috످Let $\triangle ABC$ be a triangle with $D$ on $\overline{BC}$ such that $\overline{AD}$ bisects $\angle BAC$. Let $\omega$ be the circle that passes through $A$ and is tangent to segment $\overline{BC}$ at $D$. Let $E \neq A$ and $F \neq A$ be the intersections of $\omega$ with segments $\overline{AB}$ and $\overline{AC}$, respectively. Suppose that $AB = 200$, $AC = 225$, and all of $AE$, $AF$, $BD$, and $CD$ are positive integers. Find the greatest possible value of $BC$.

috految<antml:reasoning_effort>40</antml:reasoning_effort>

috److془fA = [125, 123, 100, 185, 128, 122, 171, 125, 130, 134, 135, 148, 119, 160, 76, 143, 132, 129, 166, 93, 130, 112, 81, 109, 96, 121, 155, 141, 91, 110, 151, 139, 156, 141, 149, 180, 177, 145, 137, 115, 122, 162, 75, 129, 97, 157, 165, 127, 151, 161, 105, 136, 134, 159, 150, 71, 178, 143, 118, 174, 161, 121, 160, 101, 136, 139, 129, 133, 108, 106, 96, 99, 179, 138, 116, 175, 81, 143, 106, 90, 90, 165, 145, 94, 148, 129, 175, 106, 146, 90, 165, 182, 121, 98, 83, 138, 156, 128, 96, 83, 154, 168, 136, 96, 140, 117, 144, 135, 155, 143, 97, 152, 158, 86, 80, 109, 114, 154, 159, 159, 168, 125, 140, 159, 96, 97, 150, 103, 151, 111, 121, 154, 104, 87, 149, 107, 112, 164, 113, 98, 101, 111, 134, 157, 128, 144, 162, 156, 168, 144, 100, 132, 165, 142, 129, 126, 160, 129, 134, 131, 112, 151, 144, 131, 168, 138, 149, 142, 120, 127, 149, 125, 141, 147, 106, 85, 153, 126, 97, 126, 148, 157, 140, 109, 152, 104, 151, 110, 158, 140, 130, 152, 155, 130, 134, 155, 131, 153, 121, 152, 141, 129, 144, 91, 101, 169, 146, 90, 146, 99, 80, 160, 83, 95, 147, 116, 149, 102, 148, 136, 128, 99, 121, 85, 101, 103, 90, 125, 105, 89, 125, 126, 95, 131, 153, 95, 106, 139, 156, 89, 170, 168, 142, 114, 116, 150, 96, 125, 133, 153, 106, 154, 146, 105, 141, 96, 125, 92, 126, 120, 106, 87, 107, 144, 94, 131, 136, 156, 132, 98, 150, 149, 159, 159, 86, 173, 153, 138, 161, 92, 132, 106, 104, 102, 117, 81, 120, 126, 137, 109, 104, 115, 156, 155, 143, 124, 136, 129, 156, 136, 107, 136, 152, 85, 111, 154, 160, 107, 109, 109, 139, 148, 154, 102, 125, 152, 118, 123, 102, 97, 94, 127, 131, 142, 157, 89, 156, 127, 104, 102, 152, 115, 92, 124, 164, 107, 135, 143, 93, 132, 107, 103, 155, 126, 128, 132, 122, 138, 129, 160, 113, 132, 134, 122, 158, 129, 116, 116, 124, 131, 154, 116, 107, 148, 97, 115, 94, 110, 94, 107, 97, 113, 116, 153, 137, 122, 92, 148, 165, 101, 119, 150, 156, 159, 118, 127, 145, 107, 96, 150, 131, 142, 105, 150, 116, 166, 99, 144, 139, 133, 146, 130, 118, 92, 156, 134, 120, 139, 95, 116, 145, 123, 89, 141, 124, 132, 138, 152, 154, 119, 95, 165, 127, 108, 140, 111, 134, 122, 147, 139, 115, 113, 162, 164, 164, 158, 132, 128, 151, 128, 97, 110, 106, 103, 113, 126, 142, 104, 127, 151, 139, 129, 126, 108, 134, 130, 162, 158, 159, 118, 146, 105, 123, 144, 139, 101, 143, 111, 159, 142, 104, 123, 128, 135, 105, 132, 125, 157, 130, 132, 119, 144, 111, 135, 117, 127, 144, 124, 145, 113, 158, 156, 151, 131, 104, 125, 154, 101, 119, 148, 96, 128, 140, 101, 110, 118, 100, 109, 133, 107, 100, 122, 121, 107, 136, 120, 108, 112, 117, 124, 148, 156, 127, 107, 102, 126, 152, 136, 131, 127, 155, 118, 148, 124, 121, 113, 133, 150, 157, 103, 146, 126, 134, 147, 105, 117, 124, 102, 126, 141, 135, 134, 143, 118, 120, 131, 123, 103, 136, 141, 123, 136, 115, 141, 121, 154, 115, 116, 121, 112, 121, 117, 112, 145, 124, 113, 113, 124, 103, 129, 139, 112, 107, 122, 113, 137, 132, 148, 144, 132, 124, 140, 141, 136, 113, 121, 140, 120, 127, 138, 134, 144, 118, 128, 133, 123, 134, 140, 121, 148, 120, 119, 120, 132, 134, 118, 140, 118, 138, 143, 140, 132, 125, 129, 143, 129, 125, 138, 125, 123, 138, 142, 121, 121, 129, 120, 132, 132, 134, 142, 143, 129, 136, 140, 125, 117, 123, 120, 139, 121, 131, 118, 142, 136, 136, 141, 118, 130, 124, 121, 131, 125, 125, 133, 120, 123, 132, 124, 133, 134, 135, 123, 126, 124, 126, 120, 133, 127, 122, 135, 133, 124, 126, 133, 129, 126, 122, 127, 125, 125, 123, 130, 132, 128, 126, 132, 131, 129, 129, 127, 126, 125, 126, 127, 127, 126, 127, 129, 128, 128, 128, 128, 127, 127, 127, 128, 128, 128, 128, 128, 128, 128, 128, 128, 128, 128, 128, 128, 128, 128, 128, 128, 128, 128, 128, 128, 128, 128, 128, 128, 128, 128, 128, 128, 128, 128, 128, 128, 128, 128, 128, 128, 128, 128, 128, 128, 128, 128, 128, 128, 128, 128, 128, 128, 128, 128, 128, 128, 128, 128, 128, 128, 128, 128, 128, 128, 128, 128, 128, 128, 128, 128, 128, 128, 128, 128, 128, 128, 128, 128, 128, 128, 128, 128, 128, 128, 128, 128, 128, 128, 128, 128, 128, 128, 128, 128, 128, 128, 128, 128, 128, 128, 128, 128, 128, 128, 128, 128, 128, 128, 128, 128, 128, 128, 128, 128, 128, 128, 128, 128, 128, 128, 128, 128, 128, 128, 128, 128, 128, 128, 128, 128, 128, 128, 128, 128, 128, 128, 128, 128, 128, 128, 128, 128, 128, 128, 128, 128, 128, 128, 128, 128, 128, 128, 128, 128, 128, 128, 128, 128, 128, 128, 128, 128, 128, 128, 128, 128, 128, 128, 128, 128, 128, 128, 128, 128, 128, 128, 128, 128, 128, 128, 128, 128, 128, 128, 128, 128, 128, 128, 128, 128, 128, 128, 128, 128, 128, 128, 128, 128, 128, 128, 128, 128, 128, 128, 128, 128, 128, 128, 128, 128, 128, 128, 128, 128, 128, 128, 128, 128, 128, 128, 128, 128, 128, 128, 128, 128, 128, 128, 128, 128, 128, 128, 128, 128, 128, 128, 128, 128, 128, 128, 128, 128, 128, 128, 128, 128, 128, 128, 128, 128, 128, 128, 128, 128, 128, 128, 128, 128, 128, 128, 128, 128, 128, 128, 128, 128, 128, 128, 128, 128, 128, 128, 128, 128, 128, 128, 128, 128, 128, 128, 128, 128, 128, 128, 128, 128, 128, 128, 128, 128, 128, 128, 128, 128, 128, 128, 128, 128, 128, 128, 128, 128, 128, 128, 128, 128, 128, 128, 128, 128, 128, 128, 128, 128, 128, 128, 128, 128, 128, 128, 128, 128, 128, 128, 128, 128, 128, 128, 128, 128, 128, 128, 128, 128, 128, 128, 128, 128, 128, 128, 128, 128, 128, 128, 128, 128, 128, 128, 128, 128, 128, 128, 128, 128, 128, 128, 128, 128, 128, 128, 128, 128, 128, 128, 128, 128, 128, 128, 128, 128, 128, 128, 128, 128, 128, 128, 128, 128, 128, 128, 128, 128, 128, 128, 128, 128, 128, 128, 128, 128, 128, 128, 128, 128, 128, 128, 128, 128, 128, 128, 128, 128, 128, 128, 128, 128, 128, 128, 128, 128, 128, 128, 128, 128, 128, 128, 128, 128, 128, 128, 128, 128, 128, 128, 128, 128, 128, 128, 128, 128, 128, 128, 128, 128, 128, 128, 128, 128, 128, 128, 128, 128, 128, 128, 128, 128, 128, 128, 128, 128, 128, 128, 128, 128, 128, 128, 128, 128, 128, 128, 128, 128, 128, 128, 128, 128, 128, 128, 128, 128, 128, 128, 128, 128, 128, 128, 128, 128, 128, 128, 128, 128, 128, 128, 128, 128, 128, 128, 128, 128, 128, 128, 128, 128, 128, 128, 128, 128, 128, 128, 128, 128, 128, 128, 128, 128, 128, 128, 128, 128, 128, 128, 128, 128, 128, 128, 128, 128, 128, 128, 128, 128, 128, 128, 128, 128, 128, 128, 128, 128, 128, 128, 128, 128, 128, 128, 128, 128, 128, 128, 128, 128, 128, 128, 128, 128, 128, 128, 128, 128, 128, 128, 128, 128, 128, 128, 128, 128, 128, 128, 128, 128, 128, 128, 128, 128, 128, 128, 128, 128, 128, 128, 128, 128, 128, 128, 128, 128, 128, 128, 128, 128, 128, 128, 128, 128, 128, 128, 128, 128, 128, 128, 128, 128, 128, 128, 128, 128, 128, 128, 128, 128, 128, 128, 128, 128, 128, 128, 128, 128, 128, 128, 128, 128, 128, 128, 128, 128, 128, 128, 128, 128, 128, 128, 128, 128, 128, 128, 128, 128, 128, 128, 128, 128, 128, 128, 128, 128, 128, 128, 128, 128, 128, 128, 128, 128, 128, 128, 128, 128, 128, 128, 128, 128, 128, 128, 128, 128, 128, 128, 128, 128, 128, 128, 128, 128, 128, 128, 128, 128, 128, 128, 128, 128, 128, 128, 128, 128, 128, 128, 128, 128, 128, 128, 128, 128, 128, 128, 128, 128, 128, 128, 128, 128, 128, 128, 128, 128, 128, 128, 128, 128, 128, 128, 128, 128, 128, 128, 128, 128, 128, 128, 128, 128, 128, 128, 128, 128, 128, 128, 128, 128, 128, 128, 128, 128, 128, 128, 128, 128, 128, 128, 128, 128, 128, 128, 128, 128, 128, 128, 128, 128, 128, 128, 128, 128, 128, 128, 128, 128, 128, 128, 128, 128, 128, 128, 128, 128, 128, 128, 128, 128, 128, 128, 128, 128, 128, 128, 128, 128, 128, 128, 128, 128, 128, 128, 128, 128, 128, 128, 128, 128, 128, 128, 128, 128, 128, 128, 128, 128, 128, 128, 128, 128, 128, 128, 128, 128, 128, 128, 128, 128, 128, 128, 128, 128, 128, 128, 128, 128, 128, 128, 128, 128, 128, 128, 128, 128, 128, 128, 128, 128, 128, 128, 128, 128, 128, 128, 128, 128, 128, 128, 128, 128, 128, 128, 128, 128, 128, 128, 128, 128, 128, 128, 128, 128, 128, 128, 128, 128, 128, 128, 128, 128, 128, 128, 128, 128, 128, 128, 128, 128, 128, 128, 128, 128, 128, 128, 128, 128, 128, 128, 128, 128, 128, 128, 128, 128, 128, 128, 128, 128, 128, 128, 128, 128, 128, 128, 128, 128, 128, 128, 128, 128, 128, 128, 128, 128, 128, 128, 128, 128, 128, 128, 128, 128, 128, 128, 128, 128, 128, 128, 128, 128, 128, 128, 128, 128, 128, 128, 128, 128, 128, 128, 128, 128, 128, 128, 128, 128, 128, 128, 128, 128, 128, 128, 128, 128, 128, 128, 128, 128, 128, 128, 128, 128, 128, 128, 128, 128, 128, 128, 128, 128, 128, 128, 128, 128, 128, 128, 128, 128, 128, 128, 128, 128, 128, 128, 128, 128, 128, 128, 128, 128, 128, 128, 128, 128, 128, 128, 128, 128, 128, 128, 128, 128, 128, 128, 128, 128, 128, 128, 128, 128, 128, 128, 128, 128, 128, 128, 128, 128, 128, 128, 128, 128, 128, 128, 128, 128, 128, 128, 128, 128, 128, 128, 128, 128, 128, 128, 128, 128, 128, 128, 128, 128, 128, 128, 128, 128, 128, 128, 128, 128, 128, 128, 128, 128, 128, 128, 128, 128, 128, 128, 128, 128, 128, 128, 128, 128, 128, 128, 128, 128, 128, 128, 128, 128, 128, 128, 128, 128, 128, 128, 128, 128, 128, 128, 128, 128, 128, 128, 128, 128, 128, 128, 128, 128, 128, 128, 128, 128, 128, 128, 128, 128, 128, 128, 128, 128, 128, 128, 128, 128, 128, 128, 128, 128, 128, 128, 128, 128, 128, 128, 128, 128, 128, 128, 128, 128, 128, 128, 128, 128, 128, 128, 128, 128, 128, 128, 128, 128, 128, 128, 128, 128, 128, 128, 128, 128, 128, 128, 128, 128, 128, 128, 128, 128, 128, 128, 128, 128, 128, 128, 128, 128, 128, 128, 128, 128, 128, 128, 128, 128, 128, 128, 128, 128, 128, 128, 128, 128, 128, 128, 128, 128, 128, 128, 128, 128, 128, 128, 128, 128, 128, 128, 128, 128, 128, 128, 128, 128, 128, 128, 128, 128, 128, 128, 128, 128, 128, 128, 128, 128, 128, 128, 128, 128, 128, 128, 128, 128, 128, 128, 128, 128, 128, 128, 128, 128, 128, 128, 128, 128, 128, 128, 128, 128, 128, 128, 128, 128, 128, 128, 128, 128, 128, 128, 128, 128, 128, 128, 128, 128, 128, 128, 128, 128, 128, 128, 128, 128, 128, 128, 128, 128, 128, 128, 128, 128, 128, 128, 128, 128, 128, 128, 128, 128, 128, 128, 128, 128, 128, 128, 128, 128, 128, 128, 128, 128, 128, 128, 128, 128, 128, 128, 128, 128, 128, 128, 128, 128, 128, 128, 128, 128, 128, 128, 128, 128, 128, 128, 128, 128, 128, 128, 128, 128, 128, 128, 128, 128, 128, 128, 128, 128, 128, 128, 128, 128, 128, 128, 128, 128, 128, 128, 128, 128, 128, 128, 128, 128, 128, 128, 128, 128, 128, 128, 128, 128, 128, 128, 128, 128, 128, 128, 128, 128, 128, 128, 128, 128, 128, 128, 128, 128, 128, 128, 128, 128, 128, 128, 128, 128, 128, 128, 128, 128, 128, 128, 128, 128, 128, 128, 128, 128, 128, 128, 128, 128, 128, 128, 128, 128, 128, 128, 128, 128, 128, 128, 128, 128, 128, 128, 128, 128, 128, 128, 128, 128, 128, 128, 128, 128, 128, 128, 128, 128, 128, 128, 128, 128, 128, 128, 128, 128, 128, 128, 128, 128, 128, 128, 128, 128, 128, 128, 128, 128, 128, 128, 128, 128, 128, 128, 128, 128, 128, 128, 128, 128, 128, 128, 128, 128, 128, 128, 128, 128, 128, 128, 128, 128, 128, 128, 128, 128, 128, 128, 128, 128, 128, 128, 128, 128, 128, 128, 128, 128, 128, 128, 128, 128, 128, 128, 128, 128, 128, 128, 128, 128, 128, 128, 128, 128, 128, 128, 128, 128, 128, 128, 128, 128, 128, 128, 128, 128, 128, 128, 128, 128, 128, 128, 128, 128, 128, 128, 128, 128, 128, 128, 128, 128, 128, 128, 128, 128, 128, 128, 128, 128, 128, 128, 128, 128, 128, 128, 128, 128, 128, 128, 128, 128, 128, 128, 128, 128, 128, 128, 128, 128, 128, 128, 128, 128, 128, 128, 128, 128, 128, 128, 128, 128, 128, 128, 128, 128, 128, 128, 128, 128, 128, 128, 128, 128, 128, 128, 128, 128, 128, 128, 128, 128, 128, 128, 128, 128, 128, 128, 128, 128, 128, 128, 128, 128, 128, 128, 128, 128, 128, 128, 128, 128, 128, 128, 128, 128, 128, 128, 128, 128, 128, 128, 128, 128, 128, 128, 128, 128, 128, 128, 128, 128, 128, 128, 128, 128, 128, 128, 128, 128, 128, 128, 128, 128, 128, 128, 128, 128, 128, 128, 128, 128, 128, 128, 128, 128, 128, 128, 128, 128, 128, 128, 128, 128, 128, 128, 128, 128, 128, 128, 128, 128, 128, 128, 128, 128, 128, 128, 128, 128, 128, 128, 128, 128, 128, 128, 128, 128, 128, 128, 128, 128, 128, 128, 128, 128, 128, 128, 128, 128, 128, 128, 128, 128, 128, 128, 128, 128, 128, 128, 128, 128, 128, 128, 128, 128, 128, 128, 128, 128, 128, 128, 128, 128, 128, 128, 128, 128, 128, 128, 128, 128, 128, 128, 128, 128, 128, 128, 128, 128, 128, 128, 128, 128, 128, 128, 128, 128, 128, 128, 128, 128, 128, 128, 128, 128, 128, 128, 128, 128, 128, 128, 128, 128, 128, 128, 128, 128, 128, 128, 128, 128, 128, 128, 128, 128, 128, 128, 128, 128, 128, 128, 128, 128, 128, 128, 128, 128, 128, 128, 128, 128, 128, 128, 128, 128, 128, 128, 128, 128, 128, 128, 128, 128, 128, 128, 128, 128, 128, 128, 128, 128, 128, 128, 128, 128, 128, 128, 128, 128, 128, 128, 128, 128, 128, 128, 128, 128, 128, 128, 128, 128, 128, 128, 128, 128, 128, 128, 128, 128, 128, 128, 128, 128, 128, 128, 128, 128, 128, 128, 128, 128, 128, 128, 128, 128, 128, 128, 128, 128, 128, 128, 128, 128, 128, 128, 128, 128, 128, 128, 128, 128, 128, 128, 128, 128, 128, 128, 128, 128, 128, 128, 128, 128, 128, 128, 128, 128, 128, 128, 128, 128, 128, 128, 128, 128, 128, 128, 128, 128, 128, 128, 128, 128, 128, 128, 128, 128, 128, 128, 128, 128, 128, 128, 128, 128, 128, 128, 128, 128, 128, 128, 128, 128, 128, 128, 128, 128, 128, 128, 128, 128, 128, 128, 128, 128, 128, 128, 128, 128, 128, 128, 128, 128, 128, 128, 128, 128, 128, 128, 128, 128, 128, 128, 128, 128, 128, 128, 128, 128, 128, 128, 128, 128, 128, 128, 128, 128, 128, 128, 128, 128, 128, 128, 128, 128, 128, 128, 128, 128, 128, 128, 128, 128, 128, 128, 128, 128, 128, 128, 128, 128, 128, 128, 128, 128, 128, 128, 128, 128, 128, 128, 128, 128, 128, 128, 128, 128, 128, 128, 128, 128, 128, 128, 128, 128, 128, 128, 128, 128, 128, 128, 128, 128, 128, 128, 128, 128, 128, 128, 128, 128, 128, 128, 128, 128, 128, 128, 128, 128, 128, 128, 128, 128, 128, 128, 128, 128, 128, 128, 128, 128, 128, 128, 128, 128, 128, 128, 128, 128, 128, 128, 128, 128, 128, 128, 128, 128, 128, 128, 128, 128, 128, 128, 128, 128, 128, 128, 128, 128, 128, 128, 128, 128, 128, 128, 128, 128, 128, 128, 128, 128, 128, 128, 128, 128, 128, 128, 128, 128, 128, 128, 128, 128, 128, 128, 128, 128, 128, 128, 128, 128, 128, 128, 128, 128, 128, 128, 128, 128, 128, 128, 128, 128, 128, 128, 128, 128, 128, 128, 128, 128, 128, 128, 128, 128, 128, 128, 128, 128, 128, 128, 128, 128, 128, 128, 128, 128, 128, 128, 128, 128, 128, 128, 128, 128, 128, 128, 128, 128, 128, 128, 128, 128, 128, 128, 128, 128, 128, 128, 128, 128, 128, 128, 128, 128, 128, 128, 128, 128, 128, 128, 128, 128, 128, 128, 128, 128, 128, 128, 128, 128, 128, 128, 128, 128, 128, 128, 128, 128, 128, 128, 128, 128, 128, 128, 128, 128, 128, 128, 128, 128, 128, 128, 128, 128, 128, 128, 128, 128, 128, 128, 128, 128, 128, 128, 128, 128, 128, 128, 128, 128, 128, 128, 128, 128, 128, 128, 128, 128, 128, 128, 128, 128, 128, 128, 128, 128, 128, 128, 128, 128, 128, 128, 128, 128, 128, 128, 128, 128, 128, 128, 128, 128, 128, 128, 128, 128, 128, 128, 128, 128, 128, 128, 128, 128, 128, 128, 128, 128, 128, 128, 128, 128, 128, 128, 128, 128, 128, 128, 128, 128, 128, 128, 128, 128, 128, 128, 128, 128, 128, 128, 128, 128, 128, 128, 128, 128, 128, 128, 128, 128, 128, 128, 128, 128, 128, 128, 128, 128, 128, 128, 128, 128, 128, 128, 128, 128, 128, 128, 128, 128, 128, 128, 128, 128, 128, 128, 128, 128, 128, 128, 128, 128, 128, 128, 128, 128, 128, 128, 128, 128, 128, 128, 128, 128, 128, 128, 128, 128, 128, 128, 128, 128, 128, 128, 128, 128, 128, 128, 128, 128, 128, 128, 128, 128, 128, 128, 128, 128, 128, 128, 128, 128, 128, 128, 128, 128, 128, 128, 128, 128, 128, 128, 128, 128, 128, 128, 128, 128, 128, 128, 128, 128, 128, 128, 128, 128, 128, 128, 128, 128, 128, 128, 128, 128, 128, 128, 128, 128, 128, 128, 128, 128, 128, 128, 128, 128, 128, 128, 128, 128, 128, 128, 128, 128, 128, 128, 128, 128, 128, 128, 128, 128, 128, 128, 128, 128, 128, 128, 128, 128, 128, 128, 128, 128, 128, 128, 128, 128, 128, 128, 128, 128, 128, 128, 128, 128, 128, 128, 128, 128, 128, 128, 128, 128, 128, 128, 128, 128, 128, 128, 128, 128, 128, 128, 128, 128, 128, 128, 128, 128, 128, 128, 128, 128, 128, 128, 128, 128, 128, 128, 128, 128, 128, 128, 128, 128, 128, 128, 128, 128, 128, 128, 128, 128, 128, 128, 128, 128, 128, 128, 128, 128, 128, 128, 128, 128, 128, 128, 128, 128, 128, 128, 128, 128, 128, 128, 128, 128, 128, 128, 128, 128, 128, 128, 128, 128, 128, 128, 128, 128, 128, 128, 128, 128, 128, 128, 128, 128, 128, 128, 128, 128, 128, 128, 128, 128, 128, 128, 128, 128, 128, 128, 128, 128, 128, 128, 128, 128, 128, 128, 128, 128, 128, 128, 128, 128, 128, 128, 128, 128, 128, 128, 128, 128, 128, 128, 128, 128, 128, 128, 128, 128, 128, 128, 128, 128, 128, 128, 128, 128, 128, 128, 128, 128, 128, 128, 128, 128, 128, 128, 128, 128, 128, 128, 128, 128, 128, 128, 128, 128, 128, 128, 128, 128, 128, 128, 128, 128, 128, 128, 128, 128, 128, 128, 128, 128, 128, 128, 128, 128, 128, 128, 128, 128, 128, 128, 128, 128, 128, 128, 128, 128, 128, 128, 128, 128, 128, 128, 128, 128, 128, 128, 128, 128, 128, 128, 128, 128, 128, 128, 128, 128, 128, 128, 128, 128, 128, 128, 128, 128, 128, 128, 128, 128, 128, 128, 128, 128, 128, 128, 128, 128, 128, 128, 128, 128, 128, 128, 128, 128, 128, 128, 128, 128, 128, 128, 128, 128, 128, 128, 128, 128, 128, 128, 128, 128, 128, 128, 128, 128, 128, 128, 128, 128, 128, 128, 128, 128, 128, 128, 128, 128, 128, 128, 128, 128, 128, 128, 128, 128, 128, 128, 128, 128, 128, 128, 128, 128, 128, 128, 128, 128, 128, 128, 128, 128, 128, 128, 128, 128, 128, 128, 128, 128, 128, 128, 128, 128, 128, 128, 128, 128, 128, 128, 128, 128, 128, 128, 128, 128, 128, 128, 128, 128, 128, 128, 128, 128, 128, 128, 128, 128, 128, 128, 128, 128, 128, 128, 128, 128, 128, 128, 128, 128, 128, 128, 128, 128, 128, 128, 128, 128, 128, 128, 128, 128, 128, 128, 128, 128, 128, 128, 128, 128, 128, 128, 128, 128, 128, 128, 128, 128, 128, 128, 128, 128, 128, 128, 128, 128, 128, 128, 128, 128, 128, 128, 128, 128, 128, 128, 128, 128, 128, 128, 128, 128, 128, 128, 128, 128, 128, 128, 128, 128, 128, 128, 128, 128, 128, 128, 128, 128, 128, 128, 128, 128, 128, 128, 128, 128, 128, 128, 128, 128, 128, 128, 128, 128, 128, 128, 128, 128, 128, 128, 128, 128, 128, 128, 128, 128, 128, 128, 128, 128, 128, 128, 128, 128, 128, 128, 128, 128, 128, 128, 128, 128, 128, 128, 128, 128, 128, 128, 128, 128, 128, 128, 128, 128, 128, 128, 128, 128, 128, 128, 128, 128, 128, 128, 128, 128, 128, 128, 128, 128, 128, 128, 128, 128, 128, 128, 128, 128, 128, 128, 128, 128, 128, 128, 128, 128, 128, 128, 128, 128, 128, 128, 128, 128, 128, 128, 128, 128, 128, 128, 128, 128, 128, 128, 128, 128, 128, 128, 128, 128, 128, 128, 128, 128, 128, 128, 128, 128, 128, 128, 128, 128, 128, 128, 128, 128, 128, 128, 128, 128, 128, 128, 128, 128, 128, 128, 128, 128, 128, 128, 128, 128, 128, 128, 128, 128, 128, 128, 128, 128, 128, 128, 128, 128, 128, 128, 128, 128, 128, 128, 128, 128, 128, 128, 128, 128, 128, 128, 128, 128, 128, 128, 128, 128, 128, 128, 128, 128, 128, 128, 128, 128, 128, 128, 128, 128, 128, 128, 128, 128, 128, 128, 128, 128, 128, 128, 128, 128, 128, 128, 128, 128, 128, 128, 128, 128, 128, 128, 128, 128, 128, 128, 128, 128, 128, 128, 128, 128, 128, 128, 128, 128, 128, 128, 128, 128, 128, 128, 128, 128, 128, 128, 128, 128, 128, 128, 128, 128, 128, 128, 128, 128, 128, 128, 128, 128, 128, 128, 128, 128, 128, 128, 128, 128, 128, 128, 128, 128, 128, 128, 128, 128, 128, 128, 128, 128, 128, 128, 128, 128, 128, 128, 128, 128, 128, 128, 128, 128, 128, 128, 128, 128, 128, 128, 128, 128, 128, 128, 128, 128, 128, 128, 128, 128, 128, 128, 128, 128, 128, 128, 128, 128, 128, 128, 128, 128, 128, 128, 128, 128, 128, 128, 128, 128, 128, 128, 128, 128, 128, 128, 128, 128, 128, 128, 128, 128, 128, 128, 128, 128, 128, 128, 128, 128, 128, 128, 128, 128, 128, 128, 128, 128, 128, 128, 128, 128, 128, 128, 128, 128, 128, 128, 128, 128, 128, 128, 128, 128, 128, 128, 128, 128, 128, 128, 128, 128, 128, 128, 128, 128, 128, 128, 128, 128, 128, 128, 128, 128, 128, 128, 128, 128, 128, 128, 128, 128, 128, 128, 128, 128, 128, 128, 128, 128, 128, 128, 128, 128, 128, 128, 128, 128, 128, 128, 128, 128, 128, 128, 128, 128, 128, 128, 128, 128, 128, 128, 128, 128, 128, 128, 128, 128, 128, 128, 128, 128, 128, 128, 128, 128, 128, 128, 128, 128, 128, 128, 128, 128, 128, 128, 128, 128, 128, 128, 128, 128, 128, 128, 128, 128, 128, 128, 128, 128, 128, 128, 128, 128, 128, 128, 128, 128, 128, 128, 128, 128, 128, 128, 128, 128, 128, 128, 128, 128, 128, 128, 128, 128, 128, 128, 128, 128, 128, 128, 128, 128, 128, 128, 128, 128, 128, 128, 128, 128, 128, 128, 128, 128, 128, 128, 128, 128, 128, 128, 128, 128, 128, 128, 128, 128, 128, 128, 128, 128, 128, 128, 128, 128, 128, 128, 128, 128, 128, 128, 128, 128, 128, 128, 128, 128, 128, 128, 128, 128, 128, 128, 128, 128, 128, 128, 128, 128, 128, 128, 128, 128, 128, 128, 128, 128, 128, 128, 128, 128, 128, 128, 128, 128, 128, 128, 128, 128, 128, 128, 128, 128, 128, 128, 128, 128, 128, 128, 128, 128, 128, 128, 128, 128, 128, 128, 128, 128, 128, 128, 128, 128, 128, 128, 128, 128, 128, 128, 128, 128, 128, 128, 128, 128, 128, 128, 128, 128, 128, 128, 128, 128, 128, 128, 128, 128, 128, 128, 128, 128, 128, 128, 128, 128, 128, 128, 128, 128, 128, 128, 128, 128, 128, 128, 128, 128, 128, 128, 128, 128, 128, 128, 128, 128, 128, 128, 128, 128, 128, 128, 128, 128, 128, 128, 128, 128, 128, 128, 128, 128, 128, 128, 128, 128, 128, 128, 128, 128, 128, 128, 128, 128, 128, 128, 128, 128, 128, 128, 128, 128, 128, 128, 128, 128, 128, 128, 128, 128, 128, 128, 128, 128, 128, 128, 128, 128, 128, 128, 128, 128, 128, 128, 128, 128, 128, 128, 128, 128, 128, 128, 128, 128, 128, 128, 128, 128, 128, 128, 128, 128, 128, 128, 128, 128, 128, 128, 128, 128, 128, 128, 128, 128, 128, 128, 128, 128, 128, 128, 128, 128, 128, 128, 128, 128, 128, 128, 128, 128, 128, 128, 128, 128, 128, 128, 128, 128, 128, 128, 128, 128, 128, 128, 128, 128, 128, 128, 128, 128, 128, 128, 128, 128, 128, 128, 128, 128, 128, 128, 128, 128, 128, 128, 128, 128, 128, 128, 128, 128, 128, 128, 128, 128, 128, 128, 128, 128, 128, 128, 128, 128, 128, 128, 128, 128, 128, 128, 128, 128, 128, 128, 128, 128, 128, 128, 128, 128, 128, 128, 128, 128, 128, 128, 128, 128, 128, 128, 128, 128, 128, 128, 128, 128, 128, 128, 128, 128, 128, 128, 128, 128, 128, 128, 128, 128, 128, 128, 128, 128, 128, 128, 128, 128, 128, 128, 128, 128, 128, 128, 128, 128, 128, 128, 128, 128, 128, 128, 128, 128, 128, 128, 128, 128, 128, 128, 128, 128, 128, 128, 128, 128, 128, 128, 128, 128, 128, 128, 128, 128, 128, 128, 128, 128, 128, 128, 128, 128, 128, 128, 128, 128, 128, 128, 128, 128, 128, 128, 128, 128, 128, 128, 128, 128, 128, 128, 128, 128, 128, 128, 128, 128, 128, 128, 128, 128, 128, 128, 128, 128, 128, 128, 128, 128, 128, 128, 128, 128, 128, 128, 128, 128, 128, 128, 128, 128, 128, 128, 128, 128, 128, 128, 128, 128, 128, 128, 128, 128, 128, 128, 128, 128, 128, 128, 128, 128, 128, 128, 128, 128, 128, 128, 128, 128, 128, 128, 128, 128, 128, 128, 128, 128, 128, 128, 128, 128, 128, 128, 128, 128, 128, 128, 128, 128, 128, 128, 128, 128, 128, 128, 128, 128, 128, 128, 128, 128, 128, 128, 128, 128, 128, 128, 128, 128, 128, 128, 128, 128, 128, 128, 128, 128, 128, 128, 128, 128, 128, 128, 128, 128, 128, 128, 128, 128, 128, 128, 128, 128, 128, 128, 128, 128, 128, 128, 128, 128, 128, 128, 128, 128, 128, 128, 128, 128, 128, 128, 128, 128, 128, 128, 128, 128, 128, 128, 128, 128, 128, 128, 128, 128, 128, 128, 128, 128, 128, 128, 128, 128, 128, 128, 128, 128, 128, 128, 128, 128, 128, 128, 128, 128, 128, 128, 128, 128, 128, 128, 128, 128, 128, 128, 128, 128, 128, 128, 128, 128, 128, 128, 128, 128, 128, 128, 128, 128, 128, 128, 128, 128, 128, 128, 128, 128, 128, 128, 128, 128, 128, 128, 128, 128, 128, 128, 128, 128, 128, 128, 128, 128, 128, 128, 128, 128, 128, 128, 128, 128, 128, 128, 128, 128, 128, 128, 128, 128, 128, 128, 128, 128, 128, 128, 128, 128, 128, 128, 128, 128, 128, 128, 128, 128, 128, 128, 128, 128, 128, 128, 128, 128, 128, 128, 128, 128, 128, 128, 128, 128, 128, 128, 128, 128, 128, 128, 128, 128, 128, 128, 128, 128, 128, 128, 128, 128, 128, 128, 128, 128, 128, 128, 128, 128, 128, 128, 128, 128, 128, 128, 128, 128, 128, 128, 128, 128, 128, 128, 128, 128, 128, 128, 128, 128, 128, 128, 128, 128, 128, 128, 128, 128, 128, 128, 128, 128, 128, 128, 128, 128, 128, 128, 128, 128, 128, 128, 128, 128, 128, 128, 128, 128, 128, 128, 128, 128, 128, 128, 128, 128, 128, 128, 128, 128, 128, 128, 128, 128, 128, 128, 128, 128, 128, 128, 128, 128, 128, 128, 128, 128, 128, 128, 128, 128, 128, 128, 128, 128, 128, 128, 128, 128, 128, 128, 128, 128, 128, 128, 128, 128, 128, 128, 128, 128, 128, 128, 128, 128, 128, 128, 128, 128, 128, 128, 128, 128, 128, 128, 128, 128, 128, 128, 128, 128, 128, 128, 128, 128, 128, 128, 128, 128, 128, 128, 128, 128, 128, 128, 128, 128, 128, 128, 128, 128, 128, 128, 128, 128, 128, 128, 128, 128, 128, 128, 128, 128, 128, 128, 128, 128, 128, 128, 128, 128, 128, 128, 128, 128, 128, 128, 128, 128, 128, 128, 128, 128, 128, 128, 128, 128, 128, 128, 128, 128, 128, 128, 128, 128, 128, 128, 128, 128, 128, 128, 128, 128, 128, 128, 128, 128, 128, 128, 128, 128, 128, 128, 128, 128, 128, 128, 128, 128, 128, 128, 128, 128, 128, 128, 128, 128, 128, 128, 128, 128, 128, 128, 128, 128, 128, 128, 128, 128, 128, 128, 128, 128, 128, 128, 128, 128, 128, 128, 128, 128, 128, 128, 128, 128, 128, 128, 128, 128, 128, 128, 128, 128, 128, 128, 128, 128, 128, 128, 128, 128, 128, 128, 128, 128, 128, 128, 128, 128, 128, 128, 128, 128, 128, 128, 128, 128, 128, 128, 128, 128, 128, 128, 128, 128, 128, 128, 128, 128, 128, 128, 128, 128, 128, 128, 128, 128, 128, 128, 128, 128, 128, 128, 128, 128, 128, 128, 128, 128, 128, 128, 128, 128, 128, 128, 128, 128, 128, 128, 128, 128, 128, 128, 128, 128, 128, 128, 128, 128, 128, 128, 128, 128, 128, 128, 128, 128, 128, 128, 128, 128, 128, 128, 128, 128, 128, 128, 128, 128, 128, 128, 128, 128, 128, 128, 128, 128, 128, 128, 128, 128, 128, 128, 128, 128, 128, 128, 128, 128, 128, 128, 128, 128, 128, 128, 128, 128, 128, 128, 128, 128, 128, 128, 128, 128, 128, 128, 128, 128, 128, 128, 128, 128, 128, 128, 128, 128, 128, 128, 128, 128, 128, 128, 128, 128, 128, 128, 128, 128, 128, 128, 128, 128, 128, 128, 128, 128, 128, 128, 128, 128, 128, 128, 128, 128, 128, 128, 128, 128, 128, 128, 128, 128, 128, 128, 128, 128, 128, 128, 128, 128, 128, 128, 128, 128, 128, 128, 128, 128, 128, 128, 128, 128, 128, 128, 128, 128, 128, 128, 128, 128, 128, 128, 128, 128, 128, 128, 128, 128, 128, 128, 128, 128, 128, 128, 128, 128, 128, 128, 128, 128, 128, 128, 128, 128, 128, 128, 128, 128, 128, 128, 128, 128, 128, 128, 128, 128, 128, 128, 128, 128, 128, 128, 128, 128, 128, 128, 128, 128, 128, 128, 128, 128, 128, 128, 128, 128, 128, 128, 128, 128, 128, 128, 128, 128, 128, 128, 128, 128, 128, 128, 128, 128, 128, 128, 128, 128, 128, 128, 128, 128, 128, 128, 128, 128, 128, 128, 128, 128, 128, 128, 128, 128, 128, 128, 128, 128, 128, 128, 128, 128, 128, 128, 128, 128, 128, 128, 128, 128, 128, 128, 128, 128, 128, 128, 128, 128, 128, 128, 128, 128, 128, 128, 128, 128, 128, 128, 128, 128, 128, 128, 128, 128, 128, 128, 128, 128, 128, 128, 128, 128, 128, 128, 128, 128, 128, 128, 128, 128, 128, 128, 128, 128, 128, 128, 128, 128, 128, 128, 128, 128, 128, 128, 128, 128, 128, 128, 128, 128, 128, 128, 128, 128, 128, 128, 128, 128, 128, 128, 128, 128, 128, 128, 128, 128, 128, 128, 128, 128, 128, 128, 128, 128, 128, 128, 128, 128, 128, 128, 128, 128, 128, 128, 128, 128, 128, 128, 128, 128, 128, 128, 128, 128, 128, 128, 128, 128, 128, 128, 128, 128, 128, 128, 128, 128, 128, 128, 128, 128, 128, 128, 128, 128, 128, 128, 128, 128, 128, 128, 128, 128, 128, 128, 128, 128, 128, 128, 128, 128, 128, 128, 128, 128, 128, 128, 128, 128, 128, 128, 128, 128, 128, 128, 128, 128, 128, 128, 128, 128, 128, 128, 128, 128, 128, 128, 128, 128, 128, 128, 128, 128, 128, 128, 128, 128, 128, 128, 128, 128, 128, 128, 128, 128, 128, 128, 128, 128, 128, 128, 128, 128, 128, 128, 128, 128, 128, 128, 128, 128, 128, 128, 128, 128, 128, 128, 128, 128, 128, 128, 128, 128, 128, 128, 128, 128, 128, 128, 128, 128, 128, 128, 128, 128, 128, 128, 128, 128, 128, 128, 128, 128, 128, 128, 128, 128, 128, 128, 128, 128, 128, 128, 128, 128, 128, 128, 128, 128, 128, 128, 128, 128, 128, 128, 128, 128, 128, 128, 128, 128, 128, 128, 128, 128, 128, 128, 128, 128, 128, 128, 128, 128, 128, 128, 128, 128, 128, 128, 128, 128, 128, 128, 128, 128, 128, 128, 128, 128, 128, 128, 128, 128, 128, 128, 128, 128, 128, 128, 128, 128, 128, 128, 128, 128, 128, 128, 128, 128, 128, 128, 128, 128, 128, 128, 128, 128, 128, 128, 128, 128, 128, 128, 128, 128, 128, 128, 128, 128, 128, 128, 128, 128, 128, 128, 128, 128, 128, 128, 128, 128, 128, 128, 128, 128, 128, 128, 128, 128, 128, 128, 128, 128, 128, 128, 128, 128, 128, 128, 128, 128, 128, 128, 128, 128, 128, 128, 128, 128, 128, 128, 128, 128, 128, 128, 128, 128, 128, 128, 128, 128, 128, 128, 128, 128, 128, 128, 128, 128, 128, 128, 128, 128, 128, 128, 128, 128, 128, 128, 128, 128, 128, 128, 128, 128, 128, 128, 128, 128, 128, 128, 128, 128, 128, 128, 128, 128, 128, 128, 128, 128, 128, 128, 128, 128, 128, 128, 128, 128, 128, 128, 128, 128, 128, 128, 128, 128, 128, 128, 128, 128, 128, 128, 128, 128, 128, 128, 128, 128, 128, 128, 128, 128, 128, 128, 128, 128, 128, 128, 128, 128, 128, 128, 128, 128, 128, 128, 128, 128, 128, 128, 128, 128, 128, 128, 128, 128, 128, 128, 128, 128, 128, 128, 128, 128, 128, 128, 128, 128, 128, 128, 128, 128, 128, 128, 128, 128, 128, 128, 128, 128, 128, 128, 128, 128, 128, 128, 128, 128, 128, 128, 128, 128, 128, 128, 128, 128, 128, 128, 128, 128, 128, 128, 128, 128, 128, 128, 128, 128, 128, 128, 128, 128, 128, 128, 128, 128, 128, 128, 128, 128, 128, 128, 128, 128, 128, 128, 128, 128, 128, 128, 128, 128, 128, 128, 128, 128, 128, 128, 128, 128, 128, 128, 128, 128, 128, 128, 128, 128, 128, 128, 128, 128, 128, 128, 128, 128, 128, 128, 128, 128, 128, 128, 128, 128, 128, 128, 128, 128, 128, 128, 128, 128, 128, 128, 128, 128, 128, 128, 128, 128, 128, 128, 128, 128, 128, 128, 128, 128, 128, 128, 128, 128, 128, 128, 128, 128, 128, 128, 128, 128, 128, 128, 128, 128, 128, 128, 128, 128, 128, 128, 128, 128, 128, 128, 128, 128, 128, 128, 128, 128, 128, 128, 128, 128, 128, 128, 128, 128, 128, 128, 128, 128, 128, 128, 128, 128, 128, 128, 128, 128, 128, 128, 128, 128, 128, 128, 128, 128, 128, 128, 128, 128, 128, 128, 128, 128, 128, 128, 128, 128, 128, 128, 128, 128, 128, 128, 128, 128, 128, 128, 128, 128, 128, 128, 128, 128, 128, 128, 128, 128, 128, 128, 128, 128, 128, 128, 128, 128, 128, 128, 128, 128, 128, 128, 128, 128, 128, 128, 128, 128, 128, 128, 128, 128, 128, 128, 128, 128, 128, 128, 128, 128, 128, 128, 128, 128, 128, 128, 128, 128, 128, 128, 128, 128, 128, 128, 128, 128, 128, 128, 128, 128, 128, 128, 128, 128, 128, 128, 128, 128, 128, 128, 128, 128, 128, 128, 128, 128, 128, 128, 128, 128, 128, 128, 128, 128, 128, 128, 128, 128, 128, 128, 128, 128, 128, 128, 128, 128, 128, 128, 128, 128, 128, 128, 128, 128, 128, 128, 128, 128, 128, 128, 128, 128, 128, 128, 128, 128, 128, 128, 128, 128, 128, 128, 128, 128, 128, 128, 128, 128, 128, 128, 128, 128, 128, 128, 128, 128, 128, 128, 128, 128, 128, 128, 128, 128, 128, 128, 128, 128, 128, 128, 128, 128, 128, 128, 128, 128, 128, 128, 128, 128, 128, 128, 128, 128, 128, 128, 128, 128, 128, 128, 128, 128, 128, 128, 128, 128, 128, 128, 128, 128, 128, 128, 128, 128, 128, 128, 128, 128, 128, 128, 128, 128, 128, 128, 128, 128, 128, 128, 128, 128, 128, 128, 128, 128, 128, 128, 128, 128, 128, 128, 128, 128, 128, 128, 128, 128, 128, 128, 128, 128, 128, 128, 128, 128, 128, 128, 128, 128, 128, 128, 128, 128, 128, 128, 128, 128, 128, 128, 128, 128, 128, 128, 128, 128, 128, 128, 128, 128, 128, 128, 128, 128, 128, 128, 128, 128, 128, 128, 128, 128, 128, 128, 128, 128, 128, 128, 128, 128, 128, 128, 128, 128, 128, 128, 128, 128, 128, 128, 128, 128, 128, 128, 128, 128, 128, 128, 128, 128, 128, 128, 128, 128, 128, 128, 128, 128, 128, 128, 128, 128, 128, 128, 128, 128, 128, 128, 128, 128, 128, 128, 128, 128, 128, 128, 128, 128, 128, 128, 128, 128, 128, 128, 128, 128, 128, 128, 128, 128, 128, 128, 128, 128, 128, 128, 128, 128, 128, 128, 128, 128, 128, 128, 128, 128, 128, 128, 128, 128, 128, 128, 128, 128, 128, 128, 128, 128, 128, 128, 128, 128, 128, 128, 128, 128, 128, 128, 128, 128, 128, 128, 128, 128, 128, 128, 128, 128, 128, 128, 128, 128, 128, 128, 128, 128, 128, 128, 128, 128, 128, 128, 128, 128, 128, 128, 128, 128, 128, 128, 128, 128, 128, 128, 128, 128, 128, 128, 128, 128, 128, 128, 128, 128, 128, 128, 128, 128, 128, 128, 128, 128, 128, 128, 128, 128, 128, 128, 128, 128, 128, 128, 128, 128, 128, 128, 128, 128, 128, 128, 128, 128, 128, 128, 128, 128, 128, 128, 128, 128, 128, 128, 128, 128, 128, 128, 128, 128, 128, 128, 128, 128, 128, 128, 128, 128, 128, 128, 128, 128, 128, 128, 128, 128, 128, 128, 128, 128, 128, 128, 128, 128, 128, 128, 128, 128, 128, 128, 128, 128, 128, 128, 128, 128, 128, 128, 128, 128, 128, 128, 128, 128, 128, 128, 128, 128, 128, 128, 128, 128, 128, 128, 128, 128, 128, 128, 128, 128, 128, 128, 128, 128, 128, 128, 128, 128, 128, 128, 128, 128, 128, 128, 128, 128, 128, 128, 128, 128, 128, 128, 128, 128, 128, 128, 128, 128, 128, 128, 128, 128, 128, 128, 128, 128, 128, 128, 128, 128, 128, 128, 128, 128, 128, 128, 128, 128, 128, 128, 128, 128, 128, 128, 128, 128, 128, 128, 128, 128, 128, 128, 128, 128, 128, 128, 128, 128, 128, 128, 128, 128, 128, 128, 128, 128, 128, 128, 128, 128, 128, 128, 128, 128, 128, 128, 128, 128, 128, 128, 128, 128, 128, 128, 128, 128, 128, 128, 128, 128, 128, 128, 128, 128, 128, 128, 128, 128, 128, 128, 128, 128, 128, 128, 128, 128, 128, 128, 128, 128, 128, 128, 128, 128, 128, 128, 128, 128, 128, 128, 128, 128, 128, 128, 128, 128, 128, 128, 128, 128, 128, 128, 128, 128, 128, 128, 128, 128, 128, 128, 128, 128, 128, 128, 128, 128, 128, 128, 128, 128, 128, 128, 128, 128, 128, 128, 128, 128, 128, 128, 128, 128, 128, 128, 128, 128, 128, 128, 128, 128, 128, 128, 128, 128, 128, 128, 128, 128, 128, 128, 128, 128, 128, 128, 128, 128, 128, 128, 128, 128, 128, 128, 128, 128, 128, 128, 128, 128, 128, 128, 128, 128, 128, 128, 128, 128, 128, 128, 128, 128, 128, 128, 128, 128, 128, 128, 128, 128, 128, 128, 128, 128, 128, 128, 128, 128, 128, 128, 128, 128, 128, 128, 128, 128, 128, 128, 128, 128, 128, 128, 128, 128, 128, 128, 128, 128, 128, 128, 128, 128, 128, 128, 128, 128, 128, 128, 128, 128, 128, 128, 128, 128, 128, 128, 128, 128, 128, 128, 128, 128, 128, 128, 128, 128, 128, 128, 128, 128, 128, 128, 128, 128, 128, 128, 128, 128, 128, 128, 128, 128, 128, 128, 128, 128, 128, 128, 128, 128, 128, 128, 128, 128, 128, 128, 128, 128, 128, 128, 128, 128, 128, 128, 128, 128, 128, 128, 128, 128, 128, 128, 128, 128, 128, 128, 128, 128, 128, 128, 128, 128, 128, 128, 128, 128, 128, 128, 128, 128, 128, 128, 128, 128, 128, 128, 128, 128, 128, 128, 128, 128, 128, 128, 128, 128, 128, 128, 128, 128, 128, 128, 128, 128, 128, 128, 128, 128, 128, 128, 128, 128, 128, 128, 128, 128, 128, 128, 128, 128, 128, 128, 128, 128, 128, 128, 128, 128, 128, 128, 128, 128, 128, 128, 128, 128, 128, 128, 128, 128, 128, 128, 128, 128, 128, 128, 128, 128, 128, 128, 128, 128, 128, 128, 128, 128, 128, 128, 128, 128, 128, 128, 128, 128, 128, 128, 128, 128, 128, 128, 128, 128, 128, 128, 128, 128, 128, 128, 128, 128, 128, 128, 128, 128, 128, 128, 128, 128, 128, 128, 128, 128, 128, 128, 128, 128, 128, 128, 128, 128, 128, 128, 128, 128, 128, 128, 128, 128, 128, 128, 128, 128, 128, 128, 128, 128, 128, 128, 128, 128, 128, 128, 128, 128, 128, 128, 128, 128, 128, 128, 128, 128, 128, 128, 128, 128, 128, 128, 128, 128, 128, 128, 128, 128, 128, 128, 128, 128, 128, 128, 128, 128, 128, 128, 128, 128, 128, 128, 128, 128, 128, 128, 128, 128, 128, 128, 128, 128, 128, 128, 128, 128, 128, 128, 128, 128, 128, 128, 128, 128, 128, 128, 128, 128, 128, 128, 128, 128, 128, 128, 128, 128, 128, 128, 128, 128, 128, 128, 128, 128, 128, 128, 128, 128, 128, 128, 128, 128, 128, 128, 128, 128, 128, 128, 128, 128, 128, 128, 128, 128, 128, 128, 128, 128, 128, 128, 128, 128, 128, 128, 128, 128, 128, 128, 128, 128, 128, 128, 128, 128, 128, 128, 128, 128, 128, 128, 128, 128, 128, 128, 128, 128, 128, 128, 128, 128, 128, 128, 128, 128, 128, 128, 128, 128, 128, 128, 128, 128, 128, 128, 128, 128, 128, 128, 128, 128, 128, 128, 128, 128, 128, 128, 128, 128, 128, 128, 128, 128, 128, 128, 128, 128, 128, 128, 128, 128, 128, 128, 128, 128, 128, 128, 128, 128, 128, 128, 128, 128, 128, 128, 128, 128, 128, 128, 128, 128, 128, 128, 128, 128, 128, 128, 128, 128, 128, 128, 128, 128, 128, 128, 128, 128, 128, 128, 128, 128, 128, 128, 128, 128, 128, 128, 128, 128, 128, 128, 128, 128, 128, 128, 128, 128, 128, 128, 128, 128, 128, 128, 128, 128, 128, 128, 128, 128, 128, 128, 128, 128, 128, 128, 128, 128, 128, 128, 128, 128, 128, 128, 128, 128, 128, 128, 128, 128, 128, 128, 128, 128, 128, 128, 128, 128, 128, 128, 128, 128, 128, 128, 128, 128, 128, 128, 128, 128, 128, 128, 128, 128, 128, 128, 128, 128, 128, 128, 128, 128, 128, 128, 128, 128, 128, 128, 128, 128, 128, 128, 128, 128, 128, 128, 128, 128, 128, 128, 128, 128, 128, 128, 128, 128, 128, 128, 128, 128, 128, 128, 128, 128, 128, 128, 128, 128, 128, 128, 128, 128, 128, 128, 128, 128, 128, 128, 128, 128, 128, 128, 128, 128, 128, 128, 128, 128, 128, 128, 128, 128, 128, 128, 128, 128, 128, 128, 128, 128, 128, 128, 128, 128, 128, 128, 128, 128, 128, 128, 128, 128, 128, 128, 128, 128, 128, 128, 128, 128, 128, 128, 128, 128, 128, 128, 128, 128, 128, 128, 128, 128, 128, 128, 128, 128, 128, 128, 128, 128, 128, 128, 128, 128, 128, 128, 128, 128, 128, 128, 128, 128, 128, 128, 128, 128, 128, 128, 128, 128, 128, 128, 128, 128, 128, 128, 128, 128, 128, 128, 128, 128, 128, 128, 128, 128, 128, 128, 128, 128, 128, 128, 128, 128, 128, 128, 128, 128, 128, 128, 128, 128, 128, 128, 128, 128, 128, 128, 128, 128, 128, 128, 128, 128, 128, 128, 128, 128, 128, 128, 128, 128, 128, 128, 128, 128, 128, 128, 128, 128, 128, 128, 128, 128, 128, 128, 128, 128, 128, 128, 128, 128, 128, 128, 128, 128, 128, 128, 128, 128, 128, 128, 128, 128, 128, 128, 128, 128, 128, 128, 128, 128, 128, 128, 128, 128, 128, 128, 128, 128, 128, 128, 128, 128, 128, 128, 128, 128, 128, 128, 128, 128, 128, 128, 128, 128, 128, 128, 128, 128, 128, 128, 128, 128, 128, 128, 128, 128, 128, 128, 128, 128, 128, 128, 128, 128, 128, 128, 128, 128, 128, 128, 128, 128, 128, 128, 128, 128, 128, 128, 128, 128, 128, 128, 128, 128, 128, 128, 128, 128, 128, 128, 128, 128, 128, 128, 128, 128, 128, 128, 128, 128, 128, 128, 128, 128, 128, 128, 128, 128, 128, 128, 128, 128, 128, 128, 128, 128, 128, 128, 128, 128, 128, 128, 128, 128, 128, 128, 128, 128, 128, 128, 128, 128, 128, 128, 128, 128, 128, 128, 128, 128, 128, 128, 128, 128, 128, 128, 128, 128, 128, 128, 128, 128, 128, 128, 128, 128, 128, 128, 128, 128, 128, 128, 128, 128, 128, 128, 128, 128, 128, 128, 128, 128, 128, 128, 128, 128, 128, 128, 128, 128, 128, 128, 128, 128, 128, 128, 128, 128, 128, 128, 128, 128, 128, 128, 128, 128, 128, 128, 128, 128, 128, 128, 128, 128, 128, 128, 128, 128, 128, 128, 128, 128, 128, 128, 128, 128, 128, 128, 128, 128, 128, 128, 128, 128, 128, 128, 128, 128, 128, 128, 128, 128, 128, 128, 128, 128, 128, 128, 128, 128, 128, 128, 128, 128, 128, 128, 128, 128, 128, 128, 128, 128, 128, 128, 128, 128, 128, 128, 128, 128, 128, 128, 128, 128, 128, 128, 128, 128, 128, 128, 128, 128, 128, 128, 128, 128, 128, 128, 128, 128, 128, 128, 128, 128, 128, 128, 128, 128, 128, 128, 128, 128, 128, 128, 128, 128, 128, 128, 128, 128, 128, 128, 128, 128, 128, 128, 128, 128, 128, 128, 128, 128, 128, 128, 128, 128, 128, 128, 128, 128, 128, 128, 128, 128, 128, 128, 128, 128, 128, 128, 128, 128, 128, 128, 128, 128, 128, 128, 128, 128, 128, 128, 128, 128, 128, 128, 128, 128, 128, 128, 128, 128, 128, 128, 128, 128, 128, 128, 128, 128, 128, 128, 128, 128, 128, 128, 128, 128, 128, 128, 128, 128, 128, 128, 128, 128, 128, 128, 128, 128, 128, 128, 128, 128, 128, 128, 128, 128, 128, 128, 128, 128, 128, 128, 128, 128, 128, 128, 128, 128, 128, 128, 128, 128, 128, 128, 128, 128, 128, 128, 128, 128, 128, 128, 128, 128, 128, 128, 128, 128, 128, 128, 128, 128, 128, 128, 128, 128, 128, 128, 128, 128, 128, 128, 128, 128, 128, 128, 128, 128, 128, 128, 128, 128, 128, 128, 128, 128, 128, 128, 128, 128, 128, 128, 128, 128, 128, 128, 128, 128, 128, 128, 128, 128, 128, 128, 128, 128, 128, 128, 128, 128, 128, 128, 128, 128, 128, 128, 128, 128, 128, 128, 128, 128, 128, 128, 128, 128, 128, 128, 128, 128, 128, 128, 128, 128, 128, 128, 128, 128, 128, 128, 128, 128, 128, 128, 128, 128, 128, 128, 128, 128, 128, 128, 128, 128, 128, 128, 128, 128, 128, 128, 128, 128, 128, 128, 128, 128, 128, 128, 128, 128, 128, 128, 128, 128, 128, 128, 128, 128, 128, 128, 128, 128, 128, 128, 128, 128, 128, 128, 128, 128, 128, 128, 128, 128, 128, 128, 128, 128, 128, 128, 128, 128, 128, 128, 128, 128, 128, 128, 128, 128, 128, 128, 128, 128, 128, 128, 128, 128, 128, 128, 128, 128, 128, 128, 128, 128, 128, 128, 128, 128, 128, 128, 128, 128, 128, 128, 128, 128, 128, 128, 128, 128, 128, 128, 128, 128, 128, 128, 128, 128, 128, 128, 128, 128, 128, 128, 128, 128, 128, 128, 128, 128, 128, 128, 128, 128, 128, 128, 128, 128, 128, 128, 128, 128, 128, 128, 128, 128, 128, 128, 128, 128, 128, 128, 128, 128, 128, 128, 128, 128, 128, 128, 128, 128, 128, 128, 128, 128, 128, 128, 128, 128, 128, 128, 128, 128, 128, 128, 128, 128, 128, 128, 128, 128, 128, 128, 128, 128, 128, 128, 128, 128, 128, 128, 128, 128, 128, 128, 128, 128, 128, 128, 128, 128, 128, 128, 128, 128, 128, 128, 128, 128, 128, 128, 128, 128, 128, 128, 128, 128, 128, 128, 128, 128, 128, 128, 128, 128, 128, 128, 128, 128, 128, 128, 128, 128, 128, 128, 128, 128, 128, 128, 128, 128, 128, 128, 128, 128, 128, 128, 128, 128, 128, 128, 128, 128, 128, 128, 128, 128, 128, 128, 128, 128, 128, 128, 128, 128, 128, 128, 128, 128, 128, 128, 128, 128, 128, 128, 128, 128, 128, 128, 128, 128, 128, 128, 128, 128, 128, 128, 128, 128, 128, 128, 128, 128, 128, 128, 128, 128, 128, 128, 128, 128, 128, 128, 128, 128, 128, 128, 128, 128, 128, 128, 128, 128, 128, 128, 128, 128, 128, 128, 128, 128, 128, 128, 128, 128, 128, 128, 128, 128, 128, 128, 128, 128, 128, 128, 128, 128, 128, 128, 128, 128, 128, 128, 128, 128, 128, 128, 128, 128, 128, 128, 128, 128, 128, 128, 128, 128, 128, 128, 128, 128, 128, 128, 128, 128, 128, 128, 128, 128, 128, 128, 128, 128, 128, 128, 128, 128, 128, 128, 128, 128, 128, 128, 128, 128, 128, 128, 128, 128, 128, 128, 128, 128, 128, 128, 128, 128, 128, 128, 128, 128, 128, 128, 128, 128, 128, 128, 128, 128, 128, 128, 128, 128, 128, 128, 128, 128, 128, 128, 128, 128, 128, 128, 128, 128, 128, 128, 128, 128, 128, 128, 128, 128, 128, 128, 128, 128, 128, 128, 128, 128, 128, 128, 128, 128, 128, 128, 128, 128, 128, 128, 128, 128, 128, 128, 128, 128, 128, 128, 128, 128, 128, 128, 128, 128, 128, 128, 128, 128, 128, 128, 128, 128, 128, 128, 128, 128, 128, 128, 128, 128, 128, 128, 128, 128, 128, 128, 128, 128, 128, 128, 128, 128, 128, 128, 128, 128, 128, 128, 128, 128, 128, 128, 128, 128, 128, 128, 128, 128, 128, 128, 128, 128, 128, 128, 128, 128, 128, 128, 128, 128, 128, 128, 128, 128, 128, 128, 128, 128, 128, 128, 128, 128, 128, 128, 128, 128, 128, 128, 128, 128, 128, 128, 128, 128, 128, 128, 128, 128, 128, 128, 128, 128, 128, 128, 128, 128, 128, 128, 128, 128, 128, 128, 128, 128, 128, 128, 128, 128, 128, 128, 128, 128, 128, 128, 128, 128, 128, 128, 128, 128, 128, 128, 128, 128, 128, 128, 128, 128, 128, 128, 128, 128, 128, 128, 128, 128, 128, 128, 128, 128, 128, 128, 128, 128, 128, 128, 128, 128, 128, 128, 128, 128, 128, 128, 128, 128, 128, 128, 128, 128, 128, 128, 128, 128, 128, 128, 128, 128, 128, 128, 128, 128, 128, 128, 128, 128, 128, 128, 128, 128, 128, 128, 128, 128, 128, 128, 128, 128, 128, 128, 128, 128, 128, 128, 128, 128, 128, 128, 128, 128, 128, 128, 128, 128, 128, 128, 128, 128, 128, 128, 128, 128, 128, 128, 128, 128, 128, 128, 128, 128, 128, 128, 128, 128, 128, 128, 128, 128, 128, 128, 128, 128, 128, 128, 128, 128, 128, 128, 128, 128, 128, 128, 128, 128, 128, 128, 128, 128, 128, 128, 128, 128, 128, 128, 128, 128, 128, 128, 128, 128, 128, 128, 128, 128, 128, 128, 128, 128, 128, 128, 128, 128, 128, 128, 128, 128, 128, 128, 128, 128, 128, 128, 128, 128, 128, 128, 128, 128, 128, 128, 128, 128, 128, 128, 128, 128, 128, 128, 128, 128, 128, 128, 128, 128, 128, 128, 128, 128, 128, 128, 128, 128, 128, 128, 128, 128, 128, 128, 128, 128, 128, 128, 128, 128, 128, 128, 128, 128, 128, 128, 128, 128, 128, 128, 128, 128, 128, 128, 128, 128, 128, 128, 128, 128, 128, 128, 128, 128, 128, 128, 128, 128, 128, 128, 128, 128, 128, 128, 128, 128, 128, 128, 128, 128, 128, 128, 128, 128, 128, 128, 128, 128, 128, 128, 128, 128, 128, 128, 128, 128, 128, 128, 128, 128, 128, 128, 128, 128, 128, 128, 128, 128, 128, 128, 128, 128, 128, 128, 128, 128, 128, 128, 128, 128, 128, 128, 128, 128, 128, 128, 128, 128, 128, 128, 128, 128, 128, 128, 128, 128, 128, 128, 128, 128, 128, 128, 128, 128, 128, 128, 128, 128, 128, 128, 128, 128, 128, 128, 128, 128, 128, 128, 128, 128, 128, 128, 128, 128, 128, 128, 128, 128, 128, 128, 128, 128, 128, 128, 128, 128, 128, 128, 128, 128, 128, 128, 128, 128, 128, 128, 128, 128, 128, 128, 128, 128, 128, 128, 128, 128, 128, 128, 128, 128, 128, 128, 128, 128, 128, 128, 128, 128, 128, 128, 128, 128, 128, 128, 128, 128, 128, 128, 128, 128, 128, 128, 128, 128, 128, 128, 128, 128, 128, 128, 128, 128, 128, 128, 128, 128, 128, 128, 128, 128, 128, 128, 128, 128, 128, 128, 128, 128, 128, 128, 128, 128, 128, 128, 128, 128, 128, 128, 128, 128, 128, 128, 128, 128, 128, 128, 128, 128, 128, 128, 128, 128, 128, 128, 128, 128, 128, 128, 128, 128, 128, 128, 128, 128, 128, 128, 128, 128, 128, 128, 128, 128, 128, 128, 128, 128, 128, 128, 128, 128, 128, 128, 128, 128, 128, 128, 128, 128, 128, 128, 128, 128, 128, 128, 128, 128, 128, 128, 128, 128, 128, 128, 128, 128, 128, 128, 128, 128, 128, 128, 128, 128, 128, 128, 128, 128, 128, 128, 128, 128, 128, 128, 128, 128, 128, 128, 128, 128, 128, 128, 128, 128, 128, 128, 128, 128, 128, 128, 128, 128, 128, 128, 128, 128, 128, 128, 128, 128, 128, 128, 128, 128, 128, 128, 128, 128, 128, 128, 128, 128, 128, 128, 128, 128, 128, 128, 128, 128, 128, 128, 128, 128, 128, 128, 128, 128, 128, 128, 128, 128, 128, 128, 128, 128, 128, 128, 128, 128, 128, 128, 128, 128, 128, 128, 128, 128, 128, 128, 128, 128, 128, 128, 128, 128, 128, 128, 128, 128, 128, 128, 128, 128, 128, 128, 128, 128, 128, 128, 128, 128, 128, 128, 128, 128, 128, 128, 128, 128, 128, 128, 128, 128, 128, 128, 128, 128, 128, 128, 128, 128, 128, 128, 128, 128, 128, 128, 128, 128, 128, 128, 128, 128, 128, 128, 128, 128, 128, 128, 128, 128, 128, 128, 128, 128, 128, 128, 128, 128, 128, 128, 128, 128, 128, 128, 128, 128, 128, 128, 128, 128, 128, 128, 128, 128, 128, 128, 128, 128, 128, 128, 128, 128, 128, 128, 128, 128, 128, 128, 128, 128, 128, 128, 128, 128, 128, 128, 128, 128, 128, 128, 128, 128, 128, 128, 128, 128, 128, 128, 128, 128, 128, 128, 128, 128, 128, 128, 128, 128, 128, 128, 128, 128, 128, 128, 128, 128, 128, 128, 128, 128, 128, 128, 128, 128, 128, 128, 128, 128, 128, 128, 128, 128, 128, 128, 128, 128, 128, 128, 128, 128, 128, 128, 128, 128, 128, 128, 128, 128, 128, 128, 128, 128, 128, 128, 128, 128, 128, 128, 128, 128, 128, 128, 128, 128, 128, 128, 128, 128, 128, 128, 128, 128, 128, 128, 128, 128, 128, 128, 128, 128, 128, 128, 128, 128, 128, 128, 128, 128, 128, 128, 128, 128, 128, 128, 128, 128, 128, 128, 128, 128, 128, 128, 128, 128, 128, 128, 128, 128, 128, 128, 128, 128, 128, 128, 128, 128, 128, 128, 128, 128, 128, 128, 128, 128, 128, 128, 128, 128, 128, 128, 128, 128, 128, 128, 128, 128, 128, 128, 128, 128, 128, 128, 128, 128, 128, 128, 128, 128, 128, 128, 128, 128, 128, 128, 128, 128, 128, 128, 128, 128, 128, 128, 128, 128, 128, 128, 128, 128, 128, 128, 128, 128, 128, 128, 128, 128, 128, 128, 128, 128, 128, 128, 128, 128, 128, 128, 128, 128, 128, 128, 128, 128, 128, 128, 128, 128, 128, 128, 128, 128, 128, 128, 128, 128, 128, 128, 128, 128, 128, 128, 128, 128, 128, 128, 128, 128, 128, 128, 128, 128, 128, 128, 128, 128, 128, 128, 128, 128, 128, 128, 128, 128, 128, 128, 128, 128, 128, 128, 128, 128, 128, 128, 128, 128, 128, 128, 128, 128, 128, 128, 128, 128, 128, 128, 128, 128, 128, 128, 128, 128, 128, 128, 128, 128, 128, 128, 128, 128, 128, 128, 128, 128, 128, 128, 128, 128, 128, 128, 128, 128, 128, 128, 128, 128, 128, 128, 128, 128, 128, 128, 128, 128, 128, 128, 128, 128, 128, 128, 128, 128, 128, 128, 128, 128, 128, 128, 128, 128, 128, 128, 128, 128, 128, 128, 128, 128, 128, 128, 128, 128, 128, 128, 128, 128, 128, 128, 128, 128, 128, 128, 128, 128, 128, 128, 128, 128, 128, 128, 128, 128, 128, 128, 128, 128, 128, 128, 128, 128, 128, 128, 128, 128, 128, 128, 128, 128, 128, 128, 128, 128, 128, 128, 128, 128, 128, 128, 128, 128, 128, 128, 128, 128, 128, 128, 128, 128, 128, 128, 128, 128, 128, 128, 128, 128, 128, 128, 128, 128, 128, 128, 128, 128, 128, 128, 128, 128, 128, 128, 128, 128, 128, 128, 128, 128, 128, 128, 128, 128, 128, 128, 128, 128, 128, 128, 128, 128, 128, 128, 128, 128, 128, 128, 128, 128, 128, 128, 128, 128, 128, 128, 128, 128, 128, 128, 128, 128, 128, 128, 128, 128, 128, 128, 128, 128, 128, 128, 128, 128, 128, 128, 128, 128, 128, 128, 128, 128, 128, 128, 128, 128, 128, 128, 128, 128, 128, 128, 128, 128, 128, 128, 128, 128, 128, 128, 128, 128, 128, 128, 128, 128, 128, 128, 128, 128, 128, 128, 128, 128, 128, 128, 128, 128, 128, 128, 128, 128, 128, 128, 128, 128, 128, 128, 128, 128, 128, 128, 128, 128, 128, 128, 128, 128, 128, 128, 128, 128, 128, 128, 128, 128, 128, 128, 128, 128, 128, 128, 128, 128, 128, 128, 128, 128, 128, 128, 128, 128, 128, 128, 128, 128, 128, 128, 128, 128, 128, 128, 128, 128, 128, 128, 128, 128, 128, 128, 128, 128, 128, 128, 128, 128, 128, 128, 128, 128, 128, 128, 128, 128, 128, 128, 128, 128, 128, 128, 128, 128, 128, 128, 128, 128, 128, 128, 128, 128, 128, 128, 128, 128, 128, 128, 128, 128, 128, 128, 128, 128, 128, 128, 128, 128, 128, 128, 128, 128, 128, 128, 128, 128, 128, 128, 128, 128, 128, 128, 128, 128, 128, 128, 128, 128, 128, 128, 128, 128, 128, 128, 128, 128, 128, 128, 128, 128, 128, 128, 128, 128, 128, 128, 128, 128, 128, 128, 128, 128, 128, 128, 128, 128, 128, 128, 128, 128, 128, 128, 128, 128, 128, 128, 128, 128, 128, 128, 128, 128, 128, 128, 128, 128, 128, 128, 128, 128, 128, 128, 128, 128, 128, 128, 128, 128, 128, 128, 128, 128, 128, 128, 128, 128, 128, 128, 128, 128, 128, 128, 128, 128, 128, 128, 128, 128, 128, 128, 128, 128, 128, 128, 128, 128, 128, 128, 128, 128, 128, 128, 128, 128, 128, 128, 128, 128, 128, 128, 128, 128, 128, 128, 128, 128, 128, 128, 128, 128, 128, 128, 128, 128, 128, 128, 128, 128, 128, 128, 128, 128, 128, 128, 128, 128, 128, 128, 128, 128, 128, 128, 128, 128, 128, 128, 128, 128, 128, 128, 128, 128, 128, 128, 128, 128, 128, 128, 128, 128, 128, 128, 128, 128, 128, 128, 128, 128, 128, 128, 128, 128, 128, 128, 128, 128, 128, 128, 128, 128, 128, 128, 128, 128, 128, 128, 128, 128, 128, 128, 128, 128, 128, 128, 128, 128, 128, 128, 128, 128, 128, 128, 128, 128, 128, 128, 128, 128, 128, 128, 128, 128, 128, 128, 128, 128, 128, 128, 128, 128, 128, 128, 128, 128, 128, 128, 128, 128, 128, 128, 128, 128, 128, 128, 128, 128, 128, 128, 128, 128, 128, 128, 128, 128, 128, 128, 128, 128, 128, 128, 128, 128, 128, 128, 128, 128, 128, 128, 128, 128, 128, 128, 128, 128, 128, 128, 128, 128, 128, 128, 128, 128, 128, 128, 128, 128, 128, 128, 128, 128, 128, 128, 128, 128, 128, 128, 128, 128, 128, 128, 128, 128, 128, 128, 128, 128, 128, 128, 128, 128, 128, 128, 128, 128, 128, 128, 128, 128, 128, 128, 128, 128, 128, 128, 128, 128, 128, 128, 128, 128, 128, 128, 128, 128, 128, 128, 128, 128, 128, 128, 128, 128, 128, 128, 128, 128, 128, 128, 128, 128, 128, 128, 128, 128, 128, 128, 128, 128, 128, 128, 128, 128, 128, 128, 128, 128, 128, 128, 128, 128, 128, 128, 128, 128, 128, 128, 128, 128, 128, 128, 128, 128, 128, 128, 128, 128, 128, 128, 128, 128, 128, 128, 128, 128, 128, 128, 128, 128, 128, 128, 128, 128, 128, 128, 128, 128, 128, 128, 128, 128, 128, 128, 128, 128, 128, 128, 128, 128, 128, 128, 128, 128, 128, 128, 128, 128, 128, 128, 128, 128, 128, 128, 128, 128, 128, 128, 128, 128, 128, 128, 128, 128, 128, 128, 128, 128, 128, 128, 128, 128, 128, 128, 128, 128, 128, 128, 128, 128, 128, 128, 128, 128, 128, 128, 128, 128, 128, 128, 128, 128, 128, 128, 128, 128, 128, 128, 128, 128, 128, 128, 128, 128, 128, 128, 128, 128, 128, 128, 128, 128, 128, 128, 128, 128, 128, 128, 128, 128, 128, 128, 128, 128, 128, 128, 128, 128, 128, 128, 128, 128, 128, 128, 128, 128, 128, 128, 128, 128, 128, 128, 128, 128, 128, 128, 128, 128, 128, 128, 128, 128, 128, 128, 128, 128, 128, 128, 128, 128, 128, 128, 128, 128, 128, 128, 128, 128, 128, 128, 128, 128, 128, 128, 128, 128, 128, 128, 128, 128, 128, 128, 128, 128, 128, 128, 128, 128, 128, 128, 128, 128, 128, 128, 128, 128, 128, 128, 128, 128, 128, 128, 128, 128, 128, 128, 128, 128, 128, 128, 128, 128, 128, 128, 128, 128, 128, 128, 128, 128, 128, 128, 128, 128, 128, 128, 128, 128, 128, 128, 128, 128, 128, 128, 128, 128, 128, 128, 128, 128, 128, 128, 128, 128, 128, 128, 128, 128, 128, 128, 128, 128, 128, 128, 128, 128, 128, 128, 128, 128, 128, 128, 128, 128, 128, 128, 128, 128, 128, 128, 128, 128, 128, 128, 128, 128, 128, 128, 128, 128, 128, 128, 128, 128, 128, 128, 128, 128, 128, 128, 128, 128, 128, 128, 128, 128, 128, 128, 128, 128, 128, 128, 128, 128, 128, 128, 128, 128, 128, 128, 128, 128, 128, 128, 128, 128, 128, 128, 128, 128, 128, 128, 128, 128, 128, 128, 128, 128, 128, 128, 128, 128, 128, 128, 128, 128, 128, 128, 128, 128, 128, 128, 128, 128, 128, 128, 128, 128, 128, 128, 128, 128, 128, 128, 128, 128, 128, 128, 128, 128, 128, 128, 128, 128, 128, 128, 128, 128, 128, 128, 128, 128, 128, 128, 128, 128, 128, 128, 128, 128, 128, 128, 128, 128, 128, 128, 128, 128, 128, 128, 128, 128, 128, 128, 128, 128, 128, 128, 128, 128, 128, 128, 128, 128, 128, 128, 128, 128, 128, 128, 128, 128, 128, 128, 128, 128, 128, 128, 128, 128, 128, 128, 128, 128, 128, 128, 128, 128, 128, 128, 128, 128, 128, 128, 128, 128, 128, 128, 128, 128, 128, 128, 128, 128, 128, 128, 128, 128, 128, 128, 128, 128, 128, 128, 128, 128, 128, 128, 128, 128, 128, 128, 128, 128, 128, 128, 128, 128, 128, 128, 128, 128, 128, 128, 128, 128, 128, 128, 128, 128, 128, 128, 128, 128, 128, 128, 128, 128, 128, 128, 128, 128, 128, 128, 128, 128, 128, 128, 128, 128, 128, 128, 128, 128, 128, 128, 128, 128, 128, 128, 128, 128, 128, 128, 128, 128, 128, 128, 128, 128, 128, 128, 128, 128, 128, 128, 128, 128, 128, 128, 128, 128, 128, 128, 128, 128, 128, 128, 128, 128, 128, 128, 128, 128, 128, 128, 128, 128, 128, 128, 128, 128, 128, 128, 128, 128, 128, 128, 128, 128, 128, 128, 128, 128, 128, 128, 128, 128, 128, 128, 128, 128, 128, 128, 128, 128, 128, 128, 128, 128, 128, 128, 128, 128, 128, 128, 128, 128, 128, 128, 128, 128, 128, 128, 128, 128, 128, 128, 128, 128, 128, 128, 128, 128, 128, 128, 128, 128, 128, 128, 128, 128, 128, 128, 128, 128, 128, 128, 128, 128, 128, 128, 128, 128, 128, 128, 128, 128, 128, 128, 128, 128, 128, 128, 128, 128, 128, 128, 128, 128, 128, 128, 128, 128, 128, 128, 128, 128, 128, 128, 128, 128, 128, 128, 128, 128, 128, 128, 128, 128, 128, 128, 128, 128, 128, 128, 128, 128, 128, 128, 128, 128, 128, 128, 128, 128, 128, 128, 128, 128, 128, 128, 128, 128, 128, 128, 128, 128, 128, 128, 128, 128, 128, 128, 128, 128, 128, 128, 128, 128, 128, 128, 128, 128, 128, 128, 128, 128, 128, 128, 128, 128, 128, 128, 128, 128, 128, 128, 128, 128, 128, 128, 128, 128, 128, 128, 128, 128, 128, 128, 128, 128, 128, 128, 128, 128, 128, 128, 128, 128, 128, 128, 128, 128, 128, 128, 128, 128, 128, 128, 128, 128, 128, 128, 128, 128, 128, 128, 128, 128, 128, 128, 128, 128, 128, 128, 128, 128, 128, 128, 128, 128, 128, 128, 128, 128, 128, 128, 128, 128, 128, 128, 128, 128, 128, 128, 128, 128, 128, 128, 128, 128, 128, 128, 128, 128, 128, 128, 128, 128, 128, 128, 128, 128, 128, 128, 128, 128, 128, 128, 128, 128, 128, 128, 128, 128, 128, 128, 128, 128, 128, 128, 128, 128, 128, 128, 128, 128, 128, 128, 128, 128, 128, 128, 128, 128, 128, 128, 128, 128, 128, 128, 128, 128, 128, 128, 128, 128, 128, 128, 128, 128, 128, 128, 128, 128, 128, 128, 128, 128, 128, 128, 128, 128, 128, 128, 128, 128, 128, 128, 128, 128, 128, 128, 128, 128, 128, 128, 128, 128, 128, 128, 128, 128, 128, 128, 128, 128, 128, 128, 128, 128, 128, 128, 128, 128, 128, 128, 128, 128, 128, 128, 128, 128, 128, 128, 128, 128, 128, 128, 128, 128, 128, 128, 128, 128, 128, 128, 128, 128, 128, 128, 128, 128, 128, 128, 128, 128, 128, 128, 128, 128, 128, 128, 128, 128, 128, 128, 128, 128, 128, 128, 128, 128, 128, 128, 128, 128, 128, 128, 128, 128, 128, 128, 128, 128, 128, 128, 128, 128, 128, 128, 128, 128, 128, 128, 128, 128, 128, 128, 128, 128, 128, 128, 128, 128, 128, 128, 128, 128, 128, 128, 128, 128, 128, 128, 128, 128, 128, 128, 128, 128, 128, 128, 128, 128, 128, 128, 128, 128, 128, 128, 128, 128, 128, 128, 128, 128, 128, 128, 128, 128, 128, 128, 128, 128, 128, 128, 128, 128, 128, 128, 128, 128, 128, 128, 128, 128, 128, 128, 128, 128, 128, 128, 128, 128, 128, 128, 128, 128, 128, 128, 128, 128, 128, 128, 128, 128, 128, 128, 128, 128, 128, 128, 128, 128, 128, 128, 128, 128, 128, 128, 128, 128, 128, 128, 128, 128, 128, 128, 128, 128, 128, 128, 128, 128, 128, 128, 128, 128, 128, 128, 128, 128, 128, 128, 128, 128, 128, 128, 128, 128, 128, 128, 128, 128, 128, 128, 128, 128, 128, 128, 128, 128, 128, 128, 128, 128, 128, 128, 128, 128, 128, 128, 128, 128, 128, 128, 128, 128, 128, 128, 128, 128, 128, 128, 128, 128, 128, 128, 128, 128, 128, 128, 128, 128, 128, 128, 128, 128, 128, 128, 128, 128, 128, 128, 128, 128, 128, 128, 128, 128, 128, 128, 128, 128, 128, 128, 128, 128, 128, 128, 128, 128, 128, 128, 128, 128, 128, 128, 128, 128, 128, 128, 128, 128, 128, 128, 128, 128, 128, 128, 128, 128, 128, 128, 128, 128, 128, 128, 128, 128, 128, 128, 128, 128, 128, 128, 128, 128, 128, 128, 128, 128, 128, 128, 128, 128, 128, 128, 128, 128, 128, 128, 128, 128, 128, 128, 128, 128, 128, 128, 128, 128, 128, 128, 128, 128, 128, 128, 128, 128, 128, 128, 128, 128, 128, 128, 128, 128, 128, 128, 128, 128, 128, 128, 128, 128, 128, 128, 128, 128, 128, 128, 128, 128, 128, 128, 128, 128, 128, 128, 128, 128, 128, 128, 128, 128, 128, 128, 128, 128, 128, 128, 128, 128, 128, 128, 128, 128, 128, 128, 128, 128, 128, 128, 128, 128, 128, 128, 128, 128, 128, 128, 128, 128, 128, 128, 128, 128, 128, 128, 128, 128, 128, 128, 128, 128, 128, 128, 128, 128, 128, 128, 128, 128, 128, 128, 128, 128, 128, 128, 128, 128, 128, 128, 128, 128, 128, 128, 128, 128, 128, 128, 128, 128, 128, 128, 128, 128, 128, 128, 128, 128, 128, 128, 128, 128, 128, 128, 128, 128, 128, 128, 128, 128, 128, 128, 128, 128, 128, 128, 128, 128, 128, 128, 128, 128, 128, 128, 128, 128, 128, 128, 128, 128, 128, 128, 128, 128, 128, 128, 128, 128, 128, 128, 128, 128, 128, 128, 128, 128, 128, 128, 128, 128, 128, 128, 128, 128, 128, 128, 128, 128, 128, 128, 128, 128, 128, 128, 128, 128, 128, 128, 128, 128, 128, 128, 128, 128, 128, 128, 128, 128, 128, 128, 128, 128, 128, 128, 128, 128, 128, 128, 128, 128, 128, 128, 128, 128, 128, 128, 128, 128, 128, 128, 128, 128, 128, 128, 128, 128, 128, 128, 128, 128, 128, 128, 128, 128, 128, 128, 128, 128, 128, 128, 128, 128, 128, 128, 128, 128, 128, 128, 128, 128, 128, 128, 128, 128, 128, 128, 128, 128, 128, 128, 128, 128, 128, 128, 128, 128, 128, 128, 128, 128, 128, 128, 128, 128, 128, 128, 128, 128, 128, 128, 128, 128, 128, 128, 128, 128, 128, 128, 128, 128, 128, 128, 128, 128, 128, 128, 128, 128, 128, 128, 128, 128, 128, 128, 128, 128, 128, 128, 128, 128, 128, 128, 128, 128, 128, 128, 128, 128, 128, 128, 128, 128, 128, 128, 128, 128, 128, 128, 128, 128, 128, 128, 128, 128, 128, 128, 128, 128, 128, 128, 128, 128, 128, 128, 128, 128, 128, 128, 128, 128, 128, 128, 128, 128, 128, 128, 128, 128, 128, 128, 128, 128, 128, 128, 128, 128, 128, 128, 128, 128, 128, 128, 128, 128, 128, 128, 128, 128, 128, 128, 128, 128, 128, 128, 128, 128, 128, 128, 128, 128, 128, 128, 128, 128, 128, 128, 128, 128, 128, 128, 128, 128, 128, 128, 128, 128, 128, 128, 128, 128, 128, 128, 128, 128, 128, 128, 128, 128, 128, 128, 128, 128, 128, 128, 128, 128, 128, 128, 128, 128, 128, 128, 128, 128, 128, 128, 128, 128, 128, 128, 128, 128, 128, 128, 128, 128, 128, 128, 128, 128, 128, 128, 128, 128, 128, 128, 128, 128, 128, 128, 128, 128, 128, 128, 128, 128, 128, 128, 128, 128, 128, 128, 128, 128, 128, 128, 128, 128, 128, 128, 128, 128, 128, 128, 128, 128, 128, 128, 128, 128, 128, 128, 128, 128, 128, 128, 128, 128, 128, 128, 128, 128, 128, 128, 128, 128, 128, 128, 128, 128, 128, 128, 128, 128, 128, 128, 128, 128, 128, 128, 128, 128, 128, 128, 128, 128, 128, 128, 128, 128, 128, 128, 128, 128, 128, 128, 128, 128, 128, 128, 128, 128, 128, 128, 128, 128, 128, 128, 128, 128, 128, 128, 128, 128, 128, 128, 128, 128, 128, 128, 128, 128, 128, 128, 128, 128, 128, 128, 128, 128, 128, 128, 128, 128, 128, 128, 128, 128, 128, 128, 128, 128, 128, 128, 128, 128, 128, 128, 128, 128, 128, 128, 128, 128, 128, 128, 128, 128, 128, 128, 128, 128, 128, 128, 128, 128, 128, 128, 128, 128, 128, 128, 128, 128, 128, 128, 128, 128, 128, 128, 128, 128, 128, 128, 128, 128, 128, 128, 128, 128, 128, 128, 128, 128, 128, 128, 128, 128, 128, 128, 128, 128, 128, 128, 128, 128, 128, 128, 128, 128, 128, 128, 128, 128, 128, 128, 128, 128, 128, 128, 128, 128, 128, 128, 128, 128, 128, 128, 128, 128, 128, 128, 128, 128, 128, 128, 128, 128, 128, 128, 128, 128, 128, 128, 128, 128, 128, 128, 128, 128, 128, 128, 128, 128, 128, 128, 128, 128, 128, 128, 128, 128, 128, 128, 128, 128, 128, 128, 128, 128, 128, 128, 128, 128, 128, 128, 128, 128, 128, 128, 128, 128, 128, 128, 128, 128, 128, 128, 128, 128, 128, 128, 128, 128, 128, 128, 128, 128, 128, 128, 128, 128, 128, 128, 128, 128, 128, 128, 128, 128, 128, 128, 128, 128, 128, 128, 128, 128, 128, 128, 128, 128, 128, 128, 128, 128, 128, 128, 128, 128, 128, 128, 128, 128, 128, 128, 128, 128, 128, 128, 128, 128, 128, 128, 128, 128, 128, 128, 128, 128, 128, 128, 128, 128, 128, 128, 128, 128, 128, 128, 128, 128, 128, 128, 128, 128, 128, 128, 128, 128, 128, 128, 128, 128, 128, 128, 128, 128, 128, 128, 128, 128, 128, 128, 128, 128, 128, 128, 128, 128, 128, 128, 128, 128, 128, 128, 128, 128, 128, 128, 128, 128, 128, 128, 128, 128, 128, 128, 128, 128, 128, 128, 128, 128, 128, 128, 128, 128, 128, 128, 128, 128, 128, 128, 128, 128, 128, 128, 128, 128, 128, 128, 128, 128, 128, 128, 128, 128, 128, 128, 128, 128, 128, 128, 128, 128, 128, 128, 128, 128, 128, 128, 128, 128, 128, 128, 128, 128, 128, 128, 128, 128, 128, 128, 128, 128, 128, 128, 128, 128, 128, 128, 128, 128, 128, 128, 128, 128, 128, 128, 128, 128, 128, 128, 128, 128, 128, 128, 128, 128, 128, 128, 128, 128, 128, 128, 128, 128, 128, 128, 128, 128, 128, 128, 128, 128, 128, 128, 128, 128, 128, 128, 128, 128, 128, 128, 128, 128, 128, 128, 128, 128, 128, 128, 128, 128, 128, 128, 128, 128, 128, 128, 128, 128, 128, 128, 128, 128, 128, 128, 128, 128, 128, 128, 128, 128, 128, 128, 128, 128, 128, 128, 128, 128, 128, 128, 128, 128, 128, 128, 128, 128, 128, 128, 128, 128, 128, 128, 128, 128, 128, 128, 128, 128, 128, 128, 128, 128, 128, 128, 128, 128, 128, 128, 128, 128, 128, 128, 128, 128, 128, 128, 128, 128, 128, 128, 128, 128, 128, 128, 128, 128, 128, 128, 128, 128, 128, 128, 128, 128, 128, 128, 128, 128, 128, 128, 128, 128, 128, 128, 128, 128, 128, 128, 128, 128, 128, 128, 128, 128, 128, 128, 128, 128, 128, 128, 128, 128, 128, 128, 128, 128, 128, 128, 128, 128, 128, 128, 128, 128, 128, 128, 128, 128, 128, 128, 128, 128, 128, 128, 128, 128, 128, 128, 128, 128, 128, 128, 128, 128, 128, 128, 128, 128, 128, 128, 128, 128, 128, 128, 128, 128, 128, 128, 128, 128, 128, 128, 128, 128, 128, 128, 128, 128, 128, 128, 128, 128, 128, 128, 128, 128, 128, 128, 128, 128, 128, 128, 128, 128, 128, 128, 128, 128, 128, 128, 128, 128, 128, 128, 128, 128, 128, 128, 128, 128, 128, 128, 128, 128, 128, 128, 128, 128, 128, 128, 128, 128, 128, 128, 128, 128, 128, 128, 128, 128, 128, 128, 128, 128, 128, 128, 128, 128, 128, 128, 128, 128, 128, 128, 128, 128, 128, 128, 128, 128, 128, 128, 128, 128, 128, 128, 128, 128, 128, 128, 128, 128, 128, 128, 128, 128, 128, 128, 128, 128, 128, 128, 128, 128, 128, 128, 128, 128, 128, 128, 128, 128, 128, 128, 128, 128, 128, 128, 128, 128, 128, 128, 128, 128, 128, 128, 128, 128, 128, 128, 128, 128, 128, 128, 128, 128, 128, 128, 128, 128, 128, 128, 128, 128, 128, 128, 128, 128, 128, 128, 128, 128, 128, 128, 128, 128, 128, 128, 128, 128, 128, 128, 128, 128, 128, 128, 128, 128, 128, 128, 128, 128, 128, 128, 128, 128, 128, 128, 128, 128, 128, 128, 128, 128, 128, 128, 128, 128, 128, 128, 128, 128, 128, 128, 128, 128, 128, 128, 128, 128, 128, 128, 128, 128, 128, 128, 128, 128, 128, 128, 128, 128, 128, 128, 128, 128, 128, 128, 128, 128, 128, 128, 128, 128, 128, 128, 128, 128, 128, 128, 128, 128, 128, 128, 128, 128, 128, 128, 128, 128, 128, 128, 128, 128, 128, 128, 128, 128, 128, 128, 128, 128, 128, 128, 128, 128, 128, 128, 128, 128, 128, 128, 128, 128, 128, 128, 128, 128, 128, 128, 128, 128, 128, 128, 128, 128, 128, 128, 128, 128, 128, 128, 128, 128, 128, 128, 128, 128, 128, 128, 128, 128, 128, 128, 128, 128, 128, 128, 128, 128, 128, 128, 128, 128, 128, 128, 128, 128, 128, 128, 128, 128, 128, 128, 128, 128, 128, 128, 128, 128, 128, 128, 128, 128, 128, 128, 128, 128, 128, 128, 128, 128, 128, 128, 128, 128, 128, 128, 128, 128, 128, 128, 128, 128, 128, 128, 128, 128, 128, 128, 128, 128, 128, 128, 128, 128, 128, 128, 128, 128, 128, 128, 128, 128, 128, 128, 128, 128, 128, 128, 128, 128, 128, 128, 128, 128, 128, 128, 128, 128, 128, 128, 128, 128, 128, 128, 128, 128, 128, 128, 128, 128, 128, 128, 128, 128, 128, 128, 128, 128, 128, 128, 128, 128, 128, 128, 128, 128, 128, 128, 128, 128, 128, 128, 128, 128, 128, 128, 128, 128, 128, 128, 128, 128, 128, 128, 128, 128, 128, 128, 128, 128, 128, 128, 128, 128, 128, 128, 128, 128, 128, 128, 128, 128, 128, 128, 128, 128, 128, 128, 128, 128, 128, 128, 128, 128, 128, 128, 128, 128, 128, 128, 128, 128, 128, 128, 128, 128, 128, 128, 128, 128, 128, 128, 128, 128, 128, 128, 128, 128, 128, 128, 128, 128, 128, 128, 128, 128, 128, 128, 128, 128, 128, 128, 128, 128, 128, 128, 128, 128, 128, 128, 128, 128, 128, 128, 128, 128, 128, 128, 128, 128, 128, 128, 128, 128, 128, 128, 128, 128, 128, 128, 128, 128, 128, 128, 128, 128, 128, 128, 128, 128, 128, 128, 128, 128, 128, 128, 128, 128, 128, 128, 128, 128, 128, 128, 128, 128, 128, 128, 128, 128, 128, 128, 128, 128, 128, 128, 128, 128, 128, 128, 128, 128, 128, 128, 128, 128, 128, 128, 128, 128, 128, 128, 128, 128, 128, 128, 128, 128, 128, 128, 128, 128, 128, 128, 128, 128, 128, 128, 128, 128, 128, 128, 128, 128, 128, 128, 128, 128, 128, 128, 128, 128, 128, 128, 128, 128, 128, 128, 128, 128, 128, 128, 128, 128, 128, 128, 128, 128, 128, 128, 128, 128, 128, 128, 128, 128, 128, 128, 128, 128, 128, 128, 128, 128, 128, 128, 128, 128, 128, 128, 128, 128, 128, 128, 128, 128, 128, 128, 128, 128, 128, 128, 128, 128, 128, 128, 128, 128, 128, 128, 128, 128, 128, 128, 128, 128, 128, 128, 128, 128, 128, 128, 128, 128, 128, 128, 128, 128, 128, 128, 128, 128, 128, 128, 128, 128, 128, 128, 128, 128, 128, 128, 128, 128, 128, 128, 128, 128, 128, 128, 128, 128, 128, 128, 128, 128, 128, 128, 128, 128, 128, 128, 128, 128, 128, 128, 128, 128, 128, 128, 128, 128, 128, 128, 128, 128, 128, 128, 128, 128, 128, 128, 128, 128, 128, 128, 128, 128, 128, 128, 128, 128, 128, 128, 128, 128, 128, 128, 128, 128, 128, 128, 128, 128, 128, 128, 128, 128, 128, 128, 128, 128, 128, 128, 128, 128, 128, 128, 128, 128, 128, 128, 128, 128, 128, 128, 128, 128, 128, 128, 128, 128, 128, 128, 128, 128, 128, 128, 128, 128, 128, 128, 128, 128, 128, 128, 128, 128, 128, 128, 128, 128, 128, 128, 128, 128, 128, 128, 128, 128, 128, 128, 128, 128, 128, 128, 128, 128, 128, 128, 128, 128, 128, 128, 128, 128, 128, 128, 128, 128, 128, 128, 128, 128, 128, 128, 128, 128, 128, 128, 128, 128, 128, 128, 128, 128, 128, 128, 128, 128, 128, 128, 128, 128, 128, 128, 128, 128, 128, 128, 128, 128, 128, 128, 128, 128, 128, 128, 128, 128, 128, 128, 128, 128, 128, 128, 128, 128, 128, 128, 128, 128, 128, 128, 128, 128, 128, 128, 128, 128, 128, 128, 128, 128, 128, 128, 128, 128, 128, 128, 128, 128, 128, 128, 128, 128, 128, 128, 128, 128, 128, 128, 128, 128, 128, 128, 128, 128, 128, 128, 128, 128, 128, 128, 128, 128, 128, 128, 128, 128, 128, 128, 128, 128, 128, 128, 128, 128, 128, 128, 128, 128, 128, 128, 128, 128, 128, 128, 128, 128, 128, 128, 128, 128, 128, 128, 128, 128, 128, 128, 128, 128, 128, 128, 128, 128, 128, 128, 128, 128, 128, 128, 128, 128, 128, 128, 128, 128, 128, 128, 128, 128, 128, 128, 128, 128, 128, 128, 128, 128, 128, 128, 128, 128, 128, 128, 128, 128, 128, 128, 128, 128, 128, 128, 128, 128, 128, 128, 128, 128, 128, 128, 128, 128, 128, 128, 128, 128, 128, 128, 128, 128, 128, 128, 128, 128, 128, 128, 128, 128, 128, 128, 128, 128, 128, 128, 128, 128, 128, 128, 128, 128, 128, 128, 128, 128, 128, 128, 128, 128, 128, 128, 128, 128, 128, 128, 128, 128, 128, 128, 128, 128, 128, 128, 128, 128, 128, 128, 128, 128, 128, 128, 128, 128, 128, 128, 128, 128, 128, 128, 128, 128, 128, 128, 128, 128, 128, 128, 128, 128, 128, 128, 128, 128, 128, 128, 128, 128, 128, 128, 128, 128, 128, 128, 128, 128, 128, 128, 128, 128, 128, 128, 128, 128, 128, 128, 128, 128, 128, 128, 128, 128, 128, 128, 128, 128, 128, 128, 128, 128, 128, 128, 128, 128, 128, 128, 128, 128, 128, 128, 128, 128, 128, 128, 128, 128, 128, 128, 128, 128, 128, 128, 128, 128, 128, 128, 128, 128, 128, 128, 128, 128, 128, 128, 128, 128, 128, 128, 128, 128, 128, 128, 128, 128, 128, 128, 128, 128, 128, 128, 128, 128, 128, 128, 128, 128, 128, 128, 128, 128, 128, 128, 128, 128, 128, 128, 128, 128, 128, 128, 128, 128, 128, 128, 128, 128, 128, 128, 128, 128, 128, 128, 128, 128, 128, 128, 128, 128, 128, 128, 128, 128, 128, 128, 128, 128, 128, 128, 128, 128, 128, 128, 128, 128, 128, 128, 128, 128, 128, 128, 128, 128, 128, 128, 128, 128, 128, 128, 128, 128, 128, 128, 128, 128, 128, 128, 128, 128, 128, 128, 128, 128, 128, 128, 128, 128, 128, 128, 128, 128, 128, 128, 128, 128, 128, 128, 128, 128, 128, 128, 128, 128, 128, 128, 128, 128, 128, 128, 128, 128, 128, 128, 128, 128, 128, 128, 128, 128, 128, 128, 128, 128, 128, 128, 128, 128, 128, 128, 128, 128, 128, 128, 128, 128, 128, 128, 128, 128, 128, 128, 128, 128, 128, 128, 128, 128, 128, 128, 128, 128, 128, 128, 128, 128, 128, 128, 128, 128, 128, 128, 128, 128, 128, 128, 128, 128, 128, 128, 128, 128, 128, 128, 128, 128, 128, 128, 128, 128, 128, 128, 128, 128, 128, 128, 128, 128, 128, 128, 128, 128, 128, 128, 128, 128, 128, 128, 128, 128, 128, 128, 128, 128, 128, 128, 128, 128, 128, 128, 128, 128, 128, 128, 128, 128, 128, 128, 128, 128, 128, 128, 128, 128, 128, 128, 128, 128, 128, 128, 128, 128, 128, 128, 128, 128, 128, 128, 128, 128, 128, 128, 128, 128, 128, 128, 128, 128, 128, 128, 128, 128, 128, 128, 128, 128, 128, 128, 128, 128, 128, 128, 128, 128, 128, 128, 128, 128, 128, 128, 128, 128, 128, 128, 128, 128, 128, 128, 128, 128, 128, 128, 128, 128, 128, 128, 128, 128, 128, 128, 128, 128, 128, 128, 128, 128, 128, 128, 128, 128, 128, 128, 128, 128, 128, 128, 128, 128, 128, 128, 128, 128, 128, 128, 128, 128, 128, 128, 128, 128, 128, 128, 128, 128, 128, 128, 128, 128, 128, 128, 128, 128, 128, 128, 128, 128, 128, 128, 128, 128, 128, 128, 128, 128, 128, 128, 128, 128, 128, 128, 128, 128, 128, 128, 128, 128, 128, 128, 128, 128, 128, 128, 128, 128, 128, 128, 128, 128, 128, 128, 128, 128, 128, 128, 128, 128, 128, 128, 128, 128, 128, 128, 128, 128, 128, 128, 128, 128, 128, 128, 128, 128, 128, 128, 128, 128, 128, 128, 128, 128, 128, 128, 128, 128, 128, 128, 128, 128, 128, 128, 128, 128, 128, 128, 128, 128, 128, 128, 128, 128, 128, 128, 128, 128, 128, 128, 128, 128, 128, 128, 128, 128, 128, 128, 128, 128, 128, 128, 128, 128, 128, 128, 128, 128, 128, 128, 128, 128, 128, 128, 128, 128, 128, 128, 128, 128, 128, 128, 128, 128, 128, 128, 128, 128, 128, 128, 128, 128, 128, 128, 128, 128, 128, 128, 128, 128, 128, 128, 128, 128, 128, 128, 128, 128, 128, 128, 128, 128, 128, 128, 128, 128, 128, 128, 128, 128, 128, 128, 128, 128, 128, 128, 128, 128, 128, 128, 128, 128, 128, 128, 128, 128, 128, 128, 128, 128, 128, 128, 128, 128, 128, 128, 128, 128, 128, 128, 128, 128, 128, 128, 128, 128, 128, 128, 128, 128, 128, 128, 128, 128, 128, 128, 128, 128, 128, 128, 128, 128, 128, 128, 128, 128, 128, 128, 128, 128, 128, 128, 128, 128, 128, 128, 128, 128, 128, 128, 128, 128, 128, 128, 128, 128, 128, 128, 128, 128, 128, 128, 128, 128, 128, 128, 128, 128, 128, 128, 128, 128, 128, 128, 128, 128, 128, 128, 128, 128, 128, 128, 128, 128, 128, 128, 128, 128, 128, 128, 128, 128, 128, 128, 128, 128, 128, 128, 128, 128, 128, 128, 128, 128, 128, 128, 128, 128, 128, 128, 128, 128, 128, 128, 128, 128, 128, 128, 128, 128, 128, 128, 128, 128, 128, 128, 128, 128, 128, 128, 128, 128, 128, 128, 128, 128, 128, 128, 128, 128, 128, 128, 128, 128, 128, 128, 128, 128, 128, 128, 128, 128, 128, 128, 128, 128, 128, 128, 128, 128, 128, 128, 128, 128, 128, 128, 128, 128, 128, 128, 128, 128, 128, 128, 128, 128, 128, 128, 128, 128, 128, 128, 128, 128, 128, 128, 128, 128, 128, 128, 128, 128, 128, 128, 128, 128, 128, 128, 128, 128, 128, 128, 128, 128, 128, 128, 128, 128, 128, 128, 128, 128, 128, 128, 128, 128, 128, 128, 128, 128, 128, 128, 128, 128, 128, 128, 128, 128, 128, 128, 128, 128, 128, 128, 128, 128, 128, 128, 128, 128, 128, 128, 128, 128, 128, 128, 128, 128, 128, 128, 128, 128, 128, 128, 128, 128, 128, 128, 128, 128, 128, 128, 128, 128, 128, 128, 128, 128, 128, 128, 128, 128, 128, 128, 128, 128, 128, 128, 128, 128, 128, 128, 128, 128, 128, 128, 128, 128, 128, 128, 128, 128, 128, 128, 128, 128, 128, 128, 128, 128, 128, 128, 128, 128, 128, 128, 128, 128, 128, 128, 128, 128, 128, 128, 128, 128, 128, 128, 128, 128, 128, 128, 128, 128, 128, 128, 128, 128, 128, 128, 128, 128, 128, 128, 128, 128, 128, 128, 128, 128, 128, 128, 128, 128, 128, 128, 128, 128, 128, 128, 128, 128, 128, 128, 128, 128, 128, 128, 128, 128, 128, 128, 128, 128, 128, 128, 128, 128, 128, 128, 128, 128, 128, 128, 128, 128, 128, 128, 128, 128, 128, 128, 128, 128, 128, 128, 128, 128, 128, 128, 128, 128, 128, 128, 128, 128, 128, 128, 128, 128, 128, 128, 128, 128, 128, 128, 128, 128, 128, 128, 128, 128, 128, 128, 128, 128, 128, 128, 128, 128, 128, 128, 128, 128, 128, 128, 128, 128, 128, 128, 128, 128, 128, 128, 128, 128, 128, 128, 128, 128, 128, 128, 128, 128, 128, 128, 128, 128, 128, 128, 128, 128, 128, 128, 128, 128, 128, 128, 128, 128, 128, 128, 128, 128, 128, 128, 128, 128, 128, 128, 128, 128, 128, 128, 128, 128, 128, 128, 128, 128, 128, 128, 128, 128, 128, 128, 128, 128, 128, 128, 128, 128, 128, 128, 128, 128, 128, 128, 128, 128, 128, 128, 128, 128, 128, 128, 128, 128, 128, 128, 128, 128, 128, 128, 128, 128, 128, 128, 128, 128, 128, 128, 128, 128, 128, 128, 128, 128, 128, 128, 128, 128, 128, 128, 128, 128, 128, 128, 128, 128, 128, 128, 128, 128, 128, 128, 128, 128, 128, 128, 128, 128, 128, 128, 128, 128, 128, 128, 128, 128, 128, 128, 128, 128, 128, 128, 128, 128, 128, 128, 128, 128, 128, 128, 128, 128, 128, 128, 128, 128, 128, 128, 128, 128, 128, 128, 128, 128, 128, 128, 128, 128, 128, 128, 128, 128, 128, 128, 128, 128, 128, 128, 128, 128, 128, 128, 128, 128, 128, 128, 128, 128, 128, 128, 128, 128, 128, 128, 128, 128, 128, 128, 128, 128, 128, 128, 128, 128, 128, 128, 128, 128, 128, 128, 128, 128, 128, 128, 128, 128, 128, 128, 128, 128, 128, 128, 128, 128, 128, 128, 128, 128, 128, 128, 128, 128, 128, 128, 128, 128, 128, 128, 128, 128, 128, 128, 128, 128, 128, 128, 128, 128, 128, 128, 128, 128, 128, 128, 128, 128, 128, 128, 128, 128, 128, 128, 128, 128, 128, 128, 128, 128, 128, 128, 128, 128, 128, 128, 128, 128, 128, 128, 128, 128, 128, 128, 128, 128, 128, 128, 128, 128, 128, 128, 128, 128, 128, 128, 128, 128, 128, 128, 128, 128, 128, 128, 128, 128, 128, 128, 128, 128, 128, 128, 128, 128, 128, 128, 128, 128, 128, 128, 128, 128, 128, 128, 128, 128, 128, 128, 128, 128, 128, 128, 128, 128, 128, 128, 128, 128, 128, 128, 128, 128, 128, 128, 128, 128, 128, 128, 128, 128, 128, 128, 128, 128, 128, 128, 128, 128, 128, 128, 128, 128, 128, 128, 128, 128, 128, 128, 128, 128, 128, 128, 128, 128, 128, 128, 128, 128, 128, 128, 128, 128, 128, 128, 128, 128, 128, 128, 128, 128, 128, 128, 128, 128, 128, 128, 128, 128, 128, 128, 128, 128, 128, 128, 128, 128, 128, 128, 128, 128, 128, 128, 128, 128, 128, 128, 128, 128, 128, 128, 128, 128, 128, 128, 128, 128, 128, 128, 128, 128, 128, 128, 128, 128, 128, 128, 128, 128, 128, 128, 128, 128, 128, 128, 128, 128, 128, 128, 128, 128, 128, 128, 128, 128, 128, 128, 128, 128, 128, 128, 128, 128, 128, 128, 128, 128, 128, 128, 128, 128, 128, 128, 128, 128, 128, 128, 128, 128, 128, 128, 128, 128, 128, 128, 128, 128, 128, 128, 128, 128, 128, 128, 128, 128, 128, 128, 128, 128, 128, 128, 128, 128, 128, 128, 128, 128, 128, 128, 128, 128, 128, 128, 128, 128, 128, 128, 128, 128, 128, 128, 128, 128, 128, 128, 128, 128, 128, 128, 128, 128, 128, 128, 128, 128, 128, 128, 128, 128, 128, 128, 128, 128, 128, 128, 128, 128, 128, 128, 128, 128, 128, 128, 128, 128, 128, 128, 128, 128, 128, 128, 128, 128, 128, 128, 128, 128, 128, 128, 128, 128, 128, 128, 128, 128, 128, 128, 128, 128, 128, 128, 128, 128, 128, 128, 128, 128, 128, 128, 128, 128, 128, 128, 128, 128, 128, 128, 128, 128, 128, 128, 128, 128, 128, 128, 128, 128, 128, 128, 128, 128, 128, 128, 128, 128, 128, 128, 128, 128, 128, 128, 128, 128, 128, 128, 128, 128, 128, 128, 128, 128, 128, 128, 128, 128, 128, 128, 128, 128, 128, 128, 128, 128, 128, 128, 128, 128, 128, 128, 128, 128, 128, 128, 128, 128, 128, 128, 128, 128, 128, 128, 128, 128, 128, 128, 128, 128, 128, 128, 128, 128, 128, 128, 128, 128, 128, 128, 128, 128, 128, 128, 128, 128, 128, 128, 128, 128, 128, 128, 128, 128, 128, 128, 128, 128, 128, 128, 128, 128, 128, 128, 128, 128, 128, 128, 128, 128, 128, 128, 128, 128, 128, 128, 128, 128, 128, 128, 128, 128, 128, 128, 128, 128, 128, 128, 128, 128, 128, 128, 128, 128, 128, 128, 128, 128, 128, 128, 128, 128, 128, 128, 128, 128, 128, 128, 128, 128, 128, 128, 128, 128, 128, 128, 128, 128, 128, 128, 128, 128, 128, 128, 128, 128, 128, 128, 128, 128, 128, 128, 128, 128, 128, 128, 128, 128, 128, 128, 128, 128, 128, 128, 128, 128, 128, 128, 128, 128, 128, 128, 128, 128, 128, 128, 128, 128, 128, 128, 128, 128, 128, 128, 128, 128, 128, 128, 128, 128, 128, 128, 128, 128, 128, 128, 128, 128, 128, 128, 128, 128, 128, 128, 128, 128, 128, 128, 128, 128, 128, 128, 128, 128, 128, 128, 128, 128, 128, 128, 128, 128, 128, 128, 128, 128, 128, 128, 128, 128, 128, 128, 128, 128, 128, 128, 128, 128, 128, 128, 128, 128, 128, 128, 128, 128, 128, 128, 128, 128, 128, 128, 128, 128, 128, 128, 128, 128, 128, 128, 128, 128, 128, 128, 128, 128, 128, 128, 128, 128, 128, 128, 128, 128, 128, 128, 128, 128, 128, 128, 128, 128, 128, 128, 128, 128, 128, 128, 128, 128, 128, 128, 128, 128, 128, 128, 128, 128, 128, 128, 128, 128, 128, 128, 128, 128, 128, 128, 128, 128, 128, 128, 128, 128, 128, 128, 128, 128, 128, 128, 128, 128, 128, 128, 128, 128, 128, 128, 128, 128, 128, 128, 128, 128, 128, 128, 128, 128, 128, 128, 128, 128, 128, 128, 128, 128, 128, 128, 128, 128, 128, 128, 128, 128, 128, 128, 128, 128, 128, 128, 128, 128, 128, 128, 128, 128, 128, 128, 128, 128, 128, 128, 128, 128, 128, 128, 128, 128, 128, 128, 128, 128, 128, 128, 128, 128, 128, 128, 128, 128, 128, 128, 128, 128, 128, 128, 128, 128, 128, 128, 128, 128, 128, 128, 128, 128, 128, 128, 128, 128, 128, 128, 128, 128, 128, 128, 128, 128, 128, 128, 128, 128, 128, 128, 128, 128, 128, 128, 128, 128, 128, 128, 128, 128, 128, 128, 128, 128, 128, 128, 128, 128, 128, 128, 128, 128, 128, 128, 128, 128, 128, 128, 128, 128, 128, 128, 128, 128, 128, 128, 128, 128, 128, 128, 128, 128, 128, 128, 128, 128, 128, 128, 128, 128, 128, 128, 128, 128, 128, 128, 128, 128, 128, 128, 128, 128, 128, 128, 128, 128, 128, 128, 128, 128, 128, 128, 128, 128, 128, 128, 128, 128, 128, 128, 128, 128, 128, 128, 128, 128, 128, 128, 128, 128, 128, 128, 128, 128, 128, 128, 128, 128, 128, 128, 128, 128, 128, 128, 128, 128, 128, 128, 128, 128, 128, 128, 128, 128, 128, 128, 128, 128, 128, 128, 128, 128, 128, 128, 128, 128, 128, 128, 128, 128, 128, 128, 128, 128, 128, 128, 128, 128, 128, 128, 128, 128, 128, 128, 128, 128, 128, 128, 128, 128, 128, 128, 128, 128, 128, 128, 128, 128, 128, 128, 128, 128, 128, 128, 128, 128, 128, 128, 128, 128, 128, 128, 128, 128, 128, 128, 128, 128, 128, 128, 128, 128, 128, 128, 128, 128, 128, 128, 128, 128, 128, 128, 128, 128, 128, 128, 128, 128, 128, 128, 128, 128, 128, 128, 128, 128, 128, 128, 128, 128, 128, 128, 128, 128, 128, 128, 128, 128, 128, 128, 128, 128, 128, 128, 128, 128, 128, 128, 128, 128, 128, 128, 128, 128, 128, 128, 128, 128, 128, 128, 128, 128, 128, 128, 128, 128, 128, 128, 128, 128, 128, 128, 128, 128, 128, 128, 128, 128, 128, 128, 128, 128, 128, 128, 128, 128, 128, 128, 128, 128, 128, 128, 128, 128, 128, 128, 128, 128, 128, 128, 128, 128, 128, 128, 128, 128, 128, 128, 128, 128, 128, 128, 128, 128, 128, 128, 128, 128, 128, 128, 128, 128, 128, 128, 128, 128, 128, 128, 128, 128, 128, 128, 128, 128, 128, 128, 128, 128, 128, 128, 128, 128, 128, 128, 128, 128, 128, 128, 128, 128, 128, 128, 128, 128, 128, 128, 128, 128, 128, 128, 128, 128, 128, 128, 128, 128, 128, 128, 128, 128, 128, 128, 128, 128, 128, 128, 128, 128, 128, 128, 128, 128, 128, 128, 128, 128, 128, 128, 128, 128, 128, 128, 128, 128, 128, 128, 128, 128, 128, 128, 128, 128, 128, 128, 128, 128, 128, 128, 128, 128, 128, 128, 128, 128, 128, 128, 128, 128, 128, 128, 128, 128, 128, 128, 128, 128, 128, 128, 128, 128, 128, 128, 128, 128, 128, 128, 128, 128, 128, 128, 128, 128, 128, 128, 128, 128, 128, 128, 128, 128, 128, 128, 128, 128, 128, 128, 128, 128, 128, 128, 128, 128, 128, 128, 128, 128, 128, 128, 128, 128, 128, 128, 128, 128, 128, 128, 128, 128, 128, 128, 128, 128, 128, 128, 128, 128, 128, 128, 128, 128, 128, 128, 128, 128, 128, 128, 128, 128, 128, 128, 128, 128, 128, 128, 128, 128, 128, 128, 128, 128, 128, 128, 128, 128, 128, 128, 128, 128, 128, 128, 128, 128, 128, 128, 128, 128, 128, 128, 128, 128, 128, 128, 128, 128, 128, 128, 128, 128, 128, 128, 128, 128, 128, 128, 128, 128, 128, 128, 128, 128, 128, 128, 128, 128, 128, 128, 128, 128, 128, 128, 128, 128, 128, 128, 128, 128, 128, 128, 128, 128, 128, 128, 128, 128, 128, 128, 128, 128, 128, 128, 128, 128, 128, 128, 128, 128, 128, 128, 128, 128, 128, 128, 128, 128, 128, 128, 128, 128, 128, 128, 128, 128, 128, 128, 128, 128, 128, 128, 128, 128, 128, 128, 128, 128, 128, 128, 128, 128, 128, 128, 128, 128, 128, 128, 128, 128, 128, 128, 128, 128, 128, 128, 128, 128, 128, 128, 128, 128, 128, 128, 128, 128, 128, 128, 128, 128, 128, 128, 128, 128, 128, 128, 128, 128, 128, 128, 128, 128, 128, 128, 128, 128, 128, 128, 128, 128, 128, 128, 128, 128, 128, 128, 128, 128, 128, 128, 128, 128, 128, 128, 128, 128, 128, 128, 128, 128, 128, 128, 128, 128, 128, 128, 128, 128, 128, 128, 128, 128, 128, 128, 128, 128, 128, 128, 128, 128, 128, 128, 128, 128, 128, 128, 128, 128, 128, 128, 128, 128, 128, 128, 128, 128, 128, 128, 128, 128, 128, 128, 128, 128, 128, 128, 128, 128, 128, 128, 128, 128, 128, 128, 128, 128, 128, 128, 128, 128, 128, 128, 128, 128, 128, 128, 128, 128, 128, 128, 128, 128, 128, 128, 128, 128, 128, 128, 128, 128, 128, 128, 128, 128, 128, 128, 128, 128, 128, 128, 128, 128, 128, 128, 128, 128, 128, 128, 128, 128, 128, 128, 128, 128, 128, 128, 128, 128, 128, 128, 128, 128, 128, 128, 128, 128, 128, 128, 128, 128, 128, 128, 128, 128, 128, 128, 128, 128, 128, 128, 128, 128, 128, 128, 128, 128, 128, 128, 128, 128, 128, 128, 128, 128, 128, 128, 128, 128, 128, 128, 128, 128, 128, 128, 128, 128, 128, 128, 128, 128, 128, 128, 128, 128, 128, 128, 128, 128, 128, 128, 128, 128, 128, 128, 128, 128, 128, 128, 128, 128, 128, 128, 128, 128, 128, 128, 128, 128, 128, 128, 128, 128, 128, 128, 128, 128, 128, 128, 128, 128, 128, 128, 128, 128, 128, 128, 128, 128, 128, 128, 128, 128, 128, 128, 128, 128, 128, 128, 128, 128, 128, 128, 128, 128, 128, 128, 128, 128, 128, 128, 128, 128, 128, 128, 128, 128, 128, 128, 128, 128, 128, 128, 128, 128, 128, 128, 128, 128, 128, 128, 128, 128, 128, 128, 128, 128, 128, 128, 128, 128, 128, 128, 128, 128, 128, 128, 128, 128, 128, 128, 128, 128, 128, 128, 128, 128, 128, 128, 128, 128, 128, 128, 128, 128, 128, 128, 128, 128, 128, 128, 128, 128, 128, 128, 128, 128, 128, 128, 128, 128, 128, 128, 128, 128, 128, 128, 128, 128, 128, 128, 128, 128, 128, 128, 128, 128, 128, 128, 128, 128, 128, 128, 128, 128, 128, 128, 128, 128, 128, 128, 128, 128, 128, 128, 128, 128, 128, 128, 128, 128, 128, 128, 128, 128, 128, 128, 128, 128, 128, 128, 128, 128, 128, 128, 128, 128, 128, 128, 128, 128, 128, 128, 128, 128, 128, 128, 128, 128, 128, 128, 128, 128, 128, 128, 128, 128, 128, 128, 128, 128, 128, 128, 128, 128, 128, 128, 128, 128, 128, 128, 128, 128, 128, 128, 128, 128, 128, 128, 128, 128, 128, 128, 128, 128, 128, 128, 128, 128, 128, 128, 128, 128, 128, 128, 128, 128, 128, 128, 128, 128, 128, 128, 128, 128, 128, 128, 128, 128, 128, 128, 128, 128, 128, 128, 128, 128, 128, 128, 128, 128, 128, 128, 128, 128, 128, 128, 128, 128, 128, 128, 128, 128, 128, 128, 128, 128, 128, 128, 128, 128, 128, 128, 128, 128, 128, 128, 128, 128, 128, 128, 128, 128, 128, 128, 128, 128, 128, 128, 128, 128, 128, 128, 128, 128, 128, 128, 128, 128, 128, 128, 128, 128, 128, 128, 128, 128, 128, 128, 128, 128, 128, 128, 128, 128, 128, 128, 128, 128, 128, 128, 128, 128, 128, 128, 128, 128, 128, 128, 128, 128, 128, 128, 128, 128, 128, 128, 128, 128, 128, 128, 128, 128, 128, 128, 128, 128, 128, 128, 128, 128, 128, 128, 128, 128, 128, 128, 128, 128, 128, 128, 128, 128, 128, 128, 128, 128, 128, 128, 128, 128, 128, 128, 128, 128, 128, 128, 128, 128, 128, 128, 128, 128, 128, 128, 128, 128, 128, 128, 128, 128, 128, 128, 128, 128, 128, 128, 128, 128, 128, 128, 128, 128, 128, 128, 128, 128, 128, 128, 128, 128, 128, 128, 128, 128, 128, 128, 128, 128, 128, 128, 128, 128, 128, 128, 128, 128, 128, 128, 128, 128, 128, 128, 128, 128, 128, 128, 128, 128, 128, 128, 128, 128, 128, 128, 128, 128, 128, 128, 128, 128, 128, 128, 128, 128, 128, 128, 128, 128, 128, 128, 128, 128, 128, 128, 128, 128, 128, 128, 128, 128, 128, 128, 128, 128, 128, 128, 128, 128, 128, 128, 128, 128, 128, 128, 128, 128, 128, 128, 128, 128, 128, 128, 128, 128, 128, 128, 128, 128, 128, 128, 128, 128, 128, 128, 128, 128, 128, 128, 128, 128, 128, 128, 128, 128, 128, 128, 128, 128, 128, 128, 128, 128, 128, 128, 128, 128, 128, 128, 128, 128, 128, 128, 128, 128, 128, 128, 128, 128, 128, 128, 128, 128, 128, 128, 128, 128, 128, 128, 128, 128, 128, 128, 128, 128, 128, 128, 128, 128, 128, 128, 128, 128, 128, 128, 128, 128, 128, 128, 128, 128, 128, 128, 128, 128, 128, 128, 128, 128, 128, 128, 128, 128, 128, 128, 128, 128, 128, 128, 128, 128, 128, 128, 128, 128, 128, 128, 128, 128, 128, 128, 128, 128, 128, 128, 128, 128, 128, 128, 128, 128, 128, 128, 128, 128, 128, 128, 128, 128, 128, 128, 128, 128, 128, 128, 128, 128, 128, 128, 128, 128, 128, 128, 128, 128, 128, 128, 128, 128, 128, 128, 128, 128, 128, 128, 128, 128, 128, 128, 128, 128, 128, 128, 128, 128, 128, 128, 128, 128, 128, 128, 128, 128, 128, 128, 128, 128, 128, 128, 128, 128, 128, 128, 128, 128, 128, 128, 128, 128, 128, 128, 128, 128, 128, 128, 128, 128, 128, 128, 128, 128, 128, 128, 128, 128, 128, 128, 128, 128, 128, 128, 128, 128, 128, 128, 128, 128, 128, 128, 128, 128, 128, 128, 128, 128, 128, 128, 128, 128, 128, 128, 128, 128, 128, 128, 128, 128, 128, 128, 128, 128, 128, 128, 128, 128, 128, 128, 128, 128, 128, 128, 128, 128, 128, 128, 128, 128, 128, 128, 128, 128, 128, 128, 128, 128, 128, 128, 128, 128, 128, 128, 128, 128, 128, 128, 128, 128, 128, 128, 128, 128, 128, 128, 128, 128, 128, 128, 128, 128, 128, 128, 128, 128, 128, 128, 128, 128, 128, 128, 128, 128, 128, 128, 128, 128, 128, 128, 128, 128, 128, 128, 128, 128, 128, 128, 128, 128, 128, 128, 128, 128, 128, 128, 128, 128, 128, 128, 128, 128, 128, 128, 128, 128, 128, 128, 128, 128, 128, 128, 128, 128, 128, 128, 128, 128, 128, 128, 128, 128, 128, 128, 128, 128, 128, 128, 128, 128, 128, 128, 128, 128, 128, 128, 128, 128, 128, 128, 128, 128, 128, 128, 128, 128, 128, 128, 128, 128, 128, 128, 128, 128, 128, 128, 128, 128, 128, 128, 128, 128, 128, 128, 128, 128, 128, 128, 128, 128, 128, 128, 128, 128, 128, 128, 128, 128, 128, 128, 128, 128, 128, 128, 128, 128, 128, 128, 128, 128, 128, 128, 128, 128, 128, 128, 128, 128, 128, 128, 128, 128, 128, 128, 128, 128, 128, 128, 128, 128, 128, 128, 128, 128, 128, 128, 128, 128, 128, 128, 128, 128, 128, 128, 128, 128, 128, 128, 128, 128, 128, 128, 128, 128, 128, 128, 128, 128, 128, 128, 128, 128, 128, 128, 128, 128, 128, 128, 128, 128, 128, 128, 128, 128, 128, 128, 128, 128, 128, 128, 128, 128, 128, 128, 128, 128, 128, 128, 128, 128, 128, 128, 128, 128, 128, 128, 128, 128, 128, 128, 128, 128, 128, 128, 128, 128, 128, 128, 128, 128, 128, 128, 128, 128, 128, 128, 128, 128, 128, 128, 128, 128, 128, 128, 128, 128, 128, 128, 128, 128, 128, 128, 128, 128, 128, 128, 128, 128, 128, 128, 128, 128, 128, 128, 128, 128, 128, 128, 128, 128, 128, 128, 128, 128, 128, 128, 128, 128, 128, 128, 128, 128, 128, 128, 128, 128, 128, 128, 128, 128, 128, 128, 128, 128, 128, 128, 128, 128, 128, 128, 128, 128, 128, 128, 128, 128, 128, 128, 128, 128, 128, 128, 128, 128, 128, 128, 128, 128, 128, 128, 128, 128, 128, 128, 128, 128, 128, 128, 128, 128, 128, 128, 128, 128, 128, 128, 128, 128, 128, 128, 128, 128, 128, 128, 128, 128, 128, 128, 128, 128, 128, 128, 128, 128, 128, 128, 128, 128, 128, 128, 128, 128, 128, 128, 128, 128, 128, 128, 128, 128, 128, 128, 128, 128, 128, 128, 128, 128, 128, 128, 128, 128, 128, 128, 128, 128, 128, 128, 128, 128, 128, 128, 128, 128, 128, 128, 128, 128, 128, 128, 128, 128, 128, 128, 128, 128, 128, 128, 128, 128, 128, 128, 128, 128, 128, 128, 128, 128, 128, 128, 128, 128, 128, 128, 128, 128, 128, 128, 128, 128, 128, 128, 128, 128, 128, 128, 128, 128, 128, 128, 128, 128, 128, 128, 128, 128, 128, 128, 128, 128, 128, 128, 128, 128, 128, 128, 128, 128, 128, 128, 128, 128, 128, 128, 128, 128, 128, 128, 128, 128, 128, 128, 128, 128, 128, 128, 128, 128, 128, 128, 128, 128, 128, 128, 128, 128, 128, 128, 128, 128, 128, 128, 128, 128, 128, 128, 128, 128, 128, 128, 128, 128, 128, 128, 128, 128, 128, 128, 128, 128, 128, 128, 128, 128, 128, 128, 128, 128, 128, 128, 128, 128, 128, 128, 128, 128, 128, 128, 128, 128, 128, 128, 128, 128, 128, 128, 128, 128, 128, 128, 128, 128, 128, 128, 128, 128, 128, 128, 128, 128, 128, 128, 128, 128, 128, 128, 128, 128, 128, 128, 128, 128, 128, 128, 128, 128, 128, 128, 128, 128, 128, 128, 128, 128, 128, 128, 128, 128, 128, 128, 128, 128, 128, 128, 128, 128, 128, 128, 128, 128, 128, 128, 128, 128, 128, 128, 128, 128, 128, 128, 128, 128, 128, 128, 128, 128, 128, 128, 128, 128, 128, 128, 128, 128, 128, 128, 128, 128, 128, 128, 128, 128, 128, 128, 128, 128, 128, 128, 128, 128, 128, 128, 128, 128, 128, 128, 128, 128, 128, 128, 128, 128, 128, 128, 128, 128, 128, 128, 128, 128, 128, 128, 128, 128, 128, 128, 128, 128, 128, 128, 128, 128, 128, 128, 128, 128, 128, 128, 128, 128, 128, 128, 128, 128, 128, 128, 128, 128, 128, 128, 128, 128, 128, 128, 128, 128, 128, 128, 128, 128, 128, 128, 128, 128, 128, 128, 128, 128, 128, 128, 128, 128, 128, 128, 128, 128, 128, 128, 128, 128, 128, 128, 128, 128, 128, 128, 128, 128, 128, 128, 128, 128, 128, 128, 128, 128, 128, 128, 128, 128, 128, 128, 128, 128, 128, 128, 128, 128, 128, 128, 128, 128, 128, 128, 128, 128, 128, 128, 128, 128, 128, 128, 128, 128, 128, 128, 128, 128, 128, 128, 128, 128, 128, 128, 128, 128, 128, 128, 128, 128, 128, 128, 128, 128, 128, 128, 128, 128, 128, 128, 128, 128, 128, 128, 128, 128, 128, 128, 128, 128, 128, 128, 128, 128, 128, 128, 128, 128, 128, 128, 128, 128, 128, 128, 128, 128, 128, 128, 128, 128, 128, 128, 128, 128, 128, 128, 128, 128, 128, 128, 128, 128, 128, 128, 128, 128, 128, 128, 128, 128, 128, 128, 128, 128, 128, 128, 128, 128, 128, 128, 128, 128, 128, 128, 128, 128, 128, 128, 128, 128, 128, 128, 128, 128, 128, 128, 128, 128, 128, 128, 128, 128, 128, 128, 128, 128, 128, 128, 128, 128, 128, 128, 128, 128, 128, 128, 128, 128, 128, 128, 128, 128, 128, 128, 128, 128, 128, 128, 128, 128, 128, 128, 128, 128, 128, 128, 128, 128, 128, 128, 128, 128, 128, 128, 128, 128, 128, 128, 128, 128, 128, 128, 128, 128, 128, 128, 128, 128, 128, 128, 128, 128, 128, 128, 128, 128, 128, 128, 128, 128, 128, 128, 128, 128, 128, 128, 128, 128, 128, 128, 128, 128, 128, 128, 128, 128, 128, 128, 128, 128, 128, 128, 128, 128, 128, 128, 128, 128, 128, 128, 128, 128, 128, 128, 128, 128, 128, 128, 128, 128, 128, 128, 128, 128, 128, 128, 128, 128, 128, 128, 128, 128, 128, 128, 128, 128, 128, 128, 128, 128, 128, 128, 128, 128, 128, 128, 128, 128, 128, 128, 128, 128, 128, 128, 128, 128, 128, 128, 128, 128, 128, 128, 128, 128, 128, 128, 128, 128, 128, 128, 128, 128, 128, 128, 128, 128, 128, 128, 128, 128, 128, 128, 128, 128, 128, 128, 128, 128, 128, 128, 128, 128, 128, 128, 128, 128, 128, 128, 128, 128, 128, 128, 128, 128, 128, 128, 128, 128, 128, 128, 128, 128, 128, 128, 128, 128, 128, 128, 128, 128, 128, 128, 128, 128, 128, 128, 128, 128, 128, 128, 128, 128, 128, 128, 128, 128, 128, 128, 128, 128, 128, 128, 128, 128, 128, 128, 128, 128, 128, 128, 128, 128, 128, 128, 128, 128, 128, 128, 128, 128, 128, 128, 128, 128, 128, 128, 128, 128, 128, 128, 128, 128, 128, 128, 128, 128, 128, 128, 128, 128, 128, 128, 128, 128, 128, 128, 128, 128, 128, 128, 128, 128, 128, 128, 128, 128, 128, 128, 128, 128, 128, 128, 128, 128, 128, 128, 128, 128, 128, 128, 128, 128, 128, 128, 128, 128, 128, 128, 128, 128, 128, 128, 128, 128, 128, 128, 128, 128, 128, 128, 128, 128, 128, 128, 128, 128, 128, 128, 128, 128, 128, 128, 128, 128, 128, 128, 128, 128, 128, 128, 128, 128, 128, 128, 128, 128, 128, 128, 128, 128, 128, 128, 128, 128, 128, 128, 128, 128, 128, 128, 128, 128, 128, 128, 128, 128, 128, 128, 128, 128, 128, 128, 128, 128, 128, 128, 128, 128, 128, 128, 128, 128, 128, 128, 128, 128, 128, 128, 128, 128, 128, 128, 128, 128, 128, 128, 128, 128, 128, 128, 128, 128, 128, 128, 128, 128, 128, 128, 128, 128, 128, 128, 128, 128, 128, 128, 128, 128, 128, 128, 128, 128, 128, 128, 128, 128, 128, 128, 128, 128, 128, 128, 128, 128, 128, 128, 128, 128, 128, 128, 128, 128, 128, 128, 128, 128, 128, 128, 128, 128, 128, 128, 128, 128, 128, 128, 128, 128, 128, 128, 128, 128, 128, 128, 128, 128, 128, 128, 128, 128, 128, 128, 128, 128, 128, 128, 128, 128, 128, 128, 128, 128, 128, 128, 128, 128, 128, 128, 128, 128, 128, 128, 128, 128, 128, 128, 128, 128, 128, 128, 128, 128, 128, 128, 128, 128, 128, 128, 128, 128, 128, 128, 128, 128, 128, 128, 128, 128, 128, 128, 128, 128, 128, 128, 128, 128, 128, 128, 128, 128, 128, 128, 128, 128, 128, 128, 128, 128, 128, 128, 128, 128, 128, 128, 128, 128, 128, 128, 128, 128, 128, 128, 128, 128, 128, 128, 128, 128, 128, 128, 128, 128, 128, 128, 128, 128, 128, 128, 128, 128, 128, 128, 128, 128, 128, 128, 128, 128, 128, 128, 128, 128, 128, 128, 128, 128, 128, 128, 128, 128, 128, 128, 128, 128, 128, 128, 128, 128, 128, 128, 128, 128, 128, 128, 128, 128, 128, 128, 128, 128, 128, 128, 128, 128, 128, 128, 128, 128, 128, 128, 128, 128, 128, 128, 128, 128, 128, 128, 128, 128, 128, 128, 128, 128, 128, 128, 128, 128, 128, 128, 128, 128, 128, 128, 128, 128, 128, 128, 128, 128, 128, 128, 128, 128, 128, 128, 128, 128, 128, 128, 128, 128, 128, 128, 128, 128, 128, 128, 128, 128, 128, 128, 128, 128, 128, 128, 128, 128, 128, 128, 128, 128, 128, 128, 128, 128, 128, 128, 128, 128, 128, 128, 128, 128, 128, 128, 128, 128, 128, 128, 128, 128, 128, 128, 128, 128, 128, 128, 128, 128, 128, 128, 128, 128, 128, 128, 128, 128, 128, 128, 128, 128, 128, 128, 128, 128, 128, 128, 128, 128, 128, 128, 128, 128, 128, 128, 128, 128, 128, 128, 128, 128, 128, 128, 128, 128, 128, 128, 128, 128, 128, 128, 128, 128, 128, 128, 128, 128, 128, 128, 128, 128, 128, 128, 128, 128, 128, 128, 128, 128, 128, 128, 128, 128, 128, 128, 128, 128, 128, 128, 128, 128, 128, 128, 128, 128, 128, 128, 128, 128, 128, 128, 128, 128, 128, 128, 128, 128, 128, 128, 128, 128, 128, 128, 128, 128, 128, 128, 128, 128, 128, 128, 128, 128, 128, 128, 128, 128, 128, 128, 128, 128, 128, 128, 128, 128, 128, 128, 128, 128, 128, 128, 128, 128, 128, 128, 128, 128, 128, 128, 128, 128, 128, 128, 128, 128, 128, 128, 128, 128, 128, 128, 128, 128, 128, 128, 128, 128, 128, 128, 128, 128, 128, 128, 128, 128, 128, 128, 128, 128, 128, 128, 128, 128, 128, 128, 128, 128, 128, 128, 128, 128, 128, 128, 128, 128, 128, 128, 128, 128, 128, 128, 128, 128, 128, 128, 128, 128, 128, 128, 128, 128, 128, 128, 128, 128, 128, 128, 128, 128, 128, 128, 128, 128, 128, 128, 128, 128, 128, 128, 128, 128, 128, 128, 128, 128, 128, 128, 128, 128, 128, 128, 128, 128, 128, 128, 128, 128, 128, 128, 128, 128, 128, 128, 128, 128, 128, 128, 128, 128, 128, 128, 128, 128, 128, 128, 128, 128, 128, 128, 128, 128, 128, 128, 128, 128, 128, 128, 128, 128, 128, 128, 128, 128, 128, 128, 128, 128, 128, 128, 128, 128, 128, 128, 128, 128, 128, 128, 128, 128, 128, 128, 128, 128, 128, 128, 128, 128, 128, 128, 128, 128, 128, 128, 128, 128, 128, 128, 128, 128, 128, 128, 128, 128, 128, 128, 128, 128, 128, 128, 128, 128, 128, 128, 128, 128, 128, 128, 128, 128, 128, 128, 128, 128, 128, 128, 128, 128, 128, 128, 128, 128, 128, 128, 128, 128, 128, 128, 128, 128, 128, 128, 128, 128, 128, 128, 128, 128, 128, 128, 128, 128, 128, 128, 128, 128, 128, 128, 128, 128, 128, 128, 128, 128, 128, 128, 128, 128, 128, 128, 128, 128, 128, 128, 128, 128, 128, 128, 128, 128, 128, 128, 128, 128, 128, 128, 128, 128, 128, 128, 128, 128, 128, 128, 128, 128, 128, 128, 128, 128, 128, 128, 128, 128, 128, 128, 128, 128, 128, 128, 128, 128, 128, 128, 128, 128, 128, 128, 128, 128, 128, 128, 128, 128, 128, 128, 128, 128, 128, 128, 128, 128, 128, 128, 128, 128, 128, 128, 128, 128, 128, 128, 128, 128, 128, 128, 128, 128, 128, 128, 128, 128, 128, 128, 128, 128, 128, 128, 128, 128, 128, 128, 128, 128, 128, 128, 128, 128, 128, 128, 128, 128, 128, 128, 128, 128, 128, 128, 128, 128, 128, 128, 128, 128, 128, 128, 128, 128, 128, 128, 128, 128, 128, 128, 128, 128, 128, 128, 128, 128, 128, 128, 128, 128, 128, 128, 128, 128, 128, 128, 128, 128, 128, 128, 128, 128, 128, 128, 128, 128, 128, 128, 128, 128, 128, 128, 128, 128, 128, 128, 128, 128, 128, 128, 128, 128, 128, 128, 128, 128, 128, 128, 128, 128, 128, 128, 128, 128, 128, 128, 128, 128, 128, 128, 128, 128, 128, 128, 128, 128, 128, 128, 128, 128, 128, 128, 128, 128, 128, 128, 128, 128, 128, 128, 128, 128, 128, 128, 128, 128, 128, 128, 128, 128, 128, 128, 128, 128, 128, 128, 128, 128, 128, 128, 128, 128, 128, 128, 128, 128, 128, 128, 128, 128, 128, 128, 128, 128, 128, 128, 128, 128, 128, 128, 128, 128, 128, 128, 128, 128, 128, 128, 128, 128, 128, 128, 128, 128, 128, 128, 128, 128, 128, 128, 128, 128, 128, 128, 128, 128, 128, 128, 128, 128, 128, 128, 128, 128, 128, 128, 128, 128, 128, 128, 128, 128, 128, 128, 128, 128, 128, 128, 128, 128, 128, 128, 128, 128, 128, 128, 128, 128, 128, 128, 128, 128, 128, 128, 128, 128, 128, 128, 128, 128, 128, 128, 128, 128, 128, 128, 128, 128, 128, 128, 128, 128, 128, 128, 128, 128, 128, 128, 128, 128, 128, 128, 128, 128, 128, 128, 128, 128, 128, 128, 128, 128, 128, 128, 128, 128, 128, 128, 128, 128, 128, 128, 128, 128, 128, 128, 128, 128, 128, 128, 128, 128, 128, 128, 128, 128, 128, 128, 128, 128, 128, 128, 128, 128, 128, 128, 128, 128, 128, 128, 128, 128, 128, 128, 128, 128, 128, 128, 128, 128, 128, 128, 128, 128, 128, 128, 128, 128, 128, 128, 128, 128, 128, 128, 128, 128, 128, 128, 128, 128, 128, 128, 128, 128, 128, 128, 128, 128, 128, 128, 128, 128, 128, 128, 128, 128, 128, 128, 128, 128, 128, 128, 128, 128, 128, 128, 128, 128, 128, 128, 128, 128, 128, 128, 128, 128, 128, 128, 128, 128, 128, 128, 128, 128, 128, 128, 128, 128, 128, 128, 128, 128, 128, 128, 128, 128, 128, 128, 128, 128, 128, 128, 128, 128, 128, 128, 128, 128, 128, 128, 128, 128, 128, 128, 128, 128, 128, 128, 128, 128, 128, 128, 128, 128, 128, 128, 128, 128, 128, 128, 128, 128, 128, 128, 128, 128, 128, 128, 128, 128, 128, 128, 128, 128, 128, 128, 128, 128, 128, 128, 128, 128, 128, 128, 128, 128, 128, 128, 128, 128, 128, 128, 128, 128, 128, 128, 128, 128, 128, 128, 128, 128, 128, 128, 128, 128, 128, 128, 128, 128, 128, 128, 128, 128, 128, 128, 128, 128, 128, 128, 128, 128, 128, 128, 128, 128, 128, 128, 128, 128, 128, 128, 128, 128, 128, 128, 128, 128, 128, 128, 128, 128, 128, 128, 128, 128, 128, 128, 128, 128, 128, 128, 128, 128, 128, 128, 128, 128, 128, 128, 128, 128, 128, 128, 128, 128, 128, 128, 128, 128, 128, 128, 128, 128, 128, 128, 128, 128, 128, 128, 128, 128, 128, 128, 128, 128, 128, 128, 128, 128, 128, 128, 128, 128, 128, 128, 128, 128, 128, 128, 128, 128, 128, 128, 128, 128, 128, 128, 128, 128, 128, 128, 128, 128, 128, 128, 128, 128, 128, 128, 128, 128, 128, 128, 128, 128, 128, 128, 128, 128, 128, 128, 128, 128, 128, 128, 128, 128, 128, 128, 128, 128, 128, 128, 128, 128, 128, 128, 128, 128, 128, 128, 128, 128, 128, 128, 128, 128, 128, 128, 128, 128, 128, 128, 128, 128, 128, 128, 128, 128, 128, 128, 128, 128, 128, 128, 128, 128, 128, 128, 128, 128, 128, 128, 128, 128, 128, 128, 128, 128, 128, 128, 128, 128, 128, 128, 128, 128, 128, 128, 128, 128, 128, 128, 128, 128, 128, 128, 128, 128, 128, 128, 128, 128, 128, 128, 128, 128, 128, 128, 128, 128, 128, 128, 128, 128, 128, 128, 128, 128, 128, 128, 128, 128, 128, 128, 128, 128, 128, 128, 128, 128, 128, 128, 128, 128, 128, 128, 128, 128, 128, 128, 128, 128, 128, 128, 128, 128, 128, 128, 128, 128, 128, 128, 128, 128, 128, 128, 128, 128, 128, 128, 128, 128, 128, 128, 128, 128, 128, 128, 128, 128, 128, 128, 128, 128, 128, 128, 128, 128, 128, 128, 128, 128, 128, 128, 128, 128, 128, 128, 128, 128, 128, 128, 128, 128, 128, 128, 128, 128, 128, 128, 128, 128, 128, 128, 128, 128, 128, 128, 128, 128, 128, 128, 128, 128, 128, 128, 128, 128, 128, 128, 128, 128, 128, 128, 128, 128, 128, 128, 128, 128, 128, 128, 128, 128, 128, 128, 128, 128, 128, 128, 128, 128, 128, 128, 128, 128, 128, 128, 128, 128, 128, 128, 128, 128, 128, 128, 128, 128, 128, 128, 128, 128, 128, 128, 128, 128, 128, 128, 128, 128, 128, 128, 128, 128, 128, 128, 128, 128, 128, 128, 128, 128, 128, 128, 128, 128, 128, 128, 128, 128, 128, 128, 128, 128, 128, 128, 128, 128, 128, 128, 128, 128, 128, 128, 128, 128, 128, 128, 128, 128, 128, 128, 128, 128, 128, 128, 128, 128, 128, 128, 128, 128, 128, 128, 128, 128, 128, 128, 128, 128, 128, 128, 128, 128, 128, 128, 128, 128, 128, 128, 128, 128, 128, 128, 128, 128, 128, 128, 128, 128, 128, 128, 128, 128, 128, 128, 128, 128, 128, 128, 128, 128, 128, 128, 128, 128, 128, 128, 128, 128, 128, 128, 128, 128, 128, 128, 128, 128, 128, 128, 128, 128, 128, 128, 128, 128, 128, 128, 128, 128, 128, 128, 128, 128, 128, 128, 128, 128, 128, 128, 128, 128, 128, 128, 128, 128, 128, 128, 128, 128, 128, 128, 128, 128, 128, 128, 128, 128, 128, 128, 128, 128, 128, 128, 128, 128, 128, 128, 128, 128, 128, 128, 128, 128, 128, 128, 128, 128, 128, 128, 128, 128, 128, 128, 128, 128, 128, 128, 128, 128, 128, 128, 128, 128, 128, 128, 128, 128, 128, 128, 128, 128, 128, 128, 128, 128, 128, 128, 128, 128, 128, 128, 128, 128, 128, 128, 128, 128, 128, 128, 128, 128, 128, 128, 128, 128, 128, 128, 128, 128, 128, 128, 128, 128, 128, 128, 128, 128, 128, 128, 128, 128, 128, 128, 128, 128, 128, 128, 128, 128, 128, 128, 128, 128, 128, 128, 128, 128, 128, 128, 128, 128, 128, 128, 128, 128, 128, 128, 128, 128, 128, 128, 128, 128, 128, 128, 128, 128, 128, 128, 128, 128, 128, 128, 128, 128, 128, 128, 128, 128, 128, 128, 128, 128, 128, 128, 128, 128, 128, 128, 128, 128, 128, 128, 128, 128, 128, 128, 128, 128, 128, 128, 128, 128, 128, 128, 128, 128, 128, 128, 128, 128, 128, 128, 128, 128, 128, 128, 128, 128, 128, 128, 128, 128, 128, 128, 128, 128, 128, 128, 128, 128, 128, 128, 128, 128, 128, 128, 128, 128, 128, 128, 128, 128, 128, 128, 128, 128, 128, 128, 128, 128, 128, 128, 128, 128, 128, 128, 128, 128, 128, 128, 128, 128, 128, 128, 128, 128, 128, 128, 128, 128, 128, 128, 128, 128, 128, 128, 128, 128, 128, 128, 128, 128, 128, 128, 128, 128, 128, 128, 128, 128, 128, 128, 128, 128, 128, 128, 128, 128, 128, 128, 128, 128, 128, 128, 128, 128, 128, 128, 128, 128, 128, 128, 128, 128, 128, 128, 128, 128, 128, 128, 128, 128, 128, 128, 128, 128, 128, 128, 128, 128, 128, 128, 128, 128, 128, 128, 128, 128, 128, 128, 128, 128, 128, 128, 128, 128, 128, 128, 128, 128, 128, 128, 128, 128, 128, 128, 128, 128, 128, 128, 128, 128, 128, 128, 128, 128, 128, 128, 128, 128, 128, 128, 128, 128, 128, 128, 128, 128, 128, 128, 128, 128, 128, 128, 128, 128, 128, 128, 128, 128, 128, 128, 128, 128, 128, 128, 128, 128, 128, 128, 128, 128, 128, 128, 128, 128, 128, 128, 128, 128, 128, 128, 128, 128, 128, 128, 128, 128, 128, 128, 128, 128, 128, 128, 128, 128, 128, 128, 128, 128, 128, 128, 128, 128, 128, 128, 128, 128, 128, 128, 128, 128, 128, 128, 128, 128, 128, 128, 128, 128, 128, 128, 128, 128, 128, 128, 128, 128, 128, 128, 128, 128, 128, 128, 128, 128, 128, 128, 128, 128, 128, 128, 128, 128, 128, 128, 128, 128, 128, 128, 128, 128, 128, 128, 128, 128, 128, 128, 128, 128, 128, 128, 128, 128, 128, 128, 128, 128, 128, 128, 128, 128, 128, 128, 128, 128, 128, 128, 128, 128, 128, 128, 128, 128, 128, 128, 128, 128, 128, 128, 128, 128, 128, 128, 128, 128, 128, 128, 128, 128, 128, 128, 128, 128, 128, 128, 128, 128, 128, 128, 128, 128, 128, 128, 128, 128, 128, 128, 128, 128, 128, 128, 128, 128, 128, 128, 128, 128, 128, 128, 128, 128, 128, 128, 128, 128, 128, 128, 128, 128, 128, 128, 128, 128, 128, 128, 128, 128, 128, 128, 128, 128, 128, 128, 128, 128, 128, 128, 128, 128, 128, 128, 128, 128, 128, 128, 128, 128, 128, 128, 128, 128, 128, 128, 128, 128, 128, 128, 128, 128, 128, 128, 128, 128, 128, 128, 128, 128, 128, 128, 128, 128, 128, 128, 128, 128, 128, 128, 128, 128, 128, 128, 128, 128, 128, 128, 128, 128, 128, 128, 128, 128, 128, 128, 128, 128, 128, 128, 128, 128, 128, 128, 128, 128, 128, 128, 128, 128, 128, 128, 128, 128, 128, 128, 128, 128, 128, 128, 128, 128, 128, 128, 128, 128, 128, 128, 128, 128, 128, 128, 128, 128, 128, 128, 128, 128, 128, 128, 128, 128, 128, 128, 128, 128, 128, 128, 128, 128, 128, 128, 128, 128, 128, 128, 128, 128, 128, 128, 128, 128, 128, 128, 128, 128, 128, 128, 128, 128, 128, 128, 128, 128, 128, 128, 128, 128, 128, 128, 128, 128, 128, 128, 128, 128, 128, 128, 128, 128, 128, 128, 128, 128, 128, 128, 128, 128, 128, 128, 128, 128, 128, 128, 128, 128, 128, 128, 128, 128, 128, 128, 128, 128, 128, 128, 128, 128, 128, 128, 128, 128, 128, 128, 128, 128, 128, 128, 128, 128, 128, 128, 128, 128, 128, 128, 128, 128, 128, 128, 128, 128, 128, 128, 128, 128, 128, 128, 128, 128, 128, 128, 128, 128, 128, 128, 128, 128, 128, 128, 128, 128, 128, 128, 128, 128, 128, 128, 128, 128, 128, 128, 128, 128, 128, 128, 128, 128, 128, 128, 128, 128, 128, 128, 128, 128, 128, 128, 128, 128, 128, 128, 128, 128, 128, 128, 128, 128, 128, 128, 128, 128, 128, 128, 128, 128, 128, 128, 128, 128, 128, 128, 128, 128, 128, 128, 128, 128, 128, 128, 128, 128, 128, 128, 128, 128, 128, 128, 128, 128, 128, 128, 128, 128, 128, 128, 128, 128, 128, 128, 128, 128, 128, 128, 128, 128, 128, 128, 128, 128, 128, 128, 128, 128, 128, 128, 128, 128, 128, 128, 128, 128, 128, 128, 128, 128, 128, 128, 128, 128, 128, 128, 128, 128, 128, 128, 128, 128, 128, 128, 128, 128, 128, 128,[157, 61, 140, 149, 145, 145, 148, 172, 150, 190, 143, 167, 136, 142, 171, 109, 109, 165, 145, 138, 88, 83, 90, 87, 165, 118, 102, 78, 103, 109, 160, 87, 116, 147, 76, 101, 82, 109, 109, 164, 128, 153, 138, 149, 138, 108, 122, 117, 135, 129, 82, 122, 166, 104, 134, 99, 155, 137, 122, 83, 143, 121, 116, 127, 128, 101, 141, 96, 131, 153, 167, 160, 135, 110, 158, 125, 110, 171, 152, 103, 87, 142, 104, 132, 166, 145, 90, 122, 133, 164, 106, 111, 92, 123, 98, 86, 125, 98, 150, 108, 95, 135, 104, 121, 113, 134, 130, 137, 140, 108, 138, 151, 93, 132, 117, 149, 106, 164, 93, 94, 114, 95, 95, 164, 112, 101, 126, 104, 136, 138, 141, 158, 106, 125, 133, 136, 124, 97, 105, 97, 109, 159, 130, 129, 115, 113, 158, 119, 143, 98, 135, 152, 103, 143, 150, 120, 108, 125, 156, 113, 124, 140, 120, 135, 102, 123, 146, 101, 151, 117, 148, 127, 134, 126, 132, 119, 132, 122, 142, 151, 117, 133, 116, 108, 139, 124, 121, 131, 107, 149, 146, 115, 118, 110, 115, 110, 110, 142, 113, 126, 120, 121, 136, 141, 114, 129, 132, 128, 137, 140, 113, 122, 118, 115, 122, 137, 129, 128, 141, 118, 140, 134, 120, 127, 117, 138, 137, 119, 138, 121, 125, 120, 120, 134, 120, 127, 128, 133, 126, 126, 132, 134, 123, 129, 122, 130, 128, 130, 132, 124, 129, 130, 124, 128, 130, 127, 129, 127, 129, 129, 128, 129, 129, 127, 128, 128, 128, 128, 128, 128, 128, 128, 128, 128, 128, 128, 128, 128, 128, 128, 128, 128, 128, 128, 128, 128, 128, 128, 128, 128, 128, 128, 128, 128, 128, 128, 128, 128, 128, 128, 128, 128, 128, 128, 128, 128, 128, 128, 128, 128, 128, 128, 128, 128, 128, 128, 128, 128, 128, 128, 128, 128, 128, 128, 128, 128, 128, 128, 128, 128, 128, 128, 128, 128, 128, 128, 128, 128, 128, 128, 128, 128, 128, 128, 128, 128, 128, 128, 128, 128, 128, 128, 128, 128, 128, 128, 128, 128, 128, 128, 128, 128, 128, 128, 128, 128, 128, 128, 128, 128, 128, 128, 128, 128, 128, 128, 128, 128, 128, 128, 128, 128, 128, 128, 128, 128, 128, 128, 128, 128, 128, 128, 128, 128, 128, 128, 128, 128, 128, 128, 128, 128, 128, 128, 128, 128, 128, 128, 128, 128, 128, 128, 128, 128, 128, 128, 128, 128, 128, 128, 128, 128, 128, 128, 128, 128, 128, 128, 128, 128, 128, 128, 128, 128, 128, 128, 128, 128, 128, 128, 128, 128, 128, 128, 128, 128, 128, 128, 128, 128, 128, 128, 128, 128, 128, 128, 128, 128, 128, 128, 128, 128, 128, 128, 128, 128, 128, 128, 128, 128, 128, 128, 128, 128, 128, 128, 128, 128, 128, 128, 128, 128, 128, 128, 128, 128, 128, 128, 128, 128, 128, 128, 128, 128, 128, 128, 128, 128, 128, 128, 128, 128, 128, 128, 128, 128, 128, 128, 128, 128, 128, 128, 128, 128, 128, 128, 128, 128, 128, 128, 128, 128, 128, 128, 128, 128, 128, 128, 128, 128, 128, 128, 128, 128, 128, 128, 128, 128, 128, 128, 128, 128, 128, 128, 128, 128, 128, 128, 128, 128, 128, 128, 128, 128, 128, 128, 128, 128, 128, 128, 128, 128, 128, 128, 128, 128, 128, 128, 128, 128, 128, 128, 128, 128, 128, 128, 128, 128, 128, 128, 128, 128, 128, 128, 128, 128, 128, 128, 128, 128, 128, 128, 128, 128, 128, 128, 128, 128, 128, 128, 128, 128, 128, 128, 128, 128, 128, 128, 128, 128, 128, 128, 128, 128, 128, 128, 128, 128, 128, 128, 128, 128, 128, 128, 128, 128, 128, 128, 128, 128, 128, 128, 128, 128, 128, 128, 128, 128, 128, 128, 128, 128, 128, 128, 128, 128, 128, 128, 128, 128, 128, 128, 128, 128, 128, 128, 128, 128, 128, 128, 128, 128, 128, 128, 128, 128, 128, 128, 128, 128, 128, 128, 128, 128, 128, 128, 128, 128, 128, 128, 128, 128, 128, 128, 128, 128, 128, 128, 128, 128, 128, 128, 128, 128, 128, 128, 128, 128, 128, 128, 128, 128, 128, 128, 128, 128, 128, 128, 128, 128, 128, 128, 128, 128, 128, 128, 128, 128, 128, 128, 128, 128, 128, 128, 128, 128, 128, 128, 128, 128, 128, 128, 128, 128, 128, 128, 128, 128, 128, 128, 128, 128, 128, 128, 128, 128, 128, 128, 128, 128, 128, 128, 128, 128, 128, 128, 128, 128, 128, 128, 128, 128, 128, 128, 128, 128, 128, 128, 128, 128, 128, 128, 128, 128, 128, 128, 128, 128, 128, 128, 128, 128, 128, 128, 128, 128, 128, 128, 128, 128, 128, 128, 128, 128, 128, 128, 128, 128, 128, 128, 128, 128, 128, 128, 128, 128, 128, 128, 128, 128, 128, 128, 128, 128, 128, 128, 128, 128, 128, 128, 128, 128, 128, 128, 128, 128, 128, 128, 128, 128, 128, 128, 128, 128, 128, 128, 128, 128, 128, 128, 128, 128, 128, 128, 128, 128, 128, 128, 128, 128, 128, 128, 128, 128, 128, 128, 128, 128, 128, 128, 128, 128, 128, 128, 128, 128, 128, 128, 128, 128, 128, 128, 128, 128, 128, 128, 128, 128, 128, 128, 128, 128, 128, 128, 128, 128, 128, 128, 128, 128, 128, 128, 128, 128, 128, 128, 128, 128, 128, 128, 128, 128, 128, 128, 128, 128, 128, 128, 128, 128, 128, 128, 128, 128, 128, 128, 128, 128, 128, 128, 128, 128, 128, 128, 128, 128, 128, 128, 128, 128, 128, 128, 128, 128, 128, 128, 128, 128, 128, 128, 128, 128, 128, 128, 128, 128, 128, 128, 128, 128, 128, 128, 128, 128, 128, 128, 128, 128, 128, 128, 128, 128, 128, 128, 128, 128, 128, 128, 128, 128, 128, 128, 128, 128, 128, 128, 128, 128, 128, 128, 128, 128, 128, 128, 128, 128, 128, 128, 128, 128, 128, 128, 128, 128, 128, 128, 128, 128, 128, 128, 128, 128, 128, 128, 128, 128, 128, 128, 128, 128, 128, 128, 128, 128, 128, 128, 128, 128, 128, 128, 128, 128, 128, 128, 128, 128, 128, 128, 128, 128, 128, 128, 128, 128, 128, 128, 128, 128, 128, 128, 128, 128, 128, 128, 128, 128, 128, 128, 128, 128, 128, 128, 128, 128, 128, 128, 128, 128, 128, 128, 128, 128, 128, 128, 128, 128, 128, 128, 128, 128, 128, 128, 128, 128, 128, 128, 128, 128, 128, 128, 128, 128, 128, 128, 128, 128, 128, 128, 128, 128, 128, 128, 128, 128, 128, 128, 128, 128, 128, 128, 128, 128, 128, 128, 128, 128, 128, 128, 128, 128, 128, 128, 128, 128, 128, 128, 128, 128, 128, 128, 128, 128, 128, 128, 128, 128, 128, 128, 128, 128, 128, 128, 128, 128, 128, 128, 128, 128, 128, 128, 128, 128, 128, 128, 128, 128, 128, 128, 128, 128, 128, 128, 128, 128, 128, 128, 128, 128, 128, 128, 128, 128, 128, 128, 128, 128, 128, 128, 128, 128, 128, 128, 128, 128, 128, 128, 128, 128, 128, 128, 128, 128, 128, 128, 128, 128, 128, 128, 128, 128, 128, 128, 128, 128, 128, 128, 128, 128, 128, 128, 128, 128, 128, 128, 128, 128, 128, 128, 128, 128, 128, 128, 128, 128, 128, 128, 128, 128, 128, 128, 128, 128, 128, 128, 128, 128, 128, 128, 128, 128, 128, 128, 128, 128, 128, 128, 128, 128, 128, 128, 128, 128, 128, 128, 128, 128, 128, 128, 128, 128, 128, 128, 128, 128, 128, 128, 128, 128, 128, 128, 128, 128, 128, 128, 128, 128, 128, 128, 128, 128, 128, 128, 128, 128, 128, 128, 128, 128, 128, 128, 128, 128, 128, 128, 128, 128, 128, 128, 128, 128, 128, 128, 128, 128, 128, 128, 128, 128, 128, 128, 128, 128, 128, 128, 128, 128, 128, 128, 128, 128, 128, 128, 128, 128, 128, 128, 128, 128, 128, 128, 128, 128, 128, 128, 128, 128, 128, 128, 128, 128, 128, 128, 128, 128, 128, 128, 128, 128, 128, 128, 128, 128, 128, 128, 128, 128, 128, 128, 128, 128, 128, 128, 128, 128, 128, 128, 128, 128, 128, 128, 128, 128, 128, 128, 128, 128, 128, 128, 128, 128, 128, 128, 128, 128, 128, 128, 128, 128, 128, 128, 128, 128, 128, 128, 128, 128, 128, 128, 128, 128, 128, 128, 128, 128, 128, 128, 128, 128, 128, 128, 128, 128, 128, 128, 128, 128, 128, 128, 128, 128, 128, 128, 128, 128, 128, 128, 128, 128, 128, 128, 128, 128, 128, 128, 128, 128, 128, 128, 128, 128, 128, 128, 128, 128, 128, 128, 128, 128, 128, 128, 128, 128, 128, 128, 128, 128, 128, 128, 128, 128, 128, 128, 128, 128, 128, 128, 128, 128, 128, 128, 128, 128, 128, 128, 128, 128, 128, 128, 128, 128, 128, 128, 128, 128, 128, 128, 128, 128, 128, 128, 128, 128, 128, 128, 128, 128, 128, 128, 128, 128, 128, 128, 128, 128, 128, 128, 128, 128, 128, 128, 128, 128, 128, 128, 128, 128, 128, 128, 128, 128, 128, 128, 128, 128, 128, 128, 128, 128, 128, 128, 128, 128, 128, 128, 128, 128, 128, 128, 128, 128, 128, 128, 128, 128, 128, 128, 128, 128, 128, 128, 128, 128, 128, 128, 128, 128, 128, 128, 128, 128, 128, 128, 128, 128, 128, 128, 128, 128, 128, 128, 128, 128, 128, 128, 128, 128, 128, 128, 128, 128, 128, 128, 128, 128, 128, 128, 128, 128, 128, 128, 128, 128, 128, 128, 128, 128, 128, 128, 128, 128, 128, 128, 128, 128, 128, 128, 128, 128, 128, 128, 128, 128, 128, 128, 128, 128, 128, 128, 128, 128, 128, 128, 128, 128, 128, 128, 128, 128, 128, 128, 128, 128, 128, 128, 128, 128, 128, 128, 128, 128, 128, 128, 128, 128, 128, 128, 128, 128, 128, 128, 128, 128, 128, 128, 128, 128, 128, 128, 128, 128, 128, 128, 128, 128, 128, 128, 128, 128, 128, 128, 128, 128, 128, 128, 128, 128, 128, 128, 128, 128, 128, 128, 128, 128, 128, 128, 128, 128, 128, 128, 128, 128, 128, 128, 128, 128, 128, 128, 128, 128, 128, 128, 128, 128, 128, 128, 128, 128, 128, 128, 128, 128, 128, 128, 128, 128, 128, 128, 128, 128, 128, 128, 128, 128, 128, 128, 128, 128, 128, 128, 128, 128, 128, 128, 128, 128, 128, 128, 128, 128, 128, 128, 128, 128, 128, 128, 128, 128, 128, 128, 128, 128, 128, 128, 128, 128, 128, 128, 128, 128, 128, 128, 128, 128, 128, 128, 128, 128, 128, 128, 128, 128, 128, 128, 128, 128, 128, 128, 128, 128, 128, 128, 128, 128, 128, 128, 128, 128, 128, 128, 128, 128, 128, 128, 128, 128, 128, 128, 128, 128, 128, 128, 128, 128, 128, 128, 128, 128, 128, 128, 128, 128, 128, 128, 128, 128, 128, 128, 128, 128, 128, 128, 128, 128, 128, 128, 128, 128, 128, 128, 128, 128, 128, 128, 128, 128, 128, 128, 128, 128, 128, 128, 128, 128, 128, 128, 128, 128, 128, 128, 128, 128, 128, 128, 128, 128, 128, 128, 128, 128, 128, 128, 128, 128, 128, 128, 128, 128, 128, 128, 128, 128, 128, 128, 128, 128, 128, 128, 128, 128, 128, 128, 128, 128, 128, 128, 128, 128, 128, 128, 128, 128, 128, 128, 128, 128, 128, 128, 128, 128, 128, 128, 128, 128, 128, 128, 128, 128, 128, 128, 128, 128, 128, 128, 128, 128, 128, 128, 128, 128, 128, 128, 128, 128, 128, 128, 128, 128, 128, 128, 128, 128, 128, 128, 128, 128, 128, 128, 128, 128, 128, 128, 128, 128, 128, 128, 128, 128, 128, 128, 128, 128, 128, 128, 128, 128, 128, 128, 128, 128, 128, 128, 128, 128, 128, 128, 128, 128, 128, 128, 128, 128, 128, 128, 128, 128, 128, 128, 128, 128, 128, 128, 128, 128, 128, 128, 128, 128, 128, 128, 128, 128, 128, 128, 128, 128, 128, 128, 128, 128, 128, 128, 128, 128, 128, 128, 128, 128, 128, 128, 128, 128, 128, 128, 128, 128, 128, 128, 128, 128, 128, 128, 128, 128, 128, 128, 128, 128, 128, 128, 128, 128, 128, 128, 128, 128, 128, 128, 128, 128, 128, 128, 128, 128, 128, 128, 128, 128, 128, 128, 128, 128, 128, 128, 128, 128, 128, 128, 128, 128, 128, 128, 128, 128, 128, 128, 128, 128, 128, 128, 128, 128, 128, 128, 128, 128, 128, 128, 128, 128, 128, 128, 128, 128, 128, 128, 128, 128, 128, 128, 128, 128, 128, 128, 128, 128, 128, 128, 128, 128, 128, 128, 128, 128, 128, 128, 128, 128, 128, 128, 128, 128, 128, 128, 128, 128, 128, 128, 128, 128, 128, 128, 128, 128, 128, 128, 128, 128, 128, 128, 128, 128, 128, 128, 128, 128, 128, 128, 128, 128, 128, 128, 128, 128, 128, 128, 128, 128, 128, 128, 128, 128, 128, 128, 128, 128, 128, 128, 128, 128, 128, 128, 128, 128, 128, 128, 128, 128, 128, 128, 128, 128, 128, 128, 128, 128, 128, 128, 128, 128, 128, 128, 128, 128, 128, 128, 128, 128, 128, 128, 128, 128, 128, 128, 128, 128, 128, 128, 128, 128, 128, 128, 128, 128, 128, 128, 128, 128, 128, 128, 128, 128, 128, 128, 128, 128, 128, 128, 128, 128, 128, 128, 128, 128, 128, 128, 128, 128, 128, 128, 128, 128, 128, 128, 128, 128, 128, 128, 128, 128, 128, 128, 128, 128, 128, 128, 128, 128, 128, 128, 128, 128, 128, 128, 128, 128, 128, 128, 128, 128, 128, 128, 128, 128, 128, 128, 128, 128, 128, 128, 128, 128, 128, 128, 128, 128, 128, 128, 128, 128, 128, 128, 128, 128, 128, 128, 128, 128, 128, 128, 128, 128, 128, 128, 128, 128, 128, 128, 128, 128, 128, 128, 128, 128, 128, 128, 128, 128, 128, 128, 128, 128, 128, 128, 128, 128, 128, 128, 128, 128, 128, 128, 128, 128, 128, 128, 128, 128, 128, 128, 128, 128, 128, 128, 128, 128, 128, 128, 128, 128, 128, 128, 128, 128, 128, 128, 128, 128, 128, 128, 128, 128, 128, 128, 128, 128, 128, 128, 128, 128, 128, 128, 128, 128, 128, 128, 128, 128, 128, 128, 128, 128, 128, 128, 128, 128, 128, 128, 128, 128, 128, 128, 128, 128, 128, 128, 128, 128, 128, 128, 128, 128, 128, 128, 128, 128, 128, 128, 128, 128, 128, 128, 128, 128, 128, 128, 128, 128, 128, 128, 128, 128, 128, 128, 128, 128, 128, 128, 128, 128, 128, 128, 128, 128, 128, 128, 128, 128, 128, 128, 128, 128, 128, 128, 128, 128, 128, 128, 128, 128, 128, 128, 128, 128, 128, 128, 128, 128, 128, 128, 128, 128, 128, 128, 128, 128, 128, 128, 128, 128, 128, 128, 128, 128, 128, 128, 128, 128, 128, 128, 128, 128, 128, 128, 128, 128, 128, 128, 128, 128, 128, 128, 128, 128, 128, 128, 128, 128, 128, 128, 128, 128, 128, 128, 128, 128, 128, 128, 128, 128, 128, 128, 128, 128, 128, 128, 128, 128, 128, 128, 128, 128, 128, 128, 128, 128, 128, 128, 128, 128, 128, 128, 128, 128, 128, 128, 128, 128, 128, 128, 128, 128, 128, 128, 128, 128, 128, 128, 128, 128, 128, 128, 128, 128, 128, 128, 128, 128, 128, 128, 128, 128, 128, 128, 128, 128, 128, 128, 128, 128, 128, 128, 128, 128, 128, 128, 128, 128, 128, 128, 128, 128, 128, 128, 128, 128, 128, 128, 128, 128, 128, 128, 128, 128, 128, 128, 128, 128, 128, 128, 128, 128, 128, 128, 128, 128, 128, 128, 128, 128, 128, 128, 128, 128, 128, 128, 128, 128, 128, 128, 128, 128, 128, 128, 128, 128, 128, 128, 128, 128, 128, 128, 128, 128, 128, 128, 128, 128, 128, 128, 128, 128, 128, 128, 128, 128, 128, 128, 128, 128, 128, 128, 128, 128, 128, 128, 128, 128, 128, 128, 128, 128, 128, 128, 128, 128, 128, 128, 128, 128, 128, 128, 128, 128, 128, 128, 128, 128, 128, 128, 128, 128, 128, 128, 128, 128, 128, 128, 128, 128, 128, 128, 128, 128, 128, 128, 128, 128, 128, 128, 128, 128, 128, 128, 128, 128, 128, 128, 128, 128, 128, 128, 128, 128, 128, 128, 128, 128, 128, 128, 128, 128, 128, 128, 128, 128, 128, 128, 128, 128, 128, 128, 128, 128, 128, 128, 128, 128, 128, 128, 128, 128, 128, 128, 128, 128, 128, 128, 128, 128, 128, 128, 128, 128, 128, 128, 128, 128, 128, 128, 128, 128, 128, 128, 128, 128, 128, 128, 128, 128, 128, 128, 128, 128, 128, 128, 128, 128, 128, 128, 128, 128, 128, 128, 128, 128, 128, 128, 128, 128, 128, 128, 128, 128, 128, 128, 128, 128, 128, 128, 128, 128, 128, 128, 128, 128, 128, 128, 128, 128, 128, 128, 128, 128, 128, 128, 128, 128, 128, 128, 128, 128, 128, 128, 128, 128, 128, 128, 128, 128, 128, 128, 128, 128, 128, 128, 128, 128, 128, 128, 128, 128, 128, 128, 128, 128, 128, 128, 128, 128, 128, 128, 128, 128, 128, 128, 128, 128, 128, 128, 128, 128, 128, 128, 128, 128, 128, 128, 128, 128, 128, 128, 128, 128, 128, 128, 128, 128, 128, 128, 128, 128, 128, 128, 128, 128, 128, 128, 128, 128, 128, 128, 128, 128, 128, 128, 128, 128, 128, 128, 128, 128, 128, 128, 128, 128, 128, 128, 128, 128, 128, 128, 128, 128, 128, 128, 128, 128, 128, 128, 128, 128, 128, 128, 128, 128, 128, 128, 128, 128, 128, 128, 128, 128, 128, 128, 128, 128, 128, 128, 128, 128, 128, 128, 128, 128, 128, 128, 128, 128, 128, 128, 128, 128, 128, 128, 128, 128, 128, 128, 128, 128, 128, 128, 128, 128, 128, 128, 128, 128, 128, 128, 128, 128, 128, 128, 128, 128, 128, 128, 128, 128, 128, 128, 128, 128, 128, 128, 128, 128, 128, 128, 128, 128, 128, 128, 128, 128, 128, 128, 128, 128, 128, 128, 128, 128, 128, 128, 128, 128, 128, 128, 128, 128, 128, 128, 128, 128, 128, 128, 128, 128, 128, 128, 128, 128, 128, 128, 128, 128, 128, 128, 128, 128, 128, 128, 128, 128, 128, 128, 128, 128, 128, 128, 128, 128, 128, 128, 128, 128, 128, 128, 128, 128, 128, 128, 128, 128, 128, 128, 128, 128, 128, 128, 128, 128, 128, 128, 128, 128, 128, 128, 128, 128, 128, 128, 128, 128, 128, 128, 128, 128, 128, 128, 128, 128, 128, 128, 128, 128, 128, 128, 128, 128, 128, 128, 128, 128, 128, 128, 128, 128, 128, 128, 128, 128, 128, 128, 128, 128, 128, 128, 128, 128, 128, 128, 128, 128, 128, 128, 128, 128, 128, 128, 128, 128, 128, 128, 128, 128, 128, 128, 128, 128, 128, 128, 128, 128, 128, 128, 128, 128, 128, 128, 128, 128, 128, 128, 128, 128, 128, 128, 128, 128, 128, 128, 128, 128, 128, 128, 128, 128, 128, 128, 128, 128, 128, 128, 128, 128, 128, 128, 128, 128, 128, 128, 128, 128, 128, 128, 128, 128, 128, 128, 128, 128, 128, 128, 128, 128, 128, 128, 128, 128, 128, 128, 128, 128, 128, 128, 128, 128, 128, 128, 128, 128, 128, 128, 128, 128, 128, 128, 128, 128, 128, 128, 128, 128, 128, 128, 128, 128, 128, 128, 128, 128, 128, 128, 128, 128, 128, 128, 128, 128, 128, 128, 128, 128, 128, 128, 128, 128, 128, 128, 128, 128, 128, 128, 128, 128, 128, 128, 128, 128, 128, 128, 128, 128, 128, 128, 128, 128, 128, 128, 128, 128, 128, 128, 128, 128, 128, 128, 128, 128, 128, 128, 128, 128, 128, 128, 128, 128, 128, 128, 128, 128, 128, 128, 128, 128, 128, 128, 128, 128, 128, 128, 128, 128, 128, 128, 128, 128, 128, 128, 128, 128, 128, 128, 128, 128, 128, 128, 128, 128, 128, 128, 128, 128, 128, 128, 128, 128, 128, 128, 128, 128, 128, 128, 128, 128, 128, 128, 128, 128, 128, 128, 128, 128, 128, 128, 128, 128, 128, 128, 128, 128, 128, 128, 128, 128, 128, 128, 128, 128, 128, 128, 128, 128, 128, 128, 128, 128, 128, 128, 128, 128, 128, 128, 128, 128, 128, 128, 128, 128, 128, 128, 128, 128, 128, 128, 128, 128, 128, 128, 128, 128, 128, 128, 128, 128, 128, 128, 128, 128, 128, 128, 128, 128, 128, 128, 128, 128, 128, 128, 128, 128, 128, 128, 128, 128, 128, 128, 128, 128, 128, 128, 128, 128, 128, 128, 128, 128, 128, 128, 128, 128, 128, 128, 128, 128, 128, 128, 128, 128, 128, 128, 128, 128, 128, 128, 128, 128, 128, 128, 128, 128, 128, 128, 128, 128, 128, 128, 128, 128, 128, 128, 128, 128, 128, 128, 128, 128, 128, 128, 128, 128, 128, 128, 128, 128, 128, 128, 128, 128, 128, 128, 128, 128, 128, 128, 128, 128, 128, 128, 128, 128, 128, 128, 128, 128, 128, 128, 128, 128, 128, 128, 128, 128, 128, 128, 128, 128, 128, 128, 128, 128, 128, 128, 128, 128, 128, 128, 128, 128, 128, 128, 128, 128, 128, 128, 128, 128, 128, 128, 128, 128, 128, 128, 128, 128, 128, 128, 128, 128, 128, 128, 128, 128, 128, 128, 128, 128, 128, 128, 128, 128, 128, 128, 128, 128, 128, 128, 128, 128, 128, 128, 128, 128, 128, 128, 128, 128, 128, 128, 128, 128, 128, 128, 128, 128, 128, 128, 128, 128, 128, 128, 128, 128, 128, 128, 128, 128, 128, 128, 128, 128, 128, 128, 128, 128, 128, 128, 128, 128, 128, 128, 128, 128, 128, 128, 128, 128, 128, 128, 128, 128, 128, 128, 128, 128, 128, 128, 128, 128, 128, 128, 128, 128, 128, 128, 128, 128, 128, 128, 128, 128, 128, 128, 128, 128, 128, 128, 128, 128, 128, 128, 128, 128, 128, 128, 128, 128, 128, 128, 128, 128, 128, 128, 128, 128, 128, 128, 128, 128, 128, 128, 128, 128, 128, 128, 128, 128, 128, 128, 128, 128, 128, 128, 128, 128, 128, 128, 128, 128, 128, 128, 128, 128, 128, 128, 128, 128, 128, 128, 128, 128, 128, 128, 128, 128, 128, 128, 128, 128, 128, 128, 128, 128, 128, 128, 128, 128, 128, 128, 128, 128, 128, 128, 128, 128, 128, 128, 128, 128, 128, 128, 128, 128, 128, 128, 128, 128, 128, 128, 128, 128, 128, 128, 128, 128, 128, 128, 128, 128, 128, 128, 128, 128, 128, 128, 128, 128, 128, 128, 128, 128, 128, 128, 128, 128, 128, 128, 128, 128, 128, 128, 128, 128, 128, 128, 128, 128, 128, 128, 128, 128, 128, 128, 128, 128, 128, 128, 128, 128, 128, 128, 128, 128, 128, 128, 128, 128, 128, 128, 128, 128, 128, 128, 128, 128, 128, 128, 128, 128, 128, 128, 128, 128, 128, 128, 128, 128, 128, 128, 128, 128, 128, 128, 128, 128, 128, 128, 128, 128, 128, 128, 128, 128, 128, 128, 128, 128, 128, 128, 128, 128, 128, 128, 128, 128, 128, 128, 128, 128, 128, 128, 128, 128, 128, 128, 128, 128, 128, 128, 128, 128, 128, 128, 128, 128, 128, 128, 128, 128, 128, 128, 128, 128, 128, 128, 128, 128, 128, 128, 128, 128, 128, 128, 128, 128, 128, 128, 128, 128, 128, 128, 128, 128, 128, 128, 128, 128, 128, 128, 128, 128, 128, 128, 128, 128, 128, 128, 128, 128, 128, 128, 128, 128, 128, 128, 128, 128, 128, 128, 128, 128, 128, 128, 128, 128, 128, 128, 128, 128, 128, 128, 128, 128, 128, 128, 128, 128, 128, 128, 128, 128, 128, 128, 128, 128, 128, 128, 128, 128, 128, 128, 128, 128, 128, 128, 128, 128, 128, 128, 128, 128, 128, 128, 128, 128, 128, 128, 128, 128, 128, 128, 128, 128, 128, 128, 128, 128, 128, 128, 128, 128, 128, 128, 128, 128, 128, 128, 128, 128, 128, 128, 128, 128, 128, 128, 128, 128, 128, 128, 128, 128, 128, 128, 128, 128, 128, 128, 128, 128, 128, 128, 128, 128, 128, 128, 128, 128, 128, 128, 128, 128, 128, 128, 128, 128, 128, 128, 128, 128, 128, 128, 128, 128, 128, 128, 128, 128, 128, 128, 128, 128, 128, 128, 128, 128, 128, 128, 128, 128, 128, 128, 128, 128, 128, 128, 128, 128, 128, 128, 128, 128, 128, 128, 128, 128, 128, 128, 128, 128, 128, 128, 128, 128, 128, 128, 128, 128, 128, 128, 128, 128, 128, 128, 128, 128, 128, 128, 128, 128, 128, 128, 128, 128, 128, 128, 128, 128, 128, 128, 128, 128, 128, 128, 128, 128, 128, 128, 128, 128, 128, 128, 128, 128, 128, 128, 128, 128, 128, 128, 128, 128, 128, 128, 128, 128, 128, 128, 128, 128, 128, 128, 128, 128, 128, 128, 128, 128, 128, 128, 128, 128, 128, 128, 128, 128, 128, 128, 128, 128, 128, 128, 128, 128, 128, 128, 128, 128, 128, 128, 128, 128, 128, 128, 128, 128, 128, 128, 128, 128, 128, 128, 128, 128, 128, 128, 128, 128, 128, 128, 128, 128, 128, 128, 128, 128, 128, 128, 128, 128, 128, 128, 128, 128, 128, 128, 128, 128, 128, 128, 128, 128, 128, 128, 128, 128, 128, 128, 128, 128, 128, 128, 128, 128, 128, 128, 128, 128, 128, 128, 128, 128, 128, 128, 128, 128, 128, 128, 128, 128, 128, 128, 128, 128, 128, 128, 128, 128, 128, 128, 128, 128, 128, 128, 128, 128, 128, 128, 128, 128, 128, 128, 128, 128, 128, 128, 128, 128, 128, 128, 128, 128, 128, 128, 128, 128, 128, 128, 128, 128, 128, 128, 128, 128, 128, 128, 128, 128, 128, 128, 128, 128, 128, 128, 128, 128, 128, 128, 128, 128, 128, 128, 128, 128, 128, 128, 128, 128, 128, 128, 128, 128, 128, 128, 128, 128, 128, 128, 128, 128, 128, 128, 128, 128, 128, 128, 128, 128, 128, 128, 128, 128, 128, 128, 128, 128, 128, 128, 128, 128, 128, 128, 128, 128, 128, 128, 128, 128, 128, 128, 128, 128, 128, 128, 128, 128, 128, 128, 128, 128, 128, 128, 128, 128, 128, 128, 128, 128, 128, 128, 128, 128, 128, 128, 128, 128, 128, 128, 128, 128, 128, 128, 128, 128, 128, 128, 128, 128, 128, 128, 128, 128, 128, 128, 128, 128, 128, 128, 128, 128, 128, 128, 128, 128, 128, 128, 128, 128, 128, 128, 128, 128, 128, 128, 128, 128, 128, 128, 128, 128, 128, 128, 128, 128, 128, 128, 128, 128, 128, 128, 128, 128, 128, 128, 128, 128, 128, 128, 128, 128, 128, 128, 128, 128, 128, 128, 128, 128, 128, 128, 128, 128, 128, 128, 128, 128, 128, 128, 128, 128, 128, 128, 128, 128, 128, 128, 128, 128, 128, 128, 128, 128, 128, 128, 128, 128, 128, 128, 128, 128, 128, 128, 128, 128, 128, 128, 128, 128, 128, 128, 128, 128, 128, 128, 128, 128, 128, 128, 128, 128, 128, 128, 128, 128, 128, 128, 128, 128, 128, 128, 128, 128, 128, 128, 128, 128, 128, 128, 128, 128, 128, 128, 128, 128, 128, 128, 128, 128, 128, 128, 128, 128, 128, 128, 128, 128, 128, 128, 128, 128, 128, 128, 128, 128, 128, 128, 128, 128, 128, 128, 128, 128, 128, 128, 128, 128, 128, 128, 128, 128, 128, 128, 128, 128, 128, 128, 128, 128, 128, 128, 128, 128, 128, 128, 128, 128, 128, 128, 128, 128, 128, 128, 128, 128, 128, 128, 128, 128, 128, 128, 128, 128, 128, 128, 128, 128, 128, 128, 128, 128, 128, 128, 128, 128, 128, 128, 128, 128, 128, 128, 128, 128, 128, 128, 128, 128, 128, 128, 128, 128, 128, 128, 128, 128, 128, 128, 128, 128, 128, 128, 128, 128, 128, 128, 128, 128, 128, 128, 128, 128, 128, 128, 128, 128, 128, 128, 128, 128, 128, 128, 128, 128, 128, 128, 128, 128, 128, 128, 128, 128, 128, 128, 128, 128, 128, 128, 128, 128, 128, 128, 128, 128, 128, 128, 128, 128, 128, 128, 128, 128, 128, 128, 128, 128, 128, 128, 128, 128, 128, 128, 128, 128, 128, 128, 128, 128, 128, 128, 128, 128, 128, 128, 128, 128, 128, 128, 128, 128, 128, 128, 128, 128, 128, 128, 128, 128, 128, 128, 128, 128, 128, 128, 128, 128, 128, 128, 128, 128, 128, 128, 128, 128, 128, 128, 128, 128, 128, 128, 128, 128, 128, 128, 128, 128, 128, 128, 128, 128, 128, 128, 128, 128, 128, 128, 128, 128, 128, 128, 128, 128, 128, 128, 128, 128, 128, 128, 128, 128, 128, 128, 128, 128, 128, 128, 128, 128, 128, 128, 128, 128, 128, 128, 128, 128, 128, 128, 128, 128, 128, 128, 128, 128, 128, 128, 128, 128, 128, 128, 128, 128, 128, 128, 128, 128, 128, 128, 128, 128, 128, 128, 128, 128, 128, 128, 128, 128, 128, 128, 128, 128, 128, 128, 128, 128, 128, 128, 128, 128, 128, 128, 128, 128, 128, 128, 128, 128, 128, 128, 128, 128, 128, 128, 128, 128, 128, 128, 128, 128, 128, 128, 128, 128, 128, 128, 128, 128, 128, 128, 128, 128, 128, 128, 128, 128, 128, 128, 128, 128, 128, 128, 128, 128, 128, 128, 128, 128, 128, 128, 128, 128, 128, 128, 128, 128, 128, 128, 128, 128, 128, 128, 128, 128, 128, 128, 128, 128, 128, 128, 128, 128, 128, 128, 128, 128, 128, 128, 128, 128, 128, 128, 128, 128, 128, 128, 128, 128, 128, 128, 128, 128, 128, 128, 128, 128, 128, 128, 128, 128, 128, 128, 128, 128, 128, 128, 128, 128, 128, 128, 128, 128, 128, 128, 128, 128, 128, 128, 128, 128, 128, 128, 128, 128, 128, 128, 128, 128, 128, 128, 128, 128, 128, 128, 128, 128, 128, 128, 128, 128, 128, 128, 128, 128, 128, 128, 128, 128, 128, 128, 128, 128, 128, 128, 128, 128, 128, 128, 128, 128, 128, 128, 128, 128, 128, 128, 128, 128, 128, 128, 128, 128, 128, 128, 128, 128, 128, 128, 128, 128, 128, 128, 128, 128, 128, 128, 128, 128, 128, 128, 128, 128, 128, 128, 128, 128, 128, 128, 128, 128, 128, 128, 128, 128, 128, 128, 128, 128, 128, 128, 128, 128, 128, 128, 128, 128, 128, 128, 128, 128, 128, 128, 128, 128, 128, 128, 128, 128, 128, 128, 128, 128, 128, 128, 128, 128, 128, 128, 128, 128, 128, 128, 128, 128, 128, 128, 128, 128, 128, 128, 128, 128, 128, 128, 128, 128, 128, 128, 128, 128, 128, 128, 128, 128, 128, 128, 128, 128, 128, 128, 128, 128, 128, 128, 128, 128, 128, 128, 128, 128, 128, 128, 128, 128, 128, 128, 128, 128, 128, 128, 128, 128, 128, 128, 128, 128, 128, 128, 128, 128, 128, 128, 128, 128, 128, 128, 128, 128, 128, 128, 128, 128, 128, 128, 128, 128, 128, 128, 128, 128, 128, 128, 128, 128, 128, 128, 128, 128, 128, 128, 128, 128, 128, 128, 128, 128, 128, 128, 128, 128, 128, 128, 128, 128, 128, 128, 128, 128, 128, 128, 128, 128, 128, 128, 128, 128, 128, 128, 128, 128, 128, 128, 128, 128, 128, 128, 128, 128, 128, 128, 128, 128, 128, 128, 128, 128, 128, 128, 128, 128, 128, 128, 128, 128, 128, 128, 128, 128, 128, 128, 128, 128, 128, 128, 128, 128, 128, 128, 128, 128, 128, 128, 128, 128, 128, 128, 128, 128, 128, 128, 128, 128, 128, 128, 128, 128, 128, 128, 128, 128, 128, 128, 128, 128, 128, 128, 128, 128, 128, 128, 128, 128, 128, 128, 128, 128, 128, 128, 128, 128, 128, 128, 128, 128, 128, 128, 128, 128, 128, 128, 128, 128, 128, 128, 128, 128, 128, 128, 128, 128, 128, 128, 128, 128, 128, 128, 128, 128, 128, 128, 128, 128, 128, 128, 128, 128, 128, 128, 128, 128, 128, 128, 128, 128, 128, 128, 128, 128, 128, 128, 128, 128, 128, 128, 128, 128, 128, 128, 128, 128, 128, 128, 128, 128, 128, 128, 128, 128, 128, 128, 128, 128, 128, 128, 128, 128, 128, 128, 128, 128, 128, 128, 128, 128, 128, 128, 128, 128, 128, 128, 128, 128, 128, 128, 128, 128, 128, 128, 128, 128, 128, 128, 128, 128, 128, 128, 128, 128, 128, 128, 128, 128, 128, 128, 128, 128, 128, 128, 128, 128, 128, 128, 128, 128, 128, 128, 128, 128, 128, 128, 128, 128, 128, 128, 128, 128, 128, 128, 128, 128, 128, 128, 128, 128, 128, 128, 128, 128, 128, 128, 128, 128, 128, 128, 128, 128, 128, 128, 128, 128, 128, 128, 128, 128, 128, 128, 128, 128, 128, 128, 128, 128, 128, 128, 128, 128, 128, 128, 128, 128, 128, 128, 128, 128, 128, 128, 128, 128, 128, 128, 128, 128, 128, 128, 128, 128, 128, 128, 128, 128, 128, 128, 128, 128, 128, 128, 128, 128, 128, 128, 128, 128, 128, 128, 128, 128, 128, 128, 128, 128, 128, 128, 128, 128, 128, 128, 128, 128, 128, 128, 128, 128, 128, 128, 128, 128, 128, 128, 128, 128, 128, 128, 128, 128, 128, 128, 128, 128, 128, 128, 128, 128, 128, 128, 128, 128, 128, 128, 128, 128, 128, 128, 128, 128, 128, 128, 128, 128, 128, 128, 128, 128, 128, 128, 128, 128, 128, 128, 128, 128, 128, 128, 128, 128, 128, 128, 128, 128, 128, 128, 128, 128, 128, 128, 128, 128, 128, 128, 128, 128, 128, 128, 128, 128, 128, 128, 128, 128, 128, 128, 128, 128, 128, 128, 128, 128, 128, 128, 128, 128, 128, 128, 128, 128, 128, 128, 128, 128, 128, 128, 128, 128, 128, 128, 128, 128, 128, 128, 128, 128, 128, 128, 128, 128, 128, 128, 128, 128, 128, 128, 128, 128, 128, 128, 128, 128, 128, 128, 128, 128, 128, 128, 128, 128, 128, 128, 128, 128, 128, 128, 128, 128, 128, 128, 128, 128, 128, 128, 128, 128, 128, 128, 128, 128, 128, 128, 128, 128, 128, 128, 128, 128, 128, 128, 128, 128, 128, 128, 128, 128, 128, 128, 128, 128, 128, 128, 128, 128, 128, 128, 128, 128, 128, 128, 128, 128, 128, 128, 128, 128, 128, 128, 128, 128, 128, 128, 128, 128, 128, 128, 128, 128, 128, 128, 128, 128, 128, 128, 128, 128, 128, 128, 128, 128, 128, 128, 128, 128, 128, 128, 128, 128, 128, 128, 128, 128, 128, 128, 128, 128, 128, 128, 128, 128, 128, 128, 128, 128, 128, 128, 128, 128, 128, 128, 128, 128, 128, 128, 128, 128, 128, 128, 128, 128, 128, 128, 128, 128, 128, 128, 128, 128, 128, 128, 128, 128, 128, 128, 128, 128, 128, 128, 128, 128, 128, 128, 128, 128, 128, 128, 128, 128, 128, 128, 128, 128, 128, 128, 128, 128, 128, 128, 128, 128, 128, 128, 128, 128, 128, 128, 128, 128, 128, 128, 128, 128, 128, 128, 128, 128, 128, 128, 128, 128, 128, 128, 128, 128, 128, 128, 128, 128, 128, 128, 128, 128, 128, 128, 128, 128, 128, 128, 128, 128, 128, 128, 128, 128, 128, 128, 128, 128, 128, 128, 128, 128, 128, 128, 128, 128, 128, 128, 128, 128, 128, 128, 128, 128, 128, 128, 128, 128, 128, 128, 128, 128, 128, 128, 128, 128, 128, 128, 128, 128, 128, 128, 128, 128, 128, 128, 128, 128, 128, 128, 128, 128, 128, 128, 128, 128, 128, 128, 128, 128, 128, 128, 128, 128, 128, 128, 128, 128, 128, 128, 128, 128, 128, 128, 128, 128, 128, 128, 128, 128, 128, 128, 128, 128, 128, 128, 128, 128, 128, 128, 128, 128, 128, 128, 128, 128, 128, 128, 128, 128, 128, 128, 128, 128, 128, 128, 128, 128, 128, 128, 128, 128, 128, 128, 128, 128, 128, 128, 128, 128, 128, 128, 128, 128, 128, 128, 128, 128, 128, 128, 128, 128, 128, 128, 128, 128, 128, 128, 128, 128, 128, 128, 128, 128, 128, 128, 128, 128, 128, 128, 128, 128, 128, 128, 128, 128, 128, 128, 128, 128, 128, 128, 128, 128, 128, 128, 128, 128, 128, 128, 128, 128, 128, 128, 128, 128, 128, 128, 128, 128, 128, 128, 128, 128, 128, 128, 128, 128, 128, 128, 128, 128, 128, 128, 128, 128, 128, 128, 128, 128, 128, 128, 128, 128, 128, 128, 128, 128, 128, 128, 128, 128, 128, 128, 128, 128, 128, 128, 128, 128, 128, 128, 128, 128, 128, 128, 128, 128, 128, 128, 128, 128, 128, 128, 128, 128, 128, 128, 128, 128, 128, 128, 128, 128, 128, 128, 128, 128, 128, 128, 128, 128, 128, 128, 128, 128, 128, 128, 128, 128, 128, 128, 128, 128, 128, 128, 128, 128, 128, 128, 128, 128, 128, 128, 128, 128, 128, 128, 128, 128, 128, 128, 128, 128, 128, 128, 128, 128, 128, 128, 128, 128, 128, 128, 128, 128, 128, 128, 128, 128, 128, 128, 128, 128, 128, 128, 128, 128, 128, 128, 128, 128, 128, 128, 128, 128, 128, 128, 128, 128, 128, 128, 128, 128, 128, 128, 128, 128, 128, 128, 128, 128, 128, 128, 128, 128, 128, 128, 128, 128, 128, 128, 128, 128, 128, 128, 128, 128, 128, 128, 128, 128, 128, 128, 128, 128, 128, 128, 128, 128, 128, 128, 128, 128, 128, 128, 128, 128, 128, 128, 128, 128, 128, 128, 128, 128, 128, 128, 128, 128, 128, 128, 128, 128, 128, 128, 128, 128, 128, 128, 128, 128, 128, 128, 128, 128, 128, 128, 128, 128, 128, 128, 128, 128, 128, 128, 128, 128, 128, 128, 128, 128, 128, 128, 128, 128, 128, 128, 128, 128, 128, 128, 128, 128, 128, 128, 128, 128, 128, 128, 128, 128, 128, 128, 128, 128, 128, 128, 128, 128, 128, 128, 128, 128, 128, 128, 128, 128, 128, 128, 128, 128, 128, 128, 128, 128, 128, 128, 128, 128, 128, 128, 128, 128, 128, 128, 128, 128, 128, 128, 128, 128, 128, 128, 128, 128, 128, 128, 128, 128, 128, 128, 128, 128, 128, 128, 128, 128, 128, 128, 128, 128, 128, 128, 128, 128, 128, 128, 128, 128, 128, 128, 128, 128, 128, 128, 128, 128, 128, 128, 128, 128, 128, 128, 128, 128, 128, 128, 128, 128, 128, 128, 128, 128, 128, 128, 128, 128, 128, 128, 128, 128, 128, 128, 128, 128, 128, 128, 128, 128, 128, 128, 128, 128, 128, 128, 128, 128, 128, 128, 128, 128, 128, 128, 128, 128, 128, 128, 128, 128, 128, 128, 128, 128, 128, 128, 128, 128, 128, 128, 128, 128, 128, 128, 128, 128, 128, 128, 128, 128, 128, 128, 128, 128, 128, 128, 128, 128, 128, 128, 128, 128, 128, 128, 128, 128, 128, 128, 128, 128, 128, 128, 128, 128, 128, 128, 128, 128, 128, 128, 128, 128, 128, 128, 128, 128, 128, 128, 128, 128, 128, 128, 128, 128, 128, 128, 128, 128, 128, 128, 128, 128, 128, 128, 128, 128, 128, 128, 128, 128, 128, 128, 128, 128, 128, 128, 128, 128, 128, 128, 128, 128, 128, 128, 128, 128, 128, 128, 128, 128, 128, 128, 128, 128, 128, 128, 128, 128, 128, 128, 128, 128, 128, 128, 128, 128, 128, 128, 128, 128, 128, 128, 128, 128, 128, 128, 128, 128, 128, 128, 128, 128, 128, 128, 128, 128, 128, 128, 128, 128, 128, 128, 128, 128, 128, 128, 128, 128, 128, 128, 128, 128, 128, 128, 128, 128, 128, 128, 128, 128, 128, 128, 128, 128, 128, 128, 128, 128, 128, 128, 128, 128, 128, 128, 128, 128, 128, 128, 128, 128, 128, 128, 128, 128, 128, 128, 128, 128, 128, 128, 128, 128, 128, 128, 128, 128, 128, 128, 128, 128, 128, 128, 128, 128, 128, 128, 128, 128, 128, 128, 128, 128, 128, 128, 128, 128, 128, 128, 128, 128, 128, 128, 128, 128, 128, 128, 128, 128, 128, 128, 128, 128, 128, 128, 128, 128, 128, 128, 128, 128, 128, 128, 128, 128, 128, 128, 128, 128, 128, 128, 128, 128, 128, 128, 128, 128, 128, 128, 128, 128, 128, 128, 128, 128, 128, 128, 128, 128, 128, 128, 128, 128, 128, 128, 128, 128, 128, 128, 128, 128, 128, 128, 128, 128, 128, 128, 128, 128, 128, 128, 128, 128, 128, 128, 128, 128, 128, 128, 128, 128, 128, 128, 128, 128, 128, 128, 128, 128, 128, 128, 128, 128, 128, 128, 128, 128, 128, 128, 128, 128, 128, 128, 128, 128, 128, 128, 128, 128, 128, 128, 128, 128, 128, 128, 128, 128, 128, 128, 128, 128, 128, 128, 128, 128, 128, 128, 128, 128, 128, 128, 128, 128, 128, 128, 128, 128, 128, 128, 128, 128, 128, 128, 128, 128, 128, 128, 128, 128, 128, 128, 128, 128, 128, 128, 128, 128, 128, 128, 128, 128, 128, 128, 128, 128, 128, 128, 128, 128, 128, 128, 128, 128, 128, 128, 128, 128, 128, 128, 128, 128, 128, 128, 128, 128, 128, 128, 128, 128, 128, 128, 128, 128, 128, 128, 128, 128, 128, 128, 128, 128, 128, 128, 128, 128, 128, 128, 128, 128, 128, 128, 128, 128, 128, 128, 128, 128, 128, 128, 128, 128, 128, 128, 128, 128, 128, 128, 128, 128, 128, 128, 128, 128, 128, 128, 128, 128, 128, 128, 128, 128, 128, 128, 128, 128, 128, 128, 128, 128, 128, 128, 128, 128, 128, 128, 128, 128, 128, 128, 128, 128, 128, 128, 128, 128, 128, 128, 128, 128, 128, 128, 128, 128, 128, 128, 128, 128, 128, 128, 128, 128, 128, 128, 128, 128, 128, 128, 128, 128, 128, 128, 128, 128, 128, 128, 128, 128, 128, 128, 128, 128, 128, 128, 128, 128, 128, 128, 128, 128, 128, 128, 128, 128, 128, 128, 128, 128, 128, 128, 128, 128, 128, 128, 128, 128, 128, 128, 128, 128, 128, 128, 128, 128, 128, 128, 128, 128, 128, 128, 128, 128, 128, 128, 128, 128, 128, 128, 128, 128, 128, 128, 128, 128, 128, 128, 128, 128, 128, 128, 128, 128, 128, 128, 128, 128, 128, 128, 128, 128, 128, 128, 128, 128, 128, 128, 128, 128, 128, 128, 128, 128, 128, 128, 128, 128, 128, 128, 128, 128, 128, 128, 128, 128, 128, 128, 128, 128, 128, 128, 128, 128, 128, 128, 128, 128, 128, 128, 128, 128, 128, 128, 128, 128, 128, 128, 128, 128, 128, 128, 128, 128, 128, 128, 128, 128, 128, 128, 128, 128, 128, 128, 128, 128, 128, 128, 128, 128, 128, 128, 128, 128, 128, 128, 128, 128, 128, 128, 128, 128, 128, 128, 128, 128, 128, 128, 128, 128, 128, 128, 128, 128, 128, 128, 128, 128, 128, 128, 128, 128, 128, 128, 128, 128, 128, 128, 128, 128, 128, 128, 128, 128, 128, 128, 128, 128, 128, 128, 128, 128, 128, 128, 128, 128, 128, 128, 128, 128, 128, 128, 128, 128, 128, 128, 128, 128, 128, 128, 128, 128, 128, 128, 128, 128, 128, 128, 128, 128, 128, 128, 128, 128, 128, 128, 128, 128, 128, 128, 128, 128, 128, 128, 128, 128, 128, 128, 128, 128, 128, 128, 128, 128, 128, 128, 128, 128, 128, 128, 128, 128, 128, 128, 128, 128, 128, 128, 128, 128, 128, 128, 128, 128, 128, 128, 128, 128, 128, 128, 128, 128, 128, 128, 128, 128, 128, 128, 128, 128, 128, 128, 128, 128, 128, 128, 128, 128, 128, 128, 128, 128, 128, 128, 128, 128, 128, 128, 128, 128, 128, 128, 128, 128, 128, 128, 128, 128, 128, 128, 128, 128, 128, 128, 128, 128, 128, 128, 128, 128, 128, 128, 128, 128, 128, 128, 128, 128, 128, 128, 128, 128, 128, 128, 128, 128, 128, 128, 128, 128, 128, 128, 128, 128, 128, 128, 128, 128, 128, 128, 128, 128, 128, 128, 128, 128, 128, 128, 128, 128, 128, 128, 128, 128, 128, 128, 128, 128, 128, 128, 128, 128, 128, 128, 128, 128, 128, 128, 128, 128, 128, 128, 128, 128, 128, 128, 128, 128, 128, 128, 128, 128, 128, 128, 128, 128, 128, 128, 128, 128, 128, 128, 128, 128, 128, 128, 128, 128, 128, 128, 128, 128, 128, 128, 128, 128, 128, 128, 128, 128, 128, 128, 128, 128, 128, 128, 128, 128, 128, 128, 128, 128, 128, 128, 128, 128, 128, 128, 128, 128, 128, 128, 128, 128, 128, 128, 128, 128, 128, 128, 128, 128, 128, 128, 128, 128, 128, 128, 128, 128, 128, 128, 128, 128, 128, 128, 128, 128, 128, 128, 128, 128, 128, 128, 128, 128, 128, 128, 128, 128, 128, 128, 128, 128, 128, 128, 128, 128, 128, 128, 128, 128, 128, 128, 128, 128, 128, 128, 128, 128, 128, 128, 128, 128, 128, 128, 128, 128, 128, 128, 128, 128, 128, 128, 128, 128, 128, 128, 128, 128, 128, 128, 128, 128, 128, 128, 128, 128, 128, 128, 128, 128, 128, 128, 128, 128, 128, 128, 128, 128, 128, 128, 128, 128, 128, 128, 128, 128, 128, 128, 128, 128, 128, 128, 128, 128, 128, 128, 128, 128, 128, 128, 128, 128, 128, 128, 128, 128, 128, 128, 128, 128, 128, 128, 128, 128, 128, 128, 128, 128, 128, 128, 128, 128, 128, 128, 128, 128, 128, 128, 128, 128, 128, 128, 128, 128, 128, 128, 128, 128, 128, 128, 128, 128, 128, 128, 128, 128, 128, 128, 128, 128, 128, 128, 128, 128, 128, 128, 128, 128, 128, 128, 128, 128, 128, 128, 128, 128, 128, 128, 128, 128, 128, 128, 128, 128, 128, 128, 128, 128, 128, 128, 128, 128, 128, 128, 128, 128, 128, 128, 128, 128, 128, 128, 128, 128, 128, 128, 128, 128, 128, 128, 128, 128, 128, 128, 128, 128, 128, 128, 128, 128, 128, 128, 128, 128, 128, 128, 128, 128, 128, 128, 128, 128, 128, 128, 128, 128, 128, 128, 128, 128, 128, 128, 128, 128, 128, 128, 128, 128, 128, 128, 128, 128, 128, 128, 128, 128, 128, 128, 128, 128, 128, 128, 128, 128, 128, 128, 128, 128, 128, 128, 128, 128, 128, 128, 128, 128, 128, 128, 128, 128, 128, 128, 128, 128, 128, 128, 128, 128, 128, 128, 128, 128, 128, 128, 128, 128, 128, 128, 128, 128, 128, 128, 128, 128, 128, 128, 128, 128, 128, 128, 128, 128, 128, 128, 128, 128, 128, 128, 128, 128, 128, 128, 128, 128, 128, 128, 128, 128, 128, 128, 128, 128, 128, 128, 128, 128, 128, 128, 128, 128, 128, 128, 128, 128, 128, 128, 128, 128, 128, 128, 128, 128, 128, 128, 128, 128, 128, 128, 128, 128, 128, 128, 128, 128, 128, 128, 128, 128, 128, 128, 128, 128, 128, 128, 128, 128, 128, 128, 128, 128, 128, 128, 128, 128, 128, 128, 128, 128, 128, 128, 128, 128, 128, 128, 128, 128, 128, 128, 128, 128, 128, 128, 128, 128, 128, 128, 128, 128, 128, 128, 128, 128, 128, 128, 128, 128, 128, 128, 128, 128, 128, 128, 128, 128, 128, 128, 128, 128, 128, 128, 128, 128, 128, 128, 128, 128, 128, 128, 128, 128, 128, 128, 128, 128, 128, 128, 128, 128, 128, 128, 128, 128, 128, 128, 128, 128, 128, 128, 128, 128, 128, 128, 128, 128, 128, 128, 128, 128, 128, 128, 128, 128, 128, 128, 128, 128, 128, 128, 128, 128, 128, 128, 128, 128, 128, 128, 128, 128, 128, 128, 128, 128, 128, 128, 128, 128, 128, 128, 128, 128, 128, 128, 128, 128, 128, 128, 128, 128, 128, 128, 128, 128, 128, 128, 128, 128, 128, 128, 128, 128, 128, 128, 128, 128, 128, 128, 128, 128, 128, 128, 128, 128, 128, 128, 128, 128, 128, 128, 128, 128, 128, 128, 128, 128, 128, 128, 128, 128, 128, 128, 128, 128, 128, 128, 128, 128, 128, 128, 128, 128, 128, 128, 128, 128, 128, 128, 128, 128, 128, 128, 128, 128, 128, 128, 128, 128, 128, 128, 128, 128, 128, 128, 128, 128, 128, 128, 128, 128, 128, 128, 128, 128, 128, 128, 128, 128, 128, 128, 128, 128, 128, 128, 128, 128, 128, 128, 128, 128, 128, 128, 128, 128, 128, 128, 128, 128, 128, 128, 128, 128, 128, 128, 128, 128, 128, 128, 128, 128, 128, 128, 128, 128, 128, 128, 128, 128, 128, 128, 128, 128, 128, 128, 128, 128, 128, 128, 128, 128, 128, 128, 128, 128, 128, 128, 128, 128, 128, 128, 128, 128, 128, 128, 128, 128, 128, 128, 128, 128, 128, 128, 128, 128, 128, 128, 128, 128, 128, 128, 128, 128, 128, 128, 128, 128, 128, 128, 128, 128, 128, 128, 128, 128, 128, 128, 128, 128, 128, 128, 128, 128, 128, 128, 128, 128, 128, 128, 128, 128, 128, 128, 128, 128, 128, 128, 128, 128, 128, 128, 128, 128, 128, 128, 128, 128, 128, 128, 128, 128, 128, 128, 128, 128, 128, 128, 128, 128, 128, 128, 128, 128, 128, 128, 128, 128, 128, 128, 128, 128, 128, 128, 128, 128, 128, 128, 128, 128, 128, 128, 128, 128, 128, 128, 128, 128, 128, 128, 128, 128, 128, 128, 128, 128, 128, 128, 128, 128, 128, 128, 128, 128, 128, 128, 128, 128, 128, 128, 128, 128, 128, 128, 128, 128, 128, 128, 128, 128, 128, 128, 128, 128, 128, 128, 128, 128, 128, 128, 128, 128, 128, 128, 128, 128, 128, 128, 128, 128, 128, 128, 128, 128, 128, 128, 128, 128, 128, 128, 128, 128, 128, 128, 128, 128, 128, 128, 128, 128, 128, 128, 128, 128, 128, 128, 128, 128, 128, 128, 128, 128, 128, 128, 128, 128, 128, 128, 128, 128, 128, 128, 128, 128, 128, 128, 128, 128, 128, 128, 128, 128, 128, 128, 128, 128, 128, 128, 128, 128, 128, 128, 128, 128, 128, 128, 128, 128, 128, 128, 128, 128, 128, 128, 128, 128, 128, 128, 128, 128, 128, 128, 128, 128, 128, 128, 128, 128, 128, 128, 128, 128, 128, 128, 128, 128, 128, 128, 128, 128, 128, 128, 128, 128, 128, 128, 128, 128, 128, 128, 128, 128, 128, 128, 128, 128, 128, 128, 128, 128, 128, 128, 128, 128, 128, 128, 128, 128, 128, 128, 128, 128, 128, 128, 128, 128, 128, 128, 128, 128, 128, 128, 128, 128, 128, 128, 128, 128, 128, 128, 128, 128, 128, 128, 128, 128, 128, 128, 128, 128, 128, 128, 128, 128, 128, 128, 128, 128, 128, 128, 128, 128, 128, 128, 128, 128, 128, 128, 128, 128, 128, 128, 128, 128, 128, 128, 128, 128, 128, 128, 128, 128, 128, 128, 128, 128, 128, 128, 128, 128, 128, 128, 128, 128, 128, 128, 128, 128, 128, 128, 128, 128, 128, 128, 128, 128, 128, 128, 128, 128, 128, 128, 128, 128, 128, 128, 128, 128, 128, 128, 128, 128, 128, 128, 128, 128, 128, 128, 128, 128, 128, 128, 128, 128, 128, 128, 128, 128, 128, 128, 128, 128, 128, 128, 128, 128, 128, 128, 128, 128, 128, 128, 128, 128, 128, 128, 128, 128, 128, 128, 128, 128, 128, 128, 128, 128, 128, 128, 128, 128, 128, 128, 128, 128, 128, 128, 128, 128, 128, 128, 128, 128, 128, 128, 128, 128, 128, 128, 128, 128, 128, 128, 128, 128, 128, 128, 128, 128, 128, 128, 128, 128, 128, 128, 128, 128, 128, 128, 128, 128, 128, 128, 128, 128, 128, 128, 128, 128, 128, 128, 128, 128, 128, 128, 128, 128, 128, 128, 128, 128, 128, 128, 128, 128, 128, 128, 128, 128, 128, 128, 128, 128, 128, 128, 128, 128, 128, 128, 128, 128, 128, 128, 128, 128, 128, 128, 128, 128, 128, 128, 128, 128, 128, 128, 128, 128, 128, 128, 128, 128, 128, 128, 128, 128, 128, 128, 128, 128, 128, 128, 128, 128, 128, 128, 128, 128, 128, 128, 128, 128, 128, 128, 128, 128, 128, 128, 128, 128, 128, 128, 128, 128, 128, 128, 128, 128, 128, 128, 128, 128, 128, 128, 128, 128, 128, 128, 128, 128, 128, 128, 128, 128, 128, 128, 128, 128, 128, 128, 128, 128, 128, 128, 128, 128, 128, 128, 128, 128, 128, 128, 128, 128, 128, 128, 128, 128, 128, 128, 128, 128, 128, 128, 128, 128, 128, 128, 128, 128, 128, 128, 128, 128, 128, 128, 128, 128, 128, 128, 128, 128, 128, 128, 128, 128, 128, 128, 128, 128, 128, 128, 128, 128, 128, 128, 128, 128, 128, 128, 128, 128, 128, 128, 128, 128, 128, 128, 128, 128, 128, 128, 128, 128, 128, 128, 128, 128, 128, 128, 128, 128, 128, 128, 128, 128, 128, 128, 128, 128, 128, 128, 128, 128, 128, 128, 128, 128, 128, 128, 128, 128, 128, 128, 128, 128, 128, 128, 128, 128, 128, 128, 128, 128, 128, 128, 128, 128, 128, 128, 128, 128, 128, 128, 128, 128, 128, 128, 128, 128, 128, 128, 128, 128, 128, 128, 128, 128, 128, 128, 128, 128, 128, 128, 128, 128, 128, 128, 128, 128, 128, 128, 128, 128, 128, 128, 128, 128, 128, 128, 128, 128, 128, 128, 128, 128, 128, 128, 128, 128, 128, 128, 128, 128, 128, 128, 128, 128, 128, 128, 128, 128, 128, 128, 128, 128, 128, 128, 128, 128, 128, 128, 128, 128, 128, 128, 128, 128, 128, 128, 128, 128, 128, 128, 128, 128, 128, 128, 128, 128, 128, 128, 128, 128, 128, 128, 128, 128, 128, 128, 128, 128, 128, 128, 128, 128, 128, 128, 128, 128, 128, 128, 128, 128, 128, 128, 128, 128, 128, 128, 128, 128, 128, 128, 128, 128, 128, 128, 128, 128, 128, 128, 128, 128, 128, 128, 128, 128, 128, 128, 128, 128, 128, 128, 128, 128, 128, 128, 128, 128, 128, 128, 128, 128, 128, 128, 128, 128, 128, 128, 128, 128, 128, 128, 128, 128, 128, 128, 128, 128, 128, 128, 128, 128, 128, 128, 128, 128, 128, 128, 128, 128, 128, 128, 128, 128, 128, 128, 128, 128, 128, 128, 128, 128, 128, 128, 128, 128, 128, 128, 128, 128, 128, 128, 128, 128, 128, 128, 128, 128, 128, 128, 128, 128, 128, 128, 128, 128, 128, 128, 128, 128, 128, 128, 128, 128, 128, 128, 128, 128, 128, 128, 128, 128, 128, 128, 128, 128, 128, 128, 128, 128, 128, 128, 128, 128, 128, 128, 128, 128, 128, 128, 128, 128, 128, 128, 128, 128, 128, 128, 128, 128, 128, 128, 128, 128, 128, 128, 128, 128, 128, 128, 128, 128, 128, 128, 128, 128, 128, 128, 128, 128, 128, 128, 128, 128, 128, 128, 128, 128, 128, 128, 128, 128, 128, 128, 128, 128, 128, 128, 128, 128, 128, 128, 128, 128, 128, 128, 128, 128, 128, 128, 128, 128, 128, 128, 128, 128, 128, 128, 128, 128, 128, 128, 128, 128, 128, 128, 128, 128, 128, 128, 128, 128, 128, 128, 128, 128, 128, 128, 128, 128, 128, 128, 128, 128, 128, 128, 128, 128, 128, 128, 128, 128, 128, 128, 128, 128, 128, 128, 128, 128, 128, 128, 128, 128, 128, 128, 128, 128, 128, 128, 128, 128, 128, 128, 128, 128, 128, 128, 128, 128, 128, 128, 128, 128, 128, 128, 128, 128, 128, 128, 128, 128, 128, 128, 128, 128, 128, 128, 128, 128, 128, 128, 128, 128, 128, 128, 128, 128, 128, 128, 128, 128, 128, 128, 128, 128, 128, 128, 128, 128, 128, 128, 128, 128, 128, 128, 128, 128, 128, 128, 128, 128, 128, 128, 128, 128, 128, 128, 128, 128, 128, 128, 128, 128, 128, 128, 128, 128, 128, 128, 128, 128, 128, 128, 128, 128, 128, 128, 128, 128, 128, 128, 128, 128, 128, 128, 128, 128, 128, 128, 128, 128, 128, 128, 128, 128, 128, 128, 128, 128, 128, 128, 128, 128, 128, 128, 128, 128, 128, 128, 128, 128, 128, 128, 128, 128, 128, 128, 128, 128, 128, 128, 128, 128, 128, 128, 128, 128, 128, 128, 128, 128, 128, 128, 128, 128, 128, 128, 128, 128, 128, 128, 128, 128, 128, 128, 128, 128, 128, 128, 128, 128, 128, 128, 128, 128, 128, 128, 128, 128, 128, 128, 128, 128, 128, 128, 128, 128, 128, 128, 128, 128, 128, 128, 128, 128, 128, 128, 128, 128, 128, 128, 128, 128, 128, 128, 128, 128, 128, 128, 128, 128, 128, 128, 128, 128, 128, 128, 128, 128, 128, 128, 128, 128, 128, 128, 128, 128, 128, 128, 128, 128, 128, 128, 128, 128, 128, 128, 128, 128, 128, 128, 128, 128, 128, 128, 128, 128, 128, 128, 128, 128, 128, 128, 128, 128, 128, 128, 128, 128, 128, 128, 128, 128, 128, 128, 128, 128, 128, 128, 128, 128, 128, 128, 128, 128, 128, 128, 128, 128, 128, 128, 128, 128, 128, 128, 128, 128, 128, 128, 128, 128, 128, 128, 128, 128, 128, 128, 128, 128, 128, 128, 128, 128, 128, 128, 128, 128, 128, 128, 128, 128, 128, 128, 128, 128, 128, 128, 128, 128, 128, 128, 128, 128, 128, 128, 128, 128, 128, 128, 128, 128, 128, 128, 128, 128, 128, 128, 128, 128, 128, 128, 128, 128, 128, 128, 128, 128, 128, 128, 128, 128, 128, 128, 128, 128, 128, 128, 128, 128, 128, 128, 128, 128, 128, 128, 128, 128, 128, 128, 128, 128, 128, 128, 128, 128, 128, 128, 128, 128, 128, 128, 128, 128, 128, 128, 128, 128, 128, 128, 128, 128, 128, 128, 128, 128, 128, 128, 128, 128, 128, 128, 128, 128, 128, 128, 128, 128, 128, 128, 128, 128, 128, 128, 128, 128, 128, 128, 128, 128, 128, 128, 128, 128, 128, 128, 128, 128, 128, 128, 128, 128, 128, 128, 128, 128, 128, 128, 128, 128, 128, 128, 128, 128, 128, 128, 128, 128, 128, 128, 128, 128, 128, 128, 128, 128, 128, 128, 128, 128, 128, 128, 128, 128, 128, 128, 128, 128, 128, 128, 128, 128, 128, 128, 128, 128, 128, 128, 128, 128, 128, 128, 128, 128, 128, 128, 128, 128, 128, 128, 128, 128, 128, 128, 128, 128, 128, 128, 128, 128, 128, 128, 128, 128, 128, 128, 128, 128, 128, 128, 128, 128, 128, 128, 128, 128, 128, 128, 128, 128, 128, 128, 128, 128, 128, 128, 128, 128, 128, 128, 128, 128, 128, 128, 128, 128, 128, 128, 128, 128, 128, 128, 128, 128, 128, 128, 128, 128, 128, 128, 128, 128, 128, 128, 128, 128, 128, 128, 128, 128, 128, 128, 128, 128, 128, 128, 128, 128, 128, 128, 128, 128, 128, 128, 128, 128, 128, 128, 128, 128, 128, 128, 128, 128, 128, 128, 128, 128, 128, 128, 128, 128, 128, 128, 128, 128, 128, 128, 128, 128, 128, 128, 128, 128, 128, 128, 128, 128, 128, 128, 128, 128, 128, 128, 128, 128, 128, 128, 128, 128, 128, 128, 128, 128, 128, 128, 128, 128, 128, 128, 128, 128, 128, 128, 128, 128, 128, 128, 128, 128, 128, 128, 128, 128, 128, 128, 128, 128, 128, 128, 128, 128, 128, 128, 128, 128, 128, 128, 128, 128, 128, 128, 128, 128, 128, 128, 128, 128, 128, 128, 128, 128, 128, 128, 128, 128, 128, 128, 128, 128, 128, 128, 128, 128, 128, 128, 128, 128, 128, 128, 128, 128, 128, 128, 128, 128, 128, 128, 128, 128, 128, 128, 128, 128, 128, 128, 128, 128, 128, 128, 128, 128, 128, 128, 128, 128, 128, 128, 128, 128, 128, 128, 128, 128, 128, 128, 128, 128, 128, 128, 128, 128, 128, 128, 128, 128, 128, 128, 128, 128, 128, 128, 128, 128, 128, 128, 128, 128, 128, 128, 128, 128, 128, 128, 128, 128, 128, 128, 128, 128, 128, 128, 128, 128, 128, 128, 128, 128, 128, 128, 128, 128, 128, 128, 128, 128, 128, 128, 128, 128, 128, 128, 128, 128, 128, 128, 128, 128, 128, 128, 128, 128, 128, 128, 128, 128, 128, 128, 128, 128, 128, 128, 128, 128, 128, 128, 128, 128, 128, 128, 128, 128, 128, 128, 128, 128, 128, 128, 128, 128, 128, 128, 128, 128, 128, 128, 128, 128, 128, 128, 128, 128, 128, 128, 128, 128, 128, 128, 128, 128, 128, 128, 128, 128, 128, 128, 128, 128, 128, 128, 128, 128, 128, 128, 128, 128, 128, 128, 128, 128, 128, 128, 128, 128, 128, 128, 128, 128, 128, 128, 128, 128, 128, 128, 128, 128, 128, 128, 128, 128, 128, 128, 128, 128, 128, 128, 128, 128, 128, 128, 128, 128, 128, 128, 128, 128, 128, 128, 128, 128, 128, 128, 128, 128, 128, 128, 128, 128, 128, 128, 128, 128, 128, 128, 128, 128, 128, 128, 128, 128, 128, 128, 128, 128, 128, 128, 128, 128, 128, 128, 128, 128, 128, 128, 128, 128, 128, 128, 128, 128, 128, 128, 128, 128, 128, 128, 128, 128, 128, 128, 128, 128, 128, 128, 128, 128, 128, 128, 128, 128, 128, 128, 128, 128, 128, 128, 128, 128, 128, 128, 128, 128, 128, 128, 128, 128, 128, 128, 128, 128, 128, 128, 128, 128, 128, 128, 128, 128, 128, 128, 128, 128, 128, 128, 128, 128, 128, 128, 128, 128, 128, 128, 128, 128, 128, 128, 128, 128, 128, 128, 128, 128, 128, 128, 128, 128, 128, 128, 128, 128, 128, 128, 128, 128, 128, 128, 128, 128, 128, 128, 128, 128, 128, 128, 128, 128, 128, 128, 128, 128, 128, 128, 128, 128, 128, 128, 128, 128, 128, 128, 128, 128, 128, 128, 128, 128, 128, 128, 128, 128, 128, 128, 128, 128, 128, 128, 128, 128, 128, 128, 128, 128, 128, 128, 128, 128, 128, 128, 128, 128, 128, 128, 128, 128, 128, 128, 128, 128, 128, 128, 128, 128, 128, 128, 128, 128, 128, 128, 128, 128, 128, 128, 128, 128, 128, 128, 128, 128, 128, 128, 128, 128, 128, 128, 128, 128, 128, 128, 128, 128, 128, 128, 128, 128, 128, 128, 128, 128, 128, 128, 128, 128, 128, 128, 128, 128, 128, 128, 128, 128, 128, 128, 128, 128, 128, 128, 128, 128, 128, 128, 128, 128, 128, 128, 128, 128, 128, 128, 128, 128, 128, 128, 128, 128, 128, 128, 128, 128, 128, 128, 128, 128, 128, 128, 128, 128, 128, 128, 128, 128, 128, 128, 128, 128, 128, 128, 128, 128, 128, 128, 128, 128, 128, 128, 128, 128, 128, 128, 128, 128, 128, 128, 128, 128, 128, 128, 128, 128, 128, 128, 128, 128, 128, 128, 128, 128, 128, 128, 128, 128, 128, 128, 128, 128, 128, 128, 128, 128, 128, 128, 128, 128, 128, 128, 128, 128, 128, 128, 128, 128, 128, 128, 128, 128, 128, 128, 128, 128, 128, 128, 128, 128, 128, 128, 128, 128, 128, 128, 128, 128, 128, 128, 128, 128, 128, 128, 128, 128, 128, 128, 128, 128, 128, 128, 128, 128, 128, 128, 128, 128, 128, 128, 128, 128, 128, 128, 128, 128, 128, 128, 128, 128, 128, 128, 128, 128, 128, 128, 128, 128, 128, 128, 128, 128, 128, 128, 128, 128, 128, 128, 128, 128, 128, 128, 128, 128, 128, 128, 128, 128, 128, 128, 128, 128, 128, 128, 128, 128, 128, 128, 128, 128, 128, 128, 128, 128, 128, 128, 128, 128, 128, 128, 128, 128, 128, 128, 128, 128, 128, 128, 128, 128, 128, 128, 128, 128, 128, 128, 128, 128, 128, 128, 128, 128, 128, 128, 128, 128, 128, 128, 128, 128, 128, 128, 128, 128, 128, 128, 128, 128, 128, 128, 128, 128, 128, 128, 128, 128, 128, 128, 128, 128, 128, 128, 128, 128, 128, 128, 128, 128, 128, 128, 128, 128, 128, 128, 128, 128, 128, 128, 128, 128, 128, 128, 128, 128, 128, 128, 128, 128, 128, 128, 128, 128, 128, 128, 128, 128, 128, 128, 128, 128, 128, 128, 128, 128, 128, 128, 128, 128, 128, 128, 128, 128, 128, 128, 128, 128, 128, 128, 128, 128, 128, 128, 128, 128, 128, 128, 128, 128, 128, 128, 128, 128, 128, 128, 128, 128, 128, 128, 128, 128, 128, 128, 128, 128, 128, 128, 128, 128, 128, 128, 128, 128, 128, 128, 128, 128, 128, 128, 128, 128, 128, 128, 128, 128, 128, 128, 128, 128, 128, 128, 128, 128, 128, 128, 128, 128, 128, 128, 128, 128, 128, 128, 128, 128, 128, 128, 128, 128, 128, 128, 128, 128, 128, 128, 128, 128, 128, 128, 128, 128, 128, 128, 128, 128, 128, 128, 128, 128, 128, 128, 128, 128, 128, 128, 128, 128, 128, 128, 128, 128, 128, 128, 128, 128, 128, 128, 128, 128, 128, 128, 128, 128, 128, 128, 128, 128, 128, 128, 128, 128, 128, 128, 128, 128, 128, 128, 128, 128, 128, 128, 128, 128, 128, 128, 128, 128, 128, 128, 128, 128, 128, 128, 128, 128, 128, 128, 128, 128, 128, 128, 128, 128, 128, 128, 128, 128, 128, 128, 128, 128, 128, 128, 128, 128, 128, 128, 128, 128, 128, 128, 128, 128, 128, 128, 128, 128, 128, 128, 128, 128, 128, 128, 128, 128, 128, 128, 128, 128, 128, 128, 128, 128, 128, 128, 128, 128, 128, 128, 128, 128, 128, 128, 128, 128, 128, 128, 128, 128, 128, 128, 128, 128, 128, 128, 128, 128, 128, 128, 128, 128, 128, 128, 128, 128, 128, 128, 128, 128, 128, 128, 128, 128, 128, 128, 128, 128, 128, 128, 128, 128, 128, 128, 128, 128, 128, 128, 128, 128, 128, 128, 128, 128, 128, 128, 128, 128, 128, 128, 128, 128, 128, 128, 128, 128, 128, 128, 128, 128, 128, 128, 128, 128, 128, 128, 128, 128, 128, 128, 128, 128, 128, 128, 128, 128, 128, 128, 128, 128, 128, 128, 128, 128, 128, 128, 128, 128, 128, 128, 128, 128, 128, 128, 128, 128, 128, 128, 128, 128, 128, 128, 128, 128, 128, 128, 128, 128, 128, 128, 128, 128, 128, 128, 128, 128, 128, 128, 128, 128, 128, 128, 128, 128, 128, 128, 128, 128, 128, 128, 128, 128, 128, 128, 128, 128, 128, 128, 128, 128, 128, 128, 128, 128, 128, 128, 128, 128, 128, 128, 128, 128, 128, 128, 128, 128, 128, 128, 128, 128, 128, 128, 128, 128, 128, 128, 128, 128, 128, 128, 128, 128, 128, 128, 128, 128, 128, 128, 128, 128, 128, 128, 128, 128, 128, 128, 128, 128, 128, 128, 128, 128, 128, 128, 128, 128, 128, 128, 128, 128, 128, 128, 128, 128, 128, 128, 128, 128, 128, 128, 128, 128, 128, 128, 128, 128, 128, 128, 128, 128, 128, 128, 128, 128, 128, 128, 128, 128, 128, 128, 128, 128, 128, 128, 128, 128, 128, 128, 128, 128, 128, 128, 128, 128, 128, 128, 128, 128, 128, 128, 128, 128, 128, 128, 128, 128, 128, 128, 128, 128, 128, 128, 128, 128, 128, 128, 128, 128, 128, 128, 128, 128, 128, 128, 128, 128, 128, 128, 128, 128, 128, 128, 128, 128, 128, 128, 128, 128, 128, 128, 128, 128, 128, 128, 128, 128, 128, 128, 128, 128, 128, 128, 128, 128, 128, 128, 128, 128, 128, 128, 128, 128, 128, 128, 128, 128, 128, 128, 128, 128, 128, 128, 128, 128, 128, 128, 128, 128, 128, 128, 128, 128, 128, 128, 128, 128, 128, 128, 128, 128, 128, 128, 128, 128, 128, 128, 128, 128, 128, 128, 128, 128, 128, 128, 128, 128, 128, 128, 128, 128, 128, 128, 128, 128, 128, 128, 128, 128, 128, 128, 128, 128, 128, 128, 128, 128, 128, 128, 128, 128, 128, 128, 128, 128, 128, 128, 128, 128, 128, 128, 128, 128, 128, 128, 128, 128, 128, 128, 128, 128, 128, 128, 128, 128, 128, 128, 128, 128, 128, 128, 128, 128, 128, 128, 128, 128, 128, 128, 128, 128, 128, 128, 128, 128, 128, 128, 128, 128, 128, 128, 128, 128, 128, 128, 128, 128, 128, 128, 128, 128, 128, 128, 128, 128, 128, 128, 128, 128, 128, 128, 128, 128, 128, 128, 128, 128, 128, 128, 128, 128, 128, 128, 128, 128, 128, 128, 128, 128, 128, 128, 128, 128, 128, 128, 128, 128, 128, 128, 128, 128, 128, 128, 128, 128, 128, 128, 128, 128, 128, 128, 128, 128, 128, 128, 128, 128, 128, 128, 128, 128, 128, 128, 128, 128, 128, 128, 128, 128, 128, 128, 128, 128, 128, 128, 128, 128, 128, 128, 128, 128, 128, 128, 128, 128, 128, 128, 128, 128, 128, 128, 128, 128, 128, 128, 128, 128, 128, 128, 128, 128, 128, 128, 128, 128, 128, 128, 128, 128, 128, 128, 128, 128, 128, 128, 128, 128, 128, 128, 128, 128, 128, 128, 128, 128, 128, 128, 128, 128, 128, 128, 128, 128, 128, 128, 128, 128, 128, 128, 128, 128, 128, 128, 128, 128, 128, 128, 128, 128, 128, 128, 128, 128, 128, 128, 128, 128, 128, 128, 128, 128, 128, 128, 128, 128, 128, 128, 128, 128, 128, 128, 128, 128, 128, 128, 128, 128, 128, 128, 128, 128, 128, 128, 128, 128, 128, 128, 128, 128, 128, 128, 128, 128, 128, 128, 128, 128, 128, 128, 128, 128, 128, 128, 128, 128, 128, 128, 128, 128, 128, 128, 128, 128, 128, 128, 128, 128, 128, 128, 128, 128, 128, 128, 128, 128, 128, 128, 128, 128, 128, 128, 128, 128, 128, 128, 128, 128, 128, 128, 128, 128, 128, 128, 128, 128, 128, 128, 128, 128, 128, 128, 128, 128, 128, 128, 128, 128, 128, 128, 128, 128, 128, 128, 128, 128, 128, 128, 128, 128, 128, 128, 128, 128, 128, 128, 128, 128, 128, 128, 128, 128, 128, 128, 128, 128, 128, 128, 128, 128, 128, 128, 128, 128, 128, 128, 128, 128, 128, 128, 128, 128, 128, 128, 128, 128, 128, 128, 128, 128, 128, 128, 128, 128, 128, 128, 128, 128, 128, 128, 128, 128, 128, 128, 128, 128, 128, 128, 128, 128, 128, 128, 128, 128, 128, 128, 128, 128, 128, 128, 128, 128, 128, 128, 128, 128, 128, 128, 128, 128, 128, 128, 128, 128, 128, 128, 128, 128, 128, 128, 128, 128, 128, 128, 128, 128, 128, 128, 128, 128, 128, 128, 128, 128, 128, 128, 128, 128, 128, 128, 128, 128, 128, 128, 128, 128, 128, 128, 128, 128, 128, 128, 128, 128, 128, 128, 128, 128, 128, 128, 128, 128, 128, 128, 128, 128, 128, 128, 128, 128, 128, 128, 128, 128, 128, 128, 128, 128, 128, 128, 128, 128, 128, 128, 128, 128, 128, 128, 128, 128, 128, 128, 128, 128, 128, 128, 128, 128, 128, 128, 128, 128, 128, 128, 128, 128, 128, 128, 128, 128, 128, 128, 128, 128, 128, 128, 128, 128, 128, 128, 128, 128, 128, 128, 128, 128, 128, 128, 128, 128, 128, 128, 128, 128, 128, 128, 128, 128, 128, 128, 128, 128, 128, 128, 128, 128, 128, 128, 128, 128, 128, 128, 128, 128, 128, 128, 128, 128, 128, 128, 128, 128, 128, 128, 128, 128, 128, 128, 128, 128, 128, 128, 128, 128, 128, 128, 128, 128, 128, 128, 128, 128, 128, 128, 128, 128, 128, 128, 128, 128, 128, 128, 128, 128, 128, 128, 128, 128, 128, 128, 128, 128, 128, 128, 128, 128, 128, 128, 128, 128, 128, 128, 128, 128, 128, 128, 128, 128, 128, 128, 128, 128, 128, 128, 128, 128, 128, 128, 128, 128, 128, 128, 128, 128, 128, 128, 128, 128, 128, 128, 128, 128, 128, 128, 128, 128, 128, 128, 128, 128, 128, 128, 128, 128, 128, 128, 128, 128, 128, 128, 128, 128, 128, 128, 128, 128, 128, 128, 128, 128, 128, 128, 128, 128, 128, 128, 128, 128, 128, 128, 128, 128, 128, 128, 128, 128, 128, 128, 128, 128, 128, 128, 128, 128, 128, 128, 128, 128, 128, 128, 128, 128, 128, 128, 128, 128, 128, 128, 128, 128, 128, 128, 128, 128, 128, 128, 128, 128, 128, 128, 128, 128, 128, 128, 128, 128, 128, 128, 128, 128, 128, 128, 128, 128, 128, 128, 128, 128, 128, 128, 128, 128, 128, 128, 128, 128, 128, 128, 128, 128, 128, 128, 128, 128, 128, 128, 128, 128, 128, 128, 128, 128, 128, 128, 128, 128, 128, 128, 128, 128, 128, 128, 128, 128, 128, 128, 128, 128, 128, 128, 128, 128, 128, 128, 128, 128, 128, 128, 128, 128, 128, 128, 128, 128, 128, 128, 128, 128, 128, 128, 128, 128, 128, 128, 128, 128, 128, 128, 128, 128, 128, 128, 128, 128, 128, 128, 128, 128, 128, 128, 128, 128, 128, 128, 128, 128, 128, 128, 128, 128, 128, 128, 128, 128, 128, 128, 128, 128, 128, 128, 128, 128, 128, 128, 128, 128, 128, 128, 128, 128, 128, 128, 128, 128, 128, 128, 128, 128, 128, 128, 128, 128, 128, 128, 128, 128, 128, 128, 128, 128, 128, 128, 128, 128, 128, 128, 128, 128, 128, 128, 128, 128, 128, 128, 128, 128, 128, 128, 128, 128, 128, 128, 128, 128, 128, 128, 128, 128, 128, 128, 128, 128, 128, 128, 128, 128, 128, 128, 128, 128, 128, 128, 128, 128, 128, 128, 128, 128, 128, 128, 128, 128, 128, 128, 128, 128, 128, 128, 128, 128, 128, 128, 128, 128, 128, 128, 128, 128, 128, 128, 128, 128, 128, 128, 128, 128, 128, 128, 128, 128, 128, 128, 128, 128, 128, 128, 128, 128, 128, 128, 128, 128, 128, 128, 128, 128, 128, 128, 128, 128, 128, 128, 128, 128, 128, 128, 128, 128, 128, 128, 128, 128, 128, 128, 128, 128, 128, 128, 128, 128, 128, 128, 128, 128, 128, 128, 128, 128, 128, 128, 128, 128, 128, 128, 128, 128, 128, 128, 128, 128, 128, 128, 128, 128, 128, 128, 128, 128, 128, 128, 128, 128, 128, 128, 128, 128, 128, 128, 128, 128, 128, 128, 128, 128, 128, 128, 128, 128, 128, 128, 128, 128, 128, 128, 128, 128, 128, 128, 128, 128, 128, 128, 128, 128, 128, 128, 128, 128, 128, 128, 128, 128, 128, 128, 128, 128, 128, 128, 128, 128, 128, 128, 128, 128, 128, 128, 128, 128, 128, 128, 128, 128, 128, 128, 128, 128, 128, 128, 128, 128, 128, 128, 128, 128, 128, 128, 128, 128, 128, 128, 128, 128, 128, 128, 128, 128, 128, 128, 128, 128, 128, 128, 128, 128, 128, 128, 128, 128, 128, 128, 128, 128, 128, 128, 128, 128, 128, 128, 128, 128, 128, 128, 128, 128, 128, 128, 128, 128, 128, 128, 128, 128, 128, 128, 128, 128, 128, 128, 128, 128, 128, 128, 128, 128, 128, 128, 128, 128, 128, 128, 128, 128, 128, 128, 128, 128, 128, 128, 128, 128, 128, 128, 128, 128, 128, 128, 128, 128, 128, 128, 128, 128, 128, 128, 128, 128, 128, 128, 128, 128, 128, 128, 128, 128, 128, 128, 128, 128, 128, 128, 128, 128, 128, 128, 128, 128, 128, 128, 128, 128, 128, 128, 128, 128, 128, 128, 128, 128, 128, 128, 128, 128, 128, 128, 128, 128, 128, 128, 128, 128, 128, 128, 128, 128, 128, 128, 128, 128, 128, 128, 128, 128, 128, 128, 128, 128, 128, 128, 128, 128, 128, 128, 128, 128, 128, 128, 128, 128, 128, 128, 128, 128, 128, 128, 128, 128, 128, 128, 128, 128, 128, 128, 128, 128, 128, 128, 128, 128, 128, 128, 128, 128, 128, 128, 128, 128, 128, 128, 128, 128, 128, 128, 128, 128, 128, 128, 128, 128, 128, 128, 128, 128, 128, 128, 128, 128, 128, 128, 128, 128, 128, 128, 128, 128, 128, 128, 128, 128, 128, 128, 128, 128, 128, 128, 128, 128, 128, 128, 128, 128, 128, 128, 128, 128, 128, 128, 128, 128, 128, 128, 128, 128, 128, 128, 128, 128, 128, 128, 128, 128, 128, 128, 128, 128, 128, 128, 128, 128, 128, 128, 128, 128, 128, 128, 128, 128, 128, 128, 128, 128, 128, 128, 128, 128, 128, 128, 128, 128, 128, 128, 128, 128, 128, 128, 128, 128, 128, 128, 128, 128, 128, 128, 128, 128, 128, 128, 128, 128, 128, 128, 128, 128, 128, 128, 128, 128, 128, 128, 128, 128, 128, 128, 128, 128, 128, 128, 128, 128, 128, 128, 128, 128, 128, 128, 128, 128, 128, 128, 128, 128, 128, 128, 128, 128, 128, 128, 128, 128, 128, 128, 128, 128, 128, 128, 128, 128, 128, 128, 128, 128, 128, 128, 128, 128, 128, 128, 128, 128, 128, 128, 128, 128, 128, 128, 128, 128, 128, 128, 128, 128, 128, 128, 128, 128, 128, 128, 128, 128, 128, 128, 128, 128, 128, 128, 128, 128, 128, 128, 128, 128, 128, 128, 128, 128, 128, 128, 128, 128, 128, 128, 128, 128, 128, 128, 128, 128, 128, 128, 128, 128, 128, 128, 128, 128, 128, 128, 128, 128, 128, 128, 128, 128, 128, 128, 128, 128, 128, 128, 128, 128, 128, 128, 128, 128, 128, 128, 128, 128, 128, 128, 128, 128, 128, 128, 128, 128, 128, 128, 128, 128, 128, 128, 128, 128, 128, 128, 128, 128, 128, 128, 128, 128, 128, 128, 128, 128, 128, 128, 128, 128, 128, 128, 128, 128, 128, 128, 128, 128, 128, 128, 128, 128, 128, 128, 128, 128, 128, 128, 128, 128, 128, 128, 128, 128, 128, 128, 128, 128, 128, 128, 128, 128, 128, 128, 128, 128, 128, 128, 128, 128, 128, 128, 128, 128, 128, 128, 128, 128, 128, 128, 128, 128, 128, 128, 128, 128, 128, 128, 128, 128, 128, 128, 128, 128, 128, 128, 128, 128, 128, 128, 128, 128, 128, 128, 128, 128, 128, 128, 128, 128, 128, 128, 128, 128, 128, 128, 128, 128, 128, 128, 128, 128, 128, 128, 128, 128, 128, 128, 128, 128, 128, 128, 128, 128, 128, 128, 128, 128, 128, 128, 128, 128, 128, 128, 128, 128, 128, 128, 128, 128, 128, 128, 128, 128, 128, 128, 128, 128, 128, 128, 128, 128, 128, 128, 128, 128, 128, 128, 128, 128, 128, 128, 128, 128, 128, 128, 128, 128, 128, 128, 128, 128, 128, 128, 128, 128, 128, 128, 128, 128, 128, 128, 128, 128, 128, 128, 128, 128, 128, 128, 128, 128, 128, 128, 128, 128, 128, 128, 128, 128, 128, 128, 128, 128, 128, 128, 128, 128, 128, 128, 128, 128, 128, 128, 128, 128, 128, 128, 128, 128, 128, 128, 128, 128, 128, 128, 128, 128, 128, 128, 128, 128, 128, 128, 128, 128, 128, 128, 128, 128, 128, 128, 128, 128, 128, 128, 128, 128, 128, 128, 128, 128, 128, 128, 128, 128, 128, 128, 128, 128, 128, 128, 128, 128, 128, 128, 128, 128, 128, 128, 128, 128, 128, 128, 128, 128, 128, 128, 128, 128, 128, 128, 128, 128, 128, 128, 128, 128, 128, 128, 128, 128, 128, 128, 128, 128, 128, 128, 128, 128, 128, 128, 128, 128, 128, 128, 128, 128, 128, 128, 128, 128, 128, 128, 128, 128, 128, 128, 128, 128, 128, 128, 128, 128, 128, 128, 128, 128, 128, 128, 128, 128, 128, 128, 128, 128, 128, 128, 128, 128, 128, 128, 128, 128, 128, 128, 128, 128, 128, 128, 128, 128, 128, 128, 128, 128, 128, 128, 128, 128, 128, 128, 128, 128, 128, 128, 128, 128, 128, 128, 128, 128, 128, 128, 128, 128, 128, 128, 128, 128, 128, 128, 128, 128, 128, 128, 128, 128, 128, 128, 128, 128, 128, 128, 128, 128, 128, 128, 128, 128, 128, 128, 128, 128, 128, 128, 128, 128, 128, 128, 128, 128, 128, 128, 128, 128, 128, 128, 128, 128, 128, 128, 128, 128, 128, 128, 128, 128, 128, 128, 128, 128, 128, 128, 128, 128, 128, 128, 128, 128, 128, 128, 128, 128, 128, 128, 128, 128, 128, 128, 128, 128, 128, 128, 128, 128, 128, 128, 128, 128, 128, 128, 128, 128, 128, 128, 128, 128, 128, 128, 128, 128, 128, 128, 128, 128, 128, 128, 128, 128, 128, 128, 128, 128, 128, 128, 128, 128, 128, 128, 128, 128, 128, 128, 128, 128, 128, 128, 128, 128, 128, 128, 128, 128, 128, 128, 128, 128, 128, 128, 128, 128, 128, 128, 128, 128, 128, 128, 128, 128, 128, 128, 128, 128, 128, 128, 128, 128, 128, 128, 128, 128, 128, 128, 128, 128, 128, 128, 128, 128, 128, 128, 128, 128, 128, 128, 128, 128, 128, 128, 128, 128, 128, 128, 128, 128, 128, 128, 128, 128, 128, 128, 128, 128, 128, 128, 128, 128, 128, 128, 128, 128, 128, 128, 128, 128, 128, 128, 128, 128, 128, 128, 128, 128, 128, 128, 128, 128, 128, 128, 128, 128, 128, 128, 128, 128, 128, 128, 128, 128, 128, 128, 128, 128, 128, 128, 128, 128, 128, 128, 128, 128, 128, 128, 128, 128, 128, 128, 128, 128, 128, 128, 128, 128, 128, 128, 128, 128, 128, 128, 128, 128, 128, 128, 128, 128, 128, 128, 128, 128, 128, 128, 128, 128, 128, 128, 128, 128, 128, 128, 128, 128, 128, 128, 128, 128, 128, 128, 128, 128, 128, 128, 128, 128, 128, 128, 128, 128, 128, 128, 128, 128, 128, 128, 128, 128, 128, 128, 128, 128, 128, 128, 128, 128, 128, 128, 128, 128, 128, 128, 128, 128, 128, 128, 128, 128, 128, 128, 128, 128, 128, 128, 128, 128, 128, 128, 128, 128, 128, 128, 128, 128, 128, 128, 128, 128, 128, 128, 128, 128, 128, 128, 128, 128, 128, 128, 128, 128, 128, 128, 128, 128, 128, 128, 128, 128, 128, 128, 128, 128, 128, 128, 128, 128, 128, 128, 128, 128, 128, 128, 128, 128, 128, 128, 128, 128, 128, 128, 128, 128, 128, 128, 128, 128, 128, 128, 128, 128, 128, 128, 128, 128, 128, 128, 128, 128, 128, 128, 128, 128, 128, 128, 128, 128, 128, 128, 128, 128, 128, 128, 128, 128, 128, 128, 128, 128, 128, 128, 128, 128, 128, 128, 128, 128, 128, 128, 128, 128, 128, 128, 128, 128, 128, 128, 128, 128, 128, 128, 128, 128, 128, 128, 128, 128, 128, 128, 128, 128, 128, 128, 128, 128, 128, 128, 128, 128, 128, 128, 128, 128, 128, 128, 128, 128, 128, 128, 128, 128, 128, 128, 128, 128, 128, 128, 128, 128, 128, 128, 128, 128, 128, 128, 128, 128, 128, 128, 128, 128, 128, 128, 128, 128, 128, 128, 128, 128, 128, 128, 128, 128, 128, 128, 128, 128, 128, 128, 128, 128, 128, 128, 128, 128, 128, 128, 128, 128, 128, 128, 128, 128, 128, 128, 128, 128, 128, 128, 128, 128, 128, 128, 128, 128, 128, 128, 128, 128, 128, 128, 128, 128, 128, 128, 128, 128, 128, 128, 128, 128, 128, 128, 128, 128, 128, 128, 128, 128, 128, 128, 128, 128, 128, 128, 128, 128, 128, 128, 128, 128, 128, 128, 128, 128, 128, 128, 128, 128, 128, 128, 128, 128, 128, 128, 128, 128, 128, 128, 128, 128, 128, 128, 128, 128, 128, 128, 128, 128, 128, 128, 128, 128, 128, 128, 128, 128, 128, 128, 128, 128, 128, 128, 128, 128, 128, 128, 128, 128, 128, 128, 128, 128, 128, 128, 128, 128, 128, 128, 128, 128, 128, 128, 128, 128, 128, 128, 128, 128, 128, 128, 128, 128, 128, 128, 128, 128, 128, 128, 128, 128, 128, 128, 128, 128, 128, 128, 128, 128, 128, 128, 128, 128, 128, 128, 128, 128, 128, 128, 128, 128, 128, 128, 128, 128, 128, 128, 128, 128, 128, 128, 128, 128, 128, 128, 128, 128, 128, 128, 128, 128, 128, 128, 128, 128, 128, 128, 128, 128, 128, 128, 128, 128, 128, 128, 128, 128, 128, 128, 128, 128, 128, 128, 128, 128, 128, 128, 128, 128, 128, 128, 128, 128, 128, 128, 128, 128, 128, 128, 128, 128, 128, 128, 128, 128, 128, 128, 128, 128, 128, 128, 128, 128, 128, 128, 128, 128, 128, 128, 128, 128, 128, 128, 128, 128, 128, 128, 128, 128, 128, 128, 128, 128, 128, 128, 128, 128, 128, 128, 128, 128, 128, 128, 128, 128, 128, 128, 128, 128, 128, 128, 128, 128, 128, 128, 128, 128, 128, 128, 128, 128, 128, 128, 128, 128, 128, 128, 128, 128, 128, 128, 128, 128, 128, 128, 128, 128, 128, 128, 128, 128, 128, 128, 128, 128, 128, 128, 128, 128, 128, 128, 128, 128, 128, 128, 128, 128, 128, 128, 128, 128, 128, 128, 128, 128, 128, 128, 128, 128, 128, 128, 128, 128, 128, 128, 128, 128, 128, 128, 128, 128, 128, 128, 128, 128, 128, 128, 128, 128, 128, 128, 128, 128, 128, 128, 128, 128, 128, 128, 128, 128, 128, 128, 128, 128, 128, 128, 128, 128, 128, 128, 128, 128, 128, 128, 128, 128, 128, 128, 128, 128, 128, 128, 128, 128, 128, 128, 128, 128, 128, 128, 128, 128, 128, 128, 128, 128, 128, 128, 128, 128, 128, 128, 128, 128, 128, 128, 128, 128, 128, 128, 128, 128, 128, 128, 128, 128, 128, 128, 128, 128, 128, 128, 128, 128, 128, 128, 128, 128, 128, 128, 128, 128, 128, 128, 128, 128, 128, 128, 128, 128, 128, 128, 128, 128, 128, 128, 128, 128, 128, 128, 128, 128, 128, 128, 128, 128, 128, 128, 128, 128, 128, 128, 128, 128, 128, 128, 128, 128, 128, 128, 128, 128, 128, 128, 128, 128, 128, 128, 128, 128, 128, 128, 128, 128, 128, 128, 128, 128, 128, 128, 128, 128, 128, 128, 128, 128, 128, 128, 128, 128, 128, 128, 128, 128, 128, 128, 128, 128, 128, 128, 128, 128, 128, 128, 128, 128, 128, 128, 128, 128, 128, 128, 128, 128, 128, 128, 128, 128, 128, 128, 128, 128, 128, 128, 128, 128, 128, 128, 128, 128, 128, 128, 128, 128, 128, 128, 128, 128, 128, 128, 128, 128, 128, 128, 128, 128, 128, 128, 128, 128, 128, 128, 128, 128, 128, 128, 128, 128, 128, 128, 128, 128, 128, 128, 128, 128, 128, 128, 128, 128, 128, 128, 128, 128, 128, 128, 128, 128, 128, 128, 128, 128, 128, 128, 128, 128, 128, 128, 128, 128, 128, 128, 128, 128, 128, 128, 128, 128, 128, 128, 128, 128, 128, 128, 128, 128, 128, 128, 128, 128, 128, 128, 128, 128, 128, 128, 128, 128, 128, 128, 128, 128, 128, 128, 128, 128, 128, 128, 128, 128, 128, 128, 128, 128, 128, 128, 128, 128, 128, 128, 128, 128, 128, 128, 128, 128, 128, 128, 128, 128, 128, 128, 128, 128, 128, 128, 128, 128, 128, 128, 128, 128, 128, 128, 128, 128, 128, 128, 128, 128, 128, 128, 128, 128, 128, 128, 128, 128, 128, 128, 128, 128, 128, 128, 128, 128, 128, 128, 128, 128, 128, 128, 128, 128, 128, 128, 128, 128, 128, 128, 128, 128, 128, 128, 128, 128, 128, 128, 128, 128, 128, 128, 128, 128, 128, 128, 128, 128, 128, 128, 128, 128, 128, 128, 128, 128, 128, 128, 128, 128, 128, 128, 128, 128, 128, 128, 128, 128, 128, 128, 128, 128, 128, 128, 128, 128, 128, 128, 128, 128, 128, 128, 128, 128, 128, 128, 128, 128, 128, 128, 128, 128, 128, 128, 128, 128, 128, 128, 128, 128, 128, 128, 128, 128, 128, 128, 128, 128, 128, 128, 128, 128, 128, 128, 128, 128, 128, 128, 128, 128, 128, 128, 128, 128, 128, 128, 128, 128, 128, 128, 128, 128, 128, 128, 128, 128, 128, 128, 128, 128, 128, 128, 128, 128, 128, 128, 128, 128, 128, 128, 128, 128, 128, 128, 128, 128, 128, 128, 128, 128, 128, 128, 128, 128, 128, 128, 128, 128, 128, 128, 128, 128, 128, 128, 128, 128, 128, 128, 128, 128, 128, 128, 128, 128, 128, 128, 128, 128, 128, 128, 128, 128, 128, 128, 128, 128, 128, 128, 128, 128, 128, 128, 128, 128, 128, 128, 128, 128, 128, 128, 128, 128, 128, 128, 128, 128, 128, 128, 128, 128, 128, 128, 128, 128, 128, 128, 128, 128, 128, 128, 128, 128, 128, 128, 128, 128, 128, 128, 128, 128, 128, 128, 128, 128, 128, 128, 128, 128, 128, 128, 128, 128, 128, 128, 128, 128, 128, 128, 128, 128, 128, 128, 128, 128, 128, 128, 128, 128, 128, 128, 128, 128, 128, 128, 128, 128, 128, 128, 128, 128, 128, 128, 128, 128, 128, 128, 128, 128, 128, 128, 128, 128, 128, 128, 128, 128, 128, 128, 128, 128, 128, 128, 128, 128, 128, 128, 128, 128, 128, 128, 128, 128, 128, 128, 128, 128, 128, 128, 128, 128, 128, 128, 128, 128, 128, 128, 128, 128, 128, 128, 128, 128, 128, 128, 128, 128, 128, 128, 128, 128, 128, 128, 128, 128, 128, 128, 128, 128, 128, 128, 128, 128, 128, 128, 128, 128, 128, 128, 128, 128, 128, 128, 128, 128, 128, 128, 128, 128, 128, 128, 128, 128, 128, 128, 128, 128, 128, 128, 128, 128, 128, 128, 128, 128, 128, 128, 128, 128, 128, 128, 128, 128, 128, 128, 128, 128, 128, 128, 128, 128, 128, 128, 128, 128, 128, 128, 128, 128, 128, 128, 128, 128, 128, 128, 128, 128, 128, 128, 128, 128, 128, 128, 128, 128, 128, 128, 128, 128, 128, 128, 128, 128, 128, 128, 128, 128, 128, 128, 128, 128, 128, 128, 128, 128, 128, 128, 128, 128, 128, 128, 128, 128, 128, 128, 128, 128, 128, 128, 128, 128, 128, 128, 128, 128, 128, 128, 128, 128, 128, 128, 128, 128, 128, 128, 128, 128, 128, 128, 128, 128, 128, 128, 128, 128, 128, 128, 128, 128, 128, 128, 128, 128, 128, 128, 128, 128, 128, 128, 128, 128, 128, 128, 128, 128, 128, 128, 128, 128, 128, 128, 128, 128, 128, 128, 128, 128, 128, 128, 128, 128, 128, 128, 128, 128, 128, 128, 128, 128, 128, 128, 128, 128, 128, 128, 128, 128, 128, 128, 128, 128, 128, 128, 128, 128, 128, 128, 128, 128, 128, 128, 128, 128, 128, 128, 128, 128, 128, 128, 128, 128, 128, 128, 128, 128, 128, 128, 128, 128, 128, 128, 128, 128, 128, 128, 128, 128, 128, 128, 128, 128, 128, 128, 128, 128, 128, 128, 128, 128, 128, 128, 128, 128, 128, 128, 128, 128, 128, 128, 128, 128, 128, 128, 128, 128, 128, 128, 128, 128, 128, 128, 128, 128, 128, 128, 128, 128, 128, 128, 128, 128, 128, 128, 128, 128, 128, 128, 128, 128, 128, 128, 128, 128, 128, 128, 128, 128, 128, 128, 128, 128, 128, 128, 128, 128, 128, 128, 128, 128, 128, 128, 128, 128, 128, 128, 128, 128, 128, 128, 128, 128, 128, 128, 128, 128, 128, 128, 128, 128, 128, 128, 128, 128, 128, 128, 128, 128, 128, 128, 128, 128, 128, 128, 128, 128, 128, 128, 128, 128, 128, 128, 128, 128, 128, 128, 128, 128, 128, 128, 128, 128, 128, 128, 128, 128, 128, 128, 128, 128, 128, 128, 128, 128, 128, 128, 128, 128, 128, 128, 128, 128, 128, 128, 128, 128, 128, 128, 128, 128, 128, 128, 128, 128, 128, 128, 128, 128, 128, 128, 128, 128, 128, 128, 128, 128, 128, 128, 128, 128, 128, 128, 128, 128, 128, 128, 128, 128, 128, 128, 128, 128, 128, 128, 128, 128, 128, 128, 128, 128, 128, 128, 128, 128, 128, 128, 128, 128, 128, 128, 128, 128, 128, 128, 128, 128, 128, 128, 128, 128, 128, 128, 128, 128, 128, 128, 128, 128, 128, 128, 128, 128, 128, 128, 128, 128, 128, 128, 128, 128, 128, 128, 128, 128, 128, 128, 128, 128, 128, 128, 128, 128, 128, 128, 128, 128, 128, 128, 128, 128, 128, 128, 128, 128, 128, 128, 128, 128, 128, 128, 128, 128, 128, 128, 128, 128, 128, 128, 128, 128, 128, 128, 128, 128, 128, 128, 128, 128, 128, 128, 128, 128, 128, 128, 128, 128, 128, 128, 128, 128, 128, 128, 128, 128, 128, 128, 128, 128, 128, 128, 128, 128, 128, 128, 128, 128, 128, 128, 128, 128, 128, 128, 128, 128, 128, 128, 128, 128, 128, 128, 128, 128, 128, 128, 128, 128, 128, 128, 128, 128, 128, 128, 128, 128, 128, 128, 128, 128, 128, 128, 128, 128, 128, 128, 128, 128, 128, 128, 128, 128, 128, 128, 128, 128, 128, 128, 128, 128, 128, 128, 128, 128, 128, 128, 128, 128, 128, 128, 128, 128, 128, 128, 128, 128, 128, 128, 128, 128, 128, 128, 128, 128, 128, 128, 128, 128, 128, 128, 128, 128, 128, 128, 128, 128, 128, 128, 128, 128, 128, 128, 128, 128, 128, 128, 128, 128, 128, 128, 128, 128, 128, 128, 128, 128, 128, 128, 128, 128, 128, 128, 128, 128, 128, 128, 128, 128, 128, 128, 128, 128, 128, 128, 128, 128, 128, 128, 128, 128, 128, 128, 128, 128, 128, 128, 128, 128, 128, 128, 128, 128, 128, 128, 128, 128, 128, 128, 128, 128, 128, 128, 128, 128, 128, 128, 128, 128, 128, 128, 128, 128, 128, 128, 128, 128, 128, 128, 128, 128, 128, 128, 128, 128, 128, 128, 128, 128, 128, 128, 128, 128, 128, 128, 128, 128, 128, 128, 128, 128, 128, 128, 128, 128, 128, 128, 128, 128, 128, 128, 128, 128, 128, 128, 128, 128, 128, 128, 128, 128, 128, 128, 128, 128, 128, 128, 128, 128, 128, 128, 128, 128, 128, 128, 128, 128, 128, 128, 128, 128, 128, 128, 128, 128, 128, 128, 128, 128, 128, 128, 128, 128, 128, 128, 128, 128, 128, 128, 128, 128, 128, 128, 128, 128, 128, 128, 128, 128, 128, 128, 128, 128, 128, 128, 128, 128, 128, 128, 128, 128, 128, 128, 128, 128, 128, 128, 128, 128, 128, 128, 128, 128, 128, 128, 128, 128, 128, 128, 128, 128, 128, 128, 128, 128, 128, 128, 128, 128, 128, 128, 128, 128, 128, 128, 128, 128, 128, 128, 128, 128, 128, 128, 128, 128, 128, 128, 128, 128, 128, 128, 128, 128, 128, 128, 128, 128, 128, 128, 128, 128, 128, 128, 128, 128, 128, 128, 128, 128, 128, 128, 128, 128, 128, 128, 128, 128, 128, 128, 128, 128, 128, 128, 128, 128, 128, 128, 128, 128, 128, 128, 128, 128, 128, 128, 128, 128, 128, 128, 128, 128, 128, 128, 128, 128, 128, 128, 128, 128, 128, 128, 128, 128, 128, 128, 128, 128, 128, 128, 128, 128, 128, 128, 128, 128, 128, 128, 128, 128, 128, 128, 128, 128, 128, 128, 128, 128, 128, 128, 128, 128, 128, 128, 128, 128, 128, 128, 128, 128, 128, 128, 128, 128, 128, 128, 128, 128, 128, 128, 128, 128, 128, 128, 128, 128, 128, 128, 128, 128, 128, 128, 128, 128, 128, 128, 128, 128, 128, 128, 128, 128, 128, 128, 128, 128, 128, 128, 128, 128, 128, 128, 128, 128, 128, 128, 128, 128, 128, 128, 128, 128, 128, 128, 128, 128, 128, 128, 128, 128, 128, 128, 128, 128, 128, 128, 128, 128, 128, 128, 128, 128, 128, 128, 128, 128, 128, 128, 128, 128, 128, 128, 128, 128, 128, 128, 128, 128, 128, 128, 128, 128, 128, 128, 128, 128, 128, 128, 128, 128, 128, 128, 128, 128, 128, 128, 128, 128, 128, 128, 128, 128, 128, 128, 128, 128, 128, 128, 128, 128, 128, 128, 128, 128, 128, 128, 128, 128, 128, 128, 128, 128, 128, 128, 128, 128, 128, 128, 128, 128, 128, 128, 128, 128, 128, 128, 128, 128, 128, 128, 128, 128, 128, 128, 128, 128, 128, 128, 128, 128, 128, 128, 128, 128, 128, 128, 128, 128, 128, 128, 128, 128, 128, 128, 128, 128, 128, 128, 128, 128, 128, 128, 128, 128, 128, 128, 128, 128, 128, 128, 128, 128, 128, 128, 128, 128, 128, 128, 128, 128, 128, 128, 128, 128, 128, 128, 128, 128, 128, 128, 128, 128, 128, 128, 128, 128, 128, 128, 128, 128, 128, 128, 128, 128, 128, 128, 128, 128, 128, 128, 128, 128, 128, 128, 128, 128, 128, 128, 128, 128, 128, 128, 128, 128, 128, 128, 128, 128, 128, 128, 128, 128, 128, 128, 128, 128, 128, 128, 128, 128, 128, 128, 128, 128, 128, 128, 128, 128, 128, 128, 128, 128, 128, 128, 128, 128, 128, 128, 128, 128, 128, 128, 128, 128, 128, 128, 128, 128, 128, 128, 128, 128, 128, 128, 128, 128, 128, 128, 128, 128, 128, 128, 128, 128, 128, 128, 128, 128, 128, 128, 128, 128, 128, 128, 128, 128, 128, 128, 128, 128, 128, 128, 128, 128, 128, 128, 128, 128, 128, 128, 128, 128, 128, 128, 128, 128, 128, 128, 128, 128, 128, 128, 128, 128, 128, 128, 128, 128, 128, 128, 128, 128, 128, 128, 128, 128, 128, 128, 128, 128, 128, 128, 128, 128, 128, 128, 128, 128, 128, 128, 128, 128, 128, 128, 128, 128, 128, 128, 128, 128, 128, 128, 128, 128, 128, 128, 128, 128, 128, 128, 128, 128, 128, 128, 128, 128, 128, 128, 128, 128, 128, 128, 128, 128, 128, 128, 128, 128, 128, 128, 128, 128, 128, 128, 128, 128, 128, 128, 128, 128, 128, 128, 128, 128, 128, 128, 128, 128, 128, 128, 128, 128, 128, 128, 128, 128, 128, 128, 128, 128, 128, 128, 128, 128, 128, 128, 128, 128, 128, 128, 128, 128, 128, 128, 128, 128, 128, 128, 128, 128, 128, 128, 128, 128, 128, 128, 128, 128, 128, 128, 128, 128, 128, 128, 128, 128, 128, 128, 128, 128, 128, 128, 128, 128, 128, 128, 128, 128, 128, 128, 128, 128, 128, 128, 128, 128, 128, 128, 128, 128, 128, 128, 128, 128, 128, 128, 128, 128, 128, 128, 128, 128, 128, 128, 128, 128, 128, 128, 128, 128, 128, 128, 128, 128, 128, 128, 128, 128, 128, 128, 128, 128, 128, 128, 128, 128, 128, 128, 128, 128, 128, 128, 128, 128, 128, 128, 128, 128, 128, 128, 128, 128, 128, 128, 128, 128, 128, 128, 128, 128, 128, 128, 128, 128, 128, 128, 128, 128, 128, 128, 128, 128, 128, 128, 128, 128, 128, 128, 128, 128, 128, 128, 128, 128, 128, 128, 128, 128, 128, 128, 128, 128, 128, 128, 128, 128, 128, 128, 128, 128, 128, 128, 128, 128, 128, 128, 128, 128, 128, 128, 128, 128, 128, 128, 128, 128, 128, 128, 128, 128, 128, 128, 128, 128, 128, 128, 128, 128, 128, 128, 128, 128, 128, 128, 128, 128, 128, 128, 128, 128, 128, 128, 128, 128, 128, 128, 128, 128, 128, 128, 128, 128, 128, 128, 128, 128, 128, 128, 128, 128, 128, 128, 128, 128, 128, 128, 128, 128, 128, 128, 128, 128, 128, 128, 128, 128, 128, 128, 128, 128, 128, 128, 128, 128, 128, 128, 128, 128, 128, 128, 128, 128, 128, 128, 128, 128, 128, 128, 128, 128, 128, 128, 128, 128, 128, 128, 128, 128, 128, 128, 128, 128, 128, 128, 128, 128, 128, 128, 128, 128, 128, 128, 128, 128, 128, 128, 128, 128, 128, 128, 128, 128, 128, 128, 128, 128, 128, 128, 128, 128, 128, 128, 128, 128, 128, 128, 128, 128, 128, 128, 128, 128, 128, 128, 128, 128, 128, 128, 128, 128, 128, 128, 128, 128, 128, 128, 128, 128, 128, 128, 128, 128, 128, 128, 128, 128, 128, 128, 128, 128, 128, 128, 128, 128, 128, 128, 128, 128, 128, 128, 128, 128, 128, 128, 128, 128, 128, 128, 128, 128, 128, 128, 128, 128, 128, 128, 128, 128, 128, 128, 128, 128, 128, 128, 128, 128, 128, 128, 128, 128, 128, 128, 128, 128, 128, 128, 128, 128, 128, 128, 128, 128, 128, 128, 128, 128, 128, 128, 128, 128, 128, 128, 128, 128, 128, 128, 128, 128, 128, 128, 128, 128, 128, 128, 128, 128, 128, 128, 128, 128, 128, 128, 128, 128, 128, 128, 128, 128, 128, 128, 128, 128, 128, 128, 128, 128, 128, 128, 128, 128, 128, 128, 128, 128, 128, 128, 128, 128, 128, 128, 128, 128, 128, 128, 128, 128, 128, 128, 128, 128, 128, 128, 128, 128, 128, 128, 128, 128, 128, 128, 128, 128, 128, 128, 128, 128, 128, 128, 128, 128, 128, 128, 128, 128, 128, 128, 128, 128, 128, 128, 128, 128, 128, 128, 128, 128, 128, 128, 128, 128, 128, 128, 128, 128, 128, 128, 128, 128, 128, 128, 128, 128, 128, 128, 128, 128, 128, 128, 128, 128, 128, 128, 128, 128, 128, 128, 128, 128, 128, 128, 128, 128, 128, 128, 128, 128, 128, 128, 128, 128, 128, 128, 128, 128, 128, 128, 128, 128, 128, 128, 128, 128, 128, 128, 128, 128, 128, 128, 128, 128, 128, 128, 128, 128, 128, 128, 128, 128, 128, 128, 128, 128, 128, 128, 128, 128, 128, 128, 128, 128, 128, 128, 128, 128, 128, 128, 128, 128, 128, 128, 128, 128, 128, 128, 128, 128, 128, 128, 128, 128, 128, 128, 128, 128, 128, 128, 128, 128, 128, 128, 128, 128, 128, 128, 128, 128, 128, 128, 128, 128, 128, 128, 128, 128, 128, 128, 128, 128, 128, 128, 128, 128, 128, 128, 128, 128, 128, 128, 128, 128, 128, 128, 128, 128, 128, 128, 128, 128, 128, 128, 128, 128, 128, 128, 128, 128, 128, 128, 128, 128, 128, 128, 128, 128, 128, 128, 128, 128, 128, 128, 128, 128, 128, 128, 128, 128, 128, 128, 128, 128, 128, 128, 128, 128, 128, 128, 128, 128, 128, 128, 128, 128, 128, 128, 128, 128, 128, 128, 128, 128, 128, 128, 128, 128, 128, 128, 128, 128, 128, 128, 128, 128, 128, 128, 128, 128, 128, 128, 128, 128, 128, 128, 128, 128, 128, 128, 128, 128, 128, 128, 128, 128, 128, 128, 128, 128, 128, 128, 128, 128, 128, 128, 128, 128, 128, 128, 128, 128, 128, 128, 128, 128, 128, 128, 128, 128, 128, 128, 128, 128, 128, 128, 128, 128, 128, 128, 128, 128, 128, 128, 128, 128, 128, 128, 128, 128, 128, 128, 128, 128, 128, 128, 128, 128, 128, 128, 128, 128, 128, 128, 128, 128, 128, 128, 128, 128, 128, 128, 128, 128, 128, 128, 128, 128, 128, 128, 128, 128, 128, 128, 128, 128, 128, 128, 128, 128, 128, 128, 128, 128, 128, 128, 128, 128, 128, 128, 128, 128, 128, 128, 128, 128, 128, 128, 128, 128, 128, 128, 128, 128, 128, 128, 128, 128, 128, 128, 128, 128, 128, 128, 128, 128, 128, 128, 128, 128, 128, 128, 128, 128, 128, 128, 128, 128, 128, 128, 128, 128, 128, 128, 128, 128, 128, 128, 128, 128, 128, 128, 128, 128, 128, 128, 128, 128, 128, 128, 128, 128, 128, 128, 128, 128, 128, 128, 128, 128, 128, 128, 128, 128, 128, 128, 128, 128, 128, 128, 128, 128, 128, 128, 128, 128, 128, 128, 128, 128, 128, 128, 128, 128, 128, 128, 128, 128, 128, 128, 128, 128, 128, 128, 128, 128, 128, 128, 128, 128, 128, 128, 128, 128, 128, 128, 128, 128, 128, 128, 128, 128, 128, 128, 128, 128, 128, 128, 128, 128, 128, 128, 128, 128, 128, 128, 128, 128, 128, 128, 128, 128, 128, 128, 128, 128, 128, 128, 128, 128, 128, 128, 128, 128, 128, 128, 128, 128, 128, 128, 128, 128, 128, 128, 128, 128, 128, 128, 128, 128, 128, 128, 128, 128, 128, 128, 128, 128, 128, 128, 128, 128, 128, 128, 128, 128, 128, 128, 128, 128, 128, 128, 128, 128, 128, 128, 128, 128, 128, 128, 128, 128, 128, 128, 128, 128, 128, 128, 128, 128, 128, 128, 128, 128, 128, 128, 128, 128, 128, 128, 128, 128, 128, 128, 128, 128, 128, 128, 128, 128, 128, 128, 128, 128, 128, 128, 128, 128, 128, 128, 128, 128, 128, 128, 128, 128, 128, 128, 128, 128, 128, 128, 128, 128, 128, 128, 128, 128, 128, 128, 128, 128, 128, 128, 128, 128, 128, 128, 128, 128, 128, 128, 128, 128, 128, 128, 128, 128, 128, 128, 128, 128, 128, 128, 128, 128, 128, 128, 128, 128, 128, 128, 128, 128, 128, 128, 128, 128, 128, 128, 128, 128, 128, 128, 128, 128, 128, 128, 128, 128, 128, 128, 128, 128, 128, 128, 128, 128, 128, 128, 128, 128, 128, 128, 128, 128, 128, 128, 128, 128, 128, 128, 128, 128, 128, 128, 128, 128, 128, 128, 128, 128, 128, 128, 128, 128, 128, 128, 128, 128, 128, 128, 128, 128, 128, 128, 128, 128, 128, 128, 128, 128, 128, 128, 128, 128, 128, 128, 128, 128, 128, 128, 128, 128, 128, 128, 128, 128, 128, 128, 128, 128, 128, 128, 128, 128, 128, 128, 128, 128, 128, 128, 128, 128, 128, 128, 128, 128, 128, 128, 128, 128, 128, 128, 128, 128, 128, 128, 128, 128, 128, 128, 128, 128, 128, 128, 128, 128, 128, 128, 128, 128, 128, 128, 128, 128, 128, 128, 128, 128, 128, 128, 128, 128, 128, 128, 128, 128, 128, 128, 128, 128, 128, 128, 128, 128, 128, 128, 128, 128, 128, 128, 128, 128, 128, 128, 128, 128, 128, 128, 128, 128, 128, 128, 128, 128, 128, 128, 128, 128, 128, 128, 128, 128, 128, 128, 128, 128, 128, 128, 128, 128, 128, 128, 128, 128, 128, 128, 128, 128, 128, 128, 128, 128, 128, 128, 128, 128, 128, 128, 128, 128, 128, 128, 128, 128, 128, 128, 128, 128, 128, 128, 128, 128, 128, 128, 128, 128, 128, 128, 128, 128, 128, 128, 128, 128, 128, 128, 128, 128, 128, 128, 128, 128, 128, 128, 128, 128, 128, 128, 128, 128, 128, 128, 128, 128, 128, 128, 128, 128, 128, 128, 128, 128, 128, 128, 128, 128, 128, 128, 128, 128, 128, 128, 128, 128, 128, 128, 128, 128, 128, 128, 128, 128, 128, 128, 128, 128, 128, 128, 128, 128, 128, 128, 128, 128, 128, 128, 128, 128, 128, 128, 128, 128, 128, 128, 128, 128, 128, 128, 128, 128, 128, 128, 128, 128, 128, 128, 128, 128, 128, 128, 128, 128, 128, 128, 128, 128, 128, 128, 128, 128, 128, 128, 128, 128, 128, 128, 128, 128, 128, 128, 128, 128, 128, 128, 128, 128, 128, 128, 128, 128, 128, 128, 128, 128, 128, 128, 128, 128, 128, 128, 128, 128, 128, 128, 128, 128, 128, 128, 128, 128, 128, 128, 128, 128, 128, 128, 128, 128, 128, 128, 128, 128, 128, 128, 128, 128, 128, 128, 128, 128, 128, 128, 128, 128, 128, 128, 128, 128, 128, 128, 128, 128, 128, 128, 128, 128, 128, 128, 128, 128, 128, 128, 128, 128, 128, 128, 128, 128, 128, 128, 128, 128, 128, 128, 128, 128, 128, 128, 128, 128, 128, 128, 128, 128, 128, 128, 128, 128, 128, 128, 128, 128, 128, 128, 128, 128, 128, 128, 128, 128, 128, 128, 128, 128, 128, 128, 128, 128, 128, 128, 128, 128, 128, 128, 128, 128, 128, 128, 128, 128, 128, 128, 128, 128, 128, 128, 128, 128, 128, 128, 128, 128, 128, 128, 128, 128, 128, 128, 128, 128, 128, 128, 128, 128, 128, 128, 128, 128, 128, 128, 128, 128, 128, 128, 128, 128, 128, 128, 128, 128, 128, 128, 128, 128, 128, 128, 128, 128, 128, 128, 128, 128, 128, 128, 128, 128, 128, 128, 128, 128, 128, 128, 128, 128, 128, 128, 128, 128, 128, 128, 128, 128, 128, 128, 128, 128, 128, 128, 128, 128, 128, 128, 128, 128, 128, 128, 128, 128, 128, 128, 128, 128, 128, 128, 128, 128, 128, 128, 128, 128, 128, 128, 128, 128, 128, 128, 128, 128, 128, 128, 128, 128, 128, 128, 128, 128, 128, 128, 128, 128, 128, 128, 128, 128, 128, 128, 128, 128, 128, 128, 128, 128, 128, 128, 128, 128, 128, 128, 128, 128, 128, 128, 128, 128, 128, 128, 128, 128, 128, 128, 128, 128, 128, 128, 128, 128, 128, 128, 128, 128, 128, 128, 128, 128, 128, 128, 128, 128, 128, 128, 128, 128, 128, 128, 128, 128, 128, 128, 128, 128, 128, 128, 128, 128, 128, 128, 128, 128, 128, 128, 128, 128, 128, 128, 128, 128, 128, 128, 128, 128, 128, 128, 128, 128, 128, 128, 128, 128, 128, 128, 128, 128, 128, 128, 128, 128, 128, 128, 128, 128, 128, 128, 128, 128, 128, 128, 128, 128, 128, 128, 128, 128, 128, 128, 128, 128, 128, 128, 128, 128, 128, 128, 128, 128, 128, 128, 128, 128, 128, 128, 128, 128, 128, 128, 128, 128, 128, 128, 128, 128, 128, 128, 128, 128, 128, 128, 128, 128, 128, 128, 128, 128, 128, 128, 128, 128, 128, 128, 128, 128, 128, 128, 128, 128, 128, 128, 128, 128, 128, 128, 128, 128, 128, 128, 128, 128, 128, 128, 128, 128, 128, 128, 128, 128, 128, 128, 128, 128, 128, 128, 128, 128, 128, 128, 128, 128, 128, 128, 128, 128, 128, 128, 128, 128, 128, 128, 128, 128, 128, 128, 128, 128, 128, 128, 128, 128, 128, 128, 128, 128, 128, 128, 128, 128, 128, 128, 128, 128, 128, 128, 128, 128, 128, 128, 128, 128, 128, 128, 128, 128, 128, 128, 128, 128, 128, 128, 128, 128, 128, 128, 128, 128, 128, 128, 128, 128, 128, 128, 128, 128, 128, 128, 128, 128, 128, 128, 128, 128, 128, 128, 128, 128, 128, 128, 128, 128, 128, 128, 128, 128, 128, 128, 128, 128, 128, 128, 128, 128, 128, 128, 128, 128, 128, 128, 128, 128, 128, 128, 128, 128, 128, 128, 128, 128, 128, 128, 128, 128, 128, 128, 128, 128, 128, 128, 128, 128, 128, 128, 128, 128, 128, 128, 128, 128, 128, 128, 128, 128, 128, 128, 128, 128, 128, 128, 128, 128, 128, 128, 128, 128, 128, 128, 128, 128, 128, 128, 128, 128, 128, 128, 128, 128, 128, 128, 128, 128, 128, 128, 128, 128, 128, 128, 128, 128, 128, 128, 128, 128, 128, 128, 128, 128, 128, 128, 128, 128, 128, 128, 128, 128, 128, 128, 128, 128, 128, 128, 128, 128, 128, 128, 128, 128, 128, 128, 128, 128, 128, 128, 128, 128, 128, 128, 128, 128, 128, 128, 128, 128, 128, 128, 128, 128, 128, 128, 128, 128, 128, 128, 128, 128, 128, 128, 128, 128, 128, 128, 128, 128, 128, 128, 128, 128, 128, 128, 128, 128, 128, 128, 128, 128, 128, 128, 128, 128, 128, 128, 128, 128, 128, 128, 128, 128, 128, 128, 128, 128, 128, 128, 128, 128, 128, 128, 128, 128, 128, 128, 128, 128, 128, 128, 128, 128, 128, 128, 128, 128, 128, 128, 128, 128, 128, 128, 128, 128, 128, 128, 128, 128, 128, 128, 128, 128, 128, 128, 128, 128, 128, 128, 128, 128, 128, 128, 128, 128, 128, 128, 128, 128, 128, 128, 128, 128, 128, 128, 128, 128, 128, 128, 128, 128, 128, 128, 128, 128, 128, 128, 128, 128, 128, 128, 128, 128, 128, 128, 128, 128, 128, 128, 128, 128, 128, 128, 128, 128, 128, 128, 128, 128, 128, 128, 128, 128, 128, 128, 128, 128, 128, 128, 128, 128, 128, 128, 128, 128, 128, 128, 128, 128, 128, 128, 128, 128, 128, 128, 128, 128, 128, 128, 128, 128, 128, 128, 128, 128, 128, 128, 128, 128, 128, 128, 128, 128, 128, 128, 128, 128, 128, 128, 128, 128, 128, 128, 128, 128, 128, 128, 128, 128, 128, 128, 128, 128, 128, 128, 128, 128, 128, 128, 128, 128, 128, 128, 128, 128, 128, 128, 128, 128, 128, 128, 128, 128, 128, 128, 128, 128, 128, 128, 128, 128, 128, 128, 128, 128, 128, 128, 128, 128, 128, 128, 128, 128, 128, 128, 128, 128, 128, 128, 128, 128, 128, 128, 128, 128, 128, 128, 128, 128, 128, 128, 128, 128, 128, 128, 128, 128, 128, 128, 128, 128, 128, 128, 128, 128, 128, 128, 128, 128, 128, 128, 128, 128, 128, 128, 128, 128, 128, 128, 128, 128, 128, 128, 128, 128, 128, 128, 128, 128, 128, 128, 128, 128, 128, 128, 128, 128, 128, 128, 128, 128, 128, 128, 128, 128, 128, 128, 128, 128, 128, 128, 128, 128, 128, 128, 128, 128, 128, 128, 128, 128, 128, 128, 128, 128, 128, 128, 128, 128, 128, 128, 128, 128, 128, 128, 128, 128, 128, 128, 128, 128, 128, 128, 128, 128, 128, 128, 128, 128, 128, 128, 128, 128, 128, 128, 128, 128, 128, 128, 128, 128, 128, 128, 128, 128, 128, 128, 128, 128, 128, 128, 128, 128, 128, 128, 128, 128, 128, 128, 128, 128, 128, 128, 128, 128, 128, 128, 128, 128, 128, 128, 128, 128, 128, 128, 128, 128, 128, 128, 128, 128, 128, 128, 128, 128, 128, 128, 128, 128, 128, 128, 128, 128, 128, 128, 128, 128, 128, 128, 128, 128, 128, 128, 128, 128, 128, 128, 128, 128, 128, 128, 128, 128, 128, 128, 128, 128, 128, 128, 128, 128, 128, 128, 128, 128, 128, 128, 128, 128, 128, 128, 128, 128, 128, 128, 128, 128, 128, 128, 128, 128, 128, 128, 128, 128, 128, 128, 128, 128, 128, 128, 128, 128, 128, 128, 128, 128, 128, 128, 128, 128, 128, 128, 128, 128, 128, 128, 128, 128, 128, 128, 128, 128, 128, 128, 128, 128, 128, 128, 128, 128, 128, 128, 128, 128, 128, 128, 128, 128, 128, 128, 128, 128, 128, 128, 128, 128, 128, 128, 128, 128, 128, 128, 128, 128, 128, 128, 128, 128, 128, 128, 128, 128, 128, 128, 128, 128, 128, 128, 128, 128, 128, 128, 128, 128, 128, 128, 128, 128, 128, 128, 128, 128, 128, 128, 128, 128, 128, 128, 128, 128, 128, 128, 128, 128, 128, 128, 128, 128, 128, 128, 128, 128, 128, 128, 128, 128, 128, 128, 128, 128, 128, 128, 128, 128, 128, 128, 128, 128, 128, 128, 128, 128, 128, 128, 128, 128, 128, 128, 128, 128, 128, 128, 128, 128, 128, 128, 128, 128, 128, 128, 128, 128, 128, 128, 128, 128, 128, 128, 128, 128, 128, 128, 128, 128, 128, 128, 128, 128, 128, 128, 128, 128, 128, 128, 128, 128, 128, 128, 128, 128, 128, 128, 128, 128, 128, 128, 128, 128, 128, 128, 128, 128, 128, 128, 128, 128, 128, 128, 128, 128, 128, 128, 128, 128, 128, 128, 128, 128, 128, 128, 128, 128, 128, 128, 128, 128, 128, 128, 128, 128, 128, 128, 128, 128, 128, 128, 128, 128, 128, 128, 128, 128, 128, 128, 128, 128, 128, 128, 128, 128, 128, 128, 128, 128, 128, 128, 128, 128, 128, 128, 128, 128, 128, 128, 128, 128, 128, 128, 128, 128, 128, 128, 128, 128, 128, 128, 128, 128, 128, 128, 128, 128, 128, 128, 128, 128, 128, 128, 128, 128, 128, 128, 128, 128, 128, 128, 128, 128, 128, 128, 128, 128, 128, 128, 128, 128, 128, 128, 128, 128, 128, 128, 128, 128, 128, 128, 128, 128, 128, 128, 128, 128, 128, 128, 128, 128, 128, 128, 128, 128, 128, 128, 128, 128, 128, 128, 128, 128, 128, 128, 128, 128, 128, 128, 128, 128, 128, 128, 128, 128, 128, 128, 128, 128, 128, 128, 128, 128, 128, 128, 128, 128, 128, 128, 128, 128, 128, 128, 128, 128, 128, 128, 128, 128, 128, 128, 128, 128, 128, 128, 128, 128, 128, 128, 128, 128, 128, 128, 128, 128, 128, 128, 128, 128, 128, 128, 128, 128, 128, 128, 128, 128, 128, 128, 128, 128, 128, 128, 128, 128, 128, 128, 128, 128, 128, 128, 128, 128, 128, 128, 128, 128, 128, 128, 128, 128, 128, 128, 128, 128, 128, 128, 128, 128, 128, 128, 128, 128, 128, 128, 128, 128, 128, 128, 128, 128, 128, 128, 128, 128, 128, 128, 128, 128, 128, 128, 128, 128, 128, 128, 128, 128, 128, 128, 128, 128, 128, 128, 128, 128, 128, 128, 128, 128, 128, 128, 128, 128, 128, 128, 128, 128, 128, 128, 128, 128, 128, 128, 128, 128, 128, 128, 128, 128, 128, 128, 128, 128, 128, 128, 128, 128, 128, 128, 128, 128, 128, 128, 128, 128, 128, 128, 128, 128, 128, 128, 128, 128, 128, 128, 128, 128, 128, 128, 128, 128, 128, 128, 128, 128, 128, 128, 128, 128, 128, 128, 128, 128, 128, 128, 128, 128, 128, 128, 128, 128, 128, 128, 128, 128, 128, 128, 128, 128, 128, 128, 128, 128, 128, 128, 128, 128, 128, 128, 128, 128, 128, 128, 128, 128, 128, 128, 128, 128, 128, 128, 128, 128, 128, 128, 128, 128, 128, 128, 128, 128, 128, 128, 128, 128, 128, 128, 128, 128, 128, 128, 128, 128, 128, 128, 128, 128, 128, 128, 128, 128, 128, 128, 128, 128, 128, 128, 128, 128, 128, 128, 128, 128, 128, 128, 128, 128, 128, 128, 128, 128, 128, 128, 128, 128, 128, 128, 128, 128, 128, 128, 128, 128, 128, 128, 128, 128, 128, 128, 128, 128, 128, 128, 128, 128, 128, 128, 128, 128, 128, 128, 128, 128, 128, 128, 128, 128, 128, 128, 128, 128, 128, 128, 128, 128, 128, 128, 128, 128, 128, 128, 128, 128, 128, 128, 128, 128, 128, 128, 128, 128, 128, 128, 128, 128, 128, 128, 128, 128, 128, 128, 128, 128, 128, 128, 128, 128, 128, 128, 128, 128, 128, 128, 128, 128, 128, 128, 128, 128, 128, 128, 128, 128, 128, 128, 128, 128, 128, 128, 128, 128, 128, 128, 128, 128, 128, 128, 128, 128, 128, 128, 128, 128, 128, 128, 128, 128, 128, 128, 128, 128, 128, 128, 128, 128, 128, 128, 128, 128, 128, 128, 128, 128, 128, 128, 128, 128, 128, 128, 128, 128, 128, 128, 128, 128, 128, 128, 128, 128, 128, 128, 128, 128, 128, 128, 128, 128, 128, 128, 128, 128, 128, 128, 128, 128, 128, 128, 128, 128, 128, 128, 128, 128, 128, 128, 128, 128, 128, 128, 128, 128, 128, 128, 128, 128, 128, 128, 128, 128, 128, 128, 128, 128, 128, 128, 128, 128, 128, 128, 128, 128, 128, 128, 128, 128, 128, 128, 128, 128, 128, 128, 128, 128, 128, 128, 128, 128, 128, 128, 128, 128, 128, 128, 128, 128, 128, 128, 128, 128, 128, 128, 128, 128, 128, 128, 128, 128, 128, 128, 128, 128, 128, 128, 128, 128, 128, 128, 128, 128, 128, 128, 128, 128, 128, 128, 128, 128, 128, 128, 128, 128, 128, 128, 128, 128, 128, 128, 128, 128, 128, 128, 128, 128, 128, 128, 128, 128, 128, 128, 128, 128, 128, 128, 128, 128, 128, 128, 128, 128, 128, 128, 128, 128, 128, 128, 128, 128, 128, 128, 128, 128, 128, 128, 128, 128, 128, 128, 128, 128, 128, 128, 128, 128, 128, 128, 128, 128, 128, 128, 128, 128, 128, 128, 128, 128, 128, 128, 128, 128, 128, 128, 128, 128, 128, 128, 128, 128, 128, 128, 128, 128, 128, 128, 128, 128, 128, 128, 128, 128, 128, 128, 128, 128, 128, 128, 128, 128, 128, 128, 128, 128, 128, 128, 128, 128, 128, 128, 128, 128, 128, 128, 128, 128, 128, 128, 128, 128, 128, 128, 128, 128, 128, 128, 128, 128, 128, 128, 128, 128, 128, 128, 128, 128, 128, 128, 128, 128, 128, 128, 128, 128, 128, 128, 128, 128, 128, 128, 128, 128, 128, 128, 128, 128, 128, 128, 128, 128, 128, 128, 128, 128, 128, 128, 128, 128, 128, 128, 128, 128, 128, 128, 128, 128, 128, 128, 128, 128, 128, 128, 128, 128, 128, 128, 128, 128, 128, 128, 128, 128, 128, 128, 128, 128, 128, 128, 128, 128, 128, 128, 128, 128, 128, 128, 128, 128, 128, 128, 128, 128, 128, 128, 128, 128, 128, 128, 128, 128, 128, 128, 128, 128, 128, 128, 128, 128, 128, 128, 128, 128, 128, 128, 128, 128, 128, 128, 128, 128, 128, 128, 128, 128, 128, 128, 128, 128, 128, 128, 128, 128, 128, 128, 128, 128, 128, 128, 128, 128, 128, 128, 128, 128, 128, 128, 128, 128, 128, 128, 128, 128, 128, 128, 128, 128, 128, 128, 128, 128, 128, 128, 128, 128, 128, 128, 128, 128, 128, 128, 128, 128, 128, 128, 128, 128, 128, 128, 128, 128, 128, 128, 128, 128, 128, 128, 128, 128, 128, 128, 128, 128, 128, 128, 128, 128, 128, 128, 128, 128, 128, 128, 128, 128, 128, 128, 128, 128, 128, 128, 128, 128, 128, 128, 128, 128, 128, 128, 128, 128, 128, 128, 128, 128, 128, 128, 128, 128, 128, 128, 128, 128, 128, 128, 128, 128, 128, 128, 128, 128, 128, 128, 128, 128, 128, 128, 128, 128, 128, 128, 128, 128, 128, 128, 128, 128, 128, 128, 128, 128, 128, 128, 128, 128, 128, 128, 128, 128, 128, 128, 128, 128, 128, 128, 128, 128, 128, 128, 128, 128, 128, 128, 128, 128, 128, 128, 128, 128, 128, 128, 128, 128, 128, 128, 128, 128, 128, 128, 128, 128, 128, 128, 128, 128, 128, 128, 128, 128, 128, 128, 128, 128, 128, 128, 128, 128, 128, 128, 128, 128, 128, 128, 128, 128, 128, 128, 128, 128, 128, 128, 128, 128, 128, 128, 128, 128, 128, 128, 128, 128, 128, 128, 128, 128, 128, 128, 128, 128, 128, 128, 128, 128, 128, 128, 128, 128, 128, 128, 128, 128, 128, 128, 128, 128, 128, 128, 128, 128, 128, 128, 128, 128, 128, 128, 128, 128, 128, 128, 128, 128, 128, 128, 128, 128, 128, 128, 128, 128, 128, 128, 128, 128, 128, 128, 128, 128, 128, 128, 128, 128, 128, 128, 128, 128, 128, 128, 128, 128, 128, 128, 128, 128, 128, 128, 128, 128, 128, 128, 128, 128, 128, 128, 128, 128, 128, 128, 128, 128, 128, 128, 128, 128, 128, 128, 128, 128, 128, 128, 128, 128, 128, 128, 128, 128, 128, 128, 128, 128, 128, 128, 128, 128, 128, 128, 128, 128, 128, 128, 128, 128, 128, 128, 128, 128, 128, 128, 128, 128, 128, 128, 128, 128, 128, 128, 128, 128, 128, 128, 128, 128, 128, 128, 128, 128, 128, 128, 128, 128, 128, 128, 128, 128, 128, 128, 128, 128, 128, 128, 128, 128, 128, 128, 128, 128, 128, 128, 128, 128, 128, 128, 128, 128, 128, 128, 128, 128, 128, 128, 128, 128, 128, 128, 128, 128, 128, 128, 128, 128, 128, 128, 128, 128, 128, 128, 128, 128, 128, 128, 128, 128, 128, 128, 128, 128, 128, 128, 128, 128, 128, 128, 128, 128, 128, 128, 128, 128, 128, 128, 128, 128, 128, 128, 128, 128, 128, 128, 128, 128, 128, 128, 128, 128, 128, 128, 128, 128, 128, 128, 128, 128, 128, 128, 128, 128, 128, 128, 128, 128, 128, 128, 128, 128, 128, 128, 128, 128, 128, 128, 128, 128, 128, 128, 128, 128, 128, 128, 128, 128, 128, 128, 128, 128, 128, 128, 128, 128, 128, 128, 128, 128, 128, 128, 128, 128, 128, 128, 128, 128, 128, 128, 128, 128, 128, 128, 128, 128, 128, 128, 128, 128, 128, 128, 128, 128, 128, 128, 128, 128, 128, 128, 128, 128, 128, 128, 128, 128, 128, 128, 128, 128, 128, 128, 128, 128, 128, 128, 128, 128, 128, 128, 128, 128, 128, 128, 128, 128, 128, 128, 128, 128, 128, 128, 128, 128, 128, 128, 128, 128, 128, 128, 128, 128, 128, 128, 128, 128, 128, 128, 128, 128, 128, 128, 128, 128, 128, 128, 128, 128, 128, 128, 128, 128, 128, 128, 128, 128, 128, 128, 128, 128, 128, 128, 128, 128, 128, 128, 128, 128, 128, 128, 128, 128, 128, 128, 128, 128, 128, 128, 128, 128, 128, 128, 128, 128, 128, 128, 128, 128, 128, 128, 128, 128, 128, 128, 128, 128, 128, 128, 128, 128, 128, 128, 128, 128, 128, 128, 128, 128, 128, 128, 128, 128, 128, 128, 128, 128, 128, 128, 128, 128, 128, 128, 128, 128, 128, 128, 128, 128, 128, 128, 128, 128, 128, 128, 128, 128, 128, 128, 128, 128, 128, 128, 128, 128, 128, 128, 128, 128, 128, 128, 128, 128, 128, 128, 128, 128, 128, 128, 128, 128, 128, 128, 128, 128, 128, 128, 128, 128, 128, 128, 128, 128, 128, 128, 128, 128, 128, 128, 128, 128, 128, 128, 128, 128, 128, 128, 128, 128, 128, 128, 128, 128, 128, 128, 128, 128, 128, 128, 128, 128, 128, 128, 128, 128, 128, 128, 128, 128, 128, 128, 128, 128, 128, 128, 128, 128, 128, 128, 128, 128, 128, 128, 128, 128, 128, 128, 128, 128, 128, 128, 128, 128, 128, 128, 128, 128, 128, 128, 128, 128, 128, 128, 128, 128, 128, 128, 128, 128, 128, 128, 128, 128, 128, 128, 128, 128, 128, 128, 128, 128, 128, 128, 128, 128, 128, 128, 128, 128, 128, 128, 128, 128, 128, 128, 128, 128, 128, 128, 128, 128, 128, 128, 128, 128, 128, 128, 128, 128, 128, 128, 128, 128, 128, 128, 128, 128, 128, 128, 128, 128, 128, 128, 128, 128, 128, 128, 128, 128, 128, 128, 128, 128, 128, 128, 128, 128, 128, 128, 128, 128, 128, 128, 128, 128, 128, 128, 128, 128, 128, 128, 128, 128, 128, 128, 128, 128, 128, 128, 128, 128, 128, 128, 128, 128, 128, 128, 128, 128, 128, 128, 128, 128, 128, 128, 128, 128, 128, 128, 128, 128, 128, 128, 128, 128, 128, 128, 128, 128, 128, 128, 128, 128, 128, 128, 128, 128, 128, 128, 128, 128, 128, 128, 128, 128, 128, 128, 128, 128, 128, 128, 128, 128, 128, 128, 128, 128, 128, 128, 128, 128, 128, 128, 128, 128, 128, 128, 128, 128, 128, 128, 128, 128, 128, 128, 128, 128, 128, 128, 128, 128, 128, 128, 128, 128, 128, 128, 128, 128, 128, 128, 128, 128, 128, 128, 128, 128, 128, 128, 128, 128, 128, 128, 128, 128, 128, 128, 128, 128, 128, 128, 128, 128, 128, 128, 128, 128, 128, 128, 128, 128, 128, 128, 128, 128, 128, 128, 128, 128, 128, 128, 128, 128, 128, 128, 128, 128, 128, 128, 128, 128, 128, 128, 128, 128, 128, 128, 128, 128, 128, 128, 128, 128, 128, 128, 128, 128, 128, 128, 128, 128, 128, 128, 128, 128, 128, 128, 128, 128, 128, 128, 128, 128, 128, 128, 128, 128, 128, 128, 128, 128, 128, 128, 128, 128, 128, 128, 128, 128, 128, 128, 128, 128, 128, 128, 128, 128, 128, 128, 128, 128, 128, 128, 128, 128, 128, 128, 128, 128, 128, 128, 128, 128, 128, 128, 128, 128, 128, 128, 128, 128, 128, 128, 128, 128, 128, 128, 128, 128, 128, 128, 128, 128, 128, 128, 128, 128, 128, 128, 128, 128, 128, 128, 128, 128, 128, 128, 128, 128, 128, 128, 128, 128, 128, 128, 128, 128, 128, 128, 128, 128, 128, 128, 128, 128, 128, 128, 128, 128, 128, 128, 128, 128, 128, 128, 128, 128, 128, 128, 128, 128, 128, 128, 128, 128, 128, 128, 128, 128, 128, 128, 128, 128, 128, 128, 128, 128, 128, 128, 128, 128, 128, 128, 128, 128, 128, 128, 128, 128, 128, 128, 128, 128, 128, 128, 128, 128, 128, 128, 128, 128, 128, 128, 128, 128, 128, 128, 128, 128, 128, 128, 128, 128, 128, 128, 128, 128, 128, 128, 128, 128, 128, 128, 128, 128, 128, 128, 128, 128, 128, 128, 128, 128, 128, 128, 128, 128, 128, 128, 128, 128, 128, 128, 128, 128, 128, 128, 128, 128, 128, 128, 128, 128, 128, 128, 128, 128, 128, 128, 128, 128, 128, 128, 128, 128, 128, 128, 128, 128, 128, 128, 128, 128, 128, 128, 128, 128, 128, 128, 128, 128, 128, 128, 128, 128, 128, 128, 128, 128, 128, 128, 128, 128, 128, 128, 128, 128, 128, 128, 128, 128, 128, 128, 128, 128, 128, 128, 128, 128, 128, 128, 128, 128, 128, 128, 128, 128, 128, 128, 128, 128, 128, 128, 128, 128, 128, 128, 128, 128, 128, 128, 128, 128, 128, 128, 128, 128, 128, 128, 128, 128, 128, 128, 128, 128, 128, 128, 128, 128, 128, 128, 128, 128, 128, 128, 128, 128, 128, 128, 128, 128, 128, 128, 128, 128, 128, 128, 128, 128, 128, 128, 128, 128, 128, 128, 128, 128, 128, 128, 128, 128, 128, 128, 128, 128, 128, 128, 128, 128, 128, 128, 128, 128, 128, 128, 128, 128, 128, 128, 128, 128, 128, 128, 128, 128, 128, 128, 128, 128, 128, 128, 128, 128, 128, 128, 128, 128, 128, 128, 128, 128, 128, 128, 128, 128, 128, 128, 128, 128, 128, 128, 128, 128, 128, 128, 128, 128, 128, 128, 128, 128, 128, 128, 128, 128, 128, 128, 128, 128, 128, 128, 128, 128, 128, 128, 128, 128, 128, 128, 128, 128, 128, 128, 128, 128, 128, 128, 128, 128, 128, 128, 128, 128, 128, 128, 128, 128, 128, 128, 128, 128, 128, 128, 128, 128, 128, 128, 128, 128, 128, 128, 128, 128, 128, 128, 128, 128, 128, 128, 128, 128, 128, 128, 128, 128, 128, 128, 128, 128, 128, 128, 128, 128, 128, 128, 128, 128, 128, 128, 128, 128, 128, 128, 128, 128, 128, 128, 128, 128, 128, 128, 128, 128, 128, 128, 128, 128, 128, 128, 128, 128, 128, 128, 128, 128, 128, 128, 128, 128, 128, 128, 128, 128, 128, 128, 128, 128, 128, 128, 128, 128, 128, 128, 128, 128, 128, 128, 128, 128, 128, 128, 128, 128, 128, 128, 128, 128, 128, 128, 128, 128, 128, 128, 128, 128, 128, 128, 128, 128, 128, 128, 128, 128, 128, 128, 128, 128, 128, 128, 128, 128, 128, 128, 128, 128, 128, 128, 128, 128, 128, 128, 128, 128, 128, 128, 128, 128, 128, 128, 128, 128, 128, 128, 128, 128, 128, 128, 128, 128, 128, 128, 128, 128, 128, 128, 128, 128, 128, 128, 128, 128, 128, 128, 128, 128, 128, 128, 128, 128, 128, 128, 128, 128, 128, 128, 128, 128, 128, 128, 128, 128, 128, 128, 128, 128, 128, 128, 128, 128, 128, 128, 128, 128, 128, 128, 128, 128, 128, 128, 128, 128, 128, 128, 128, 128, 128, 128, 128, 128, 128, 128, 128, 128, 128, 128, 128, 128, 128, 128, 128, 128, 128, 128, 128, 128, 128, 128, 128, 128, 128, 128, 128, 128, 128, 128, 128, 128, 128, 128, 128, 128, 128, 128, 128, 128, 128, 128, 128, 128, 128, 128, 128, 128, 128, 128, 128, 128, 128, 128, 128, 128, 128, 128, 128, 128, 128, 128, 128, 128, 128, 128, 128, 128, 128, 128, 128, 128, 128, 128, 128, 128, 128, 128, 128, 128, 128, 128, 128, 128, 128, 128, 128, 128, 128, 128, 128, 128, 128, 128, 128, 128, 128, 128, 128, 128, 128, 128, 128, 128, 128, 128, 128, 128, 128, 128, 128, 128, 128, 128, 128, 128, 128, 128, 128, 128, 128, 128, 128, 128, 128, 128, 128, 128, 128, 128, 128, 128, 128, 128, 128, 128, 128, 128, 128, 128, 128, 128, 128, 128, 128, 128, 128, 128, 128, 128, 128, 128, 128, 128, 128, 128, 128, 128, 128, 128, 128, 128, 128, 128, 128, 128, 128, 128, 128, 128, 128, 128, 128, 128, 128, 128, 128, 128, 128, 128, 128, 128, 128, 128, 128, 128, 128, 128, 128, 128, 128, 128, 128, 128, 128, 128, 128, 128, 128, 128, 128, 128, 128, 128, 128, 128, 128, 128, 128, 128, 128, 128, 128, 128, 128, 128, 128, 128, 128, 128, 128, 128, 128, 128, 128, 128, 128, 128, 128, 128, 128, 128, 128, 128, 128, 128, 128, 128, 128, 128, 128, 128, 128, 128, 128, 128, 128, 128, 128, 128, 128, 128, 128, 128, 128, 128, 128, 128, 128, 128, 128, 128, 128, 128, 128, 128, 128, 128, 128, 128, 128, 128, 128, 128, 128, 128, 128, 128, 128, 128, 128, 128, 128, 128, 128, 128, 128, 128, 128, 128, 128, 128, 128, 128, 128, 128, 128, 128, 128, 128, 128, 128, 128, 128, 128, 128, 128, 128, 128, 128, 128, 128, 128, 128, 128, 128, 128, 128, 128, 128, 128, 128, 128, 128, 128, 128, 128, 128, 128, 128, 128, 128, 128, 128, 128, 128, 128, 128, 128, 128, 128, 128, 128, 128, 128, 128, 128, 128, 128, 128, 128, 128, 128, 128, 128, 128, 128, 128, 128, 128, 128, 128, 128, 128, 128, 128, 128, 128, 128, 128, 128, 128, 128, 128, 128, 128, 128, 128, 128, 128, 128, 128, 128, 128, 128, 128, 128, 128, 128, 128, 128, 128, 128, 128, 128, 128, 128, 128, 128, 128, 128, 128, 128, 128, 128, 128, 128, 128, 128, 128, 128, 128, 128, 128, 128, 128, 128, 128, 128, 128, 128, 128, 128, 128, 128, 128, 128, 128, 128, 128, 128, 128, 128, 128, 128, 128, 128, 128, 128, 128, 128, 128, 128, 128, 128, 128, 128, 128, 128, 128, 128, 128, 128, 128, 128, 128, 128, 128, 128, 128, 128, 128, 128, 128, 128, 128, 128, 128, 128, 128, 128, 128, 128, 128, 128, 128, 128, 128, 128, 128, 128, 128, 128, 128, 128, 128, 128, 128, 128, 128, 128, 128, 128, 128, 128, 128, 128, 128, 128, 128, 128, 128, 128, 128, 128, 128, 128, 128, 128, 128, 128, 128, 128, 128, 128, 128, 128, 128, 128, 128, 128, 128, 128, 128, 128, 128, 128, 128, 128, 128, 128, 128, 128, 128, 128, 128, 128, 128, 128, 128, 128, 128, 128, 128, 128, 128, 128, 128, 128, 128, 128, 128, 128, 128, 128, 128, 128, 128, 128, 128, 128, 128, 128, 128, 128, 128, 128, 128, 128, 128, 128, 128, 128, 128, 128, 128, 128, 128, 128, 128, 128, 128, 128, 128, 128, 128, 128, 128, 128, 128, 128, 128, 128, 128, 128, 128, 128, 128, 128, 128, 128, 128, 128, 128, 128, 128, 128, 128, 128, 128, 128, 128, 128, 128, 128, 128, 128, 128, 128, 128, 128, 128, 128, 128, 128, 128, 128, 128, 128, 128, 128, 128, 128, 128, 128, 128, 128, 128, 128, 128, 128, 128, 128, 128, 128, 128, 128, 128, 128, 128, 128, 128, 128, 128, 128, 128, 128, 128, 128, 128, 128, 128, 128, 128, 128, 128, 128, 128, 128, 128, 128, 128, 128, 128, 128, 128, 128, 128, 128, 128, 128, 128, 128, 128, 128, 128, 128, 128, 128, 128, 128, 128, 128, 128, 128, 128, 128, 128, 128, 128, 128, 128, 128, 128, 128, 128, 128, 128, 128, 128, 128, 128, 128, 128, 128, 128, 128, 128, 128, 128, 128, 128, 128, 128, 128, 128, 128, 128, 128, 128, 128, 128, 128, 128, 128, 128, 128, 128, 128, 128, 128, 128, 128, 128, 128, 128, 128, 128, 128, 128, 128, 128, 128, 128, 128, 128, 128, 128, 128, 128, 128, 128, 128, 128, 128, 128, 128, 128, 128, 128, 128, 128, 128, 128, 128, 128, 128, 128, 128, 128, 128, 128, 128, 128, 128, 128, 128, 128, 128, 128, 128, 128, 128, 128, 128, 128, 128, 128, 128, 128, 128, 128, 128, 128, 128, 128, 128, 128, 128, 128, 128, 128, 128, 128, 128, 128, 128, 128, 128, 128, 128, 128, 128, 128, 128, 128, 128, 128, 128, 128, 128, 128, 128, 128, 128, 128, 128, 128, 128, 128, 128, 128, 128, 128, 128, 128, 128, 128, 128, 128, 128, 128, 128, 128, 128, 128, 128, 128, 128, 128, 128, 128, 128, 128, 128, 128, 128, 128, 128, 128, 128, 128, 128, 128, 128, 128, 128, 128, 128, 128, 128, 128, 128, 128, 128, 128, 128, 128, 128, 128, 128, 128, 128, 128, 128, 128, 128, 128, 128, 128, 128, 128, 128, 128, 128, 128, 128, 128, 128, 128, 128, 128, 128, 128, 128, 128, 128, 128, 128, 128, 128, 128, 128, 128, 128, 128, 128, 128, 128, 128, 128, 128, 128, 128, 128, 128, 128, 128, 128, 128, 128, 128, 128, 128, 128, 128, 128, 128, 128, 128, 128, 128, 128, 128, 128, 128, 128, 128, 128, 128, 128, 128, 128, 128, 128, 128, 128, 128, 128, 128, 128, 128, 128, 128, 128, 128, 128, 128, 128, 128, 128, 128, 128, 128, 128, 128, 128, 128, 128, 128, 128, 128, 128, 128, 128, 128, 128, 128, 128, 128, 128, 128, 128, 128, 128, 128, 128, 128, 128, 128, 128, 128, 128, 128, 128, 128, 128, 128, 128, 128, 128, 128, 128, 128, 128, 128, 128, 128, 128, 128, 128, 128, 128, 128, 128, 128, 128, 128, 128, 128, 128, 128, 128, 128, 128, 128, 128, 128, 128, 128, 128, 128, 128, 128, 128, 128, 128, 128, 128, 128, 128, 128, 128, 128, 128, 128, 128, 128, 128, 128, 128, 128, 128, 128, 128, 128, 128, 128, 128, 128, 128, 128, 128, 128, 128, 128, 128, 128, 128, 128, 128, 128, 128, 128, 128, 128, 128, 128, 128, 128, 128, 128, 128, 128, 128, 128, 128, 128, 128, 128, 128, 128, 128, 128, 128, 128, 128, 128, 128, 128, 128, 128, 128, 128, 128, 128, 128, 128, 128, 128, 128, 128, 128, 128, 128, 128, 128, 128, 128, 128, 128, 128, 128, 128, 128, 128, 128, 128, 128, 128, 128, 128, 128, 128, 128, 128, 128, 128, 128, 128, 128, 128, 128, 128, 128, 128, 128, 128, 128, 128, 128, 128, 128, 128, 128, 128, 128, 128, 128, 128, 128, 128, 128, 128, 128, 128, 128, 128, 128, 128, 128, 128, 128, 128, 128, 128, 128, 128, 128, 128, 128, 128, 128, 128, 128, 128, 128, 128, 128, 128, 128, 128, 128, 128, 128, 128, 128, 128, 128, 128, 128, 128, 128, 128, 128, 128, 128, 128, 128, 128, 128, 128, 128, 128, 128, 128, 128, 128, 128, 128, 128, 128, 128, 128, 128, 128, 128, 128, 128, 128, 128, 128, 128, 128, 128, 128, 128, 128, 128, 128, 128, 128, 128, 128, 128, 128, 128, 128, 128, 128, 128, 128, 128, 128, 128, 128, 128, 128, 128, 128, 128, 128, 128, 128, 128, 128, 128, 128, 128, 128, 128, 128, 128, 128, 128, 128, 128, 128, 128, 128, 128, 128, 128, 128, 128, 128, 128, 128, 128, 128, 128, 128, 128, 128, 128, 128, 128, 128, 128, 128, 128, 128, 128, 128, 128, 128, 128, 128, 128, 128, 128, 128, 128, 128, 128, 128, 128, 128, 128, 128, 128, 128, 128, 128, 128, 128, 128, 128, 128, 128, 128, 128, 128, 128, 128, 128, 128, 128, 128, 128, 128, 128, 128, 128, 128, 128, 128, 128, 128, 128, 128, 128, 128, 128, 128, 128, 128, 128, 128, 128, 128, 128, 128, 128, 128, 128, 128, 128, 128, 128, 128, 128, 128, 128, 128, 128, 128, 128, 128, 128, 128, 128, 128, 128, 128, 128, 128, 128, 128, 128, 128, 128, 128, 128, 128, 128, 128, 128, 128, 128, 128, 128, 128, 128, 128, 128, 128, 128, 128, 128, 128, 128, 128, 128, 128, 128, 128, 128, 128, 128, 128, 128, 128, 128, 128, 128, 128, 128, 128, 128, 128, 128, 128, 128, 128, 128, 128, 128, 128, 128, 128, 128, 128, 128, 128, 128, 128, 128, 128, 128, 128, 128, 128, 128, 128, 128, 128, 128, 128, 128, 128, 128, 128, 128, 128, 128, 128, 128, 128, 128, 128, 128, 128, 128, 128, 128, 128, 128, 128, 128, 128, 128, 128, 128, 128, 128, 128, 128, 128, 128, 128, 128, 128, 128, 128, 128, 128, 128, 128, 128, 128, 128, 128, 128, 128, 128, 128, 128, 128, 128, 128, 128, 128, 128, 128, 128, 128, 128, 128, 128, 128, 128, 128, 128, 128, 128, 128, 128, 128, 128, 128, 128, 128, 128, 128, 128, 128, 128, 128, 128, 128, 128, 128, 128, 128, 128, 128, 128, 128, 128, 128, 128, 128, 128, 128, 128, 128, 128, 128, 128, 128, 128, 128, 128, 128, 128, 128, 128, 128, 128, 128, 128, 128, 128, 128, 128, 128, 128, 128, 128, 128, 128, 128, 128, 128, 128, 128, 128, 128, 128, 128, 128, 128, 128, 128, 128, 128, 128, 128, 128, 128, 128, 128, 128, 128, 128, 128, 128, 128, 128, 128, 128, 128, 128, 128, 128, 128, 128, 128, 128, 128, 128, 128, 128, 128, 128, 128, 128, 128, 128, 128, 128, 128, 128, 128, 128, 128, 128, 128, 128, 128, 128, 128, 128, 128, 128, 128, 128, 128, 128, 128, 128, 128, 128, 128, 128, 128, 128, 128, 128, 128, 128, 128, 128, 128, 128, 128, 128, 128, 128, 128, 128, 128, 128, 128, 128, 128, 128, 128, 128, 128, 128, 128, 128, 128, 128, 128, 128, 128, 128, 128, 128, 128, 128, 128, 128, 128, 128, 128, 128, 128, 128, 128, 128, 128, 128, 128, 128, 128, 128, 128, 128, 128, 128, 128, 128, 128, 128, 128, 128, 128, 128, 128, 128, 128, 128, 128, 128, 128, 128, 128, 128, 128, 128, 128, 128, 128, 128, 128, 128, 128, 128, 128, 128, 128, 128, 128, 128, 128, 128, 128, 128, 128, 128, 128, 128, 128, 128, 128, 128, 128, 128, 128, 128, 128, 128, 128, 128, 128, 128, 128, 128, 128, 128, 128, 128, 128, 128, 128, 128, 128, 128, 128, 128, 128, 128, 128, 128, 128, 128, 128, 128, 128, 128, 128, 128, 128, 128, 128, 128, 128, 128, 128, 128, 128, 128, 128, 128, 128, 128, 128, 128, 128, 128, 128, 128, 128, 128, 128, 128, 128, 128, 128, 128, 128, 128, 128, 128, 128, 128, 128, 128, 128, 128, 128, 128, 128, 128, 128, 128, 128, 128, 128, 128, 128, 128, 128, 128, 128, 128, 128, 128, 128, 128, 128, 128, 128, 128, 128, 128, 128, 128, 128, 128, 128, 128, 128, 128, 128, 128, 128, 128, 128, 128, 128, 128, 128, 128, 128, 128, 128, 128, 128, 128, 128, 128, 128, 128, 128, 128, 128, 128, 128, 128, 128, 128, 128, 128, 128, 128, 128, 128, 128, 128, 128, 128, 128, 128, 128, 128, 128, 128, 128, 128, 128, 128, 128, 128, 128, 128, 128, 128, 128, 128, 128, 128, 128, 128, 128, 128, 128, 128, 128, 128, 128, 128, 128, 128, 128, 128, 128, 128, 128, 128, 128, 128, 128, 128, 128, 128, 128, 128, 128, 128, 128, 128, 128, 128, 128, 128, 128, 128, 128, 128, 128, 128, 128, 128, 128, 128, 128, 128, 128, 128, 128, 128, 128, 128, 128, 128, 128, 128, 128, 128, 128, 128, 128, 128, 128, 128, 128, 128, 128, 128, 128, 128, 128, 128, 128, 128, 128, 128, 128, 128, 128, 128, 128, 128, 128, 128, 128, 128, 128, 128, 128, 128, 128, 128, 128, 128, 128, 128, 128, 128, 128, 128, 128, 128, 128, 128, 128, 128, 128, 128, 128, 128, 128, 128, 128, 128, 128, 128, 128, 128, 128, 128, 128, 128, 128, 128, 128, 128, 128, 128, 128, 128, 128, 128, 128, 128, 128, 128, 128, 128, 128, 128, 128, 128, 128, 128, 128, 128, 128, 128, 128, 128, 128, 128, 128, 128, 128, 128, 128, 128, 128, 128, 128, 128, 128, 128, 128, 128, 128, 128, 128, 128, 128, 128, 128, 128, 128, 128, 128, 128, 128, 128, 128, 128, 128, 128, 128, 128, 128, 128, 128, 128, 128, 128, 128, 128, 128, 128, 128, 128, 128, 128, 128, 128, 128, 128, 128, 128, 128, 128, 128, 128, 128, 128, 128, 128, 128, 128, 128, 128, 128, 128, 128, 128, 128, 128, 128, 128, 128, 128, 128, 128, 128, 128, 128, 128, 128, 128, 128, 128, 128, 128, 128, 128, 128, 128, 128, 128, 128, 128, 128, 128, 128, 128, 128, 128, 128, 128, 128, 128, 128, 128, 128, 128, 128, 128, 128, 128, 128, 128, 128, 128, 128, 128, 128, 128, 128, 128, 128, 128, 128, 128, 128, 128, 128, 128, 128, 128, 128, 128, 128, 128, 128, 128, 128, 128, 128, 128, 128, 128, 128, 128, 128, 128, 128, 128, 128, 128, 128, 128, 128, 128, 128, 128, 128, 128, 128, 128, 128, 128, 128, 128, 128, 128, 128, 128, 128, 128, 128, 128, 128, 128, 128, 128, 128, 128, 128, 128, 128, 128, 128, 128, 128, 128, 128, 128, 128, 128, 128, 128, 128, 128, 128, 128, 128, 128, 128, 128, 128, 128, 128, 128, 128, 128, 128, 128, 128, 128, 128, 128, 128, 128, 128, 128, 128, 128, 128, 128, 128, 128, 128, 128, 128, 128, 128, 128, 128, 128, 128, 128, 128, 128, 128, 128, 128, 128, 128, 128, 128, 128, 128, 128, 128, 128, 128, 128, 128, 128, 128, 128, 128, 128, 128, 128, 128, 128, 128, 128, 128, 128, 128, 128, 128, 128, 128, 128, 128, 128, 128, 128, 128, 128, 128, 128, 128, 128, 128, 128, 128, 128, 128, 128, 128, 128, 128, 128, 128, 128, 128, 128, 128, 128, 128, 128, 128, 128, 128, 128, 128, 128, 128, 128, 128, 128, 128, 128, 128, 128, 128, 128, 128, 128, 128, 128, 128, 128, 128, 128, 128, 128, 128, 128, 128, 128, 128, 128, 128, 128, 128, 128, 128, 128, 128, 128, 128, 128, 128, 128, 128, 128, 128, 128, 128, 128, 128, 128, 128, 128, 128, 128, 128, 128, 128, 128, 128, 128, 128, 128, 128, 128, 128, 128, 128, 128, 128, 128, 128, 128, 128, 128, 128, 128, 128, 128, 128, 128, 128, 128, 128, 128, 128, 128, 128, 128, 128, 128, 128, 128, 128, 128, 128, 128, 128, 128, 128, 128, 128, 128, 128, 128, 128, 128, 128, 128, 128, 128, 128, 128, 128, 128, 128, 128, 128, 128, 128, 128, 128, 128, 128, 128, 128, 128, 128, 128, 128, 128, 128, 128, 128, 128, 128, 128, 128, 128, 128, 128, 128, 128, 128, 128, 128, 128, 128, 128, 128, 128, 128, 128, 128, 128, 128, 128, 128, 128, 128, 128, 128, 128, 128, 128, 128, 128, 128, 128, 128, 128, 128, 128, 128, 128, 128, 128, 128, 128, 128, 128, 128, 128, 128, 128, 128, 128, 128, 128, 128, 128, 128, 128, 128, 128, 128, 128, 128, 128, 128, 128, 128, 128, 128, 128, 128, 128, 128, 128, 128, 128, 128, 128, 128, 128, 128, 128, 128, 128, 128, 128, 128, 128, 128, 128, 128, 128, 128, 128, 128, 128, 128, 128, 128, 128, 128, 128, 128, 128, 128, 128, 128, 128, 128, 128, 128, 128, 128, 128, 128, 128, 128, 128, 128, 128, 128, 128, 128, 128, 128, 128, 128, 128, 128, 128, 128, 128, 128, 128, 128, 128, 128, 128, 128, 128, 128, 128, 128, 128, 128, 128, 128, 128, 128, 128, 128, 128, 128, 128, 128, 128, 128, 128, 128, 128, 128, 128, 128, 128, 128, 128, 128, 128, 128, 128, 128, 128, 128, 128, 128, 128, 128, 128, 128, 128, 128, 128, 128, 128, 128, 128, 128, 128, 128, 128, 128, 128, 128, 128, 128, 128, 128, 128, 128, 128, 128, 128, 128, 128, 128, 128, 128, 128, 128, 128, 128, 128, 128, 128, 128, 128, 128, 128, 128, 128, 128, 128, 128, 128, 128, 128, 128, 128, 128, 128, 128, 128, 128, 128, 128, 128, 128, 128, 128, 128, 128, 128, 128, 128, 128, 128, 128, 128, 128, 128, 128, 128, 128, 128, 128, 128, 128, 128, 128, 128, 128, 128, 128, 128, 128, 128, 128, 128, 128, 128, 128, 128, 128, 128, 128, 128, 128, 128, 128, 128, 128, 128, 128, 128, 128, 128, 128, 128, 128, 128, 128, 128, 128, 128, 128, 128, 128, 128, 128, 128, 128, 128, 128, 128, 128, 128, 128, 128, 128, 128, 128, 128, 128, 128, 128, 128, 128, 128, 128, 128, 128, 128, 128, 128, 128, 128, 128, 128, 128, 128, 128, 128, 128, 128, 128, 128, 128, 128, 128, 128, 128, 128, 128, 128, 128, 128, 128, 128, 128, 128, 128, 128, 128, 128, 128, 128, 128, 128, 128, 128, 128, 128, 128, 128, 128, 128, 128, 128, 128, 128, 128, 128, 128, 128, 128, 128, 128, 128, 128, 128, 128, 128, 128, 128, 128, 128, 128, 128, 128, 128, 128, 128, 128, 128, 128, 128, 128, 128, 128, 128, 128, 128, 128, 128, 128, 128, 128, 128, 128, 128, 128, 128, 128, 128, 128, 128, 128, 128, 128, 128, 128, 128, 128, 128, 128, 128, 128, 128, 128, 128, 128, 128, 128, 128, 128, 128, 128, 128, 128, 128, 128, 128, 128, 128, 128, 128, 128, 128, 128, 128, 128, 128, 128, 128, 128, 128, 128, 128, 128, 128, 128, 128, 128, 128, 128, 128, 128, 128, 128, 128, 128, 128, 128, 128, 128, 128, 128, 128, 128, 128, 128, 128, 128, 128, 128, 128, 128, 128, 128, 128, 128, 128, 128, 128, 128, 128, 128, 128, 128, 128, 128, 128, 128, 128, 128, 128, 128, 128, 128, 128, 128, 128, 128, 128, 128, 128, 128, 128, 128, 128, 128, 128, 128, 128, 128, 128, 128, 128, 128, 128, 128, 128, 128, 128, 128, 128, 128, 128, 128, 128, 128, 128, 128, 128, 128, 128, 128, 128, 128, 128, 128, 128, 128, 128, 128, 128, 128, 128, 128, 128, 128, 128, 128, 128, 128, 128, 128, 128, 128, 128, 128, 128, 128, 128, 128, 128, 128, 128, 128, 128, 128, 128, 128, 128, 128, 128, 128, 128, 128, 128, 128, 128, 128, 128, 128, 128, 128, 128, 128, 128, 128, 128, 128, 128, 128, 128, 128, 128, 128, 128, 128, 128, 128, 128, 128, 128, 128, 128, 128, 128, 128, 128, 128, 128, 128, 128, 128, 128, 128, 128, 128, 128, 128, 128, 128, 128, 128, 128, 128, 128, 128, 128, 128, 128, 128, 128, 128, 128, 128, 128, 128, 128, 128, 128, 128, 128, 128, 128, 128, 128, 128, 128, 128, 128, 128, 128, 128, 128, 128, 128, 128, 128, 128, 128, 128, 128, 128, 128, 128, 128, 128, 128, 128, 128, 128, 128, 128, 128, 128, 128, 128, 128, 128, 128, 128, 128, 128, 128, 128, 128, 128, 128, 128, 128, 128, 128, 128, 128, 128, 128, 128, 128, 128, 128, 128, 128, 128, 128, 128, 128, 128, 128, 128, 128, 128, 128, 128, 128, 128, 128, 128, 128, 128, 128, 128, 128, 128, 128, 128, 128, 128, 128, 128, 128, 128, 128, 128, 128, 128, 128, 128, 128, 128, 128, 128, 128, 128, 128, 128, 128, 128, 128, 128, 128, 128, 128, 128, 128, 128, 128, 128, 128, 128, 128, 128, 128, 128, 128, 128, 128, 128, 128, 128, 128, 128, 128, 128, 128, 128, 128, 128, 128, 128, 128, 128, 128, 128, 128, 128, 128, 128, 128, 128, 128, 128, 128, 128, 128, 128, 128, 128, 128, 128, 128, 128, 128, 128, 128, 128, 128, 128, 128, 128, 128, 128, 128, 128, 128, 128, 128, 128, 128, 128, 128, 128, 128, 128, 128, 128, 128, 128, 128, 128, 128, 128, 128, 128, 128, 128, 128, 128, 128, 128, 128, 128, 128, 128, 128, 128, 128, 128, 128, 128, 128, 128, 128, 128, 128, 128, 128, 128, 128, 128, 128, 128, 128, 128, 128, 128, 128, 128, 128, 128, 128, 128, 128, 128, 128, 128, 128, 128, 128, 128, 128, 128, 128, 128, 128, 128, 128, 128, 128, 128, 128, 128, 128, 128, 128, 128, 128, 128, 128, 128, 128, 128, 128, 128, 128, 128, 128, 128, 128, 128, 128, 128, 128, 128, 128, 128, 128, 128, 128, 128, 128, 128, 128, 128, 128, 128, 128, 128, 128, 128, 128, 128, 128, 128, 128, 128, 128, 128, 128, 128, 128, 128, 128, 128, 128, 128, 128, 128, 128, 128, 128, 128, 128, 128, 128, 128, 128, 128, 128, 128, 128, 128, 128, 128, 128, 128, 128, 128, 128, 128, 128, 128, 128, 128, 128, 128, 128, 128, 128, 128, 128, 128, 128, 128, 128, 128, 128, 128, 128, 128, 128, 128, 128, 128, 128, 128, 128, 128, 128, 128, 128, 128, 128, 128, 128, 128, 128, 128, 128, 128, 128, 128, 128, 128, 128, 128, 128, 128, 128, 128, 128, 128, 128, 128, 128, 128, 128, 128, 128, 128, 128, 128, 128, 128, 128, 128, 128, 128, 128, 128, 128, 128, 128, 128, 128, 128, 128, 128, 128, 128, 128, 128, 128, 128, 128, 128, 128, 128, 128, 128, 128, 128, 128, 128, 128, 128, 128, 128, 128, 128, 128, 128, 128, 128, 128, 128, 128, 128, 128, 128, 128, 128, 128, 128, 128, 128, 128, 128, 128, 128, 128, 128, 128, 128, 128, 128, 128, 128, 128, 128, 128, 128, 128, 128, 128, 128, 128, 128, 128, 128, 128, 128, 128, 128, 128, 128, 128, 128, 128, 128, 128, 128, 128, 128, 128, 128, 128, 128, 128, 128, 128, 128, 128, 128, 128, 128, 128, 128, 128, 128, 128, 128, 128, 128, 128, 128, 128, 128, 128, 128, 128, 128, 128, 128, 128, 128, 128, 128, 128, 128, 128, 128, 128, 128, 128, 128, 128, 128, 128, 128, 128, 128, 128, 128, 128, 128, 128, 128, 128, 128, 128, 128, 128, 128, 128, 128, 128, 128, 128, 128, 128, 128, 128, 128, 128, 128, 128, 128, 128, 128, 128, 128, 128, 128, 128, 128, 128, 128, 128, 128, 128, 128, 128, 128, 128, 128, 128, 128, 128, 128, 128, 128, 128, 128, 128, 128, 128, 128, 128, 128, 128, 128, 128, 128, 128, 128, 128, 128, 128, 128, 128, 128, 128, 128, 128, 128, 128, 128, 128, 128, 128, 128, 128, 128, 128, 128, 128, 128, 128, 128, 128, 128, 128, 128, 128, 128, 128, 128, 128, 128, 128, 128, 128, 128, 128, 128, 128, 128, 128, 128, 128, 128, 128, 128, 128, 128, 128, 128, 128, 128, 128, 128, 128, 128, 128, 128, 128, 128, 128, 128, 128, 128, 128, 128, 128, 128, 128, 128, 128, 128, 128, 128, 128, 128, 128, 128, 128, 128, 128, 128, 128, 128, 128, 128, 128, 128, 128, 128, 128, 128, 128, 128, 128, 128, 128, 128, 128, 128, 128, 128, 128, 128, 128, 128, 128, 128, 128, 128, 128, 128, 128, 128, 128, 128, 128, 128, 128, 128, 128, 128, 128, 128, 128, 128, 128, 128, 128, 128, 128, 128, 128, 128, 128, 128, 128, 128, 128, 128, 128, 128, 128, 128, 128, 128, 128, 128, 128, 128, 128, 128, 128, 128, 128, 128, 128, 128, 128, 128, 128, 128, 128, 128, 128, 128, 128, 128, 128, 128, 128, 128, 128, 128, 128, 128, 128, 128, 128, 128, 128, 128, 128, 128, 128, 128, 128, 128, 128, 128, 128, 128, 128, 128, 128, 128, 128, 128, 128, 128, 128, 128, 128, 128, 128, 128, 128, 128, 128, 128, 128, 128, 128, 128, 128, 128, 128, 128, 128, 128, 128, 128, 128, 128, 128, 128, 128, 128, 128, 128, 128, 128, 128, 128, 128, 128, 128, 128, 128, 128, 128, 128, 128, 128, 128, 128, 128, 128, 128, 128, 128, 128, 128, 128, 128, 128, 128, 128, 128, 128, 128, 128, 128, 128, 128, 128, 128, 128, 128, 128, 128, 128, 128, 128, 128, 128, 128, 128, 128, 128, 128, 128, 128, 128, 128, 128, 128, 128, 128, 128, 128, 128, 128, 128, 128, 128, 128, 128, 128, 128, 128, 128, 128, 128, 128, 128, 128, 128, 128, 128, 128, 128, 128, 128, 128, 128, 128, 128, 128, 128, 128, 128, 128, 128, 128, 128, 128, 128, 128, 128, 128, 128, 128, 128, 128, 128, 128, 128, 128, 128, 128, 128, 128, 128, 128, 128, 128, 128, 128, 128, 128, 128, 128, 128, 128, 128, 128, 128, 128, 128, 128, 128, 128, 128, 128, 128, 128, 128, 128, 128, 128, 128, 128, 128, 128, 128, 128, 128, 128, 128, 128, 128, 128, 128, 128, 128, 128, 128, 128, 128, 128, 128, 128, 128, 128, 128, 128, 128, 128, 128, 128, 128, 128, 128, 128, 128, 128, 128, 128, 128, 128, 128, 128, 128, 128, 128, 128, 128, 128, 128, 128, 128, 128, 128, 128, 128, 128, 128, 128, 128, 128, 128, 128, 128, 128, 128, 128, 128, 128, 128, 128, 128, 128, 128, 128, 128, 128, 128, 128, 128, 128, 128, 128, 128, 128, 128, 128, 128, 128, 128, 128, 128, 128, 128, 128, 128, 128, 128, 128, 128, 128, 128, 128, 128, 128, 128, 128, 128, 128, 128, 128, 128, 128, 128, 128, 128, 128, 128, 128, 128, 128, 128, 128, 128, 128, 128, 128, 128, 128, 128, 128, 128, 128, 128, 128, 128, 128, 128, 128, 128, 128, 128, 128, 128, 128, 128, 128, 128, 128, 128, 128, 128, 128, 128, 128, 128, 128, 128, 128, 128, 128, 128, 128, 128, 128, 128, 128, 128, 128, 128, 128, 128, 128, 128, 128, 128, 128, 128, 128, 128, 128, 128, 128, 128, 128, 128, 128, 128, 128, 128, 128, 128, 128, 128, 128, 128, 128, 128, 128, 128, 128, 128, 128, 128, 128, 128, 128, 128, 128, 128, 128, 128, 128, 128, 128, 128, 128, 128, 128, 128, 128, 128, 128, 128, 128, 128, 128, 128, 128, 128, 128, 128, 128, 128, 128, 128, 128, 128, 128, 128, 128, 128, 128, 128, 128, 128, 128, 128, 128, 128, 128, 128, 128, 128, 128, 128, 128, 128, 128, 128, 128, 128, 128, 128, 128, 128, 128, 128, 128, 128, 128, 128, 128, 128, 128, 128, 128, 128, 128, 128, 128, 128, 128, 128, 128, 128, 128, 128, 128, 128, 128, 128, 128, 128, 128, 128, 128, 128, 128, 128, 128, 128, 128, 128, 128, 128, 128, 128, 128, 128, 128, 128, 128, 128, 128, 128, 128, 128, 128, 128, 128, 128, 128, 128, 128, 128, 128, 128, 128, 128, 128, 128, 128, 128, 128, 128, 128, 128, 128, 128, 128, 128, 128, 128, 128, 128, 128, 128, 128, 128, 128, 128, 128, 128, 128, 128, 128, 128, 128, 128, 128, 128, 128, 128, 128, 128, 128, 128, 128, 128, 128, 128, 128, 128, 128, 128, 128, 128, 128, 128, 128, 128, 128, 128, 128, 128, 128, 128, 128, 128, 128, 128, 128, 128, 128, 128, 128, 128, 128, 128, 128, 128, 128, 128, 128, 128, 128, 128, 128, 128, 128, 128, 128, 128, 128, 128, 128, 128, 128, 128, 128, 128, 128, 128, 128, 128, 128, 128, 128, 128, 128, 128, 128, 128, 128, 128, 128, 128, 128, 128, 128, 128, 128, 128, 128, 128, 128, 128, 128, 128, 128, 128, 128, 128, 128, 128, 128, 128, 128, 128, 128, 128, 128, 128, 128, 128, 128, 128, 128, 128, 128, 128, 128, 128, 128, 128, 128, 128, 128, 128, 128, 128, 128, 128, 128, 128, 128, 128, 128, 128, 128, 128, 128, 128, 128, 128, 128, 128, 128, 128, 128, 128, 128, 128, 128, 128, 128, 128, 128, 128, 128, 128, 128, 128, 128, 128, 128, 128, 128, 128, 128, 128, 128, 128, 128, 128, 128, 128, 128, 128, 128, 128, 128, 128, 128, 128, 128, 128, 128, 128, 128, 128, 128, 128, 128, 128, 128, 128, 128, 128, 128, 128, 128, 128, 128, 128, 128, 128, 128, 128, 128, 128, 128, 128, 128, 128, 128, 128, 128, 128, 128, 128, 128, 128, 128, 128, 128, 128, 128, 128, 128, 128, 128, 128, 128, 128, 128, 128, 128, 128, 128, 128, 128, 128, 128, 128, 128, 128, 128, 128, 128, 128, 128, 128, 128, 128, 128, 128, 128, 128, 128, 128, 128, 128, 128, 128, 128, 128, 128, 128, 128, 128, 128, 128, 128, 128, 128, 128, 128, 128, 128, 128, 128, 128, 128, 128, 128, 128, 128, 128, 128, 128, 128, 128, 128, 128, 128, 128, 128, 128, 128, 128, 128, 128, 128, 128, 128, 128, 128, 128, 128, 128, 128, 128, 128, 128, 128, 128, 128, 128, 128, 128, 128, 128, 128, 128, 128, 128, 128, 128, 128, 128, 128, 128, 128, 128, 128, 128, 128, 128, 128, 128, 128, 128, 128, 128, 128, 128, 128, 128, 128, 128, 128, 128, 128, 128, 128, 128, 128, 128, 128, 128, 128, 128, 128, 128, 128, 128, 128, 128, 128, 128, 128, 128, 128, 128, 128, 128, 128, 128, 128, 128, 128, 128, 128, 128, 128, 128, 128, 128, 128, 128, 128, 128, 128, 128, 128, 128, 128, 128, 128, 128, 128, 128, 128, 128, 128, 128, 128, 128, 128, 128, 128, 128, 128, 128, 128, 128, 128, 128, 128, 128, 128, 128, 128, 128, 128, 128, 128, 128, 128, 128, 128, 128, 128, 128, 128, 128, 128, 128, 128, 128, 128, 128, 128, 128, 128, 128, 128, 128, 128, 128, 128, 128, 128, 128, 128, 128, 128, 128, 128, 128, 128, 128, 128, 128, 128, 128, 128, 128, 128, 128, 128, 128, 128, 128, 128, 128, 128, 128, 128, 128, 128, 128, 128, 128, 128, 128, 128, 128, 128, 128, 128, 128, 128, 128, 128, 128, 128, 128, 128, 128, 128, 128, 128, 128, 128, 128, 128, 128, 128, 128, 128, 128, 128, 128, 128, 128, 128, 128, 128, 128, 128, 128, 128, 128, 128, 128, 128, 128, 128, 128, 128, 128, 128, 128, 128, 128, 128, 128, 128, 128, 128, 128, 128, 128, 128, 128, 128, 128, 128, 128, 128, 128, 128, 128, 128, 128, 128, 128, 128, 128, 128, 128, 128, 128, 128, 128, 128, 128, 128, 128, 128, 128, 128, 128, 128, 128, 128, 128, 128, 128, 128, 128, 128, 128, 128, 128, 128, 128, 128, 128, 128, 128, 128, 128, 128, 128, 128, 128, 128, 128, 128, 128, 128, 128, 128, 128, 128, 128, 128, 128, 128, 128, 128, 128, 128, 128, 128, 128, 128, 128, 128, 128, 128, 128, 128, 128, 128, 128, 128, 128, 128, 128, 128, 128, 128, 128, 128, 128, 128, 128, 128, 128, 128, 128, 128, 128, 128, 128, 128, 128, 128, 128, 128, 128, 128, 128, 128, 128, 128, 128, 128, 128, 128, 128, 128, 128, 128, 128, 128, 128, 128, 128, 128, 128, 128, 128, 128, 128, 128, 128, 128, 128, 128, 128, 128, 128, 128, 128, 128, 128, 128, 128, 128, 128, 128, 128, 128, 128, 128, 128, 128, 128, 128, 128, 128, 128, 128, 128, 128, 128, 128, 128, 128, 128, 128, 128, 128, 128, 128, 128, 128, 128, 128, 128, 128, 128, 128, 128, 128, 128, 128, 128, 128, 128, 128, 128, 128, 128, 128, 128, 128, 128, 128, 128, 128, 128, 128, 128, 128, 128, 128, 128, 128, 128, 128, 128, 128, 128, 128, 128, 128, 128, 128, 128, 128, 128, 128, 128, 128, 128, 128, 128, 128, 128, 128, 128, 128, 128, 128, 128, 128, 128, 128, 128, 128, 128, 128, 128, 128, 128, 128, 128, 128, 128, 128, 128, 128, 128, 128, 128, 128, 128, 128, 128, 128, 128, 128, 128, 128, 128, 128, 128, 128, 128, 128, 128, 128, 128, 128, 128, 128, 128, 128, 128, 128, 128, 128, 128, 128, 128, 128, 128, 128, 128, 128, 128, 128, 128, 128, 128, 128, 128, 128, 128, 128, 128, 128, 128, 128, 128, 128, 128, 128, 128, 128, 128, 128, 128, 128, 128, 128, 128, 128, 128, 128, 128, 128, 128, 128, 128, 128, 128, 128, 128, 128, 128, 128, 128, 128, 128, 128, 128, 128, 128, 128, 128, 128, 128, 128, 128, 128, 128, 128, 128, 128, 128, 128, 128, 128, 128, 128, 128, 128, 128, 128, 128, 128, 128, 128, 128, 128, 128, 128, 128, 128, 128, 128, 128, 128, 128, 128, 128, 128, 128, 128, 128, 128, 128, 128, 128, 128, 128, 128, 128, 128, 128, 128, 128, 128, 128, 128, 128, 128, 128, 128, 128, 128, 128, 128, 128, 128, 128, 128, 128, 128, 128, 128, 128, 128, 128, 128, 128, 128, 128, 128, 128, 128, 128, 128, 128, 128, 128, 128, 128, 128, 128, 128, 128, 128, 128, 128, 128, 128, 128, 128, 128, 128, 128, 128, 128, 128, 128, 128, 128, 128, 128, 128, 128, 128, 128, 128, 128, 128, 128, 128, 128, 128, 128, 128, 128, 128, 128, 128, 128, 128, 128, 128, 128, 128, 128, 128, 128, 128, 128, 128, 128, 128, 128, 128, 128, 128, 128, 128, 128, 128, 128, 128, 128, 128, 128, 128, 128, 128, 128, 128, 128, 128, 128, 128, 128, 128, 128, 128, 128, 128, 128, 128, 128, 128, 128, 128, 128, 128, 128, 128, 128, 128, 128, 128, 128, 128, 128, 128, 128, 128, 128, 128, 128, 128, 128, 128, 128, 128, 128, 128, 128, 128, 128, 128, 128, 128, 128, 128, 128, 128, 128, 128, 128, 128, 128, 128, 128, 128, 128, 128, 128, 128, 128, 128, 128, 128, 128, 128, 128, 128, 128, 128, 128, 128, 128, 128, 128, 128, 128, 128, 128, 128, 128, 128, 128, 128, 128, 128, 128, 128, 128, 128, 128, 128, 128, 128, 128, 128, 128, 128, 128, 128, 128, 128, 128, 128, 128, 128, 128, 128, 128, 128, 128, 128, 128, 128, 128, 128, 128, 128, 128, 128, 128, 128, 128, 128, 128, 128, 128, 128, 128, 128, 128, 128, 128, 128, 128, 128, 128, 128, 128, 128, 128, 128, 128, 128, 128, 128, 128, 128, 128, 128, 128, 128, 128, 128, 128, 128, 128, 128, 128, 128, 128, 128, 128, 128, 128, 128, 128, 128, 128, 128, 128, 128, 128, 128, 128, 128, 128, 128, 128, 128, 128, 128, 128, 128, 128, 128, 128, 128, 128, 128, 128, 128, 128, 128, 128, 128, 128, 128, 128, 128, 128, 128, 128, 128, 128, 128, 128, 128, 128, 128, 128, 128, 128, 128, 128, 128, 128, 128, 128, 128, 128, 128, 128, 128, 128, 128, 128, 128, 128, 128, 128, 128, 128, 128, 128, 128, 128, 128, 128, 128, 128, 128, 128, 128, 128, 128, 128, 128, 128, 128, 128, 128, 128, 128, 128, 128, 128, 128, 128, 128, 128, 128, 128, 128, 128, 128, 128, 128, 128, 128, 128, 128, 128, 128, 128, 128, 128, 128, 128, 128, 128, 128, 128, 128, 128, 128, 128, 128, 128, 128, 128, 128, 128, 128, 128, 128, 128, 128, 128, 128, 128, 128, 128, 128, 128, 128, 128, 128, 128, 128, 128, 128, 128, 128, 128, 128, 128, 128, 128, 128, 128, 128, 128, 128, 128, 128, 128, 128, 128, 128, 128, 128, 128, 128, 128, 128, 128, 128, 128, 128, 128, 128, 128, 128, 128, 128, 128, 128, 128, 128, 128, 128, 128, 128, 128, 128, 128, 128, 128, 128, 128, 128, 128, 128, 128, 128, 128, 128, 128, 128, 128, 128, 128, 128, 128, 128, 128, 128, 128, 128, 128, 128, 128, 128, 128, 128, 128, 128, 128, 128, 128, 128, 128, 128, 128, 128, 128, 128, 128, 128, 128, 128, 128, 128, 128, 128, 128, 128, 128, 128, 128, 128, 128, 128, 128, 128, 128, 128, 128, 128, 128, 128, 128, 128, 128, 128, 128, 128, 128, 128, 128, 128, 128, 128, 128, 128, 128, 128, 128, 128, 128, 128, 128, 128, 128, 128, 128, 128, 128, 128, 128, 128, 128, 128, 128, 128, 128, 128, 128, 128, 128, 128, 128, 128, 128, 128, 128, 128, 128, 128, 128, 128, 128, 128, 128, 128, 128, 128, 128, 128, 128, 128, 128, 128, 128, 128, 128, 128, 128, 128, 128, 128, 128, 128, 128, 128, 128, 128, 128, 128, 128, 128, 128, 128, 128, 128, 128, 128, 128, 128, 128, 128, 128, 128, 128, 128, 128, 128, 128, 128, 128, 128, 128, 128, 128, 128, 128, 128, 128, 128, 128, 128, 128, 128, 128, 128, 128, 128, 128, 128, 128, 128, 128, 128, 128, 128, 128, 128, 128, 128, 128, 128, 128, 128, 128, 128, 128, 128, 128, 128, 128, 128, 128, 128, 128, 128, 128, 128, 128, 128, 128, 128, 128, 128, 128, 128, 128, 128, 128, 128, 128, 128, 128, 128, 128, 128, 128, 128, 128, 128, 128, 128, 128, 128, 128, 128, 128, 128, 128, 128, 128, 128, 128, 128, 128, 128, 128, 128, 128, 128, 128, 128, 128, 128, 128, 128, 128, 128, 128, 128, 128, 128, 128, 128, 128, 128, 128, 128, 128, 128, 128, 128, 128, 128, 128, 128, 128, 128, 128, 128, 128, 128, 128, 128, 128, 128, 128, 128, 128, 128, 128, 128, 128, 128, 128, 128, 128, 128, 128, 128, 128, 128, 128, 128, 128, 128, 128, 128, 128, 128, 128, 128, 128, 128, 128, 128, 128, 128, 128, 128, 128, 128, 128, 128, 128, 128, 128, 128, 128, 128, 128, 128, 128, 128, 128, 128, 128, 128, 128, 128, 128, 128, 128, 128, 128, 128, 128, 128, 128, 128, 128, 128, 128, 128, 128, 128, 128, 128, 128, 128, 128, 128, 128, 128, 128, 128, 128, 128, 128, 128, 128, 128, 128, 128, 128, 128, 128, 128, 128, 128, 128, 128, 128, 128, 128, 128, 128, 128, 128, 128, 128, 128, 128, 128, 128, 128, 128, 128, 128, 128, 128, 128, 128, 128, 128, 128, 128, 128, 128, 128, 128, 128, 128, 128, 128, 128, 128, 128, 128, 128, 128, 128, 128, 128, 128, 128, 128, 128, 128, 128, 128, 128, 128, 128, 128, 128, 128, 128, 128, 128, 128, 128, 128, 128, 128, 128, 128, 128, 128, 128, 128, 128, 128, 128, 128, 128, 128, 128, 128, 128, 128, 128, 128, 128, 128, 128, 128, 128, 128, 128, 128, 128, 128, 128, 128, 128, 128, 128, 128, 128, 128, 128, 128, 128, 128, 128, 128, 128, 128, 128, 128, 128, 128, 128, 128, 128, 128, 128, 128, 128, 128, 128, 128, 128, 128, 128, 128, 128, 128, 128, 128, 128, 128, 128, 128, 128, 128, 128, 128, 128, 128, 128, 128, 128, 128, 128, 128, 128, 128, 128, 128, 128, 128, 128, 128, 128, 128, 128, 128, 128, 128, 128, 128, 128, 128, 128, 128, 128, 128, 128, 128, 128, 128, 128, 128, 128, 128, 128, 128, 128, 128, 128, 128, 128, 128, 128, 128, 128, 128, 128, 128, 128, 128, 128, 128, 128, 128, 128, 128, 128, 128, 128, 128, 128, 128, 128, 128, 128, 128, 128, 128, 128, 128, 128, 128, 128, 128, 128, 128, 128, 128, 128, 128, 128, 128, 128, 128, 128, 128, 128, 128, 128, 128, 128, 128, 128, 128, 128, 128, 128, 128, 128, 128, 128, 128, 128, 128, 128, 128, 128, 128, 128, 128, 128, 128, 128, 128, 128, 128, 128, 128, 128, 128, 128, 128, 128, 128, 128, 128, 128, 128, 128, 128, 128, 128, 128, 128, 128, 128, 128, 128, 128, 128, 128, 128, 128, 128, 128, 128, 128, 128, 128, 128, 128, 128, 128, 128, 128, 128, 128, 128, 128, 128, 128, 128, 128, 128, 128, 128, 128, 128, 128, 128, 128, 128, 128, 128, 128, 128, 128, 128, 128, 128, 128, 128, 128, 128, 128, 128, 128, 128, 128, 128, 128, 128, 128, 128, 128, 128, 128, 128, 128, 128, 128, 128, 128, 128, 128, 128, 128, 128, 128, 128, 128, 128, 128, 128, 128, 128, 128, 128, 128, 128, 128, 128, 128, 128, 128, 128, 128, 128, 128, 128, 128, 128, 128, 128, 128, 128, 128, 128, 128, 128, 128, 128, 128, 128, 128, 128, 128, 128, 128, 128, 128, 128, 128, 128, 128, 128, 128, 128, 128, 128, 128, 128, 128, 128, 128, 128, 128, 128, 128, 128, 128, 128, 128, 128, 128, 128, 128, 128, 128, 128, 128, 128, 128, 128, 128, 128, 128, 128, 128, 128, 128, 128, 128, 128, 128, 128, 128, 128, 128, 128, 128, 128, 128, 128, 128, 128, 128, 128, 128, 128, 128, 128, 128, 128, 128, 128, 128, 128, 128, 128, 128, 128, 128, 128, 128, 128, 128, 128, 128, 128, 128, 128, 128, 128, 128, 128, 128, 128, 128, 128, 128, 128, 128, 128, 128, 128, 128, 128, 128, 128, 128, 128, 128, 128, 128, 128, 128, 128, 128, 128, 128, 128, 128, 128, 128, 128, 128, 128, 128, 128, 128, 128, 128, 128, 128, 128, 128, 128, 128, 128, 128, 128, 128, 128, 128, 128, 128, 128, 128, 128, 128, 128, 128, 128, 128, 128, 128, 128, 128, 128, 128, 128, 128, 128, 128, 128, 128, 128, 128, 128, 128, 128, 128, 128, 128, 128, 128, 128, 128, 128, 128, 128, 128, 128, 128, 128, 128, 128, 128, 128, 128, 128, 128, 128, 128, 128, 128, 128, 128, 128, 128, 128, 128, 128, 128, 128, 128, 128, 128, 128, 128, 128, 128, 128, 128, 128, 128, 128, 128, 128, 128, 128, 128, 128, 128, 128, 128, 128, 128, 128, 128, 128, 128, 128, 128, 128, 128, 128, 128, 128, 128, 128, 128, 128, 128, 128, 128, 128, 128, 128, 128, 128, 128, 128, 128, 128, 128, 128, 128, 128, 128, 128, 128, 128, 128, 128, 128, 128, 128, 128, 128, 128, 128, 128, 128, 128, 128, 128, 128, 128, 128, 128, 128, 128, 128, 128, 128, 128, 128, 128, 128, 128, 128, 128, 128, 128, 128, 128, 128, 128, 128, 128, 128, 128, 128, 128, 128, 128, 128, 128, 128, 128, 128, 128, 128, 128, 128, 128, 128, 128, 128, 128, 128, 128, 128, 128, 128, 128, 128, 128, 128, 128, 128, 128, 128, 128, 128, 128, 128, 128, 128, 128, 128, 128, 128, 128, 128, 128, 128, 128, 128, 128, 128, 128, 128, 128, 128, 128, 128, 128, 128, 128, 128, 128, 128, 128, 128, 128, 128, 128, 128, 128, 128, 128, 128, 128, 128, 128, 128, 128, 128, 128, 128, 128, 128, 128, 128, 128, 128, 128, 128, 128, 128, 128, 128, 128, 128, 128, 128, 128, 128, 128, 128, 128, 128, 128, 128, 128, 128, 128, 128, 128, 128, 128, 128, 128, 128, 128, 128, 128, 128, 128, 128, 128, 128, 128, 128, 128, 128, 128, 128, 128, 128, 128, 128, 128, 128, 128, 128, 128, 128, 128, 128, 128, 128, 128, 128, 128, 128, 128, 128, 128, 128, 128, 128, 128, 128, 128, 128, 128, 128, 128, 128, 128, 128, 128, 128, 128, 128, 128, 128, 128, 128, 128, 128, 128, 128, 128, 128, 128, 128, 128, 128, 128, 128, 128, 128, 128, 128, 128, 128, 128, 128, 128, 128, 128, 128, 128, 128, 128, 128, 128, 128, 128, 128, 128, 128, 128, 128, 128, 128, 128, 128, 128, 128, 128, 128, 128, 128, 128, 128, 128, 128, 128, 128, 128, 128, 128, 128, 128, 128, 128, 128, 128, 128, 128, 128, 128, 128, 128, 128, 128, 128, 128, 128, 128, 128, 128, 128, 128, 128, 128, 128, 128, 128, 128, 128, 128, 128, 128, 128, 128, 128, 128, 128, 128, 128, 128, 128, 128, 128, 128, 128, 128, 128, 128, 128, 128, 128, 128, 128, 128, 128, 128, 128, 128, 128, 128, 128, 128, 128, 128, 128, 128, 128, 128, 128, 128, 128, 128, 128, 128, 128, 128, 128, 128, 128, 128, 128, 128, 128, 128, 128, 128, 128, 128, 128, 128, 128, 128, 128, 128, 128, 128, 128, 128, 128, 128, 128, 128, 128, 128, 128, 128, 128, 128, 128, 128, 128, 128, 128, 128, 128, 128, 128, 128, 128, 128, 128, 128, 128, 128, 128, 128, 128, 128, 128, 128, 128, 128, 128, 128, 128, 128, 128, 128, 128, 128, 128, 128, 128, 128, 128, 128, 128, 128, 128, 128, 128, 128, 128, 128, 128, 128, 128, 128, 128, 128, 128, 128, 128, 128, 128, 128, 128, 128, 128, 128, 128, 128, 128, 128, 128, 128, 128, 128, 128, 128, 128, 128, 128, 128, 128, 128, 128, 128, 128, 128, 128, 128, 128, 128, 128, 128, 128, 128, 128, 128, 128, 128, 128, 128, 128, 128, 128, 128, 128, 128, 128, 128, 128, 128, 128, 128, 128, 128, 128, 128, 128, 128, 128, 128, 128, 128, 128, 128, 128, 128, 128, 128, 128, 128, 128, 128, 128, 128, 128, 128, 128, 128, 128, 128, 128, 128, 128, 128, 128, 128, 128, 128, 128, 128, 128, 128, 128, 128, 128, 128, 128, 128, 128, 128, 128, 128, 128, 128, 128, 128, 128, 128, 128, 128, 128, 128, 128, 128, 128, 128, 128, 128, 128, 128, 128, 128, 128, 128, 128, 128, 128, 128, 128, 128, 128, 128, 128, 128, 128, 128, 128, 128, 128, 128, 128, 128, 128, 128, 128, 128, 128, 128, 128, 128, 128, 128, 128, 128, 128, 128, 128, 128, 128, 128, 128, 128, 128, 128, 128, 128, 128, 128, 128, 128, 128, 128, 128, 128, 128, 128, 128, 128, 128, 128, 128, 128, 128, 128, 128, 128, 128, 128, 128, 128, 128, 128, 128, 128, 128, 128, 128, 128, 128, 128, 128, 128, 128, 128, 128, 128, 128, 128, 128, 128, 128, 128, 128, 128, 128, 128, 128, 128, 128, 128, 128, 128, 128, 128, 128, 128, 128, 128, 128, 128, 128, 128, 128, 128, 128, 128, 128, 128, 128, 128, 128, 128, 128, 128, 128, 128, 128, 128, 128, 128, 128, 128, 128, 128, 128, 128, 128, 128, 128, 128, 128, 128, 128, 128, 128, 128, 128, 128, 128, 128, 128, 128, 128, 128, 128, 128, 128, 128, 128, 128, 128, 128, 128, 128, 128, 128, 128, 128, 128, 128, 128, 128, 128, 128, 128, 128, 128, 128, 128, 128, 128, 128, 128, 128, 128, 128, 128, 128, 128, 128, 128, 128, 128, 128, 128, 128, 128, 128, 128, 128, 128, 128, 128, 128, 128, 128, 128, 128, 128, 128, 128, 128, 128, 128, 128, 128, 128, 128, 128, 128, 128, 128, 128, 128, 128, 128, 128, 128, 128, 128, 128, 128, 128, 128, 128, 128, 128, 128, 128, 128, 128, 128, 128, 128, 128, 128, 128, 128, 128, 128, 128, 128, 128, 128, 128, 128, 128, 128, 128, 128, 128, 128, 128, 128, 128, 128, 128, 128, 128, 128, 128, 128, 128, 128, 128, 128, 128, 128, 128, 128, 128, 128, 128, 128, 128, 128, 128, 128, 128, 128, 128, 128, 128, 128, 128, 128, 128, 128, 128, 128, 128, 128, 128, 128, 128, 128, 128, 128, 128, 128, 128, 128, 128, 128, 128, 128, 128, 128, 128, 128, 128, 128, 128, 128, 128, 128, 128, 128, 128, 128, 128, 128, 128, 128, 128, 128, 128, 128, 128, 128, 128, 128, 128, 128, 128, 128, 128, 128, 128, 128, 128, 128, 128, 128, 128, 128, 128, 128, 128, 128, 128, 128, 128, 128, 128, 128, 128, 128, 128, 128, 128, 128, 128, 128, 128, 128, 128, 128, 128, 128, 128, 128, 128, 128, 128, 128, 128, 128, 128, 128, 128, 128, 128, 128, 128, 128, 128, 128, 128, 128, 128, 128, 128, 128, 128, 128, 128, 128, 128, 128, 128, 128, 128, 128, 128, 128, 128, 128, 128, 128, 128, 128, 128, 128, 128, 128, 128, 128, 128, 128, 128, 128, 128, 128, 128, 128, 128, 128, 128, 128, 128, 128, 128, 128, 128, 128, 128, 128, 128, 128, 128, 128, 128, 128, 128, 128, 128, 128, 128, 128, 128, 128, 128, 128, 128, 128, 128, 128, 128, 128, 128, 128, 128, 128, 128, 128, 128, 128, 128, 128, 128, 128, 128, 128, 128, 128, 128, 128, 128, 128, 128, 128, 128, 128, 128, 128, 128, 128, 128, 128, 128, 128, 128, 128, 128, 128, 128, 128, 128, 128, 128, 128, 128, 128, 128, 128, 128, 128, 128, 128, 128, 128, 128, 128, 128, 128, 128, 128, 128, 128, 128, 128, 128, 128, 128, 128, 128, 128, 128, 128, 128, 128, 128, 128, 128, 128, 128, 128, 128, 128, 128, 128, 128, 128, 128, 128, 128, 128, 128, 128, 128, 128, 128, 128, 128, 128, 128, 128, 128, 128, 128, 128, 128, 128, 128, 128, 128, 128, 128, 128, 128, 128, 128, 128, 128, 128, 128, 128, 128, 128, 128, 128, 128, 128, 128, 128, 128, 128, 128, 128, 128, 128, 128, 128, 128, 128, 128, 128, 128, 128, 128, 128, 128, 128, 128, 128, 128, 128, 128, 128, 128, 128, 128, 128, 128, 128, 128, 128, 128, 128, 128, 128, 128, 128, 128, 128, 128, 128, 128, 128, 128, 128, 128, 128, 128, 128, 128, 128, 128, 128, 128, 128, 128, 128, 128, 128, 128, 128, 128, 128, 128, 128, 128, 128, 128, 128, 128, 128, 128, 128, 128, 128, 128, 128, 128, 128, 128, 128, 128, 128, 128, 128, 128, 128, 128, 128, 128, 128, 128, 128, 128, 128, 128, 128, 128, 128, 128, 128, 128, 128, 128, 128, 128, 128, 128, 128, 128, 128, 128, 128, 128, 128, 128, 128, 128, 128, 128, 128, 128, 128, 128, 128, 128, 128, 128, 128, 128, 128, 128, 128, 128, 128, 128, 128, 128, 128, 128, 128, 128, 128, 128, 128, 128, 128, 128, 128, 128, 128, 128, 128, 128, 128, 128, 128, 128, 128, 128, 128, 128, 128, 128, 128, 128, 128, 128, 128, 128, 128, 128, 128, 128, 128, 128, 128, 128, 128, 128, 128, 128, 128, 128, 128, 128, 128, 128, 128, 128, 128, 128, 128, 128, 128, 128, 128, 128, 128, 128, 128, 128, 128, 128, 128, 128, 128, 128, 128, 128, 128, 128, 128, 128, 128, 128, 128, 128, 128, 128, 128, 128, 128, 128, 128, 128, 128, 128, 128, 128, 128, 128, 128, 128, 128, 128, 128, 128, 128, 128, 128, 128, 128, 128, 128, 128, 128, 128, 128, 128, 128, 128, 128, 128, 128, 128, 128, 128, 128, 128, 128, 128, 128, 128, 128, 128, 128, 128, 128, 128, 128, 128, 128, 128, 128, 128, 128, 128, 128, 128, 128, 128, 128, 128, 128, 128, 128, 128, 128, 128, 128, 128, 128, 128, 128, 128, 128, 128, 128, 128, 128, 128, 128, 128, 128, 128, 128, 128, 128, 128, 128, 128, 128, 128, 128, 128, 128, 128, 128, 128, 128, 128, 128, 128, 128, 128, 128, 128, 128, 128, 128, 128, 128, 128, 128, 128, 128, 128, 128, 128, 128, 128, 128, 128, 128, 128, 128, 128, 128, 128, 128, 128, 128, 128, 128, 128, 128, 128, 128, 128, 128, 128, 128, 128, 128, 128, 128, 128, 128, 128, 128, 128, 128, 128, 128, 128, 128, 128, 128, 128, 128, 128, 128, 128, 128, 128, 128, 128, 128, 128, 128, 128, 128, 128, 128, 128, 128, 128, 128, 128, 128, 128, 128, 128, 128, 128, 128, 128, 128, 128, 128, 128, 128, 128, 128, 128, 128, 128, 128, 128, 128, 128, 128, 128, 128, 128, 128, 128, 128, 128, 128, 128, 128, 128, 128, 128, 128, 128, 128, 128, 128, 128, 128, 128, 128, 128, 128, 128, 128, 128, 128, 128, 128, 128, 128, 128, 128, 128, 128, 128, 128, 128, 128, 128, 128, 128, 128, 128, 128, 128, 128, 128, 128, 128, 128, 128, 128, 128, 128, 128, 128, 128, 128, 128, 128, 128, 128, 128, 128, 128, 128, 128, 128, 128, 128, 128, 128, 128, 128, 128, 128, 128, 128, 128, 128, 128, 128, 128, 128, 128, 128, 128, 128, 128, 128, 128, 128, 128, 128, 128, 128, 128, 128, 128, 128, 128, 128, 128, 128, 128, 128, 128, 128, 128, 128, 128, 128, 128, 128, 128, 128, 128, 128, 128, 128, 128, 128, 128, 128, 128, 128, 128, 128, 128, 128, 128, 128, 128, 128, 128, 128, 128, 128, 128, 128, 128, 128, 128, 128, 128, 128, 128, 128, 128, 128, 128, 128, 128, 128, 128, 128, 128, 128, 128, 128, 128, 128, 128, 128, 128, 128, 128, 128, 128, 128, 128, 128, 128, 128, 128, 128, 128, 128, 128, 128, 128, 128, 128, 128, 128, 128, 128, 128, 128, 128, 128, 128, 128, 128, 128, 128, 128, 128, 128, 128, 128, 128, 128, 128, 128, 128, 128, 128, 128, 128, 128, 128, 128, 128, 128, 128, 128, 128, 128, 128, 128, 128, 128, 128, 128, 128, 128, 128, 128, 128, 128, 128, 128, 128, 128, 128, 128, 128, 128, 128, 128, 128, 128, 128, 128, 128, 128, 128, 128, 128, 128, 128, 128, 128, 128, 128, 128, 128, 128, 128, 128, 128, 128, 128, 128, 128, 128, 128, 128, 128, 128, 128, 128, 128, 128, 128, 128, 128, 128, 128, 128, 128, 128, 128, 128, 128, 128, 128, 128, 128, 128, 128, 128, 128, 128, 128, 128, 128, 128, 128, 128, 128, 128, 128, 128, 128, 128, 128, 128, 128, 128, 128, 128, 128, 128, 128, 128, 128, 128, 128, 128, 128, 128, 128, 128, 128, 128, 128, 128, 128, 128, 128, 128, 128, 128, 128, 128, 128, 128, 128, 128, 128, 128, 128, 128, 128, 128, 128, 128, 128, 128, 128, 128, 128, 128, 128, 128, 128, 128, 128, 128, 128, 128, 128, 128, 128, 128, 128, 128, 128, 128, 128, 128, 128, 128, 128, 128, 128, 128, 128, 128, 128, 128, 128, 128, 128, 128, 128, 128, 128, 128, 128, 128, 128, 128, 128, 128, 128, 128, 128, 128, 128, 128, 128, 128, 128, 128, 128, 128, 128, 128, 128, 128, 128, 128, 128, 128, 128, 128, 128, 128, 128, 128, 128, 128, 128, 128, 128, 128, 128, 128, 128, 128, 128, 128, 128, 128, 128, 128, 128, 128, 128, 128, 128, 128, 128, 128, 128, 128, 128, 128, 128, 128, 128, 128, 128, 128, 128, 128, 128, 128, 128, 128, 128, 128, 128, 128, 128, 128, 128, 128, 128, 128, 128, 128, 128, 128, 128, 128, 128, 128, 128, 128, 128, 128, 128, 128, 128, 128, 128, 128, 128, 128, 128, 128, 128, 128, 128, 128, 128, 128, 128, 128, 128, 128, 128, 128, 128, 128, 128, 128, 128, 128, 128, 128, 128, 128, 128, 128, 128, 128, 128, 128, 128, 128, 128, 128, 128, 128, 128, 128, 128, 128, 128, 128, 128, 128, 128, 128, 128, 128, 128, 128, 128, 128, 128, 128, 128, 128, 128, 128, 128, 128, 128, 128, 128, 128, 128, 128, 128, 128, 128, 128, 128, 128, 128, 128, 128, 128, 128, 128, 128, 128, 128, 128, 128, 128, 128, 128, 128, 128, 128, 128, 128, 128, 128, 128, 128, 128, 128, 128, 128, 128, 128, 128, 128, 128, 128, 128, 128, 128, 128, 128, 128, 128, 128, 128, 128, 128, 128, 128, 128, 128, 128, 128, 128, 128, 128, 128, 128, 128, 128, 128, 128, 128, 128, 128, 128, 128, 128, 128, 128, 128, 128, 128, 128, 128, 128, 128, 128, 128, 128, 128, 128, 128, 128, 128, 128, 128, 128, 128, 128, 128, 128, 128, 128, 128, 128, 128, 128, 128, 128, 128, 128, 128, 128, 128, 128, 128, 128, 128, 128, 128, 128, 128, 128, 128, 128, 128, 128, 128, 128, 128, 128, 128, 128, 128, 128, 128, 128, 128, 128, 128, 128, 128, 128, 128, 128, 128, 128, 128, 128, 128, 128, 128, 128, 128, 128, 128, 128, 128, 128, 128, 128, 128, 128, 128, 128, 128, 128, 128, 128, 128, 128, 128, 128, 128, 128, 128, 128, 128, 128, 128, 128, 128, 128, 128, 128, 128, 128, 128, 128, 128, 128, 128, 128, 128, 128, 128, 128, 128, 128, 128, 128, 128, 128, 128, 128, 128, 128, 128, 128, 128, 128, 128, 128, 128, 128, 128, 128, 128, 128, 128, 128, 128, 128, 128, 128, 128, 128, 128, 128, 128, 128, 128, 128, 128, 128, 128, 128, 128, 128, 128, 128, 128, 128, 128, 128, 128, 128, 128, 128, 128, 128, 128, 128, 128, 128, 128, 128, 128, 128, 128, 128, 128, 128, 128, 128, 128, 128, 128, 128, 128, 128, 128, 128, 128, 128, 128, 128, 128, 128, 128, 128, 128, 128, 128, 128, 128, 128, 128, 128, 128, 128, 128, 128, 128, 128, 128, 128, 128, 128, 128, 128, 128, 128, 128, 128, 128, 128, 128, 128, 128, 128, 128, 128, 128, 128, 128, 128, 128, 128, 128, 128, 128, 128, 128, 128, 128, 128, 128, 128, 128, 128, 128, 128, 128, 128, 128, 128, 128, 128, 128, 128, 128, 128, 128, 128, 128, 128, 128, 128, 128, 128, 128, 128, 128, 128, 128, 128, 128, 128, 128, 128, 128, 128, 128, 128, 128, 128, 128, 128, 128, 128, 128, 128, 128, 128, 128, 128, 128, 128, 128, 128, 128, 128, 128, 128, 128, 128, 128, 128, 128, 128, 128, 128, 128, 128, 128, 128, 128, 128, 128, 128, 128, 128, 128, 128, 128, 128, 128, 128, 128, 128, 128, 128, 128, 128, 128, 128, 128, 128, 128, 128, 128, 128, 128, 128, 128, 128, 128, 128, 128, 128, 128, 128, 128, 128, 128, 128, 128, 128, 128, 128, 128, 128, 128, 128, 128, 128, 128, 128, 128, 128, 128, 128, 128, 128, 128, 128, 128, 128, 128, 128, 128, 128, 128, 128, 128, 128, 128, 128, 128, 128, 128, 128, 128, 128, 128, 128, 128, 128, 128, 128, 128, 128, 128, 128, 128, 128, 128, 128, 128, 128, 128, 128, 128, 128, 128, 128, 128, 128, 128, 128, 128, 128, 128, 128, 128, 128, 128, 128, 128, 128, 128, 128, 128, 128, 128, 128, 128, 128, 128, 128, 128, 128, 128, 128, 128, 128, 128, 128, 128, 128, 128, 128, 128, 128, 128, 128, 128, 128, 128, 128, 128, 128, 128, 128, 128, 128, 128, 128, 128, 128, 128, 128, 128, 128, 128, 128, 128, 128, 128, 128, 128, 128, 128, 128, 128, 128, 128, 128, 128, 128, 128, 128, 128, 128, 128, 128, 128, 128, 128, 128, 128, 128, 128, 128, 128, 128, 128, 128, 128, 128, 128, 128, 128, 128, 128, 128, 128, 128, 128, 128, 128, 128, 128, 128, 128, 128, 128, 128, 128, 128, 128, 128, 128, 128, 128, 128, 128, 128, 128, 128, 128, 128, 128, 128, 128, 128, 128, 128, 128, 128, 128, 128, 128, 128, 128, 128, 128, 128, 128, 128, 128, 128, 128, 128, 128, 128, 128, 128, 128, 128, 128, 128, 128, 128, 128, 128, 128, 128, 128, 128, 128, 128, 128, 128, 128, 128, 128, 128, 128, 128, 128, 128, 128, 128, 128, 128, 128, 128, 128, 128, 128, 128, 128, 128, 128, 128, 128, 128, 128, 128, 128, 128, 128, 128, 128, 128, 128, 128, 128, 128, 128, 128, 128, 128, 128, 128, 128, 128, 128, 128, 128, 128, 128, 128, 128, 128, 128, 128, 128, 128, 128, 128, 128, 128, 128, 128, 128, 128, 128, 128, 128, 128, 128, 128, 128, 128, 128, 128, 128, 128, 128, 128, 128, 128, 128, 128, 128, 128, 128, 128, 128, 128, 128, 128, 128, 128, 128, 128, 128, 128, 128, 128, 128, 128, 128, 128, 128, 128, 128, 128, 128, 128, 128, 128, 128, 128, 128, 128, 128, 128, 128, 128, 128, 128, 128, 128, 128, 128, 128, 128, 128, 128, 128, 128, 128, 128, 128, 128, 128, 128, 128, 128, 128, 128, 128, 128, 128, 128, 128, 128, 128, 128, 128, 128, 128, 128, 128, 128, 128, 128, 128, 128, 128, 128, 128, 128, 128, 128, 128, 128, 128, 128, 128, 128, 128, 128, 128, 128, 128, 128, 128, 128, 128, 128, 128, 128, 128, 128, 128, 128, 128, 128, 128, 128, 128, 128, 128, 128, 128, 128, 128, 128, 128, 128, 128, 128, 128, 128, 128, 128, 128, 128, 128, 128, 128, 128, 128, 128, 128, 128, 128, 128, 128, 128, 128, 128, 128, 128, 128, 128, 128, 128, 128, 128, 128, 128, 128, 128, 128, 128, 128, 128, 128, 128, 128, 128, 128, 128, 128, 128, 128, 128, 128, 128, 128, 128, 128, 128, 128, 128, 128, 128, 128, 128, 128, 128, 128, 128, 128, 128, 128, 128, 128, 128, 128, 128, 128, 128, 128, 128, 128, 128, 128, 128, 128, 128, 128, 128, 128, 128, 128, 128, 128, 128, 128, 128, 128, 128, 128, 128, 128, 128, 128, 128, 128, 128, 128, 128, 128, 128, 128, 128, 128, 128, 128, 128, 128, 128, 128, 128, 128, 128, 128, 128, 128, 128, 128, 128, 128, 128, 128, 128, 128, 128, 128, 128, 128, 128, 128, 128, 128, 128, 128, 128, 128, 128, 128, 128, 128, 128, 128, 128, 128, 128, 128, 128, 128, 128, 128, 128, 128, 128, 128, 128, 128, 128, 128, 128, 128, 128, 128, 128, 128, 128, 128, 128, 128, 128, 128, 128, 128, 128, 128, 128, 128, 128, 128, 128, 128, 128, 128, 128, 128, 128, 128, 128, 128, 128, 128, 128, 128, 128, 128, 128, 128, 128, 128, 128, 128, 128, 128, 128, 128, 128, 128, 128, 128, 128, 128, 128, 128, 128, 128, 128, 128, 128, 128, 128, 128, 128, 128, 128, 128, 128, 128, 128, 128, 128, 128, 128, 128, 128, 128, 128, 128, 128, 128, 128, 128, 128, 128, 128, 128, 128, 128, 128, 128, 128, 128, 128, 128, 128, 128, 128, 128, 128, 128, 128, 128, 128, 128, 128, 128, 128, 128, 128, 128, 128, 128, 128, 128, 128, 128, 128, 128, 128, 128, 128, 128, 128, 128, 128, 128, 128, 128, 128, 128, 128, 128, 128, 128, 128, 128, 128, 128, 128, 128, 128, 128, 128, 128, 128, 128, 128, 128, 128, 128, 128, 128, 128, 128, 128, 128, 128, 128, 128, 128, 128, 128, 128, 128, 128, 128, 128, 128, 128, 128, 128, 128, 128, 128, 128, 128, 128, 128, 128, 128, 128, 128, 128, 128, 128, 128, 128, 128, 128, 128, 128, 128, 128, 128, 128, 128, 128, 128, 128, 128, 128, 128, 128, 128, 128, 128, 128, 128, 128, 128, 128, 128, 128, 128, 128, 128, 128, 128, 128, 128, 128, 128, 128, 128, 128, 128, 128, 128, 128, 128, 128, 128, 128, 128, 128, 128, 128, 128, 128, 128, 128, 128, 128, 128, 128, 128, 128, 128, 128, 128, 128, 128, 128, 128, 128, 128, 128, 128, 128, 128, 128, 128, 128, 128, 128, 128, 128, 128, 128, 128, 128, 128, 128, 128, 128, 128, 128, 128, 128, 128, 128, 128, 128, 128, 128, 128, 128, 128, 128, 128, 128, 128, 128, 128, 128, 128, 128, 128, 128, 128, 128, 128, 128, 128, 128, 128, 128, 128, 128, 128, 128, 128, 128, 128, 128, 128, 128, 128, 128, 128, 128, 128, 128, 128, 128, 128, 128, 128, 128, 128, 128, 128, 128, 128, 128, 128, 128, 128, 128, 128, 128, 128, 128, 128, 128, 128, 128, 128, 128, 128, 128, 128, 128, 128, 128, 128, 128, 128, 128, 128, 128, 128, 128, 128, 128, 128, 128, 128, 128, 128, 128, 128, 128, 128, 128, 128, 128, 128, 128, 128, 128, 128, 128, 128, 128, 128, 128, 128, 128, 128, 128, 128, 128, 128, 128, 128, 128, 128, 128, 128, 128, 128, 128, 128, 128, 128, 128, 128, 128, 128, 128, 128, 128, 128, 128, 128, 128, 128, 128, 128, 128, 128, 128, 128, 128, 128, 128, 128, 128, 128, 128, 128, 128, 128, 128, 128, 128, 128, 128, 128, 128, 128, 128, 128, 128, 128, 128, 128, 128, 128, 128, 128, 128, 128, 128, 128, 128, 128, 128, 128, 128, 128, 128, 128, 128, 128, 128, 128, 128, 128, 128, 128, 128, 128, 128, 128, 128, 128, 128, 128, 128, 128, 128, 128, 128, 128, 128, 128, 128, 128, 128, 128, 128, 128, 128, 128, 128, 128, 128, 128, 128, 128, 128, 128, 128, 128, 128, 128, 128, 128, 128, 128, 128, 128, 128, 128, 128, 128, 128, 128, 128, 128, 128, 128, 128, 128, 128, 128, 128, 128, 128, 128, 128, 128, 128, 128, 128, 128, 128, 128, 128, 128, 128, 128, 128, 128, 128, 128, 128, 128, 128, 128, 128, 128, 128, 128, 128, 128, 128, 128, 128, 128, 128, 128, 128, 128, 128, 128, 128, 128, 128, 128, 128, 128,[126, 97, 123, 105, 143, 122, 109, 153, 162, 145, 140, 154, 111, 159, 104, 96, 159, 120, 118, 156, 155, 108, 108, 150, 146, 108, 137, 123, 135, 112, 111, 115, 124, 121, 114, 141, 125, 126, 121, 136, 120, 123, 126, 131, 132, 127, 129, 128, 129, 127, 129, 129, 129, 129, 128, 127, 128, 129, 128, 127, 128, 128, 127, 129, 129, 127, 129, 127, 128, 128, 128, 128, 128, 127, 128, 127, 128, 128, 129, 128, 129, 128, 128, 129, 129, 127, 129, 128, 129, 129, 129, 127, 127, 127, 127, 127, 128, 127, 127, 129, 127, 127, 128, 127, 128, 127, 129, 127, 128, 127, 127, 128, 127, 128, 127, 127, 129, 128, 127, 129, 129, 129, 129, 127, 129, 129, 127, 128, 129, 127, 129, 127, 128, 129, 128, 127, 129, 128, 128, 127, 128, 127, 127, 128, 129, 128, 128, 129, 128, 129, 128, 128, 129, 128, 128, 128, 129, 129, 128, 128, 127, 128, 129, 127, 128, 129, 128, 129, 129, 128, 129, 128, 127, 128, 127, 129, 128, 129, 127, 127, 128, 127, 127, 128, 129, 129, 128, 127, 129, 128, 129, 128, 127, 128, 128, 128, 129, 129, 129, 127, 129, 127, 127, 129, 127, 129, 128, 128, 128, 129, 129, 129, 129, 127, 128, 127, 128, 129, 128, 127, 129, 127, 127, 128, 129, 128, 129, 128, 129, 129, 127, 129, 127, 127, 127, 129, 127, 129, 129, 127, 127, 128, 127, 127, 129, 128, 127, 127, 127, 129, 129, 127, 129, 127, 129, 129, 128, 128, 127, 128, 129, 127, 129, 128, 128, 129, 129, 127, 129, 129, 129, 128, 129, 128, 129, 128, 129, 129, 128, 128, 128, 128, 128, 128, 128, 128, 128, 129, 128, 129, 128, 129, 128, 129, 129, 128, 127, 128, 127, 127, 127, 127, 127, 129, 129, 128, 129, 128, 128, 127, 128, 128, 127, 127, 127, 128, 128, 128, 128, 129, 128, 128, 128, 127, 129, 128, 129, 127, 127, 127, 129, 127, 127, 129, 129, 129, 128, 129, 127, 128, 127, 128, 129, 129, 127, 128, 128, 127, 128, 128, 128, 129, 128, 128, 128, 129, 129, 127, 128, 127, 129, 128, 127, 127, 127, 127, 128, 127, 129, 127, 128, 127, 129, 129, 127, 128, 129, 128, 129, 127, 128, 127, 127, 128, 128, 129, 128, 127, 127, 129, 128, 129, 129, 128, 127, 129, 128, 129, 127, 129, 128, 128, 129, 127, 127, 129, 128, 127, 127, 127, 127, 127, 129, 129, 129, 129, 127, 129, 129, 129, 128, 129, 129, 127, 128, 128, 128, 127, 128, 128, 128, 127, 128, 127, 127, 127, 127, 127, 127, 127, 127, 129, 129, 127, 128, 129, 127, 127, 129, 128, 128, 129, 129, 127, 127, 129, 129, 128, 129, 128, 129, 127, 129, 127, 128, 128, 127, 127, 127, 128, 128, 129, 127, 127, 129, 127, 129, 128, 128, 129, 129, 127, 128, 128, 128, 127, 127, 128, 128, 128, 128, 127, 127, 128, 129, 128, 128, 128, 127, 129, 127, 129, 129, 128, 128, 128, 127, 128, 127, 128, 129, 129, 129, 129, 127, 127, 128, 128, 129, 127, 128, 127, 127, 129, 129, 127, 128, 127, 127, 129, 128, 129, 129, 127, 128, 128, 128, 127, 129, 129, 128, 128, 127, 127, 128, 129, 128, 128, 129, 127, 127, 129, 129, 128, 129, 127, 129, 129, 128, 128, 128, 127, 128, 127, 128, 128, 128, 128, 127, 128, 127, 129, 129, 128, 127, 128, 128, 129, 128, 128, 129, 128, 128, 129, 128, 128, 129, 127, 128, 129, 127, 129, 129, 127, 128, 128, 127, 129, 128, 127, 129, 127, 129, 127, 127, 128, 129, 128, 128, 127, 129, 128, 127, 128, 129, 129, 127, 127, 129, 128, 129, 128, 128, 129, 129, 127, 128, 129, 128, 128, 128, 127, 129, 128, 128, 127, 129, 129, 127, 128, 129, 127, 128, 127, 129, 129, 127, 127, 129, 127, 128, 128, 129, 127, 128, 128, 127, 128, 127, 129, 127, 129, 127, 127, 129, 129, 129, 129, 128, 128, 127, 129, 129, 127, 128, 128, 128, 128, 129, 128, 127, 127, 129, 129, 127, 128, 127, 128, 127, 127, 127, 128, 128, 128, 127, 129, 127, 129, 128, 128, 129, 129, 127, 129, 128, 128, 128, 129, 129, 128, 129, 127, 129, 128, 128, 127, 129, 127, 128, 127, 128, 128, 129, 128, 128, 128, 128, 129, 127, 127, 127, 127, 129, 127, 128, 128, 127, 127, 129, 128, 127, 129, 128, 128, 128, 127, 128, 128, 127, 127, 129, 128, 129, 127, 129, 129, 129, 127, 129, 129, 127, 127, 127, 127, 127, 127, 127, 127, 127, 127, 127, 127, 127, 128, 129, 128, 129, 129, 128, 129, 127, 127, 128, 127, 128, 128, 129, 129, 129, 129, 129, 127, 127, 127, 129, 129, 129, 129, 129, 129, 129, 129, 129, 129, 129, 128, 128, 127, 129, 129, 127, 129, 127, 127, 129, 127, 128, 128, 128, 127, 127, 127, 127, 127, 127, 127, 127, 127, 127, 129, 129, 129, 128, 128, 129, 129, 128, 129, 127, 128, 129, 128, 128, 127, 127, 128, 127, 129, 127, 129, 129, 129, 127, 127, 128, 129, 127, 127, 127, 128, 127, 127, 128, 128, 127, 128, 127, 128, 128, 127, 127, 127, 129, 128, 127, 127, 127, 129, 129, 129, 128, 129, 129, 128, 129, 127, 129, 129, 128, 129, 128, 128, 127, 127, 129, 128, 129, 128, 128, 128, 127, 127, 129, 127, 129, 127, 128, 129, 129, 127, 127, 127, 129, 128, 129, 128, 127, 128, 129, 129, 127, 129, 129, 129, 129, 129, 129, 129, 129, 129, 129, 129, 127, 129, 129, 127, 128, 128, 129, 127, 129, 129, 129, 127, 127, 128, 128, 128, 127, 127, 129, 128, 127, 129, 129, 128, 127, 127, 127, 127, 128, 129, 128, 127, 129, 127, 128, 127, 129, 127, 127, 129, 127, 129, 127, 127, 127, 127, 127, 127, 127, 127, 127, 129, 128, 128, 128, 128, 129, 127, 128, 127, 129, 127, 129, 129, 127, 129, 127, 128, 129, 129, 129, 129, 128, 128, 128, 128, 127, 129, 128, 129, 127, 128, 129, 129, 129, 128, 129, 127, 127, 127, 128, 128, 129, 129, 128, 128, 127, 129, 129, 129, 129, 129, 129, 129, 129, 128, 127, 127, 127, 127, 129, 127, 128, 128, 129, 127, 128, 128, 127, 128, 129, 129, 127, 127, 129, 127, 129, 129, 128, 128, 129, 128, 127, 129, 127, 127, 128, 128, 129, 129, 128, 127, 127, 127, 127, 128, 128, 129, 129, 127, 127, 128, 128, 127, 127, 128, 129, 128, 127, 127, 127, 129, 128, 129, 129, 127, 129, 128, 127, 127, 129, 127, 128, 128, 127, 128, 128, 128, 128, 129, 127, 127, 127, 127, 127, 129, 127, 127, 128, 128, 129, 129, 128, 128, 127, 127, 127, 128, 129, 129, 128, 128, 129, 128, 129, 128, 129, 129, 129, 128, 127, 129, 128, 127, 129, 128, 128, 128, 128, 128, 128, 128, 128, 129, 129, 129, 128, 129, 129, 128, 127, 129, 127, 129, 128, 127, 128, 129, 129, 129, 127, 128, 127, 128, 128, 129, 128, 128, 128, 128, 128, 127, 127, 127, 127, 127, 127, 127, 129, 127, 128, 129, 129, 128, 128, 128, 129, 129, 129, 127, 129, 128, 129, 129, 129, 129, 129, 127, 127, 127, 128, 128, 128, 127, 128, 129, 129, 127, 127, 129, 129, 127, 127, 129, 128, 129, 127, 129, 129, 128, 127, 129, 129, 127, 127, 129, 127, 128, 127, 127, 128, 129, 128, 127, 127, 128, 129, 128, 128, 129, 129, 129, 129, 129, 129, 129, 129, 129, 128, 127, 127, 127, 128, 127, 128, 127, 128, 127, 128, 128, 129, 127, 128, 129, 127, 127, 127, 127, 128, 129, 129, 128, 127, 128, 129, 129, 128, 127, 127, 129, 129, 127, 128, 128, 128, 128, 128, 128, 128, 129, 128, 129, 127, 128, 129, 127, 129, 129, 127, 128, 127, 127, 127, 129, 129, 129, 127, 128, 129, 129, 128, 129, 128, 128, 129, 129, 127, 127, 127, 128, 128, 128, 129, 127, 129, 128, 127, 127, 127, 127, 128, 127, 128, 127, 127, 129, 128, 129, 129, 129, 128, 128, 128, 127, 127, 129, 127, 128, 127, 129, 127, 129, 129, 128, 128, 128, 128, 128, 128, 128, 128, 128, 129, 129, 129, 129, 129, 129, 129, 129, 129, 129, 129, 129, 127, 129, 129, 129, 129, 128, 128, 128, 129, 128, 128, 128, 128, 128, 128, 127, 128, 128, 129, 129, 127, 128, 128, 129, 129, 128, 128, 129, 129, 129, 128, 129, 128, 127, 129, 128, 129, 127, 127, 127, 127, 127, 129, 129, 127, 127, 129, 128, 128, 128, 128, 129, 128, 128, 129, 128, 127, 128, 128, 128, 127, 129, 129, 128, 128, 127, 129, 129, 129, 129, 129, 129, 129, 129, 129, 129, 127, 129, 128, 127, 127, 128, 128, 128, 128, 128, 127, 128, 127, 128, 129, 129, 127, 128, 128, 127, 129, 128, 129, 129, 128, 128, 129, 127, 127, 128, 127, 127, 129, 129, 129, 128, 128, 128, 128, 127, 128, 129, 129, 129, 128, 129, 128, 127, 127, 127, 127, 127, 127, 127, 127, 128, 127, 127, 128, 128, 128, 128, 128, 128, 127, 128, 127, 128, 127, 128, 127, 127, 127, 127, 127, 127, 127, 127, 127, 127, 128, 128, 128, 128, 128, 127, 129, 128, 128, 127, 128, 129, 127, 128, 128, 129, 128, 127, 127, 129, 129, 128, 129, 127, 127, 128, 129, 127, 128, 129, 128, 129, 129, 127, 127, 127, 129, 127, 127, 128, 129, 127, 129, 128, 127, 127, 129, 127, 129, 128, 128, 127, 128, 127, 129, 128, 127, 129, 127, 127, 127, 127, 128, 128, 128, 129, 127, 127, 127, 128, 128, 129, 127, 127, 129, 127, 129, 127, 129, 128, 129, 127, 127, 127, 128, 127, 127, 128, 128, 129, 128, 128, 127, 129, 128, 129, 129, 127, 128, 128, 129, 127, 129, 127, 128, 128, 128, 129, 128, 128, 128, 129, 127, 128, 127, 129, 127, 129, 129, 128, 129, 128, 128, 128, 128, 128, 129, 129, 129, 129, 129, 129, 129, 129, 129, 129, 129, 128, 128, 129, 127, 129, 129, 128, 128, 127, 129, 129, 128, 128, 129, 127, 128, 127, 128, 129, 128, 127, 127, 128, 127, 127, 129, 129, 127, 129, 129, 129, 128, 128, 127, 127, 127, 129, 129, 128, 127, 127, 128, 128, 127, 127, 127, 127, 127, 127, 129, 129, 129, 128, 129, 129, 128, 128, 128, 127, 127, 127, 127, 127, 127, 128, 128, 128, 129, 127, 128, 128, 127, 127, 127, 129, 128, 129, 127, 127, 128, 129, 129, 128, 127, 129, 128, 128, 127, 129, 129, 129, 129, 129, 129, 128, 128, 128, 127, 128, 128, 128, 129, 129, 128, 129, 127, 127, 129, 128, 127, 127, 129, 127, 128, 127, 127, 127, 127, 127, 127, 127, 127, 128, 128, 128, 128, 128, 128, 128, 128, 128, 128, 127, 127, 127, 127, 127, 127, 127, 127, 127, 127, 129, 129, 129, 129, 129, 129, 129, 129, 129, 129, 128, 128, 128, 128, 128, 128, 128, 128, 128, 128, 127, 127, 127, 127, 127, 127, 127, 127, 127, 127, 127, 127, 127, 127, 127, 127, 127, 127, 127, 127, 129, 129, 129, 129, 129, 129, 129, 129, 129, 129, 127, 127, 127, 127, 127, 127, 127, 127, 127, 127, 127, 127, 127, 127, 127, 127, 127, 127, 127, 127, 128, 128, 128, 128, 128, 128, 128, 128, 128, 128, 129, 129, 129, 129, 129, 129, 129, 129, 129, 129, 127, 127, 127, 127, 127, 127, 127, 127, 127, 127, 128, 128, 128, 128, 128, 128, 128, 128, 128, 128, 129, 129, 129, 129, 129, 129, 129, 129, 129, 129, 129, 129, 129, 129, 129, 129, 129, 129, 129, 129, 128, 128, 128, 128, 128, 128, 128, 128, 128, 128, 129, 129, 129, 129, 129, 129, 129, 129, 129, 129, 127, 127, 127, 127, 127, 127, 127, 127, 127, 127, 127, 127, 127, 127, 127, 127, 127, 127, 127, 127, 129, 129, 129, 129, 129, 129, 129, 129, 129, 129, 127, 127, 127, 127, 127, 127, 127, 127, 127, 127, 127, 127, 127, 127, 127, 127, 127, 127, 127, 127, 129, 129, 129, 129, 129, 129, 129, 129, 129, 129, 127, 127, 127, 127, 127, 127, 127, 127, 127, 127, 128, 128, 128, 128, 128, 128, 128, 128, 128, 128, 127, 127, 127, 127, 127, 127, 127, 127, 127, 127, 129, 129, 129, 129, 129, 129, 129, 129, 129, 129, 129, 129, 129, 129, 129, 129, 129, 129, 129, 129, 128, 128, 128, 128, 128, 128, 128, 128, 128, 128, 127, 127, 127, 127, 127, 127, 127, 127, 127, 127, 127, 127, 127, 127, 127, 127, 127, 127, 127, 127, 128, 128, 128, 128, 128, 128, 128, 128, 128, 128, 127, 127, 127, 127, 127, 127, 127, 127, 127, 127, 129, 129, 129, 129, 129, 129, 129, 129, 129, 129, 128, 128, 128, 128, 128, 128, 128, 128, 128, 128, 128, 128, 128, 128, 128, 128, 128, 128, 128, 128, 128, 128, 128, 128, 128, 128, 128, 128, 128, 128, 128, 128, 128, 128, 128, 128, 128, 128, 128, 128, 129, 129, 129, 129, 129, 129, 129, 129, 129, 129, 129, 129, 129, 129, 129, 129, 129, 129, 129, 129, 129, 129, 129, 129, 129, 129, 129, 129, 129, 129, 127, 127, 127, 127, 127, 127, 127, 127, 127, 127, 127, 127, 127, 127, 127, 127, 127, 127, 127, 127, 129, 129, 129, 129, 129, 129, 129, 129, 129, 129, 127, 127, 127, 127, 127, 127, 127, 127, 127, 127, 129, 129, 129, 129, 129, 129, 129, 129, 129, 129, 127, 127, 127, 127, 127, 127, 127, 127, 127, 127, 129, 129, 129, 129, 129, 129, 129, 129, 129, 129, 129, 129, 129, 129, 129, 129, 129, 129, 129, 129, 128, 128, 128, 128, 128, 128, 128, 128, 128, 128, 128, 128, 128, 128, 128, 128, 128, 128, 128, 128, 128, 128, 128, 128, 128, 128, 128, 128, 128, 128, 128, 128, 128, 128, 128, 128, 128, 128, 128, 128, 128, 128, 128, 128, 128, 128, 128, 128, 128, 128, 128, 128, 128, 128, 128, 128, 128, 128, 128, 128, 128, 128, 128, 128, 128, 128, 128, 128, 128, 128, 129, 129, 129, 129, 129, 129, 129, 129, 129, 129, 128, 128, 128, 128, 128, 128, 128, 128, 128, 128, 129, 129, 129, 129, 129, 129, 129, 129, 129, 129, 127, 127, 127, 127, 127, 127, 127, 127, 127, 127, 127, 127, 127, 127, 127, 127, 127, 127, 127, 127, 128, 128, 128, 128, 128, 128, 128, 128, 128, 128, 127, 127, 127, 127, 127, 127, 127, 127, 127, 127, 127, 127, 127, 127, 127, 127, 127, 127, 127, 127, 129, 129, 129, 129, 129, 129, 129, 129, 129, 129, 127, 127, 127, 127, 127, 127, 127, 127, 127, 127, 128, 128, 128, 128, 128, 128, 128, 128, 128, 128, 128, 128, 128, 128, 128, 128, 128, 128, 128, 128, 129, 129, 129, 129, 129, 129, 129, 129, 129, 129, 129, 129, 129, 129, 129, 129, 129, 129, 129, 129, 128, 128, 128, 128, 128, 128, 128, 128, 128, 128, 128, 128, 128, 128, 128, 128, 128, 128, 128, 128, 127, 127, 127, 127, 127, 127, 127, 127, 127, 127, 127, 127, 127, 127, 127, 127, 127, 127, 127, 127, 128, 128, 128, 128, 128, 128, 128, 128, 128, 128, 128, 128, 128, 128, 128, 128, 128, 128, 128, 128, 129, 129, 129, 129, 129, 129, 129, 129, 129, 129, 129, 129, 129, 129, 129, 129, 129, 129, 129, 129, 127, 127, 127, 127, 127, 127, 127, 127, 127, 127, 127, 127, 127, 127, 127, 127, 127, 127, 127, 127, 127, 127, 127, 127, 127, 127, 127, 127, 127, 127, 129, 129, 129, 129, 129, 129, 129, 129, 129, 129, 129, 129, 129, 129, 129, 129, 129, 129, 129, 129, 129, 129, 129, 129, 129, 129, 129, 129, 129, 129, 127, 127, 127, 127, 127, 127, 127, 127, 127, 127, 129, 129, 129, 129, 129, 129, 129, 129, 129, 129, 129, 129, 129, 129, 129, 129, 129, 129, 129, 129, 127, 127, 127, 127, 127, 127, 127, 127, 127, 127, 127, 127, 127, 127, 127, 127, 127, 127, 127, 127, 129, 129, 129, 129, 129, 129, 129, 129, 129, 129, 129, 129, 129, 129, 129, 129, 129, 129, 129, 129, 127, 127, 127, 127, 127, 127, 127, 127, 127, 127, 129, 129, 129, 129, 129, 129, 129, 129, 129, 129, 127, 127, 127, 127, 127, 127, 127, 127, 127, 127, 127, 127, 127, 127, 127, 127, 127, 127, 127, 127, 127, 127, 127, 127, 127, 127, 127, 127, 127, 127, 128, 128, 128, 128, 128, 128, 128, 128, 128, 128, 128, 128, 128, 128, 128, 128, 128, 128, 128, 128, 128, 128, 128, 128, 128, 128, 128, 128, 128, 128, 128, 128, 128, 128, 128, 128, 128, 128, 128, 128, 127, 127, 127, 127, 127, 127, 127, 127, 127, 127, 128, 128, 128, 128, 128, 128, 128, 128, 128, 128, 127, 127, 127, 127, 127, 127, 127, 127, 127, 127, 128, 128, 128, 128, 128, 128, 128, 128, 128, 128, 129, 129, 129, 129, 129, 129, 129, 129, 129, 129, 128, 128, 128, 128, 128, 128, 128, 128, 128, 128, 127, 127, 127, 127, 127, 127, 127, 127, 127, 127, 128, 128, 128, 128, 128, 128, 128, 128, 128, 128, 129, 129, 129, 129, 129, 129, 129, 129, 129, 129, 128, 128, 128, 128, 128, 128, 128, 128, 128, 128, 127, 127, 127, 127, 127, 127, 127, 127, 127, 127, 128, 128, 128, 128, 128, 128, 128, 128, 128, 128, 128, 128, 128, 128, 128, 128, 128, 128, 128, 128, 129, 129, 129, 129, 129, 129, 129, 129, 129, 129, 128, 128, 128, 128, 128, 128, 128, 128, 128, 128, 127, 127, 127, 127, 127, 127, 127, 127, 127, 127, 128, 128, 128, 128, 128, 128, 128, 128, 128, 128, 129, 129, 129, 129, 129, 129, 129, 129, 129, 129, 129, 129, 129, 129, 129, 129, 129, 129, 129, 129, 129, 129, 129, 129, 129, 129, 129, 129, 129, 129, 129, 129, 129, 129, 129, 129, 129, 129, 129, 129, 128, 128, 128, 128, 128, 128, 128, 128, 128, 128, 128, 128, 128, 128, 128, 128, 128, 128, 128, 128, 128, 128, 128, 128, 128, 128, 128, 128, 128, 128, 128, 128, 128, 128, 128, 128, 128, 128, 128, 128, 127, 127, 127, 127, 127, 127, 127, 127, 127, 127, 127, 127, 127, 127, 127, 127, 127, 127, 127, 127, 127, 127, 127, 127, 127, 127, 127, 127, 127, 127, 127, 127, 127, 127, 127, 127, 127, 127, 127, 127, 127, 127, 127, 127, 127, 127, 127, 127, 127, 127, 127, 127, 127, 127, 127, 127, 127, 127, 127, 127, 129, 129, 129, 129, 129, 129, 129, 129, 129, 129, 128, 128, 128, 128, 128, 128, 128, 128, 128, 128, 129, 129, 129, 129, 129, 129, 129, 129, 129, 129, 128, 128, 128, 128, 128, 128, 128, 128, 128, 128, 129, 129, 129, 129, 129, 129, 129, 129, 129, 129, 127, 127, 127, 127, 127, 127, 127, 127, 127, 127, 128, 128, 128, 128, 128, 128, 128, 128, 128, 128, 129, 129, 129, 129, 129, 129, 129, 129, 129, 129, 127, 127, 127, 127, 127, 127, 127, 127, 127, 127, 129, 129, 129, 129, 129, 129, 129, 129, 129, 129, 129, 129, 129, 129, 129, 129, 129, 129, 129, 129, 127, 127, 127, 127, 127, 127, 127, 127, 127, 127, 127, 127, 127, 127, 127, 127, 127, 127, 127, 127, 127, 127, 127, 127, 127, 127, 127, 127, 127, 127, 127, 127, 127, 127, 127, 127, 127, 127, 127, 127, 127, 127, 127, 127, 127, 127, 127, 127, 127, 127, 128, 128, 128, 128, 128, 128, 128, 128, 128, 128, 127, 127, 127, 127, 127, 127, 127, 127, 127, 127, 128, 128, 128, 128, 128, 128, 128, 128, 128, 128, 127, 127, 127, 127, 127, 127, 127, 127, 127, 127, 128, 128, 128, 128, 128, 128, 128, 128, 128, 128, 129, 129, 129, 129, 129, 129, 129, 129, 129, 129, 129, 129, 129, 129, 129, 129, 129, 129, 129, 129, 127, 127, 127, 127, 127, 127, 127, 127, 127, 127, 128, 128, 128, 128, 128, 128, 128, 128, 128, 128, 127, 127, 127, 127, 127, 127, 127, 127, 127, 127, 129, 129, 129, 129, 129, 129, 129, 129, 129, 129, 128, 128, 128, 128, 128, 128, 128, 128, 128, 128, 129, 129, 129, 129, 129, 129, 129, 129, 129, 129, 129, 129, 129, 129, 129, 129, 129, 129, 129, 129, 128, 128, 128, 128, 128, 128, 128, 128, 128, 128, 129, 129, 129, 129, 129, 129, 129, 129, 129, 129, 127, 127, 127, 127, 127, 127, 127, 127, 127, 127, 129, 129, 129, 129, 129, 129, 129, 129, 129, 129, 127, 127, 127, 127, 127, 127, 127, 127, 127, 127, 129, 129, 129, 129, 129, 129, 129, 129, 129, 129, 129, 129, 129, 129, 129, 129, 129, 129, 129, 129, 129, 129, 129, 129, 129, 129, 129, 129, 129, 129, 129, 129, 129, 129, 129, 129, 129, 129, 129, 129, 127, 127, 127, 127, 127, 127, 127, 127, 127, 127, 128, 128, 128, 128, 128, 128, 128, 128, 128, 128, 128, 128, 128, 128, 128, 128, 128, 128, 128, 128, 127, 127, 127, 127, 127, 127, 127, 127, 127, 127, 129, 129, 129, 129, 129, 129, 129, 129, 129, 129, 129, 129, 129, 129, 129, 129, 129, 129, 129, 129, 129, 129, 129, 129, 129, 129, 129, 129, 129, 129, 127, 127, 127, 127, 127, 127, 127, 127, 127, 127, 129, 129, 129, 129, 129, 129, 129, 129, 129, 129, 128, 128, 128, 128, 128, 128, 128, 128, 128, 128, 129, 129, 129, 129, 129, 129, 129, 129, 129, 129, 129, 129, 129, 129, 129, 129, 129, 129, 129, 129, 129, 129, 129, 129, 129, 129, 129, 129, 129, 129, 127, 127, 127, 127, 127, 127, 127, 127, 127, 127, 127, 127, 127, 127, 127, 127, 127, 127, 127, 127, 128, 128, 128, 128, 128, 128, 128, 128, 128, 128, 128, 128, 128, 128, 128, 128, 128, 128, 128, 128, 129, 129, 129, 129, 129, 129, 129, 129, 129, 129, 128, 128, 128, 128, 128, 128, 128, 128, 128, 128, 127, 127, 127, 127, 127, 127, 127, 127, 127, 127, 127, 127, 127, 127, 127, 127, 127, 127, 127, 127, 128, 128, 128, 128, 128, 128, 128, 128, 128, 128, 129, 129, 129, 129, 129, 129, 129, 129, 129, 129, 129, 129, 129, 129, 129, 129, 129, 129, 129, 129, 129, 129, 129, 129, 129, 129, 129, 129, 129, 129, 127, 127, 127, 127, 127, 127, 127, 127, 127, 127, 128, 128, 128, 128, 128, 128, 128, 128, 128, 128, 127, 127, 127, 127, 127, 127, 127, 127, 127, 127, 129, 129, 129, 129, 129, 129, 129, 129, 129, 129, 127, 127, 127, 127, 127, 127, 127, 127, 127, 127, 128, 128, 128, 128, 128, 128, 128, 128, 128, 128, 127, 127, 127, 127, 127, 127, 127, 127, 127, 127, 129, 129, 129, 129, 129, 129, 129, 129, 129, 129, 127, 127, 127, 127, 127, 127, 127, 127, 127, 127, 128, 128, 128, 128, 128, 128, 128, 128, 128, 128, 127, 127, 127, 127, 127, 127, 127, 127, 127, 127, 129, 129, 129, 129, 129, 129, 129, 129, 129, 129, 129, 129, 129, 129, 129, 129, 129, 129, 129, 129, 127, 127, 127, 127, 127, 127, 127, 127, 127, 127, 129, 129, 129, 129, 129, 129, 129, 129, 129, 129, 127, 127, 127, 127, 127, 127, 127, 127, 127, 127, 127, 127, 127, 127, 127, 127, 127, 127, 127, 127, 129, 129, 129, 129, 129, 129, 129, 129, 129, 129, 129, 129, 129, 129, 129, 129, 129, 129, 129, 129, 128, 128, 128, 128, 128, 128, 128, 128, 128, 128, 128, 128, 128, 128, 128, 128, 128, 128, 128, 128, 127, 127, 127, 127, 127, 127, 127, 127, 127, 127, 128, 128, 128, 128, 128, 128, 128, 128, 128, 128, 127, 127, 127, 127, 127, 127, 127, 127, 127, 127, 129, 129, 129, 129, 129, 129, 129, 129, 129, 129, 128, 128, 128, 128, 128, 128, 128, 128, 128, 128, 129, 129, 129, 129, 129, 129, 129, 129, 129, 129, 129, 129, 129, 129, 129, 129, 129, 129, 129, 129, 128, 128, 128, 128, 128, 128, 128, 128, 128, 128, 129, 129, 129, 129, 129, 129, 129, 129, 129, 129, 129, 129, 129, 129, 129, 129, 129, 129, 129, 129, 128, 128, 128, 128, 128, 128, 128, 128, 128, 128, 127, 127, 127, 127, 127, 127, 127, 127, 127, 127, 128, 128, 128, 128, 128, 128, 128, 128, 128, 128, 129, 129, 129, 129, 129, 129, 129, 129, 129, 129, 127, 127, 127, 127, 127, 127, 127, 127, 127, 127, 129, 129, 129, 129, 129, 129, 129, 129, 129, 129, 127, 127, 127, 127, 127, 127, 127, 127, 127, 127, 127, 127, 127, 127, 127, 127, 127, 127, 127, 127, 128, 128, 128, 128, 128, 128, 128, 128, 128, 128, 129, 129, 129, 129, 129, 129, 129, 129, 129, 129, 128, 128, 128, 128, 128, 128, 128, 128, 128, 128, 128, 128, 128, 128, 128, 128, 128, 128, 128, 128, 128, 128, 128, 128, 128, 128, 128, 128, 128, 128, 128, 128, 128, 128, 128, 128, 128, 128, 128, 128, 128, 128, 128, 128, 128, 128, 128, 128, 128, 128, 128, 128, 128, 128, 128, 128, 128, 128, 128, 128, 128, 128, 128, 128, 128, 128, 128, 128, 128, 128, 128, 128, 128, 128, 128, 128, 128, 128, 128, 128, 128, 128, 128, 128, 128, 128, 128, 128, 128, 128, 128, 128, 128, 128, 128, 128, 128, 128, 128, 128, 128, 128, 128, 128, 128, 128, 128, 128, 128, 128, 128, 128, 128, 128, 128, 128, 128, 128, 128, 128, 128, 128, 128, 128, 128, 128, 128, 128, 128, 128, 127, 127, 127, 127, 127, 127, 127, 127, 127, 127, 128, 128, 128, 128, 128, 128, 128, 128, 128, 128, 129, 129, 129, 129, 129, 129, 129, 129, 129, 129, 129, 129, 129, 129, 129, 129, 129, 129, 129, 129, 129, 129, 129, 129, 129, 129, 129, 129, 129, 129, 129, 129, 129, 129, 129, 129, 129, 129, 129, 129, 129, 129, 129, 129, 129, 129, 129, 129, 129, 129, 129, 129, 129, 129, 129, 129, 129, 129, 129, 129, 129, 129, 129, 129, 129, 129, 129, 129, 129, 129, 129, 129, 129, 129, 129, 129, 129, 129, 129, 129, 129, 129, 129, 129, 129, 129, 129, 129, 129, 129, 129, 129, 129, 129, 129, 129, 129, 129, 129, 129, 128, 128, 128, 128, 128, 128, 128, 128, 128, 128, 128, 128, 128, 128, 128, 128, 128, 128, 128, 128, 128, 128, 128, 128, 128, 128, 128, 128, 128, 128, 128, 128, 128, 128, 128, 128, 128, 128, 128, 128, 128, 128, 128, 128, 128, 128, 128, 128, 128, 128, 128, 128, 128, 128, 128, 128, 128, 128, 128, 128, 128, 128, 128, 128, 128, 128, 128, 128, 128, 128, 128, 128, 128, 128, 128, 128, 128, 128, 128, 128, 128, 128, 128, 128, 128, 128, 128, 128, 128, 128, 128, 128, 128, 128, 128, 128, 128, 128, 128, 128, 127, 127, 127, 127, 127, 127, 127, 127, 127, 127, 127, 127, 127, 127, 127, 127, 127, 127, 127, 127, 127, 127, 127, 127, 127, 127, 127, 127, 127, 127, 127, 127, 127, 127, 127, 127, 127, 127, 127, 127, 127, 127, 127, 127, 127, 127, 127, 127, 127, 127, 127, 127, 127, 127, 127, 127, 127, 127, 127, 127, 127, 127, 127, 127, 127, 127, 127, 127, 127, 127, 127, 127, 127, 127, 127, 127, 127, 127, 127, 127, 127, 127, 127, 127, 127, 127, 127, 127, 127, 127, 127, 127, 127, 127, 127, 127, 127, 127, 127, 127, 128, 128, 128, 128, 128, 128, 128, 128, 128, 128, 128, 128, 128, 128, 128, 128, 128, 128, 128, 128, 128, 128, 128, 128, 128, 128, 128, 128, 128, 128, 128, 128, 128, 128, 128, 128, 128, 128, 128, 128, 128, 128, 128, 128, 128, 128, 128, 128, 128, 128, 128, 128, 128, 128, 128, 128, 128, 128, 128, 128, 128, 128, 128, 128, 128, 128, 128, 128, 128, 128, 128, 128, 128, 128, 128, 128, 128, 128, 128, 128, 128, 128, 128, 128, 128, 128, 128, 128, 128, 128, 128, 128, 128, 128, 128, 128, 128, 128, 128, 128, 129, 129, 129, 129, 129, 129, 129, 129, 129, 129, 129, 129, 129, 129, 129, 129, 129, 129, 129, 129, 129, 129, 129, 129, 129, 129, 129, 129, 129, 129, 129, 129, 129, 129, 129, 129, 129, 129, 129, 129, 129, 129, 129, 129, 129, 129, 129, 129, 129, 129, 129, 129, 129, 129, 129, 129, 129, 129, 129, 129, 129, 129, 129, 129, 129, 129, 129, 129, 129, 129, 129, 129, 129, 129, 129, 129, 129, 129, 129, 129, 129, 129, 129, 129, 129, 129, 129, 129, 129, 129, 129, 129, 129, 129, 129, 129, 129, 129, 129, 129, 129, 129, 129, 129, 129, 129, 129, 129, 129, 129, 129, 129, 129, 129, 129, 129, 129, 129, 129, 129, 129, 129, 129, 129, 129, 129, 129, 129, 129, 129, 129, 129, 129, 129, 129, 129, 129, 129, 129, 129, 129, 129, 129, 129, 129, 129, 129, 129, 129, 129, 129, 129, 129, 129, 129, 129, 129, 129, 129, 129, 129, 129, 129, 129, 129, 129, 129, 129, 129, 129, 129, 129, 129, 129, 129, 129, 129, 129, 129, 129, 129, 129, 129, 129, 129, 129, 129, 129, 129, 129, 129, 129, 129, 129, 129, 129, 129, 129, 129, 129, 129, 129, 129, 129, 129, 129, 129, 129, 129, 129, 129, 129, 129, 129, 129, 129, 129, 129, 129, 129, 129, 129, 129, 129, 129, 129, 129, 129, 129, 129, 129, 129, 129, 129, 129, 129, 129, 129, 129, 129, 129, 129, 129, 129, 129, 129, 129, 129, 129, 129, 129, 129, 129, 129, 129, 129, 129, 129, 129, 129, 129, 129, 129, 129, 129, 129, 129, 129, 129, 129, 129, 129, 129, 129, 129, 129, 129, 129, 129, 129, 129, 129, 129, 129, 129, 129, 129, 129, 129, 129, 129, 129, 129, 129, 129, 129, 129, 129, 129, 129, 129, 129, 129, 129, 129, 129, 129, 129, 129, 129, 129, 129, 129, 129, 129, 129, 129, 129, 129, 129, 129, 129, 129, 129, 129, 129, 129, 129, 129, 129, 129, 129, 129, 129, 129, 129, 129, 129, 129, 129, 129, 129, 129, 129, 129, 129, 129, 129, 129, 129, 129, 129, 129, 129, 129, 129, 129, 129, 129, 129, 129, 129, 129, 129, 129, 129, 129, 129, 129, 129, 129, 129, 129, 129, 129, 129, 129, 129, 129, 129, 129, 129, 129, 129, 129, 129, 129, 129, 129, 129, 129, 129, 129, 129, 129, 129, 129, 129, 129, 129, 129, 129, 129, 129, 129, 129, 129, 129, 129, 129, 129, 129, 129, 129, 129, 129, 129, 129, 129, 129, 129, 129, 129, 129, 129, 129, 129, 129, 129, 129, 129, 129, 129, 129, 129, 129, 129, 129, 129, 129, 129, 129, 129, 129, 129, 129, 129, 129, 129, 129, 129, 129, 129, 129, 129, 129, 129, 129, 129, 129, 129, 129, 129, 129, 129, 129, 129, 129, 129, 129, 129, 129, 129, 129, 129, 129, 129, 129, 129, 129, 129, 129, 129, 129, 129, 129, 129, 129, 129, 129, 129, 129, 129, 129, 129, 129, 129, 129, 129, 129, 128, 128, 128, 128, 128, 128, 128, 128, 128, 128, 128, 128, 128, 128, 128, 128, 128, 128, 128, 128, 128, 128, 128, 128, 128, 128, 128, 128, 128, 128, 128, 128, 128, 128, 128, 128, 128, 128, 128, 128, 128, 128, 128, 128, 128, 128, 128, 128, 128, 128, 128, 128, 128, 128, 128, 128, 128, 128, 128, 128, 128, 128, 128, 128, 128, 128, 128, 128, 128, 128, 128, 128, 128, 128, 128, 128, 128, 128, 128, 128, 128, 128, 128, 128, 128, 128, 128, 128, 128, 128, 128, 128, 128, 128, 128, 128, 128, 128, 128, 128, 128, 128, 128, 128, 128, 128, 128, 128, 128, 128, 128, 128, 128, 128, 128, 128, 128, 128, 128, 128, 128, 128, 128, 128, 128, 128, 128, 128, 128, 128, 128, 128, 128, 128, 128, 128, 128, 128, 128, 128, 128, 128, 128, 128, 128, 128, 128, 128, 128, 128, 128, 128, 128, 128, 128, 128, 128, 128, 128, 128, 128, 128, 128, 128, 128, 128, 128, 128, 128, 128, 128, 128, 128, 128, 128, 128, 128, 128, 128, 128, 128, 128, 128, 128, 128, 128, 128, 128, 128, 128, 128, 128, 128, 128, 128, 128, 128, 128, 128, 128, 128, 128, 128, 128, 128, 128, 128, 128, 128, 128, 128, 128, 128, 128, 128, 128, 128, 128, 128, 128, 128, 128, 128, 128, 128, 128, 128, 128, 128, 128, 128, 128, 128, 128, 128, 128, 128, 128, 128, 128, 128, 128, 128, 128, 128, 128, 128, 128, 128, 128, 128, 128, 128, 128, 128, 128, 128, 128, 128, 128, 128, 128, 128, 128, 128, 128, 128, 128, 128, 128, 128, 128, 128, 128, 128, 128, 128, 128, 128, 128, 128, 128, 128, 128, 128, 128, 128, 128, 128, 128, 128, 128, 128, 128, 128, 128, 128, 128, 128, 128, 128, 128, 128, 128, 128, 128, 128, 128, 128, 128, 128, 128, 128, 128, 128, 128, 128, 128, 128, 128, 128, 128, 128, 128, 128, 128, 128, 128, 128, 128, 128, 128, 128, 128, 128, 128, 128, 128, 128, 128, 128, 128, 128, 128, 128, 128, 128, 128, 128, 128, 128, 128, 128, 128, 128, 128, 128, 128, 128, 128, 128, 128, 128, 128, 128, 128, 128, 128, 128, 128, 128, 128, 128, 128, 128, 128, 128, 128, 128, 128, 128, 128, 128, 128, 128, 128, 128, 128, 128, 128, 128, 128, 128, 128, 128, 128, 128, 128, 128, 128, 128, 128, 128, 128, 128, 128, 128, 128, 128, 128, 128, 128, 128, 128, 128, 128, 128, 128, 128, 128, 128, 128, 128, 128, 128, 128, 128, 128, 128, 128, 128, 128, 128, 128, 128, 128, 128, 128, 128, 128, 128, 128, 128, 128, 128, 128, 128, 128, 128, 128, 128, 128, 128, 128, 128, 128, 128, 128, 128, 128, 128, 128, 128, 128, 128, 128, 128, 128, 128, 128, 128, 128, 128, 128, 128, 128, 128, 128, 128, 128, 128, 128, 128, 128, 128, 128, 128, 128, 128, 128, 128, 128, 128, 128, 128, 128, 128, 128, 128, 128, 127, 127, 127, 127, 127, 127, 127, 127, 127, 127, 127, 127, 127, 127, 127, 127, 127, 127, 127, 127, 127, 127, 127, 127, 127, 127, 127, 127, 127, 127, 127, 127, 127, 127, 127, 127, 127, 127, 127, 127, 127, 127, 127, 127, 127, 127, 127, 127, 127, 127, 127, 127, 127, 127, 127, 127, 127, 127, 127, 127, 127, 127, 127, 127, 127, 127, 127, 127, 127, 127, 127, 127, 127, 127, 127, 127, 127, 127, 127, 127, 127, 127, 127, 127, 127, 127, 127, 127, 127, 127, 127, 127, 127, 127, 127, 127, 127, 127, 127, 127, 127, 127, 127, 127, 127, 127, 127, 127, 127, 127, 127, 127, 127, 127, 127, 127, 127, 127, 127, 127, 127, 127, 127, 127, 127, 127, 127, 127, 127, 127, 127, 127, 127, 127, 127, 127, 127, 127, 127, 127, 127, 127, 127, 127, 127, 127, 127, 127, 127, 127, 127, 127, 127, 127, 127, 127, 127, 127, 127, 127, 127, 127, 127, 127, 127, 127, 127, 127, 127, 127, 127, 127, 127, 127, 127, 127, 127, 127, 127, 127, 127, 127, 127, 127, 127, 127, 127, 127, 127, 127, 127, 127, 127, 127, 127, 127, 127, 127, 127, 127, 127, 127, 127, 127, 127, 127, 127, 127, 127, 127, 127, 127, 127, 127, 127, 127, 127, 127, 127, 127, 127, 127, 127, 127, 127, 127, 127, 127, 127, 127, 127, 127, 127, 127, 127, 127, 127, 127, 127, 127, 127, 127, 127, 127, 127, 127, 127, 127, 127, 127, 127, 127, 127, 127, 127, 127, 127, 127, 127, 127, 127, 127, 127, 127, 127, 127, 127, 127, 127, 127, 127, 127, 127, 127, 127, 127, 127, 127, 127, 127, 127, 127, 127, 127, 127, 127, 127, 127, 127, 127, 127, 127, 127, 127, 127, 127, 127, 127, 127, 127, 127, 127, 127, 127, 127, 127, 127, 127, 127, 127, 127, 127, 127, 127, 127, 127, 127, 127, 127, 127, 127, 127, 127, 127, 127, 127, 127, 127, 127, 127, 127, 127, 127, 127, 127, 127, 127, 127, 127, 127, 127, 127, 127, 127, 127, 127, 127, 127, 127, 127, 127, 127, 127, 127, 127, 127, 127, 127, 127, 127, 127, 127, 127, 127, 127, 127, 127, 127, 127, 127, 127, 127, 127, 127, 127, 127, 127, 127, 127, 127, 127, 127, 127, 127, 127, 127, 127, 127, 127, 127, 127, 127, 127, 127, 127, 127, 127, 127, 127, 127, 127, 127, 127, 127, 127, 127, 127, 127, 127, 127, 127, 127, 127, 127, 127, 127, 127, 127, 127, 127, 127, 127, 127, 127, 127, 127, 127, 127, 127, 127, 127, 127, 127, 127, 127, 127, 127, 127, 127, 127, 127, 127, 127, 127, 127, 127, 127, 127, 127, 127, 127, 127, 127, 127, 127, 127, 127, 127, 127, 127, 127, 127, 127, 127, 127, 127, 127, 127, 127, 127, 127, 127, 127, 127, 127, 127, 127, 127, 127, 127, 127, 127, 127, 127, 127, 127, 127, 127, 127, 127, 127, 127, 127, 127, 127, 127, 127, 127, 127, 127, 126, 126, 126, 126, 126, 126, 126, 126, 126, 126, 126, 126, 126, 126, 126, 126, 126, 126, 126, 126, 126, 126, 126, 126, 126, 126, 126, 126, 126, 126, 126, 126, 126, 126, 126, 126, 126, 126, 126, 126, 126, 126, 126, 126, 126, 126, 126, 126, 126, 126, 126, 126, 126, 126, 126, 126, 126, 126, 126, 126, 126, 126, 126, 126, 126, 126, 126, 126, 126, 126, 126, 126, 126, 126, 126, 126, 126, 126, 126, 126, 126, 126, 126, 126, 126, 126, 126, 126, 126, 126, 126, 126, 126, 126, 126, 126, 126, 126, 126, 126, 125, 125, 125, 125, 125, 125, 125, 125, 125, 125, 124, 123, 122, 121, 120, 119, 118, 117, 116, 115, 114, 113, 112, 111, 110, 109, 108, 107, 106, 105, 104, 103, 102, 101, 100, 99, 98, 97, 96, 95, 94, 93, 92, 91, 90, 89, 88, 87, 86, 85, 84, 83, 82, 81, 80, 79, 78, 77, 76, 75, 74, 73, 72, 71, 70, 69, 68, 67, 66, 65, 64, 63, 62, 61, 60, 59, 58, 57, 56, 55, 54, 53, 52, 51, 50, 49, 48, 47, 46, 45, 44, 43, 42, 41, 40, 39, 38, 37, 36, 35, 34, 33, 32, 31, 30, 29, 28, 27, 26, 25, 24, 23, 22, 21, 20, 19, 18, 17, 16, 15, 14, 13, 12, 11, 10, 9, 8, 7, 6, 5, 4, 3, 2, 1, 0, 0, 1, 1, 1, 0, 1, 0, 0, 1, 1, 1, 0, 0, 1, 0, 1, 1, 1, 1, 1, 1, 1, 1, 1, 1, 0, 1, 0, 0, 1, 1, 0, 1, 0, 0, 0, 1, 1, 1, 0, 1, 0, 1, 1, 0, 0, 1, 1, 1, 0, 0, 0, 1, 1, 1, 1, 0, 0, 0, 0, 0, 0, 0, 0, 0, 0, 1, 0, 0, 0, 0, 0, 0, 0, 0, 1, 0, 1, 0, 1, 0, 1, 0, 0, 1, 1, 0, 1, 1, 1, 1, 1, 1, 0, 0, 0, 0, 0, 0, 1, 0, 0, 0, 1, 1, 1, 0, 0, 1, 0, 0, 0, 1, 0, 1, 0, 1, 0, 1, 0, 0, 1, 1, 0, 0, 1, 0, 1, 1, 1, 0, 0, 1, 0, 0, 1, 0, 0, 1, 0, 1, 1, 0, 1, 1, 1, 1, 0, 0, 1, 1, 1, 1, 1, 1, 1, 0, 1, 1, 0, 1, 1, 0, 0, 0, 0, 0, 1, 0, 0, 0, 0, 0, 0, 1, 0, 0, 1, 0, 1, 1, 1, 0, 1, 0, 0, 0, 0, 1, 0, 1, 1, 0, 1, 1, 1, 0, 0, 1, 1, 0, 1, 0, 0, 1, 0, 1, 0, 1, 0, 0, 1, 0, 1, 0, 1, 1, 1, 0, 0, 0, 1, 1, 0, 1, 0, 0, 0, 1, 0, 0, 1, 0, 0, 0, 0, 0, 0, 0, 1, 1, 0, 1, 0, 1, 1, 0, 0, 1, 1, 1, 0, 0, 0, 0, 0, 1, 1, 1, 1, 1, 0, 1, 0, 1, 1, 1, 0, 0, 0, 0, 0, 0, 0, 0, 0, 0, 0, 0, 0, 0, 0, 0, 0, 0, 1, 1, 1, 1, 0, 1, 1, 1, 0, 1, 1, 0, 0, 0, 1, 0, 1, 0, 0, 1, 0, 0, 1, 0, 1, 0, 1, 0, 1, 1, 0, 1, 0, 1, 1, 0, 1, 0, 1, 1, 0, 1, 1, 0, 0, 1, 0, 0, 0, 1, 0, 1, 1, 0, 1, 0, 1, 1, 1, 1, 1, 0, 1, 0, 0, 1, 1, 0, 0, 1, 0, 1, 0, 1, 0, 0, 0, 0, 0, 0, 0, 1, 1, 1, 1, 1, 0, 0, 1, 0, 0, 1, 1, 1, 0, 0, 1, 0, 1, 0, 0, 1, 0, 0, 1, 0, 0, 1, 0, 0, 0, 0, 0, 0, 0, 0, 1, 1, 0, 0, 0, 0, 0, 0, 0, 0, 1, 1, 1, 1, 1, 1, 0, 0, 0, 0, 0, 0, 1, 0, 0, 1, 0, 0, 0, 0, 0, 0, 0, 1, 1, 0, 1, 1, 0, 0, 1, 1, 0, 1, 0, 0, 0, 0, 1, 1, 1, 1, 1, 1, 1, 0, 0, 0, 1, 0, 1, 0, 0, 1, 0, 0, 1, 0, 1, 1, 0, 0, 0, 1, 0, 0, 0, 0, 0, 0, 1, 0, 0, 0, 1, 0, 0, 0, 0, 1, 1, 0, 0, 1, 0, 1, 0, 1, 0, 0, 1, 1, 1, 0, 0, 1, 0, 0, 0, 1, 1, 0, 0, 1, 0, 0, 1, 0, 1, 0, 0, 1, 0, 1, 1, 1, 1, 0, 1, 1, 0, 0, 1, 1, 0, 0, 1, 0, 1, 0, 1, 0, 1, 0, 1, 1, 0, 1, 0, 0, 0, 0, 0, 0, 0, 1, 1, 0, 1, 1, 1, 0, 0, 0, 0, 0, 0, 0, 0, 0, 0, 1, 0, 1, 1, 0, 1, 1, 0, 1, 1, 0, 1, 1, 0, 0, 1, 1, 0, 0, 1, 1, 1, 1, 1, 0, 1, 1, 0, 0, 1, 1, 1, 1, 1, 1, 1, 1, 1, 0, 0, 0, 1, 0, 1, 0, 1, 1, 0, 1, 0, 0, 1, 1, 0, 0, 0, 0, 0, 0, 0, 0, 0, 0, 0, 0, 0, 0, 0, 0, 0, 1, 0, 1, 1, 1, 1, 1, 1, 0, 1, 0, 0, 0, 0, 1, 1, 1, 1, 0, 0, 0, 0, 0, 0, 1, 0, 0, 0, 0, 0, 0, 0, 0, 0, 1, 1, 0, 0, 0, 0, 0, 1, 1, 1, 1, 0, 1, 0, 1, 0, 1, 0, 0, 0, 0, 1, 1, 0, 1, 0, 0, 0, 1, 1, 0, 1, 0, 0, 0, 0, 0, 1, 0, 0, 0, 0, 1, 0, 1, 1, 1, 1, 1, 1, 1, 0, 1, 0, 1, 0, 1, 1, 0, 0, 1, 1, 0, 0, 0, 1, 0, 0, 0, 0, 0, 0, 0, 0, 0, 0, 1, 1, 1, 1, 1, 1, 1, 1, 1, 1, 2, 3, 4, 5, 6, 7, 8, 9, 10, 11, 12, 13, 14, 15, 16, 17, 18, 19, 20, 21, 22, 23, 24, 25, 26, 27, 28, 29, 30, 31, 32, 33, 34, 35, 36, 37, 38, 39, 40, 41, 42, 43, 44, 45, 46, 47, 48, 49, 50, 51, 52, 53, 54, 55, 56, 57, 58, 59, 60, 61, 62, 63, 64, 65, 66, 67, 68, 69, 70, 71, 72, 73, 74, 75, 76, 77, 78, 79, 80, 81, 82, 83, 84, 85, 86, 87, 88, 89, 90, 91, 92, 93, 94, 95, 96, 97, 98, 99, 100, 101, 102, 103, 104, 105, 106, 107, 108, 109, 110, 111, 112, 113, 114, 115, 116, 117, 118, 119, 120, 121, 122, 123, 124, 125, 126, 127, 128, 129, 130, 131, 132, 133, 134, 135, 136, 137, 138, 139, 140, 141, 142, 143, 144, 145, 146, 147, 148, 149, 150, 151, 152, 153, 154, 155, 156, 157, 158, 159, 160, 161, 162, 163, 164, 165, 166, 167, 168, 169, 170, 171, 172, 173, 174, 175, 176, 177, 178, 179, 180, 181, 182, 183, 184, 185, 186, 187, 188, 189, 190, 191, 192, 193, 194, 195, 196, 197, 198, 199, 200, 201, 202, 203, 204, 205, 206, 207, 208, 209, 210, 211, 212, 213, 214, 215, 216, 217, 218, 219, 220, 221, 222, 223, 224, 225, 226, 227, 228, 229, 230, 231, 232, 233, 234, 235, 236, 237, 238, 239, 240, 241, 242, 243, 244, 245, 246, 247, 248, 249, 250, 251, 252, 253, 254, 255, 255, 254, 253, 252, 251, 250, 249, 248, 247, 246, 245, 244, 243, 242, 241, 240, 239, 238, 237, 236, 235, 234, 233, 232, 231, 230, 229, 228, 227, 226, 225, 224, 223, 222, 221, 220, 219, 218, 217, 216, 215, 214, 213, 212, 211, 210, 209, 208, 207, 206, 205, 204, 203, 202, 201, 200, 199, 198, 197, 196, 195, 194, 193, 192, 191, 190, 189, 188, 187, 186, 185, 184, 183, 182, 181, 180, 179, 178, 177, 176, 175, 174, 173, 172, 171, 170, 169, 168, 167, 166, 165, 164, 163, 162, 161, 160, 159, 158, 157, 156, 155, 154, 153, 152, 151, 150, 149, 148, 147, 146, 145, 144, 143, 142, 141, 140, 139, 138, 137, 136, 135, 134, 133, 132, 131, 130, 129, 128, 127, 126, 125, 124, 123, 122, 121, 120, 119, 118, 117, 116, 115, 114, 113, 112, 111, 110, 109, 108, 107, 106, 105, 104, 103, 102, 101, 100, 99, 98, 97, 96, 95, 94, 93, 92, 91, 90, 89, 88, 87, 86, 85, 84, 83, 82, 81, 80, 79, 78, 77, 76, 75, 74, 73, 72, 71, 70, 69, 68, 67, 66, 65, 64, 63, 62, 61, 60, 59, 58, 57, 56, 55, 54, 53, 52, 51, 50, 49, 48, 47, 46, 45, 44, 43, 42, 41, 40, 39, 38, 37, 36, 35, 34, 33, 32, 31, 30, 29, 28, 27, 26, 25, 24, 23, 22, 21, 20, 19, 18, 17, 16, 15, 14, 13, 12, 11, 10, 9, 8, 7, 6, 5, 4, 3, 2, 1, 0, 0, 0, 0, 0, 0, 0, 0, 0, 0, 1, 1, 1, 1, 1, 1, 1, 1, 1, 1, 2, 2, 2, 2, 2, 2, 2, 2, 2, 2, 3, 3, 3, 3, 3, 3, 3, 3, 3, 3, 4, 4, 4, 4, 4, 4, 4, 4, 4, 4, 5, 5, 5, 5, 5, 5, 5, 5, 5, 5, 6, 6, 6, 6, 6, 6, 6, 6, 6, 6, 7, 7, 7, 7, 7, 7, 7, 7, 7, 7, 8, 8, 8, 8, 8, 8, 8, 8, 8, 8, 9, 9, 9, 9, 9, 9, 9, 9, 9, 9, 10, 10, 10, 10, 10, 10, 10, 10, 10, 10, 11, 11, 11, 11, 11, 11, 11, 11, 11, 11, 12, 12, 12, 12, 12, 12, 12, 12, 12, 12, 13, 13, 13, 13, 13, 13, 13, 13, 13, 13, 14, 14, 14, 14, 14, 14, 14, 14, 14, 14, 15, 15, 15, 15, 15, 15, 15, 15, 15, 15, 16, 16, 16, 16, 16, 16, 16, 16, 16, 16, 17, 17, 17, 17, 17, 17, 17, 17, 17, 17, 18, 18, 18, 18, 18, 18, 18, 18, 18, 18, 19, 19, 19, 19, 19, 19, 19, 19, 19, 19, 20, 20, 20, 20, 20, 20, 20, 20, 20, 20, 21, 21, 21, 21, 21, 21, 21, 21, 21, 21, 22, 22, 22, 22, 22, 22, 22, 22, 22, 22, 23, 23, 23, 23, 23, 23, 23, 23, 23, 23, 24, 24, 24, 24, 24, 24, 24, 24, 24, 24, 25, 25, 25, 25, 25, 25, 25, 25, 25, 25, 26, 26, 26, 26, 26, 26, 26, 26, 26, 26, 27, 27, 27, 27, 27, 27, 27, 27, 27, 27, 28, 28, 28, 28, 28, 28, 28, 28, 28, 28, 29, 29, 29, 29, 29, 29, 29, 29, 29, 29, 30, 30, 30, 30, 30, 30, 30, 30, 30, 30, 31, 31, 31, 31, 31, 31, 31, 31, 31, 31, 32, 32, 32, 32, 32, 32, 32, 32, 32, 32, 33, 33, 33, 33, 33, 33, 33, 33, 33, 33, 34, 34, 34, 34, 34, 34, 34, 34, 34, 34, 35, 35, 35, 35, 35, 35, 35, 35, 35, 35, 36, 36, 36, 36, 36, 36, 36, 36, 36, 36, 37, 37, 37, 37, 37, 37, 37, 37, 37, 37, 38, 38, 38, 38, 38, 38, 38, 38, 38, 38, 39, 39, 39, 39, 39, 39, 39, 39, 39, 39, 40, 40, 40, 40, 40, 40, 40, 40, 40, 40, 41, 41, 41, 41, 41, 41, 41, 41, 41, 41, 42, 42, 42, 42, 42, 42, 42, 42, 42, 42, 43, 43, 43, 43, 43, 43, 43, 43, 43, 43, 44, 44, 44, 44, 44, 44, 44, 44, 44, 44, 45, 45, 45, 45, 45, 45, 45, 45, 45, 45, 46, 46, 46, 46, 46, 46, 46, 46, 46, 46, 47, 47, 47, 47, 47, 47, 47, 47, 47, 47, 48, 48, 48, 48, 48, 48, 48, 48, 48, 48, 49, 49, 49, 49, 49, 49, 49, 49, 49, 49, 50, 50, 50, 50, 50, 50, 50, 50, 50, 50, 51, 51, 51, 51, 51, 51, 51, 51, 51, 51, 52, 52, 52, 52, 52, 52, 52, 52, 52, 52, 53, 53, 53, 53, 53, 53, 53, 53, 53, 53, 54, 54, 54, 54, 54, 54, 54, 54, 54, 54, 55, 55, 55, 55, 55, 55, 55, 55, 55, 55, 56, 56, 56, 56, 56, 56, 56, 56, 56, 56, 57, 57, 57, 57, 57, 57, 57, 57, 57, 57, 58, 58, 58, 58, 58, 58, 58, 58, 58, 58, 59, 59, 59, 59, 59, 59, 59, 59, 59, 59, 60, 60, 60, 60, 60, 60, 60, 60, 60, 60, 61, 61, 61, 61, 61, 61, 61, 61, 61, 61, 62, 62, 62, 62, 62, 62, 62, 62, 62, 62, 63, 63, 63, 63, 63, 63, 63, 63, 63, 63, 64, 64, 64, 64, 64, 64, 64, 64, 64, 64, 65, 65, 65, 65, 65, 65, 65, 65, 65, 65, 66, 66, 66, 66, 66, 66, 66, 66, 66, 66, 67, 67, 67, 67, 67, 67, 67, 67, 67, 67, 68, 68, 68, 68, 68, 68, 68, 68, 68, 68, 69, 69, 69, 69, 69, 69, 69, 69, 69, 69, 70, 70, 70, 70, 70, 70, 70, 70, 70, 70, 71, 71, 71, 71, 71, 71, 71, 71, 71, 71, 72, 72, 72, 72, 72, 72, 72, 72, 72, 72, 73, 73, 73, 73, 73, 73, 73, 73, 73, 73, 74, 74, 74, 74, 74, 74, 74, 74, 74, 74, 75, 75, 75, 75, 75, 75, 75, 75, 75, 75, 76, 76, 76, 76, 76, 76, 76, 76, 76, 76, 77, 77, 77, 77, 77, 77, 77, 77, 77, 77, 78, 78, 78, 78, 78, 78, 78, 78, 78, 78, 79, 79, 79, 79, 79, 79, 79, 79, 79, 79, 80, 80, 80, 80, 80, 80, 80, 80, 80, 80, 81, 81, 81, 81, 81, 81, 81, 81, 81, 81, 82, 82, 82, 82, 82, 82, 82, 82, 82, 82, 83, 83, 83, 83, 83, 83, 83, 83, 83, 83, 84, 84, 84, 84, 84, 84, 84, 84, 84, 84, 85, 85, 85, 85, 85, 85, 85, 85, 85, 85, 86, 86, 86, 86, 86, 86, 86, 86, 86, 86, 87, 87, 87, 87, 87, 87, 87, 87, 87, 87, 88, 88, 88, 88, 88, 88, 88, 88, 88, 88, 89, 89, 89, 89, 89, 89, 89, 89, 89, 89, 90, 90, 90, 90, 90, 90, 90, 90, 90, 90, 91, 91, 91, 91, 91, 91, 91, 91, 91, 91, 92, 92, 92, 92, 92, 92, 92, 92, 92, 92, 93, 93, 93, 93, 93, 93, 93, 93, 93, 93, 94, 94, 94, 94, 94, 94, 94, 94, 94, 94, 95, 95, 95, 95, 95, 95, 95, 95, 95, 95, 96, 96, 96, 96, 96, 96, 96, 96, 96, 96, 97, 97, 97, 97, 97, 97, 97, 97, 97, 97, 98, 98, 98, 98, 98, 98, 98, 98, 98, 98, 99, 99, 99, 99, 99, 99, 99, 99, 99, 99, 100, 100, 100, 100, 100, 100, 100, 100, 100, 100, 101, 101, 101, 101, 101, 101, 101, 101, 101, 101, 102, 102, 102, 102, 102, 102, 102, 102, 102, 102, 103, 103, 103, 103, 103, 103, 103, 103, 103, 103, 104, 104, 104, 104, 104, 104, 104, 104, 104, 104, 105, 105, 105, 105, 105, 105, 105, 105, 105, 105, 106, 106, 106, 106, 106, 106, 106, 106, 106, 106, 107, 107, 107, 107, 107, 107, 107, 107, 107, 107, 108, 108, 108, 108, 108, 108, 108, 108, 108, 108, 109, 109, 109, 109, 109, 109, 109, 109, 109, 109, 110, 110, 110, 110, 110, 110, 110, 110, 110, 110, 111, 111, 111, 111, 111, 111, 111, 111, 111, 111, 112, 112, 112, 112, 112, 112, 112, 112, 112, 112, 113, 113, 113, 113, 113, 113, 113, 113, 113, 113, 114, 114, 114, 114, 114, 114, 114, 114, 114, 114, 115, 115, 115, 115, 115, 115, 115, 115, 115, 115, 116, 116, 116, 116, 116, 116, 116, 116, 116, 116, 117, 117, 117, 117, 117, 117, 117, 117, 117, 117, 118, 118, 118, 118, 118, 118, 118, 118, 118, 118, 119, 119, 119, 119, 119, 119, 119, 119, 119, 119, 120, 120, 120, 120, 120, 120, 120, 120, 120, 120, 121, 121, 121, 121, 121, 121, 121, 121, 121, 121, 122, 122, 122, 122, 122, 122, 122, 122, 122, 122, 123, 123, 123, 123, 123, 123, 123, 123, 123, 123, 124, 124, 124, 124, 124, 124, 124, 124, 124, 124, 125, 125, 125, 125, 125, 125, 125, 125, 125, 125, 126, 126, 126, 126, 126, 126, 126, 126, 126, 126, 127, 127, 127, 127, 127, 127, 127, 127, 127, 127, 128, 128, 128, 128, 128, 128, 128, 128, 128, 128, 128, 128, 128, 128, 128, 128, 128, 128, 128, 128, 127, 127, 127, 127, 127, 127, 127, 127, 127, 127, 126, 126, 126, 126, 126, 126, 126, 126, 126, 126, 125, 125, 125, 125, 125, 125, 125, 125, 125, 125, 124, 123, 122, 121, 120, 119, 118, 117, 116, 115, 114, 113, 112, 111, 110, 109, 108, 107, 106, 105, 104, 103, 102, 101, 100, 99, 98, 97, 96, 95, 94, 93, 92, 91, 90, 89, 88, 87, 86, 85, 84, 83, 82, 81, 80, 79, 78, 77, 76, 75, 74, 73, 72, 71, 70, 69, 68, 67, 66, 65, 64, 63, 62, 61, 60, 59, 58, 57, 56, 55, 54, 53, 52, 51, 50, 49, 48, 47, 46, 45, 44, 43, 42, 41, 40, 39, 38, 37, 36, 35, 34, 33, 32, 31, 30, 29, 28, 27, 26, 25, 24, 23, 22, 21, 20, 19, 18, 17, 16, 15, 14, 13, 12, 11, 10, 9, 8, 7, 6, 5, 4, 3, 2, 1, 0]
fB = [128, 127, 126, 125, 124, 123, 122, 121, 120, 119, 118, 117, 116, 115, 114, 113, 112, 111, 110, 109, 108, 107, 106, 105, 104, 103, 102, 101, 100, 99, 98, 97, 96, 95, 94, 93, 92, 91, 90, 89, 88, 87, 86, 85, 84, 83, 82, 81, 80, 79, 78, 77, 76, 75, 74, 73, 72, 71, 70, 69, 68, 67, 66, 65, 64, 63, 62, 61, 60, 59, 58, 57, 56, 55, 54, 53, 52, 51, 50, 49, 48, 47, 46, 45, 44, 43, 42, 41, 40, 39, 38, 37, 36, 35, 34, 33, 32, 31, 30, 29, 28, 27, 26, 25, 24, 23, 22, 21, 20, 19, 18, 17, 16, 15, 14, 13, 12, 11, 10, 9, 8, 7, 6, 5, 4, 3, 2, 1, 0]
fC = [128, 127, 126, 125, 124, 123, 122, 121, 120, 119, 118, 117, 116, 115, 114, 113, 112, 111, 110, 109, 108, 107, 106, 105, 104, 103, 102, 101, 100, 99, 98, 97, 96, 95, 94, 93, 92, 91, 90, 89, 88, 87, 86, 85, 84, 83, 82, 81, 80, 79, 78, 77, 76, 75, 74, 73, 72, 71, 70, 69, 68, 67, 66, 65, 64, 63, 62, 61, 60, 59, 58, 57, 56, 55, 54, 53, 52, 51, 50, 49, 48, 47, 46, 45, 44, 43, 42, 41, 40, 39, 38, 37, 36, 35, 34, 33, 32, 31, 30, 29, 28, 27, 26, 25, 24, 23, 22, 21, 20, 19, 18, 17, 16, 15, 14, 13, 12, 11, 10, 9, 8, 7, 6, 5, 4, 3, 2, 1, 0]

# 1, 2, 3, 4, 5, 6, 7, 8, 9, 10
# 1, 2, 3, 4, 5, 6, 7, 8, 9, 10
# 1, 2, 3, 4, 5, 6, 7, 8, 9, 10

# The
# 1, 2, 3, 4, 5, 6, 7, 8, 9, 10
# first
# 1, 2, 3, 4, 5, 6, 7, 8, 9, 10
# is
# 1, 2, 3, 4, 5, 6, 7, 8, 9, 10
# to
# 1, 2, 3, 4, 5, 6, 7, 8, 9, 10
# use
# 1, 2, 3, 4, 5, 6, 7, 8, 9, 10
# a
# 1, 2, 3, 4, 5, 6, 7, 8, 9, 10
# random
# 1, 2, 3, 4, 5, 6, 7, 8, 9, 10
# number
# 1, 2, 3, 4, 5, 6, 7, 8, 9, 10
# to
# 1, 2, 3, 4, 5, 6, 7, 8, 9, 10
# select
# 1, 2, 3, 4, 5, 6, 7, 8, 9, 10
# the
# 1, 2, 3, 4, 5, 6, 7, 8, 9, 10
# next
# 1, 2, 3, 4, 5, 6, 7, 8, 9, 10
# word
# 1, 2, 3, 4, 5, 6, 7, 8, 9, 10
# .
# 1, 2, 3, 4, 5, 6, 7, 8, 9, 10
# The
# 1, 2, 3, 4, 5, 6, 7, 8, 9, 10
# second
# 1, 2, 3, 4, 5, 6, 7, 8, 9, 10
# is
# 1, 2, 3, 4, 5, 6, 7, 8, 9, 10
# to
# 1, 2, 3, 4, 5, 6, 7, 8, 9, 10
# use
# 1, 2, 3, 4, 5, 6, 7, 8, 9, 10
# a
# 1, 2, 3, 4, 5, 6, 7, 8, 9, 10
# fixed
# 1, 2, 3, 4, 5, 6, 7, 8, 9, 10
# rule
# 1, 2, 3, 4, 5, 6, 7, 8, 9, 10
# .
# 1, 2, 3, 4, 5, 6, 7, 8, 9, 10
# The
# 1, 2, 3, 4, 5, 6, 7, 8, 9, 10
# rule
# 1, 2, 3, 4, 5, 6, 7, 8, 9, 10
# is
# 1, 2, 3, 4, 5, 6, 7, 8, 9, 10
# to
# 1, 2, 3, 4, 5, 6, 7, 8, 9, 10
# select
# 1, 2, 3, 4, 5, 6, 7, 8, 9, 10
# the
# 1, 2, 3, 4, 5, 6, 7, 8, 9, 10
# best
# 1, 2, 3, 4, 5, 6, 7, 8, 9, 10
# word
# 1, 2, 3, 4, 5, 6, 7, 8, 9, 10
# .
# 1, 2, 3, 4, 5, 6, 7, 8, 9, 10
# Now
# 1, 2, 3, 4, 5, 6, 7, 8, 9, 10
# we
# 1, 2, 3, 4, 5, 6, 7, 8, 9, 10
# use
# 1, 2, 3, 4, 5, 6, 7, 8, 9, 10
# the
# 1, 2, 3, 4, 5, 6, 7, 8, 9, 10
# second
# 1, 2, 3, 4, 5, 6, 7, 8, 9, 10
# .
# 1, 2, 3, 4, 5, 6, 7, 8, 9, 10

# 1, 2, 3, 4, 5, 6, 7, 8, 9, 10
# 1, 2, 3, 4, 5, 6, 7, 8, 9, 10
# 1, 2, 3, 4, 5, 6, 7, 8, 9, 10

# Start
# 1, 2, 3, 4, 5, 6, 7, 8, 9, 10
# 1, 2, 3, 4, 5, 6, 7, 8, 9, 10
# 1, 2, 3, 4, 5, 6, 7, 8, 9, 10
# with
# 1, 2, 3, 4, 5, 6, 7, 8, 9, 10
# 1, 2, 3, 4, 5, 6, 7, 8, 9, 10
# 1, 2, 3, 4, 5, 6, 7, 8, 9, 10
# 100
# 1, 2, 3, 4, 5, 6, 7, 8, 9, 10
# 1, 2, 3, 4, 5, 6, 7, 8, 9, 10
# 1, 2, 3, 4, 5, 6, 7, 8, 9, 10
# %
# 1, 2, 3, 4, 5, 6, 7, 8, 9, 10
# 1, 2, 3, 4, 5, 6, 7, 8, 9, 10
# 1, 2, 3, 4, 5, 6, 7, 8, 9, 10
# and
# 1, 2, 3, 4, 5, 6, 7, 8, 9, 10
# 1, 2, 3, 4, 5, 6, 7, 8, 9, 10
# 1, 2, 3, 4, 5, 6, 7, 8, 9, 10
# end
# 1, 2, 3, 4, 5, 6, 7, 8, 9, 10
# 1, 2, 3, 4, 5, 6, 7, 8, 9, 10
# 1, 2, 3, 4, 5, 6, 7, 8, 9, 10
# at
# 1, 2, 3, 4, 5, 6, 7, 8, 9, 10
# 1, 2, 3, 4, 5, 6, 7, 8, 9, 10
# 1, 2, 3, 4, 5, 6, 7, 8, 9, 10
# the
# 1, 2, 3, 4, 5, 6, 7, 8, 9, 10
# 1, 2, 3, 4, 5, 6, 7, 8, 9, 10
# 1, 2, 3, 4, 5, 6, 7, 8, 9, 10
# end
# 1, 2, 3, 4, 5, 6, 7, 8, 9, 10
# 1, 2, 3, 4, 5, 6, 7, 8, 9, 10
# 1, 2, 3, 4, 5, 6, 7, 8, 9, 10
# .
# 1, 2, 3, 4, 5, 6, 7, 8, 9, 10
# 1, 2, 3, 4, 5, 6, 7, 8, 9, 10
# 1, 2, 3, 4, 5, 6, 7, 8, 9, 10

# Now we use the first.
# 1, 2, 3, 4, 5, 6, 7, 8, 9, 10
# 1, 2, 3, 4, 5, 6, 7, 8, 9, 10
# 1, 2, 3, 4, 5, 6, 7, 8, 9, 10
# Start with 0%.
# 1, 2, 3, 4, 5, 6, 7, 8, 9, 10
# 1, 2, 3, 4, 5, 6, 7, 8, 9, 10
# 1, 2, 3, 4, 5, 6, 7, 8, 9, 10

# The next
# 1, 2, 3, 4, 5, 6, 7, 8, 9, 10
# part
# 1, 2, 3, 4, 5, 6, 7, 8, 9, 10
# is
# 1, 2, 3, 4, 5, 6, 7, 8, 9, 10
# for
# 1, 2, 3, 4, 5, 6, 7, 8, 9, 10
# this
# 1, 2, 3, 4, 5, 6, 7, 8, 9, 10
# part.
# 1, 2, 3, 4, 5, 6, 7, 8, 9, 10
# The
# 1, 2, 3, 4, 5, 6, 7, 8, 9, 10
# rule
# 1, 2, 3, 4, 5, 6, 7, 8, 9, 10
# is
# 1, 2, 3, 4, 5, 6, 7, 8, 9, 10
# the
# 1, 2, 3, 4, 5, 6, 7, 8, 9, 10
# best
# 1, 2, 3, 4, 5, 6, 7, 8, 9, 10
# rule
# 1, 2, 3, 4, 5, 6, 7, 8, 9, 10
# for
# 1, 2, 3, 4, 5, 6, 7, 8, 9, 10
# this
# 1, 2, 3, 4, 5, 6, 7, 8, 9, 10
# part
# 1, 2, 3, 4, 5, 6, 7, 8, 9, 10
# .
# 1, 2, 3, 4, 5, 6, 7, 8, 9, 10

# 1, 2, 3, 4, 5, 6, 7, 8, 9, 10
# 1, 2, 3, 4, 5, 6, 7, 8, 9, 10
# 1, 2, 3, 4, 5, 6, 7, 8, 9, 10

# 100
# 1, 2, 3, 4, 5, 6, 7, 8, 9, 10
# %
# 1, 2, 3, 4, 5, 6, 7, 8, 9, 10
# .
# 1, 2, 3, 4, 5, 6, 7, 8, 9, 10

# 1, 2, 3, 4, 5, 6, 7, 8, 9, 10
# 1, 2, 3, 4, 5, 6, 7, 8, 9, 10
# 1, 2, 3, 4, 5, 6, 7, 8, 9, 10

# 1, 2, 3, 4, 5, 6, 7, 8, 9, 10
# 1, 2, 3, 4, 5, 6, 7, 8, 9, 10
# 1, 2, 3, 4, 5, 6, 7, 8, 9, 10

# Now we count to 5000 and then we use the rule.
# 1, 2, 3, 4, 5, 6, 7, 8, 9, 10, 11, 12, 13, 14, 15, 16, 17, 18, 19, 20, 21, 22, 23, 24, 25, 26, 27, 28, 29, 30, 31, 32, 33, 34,
# 35, 36, 37, 38, 39, 40, 41, 42, 43, 44, 45, 46, 47, 48, 49, 50, 51, 52, 53, 54, 55, 56, 57, 58, 59, 60, 61, 62, 63, 64, 65, 66, 67, 68, 69, 70, 71, 72, 73, 74, 75, 76, 77, 78, 79, 80, 81, 82, 83, 84, 85, 86, 87, 88, 89, 90, 91, 92, 93, 94, 95, 96, 97, 98, 99, 100,
# 101, 102, 103, 104, 105, 106, 107, 108, 109, 110, 111, 112, 113, 114, 115, 116, 117, 118, 119, 120, 121, 122, 123, 124, 125, 126, 127, 128, 129, 130, 131, 132, 133, 134, 135, 136, 137, 138, 139, 140, 141, 142, 143, 144, 145, 146, 147, 148, 149, 150, 151, 152, 153, 154, 155, 156, 157, 158, 159, 160, 161, 162, 163, 164, 165, 166, 167, 168, 169, 170, 171, 172, 173, 174, 175, 176, 177, 178, 179, 180, 181, 182, 183, 184, 185, 186, 187, 188, 189, 190, 191, 192, 193, 194, 195, 196, 197, 198, 199, 200, 201, 202, 203, 204, 205, 206, 207, 208, 209, 210, 211, 212, 213, 214, 215, 216, 217, 218, 219, 220, 221, 222, 223, 224, 225, 226, 227, 228, 229, 230, 231, 232, 233, 234, 235, 236, 237, 238, 239, 240, 241, 242, 243, 244, 245, 246, 247, 248, 249, 250, 251, 252, 253, 254, 255, 256, 257, 258, 259, 260, 261, 262, 263, 264, 265, 266, 267, 268, 269, 270, 271, 272, 273, 274, 275, 276, 277, 278, 279, 280, 281, 282, 283, 284, 285, 286, 287, 288, 289, 290, 291, 292, 293, 294, 295, 296, 297, 298, 299, 300, 301, 302, 303, 304, 305, 306, 307, 308, 309, 310, 311, 312, 313, 314, 315, 316, 317, 318, 319, 320, 321, 322, 323, 324, 325, 326, 327, 328, 329, 330, 331, 332, 333, 334, 335, 336, 337, 338, 339, 340, 341, 342, 343, 344, 345, 346, 347, 348, 349, 350, 351, 352, 353, 354, 355, 356, 357, 358, 359, 360, 361, 362, 363, 364, 365, 366, 367, 368, 369, 370, 371, 372, 373, 374, 375, 376, 377, 378, 379, 380, 381, 382, 383, 384, 385, 386, 387, 388, 389, 390, 391, 392, 393, 394, 395, 396, 397, 398, 399, 400, 401, 402, 403, 404, 405, 406, 407, 408, 409, 410, 411, 412, 413, 414, 415, 416, 417, 418, 419, 420, 421, 422, 423, 424, 425, 426, 427, 428, 429, 430, 431, 432, 433, 434, 435, 436, 437, 438, 439, 440, 441, 442, 443, 444, 445, 446, 447, 448, 449, 450, 451, 452, 453, 454, 455, 456, 457, 458, 459, 460, 461, 462, 463, 464, 465, 466, 467, 468, 469, 470, 471, 472, 473, 474, 475, 476, 477, 478, 479, 480, 481, 482, 483, 484, 485, 486, 487, 488, 489, 490, 491, 492, 493, 494, 495, 496, 497, 498, 499, 500,
# 501, 502, 503, 504, 505, 506, 507, 508, 509, 510, 511, 512, 513, 514, 515, 516, 517, 518, 519, 520, 521, 522, 523, 524, 525, 526, 527, 528, 529, 530, 531, 532, 533, 534, 535, 536, 537, 538, 539, 540, 541, 542, 543, 544, 545, 546, 547, 548, 549, 550, 551, 552, 553, 554, 555, 556, 557, 558, 559, 560, 561, 562, 563, 564, 565, 566, 567, 568, 569, 570, 571, 572, 573, 574, 575, 576, 577, 578, 579, 580, 581, 582, 583, 584, 585, 586, 587, 588, 589, 590, 591, 592, 593, 594, 595, 596, 597, 598, 599, 600,
# 601, 602, 603, 604, 605, 606, 607, 608, 609, 610, 611, 612, 613, 614, 615, 616, 617, 618, 619, 620, 621, 622, 623, 624, 625, 626, 627, 628, 629, 630, 631, 632, 633, 634, 635, 636, 637, 638, 639, 640, 641, 642, 643, 644, 645, 646, 647, 648, 649, 650, 651, 652, 653, 654, 655, 656, 657, 658, 659, 660, 661, 662, 663, 664, 665, 666, 667, 668, 669, 670, 671, 672, 673, 674, 675, 676, 677, 678, 679, 680, 681, 682, 683, 684, 685, 686, 687, 688, 689, 690, 691, 692, 693, 694, 695, 696, 697, 698, 699, 700, 701, 702, 703, 704, 705, 706, 707, 708, 709, 710, 711, 712, 713, 714, 715, 716, 717, 718, 719, 720, 721, 722, 723, 724, 725, 726, 727, 728, 729, 730, 731, 732, 733, 734, 735, 736, 737, 738, 739, 740, 741, 742, 743, 744, 745, 746, 747, 748, 749, 750, 751, 752, 753, 754, 755, 756, 757, 758, 759, 760, 761, 762, 763, 764, 765, 766, 767, 768, 769, 770, 771, 772, 773, 774, 775, 776, 777, 778, 779, 780, 781, 782, 783, 784, 785, 786, 787, 788, 789, 790, 791, 792, 793, 794, 795, 796, 797, 798, 799, 800,
# 801, 802, 803, 804, 805, 806, 807, 808, 809, 810, 811, 812, 813, 814, 815, 816, 817, 818, 819, 820, 821, 822, 823, 824, 825, 826, 827, 828, 829, 830, 831, 832, 833, 834, 835, 836, 837, 838, 839, 840, 841, 842, 843, 844, 845, 846, 847, 848, 849, 850, 851, 852, 853, 854, 855, 856, 857, 858, 859, 860, 861, 862, 863, 864, 865, 866, 867, 868, 869, 870, 871, 872, 873, 874, 875, 876, 877, 878, 879, 880, 881, 882, 883, 884, 885, 886, 887, 888, 889, 890, 891, 892, 893, 894, 895, 896, 897, 898, 899, 900, 901, 902, 903, 904, 905, 906, 907, 908, 909, 910, 911, 912, 913, 914, 915, 916, 917, 918, 919, 920, 921, 922, 923, 924, 925, 926, 927, 928, 929, 930, 931, 932, 933, 934, 935, 936, 937, 938, 939, 940, 941, 942, 943, 944, 945, 946, 947, 948, 949, 950, 951, 952, 953, 954, 955, 956, 957, 958, 959, 960, 961, 962, 963, 964, 965, 966, 967, 968, 969, 970, 971, 972, 973, 974, 975, 976, 977, 978, 979, 980, 981, 982, 983, 984, 985, 986, 987, 988, 989, 990, 991, 992, 993, 994, 995, 996, 997, 998, 999, 1000

# The
# 1, 2, 3, 4, 5, 6, 7, 8, 9, 10
# first
# 1, 2, 3, 4, 5, 6, 7, 8, 9, 10
# part
# 1, 2, 3, 4, 5, 6, 7, 8, 9, 10
# of
# 1, 2, 3, 4, 5, 6, 7, 8, 9, 10
# this
# 1, 2, 3, 4, 5, 6, 7, 8, 9, 10
# is
# 1, 2, 3, 4, 5, 6, 7, 8, 9, 10
# to
# 1, 2, 3, 4, 5, 6, 7, 8, 9, 10
# count
# 1, 2, 3, 4, 5, 6, 7, 8, 9, 10
# to
# 1, 2, 3, 4, 5, 6, 7, 8, 9, 10
# 1000
# 1, 2, 3, 4, 5, 6, 7, 8, 9, 10
# .
# 1, 2, 3, 4, 5, 6, 7, 8, 9, 10
# The
# 1, 2, 3, 4, 5, 6, 7, 8, 9, 10
# next
# 1, 2, 3, 4, 5, 6, 7, 8, 9, 10
# is
# 1, 2, 3, 4, 5, 6, 7, 8, 9, 10
# to
# 1, 2, 3, 4, 5, 6, 7, 8, 9, 10
# count
# 1, 2, 3, 4, 5, 6, 7, 8, 9, 10
# to
# 1, 2, 3, 4, 5, 6, 7, 8, 9, 10
# 5000
# 1, 2, 3, 4, 5, 6, 7, 8, 9, 10
# and
# 1, 2, 3, 4, 5, 6, 7, 8, 9, 10
# then
# 1, 2, 3, 4, 5, 6, 7, 8, 9, 10
# use
# 1, 2, 3, 4, 5, 6, 7, 8, 9, 10
# the
# 1, 2, 3, 4, 5, 6, 7, 8, 9, 10
# rule
# 1, 2, 3, 4, 5, 6, 7, 8, 9, 10
# for
# 1, 2, 3, 4, 5, 6, 7, 8, 9, 10
# this
# 1, 2, 3, 4, 5, 6, 7, 8, 9, 10
# .
# 1, 2, 3, 4, 5, 6, 7, 8, 9, 10

# 1, 2, 3, 4, 5, 6, 7, 8, 9, 10
# 1, 2, 3, 4, 5, 6, 7, 8, 9, 10
# 1, 2, 3, 4, 5, 6, 7, 8, 9, 10

# Now we count to 1000.
# 1, 2, 3, 4, 5, 6, 7, 8, 9, 10
# 1, 2, 3, 4, 5, 6, 7, 8, 9, 10
# 1, 2, 3, 4, 5, 6, 7, 8, 9, 10

# 1, 2, 3, 4, 5, 6, 7, 8, 9, 10, 11, 12, 13, 14, 15, 16, 17, 18, 19, 20, 21, 22, 23, 24, 25, 26, 27, 28, 29, 30, 31, 32, 33, 34, 35, 36, 37, 38, 39, 40, 41, 42, 43, 44, 45, 46, 47, 48, 49, 50, 51, 52, 53, 54, 55, 56, 57, 58, 59, 60, 61, 62, 63, 64, 65, 66, 67, 68, 69, 70, 71, 72, 73, 74, 75, 76, 77, 78, 79, 80, 81, 82, 83, 84, 85, 86, 87, 88, 89, 90, 91, 92, 93, 94, 95, 96, 97, 98, 99, 100, 101, 102, 103, 104, 105, 106, 107, 108, 109, 110, 111, 112, 113, 114, 115, 116, 117, 118, 119, 120, 121, 122, 123, 124, 125, 126, 127, 128, 129, 130, 131, 132, 133, 134, 135, 136, 137, 138, 139, 140, 141, 142, 143, 144, 145, 146, 147, 148, 149, 150, 151, 152, 153, 154, 155, 156, 157, 158, 159, 160, 161, 162, 163, 164, 165, 166, 167, 168, 169, 170, 171, 172, 173, 174, 175, 176, 177, 178, 179, 180, 181, 182, 183, 184, 185, 186, 187, 188, 189, 190, 191, 192, 193, 194, 195, 196, 197, 198, 199, 200, 201, 202, 203, 204, 205, 206, 207, 208, 209, 210, 211, 212, 213, 214, 215, 216, 217, 218, 219, 220, 221, 222, 223, 224, 225, 226, 227, 228, 229, 230, 231, 232, 233, 234, 235, 236, 237, 238, 239, 240, 241, 242, 243, 244, 245, 246, 247, 248, 249, 250, 251, 252, 253, 254, 255, 256, 257, 258, 259, 260, 261, 262, 263, 264, 265, 266, 267, 268, 269, 270, 271, 272, 273, 274, 275, 276, 277, 278, 279, 280, 281, 282, 283, 284, 285, 286, 287, 288, 289, 290, 291, 292, 293, 294, 295, 296, 297, 298, 299, 300, 301, 302, 303, 304, 305, 306, 307, 308, 309, 310, 311, 312, 313, 314, 315, 316, 317, 318, 319, 320, 321, 322, 323, 324, 325, 326, 327, 328, 329, 330, 331, 332, 333, 334, 335, 336, 337, 338, 339, 340, 341, 342, 343, 344, 345, 346, 347, 348, 349, 350, 351, 352, 353, 354, 355, 356, 357, 358, 359, 360, 361, 362, 363, 364, 365, 366, 367, 368, 369, 370, 371, 372, 373, 374, 375, 376, 377, 378, 379, 380, 381, 382, 383, 384, 385, 386, 387, 388, 389, 390, 391, 392, 393, 394, 395, 396, 397, 398, 399, 400, 401, 402, 403, 404, 405, 406, 407, 408, 409, 410, 411, 412, 413, 414, 415, 416, 417, 418, 419, 420, 421, 422, 423, 424, 425, 426, 427, 428, 429, 430, 431, 432, 433, 434, 435, 436, 437, 438, 439, 440, 441, 442, 443, 444, 445, 446, 447, 448, 449, 450, 451, 452, 453, 454, 455, 456, 457, 458, 459, 460, 461, 462, 463, 464, 465, 466, 467, 468, 469, 470, 471, 472, 473, 474, 475, 476, 477, 478, 479, 480, 481, 482, 483, 484, 485, 486, 487, 488, 489, 490, 491, 492, 493, 494, 495, 496, 497, 498, 499, 500,
# 501, 502, 503, 504, 505, 506, 507, 508, 509, 510, 511, 512, 513, 514, 515, 516, 517, 518, 519, 520, 521, 522, 523, 524, 525, 526, 527, 528, 529, 530, 531, 532, 533, 534, 535, 536, 537, 538, 539, 540, 541, 542, 543, 544, 545, 546, 547, 548, 549, 550, 551, 552, 553, 554, 555, 556, 557, 558, 559, 560, 561, 562, 563, 564, 565, 566, 567, 568, 569, 570, 571, 572, 573, 574, 575, 576, 577, 578, 579, 580, 581, 582, 583, 584, 585, 586, 587, 588, 589, 590, 591, 592, 593, 594, 595, 596, 597, 598, 599, 600, 601, 602, 603, 604, 605, 606, 607, 608, 609, 610, 611, 612, 613, 614, 615, 616, 617, 618, 619, 620, 621, 622, 623, 624, 625, 626, 627, 628, 629, 630, 631, 632, 633, 634, 635, 636, 637, 638, 639, 640, 641, 642, 643, 644, 645, 646, 647, 648, 649, 650, 651, 652, 653, 654, 655, 656, 657, 658, 659, 660, 661, 662, 663, 664, 665, 666, 667, 668, 669, 670, 671, 672, 673, 674, 675, 676, 677, 678, 679, 680, 681, 682, 683, 684, 685, 686, 687, 688, 689, 690, 691, 692, 693, 694, 695, 696, 697, 698, 699, 700, 701, 702, 703, 704, 705, 706, 707, 708, 709, 710, 711, 712, 713, 714, 715, 716, 717, 718, 719, 720, 721, 722, 723, 724, 725, 726, 727, 728, 729, 730, 731, 732, 733, 734, 735, 736, 737, 738, 739, 740, 741, 742, 743, 744, 745, 746, 747, 748, 749, 750, 751, 752, 753, 754, 755, 756, 757, 758, 759, 760, 761, 762, 763, 764, 765, 766, 767, 768, 769, 770, 771, 772, 773, 774, 775, 776, 777, 778, 779, 780, 781, 782, 783, 784, 785, 786, 787, 788, 789, 790, 791, 792, 793, 794, 795, 796, 797, 798, 799, 800, 801, 802, 803, 804, 805, 806, 807, 808, 809, 810, 811, 812, 813, 814, 815, 816, 817, 818, 819, 820, 821, 822, 823, 824, 825, 826, 827, 828, 829, 830, 831, 832, 833, 834, 835, 836, 837, 838, 839, 840, 841, 842, 843, 844, 845, 846, 847, 848, 849, 850, 851, 852, 853, 854, 855, 856, 857, 858, 859, 860, 861, 862, 863, 864, 865, 866, 867, 868, 869, 870, 871, 872, 873, 874, 875, 876, 877, 878, 879, 880, 881, 882, 883, 884, 885, 886, 887, 888, 889, 890, 891, 892, 893, 894, 895, 896, 897, 898, 899, 900, 901, 902, 903, 904, 905, 906, 907, 908, 909, 910, 911, 912, 913, 914, 915, 916, 917, 918, 919, 920, 921, 922, 923, 924, 925, 926, 927, 928, 929, 930, 931, 932, 933, 934, 935, 936, 937, 938, 939, 940, 941, 942, 943, 944, 945, 946, 947, 948, 949, 950, 951, 952, 953, 954, 955, 956, 957, 958, 959, 960, 961, 962, 963, 964, 965, 966, 967, 968, 969, 970, 971, 972, 973, 974, 975, 976, 977, 978, 979, 980, 981, 982, 983, 984, 985, 986, 987, 988, 989, 990, 991, 992, 993, 994, 995, 996, 997, 998, 999, 1000

# The
# 1, 2, 3, 4, 5, 6, 7, 8, 9, 10
# rule
# 1, 2, 3, 4, 5, 6, 7, 8, 9, 10
# is
# 1, 2, 3, 4, 5, 6, 7, 8, 9, 10
# the
# 1, 2, 3, 4, 5, 6, 7, 8, 9, 10
# best
# 1, 2, 3, 4, 5, 6, 7, 8, 9, 10
# rule
# 1, 2, 3, 4, 5, 6, 7, 8, 9, 10
# for
# 1, 2, 3, 4, 5, 6, 7, 8, 9, 10
# this
# 1, 2, 3, 4, 5, 6, 7, 8, 9, 10
# part
# 1, 2, 3, 4, 5, 6, 7, 8, 9, 10
# .
# 1, 2, 3, 4, 5, 6, 7, 8, 9, 10
# Now
# 1, 2, 3, 4, 5, 6, 7, 8, 9, 10
# we
# 1, 2, 3, 4, 5, 6, 7, 8, 9, 10
# use
# 1, 2, 3, 4, 5, 6, 7, 8, 9, 10
# the
# 1, 2, 3, 4, 5, 6, 7, 8, 9, 10
# rule
# 1, 2, 3, 4, 5, 6, 7, 8, 9, 10
# .
# 1, 2, 3, 4, 5, 6, 7, 8, 9, 10

# 1, 2, 3, 4, 5, 6, 7, 8, 9, 10, 11, 12, 13, 14, 15, 16, 17, 18, 19, 20, 21, 22, 23, 24, 25, 26, 27, 28, 29, 30, 31, 32, 33, 34, 35, 36, 37, 38, 39, 40, 41, 42, 43, 44, 45, 46, 47, 48, 49, 50, 51, 52, 53, 54, 55, 56, 57, 58, 59, 60, 61, 62, 63, 64, 65, 66, 67, 68, 69, 70, 71, 72, 73, 74, 75, 76, 77, 78, 79, 80, 81, 82, 83, 84, 85, 86, 87, 88, 89, 90, 91, 92, 93, 94, 95, 96, 97, 98, 99, 100, 101, 102, 103, 104, 105, 106, 107, 108, 109, 110, 111, 112, 113, 114, 115, 116, 117, 118, 119, 120, 121, 122, 123, 124, 125, 126, 127, 128, 129, 130, 131, 132, 133, 134, 135, 136, 137, 138, 139, 140, 141, 142, 143, 144, 145, 146, 147, 148, 149, 150, 151, 152, 153, 154, 155, 156, 157, 158, 159, 160, 161, 162, 163, 164, 165, 166, 167, 168, 169, 170, 171, 172, 173, 174, 175, 176, 177, 178, 179, 180, 181, 182, 183, 184, 185, 186, 187, 188, 189, 190, 191, 192, 193, 194, 195, 196, 197, 198, 199, 200, 201, 202, 203, 204, 205, 206, 207, 208, 209, 210, 211, 212, 213, 214, 215, 216, 217, 218, 219, 220, 221, 222, 223, 224, 225, 226, 227, 228, 229, 230, 231, 232, 233, 234, 235, 236, 237, 238, 239, 240, 241, 242, 243, 244, 245, 246, 247, 248, 249, 250, 251, 252, 253, 254, 255, 256, 257, 258, 259, 260, 261, 262, 263, 264, 265, 266, 267, 268, 269, 270, 271, 272, 273, 274, 275, 276, 277, 278, 279, 280, 281, 282, 283, 284, 285, 286, 287, 288, 289, 290, 291, 292, 293, 294, 295, 296, 297, 298, 299, 300, 301, 302, 303, 304, 305, 306, 307, 308, 309, 310, 311, 312, 313, 314, 315, 316, 317, 318, 319, 320, 321, 322, 323, 324, 325, 326, 327, 328, 329, 330, 331, 332, 333, 334, 335, 336, 337, 338, 339, 340, 341, 342, 343, 344, 345, 346, 347, 348, 349, 350, 351, 352, 353, 354, 355, 356, 357, 358, 359, 360, 361, 362, 363, 364, 365, 366, 367, 368, 369, 370, 371, 372, 373, 374, 375, 376, 377, 378, 379, 380, 381, 382, 383, 384, 385, 386, 387, 388, 389, 390, 391, 392, 393, 394, 395, 396, 397, 398, 399, 400, 401, 402, 403, 404, 405, 406, 407, 408, 409, 410, 411, 412, 413, 414, 415, 416, 417, 418, 419, 420, 421, 422, 423, 424, 425, 426, 427, 428, 429, 430, 431, 432, 433, 434, 435, 436, 437, 438, 439, 440, 441, 442, 443, 444, 445, 446, 447, 448, 449, 450, 451, 452, 453, 454, 455, 456, 457, 458, 459, 460, 461, 462, 463, 464, 465, 466, 467, 468, 469, 470, 471, 472, 473, 474, 475, 476, 477, 478, 479, 480, 481, 482, 483, 484, 485, 486, 487, 488, 489, 490, 491, 492, 493, 494, 495, 496, 497, 498, 499, 500, 501, 502, 503, 504, 505, 506, 507, 508, 509, 510, 511, 512, 513, 514, 515, 516, 517, 518, 519, 520, 521, 522, 523, 524, 525, 526, 527, 528, 529, 530, 531, 532, 533, 534, 535, 536, 537, 538, 539, 540, 541, 542, 543, 544, 545, 546, 547, 548, 549, 550, 551, 552, 553, 554, 555, 556, 557, 558, 559, 560, 561, 562, 563, 564, 565, 566, 567, 568, 569, 570, 571, 572, 573, 574, 575, 576, 577, 578, 579, 580, 581, 582, 583, 584, 585, 586, 587, 588, 589, 590, 591, 592, 593, 594, 595, 596, 597, 598, 599, 600, 601, 602, 603, 604, 605, 606, 607, 608, 609, 610, 611, 612, 613, 614, 615, 616, 617, 618, 619, 620, 621, 622, 623, 624, 625, 626, 627, 628, 629, 630, 631, 632, 633, 634, 635, 636, 637, 638, 639, 640, 641, 642, 643, 644, 645, 646, 647, 648, 649, 650, 651, 652, 653, 654, 655, 656, 657, 658, 659, 660, 661, 662, 663, 664, 665, 666, 667, 668, 669, 670, 671, 672, 673, 674, 675, 676, 677, 678, 679, 680, 681, 682, 683, 684, 685, 686, 687, 688, 689, 690, 691, 692, 693, 694, 695, 696, 697, 698, 699, 700, 701, 702, 703, 704, 705, 706, 707, 708, 709, 710, 711, 712, 713, 714, 715, 716, 717, 718, 719, 720, 721, 722, 723, 724, 725, 726, 727, 728, 729, 730, 731, 732, 733, 734, 735, 736, 737, 738, 739, 740, 741, 742, 743, 744, 745, 746, 747, 748, 749, 750, 751, 752, 753, 754, 755, 756, 757, 758, 759, 760, 761, 762, 763, 764, 765, 766, 767, 768, 769, 770, 771, 772, 773, 774, 775, 776, 777, 778, 779, 780, 781, 782, 783, 784, 785, 786, 787, 788, 789, 790, 791, 792, 793, 794, 795, 796, 797, 798, 799, 800, 801, 802, 803, 804, 805, 806, 807, 808, 809, 810, 811, 812, 813, 814, 815, 816, 817, 818, 819, 820, 821, 822, 823, 824, 825, 826, 827, 828, 829, 830, 831, 832, 833, 834, 835, 836, 837, 838, 839, 840, 841, 842, 843, 844, 845, 846, 847, 848, 849, 850, 851, 852, 853, 854, 855, 856, 857, 858, 859, 860, 861, 862, 863, 864, 865, 866, 867, 868, 869, 870, 871, 872, 873, 874, 875, 876, 877, 878, 879, 880, 881, 882, 883, 884, 885, 886, 887, 888, 889, 890, 891, 892, 893, 894, 895, 896, 897, 898, 899, 900, 901, 902, 903, 904, 905, 906, 907, 908, 909, 910, 911, 912, 913, 914, 915, 916, 917, 918, 919, 920, 921, 922, 923, 924, 925, 926, 927, 928, 929, 930, 931, 932, 933, 934, 935, 936, 937, 938, 939, 940, 941, 942, 943, 944, 945, 946, 947, 948, 949, 950, 951, 952, 953, 954, 955, 956, 957, 958, 959, 960, 961, 962, 963, 964, 965, 966, 967, 968, 969, 970, 971, 972, 973, 974, 975, 976, 977, 978, 979, 980, 981, 982, 983, 984, 985, 986, 987, 988, 989, 990, 991, 992, 993, 994, 995, 996, 997, 998, 999, 1000, 1001, 1002, 1003, 1004, 1005, 1006, 1007, 1008, 1009, 1010, 1011, 1012, 1013, 1014, 1015, 1016, 1017, 1018, 1019, 1020, 1021, 1022, 1023, 1024, 1025, 1026, 1027, 1028, 1029, 1030, 1031, 1032, 1033, 1034, 1035, 1036, 1037, 1038, 1039, 1040, 1041, 1042, 1043, 1044, 1045, 1046, 1047, 1048, 1049, 1050, 1051, 1052, 1053, 1054, 1055, 1056, 1057, 1058, 1059, 1060, 1061, 1062, 1063, 1064, 1065, 1066, 1067, 1068, 1069, 1070, 1071, 1072, 1073, 1074, 1075, 1076, 1077, 1078, 1079, 1080, 1081, 1082, 1083, 1084, 1085, 1086, 1087, 1088, 1089, 1090, 1091, 1092, 1093, 1094, 1095, 1096, 1097, 1098, 1099, 1100, 1101, 1102, 1103, 1104, 1105, 1106, 1107, 1108, 1109, 1110, 1111, 1112, 1113, 1114, 1115, 1116, 1117, 1118, 1119, 1120, 1121, 1122, 1123, 1124, 1125, 1126, 1127, 1128, 1129, 1130, 1131, 1132, 1133, 1134, 1135, 1136, 1137, 1138, 1139, 1140, 1141, 1142, 1143, 1144, 1145, 1146, 1147, 1148, 1149, 1150, 1151, 1152, 1153, 1154, 1155, 1156, 1157, 1158, 1159, 1160, 1161, 1162, 1163, 1164, 1165, 1166, 1167, 1168, 1169, 1170, 1171, 1172, 1173, 1174, 1175, 1176, 1177, 1178, 1179, 1180, 1181, 1182, 1183, 1184, 1185, 1186, 1187, 1188, 1189, 1190, 1191, 1192, 1193, 1194, 1195, 1196, 1197, 1198, 1199, 1200, 1201, 1202, 1203, 1204, 1205, 1206, 1207, 1208, 1209, 1210, 1211, 1212, 1213, 1214, 1215, 1216, 1217, 1218, 1219, 1220, 1221, 1222, 1223, 1224, 1225, 1226, 1227, 1228, 1229, 1230, 1231, 1232, 1233, 1234, 1235, 1236, 1237, 1238, 1239, 1240, 1241, 1242, 1243, 1244, 1245, 1246, 1247, 1248, 1249, 1250, 1251, 1252, 1253, 1254, 1255, 1256, 1257, 1258, 1259, 1260, 1261, 1262, 1263, 1264, 1265, 1266, 1267, 1268, 1269, 1270, 1271, 1272, 1273, 1274, 1275, 1276, 1277, 1278, 1279, 1280, 1281, 1282, 1283, 1284, 1285, 1286, 1287, 1288, 1289, 1290, 1291, 1292, 1293, 1294, 1295, 1296, 1297, 1298, 1299, 1300, 1301, 1302, 1303, 1304, 1305, 1306, 1307, 1308, 1309, 1310, 1311, 1312, 1313, 1314, 1315, 1316, 1317, 1318, 1319, 1320, 1321, 1322, 1323, 1324, 1325, 1326, 1327, 1328, 1329, 1330, 1331, 1332, 1333, 1334, 1335, 1336, 1337, 1338, 1339, 1340, 1341, 1342, 1343, 1344, 1345, 1346, 1347, 1348, 1349, 1350, 1351, 1352, 1353, 1354, 1355, 1356, 1357, 1358, 1359, 1360, 1361, 1362, 1363, 1364, 1365, 1366, 1367, 1368, 1369, 1370, 1371, 1372, 1373, 1374, 1375, 1376, 1377, 1378, 1379, 1380, 1381, 1382, 1383, 1384, 1385, 1386, 1387, 1388, 1389, 1390, 1391, 1392, 1393, 1394, 1395, 1396, 1397, 1398, 1399, 1400, 1401, 1402, 1403, 1404, 1405, 1406, 1407, 1408, 1409, 1410, 1411, 1412, 1413, 1414, 1415, 1416, 1417, 1418, 1419, 1420, 1421, 1422, 1423, 1424, 1425, 1426, 1427, 1428, 1429, 1430, 1431, 1432, 1433, 1434, 1435, 1436, 1437, 1438, 1439, 1440, 1441, 1442, 1443, 1444, 1445, 1446, 1447, 1448, 1449, 1450, 1451, 1452, 1453, 1454, 1455, 1456, 1457, 1458, 1459, 1460, 1461, 1462, 1463, 1464, 1465, 1466, 1467, 1468, 1469, 1470, 1471, 1472, 1473, 1474, 1475, 1476, 1477, 1478, 1479, 1480, 1481, 1482, 1483, 1484, 1485, 1486, 1487, 1488, 1489, 1490, 1491, 1492, 1493, 1494, 1495, 1496, 1497, 1498, 1499, 1500, 1501, 1502, 1503, 1504, 1505, 1506, 1507, 1508, 1509, 1510, 1511, 1512, 1513, 1514, 1515, 1516, 1517, 1518, 1519, 1520, 1521, 1522, 1523, 1524, 1525, 1526, 1527, 1528, 1529, 1530, 1531, 1532, 1533, 1534, 1535, 1536, 1537, 1538, 1539, 1540, 1541, 1542, 1543, 1544, 1545, 1546, 1547, 1548, 1549, 1550, 1551, 1552, 1553, 1554, 1555, 1556, 1557, 1558, 1559, 1560, 1561, 1562, 1563, 1564, 1565, 1566, 1567, 1568, 1569, 1570, 1571, 1572, 1573, 1574, 1575, 1576, 1577, 1578, 1579, 1580, 1581, 1582, 1583, 1584, 1585, 1586, 1587, 1588, 1589, 1590, 1591, 1592, 1593, 1594, 1595, 1596, 1597, 1598, 1599, 1600, 1601, 1602, 1603, 1604, 1605, 1606, 1607, 1608, 1609, 1610, 1611, 1612, 1613, 1614, 1615, 1616, 1617, 1618, 1619, 1620, 1621, 1622, 1623, 1624, 1625, 1626, 1627, 1628, 1629, 1630, 1631, 1632, 1633, 1634, 1635, 1636, 1637, 1638, 1639, 1640, 1641, 1642, 1643, 1644, 1645, 1646, 1647, 1648, 1649, 1650, 1651, 1652, 1653, 1654, 1655, 1656, 1657, 1658, 1659, 1660, 1661, 1662, 1663, 1664, 1665, 1666, 1667, 1668, 1669, 1670, 1671, 1672, 1673, 1674, 1675, 1676, 1677, 1678, 1679, 1680, 1681, 1682, 1683, 1684, 1685, 1686, 1687, 1688, 1689, 1690, 1691, 1692, 1693, 1694, 1695, 1696, 1697, 1698, 1699, 1700, 1701, 1702, 1703, 1704, 1705, 1706, 1707, 1708, 1709, 1710, 1711, 1712, 1713, 1714, 1715, 1716, 1717, 1718, 1719, 1720, 1721, 1722, 1723, 1724, 1725, 1726, 1727, 1728, 1729, 1730, 1731, 1732, 1733, 1734, 1735, 1736, 1737, 1738, 1739, 1740, 1741, 1742, 1743, 1744, 1745, 1746, 1747, 1748, 1749, 1750, 1751, 1752, 1753, 1754, 1755, 1756, 1757, 1758, 1759, 1760, 1761, 1762, 1763, 1764, 1765, 1766, 1767, 1768, 1769, 1770, 1771, 1772, 1773, 1774, 1775, 1776, 1777, 1778, 1779, 1780, 1781, 1782, 1783, 1784, 1785, 1786, 1787, 1788, 1789, 1790, 1791, 1792, 1793, 1794, 1795, 1796, 1797, 1798, 1799, 1800, 1801, 1802, 1803, 1804, 1805, 1806, 1807, 1808, 1809, 1810, 1811, 1812, 1813, 1814, 1815, 1816, 1817, 1818, 1819, 1820, 1821, 1822, 1823, 1824, 1825, 1826, 1827, 1828, 1829, 1830, 1831, 1832, 1833, 1834, 1835, 1836, 1837, 1838, 1839, 1840, 1841, 1842, 1843, 1844, 1845, 1846, 1847, 1848, 1849, 1850, 1851, 1852, 1853, 1854, 1855, 1856, 1857, 1858, 1859, 1860, 1861, 1862, 1863, 1864, 1865, 1866, 1867, 1868, 1869, 1870, 1871, 1872, 1873, 1874, 1875, 1876, 1877, 1878, 1879, 1880, 1881, 1882, 1883, 1884, 1885, 1886, 1887, 1888, 1889, 1890, 1891, 1892, 1893, 1894, 1895, 1896, 1897, 1898, 1899, 1900, 1901, 1902, 1903, 1904, 1905, 1906, 1907, 1908, 1909, 1910, 1911, 1912, 1913, 1914, 1915, 1916, 1917, 1918, 1919, 1920, 1921, 1922, 1923, 1924, 1925, 1926, 1927, 1928, 1929, 1930, 1931, 1932, 1933, 1934, 1935, 1936, 1937, 1938, 1939, 1940, 1941, 1942, 1943, 1944, 1945, 1946, 1947, 1948, 1949, 1950, 1951, 1952, 1953, 1954, 1955, 1956, 1957, 1958, 1959, 1960, 1961, 1962, 1963, 1964, 1965, 1966, 1967, 1968, 1969, 1970, 1971, 1972, 1973, 1974, 1975, 1976, 1977, 1978, 1979, 1980, 1981, 1982, 1983, 1984, 1985, 1986, 1987, 1988, 1989, 1990, 1991, 1992, 1993, 1994, 1995, 1996, 1997, 1998, 1999, 2000

# 1, 2, 3, 4, 5, 6, 7, 8, 9, 10, 11, 12, 13, 14, 15, 16, 17, 18, 19, 20, 21, 22, 23, 24, 25, 26, 27, 28, 29, 30, 31, 32, 33, 34, 35, 36, 37, 38, 39, 40, 41, 42, 43, 44, 45, 46, 47, 48, 49, 50, 51, 52, 53, 54, 55, 56, 57, 58, 59, 60, 61, 62, 63, 64, 65, 66, 67, 68, 69, 70, 71, 72, 73, 74, 75, 76, 77, 78, 79, 80, 81, 82, 83, 84, 85, 86, 87, 88, 89, 90, 91, 92, 93, 94, 95, 96, 97, 98, 99, 100
# 1, 2, 3, 4, 5, 6, 7, 8, 9, 10, 11, 12, 13, 14, 15, 16, 17, 18, 19, 20, 21, 22, 23, 24, 25, 26, 27, 28, 29, 30, 31, 32, 33, 34, 35, 36, 37, 38, 39, 40, 41, 42, 43, 44, 45, 46, 47, 48, 49, 50, 51, 52, 53, 54, 55, 56, 57, 58, 59, 60, 61, 62, 63, 64, 65, 66, 67, 68, 69, 70, 71, 72, 73, 74, 75, 76, 77, 78, 79, 80, 81, 82, 83, 84, 85, 86, 87, 88, 89, 90, 91, 92, 93, 94, 95, 96, 97, 98, 99, 100
# 1, 2, 3, 4, 5, 6, 7, 8, 9, 10, 11, 12, 13, 14, 15, 16, 17, 18, 19, 20, 21, 22, 23, 24, 25, 26, 27, 28, 29, 30, 31, 32, 33, 34, 35, 36, 37, 38, 39, 40, 41, 42, 43, 44, 45, 46, 47, 48, 49, 50, 51, 52, 53, 54, 55, 56, 57, 58, 59, 60, 61, 62, 63, 64, 65, 66, 67, 68, 69, 70, 71, 72, 73, 74, 75, 76, 77, 78, 79, 80, 81, 82, 83, 84, 85, 86, 87, 88, 89, 90, 91, 92, 93, 94, 95, 96, 97, 98, 99, 100

# The
# 1, 2, 3, 4, 5, 6, 7, 8, 9, 10, 11, 12, 13, 14, 15, 16, 17, 18, 19, 20, 21, 22, 23, 24, 25, 26, 27, 28, 29, 30, 31, 32, 33, 34, 35, 36, 37, 38, 39, 40, 41, 42, 43, 44, 45, 46, 47, 48, 49, 50, 51, 52, 53, 54, 55, 56, 57, 58, 59, 60, 61, 62, 63, 64, 65, 66, 67, 68, 69, 70, 71, 72, 73, 74, 75, 76, 77, 78, 79, 80, 81, 82, 83, 84, 85, 86, 87, 88, 89, 90, 91, 92, 93, 94, 95, 96, 97, 98, 99, 100
# rule
# 1, 2, 3, 4, 5, 6, 7, 8, 9, 10, 11, 12, 13, 14, 15, 16, 17, 18, 19, 20, 21, 22, 23, 24, 25, 26, 27, 28, 29, 30, 31, 32, 33, 34, 35, 36, 37, 38, 39, 40, 41, 42, 43, 44, 45, 46, 47, 48, 49, 50, 51, 52, 53, 54, 55, 56, 57, 58, 59, 60, 61, 62, 63, 64, 65, 66, 67, 68, 69, 70, 71, 72, 73, 74, 75, 76, 77, 78, 79, 80, 81, 82, 83, 84, 85, 86, 87, 88, 89, 90, 91, 92, 93, 94, 95, 96, 97, 98, 99, 100
# is
# 1, 2, 3, 4, 5, 6, 7, 8, 9, 10, 11, 12, 13, 14, 15, 16, 17, 18, 19, 20, 21, 22, 23, 24, 25, 26, 27, 28, 29, 30, 31, 32, 33, 34, 35, 36, 37, 38, 39, 40, 41, 42, 43, 44, 45, 46, 47, 48, 49, 50, 51, 52, 53, 54, 55, 56, 57, 58, 59, 60, 61, 62, 63, 64, 65, 66, 67, 68, 69, 70, 71, 72, 73, 74, 75, 76, 77, 78, 79, 80, 81, 82, 83, 84, 85, 86, 87, 88, 89, 90, 91, 92, 93, 94, 95, 96, 97, 98, 99, 100
# to
# 1, 2, 3, 4, 5, 6, 7, 8, 9, 10, 11, 12, 13, 14, 15, 16, 17, 18, 19, 20, 21, 22, 23, 24, 25, 26, 27, 28, 29, 30, 31, 32, 33, 34, 35, 36, 37, 38, 39, 40, 41, 42, 43, 44, 45, 46, 47, 48, 49, 50, 51, 52, 53, 54, 55, 56, 57, 58, 59, 60, 61, 62, 63, 64, 65, 66, 67, 68, 69, 70, 71, 72, 73, 74, 75, 76, 77, 78, 79, 80, 81, 82, 83, 84, 85, 86, 87, 88, 89, 90, 91, 92, 93, 94, 95, 96, 97, 98, 99, 100
# use
# 1, 2, 3, 4, 5, 6, 7, 8, 9, 10, 11, 12, 13, 14, 15, 16, 17, 18, 19, 20, 21, 22, 23, 24, 25, 26, 27, 28, 29, 30, 31, 32, 33, 34, 35, 36, 37, 38, 39, 40, 41, 42, 43, 44, 45, 46, 47, 48, 49, 50, 51, 52, 53, 54, 55, 56, 57, 58, 59, 60, 61, 62, 63, 64, 65, 66, 67, 68, 69, 70, 71, 72, 73, 74, 75, 76, 77, 78, 79, 80, 81, 82, 83, 84, 85, 86, 87, 88, 89, 90, 91, 92, 93, 94, 95, 96, 97, 98, 99, 100
# the
# 1, 2, 3, 4, 5, 6, 7, 8, 9, 10, 11, 12, 13, 14, 15, 16, 17, 18, 19, 20, 21, 22, 23, 24, 25, 26, 27, 28, 29, 30, 31, 32, 33, 34, 35, 36, 37, 38, 39, 40, 41, 42, 43, 44, 45, 46, 47, 48, 49, 50, 51, 52, 53, 54, 55, 56, 57, 58, 59, 60, 61, 62, 63, 64, 65, 66, 67, 68, 69, 70, 71, 72, 73, 74, 75, 76, 77, 78, 79, 80, 81, 82, 83, 84, 85, 86, 87, 88, 89, 90, 91, 92, 93, 94, 95, 96, 97, 98, 99, 100
# best
# 1, 2, 3, 4, 5, 6, 7, 8, 9, 10, 11, 12, 13, 14, 15, 16, 17, 18, 19, 20, 21, 22, 23, 24, 25, 26, 27, 28, 29, 30, 31, 32, 33, 34, 35, 36, 37, 38, 39, 40, 41, 42, 43, 44, 45, 46, 47, 48, 49, 50, 51, 52, 53, 54, 55, 56, 57, 58, 59, 60, 61, 62, 63, 64, 65, 66, 67, 68, 69, 70, 71, 72, 73, 74, 75, 76, 77, 78, 79, 80, 81, 82, 83, 84, 85, 86, 87, 88, 89, 90, 91, 92, 93, 94, 95, 96, 97, 98, 99, 100
# rule
# 1, 2, 3, 4, 5, 6, 7, 8, 9, 10, 11, 12, 13, 14, 15, 16, 17, 18, 19, 20, 21, 22, 23, 24, 25, 26, 27, 28, 29, 30, 31, 32, 33, 34, 35, 36, 37, 38, 39, 40, 41, 42, 43, 44, 45, 46, 47, 48, 49, 50, 51, 52, 53, 54, 55, 56, 57, 58, 59, 60, 61, 62, 63, 64, 65, 66, 67, 68, 69, 70, 71, 72, 73, 74, 75, 76, 77, 78, 79, 80, 81, 82, 83, 84, 85, 86, 87, 88, 89, 90, 91, 92, 93, 94, 95, 96, 97, 98, 99, 100
# for
# 1, 2, 3, 4, 5, 6, 7, 8, 9, 10, 11, 12, 13, 14, 15, 16, 17, 18, 19, 20, 21, 22, 23, 24, 25, 26, 27, 28, 29, 30, 31, 32, 33, 34, 35, 36, 37, 38, 39, 40, 41, 42, 43, 44, 45, 46, 47, 48, 49, 50, 51, 52, 53, 54, 55, 56, 57, 58, 59, 60, 61, 62, 63, 64, 65, 66, 67, 68, 69, 70, 71, 72, 73, 74, 75, 76, 77, 78, 79, 80, 81, 82, 83, 84, 85, 86, 87, 88, 89, 90, 91, 92, 93, 94, 95, 96, 97, 98, 99, 100
# the
# 1, 2, 3, 4, 5, 6, 7, 8, 9, 10, 11, 12, 13, 14, 15, 16, 17, 18, 19, 20, 21, 22, 23, 24, 25, 26, 27, 28, 29, 30, 31, 32, 33, 34, 35, 36, 37, 38, 39, 40, 41, 42, 43, 44, 45, 46, 47, 48, 49, 50, 51, 52, 53, 54, 55, 56, 57, 58, 59, 60, 61, 62, 63, 64, 65, 66, 67, 68, 69, 70, 71, 72, 73, 74, 75, 76, 77, 78, 79, 80, 81, 82, 83, 84, 85, 86, 87, 88, 89, 90, 91, 92, 93, 94, 95, 96, 97, 98, 99, 100
# rule
# 1, 2, 3, 4, 5, 6, 7, 8, 9, 10, 11, 12, 13, 14, 15, 16, 17, 18, 19, 20, 21, 22, 23, 24, 25, 26, 27, 28, 29, 30, 31, 32, 33, 34, 35, 36, 37, 38, 39, 40, 41, 42, 43, 44, 45, 46, 47, 48, 49, 50, 51, 52, 53, 54, 55, 56, 57, 58, 59, 60, 61, 62, 63, 64, 65, 66, 67, 68, 69, 70, 71, 72, 73, 74, 75, 76, 77, 78, 79, 80, 81, 82, 83, 84, 85, 86, 87, 88, 89, 90, 91, 92, 93, 94, 95, 96, 97, 98, 99, 100
# .
# 1, 2, 3, 4, 5, 6, 7, 8, 9, 10, 11, 12, 13, 14, 15, 16, 17, 18, 19, 20, 21, 22, 23, 24, 25, 26, 27, 28, 29, 30, 31, 32, 33, 34, 35, 36, 37, 38, 39, 40, 41, 42, 43, 44, 45, 46, 47, 48, 49, 50, 51, 52, 53, 54, 55, 56, 57, 58, 59, 60, 61, 62, 63, 64, 65, 66, 67, 68, 69, 70, 71, 72, 73, 74, 75, 76, 77, 78, 79, 80, 81, 82, 83, 84, 85, 86, 87, 88, 89, 90, 91, 92, 93, 94, 95, 96, 97, 98, 99, 100
# The
# 1, 2, 3, 4, 5, 6, 7, 8, 9, 10, 11, 12, 13, 14, 15, 16, 17, 18, 19, 20, 21, 22, 23, 24, 25, 26, 27, 28, 29, 30, 31, 32, 33, 34, 35, 36, 37, 38, 39, 40, 41, 42, 43, 44, 45, 46, 47, 48, 49, 50, 51, 52, 53, 54, 55, 56, 57, 58, 59, 60, 61, 62, 63, 64, 65, 66, 67, 68, 69, 70, 71, 72, 73, 74, 75, 76, 77, 78, 79, 80, 81, 82, 83, 84, 85, 86, 87, 88, 89, 90, 91, 92, 93, 94, 95, 96, 97, 98, 99, 100
# rule
# 1, 2, 3, 4, 5, 6, 7, 8, 9, 10, 11, 12, 13, 14, 15, 16, 17, 18, 19, 20, 21, 22, 23, 24, 25, 26, 27, 28, 29, 30, 31, 32, 33, 34, 35, 36, 37, 38, 39, 40, 41, 42, 43, 44, 45, 46, 47, 48, 49, 50, 51, 52, 53, 54, 55, 56, 57, 58, 59, 60, 61, 62, 63, 64, 65, 66, 67, 68, 69, 70, 71, 72, 73, 74, 75, 76, 77, 78, 79, 80, 81, 82, 83, 84, 85, 86, 87, 88, 89, 90, 91, 92, 93, 94, 95, 96, 97, 98, 99, 100
# is
# 1, 2, 3, 4, 5, 6, 7, 8, 9, 10, 11, 12, 13, 14, 15, 16, 17, 18, 19, 20, 21, 22, 23, 24, 25, 26, 27, 28, 29, 30, 31, 32, 33, 34, 35, 36, 37, 38, 39, 40, 41, 42, 43, 44, 45, 46, 47, 48, 49, 50, 51, 52, 53, 54, 55, 56, 57, 58, 59, 60, 61, 62, 63, 64, 65, 66, 67, 68, 69, 70, 71, 72, 73, 74, 75, 76, 77, 78, 79, 80, 81, 82, 83, 84, 85, 86, 87, 88, 89, 90, 91, 92, 93, 94, 95, 96, 97, 98, 99, 100
# the
# 1, 2, 3, 4, 5, 6, 7, 8, 9, 10, 11, 12, 13, 14, 15, 16, 17, 18, 19, 20, 21, 22, 23, 24, 25, 26, 27, 28, 29, 30, 31, 32, 33, 34, 35, 36, 37, 38, 39, 40, 41, 42, 43, 44, 45, 46, 47, 48, 49, 50, 51, 52, 53, 54, 55, 56, 57, 58, 59, 60, 61, 62, 63, 64, 65, 66, 67, 68, 69, 70, 71, 72, 73, 74, 75, 76, 77, 78, 79, 80, 81, 82, 83, 84, 85, 86, 87, 88, 89, 90, 91, 92, 93, 94, 95, 96, 97, 98, 99, 100
# same
# 1, 2, 3, 4, 5, 6, 7, 8, 9, 10, 11, 12, 13, 14, 15, 16, 17, 18, 19, 20, 21, 22, 23, 24, 25, 26, 27, 28, 29, 30, 31, 32, 33, 34, 35, 36, 37, 38, 39, 40, 41, 42, 43, 44, 45, 46, 47, 48, 49, 50, 51, 52, 53, 54, 55, 56, 57, 58, 59, 60, 61, 62, 63, 64, 65, 66, 67, 68, 69, 70, 71, 72, 73, 74, 75, 76, 77, 78, 79, 80, 81, 82, 83, 84, 85, 86, 87, 88, 89, 90, 91, 92, 93, 94, 95, 96, 97, 98, 99, 100
# for
# 1, 2, 3, 4, 5, 6, 7, 8, 9, 10, 11, 12, 13, 14, 15, 16, 17, 18, 19, 20, 21, 22, 23, 24, 25, 26, 27, 28, 29, 30, 31, 32, 33, 34, 35, 36, 37, 38, 39, 40, 41, 42, 43, 44, 45, 46, 47, 48, 49, 50, 51, 52, 53, 54, 55, 56, 57, 58, 59, 60, 61, 62, 63, 64, 65, 66, 67, 68, 69, 70, 71, 72, 73, 74, 75, 76, 77, 78, 79, 80, 81, 82, 83, 84, 85, 86, 87, 88, 89, 90, 91, 92, 93, 94, 95, 96, 97, 98, 99, 100
# all
# 1, 2, 3, 4, 5, 6, 7, 8, 9, 10, 11, 12, 13, 14, 15, 16, 17, 18, 19, 20, 21, 22, 23, 24, 25, 26, 27, 28, 29, 30, 31, 32, 33, 34, 35, 36, 37, 38, 39, 40, 41, 42, 43, 44, 45, 46, 47, 48, 49, 50, 51, 52, 53, 54, 55, 56, 57, 58, 59, 60, 61, 62, 63, 64, 65, 66, 67, 68, 69, 70, 71, 72, 73, 74, 75, 76, 77, 78, 79, 80, 81, 82, 83, 84, 85, 86, 87, 88, 89, 90, 91, 92, 93, 94, 95, 96, 97, 98, 99, 100
# .
# 1, 2, 3, 4, 5, 6, 7, 8, 9, 10, 11, 12, 13, 14, 15, 16, 17, 18, 19, 20, 21, 22, 23, 24, 25, 26, 27, 28, 29, 30, 31, 32, 33, 34, 35, 36, 37, 38, 39, 40, 41, 42, 43, 44, 45, 46, 47, 48, 49, 50, 51, 52, 53, 54, 55, 56, 57, 58, 59, 60, 61, 62, 63, 64, 65, 66, 67, 68, 69, 70, 71, 72, 73, 74, 75, 76, 77, 78, 79, 80, 81, 82, 83, 84, 85, 86, 87, 88, 89, 90, 91, 92, 93, 94, 95, 96, 97, 98, 99, 100

# 1, 2, 3, 4, 5, 6, 7, 8, 9, 10, 11, 12, 13, 14, 15, 16, 17, 18, 19, 20, 21, 22, 23, 24, 25, 26, 27, 28, 29, 30, 31, 32, 33, 34, 35, 36, 37, 38, 39, 40, 41, 42, 43, 44, 45, 46, 47, 48, 49, 50, 51, 52, 53, 54, 55, 56, 57, 58, 59, 60, 61, 62, 63, 64, 65, 66, 67, 68, 69, 70, 71, 72, 73, 74, 75, 76, 77, 78, 79, 80, 81, 82, 83, 84, 85, 86, 87, 88, 89, 90, 91, 92, 93, 94, 95, 96, 97, 98, 99, 100, 101, 102, 103, 104, 105, 106, 107, 108, 109, 110, 111, 112, 113, 114, 115, 116, 117, 118, 119, 120, 121, 122, 123, 124, 125, 126, 127, 128, 129, 130, 131, 132, 133, 134, 135, 136, 137, 138, 139, 140, 141, 142, 143, 144, 145, 146, 147, 148, 149, 150, 151, 152, 153, 154, 155, 156, 157, 158, 159, 160, 161, 162, 163, 164, 165, 166, 167, 168, 169, 170, 171, 172, 173, 174, 175, 176, 177, 178, 179, 180, 181, 182, 183, 184, 185, 186, 187, 188, 189, 190, 191, 192, 193, 194, 195, 196, 197, 198, 199, 200, 201, 202, 203, 204, 205, 206, 207, 208, 209, 210, 211, 212, 213, 214, 215, 216, 217, 218, 219, 220, 221, 222, 223, 224, 225, 226, 227, 228, 229, 230, 231, 232, 233, 234, 235, 236, 237, 238, 239, 240, 241, 242, 243, 244, 245, 246, 247, 248, 249, 250, 251, 252, 253, 254, 255, 256, 257, 258, 259, 260, 261, 262, 263, 264, 265, 266, 267, 268, 269, 270, 271, 272, 273, 274, 275, 276, 277, 278, 279, 280, 281, 282, 283, 284, 285, 286, 287, 288, 289, 290, 291, 292, 293, 294, 295, 296, 297, 298, 299, 300, 301, 302, 303, 304, 305, 306, 307, 308, 309, 310, 311, 312, 313, 314, 315, 316, 317, 318, 319, 320, 321, 322, 323, 324, 325, 326, 327, 328, 329, 330, 331, 332, 333, 334, 335, 336, 337, 338, 339, 340, 341, 342, 343, 344, 345, 346, 347, 348, 349, 350, 351, 352, 353, 354, 355, 356, 357, 358, 359, 360, 361, 362, 363, 364, 365, 366, 367, 368, 369, 370, 371, 372, 373, 374, 375, 376, 377, 378, 379, 380, 381, 382, 383, 384, 385, 386, 387, 388, 389, 390, 391, 392, 393, 394, 395, 396, 397, 398, 399, 400, 401, 402, 403, 404, 405, 406, 407, 408, 409, 410, 411, 412, 413, 414, 415, 416, 417, 418, 419, 420, 421, 422, 423, 424, 425, 426, 427, 428, 429, 430, 431, 432, 433, 434, 435, 436, 437, 438, 439, 440, 441, 442, 443, 444, 445, 446, 447, 448, 449, 450, 451, 452, 453, 454, 455, 456, 457, 458, 459, 460, 461, 462, 463, 464, 465, 466, 467, 468, 469, 470, 471, 472, 473, 474, 475, 476, 477, 478, 479, 480, 481, 482, 483, 484, 485, 486, 487, 488, 489, 490, 491, 492, 493, 494, 495, 496, 497, 498, 499, 500, 501, 502, 503, 504, 505, 506, 507, 508, 509, 510, 511, 512, 513, 514, 515, 516, 517, 518, 519, 520, 521, 522, 523, 524, 525, 526, 527, 528, 529, 530, 531, 532, 533, 534, 535, 536, 537, 538, 539, 540, 541, 542, 543, 544, 545, 546, 547, 548, 549, 550, 551, 552, 553, 554, 555, 556, 557, 558, 559, 560, 561, 562, 563, 564, 565, 566, 567, 568, 569, 570, 571, 572, 573, 574, 575, 576, 577, 578, 579, 580, 581, 582, 583, 584, 585, 586, 587, 588, 589, 590, 591, 592, 593, 594, 595, 596, 597, 598, 599, 600, 601, 602, 603, 604, 605, 606, 607, 608, 609, 610, 611, 612, 613, 614, 615, 616, 617, 618, 619, 620, 621, 622, 623, 624, 625, 626, 627, 628, 629, 630, 631, 632, 633, 634, 635, 636, 637, 638, 639, 640, 641, 642, 643, 644, 645, 646, 647, 648, 649, 650, 651, 652, 653, 654, 655, 656, 657, 658, 659, 660, 661, 662, 663, 664, 665, 666, 667, 668, 669, 670, 671, 672, 673, 674, 675, 676, 677, 678, 679, 680, 681, 682, 683, 684, 685, 686, 687, 688, 689, 690, 691, 692, 693, 694, 695, 696, 697, 698, 699, 700, 701, 702, 703, 704, 705, 706, 707, 708, 709, 710, 711, 712, 713, 714, 715, 716, 717, 718, 719, 720, 721, 722, 723, 724, 725, 726, 727, 728, 729, 730, 731, 732, 733, 734, 735, 736, 737, 738, 739, 740, 741, 742, 743, 744, 745, 746, 747, 748, 749, 750, 751, 752, 753, 754, 755, 756, 757, 758, 759, 760, 761, 762, 763, 764, 765, 766, 767, 768, 769, 770, 771, 772, 773, 774, 775, 776, 777, 778, 779, 780, 781, 782, 783, 784, 785, 786, 787, 788, 789, 790, 791, 792, 793, 794, 795, 796, 797, 798, 799, 800, 801, 802, 803, 804, 805, 806, 807, 808, 809, 810, 811, 812, 813, 814, 815, 816, 817, 818, 819, 820, 821, 822, 823, 824, 825, 826, 827, 828, 829, 830, 831, 832, 833, 834, 835, 836, 837, 838, 839, 840, 841, 842, 843, 844, 845, 846, 847, 848, 849, 850, 851, 852, 853, 854, 855, 856, 857, 858, 859, 860, 861, 862, 863, 864, 865, 866, 867, 868, 869, 870, 871, 872, 873, 874, 875, 876, 877, 878, 879, 880, 881, 882, 883, 884, 885, 886, 887, 888, 889, 890, 891, 892, 893, 894, 895, 896, 897, 898, 899, 900, 901, 902, 903, 904, 905, 906, 907, 908, 909, 910, 911, 912, 913, 914, 915, 916, 917, 918, 919, 920, 921, 922, 923, 924, 925, 926, 927, 928, 929, 930, 931, 932, 933, 934, 935, 936, 937, 938, 939, 940, 941, 942, 943, 944, 945, 946, 947, 948, 949, 950, 951, 952, 953, 954, 955, 956, 957, 958, 959, 960, 961, 962, 963, 964, 965, 966, 967, 968, 969, 970, 971, 972, 973, 974, 975, 976, 977, 978, 979, 980, 981, 982, 983, 984, 985, 986, 987, 988, 989, 990, 991, 992, 993, 994, 995, 996, 997, 998, 999, 1000

# Now
# 1, 2, 3, 4, 5, 6, 7, 8, 9, 10, 11, 12, 13, 14, 15, 16, 17, 18, 19, 20, 21, 22, 23, 24, 25, 26, 27, 28, 29, 30, 31, 32, 33, 34, 35, 36, 37, 38, 39, 40, 41, 42, 43, 44, 45, 46, 47, 48, 49, 50, 51, 52, 53, 54, 55, 56, 57, 58, 59, 60, 61, 62, 63, 64, 65, 66, 67, 68, 69, 70, 71, 72, 73, 74, 75, 76, 77, 78, 79, 80, 81, 82, 83, 84, 85, 86, 87, 88, 89, 90, 91, 92, 93, 94, 95, 96, 97, 98, 99, 100
# we
# 1, 2, 3, 4, 5, 6, 7, 8, 9, 10, 11, 12, 13, 14, 15, 16, 17, 18, 19, 20, 21, 22, 23, 24, 25, 26, 27, 28, 29, 30, 31, 32, 33, 34, 35, 36, 37, 38, 39, 40, 41, 42, 43, 44, 45, 46, 47, 48, 49, 50, 51, 52, 53, 54, 55, 56, 57, 58, 59, 60, 61, 62, 63, 64, 65, 66, 67, 68, 69, 70, 71, 72, 73, 74, 75, 76, 77, 78, 79, 80, 81, 82, 83, 84, 85, 86, 87, 88, 89, 90, 91, 92, 93, 94, 95, 96, 97, 98, 99, 100
# use
# 1, 2, 3, 4, 5, 6, 7, 8, 9, 10, 11, 12, 13, 14, 15, 16, 17, 18, 19, 20, 21, 22, 23, 24, 25, 26, 27, 28, 29, 30, 31, 32, 33, 34, 35, 36, 37, 38, 39, 40, 41, 42, 43, 44, 45, 46, 47, 48, 49, 50, 51, 52, 53, 54, 55, 56, 57, 58, 59, 60, 61, 62, 63, 64, 65, 66, 67, 68, 69, 70, 71, 72, 73, 74, 75, 76, 77, 78, 79, 80, 81, 82, 83, 84, 85, 86, 87, 88, 89, 90, 91, 92, 93, 94, 95, 96, 97, 98, 99, 100
# a
# 1, 2, 3, 4, 5, 6, 7, 8, 9, 10, 11, 12, 13, 14, 15, 16, 17, 18, 19, 20, 21, 22, 23, 24, 25, 26, 27, 28, 29, 30, 31, 32, 33, 34, 35, 36, 37, 38, 39, 40, 41, 42, 43, 44, 45, 46, 47, 48, 49, 50, 51, 52, 53, 54, 55, 56, 57, 58, 59, 60, 61, 62, 63, 64, 65, 66, 67, 68, 69, 70, 71, 72, 73, 74, 75, 76, 77, 78, 79, 80, 81, 82, 83, 84, 85, 86, 87, 88, 89, 90, 91, 92, 93, 94, 95, 96, 97, 98, 99, 100
# mask
# 1, 2, 3, 4, 5, 6, 7, 8, 9, 10, 11, 12, 13, 14, 15, 16, 17, 18, 19, 20, 21, 22, 23, 24, 25, 26, 27, 28, 29, 30, 31, 32, 33, 34, 35, 36, 37, 38, 39, 40, 41, 42, 43, 44, 45, 46, 47, 48, 49, 50, 51, 52, 53, 54, 55, 56, 57, 58, 59, 60, 61, 62, 63, 64, 65, 66, 67, 68, 69, 70, 71, 72, 73, 74, 75, 76, 77, 78, 79, 80, 81, 82, 83, 84, 85, 86, 87, 88, 89, 90, 91, 92, 93, 94, 95, 96, 97, 98, 99, 100
# .
# 1, 2, 3, 4, 5, 6, 7, 8, 9, 10, 11, 12, 13, 14, 15, 16, 17, 18, 19, 20, 21, 22, 23, 24, 25, 26, 27, 28, 29, 30, 31, 32, 33, 34, 35, 36, 37, 38, 39, 40, 41, 42, 43, 44, 45, 46, 47, 48, 49, 50, 51, 52, 53, 54, 55, 56, 57, 58, 59, 60, 61, 62, 63, 64, 65, 66, 67, 68, 69, 70, 71, 72, 73, 74, 75, 76, 77, 78, 79, 80, 81, 82, 83, 84, 85, 86, 87, 88, 89, 90, 91, 92, 93, 94, 95, 96, 97, 98, 99, 100

# 1, 2, 3, 4, 5, 6, 7, 8, 9, 10, 11, 12, 13, 14, 15, 16, 17, 18, 19, 20, 21, 22, 23, 24, 25, 26, 27, 28, 29, 30, 31, 32, 33, 34, 35, 36, 37, 38, 39, 40, 41, 42, 43, 44, 45, 46, 47, 48, 49, 50, 51, 52, 53, 54, 55, 56, 57, 58, 59, 60, 61, 62, 63, 64, 65, 66, 67, 68, 69, 70, 71, 72, 73, 74, 75, 76, 77, 78, 79, 80, 81, 82, 83, 84, 85, 86, 87, 88, 89, 90, 91, 92, 93, 94, 95, 96, 97, 98, 99, 100, 101, 102, 103, 104, 105, 106, 107, 108, 109, 110, 111, 112, 113, 114, 115, 116, 117, 118, 119, 120, 121, 122, 123, 124, 125, 126, 127, 128, 129, 130, 131, 132, 133, 134, 135, 136, 137, 138, 139, 140, 141, 142, 143, 144, 145, 146, 147, 148, 149, 150, 151, 152, 153, 154, 155, 156, 157, 158, 159, 160, 161, 162, 163, 164, 165, 166, 167, 168, 169, 170, 171, 172, 173, 174, 175, 176, 177, 178, 179, 180, 181, 182, 183, 184, 185, 186, 187, 188, 189, 190, 191, 192, 193, 194, 195, 196, 197, 198, 199, 200, 201, 202, 203, 204, 205, 206, 207, 208, 209, 210, 211, 212, 213, 214, 215, 216, 217, 218, 219, 220, 221, 222, 223, 224, 225, 226, 227, 228, 229, 230, 231, 232, 233, 234, 235, 236, 237, 238, 239, 240, 241, 242, 243, 244, 245, 246, 247, 248, 249, 250, 251, 252, 253, 254, 255, 256, 257, 258, 259, 260, 261, 262, 263, 264, 265, 266, 267, 268, 269, 270, 271, 272, 273, 274, 275, 276, 277, 278, 279, 280, 281, 282, 283, 284, 285, 286, 287, 288, 289, 290, 291, 292, 293, 294, 295, 296, 297, 298, 299, 300, 301, 302, 303, 304, 305, 306, 307, 308, 309, 310, 311, 312, 313, 314, 315, 316, 317, 318, 319, 320, 321, 322, 323, 324, 325, 326, 327, 328, 329, 330, 331, 332, 333, 334, 335, 336, 337, 338, 339, 340, 341, 342, 343, 344, 345, 346, 347, 348, 349, 350, 351, 352, 353, 354, 355, 356, 357, 358, 359, 360, 361, 362, 363, 364, 365, 366, 367, 368, 369, 370, 371, 372, 373, 374, 375, 376, 377, 378, 379, 380, 381, 382, 383, 384, 385, 386, 387, 388, 389, 390, 391, 392, 393, 394, 395, 396, 397, 398, 399, 400, 401, 402, 403, 404, 405, 406, 407, 408, 409, 410, 411, 412, 413, 414, 415, 416, 417, 418, 419, 420, 421, 422, 423, 424, 425, 426, 427, 428, 429, 430, 431, 432, 433, 434, 435, 436, 437, 438, 439, 440, 441, 442, 443, 444, 445, 446, 447, 448, 449, 450, 451, 452, 453, 454, 455, 456, 457, 458, 459, 460, 461, 462, 463, 464, 465, 466, 467, 468, 469, 470, 471, 472, 473, 474, 475, 476, 477, 478, 479, 480, 481, 482, 483, 484, 485, 486, 487, 488, 489, 490, 491, 492, 493, 494, 495, 496, 497, 498, 499, 500, 501, 502, 503, 504, 505, 506, 507, 508, 509, 510, 511, 512, 513, 514, 515, 516, 517, 518, 519, 520, 521, 522, 523, 524, 525, 526, 527, 528, 529, 530, 531, 532, 533, 534, 535, 536, 537, 538, 539, 540, 541, 542, 543, 544, 545, 546, 547, 548, 549, 550, 551, 552, 553, 554, 555, 556, 557, 558, 559, 560, 561, 562, 563, 564, 565, 566, 567, 568, 569, 570, 571, 572, 573, 574, 575, 576, 577, 578, 579, 580, 581, 582, 583, 584, 585, 586, 587, 588, 589, 590, 591, 592, 593, 594, 595, 596, 597, 598, 599, 600, 601, 602, 603, 604, 605, 606, 607, 608, 609, 610, 611, 612, 613, 614, 615, 616, 617, 618, 619, 620, 621, 622, 623, 624, 625, 626, 627, 628, 629, 630, 631, 632, 633, 634, 635, 636, 637, 638, 639, 640, 641, 642, 643, 644, 645, 646, 647, 648, 649, 650, 651, 652, 653, 654, 655, 656, 657, 658, 659, 660, 661, 662, 663, 664, 665, 666, 667, 668, 669, 670, 671, 672, 673, 674, 675, 676, 677, 678, 679, 680, 681, 682, 683, 684, 685, 686, 687, 688, 689, 690, 691, 692, 693, 694, 695, 696, 697, 698, 699, 700, 701, 702, 703, 704, 705, 706, 707, 708, 709, 710, 711, 712, 713, 714, 715, 716, 717, 718, 719, 720, 721, 722, 723, 724, 725, 726, 727, 728, 729, 730, 731, 732, 733, 734, 735, 736, 737, 738, 739, 740, 741, 742, 743, 744, 745, 746, 747, 748, 749, 750, 751, 752, 753, 754, 755, 756, 757, 758, 759, 760, 761, 762, 763, 764, 765, 766, 767, 768, 769, 770, 771, 772, 773, 774, 775, 776, 777, 778, 779, 780, 781, 782, 783, 784, 785, 786, 787, 788, 789, 790, 791, 792, 793, 794, 795, 796, 797, 798, 799, 800, 801, 802, 803, 804, 805, 806, 807, 808, 809, 810, 811, 812, 813, 814, 815, 816, 817, 818, 819, 820, 821, 822, 823, 824, 825, 826, 827, 828, 829, 830, 831, 832, 833, 834, 835, 836, 837, 838, 839, 840, 841, 842, 843, 844, 845, 846, 847, 848, 849, 850, 851, 852, 853, 854, 855, 856, 857, 858, 859, 860, 861, 862, 863, 864, 865, 866, 867, 868, 869, 870, 871, 872, 873, 874, 875, 876, 877, 878, 879, 880, 881, 882, 883, 884, 885, 886, 887, 888, 889, 890, 891, 892, 893, 894, 895, 896, 897, 898, 899, 900, 901, 902, 903, 904, 905, 906, 907, 908, 909, 910, 911, 912, 913, 914, 915, 916, 917, 918, 919, 920, 921, 922, 923, 924, 925, 926, 927, 928, 929, 930, 931, 932, 933, 934, 935, 936, 937, 938, 939, 940, 941, 942, 943, 944, 945, 946, 947, 948, 949, 950, 951, 952, 953, 954, 955, 956, 957, 958, 959, 960, 961, 962, 963, 964, 965, 966, 967, 968, 969, 970, 971, 972, 973, 974, 975, 976, 977, 978, 979, 980, 981, 982, 983, 984, 985, 986, 987, 988, 989, 990, 991, 992, 993, 994, 995, 996, 997, 998, 999, 1000

# The
# 1, 2, 3, 4, 5, 6, 7, 8, 9, 10
# rule
# 1, 2, 3, 4, 5, 6, 7, 8, 9, 10
# is
# 1, 2, 3, 4, 5, 6, 7, 8, 9, 10
# the
# 1, 2, 3, 4, 5, 6, 7, 8, 9, 10
# same
# 1, 2, 3, 4, 5, 6, 7, 8, 9, 10
# for
# 1, 2, 3, 4, 5, 6, 7, 8, 9, 10
# all
# 1, 2, 3, 4, 5, 6, 7, 8, 9, 10
# and
# 1, 2, 3, 4, 5, 6, 7, 8, 9, 10
# is
# 1, 2, 3, 4, 5, 6, 7, 8, 9, 10
# fair
# 1, 2, 3, 4, 5, 6, 7, 8, 9, 10
# and
# 1, 2, 3, 4, 5, 6, 7, 8, 9, 10
# robust
# 1, 2, 3, 4, 5, 6, 7, 8, 9, 10
# .
# 1, 2, 3, 4, 5, 6, 7, 8, 9, 10
# The
# 1, 2, 3, 4, 5, 6, 7, 8, 9, 10
# data
# 1, 2, 3, 4, 5, 6, 7, 8, 9, 10
# is
# 1, 2, 3, 4, 5, 6, 7, 8, 9, 10
# made
# 1, 2, 3, 4, 5, 6, 7, 8, 9, 10
# by
# 1, 2, 3, 4, 5, 6, 7, 8, 9, 10
# the
# 1, 2, 3, 4, 5, 6, 7, 8, 9, 10
# rule
# 1, 2, 3, 4, 5, 6, 7, 8, 9, 10
# to
# 1, 2, 3, 4, 5, 6, 7, 8, 9, 10
# be
# 1, 2, 3, 4, 5, 6, 7, 8, 9, 10
# the
# 1, 2, 3, 4, 5, 6, 7, 8, 9, 10
# best
# 1, 2, 3, 4, 5, 6, 7, 8, 9, 10
# to
# 1, 2, 3, 4, 5, 6, 7, 8, 9, 10
# expect
# 1, 2, 3, 4, 5, 6, 7, 8, 9, 10
# .
# 1, 2, 3, 4, 5, 6, 7, 8, 9, 10
# It
# 1, 2, 3, 4, 5, 6, 7, 8, 9, 10
# uses
# 1, 2, 3, 4, 5, 6, 7, 8, 9, 10
# an
# 1, 2, 3, 4, 5, 6, 7, 8, 9, 10
# average
# 1, 2, 3, 4, 5, 6, 7, 8, 9, 10
# of
# 1, 2, 3, 4, 5, 6, 7, 8, 9, 10
# the
# 1, 2, 3, 4, 5, 6, 7, 8, 9, 10
# truth
# 1, 2, 3, 4, 5, 6, 7, 8, 9, 10
# and
# 1, 2, 3, 4, 5, 6, 7, 8, 9, 10
# many
# 1, 2, 3, 4, 5, 6, 7, 8, 9, 10
# estimates
# 1, 2, 3, 4, 5, 6, 7, 8, 9, 10
# .
# 1, 2, 3, 4, 5, 6, 7, 8, 9, 10
# The
# 1, 2, 3, 4, 5, 6, 7, 8, 9, 10
# mask
# 1, 2, 3, 4, 5, 6, 7, 8, 9, 10
# may
# 1, 2, 3, 4, 5, 6, 7, 8, 9, 10
# be
# 1, 2, 3, 4, 5, 6, 7, 8, 9, 10
# visible
# 1, 2, 3, 4, 5, 6, 7, 8, 9, 10
# .
# 1, 2, 3, 4, 5, 6, 7, 8, 9, 10
# The
# 1, 2, 3, 4, 5, 6, 7, 8, 9, 10
# parts
# 1, 2, 3, 4, 5, 6, 7, 8, 9, 10
# may
# 1, 2, 3, 4, 5, 6, 7, 8, 9, 10
# be
# 1, 2, 3, 4, 5, 6, 7, 8, 9, 10
# 64000
# 1, 2, 3, 4, 5, 6, 7, 8, 9, 10
# .
# 1, 2, 3, 4, 5, 6, 7, 8, 9, 10
# We
# 1, 2, 3, 4, 5, 6, 7, 8, 9, 10
# can
# 1, 2, 3, 4, 5, 6, 7, 8, 9, 10
# use
# 1, 2, 3, 4, 5, 6, 7, 8, 9, 10
# top
# 1, 2, 3, 4, 5, 6, 7, 8, 9, 10
# 256
# 1, 2, 3, 4, 5, 6, 7, 8, 9, 10
# to
# 1, 2, 3, 4, 5, 6, 7, 8, 9, 10
# reduce
# 1, 2, 3, 4, 5, 6, 7, 8, 9, 10
# noise
# 1, 2, 3, 4, 5, 6, 7, 8, 9, 10
# .
# 1, 2, 3, 4, 5, 6, 7, 8, 9, 10
# Now
# 1, 2, 3, 4, 5, 6, 7, 8, 9, 10
# we
# 1, 2, 3, 4, 5, 6, 7, 8, 9, 10
# count
# 1, 2, 3, 4, 5, 6, 7, 8, 9, 10
# to
# 1, 2, 3, 4, 5, 6, 7, 8, 9, 10
# 2000
# 1, 2, 3, 4, 5, 6, 7, 8, 9, 10
# .
# 1, 2, 3, 4, 5, 6, 7, 8, 9, 10

# 1, 2, 3, 4, 5, 6, 7, 8, 9, 10, 11, 12, 13, 14, 15, 16, 17, 18, 19, 20, 21, 22, 23, 24, 25, 26, 27, 28, 29, 30, 31, 32, 33, 34, 35, 36, 37, 38, 39, 40, 41, 42, 43, 44, 45, 46, 47, 48, 49, 50, 51, 52, 53, 54, 55, 56, 57, 58, 59, 60, 61, 62, 63, 64, 65, 66, 67, 68, 69, 70, 71, 72, 73, 74, 75, 76, 77, 78, 79, 80, 81, 82, 83, 84, 85, 86, 87, 88, 89, 90, 91, 92, 93, 94, 95, 96, 97, 98, 99, 100, 101, 102, 103, 104, 105, 106, 107, 108, 109, 110, 111, 112, 113, 114, 115, 116, 117, 118, 119, 120, 121, 122, 123, 124, 125, 126, 127, 128, 129, 130, 131, 132, 133, 134, 135, 136, 137, 138, 139, 140, 141, 142, 143, 144, 145, 146, 147, 148, 149, 150, 151, 152, 153, 154, 155, 156, 157, 158, 159, 160, 161, 162, 163, 164, 165, 166, 167, 168, 169, 170, 171, 172, 173, 174, 175, 176, 177, 178, 179, 180, 181, 182, 183, 184, 185, 186, 187, 188, 189, 190, 191, 192, 193, 194, 195, 196, 197, 198, 199, 200, 201, 202, 203, 204, 205, 206, 207, 208, 209, 210, 211, 212, 213, 214, 215, 216, 217, 218, 219, 220, 221, 222, 223, 224, 225, 226, 227, 228, 229, 230, 231, 232, 233, 234, 235, 236, 237, 238, 239, 240, 241, 242, 243, 244, 245, 246, 247, 248, 249, 250, 251, 252, 253, 254, 255, 256, 257, 258, 259, 260, 261, 262, 263, 264, 265, 266, 267, 268, 269, 270, 271, 272, 273, 274, 275, 276, 277, 278, 279, 280, 281, 282, 283, 284, 285, 286, 287, 288, 289, 290, 291, 292, 293, 294, 295, 296, 297, 298, 299, 300, 301, 302, 303, 304, 305, 306, 307, 308, 309, 310, 311, 312, 313, 314, 315, 316, 317, 318, 319, 320, 321, 322, 323, 324, 325, 326, 327, 328, 329, 330, 331, 332, 333, 334, 335, 336, 337, 338, 339, 340, 341, 342, 343, 344, 345, 346, 347, 348, 349, 350, 351, 352, 353, 354, 355, 356, 357, 358, 359, 360, 361, 362, 363, 364, 365, 366, 367, 368, 369, 370, 371, 372, 373, 374, 375, 376, 377, 378, 379, 380, 381, 382, 383, 384, 385, 386, 387, 388, 389, 390, 391, 392, 393, 394, 395, 396, 397, 398, 399, 400, 401, 402, 403, 404, 405, 406, 407, 408, 409, 410, 411, 412, 413, 414, 415, 416, 417, 418, 419, 420, 421, 422, 423, 424, 425, 426, 427, 428, 429, 430, 431, 432, 433, 434, 435, 436, 437, 438, 439, 440, 441, 442, 443, 444, 445, 446, 447, 448, 449, 450, 451, 452, 453, 454, 455, 456, 457, 458, 459, 460, 461, 462, 463, 464, 465, 466, 467, 468, 469, 470, 471, 472, 473, 474, 475, 476, 477, 478, 479, 480, 481, 482, 483, 484, 485, 486, 487, 488, 489, 490, 491, 492, 493, 494, 495, 496, 497, 498, 499, 500, 501, 502, 503, 504, 505, 506, 507, 508, 509, 510, 511, 512, 513, 514, 515, 516, 517, 518, 519, 520, 521, 522, 523, 524, 525, 526, 527, 528, 529, 530, 531, 532, 533, 534, 535, 536, 537, 538, 539, 540, 541, 542, 543, 544, 545, 546, 547, 548, 549, 550, 551, 552, 553, 554, 555, 556, 557, 558, 559, 560, 561, 562, 563, 564, 565, 566, 567, 568, 569, 570, 571, 572, 573, 574, 575, 576, 577, 578, 579, 580, 581, 582, 583, 584, 585, 586, 587, 588, 589, 590, 591, 592, 593, 594, 595, 596, 597, 598, 599, 600, 601, 602, 603, 604, 605, 606, 607, 608, 609, 610, 611, 612, 613, 614, 615, 616, 617, 618, 619, 620, 621, 622, 623, 624, 625, 626, 627, 628, 629, 630, 631, 632, 633, 634, 635, 636, 637, 638, 639, 640, 641, 642, 643, 644, 645, 646, 647, 648, 649, 650, 651, 652, 653, 654, 655, 656, 657, 658, 659, 660, 661, 662, 663, 664, 665, 666, 667, 668, 669, 670, 671, 672, 673, 674, 675, 676, 677, 678, 679, 680, 681, 682, 683, 684, 685, 686, 687, 688, 689, 690, 691, 692, 693, 694, 695, 696, 697, 698, 699, 700, 701, 702, 703, 704, 705, 706, 707, 708, 709, 710, 711, 712, 713, 714, 715, 716, 717, 718, 719, 720, 721, 722, 723, 724, 725, 726, 727, 728, 729, 730, 731, 732, 733, 734, 735, 736, 737, 738, 739, 740, 741, 742, 743, 744, 745, 746, 747, 748, 749, 750, 751, 752, 753, 754, 755, 756, 757, 758, 759, 760, 761, 762, 763, 764, 765, 766, 767, 768, 769, 770, 771, 772, 773, 774, 775, 776, 777, 778, 779, 780, 781, 782, 783, 784, 785, 786, 787, 788, 789, 790, 791, 792, 793, 794, 795, 796, 797, 798, 799, 800, 801, 802, 803, 804, 805, 806, 807, 808, 809, 810, 811, 812, 813, 814, 815, 816, 817, 818, 819, 820, 821, 822, 823, 824, 825, 826, 827, 828, 829, 830, 831, 832, 833, 834, 835, 836, 837, 838, 839, 840, 841, 842, 843, 844, 845, 846, 847, 848, 849, 850, 851, 852, 853, 854, 855, 856, 857, 858, 859, 860, 861, 862, 863, 864, 865, 866, 867, 868, 869, 870, 871, 872, 873, 874, 875, 876, 877, 878, 879, 880, 881, 882, 883, 884, 885, 886, 887, 888, 889, 890, 891, 892, 893, 894, 895, 896, 897, 898, 899, 900, 901, 902, 903, 904, 905, 906, 907, 908, 909, 910, 911, 912, 913, 914, 915, 916, 917, 918, 919, 920, 921, 922, 923, 924, 925, 926, 927, 928, 929, 930, 931, 932, 933, 934, 935, 936, 937, 938, 939, 940, 941, 942, 943, 944, 945, 946, 947, 948, 949, 950, 951, 952, 953, 954, 955, 956, 957, 958, 959, 960, 961, 962, 963, 964, 965, 966, 967, 968, 969, 970, 971, 972, 973, 974, 975, 976, 977, 978, 979, 980, 981, 982, 983, 984, 985, 986, 987, 988, 989, 990, 991, 992, 993, 994, 995, 996, 997, 998, 999, 1000, 1001, 1002, 1003, 1004, 1005, 1006, 1007, 1008, 1009, 1010, 1011, 1012, 1013, 1014, 1015, 1016, 1017, 1018, 1019, 1020, 1021, 1022, 1023, 1024, 1025, 1026, 1027, 1028, 1029, 1030, 1031, 1032, 1033, 1034, 1035, 1036, 1037, 1038, 1039, 1040, 1041, 1042, 1043, 1044, 1045, 1046, 1047, 1048, 1049, 1050, 1051, 1052, 1053, 1054, 1055, 1056, 1057, 1058, 1059, 1060, 1061, 1062, 1063, 1064, 1065, 1066, 1067, 1068, 1069, 1070, 1071, 1072, 1073, 1074, 1075, 1076, 1077, 1078, 1079, 1080, 1081, 1082, 1083, 1084, 1085, 1086, 1087, 1088, 1089, 1090, 1091, 1092, 1093, 1094, 1095, 1096, 1097, 1098, 1099, 1100, 1101, 1102, 1103, 1104, 1105, 1106, 1107, 1108, 1109, 1110, 1111, 1112, 1113, 1114, 1115, 1116, 1117, 1118, 1119, 1120, 1121, 1122, 1123, 1124, 1125, 1126, 1127, 1128, 1129, 1130, 1131, 1132, 1133, 1134, 1135, 1136, 1137, 1138, 1139, 1140, 1141, 1142, 1143, 1144, 1145, 1146, 1147, 1148, 1149, 1150, 1151, 1152, 1153, 1154, 1155, 1156, 1157, 1158, 1159, 1160, 1161, 1162, 1163, 1164, 1165, 1166, 1167, 1168, 1169, 1170, 1171, 1172, 1173, 1174, 1175, 1176, 1177, 1178, 1179, 1180, 1181, 1182, 1183, 1184, 1185, 1186, 1187, 1188, 1189, 1190, 1191, 1192, 1193, 1194, 1195, 1196, 1197, 1198, 1199, 1200, 1201, 1202, 1203, 1204, 1205, 1206, 1207, 1208, 1209, 1210, 1211, 1212, 1213, 1214, 1215, 1216, 1217, 1218, 1219, 1220, 1221, 1222, 1223, 1224, 1225, 1226, 1227, 1228, 1229, 1230, 1231, 1232, 1233, 1234, 1235, 1236, 1237, 1238, 1239, 1240, 1241, 1242, 1243, 1244, 1245, 1246, 1247, 1248, 1249, 1250, 1251, 1252, 1253, 1254, 1255, 1256, 1257, 1258, 1259, 1260, 1261, 1262, 1263, 1264, 1265, 1266, 1267, 1268, 1269, 1270, 1271, 1272, 1273, 1274, 1275, 1276, 1277, 1278, 1279, 1280, 1281, 1282, 1283, 1284, 1285, 1286, 1287, 1288, 1289, 1290, 1291, 1292, 1293, 1294, 1295, 1296, 1297, 1298, 1299, 1300, 1301, 1302, 1303, 1304, 1305, 1306, 1307, 1308, 1309, 1310, 1311, 1312, 1313, 1314, 1315, 1316, 1317, 1318, 1319, 1320, 1321, 1322, 1323, 1324, 1325, 1326, 1327, 1328, 1329, 1330, 1331, 1332, 1333, 1334, 1335, 1336, 1337, 1338, 1339, 1340, 1341, 1342, 1343, 1344, 1345, 1346, 1347, 1348, 1349, 1350, 1351, 1352, 1353, 1354, 1355, 1356, 1357, 1358, 1359, 1360, 1361, 1362, 1363, 1364, 1365, 1366, 1367, 1368, 1369, 1370, 1371, 1372, 1373, 1374, 1375, 1376, 1377, 1378, 1379, 1380, 1381, 1382, 1383, 1384, 1385, 1386, 1387, 1388, 1389, 1390, 1391, 1392, 1393, 1394, 1395, 1396, 1397, 1398, 1399, 1400, 1401, 1402, 1403, 1404, 1405, 1406, 1407, 1408, 1409, 1410, 1411, 1412, 1413, 1414, 1415, 1416, 1417, 1418, 1419, 1420, 1421, 1422, 1423, 1424, 1425, 1426, 1427, 1428, 1429, 1430, 1431, 1432, 1433, 1434, 1435, 1436, 1437, 1438, 1439, 1440, 1441, 1442, 1443, 1444, 1445, 1446, 1447, 1448, 1449, 1450, 1451, 1452, 1453, 1454, 1455, 1456, 1457, 1458, 1459, 1460, 1461, 1462, 1463, 1464, 1465, 1466, 1467, 1468, 1469, 1470, 1471, 1472, 1473, 1474, 1475, 1476, 1477, 1478, 1479, 1480, 1481, 1482, 1483, 1484, 1485, 1486, 1487, 1488, 1489, 1490, 1491, 1492, 1493, 1494, 1495, 1496, 1497, 1498, 1499, 1500, 1501, 1502, 1503, 1504, 1505, 1506, 1507, 1508, 1509, 1510, 1511, 1512, 1513, 1514, 1515, 1516, 1517, 1518, 1519, 1520, 1521, 1522, 1523, 1524, 1525, 1526, 1527, 1528, 1529, 1530, 1531, 1532, 1533, 1534, 1535, 1536, 1537, 1538, 1539, 1540, 1541, 1542, 1543, 1544, 1545, 1546, 1547, 1548, 1549, 1550, 1551, 1552, 1553, 1554, 1555, 1556, 1557, 1558, 1559, 1560, 1561, 1562, 1563, 1564, 1565, 1566, 1567, 1568, 1569, 1570, 1571, 1572, 1573, 1574, 1575, 1576, 1577, 1578, 1579, 1580, 1581, 1582, 1583, 1584, 1585, 1586, 1587, 1588, 1589, 1590, 1591, 1592, 1593, 1594, 1595, 1596, 1597, 1598, 1599, 1600, 1601, 1602, 1603, 1604, 1605, 1606, 1607, 1608, 1609, 1610, 1611, 1612, 1613, 1614, 1615, 1616, 1617, 1618, 1619, 1620, 1621, 1622, 1623, 1624, 1625, 1626, 1627, 1628, 1629, 1630, 1631, 1632, 1633, 1634, 1635, 1636, 1637, 1638, 1639, 1640, 1641, 1642, 1643, 1644, 1645, 1646, 1647, 1648, 1649, 1650, 1651, 1652, 1653, 1654, 1655, 1656, 1657, 1658, 1659, 1660, 1661, 1662, 1663, 1664, 1665, 1666, 1667, 1668, 1669, 1670, 1671, 1672, 1673, 1674, 1675, 1676, 1677, 1678, 1679, 1680, 1681, 1682, 1683, 1684, 1685, 1686, 1687, 1688, 1689, 1690, 1691, 1692, 1693, 1694, 1695, 1696, 1697, 1698, 1699, 1700, 1701, 1702, 1703, 1704, 1705, 1706, 1707, 1708, 1709, 1710, 1711, 1712, 1713, 1714, 1715, 1716, 1717, 1718, 1719, 1720, 1721, 1722, 1723, 1724, 1725, 1726, 1727, 1728, 1729, 1730, 1731, 1732, 1733, 1734, 1735, 1736, 1737, 1738, 1739, 1740, 1741, 1742, 1743, 1744, 1745, 1746, 1747, 1748, 1749, 1750, 1751, 1752, 1753, 1754, 1755, 1756, 1757, 1758, 1759, 1760, 1761, 1762, 1763, 1764, 1765, 1766, 1767, 1768, 1769, 1770, 1771, 1772, 1773, 1774, 1775, 1776, 1777, 1778, 1779, 1780, 1781, 1782, 1783, 1784, 1785, 1786, 1787, 1788, 1789, 1790, 1791, 1792, 1793, 1794, 1795, 1796, 1797, 1798, 1799, 1800, 1801, 1802, 1803, 1804, 1805, 1806, 1807, 1808, 1809, 1810, 1811, 1812, 1813, 1814, 1815, 1816, 1817, 1818, 1819, 1820, 1821, 1822, 1823, 1824, 1825, 1826, 1827, 1828, 1829, 1830, 1831, 1832, 1833, 1834, 1835, 1836, 1837, 1838, 1839, 1840, 1841, 1842, 1843, 1844, 1845, 1846, 1847, 1848, 1849, 1850, 1851, 1852, 1853, 1854, 1855, 1856, 1857, 1858, 1859, 1860, 1861, 1862, 1863, 1864, 1865, 1866, 1867, 1868, 1869, 1870, 1871, 1872, 1873, 1874, 1875, 1876, 1877, 1878, 1879, 1880, 1881, 1882, 1883, 1884, 1885, 1886, 1887, 1888, 1889, 1890, 1891, 1892, 1893, 1894, 1895, 1896, 1897, 1898, 1899, 1900, 1901, 1902, 1903, 1904, 1905, 1906, 1907, 1908, 1909, 1910, 1911, 1912, 1913, 1914, 1915, 1916, 1917, 1918, 1919, 1920, 1921, 1922, 1923, 1924, 1925, 1926, 1927, 1928, 1929, 1930, 1931, 1932, 1933, 1934, 1935, 1936, 1937, 1938, 1939, 1940, 1941, 1942, 1943, 1944, 1945, 1946, 1947, 1948, 1949, 1950, 1951, 1952, 1953, 1954, 1955, 1956, 1957, 1958, 1959, 1960, 1961, 1962, 1963, 1964, 1965, 1966, 1967, 1968, 1969, 1970, 1971, 1972, 1973, 1974, 1975, 1976, 1977, 1978, 1979, 1980, 1981, 1982, 1983, 1984, 1985, 1986, 1987, 1988, 1989, 1990, 1991, 1992, 1993, 1994, 1995, 1996, 1997, 1998, 1999, 2000

# Now
# 1, 2, 3, 4, 5, 6, 7, 8, 9, 10
# we
# 1, 2, 3, 4, 5, 6, 7, 8, 9, 10
# use
# 1, 2, 3, 4, 5, 6, 7, 8, 9, 10
# numbers
# 1, 2, 3, 4, 5, 6, 7, 8, 9, 10
# from
# 1, 2, 3, 4, 5, 6, 7, 8, 9, 10
# 0
# 1, 2, 3, 4, 5, 6, 7, 8, 9, 10
# to
# 1, 2, 3, 4, 5, 6, 7, 8, 9, 10
# 511
# 1, 2, 3, 4, 5, 6, 7, 8, 9, 10
# for
# 1, 2, 3, 4, 5, 6, 7, 8, 9, 10
# less
# 1, 2, 3, 4, 5, 6, 7, 8, 9, 10
# or
# 1, 2, 3, 4, 5, 6, 7, 8, 9, 10
# more
# 1, 2, 3, 4, 5, 6, 7, 8, 9, 10
# .
# 1, 2, 3, 4, 5, 6, 7, 8, 9, 10

# mask
# 1, 2, 3, 4, 5, 6, 7, 8, 9, 10, 11, 12, 13, 14, 15, 16, 17, 18, 19, 20, 21, 22, 23, 24, 25, 26, 27, 28, 29, 30, 31, 32, 33, 34, 35, 36, 37, 38, 39, 40, 41, 42, 43, 44, 45, 46, 47, 48, 49, 50, 51, 52, 53, 54, 55, 56, 57, 58, 59, 60, 61, 62, 63, 64, 65, 66, 67, 68, 69, 70, 71, 72, 73, 74, 75, 76, 77, 78, 79, 80, 81, 82, 83, 84, 85, 86, 87, 88, 89, 90, 91, 92, 93, 94, 95, 96, 97, 98, 99, 100
# 349
# 1, 2, 3, 4, 5, 6, 7, 8, 9, 10
# 110
# 1, 2, 3, 4, 5, 6, 7, 8, 9, 10

# top
# 1, 2, 3, 4, 5, 6, 7, 8, 9, 10, 11, 12, 13, 14, 15, 16, 17, 18, 19, 20, 21, 22, 23, 24, 25, 26, 27, 28, 29, 30, 31, 32, 33, 34, 35, 36, 37, 38, 39, 40, 41, 42, 43, 44, 45, 46, 47, 48, 49, 50, 51, 52, 53, 54, 55, 56, 57, 58, 59, 60, 61, 62, 63, 64, 65, 66, 67, 68, 69, 70, 71, 72, 73, 74, 75, 76, 77, 78, 79, 80, 81, 82, 83, 84, 85, 86, 87, 88, 89, 90, 91, 92, 93, 94, 95, 96, 97, 98, 99, 100
# 213
# 1, 2, 3, 4, 5, 6, 7, 8, 9, 10
# 48
# 1, 2, 3, 4, 5, 6, 7, 8, 9, 10

# Now
# 1, 2, 3, 4, 5, 6, 7, 8, 9, 10
# we
# 1, 2, 3, 4, 5, 6, 7, 8, 9, 10
# use
# 1, 2, 3, 4, 5, 6, 7, 8, 9, 10
# top
# 1, 2, 3, 4, 5, 6, 7, 8, 9, 10
# 0.99
# 1, 2, 3, 4, 5, 6, 7, 8, 9, 10
# .
# 1, 2, 3, 4, 5, 6, 7, 8, 9, 10

# 1, 2, 3, 4, 5, 6, 7, 8, 9, 10, 11, 12, 13, 14, 15, 16, 17, 18, 19, 20, 21, 22, 23, 24, 25, 26, 27, 28, 29, 30, 31, 32, 33, 34, 35, 36, 37, 38, 39, 40, 41, 42, 43, 44, 45, 46, 47, 48, 49, 50, 51, 52, 53, 54, 55, 56, 57, 58, 59, 60, 61, 62, 63, 64, 65, 66, 67, 68, 69, 70, 71, 72, 73, 74, 75, 76, 77, 78, 79, 80, 81, 82, 83, 84, 85, 86, 87, 88, 89, 90, 91, 92, 93, 94, 95, 96, 97, 98, 99, 100

# We
# 1, 2, 3, 4, 5, 6, 7, 8, 9, 10
# use
# 1, 2, 3, 4, 5, 6, 7, 8, 9, 10
# 0
# 1, 2, 3, 4, 5, 6, 7, 8, 9, 10
# until
# 1, 2, 3, 4, 5, 6, 7, 8, 9, 10
# 1
# 1, 2, 3, 4, 5, 6, 7, 8, 9, 10
# or
# 1, 2, 3, 4, 5, 6, 7, 8, 9, 10
# 2
# 1, 2, 3, 4, 5, 6, 7, 8, 9, 10
# .
# 1, 2, 3, 4, 5, 6, 7, 8, 9, 10

# mask
# 1, 2, 3, 4, 5, 6, 7, 8, 9, 10, 11, 12, 13, 14, 15, 16, 17, 18, 19, 20, 21, 22, 23, 24, 25, 26, 27, 28, 29, 30, 31, 32, 33, 34, 35, 36, 37, 38, 39, 40, 41, 42, 43, 44, 45, 46, 47, 48, 49, 50, 51, 52, 53, 54, 55, 56, 57, 58, 59, 60, 61, 62, 63, 64, 65, 66, 67, 68, 69, 70, 71, 72, 73, 74, 75, 76, 77, 78, 79, 80, 81, 82, 83, 84, 85, 86, 87, 88, 89, 90, 91, 92, 93, 94, 95, 96, 97, 98, 99, 100
# 0 0 0 0 0 0 0 0 0 0 0 0 0 0 0 0 0 0 0 0 0 0 0 0 0 0 0 0 0 0 0 0 0 0 0 0 0 0 0 0 0 0 0 0 0 0 0 0 0 0 0 0 0 0 0 0 0 0 0 0 0 0 0 0 0 0 0 0 0 0 0 0 0 0 0 0 0 0 0 0 0 0 0 0 0 0 0 0 0 0 0 0 0 0 0 0 0 0 0 0
# 1, 2, 3, 4, 5, 6, 7, 8, 9, 10

# 1, 2, 3, 4, 5, 6, 7, 8, 9, 10, 11, 12, 13, 14, 15, 16, 17, 18, 19, 20, 21, 22, 23, 24, 25, 26, 27, 28, 29, 30, 31, 32, 33, 34, 35, 36, 37, 38, 39, 40, 41, 42, 43, 44, 45, 46, 47, 48, 49, 50, 51, 52, 53, 54, 55, 56, 57, 58, 59, 60, 61, 62, 63, 64, 65, 66, 67, 68, 69, 70, 71, 72, 73, 74, 75, 76, 77, 78, 79, 80, 81, 82, 83, 84, 85, 86, 87, 88, 89, 90, 91, 92, 93, 94, 95, 96, 97, 98, 99, 100

# Now
# 1, 2, 3, 4, 5, 6, 7, 8, 9, 10
# we
# 1, 2, 3, 4, 5, 6, 7, 8, 9, 10
# test
# 1, 2, 3, 4, 5, 6, 7, 8, 9, 10
# the
# 1, 2, 3, 4, 5, 6, 7, 8, 9, 10
# mask
# 1, 2, 3, 4, 5, 6, 7, 8, 9, 10
# with
# 1, 2, 3, 4, 5, 6, 7, 8, 9, 10
# 0
# 1, 2, 3, 4, 5, 6, 7, 8, 9, 10
# or
# 1, 2, 3, 4, 5, 6, 7, 8, 9, 10
# 1
# 1, 2, 3, 4, 5, 6, 7, 8, 9, 10
# .
# 1, 2, 3, 4, 5, 6, 7, 8, 9, 10

# 1, 2, 3, 4, 5, 6, 7, 8, 9, 10, 11, 12, 13, 14, 15, 16, 17, 18, 19, 20, 21, 22, 23, 24, 25, 26, 27, 28, 29, 30, 31, 32, 33, 34, 35, 36, 37, 38, 39, 40, 41, 42, 43, 44, 45, 46, 47, 48, 49, 50, 51, 52, 53, 54, 55, 56, 57, 58, 59, 60, 61, 62, 63, 64, 65, 66, 67, 68, 69, 70, 71, 72, 73, 74, 75, 76, 77, 78, 79, 80, 81, 82, 83, 84, 85, 86, 87, 88, 89, 90, 91, 92, 93, 94, 95, 96, 97, 98, 99, 100

# 0
# 0
# 1
# 1
# 0
# 1
# 1
# 1
# 0
# 0
# 1
# 1
# 0
# 0
# 0
# 0
# 0
# 1
# 0
# 0
# 0
# 1
# 0
# 1
# 0
# 1
# 1
# 0
# 1
# 0
# 1
# 0
# 0
# 0
# 1
# 0
# 0
# 1
# 1
# 1
# 1
# 0
# 1
# 1
# 1
# 1
# 1
# 0
# 1
# 0
# 1
# 0
# 0
# 1
# 1
# 1
# 1
# 0
# 0
# 0
# 1
# 1
# 1
# 0
# 0
# 1
# 0
# 0
# 1
# 1
# 1
# 1
# 1
# 1
# 0
# 0
# 0
# 1
# 1
# 1
# 1
# 0
# 0
# 1
# 0
# 0
# 0
# 1
# 1
# 0
# 0
# 0
# 1
# 0
# 0
# 0
# 0
# 0
# 1
# 1
# 1
# 1
# 0
# 1
# 1
# 1
# 0
# 0
# 1
# 1
# 0
# 1
# 1
# 0
# 1
# 1
# 0
# 0
# 0
# 1
# 1
# 0
# 1
# 1
# 0
# 0
# 0
# 1
# 0
# 1
# 1
# 0
# 1
# 1
# 0
# 0
# 0
# 1
# 1
# 1
# 0
# 1
# 1
# 1
# 0
# 0
# 1
# 1
# 1
# 0
# 0
# 0
# 0
# 1
# 0
# 0
# 1
# 1
# 1
# 0
# 1
# 1
# 1
# 1
# 1
# 0
# 1
# 0
# 1
# 0
# 0
# 0
# 1
# 1
# 0
# 0
# 1
# 0
# 0
# 1
# 1
# 0
# 1
# 1
# 1
# 1
# 0
# 1
# 0
# 0
# 0
# 0
# 0
# 1
# 1
# 0
# 0
# 1
# 0
# 1
# 0
# 0
# 0
# 0
# 1
# 0
# 1
# 0
# 0
# 1
# 1
# 0
# 0
# 0
# 1
# 1
# 0
# 1
# 1
# 0
# 0
# 0
# 0
# 1
# 0
# 1
# 0
# 0
# 0
# 1
# 1
# 1
# 1
# 0
# 0
# 1
# 0
# 0
# 1
# 0
# 1
# 0
# 1
# 1
# 1
# 1
# 1
# 1
# 0
# 1
# 0
# 1
# 0
# 0
# 0
# 1
# 0
# 1
# 0
# 1
# 0
# 1
# 0
# 1
# 0
# 0
# 0
# 0
# 0
# 1
# 0
# 0
# 1
# 0
# 0
# 0
# 1
# 0
# 1
# 1
# 1
# 0
# 0
# 1
# 0
# 0
# 1
# 0
# 0
# 1
# 1
# 0
# 1
# 1
# 1
# 1
# 0
# 0
# 1
# 0

# 1, 2, 3, 4, 5, 6, 7, 8, 9, 10, 11, 12, 13, 14, 15, 16, 17, 18, 19, 20, 21, 22, 23, 24, 25, 26, 27, 28, 29, 30, 31, 32, 33, 34, 35, 36, 37, 38, 39, 40, 41, 42, 43, 44, 45, 46, 47, 48, 49, 50, 51, 52, 53, 54, 55, 56, 57, 58, 59, 60, 61, 62, 63, 64, 65, 66, 67, 68, 69, 70, 71, 72, 73, 74, 75, 76, 77, 78, 79, 80, 81, 82, 83, 84, 85, 86, 87, 88, 89, 90, 91, 92, 93, 94, 95, 96, 97, 98, 99, 100

# Now
# 1, 2, 3, 4, 5, 6, 7, 8, 9, 10
# we
# 1, 2, 3, 4, 5, 6, 7, 8, 9, 10
# use
# 1, 2, 3, 4, 5, 6, 7, 8, 9, 10
# numbers
# 1, 2, 3, 4, 5, 6, 7, 8, 9, 10
# from
# 1, 2, 3, 4, 5, 6, 7, 8, 9, 10
# 0
# 1, 2, 3, 4, 5, 6, 7, 8, 9, 10
# to
# 1, 2, 3, 4, 5, 6, 7, 8, 9, 10
# 511
# 1, 2, 3, 4, 5, 6, 7, 8, 9, 10
# .
# 1, 2, 3, 4, 5, 6, 7, 8, 9, 10

# output
# 1, 2, 3, 4, 5, 6, 7, 8, 9, 10, 11, 12, 13, 14, 15, 16, 17, 18, 19, 20, 21, 22, 23, 24, 25, 26, 27, 28, 29, 30, 31, 32, 33, 34, 35, 36, 37, 38, 39, 40, 41, 42, 43, 44, 45, 46, 47, 48, 49, 50, 51, 52, 53, 54, 55, 56, 57, 58, 59, 60, 61, 62, 63, 64, 65, 66, 67, 68, 69, 70, 71, 72, 73, 74, 75, 76, 77, 78, 79, 80, 81, 82, 83, 84, 85, 86, 87, 88, 89, 90, 91, 92, 93, 94, 95, 96, 97, 98, 99, 100, 101, 102, 103, 104, 105, 106, 107, 108, 109, 110, 111, 112, 113, 114, 115, 116, 117, 118, 119, 120, 121, 122, 123, 124, 125, 126, 127, 128, 129, 130, 131, 132, 133, 134, 135, 136, 137, 138, 139, 140, 141, 142, 143, 144, 145, 146, 147, 148, 149, 150, 151, 152, 153, 154, 155, 156, 157, 158, 159, 160, 161, 162, 163, 164, 165, 166, 167, 168, 169, 170, 171, 172, 173, 174, 175, 176, 177, 178, 179, 180, 181, 182, 183, 184, 185, 186, 187, 188, 189, 190, 191, 192, 193, 194, 195, 196, 197, 198, 199, 200, 201, 202, 203, 204, 205, 206, 207, 208, 209, 210, 211, 212, 213, 214, 215, 216, 217, 218, 219, 220, 221, 222, 223, 224, 225, 226, 227, 228, 229, 230, 231, 232, 233, 234, 235, 236, 237, 238, 239, 240, 241, 242, 243, 244, 245, 246, 247, 248, 249, 250, 251, 252, 253, 254, 255, 256, 257, 258, 259, 260, 261, 262, 263, 264, 265, 266, 267, 268, 269, 270, 271, 272, 273, 274, 275, 276, 277, 278, 279, 280, 281, 282, 283, 284, 285, 286, 287, 288, 289, 290, 291, 292, 293, 294, 295, 296, 297, 298, 299, 300, 301, 302, 303, 304, 305, 306, 307, 308, 309, 310, 311, 312, 313, 314, 315, 316, 317, 318, 319, 320, 321, 322, 323, 324, 325, 326, 327, 328, 329, 330, 331, 332, 333, 334, 335, 336, 337, 338, 339, 340, 341, 342, 343, 344, 345, 346, 347, 348, 349, 350, 351, 352, 353, 354, 355, 356, 357, 358, 359, 360, 361, 362, 363, 364, 365, 366, 367, 368, 369, 370, 371, 372, 373, 374, 375, 376, 377, 378, 379, 380, 381, 382, 383, 384, 385, 386, 387, 388, 389, 390, 391, 392, 393, 394, 395, 396, 397, 398, 399, 400, 401, 402, 403, 404, 405, 406, 407, 408, 409, 410, 411, 412, 413, 414, 415, 416, 417, 418, 419, 420, 421, 422, 423, 424, 425, 426, 427, 428, 429, 430, 431, 432, 433, 434, 435, 436, 437, 438, 439, 440, 441, 442, 443, 444, 445, 446, 447, 448, 449, 450, 451, 452, 453, 454, 455, 456, 457, 458, 459, 460, 461, 462, 463, 464, 465, 466, 467, 468, 469, 470, 471, 472, 473, 474, 475, 476, 477, 478, 479, 480, 481, 482, 483, 484, 485, 486, 487, 488, 489, 490, 491, 492, 493, 494, 495, 496, 497, 498, 499, 500
# 443
# 1, 2, 3, 4, 5, 6, 7, 8, 9, 10

# people
# 1, 2, 3, 4, 5, 6, 7, 8, 9, 10, 11, 12, 13, 14, 15, 16, 17, 18, 19, 20, 21, 22, 23, 24, 25, 26, 27, 28, 29, 30, 31, 32, 33, 34, 35, 36, 37, 38, 39, 40, 41, 42, 43, 44, 45, 46, 47, 48, 49, 50, 51, 52, 53, 54, 55, 56, 57, 58, 59, 60, 61, 62, 63, 64, 65, 66, 67, 68, 69, 70, 71, 72, 73, 74, 75, 76, 77, 78, 79, 80, 81, 82, 83, 84, 85, 86, 87, 88, 89, 90, 91, 92, 93, 94, 95, 96, 97, 98, 99, 100, 101, 102, 103, 104, 105, 106, 107, 108, 109, 110, 111, 112, 113, 114, 115, 116, 117, 118, 119, 120, 121, 122, 123, 124, 125, 126, 127, 128, 129, 130, 131, 132, 133, 134, 135, 136, 137, 138, 139, 140, 141, 142, 143, 144, 145, 146, 147, 148, 149, 150, 151, 152, 153, 154, 155, 156, 157, 158, 159, 160, 161, 162, 163, 164, 165, 166, 167, 168, 169, 170, 171, 172, 173, 174, 175, 176, 177, 178, 179, 180, 181, 182, 183, 184, 185, 186, 187, 188, 189, 190, 191, 192, 193, 194, 195, 196, 197, 198, 199, 200, 201, 202, 203, 204, 205, 206, 207, 208, 209, 210, 211, 212, 213, 214, 215, 216, 217, 218, 219, 220, 221, 222, 223, 224, 225, 226, 227, 228, 229, 230, 231, 232, 233, 234, 235, 236, 237, 238, 239, 240, 241, 242, 243, 244, 245, 246, 247, 248, 249, 250, 251, 252, 253, 254, 255, 256, 257, 258, 259, 260, 261, 262, 263, 264, 265, 266, 267, 268, 269, 270, 271, 272, 273, 274, 275, 276, 277, 278, 279, 280, 281, 282, 283, 284, 285, 286, 287, 288, 289, 290, 291, 292, 293, 294, 295, 296, 297, 298, 299, 300, 301, 302, 303, 304, 305, 306, 307, 308, 309, 310, 311, 312, 313, 314, 315, 316, 317, 318, 319, 320, 321, 322, 323, 324, 325, 326, 327, 328, 329, 330, 331, 332, 333, 334, 335, 336, 337, 338, 339, 340, 341, 342, 343, 344, 345, 346, 347, 348, 349, 350, 351, 352, 353, 354, 355, 356, 357, 358, 359, 360, 361, 362, 363, 364, 365, 366, 367, 368, 369, 370, 371, 372, 373, 374, 375, 376, 377, 378, 379, 380, 381, 382, 383, 384, 385, 386, 387, 388, 389, 390, 391, 392, 393, 394, 395, 396, 397, 398, 399, 400, 401, 402, 403, 404, 405, 406, 407, 408, 409, 410, 411, 412, 413, 414, 415, 416, 417, 418, 419, 420, 421, 422, 423, 424, 425, 426, 427, 428, 429, 430, 431, 432, 433, 434, 435, 436, 437, 438, 439, 440, 441, 442, 443, 444, 445, 446, 447, 448, 449, 450, 451, 452, 453, 454, 455, 456, 457, 458, 459, 460, 461, 462, 463, 464, 465, 466, 467, 468, 469, 470, 471, 472, 473, 474, 475, 476, 477, 478, 479, 480, 481, 482, 483, 484, 485, 486, 487, 488, 489, 490, 491, 492, 493, 494, 495, 496, 497, 498, 499, 500
# 436
# 1, 2, 3, 4, 5, 6, 7, 8, 9, 10

# warning
# 1, 2, 3, 4, 5, 6, 7, 8, 9, 10, 11, 12, 13, 14, 15, 16, 17, 18, 19, 20, 21, 22, 23, 24, 25, 26, 27, 28, 29, 30, 31, 32, 33, 34, 35, 36, 37, 38, 39, 40, 41, 42, 43, 44, 45, 46, 47, 48, 49, 50, 51, 52, 53, 54, 55, 56, 57, 58, 59, 60, 61, 62, 63, 64, 65, 66, 67, 68, 69, 70, 71, 72, 73, 74, 75, 76, 77, 78, 79, 80, 81, 82, 83, 84, 85, 86, 87, 88, 89, 90, 91, 92, 93, 94, 95, 96, 97, 98, 99, 100, 101, 102, 103, 104, 105, 106, 107, 108, 109, 110, 111, 112, 113, 114, 115, 116, 117, 118, 119, 120, 121, 122, 123, 124, 125, 126, 127, 128, 129, 130, 131, 132, 133, 134, 135, 136, 137, 138, 139, 140, 141, 142, 143, 144, 145, 146, 147, 148, 149, 150, 151, 152, 153, 154, 155, 156, 157, 158, 159, 160, 161, 162, 163, 164, 165, 166, 167, 168, 169, 170, 171, 172, 173, 174, 175, 176, 177, 178, 179, 180, 181, 182, 183, 184, 185, 186, 187, 188, 189, 190, 191, 192, 193, 194, 195, 196, 197, 198, 199, 200, 201, 202, 203, 204, 205, 206, 207, 208, 209, 210, 211, 212, 213, 214, 215, 216, 217, 218, 219, 220, 221, 222, 223, 224, 225, 226, 227, 228, 229, 230, 231, 232, 233, 234, 235, 236, 237, 238, 239, 240, 241, 242, 243, 244, 245, 246, 247, 248, 249, 250, 251, 252, 253, 254, 255, 256, 257, 258, 259, 260, 261, 262, 263, 264, 265, 266, 267, 268, 269, 270, 271, 272, 273, 274, 275, 276, 277, 278, 279, 280, 281, 282, 283, 284, 285, 286, 287, 288, 289, 290, 291, 292, 293, 294, 295, 296, 297, 298, 299, 300, 301, 302, 303, 304, 305, 306, 307, 308, 309, 310, 311, 312, 313, 314, 315, 316, 317, 318, 319, 320, 321, 322, 323, 324, 325, 326, 327, 328, 329, 330, 331, 332, 333, 334, 335, 336, 337, 338, 339, 340, 341, 342, 343, 344, 345, 346, 347, 348, 349, 350, 351, 352, 353, 354, 355, 356, 357, 358, 359, 360, 361, 362, 363, 364, 365, 366, 367, 368, 369, 370, 371, 372, 373, 374, 375, 376, 377, 378, 379, 380, 381, 382, 383, 384, 385, 386, 387, 388, 389, 390, 391, 392, 393, 394, 395, 396, 397, 398, 399, 400, 401, 402, 403, 404, 405, 406, 407, 408, 409, 410, 411, 412, 413, 414, 415, 416, 417, 418, 419, 420, 421, 422, 423, 424, 425, 426, 427, 428, 429, 430, 431, 432, 433, 434, 435, 436, 437, 438, 439, 440, 441, 442, 443, 444, 445, 446, 447, 448, 449, 450, 451, 452, 453, 454, 455, 456, 457, 458, 459, 460, 461, 462, 463, 464, 465, 466, 467, 468, 469, 470, 471, 472, 473, 474, 475, 476, 477, 478, 479, 480, 481, 482, 483, 484, 485, 486, 487, 488, 489, 490, 491, 492, 493, 494, 495, 496, 497, 498, 499, 500
# 54
# 1, 2, 3, 4, 5, 6, 7, 8, 9, 10

# talk
# 1, 2, 3, 4, 5, 6, 7, 8, 9, 10, 11, 12, 13, 14, 15, 16, 17, 18, 19, 20, 21, 22, 23, 24, 25, 26, 27, 28, 29, 30, 31, 32, 33, 34, 35, 36, 37, 38, 39, 40, 41, 42, 43, 44, 45, 46, 47, 48, 49, 50, 51, 52, 53, 54, 55, 56, 57, 58, 59, 60, 61, 62, 63, 64, 65, 66, 67, 68, 69, 70, 71, 72, 73, 74, 75, 76, 77, 78, 79, 80, 81, 82, 83, 84, 85, 86, 87, 88, 89, 90, 91, 92, 93, 94, 95, 96, 97, 98, 99, 100
# 252
# 1, 2, 3, 4, 5, 6, 7, 8, 9, 10

# logits
# 1, 2, 3, 4, 5, 6, 7, 8, 9, 10, 11, 12, 13, 14, 15, 16, 17, 18, 19, 20, 21, 22, 23, 24, 25, 26, 27, 28, 29, 30, 31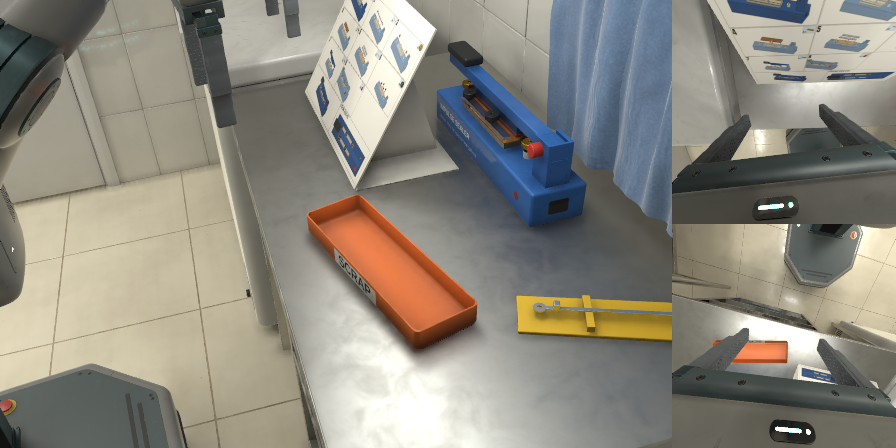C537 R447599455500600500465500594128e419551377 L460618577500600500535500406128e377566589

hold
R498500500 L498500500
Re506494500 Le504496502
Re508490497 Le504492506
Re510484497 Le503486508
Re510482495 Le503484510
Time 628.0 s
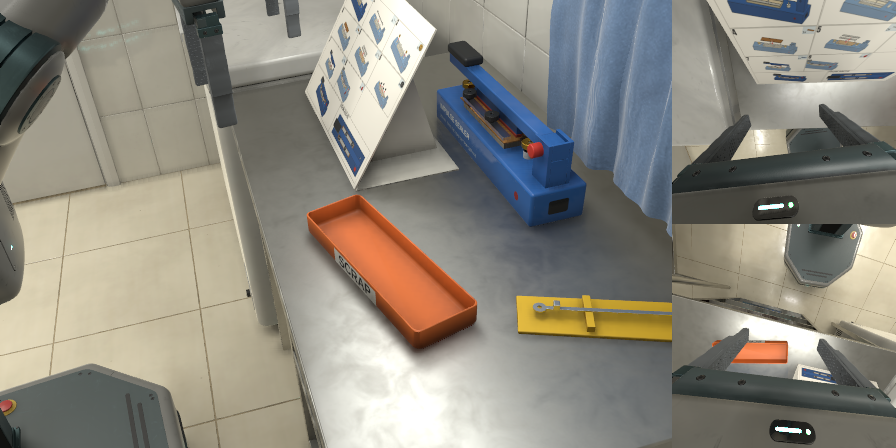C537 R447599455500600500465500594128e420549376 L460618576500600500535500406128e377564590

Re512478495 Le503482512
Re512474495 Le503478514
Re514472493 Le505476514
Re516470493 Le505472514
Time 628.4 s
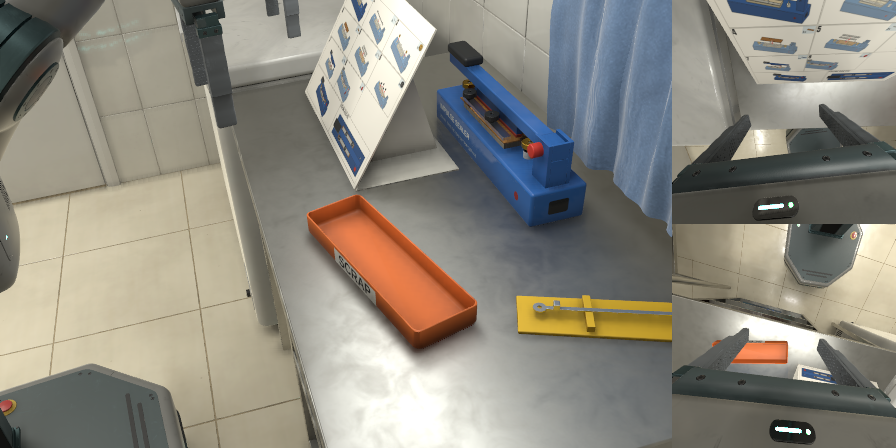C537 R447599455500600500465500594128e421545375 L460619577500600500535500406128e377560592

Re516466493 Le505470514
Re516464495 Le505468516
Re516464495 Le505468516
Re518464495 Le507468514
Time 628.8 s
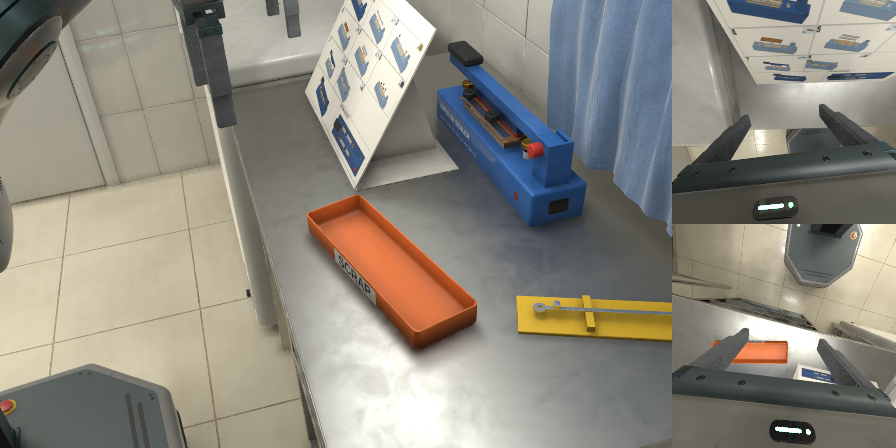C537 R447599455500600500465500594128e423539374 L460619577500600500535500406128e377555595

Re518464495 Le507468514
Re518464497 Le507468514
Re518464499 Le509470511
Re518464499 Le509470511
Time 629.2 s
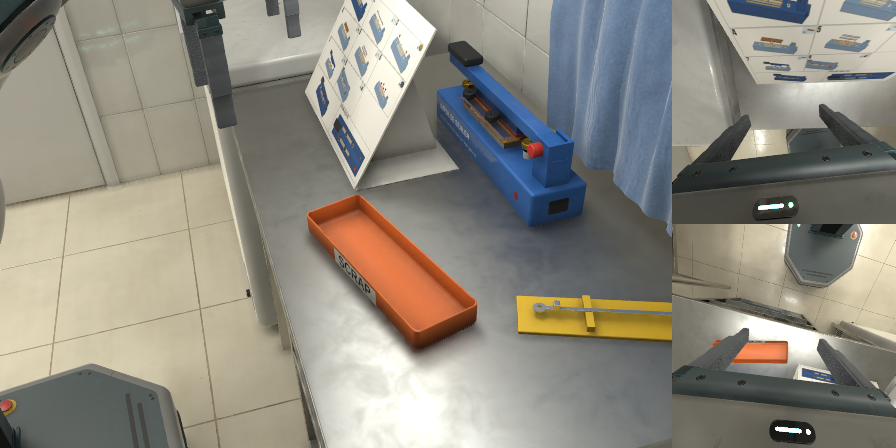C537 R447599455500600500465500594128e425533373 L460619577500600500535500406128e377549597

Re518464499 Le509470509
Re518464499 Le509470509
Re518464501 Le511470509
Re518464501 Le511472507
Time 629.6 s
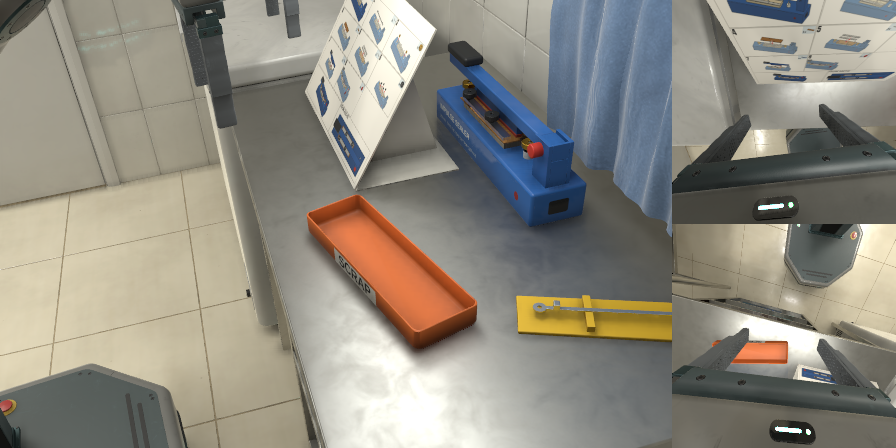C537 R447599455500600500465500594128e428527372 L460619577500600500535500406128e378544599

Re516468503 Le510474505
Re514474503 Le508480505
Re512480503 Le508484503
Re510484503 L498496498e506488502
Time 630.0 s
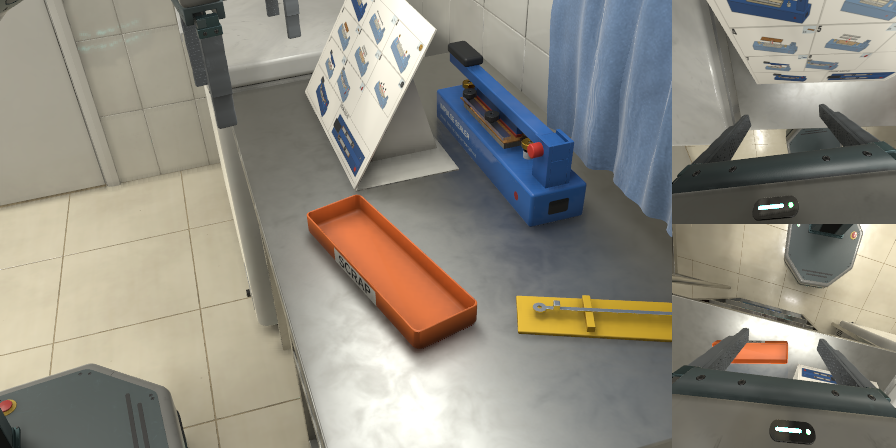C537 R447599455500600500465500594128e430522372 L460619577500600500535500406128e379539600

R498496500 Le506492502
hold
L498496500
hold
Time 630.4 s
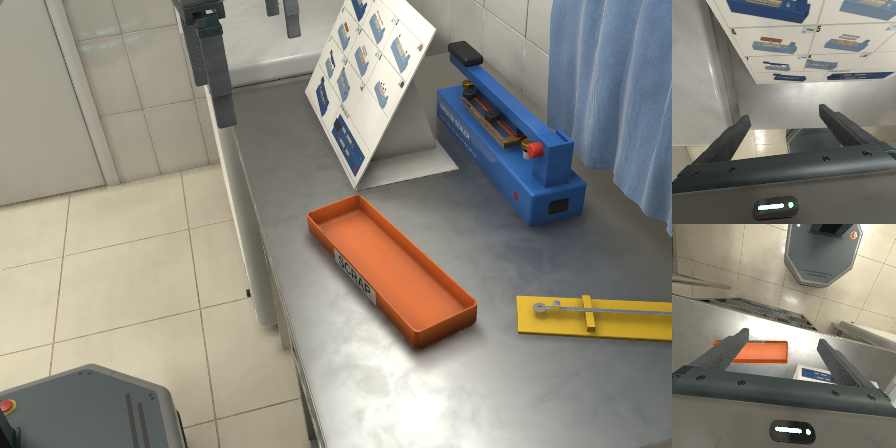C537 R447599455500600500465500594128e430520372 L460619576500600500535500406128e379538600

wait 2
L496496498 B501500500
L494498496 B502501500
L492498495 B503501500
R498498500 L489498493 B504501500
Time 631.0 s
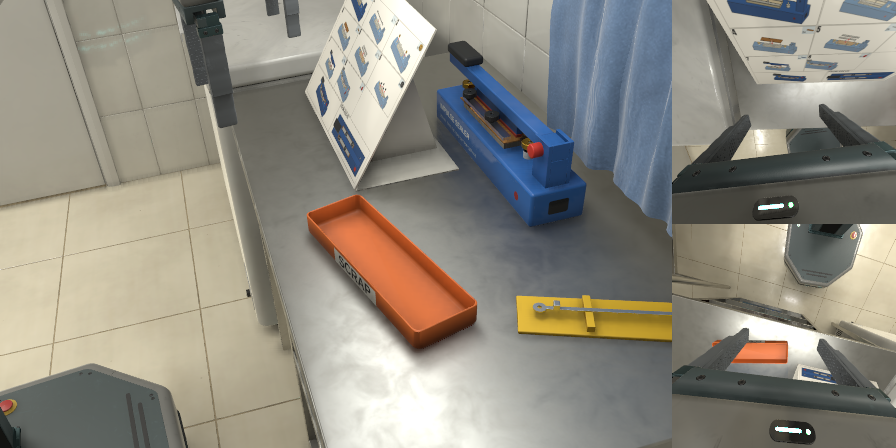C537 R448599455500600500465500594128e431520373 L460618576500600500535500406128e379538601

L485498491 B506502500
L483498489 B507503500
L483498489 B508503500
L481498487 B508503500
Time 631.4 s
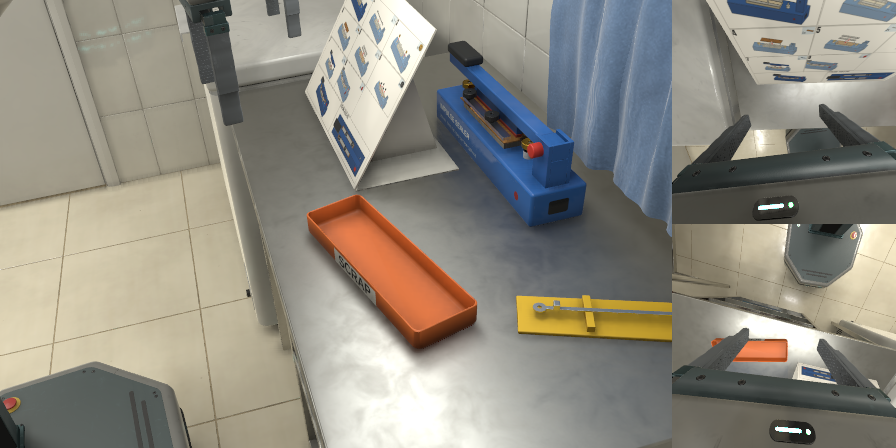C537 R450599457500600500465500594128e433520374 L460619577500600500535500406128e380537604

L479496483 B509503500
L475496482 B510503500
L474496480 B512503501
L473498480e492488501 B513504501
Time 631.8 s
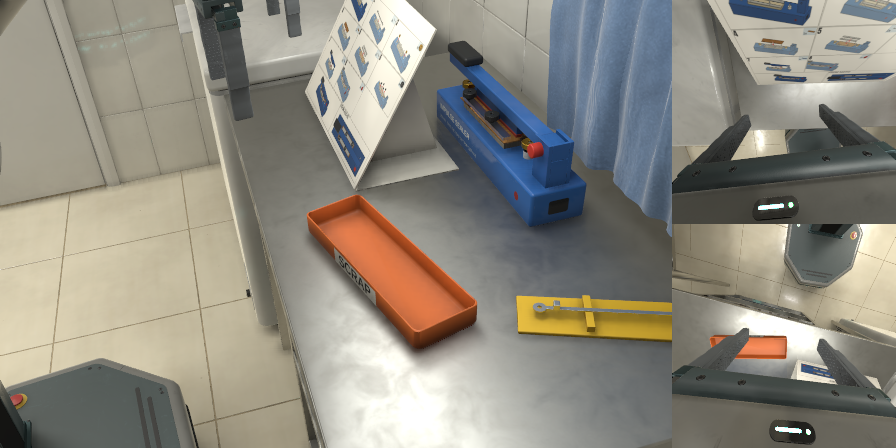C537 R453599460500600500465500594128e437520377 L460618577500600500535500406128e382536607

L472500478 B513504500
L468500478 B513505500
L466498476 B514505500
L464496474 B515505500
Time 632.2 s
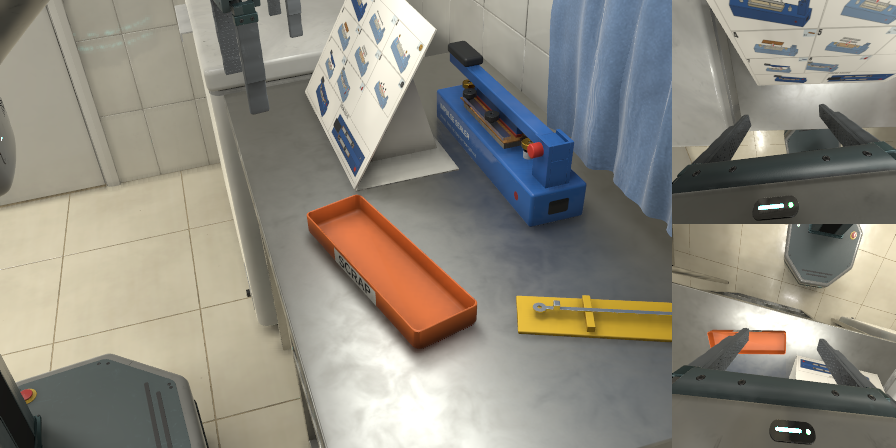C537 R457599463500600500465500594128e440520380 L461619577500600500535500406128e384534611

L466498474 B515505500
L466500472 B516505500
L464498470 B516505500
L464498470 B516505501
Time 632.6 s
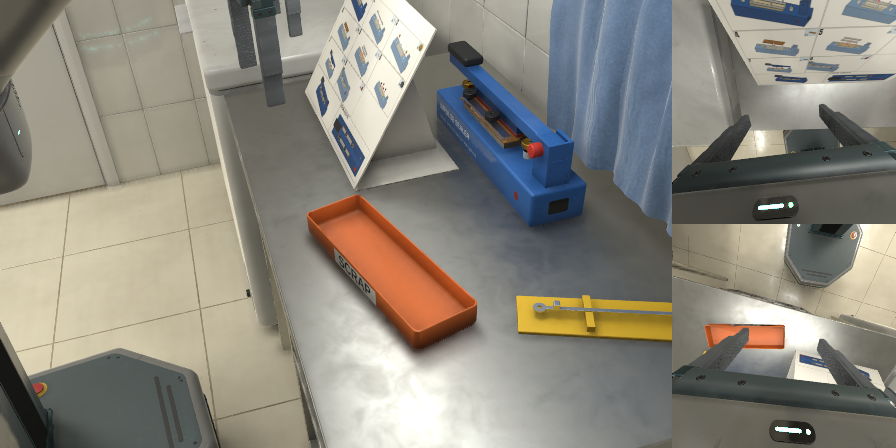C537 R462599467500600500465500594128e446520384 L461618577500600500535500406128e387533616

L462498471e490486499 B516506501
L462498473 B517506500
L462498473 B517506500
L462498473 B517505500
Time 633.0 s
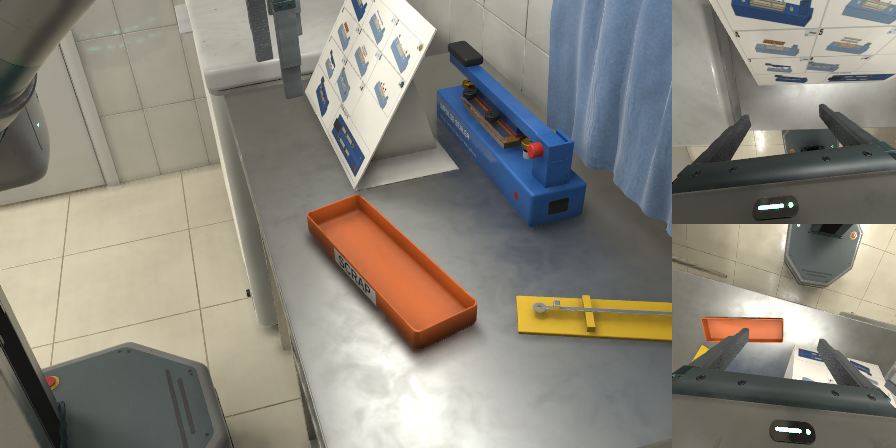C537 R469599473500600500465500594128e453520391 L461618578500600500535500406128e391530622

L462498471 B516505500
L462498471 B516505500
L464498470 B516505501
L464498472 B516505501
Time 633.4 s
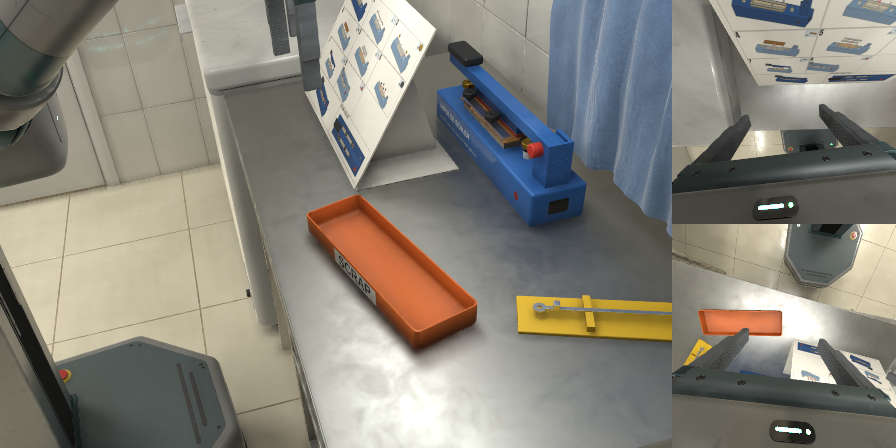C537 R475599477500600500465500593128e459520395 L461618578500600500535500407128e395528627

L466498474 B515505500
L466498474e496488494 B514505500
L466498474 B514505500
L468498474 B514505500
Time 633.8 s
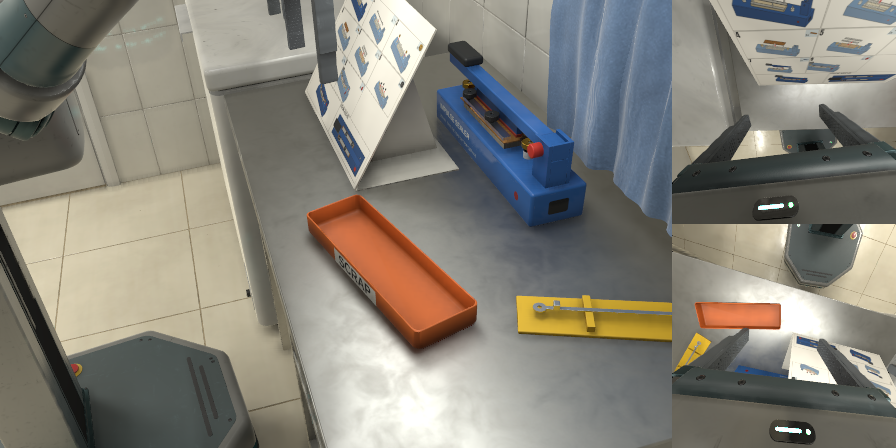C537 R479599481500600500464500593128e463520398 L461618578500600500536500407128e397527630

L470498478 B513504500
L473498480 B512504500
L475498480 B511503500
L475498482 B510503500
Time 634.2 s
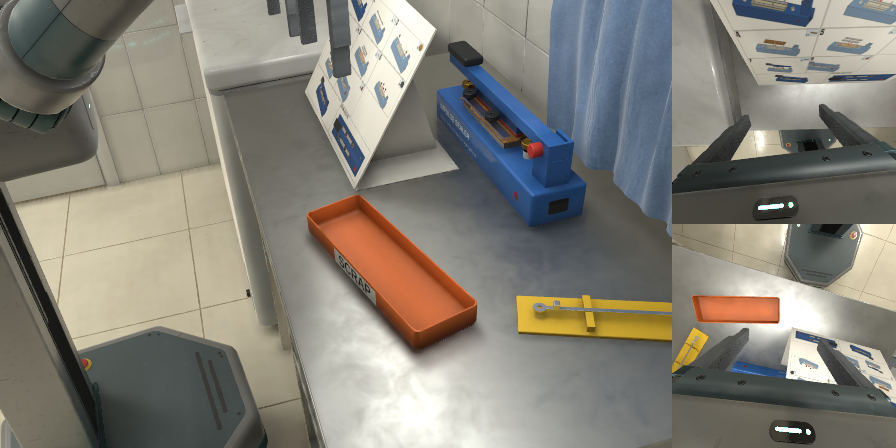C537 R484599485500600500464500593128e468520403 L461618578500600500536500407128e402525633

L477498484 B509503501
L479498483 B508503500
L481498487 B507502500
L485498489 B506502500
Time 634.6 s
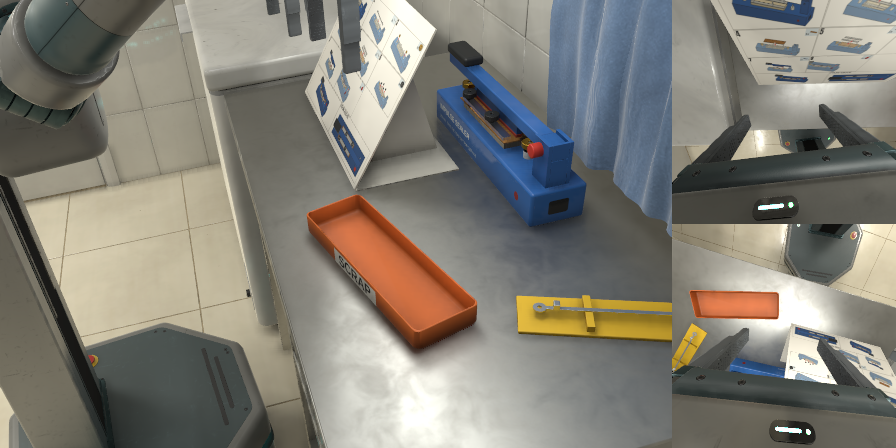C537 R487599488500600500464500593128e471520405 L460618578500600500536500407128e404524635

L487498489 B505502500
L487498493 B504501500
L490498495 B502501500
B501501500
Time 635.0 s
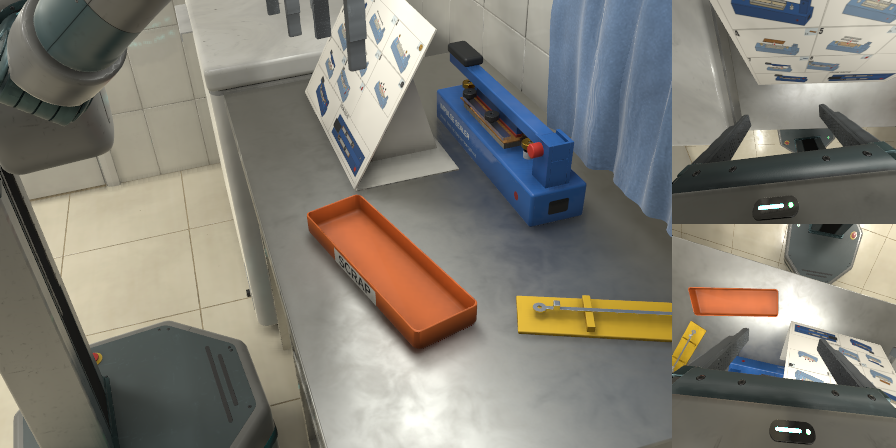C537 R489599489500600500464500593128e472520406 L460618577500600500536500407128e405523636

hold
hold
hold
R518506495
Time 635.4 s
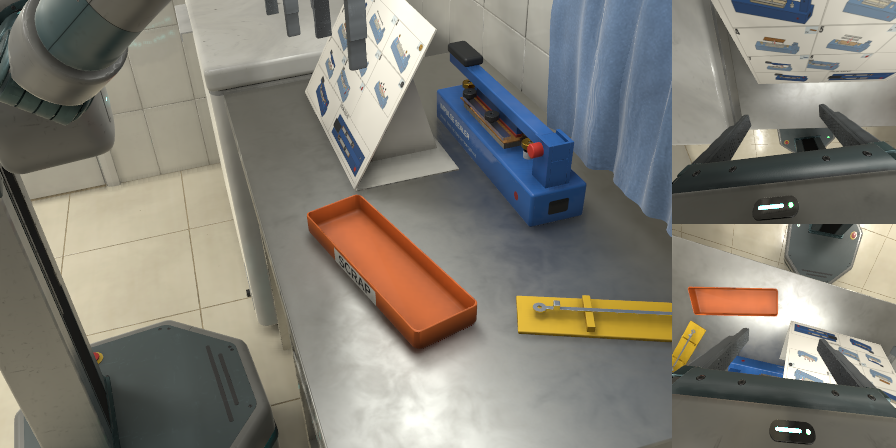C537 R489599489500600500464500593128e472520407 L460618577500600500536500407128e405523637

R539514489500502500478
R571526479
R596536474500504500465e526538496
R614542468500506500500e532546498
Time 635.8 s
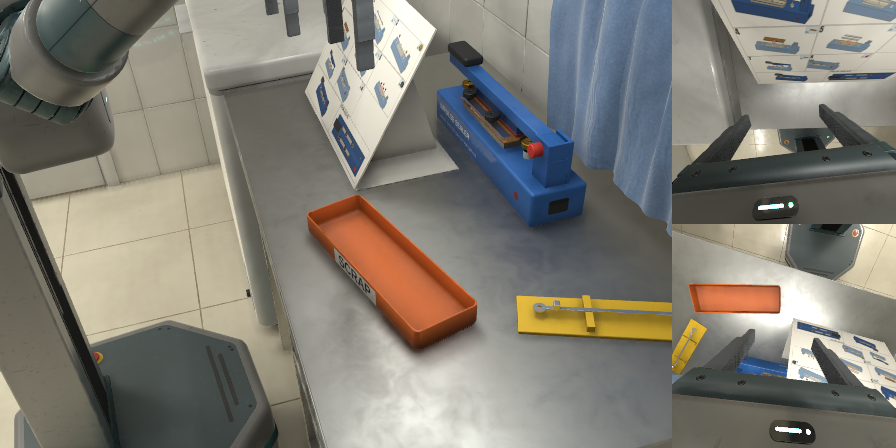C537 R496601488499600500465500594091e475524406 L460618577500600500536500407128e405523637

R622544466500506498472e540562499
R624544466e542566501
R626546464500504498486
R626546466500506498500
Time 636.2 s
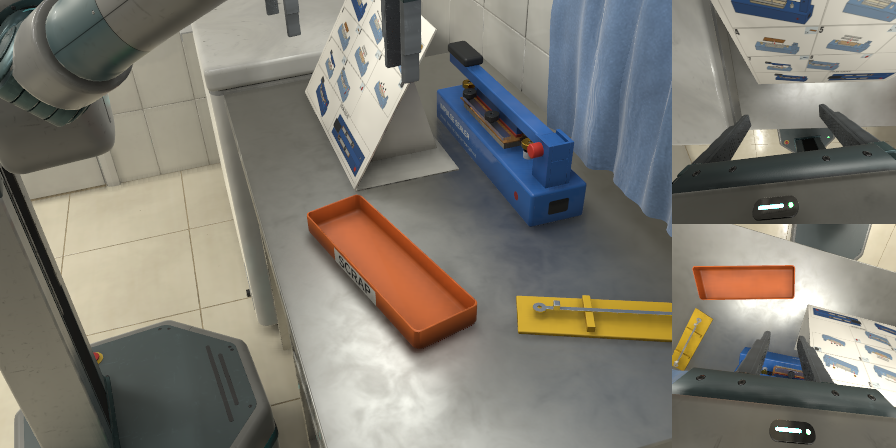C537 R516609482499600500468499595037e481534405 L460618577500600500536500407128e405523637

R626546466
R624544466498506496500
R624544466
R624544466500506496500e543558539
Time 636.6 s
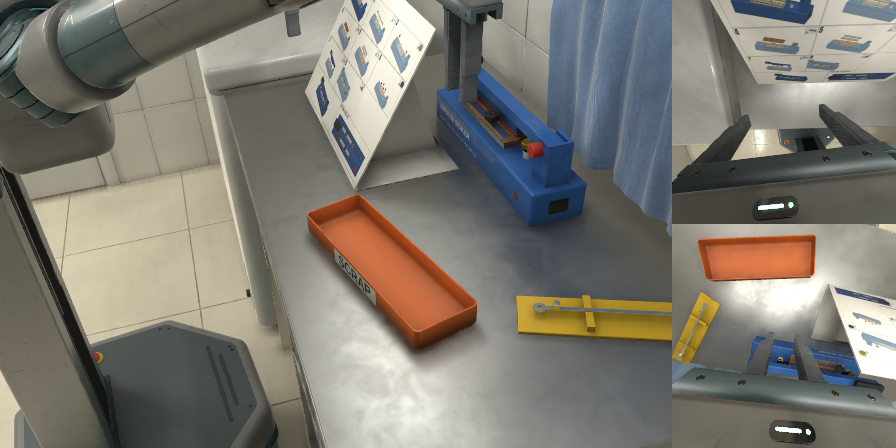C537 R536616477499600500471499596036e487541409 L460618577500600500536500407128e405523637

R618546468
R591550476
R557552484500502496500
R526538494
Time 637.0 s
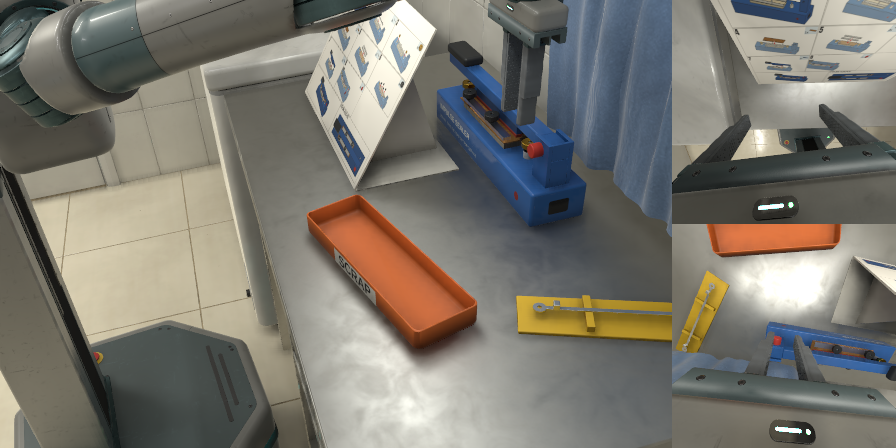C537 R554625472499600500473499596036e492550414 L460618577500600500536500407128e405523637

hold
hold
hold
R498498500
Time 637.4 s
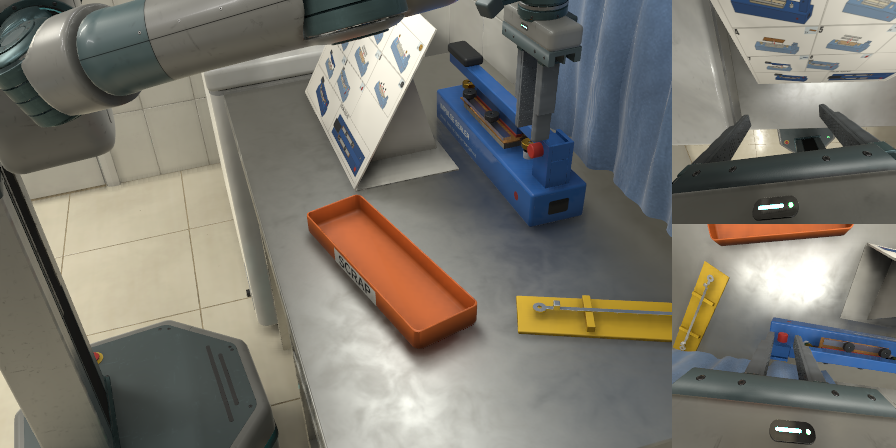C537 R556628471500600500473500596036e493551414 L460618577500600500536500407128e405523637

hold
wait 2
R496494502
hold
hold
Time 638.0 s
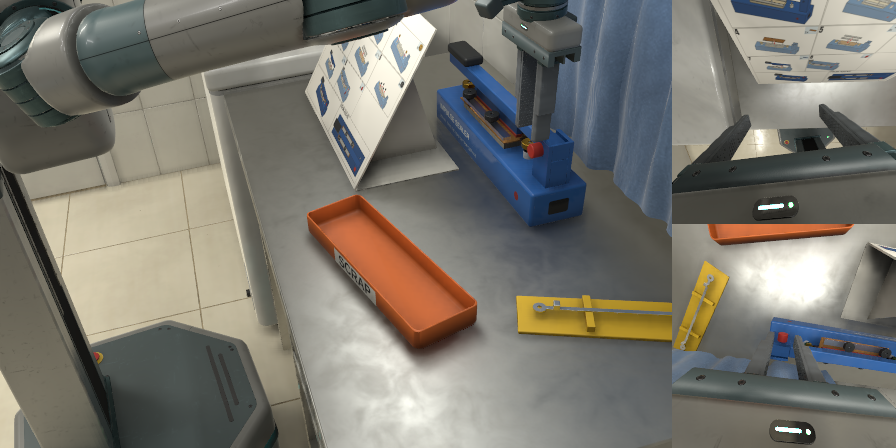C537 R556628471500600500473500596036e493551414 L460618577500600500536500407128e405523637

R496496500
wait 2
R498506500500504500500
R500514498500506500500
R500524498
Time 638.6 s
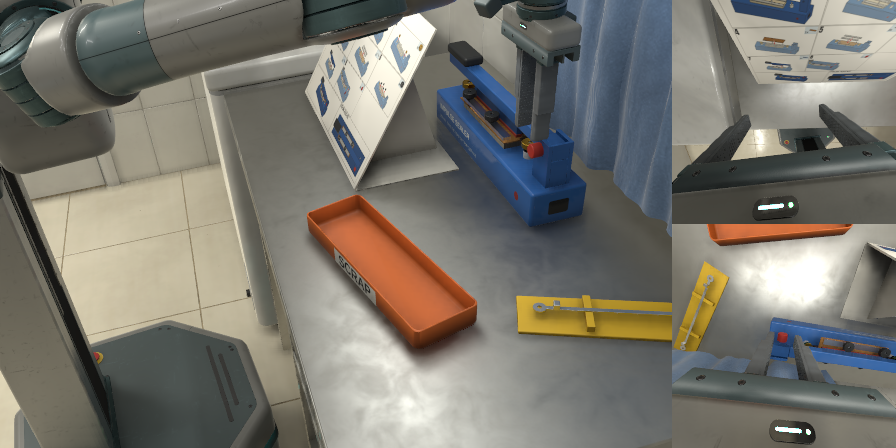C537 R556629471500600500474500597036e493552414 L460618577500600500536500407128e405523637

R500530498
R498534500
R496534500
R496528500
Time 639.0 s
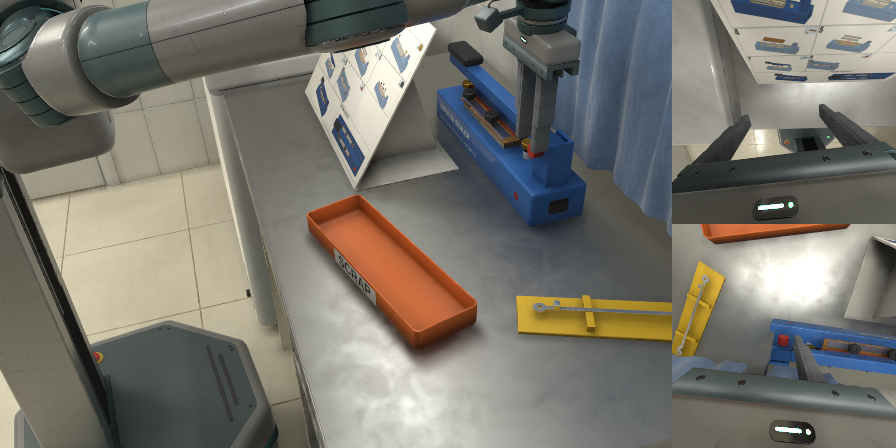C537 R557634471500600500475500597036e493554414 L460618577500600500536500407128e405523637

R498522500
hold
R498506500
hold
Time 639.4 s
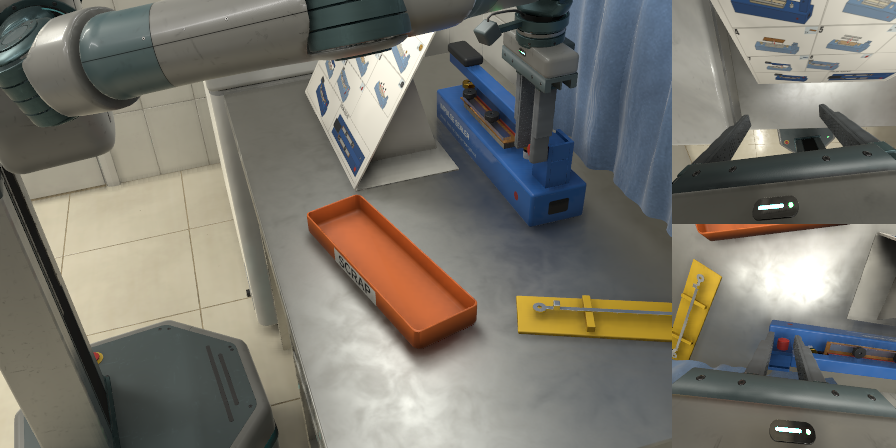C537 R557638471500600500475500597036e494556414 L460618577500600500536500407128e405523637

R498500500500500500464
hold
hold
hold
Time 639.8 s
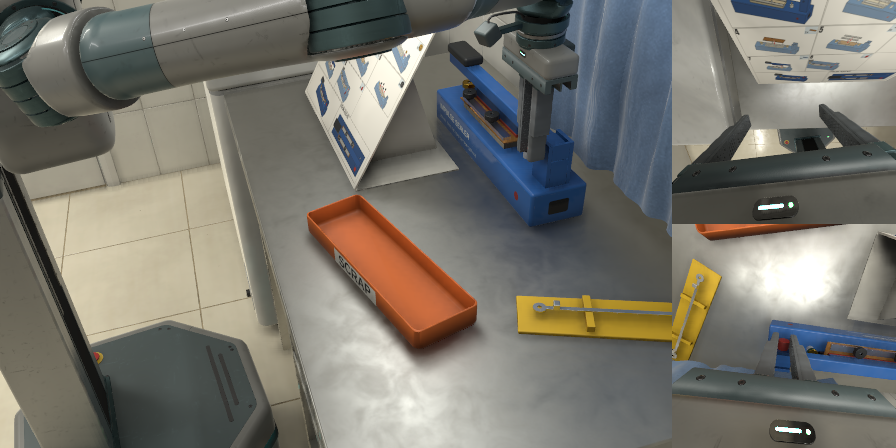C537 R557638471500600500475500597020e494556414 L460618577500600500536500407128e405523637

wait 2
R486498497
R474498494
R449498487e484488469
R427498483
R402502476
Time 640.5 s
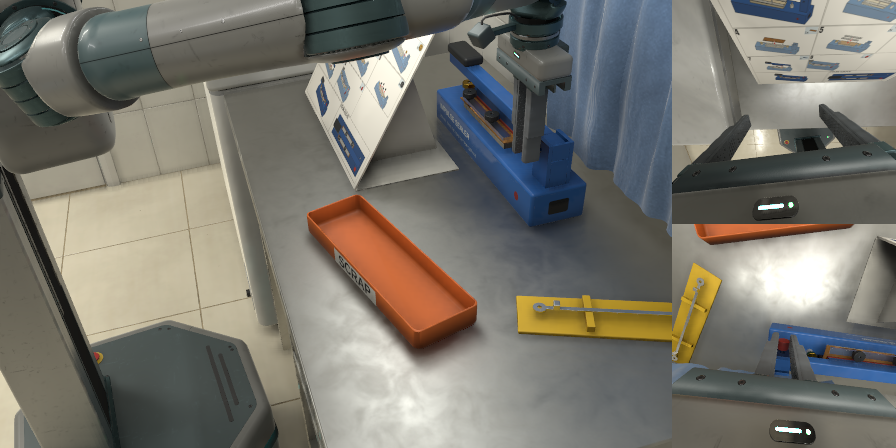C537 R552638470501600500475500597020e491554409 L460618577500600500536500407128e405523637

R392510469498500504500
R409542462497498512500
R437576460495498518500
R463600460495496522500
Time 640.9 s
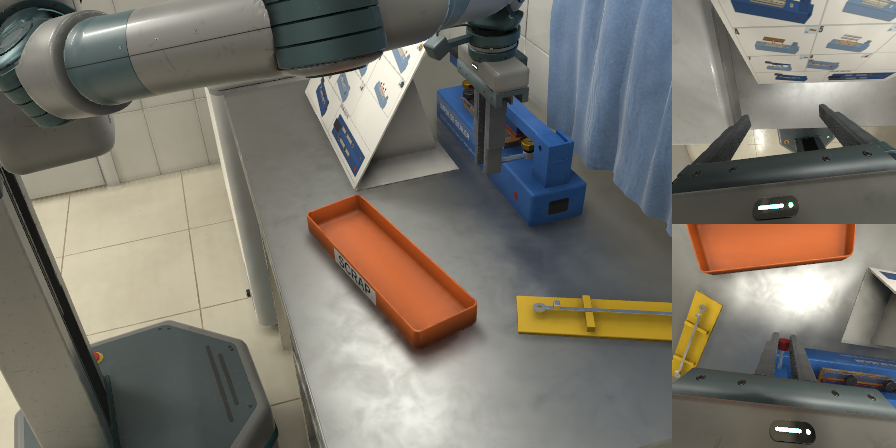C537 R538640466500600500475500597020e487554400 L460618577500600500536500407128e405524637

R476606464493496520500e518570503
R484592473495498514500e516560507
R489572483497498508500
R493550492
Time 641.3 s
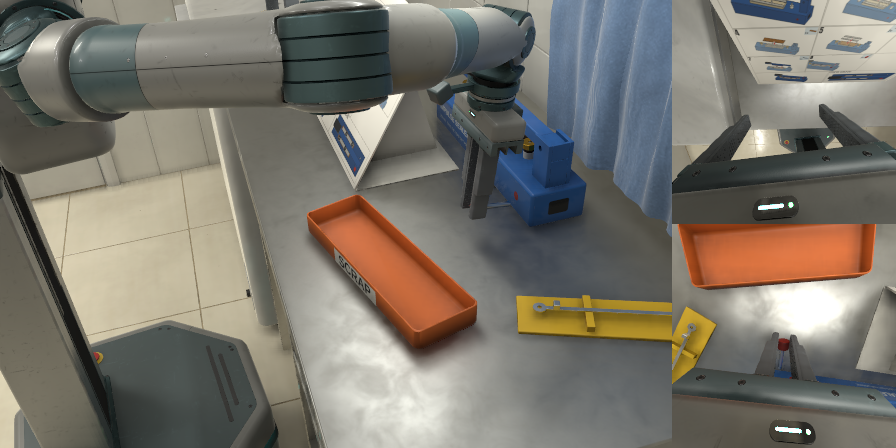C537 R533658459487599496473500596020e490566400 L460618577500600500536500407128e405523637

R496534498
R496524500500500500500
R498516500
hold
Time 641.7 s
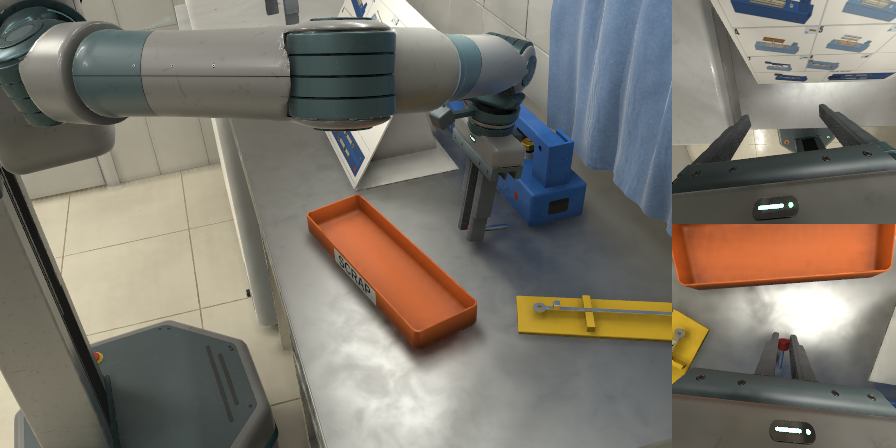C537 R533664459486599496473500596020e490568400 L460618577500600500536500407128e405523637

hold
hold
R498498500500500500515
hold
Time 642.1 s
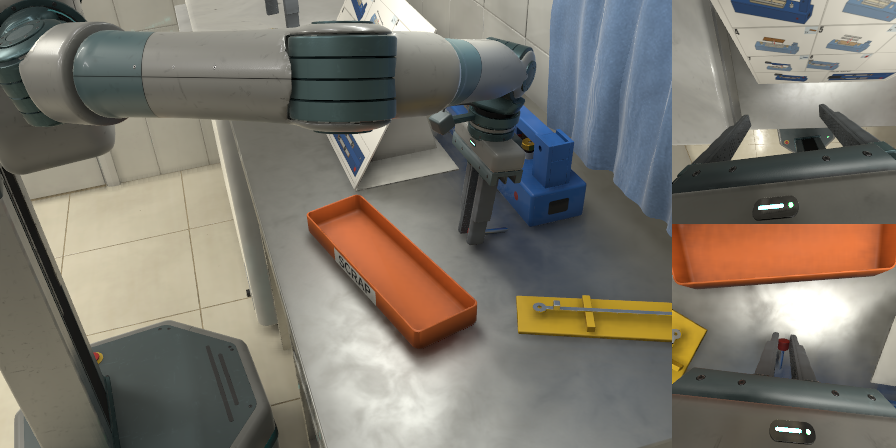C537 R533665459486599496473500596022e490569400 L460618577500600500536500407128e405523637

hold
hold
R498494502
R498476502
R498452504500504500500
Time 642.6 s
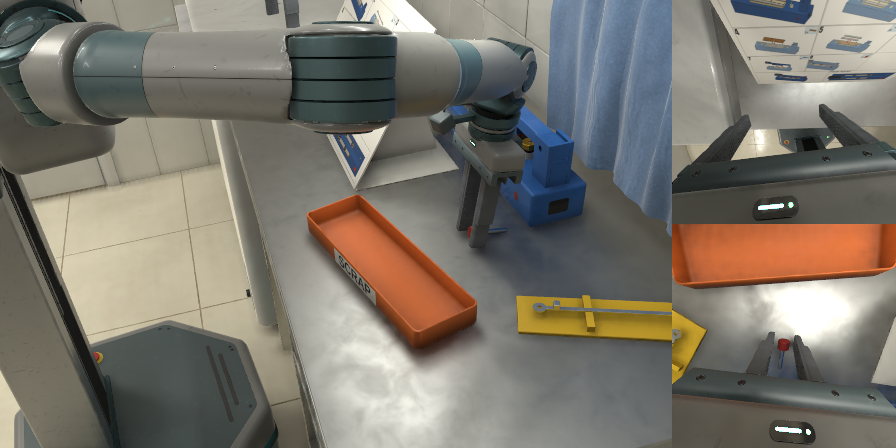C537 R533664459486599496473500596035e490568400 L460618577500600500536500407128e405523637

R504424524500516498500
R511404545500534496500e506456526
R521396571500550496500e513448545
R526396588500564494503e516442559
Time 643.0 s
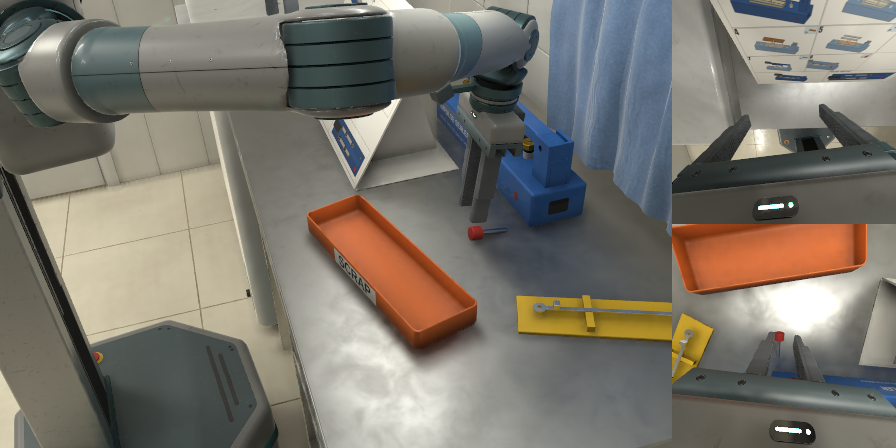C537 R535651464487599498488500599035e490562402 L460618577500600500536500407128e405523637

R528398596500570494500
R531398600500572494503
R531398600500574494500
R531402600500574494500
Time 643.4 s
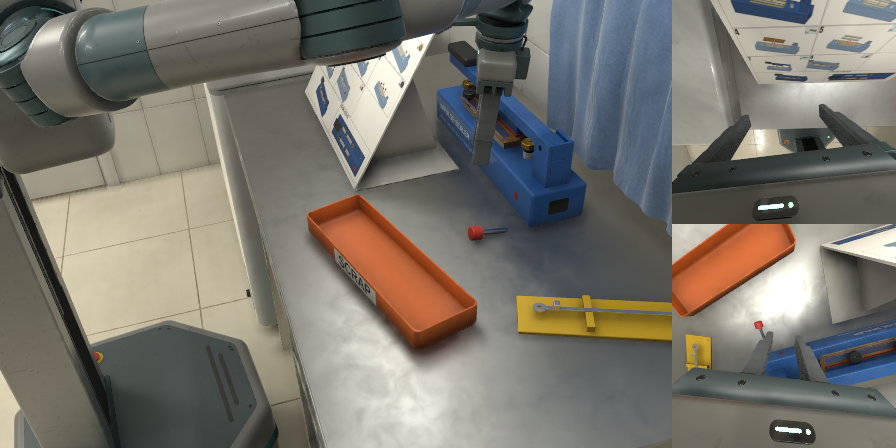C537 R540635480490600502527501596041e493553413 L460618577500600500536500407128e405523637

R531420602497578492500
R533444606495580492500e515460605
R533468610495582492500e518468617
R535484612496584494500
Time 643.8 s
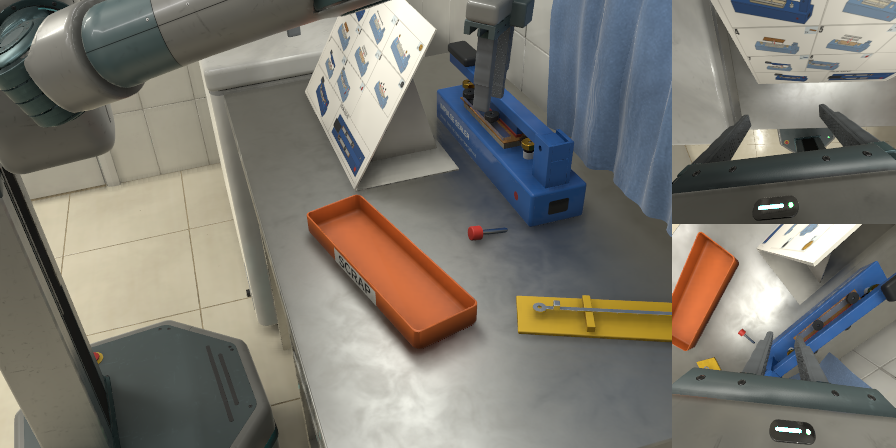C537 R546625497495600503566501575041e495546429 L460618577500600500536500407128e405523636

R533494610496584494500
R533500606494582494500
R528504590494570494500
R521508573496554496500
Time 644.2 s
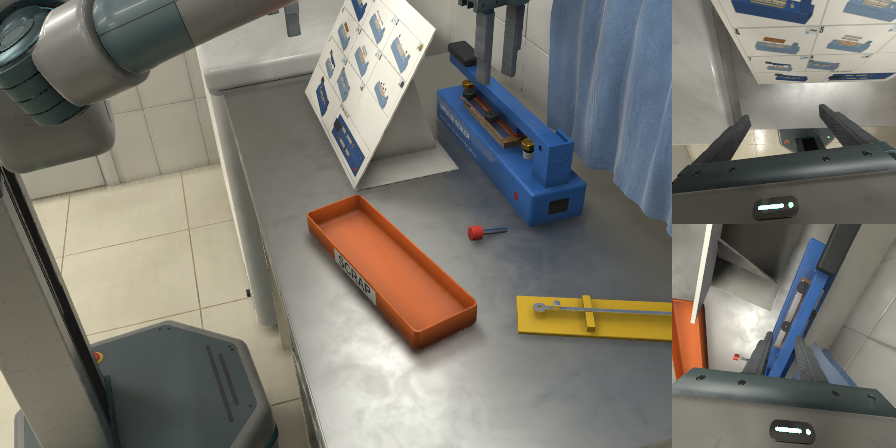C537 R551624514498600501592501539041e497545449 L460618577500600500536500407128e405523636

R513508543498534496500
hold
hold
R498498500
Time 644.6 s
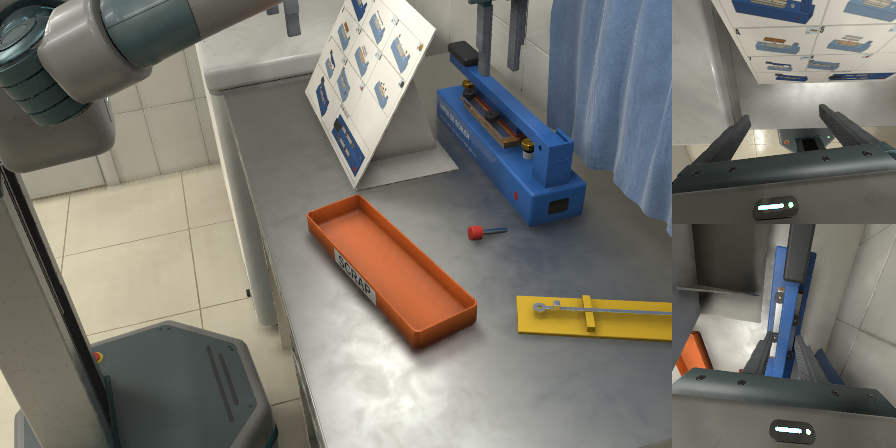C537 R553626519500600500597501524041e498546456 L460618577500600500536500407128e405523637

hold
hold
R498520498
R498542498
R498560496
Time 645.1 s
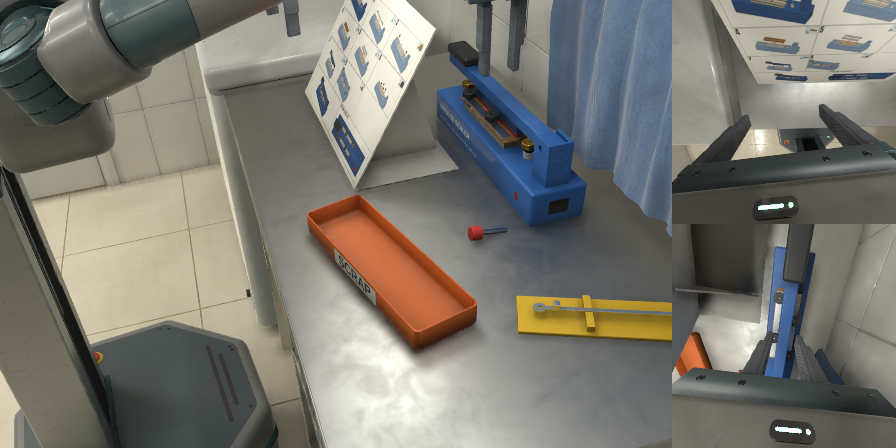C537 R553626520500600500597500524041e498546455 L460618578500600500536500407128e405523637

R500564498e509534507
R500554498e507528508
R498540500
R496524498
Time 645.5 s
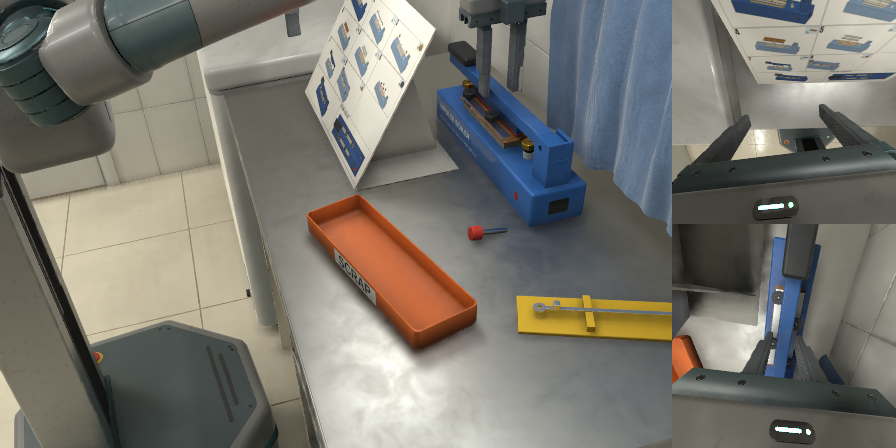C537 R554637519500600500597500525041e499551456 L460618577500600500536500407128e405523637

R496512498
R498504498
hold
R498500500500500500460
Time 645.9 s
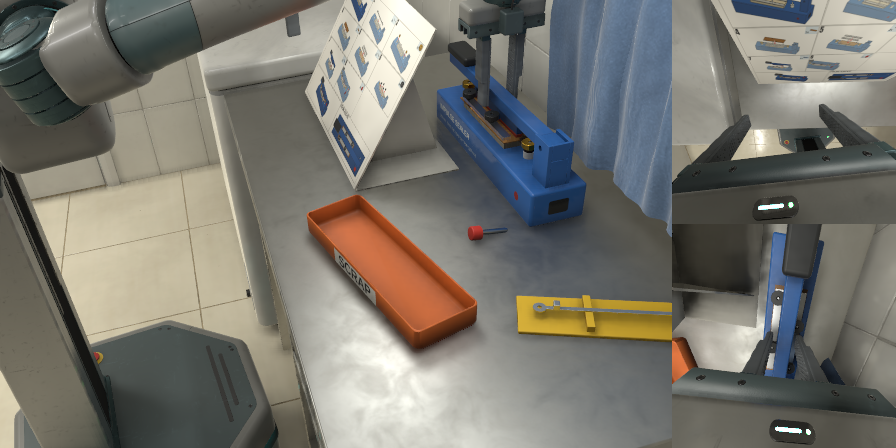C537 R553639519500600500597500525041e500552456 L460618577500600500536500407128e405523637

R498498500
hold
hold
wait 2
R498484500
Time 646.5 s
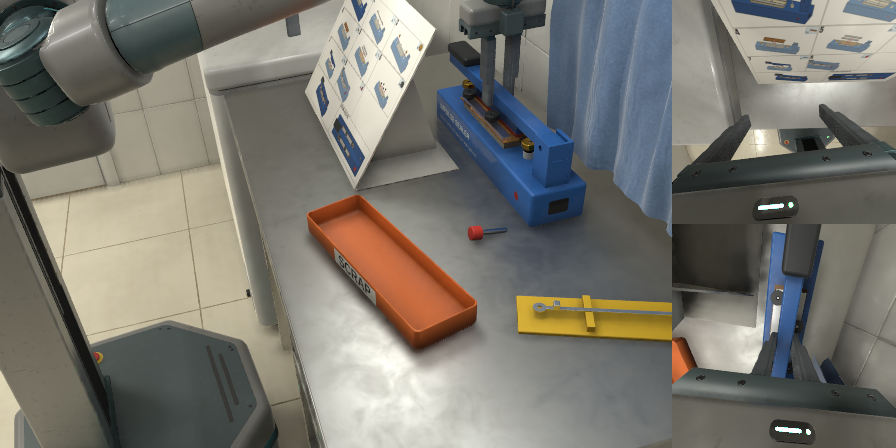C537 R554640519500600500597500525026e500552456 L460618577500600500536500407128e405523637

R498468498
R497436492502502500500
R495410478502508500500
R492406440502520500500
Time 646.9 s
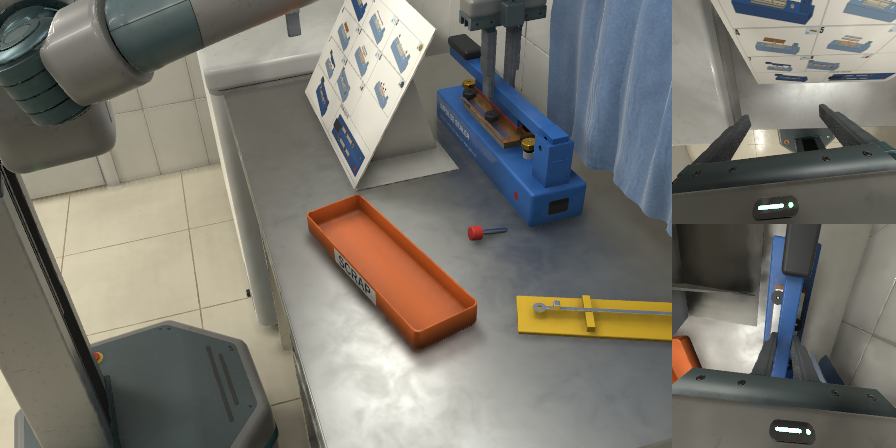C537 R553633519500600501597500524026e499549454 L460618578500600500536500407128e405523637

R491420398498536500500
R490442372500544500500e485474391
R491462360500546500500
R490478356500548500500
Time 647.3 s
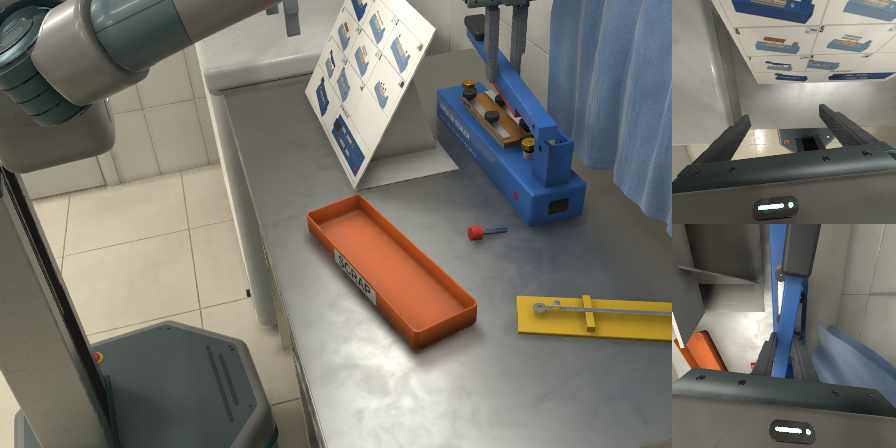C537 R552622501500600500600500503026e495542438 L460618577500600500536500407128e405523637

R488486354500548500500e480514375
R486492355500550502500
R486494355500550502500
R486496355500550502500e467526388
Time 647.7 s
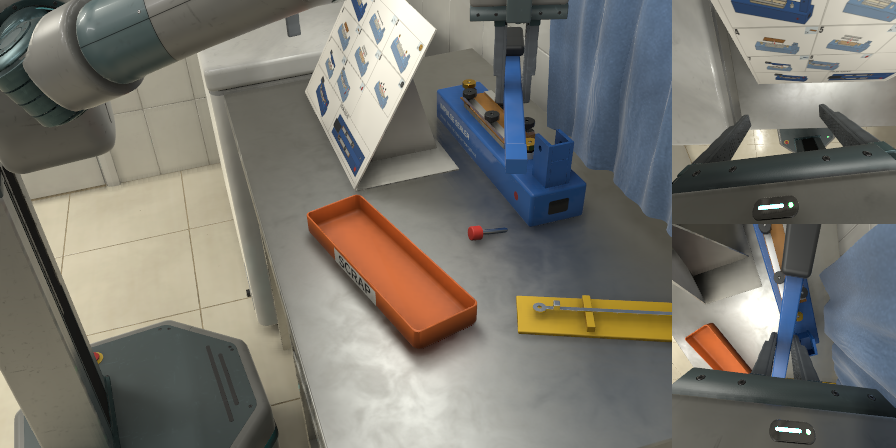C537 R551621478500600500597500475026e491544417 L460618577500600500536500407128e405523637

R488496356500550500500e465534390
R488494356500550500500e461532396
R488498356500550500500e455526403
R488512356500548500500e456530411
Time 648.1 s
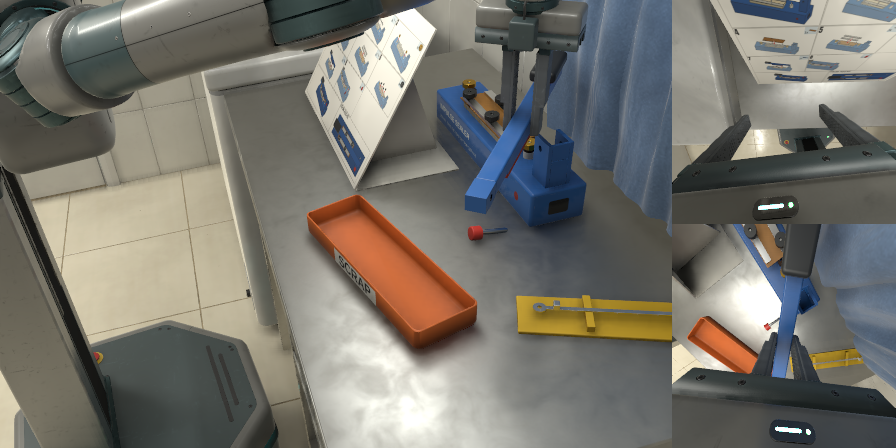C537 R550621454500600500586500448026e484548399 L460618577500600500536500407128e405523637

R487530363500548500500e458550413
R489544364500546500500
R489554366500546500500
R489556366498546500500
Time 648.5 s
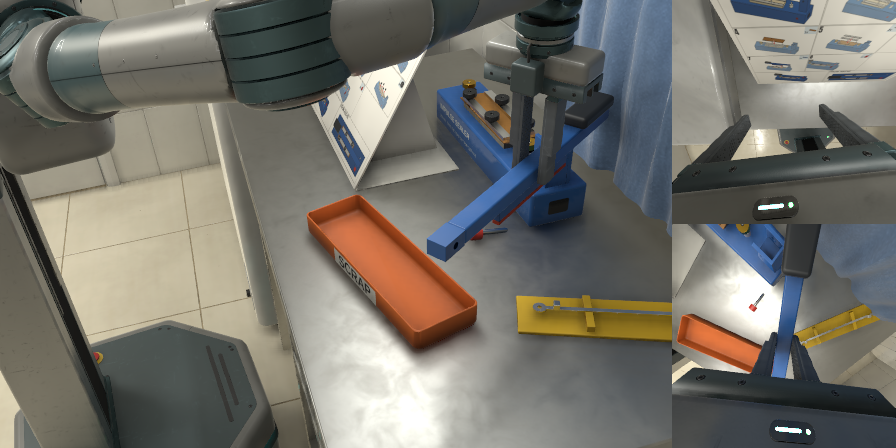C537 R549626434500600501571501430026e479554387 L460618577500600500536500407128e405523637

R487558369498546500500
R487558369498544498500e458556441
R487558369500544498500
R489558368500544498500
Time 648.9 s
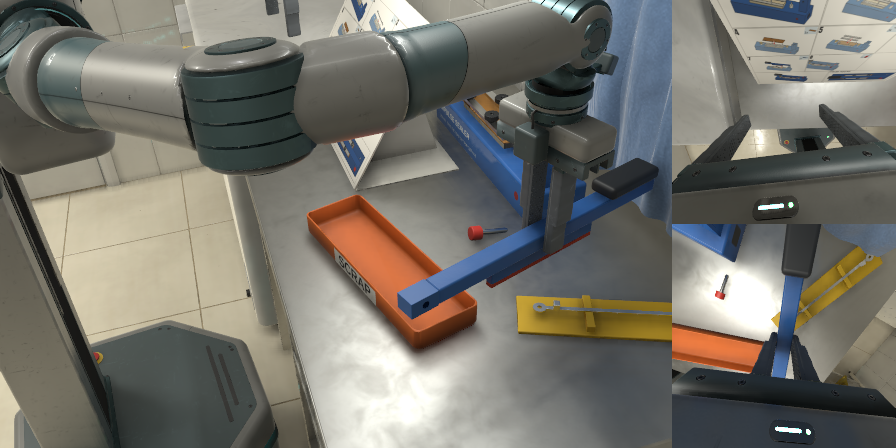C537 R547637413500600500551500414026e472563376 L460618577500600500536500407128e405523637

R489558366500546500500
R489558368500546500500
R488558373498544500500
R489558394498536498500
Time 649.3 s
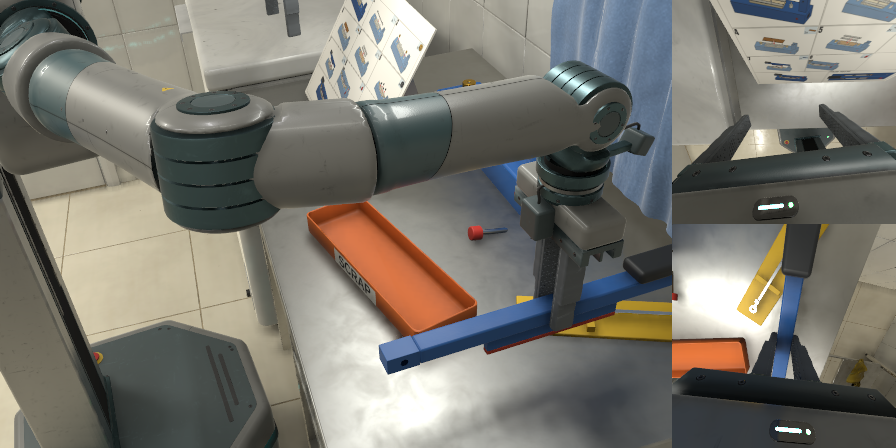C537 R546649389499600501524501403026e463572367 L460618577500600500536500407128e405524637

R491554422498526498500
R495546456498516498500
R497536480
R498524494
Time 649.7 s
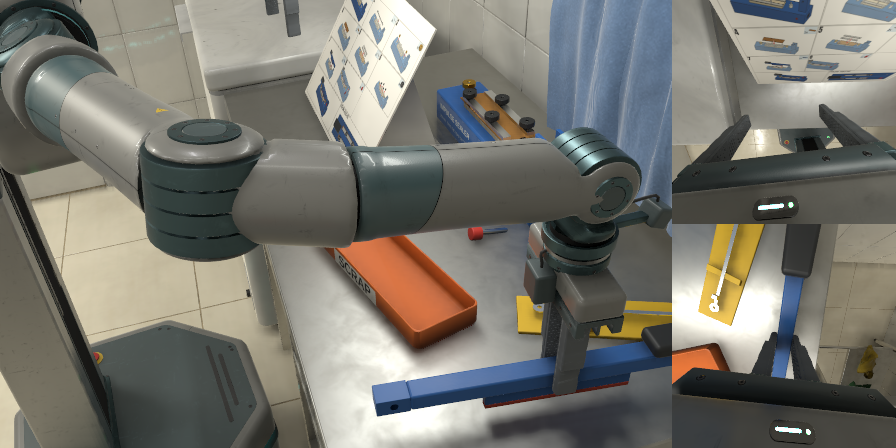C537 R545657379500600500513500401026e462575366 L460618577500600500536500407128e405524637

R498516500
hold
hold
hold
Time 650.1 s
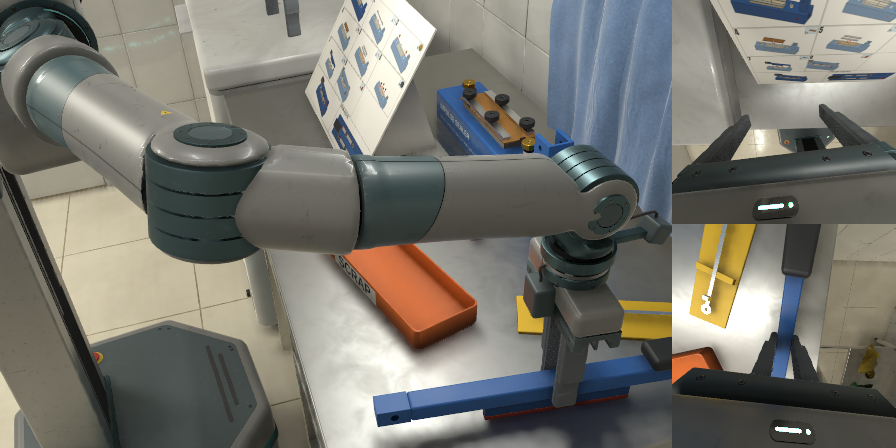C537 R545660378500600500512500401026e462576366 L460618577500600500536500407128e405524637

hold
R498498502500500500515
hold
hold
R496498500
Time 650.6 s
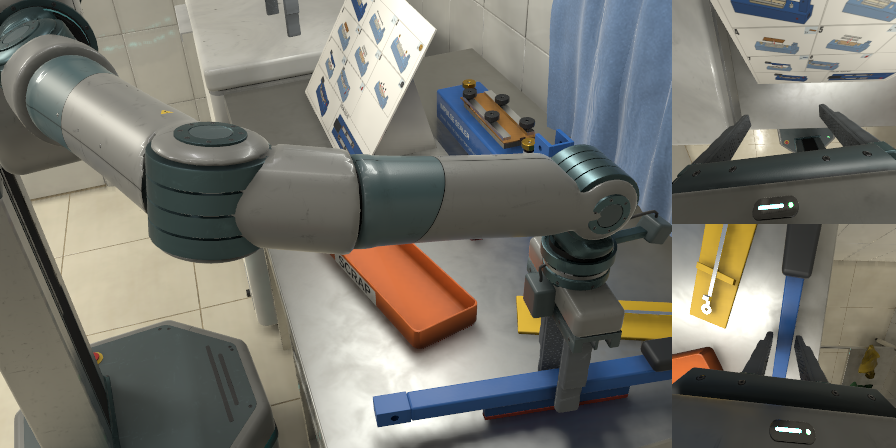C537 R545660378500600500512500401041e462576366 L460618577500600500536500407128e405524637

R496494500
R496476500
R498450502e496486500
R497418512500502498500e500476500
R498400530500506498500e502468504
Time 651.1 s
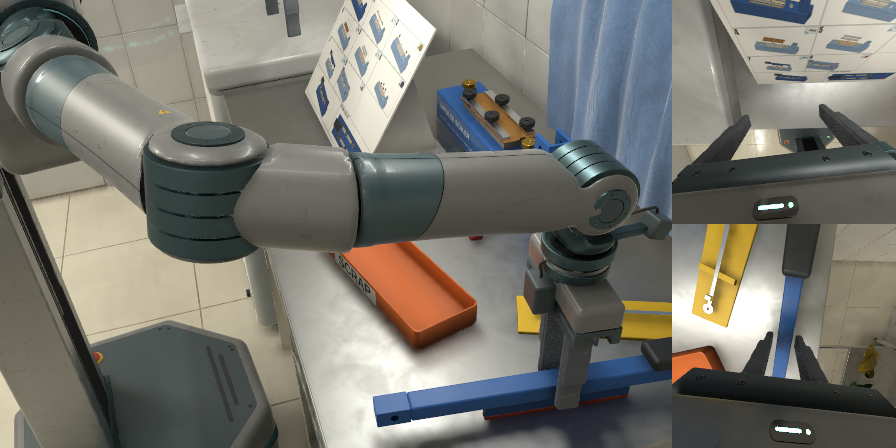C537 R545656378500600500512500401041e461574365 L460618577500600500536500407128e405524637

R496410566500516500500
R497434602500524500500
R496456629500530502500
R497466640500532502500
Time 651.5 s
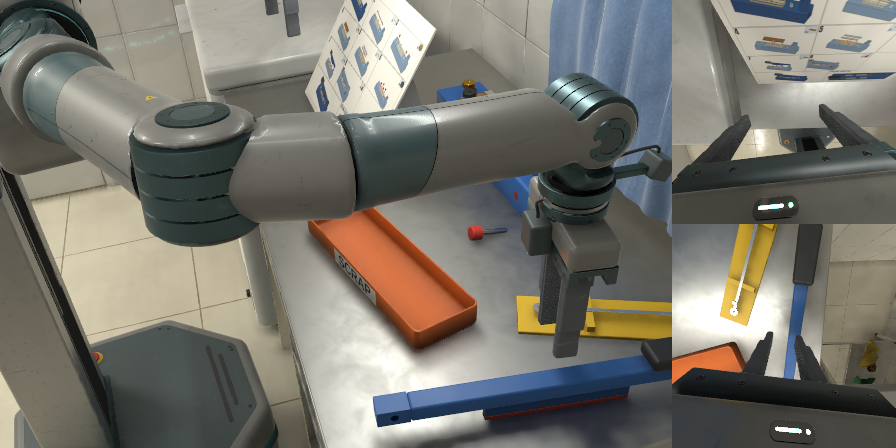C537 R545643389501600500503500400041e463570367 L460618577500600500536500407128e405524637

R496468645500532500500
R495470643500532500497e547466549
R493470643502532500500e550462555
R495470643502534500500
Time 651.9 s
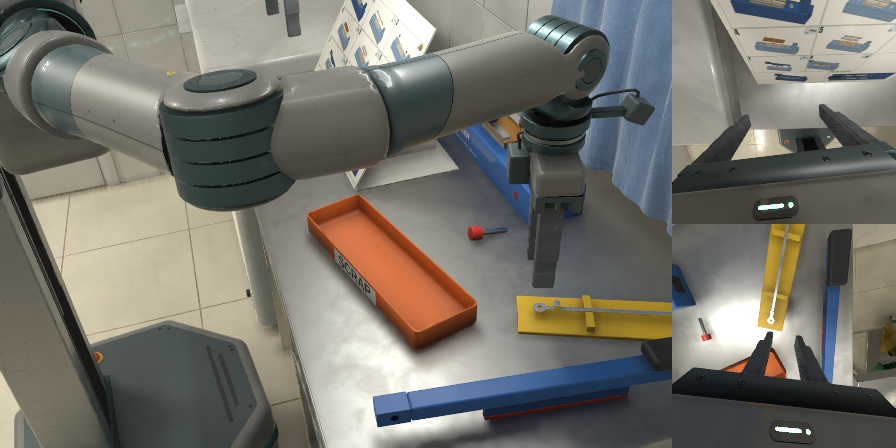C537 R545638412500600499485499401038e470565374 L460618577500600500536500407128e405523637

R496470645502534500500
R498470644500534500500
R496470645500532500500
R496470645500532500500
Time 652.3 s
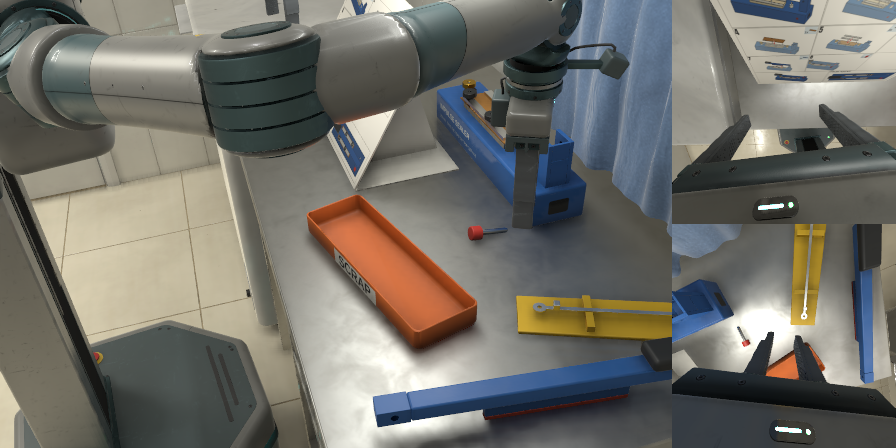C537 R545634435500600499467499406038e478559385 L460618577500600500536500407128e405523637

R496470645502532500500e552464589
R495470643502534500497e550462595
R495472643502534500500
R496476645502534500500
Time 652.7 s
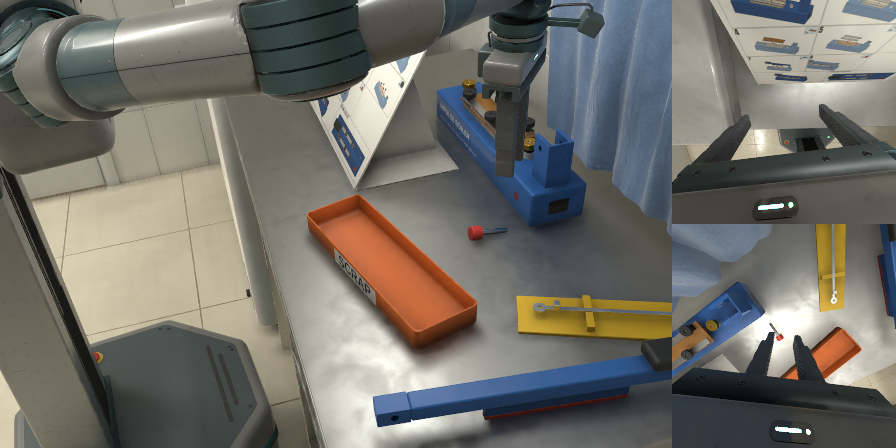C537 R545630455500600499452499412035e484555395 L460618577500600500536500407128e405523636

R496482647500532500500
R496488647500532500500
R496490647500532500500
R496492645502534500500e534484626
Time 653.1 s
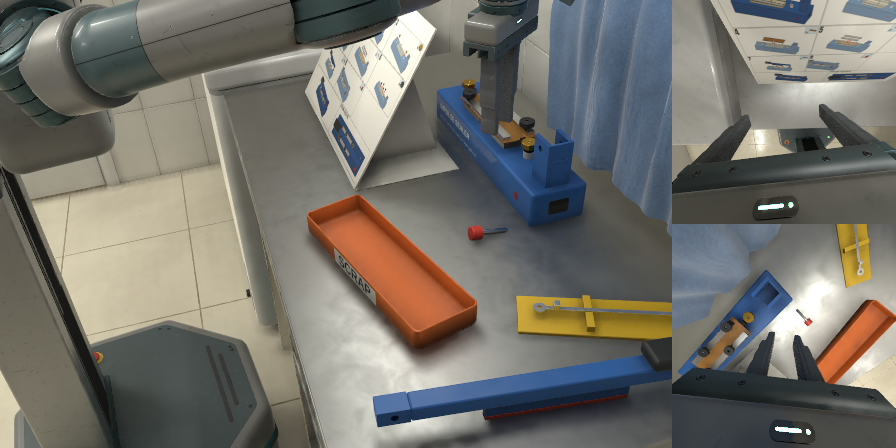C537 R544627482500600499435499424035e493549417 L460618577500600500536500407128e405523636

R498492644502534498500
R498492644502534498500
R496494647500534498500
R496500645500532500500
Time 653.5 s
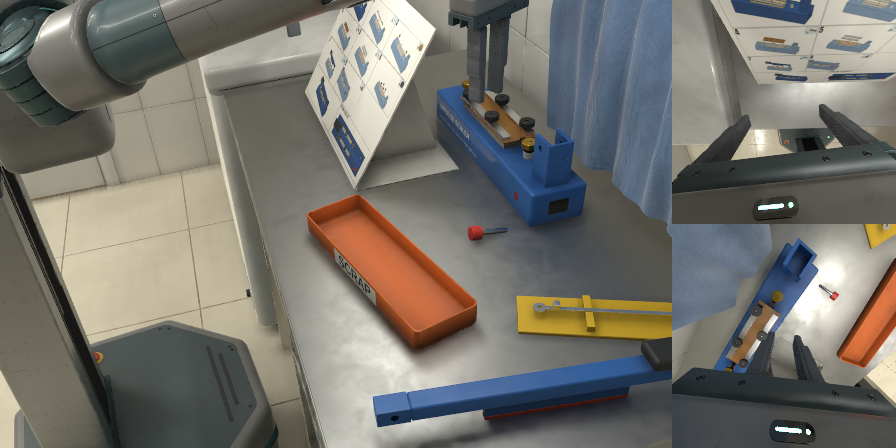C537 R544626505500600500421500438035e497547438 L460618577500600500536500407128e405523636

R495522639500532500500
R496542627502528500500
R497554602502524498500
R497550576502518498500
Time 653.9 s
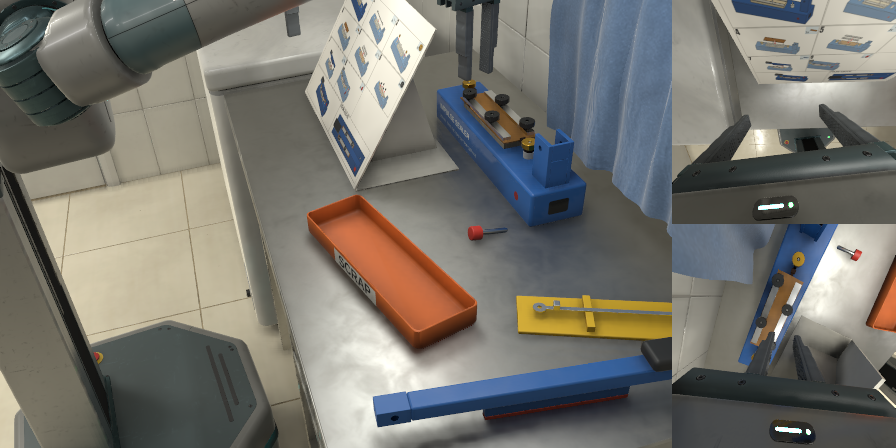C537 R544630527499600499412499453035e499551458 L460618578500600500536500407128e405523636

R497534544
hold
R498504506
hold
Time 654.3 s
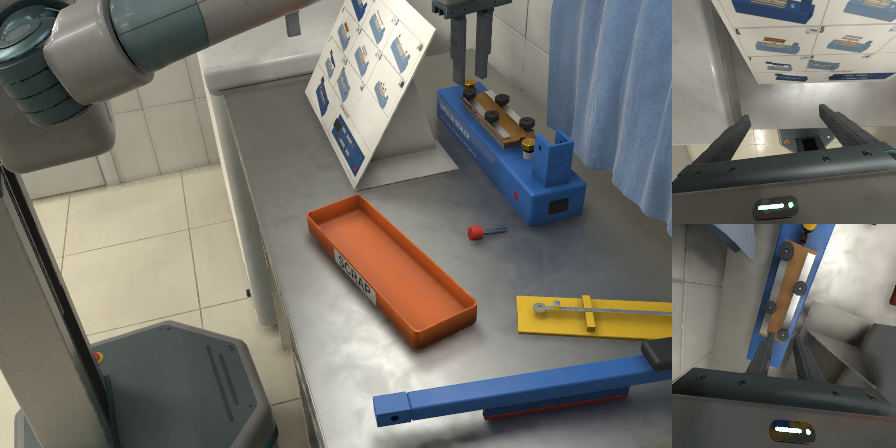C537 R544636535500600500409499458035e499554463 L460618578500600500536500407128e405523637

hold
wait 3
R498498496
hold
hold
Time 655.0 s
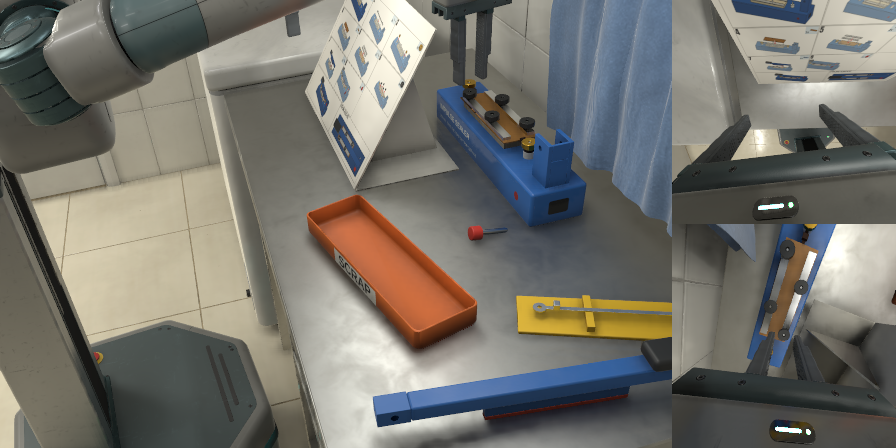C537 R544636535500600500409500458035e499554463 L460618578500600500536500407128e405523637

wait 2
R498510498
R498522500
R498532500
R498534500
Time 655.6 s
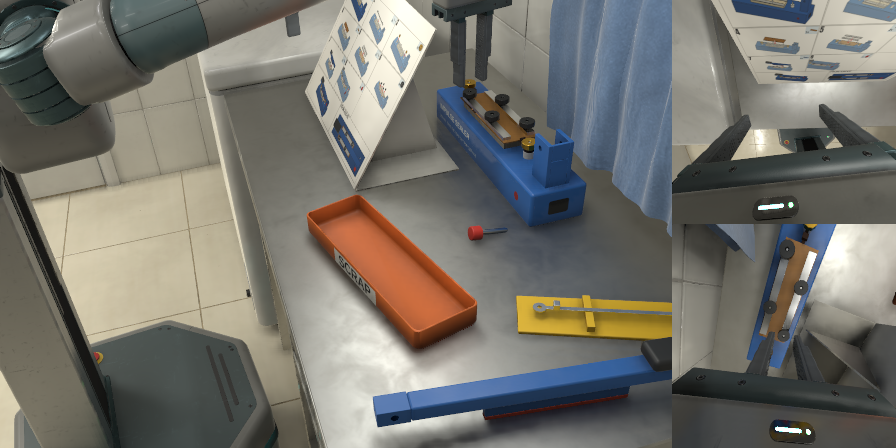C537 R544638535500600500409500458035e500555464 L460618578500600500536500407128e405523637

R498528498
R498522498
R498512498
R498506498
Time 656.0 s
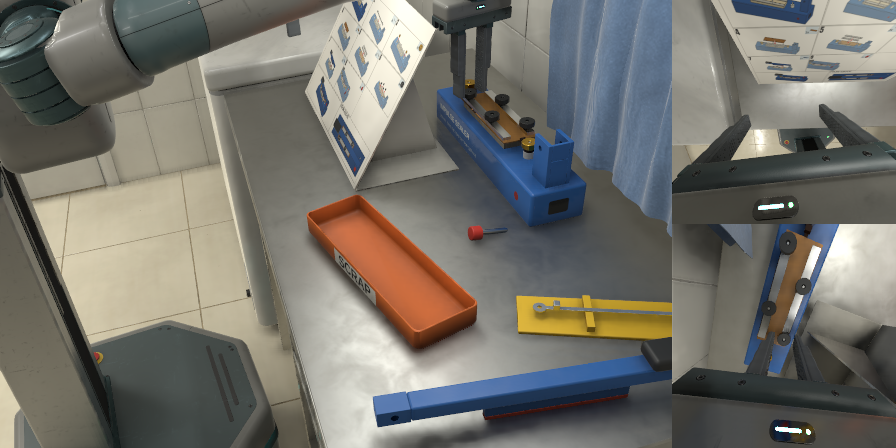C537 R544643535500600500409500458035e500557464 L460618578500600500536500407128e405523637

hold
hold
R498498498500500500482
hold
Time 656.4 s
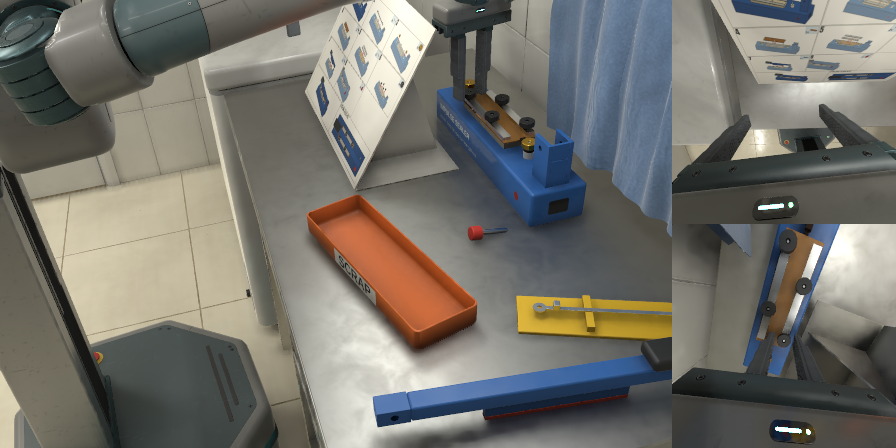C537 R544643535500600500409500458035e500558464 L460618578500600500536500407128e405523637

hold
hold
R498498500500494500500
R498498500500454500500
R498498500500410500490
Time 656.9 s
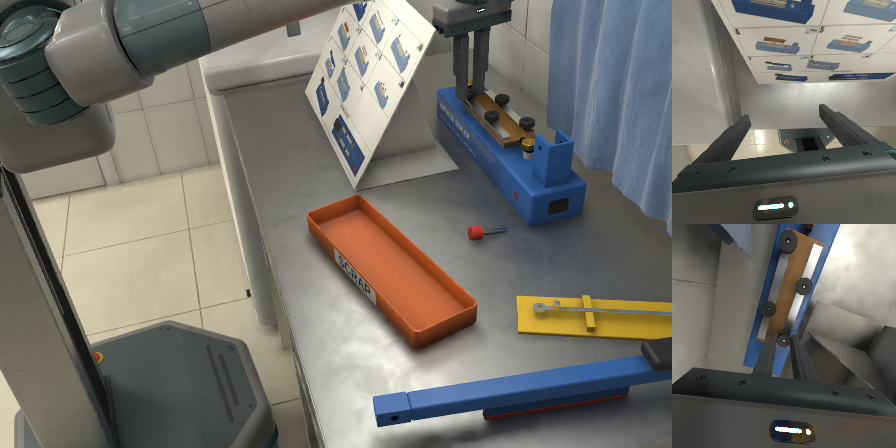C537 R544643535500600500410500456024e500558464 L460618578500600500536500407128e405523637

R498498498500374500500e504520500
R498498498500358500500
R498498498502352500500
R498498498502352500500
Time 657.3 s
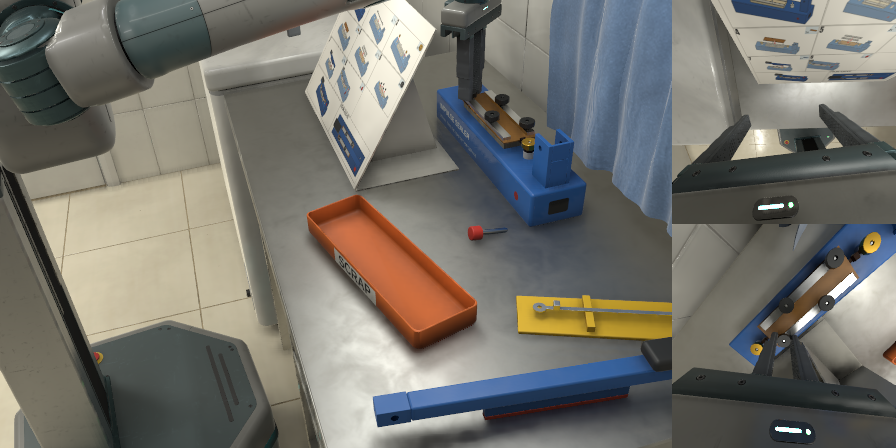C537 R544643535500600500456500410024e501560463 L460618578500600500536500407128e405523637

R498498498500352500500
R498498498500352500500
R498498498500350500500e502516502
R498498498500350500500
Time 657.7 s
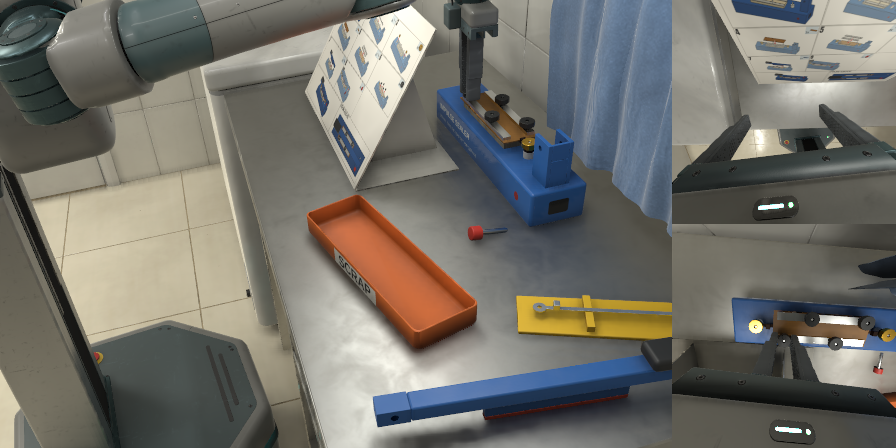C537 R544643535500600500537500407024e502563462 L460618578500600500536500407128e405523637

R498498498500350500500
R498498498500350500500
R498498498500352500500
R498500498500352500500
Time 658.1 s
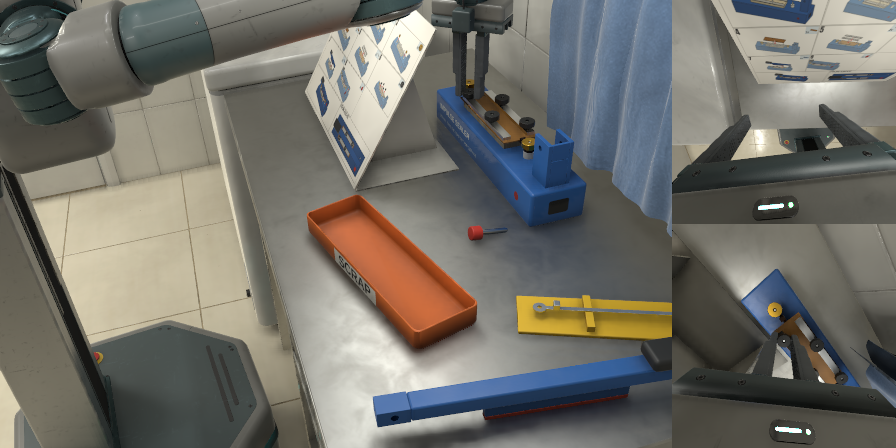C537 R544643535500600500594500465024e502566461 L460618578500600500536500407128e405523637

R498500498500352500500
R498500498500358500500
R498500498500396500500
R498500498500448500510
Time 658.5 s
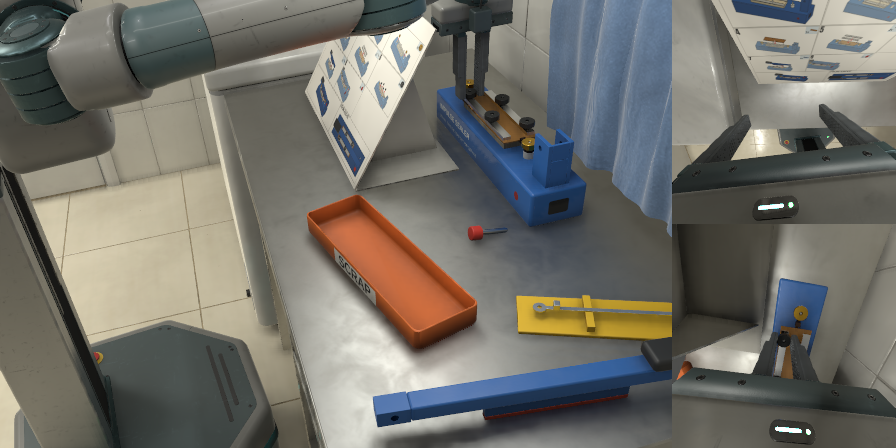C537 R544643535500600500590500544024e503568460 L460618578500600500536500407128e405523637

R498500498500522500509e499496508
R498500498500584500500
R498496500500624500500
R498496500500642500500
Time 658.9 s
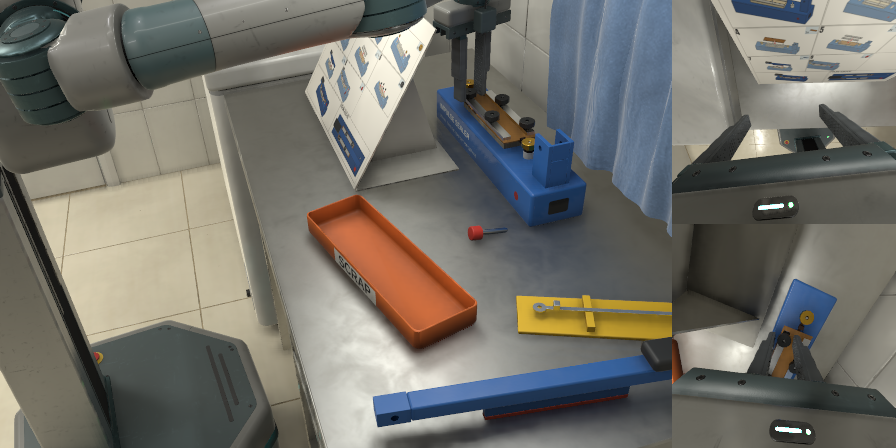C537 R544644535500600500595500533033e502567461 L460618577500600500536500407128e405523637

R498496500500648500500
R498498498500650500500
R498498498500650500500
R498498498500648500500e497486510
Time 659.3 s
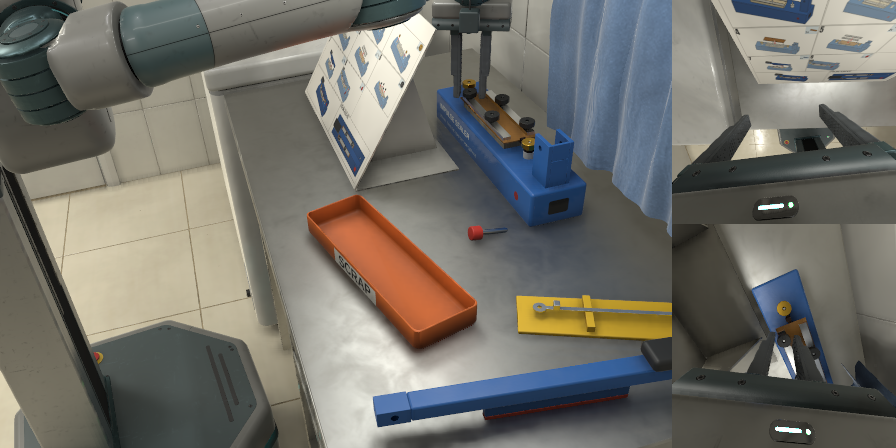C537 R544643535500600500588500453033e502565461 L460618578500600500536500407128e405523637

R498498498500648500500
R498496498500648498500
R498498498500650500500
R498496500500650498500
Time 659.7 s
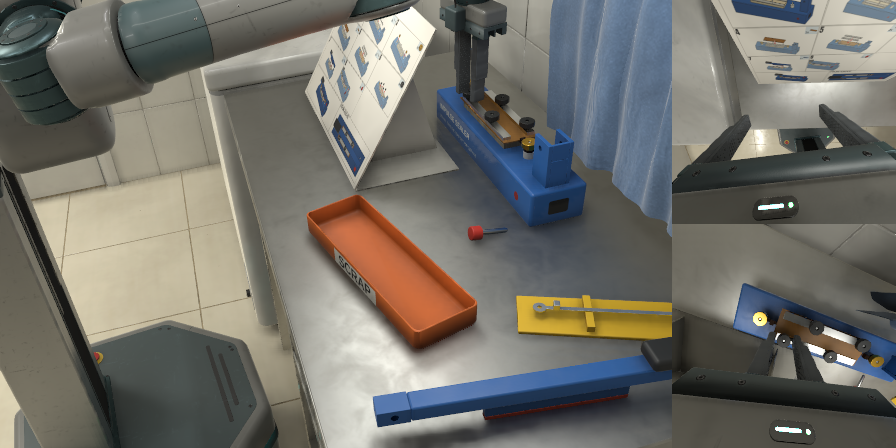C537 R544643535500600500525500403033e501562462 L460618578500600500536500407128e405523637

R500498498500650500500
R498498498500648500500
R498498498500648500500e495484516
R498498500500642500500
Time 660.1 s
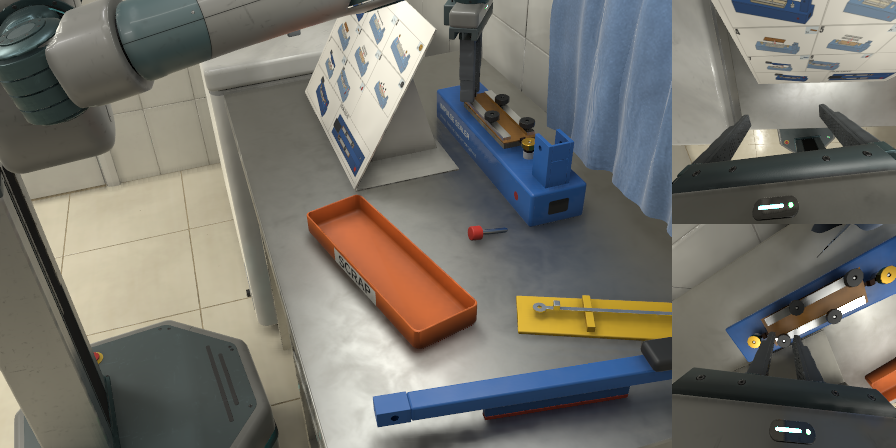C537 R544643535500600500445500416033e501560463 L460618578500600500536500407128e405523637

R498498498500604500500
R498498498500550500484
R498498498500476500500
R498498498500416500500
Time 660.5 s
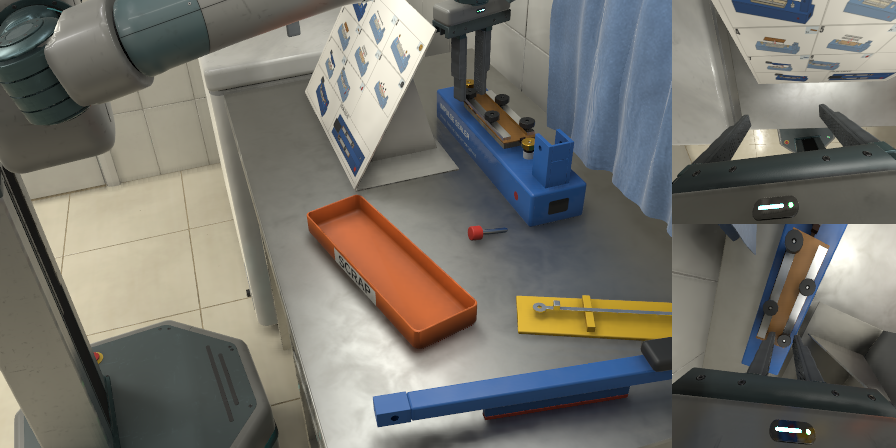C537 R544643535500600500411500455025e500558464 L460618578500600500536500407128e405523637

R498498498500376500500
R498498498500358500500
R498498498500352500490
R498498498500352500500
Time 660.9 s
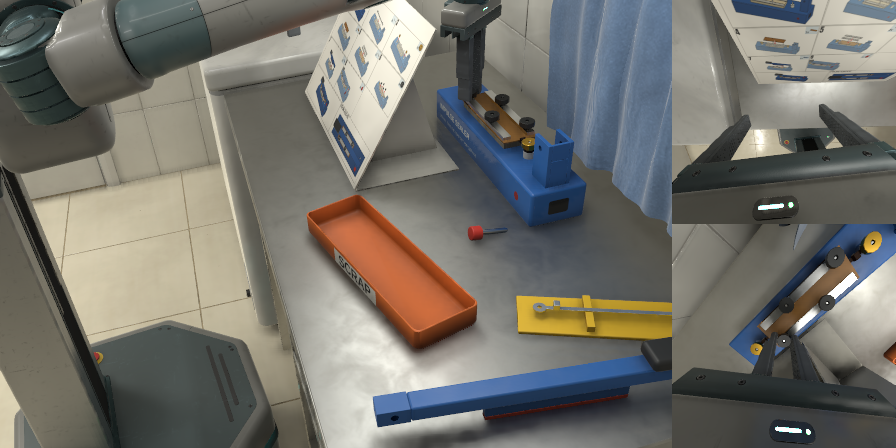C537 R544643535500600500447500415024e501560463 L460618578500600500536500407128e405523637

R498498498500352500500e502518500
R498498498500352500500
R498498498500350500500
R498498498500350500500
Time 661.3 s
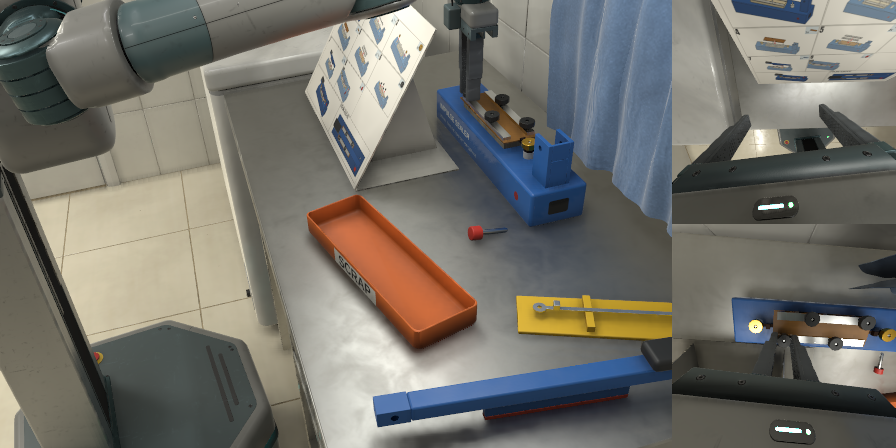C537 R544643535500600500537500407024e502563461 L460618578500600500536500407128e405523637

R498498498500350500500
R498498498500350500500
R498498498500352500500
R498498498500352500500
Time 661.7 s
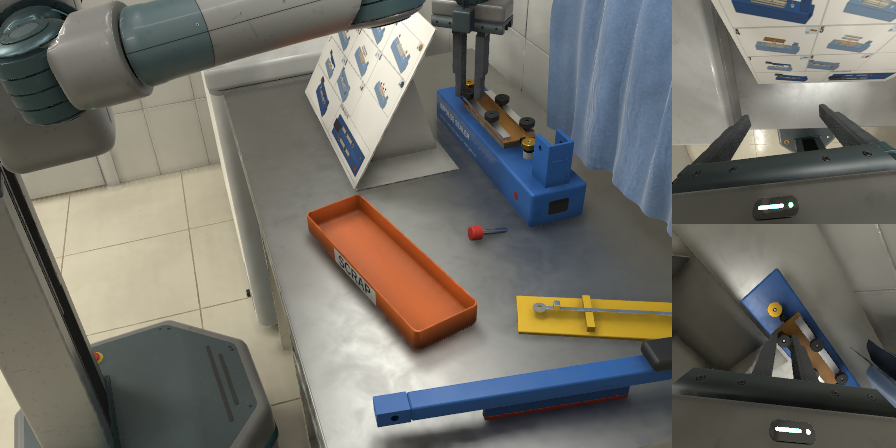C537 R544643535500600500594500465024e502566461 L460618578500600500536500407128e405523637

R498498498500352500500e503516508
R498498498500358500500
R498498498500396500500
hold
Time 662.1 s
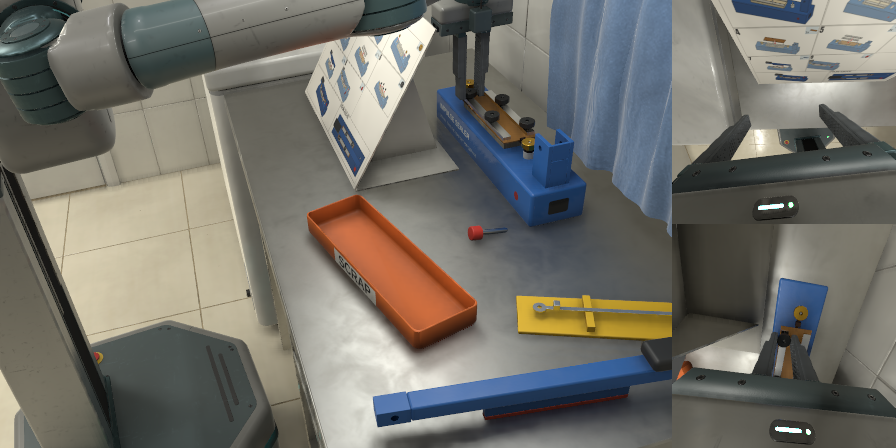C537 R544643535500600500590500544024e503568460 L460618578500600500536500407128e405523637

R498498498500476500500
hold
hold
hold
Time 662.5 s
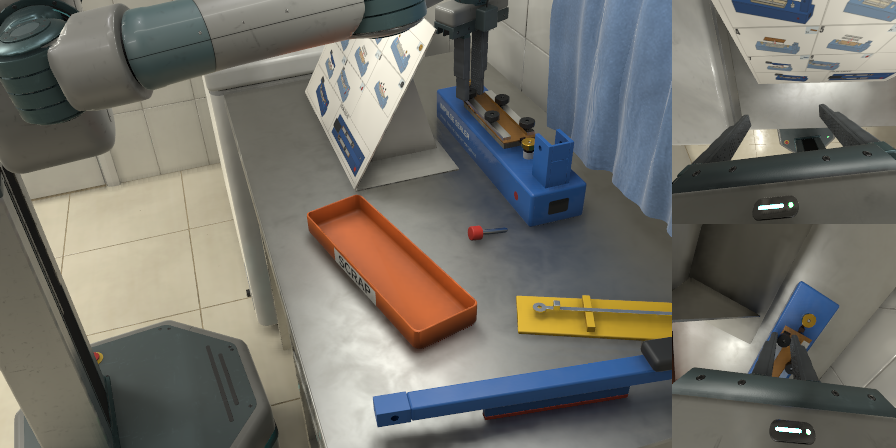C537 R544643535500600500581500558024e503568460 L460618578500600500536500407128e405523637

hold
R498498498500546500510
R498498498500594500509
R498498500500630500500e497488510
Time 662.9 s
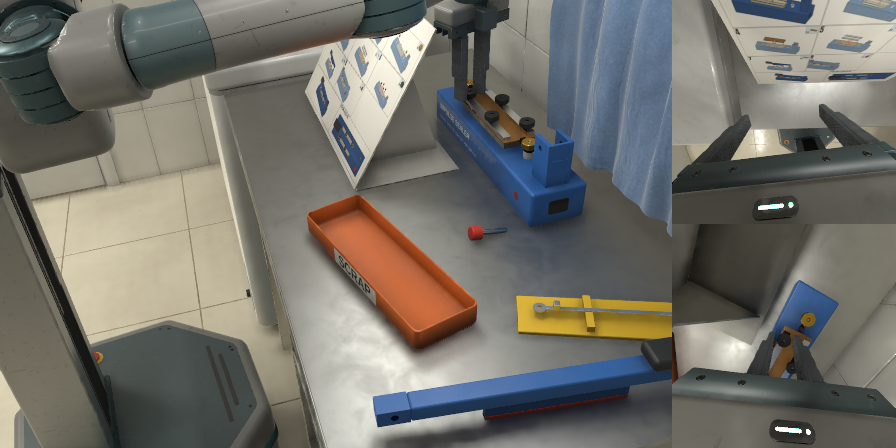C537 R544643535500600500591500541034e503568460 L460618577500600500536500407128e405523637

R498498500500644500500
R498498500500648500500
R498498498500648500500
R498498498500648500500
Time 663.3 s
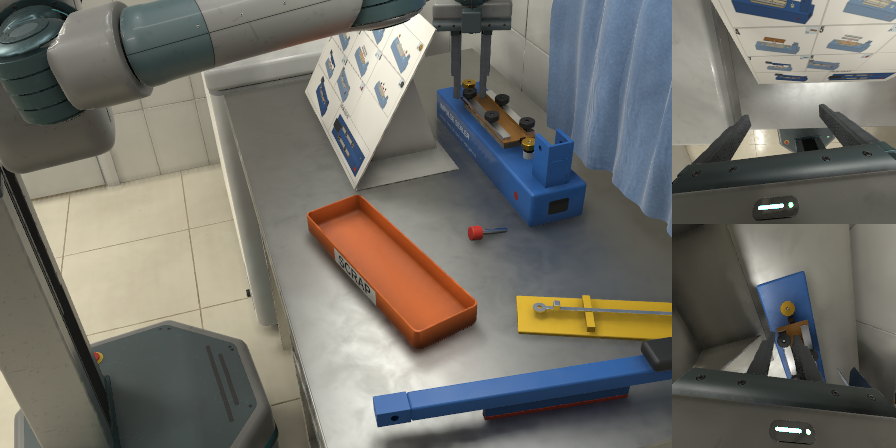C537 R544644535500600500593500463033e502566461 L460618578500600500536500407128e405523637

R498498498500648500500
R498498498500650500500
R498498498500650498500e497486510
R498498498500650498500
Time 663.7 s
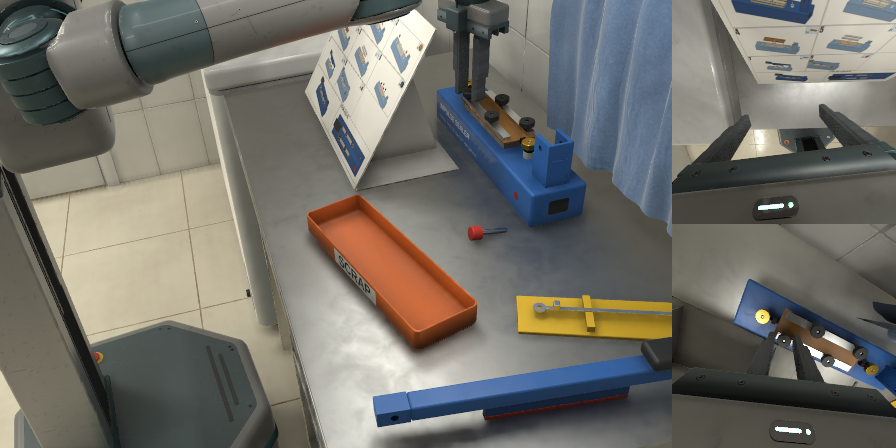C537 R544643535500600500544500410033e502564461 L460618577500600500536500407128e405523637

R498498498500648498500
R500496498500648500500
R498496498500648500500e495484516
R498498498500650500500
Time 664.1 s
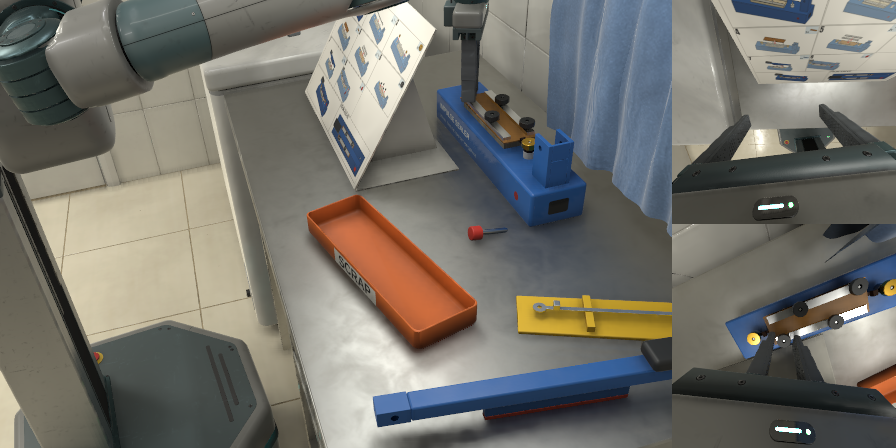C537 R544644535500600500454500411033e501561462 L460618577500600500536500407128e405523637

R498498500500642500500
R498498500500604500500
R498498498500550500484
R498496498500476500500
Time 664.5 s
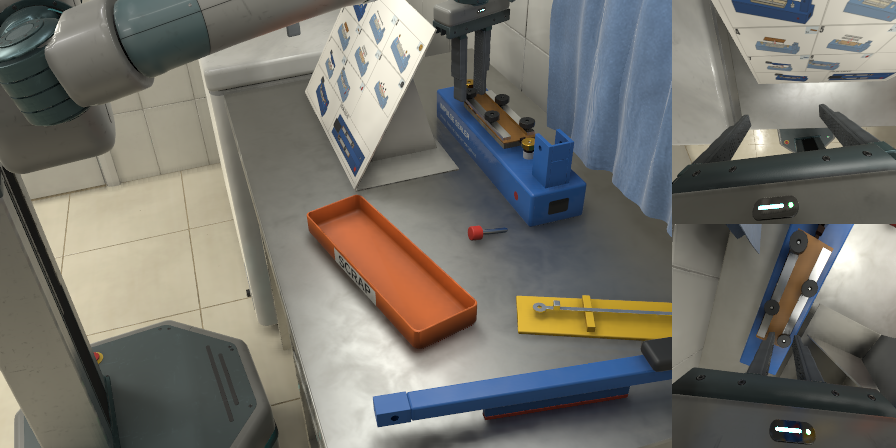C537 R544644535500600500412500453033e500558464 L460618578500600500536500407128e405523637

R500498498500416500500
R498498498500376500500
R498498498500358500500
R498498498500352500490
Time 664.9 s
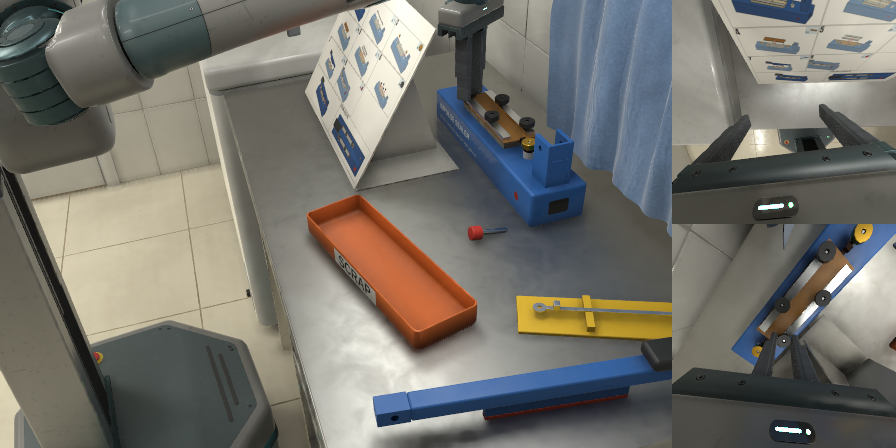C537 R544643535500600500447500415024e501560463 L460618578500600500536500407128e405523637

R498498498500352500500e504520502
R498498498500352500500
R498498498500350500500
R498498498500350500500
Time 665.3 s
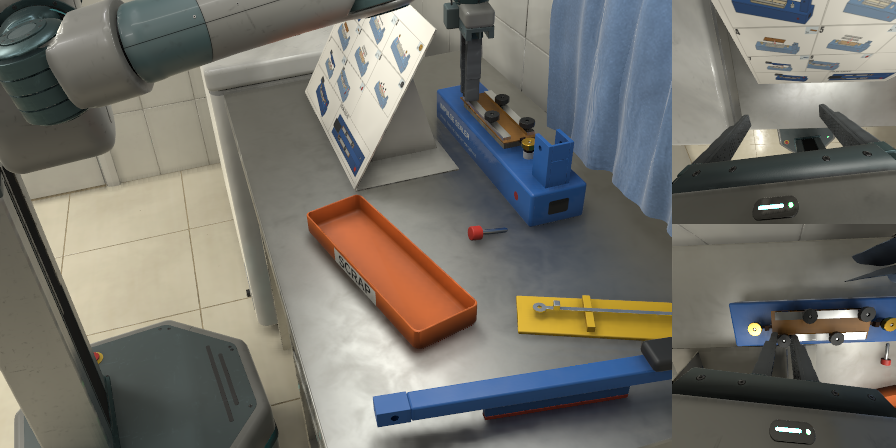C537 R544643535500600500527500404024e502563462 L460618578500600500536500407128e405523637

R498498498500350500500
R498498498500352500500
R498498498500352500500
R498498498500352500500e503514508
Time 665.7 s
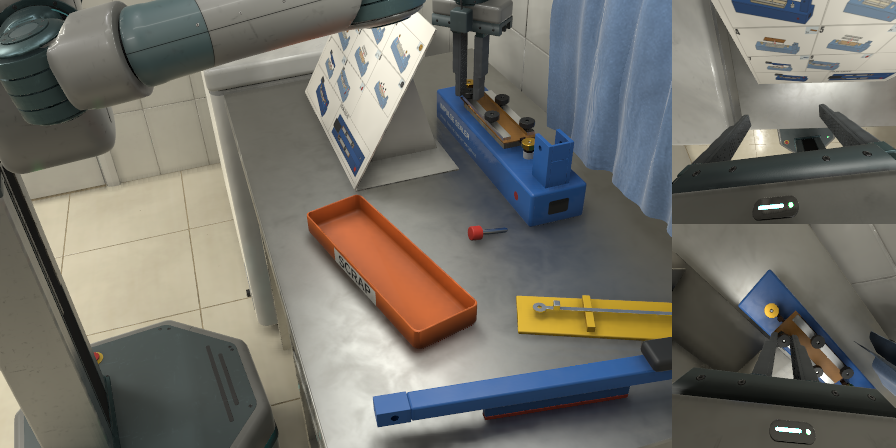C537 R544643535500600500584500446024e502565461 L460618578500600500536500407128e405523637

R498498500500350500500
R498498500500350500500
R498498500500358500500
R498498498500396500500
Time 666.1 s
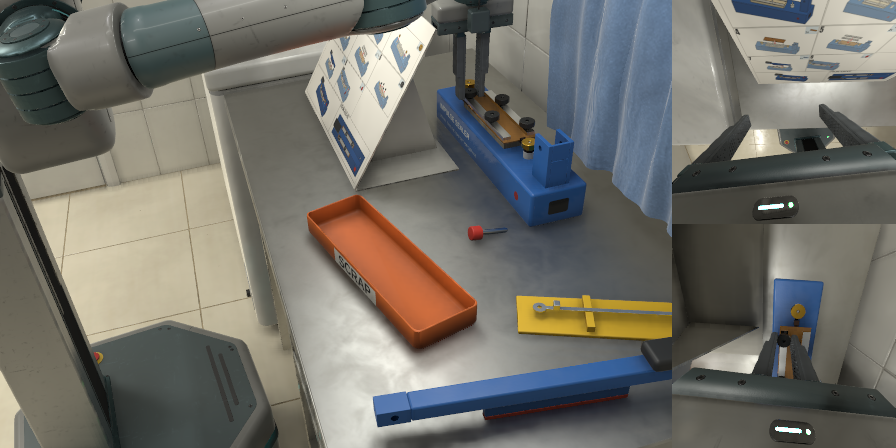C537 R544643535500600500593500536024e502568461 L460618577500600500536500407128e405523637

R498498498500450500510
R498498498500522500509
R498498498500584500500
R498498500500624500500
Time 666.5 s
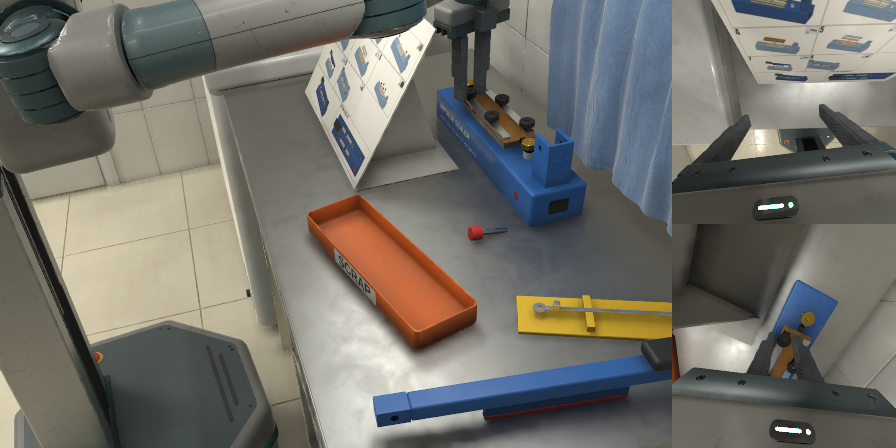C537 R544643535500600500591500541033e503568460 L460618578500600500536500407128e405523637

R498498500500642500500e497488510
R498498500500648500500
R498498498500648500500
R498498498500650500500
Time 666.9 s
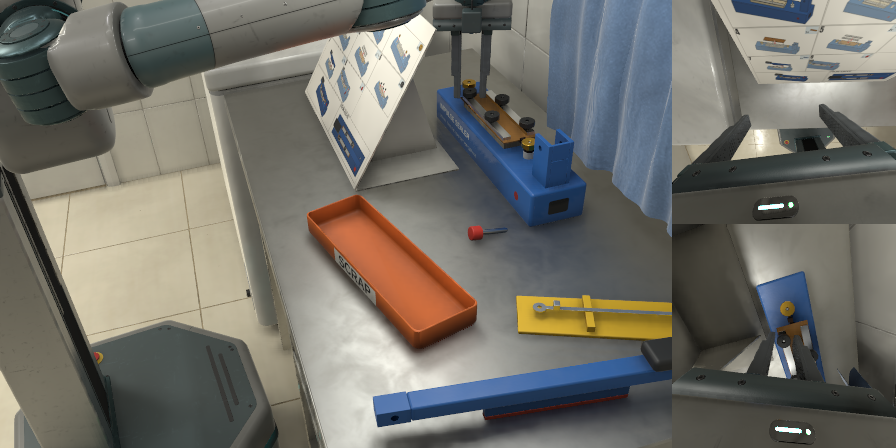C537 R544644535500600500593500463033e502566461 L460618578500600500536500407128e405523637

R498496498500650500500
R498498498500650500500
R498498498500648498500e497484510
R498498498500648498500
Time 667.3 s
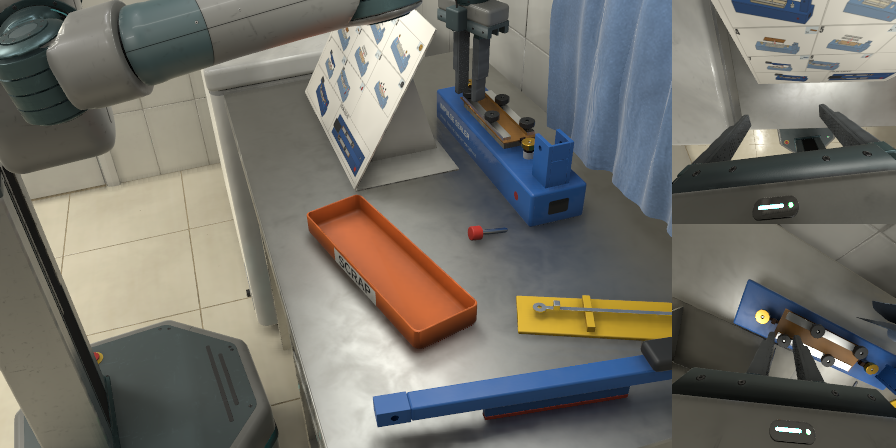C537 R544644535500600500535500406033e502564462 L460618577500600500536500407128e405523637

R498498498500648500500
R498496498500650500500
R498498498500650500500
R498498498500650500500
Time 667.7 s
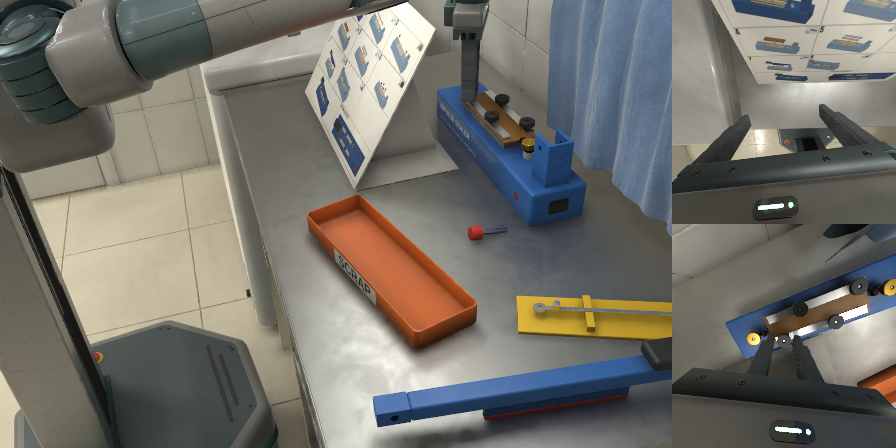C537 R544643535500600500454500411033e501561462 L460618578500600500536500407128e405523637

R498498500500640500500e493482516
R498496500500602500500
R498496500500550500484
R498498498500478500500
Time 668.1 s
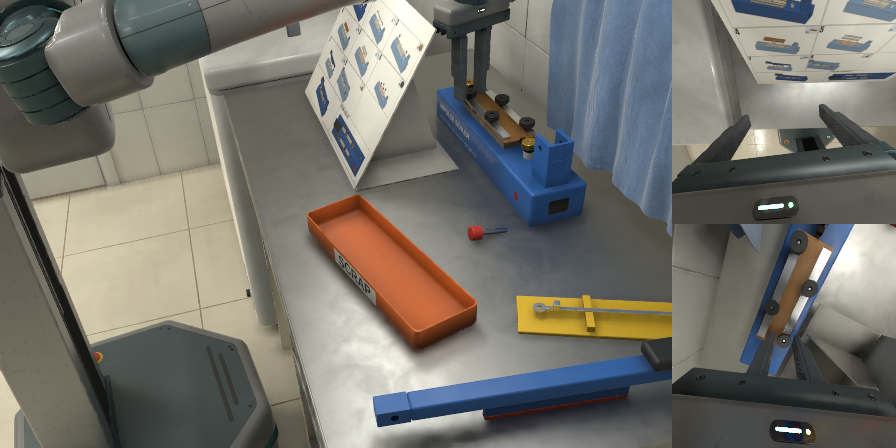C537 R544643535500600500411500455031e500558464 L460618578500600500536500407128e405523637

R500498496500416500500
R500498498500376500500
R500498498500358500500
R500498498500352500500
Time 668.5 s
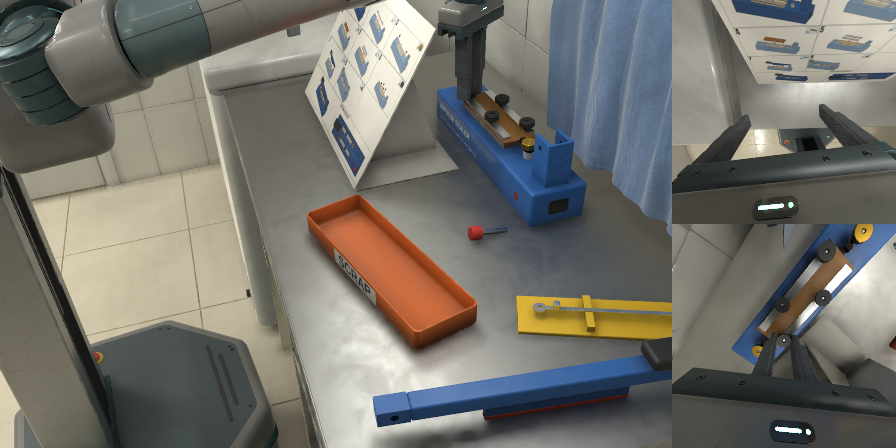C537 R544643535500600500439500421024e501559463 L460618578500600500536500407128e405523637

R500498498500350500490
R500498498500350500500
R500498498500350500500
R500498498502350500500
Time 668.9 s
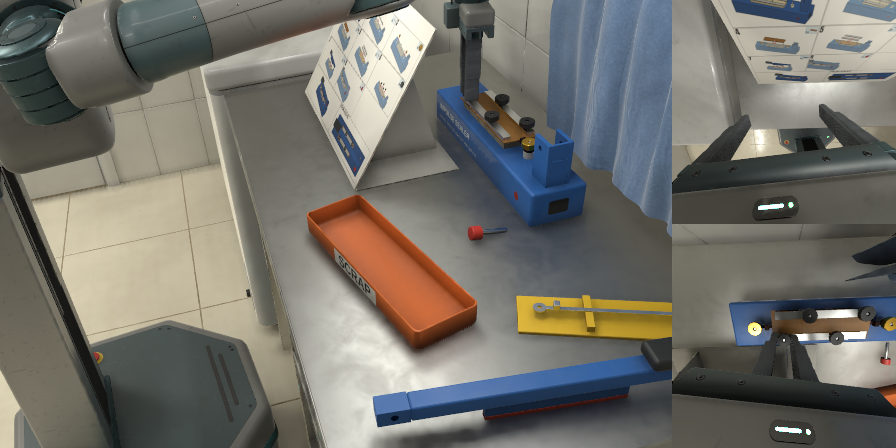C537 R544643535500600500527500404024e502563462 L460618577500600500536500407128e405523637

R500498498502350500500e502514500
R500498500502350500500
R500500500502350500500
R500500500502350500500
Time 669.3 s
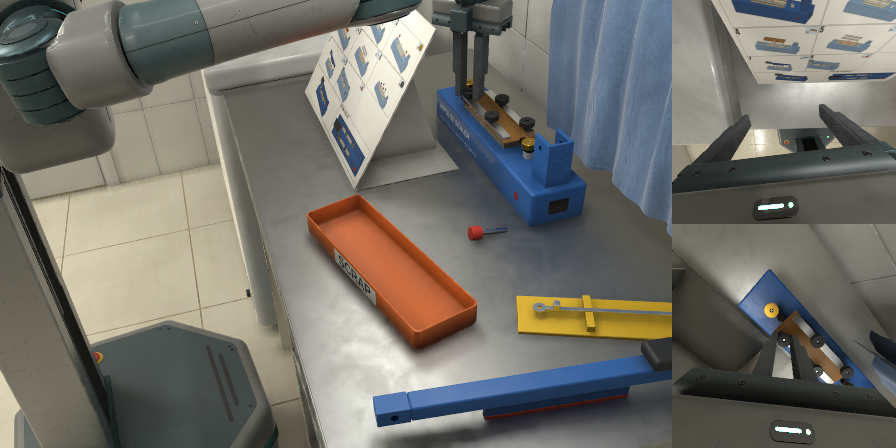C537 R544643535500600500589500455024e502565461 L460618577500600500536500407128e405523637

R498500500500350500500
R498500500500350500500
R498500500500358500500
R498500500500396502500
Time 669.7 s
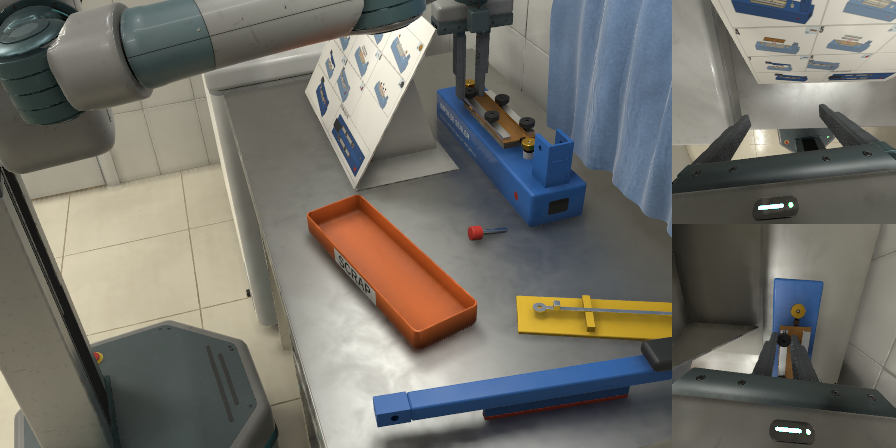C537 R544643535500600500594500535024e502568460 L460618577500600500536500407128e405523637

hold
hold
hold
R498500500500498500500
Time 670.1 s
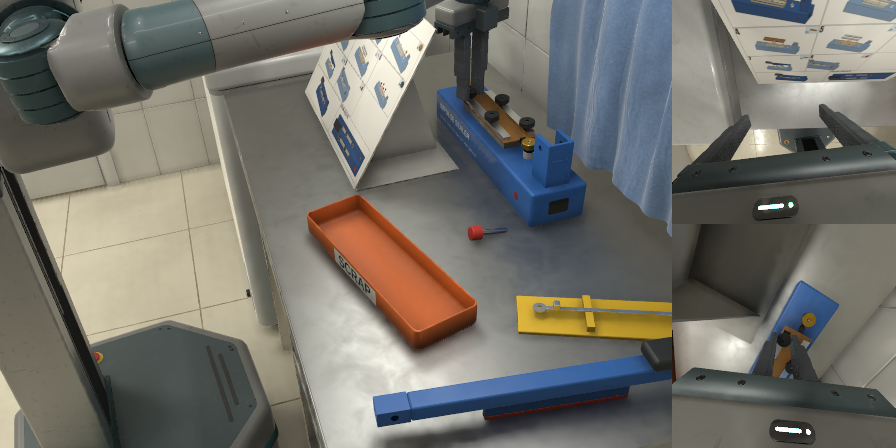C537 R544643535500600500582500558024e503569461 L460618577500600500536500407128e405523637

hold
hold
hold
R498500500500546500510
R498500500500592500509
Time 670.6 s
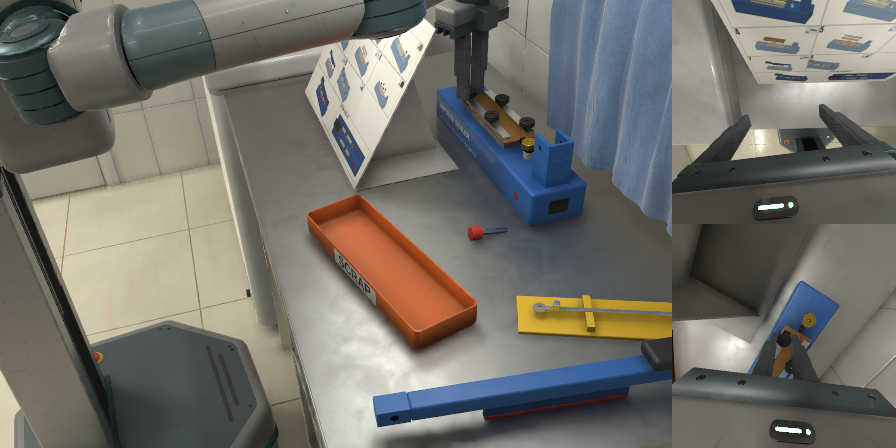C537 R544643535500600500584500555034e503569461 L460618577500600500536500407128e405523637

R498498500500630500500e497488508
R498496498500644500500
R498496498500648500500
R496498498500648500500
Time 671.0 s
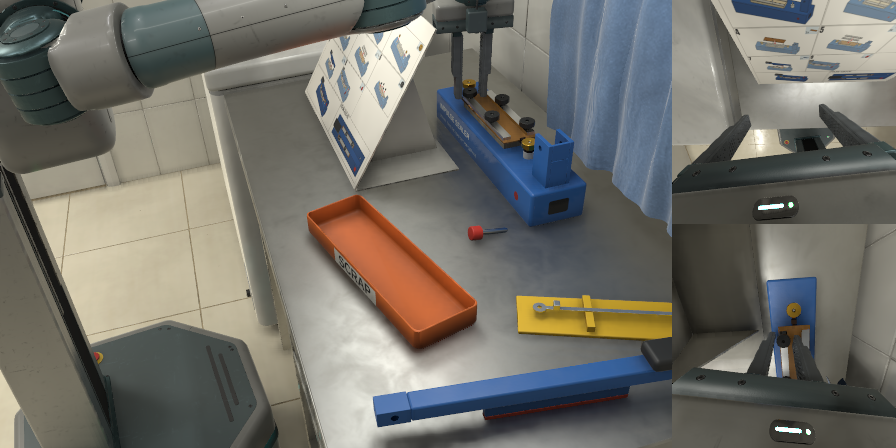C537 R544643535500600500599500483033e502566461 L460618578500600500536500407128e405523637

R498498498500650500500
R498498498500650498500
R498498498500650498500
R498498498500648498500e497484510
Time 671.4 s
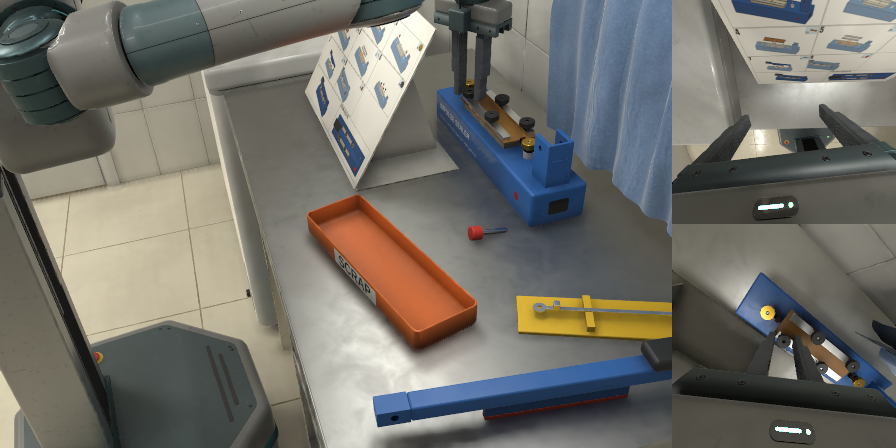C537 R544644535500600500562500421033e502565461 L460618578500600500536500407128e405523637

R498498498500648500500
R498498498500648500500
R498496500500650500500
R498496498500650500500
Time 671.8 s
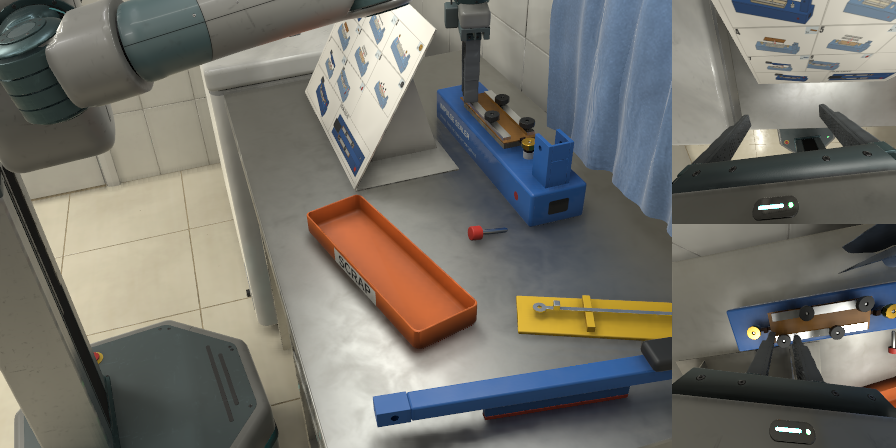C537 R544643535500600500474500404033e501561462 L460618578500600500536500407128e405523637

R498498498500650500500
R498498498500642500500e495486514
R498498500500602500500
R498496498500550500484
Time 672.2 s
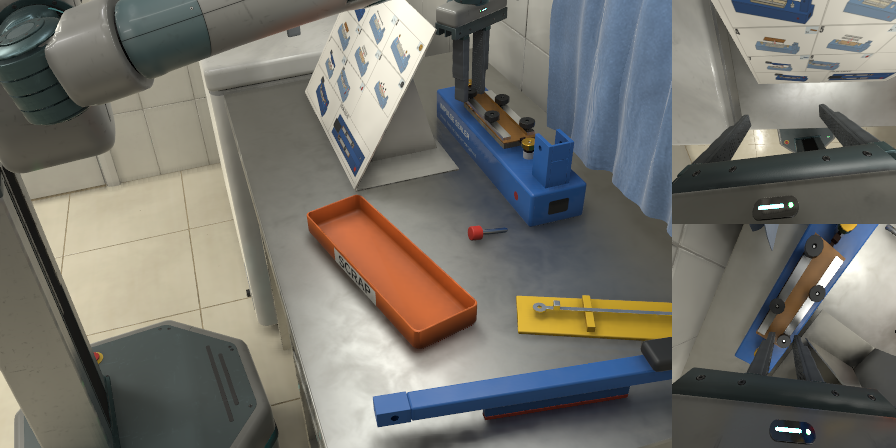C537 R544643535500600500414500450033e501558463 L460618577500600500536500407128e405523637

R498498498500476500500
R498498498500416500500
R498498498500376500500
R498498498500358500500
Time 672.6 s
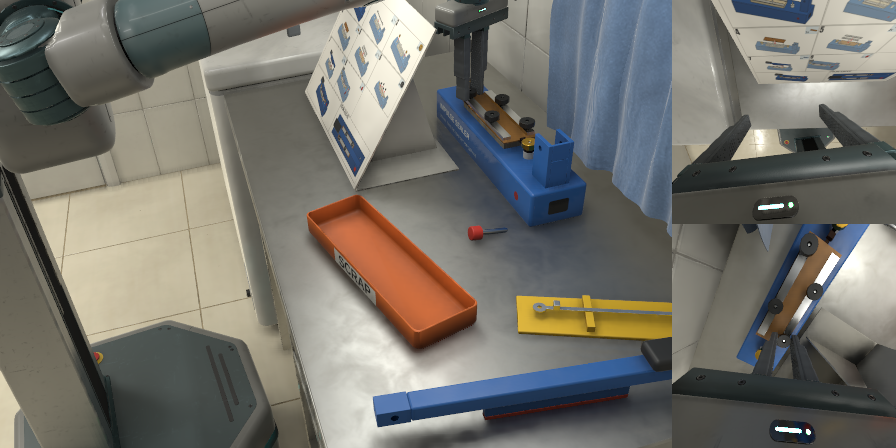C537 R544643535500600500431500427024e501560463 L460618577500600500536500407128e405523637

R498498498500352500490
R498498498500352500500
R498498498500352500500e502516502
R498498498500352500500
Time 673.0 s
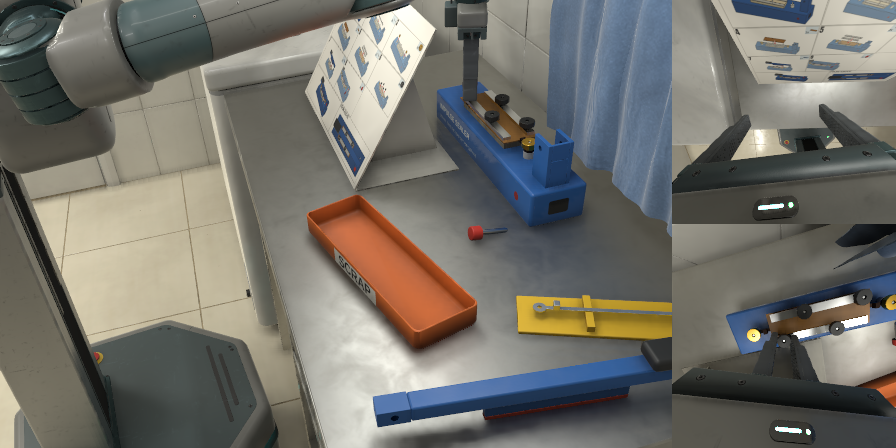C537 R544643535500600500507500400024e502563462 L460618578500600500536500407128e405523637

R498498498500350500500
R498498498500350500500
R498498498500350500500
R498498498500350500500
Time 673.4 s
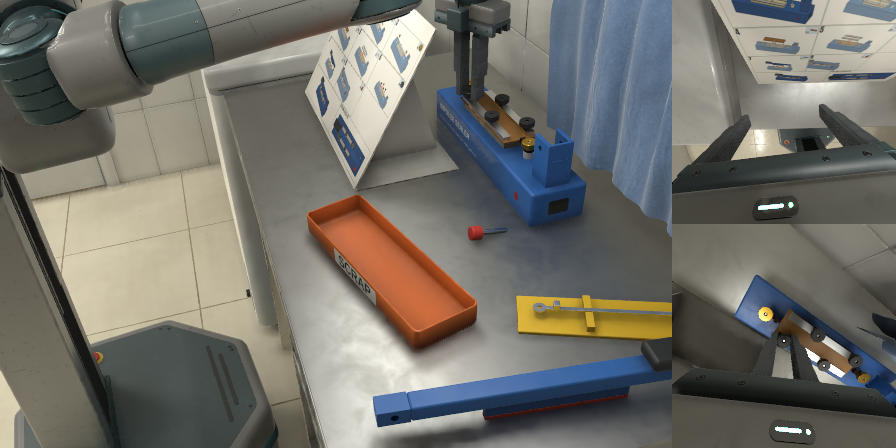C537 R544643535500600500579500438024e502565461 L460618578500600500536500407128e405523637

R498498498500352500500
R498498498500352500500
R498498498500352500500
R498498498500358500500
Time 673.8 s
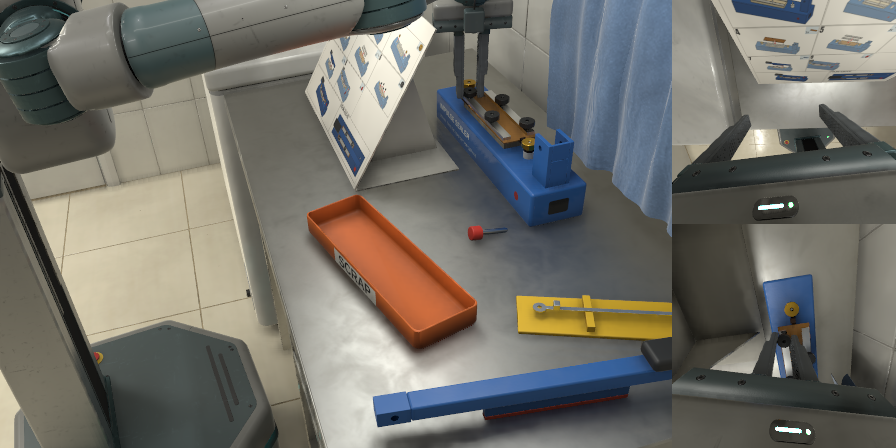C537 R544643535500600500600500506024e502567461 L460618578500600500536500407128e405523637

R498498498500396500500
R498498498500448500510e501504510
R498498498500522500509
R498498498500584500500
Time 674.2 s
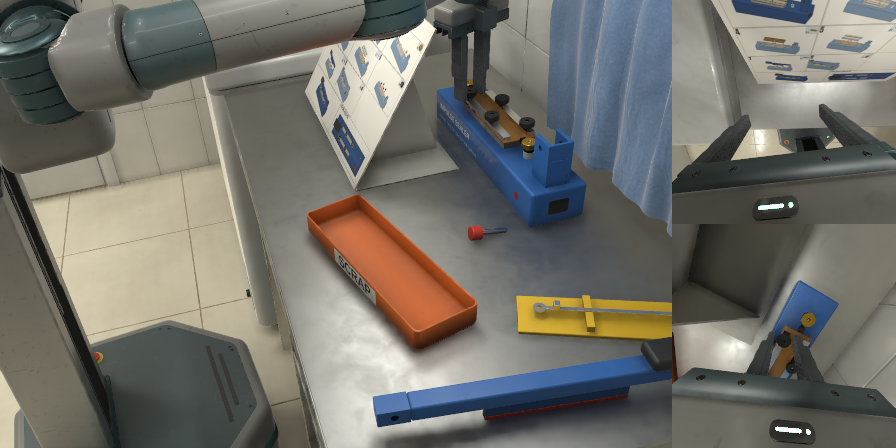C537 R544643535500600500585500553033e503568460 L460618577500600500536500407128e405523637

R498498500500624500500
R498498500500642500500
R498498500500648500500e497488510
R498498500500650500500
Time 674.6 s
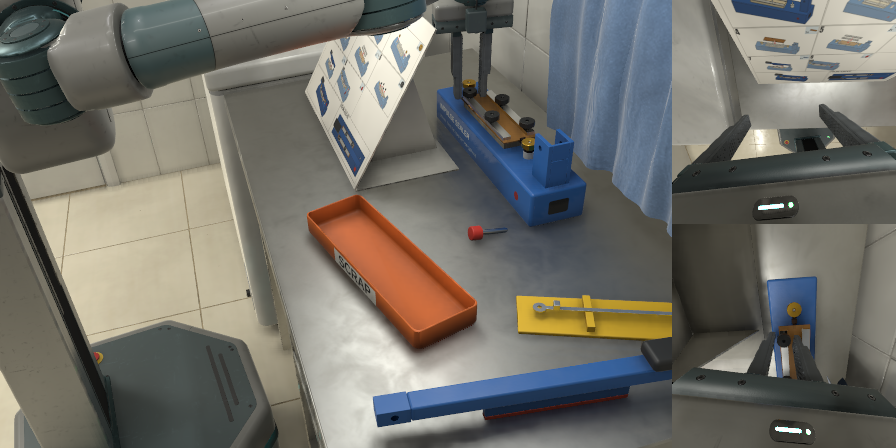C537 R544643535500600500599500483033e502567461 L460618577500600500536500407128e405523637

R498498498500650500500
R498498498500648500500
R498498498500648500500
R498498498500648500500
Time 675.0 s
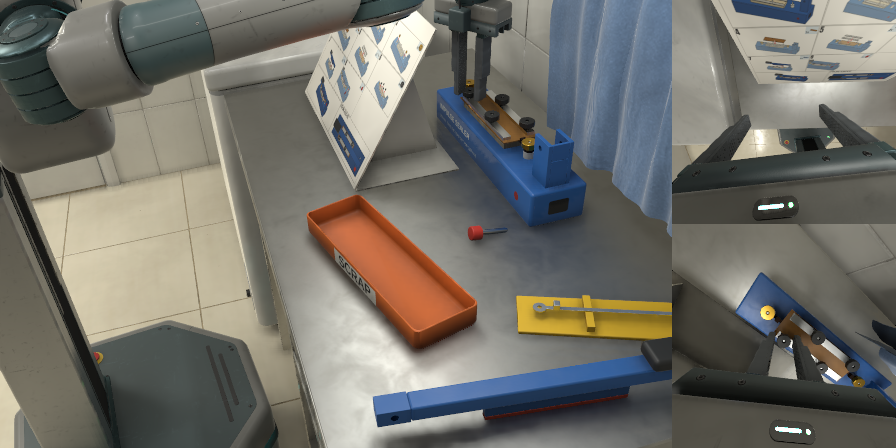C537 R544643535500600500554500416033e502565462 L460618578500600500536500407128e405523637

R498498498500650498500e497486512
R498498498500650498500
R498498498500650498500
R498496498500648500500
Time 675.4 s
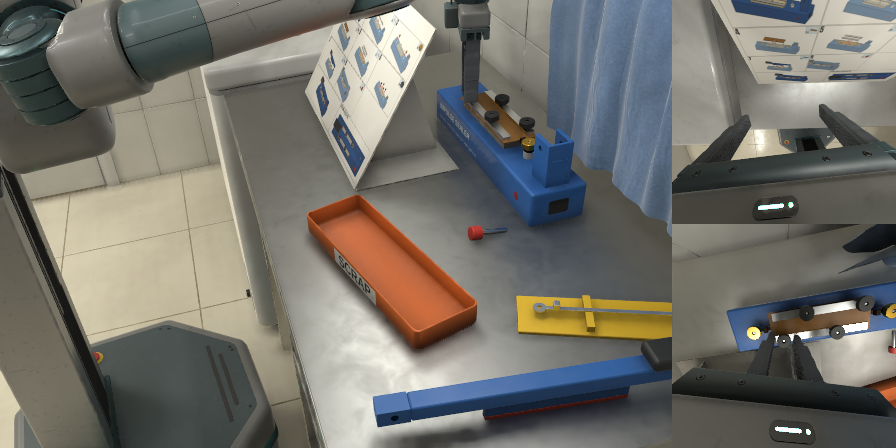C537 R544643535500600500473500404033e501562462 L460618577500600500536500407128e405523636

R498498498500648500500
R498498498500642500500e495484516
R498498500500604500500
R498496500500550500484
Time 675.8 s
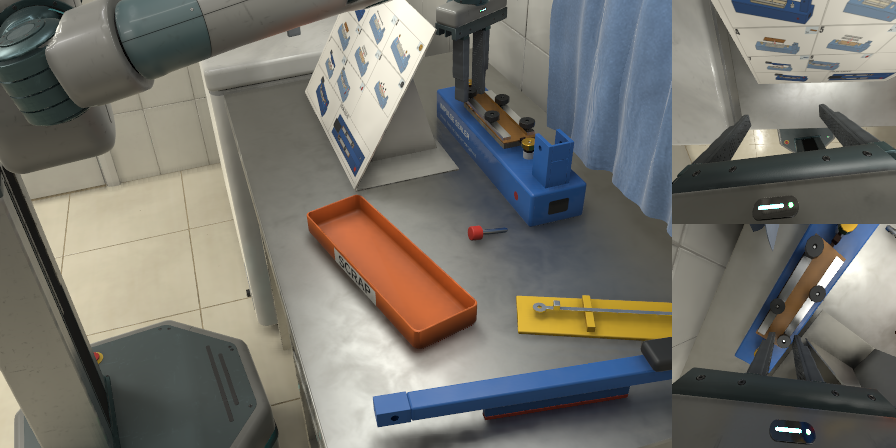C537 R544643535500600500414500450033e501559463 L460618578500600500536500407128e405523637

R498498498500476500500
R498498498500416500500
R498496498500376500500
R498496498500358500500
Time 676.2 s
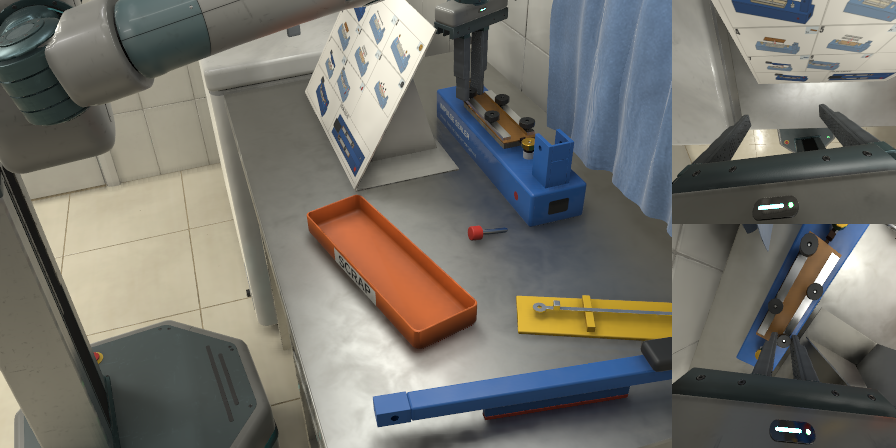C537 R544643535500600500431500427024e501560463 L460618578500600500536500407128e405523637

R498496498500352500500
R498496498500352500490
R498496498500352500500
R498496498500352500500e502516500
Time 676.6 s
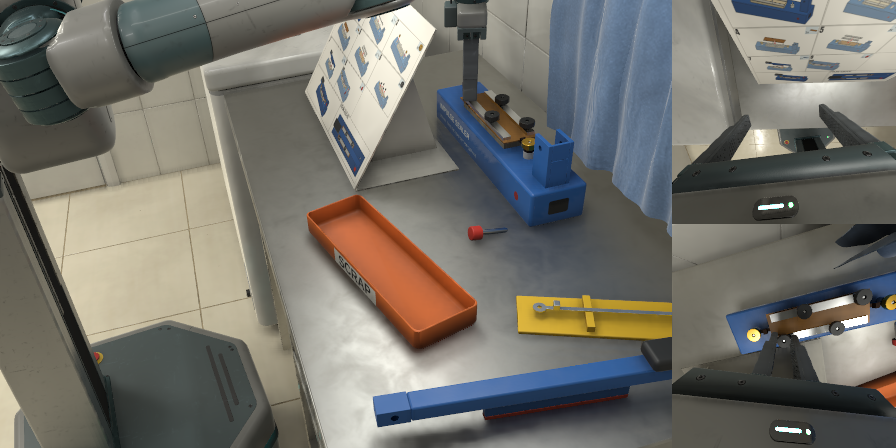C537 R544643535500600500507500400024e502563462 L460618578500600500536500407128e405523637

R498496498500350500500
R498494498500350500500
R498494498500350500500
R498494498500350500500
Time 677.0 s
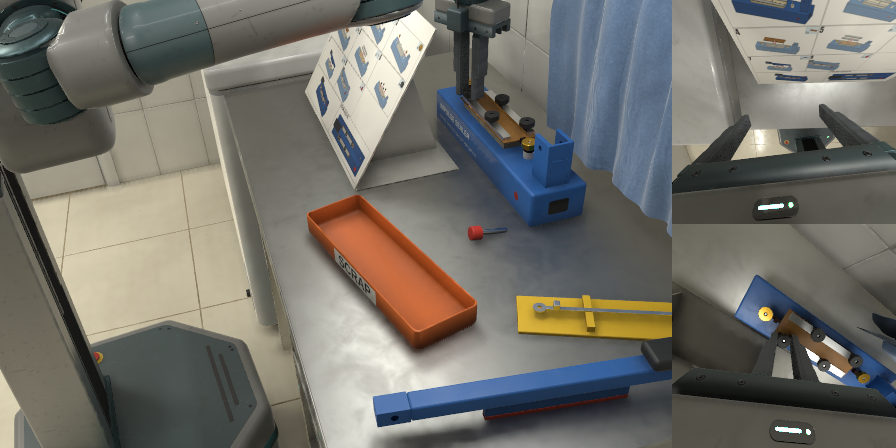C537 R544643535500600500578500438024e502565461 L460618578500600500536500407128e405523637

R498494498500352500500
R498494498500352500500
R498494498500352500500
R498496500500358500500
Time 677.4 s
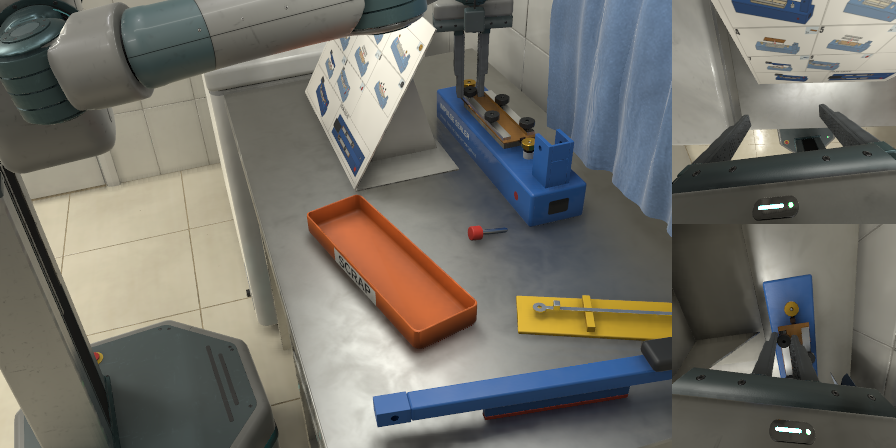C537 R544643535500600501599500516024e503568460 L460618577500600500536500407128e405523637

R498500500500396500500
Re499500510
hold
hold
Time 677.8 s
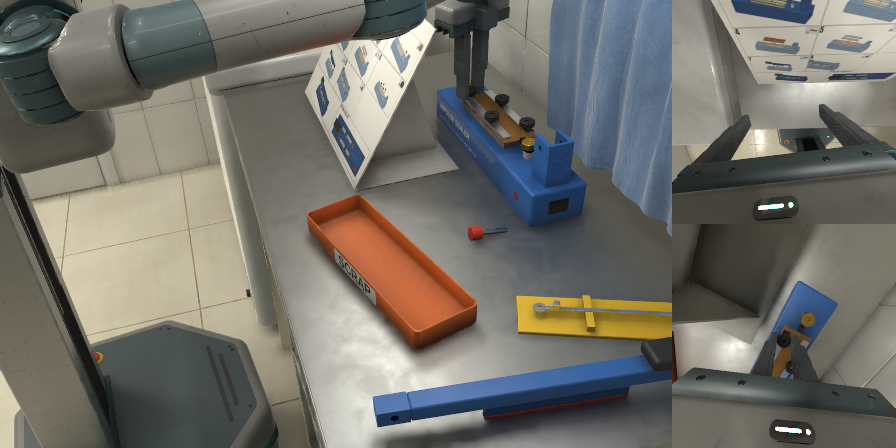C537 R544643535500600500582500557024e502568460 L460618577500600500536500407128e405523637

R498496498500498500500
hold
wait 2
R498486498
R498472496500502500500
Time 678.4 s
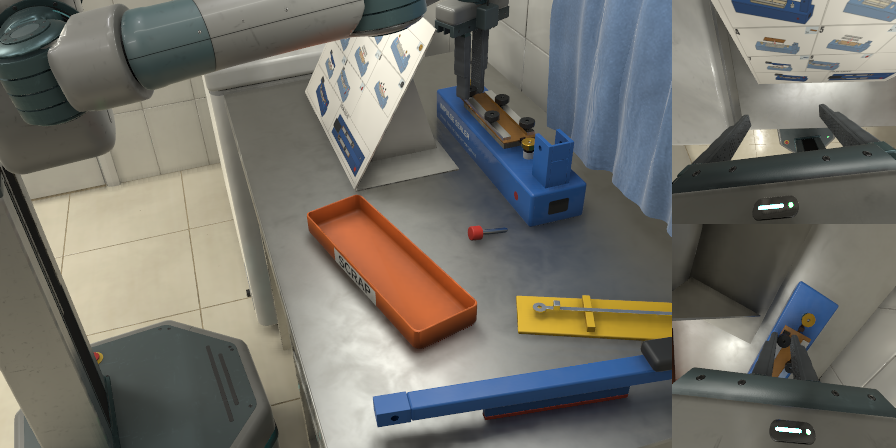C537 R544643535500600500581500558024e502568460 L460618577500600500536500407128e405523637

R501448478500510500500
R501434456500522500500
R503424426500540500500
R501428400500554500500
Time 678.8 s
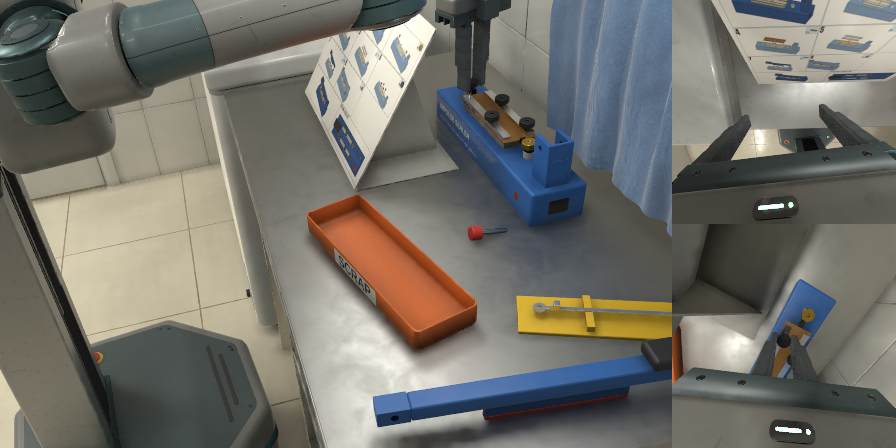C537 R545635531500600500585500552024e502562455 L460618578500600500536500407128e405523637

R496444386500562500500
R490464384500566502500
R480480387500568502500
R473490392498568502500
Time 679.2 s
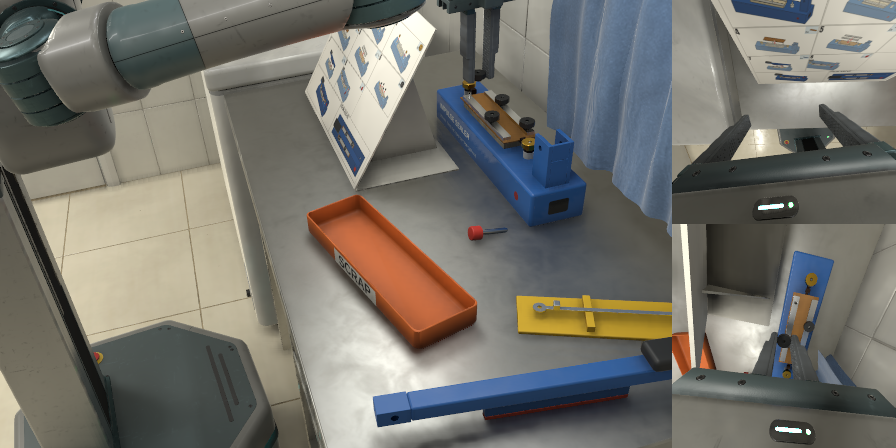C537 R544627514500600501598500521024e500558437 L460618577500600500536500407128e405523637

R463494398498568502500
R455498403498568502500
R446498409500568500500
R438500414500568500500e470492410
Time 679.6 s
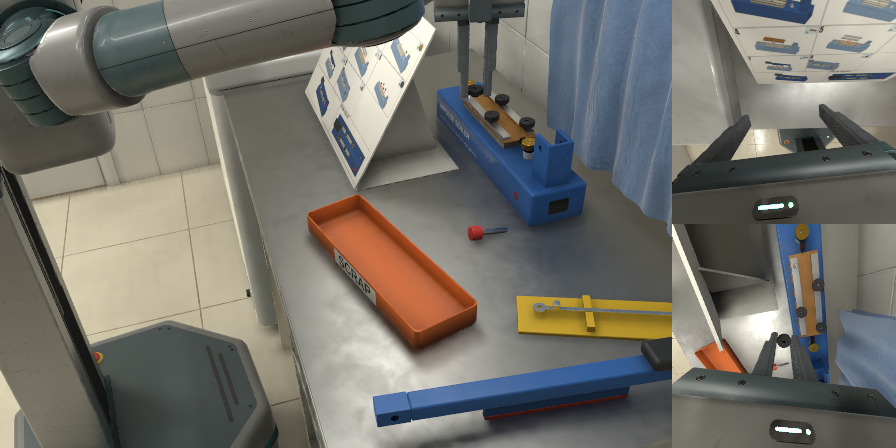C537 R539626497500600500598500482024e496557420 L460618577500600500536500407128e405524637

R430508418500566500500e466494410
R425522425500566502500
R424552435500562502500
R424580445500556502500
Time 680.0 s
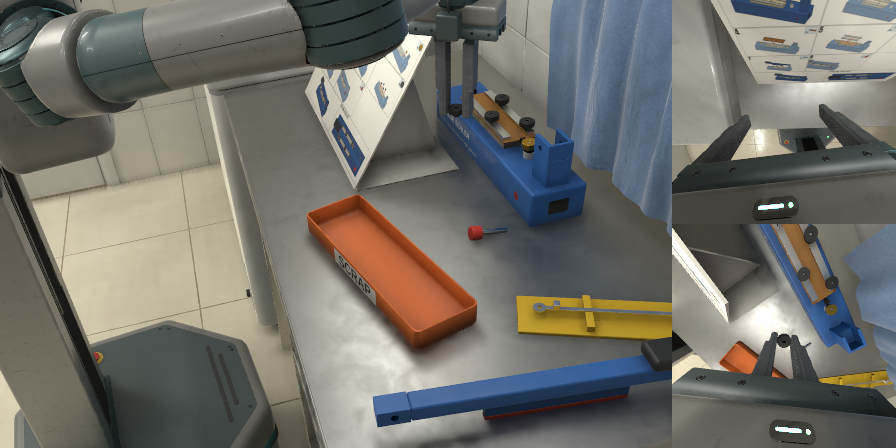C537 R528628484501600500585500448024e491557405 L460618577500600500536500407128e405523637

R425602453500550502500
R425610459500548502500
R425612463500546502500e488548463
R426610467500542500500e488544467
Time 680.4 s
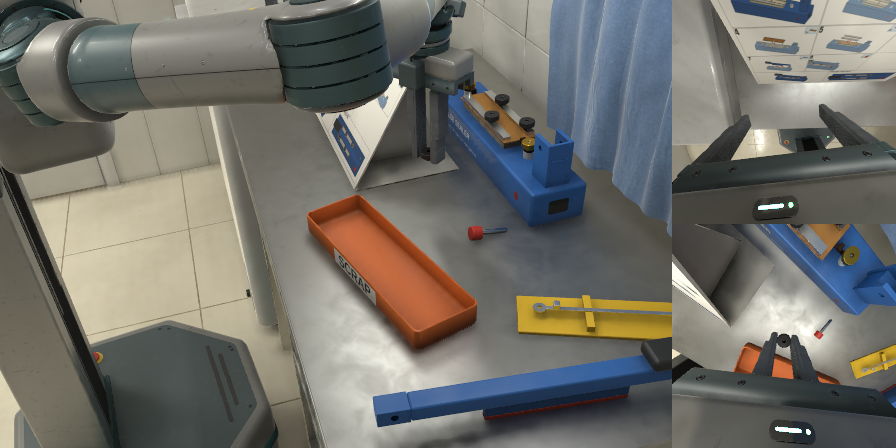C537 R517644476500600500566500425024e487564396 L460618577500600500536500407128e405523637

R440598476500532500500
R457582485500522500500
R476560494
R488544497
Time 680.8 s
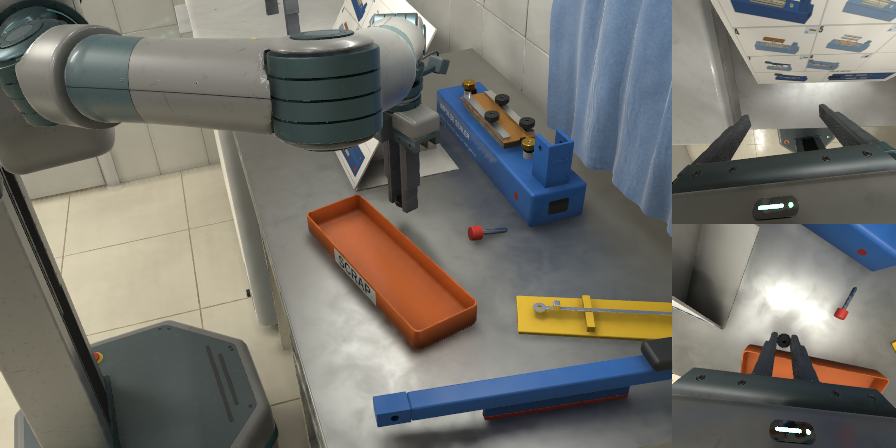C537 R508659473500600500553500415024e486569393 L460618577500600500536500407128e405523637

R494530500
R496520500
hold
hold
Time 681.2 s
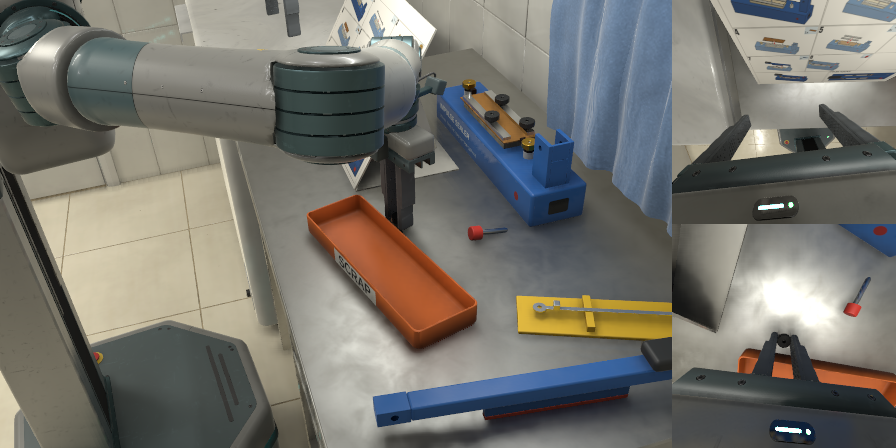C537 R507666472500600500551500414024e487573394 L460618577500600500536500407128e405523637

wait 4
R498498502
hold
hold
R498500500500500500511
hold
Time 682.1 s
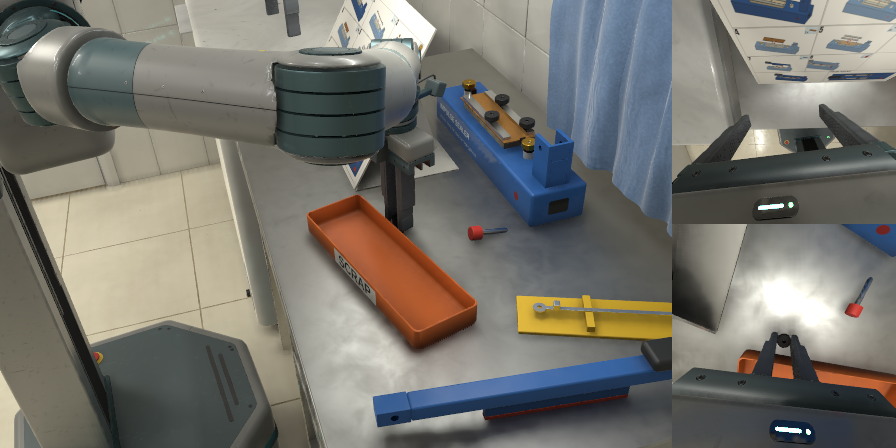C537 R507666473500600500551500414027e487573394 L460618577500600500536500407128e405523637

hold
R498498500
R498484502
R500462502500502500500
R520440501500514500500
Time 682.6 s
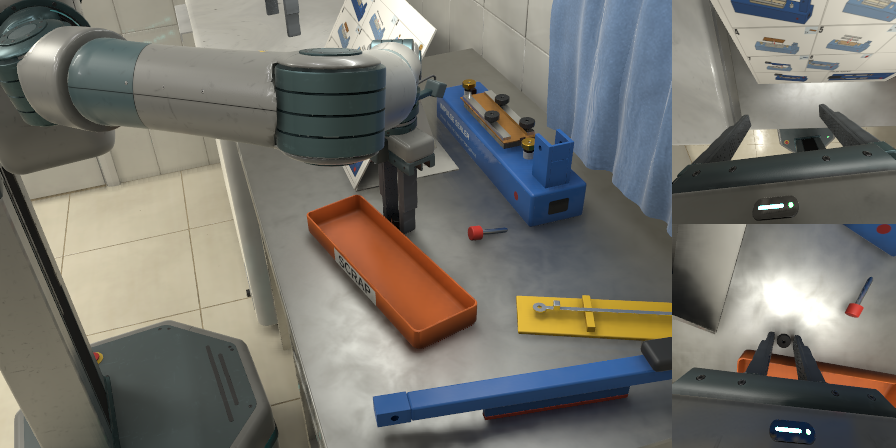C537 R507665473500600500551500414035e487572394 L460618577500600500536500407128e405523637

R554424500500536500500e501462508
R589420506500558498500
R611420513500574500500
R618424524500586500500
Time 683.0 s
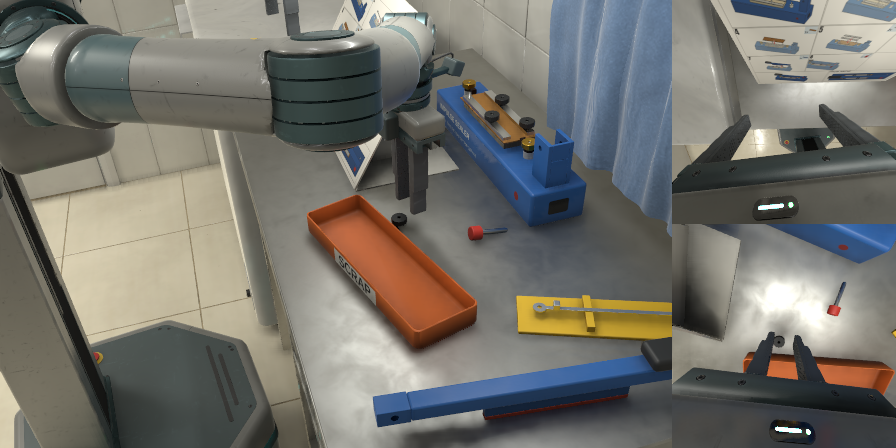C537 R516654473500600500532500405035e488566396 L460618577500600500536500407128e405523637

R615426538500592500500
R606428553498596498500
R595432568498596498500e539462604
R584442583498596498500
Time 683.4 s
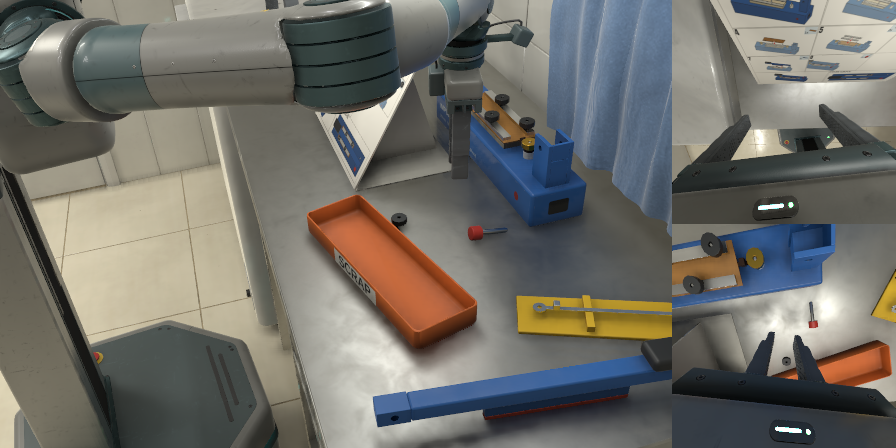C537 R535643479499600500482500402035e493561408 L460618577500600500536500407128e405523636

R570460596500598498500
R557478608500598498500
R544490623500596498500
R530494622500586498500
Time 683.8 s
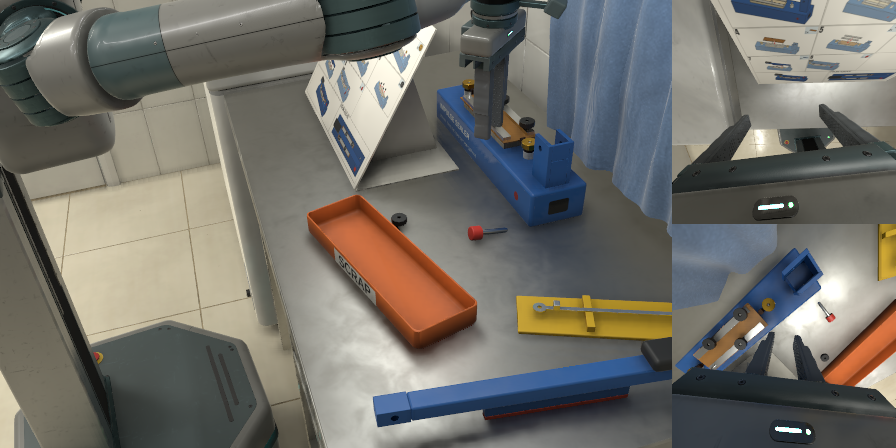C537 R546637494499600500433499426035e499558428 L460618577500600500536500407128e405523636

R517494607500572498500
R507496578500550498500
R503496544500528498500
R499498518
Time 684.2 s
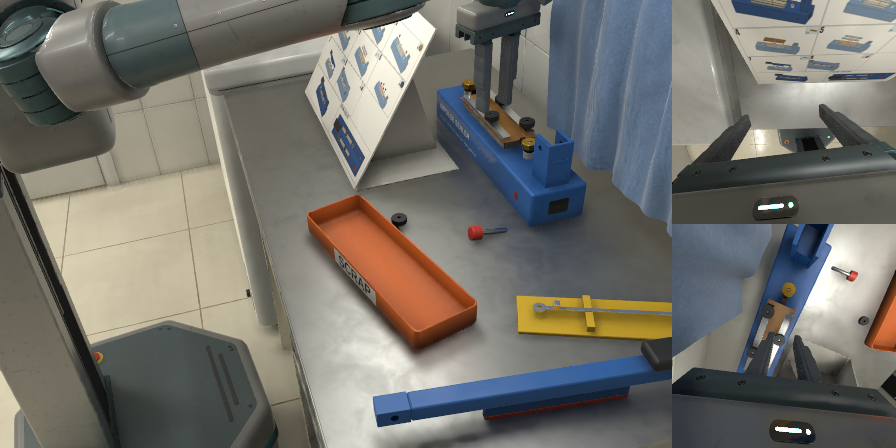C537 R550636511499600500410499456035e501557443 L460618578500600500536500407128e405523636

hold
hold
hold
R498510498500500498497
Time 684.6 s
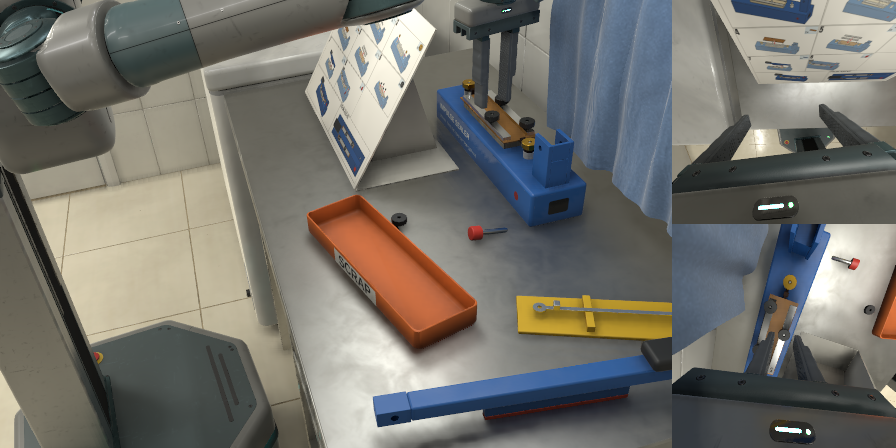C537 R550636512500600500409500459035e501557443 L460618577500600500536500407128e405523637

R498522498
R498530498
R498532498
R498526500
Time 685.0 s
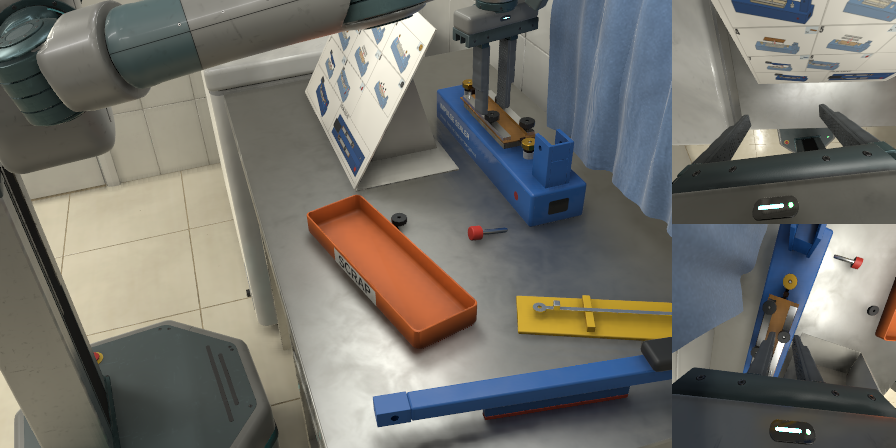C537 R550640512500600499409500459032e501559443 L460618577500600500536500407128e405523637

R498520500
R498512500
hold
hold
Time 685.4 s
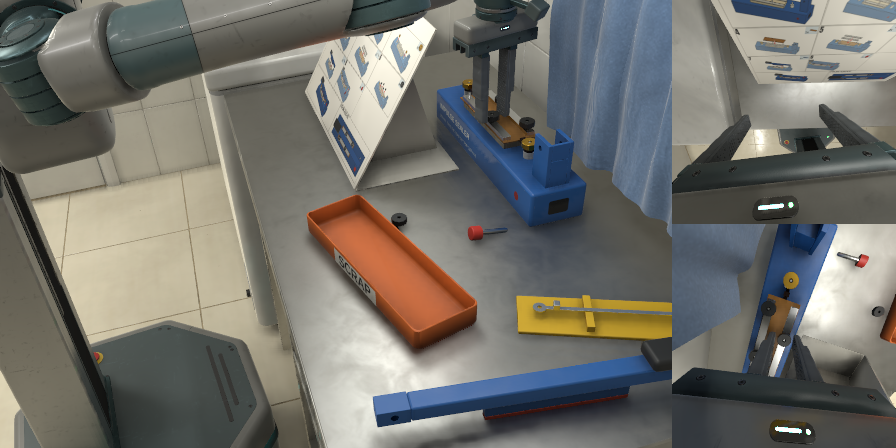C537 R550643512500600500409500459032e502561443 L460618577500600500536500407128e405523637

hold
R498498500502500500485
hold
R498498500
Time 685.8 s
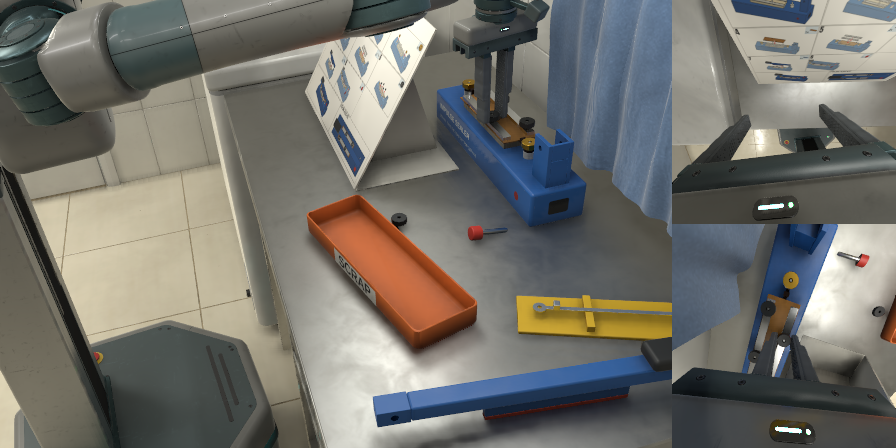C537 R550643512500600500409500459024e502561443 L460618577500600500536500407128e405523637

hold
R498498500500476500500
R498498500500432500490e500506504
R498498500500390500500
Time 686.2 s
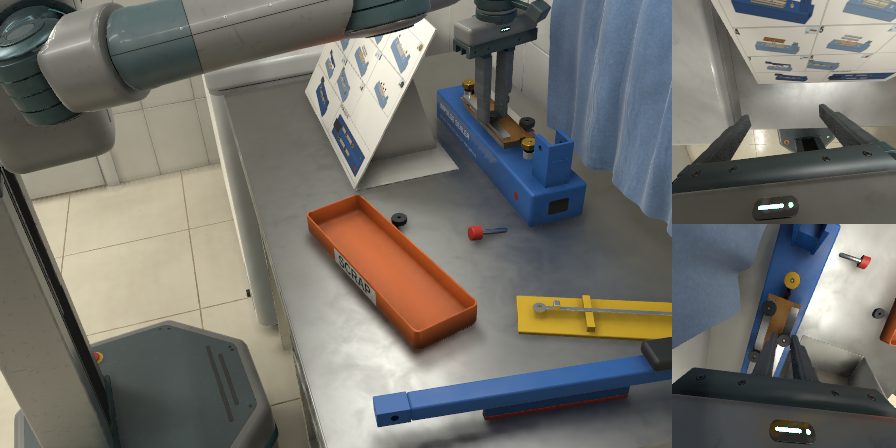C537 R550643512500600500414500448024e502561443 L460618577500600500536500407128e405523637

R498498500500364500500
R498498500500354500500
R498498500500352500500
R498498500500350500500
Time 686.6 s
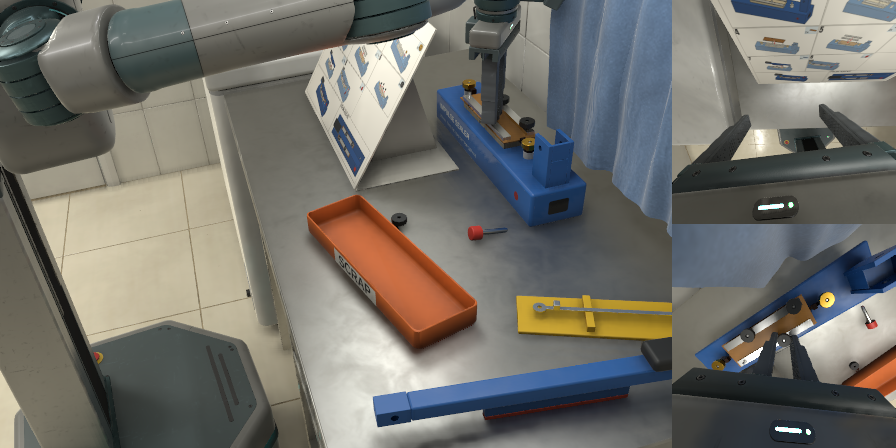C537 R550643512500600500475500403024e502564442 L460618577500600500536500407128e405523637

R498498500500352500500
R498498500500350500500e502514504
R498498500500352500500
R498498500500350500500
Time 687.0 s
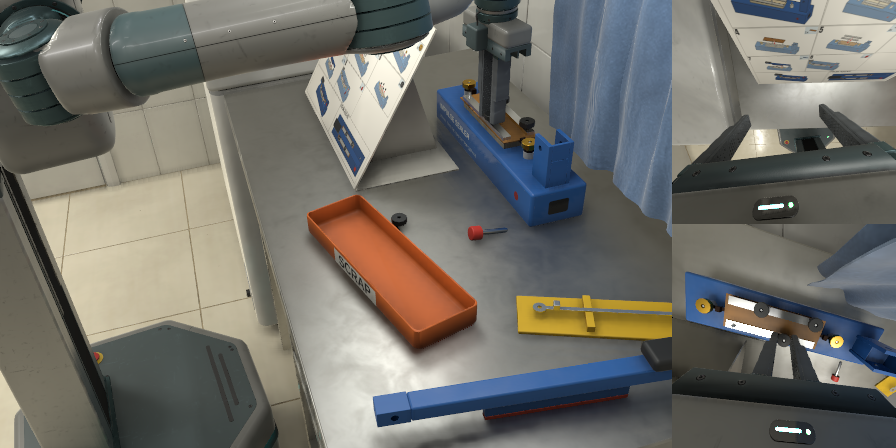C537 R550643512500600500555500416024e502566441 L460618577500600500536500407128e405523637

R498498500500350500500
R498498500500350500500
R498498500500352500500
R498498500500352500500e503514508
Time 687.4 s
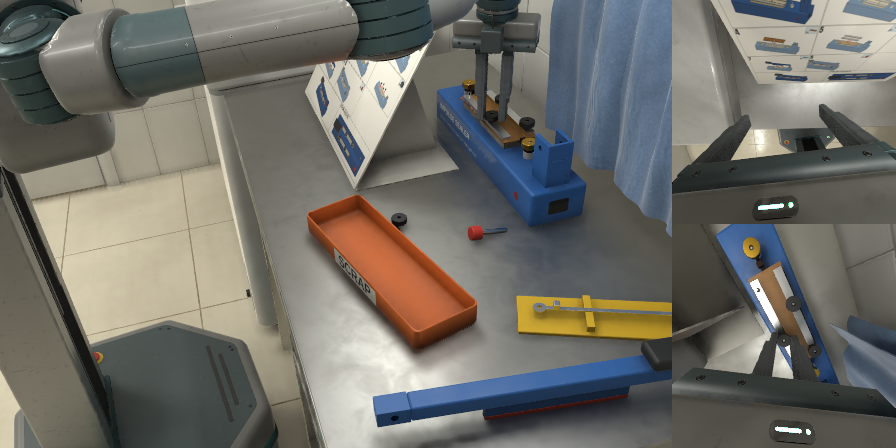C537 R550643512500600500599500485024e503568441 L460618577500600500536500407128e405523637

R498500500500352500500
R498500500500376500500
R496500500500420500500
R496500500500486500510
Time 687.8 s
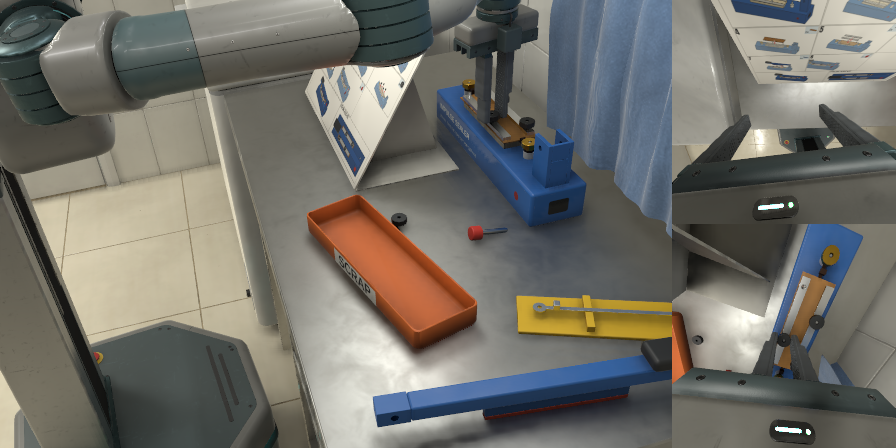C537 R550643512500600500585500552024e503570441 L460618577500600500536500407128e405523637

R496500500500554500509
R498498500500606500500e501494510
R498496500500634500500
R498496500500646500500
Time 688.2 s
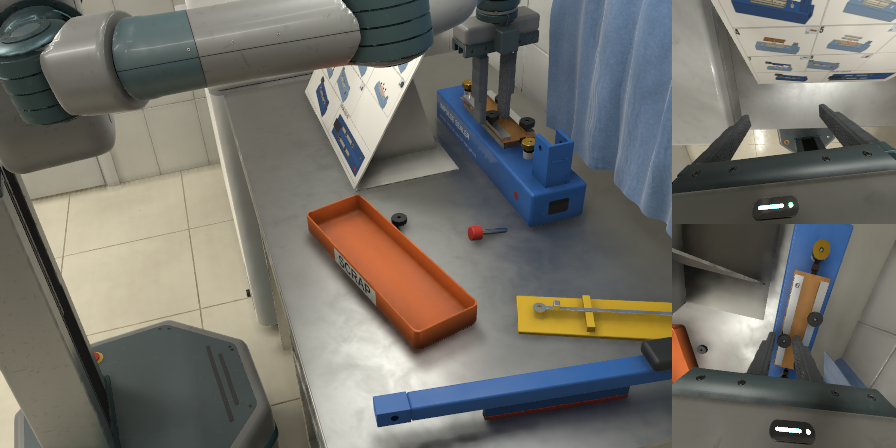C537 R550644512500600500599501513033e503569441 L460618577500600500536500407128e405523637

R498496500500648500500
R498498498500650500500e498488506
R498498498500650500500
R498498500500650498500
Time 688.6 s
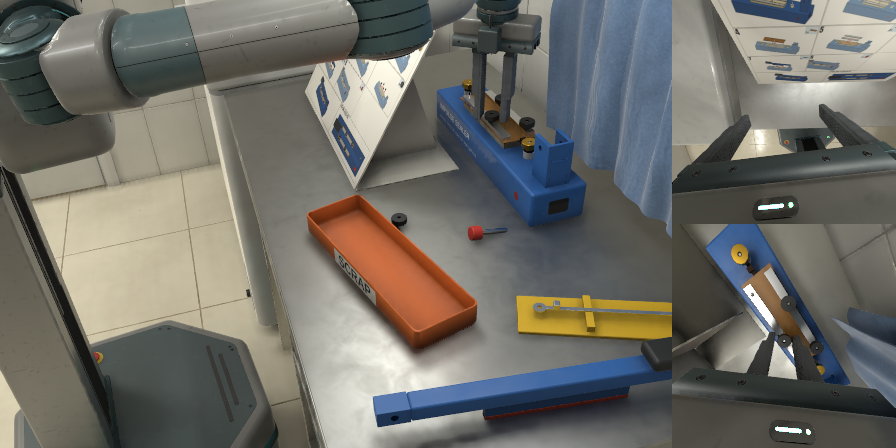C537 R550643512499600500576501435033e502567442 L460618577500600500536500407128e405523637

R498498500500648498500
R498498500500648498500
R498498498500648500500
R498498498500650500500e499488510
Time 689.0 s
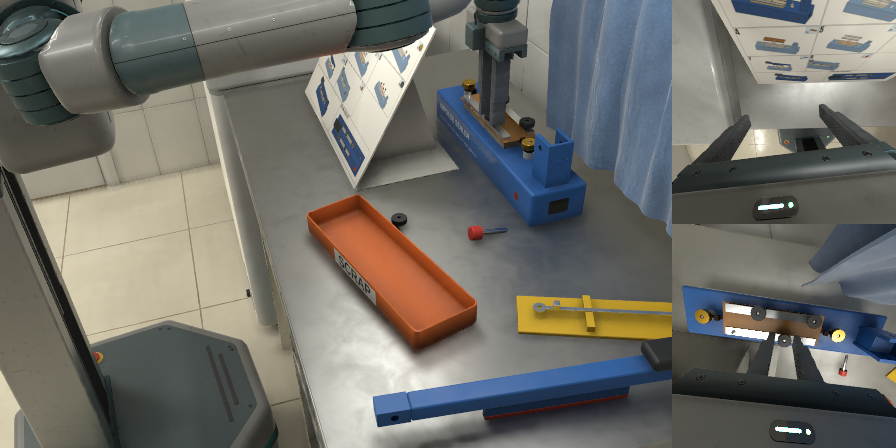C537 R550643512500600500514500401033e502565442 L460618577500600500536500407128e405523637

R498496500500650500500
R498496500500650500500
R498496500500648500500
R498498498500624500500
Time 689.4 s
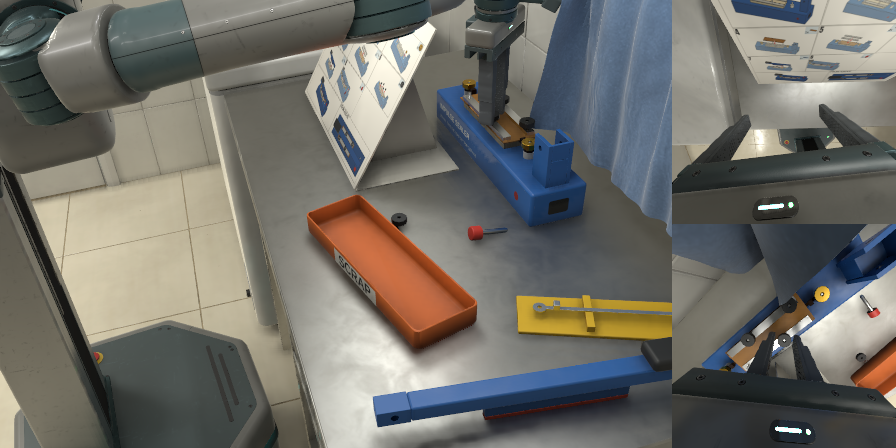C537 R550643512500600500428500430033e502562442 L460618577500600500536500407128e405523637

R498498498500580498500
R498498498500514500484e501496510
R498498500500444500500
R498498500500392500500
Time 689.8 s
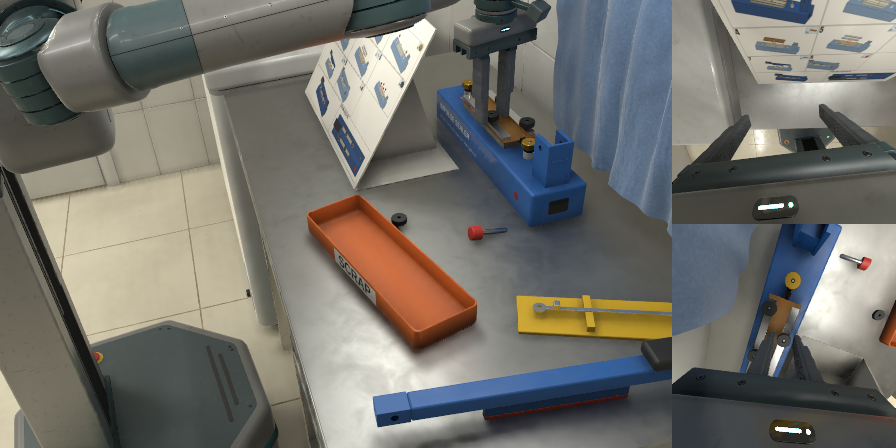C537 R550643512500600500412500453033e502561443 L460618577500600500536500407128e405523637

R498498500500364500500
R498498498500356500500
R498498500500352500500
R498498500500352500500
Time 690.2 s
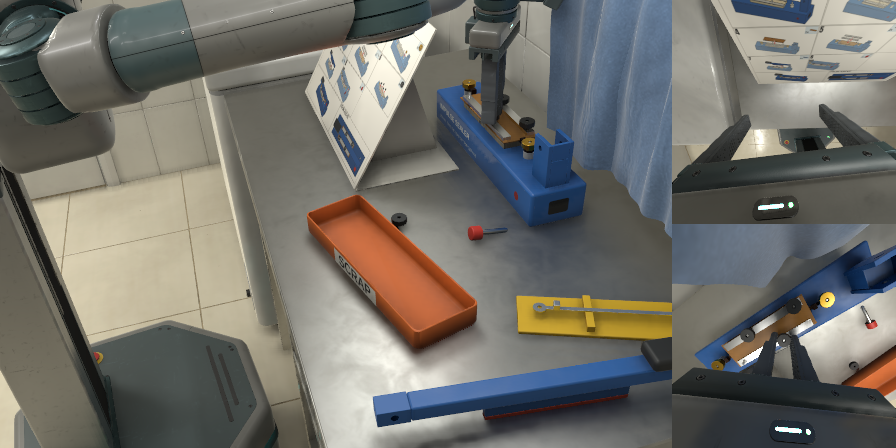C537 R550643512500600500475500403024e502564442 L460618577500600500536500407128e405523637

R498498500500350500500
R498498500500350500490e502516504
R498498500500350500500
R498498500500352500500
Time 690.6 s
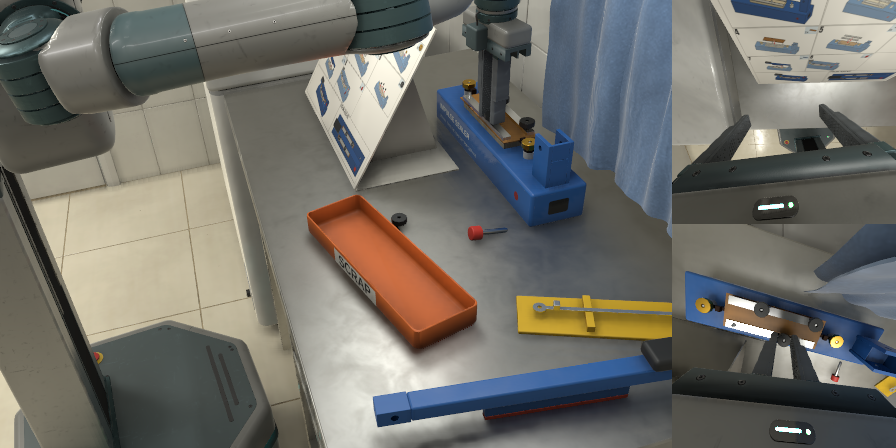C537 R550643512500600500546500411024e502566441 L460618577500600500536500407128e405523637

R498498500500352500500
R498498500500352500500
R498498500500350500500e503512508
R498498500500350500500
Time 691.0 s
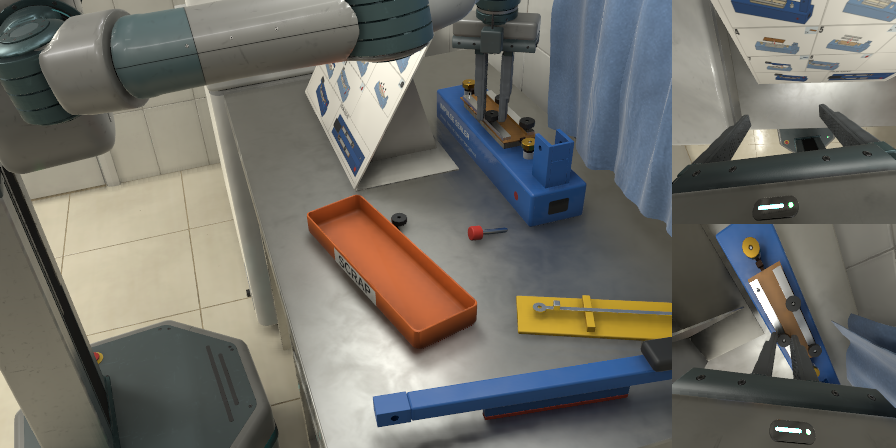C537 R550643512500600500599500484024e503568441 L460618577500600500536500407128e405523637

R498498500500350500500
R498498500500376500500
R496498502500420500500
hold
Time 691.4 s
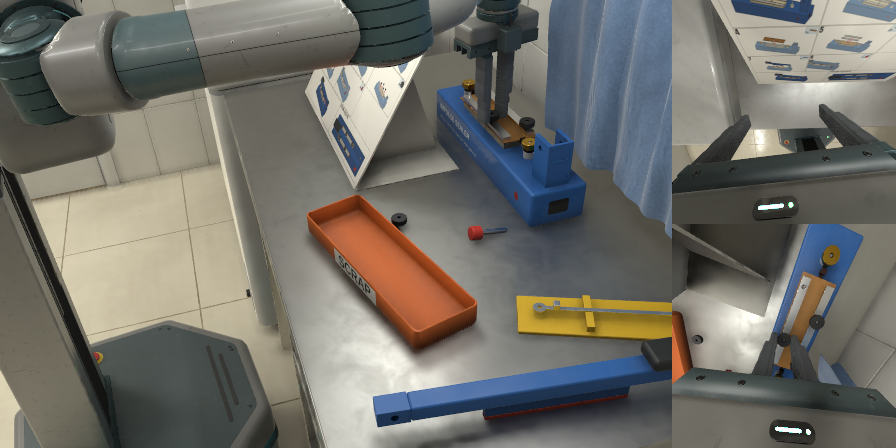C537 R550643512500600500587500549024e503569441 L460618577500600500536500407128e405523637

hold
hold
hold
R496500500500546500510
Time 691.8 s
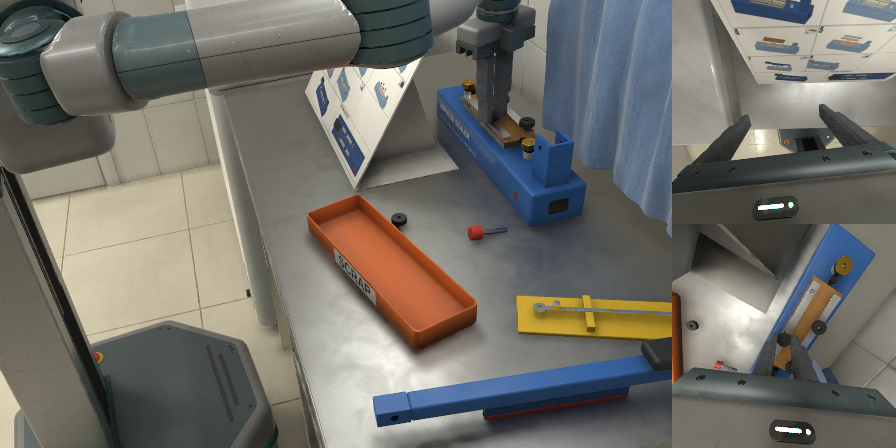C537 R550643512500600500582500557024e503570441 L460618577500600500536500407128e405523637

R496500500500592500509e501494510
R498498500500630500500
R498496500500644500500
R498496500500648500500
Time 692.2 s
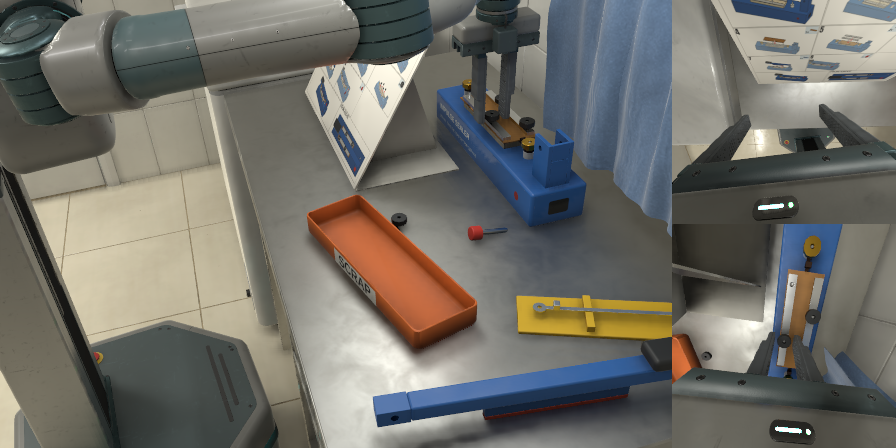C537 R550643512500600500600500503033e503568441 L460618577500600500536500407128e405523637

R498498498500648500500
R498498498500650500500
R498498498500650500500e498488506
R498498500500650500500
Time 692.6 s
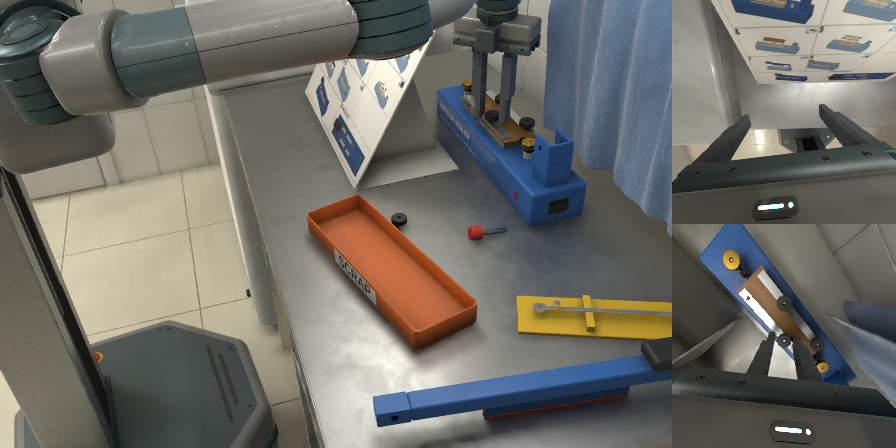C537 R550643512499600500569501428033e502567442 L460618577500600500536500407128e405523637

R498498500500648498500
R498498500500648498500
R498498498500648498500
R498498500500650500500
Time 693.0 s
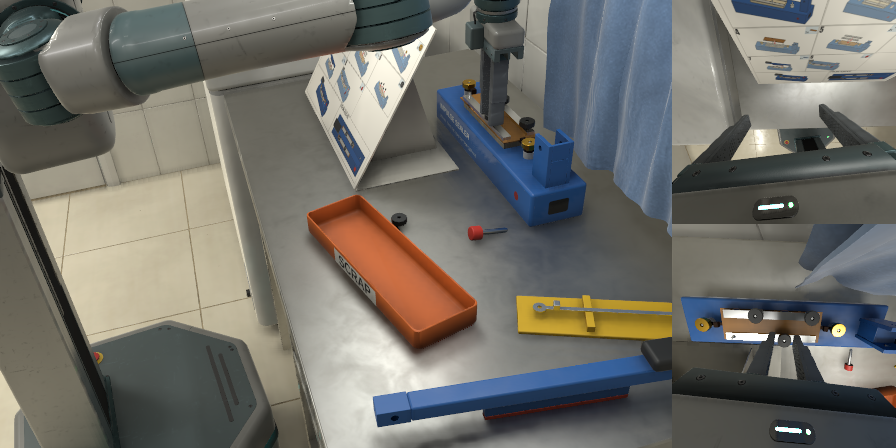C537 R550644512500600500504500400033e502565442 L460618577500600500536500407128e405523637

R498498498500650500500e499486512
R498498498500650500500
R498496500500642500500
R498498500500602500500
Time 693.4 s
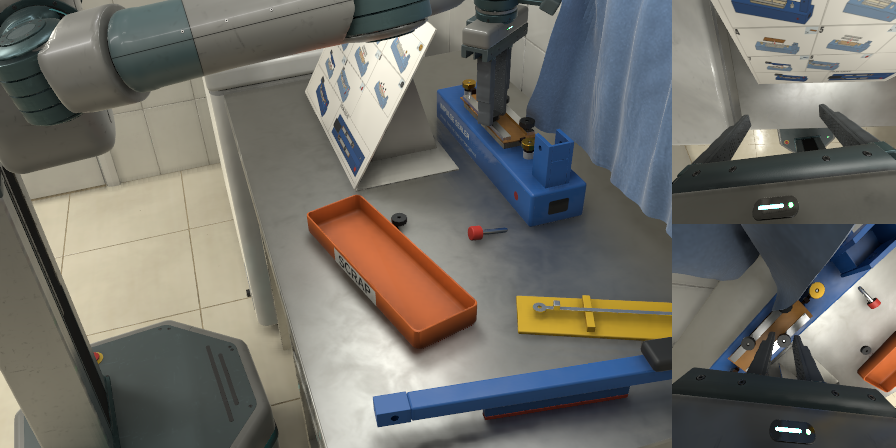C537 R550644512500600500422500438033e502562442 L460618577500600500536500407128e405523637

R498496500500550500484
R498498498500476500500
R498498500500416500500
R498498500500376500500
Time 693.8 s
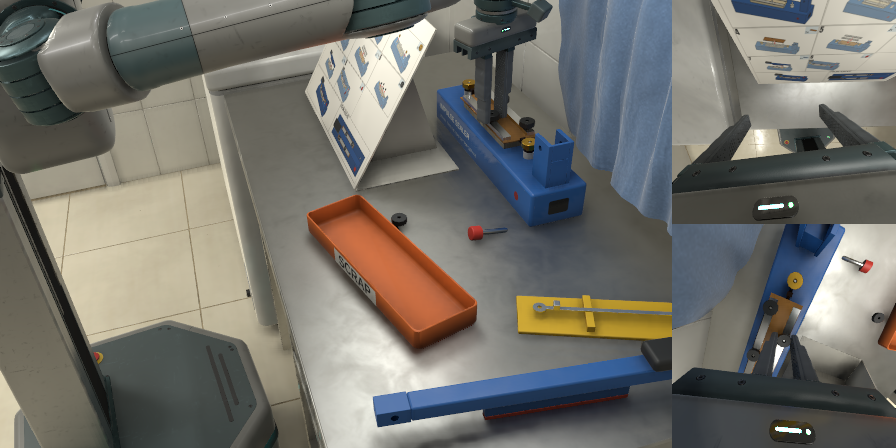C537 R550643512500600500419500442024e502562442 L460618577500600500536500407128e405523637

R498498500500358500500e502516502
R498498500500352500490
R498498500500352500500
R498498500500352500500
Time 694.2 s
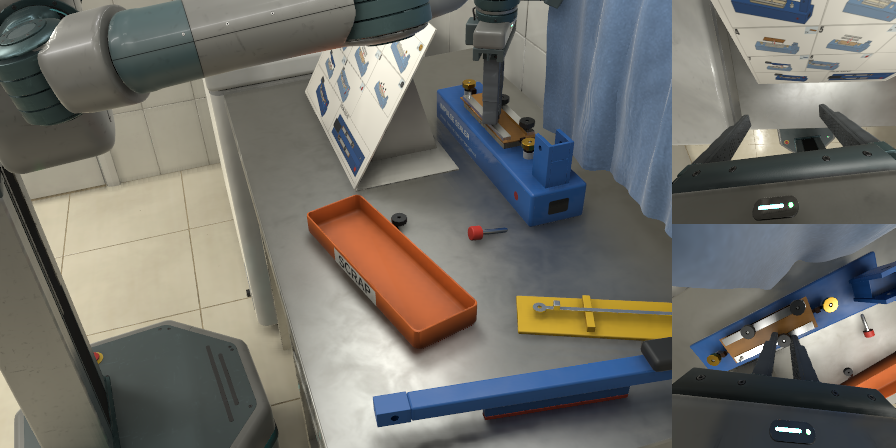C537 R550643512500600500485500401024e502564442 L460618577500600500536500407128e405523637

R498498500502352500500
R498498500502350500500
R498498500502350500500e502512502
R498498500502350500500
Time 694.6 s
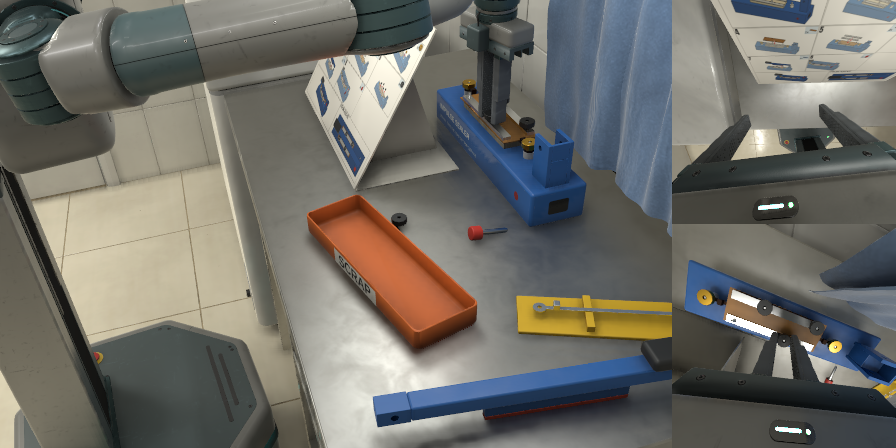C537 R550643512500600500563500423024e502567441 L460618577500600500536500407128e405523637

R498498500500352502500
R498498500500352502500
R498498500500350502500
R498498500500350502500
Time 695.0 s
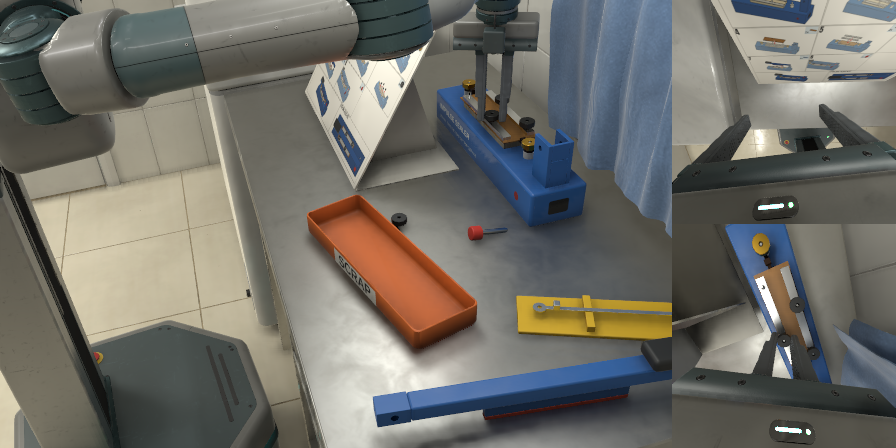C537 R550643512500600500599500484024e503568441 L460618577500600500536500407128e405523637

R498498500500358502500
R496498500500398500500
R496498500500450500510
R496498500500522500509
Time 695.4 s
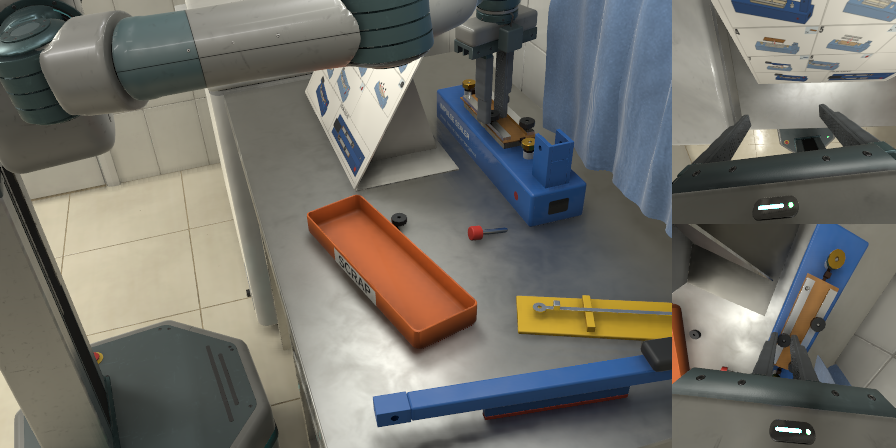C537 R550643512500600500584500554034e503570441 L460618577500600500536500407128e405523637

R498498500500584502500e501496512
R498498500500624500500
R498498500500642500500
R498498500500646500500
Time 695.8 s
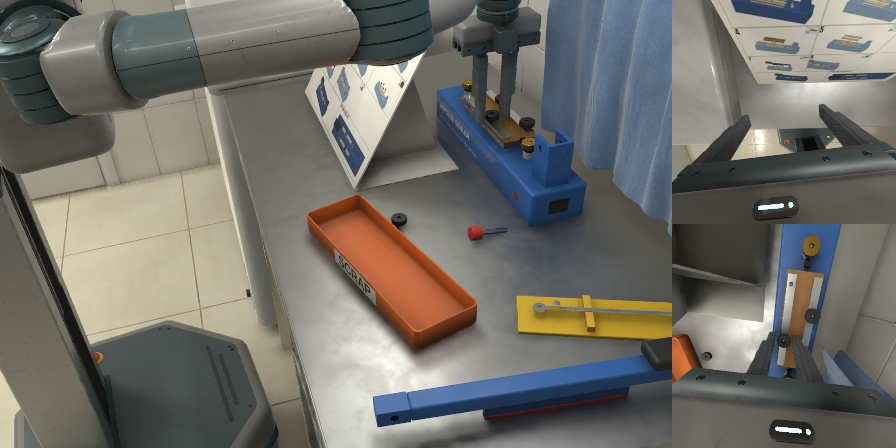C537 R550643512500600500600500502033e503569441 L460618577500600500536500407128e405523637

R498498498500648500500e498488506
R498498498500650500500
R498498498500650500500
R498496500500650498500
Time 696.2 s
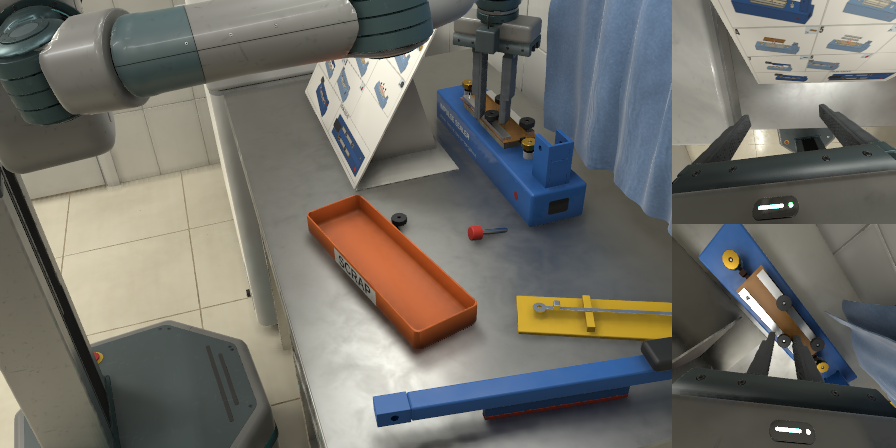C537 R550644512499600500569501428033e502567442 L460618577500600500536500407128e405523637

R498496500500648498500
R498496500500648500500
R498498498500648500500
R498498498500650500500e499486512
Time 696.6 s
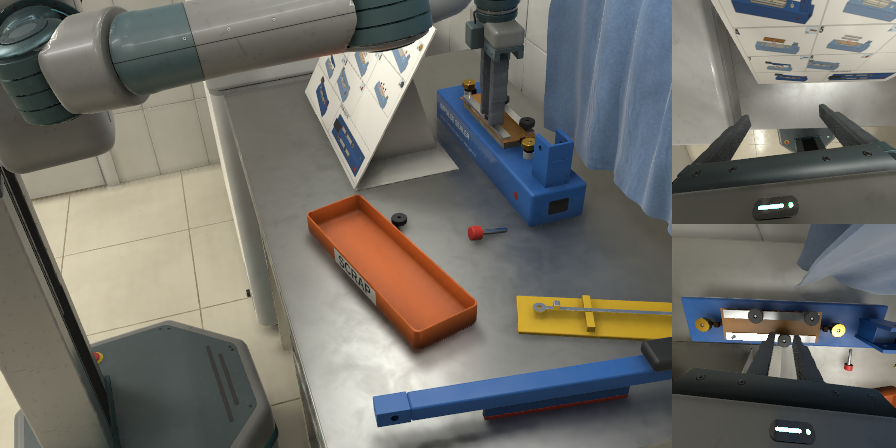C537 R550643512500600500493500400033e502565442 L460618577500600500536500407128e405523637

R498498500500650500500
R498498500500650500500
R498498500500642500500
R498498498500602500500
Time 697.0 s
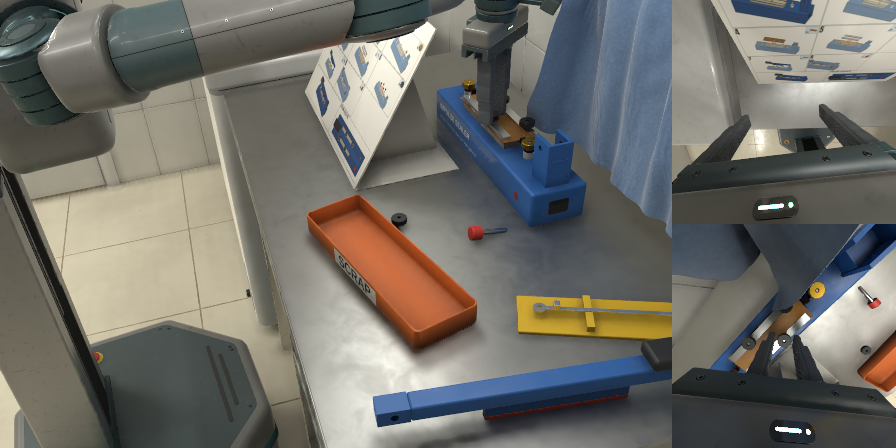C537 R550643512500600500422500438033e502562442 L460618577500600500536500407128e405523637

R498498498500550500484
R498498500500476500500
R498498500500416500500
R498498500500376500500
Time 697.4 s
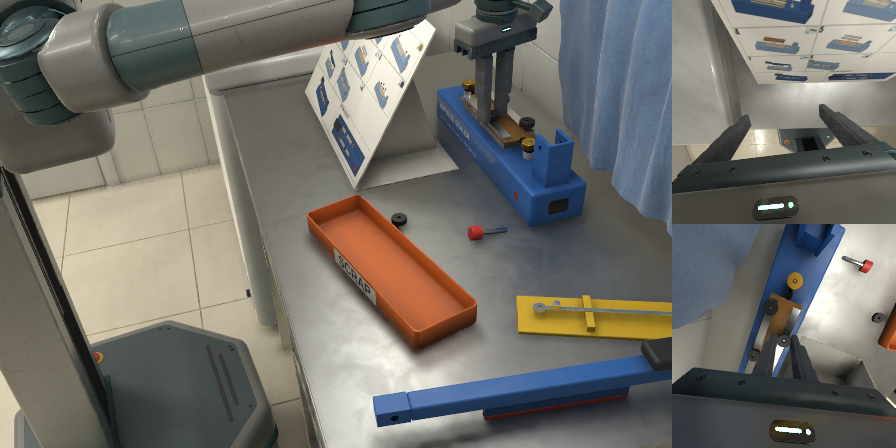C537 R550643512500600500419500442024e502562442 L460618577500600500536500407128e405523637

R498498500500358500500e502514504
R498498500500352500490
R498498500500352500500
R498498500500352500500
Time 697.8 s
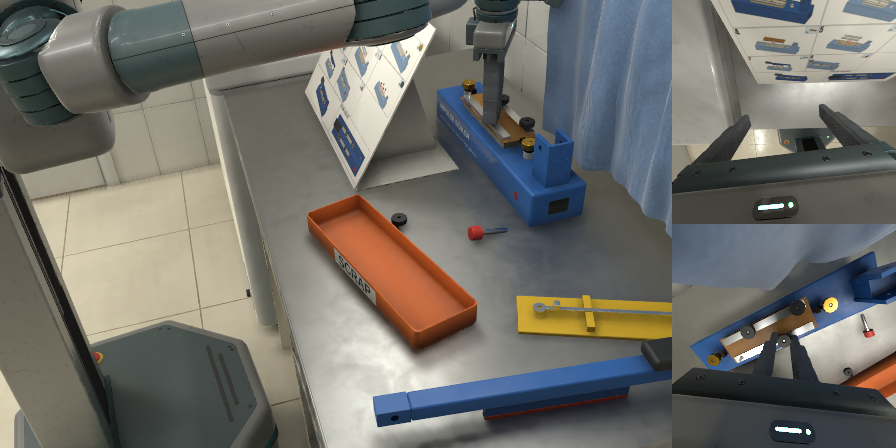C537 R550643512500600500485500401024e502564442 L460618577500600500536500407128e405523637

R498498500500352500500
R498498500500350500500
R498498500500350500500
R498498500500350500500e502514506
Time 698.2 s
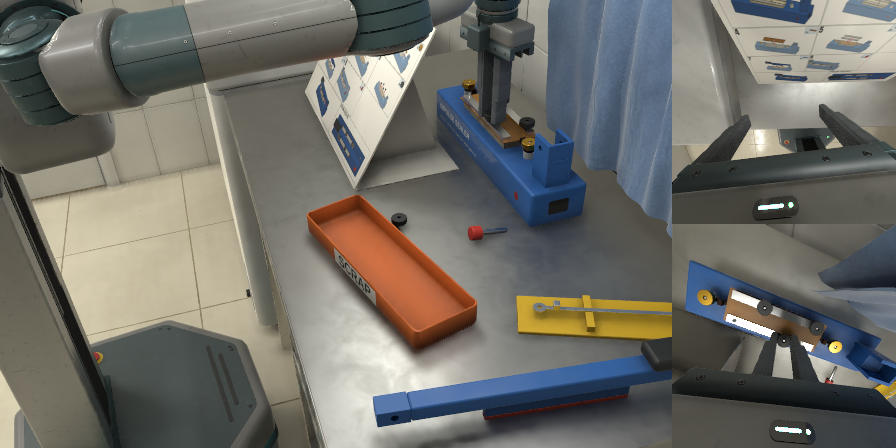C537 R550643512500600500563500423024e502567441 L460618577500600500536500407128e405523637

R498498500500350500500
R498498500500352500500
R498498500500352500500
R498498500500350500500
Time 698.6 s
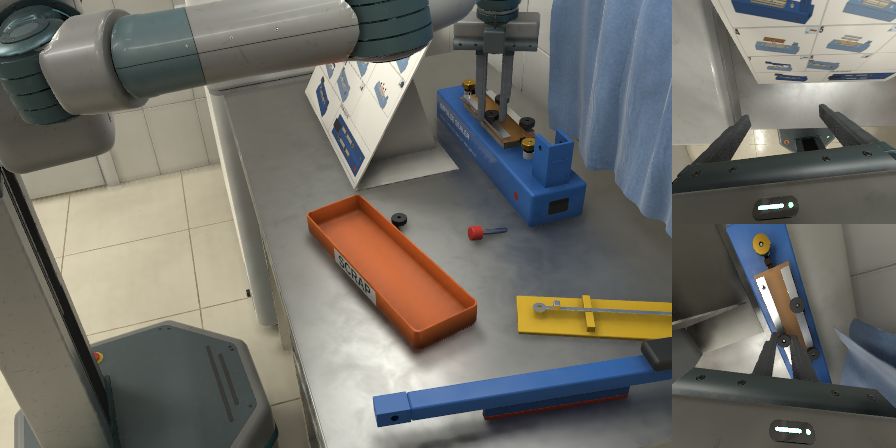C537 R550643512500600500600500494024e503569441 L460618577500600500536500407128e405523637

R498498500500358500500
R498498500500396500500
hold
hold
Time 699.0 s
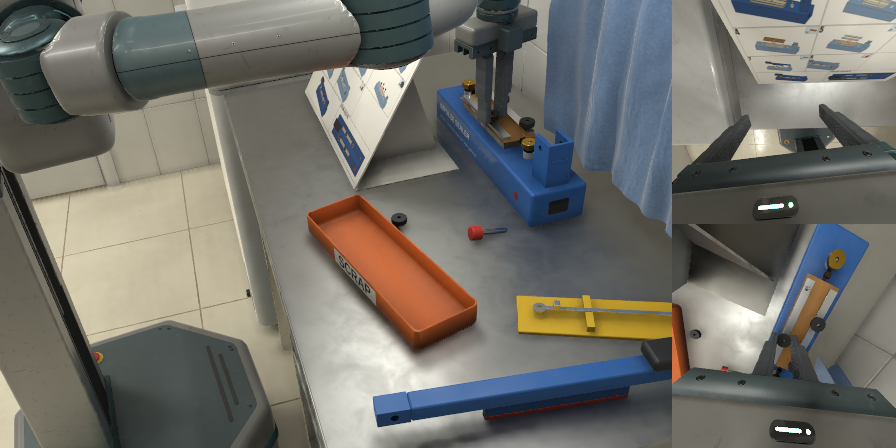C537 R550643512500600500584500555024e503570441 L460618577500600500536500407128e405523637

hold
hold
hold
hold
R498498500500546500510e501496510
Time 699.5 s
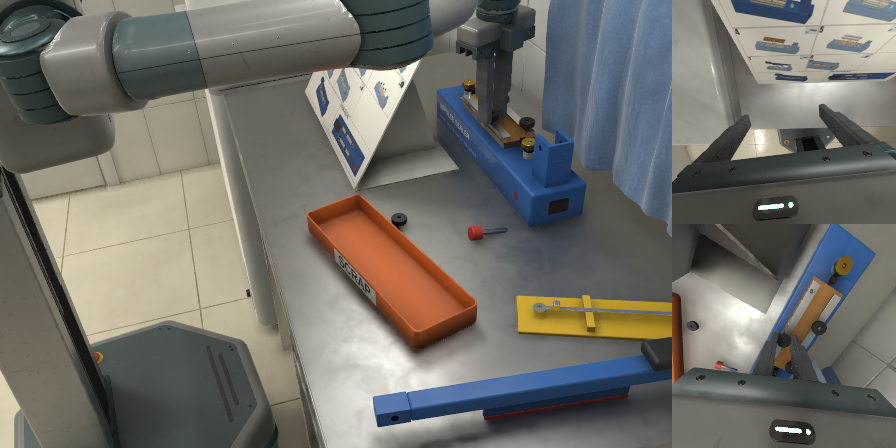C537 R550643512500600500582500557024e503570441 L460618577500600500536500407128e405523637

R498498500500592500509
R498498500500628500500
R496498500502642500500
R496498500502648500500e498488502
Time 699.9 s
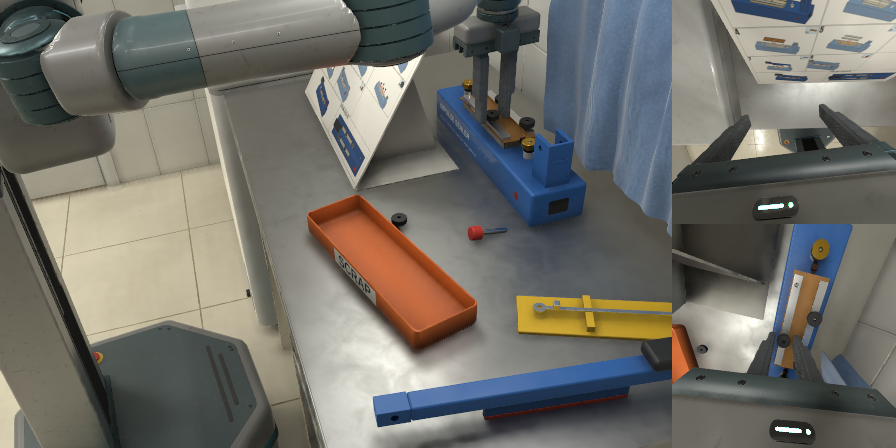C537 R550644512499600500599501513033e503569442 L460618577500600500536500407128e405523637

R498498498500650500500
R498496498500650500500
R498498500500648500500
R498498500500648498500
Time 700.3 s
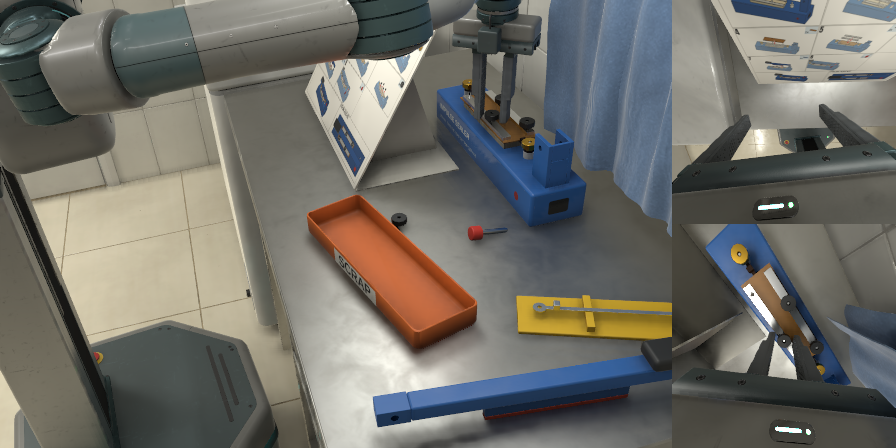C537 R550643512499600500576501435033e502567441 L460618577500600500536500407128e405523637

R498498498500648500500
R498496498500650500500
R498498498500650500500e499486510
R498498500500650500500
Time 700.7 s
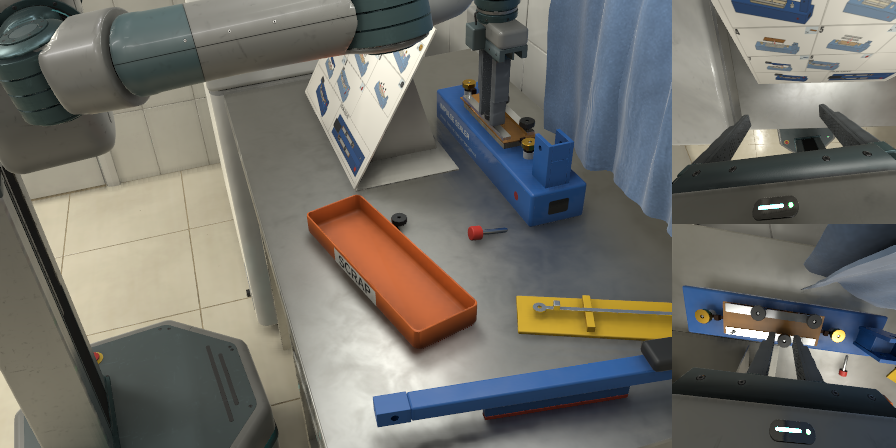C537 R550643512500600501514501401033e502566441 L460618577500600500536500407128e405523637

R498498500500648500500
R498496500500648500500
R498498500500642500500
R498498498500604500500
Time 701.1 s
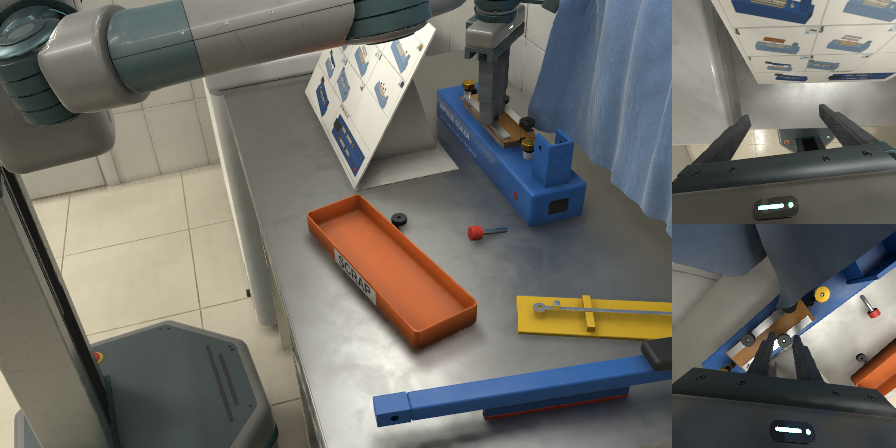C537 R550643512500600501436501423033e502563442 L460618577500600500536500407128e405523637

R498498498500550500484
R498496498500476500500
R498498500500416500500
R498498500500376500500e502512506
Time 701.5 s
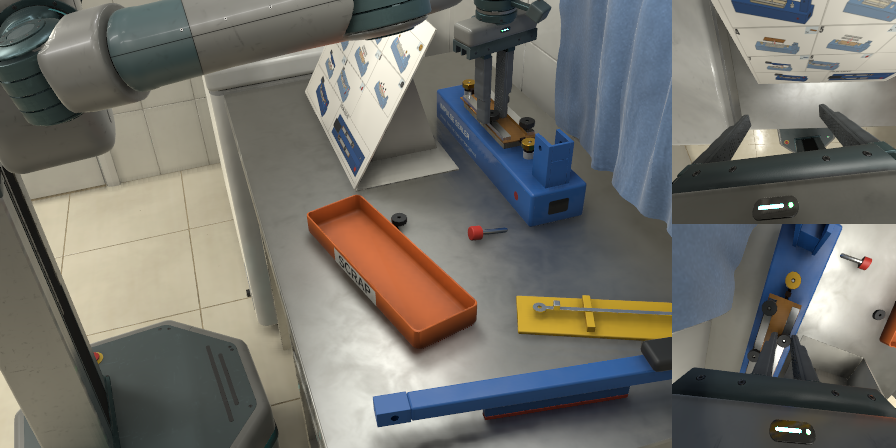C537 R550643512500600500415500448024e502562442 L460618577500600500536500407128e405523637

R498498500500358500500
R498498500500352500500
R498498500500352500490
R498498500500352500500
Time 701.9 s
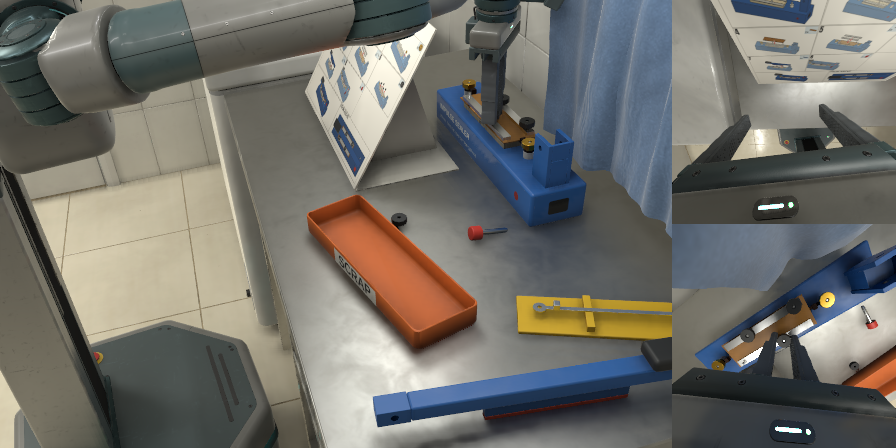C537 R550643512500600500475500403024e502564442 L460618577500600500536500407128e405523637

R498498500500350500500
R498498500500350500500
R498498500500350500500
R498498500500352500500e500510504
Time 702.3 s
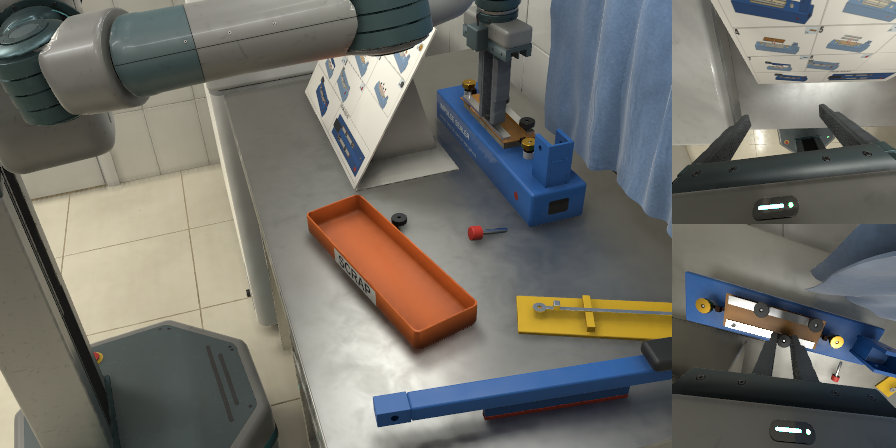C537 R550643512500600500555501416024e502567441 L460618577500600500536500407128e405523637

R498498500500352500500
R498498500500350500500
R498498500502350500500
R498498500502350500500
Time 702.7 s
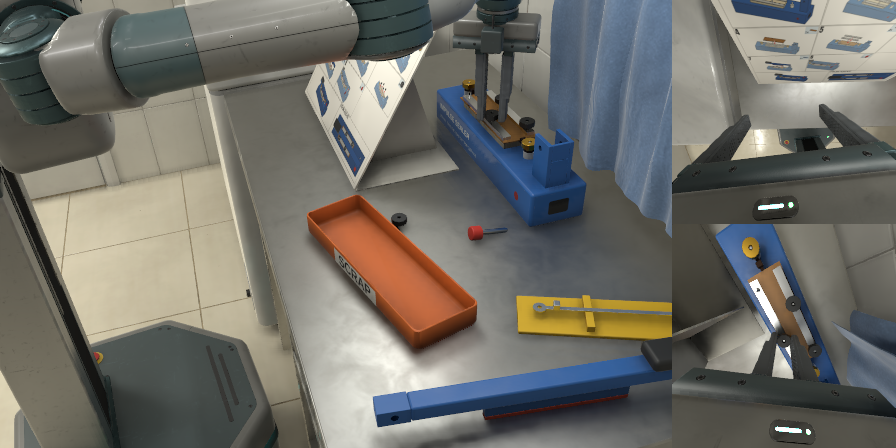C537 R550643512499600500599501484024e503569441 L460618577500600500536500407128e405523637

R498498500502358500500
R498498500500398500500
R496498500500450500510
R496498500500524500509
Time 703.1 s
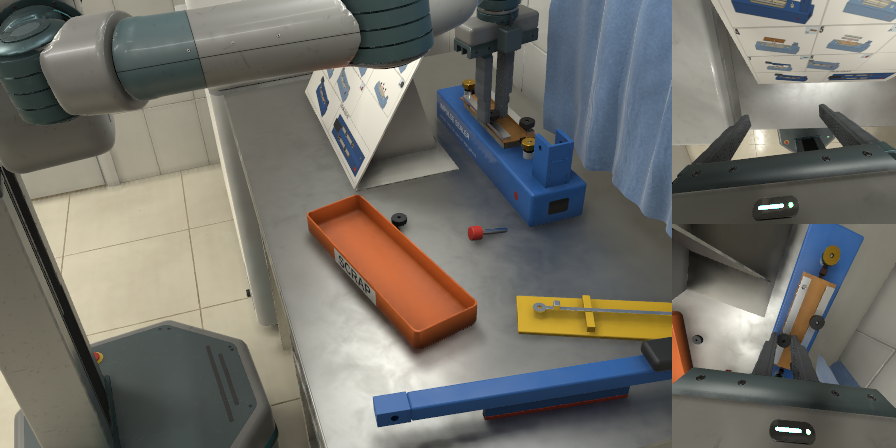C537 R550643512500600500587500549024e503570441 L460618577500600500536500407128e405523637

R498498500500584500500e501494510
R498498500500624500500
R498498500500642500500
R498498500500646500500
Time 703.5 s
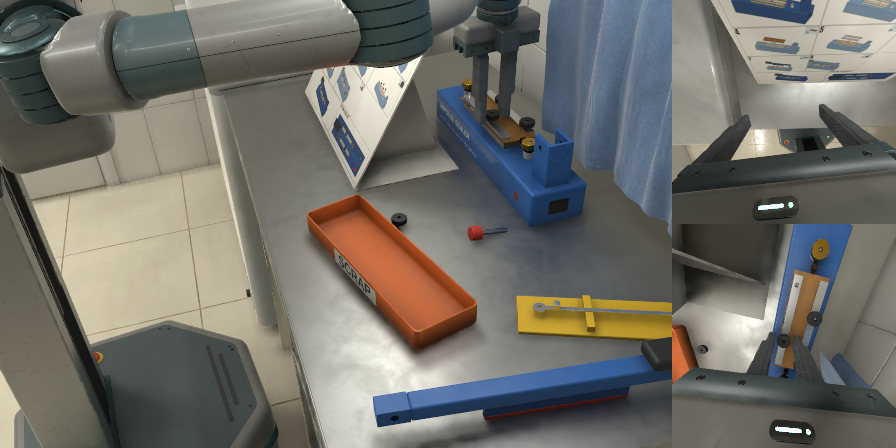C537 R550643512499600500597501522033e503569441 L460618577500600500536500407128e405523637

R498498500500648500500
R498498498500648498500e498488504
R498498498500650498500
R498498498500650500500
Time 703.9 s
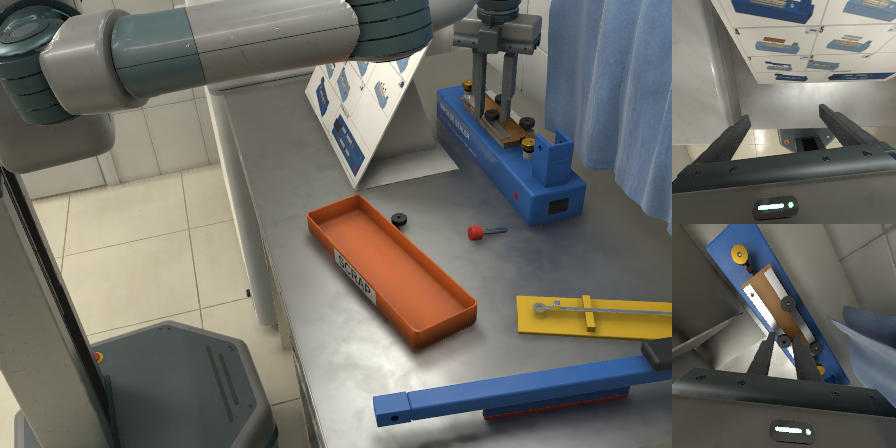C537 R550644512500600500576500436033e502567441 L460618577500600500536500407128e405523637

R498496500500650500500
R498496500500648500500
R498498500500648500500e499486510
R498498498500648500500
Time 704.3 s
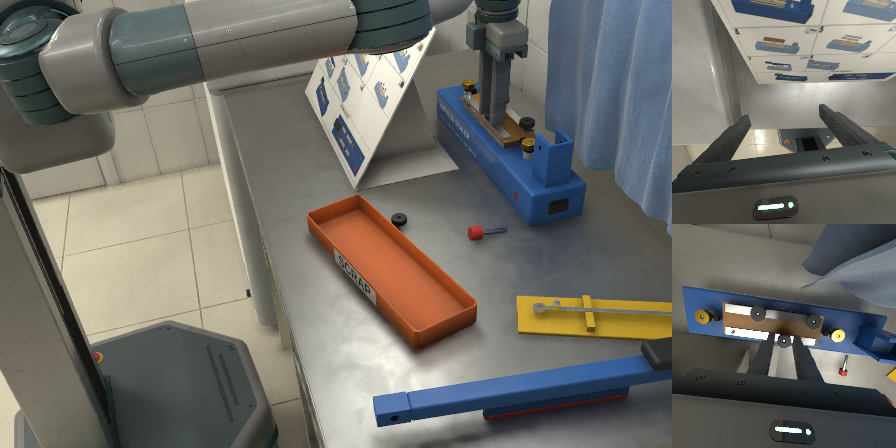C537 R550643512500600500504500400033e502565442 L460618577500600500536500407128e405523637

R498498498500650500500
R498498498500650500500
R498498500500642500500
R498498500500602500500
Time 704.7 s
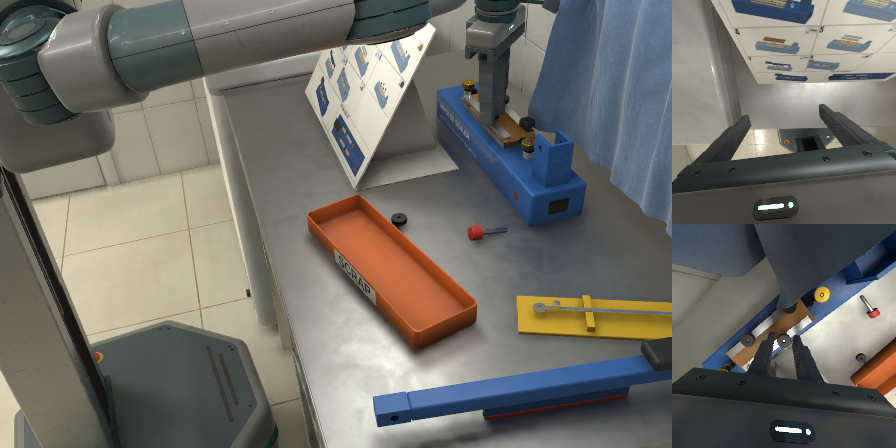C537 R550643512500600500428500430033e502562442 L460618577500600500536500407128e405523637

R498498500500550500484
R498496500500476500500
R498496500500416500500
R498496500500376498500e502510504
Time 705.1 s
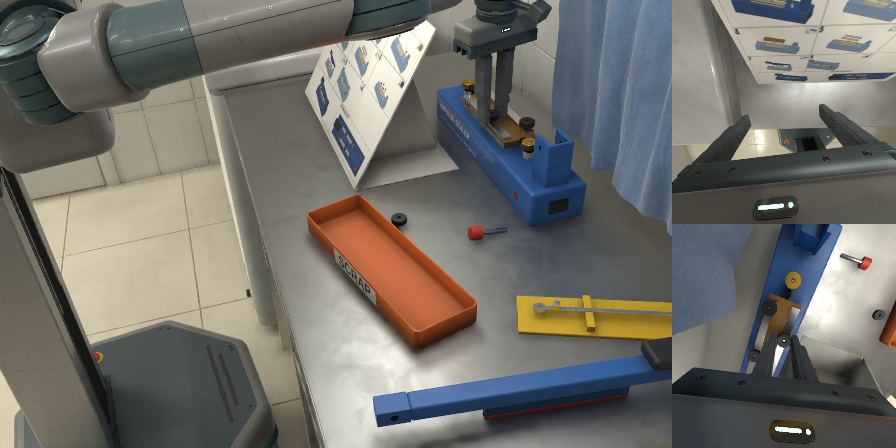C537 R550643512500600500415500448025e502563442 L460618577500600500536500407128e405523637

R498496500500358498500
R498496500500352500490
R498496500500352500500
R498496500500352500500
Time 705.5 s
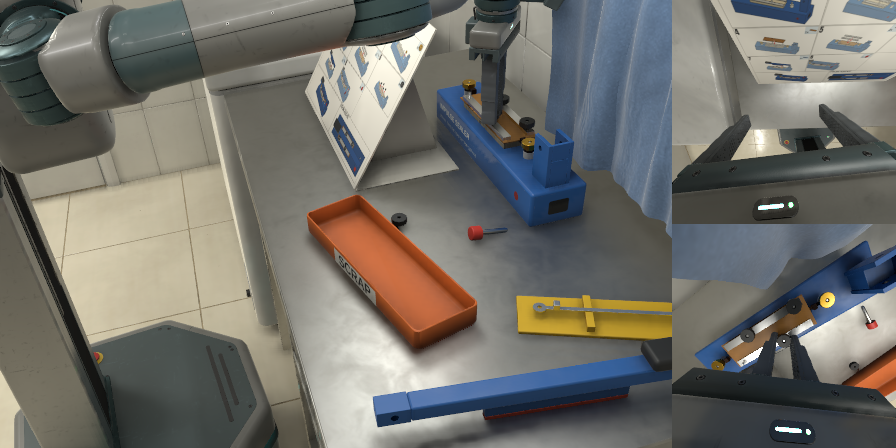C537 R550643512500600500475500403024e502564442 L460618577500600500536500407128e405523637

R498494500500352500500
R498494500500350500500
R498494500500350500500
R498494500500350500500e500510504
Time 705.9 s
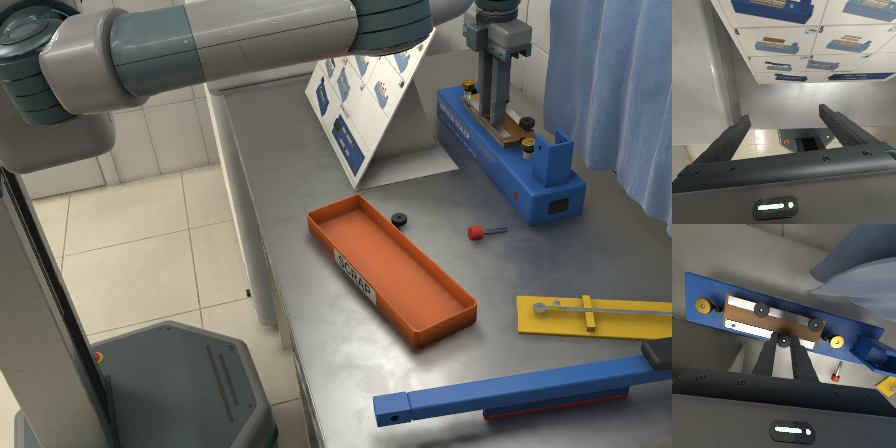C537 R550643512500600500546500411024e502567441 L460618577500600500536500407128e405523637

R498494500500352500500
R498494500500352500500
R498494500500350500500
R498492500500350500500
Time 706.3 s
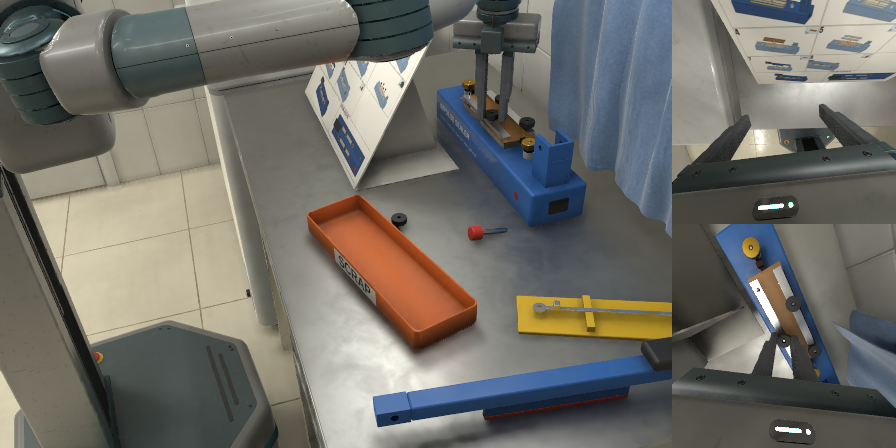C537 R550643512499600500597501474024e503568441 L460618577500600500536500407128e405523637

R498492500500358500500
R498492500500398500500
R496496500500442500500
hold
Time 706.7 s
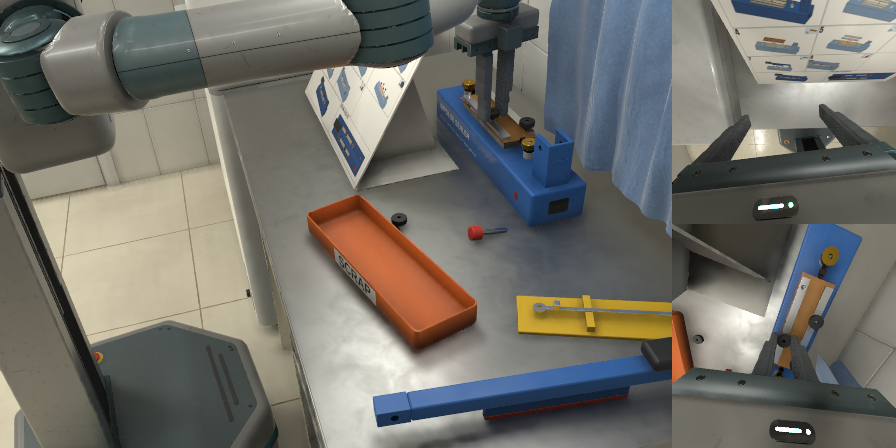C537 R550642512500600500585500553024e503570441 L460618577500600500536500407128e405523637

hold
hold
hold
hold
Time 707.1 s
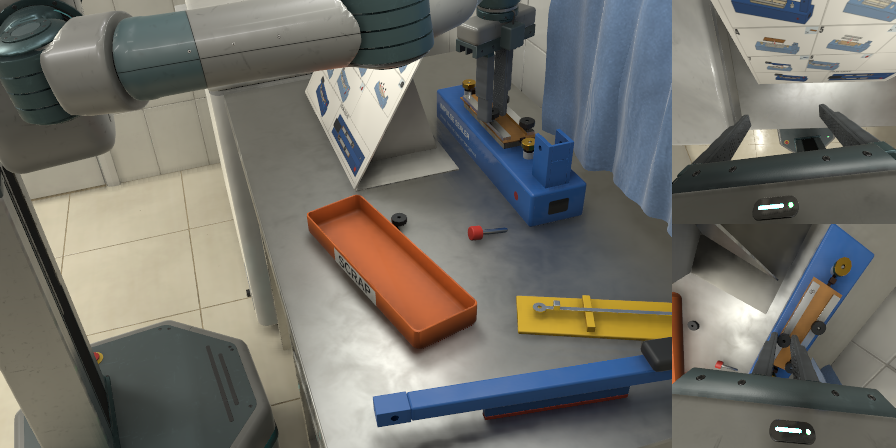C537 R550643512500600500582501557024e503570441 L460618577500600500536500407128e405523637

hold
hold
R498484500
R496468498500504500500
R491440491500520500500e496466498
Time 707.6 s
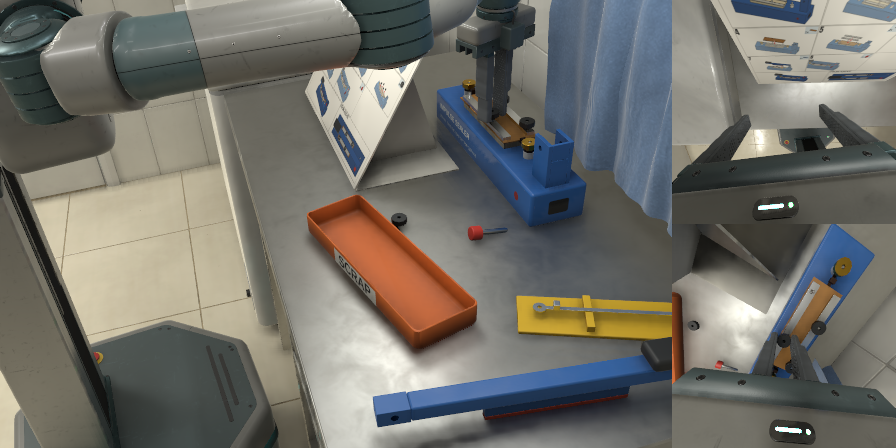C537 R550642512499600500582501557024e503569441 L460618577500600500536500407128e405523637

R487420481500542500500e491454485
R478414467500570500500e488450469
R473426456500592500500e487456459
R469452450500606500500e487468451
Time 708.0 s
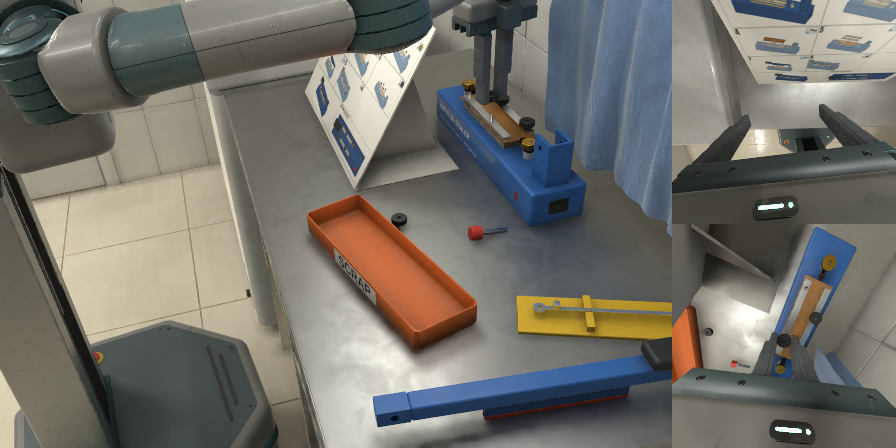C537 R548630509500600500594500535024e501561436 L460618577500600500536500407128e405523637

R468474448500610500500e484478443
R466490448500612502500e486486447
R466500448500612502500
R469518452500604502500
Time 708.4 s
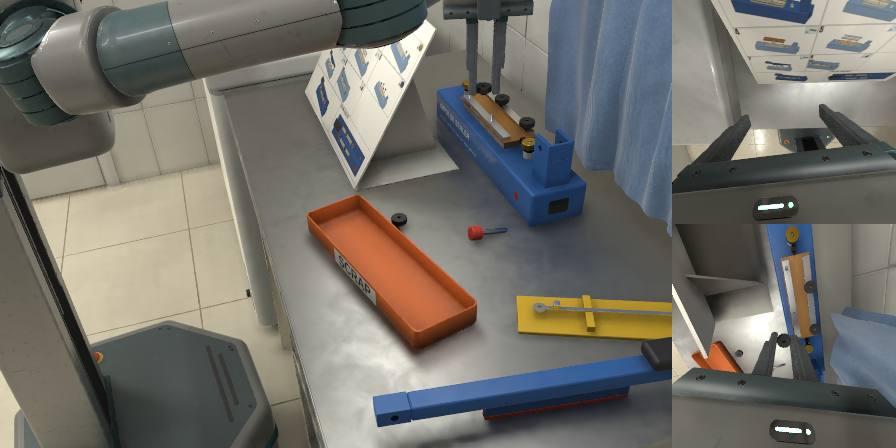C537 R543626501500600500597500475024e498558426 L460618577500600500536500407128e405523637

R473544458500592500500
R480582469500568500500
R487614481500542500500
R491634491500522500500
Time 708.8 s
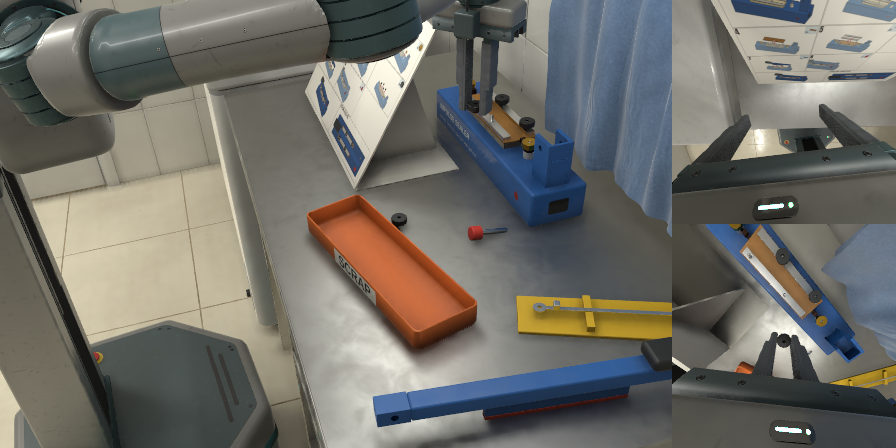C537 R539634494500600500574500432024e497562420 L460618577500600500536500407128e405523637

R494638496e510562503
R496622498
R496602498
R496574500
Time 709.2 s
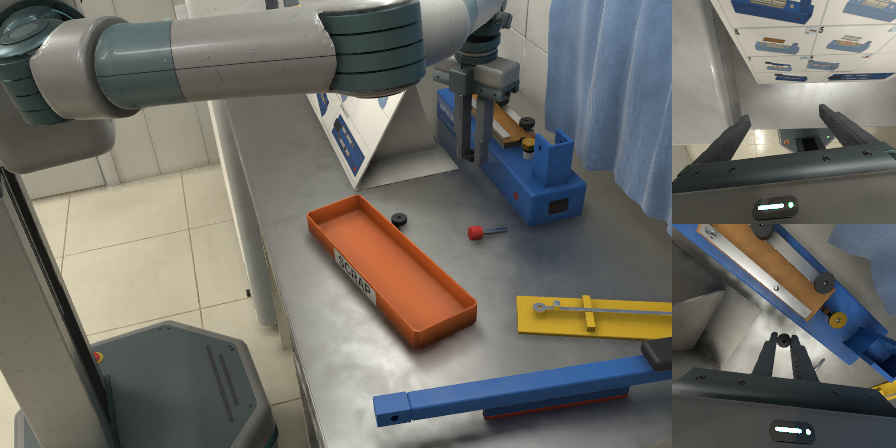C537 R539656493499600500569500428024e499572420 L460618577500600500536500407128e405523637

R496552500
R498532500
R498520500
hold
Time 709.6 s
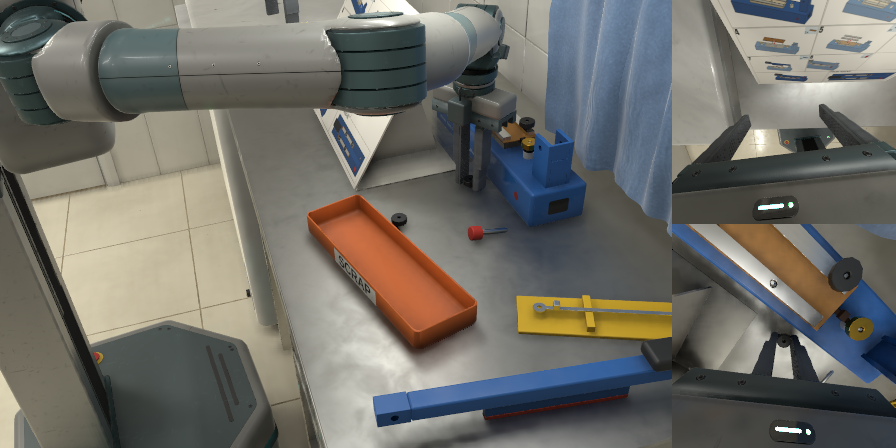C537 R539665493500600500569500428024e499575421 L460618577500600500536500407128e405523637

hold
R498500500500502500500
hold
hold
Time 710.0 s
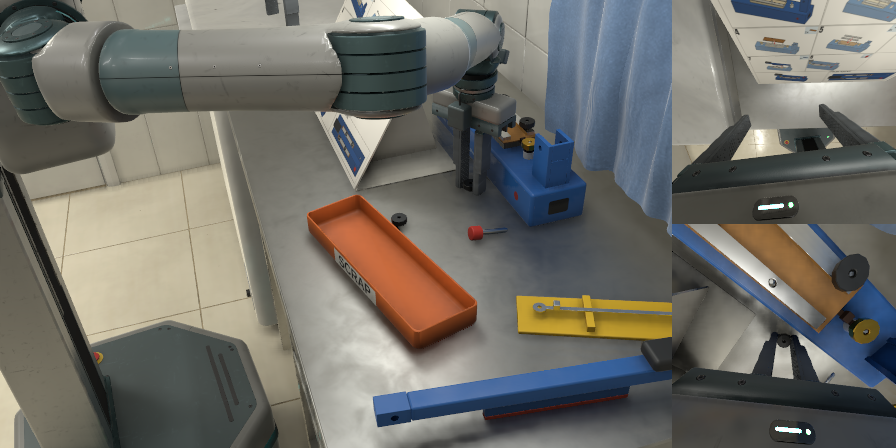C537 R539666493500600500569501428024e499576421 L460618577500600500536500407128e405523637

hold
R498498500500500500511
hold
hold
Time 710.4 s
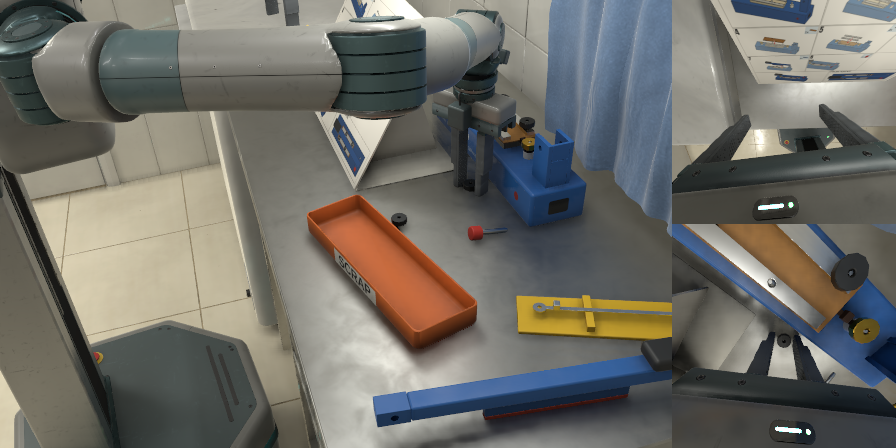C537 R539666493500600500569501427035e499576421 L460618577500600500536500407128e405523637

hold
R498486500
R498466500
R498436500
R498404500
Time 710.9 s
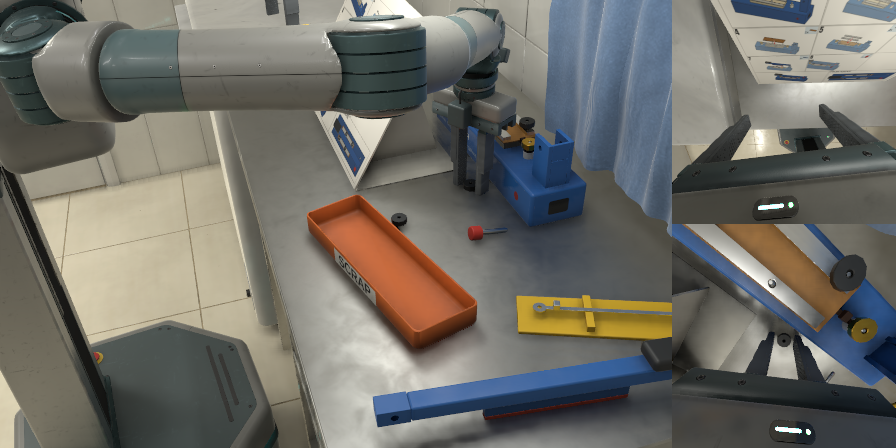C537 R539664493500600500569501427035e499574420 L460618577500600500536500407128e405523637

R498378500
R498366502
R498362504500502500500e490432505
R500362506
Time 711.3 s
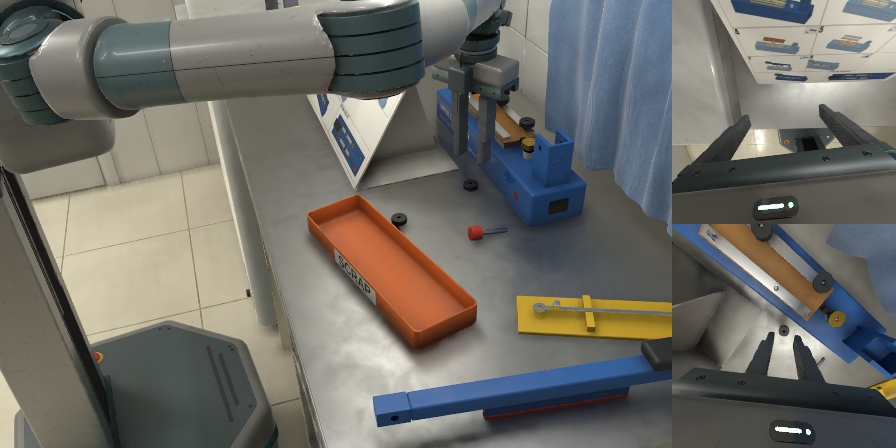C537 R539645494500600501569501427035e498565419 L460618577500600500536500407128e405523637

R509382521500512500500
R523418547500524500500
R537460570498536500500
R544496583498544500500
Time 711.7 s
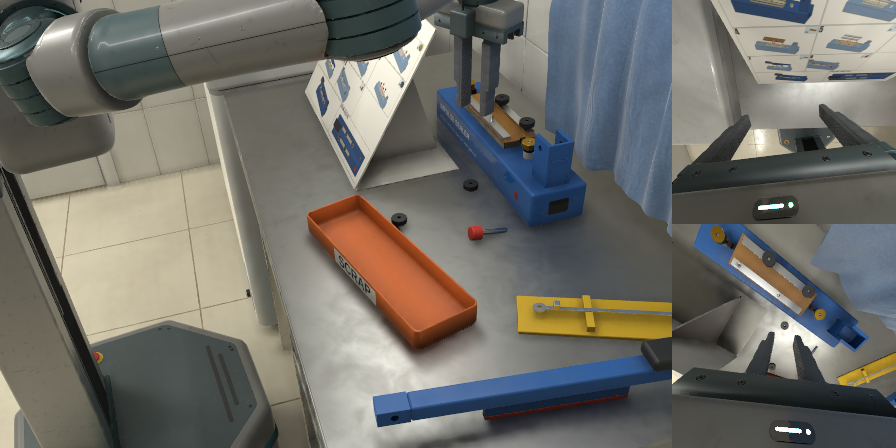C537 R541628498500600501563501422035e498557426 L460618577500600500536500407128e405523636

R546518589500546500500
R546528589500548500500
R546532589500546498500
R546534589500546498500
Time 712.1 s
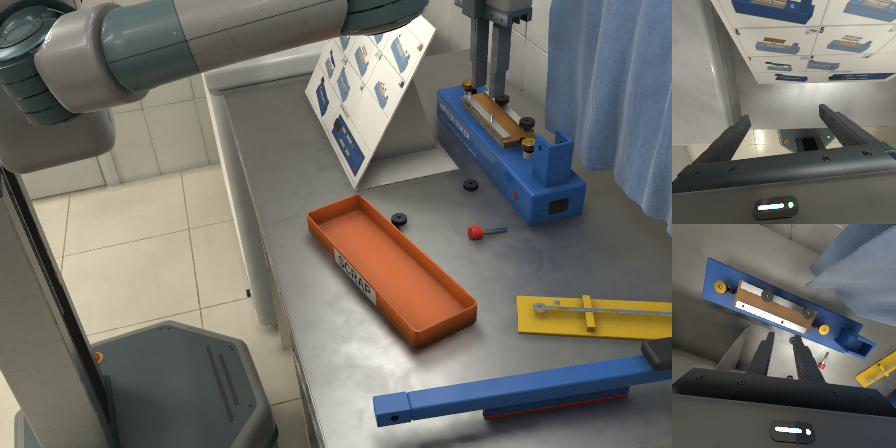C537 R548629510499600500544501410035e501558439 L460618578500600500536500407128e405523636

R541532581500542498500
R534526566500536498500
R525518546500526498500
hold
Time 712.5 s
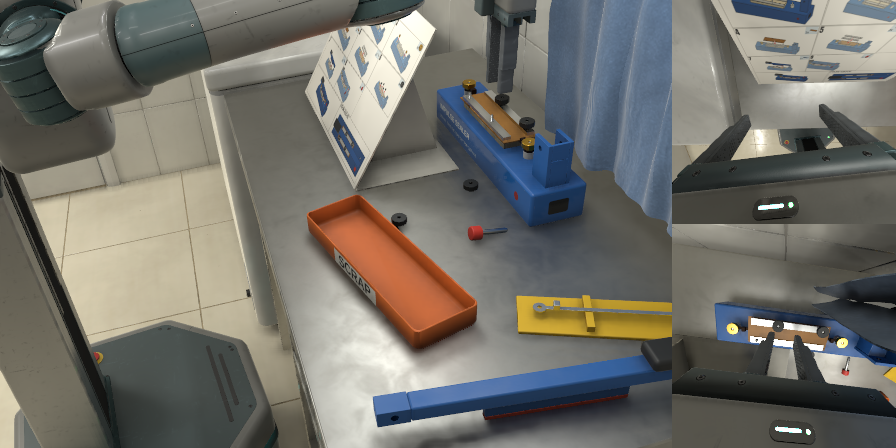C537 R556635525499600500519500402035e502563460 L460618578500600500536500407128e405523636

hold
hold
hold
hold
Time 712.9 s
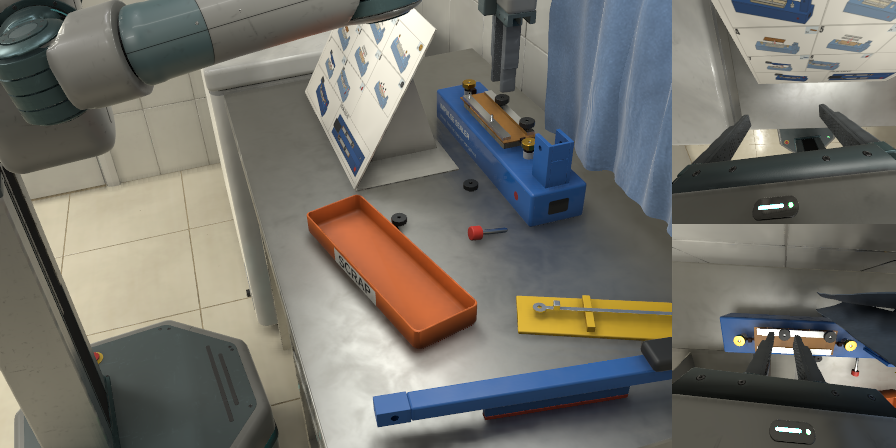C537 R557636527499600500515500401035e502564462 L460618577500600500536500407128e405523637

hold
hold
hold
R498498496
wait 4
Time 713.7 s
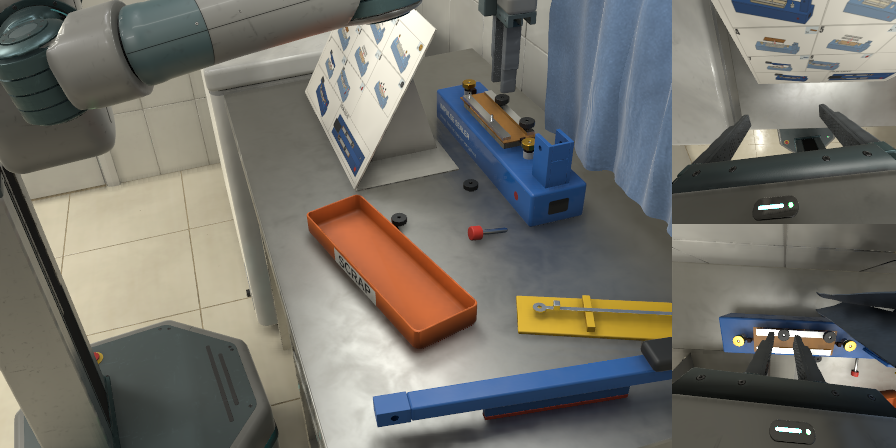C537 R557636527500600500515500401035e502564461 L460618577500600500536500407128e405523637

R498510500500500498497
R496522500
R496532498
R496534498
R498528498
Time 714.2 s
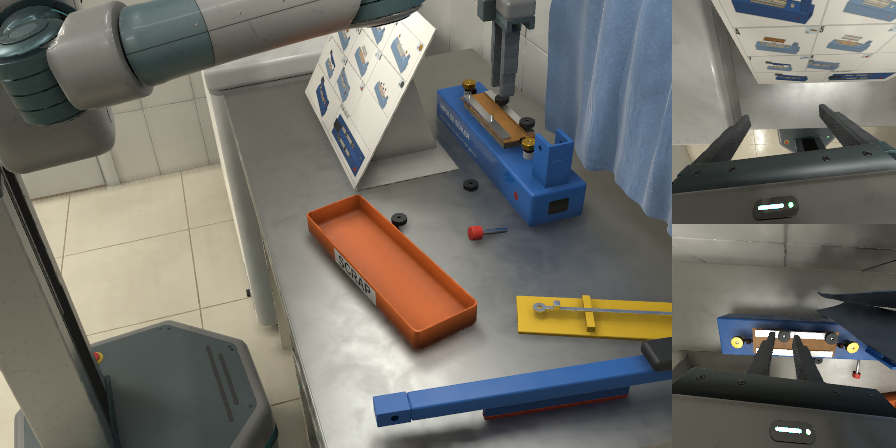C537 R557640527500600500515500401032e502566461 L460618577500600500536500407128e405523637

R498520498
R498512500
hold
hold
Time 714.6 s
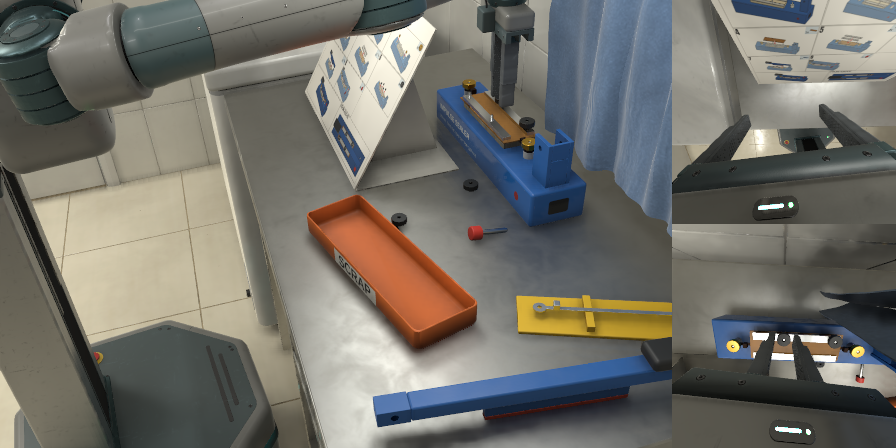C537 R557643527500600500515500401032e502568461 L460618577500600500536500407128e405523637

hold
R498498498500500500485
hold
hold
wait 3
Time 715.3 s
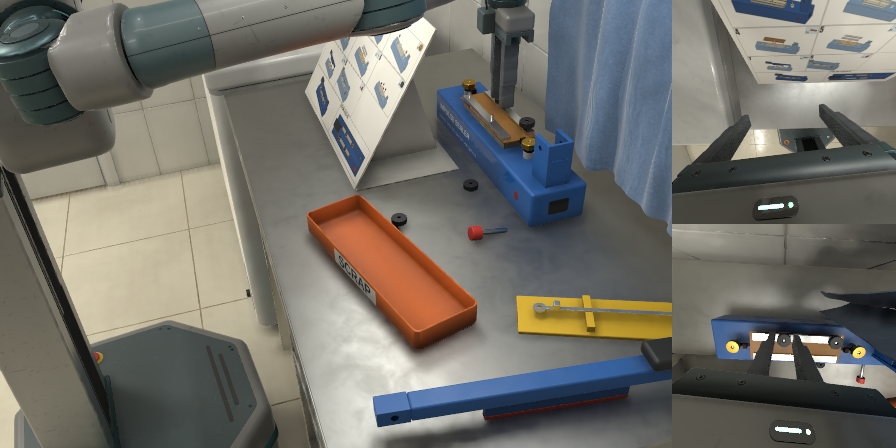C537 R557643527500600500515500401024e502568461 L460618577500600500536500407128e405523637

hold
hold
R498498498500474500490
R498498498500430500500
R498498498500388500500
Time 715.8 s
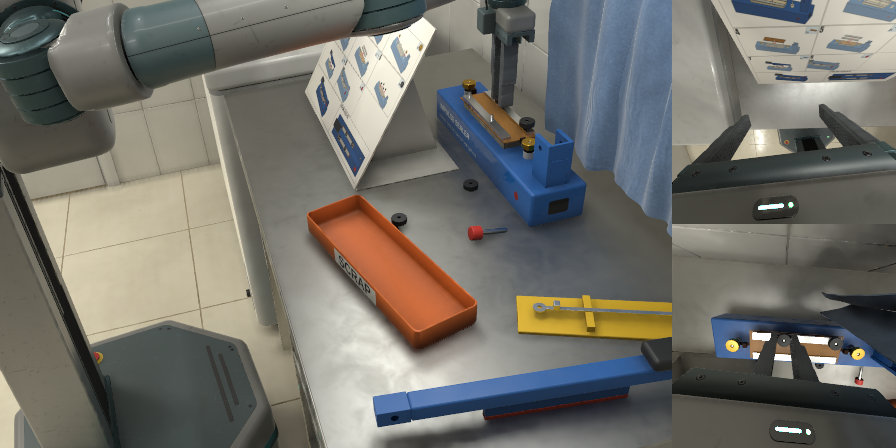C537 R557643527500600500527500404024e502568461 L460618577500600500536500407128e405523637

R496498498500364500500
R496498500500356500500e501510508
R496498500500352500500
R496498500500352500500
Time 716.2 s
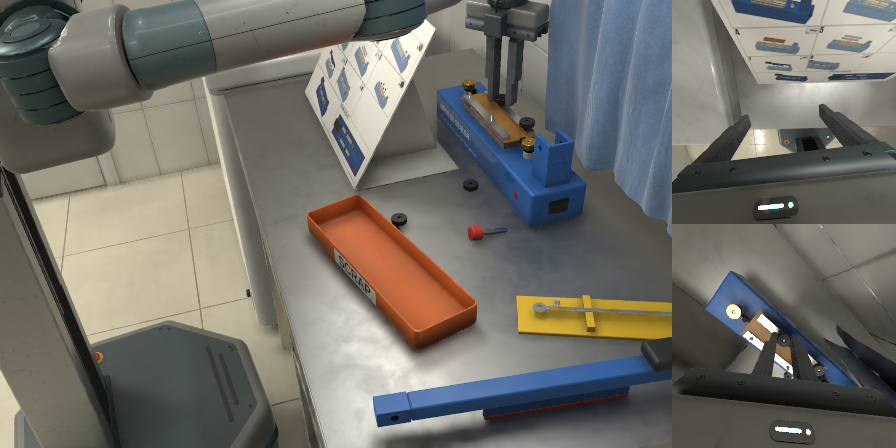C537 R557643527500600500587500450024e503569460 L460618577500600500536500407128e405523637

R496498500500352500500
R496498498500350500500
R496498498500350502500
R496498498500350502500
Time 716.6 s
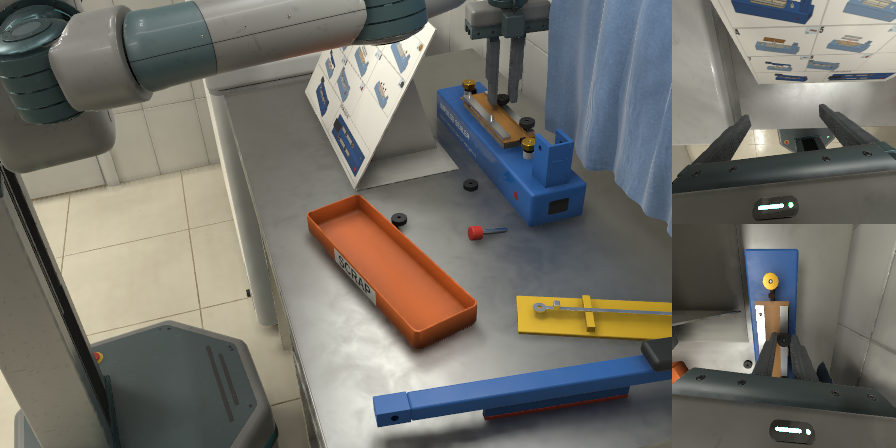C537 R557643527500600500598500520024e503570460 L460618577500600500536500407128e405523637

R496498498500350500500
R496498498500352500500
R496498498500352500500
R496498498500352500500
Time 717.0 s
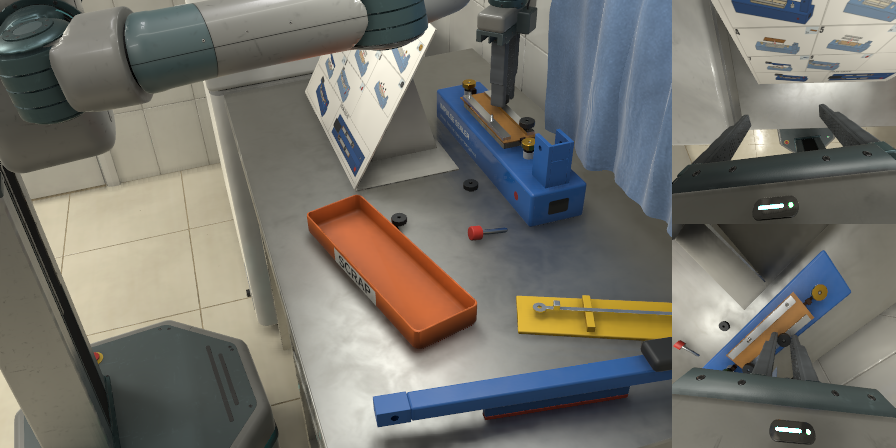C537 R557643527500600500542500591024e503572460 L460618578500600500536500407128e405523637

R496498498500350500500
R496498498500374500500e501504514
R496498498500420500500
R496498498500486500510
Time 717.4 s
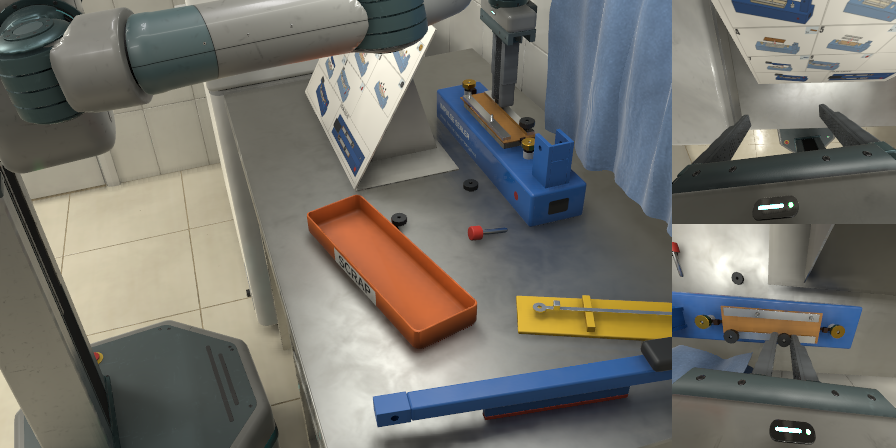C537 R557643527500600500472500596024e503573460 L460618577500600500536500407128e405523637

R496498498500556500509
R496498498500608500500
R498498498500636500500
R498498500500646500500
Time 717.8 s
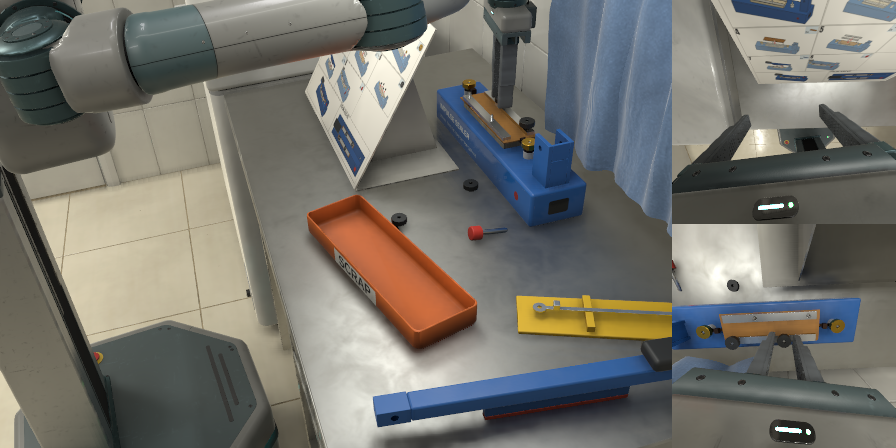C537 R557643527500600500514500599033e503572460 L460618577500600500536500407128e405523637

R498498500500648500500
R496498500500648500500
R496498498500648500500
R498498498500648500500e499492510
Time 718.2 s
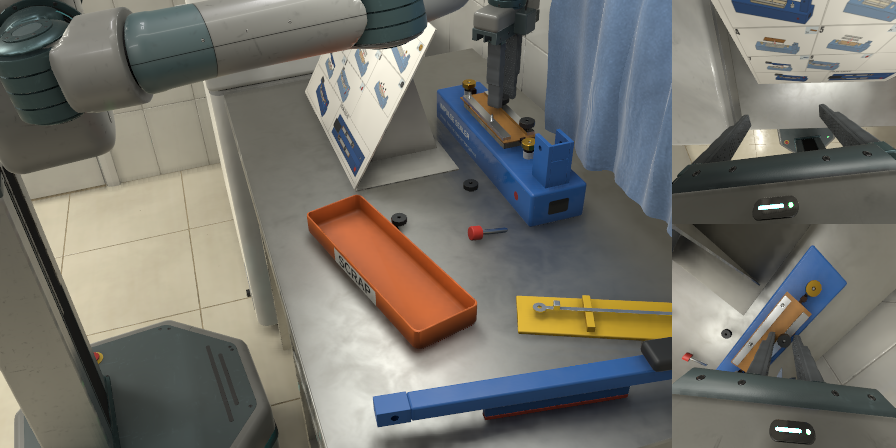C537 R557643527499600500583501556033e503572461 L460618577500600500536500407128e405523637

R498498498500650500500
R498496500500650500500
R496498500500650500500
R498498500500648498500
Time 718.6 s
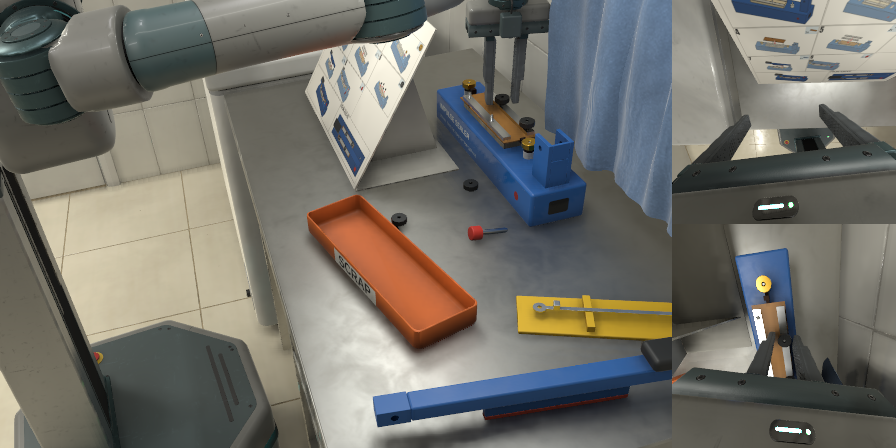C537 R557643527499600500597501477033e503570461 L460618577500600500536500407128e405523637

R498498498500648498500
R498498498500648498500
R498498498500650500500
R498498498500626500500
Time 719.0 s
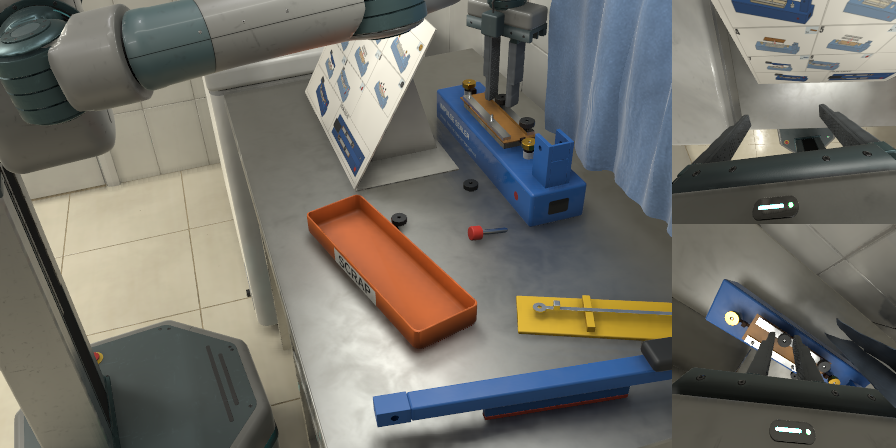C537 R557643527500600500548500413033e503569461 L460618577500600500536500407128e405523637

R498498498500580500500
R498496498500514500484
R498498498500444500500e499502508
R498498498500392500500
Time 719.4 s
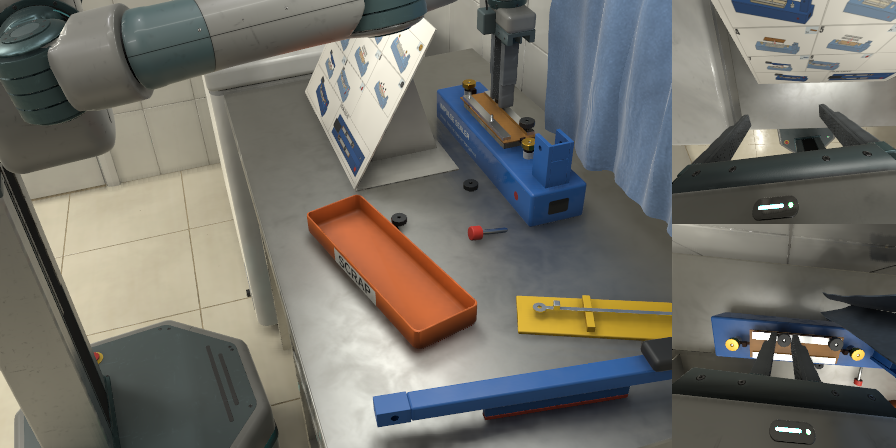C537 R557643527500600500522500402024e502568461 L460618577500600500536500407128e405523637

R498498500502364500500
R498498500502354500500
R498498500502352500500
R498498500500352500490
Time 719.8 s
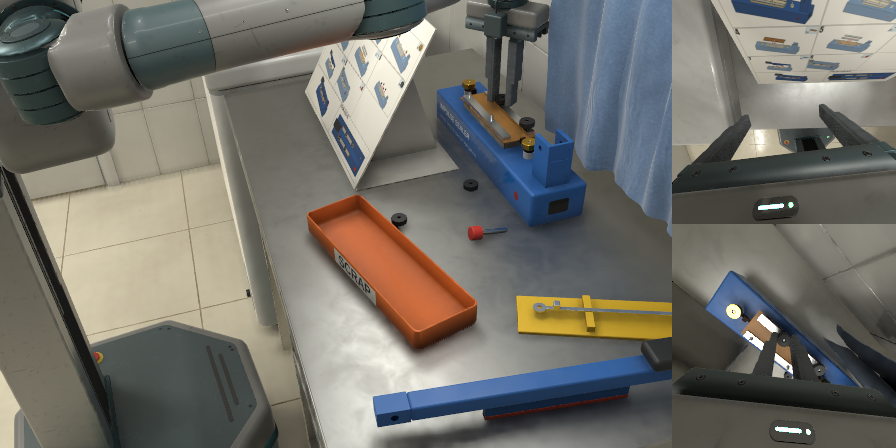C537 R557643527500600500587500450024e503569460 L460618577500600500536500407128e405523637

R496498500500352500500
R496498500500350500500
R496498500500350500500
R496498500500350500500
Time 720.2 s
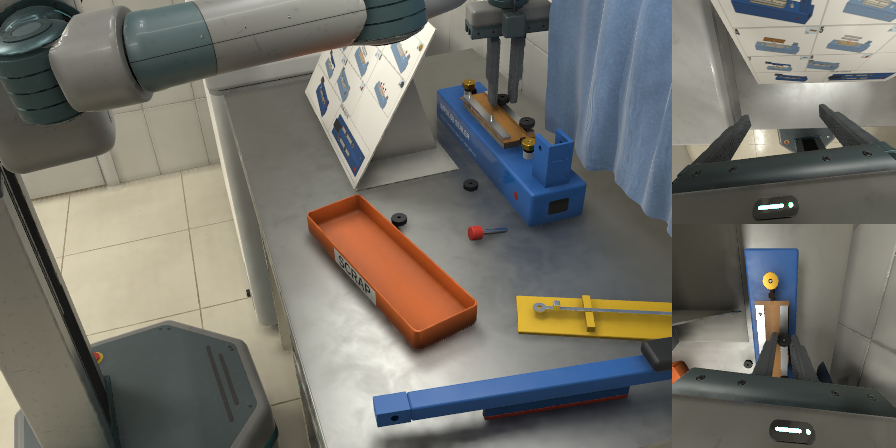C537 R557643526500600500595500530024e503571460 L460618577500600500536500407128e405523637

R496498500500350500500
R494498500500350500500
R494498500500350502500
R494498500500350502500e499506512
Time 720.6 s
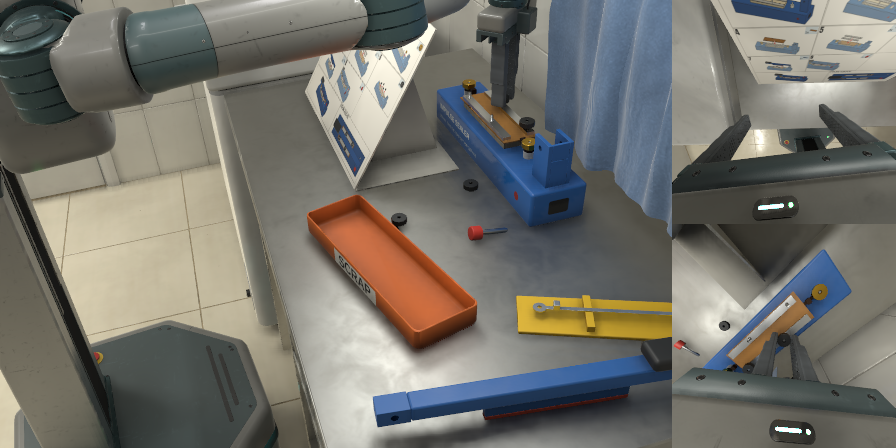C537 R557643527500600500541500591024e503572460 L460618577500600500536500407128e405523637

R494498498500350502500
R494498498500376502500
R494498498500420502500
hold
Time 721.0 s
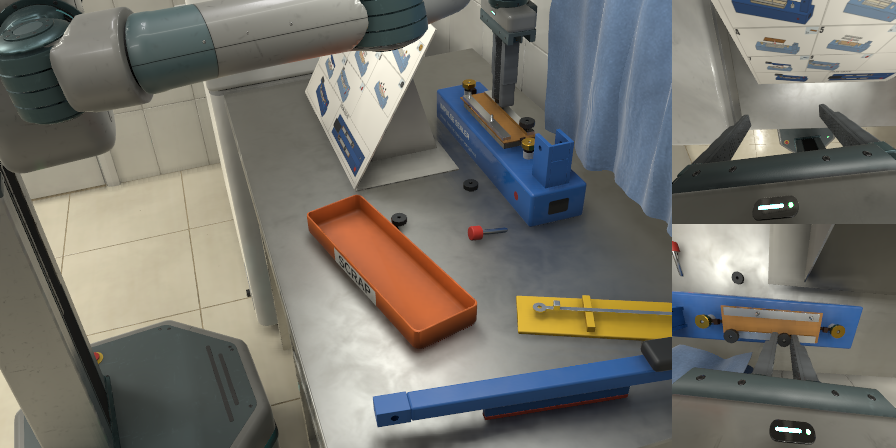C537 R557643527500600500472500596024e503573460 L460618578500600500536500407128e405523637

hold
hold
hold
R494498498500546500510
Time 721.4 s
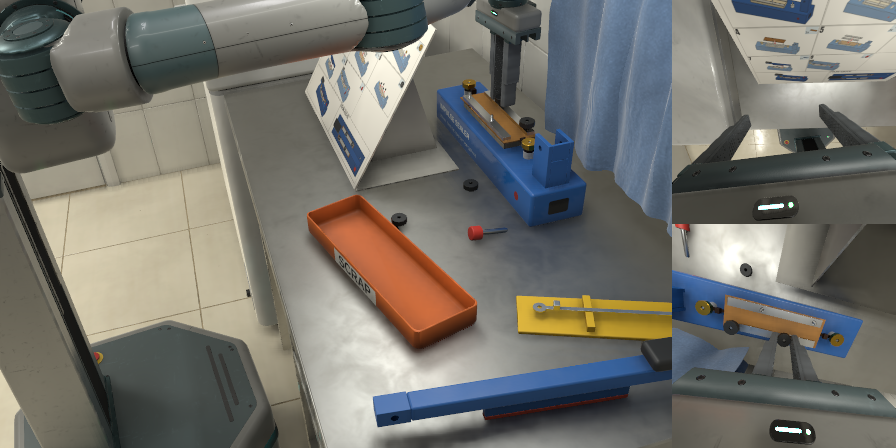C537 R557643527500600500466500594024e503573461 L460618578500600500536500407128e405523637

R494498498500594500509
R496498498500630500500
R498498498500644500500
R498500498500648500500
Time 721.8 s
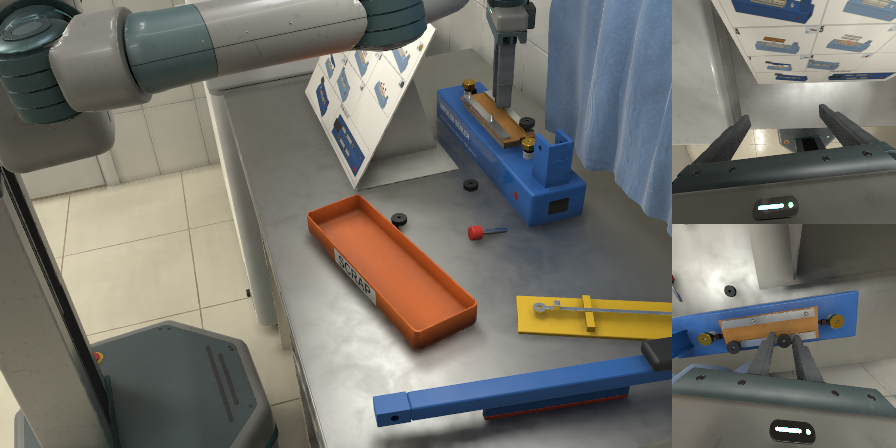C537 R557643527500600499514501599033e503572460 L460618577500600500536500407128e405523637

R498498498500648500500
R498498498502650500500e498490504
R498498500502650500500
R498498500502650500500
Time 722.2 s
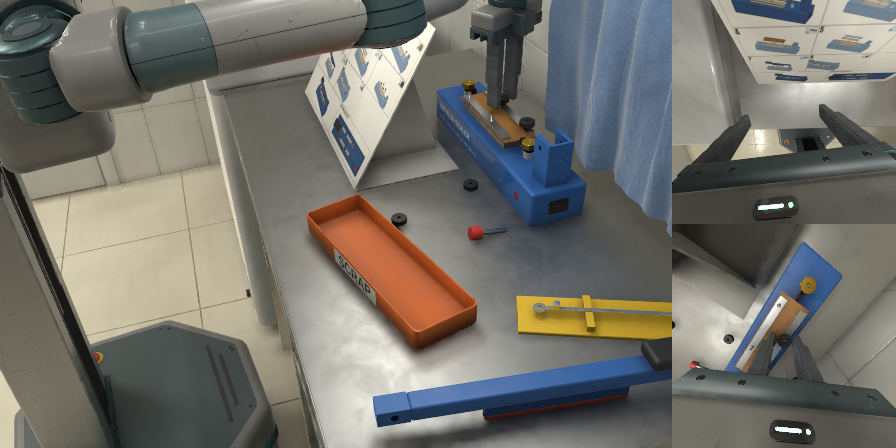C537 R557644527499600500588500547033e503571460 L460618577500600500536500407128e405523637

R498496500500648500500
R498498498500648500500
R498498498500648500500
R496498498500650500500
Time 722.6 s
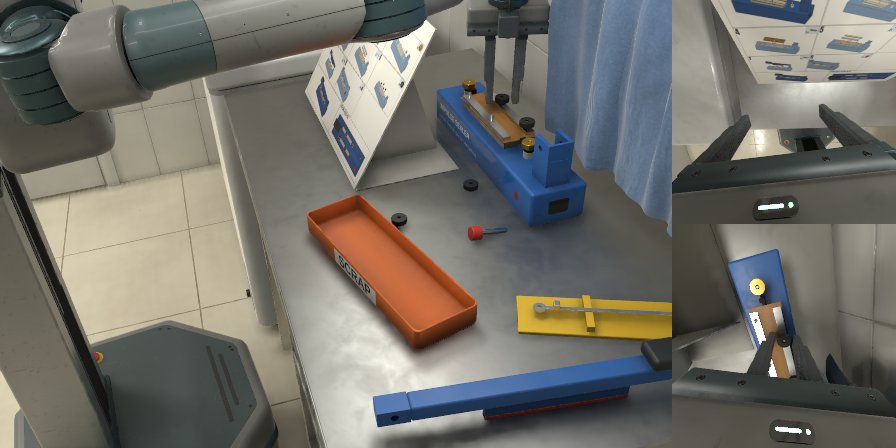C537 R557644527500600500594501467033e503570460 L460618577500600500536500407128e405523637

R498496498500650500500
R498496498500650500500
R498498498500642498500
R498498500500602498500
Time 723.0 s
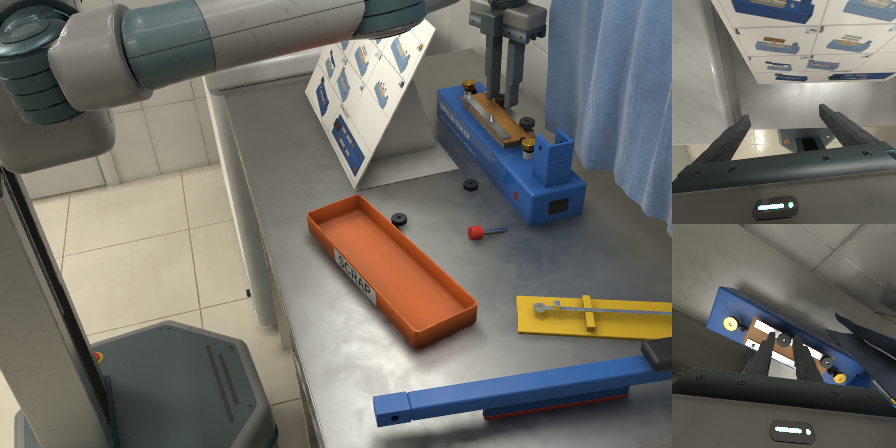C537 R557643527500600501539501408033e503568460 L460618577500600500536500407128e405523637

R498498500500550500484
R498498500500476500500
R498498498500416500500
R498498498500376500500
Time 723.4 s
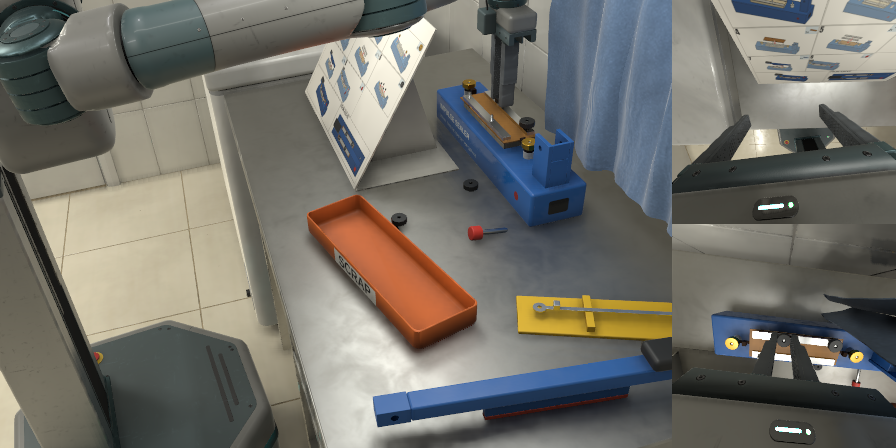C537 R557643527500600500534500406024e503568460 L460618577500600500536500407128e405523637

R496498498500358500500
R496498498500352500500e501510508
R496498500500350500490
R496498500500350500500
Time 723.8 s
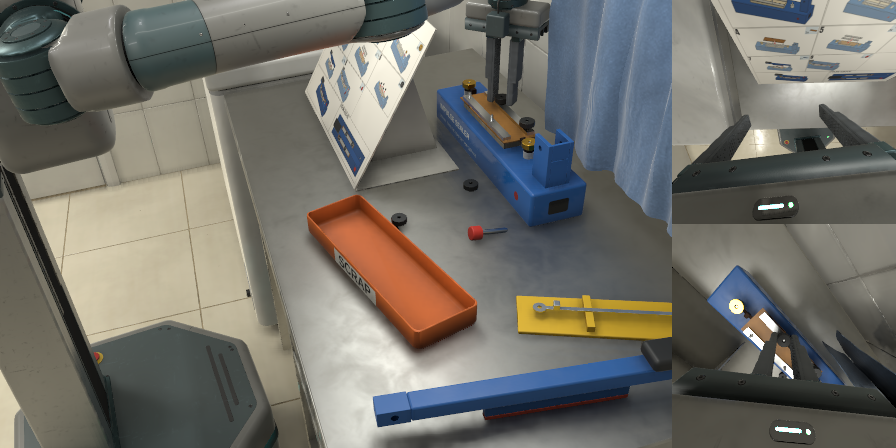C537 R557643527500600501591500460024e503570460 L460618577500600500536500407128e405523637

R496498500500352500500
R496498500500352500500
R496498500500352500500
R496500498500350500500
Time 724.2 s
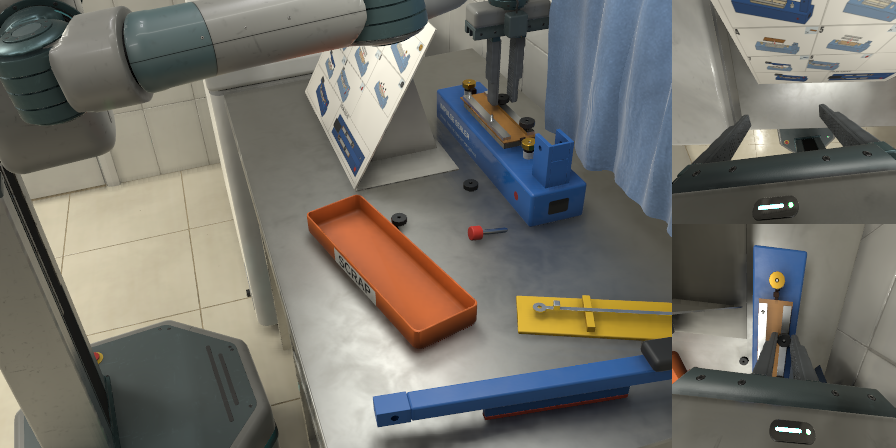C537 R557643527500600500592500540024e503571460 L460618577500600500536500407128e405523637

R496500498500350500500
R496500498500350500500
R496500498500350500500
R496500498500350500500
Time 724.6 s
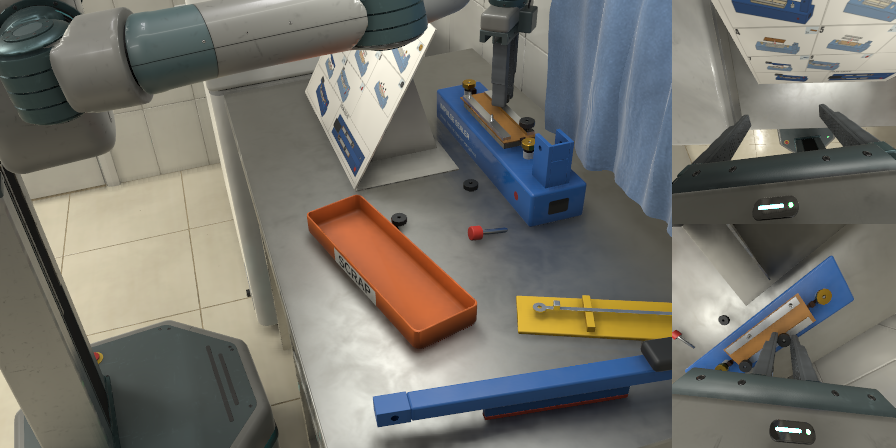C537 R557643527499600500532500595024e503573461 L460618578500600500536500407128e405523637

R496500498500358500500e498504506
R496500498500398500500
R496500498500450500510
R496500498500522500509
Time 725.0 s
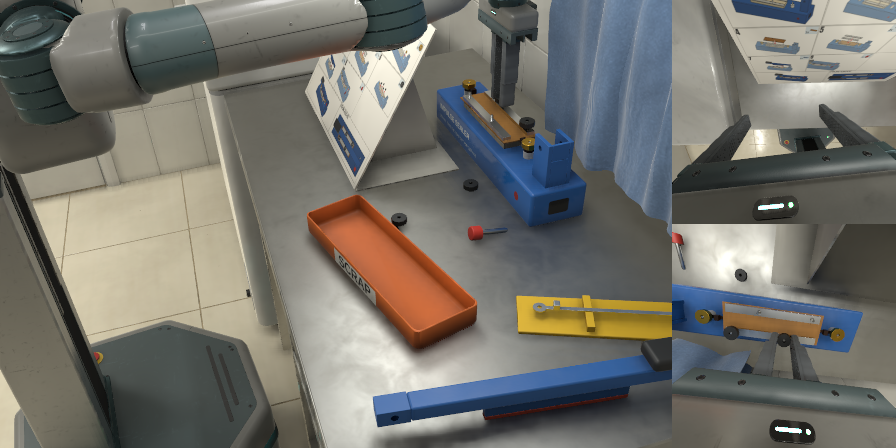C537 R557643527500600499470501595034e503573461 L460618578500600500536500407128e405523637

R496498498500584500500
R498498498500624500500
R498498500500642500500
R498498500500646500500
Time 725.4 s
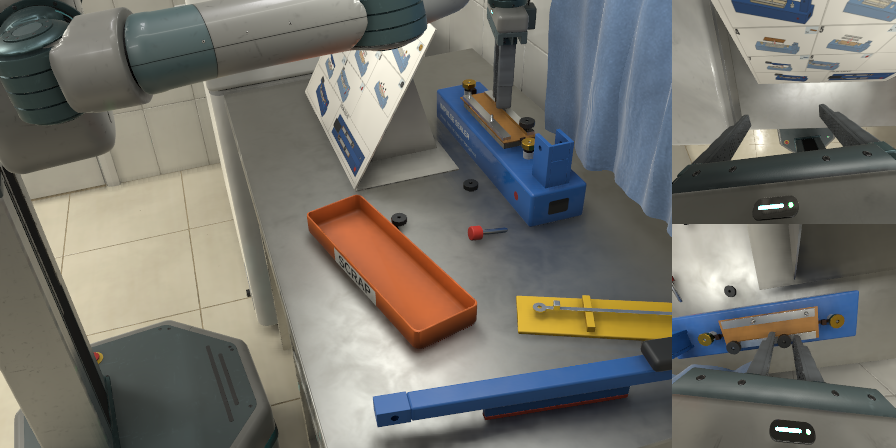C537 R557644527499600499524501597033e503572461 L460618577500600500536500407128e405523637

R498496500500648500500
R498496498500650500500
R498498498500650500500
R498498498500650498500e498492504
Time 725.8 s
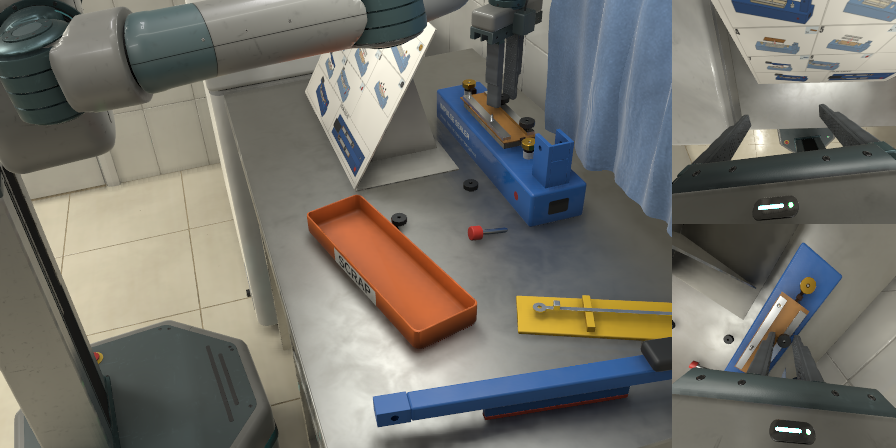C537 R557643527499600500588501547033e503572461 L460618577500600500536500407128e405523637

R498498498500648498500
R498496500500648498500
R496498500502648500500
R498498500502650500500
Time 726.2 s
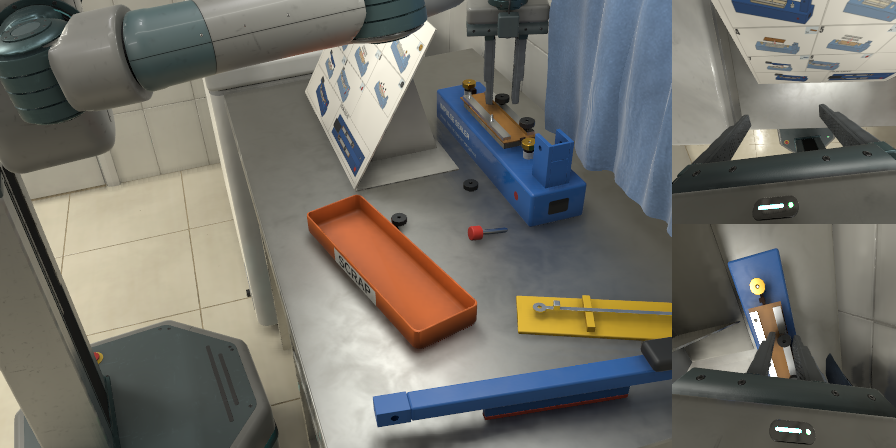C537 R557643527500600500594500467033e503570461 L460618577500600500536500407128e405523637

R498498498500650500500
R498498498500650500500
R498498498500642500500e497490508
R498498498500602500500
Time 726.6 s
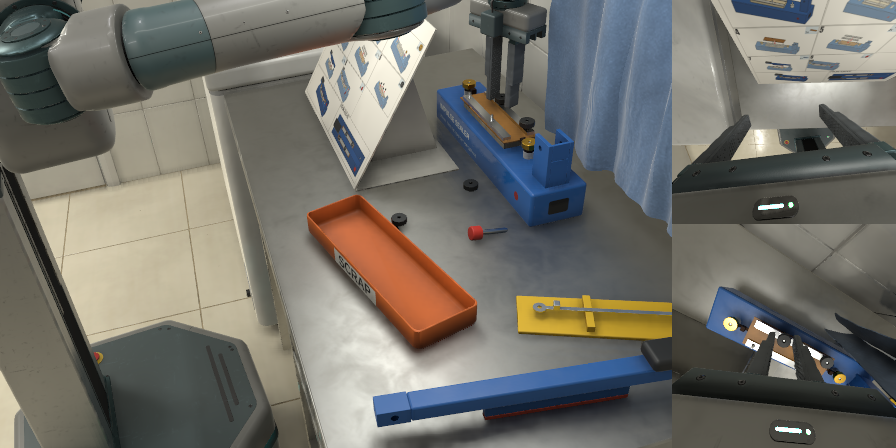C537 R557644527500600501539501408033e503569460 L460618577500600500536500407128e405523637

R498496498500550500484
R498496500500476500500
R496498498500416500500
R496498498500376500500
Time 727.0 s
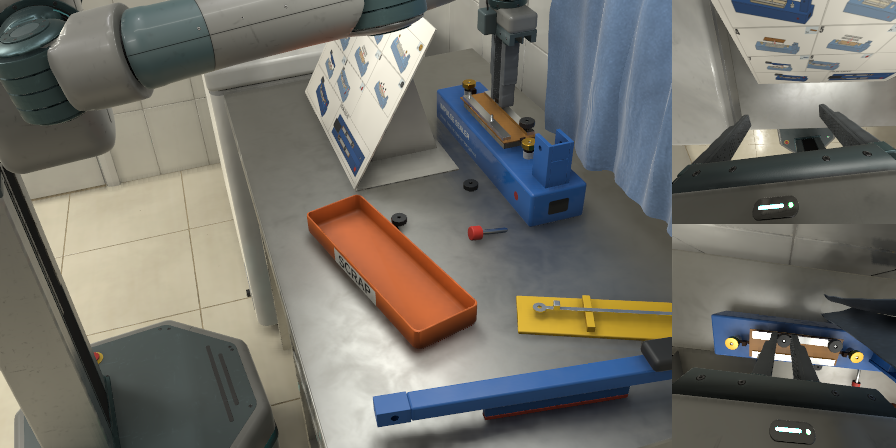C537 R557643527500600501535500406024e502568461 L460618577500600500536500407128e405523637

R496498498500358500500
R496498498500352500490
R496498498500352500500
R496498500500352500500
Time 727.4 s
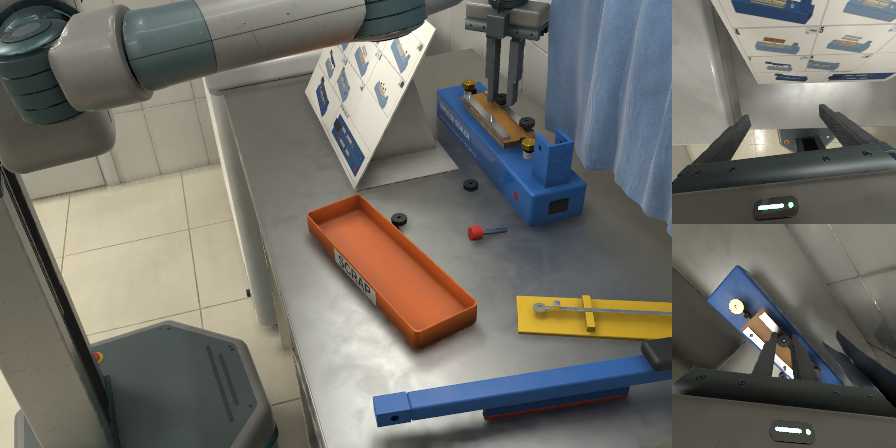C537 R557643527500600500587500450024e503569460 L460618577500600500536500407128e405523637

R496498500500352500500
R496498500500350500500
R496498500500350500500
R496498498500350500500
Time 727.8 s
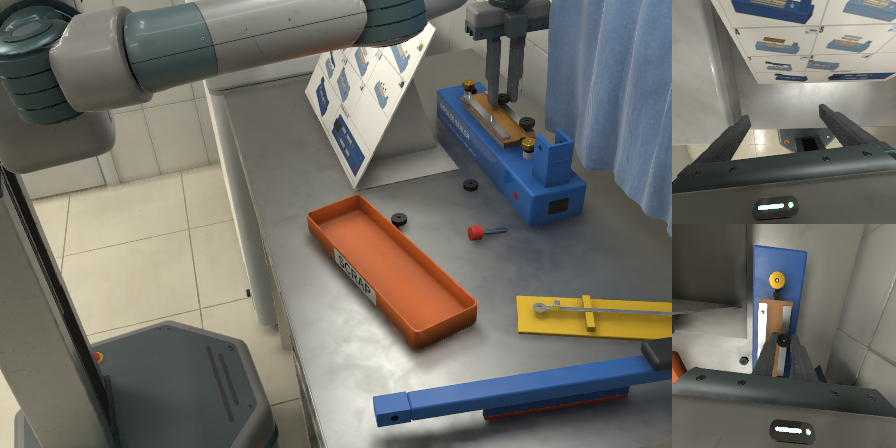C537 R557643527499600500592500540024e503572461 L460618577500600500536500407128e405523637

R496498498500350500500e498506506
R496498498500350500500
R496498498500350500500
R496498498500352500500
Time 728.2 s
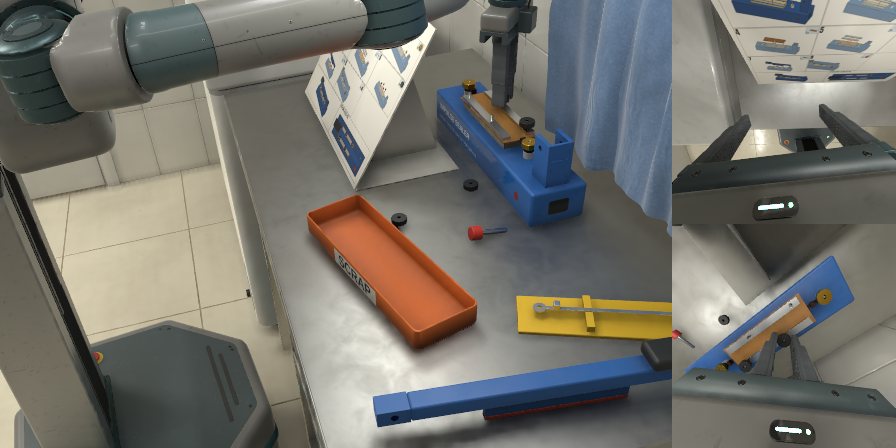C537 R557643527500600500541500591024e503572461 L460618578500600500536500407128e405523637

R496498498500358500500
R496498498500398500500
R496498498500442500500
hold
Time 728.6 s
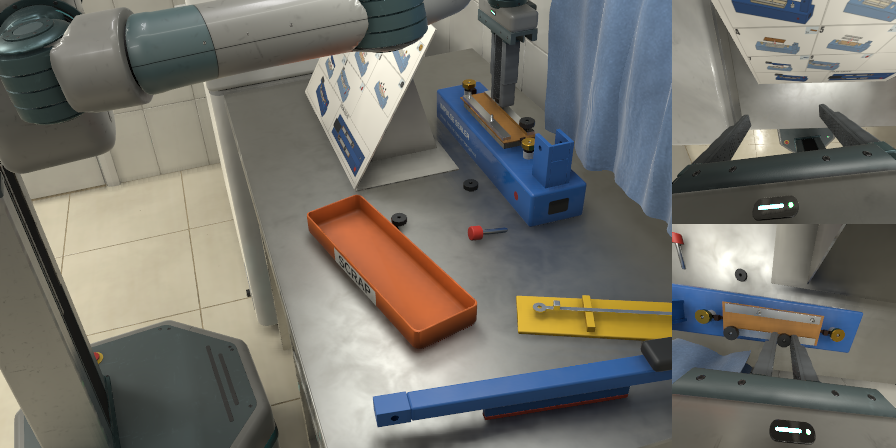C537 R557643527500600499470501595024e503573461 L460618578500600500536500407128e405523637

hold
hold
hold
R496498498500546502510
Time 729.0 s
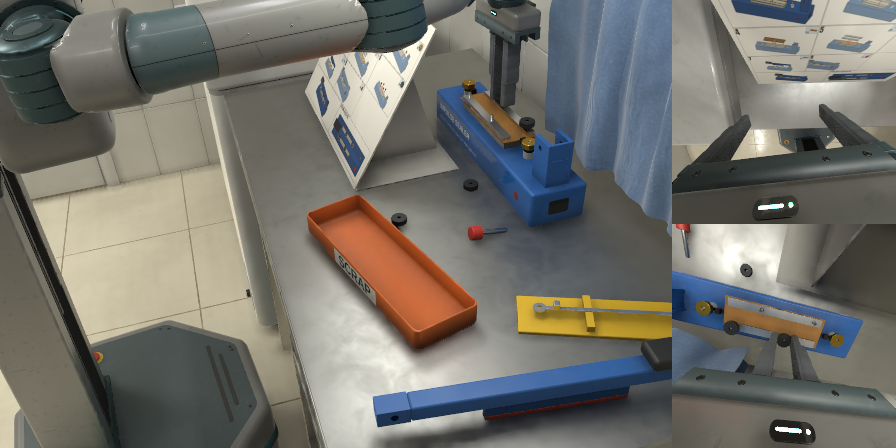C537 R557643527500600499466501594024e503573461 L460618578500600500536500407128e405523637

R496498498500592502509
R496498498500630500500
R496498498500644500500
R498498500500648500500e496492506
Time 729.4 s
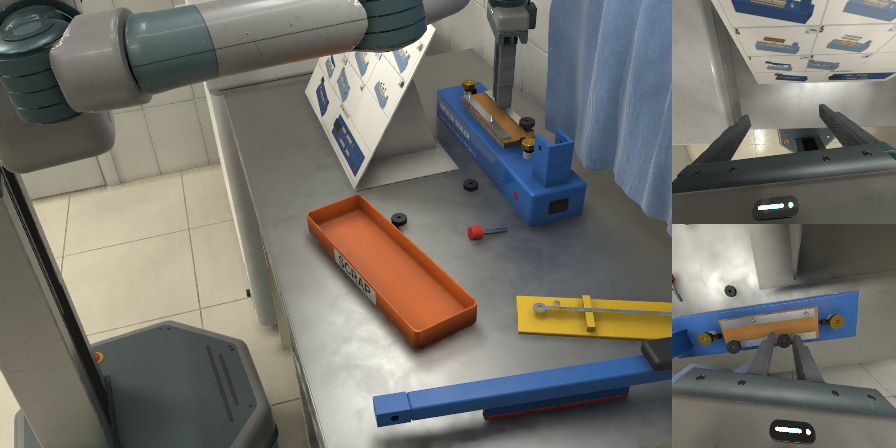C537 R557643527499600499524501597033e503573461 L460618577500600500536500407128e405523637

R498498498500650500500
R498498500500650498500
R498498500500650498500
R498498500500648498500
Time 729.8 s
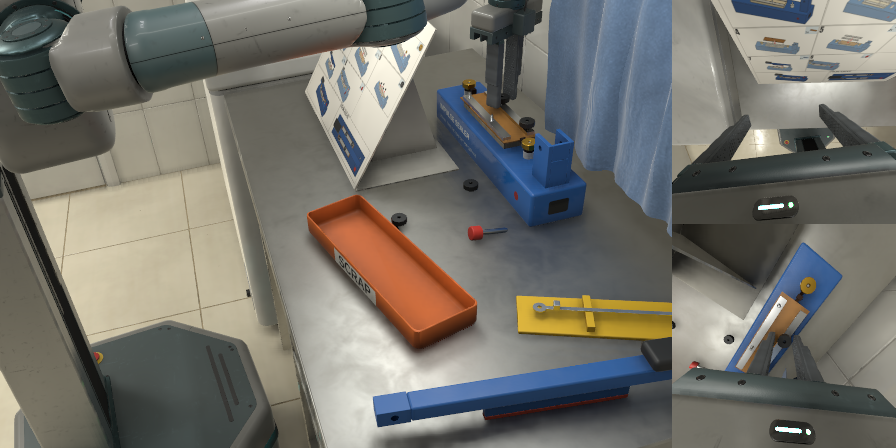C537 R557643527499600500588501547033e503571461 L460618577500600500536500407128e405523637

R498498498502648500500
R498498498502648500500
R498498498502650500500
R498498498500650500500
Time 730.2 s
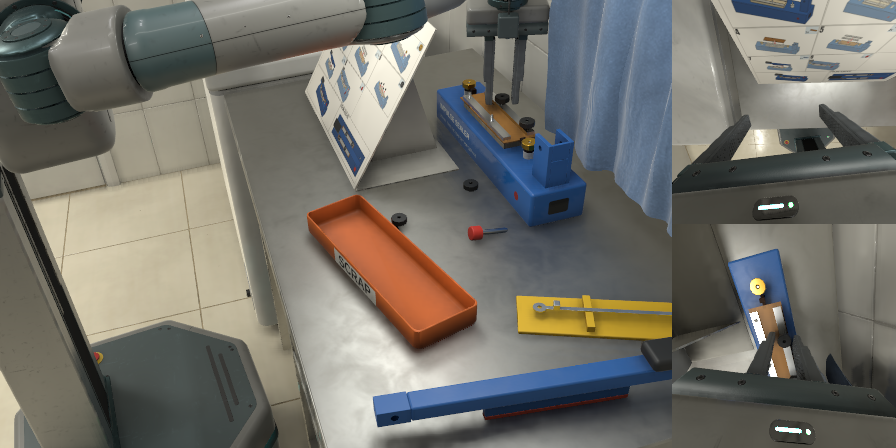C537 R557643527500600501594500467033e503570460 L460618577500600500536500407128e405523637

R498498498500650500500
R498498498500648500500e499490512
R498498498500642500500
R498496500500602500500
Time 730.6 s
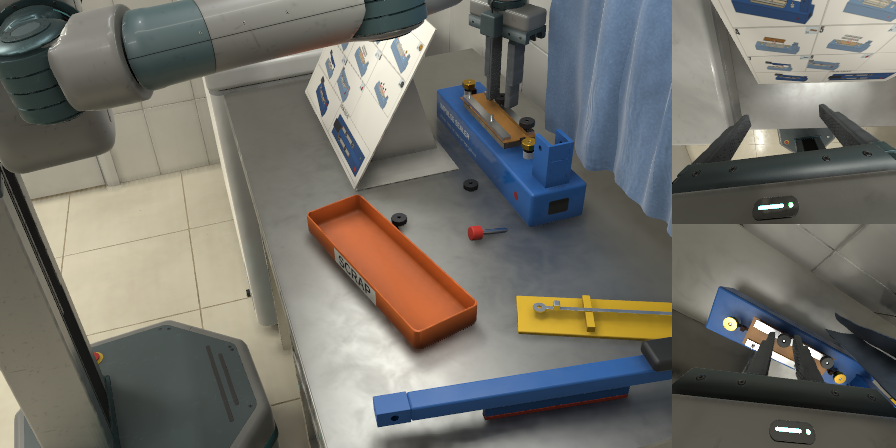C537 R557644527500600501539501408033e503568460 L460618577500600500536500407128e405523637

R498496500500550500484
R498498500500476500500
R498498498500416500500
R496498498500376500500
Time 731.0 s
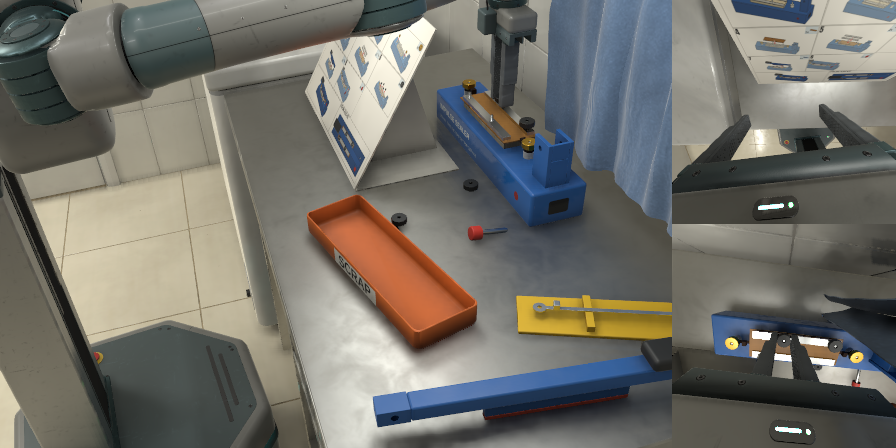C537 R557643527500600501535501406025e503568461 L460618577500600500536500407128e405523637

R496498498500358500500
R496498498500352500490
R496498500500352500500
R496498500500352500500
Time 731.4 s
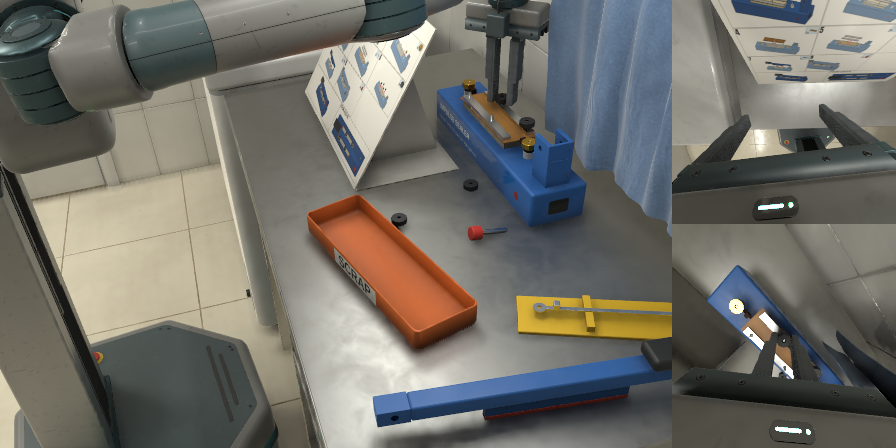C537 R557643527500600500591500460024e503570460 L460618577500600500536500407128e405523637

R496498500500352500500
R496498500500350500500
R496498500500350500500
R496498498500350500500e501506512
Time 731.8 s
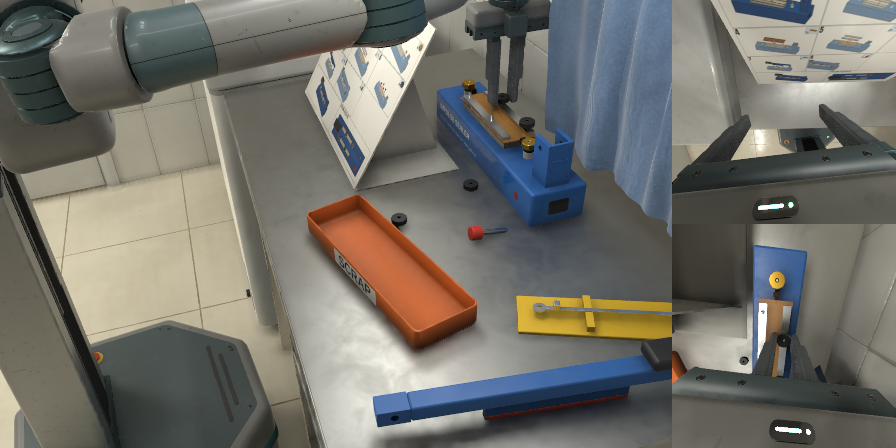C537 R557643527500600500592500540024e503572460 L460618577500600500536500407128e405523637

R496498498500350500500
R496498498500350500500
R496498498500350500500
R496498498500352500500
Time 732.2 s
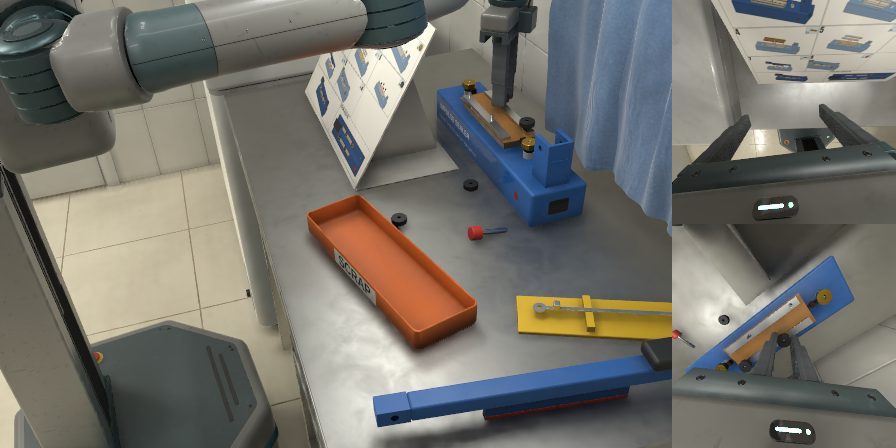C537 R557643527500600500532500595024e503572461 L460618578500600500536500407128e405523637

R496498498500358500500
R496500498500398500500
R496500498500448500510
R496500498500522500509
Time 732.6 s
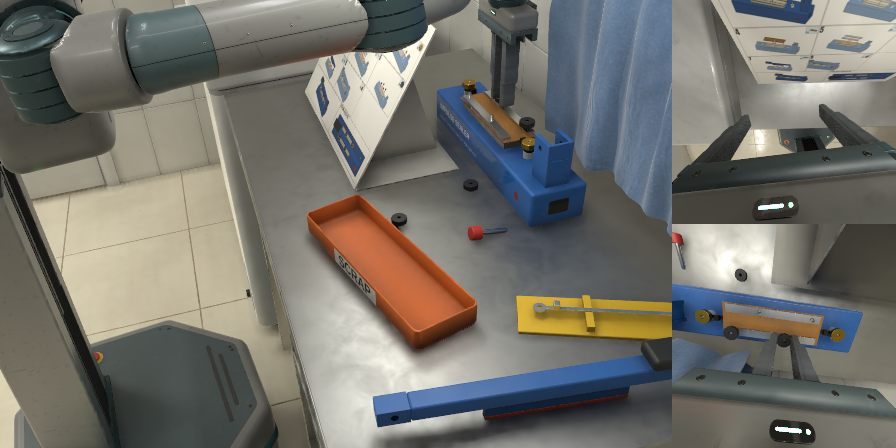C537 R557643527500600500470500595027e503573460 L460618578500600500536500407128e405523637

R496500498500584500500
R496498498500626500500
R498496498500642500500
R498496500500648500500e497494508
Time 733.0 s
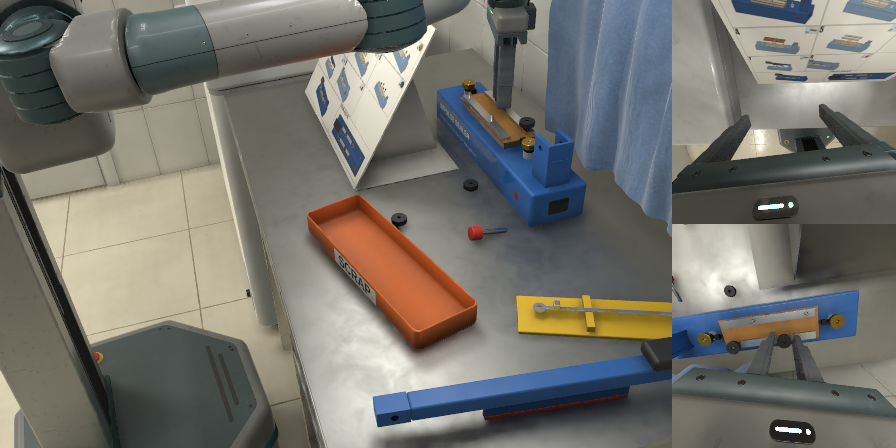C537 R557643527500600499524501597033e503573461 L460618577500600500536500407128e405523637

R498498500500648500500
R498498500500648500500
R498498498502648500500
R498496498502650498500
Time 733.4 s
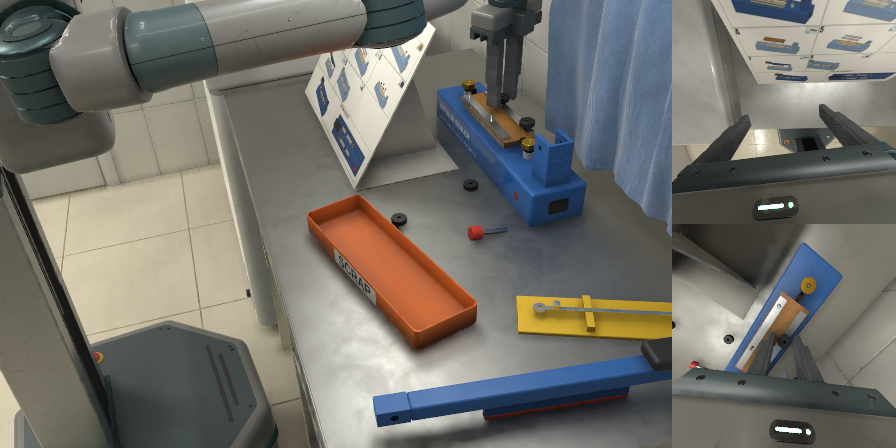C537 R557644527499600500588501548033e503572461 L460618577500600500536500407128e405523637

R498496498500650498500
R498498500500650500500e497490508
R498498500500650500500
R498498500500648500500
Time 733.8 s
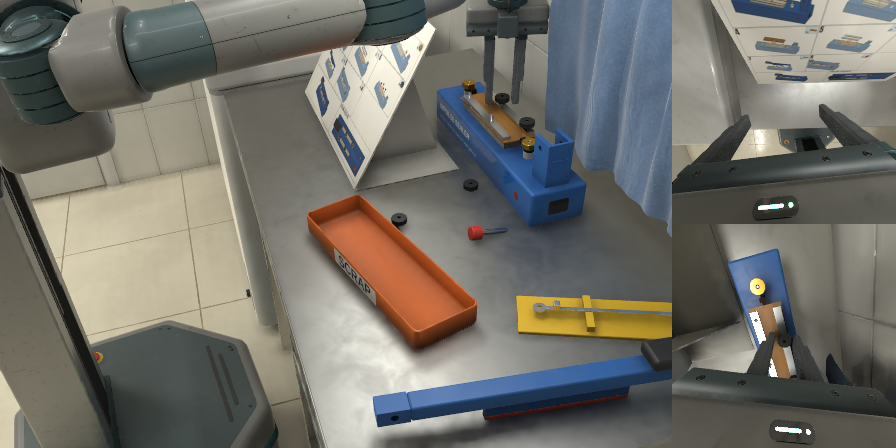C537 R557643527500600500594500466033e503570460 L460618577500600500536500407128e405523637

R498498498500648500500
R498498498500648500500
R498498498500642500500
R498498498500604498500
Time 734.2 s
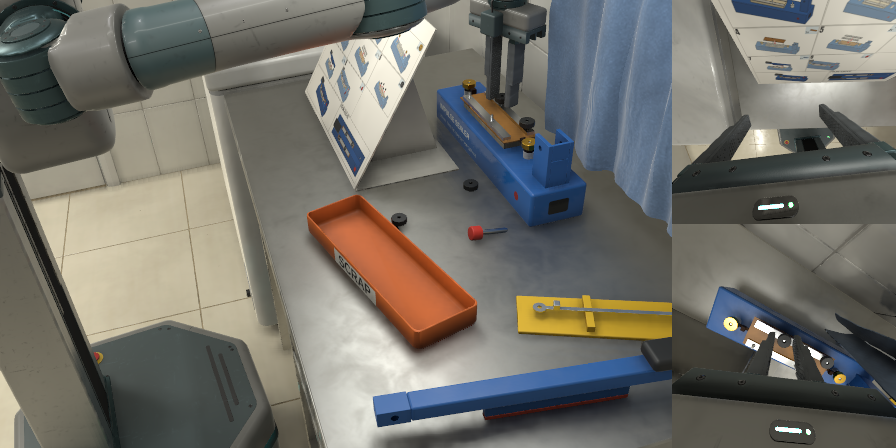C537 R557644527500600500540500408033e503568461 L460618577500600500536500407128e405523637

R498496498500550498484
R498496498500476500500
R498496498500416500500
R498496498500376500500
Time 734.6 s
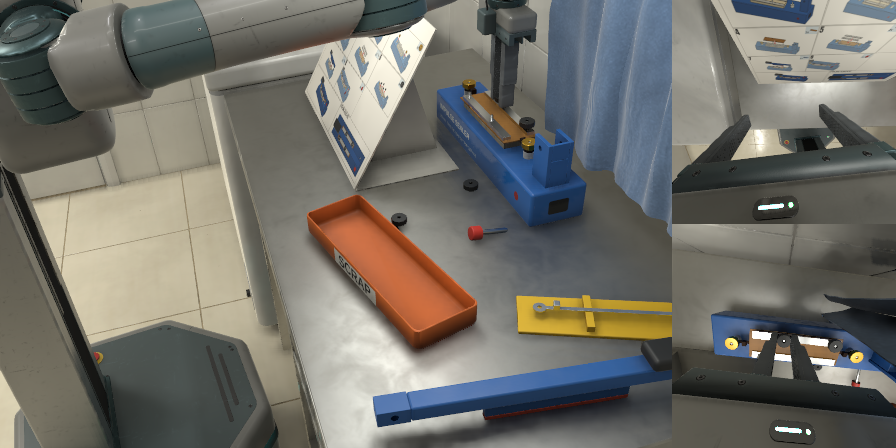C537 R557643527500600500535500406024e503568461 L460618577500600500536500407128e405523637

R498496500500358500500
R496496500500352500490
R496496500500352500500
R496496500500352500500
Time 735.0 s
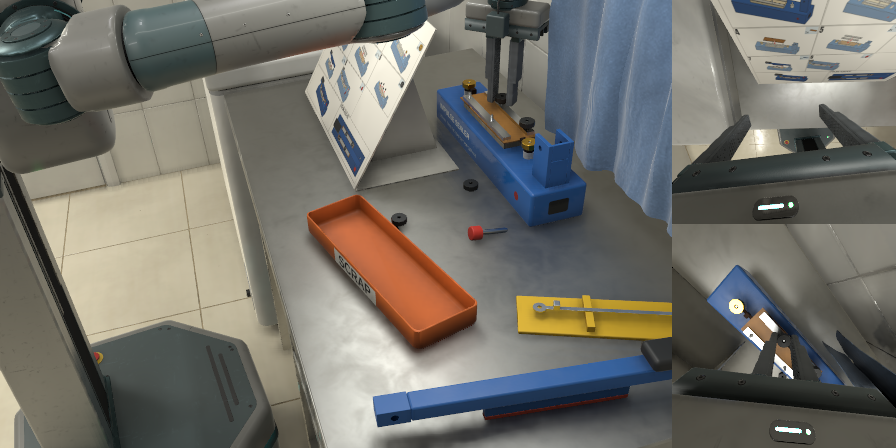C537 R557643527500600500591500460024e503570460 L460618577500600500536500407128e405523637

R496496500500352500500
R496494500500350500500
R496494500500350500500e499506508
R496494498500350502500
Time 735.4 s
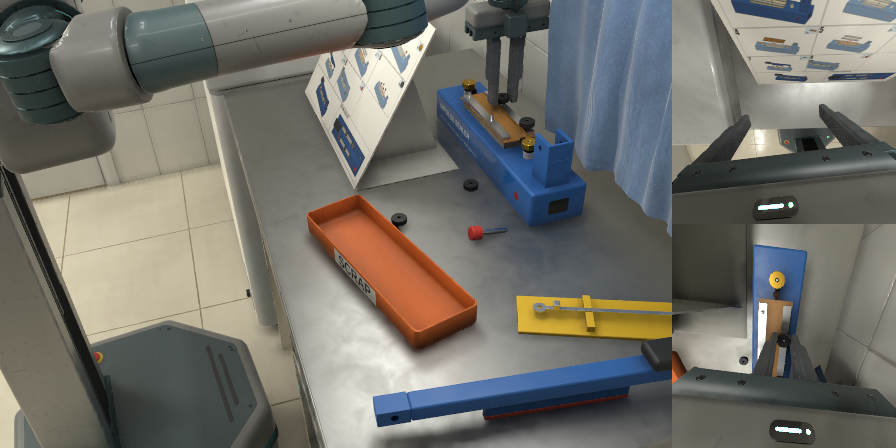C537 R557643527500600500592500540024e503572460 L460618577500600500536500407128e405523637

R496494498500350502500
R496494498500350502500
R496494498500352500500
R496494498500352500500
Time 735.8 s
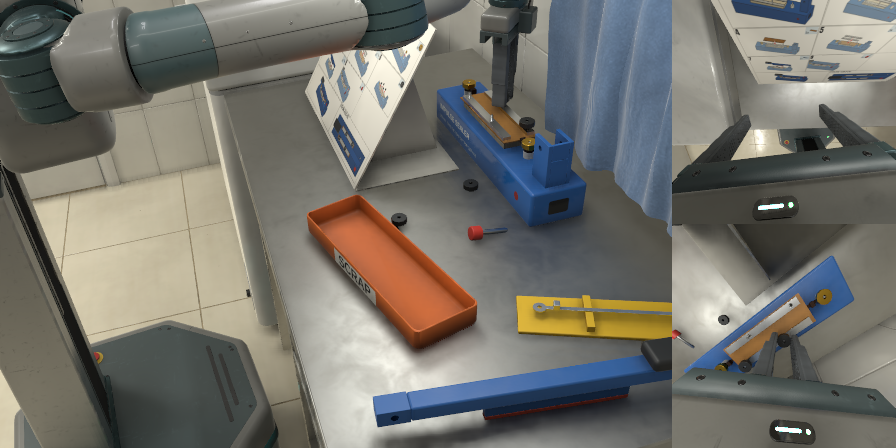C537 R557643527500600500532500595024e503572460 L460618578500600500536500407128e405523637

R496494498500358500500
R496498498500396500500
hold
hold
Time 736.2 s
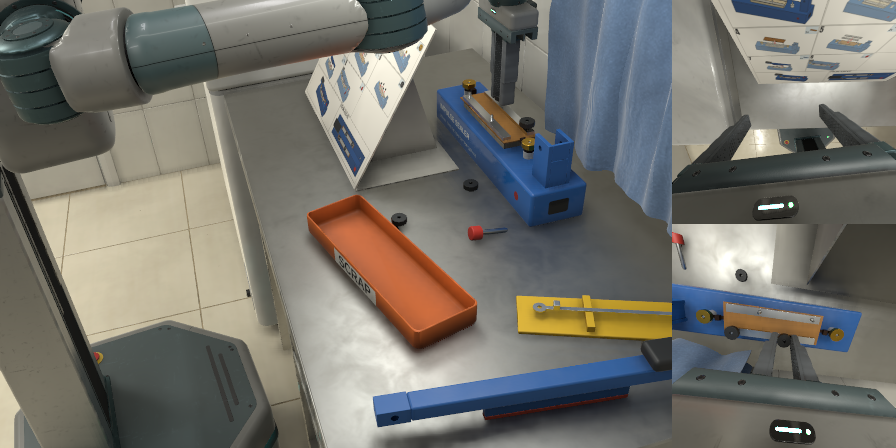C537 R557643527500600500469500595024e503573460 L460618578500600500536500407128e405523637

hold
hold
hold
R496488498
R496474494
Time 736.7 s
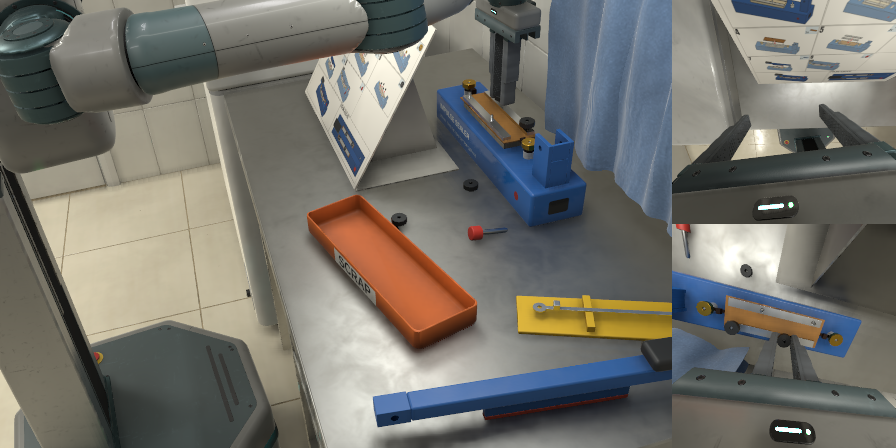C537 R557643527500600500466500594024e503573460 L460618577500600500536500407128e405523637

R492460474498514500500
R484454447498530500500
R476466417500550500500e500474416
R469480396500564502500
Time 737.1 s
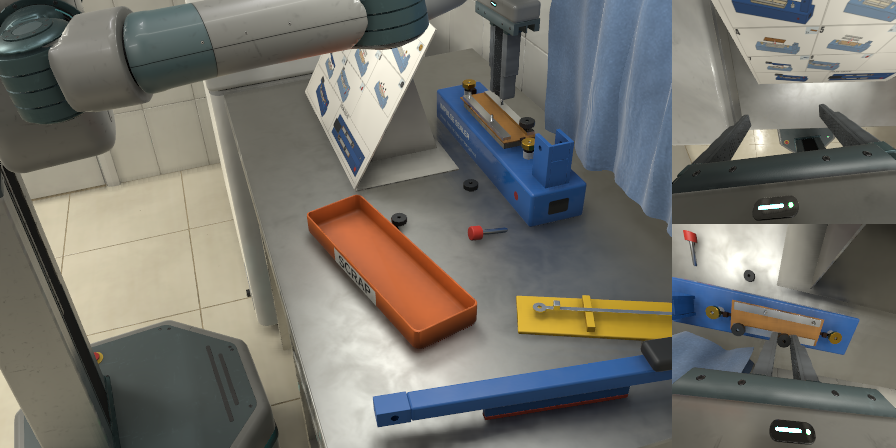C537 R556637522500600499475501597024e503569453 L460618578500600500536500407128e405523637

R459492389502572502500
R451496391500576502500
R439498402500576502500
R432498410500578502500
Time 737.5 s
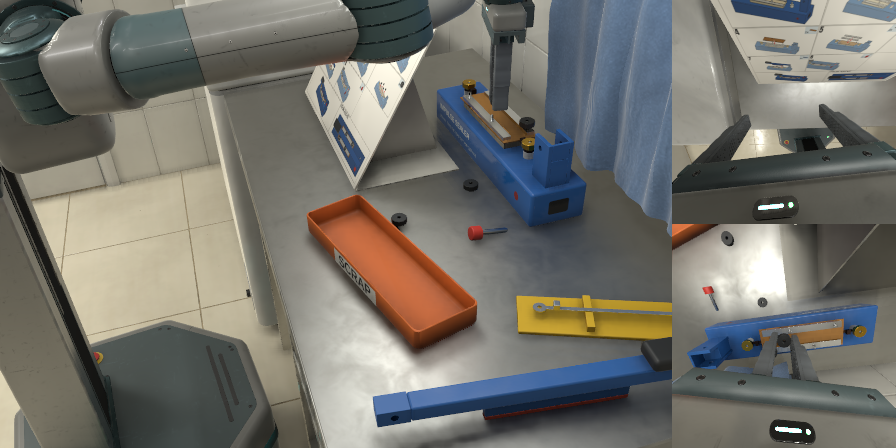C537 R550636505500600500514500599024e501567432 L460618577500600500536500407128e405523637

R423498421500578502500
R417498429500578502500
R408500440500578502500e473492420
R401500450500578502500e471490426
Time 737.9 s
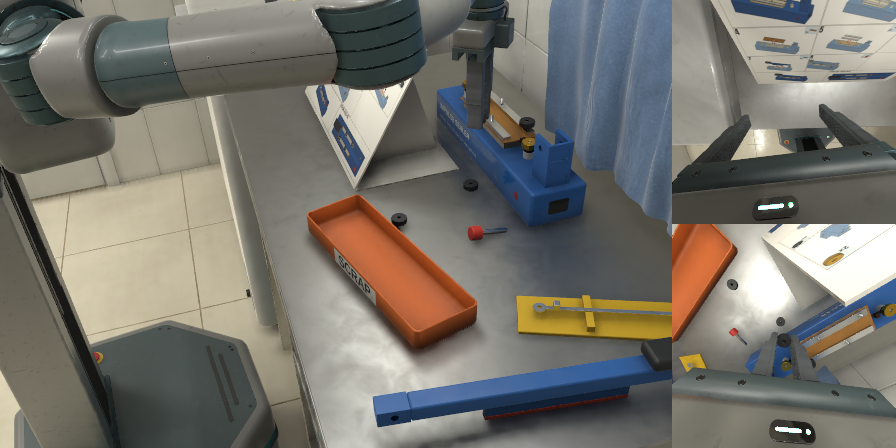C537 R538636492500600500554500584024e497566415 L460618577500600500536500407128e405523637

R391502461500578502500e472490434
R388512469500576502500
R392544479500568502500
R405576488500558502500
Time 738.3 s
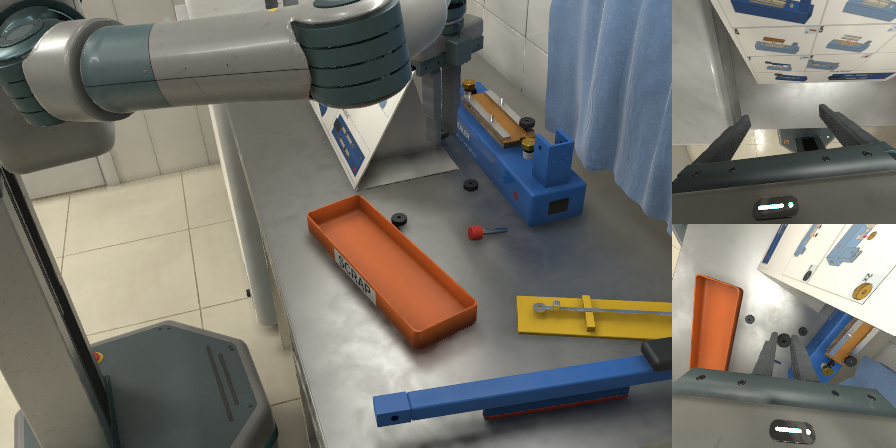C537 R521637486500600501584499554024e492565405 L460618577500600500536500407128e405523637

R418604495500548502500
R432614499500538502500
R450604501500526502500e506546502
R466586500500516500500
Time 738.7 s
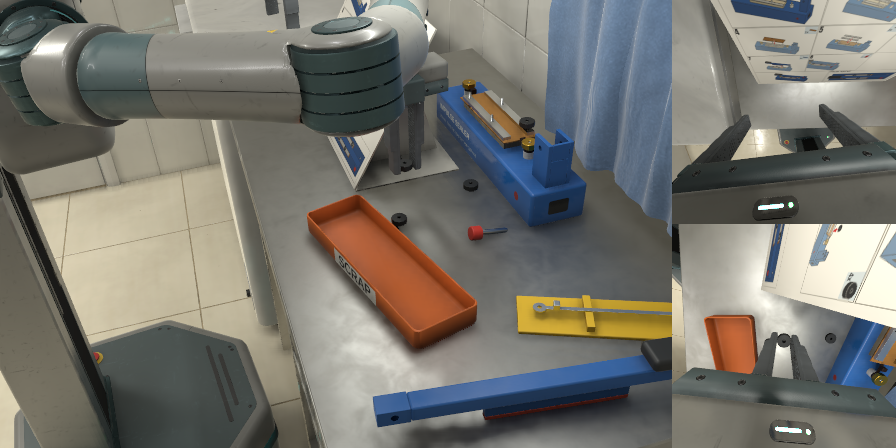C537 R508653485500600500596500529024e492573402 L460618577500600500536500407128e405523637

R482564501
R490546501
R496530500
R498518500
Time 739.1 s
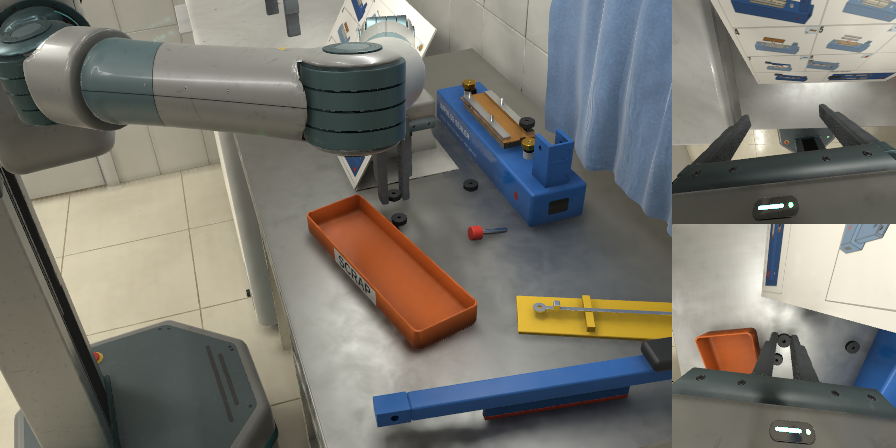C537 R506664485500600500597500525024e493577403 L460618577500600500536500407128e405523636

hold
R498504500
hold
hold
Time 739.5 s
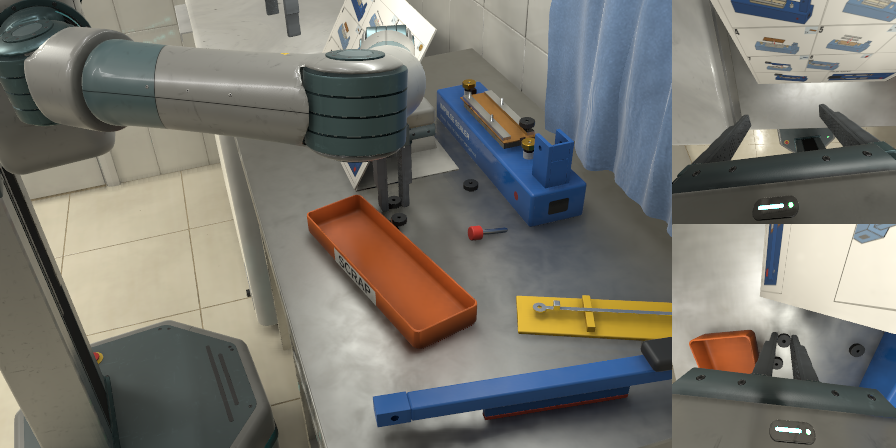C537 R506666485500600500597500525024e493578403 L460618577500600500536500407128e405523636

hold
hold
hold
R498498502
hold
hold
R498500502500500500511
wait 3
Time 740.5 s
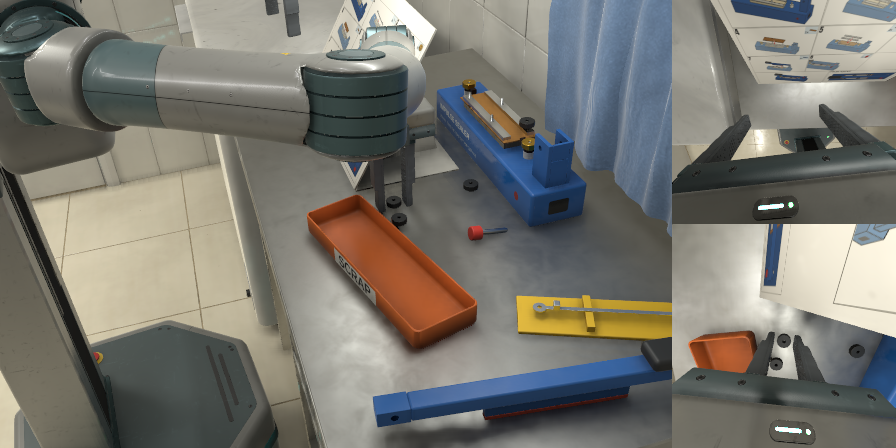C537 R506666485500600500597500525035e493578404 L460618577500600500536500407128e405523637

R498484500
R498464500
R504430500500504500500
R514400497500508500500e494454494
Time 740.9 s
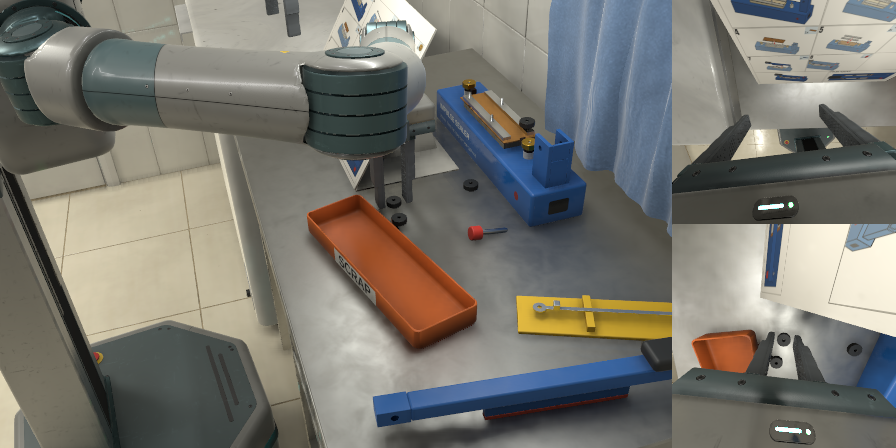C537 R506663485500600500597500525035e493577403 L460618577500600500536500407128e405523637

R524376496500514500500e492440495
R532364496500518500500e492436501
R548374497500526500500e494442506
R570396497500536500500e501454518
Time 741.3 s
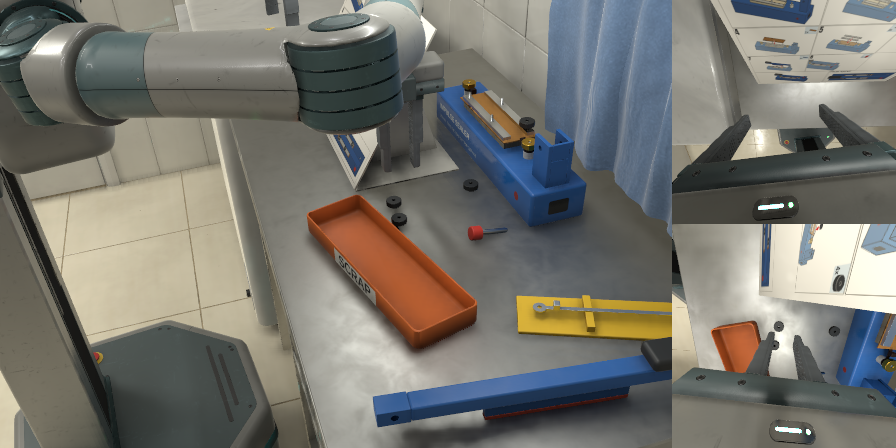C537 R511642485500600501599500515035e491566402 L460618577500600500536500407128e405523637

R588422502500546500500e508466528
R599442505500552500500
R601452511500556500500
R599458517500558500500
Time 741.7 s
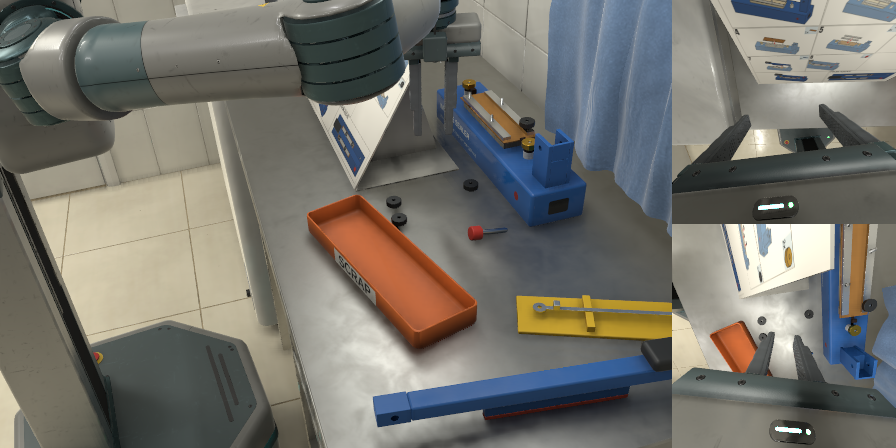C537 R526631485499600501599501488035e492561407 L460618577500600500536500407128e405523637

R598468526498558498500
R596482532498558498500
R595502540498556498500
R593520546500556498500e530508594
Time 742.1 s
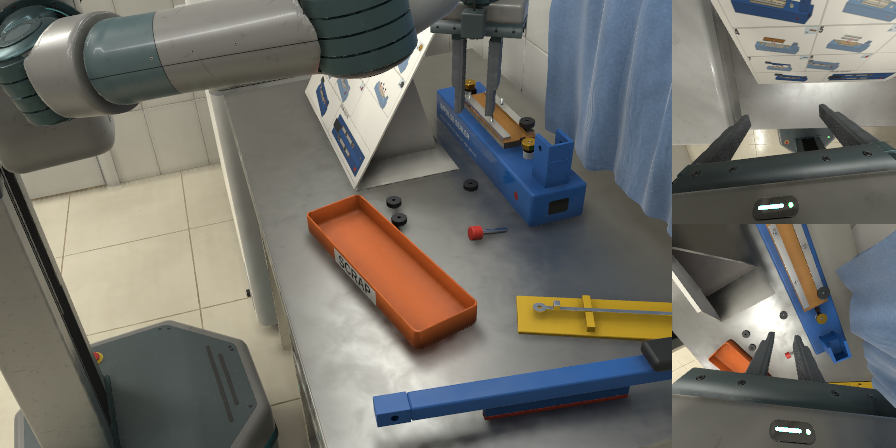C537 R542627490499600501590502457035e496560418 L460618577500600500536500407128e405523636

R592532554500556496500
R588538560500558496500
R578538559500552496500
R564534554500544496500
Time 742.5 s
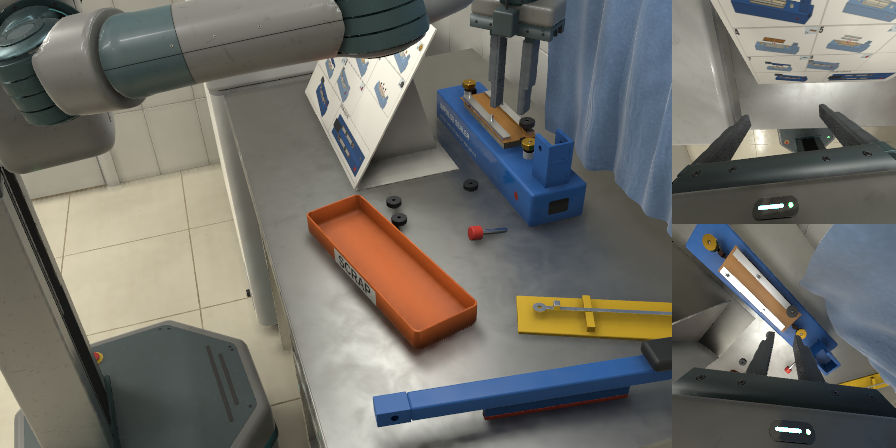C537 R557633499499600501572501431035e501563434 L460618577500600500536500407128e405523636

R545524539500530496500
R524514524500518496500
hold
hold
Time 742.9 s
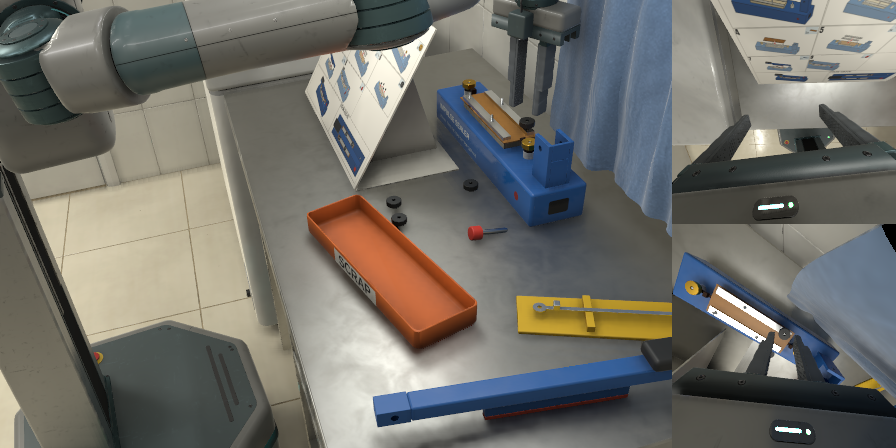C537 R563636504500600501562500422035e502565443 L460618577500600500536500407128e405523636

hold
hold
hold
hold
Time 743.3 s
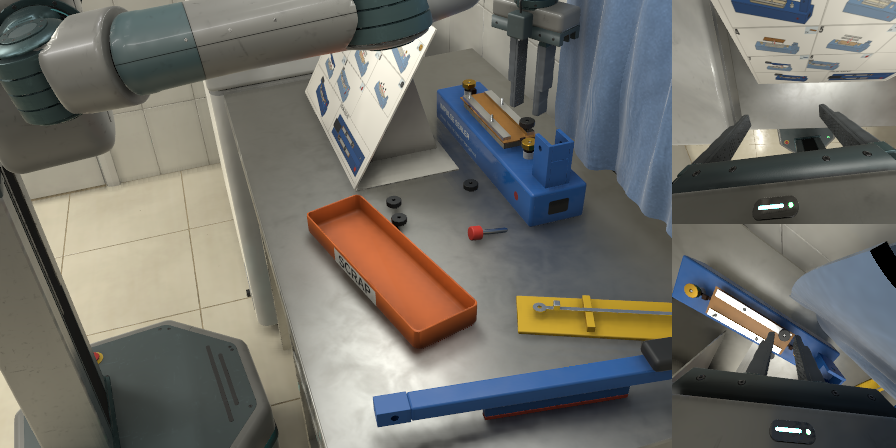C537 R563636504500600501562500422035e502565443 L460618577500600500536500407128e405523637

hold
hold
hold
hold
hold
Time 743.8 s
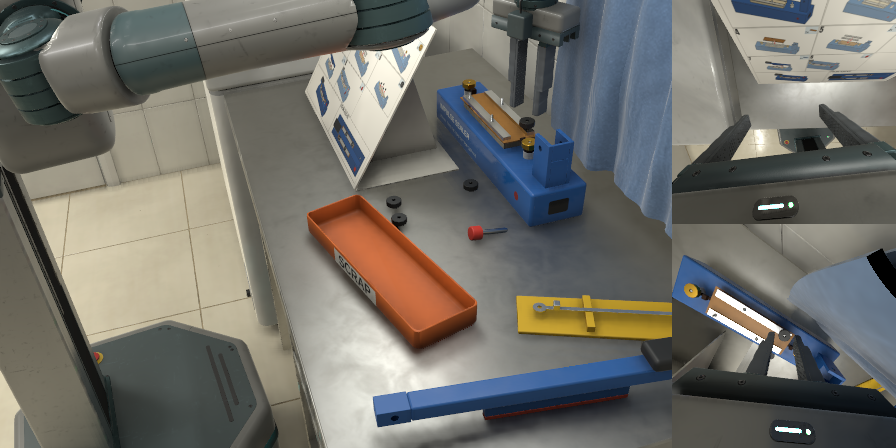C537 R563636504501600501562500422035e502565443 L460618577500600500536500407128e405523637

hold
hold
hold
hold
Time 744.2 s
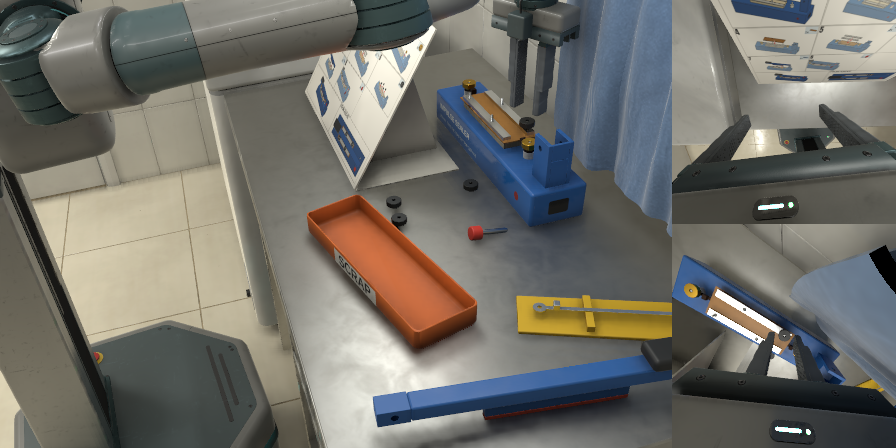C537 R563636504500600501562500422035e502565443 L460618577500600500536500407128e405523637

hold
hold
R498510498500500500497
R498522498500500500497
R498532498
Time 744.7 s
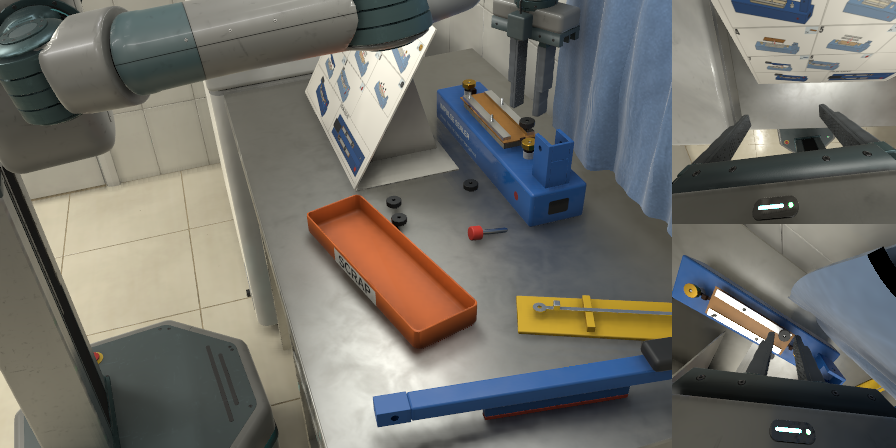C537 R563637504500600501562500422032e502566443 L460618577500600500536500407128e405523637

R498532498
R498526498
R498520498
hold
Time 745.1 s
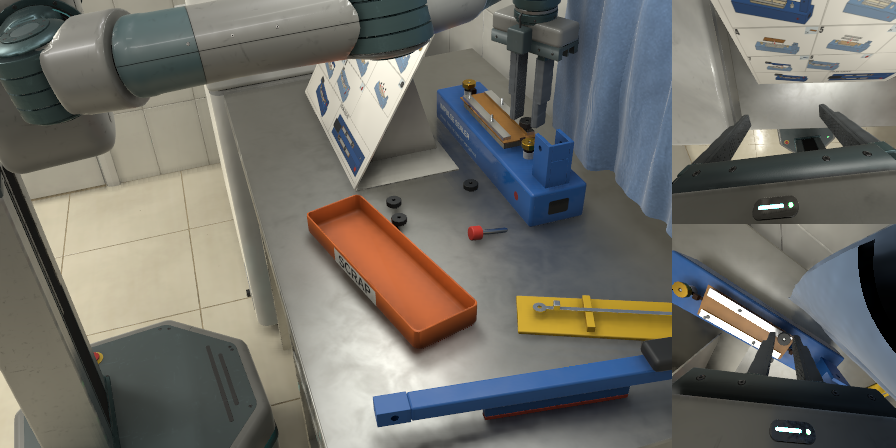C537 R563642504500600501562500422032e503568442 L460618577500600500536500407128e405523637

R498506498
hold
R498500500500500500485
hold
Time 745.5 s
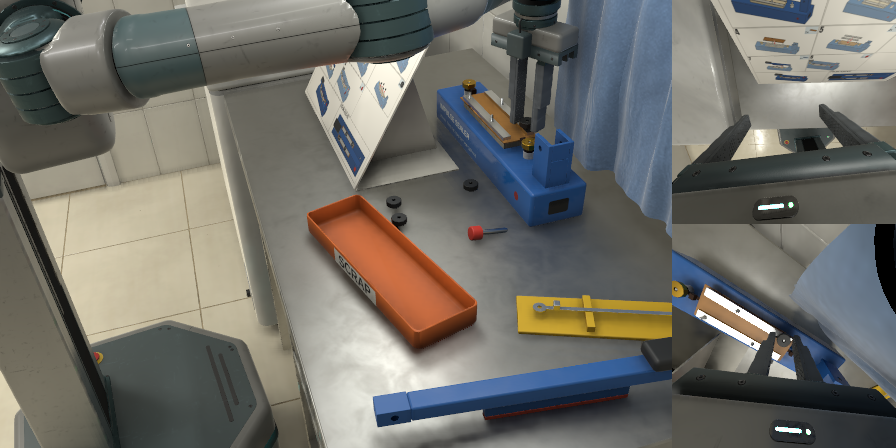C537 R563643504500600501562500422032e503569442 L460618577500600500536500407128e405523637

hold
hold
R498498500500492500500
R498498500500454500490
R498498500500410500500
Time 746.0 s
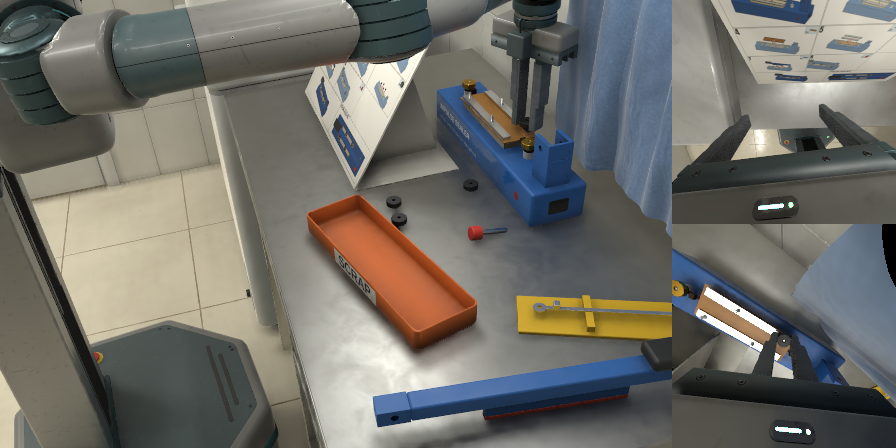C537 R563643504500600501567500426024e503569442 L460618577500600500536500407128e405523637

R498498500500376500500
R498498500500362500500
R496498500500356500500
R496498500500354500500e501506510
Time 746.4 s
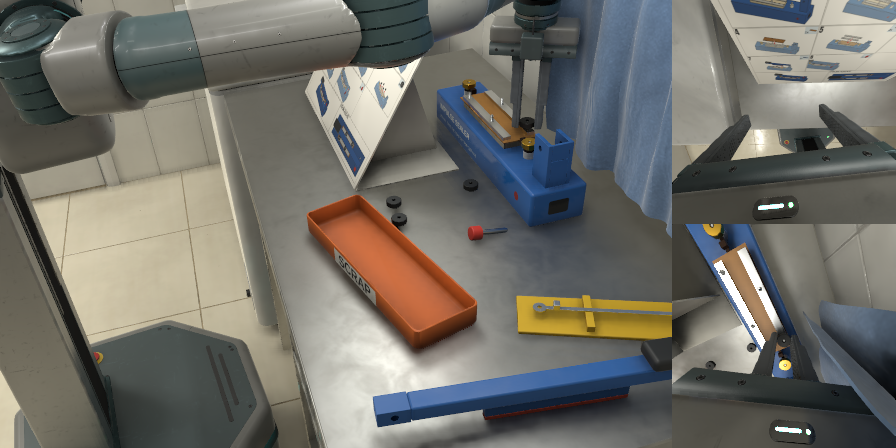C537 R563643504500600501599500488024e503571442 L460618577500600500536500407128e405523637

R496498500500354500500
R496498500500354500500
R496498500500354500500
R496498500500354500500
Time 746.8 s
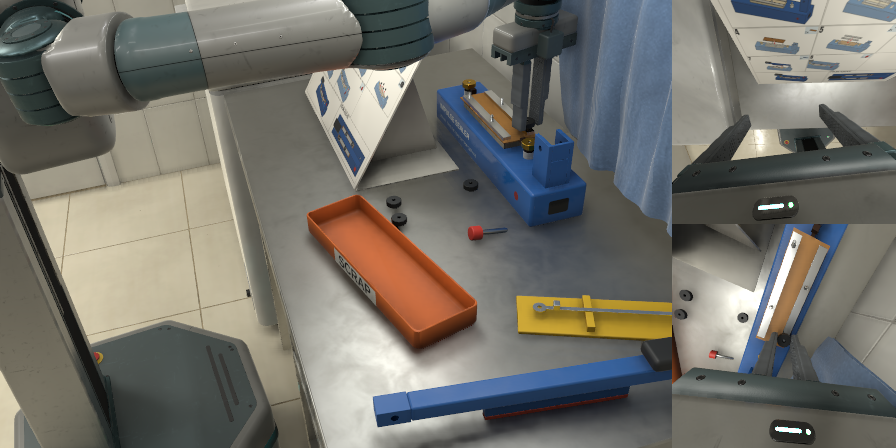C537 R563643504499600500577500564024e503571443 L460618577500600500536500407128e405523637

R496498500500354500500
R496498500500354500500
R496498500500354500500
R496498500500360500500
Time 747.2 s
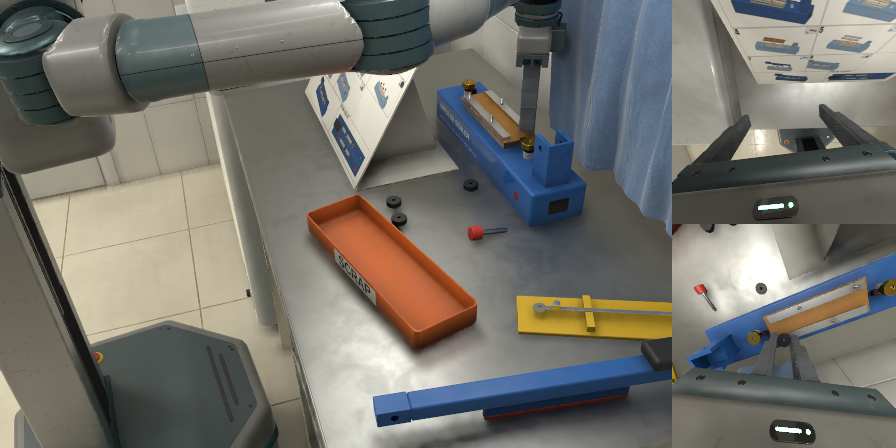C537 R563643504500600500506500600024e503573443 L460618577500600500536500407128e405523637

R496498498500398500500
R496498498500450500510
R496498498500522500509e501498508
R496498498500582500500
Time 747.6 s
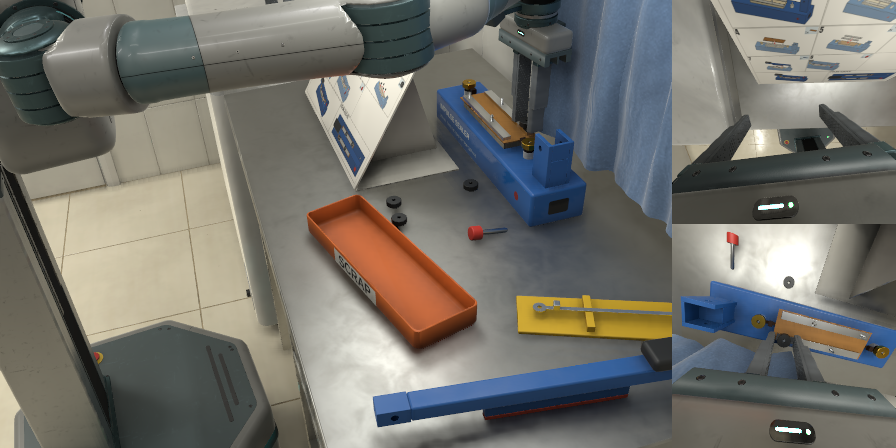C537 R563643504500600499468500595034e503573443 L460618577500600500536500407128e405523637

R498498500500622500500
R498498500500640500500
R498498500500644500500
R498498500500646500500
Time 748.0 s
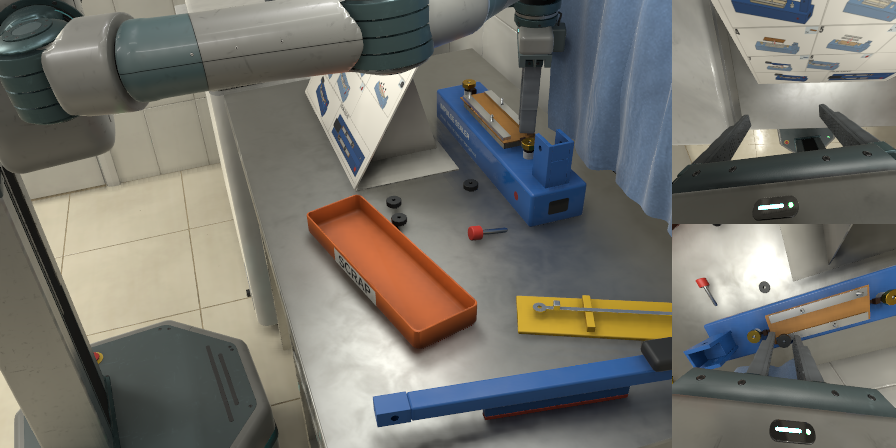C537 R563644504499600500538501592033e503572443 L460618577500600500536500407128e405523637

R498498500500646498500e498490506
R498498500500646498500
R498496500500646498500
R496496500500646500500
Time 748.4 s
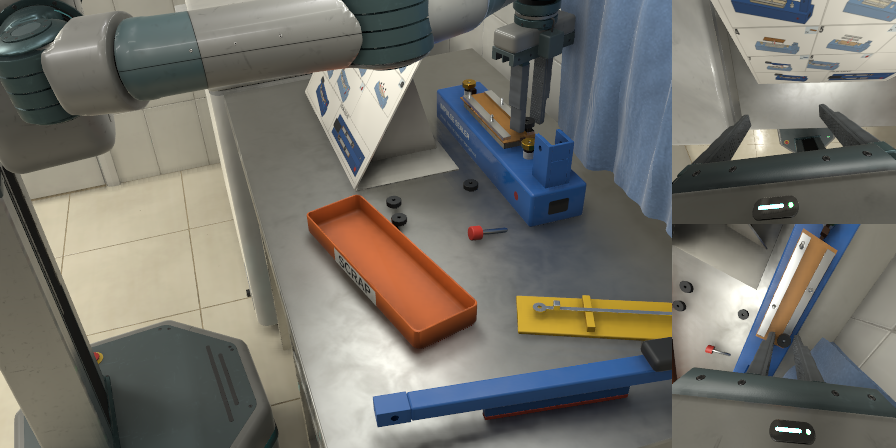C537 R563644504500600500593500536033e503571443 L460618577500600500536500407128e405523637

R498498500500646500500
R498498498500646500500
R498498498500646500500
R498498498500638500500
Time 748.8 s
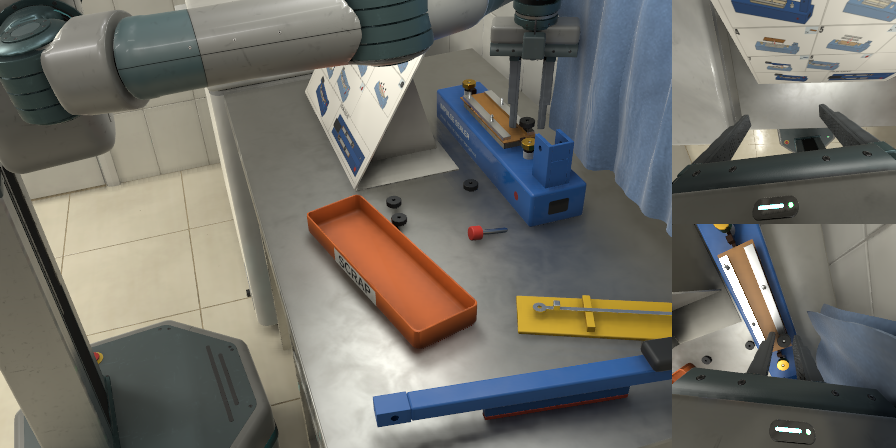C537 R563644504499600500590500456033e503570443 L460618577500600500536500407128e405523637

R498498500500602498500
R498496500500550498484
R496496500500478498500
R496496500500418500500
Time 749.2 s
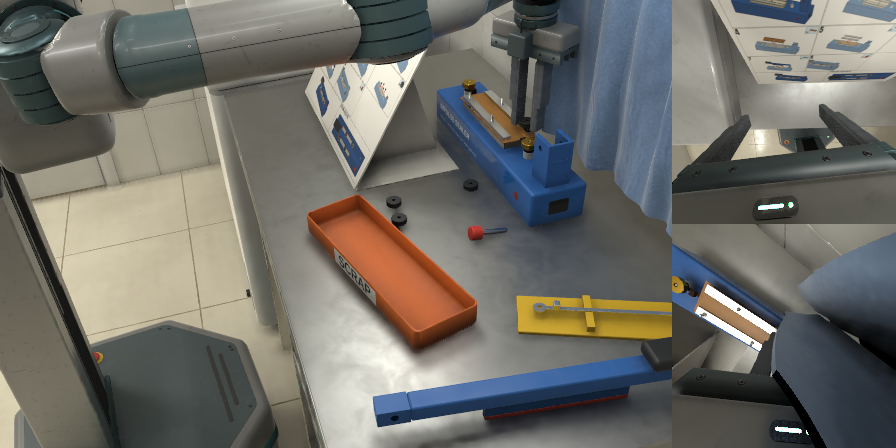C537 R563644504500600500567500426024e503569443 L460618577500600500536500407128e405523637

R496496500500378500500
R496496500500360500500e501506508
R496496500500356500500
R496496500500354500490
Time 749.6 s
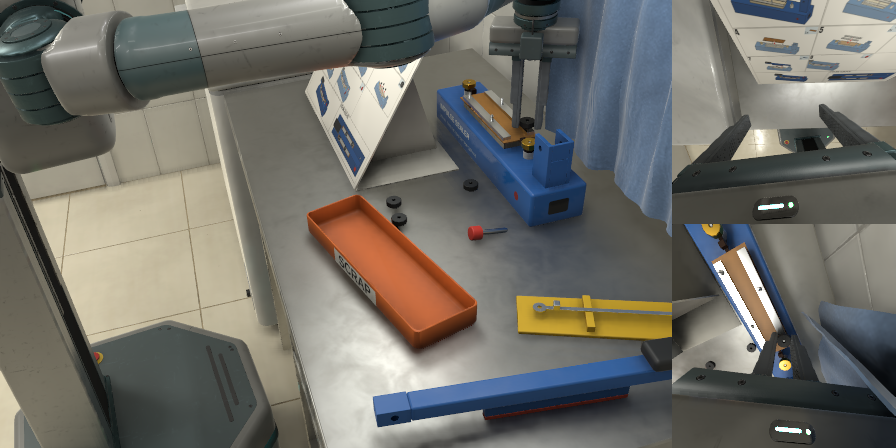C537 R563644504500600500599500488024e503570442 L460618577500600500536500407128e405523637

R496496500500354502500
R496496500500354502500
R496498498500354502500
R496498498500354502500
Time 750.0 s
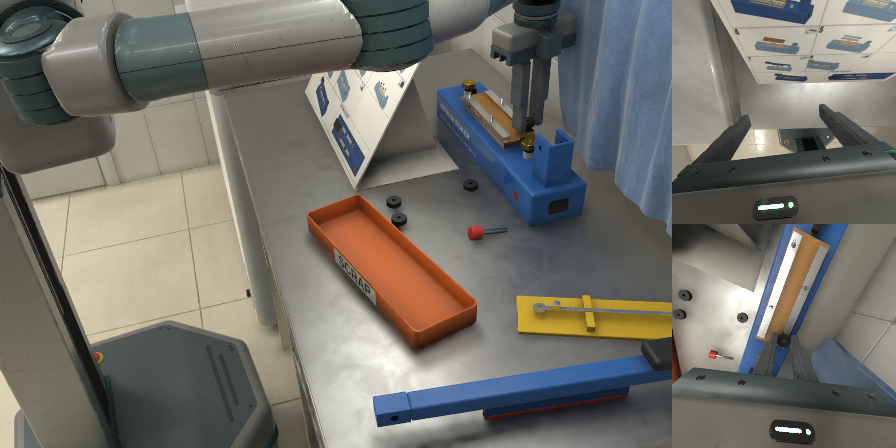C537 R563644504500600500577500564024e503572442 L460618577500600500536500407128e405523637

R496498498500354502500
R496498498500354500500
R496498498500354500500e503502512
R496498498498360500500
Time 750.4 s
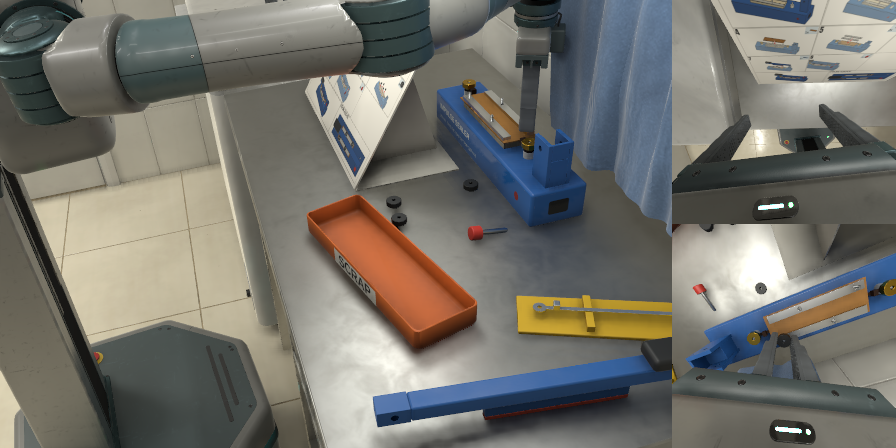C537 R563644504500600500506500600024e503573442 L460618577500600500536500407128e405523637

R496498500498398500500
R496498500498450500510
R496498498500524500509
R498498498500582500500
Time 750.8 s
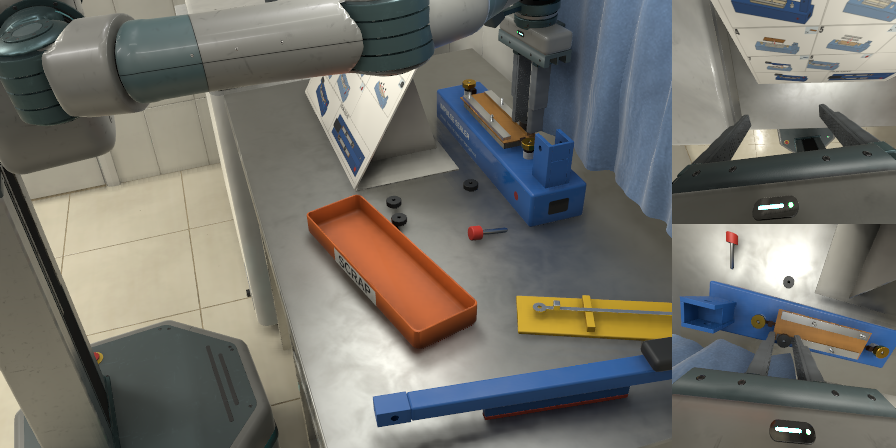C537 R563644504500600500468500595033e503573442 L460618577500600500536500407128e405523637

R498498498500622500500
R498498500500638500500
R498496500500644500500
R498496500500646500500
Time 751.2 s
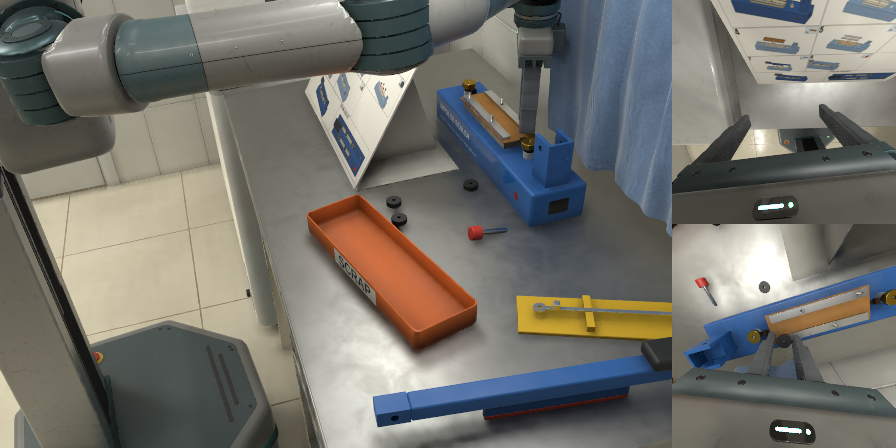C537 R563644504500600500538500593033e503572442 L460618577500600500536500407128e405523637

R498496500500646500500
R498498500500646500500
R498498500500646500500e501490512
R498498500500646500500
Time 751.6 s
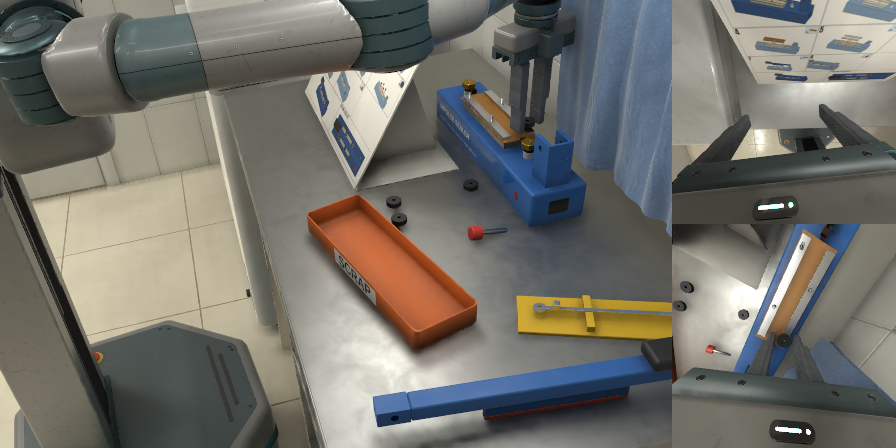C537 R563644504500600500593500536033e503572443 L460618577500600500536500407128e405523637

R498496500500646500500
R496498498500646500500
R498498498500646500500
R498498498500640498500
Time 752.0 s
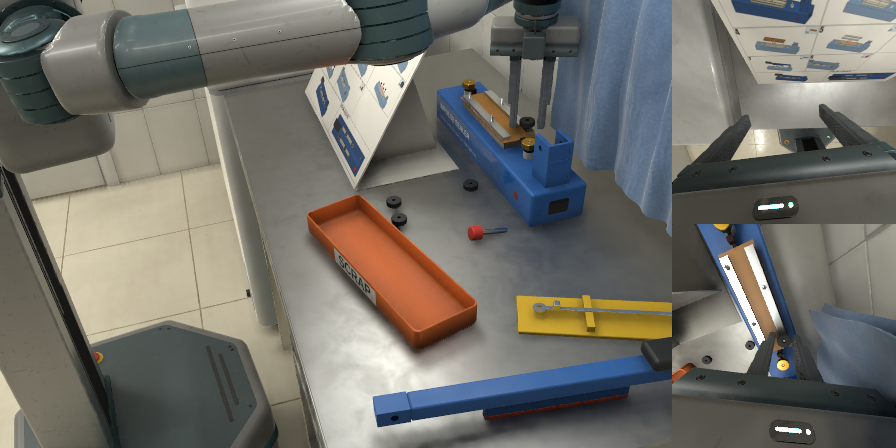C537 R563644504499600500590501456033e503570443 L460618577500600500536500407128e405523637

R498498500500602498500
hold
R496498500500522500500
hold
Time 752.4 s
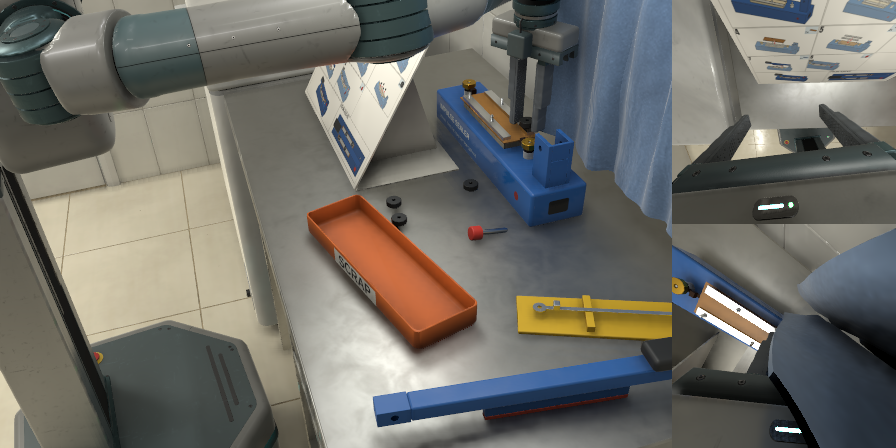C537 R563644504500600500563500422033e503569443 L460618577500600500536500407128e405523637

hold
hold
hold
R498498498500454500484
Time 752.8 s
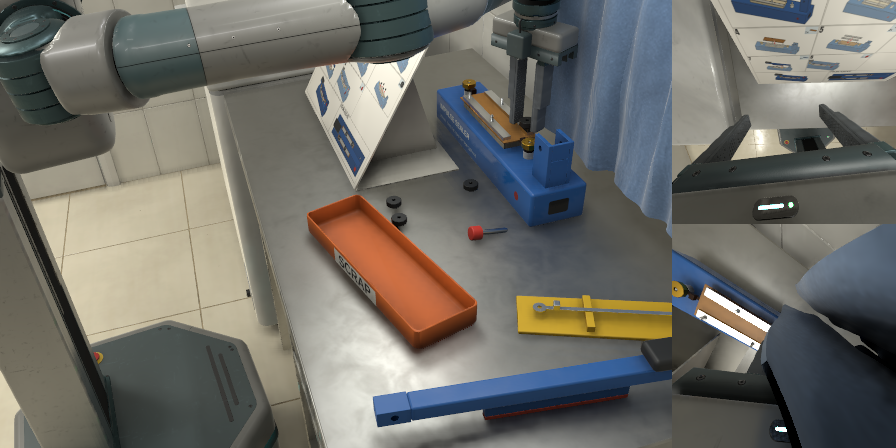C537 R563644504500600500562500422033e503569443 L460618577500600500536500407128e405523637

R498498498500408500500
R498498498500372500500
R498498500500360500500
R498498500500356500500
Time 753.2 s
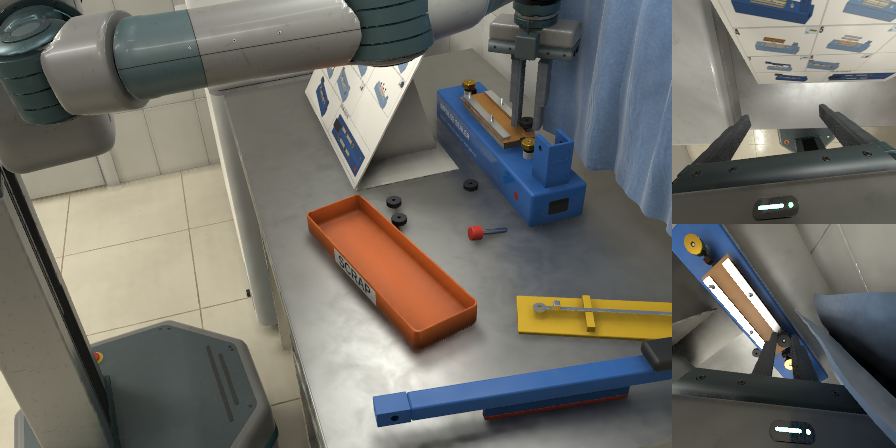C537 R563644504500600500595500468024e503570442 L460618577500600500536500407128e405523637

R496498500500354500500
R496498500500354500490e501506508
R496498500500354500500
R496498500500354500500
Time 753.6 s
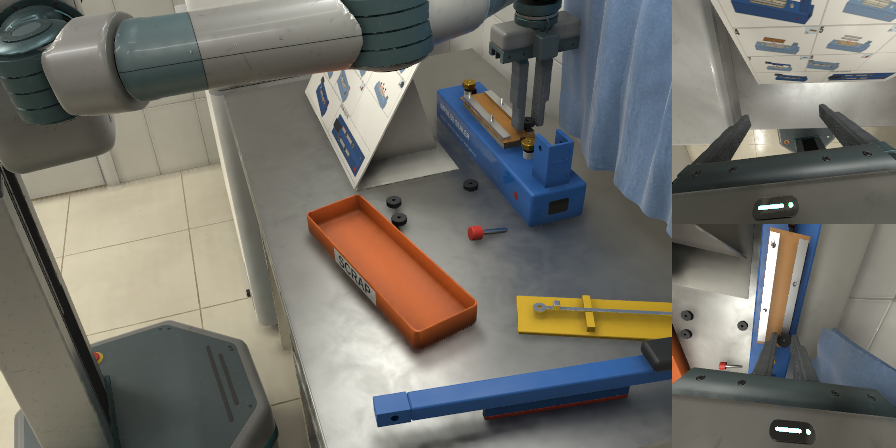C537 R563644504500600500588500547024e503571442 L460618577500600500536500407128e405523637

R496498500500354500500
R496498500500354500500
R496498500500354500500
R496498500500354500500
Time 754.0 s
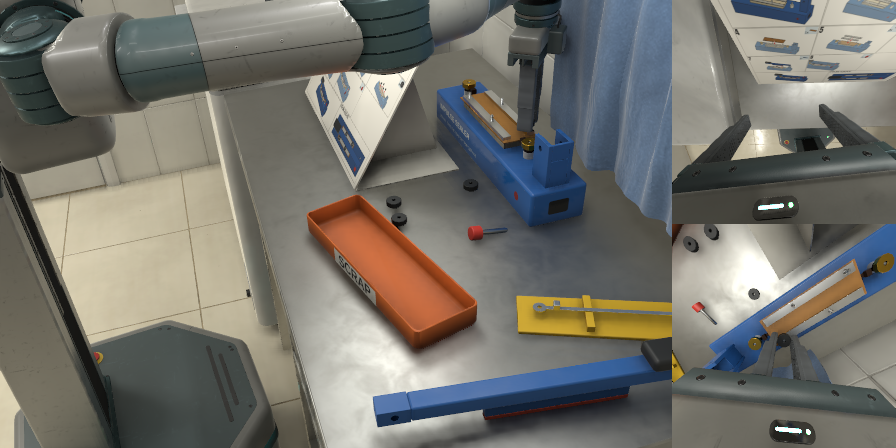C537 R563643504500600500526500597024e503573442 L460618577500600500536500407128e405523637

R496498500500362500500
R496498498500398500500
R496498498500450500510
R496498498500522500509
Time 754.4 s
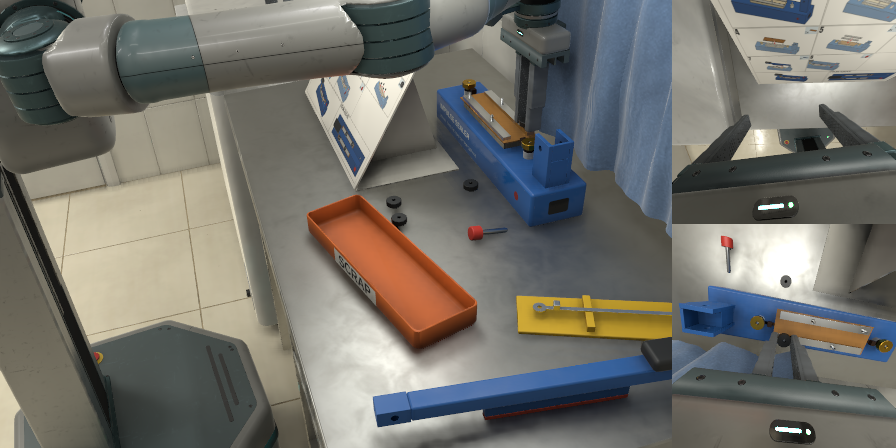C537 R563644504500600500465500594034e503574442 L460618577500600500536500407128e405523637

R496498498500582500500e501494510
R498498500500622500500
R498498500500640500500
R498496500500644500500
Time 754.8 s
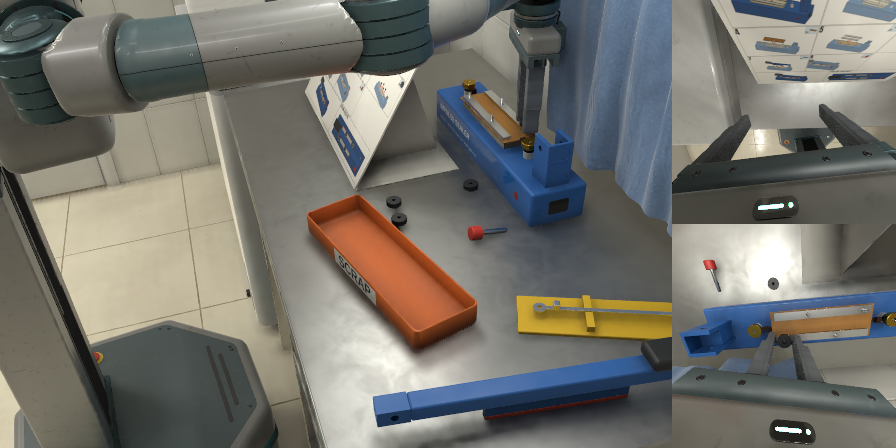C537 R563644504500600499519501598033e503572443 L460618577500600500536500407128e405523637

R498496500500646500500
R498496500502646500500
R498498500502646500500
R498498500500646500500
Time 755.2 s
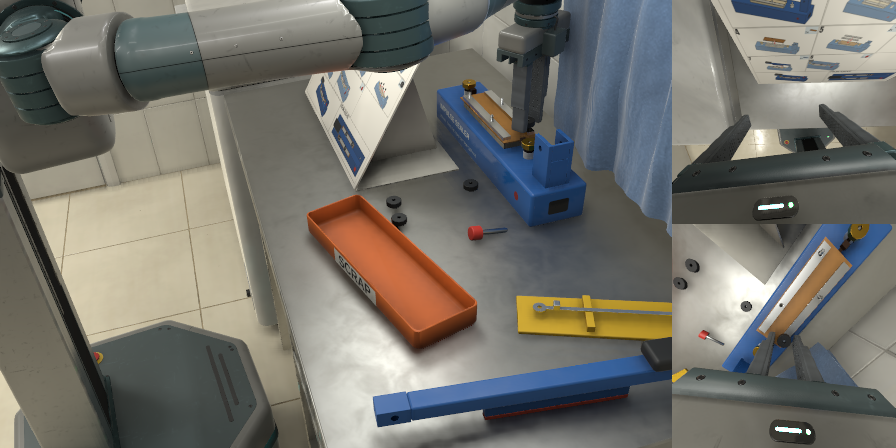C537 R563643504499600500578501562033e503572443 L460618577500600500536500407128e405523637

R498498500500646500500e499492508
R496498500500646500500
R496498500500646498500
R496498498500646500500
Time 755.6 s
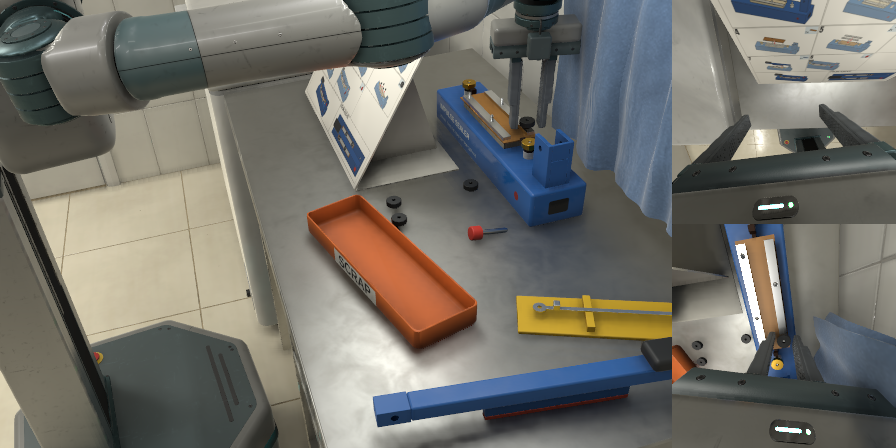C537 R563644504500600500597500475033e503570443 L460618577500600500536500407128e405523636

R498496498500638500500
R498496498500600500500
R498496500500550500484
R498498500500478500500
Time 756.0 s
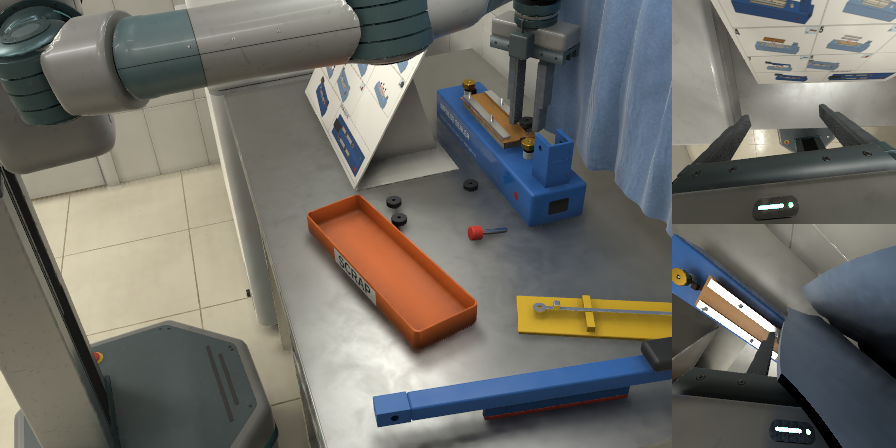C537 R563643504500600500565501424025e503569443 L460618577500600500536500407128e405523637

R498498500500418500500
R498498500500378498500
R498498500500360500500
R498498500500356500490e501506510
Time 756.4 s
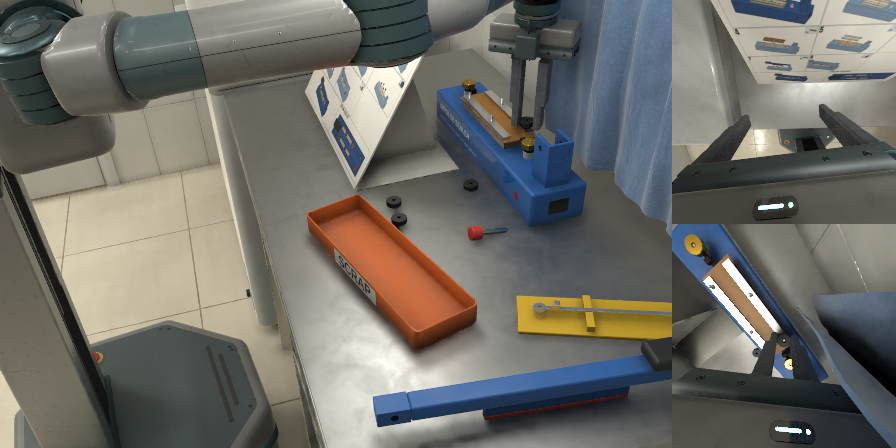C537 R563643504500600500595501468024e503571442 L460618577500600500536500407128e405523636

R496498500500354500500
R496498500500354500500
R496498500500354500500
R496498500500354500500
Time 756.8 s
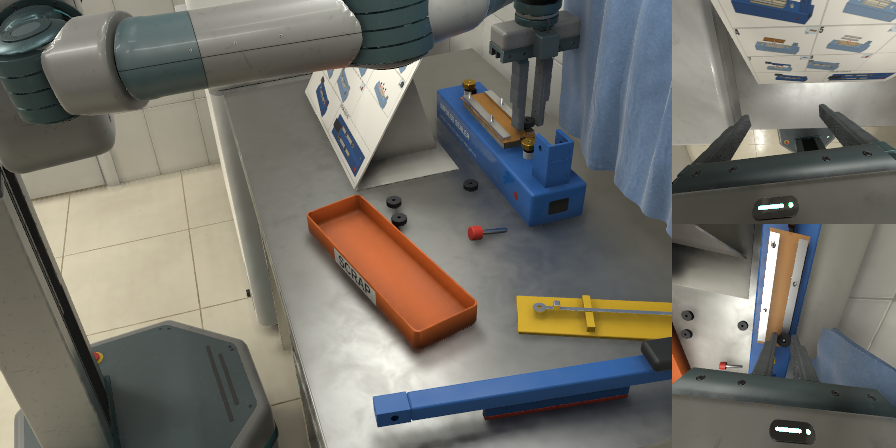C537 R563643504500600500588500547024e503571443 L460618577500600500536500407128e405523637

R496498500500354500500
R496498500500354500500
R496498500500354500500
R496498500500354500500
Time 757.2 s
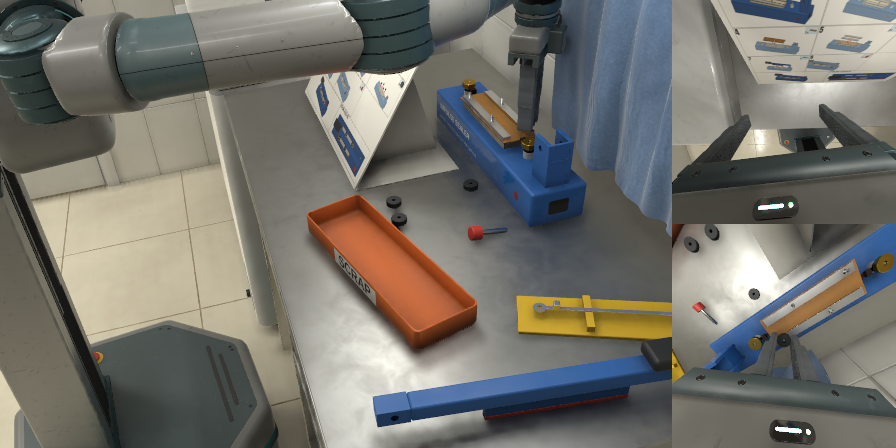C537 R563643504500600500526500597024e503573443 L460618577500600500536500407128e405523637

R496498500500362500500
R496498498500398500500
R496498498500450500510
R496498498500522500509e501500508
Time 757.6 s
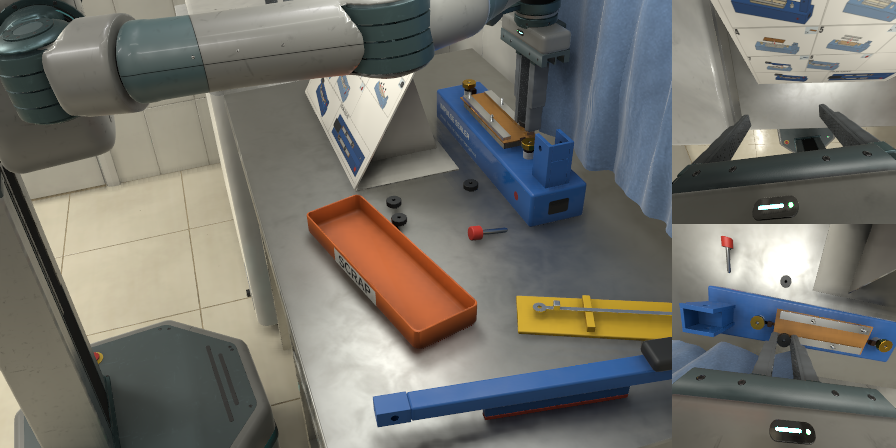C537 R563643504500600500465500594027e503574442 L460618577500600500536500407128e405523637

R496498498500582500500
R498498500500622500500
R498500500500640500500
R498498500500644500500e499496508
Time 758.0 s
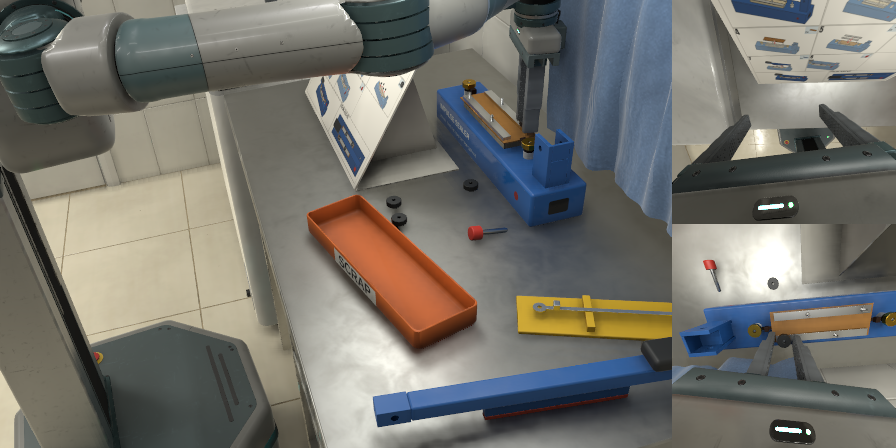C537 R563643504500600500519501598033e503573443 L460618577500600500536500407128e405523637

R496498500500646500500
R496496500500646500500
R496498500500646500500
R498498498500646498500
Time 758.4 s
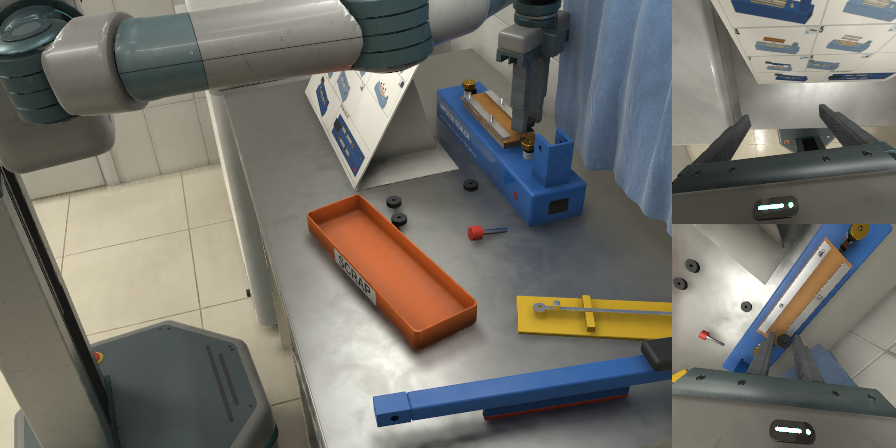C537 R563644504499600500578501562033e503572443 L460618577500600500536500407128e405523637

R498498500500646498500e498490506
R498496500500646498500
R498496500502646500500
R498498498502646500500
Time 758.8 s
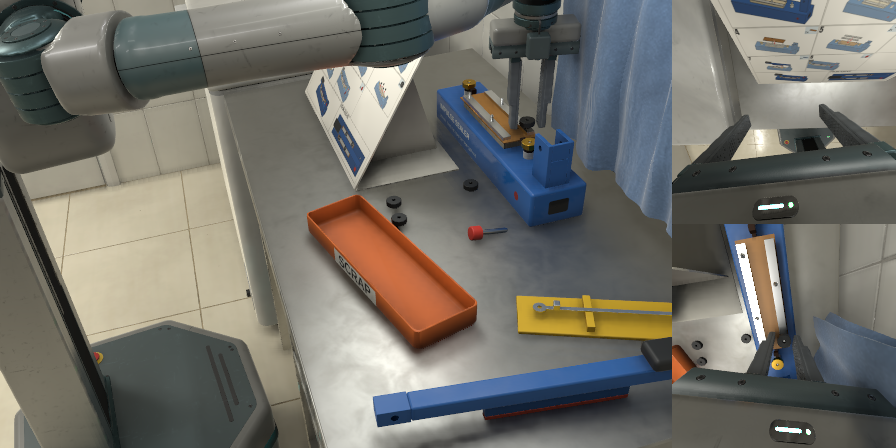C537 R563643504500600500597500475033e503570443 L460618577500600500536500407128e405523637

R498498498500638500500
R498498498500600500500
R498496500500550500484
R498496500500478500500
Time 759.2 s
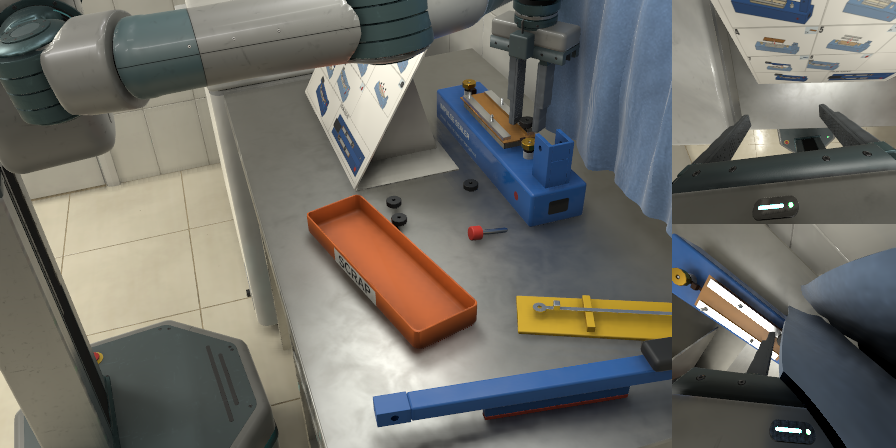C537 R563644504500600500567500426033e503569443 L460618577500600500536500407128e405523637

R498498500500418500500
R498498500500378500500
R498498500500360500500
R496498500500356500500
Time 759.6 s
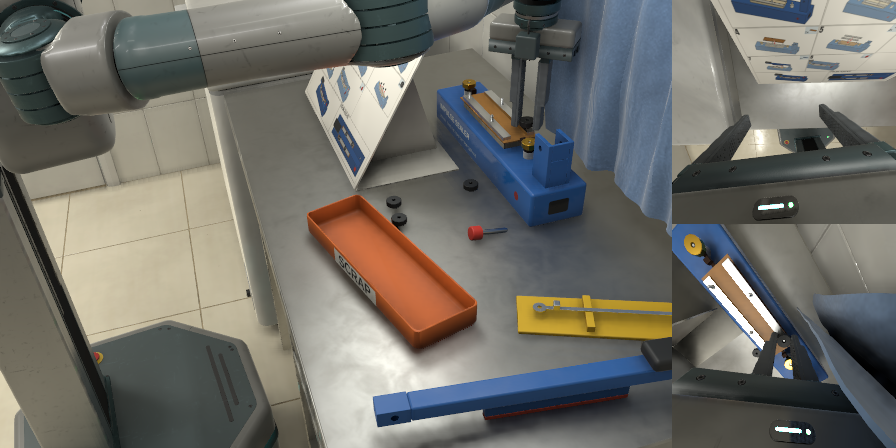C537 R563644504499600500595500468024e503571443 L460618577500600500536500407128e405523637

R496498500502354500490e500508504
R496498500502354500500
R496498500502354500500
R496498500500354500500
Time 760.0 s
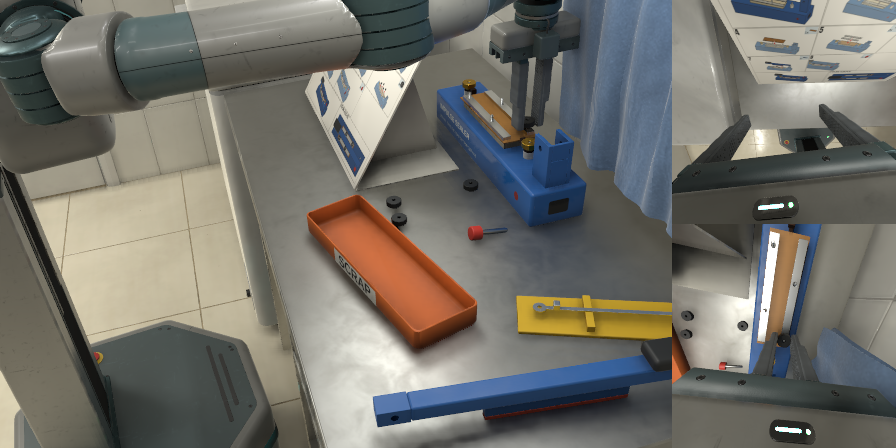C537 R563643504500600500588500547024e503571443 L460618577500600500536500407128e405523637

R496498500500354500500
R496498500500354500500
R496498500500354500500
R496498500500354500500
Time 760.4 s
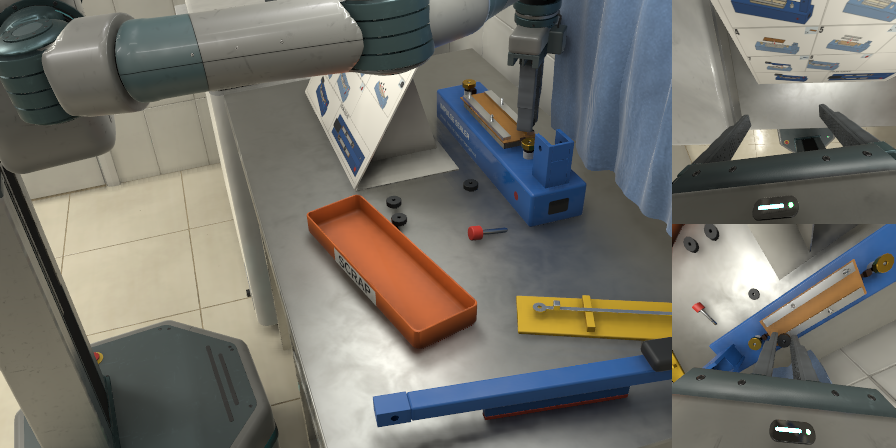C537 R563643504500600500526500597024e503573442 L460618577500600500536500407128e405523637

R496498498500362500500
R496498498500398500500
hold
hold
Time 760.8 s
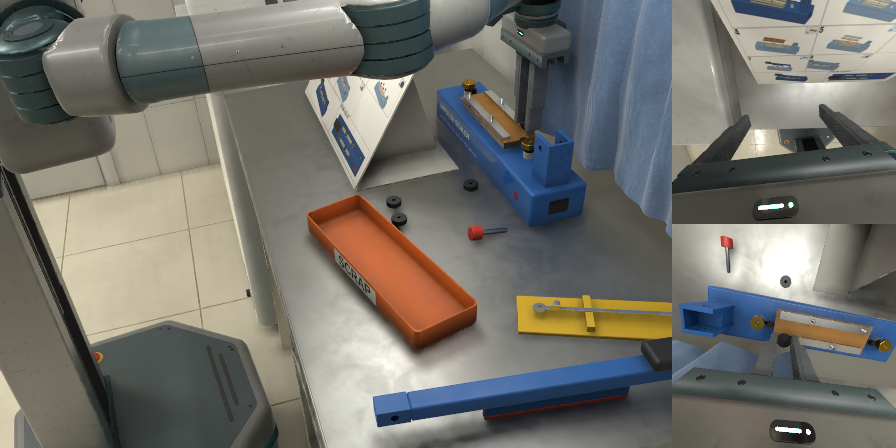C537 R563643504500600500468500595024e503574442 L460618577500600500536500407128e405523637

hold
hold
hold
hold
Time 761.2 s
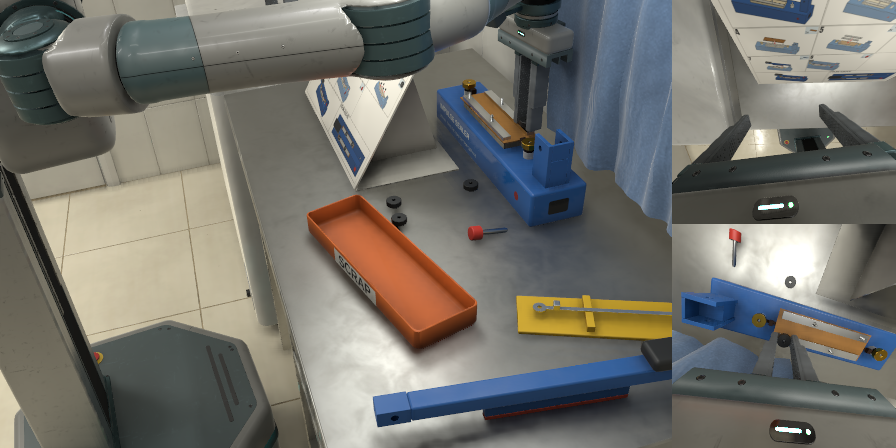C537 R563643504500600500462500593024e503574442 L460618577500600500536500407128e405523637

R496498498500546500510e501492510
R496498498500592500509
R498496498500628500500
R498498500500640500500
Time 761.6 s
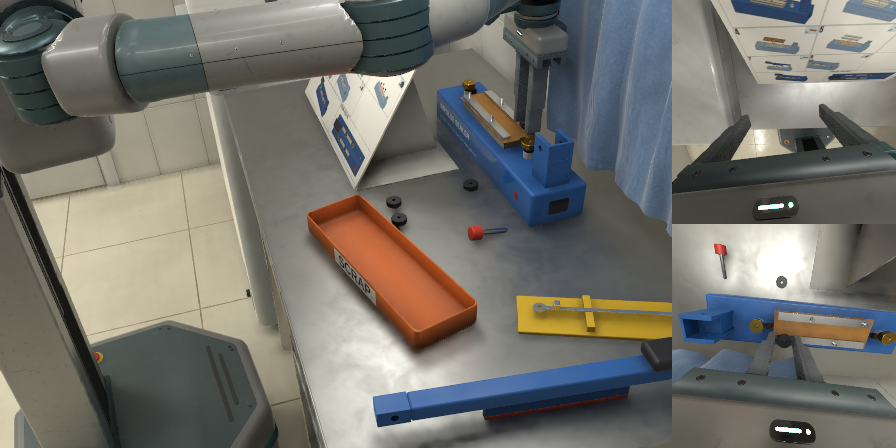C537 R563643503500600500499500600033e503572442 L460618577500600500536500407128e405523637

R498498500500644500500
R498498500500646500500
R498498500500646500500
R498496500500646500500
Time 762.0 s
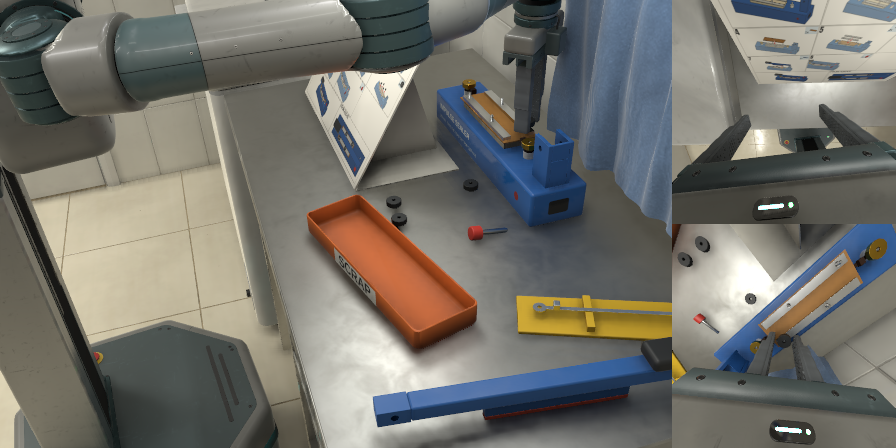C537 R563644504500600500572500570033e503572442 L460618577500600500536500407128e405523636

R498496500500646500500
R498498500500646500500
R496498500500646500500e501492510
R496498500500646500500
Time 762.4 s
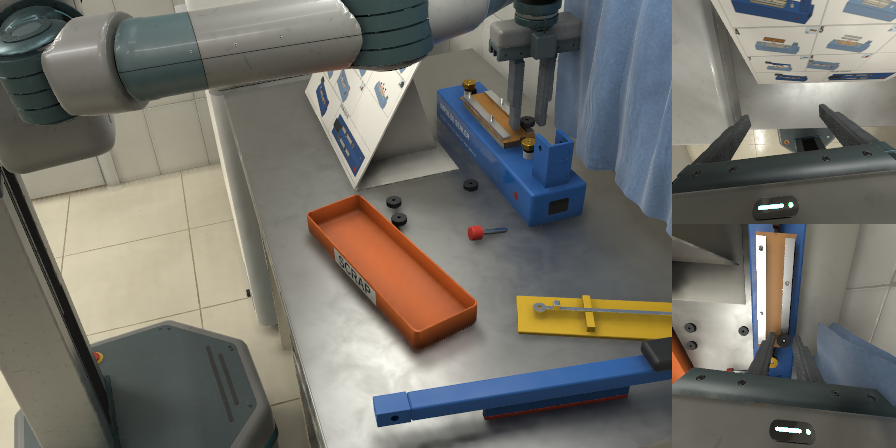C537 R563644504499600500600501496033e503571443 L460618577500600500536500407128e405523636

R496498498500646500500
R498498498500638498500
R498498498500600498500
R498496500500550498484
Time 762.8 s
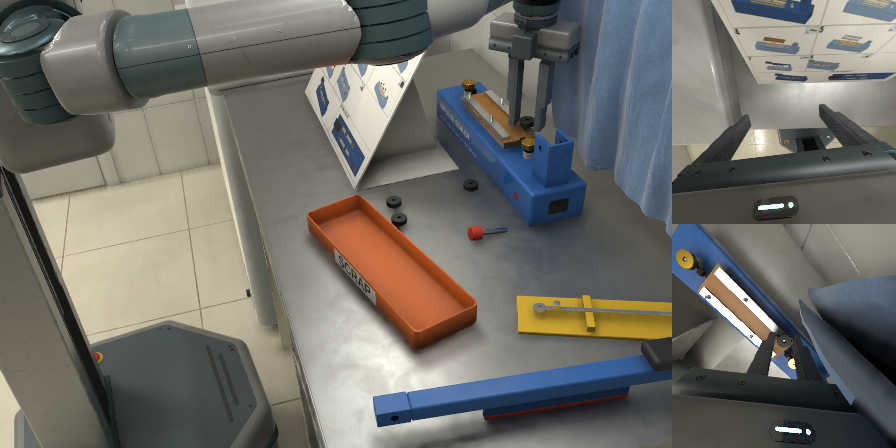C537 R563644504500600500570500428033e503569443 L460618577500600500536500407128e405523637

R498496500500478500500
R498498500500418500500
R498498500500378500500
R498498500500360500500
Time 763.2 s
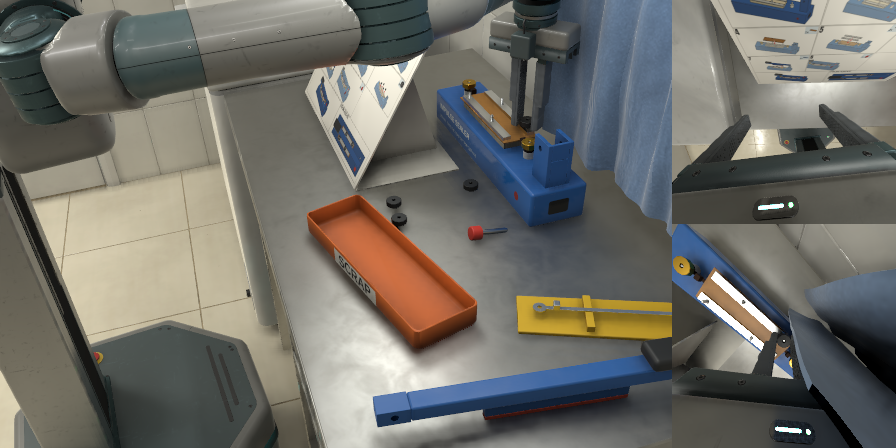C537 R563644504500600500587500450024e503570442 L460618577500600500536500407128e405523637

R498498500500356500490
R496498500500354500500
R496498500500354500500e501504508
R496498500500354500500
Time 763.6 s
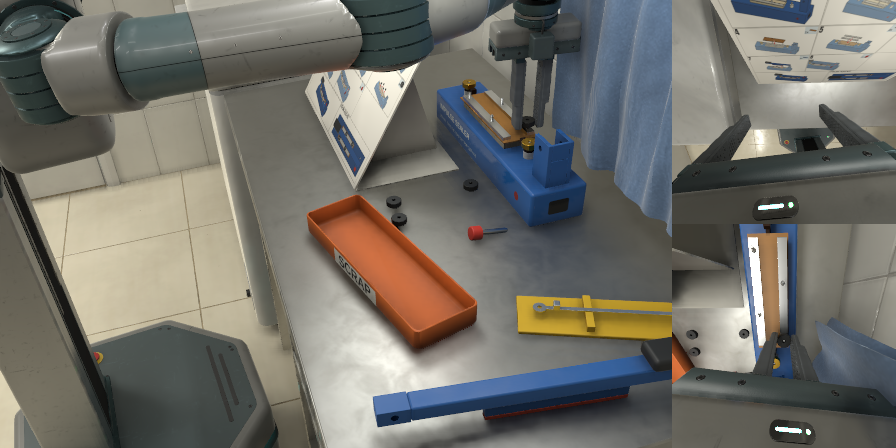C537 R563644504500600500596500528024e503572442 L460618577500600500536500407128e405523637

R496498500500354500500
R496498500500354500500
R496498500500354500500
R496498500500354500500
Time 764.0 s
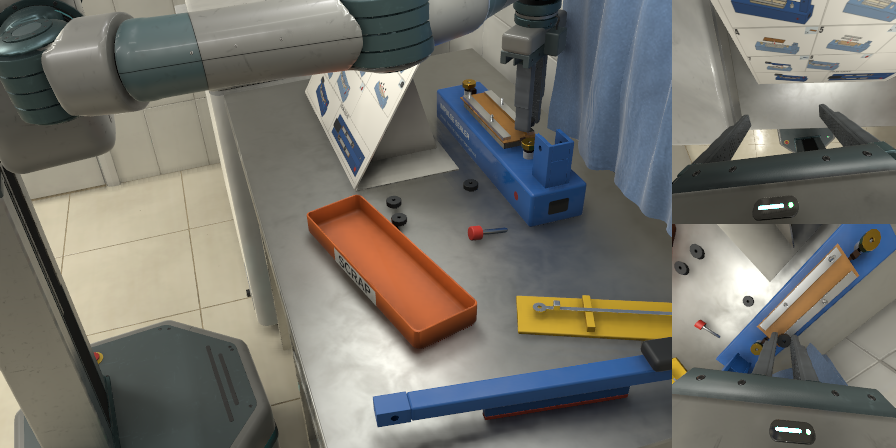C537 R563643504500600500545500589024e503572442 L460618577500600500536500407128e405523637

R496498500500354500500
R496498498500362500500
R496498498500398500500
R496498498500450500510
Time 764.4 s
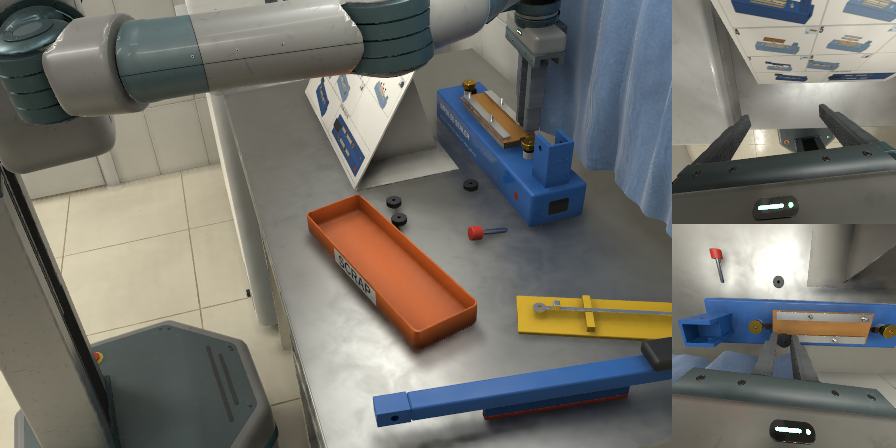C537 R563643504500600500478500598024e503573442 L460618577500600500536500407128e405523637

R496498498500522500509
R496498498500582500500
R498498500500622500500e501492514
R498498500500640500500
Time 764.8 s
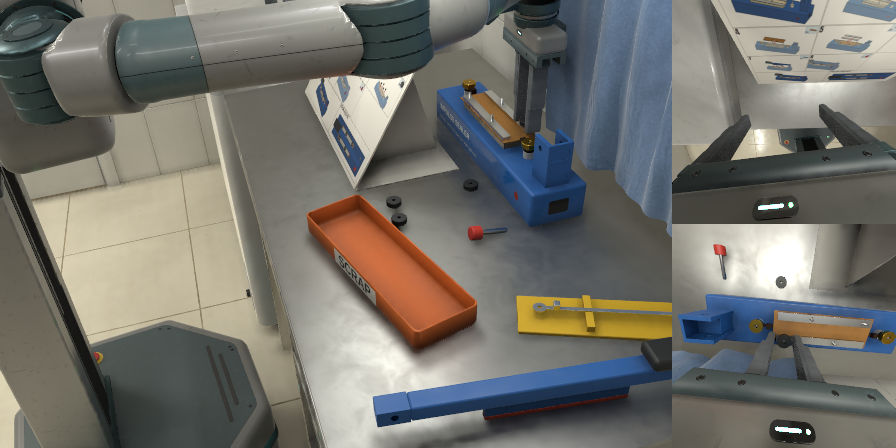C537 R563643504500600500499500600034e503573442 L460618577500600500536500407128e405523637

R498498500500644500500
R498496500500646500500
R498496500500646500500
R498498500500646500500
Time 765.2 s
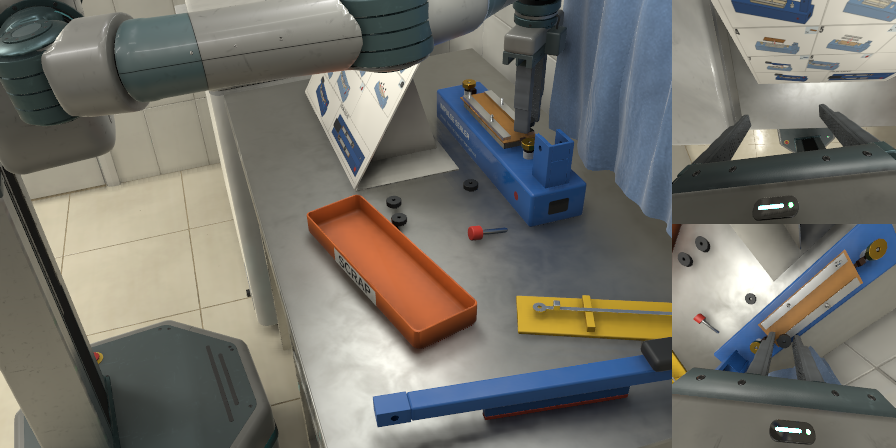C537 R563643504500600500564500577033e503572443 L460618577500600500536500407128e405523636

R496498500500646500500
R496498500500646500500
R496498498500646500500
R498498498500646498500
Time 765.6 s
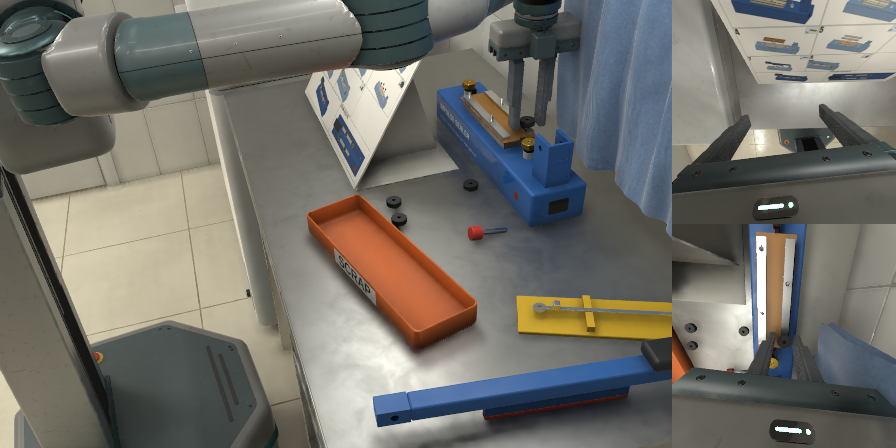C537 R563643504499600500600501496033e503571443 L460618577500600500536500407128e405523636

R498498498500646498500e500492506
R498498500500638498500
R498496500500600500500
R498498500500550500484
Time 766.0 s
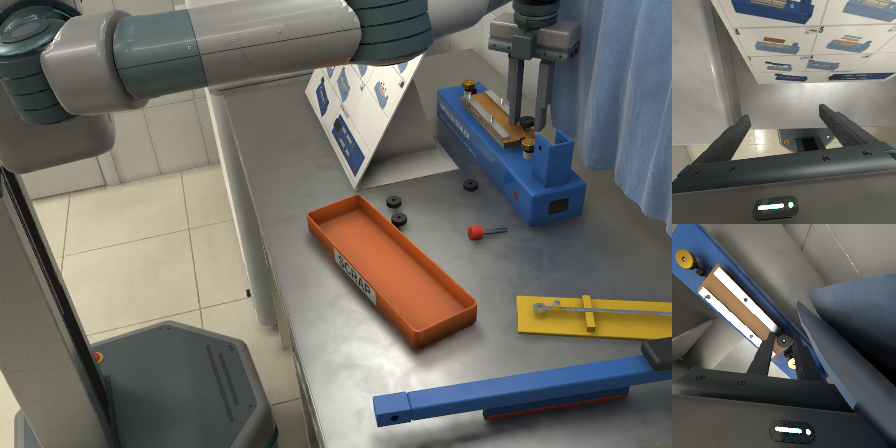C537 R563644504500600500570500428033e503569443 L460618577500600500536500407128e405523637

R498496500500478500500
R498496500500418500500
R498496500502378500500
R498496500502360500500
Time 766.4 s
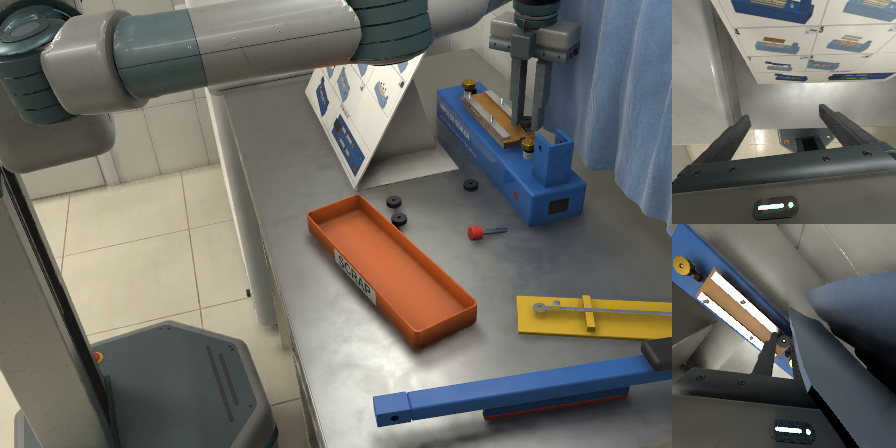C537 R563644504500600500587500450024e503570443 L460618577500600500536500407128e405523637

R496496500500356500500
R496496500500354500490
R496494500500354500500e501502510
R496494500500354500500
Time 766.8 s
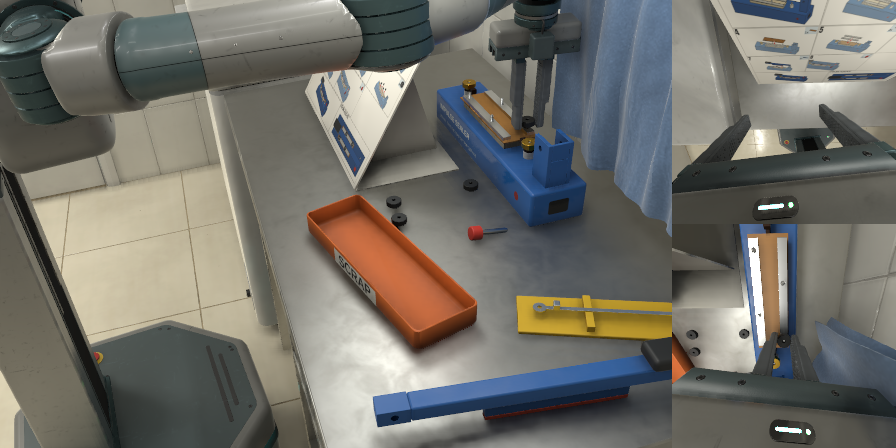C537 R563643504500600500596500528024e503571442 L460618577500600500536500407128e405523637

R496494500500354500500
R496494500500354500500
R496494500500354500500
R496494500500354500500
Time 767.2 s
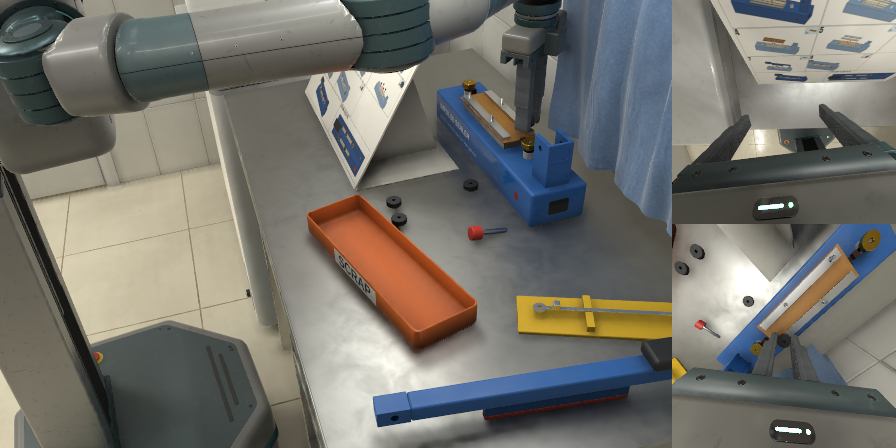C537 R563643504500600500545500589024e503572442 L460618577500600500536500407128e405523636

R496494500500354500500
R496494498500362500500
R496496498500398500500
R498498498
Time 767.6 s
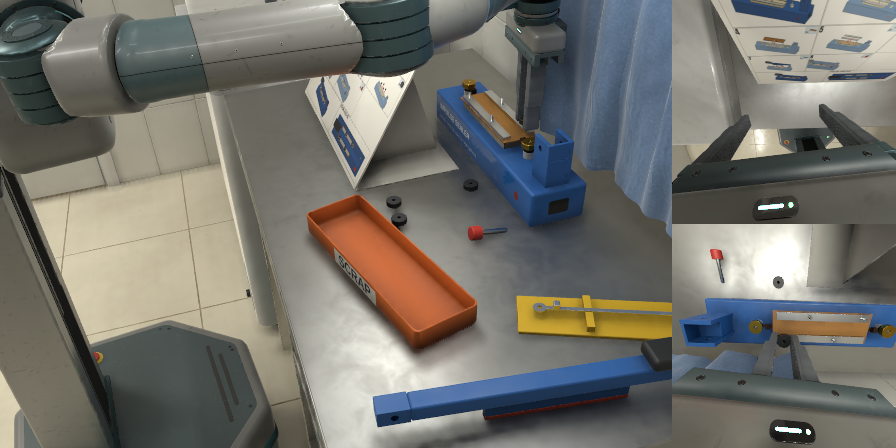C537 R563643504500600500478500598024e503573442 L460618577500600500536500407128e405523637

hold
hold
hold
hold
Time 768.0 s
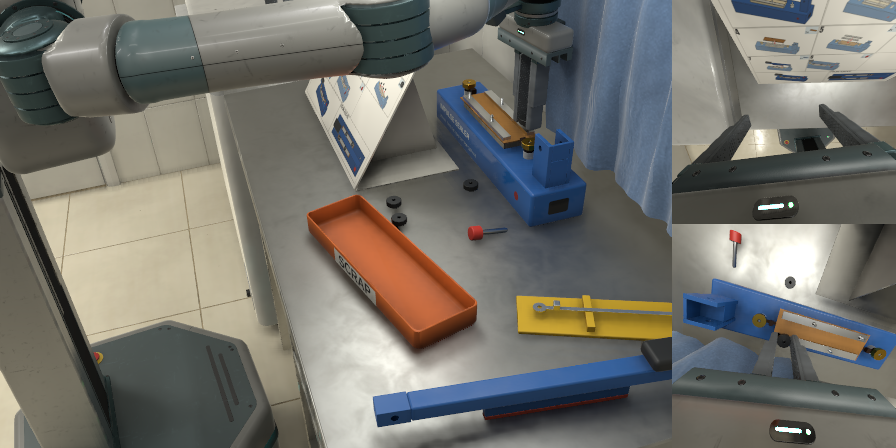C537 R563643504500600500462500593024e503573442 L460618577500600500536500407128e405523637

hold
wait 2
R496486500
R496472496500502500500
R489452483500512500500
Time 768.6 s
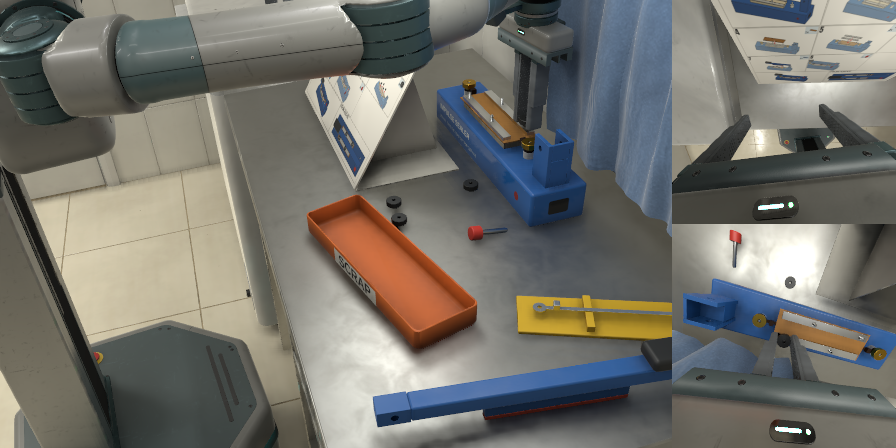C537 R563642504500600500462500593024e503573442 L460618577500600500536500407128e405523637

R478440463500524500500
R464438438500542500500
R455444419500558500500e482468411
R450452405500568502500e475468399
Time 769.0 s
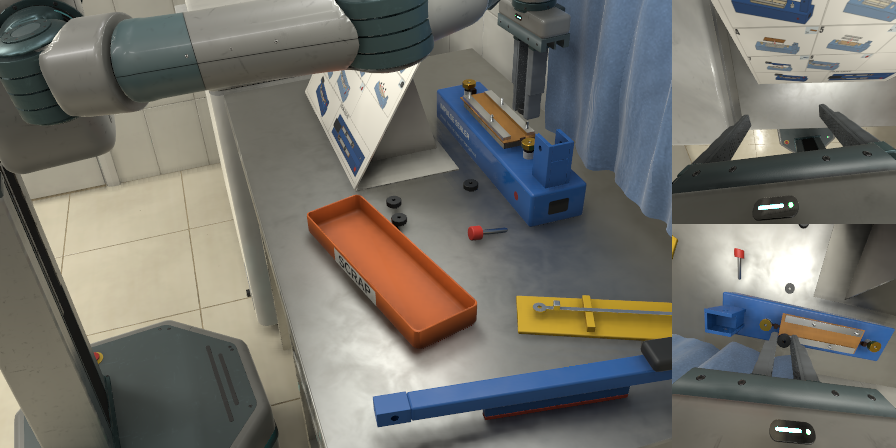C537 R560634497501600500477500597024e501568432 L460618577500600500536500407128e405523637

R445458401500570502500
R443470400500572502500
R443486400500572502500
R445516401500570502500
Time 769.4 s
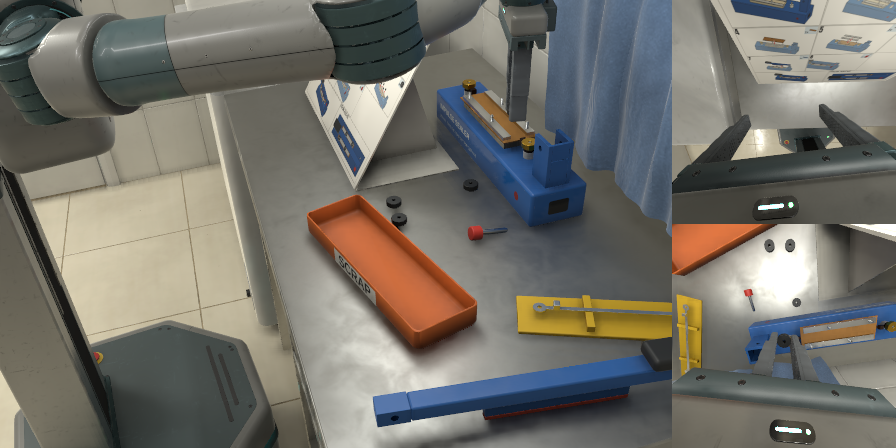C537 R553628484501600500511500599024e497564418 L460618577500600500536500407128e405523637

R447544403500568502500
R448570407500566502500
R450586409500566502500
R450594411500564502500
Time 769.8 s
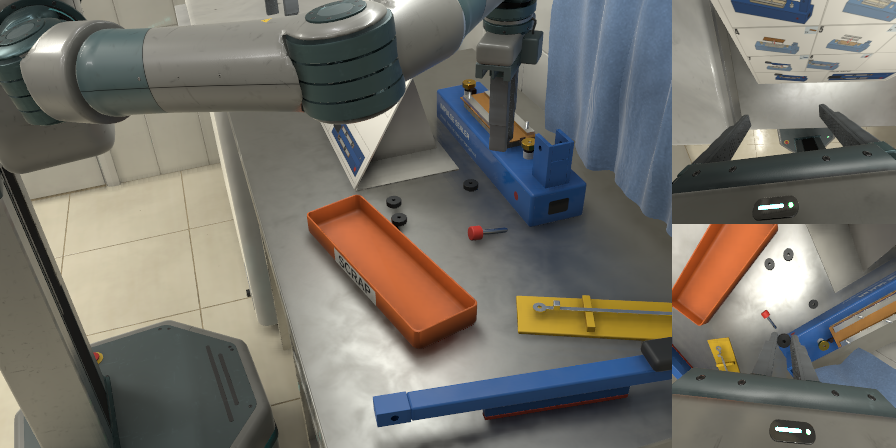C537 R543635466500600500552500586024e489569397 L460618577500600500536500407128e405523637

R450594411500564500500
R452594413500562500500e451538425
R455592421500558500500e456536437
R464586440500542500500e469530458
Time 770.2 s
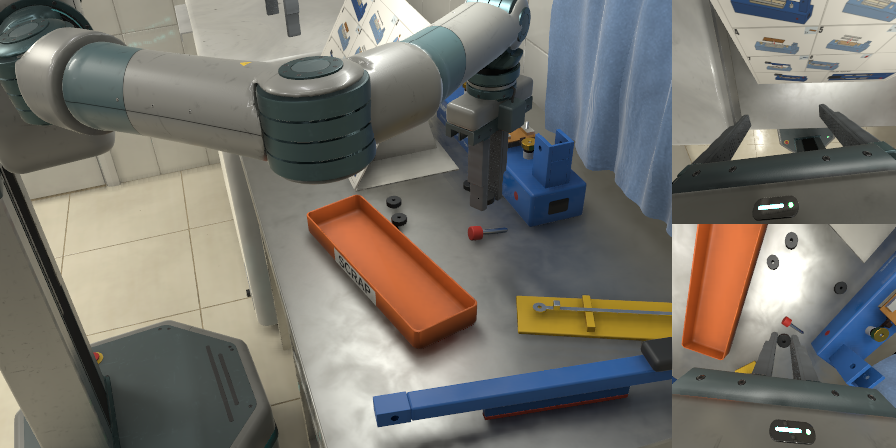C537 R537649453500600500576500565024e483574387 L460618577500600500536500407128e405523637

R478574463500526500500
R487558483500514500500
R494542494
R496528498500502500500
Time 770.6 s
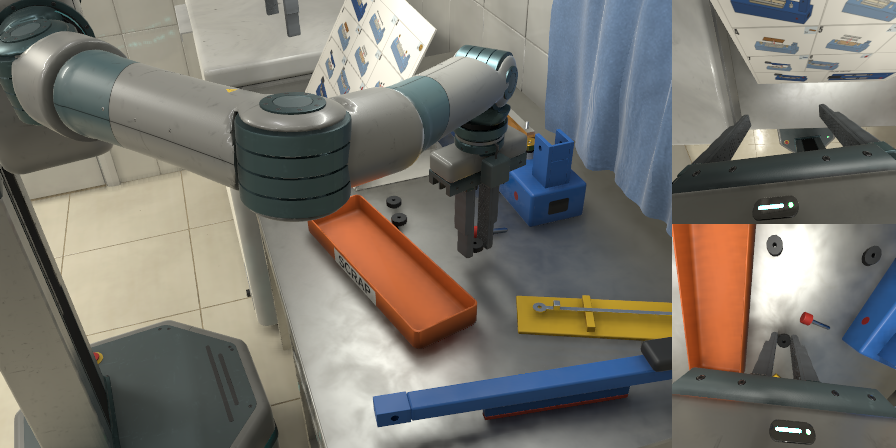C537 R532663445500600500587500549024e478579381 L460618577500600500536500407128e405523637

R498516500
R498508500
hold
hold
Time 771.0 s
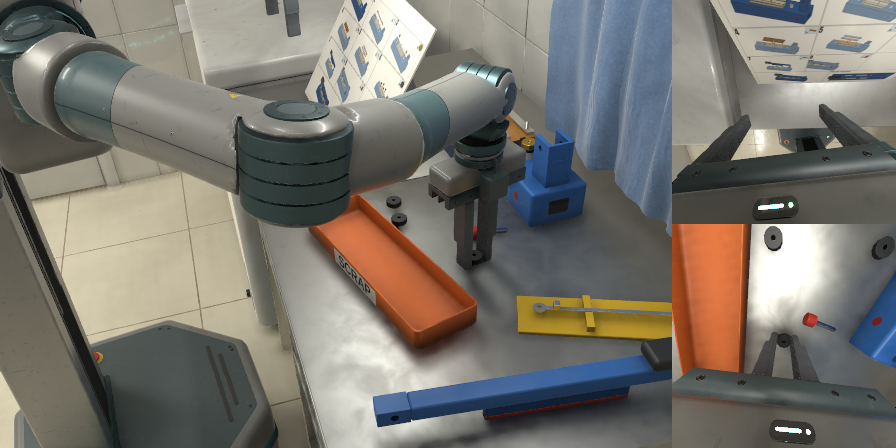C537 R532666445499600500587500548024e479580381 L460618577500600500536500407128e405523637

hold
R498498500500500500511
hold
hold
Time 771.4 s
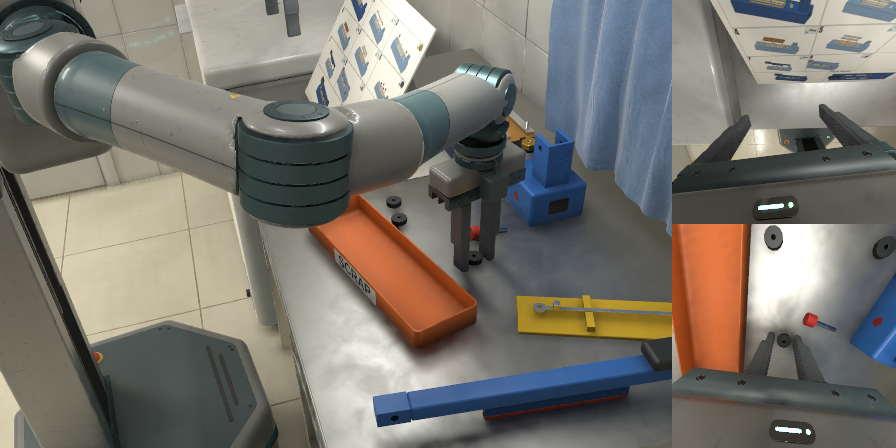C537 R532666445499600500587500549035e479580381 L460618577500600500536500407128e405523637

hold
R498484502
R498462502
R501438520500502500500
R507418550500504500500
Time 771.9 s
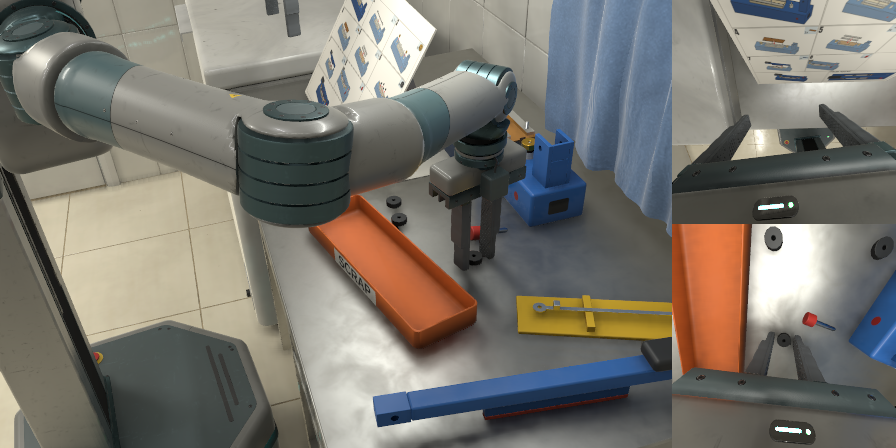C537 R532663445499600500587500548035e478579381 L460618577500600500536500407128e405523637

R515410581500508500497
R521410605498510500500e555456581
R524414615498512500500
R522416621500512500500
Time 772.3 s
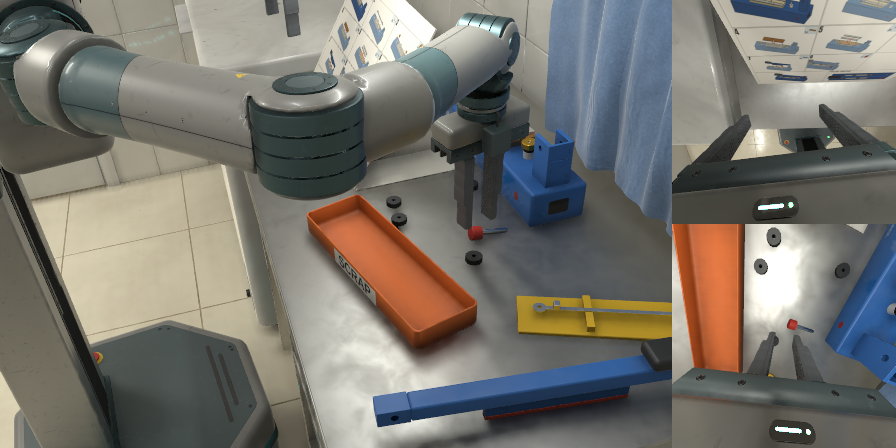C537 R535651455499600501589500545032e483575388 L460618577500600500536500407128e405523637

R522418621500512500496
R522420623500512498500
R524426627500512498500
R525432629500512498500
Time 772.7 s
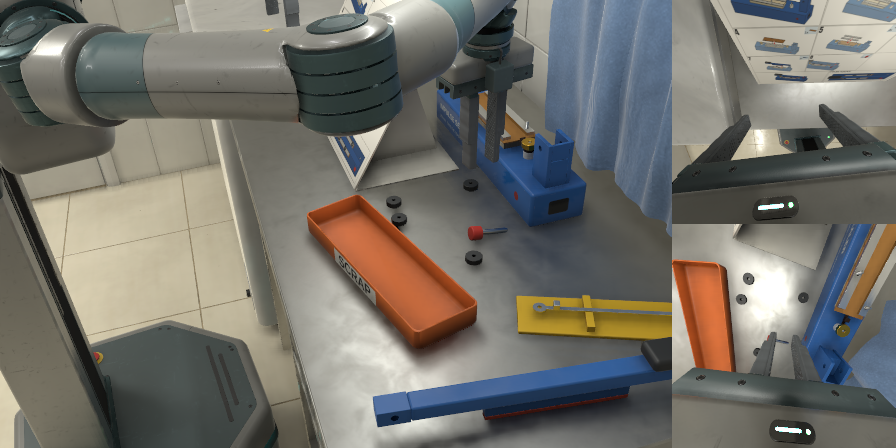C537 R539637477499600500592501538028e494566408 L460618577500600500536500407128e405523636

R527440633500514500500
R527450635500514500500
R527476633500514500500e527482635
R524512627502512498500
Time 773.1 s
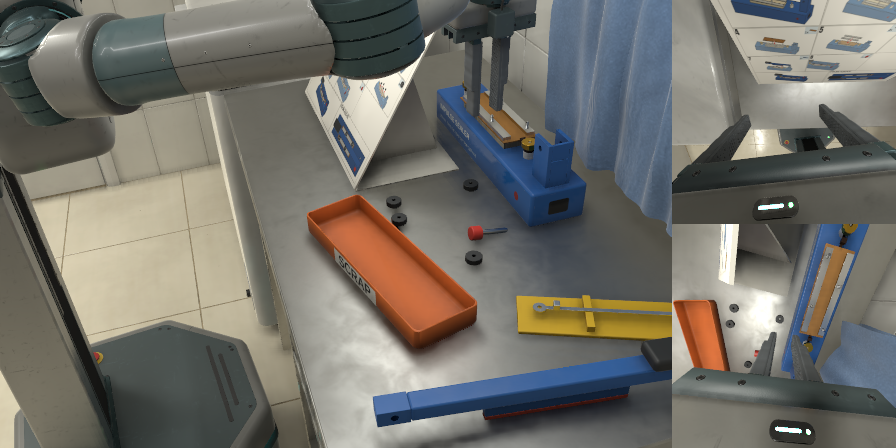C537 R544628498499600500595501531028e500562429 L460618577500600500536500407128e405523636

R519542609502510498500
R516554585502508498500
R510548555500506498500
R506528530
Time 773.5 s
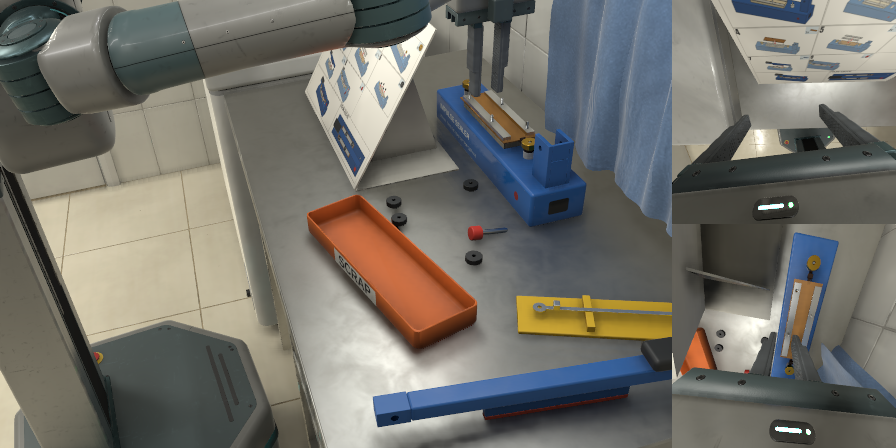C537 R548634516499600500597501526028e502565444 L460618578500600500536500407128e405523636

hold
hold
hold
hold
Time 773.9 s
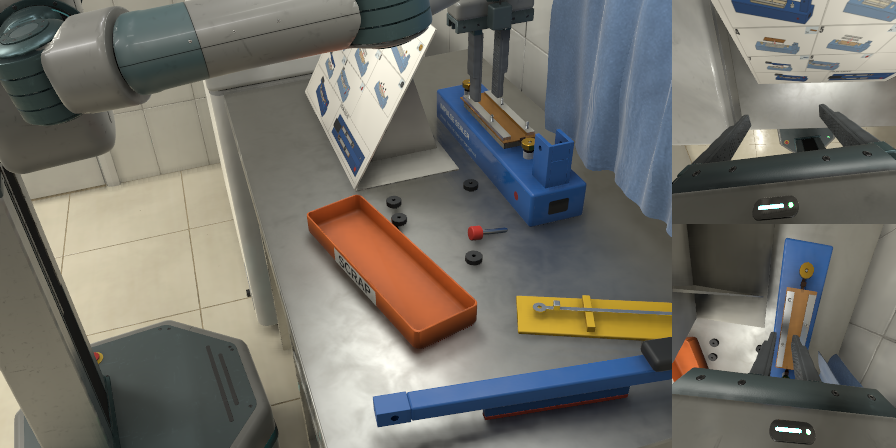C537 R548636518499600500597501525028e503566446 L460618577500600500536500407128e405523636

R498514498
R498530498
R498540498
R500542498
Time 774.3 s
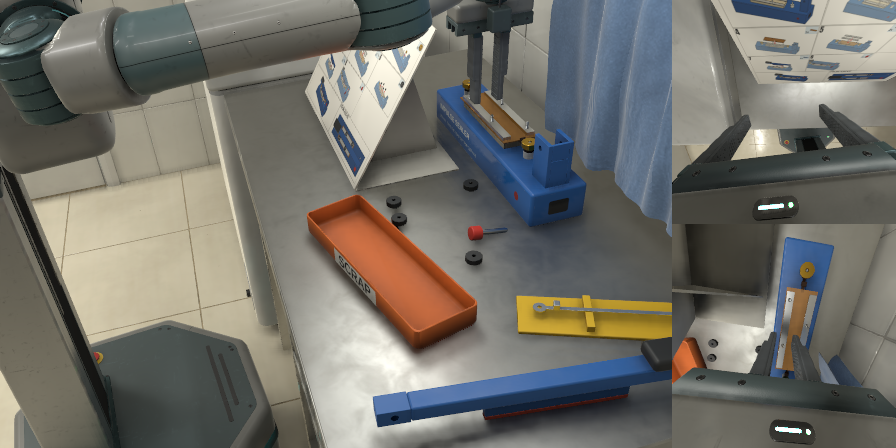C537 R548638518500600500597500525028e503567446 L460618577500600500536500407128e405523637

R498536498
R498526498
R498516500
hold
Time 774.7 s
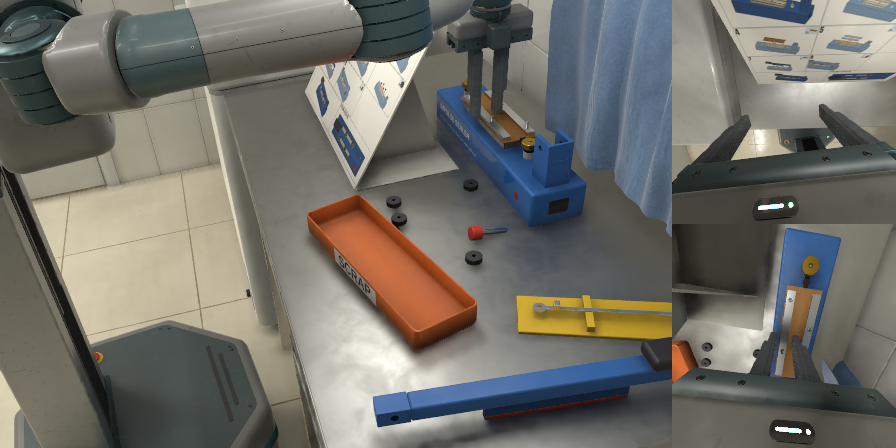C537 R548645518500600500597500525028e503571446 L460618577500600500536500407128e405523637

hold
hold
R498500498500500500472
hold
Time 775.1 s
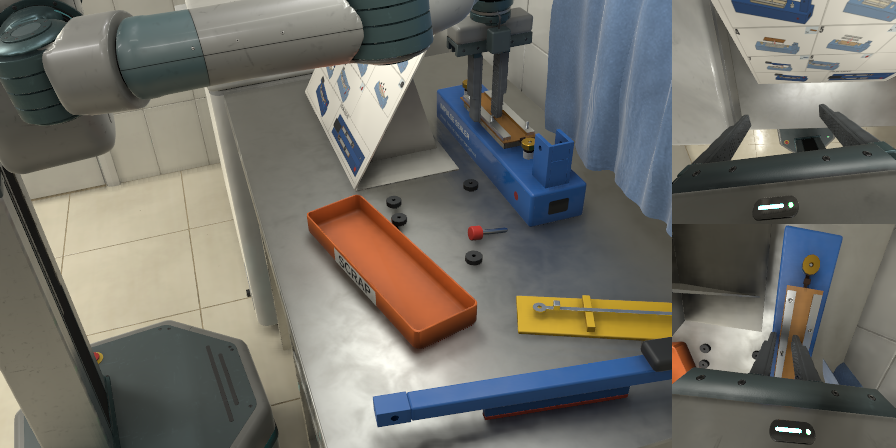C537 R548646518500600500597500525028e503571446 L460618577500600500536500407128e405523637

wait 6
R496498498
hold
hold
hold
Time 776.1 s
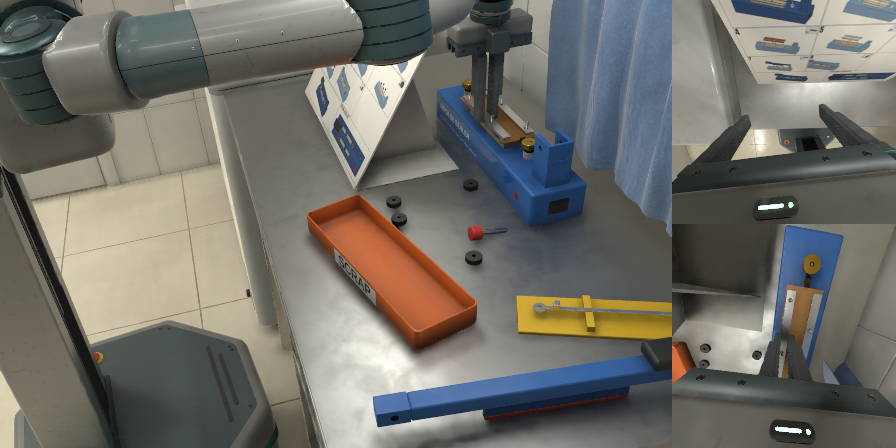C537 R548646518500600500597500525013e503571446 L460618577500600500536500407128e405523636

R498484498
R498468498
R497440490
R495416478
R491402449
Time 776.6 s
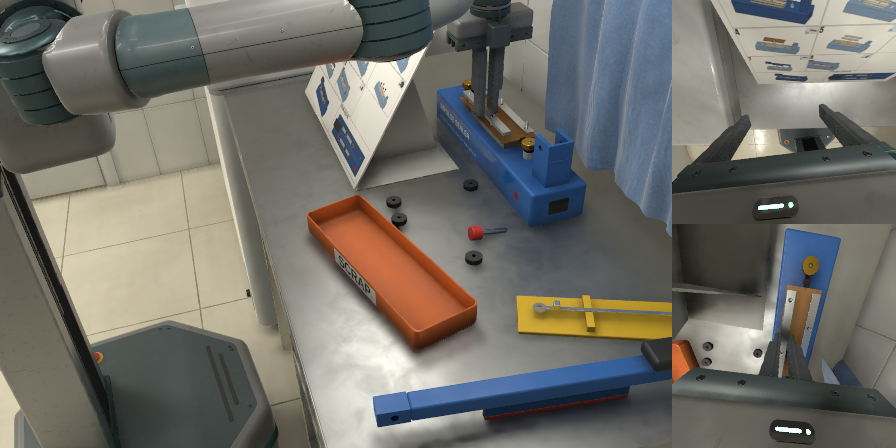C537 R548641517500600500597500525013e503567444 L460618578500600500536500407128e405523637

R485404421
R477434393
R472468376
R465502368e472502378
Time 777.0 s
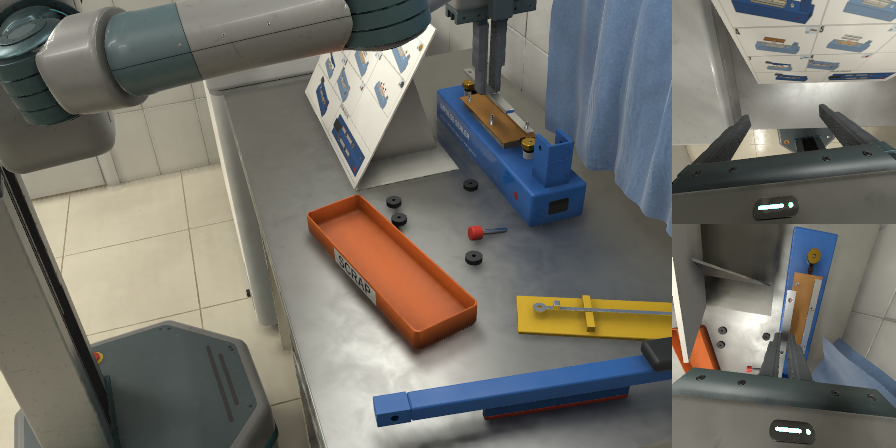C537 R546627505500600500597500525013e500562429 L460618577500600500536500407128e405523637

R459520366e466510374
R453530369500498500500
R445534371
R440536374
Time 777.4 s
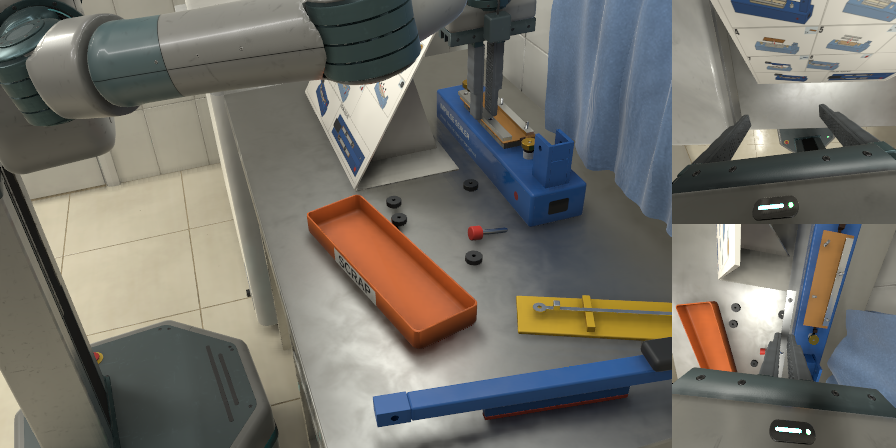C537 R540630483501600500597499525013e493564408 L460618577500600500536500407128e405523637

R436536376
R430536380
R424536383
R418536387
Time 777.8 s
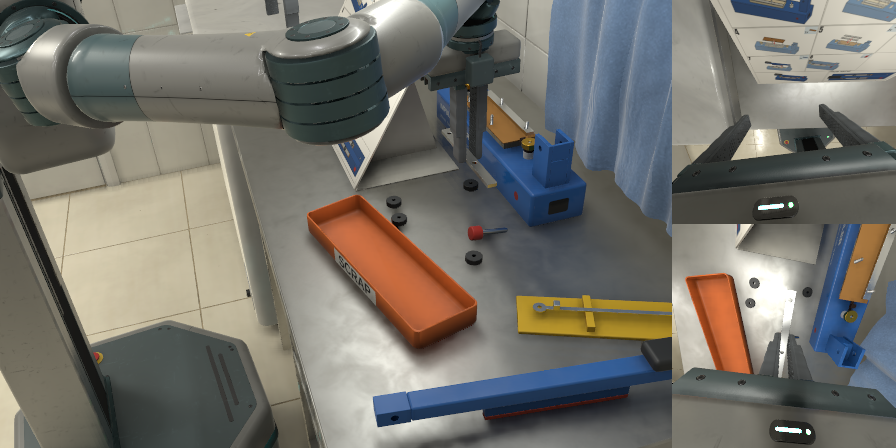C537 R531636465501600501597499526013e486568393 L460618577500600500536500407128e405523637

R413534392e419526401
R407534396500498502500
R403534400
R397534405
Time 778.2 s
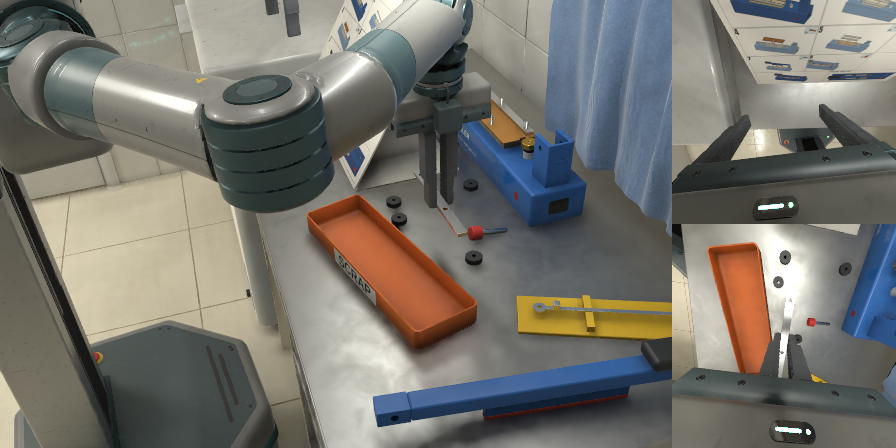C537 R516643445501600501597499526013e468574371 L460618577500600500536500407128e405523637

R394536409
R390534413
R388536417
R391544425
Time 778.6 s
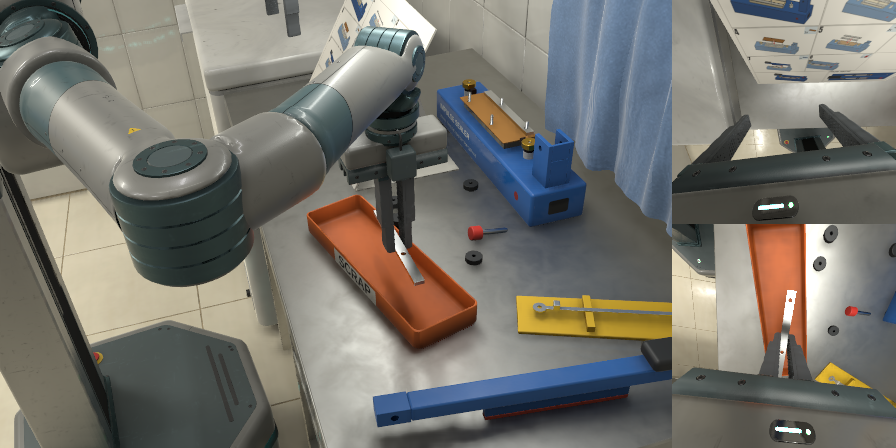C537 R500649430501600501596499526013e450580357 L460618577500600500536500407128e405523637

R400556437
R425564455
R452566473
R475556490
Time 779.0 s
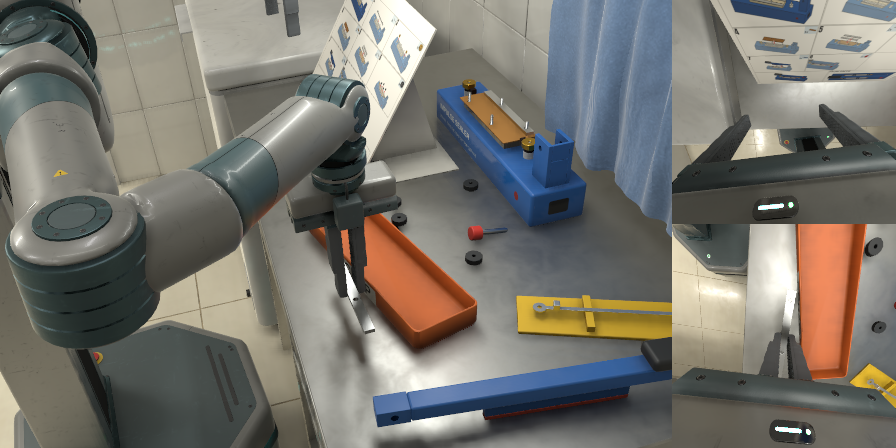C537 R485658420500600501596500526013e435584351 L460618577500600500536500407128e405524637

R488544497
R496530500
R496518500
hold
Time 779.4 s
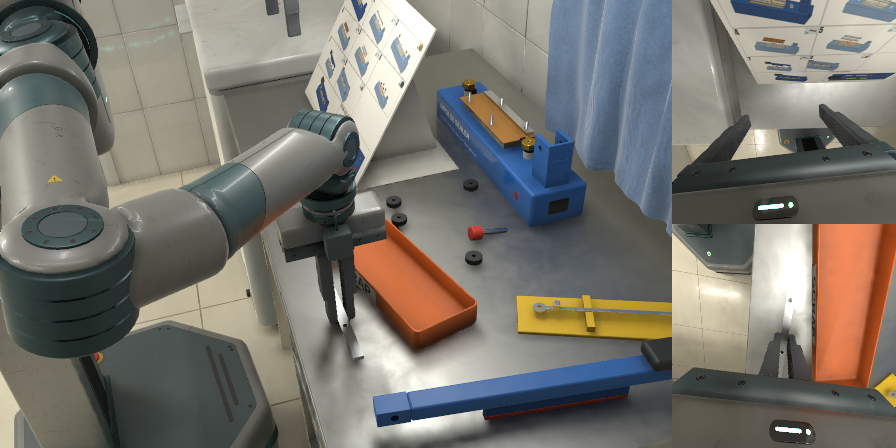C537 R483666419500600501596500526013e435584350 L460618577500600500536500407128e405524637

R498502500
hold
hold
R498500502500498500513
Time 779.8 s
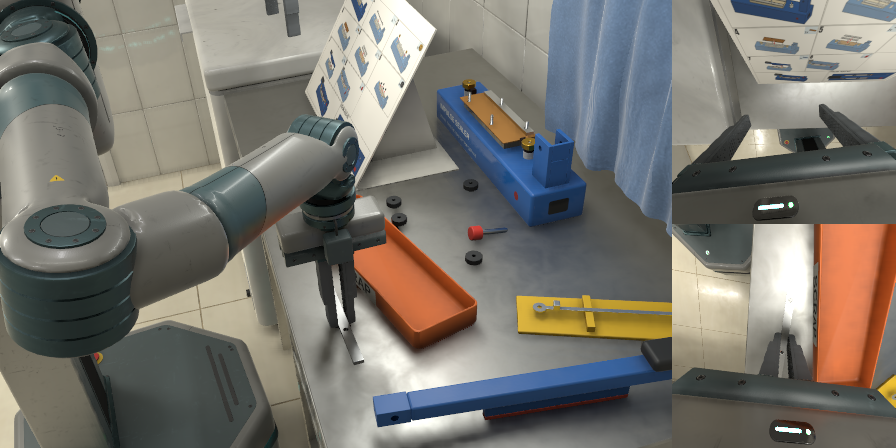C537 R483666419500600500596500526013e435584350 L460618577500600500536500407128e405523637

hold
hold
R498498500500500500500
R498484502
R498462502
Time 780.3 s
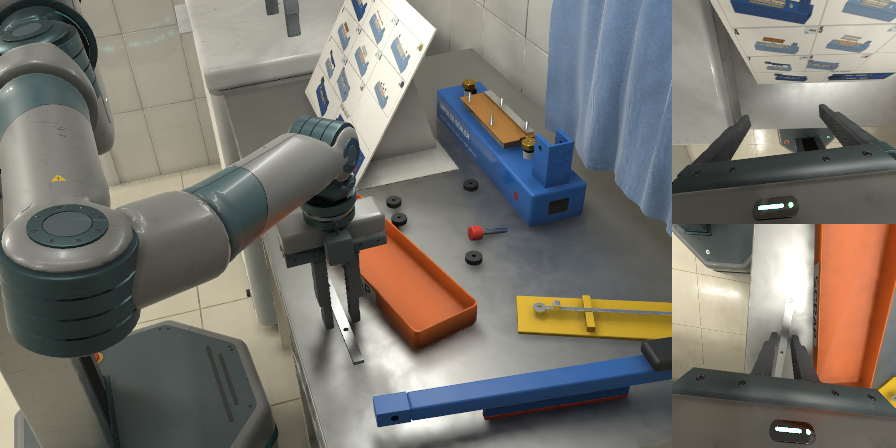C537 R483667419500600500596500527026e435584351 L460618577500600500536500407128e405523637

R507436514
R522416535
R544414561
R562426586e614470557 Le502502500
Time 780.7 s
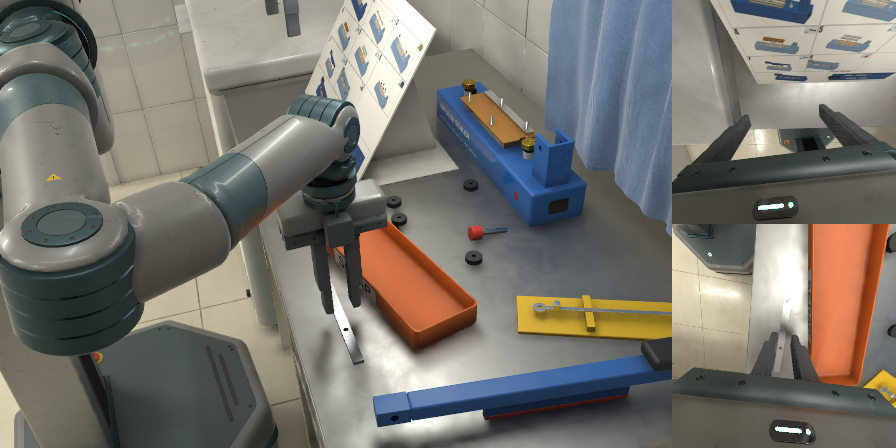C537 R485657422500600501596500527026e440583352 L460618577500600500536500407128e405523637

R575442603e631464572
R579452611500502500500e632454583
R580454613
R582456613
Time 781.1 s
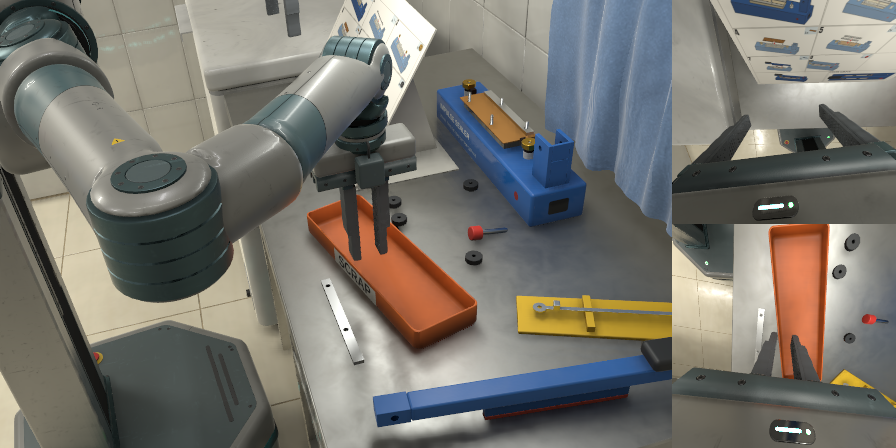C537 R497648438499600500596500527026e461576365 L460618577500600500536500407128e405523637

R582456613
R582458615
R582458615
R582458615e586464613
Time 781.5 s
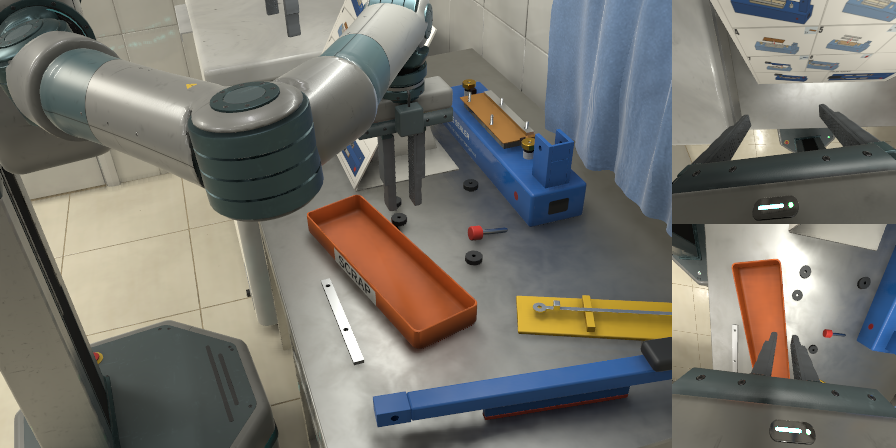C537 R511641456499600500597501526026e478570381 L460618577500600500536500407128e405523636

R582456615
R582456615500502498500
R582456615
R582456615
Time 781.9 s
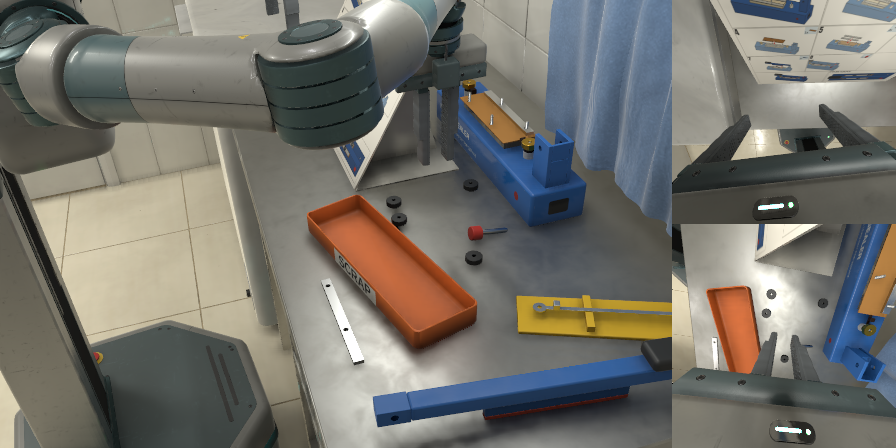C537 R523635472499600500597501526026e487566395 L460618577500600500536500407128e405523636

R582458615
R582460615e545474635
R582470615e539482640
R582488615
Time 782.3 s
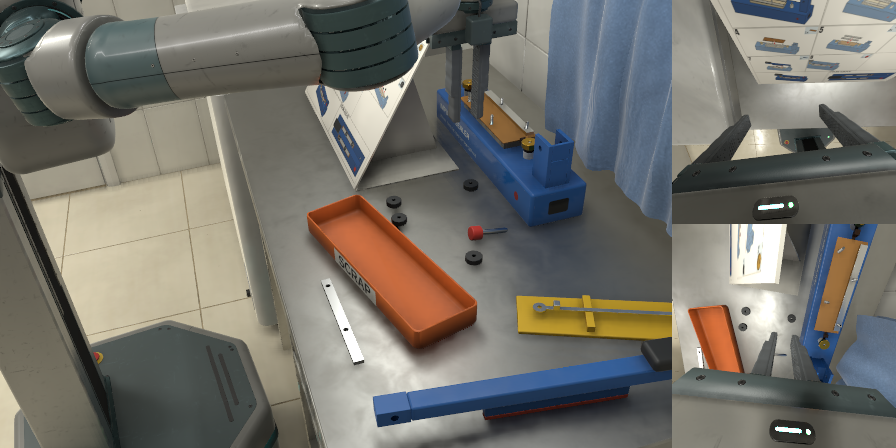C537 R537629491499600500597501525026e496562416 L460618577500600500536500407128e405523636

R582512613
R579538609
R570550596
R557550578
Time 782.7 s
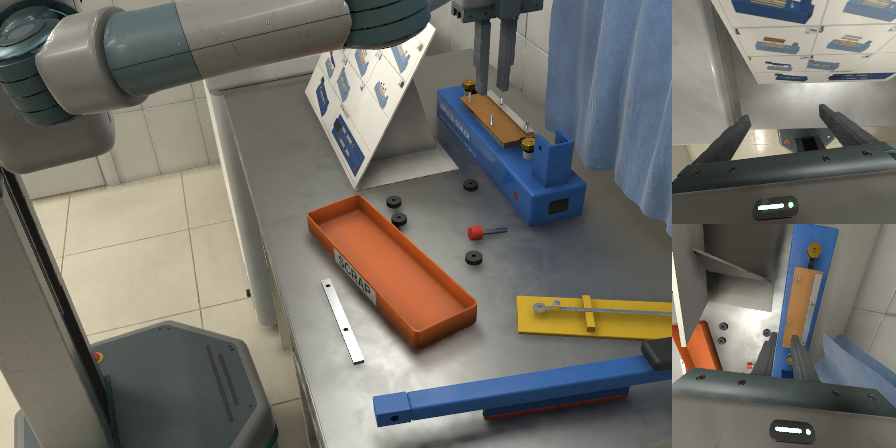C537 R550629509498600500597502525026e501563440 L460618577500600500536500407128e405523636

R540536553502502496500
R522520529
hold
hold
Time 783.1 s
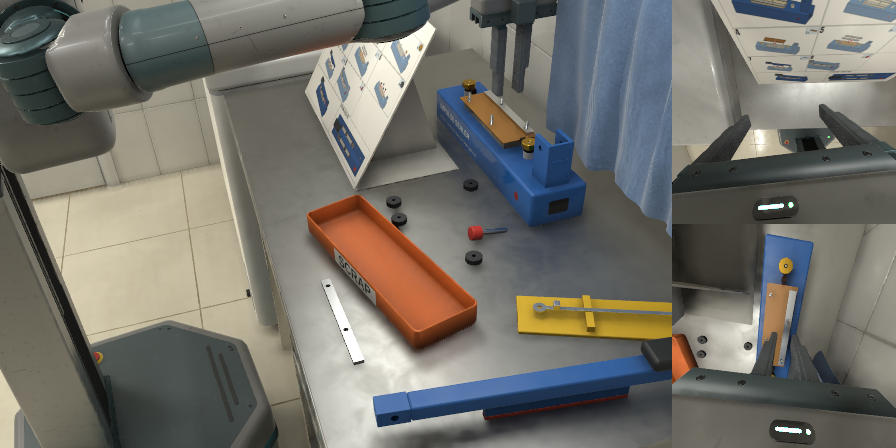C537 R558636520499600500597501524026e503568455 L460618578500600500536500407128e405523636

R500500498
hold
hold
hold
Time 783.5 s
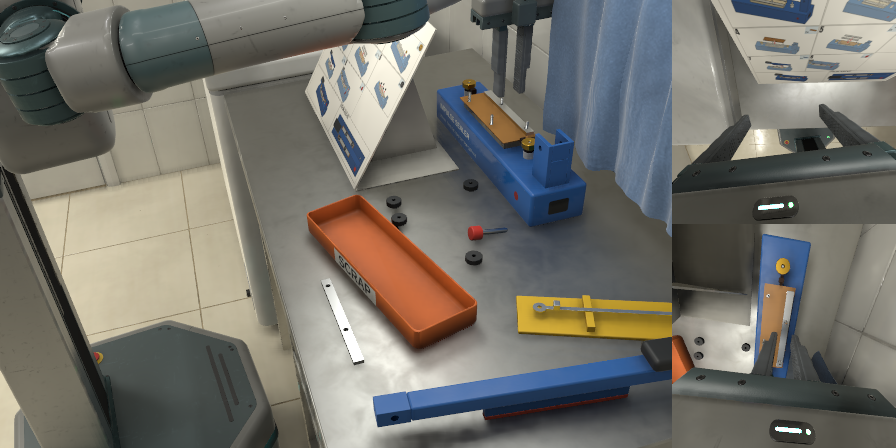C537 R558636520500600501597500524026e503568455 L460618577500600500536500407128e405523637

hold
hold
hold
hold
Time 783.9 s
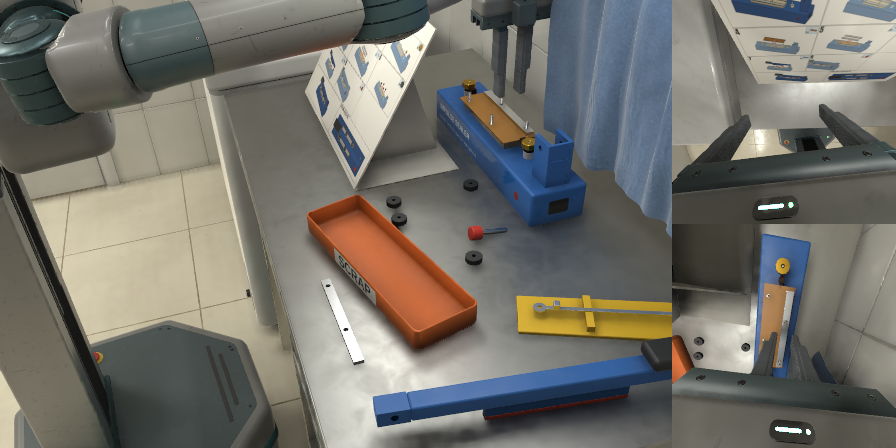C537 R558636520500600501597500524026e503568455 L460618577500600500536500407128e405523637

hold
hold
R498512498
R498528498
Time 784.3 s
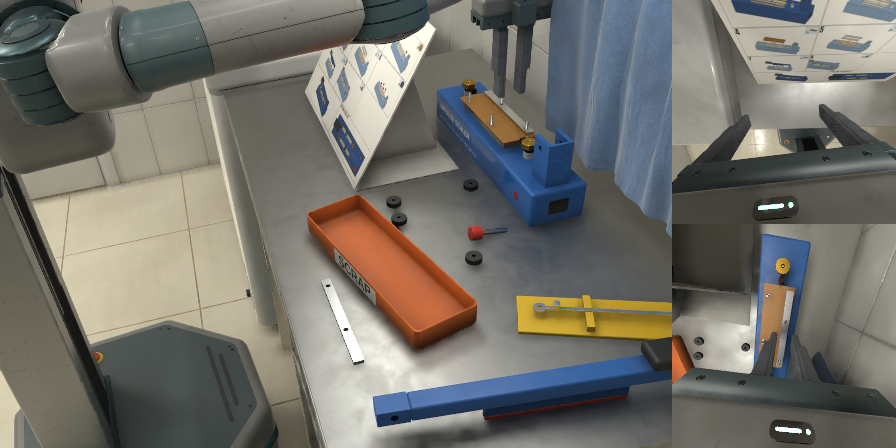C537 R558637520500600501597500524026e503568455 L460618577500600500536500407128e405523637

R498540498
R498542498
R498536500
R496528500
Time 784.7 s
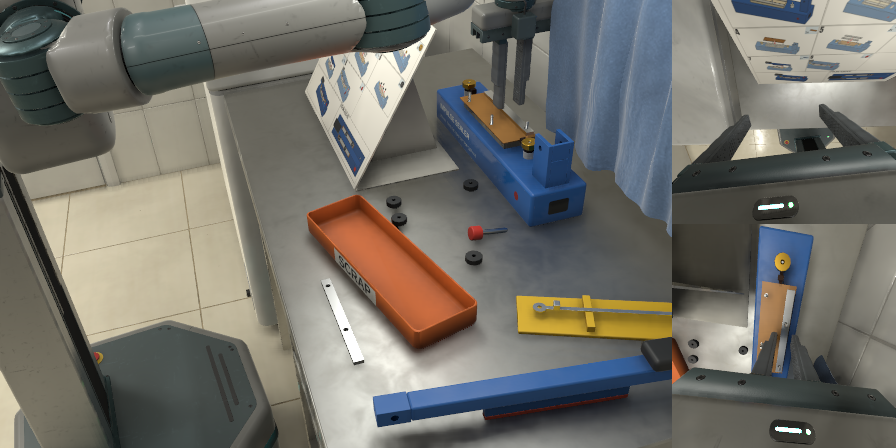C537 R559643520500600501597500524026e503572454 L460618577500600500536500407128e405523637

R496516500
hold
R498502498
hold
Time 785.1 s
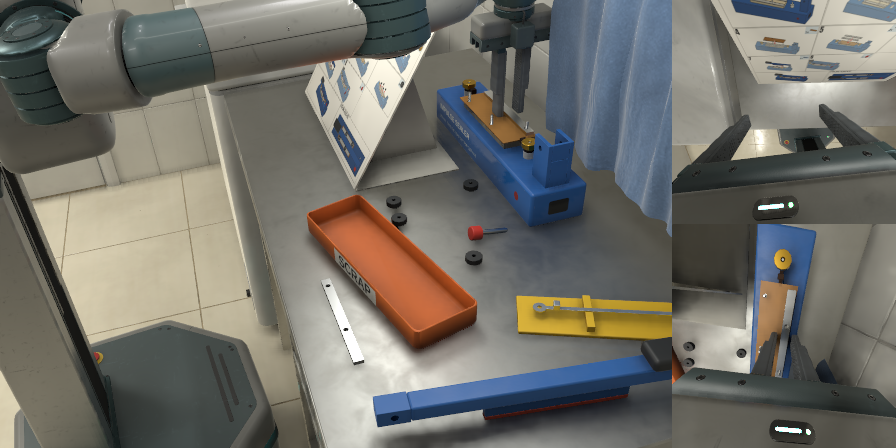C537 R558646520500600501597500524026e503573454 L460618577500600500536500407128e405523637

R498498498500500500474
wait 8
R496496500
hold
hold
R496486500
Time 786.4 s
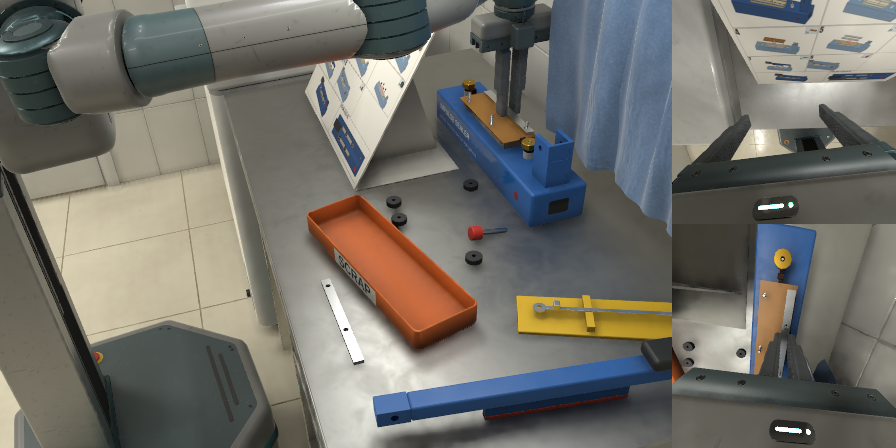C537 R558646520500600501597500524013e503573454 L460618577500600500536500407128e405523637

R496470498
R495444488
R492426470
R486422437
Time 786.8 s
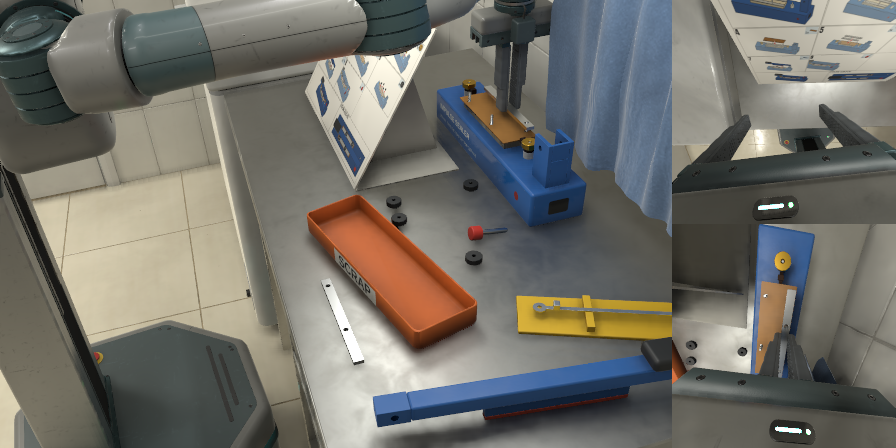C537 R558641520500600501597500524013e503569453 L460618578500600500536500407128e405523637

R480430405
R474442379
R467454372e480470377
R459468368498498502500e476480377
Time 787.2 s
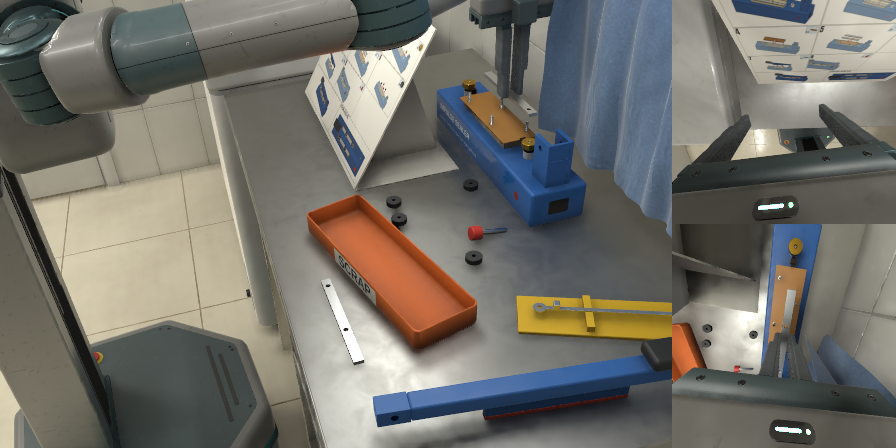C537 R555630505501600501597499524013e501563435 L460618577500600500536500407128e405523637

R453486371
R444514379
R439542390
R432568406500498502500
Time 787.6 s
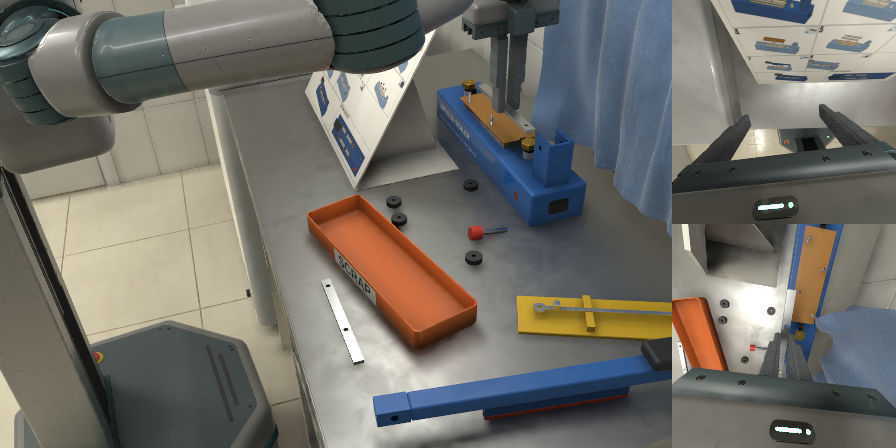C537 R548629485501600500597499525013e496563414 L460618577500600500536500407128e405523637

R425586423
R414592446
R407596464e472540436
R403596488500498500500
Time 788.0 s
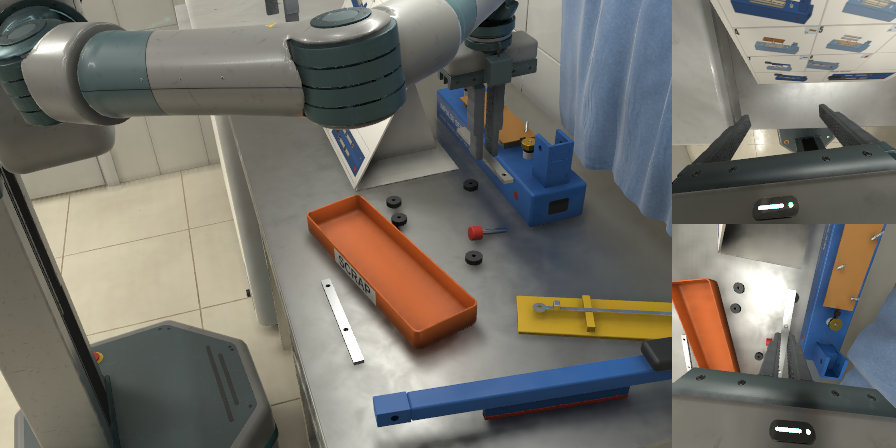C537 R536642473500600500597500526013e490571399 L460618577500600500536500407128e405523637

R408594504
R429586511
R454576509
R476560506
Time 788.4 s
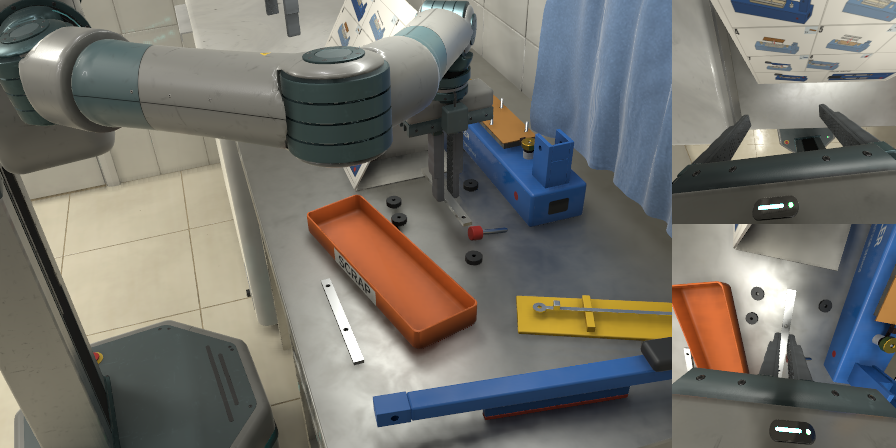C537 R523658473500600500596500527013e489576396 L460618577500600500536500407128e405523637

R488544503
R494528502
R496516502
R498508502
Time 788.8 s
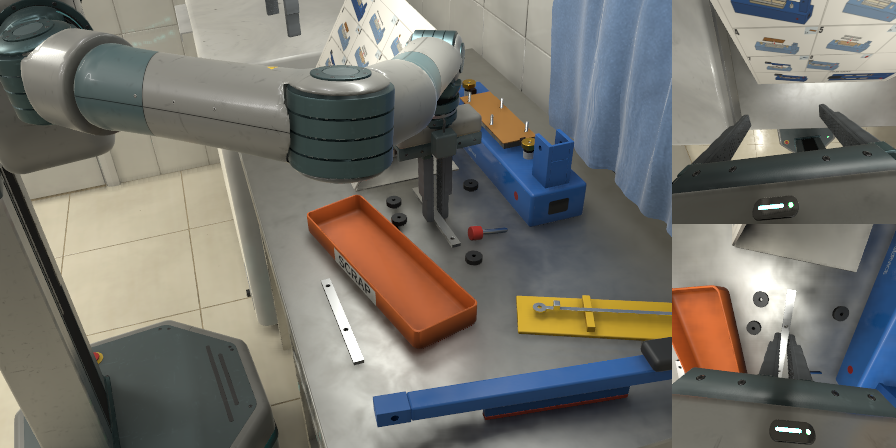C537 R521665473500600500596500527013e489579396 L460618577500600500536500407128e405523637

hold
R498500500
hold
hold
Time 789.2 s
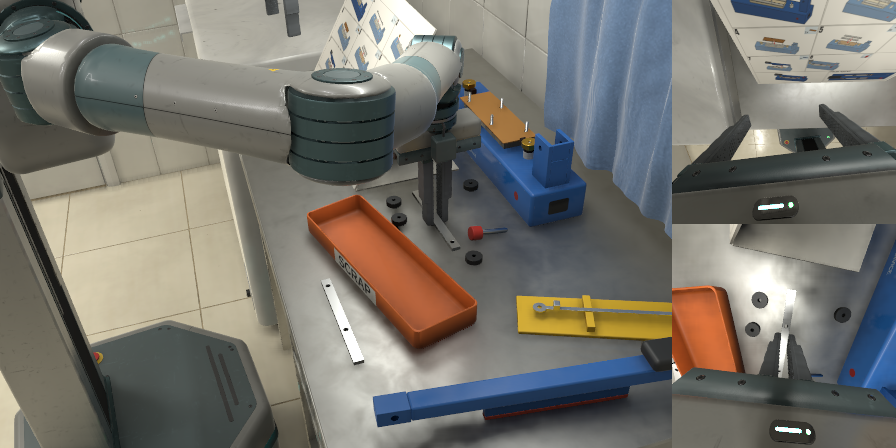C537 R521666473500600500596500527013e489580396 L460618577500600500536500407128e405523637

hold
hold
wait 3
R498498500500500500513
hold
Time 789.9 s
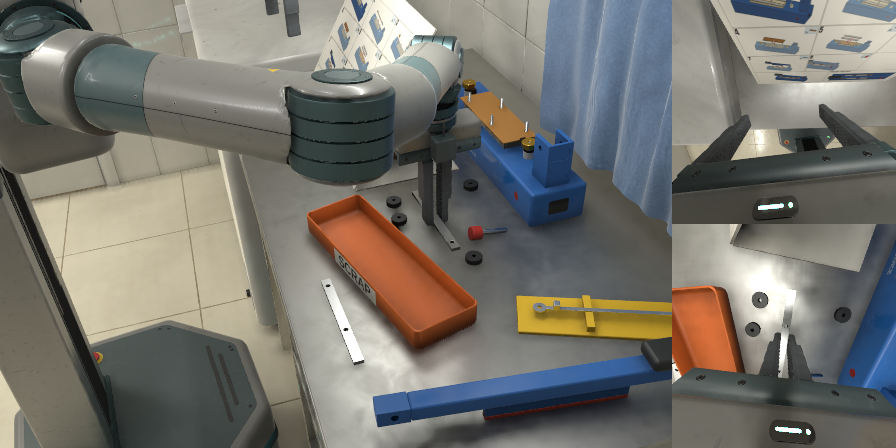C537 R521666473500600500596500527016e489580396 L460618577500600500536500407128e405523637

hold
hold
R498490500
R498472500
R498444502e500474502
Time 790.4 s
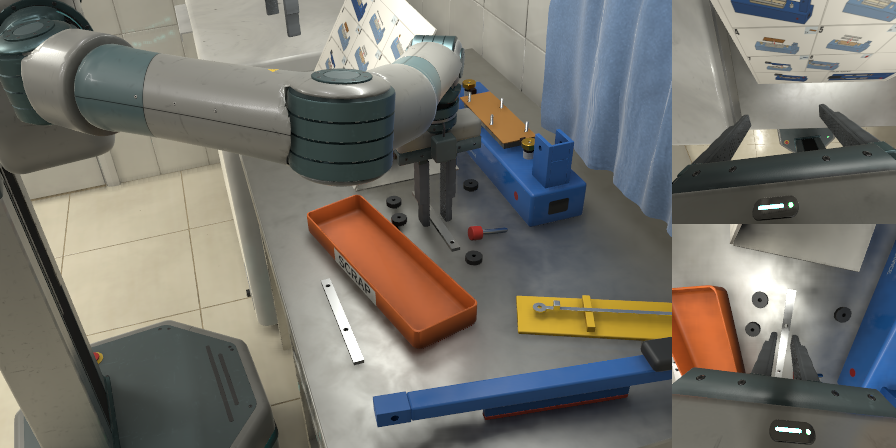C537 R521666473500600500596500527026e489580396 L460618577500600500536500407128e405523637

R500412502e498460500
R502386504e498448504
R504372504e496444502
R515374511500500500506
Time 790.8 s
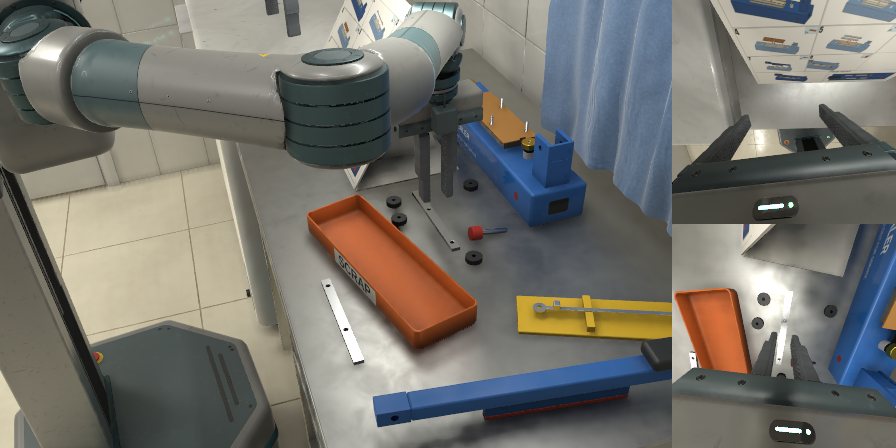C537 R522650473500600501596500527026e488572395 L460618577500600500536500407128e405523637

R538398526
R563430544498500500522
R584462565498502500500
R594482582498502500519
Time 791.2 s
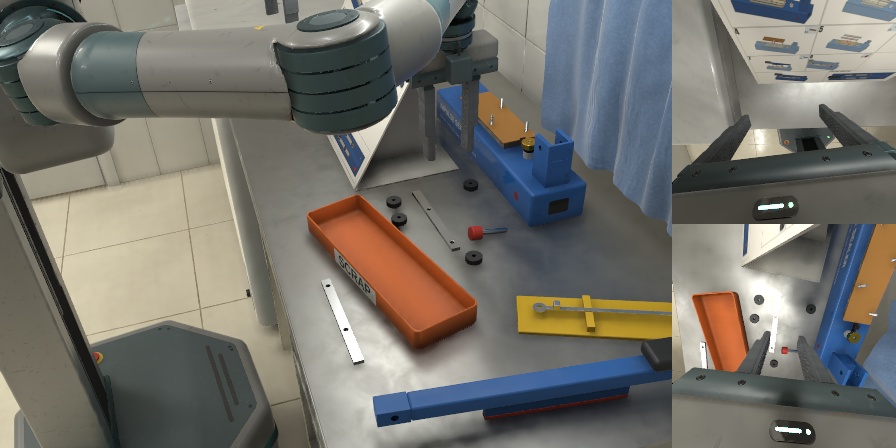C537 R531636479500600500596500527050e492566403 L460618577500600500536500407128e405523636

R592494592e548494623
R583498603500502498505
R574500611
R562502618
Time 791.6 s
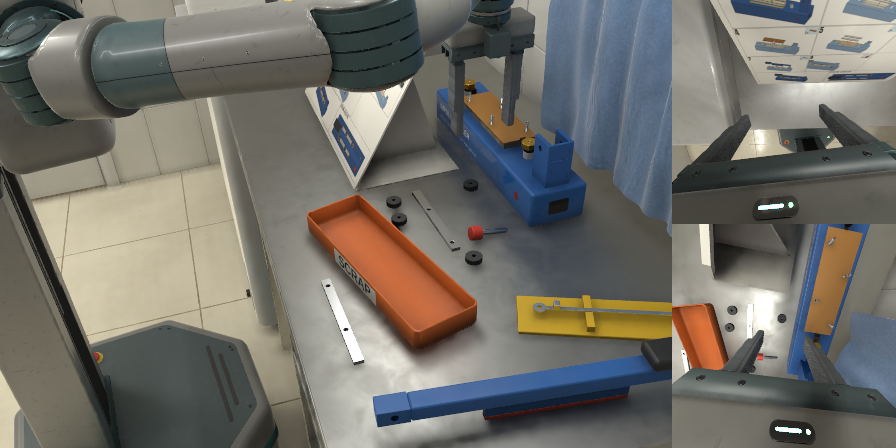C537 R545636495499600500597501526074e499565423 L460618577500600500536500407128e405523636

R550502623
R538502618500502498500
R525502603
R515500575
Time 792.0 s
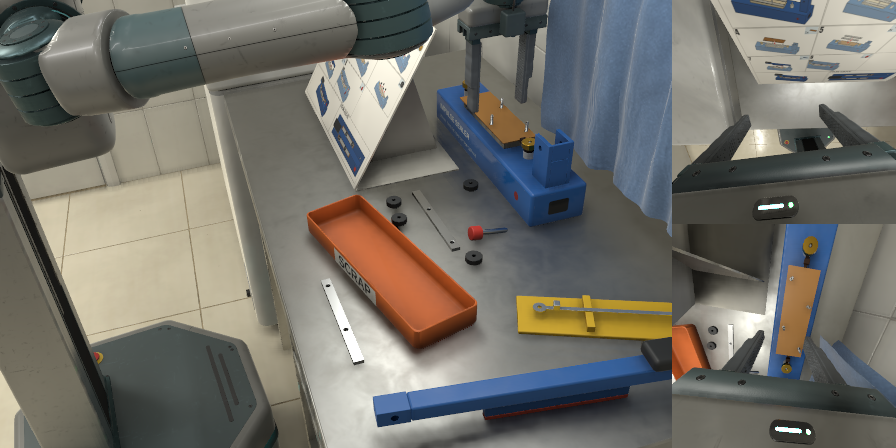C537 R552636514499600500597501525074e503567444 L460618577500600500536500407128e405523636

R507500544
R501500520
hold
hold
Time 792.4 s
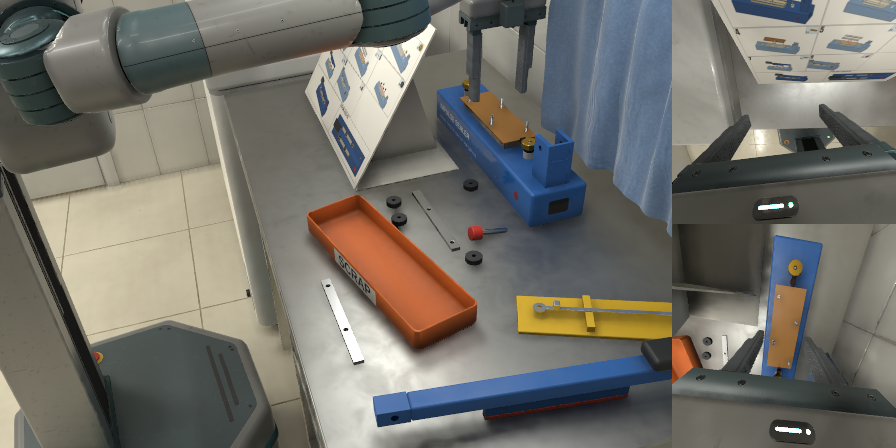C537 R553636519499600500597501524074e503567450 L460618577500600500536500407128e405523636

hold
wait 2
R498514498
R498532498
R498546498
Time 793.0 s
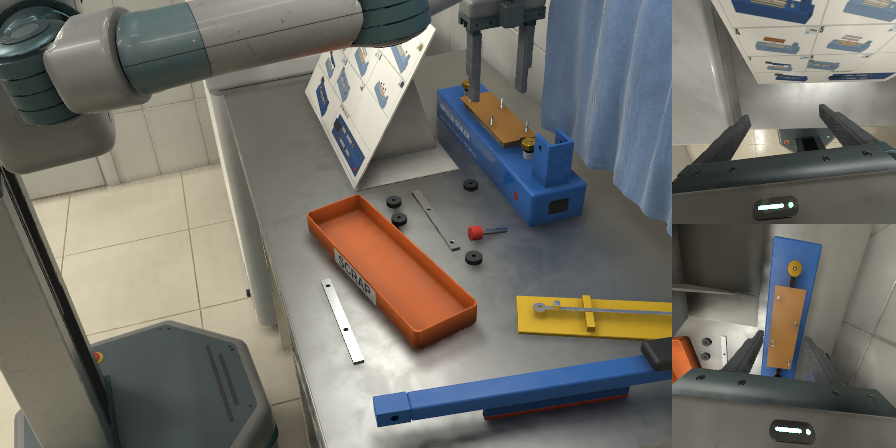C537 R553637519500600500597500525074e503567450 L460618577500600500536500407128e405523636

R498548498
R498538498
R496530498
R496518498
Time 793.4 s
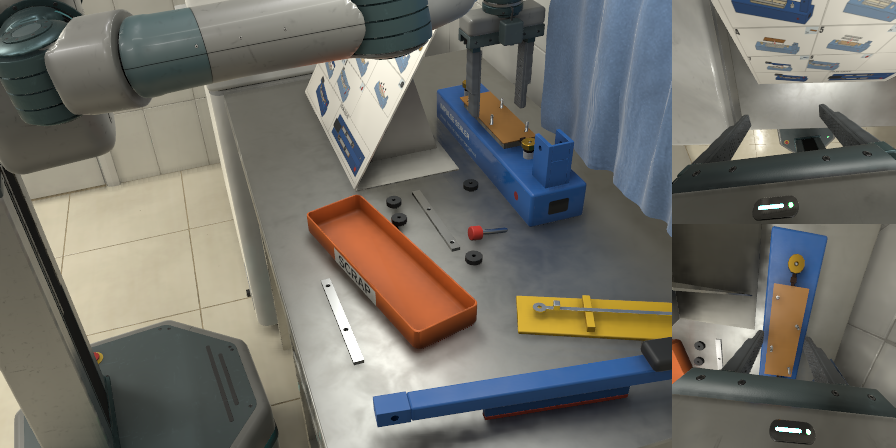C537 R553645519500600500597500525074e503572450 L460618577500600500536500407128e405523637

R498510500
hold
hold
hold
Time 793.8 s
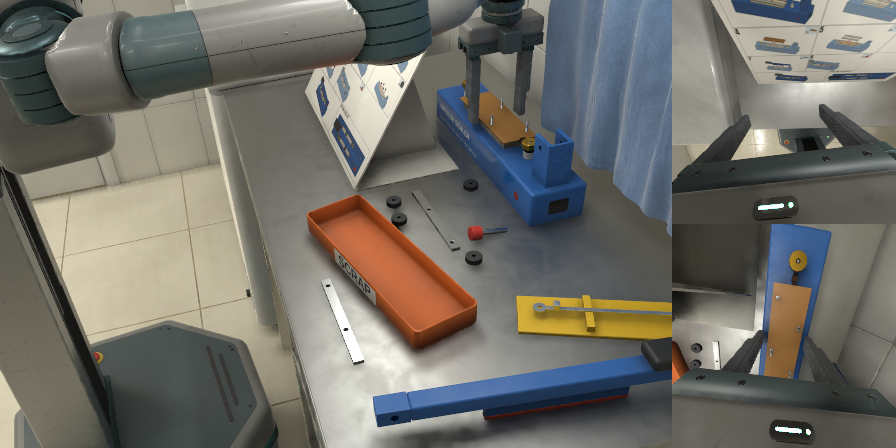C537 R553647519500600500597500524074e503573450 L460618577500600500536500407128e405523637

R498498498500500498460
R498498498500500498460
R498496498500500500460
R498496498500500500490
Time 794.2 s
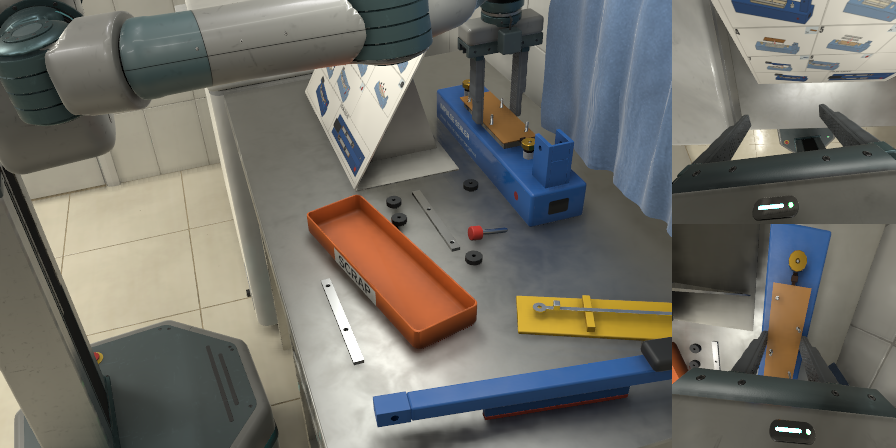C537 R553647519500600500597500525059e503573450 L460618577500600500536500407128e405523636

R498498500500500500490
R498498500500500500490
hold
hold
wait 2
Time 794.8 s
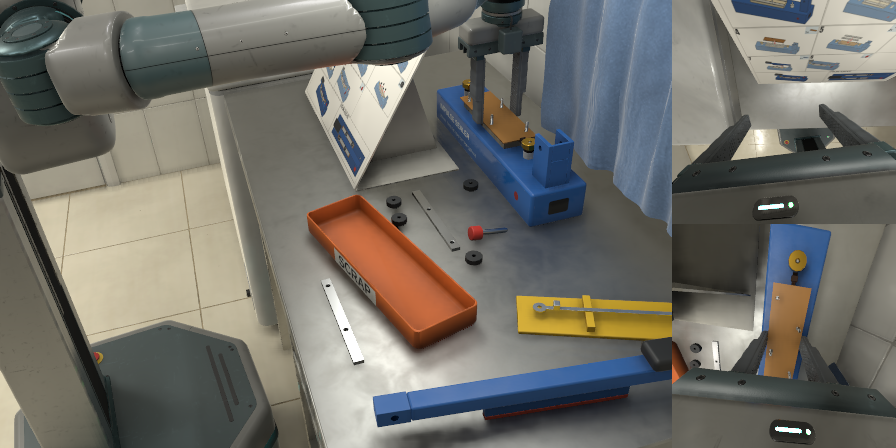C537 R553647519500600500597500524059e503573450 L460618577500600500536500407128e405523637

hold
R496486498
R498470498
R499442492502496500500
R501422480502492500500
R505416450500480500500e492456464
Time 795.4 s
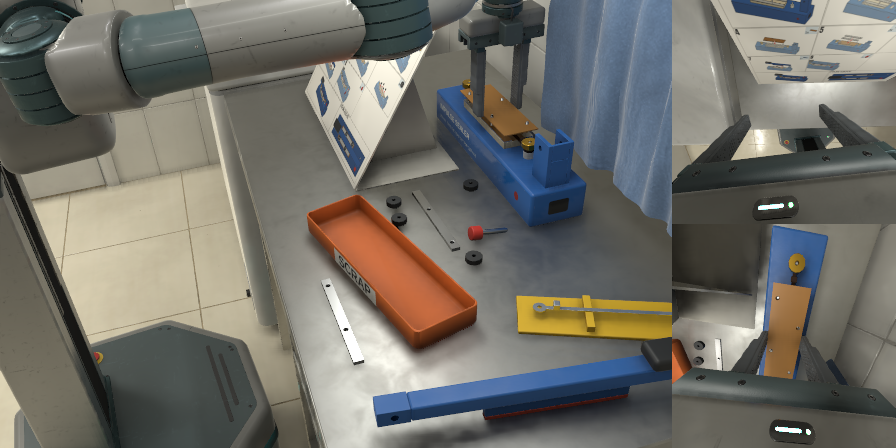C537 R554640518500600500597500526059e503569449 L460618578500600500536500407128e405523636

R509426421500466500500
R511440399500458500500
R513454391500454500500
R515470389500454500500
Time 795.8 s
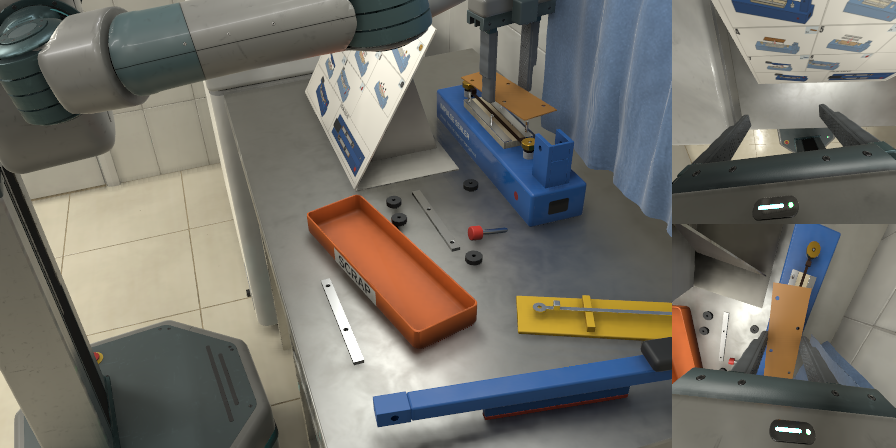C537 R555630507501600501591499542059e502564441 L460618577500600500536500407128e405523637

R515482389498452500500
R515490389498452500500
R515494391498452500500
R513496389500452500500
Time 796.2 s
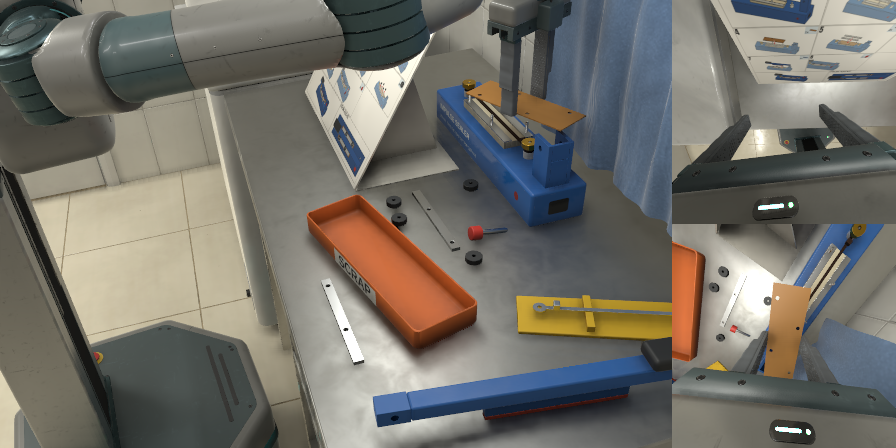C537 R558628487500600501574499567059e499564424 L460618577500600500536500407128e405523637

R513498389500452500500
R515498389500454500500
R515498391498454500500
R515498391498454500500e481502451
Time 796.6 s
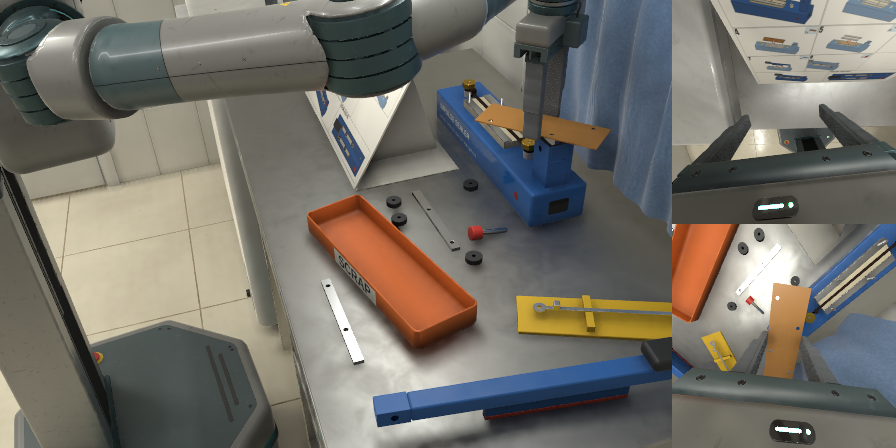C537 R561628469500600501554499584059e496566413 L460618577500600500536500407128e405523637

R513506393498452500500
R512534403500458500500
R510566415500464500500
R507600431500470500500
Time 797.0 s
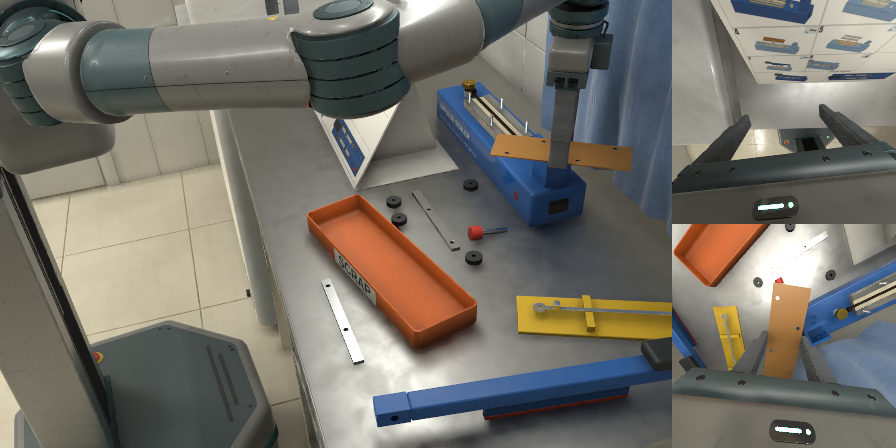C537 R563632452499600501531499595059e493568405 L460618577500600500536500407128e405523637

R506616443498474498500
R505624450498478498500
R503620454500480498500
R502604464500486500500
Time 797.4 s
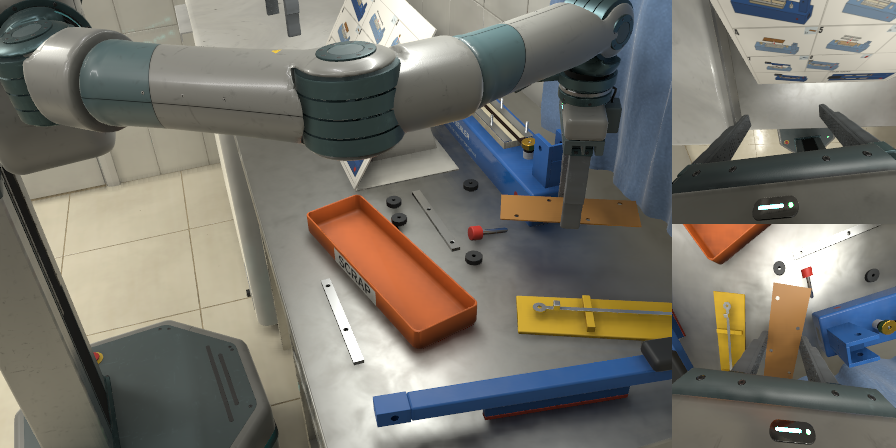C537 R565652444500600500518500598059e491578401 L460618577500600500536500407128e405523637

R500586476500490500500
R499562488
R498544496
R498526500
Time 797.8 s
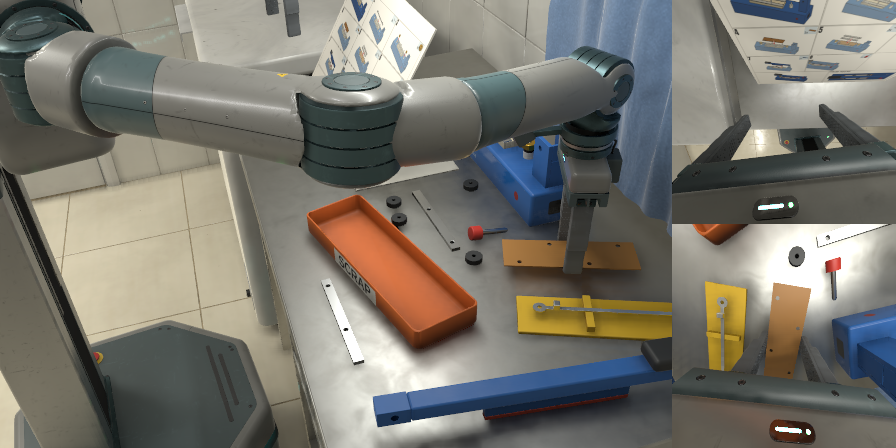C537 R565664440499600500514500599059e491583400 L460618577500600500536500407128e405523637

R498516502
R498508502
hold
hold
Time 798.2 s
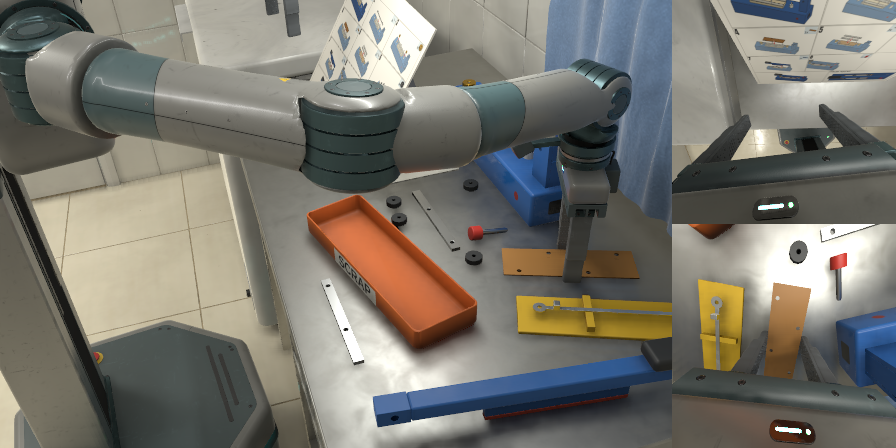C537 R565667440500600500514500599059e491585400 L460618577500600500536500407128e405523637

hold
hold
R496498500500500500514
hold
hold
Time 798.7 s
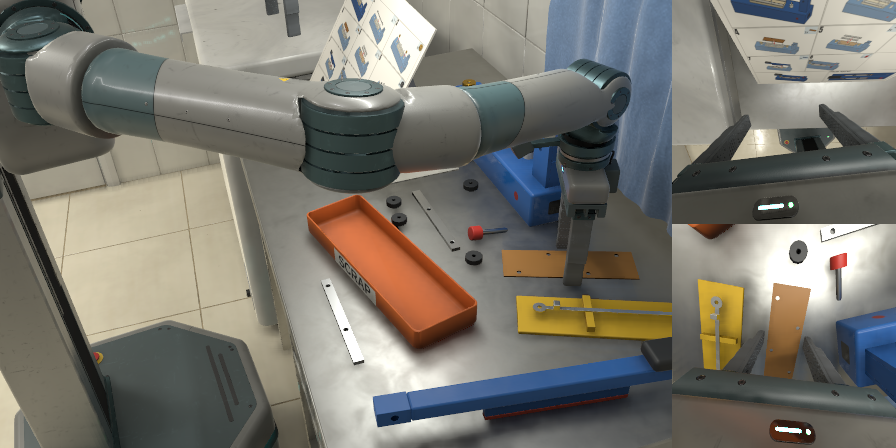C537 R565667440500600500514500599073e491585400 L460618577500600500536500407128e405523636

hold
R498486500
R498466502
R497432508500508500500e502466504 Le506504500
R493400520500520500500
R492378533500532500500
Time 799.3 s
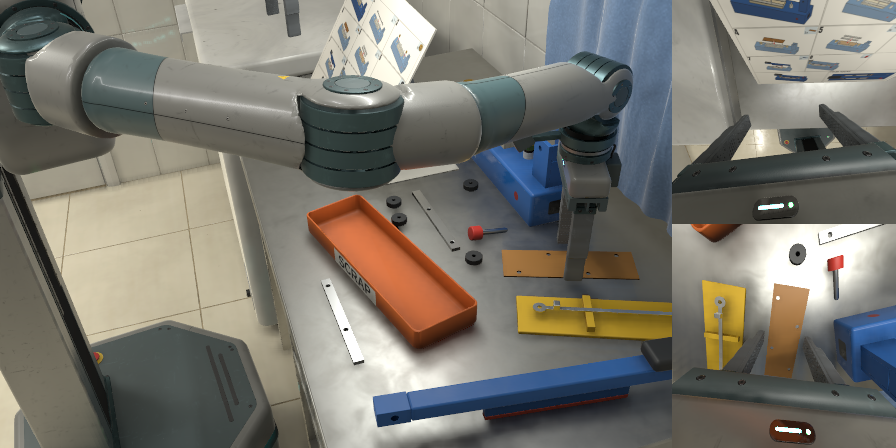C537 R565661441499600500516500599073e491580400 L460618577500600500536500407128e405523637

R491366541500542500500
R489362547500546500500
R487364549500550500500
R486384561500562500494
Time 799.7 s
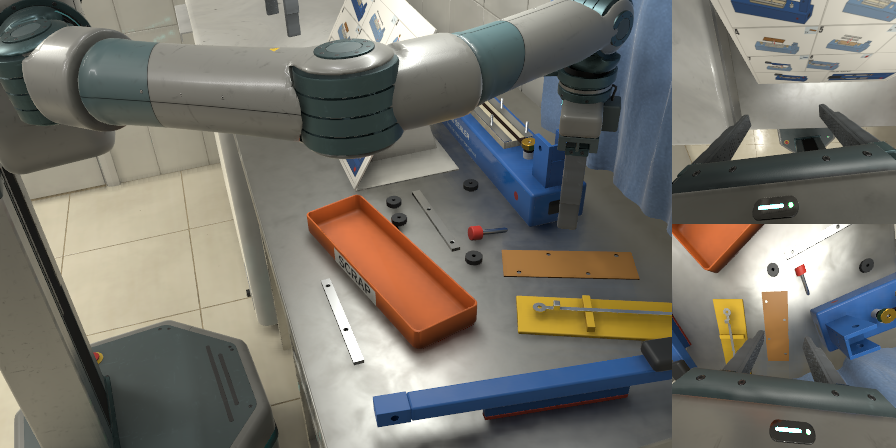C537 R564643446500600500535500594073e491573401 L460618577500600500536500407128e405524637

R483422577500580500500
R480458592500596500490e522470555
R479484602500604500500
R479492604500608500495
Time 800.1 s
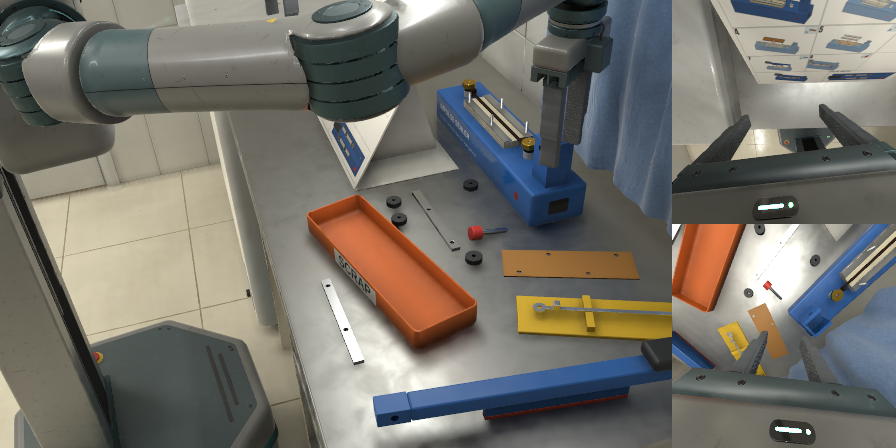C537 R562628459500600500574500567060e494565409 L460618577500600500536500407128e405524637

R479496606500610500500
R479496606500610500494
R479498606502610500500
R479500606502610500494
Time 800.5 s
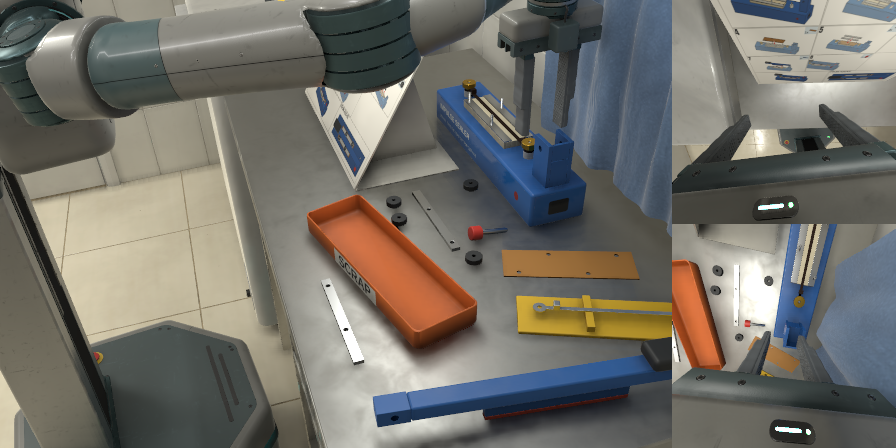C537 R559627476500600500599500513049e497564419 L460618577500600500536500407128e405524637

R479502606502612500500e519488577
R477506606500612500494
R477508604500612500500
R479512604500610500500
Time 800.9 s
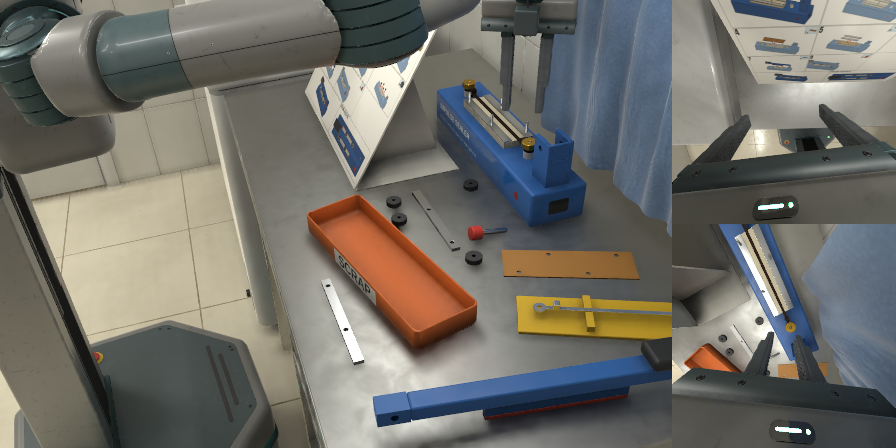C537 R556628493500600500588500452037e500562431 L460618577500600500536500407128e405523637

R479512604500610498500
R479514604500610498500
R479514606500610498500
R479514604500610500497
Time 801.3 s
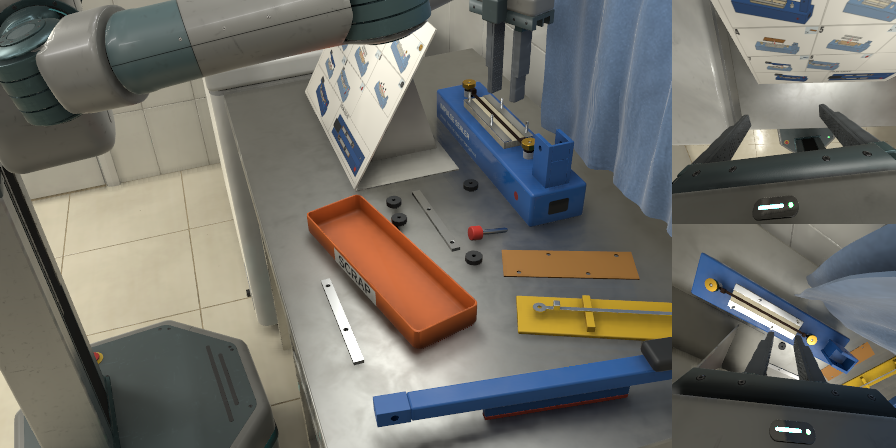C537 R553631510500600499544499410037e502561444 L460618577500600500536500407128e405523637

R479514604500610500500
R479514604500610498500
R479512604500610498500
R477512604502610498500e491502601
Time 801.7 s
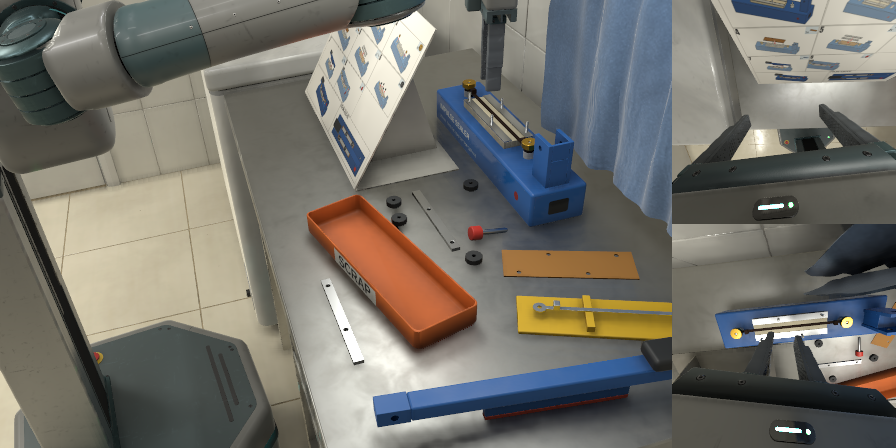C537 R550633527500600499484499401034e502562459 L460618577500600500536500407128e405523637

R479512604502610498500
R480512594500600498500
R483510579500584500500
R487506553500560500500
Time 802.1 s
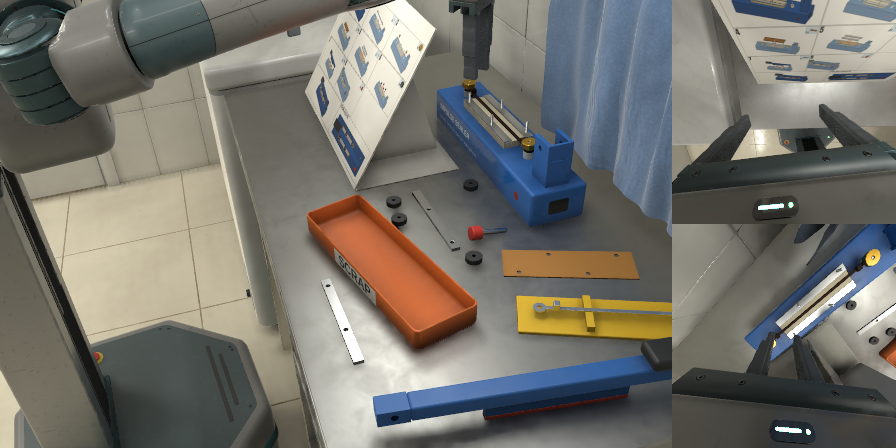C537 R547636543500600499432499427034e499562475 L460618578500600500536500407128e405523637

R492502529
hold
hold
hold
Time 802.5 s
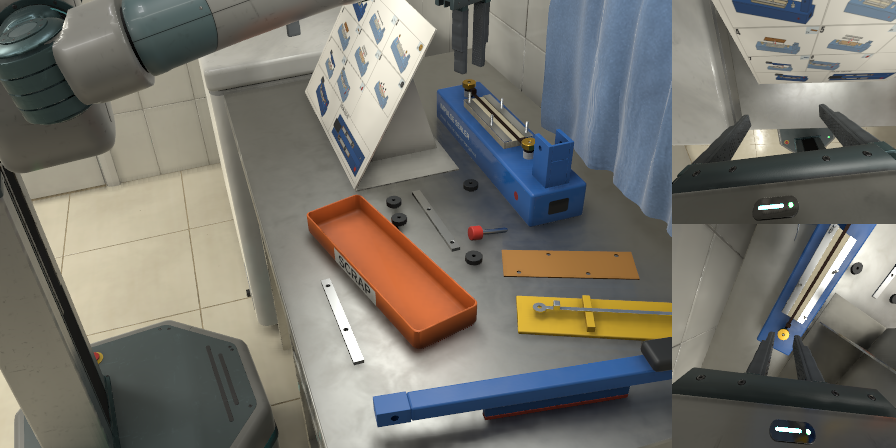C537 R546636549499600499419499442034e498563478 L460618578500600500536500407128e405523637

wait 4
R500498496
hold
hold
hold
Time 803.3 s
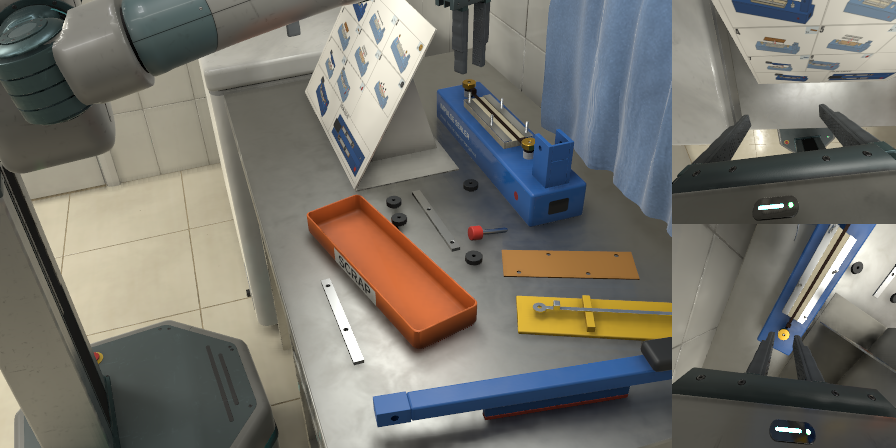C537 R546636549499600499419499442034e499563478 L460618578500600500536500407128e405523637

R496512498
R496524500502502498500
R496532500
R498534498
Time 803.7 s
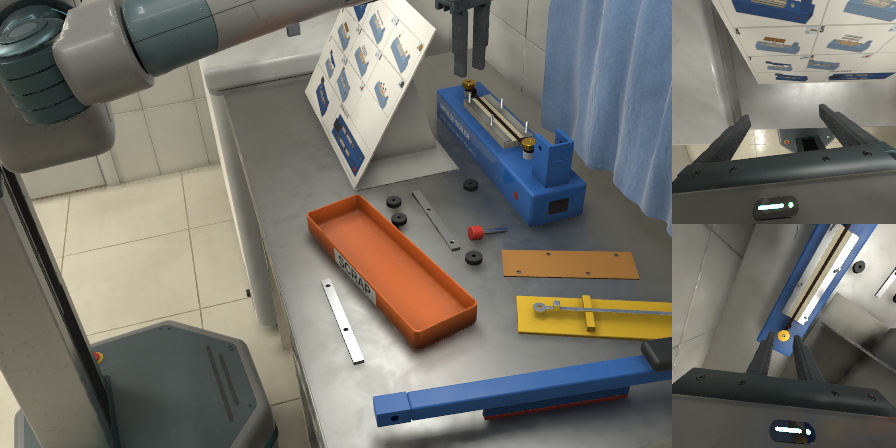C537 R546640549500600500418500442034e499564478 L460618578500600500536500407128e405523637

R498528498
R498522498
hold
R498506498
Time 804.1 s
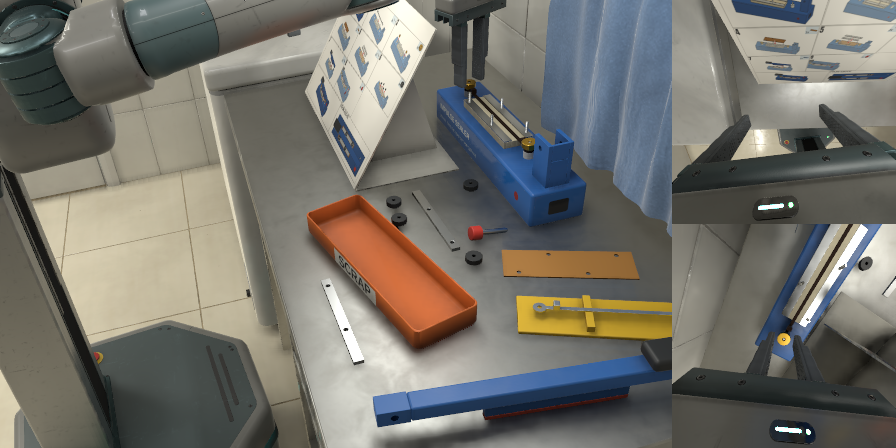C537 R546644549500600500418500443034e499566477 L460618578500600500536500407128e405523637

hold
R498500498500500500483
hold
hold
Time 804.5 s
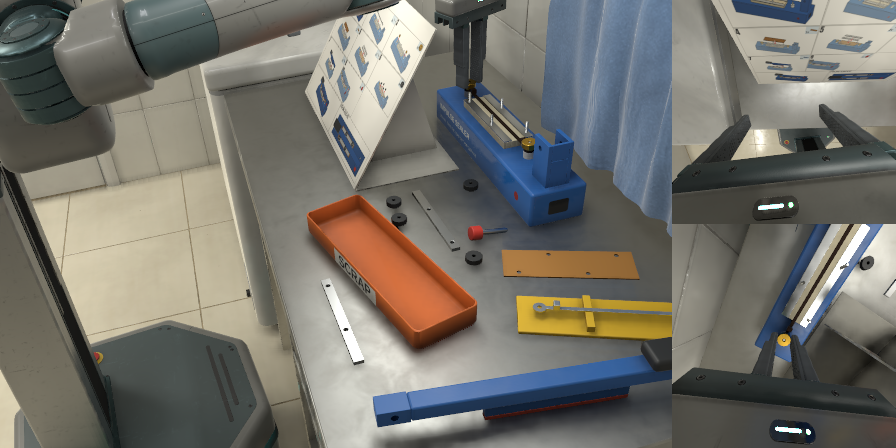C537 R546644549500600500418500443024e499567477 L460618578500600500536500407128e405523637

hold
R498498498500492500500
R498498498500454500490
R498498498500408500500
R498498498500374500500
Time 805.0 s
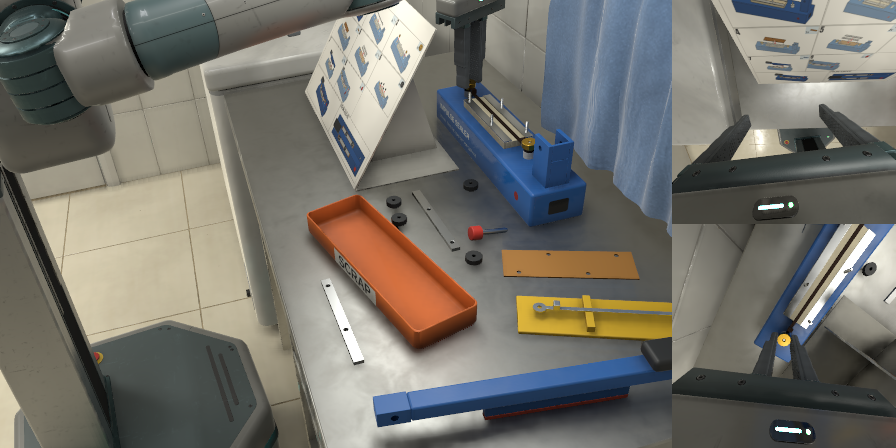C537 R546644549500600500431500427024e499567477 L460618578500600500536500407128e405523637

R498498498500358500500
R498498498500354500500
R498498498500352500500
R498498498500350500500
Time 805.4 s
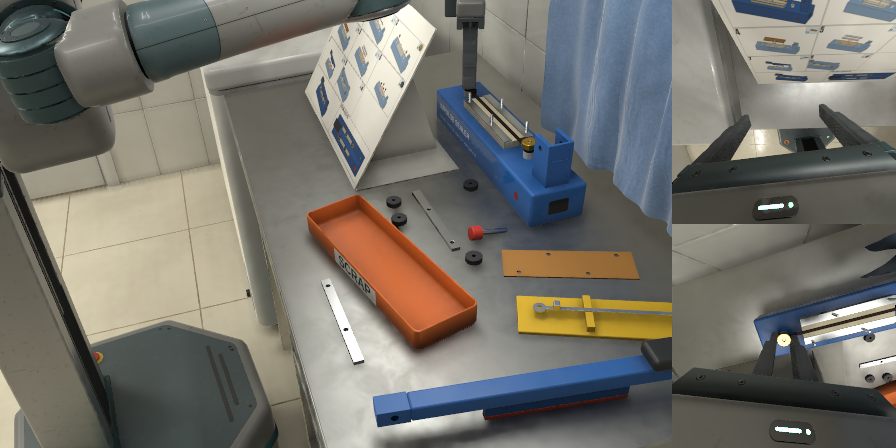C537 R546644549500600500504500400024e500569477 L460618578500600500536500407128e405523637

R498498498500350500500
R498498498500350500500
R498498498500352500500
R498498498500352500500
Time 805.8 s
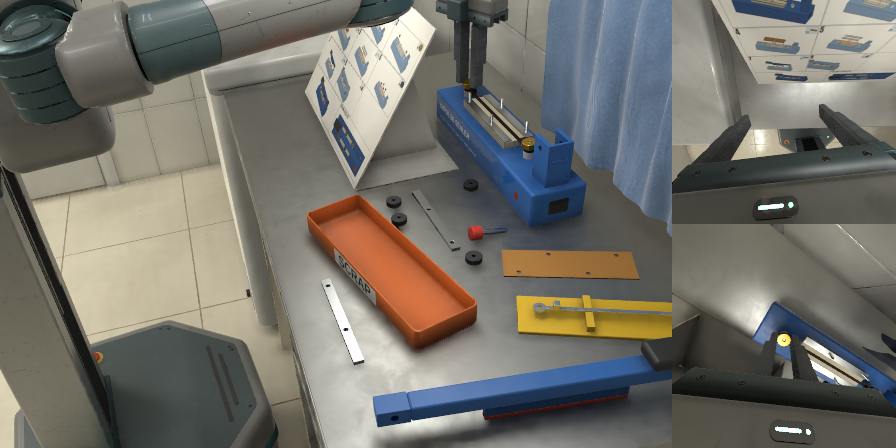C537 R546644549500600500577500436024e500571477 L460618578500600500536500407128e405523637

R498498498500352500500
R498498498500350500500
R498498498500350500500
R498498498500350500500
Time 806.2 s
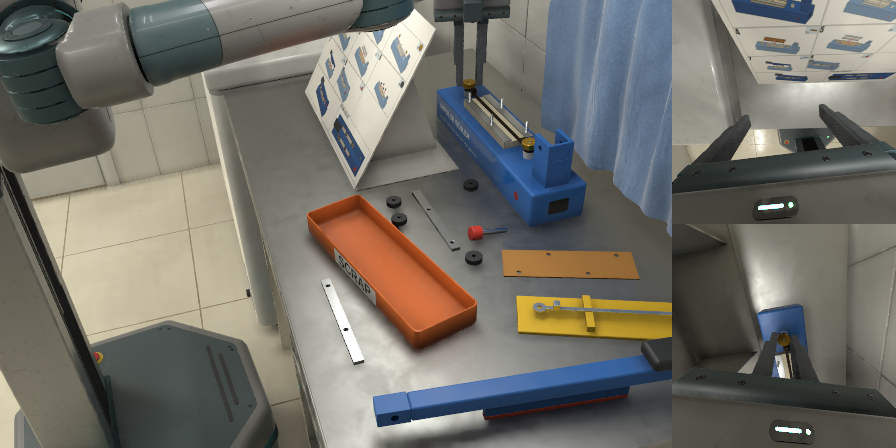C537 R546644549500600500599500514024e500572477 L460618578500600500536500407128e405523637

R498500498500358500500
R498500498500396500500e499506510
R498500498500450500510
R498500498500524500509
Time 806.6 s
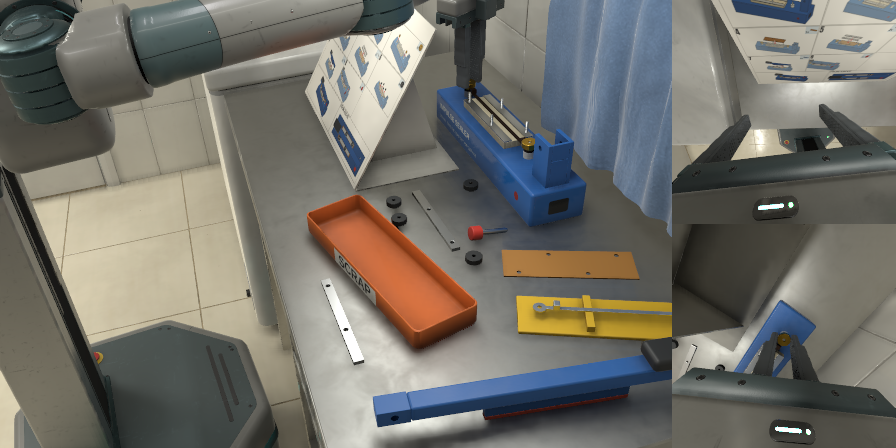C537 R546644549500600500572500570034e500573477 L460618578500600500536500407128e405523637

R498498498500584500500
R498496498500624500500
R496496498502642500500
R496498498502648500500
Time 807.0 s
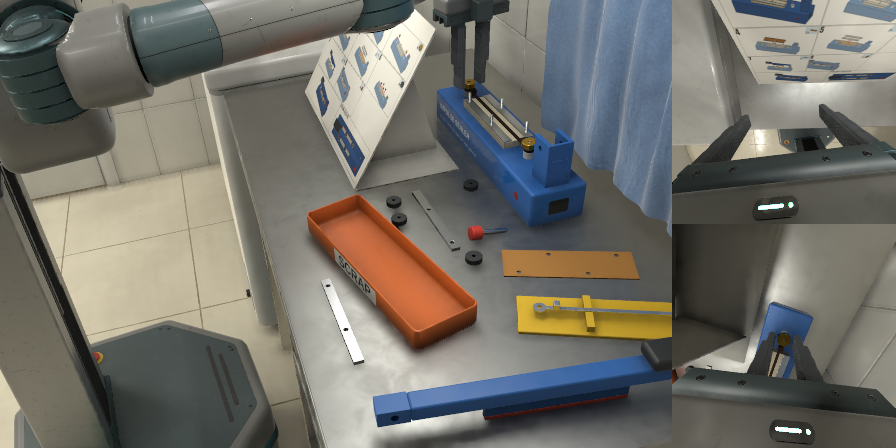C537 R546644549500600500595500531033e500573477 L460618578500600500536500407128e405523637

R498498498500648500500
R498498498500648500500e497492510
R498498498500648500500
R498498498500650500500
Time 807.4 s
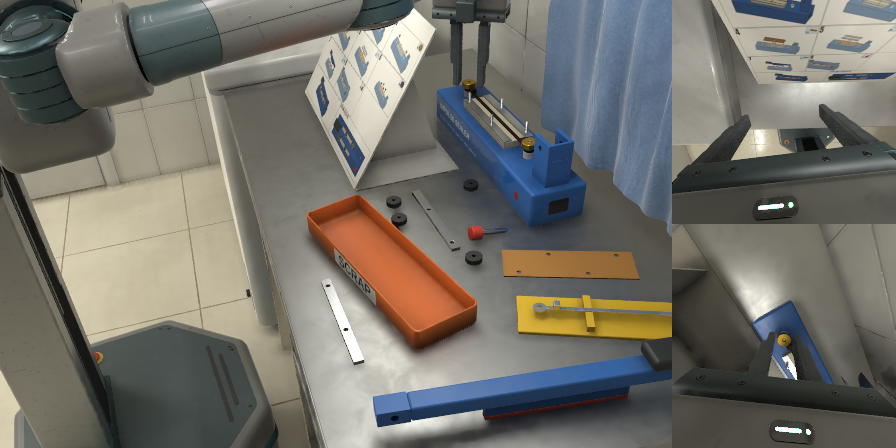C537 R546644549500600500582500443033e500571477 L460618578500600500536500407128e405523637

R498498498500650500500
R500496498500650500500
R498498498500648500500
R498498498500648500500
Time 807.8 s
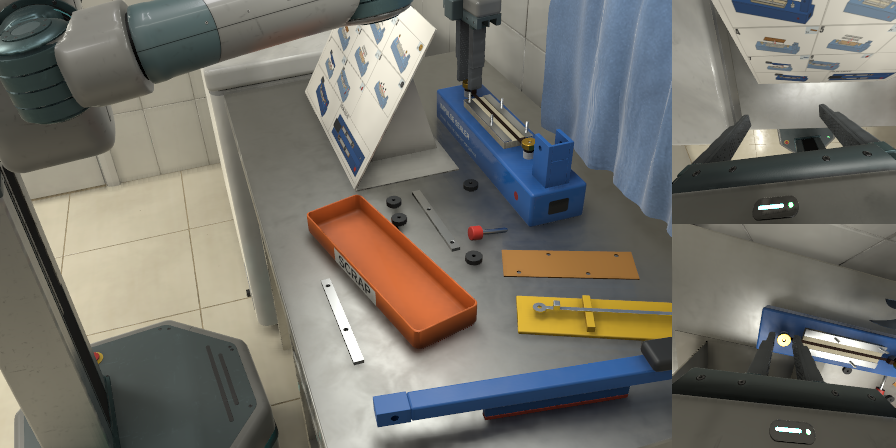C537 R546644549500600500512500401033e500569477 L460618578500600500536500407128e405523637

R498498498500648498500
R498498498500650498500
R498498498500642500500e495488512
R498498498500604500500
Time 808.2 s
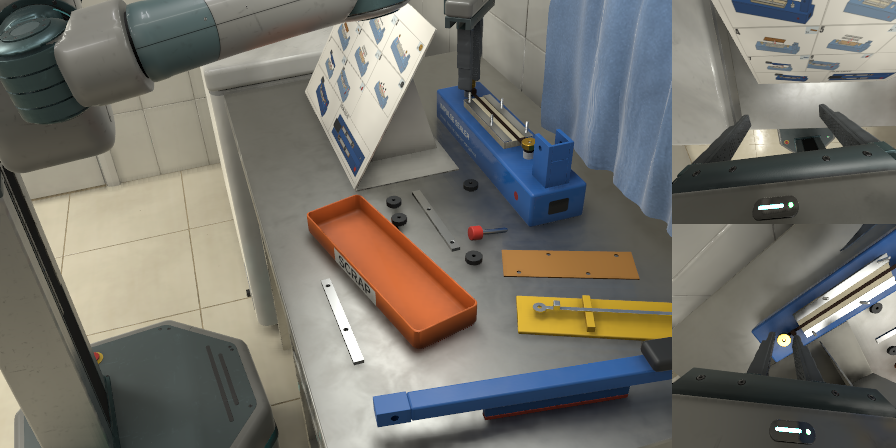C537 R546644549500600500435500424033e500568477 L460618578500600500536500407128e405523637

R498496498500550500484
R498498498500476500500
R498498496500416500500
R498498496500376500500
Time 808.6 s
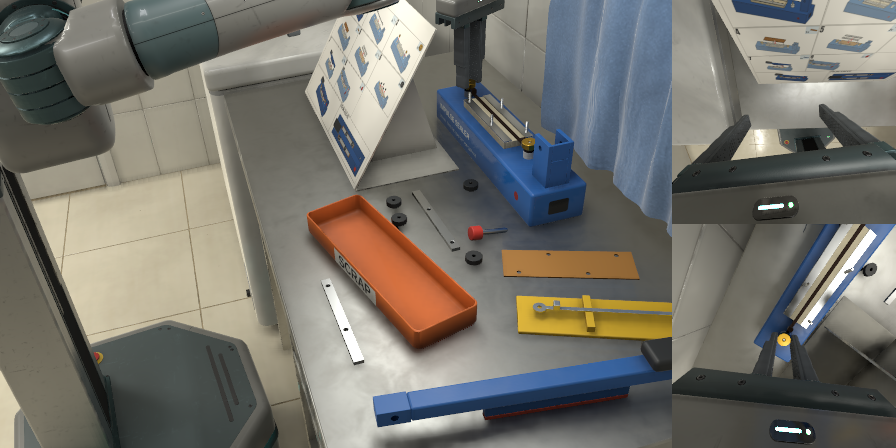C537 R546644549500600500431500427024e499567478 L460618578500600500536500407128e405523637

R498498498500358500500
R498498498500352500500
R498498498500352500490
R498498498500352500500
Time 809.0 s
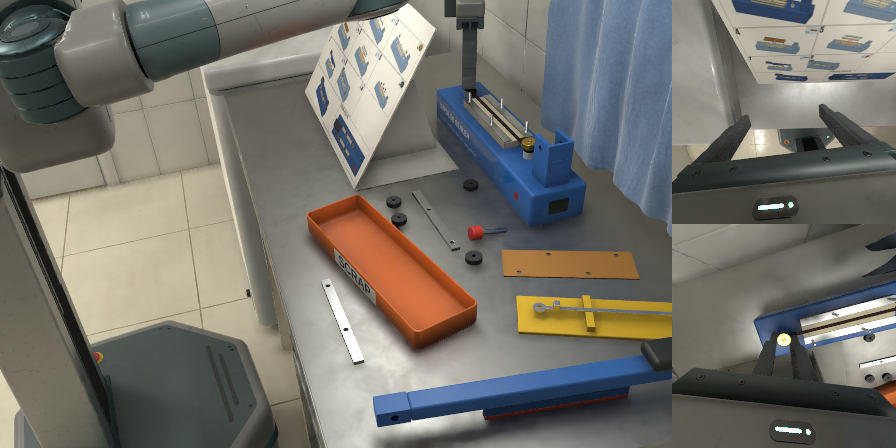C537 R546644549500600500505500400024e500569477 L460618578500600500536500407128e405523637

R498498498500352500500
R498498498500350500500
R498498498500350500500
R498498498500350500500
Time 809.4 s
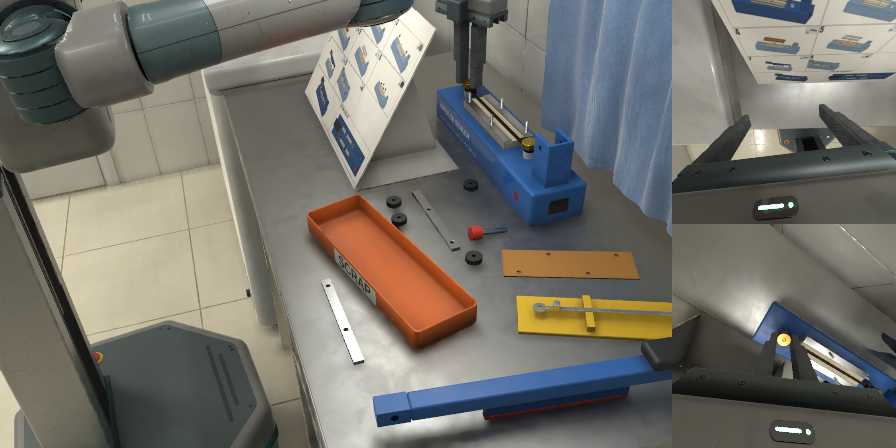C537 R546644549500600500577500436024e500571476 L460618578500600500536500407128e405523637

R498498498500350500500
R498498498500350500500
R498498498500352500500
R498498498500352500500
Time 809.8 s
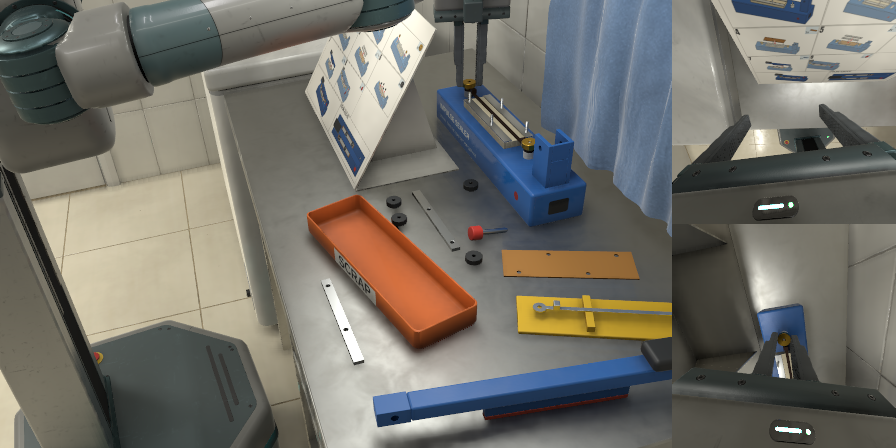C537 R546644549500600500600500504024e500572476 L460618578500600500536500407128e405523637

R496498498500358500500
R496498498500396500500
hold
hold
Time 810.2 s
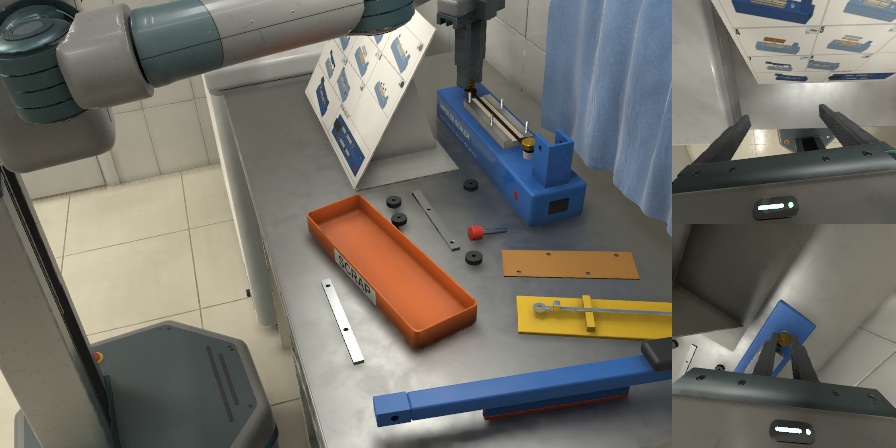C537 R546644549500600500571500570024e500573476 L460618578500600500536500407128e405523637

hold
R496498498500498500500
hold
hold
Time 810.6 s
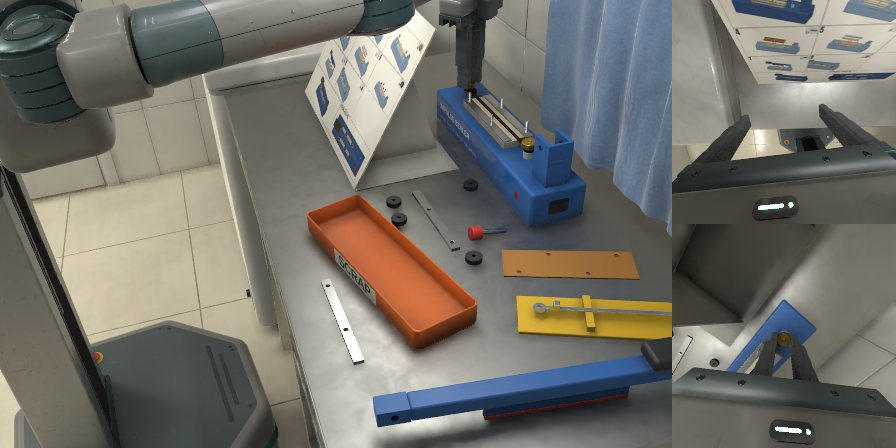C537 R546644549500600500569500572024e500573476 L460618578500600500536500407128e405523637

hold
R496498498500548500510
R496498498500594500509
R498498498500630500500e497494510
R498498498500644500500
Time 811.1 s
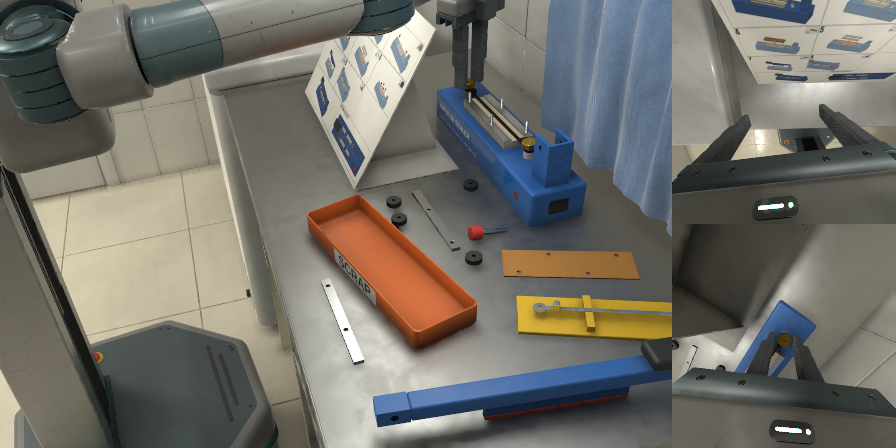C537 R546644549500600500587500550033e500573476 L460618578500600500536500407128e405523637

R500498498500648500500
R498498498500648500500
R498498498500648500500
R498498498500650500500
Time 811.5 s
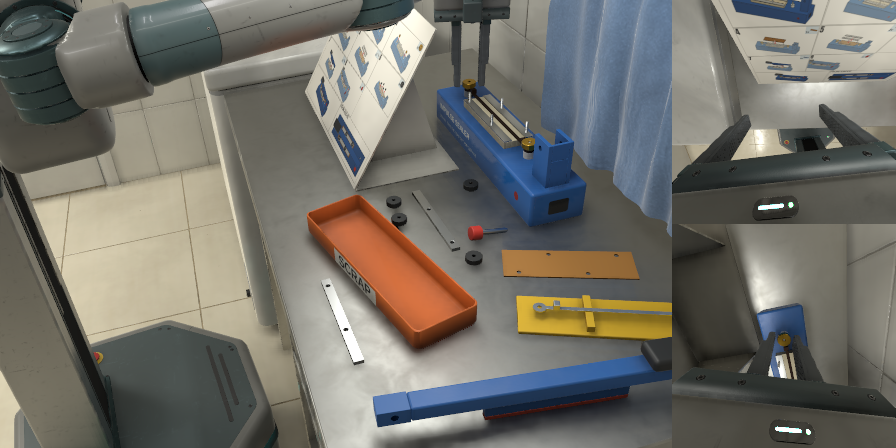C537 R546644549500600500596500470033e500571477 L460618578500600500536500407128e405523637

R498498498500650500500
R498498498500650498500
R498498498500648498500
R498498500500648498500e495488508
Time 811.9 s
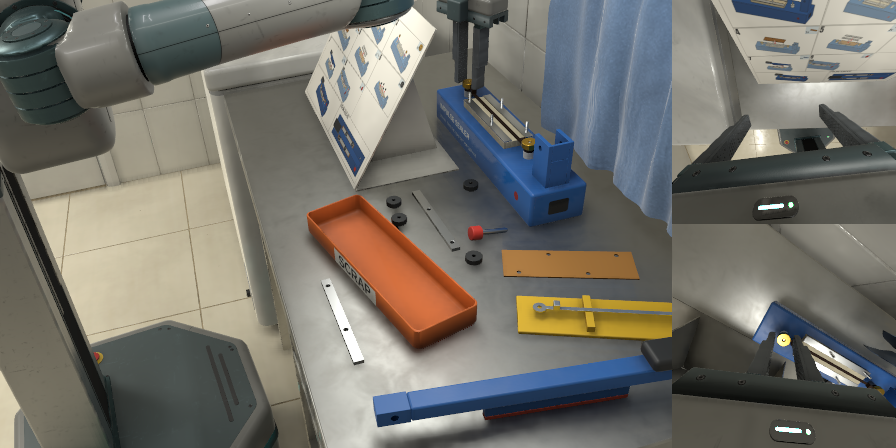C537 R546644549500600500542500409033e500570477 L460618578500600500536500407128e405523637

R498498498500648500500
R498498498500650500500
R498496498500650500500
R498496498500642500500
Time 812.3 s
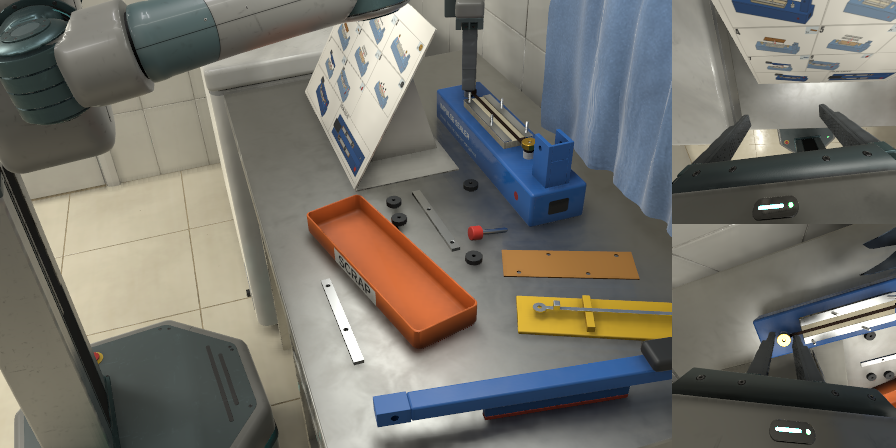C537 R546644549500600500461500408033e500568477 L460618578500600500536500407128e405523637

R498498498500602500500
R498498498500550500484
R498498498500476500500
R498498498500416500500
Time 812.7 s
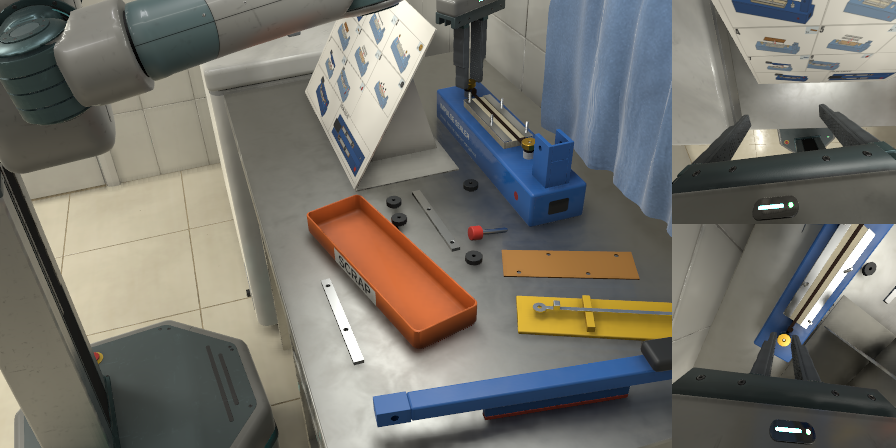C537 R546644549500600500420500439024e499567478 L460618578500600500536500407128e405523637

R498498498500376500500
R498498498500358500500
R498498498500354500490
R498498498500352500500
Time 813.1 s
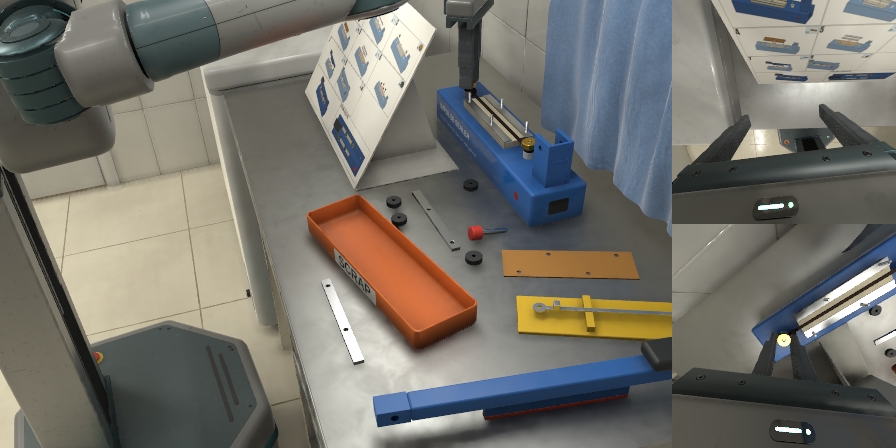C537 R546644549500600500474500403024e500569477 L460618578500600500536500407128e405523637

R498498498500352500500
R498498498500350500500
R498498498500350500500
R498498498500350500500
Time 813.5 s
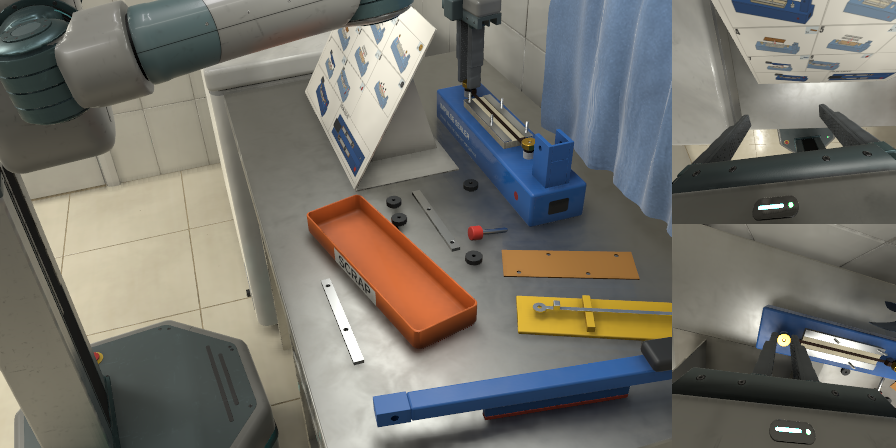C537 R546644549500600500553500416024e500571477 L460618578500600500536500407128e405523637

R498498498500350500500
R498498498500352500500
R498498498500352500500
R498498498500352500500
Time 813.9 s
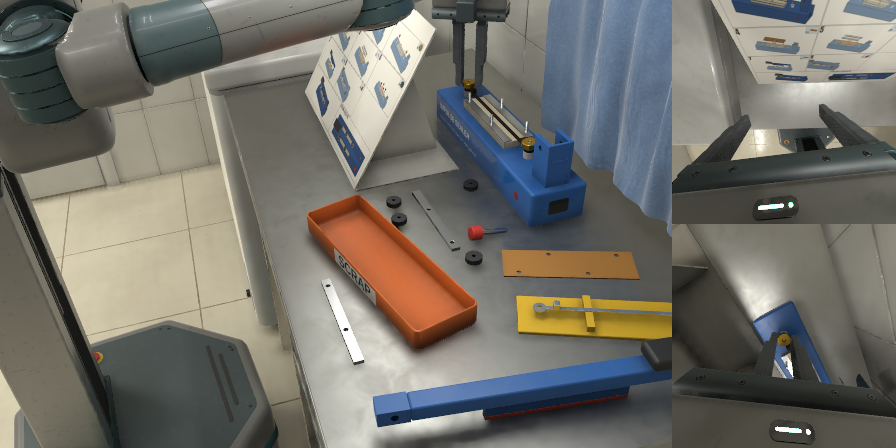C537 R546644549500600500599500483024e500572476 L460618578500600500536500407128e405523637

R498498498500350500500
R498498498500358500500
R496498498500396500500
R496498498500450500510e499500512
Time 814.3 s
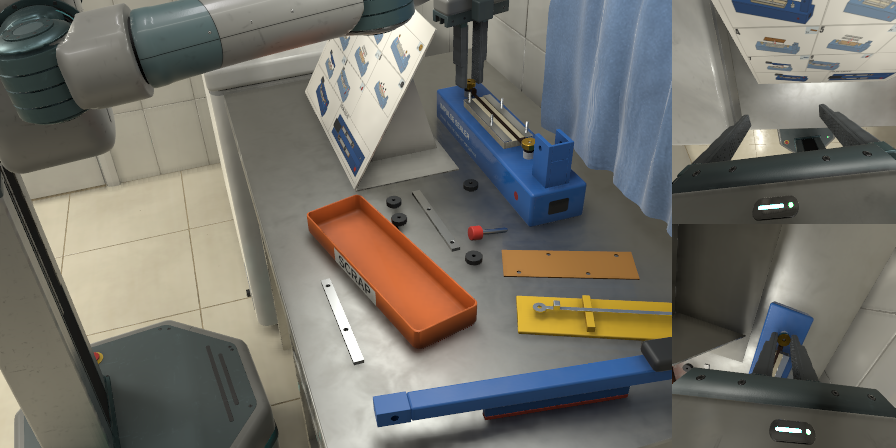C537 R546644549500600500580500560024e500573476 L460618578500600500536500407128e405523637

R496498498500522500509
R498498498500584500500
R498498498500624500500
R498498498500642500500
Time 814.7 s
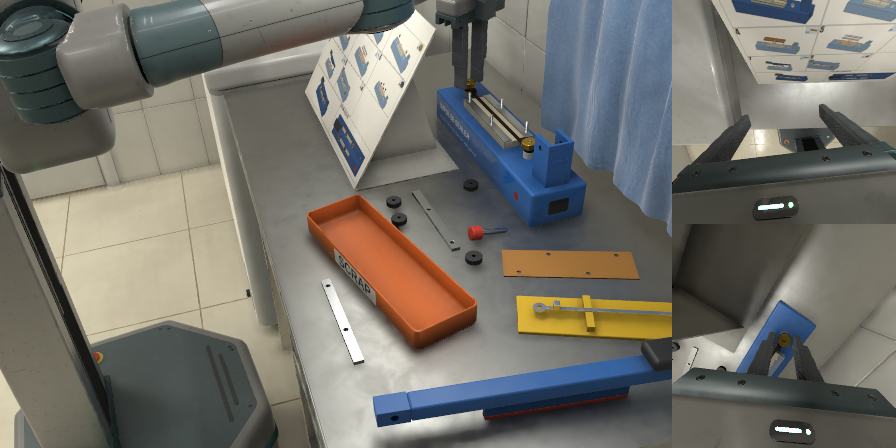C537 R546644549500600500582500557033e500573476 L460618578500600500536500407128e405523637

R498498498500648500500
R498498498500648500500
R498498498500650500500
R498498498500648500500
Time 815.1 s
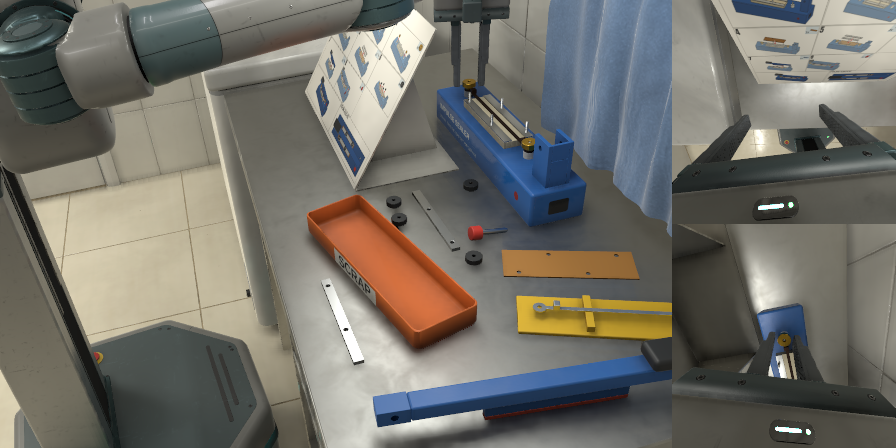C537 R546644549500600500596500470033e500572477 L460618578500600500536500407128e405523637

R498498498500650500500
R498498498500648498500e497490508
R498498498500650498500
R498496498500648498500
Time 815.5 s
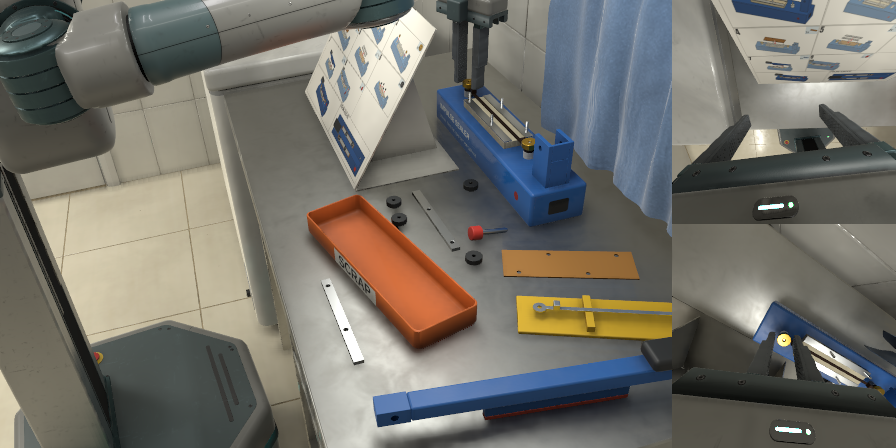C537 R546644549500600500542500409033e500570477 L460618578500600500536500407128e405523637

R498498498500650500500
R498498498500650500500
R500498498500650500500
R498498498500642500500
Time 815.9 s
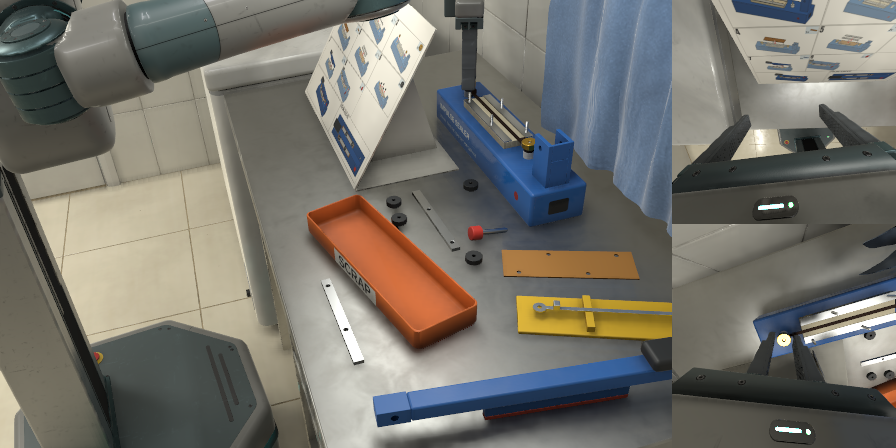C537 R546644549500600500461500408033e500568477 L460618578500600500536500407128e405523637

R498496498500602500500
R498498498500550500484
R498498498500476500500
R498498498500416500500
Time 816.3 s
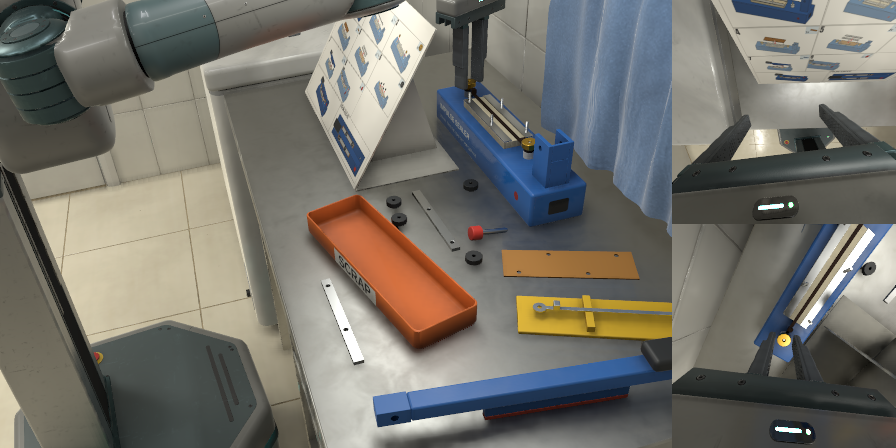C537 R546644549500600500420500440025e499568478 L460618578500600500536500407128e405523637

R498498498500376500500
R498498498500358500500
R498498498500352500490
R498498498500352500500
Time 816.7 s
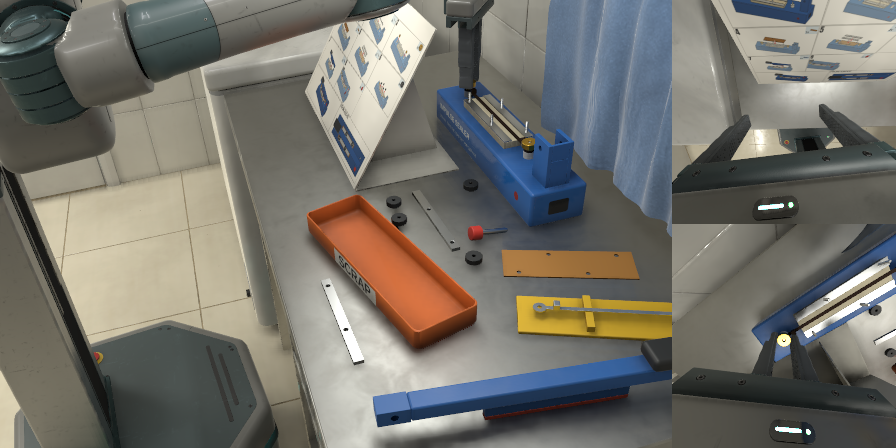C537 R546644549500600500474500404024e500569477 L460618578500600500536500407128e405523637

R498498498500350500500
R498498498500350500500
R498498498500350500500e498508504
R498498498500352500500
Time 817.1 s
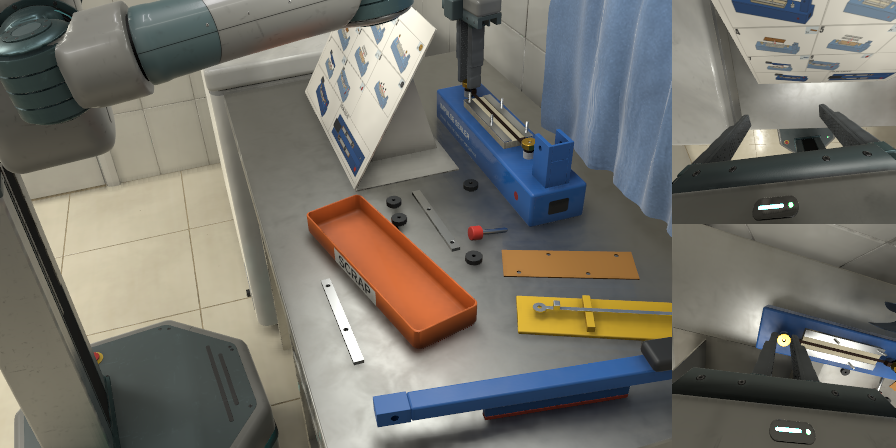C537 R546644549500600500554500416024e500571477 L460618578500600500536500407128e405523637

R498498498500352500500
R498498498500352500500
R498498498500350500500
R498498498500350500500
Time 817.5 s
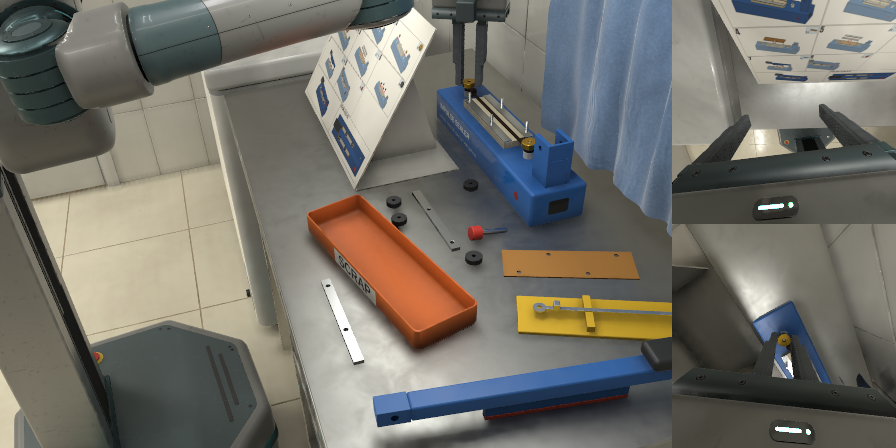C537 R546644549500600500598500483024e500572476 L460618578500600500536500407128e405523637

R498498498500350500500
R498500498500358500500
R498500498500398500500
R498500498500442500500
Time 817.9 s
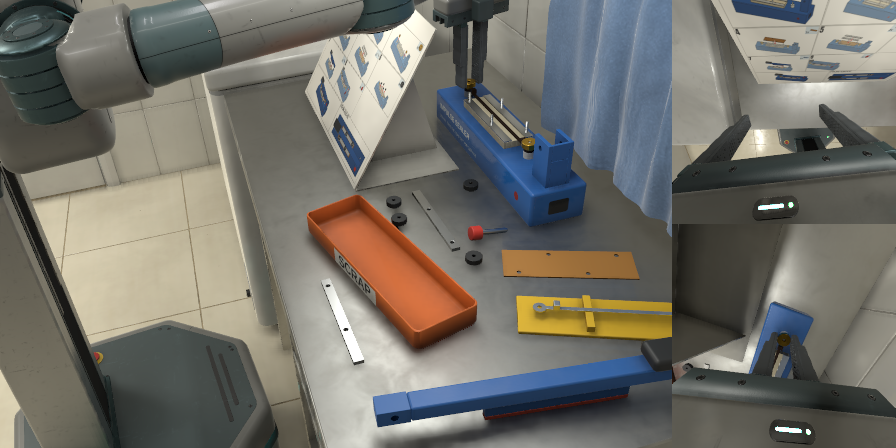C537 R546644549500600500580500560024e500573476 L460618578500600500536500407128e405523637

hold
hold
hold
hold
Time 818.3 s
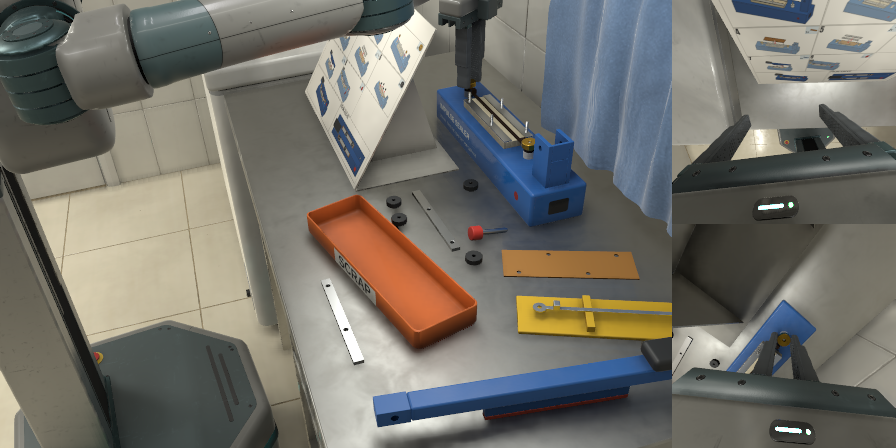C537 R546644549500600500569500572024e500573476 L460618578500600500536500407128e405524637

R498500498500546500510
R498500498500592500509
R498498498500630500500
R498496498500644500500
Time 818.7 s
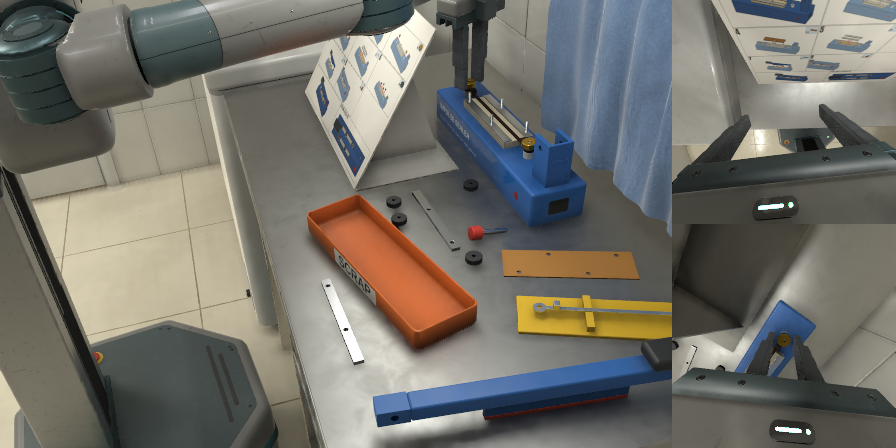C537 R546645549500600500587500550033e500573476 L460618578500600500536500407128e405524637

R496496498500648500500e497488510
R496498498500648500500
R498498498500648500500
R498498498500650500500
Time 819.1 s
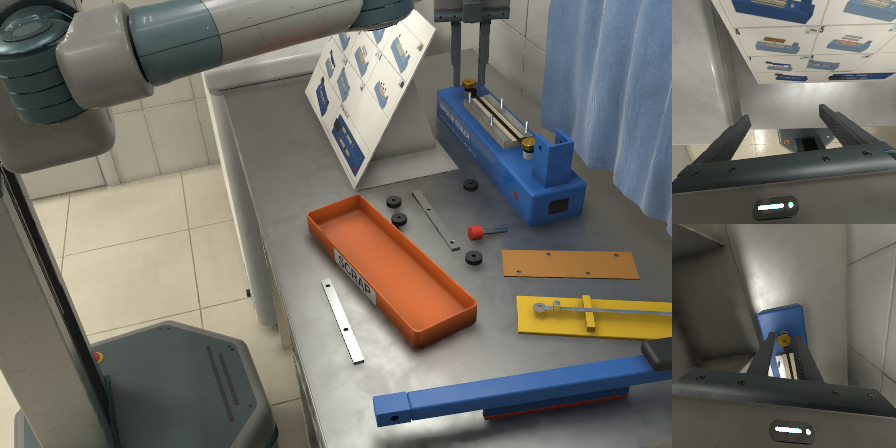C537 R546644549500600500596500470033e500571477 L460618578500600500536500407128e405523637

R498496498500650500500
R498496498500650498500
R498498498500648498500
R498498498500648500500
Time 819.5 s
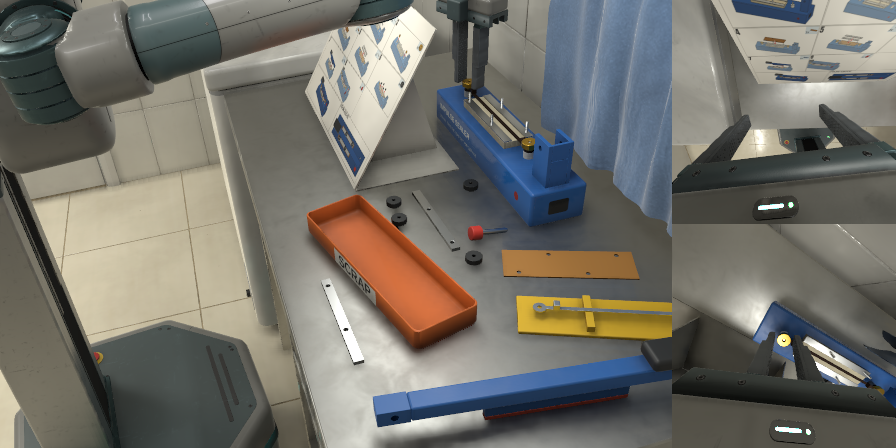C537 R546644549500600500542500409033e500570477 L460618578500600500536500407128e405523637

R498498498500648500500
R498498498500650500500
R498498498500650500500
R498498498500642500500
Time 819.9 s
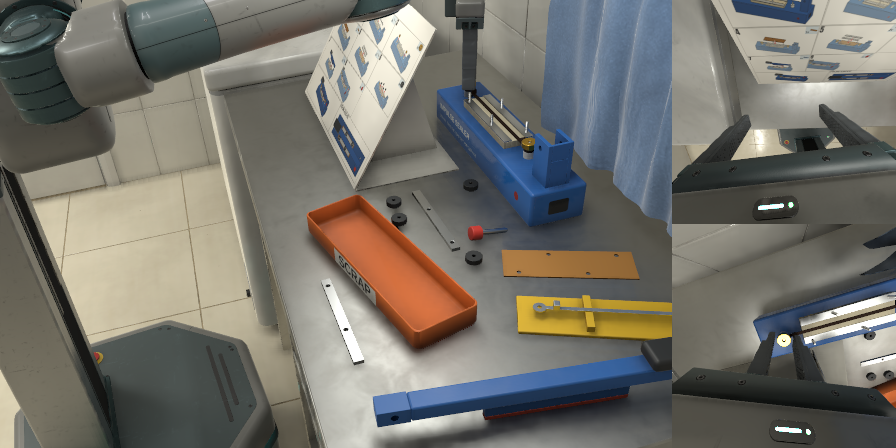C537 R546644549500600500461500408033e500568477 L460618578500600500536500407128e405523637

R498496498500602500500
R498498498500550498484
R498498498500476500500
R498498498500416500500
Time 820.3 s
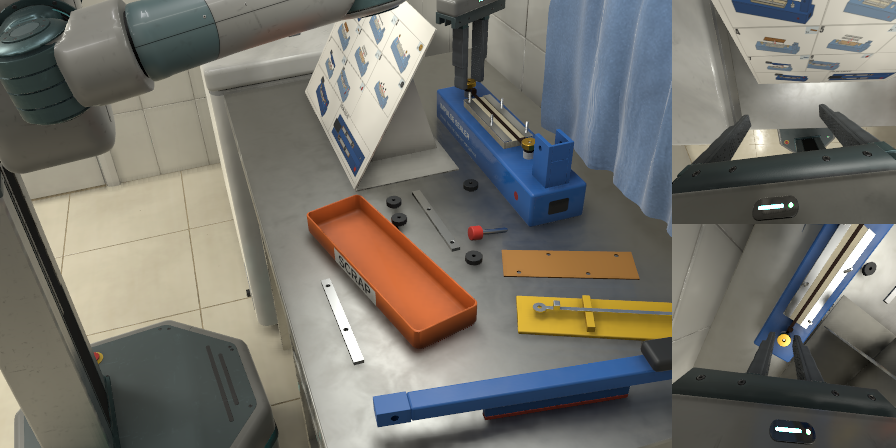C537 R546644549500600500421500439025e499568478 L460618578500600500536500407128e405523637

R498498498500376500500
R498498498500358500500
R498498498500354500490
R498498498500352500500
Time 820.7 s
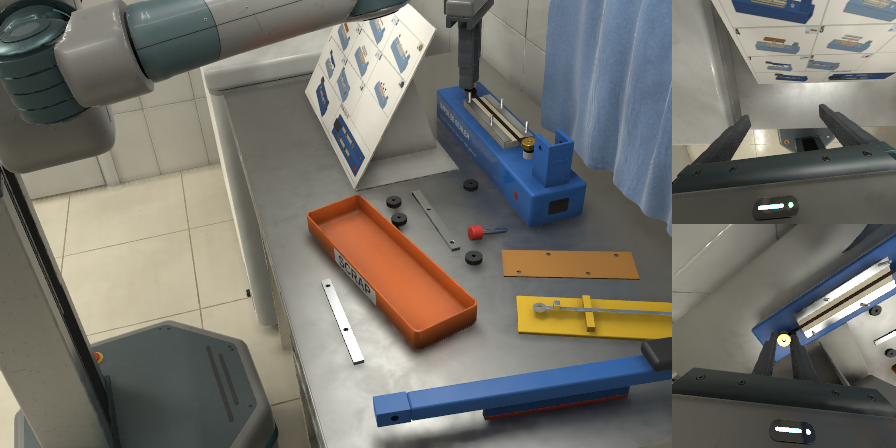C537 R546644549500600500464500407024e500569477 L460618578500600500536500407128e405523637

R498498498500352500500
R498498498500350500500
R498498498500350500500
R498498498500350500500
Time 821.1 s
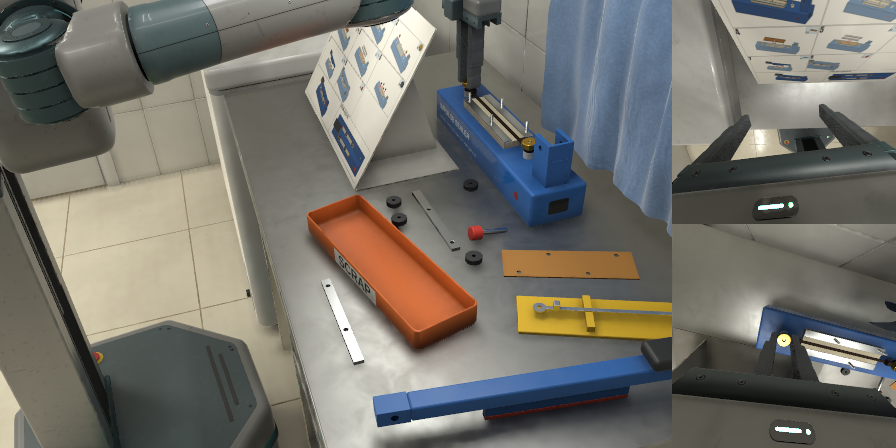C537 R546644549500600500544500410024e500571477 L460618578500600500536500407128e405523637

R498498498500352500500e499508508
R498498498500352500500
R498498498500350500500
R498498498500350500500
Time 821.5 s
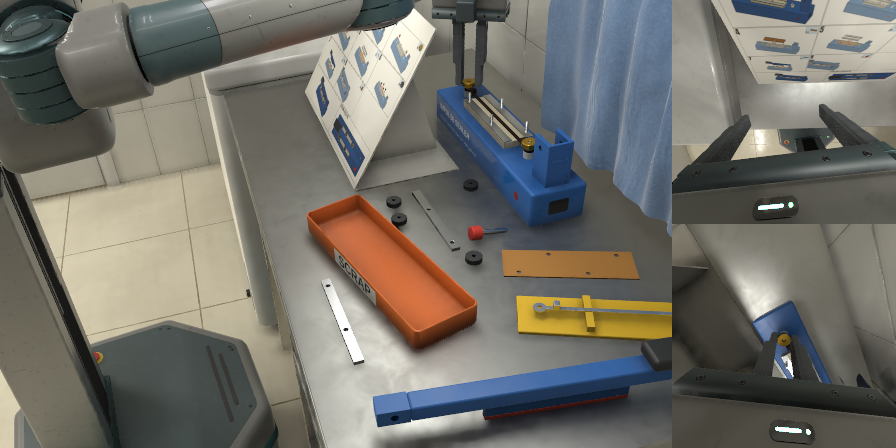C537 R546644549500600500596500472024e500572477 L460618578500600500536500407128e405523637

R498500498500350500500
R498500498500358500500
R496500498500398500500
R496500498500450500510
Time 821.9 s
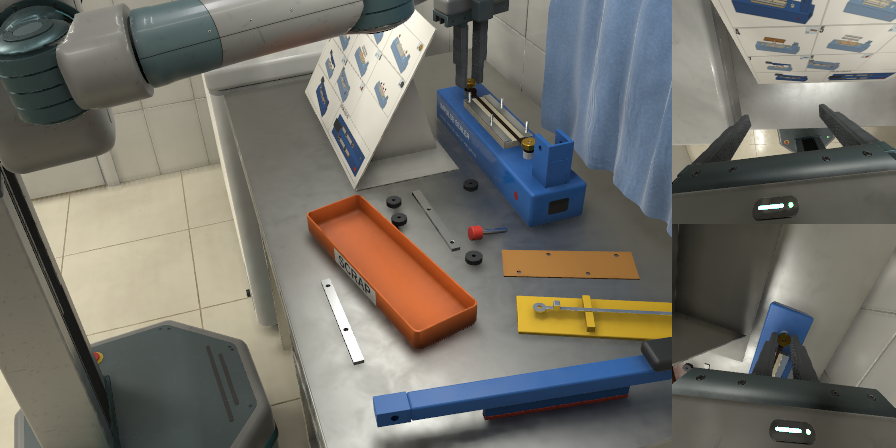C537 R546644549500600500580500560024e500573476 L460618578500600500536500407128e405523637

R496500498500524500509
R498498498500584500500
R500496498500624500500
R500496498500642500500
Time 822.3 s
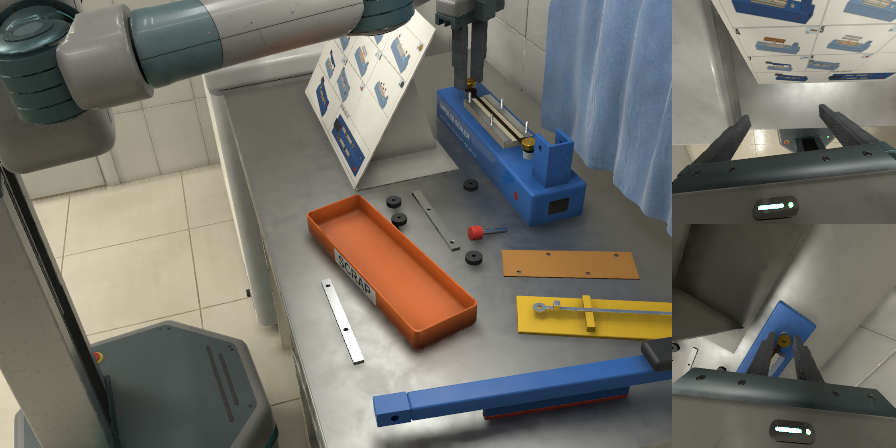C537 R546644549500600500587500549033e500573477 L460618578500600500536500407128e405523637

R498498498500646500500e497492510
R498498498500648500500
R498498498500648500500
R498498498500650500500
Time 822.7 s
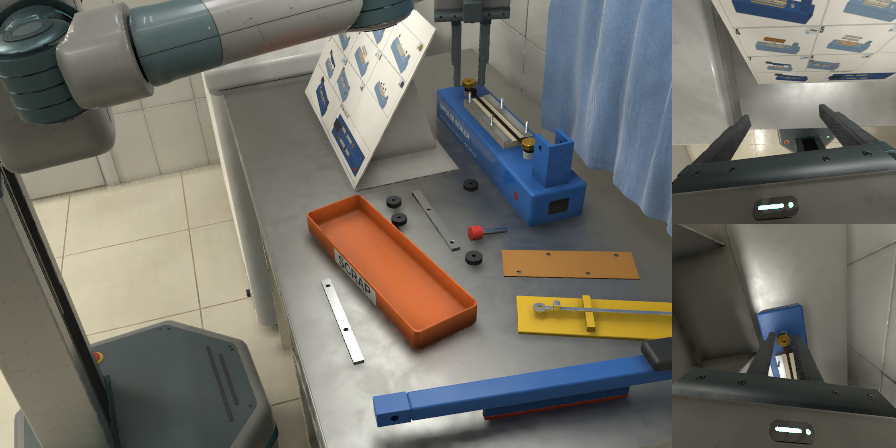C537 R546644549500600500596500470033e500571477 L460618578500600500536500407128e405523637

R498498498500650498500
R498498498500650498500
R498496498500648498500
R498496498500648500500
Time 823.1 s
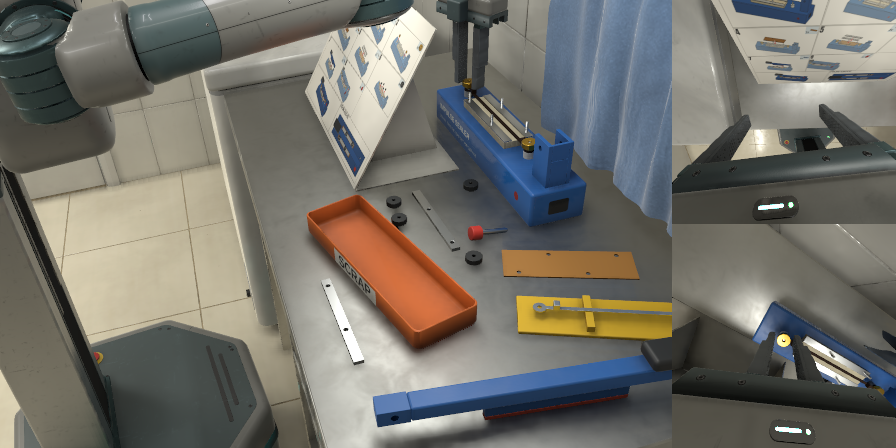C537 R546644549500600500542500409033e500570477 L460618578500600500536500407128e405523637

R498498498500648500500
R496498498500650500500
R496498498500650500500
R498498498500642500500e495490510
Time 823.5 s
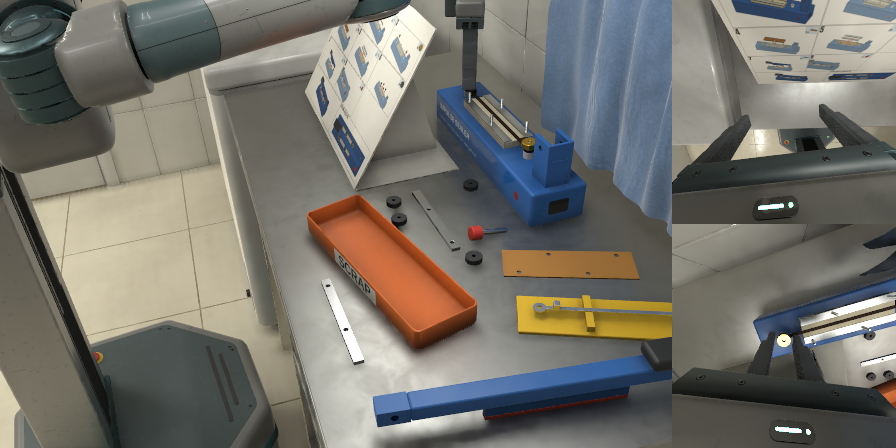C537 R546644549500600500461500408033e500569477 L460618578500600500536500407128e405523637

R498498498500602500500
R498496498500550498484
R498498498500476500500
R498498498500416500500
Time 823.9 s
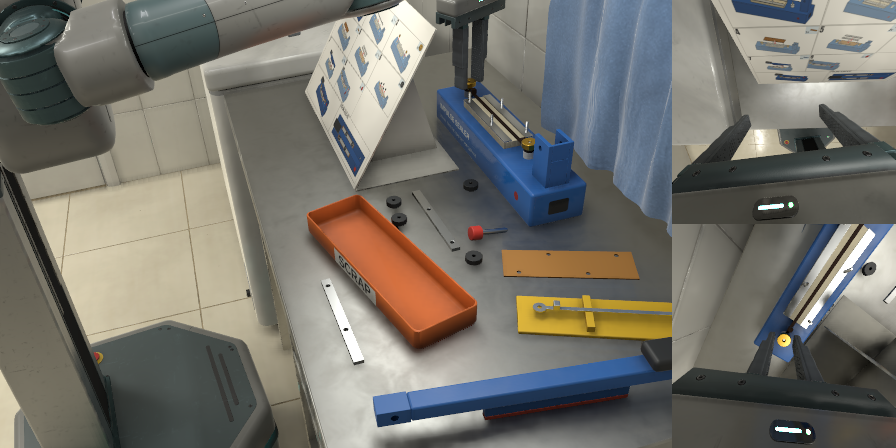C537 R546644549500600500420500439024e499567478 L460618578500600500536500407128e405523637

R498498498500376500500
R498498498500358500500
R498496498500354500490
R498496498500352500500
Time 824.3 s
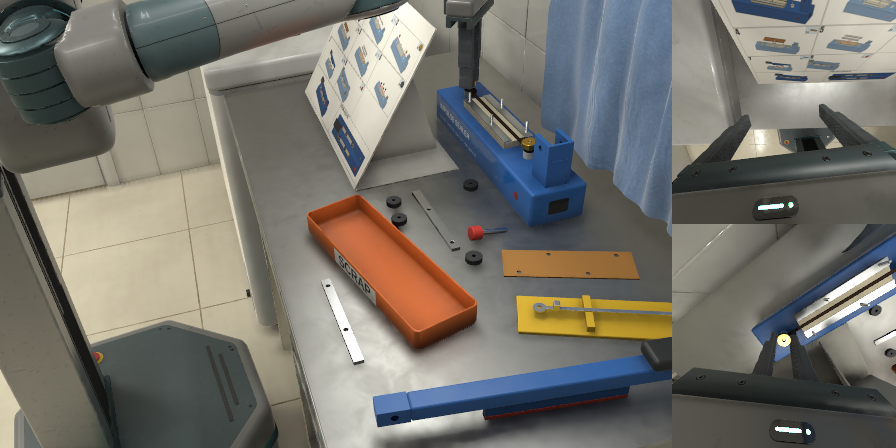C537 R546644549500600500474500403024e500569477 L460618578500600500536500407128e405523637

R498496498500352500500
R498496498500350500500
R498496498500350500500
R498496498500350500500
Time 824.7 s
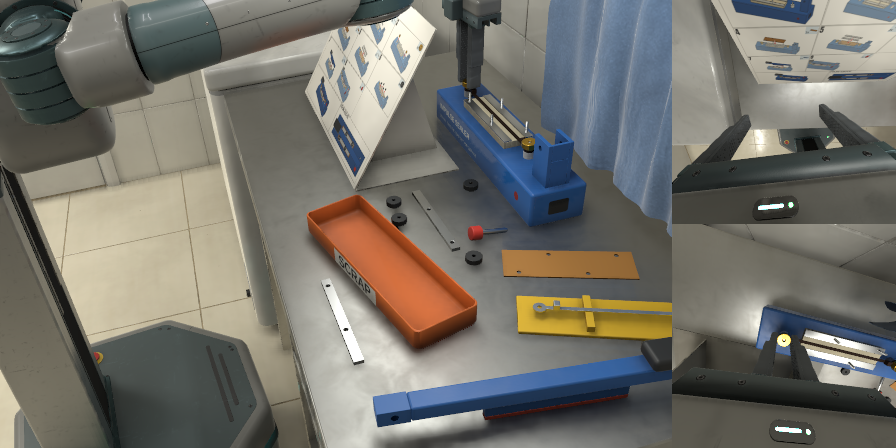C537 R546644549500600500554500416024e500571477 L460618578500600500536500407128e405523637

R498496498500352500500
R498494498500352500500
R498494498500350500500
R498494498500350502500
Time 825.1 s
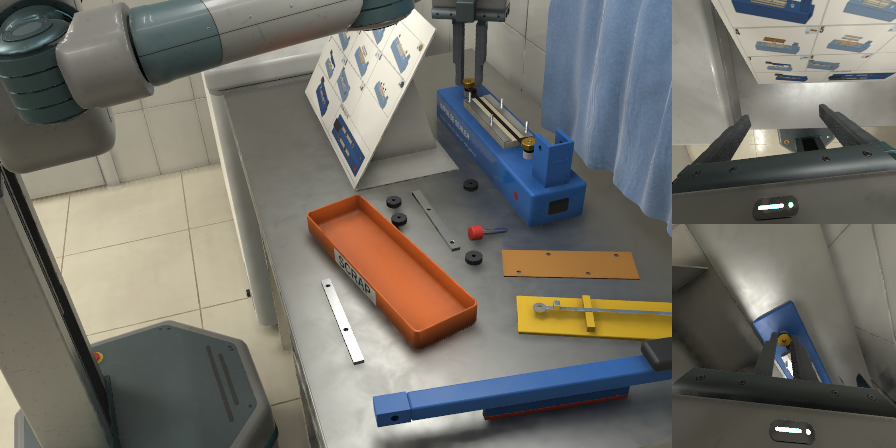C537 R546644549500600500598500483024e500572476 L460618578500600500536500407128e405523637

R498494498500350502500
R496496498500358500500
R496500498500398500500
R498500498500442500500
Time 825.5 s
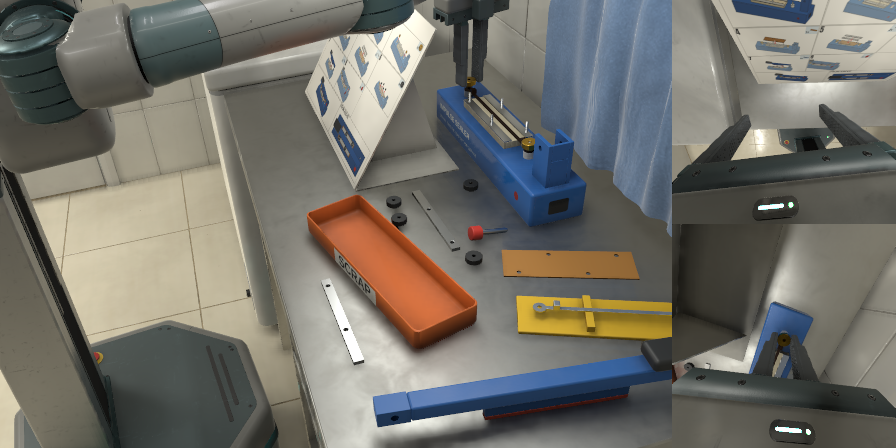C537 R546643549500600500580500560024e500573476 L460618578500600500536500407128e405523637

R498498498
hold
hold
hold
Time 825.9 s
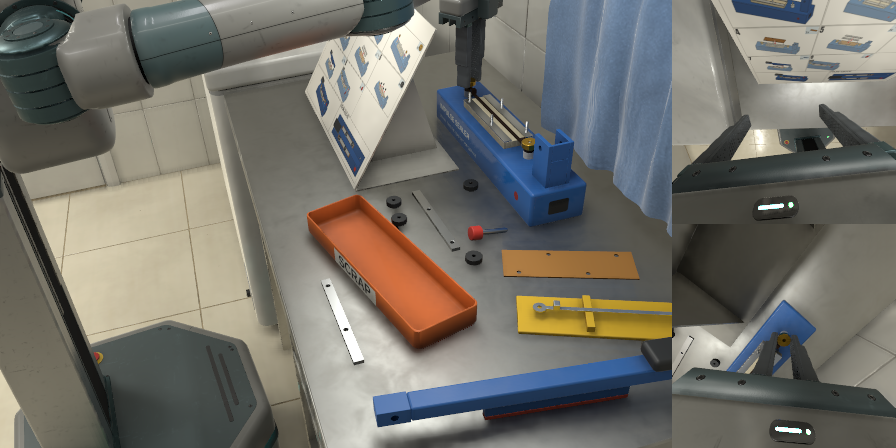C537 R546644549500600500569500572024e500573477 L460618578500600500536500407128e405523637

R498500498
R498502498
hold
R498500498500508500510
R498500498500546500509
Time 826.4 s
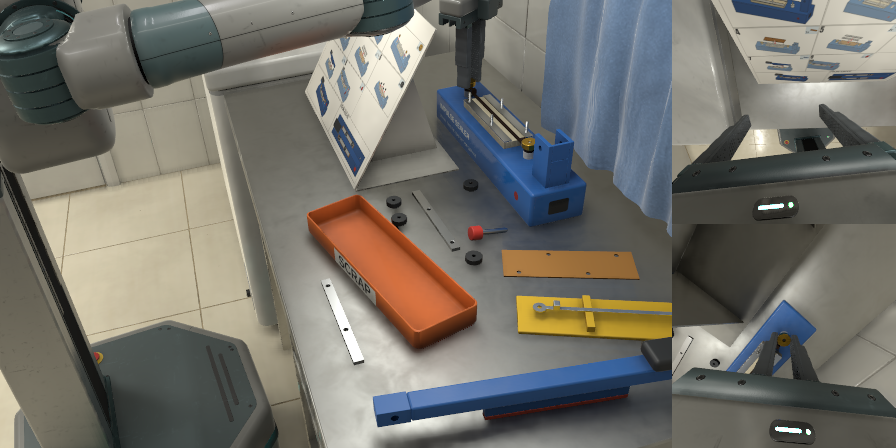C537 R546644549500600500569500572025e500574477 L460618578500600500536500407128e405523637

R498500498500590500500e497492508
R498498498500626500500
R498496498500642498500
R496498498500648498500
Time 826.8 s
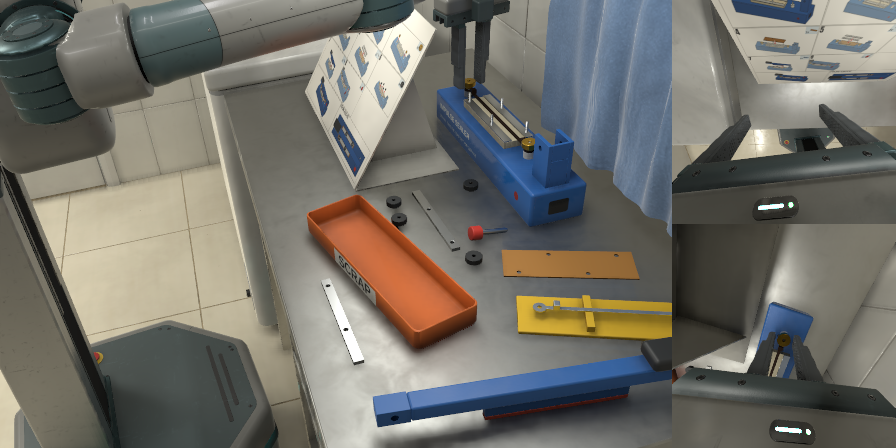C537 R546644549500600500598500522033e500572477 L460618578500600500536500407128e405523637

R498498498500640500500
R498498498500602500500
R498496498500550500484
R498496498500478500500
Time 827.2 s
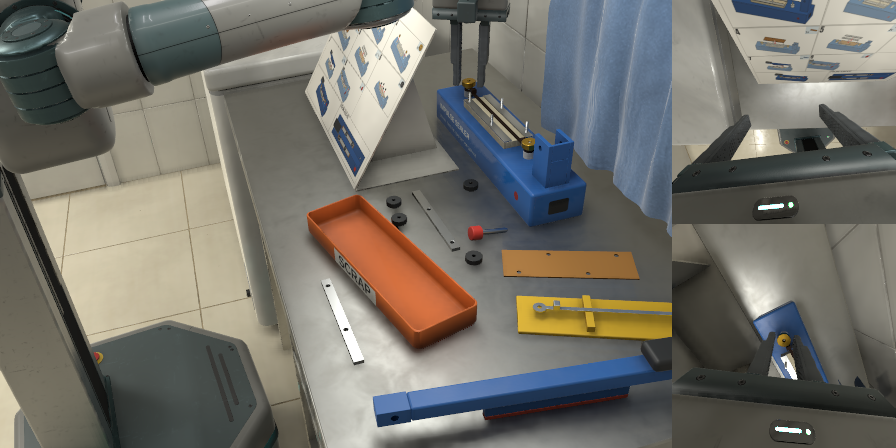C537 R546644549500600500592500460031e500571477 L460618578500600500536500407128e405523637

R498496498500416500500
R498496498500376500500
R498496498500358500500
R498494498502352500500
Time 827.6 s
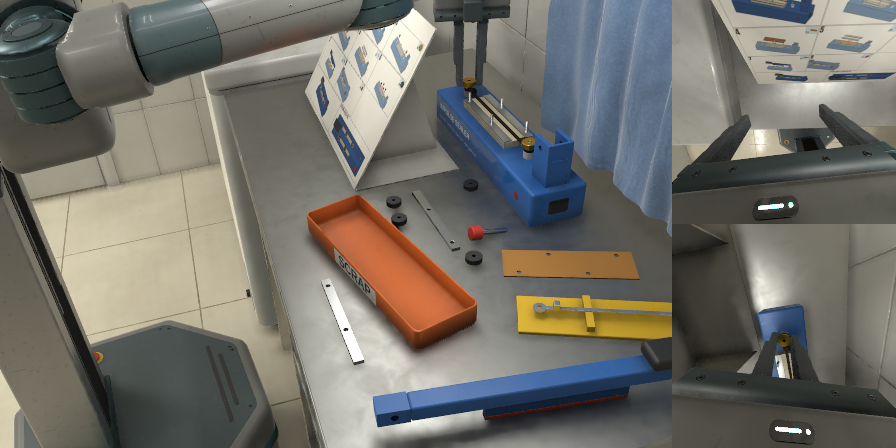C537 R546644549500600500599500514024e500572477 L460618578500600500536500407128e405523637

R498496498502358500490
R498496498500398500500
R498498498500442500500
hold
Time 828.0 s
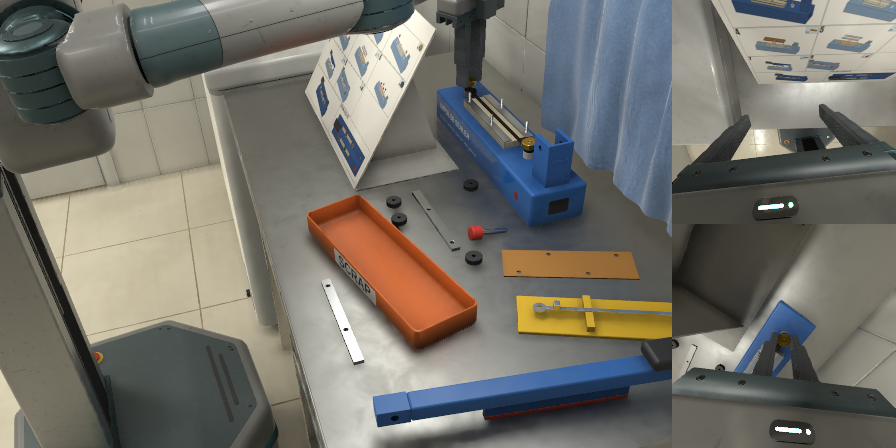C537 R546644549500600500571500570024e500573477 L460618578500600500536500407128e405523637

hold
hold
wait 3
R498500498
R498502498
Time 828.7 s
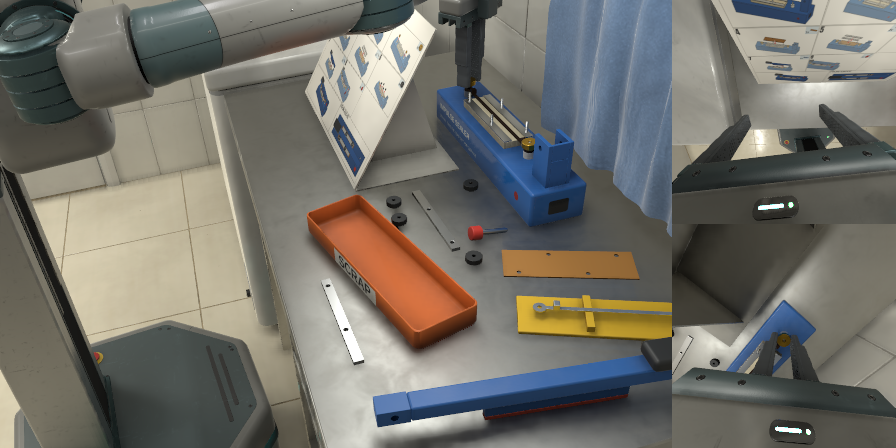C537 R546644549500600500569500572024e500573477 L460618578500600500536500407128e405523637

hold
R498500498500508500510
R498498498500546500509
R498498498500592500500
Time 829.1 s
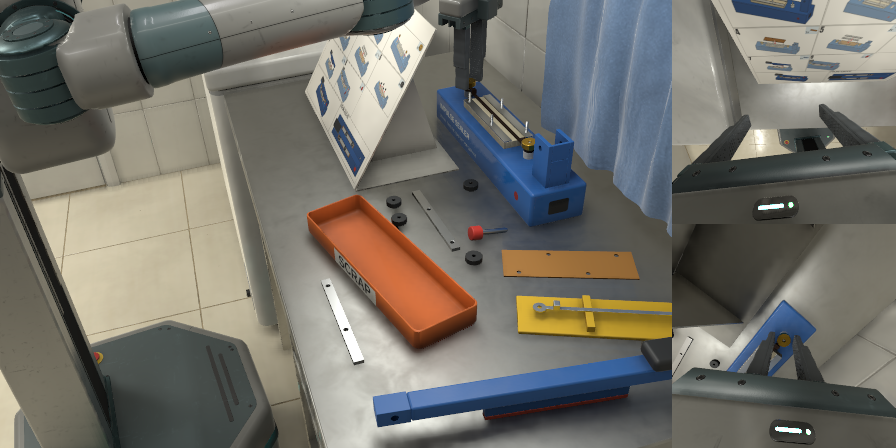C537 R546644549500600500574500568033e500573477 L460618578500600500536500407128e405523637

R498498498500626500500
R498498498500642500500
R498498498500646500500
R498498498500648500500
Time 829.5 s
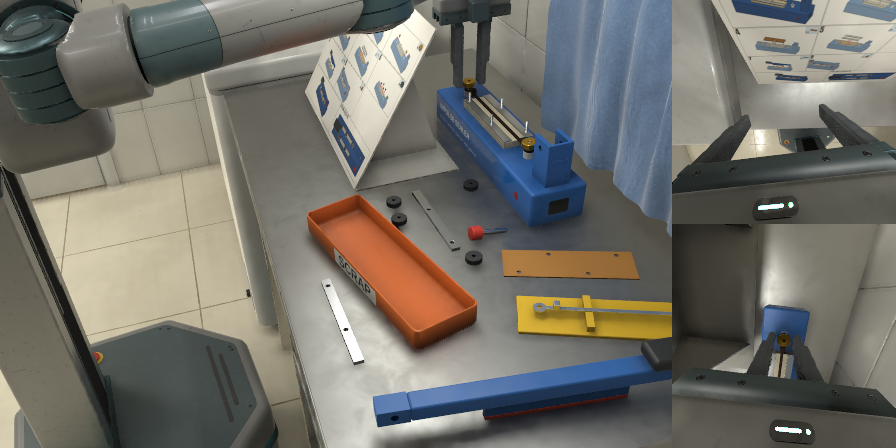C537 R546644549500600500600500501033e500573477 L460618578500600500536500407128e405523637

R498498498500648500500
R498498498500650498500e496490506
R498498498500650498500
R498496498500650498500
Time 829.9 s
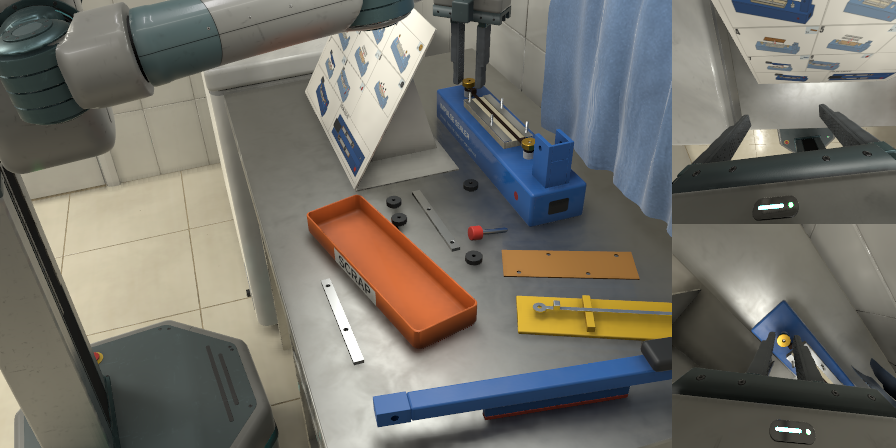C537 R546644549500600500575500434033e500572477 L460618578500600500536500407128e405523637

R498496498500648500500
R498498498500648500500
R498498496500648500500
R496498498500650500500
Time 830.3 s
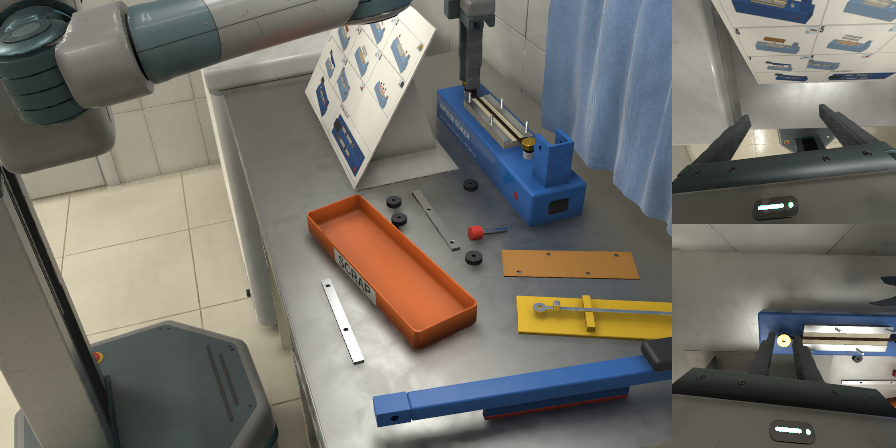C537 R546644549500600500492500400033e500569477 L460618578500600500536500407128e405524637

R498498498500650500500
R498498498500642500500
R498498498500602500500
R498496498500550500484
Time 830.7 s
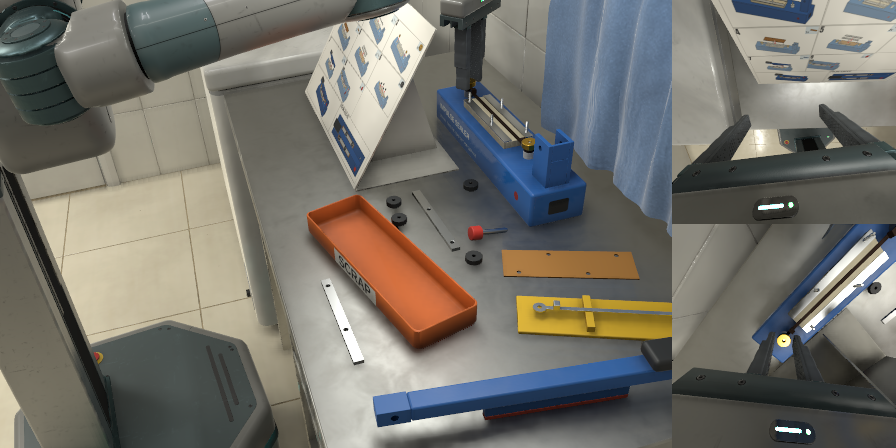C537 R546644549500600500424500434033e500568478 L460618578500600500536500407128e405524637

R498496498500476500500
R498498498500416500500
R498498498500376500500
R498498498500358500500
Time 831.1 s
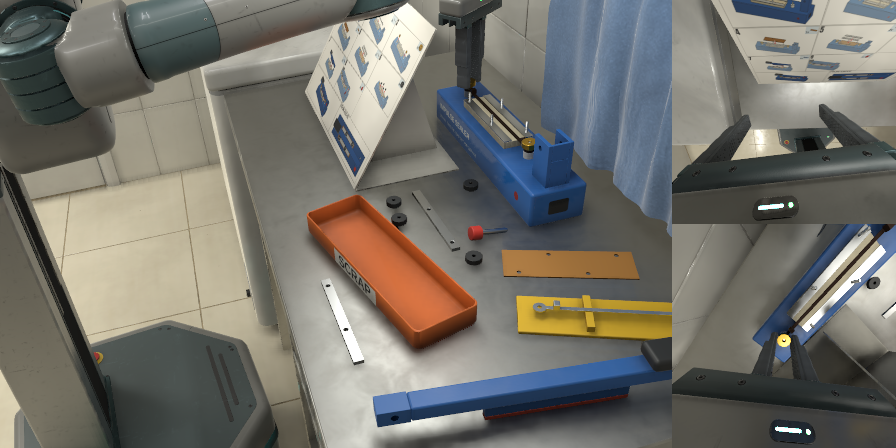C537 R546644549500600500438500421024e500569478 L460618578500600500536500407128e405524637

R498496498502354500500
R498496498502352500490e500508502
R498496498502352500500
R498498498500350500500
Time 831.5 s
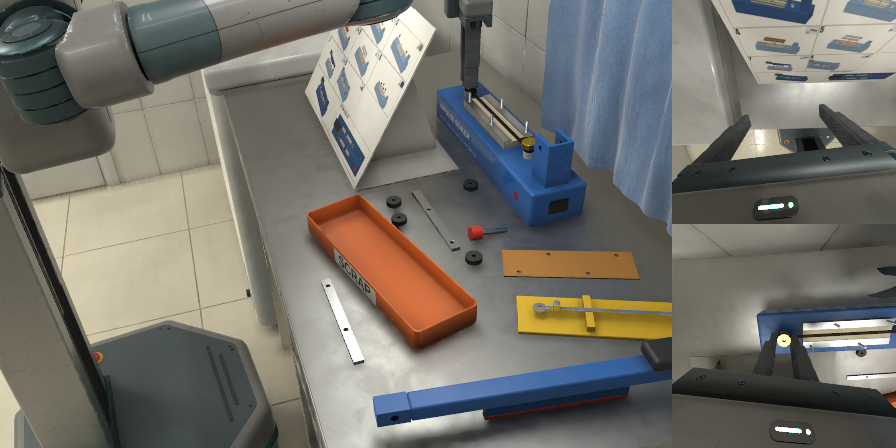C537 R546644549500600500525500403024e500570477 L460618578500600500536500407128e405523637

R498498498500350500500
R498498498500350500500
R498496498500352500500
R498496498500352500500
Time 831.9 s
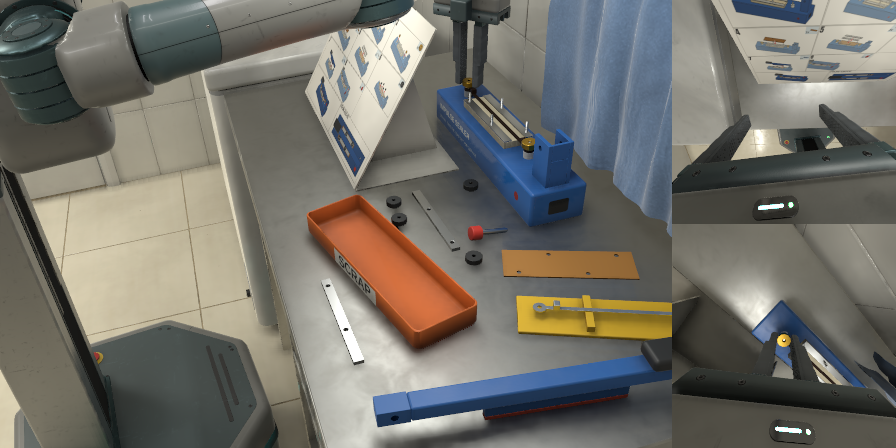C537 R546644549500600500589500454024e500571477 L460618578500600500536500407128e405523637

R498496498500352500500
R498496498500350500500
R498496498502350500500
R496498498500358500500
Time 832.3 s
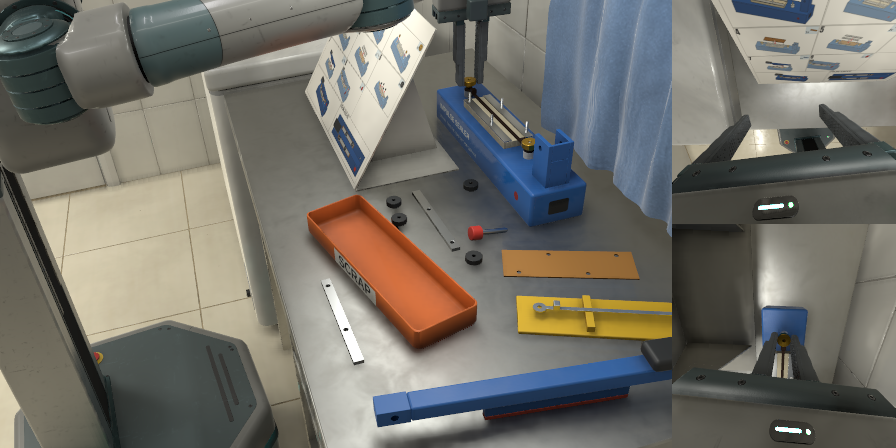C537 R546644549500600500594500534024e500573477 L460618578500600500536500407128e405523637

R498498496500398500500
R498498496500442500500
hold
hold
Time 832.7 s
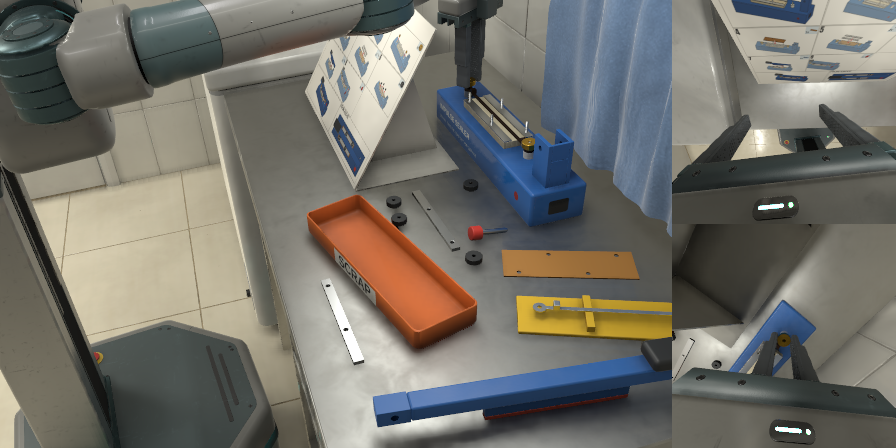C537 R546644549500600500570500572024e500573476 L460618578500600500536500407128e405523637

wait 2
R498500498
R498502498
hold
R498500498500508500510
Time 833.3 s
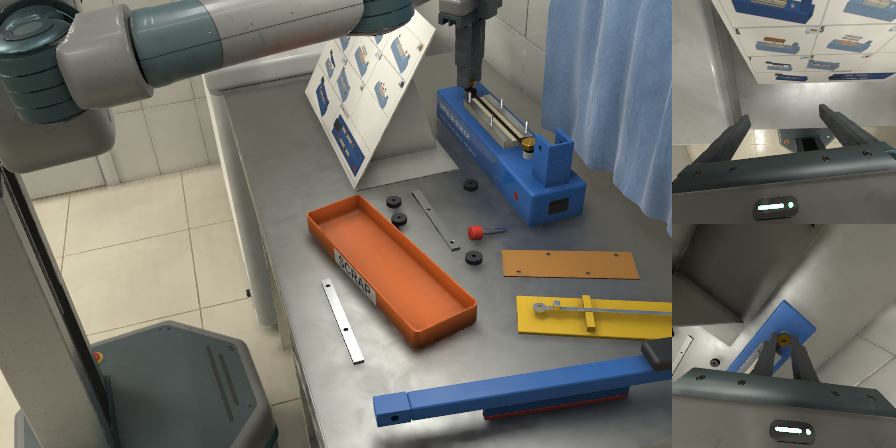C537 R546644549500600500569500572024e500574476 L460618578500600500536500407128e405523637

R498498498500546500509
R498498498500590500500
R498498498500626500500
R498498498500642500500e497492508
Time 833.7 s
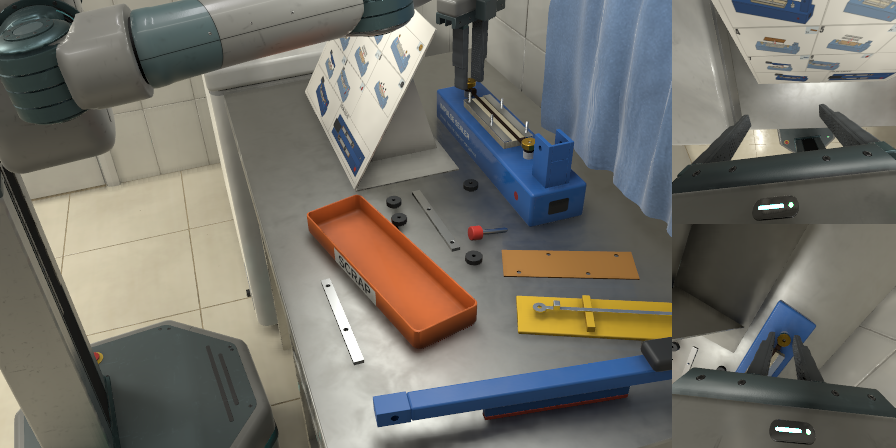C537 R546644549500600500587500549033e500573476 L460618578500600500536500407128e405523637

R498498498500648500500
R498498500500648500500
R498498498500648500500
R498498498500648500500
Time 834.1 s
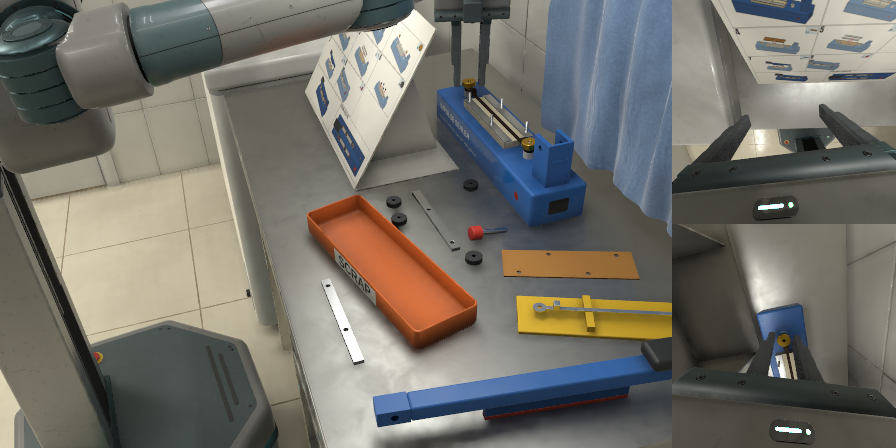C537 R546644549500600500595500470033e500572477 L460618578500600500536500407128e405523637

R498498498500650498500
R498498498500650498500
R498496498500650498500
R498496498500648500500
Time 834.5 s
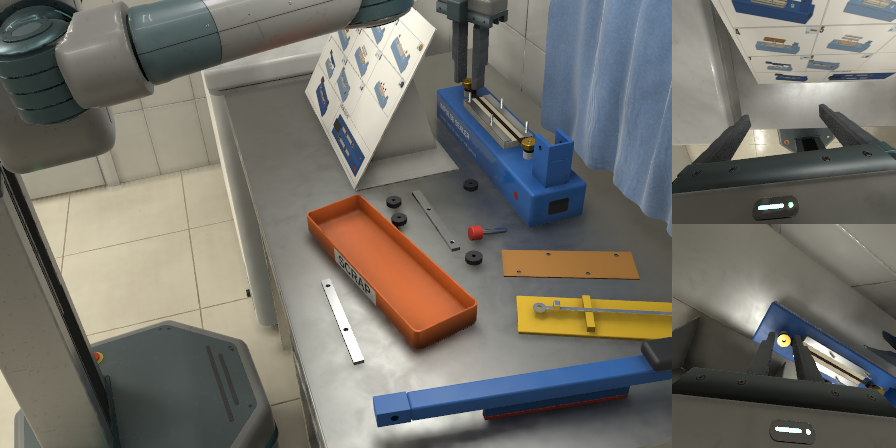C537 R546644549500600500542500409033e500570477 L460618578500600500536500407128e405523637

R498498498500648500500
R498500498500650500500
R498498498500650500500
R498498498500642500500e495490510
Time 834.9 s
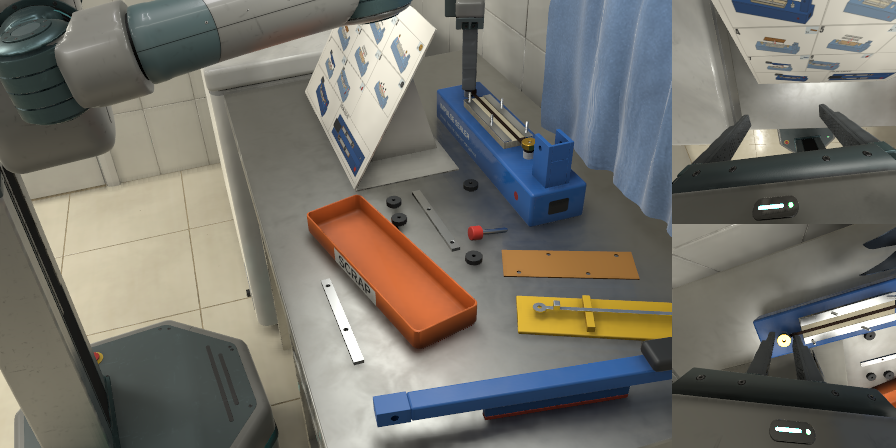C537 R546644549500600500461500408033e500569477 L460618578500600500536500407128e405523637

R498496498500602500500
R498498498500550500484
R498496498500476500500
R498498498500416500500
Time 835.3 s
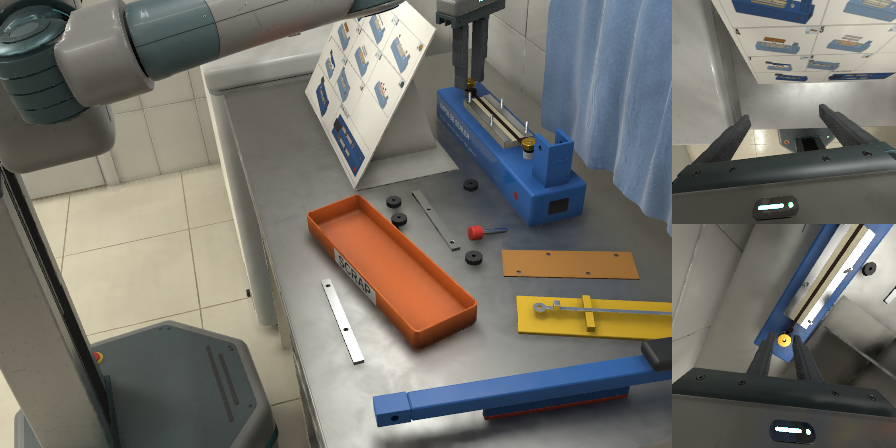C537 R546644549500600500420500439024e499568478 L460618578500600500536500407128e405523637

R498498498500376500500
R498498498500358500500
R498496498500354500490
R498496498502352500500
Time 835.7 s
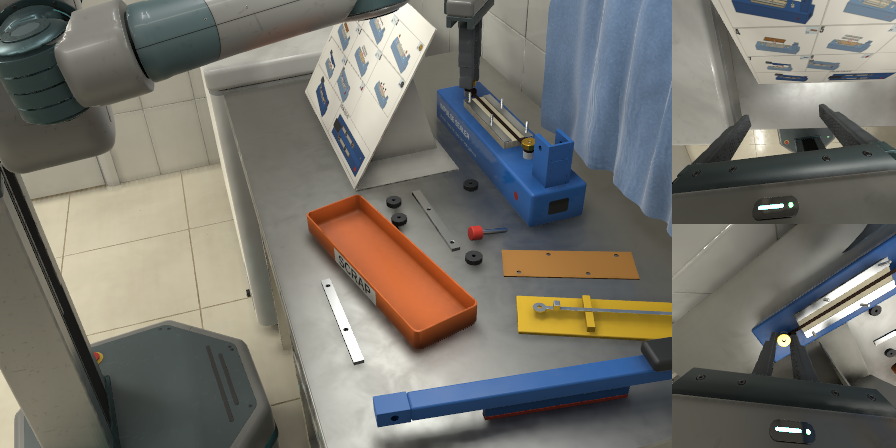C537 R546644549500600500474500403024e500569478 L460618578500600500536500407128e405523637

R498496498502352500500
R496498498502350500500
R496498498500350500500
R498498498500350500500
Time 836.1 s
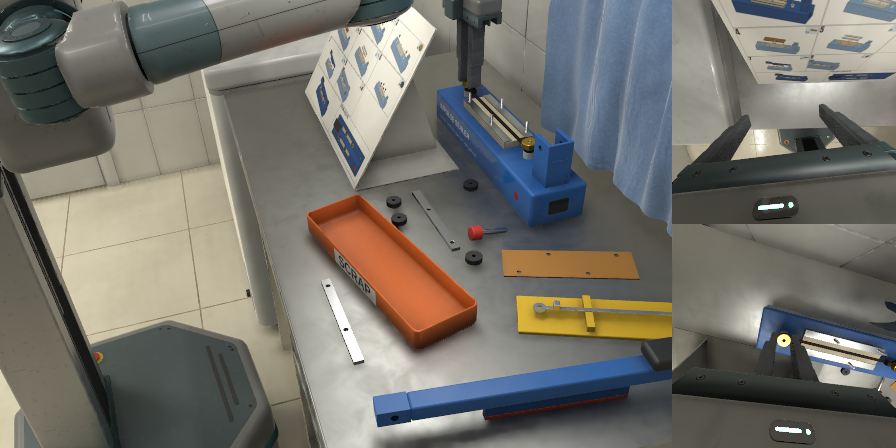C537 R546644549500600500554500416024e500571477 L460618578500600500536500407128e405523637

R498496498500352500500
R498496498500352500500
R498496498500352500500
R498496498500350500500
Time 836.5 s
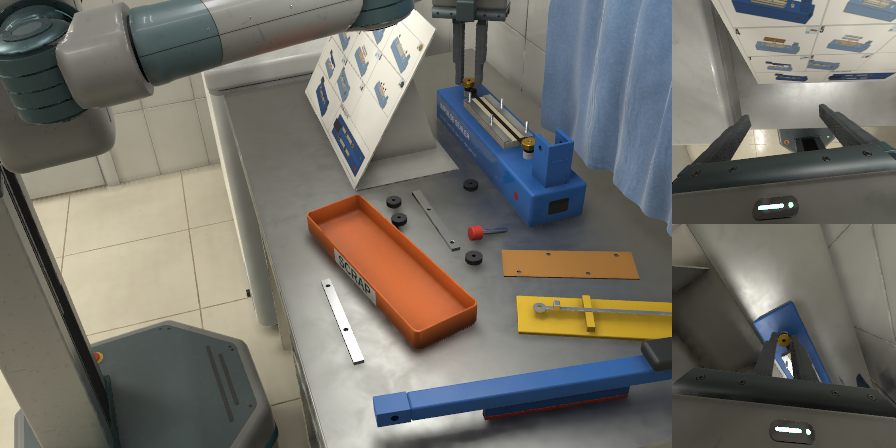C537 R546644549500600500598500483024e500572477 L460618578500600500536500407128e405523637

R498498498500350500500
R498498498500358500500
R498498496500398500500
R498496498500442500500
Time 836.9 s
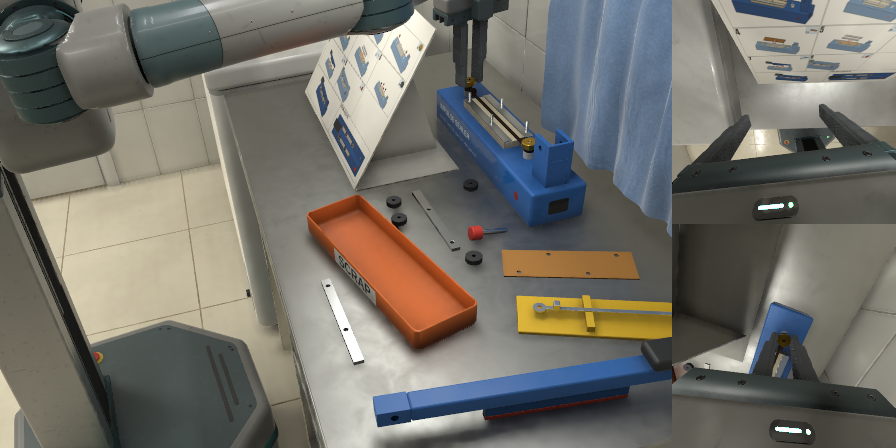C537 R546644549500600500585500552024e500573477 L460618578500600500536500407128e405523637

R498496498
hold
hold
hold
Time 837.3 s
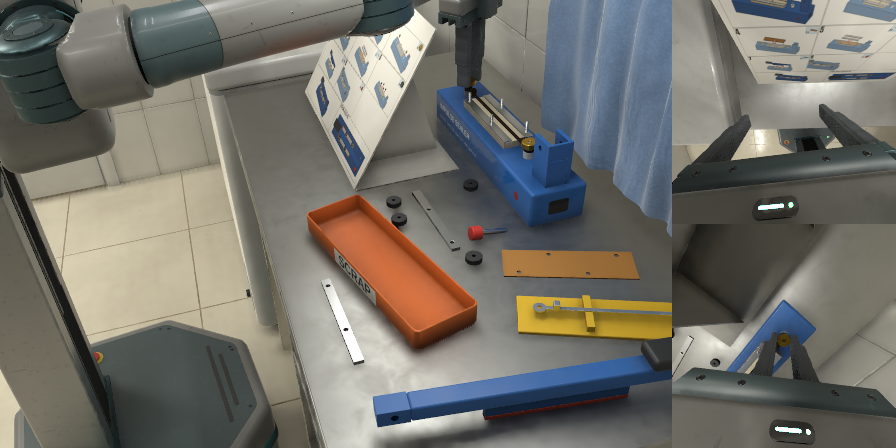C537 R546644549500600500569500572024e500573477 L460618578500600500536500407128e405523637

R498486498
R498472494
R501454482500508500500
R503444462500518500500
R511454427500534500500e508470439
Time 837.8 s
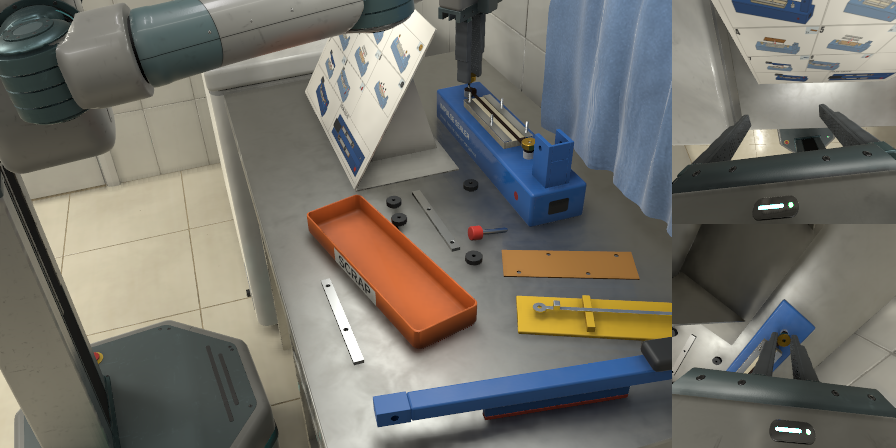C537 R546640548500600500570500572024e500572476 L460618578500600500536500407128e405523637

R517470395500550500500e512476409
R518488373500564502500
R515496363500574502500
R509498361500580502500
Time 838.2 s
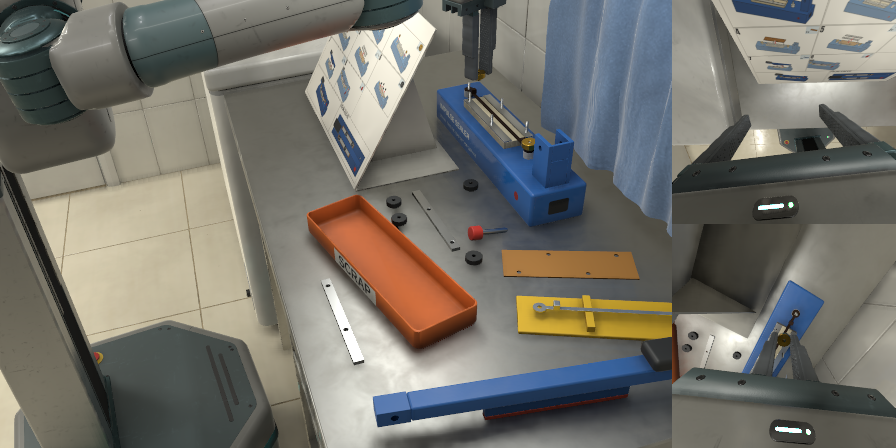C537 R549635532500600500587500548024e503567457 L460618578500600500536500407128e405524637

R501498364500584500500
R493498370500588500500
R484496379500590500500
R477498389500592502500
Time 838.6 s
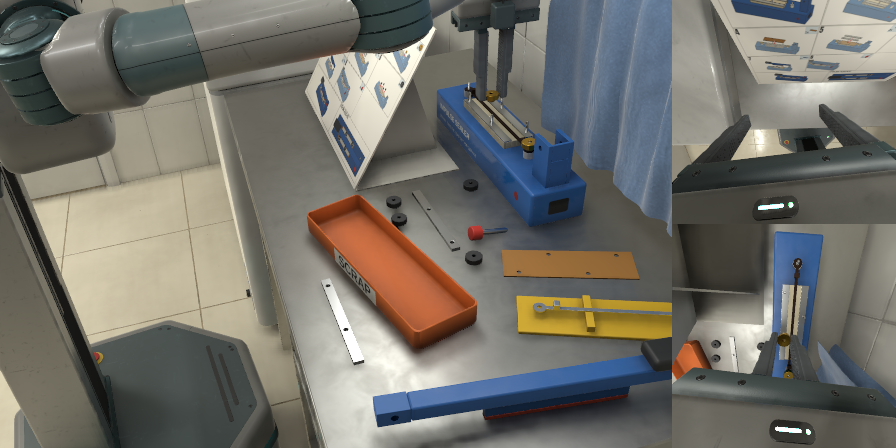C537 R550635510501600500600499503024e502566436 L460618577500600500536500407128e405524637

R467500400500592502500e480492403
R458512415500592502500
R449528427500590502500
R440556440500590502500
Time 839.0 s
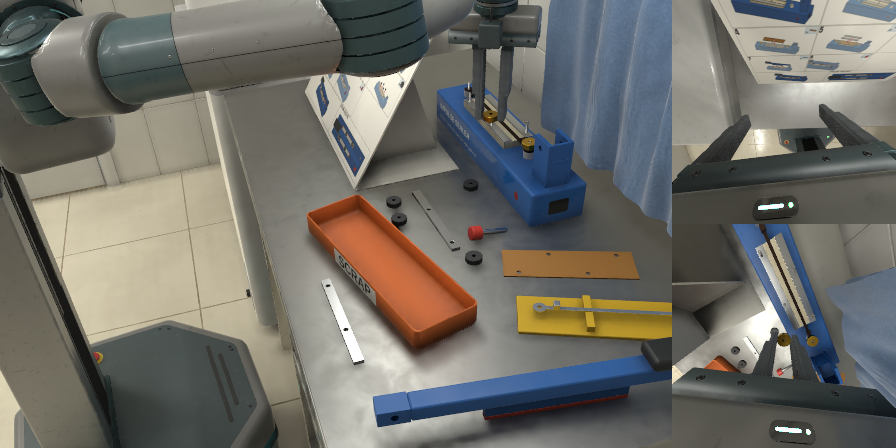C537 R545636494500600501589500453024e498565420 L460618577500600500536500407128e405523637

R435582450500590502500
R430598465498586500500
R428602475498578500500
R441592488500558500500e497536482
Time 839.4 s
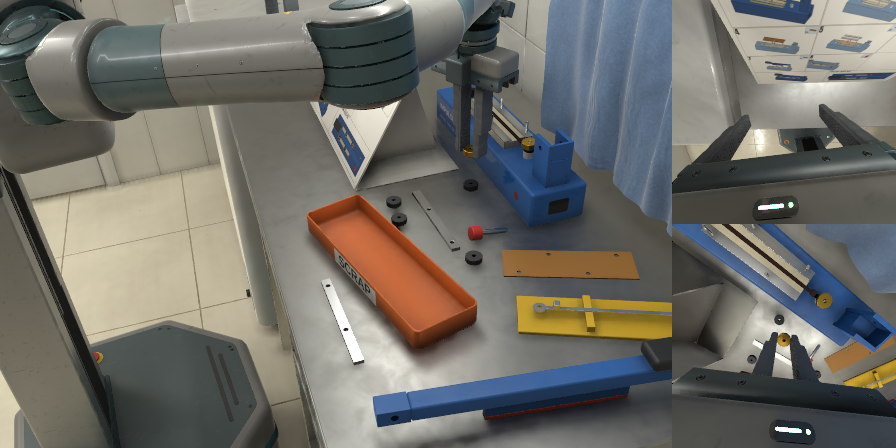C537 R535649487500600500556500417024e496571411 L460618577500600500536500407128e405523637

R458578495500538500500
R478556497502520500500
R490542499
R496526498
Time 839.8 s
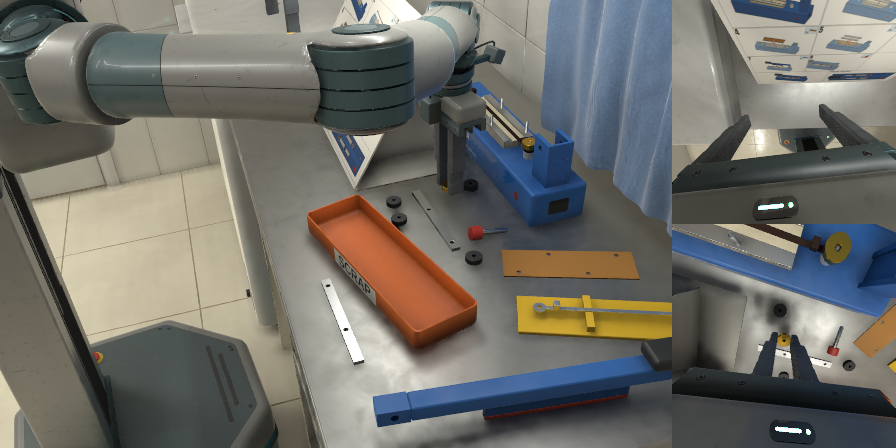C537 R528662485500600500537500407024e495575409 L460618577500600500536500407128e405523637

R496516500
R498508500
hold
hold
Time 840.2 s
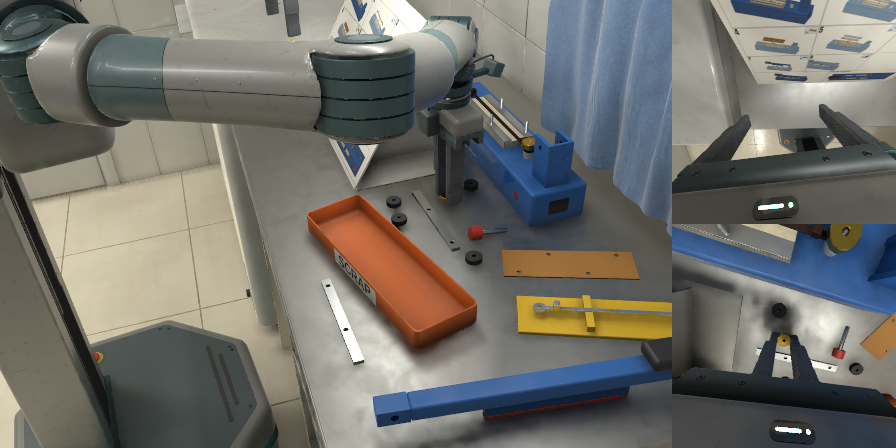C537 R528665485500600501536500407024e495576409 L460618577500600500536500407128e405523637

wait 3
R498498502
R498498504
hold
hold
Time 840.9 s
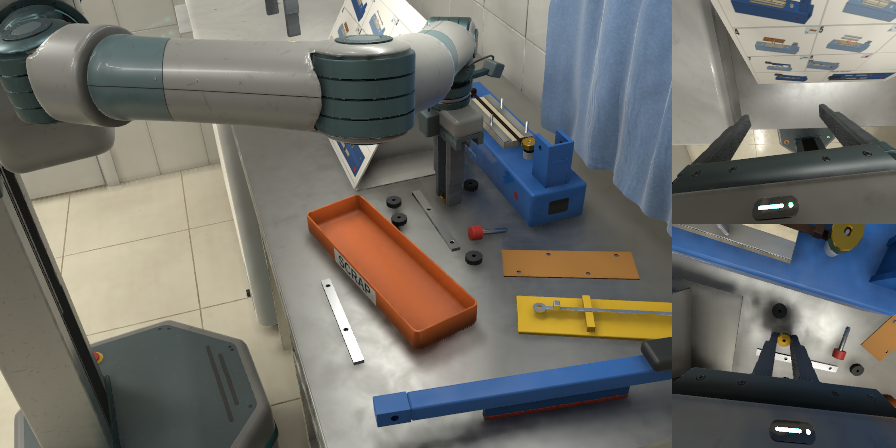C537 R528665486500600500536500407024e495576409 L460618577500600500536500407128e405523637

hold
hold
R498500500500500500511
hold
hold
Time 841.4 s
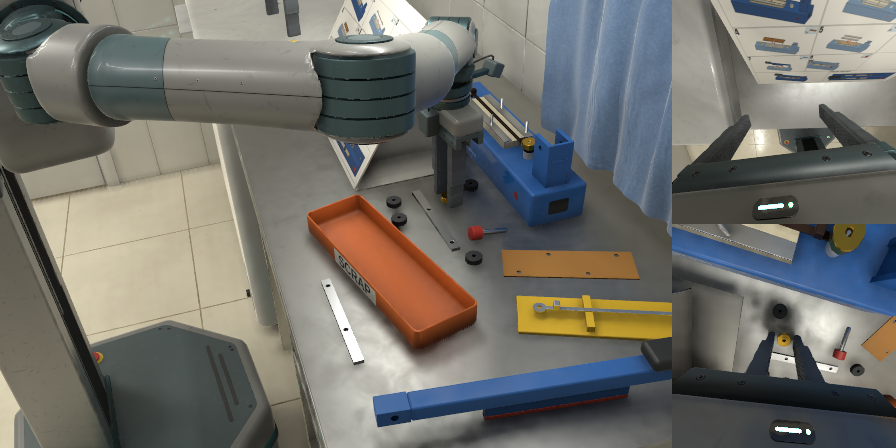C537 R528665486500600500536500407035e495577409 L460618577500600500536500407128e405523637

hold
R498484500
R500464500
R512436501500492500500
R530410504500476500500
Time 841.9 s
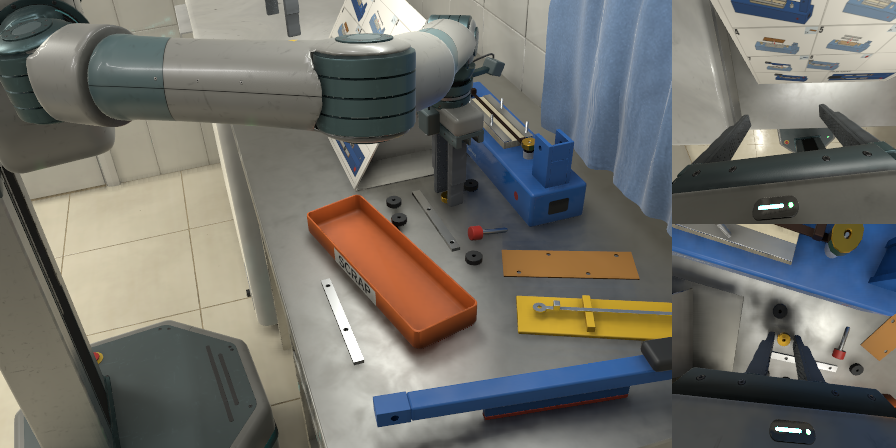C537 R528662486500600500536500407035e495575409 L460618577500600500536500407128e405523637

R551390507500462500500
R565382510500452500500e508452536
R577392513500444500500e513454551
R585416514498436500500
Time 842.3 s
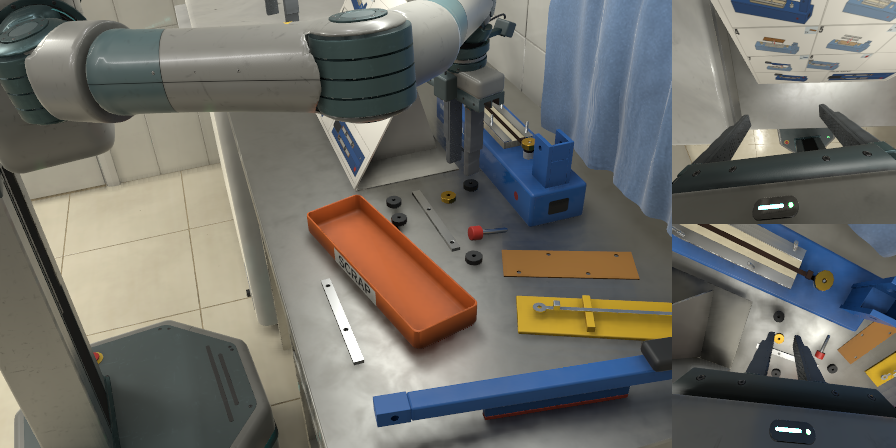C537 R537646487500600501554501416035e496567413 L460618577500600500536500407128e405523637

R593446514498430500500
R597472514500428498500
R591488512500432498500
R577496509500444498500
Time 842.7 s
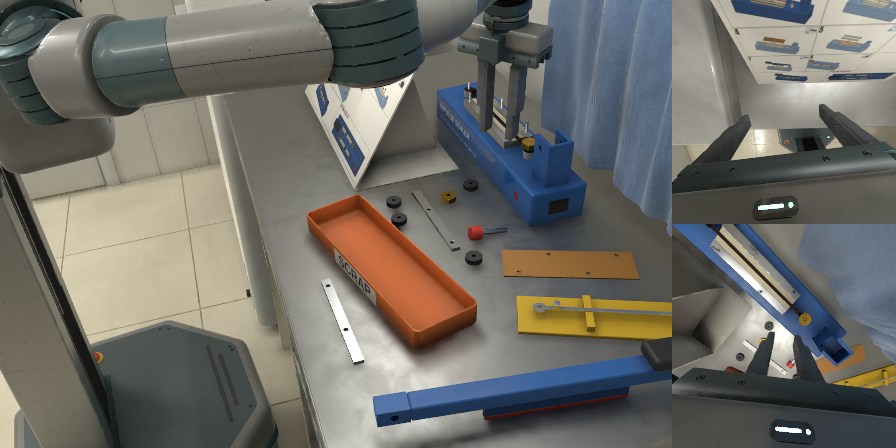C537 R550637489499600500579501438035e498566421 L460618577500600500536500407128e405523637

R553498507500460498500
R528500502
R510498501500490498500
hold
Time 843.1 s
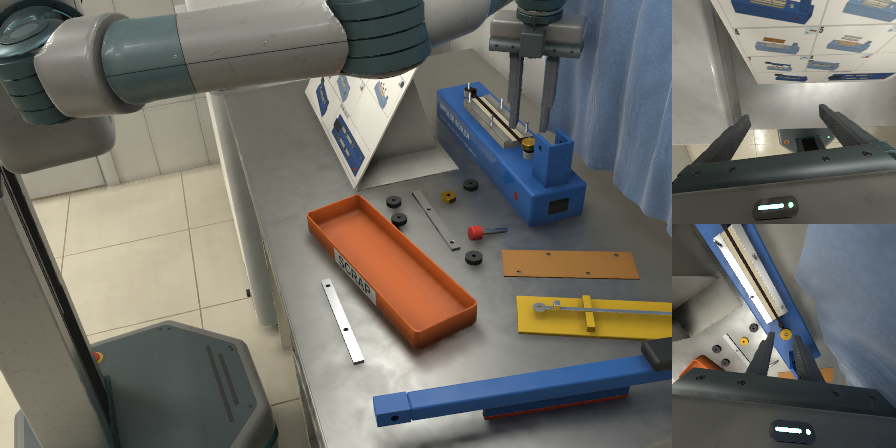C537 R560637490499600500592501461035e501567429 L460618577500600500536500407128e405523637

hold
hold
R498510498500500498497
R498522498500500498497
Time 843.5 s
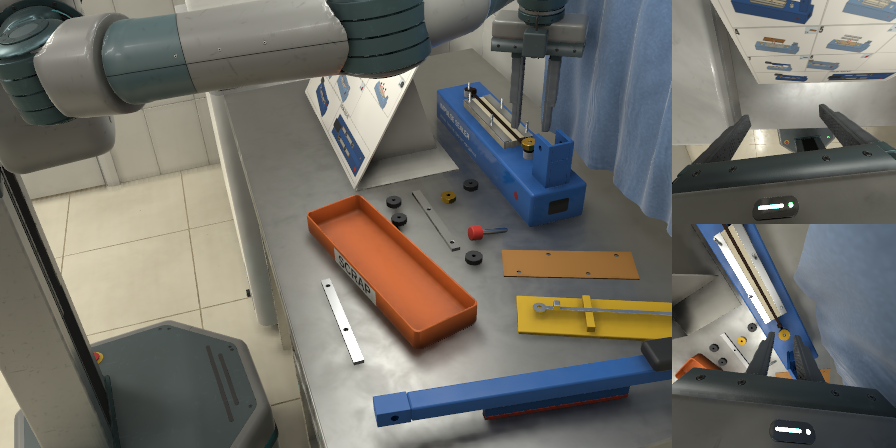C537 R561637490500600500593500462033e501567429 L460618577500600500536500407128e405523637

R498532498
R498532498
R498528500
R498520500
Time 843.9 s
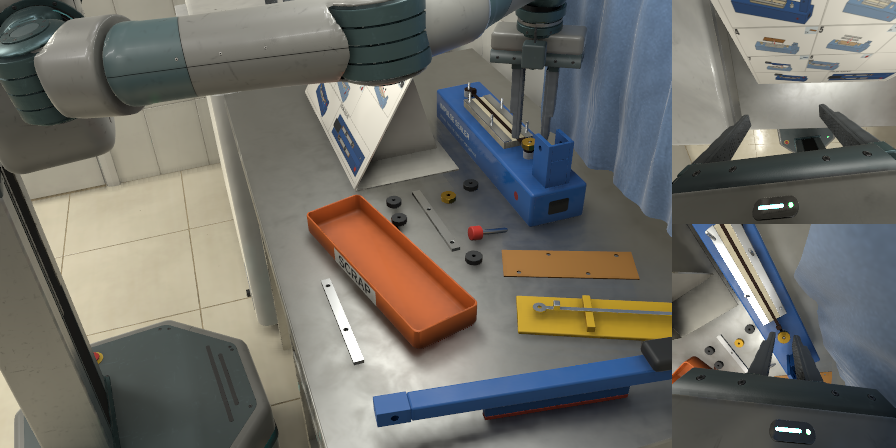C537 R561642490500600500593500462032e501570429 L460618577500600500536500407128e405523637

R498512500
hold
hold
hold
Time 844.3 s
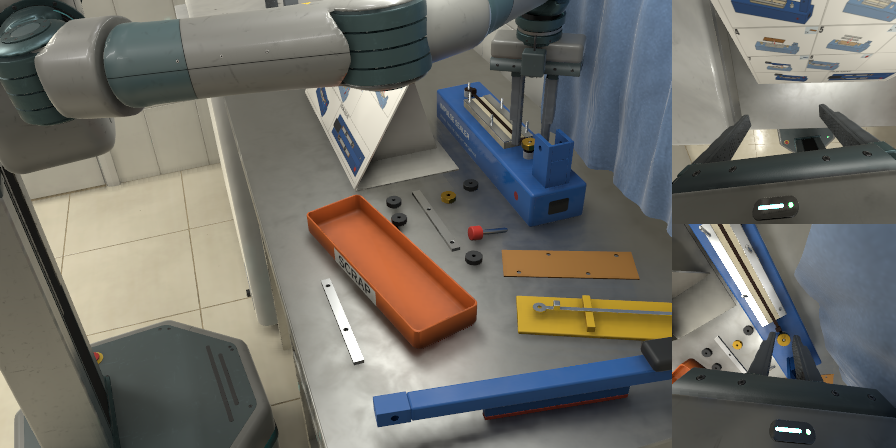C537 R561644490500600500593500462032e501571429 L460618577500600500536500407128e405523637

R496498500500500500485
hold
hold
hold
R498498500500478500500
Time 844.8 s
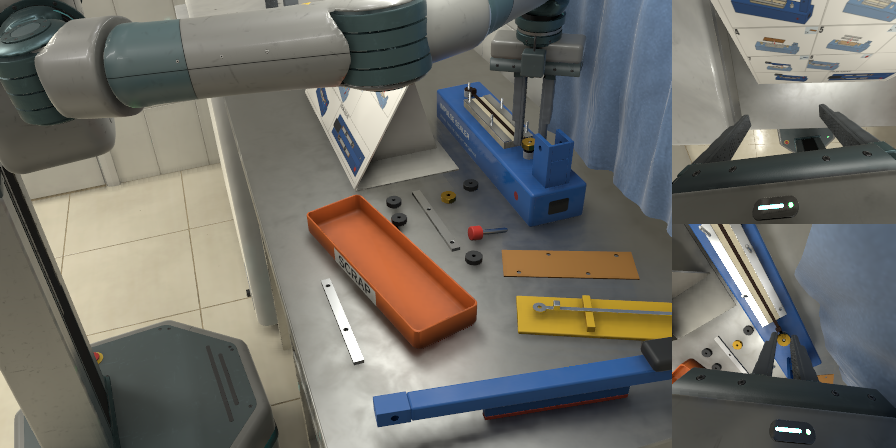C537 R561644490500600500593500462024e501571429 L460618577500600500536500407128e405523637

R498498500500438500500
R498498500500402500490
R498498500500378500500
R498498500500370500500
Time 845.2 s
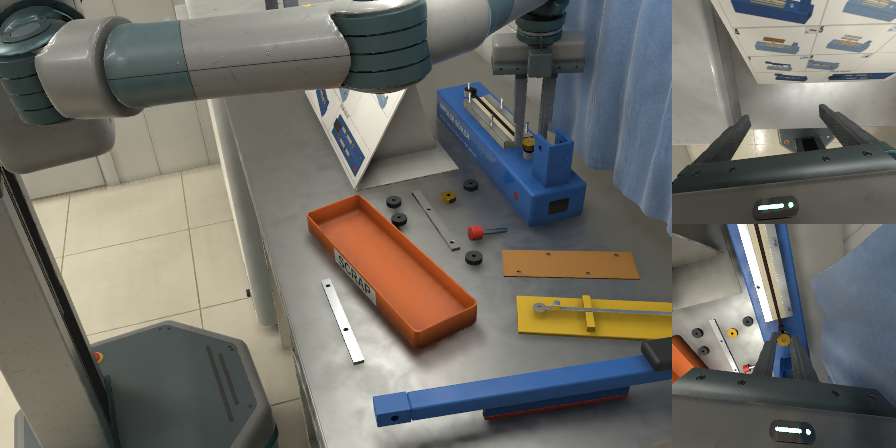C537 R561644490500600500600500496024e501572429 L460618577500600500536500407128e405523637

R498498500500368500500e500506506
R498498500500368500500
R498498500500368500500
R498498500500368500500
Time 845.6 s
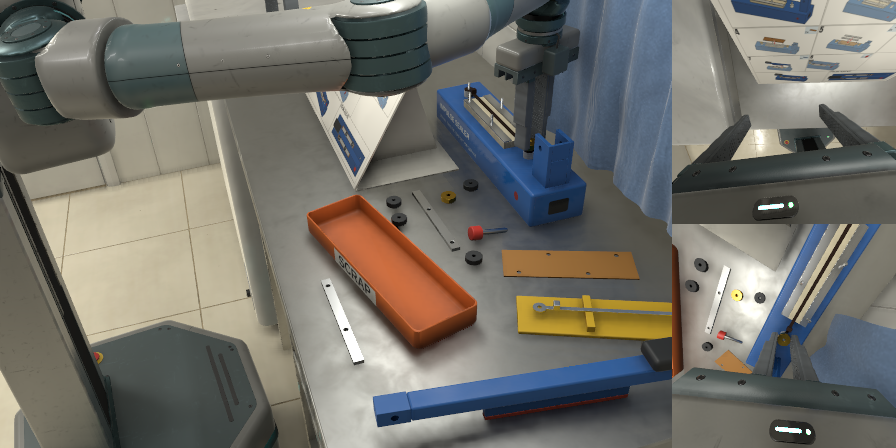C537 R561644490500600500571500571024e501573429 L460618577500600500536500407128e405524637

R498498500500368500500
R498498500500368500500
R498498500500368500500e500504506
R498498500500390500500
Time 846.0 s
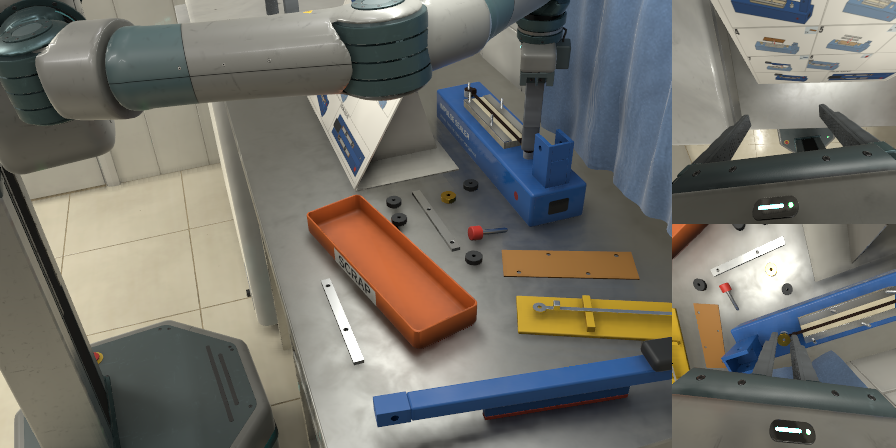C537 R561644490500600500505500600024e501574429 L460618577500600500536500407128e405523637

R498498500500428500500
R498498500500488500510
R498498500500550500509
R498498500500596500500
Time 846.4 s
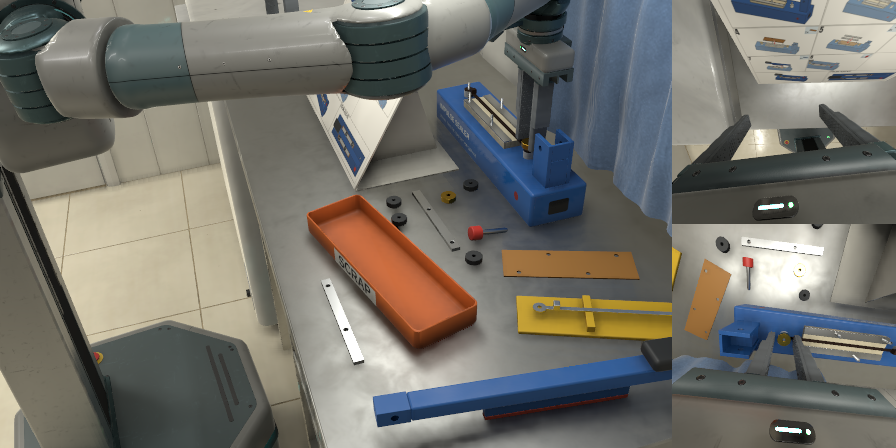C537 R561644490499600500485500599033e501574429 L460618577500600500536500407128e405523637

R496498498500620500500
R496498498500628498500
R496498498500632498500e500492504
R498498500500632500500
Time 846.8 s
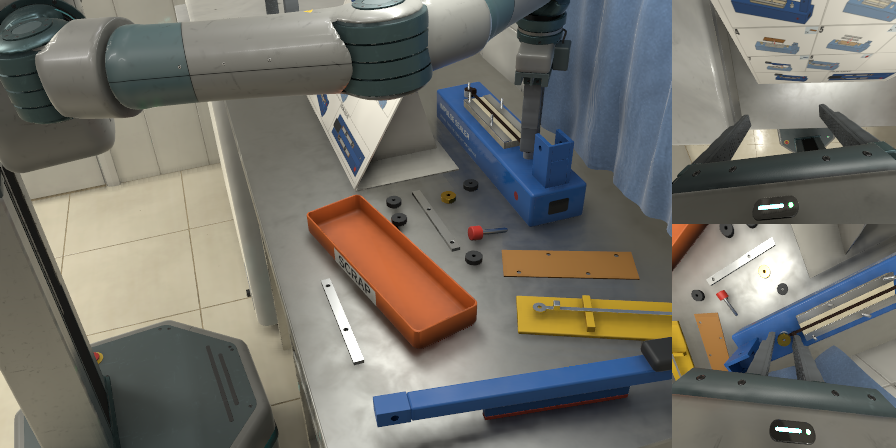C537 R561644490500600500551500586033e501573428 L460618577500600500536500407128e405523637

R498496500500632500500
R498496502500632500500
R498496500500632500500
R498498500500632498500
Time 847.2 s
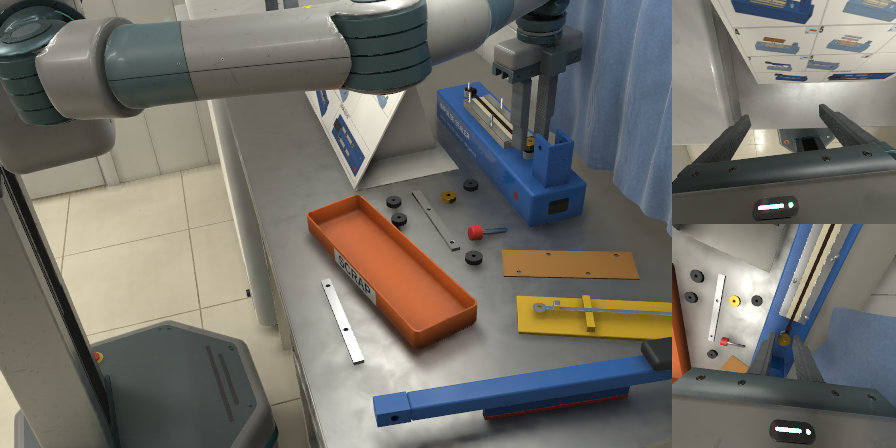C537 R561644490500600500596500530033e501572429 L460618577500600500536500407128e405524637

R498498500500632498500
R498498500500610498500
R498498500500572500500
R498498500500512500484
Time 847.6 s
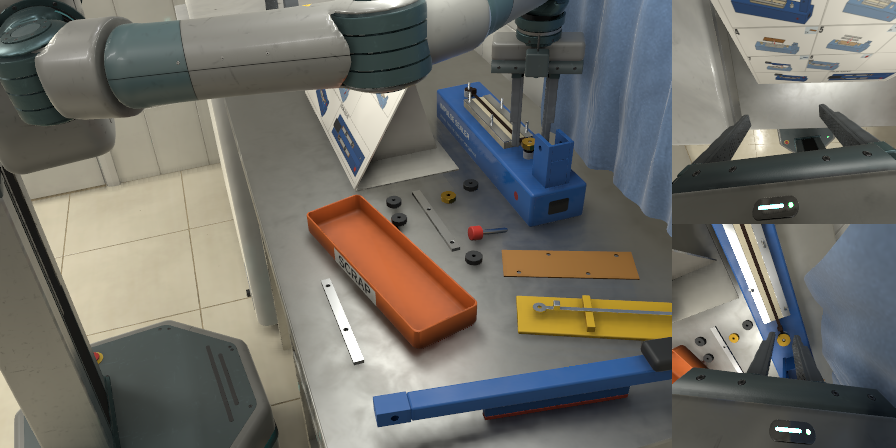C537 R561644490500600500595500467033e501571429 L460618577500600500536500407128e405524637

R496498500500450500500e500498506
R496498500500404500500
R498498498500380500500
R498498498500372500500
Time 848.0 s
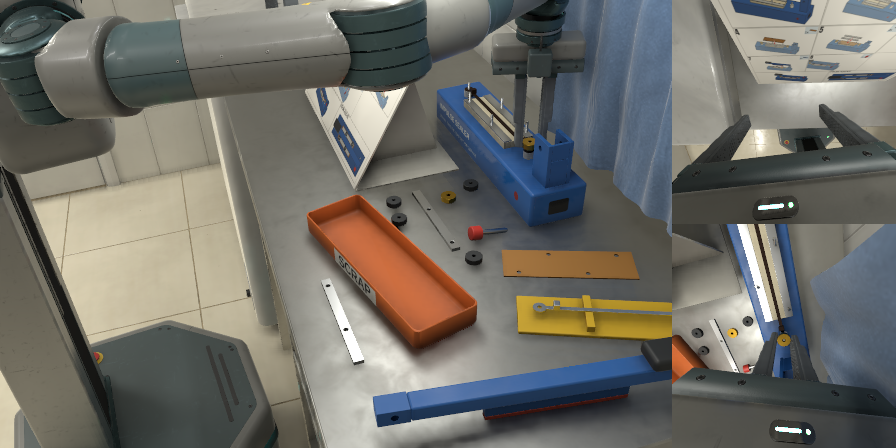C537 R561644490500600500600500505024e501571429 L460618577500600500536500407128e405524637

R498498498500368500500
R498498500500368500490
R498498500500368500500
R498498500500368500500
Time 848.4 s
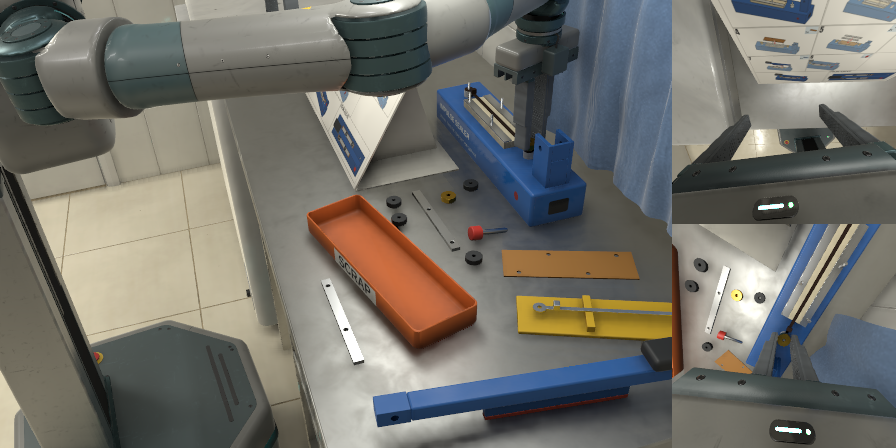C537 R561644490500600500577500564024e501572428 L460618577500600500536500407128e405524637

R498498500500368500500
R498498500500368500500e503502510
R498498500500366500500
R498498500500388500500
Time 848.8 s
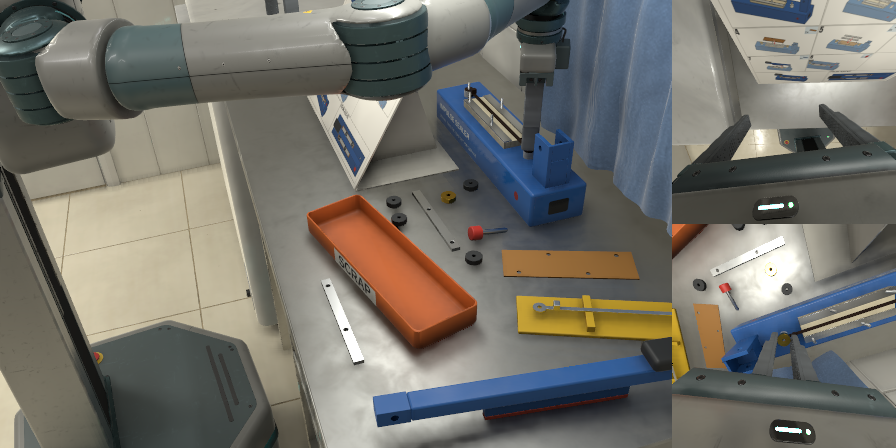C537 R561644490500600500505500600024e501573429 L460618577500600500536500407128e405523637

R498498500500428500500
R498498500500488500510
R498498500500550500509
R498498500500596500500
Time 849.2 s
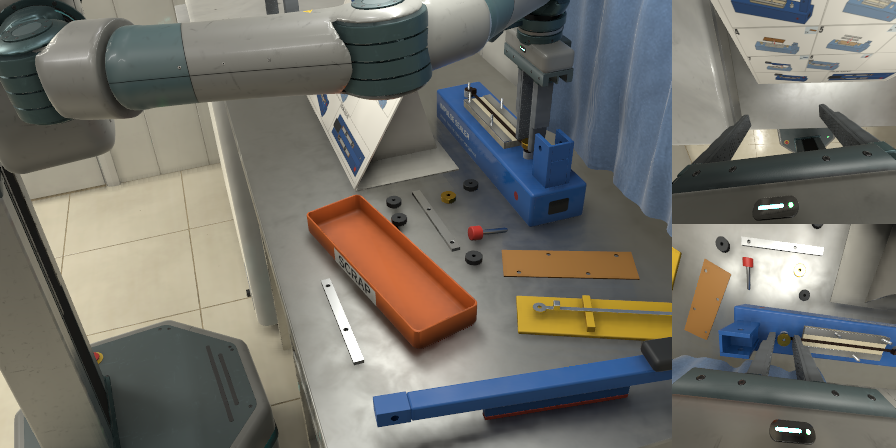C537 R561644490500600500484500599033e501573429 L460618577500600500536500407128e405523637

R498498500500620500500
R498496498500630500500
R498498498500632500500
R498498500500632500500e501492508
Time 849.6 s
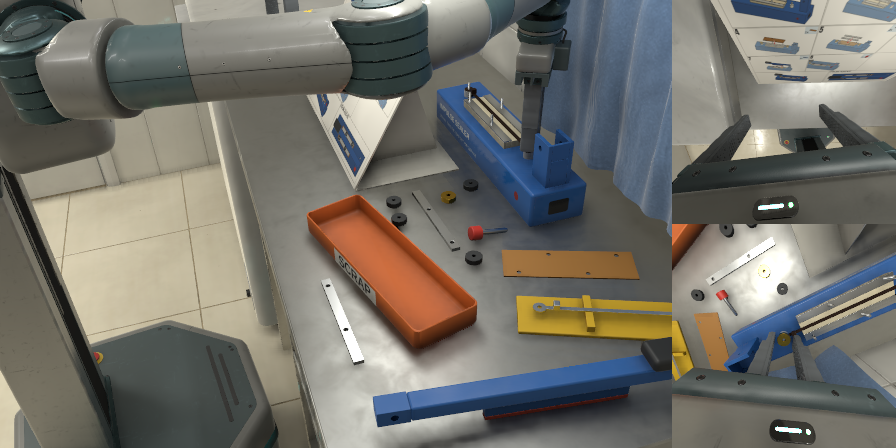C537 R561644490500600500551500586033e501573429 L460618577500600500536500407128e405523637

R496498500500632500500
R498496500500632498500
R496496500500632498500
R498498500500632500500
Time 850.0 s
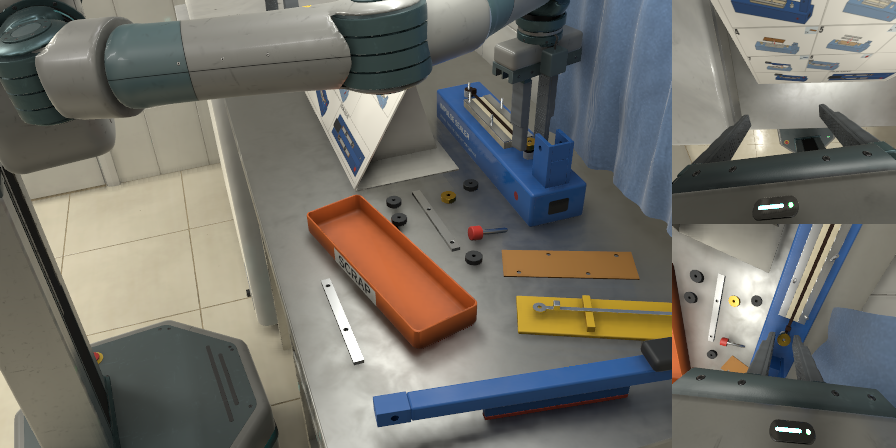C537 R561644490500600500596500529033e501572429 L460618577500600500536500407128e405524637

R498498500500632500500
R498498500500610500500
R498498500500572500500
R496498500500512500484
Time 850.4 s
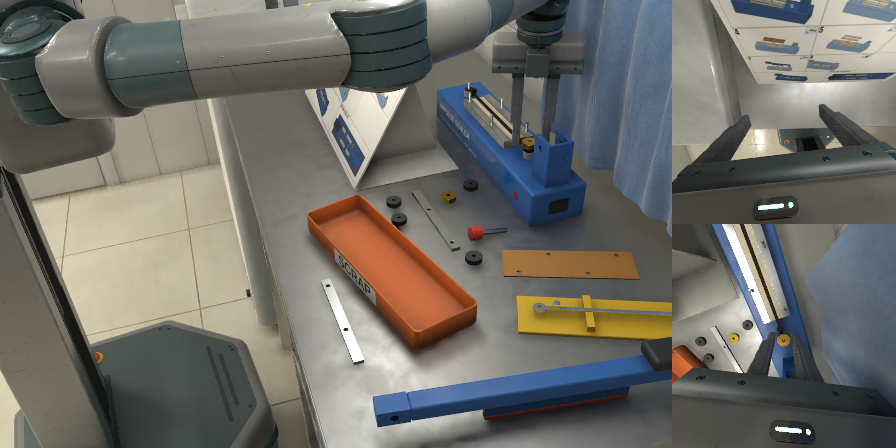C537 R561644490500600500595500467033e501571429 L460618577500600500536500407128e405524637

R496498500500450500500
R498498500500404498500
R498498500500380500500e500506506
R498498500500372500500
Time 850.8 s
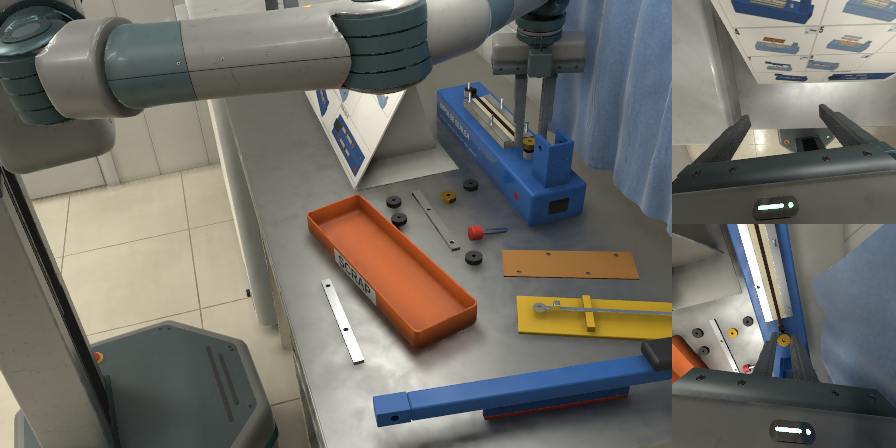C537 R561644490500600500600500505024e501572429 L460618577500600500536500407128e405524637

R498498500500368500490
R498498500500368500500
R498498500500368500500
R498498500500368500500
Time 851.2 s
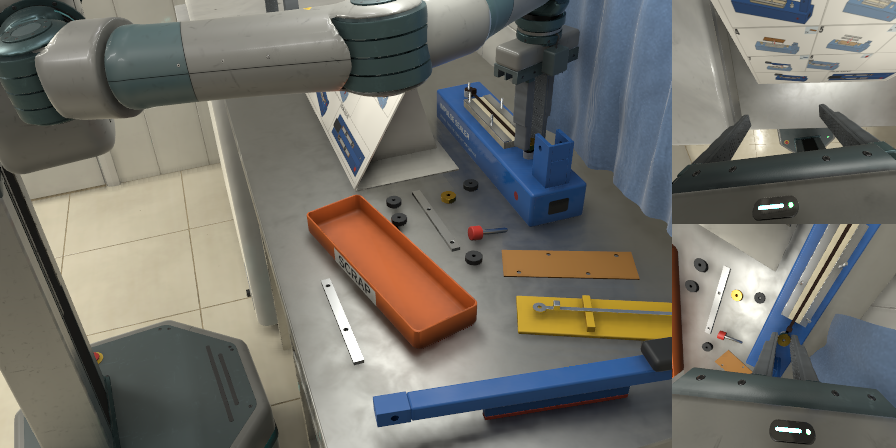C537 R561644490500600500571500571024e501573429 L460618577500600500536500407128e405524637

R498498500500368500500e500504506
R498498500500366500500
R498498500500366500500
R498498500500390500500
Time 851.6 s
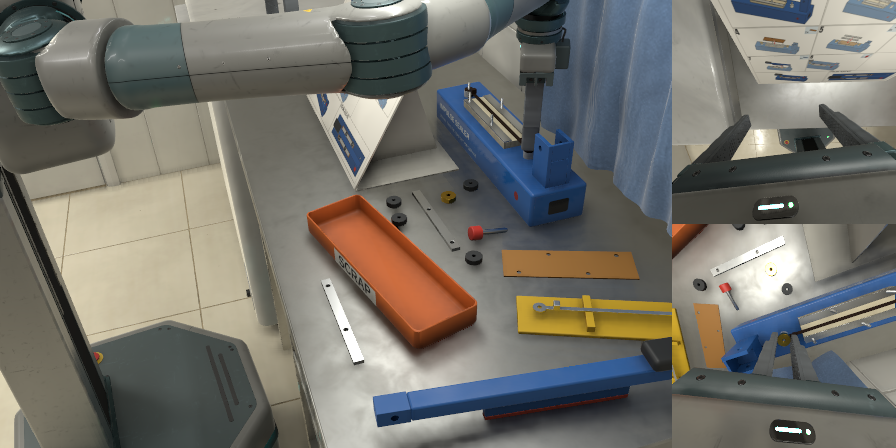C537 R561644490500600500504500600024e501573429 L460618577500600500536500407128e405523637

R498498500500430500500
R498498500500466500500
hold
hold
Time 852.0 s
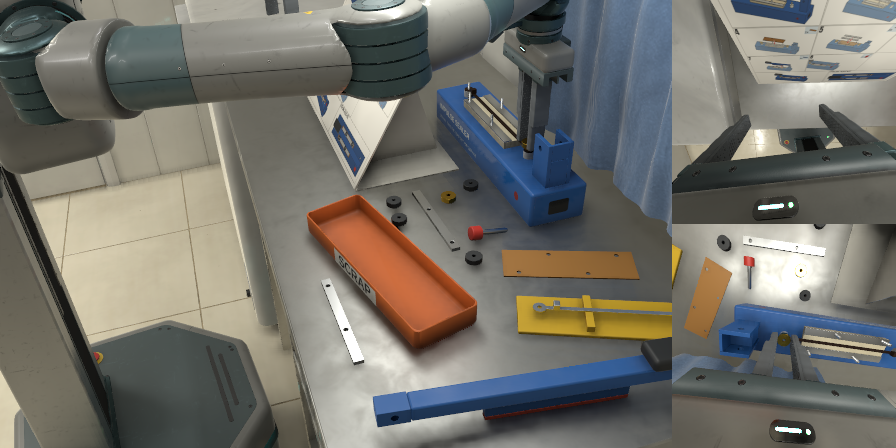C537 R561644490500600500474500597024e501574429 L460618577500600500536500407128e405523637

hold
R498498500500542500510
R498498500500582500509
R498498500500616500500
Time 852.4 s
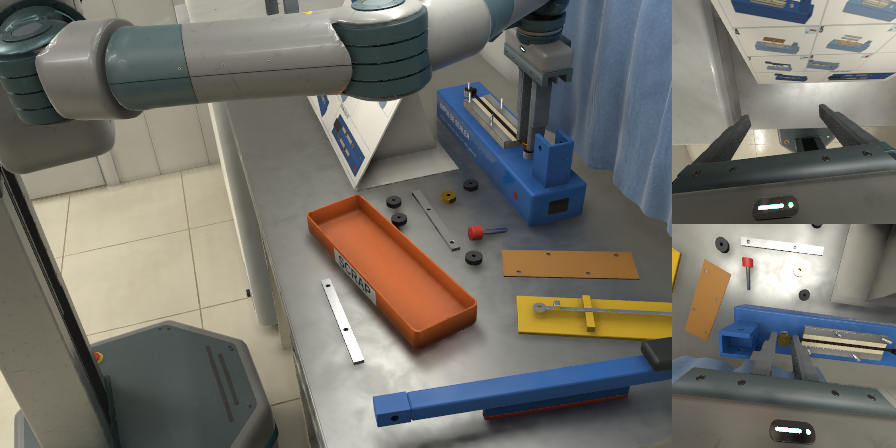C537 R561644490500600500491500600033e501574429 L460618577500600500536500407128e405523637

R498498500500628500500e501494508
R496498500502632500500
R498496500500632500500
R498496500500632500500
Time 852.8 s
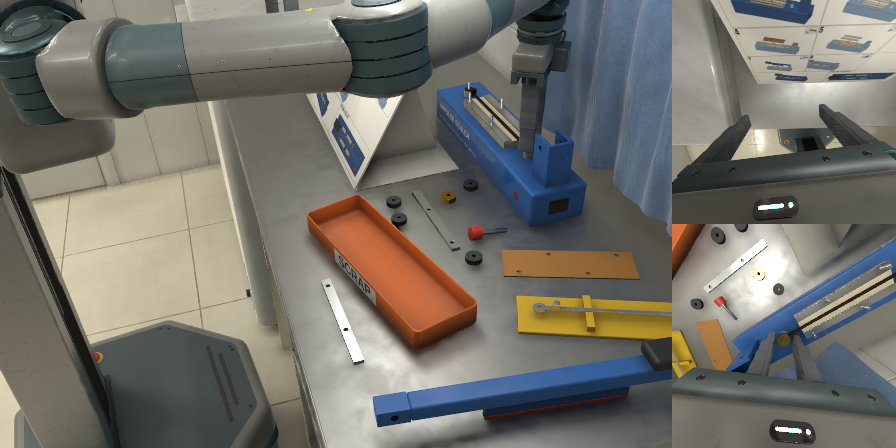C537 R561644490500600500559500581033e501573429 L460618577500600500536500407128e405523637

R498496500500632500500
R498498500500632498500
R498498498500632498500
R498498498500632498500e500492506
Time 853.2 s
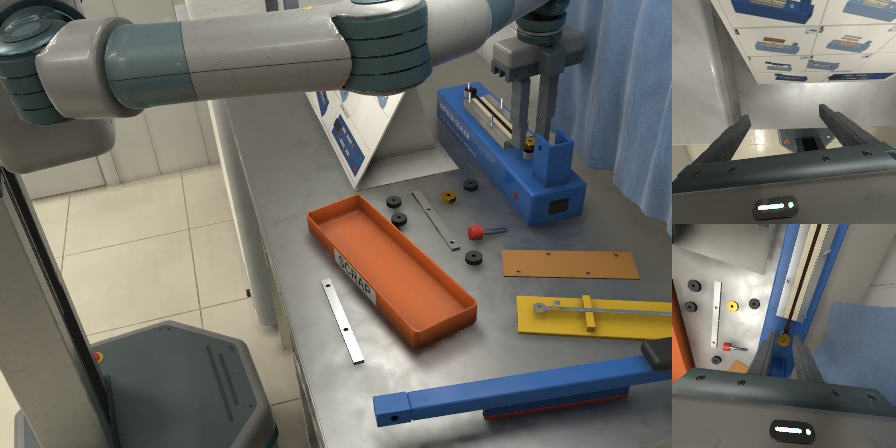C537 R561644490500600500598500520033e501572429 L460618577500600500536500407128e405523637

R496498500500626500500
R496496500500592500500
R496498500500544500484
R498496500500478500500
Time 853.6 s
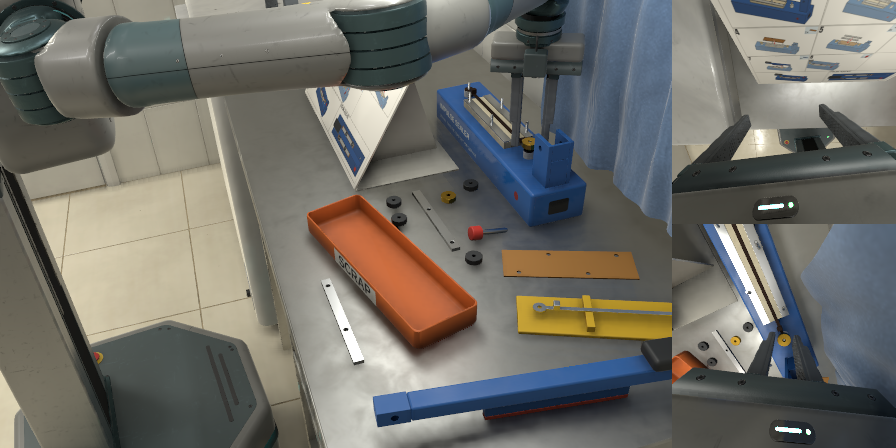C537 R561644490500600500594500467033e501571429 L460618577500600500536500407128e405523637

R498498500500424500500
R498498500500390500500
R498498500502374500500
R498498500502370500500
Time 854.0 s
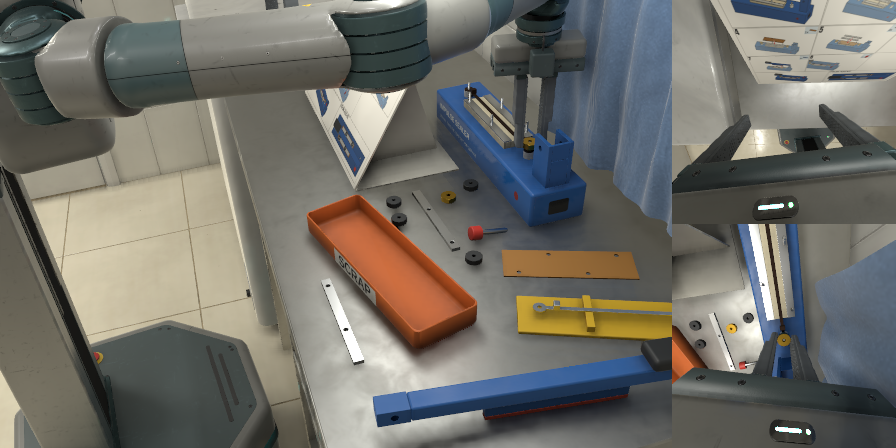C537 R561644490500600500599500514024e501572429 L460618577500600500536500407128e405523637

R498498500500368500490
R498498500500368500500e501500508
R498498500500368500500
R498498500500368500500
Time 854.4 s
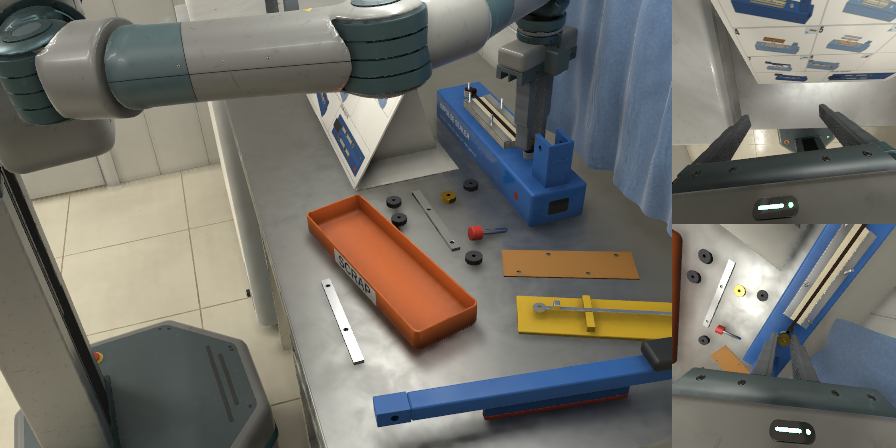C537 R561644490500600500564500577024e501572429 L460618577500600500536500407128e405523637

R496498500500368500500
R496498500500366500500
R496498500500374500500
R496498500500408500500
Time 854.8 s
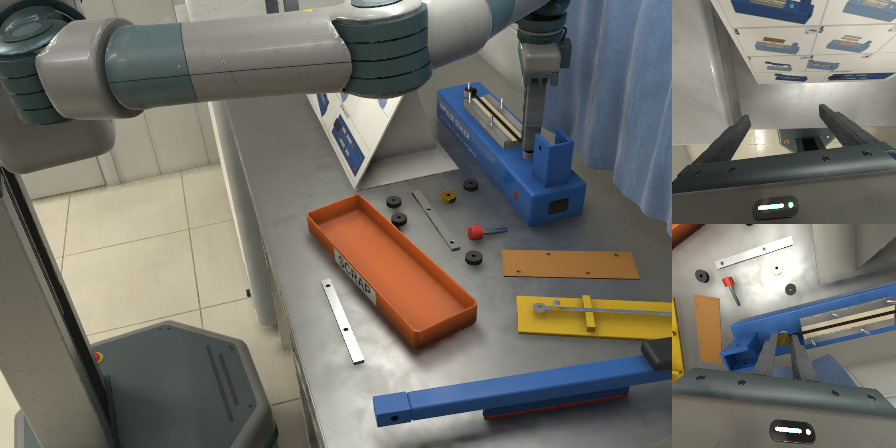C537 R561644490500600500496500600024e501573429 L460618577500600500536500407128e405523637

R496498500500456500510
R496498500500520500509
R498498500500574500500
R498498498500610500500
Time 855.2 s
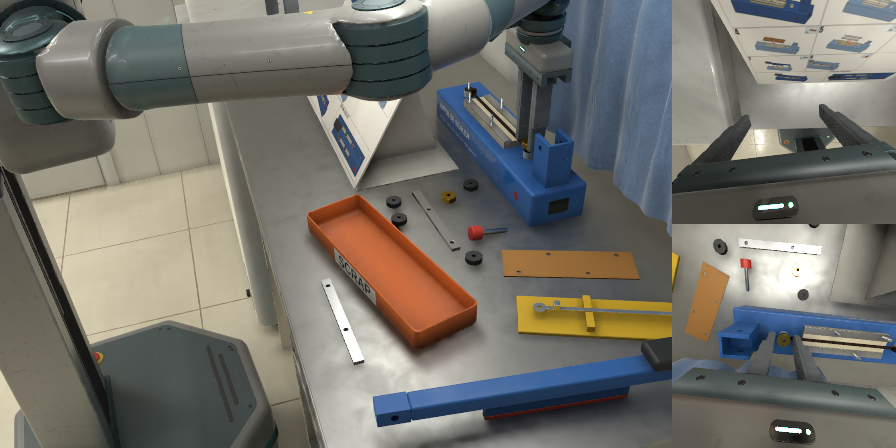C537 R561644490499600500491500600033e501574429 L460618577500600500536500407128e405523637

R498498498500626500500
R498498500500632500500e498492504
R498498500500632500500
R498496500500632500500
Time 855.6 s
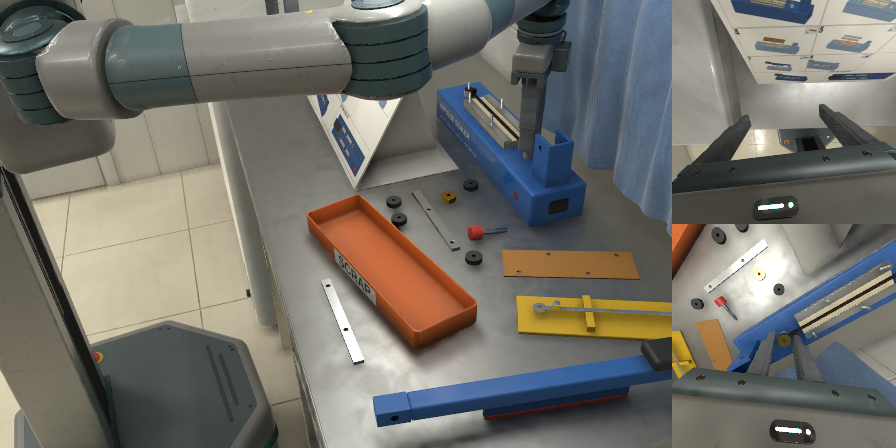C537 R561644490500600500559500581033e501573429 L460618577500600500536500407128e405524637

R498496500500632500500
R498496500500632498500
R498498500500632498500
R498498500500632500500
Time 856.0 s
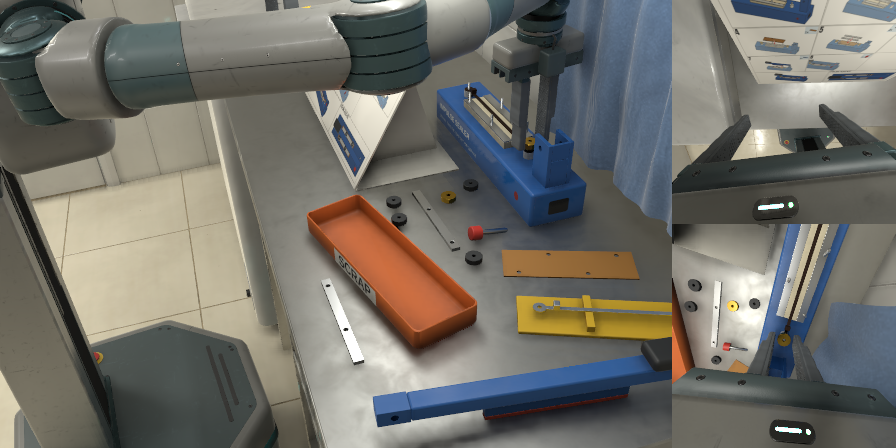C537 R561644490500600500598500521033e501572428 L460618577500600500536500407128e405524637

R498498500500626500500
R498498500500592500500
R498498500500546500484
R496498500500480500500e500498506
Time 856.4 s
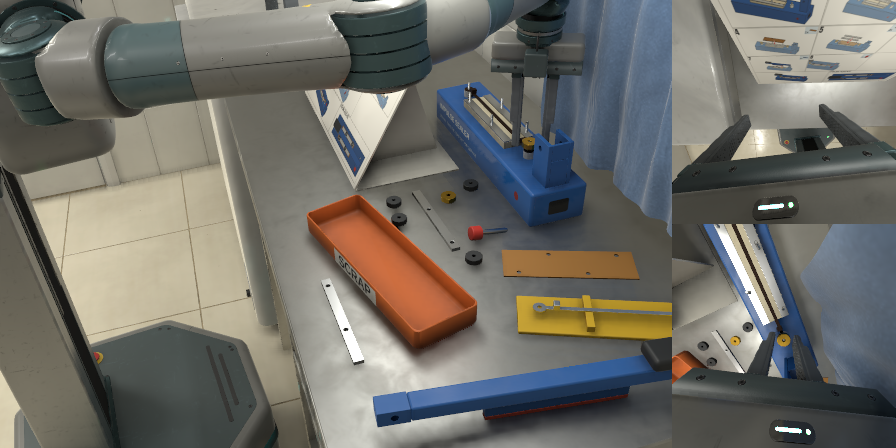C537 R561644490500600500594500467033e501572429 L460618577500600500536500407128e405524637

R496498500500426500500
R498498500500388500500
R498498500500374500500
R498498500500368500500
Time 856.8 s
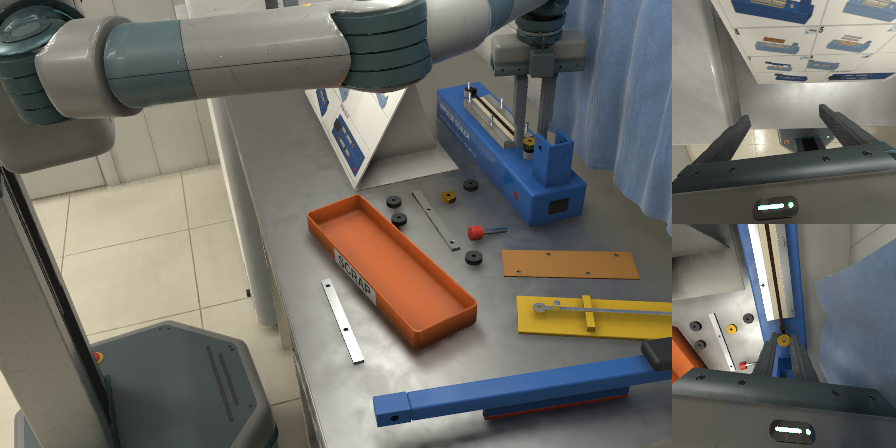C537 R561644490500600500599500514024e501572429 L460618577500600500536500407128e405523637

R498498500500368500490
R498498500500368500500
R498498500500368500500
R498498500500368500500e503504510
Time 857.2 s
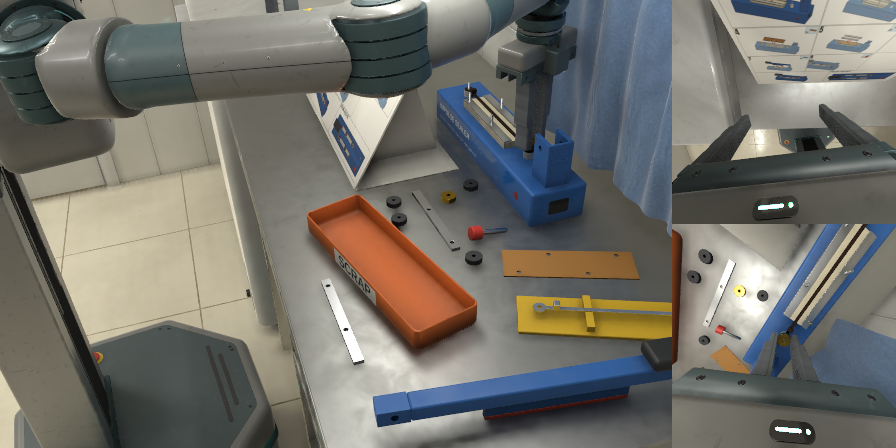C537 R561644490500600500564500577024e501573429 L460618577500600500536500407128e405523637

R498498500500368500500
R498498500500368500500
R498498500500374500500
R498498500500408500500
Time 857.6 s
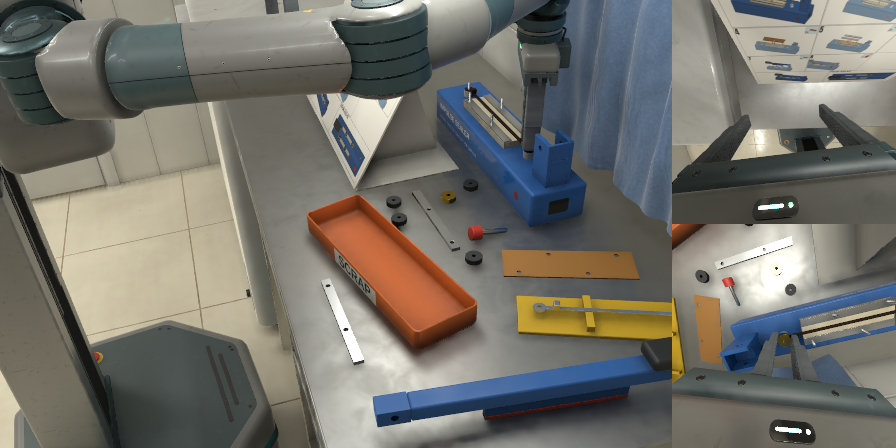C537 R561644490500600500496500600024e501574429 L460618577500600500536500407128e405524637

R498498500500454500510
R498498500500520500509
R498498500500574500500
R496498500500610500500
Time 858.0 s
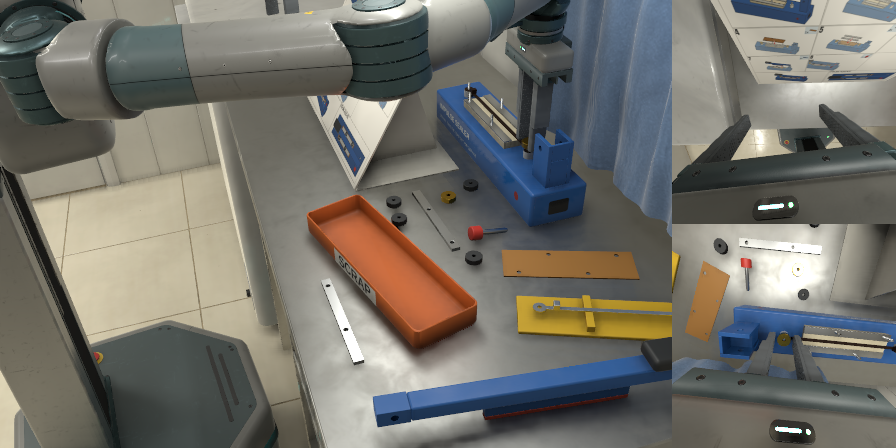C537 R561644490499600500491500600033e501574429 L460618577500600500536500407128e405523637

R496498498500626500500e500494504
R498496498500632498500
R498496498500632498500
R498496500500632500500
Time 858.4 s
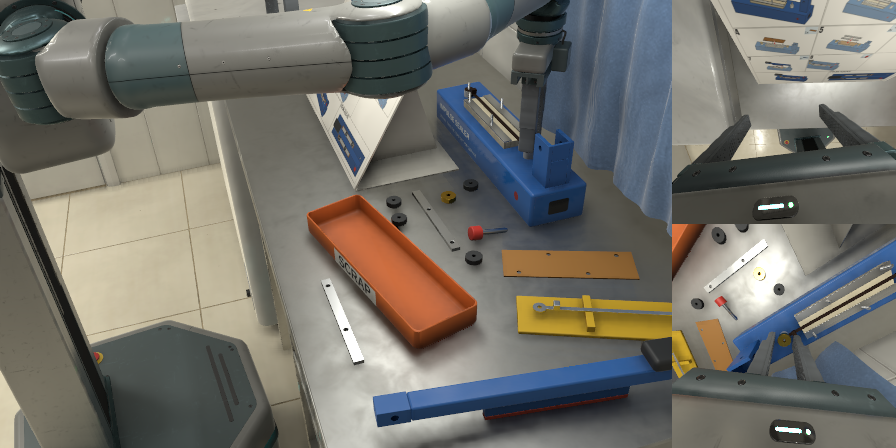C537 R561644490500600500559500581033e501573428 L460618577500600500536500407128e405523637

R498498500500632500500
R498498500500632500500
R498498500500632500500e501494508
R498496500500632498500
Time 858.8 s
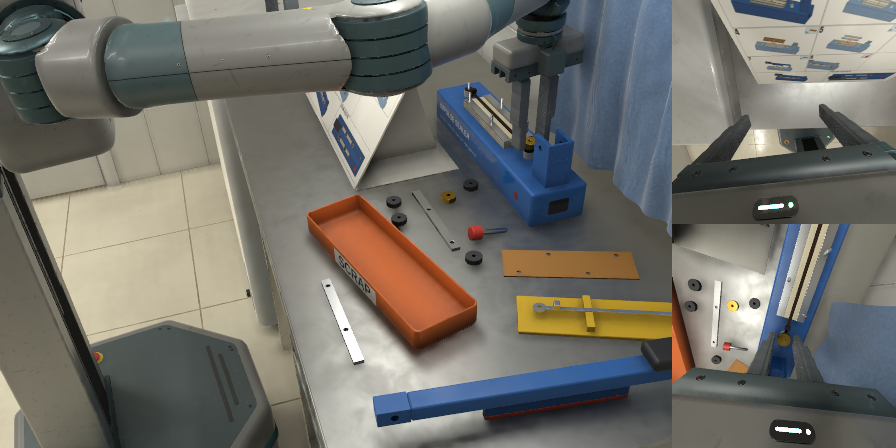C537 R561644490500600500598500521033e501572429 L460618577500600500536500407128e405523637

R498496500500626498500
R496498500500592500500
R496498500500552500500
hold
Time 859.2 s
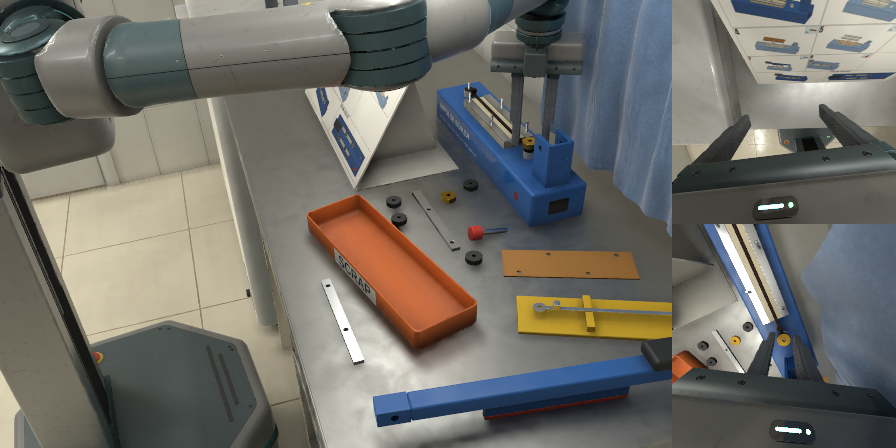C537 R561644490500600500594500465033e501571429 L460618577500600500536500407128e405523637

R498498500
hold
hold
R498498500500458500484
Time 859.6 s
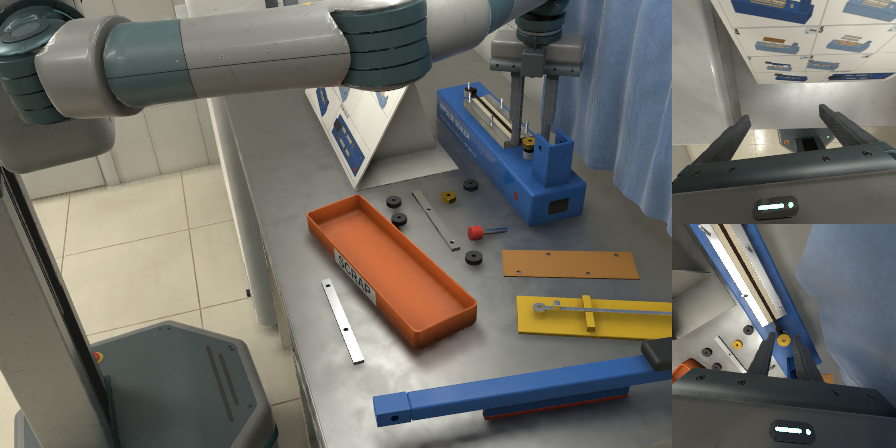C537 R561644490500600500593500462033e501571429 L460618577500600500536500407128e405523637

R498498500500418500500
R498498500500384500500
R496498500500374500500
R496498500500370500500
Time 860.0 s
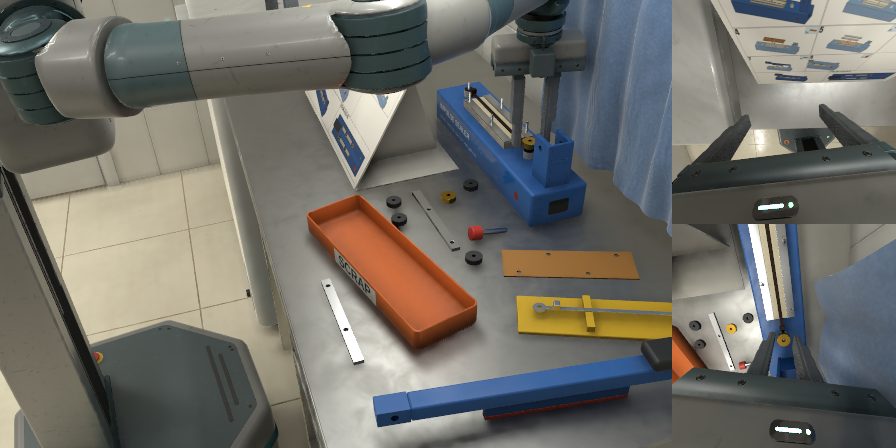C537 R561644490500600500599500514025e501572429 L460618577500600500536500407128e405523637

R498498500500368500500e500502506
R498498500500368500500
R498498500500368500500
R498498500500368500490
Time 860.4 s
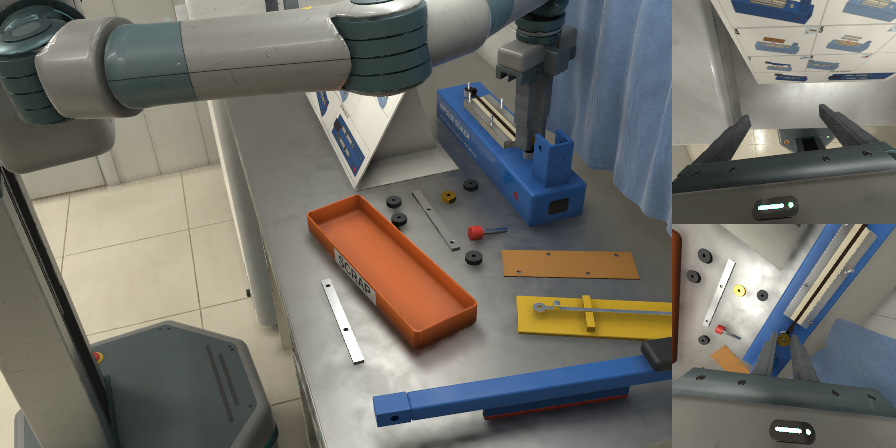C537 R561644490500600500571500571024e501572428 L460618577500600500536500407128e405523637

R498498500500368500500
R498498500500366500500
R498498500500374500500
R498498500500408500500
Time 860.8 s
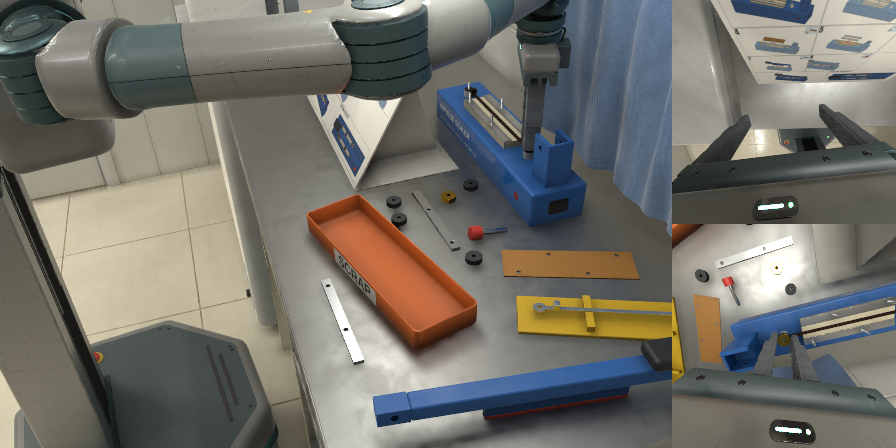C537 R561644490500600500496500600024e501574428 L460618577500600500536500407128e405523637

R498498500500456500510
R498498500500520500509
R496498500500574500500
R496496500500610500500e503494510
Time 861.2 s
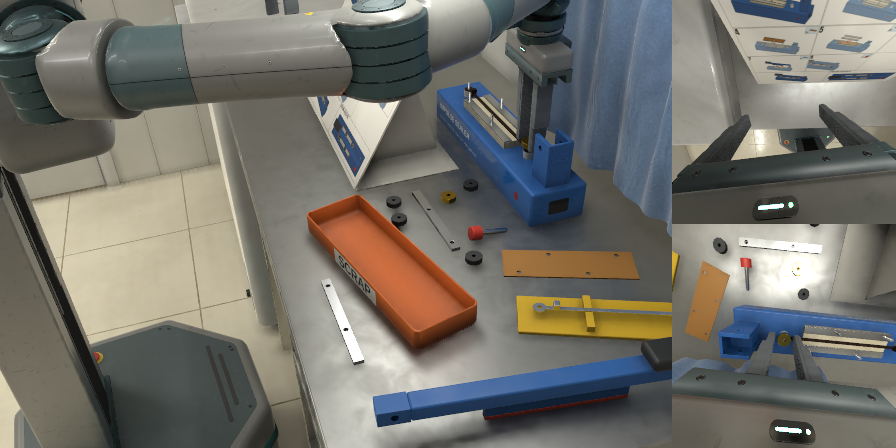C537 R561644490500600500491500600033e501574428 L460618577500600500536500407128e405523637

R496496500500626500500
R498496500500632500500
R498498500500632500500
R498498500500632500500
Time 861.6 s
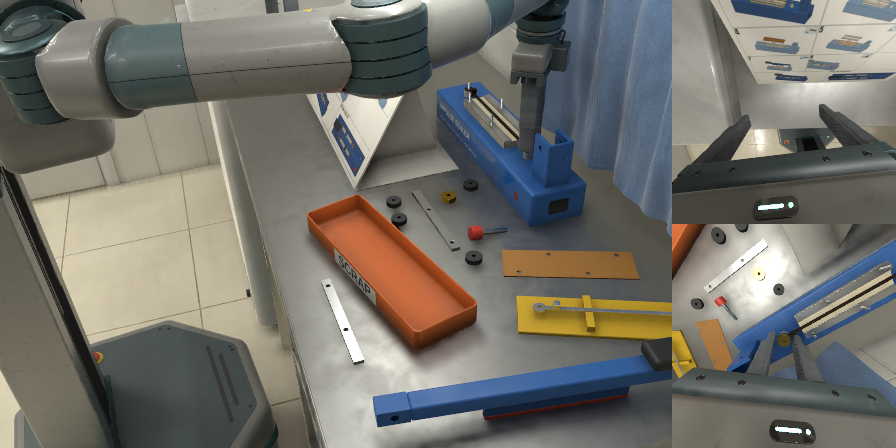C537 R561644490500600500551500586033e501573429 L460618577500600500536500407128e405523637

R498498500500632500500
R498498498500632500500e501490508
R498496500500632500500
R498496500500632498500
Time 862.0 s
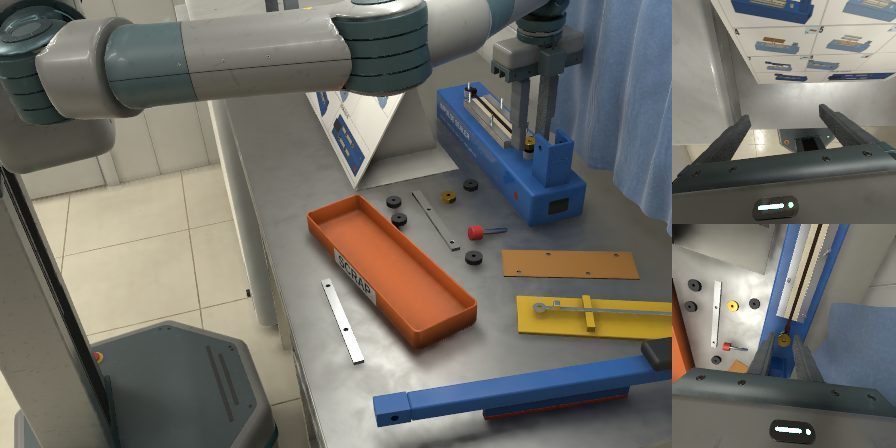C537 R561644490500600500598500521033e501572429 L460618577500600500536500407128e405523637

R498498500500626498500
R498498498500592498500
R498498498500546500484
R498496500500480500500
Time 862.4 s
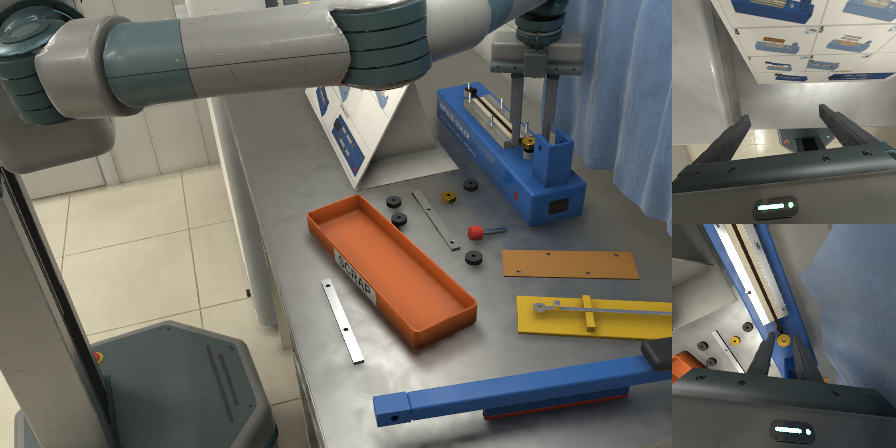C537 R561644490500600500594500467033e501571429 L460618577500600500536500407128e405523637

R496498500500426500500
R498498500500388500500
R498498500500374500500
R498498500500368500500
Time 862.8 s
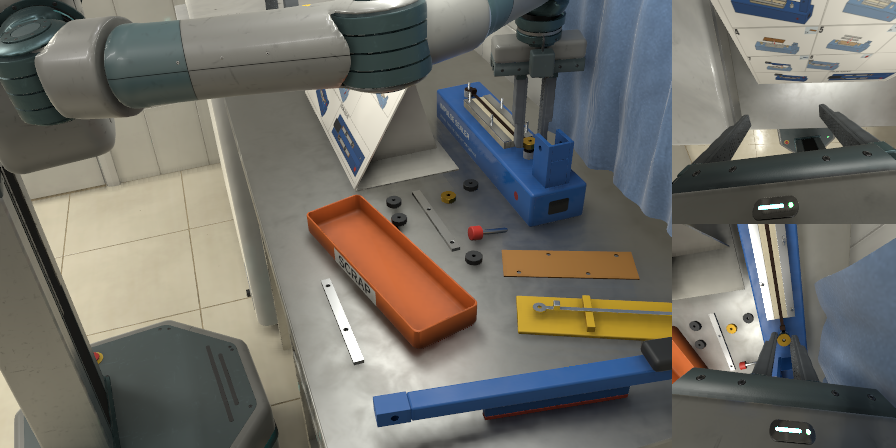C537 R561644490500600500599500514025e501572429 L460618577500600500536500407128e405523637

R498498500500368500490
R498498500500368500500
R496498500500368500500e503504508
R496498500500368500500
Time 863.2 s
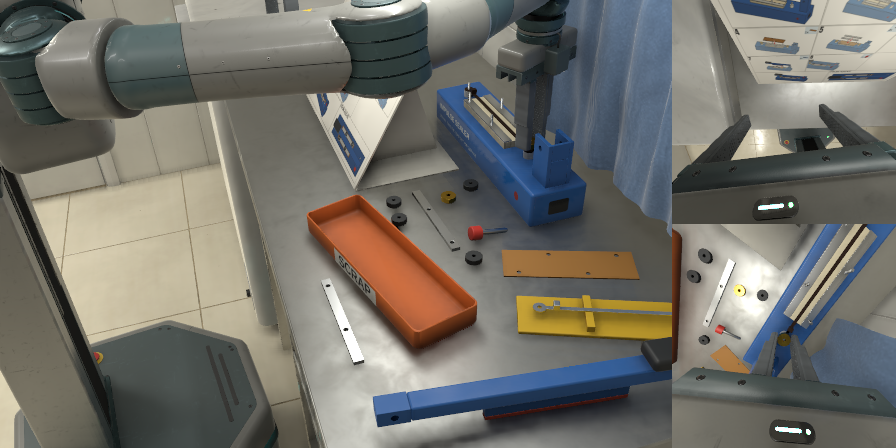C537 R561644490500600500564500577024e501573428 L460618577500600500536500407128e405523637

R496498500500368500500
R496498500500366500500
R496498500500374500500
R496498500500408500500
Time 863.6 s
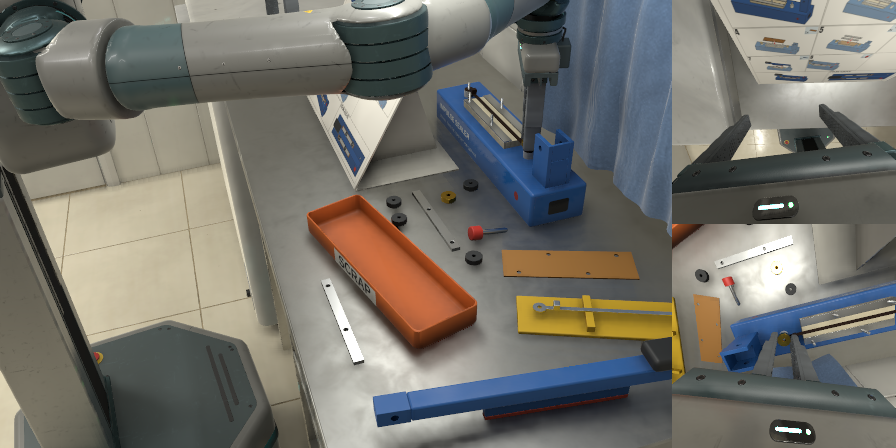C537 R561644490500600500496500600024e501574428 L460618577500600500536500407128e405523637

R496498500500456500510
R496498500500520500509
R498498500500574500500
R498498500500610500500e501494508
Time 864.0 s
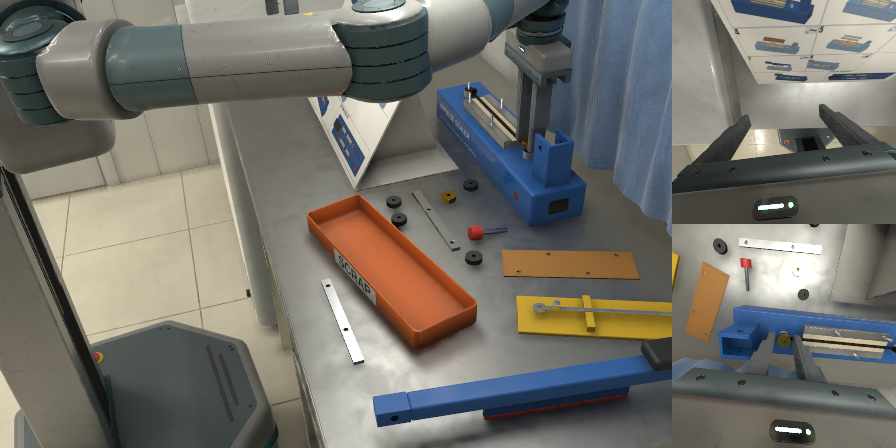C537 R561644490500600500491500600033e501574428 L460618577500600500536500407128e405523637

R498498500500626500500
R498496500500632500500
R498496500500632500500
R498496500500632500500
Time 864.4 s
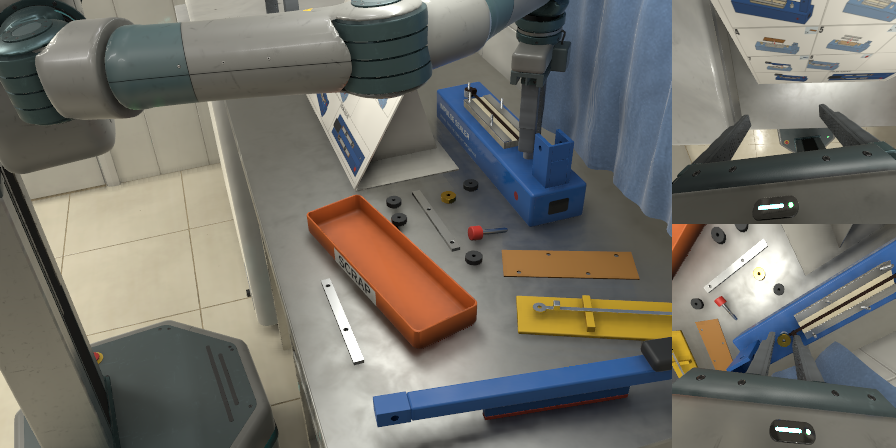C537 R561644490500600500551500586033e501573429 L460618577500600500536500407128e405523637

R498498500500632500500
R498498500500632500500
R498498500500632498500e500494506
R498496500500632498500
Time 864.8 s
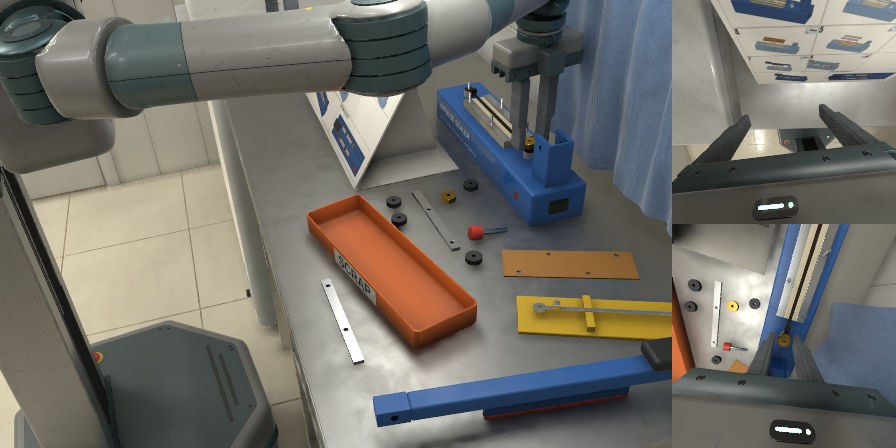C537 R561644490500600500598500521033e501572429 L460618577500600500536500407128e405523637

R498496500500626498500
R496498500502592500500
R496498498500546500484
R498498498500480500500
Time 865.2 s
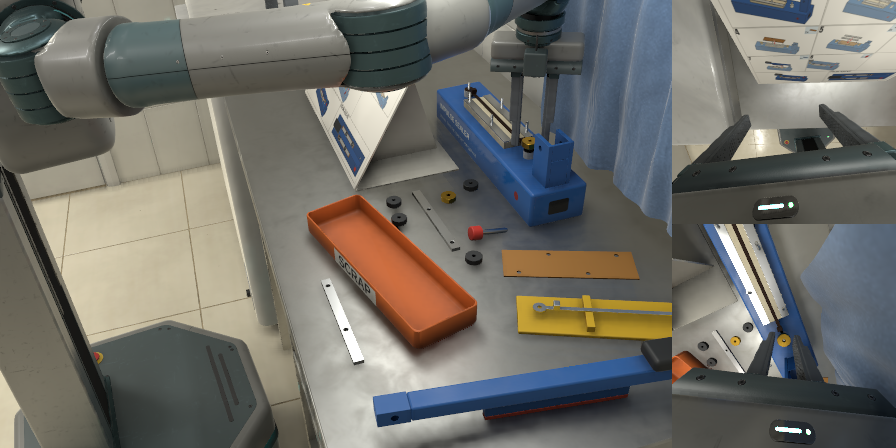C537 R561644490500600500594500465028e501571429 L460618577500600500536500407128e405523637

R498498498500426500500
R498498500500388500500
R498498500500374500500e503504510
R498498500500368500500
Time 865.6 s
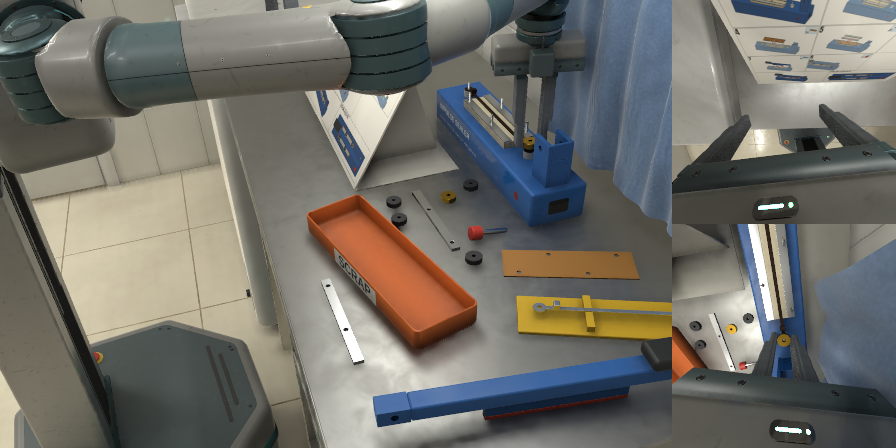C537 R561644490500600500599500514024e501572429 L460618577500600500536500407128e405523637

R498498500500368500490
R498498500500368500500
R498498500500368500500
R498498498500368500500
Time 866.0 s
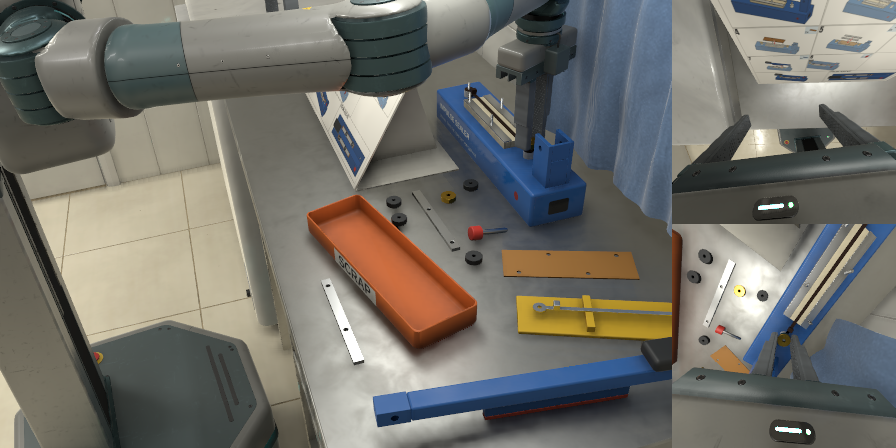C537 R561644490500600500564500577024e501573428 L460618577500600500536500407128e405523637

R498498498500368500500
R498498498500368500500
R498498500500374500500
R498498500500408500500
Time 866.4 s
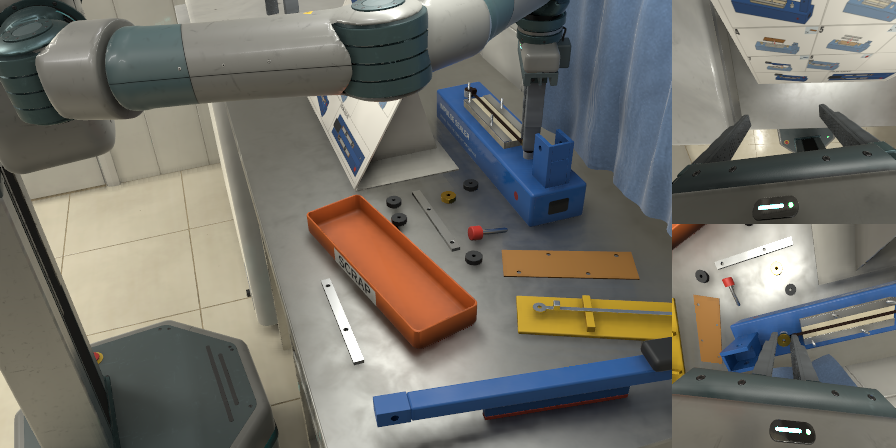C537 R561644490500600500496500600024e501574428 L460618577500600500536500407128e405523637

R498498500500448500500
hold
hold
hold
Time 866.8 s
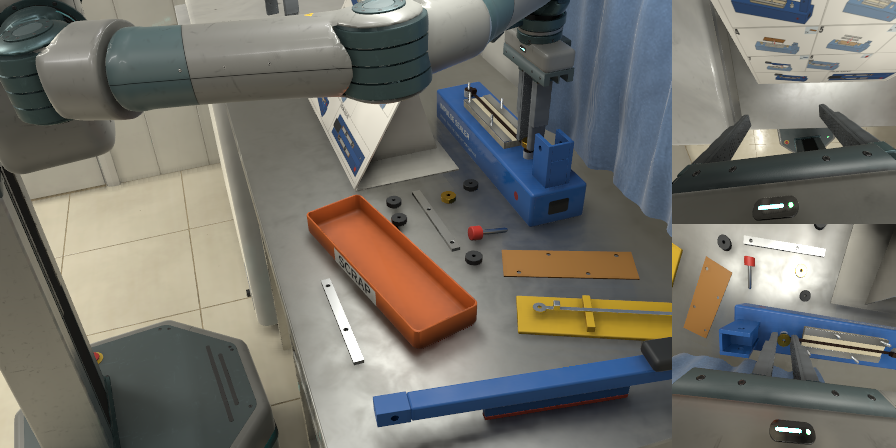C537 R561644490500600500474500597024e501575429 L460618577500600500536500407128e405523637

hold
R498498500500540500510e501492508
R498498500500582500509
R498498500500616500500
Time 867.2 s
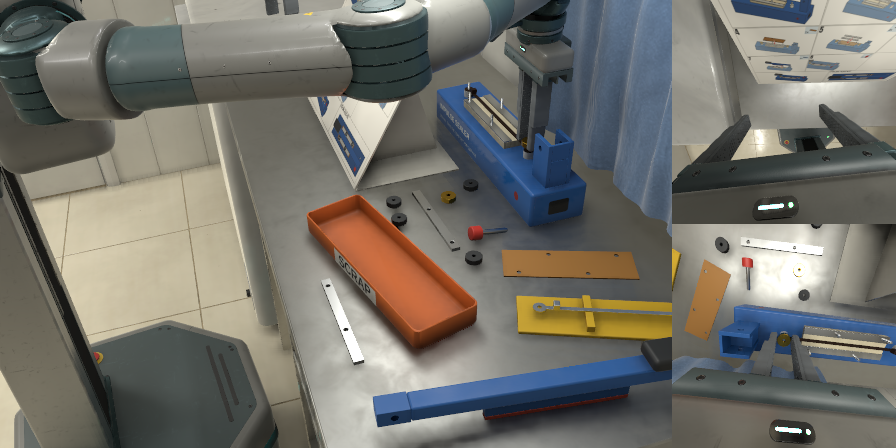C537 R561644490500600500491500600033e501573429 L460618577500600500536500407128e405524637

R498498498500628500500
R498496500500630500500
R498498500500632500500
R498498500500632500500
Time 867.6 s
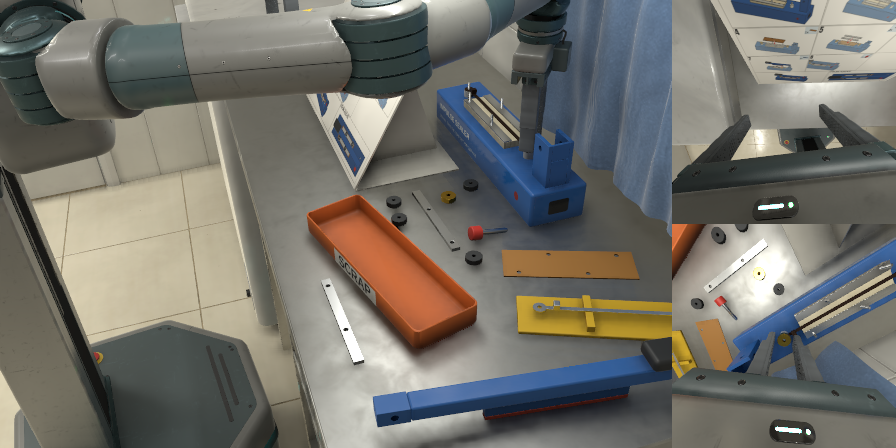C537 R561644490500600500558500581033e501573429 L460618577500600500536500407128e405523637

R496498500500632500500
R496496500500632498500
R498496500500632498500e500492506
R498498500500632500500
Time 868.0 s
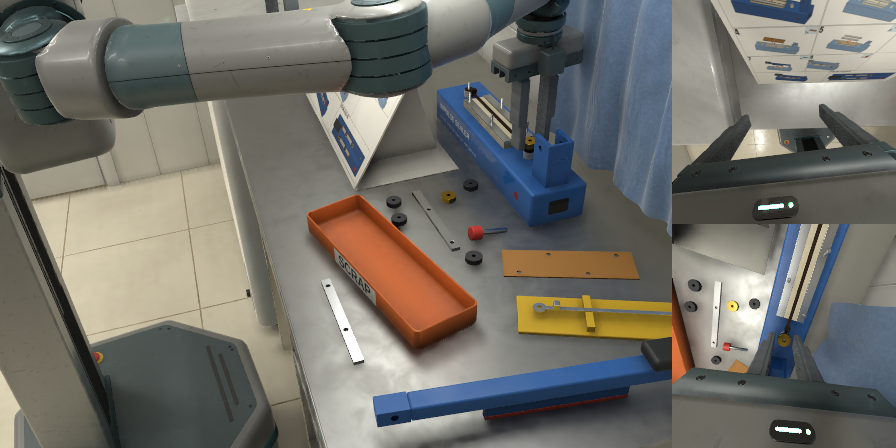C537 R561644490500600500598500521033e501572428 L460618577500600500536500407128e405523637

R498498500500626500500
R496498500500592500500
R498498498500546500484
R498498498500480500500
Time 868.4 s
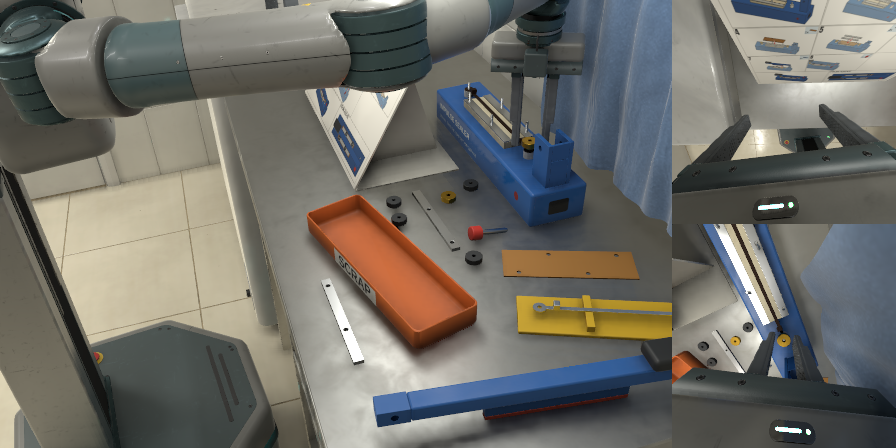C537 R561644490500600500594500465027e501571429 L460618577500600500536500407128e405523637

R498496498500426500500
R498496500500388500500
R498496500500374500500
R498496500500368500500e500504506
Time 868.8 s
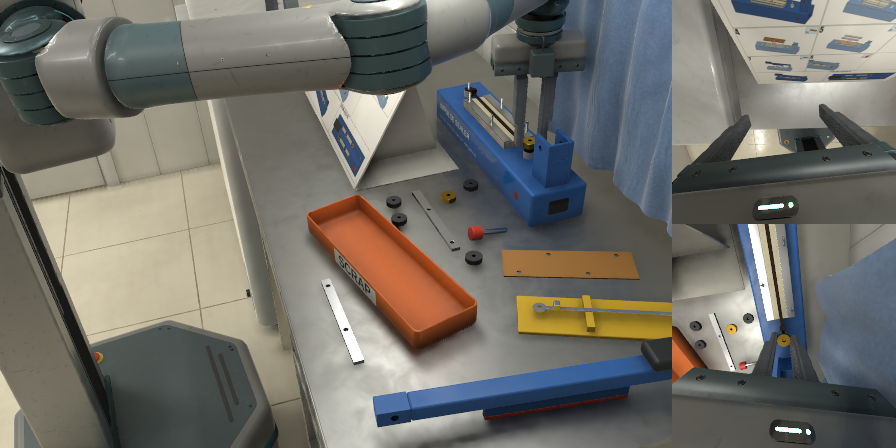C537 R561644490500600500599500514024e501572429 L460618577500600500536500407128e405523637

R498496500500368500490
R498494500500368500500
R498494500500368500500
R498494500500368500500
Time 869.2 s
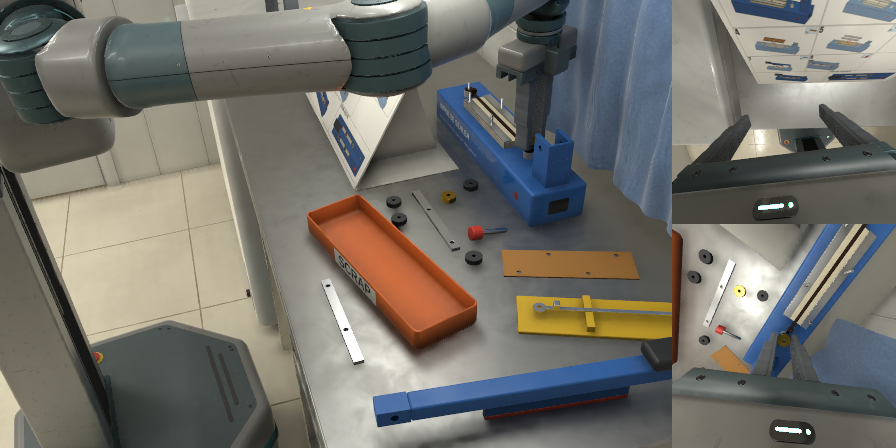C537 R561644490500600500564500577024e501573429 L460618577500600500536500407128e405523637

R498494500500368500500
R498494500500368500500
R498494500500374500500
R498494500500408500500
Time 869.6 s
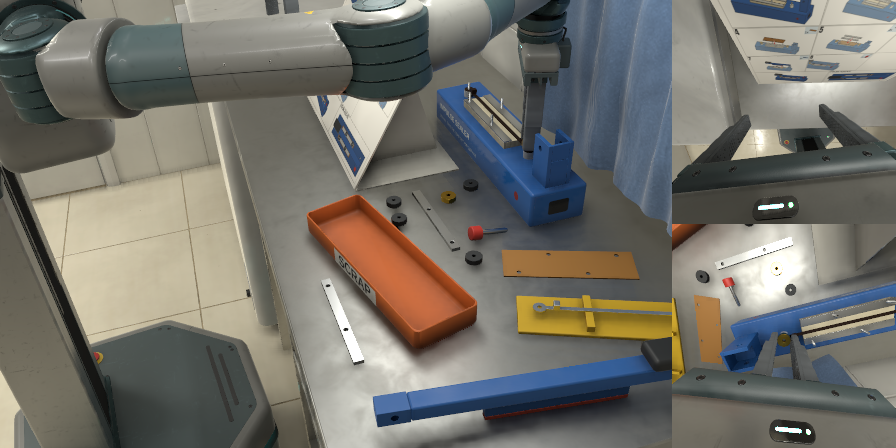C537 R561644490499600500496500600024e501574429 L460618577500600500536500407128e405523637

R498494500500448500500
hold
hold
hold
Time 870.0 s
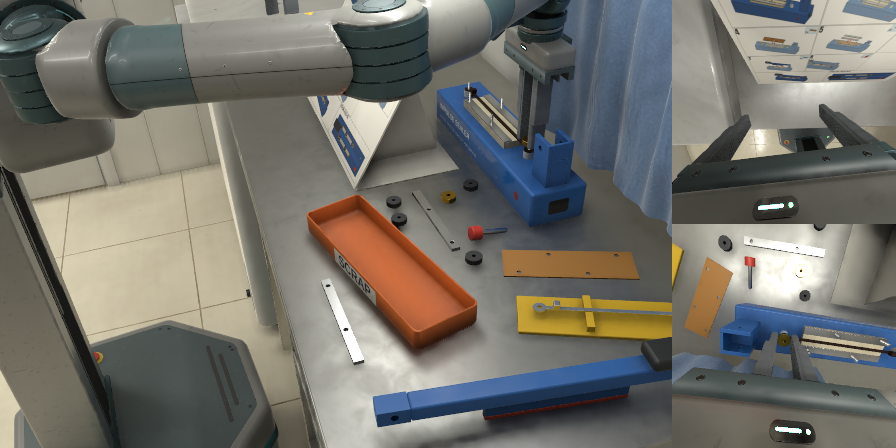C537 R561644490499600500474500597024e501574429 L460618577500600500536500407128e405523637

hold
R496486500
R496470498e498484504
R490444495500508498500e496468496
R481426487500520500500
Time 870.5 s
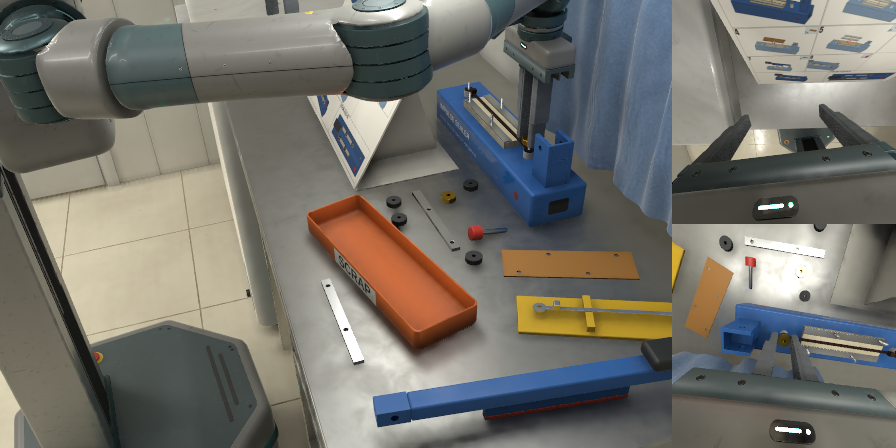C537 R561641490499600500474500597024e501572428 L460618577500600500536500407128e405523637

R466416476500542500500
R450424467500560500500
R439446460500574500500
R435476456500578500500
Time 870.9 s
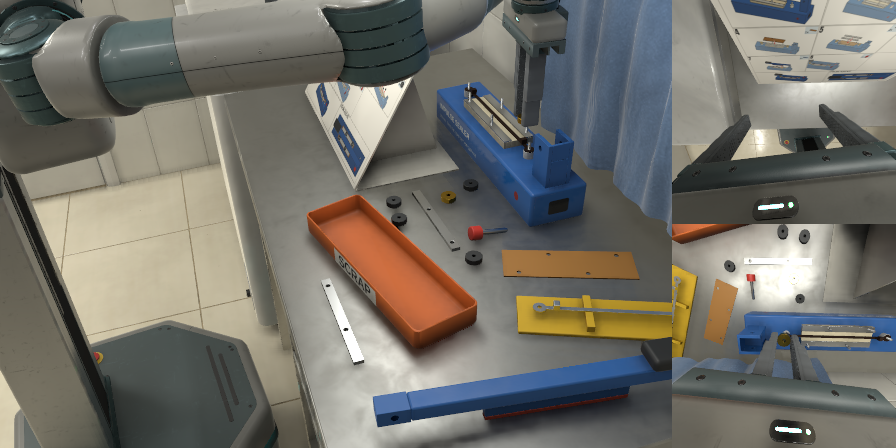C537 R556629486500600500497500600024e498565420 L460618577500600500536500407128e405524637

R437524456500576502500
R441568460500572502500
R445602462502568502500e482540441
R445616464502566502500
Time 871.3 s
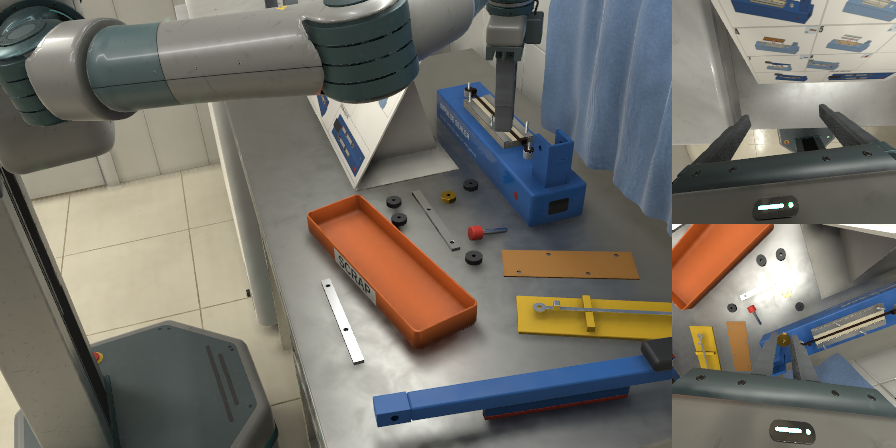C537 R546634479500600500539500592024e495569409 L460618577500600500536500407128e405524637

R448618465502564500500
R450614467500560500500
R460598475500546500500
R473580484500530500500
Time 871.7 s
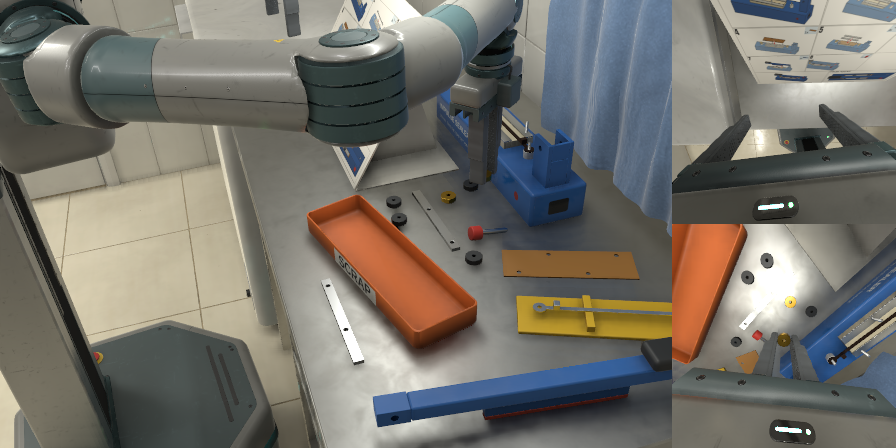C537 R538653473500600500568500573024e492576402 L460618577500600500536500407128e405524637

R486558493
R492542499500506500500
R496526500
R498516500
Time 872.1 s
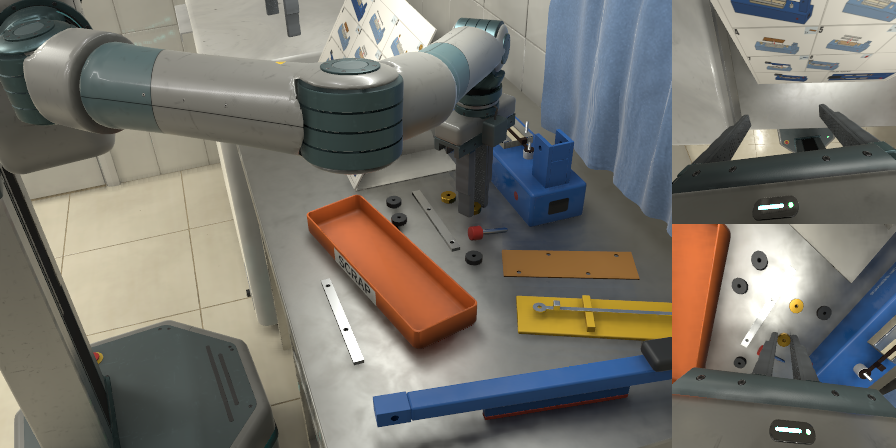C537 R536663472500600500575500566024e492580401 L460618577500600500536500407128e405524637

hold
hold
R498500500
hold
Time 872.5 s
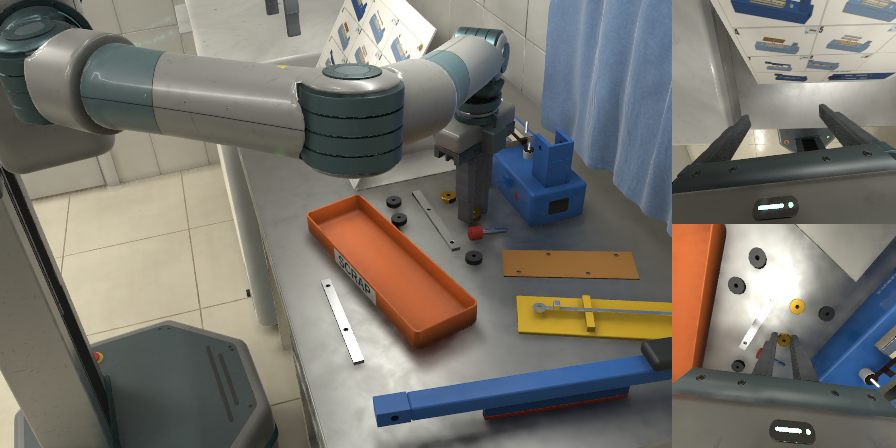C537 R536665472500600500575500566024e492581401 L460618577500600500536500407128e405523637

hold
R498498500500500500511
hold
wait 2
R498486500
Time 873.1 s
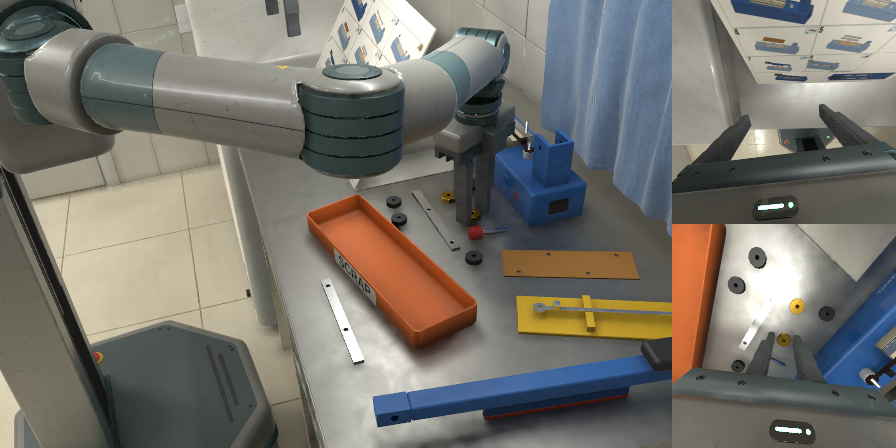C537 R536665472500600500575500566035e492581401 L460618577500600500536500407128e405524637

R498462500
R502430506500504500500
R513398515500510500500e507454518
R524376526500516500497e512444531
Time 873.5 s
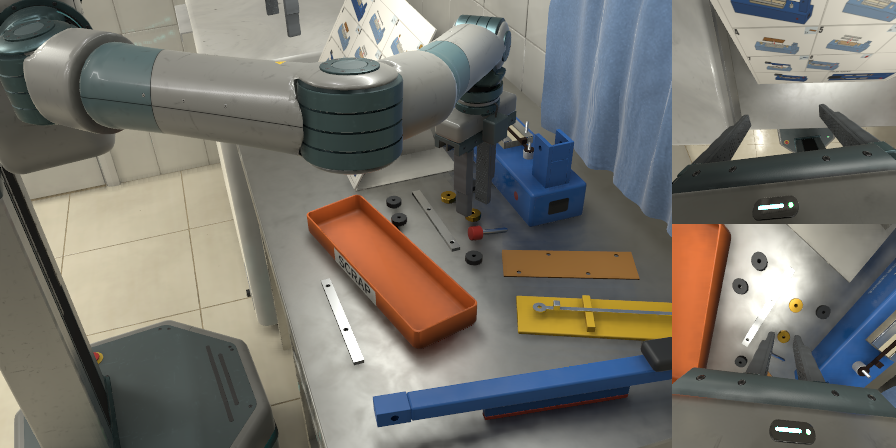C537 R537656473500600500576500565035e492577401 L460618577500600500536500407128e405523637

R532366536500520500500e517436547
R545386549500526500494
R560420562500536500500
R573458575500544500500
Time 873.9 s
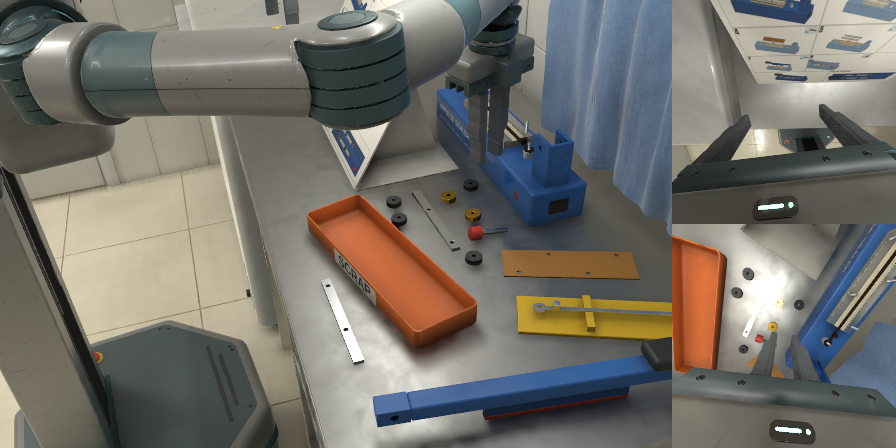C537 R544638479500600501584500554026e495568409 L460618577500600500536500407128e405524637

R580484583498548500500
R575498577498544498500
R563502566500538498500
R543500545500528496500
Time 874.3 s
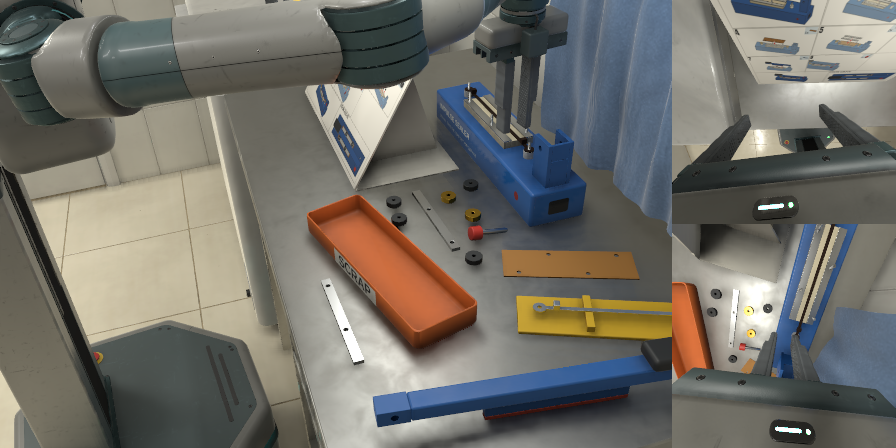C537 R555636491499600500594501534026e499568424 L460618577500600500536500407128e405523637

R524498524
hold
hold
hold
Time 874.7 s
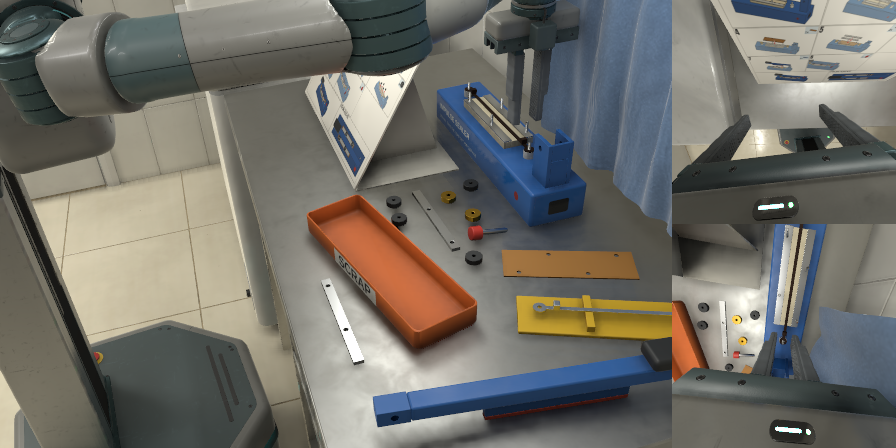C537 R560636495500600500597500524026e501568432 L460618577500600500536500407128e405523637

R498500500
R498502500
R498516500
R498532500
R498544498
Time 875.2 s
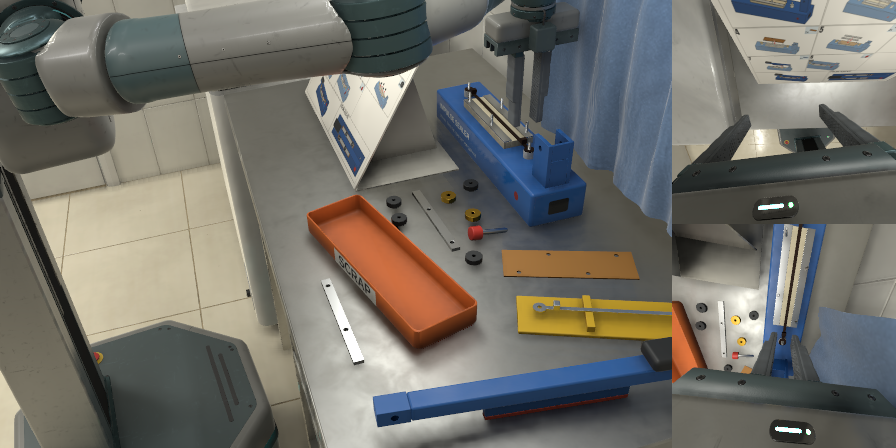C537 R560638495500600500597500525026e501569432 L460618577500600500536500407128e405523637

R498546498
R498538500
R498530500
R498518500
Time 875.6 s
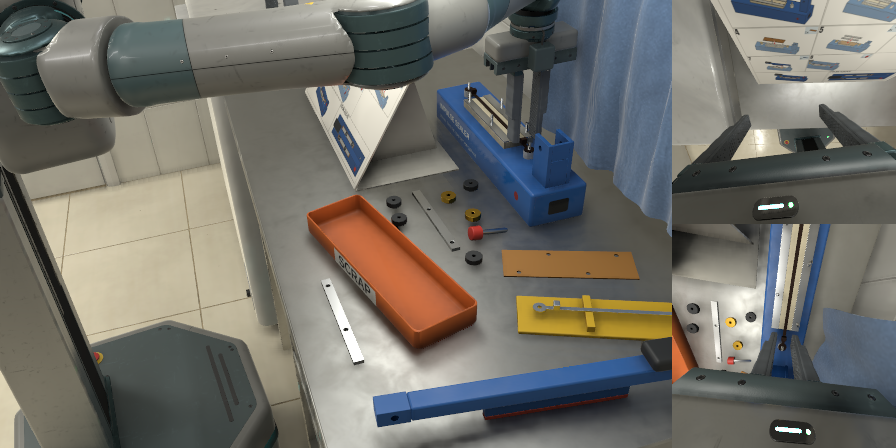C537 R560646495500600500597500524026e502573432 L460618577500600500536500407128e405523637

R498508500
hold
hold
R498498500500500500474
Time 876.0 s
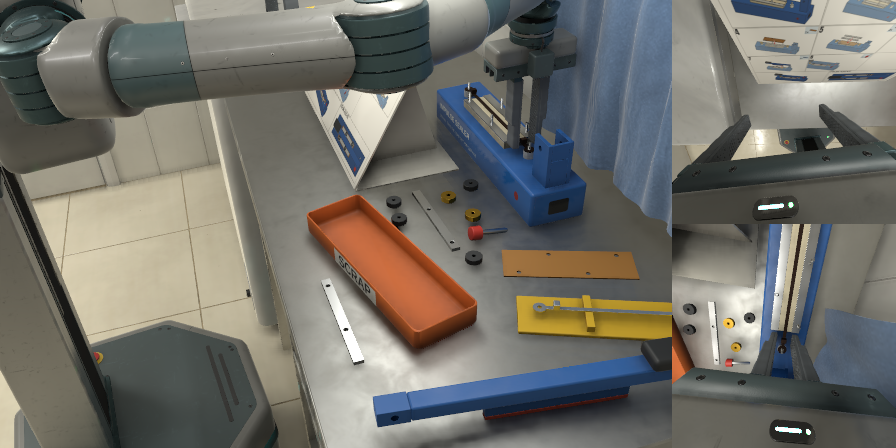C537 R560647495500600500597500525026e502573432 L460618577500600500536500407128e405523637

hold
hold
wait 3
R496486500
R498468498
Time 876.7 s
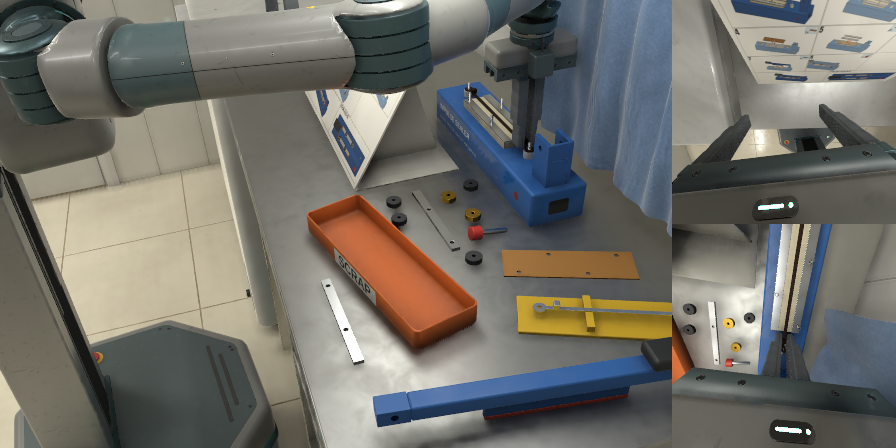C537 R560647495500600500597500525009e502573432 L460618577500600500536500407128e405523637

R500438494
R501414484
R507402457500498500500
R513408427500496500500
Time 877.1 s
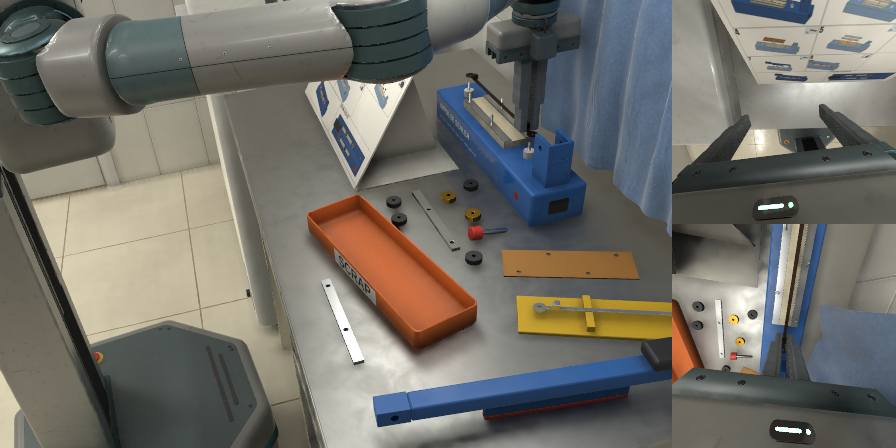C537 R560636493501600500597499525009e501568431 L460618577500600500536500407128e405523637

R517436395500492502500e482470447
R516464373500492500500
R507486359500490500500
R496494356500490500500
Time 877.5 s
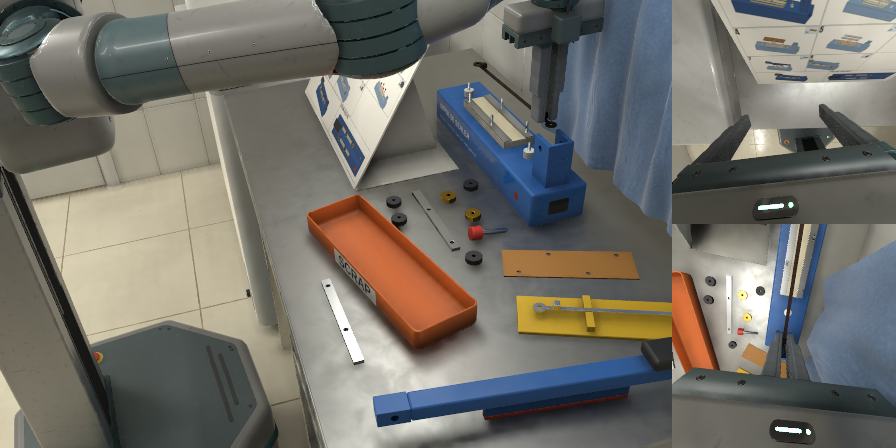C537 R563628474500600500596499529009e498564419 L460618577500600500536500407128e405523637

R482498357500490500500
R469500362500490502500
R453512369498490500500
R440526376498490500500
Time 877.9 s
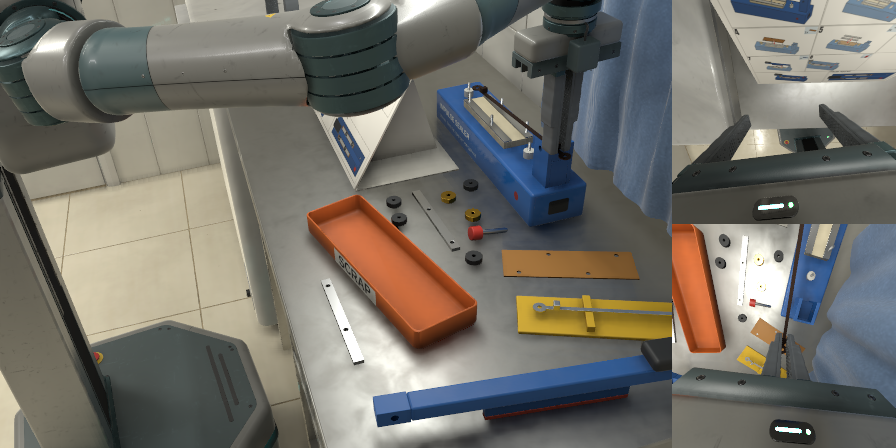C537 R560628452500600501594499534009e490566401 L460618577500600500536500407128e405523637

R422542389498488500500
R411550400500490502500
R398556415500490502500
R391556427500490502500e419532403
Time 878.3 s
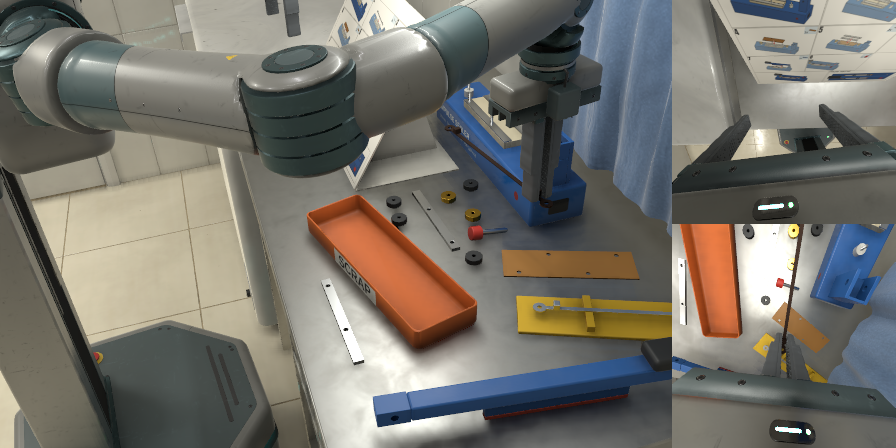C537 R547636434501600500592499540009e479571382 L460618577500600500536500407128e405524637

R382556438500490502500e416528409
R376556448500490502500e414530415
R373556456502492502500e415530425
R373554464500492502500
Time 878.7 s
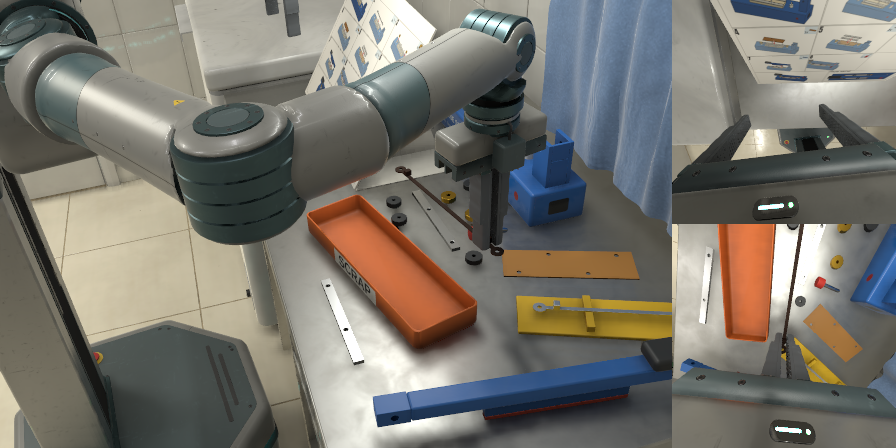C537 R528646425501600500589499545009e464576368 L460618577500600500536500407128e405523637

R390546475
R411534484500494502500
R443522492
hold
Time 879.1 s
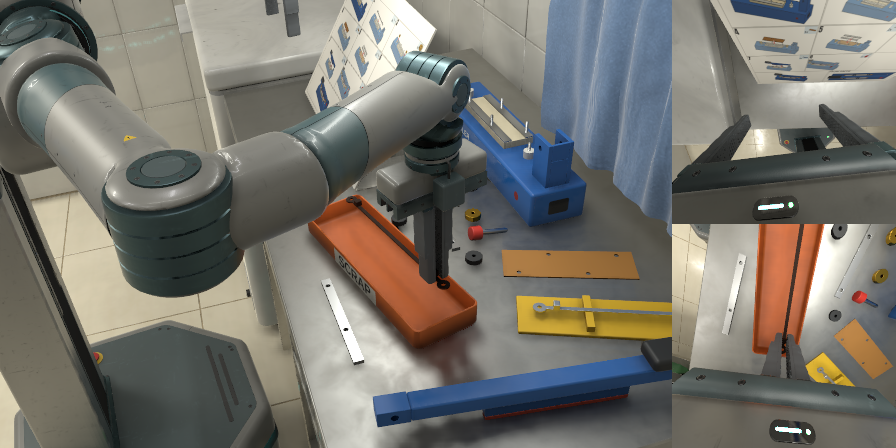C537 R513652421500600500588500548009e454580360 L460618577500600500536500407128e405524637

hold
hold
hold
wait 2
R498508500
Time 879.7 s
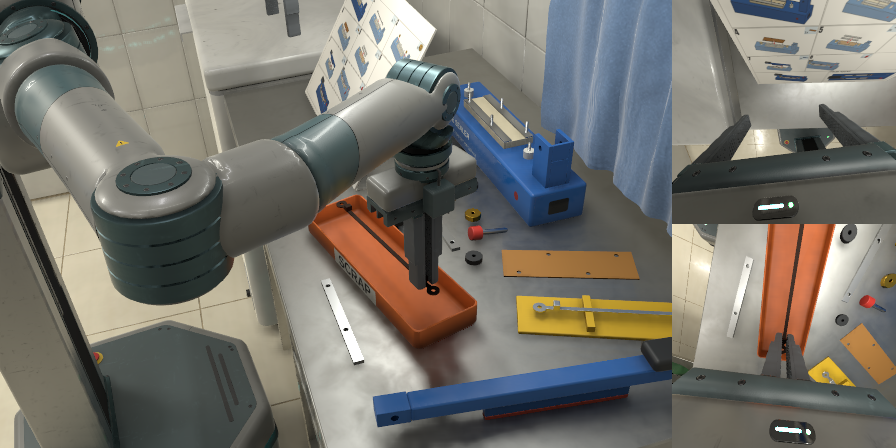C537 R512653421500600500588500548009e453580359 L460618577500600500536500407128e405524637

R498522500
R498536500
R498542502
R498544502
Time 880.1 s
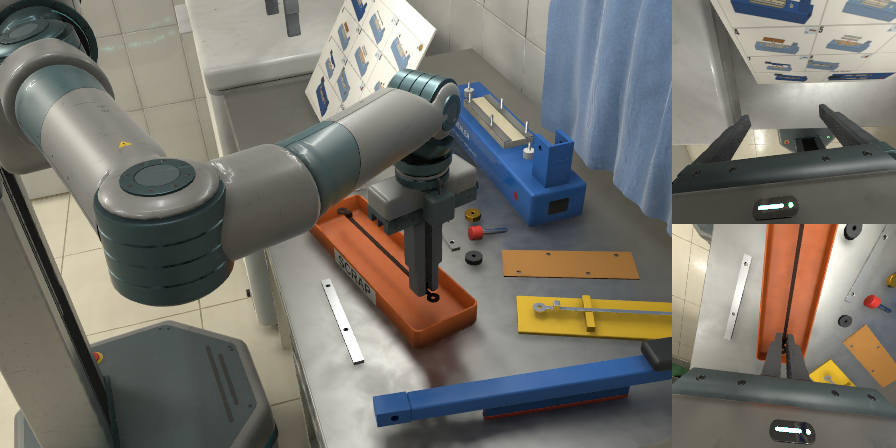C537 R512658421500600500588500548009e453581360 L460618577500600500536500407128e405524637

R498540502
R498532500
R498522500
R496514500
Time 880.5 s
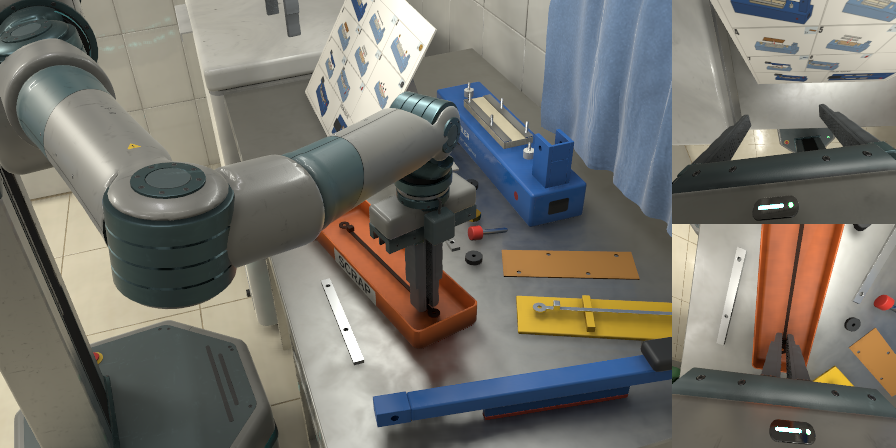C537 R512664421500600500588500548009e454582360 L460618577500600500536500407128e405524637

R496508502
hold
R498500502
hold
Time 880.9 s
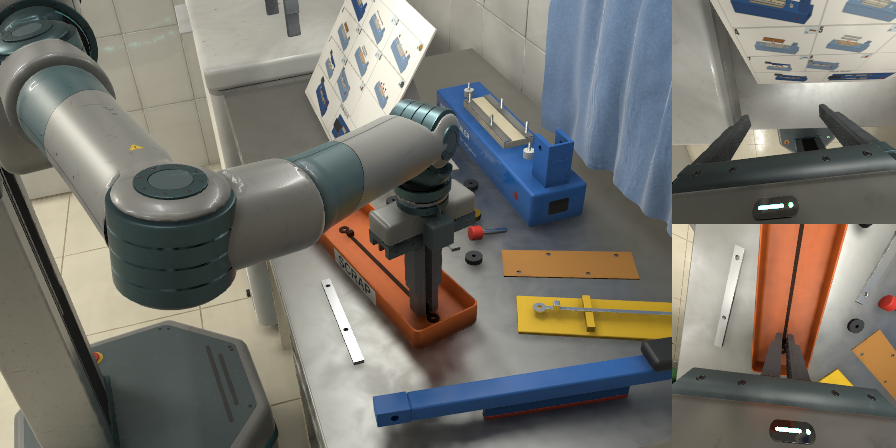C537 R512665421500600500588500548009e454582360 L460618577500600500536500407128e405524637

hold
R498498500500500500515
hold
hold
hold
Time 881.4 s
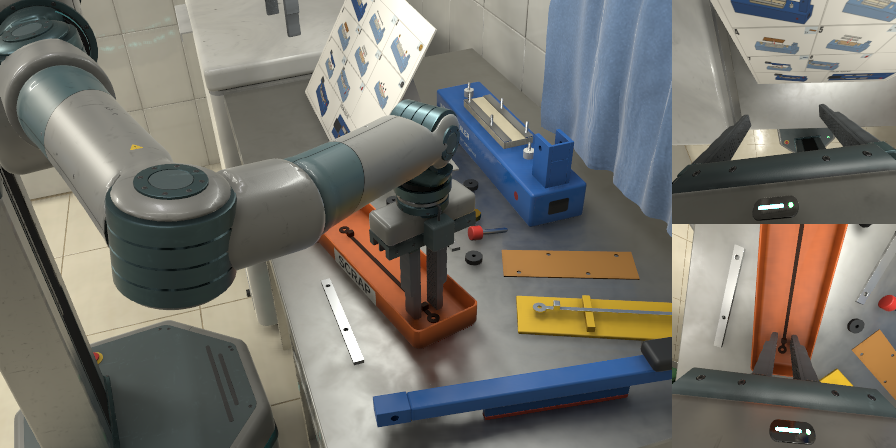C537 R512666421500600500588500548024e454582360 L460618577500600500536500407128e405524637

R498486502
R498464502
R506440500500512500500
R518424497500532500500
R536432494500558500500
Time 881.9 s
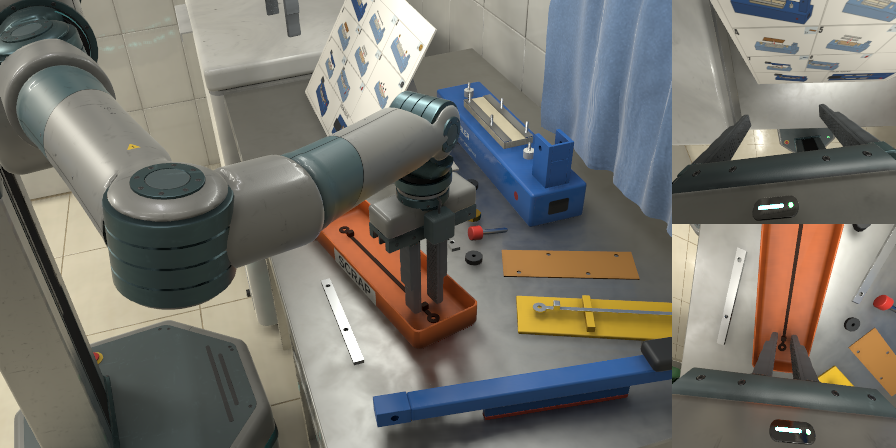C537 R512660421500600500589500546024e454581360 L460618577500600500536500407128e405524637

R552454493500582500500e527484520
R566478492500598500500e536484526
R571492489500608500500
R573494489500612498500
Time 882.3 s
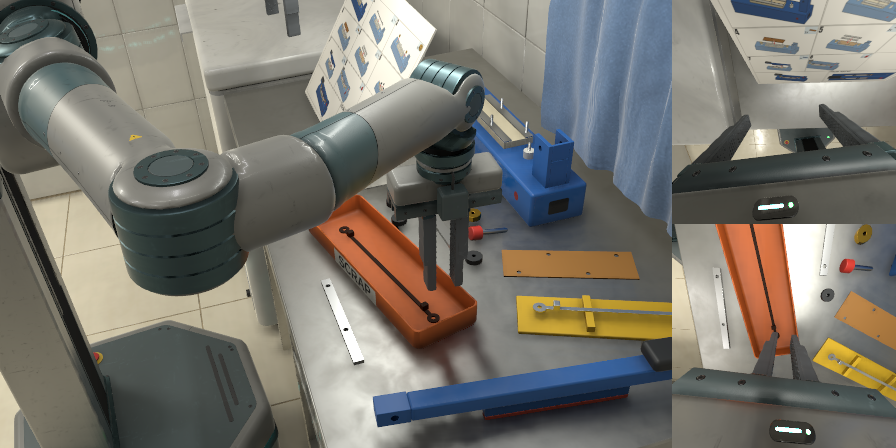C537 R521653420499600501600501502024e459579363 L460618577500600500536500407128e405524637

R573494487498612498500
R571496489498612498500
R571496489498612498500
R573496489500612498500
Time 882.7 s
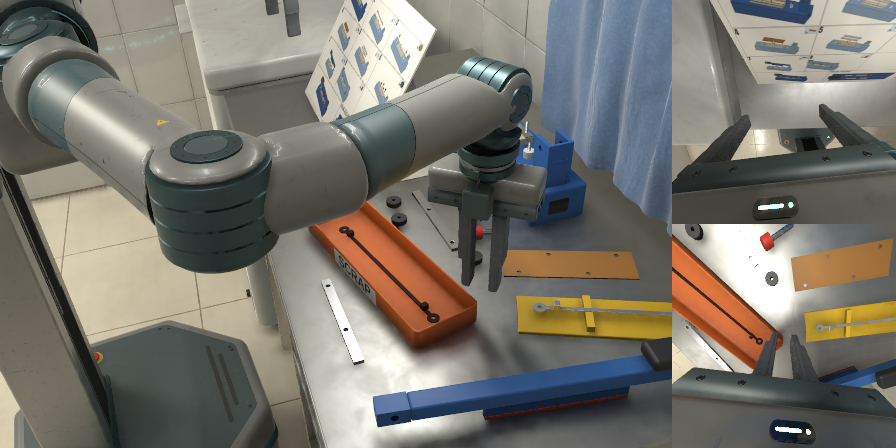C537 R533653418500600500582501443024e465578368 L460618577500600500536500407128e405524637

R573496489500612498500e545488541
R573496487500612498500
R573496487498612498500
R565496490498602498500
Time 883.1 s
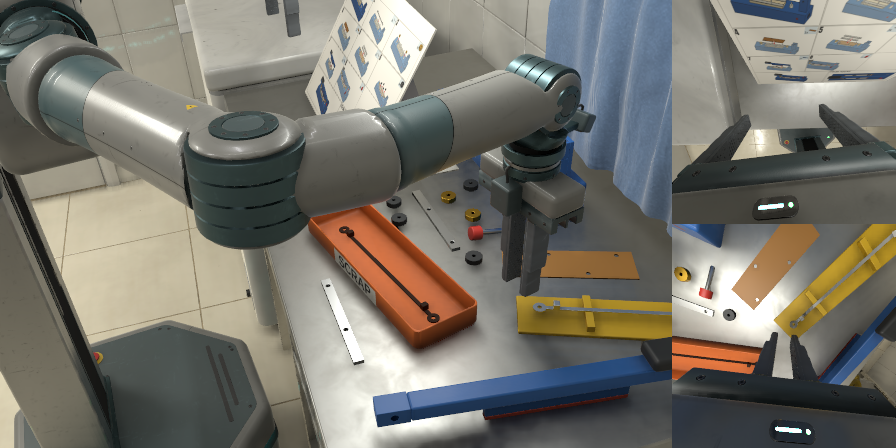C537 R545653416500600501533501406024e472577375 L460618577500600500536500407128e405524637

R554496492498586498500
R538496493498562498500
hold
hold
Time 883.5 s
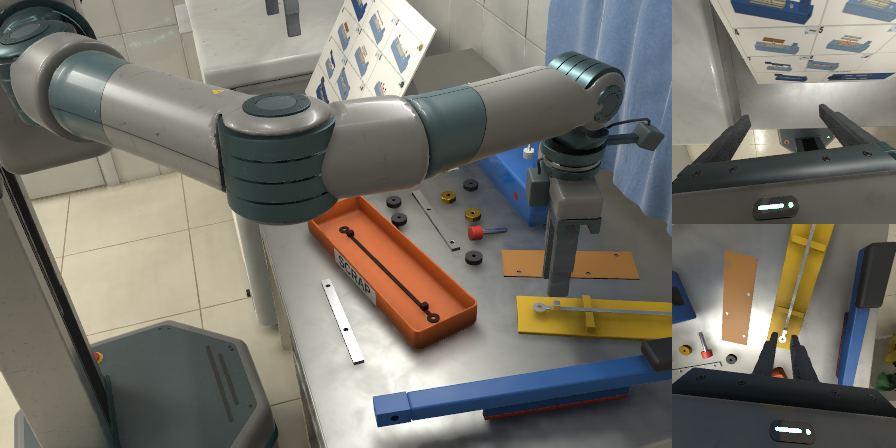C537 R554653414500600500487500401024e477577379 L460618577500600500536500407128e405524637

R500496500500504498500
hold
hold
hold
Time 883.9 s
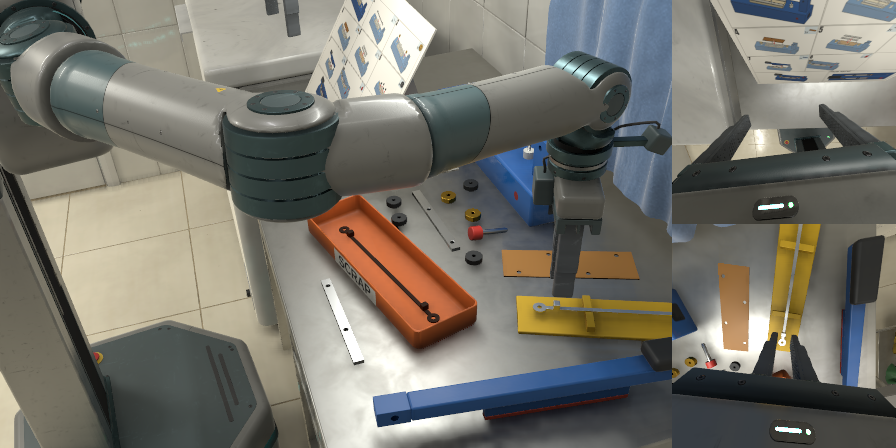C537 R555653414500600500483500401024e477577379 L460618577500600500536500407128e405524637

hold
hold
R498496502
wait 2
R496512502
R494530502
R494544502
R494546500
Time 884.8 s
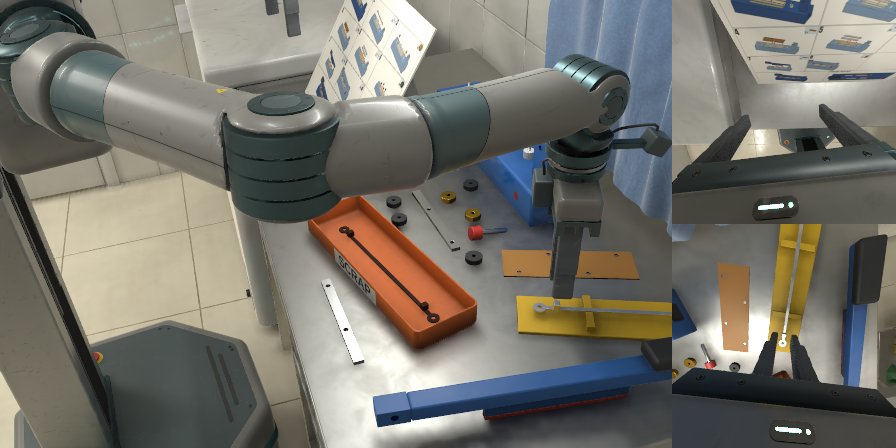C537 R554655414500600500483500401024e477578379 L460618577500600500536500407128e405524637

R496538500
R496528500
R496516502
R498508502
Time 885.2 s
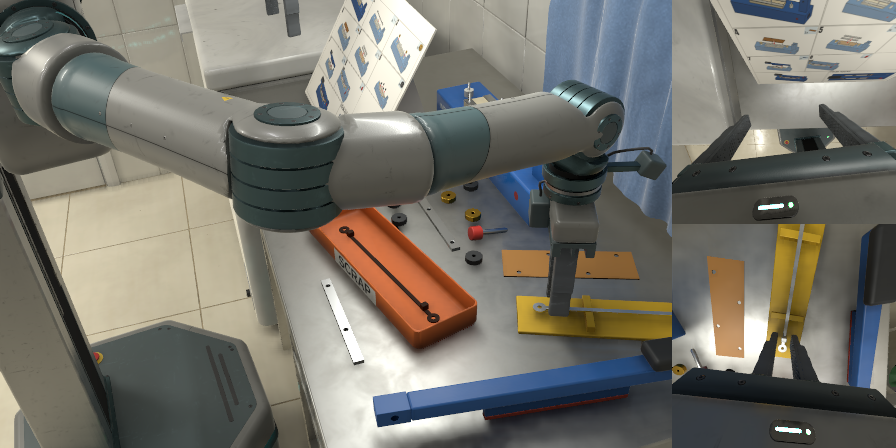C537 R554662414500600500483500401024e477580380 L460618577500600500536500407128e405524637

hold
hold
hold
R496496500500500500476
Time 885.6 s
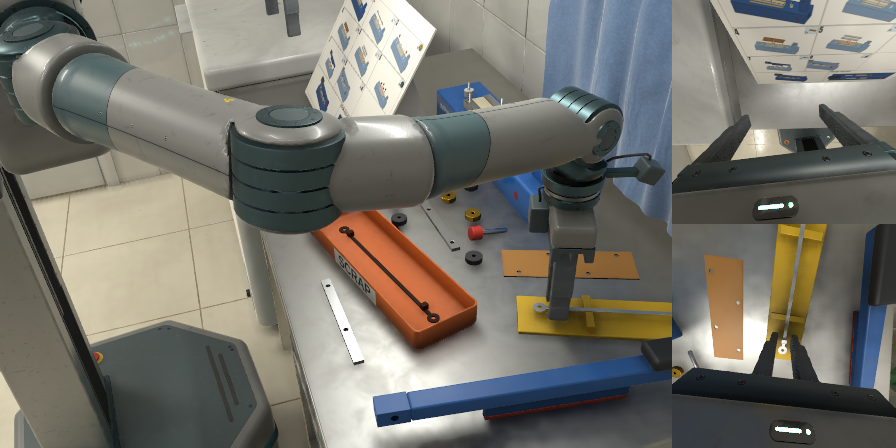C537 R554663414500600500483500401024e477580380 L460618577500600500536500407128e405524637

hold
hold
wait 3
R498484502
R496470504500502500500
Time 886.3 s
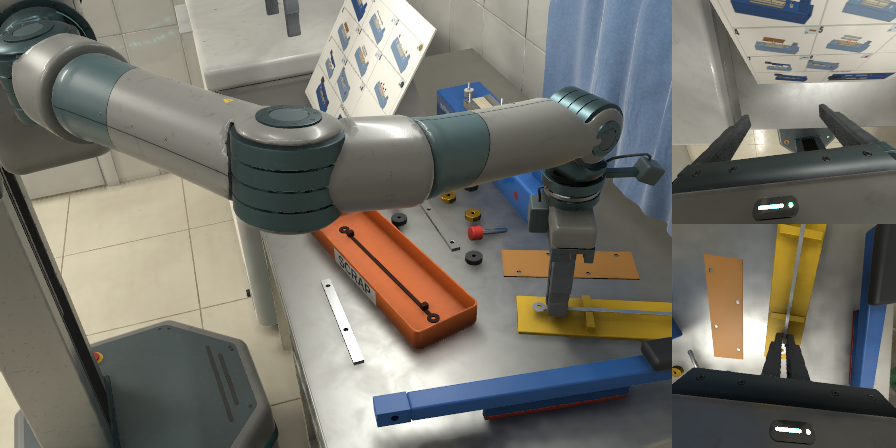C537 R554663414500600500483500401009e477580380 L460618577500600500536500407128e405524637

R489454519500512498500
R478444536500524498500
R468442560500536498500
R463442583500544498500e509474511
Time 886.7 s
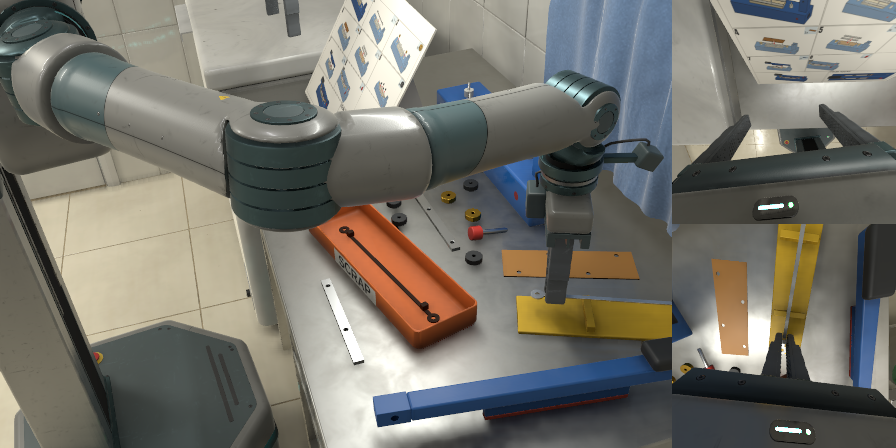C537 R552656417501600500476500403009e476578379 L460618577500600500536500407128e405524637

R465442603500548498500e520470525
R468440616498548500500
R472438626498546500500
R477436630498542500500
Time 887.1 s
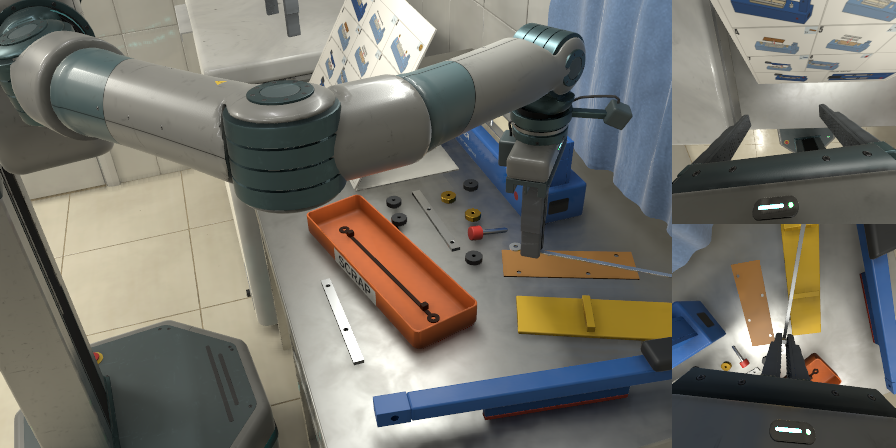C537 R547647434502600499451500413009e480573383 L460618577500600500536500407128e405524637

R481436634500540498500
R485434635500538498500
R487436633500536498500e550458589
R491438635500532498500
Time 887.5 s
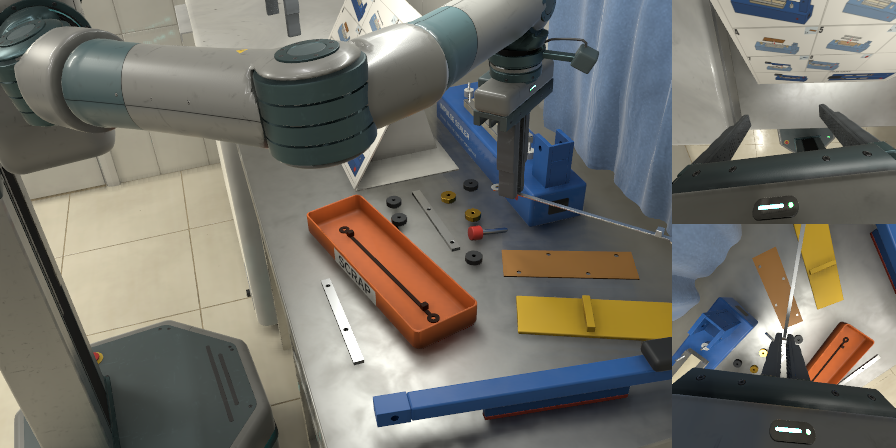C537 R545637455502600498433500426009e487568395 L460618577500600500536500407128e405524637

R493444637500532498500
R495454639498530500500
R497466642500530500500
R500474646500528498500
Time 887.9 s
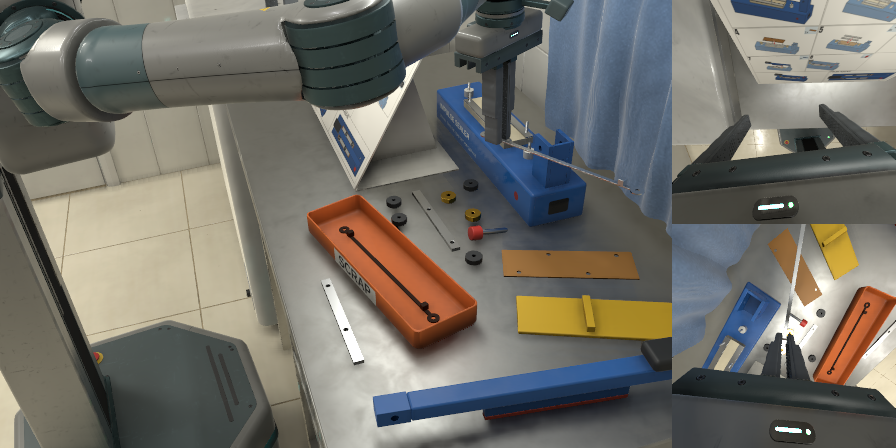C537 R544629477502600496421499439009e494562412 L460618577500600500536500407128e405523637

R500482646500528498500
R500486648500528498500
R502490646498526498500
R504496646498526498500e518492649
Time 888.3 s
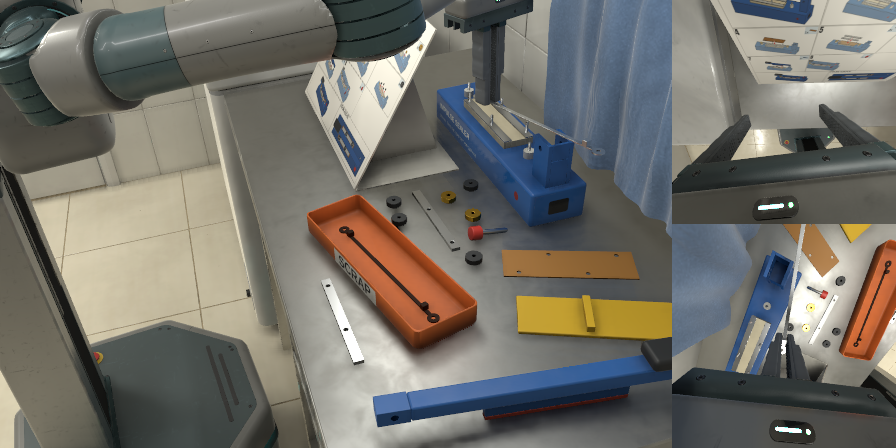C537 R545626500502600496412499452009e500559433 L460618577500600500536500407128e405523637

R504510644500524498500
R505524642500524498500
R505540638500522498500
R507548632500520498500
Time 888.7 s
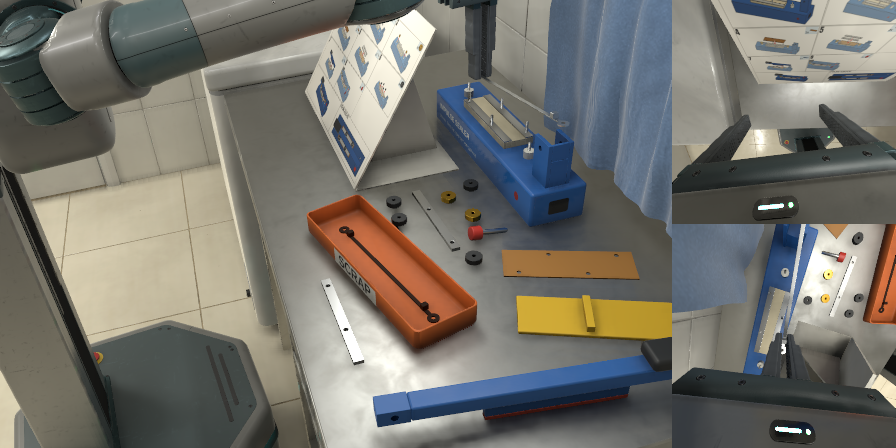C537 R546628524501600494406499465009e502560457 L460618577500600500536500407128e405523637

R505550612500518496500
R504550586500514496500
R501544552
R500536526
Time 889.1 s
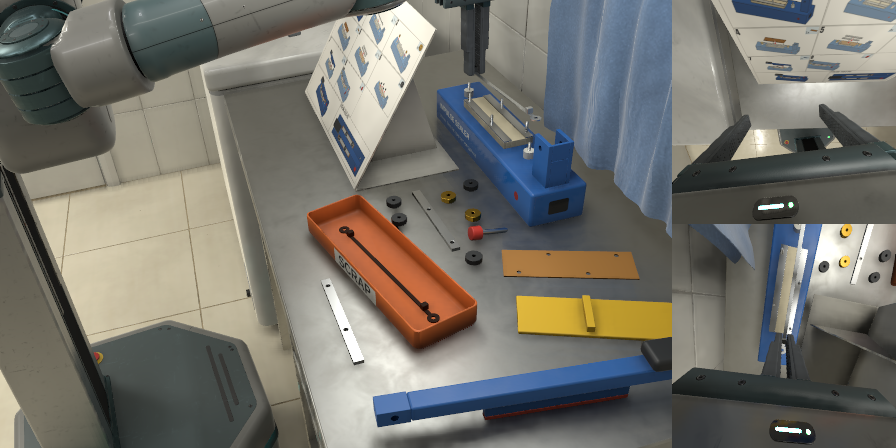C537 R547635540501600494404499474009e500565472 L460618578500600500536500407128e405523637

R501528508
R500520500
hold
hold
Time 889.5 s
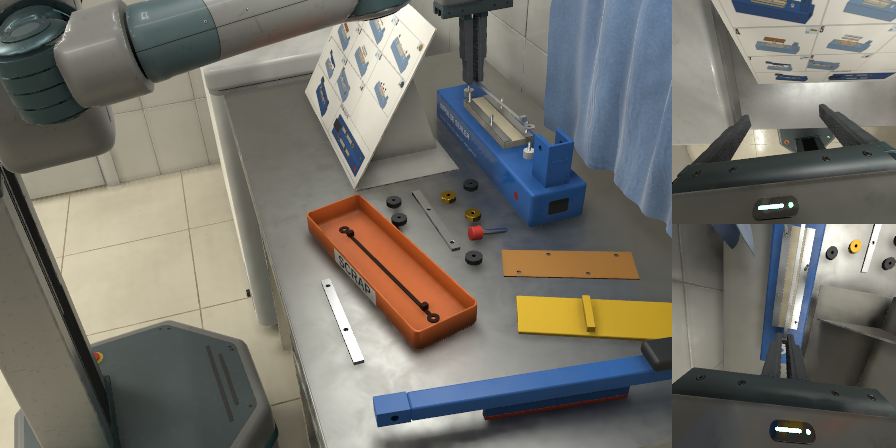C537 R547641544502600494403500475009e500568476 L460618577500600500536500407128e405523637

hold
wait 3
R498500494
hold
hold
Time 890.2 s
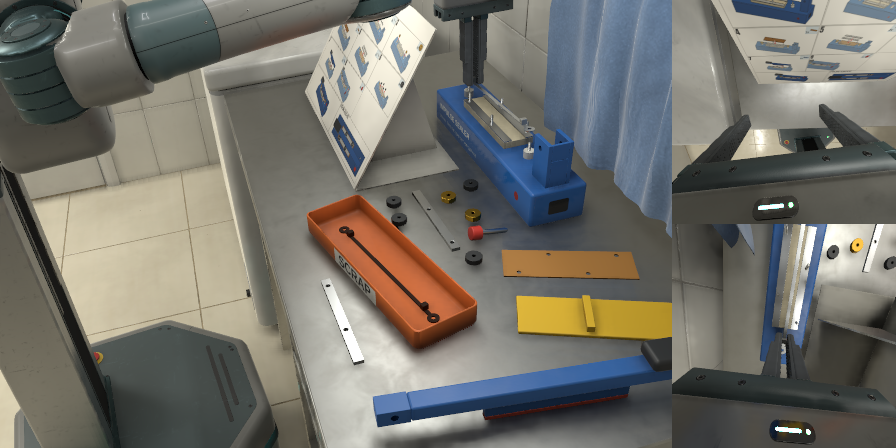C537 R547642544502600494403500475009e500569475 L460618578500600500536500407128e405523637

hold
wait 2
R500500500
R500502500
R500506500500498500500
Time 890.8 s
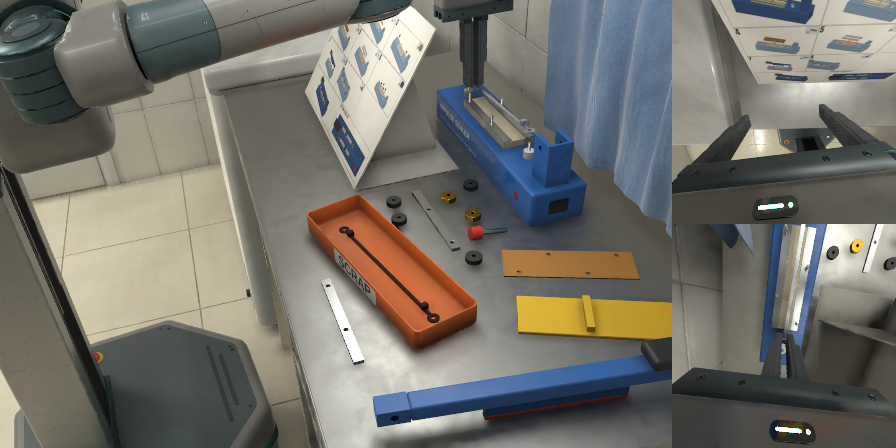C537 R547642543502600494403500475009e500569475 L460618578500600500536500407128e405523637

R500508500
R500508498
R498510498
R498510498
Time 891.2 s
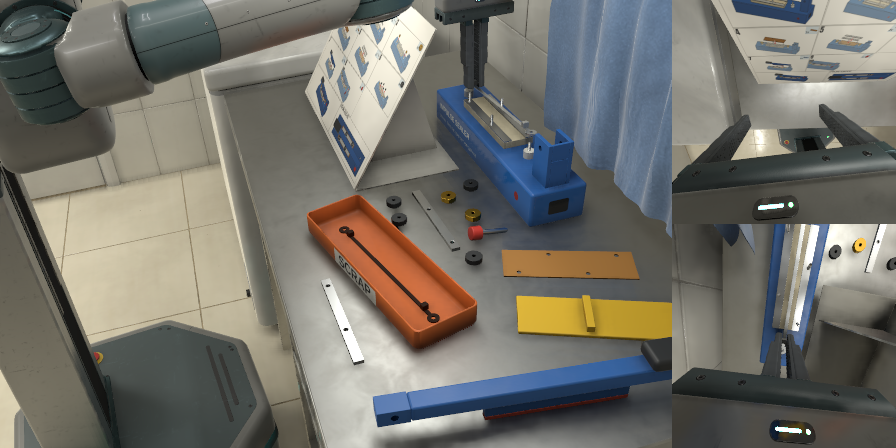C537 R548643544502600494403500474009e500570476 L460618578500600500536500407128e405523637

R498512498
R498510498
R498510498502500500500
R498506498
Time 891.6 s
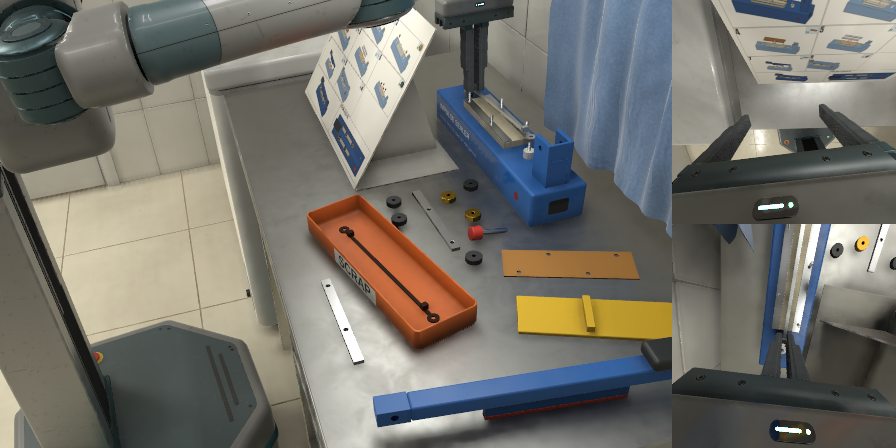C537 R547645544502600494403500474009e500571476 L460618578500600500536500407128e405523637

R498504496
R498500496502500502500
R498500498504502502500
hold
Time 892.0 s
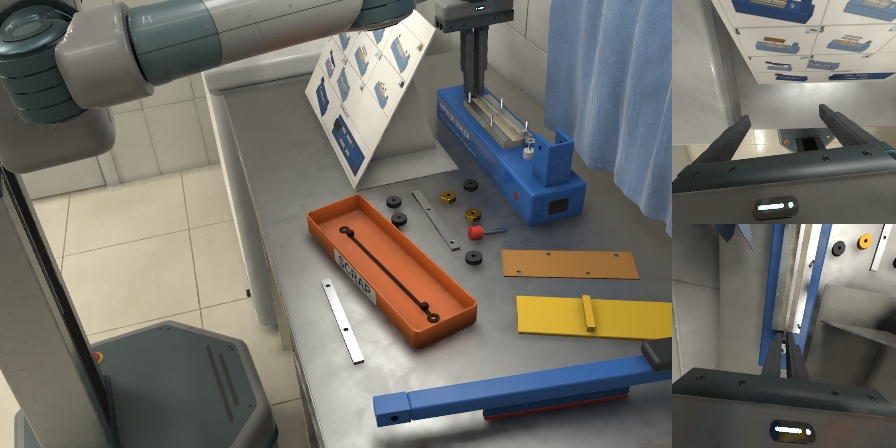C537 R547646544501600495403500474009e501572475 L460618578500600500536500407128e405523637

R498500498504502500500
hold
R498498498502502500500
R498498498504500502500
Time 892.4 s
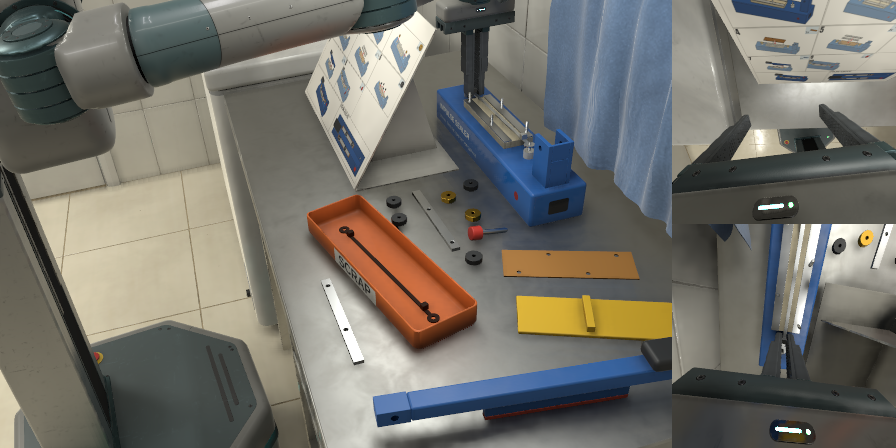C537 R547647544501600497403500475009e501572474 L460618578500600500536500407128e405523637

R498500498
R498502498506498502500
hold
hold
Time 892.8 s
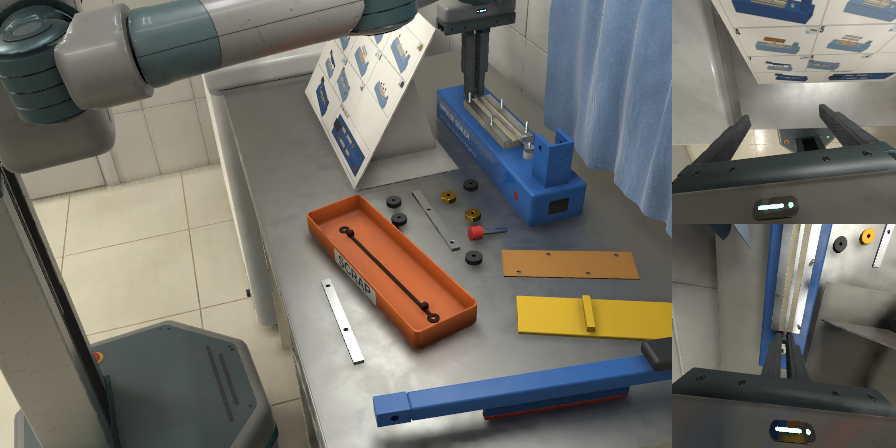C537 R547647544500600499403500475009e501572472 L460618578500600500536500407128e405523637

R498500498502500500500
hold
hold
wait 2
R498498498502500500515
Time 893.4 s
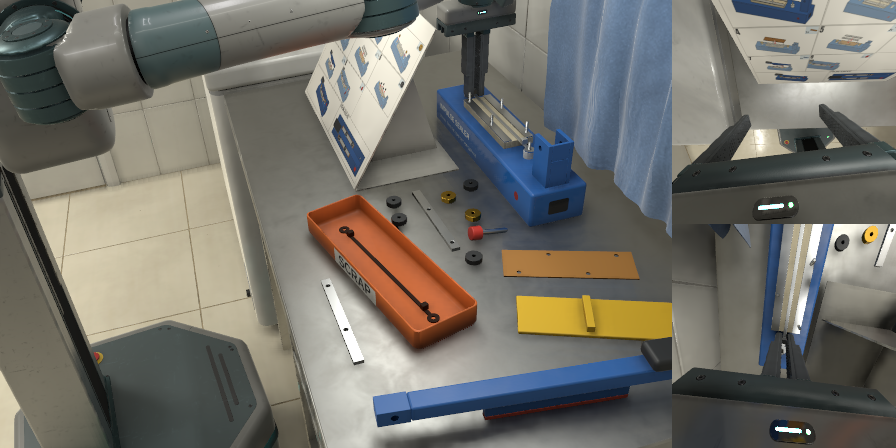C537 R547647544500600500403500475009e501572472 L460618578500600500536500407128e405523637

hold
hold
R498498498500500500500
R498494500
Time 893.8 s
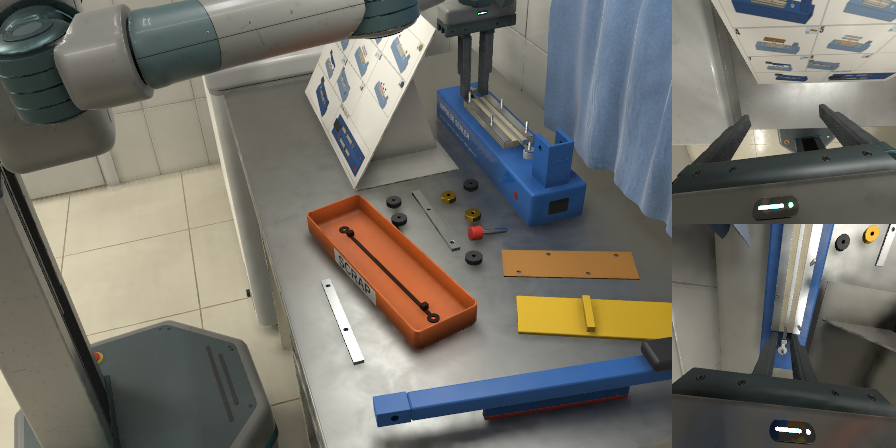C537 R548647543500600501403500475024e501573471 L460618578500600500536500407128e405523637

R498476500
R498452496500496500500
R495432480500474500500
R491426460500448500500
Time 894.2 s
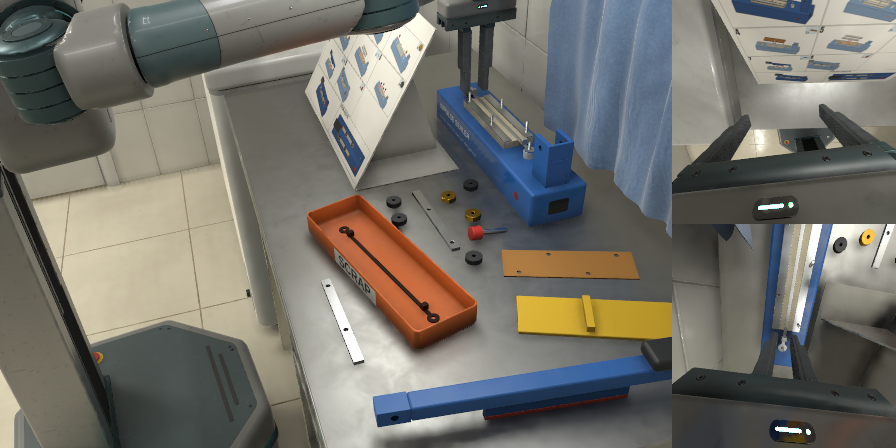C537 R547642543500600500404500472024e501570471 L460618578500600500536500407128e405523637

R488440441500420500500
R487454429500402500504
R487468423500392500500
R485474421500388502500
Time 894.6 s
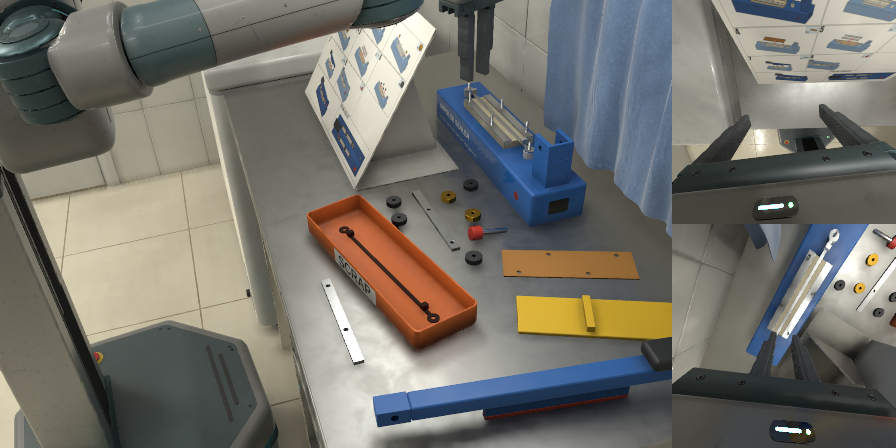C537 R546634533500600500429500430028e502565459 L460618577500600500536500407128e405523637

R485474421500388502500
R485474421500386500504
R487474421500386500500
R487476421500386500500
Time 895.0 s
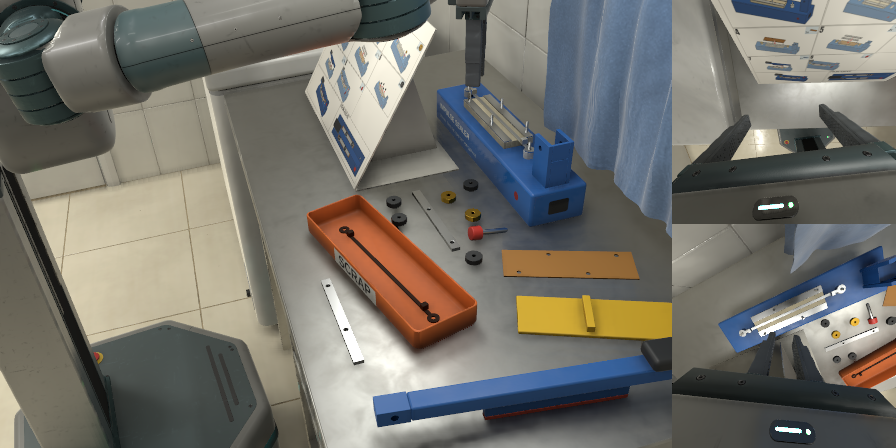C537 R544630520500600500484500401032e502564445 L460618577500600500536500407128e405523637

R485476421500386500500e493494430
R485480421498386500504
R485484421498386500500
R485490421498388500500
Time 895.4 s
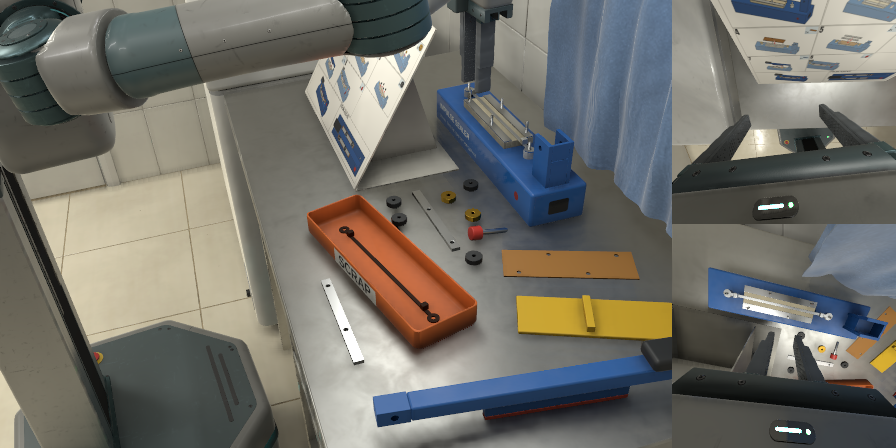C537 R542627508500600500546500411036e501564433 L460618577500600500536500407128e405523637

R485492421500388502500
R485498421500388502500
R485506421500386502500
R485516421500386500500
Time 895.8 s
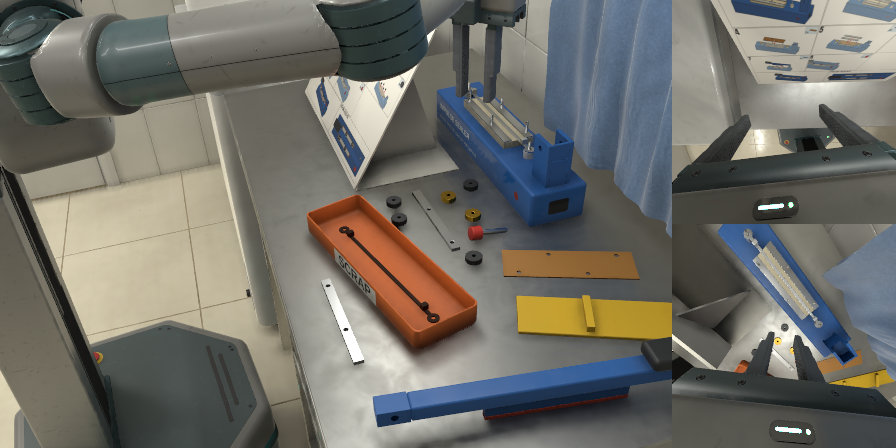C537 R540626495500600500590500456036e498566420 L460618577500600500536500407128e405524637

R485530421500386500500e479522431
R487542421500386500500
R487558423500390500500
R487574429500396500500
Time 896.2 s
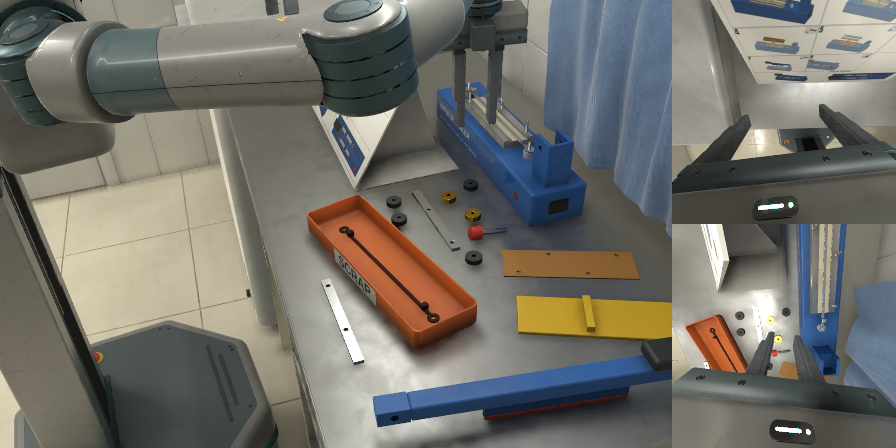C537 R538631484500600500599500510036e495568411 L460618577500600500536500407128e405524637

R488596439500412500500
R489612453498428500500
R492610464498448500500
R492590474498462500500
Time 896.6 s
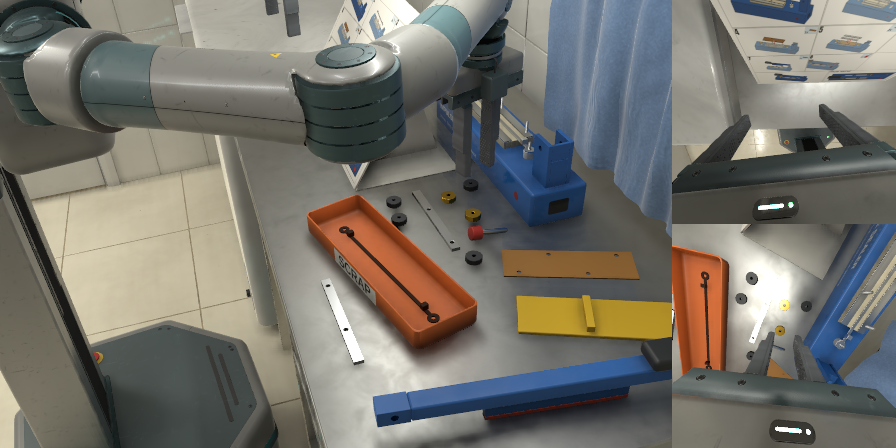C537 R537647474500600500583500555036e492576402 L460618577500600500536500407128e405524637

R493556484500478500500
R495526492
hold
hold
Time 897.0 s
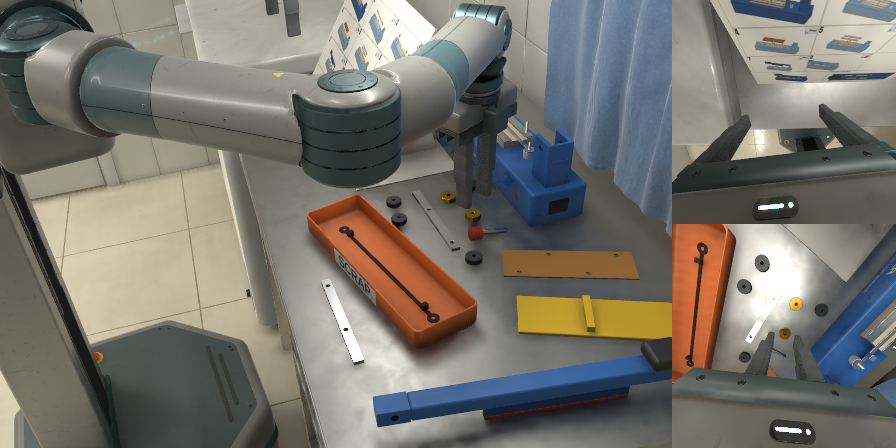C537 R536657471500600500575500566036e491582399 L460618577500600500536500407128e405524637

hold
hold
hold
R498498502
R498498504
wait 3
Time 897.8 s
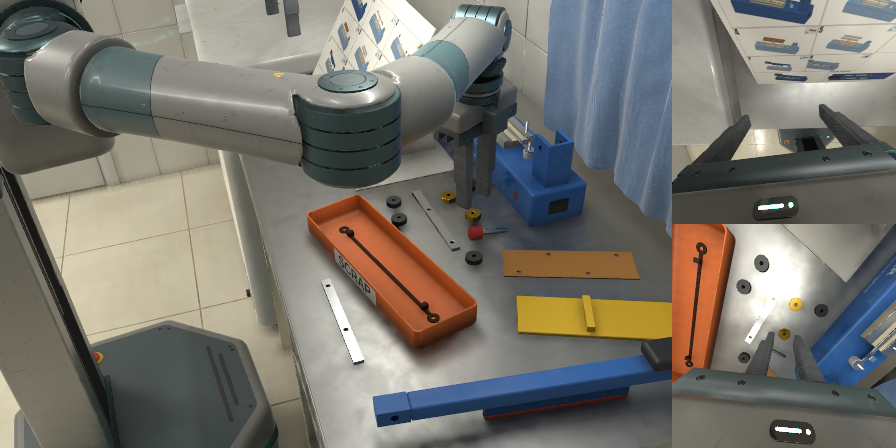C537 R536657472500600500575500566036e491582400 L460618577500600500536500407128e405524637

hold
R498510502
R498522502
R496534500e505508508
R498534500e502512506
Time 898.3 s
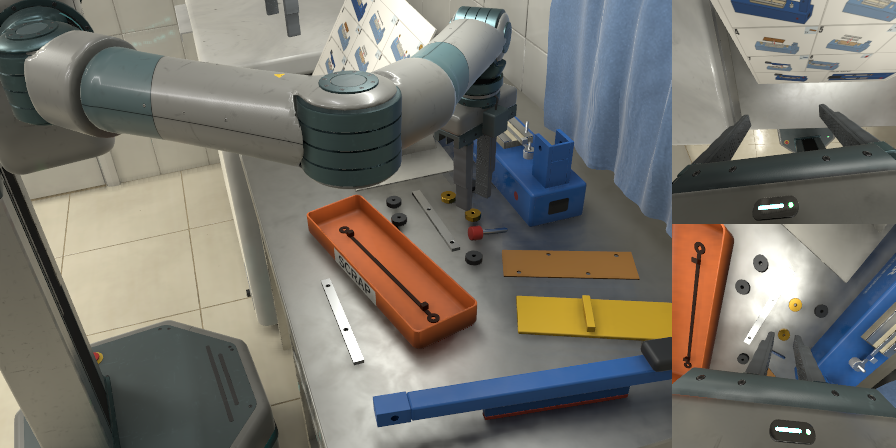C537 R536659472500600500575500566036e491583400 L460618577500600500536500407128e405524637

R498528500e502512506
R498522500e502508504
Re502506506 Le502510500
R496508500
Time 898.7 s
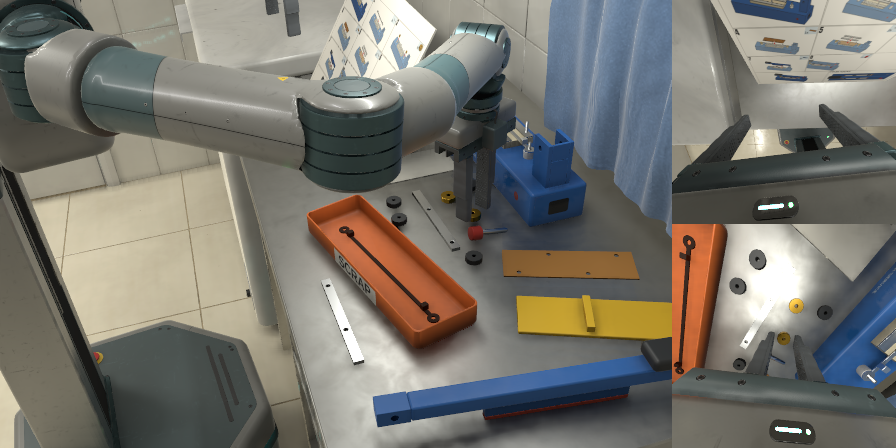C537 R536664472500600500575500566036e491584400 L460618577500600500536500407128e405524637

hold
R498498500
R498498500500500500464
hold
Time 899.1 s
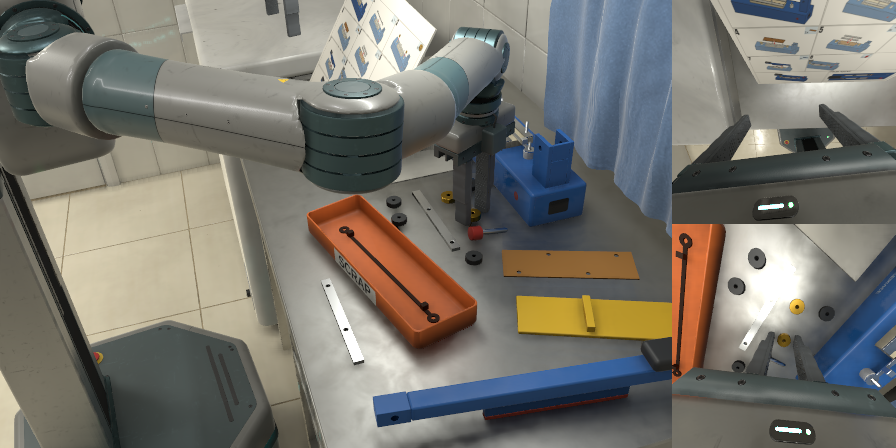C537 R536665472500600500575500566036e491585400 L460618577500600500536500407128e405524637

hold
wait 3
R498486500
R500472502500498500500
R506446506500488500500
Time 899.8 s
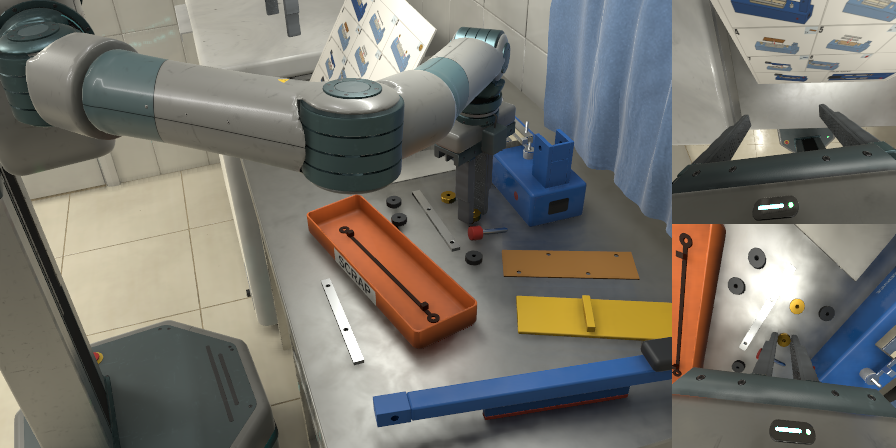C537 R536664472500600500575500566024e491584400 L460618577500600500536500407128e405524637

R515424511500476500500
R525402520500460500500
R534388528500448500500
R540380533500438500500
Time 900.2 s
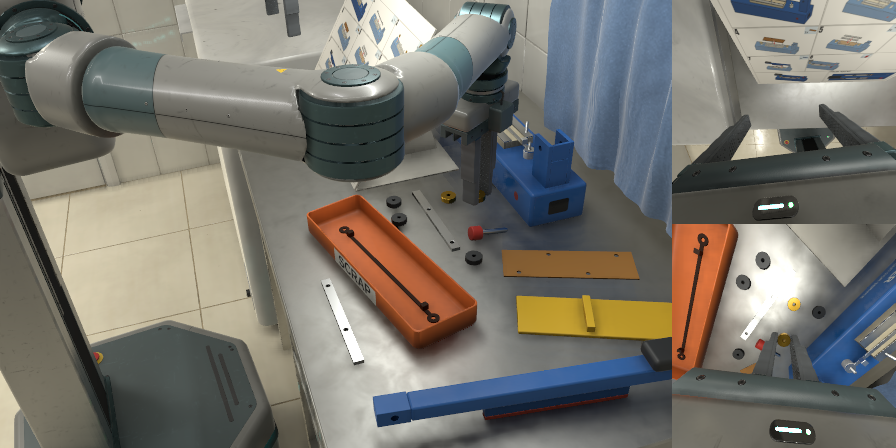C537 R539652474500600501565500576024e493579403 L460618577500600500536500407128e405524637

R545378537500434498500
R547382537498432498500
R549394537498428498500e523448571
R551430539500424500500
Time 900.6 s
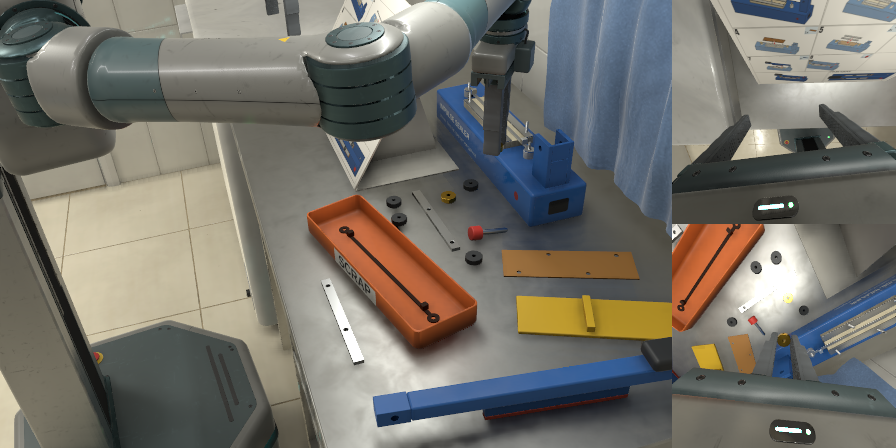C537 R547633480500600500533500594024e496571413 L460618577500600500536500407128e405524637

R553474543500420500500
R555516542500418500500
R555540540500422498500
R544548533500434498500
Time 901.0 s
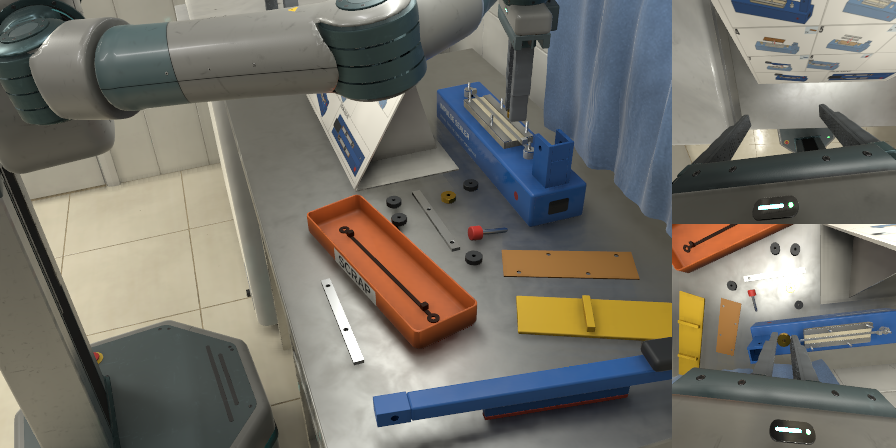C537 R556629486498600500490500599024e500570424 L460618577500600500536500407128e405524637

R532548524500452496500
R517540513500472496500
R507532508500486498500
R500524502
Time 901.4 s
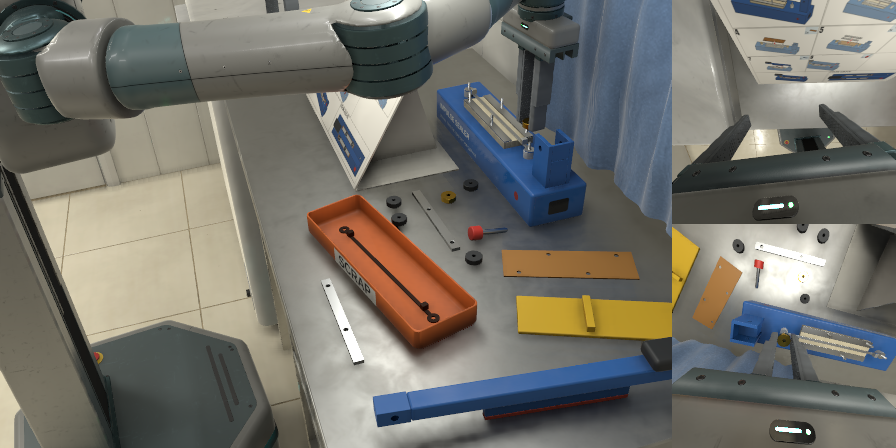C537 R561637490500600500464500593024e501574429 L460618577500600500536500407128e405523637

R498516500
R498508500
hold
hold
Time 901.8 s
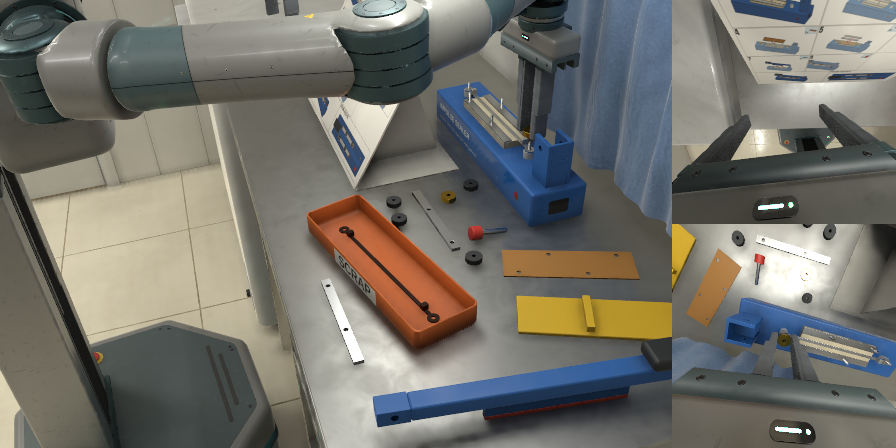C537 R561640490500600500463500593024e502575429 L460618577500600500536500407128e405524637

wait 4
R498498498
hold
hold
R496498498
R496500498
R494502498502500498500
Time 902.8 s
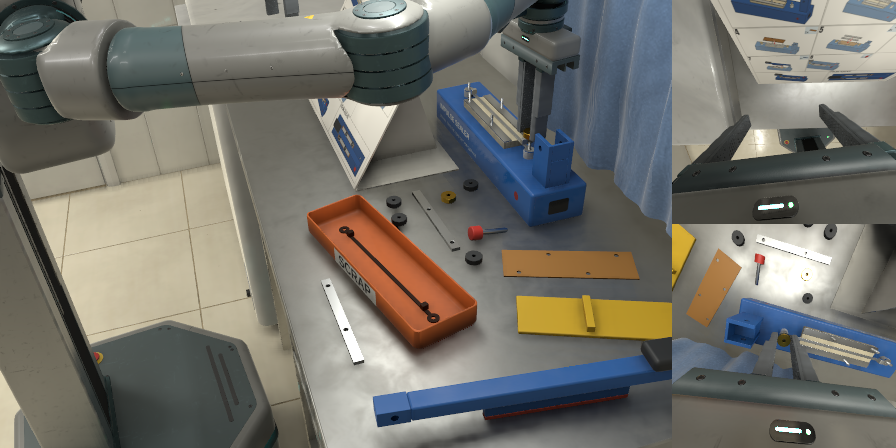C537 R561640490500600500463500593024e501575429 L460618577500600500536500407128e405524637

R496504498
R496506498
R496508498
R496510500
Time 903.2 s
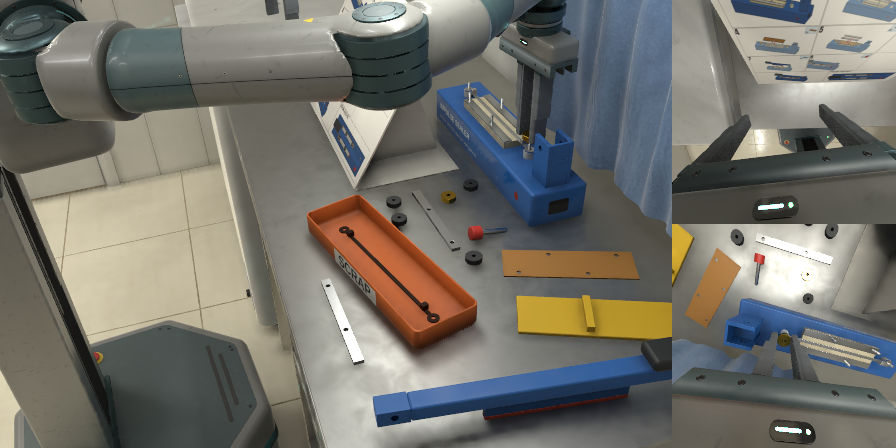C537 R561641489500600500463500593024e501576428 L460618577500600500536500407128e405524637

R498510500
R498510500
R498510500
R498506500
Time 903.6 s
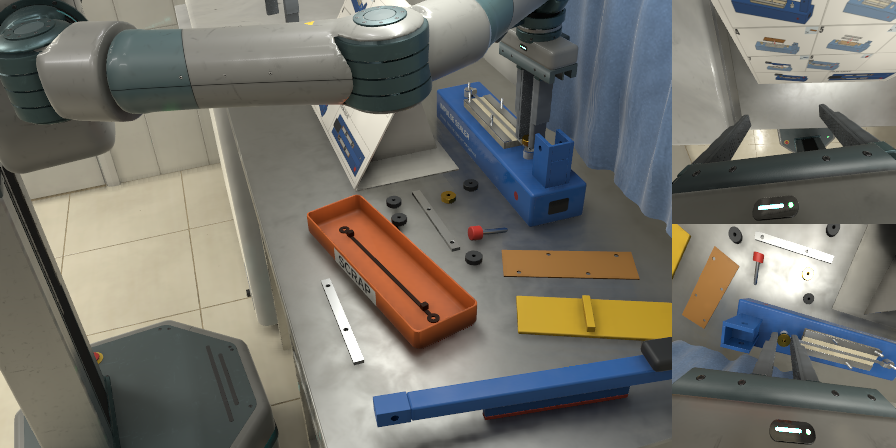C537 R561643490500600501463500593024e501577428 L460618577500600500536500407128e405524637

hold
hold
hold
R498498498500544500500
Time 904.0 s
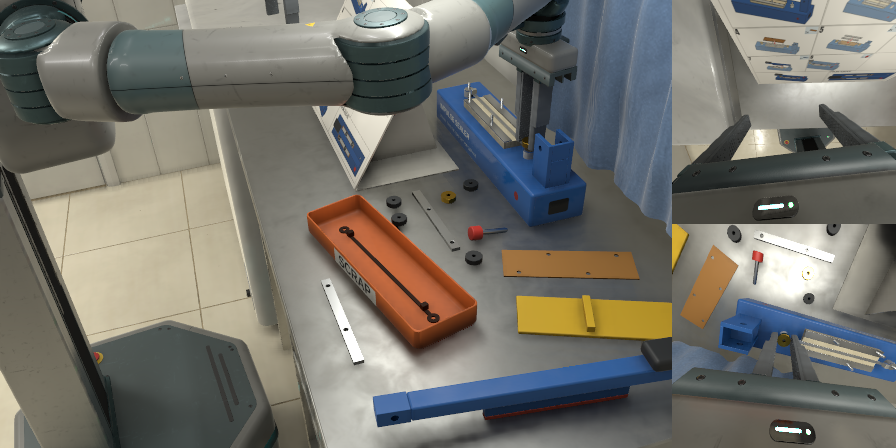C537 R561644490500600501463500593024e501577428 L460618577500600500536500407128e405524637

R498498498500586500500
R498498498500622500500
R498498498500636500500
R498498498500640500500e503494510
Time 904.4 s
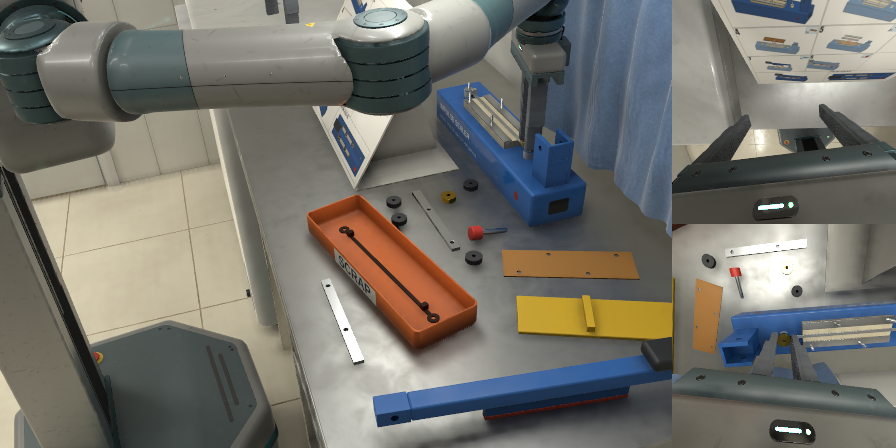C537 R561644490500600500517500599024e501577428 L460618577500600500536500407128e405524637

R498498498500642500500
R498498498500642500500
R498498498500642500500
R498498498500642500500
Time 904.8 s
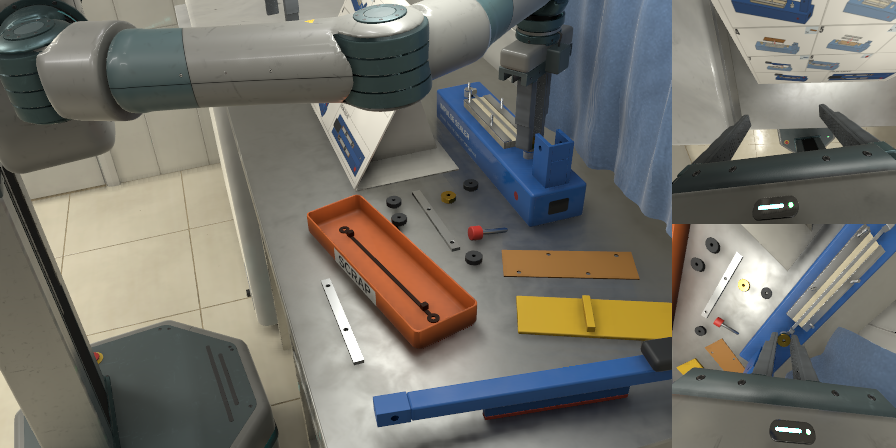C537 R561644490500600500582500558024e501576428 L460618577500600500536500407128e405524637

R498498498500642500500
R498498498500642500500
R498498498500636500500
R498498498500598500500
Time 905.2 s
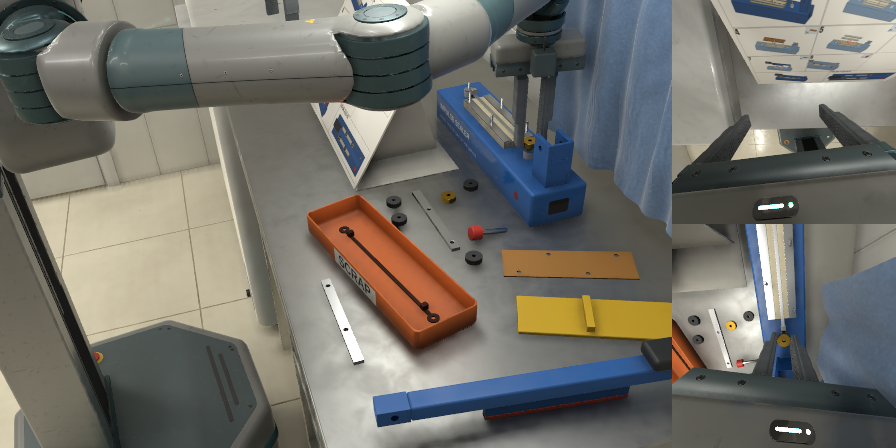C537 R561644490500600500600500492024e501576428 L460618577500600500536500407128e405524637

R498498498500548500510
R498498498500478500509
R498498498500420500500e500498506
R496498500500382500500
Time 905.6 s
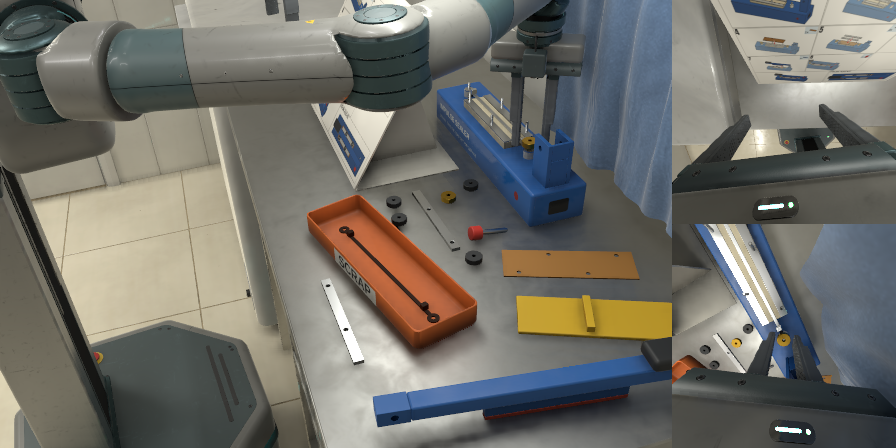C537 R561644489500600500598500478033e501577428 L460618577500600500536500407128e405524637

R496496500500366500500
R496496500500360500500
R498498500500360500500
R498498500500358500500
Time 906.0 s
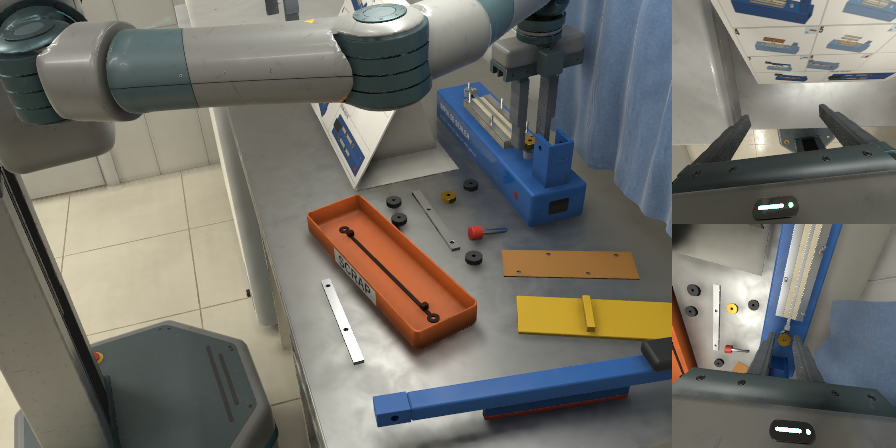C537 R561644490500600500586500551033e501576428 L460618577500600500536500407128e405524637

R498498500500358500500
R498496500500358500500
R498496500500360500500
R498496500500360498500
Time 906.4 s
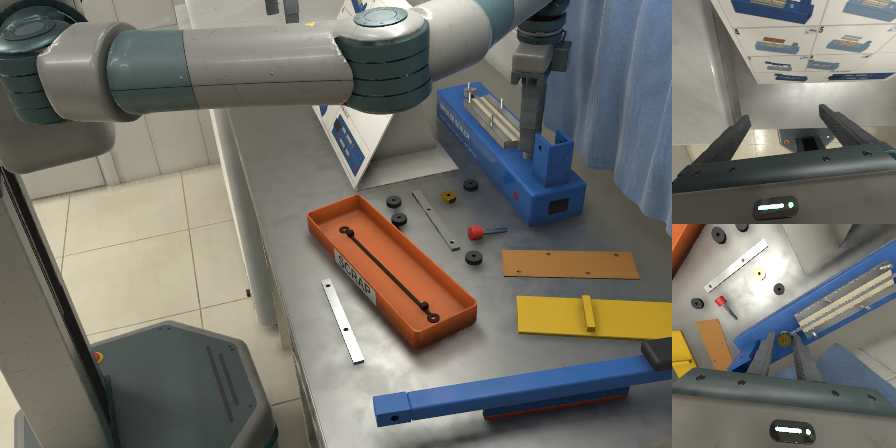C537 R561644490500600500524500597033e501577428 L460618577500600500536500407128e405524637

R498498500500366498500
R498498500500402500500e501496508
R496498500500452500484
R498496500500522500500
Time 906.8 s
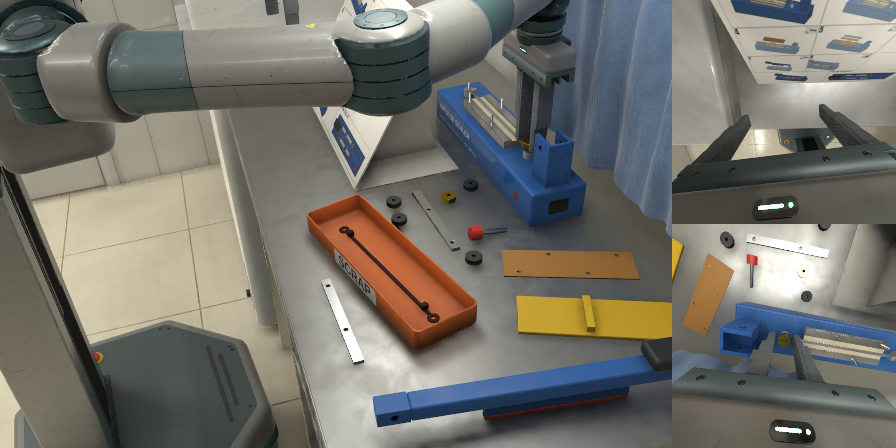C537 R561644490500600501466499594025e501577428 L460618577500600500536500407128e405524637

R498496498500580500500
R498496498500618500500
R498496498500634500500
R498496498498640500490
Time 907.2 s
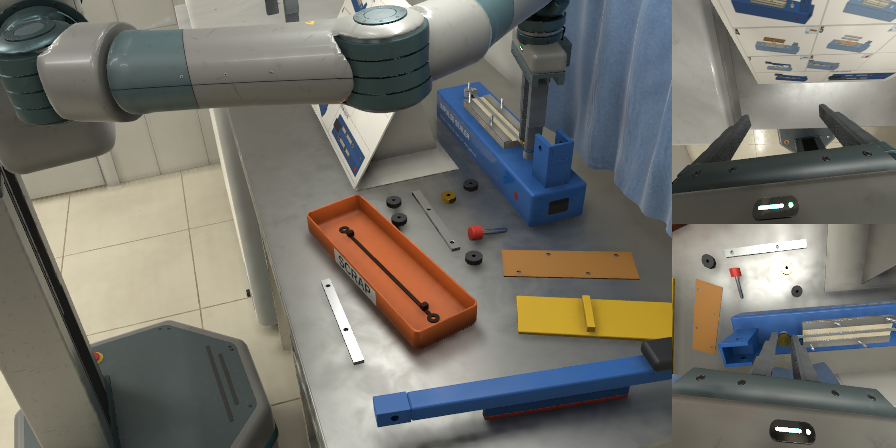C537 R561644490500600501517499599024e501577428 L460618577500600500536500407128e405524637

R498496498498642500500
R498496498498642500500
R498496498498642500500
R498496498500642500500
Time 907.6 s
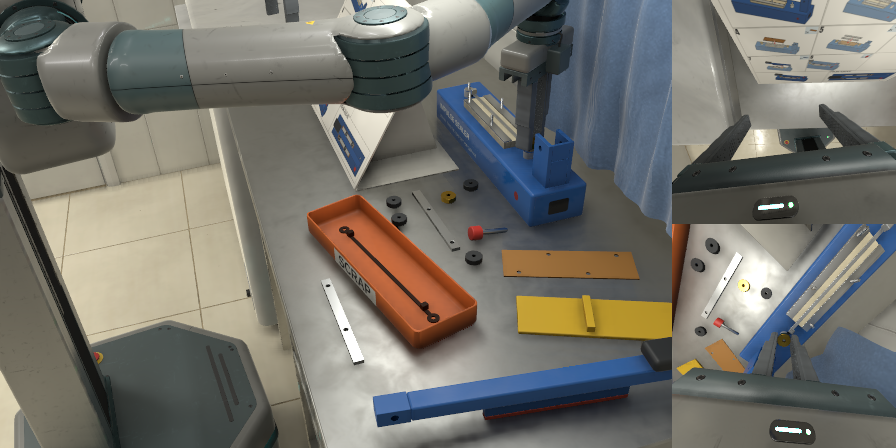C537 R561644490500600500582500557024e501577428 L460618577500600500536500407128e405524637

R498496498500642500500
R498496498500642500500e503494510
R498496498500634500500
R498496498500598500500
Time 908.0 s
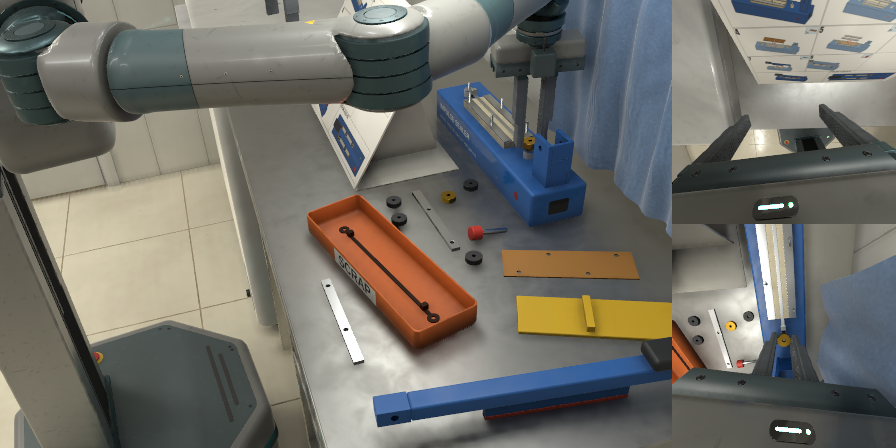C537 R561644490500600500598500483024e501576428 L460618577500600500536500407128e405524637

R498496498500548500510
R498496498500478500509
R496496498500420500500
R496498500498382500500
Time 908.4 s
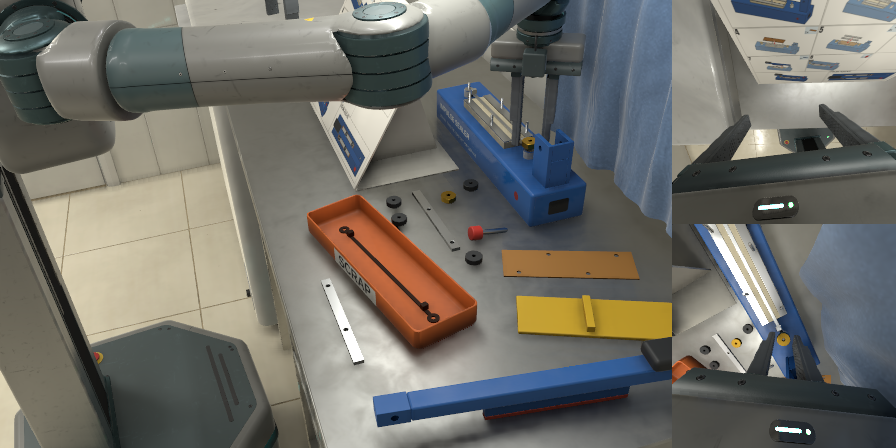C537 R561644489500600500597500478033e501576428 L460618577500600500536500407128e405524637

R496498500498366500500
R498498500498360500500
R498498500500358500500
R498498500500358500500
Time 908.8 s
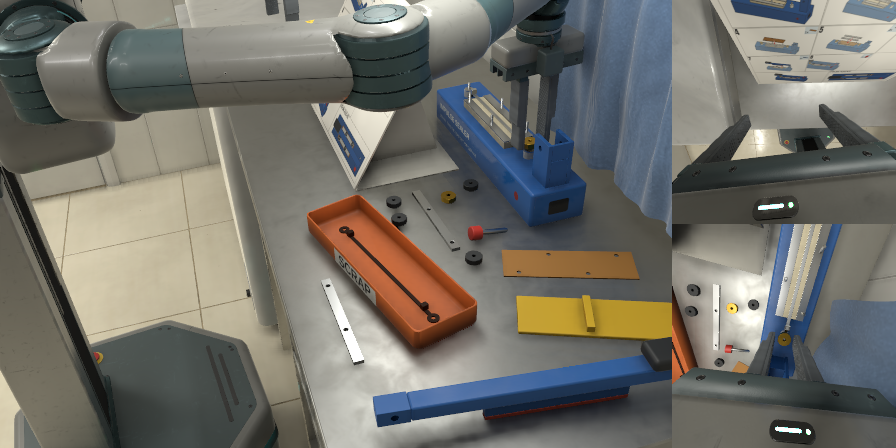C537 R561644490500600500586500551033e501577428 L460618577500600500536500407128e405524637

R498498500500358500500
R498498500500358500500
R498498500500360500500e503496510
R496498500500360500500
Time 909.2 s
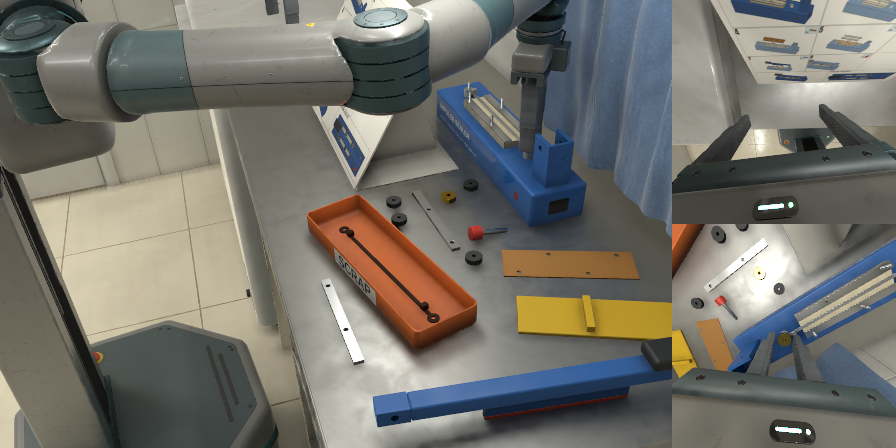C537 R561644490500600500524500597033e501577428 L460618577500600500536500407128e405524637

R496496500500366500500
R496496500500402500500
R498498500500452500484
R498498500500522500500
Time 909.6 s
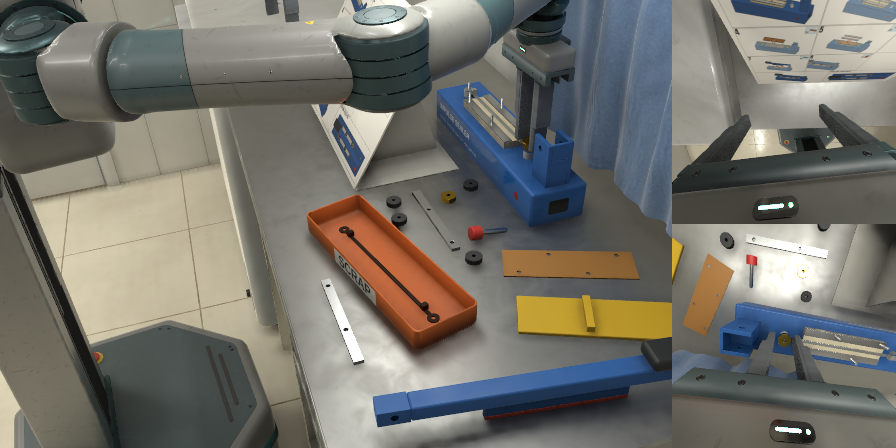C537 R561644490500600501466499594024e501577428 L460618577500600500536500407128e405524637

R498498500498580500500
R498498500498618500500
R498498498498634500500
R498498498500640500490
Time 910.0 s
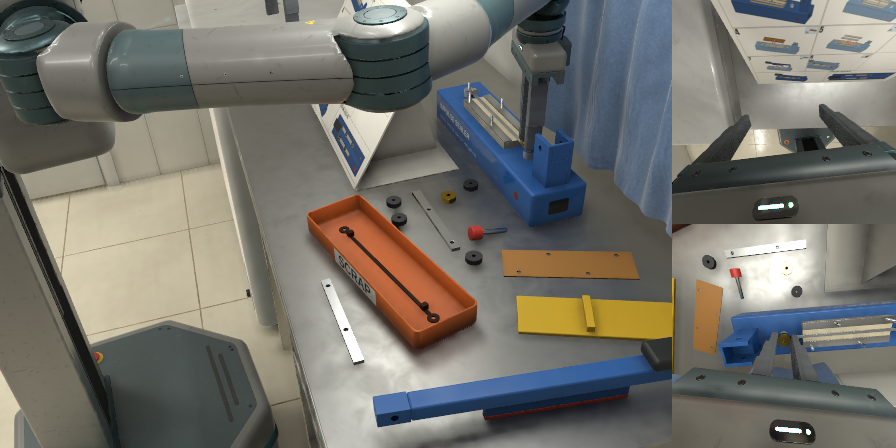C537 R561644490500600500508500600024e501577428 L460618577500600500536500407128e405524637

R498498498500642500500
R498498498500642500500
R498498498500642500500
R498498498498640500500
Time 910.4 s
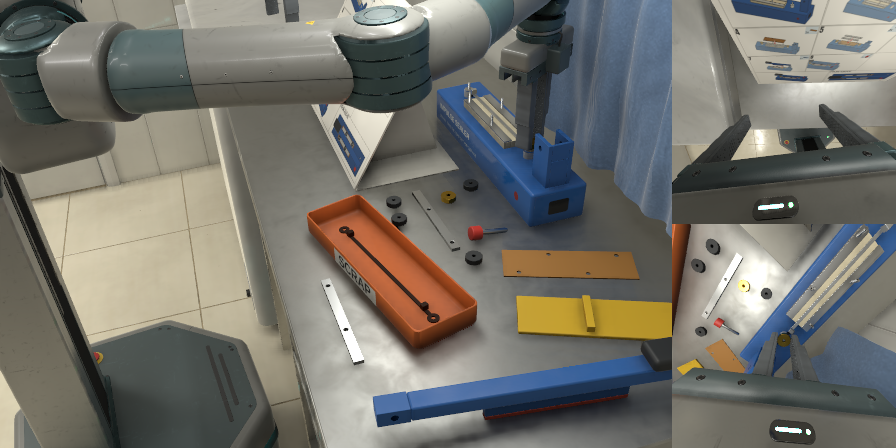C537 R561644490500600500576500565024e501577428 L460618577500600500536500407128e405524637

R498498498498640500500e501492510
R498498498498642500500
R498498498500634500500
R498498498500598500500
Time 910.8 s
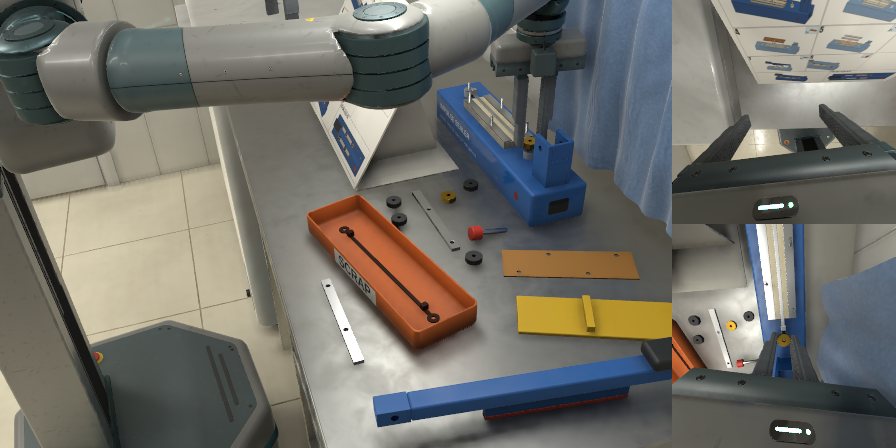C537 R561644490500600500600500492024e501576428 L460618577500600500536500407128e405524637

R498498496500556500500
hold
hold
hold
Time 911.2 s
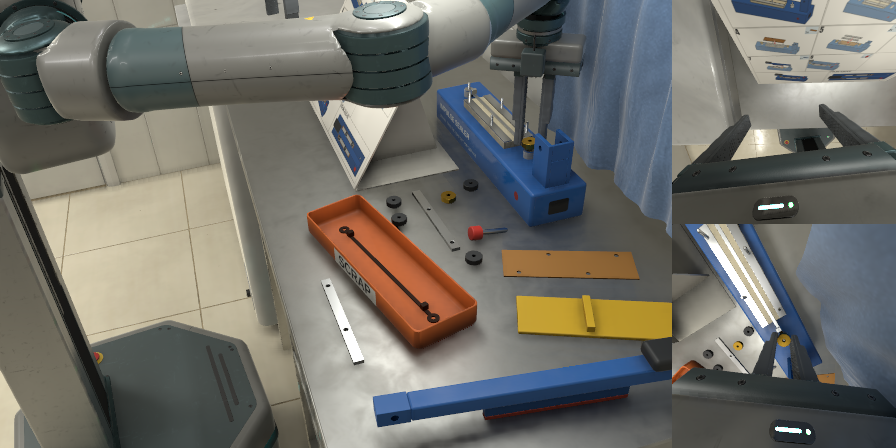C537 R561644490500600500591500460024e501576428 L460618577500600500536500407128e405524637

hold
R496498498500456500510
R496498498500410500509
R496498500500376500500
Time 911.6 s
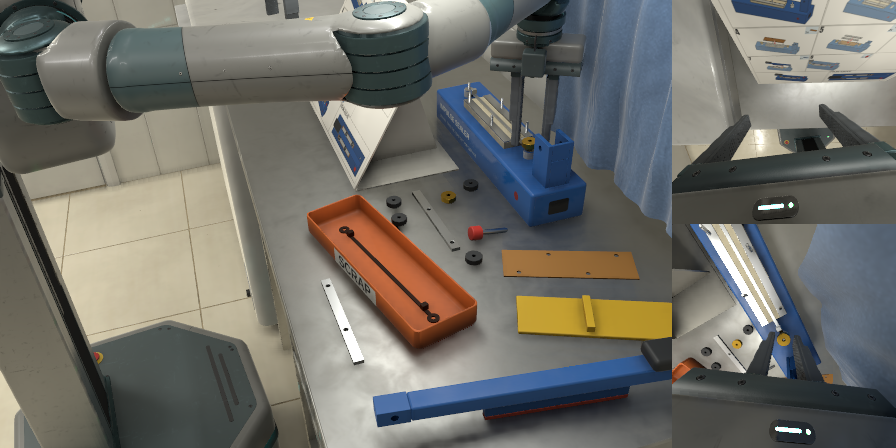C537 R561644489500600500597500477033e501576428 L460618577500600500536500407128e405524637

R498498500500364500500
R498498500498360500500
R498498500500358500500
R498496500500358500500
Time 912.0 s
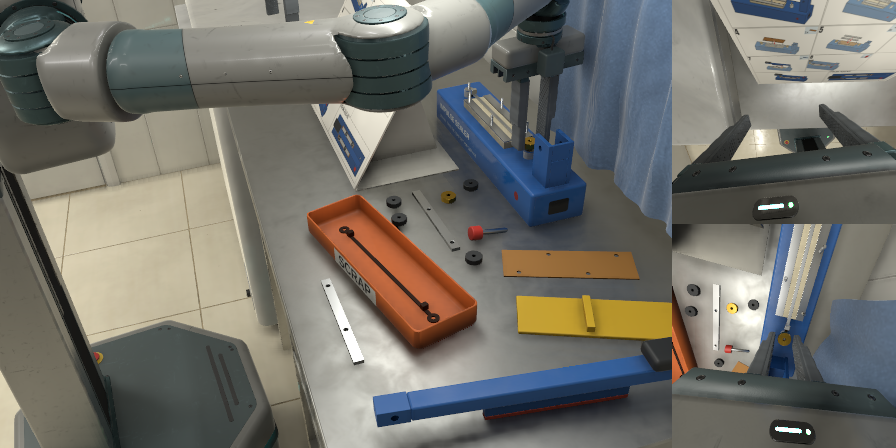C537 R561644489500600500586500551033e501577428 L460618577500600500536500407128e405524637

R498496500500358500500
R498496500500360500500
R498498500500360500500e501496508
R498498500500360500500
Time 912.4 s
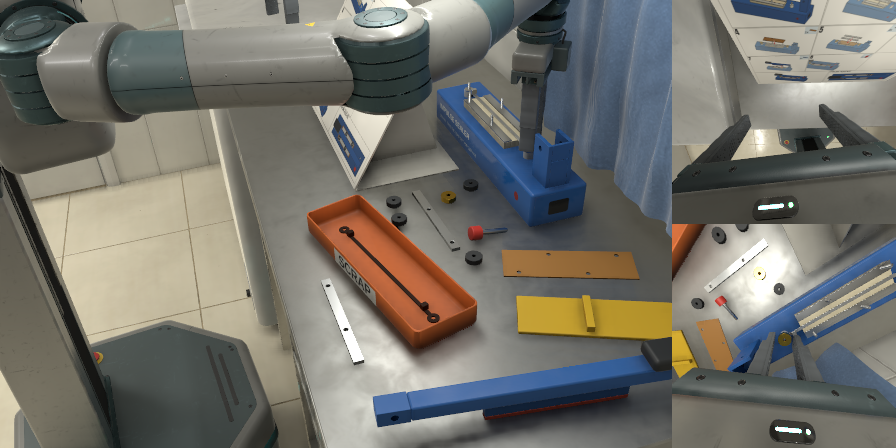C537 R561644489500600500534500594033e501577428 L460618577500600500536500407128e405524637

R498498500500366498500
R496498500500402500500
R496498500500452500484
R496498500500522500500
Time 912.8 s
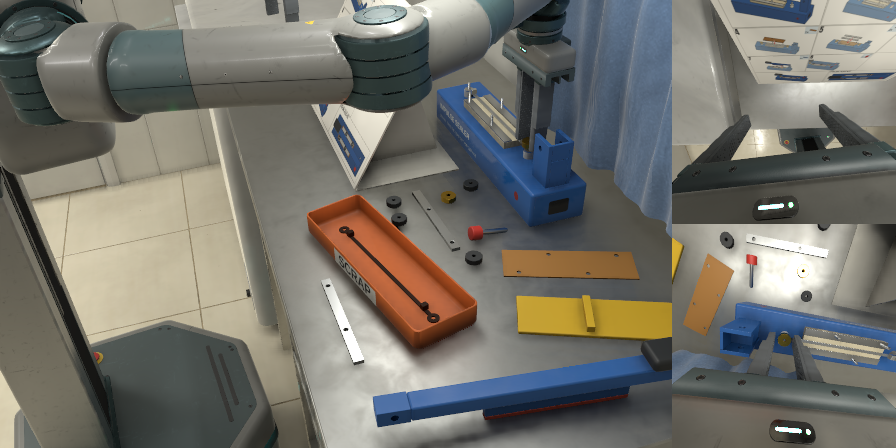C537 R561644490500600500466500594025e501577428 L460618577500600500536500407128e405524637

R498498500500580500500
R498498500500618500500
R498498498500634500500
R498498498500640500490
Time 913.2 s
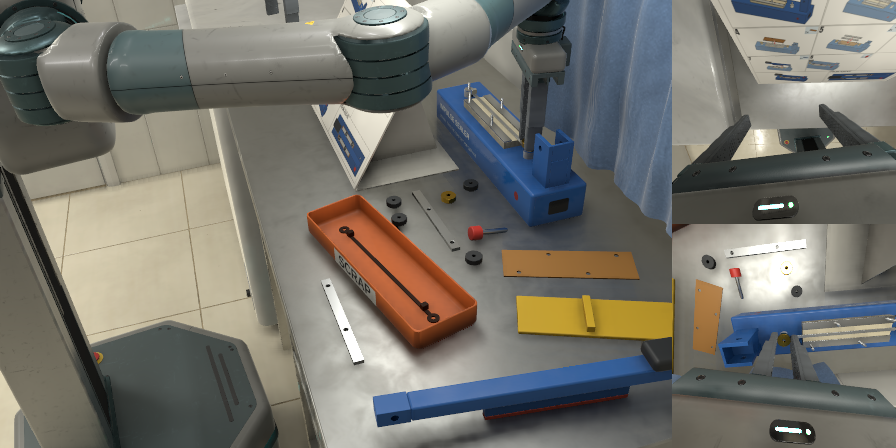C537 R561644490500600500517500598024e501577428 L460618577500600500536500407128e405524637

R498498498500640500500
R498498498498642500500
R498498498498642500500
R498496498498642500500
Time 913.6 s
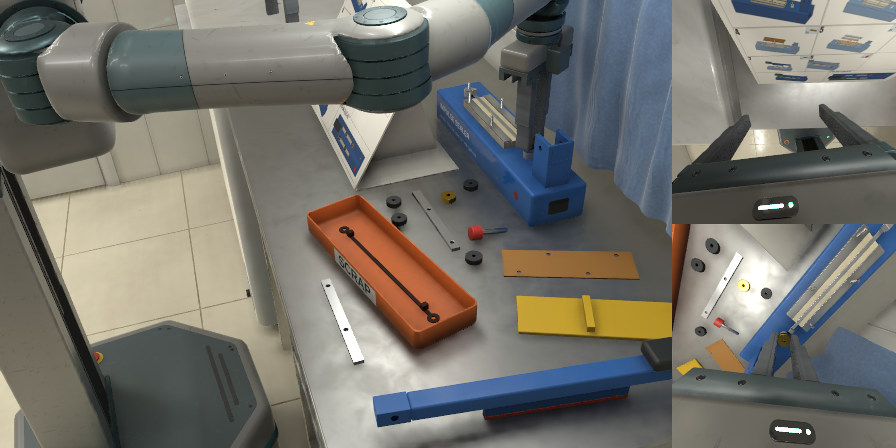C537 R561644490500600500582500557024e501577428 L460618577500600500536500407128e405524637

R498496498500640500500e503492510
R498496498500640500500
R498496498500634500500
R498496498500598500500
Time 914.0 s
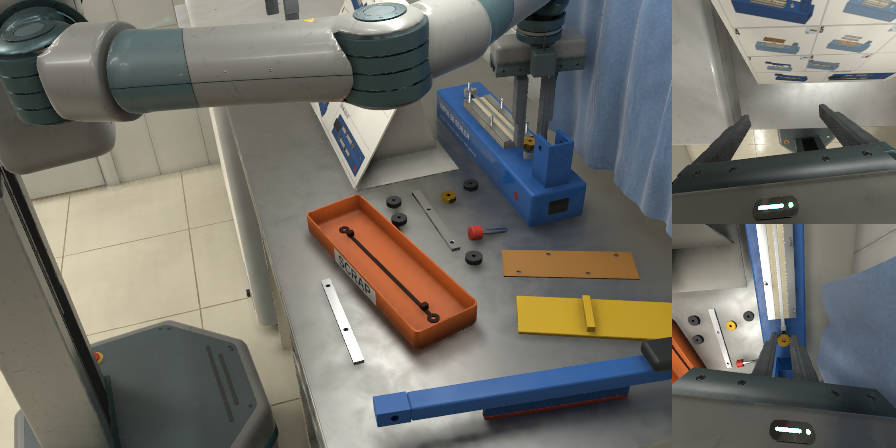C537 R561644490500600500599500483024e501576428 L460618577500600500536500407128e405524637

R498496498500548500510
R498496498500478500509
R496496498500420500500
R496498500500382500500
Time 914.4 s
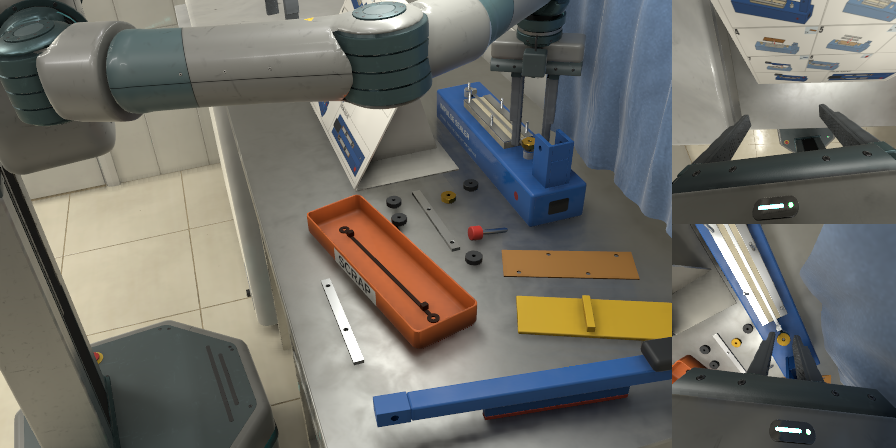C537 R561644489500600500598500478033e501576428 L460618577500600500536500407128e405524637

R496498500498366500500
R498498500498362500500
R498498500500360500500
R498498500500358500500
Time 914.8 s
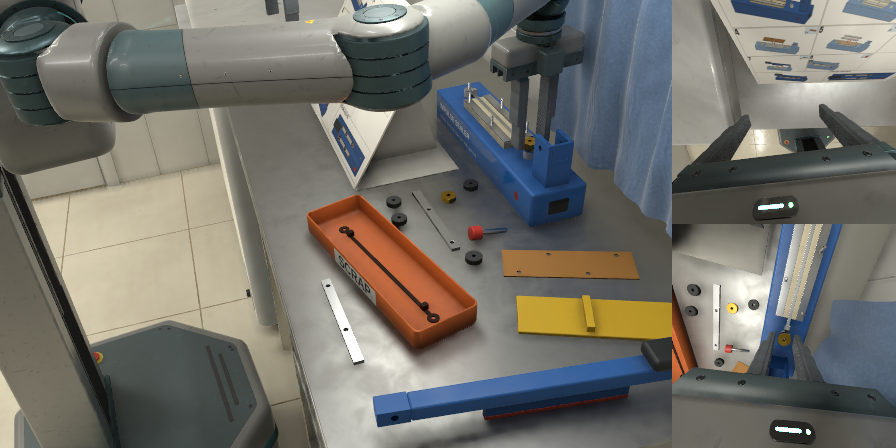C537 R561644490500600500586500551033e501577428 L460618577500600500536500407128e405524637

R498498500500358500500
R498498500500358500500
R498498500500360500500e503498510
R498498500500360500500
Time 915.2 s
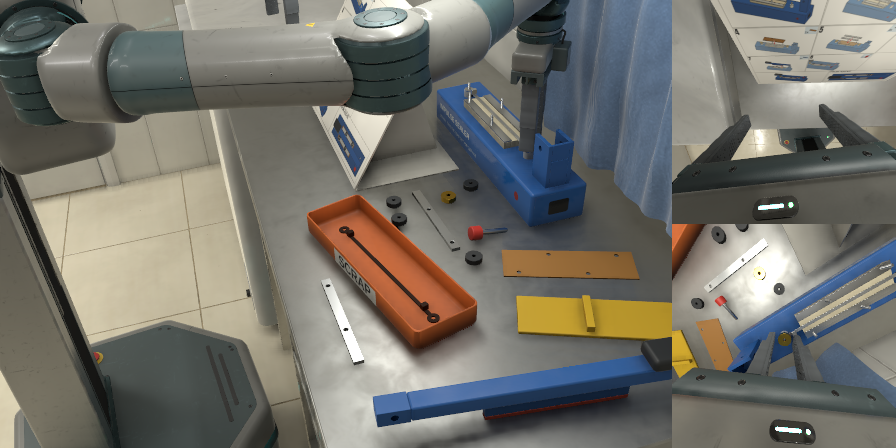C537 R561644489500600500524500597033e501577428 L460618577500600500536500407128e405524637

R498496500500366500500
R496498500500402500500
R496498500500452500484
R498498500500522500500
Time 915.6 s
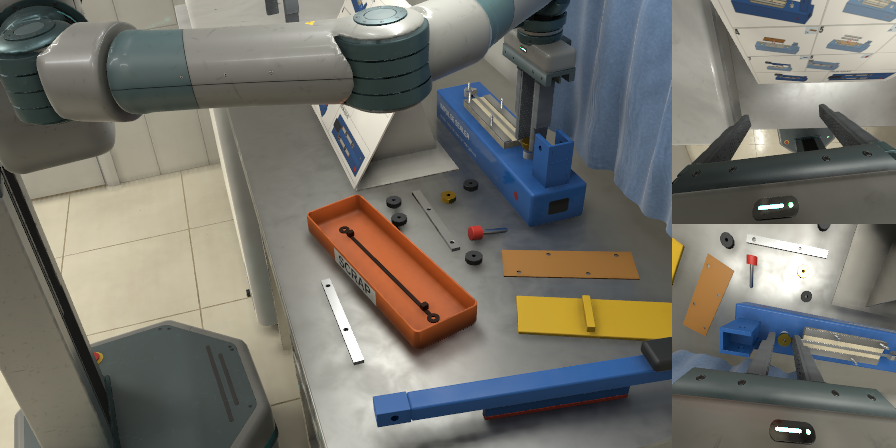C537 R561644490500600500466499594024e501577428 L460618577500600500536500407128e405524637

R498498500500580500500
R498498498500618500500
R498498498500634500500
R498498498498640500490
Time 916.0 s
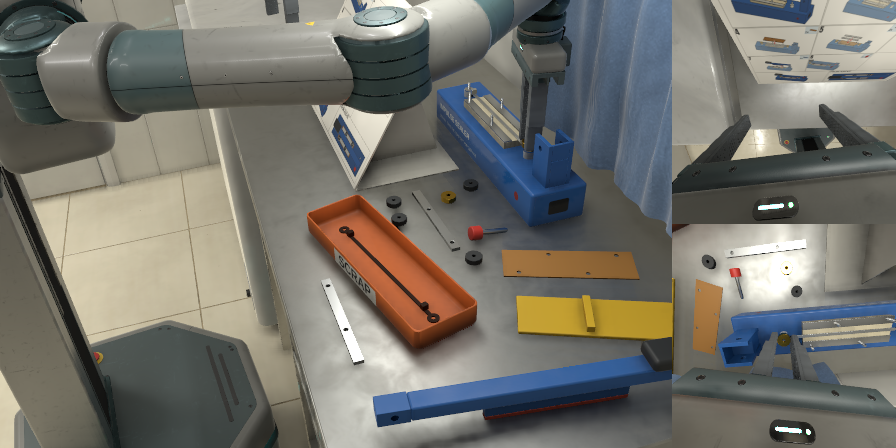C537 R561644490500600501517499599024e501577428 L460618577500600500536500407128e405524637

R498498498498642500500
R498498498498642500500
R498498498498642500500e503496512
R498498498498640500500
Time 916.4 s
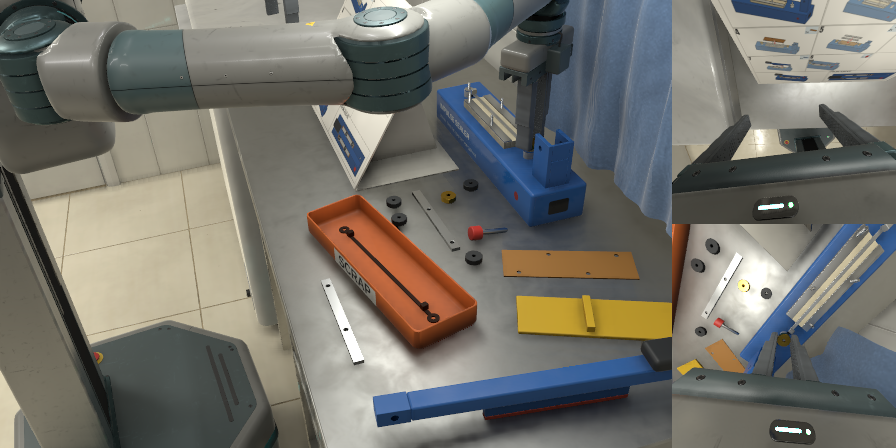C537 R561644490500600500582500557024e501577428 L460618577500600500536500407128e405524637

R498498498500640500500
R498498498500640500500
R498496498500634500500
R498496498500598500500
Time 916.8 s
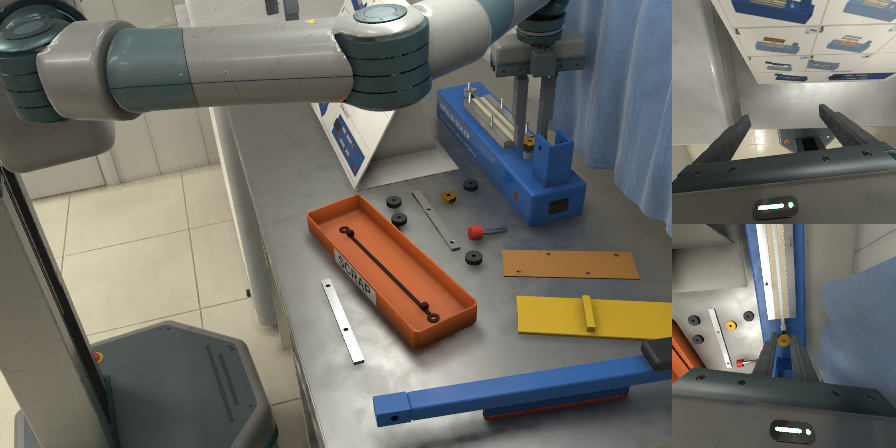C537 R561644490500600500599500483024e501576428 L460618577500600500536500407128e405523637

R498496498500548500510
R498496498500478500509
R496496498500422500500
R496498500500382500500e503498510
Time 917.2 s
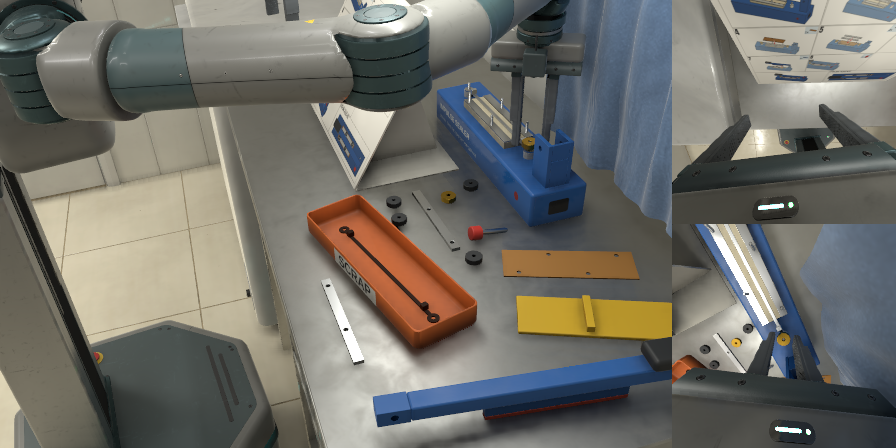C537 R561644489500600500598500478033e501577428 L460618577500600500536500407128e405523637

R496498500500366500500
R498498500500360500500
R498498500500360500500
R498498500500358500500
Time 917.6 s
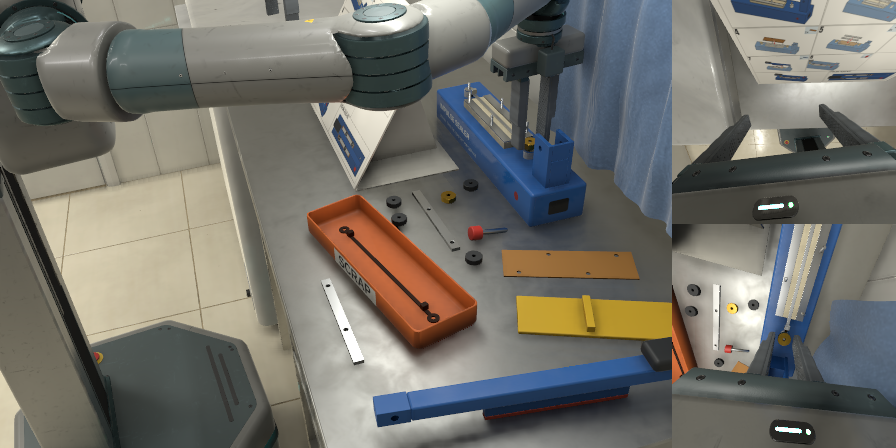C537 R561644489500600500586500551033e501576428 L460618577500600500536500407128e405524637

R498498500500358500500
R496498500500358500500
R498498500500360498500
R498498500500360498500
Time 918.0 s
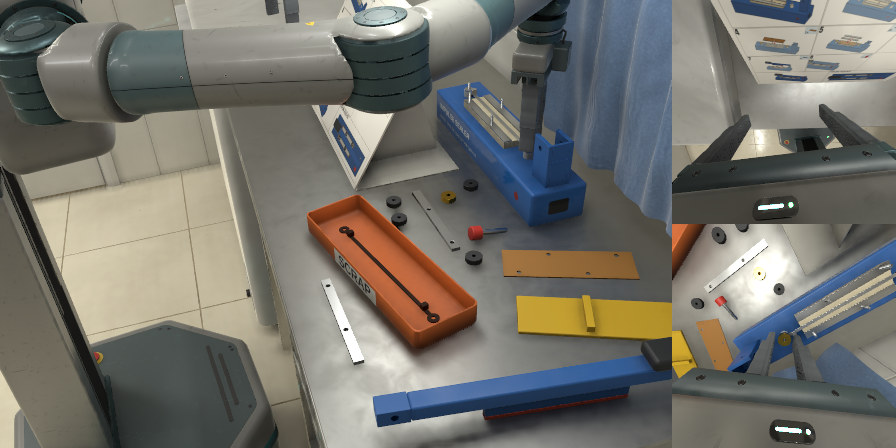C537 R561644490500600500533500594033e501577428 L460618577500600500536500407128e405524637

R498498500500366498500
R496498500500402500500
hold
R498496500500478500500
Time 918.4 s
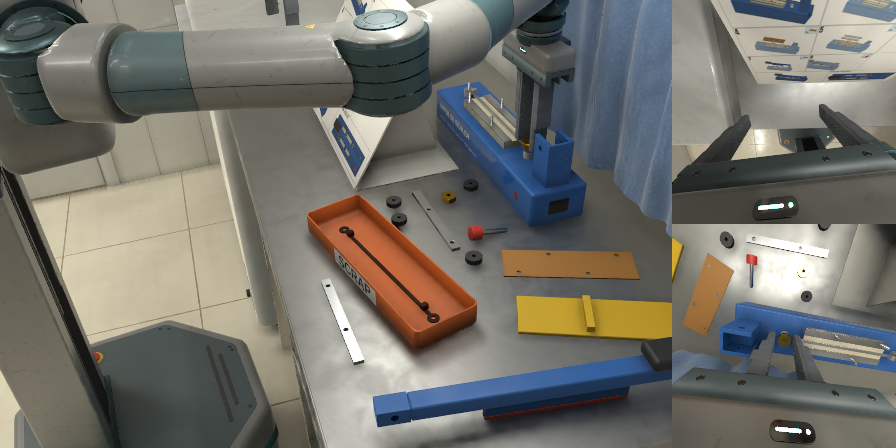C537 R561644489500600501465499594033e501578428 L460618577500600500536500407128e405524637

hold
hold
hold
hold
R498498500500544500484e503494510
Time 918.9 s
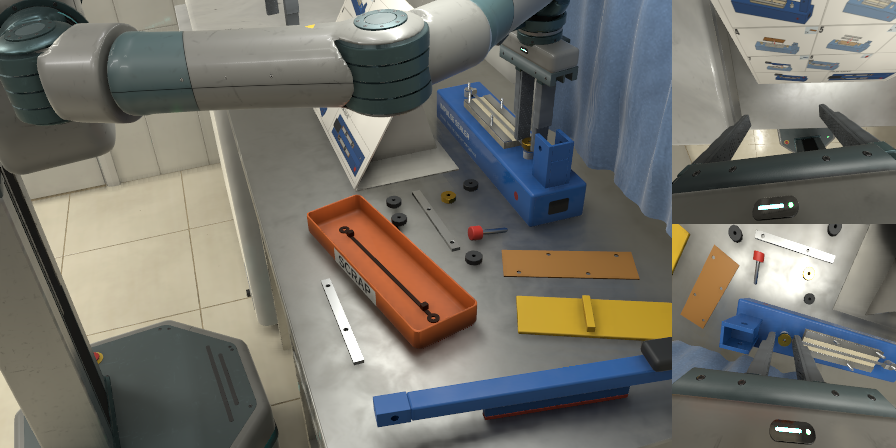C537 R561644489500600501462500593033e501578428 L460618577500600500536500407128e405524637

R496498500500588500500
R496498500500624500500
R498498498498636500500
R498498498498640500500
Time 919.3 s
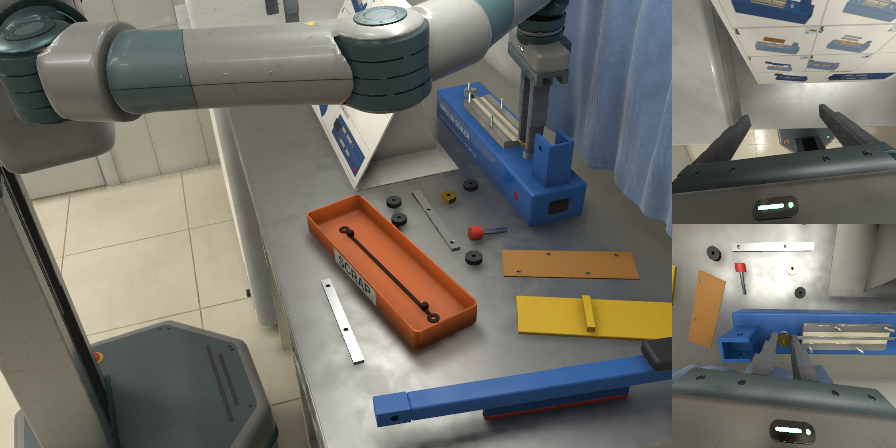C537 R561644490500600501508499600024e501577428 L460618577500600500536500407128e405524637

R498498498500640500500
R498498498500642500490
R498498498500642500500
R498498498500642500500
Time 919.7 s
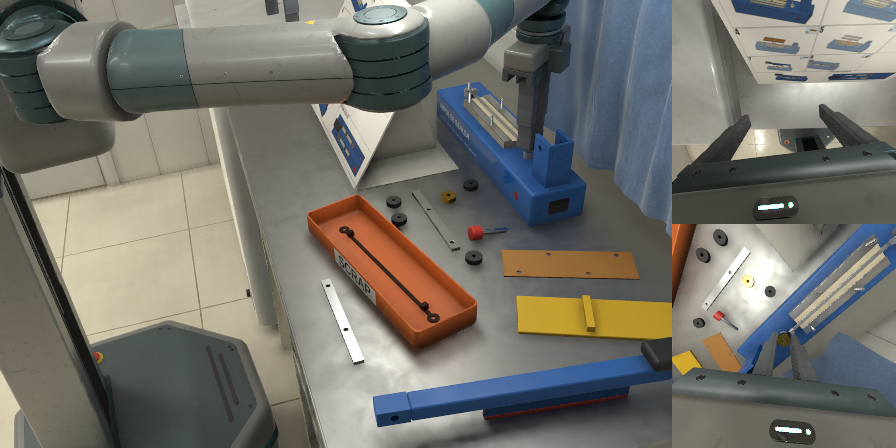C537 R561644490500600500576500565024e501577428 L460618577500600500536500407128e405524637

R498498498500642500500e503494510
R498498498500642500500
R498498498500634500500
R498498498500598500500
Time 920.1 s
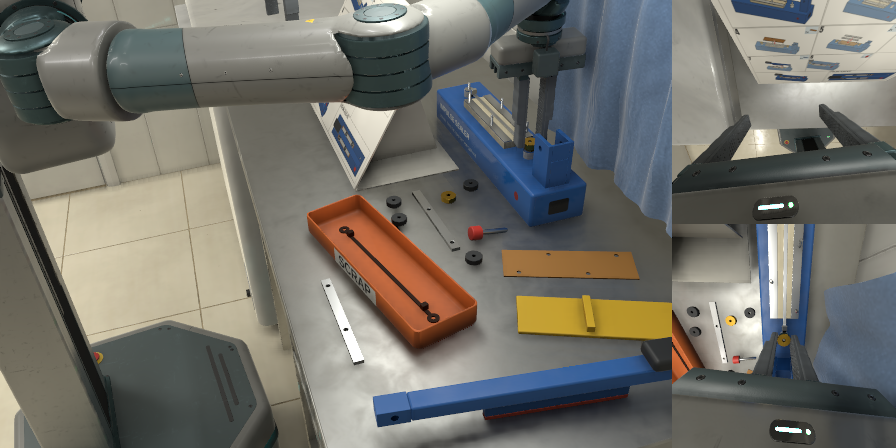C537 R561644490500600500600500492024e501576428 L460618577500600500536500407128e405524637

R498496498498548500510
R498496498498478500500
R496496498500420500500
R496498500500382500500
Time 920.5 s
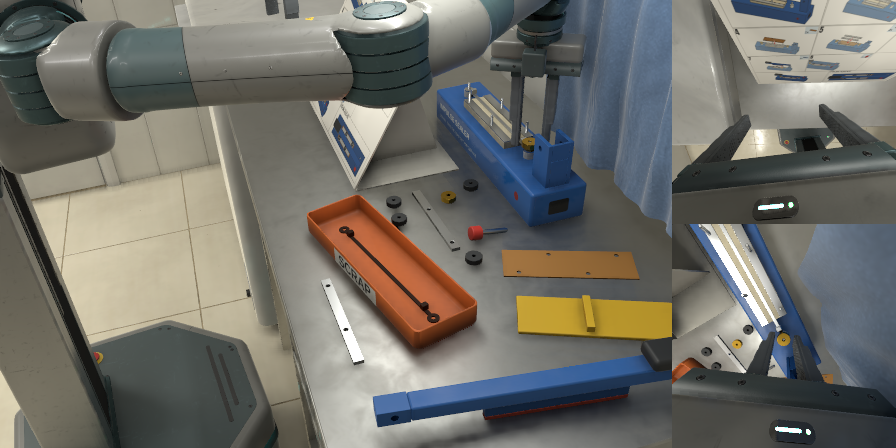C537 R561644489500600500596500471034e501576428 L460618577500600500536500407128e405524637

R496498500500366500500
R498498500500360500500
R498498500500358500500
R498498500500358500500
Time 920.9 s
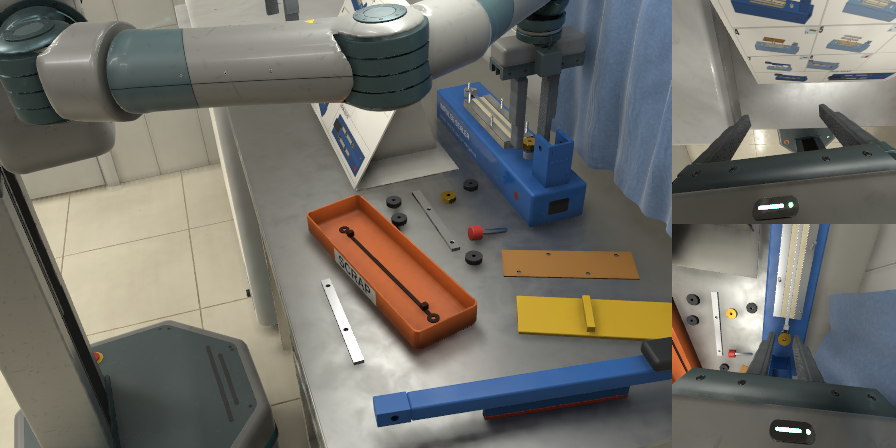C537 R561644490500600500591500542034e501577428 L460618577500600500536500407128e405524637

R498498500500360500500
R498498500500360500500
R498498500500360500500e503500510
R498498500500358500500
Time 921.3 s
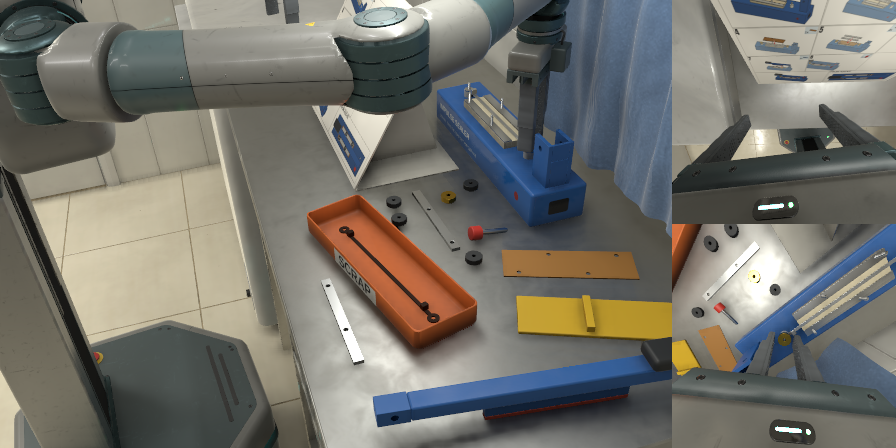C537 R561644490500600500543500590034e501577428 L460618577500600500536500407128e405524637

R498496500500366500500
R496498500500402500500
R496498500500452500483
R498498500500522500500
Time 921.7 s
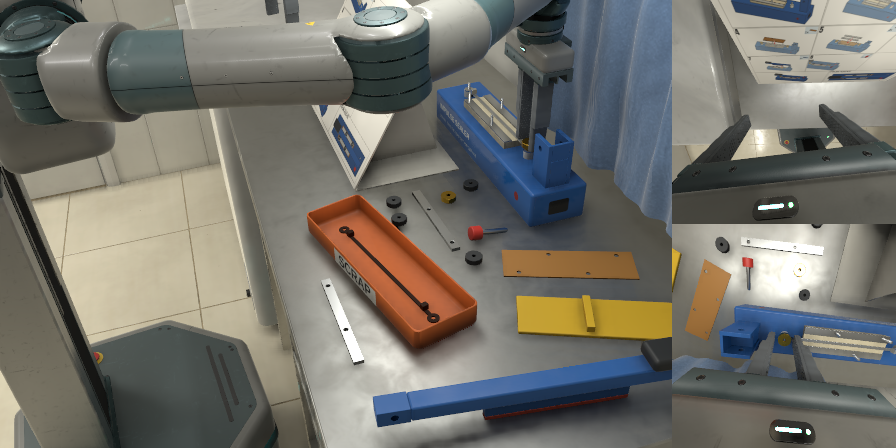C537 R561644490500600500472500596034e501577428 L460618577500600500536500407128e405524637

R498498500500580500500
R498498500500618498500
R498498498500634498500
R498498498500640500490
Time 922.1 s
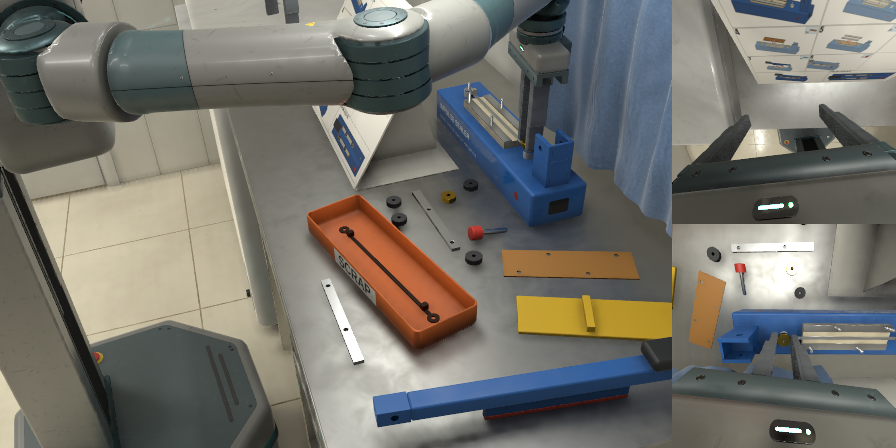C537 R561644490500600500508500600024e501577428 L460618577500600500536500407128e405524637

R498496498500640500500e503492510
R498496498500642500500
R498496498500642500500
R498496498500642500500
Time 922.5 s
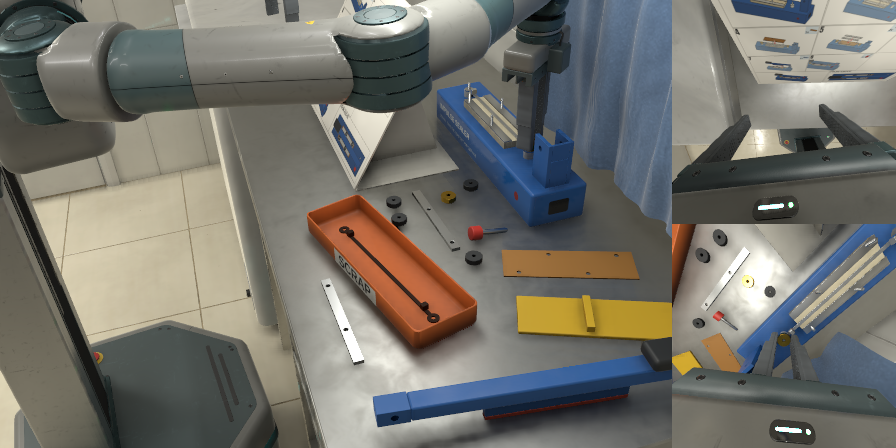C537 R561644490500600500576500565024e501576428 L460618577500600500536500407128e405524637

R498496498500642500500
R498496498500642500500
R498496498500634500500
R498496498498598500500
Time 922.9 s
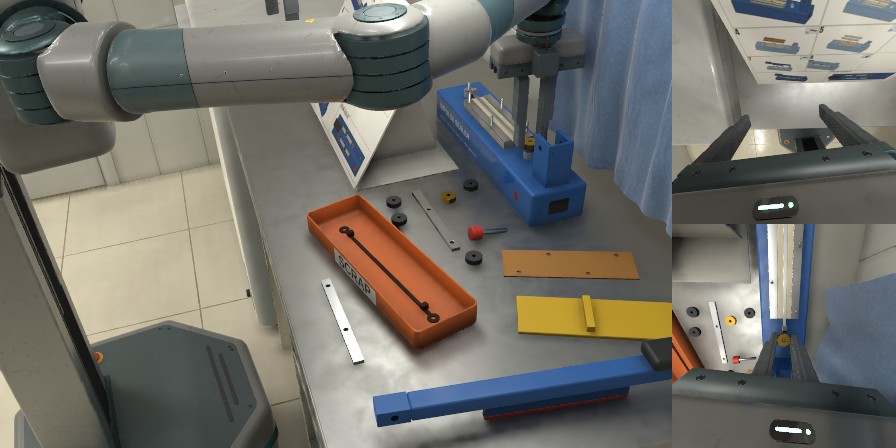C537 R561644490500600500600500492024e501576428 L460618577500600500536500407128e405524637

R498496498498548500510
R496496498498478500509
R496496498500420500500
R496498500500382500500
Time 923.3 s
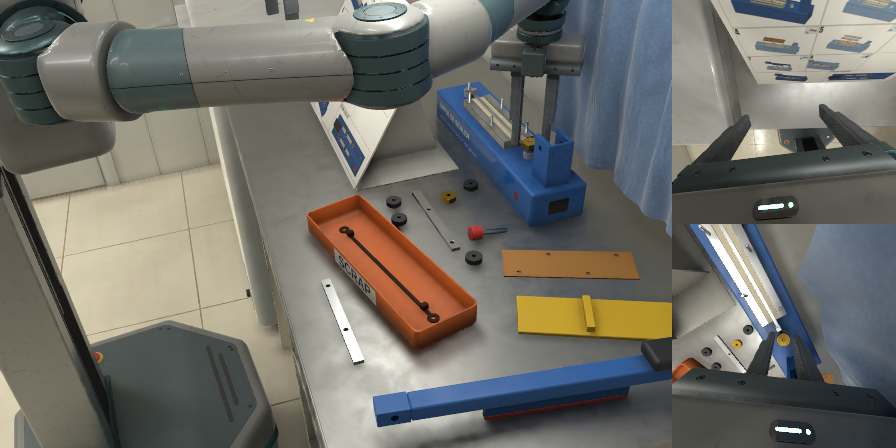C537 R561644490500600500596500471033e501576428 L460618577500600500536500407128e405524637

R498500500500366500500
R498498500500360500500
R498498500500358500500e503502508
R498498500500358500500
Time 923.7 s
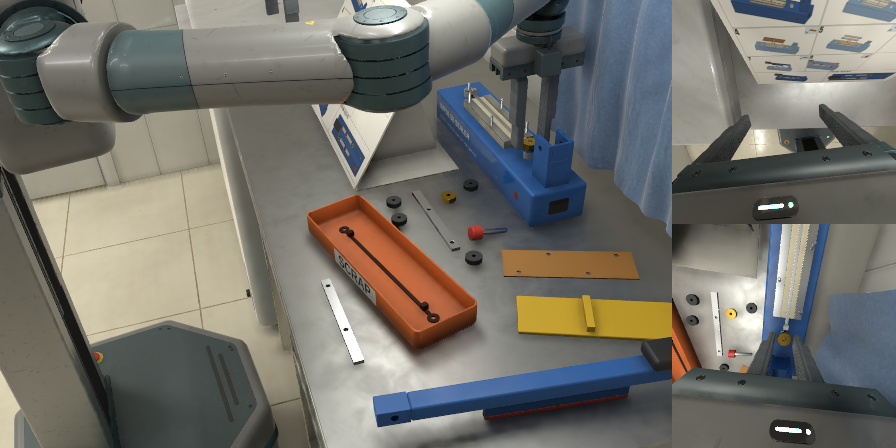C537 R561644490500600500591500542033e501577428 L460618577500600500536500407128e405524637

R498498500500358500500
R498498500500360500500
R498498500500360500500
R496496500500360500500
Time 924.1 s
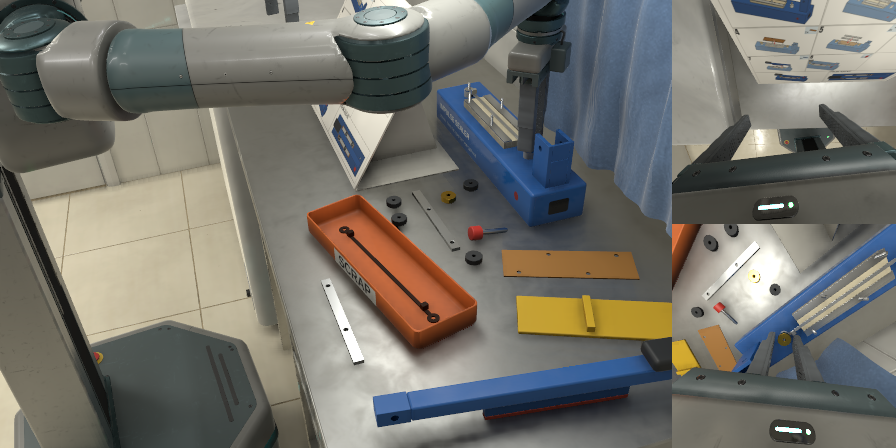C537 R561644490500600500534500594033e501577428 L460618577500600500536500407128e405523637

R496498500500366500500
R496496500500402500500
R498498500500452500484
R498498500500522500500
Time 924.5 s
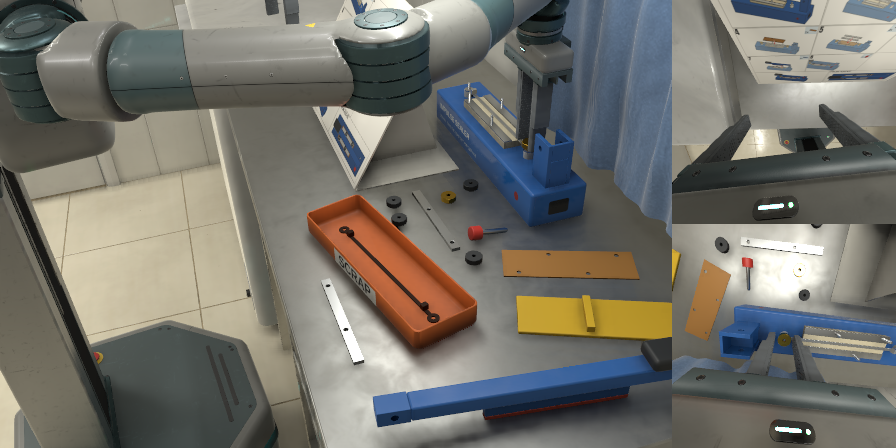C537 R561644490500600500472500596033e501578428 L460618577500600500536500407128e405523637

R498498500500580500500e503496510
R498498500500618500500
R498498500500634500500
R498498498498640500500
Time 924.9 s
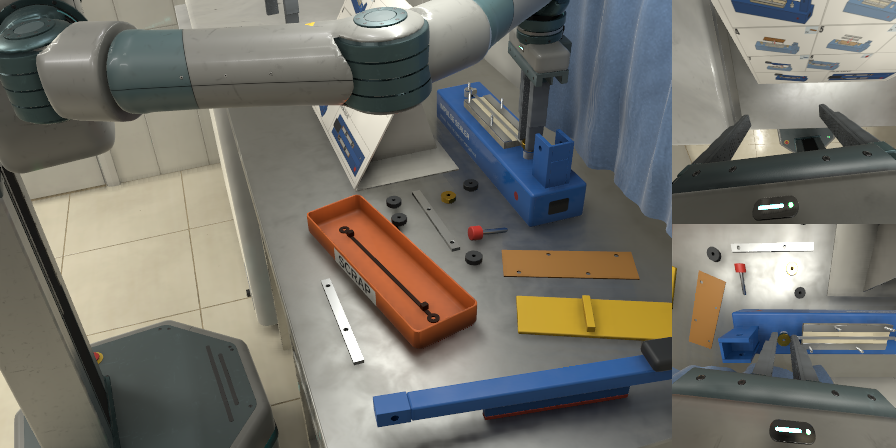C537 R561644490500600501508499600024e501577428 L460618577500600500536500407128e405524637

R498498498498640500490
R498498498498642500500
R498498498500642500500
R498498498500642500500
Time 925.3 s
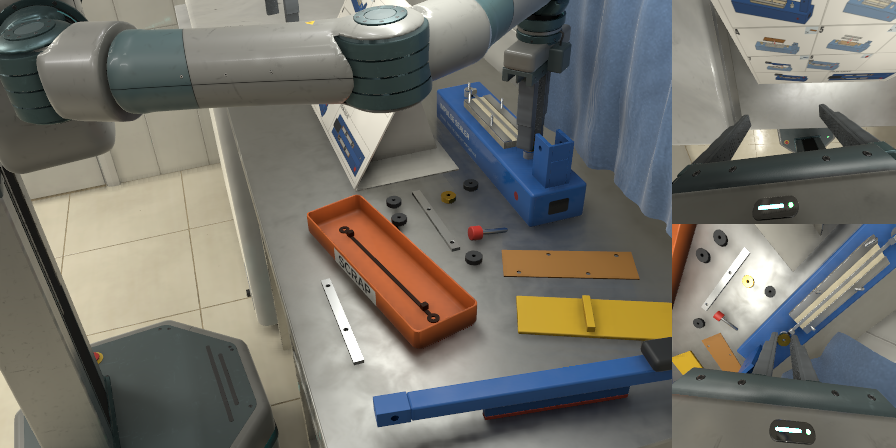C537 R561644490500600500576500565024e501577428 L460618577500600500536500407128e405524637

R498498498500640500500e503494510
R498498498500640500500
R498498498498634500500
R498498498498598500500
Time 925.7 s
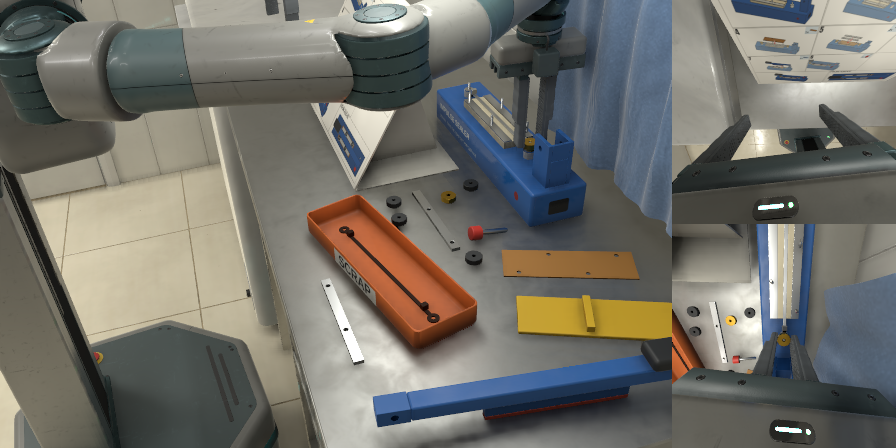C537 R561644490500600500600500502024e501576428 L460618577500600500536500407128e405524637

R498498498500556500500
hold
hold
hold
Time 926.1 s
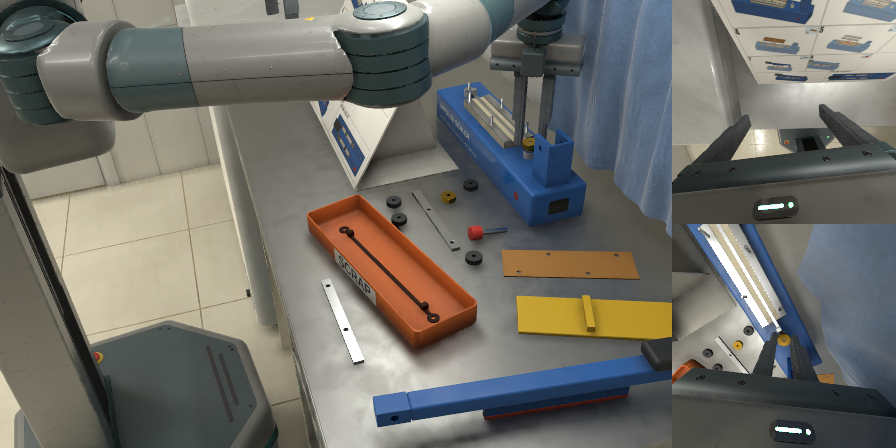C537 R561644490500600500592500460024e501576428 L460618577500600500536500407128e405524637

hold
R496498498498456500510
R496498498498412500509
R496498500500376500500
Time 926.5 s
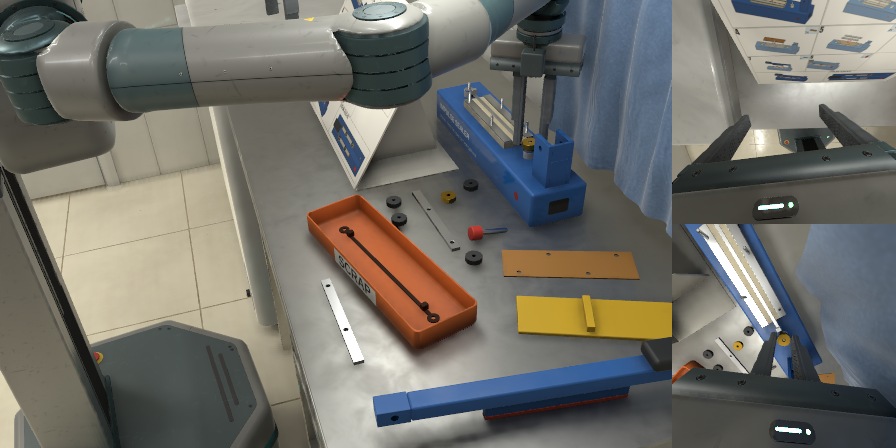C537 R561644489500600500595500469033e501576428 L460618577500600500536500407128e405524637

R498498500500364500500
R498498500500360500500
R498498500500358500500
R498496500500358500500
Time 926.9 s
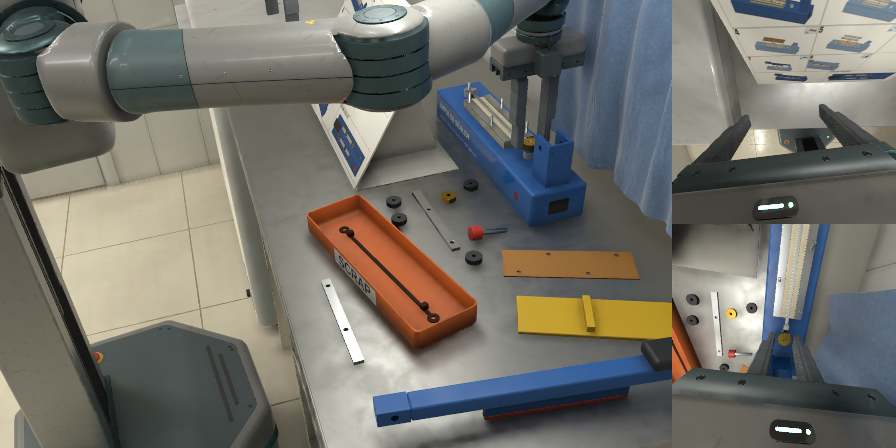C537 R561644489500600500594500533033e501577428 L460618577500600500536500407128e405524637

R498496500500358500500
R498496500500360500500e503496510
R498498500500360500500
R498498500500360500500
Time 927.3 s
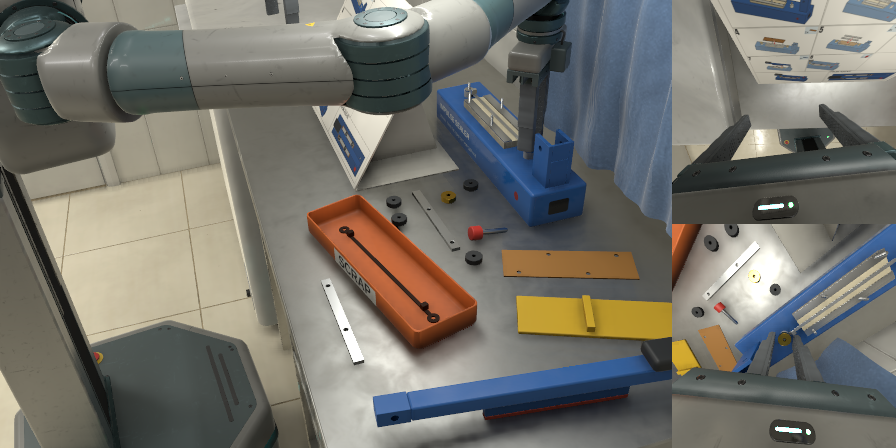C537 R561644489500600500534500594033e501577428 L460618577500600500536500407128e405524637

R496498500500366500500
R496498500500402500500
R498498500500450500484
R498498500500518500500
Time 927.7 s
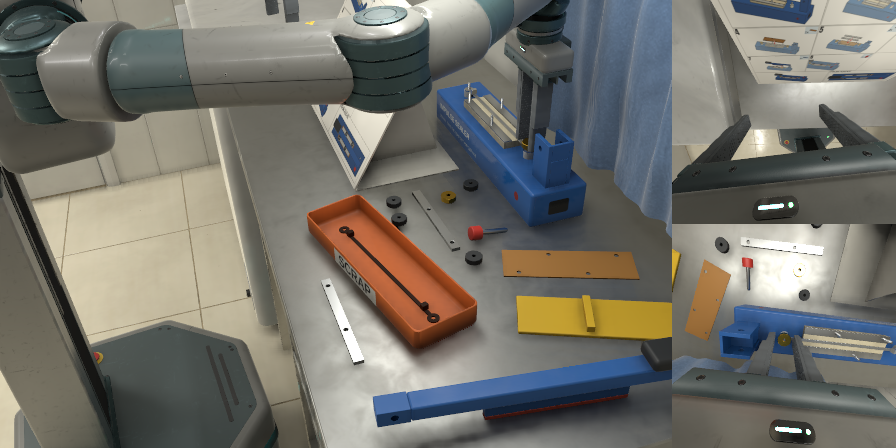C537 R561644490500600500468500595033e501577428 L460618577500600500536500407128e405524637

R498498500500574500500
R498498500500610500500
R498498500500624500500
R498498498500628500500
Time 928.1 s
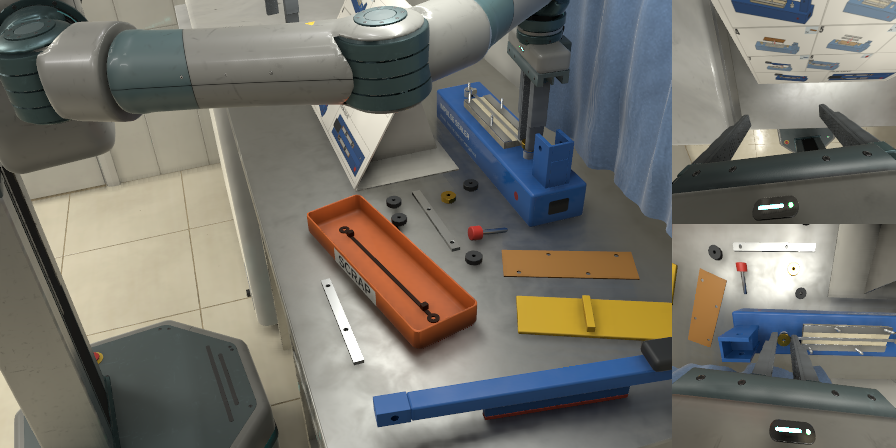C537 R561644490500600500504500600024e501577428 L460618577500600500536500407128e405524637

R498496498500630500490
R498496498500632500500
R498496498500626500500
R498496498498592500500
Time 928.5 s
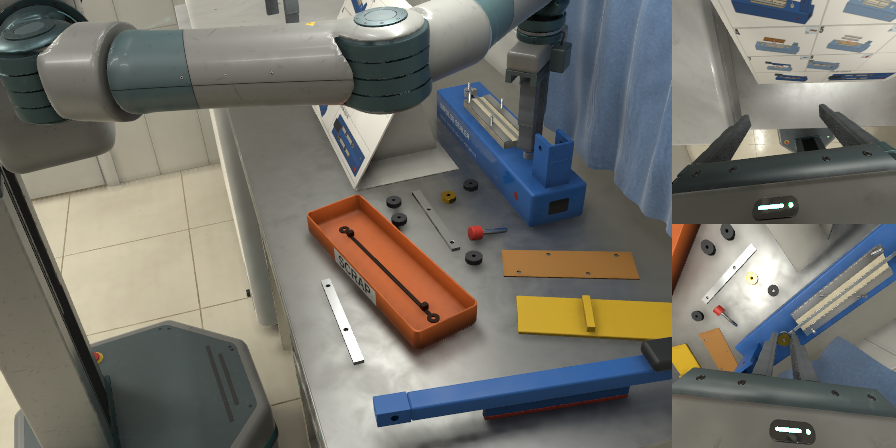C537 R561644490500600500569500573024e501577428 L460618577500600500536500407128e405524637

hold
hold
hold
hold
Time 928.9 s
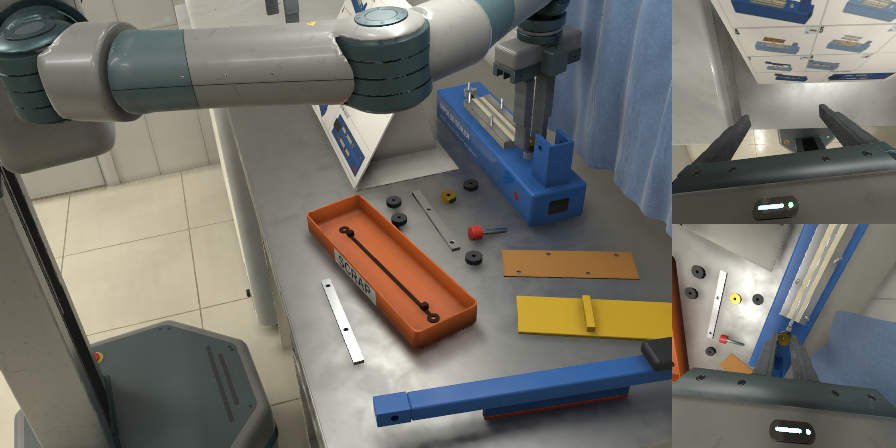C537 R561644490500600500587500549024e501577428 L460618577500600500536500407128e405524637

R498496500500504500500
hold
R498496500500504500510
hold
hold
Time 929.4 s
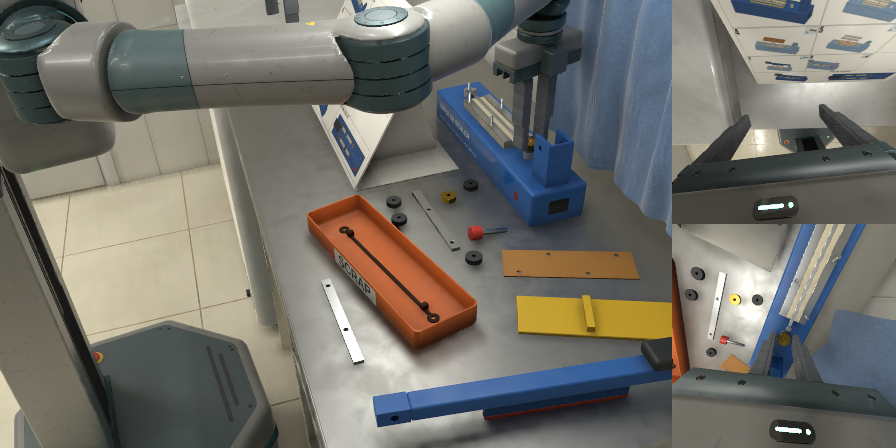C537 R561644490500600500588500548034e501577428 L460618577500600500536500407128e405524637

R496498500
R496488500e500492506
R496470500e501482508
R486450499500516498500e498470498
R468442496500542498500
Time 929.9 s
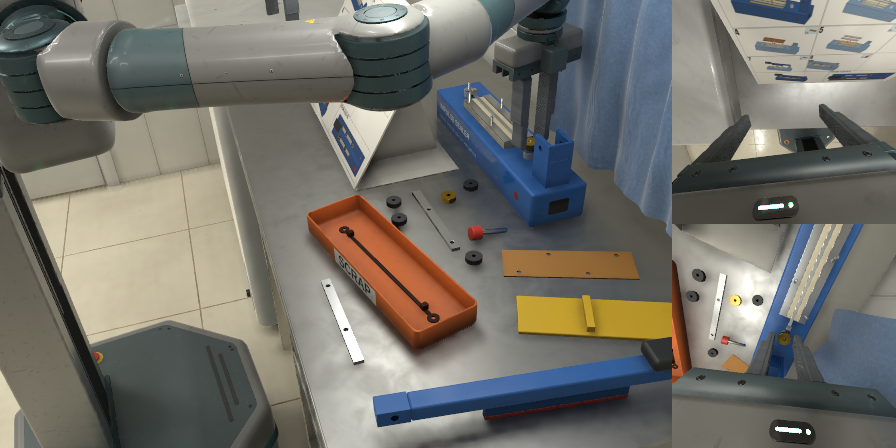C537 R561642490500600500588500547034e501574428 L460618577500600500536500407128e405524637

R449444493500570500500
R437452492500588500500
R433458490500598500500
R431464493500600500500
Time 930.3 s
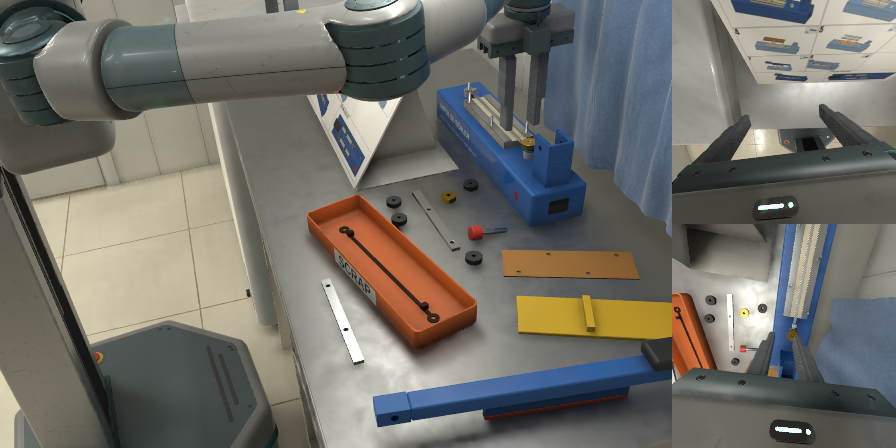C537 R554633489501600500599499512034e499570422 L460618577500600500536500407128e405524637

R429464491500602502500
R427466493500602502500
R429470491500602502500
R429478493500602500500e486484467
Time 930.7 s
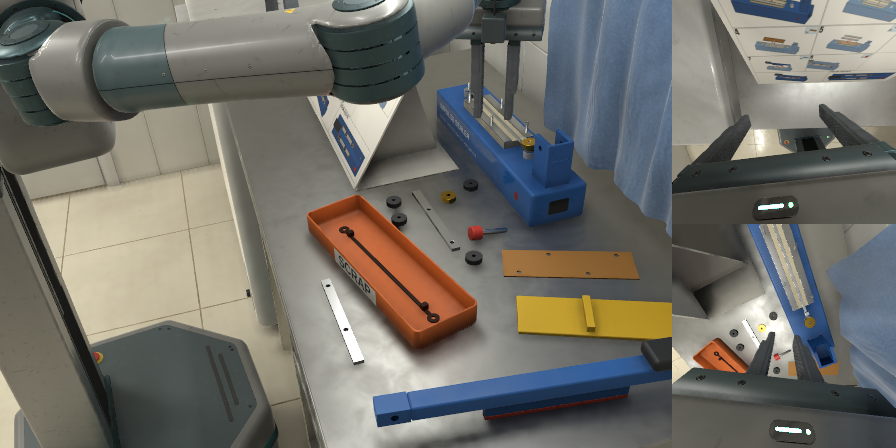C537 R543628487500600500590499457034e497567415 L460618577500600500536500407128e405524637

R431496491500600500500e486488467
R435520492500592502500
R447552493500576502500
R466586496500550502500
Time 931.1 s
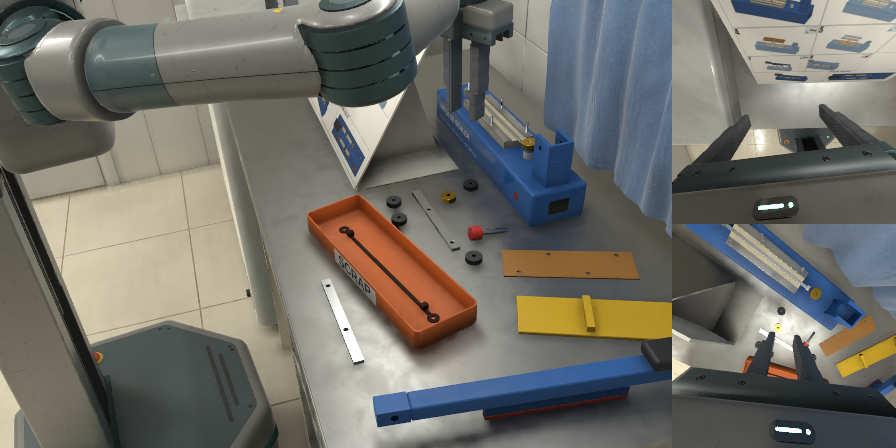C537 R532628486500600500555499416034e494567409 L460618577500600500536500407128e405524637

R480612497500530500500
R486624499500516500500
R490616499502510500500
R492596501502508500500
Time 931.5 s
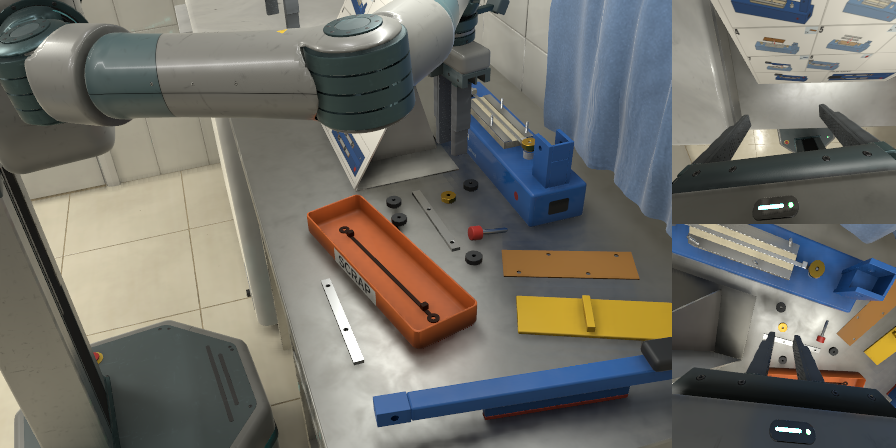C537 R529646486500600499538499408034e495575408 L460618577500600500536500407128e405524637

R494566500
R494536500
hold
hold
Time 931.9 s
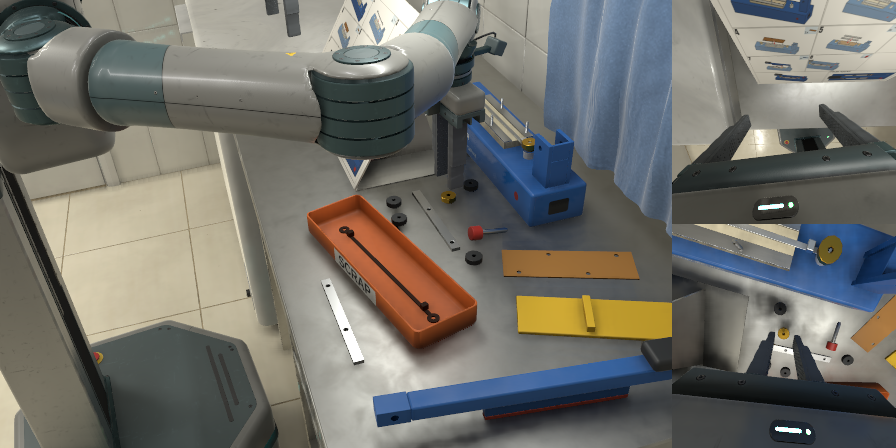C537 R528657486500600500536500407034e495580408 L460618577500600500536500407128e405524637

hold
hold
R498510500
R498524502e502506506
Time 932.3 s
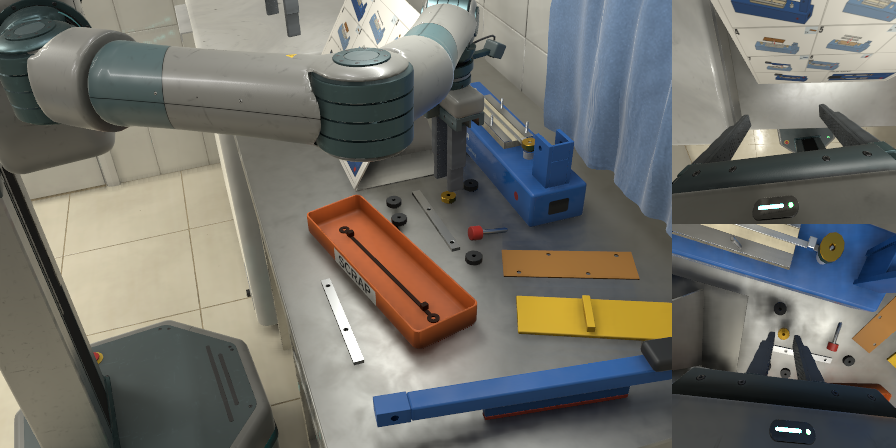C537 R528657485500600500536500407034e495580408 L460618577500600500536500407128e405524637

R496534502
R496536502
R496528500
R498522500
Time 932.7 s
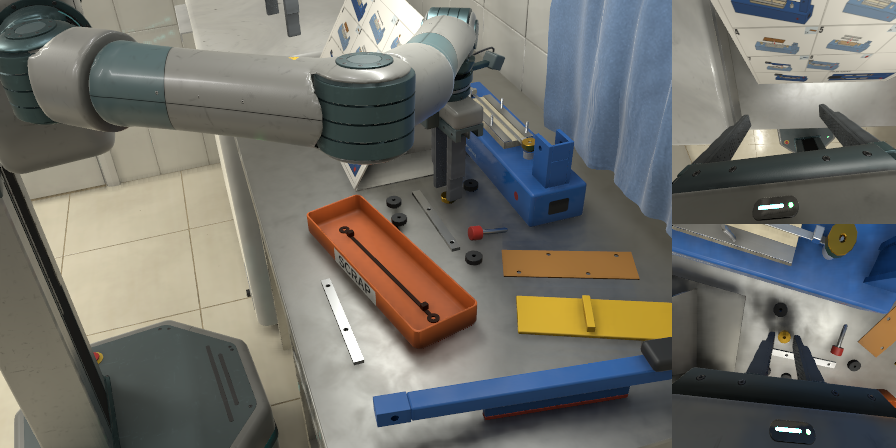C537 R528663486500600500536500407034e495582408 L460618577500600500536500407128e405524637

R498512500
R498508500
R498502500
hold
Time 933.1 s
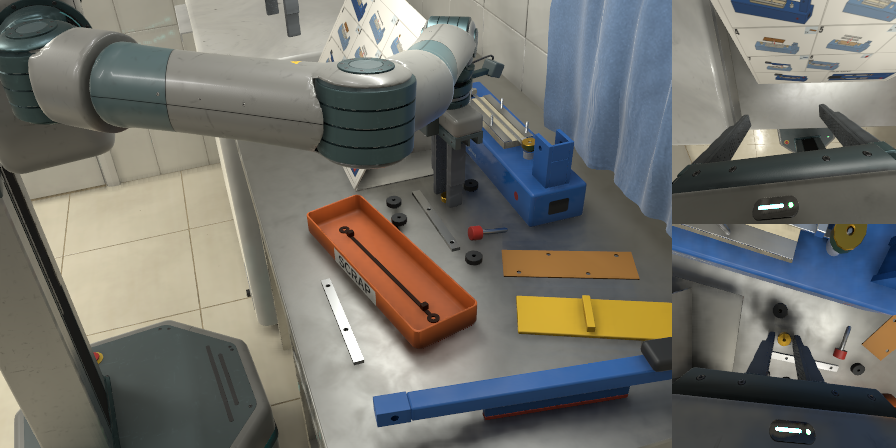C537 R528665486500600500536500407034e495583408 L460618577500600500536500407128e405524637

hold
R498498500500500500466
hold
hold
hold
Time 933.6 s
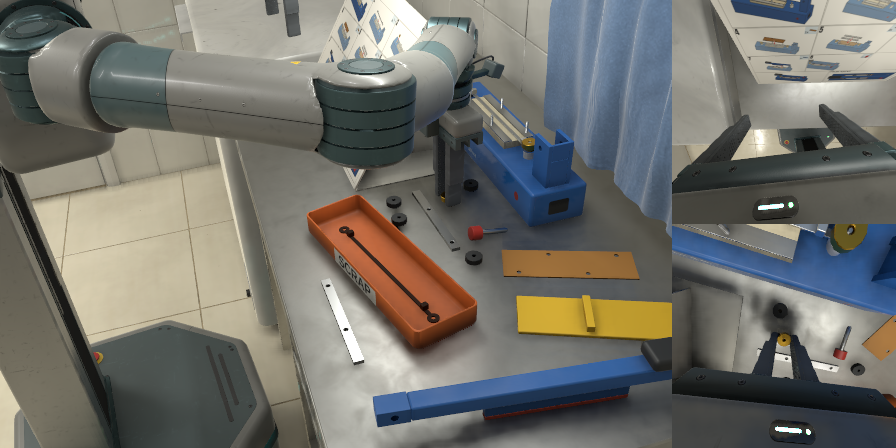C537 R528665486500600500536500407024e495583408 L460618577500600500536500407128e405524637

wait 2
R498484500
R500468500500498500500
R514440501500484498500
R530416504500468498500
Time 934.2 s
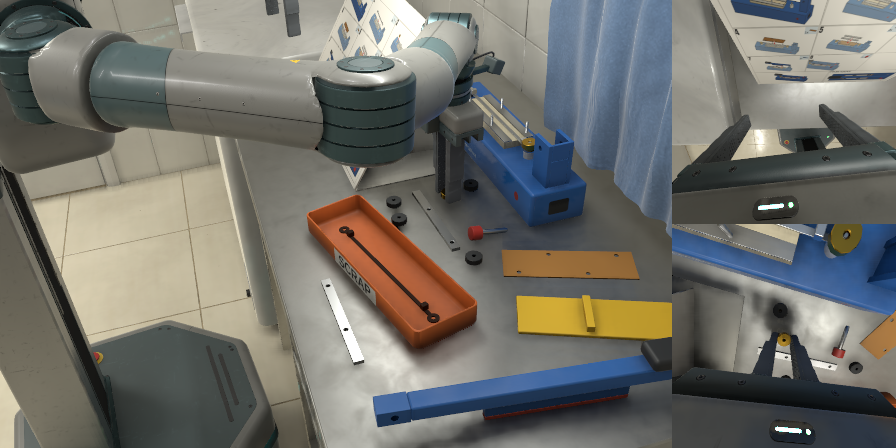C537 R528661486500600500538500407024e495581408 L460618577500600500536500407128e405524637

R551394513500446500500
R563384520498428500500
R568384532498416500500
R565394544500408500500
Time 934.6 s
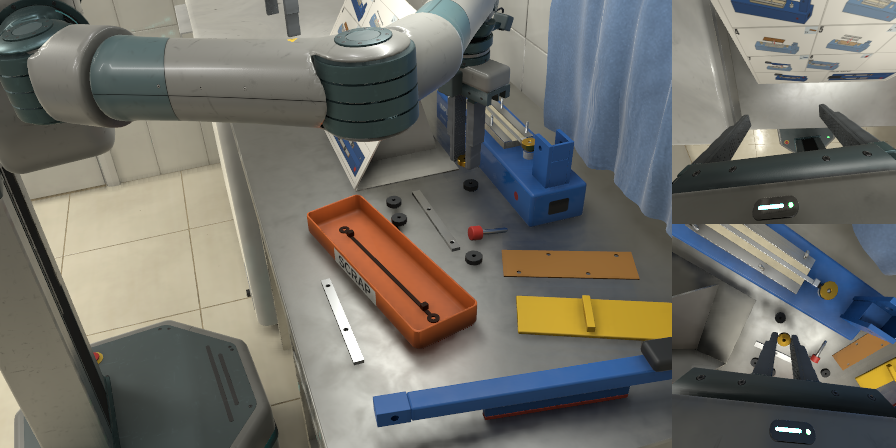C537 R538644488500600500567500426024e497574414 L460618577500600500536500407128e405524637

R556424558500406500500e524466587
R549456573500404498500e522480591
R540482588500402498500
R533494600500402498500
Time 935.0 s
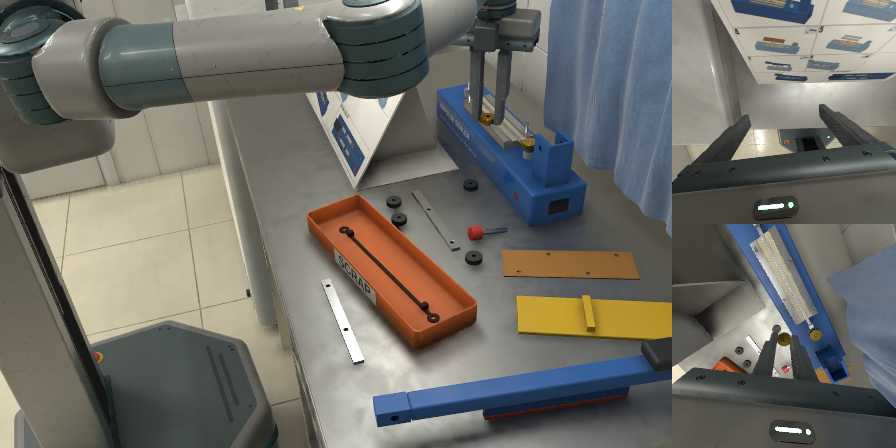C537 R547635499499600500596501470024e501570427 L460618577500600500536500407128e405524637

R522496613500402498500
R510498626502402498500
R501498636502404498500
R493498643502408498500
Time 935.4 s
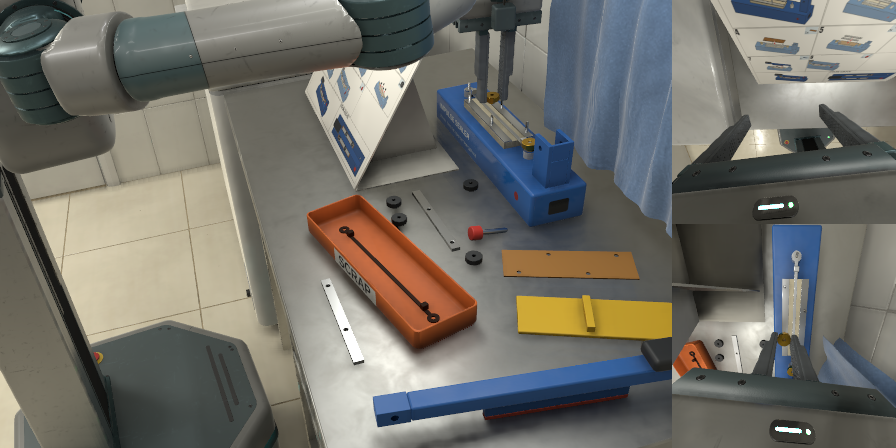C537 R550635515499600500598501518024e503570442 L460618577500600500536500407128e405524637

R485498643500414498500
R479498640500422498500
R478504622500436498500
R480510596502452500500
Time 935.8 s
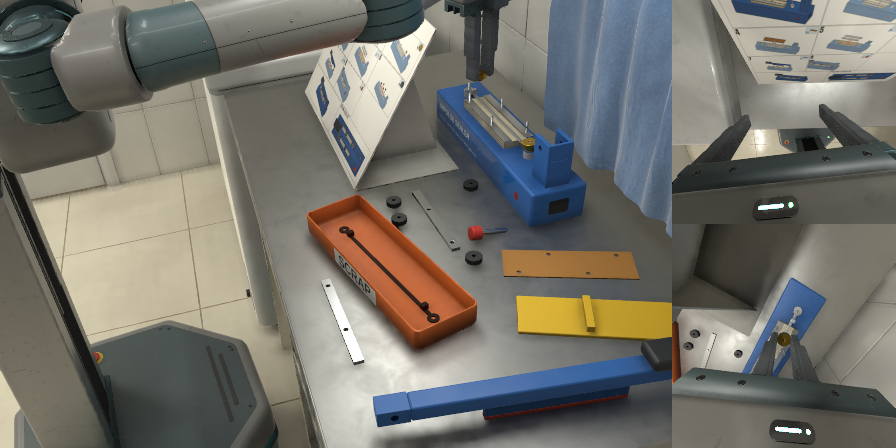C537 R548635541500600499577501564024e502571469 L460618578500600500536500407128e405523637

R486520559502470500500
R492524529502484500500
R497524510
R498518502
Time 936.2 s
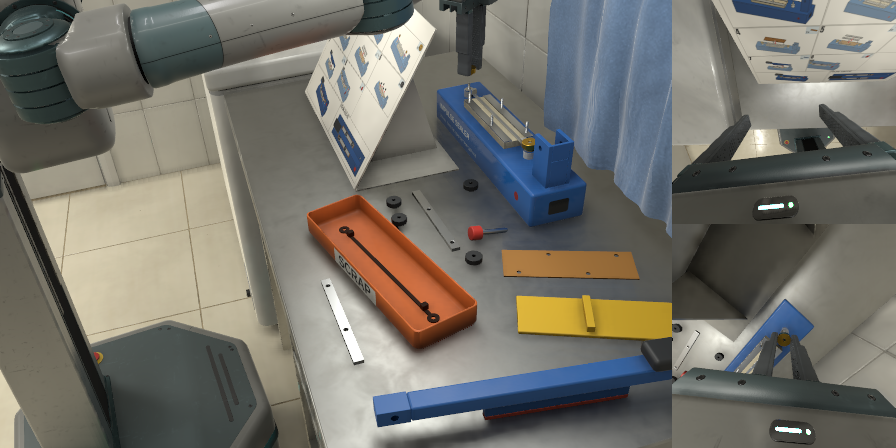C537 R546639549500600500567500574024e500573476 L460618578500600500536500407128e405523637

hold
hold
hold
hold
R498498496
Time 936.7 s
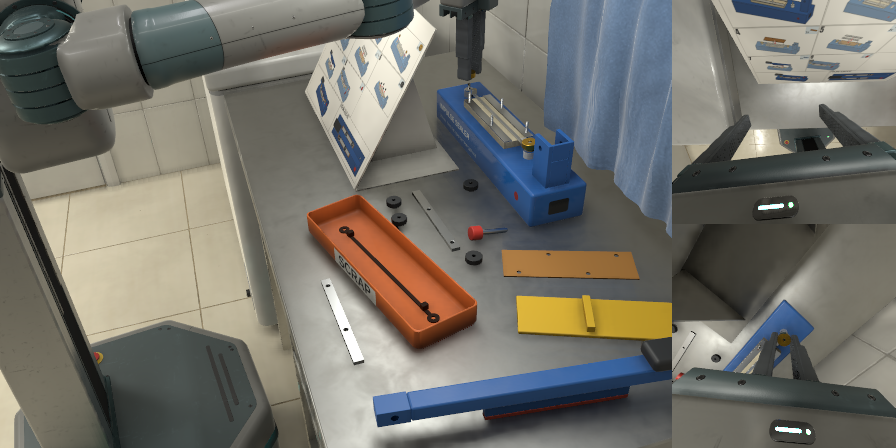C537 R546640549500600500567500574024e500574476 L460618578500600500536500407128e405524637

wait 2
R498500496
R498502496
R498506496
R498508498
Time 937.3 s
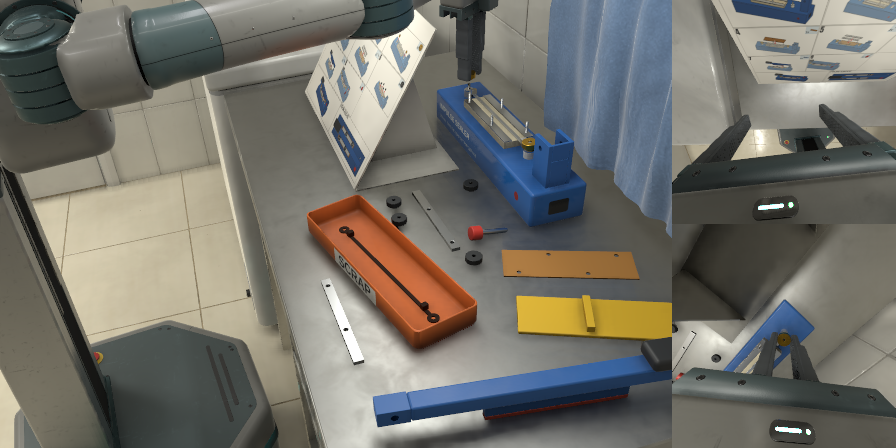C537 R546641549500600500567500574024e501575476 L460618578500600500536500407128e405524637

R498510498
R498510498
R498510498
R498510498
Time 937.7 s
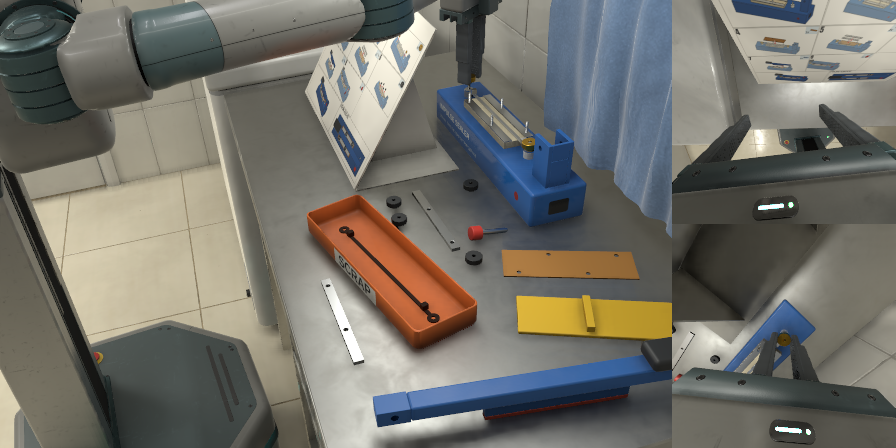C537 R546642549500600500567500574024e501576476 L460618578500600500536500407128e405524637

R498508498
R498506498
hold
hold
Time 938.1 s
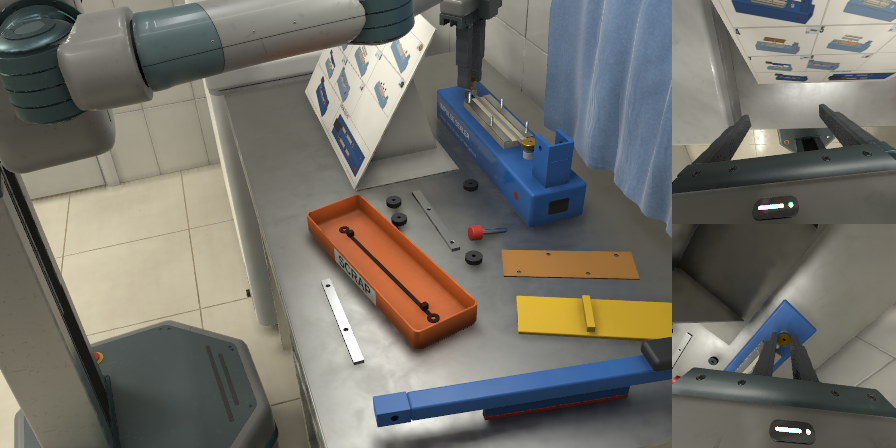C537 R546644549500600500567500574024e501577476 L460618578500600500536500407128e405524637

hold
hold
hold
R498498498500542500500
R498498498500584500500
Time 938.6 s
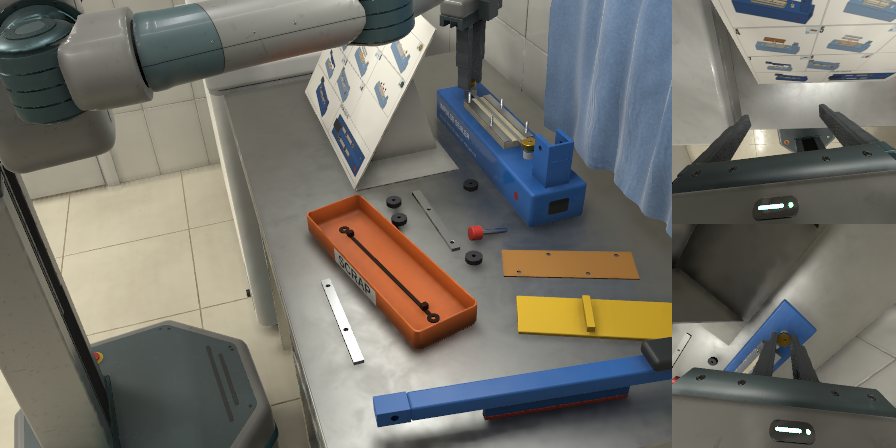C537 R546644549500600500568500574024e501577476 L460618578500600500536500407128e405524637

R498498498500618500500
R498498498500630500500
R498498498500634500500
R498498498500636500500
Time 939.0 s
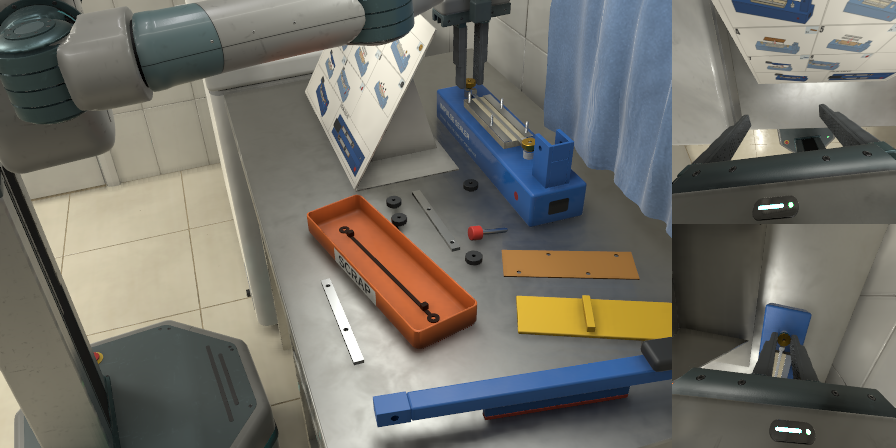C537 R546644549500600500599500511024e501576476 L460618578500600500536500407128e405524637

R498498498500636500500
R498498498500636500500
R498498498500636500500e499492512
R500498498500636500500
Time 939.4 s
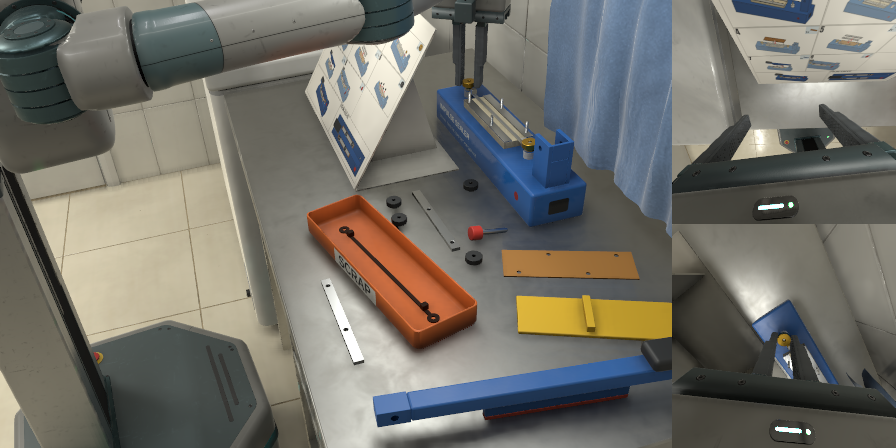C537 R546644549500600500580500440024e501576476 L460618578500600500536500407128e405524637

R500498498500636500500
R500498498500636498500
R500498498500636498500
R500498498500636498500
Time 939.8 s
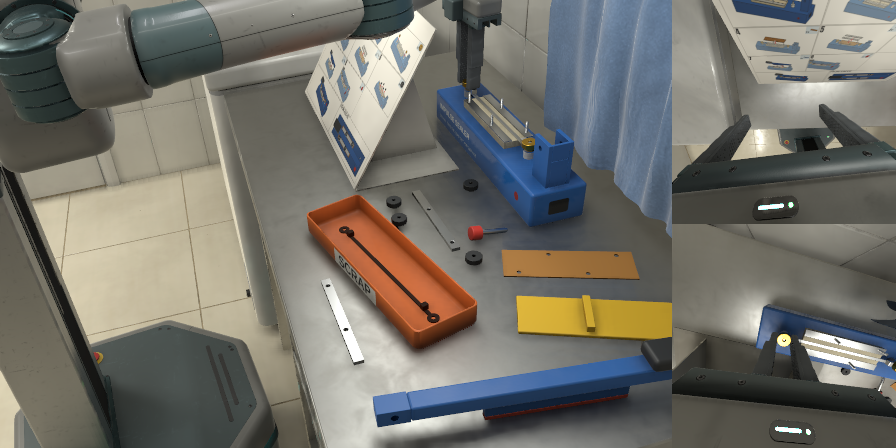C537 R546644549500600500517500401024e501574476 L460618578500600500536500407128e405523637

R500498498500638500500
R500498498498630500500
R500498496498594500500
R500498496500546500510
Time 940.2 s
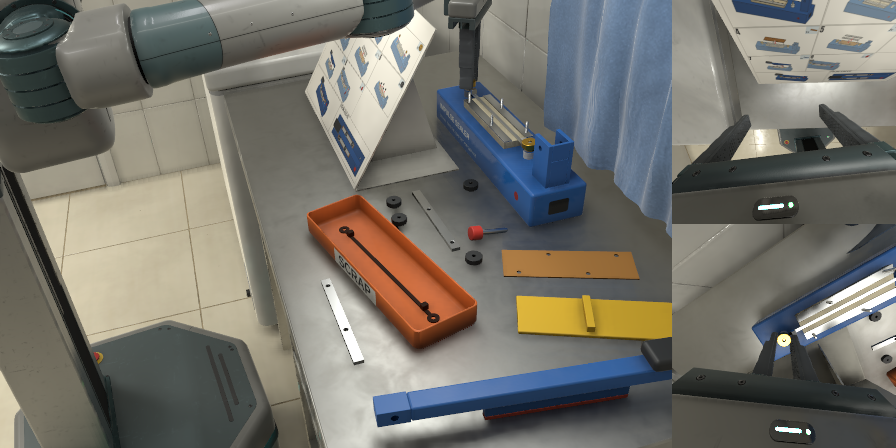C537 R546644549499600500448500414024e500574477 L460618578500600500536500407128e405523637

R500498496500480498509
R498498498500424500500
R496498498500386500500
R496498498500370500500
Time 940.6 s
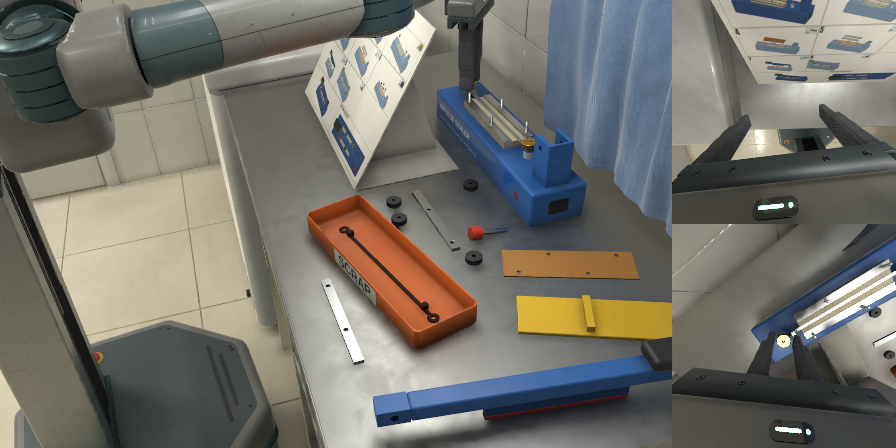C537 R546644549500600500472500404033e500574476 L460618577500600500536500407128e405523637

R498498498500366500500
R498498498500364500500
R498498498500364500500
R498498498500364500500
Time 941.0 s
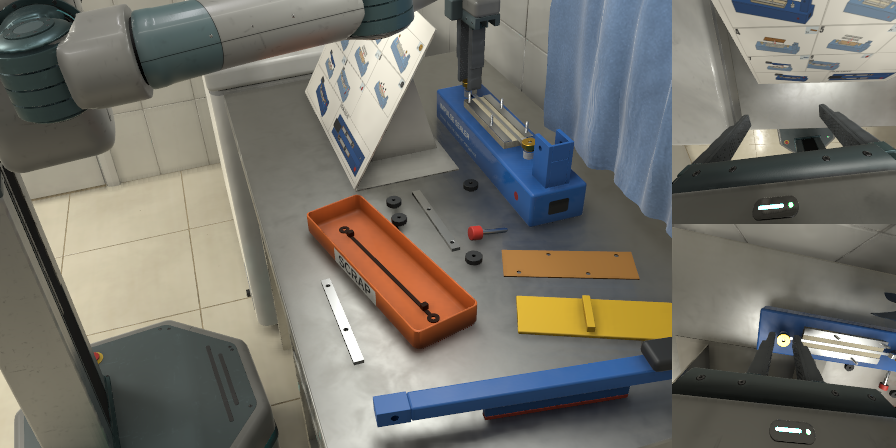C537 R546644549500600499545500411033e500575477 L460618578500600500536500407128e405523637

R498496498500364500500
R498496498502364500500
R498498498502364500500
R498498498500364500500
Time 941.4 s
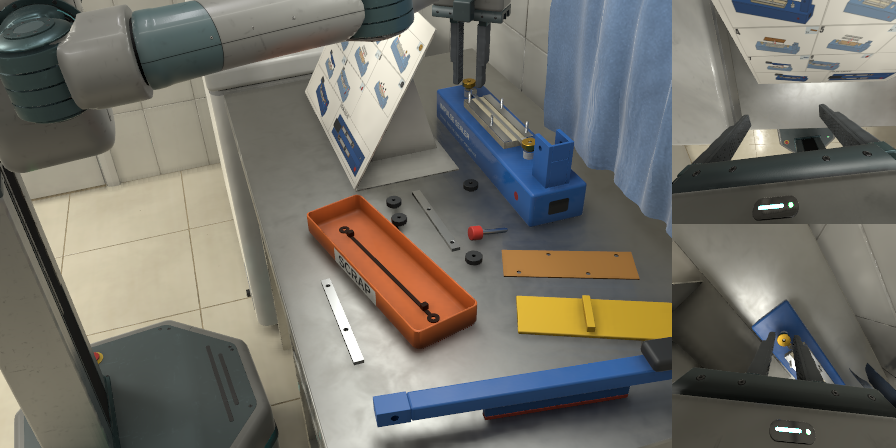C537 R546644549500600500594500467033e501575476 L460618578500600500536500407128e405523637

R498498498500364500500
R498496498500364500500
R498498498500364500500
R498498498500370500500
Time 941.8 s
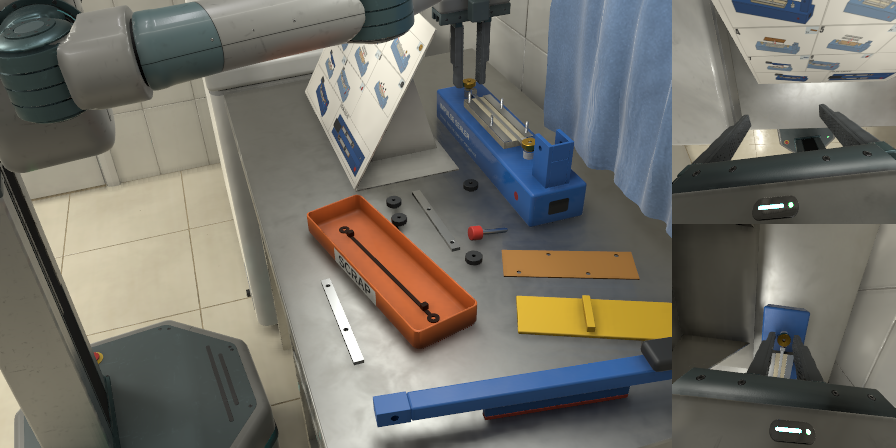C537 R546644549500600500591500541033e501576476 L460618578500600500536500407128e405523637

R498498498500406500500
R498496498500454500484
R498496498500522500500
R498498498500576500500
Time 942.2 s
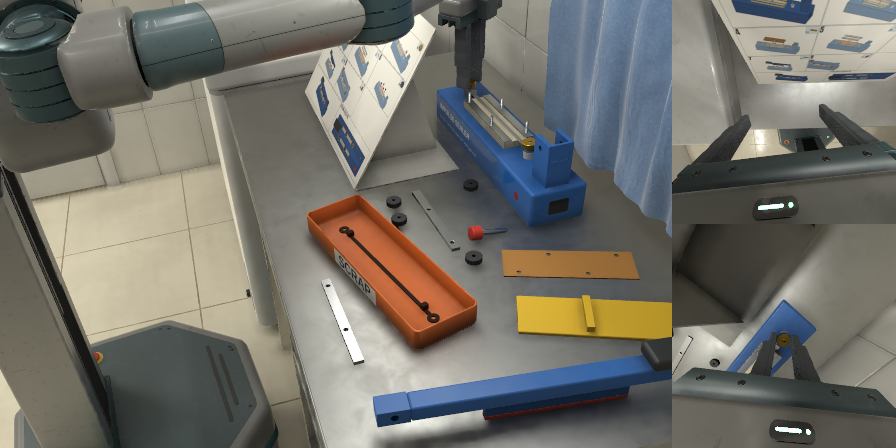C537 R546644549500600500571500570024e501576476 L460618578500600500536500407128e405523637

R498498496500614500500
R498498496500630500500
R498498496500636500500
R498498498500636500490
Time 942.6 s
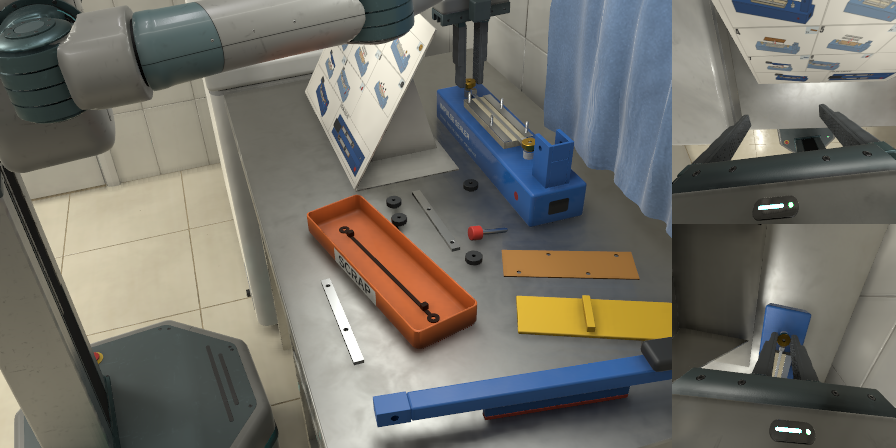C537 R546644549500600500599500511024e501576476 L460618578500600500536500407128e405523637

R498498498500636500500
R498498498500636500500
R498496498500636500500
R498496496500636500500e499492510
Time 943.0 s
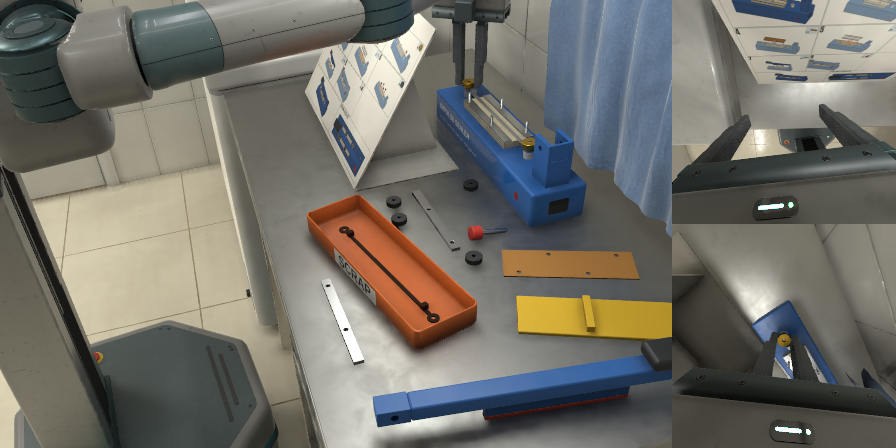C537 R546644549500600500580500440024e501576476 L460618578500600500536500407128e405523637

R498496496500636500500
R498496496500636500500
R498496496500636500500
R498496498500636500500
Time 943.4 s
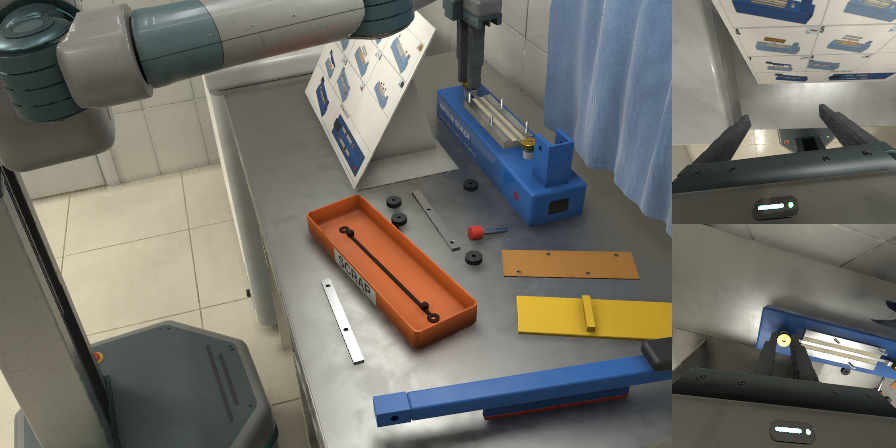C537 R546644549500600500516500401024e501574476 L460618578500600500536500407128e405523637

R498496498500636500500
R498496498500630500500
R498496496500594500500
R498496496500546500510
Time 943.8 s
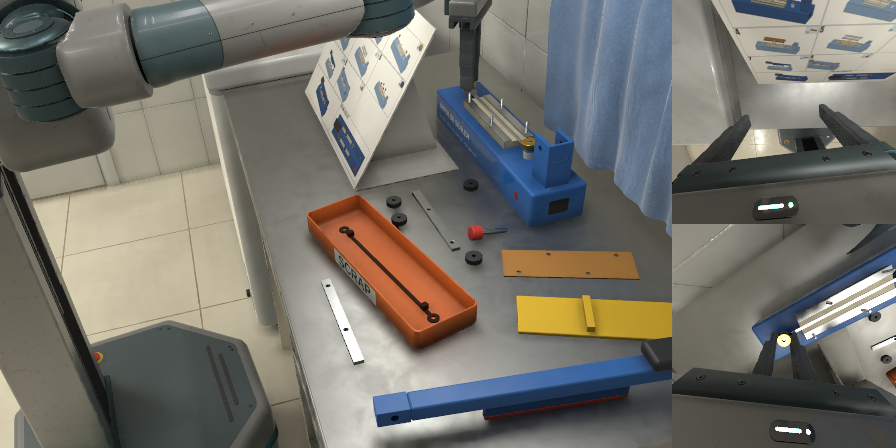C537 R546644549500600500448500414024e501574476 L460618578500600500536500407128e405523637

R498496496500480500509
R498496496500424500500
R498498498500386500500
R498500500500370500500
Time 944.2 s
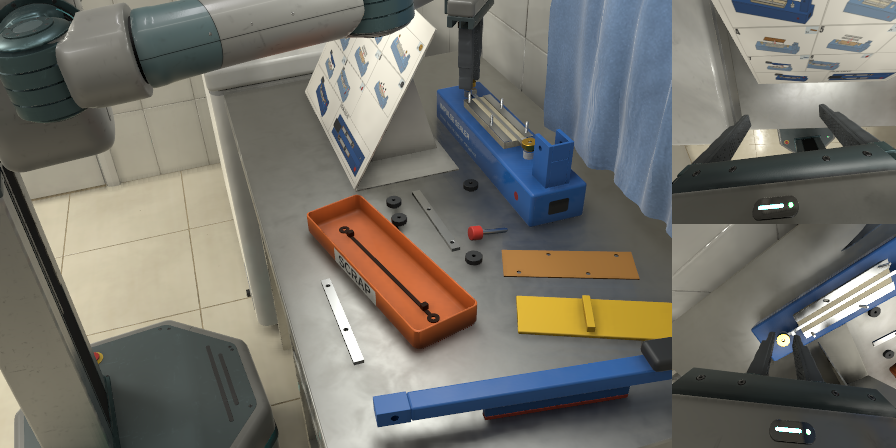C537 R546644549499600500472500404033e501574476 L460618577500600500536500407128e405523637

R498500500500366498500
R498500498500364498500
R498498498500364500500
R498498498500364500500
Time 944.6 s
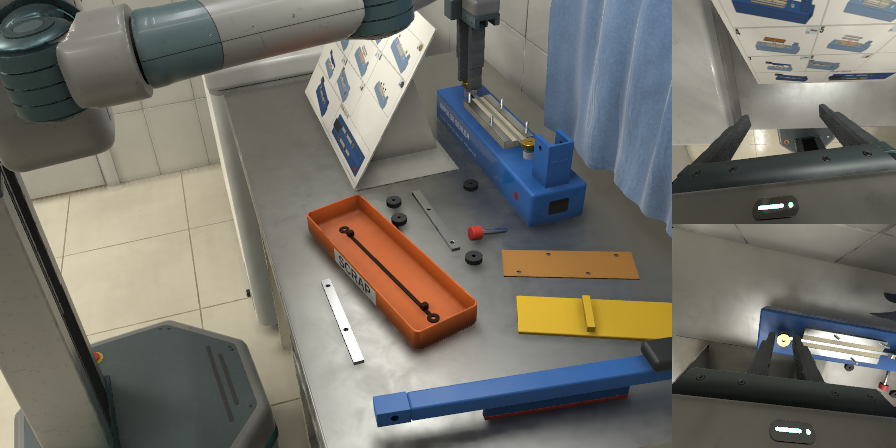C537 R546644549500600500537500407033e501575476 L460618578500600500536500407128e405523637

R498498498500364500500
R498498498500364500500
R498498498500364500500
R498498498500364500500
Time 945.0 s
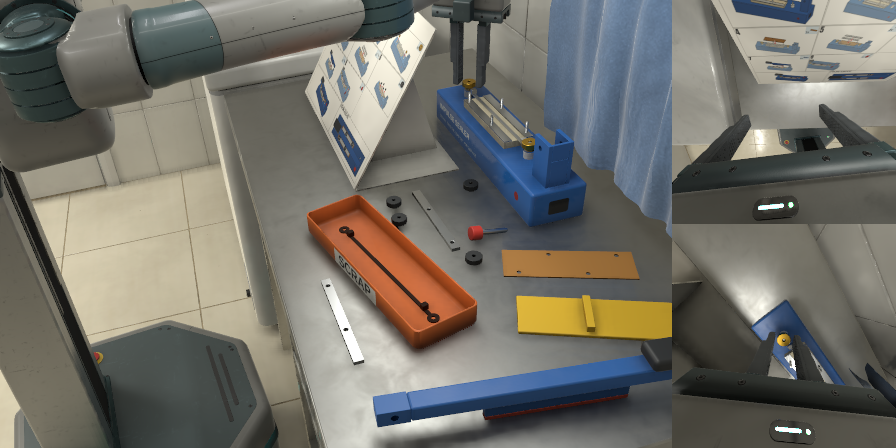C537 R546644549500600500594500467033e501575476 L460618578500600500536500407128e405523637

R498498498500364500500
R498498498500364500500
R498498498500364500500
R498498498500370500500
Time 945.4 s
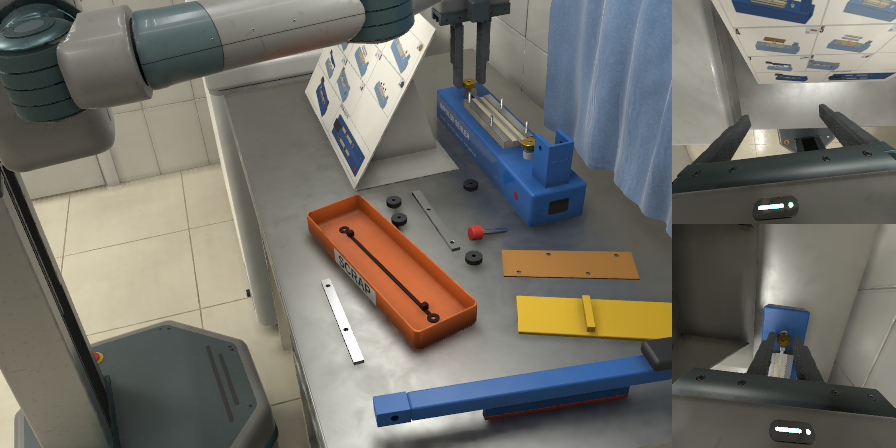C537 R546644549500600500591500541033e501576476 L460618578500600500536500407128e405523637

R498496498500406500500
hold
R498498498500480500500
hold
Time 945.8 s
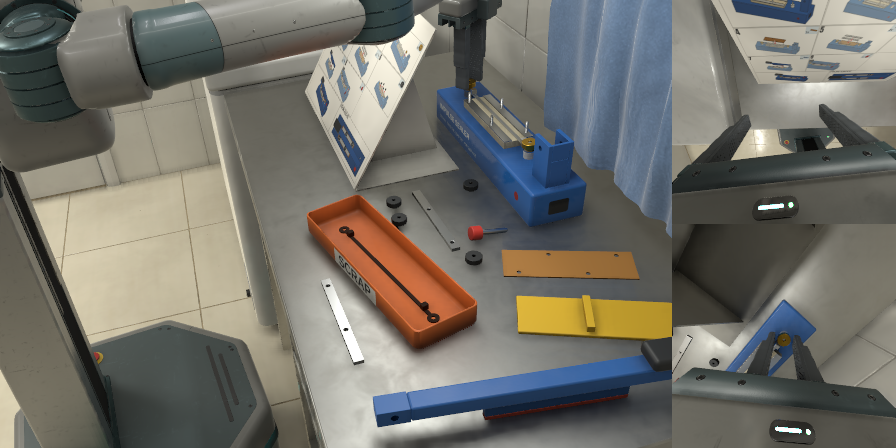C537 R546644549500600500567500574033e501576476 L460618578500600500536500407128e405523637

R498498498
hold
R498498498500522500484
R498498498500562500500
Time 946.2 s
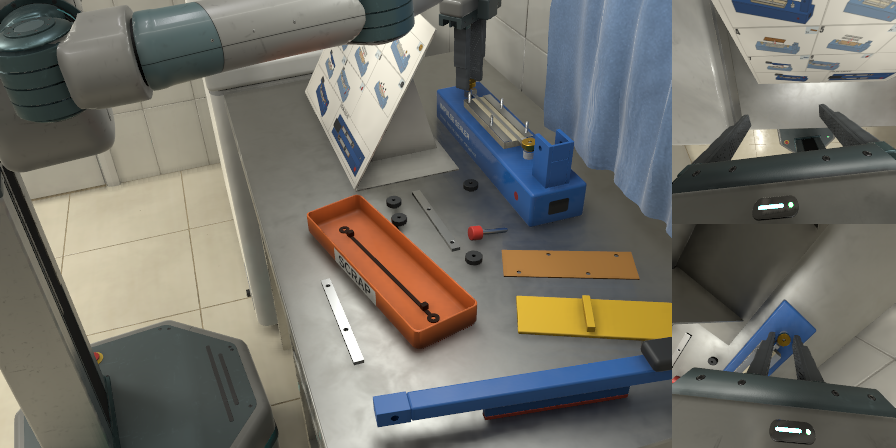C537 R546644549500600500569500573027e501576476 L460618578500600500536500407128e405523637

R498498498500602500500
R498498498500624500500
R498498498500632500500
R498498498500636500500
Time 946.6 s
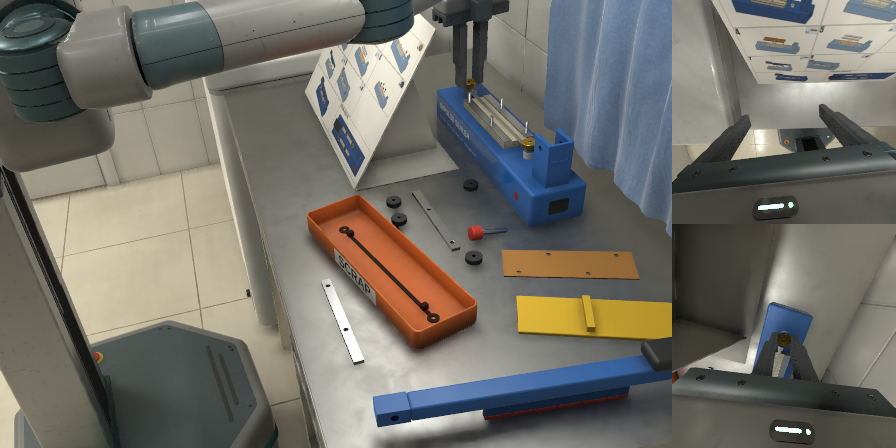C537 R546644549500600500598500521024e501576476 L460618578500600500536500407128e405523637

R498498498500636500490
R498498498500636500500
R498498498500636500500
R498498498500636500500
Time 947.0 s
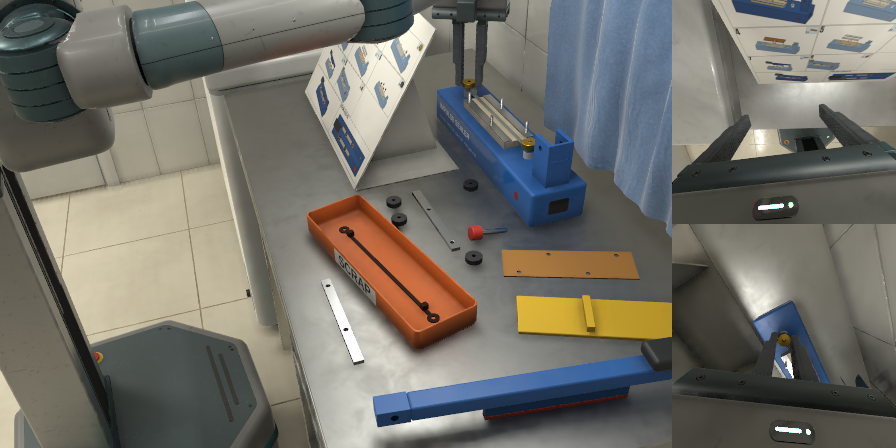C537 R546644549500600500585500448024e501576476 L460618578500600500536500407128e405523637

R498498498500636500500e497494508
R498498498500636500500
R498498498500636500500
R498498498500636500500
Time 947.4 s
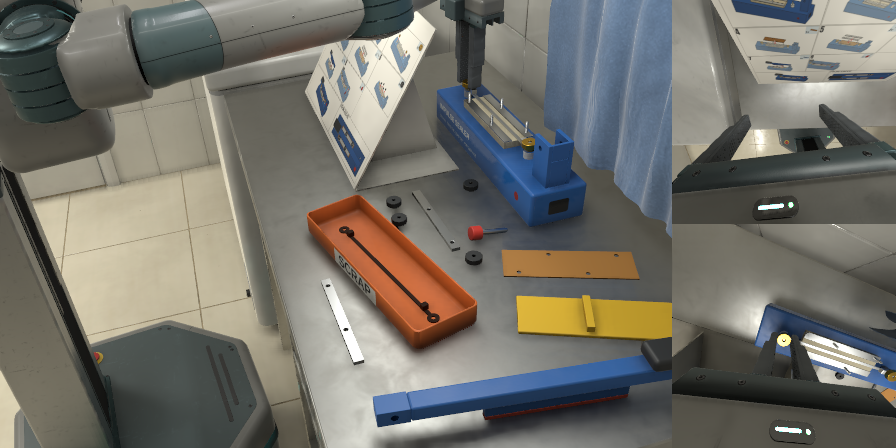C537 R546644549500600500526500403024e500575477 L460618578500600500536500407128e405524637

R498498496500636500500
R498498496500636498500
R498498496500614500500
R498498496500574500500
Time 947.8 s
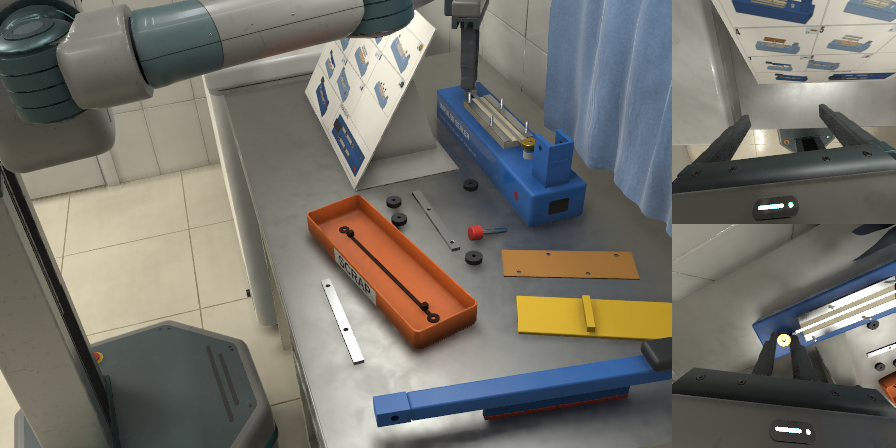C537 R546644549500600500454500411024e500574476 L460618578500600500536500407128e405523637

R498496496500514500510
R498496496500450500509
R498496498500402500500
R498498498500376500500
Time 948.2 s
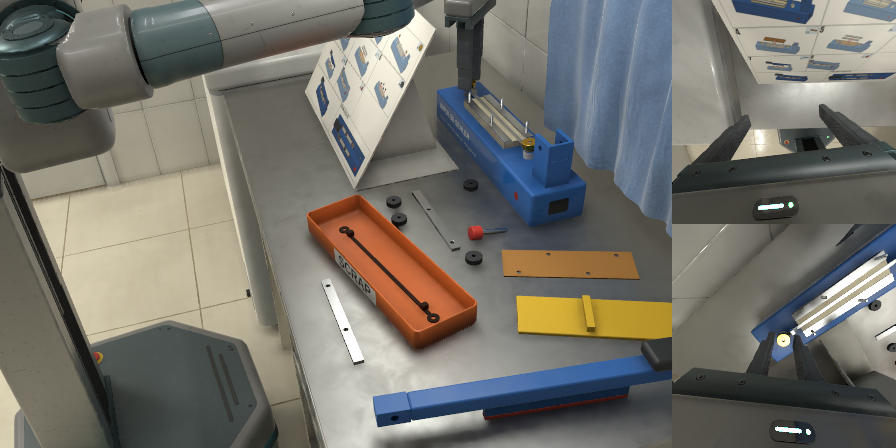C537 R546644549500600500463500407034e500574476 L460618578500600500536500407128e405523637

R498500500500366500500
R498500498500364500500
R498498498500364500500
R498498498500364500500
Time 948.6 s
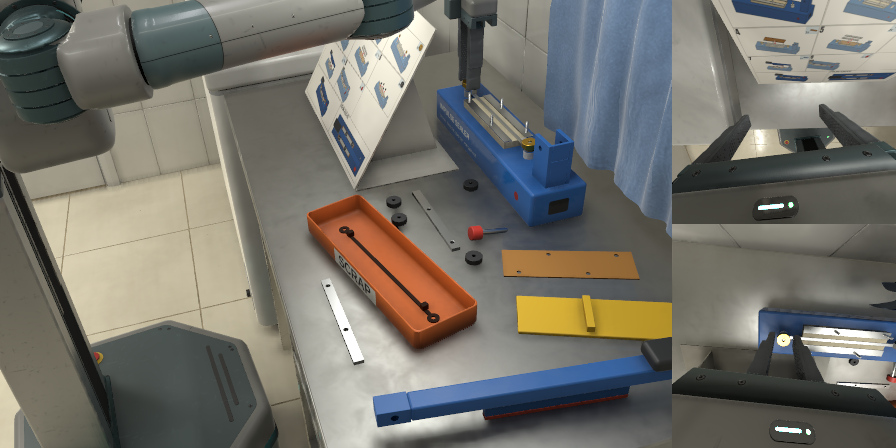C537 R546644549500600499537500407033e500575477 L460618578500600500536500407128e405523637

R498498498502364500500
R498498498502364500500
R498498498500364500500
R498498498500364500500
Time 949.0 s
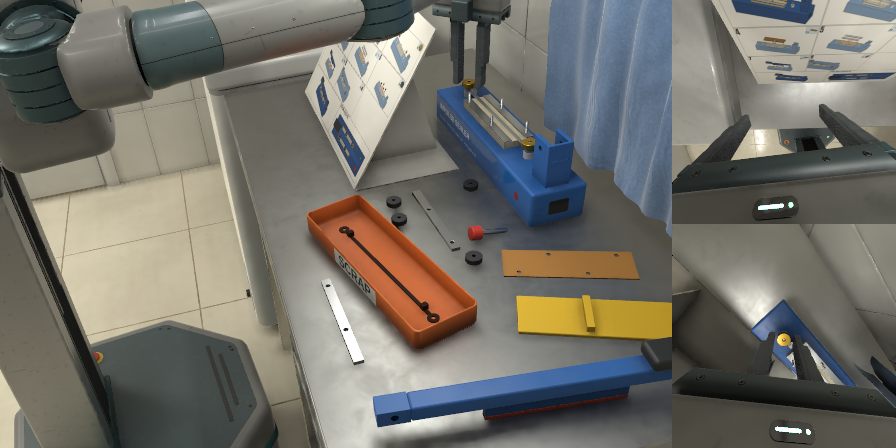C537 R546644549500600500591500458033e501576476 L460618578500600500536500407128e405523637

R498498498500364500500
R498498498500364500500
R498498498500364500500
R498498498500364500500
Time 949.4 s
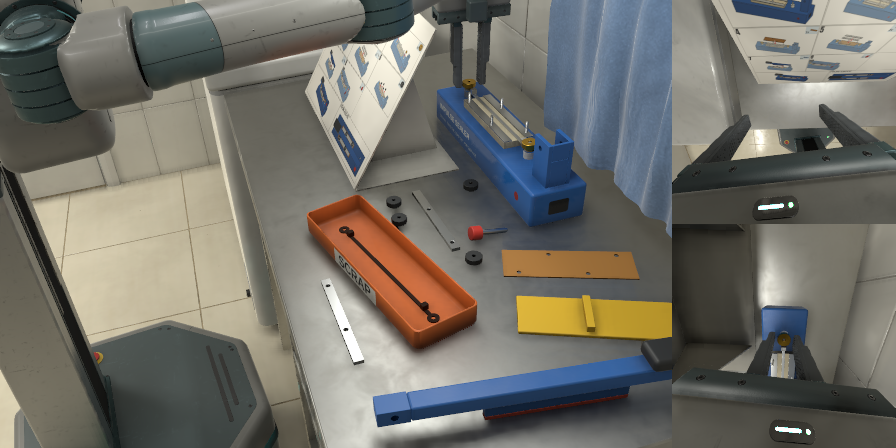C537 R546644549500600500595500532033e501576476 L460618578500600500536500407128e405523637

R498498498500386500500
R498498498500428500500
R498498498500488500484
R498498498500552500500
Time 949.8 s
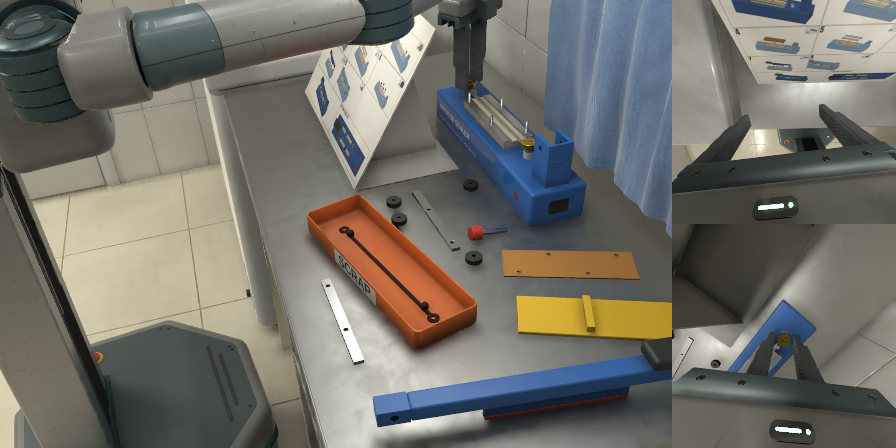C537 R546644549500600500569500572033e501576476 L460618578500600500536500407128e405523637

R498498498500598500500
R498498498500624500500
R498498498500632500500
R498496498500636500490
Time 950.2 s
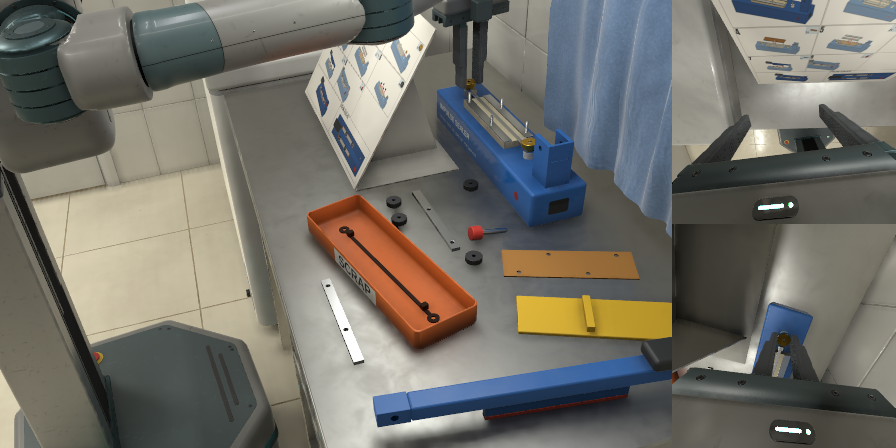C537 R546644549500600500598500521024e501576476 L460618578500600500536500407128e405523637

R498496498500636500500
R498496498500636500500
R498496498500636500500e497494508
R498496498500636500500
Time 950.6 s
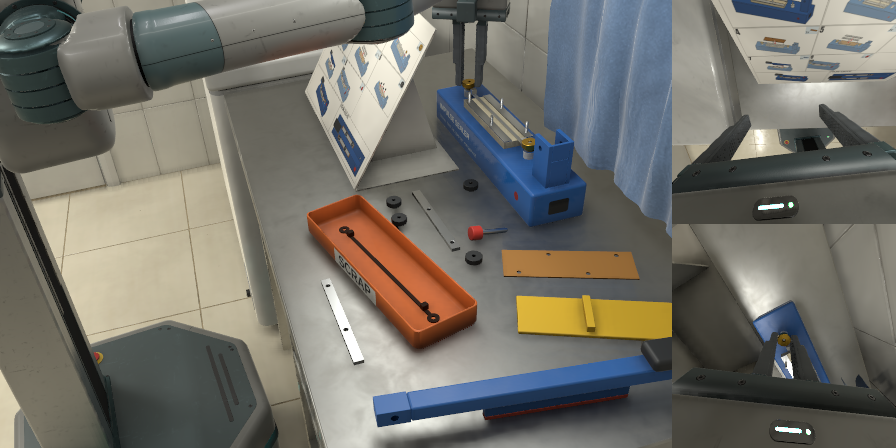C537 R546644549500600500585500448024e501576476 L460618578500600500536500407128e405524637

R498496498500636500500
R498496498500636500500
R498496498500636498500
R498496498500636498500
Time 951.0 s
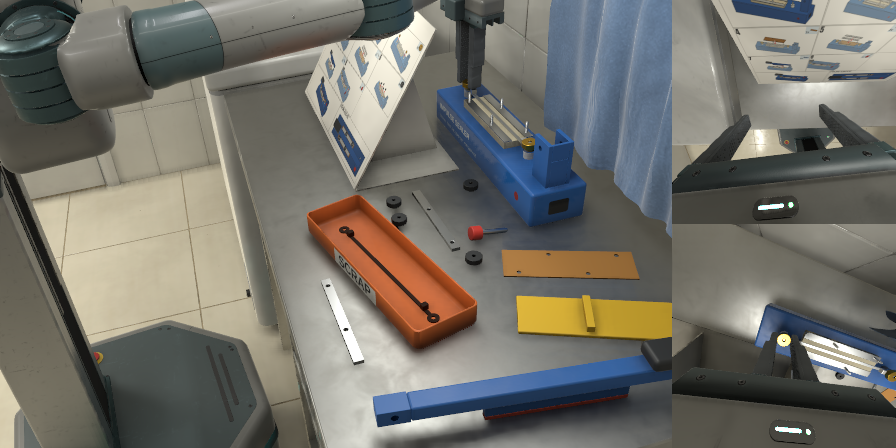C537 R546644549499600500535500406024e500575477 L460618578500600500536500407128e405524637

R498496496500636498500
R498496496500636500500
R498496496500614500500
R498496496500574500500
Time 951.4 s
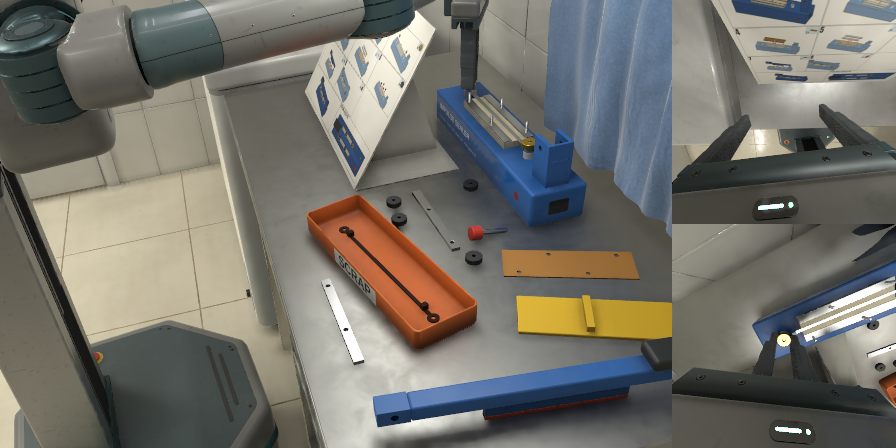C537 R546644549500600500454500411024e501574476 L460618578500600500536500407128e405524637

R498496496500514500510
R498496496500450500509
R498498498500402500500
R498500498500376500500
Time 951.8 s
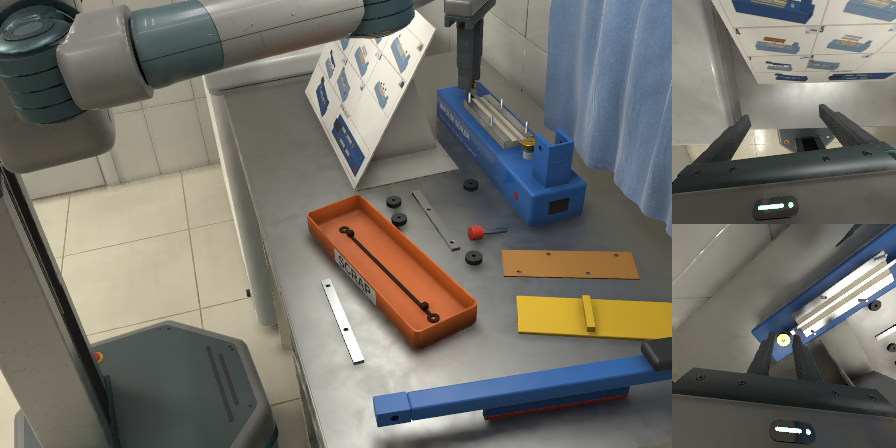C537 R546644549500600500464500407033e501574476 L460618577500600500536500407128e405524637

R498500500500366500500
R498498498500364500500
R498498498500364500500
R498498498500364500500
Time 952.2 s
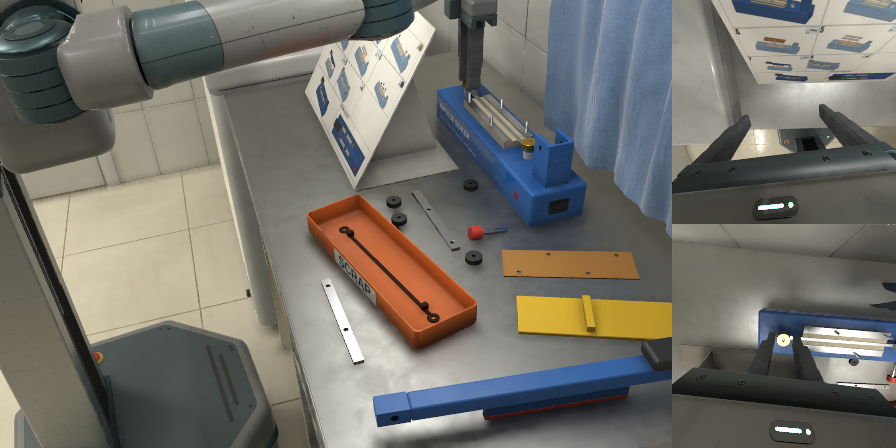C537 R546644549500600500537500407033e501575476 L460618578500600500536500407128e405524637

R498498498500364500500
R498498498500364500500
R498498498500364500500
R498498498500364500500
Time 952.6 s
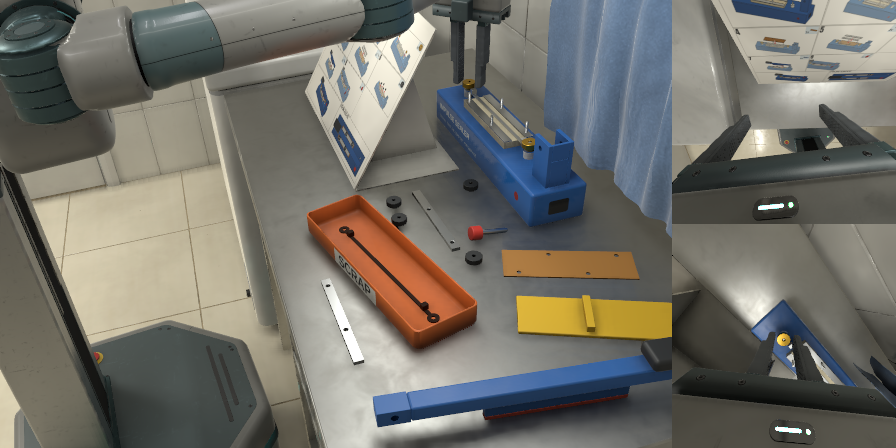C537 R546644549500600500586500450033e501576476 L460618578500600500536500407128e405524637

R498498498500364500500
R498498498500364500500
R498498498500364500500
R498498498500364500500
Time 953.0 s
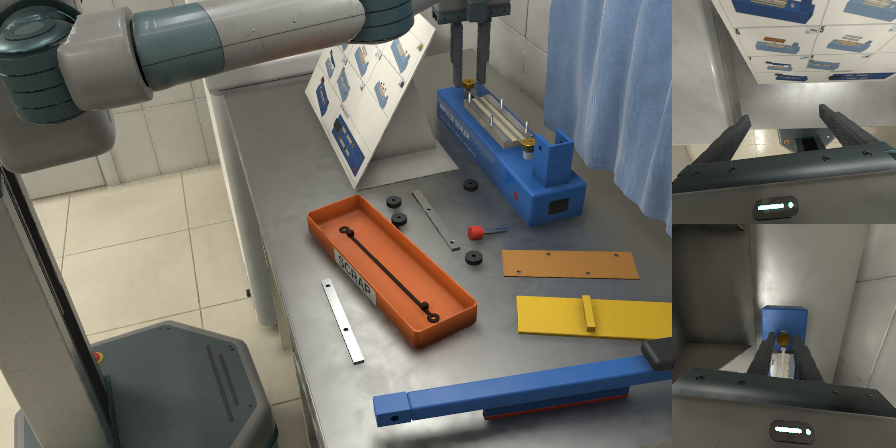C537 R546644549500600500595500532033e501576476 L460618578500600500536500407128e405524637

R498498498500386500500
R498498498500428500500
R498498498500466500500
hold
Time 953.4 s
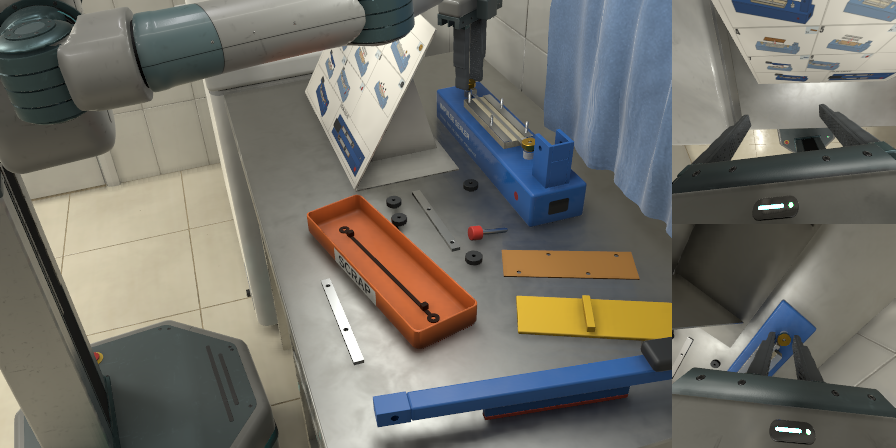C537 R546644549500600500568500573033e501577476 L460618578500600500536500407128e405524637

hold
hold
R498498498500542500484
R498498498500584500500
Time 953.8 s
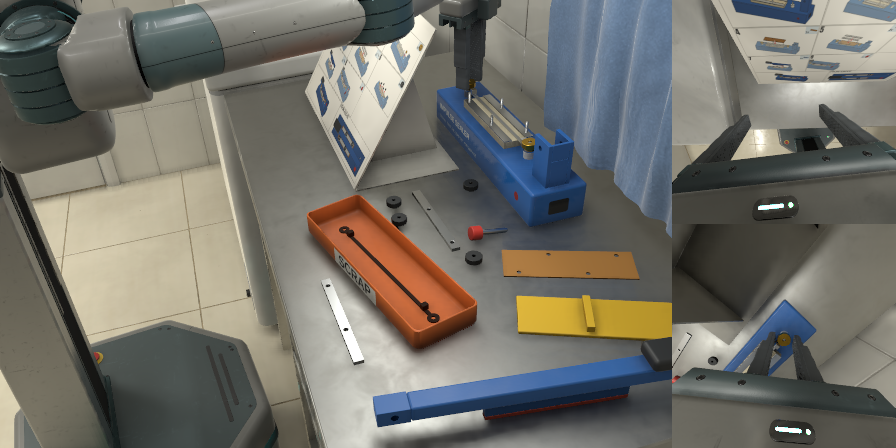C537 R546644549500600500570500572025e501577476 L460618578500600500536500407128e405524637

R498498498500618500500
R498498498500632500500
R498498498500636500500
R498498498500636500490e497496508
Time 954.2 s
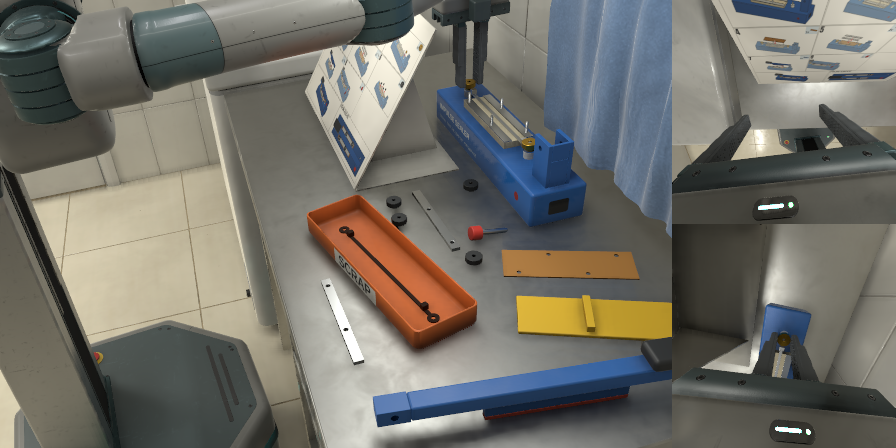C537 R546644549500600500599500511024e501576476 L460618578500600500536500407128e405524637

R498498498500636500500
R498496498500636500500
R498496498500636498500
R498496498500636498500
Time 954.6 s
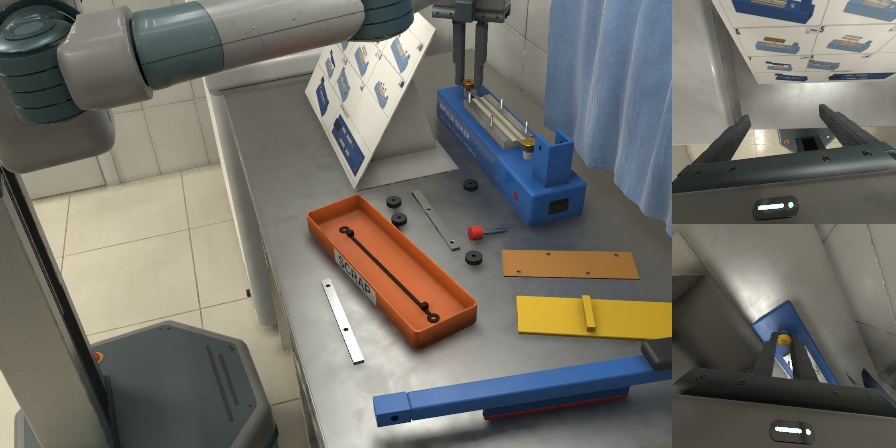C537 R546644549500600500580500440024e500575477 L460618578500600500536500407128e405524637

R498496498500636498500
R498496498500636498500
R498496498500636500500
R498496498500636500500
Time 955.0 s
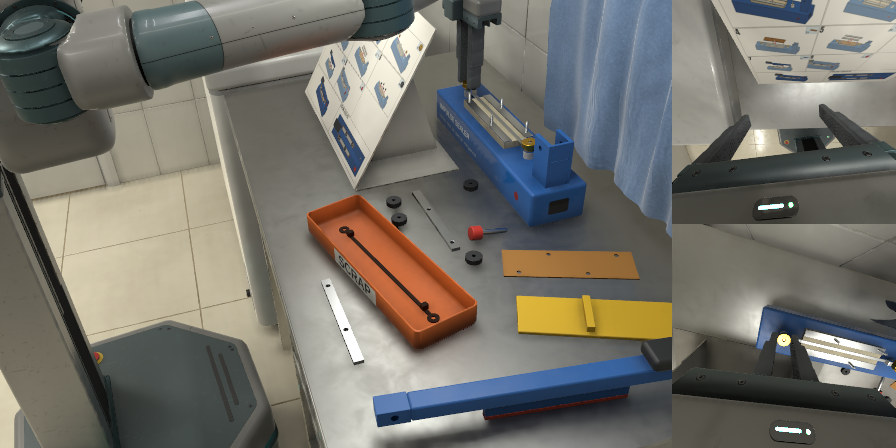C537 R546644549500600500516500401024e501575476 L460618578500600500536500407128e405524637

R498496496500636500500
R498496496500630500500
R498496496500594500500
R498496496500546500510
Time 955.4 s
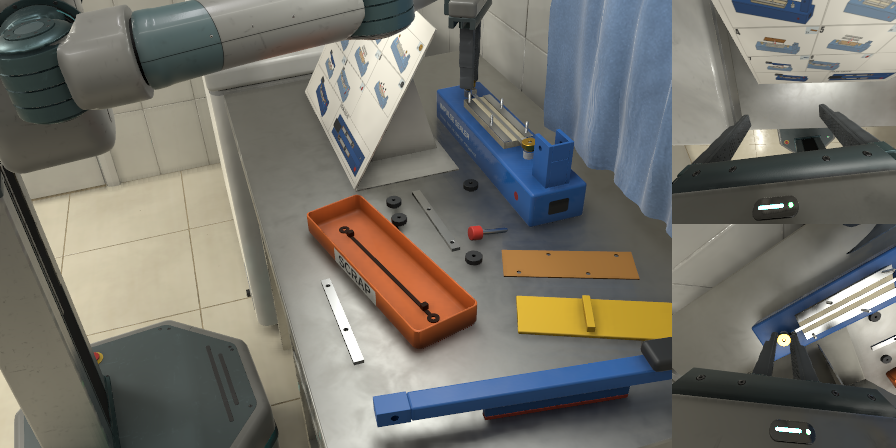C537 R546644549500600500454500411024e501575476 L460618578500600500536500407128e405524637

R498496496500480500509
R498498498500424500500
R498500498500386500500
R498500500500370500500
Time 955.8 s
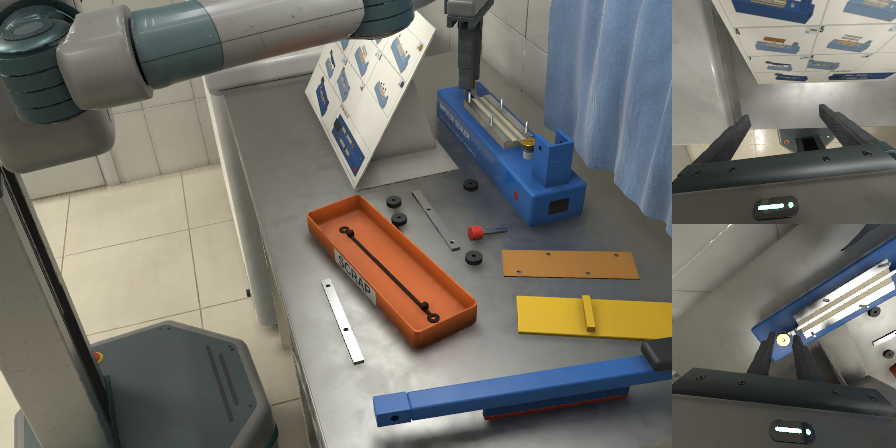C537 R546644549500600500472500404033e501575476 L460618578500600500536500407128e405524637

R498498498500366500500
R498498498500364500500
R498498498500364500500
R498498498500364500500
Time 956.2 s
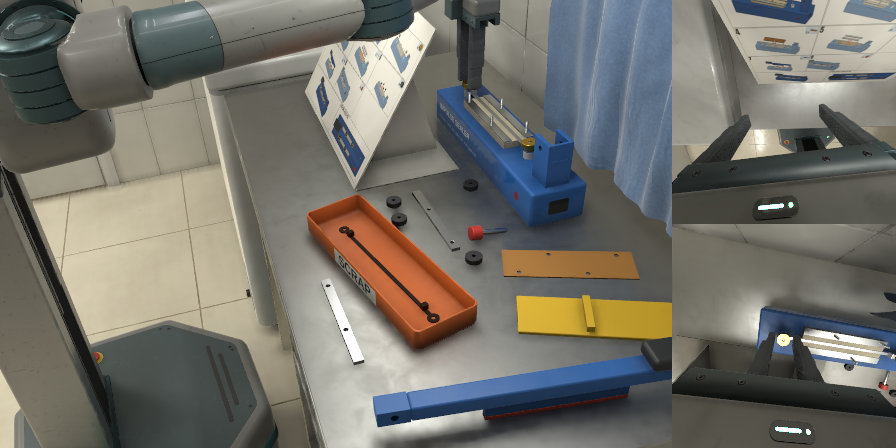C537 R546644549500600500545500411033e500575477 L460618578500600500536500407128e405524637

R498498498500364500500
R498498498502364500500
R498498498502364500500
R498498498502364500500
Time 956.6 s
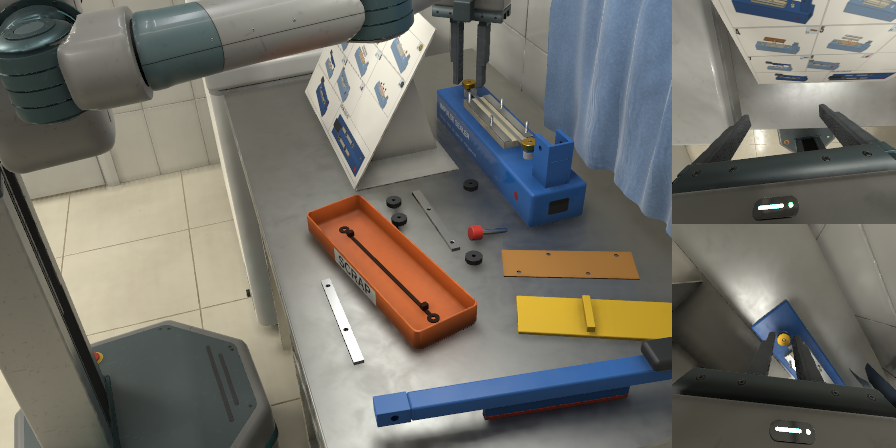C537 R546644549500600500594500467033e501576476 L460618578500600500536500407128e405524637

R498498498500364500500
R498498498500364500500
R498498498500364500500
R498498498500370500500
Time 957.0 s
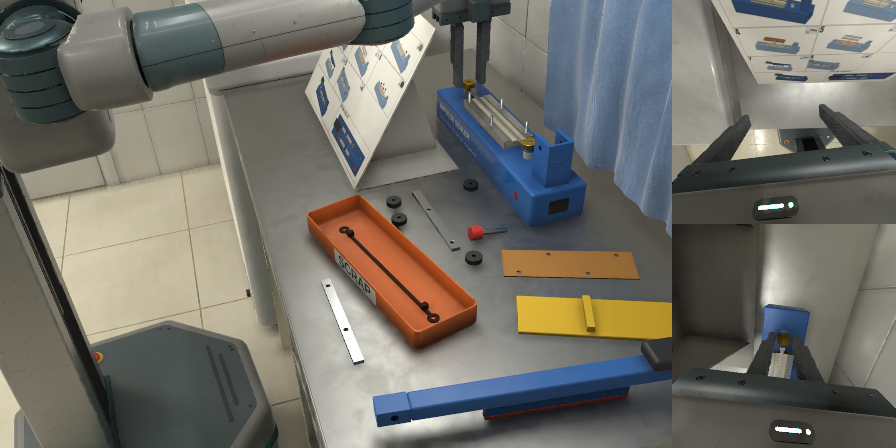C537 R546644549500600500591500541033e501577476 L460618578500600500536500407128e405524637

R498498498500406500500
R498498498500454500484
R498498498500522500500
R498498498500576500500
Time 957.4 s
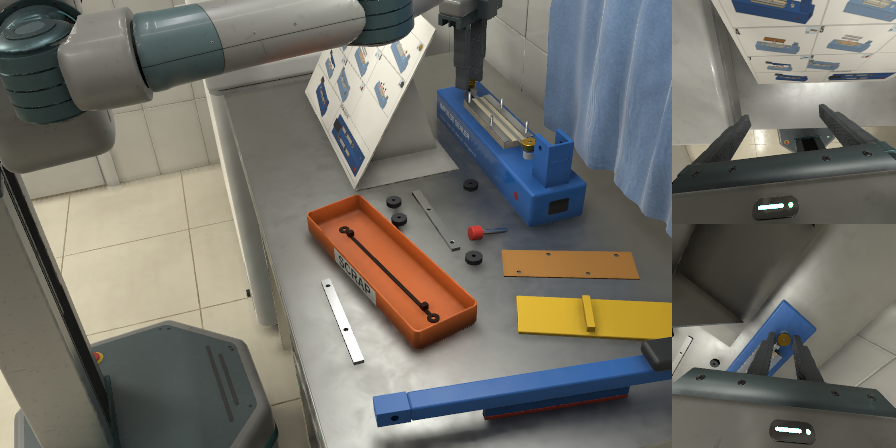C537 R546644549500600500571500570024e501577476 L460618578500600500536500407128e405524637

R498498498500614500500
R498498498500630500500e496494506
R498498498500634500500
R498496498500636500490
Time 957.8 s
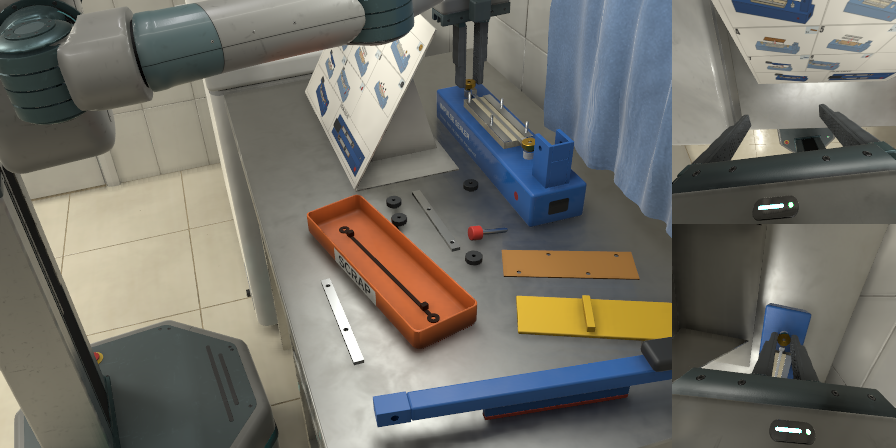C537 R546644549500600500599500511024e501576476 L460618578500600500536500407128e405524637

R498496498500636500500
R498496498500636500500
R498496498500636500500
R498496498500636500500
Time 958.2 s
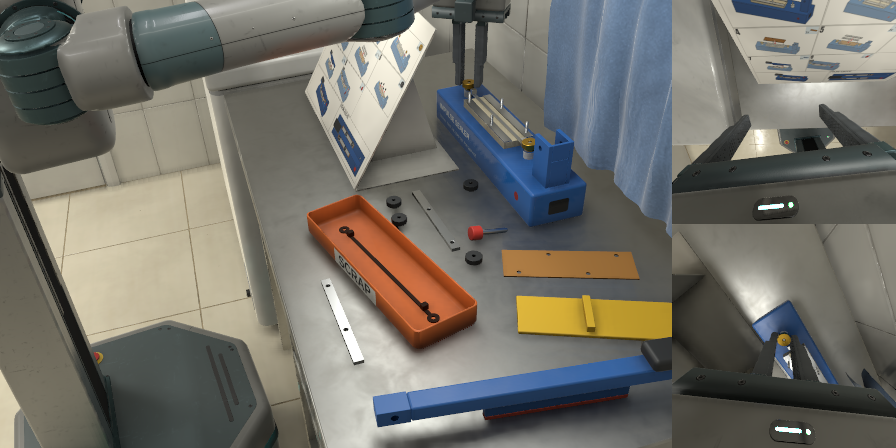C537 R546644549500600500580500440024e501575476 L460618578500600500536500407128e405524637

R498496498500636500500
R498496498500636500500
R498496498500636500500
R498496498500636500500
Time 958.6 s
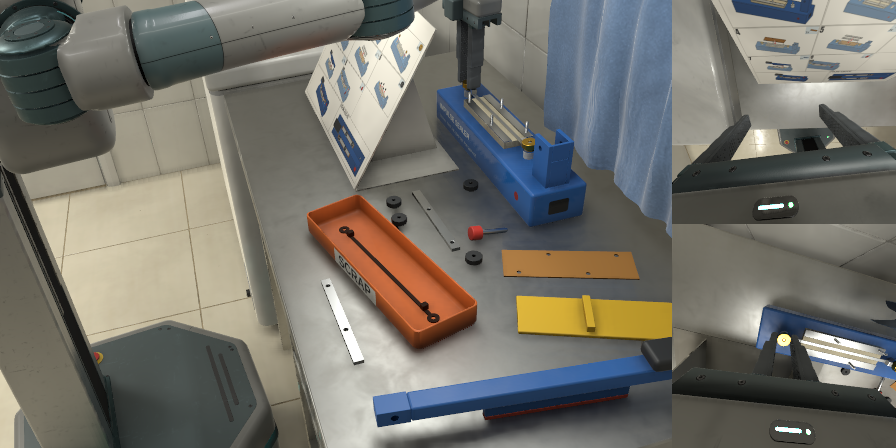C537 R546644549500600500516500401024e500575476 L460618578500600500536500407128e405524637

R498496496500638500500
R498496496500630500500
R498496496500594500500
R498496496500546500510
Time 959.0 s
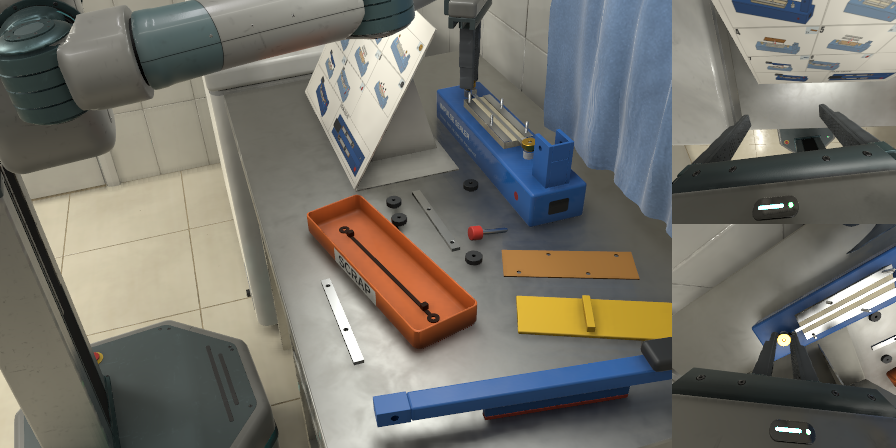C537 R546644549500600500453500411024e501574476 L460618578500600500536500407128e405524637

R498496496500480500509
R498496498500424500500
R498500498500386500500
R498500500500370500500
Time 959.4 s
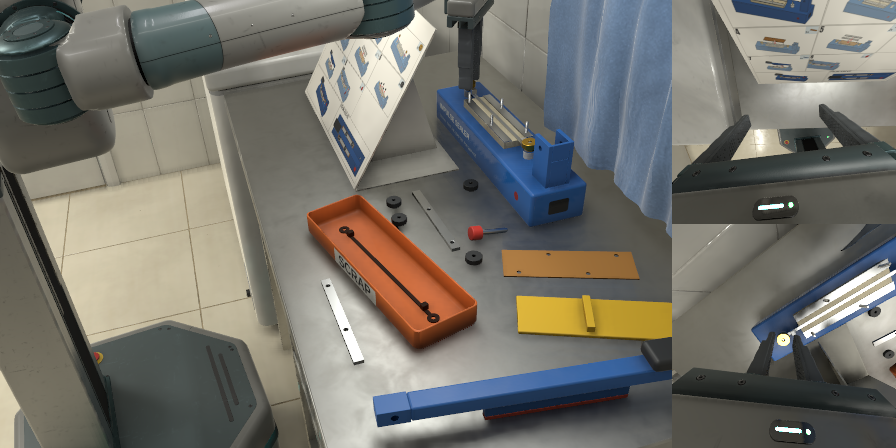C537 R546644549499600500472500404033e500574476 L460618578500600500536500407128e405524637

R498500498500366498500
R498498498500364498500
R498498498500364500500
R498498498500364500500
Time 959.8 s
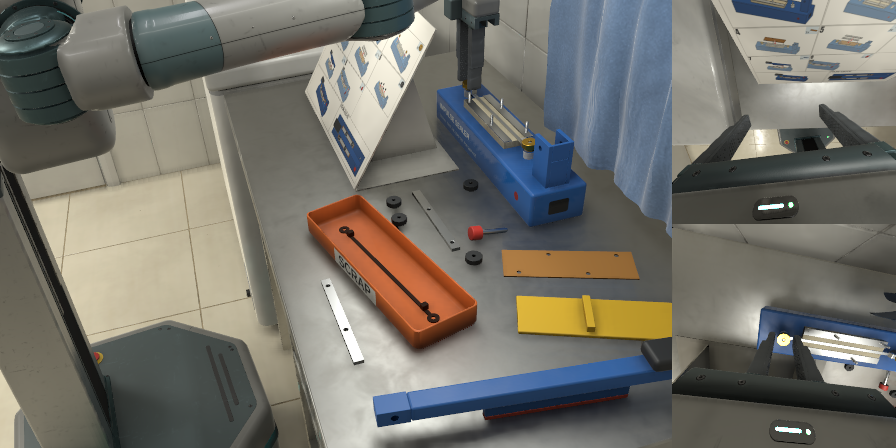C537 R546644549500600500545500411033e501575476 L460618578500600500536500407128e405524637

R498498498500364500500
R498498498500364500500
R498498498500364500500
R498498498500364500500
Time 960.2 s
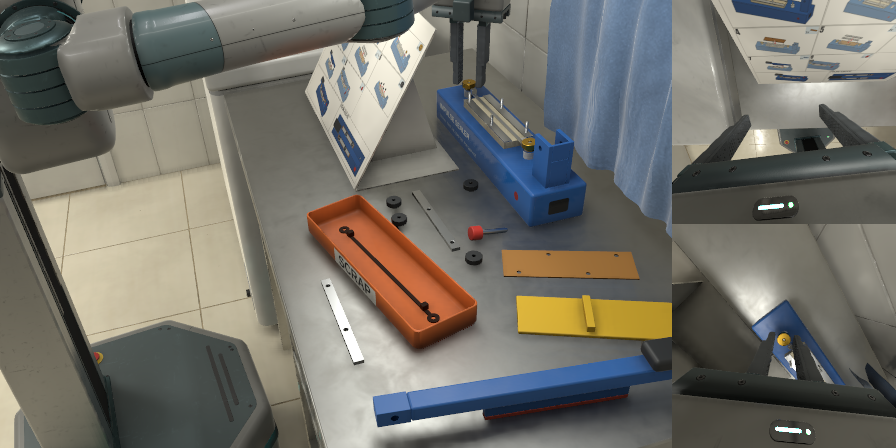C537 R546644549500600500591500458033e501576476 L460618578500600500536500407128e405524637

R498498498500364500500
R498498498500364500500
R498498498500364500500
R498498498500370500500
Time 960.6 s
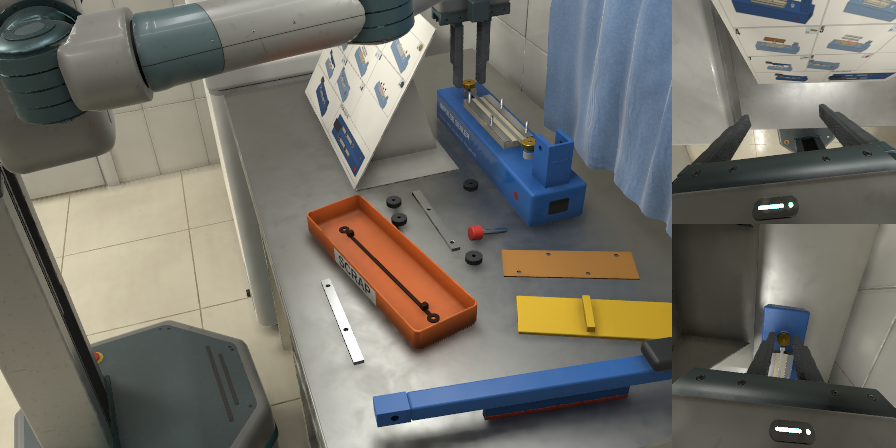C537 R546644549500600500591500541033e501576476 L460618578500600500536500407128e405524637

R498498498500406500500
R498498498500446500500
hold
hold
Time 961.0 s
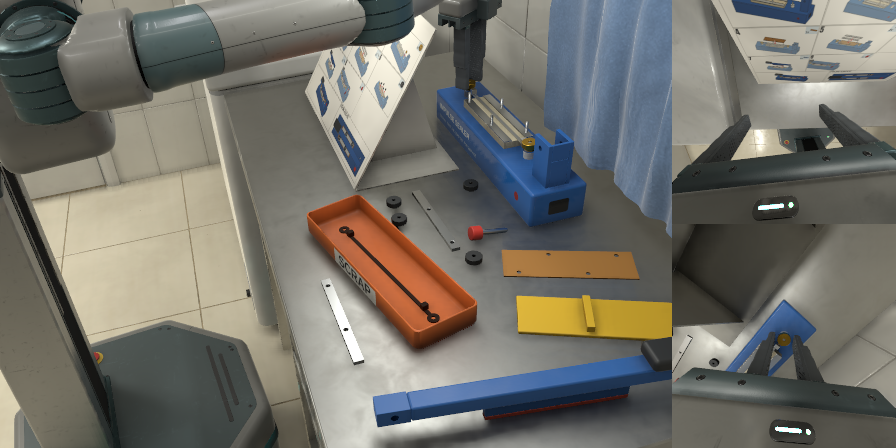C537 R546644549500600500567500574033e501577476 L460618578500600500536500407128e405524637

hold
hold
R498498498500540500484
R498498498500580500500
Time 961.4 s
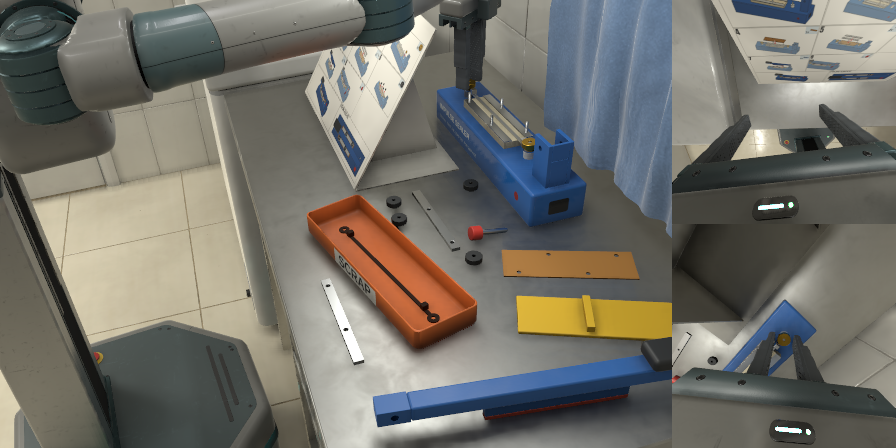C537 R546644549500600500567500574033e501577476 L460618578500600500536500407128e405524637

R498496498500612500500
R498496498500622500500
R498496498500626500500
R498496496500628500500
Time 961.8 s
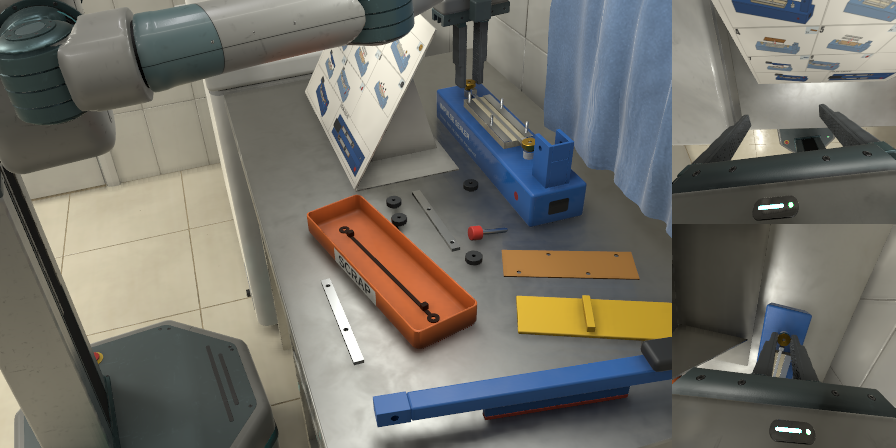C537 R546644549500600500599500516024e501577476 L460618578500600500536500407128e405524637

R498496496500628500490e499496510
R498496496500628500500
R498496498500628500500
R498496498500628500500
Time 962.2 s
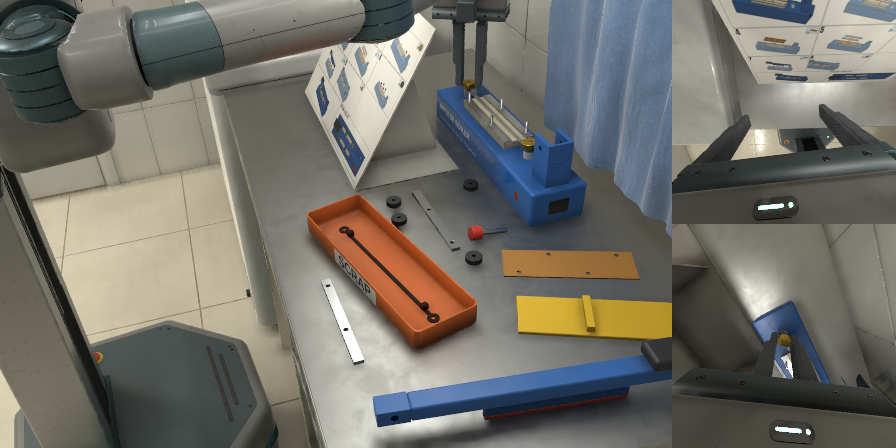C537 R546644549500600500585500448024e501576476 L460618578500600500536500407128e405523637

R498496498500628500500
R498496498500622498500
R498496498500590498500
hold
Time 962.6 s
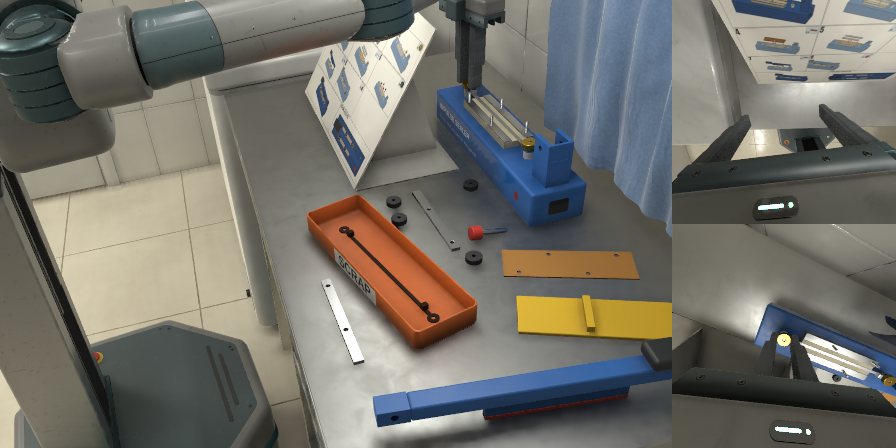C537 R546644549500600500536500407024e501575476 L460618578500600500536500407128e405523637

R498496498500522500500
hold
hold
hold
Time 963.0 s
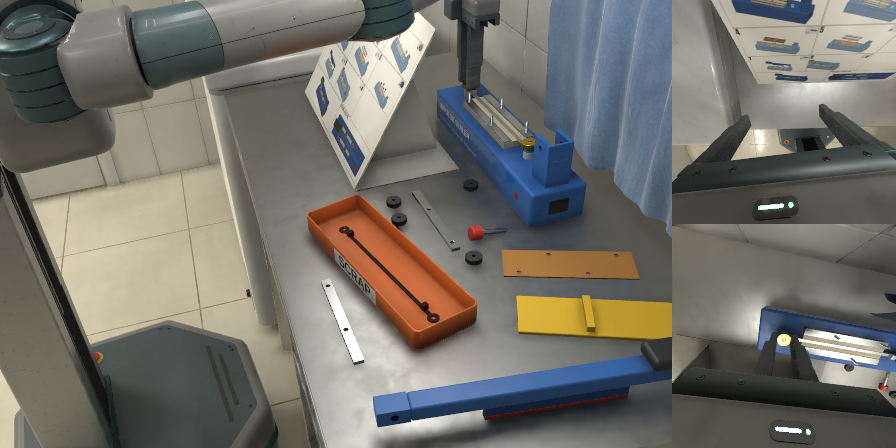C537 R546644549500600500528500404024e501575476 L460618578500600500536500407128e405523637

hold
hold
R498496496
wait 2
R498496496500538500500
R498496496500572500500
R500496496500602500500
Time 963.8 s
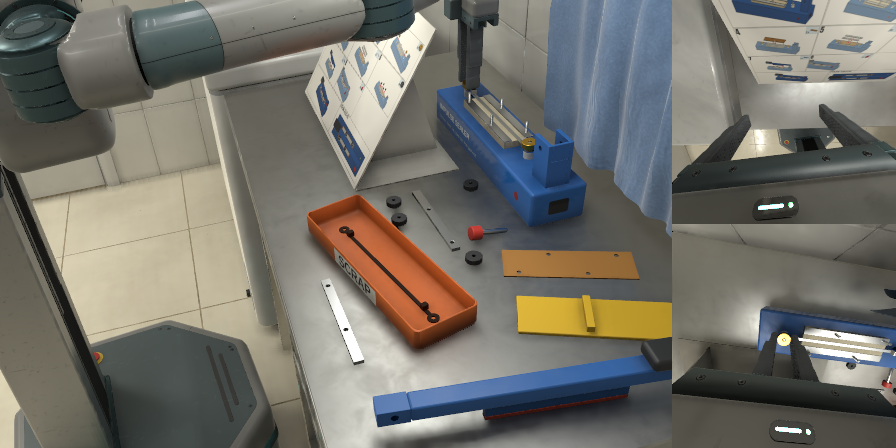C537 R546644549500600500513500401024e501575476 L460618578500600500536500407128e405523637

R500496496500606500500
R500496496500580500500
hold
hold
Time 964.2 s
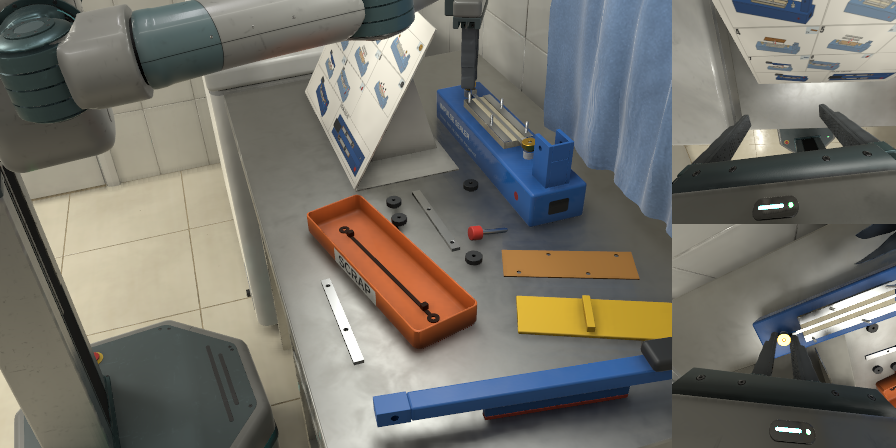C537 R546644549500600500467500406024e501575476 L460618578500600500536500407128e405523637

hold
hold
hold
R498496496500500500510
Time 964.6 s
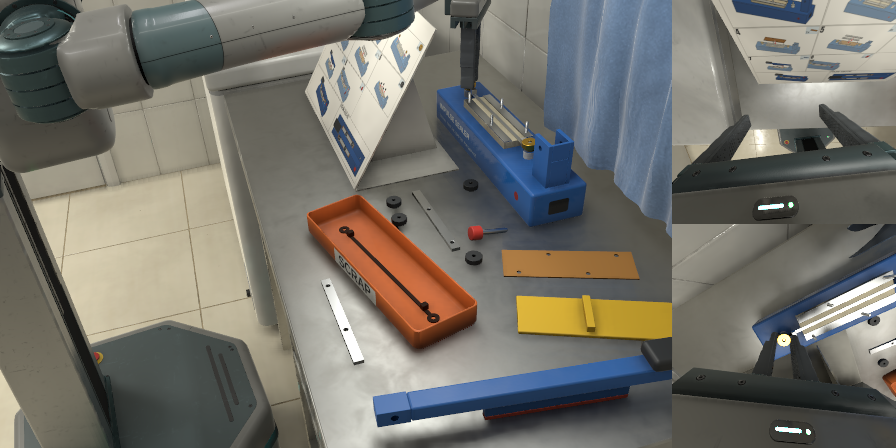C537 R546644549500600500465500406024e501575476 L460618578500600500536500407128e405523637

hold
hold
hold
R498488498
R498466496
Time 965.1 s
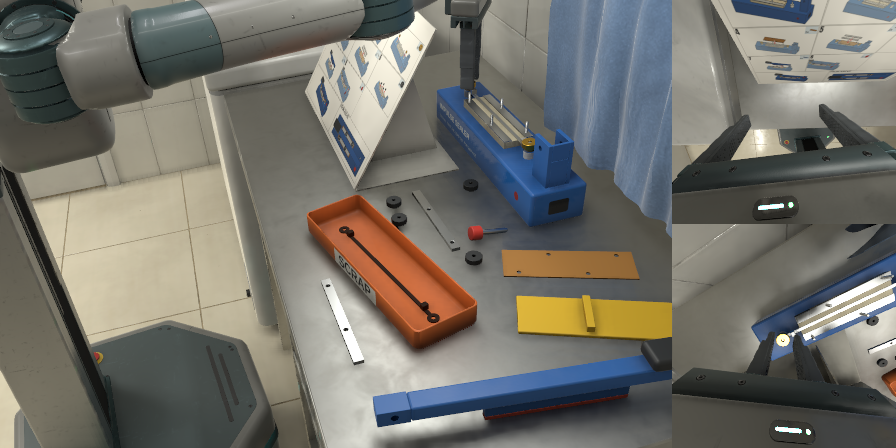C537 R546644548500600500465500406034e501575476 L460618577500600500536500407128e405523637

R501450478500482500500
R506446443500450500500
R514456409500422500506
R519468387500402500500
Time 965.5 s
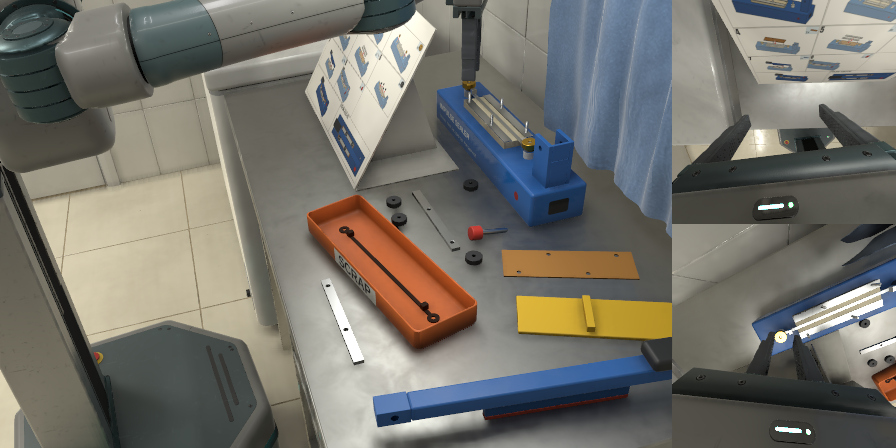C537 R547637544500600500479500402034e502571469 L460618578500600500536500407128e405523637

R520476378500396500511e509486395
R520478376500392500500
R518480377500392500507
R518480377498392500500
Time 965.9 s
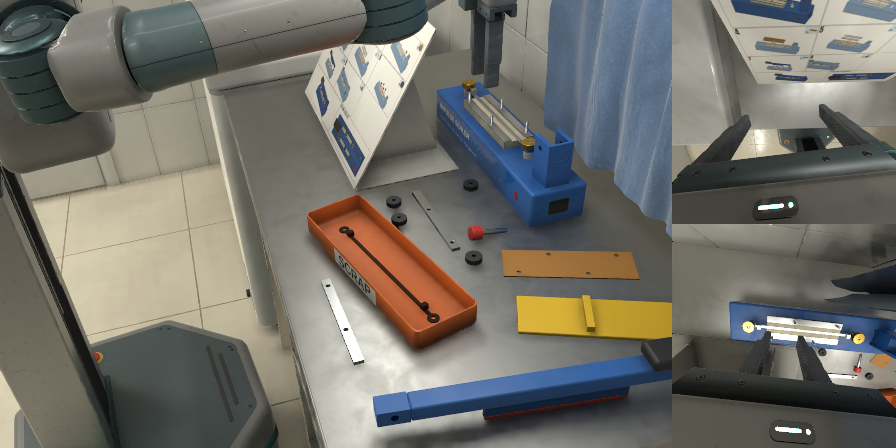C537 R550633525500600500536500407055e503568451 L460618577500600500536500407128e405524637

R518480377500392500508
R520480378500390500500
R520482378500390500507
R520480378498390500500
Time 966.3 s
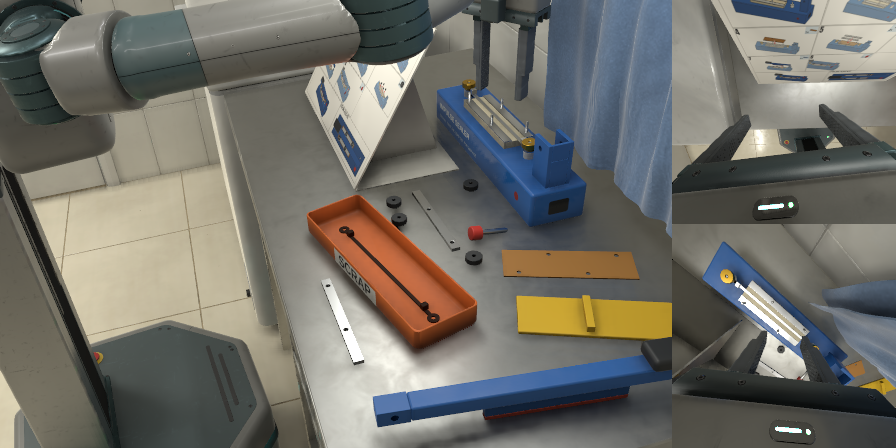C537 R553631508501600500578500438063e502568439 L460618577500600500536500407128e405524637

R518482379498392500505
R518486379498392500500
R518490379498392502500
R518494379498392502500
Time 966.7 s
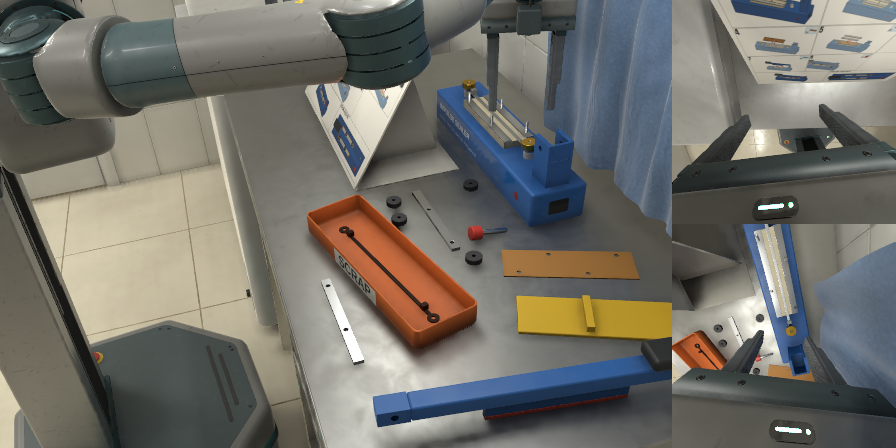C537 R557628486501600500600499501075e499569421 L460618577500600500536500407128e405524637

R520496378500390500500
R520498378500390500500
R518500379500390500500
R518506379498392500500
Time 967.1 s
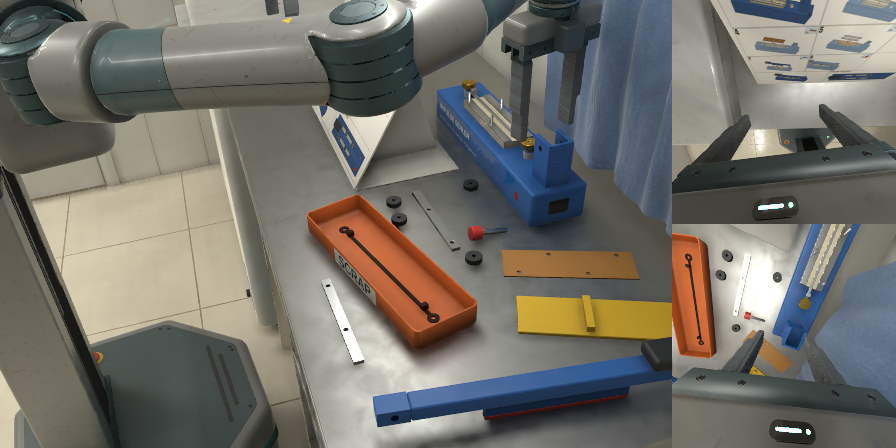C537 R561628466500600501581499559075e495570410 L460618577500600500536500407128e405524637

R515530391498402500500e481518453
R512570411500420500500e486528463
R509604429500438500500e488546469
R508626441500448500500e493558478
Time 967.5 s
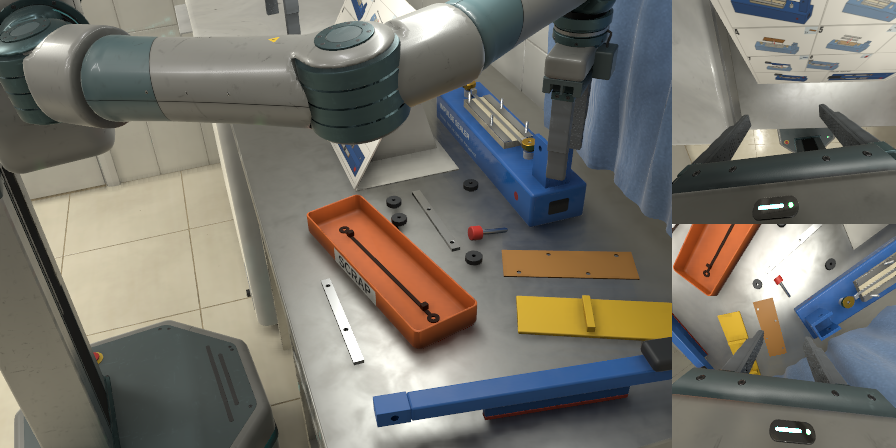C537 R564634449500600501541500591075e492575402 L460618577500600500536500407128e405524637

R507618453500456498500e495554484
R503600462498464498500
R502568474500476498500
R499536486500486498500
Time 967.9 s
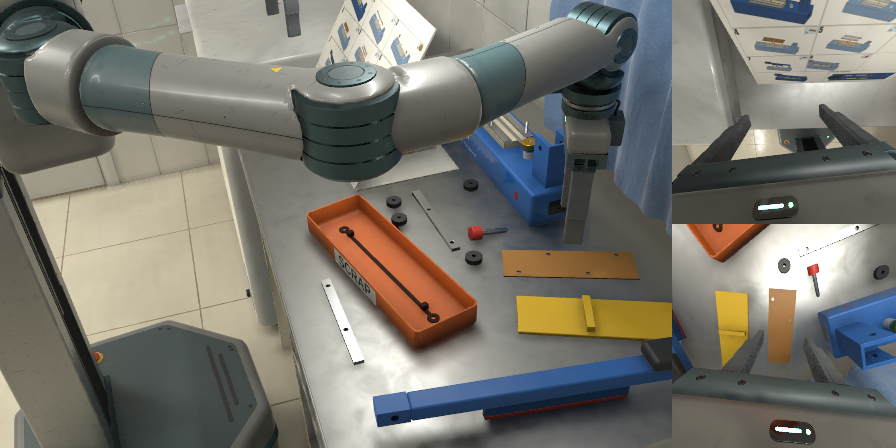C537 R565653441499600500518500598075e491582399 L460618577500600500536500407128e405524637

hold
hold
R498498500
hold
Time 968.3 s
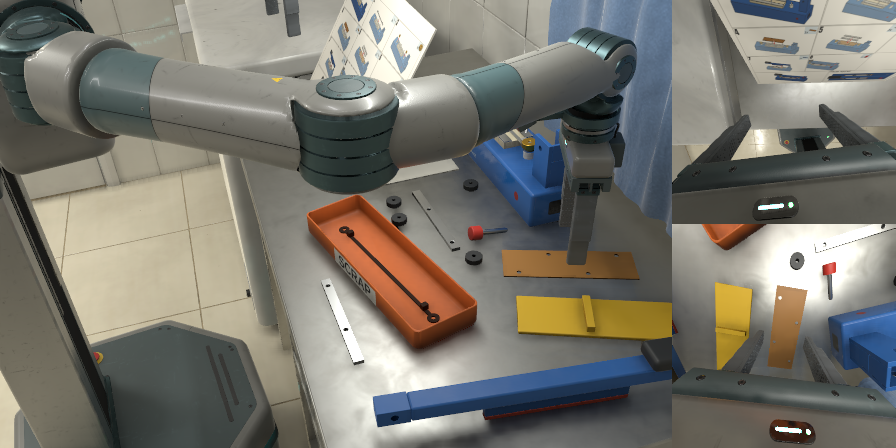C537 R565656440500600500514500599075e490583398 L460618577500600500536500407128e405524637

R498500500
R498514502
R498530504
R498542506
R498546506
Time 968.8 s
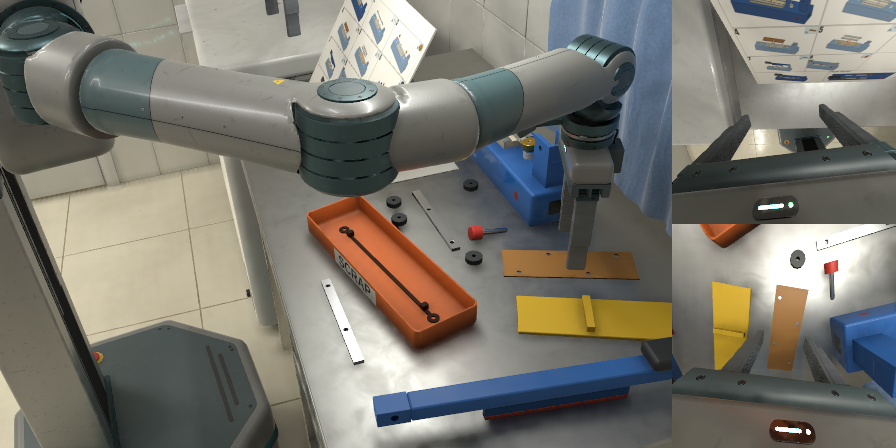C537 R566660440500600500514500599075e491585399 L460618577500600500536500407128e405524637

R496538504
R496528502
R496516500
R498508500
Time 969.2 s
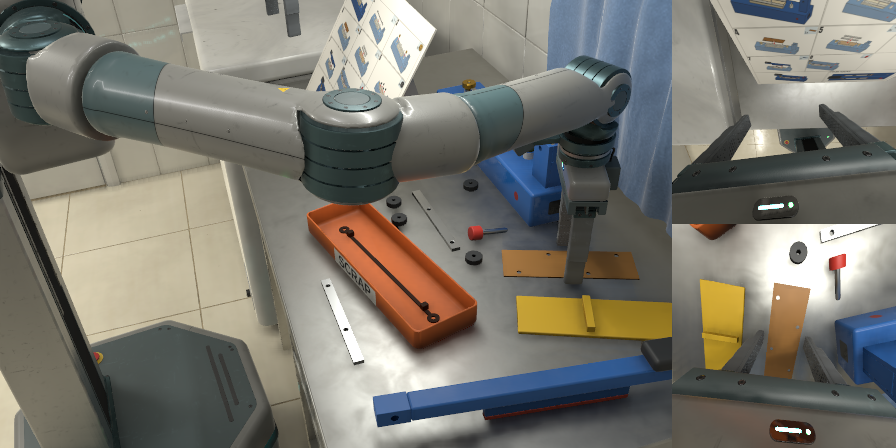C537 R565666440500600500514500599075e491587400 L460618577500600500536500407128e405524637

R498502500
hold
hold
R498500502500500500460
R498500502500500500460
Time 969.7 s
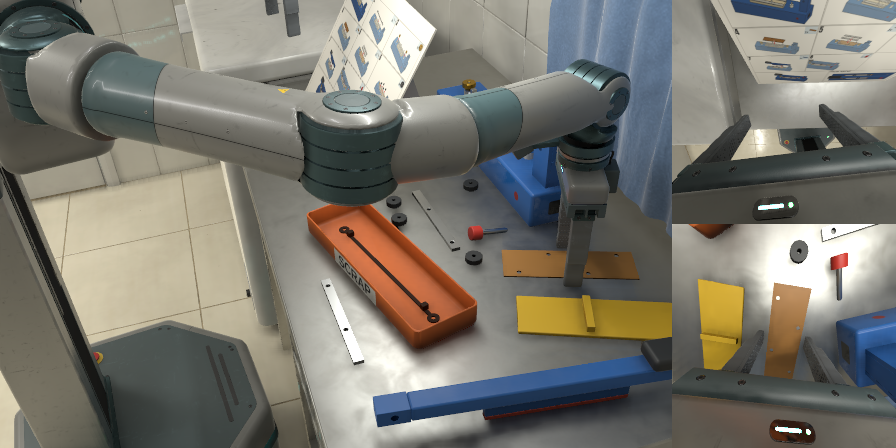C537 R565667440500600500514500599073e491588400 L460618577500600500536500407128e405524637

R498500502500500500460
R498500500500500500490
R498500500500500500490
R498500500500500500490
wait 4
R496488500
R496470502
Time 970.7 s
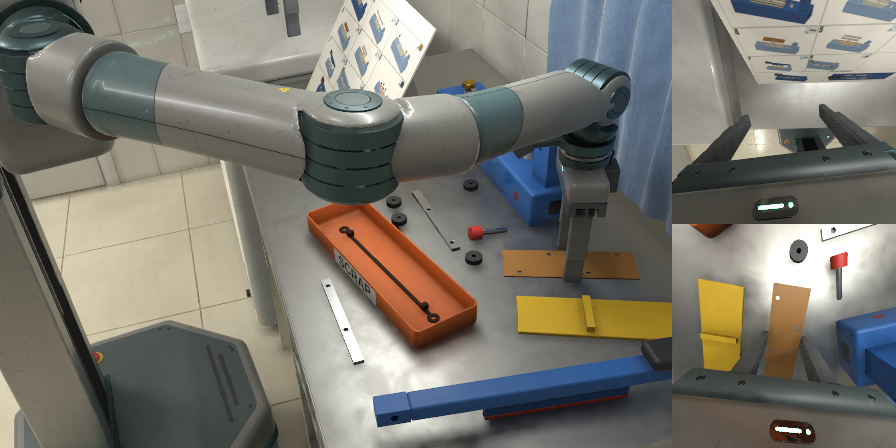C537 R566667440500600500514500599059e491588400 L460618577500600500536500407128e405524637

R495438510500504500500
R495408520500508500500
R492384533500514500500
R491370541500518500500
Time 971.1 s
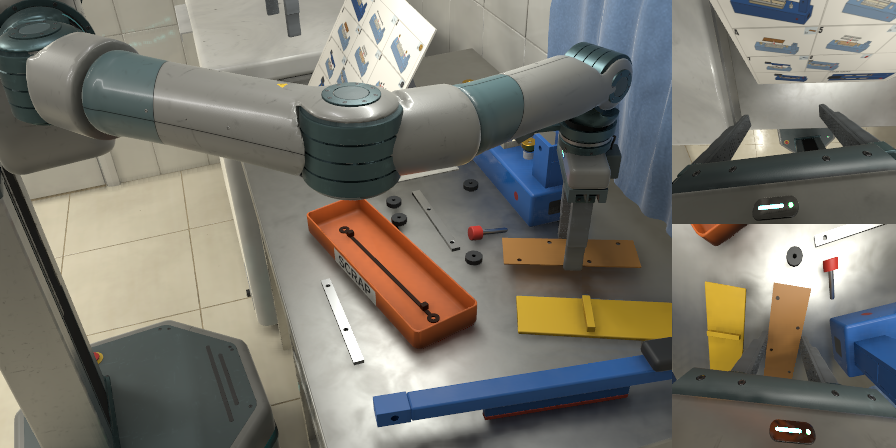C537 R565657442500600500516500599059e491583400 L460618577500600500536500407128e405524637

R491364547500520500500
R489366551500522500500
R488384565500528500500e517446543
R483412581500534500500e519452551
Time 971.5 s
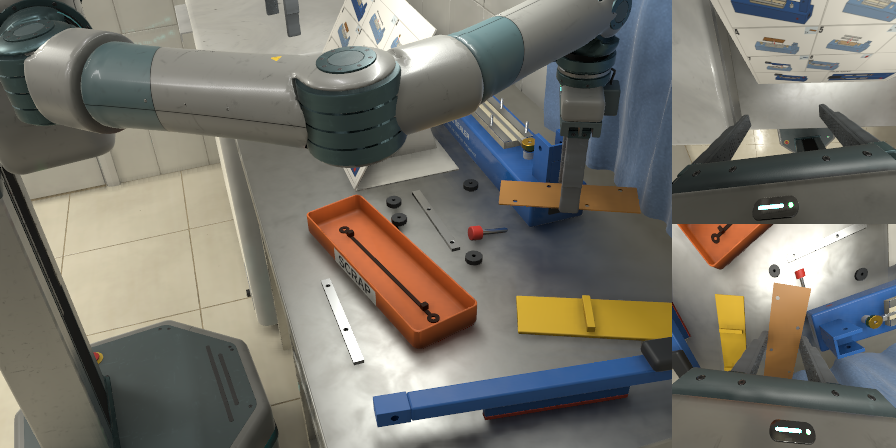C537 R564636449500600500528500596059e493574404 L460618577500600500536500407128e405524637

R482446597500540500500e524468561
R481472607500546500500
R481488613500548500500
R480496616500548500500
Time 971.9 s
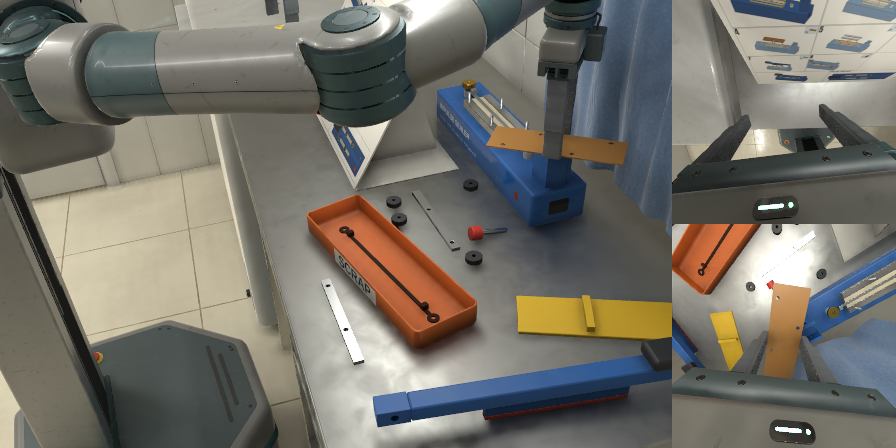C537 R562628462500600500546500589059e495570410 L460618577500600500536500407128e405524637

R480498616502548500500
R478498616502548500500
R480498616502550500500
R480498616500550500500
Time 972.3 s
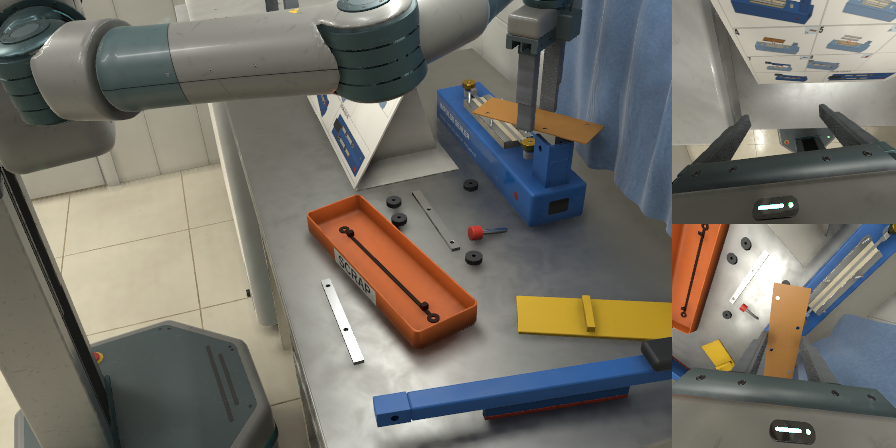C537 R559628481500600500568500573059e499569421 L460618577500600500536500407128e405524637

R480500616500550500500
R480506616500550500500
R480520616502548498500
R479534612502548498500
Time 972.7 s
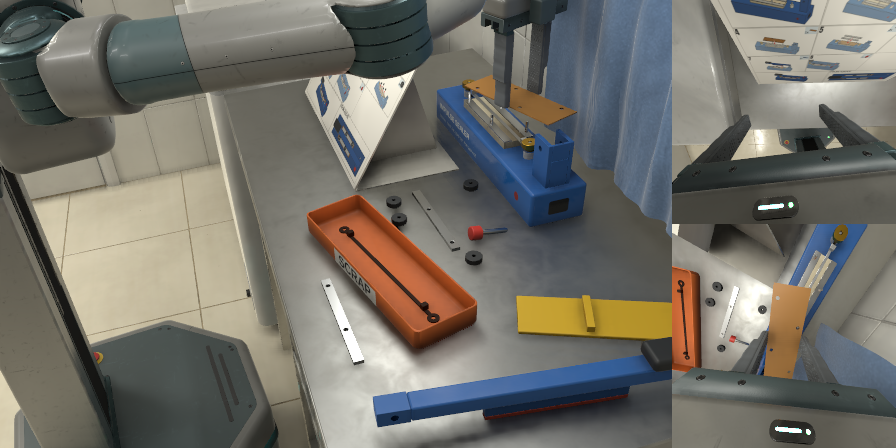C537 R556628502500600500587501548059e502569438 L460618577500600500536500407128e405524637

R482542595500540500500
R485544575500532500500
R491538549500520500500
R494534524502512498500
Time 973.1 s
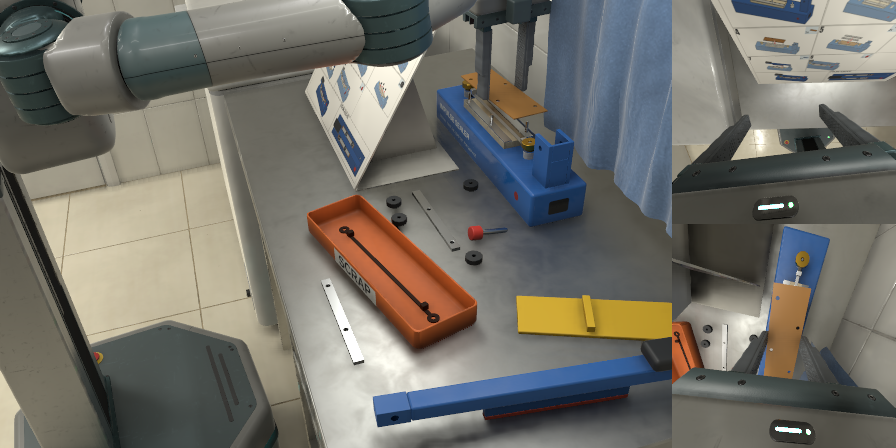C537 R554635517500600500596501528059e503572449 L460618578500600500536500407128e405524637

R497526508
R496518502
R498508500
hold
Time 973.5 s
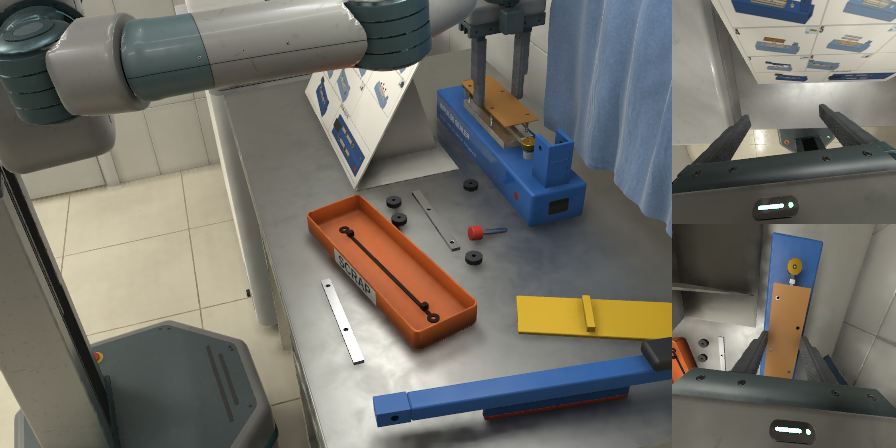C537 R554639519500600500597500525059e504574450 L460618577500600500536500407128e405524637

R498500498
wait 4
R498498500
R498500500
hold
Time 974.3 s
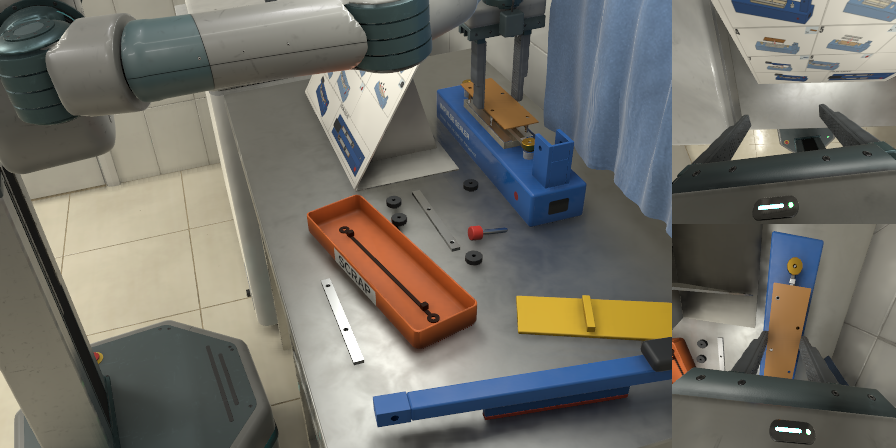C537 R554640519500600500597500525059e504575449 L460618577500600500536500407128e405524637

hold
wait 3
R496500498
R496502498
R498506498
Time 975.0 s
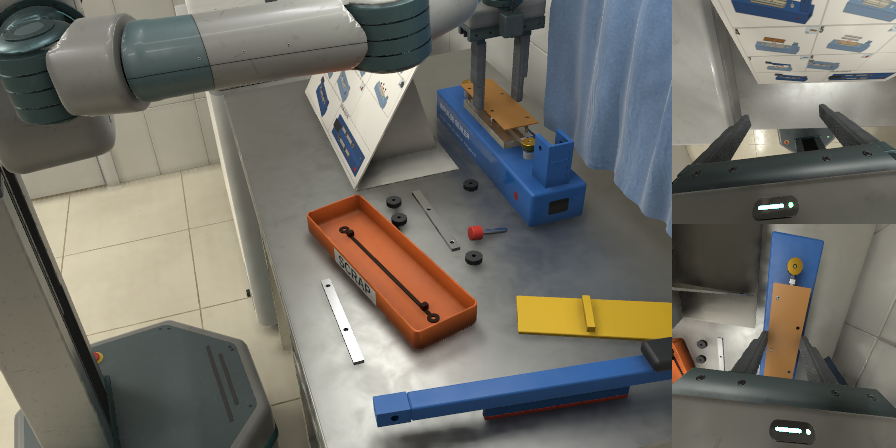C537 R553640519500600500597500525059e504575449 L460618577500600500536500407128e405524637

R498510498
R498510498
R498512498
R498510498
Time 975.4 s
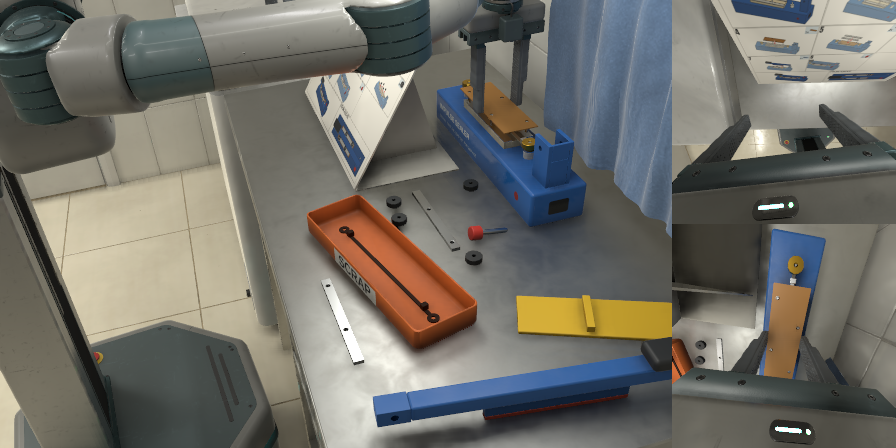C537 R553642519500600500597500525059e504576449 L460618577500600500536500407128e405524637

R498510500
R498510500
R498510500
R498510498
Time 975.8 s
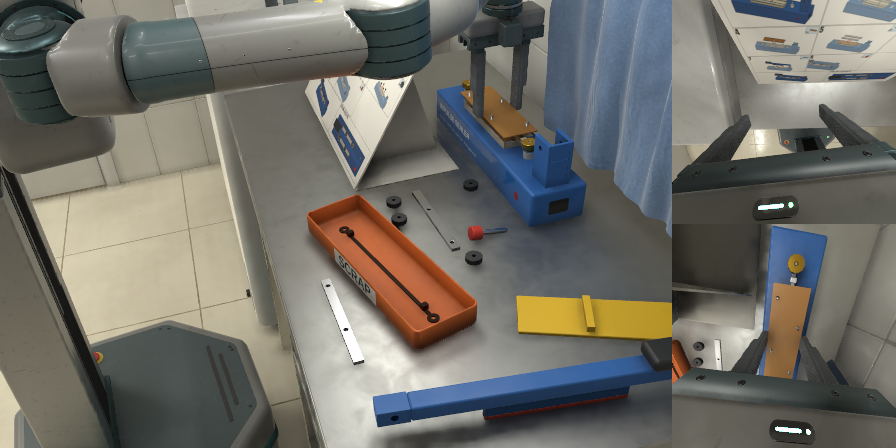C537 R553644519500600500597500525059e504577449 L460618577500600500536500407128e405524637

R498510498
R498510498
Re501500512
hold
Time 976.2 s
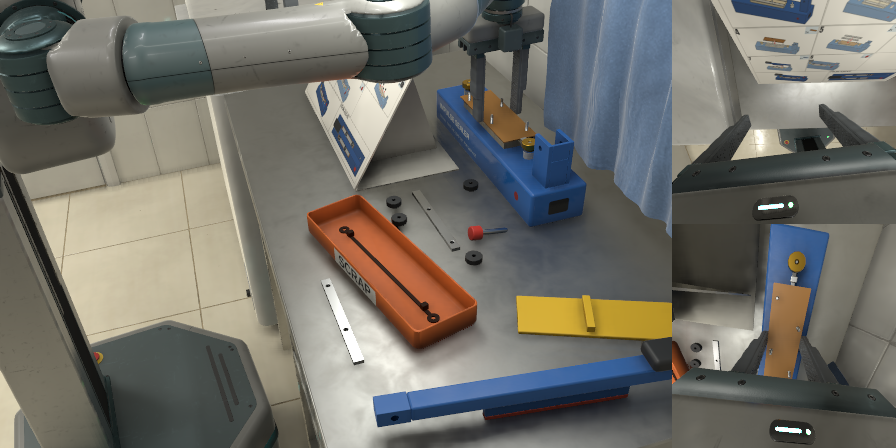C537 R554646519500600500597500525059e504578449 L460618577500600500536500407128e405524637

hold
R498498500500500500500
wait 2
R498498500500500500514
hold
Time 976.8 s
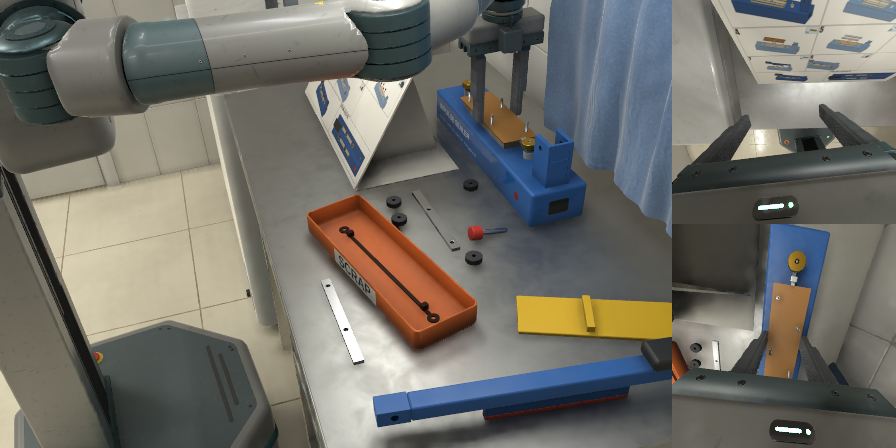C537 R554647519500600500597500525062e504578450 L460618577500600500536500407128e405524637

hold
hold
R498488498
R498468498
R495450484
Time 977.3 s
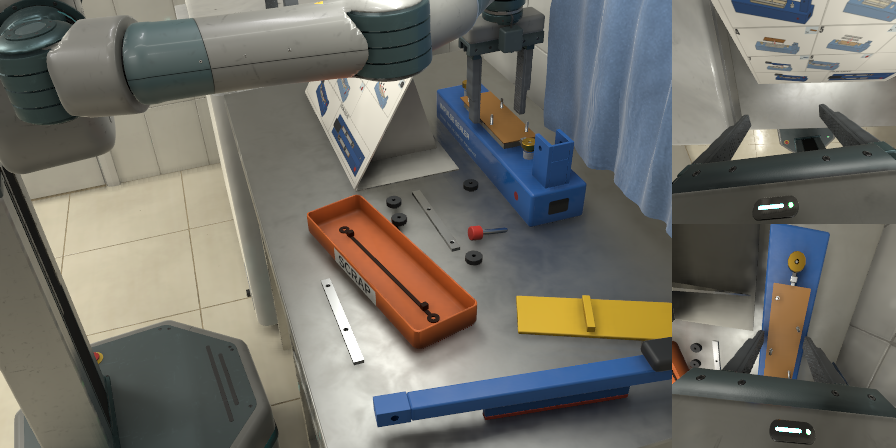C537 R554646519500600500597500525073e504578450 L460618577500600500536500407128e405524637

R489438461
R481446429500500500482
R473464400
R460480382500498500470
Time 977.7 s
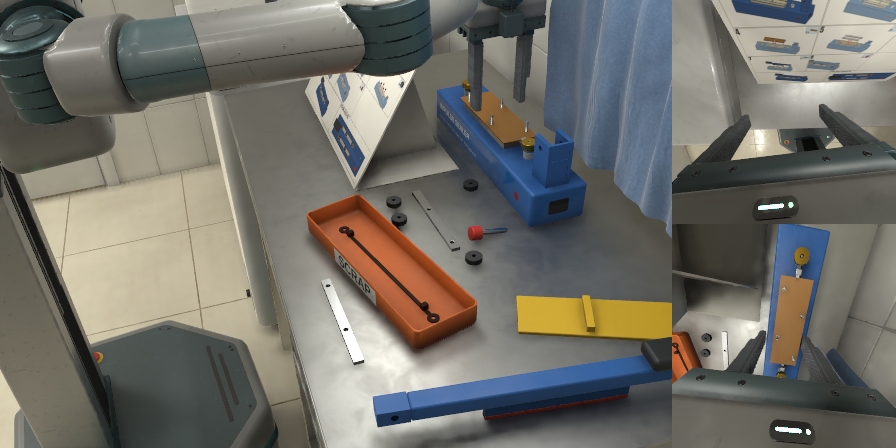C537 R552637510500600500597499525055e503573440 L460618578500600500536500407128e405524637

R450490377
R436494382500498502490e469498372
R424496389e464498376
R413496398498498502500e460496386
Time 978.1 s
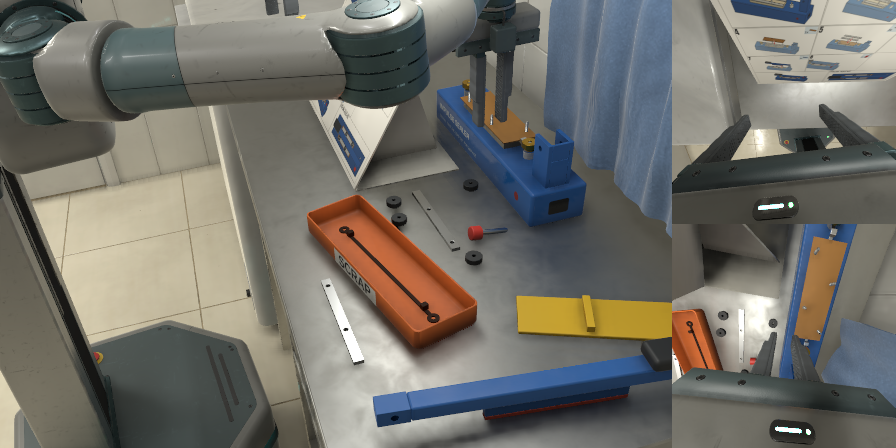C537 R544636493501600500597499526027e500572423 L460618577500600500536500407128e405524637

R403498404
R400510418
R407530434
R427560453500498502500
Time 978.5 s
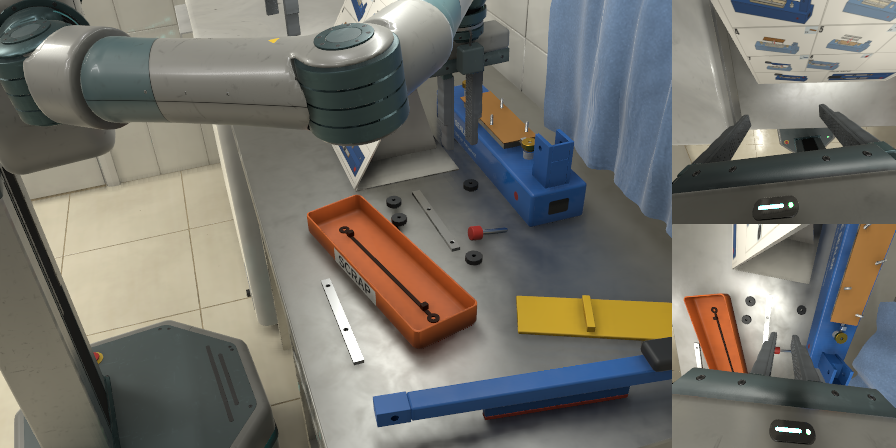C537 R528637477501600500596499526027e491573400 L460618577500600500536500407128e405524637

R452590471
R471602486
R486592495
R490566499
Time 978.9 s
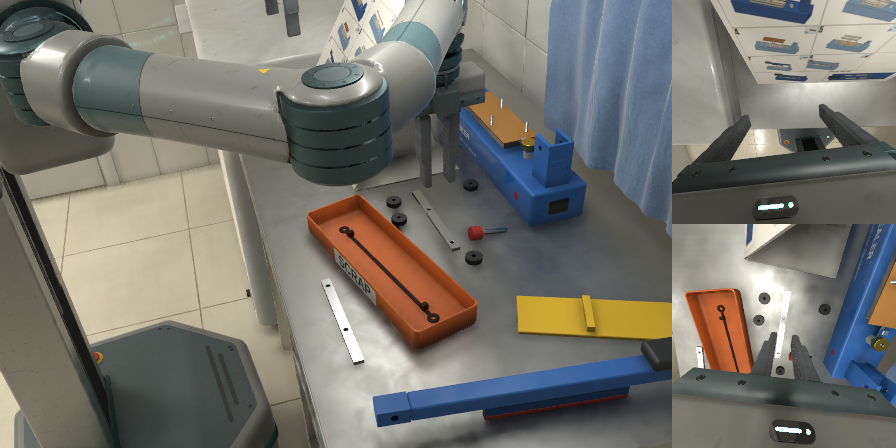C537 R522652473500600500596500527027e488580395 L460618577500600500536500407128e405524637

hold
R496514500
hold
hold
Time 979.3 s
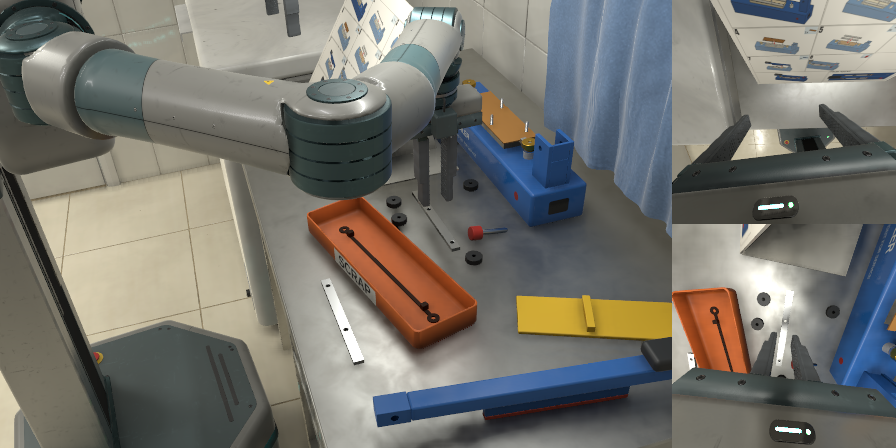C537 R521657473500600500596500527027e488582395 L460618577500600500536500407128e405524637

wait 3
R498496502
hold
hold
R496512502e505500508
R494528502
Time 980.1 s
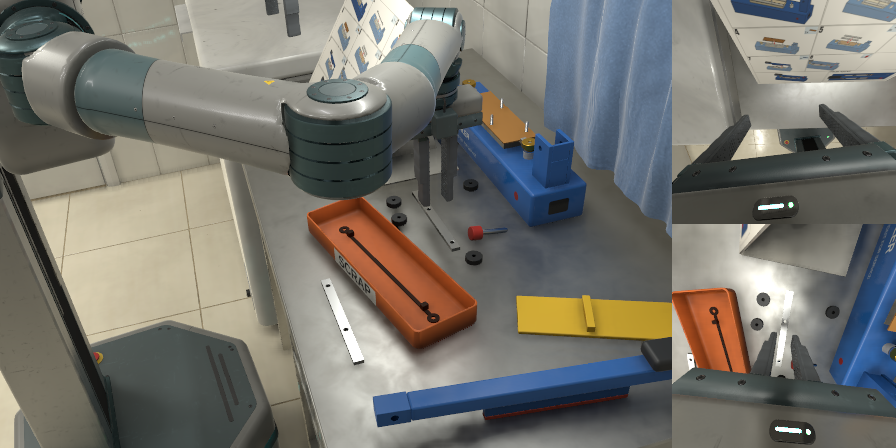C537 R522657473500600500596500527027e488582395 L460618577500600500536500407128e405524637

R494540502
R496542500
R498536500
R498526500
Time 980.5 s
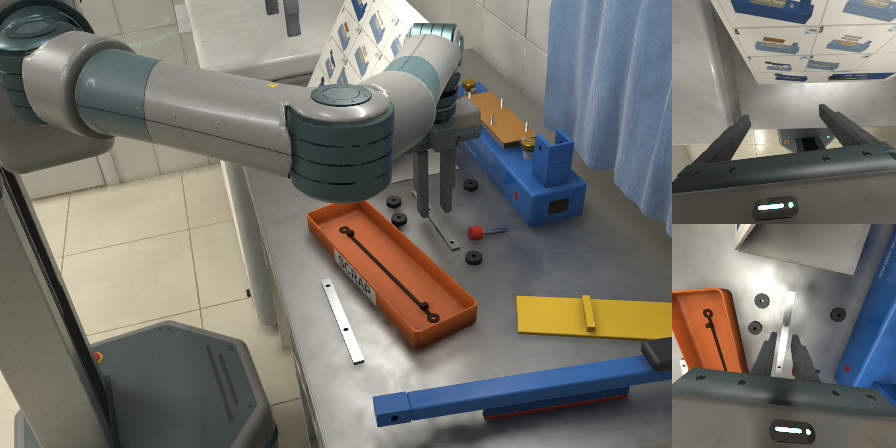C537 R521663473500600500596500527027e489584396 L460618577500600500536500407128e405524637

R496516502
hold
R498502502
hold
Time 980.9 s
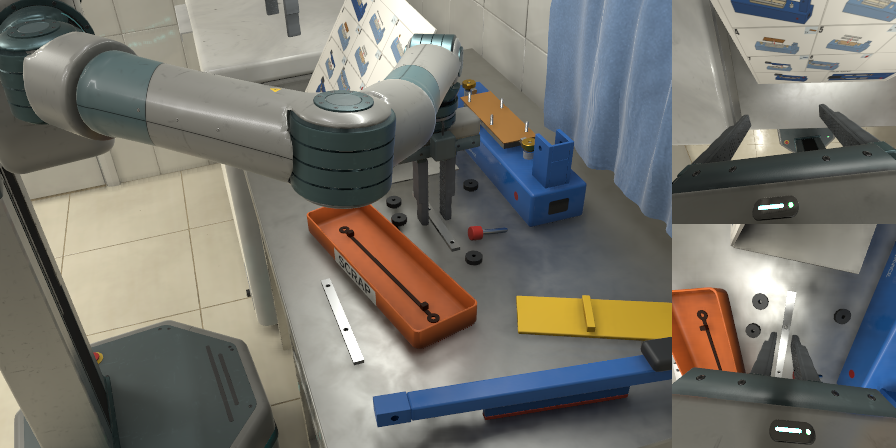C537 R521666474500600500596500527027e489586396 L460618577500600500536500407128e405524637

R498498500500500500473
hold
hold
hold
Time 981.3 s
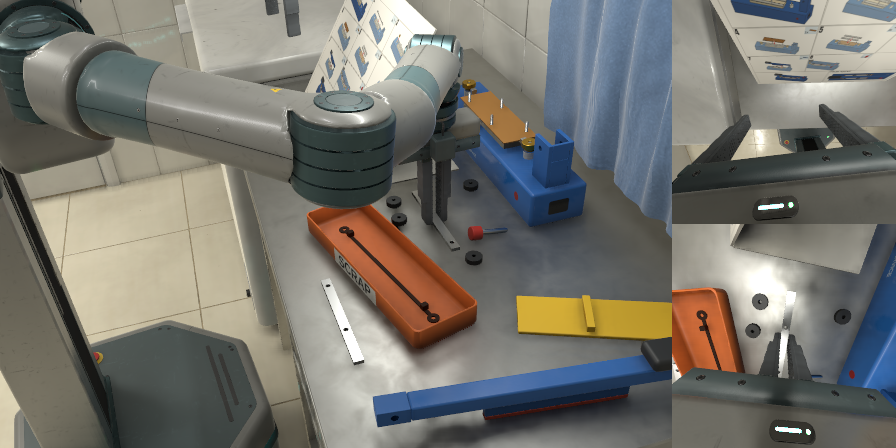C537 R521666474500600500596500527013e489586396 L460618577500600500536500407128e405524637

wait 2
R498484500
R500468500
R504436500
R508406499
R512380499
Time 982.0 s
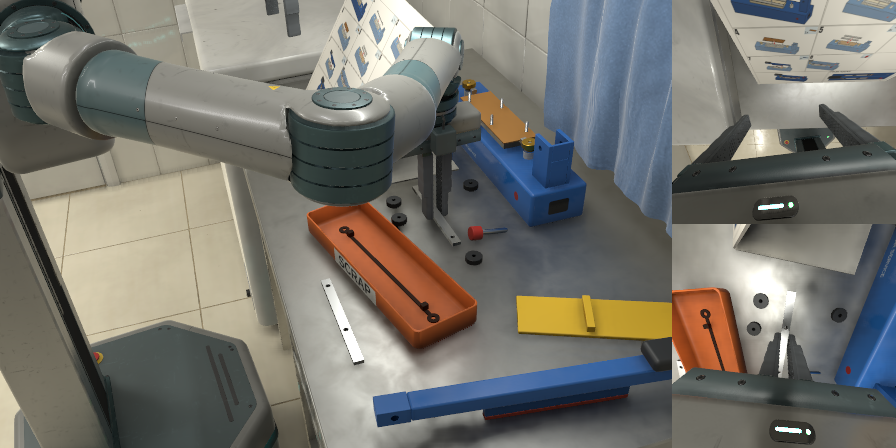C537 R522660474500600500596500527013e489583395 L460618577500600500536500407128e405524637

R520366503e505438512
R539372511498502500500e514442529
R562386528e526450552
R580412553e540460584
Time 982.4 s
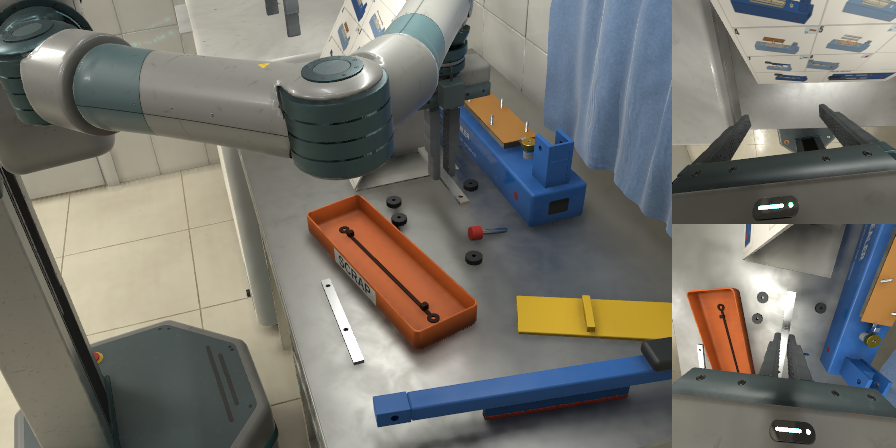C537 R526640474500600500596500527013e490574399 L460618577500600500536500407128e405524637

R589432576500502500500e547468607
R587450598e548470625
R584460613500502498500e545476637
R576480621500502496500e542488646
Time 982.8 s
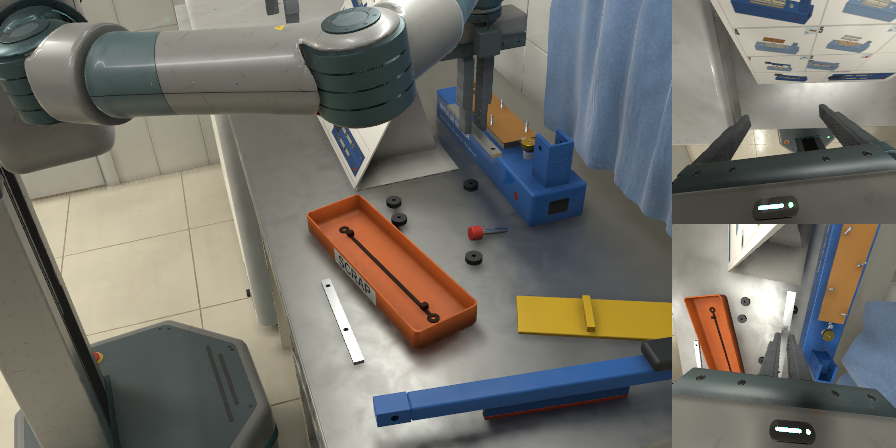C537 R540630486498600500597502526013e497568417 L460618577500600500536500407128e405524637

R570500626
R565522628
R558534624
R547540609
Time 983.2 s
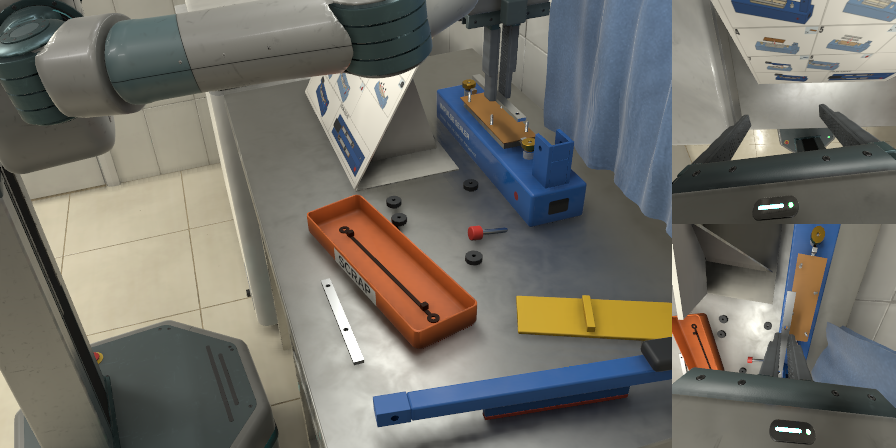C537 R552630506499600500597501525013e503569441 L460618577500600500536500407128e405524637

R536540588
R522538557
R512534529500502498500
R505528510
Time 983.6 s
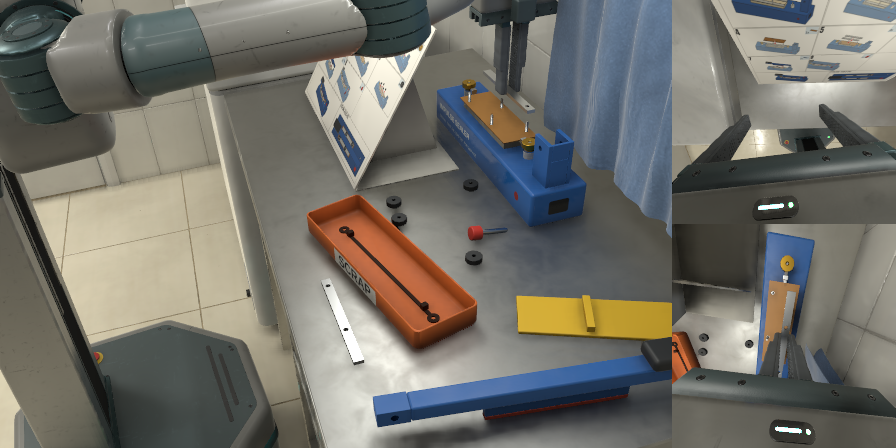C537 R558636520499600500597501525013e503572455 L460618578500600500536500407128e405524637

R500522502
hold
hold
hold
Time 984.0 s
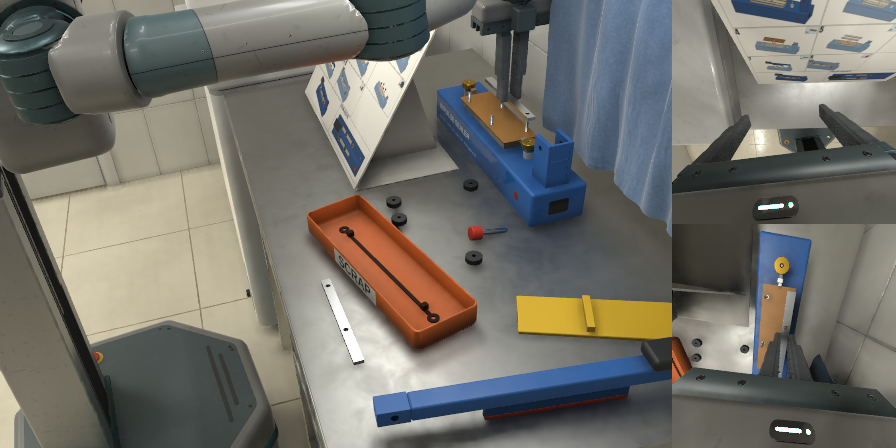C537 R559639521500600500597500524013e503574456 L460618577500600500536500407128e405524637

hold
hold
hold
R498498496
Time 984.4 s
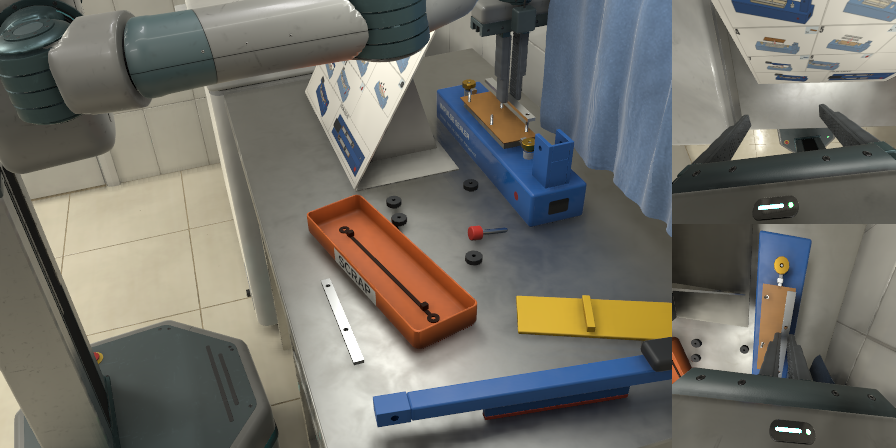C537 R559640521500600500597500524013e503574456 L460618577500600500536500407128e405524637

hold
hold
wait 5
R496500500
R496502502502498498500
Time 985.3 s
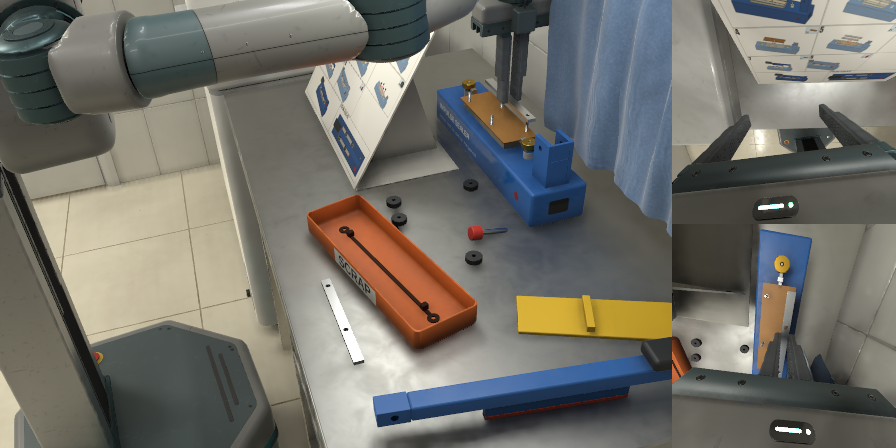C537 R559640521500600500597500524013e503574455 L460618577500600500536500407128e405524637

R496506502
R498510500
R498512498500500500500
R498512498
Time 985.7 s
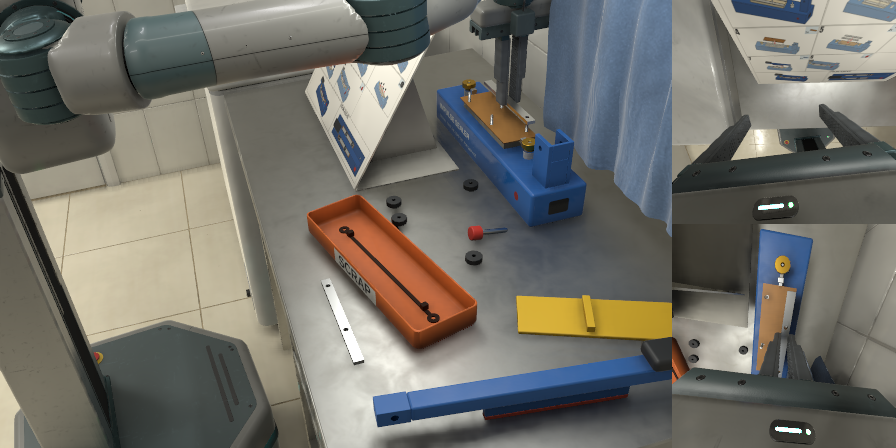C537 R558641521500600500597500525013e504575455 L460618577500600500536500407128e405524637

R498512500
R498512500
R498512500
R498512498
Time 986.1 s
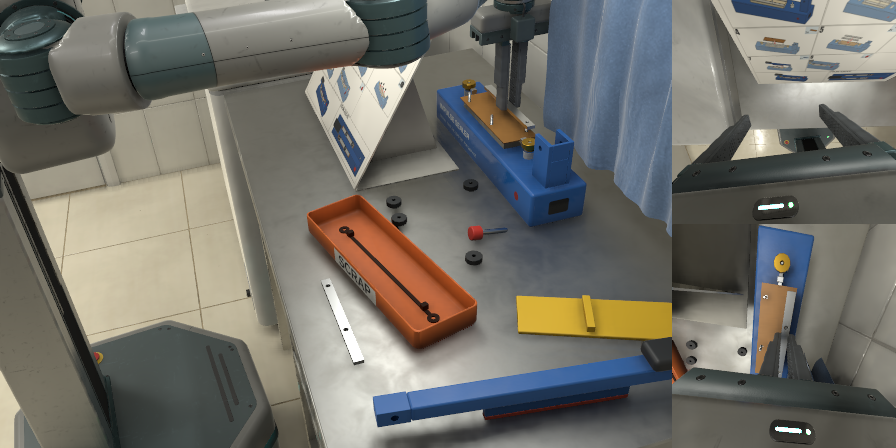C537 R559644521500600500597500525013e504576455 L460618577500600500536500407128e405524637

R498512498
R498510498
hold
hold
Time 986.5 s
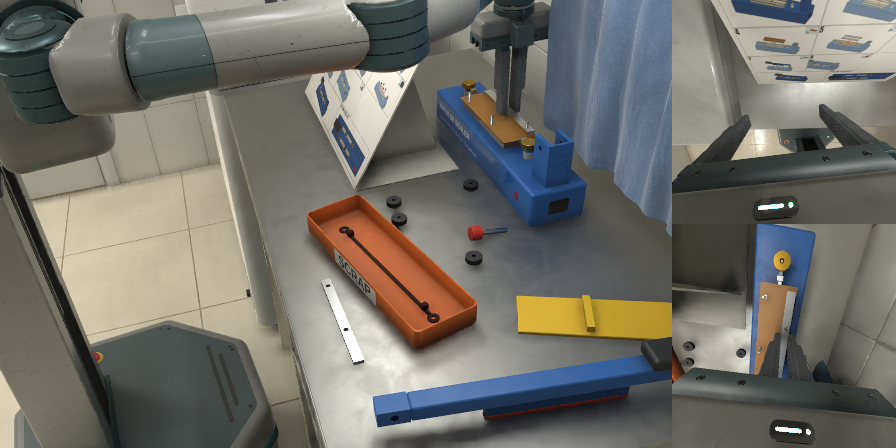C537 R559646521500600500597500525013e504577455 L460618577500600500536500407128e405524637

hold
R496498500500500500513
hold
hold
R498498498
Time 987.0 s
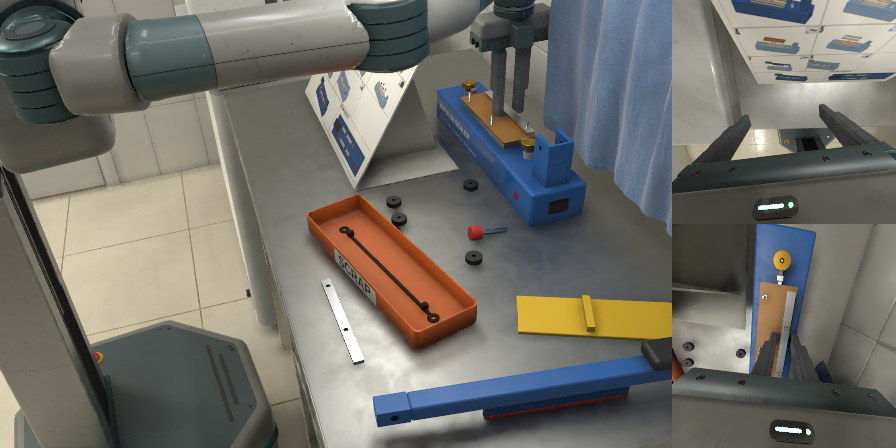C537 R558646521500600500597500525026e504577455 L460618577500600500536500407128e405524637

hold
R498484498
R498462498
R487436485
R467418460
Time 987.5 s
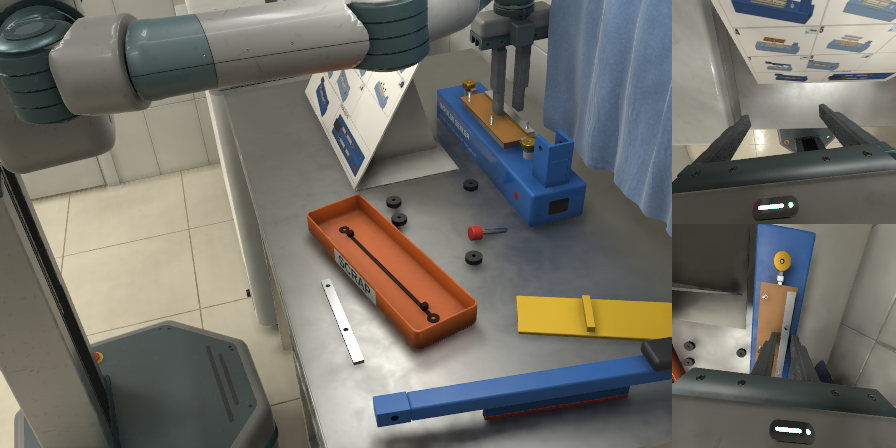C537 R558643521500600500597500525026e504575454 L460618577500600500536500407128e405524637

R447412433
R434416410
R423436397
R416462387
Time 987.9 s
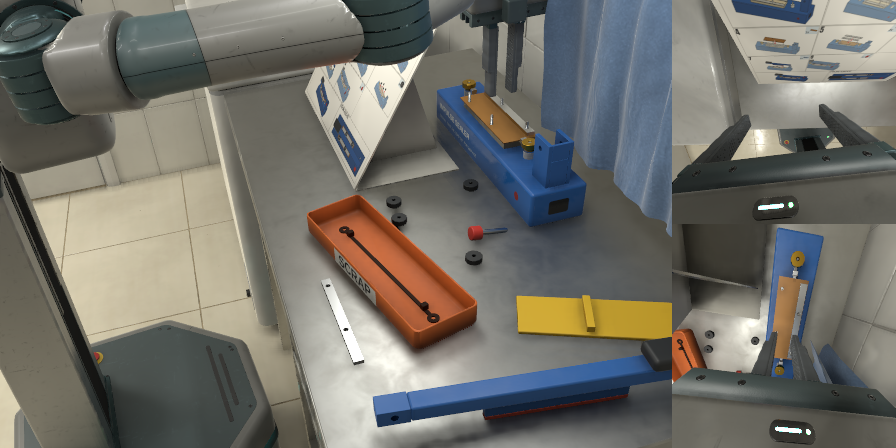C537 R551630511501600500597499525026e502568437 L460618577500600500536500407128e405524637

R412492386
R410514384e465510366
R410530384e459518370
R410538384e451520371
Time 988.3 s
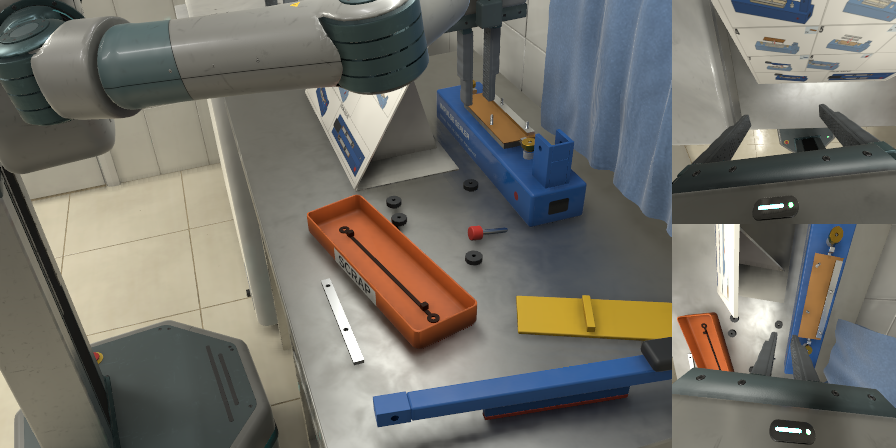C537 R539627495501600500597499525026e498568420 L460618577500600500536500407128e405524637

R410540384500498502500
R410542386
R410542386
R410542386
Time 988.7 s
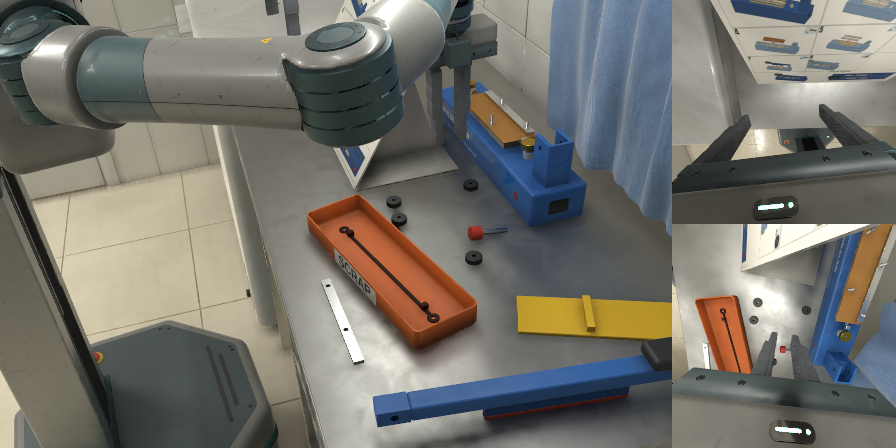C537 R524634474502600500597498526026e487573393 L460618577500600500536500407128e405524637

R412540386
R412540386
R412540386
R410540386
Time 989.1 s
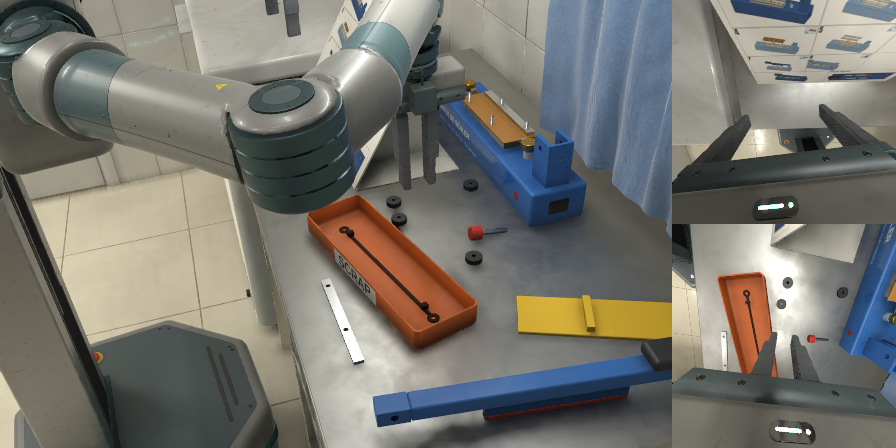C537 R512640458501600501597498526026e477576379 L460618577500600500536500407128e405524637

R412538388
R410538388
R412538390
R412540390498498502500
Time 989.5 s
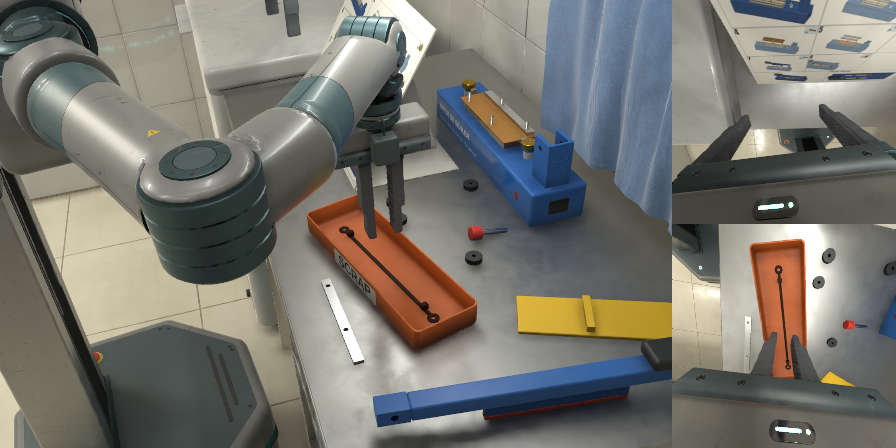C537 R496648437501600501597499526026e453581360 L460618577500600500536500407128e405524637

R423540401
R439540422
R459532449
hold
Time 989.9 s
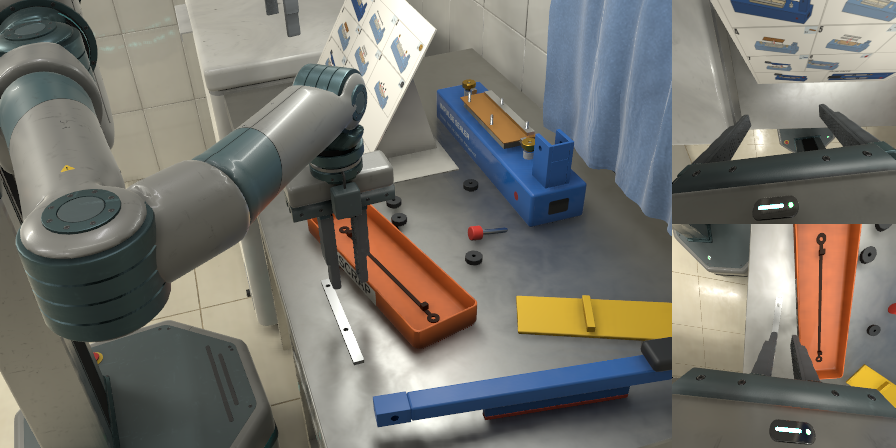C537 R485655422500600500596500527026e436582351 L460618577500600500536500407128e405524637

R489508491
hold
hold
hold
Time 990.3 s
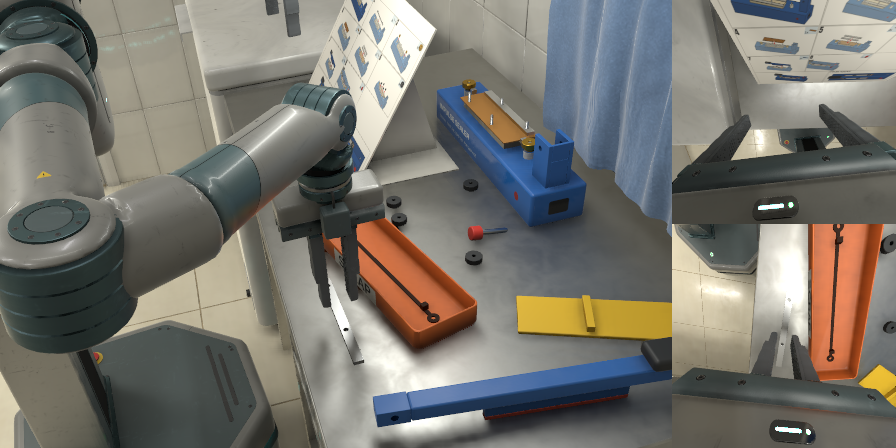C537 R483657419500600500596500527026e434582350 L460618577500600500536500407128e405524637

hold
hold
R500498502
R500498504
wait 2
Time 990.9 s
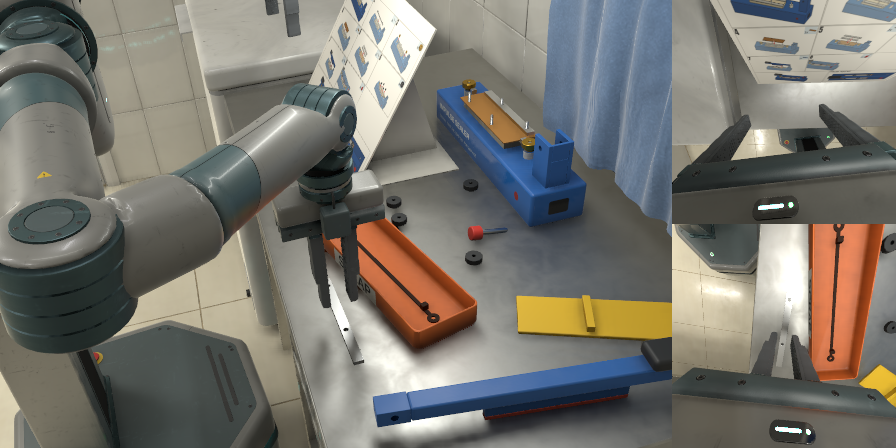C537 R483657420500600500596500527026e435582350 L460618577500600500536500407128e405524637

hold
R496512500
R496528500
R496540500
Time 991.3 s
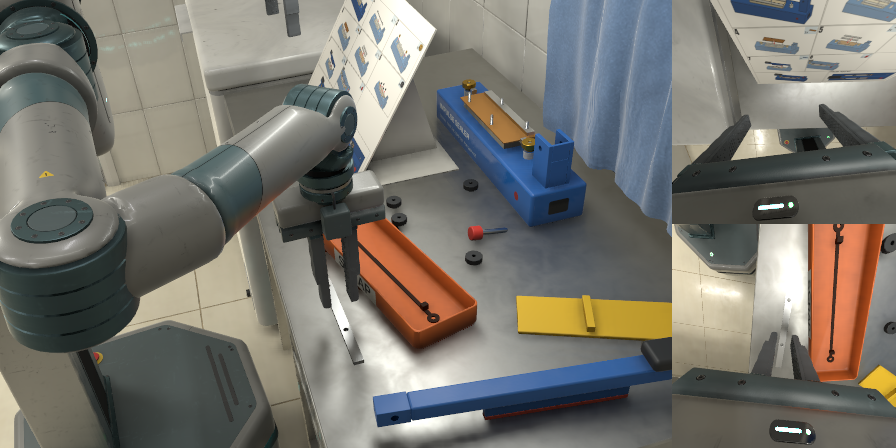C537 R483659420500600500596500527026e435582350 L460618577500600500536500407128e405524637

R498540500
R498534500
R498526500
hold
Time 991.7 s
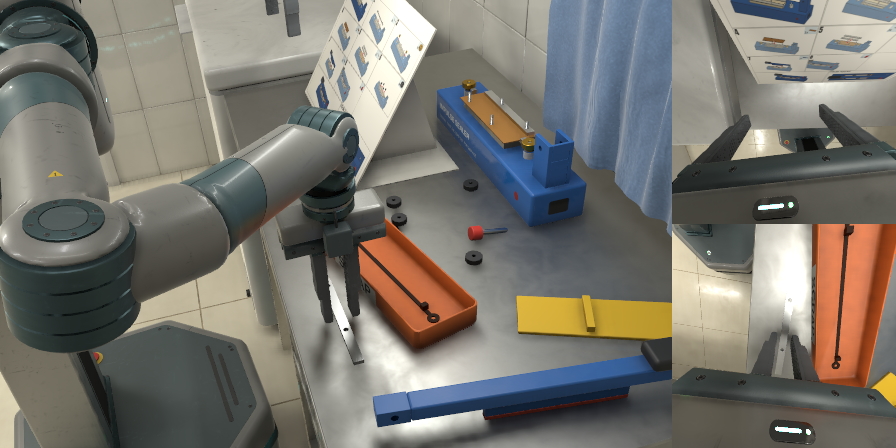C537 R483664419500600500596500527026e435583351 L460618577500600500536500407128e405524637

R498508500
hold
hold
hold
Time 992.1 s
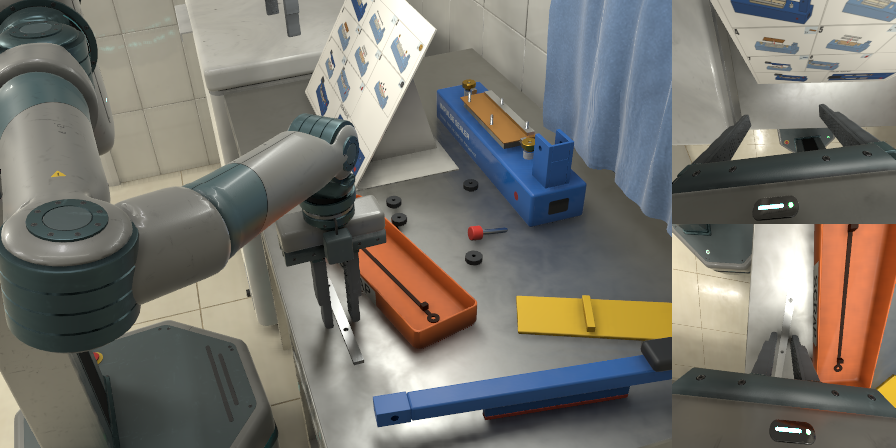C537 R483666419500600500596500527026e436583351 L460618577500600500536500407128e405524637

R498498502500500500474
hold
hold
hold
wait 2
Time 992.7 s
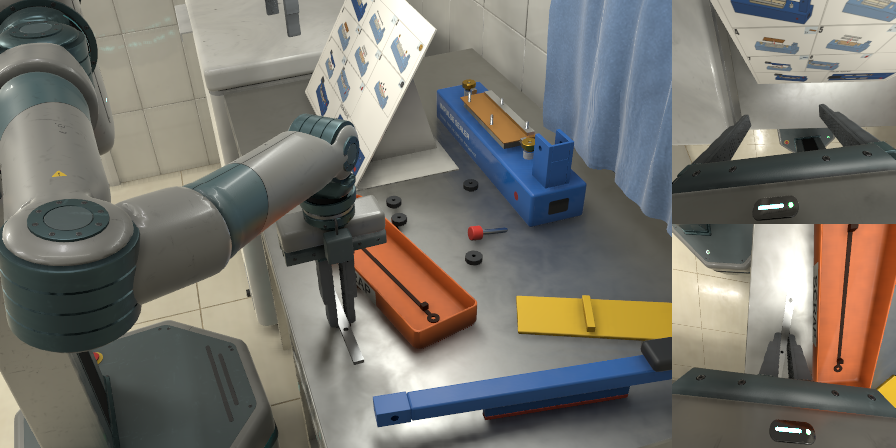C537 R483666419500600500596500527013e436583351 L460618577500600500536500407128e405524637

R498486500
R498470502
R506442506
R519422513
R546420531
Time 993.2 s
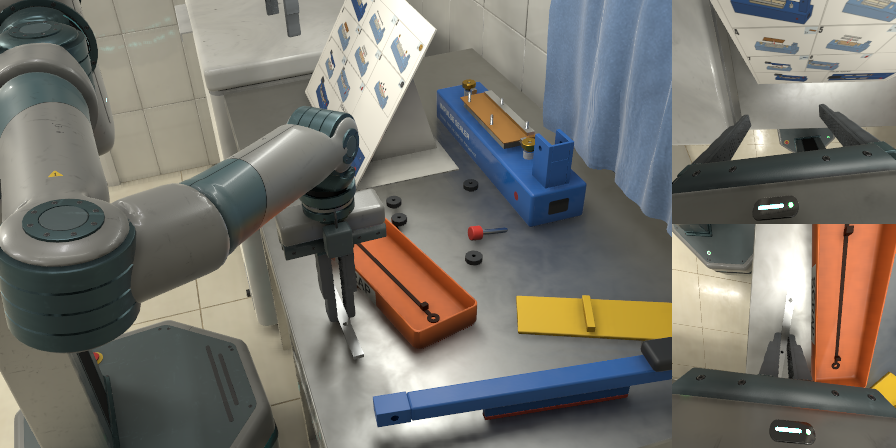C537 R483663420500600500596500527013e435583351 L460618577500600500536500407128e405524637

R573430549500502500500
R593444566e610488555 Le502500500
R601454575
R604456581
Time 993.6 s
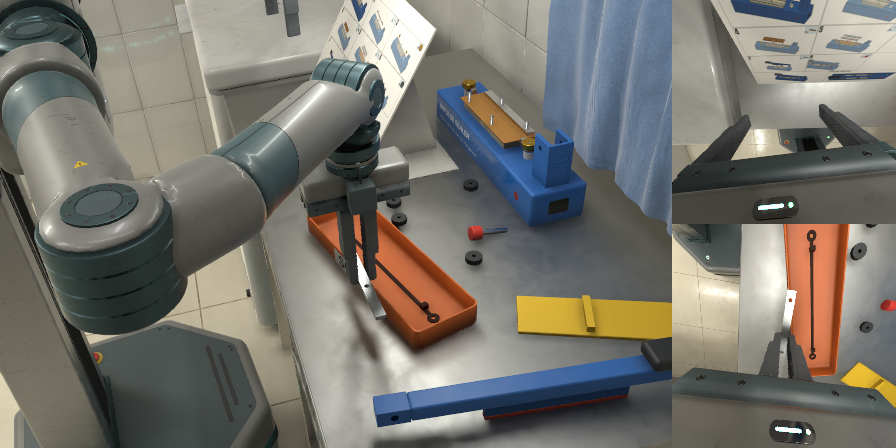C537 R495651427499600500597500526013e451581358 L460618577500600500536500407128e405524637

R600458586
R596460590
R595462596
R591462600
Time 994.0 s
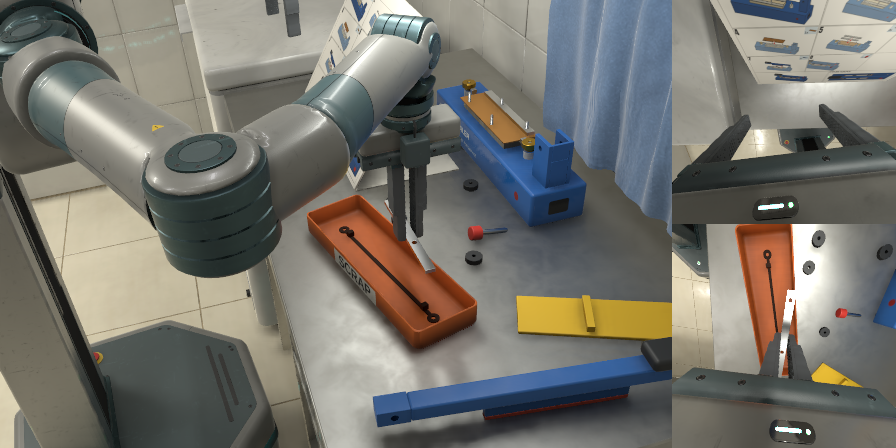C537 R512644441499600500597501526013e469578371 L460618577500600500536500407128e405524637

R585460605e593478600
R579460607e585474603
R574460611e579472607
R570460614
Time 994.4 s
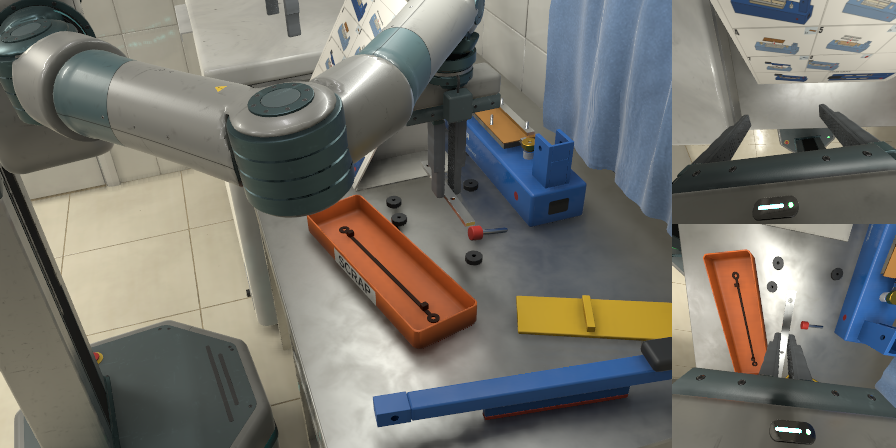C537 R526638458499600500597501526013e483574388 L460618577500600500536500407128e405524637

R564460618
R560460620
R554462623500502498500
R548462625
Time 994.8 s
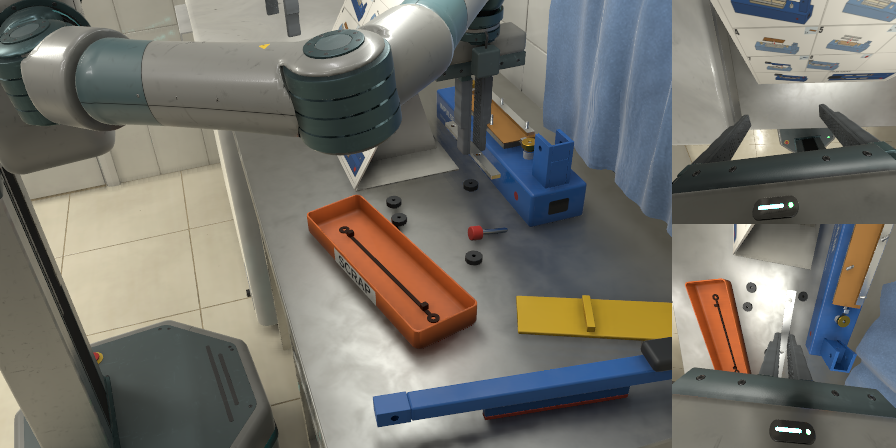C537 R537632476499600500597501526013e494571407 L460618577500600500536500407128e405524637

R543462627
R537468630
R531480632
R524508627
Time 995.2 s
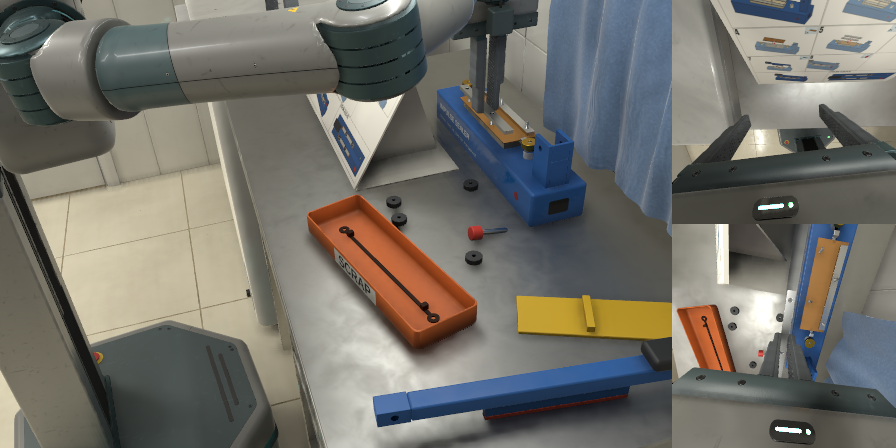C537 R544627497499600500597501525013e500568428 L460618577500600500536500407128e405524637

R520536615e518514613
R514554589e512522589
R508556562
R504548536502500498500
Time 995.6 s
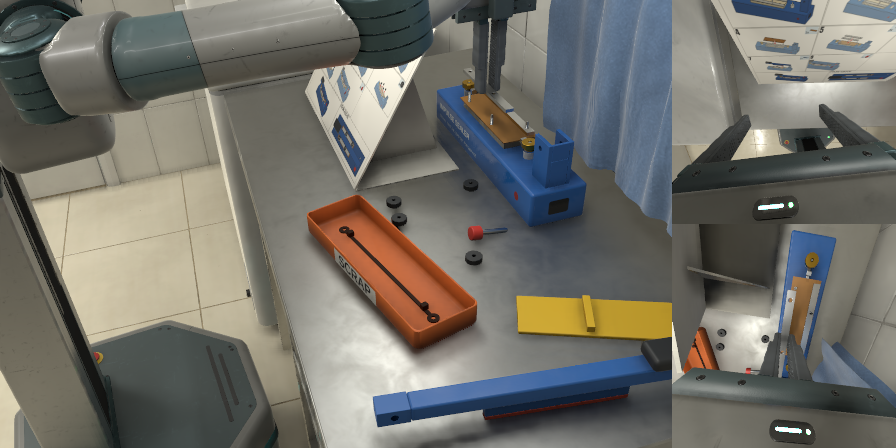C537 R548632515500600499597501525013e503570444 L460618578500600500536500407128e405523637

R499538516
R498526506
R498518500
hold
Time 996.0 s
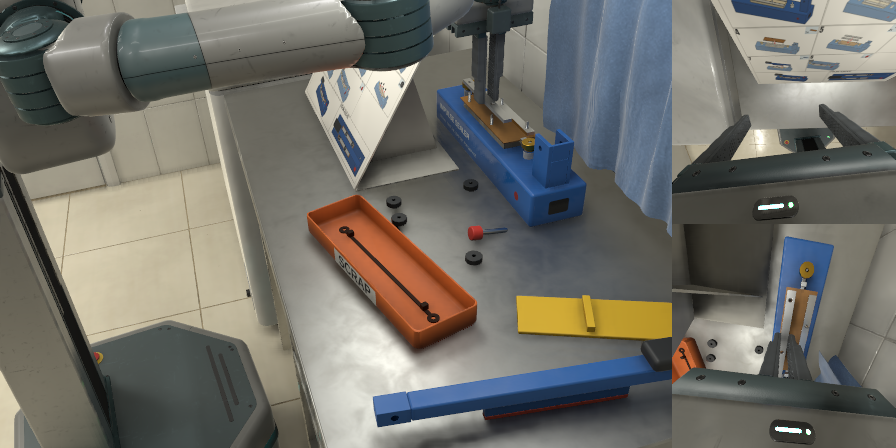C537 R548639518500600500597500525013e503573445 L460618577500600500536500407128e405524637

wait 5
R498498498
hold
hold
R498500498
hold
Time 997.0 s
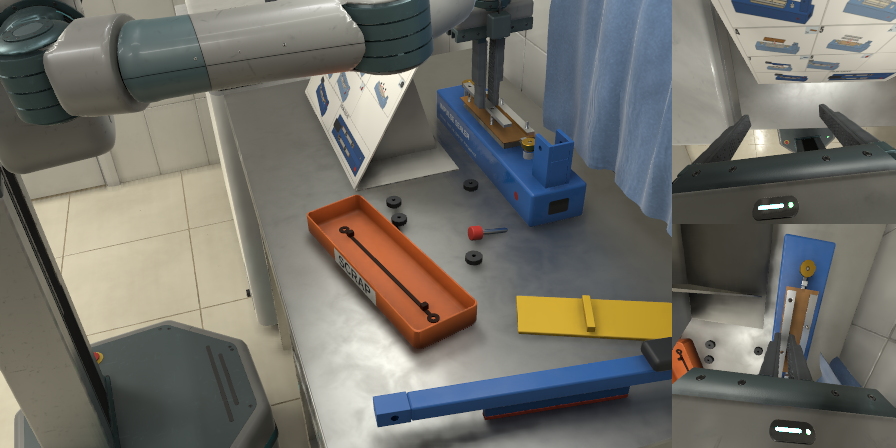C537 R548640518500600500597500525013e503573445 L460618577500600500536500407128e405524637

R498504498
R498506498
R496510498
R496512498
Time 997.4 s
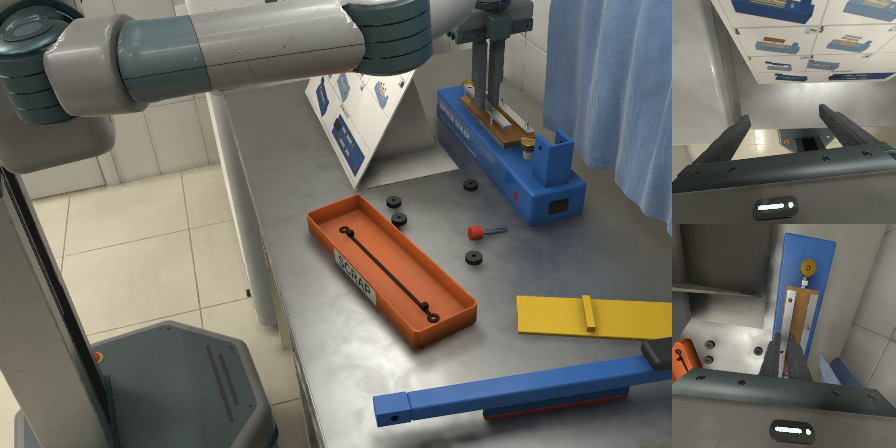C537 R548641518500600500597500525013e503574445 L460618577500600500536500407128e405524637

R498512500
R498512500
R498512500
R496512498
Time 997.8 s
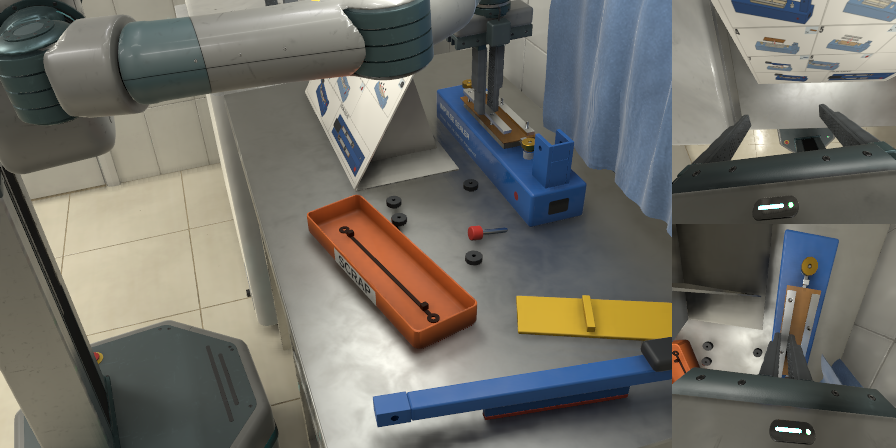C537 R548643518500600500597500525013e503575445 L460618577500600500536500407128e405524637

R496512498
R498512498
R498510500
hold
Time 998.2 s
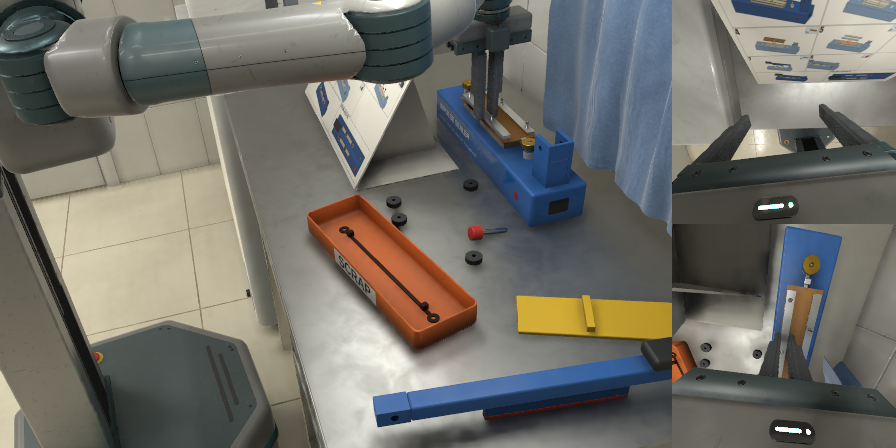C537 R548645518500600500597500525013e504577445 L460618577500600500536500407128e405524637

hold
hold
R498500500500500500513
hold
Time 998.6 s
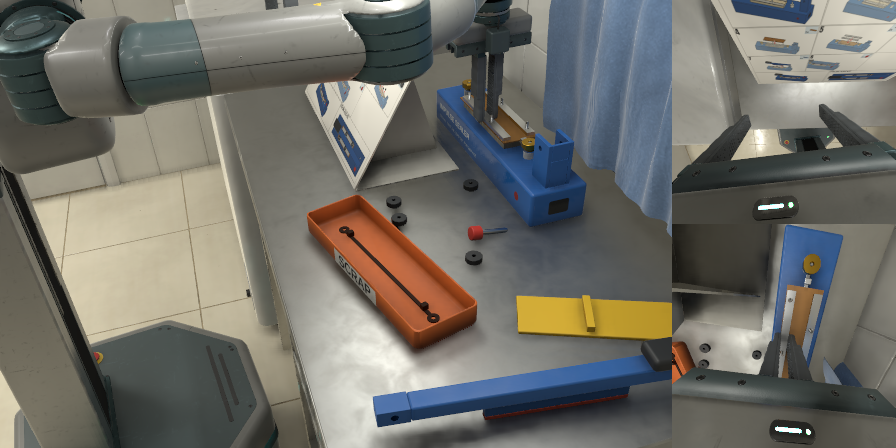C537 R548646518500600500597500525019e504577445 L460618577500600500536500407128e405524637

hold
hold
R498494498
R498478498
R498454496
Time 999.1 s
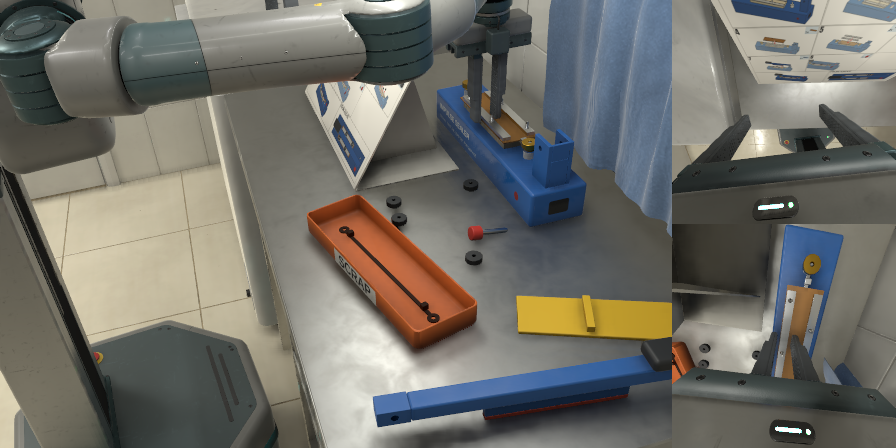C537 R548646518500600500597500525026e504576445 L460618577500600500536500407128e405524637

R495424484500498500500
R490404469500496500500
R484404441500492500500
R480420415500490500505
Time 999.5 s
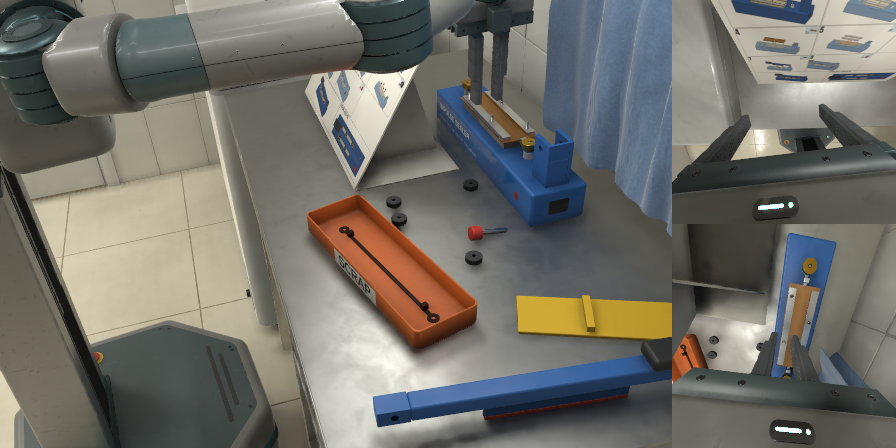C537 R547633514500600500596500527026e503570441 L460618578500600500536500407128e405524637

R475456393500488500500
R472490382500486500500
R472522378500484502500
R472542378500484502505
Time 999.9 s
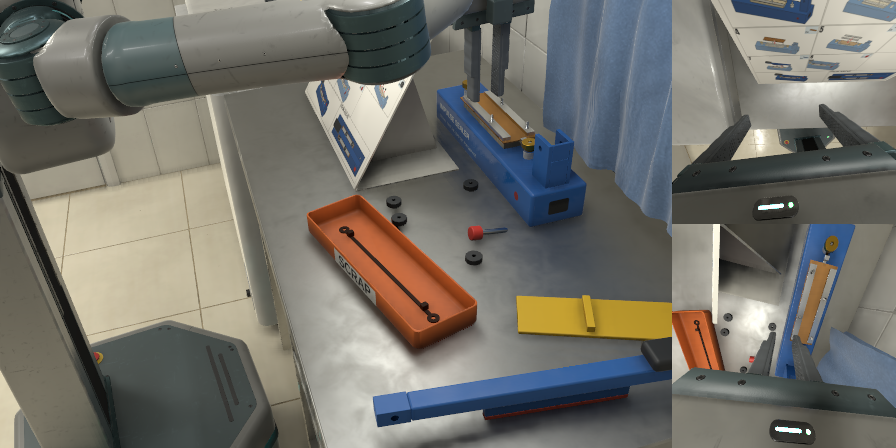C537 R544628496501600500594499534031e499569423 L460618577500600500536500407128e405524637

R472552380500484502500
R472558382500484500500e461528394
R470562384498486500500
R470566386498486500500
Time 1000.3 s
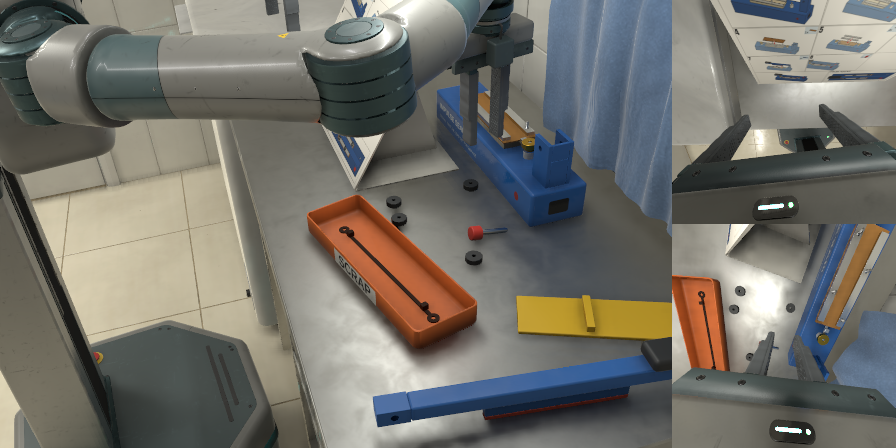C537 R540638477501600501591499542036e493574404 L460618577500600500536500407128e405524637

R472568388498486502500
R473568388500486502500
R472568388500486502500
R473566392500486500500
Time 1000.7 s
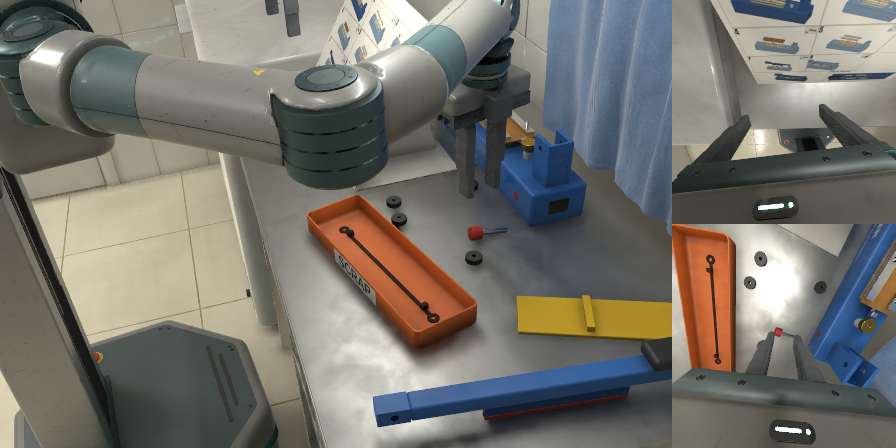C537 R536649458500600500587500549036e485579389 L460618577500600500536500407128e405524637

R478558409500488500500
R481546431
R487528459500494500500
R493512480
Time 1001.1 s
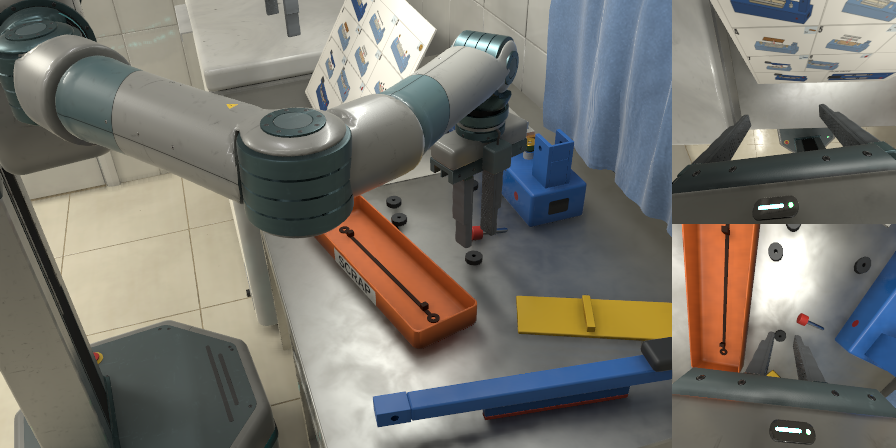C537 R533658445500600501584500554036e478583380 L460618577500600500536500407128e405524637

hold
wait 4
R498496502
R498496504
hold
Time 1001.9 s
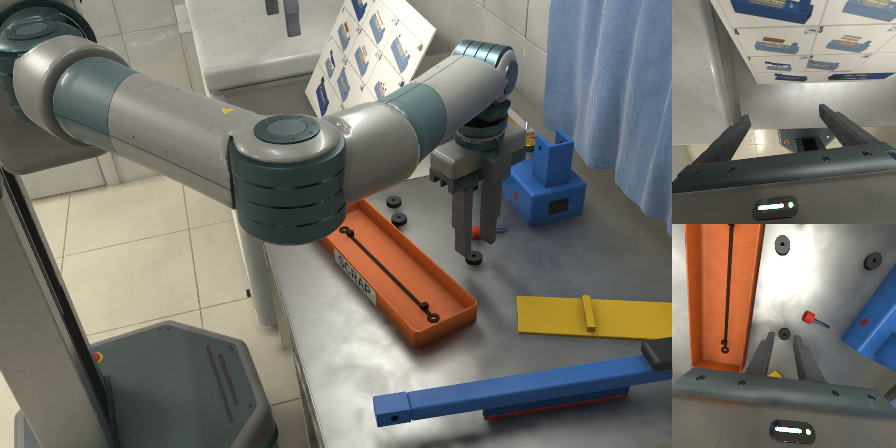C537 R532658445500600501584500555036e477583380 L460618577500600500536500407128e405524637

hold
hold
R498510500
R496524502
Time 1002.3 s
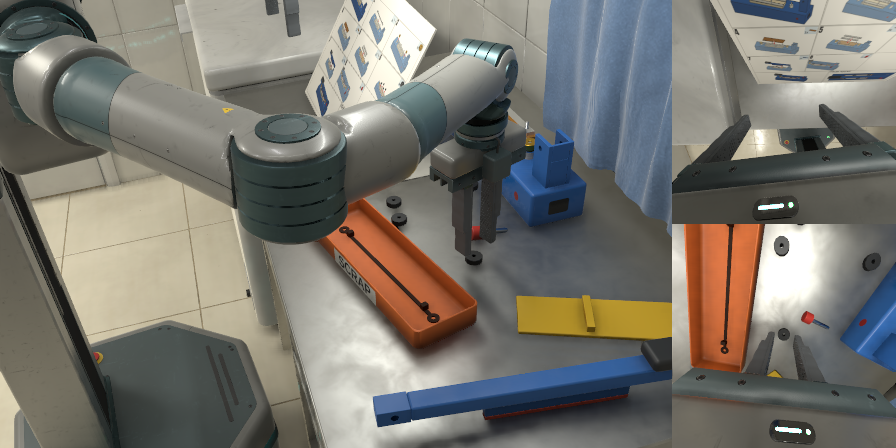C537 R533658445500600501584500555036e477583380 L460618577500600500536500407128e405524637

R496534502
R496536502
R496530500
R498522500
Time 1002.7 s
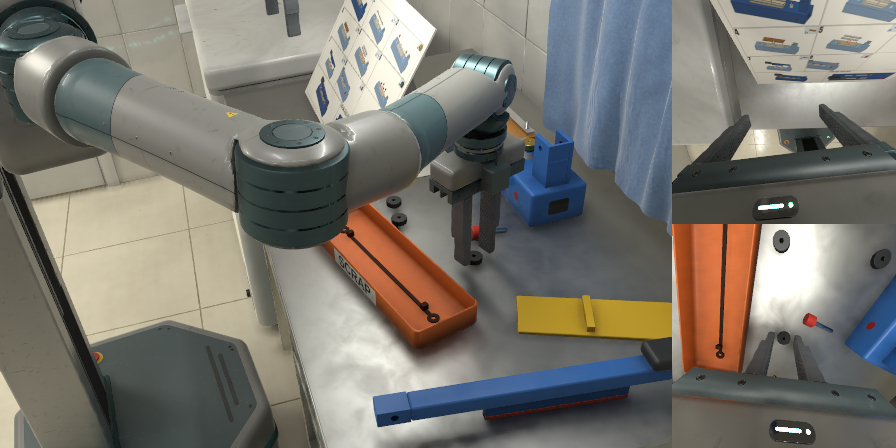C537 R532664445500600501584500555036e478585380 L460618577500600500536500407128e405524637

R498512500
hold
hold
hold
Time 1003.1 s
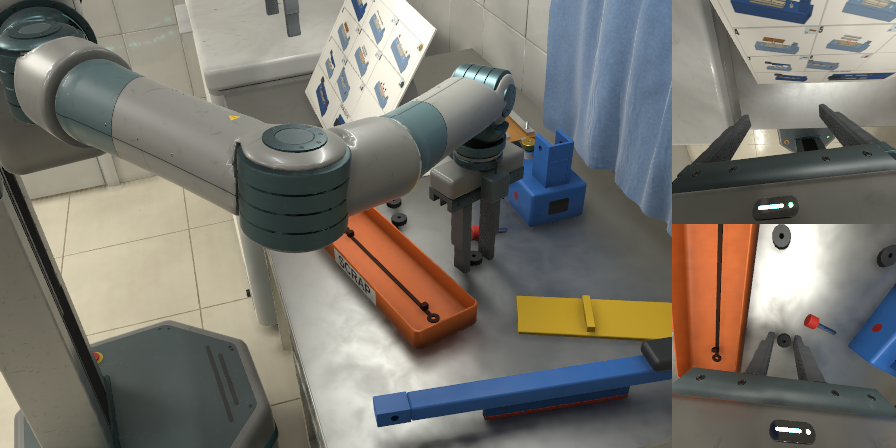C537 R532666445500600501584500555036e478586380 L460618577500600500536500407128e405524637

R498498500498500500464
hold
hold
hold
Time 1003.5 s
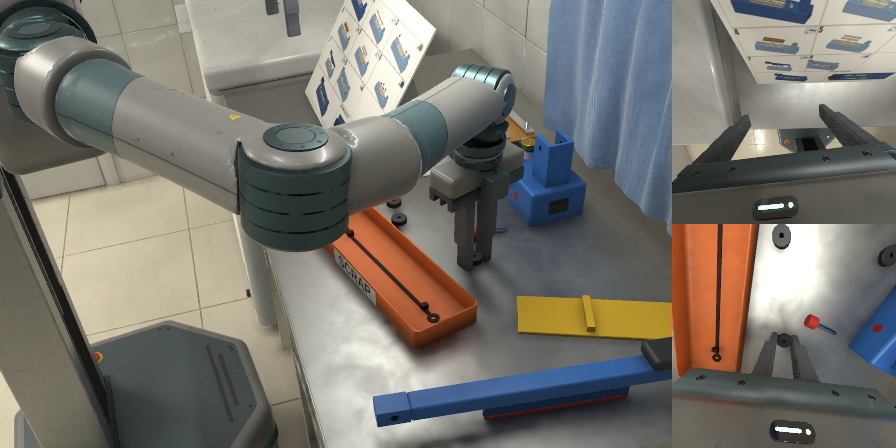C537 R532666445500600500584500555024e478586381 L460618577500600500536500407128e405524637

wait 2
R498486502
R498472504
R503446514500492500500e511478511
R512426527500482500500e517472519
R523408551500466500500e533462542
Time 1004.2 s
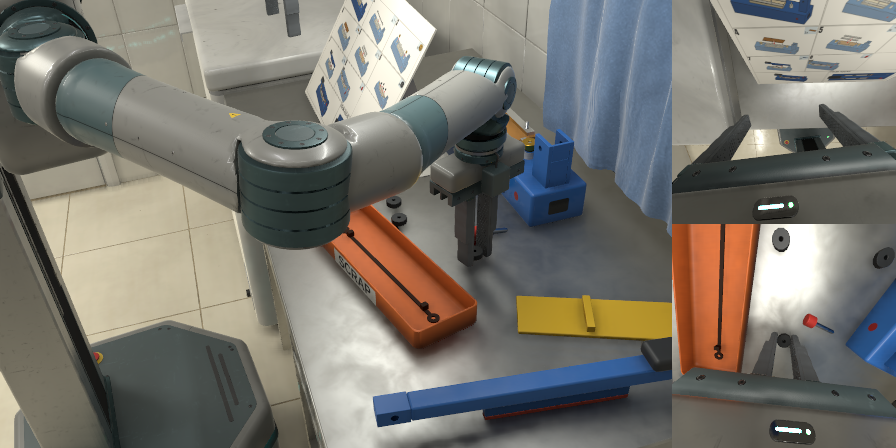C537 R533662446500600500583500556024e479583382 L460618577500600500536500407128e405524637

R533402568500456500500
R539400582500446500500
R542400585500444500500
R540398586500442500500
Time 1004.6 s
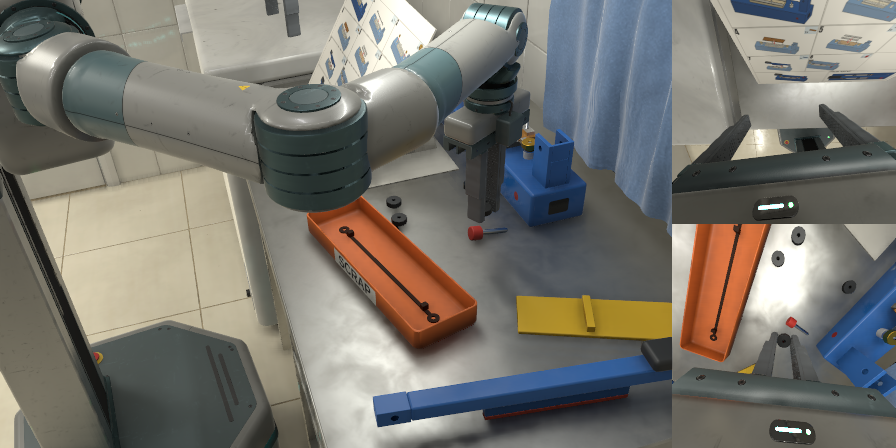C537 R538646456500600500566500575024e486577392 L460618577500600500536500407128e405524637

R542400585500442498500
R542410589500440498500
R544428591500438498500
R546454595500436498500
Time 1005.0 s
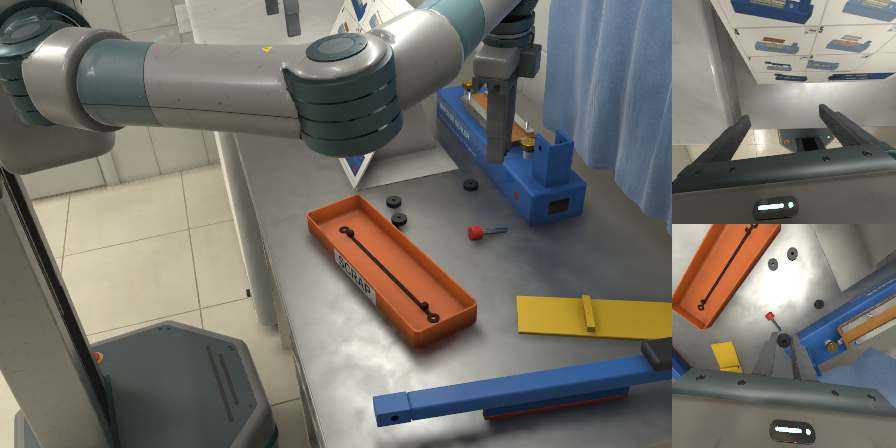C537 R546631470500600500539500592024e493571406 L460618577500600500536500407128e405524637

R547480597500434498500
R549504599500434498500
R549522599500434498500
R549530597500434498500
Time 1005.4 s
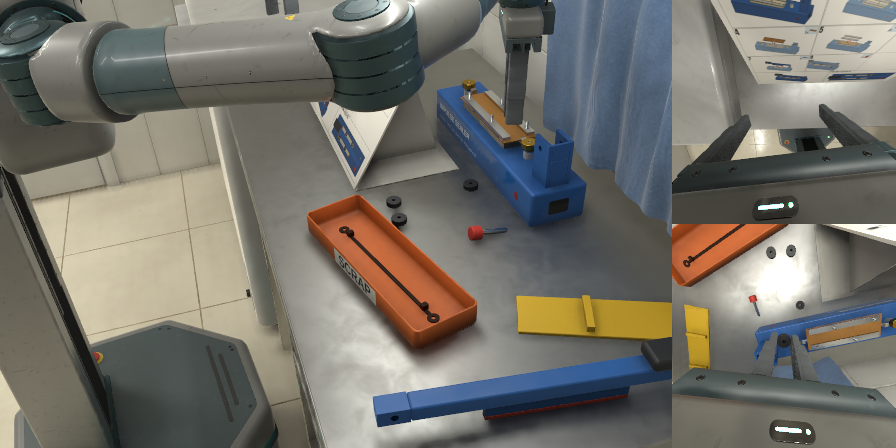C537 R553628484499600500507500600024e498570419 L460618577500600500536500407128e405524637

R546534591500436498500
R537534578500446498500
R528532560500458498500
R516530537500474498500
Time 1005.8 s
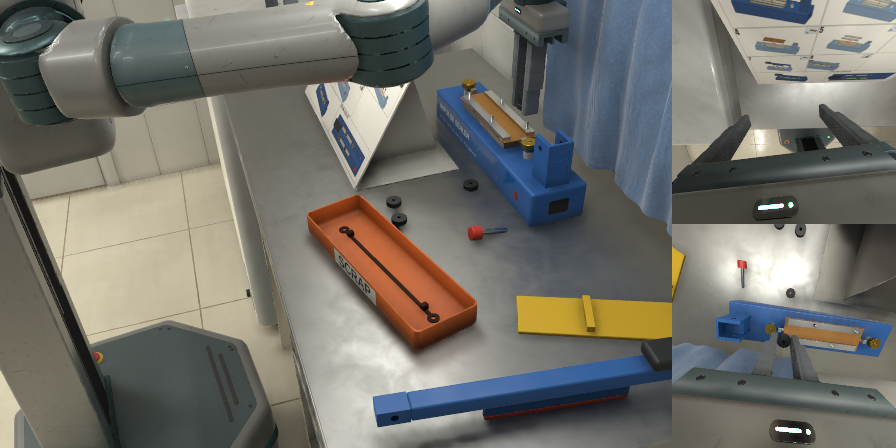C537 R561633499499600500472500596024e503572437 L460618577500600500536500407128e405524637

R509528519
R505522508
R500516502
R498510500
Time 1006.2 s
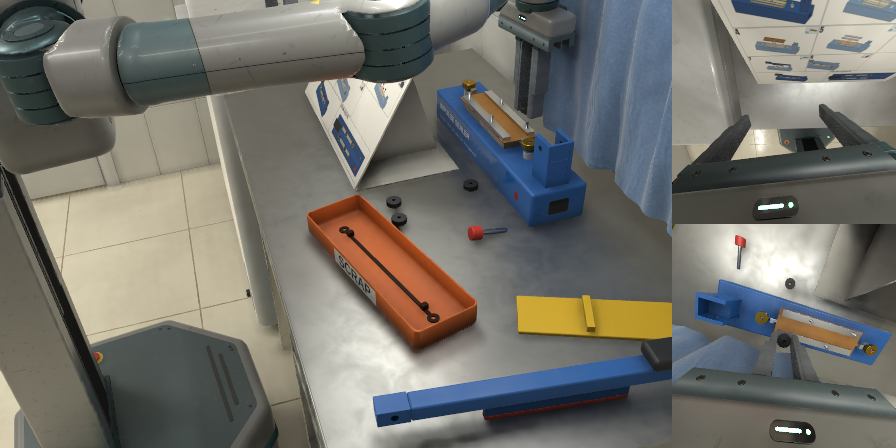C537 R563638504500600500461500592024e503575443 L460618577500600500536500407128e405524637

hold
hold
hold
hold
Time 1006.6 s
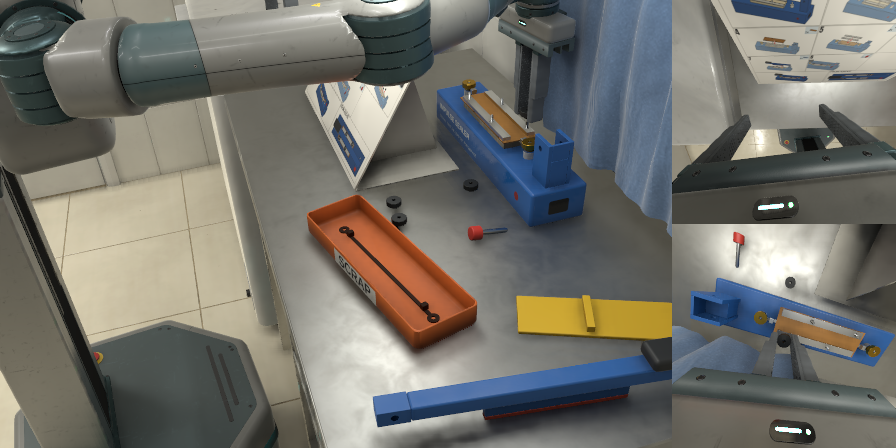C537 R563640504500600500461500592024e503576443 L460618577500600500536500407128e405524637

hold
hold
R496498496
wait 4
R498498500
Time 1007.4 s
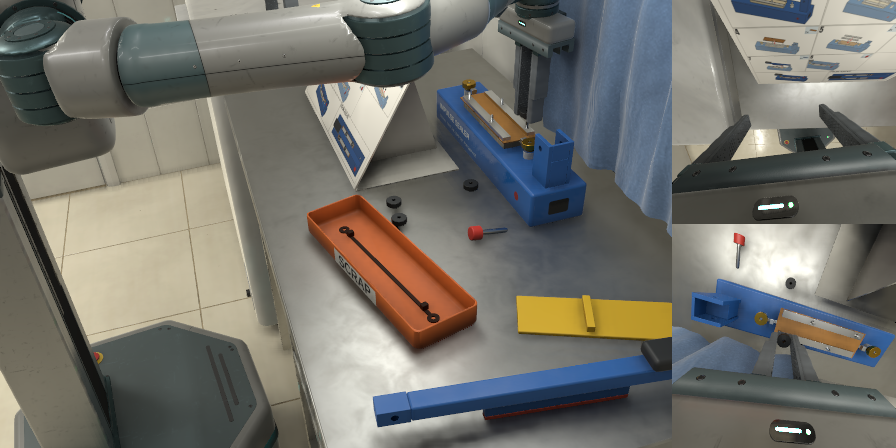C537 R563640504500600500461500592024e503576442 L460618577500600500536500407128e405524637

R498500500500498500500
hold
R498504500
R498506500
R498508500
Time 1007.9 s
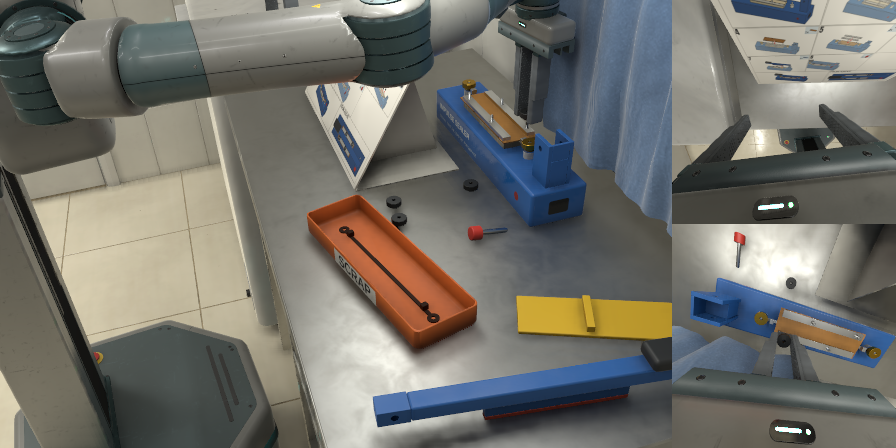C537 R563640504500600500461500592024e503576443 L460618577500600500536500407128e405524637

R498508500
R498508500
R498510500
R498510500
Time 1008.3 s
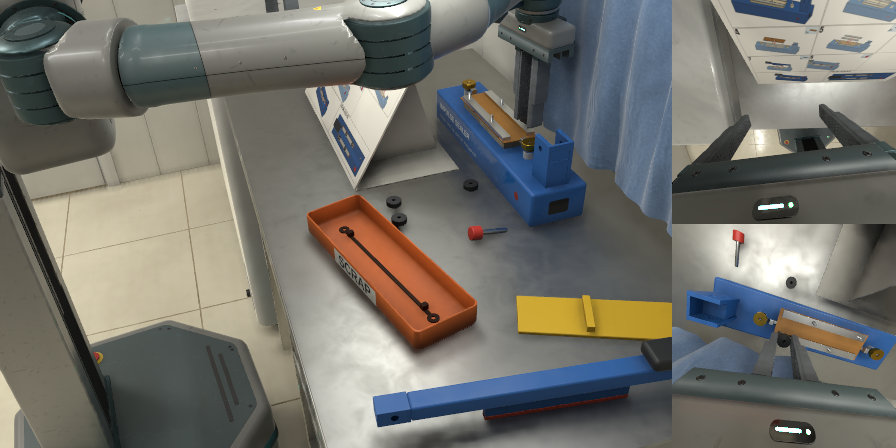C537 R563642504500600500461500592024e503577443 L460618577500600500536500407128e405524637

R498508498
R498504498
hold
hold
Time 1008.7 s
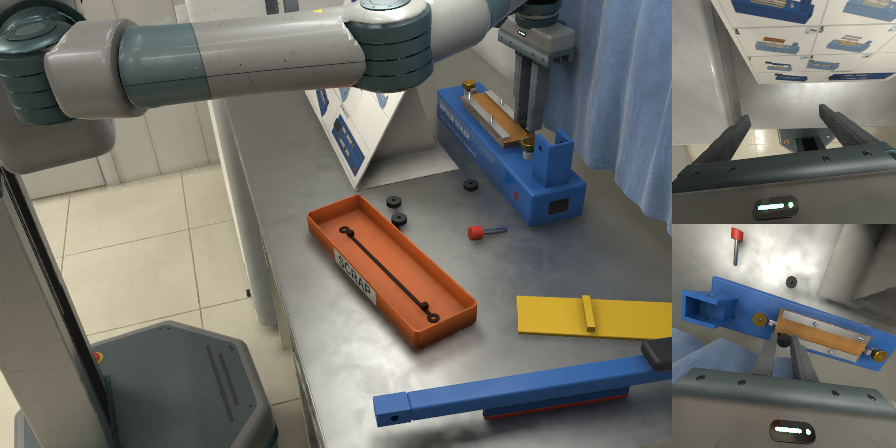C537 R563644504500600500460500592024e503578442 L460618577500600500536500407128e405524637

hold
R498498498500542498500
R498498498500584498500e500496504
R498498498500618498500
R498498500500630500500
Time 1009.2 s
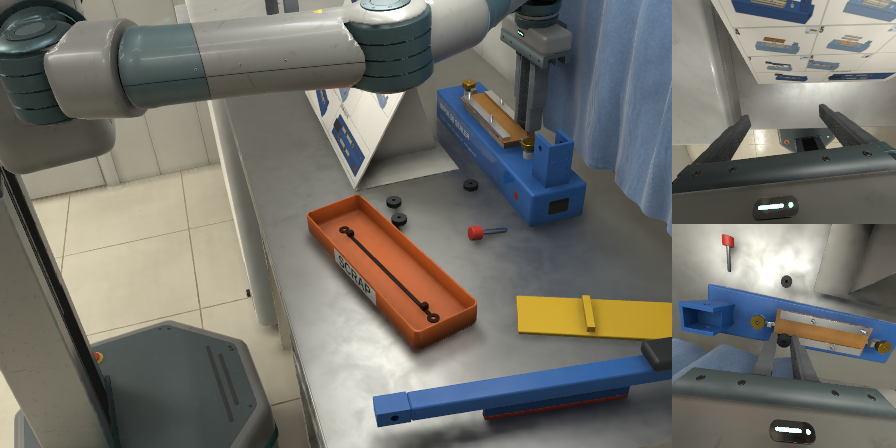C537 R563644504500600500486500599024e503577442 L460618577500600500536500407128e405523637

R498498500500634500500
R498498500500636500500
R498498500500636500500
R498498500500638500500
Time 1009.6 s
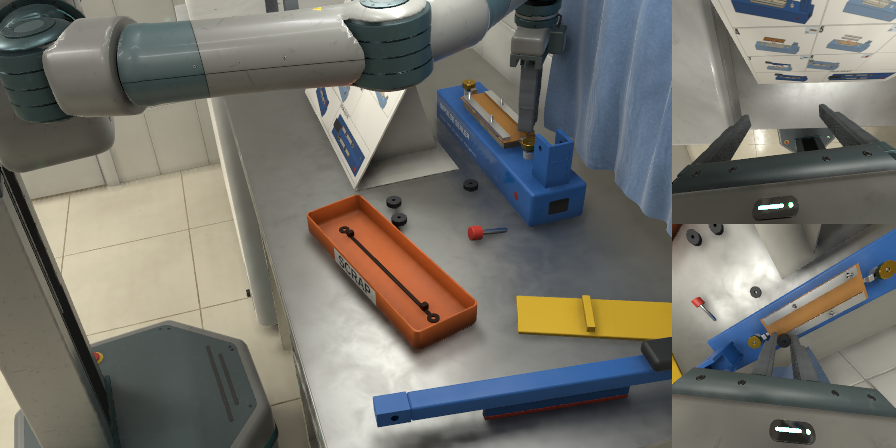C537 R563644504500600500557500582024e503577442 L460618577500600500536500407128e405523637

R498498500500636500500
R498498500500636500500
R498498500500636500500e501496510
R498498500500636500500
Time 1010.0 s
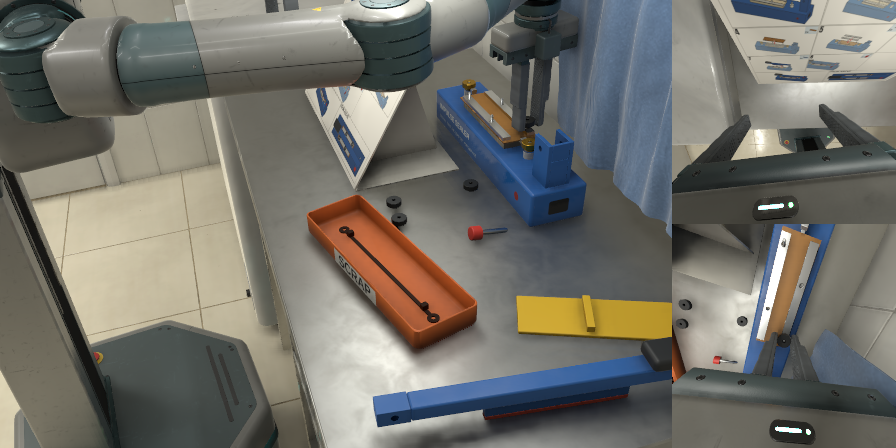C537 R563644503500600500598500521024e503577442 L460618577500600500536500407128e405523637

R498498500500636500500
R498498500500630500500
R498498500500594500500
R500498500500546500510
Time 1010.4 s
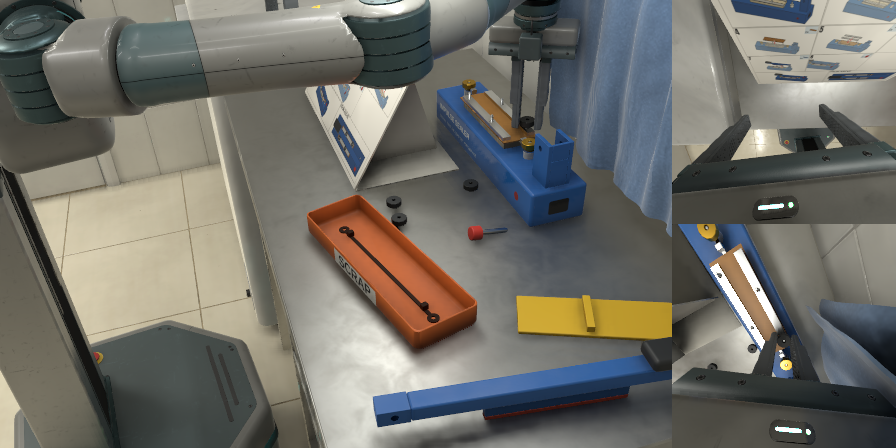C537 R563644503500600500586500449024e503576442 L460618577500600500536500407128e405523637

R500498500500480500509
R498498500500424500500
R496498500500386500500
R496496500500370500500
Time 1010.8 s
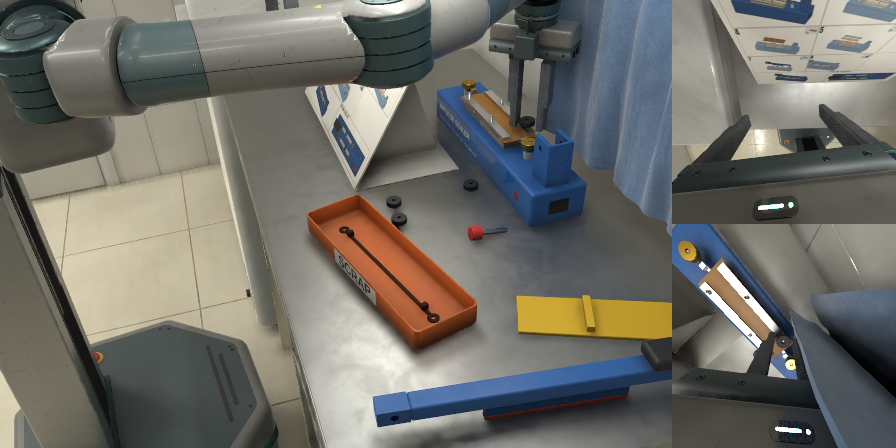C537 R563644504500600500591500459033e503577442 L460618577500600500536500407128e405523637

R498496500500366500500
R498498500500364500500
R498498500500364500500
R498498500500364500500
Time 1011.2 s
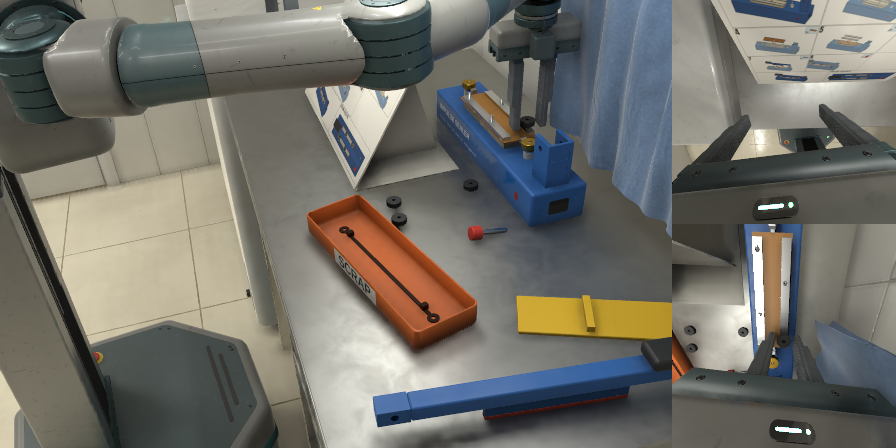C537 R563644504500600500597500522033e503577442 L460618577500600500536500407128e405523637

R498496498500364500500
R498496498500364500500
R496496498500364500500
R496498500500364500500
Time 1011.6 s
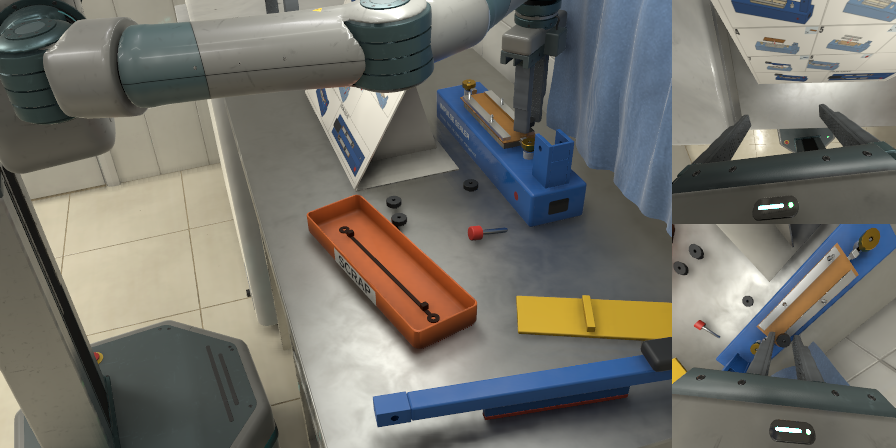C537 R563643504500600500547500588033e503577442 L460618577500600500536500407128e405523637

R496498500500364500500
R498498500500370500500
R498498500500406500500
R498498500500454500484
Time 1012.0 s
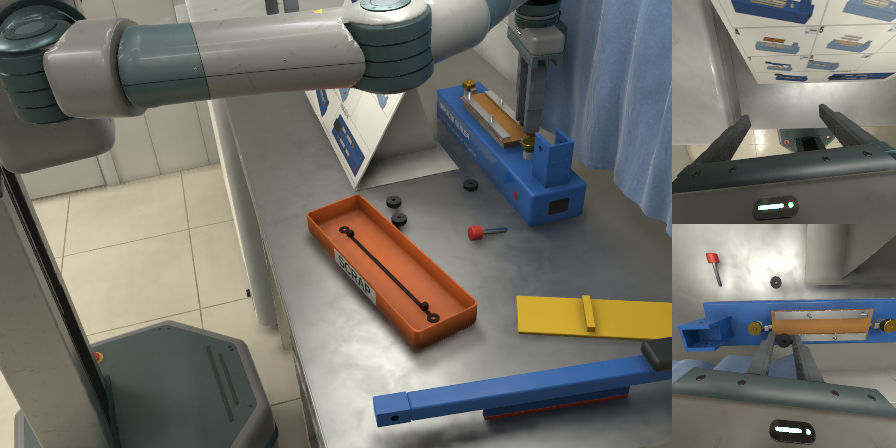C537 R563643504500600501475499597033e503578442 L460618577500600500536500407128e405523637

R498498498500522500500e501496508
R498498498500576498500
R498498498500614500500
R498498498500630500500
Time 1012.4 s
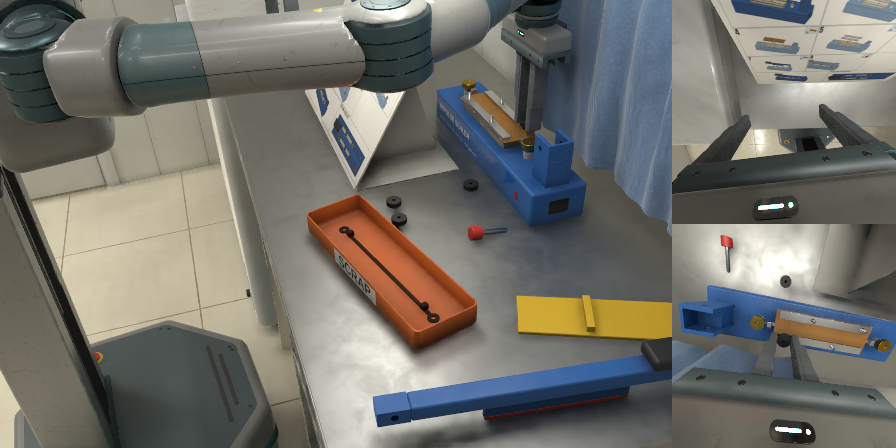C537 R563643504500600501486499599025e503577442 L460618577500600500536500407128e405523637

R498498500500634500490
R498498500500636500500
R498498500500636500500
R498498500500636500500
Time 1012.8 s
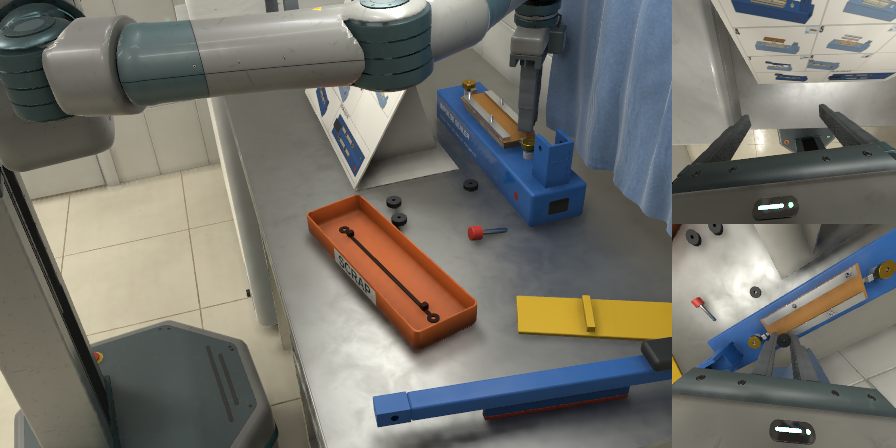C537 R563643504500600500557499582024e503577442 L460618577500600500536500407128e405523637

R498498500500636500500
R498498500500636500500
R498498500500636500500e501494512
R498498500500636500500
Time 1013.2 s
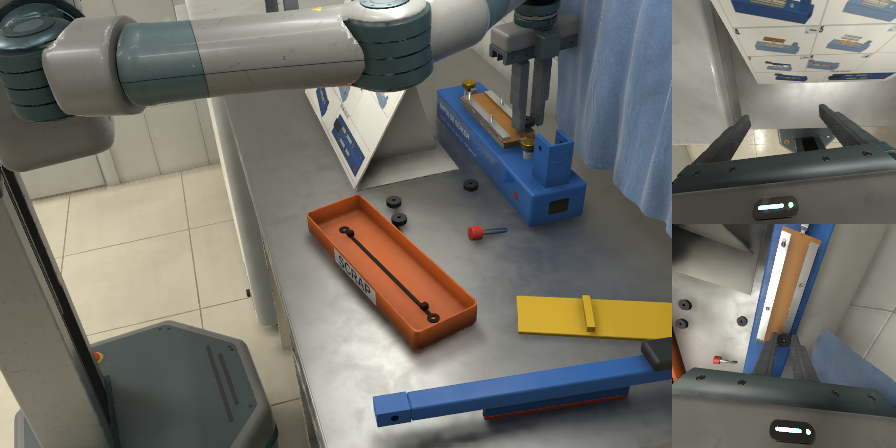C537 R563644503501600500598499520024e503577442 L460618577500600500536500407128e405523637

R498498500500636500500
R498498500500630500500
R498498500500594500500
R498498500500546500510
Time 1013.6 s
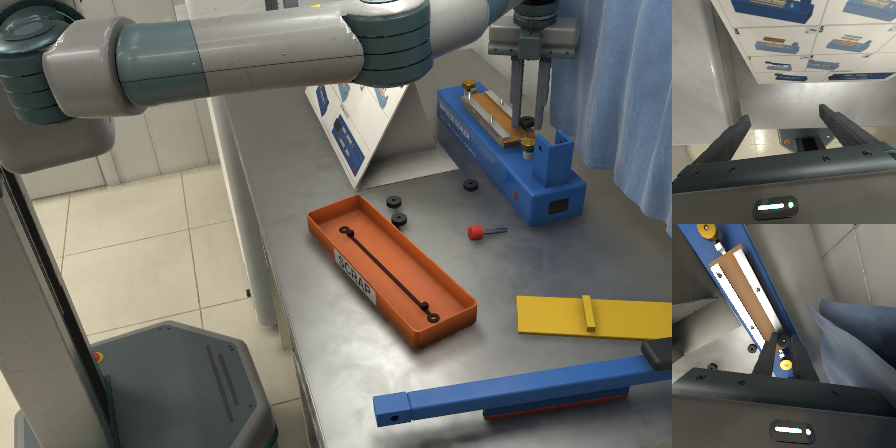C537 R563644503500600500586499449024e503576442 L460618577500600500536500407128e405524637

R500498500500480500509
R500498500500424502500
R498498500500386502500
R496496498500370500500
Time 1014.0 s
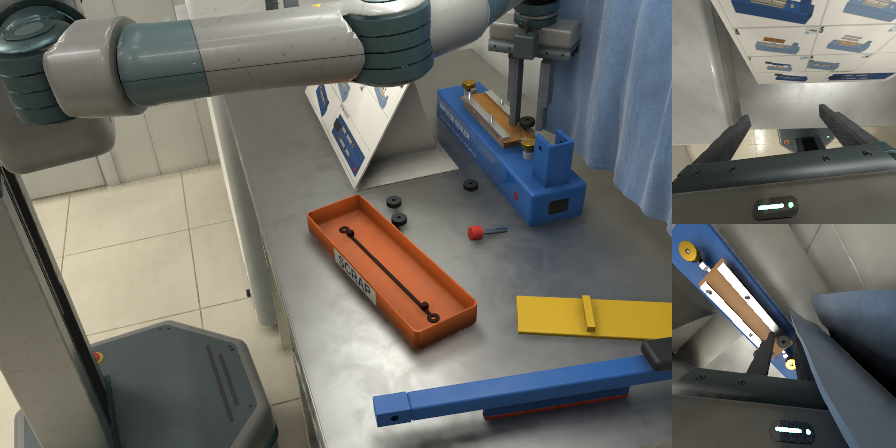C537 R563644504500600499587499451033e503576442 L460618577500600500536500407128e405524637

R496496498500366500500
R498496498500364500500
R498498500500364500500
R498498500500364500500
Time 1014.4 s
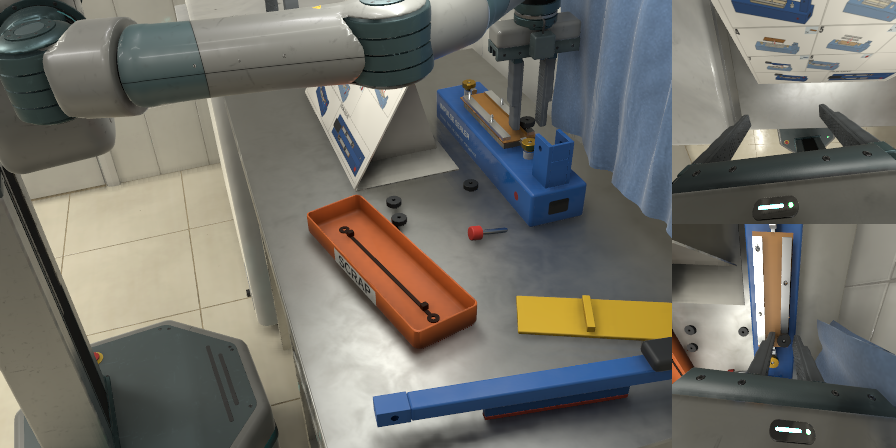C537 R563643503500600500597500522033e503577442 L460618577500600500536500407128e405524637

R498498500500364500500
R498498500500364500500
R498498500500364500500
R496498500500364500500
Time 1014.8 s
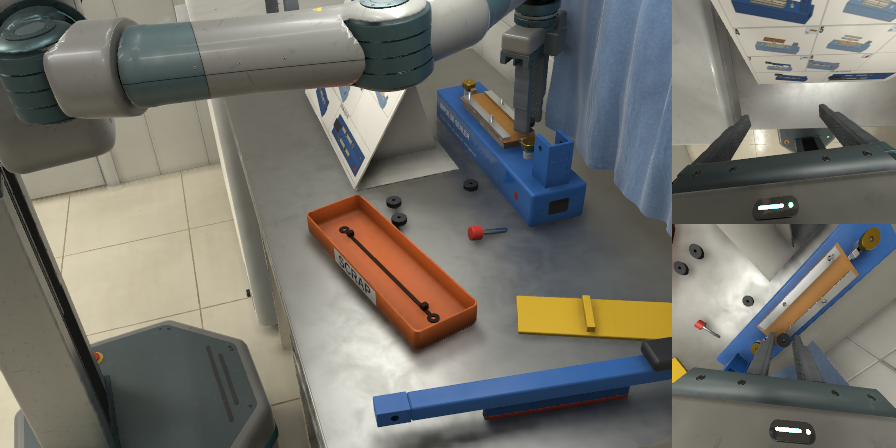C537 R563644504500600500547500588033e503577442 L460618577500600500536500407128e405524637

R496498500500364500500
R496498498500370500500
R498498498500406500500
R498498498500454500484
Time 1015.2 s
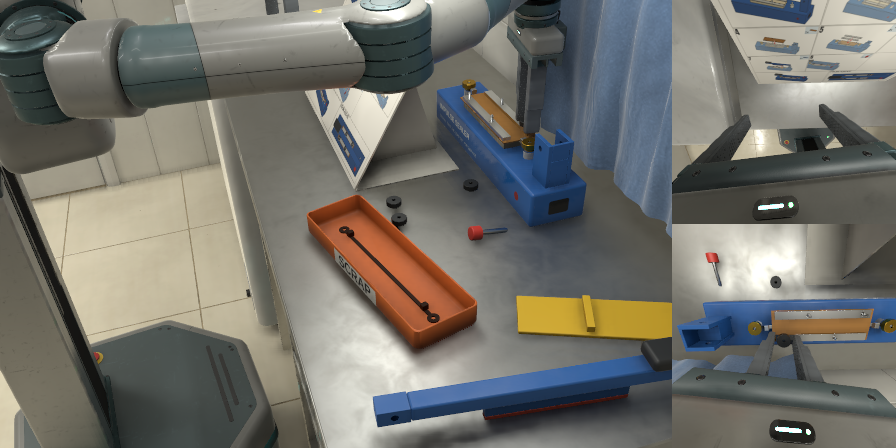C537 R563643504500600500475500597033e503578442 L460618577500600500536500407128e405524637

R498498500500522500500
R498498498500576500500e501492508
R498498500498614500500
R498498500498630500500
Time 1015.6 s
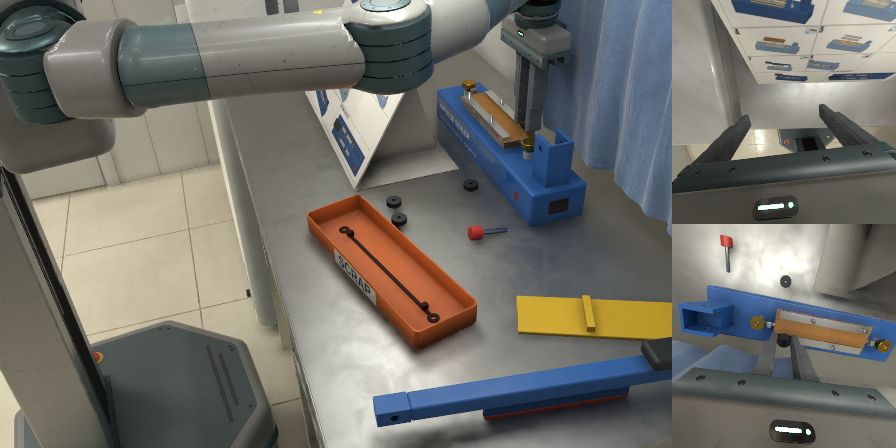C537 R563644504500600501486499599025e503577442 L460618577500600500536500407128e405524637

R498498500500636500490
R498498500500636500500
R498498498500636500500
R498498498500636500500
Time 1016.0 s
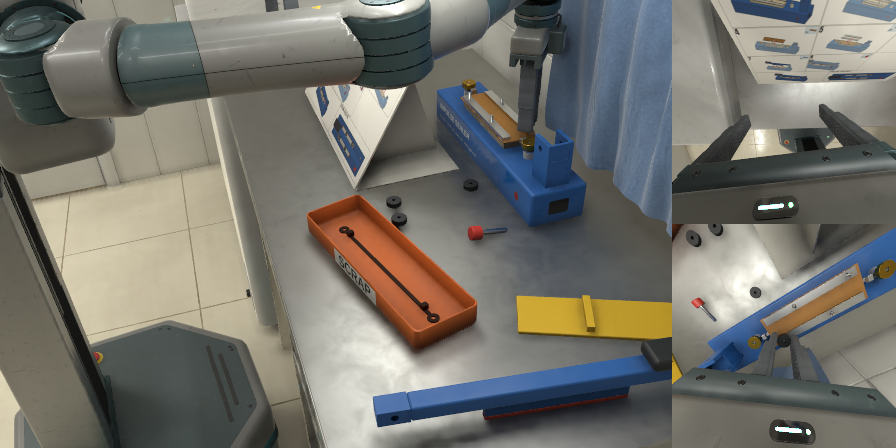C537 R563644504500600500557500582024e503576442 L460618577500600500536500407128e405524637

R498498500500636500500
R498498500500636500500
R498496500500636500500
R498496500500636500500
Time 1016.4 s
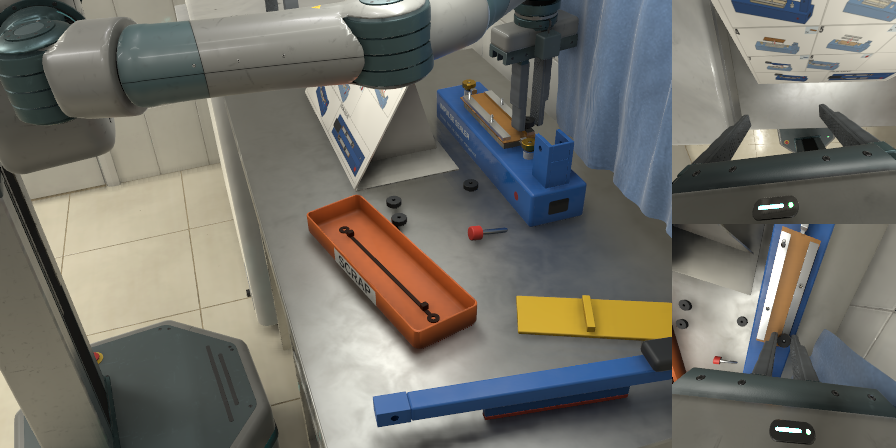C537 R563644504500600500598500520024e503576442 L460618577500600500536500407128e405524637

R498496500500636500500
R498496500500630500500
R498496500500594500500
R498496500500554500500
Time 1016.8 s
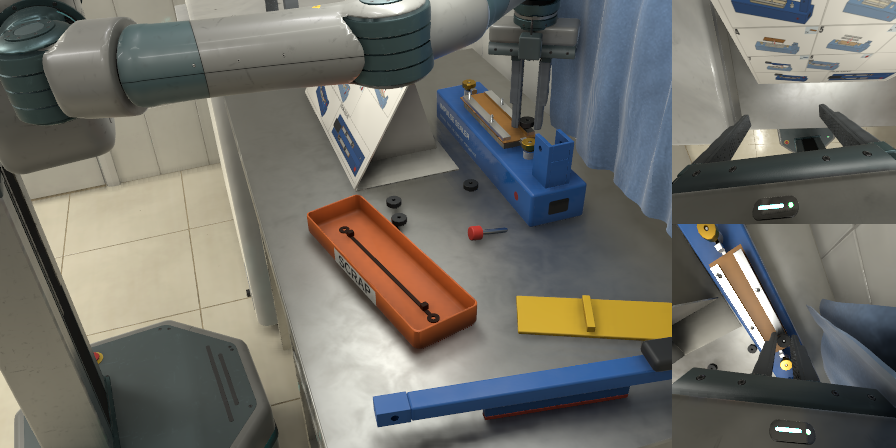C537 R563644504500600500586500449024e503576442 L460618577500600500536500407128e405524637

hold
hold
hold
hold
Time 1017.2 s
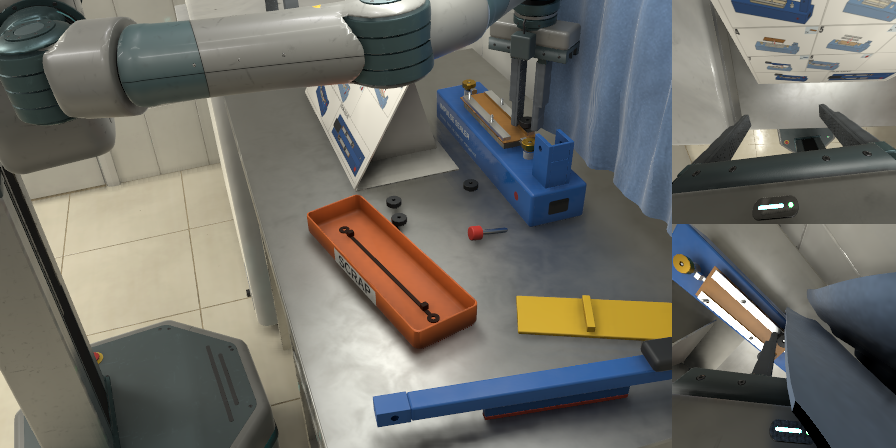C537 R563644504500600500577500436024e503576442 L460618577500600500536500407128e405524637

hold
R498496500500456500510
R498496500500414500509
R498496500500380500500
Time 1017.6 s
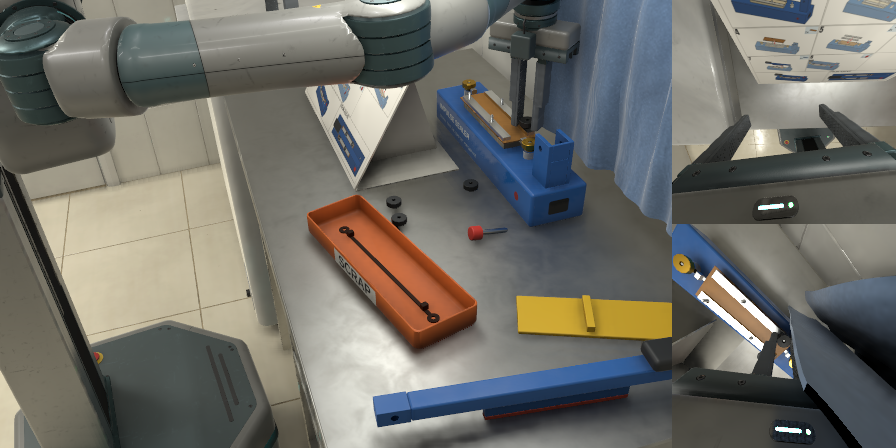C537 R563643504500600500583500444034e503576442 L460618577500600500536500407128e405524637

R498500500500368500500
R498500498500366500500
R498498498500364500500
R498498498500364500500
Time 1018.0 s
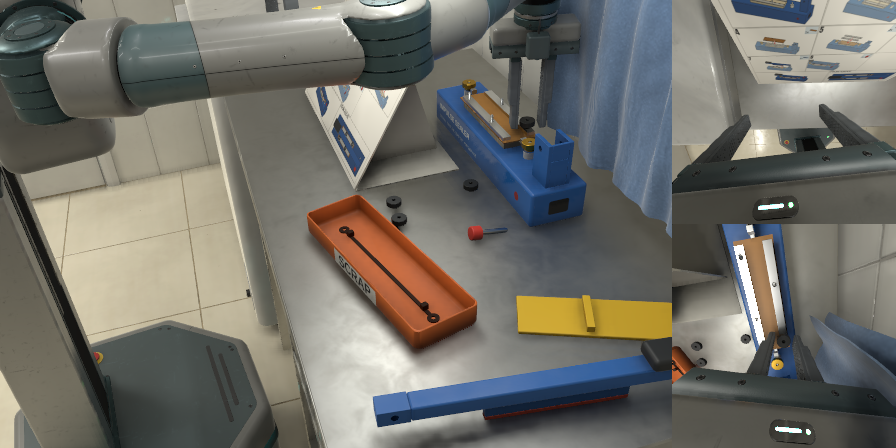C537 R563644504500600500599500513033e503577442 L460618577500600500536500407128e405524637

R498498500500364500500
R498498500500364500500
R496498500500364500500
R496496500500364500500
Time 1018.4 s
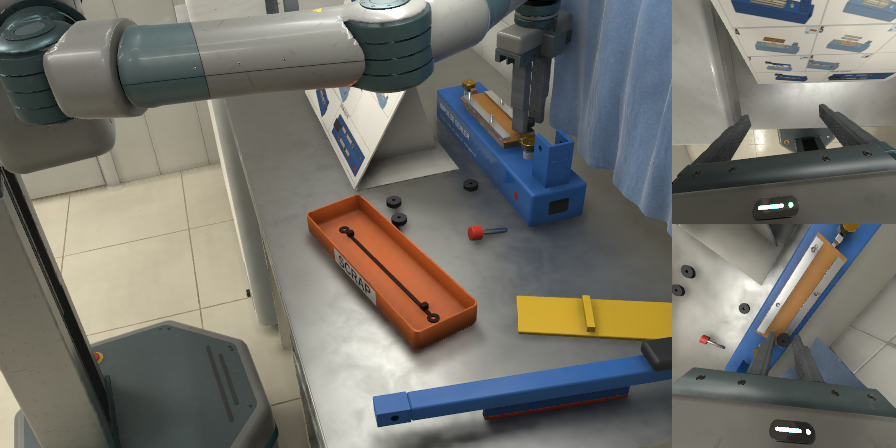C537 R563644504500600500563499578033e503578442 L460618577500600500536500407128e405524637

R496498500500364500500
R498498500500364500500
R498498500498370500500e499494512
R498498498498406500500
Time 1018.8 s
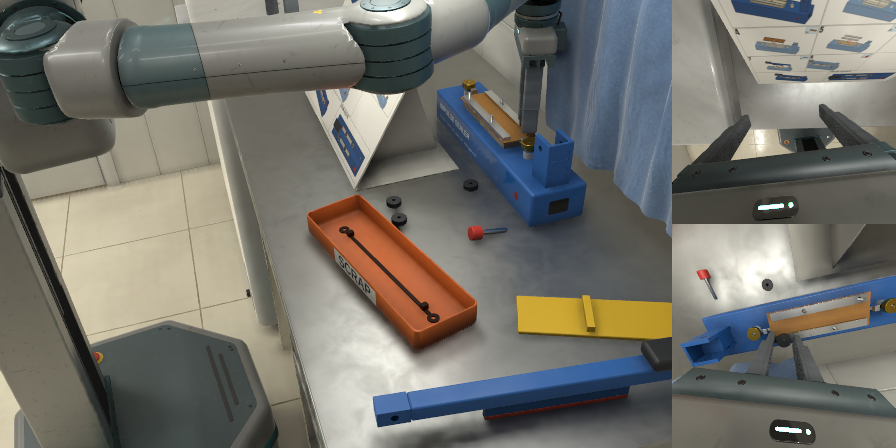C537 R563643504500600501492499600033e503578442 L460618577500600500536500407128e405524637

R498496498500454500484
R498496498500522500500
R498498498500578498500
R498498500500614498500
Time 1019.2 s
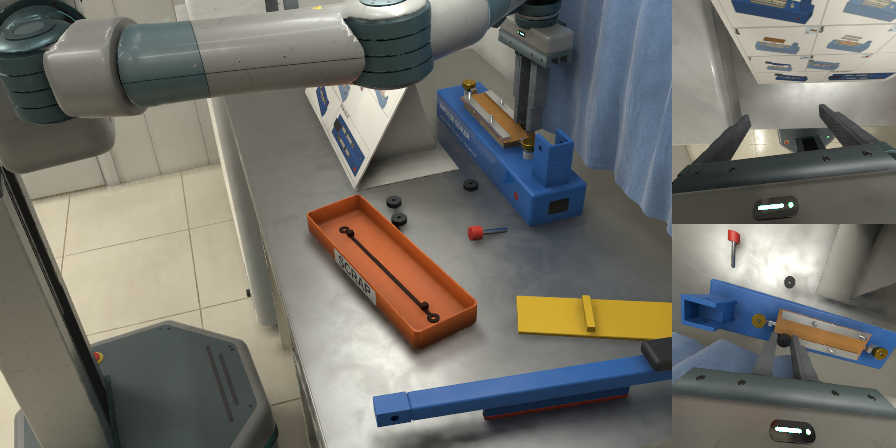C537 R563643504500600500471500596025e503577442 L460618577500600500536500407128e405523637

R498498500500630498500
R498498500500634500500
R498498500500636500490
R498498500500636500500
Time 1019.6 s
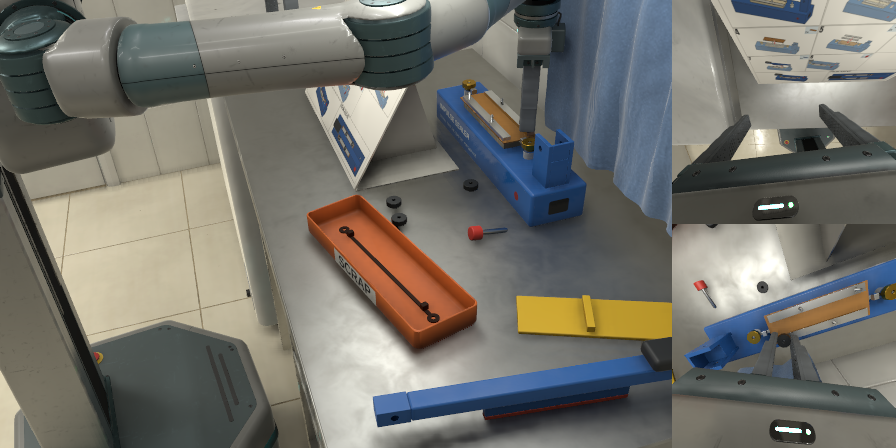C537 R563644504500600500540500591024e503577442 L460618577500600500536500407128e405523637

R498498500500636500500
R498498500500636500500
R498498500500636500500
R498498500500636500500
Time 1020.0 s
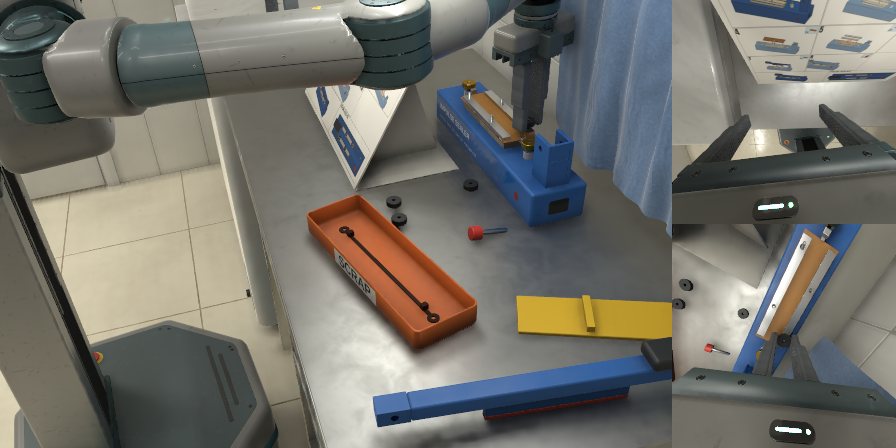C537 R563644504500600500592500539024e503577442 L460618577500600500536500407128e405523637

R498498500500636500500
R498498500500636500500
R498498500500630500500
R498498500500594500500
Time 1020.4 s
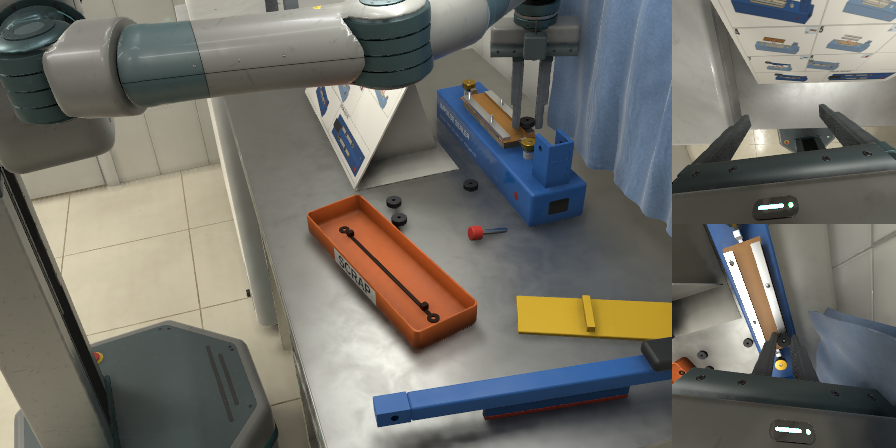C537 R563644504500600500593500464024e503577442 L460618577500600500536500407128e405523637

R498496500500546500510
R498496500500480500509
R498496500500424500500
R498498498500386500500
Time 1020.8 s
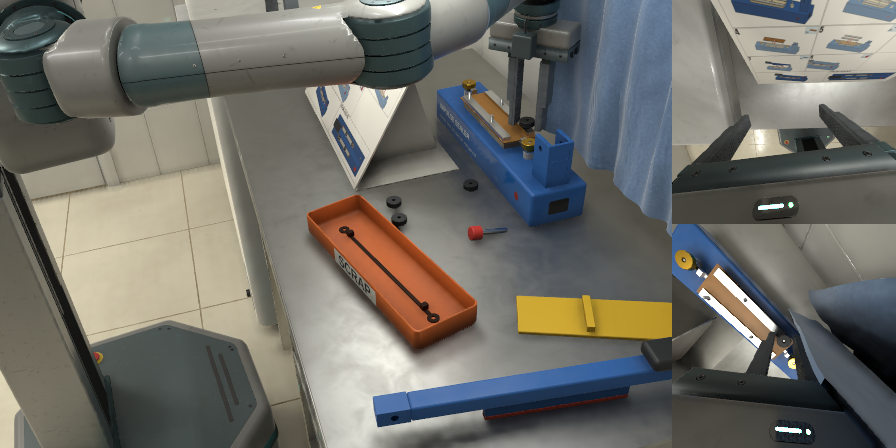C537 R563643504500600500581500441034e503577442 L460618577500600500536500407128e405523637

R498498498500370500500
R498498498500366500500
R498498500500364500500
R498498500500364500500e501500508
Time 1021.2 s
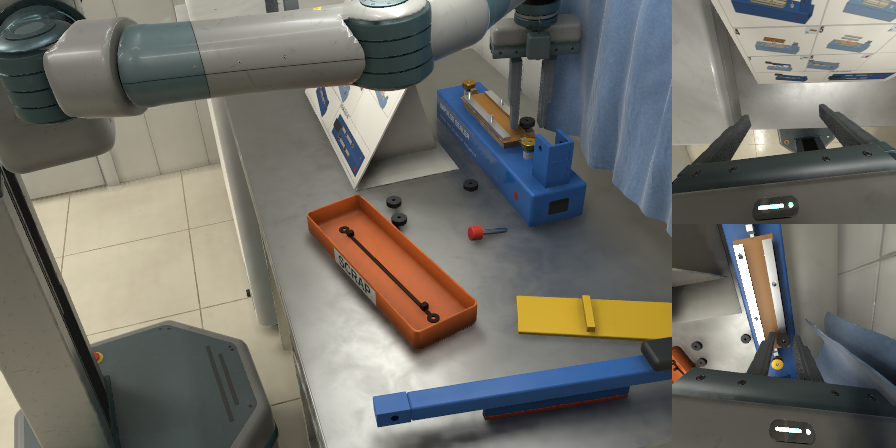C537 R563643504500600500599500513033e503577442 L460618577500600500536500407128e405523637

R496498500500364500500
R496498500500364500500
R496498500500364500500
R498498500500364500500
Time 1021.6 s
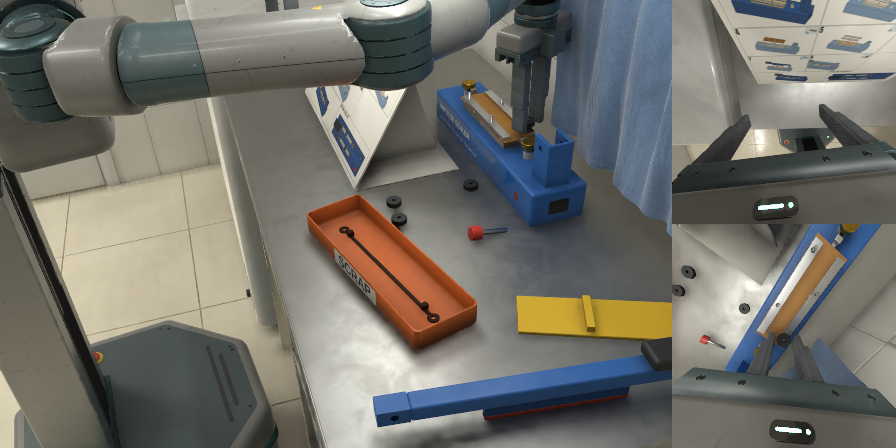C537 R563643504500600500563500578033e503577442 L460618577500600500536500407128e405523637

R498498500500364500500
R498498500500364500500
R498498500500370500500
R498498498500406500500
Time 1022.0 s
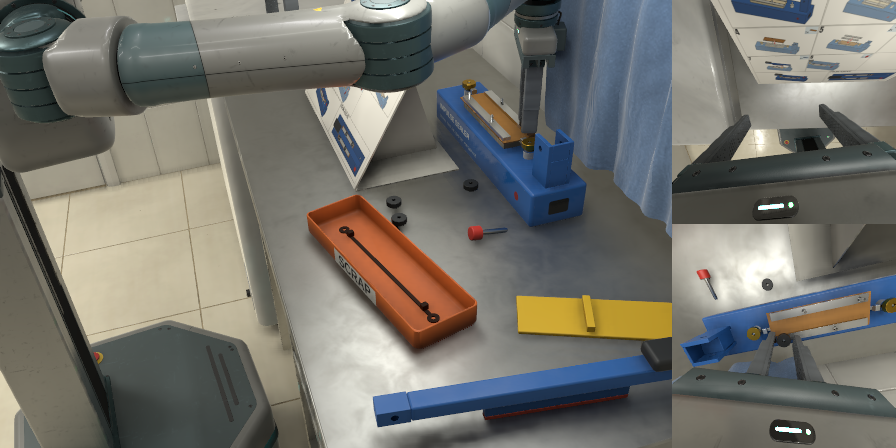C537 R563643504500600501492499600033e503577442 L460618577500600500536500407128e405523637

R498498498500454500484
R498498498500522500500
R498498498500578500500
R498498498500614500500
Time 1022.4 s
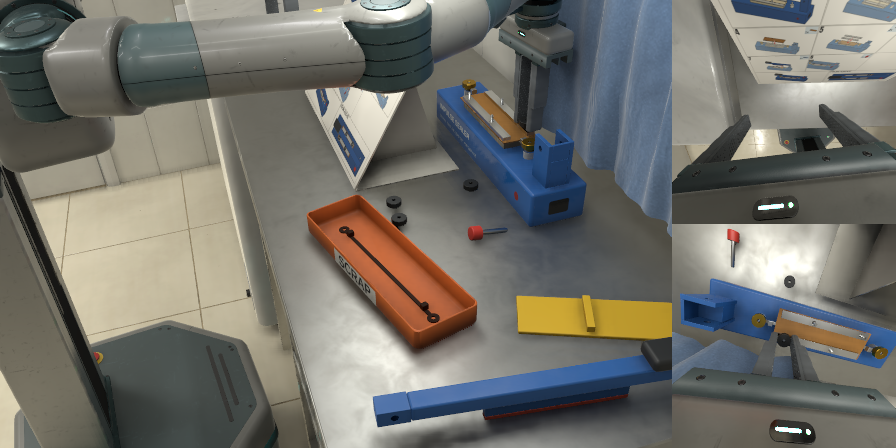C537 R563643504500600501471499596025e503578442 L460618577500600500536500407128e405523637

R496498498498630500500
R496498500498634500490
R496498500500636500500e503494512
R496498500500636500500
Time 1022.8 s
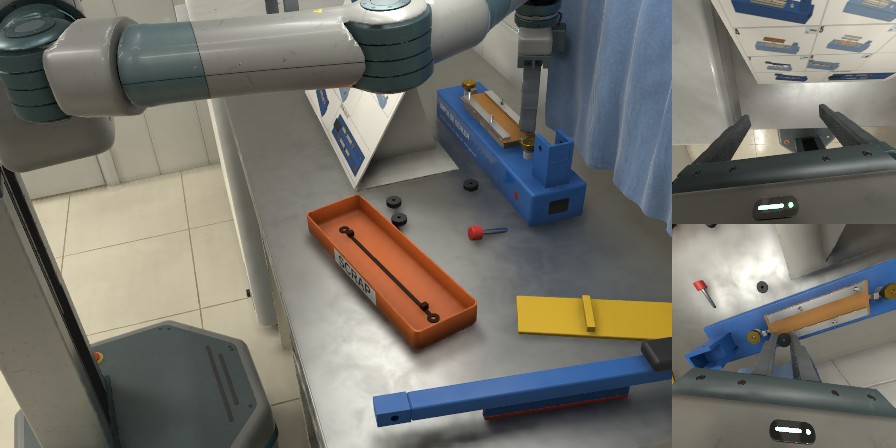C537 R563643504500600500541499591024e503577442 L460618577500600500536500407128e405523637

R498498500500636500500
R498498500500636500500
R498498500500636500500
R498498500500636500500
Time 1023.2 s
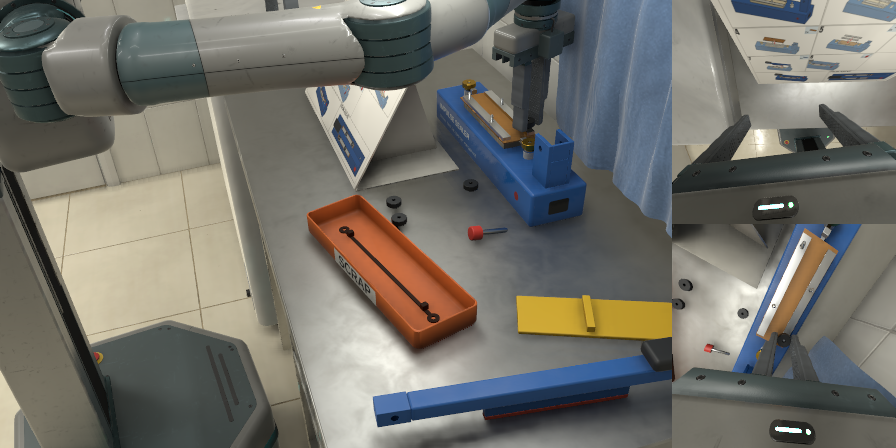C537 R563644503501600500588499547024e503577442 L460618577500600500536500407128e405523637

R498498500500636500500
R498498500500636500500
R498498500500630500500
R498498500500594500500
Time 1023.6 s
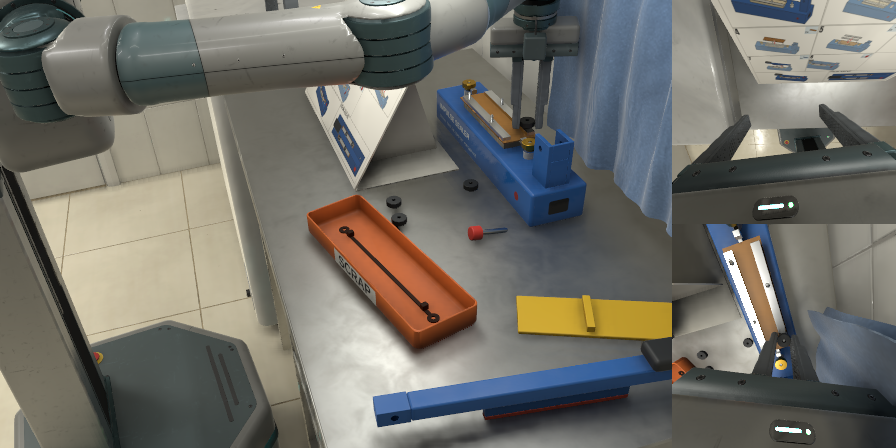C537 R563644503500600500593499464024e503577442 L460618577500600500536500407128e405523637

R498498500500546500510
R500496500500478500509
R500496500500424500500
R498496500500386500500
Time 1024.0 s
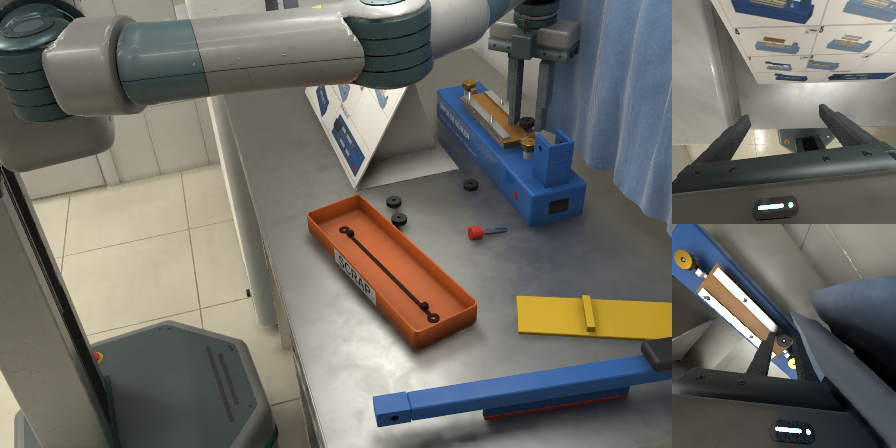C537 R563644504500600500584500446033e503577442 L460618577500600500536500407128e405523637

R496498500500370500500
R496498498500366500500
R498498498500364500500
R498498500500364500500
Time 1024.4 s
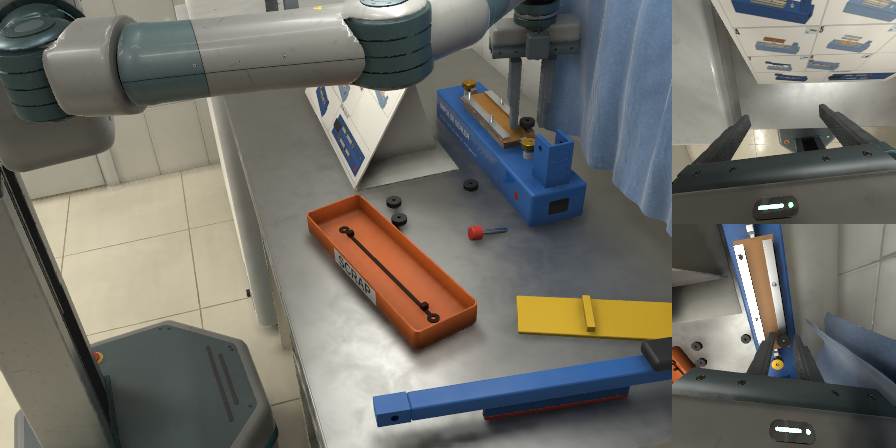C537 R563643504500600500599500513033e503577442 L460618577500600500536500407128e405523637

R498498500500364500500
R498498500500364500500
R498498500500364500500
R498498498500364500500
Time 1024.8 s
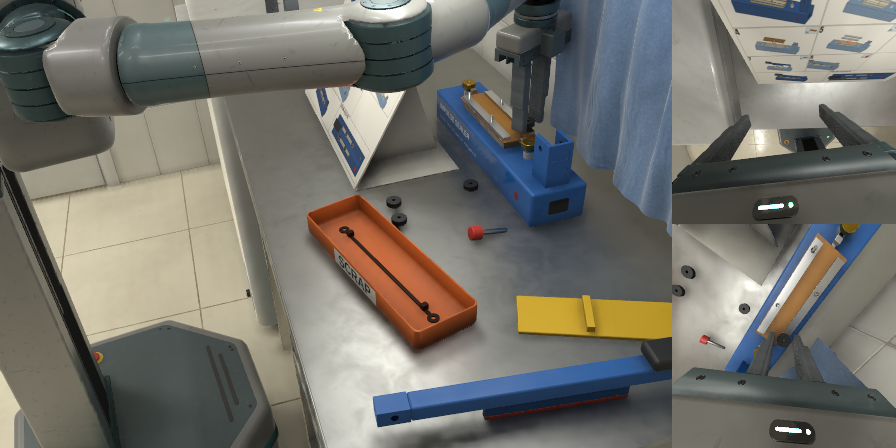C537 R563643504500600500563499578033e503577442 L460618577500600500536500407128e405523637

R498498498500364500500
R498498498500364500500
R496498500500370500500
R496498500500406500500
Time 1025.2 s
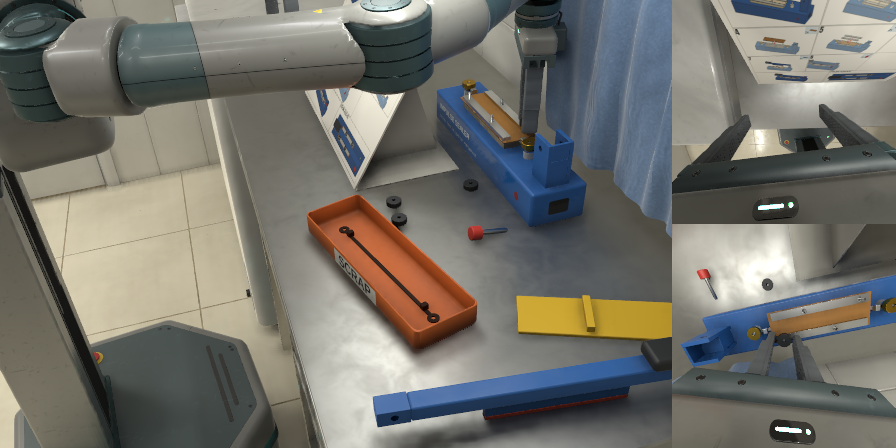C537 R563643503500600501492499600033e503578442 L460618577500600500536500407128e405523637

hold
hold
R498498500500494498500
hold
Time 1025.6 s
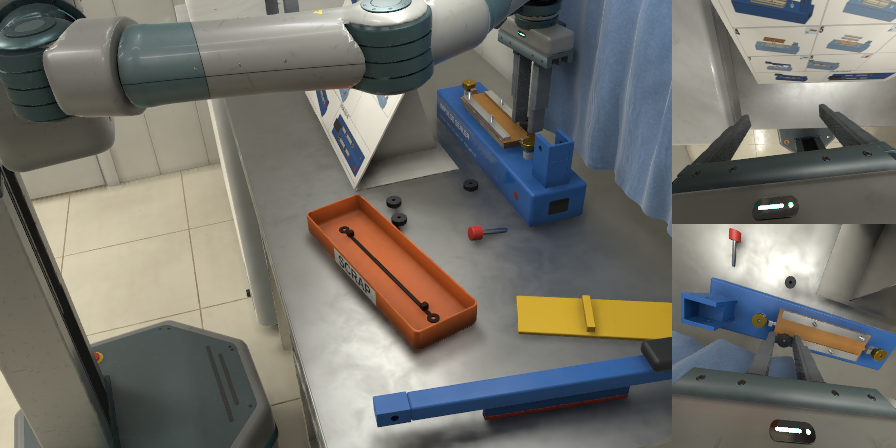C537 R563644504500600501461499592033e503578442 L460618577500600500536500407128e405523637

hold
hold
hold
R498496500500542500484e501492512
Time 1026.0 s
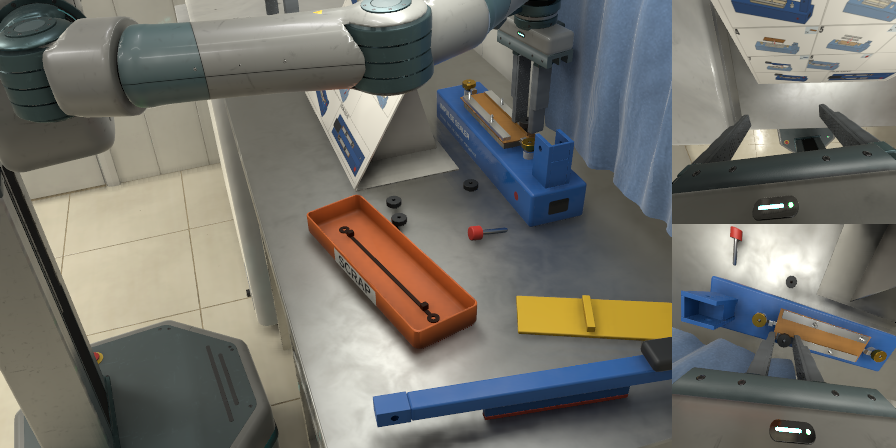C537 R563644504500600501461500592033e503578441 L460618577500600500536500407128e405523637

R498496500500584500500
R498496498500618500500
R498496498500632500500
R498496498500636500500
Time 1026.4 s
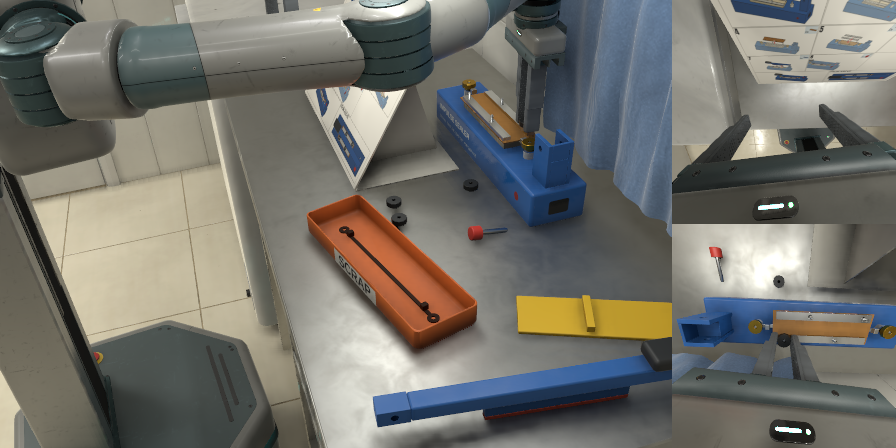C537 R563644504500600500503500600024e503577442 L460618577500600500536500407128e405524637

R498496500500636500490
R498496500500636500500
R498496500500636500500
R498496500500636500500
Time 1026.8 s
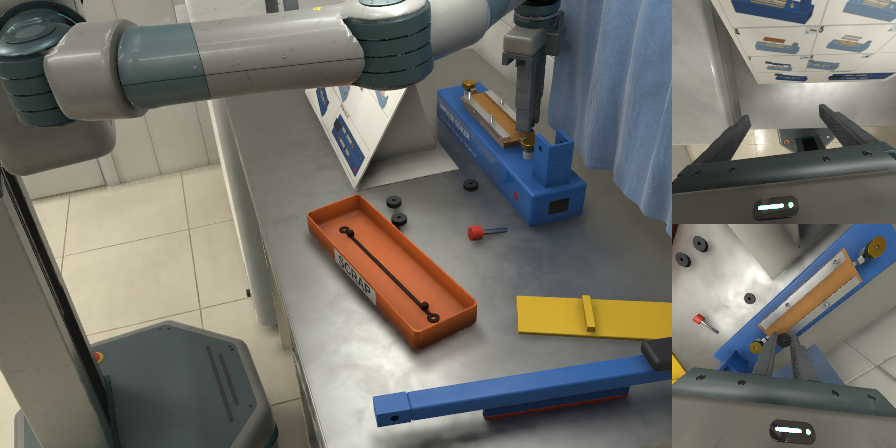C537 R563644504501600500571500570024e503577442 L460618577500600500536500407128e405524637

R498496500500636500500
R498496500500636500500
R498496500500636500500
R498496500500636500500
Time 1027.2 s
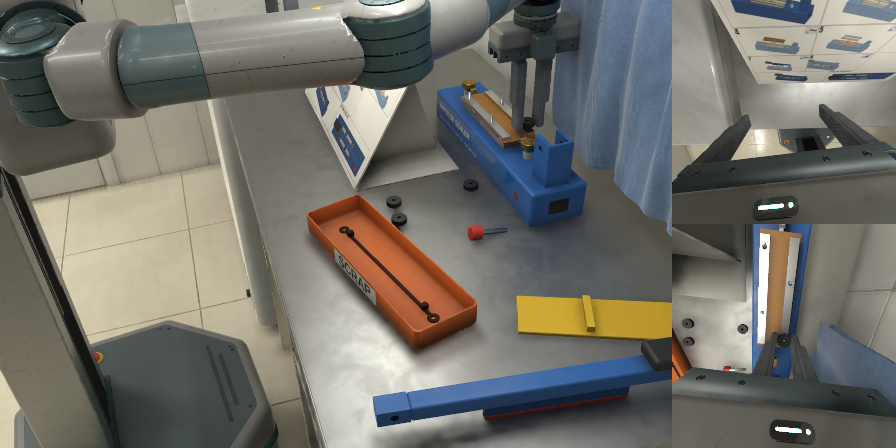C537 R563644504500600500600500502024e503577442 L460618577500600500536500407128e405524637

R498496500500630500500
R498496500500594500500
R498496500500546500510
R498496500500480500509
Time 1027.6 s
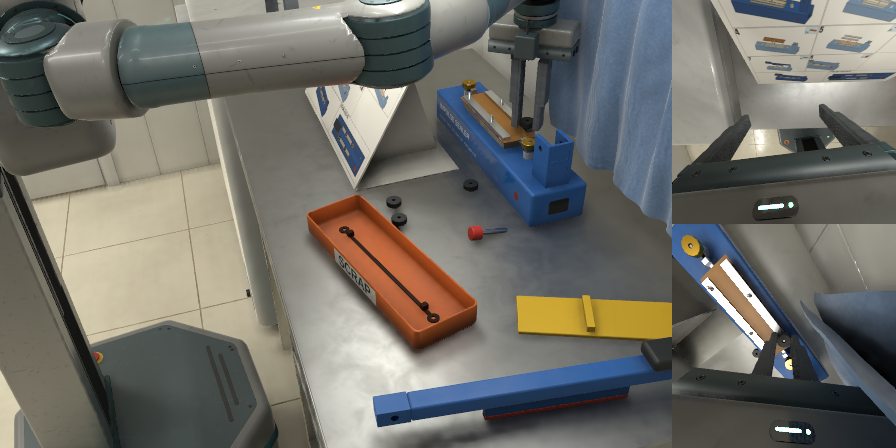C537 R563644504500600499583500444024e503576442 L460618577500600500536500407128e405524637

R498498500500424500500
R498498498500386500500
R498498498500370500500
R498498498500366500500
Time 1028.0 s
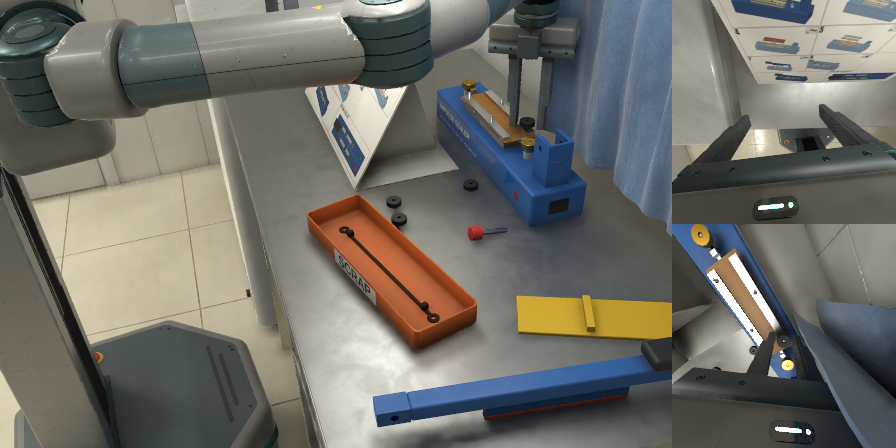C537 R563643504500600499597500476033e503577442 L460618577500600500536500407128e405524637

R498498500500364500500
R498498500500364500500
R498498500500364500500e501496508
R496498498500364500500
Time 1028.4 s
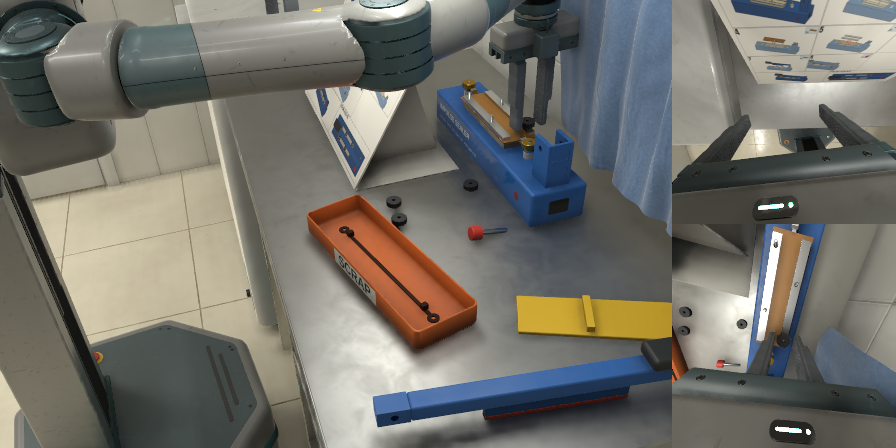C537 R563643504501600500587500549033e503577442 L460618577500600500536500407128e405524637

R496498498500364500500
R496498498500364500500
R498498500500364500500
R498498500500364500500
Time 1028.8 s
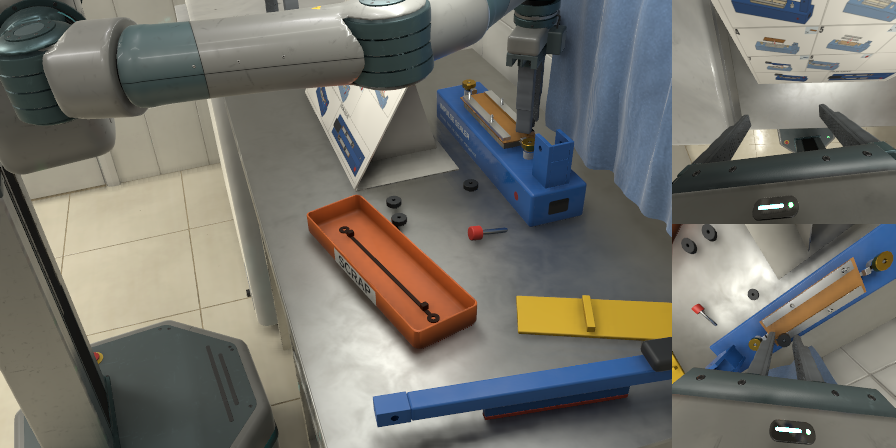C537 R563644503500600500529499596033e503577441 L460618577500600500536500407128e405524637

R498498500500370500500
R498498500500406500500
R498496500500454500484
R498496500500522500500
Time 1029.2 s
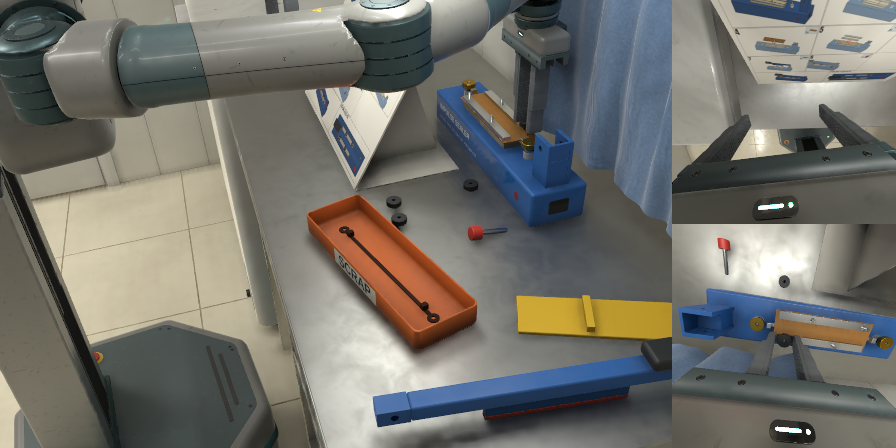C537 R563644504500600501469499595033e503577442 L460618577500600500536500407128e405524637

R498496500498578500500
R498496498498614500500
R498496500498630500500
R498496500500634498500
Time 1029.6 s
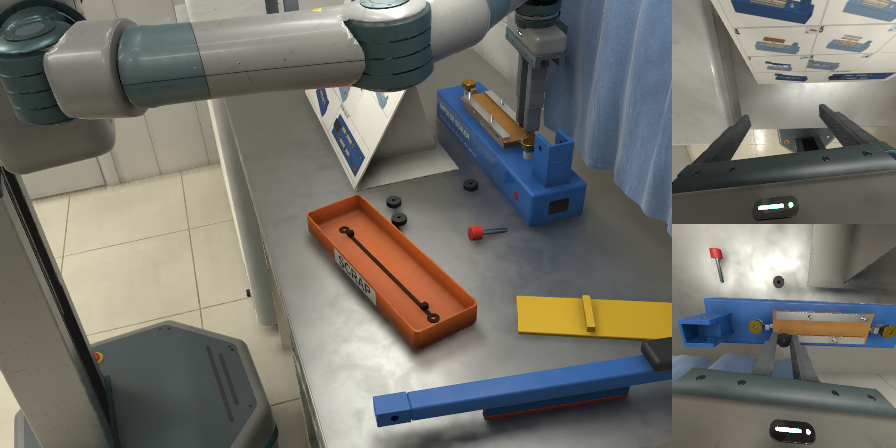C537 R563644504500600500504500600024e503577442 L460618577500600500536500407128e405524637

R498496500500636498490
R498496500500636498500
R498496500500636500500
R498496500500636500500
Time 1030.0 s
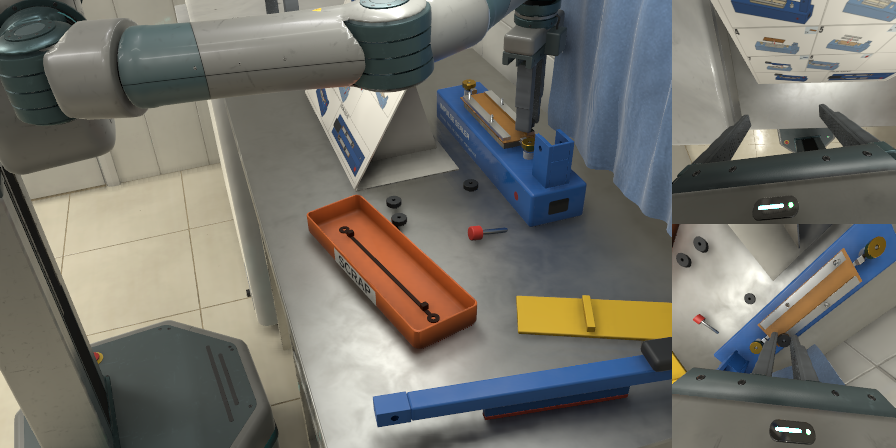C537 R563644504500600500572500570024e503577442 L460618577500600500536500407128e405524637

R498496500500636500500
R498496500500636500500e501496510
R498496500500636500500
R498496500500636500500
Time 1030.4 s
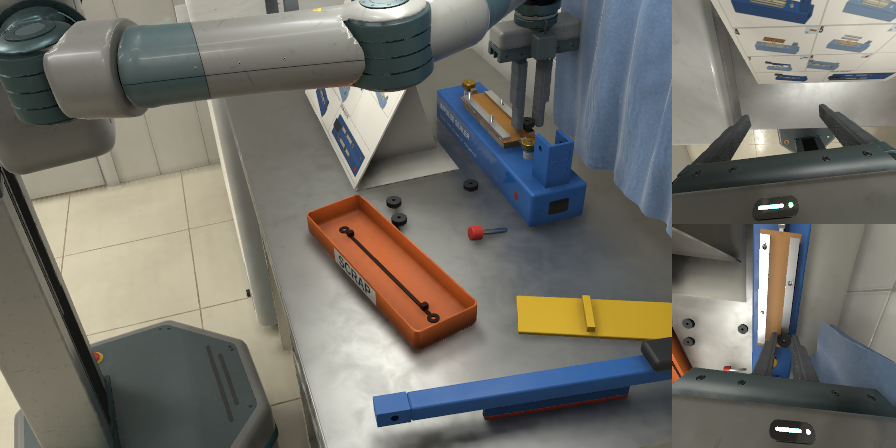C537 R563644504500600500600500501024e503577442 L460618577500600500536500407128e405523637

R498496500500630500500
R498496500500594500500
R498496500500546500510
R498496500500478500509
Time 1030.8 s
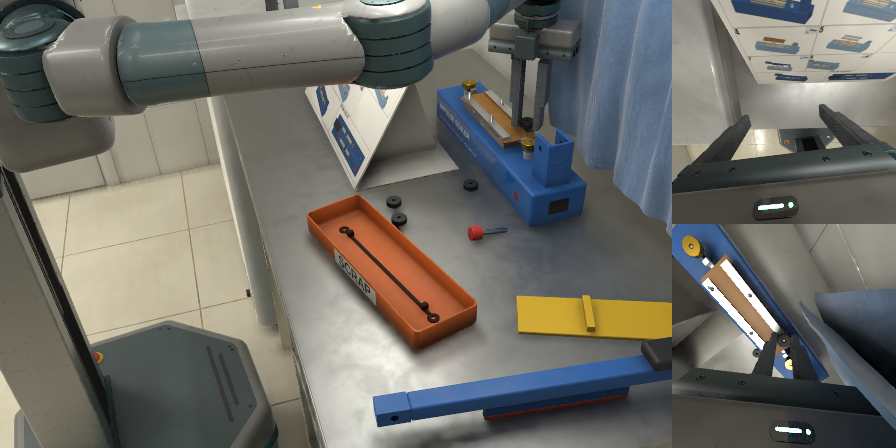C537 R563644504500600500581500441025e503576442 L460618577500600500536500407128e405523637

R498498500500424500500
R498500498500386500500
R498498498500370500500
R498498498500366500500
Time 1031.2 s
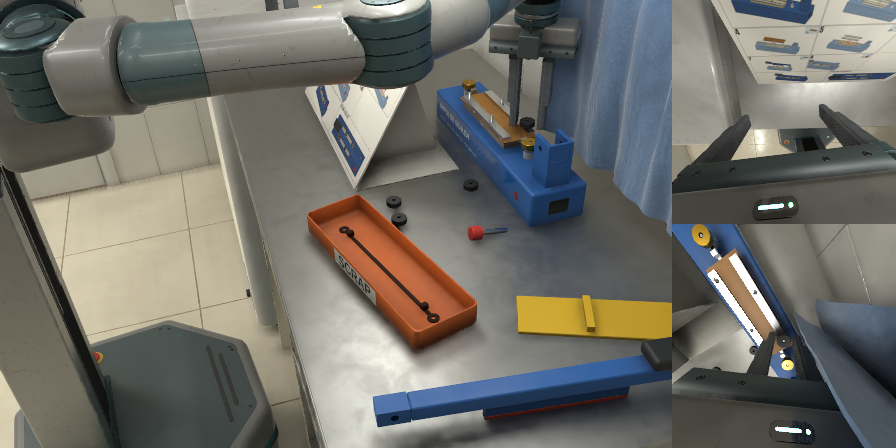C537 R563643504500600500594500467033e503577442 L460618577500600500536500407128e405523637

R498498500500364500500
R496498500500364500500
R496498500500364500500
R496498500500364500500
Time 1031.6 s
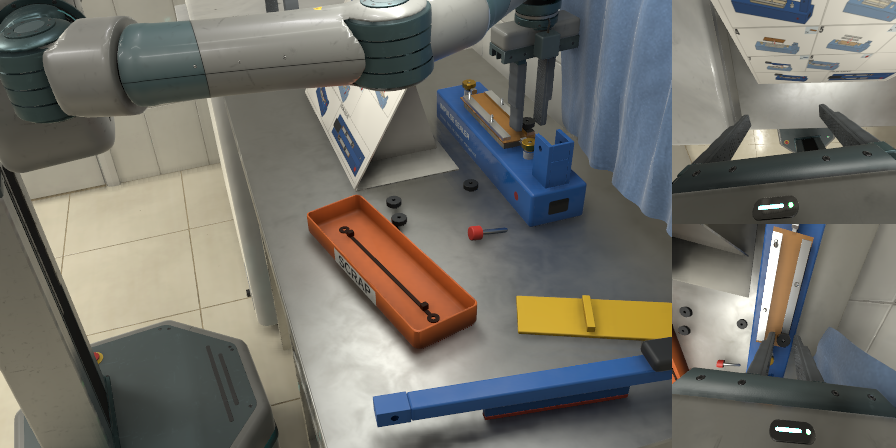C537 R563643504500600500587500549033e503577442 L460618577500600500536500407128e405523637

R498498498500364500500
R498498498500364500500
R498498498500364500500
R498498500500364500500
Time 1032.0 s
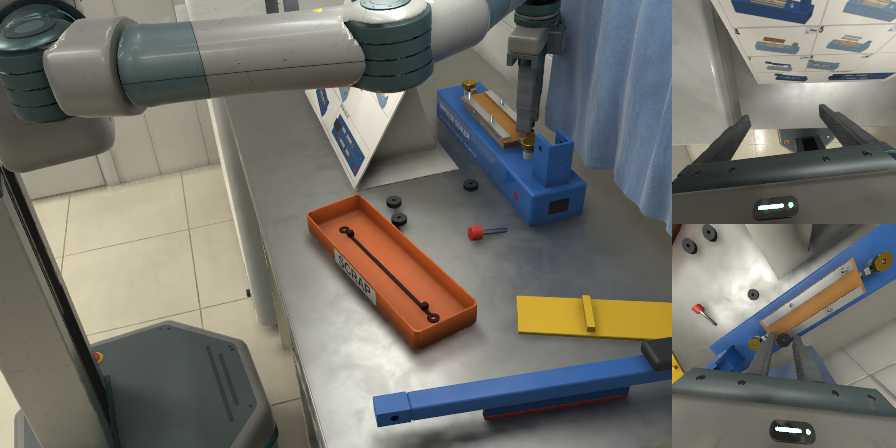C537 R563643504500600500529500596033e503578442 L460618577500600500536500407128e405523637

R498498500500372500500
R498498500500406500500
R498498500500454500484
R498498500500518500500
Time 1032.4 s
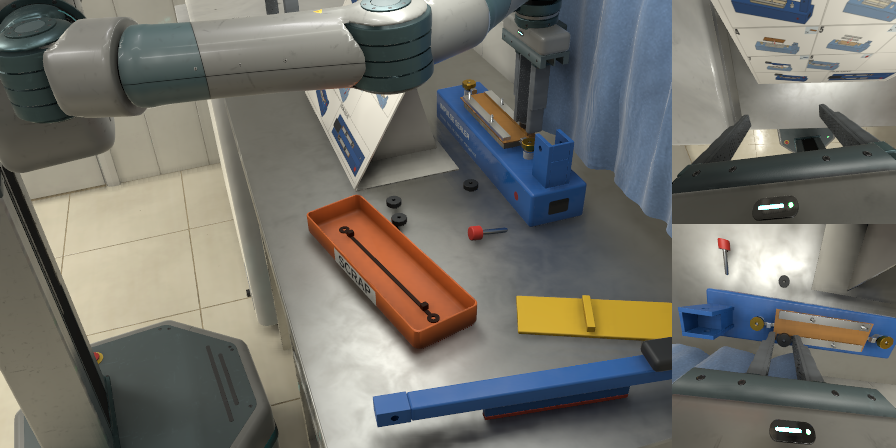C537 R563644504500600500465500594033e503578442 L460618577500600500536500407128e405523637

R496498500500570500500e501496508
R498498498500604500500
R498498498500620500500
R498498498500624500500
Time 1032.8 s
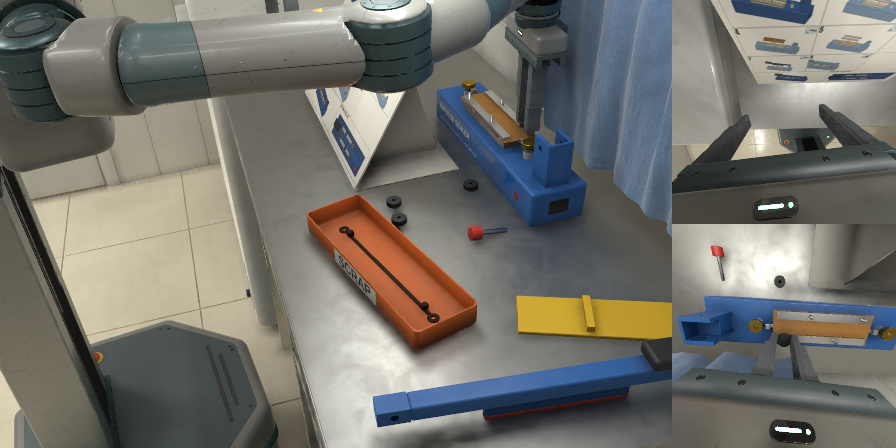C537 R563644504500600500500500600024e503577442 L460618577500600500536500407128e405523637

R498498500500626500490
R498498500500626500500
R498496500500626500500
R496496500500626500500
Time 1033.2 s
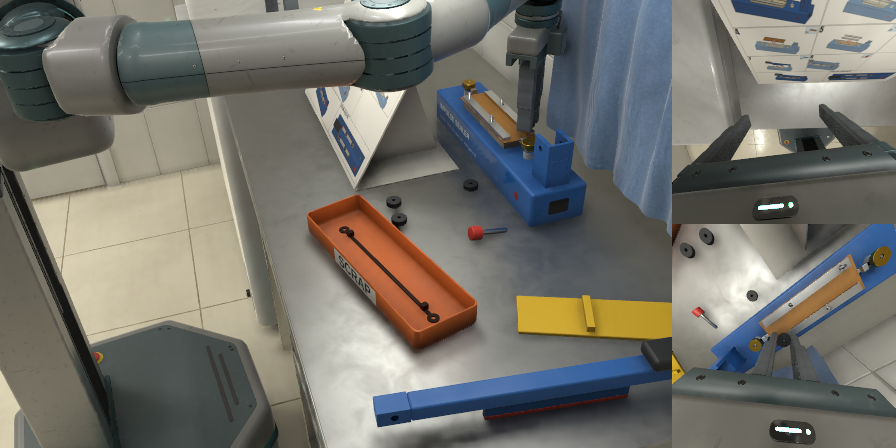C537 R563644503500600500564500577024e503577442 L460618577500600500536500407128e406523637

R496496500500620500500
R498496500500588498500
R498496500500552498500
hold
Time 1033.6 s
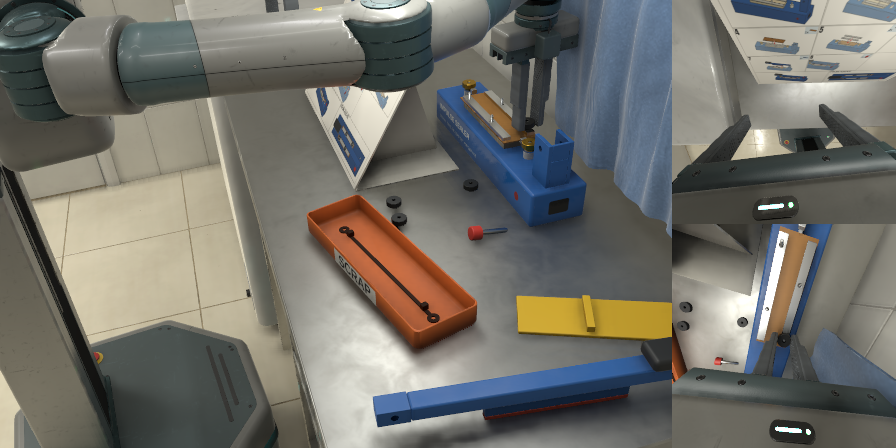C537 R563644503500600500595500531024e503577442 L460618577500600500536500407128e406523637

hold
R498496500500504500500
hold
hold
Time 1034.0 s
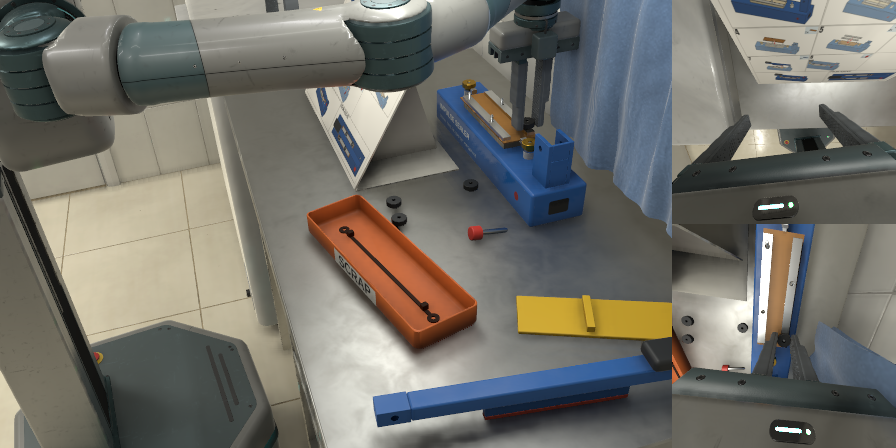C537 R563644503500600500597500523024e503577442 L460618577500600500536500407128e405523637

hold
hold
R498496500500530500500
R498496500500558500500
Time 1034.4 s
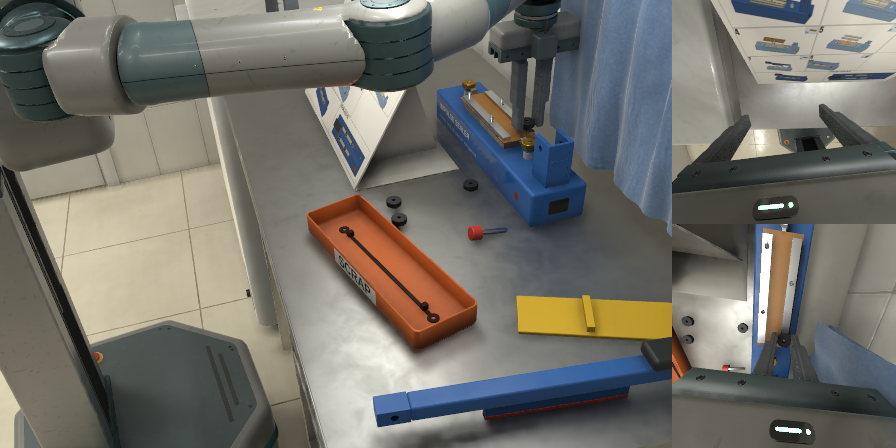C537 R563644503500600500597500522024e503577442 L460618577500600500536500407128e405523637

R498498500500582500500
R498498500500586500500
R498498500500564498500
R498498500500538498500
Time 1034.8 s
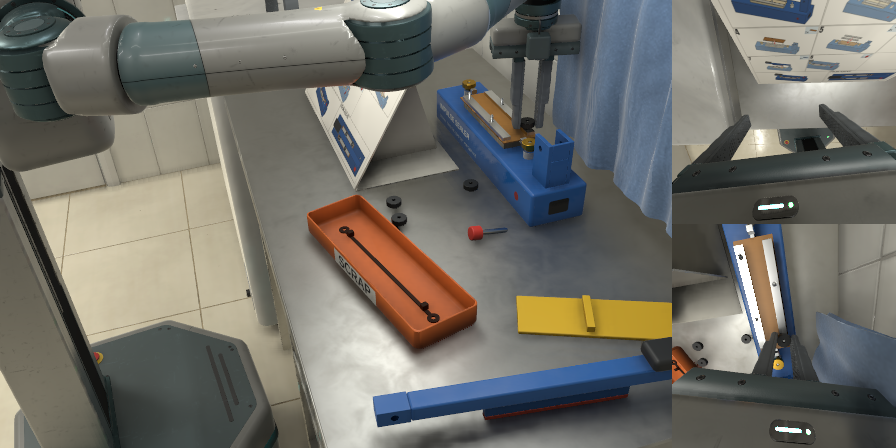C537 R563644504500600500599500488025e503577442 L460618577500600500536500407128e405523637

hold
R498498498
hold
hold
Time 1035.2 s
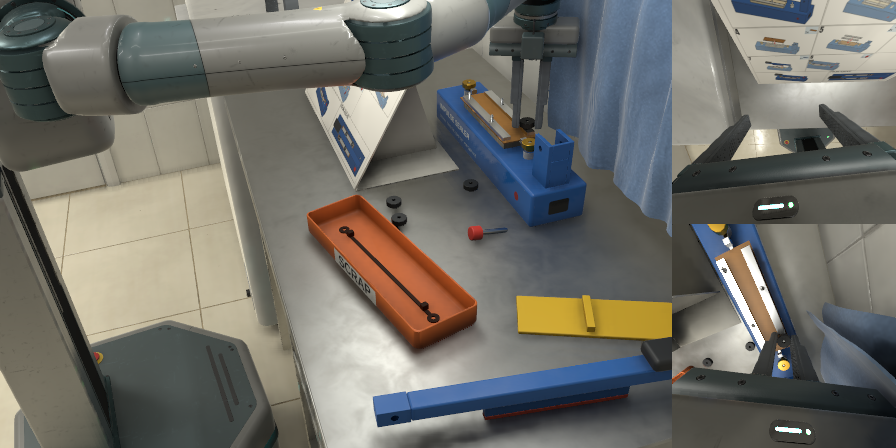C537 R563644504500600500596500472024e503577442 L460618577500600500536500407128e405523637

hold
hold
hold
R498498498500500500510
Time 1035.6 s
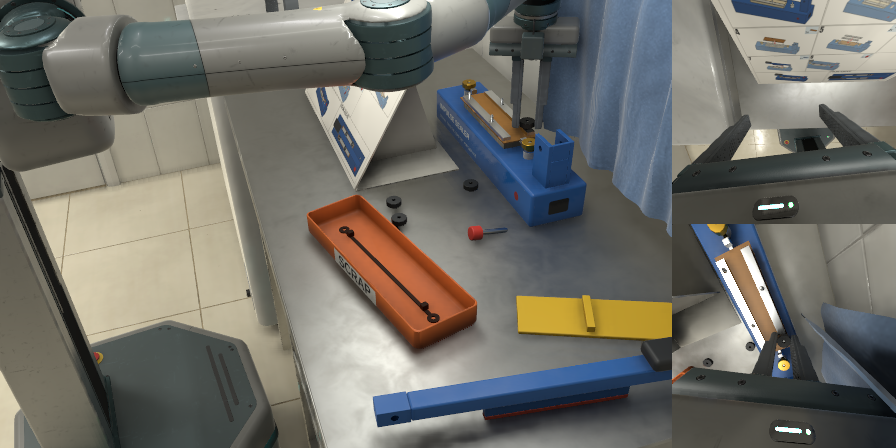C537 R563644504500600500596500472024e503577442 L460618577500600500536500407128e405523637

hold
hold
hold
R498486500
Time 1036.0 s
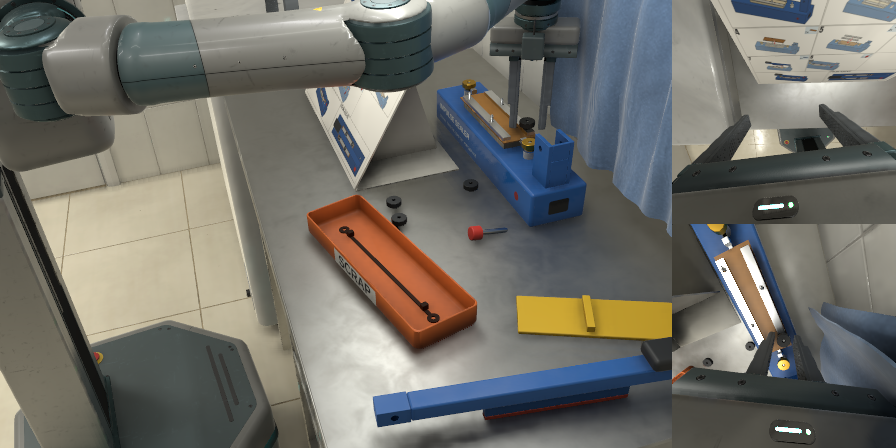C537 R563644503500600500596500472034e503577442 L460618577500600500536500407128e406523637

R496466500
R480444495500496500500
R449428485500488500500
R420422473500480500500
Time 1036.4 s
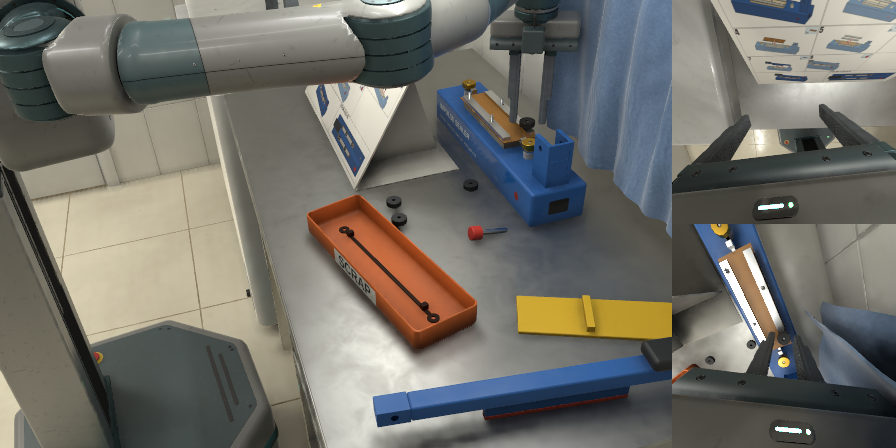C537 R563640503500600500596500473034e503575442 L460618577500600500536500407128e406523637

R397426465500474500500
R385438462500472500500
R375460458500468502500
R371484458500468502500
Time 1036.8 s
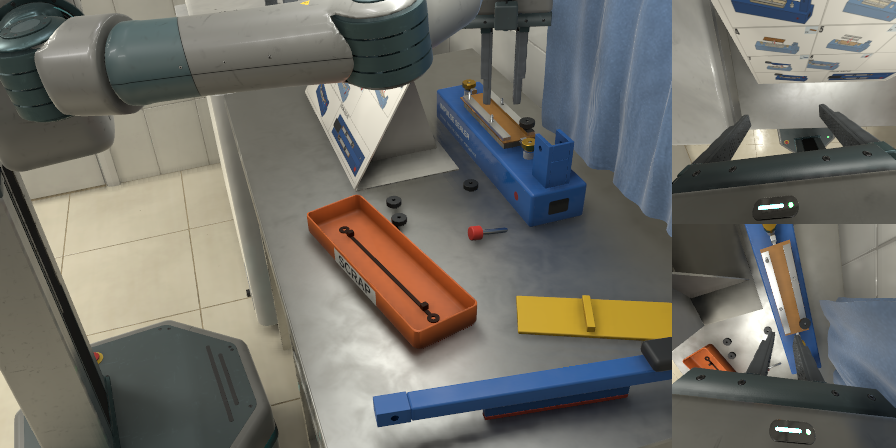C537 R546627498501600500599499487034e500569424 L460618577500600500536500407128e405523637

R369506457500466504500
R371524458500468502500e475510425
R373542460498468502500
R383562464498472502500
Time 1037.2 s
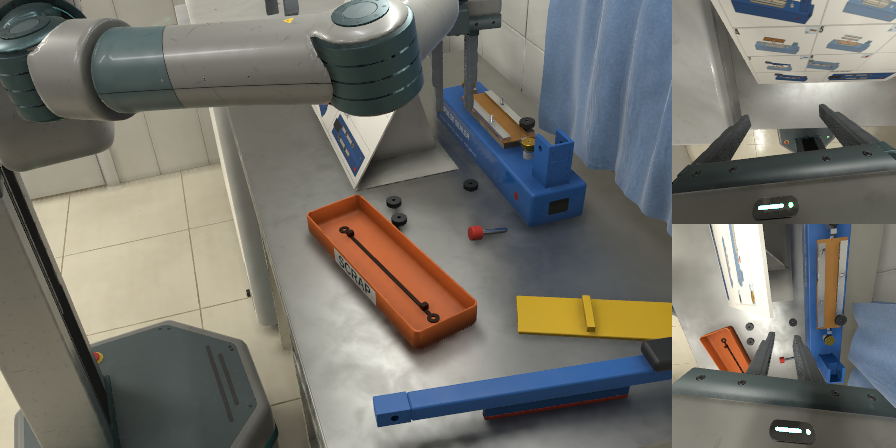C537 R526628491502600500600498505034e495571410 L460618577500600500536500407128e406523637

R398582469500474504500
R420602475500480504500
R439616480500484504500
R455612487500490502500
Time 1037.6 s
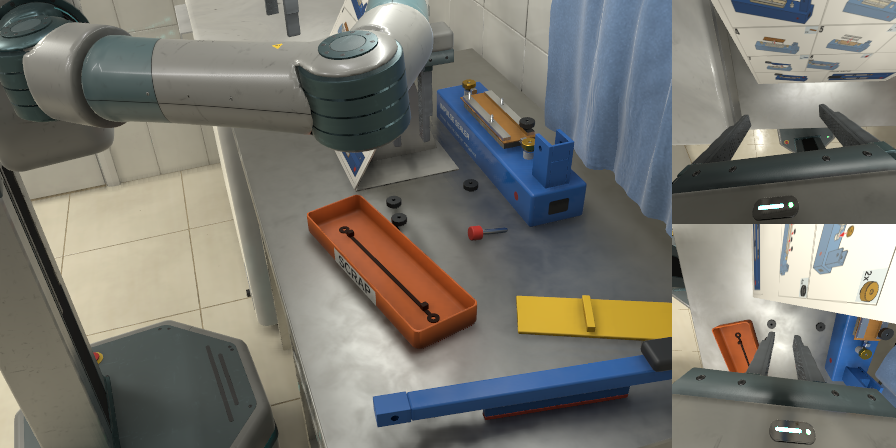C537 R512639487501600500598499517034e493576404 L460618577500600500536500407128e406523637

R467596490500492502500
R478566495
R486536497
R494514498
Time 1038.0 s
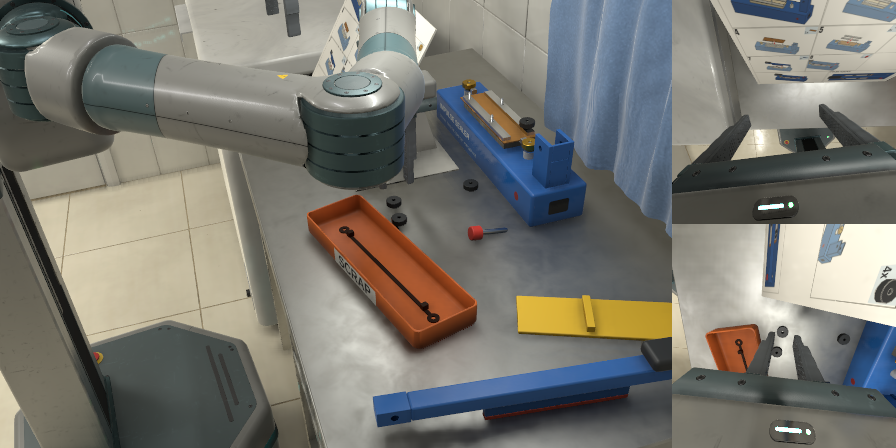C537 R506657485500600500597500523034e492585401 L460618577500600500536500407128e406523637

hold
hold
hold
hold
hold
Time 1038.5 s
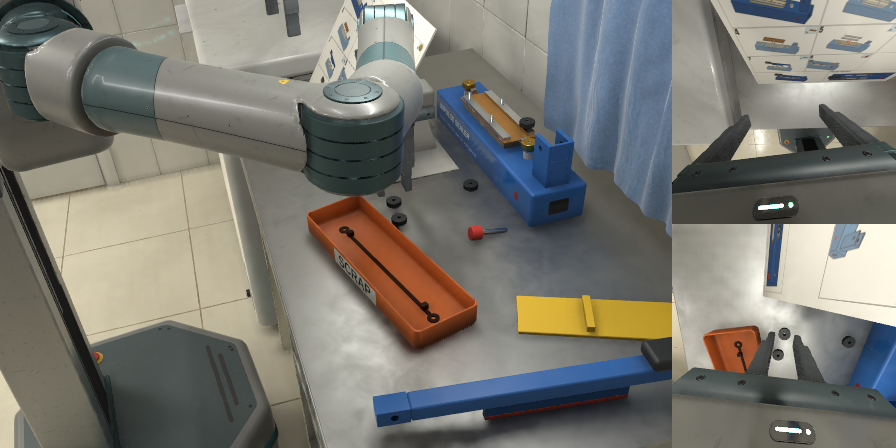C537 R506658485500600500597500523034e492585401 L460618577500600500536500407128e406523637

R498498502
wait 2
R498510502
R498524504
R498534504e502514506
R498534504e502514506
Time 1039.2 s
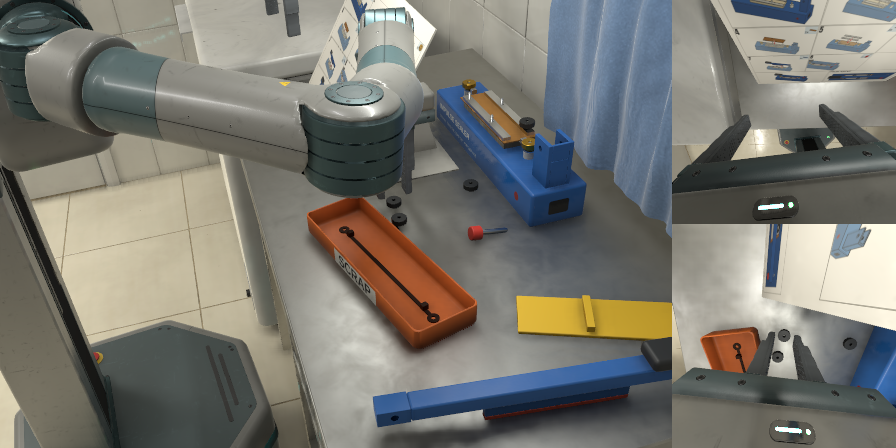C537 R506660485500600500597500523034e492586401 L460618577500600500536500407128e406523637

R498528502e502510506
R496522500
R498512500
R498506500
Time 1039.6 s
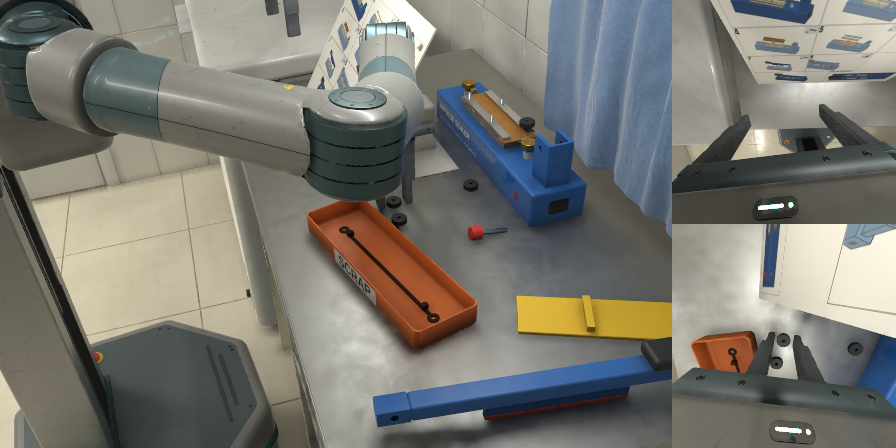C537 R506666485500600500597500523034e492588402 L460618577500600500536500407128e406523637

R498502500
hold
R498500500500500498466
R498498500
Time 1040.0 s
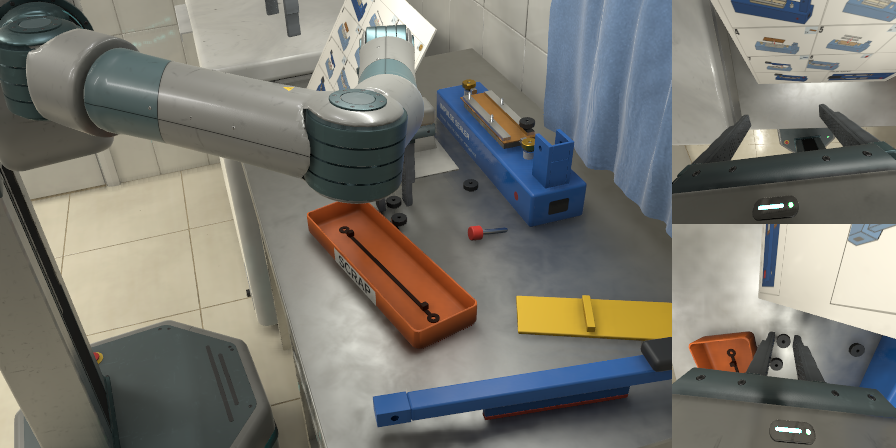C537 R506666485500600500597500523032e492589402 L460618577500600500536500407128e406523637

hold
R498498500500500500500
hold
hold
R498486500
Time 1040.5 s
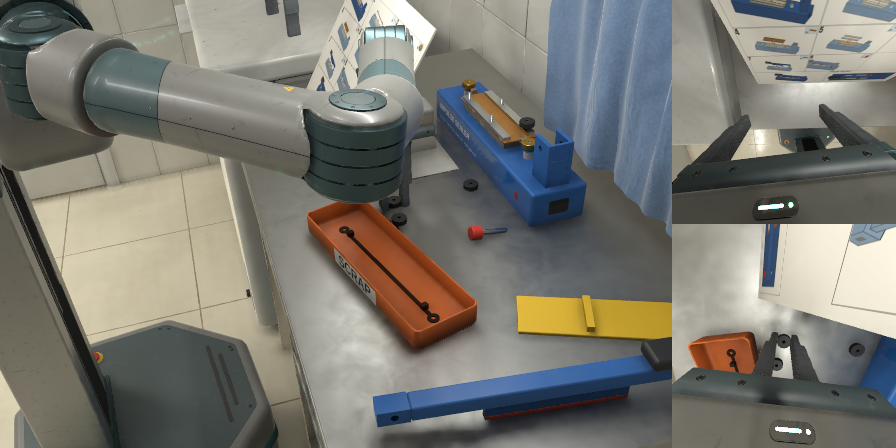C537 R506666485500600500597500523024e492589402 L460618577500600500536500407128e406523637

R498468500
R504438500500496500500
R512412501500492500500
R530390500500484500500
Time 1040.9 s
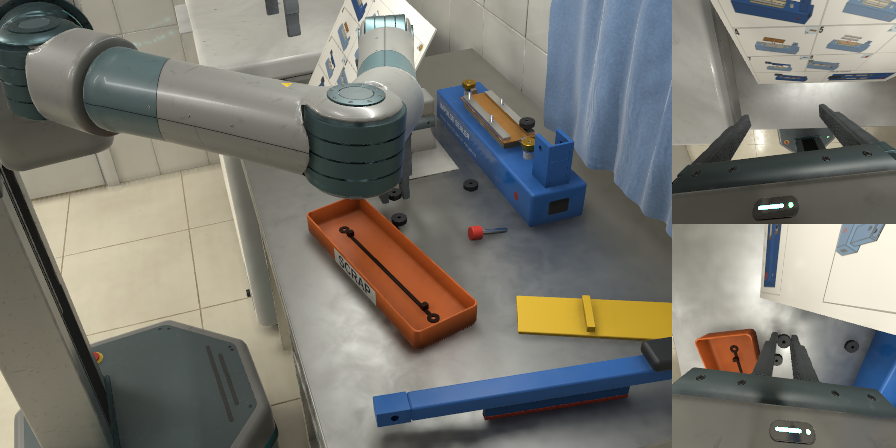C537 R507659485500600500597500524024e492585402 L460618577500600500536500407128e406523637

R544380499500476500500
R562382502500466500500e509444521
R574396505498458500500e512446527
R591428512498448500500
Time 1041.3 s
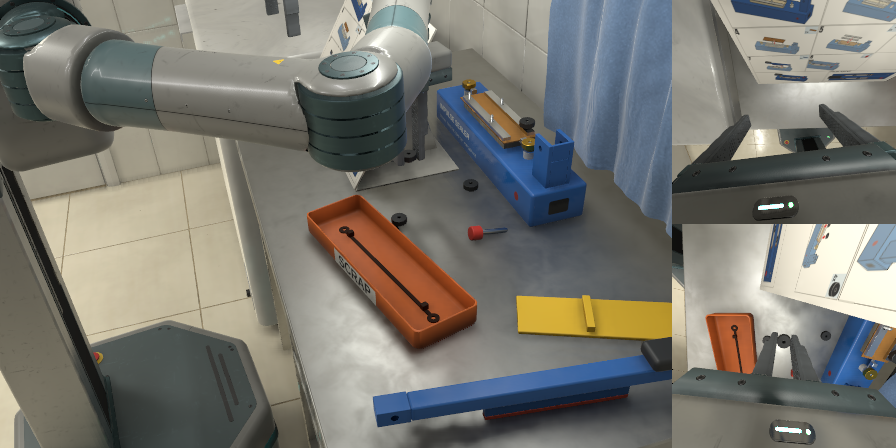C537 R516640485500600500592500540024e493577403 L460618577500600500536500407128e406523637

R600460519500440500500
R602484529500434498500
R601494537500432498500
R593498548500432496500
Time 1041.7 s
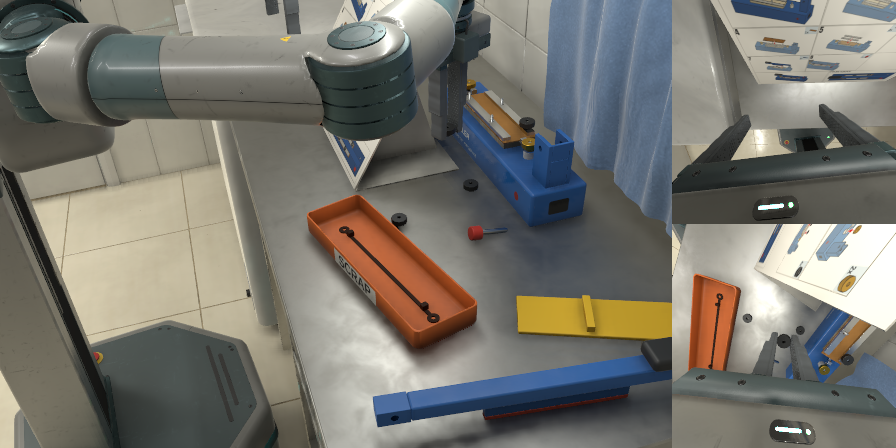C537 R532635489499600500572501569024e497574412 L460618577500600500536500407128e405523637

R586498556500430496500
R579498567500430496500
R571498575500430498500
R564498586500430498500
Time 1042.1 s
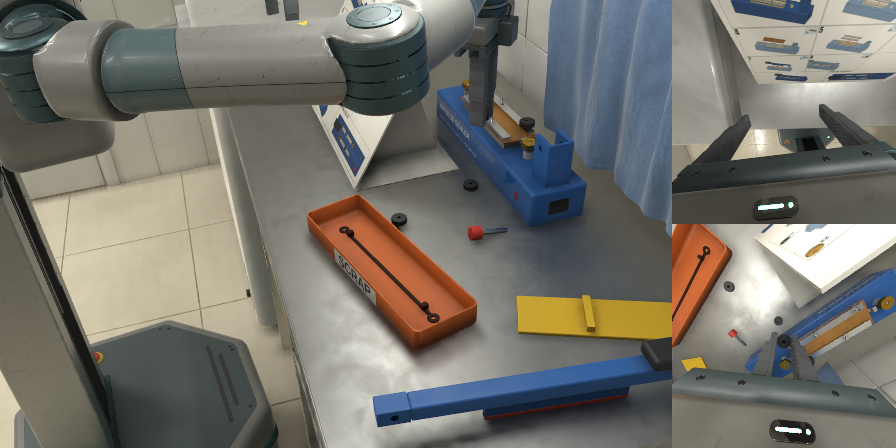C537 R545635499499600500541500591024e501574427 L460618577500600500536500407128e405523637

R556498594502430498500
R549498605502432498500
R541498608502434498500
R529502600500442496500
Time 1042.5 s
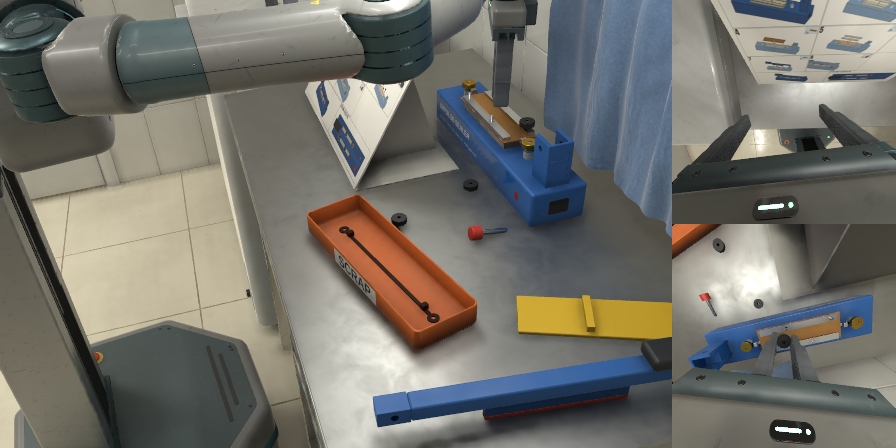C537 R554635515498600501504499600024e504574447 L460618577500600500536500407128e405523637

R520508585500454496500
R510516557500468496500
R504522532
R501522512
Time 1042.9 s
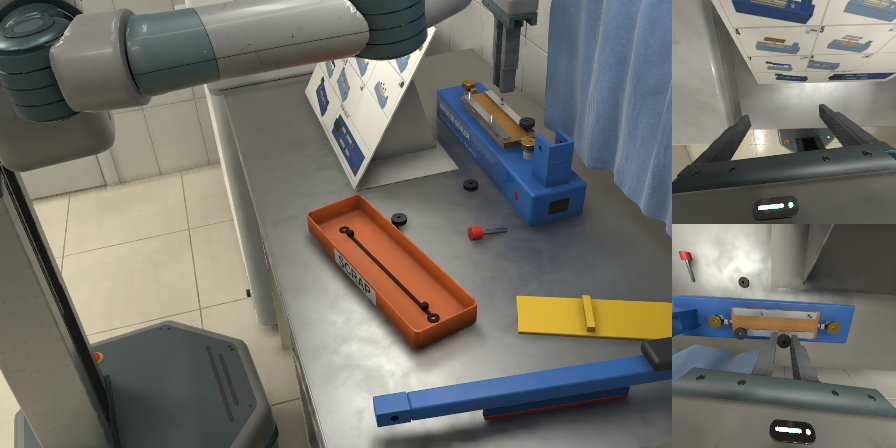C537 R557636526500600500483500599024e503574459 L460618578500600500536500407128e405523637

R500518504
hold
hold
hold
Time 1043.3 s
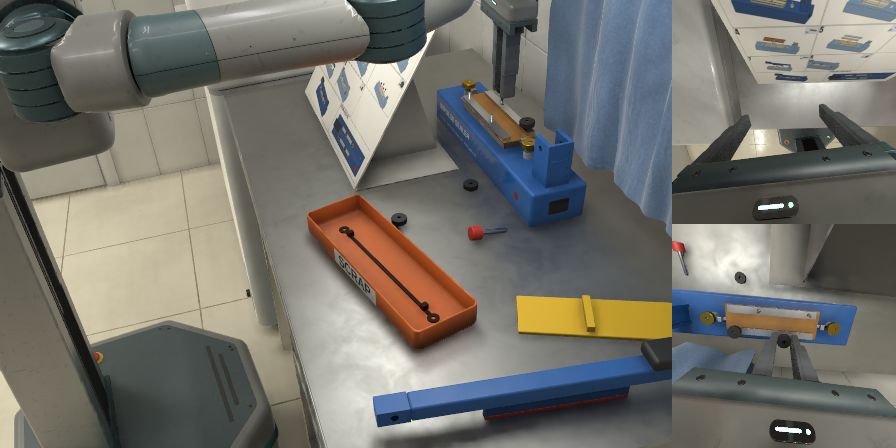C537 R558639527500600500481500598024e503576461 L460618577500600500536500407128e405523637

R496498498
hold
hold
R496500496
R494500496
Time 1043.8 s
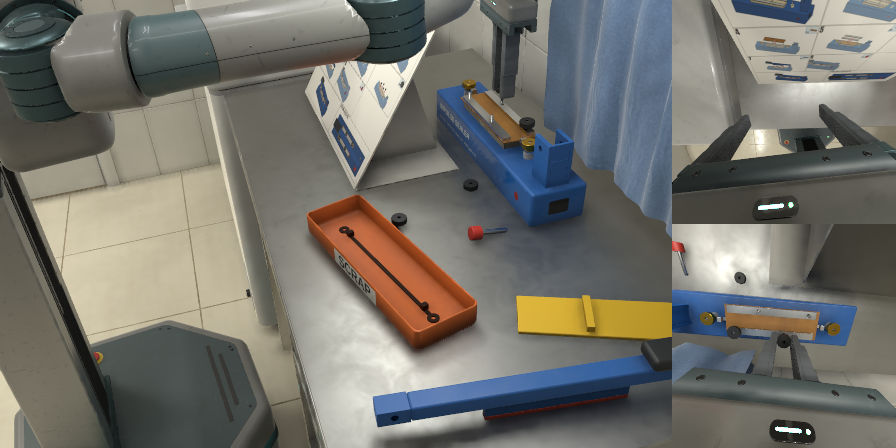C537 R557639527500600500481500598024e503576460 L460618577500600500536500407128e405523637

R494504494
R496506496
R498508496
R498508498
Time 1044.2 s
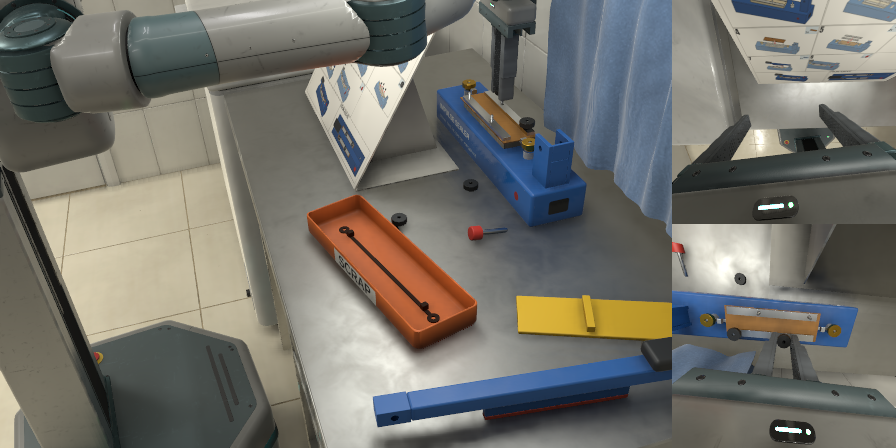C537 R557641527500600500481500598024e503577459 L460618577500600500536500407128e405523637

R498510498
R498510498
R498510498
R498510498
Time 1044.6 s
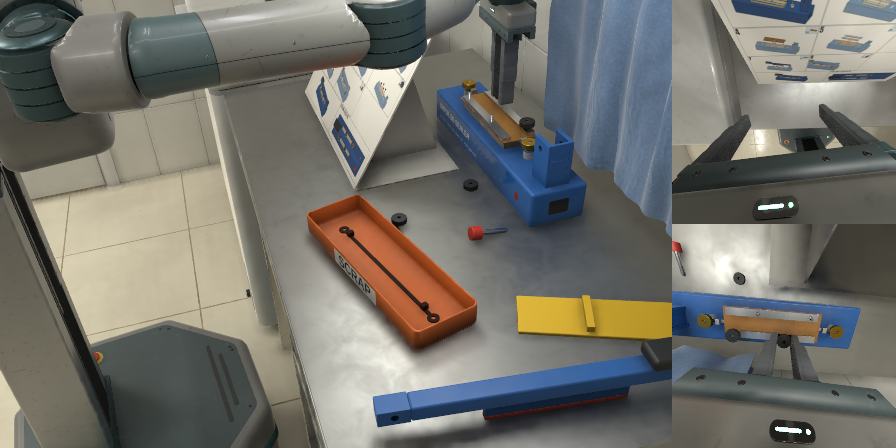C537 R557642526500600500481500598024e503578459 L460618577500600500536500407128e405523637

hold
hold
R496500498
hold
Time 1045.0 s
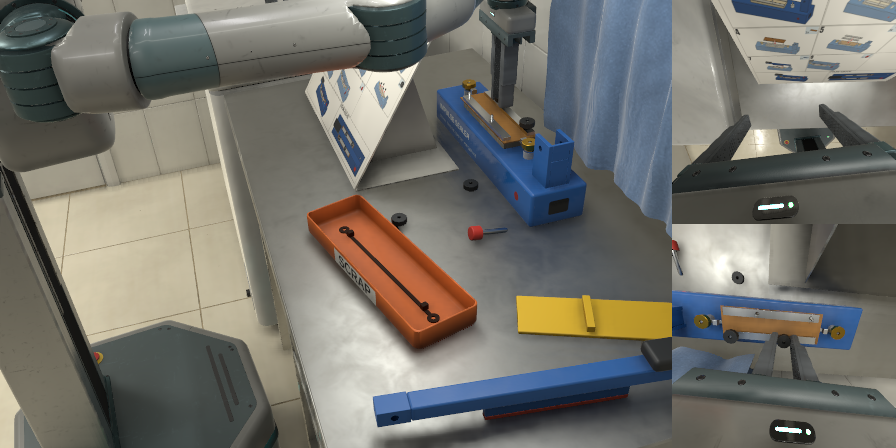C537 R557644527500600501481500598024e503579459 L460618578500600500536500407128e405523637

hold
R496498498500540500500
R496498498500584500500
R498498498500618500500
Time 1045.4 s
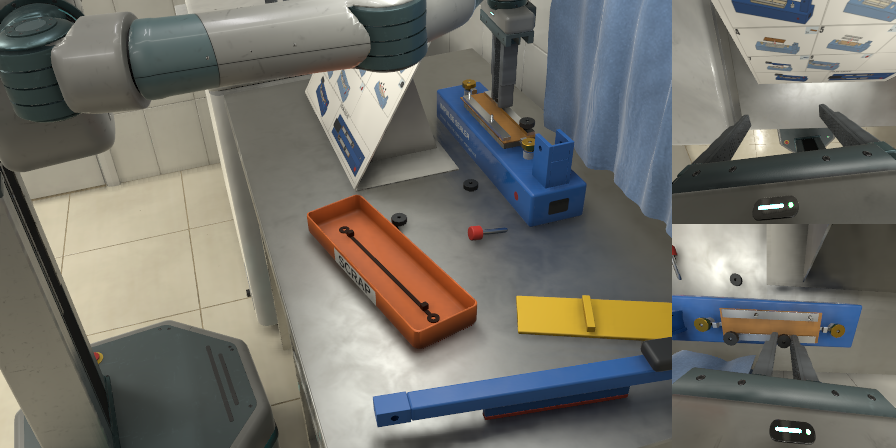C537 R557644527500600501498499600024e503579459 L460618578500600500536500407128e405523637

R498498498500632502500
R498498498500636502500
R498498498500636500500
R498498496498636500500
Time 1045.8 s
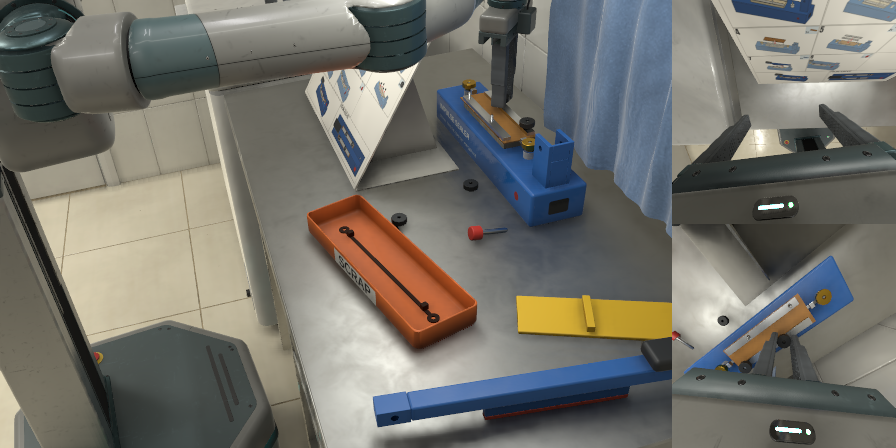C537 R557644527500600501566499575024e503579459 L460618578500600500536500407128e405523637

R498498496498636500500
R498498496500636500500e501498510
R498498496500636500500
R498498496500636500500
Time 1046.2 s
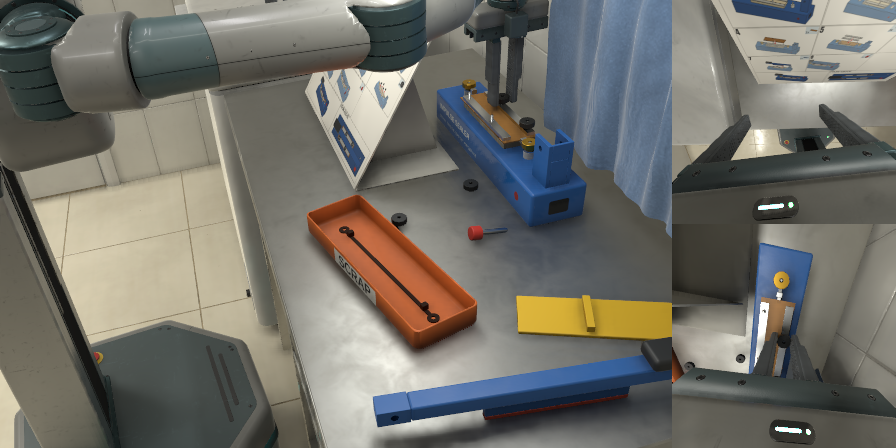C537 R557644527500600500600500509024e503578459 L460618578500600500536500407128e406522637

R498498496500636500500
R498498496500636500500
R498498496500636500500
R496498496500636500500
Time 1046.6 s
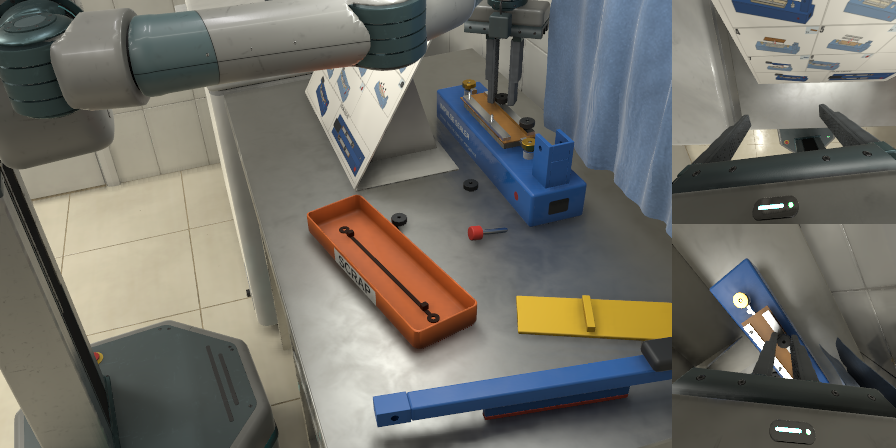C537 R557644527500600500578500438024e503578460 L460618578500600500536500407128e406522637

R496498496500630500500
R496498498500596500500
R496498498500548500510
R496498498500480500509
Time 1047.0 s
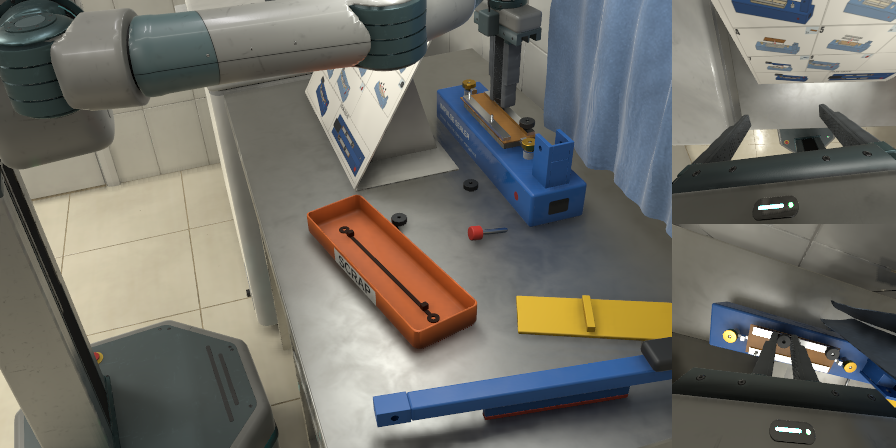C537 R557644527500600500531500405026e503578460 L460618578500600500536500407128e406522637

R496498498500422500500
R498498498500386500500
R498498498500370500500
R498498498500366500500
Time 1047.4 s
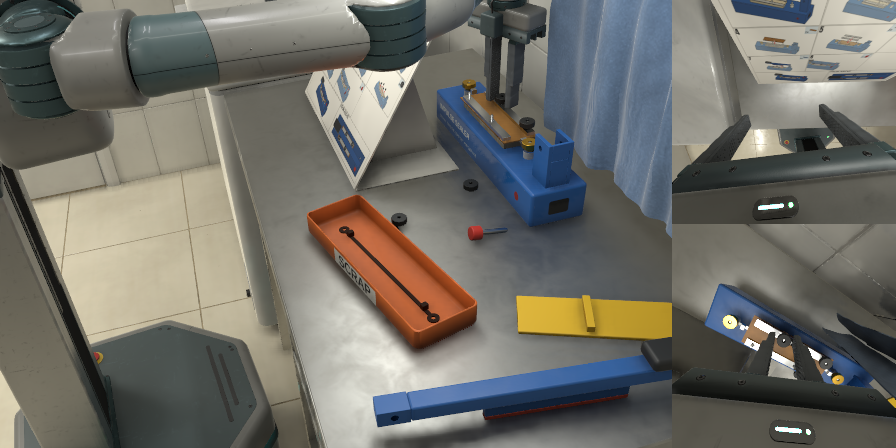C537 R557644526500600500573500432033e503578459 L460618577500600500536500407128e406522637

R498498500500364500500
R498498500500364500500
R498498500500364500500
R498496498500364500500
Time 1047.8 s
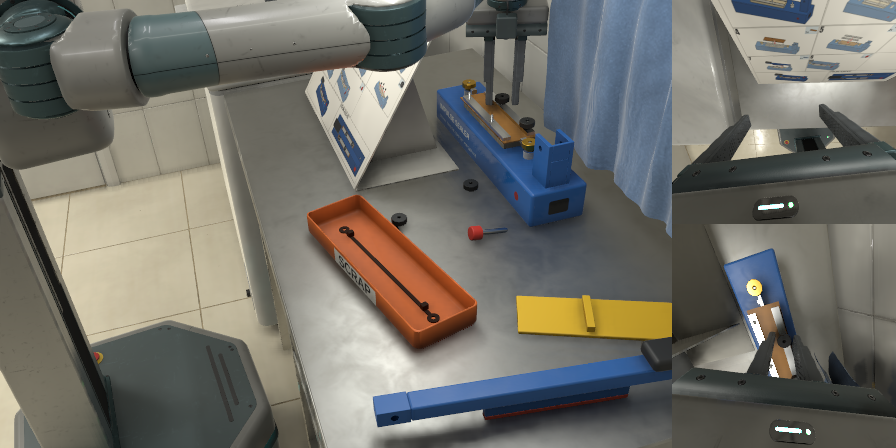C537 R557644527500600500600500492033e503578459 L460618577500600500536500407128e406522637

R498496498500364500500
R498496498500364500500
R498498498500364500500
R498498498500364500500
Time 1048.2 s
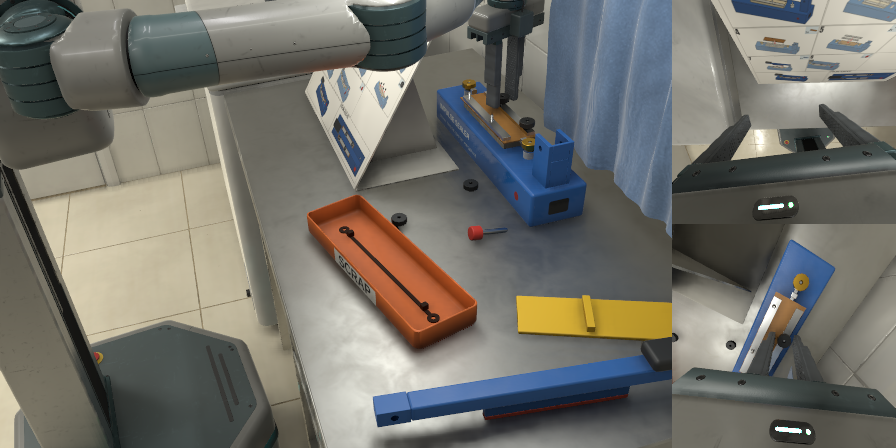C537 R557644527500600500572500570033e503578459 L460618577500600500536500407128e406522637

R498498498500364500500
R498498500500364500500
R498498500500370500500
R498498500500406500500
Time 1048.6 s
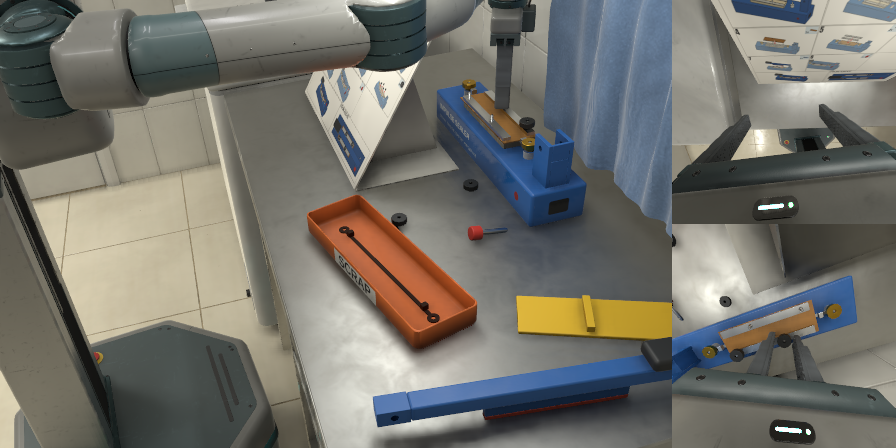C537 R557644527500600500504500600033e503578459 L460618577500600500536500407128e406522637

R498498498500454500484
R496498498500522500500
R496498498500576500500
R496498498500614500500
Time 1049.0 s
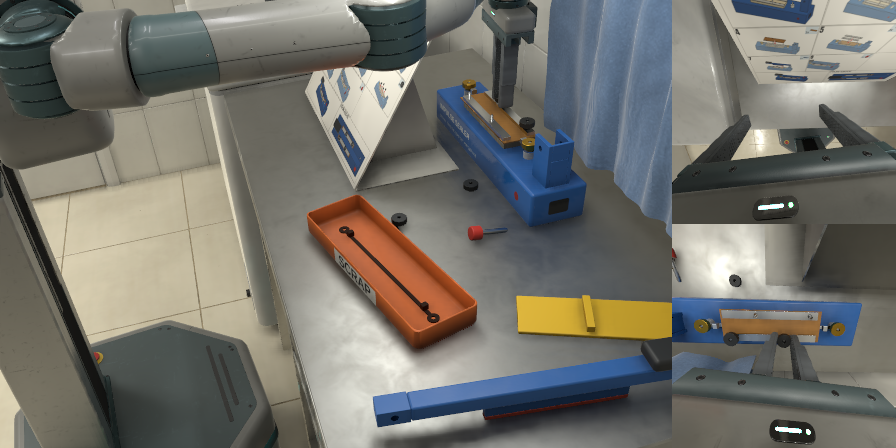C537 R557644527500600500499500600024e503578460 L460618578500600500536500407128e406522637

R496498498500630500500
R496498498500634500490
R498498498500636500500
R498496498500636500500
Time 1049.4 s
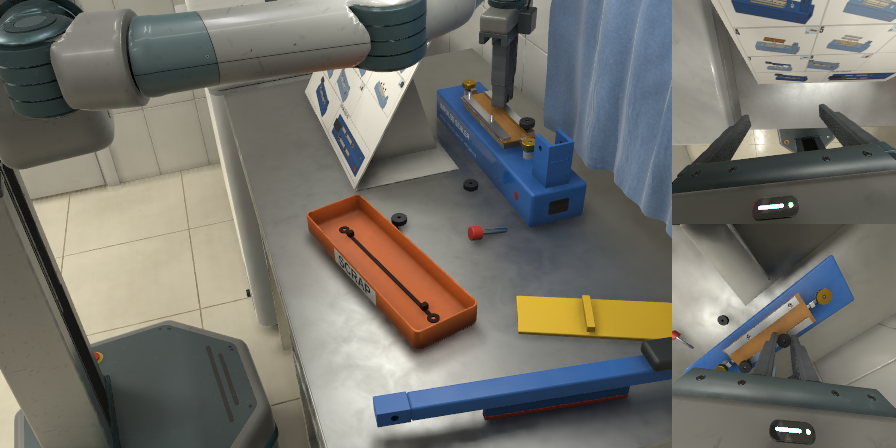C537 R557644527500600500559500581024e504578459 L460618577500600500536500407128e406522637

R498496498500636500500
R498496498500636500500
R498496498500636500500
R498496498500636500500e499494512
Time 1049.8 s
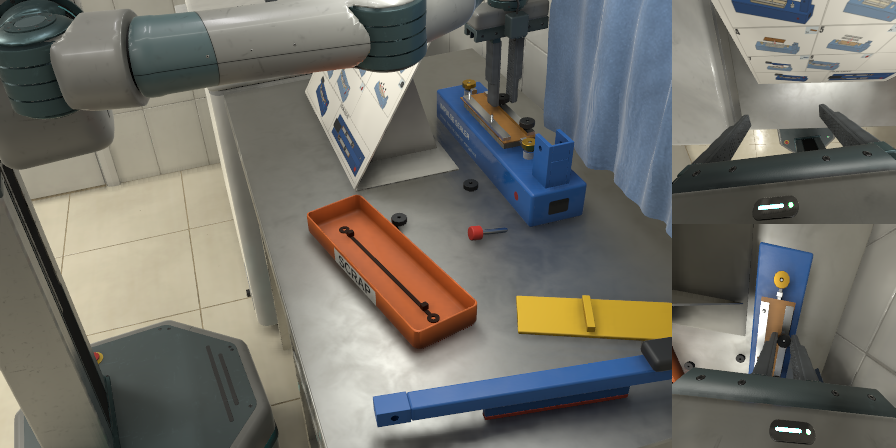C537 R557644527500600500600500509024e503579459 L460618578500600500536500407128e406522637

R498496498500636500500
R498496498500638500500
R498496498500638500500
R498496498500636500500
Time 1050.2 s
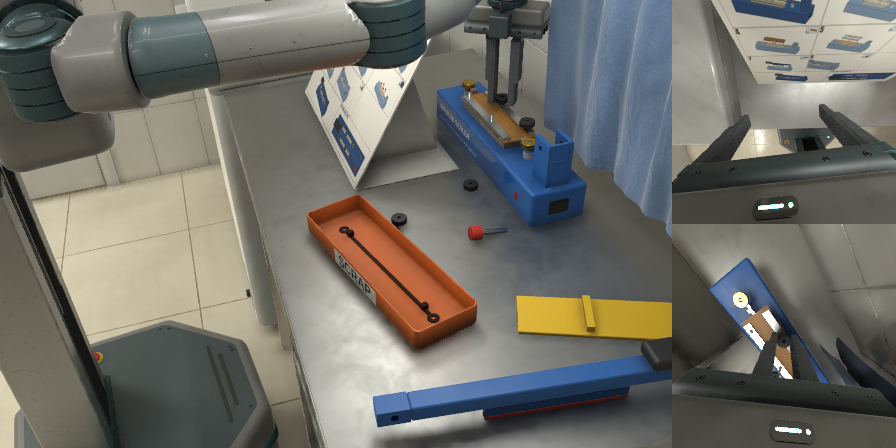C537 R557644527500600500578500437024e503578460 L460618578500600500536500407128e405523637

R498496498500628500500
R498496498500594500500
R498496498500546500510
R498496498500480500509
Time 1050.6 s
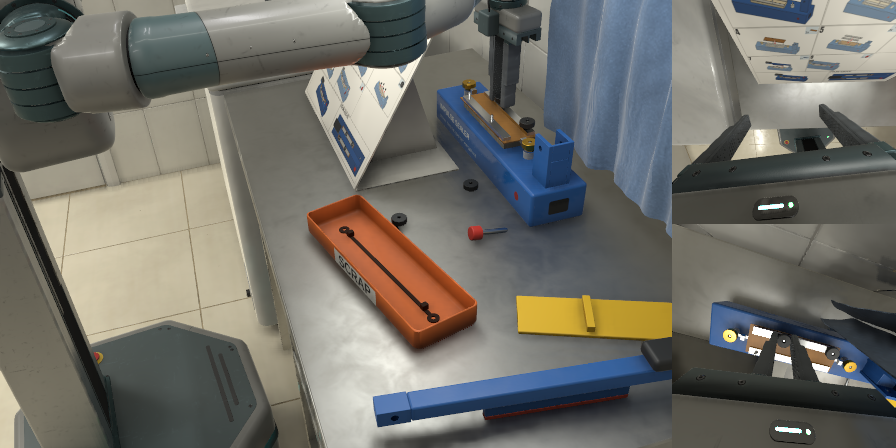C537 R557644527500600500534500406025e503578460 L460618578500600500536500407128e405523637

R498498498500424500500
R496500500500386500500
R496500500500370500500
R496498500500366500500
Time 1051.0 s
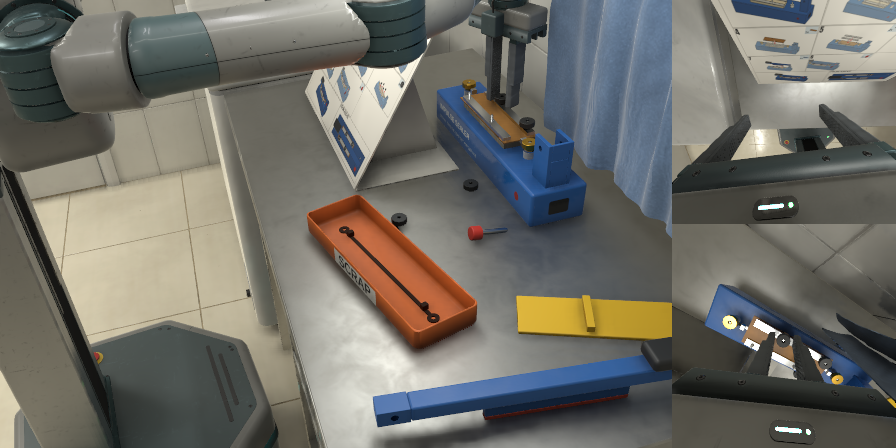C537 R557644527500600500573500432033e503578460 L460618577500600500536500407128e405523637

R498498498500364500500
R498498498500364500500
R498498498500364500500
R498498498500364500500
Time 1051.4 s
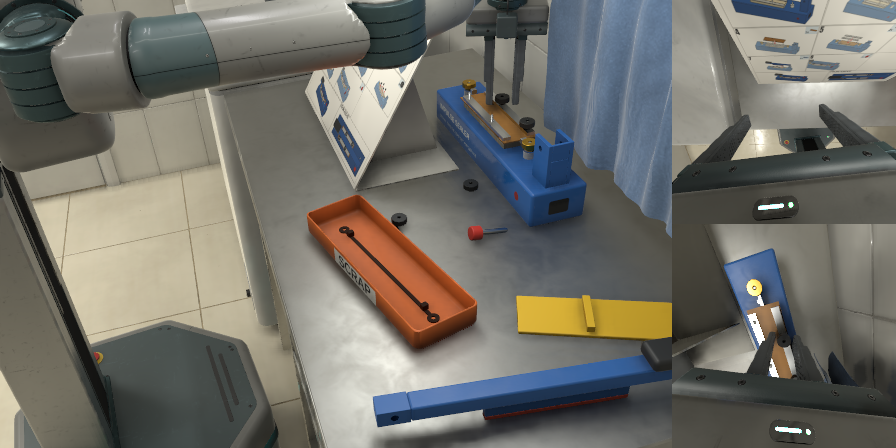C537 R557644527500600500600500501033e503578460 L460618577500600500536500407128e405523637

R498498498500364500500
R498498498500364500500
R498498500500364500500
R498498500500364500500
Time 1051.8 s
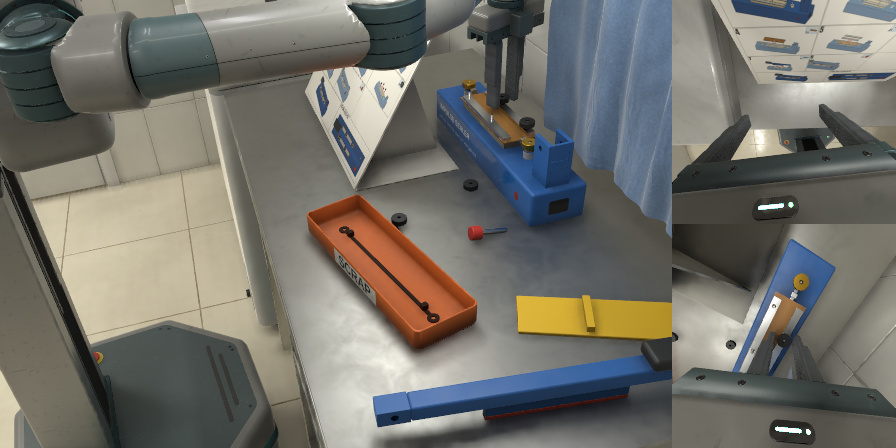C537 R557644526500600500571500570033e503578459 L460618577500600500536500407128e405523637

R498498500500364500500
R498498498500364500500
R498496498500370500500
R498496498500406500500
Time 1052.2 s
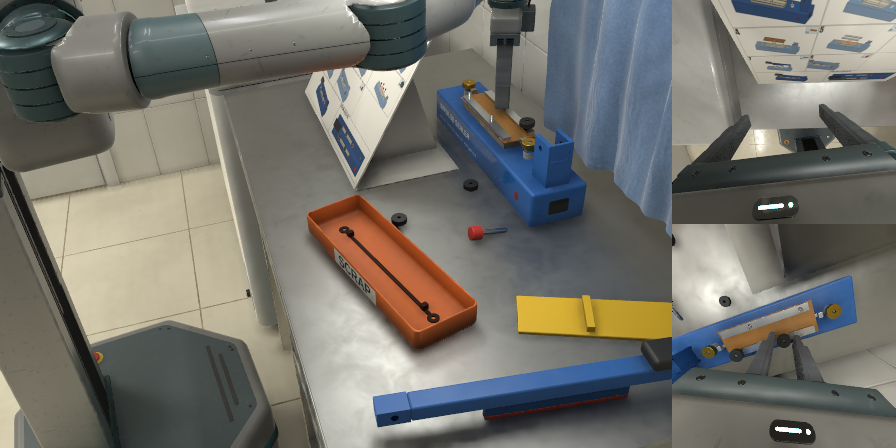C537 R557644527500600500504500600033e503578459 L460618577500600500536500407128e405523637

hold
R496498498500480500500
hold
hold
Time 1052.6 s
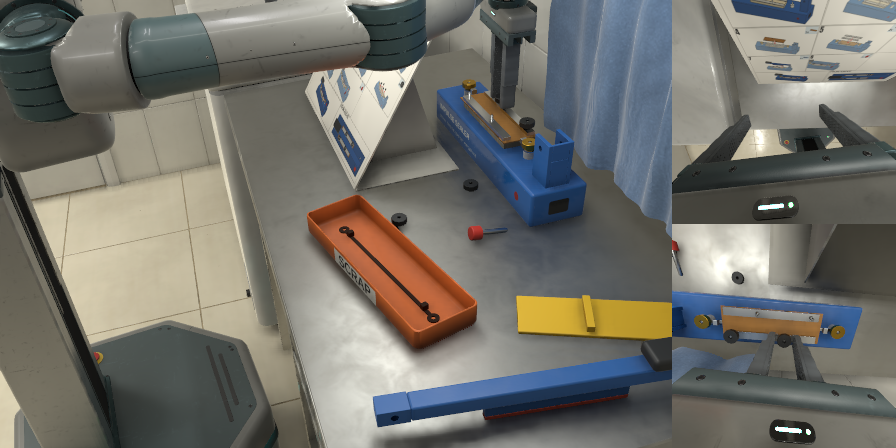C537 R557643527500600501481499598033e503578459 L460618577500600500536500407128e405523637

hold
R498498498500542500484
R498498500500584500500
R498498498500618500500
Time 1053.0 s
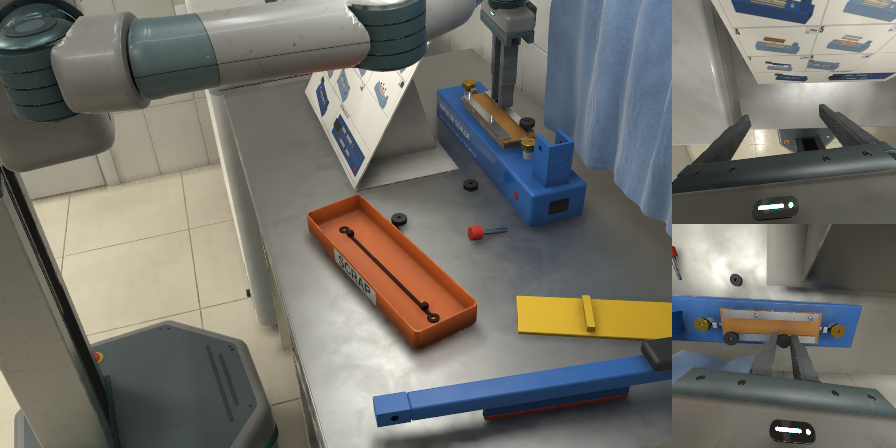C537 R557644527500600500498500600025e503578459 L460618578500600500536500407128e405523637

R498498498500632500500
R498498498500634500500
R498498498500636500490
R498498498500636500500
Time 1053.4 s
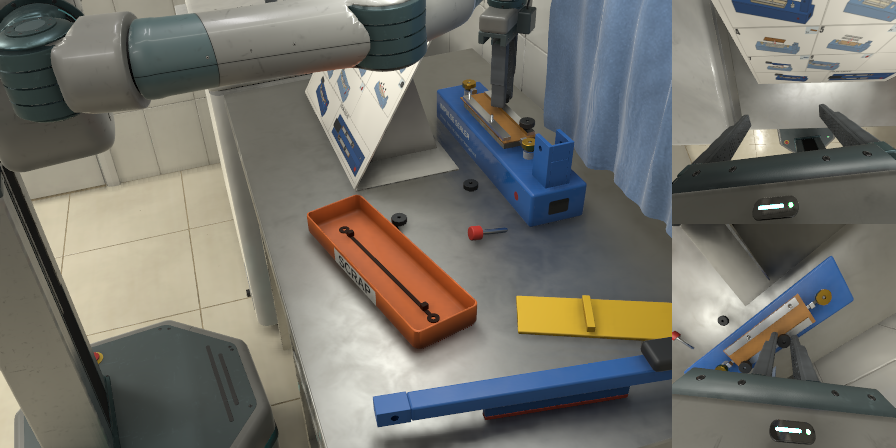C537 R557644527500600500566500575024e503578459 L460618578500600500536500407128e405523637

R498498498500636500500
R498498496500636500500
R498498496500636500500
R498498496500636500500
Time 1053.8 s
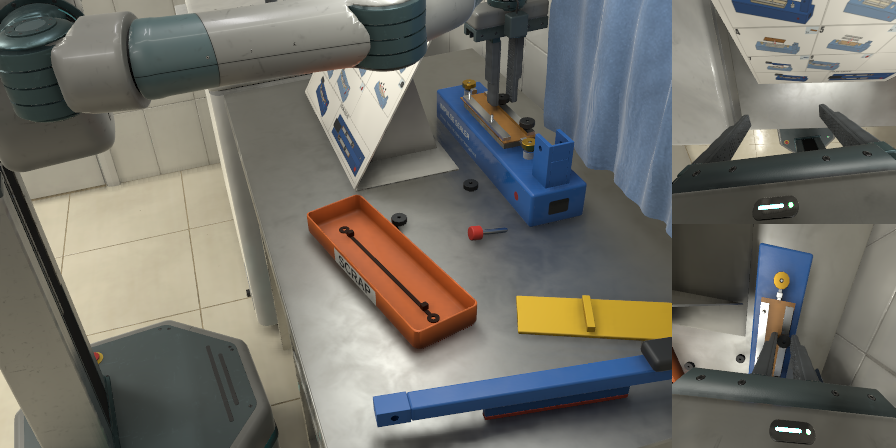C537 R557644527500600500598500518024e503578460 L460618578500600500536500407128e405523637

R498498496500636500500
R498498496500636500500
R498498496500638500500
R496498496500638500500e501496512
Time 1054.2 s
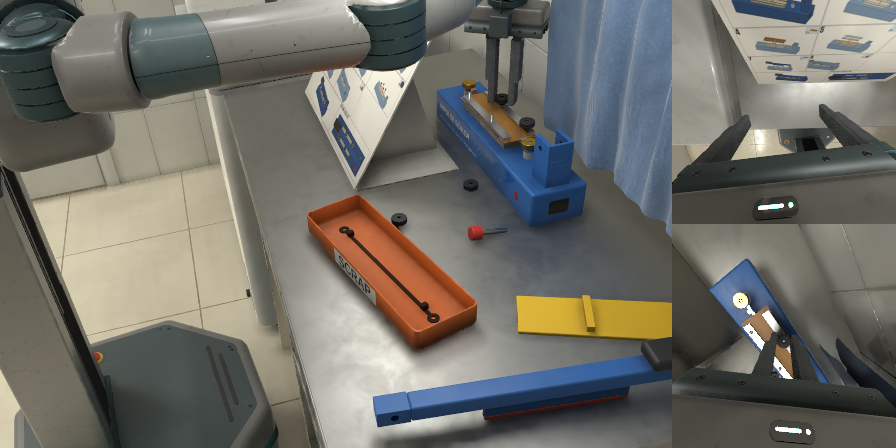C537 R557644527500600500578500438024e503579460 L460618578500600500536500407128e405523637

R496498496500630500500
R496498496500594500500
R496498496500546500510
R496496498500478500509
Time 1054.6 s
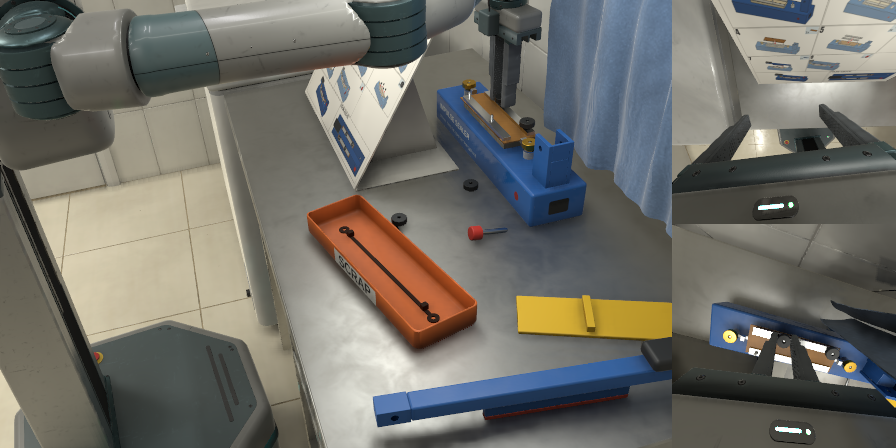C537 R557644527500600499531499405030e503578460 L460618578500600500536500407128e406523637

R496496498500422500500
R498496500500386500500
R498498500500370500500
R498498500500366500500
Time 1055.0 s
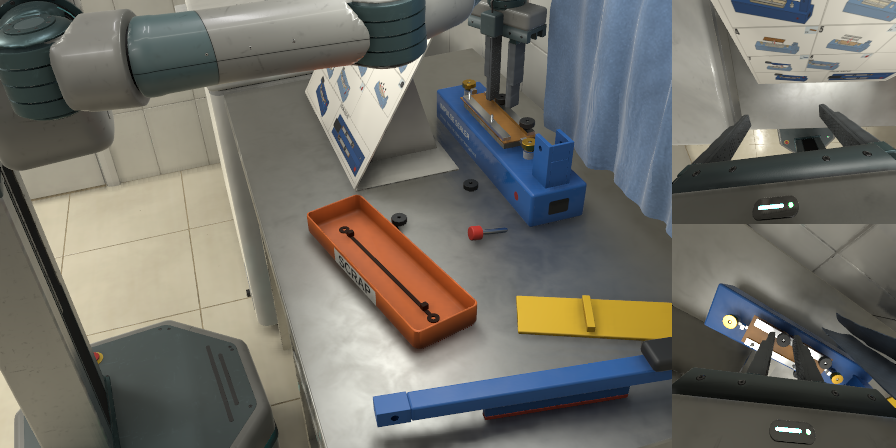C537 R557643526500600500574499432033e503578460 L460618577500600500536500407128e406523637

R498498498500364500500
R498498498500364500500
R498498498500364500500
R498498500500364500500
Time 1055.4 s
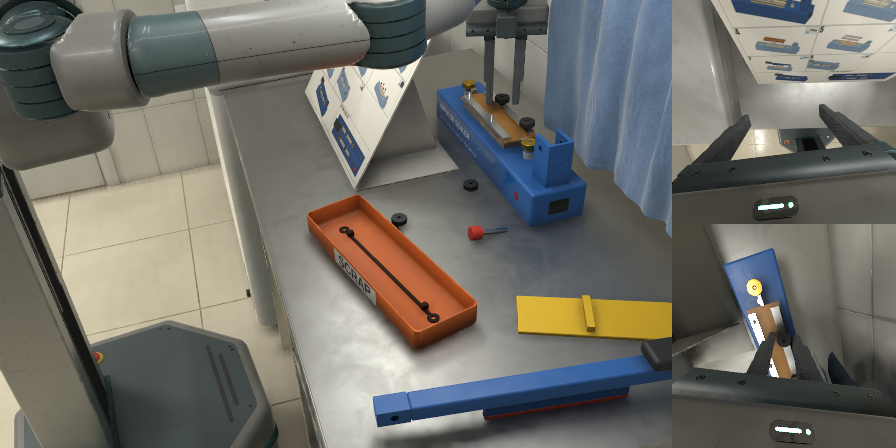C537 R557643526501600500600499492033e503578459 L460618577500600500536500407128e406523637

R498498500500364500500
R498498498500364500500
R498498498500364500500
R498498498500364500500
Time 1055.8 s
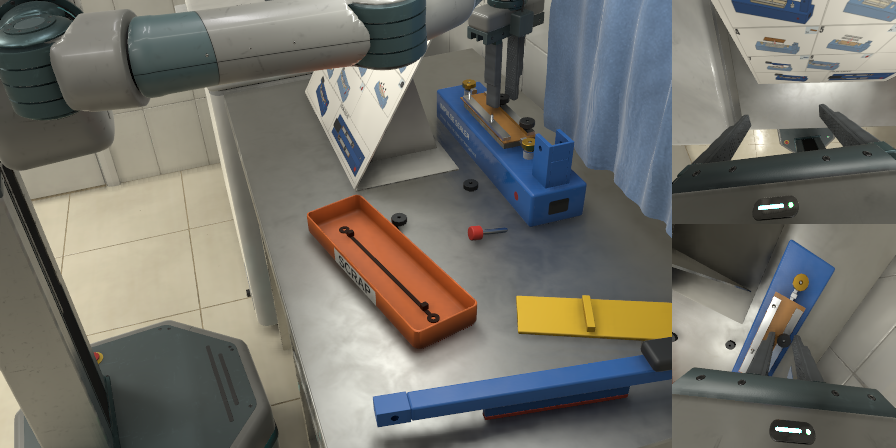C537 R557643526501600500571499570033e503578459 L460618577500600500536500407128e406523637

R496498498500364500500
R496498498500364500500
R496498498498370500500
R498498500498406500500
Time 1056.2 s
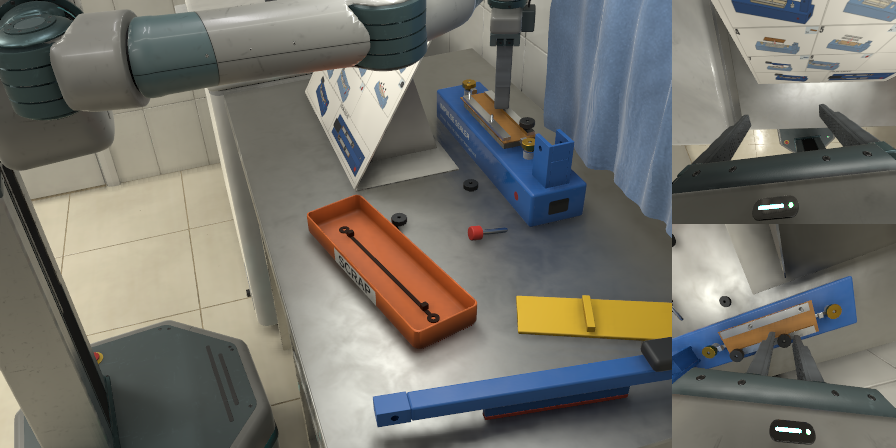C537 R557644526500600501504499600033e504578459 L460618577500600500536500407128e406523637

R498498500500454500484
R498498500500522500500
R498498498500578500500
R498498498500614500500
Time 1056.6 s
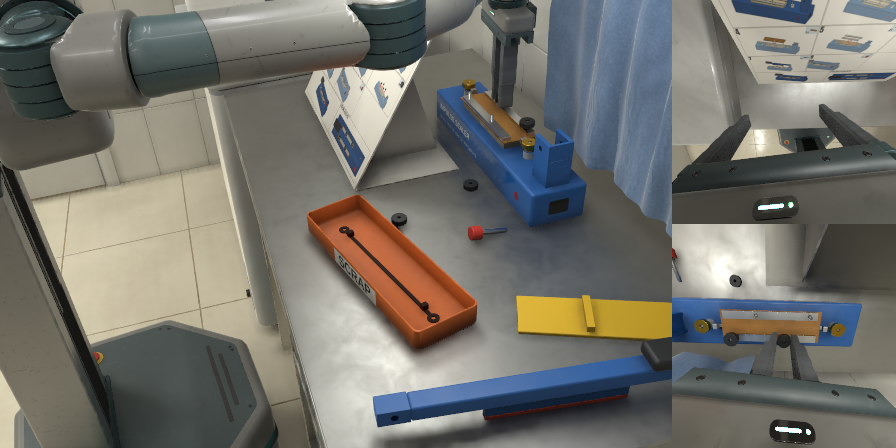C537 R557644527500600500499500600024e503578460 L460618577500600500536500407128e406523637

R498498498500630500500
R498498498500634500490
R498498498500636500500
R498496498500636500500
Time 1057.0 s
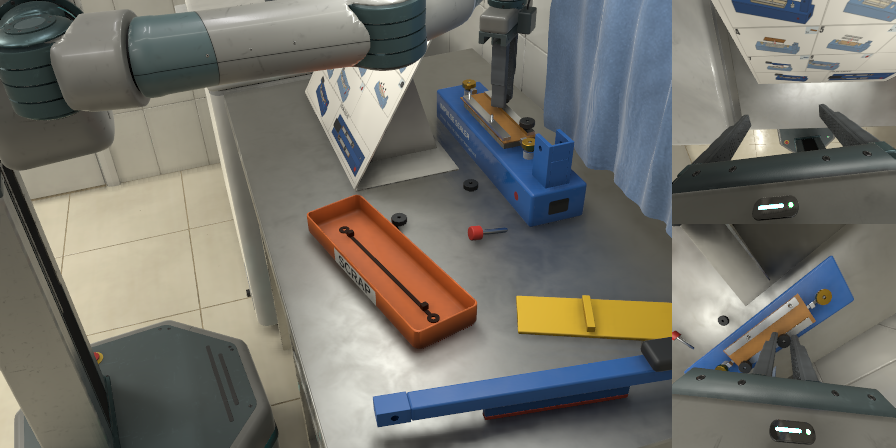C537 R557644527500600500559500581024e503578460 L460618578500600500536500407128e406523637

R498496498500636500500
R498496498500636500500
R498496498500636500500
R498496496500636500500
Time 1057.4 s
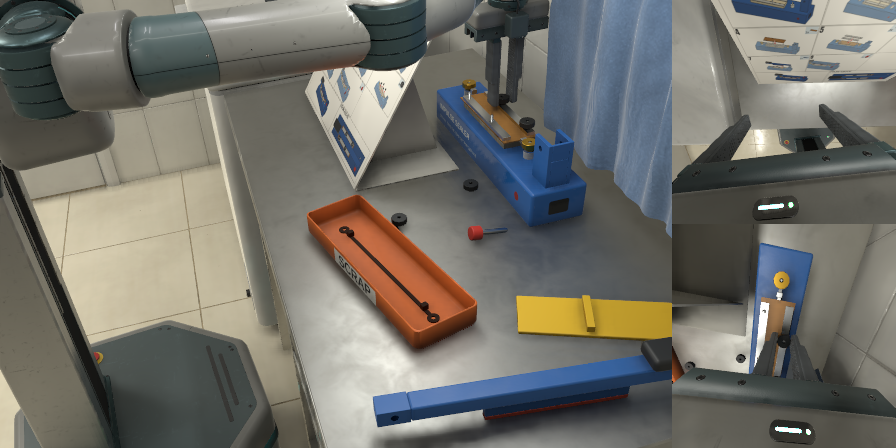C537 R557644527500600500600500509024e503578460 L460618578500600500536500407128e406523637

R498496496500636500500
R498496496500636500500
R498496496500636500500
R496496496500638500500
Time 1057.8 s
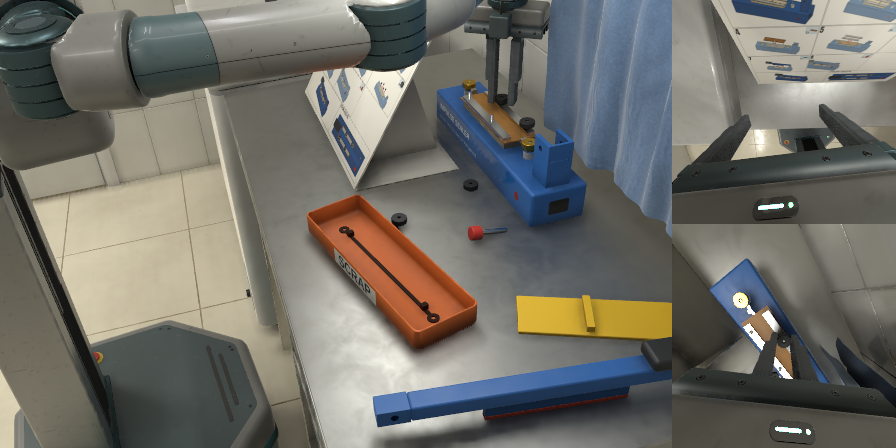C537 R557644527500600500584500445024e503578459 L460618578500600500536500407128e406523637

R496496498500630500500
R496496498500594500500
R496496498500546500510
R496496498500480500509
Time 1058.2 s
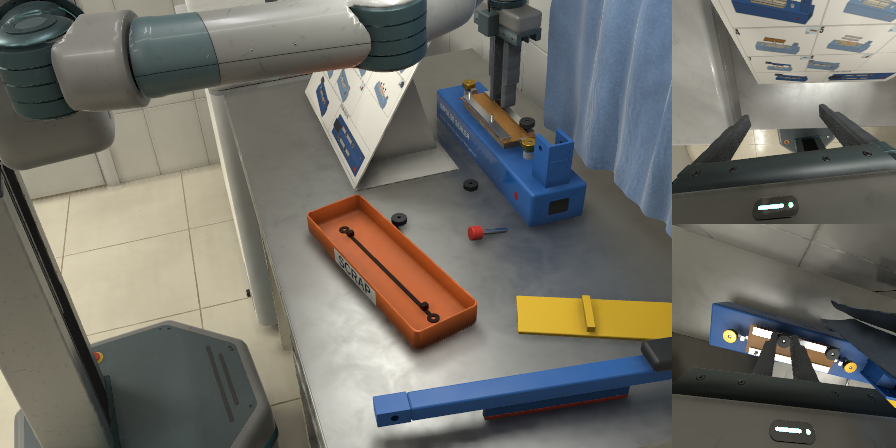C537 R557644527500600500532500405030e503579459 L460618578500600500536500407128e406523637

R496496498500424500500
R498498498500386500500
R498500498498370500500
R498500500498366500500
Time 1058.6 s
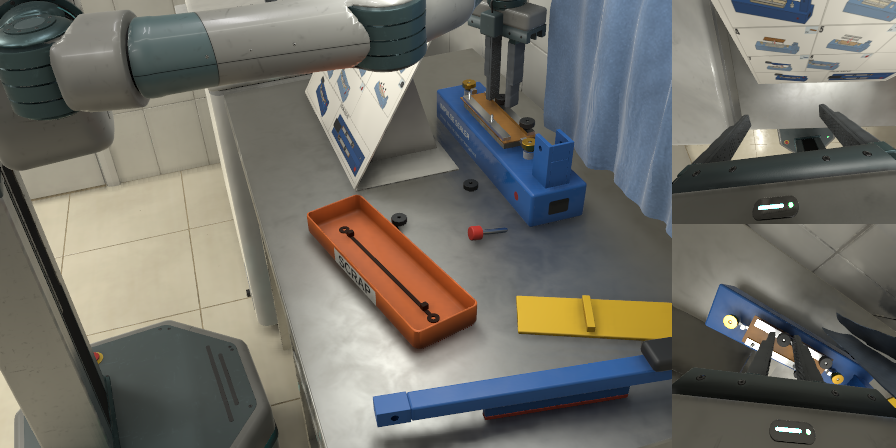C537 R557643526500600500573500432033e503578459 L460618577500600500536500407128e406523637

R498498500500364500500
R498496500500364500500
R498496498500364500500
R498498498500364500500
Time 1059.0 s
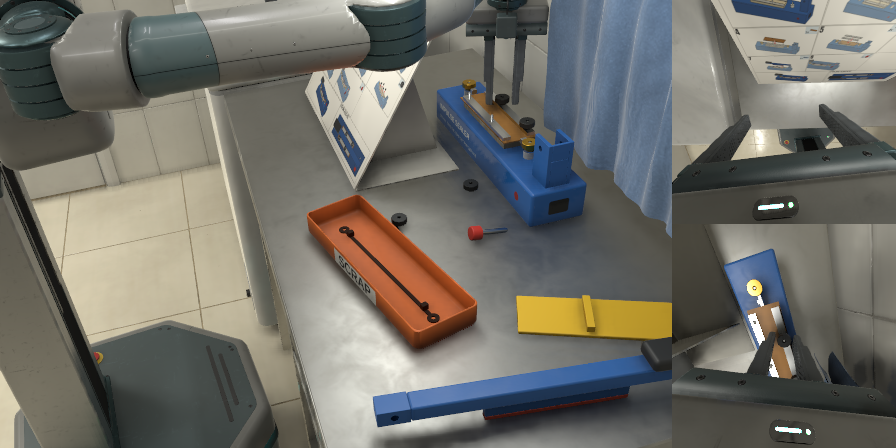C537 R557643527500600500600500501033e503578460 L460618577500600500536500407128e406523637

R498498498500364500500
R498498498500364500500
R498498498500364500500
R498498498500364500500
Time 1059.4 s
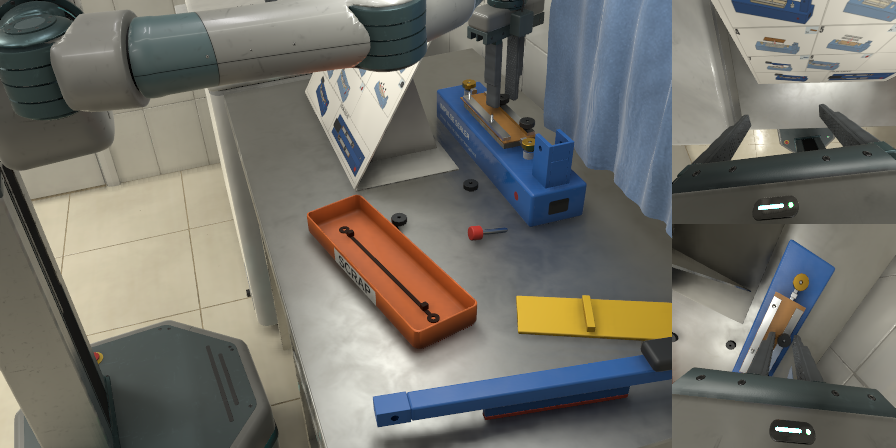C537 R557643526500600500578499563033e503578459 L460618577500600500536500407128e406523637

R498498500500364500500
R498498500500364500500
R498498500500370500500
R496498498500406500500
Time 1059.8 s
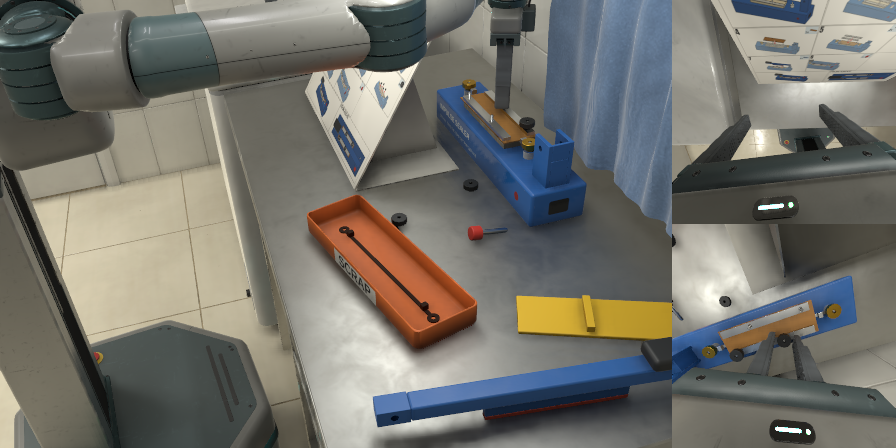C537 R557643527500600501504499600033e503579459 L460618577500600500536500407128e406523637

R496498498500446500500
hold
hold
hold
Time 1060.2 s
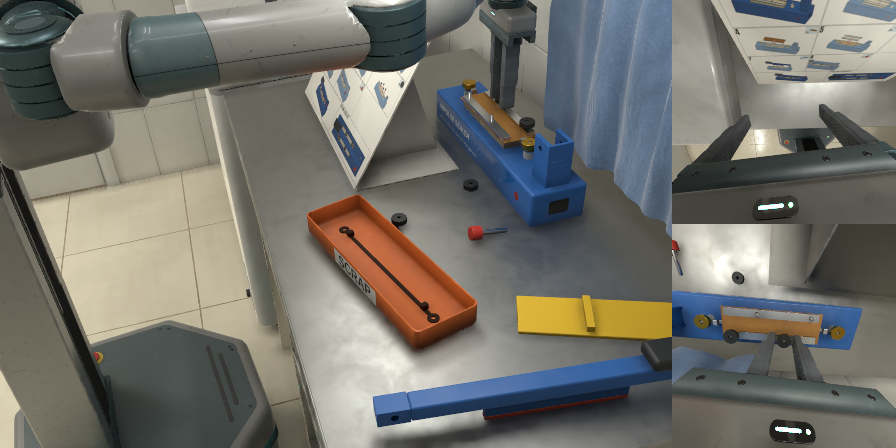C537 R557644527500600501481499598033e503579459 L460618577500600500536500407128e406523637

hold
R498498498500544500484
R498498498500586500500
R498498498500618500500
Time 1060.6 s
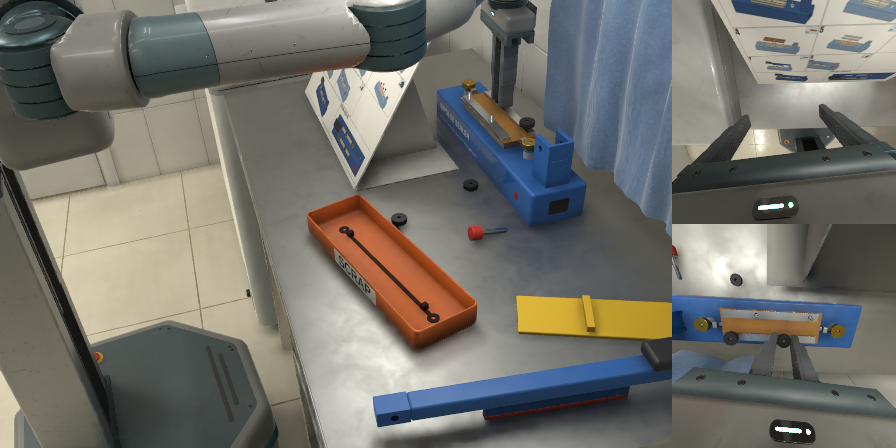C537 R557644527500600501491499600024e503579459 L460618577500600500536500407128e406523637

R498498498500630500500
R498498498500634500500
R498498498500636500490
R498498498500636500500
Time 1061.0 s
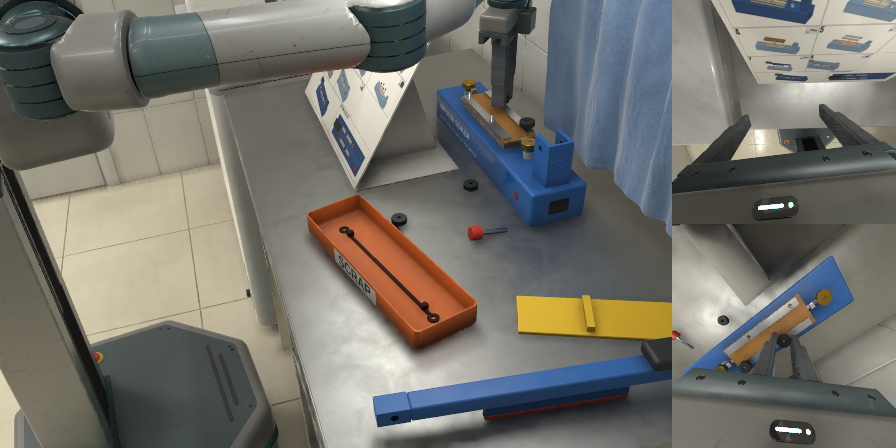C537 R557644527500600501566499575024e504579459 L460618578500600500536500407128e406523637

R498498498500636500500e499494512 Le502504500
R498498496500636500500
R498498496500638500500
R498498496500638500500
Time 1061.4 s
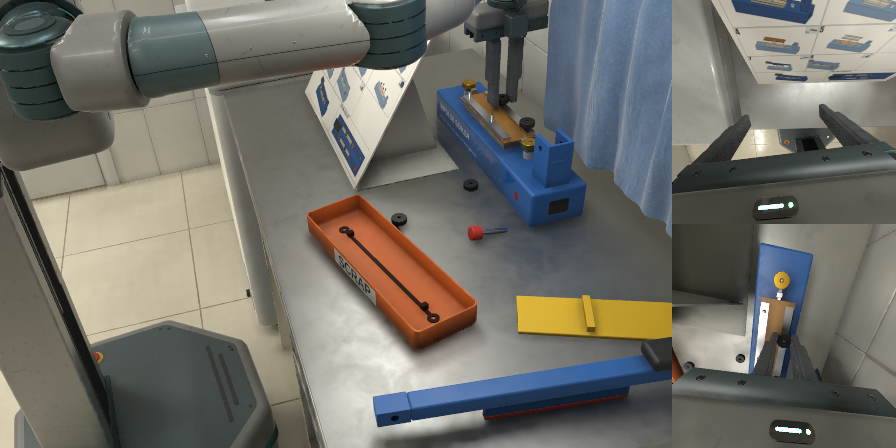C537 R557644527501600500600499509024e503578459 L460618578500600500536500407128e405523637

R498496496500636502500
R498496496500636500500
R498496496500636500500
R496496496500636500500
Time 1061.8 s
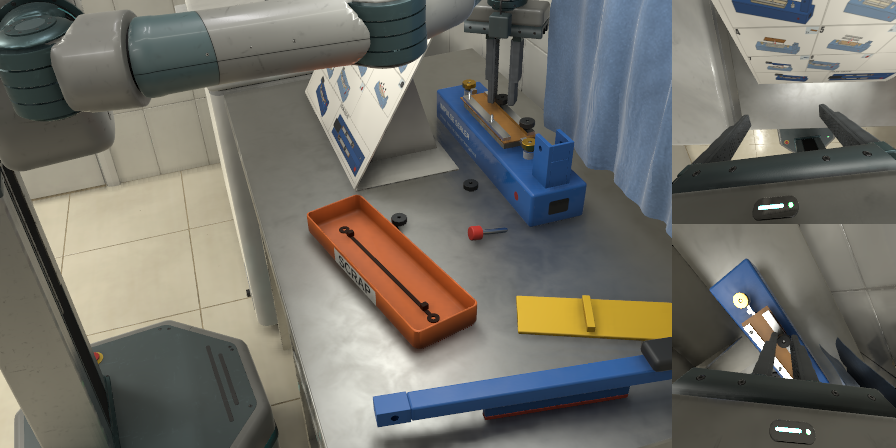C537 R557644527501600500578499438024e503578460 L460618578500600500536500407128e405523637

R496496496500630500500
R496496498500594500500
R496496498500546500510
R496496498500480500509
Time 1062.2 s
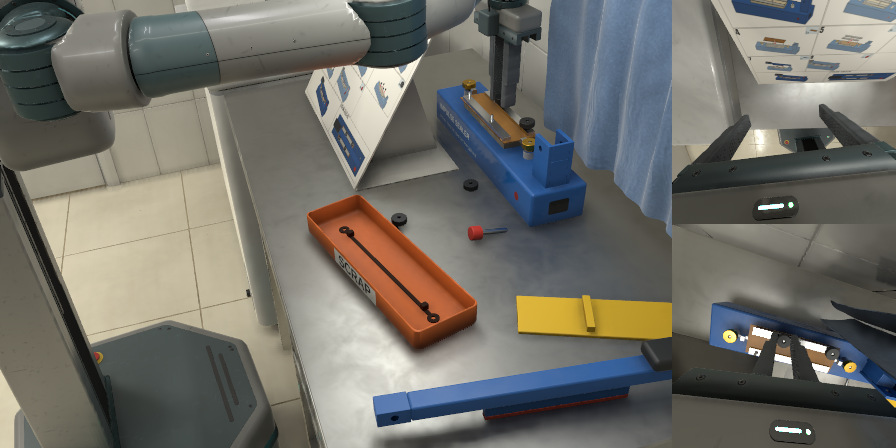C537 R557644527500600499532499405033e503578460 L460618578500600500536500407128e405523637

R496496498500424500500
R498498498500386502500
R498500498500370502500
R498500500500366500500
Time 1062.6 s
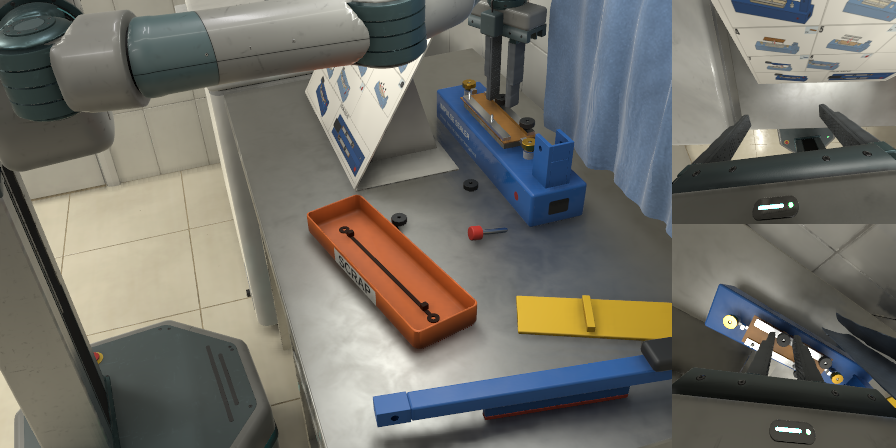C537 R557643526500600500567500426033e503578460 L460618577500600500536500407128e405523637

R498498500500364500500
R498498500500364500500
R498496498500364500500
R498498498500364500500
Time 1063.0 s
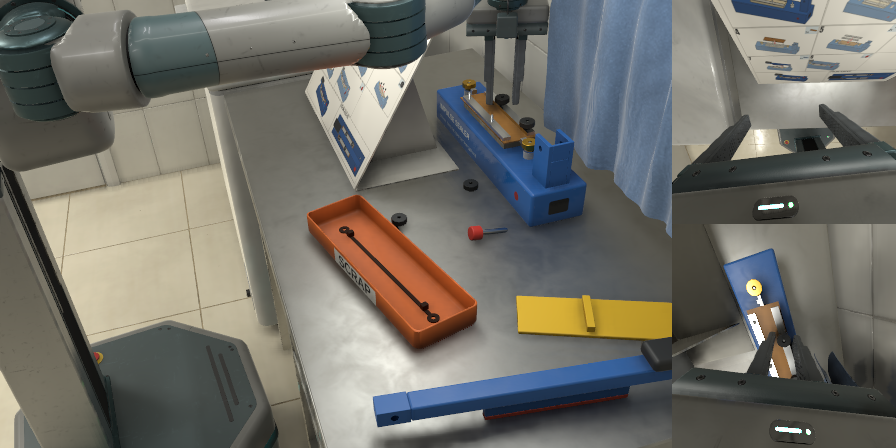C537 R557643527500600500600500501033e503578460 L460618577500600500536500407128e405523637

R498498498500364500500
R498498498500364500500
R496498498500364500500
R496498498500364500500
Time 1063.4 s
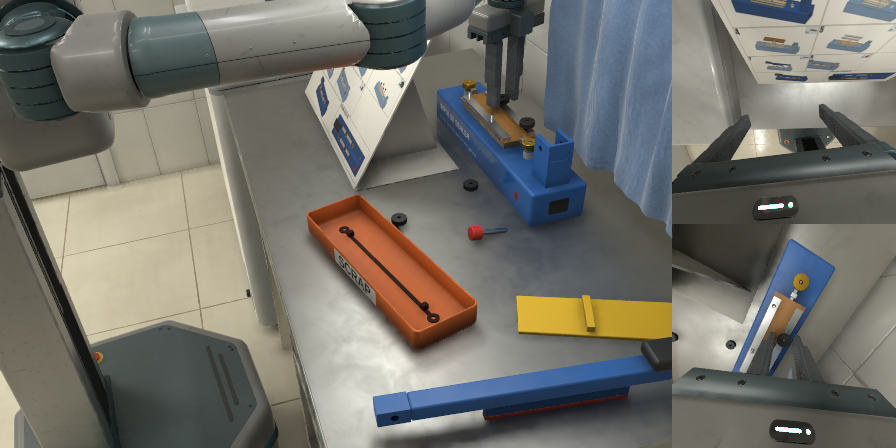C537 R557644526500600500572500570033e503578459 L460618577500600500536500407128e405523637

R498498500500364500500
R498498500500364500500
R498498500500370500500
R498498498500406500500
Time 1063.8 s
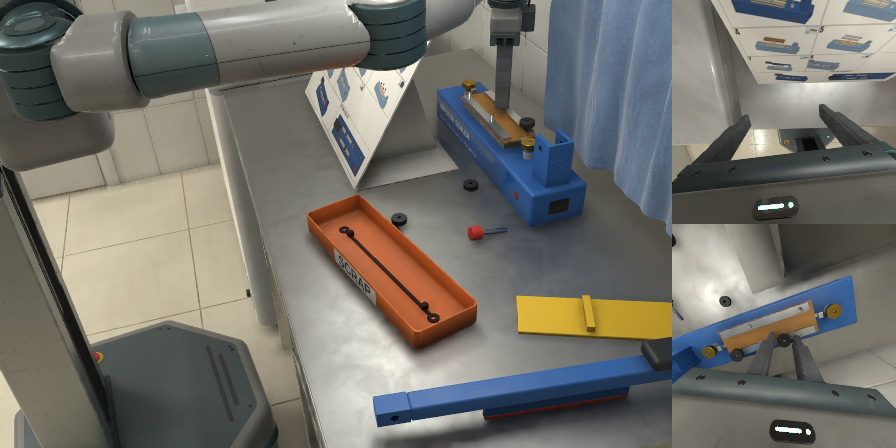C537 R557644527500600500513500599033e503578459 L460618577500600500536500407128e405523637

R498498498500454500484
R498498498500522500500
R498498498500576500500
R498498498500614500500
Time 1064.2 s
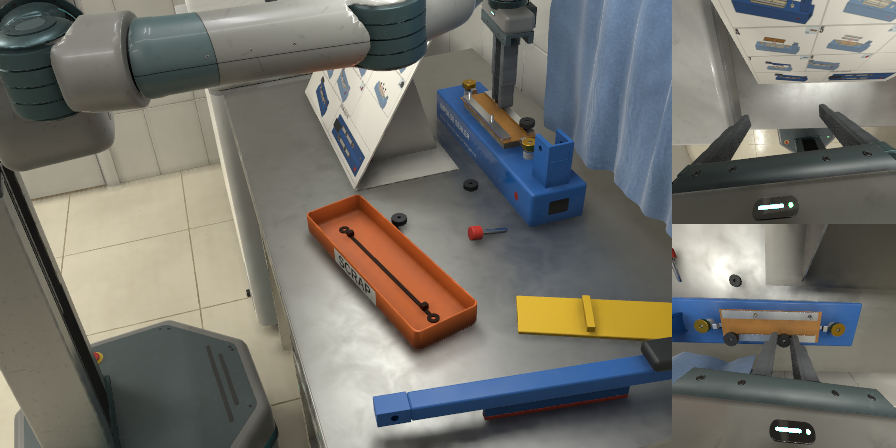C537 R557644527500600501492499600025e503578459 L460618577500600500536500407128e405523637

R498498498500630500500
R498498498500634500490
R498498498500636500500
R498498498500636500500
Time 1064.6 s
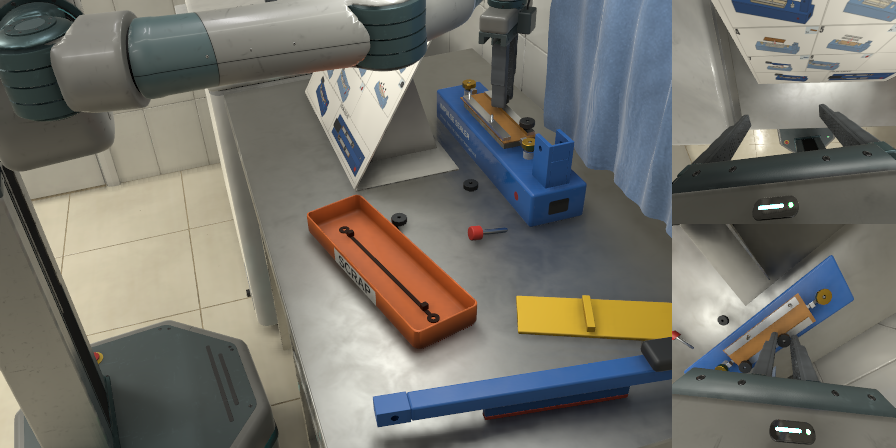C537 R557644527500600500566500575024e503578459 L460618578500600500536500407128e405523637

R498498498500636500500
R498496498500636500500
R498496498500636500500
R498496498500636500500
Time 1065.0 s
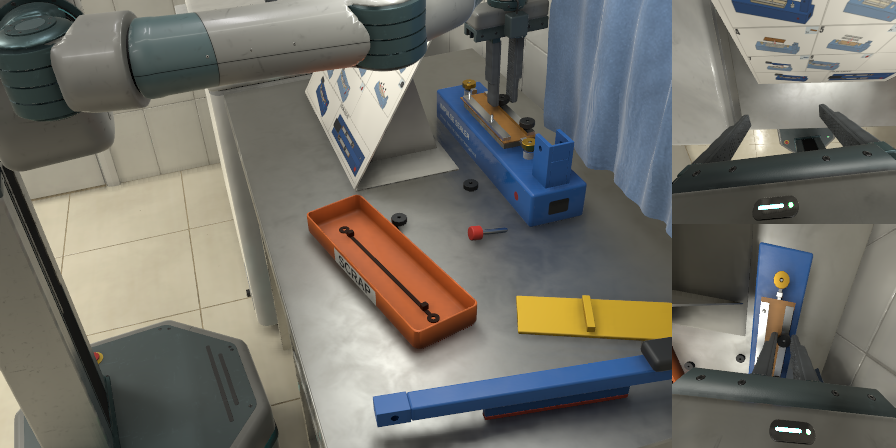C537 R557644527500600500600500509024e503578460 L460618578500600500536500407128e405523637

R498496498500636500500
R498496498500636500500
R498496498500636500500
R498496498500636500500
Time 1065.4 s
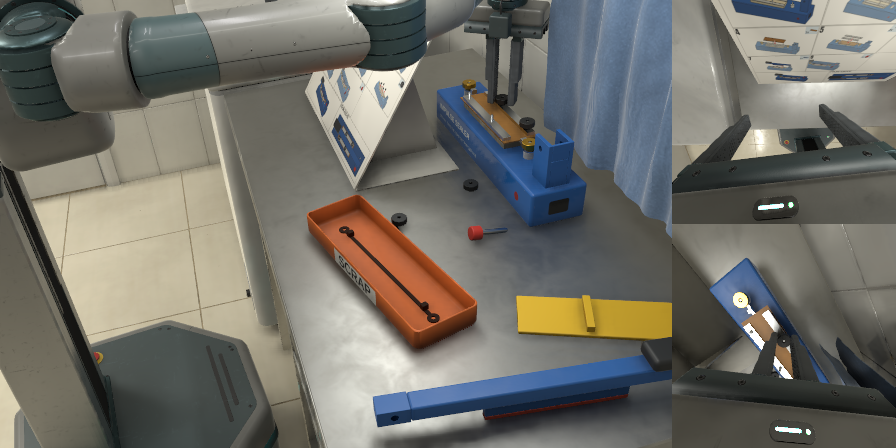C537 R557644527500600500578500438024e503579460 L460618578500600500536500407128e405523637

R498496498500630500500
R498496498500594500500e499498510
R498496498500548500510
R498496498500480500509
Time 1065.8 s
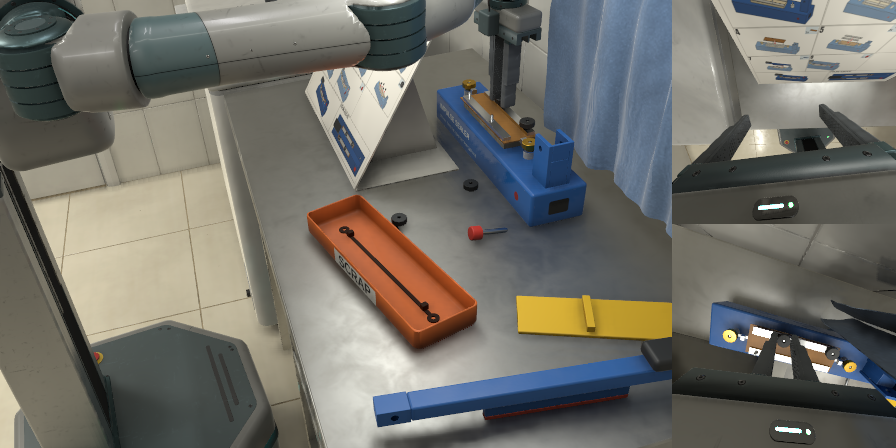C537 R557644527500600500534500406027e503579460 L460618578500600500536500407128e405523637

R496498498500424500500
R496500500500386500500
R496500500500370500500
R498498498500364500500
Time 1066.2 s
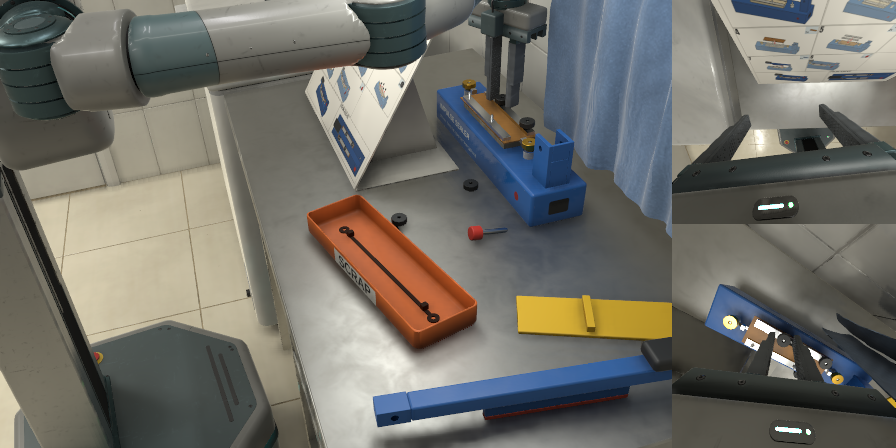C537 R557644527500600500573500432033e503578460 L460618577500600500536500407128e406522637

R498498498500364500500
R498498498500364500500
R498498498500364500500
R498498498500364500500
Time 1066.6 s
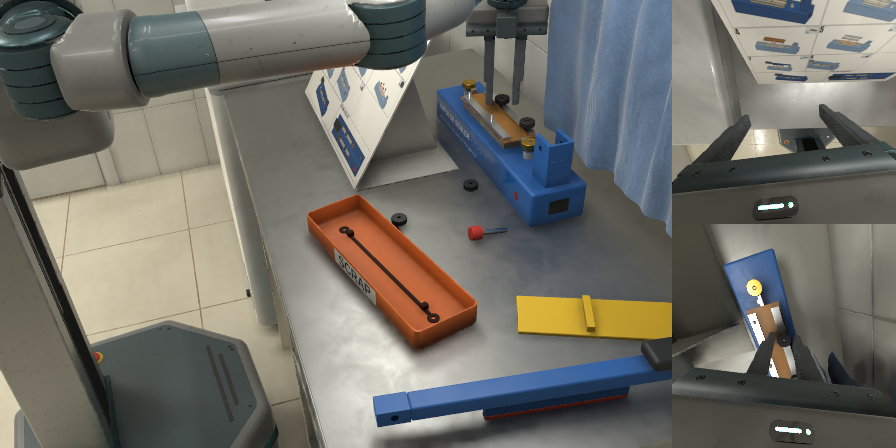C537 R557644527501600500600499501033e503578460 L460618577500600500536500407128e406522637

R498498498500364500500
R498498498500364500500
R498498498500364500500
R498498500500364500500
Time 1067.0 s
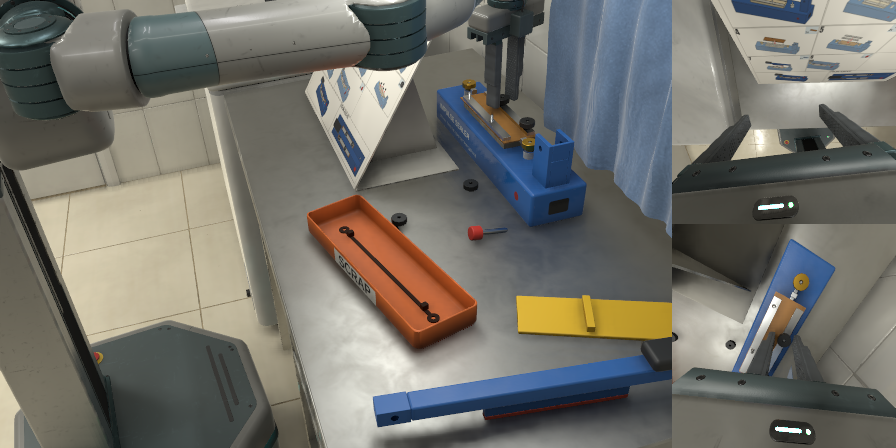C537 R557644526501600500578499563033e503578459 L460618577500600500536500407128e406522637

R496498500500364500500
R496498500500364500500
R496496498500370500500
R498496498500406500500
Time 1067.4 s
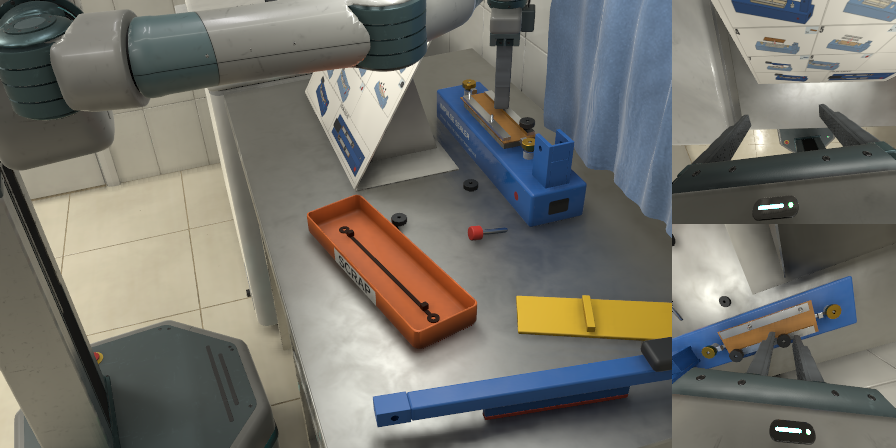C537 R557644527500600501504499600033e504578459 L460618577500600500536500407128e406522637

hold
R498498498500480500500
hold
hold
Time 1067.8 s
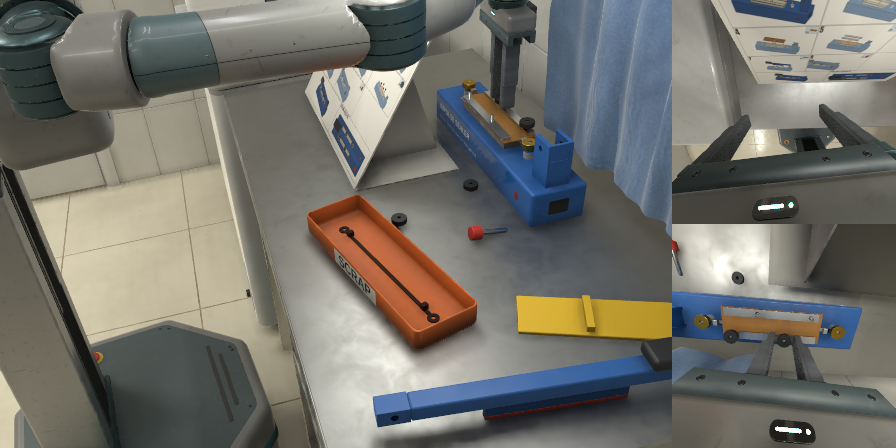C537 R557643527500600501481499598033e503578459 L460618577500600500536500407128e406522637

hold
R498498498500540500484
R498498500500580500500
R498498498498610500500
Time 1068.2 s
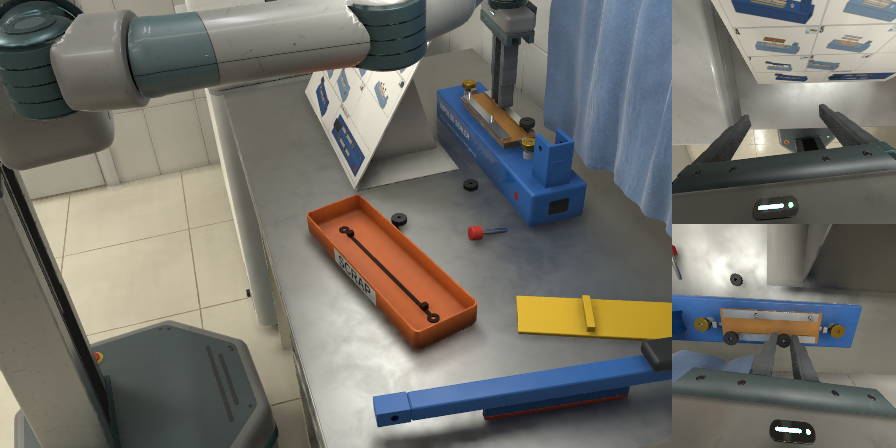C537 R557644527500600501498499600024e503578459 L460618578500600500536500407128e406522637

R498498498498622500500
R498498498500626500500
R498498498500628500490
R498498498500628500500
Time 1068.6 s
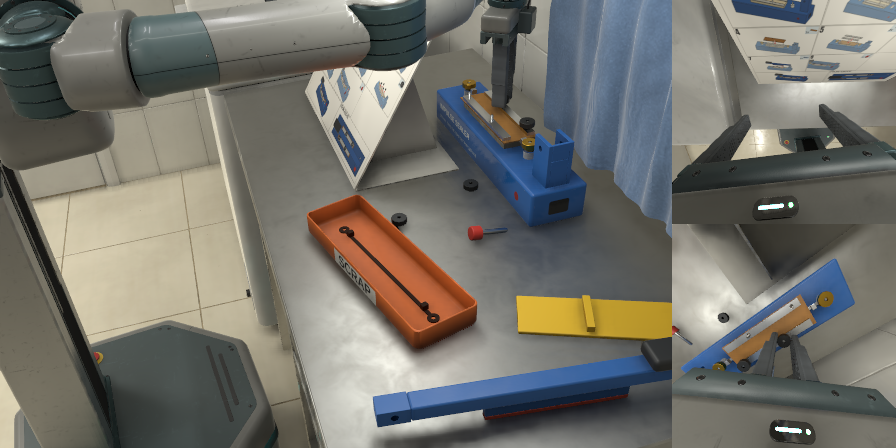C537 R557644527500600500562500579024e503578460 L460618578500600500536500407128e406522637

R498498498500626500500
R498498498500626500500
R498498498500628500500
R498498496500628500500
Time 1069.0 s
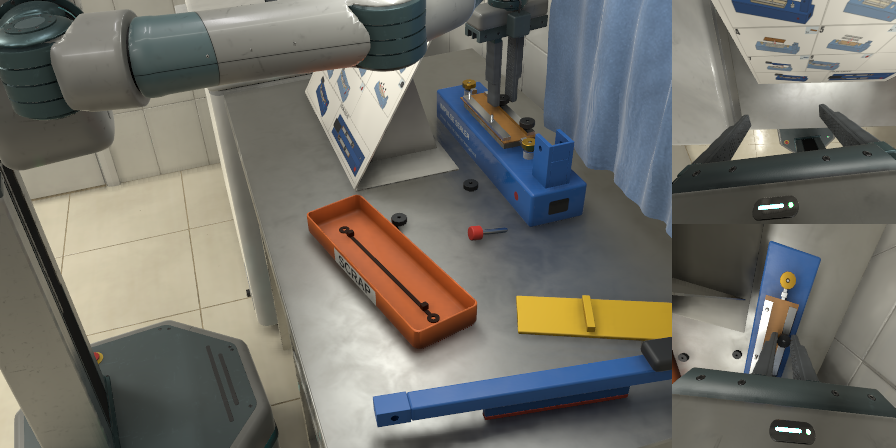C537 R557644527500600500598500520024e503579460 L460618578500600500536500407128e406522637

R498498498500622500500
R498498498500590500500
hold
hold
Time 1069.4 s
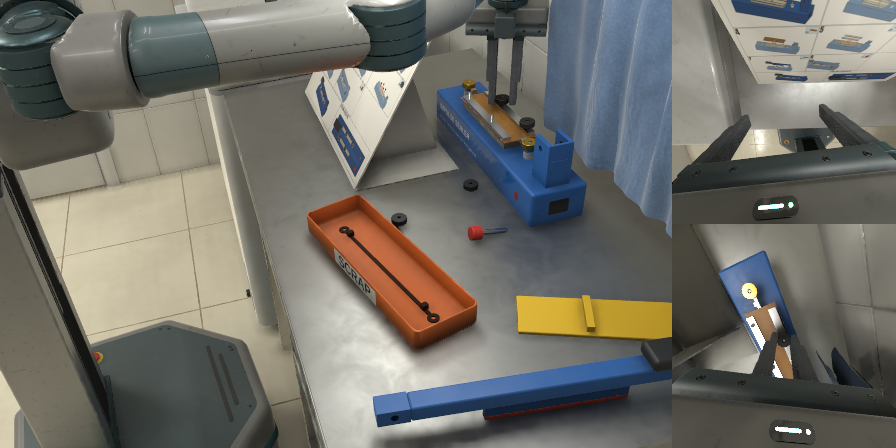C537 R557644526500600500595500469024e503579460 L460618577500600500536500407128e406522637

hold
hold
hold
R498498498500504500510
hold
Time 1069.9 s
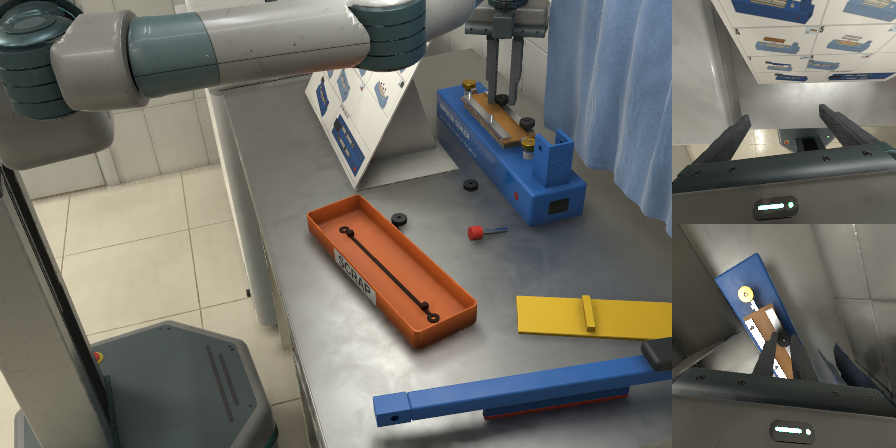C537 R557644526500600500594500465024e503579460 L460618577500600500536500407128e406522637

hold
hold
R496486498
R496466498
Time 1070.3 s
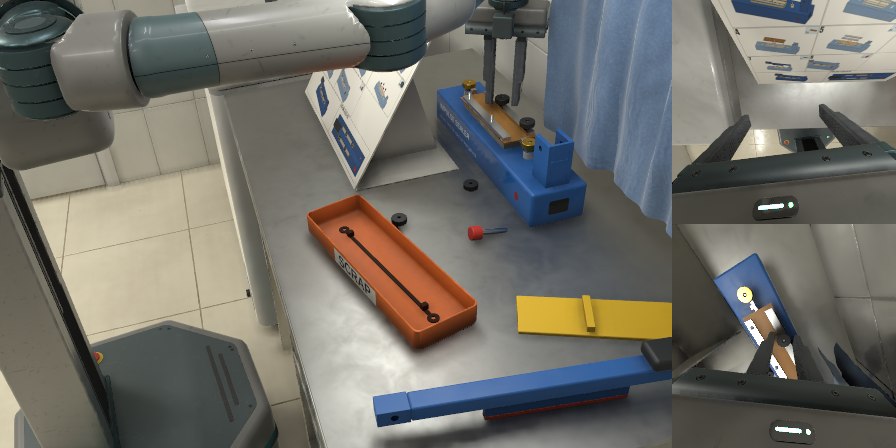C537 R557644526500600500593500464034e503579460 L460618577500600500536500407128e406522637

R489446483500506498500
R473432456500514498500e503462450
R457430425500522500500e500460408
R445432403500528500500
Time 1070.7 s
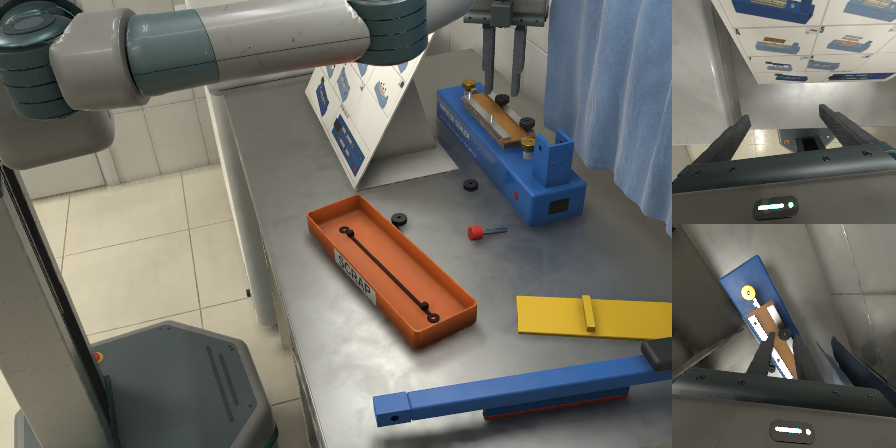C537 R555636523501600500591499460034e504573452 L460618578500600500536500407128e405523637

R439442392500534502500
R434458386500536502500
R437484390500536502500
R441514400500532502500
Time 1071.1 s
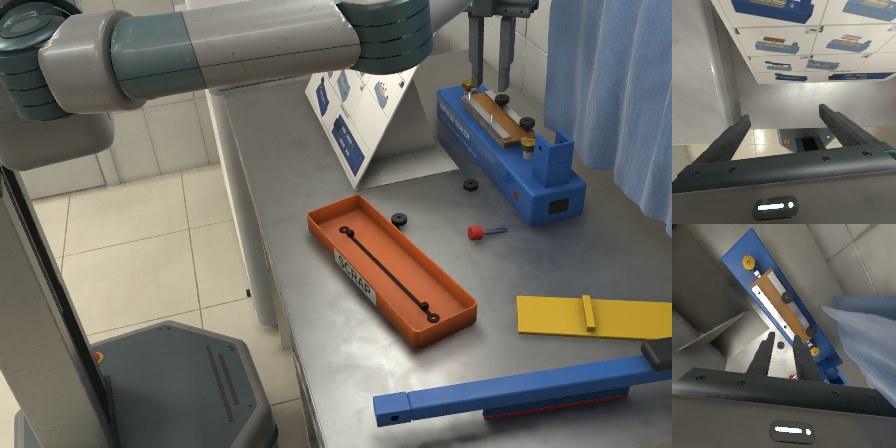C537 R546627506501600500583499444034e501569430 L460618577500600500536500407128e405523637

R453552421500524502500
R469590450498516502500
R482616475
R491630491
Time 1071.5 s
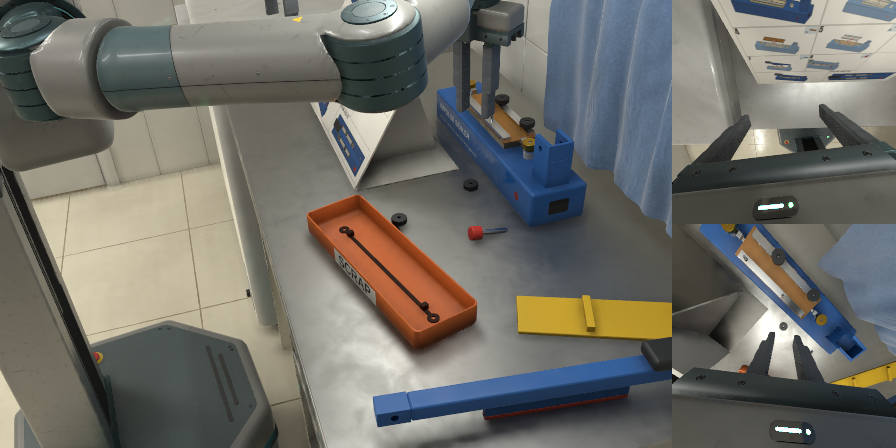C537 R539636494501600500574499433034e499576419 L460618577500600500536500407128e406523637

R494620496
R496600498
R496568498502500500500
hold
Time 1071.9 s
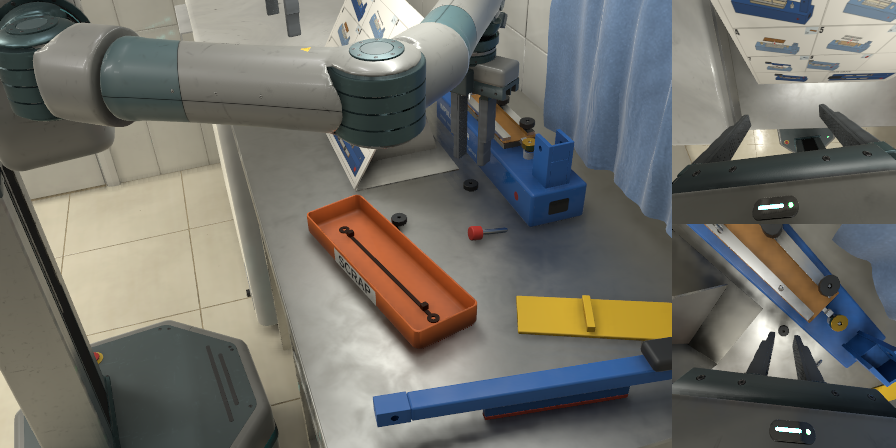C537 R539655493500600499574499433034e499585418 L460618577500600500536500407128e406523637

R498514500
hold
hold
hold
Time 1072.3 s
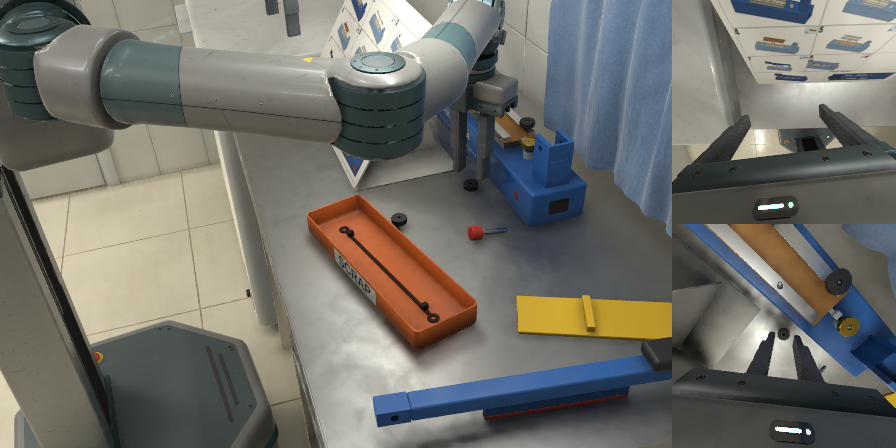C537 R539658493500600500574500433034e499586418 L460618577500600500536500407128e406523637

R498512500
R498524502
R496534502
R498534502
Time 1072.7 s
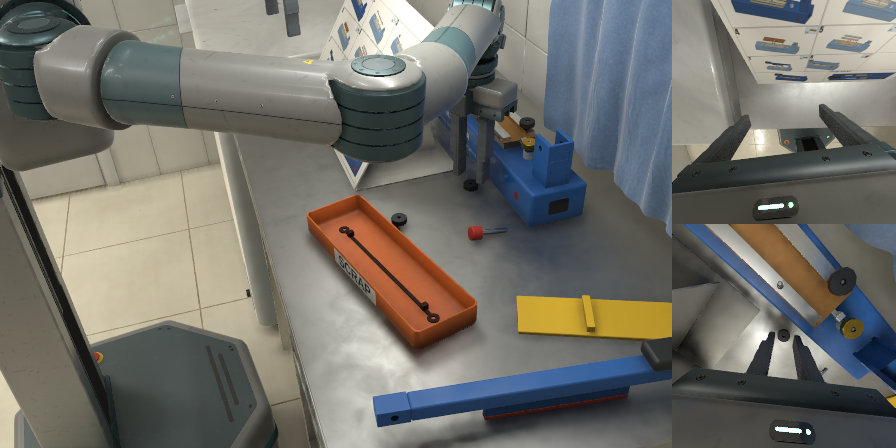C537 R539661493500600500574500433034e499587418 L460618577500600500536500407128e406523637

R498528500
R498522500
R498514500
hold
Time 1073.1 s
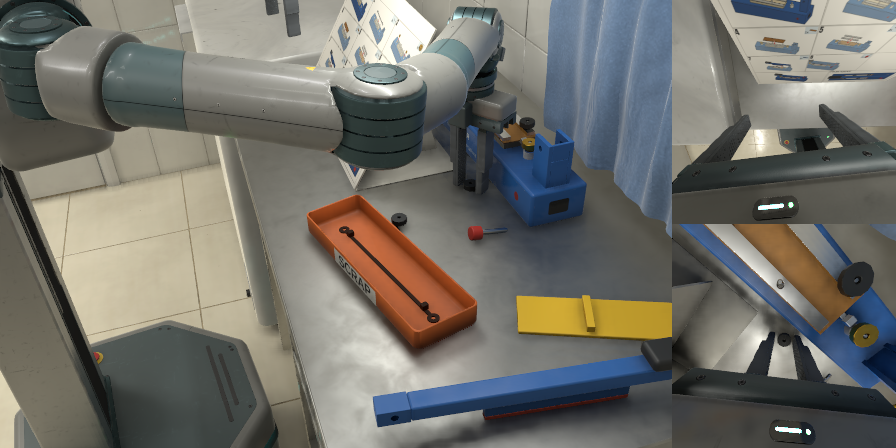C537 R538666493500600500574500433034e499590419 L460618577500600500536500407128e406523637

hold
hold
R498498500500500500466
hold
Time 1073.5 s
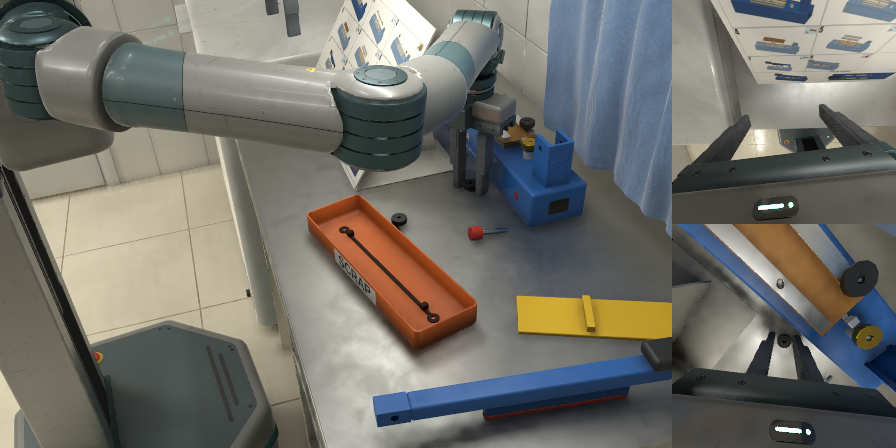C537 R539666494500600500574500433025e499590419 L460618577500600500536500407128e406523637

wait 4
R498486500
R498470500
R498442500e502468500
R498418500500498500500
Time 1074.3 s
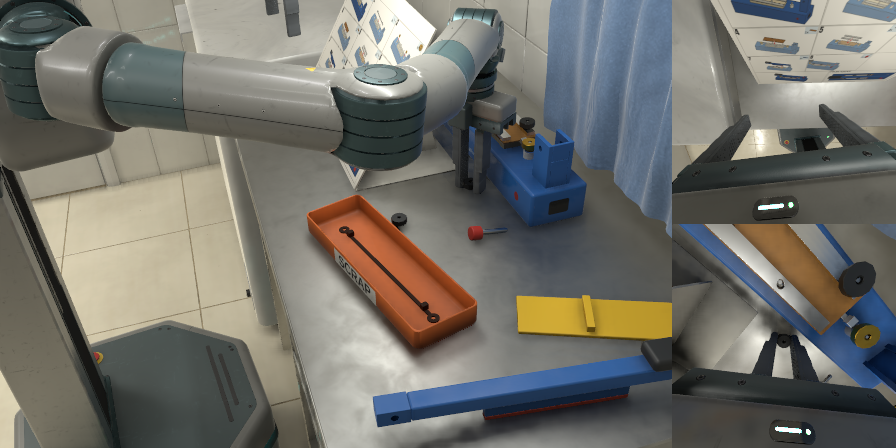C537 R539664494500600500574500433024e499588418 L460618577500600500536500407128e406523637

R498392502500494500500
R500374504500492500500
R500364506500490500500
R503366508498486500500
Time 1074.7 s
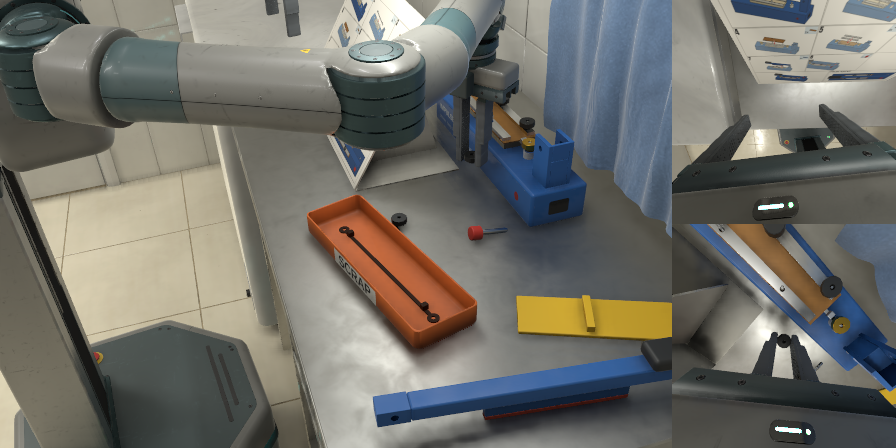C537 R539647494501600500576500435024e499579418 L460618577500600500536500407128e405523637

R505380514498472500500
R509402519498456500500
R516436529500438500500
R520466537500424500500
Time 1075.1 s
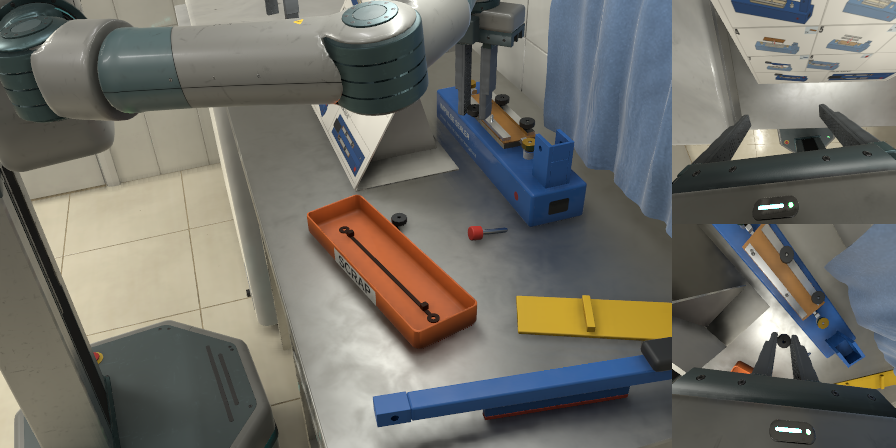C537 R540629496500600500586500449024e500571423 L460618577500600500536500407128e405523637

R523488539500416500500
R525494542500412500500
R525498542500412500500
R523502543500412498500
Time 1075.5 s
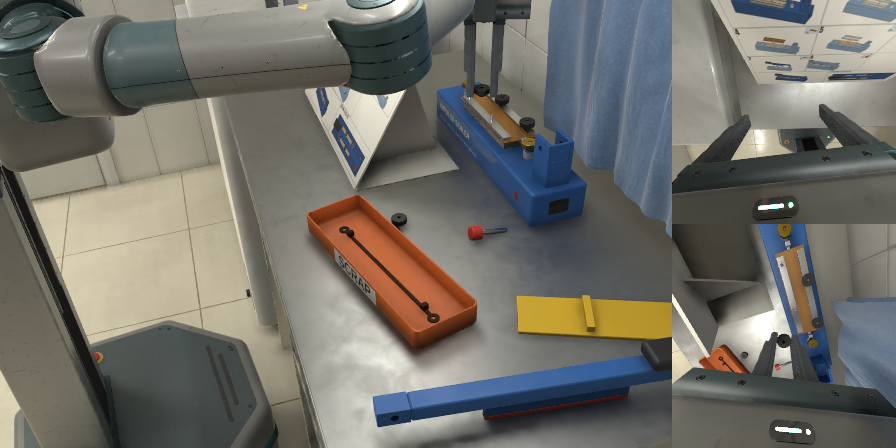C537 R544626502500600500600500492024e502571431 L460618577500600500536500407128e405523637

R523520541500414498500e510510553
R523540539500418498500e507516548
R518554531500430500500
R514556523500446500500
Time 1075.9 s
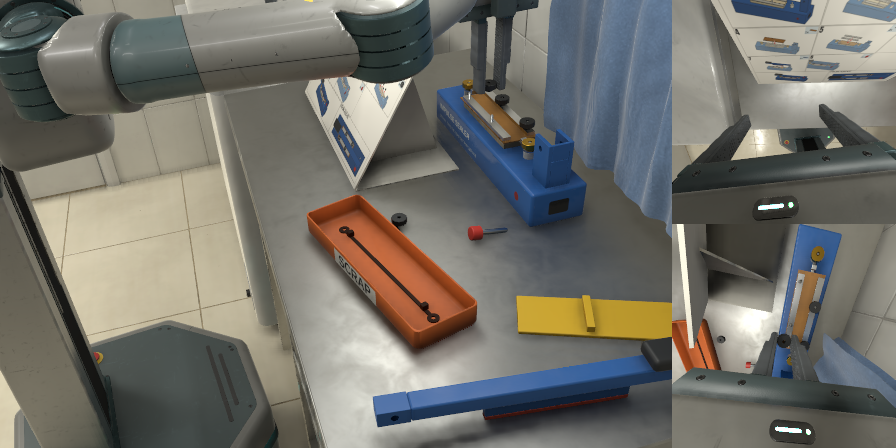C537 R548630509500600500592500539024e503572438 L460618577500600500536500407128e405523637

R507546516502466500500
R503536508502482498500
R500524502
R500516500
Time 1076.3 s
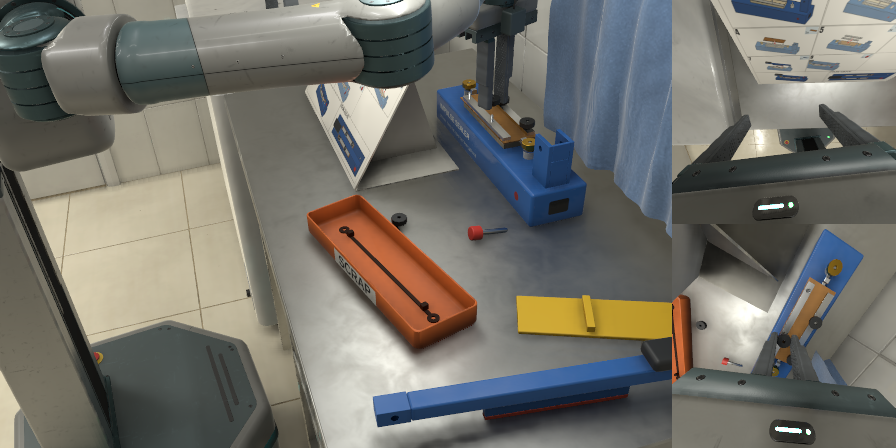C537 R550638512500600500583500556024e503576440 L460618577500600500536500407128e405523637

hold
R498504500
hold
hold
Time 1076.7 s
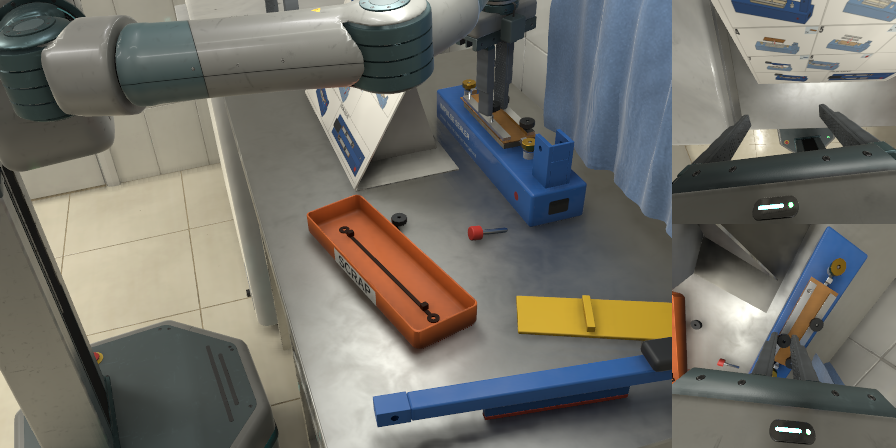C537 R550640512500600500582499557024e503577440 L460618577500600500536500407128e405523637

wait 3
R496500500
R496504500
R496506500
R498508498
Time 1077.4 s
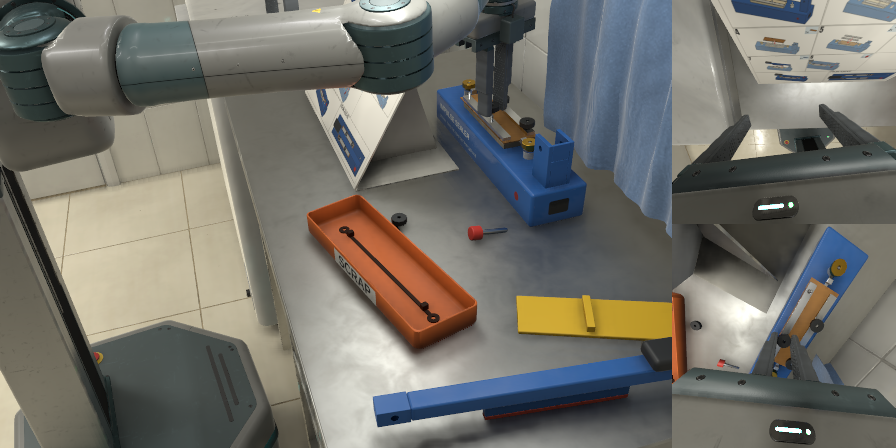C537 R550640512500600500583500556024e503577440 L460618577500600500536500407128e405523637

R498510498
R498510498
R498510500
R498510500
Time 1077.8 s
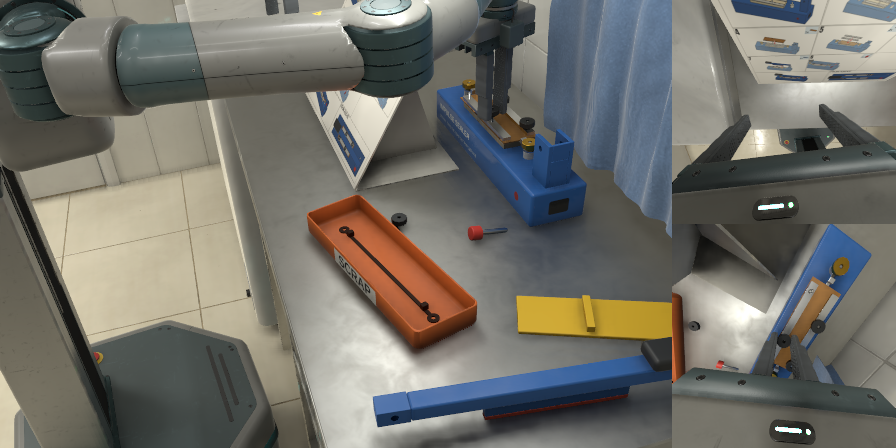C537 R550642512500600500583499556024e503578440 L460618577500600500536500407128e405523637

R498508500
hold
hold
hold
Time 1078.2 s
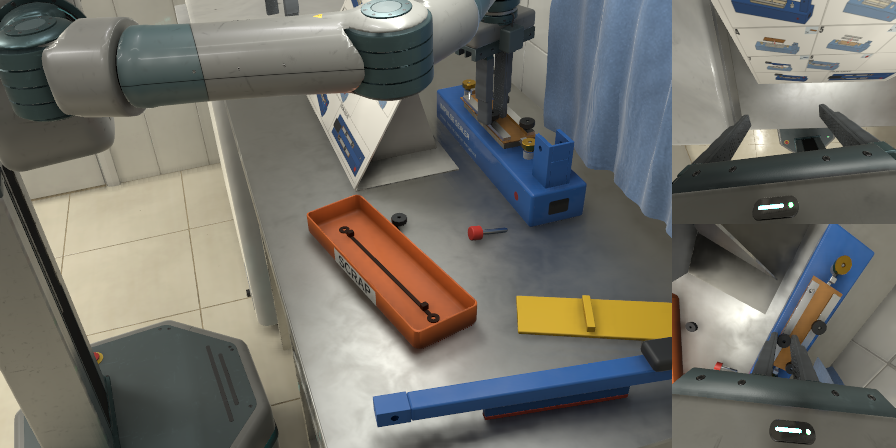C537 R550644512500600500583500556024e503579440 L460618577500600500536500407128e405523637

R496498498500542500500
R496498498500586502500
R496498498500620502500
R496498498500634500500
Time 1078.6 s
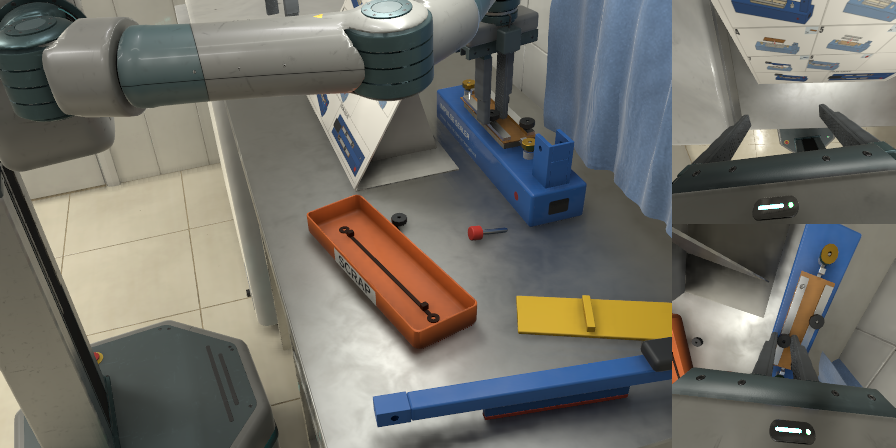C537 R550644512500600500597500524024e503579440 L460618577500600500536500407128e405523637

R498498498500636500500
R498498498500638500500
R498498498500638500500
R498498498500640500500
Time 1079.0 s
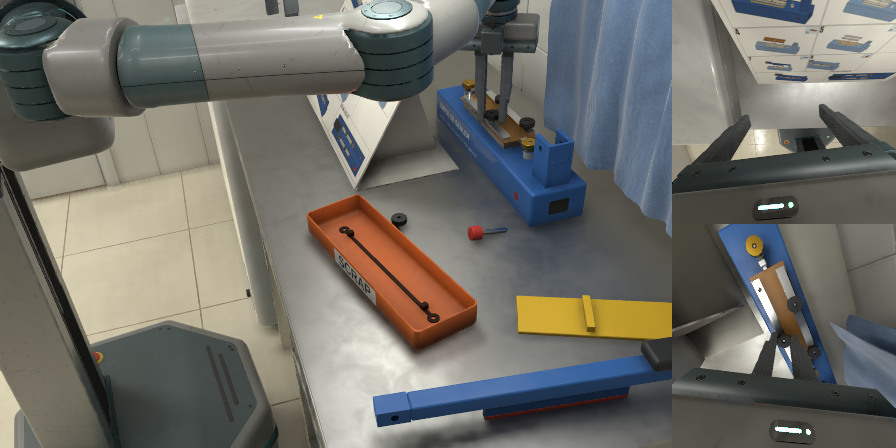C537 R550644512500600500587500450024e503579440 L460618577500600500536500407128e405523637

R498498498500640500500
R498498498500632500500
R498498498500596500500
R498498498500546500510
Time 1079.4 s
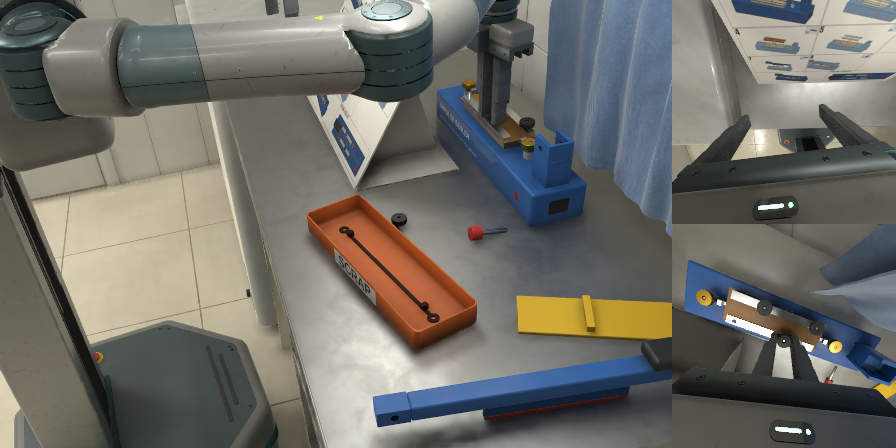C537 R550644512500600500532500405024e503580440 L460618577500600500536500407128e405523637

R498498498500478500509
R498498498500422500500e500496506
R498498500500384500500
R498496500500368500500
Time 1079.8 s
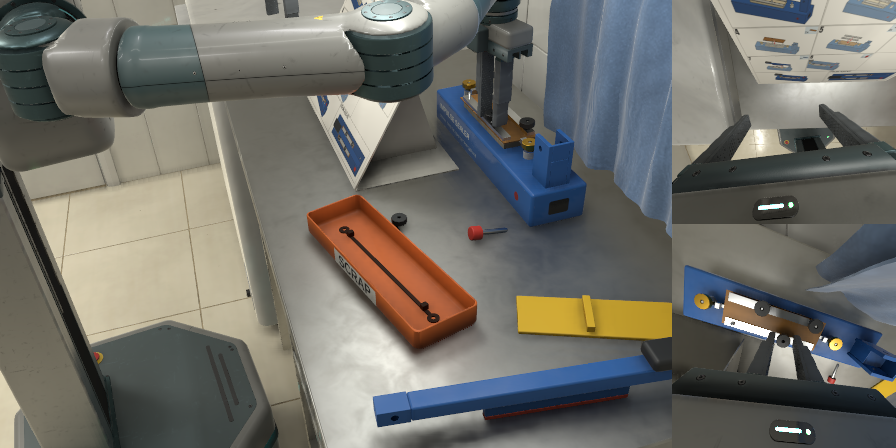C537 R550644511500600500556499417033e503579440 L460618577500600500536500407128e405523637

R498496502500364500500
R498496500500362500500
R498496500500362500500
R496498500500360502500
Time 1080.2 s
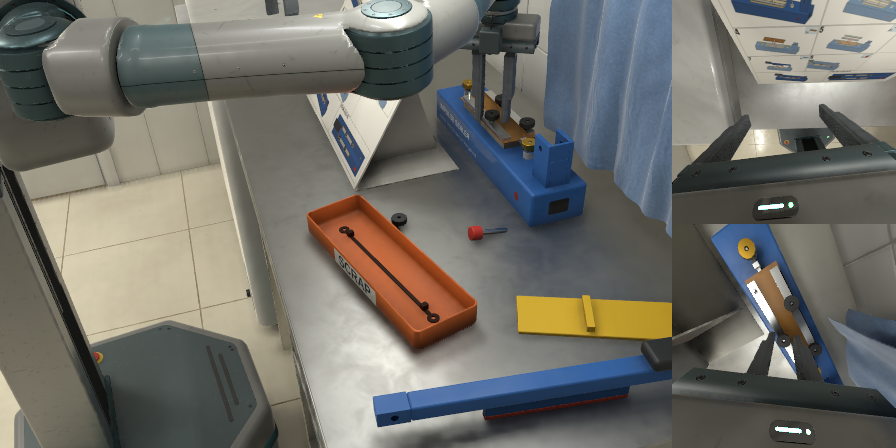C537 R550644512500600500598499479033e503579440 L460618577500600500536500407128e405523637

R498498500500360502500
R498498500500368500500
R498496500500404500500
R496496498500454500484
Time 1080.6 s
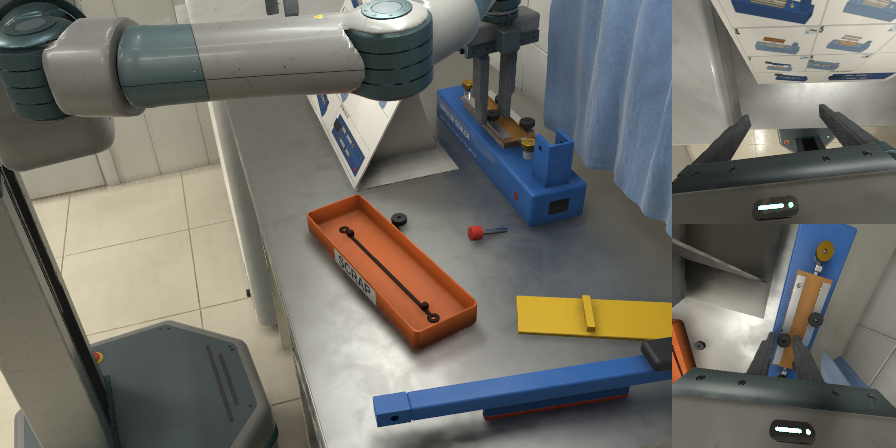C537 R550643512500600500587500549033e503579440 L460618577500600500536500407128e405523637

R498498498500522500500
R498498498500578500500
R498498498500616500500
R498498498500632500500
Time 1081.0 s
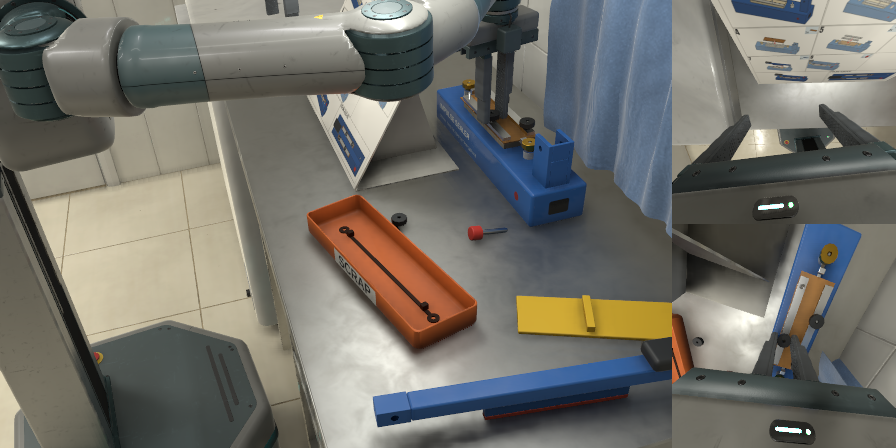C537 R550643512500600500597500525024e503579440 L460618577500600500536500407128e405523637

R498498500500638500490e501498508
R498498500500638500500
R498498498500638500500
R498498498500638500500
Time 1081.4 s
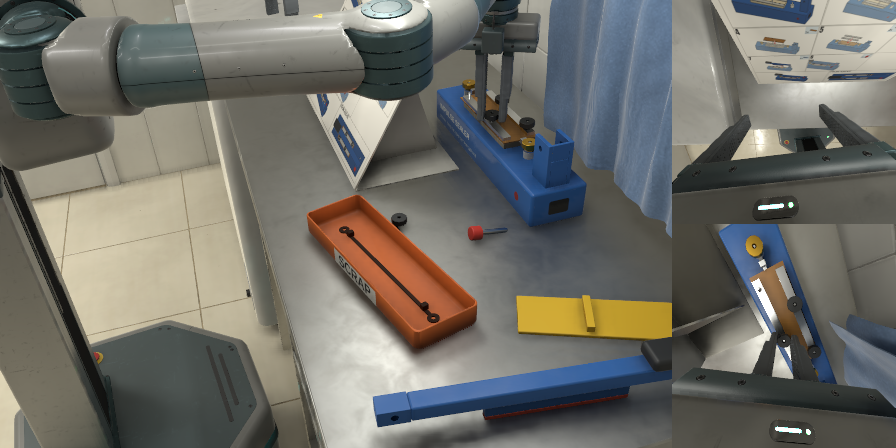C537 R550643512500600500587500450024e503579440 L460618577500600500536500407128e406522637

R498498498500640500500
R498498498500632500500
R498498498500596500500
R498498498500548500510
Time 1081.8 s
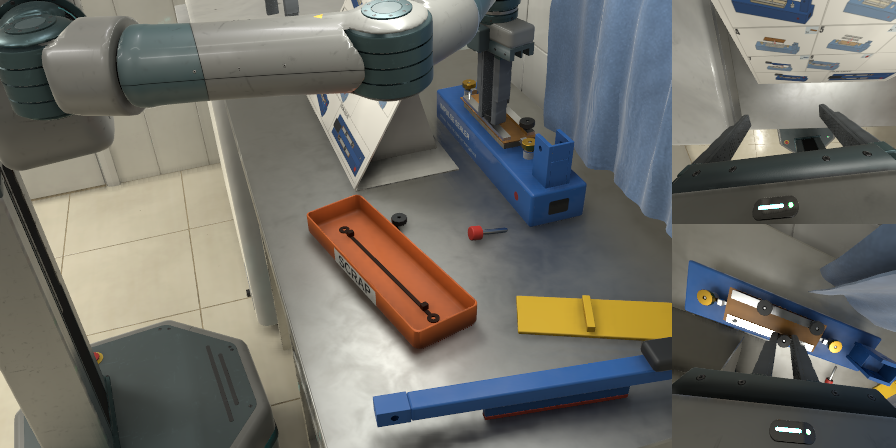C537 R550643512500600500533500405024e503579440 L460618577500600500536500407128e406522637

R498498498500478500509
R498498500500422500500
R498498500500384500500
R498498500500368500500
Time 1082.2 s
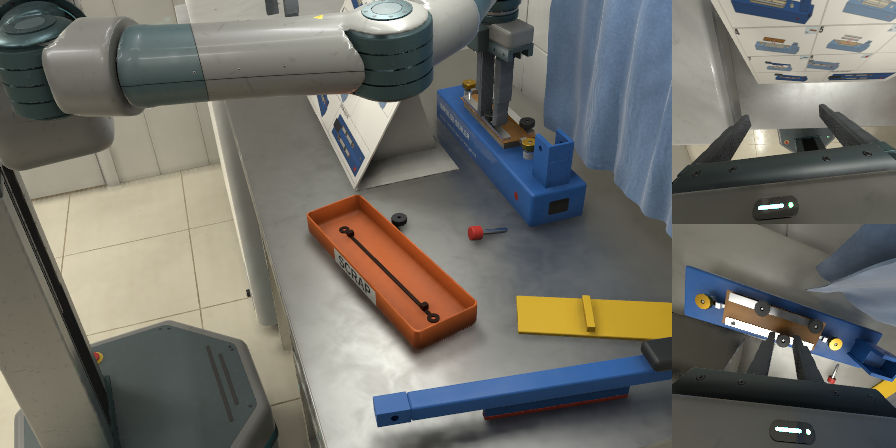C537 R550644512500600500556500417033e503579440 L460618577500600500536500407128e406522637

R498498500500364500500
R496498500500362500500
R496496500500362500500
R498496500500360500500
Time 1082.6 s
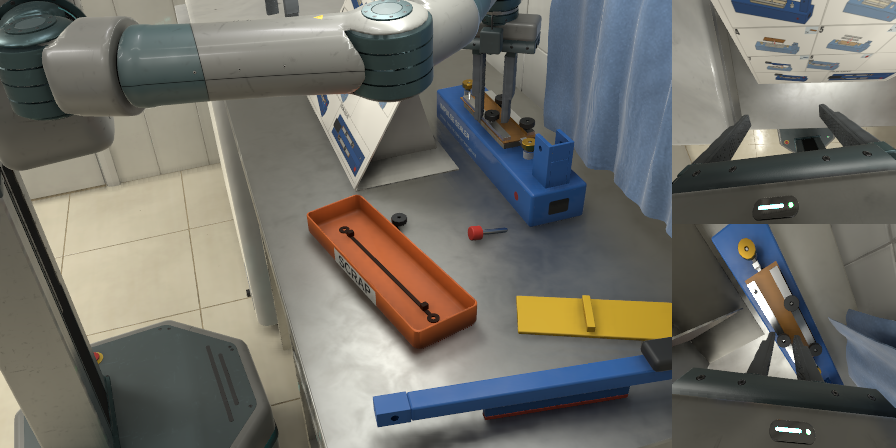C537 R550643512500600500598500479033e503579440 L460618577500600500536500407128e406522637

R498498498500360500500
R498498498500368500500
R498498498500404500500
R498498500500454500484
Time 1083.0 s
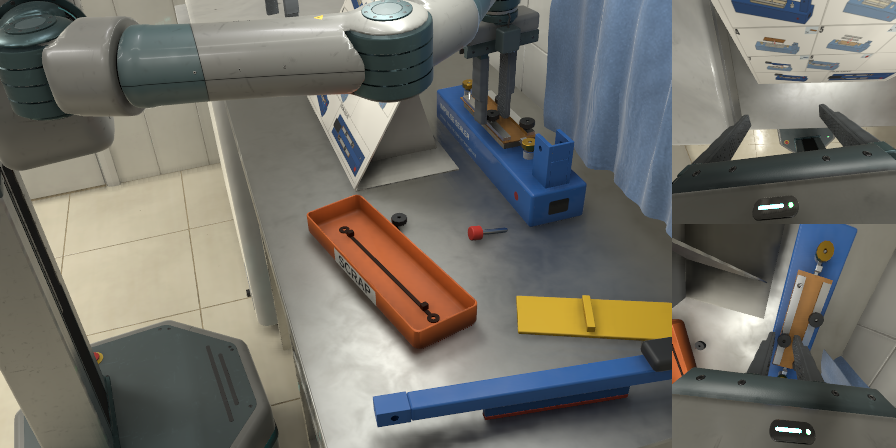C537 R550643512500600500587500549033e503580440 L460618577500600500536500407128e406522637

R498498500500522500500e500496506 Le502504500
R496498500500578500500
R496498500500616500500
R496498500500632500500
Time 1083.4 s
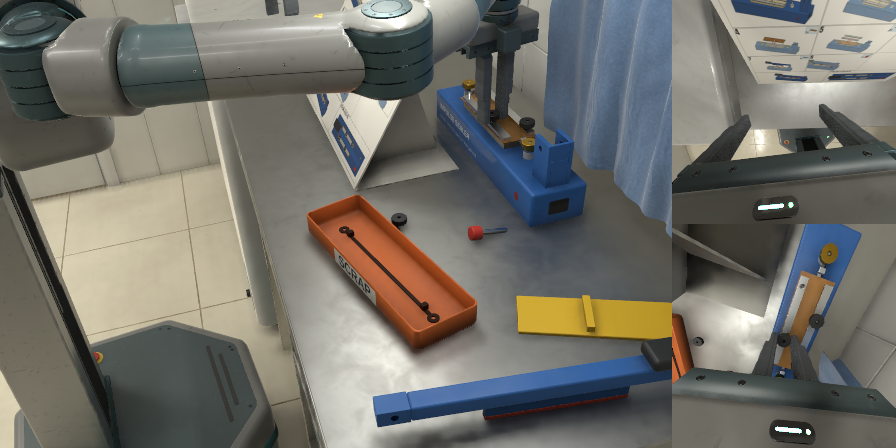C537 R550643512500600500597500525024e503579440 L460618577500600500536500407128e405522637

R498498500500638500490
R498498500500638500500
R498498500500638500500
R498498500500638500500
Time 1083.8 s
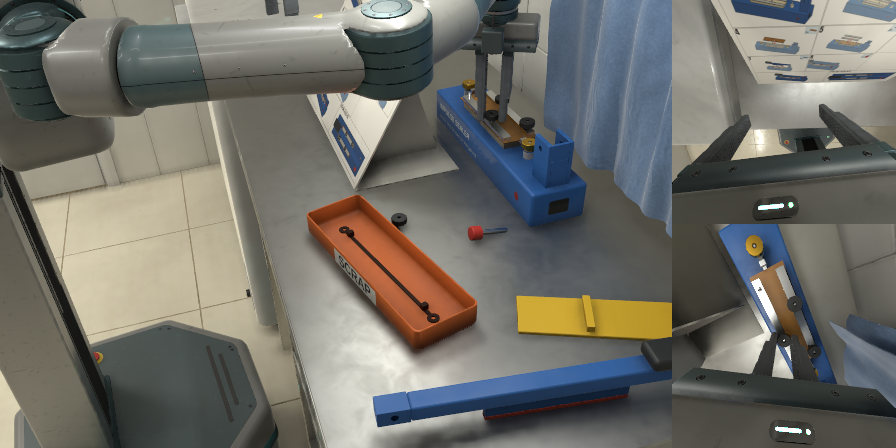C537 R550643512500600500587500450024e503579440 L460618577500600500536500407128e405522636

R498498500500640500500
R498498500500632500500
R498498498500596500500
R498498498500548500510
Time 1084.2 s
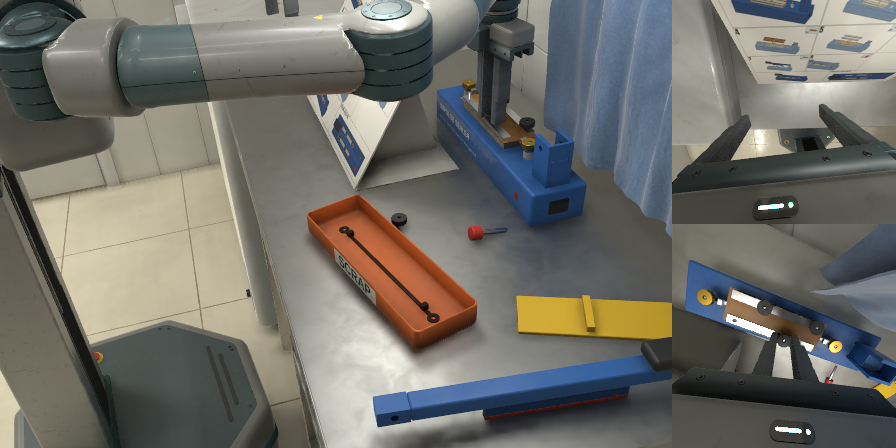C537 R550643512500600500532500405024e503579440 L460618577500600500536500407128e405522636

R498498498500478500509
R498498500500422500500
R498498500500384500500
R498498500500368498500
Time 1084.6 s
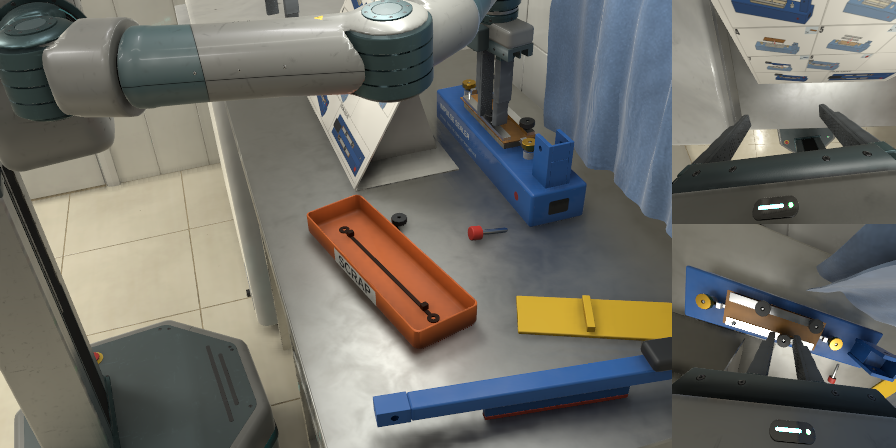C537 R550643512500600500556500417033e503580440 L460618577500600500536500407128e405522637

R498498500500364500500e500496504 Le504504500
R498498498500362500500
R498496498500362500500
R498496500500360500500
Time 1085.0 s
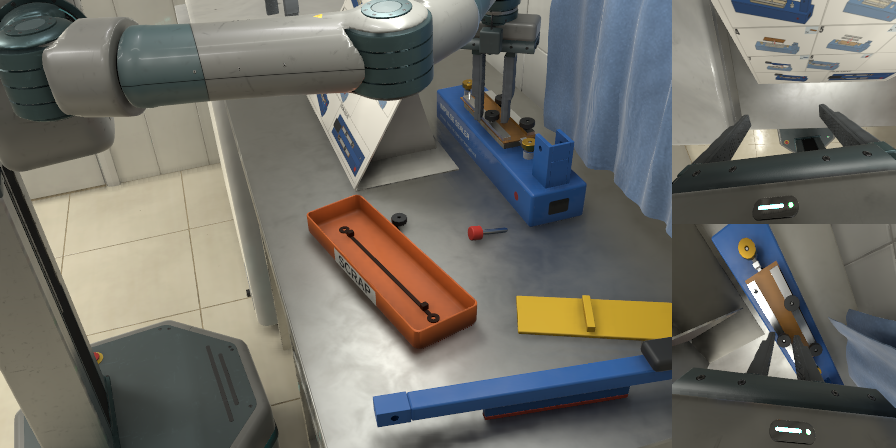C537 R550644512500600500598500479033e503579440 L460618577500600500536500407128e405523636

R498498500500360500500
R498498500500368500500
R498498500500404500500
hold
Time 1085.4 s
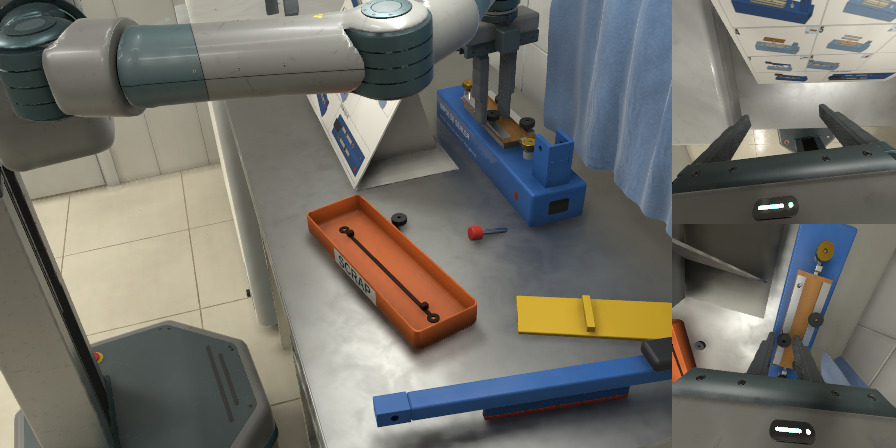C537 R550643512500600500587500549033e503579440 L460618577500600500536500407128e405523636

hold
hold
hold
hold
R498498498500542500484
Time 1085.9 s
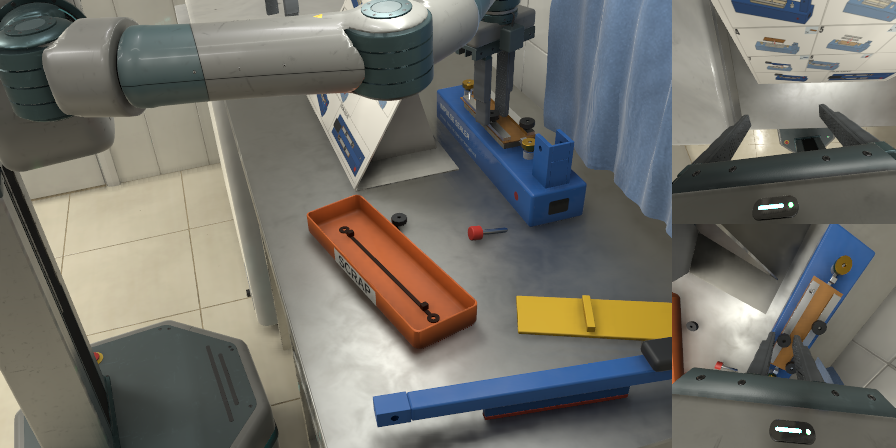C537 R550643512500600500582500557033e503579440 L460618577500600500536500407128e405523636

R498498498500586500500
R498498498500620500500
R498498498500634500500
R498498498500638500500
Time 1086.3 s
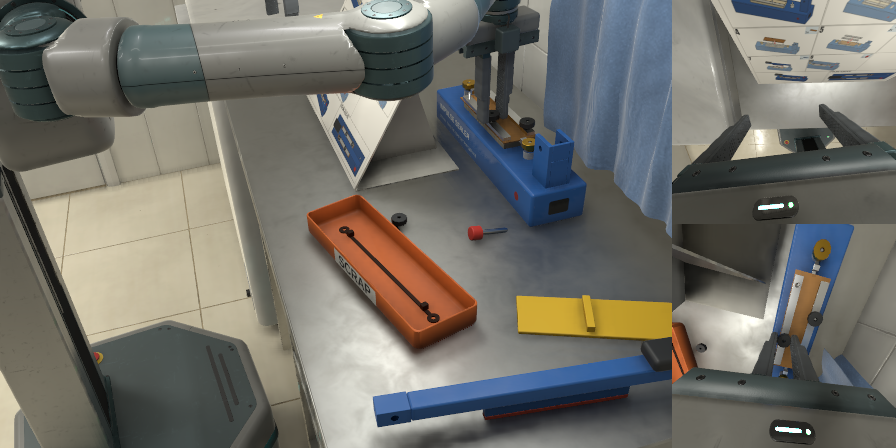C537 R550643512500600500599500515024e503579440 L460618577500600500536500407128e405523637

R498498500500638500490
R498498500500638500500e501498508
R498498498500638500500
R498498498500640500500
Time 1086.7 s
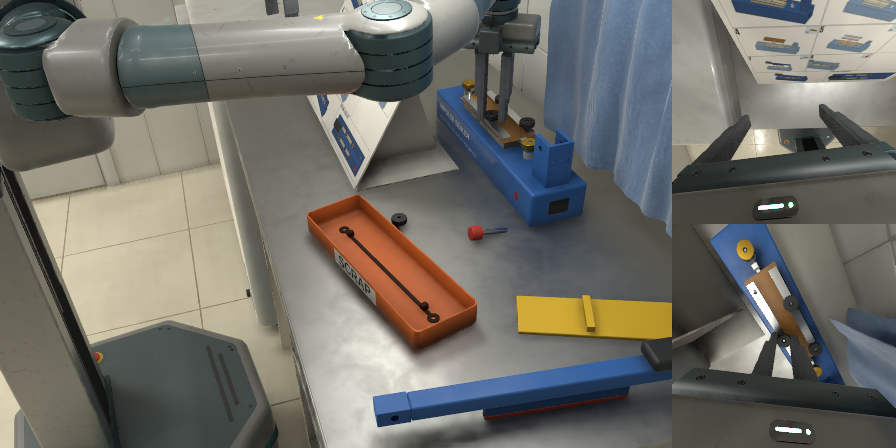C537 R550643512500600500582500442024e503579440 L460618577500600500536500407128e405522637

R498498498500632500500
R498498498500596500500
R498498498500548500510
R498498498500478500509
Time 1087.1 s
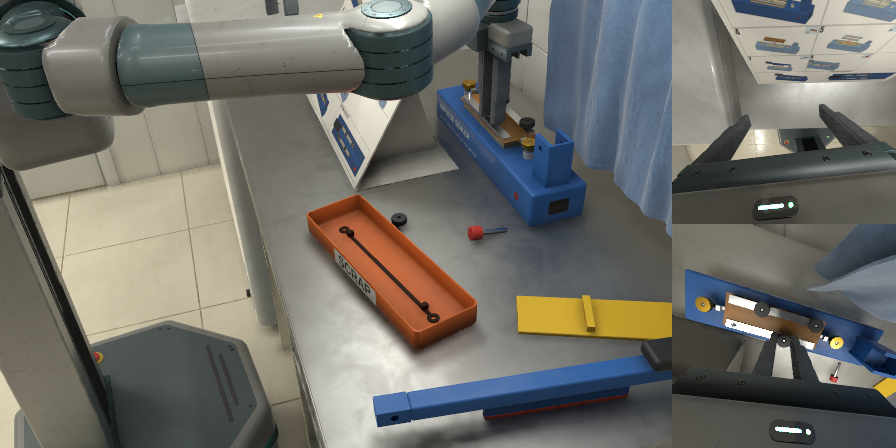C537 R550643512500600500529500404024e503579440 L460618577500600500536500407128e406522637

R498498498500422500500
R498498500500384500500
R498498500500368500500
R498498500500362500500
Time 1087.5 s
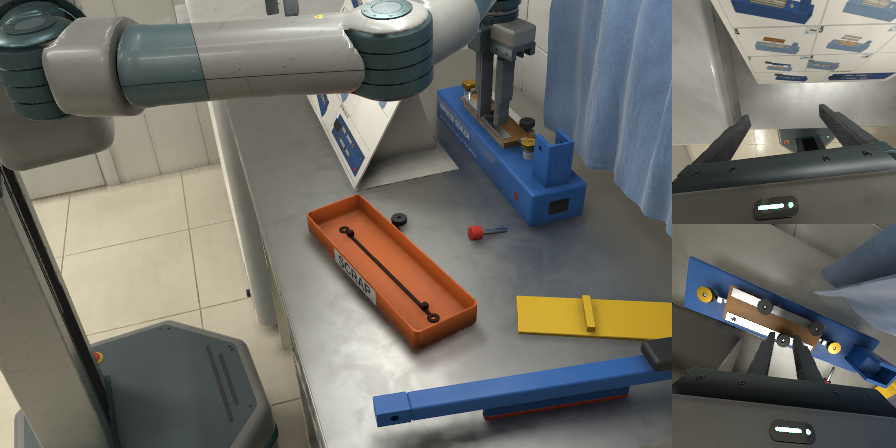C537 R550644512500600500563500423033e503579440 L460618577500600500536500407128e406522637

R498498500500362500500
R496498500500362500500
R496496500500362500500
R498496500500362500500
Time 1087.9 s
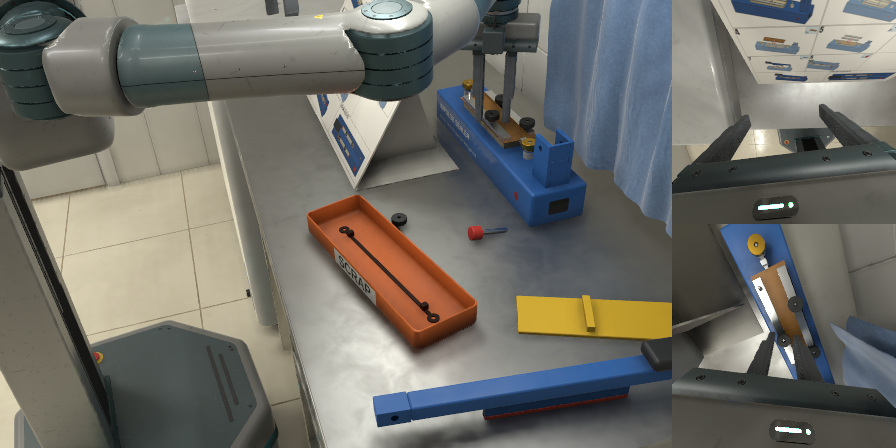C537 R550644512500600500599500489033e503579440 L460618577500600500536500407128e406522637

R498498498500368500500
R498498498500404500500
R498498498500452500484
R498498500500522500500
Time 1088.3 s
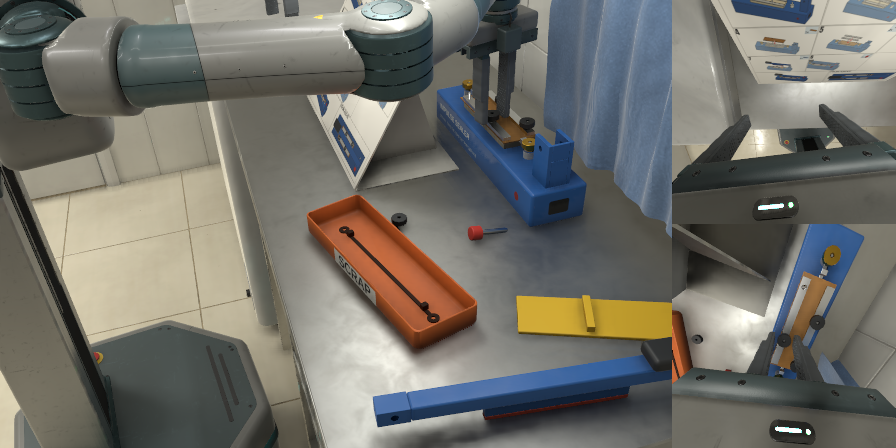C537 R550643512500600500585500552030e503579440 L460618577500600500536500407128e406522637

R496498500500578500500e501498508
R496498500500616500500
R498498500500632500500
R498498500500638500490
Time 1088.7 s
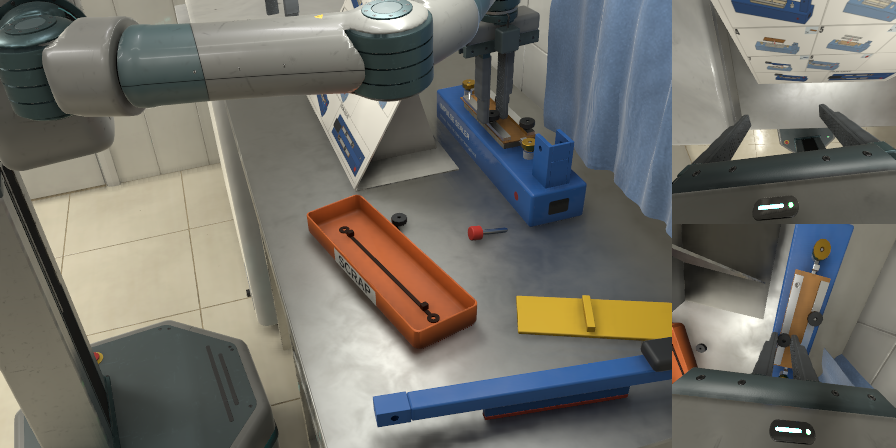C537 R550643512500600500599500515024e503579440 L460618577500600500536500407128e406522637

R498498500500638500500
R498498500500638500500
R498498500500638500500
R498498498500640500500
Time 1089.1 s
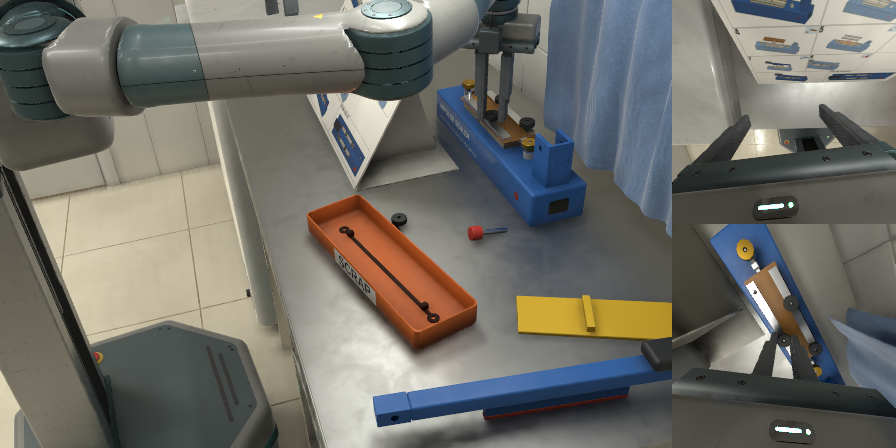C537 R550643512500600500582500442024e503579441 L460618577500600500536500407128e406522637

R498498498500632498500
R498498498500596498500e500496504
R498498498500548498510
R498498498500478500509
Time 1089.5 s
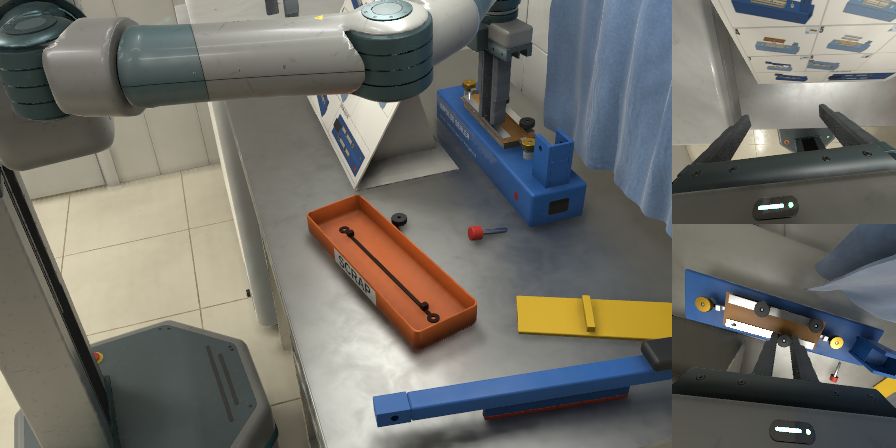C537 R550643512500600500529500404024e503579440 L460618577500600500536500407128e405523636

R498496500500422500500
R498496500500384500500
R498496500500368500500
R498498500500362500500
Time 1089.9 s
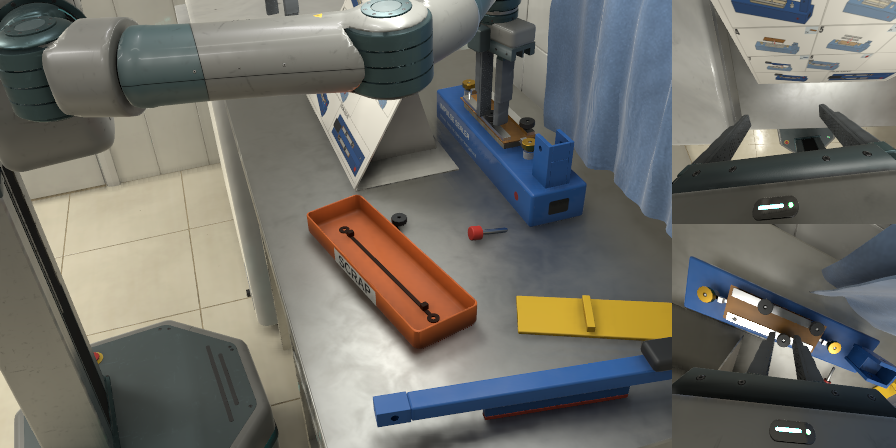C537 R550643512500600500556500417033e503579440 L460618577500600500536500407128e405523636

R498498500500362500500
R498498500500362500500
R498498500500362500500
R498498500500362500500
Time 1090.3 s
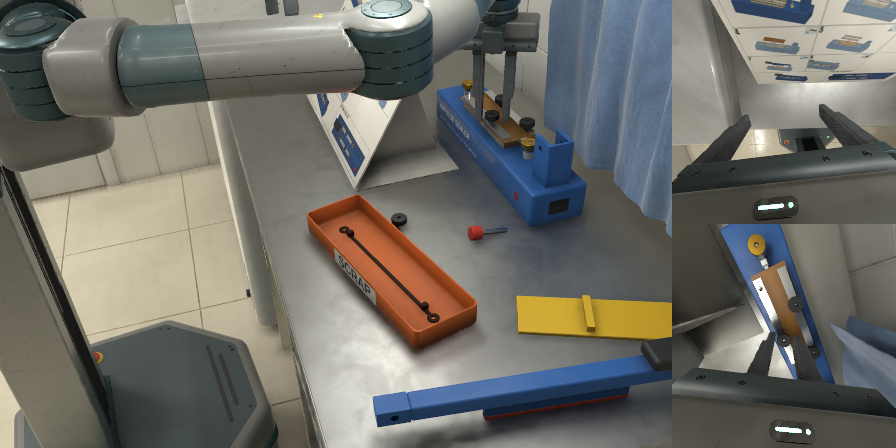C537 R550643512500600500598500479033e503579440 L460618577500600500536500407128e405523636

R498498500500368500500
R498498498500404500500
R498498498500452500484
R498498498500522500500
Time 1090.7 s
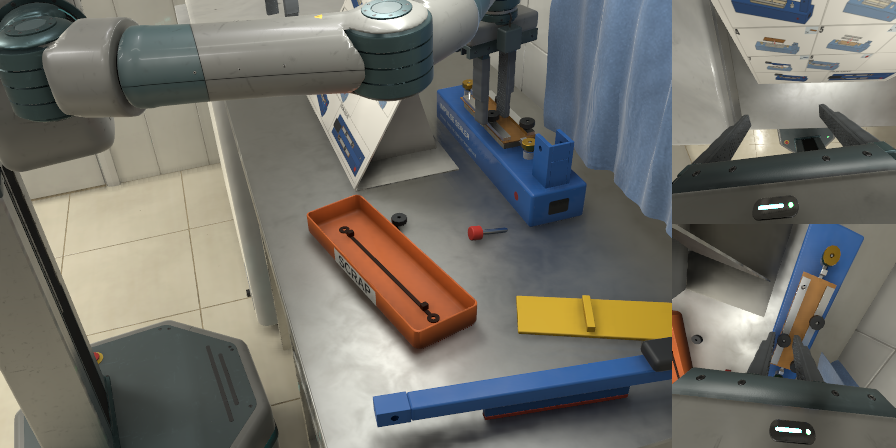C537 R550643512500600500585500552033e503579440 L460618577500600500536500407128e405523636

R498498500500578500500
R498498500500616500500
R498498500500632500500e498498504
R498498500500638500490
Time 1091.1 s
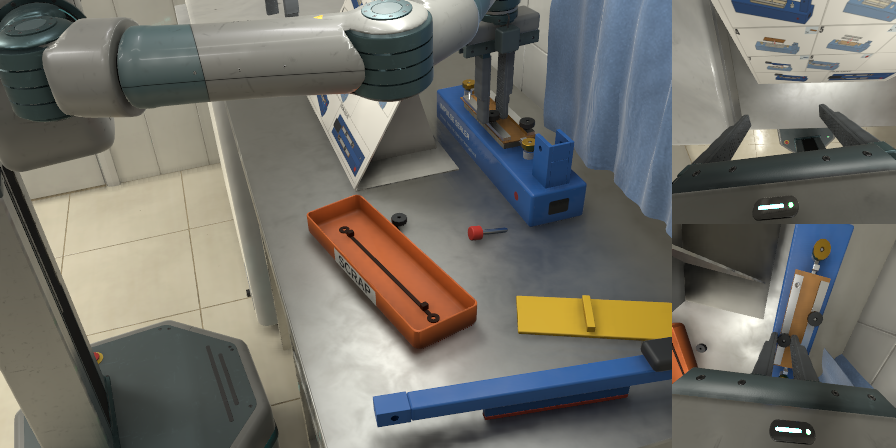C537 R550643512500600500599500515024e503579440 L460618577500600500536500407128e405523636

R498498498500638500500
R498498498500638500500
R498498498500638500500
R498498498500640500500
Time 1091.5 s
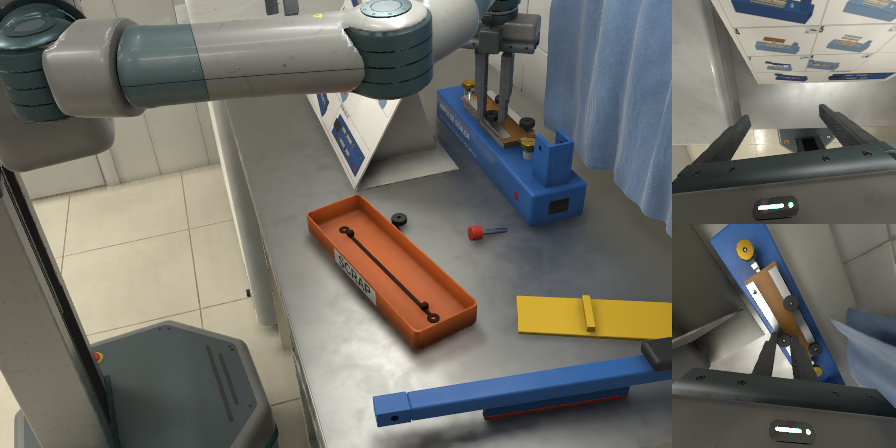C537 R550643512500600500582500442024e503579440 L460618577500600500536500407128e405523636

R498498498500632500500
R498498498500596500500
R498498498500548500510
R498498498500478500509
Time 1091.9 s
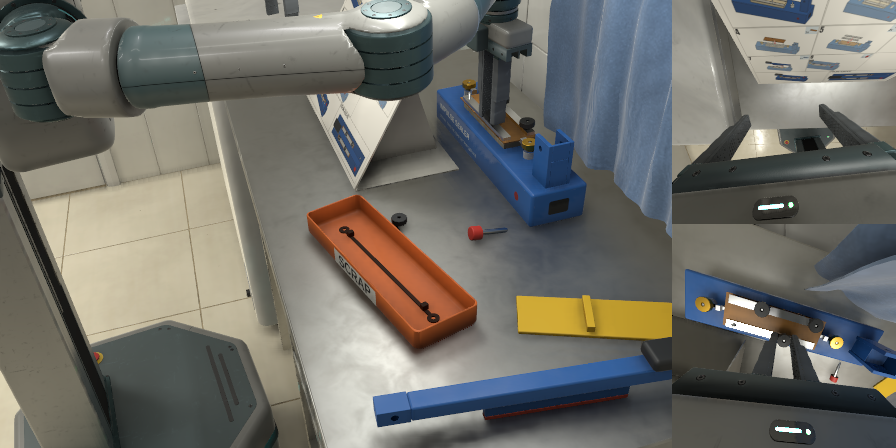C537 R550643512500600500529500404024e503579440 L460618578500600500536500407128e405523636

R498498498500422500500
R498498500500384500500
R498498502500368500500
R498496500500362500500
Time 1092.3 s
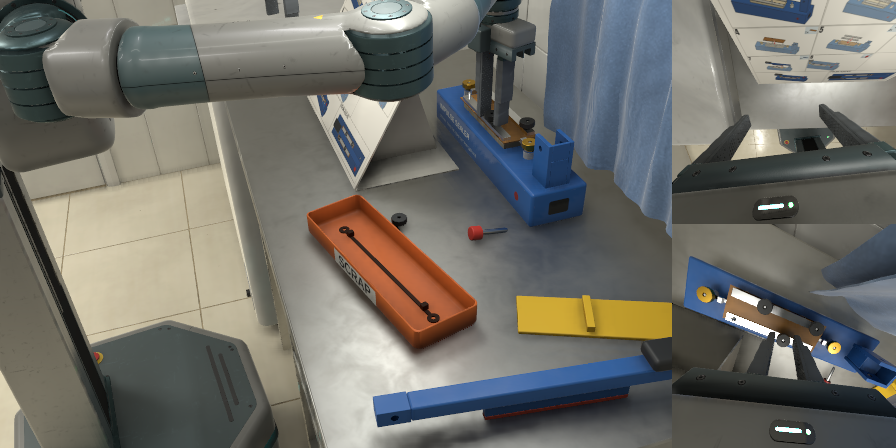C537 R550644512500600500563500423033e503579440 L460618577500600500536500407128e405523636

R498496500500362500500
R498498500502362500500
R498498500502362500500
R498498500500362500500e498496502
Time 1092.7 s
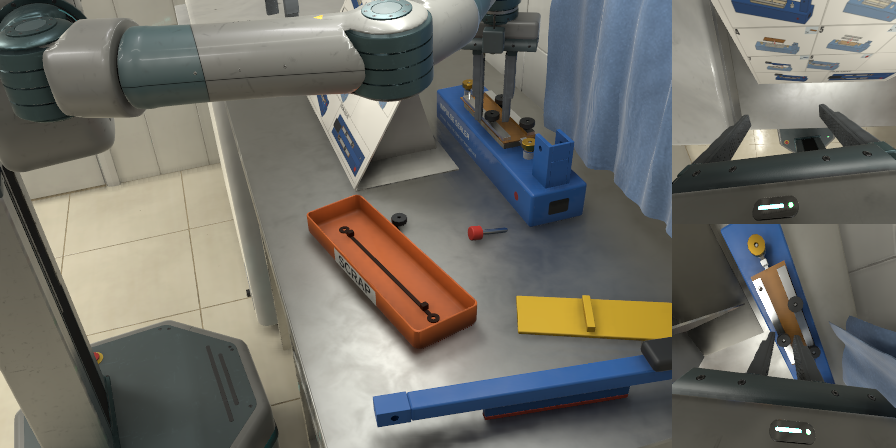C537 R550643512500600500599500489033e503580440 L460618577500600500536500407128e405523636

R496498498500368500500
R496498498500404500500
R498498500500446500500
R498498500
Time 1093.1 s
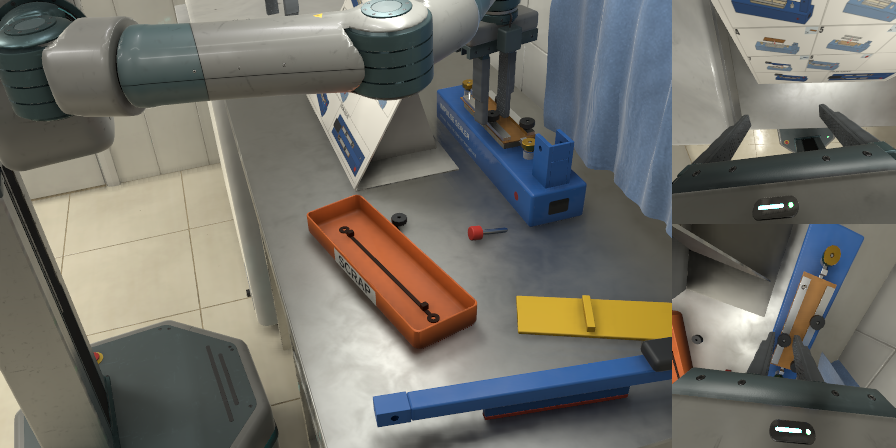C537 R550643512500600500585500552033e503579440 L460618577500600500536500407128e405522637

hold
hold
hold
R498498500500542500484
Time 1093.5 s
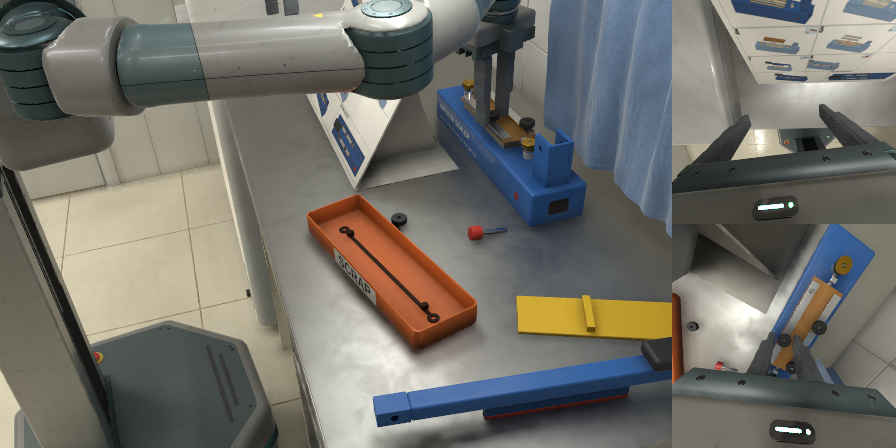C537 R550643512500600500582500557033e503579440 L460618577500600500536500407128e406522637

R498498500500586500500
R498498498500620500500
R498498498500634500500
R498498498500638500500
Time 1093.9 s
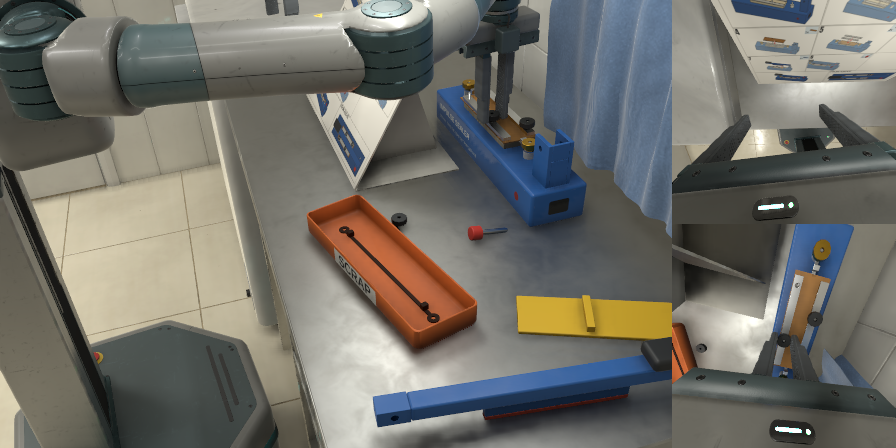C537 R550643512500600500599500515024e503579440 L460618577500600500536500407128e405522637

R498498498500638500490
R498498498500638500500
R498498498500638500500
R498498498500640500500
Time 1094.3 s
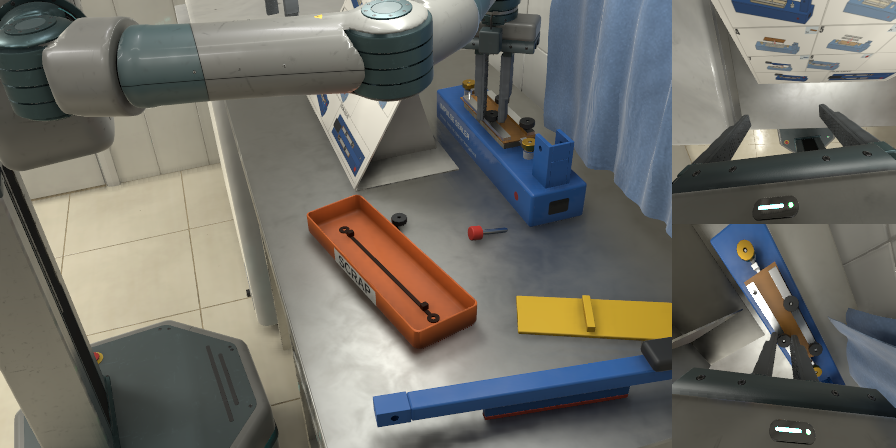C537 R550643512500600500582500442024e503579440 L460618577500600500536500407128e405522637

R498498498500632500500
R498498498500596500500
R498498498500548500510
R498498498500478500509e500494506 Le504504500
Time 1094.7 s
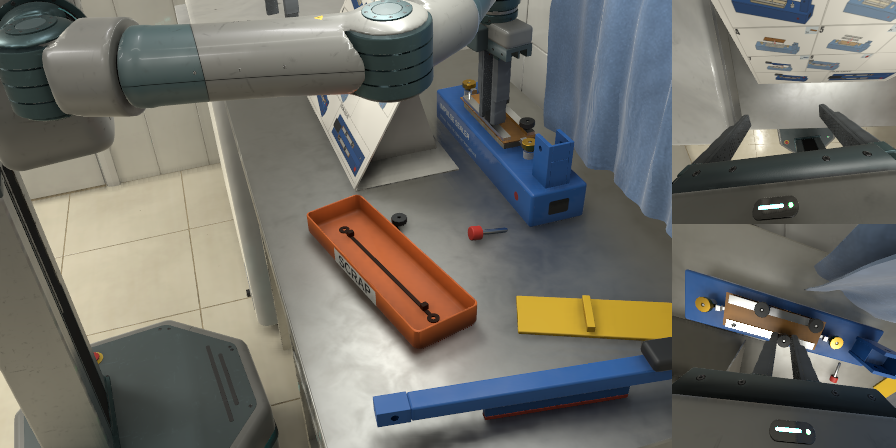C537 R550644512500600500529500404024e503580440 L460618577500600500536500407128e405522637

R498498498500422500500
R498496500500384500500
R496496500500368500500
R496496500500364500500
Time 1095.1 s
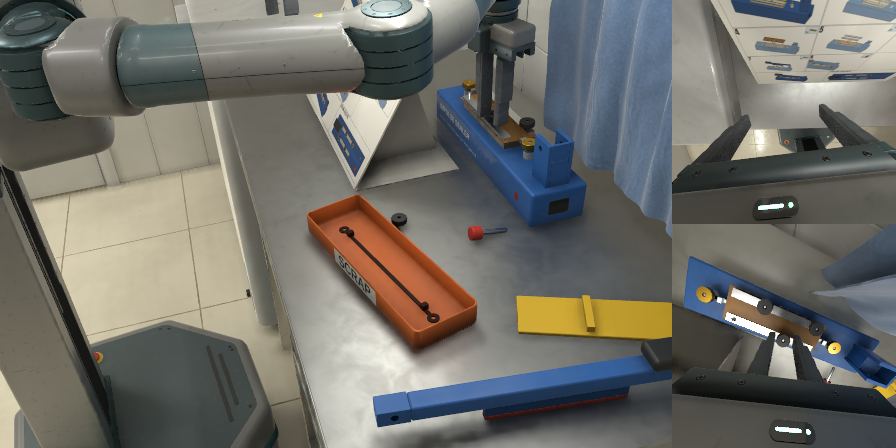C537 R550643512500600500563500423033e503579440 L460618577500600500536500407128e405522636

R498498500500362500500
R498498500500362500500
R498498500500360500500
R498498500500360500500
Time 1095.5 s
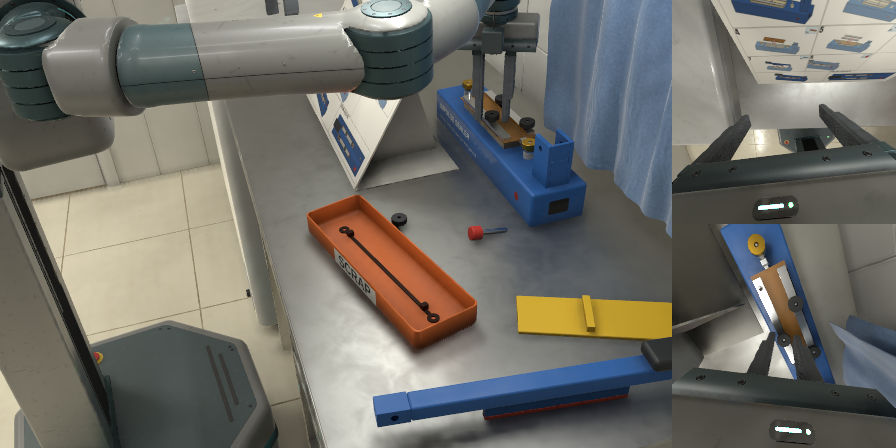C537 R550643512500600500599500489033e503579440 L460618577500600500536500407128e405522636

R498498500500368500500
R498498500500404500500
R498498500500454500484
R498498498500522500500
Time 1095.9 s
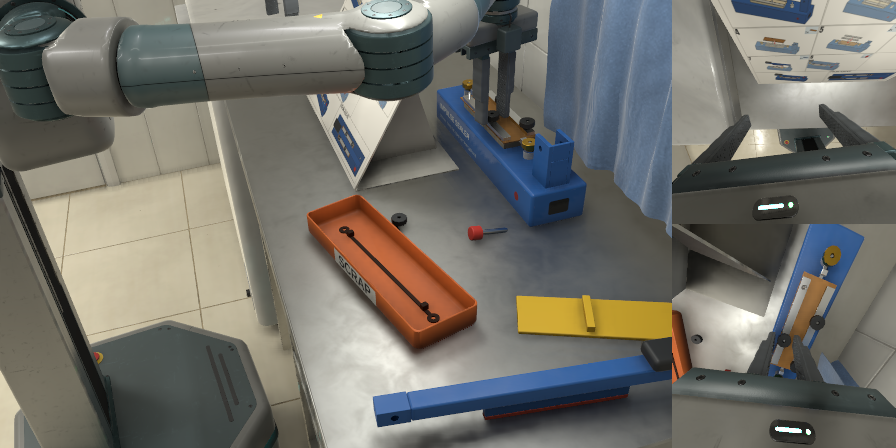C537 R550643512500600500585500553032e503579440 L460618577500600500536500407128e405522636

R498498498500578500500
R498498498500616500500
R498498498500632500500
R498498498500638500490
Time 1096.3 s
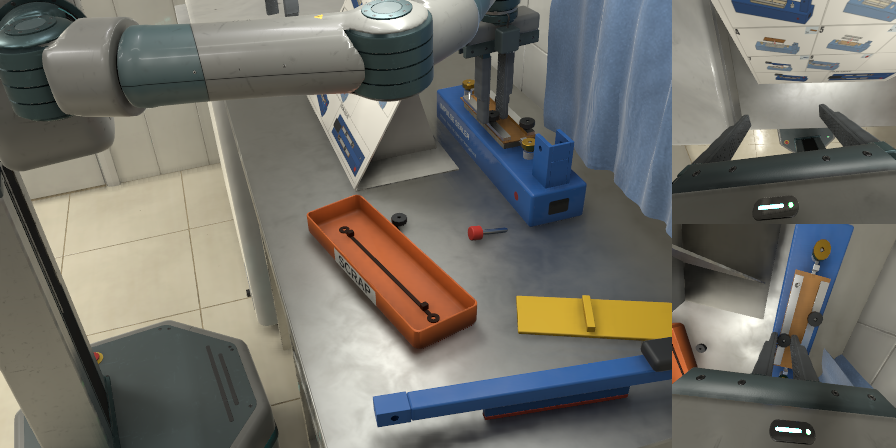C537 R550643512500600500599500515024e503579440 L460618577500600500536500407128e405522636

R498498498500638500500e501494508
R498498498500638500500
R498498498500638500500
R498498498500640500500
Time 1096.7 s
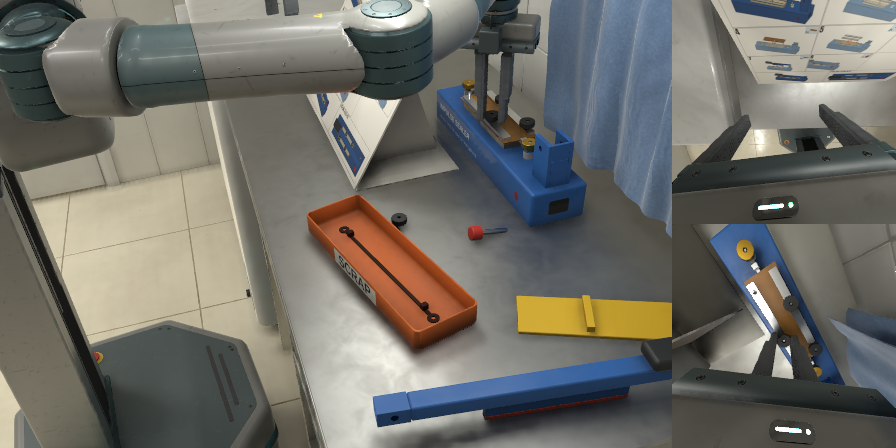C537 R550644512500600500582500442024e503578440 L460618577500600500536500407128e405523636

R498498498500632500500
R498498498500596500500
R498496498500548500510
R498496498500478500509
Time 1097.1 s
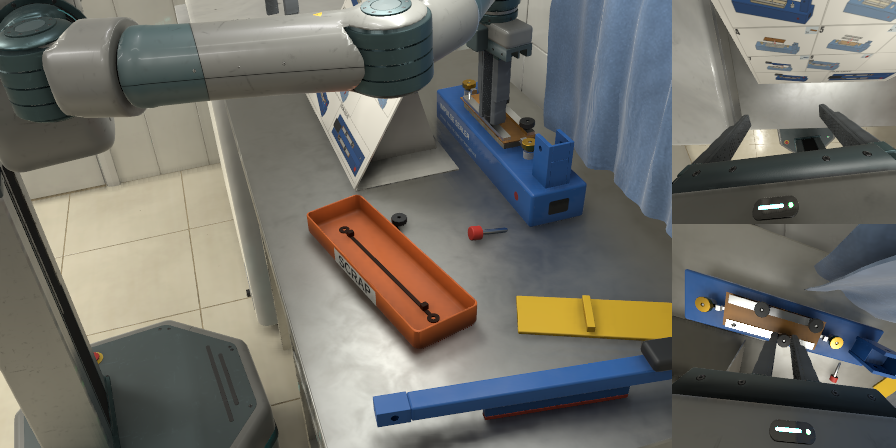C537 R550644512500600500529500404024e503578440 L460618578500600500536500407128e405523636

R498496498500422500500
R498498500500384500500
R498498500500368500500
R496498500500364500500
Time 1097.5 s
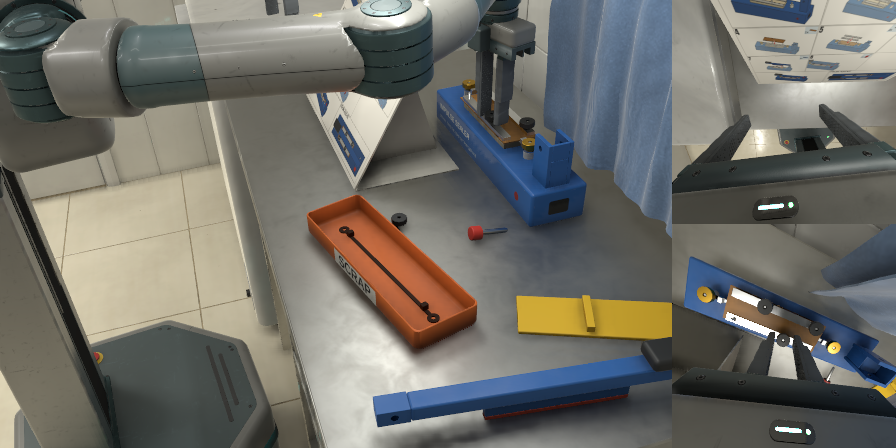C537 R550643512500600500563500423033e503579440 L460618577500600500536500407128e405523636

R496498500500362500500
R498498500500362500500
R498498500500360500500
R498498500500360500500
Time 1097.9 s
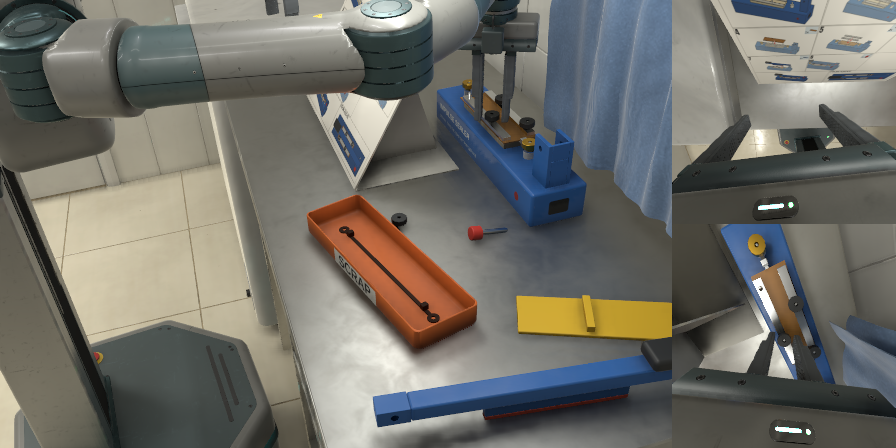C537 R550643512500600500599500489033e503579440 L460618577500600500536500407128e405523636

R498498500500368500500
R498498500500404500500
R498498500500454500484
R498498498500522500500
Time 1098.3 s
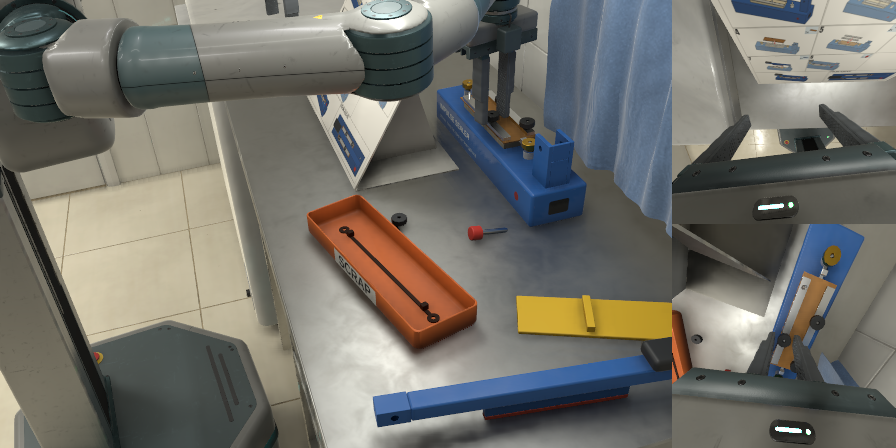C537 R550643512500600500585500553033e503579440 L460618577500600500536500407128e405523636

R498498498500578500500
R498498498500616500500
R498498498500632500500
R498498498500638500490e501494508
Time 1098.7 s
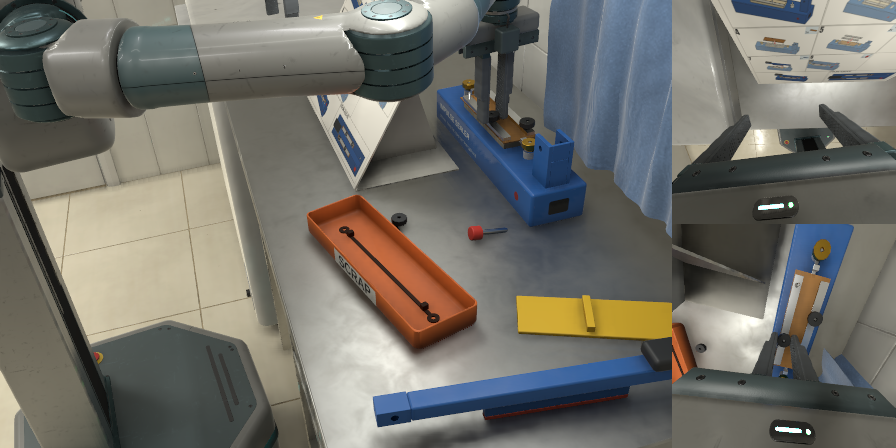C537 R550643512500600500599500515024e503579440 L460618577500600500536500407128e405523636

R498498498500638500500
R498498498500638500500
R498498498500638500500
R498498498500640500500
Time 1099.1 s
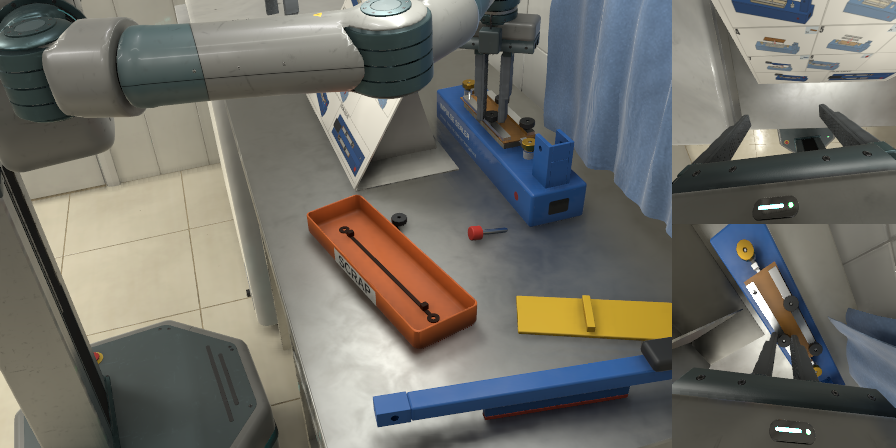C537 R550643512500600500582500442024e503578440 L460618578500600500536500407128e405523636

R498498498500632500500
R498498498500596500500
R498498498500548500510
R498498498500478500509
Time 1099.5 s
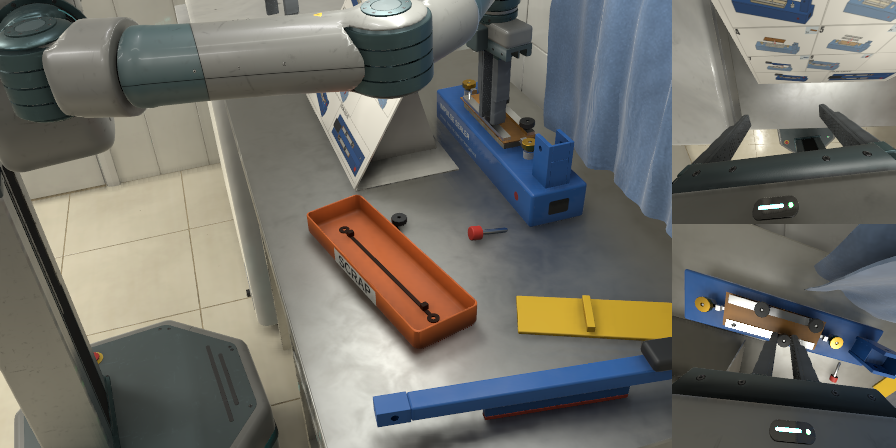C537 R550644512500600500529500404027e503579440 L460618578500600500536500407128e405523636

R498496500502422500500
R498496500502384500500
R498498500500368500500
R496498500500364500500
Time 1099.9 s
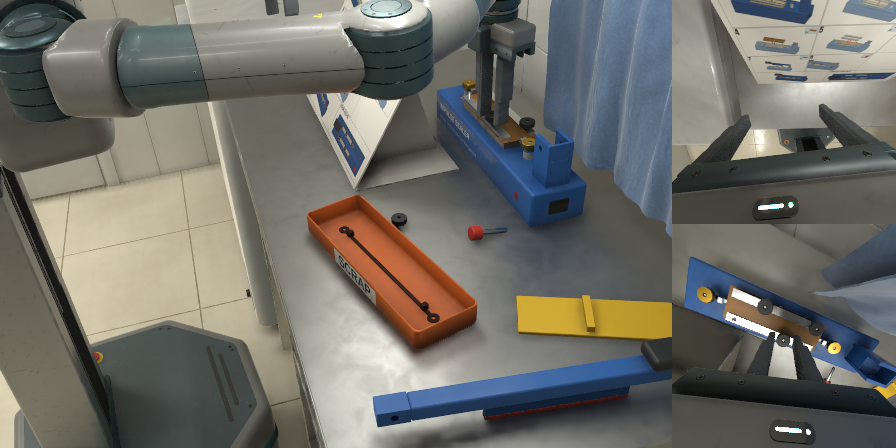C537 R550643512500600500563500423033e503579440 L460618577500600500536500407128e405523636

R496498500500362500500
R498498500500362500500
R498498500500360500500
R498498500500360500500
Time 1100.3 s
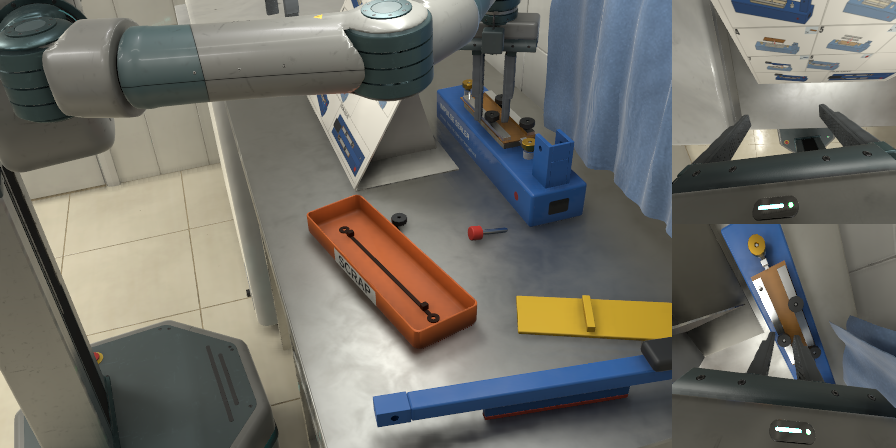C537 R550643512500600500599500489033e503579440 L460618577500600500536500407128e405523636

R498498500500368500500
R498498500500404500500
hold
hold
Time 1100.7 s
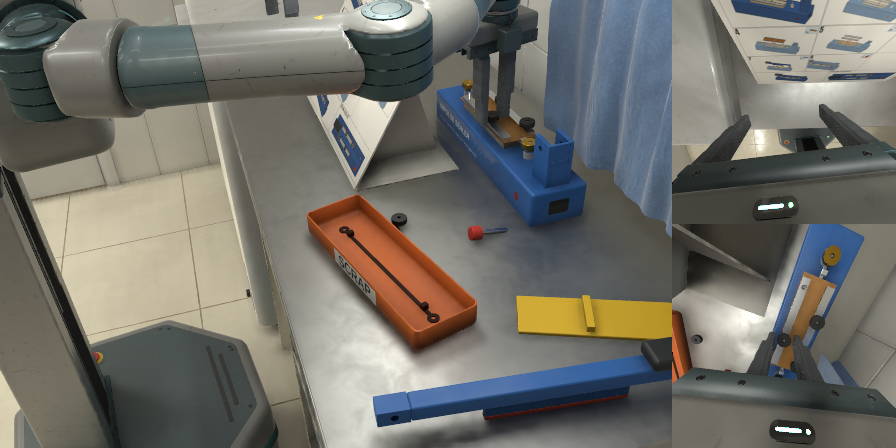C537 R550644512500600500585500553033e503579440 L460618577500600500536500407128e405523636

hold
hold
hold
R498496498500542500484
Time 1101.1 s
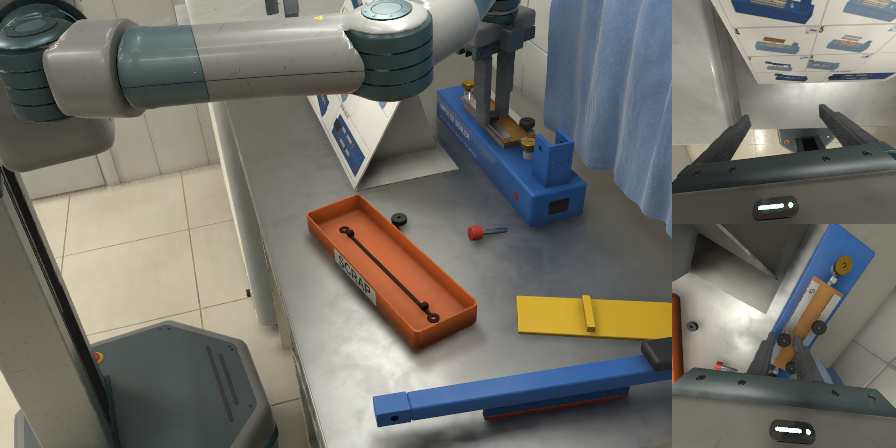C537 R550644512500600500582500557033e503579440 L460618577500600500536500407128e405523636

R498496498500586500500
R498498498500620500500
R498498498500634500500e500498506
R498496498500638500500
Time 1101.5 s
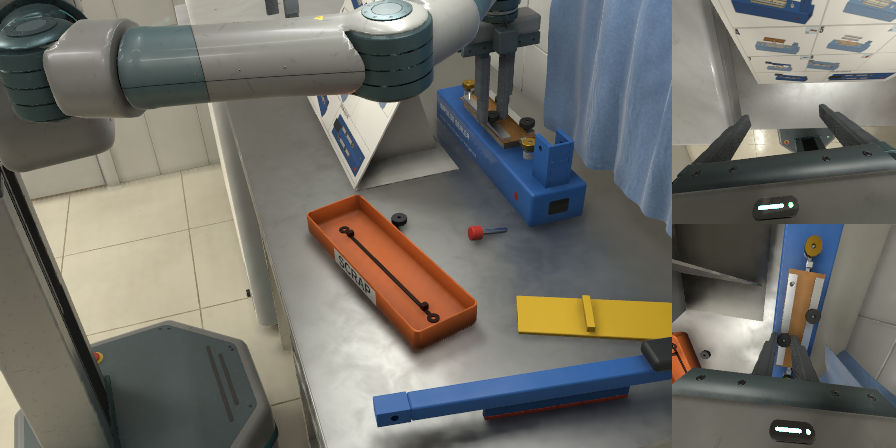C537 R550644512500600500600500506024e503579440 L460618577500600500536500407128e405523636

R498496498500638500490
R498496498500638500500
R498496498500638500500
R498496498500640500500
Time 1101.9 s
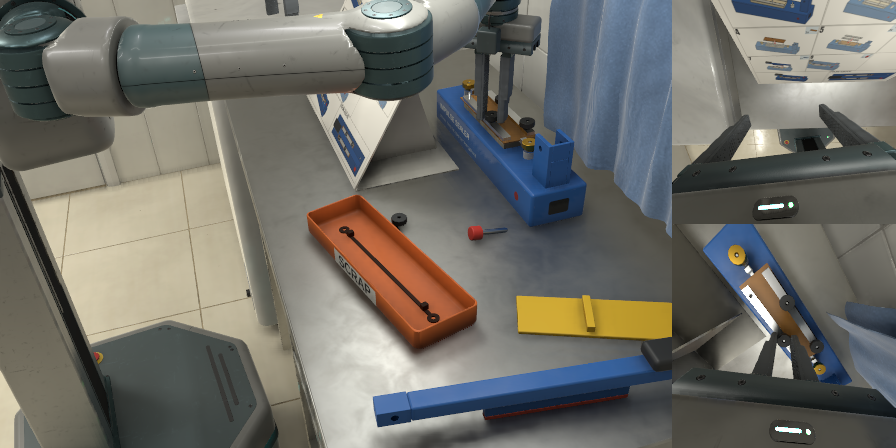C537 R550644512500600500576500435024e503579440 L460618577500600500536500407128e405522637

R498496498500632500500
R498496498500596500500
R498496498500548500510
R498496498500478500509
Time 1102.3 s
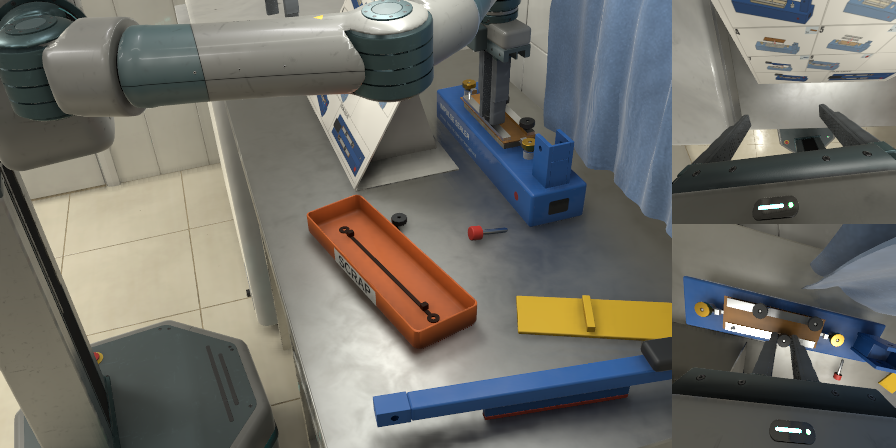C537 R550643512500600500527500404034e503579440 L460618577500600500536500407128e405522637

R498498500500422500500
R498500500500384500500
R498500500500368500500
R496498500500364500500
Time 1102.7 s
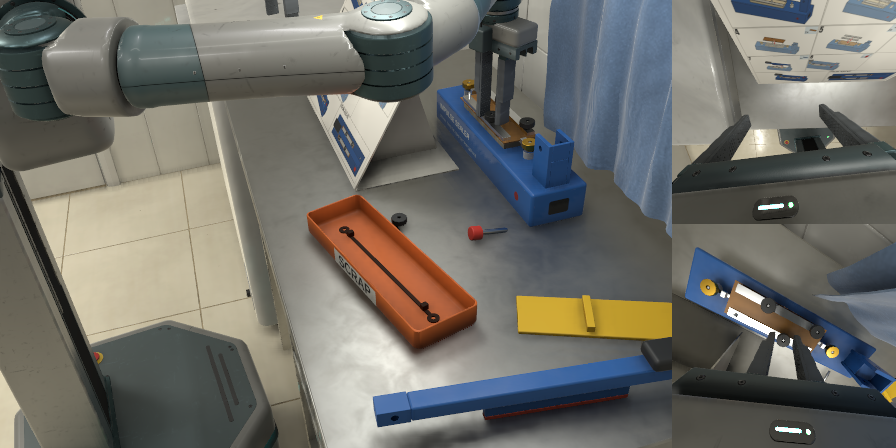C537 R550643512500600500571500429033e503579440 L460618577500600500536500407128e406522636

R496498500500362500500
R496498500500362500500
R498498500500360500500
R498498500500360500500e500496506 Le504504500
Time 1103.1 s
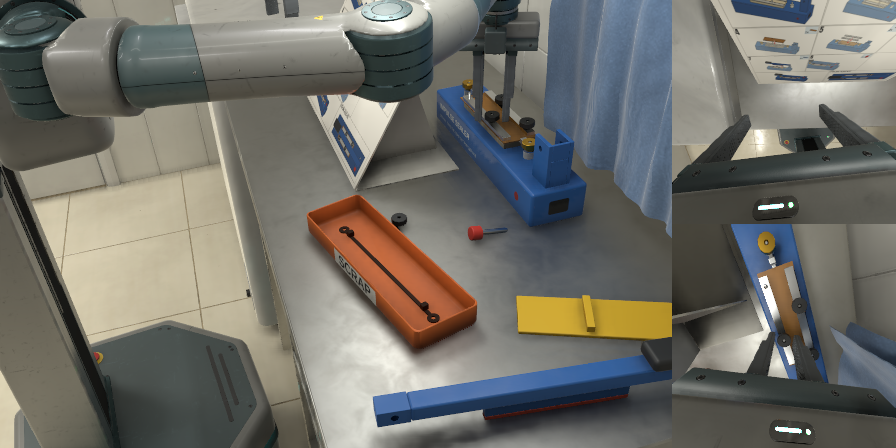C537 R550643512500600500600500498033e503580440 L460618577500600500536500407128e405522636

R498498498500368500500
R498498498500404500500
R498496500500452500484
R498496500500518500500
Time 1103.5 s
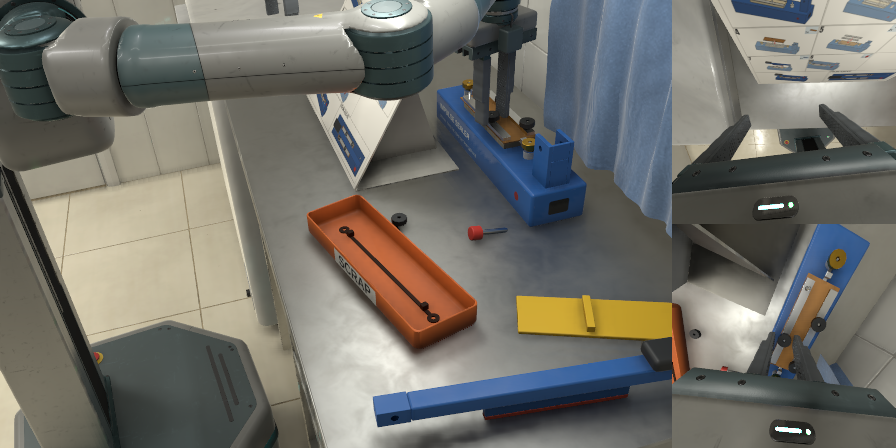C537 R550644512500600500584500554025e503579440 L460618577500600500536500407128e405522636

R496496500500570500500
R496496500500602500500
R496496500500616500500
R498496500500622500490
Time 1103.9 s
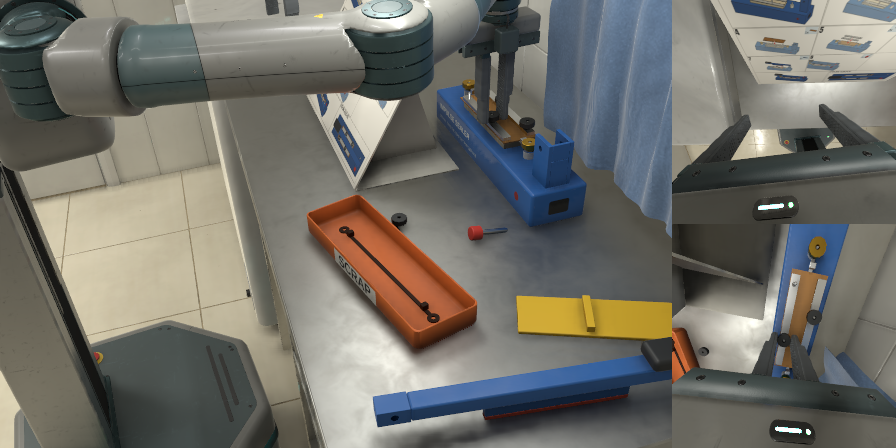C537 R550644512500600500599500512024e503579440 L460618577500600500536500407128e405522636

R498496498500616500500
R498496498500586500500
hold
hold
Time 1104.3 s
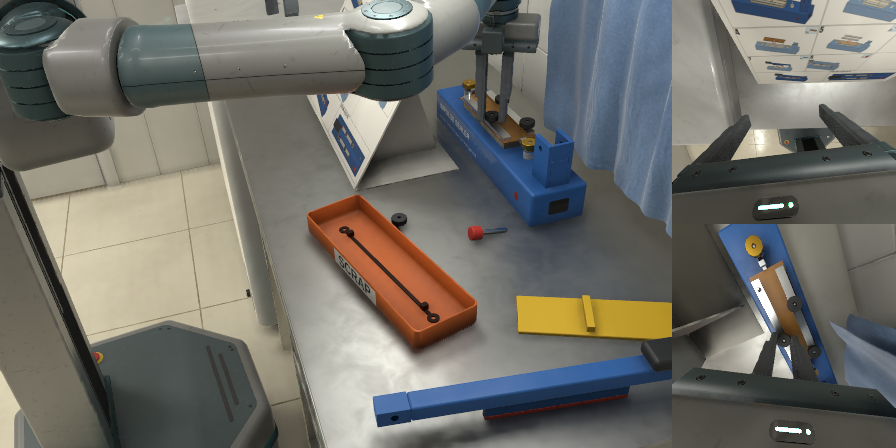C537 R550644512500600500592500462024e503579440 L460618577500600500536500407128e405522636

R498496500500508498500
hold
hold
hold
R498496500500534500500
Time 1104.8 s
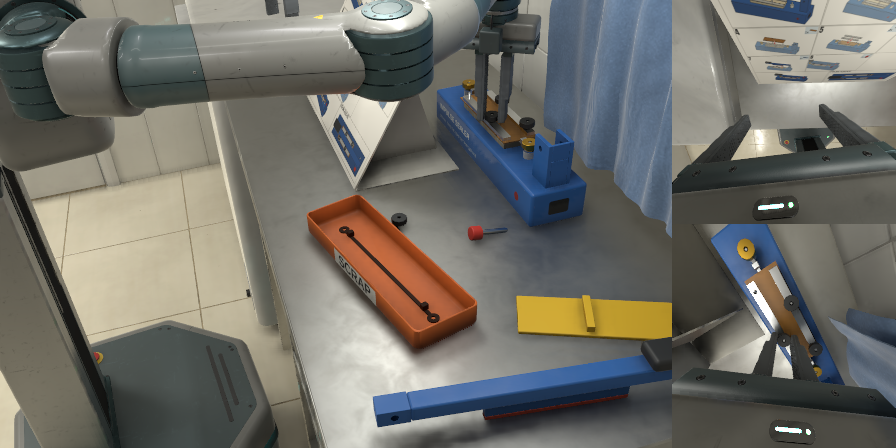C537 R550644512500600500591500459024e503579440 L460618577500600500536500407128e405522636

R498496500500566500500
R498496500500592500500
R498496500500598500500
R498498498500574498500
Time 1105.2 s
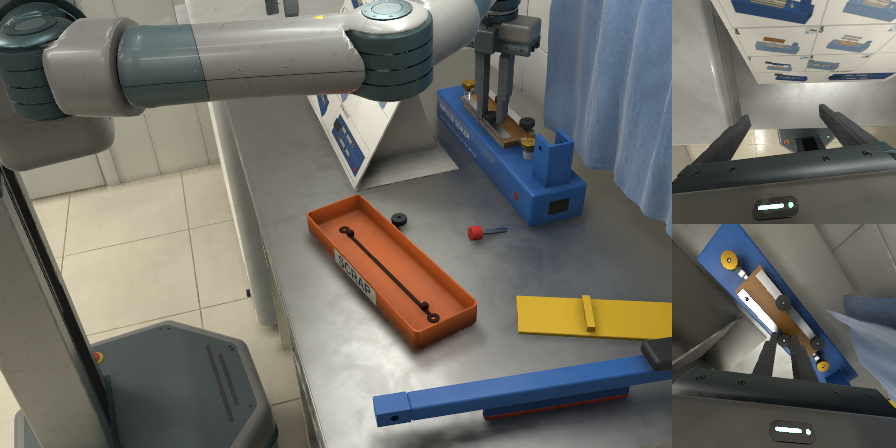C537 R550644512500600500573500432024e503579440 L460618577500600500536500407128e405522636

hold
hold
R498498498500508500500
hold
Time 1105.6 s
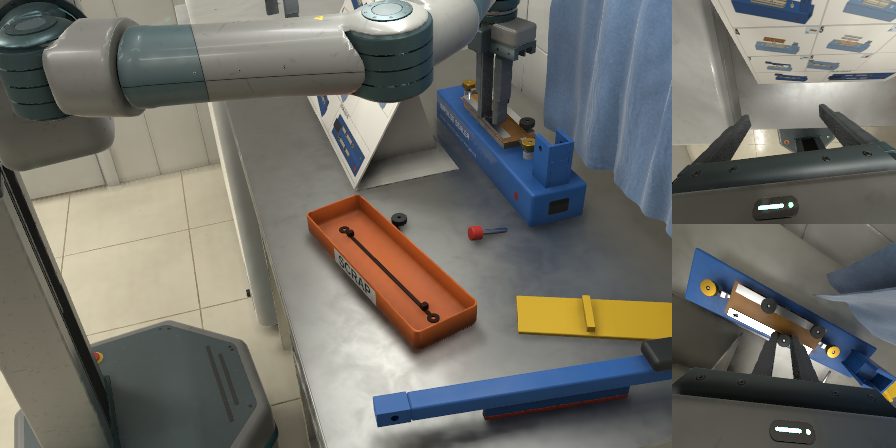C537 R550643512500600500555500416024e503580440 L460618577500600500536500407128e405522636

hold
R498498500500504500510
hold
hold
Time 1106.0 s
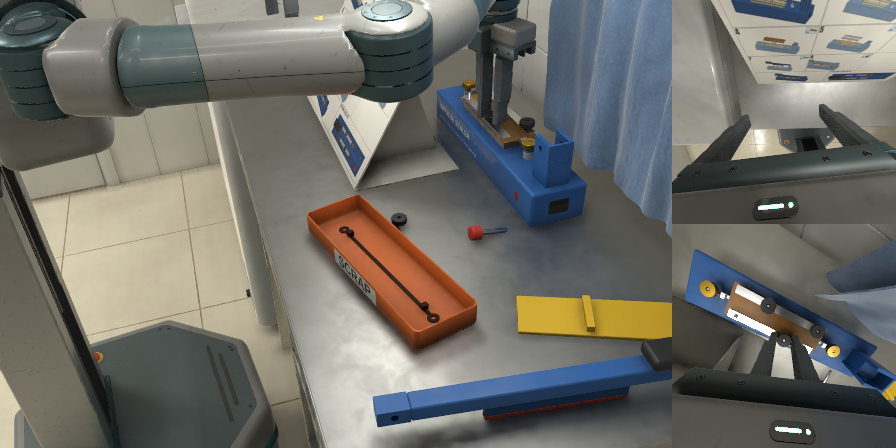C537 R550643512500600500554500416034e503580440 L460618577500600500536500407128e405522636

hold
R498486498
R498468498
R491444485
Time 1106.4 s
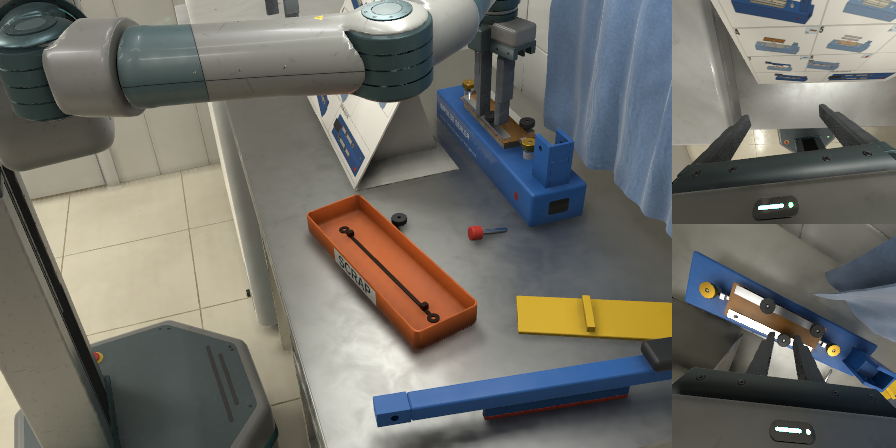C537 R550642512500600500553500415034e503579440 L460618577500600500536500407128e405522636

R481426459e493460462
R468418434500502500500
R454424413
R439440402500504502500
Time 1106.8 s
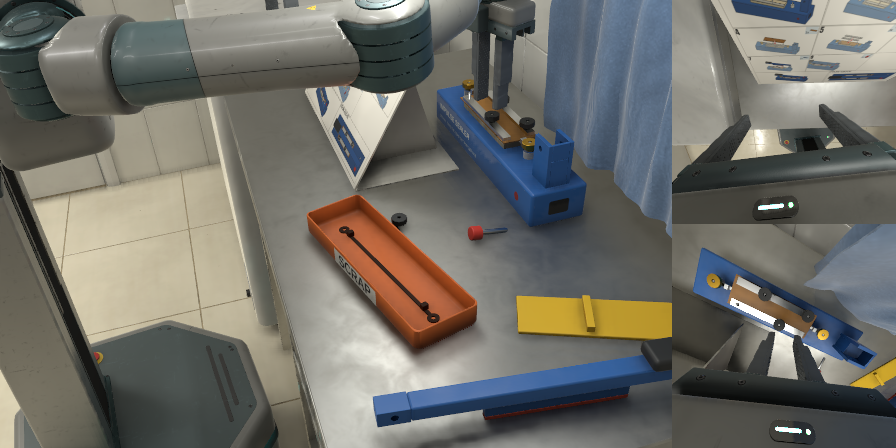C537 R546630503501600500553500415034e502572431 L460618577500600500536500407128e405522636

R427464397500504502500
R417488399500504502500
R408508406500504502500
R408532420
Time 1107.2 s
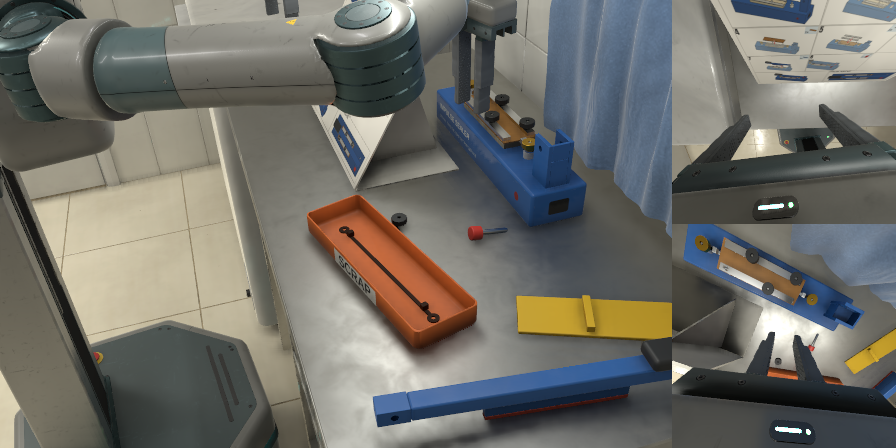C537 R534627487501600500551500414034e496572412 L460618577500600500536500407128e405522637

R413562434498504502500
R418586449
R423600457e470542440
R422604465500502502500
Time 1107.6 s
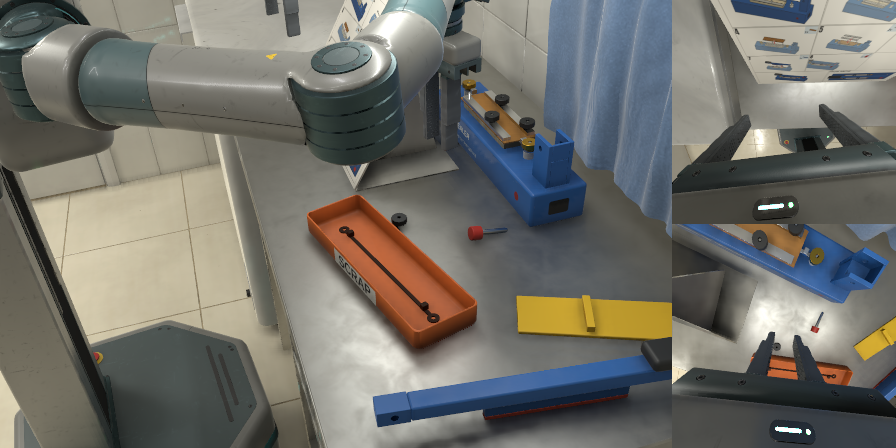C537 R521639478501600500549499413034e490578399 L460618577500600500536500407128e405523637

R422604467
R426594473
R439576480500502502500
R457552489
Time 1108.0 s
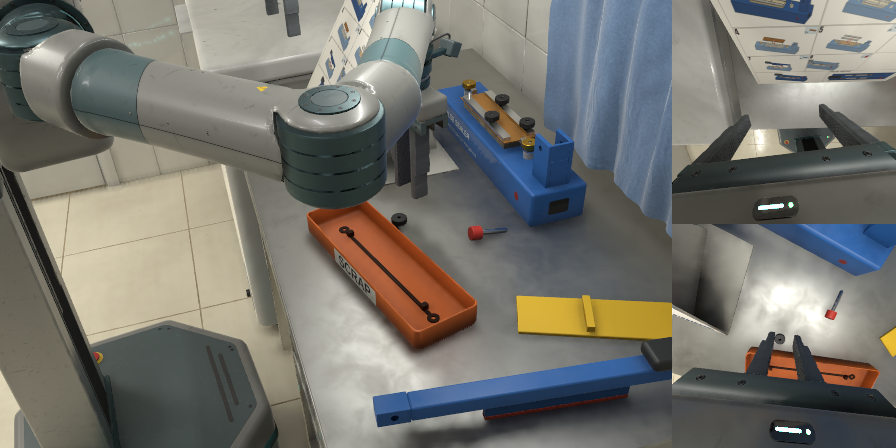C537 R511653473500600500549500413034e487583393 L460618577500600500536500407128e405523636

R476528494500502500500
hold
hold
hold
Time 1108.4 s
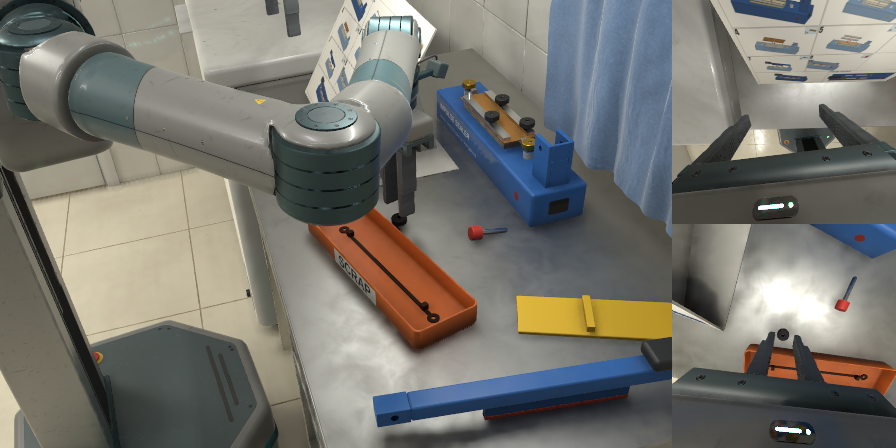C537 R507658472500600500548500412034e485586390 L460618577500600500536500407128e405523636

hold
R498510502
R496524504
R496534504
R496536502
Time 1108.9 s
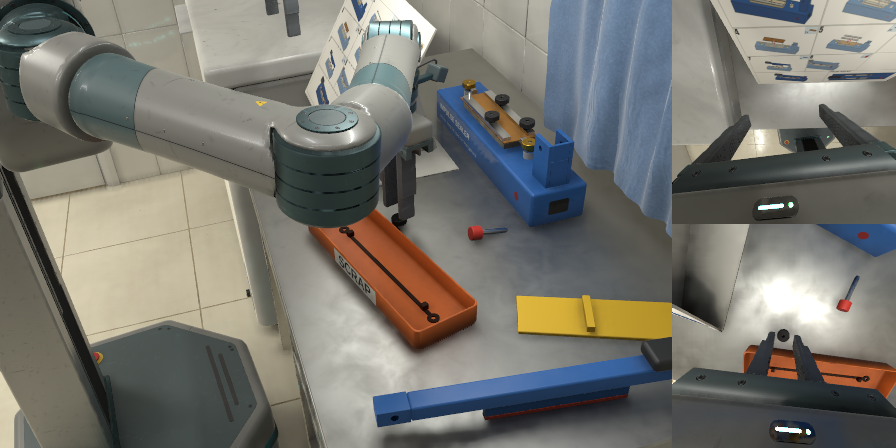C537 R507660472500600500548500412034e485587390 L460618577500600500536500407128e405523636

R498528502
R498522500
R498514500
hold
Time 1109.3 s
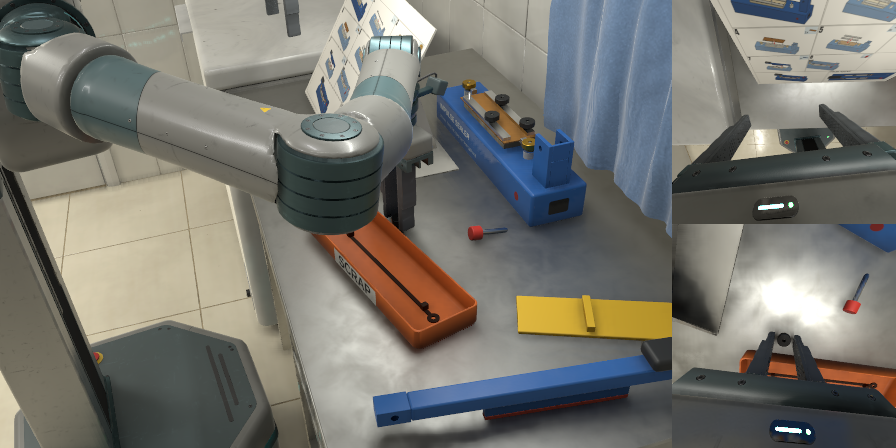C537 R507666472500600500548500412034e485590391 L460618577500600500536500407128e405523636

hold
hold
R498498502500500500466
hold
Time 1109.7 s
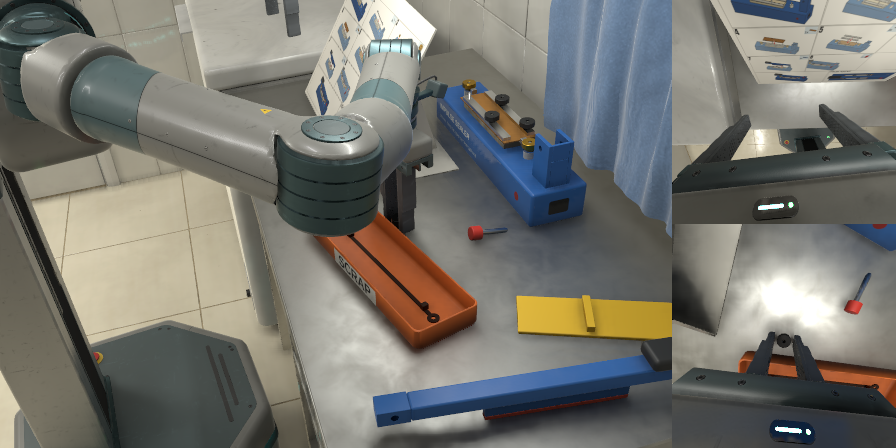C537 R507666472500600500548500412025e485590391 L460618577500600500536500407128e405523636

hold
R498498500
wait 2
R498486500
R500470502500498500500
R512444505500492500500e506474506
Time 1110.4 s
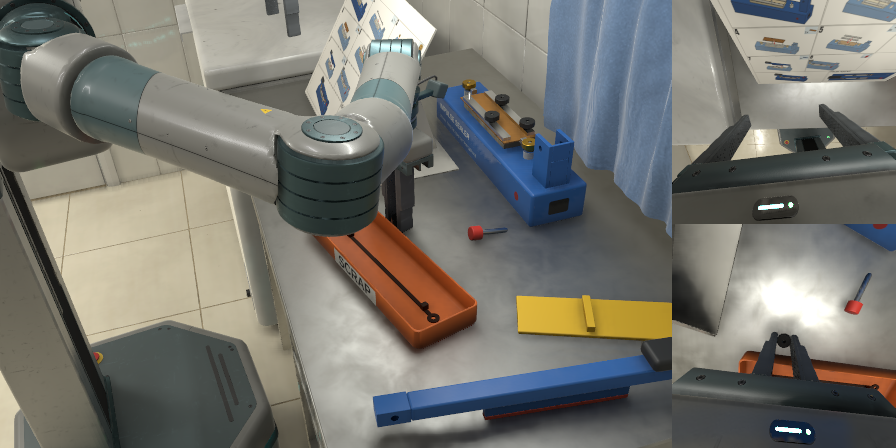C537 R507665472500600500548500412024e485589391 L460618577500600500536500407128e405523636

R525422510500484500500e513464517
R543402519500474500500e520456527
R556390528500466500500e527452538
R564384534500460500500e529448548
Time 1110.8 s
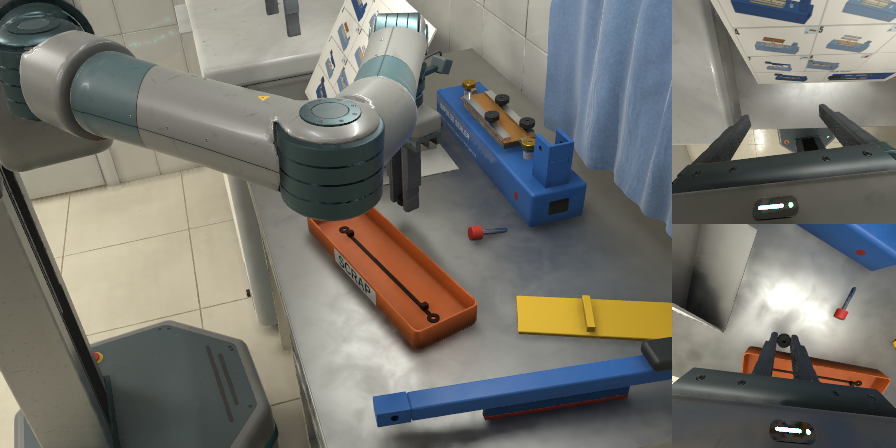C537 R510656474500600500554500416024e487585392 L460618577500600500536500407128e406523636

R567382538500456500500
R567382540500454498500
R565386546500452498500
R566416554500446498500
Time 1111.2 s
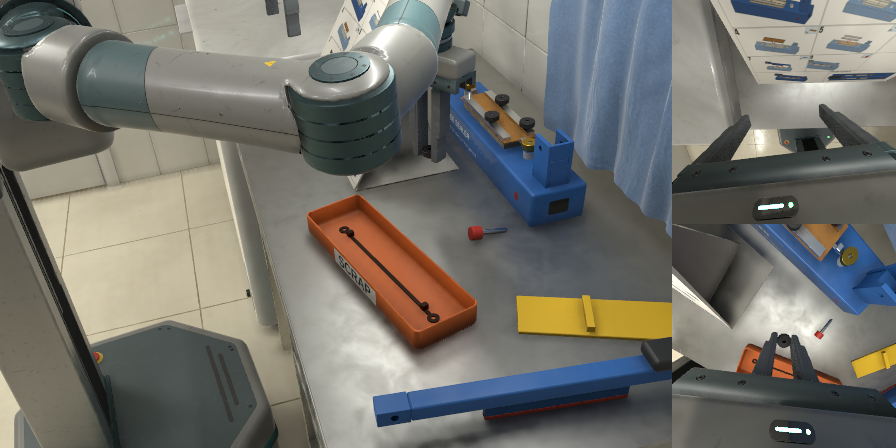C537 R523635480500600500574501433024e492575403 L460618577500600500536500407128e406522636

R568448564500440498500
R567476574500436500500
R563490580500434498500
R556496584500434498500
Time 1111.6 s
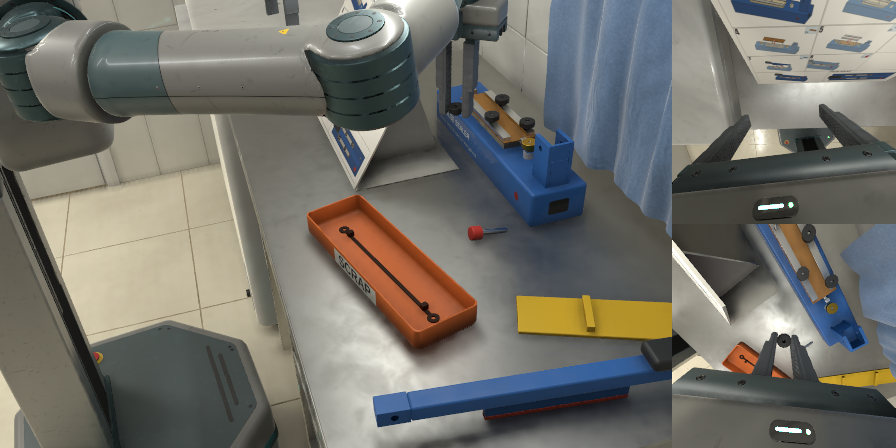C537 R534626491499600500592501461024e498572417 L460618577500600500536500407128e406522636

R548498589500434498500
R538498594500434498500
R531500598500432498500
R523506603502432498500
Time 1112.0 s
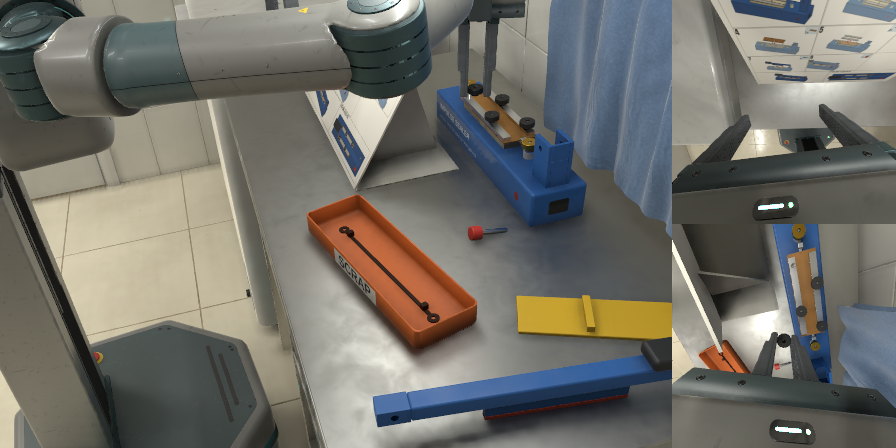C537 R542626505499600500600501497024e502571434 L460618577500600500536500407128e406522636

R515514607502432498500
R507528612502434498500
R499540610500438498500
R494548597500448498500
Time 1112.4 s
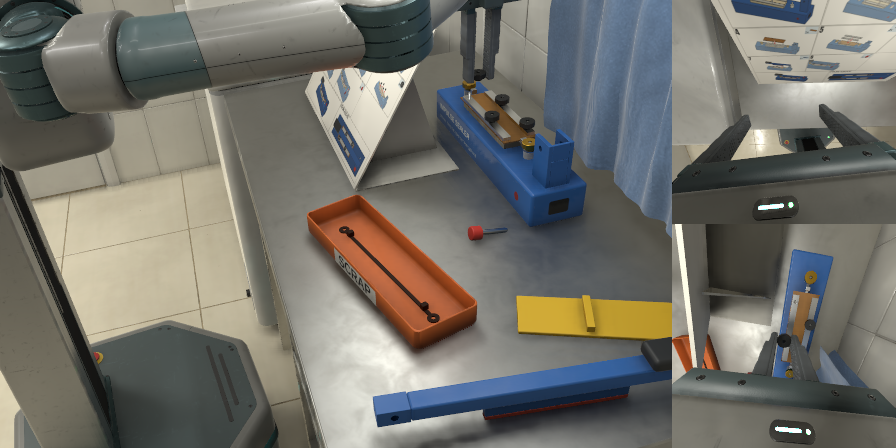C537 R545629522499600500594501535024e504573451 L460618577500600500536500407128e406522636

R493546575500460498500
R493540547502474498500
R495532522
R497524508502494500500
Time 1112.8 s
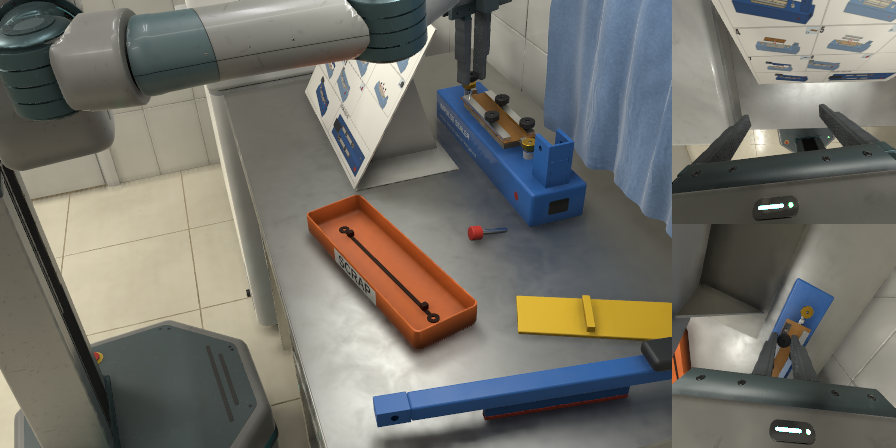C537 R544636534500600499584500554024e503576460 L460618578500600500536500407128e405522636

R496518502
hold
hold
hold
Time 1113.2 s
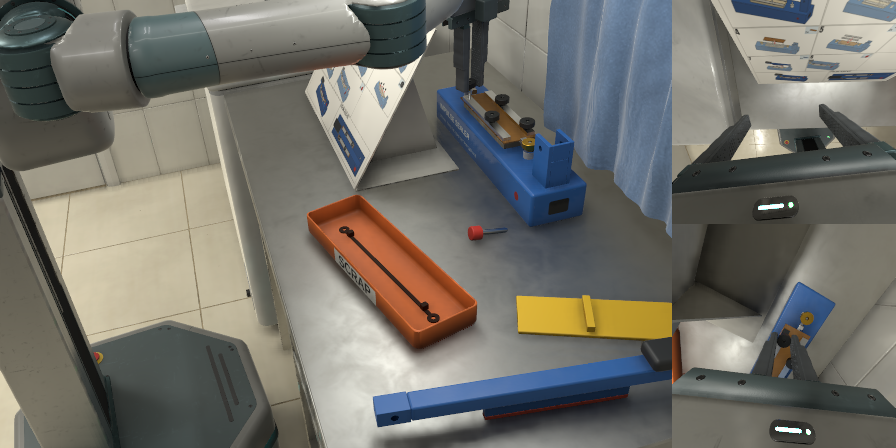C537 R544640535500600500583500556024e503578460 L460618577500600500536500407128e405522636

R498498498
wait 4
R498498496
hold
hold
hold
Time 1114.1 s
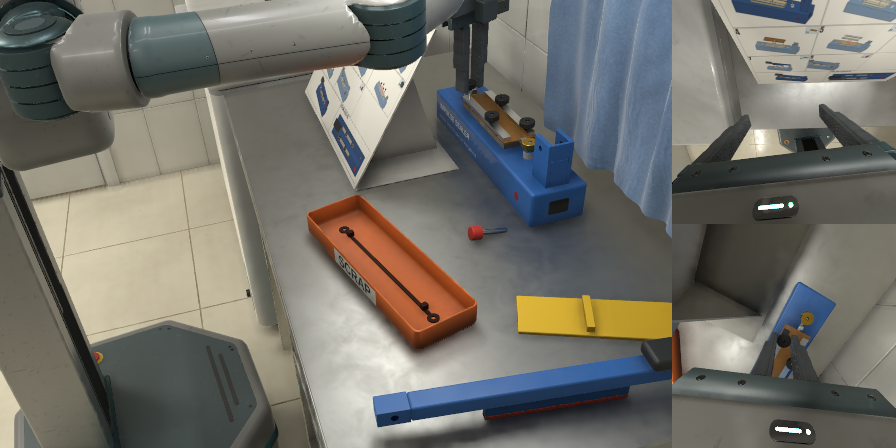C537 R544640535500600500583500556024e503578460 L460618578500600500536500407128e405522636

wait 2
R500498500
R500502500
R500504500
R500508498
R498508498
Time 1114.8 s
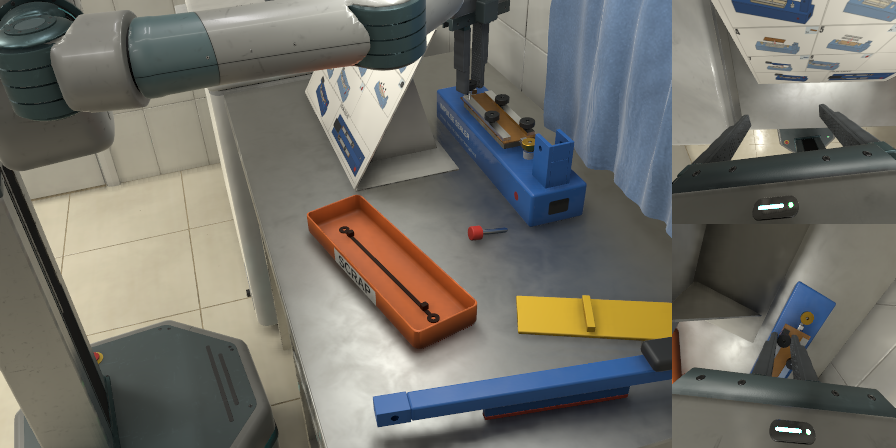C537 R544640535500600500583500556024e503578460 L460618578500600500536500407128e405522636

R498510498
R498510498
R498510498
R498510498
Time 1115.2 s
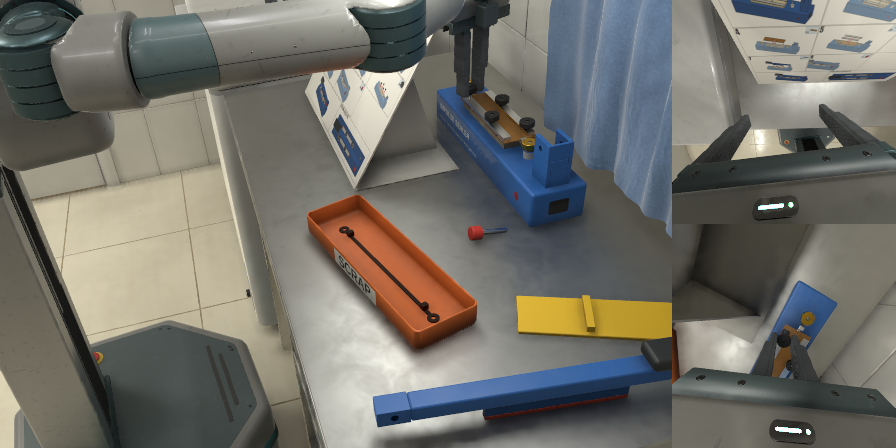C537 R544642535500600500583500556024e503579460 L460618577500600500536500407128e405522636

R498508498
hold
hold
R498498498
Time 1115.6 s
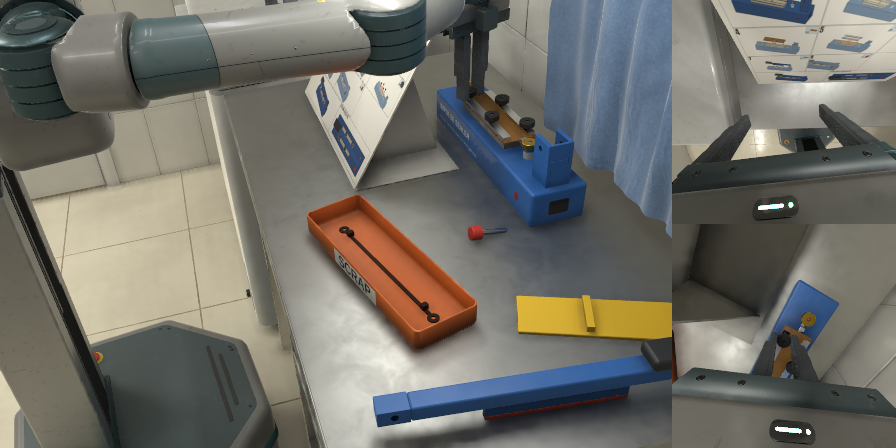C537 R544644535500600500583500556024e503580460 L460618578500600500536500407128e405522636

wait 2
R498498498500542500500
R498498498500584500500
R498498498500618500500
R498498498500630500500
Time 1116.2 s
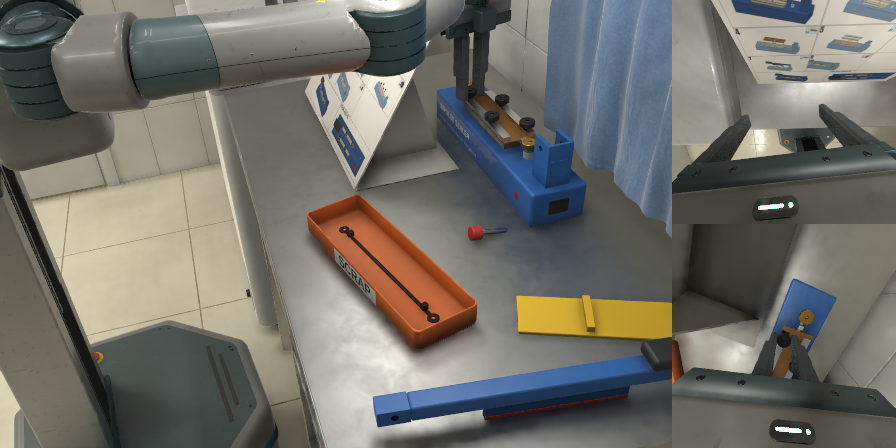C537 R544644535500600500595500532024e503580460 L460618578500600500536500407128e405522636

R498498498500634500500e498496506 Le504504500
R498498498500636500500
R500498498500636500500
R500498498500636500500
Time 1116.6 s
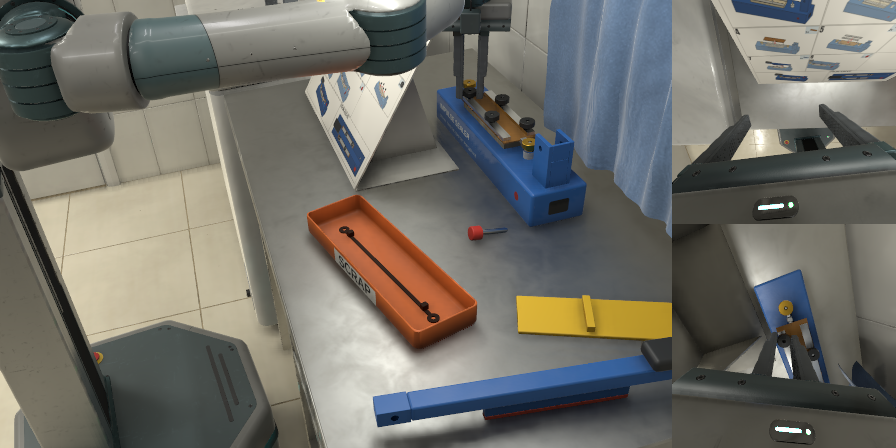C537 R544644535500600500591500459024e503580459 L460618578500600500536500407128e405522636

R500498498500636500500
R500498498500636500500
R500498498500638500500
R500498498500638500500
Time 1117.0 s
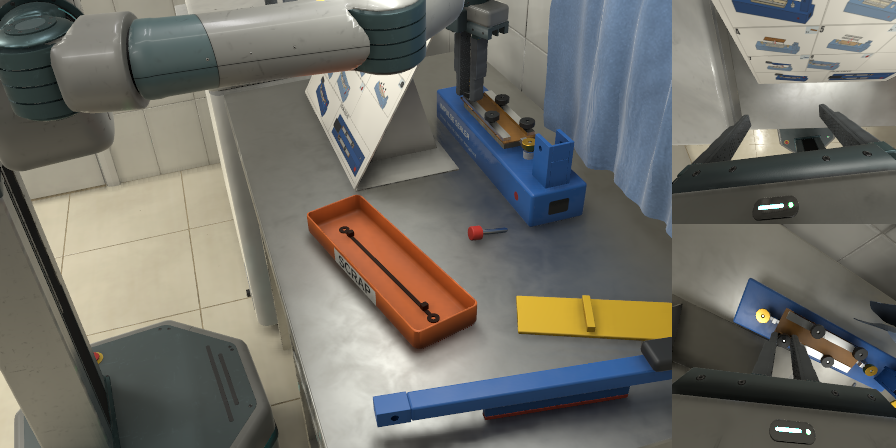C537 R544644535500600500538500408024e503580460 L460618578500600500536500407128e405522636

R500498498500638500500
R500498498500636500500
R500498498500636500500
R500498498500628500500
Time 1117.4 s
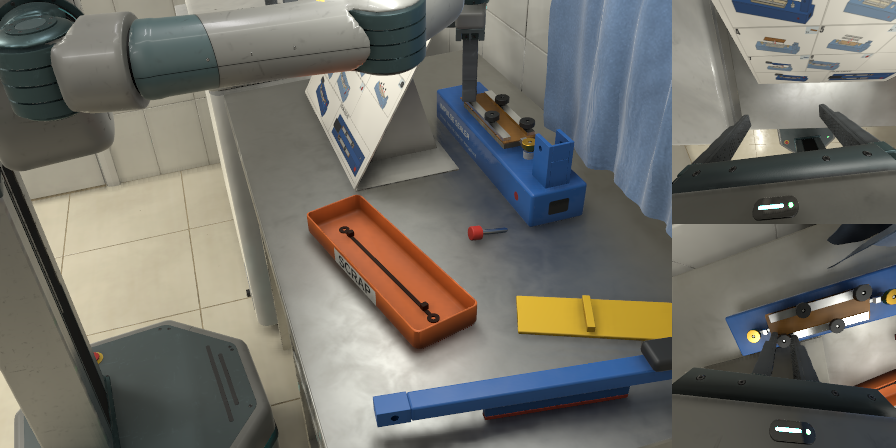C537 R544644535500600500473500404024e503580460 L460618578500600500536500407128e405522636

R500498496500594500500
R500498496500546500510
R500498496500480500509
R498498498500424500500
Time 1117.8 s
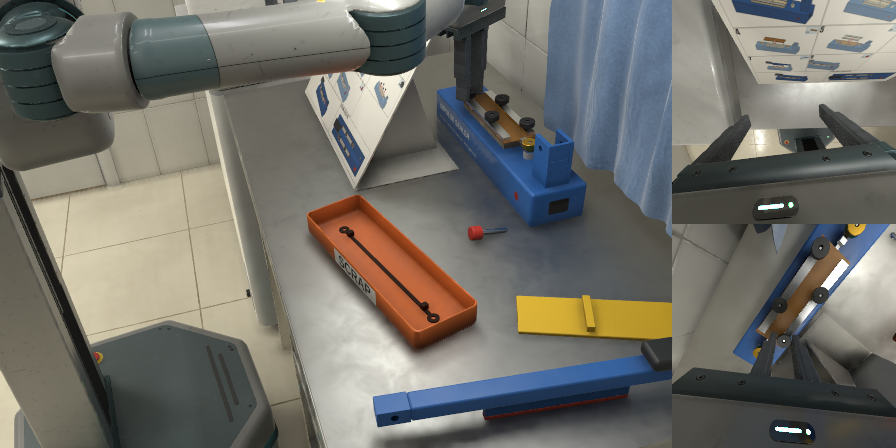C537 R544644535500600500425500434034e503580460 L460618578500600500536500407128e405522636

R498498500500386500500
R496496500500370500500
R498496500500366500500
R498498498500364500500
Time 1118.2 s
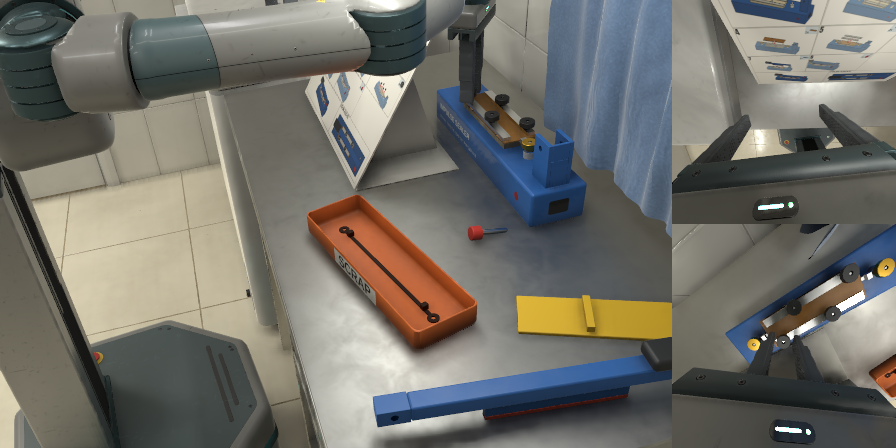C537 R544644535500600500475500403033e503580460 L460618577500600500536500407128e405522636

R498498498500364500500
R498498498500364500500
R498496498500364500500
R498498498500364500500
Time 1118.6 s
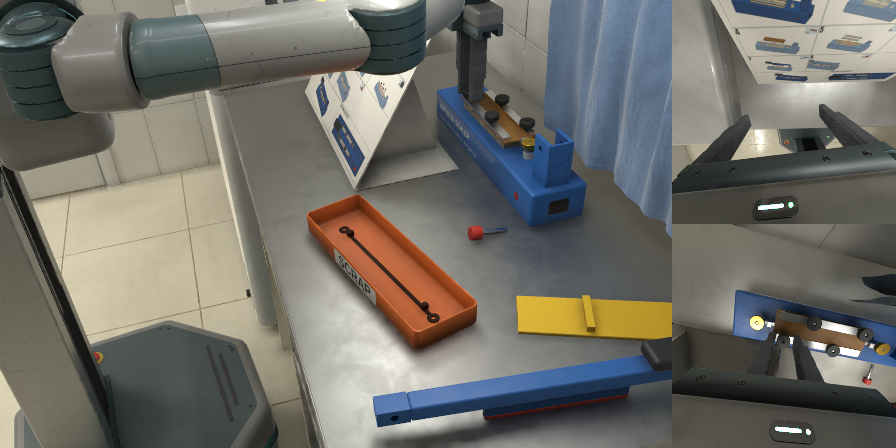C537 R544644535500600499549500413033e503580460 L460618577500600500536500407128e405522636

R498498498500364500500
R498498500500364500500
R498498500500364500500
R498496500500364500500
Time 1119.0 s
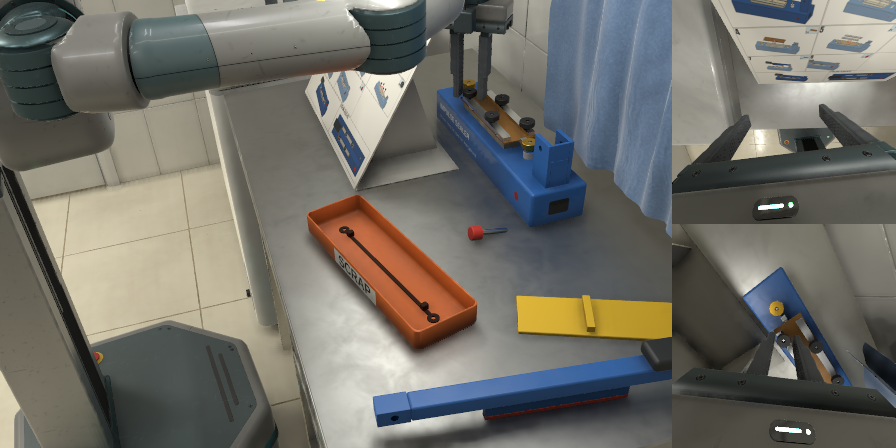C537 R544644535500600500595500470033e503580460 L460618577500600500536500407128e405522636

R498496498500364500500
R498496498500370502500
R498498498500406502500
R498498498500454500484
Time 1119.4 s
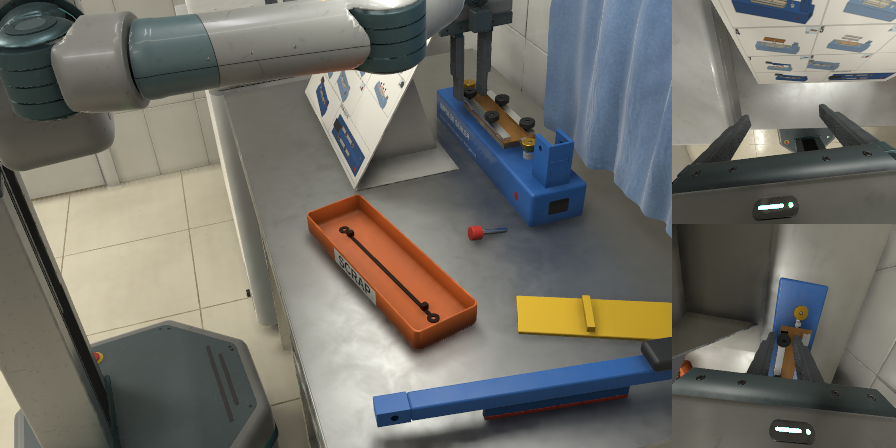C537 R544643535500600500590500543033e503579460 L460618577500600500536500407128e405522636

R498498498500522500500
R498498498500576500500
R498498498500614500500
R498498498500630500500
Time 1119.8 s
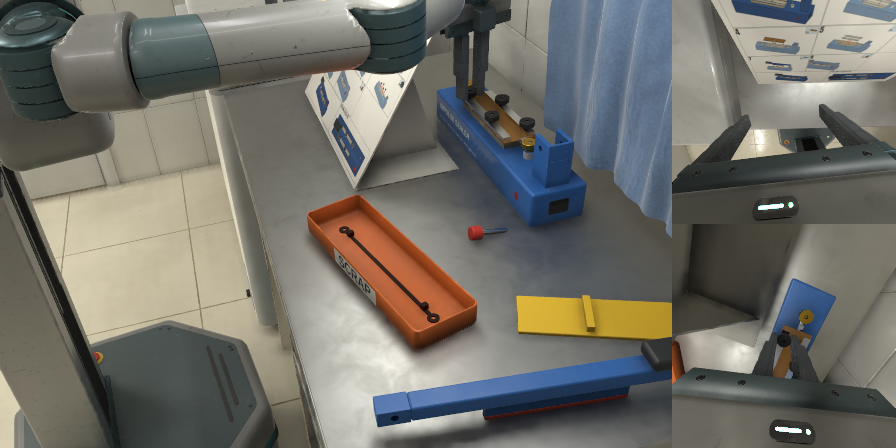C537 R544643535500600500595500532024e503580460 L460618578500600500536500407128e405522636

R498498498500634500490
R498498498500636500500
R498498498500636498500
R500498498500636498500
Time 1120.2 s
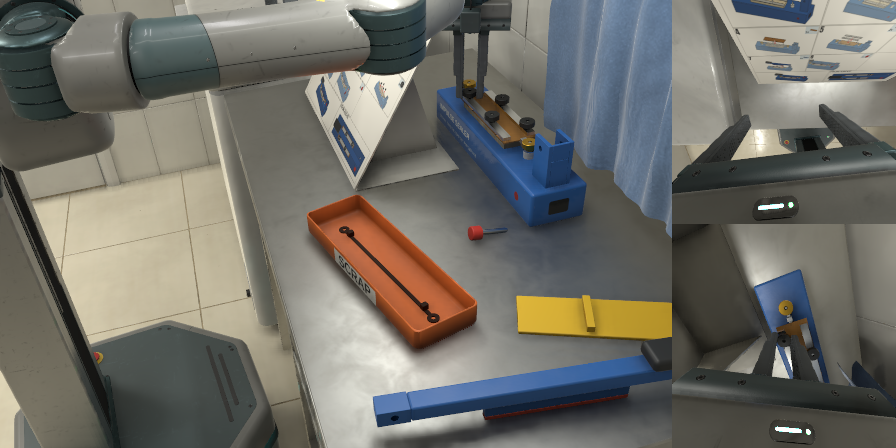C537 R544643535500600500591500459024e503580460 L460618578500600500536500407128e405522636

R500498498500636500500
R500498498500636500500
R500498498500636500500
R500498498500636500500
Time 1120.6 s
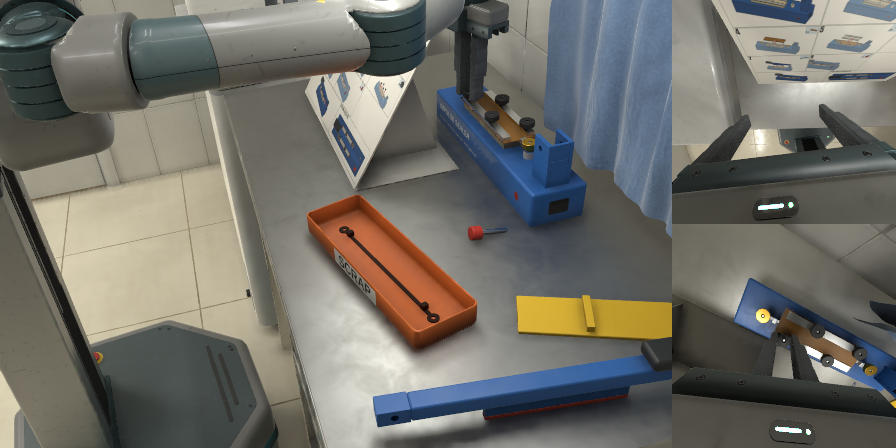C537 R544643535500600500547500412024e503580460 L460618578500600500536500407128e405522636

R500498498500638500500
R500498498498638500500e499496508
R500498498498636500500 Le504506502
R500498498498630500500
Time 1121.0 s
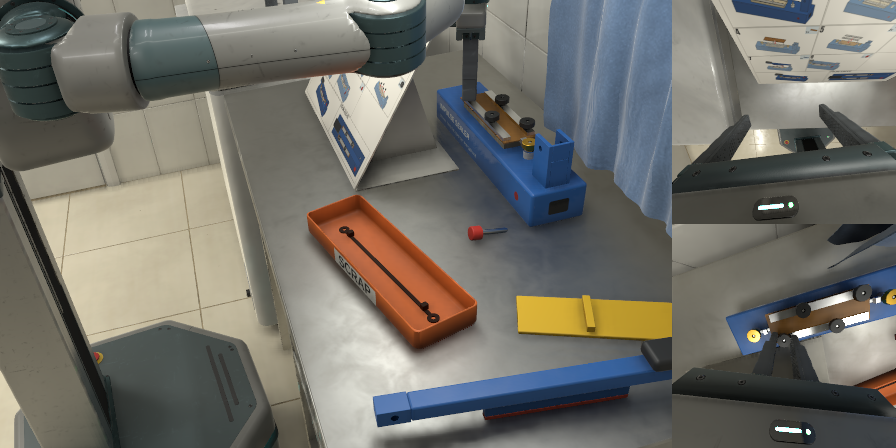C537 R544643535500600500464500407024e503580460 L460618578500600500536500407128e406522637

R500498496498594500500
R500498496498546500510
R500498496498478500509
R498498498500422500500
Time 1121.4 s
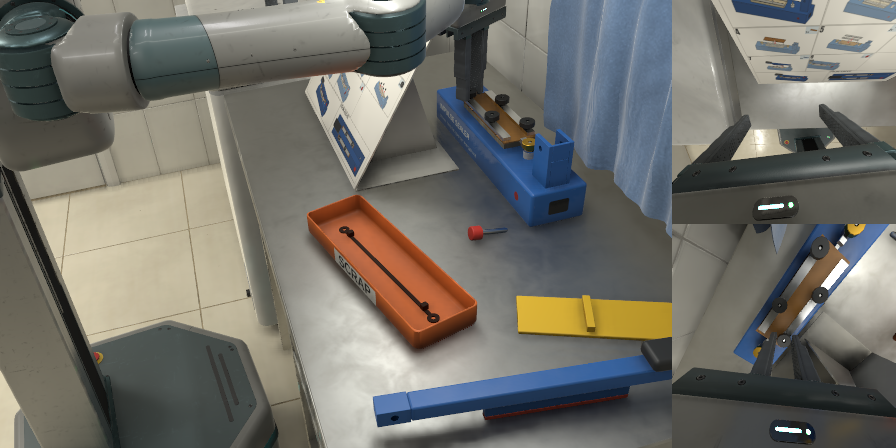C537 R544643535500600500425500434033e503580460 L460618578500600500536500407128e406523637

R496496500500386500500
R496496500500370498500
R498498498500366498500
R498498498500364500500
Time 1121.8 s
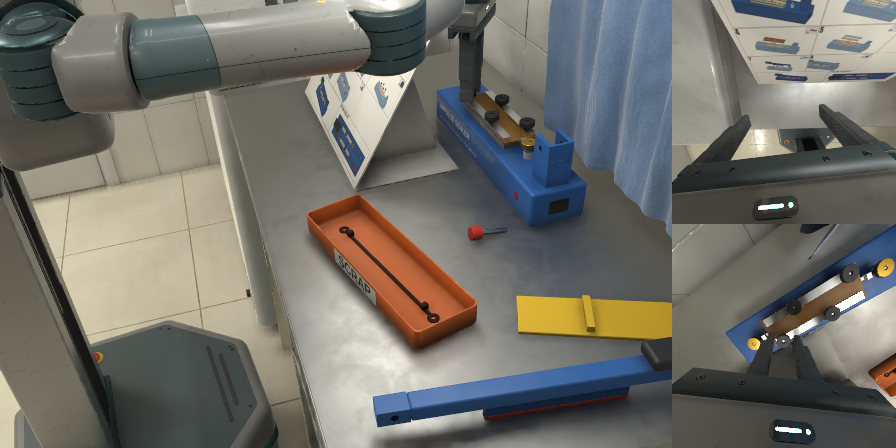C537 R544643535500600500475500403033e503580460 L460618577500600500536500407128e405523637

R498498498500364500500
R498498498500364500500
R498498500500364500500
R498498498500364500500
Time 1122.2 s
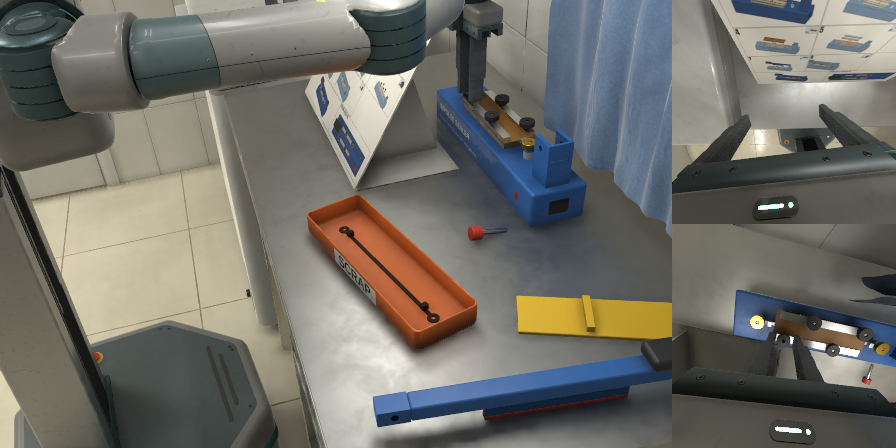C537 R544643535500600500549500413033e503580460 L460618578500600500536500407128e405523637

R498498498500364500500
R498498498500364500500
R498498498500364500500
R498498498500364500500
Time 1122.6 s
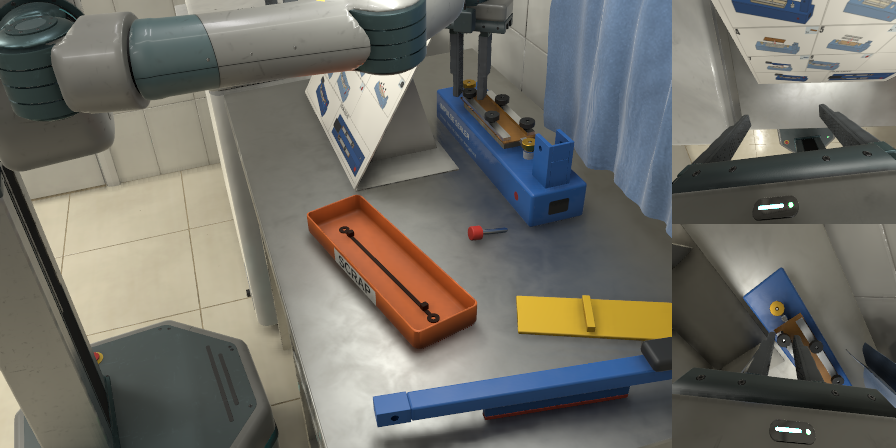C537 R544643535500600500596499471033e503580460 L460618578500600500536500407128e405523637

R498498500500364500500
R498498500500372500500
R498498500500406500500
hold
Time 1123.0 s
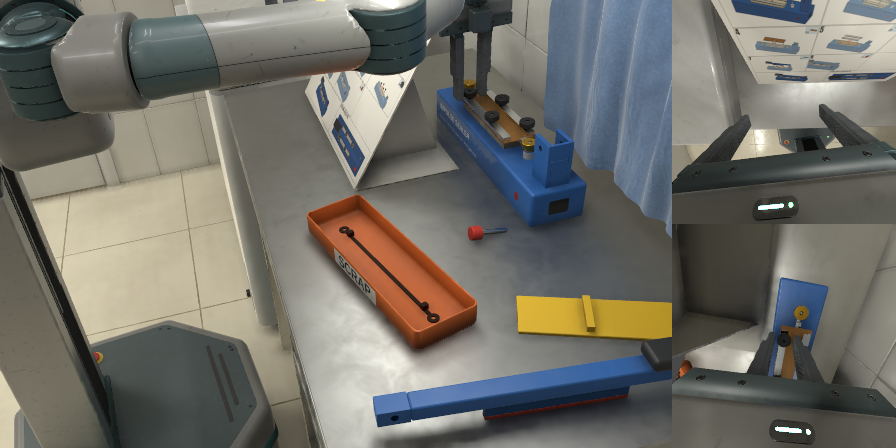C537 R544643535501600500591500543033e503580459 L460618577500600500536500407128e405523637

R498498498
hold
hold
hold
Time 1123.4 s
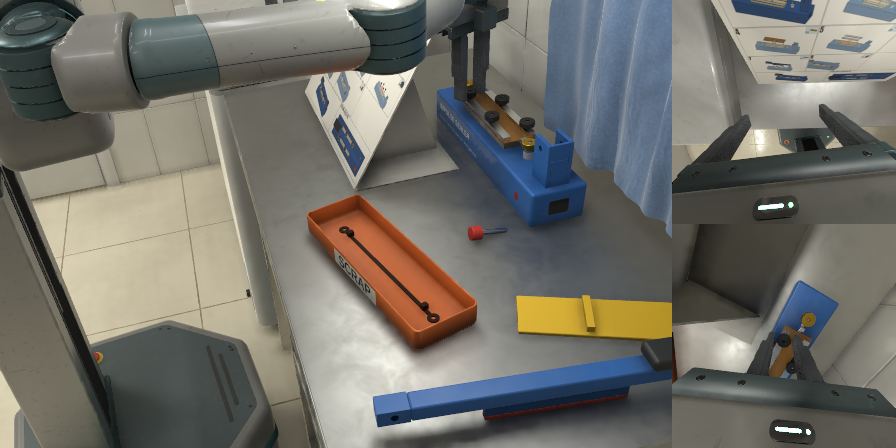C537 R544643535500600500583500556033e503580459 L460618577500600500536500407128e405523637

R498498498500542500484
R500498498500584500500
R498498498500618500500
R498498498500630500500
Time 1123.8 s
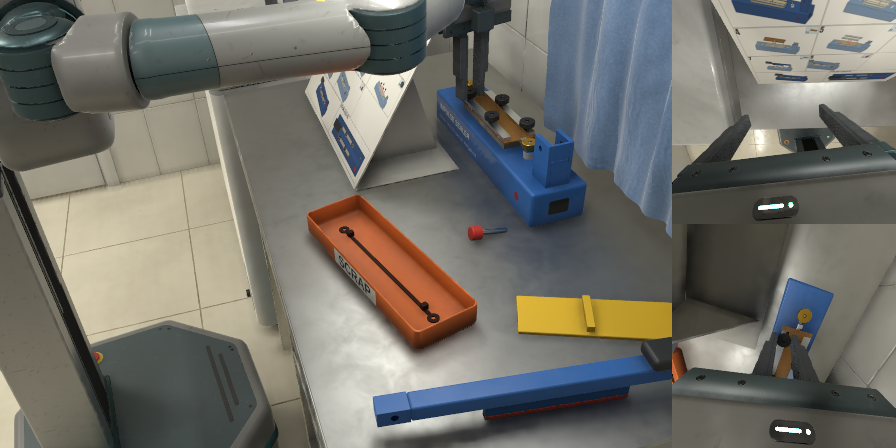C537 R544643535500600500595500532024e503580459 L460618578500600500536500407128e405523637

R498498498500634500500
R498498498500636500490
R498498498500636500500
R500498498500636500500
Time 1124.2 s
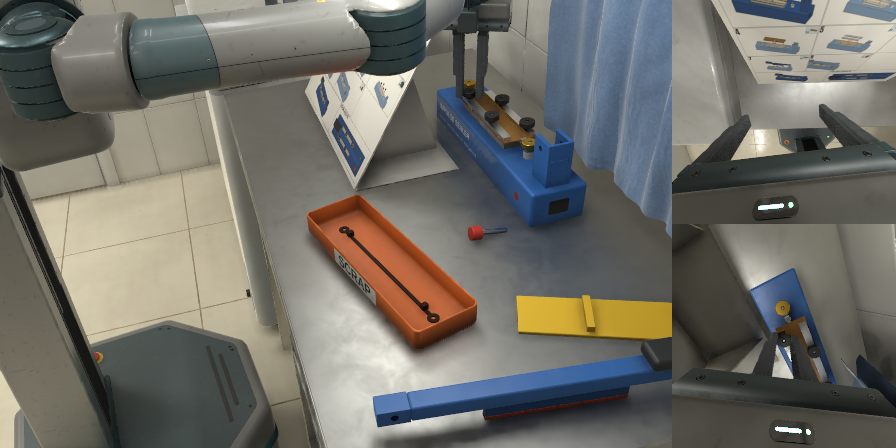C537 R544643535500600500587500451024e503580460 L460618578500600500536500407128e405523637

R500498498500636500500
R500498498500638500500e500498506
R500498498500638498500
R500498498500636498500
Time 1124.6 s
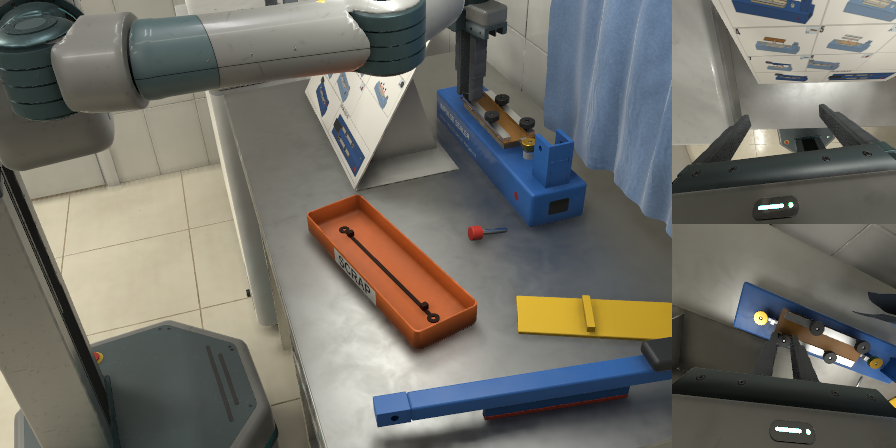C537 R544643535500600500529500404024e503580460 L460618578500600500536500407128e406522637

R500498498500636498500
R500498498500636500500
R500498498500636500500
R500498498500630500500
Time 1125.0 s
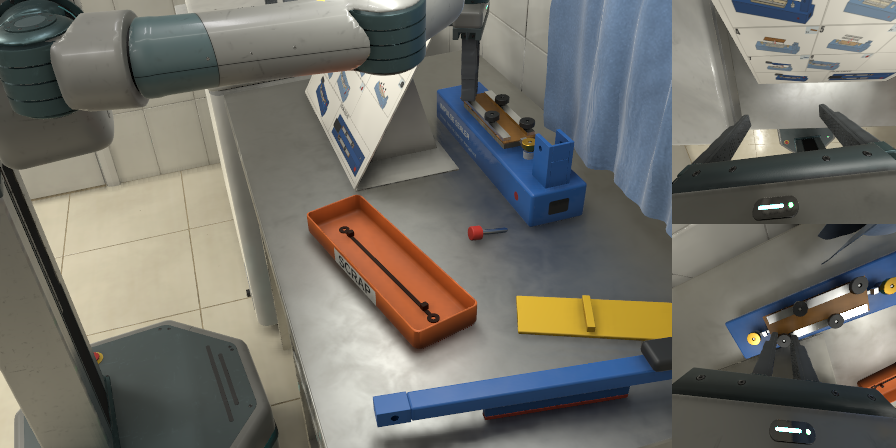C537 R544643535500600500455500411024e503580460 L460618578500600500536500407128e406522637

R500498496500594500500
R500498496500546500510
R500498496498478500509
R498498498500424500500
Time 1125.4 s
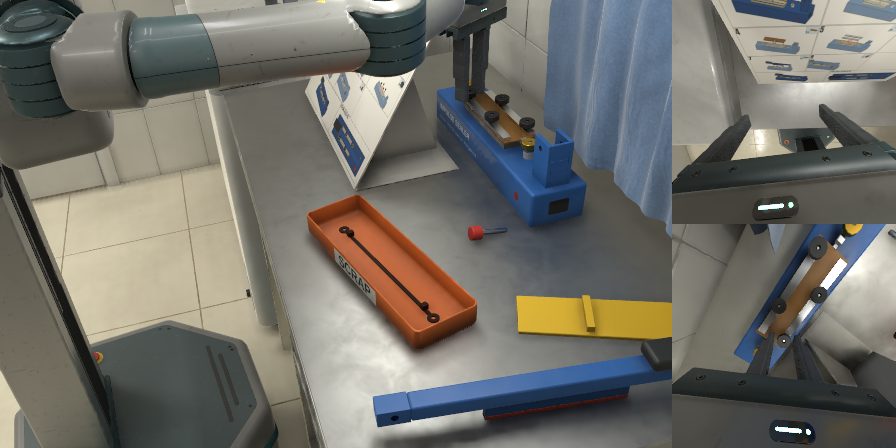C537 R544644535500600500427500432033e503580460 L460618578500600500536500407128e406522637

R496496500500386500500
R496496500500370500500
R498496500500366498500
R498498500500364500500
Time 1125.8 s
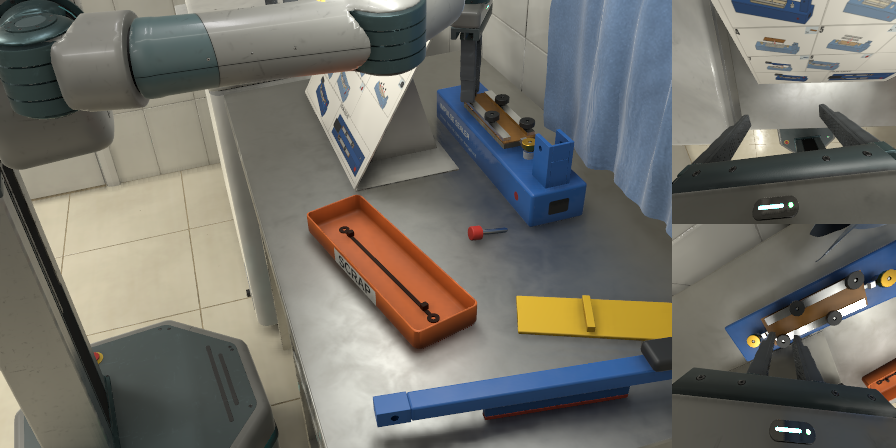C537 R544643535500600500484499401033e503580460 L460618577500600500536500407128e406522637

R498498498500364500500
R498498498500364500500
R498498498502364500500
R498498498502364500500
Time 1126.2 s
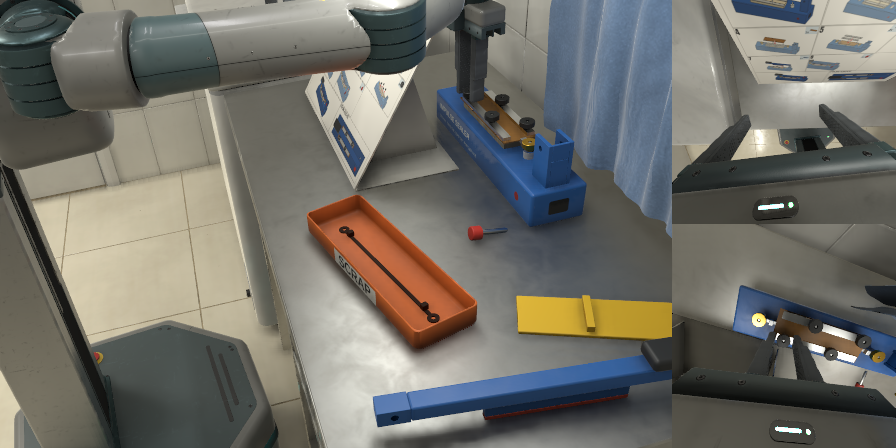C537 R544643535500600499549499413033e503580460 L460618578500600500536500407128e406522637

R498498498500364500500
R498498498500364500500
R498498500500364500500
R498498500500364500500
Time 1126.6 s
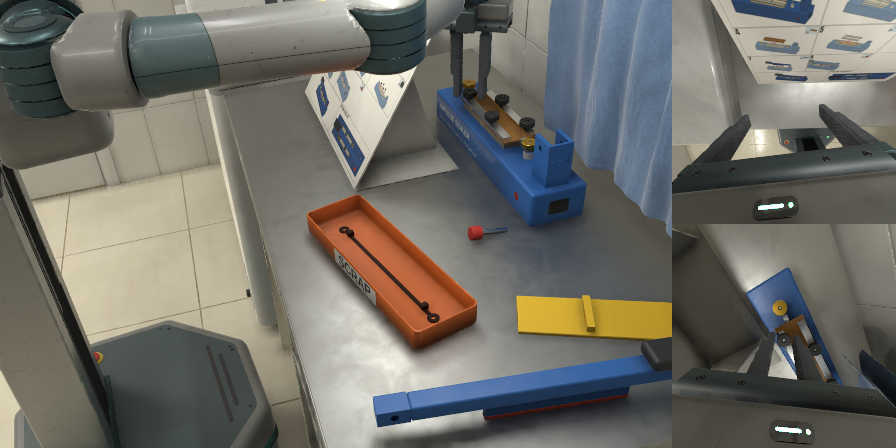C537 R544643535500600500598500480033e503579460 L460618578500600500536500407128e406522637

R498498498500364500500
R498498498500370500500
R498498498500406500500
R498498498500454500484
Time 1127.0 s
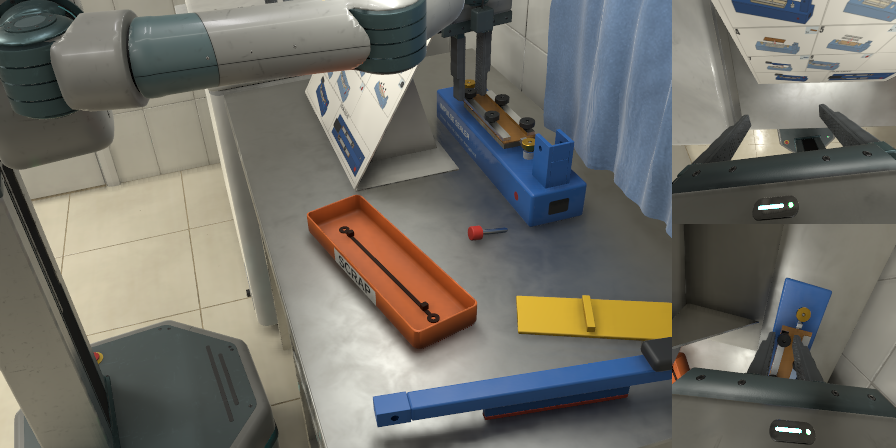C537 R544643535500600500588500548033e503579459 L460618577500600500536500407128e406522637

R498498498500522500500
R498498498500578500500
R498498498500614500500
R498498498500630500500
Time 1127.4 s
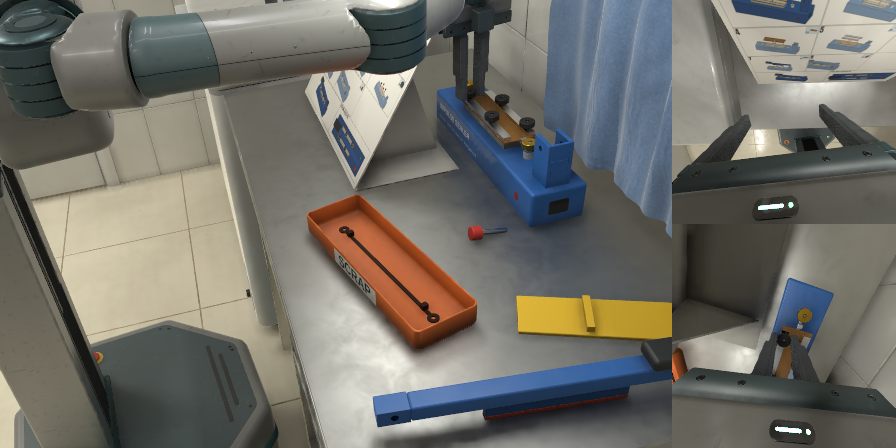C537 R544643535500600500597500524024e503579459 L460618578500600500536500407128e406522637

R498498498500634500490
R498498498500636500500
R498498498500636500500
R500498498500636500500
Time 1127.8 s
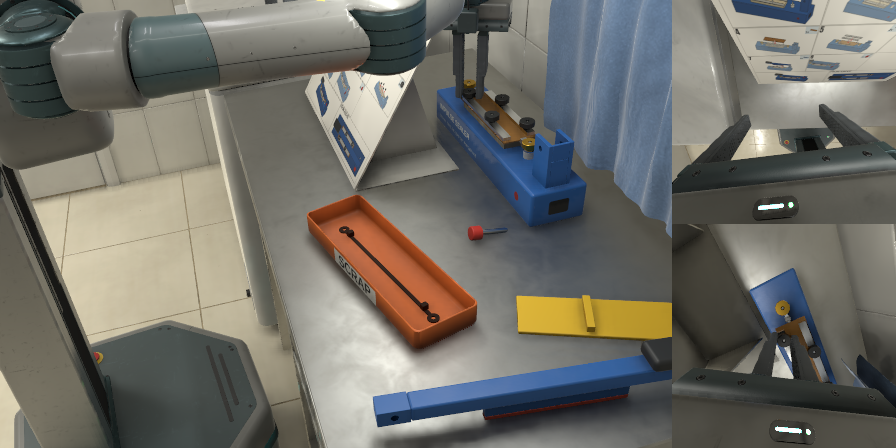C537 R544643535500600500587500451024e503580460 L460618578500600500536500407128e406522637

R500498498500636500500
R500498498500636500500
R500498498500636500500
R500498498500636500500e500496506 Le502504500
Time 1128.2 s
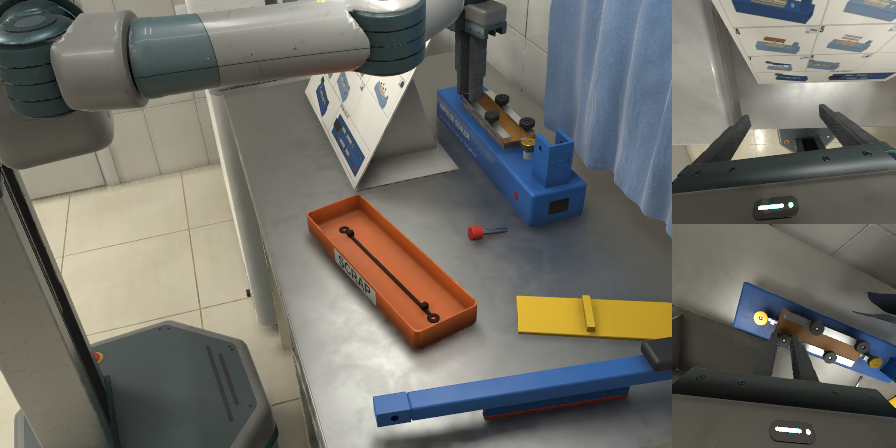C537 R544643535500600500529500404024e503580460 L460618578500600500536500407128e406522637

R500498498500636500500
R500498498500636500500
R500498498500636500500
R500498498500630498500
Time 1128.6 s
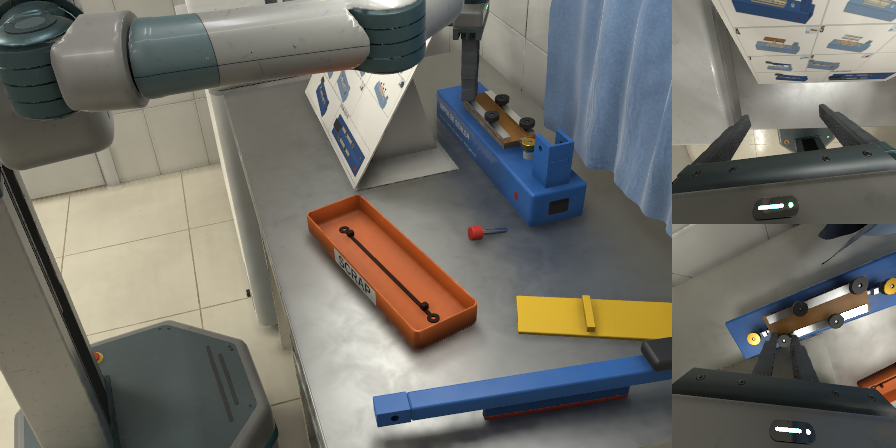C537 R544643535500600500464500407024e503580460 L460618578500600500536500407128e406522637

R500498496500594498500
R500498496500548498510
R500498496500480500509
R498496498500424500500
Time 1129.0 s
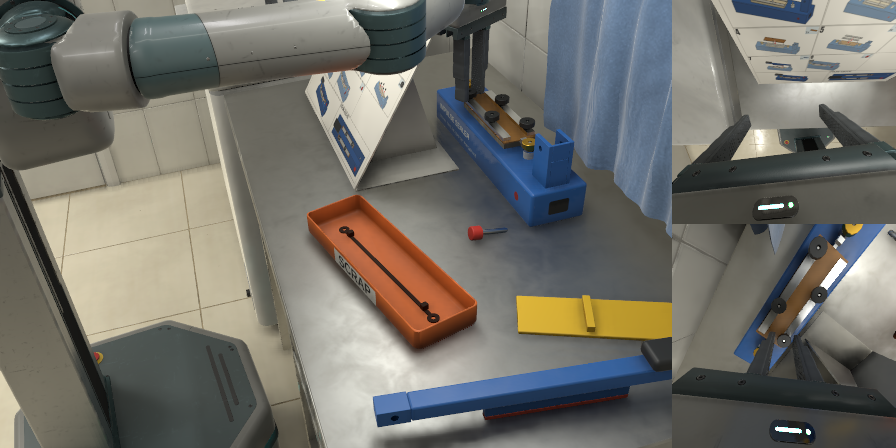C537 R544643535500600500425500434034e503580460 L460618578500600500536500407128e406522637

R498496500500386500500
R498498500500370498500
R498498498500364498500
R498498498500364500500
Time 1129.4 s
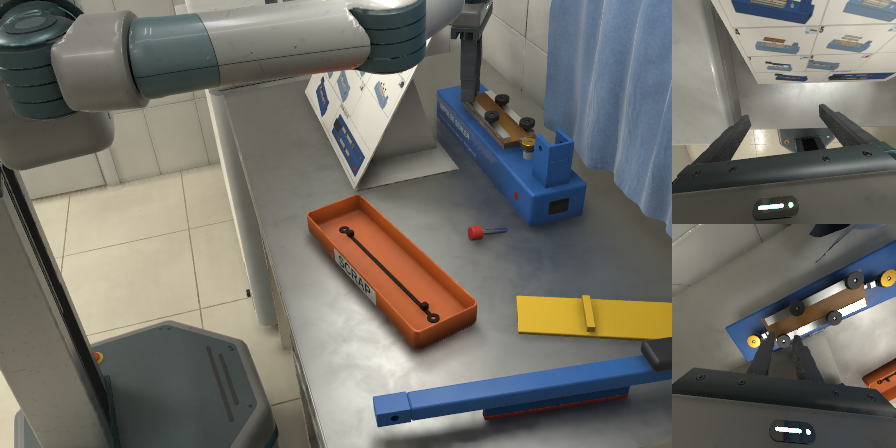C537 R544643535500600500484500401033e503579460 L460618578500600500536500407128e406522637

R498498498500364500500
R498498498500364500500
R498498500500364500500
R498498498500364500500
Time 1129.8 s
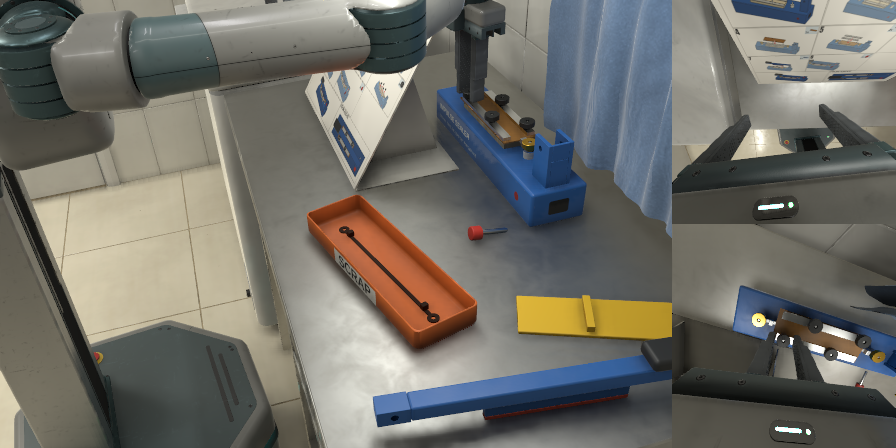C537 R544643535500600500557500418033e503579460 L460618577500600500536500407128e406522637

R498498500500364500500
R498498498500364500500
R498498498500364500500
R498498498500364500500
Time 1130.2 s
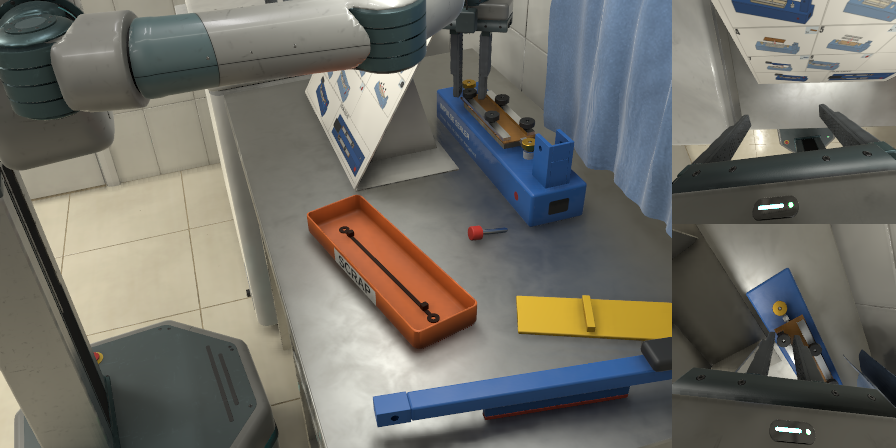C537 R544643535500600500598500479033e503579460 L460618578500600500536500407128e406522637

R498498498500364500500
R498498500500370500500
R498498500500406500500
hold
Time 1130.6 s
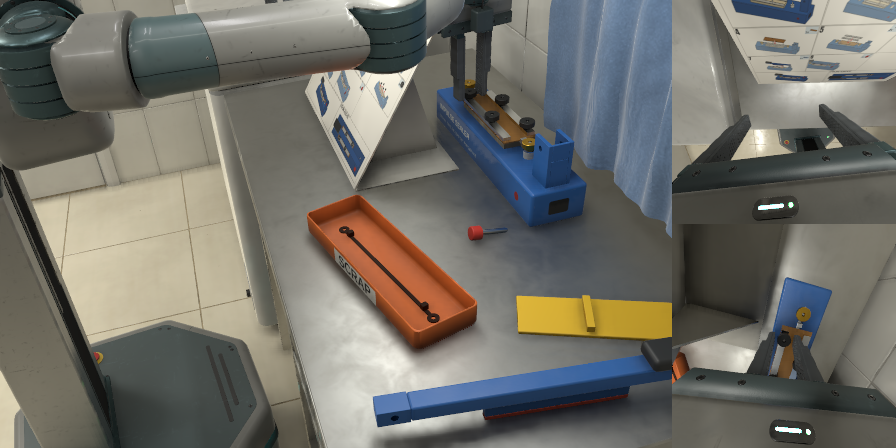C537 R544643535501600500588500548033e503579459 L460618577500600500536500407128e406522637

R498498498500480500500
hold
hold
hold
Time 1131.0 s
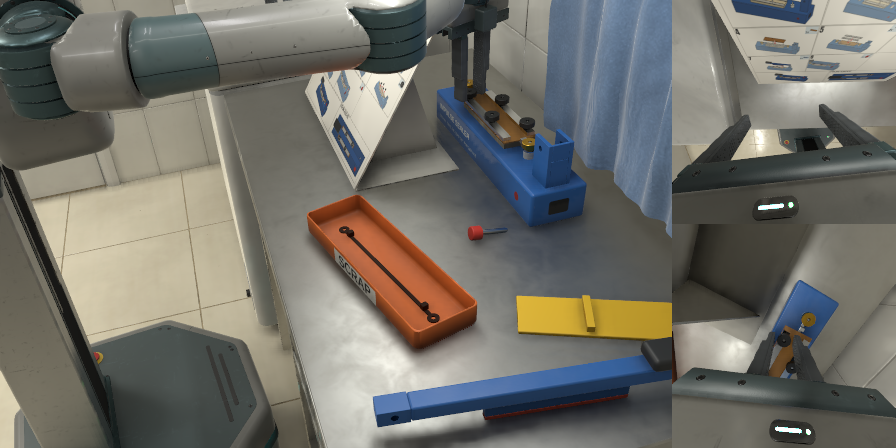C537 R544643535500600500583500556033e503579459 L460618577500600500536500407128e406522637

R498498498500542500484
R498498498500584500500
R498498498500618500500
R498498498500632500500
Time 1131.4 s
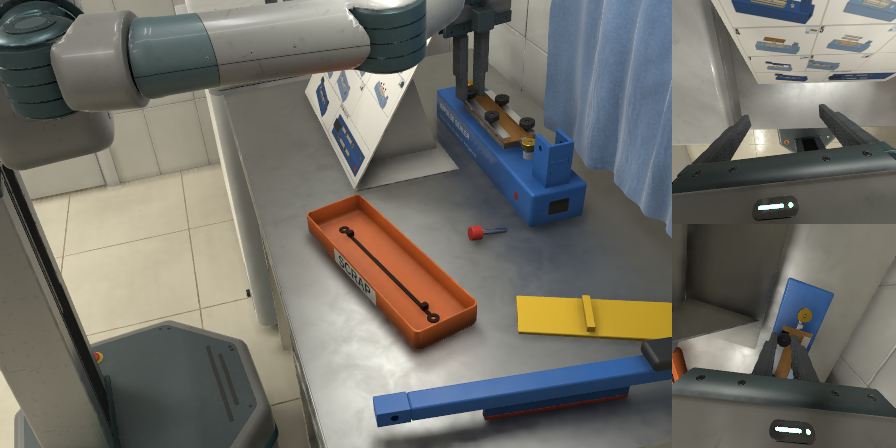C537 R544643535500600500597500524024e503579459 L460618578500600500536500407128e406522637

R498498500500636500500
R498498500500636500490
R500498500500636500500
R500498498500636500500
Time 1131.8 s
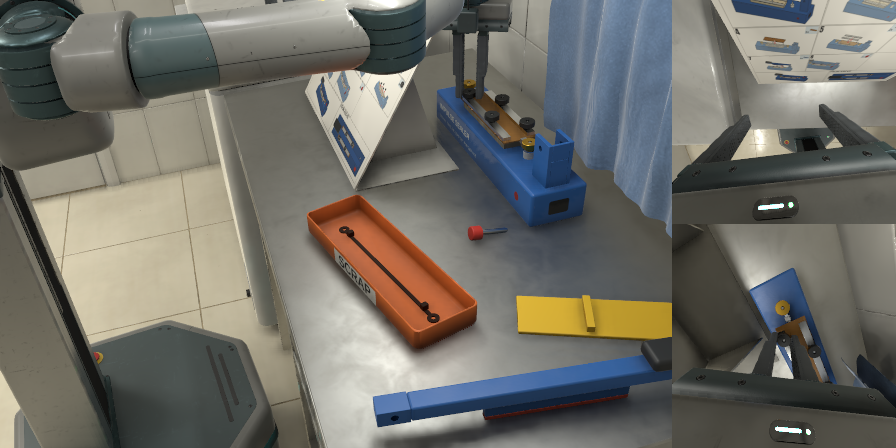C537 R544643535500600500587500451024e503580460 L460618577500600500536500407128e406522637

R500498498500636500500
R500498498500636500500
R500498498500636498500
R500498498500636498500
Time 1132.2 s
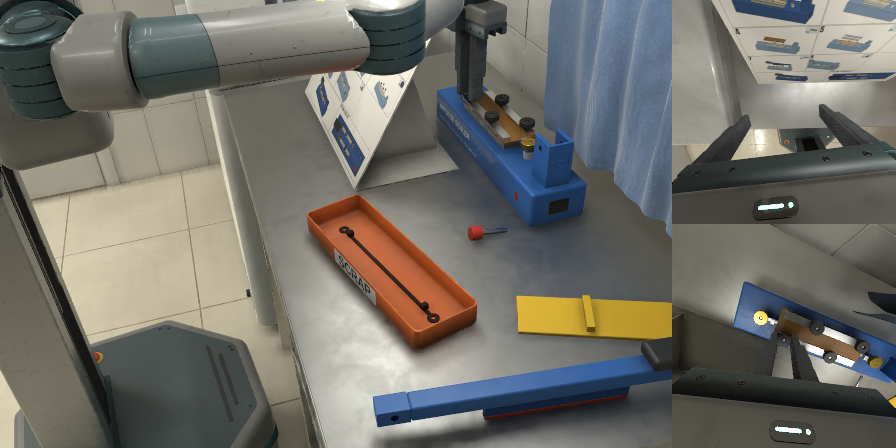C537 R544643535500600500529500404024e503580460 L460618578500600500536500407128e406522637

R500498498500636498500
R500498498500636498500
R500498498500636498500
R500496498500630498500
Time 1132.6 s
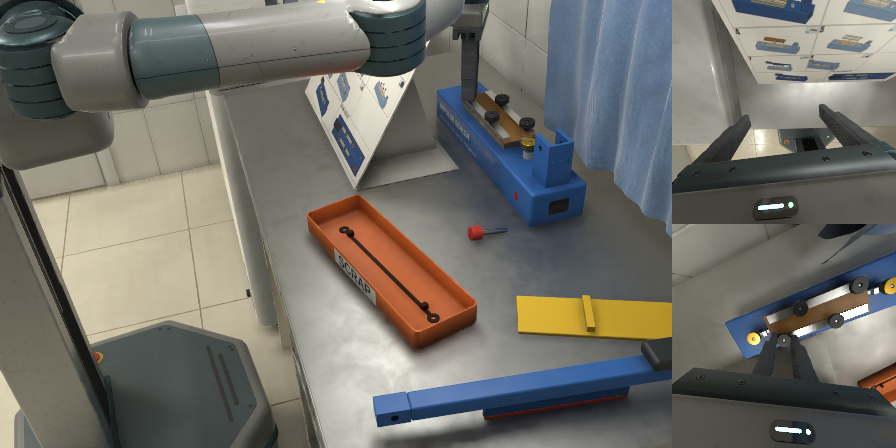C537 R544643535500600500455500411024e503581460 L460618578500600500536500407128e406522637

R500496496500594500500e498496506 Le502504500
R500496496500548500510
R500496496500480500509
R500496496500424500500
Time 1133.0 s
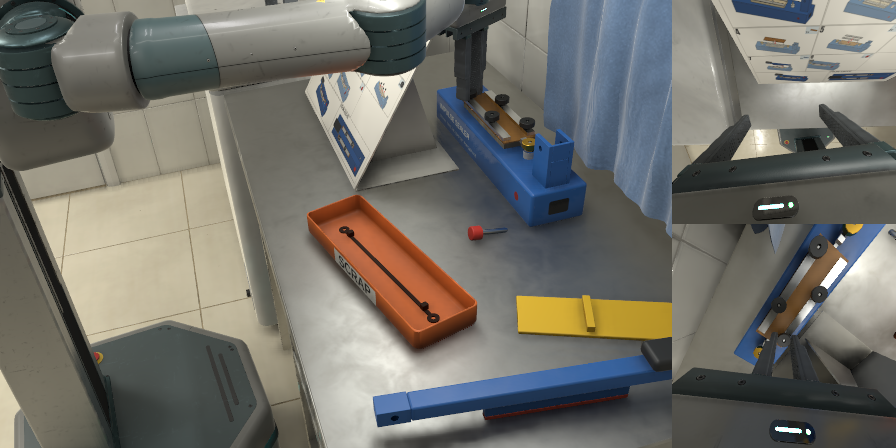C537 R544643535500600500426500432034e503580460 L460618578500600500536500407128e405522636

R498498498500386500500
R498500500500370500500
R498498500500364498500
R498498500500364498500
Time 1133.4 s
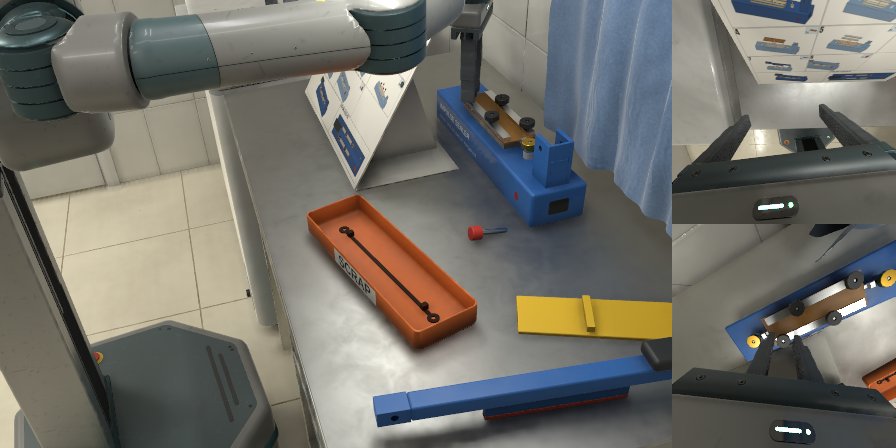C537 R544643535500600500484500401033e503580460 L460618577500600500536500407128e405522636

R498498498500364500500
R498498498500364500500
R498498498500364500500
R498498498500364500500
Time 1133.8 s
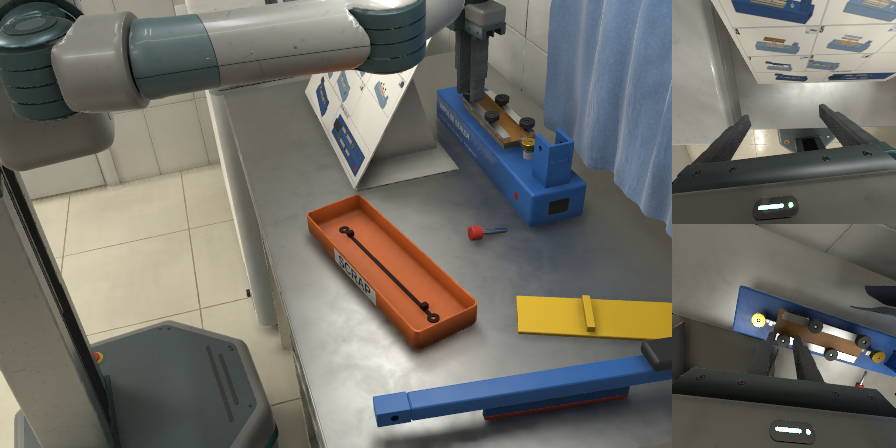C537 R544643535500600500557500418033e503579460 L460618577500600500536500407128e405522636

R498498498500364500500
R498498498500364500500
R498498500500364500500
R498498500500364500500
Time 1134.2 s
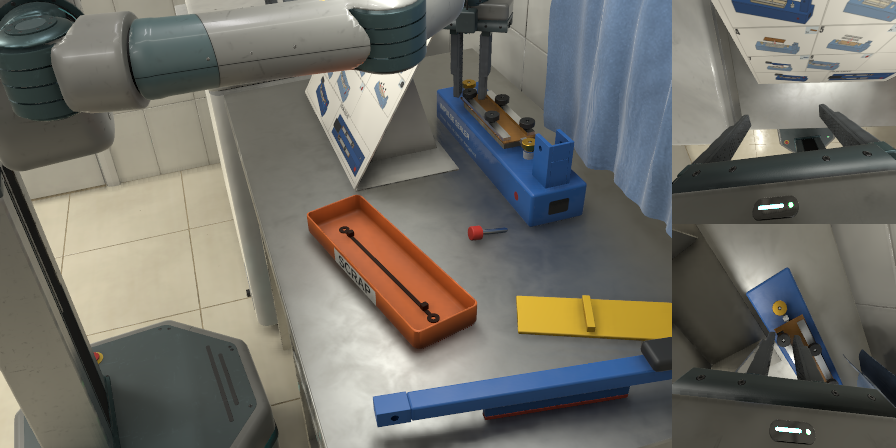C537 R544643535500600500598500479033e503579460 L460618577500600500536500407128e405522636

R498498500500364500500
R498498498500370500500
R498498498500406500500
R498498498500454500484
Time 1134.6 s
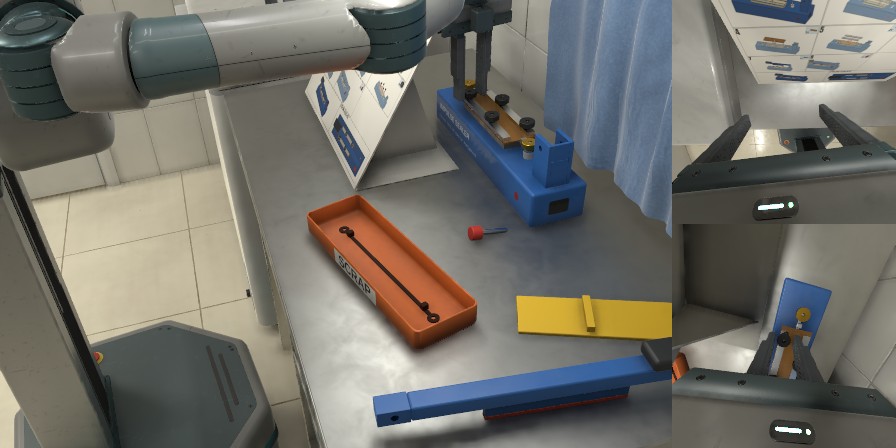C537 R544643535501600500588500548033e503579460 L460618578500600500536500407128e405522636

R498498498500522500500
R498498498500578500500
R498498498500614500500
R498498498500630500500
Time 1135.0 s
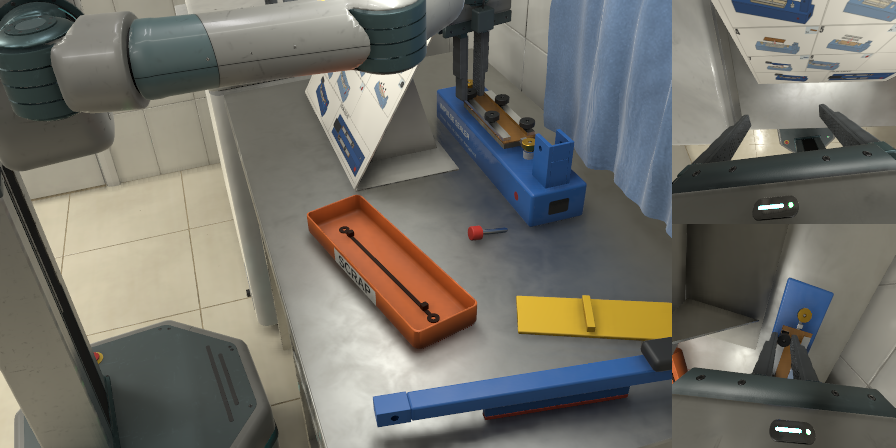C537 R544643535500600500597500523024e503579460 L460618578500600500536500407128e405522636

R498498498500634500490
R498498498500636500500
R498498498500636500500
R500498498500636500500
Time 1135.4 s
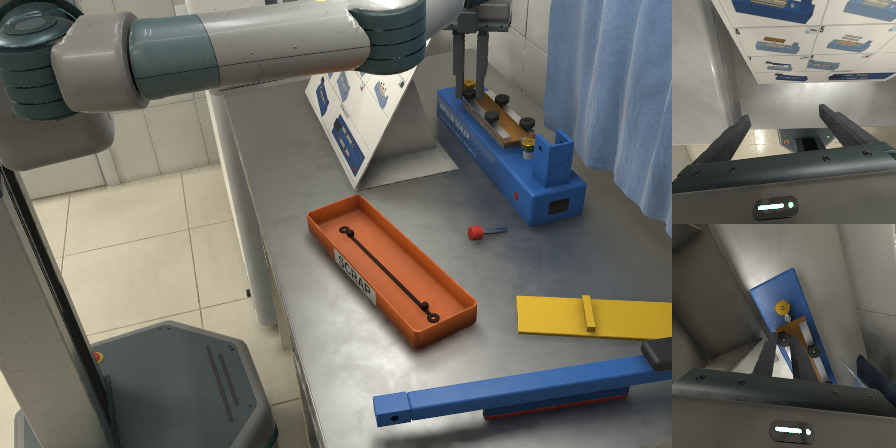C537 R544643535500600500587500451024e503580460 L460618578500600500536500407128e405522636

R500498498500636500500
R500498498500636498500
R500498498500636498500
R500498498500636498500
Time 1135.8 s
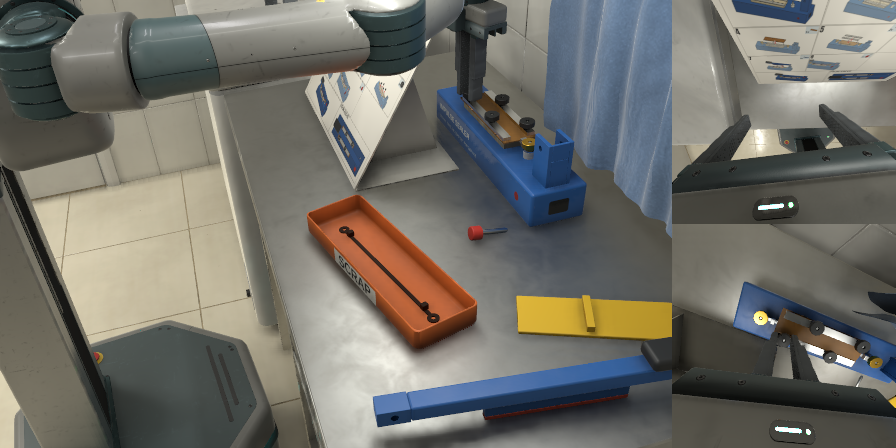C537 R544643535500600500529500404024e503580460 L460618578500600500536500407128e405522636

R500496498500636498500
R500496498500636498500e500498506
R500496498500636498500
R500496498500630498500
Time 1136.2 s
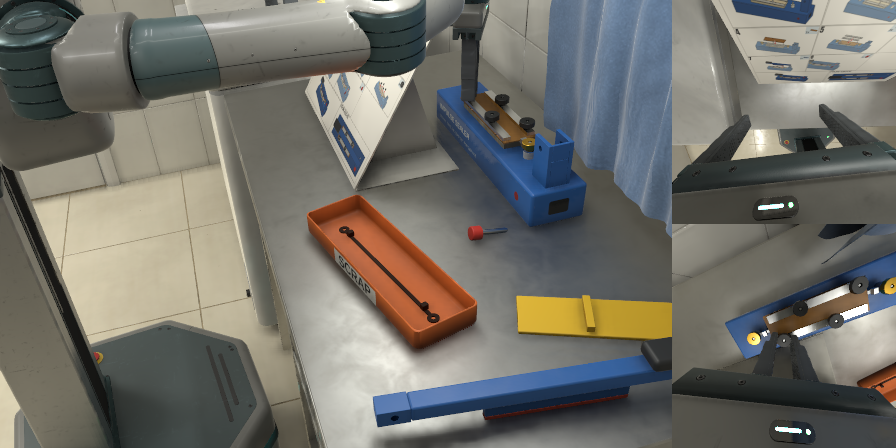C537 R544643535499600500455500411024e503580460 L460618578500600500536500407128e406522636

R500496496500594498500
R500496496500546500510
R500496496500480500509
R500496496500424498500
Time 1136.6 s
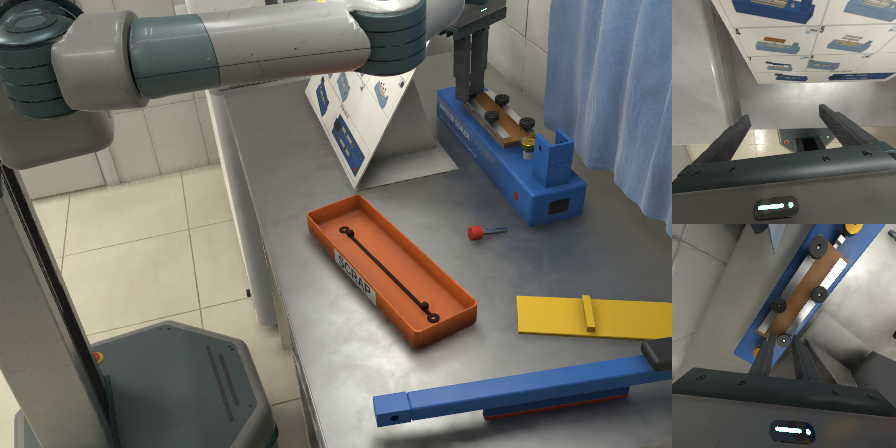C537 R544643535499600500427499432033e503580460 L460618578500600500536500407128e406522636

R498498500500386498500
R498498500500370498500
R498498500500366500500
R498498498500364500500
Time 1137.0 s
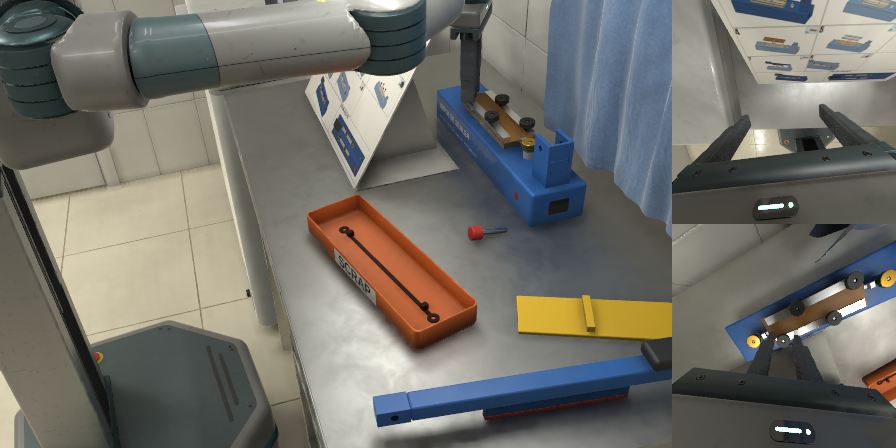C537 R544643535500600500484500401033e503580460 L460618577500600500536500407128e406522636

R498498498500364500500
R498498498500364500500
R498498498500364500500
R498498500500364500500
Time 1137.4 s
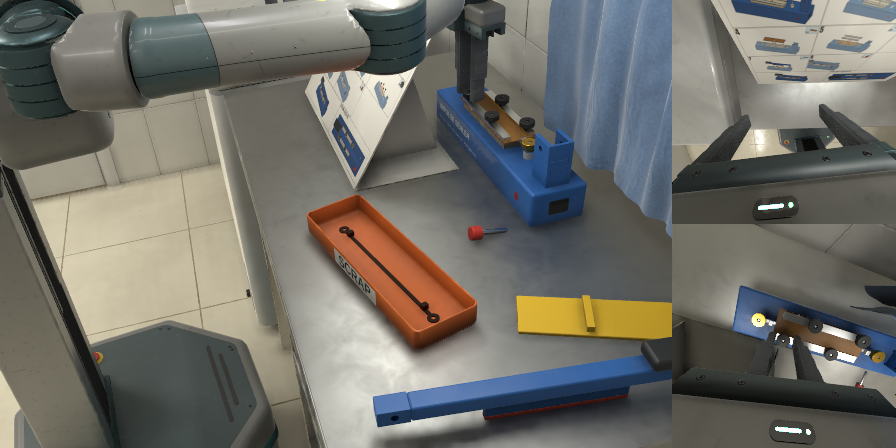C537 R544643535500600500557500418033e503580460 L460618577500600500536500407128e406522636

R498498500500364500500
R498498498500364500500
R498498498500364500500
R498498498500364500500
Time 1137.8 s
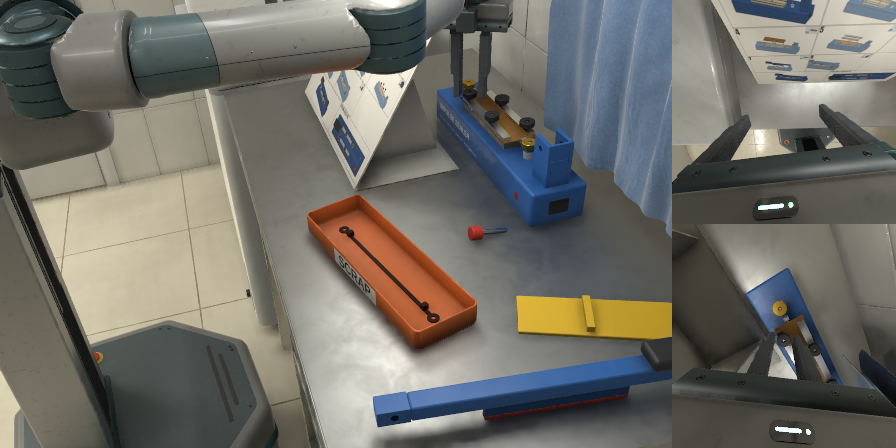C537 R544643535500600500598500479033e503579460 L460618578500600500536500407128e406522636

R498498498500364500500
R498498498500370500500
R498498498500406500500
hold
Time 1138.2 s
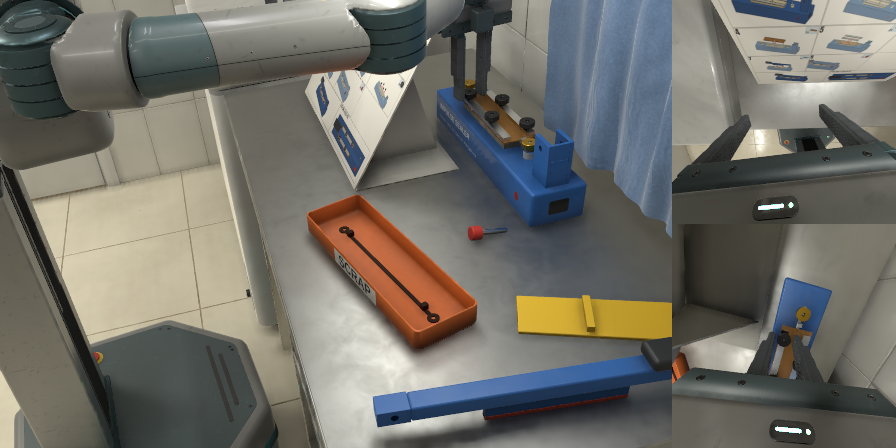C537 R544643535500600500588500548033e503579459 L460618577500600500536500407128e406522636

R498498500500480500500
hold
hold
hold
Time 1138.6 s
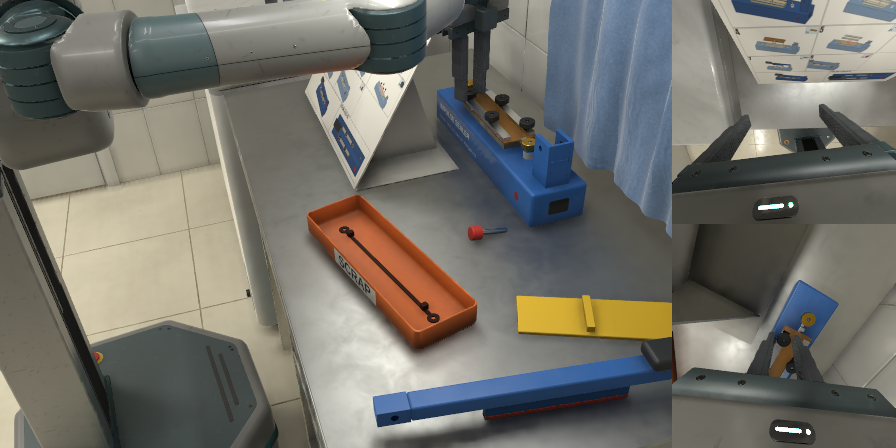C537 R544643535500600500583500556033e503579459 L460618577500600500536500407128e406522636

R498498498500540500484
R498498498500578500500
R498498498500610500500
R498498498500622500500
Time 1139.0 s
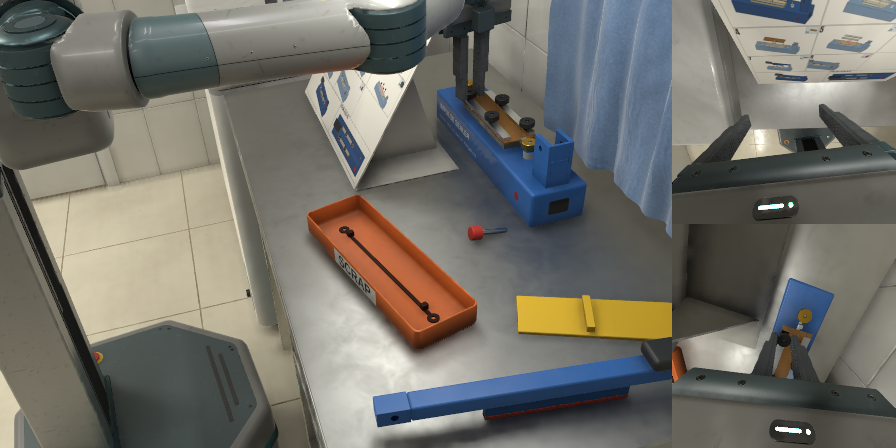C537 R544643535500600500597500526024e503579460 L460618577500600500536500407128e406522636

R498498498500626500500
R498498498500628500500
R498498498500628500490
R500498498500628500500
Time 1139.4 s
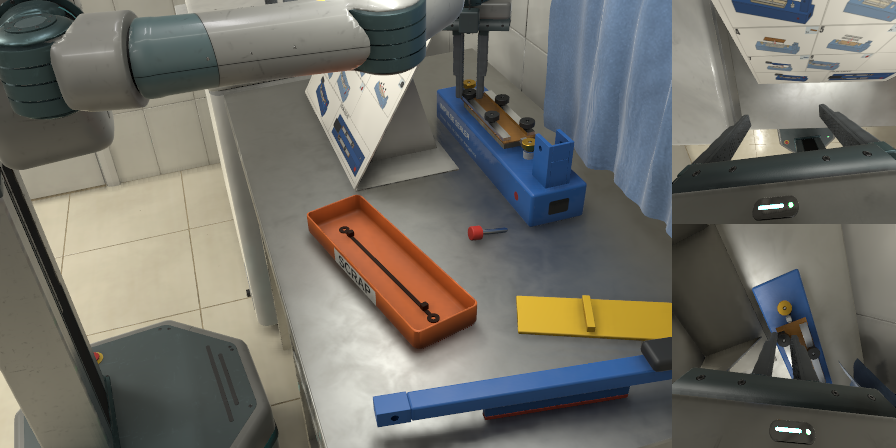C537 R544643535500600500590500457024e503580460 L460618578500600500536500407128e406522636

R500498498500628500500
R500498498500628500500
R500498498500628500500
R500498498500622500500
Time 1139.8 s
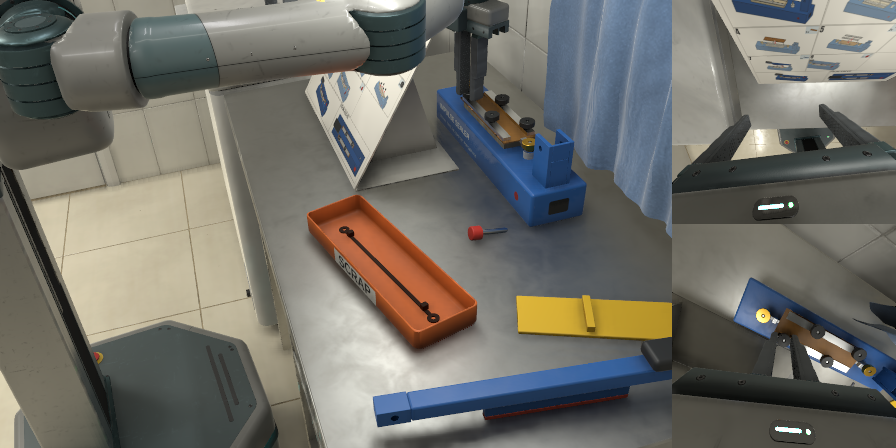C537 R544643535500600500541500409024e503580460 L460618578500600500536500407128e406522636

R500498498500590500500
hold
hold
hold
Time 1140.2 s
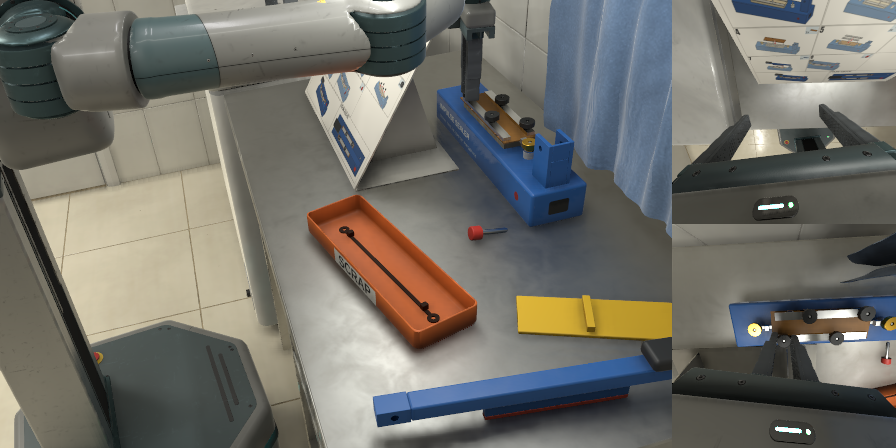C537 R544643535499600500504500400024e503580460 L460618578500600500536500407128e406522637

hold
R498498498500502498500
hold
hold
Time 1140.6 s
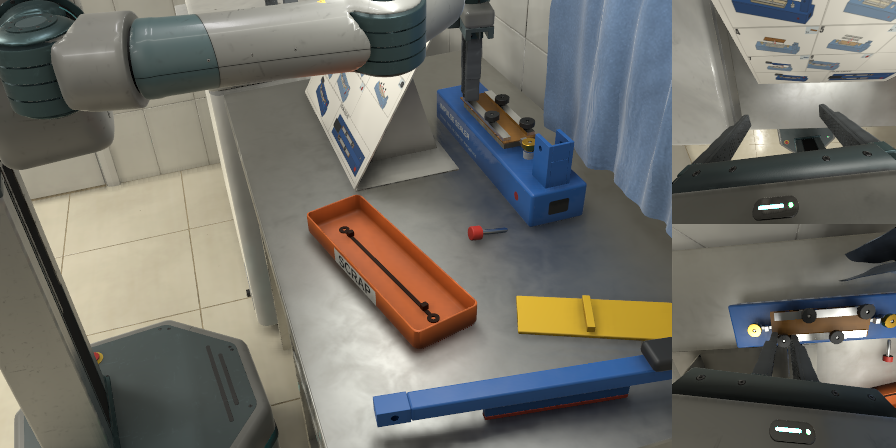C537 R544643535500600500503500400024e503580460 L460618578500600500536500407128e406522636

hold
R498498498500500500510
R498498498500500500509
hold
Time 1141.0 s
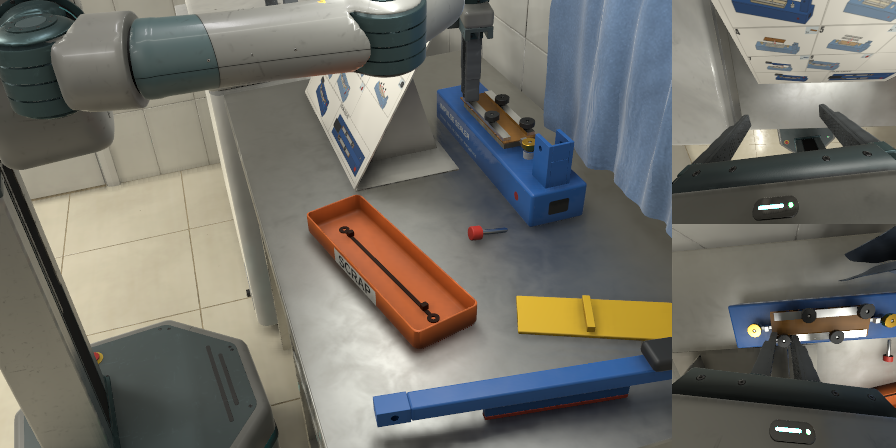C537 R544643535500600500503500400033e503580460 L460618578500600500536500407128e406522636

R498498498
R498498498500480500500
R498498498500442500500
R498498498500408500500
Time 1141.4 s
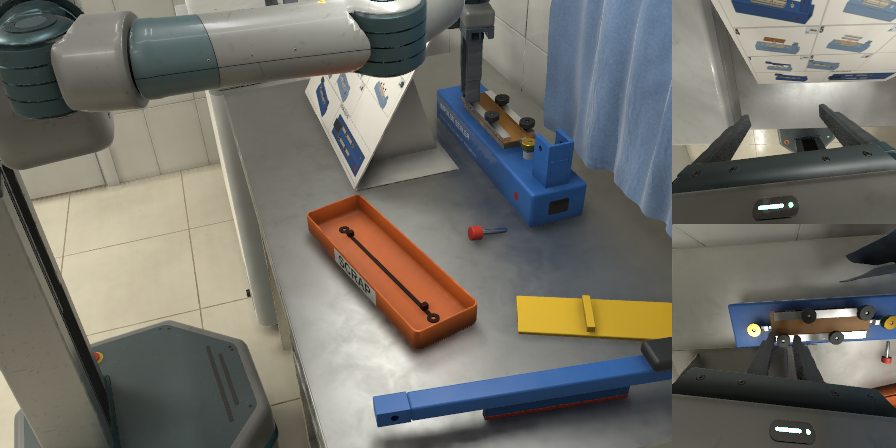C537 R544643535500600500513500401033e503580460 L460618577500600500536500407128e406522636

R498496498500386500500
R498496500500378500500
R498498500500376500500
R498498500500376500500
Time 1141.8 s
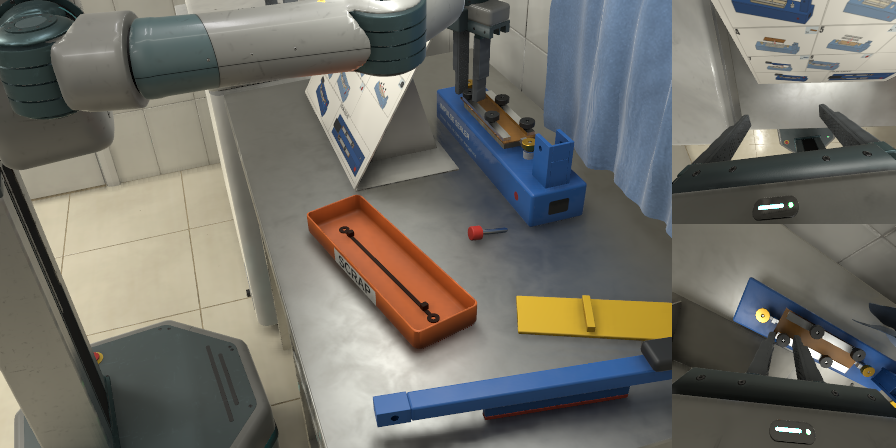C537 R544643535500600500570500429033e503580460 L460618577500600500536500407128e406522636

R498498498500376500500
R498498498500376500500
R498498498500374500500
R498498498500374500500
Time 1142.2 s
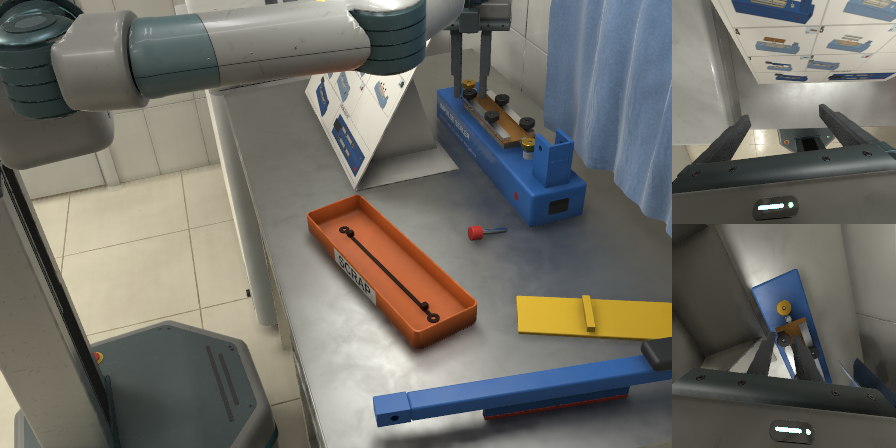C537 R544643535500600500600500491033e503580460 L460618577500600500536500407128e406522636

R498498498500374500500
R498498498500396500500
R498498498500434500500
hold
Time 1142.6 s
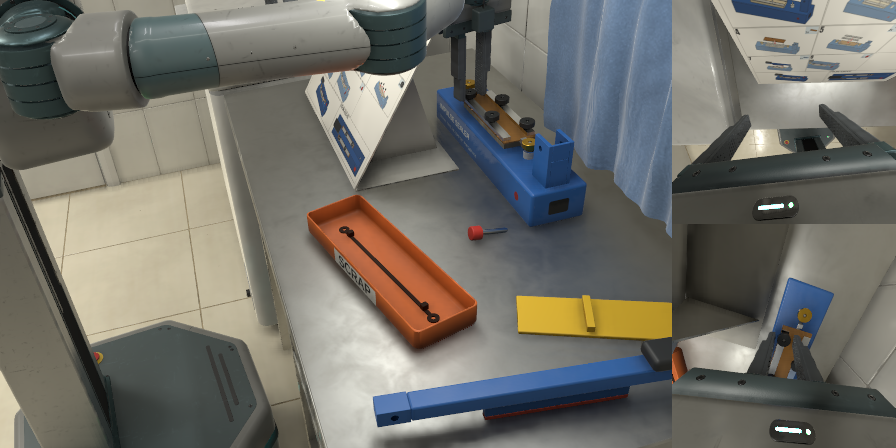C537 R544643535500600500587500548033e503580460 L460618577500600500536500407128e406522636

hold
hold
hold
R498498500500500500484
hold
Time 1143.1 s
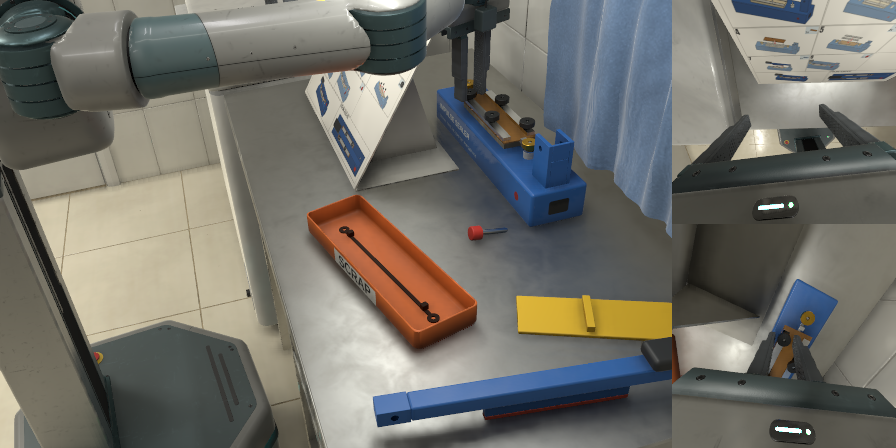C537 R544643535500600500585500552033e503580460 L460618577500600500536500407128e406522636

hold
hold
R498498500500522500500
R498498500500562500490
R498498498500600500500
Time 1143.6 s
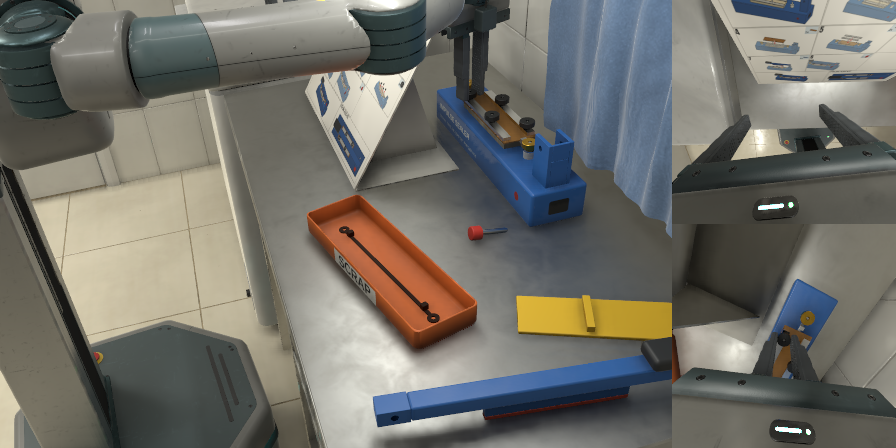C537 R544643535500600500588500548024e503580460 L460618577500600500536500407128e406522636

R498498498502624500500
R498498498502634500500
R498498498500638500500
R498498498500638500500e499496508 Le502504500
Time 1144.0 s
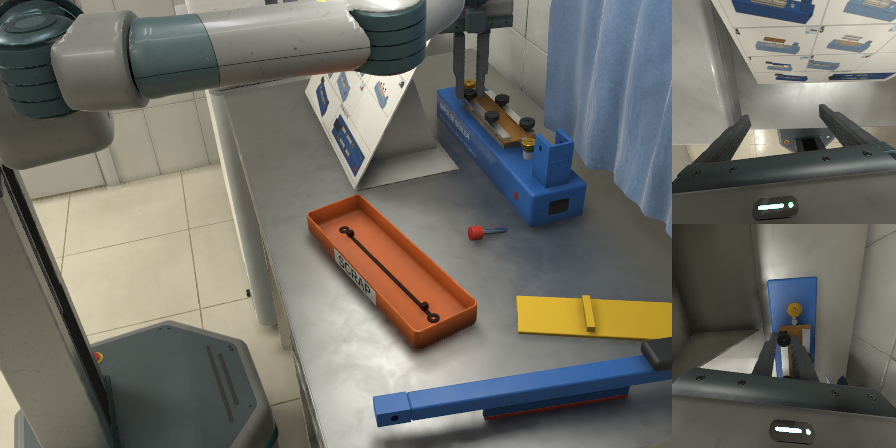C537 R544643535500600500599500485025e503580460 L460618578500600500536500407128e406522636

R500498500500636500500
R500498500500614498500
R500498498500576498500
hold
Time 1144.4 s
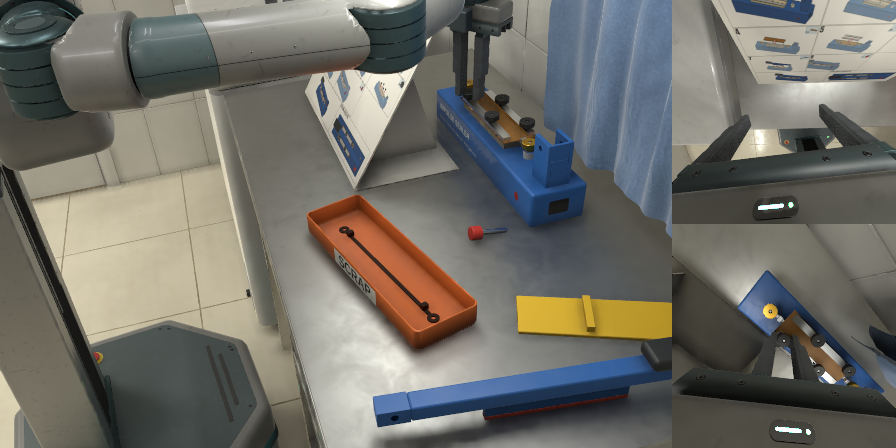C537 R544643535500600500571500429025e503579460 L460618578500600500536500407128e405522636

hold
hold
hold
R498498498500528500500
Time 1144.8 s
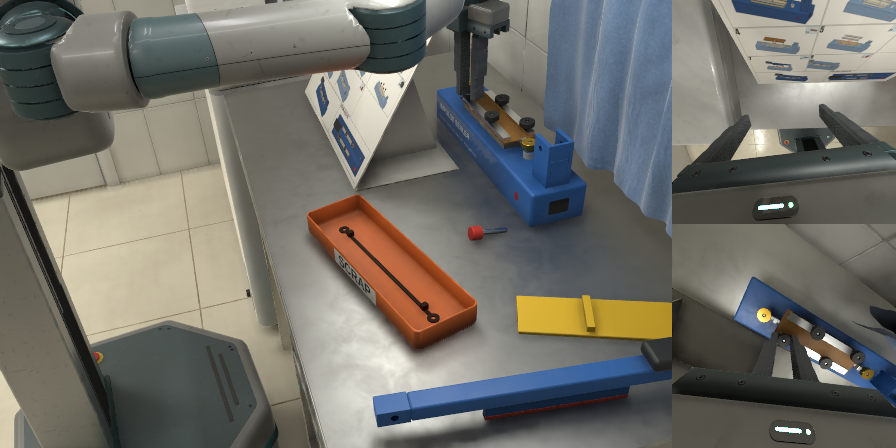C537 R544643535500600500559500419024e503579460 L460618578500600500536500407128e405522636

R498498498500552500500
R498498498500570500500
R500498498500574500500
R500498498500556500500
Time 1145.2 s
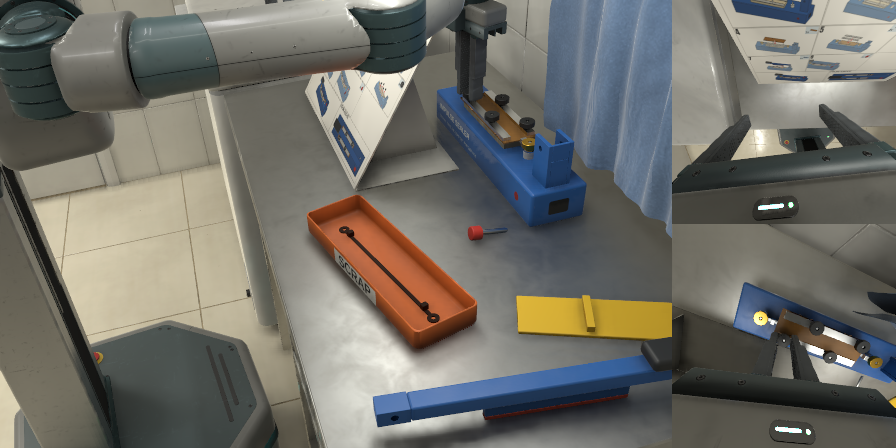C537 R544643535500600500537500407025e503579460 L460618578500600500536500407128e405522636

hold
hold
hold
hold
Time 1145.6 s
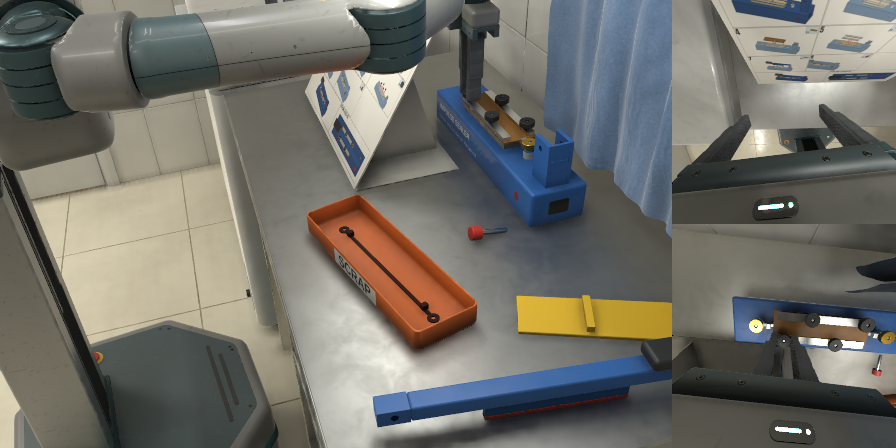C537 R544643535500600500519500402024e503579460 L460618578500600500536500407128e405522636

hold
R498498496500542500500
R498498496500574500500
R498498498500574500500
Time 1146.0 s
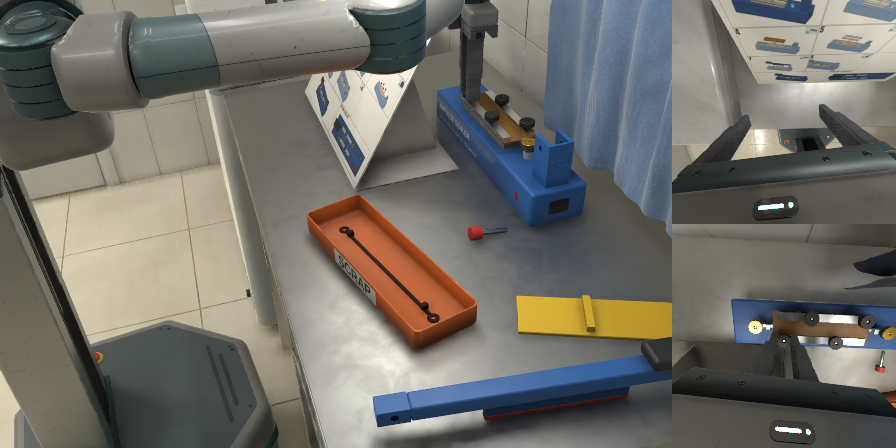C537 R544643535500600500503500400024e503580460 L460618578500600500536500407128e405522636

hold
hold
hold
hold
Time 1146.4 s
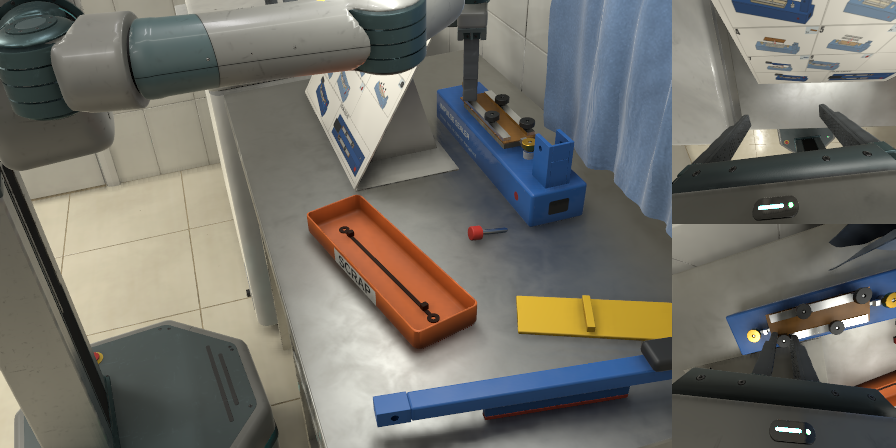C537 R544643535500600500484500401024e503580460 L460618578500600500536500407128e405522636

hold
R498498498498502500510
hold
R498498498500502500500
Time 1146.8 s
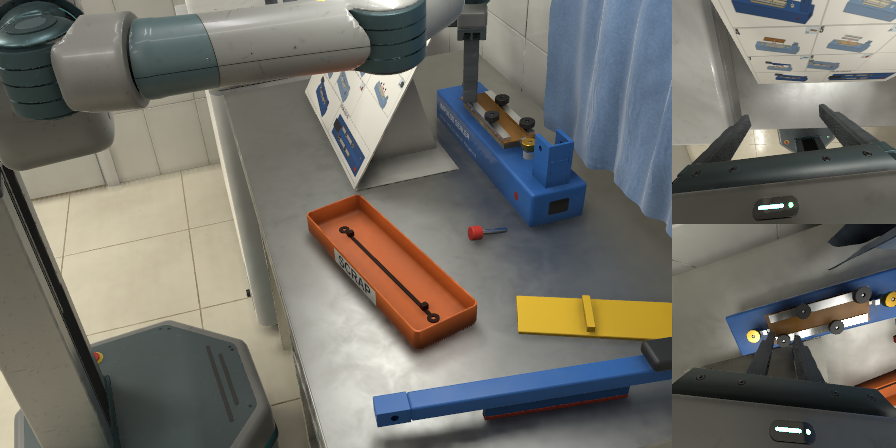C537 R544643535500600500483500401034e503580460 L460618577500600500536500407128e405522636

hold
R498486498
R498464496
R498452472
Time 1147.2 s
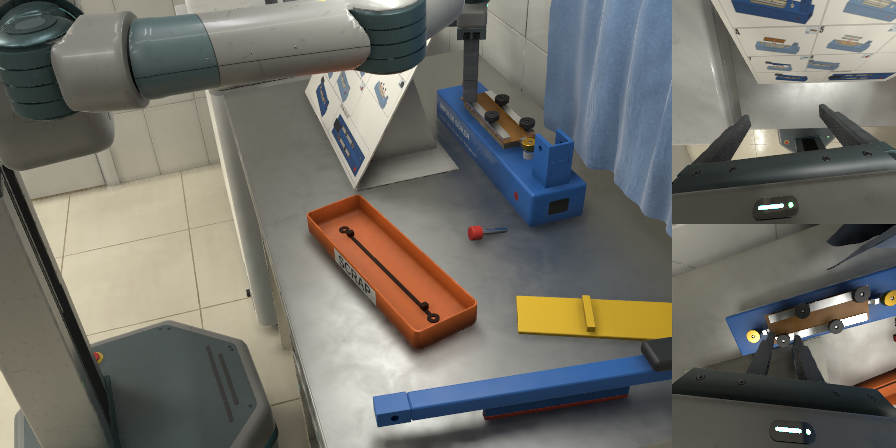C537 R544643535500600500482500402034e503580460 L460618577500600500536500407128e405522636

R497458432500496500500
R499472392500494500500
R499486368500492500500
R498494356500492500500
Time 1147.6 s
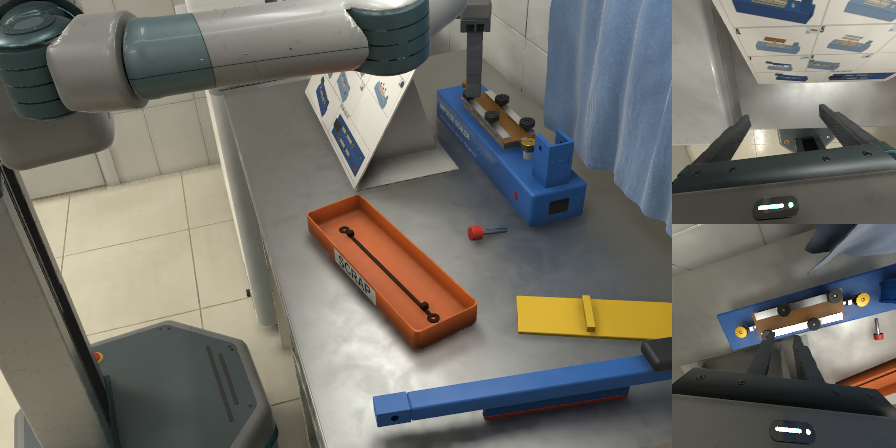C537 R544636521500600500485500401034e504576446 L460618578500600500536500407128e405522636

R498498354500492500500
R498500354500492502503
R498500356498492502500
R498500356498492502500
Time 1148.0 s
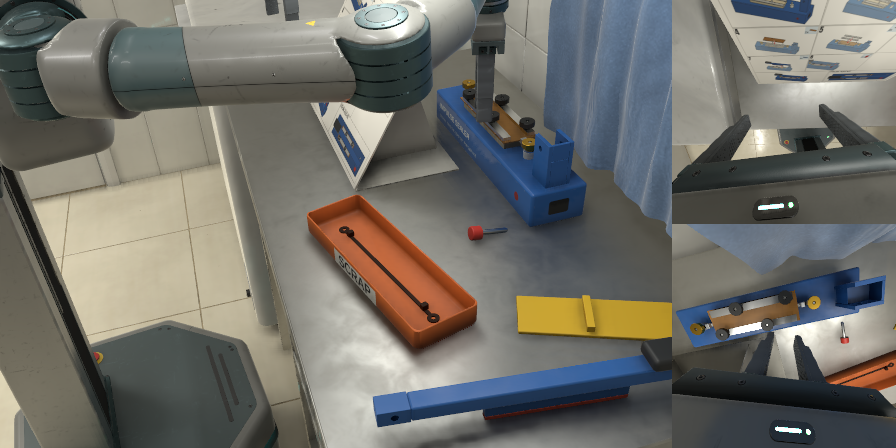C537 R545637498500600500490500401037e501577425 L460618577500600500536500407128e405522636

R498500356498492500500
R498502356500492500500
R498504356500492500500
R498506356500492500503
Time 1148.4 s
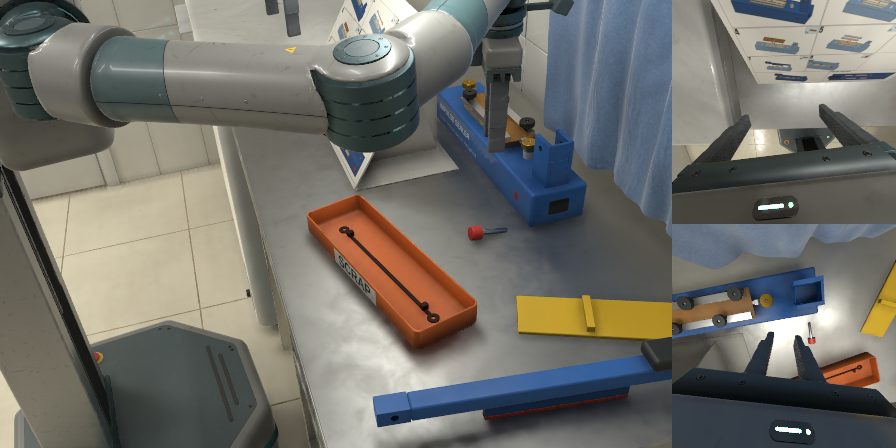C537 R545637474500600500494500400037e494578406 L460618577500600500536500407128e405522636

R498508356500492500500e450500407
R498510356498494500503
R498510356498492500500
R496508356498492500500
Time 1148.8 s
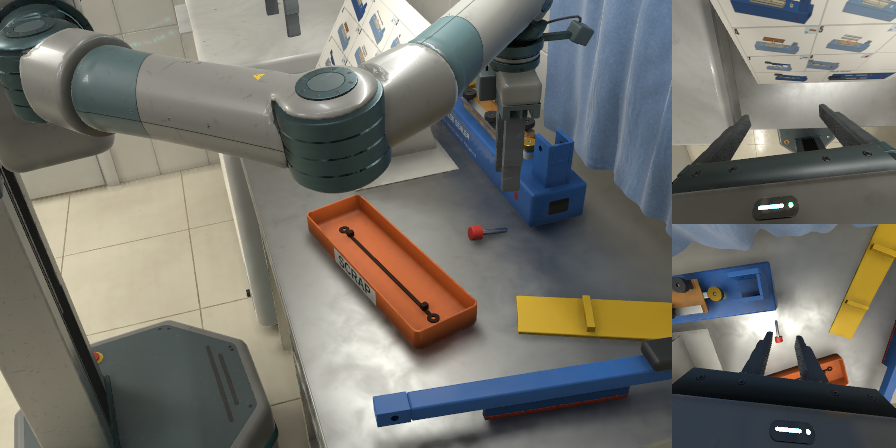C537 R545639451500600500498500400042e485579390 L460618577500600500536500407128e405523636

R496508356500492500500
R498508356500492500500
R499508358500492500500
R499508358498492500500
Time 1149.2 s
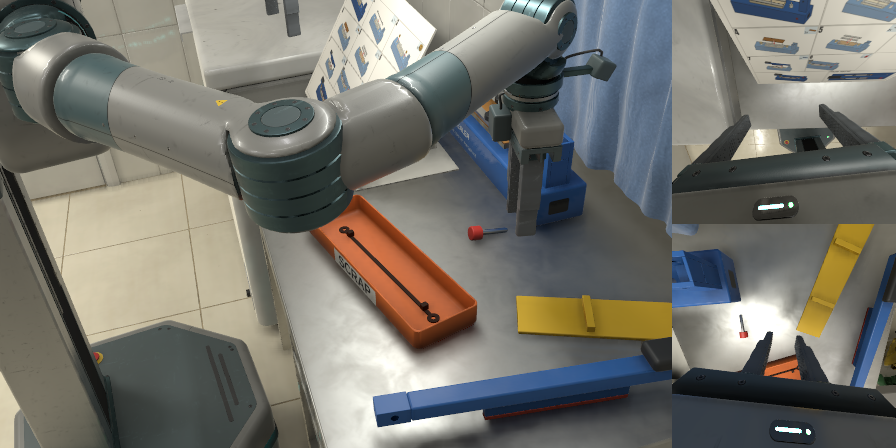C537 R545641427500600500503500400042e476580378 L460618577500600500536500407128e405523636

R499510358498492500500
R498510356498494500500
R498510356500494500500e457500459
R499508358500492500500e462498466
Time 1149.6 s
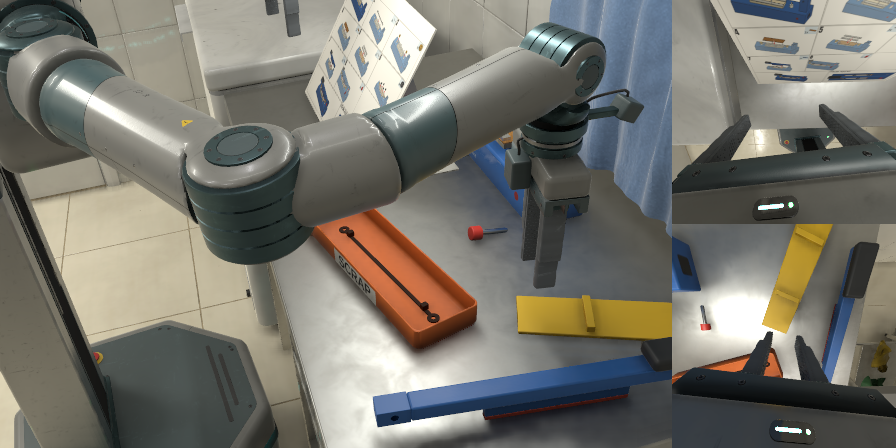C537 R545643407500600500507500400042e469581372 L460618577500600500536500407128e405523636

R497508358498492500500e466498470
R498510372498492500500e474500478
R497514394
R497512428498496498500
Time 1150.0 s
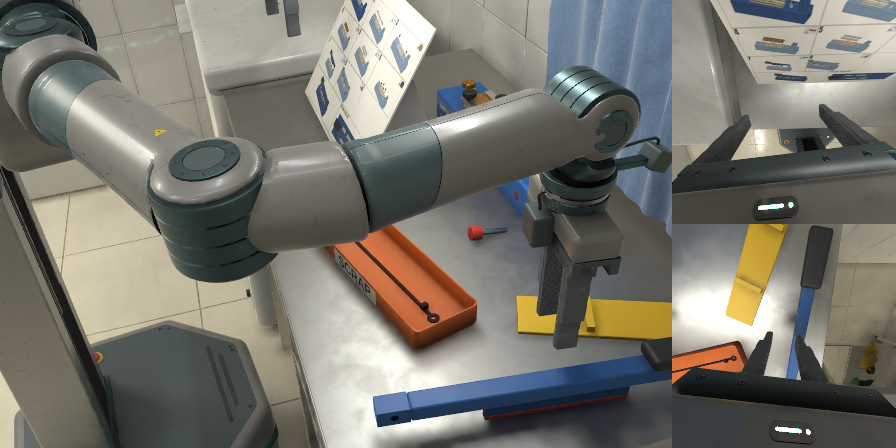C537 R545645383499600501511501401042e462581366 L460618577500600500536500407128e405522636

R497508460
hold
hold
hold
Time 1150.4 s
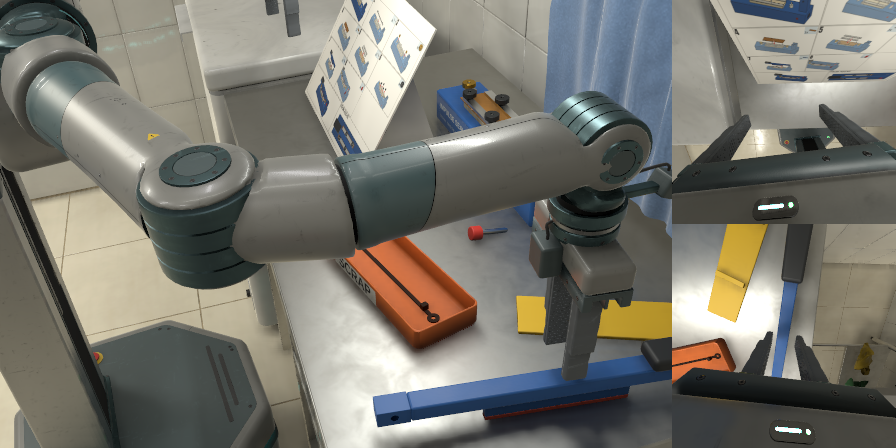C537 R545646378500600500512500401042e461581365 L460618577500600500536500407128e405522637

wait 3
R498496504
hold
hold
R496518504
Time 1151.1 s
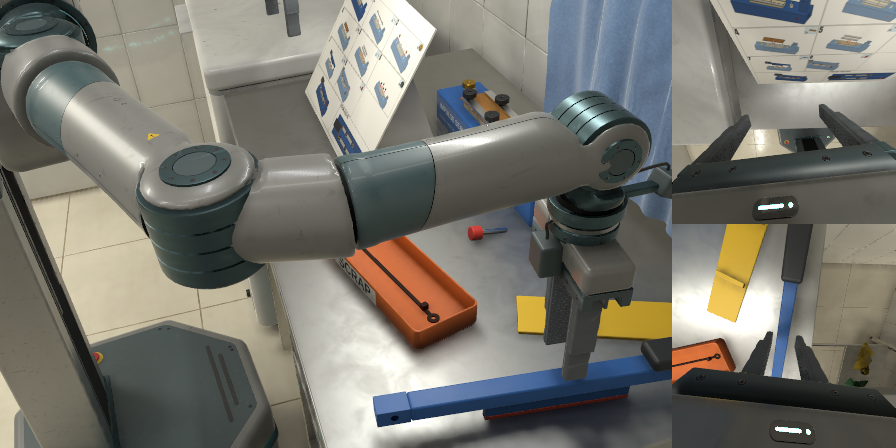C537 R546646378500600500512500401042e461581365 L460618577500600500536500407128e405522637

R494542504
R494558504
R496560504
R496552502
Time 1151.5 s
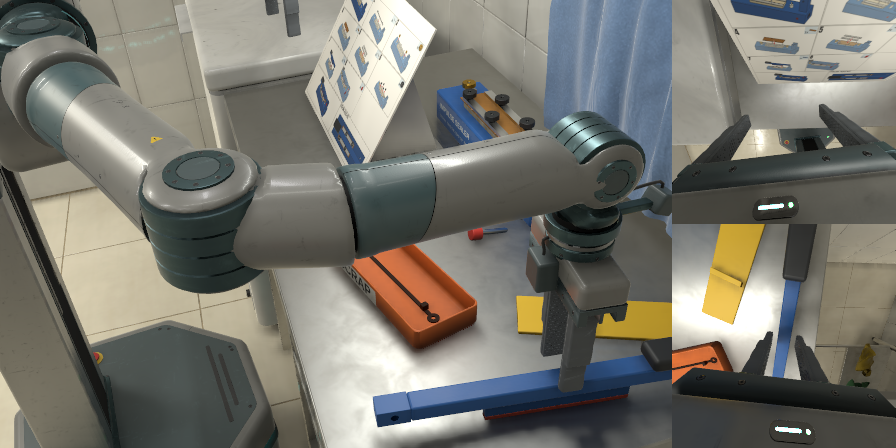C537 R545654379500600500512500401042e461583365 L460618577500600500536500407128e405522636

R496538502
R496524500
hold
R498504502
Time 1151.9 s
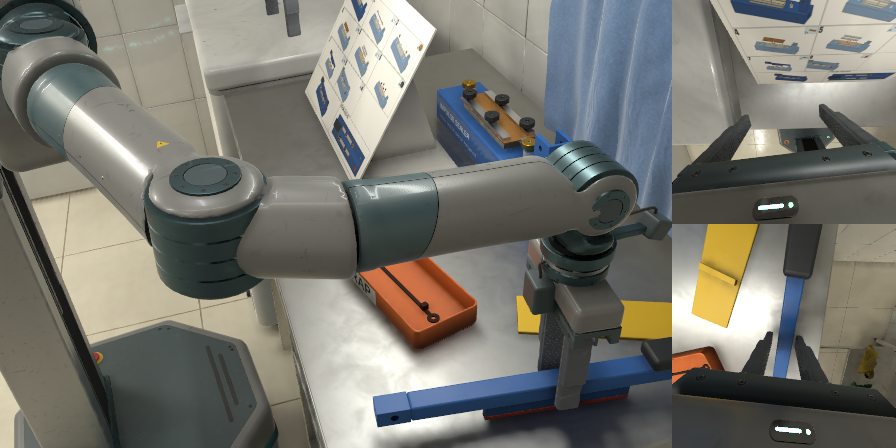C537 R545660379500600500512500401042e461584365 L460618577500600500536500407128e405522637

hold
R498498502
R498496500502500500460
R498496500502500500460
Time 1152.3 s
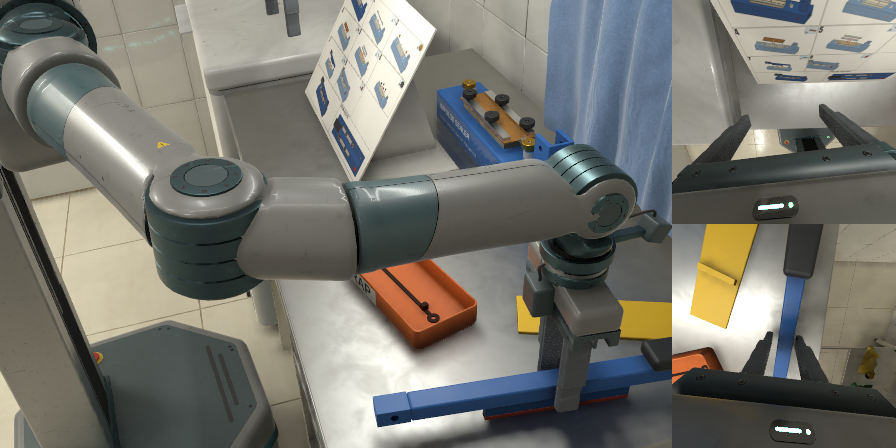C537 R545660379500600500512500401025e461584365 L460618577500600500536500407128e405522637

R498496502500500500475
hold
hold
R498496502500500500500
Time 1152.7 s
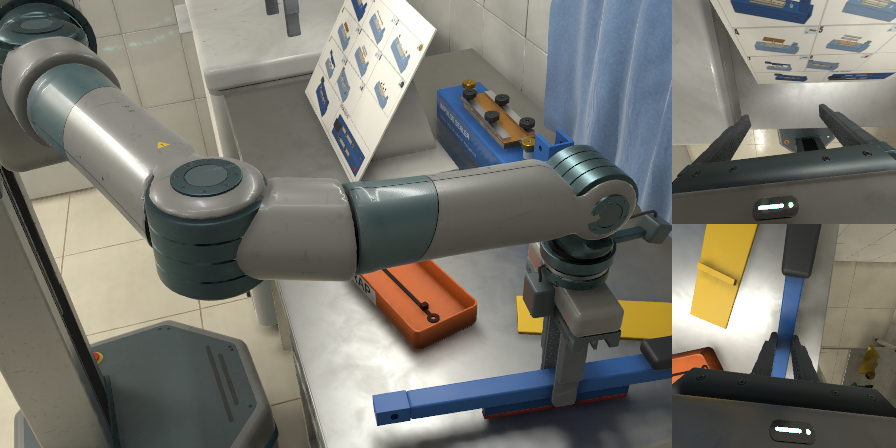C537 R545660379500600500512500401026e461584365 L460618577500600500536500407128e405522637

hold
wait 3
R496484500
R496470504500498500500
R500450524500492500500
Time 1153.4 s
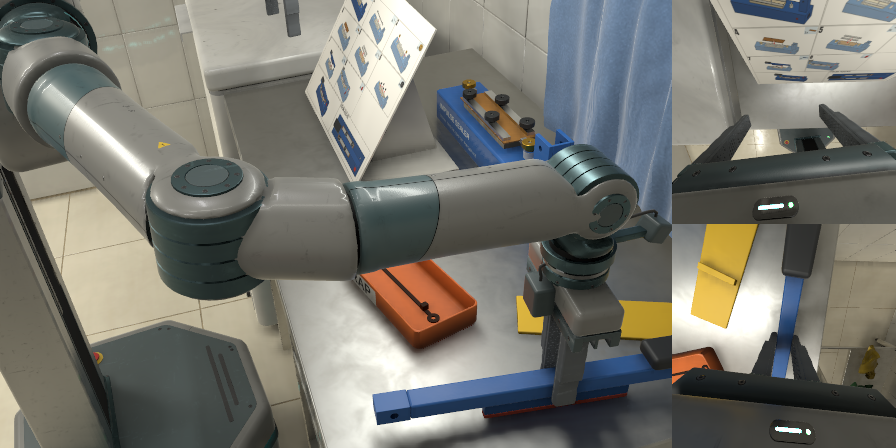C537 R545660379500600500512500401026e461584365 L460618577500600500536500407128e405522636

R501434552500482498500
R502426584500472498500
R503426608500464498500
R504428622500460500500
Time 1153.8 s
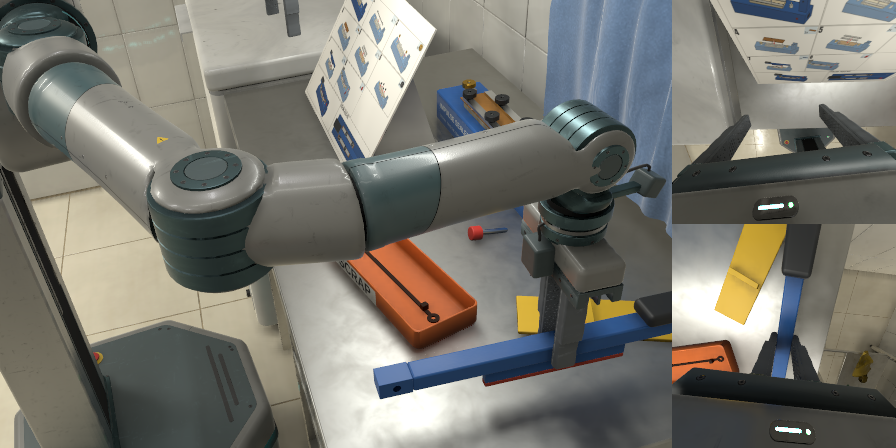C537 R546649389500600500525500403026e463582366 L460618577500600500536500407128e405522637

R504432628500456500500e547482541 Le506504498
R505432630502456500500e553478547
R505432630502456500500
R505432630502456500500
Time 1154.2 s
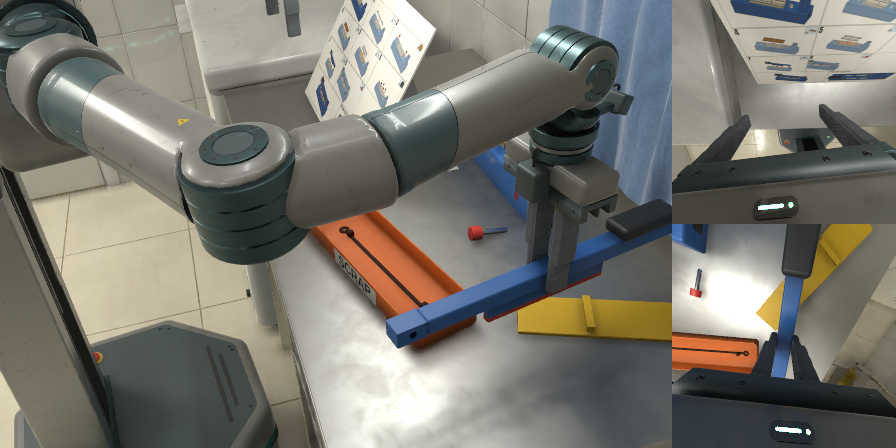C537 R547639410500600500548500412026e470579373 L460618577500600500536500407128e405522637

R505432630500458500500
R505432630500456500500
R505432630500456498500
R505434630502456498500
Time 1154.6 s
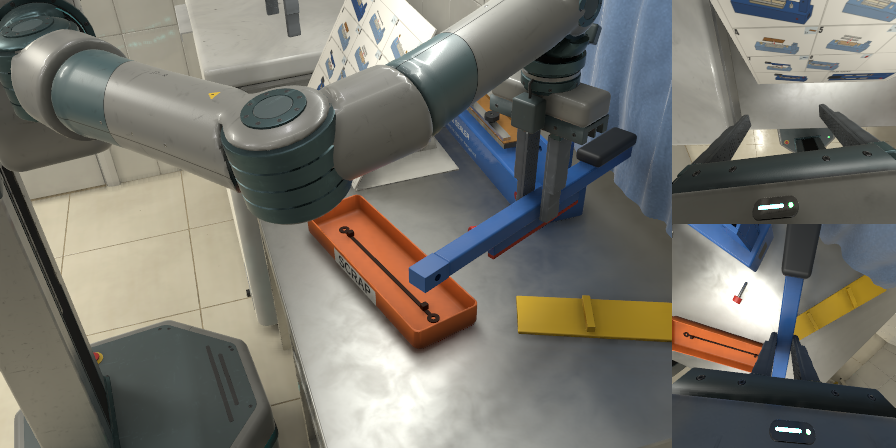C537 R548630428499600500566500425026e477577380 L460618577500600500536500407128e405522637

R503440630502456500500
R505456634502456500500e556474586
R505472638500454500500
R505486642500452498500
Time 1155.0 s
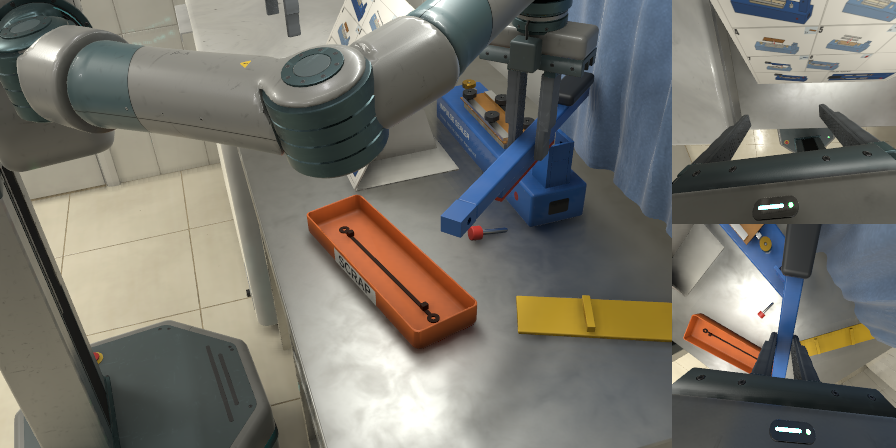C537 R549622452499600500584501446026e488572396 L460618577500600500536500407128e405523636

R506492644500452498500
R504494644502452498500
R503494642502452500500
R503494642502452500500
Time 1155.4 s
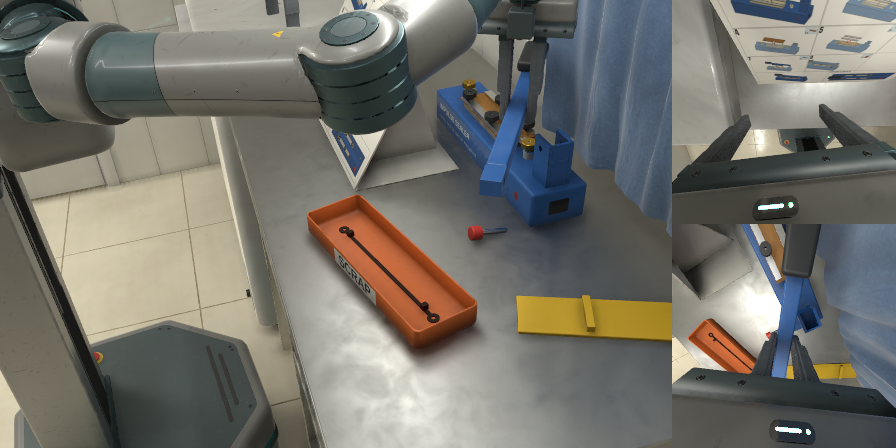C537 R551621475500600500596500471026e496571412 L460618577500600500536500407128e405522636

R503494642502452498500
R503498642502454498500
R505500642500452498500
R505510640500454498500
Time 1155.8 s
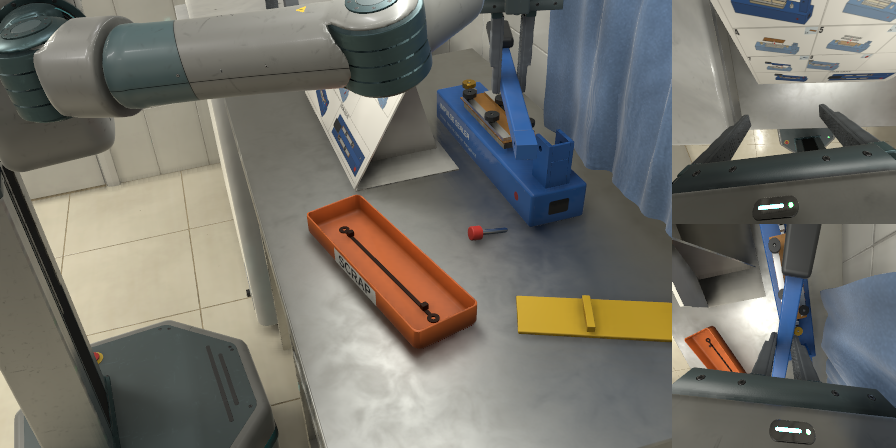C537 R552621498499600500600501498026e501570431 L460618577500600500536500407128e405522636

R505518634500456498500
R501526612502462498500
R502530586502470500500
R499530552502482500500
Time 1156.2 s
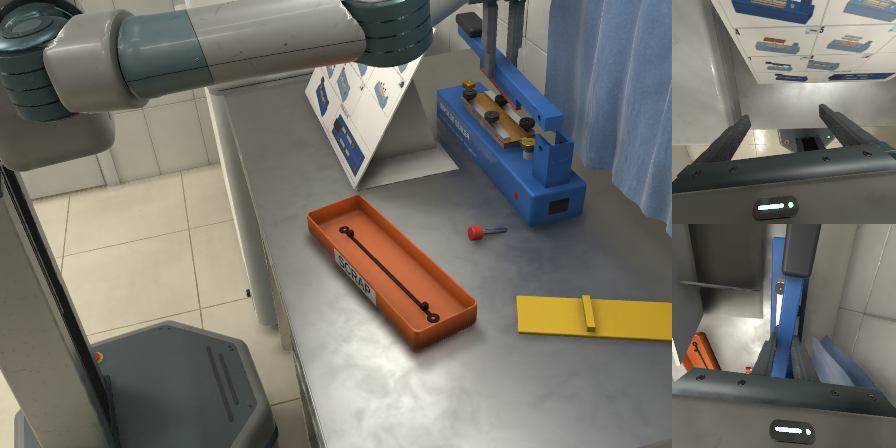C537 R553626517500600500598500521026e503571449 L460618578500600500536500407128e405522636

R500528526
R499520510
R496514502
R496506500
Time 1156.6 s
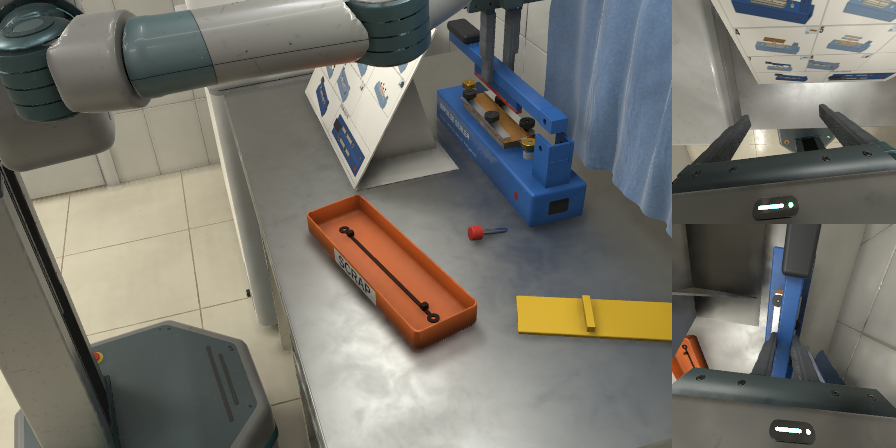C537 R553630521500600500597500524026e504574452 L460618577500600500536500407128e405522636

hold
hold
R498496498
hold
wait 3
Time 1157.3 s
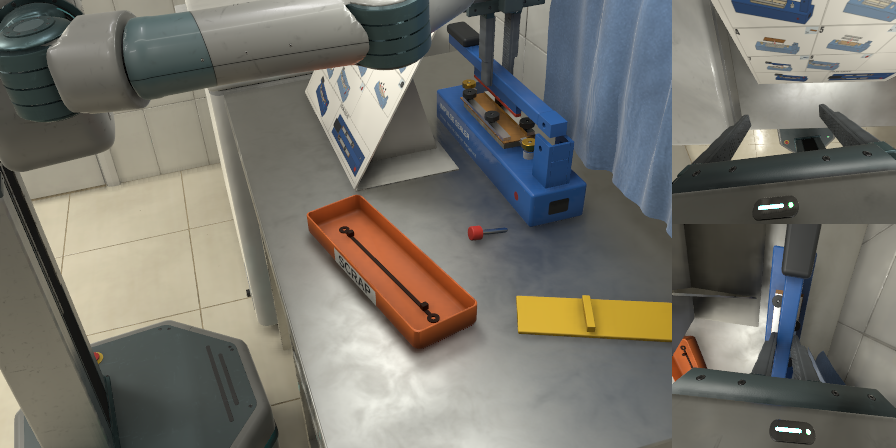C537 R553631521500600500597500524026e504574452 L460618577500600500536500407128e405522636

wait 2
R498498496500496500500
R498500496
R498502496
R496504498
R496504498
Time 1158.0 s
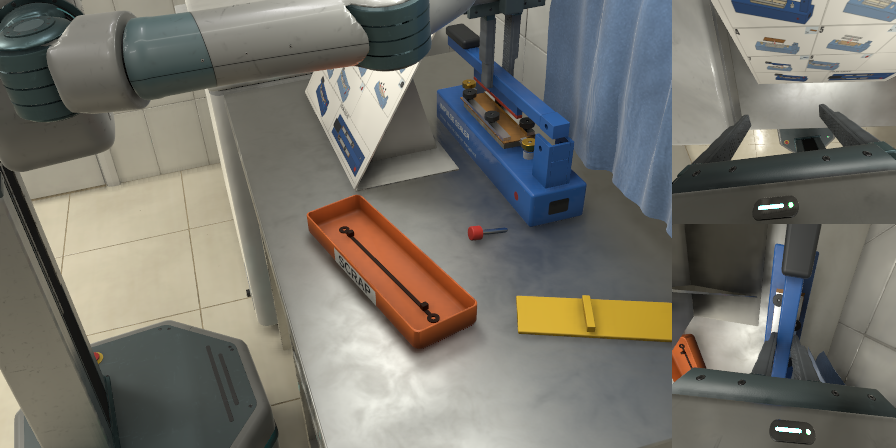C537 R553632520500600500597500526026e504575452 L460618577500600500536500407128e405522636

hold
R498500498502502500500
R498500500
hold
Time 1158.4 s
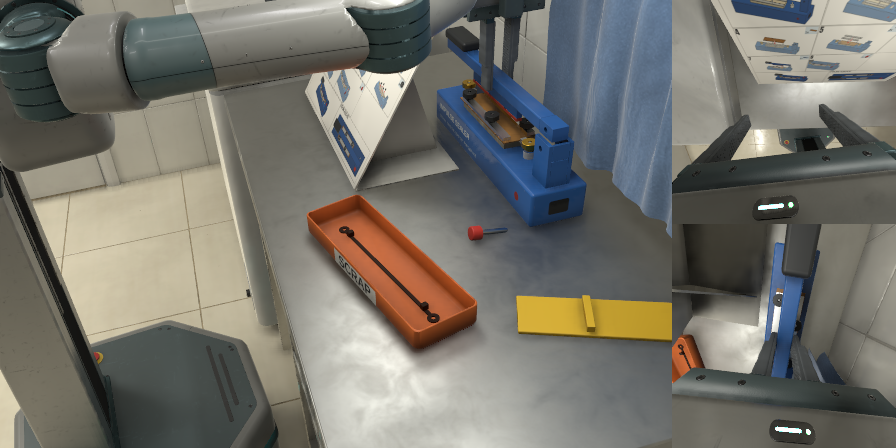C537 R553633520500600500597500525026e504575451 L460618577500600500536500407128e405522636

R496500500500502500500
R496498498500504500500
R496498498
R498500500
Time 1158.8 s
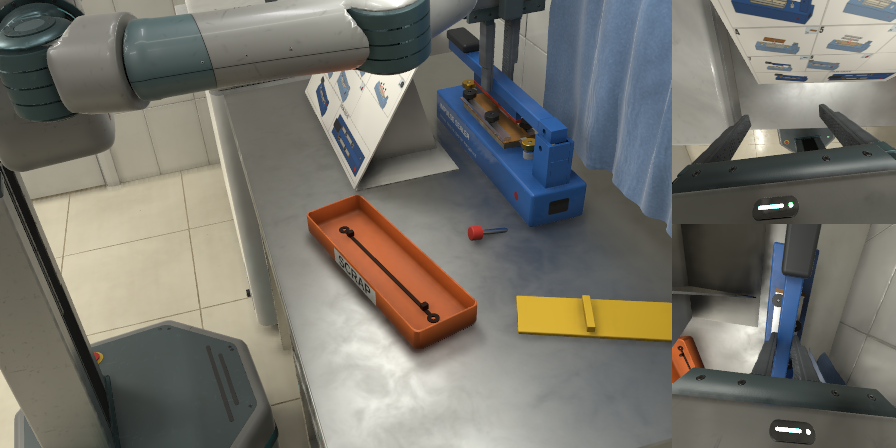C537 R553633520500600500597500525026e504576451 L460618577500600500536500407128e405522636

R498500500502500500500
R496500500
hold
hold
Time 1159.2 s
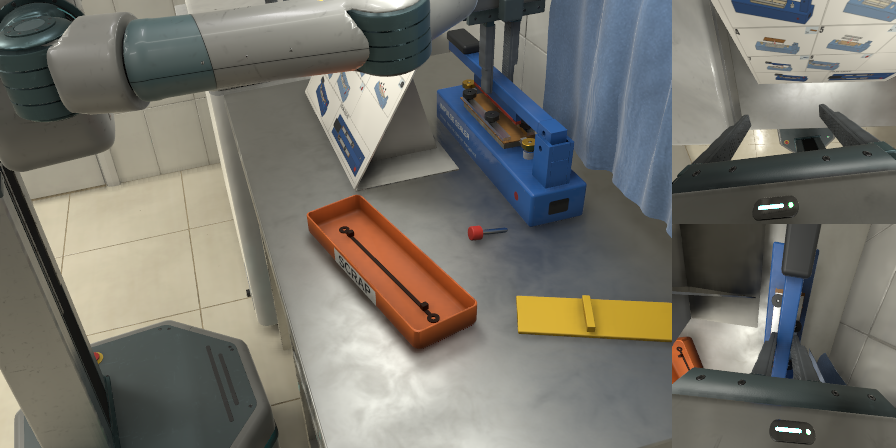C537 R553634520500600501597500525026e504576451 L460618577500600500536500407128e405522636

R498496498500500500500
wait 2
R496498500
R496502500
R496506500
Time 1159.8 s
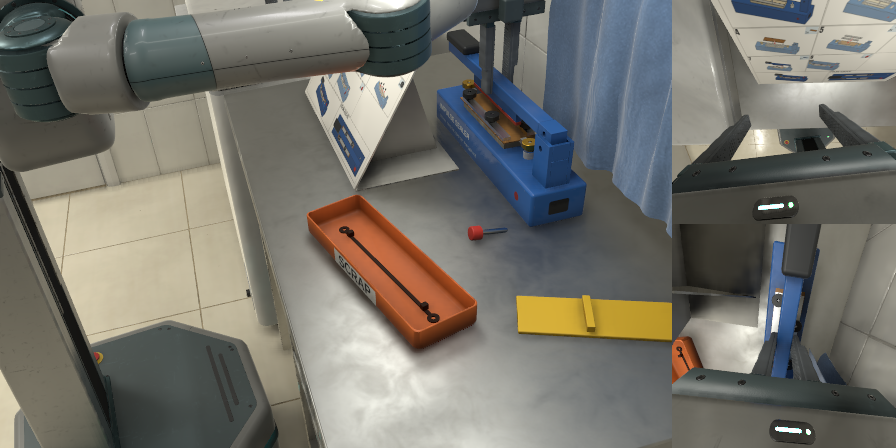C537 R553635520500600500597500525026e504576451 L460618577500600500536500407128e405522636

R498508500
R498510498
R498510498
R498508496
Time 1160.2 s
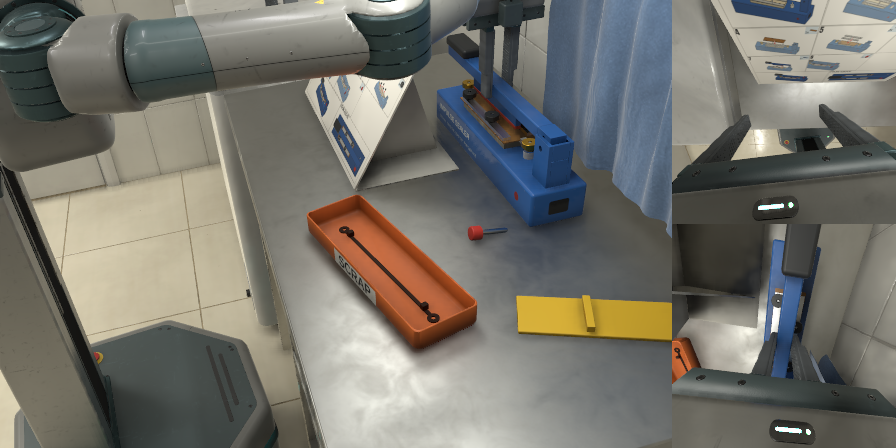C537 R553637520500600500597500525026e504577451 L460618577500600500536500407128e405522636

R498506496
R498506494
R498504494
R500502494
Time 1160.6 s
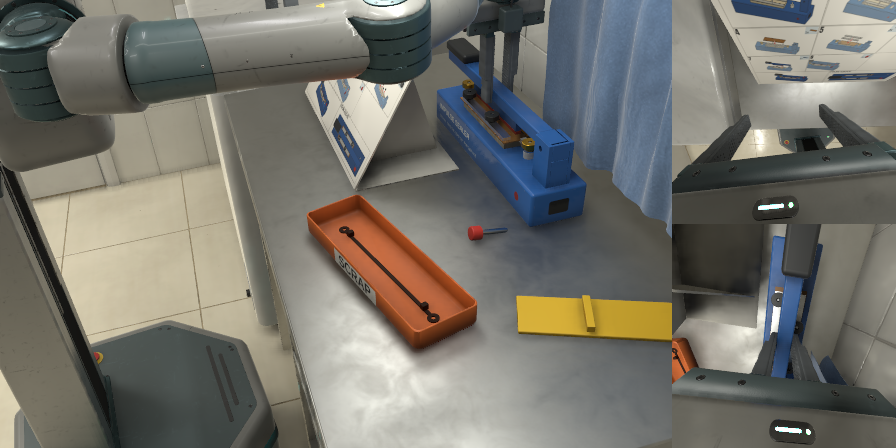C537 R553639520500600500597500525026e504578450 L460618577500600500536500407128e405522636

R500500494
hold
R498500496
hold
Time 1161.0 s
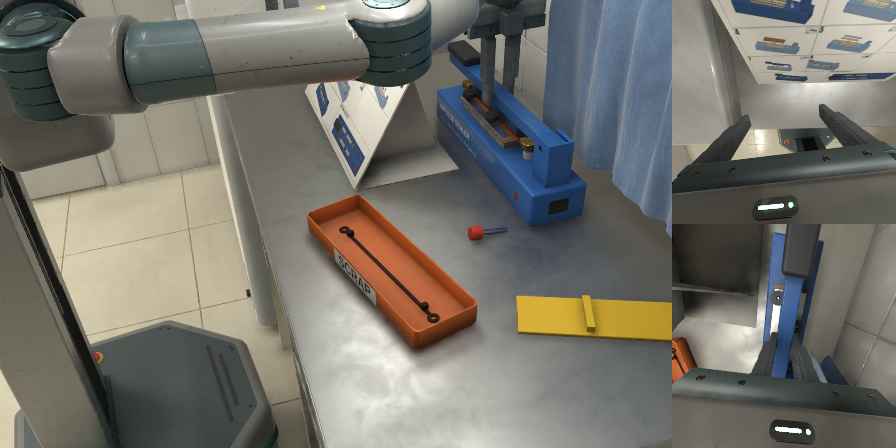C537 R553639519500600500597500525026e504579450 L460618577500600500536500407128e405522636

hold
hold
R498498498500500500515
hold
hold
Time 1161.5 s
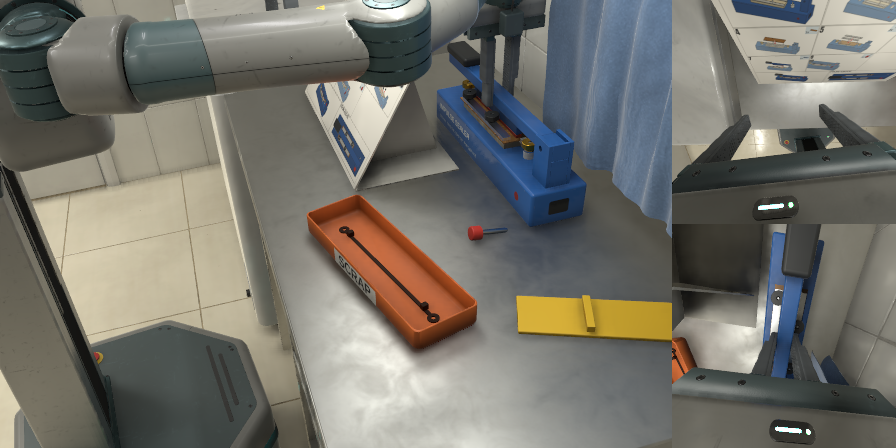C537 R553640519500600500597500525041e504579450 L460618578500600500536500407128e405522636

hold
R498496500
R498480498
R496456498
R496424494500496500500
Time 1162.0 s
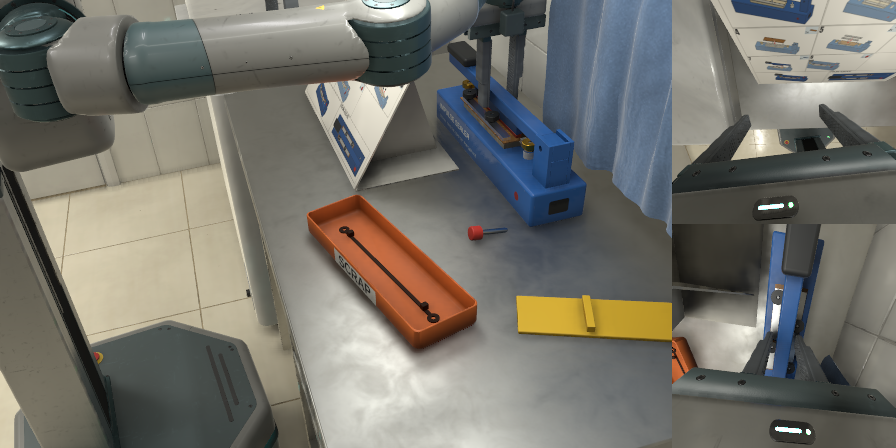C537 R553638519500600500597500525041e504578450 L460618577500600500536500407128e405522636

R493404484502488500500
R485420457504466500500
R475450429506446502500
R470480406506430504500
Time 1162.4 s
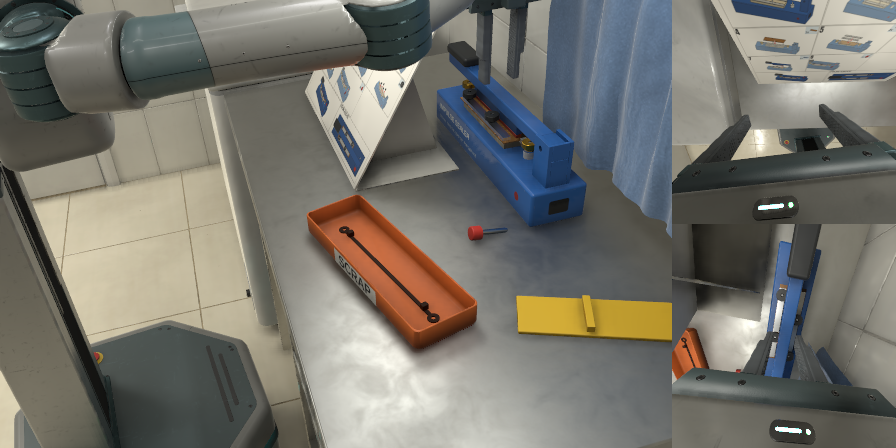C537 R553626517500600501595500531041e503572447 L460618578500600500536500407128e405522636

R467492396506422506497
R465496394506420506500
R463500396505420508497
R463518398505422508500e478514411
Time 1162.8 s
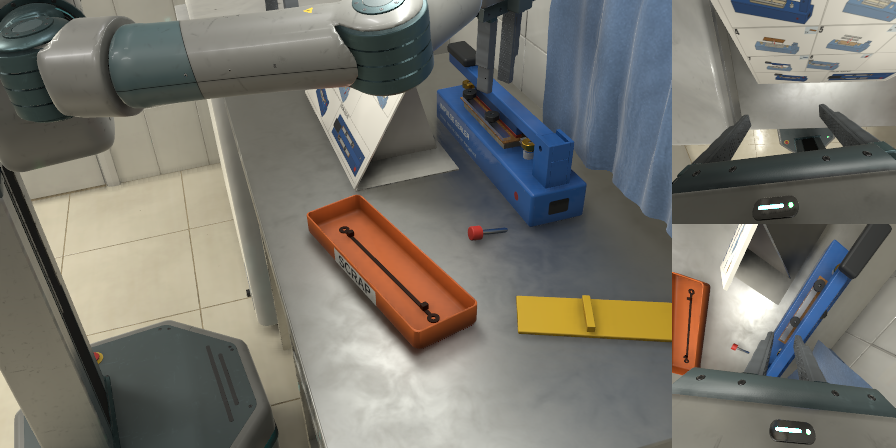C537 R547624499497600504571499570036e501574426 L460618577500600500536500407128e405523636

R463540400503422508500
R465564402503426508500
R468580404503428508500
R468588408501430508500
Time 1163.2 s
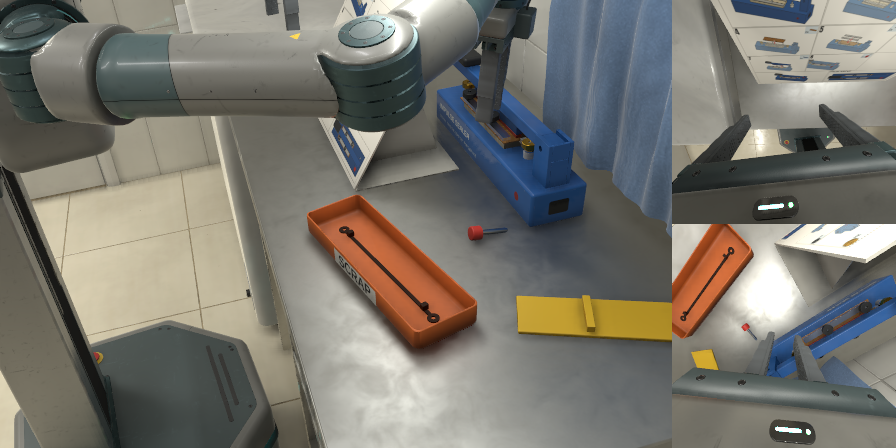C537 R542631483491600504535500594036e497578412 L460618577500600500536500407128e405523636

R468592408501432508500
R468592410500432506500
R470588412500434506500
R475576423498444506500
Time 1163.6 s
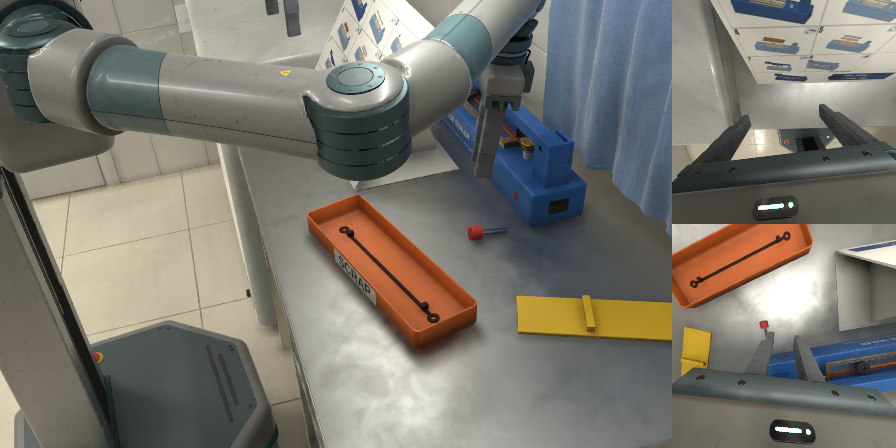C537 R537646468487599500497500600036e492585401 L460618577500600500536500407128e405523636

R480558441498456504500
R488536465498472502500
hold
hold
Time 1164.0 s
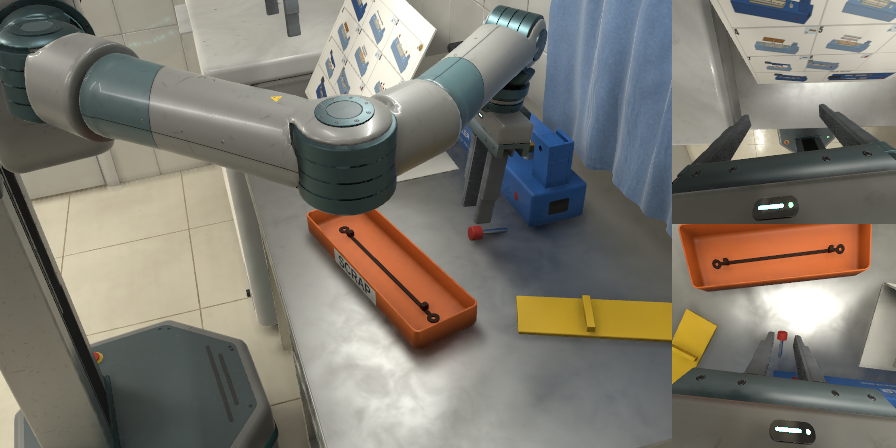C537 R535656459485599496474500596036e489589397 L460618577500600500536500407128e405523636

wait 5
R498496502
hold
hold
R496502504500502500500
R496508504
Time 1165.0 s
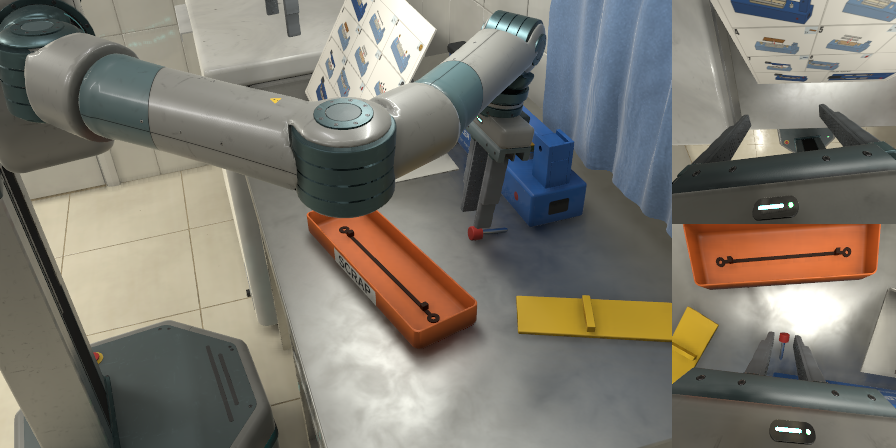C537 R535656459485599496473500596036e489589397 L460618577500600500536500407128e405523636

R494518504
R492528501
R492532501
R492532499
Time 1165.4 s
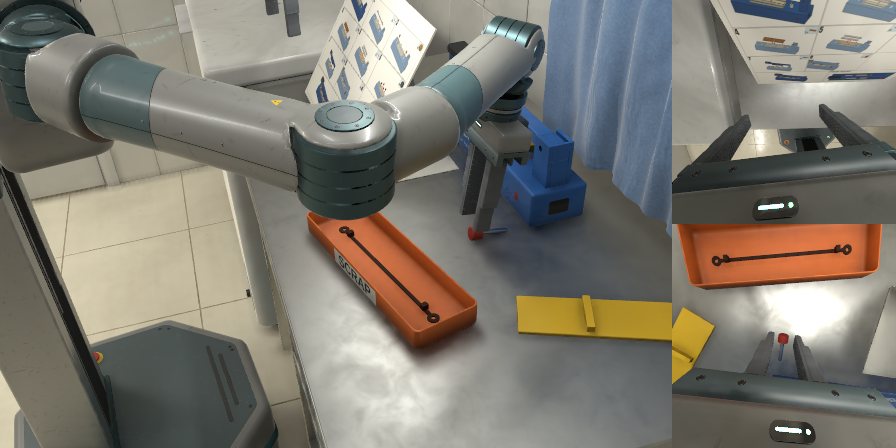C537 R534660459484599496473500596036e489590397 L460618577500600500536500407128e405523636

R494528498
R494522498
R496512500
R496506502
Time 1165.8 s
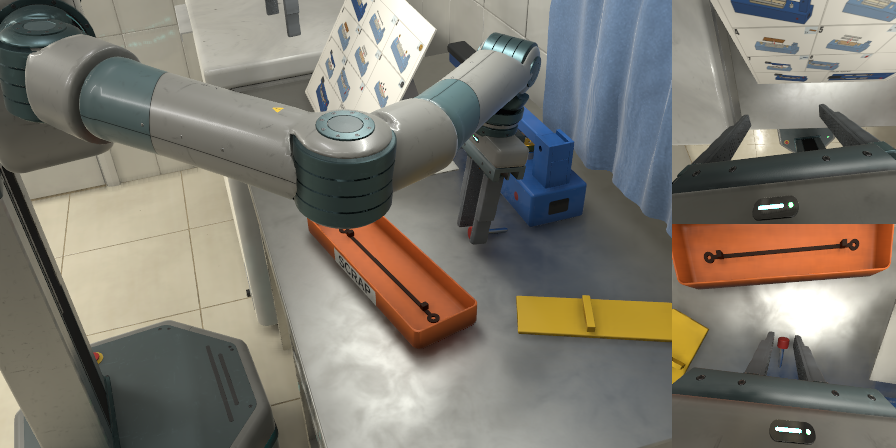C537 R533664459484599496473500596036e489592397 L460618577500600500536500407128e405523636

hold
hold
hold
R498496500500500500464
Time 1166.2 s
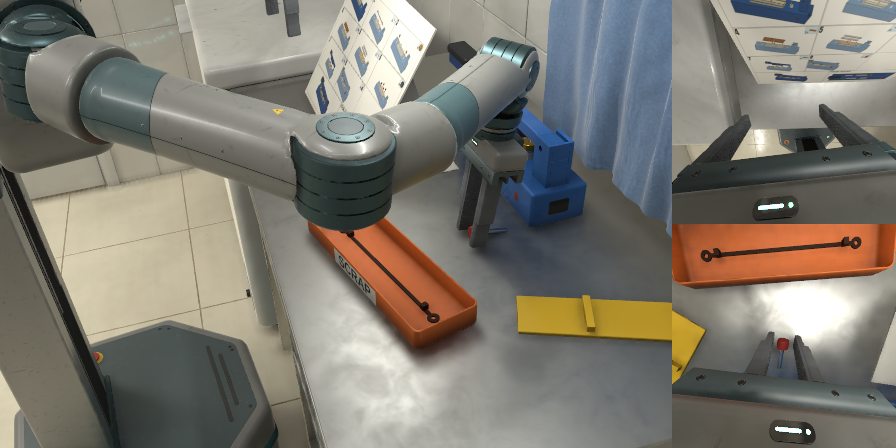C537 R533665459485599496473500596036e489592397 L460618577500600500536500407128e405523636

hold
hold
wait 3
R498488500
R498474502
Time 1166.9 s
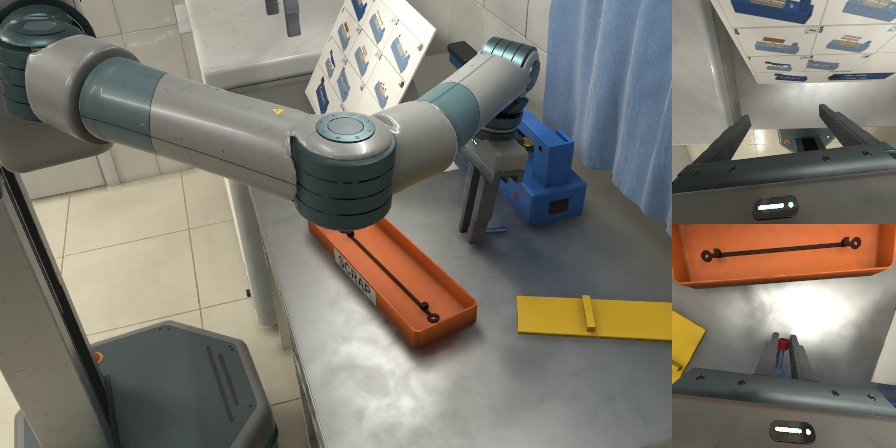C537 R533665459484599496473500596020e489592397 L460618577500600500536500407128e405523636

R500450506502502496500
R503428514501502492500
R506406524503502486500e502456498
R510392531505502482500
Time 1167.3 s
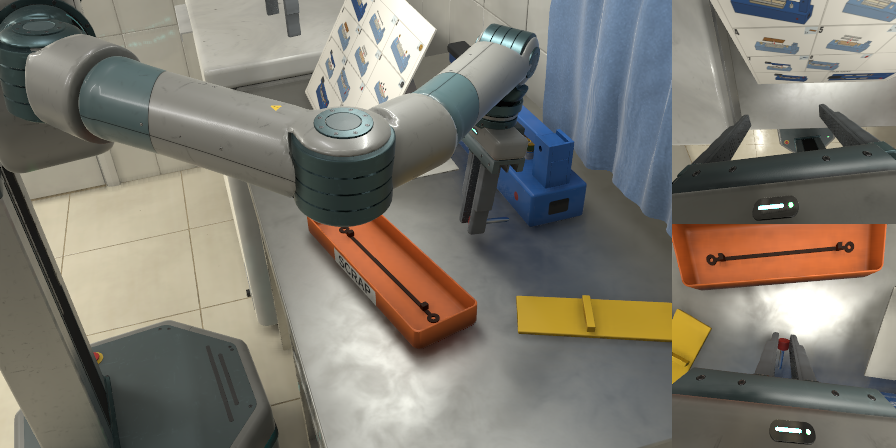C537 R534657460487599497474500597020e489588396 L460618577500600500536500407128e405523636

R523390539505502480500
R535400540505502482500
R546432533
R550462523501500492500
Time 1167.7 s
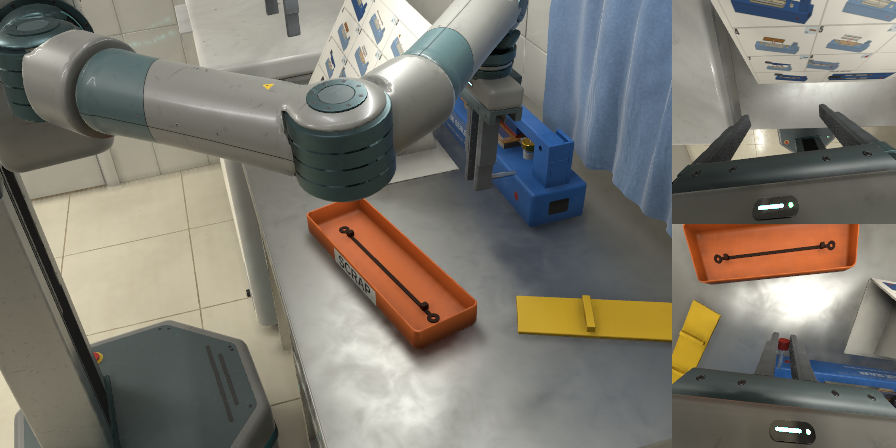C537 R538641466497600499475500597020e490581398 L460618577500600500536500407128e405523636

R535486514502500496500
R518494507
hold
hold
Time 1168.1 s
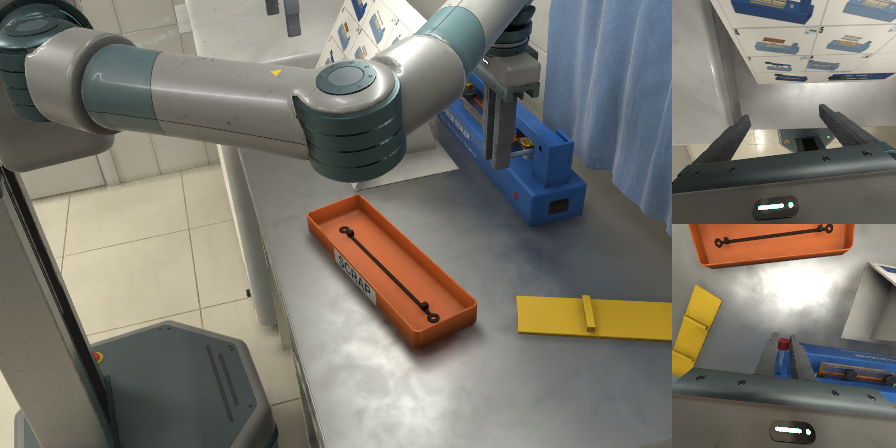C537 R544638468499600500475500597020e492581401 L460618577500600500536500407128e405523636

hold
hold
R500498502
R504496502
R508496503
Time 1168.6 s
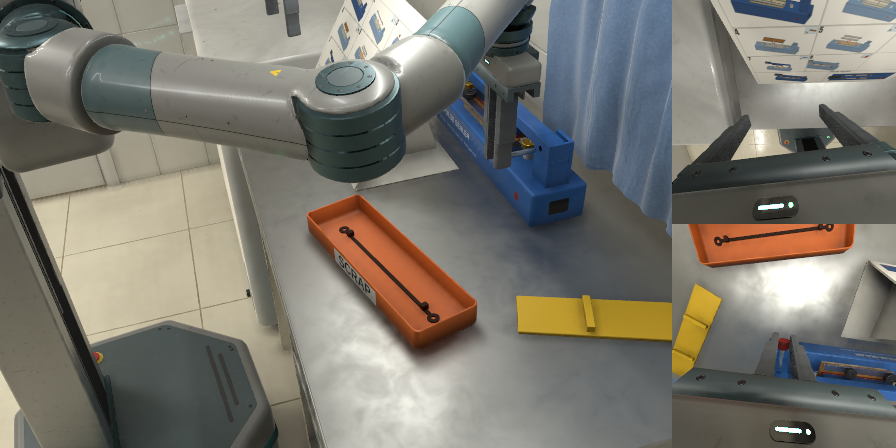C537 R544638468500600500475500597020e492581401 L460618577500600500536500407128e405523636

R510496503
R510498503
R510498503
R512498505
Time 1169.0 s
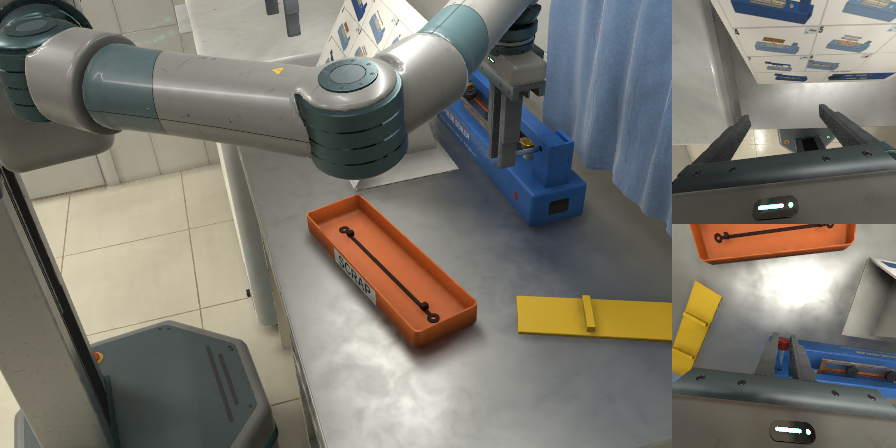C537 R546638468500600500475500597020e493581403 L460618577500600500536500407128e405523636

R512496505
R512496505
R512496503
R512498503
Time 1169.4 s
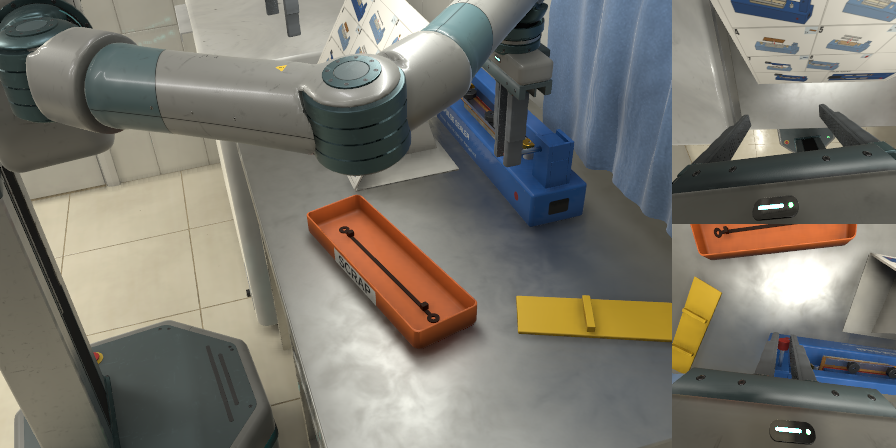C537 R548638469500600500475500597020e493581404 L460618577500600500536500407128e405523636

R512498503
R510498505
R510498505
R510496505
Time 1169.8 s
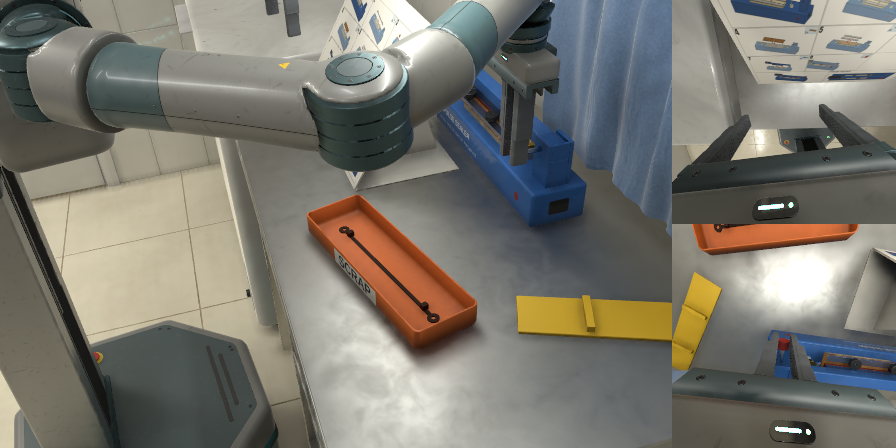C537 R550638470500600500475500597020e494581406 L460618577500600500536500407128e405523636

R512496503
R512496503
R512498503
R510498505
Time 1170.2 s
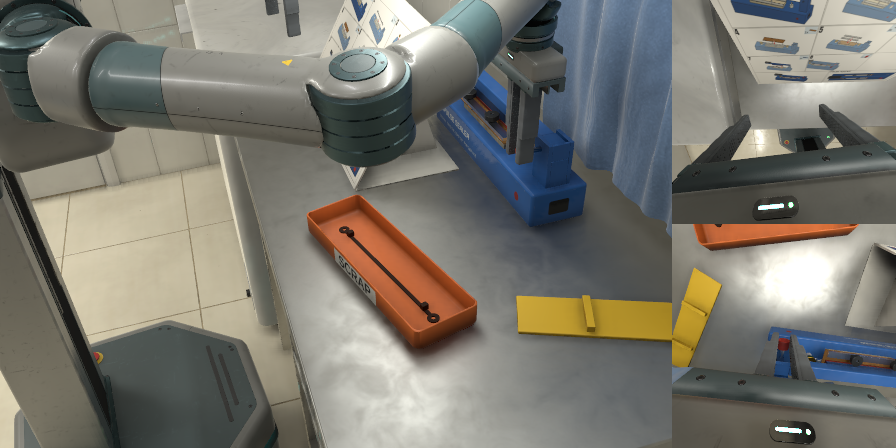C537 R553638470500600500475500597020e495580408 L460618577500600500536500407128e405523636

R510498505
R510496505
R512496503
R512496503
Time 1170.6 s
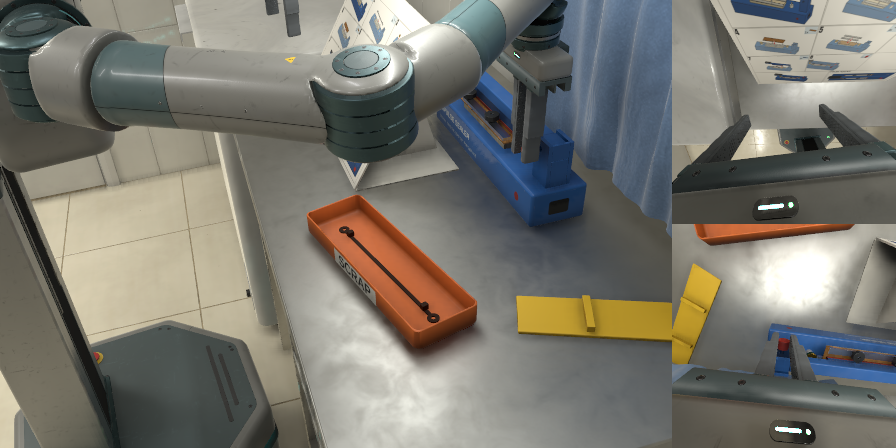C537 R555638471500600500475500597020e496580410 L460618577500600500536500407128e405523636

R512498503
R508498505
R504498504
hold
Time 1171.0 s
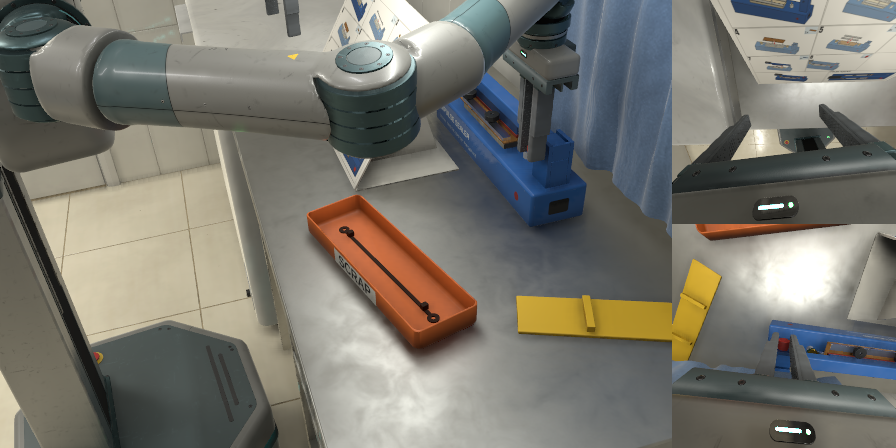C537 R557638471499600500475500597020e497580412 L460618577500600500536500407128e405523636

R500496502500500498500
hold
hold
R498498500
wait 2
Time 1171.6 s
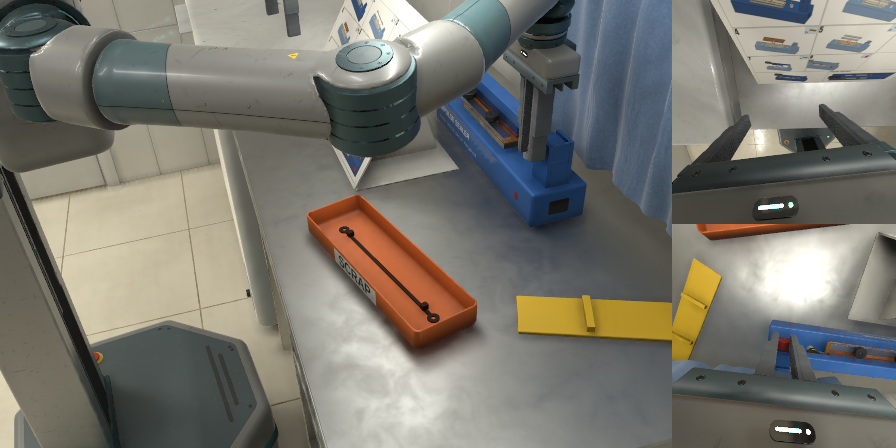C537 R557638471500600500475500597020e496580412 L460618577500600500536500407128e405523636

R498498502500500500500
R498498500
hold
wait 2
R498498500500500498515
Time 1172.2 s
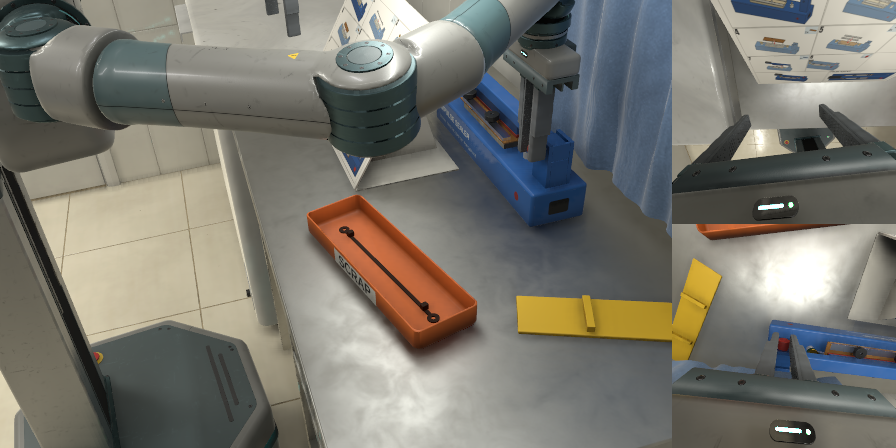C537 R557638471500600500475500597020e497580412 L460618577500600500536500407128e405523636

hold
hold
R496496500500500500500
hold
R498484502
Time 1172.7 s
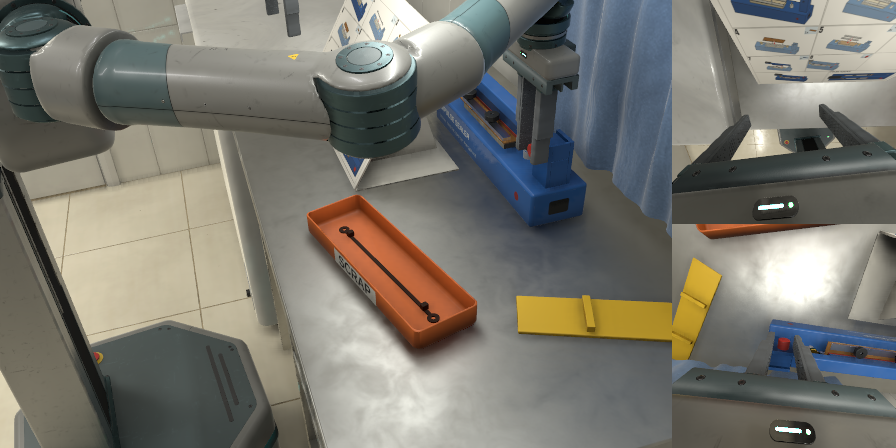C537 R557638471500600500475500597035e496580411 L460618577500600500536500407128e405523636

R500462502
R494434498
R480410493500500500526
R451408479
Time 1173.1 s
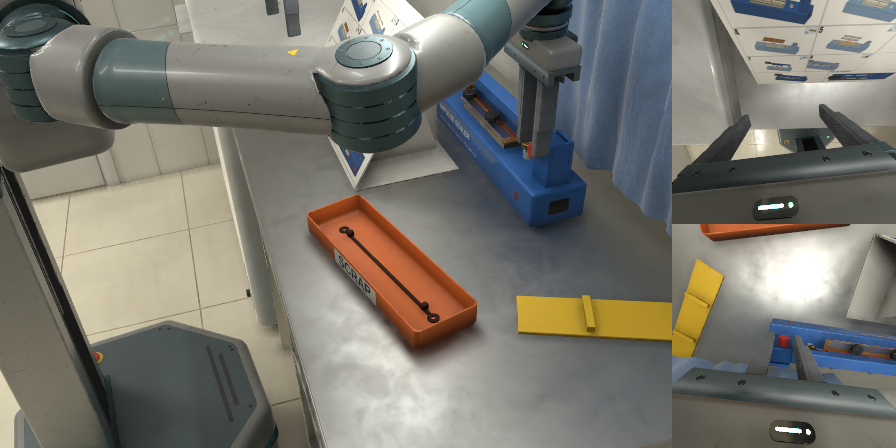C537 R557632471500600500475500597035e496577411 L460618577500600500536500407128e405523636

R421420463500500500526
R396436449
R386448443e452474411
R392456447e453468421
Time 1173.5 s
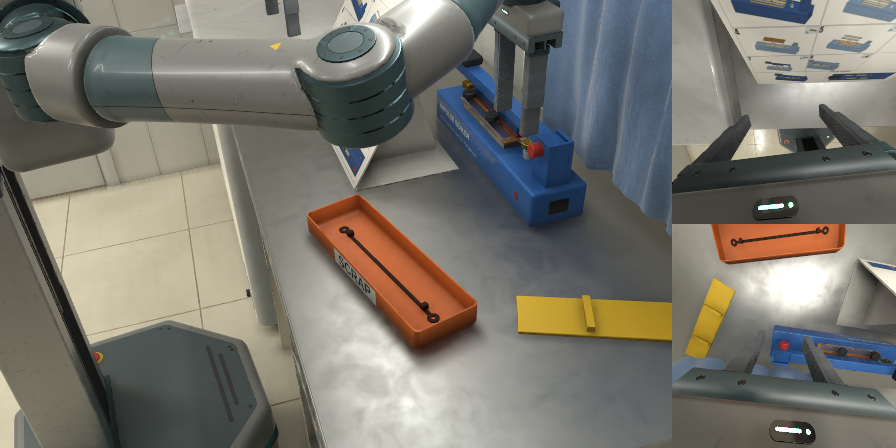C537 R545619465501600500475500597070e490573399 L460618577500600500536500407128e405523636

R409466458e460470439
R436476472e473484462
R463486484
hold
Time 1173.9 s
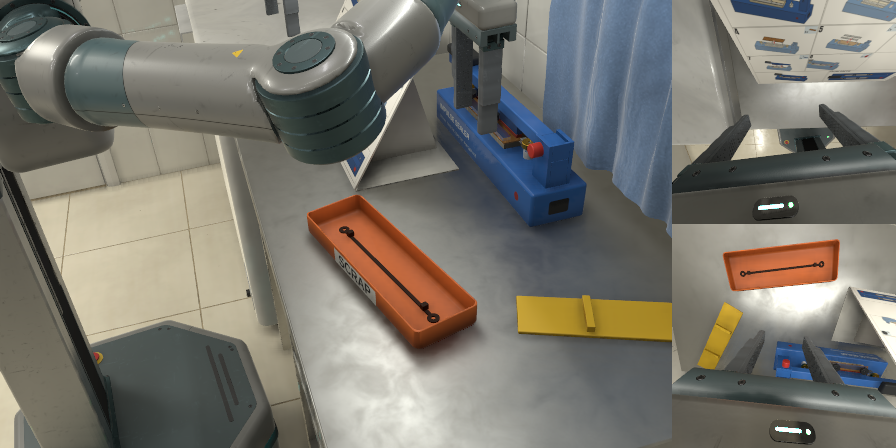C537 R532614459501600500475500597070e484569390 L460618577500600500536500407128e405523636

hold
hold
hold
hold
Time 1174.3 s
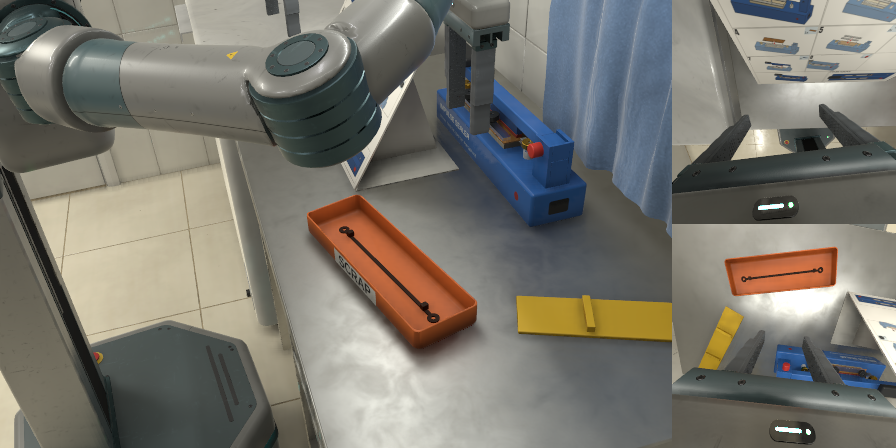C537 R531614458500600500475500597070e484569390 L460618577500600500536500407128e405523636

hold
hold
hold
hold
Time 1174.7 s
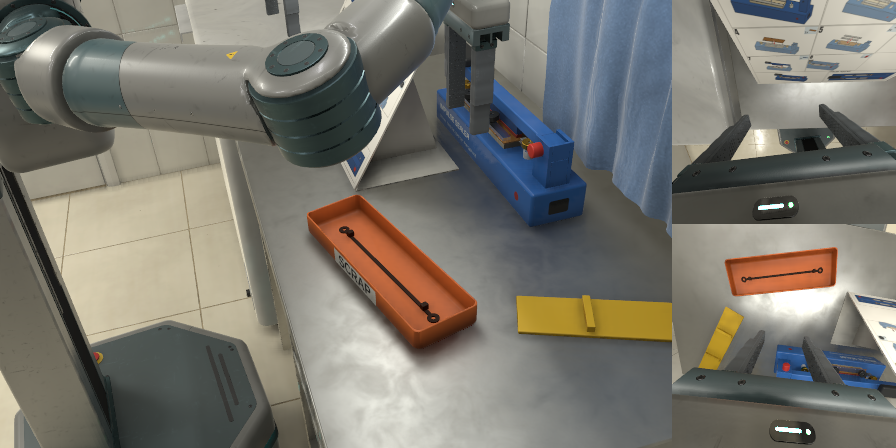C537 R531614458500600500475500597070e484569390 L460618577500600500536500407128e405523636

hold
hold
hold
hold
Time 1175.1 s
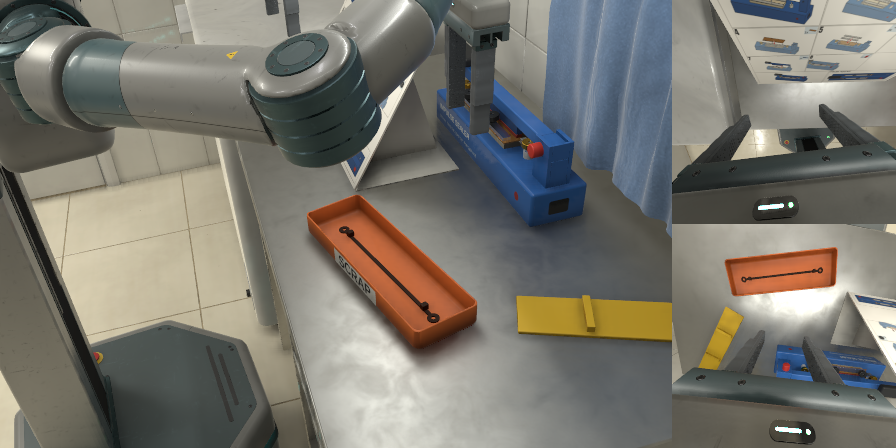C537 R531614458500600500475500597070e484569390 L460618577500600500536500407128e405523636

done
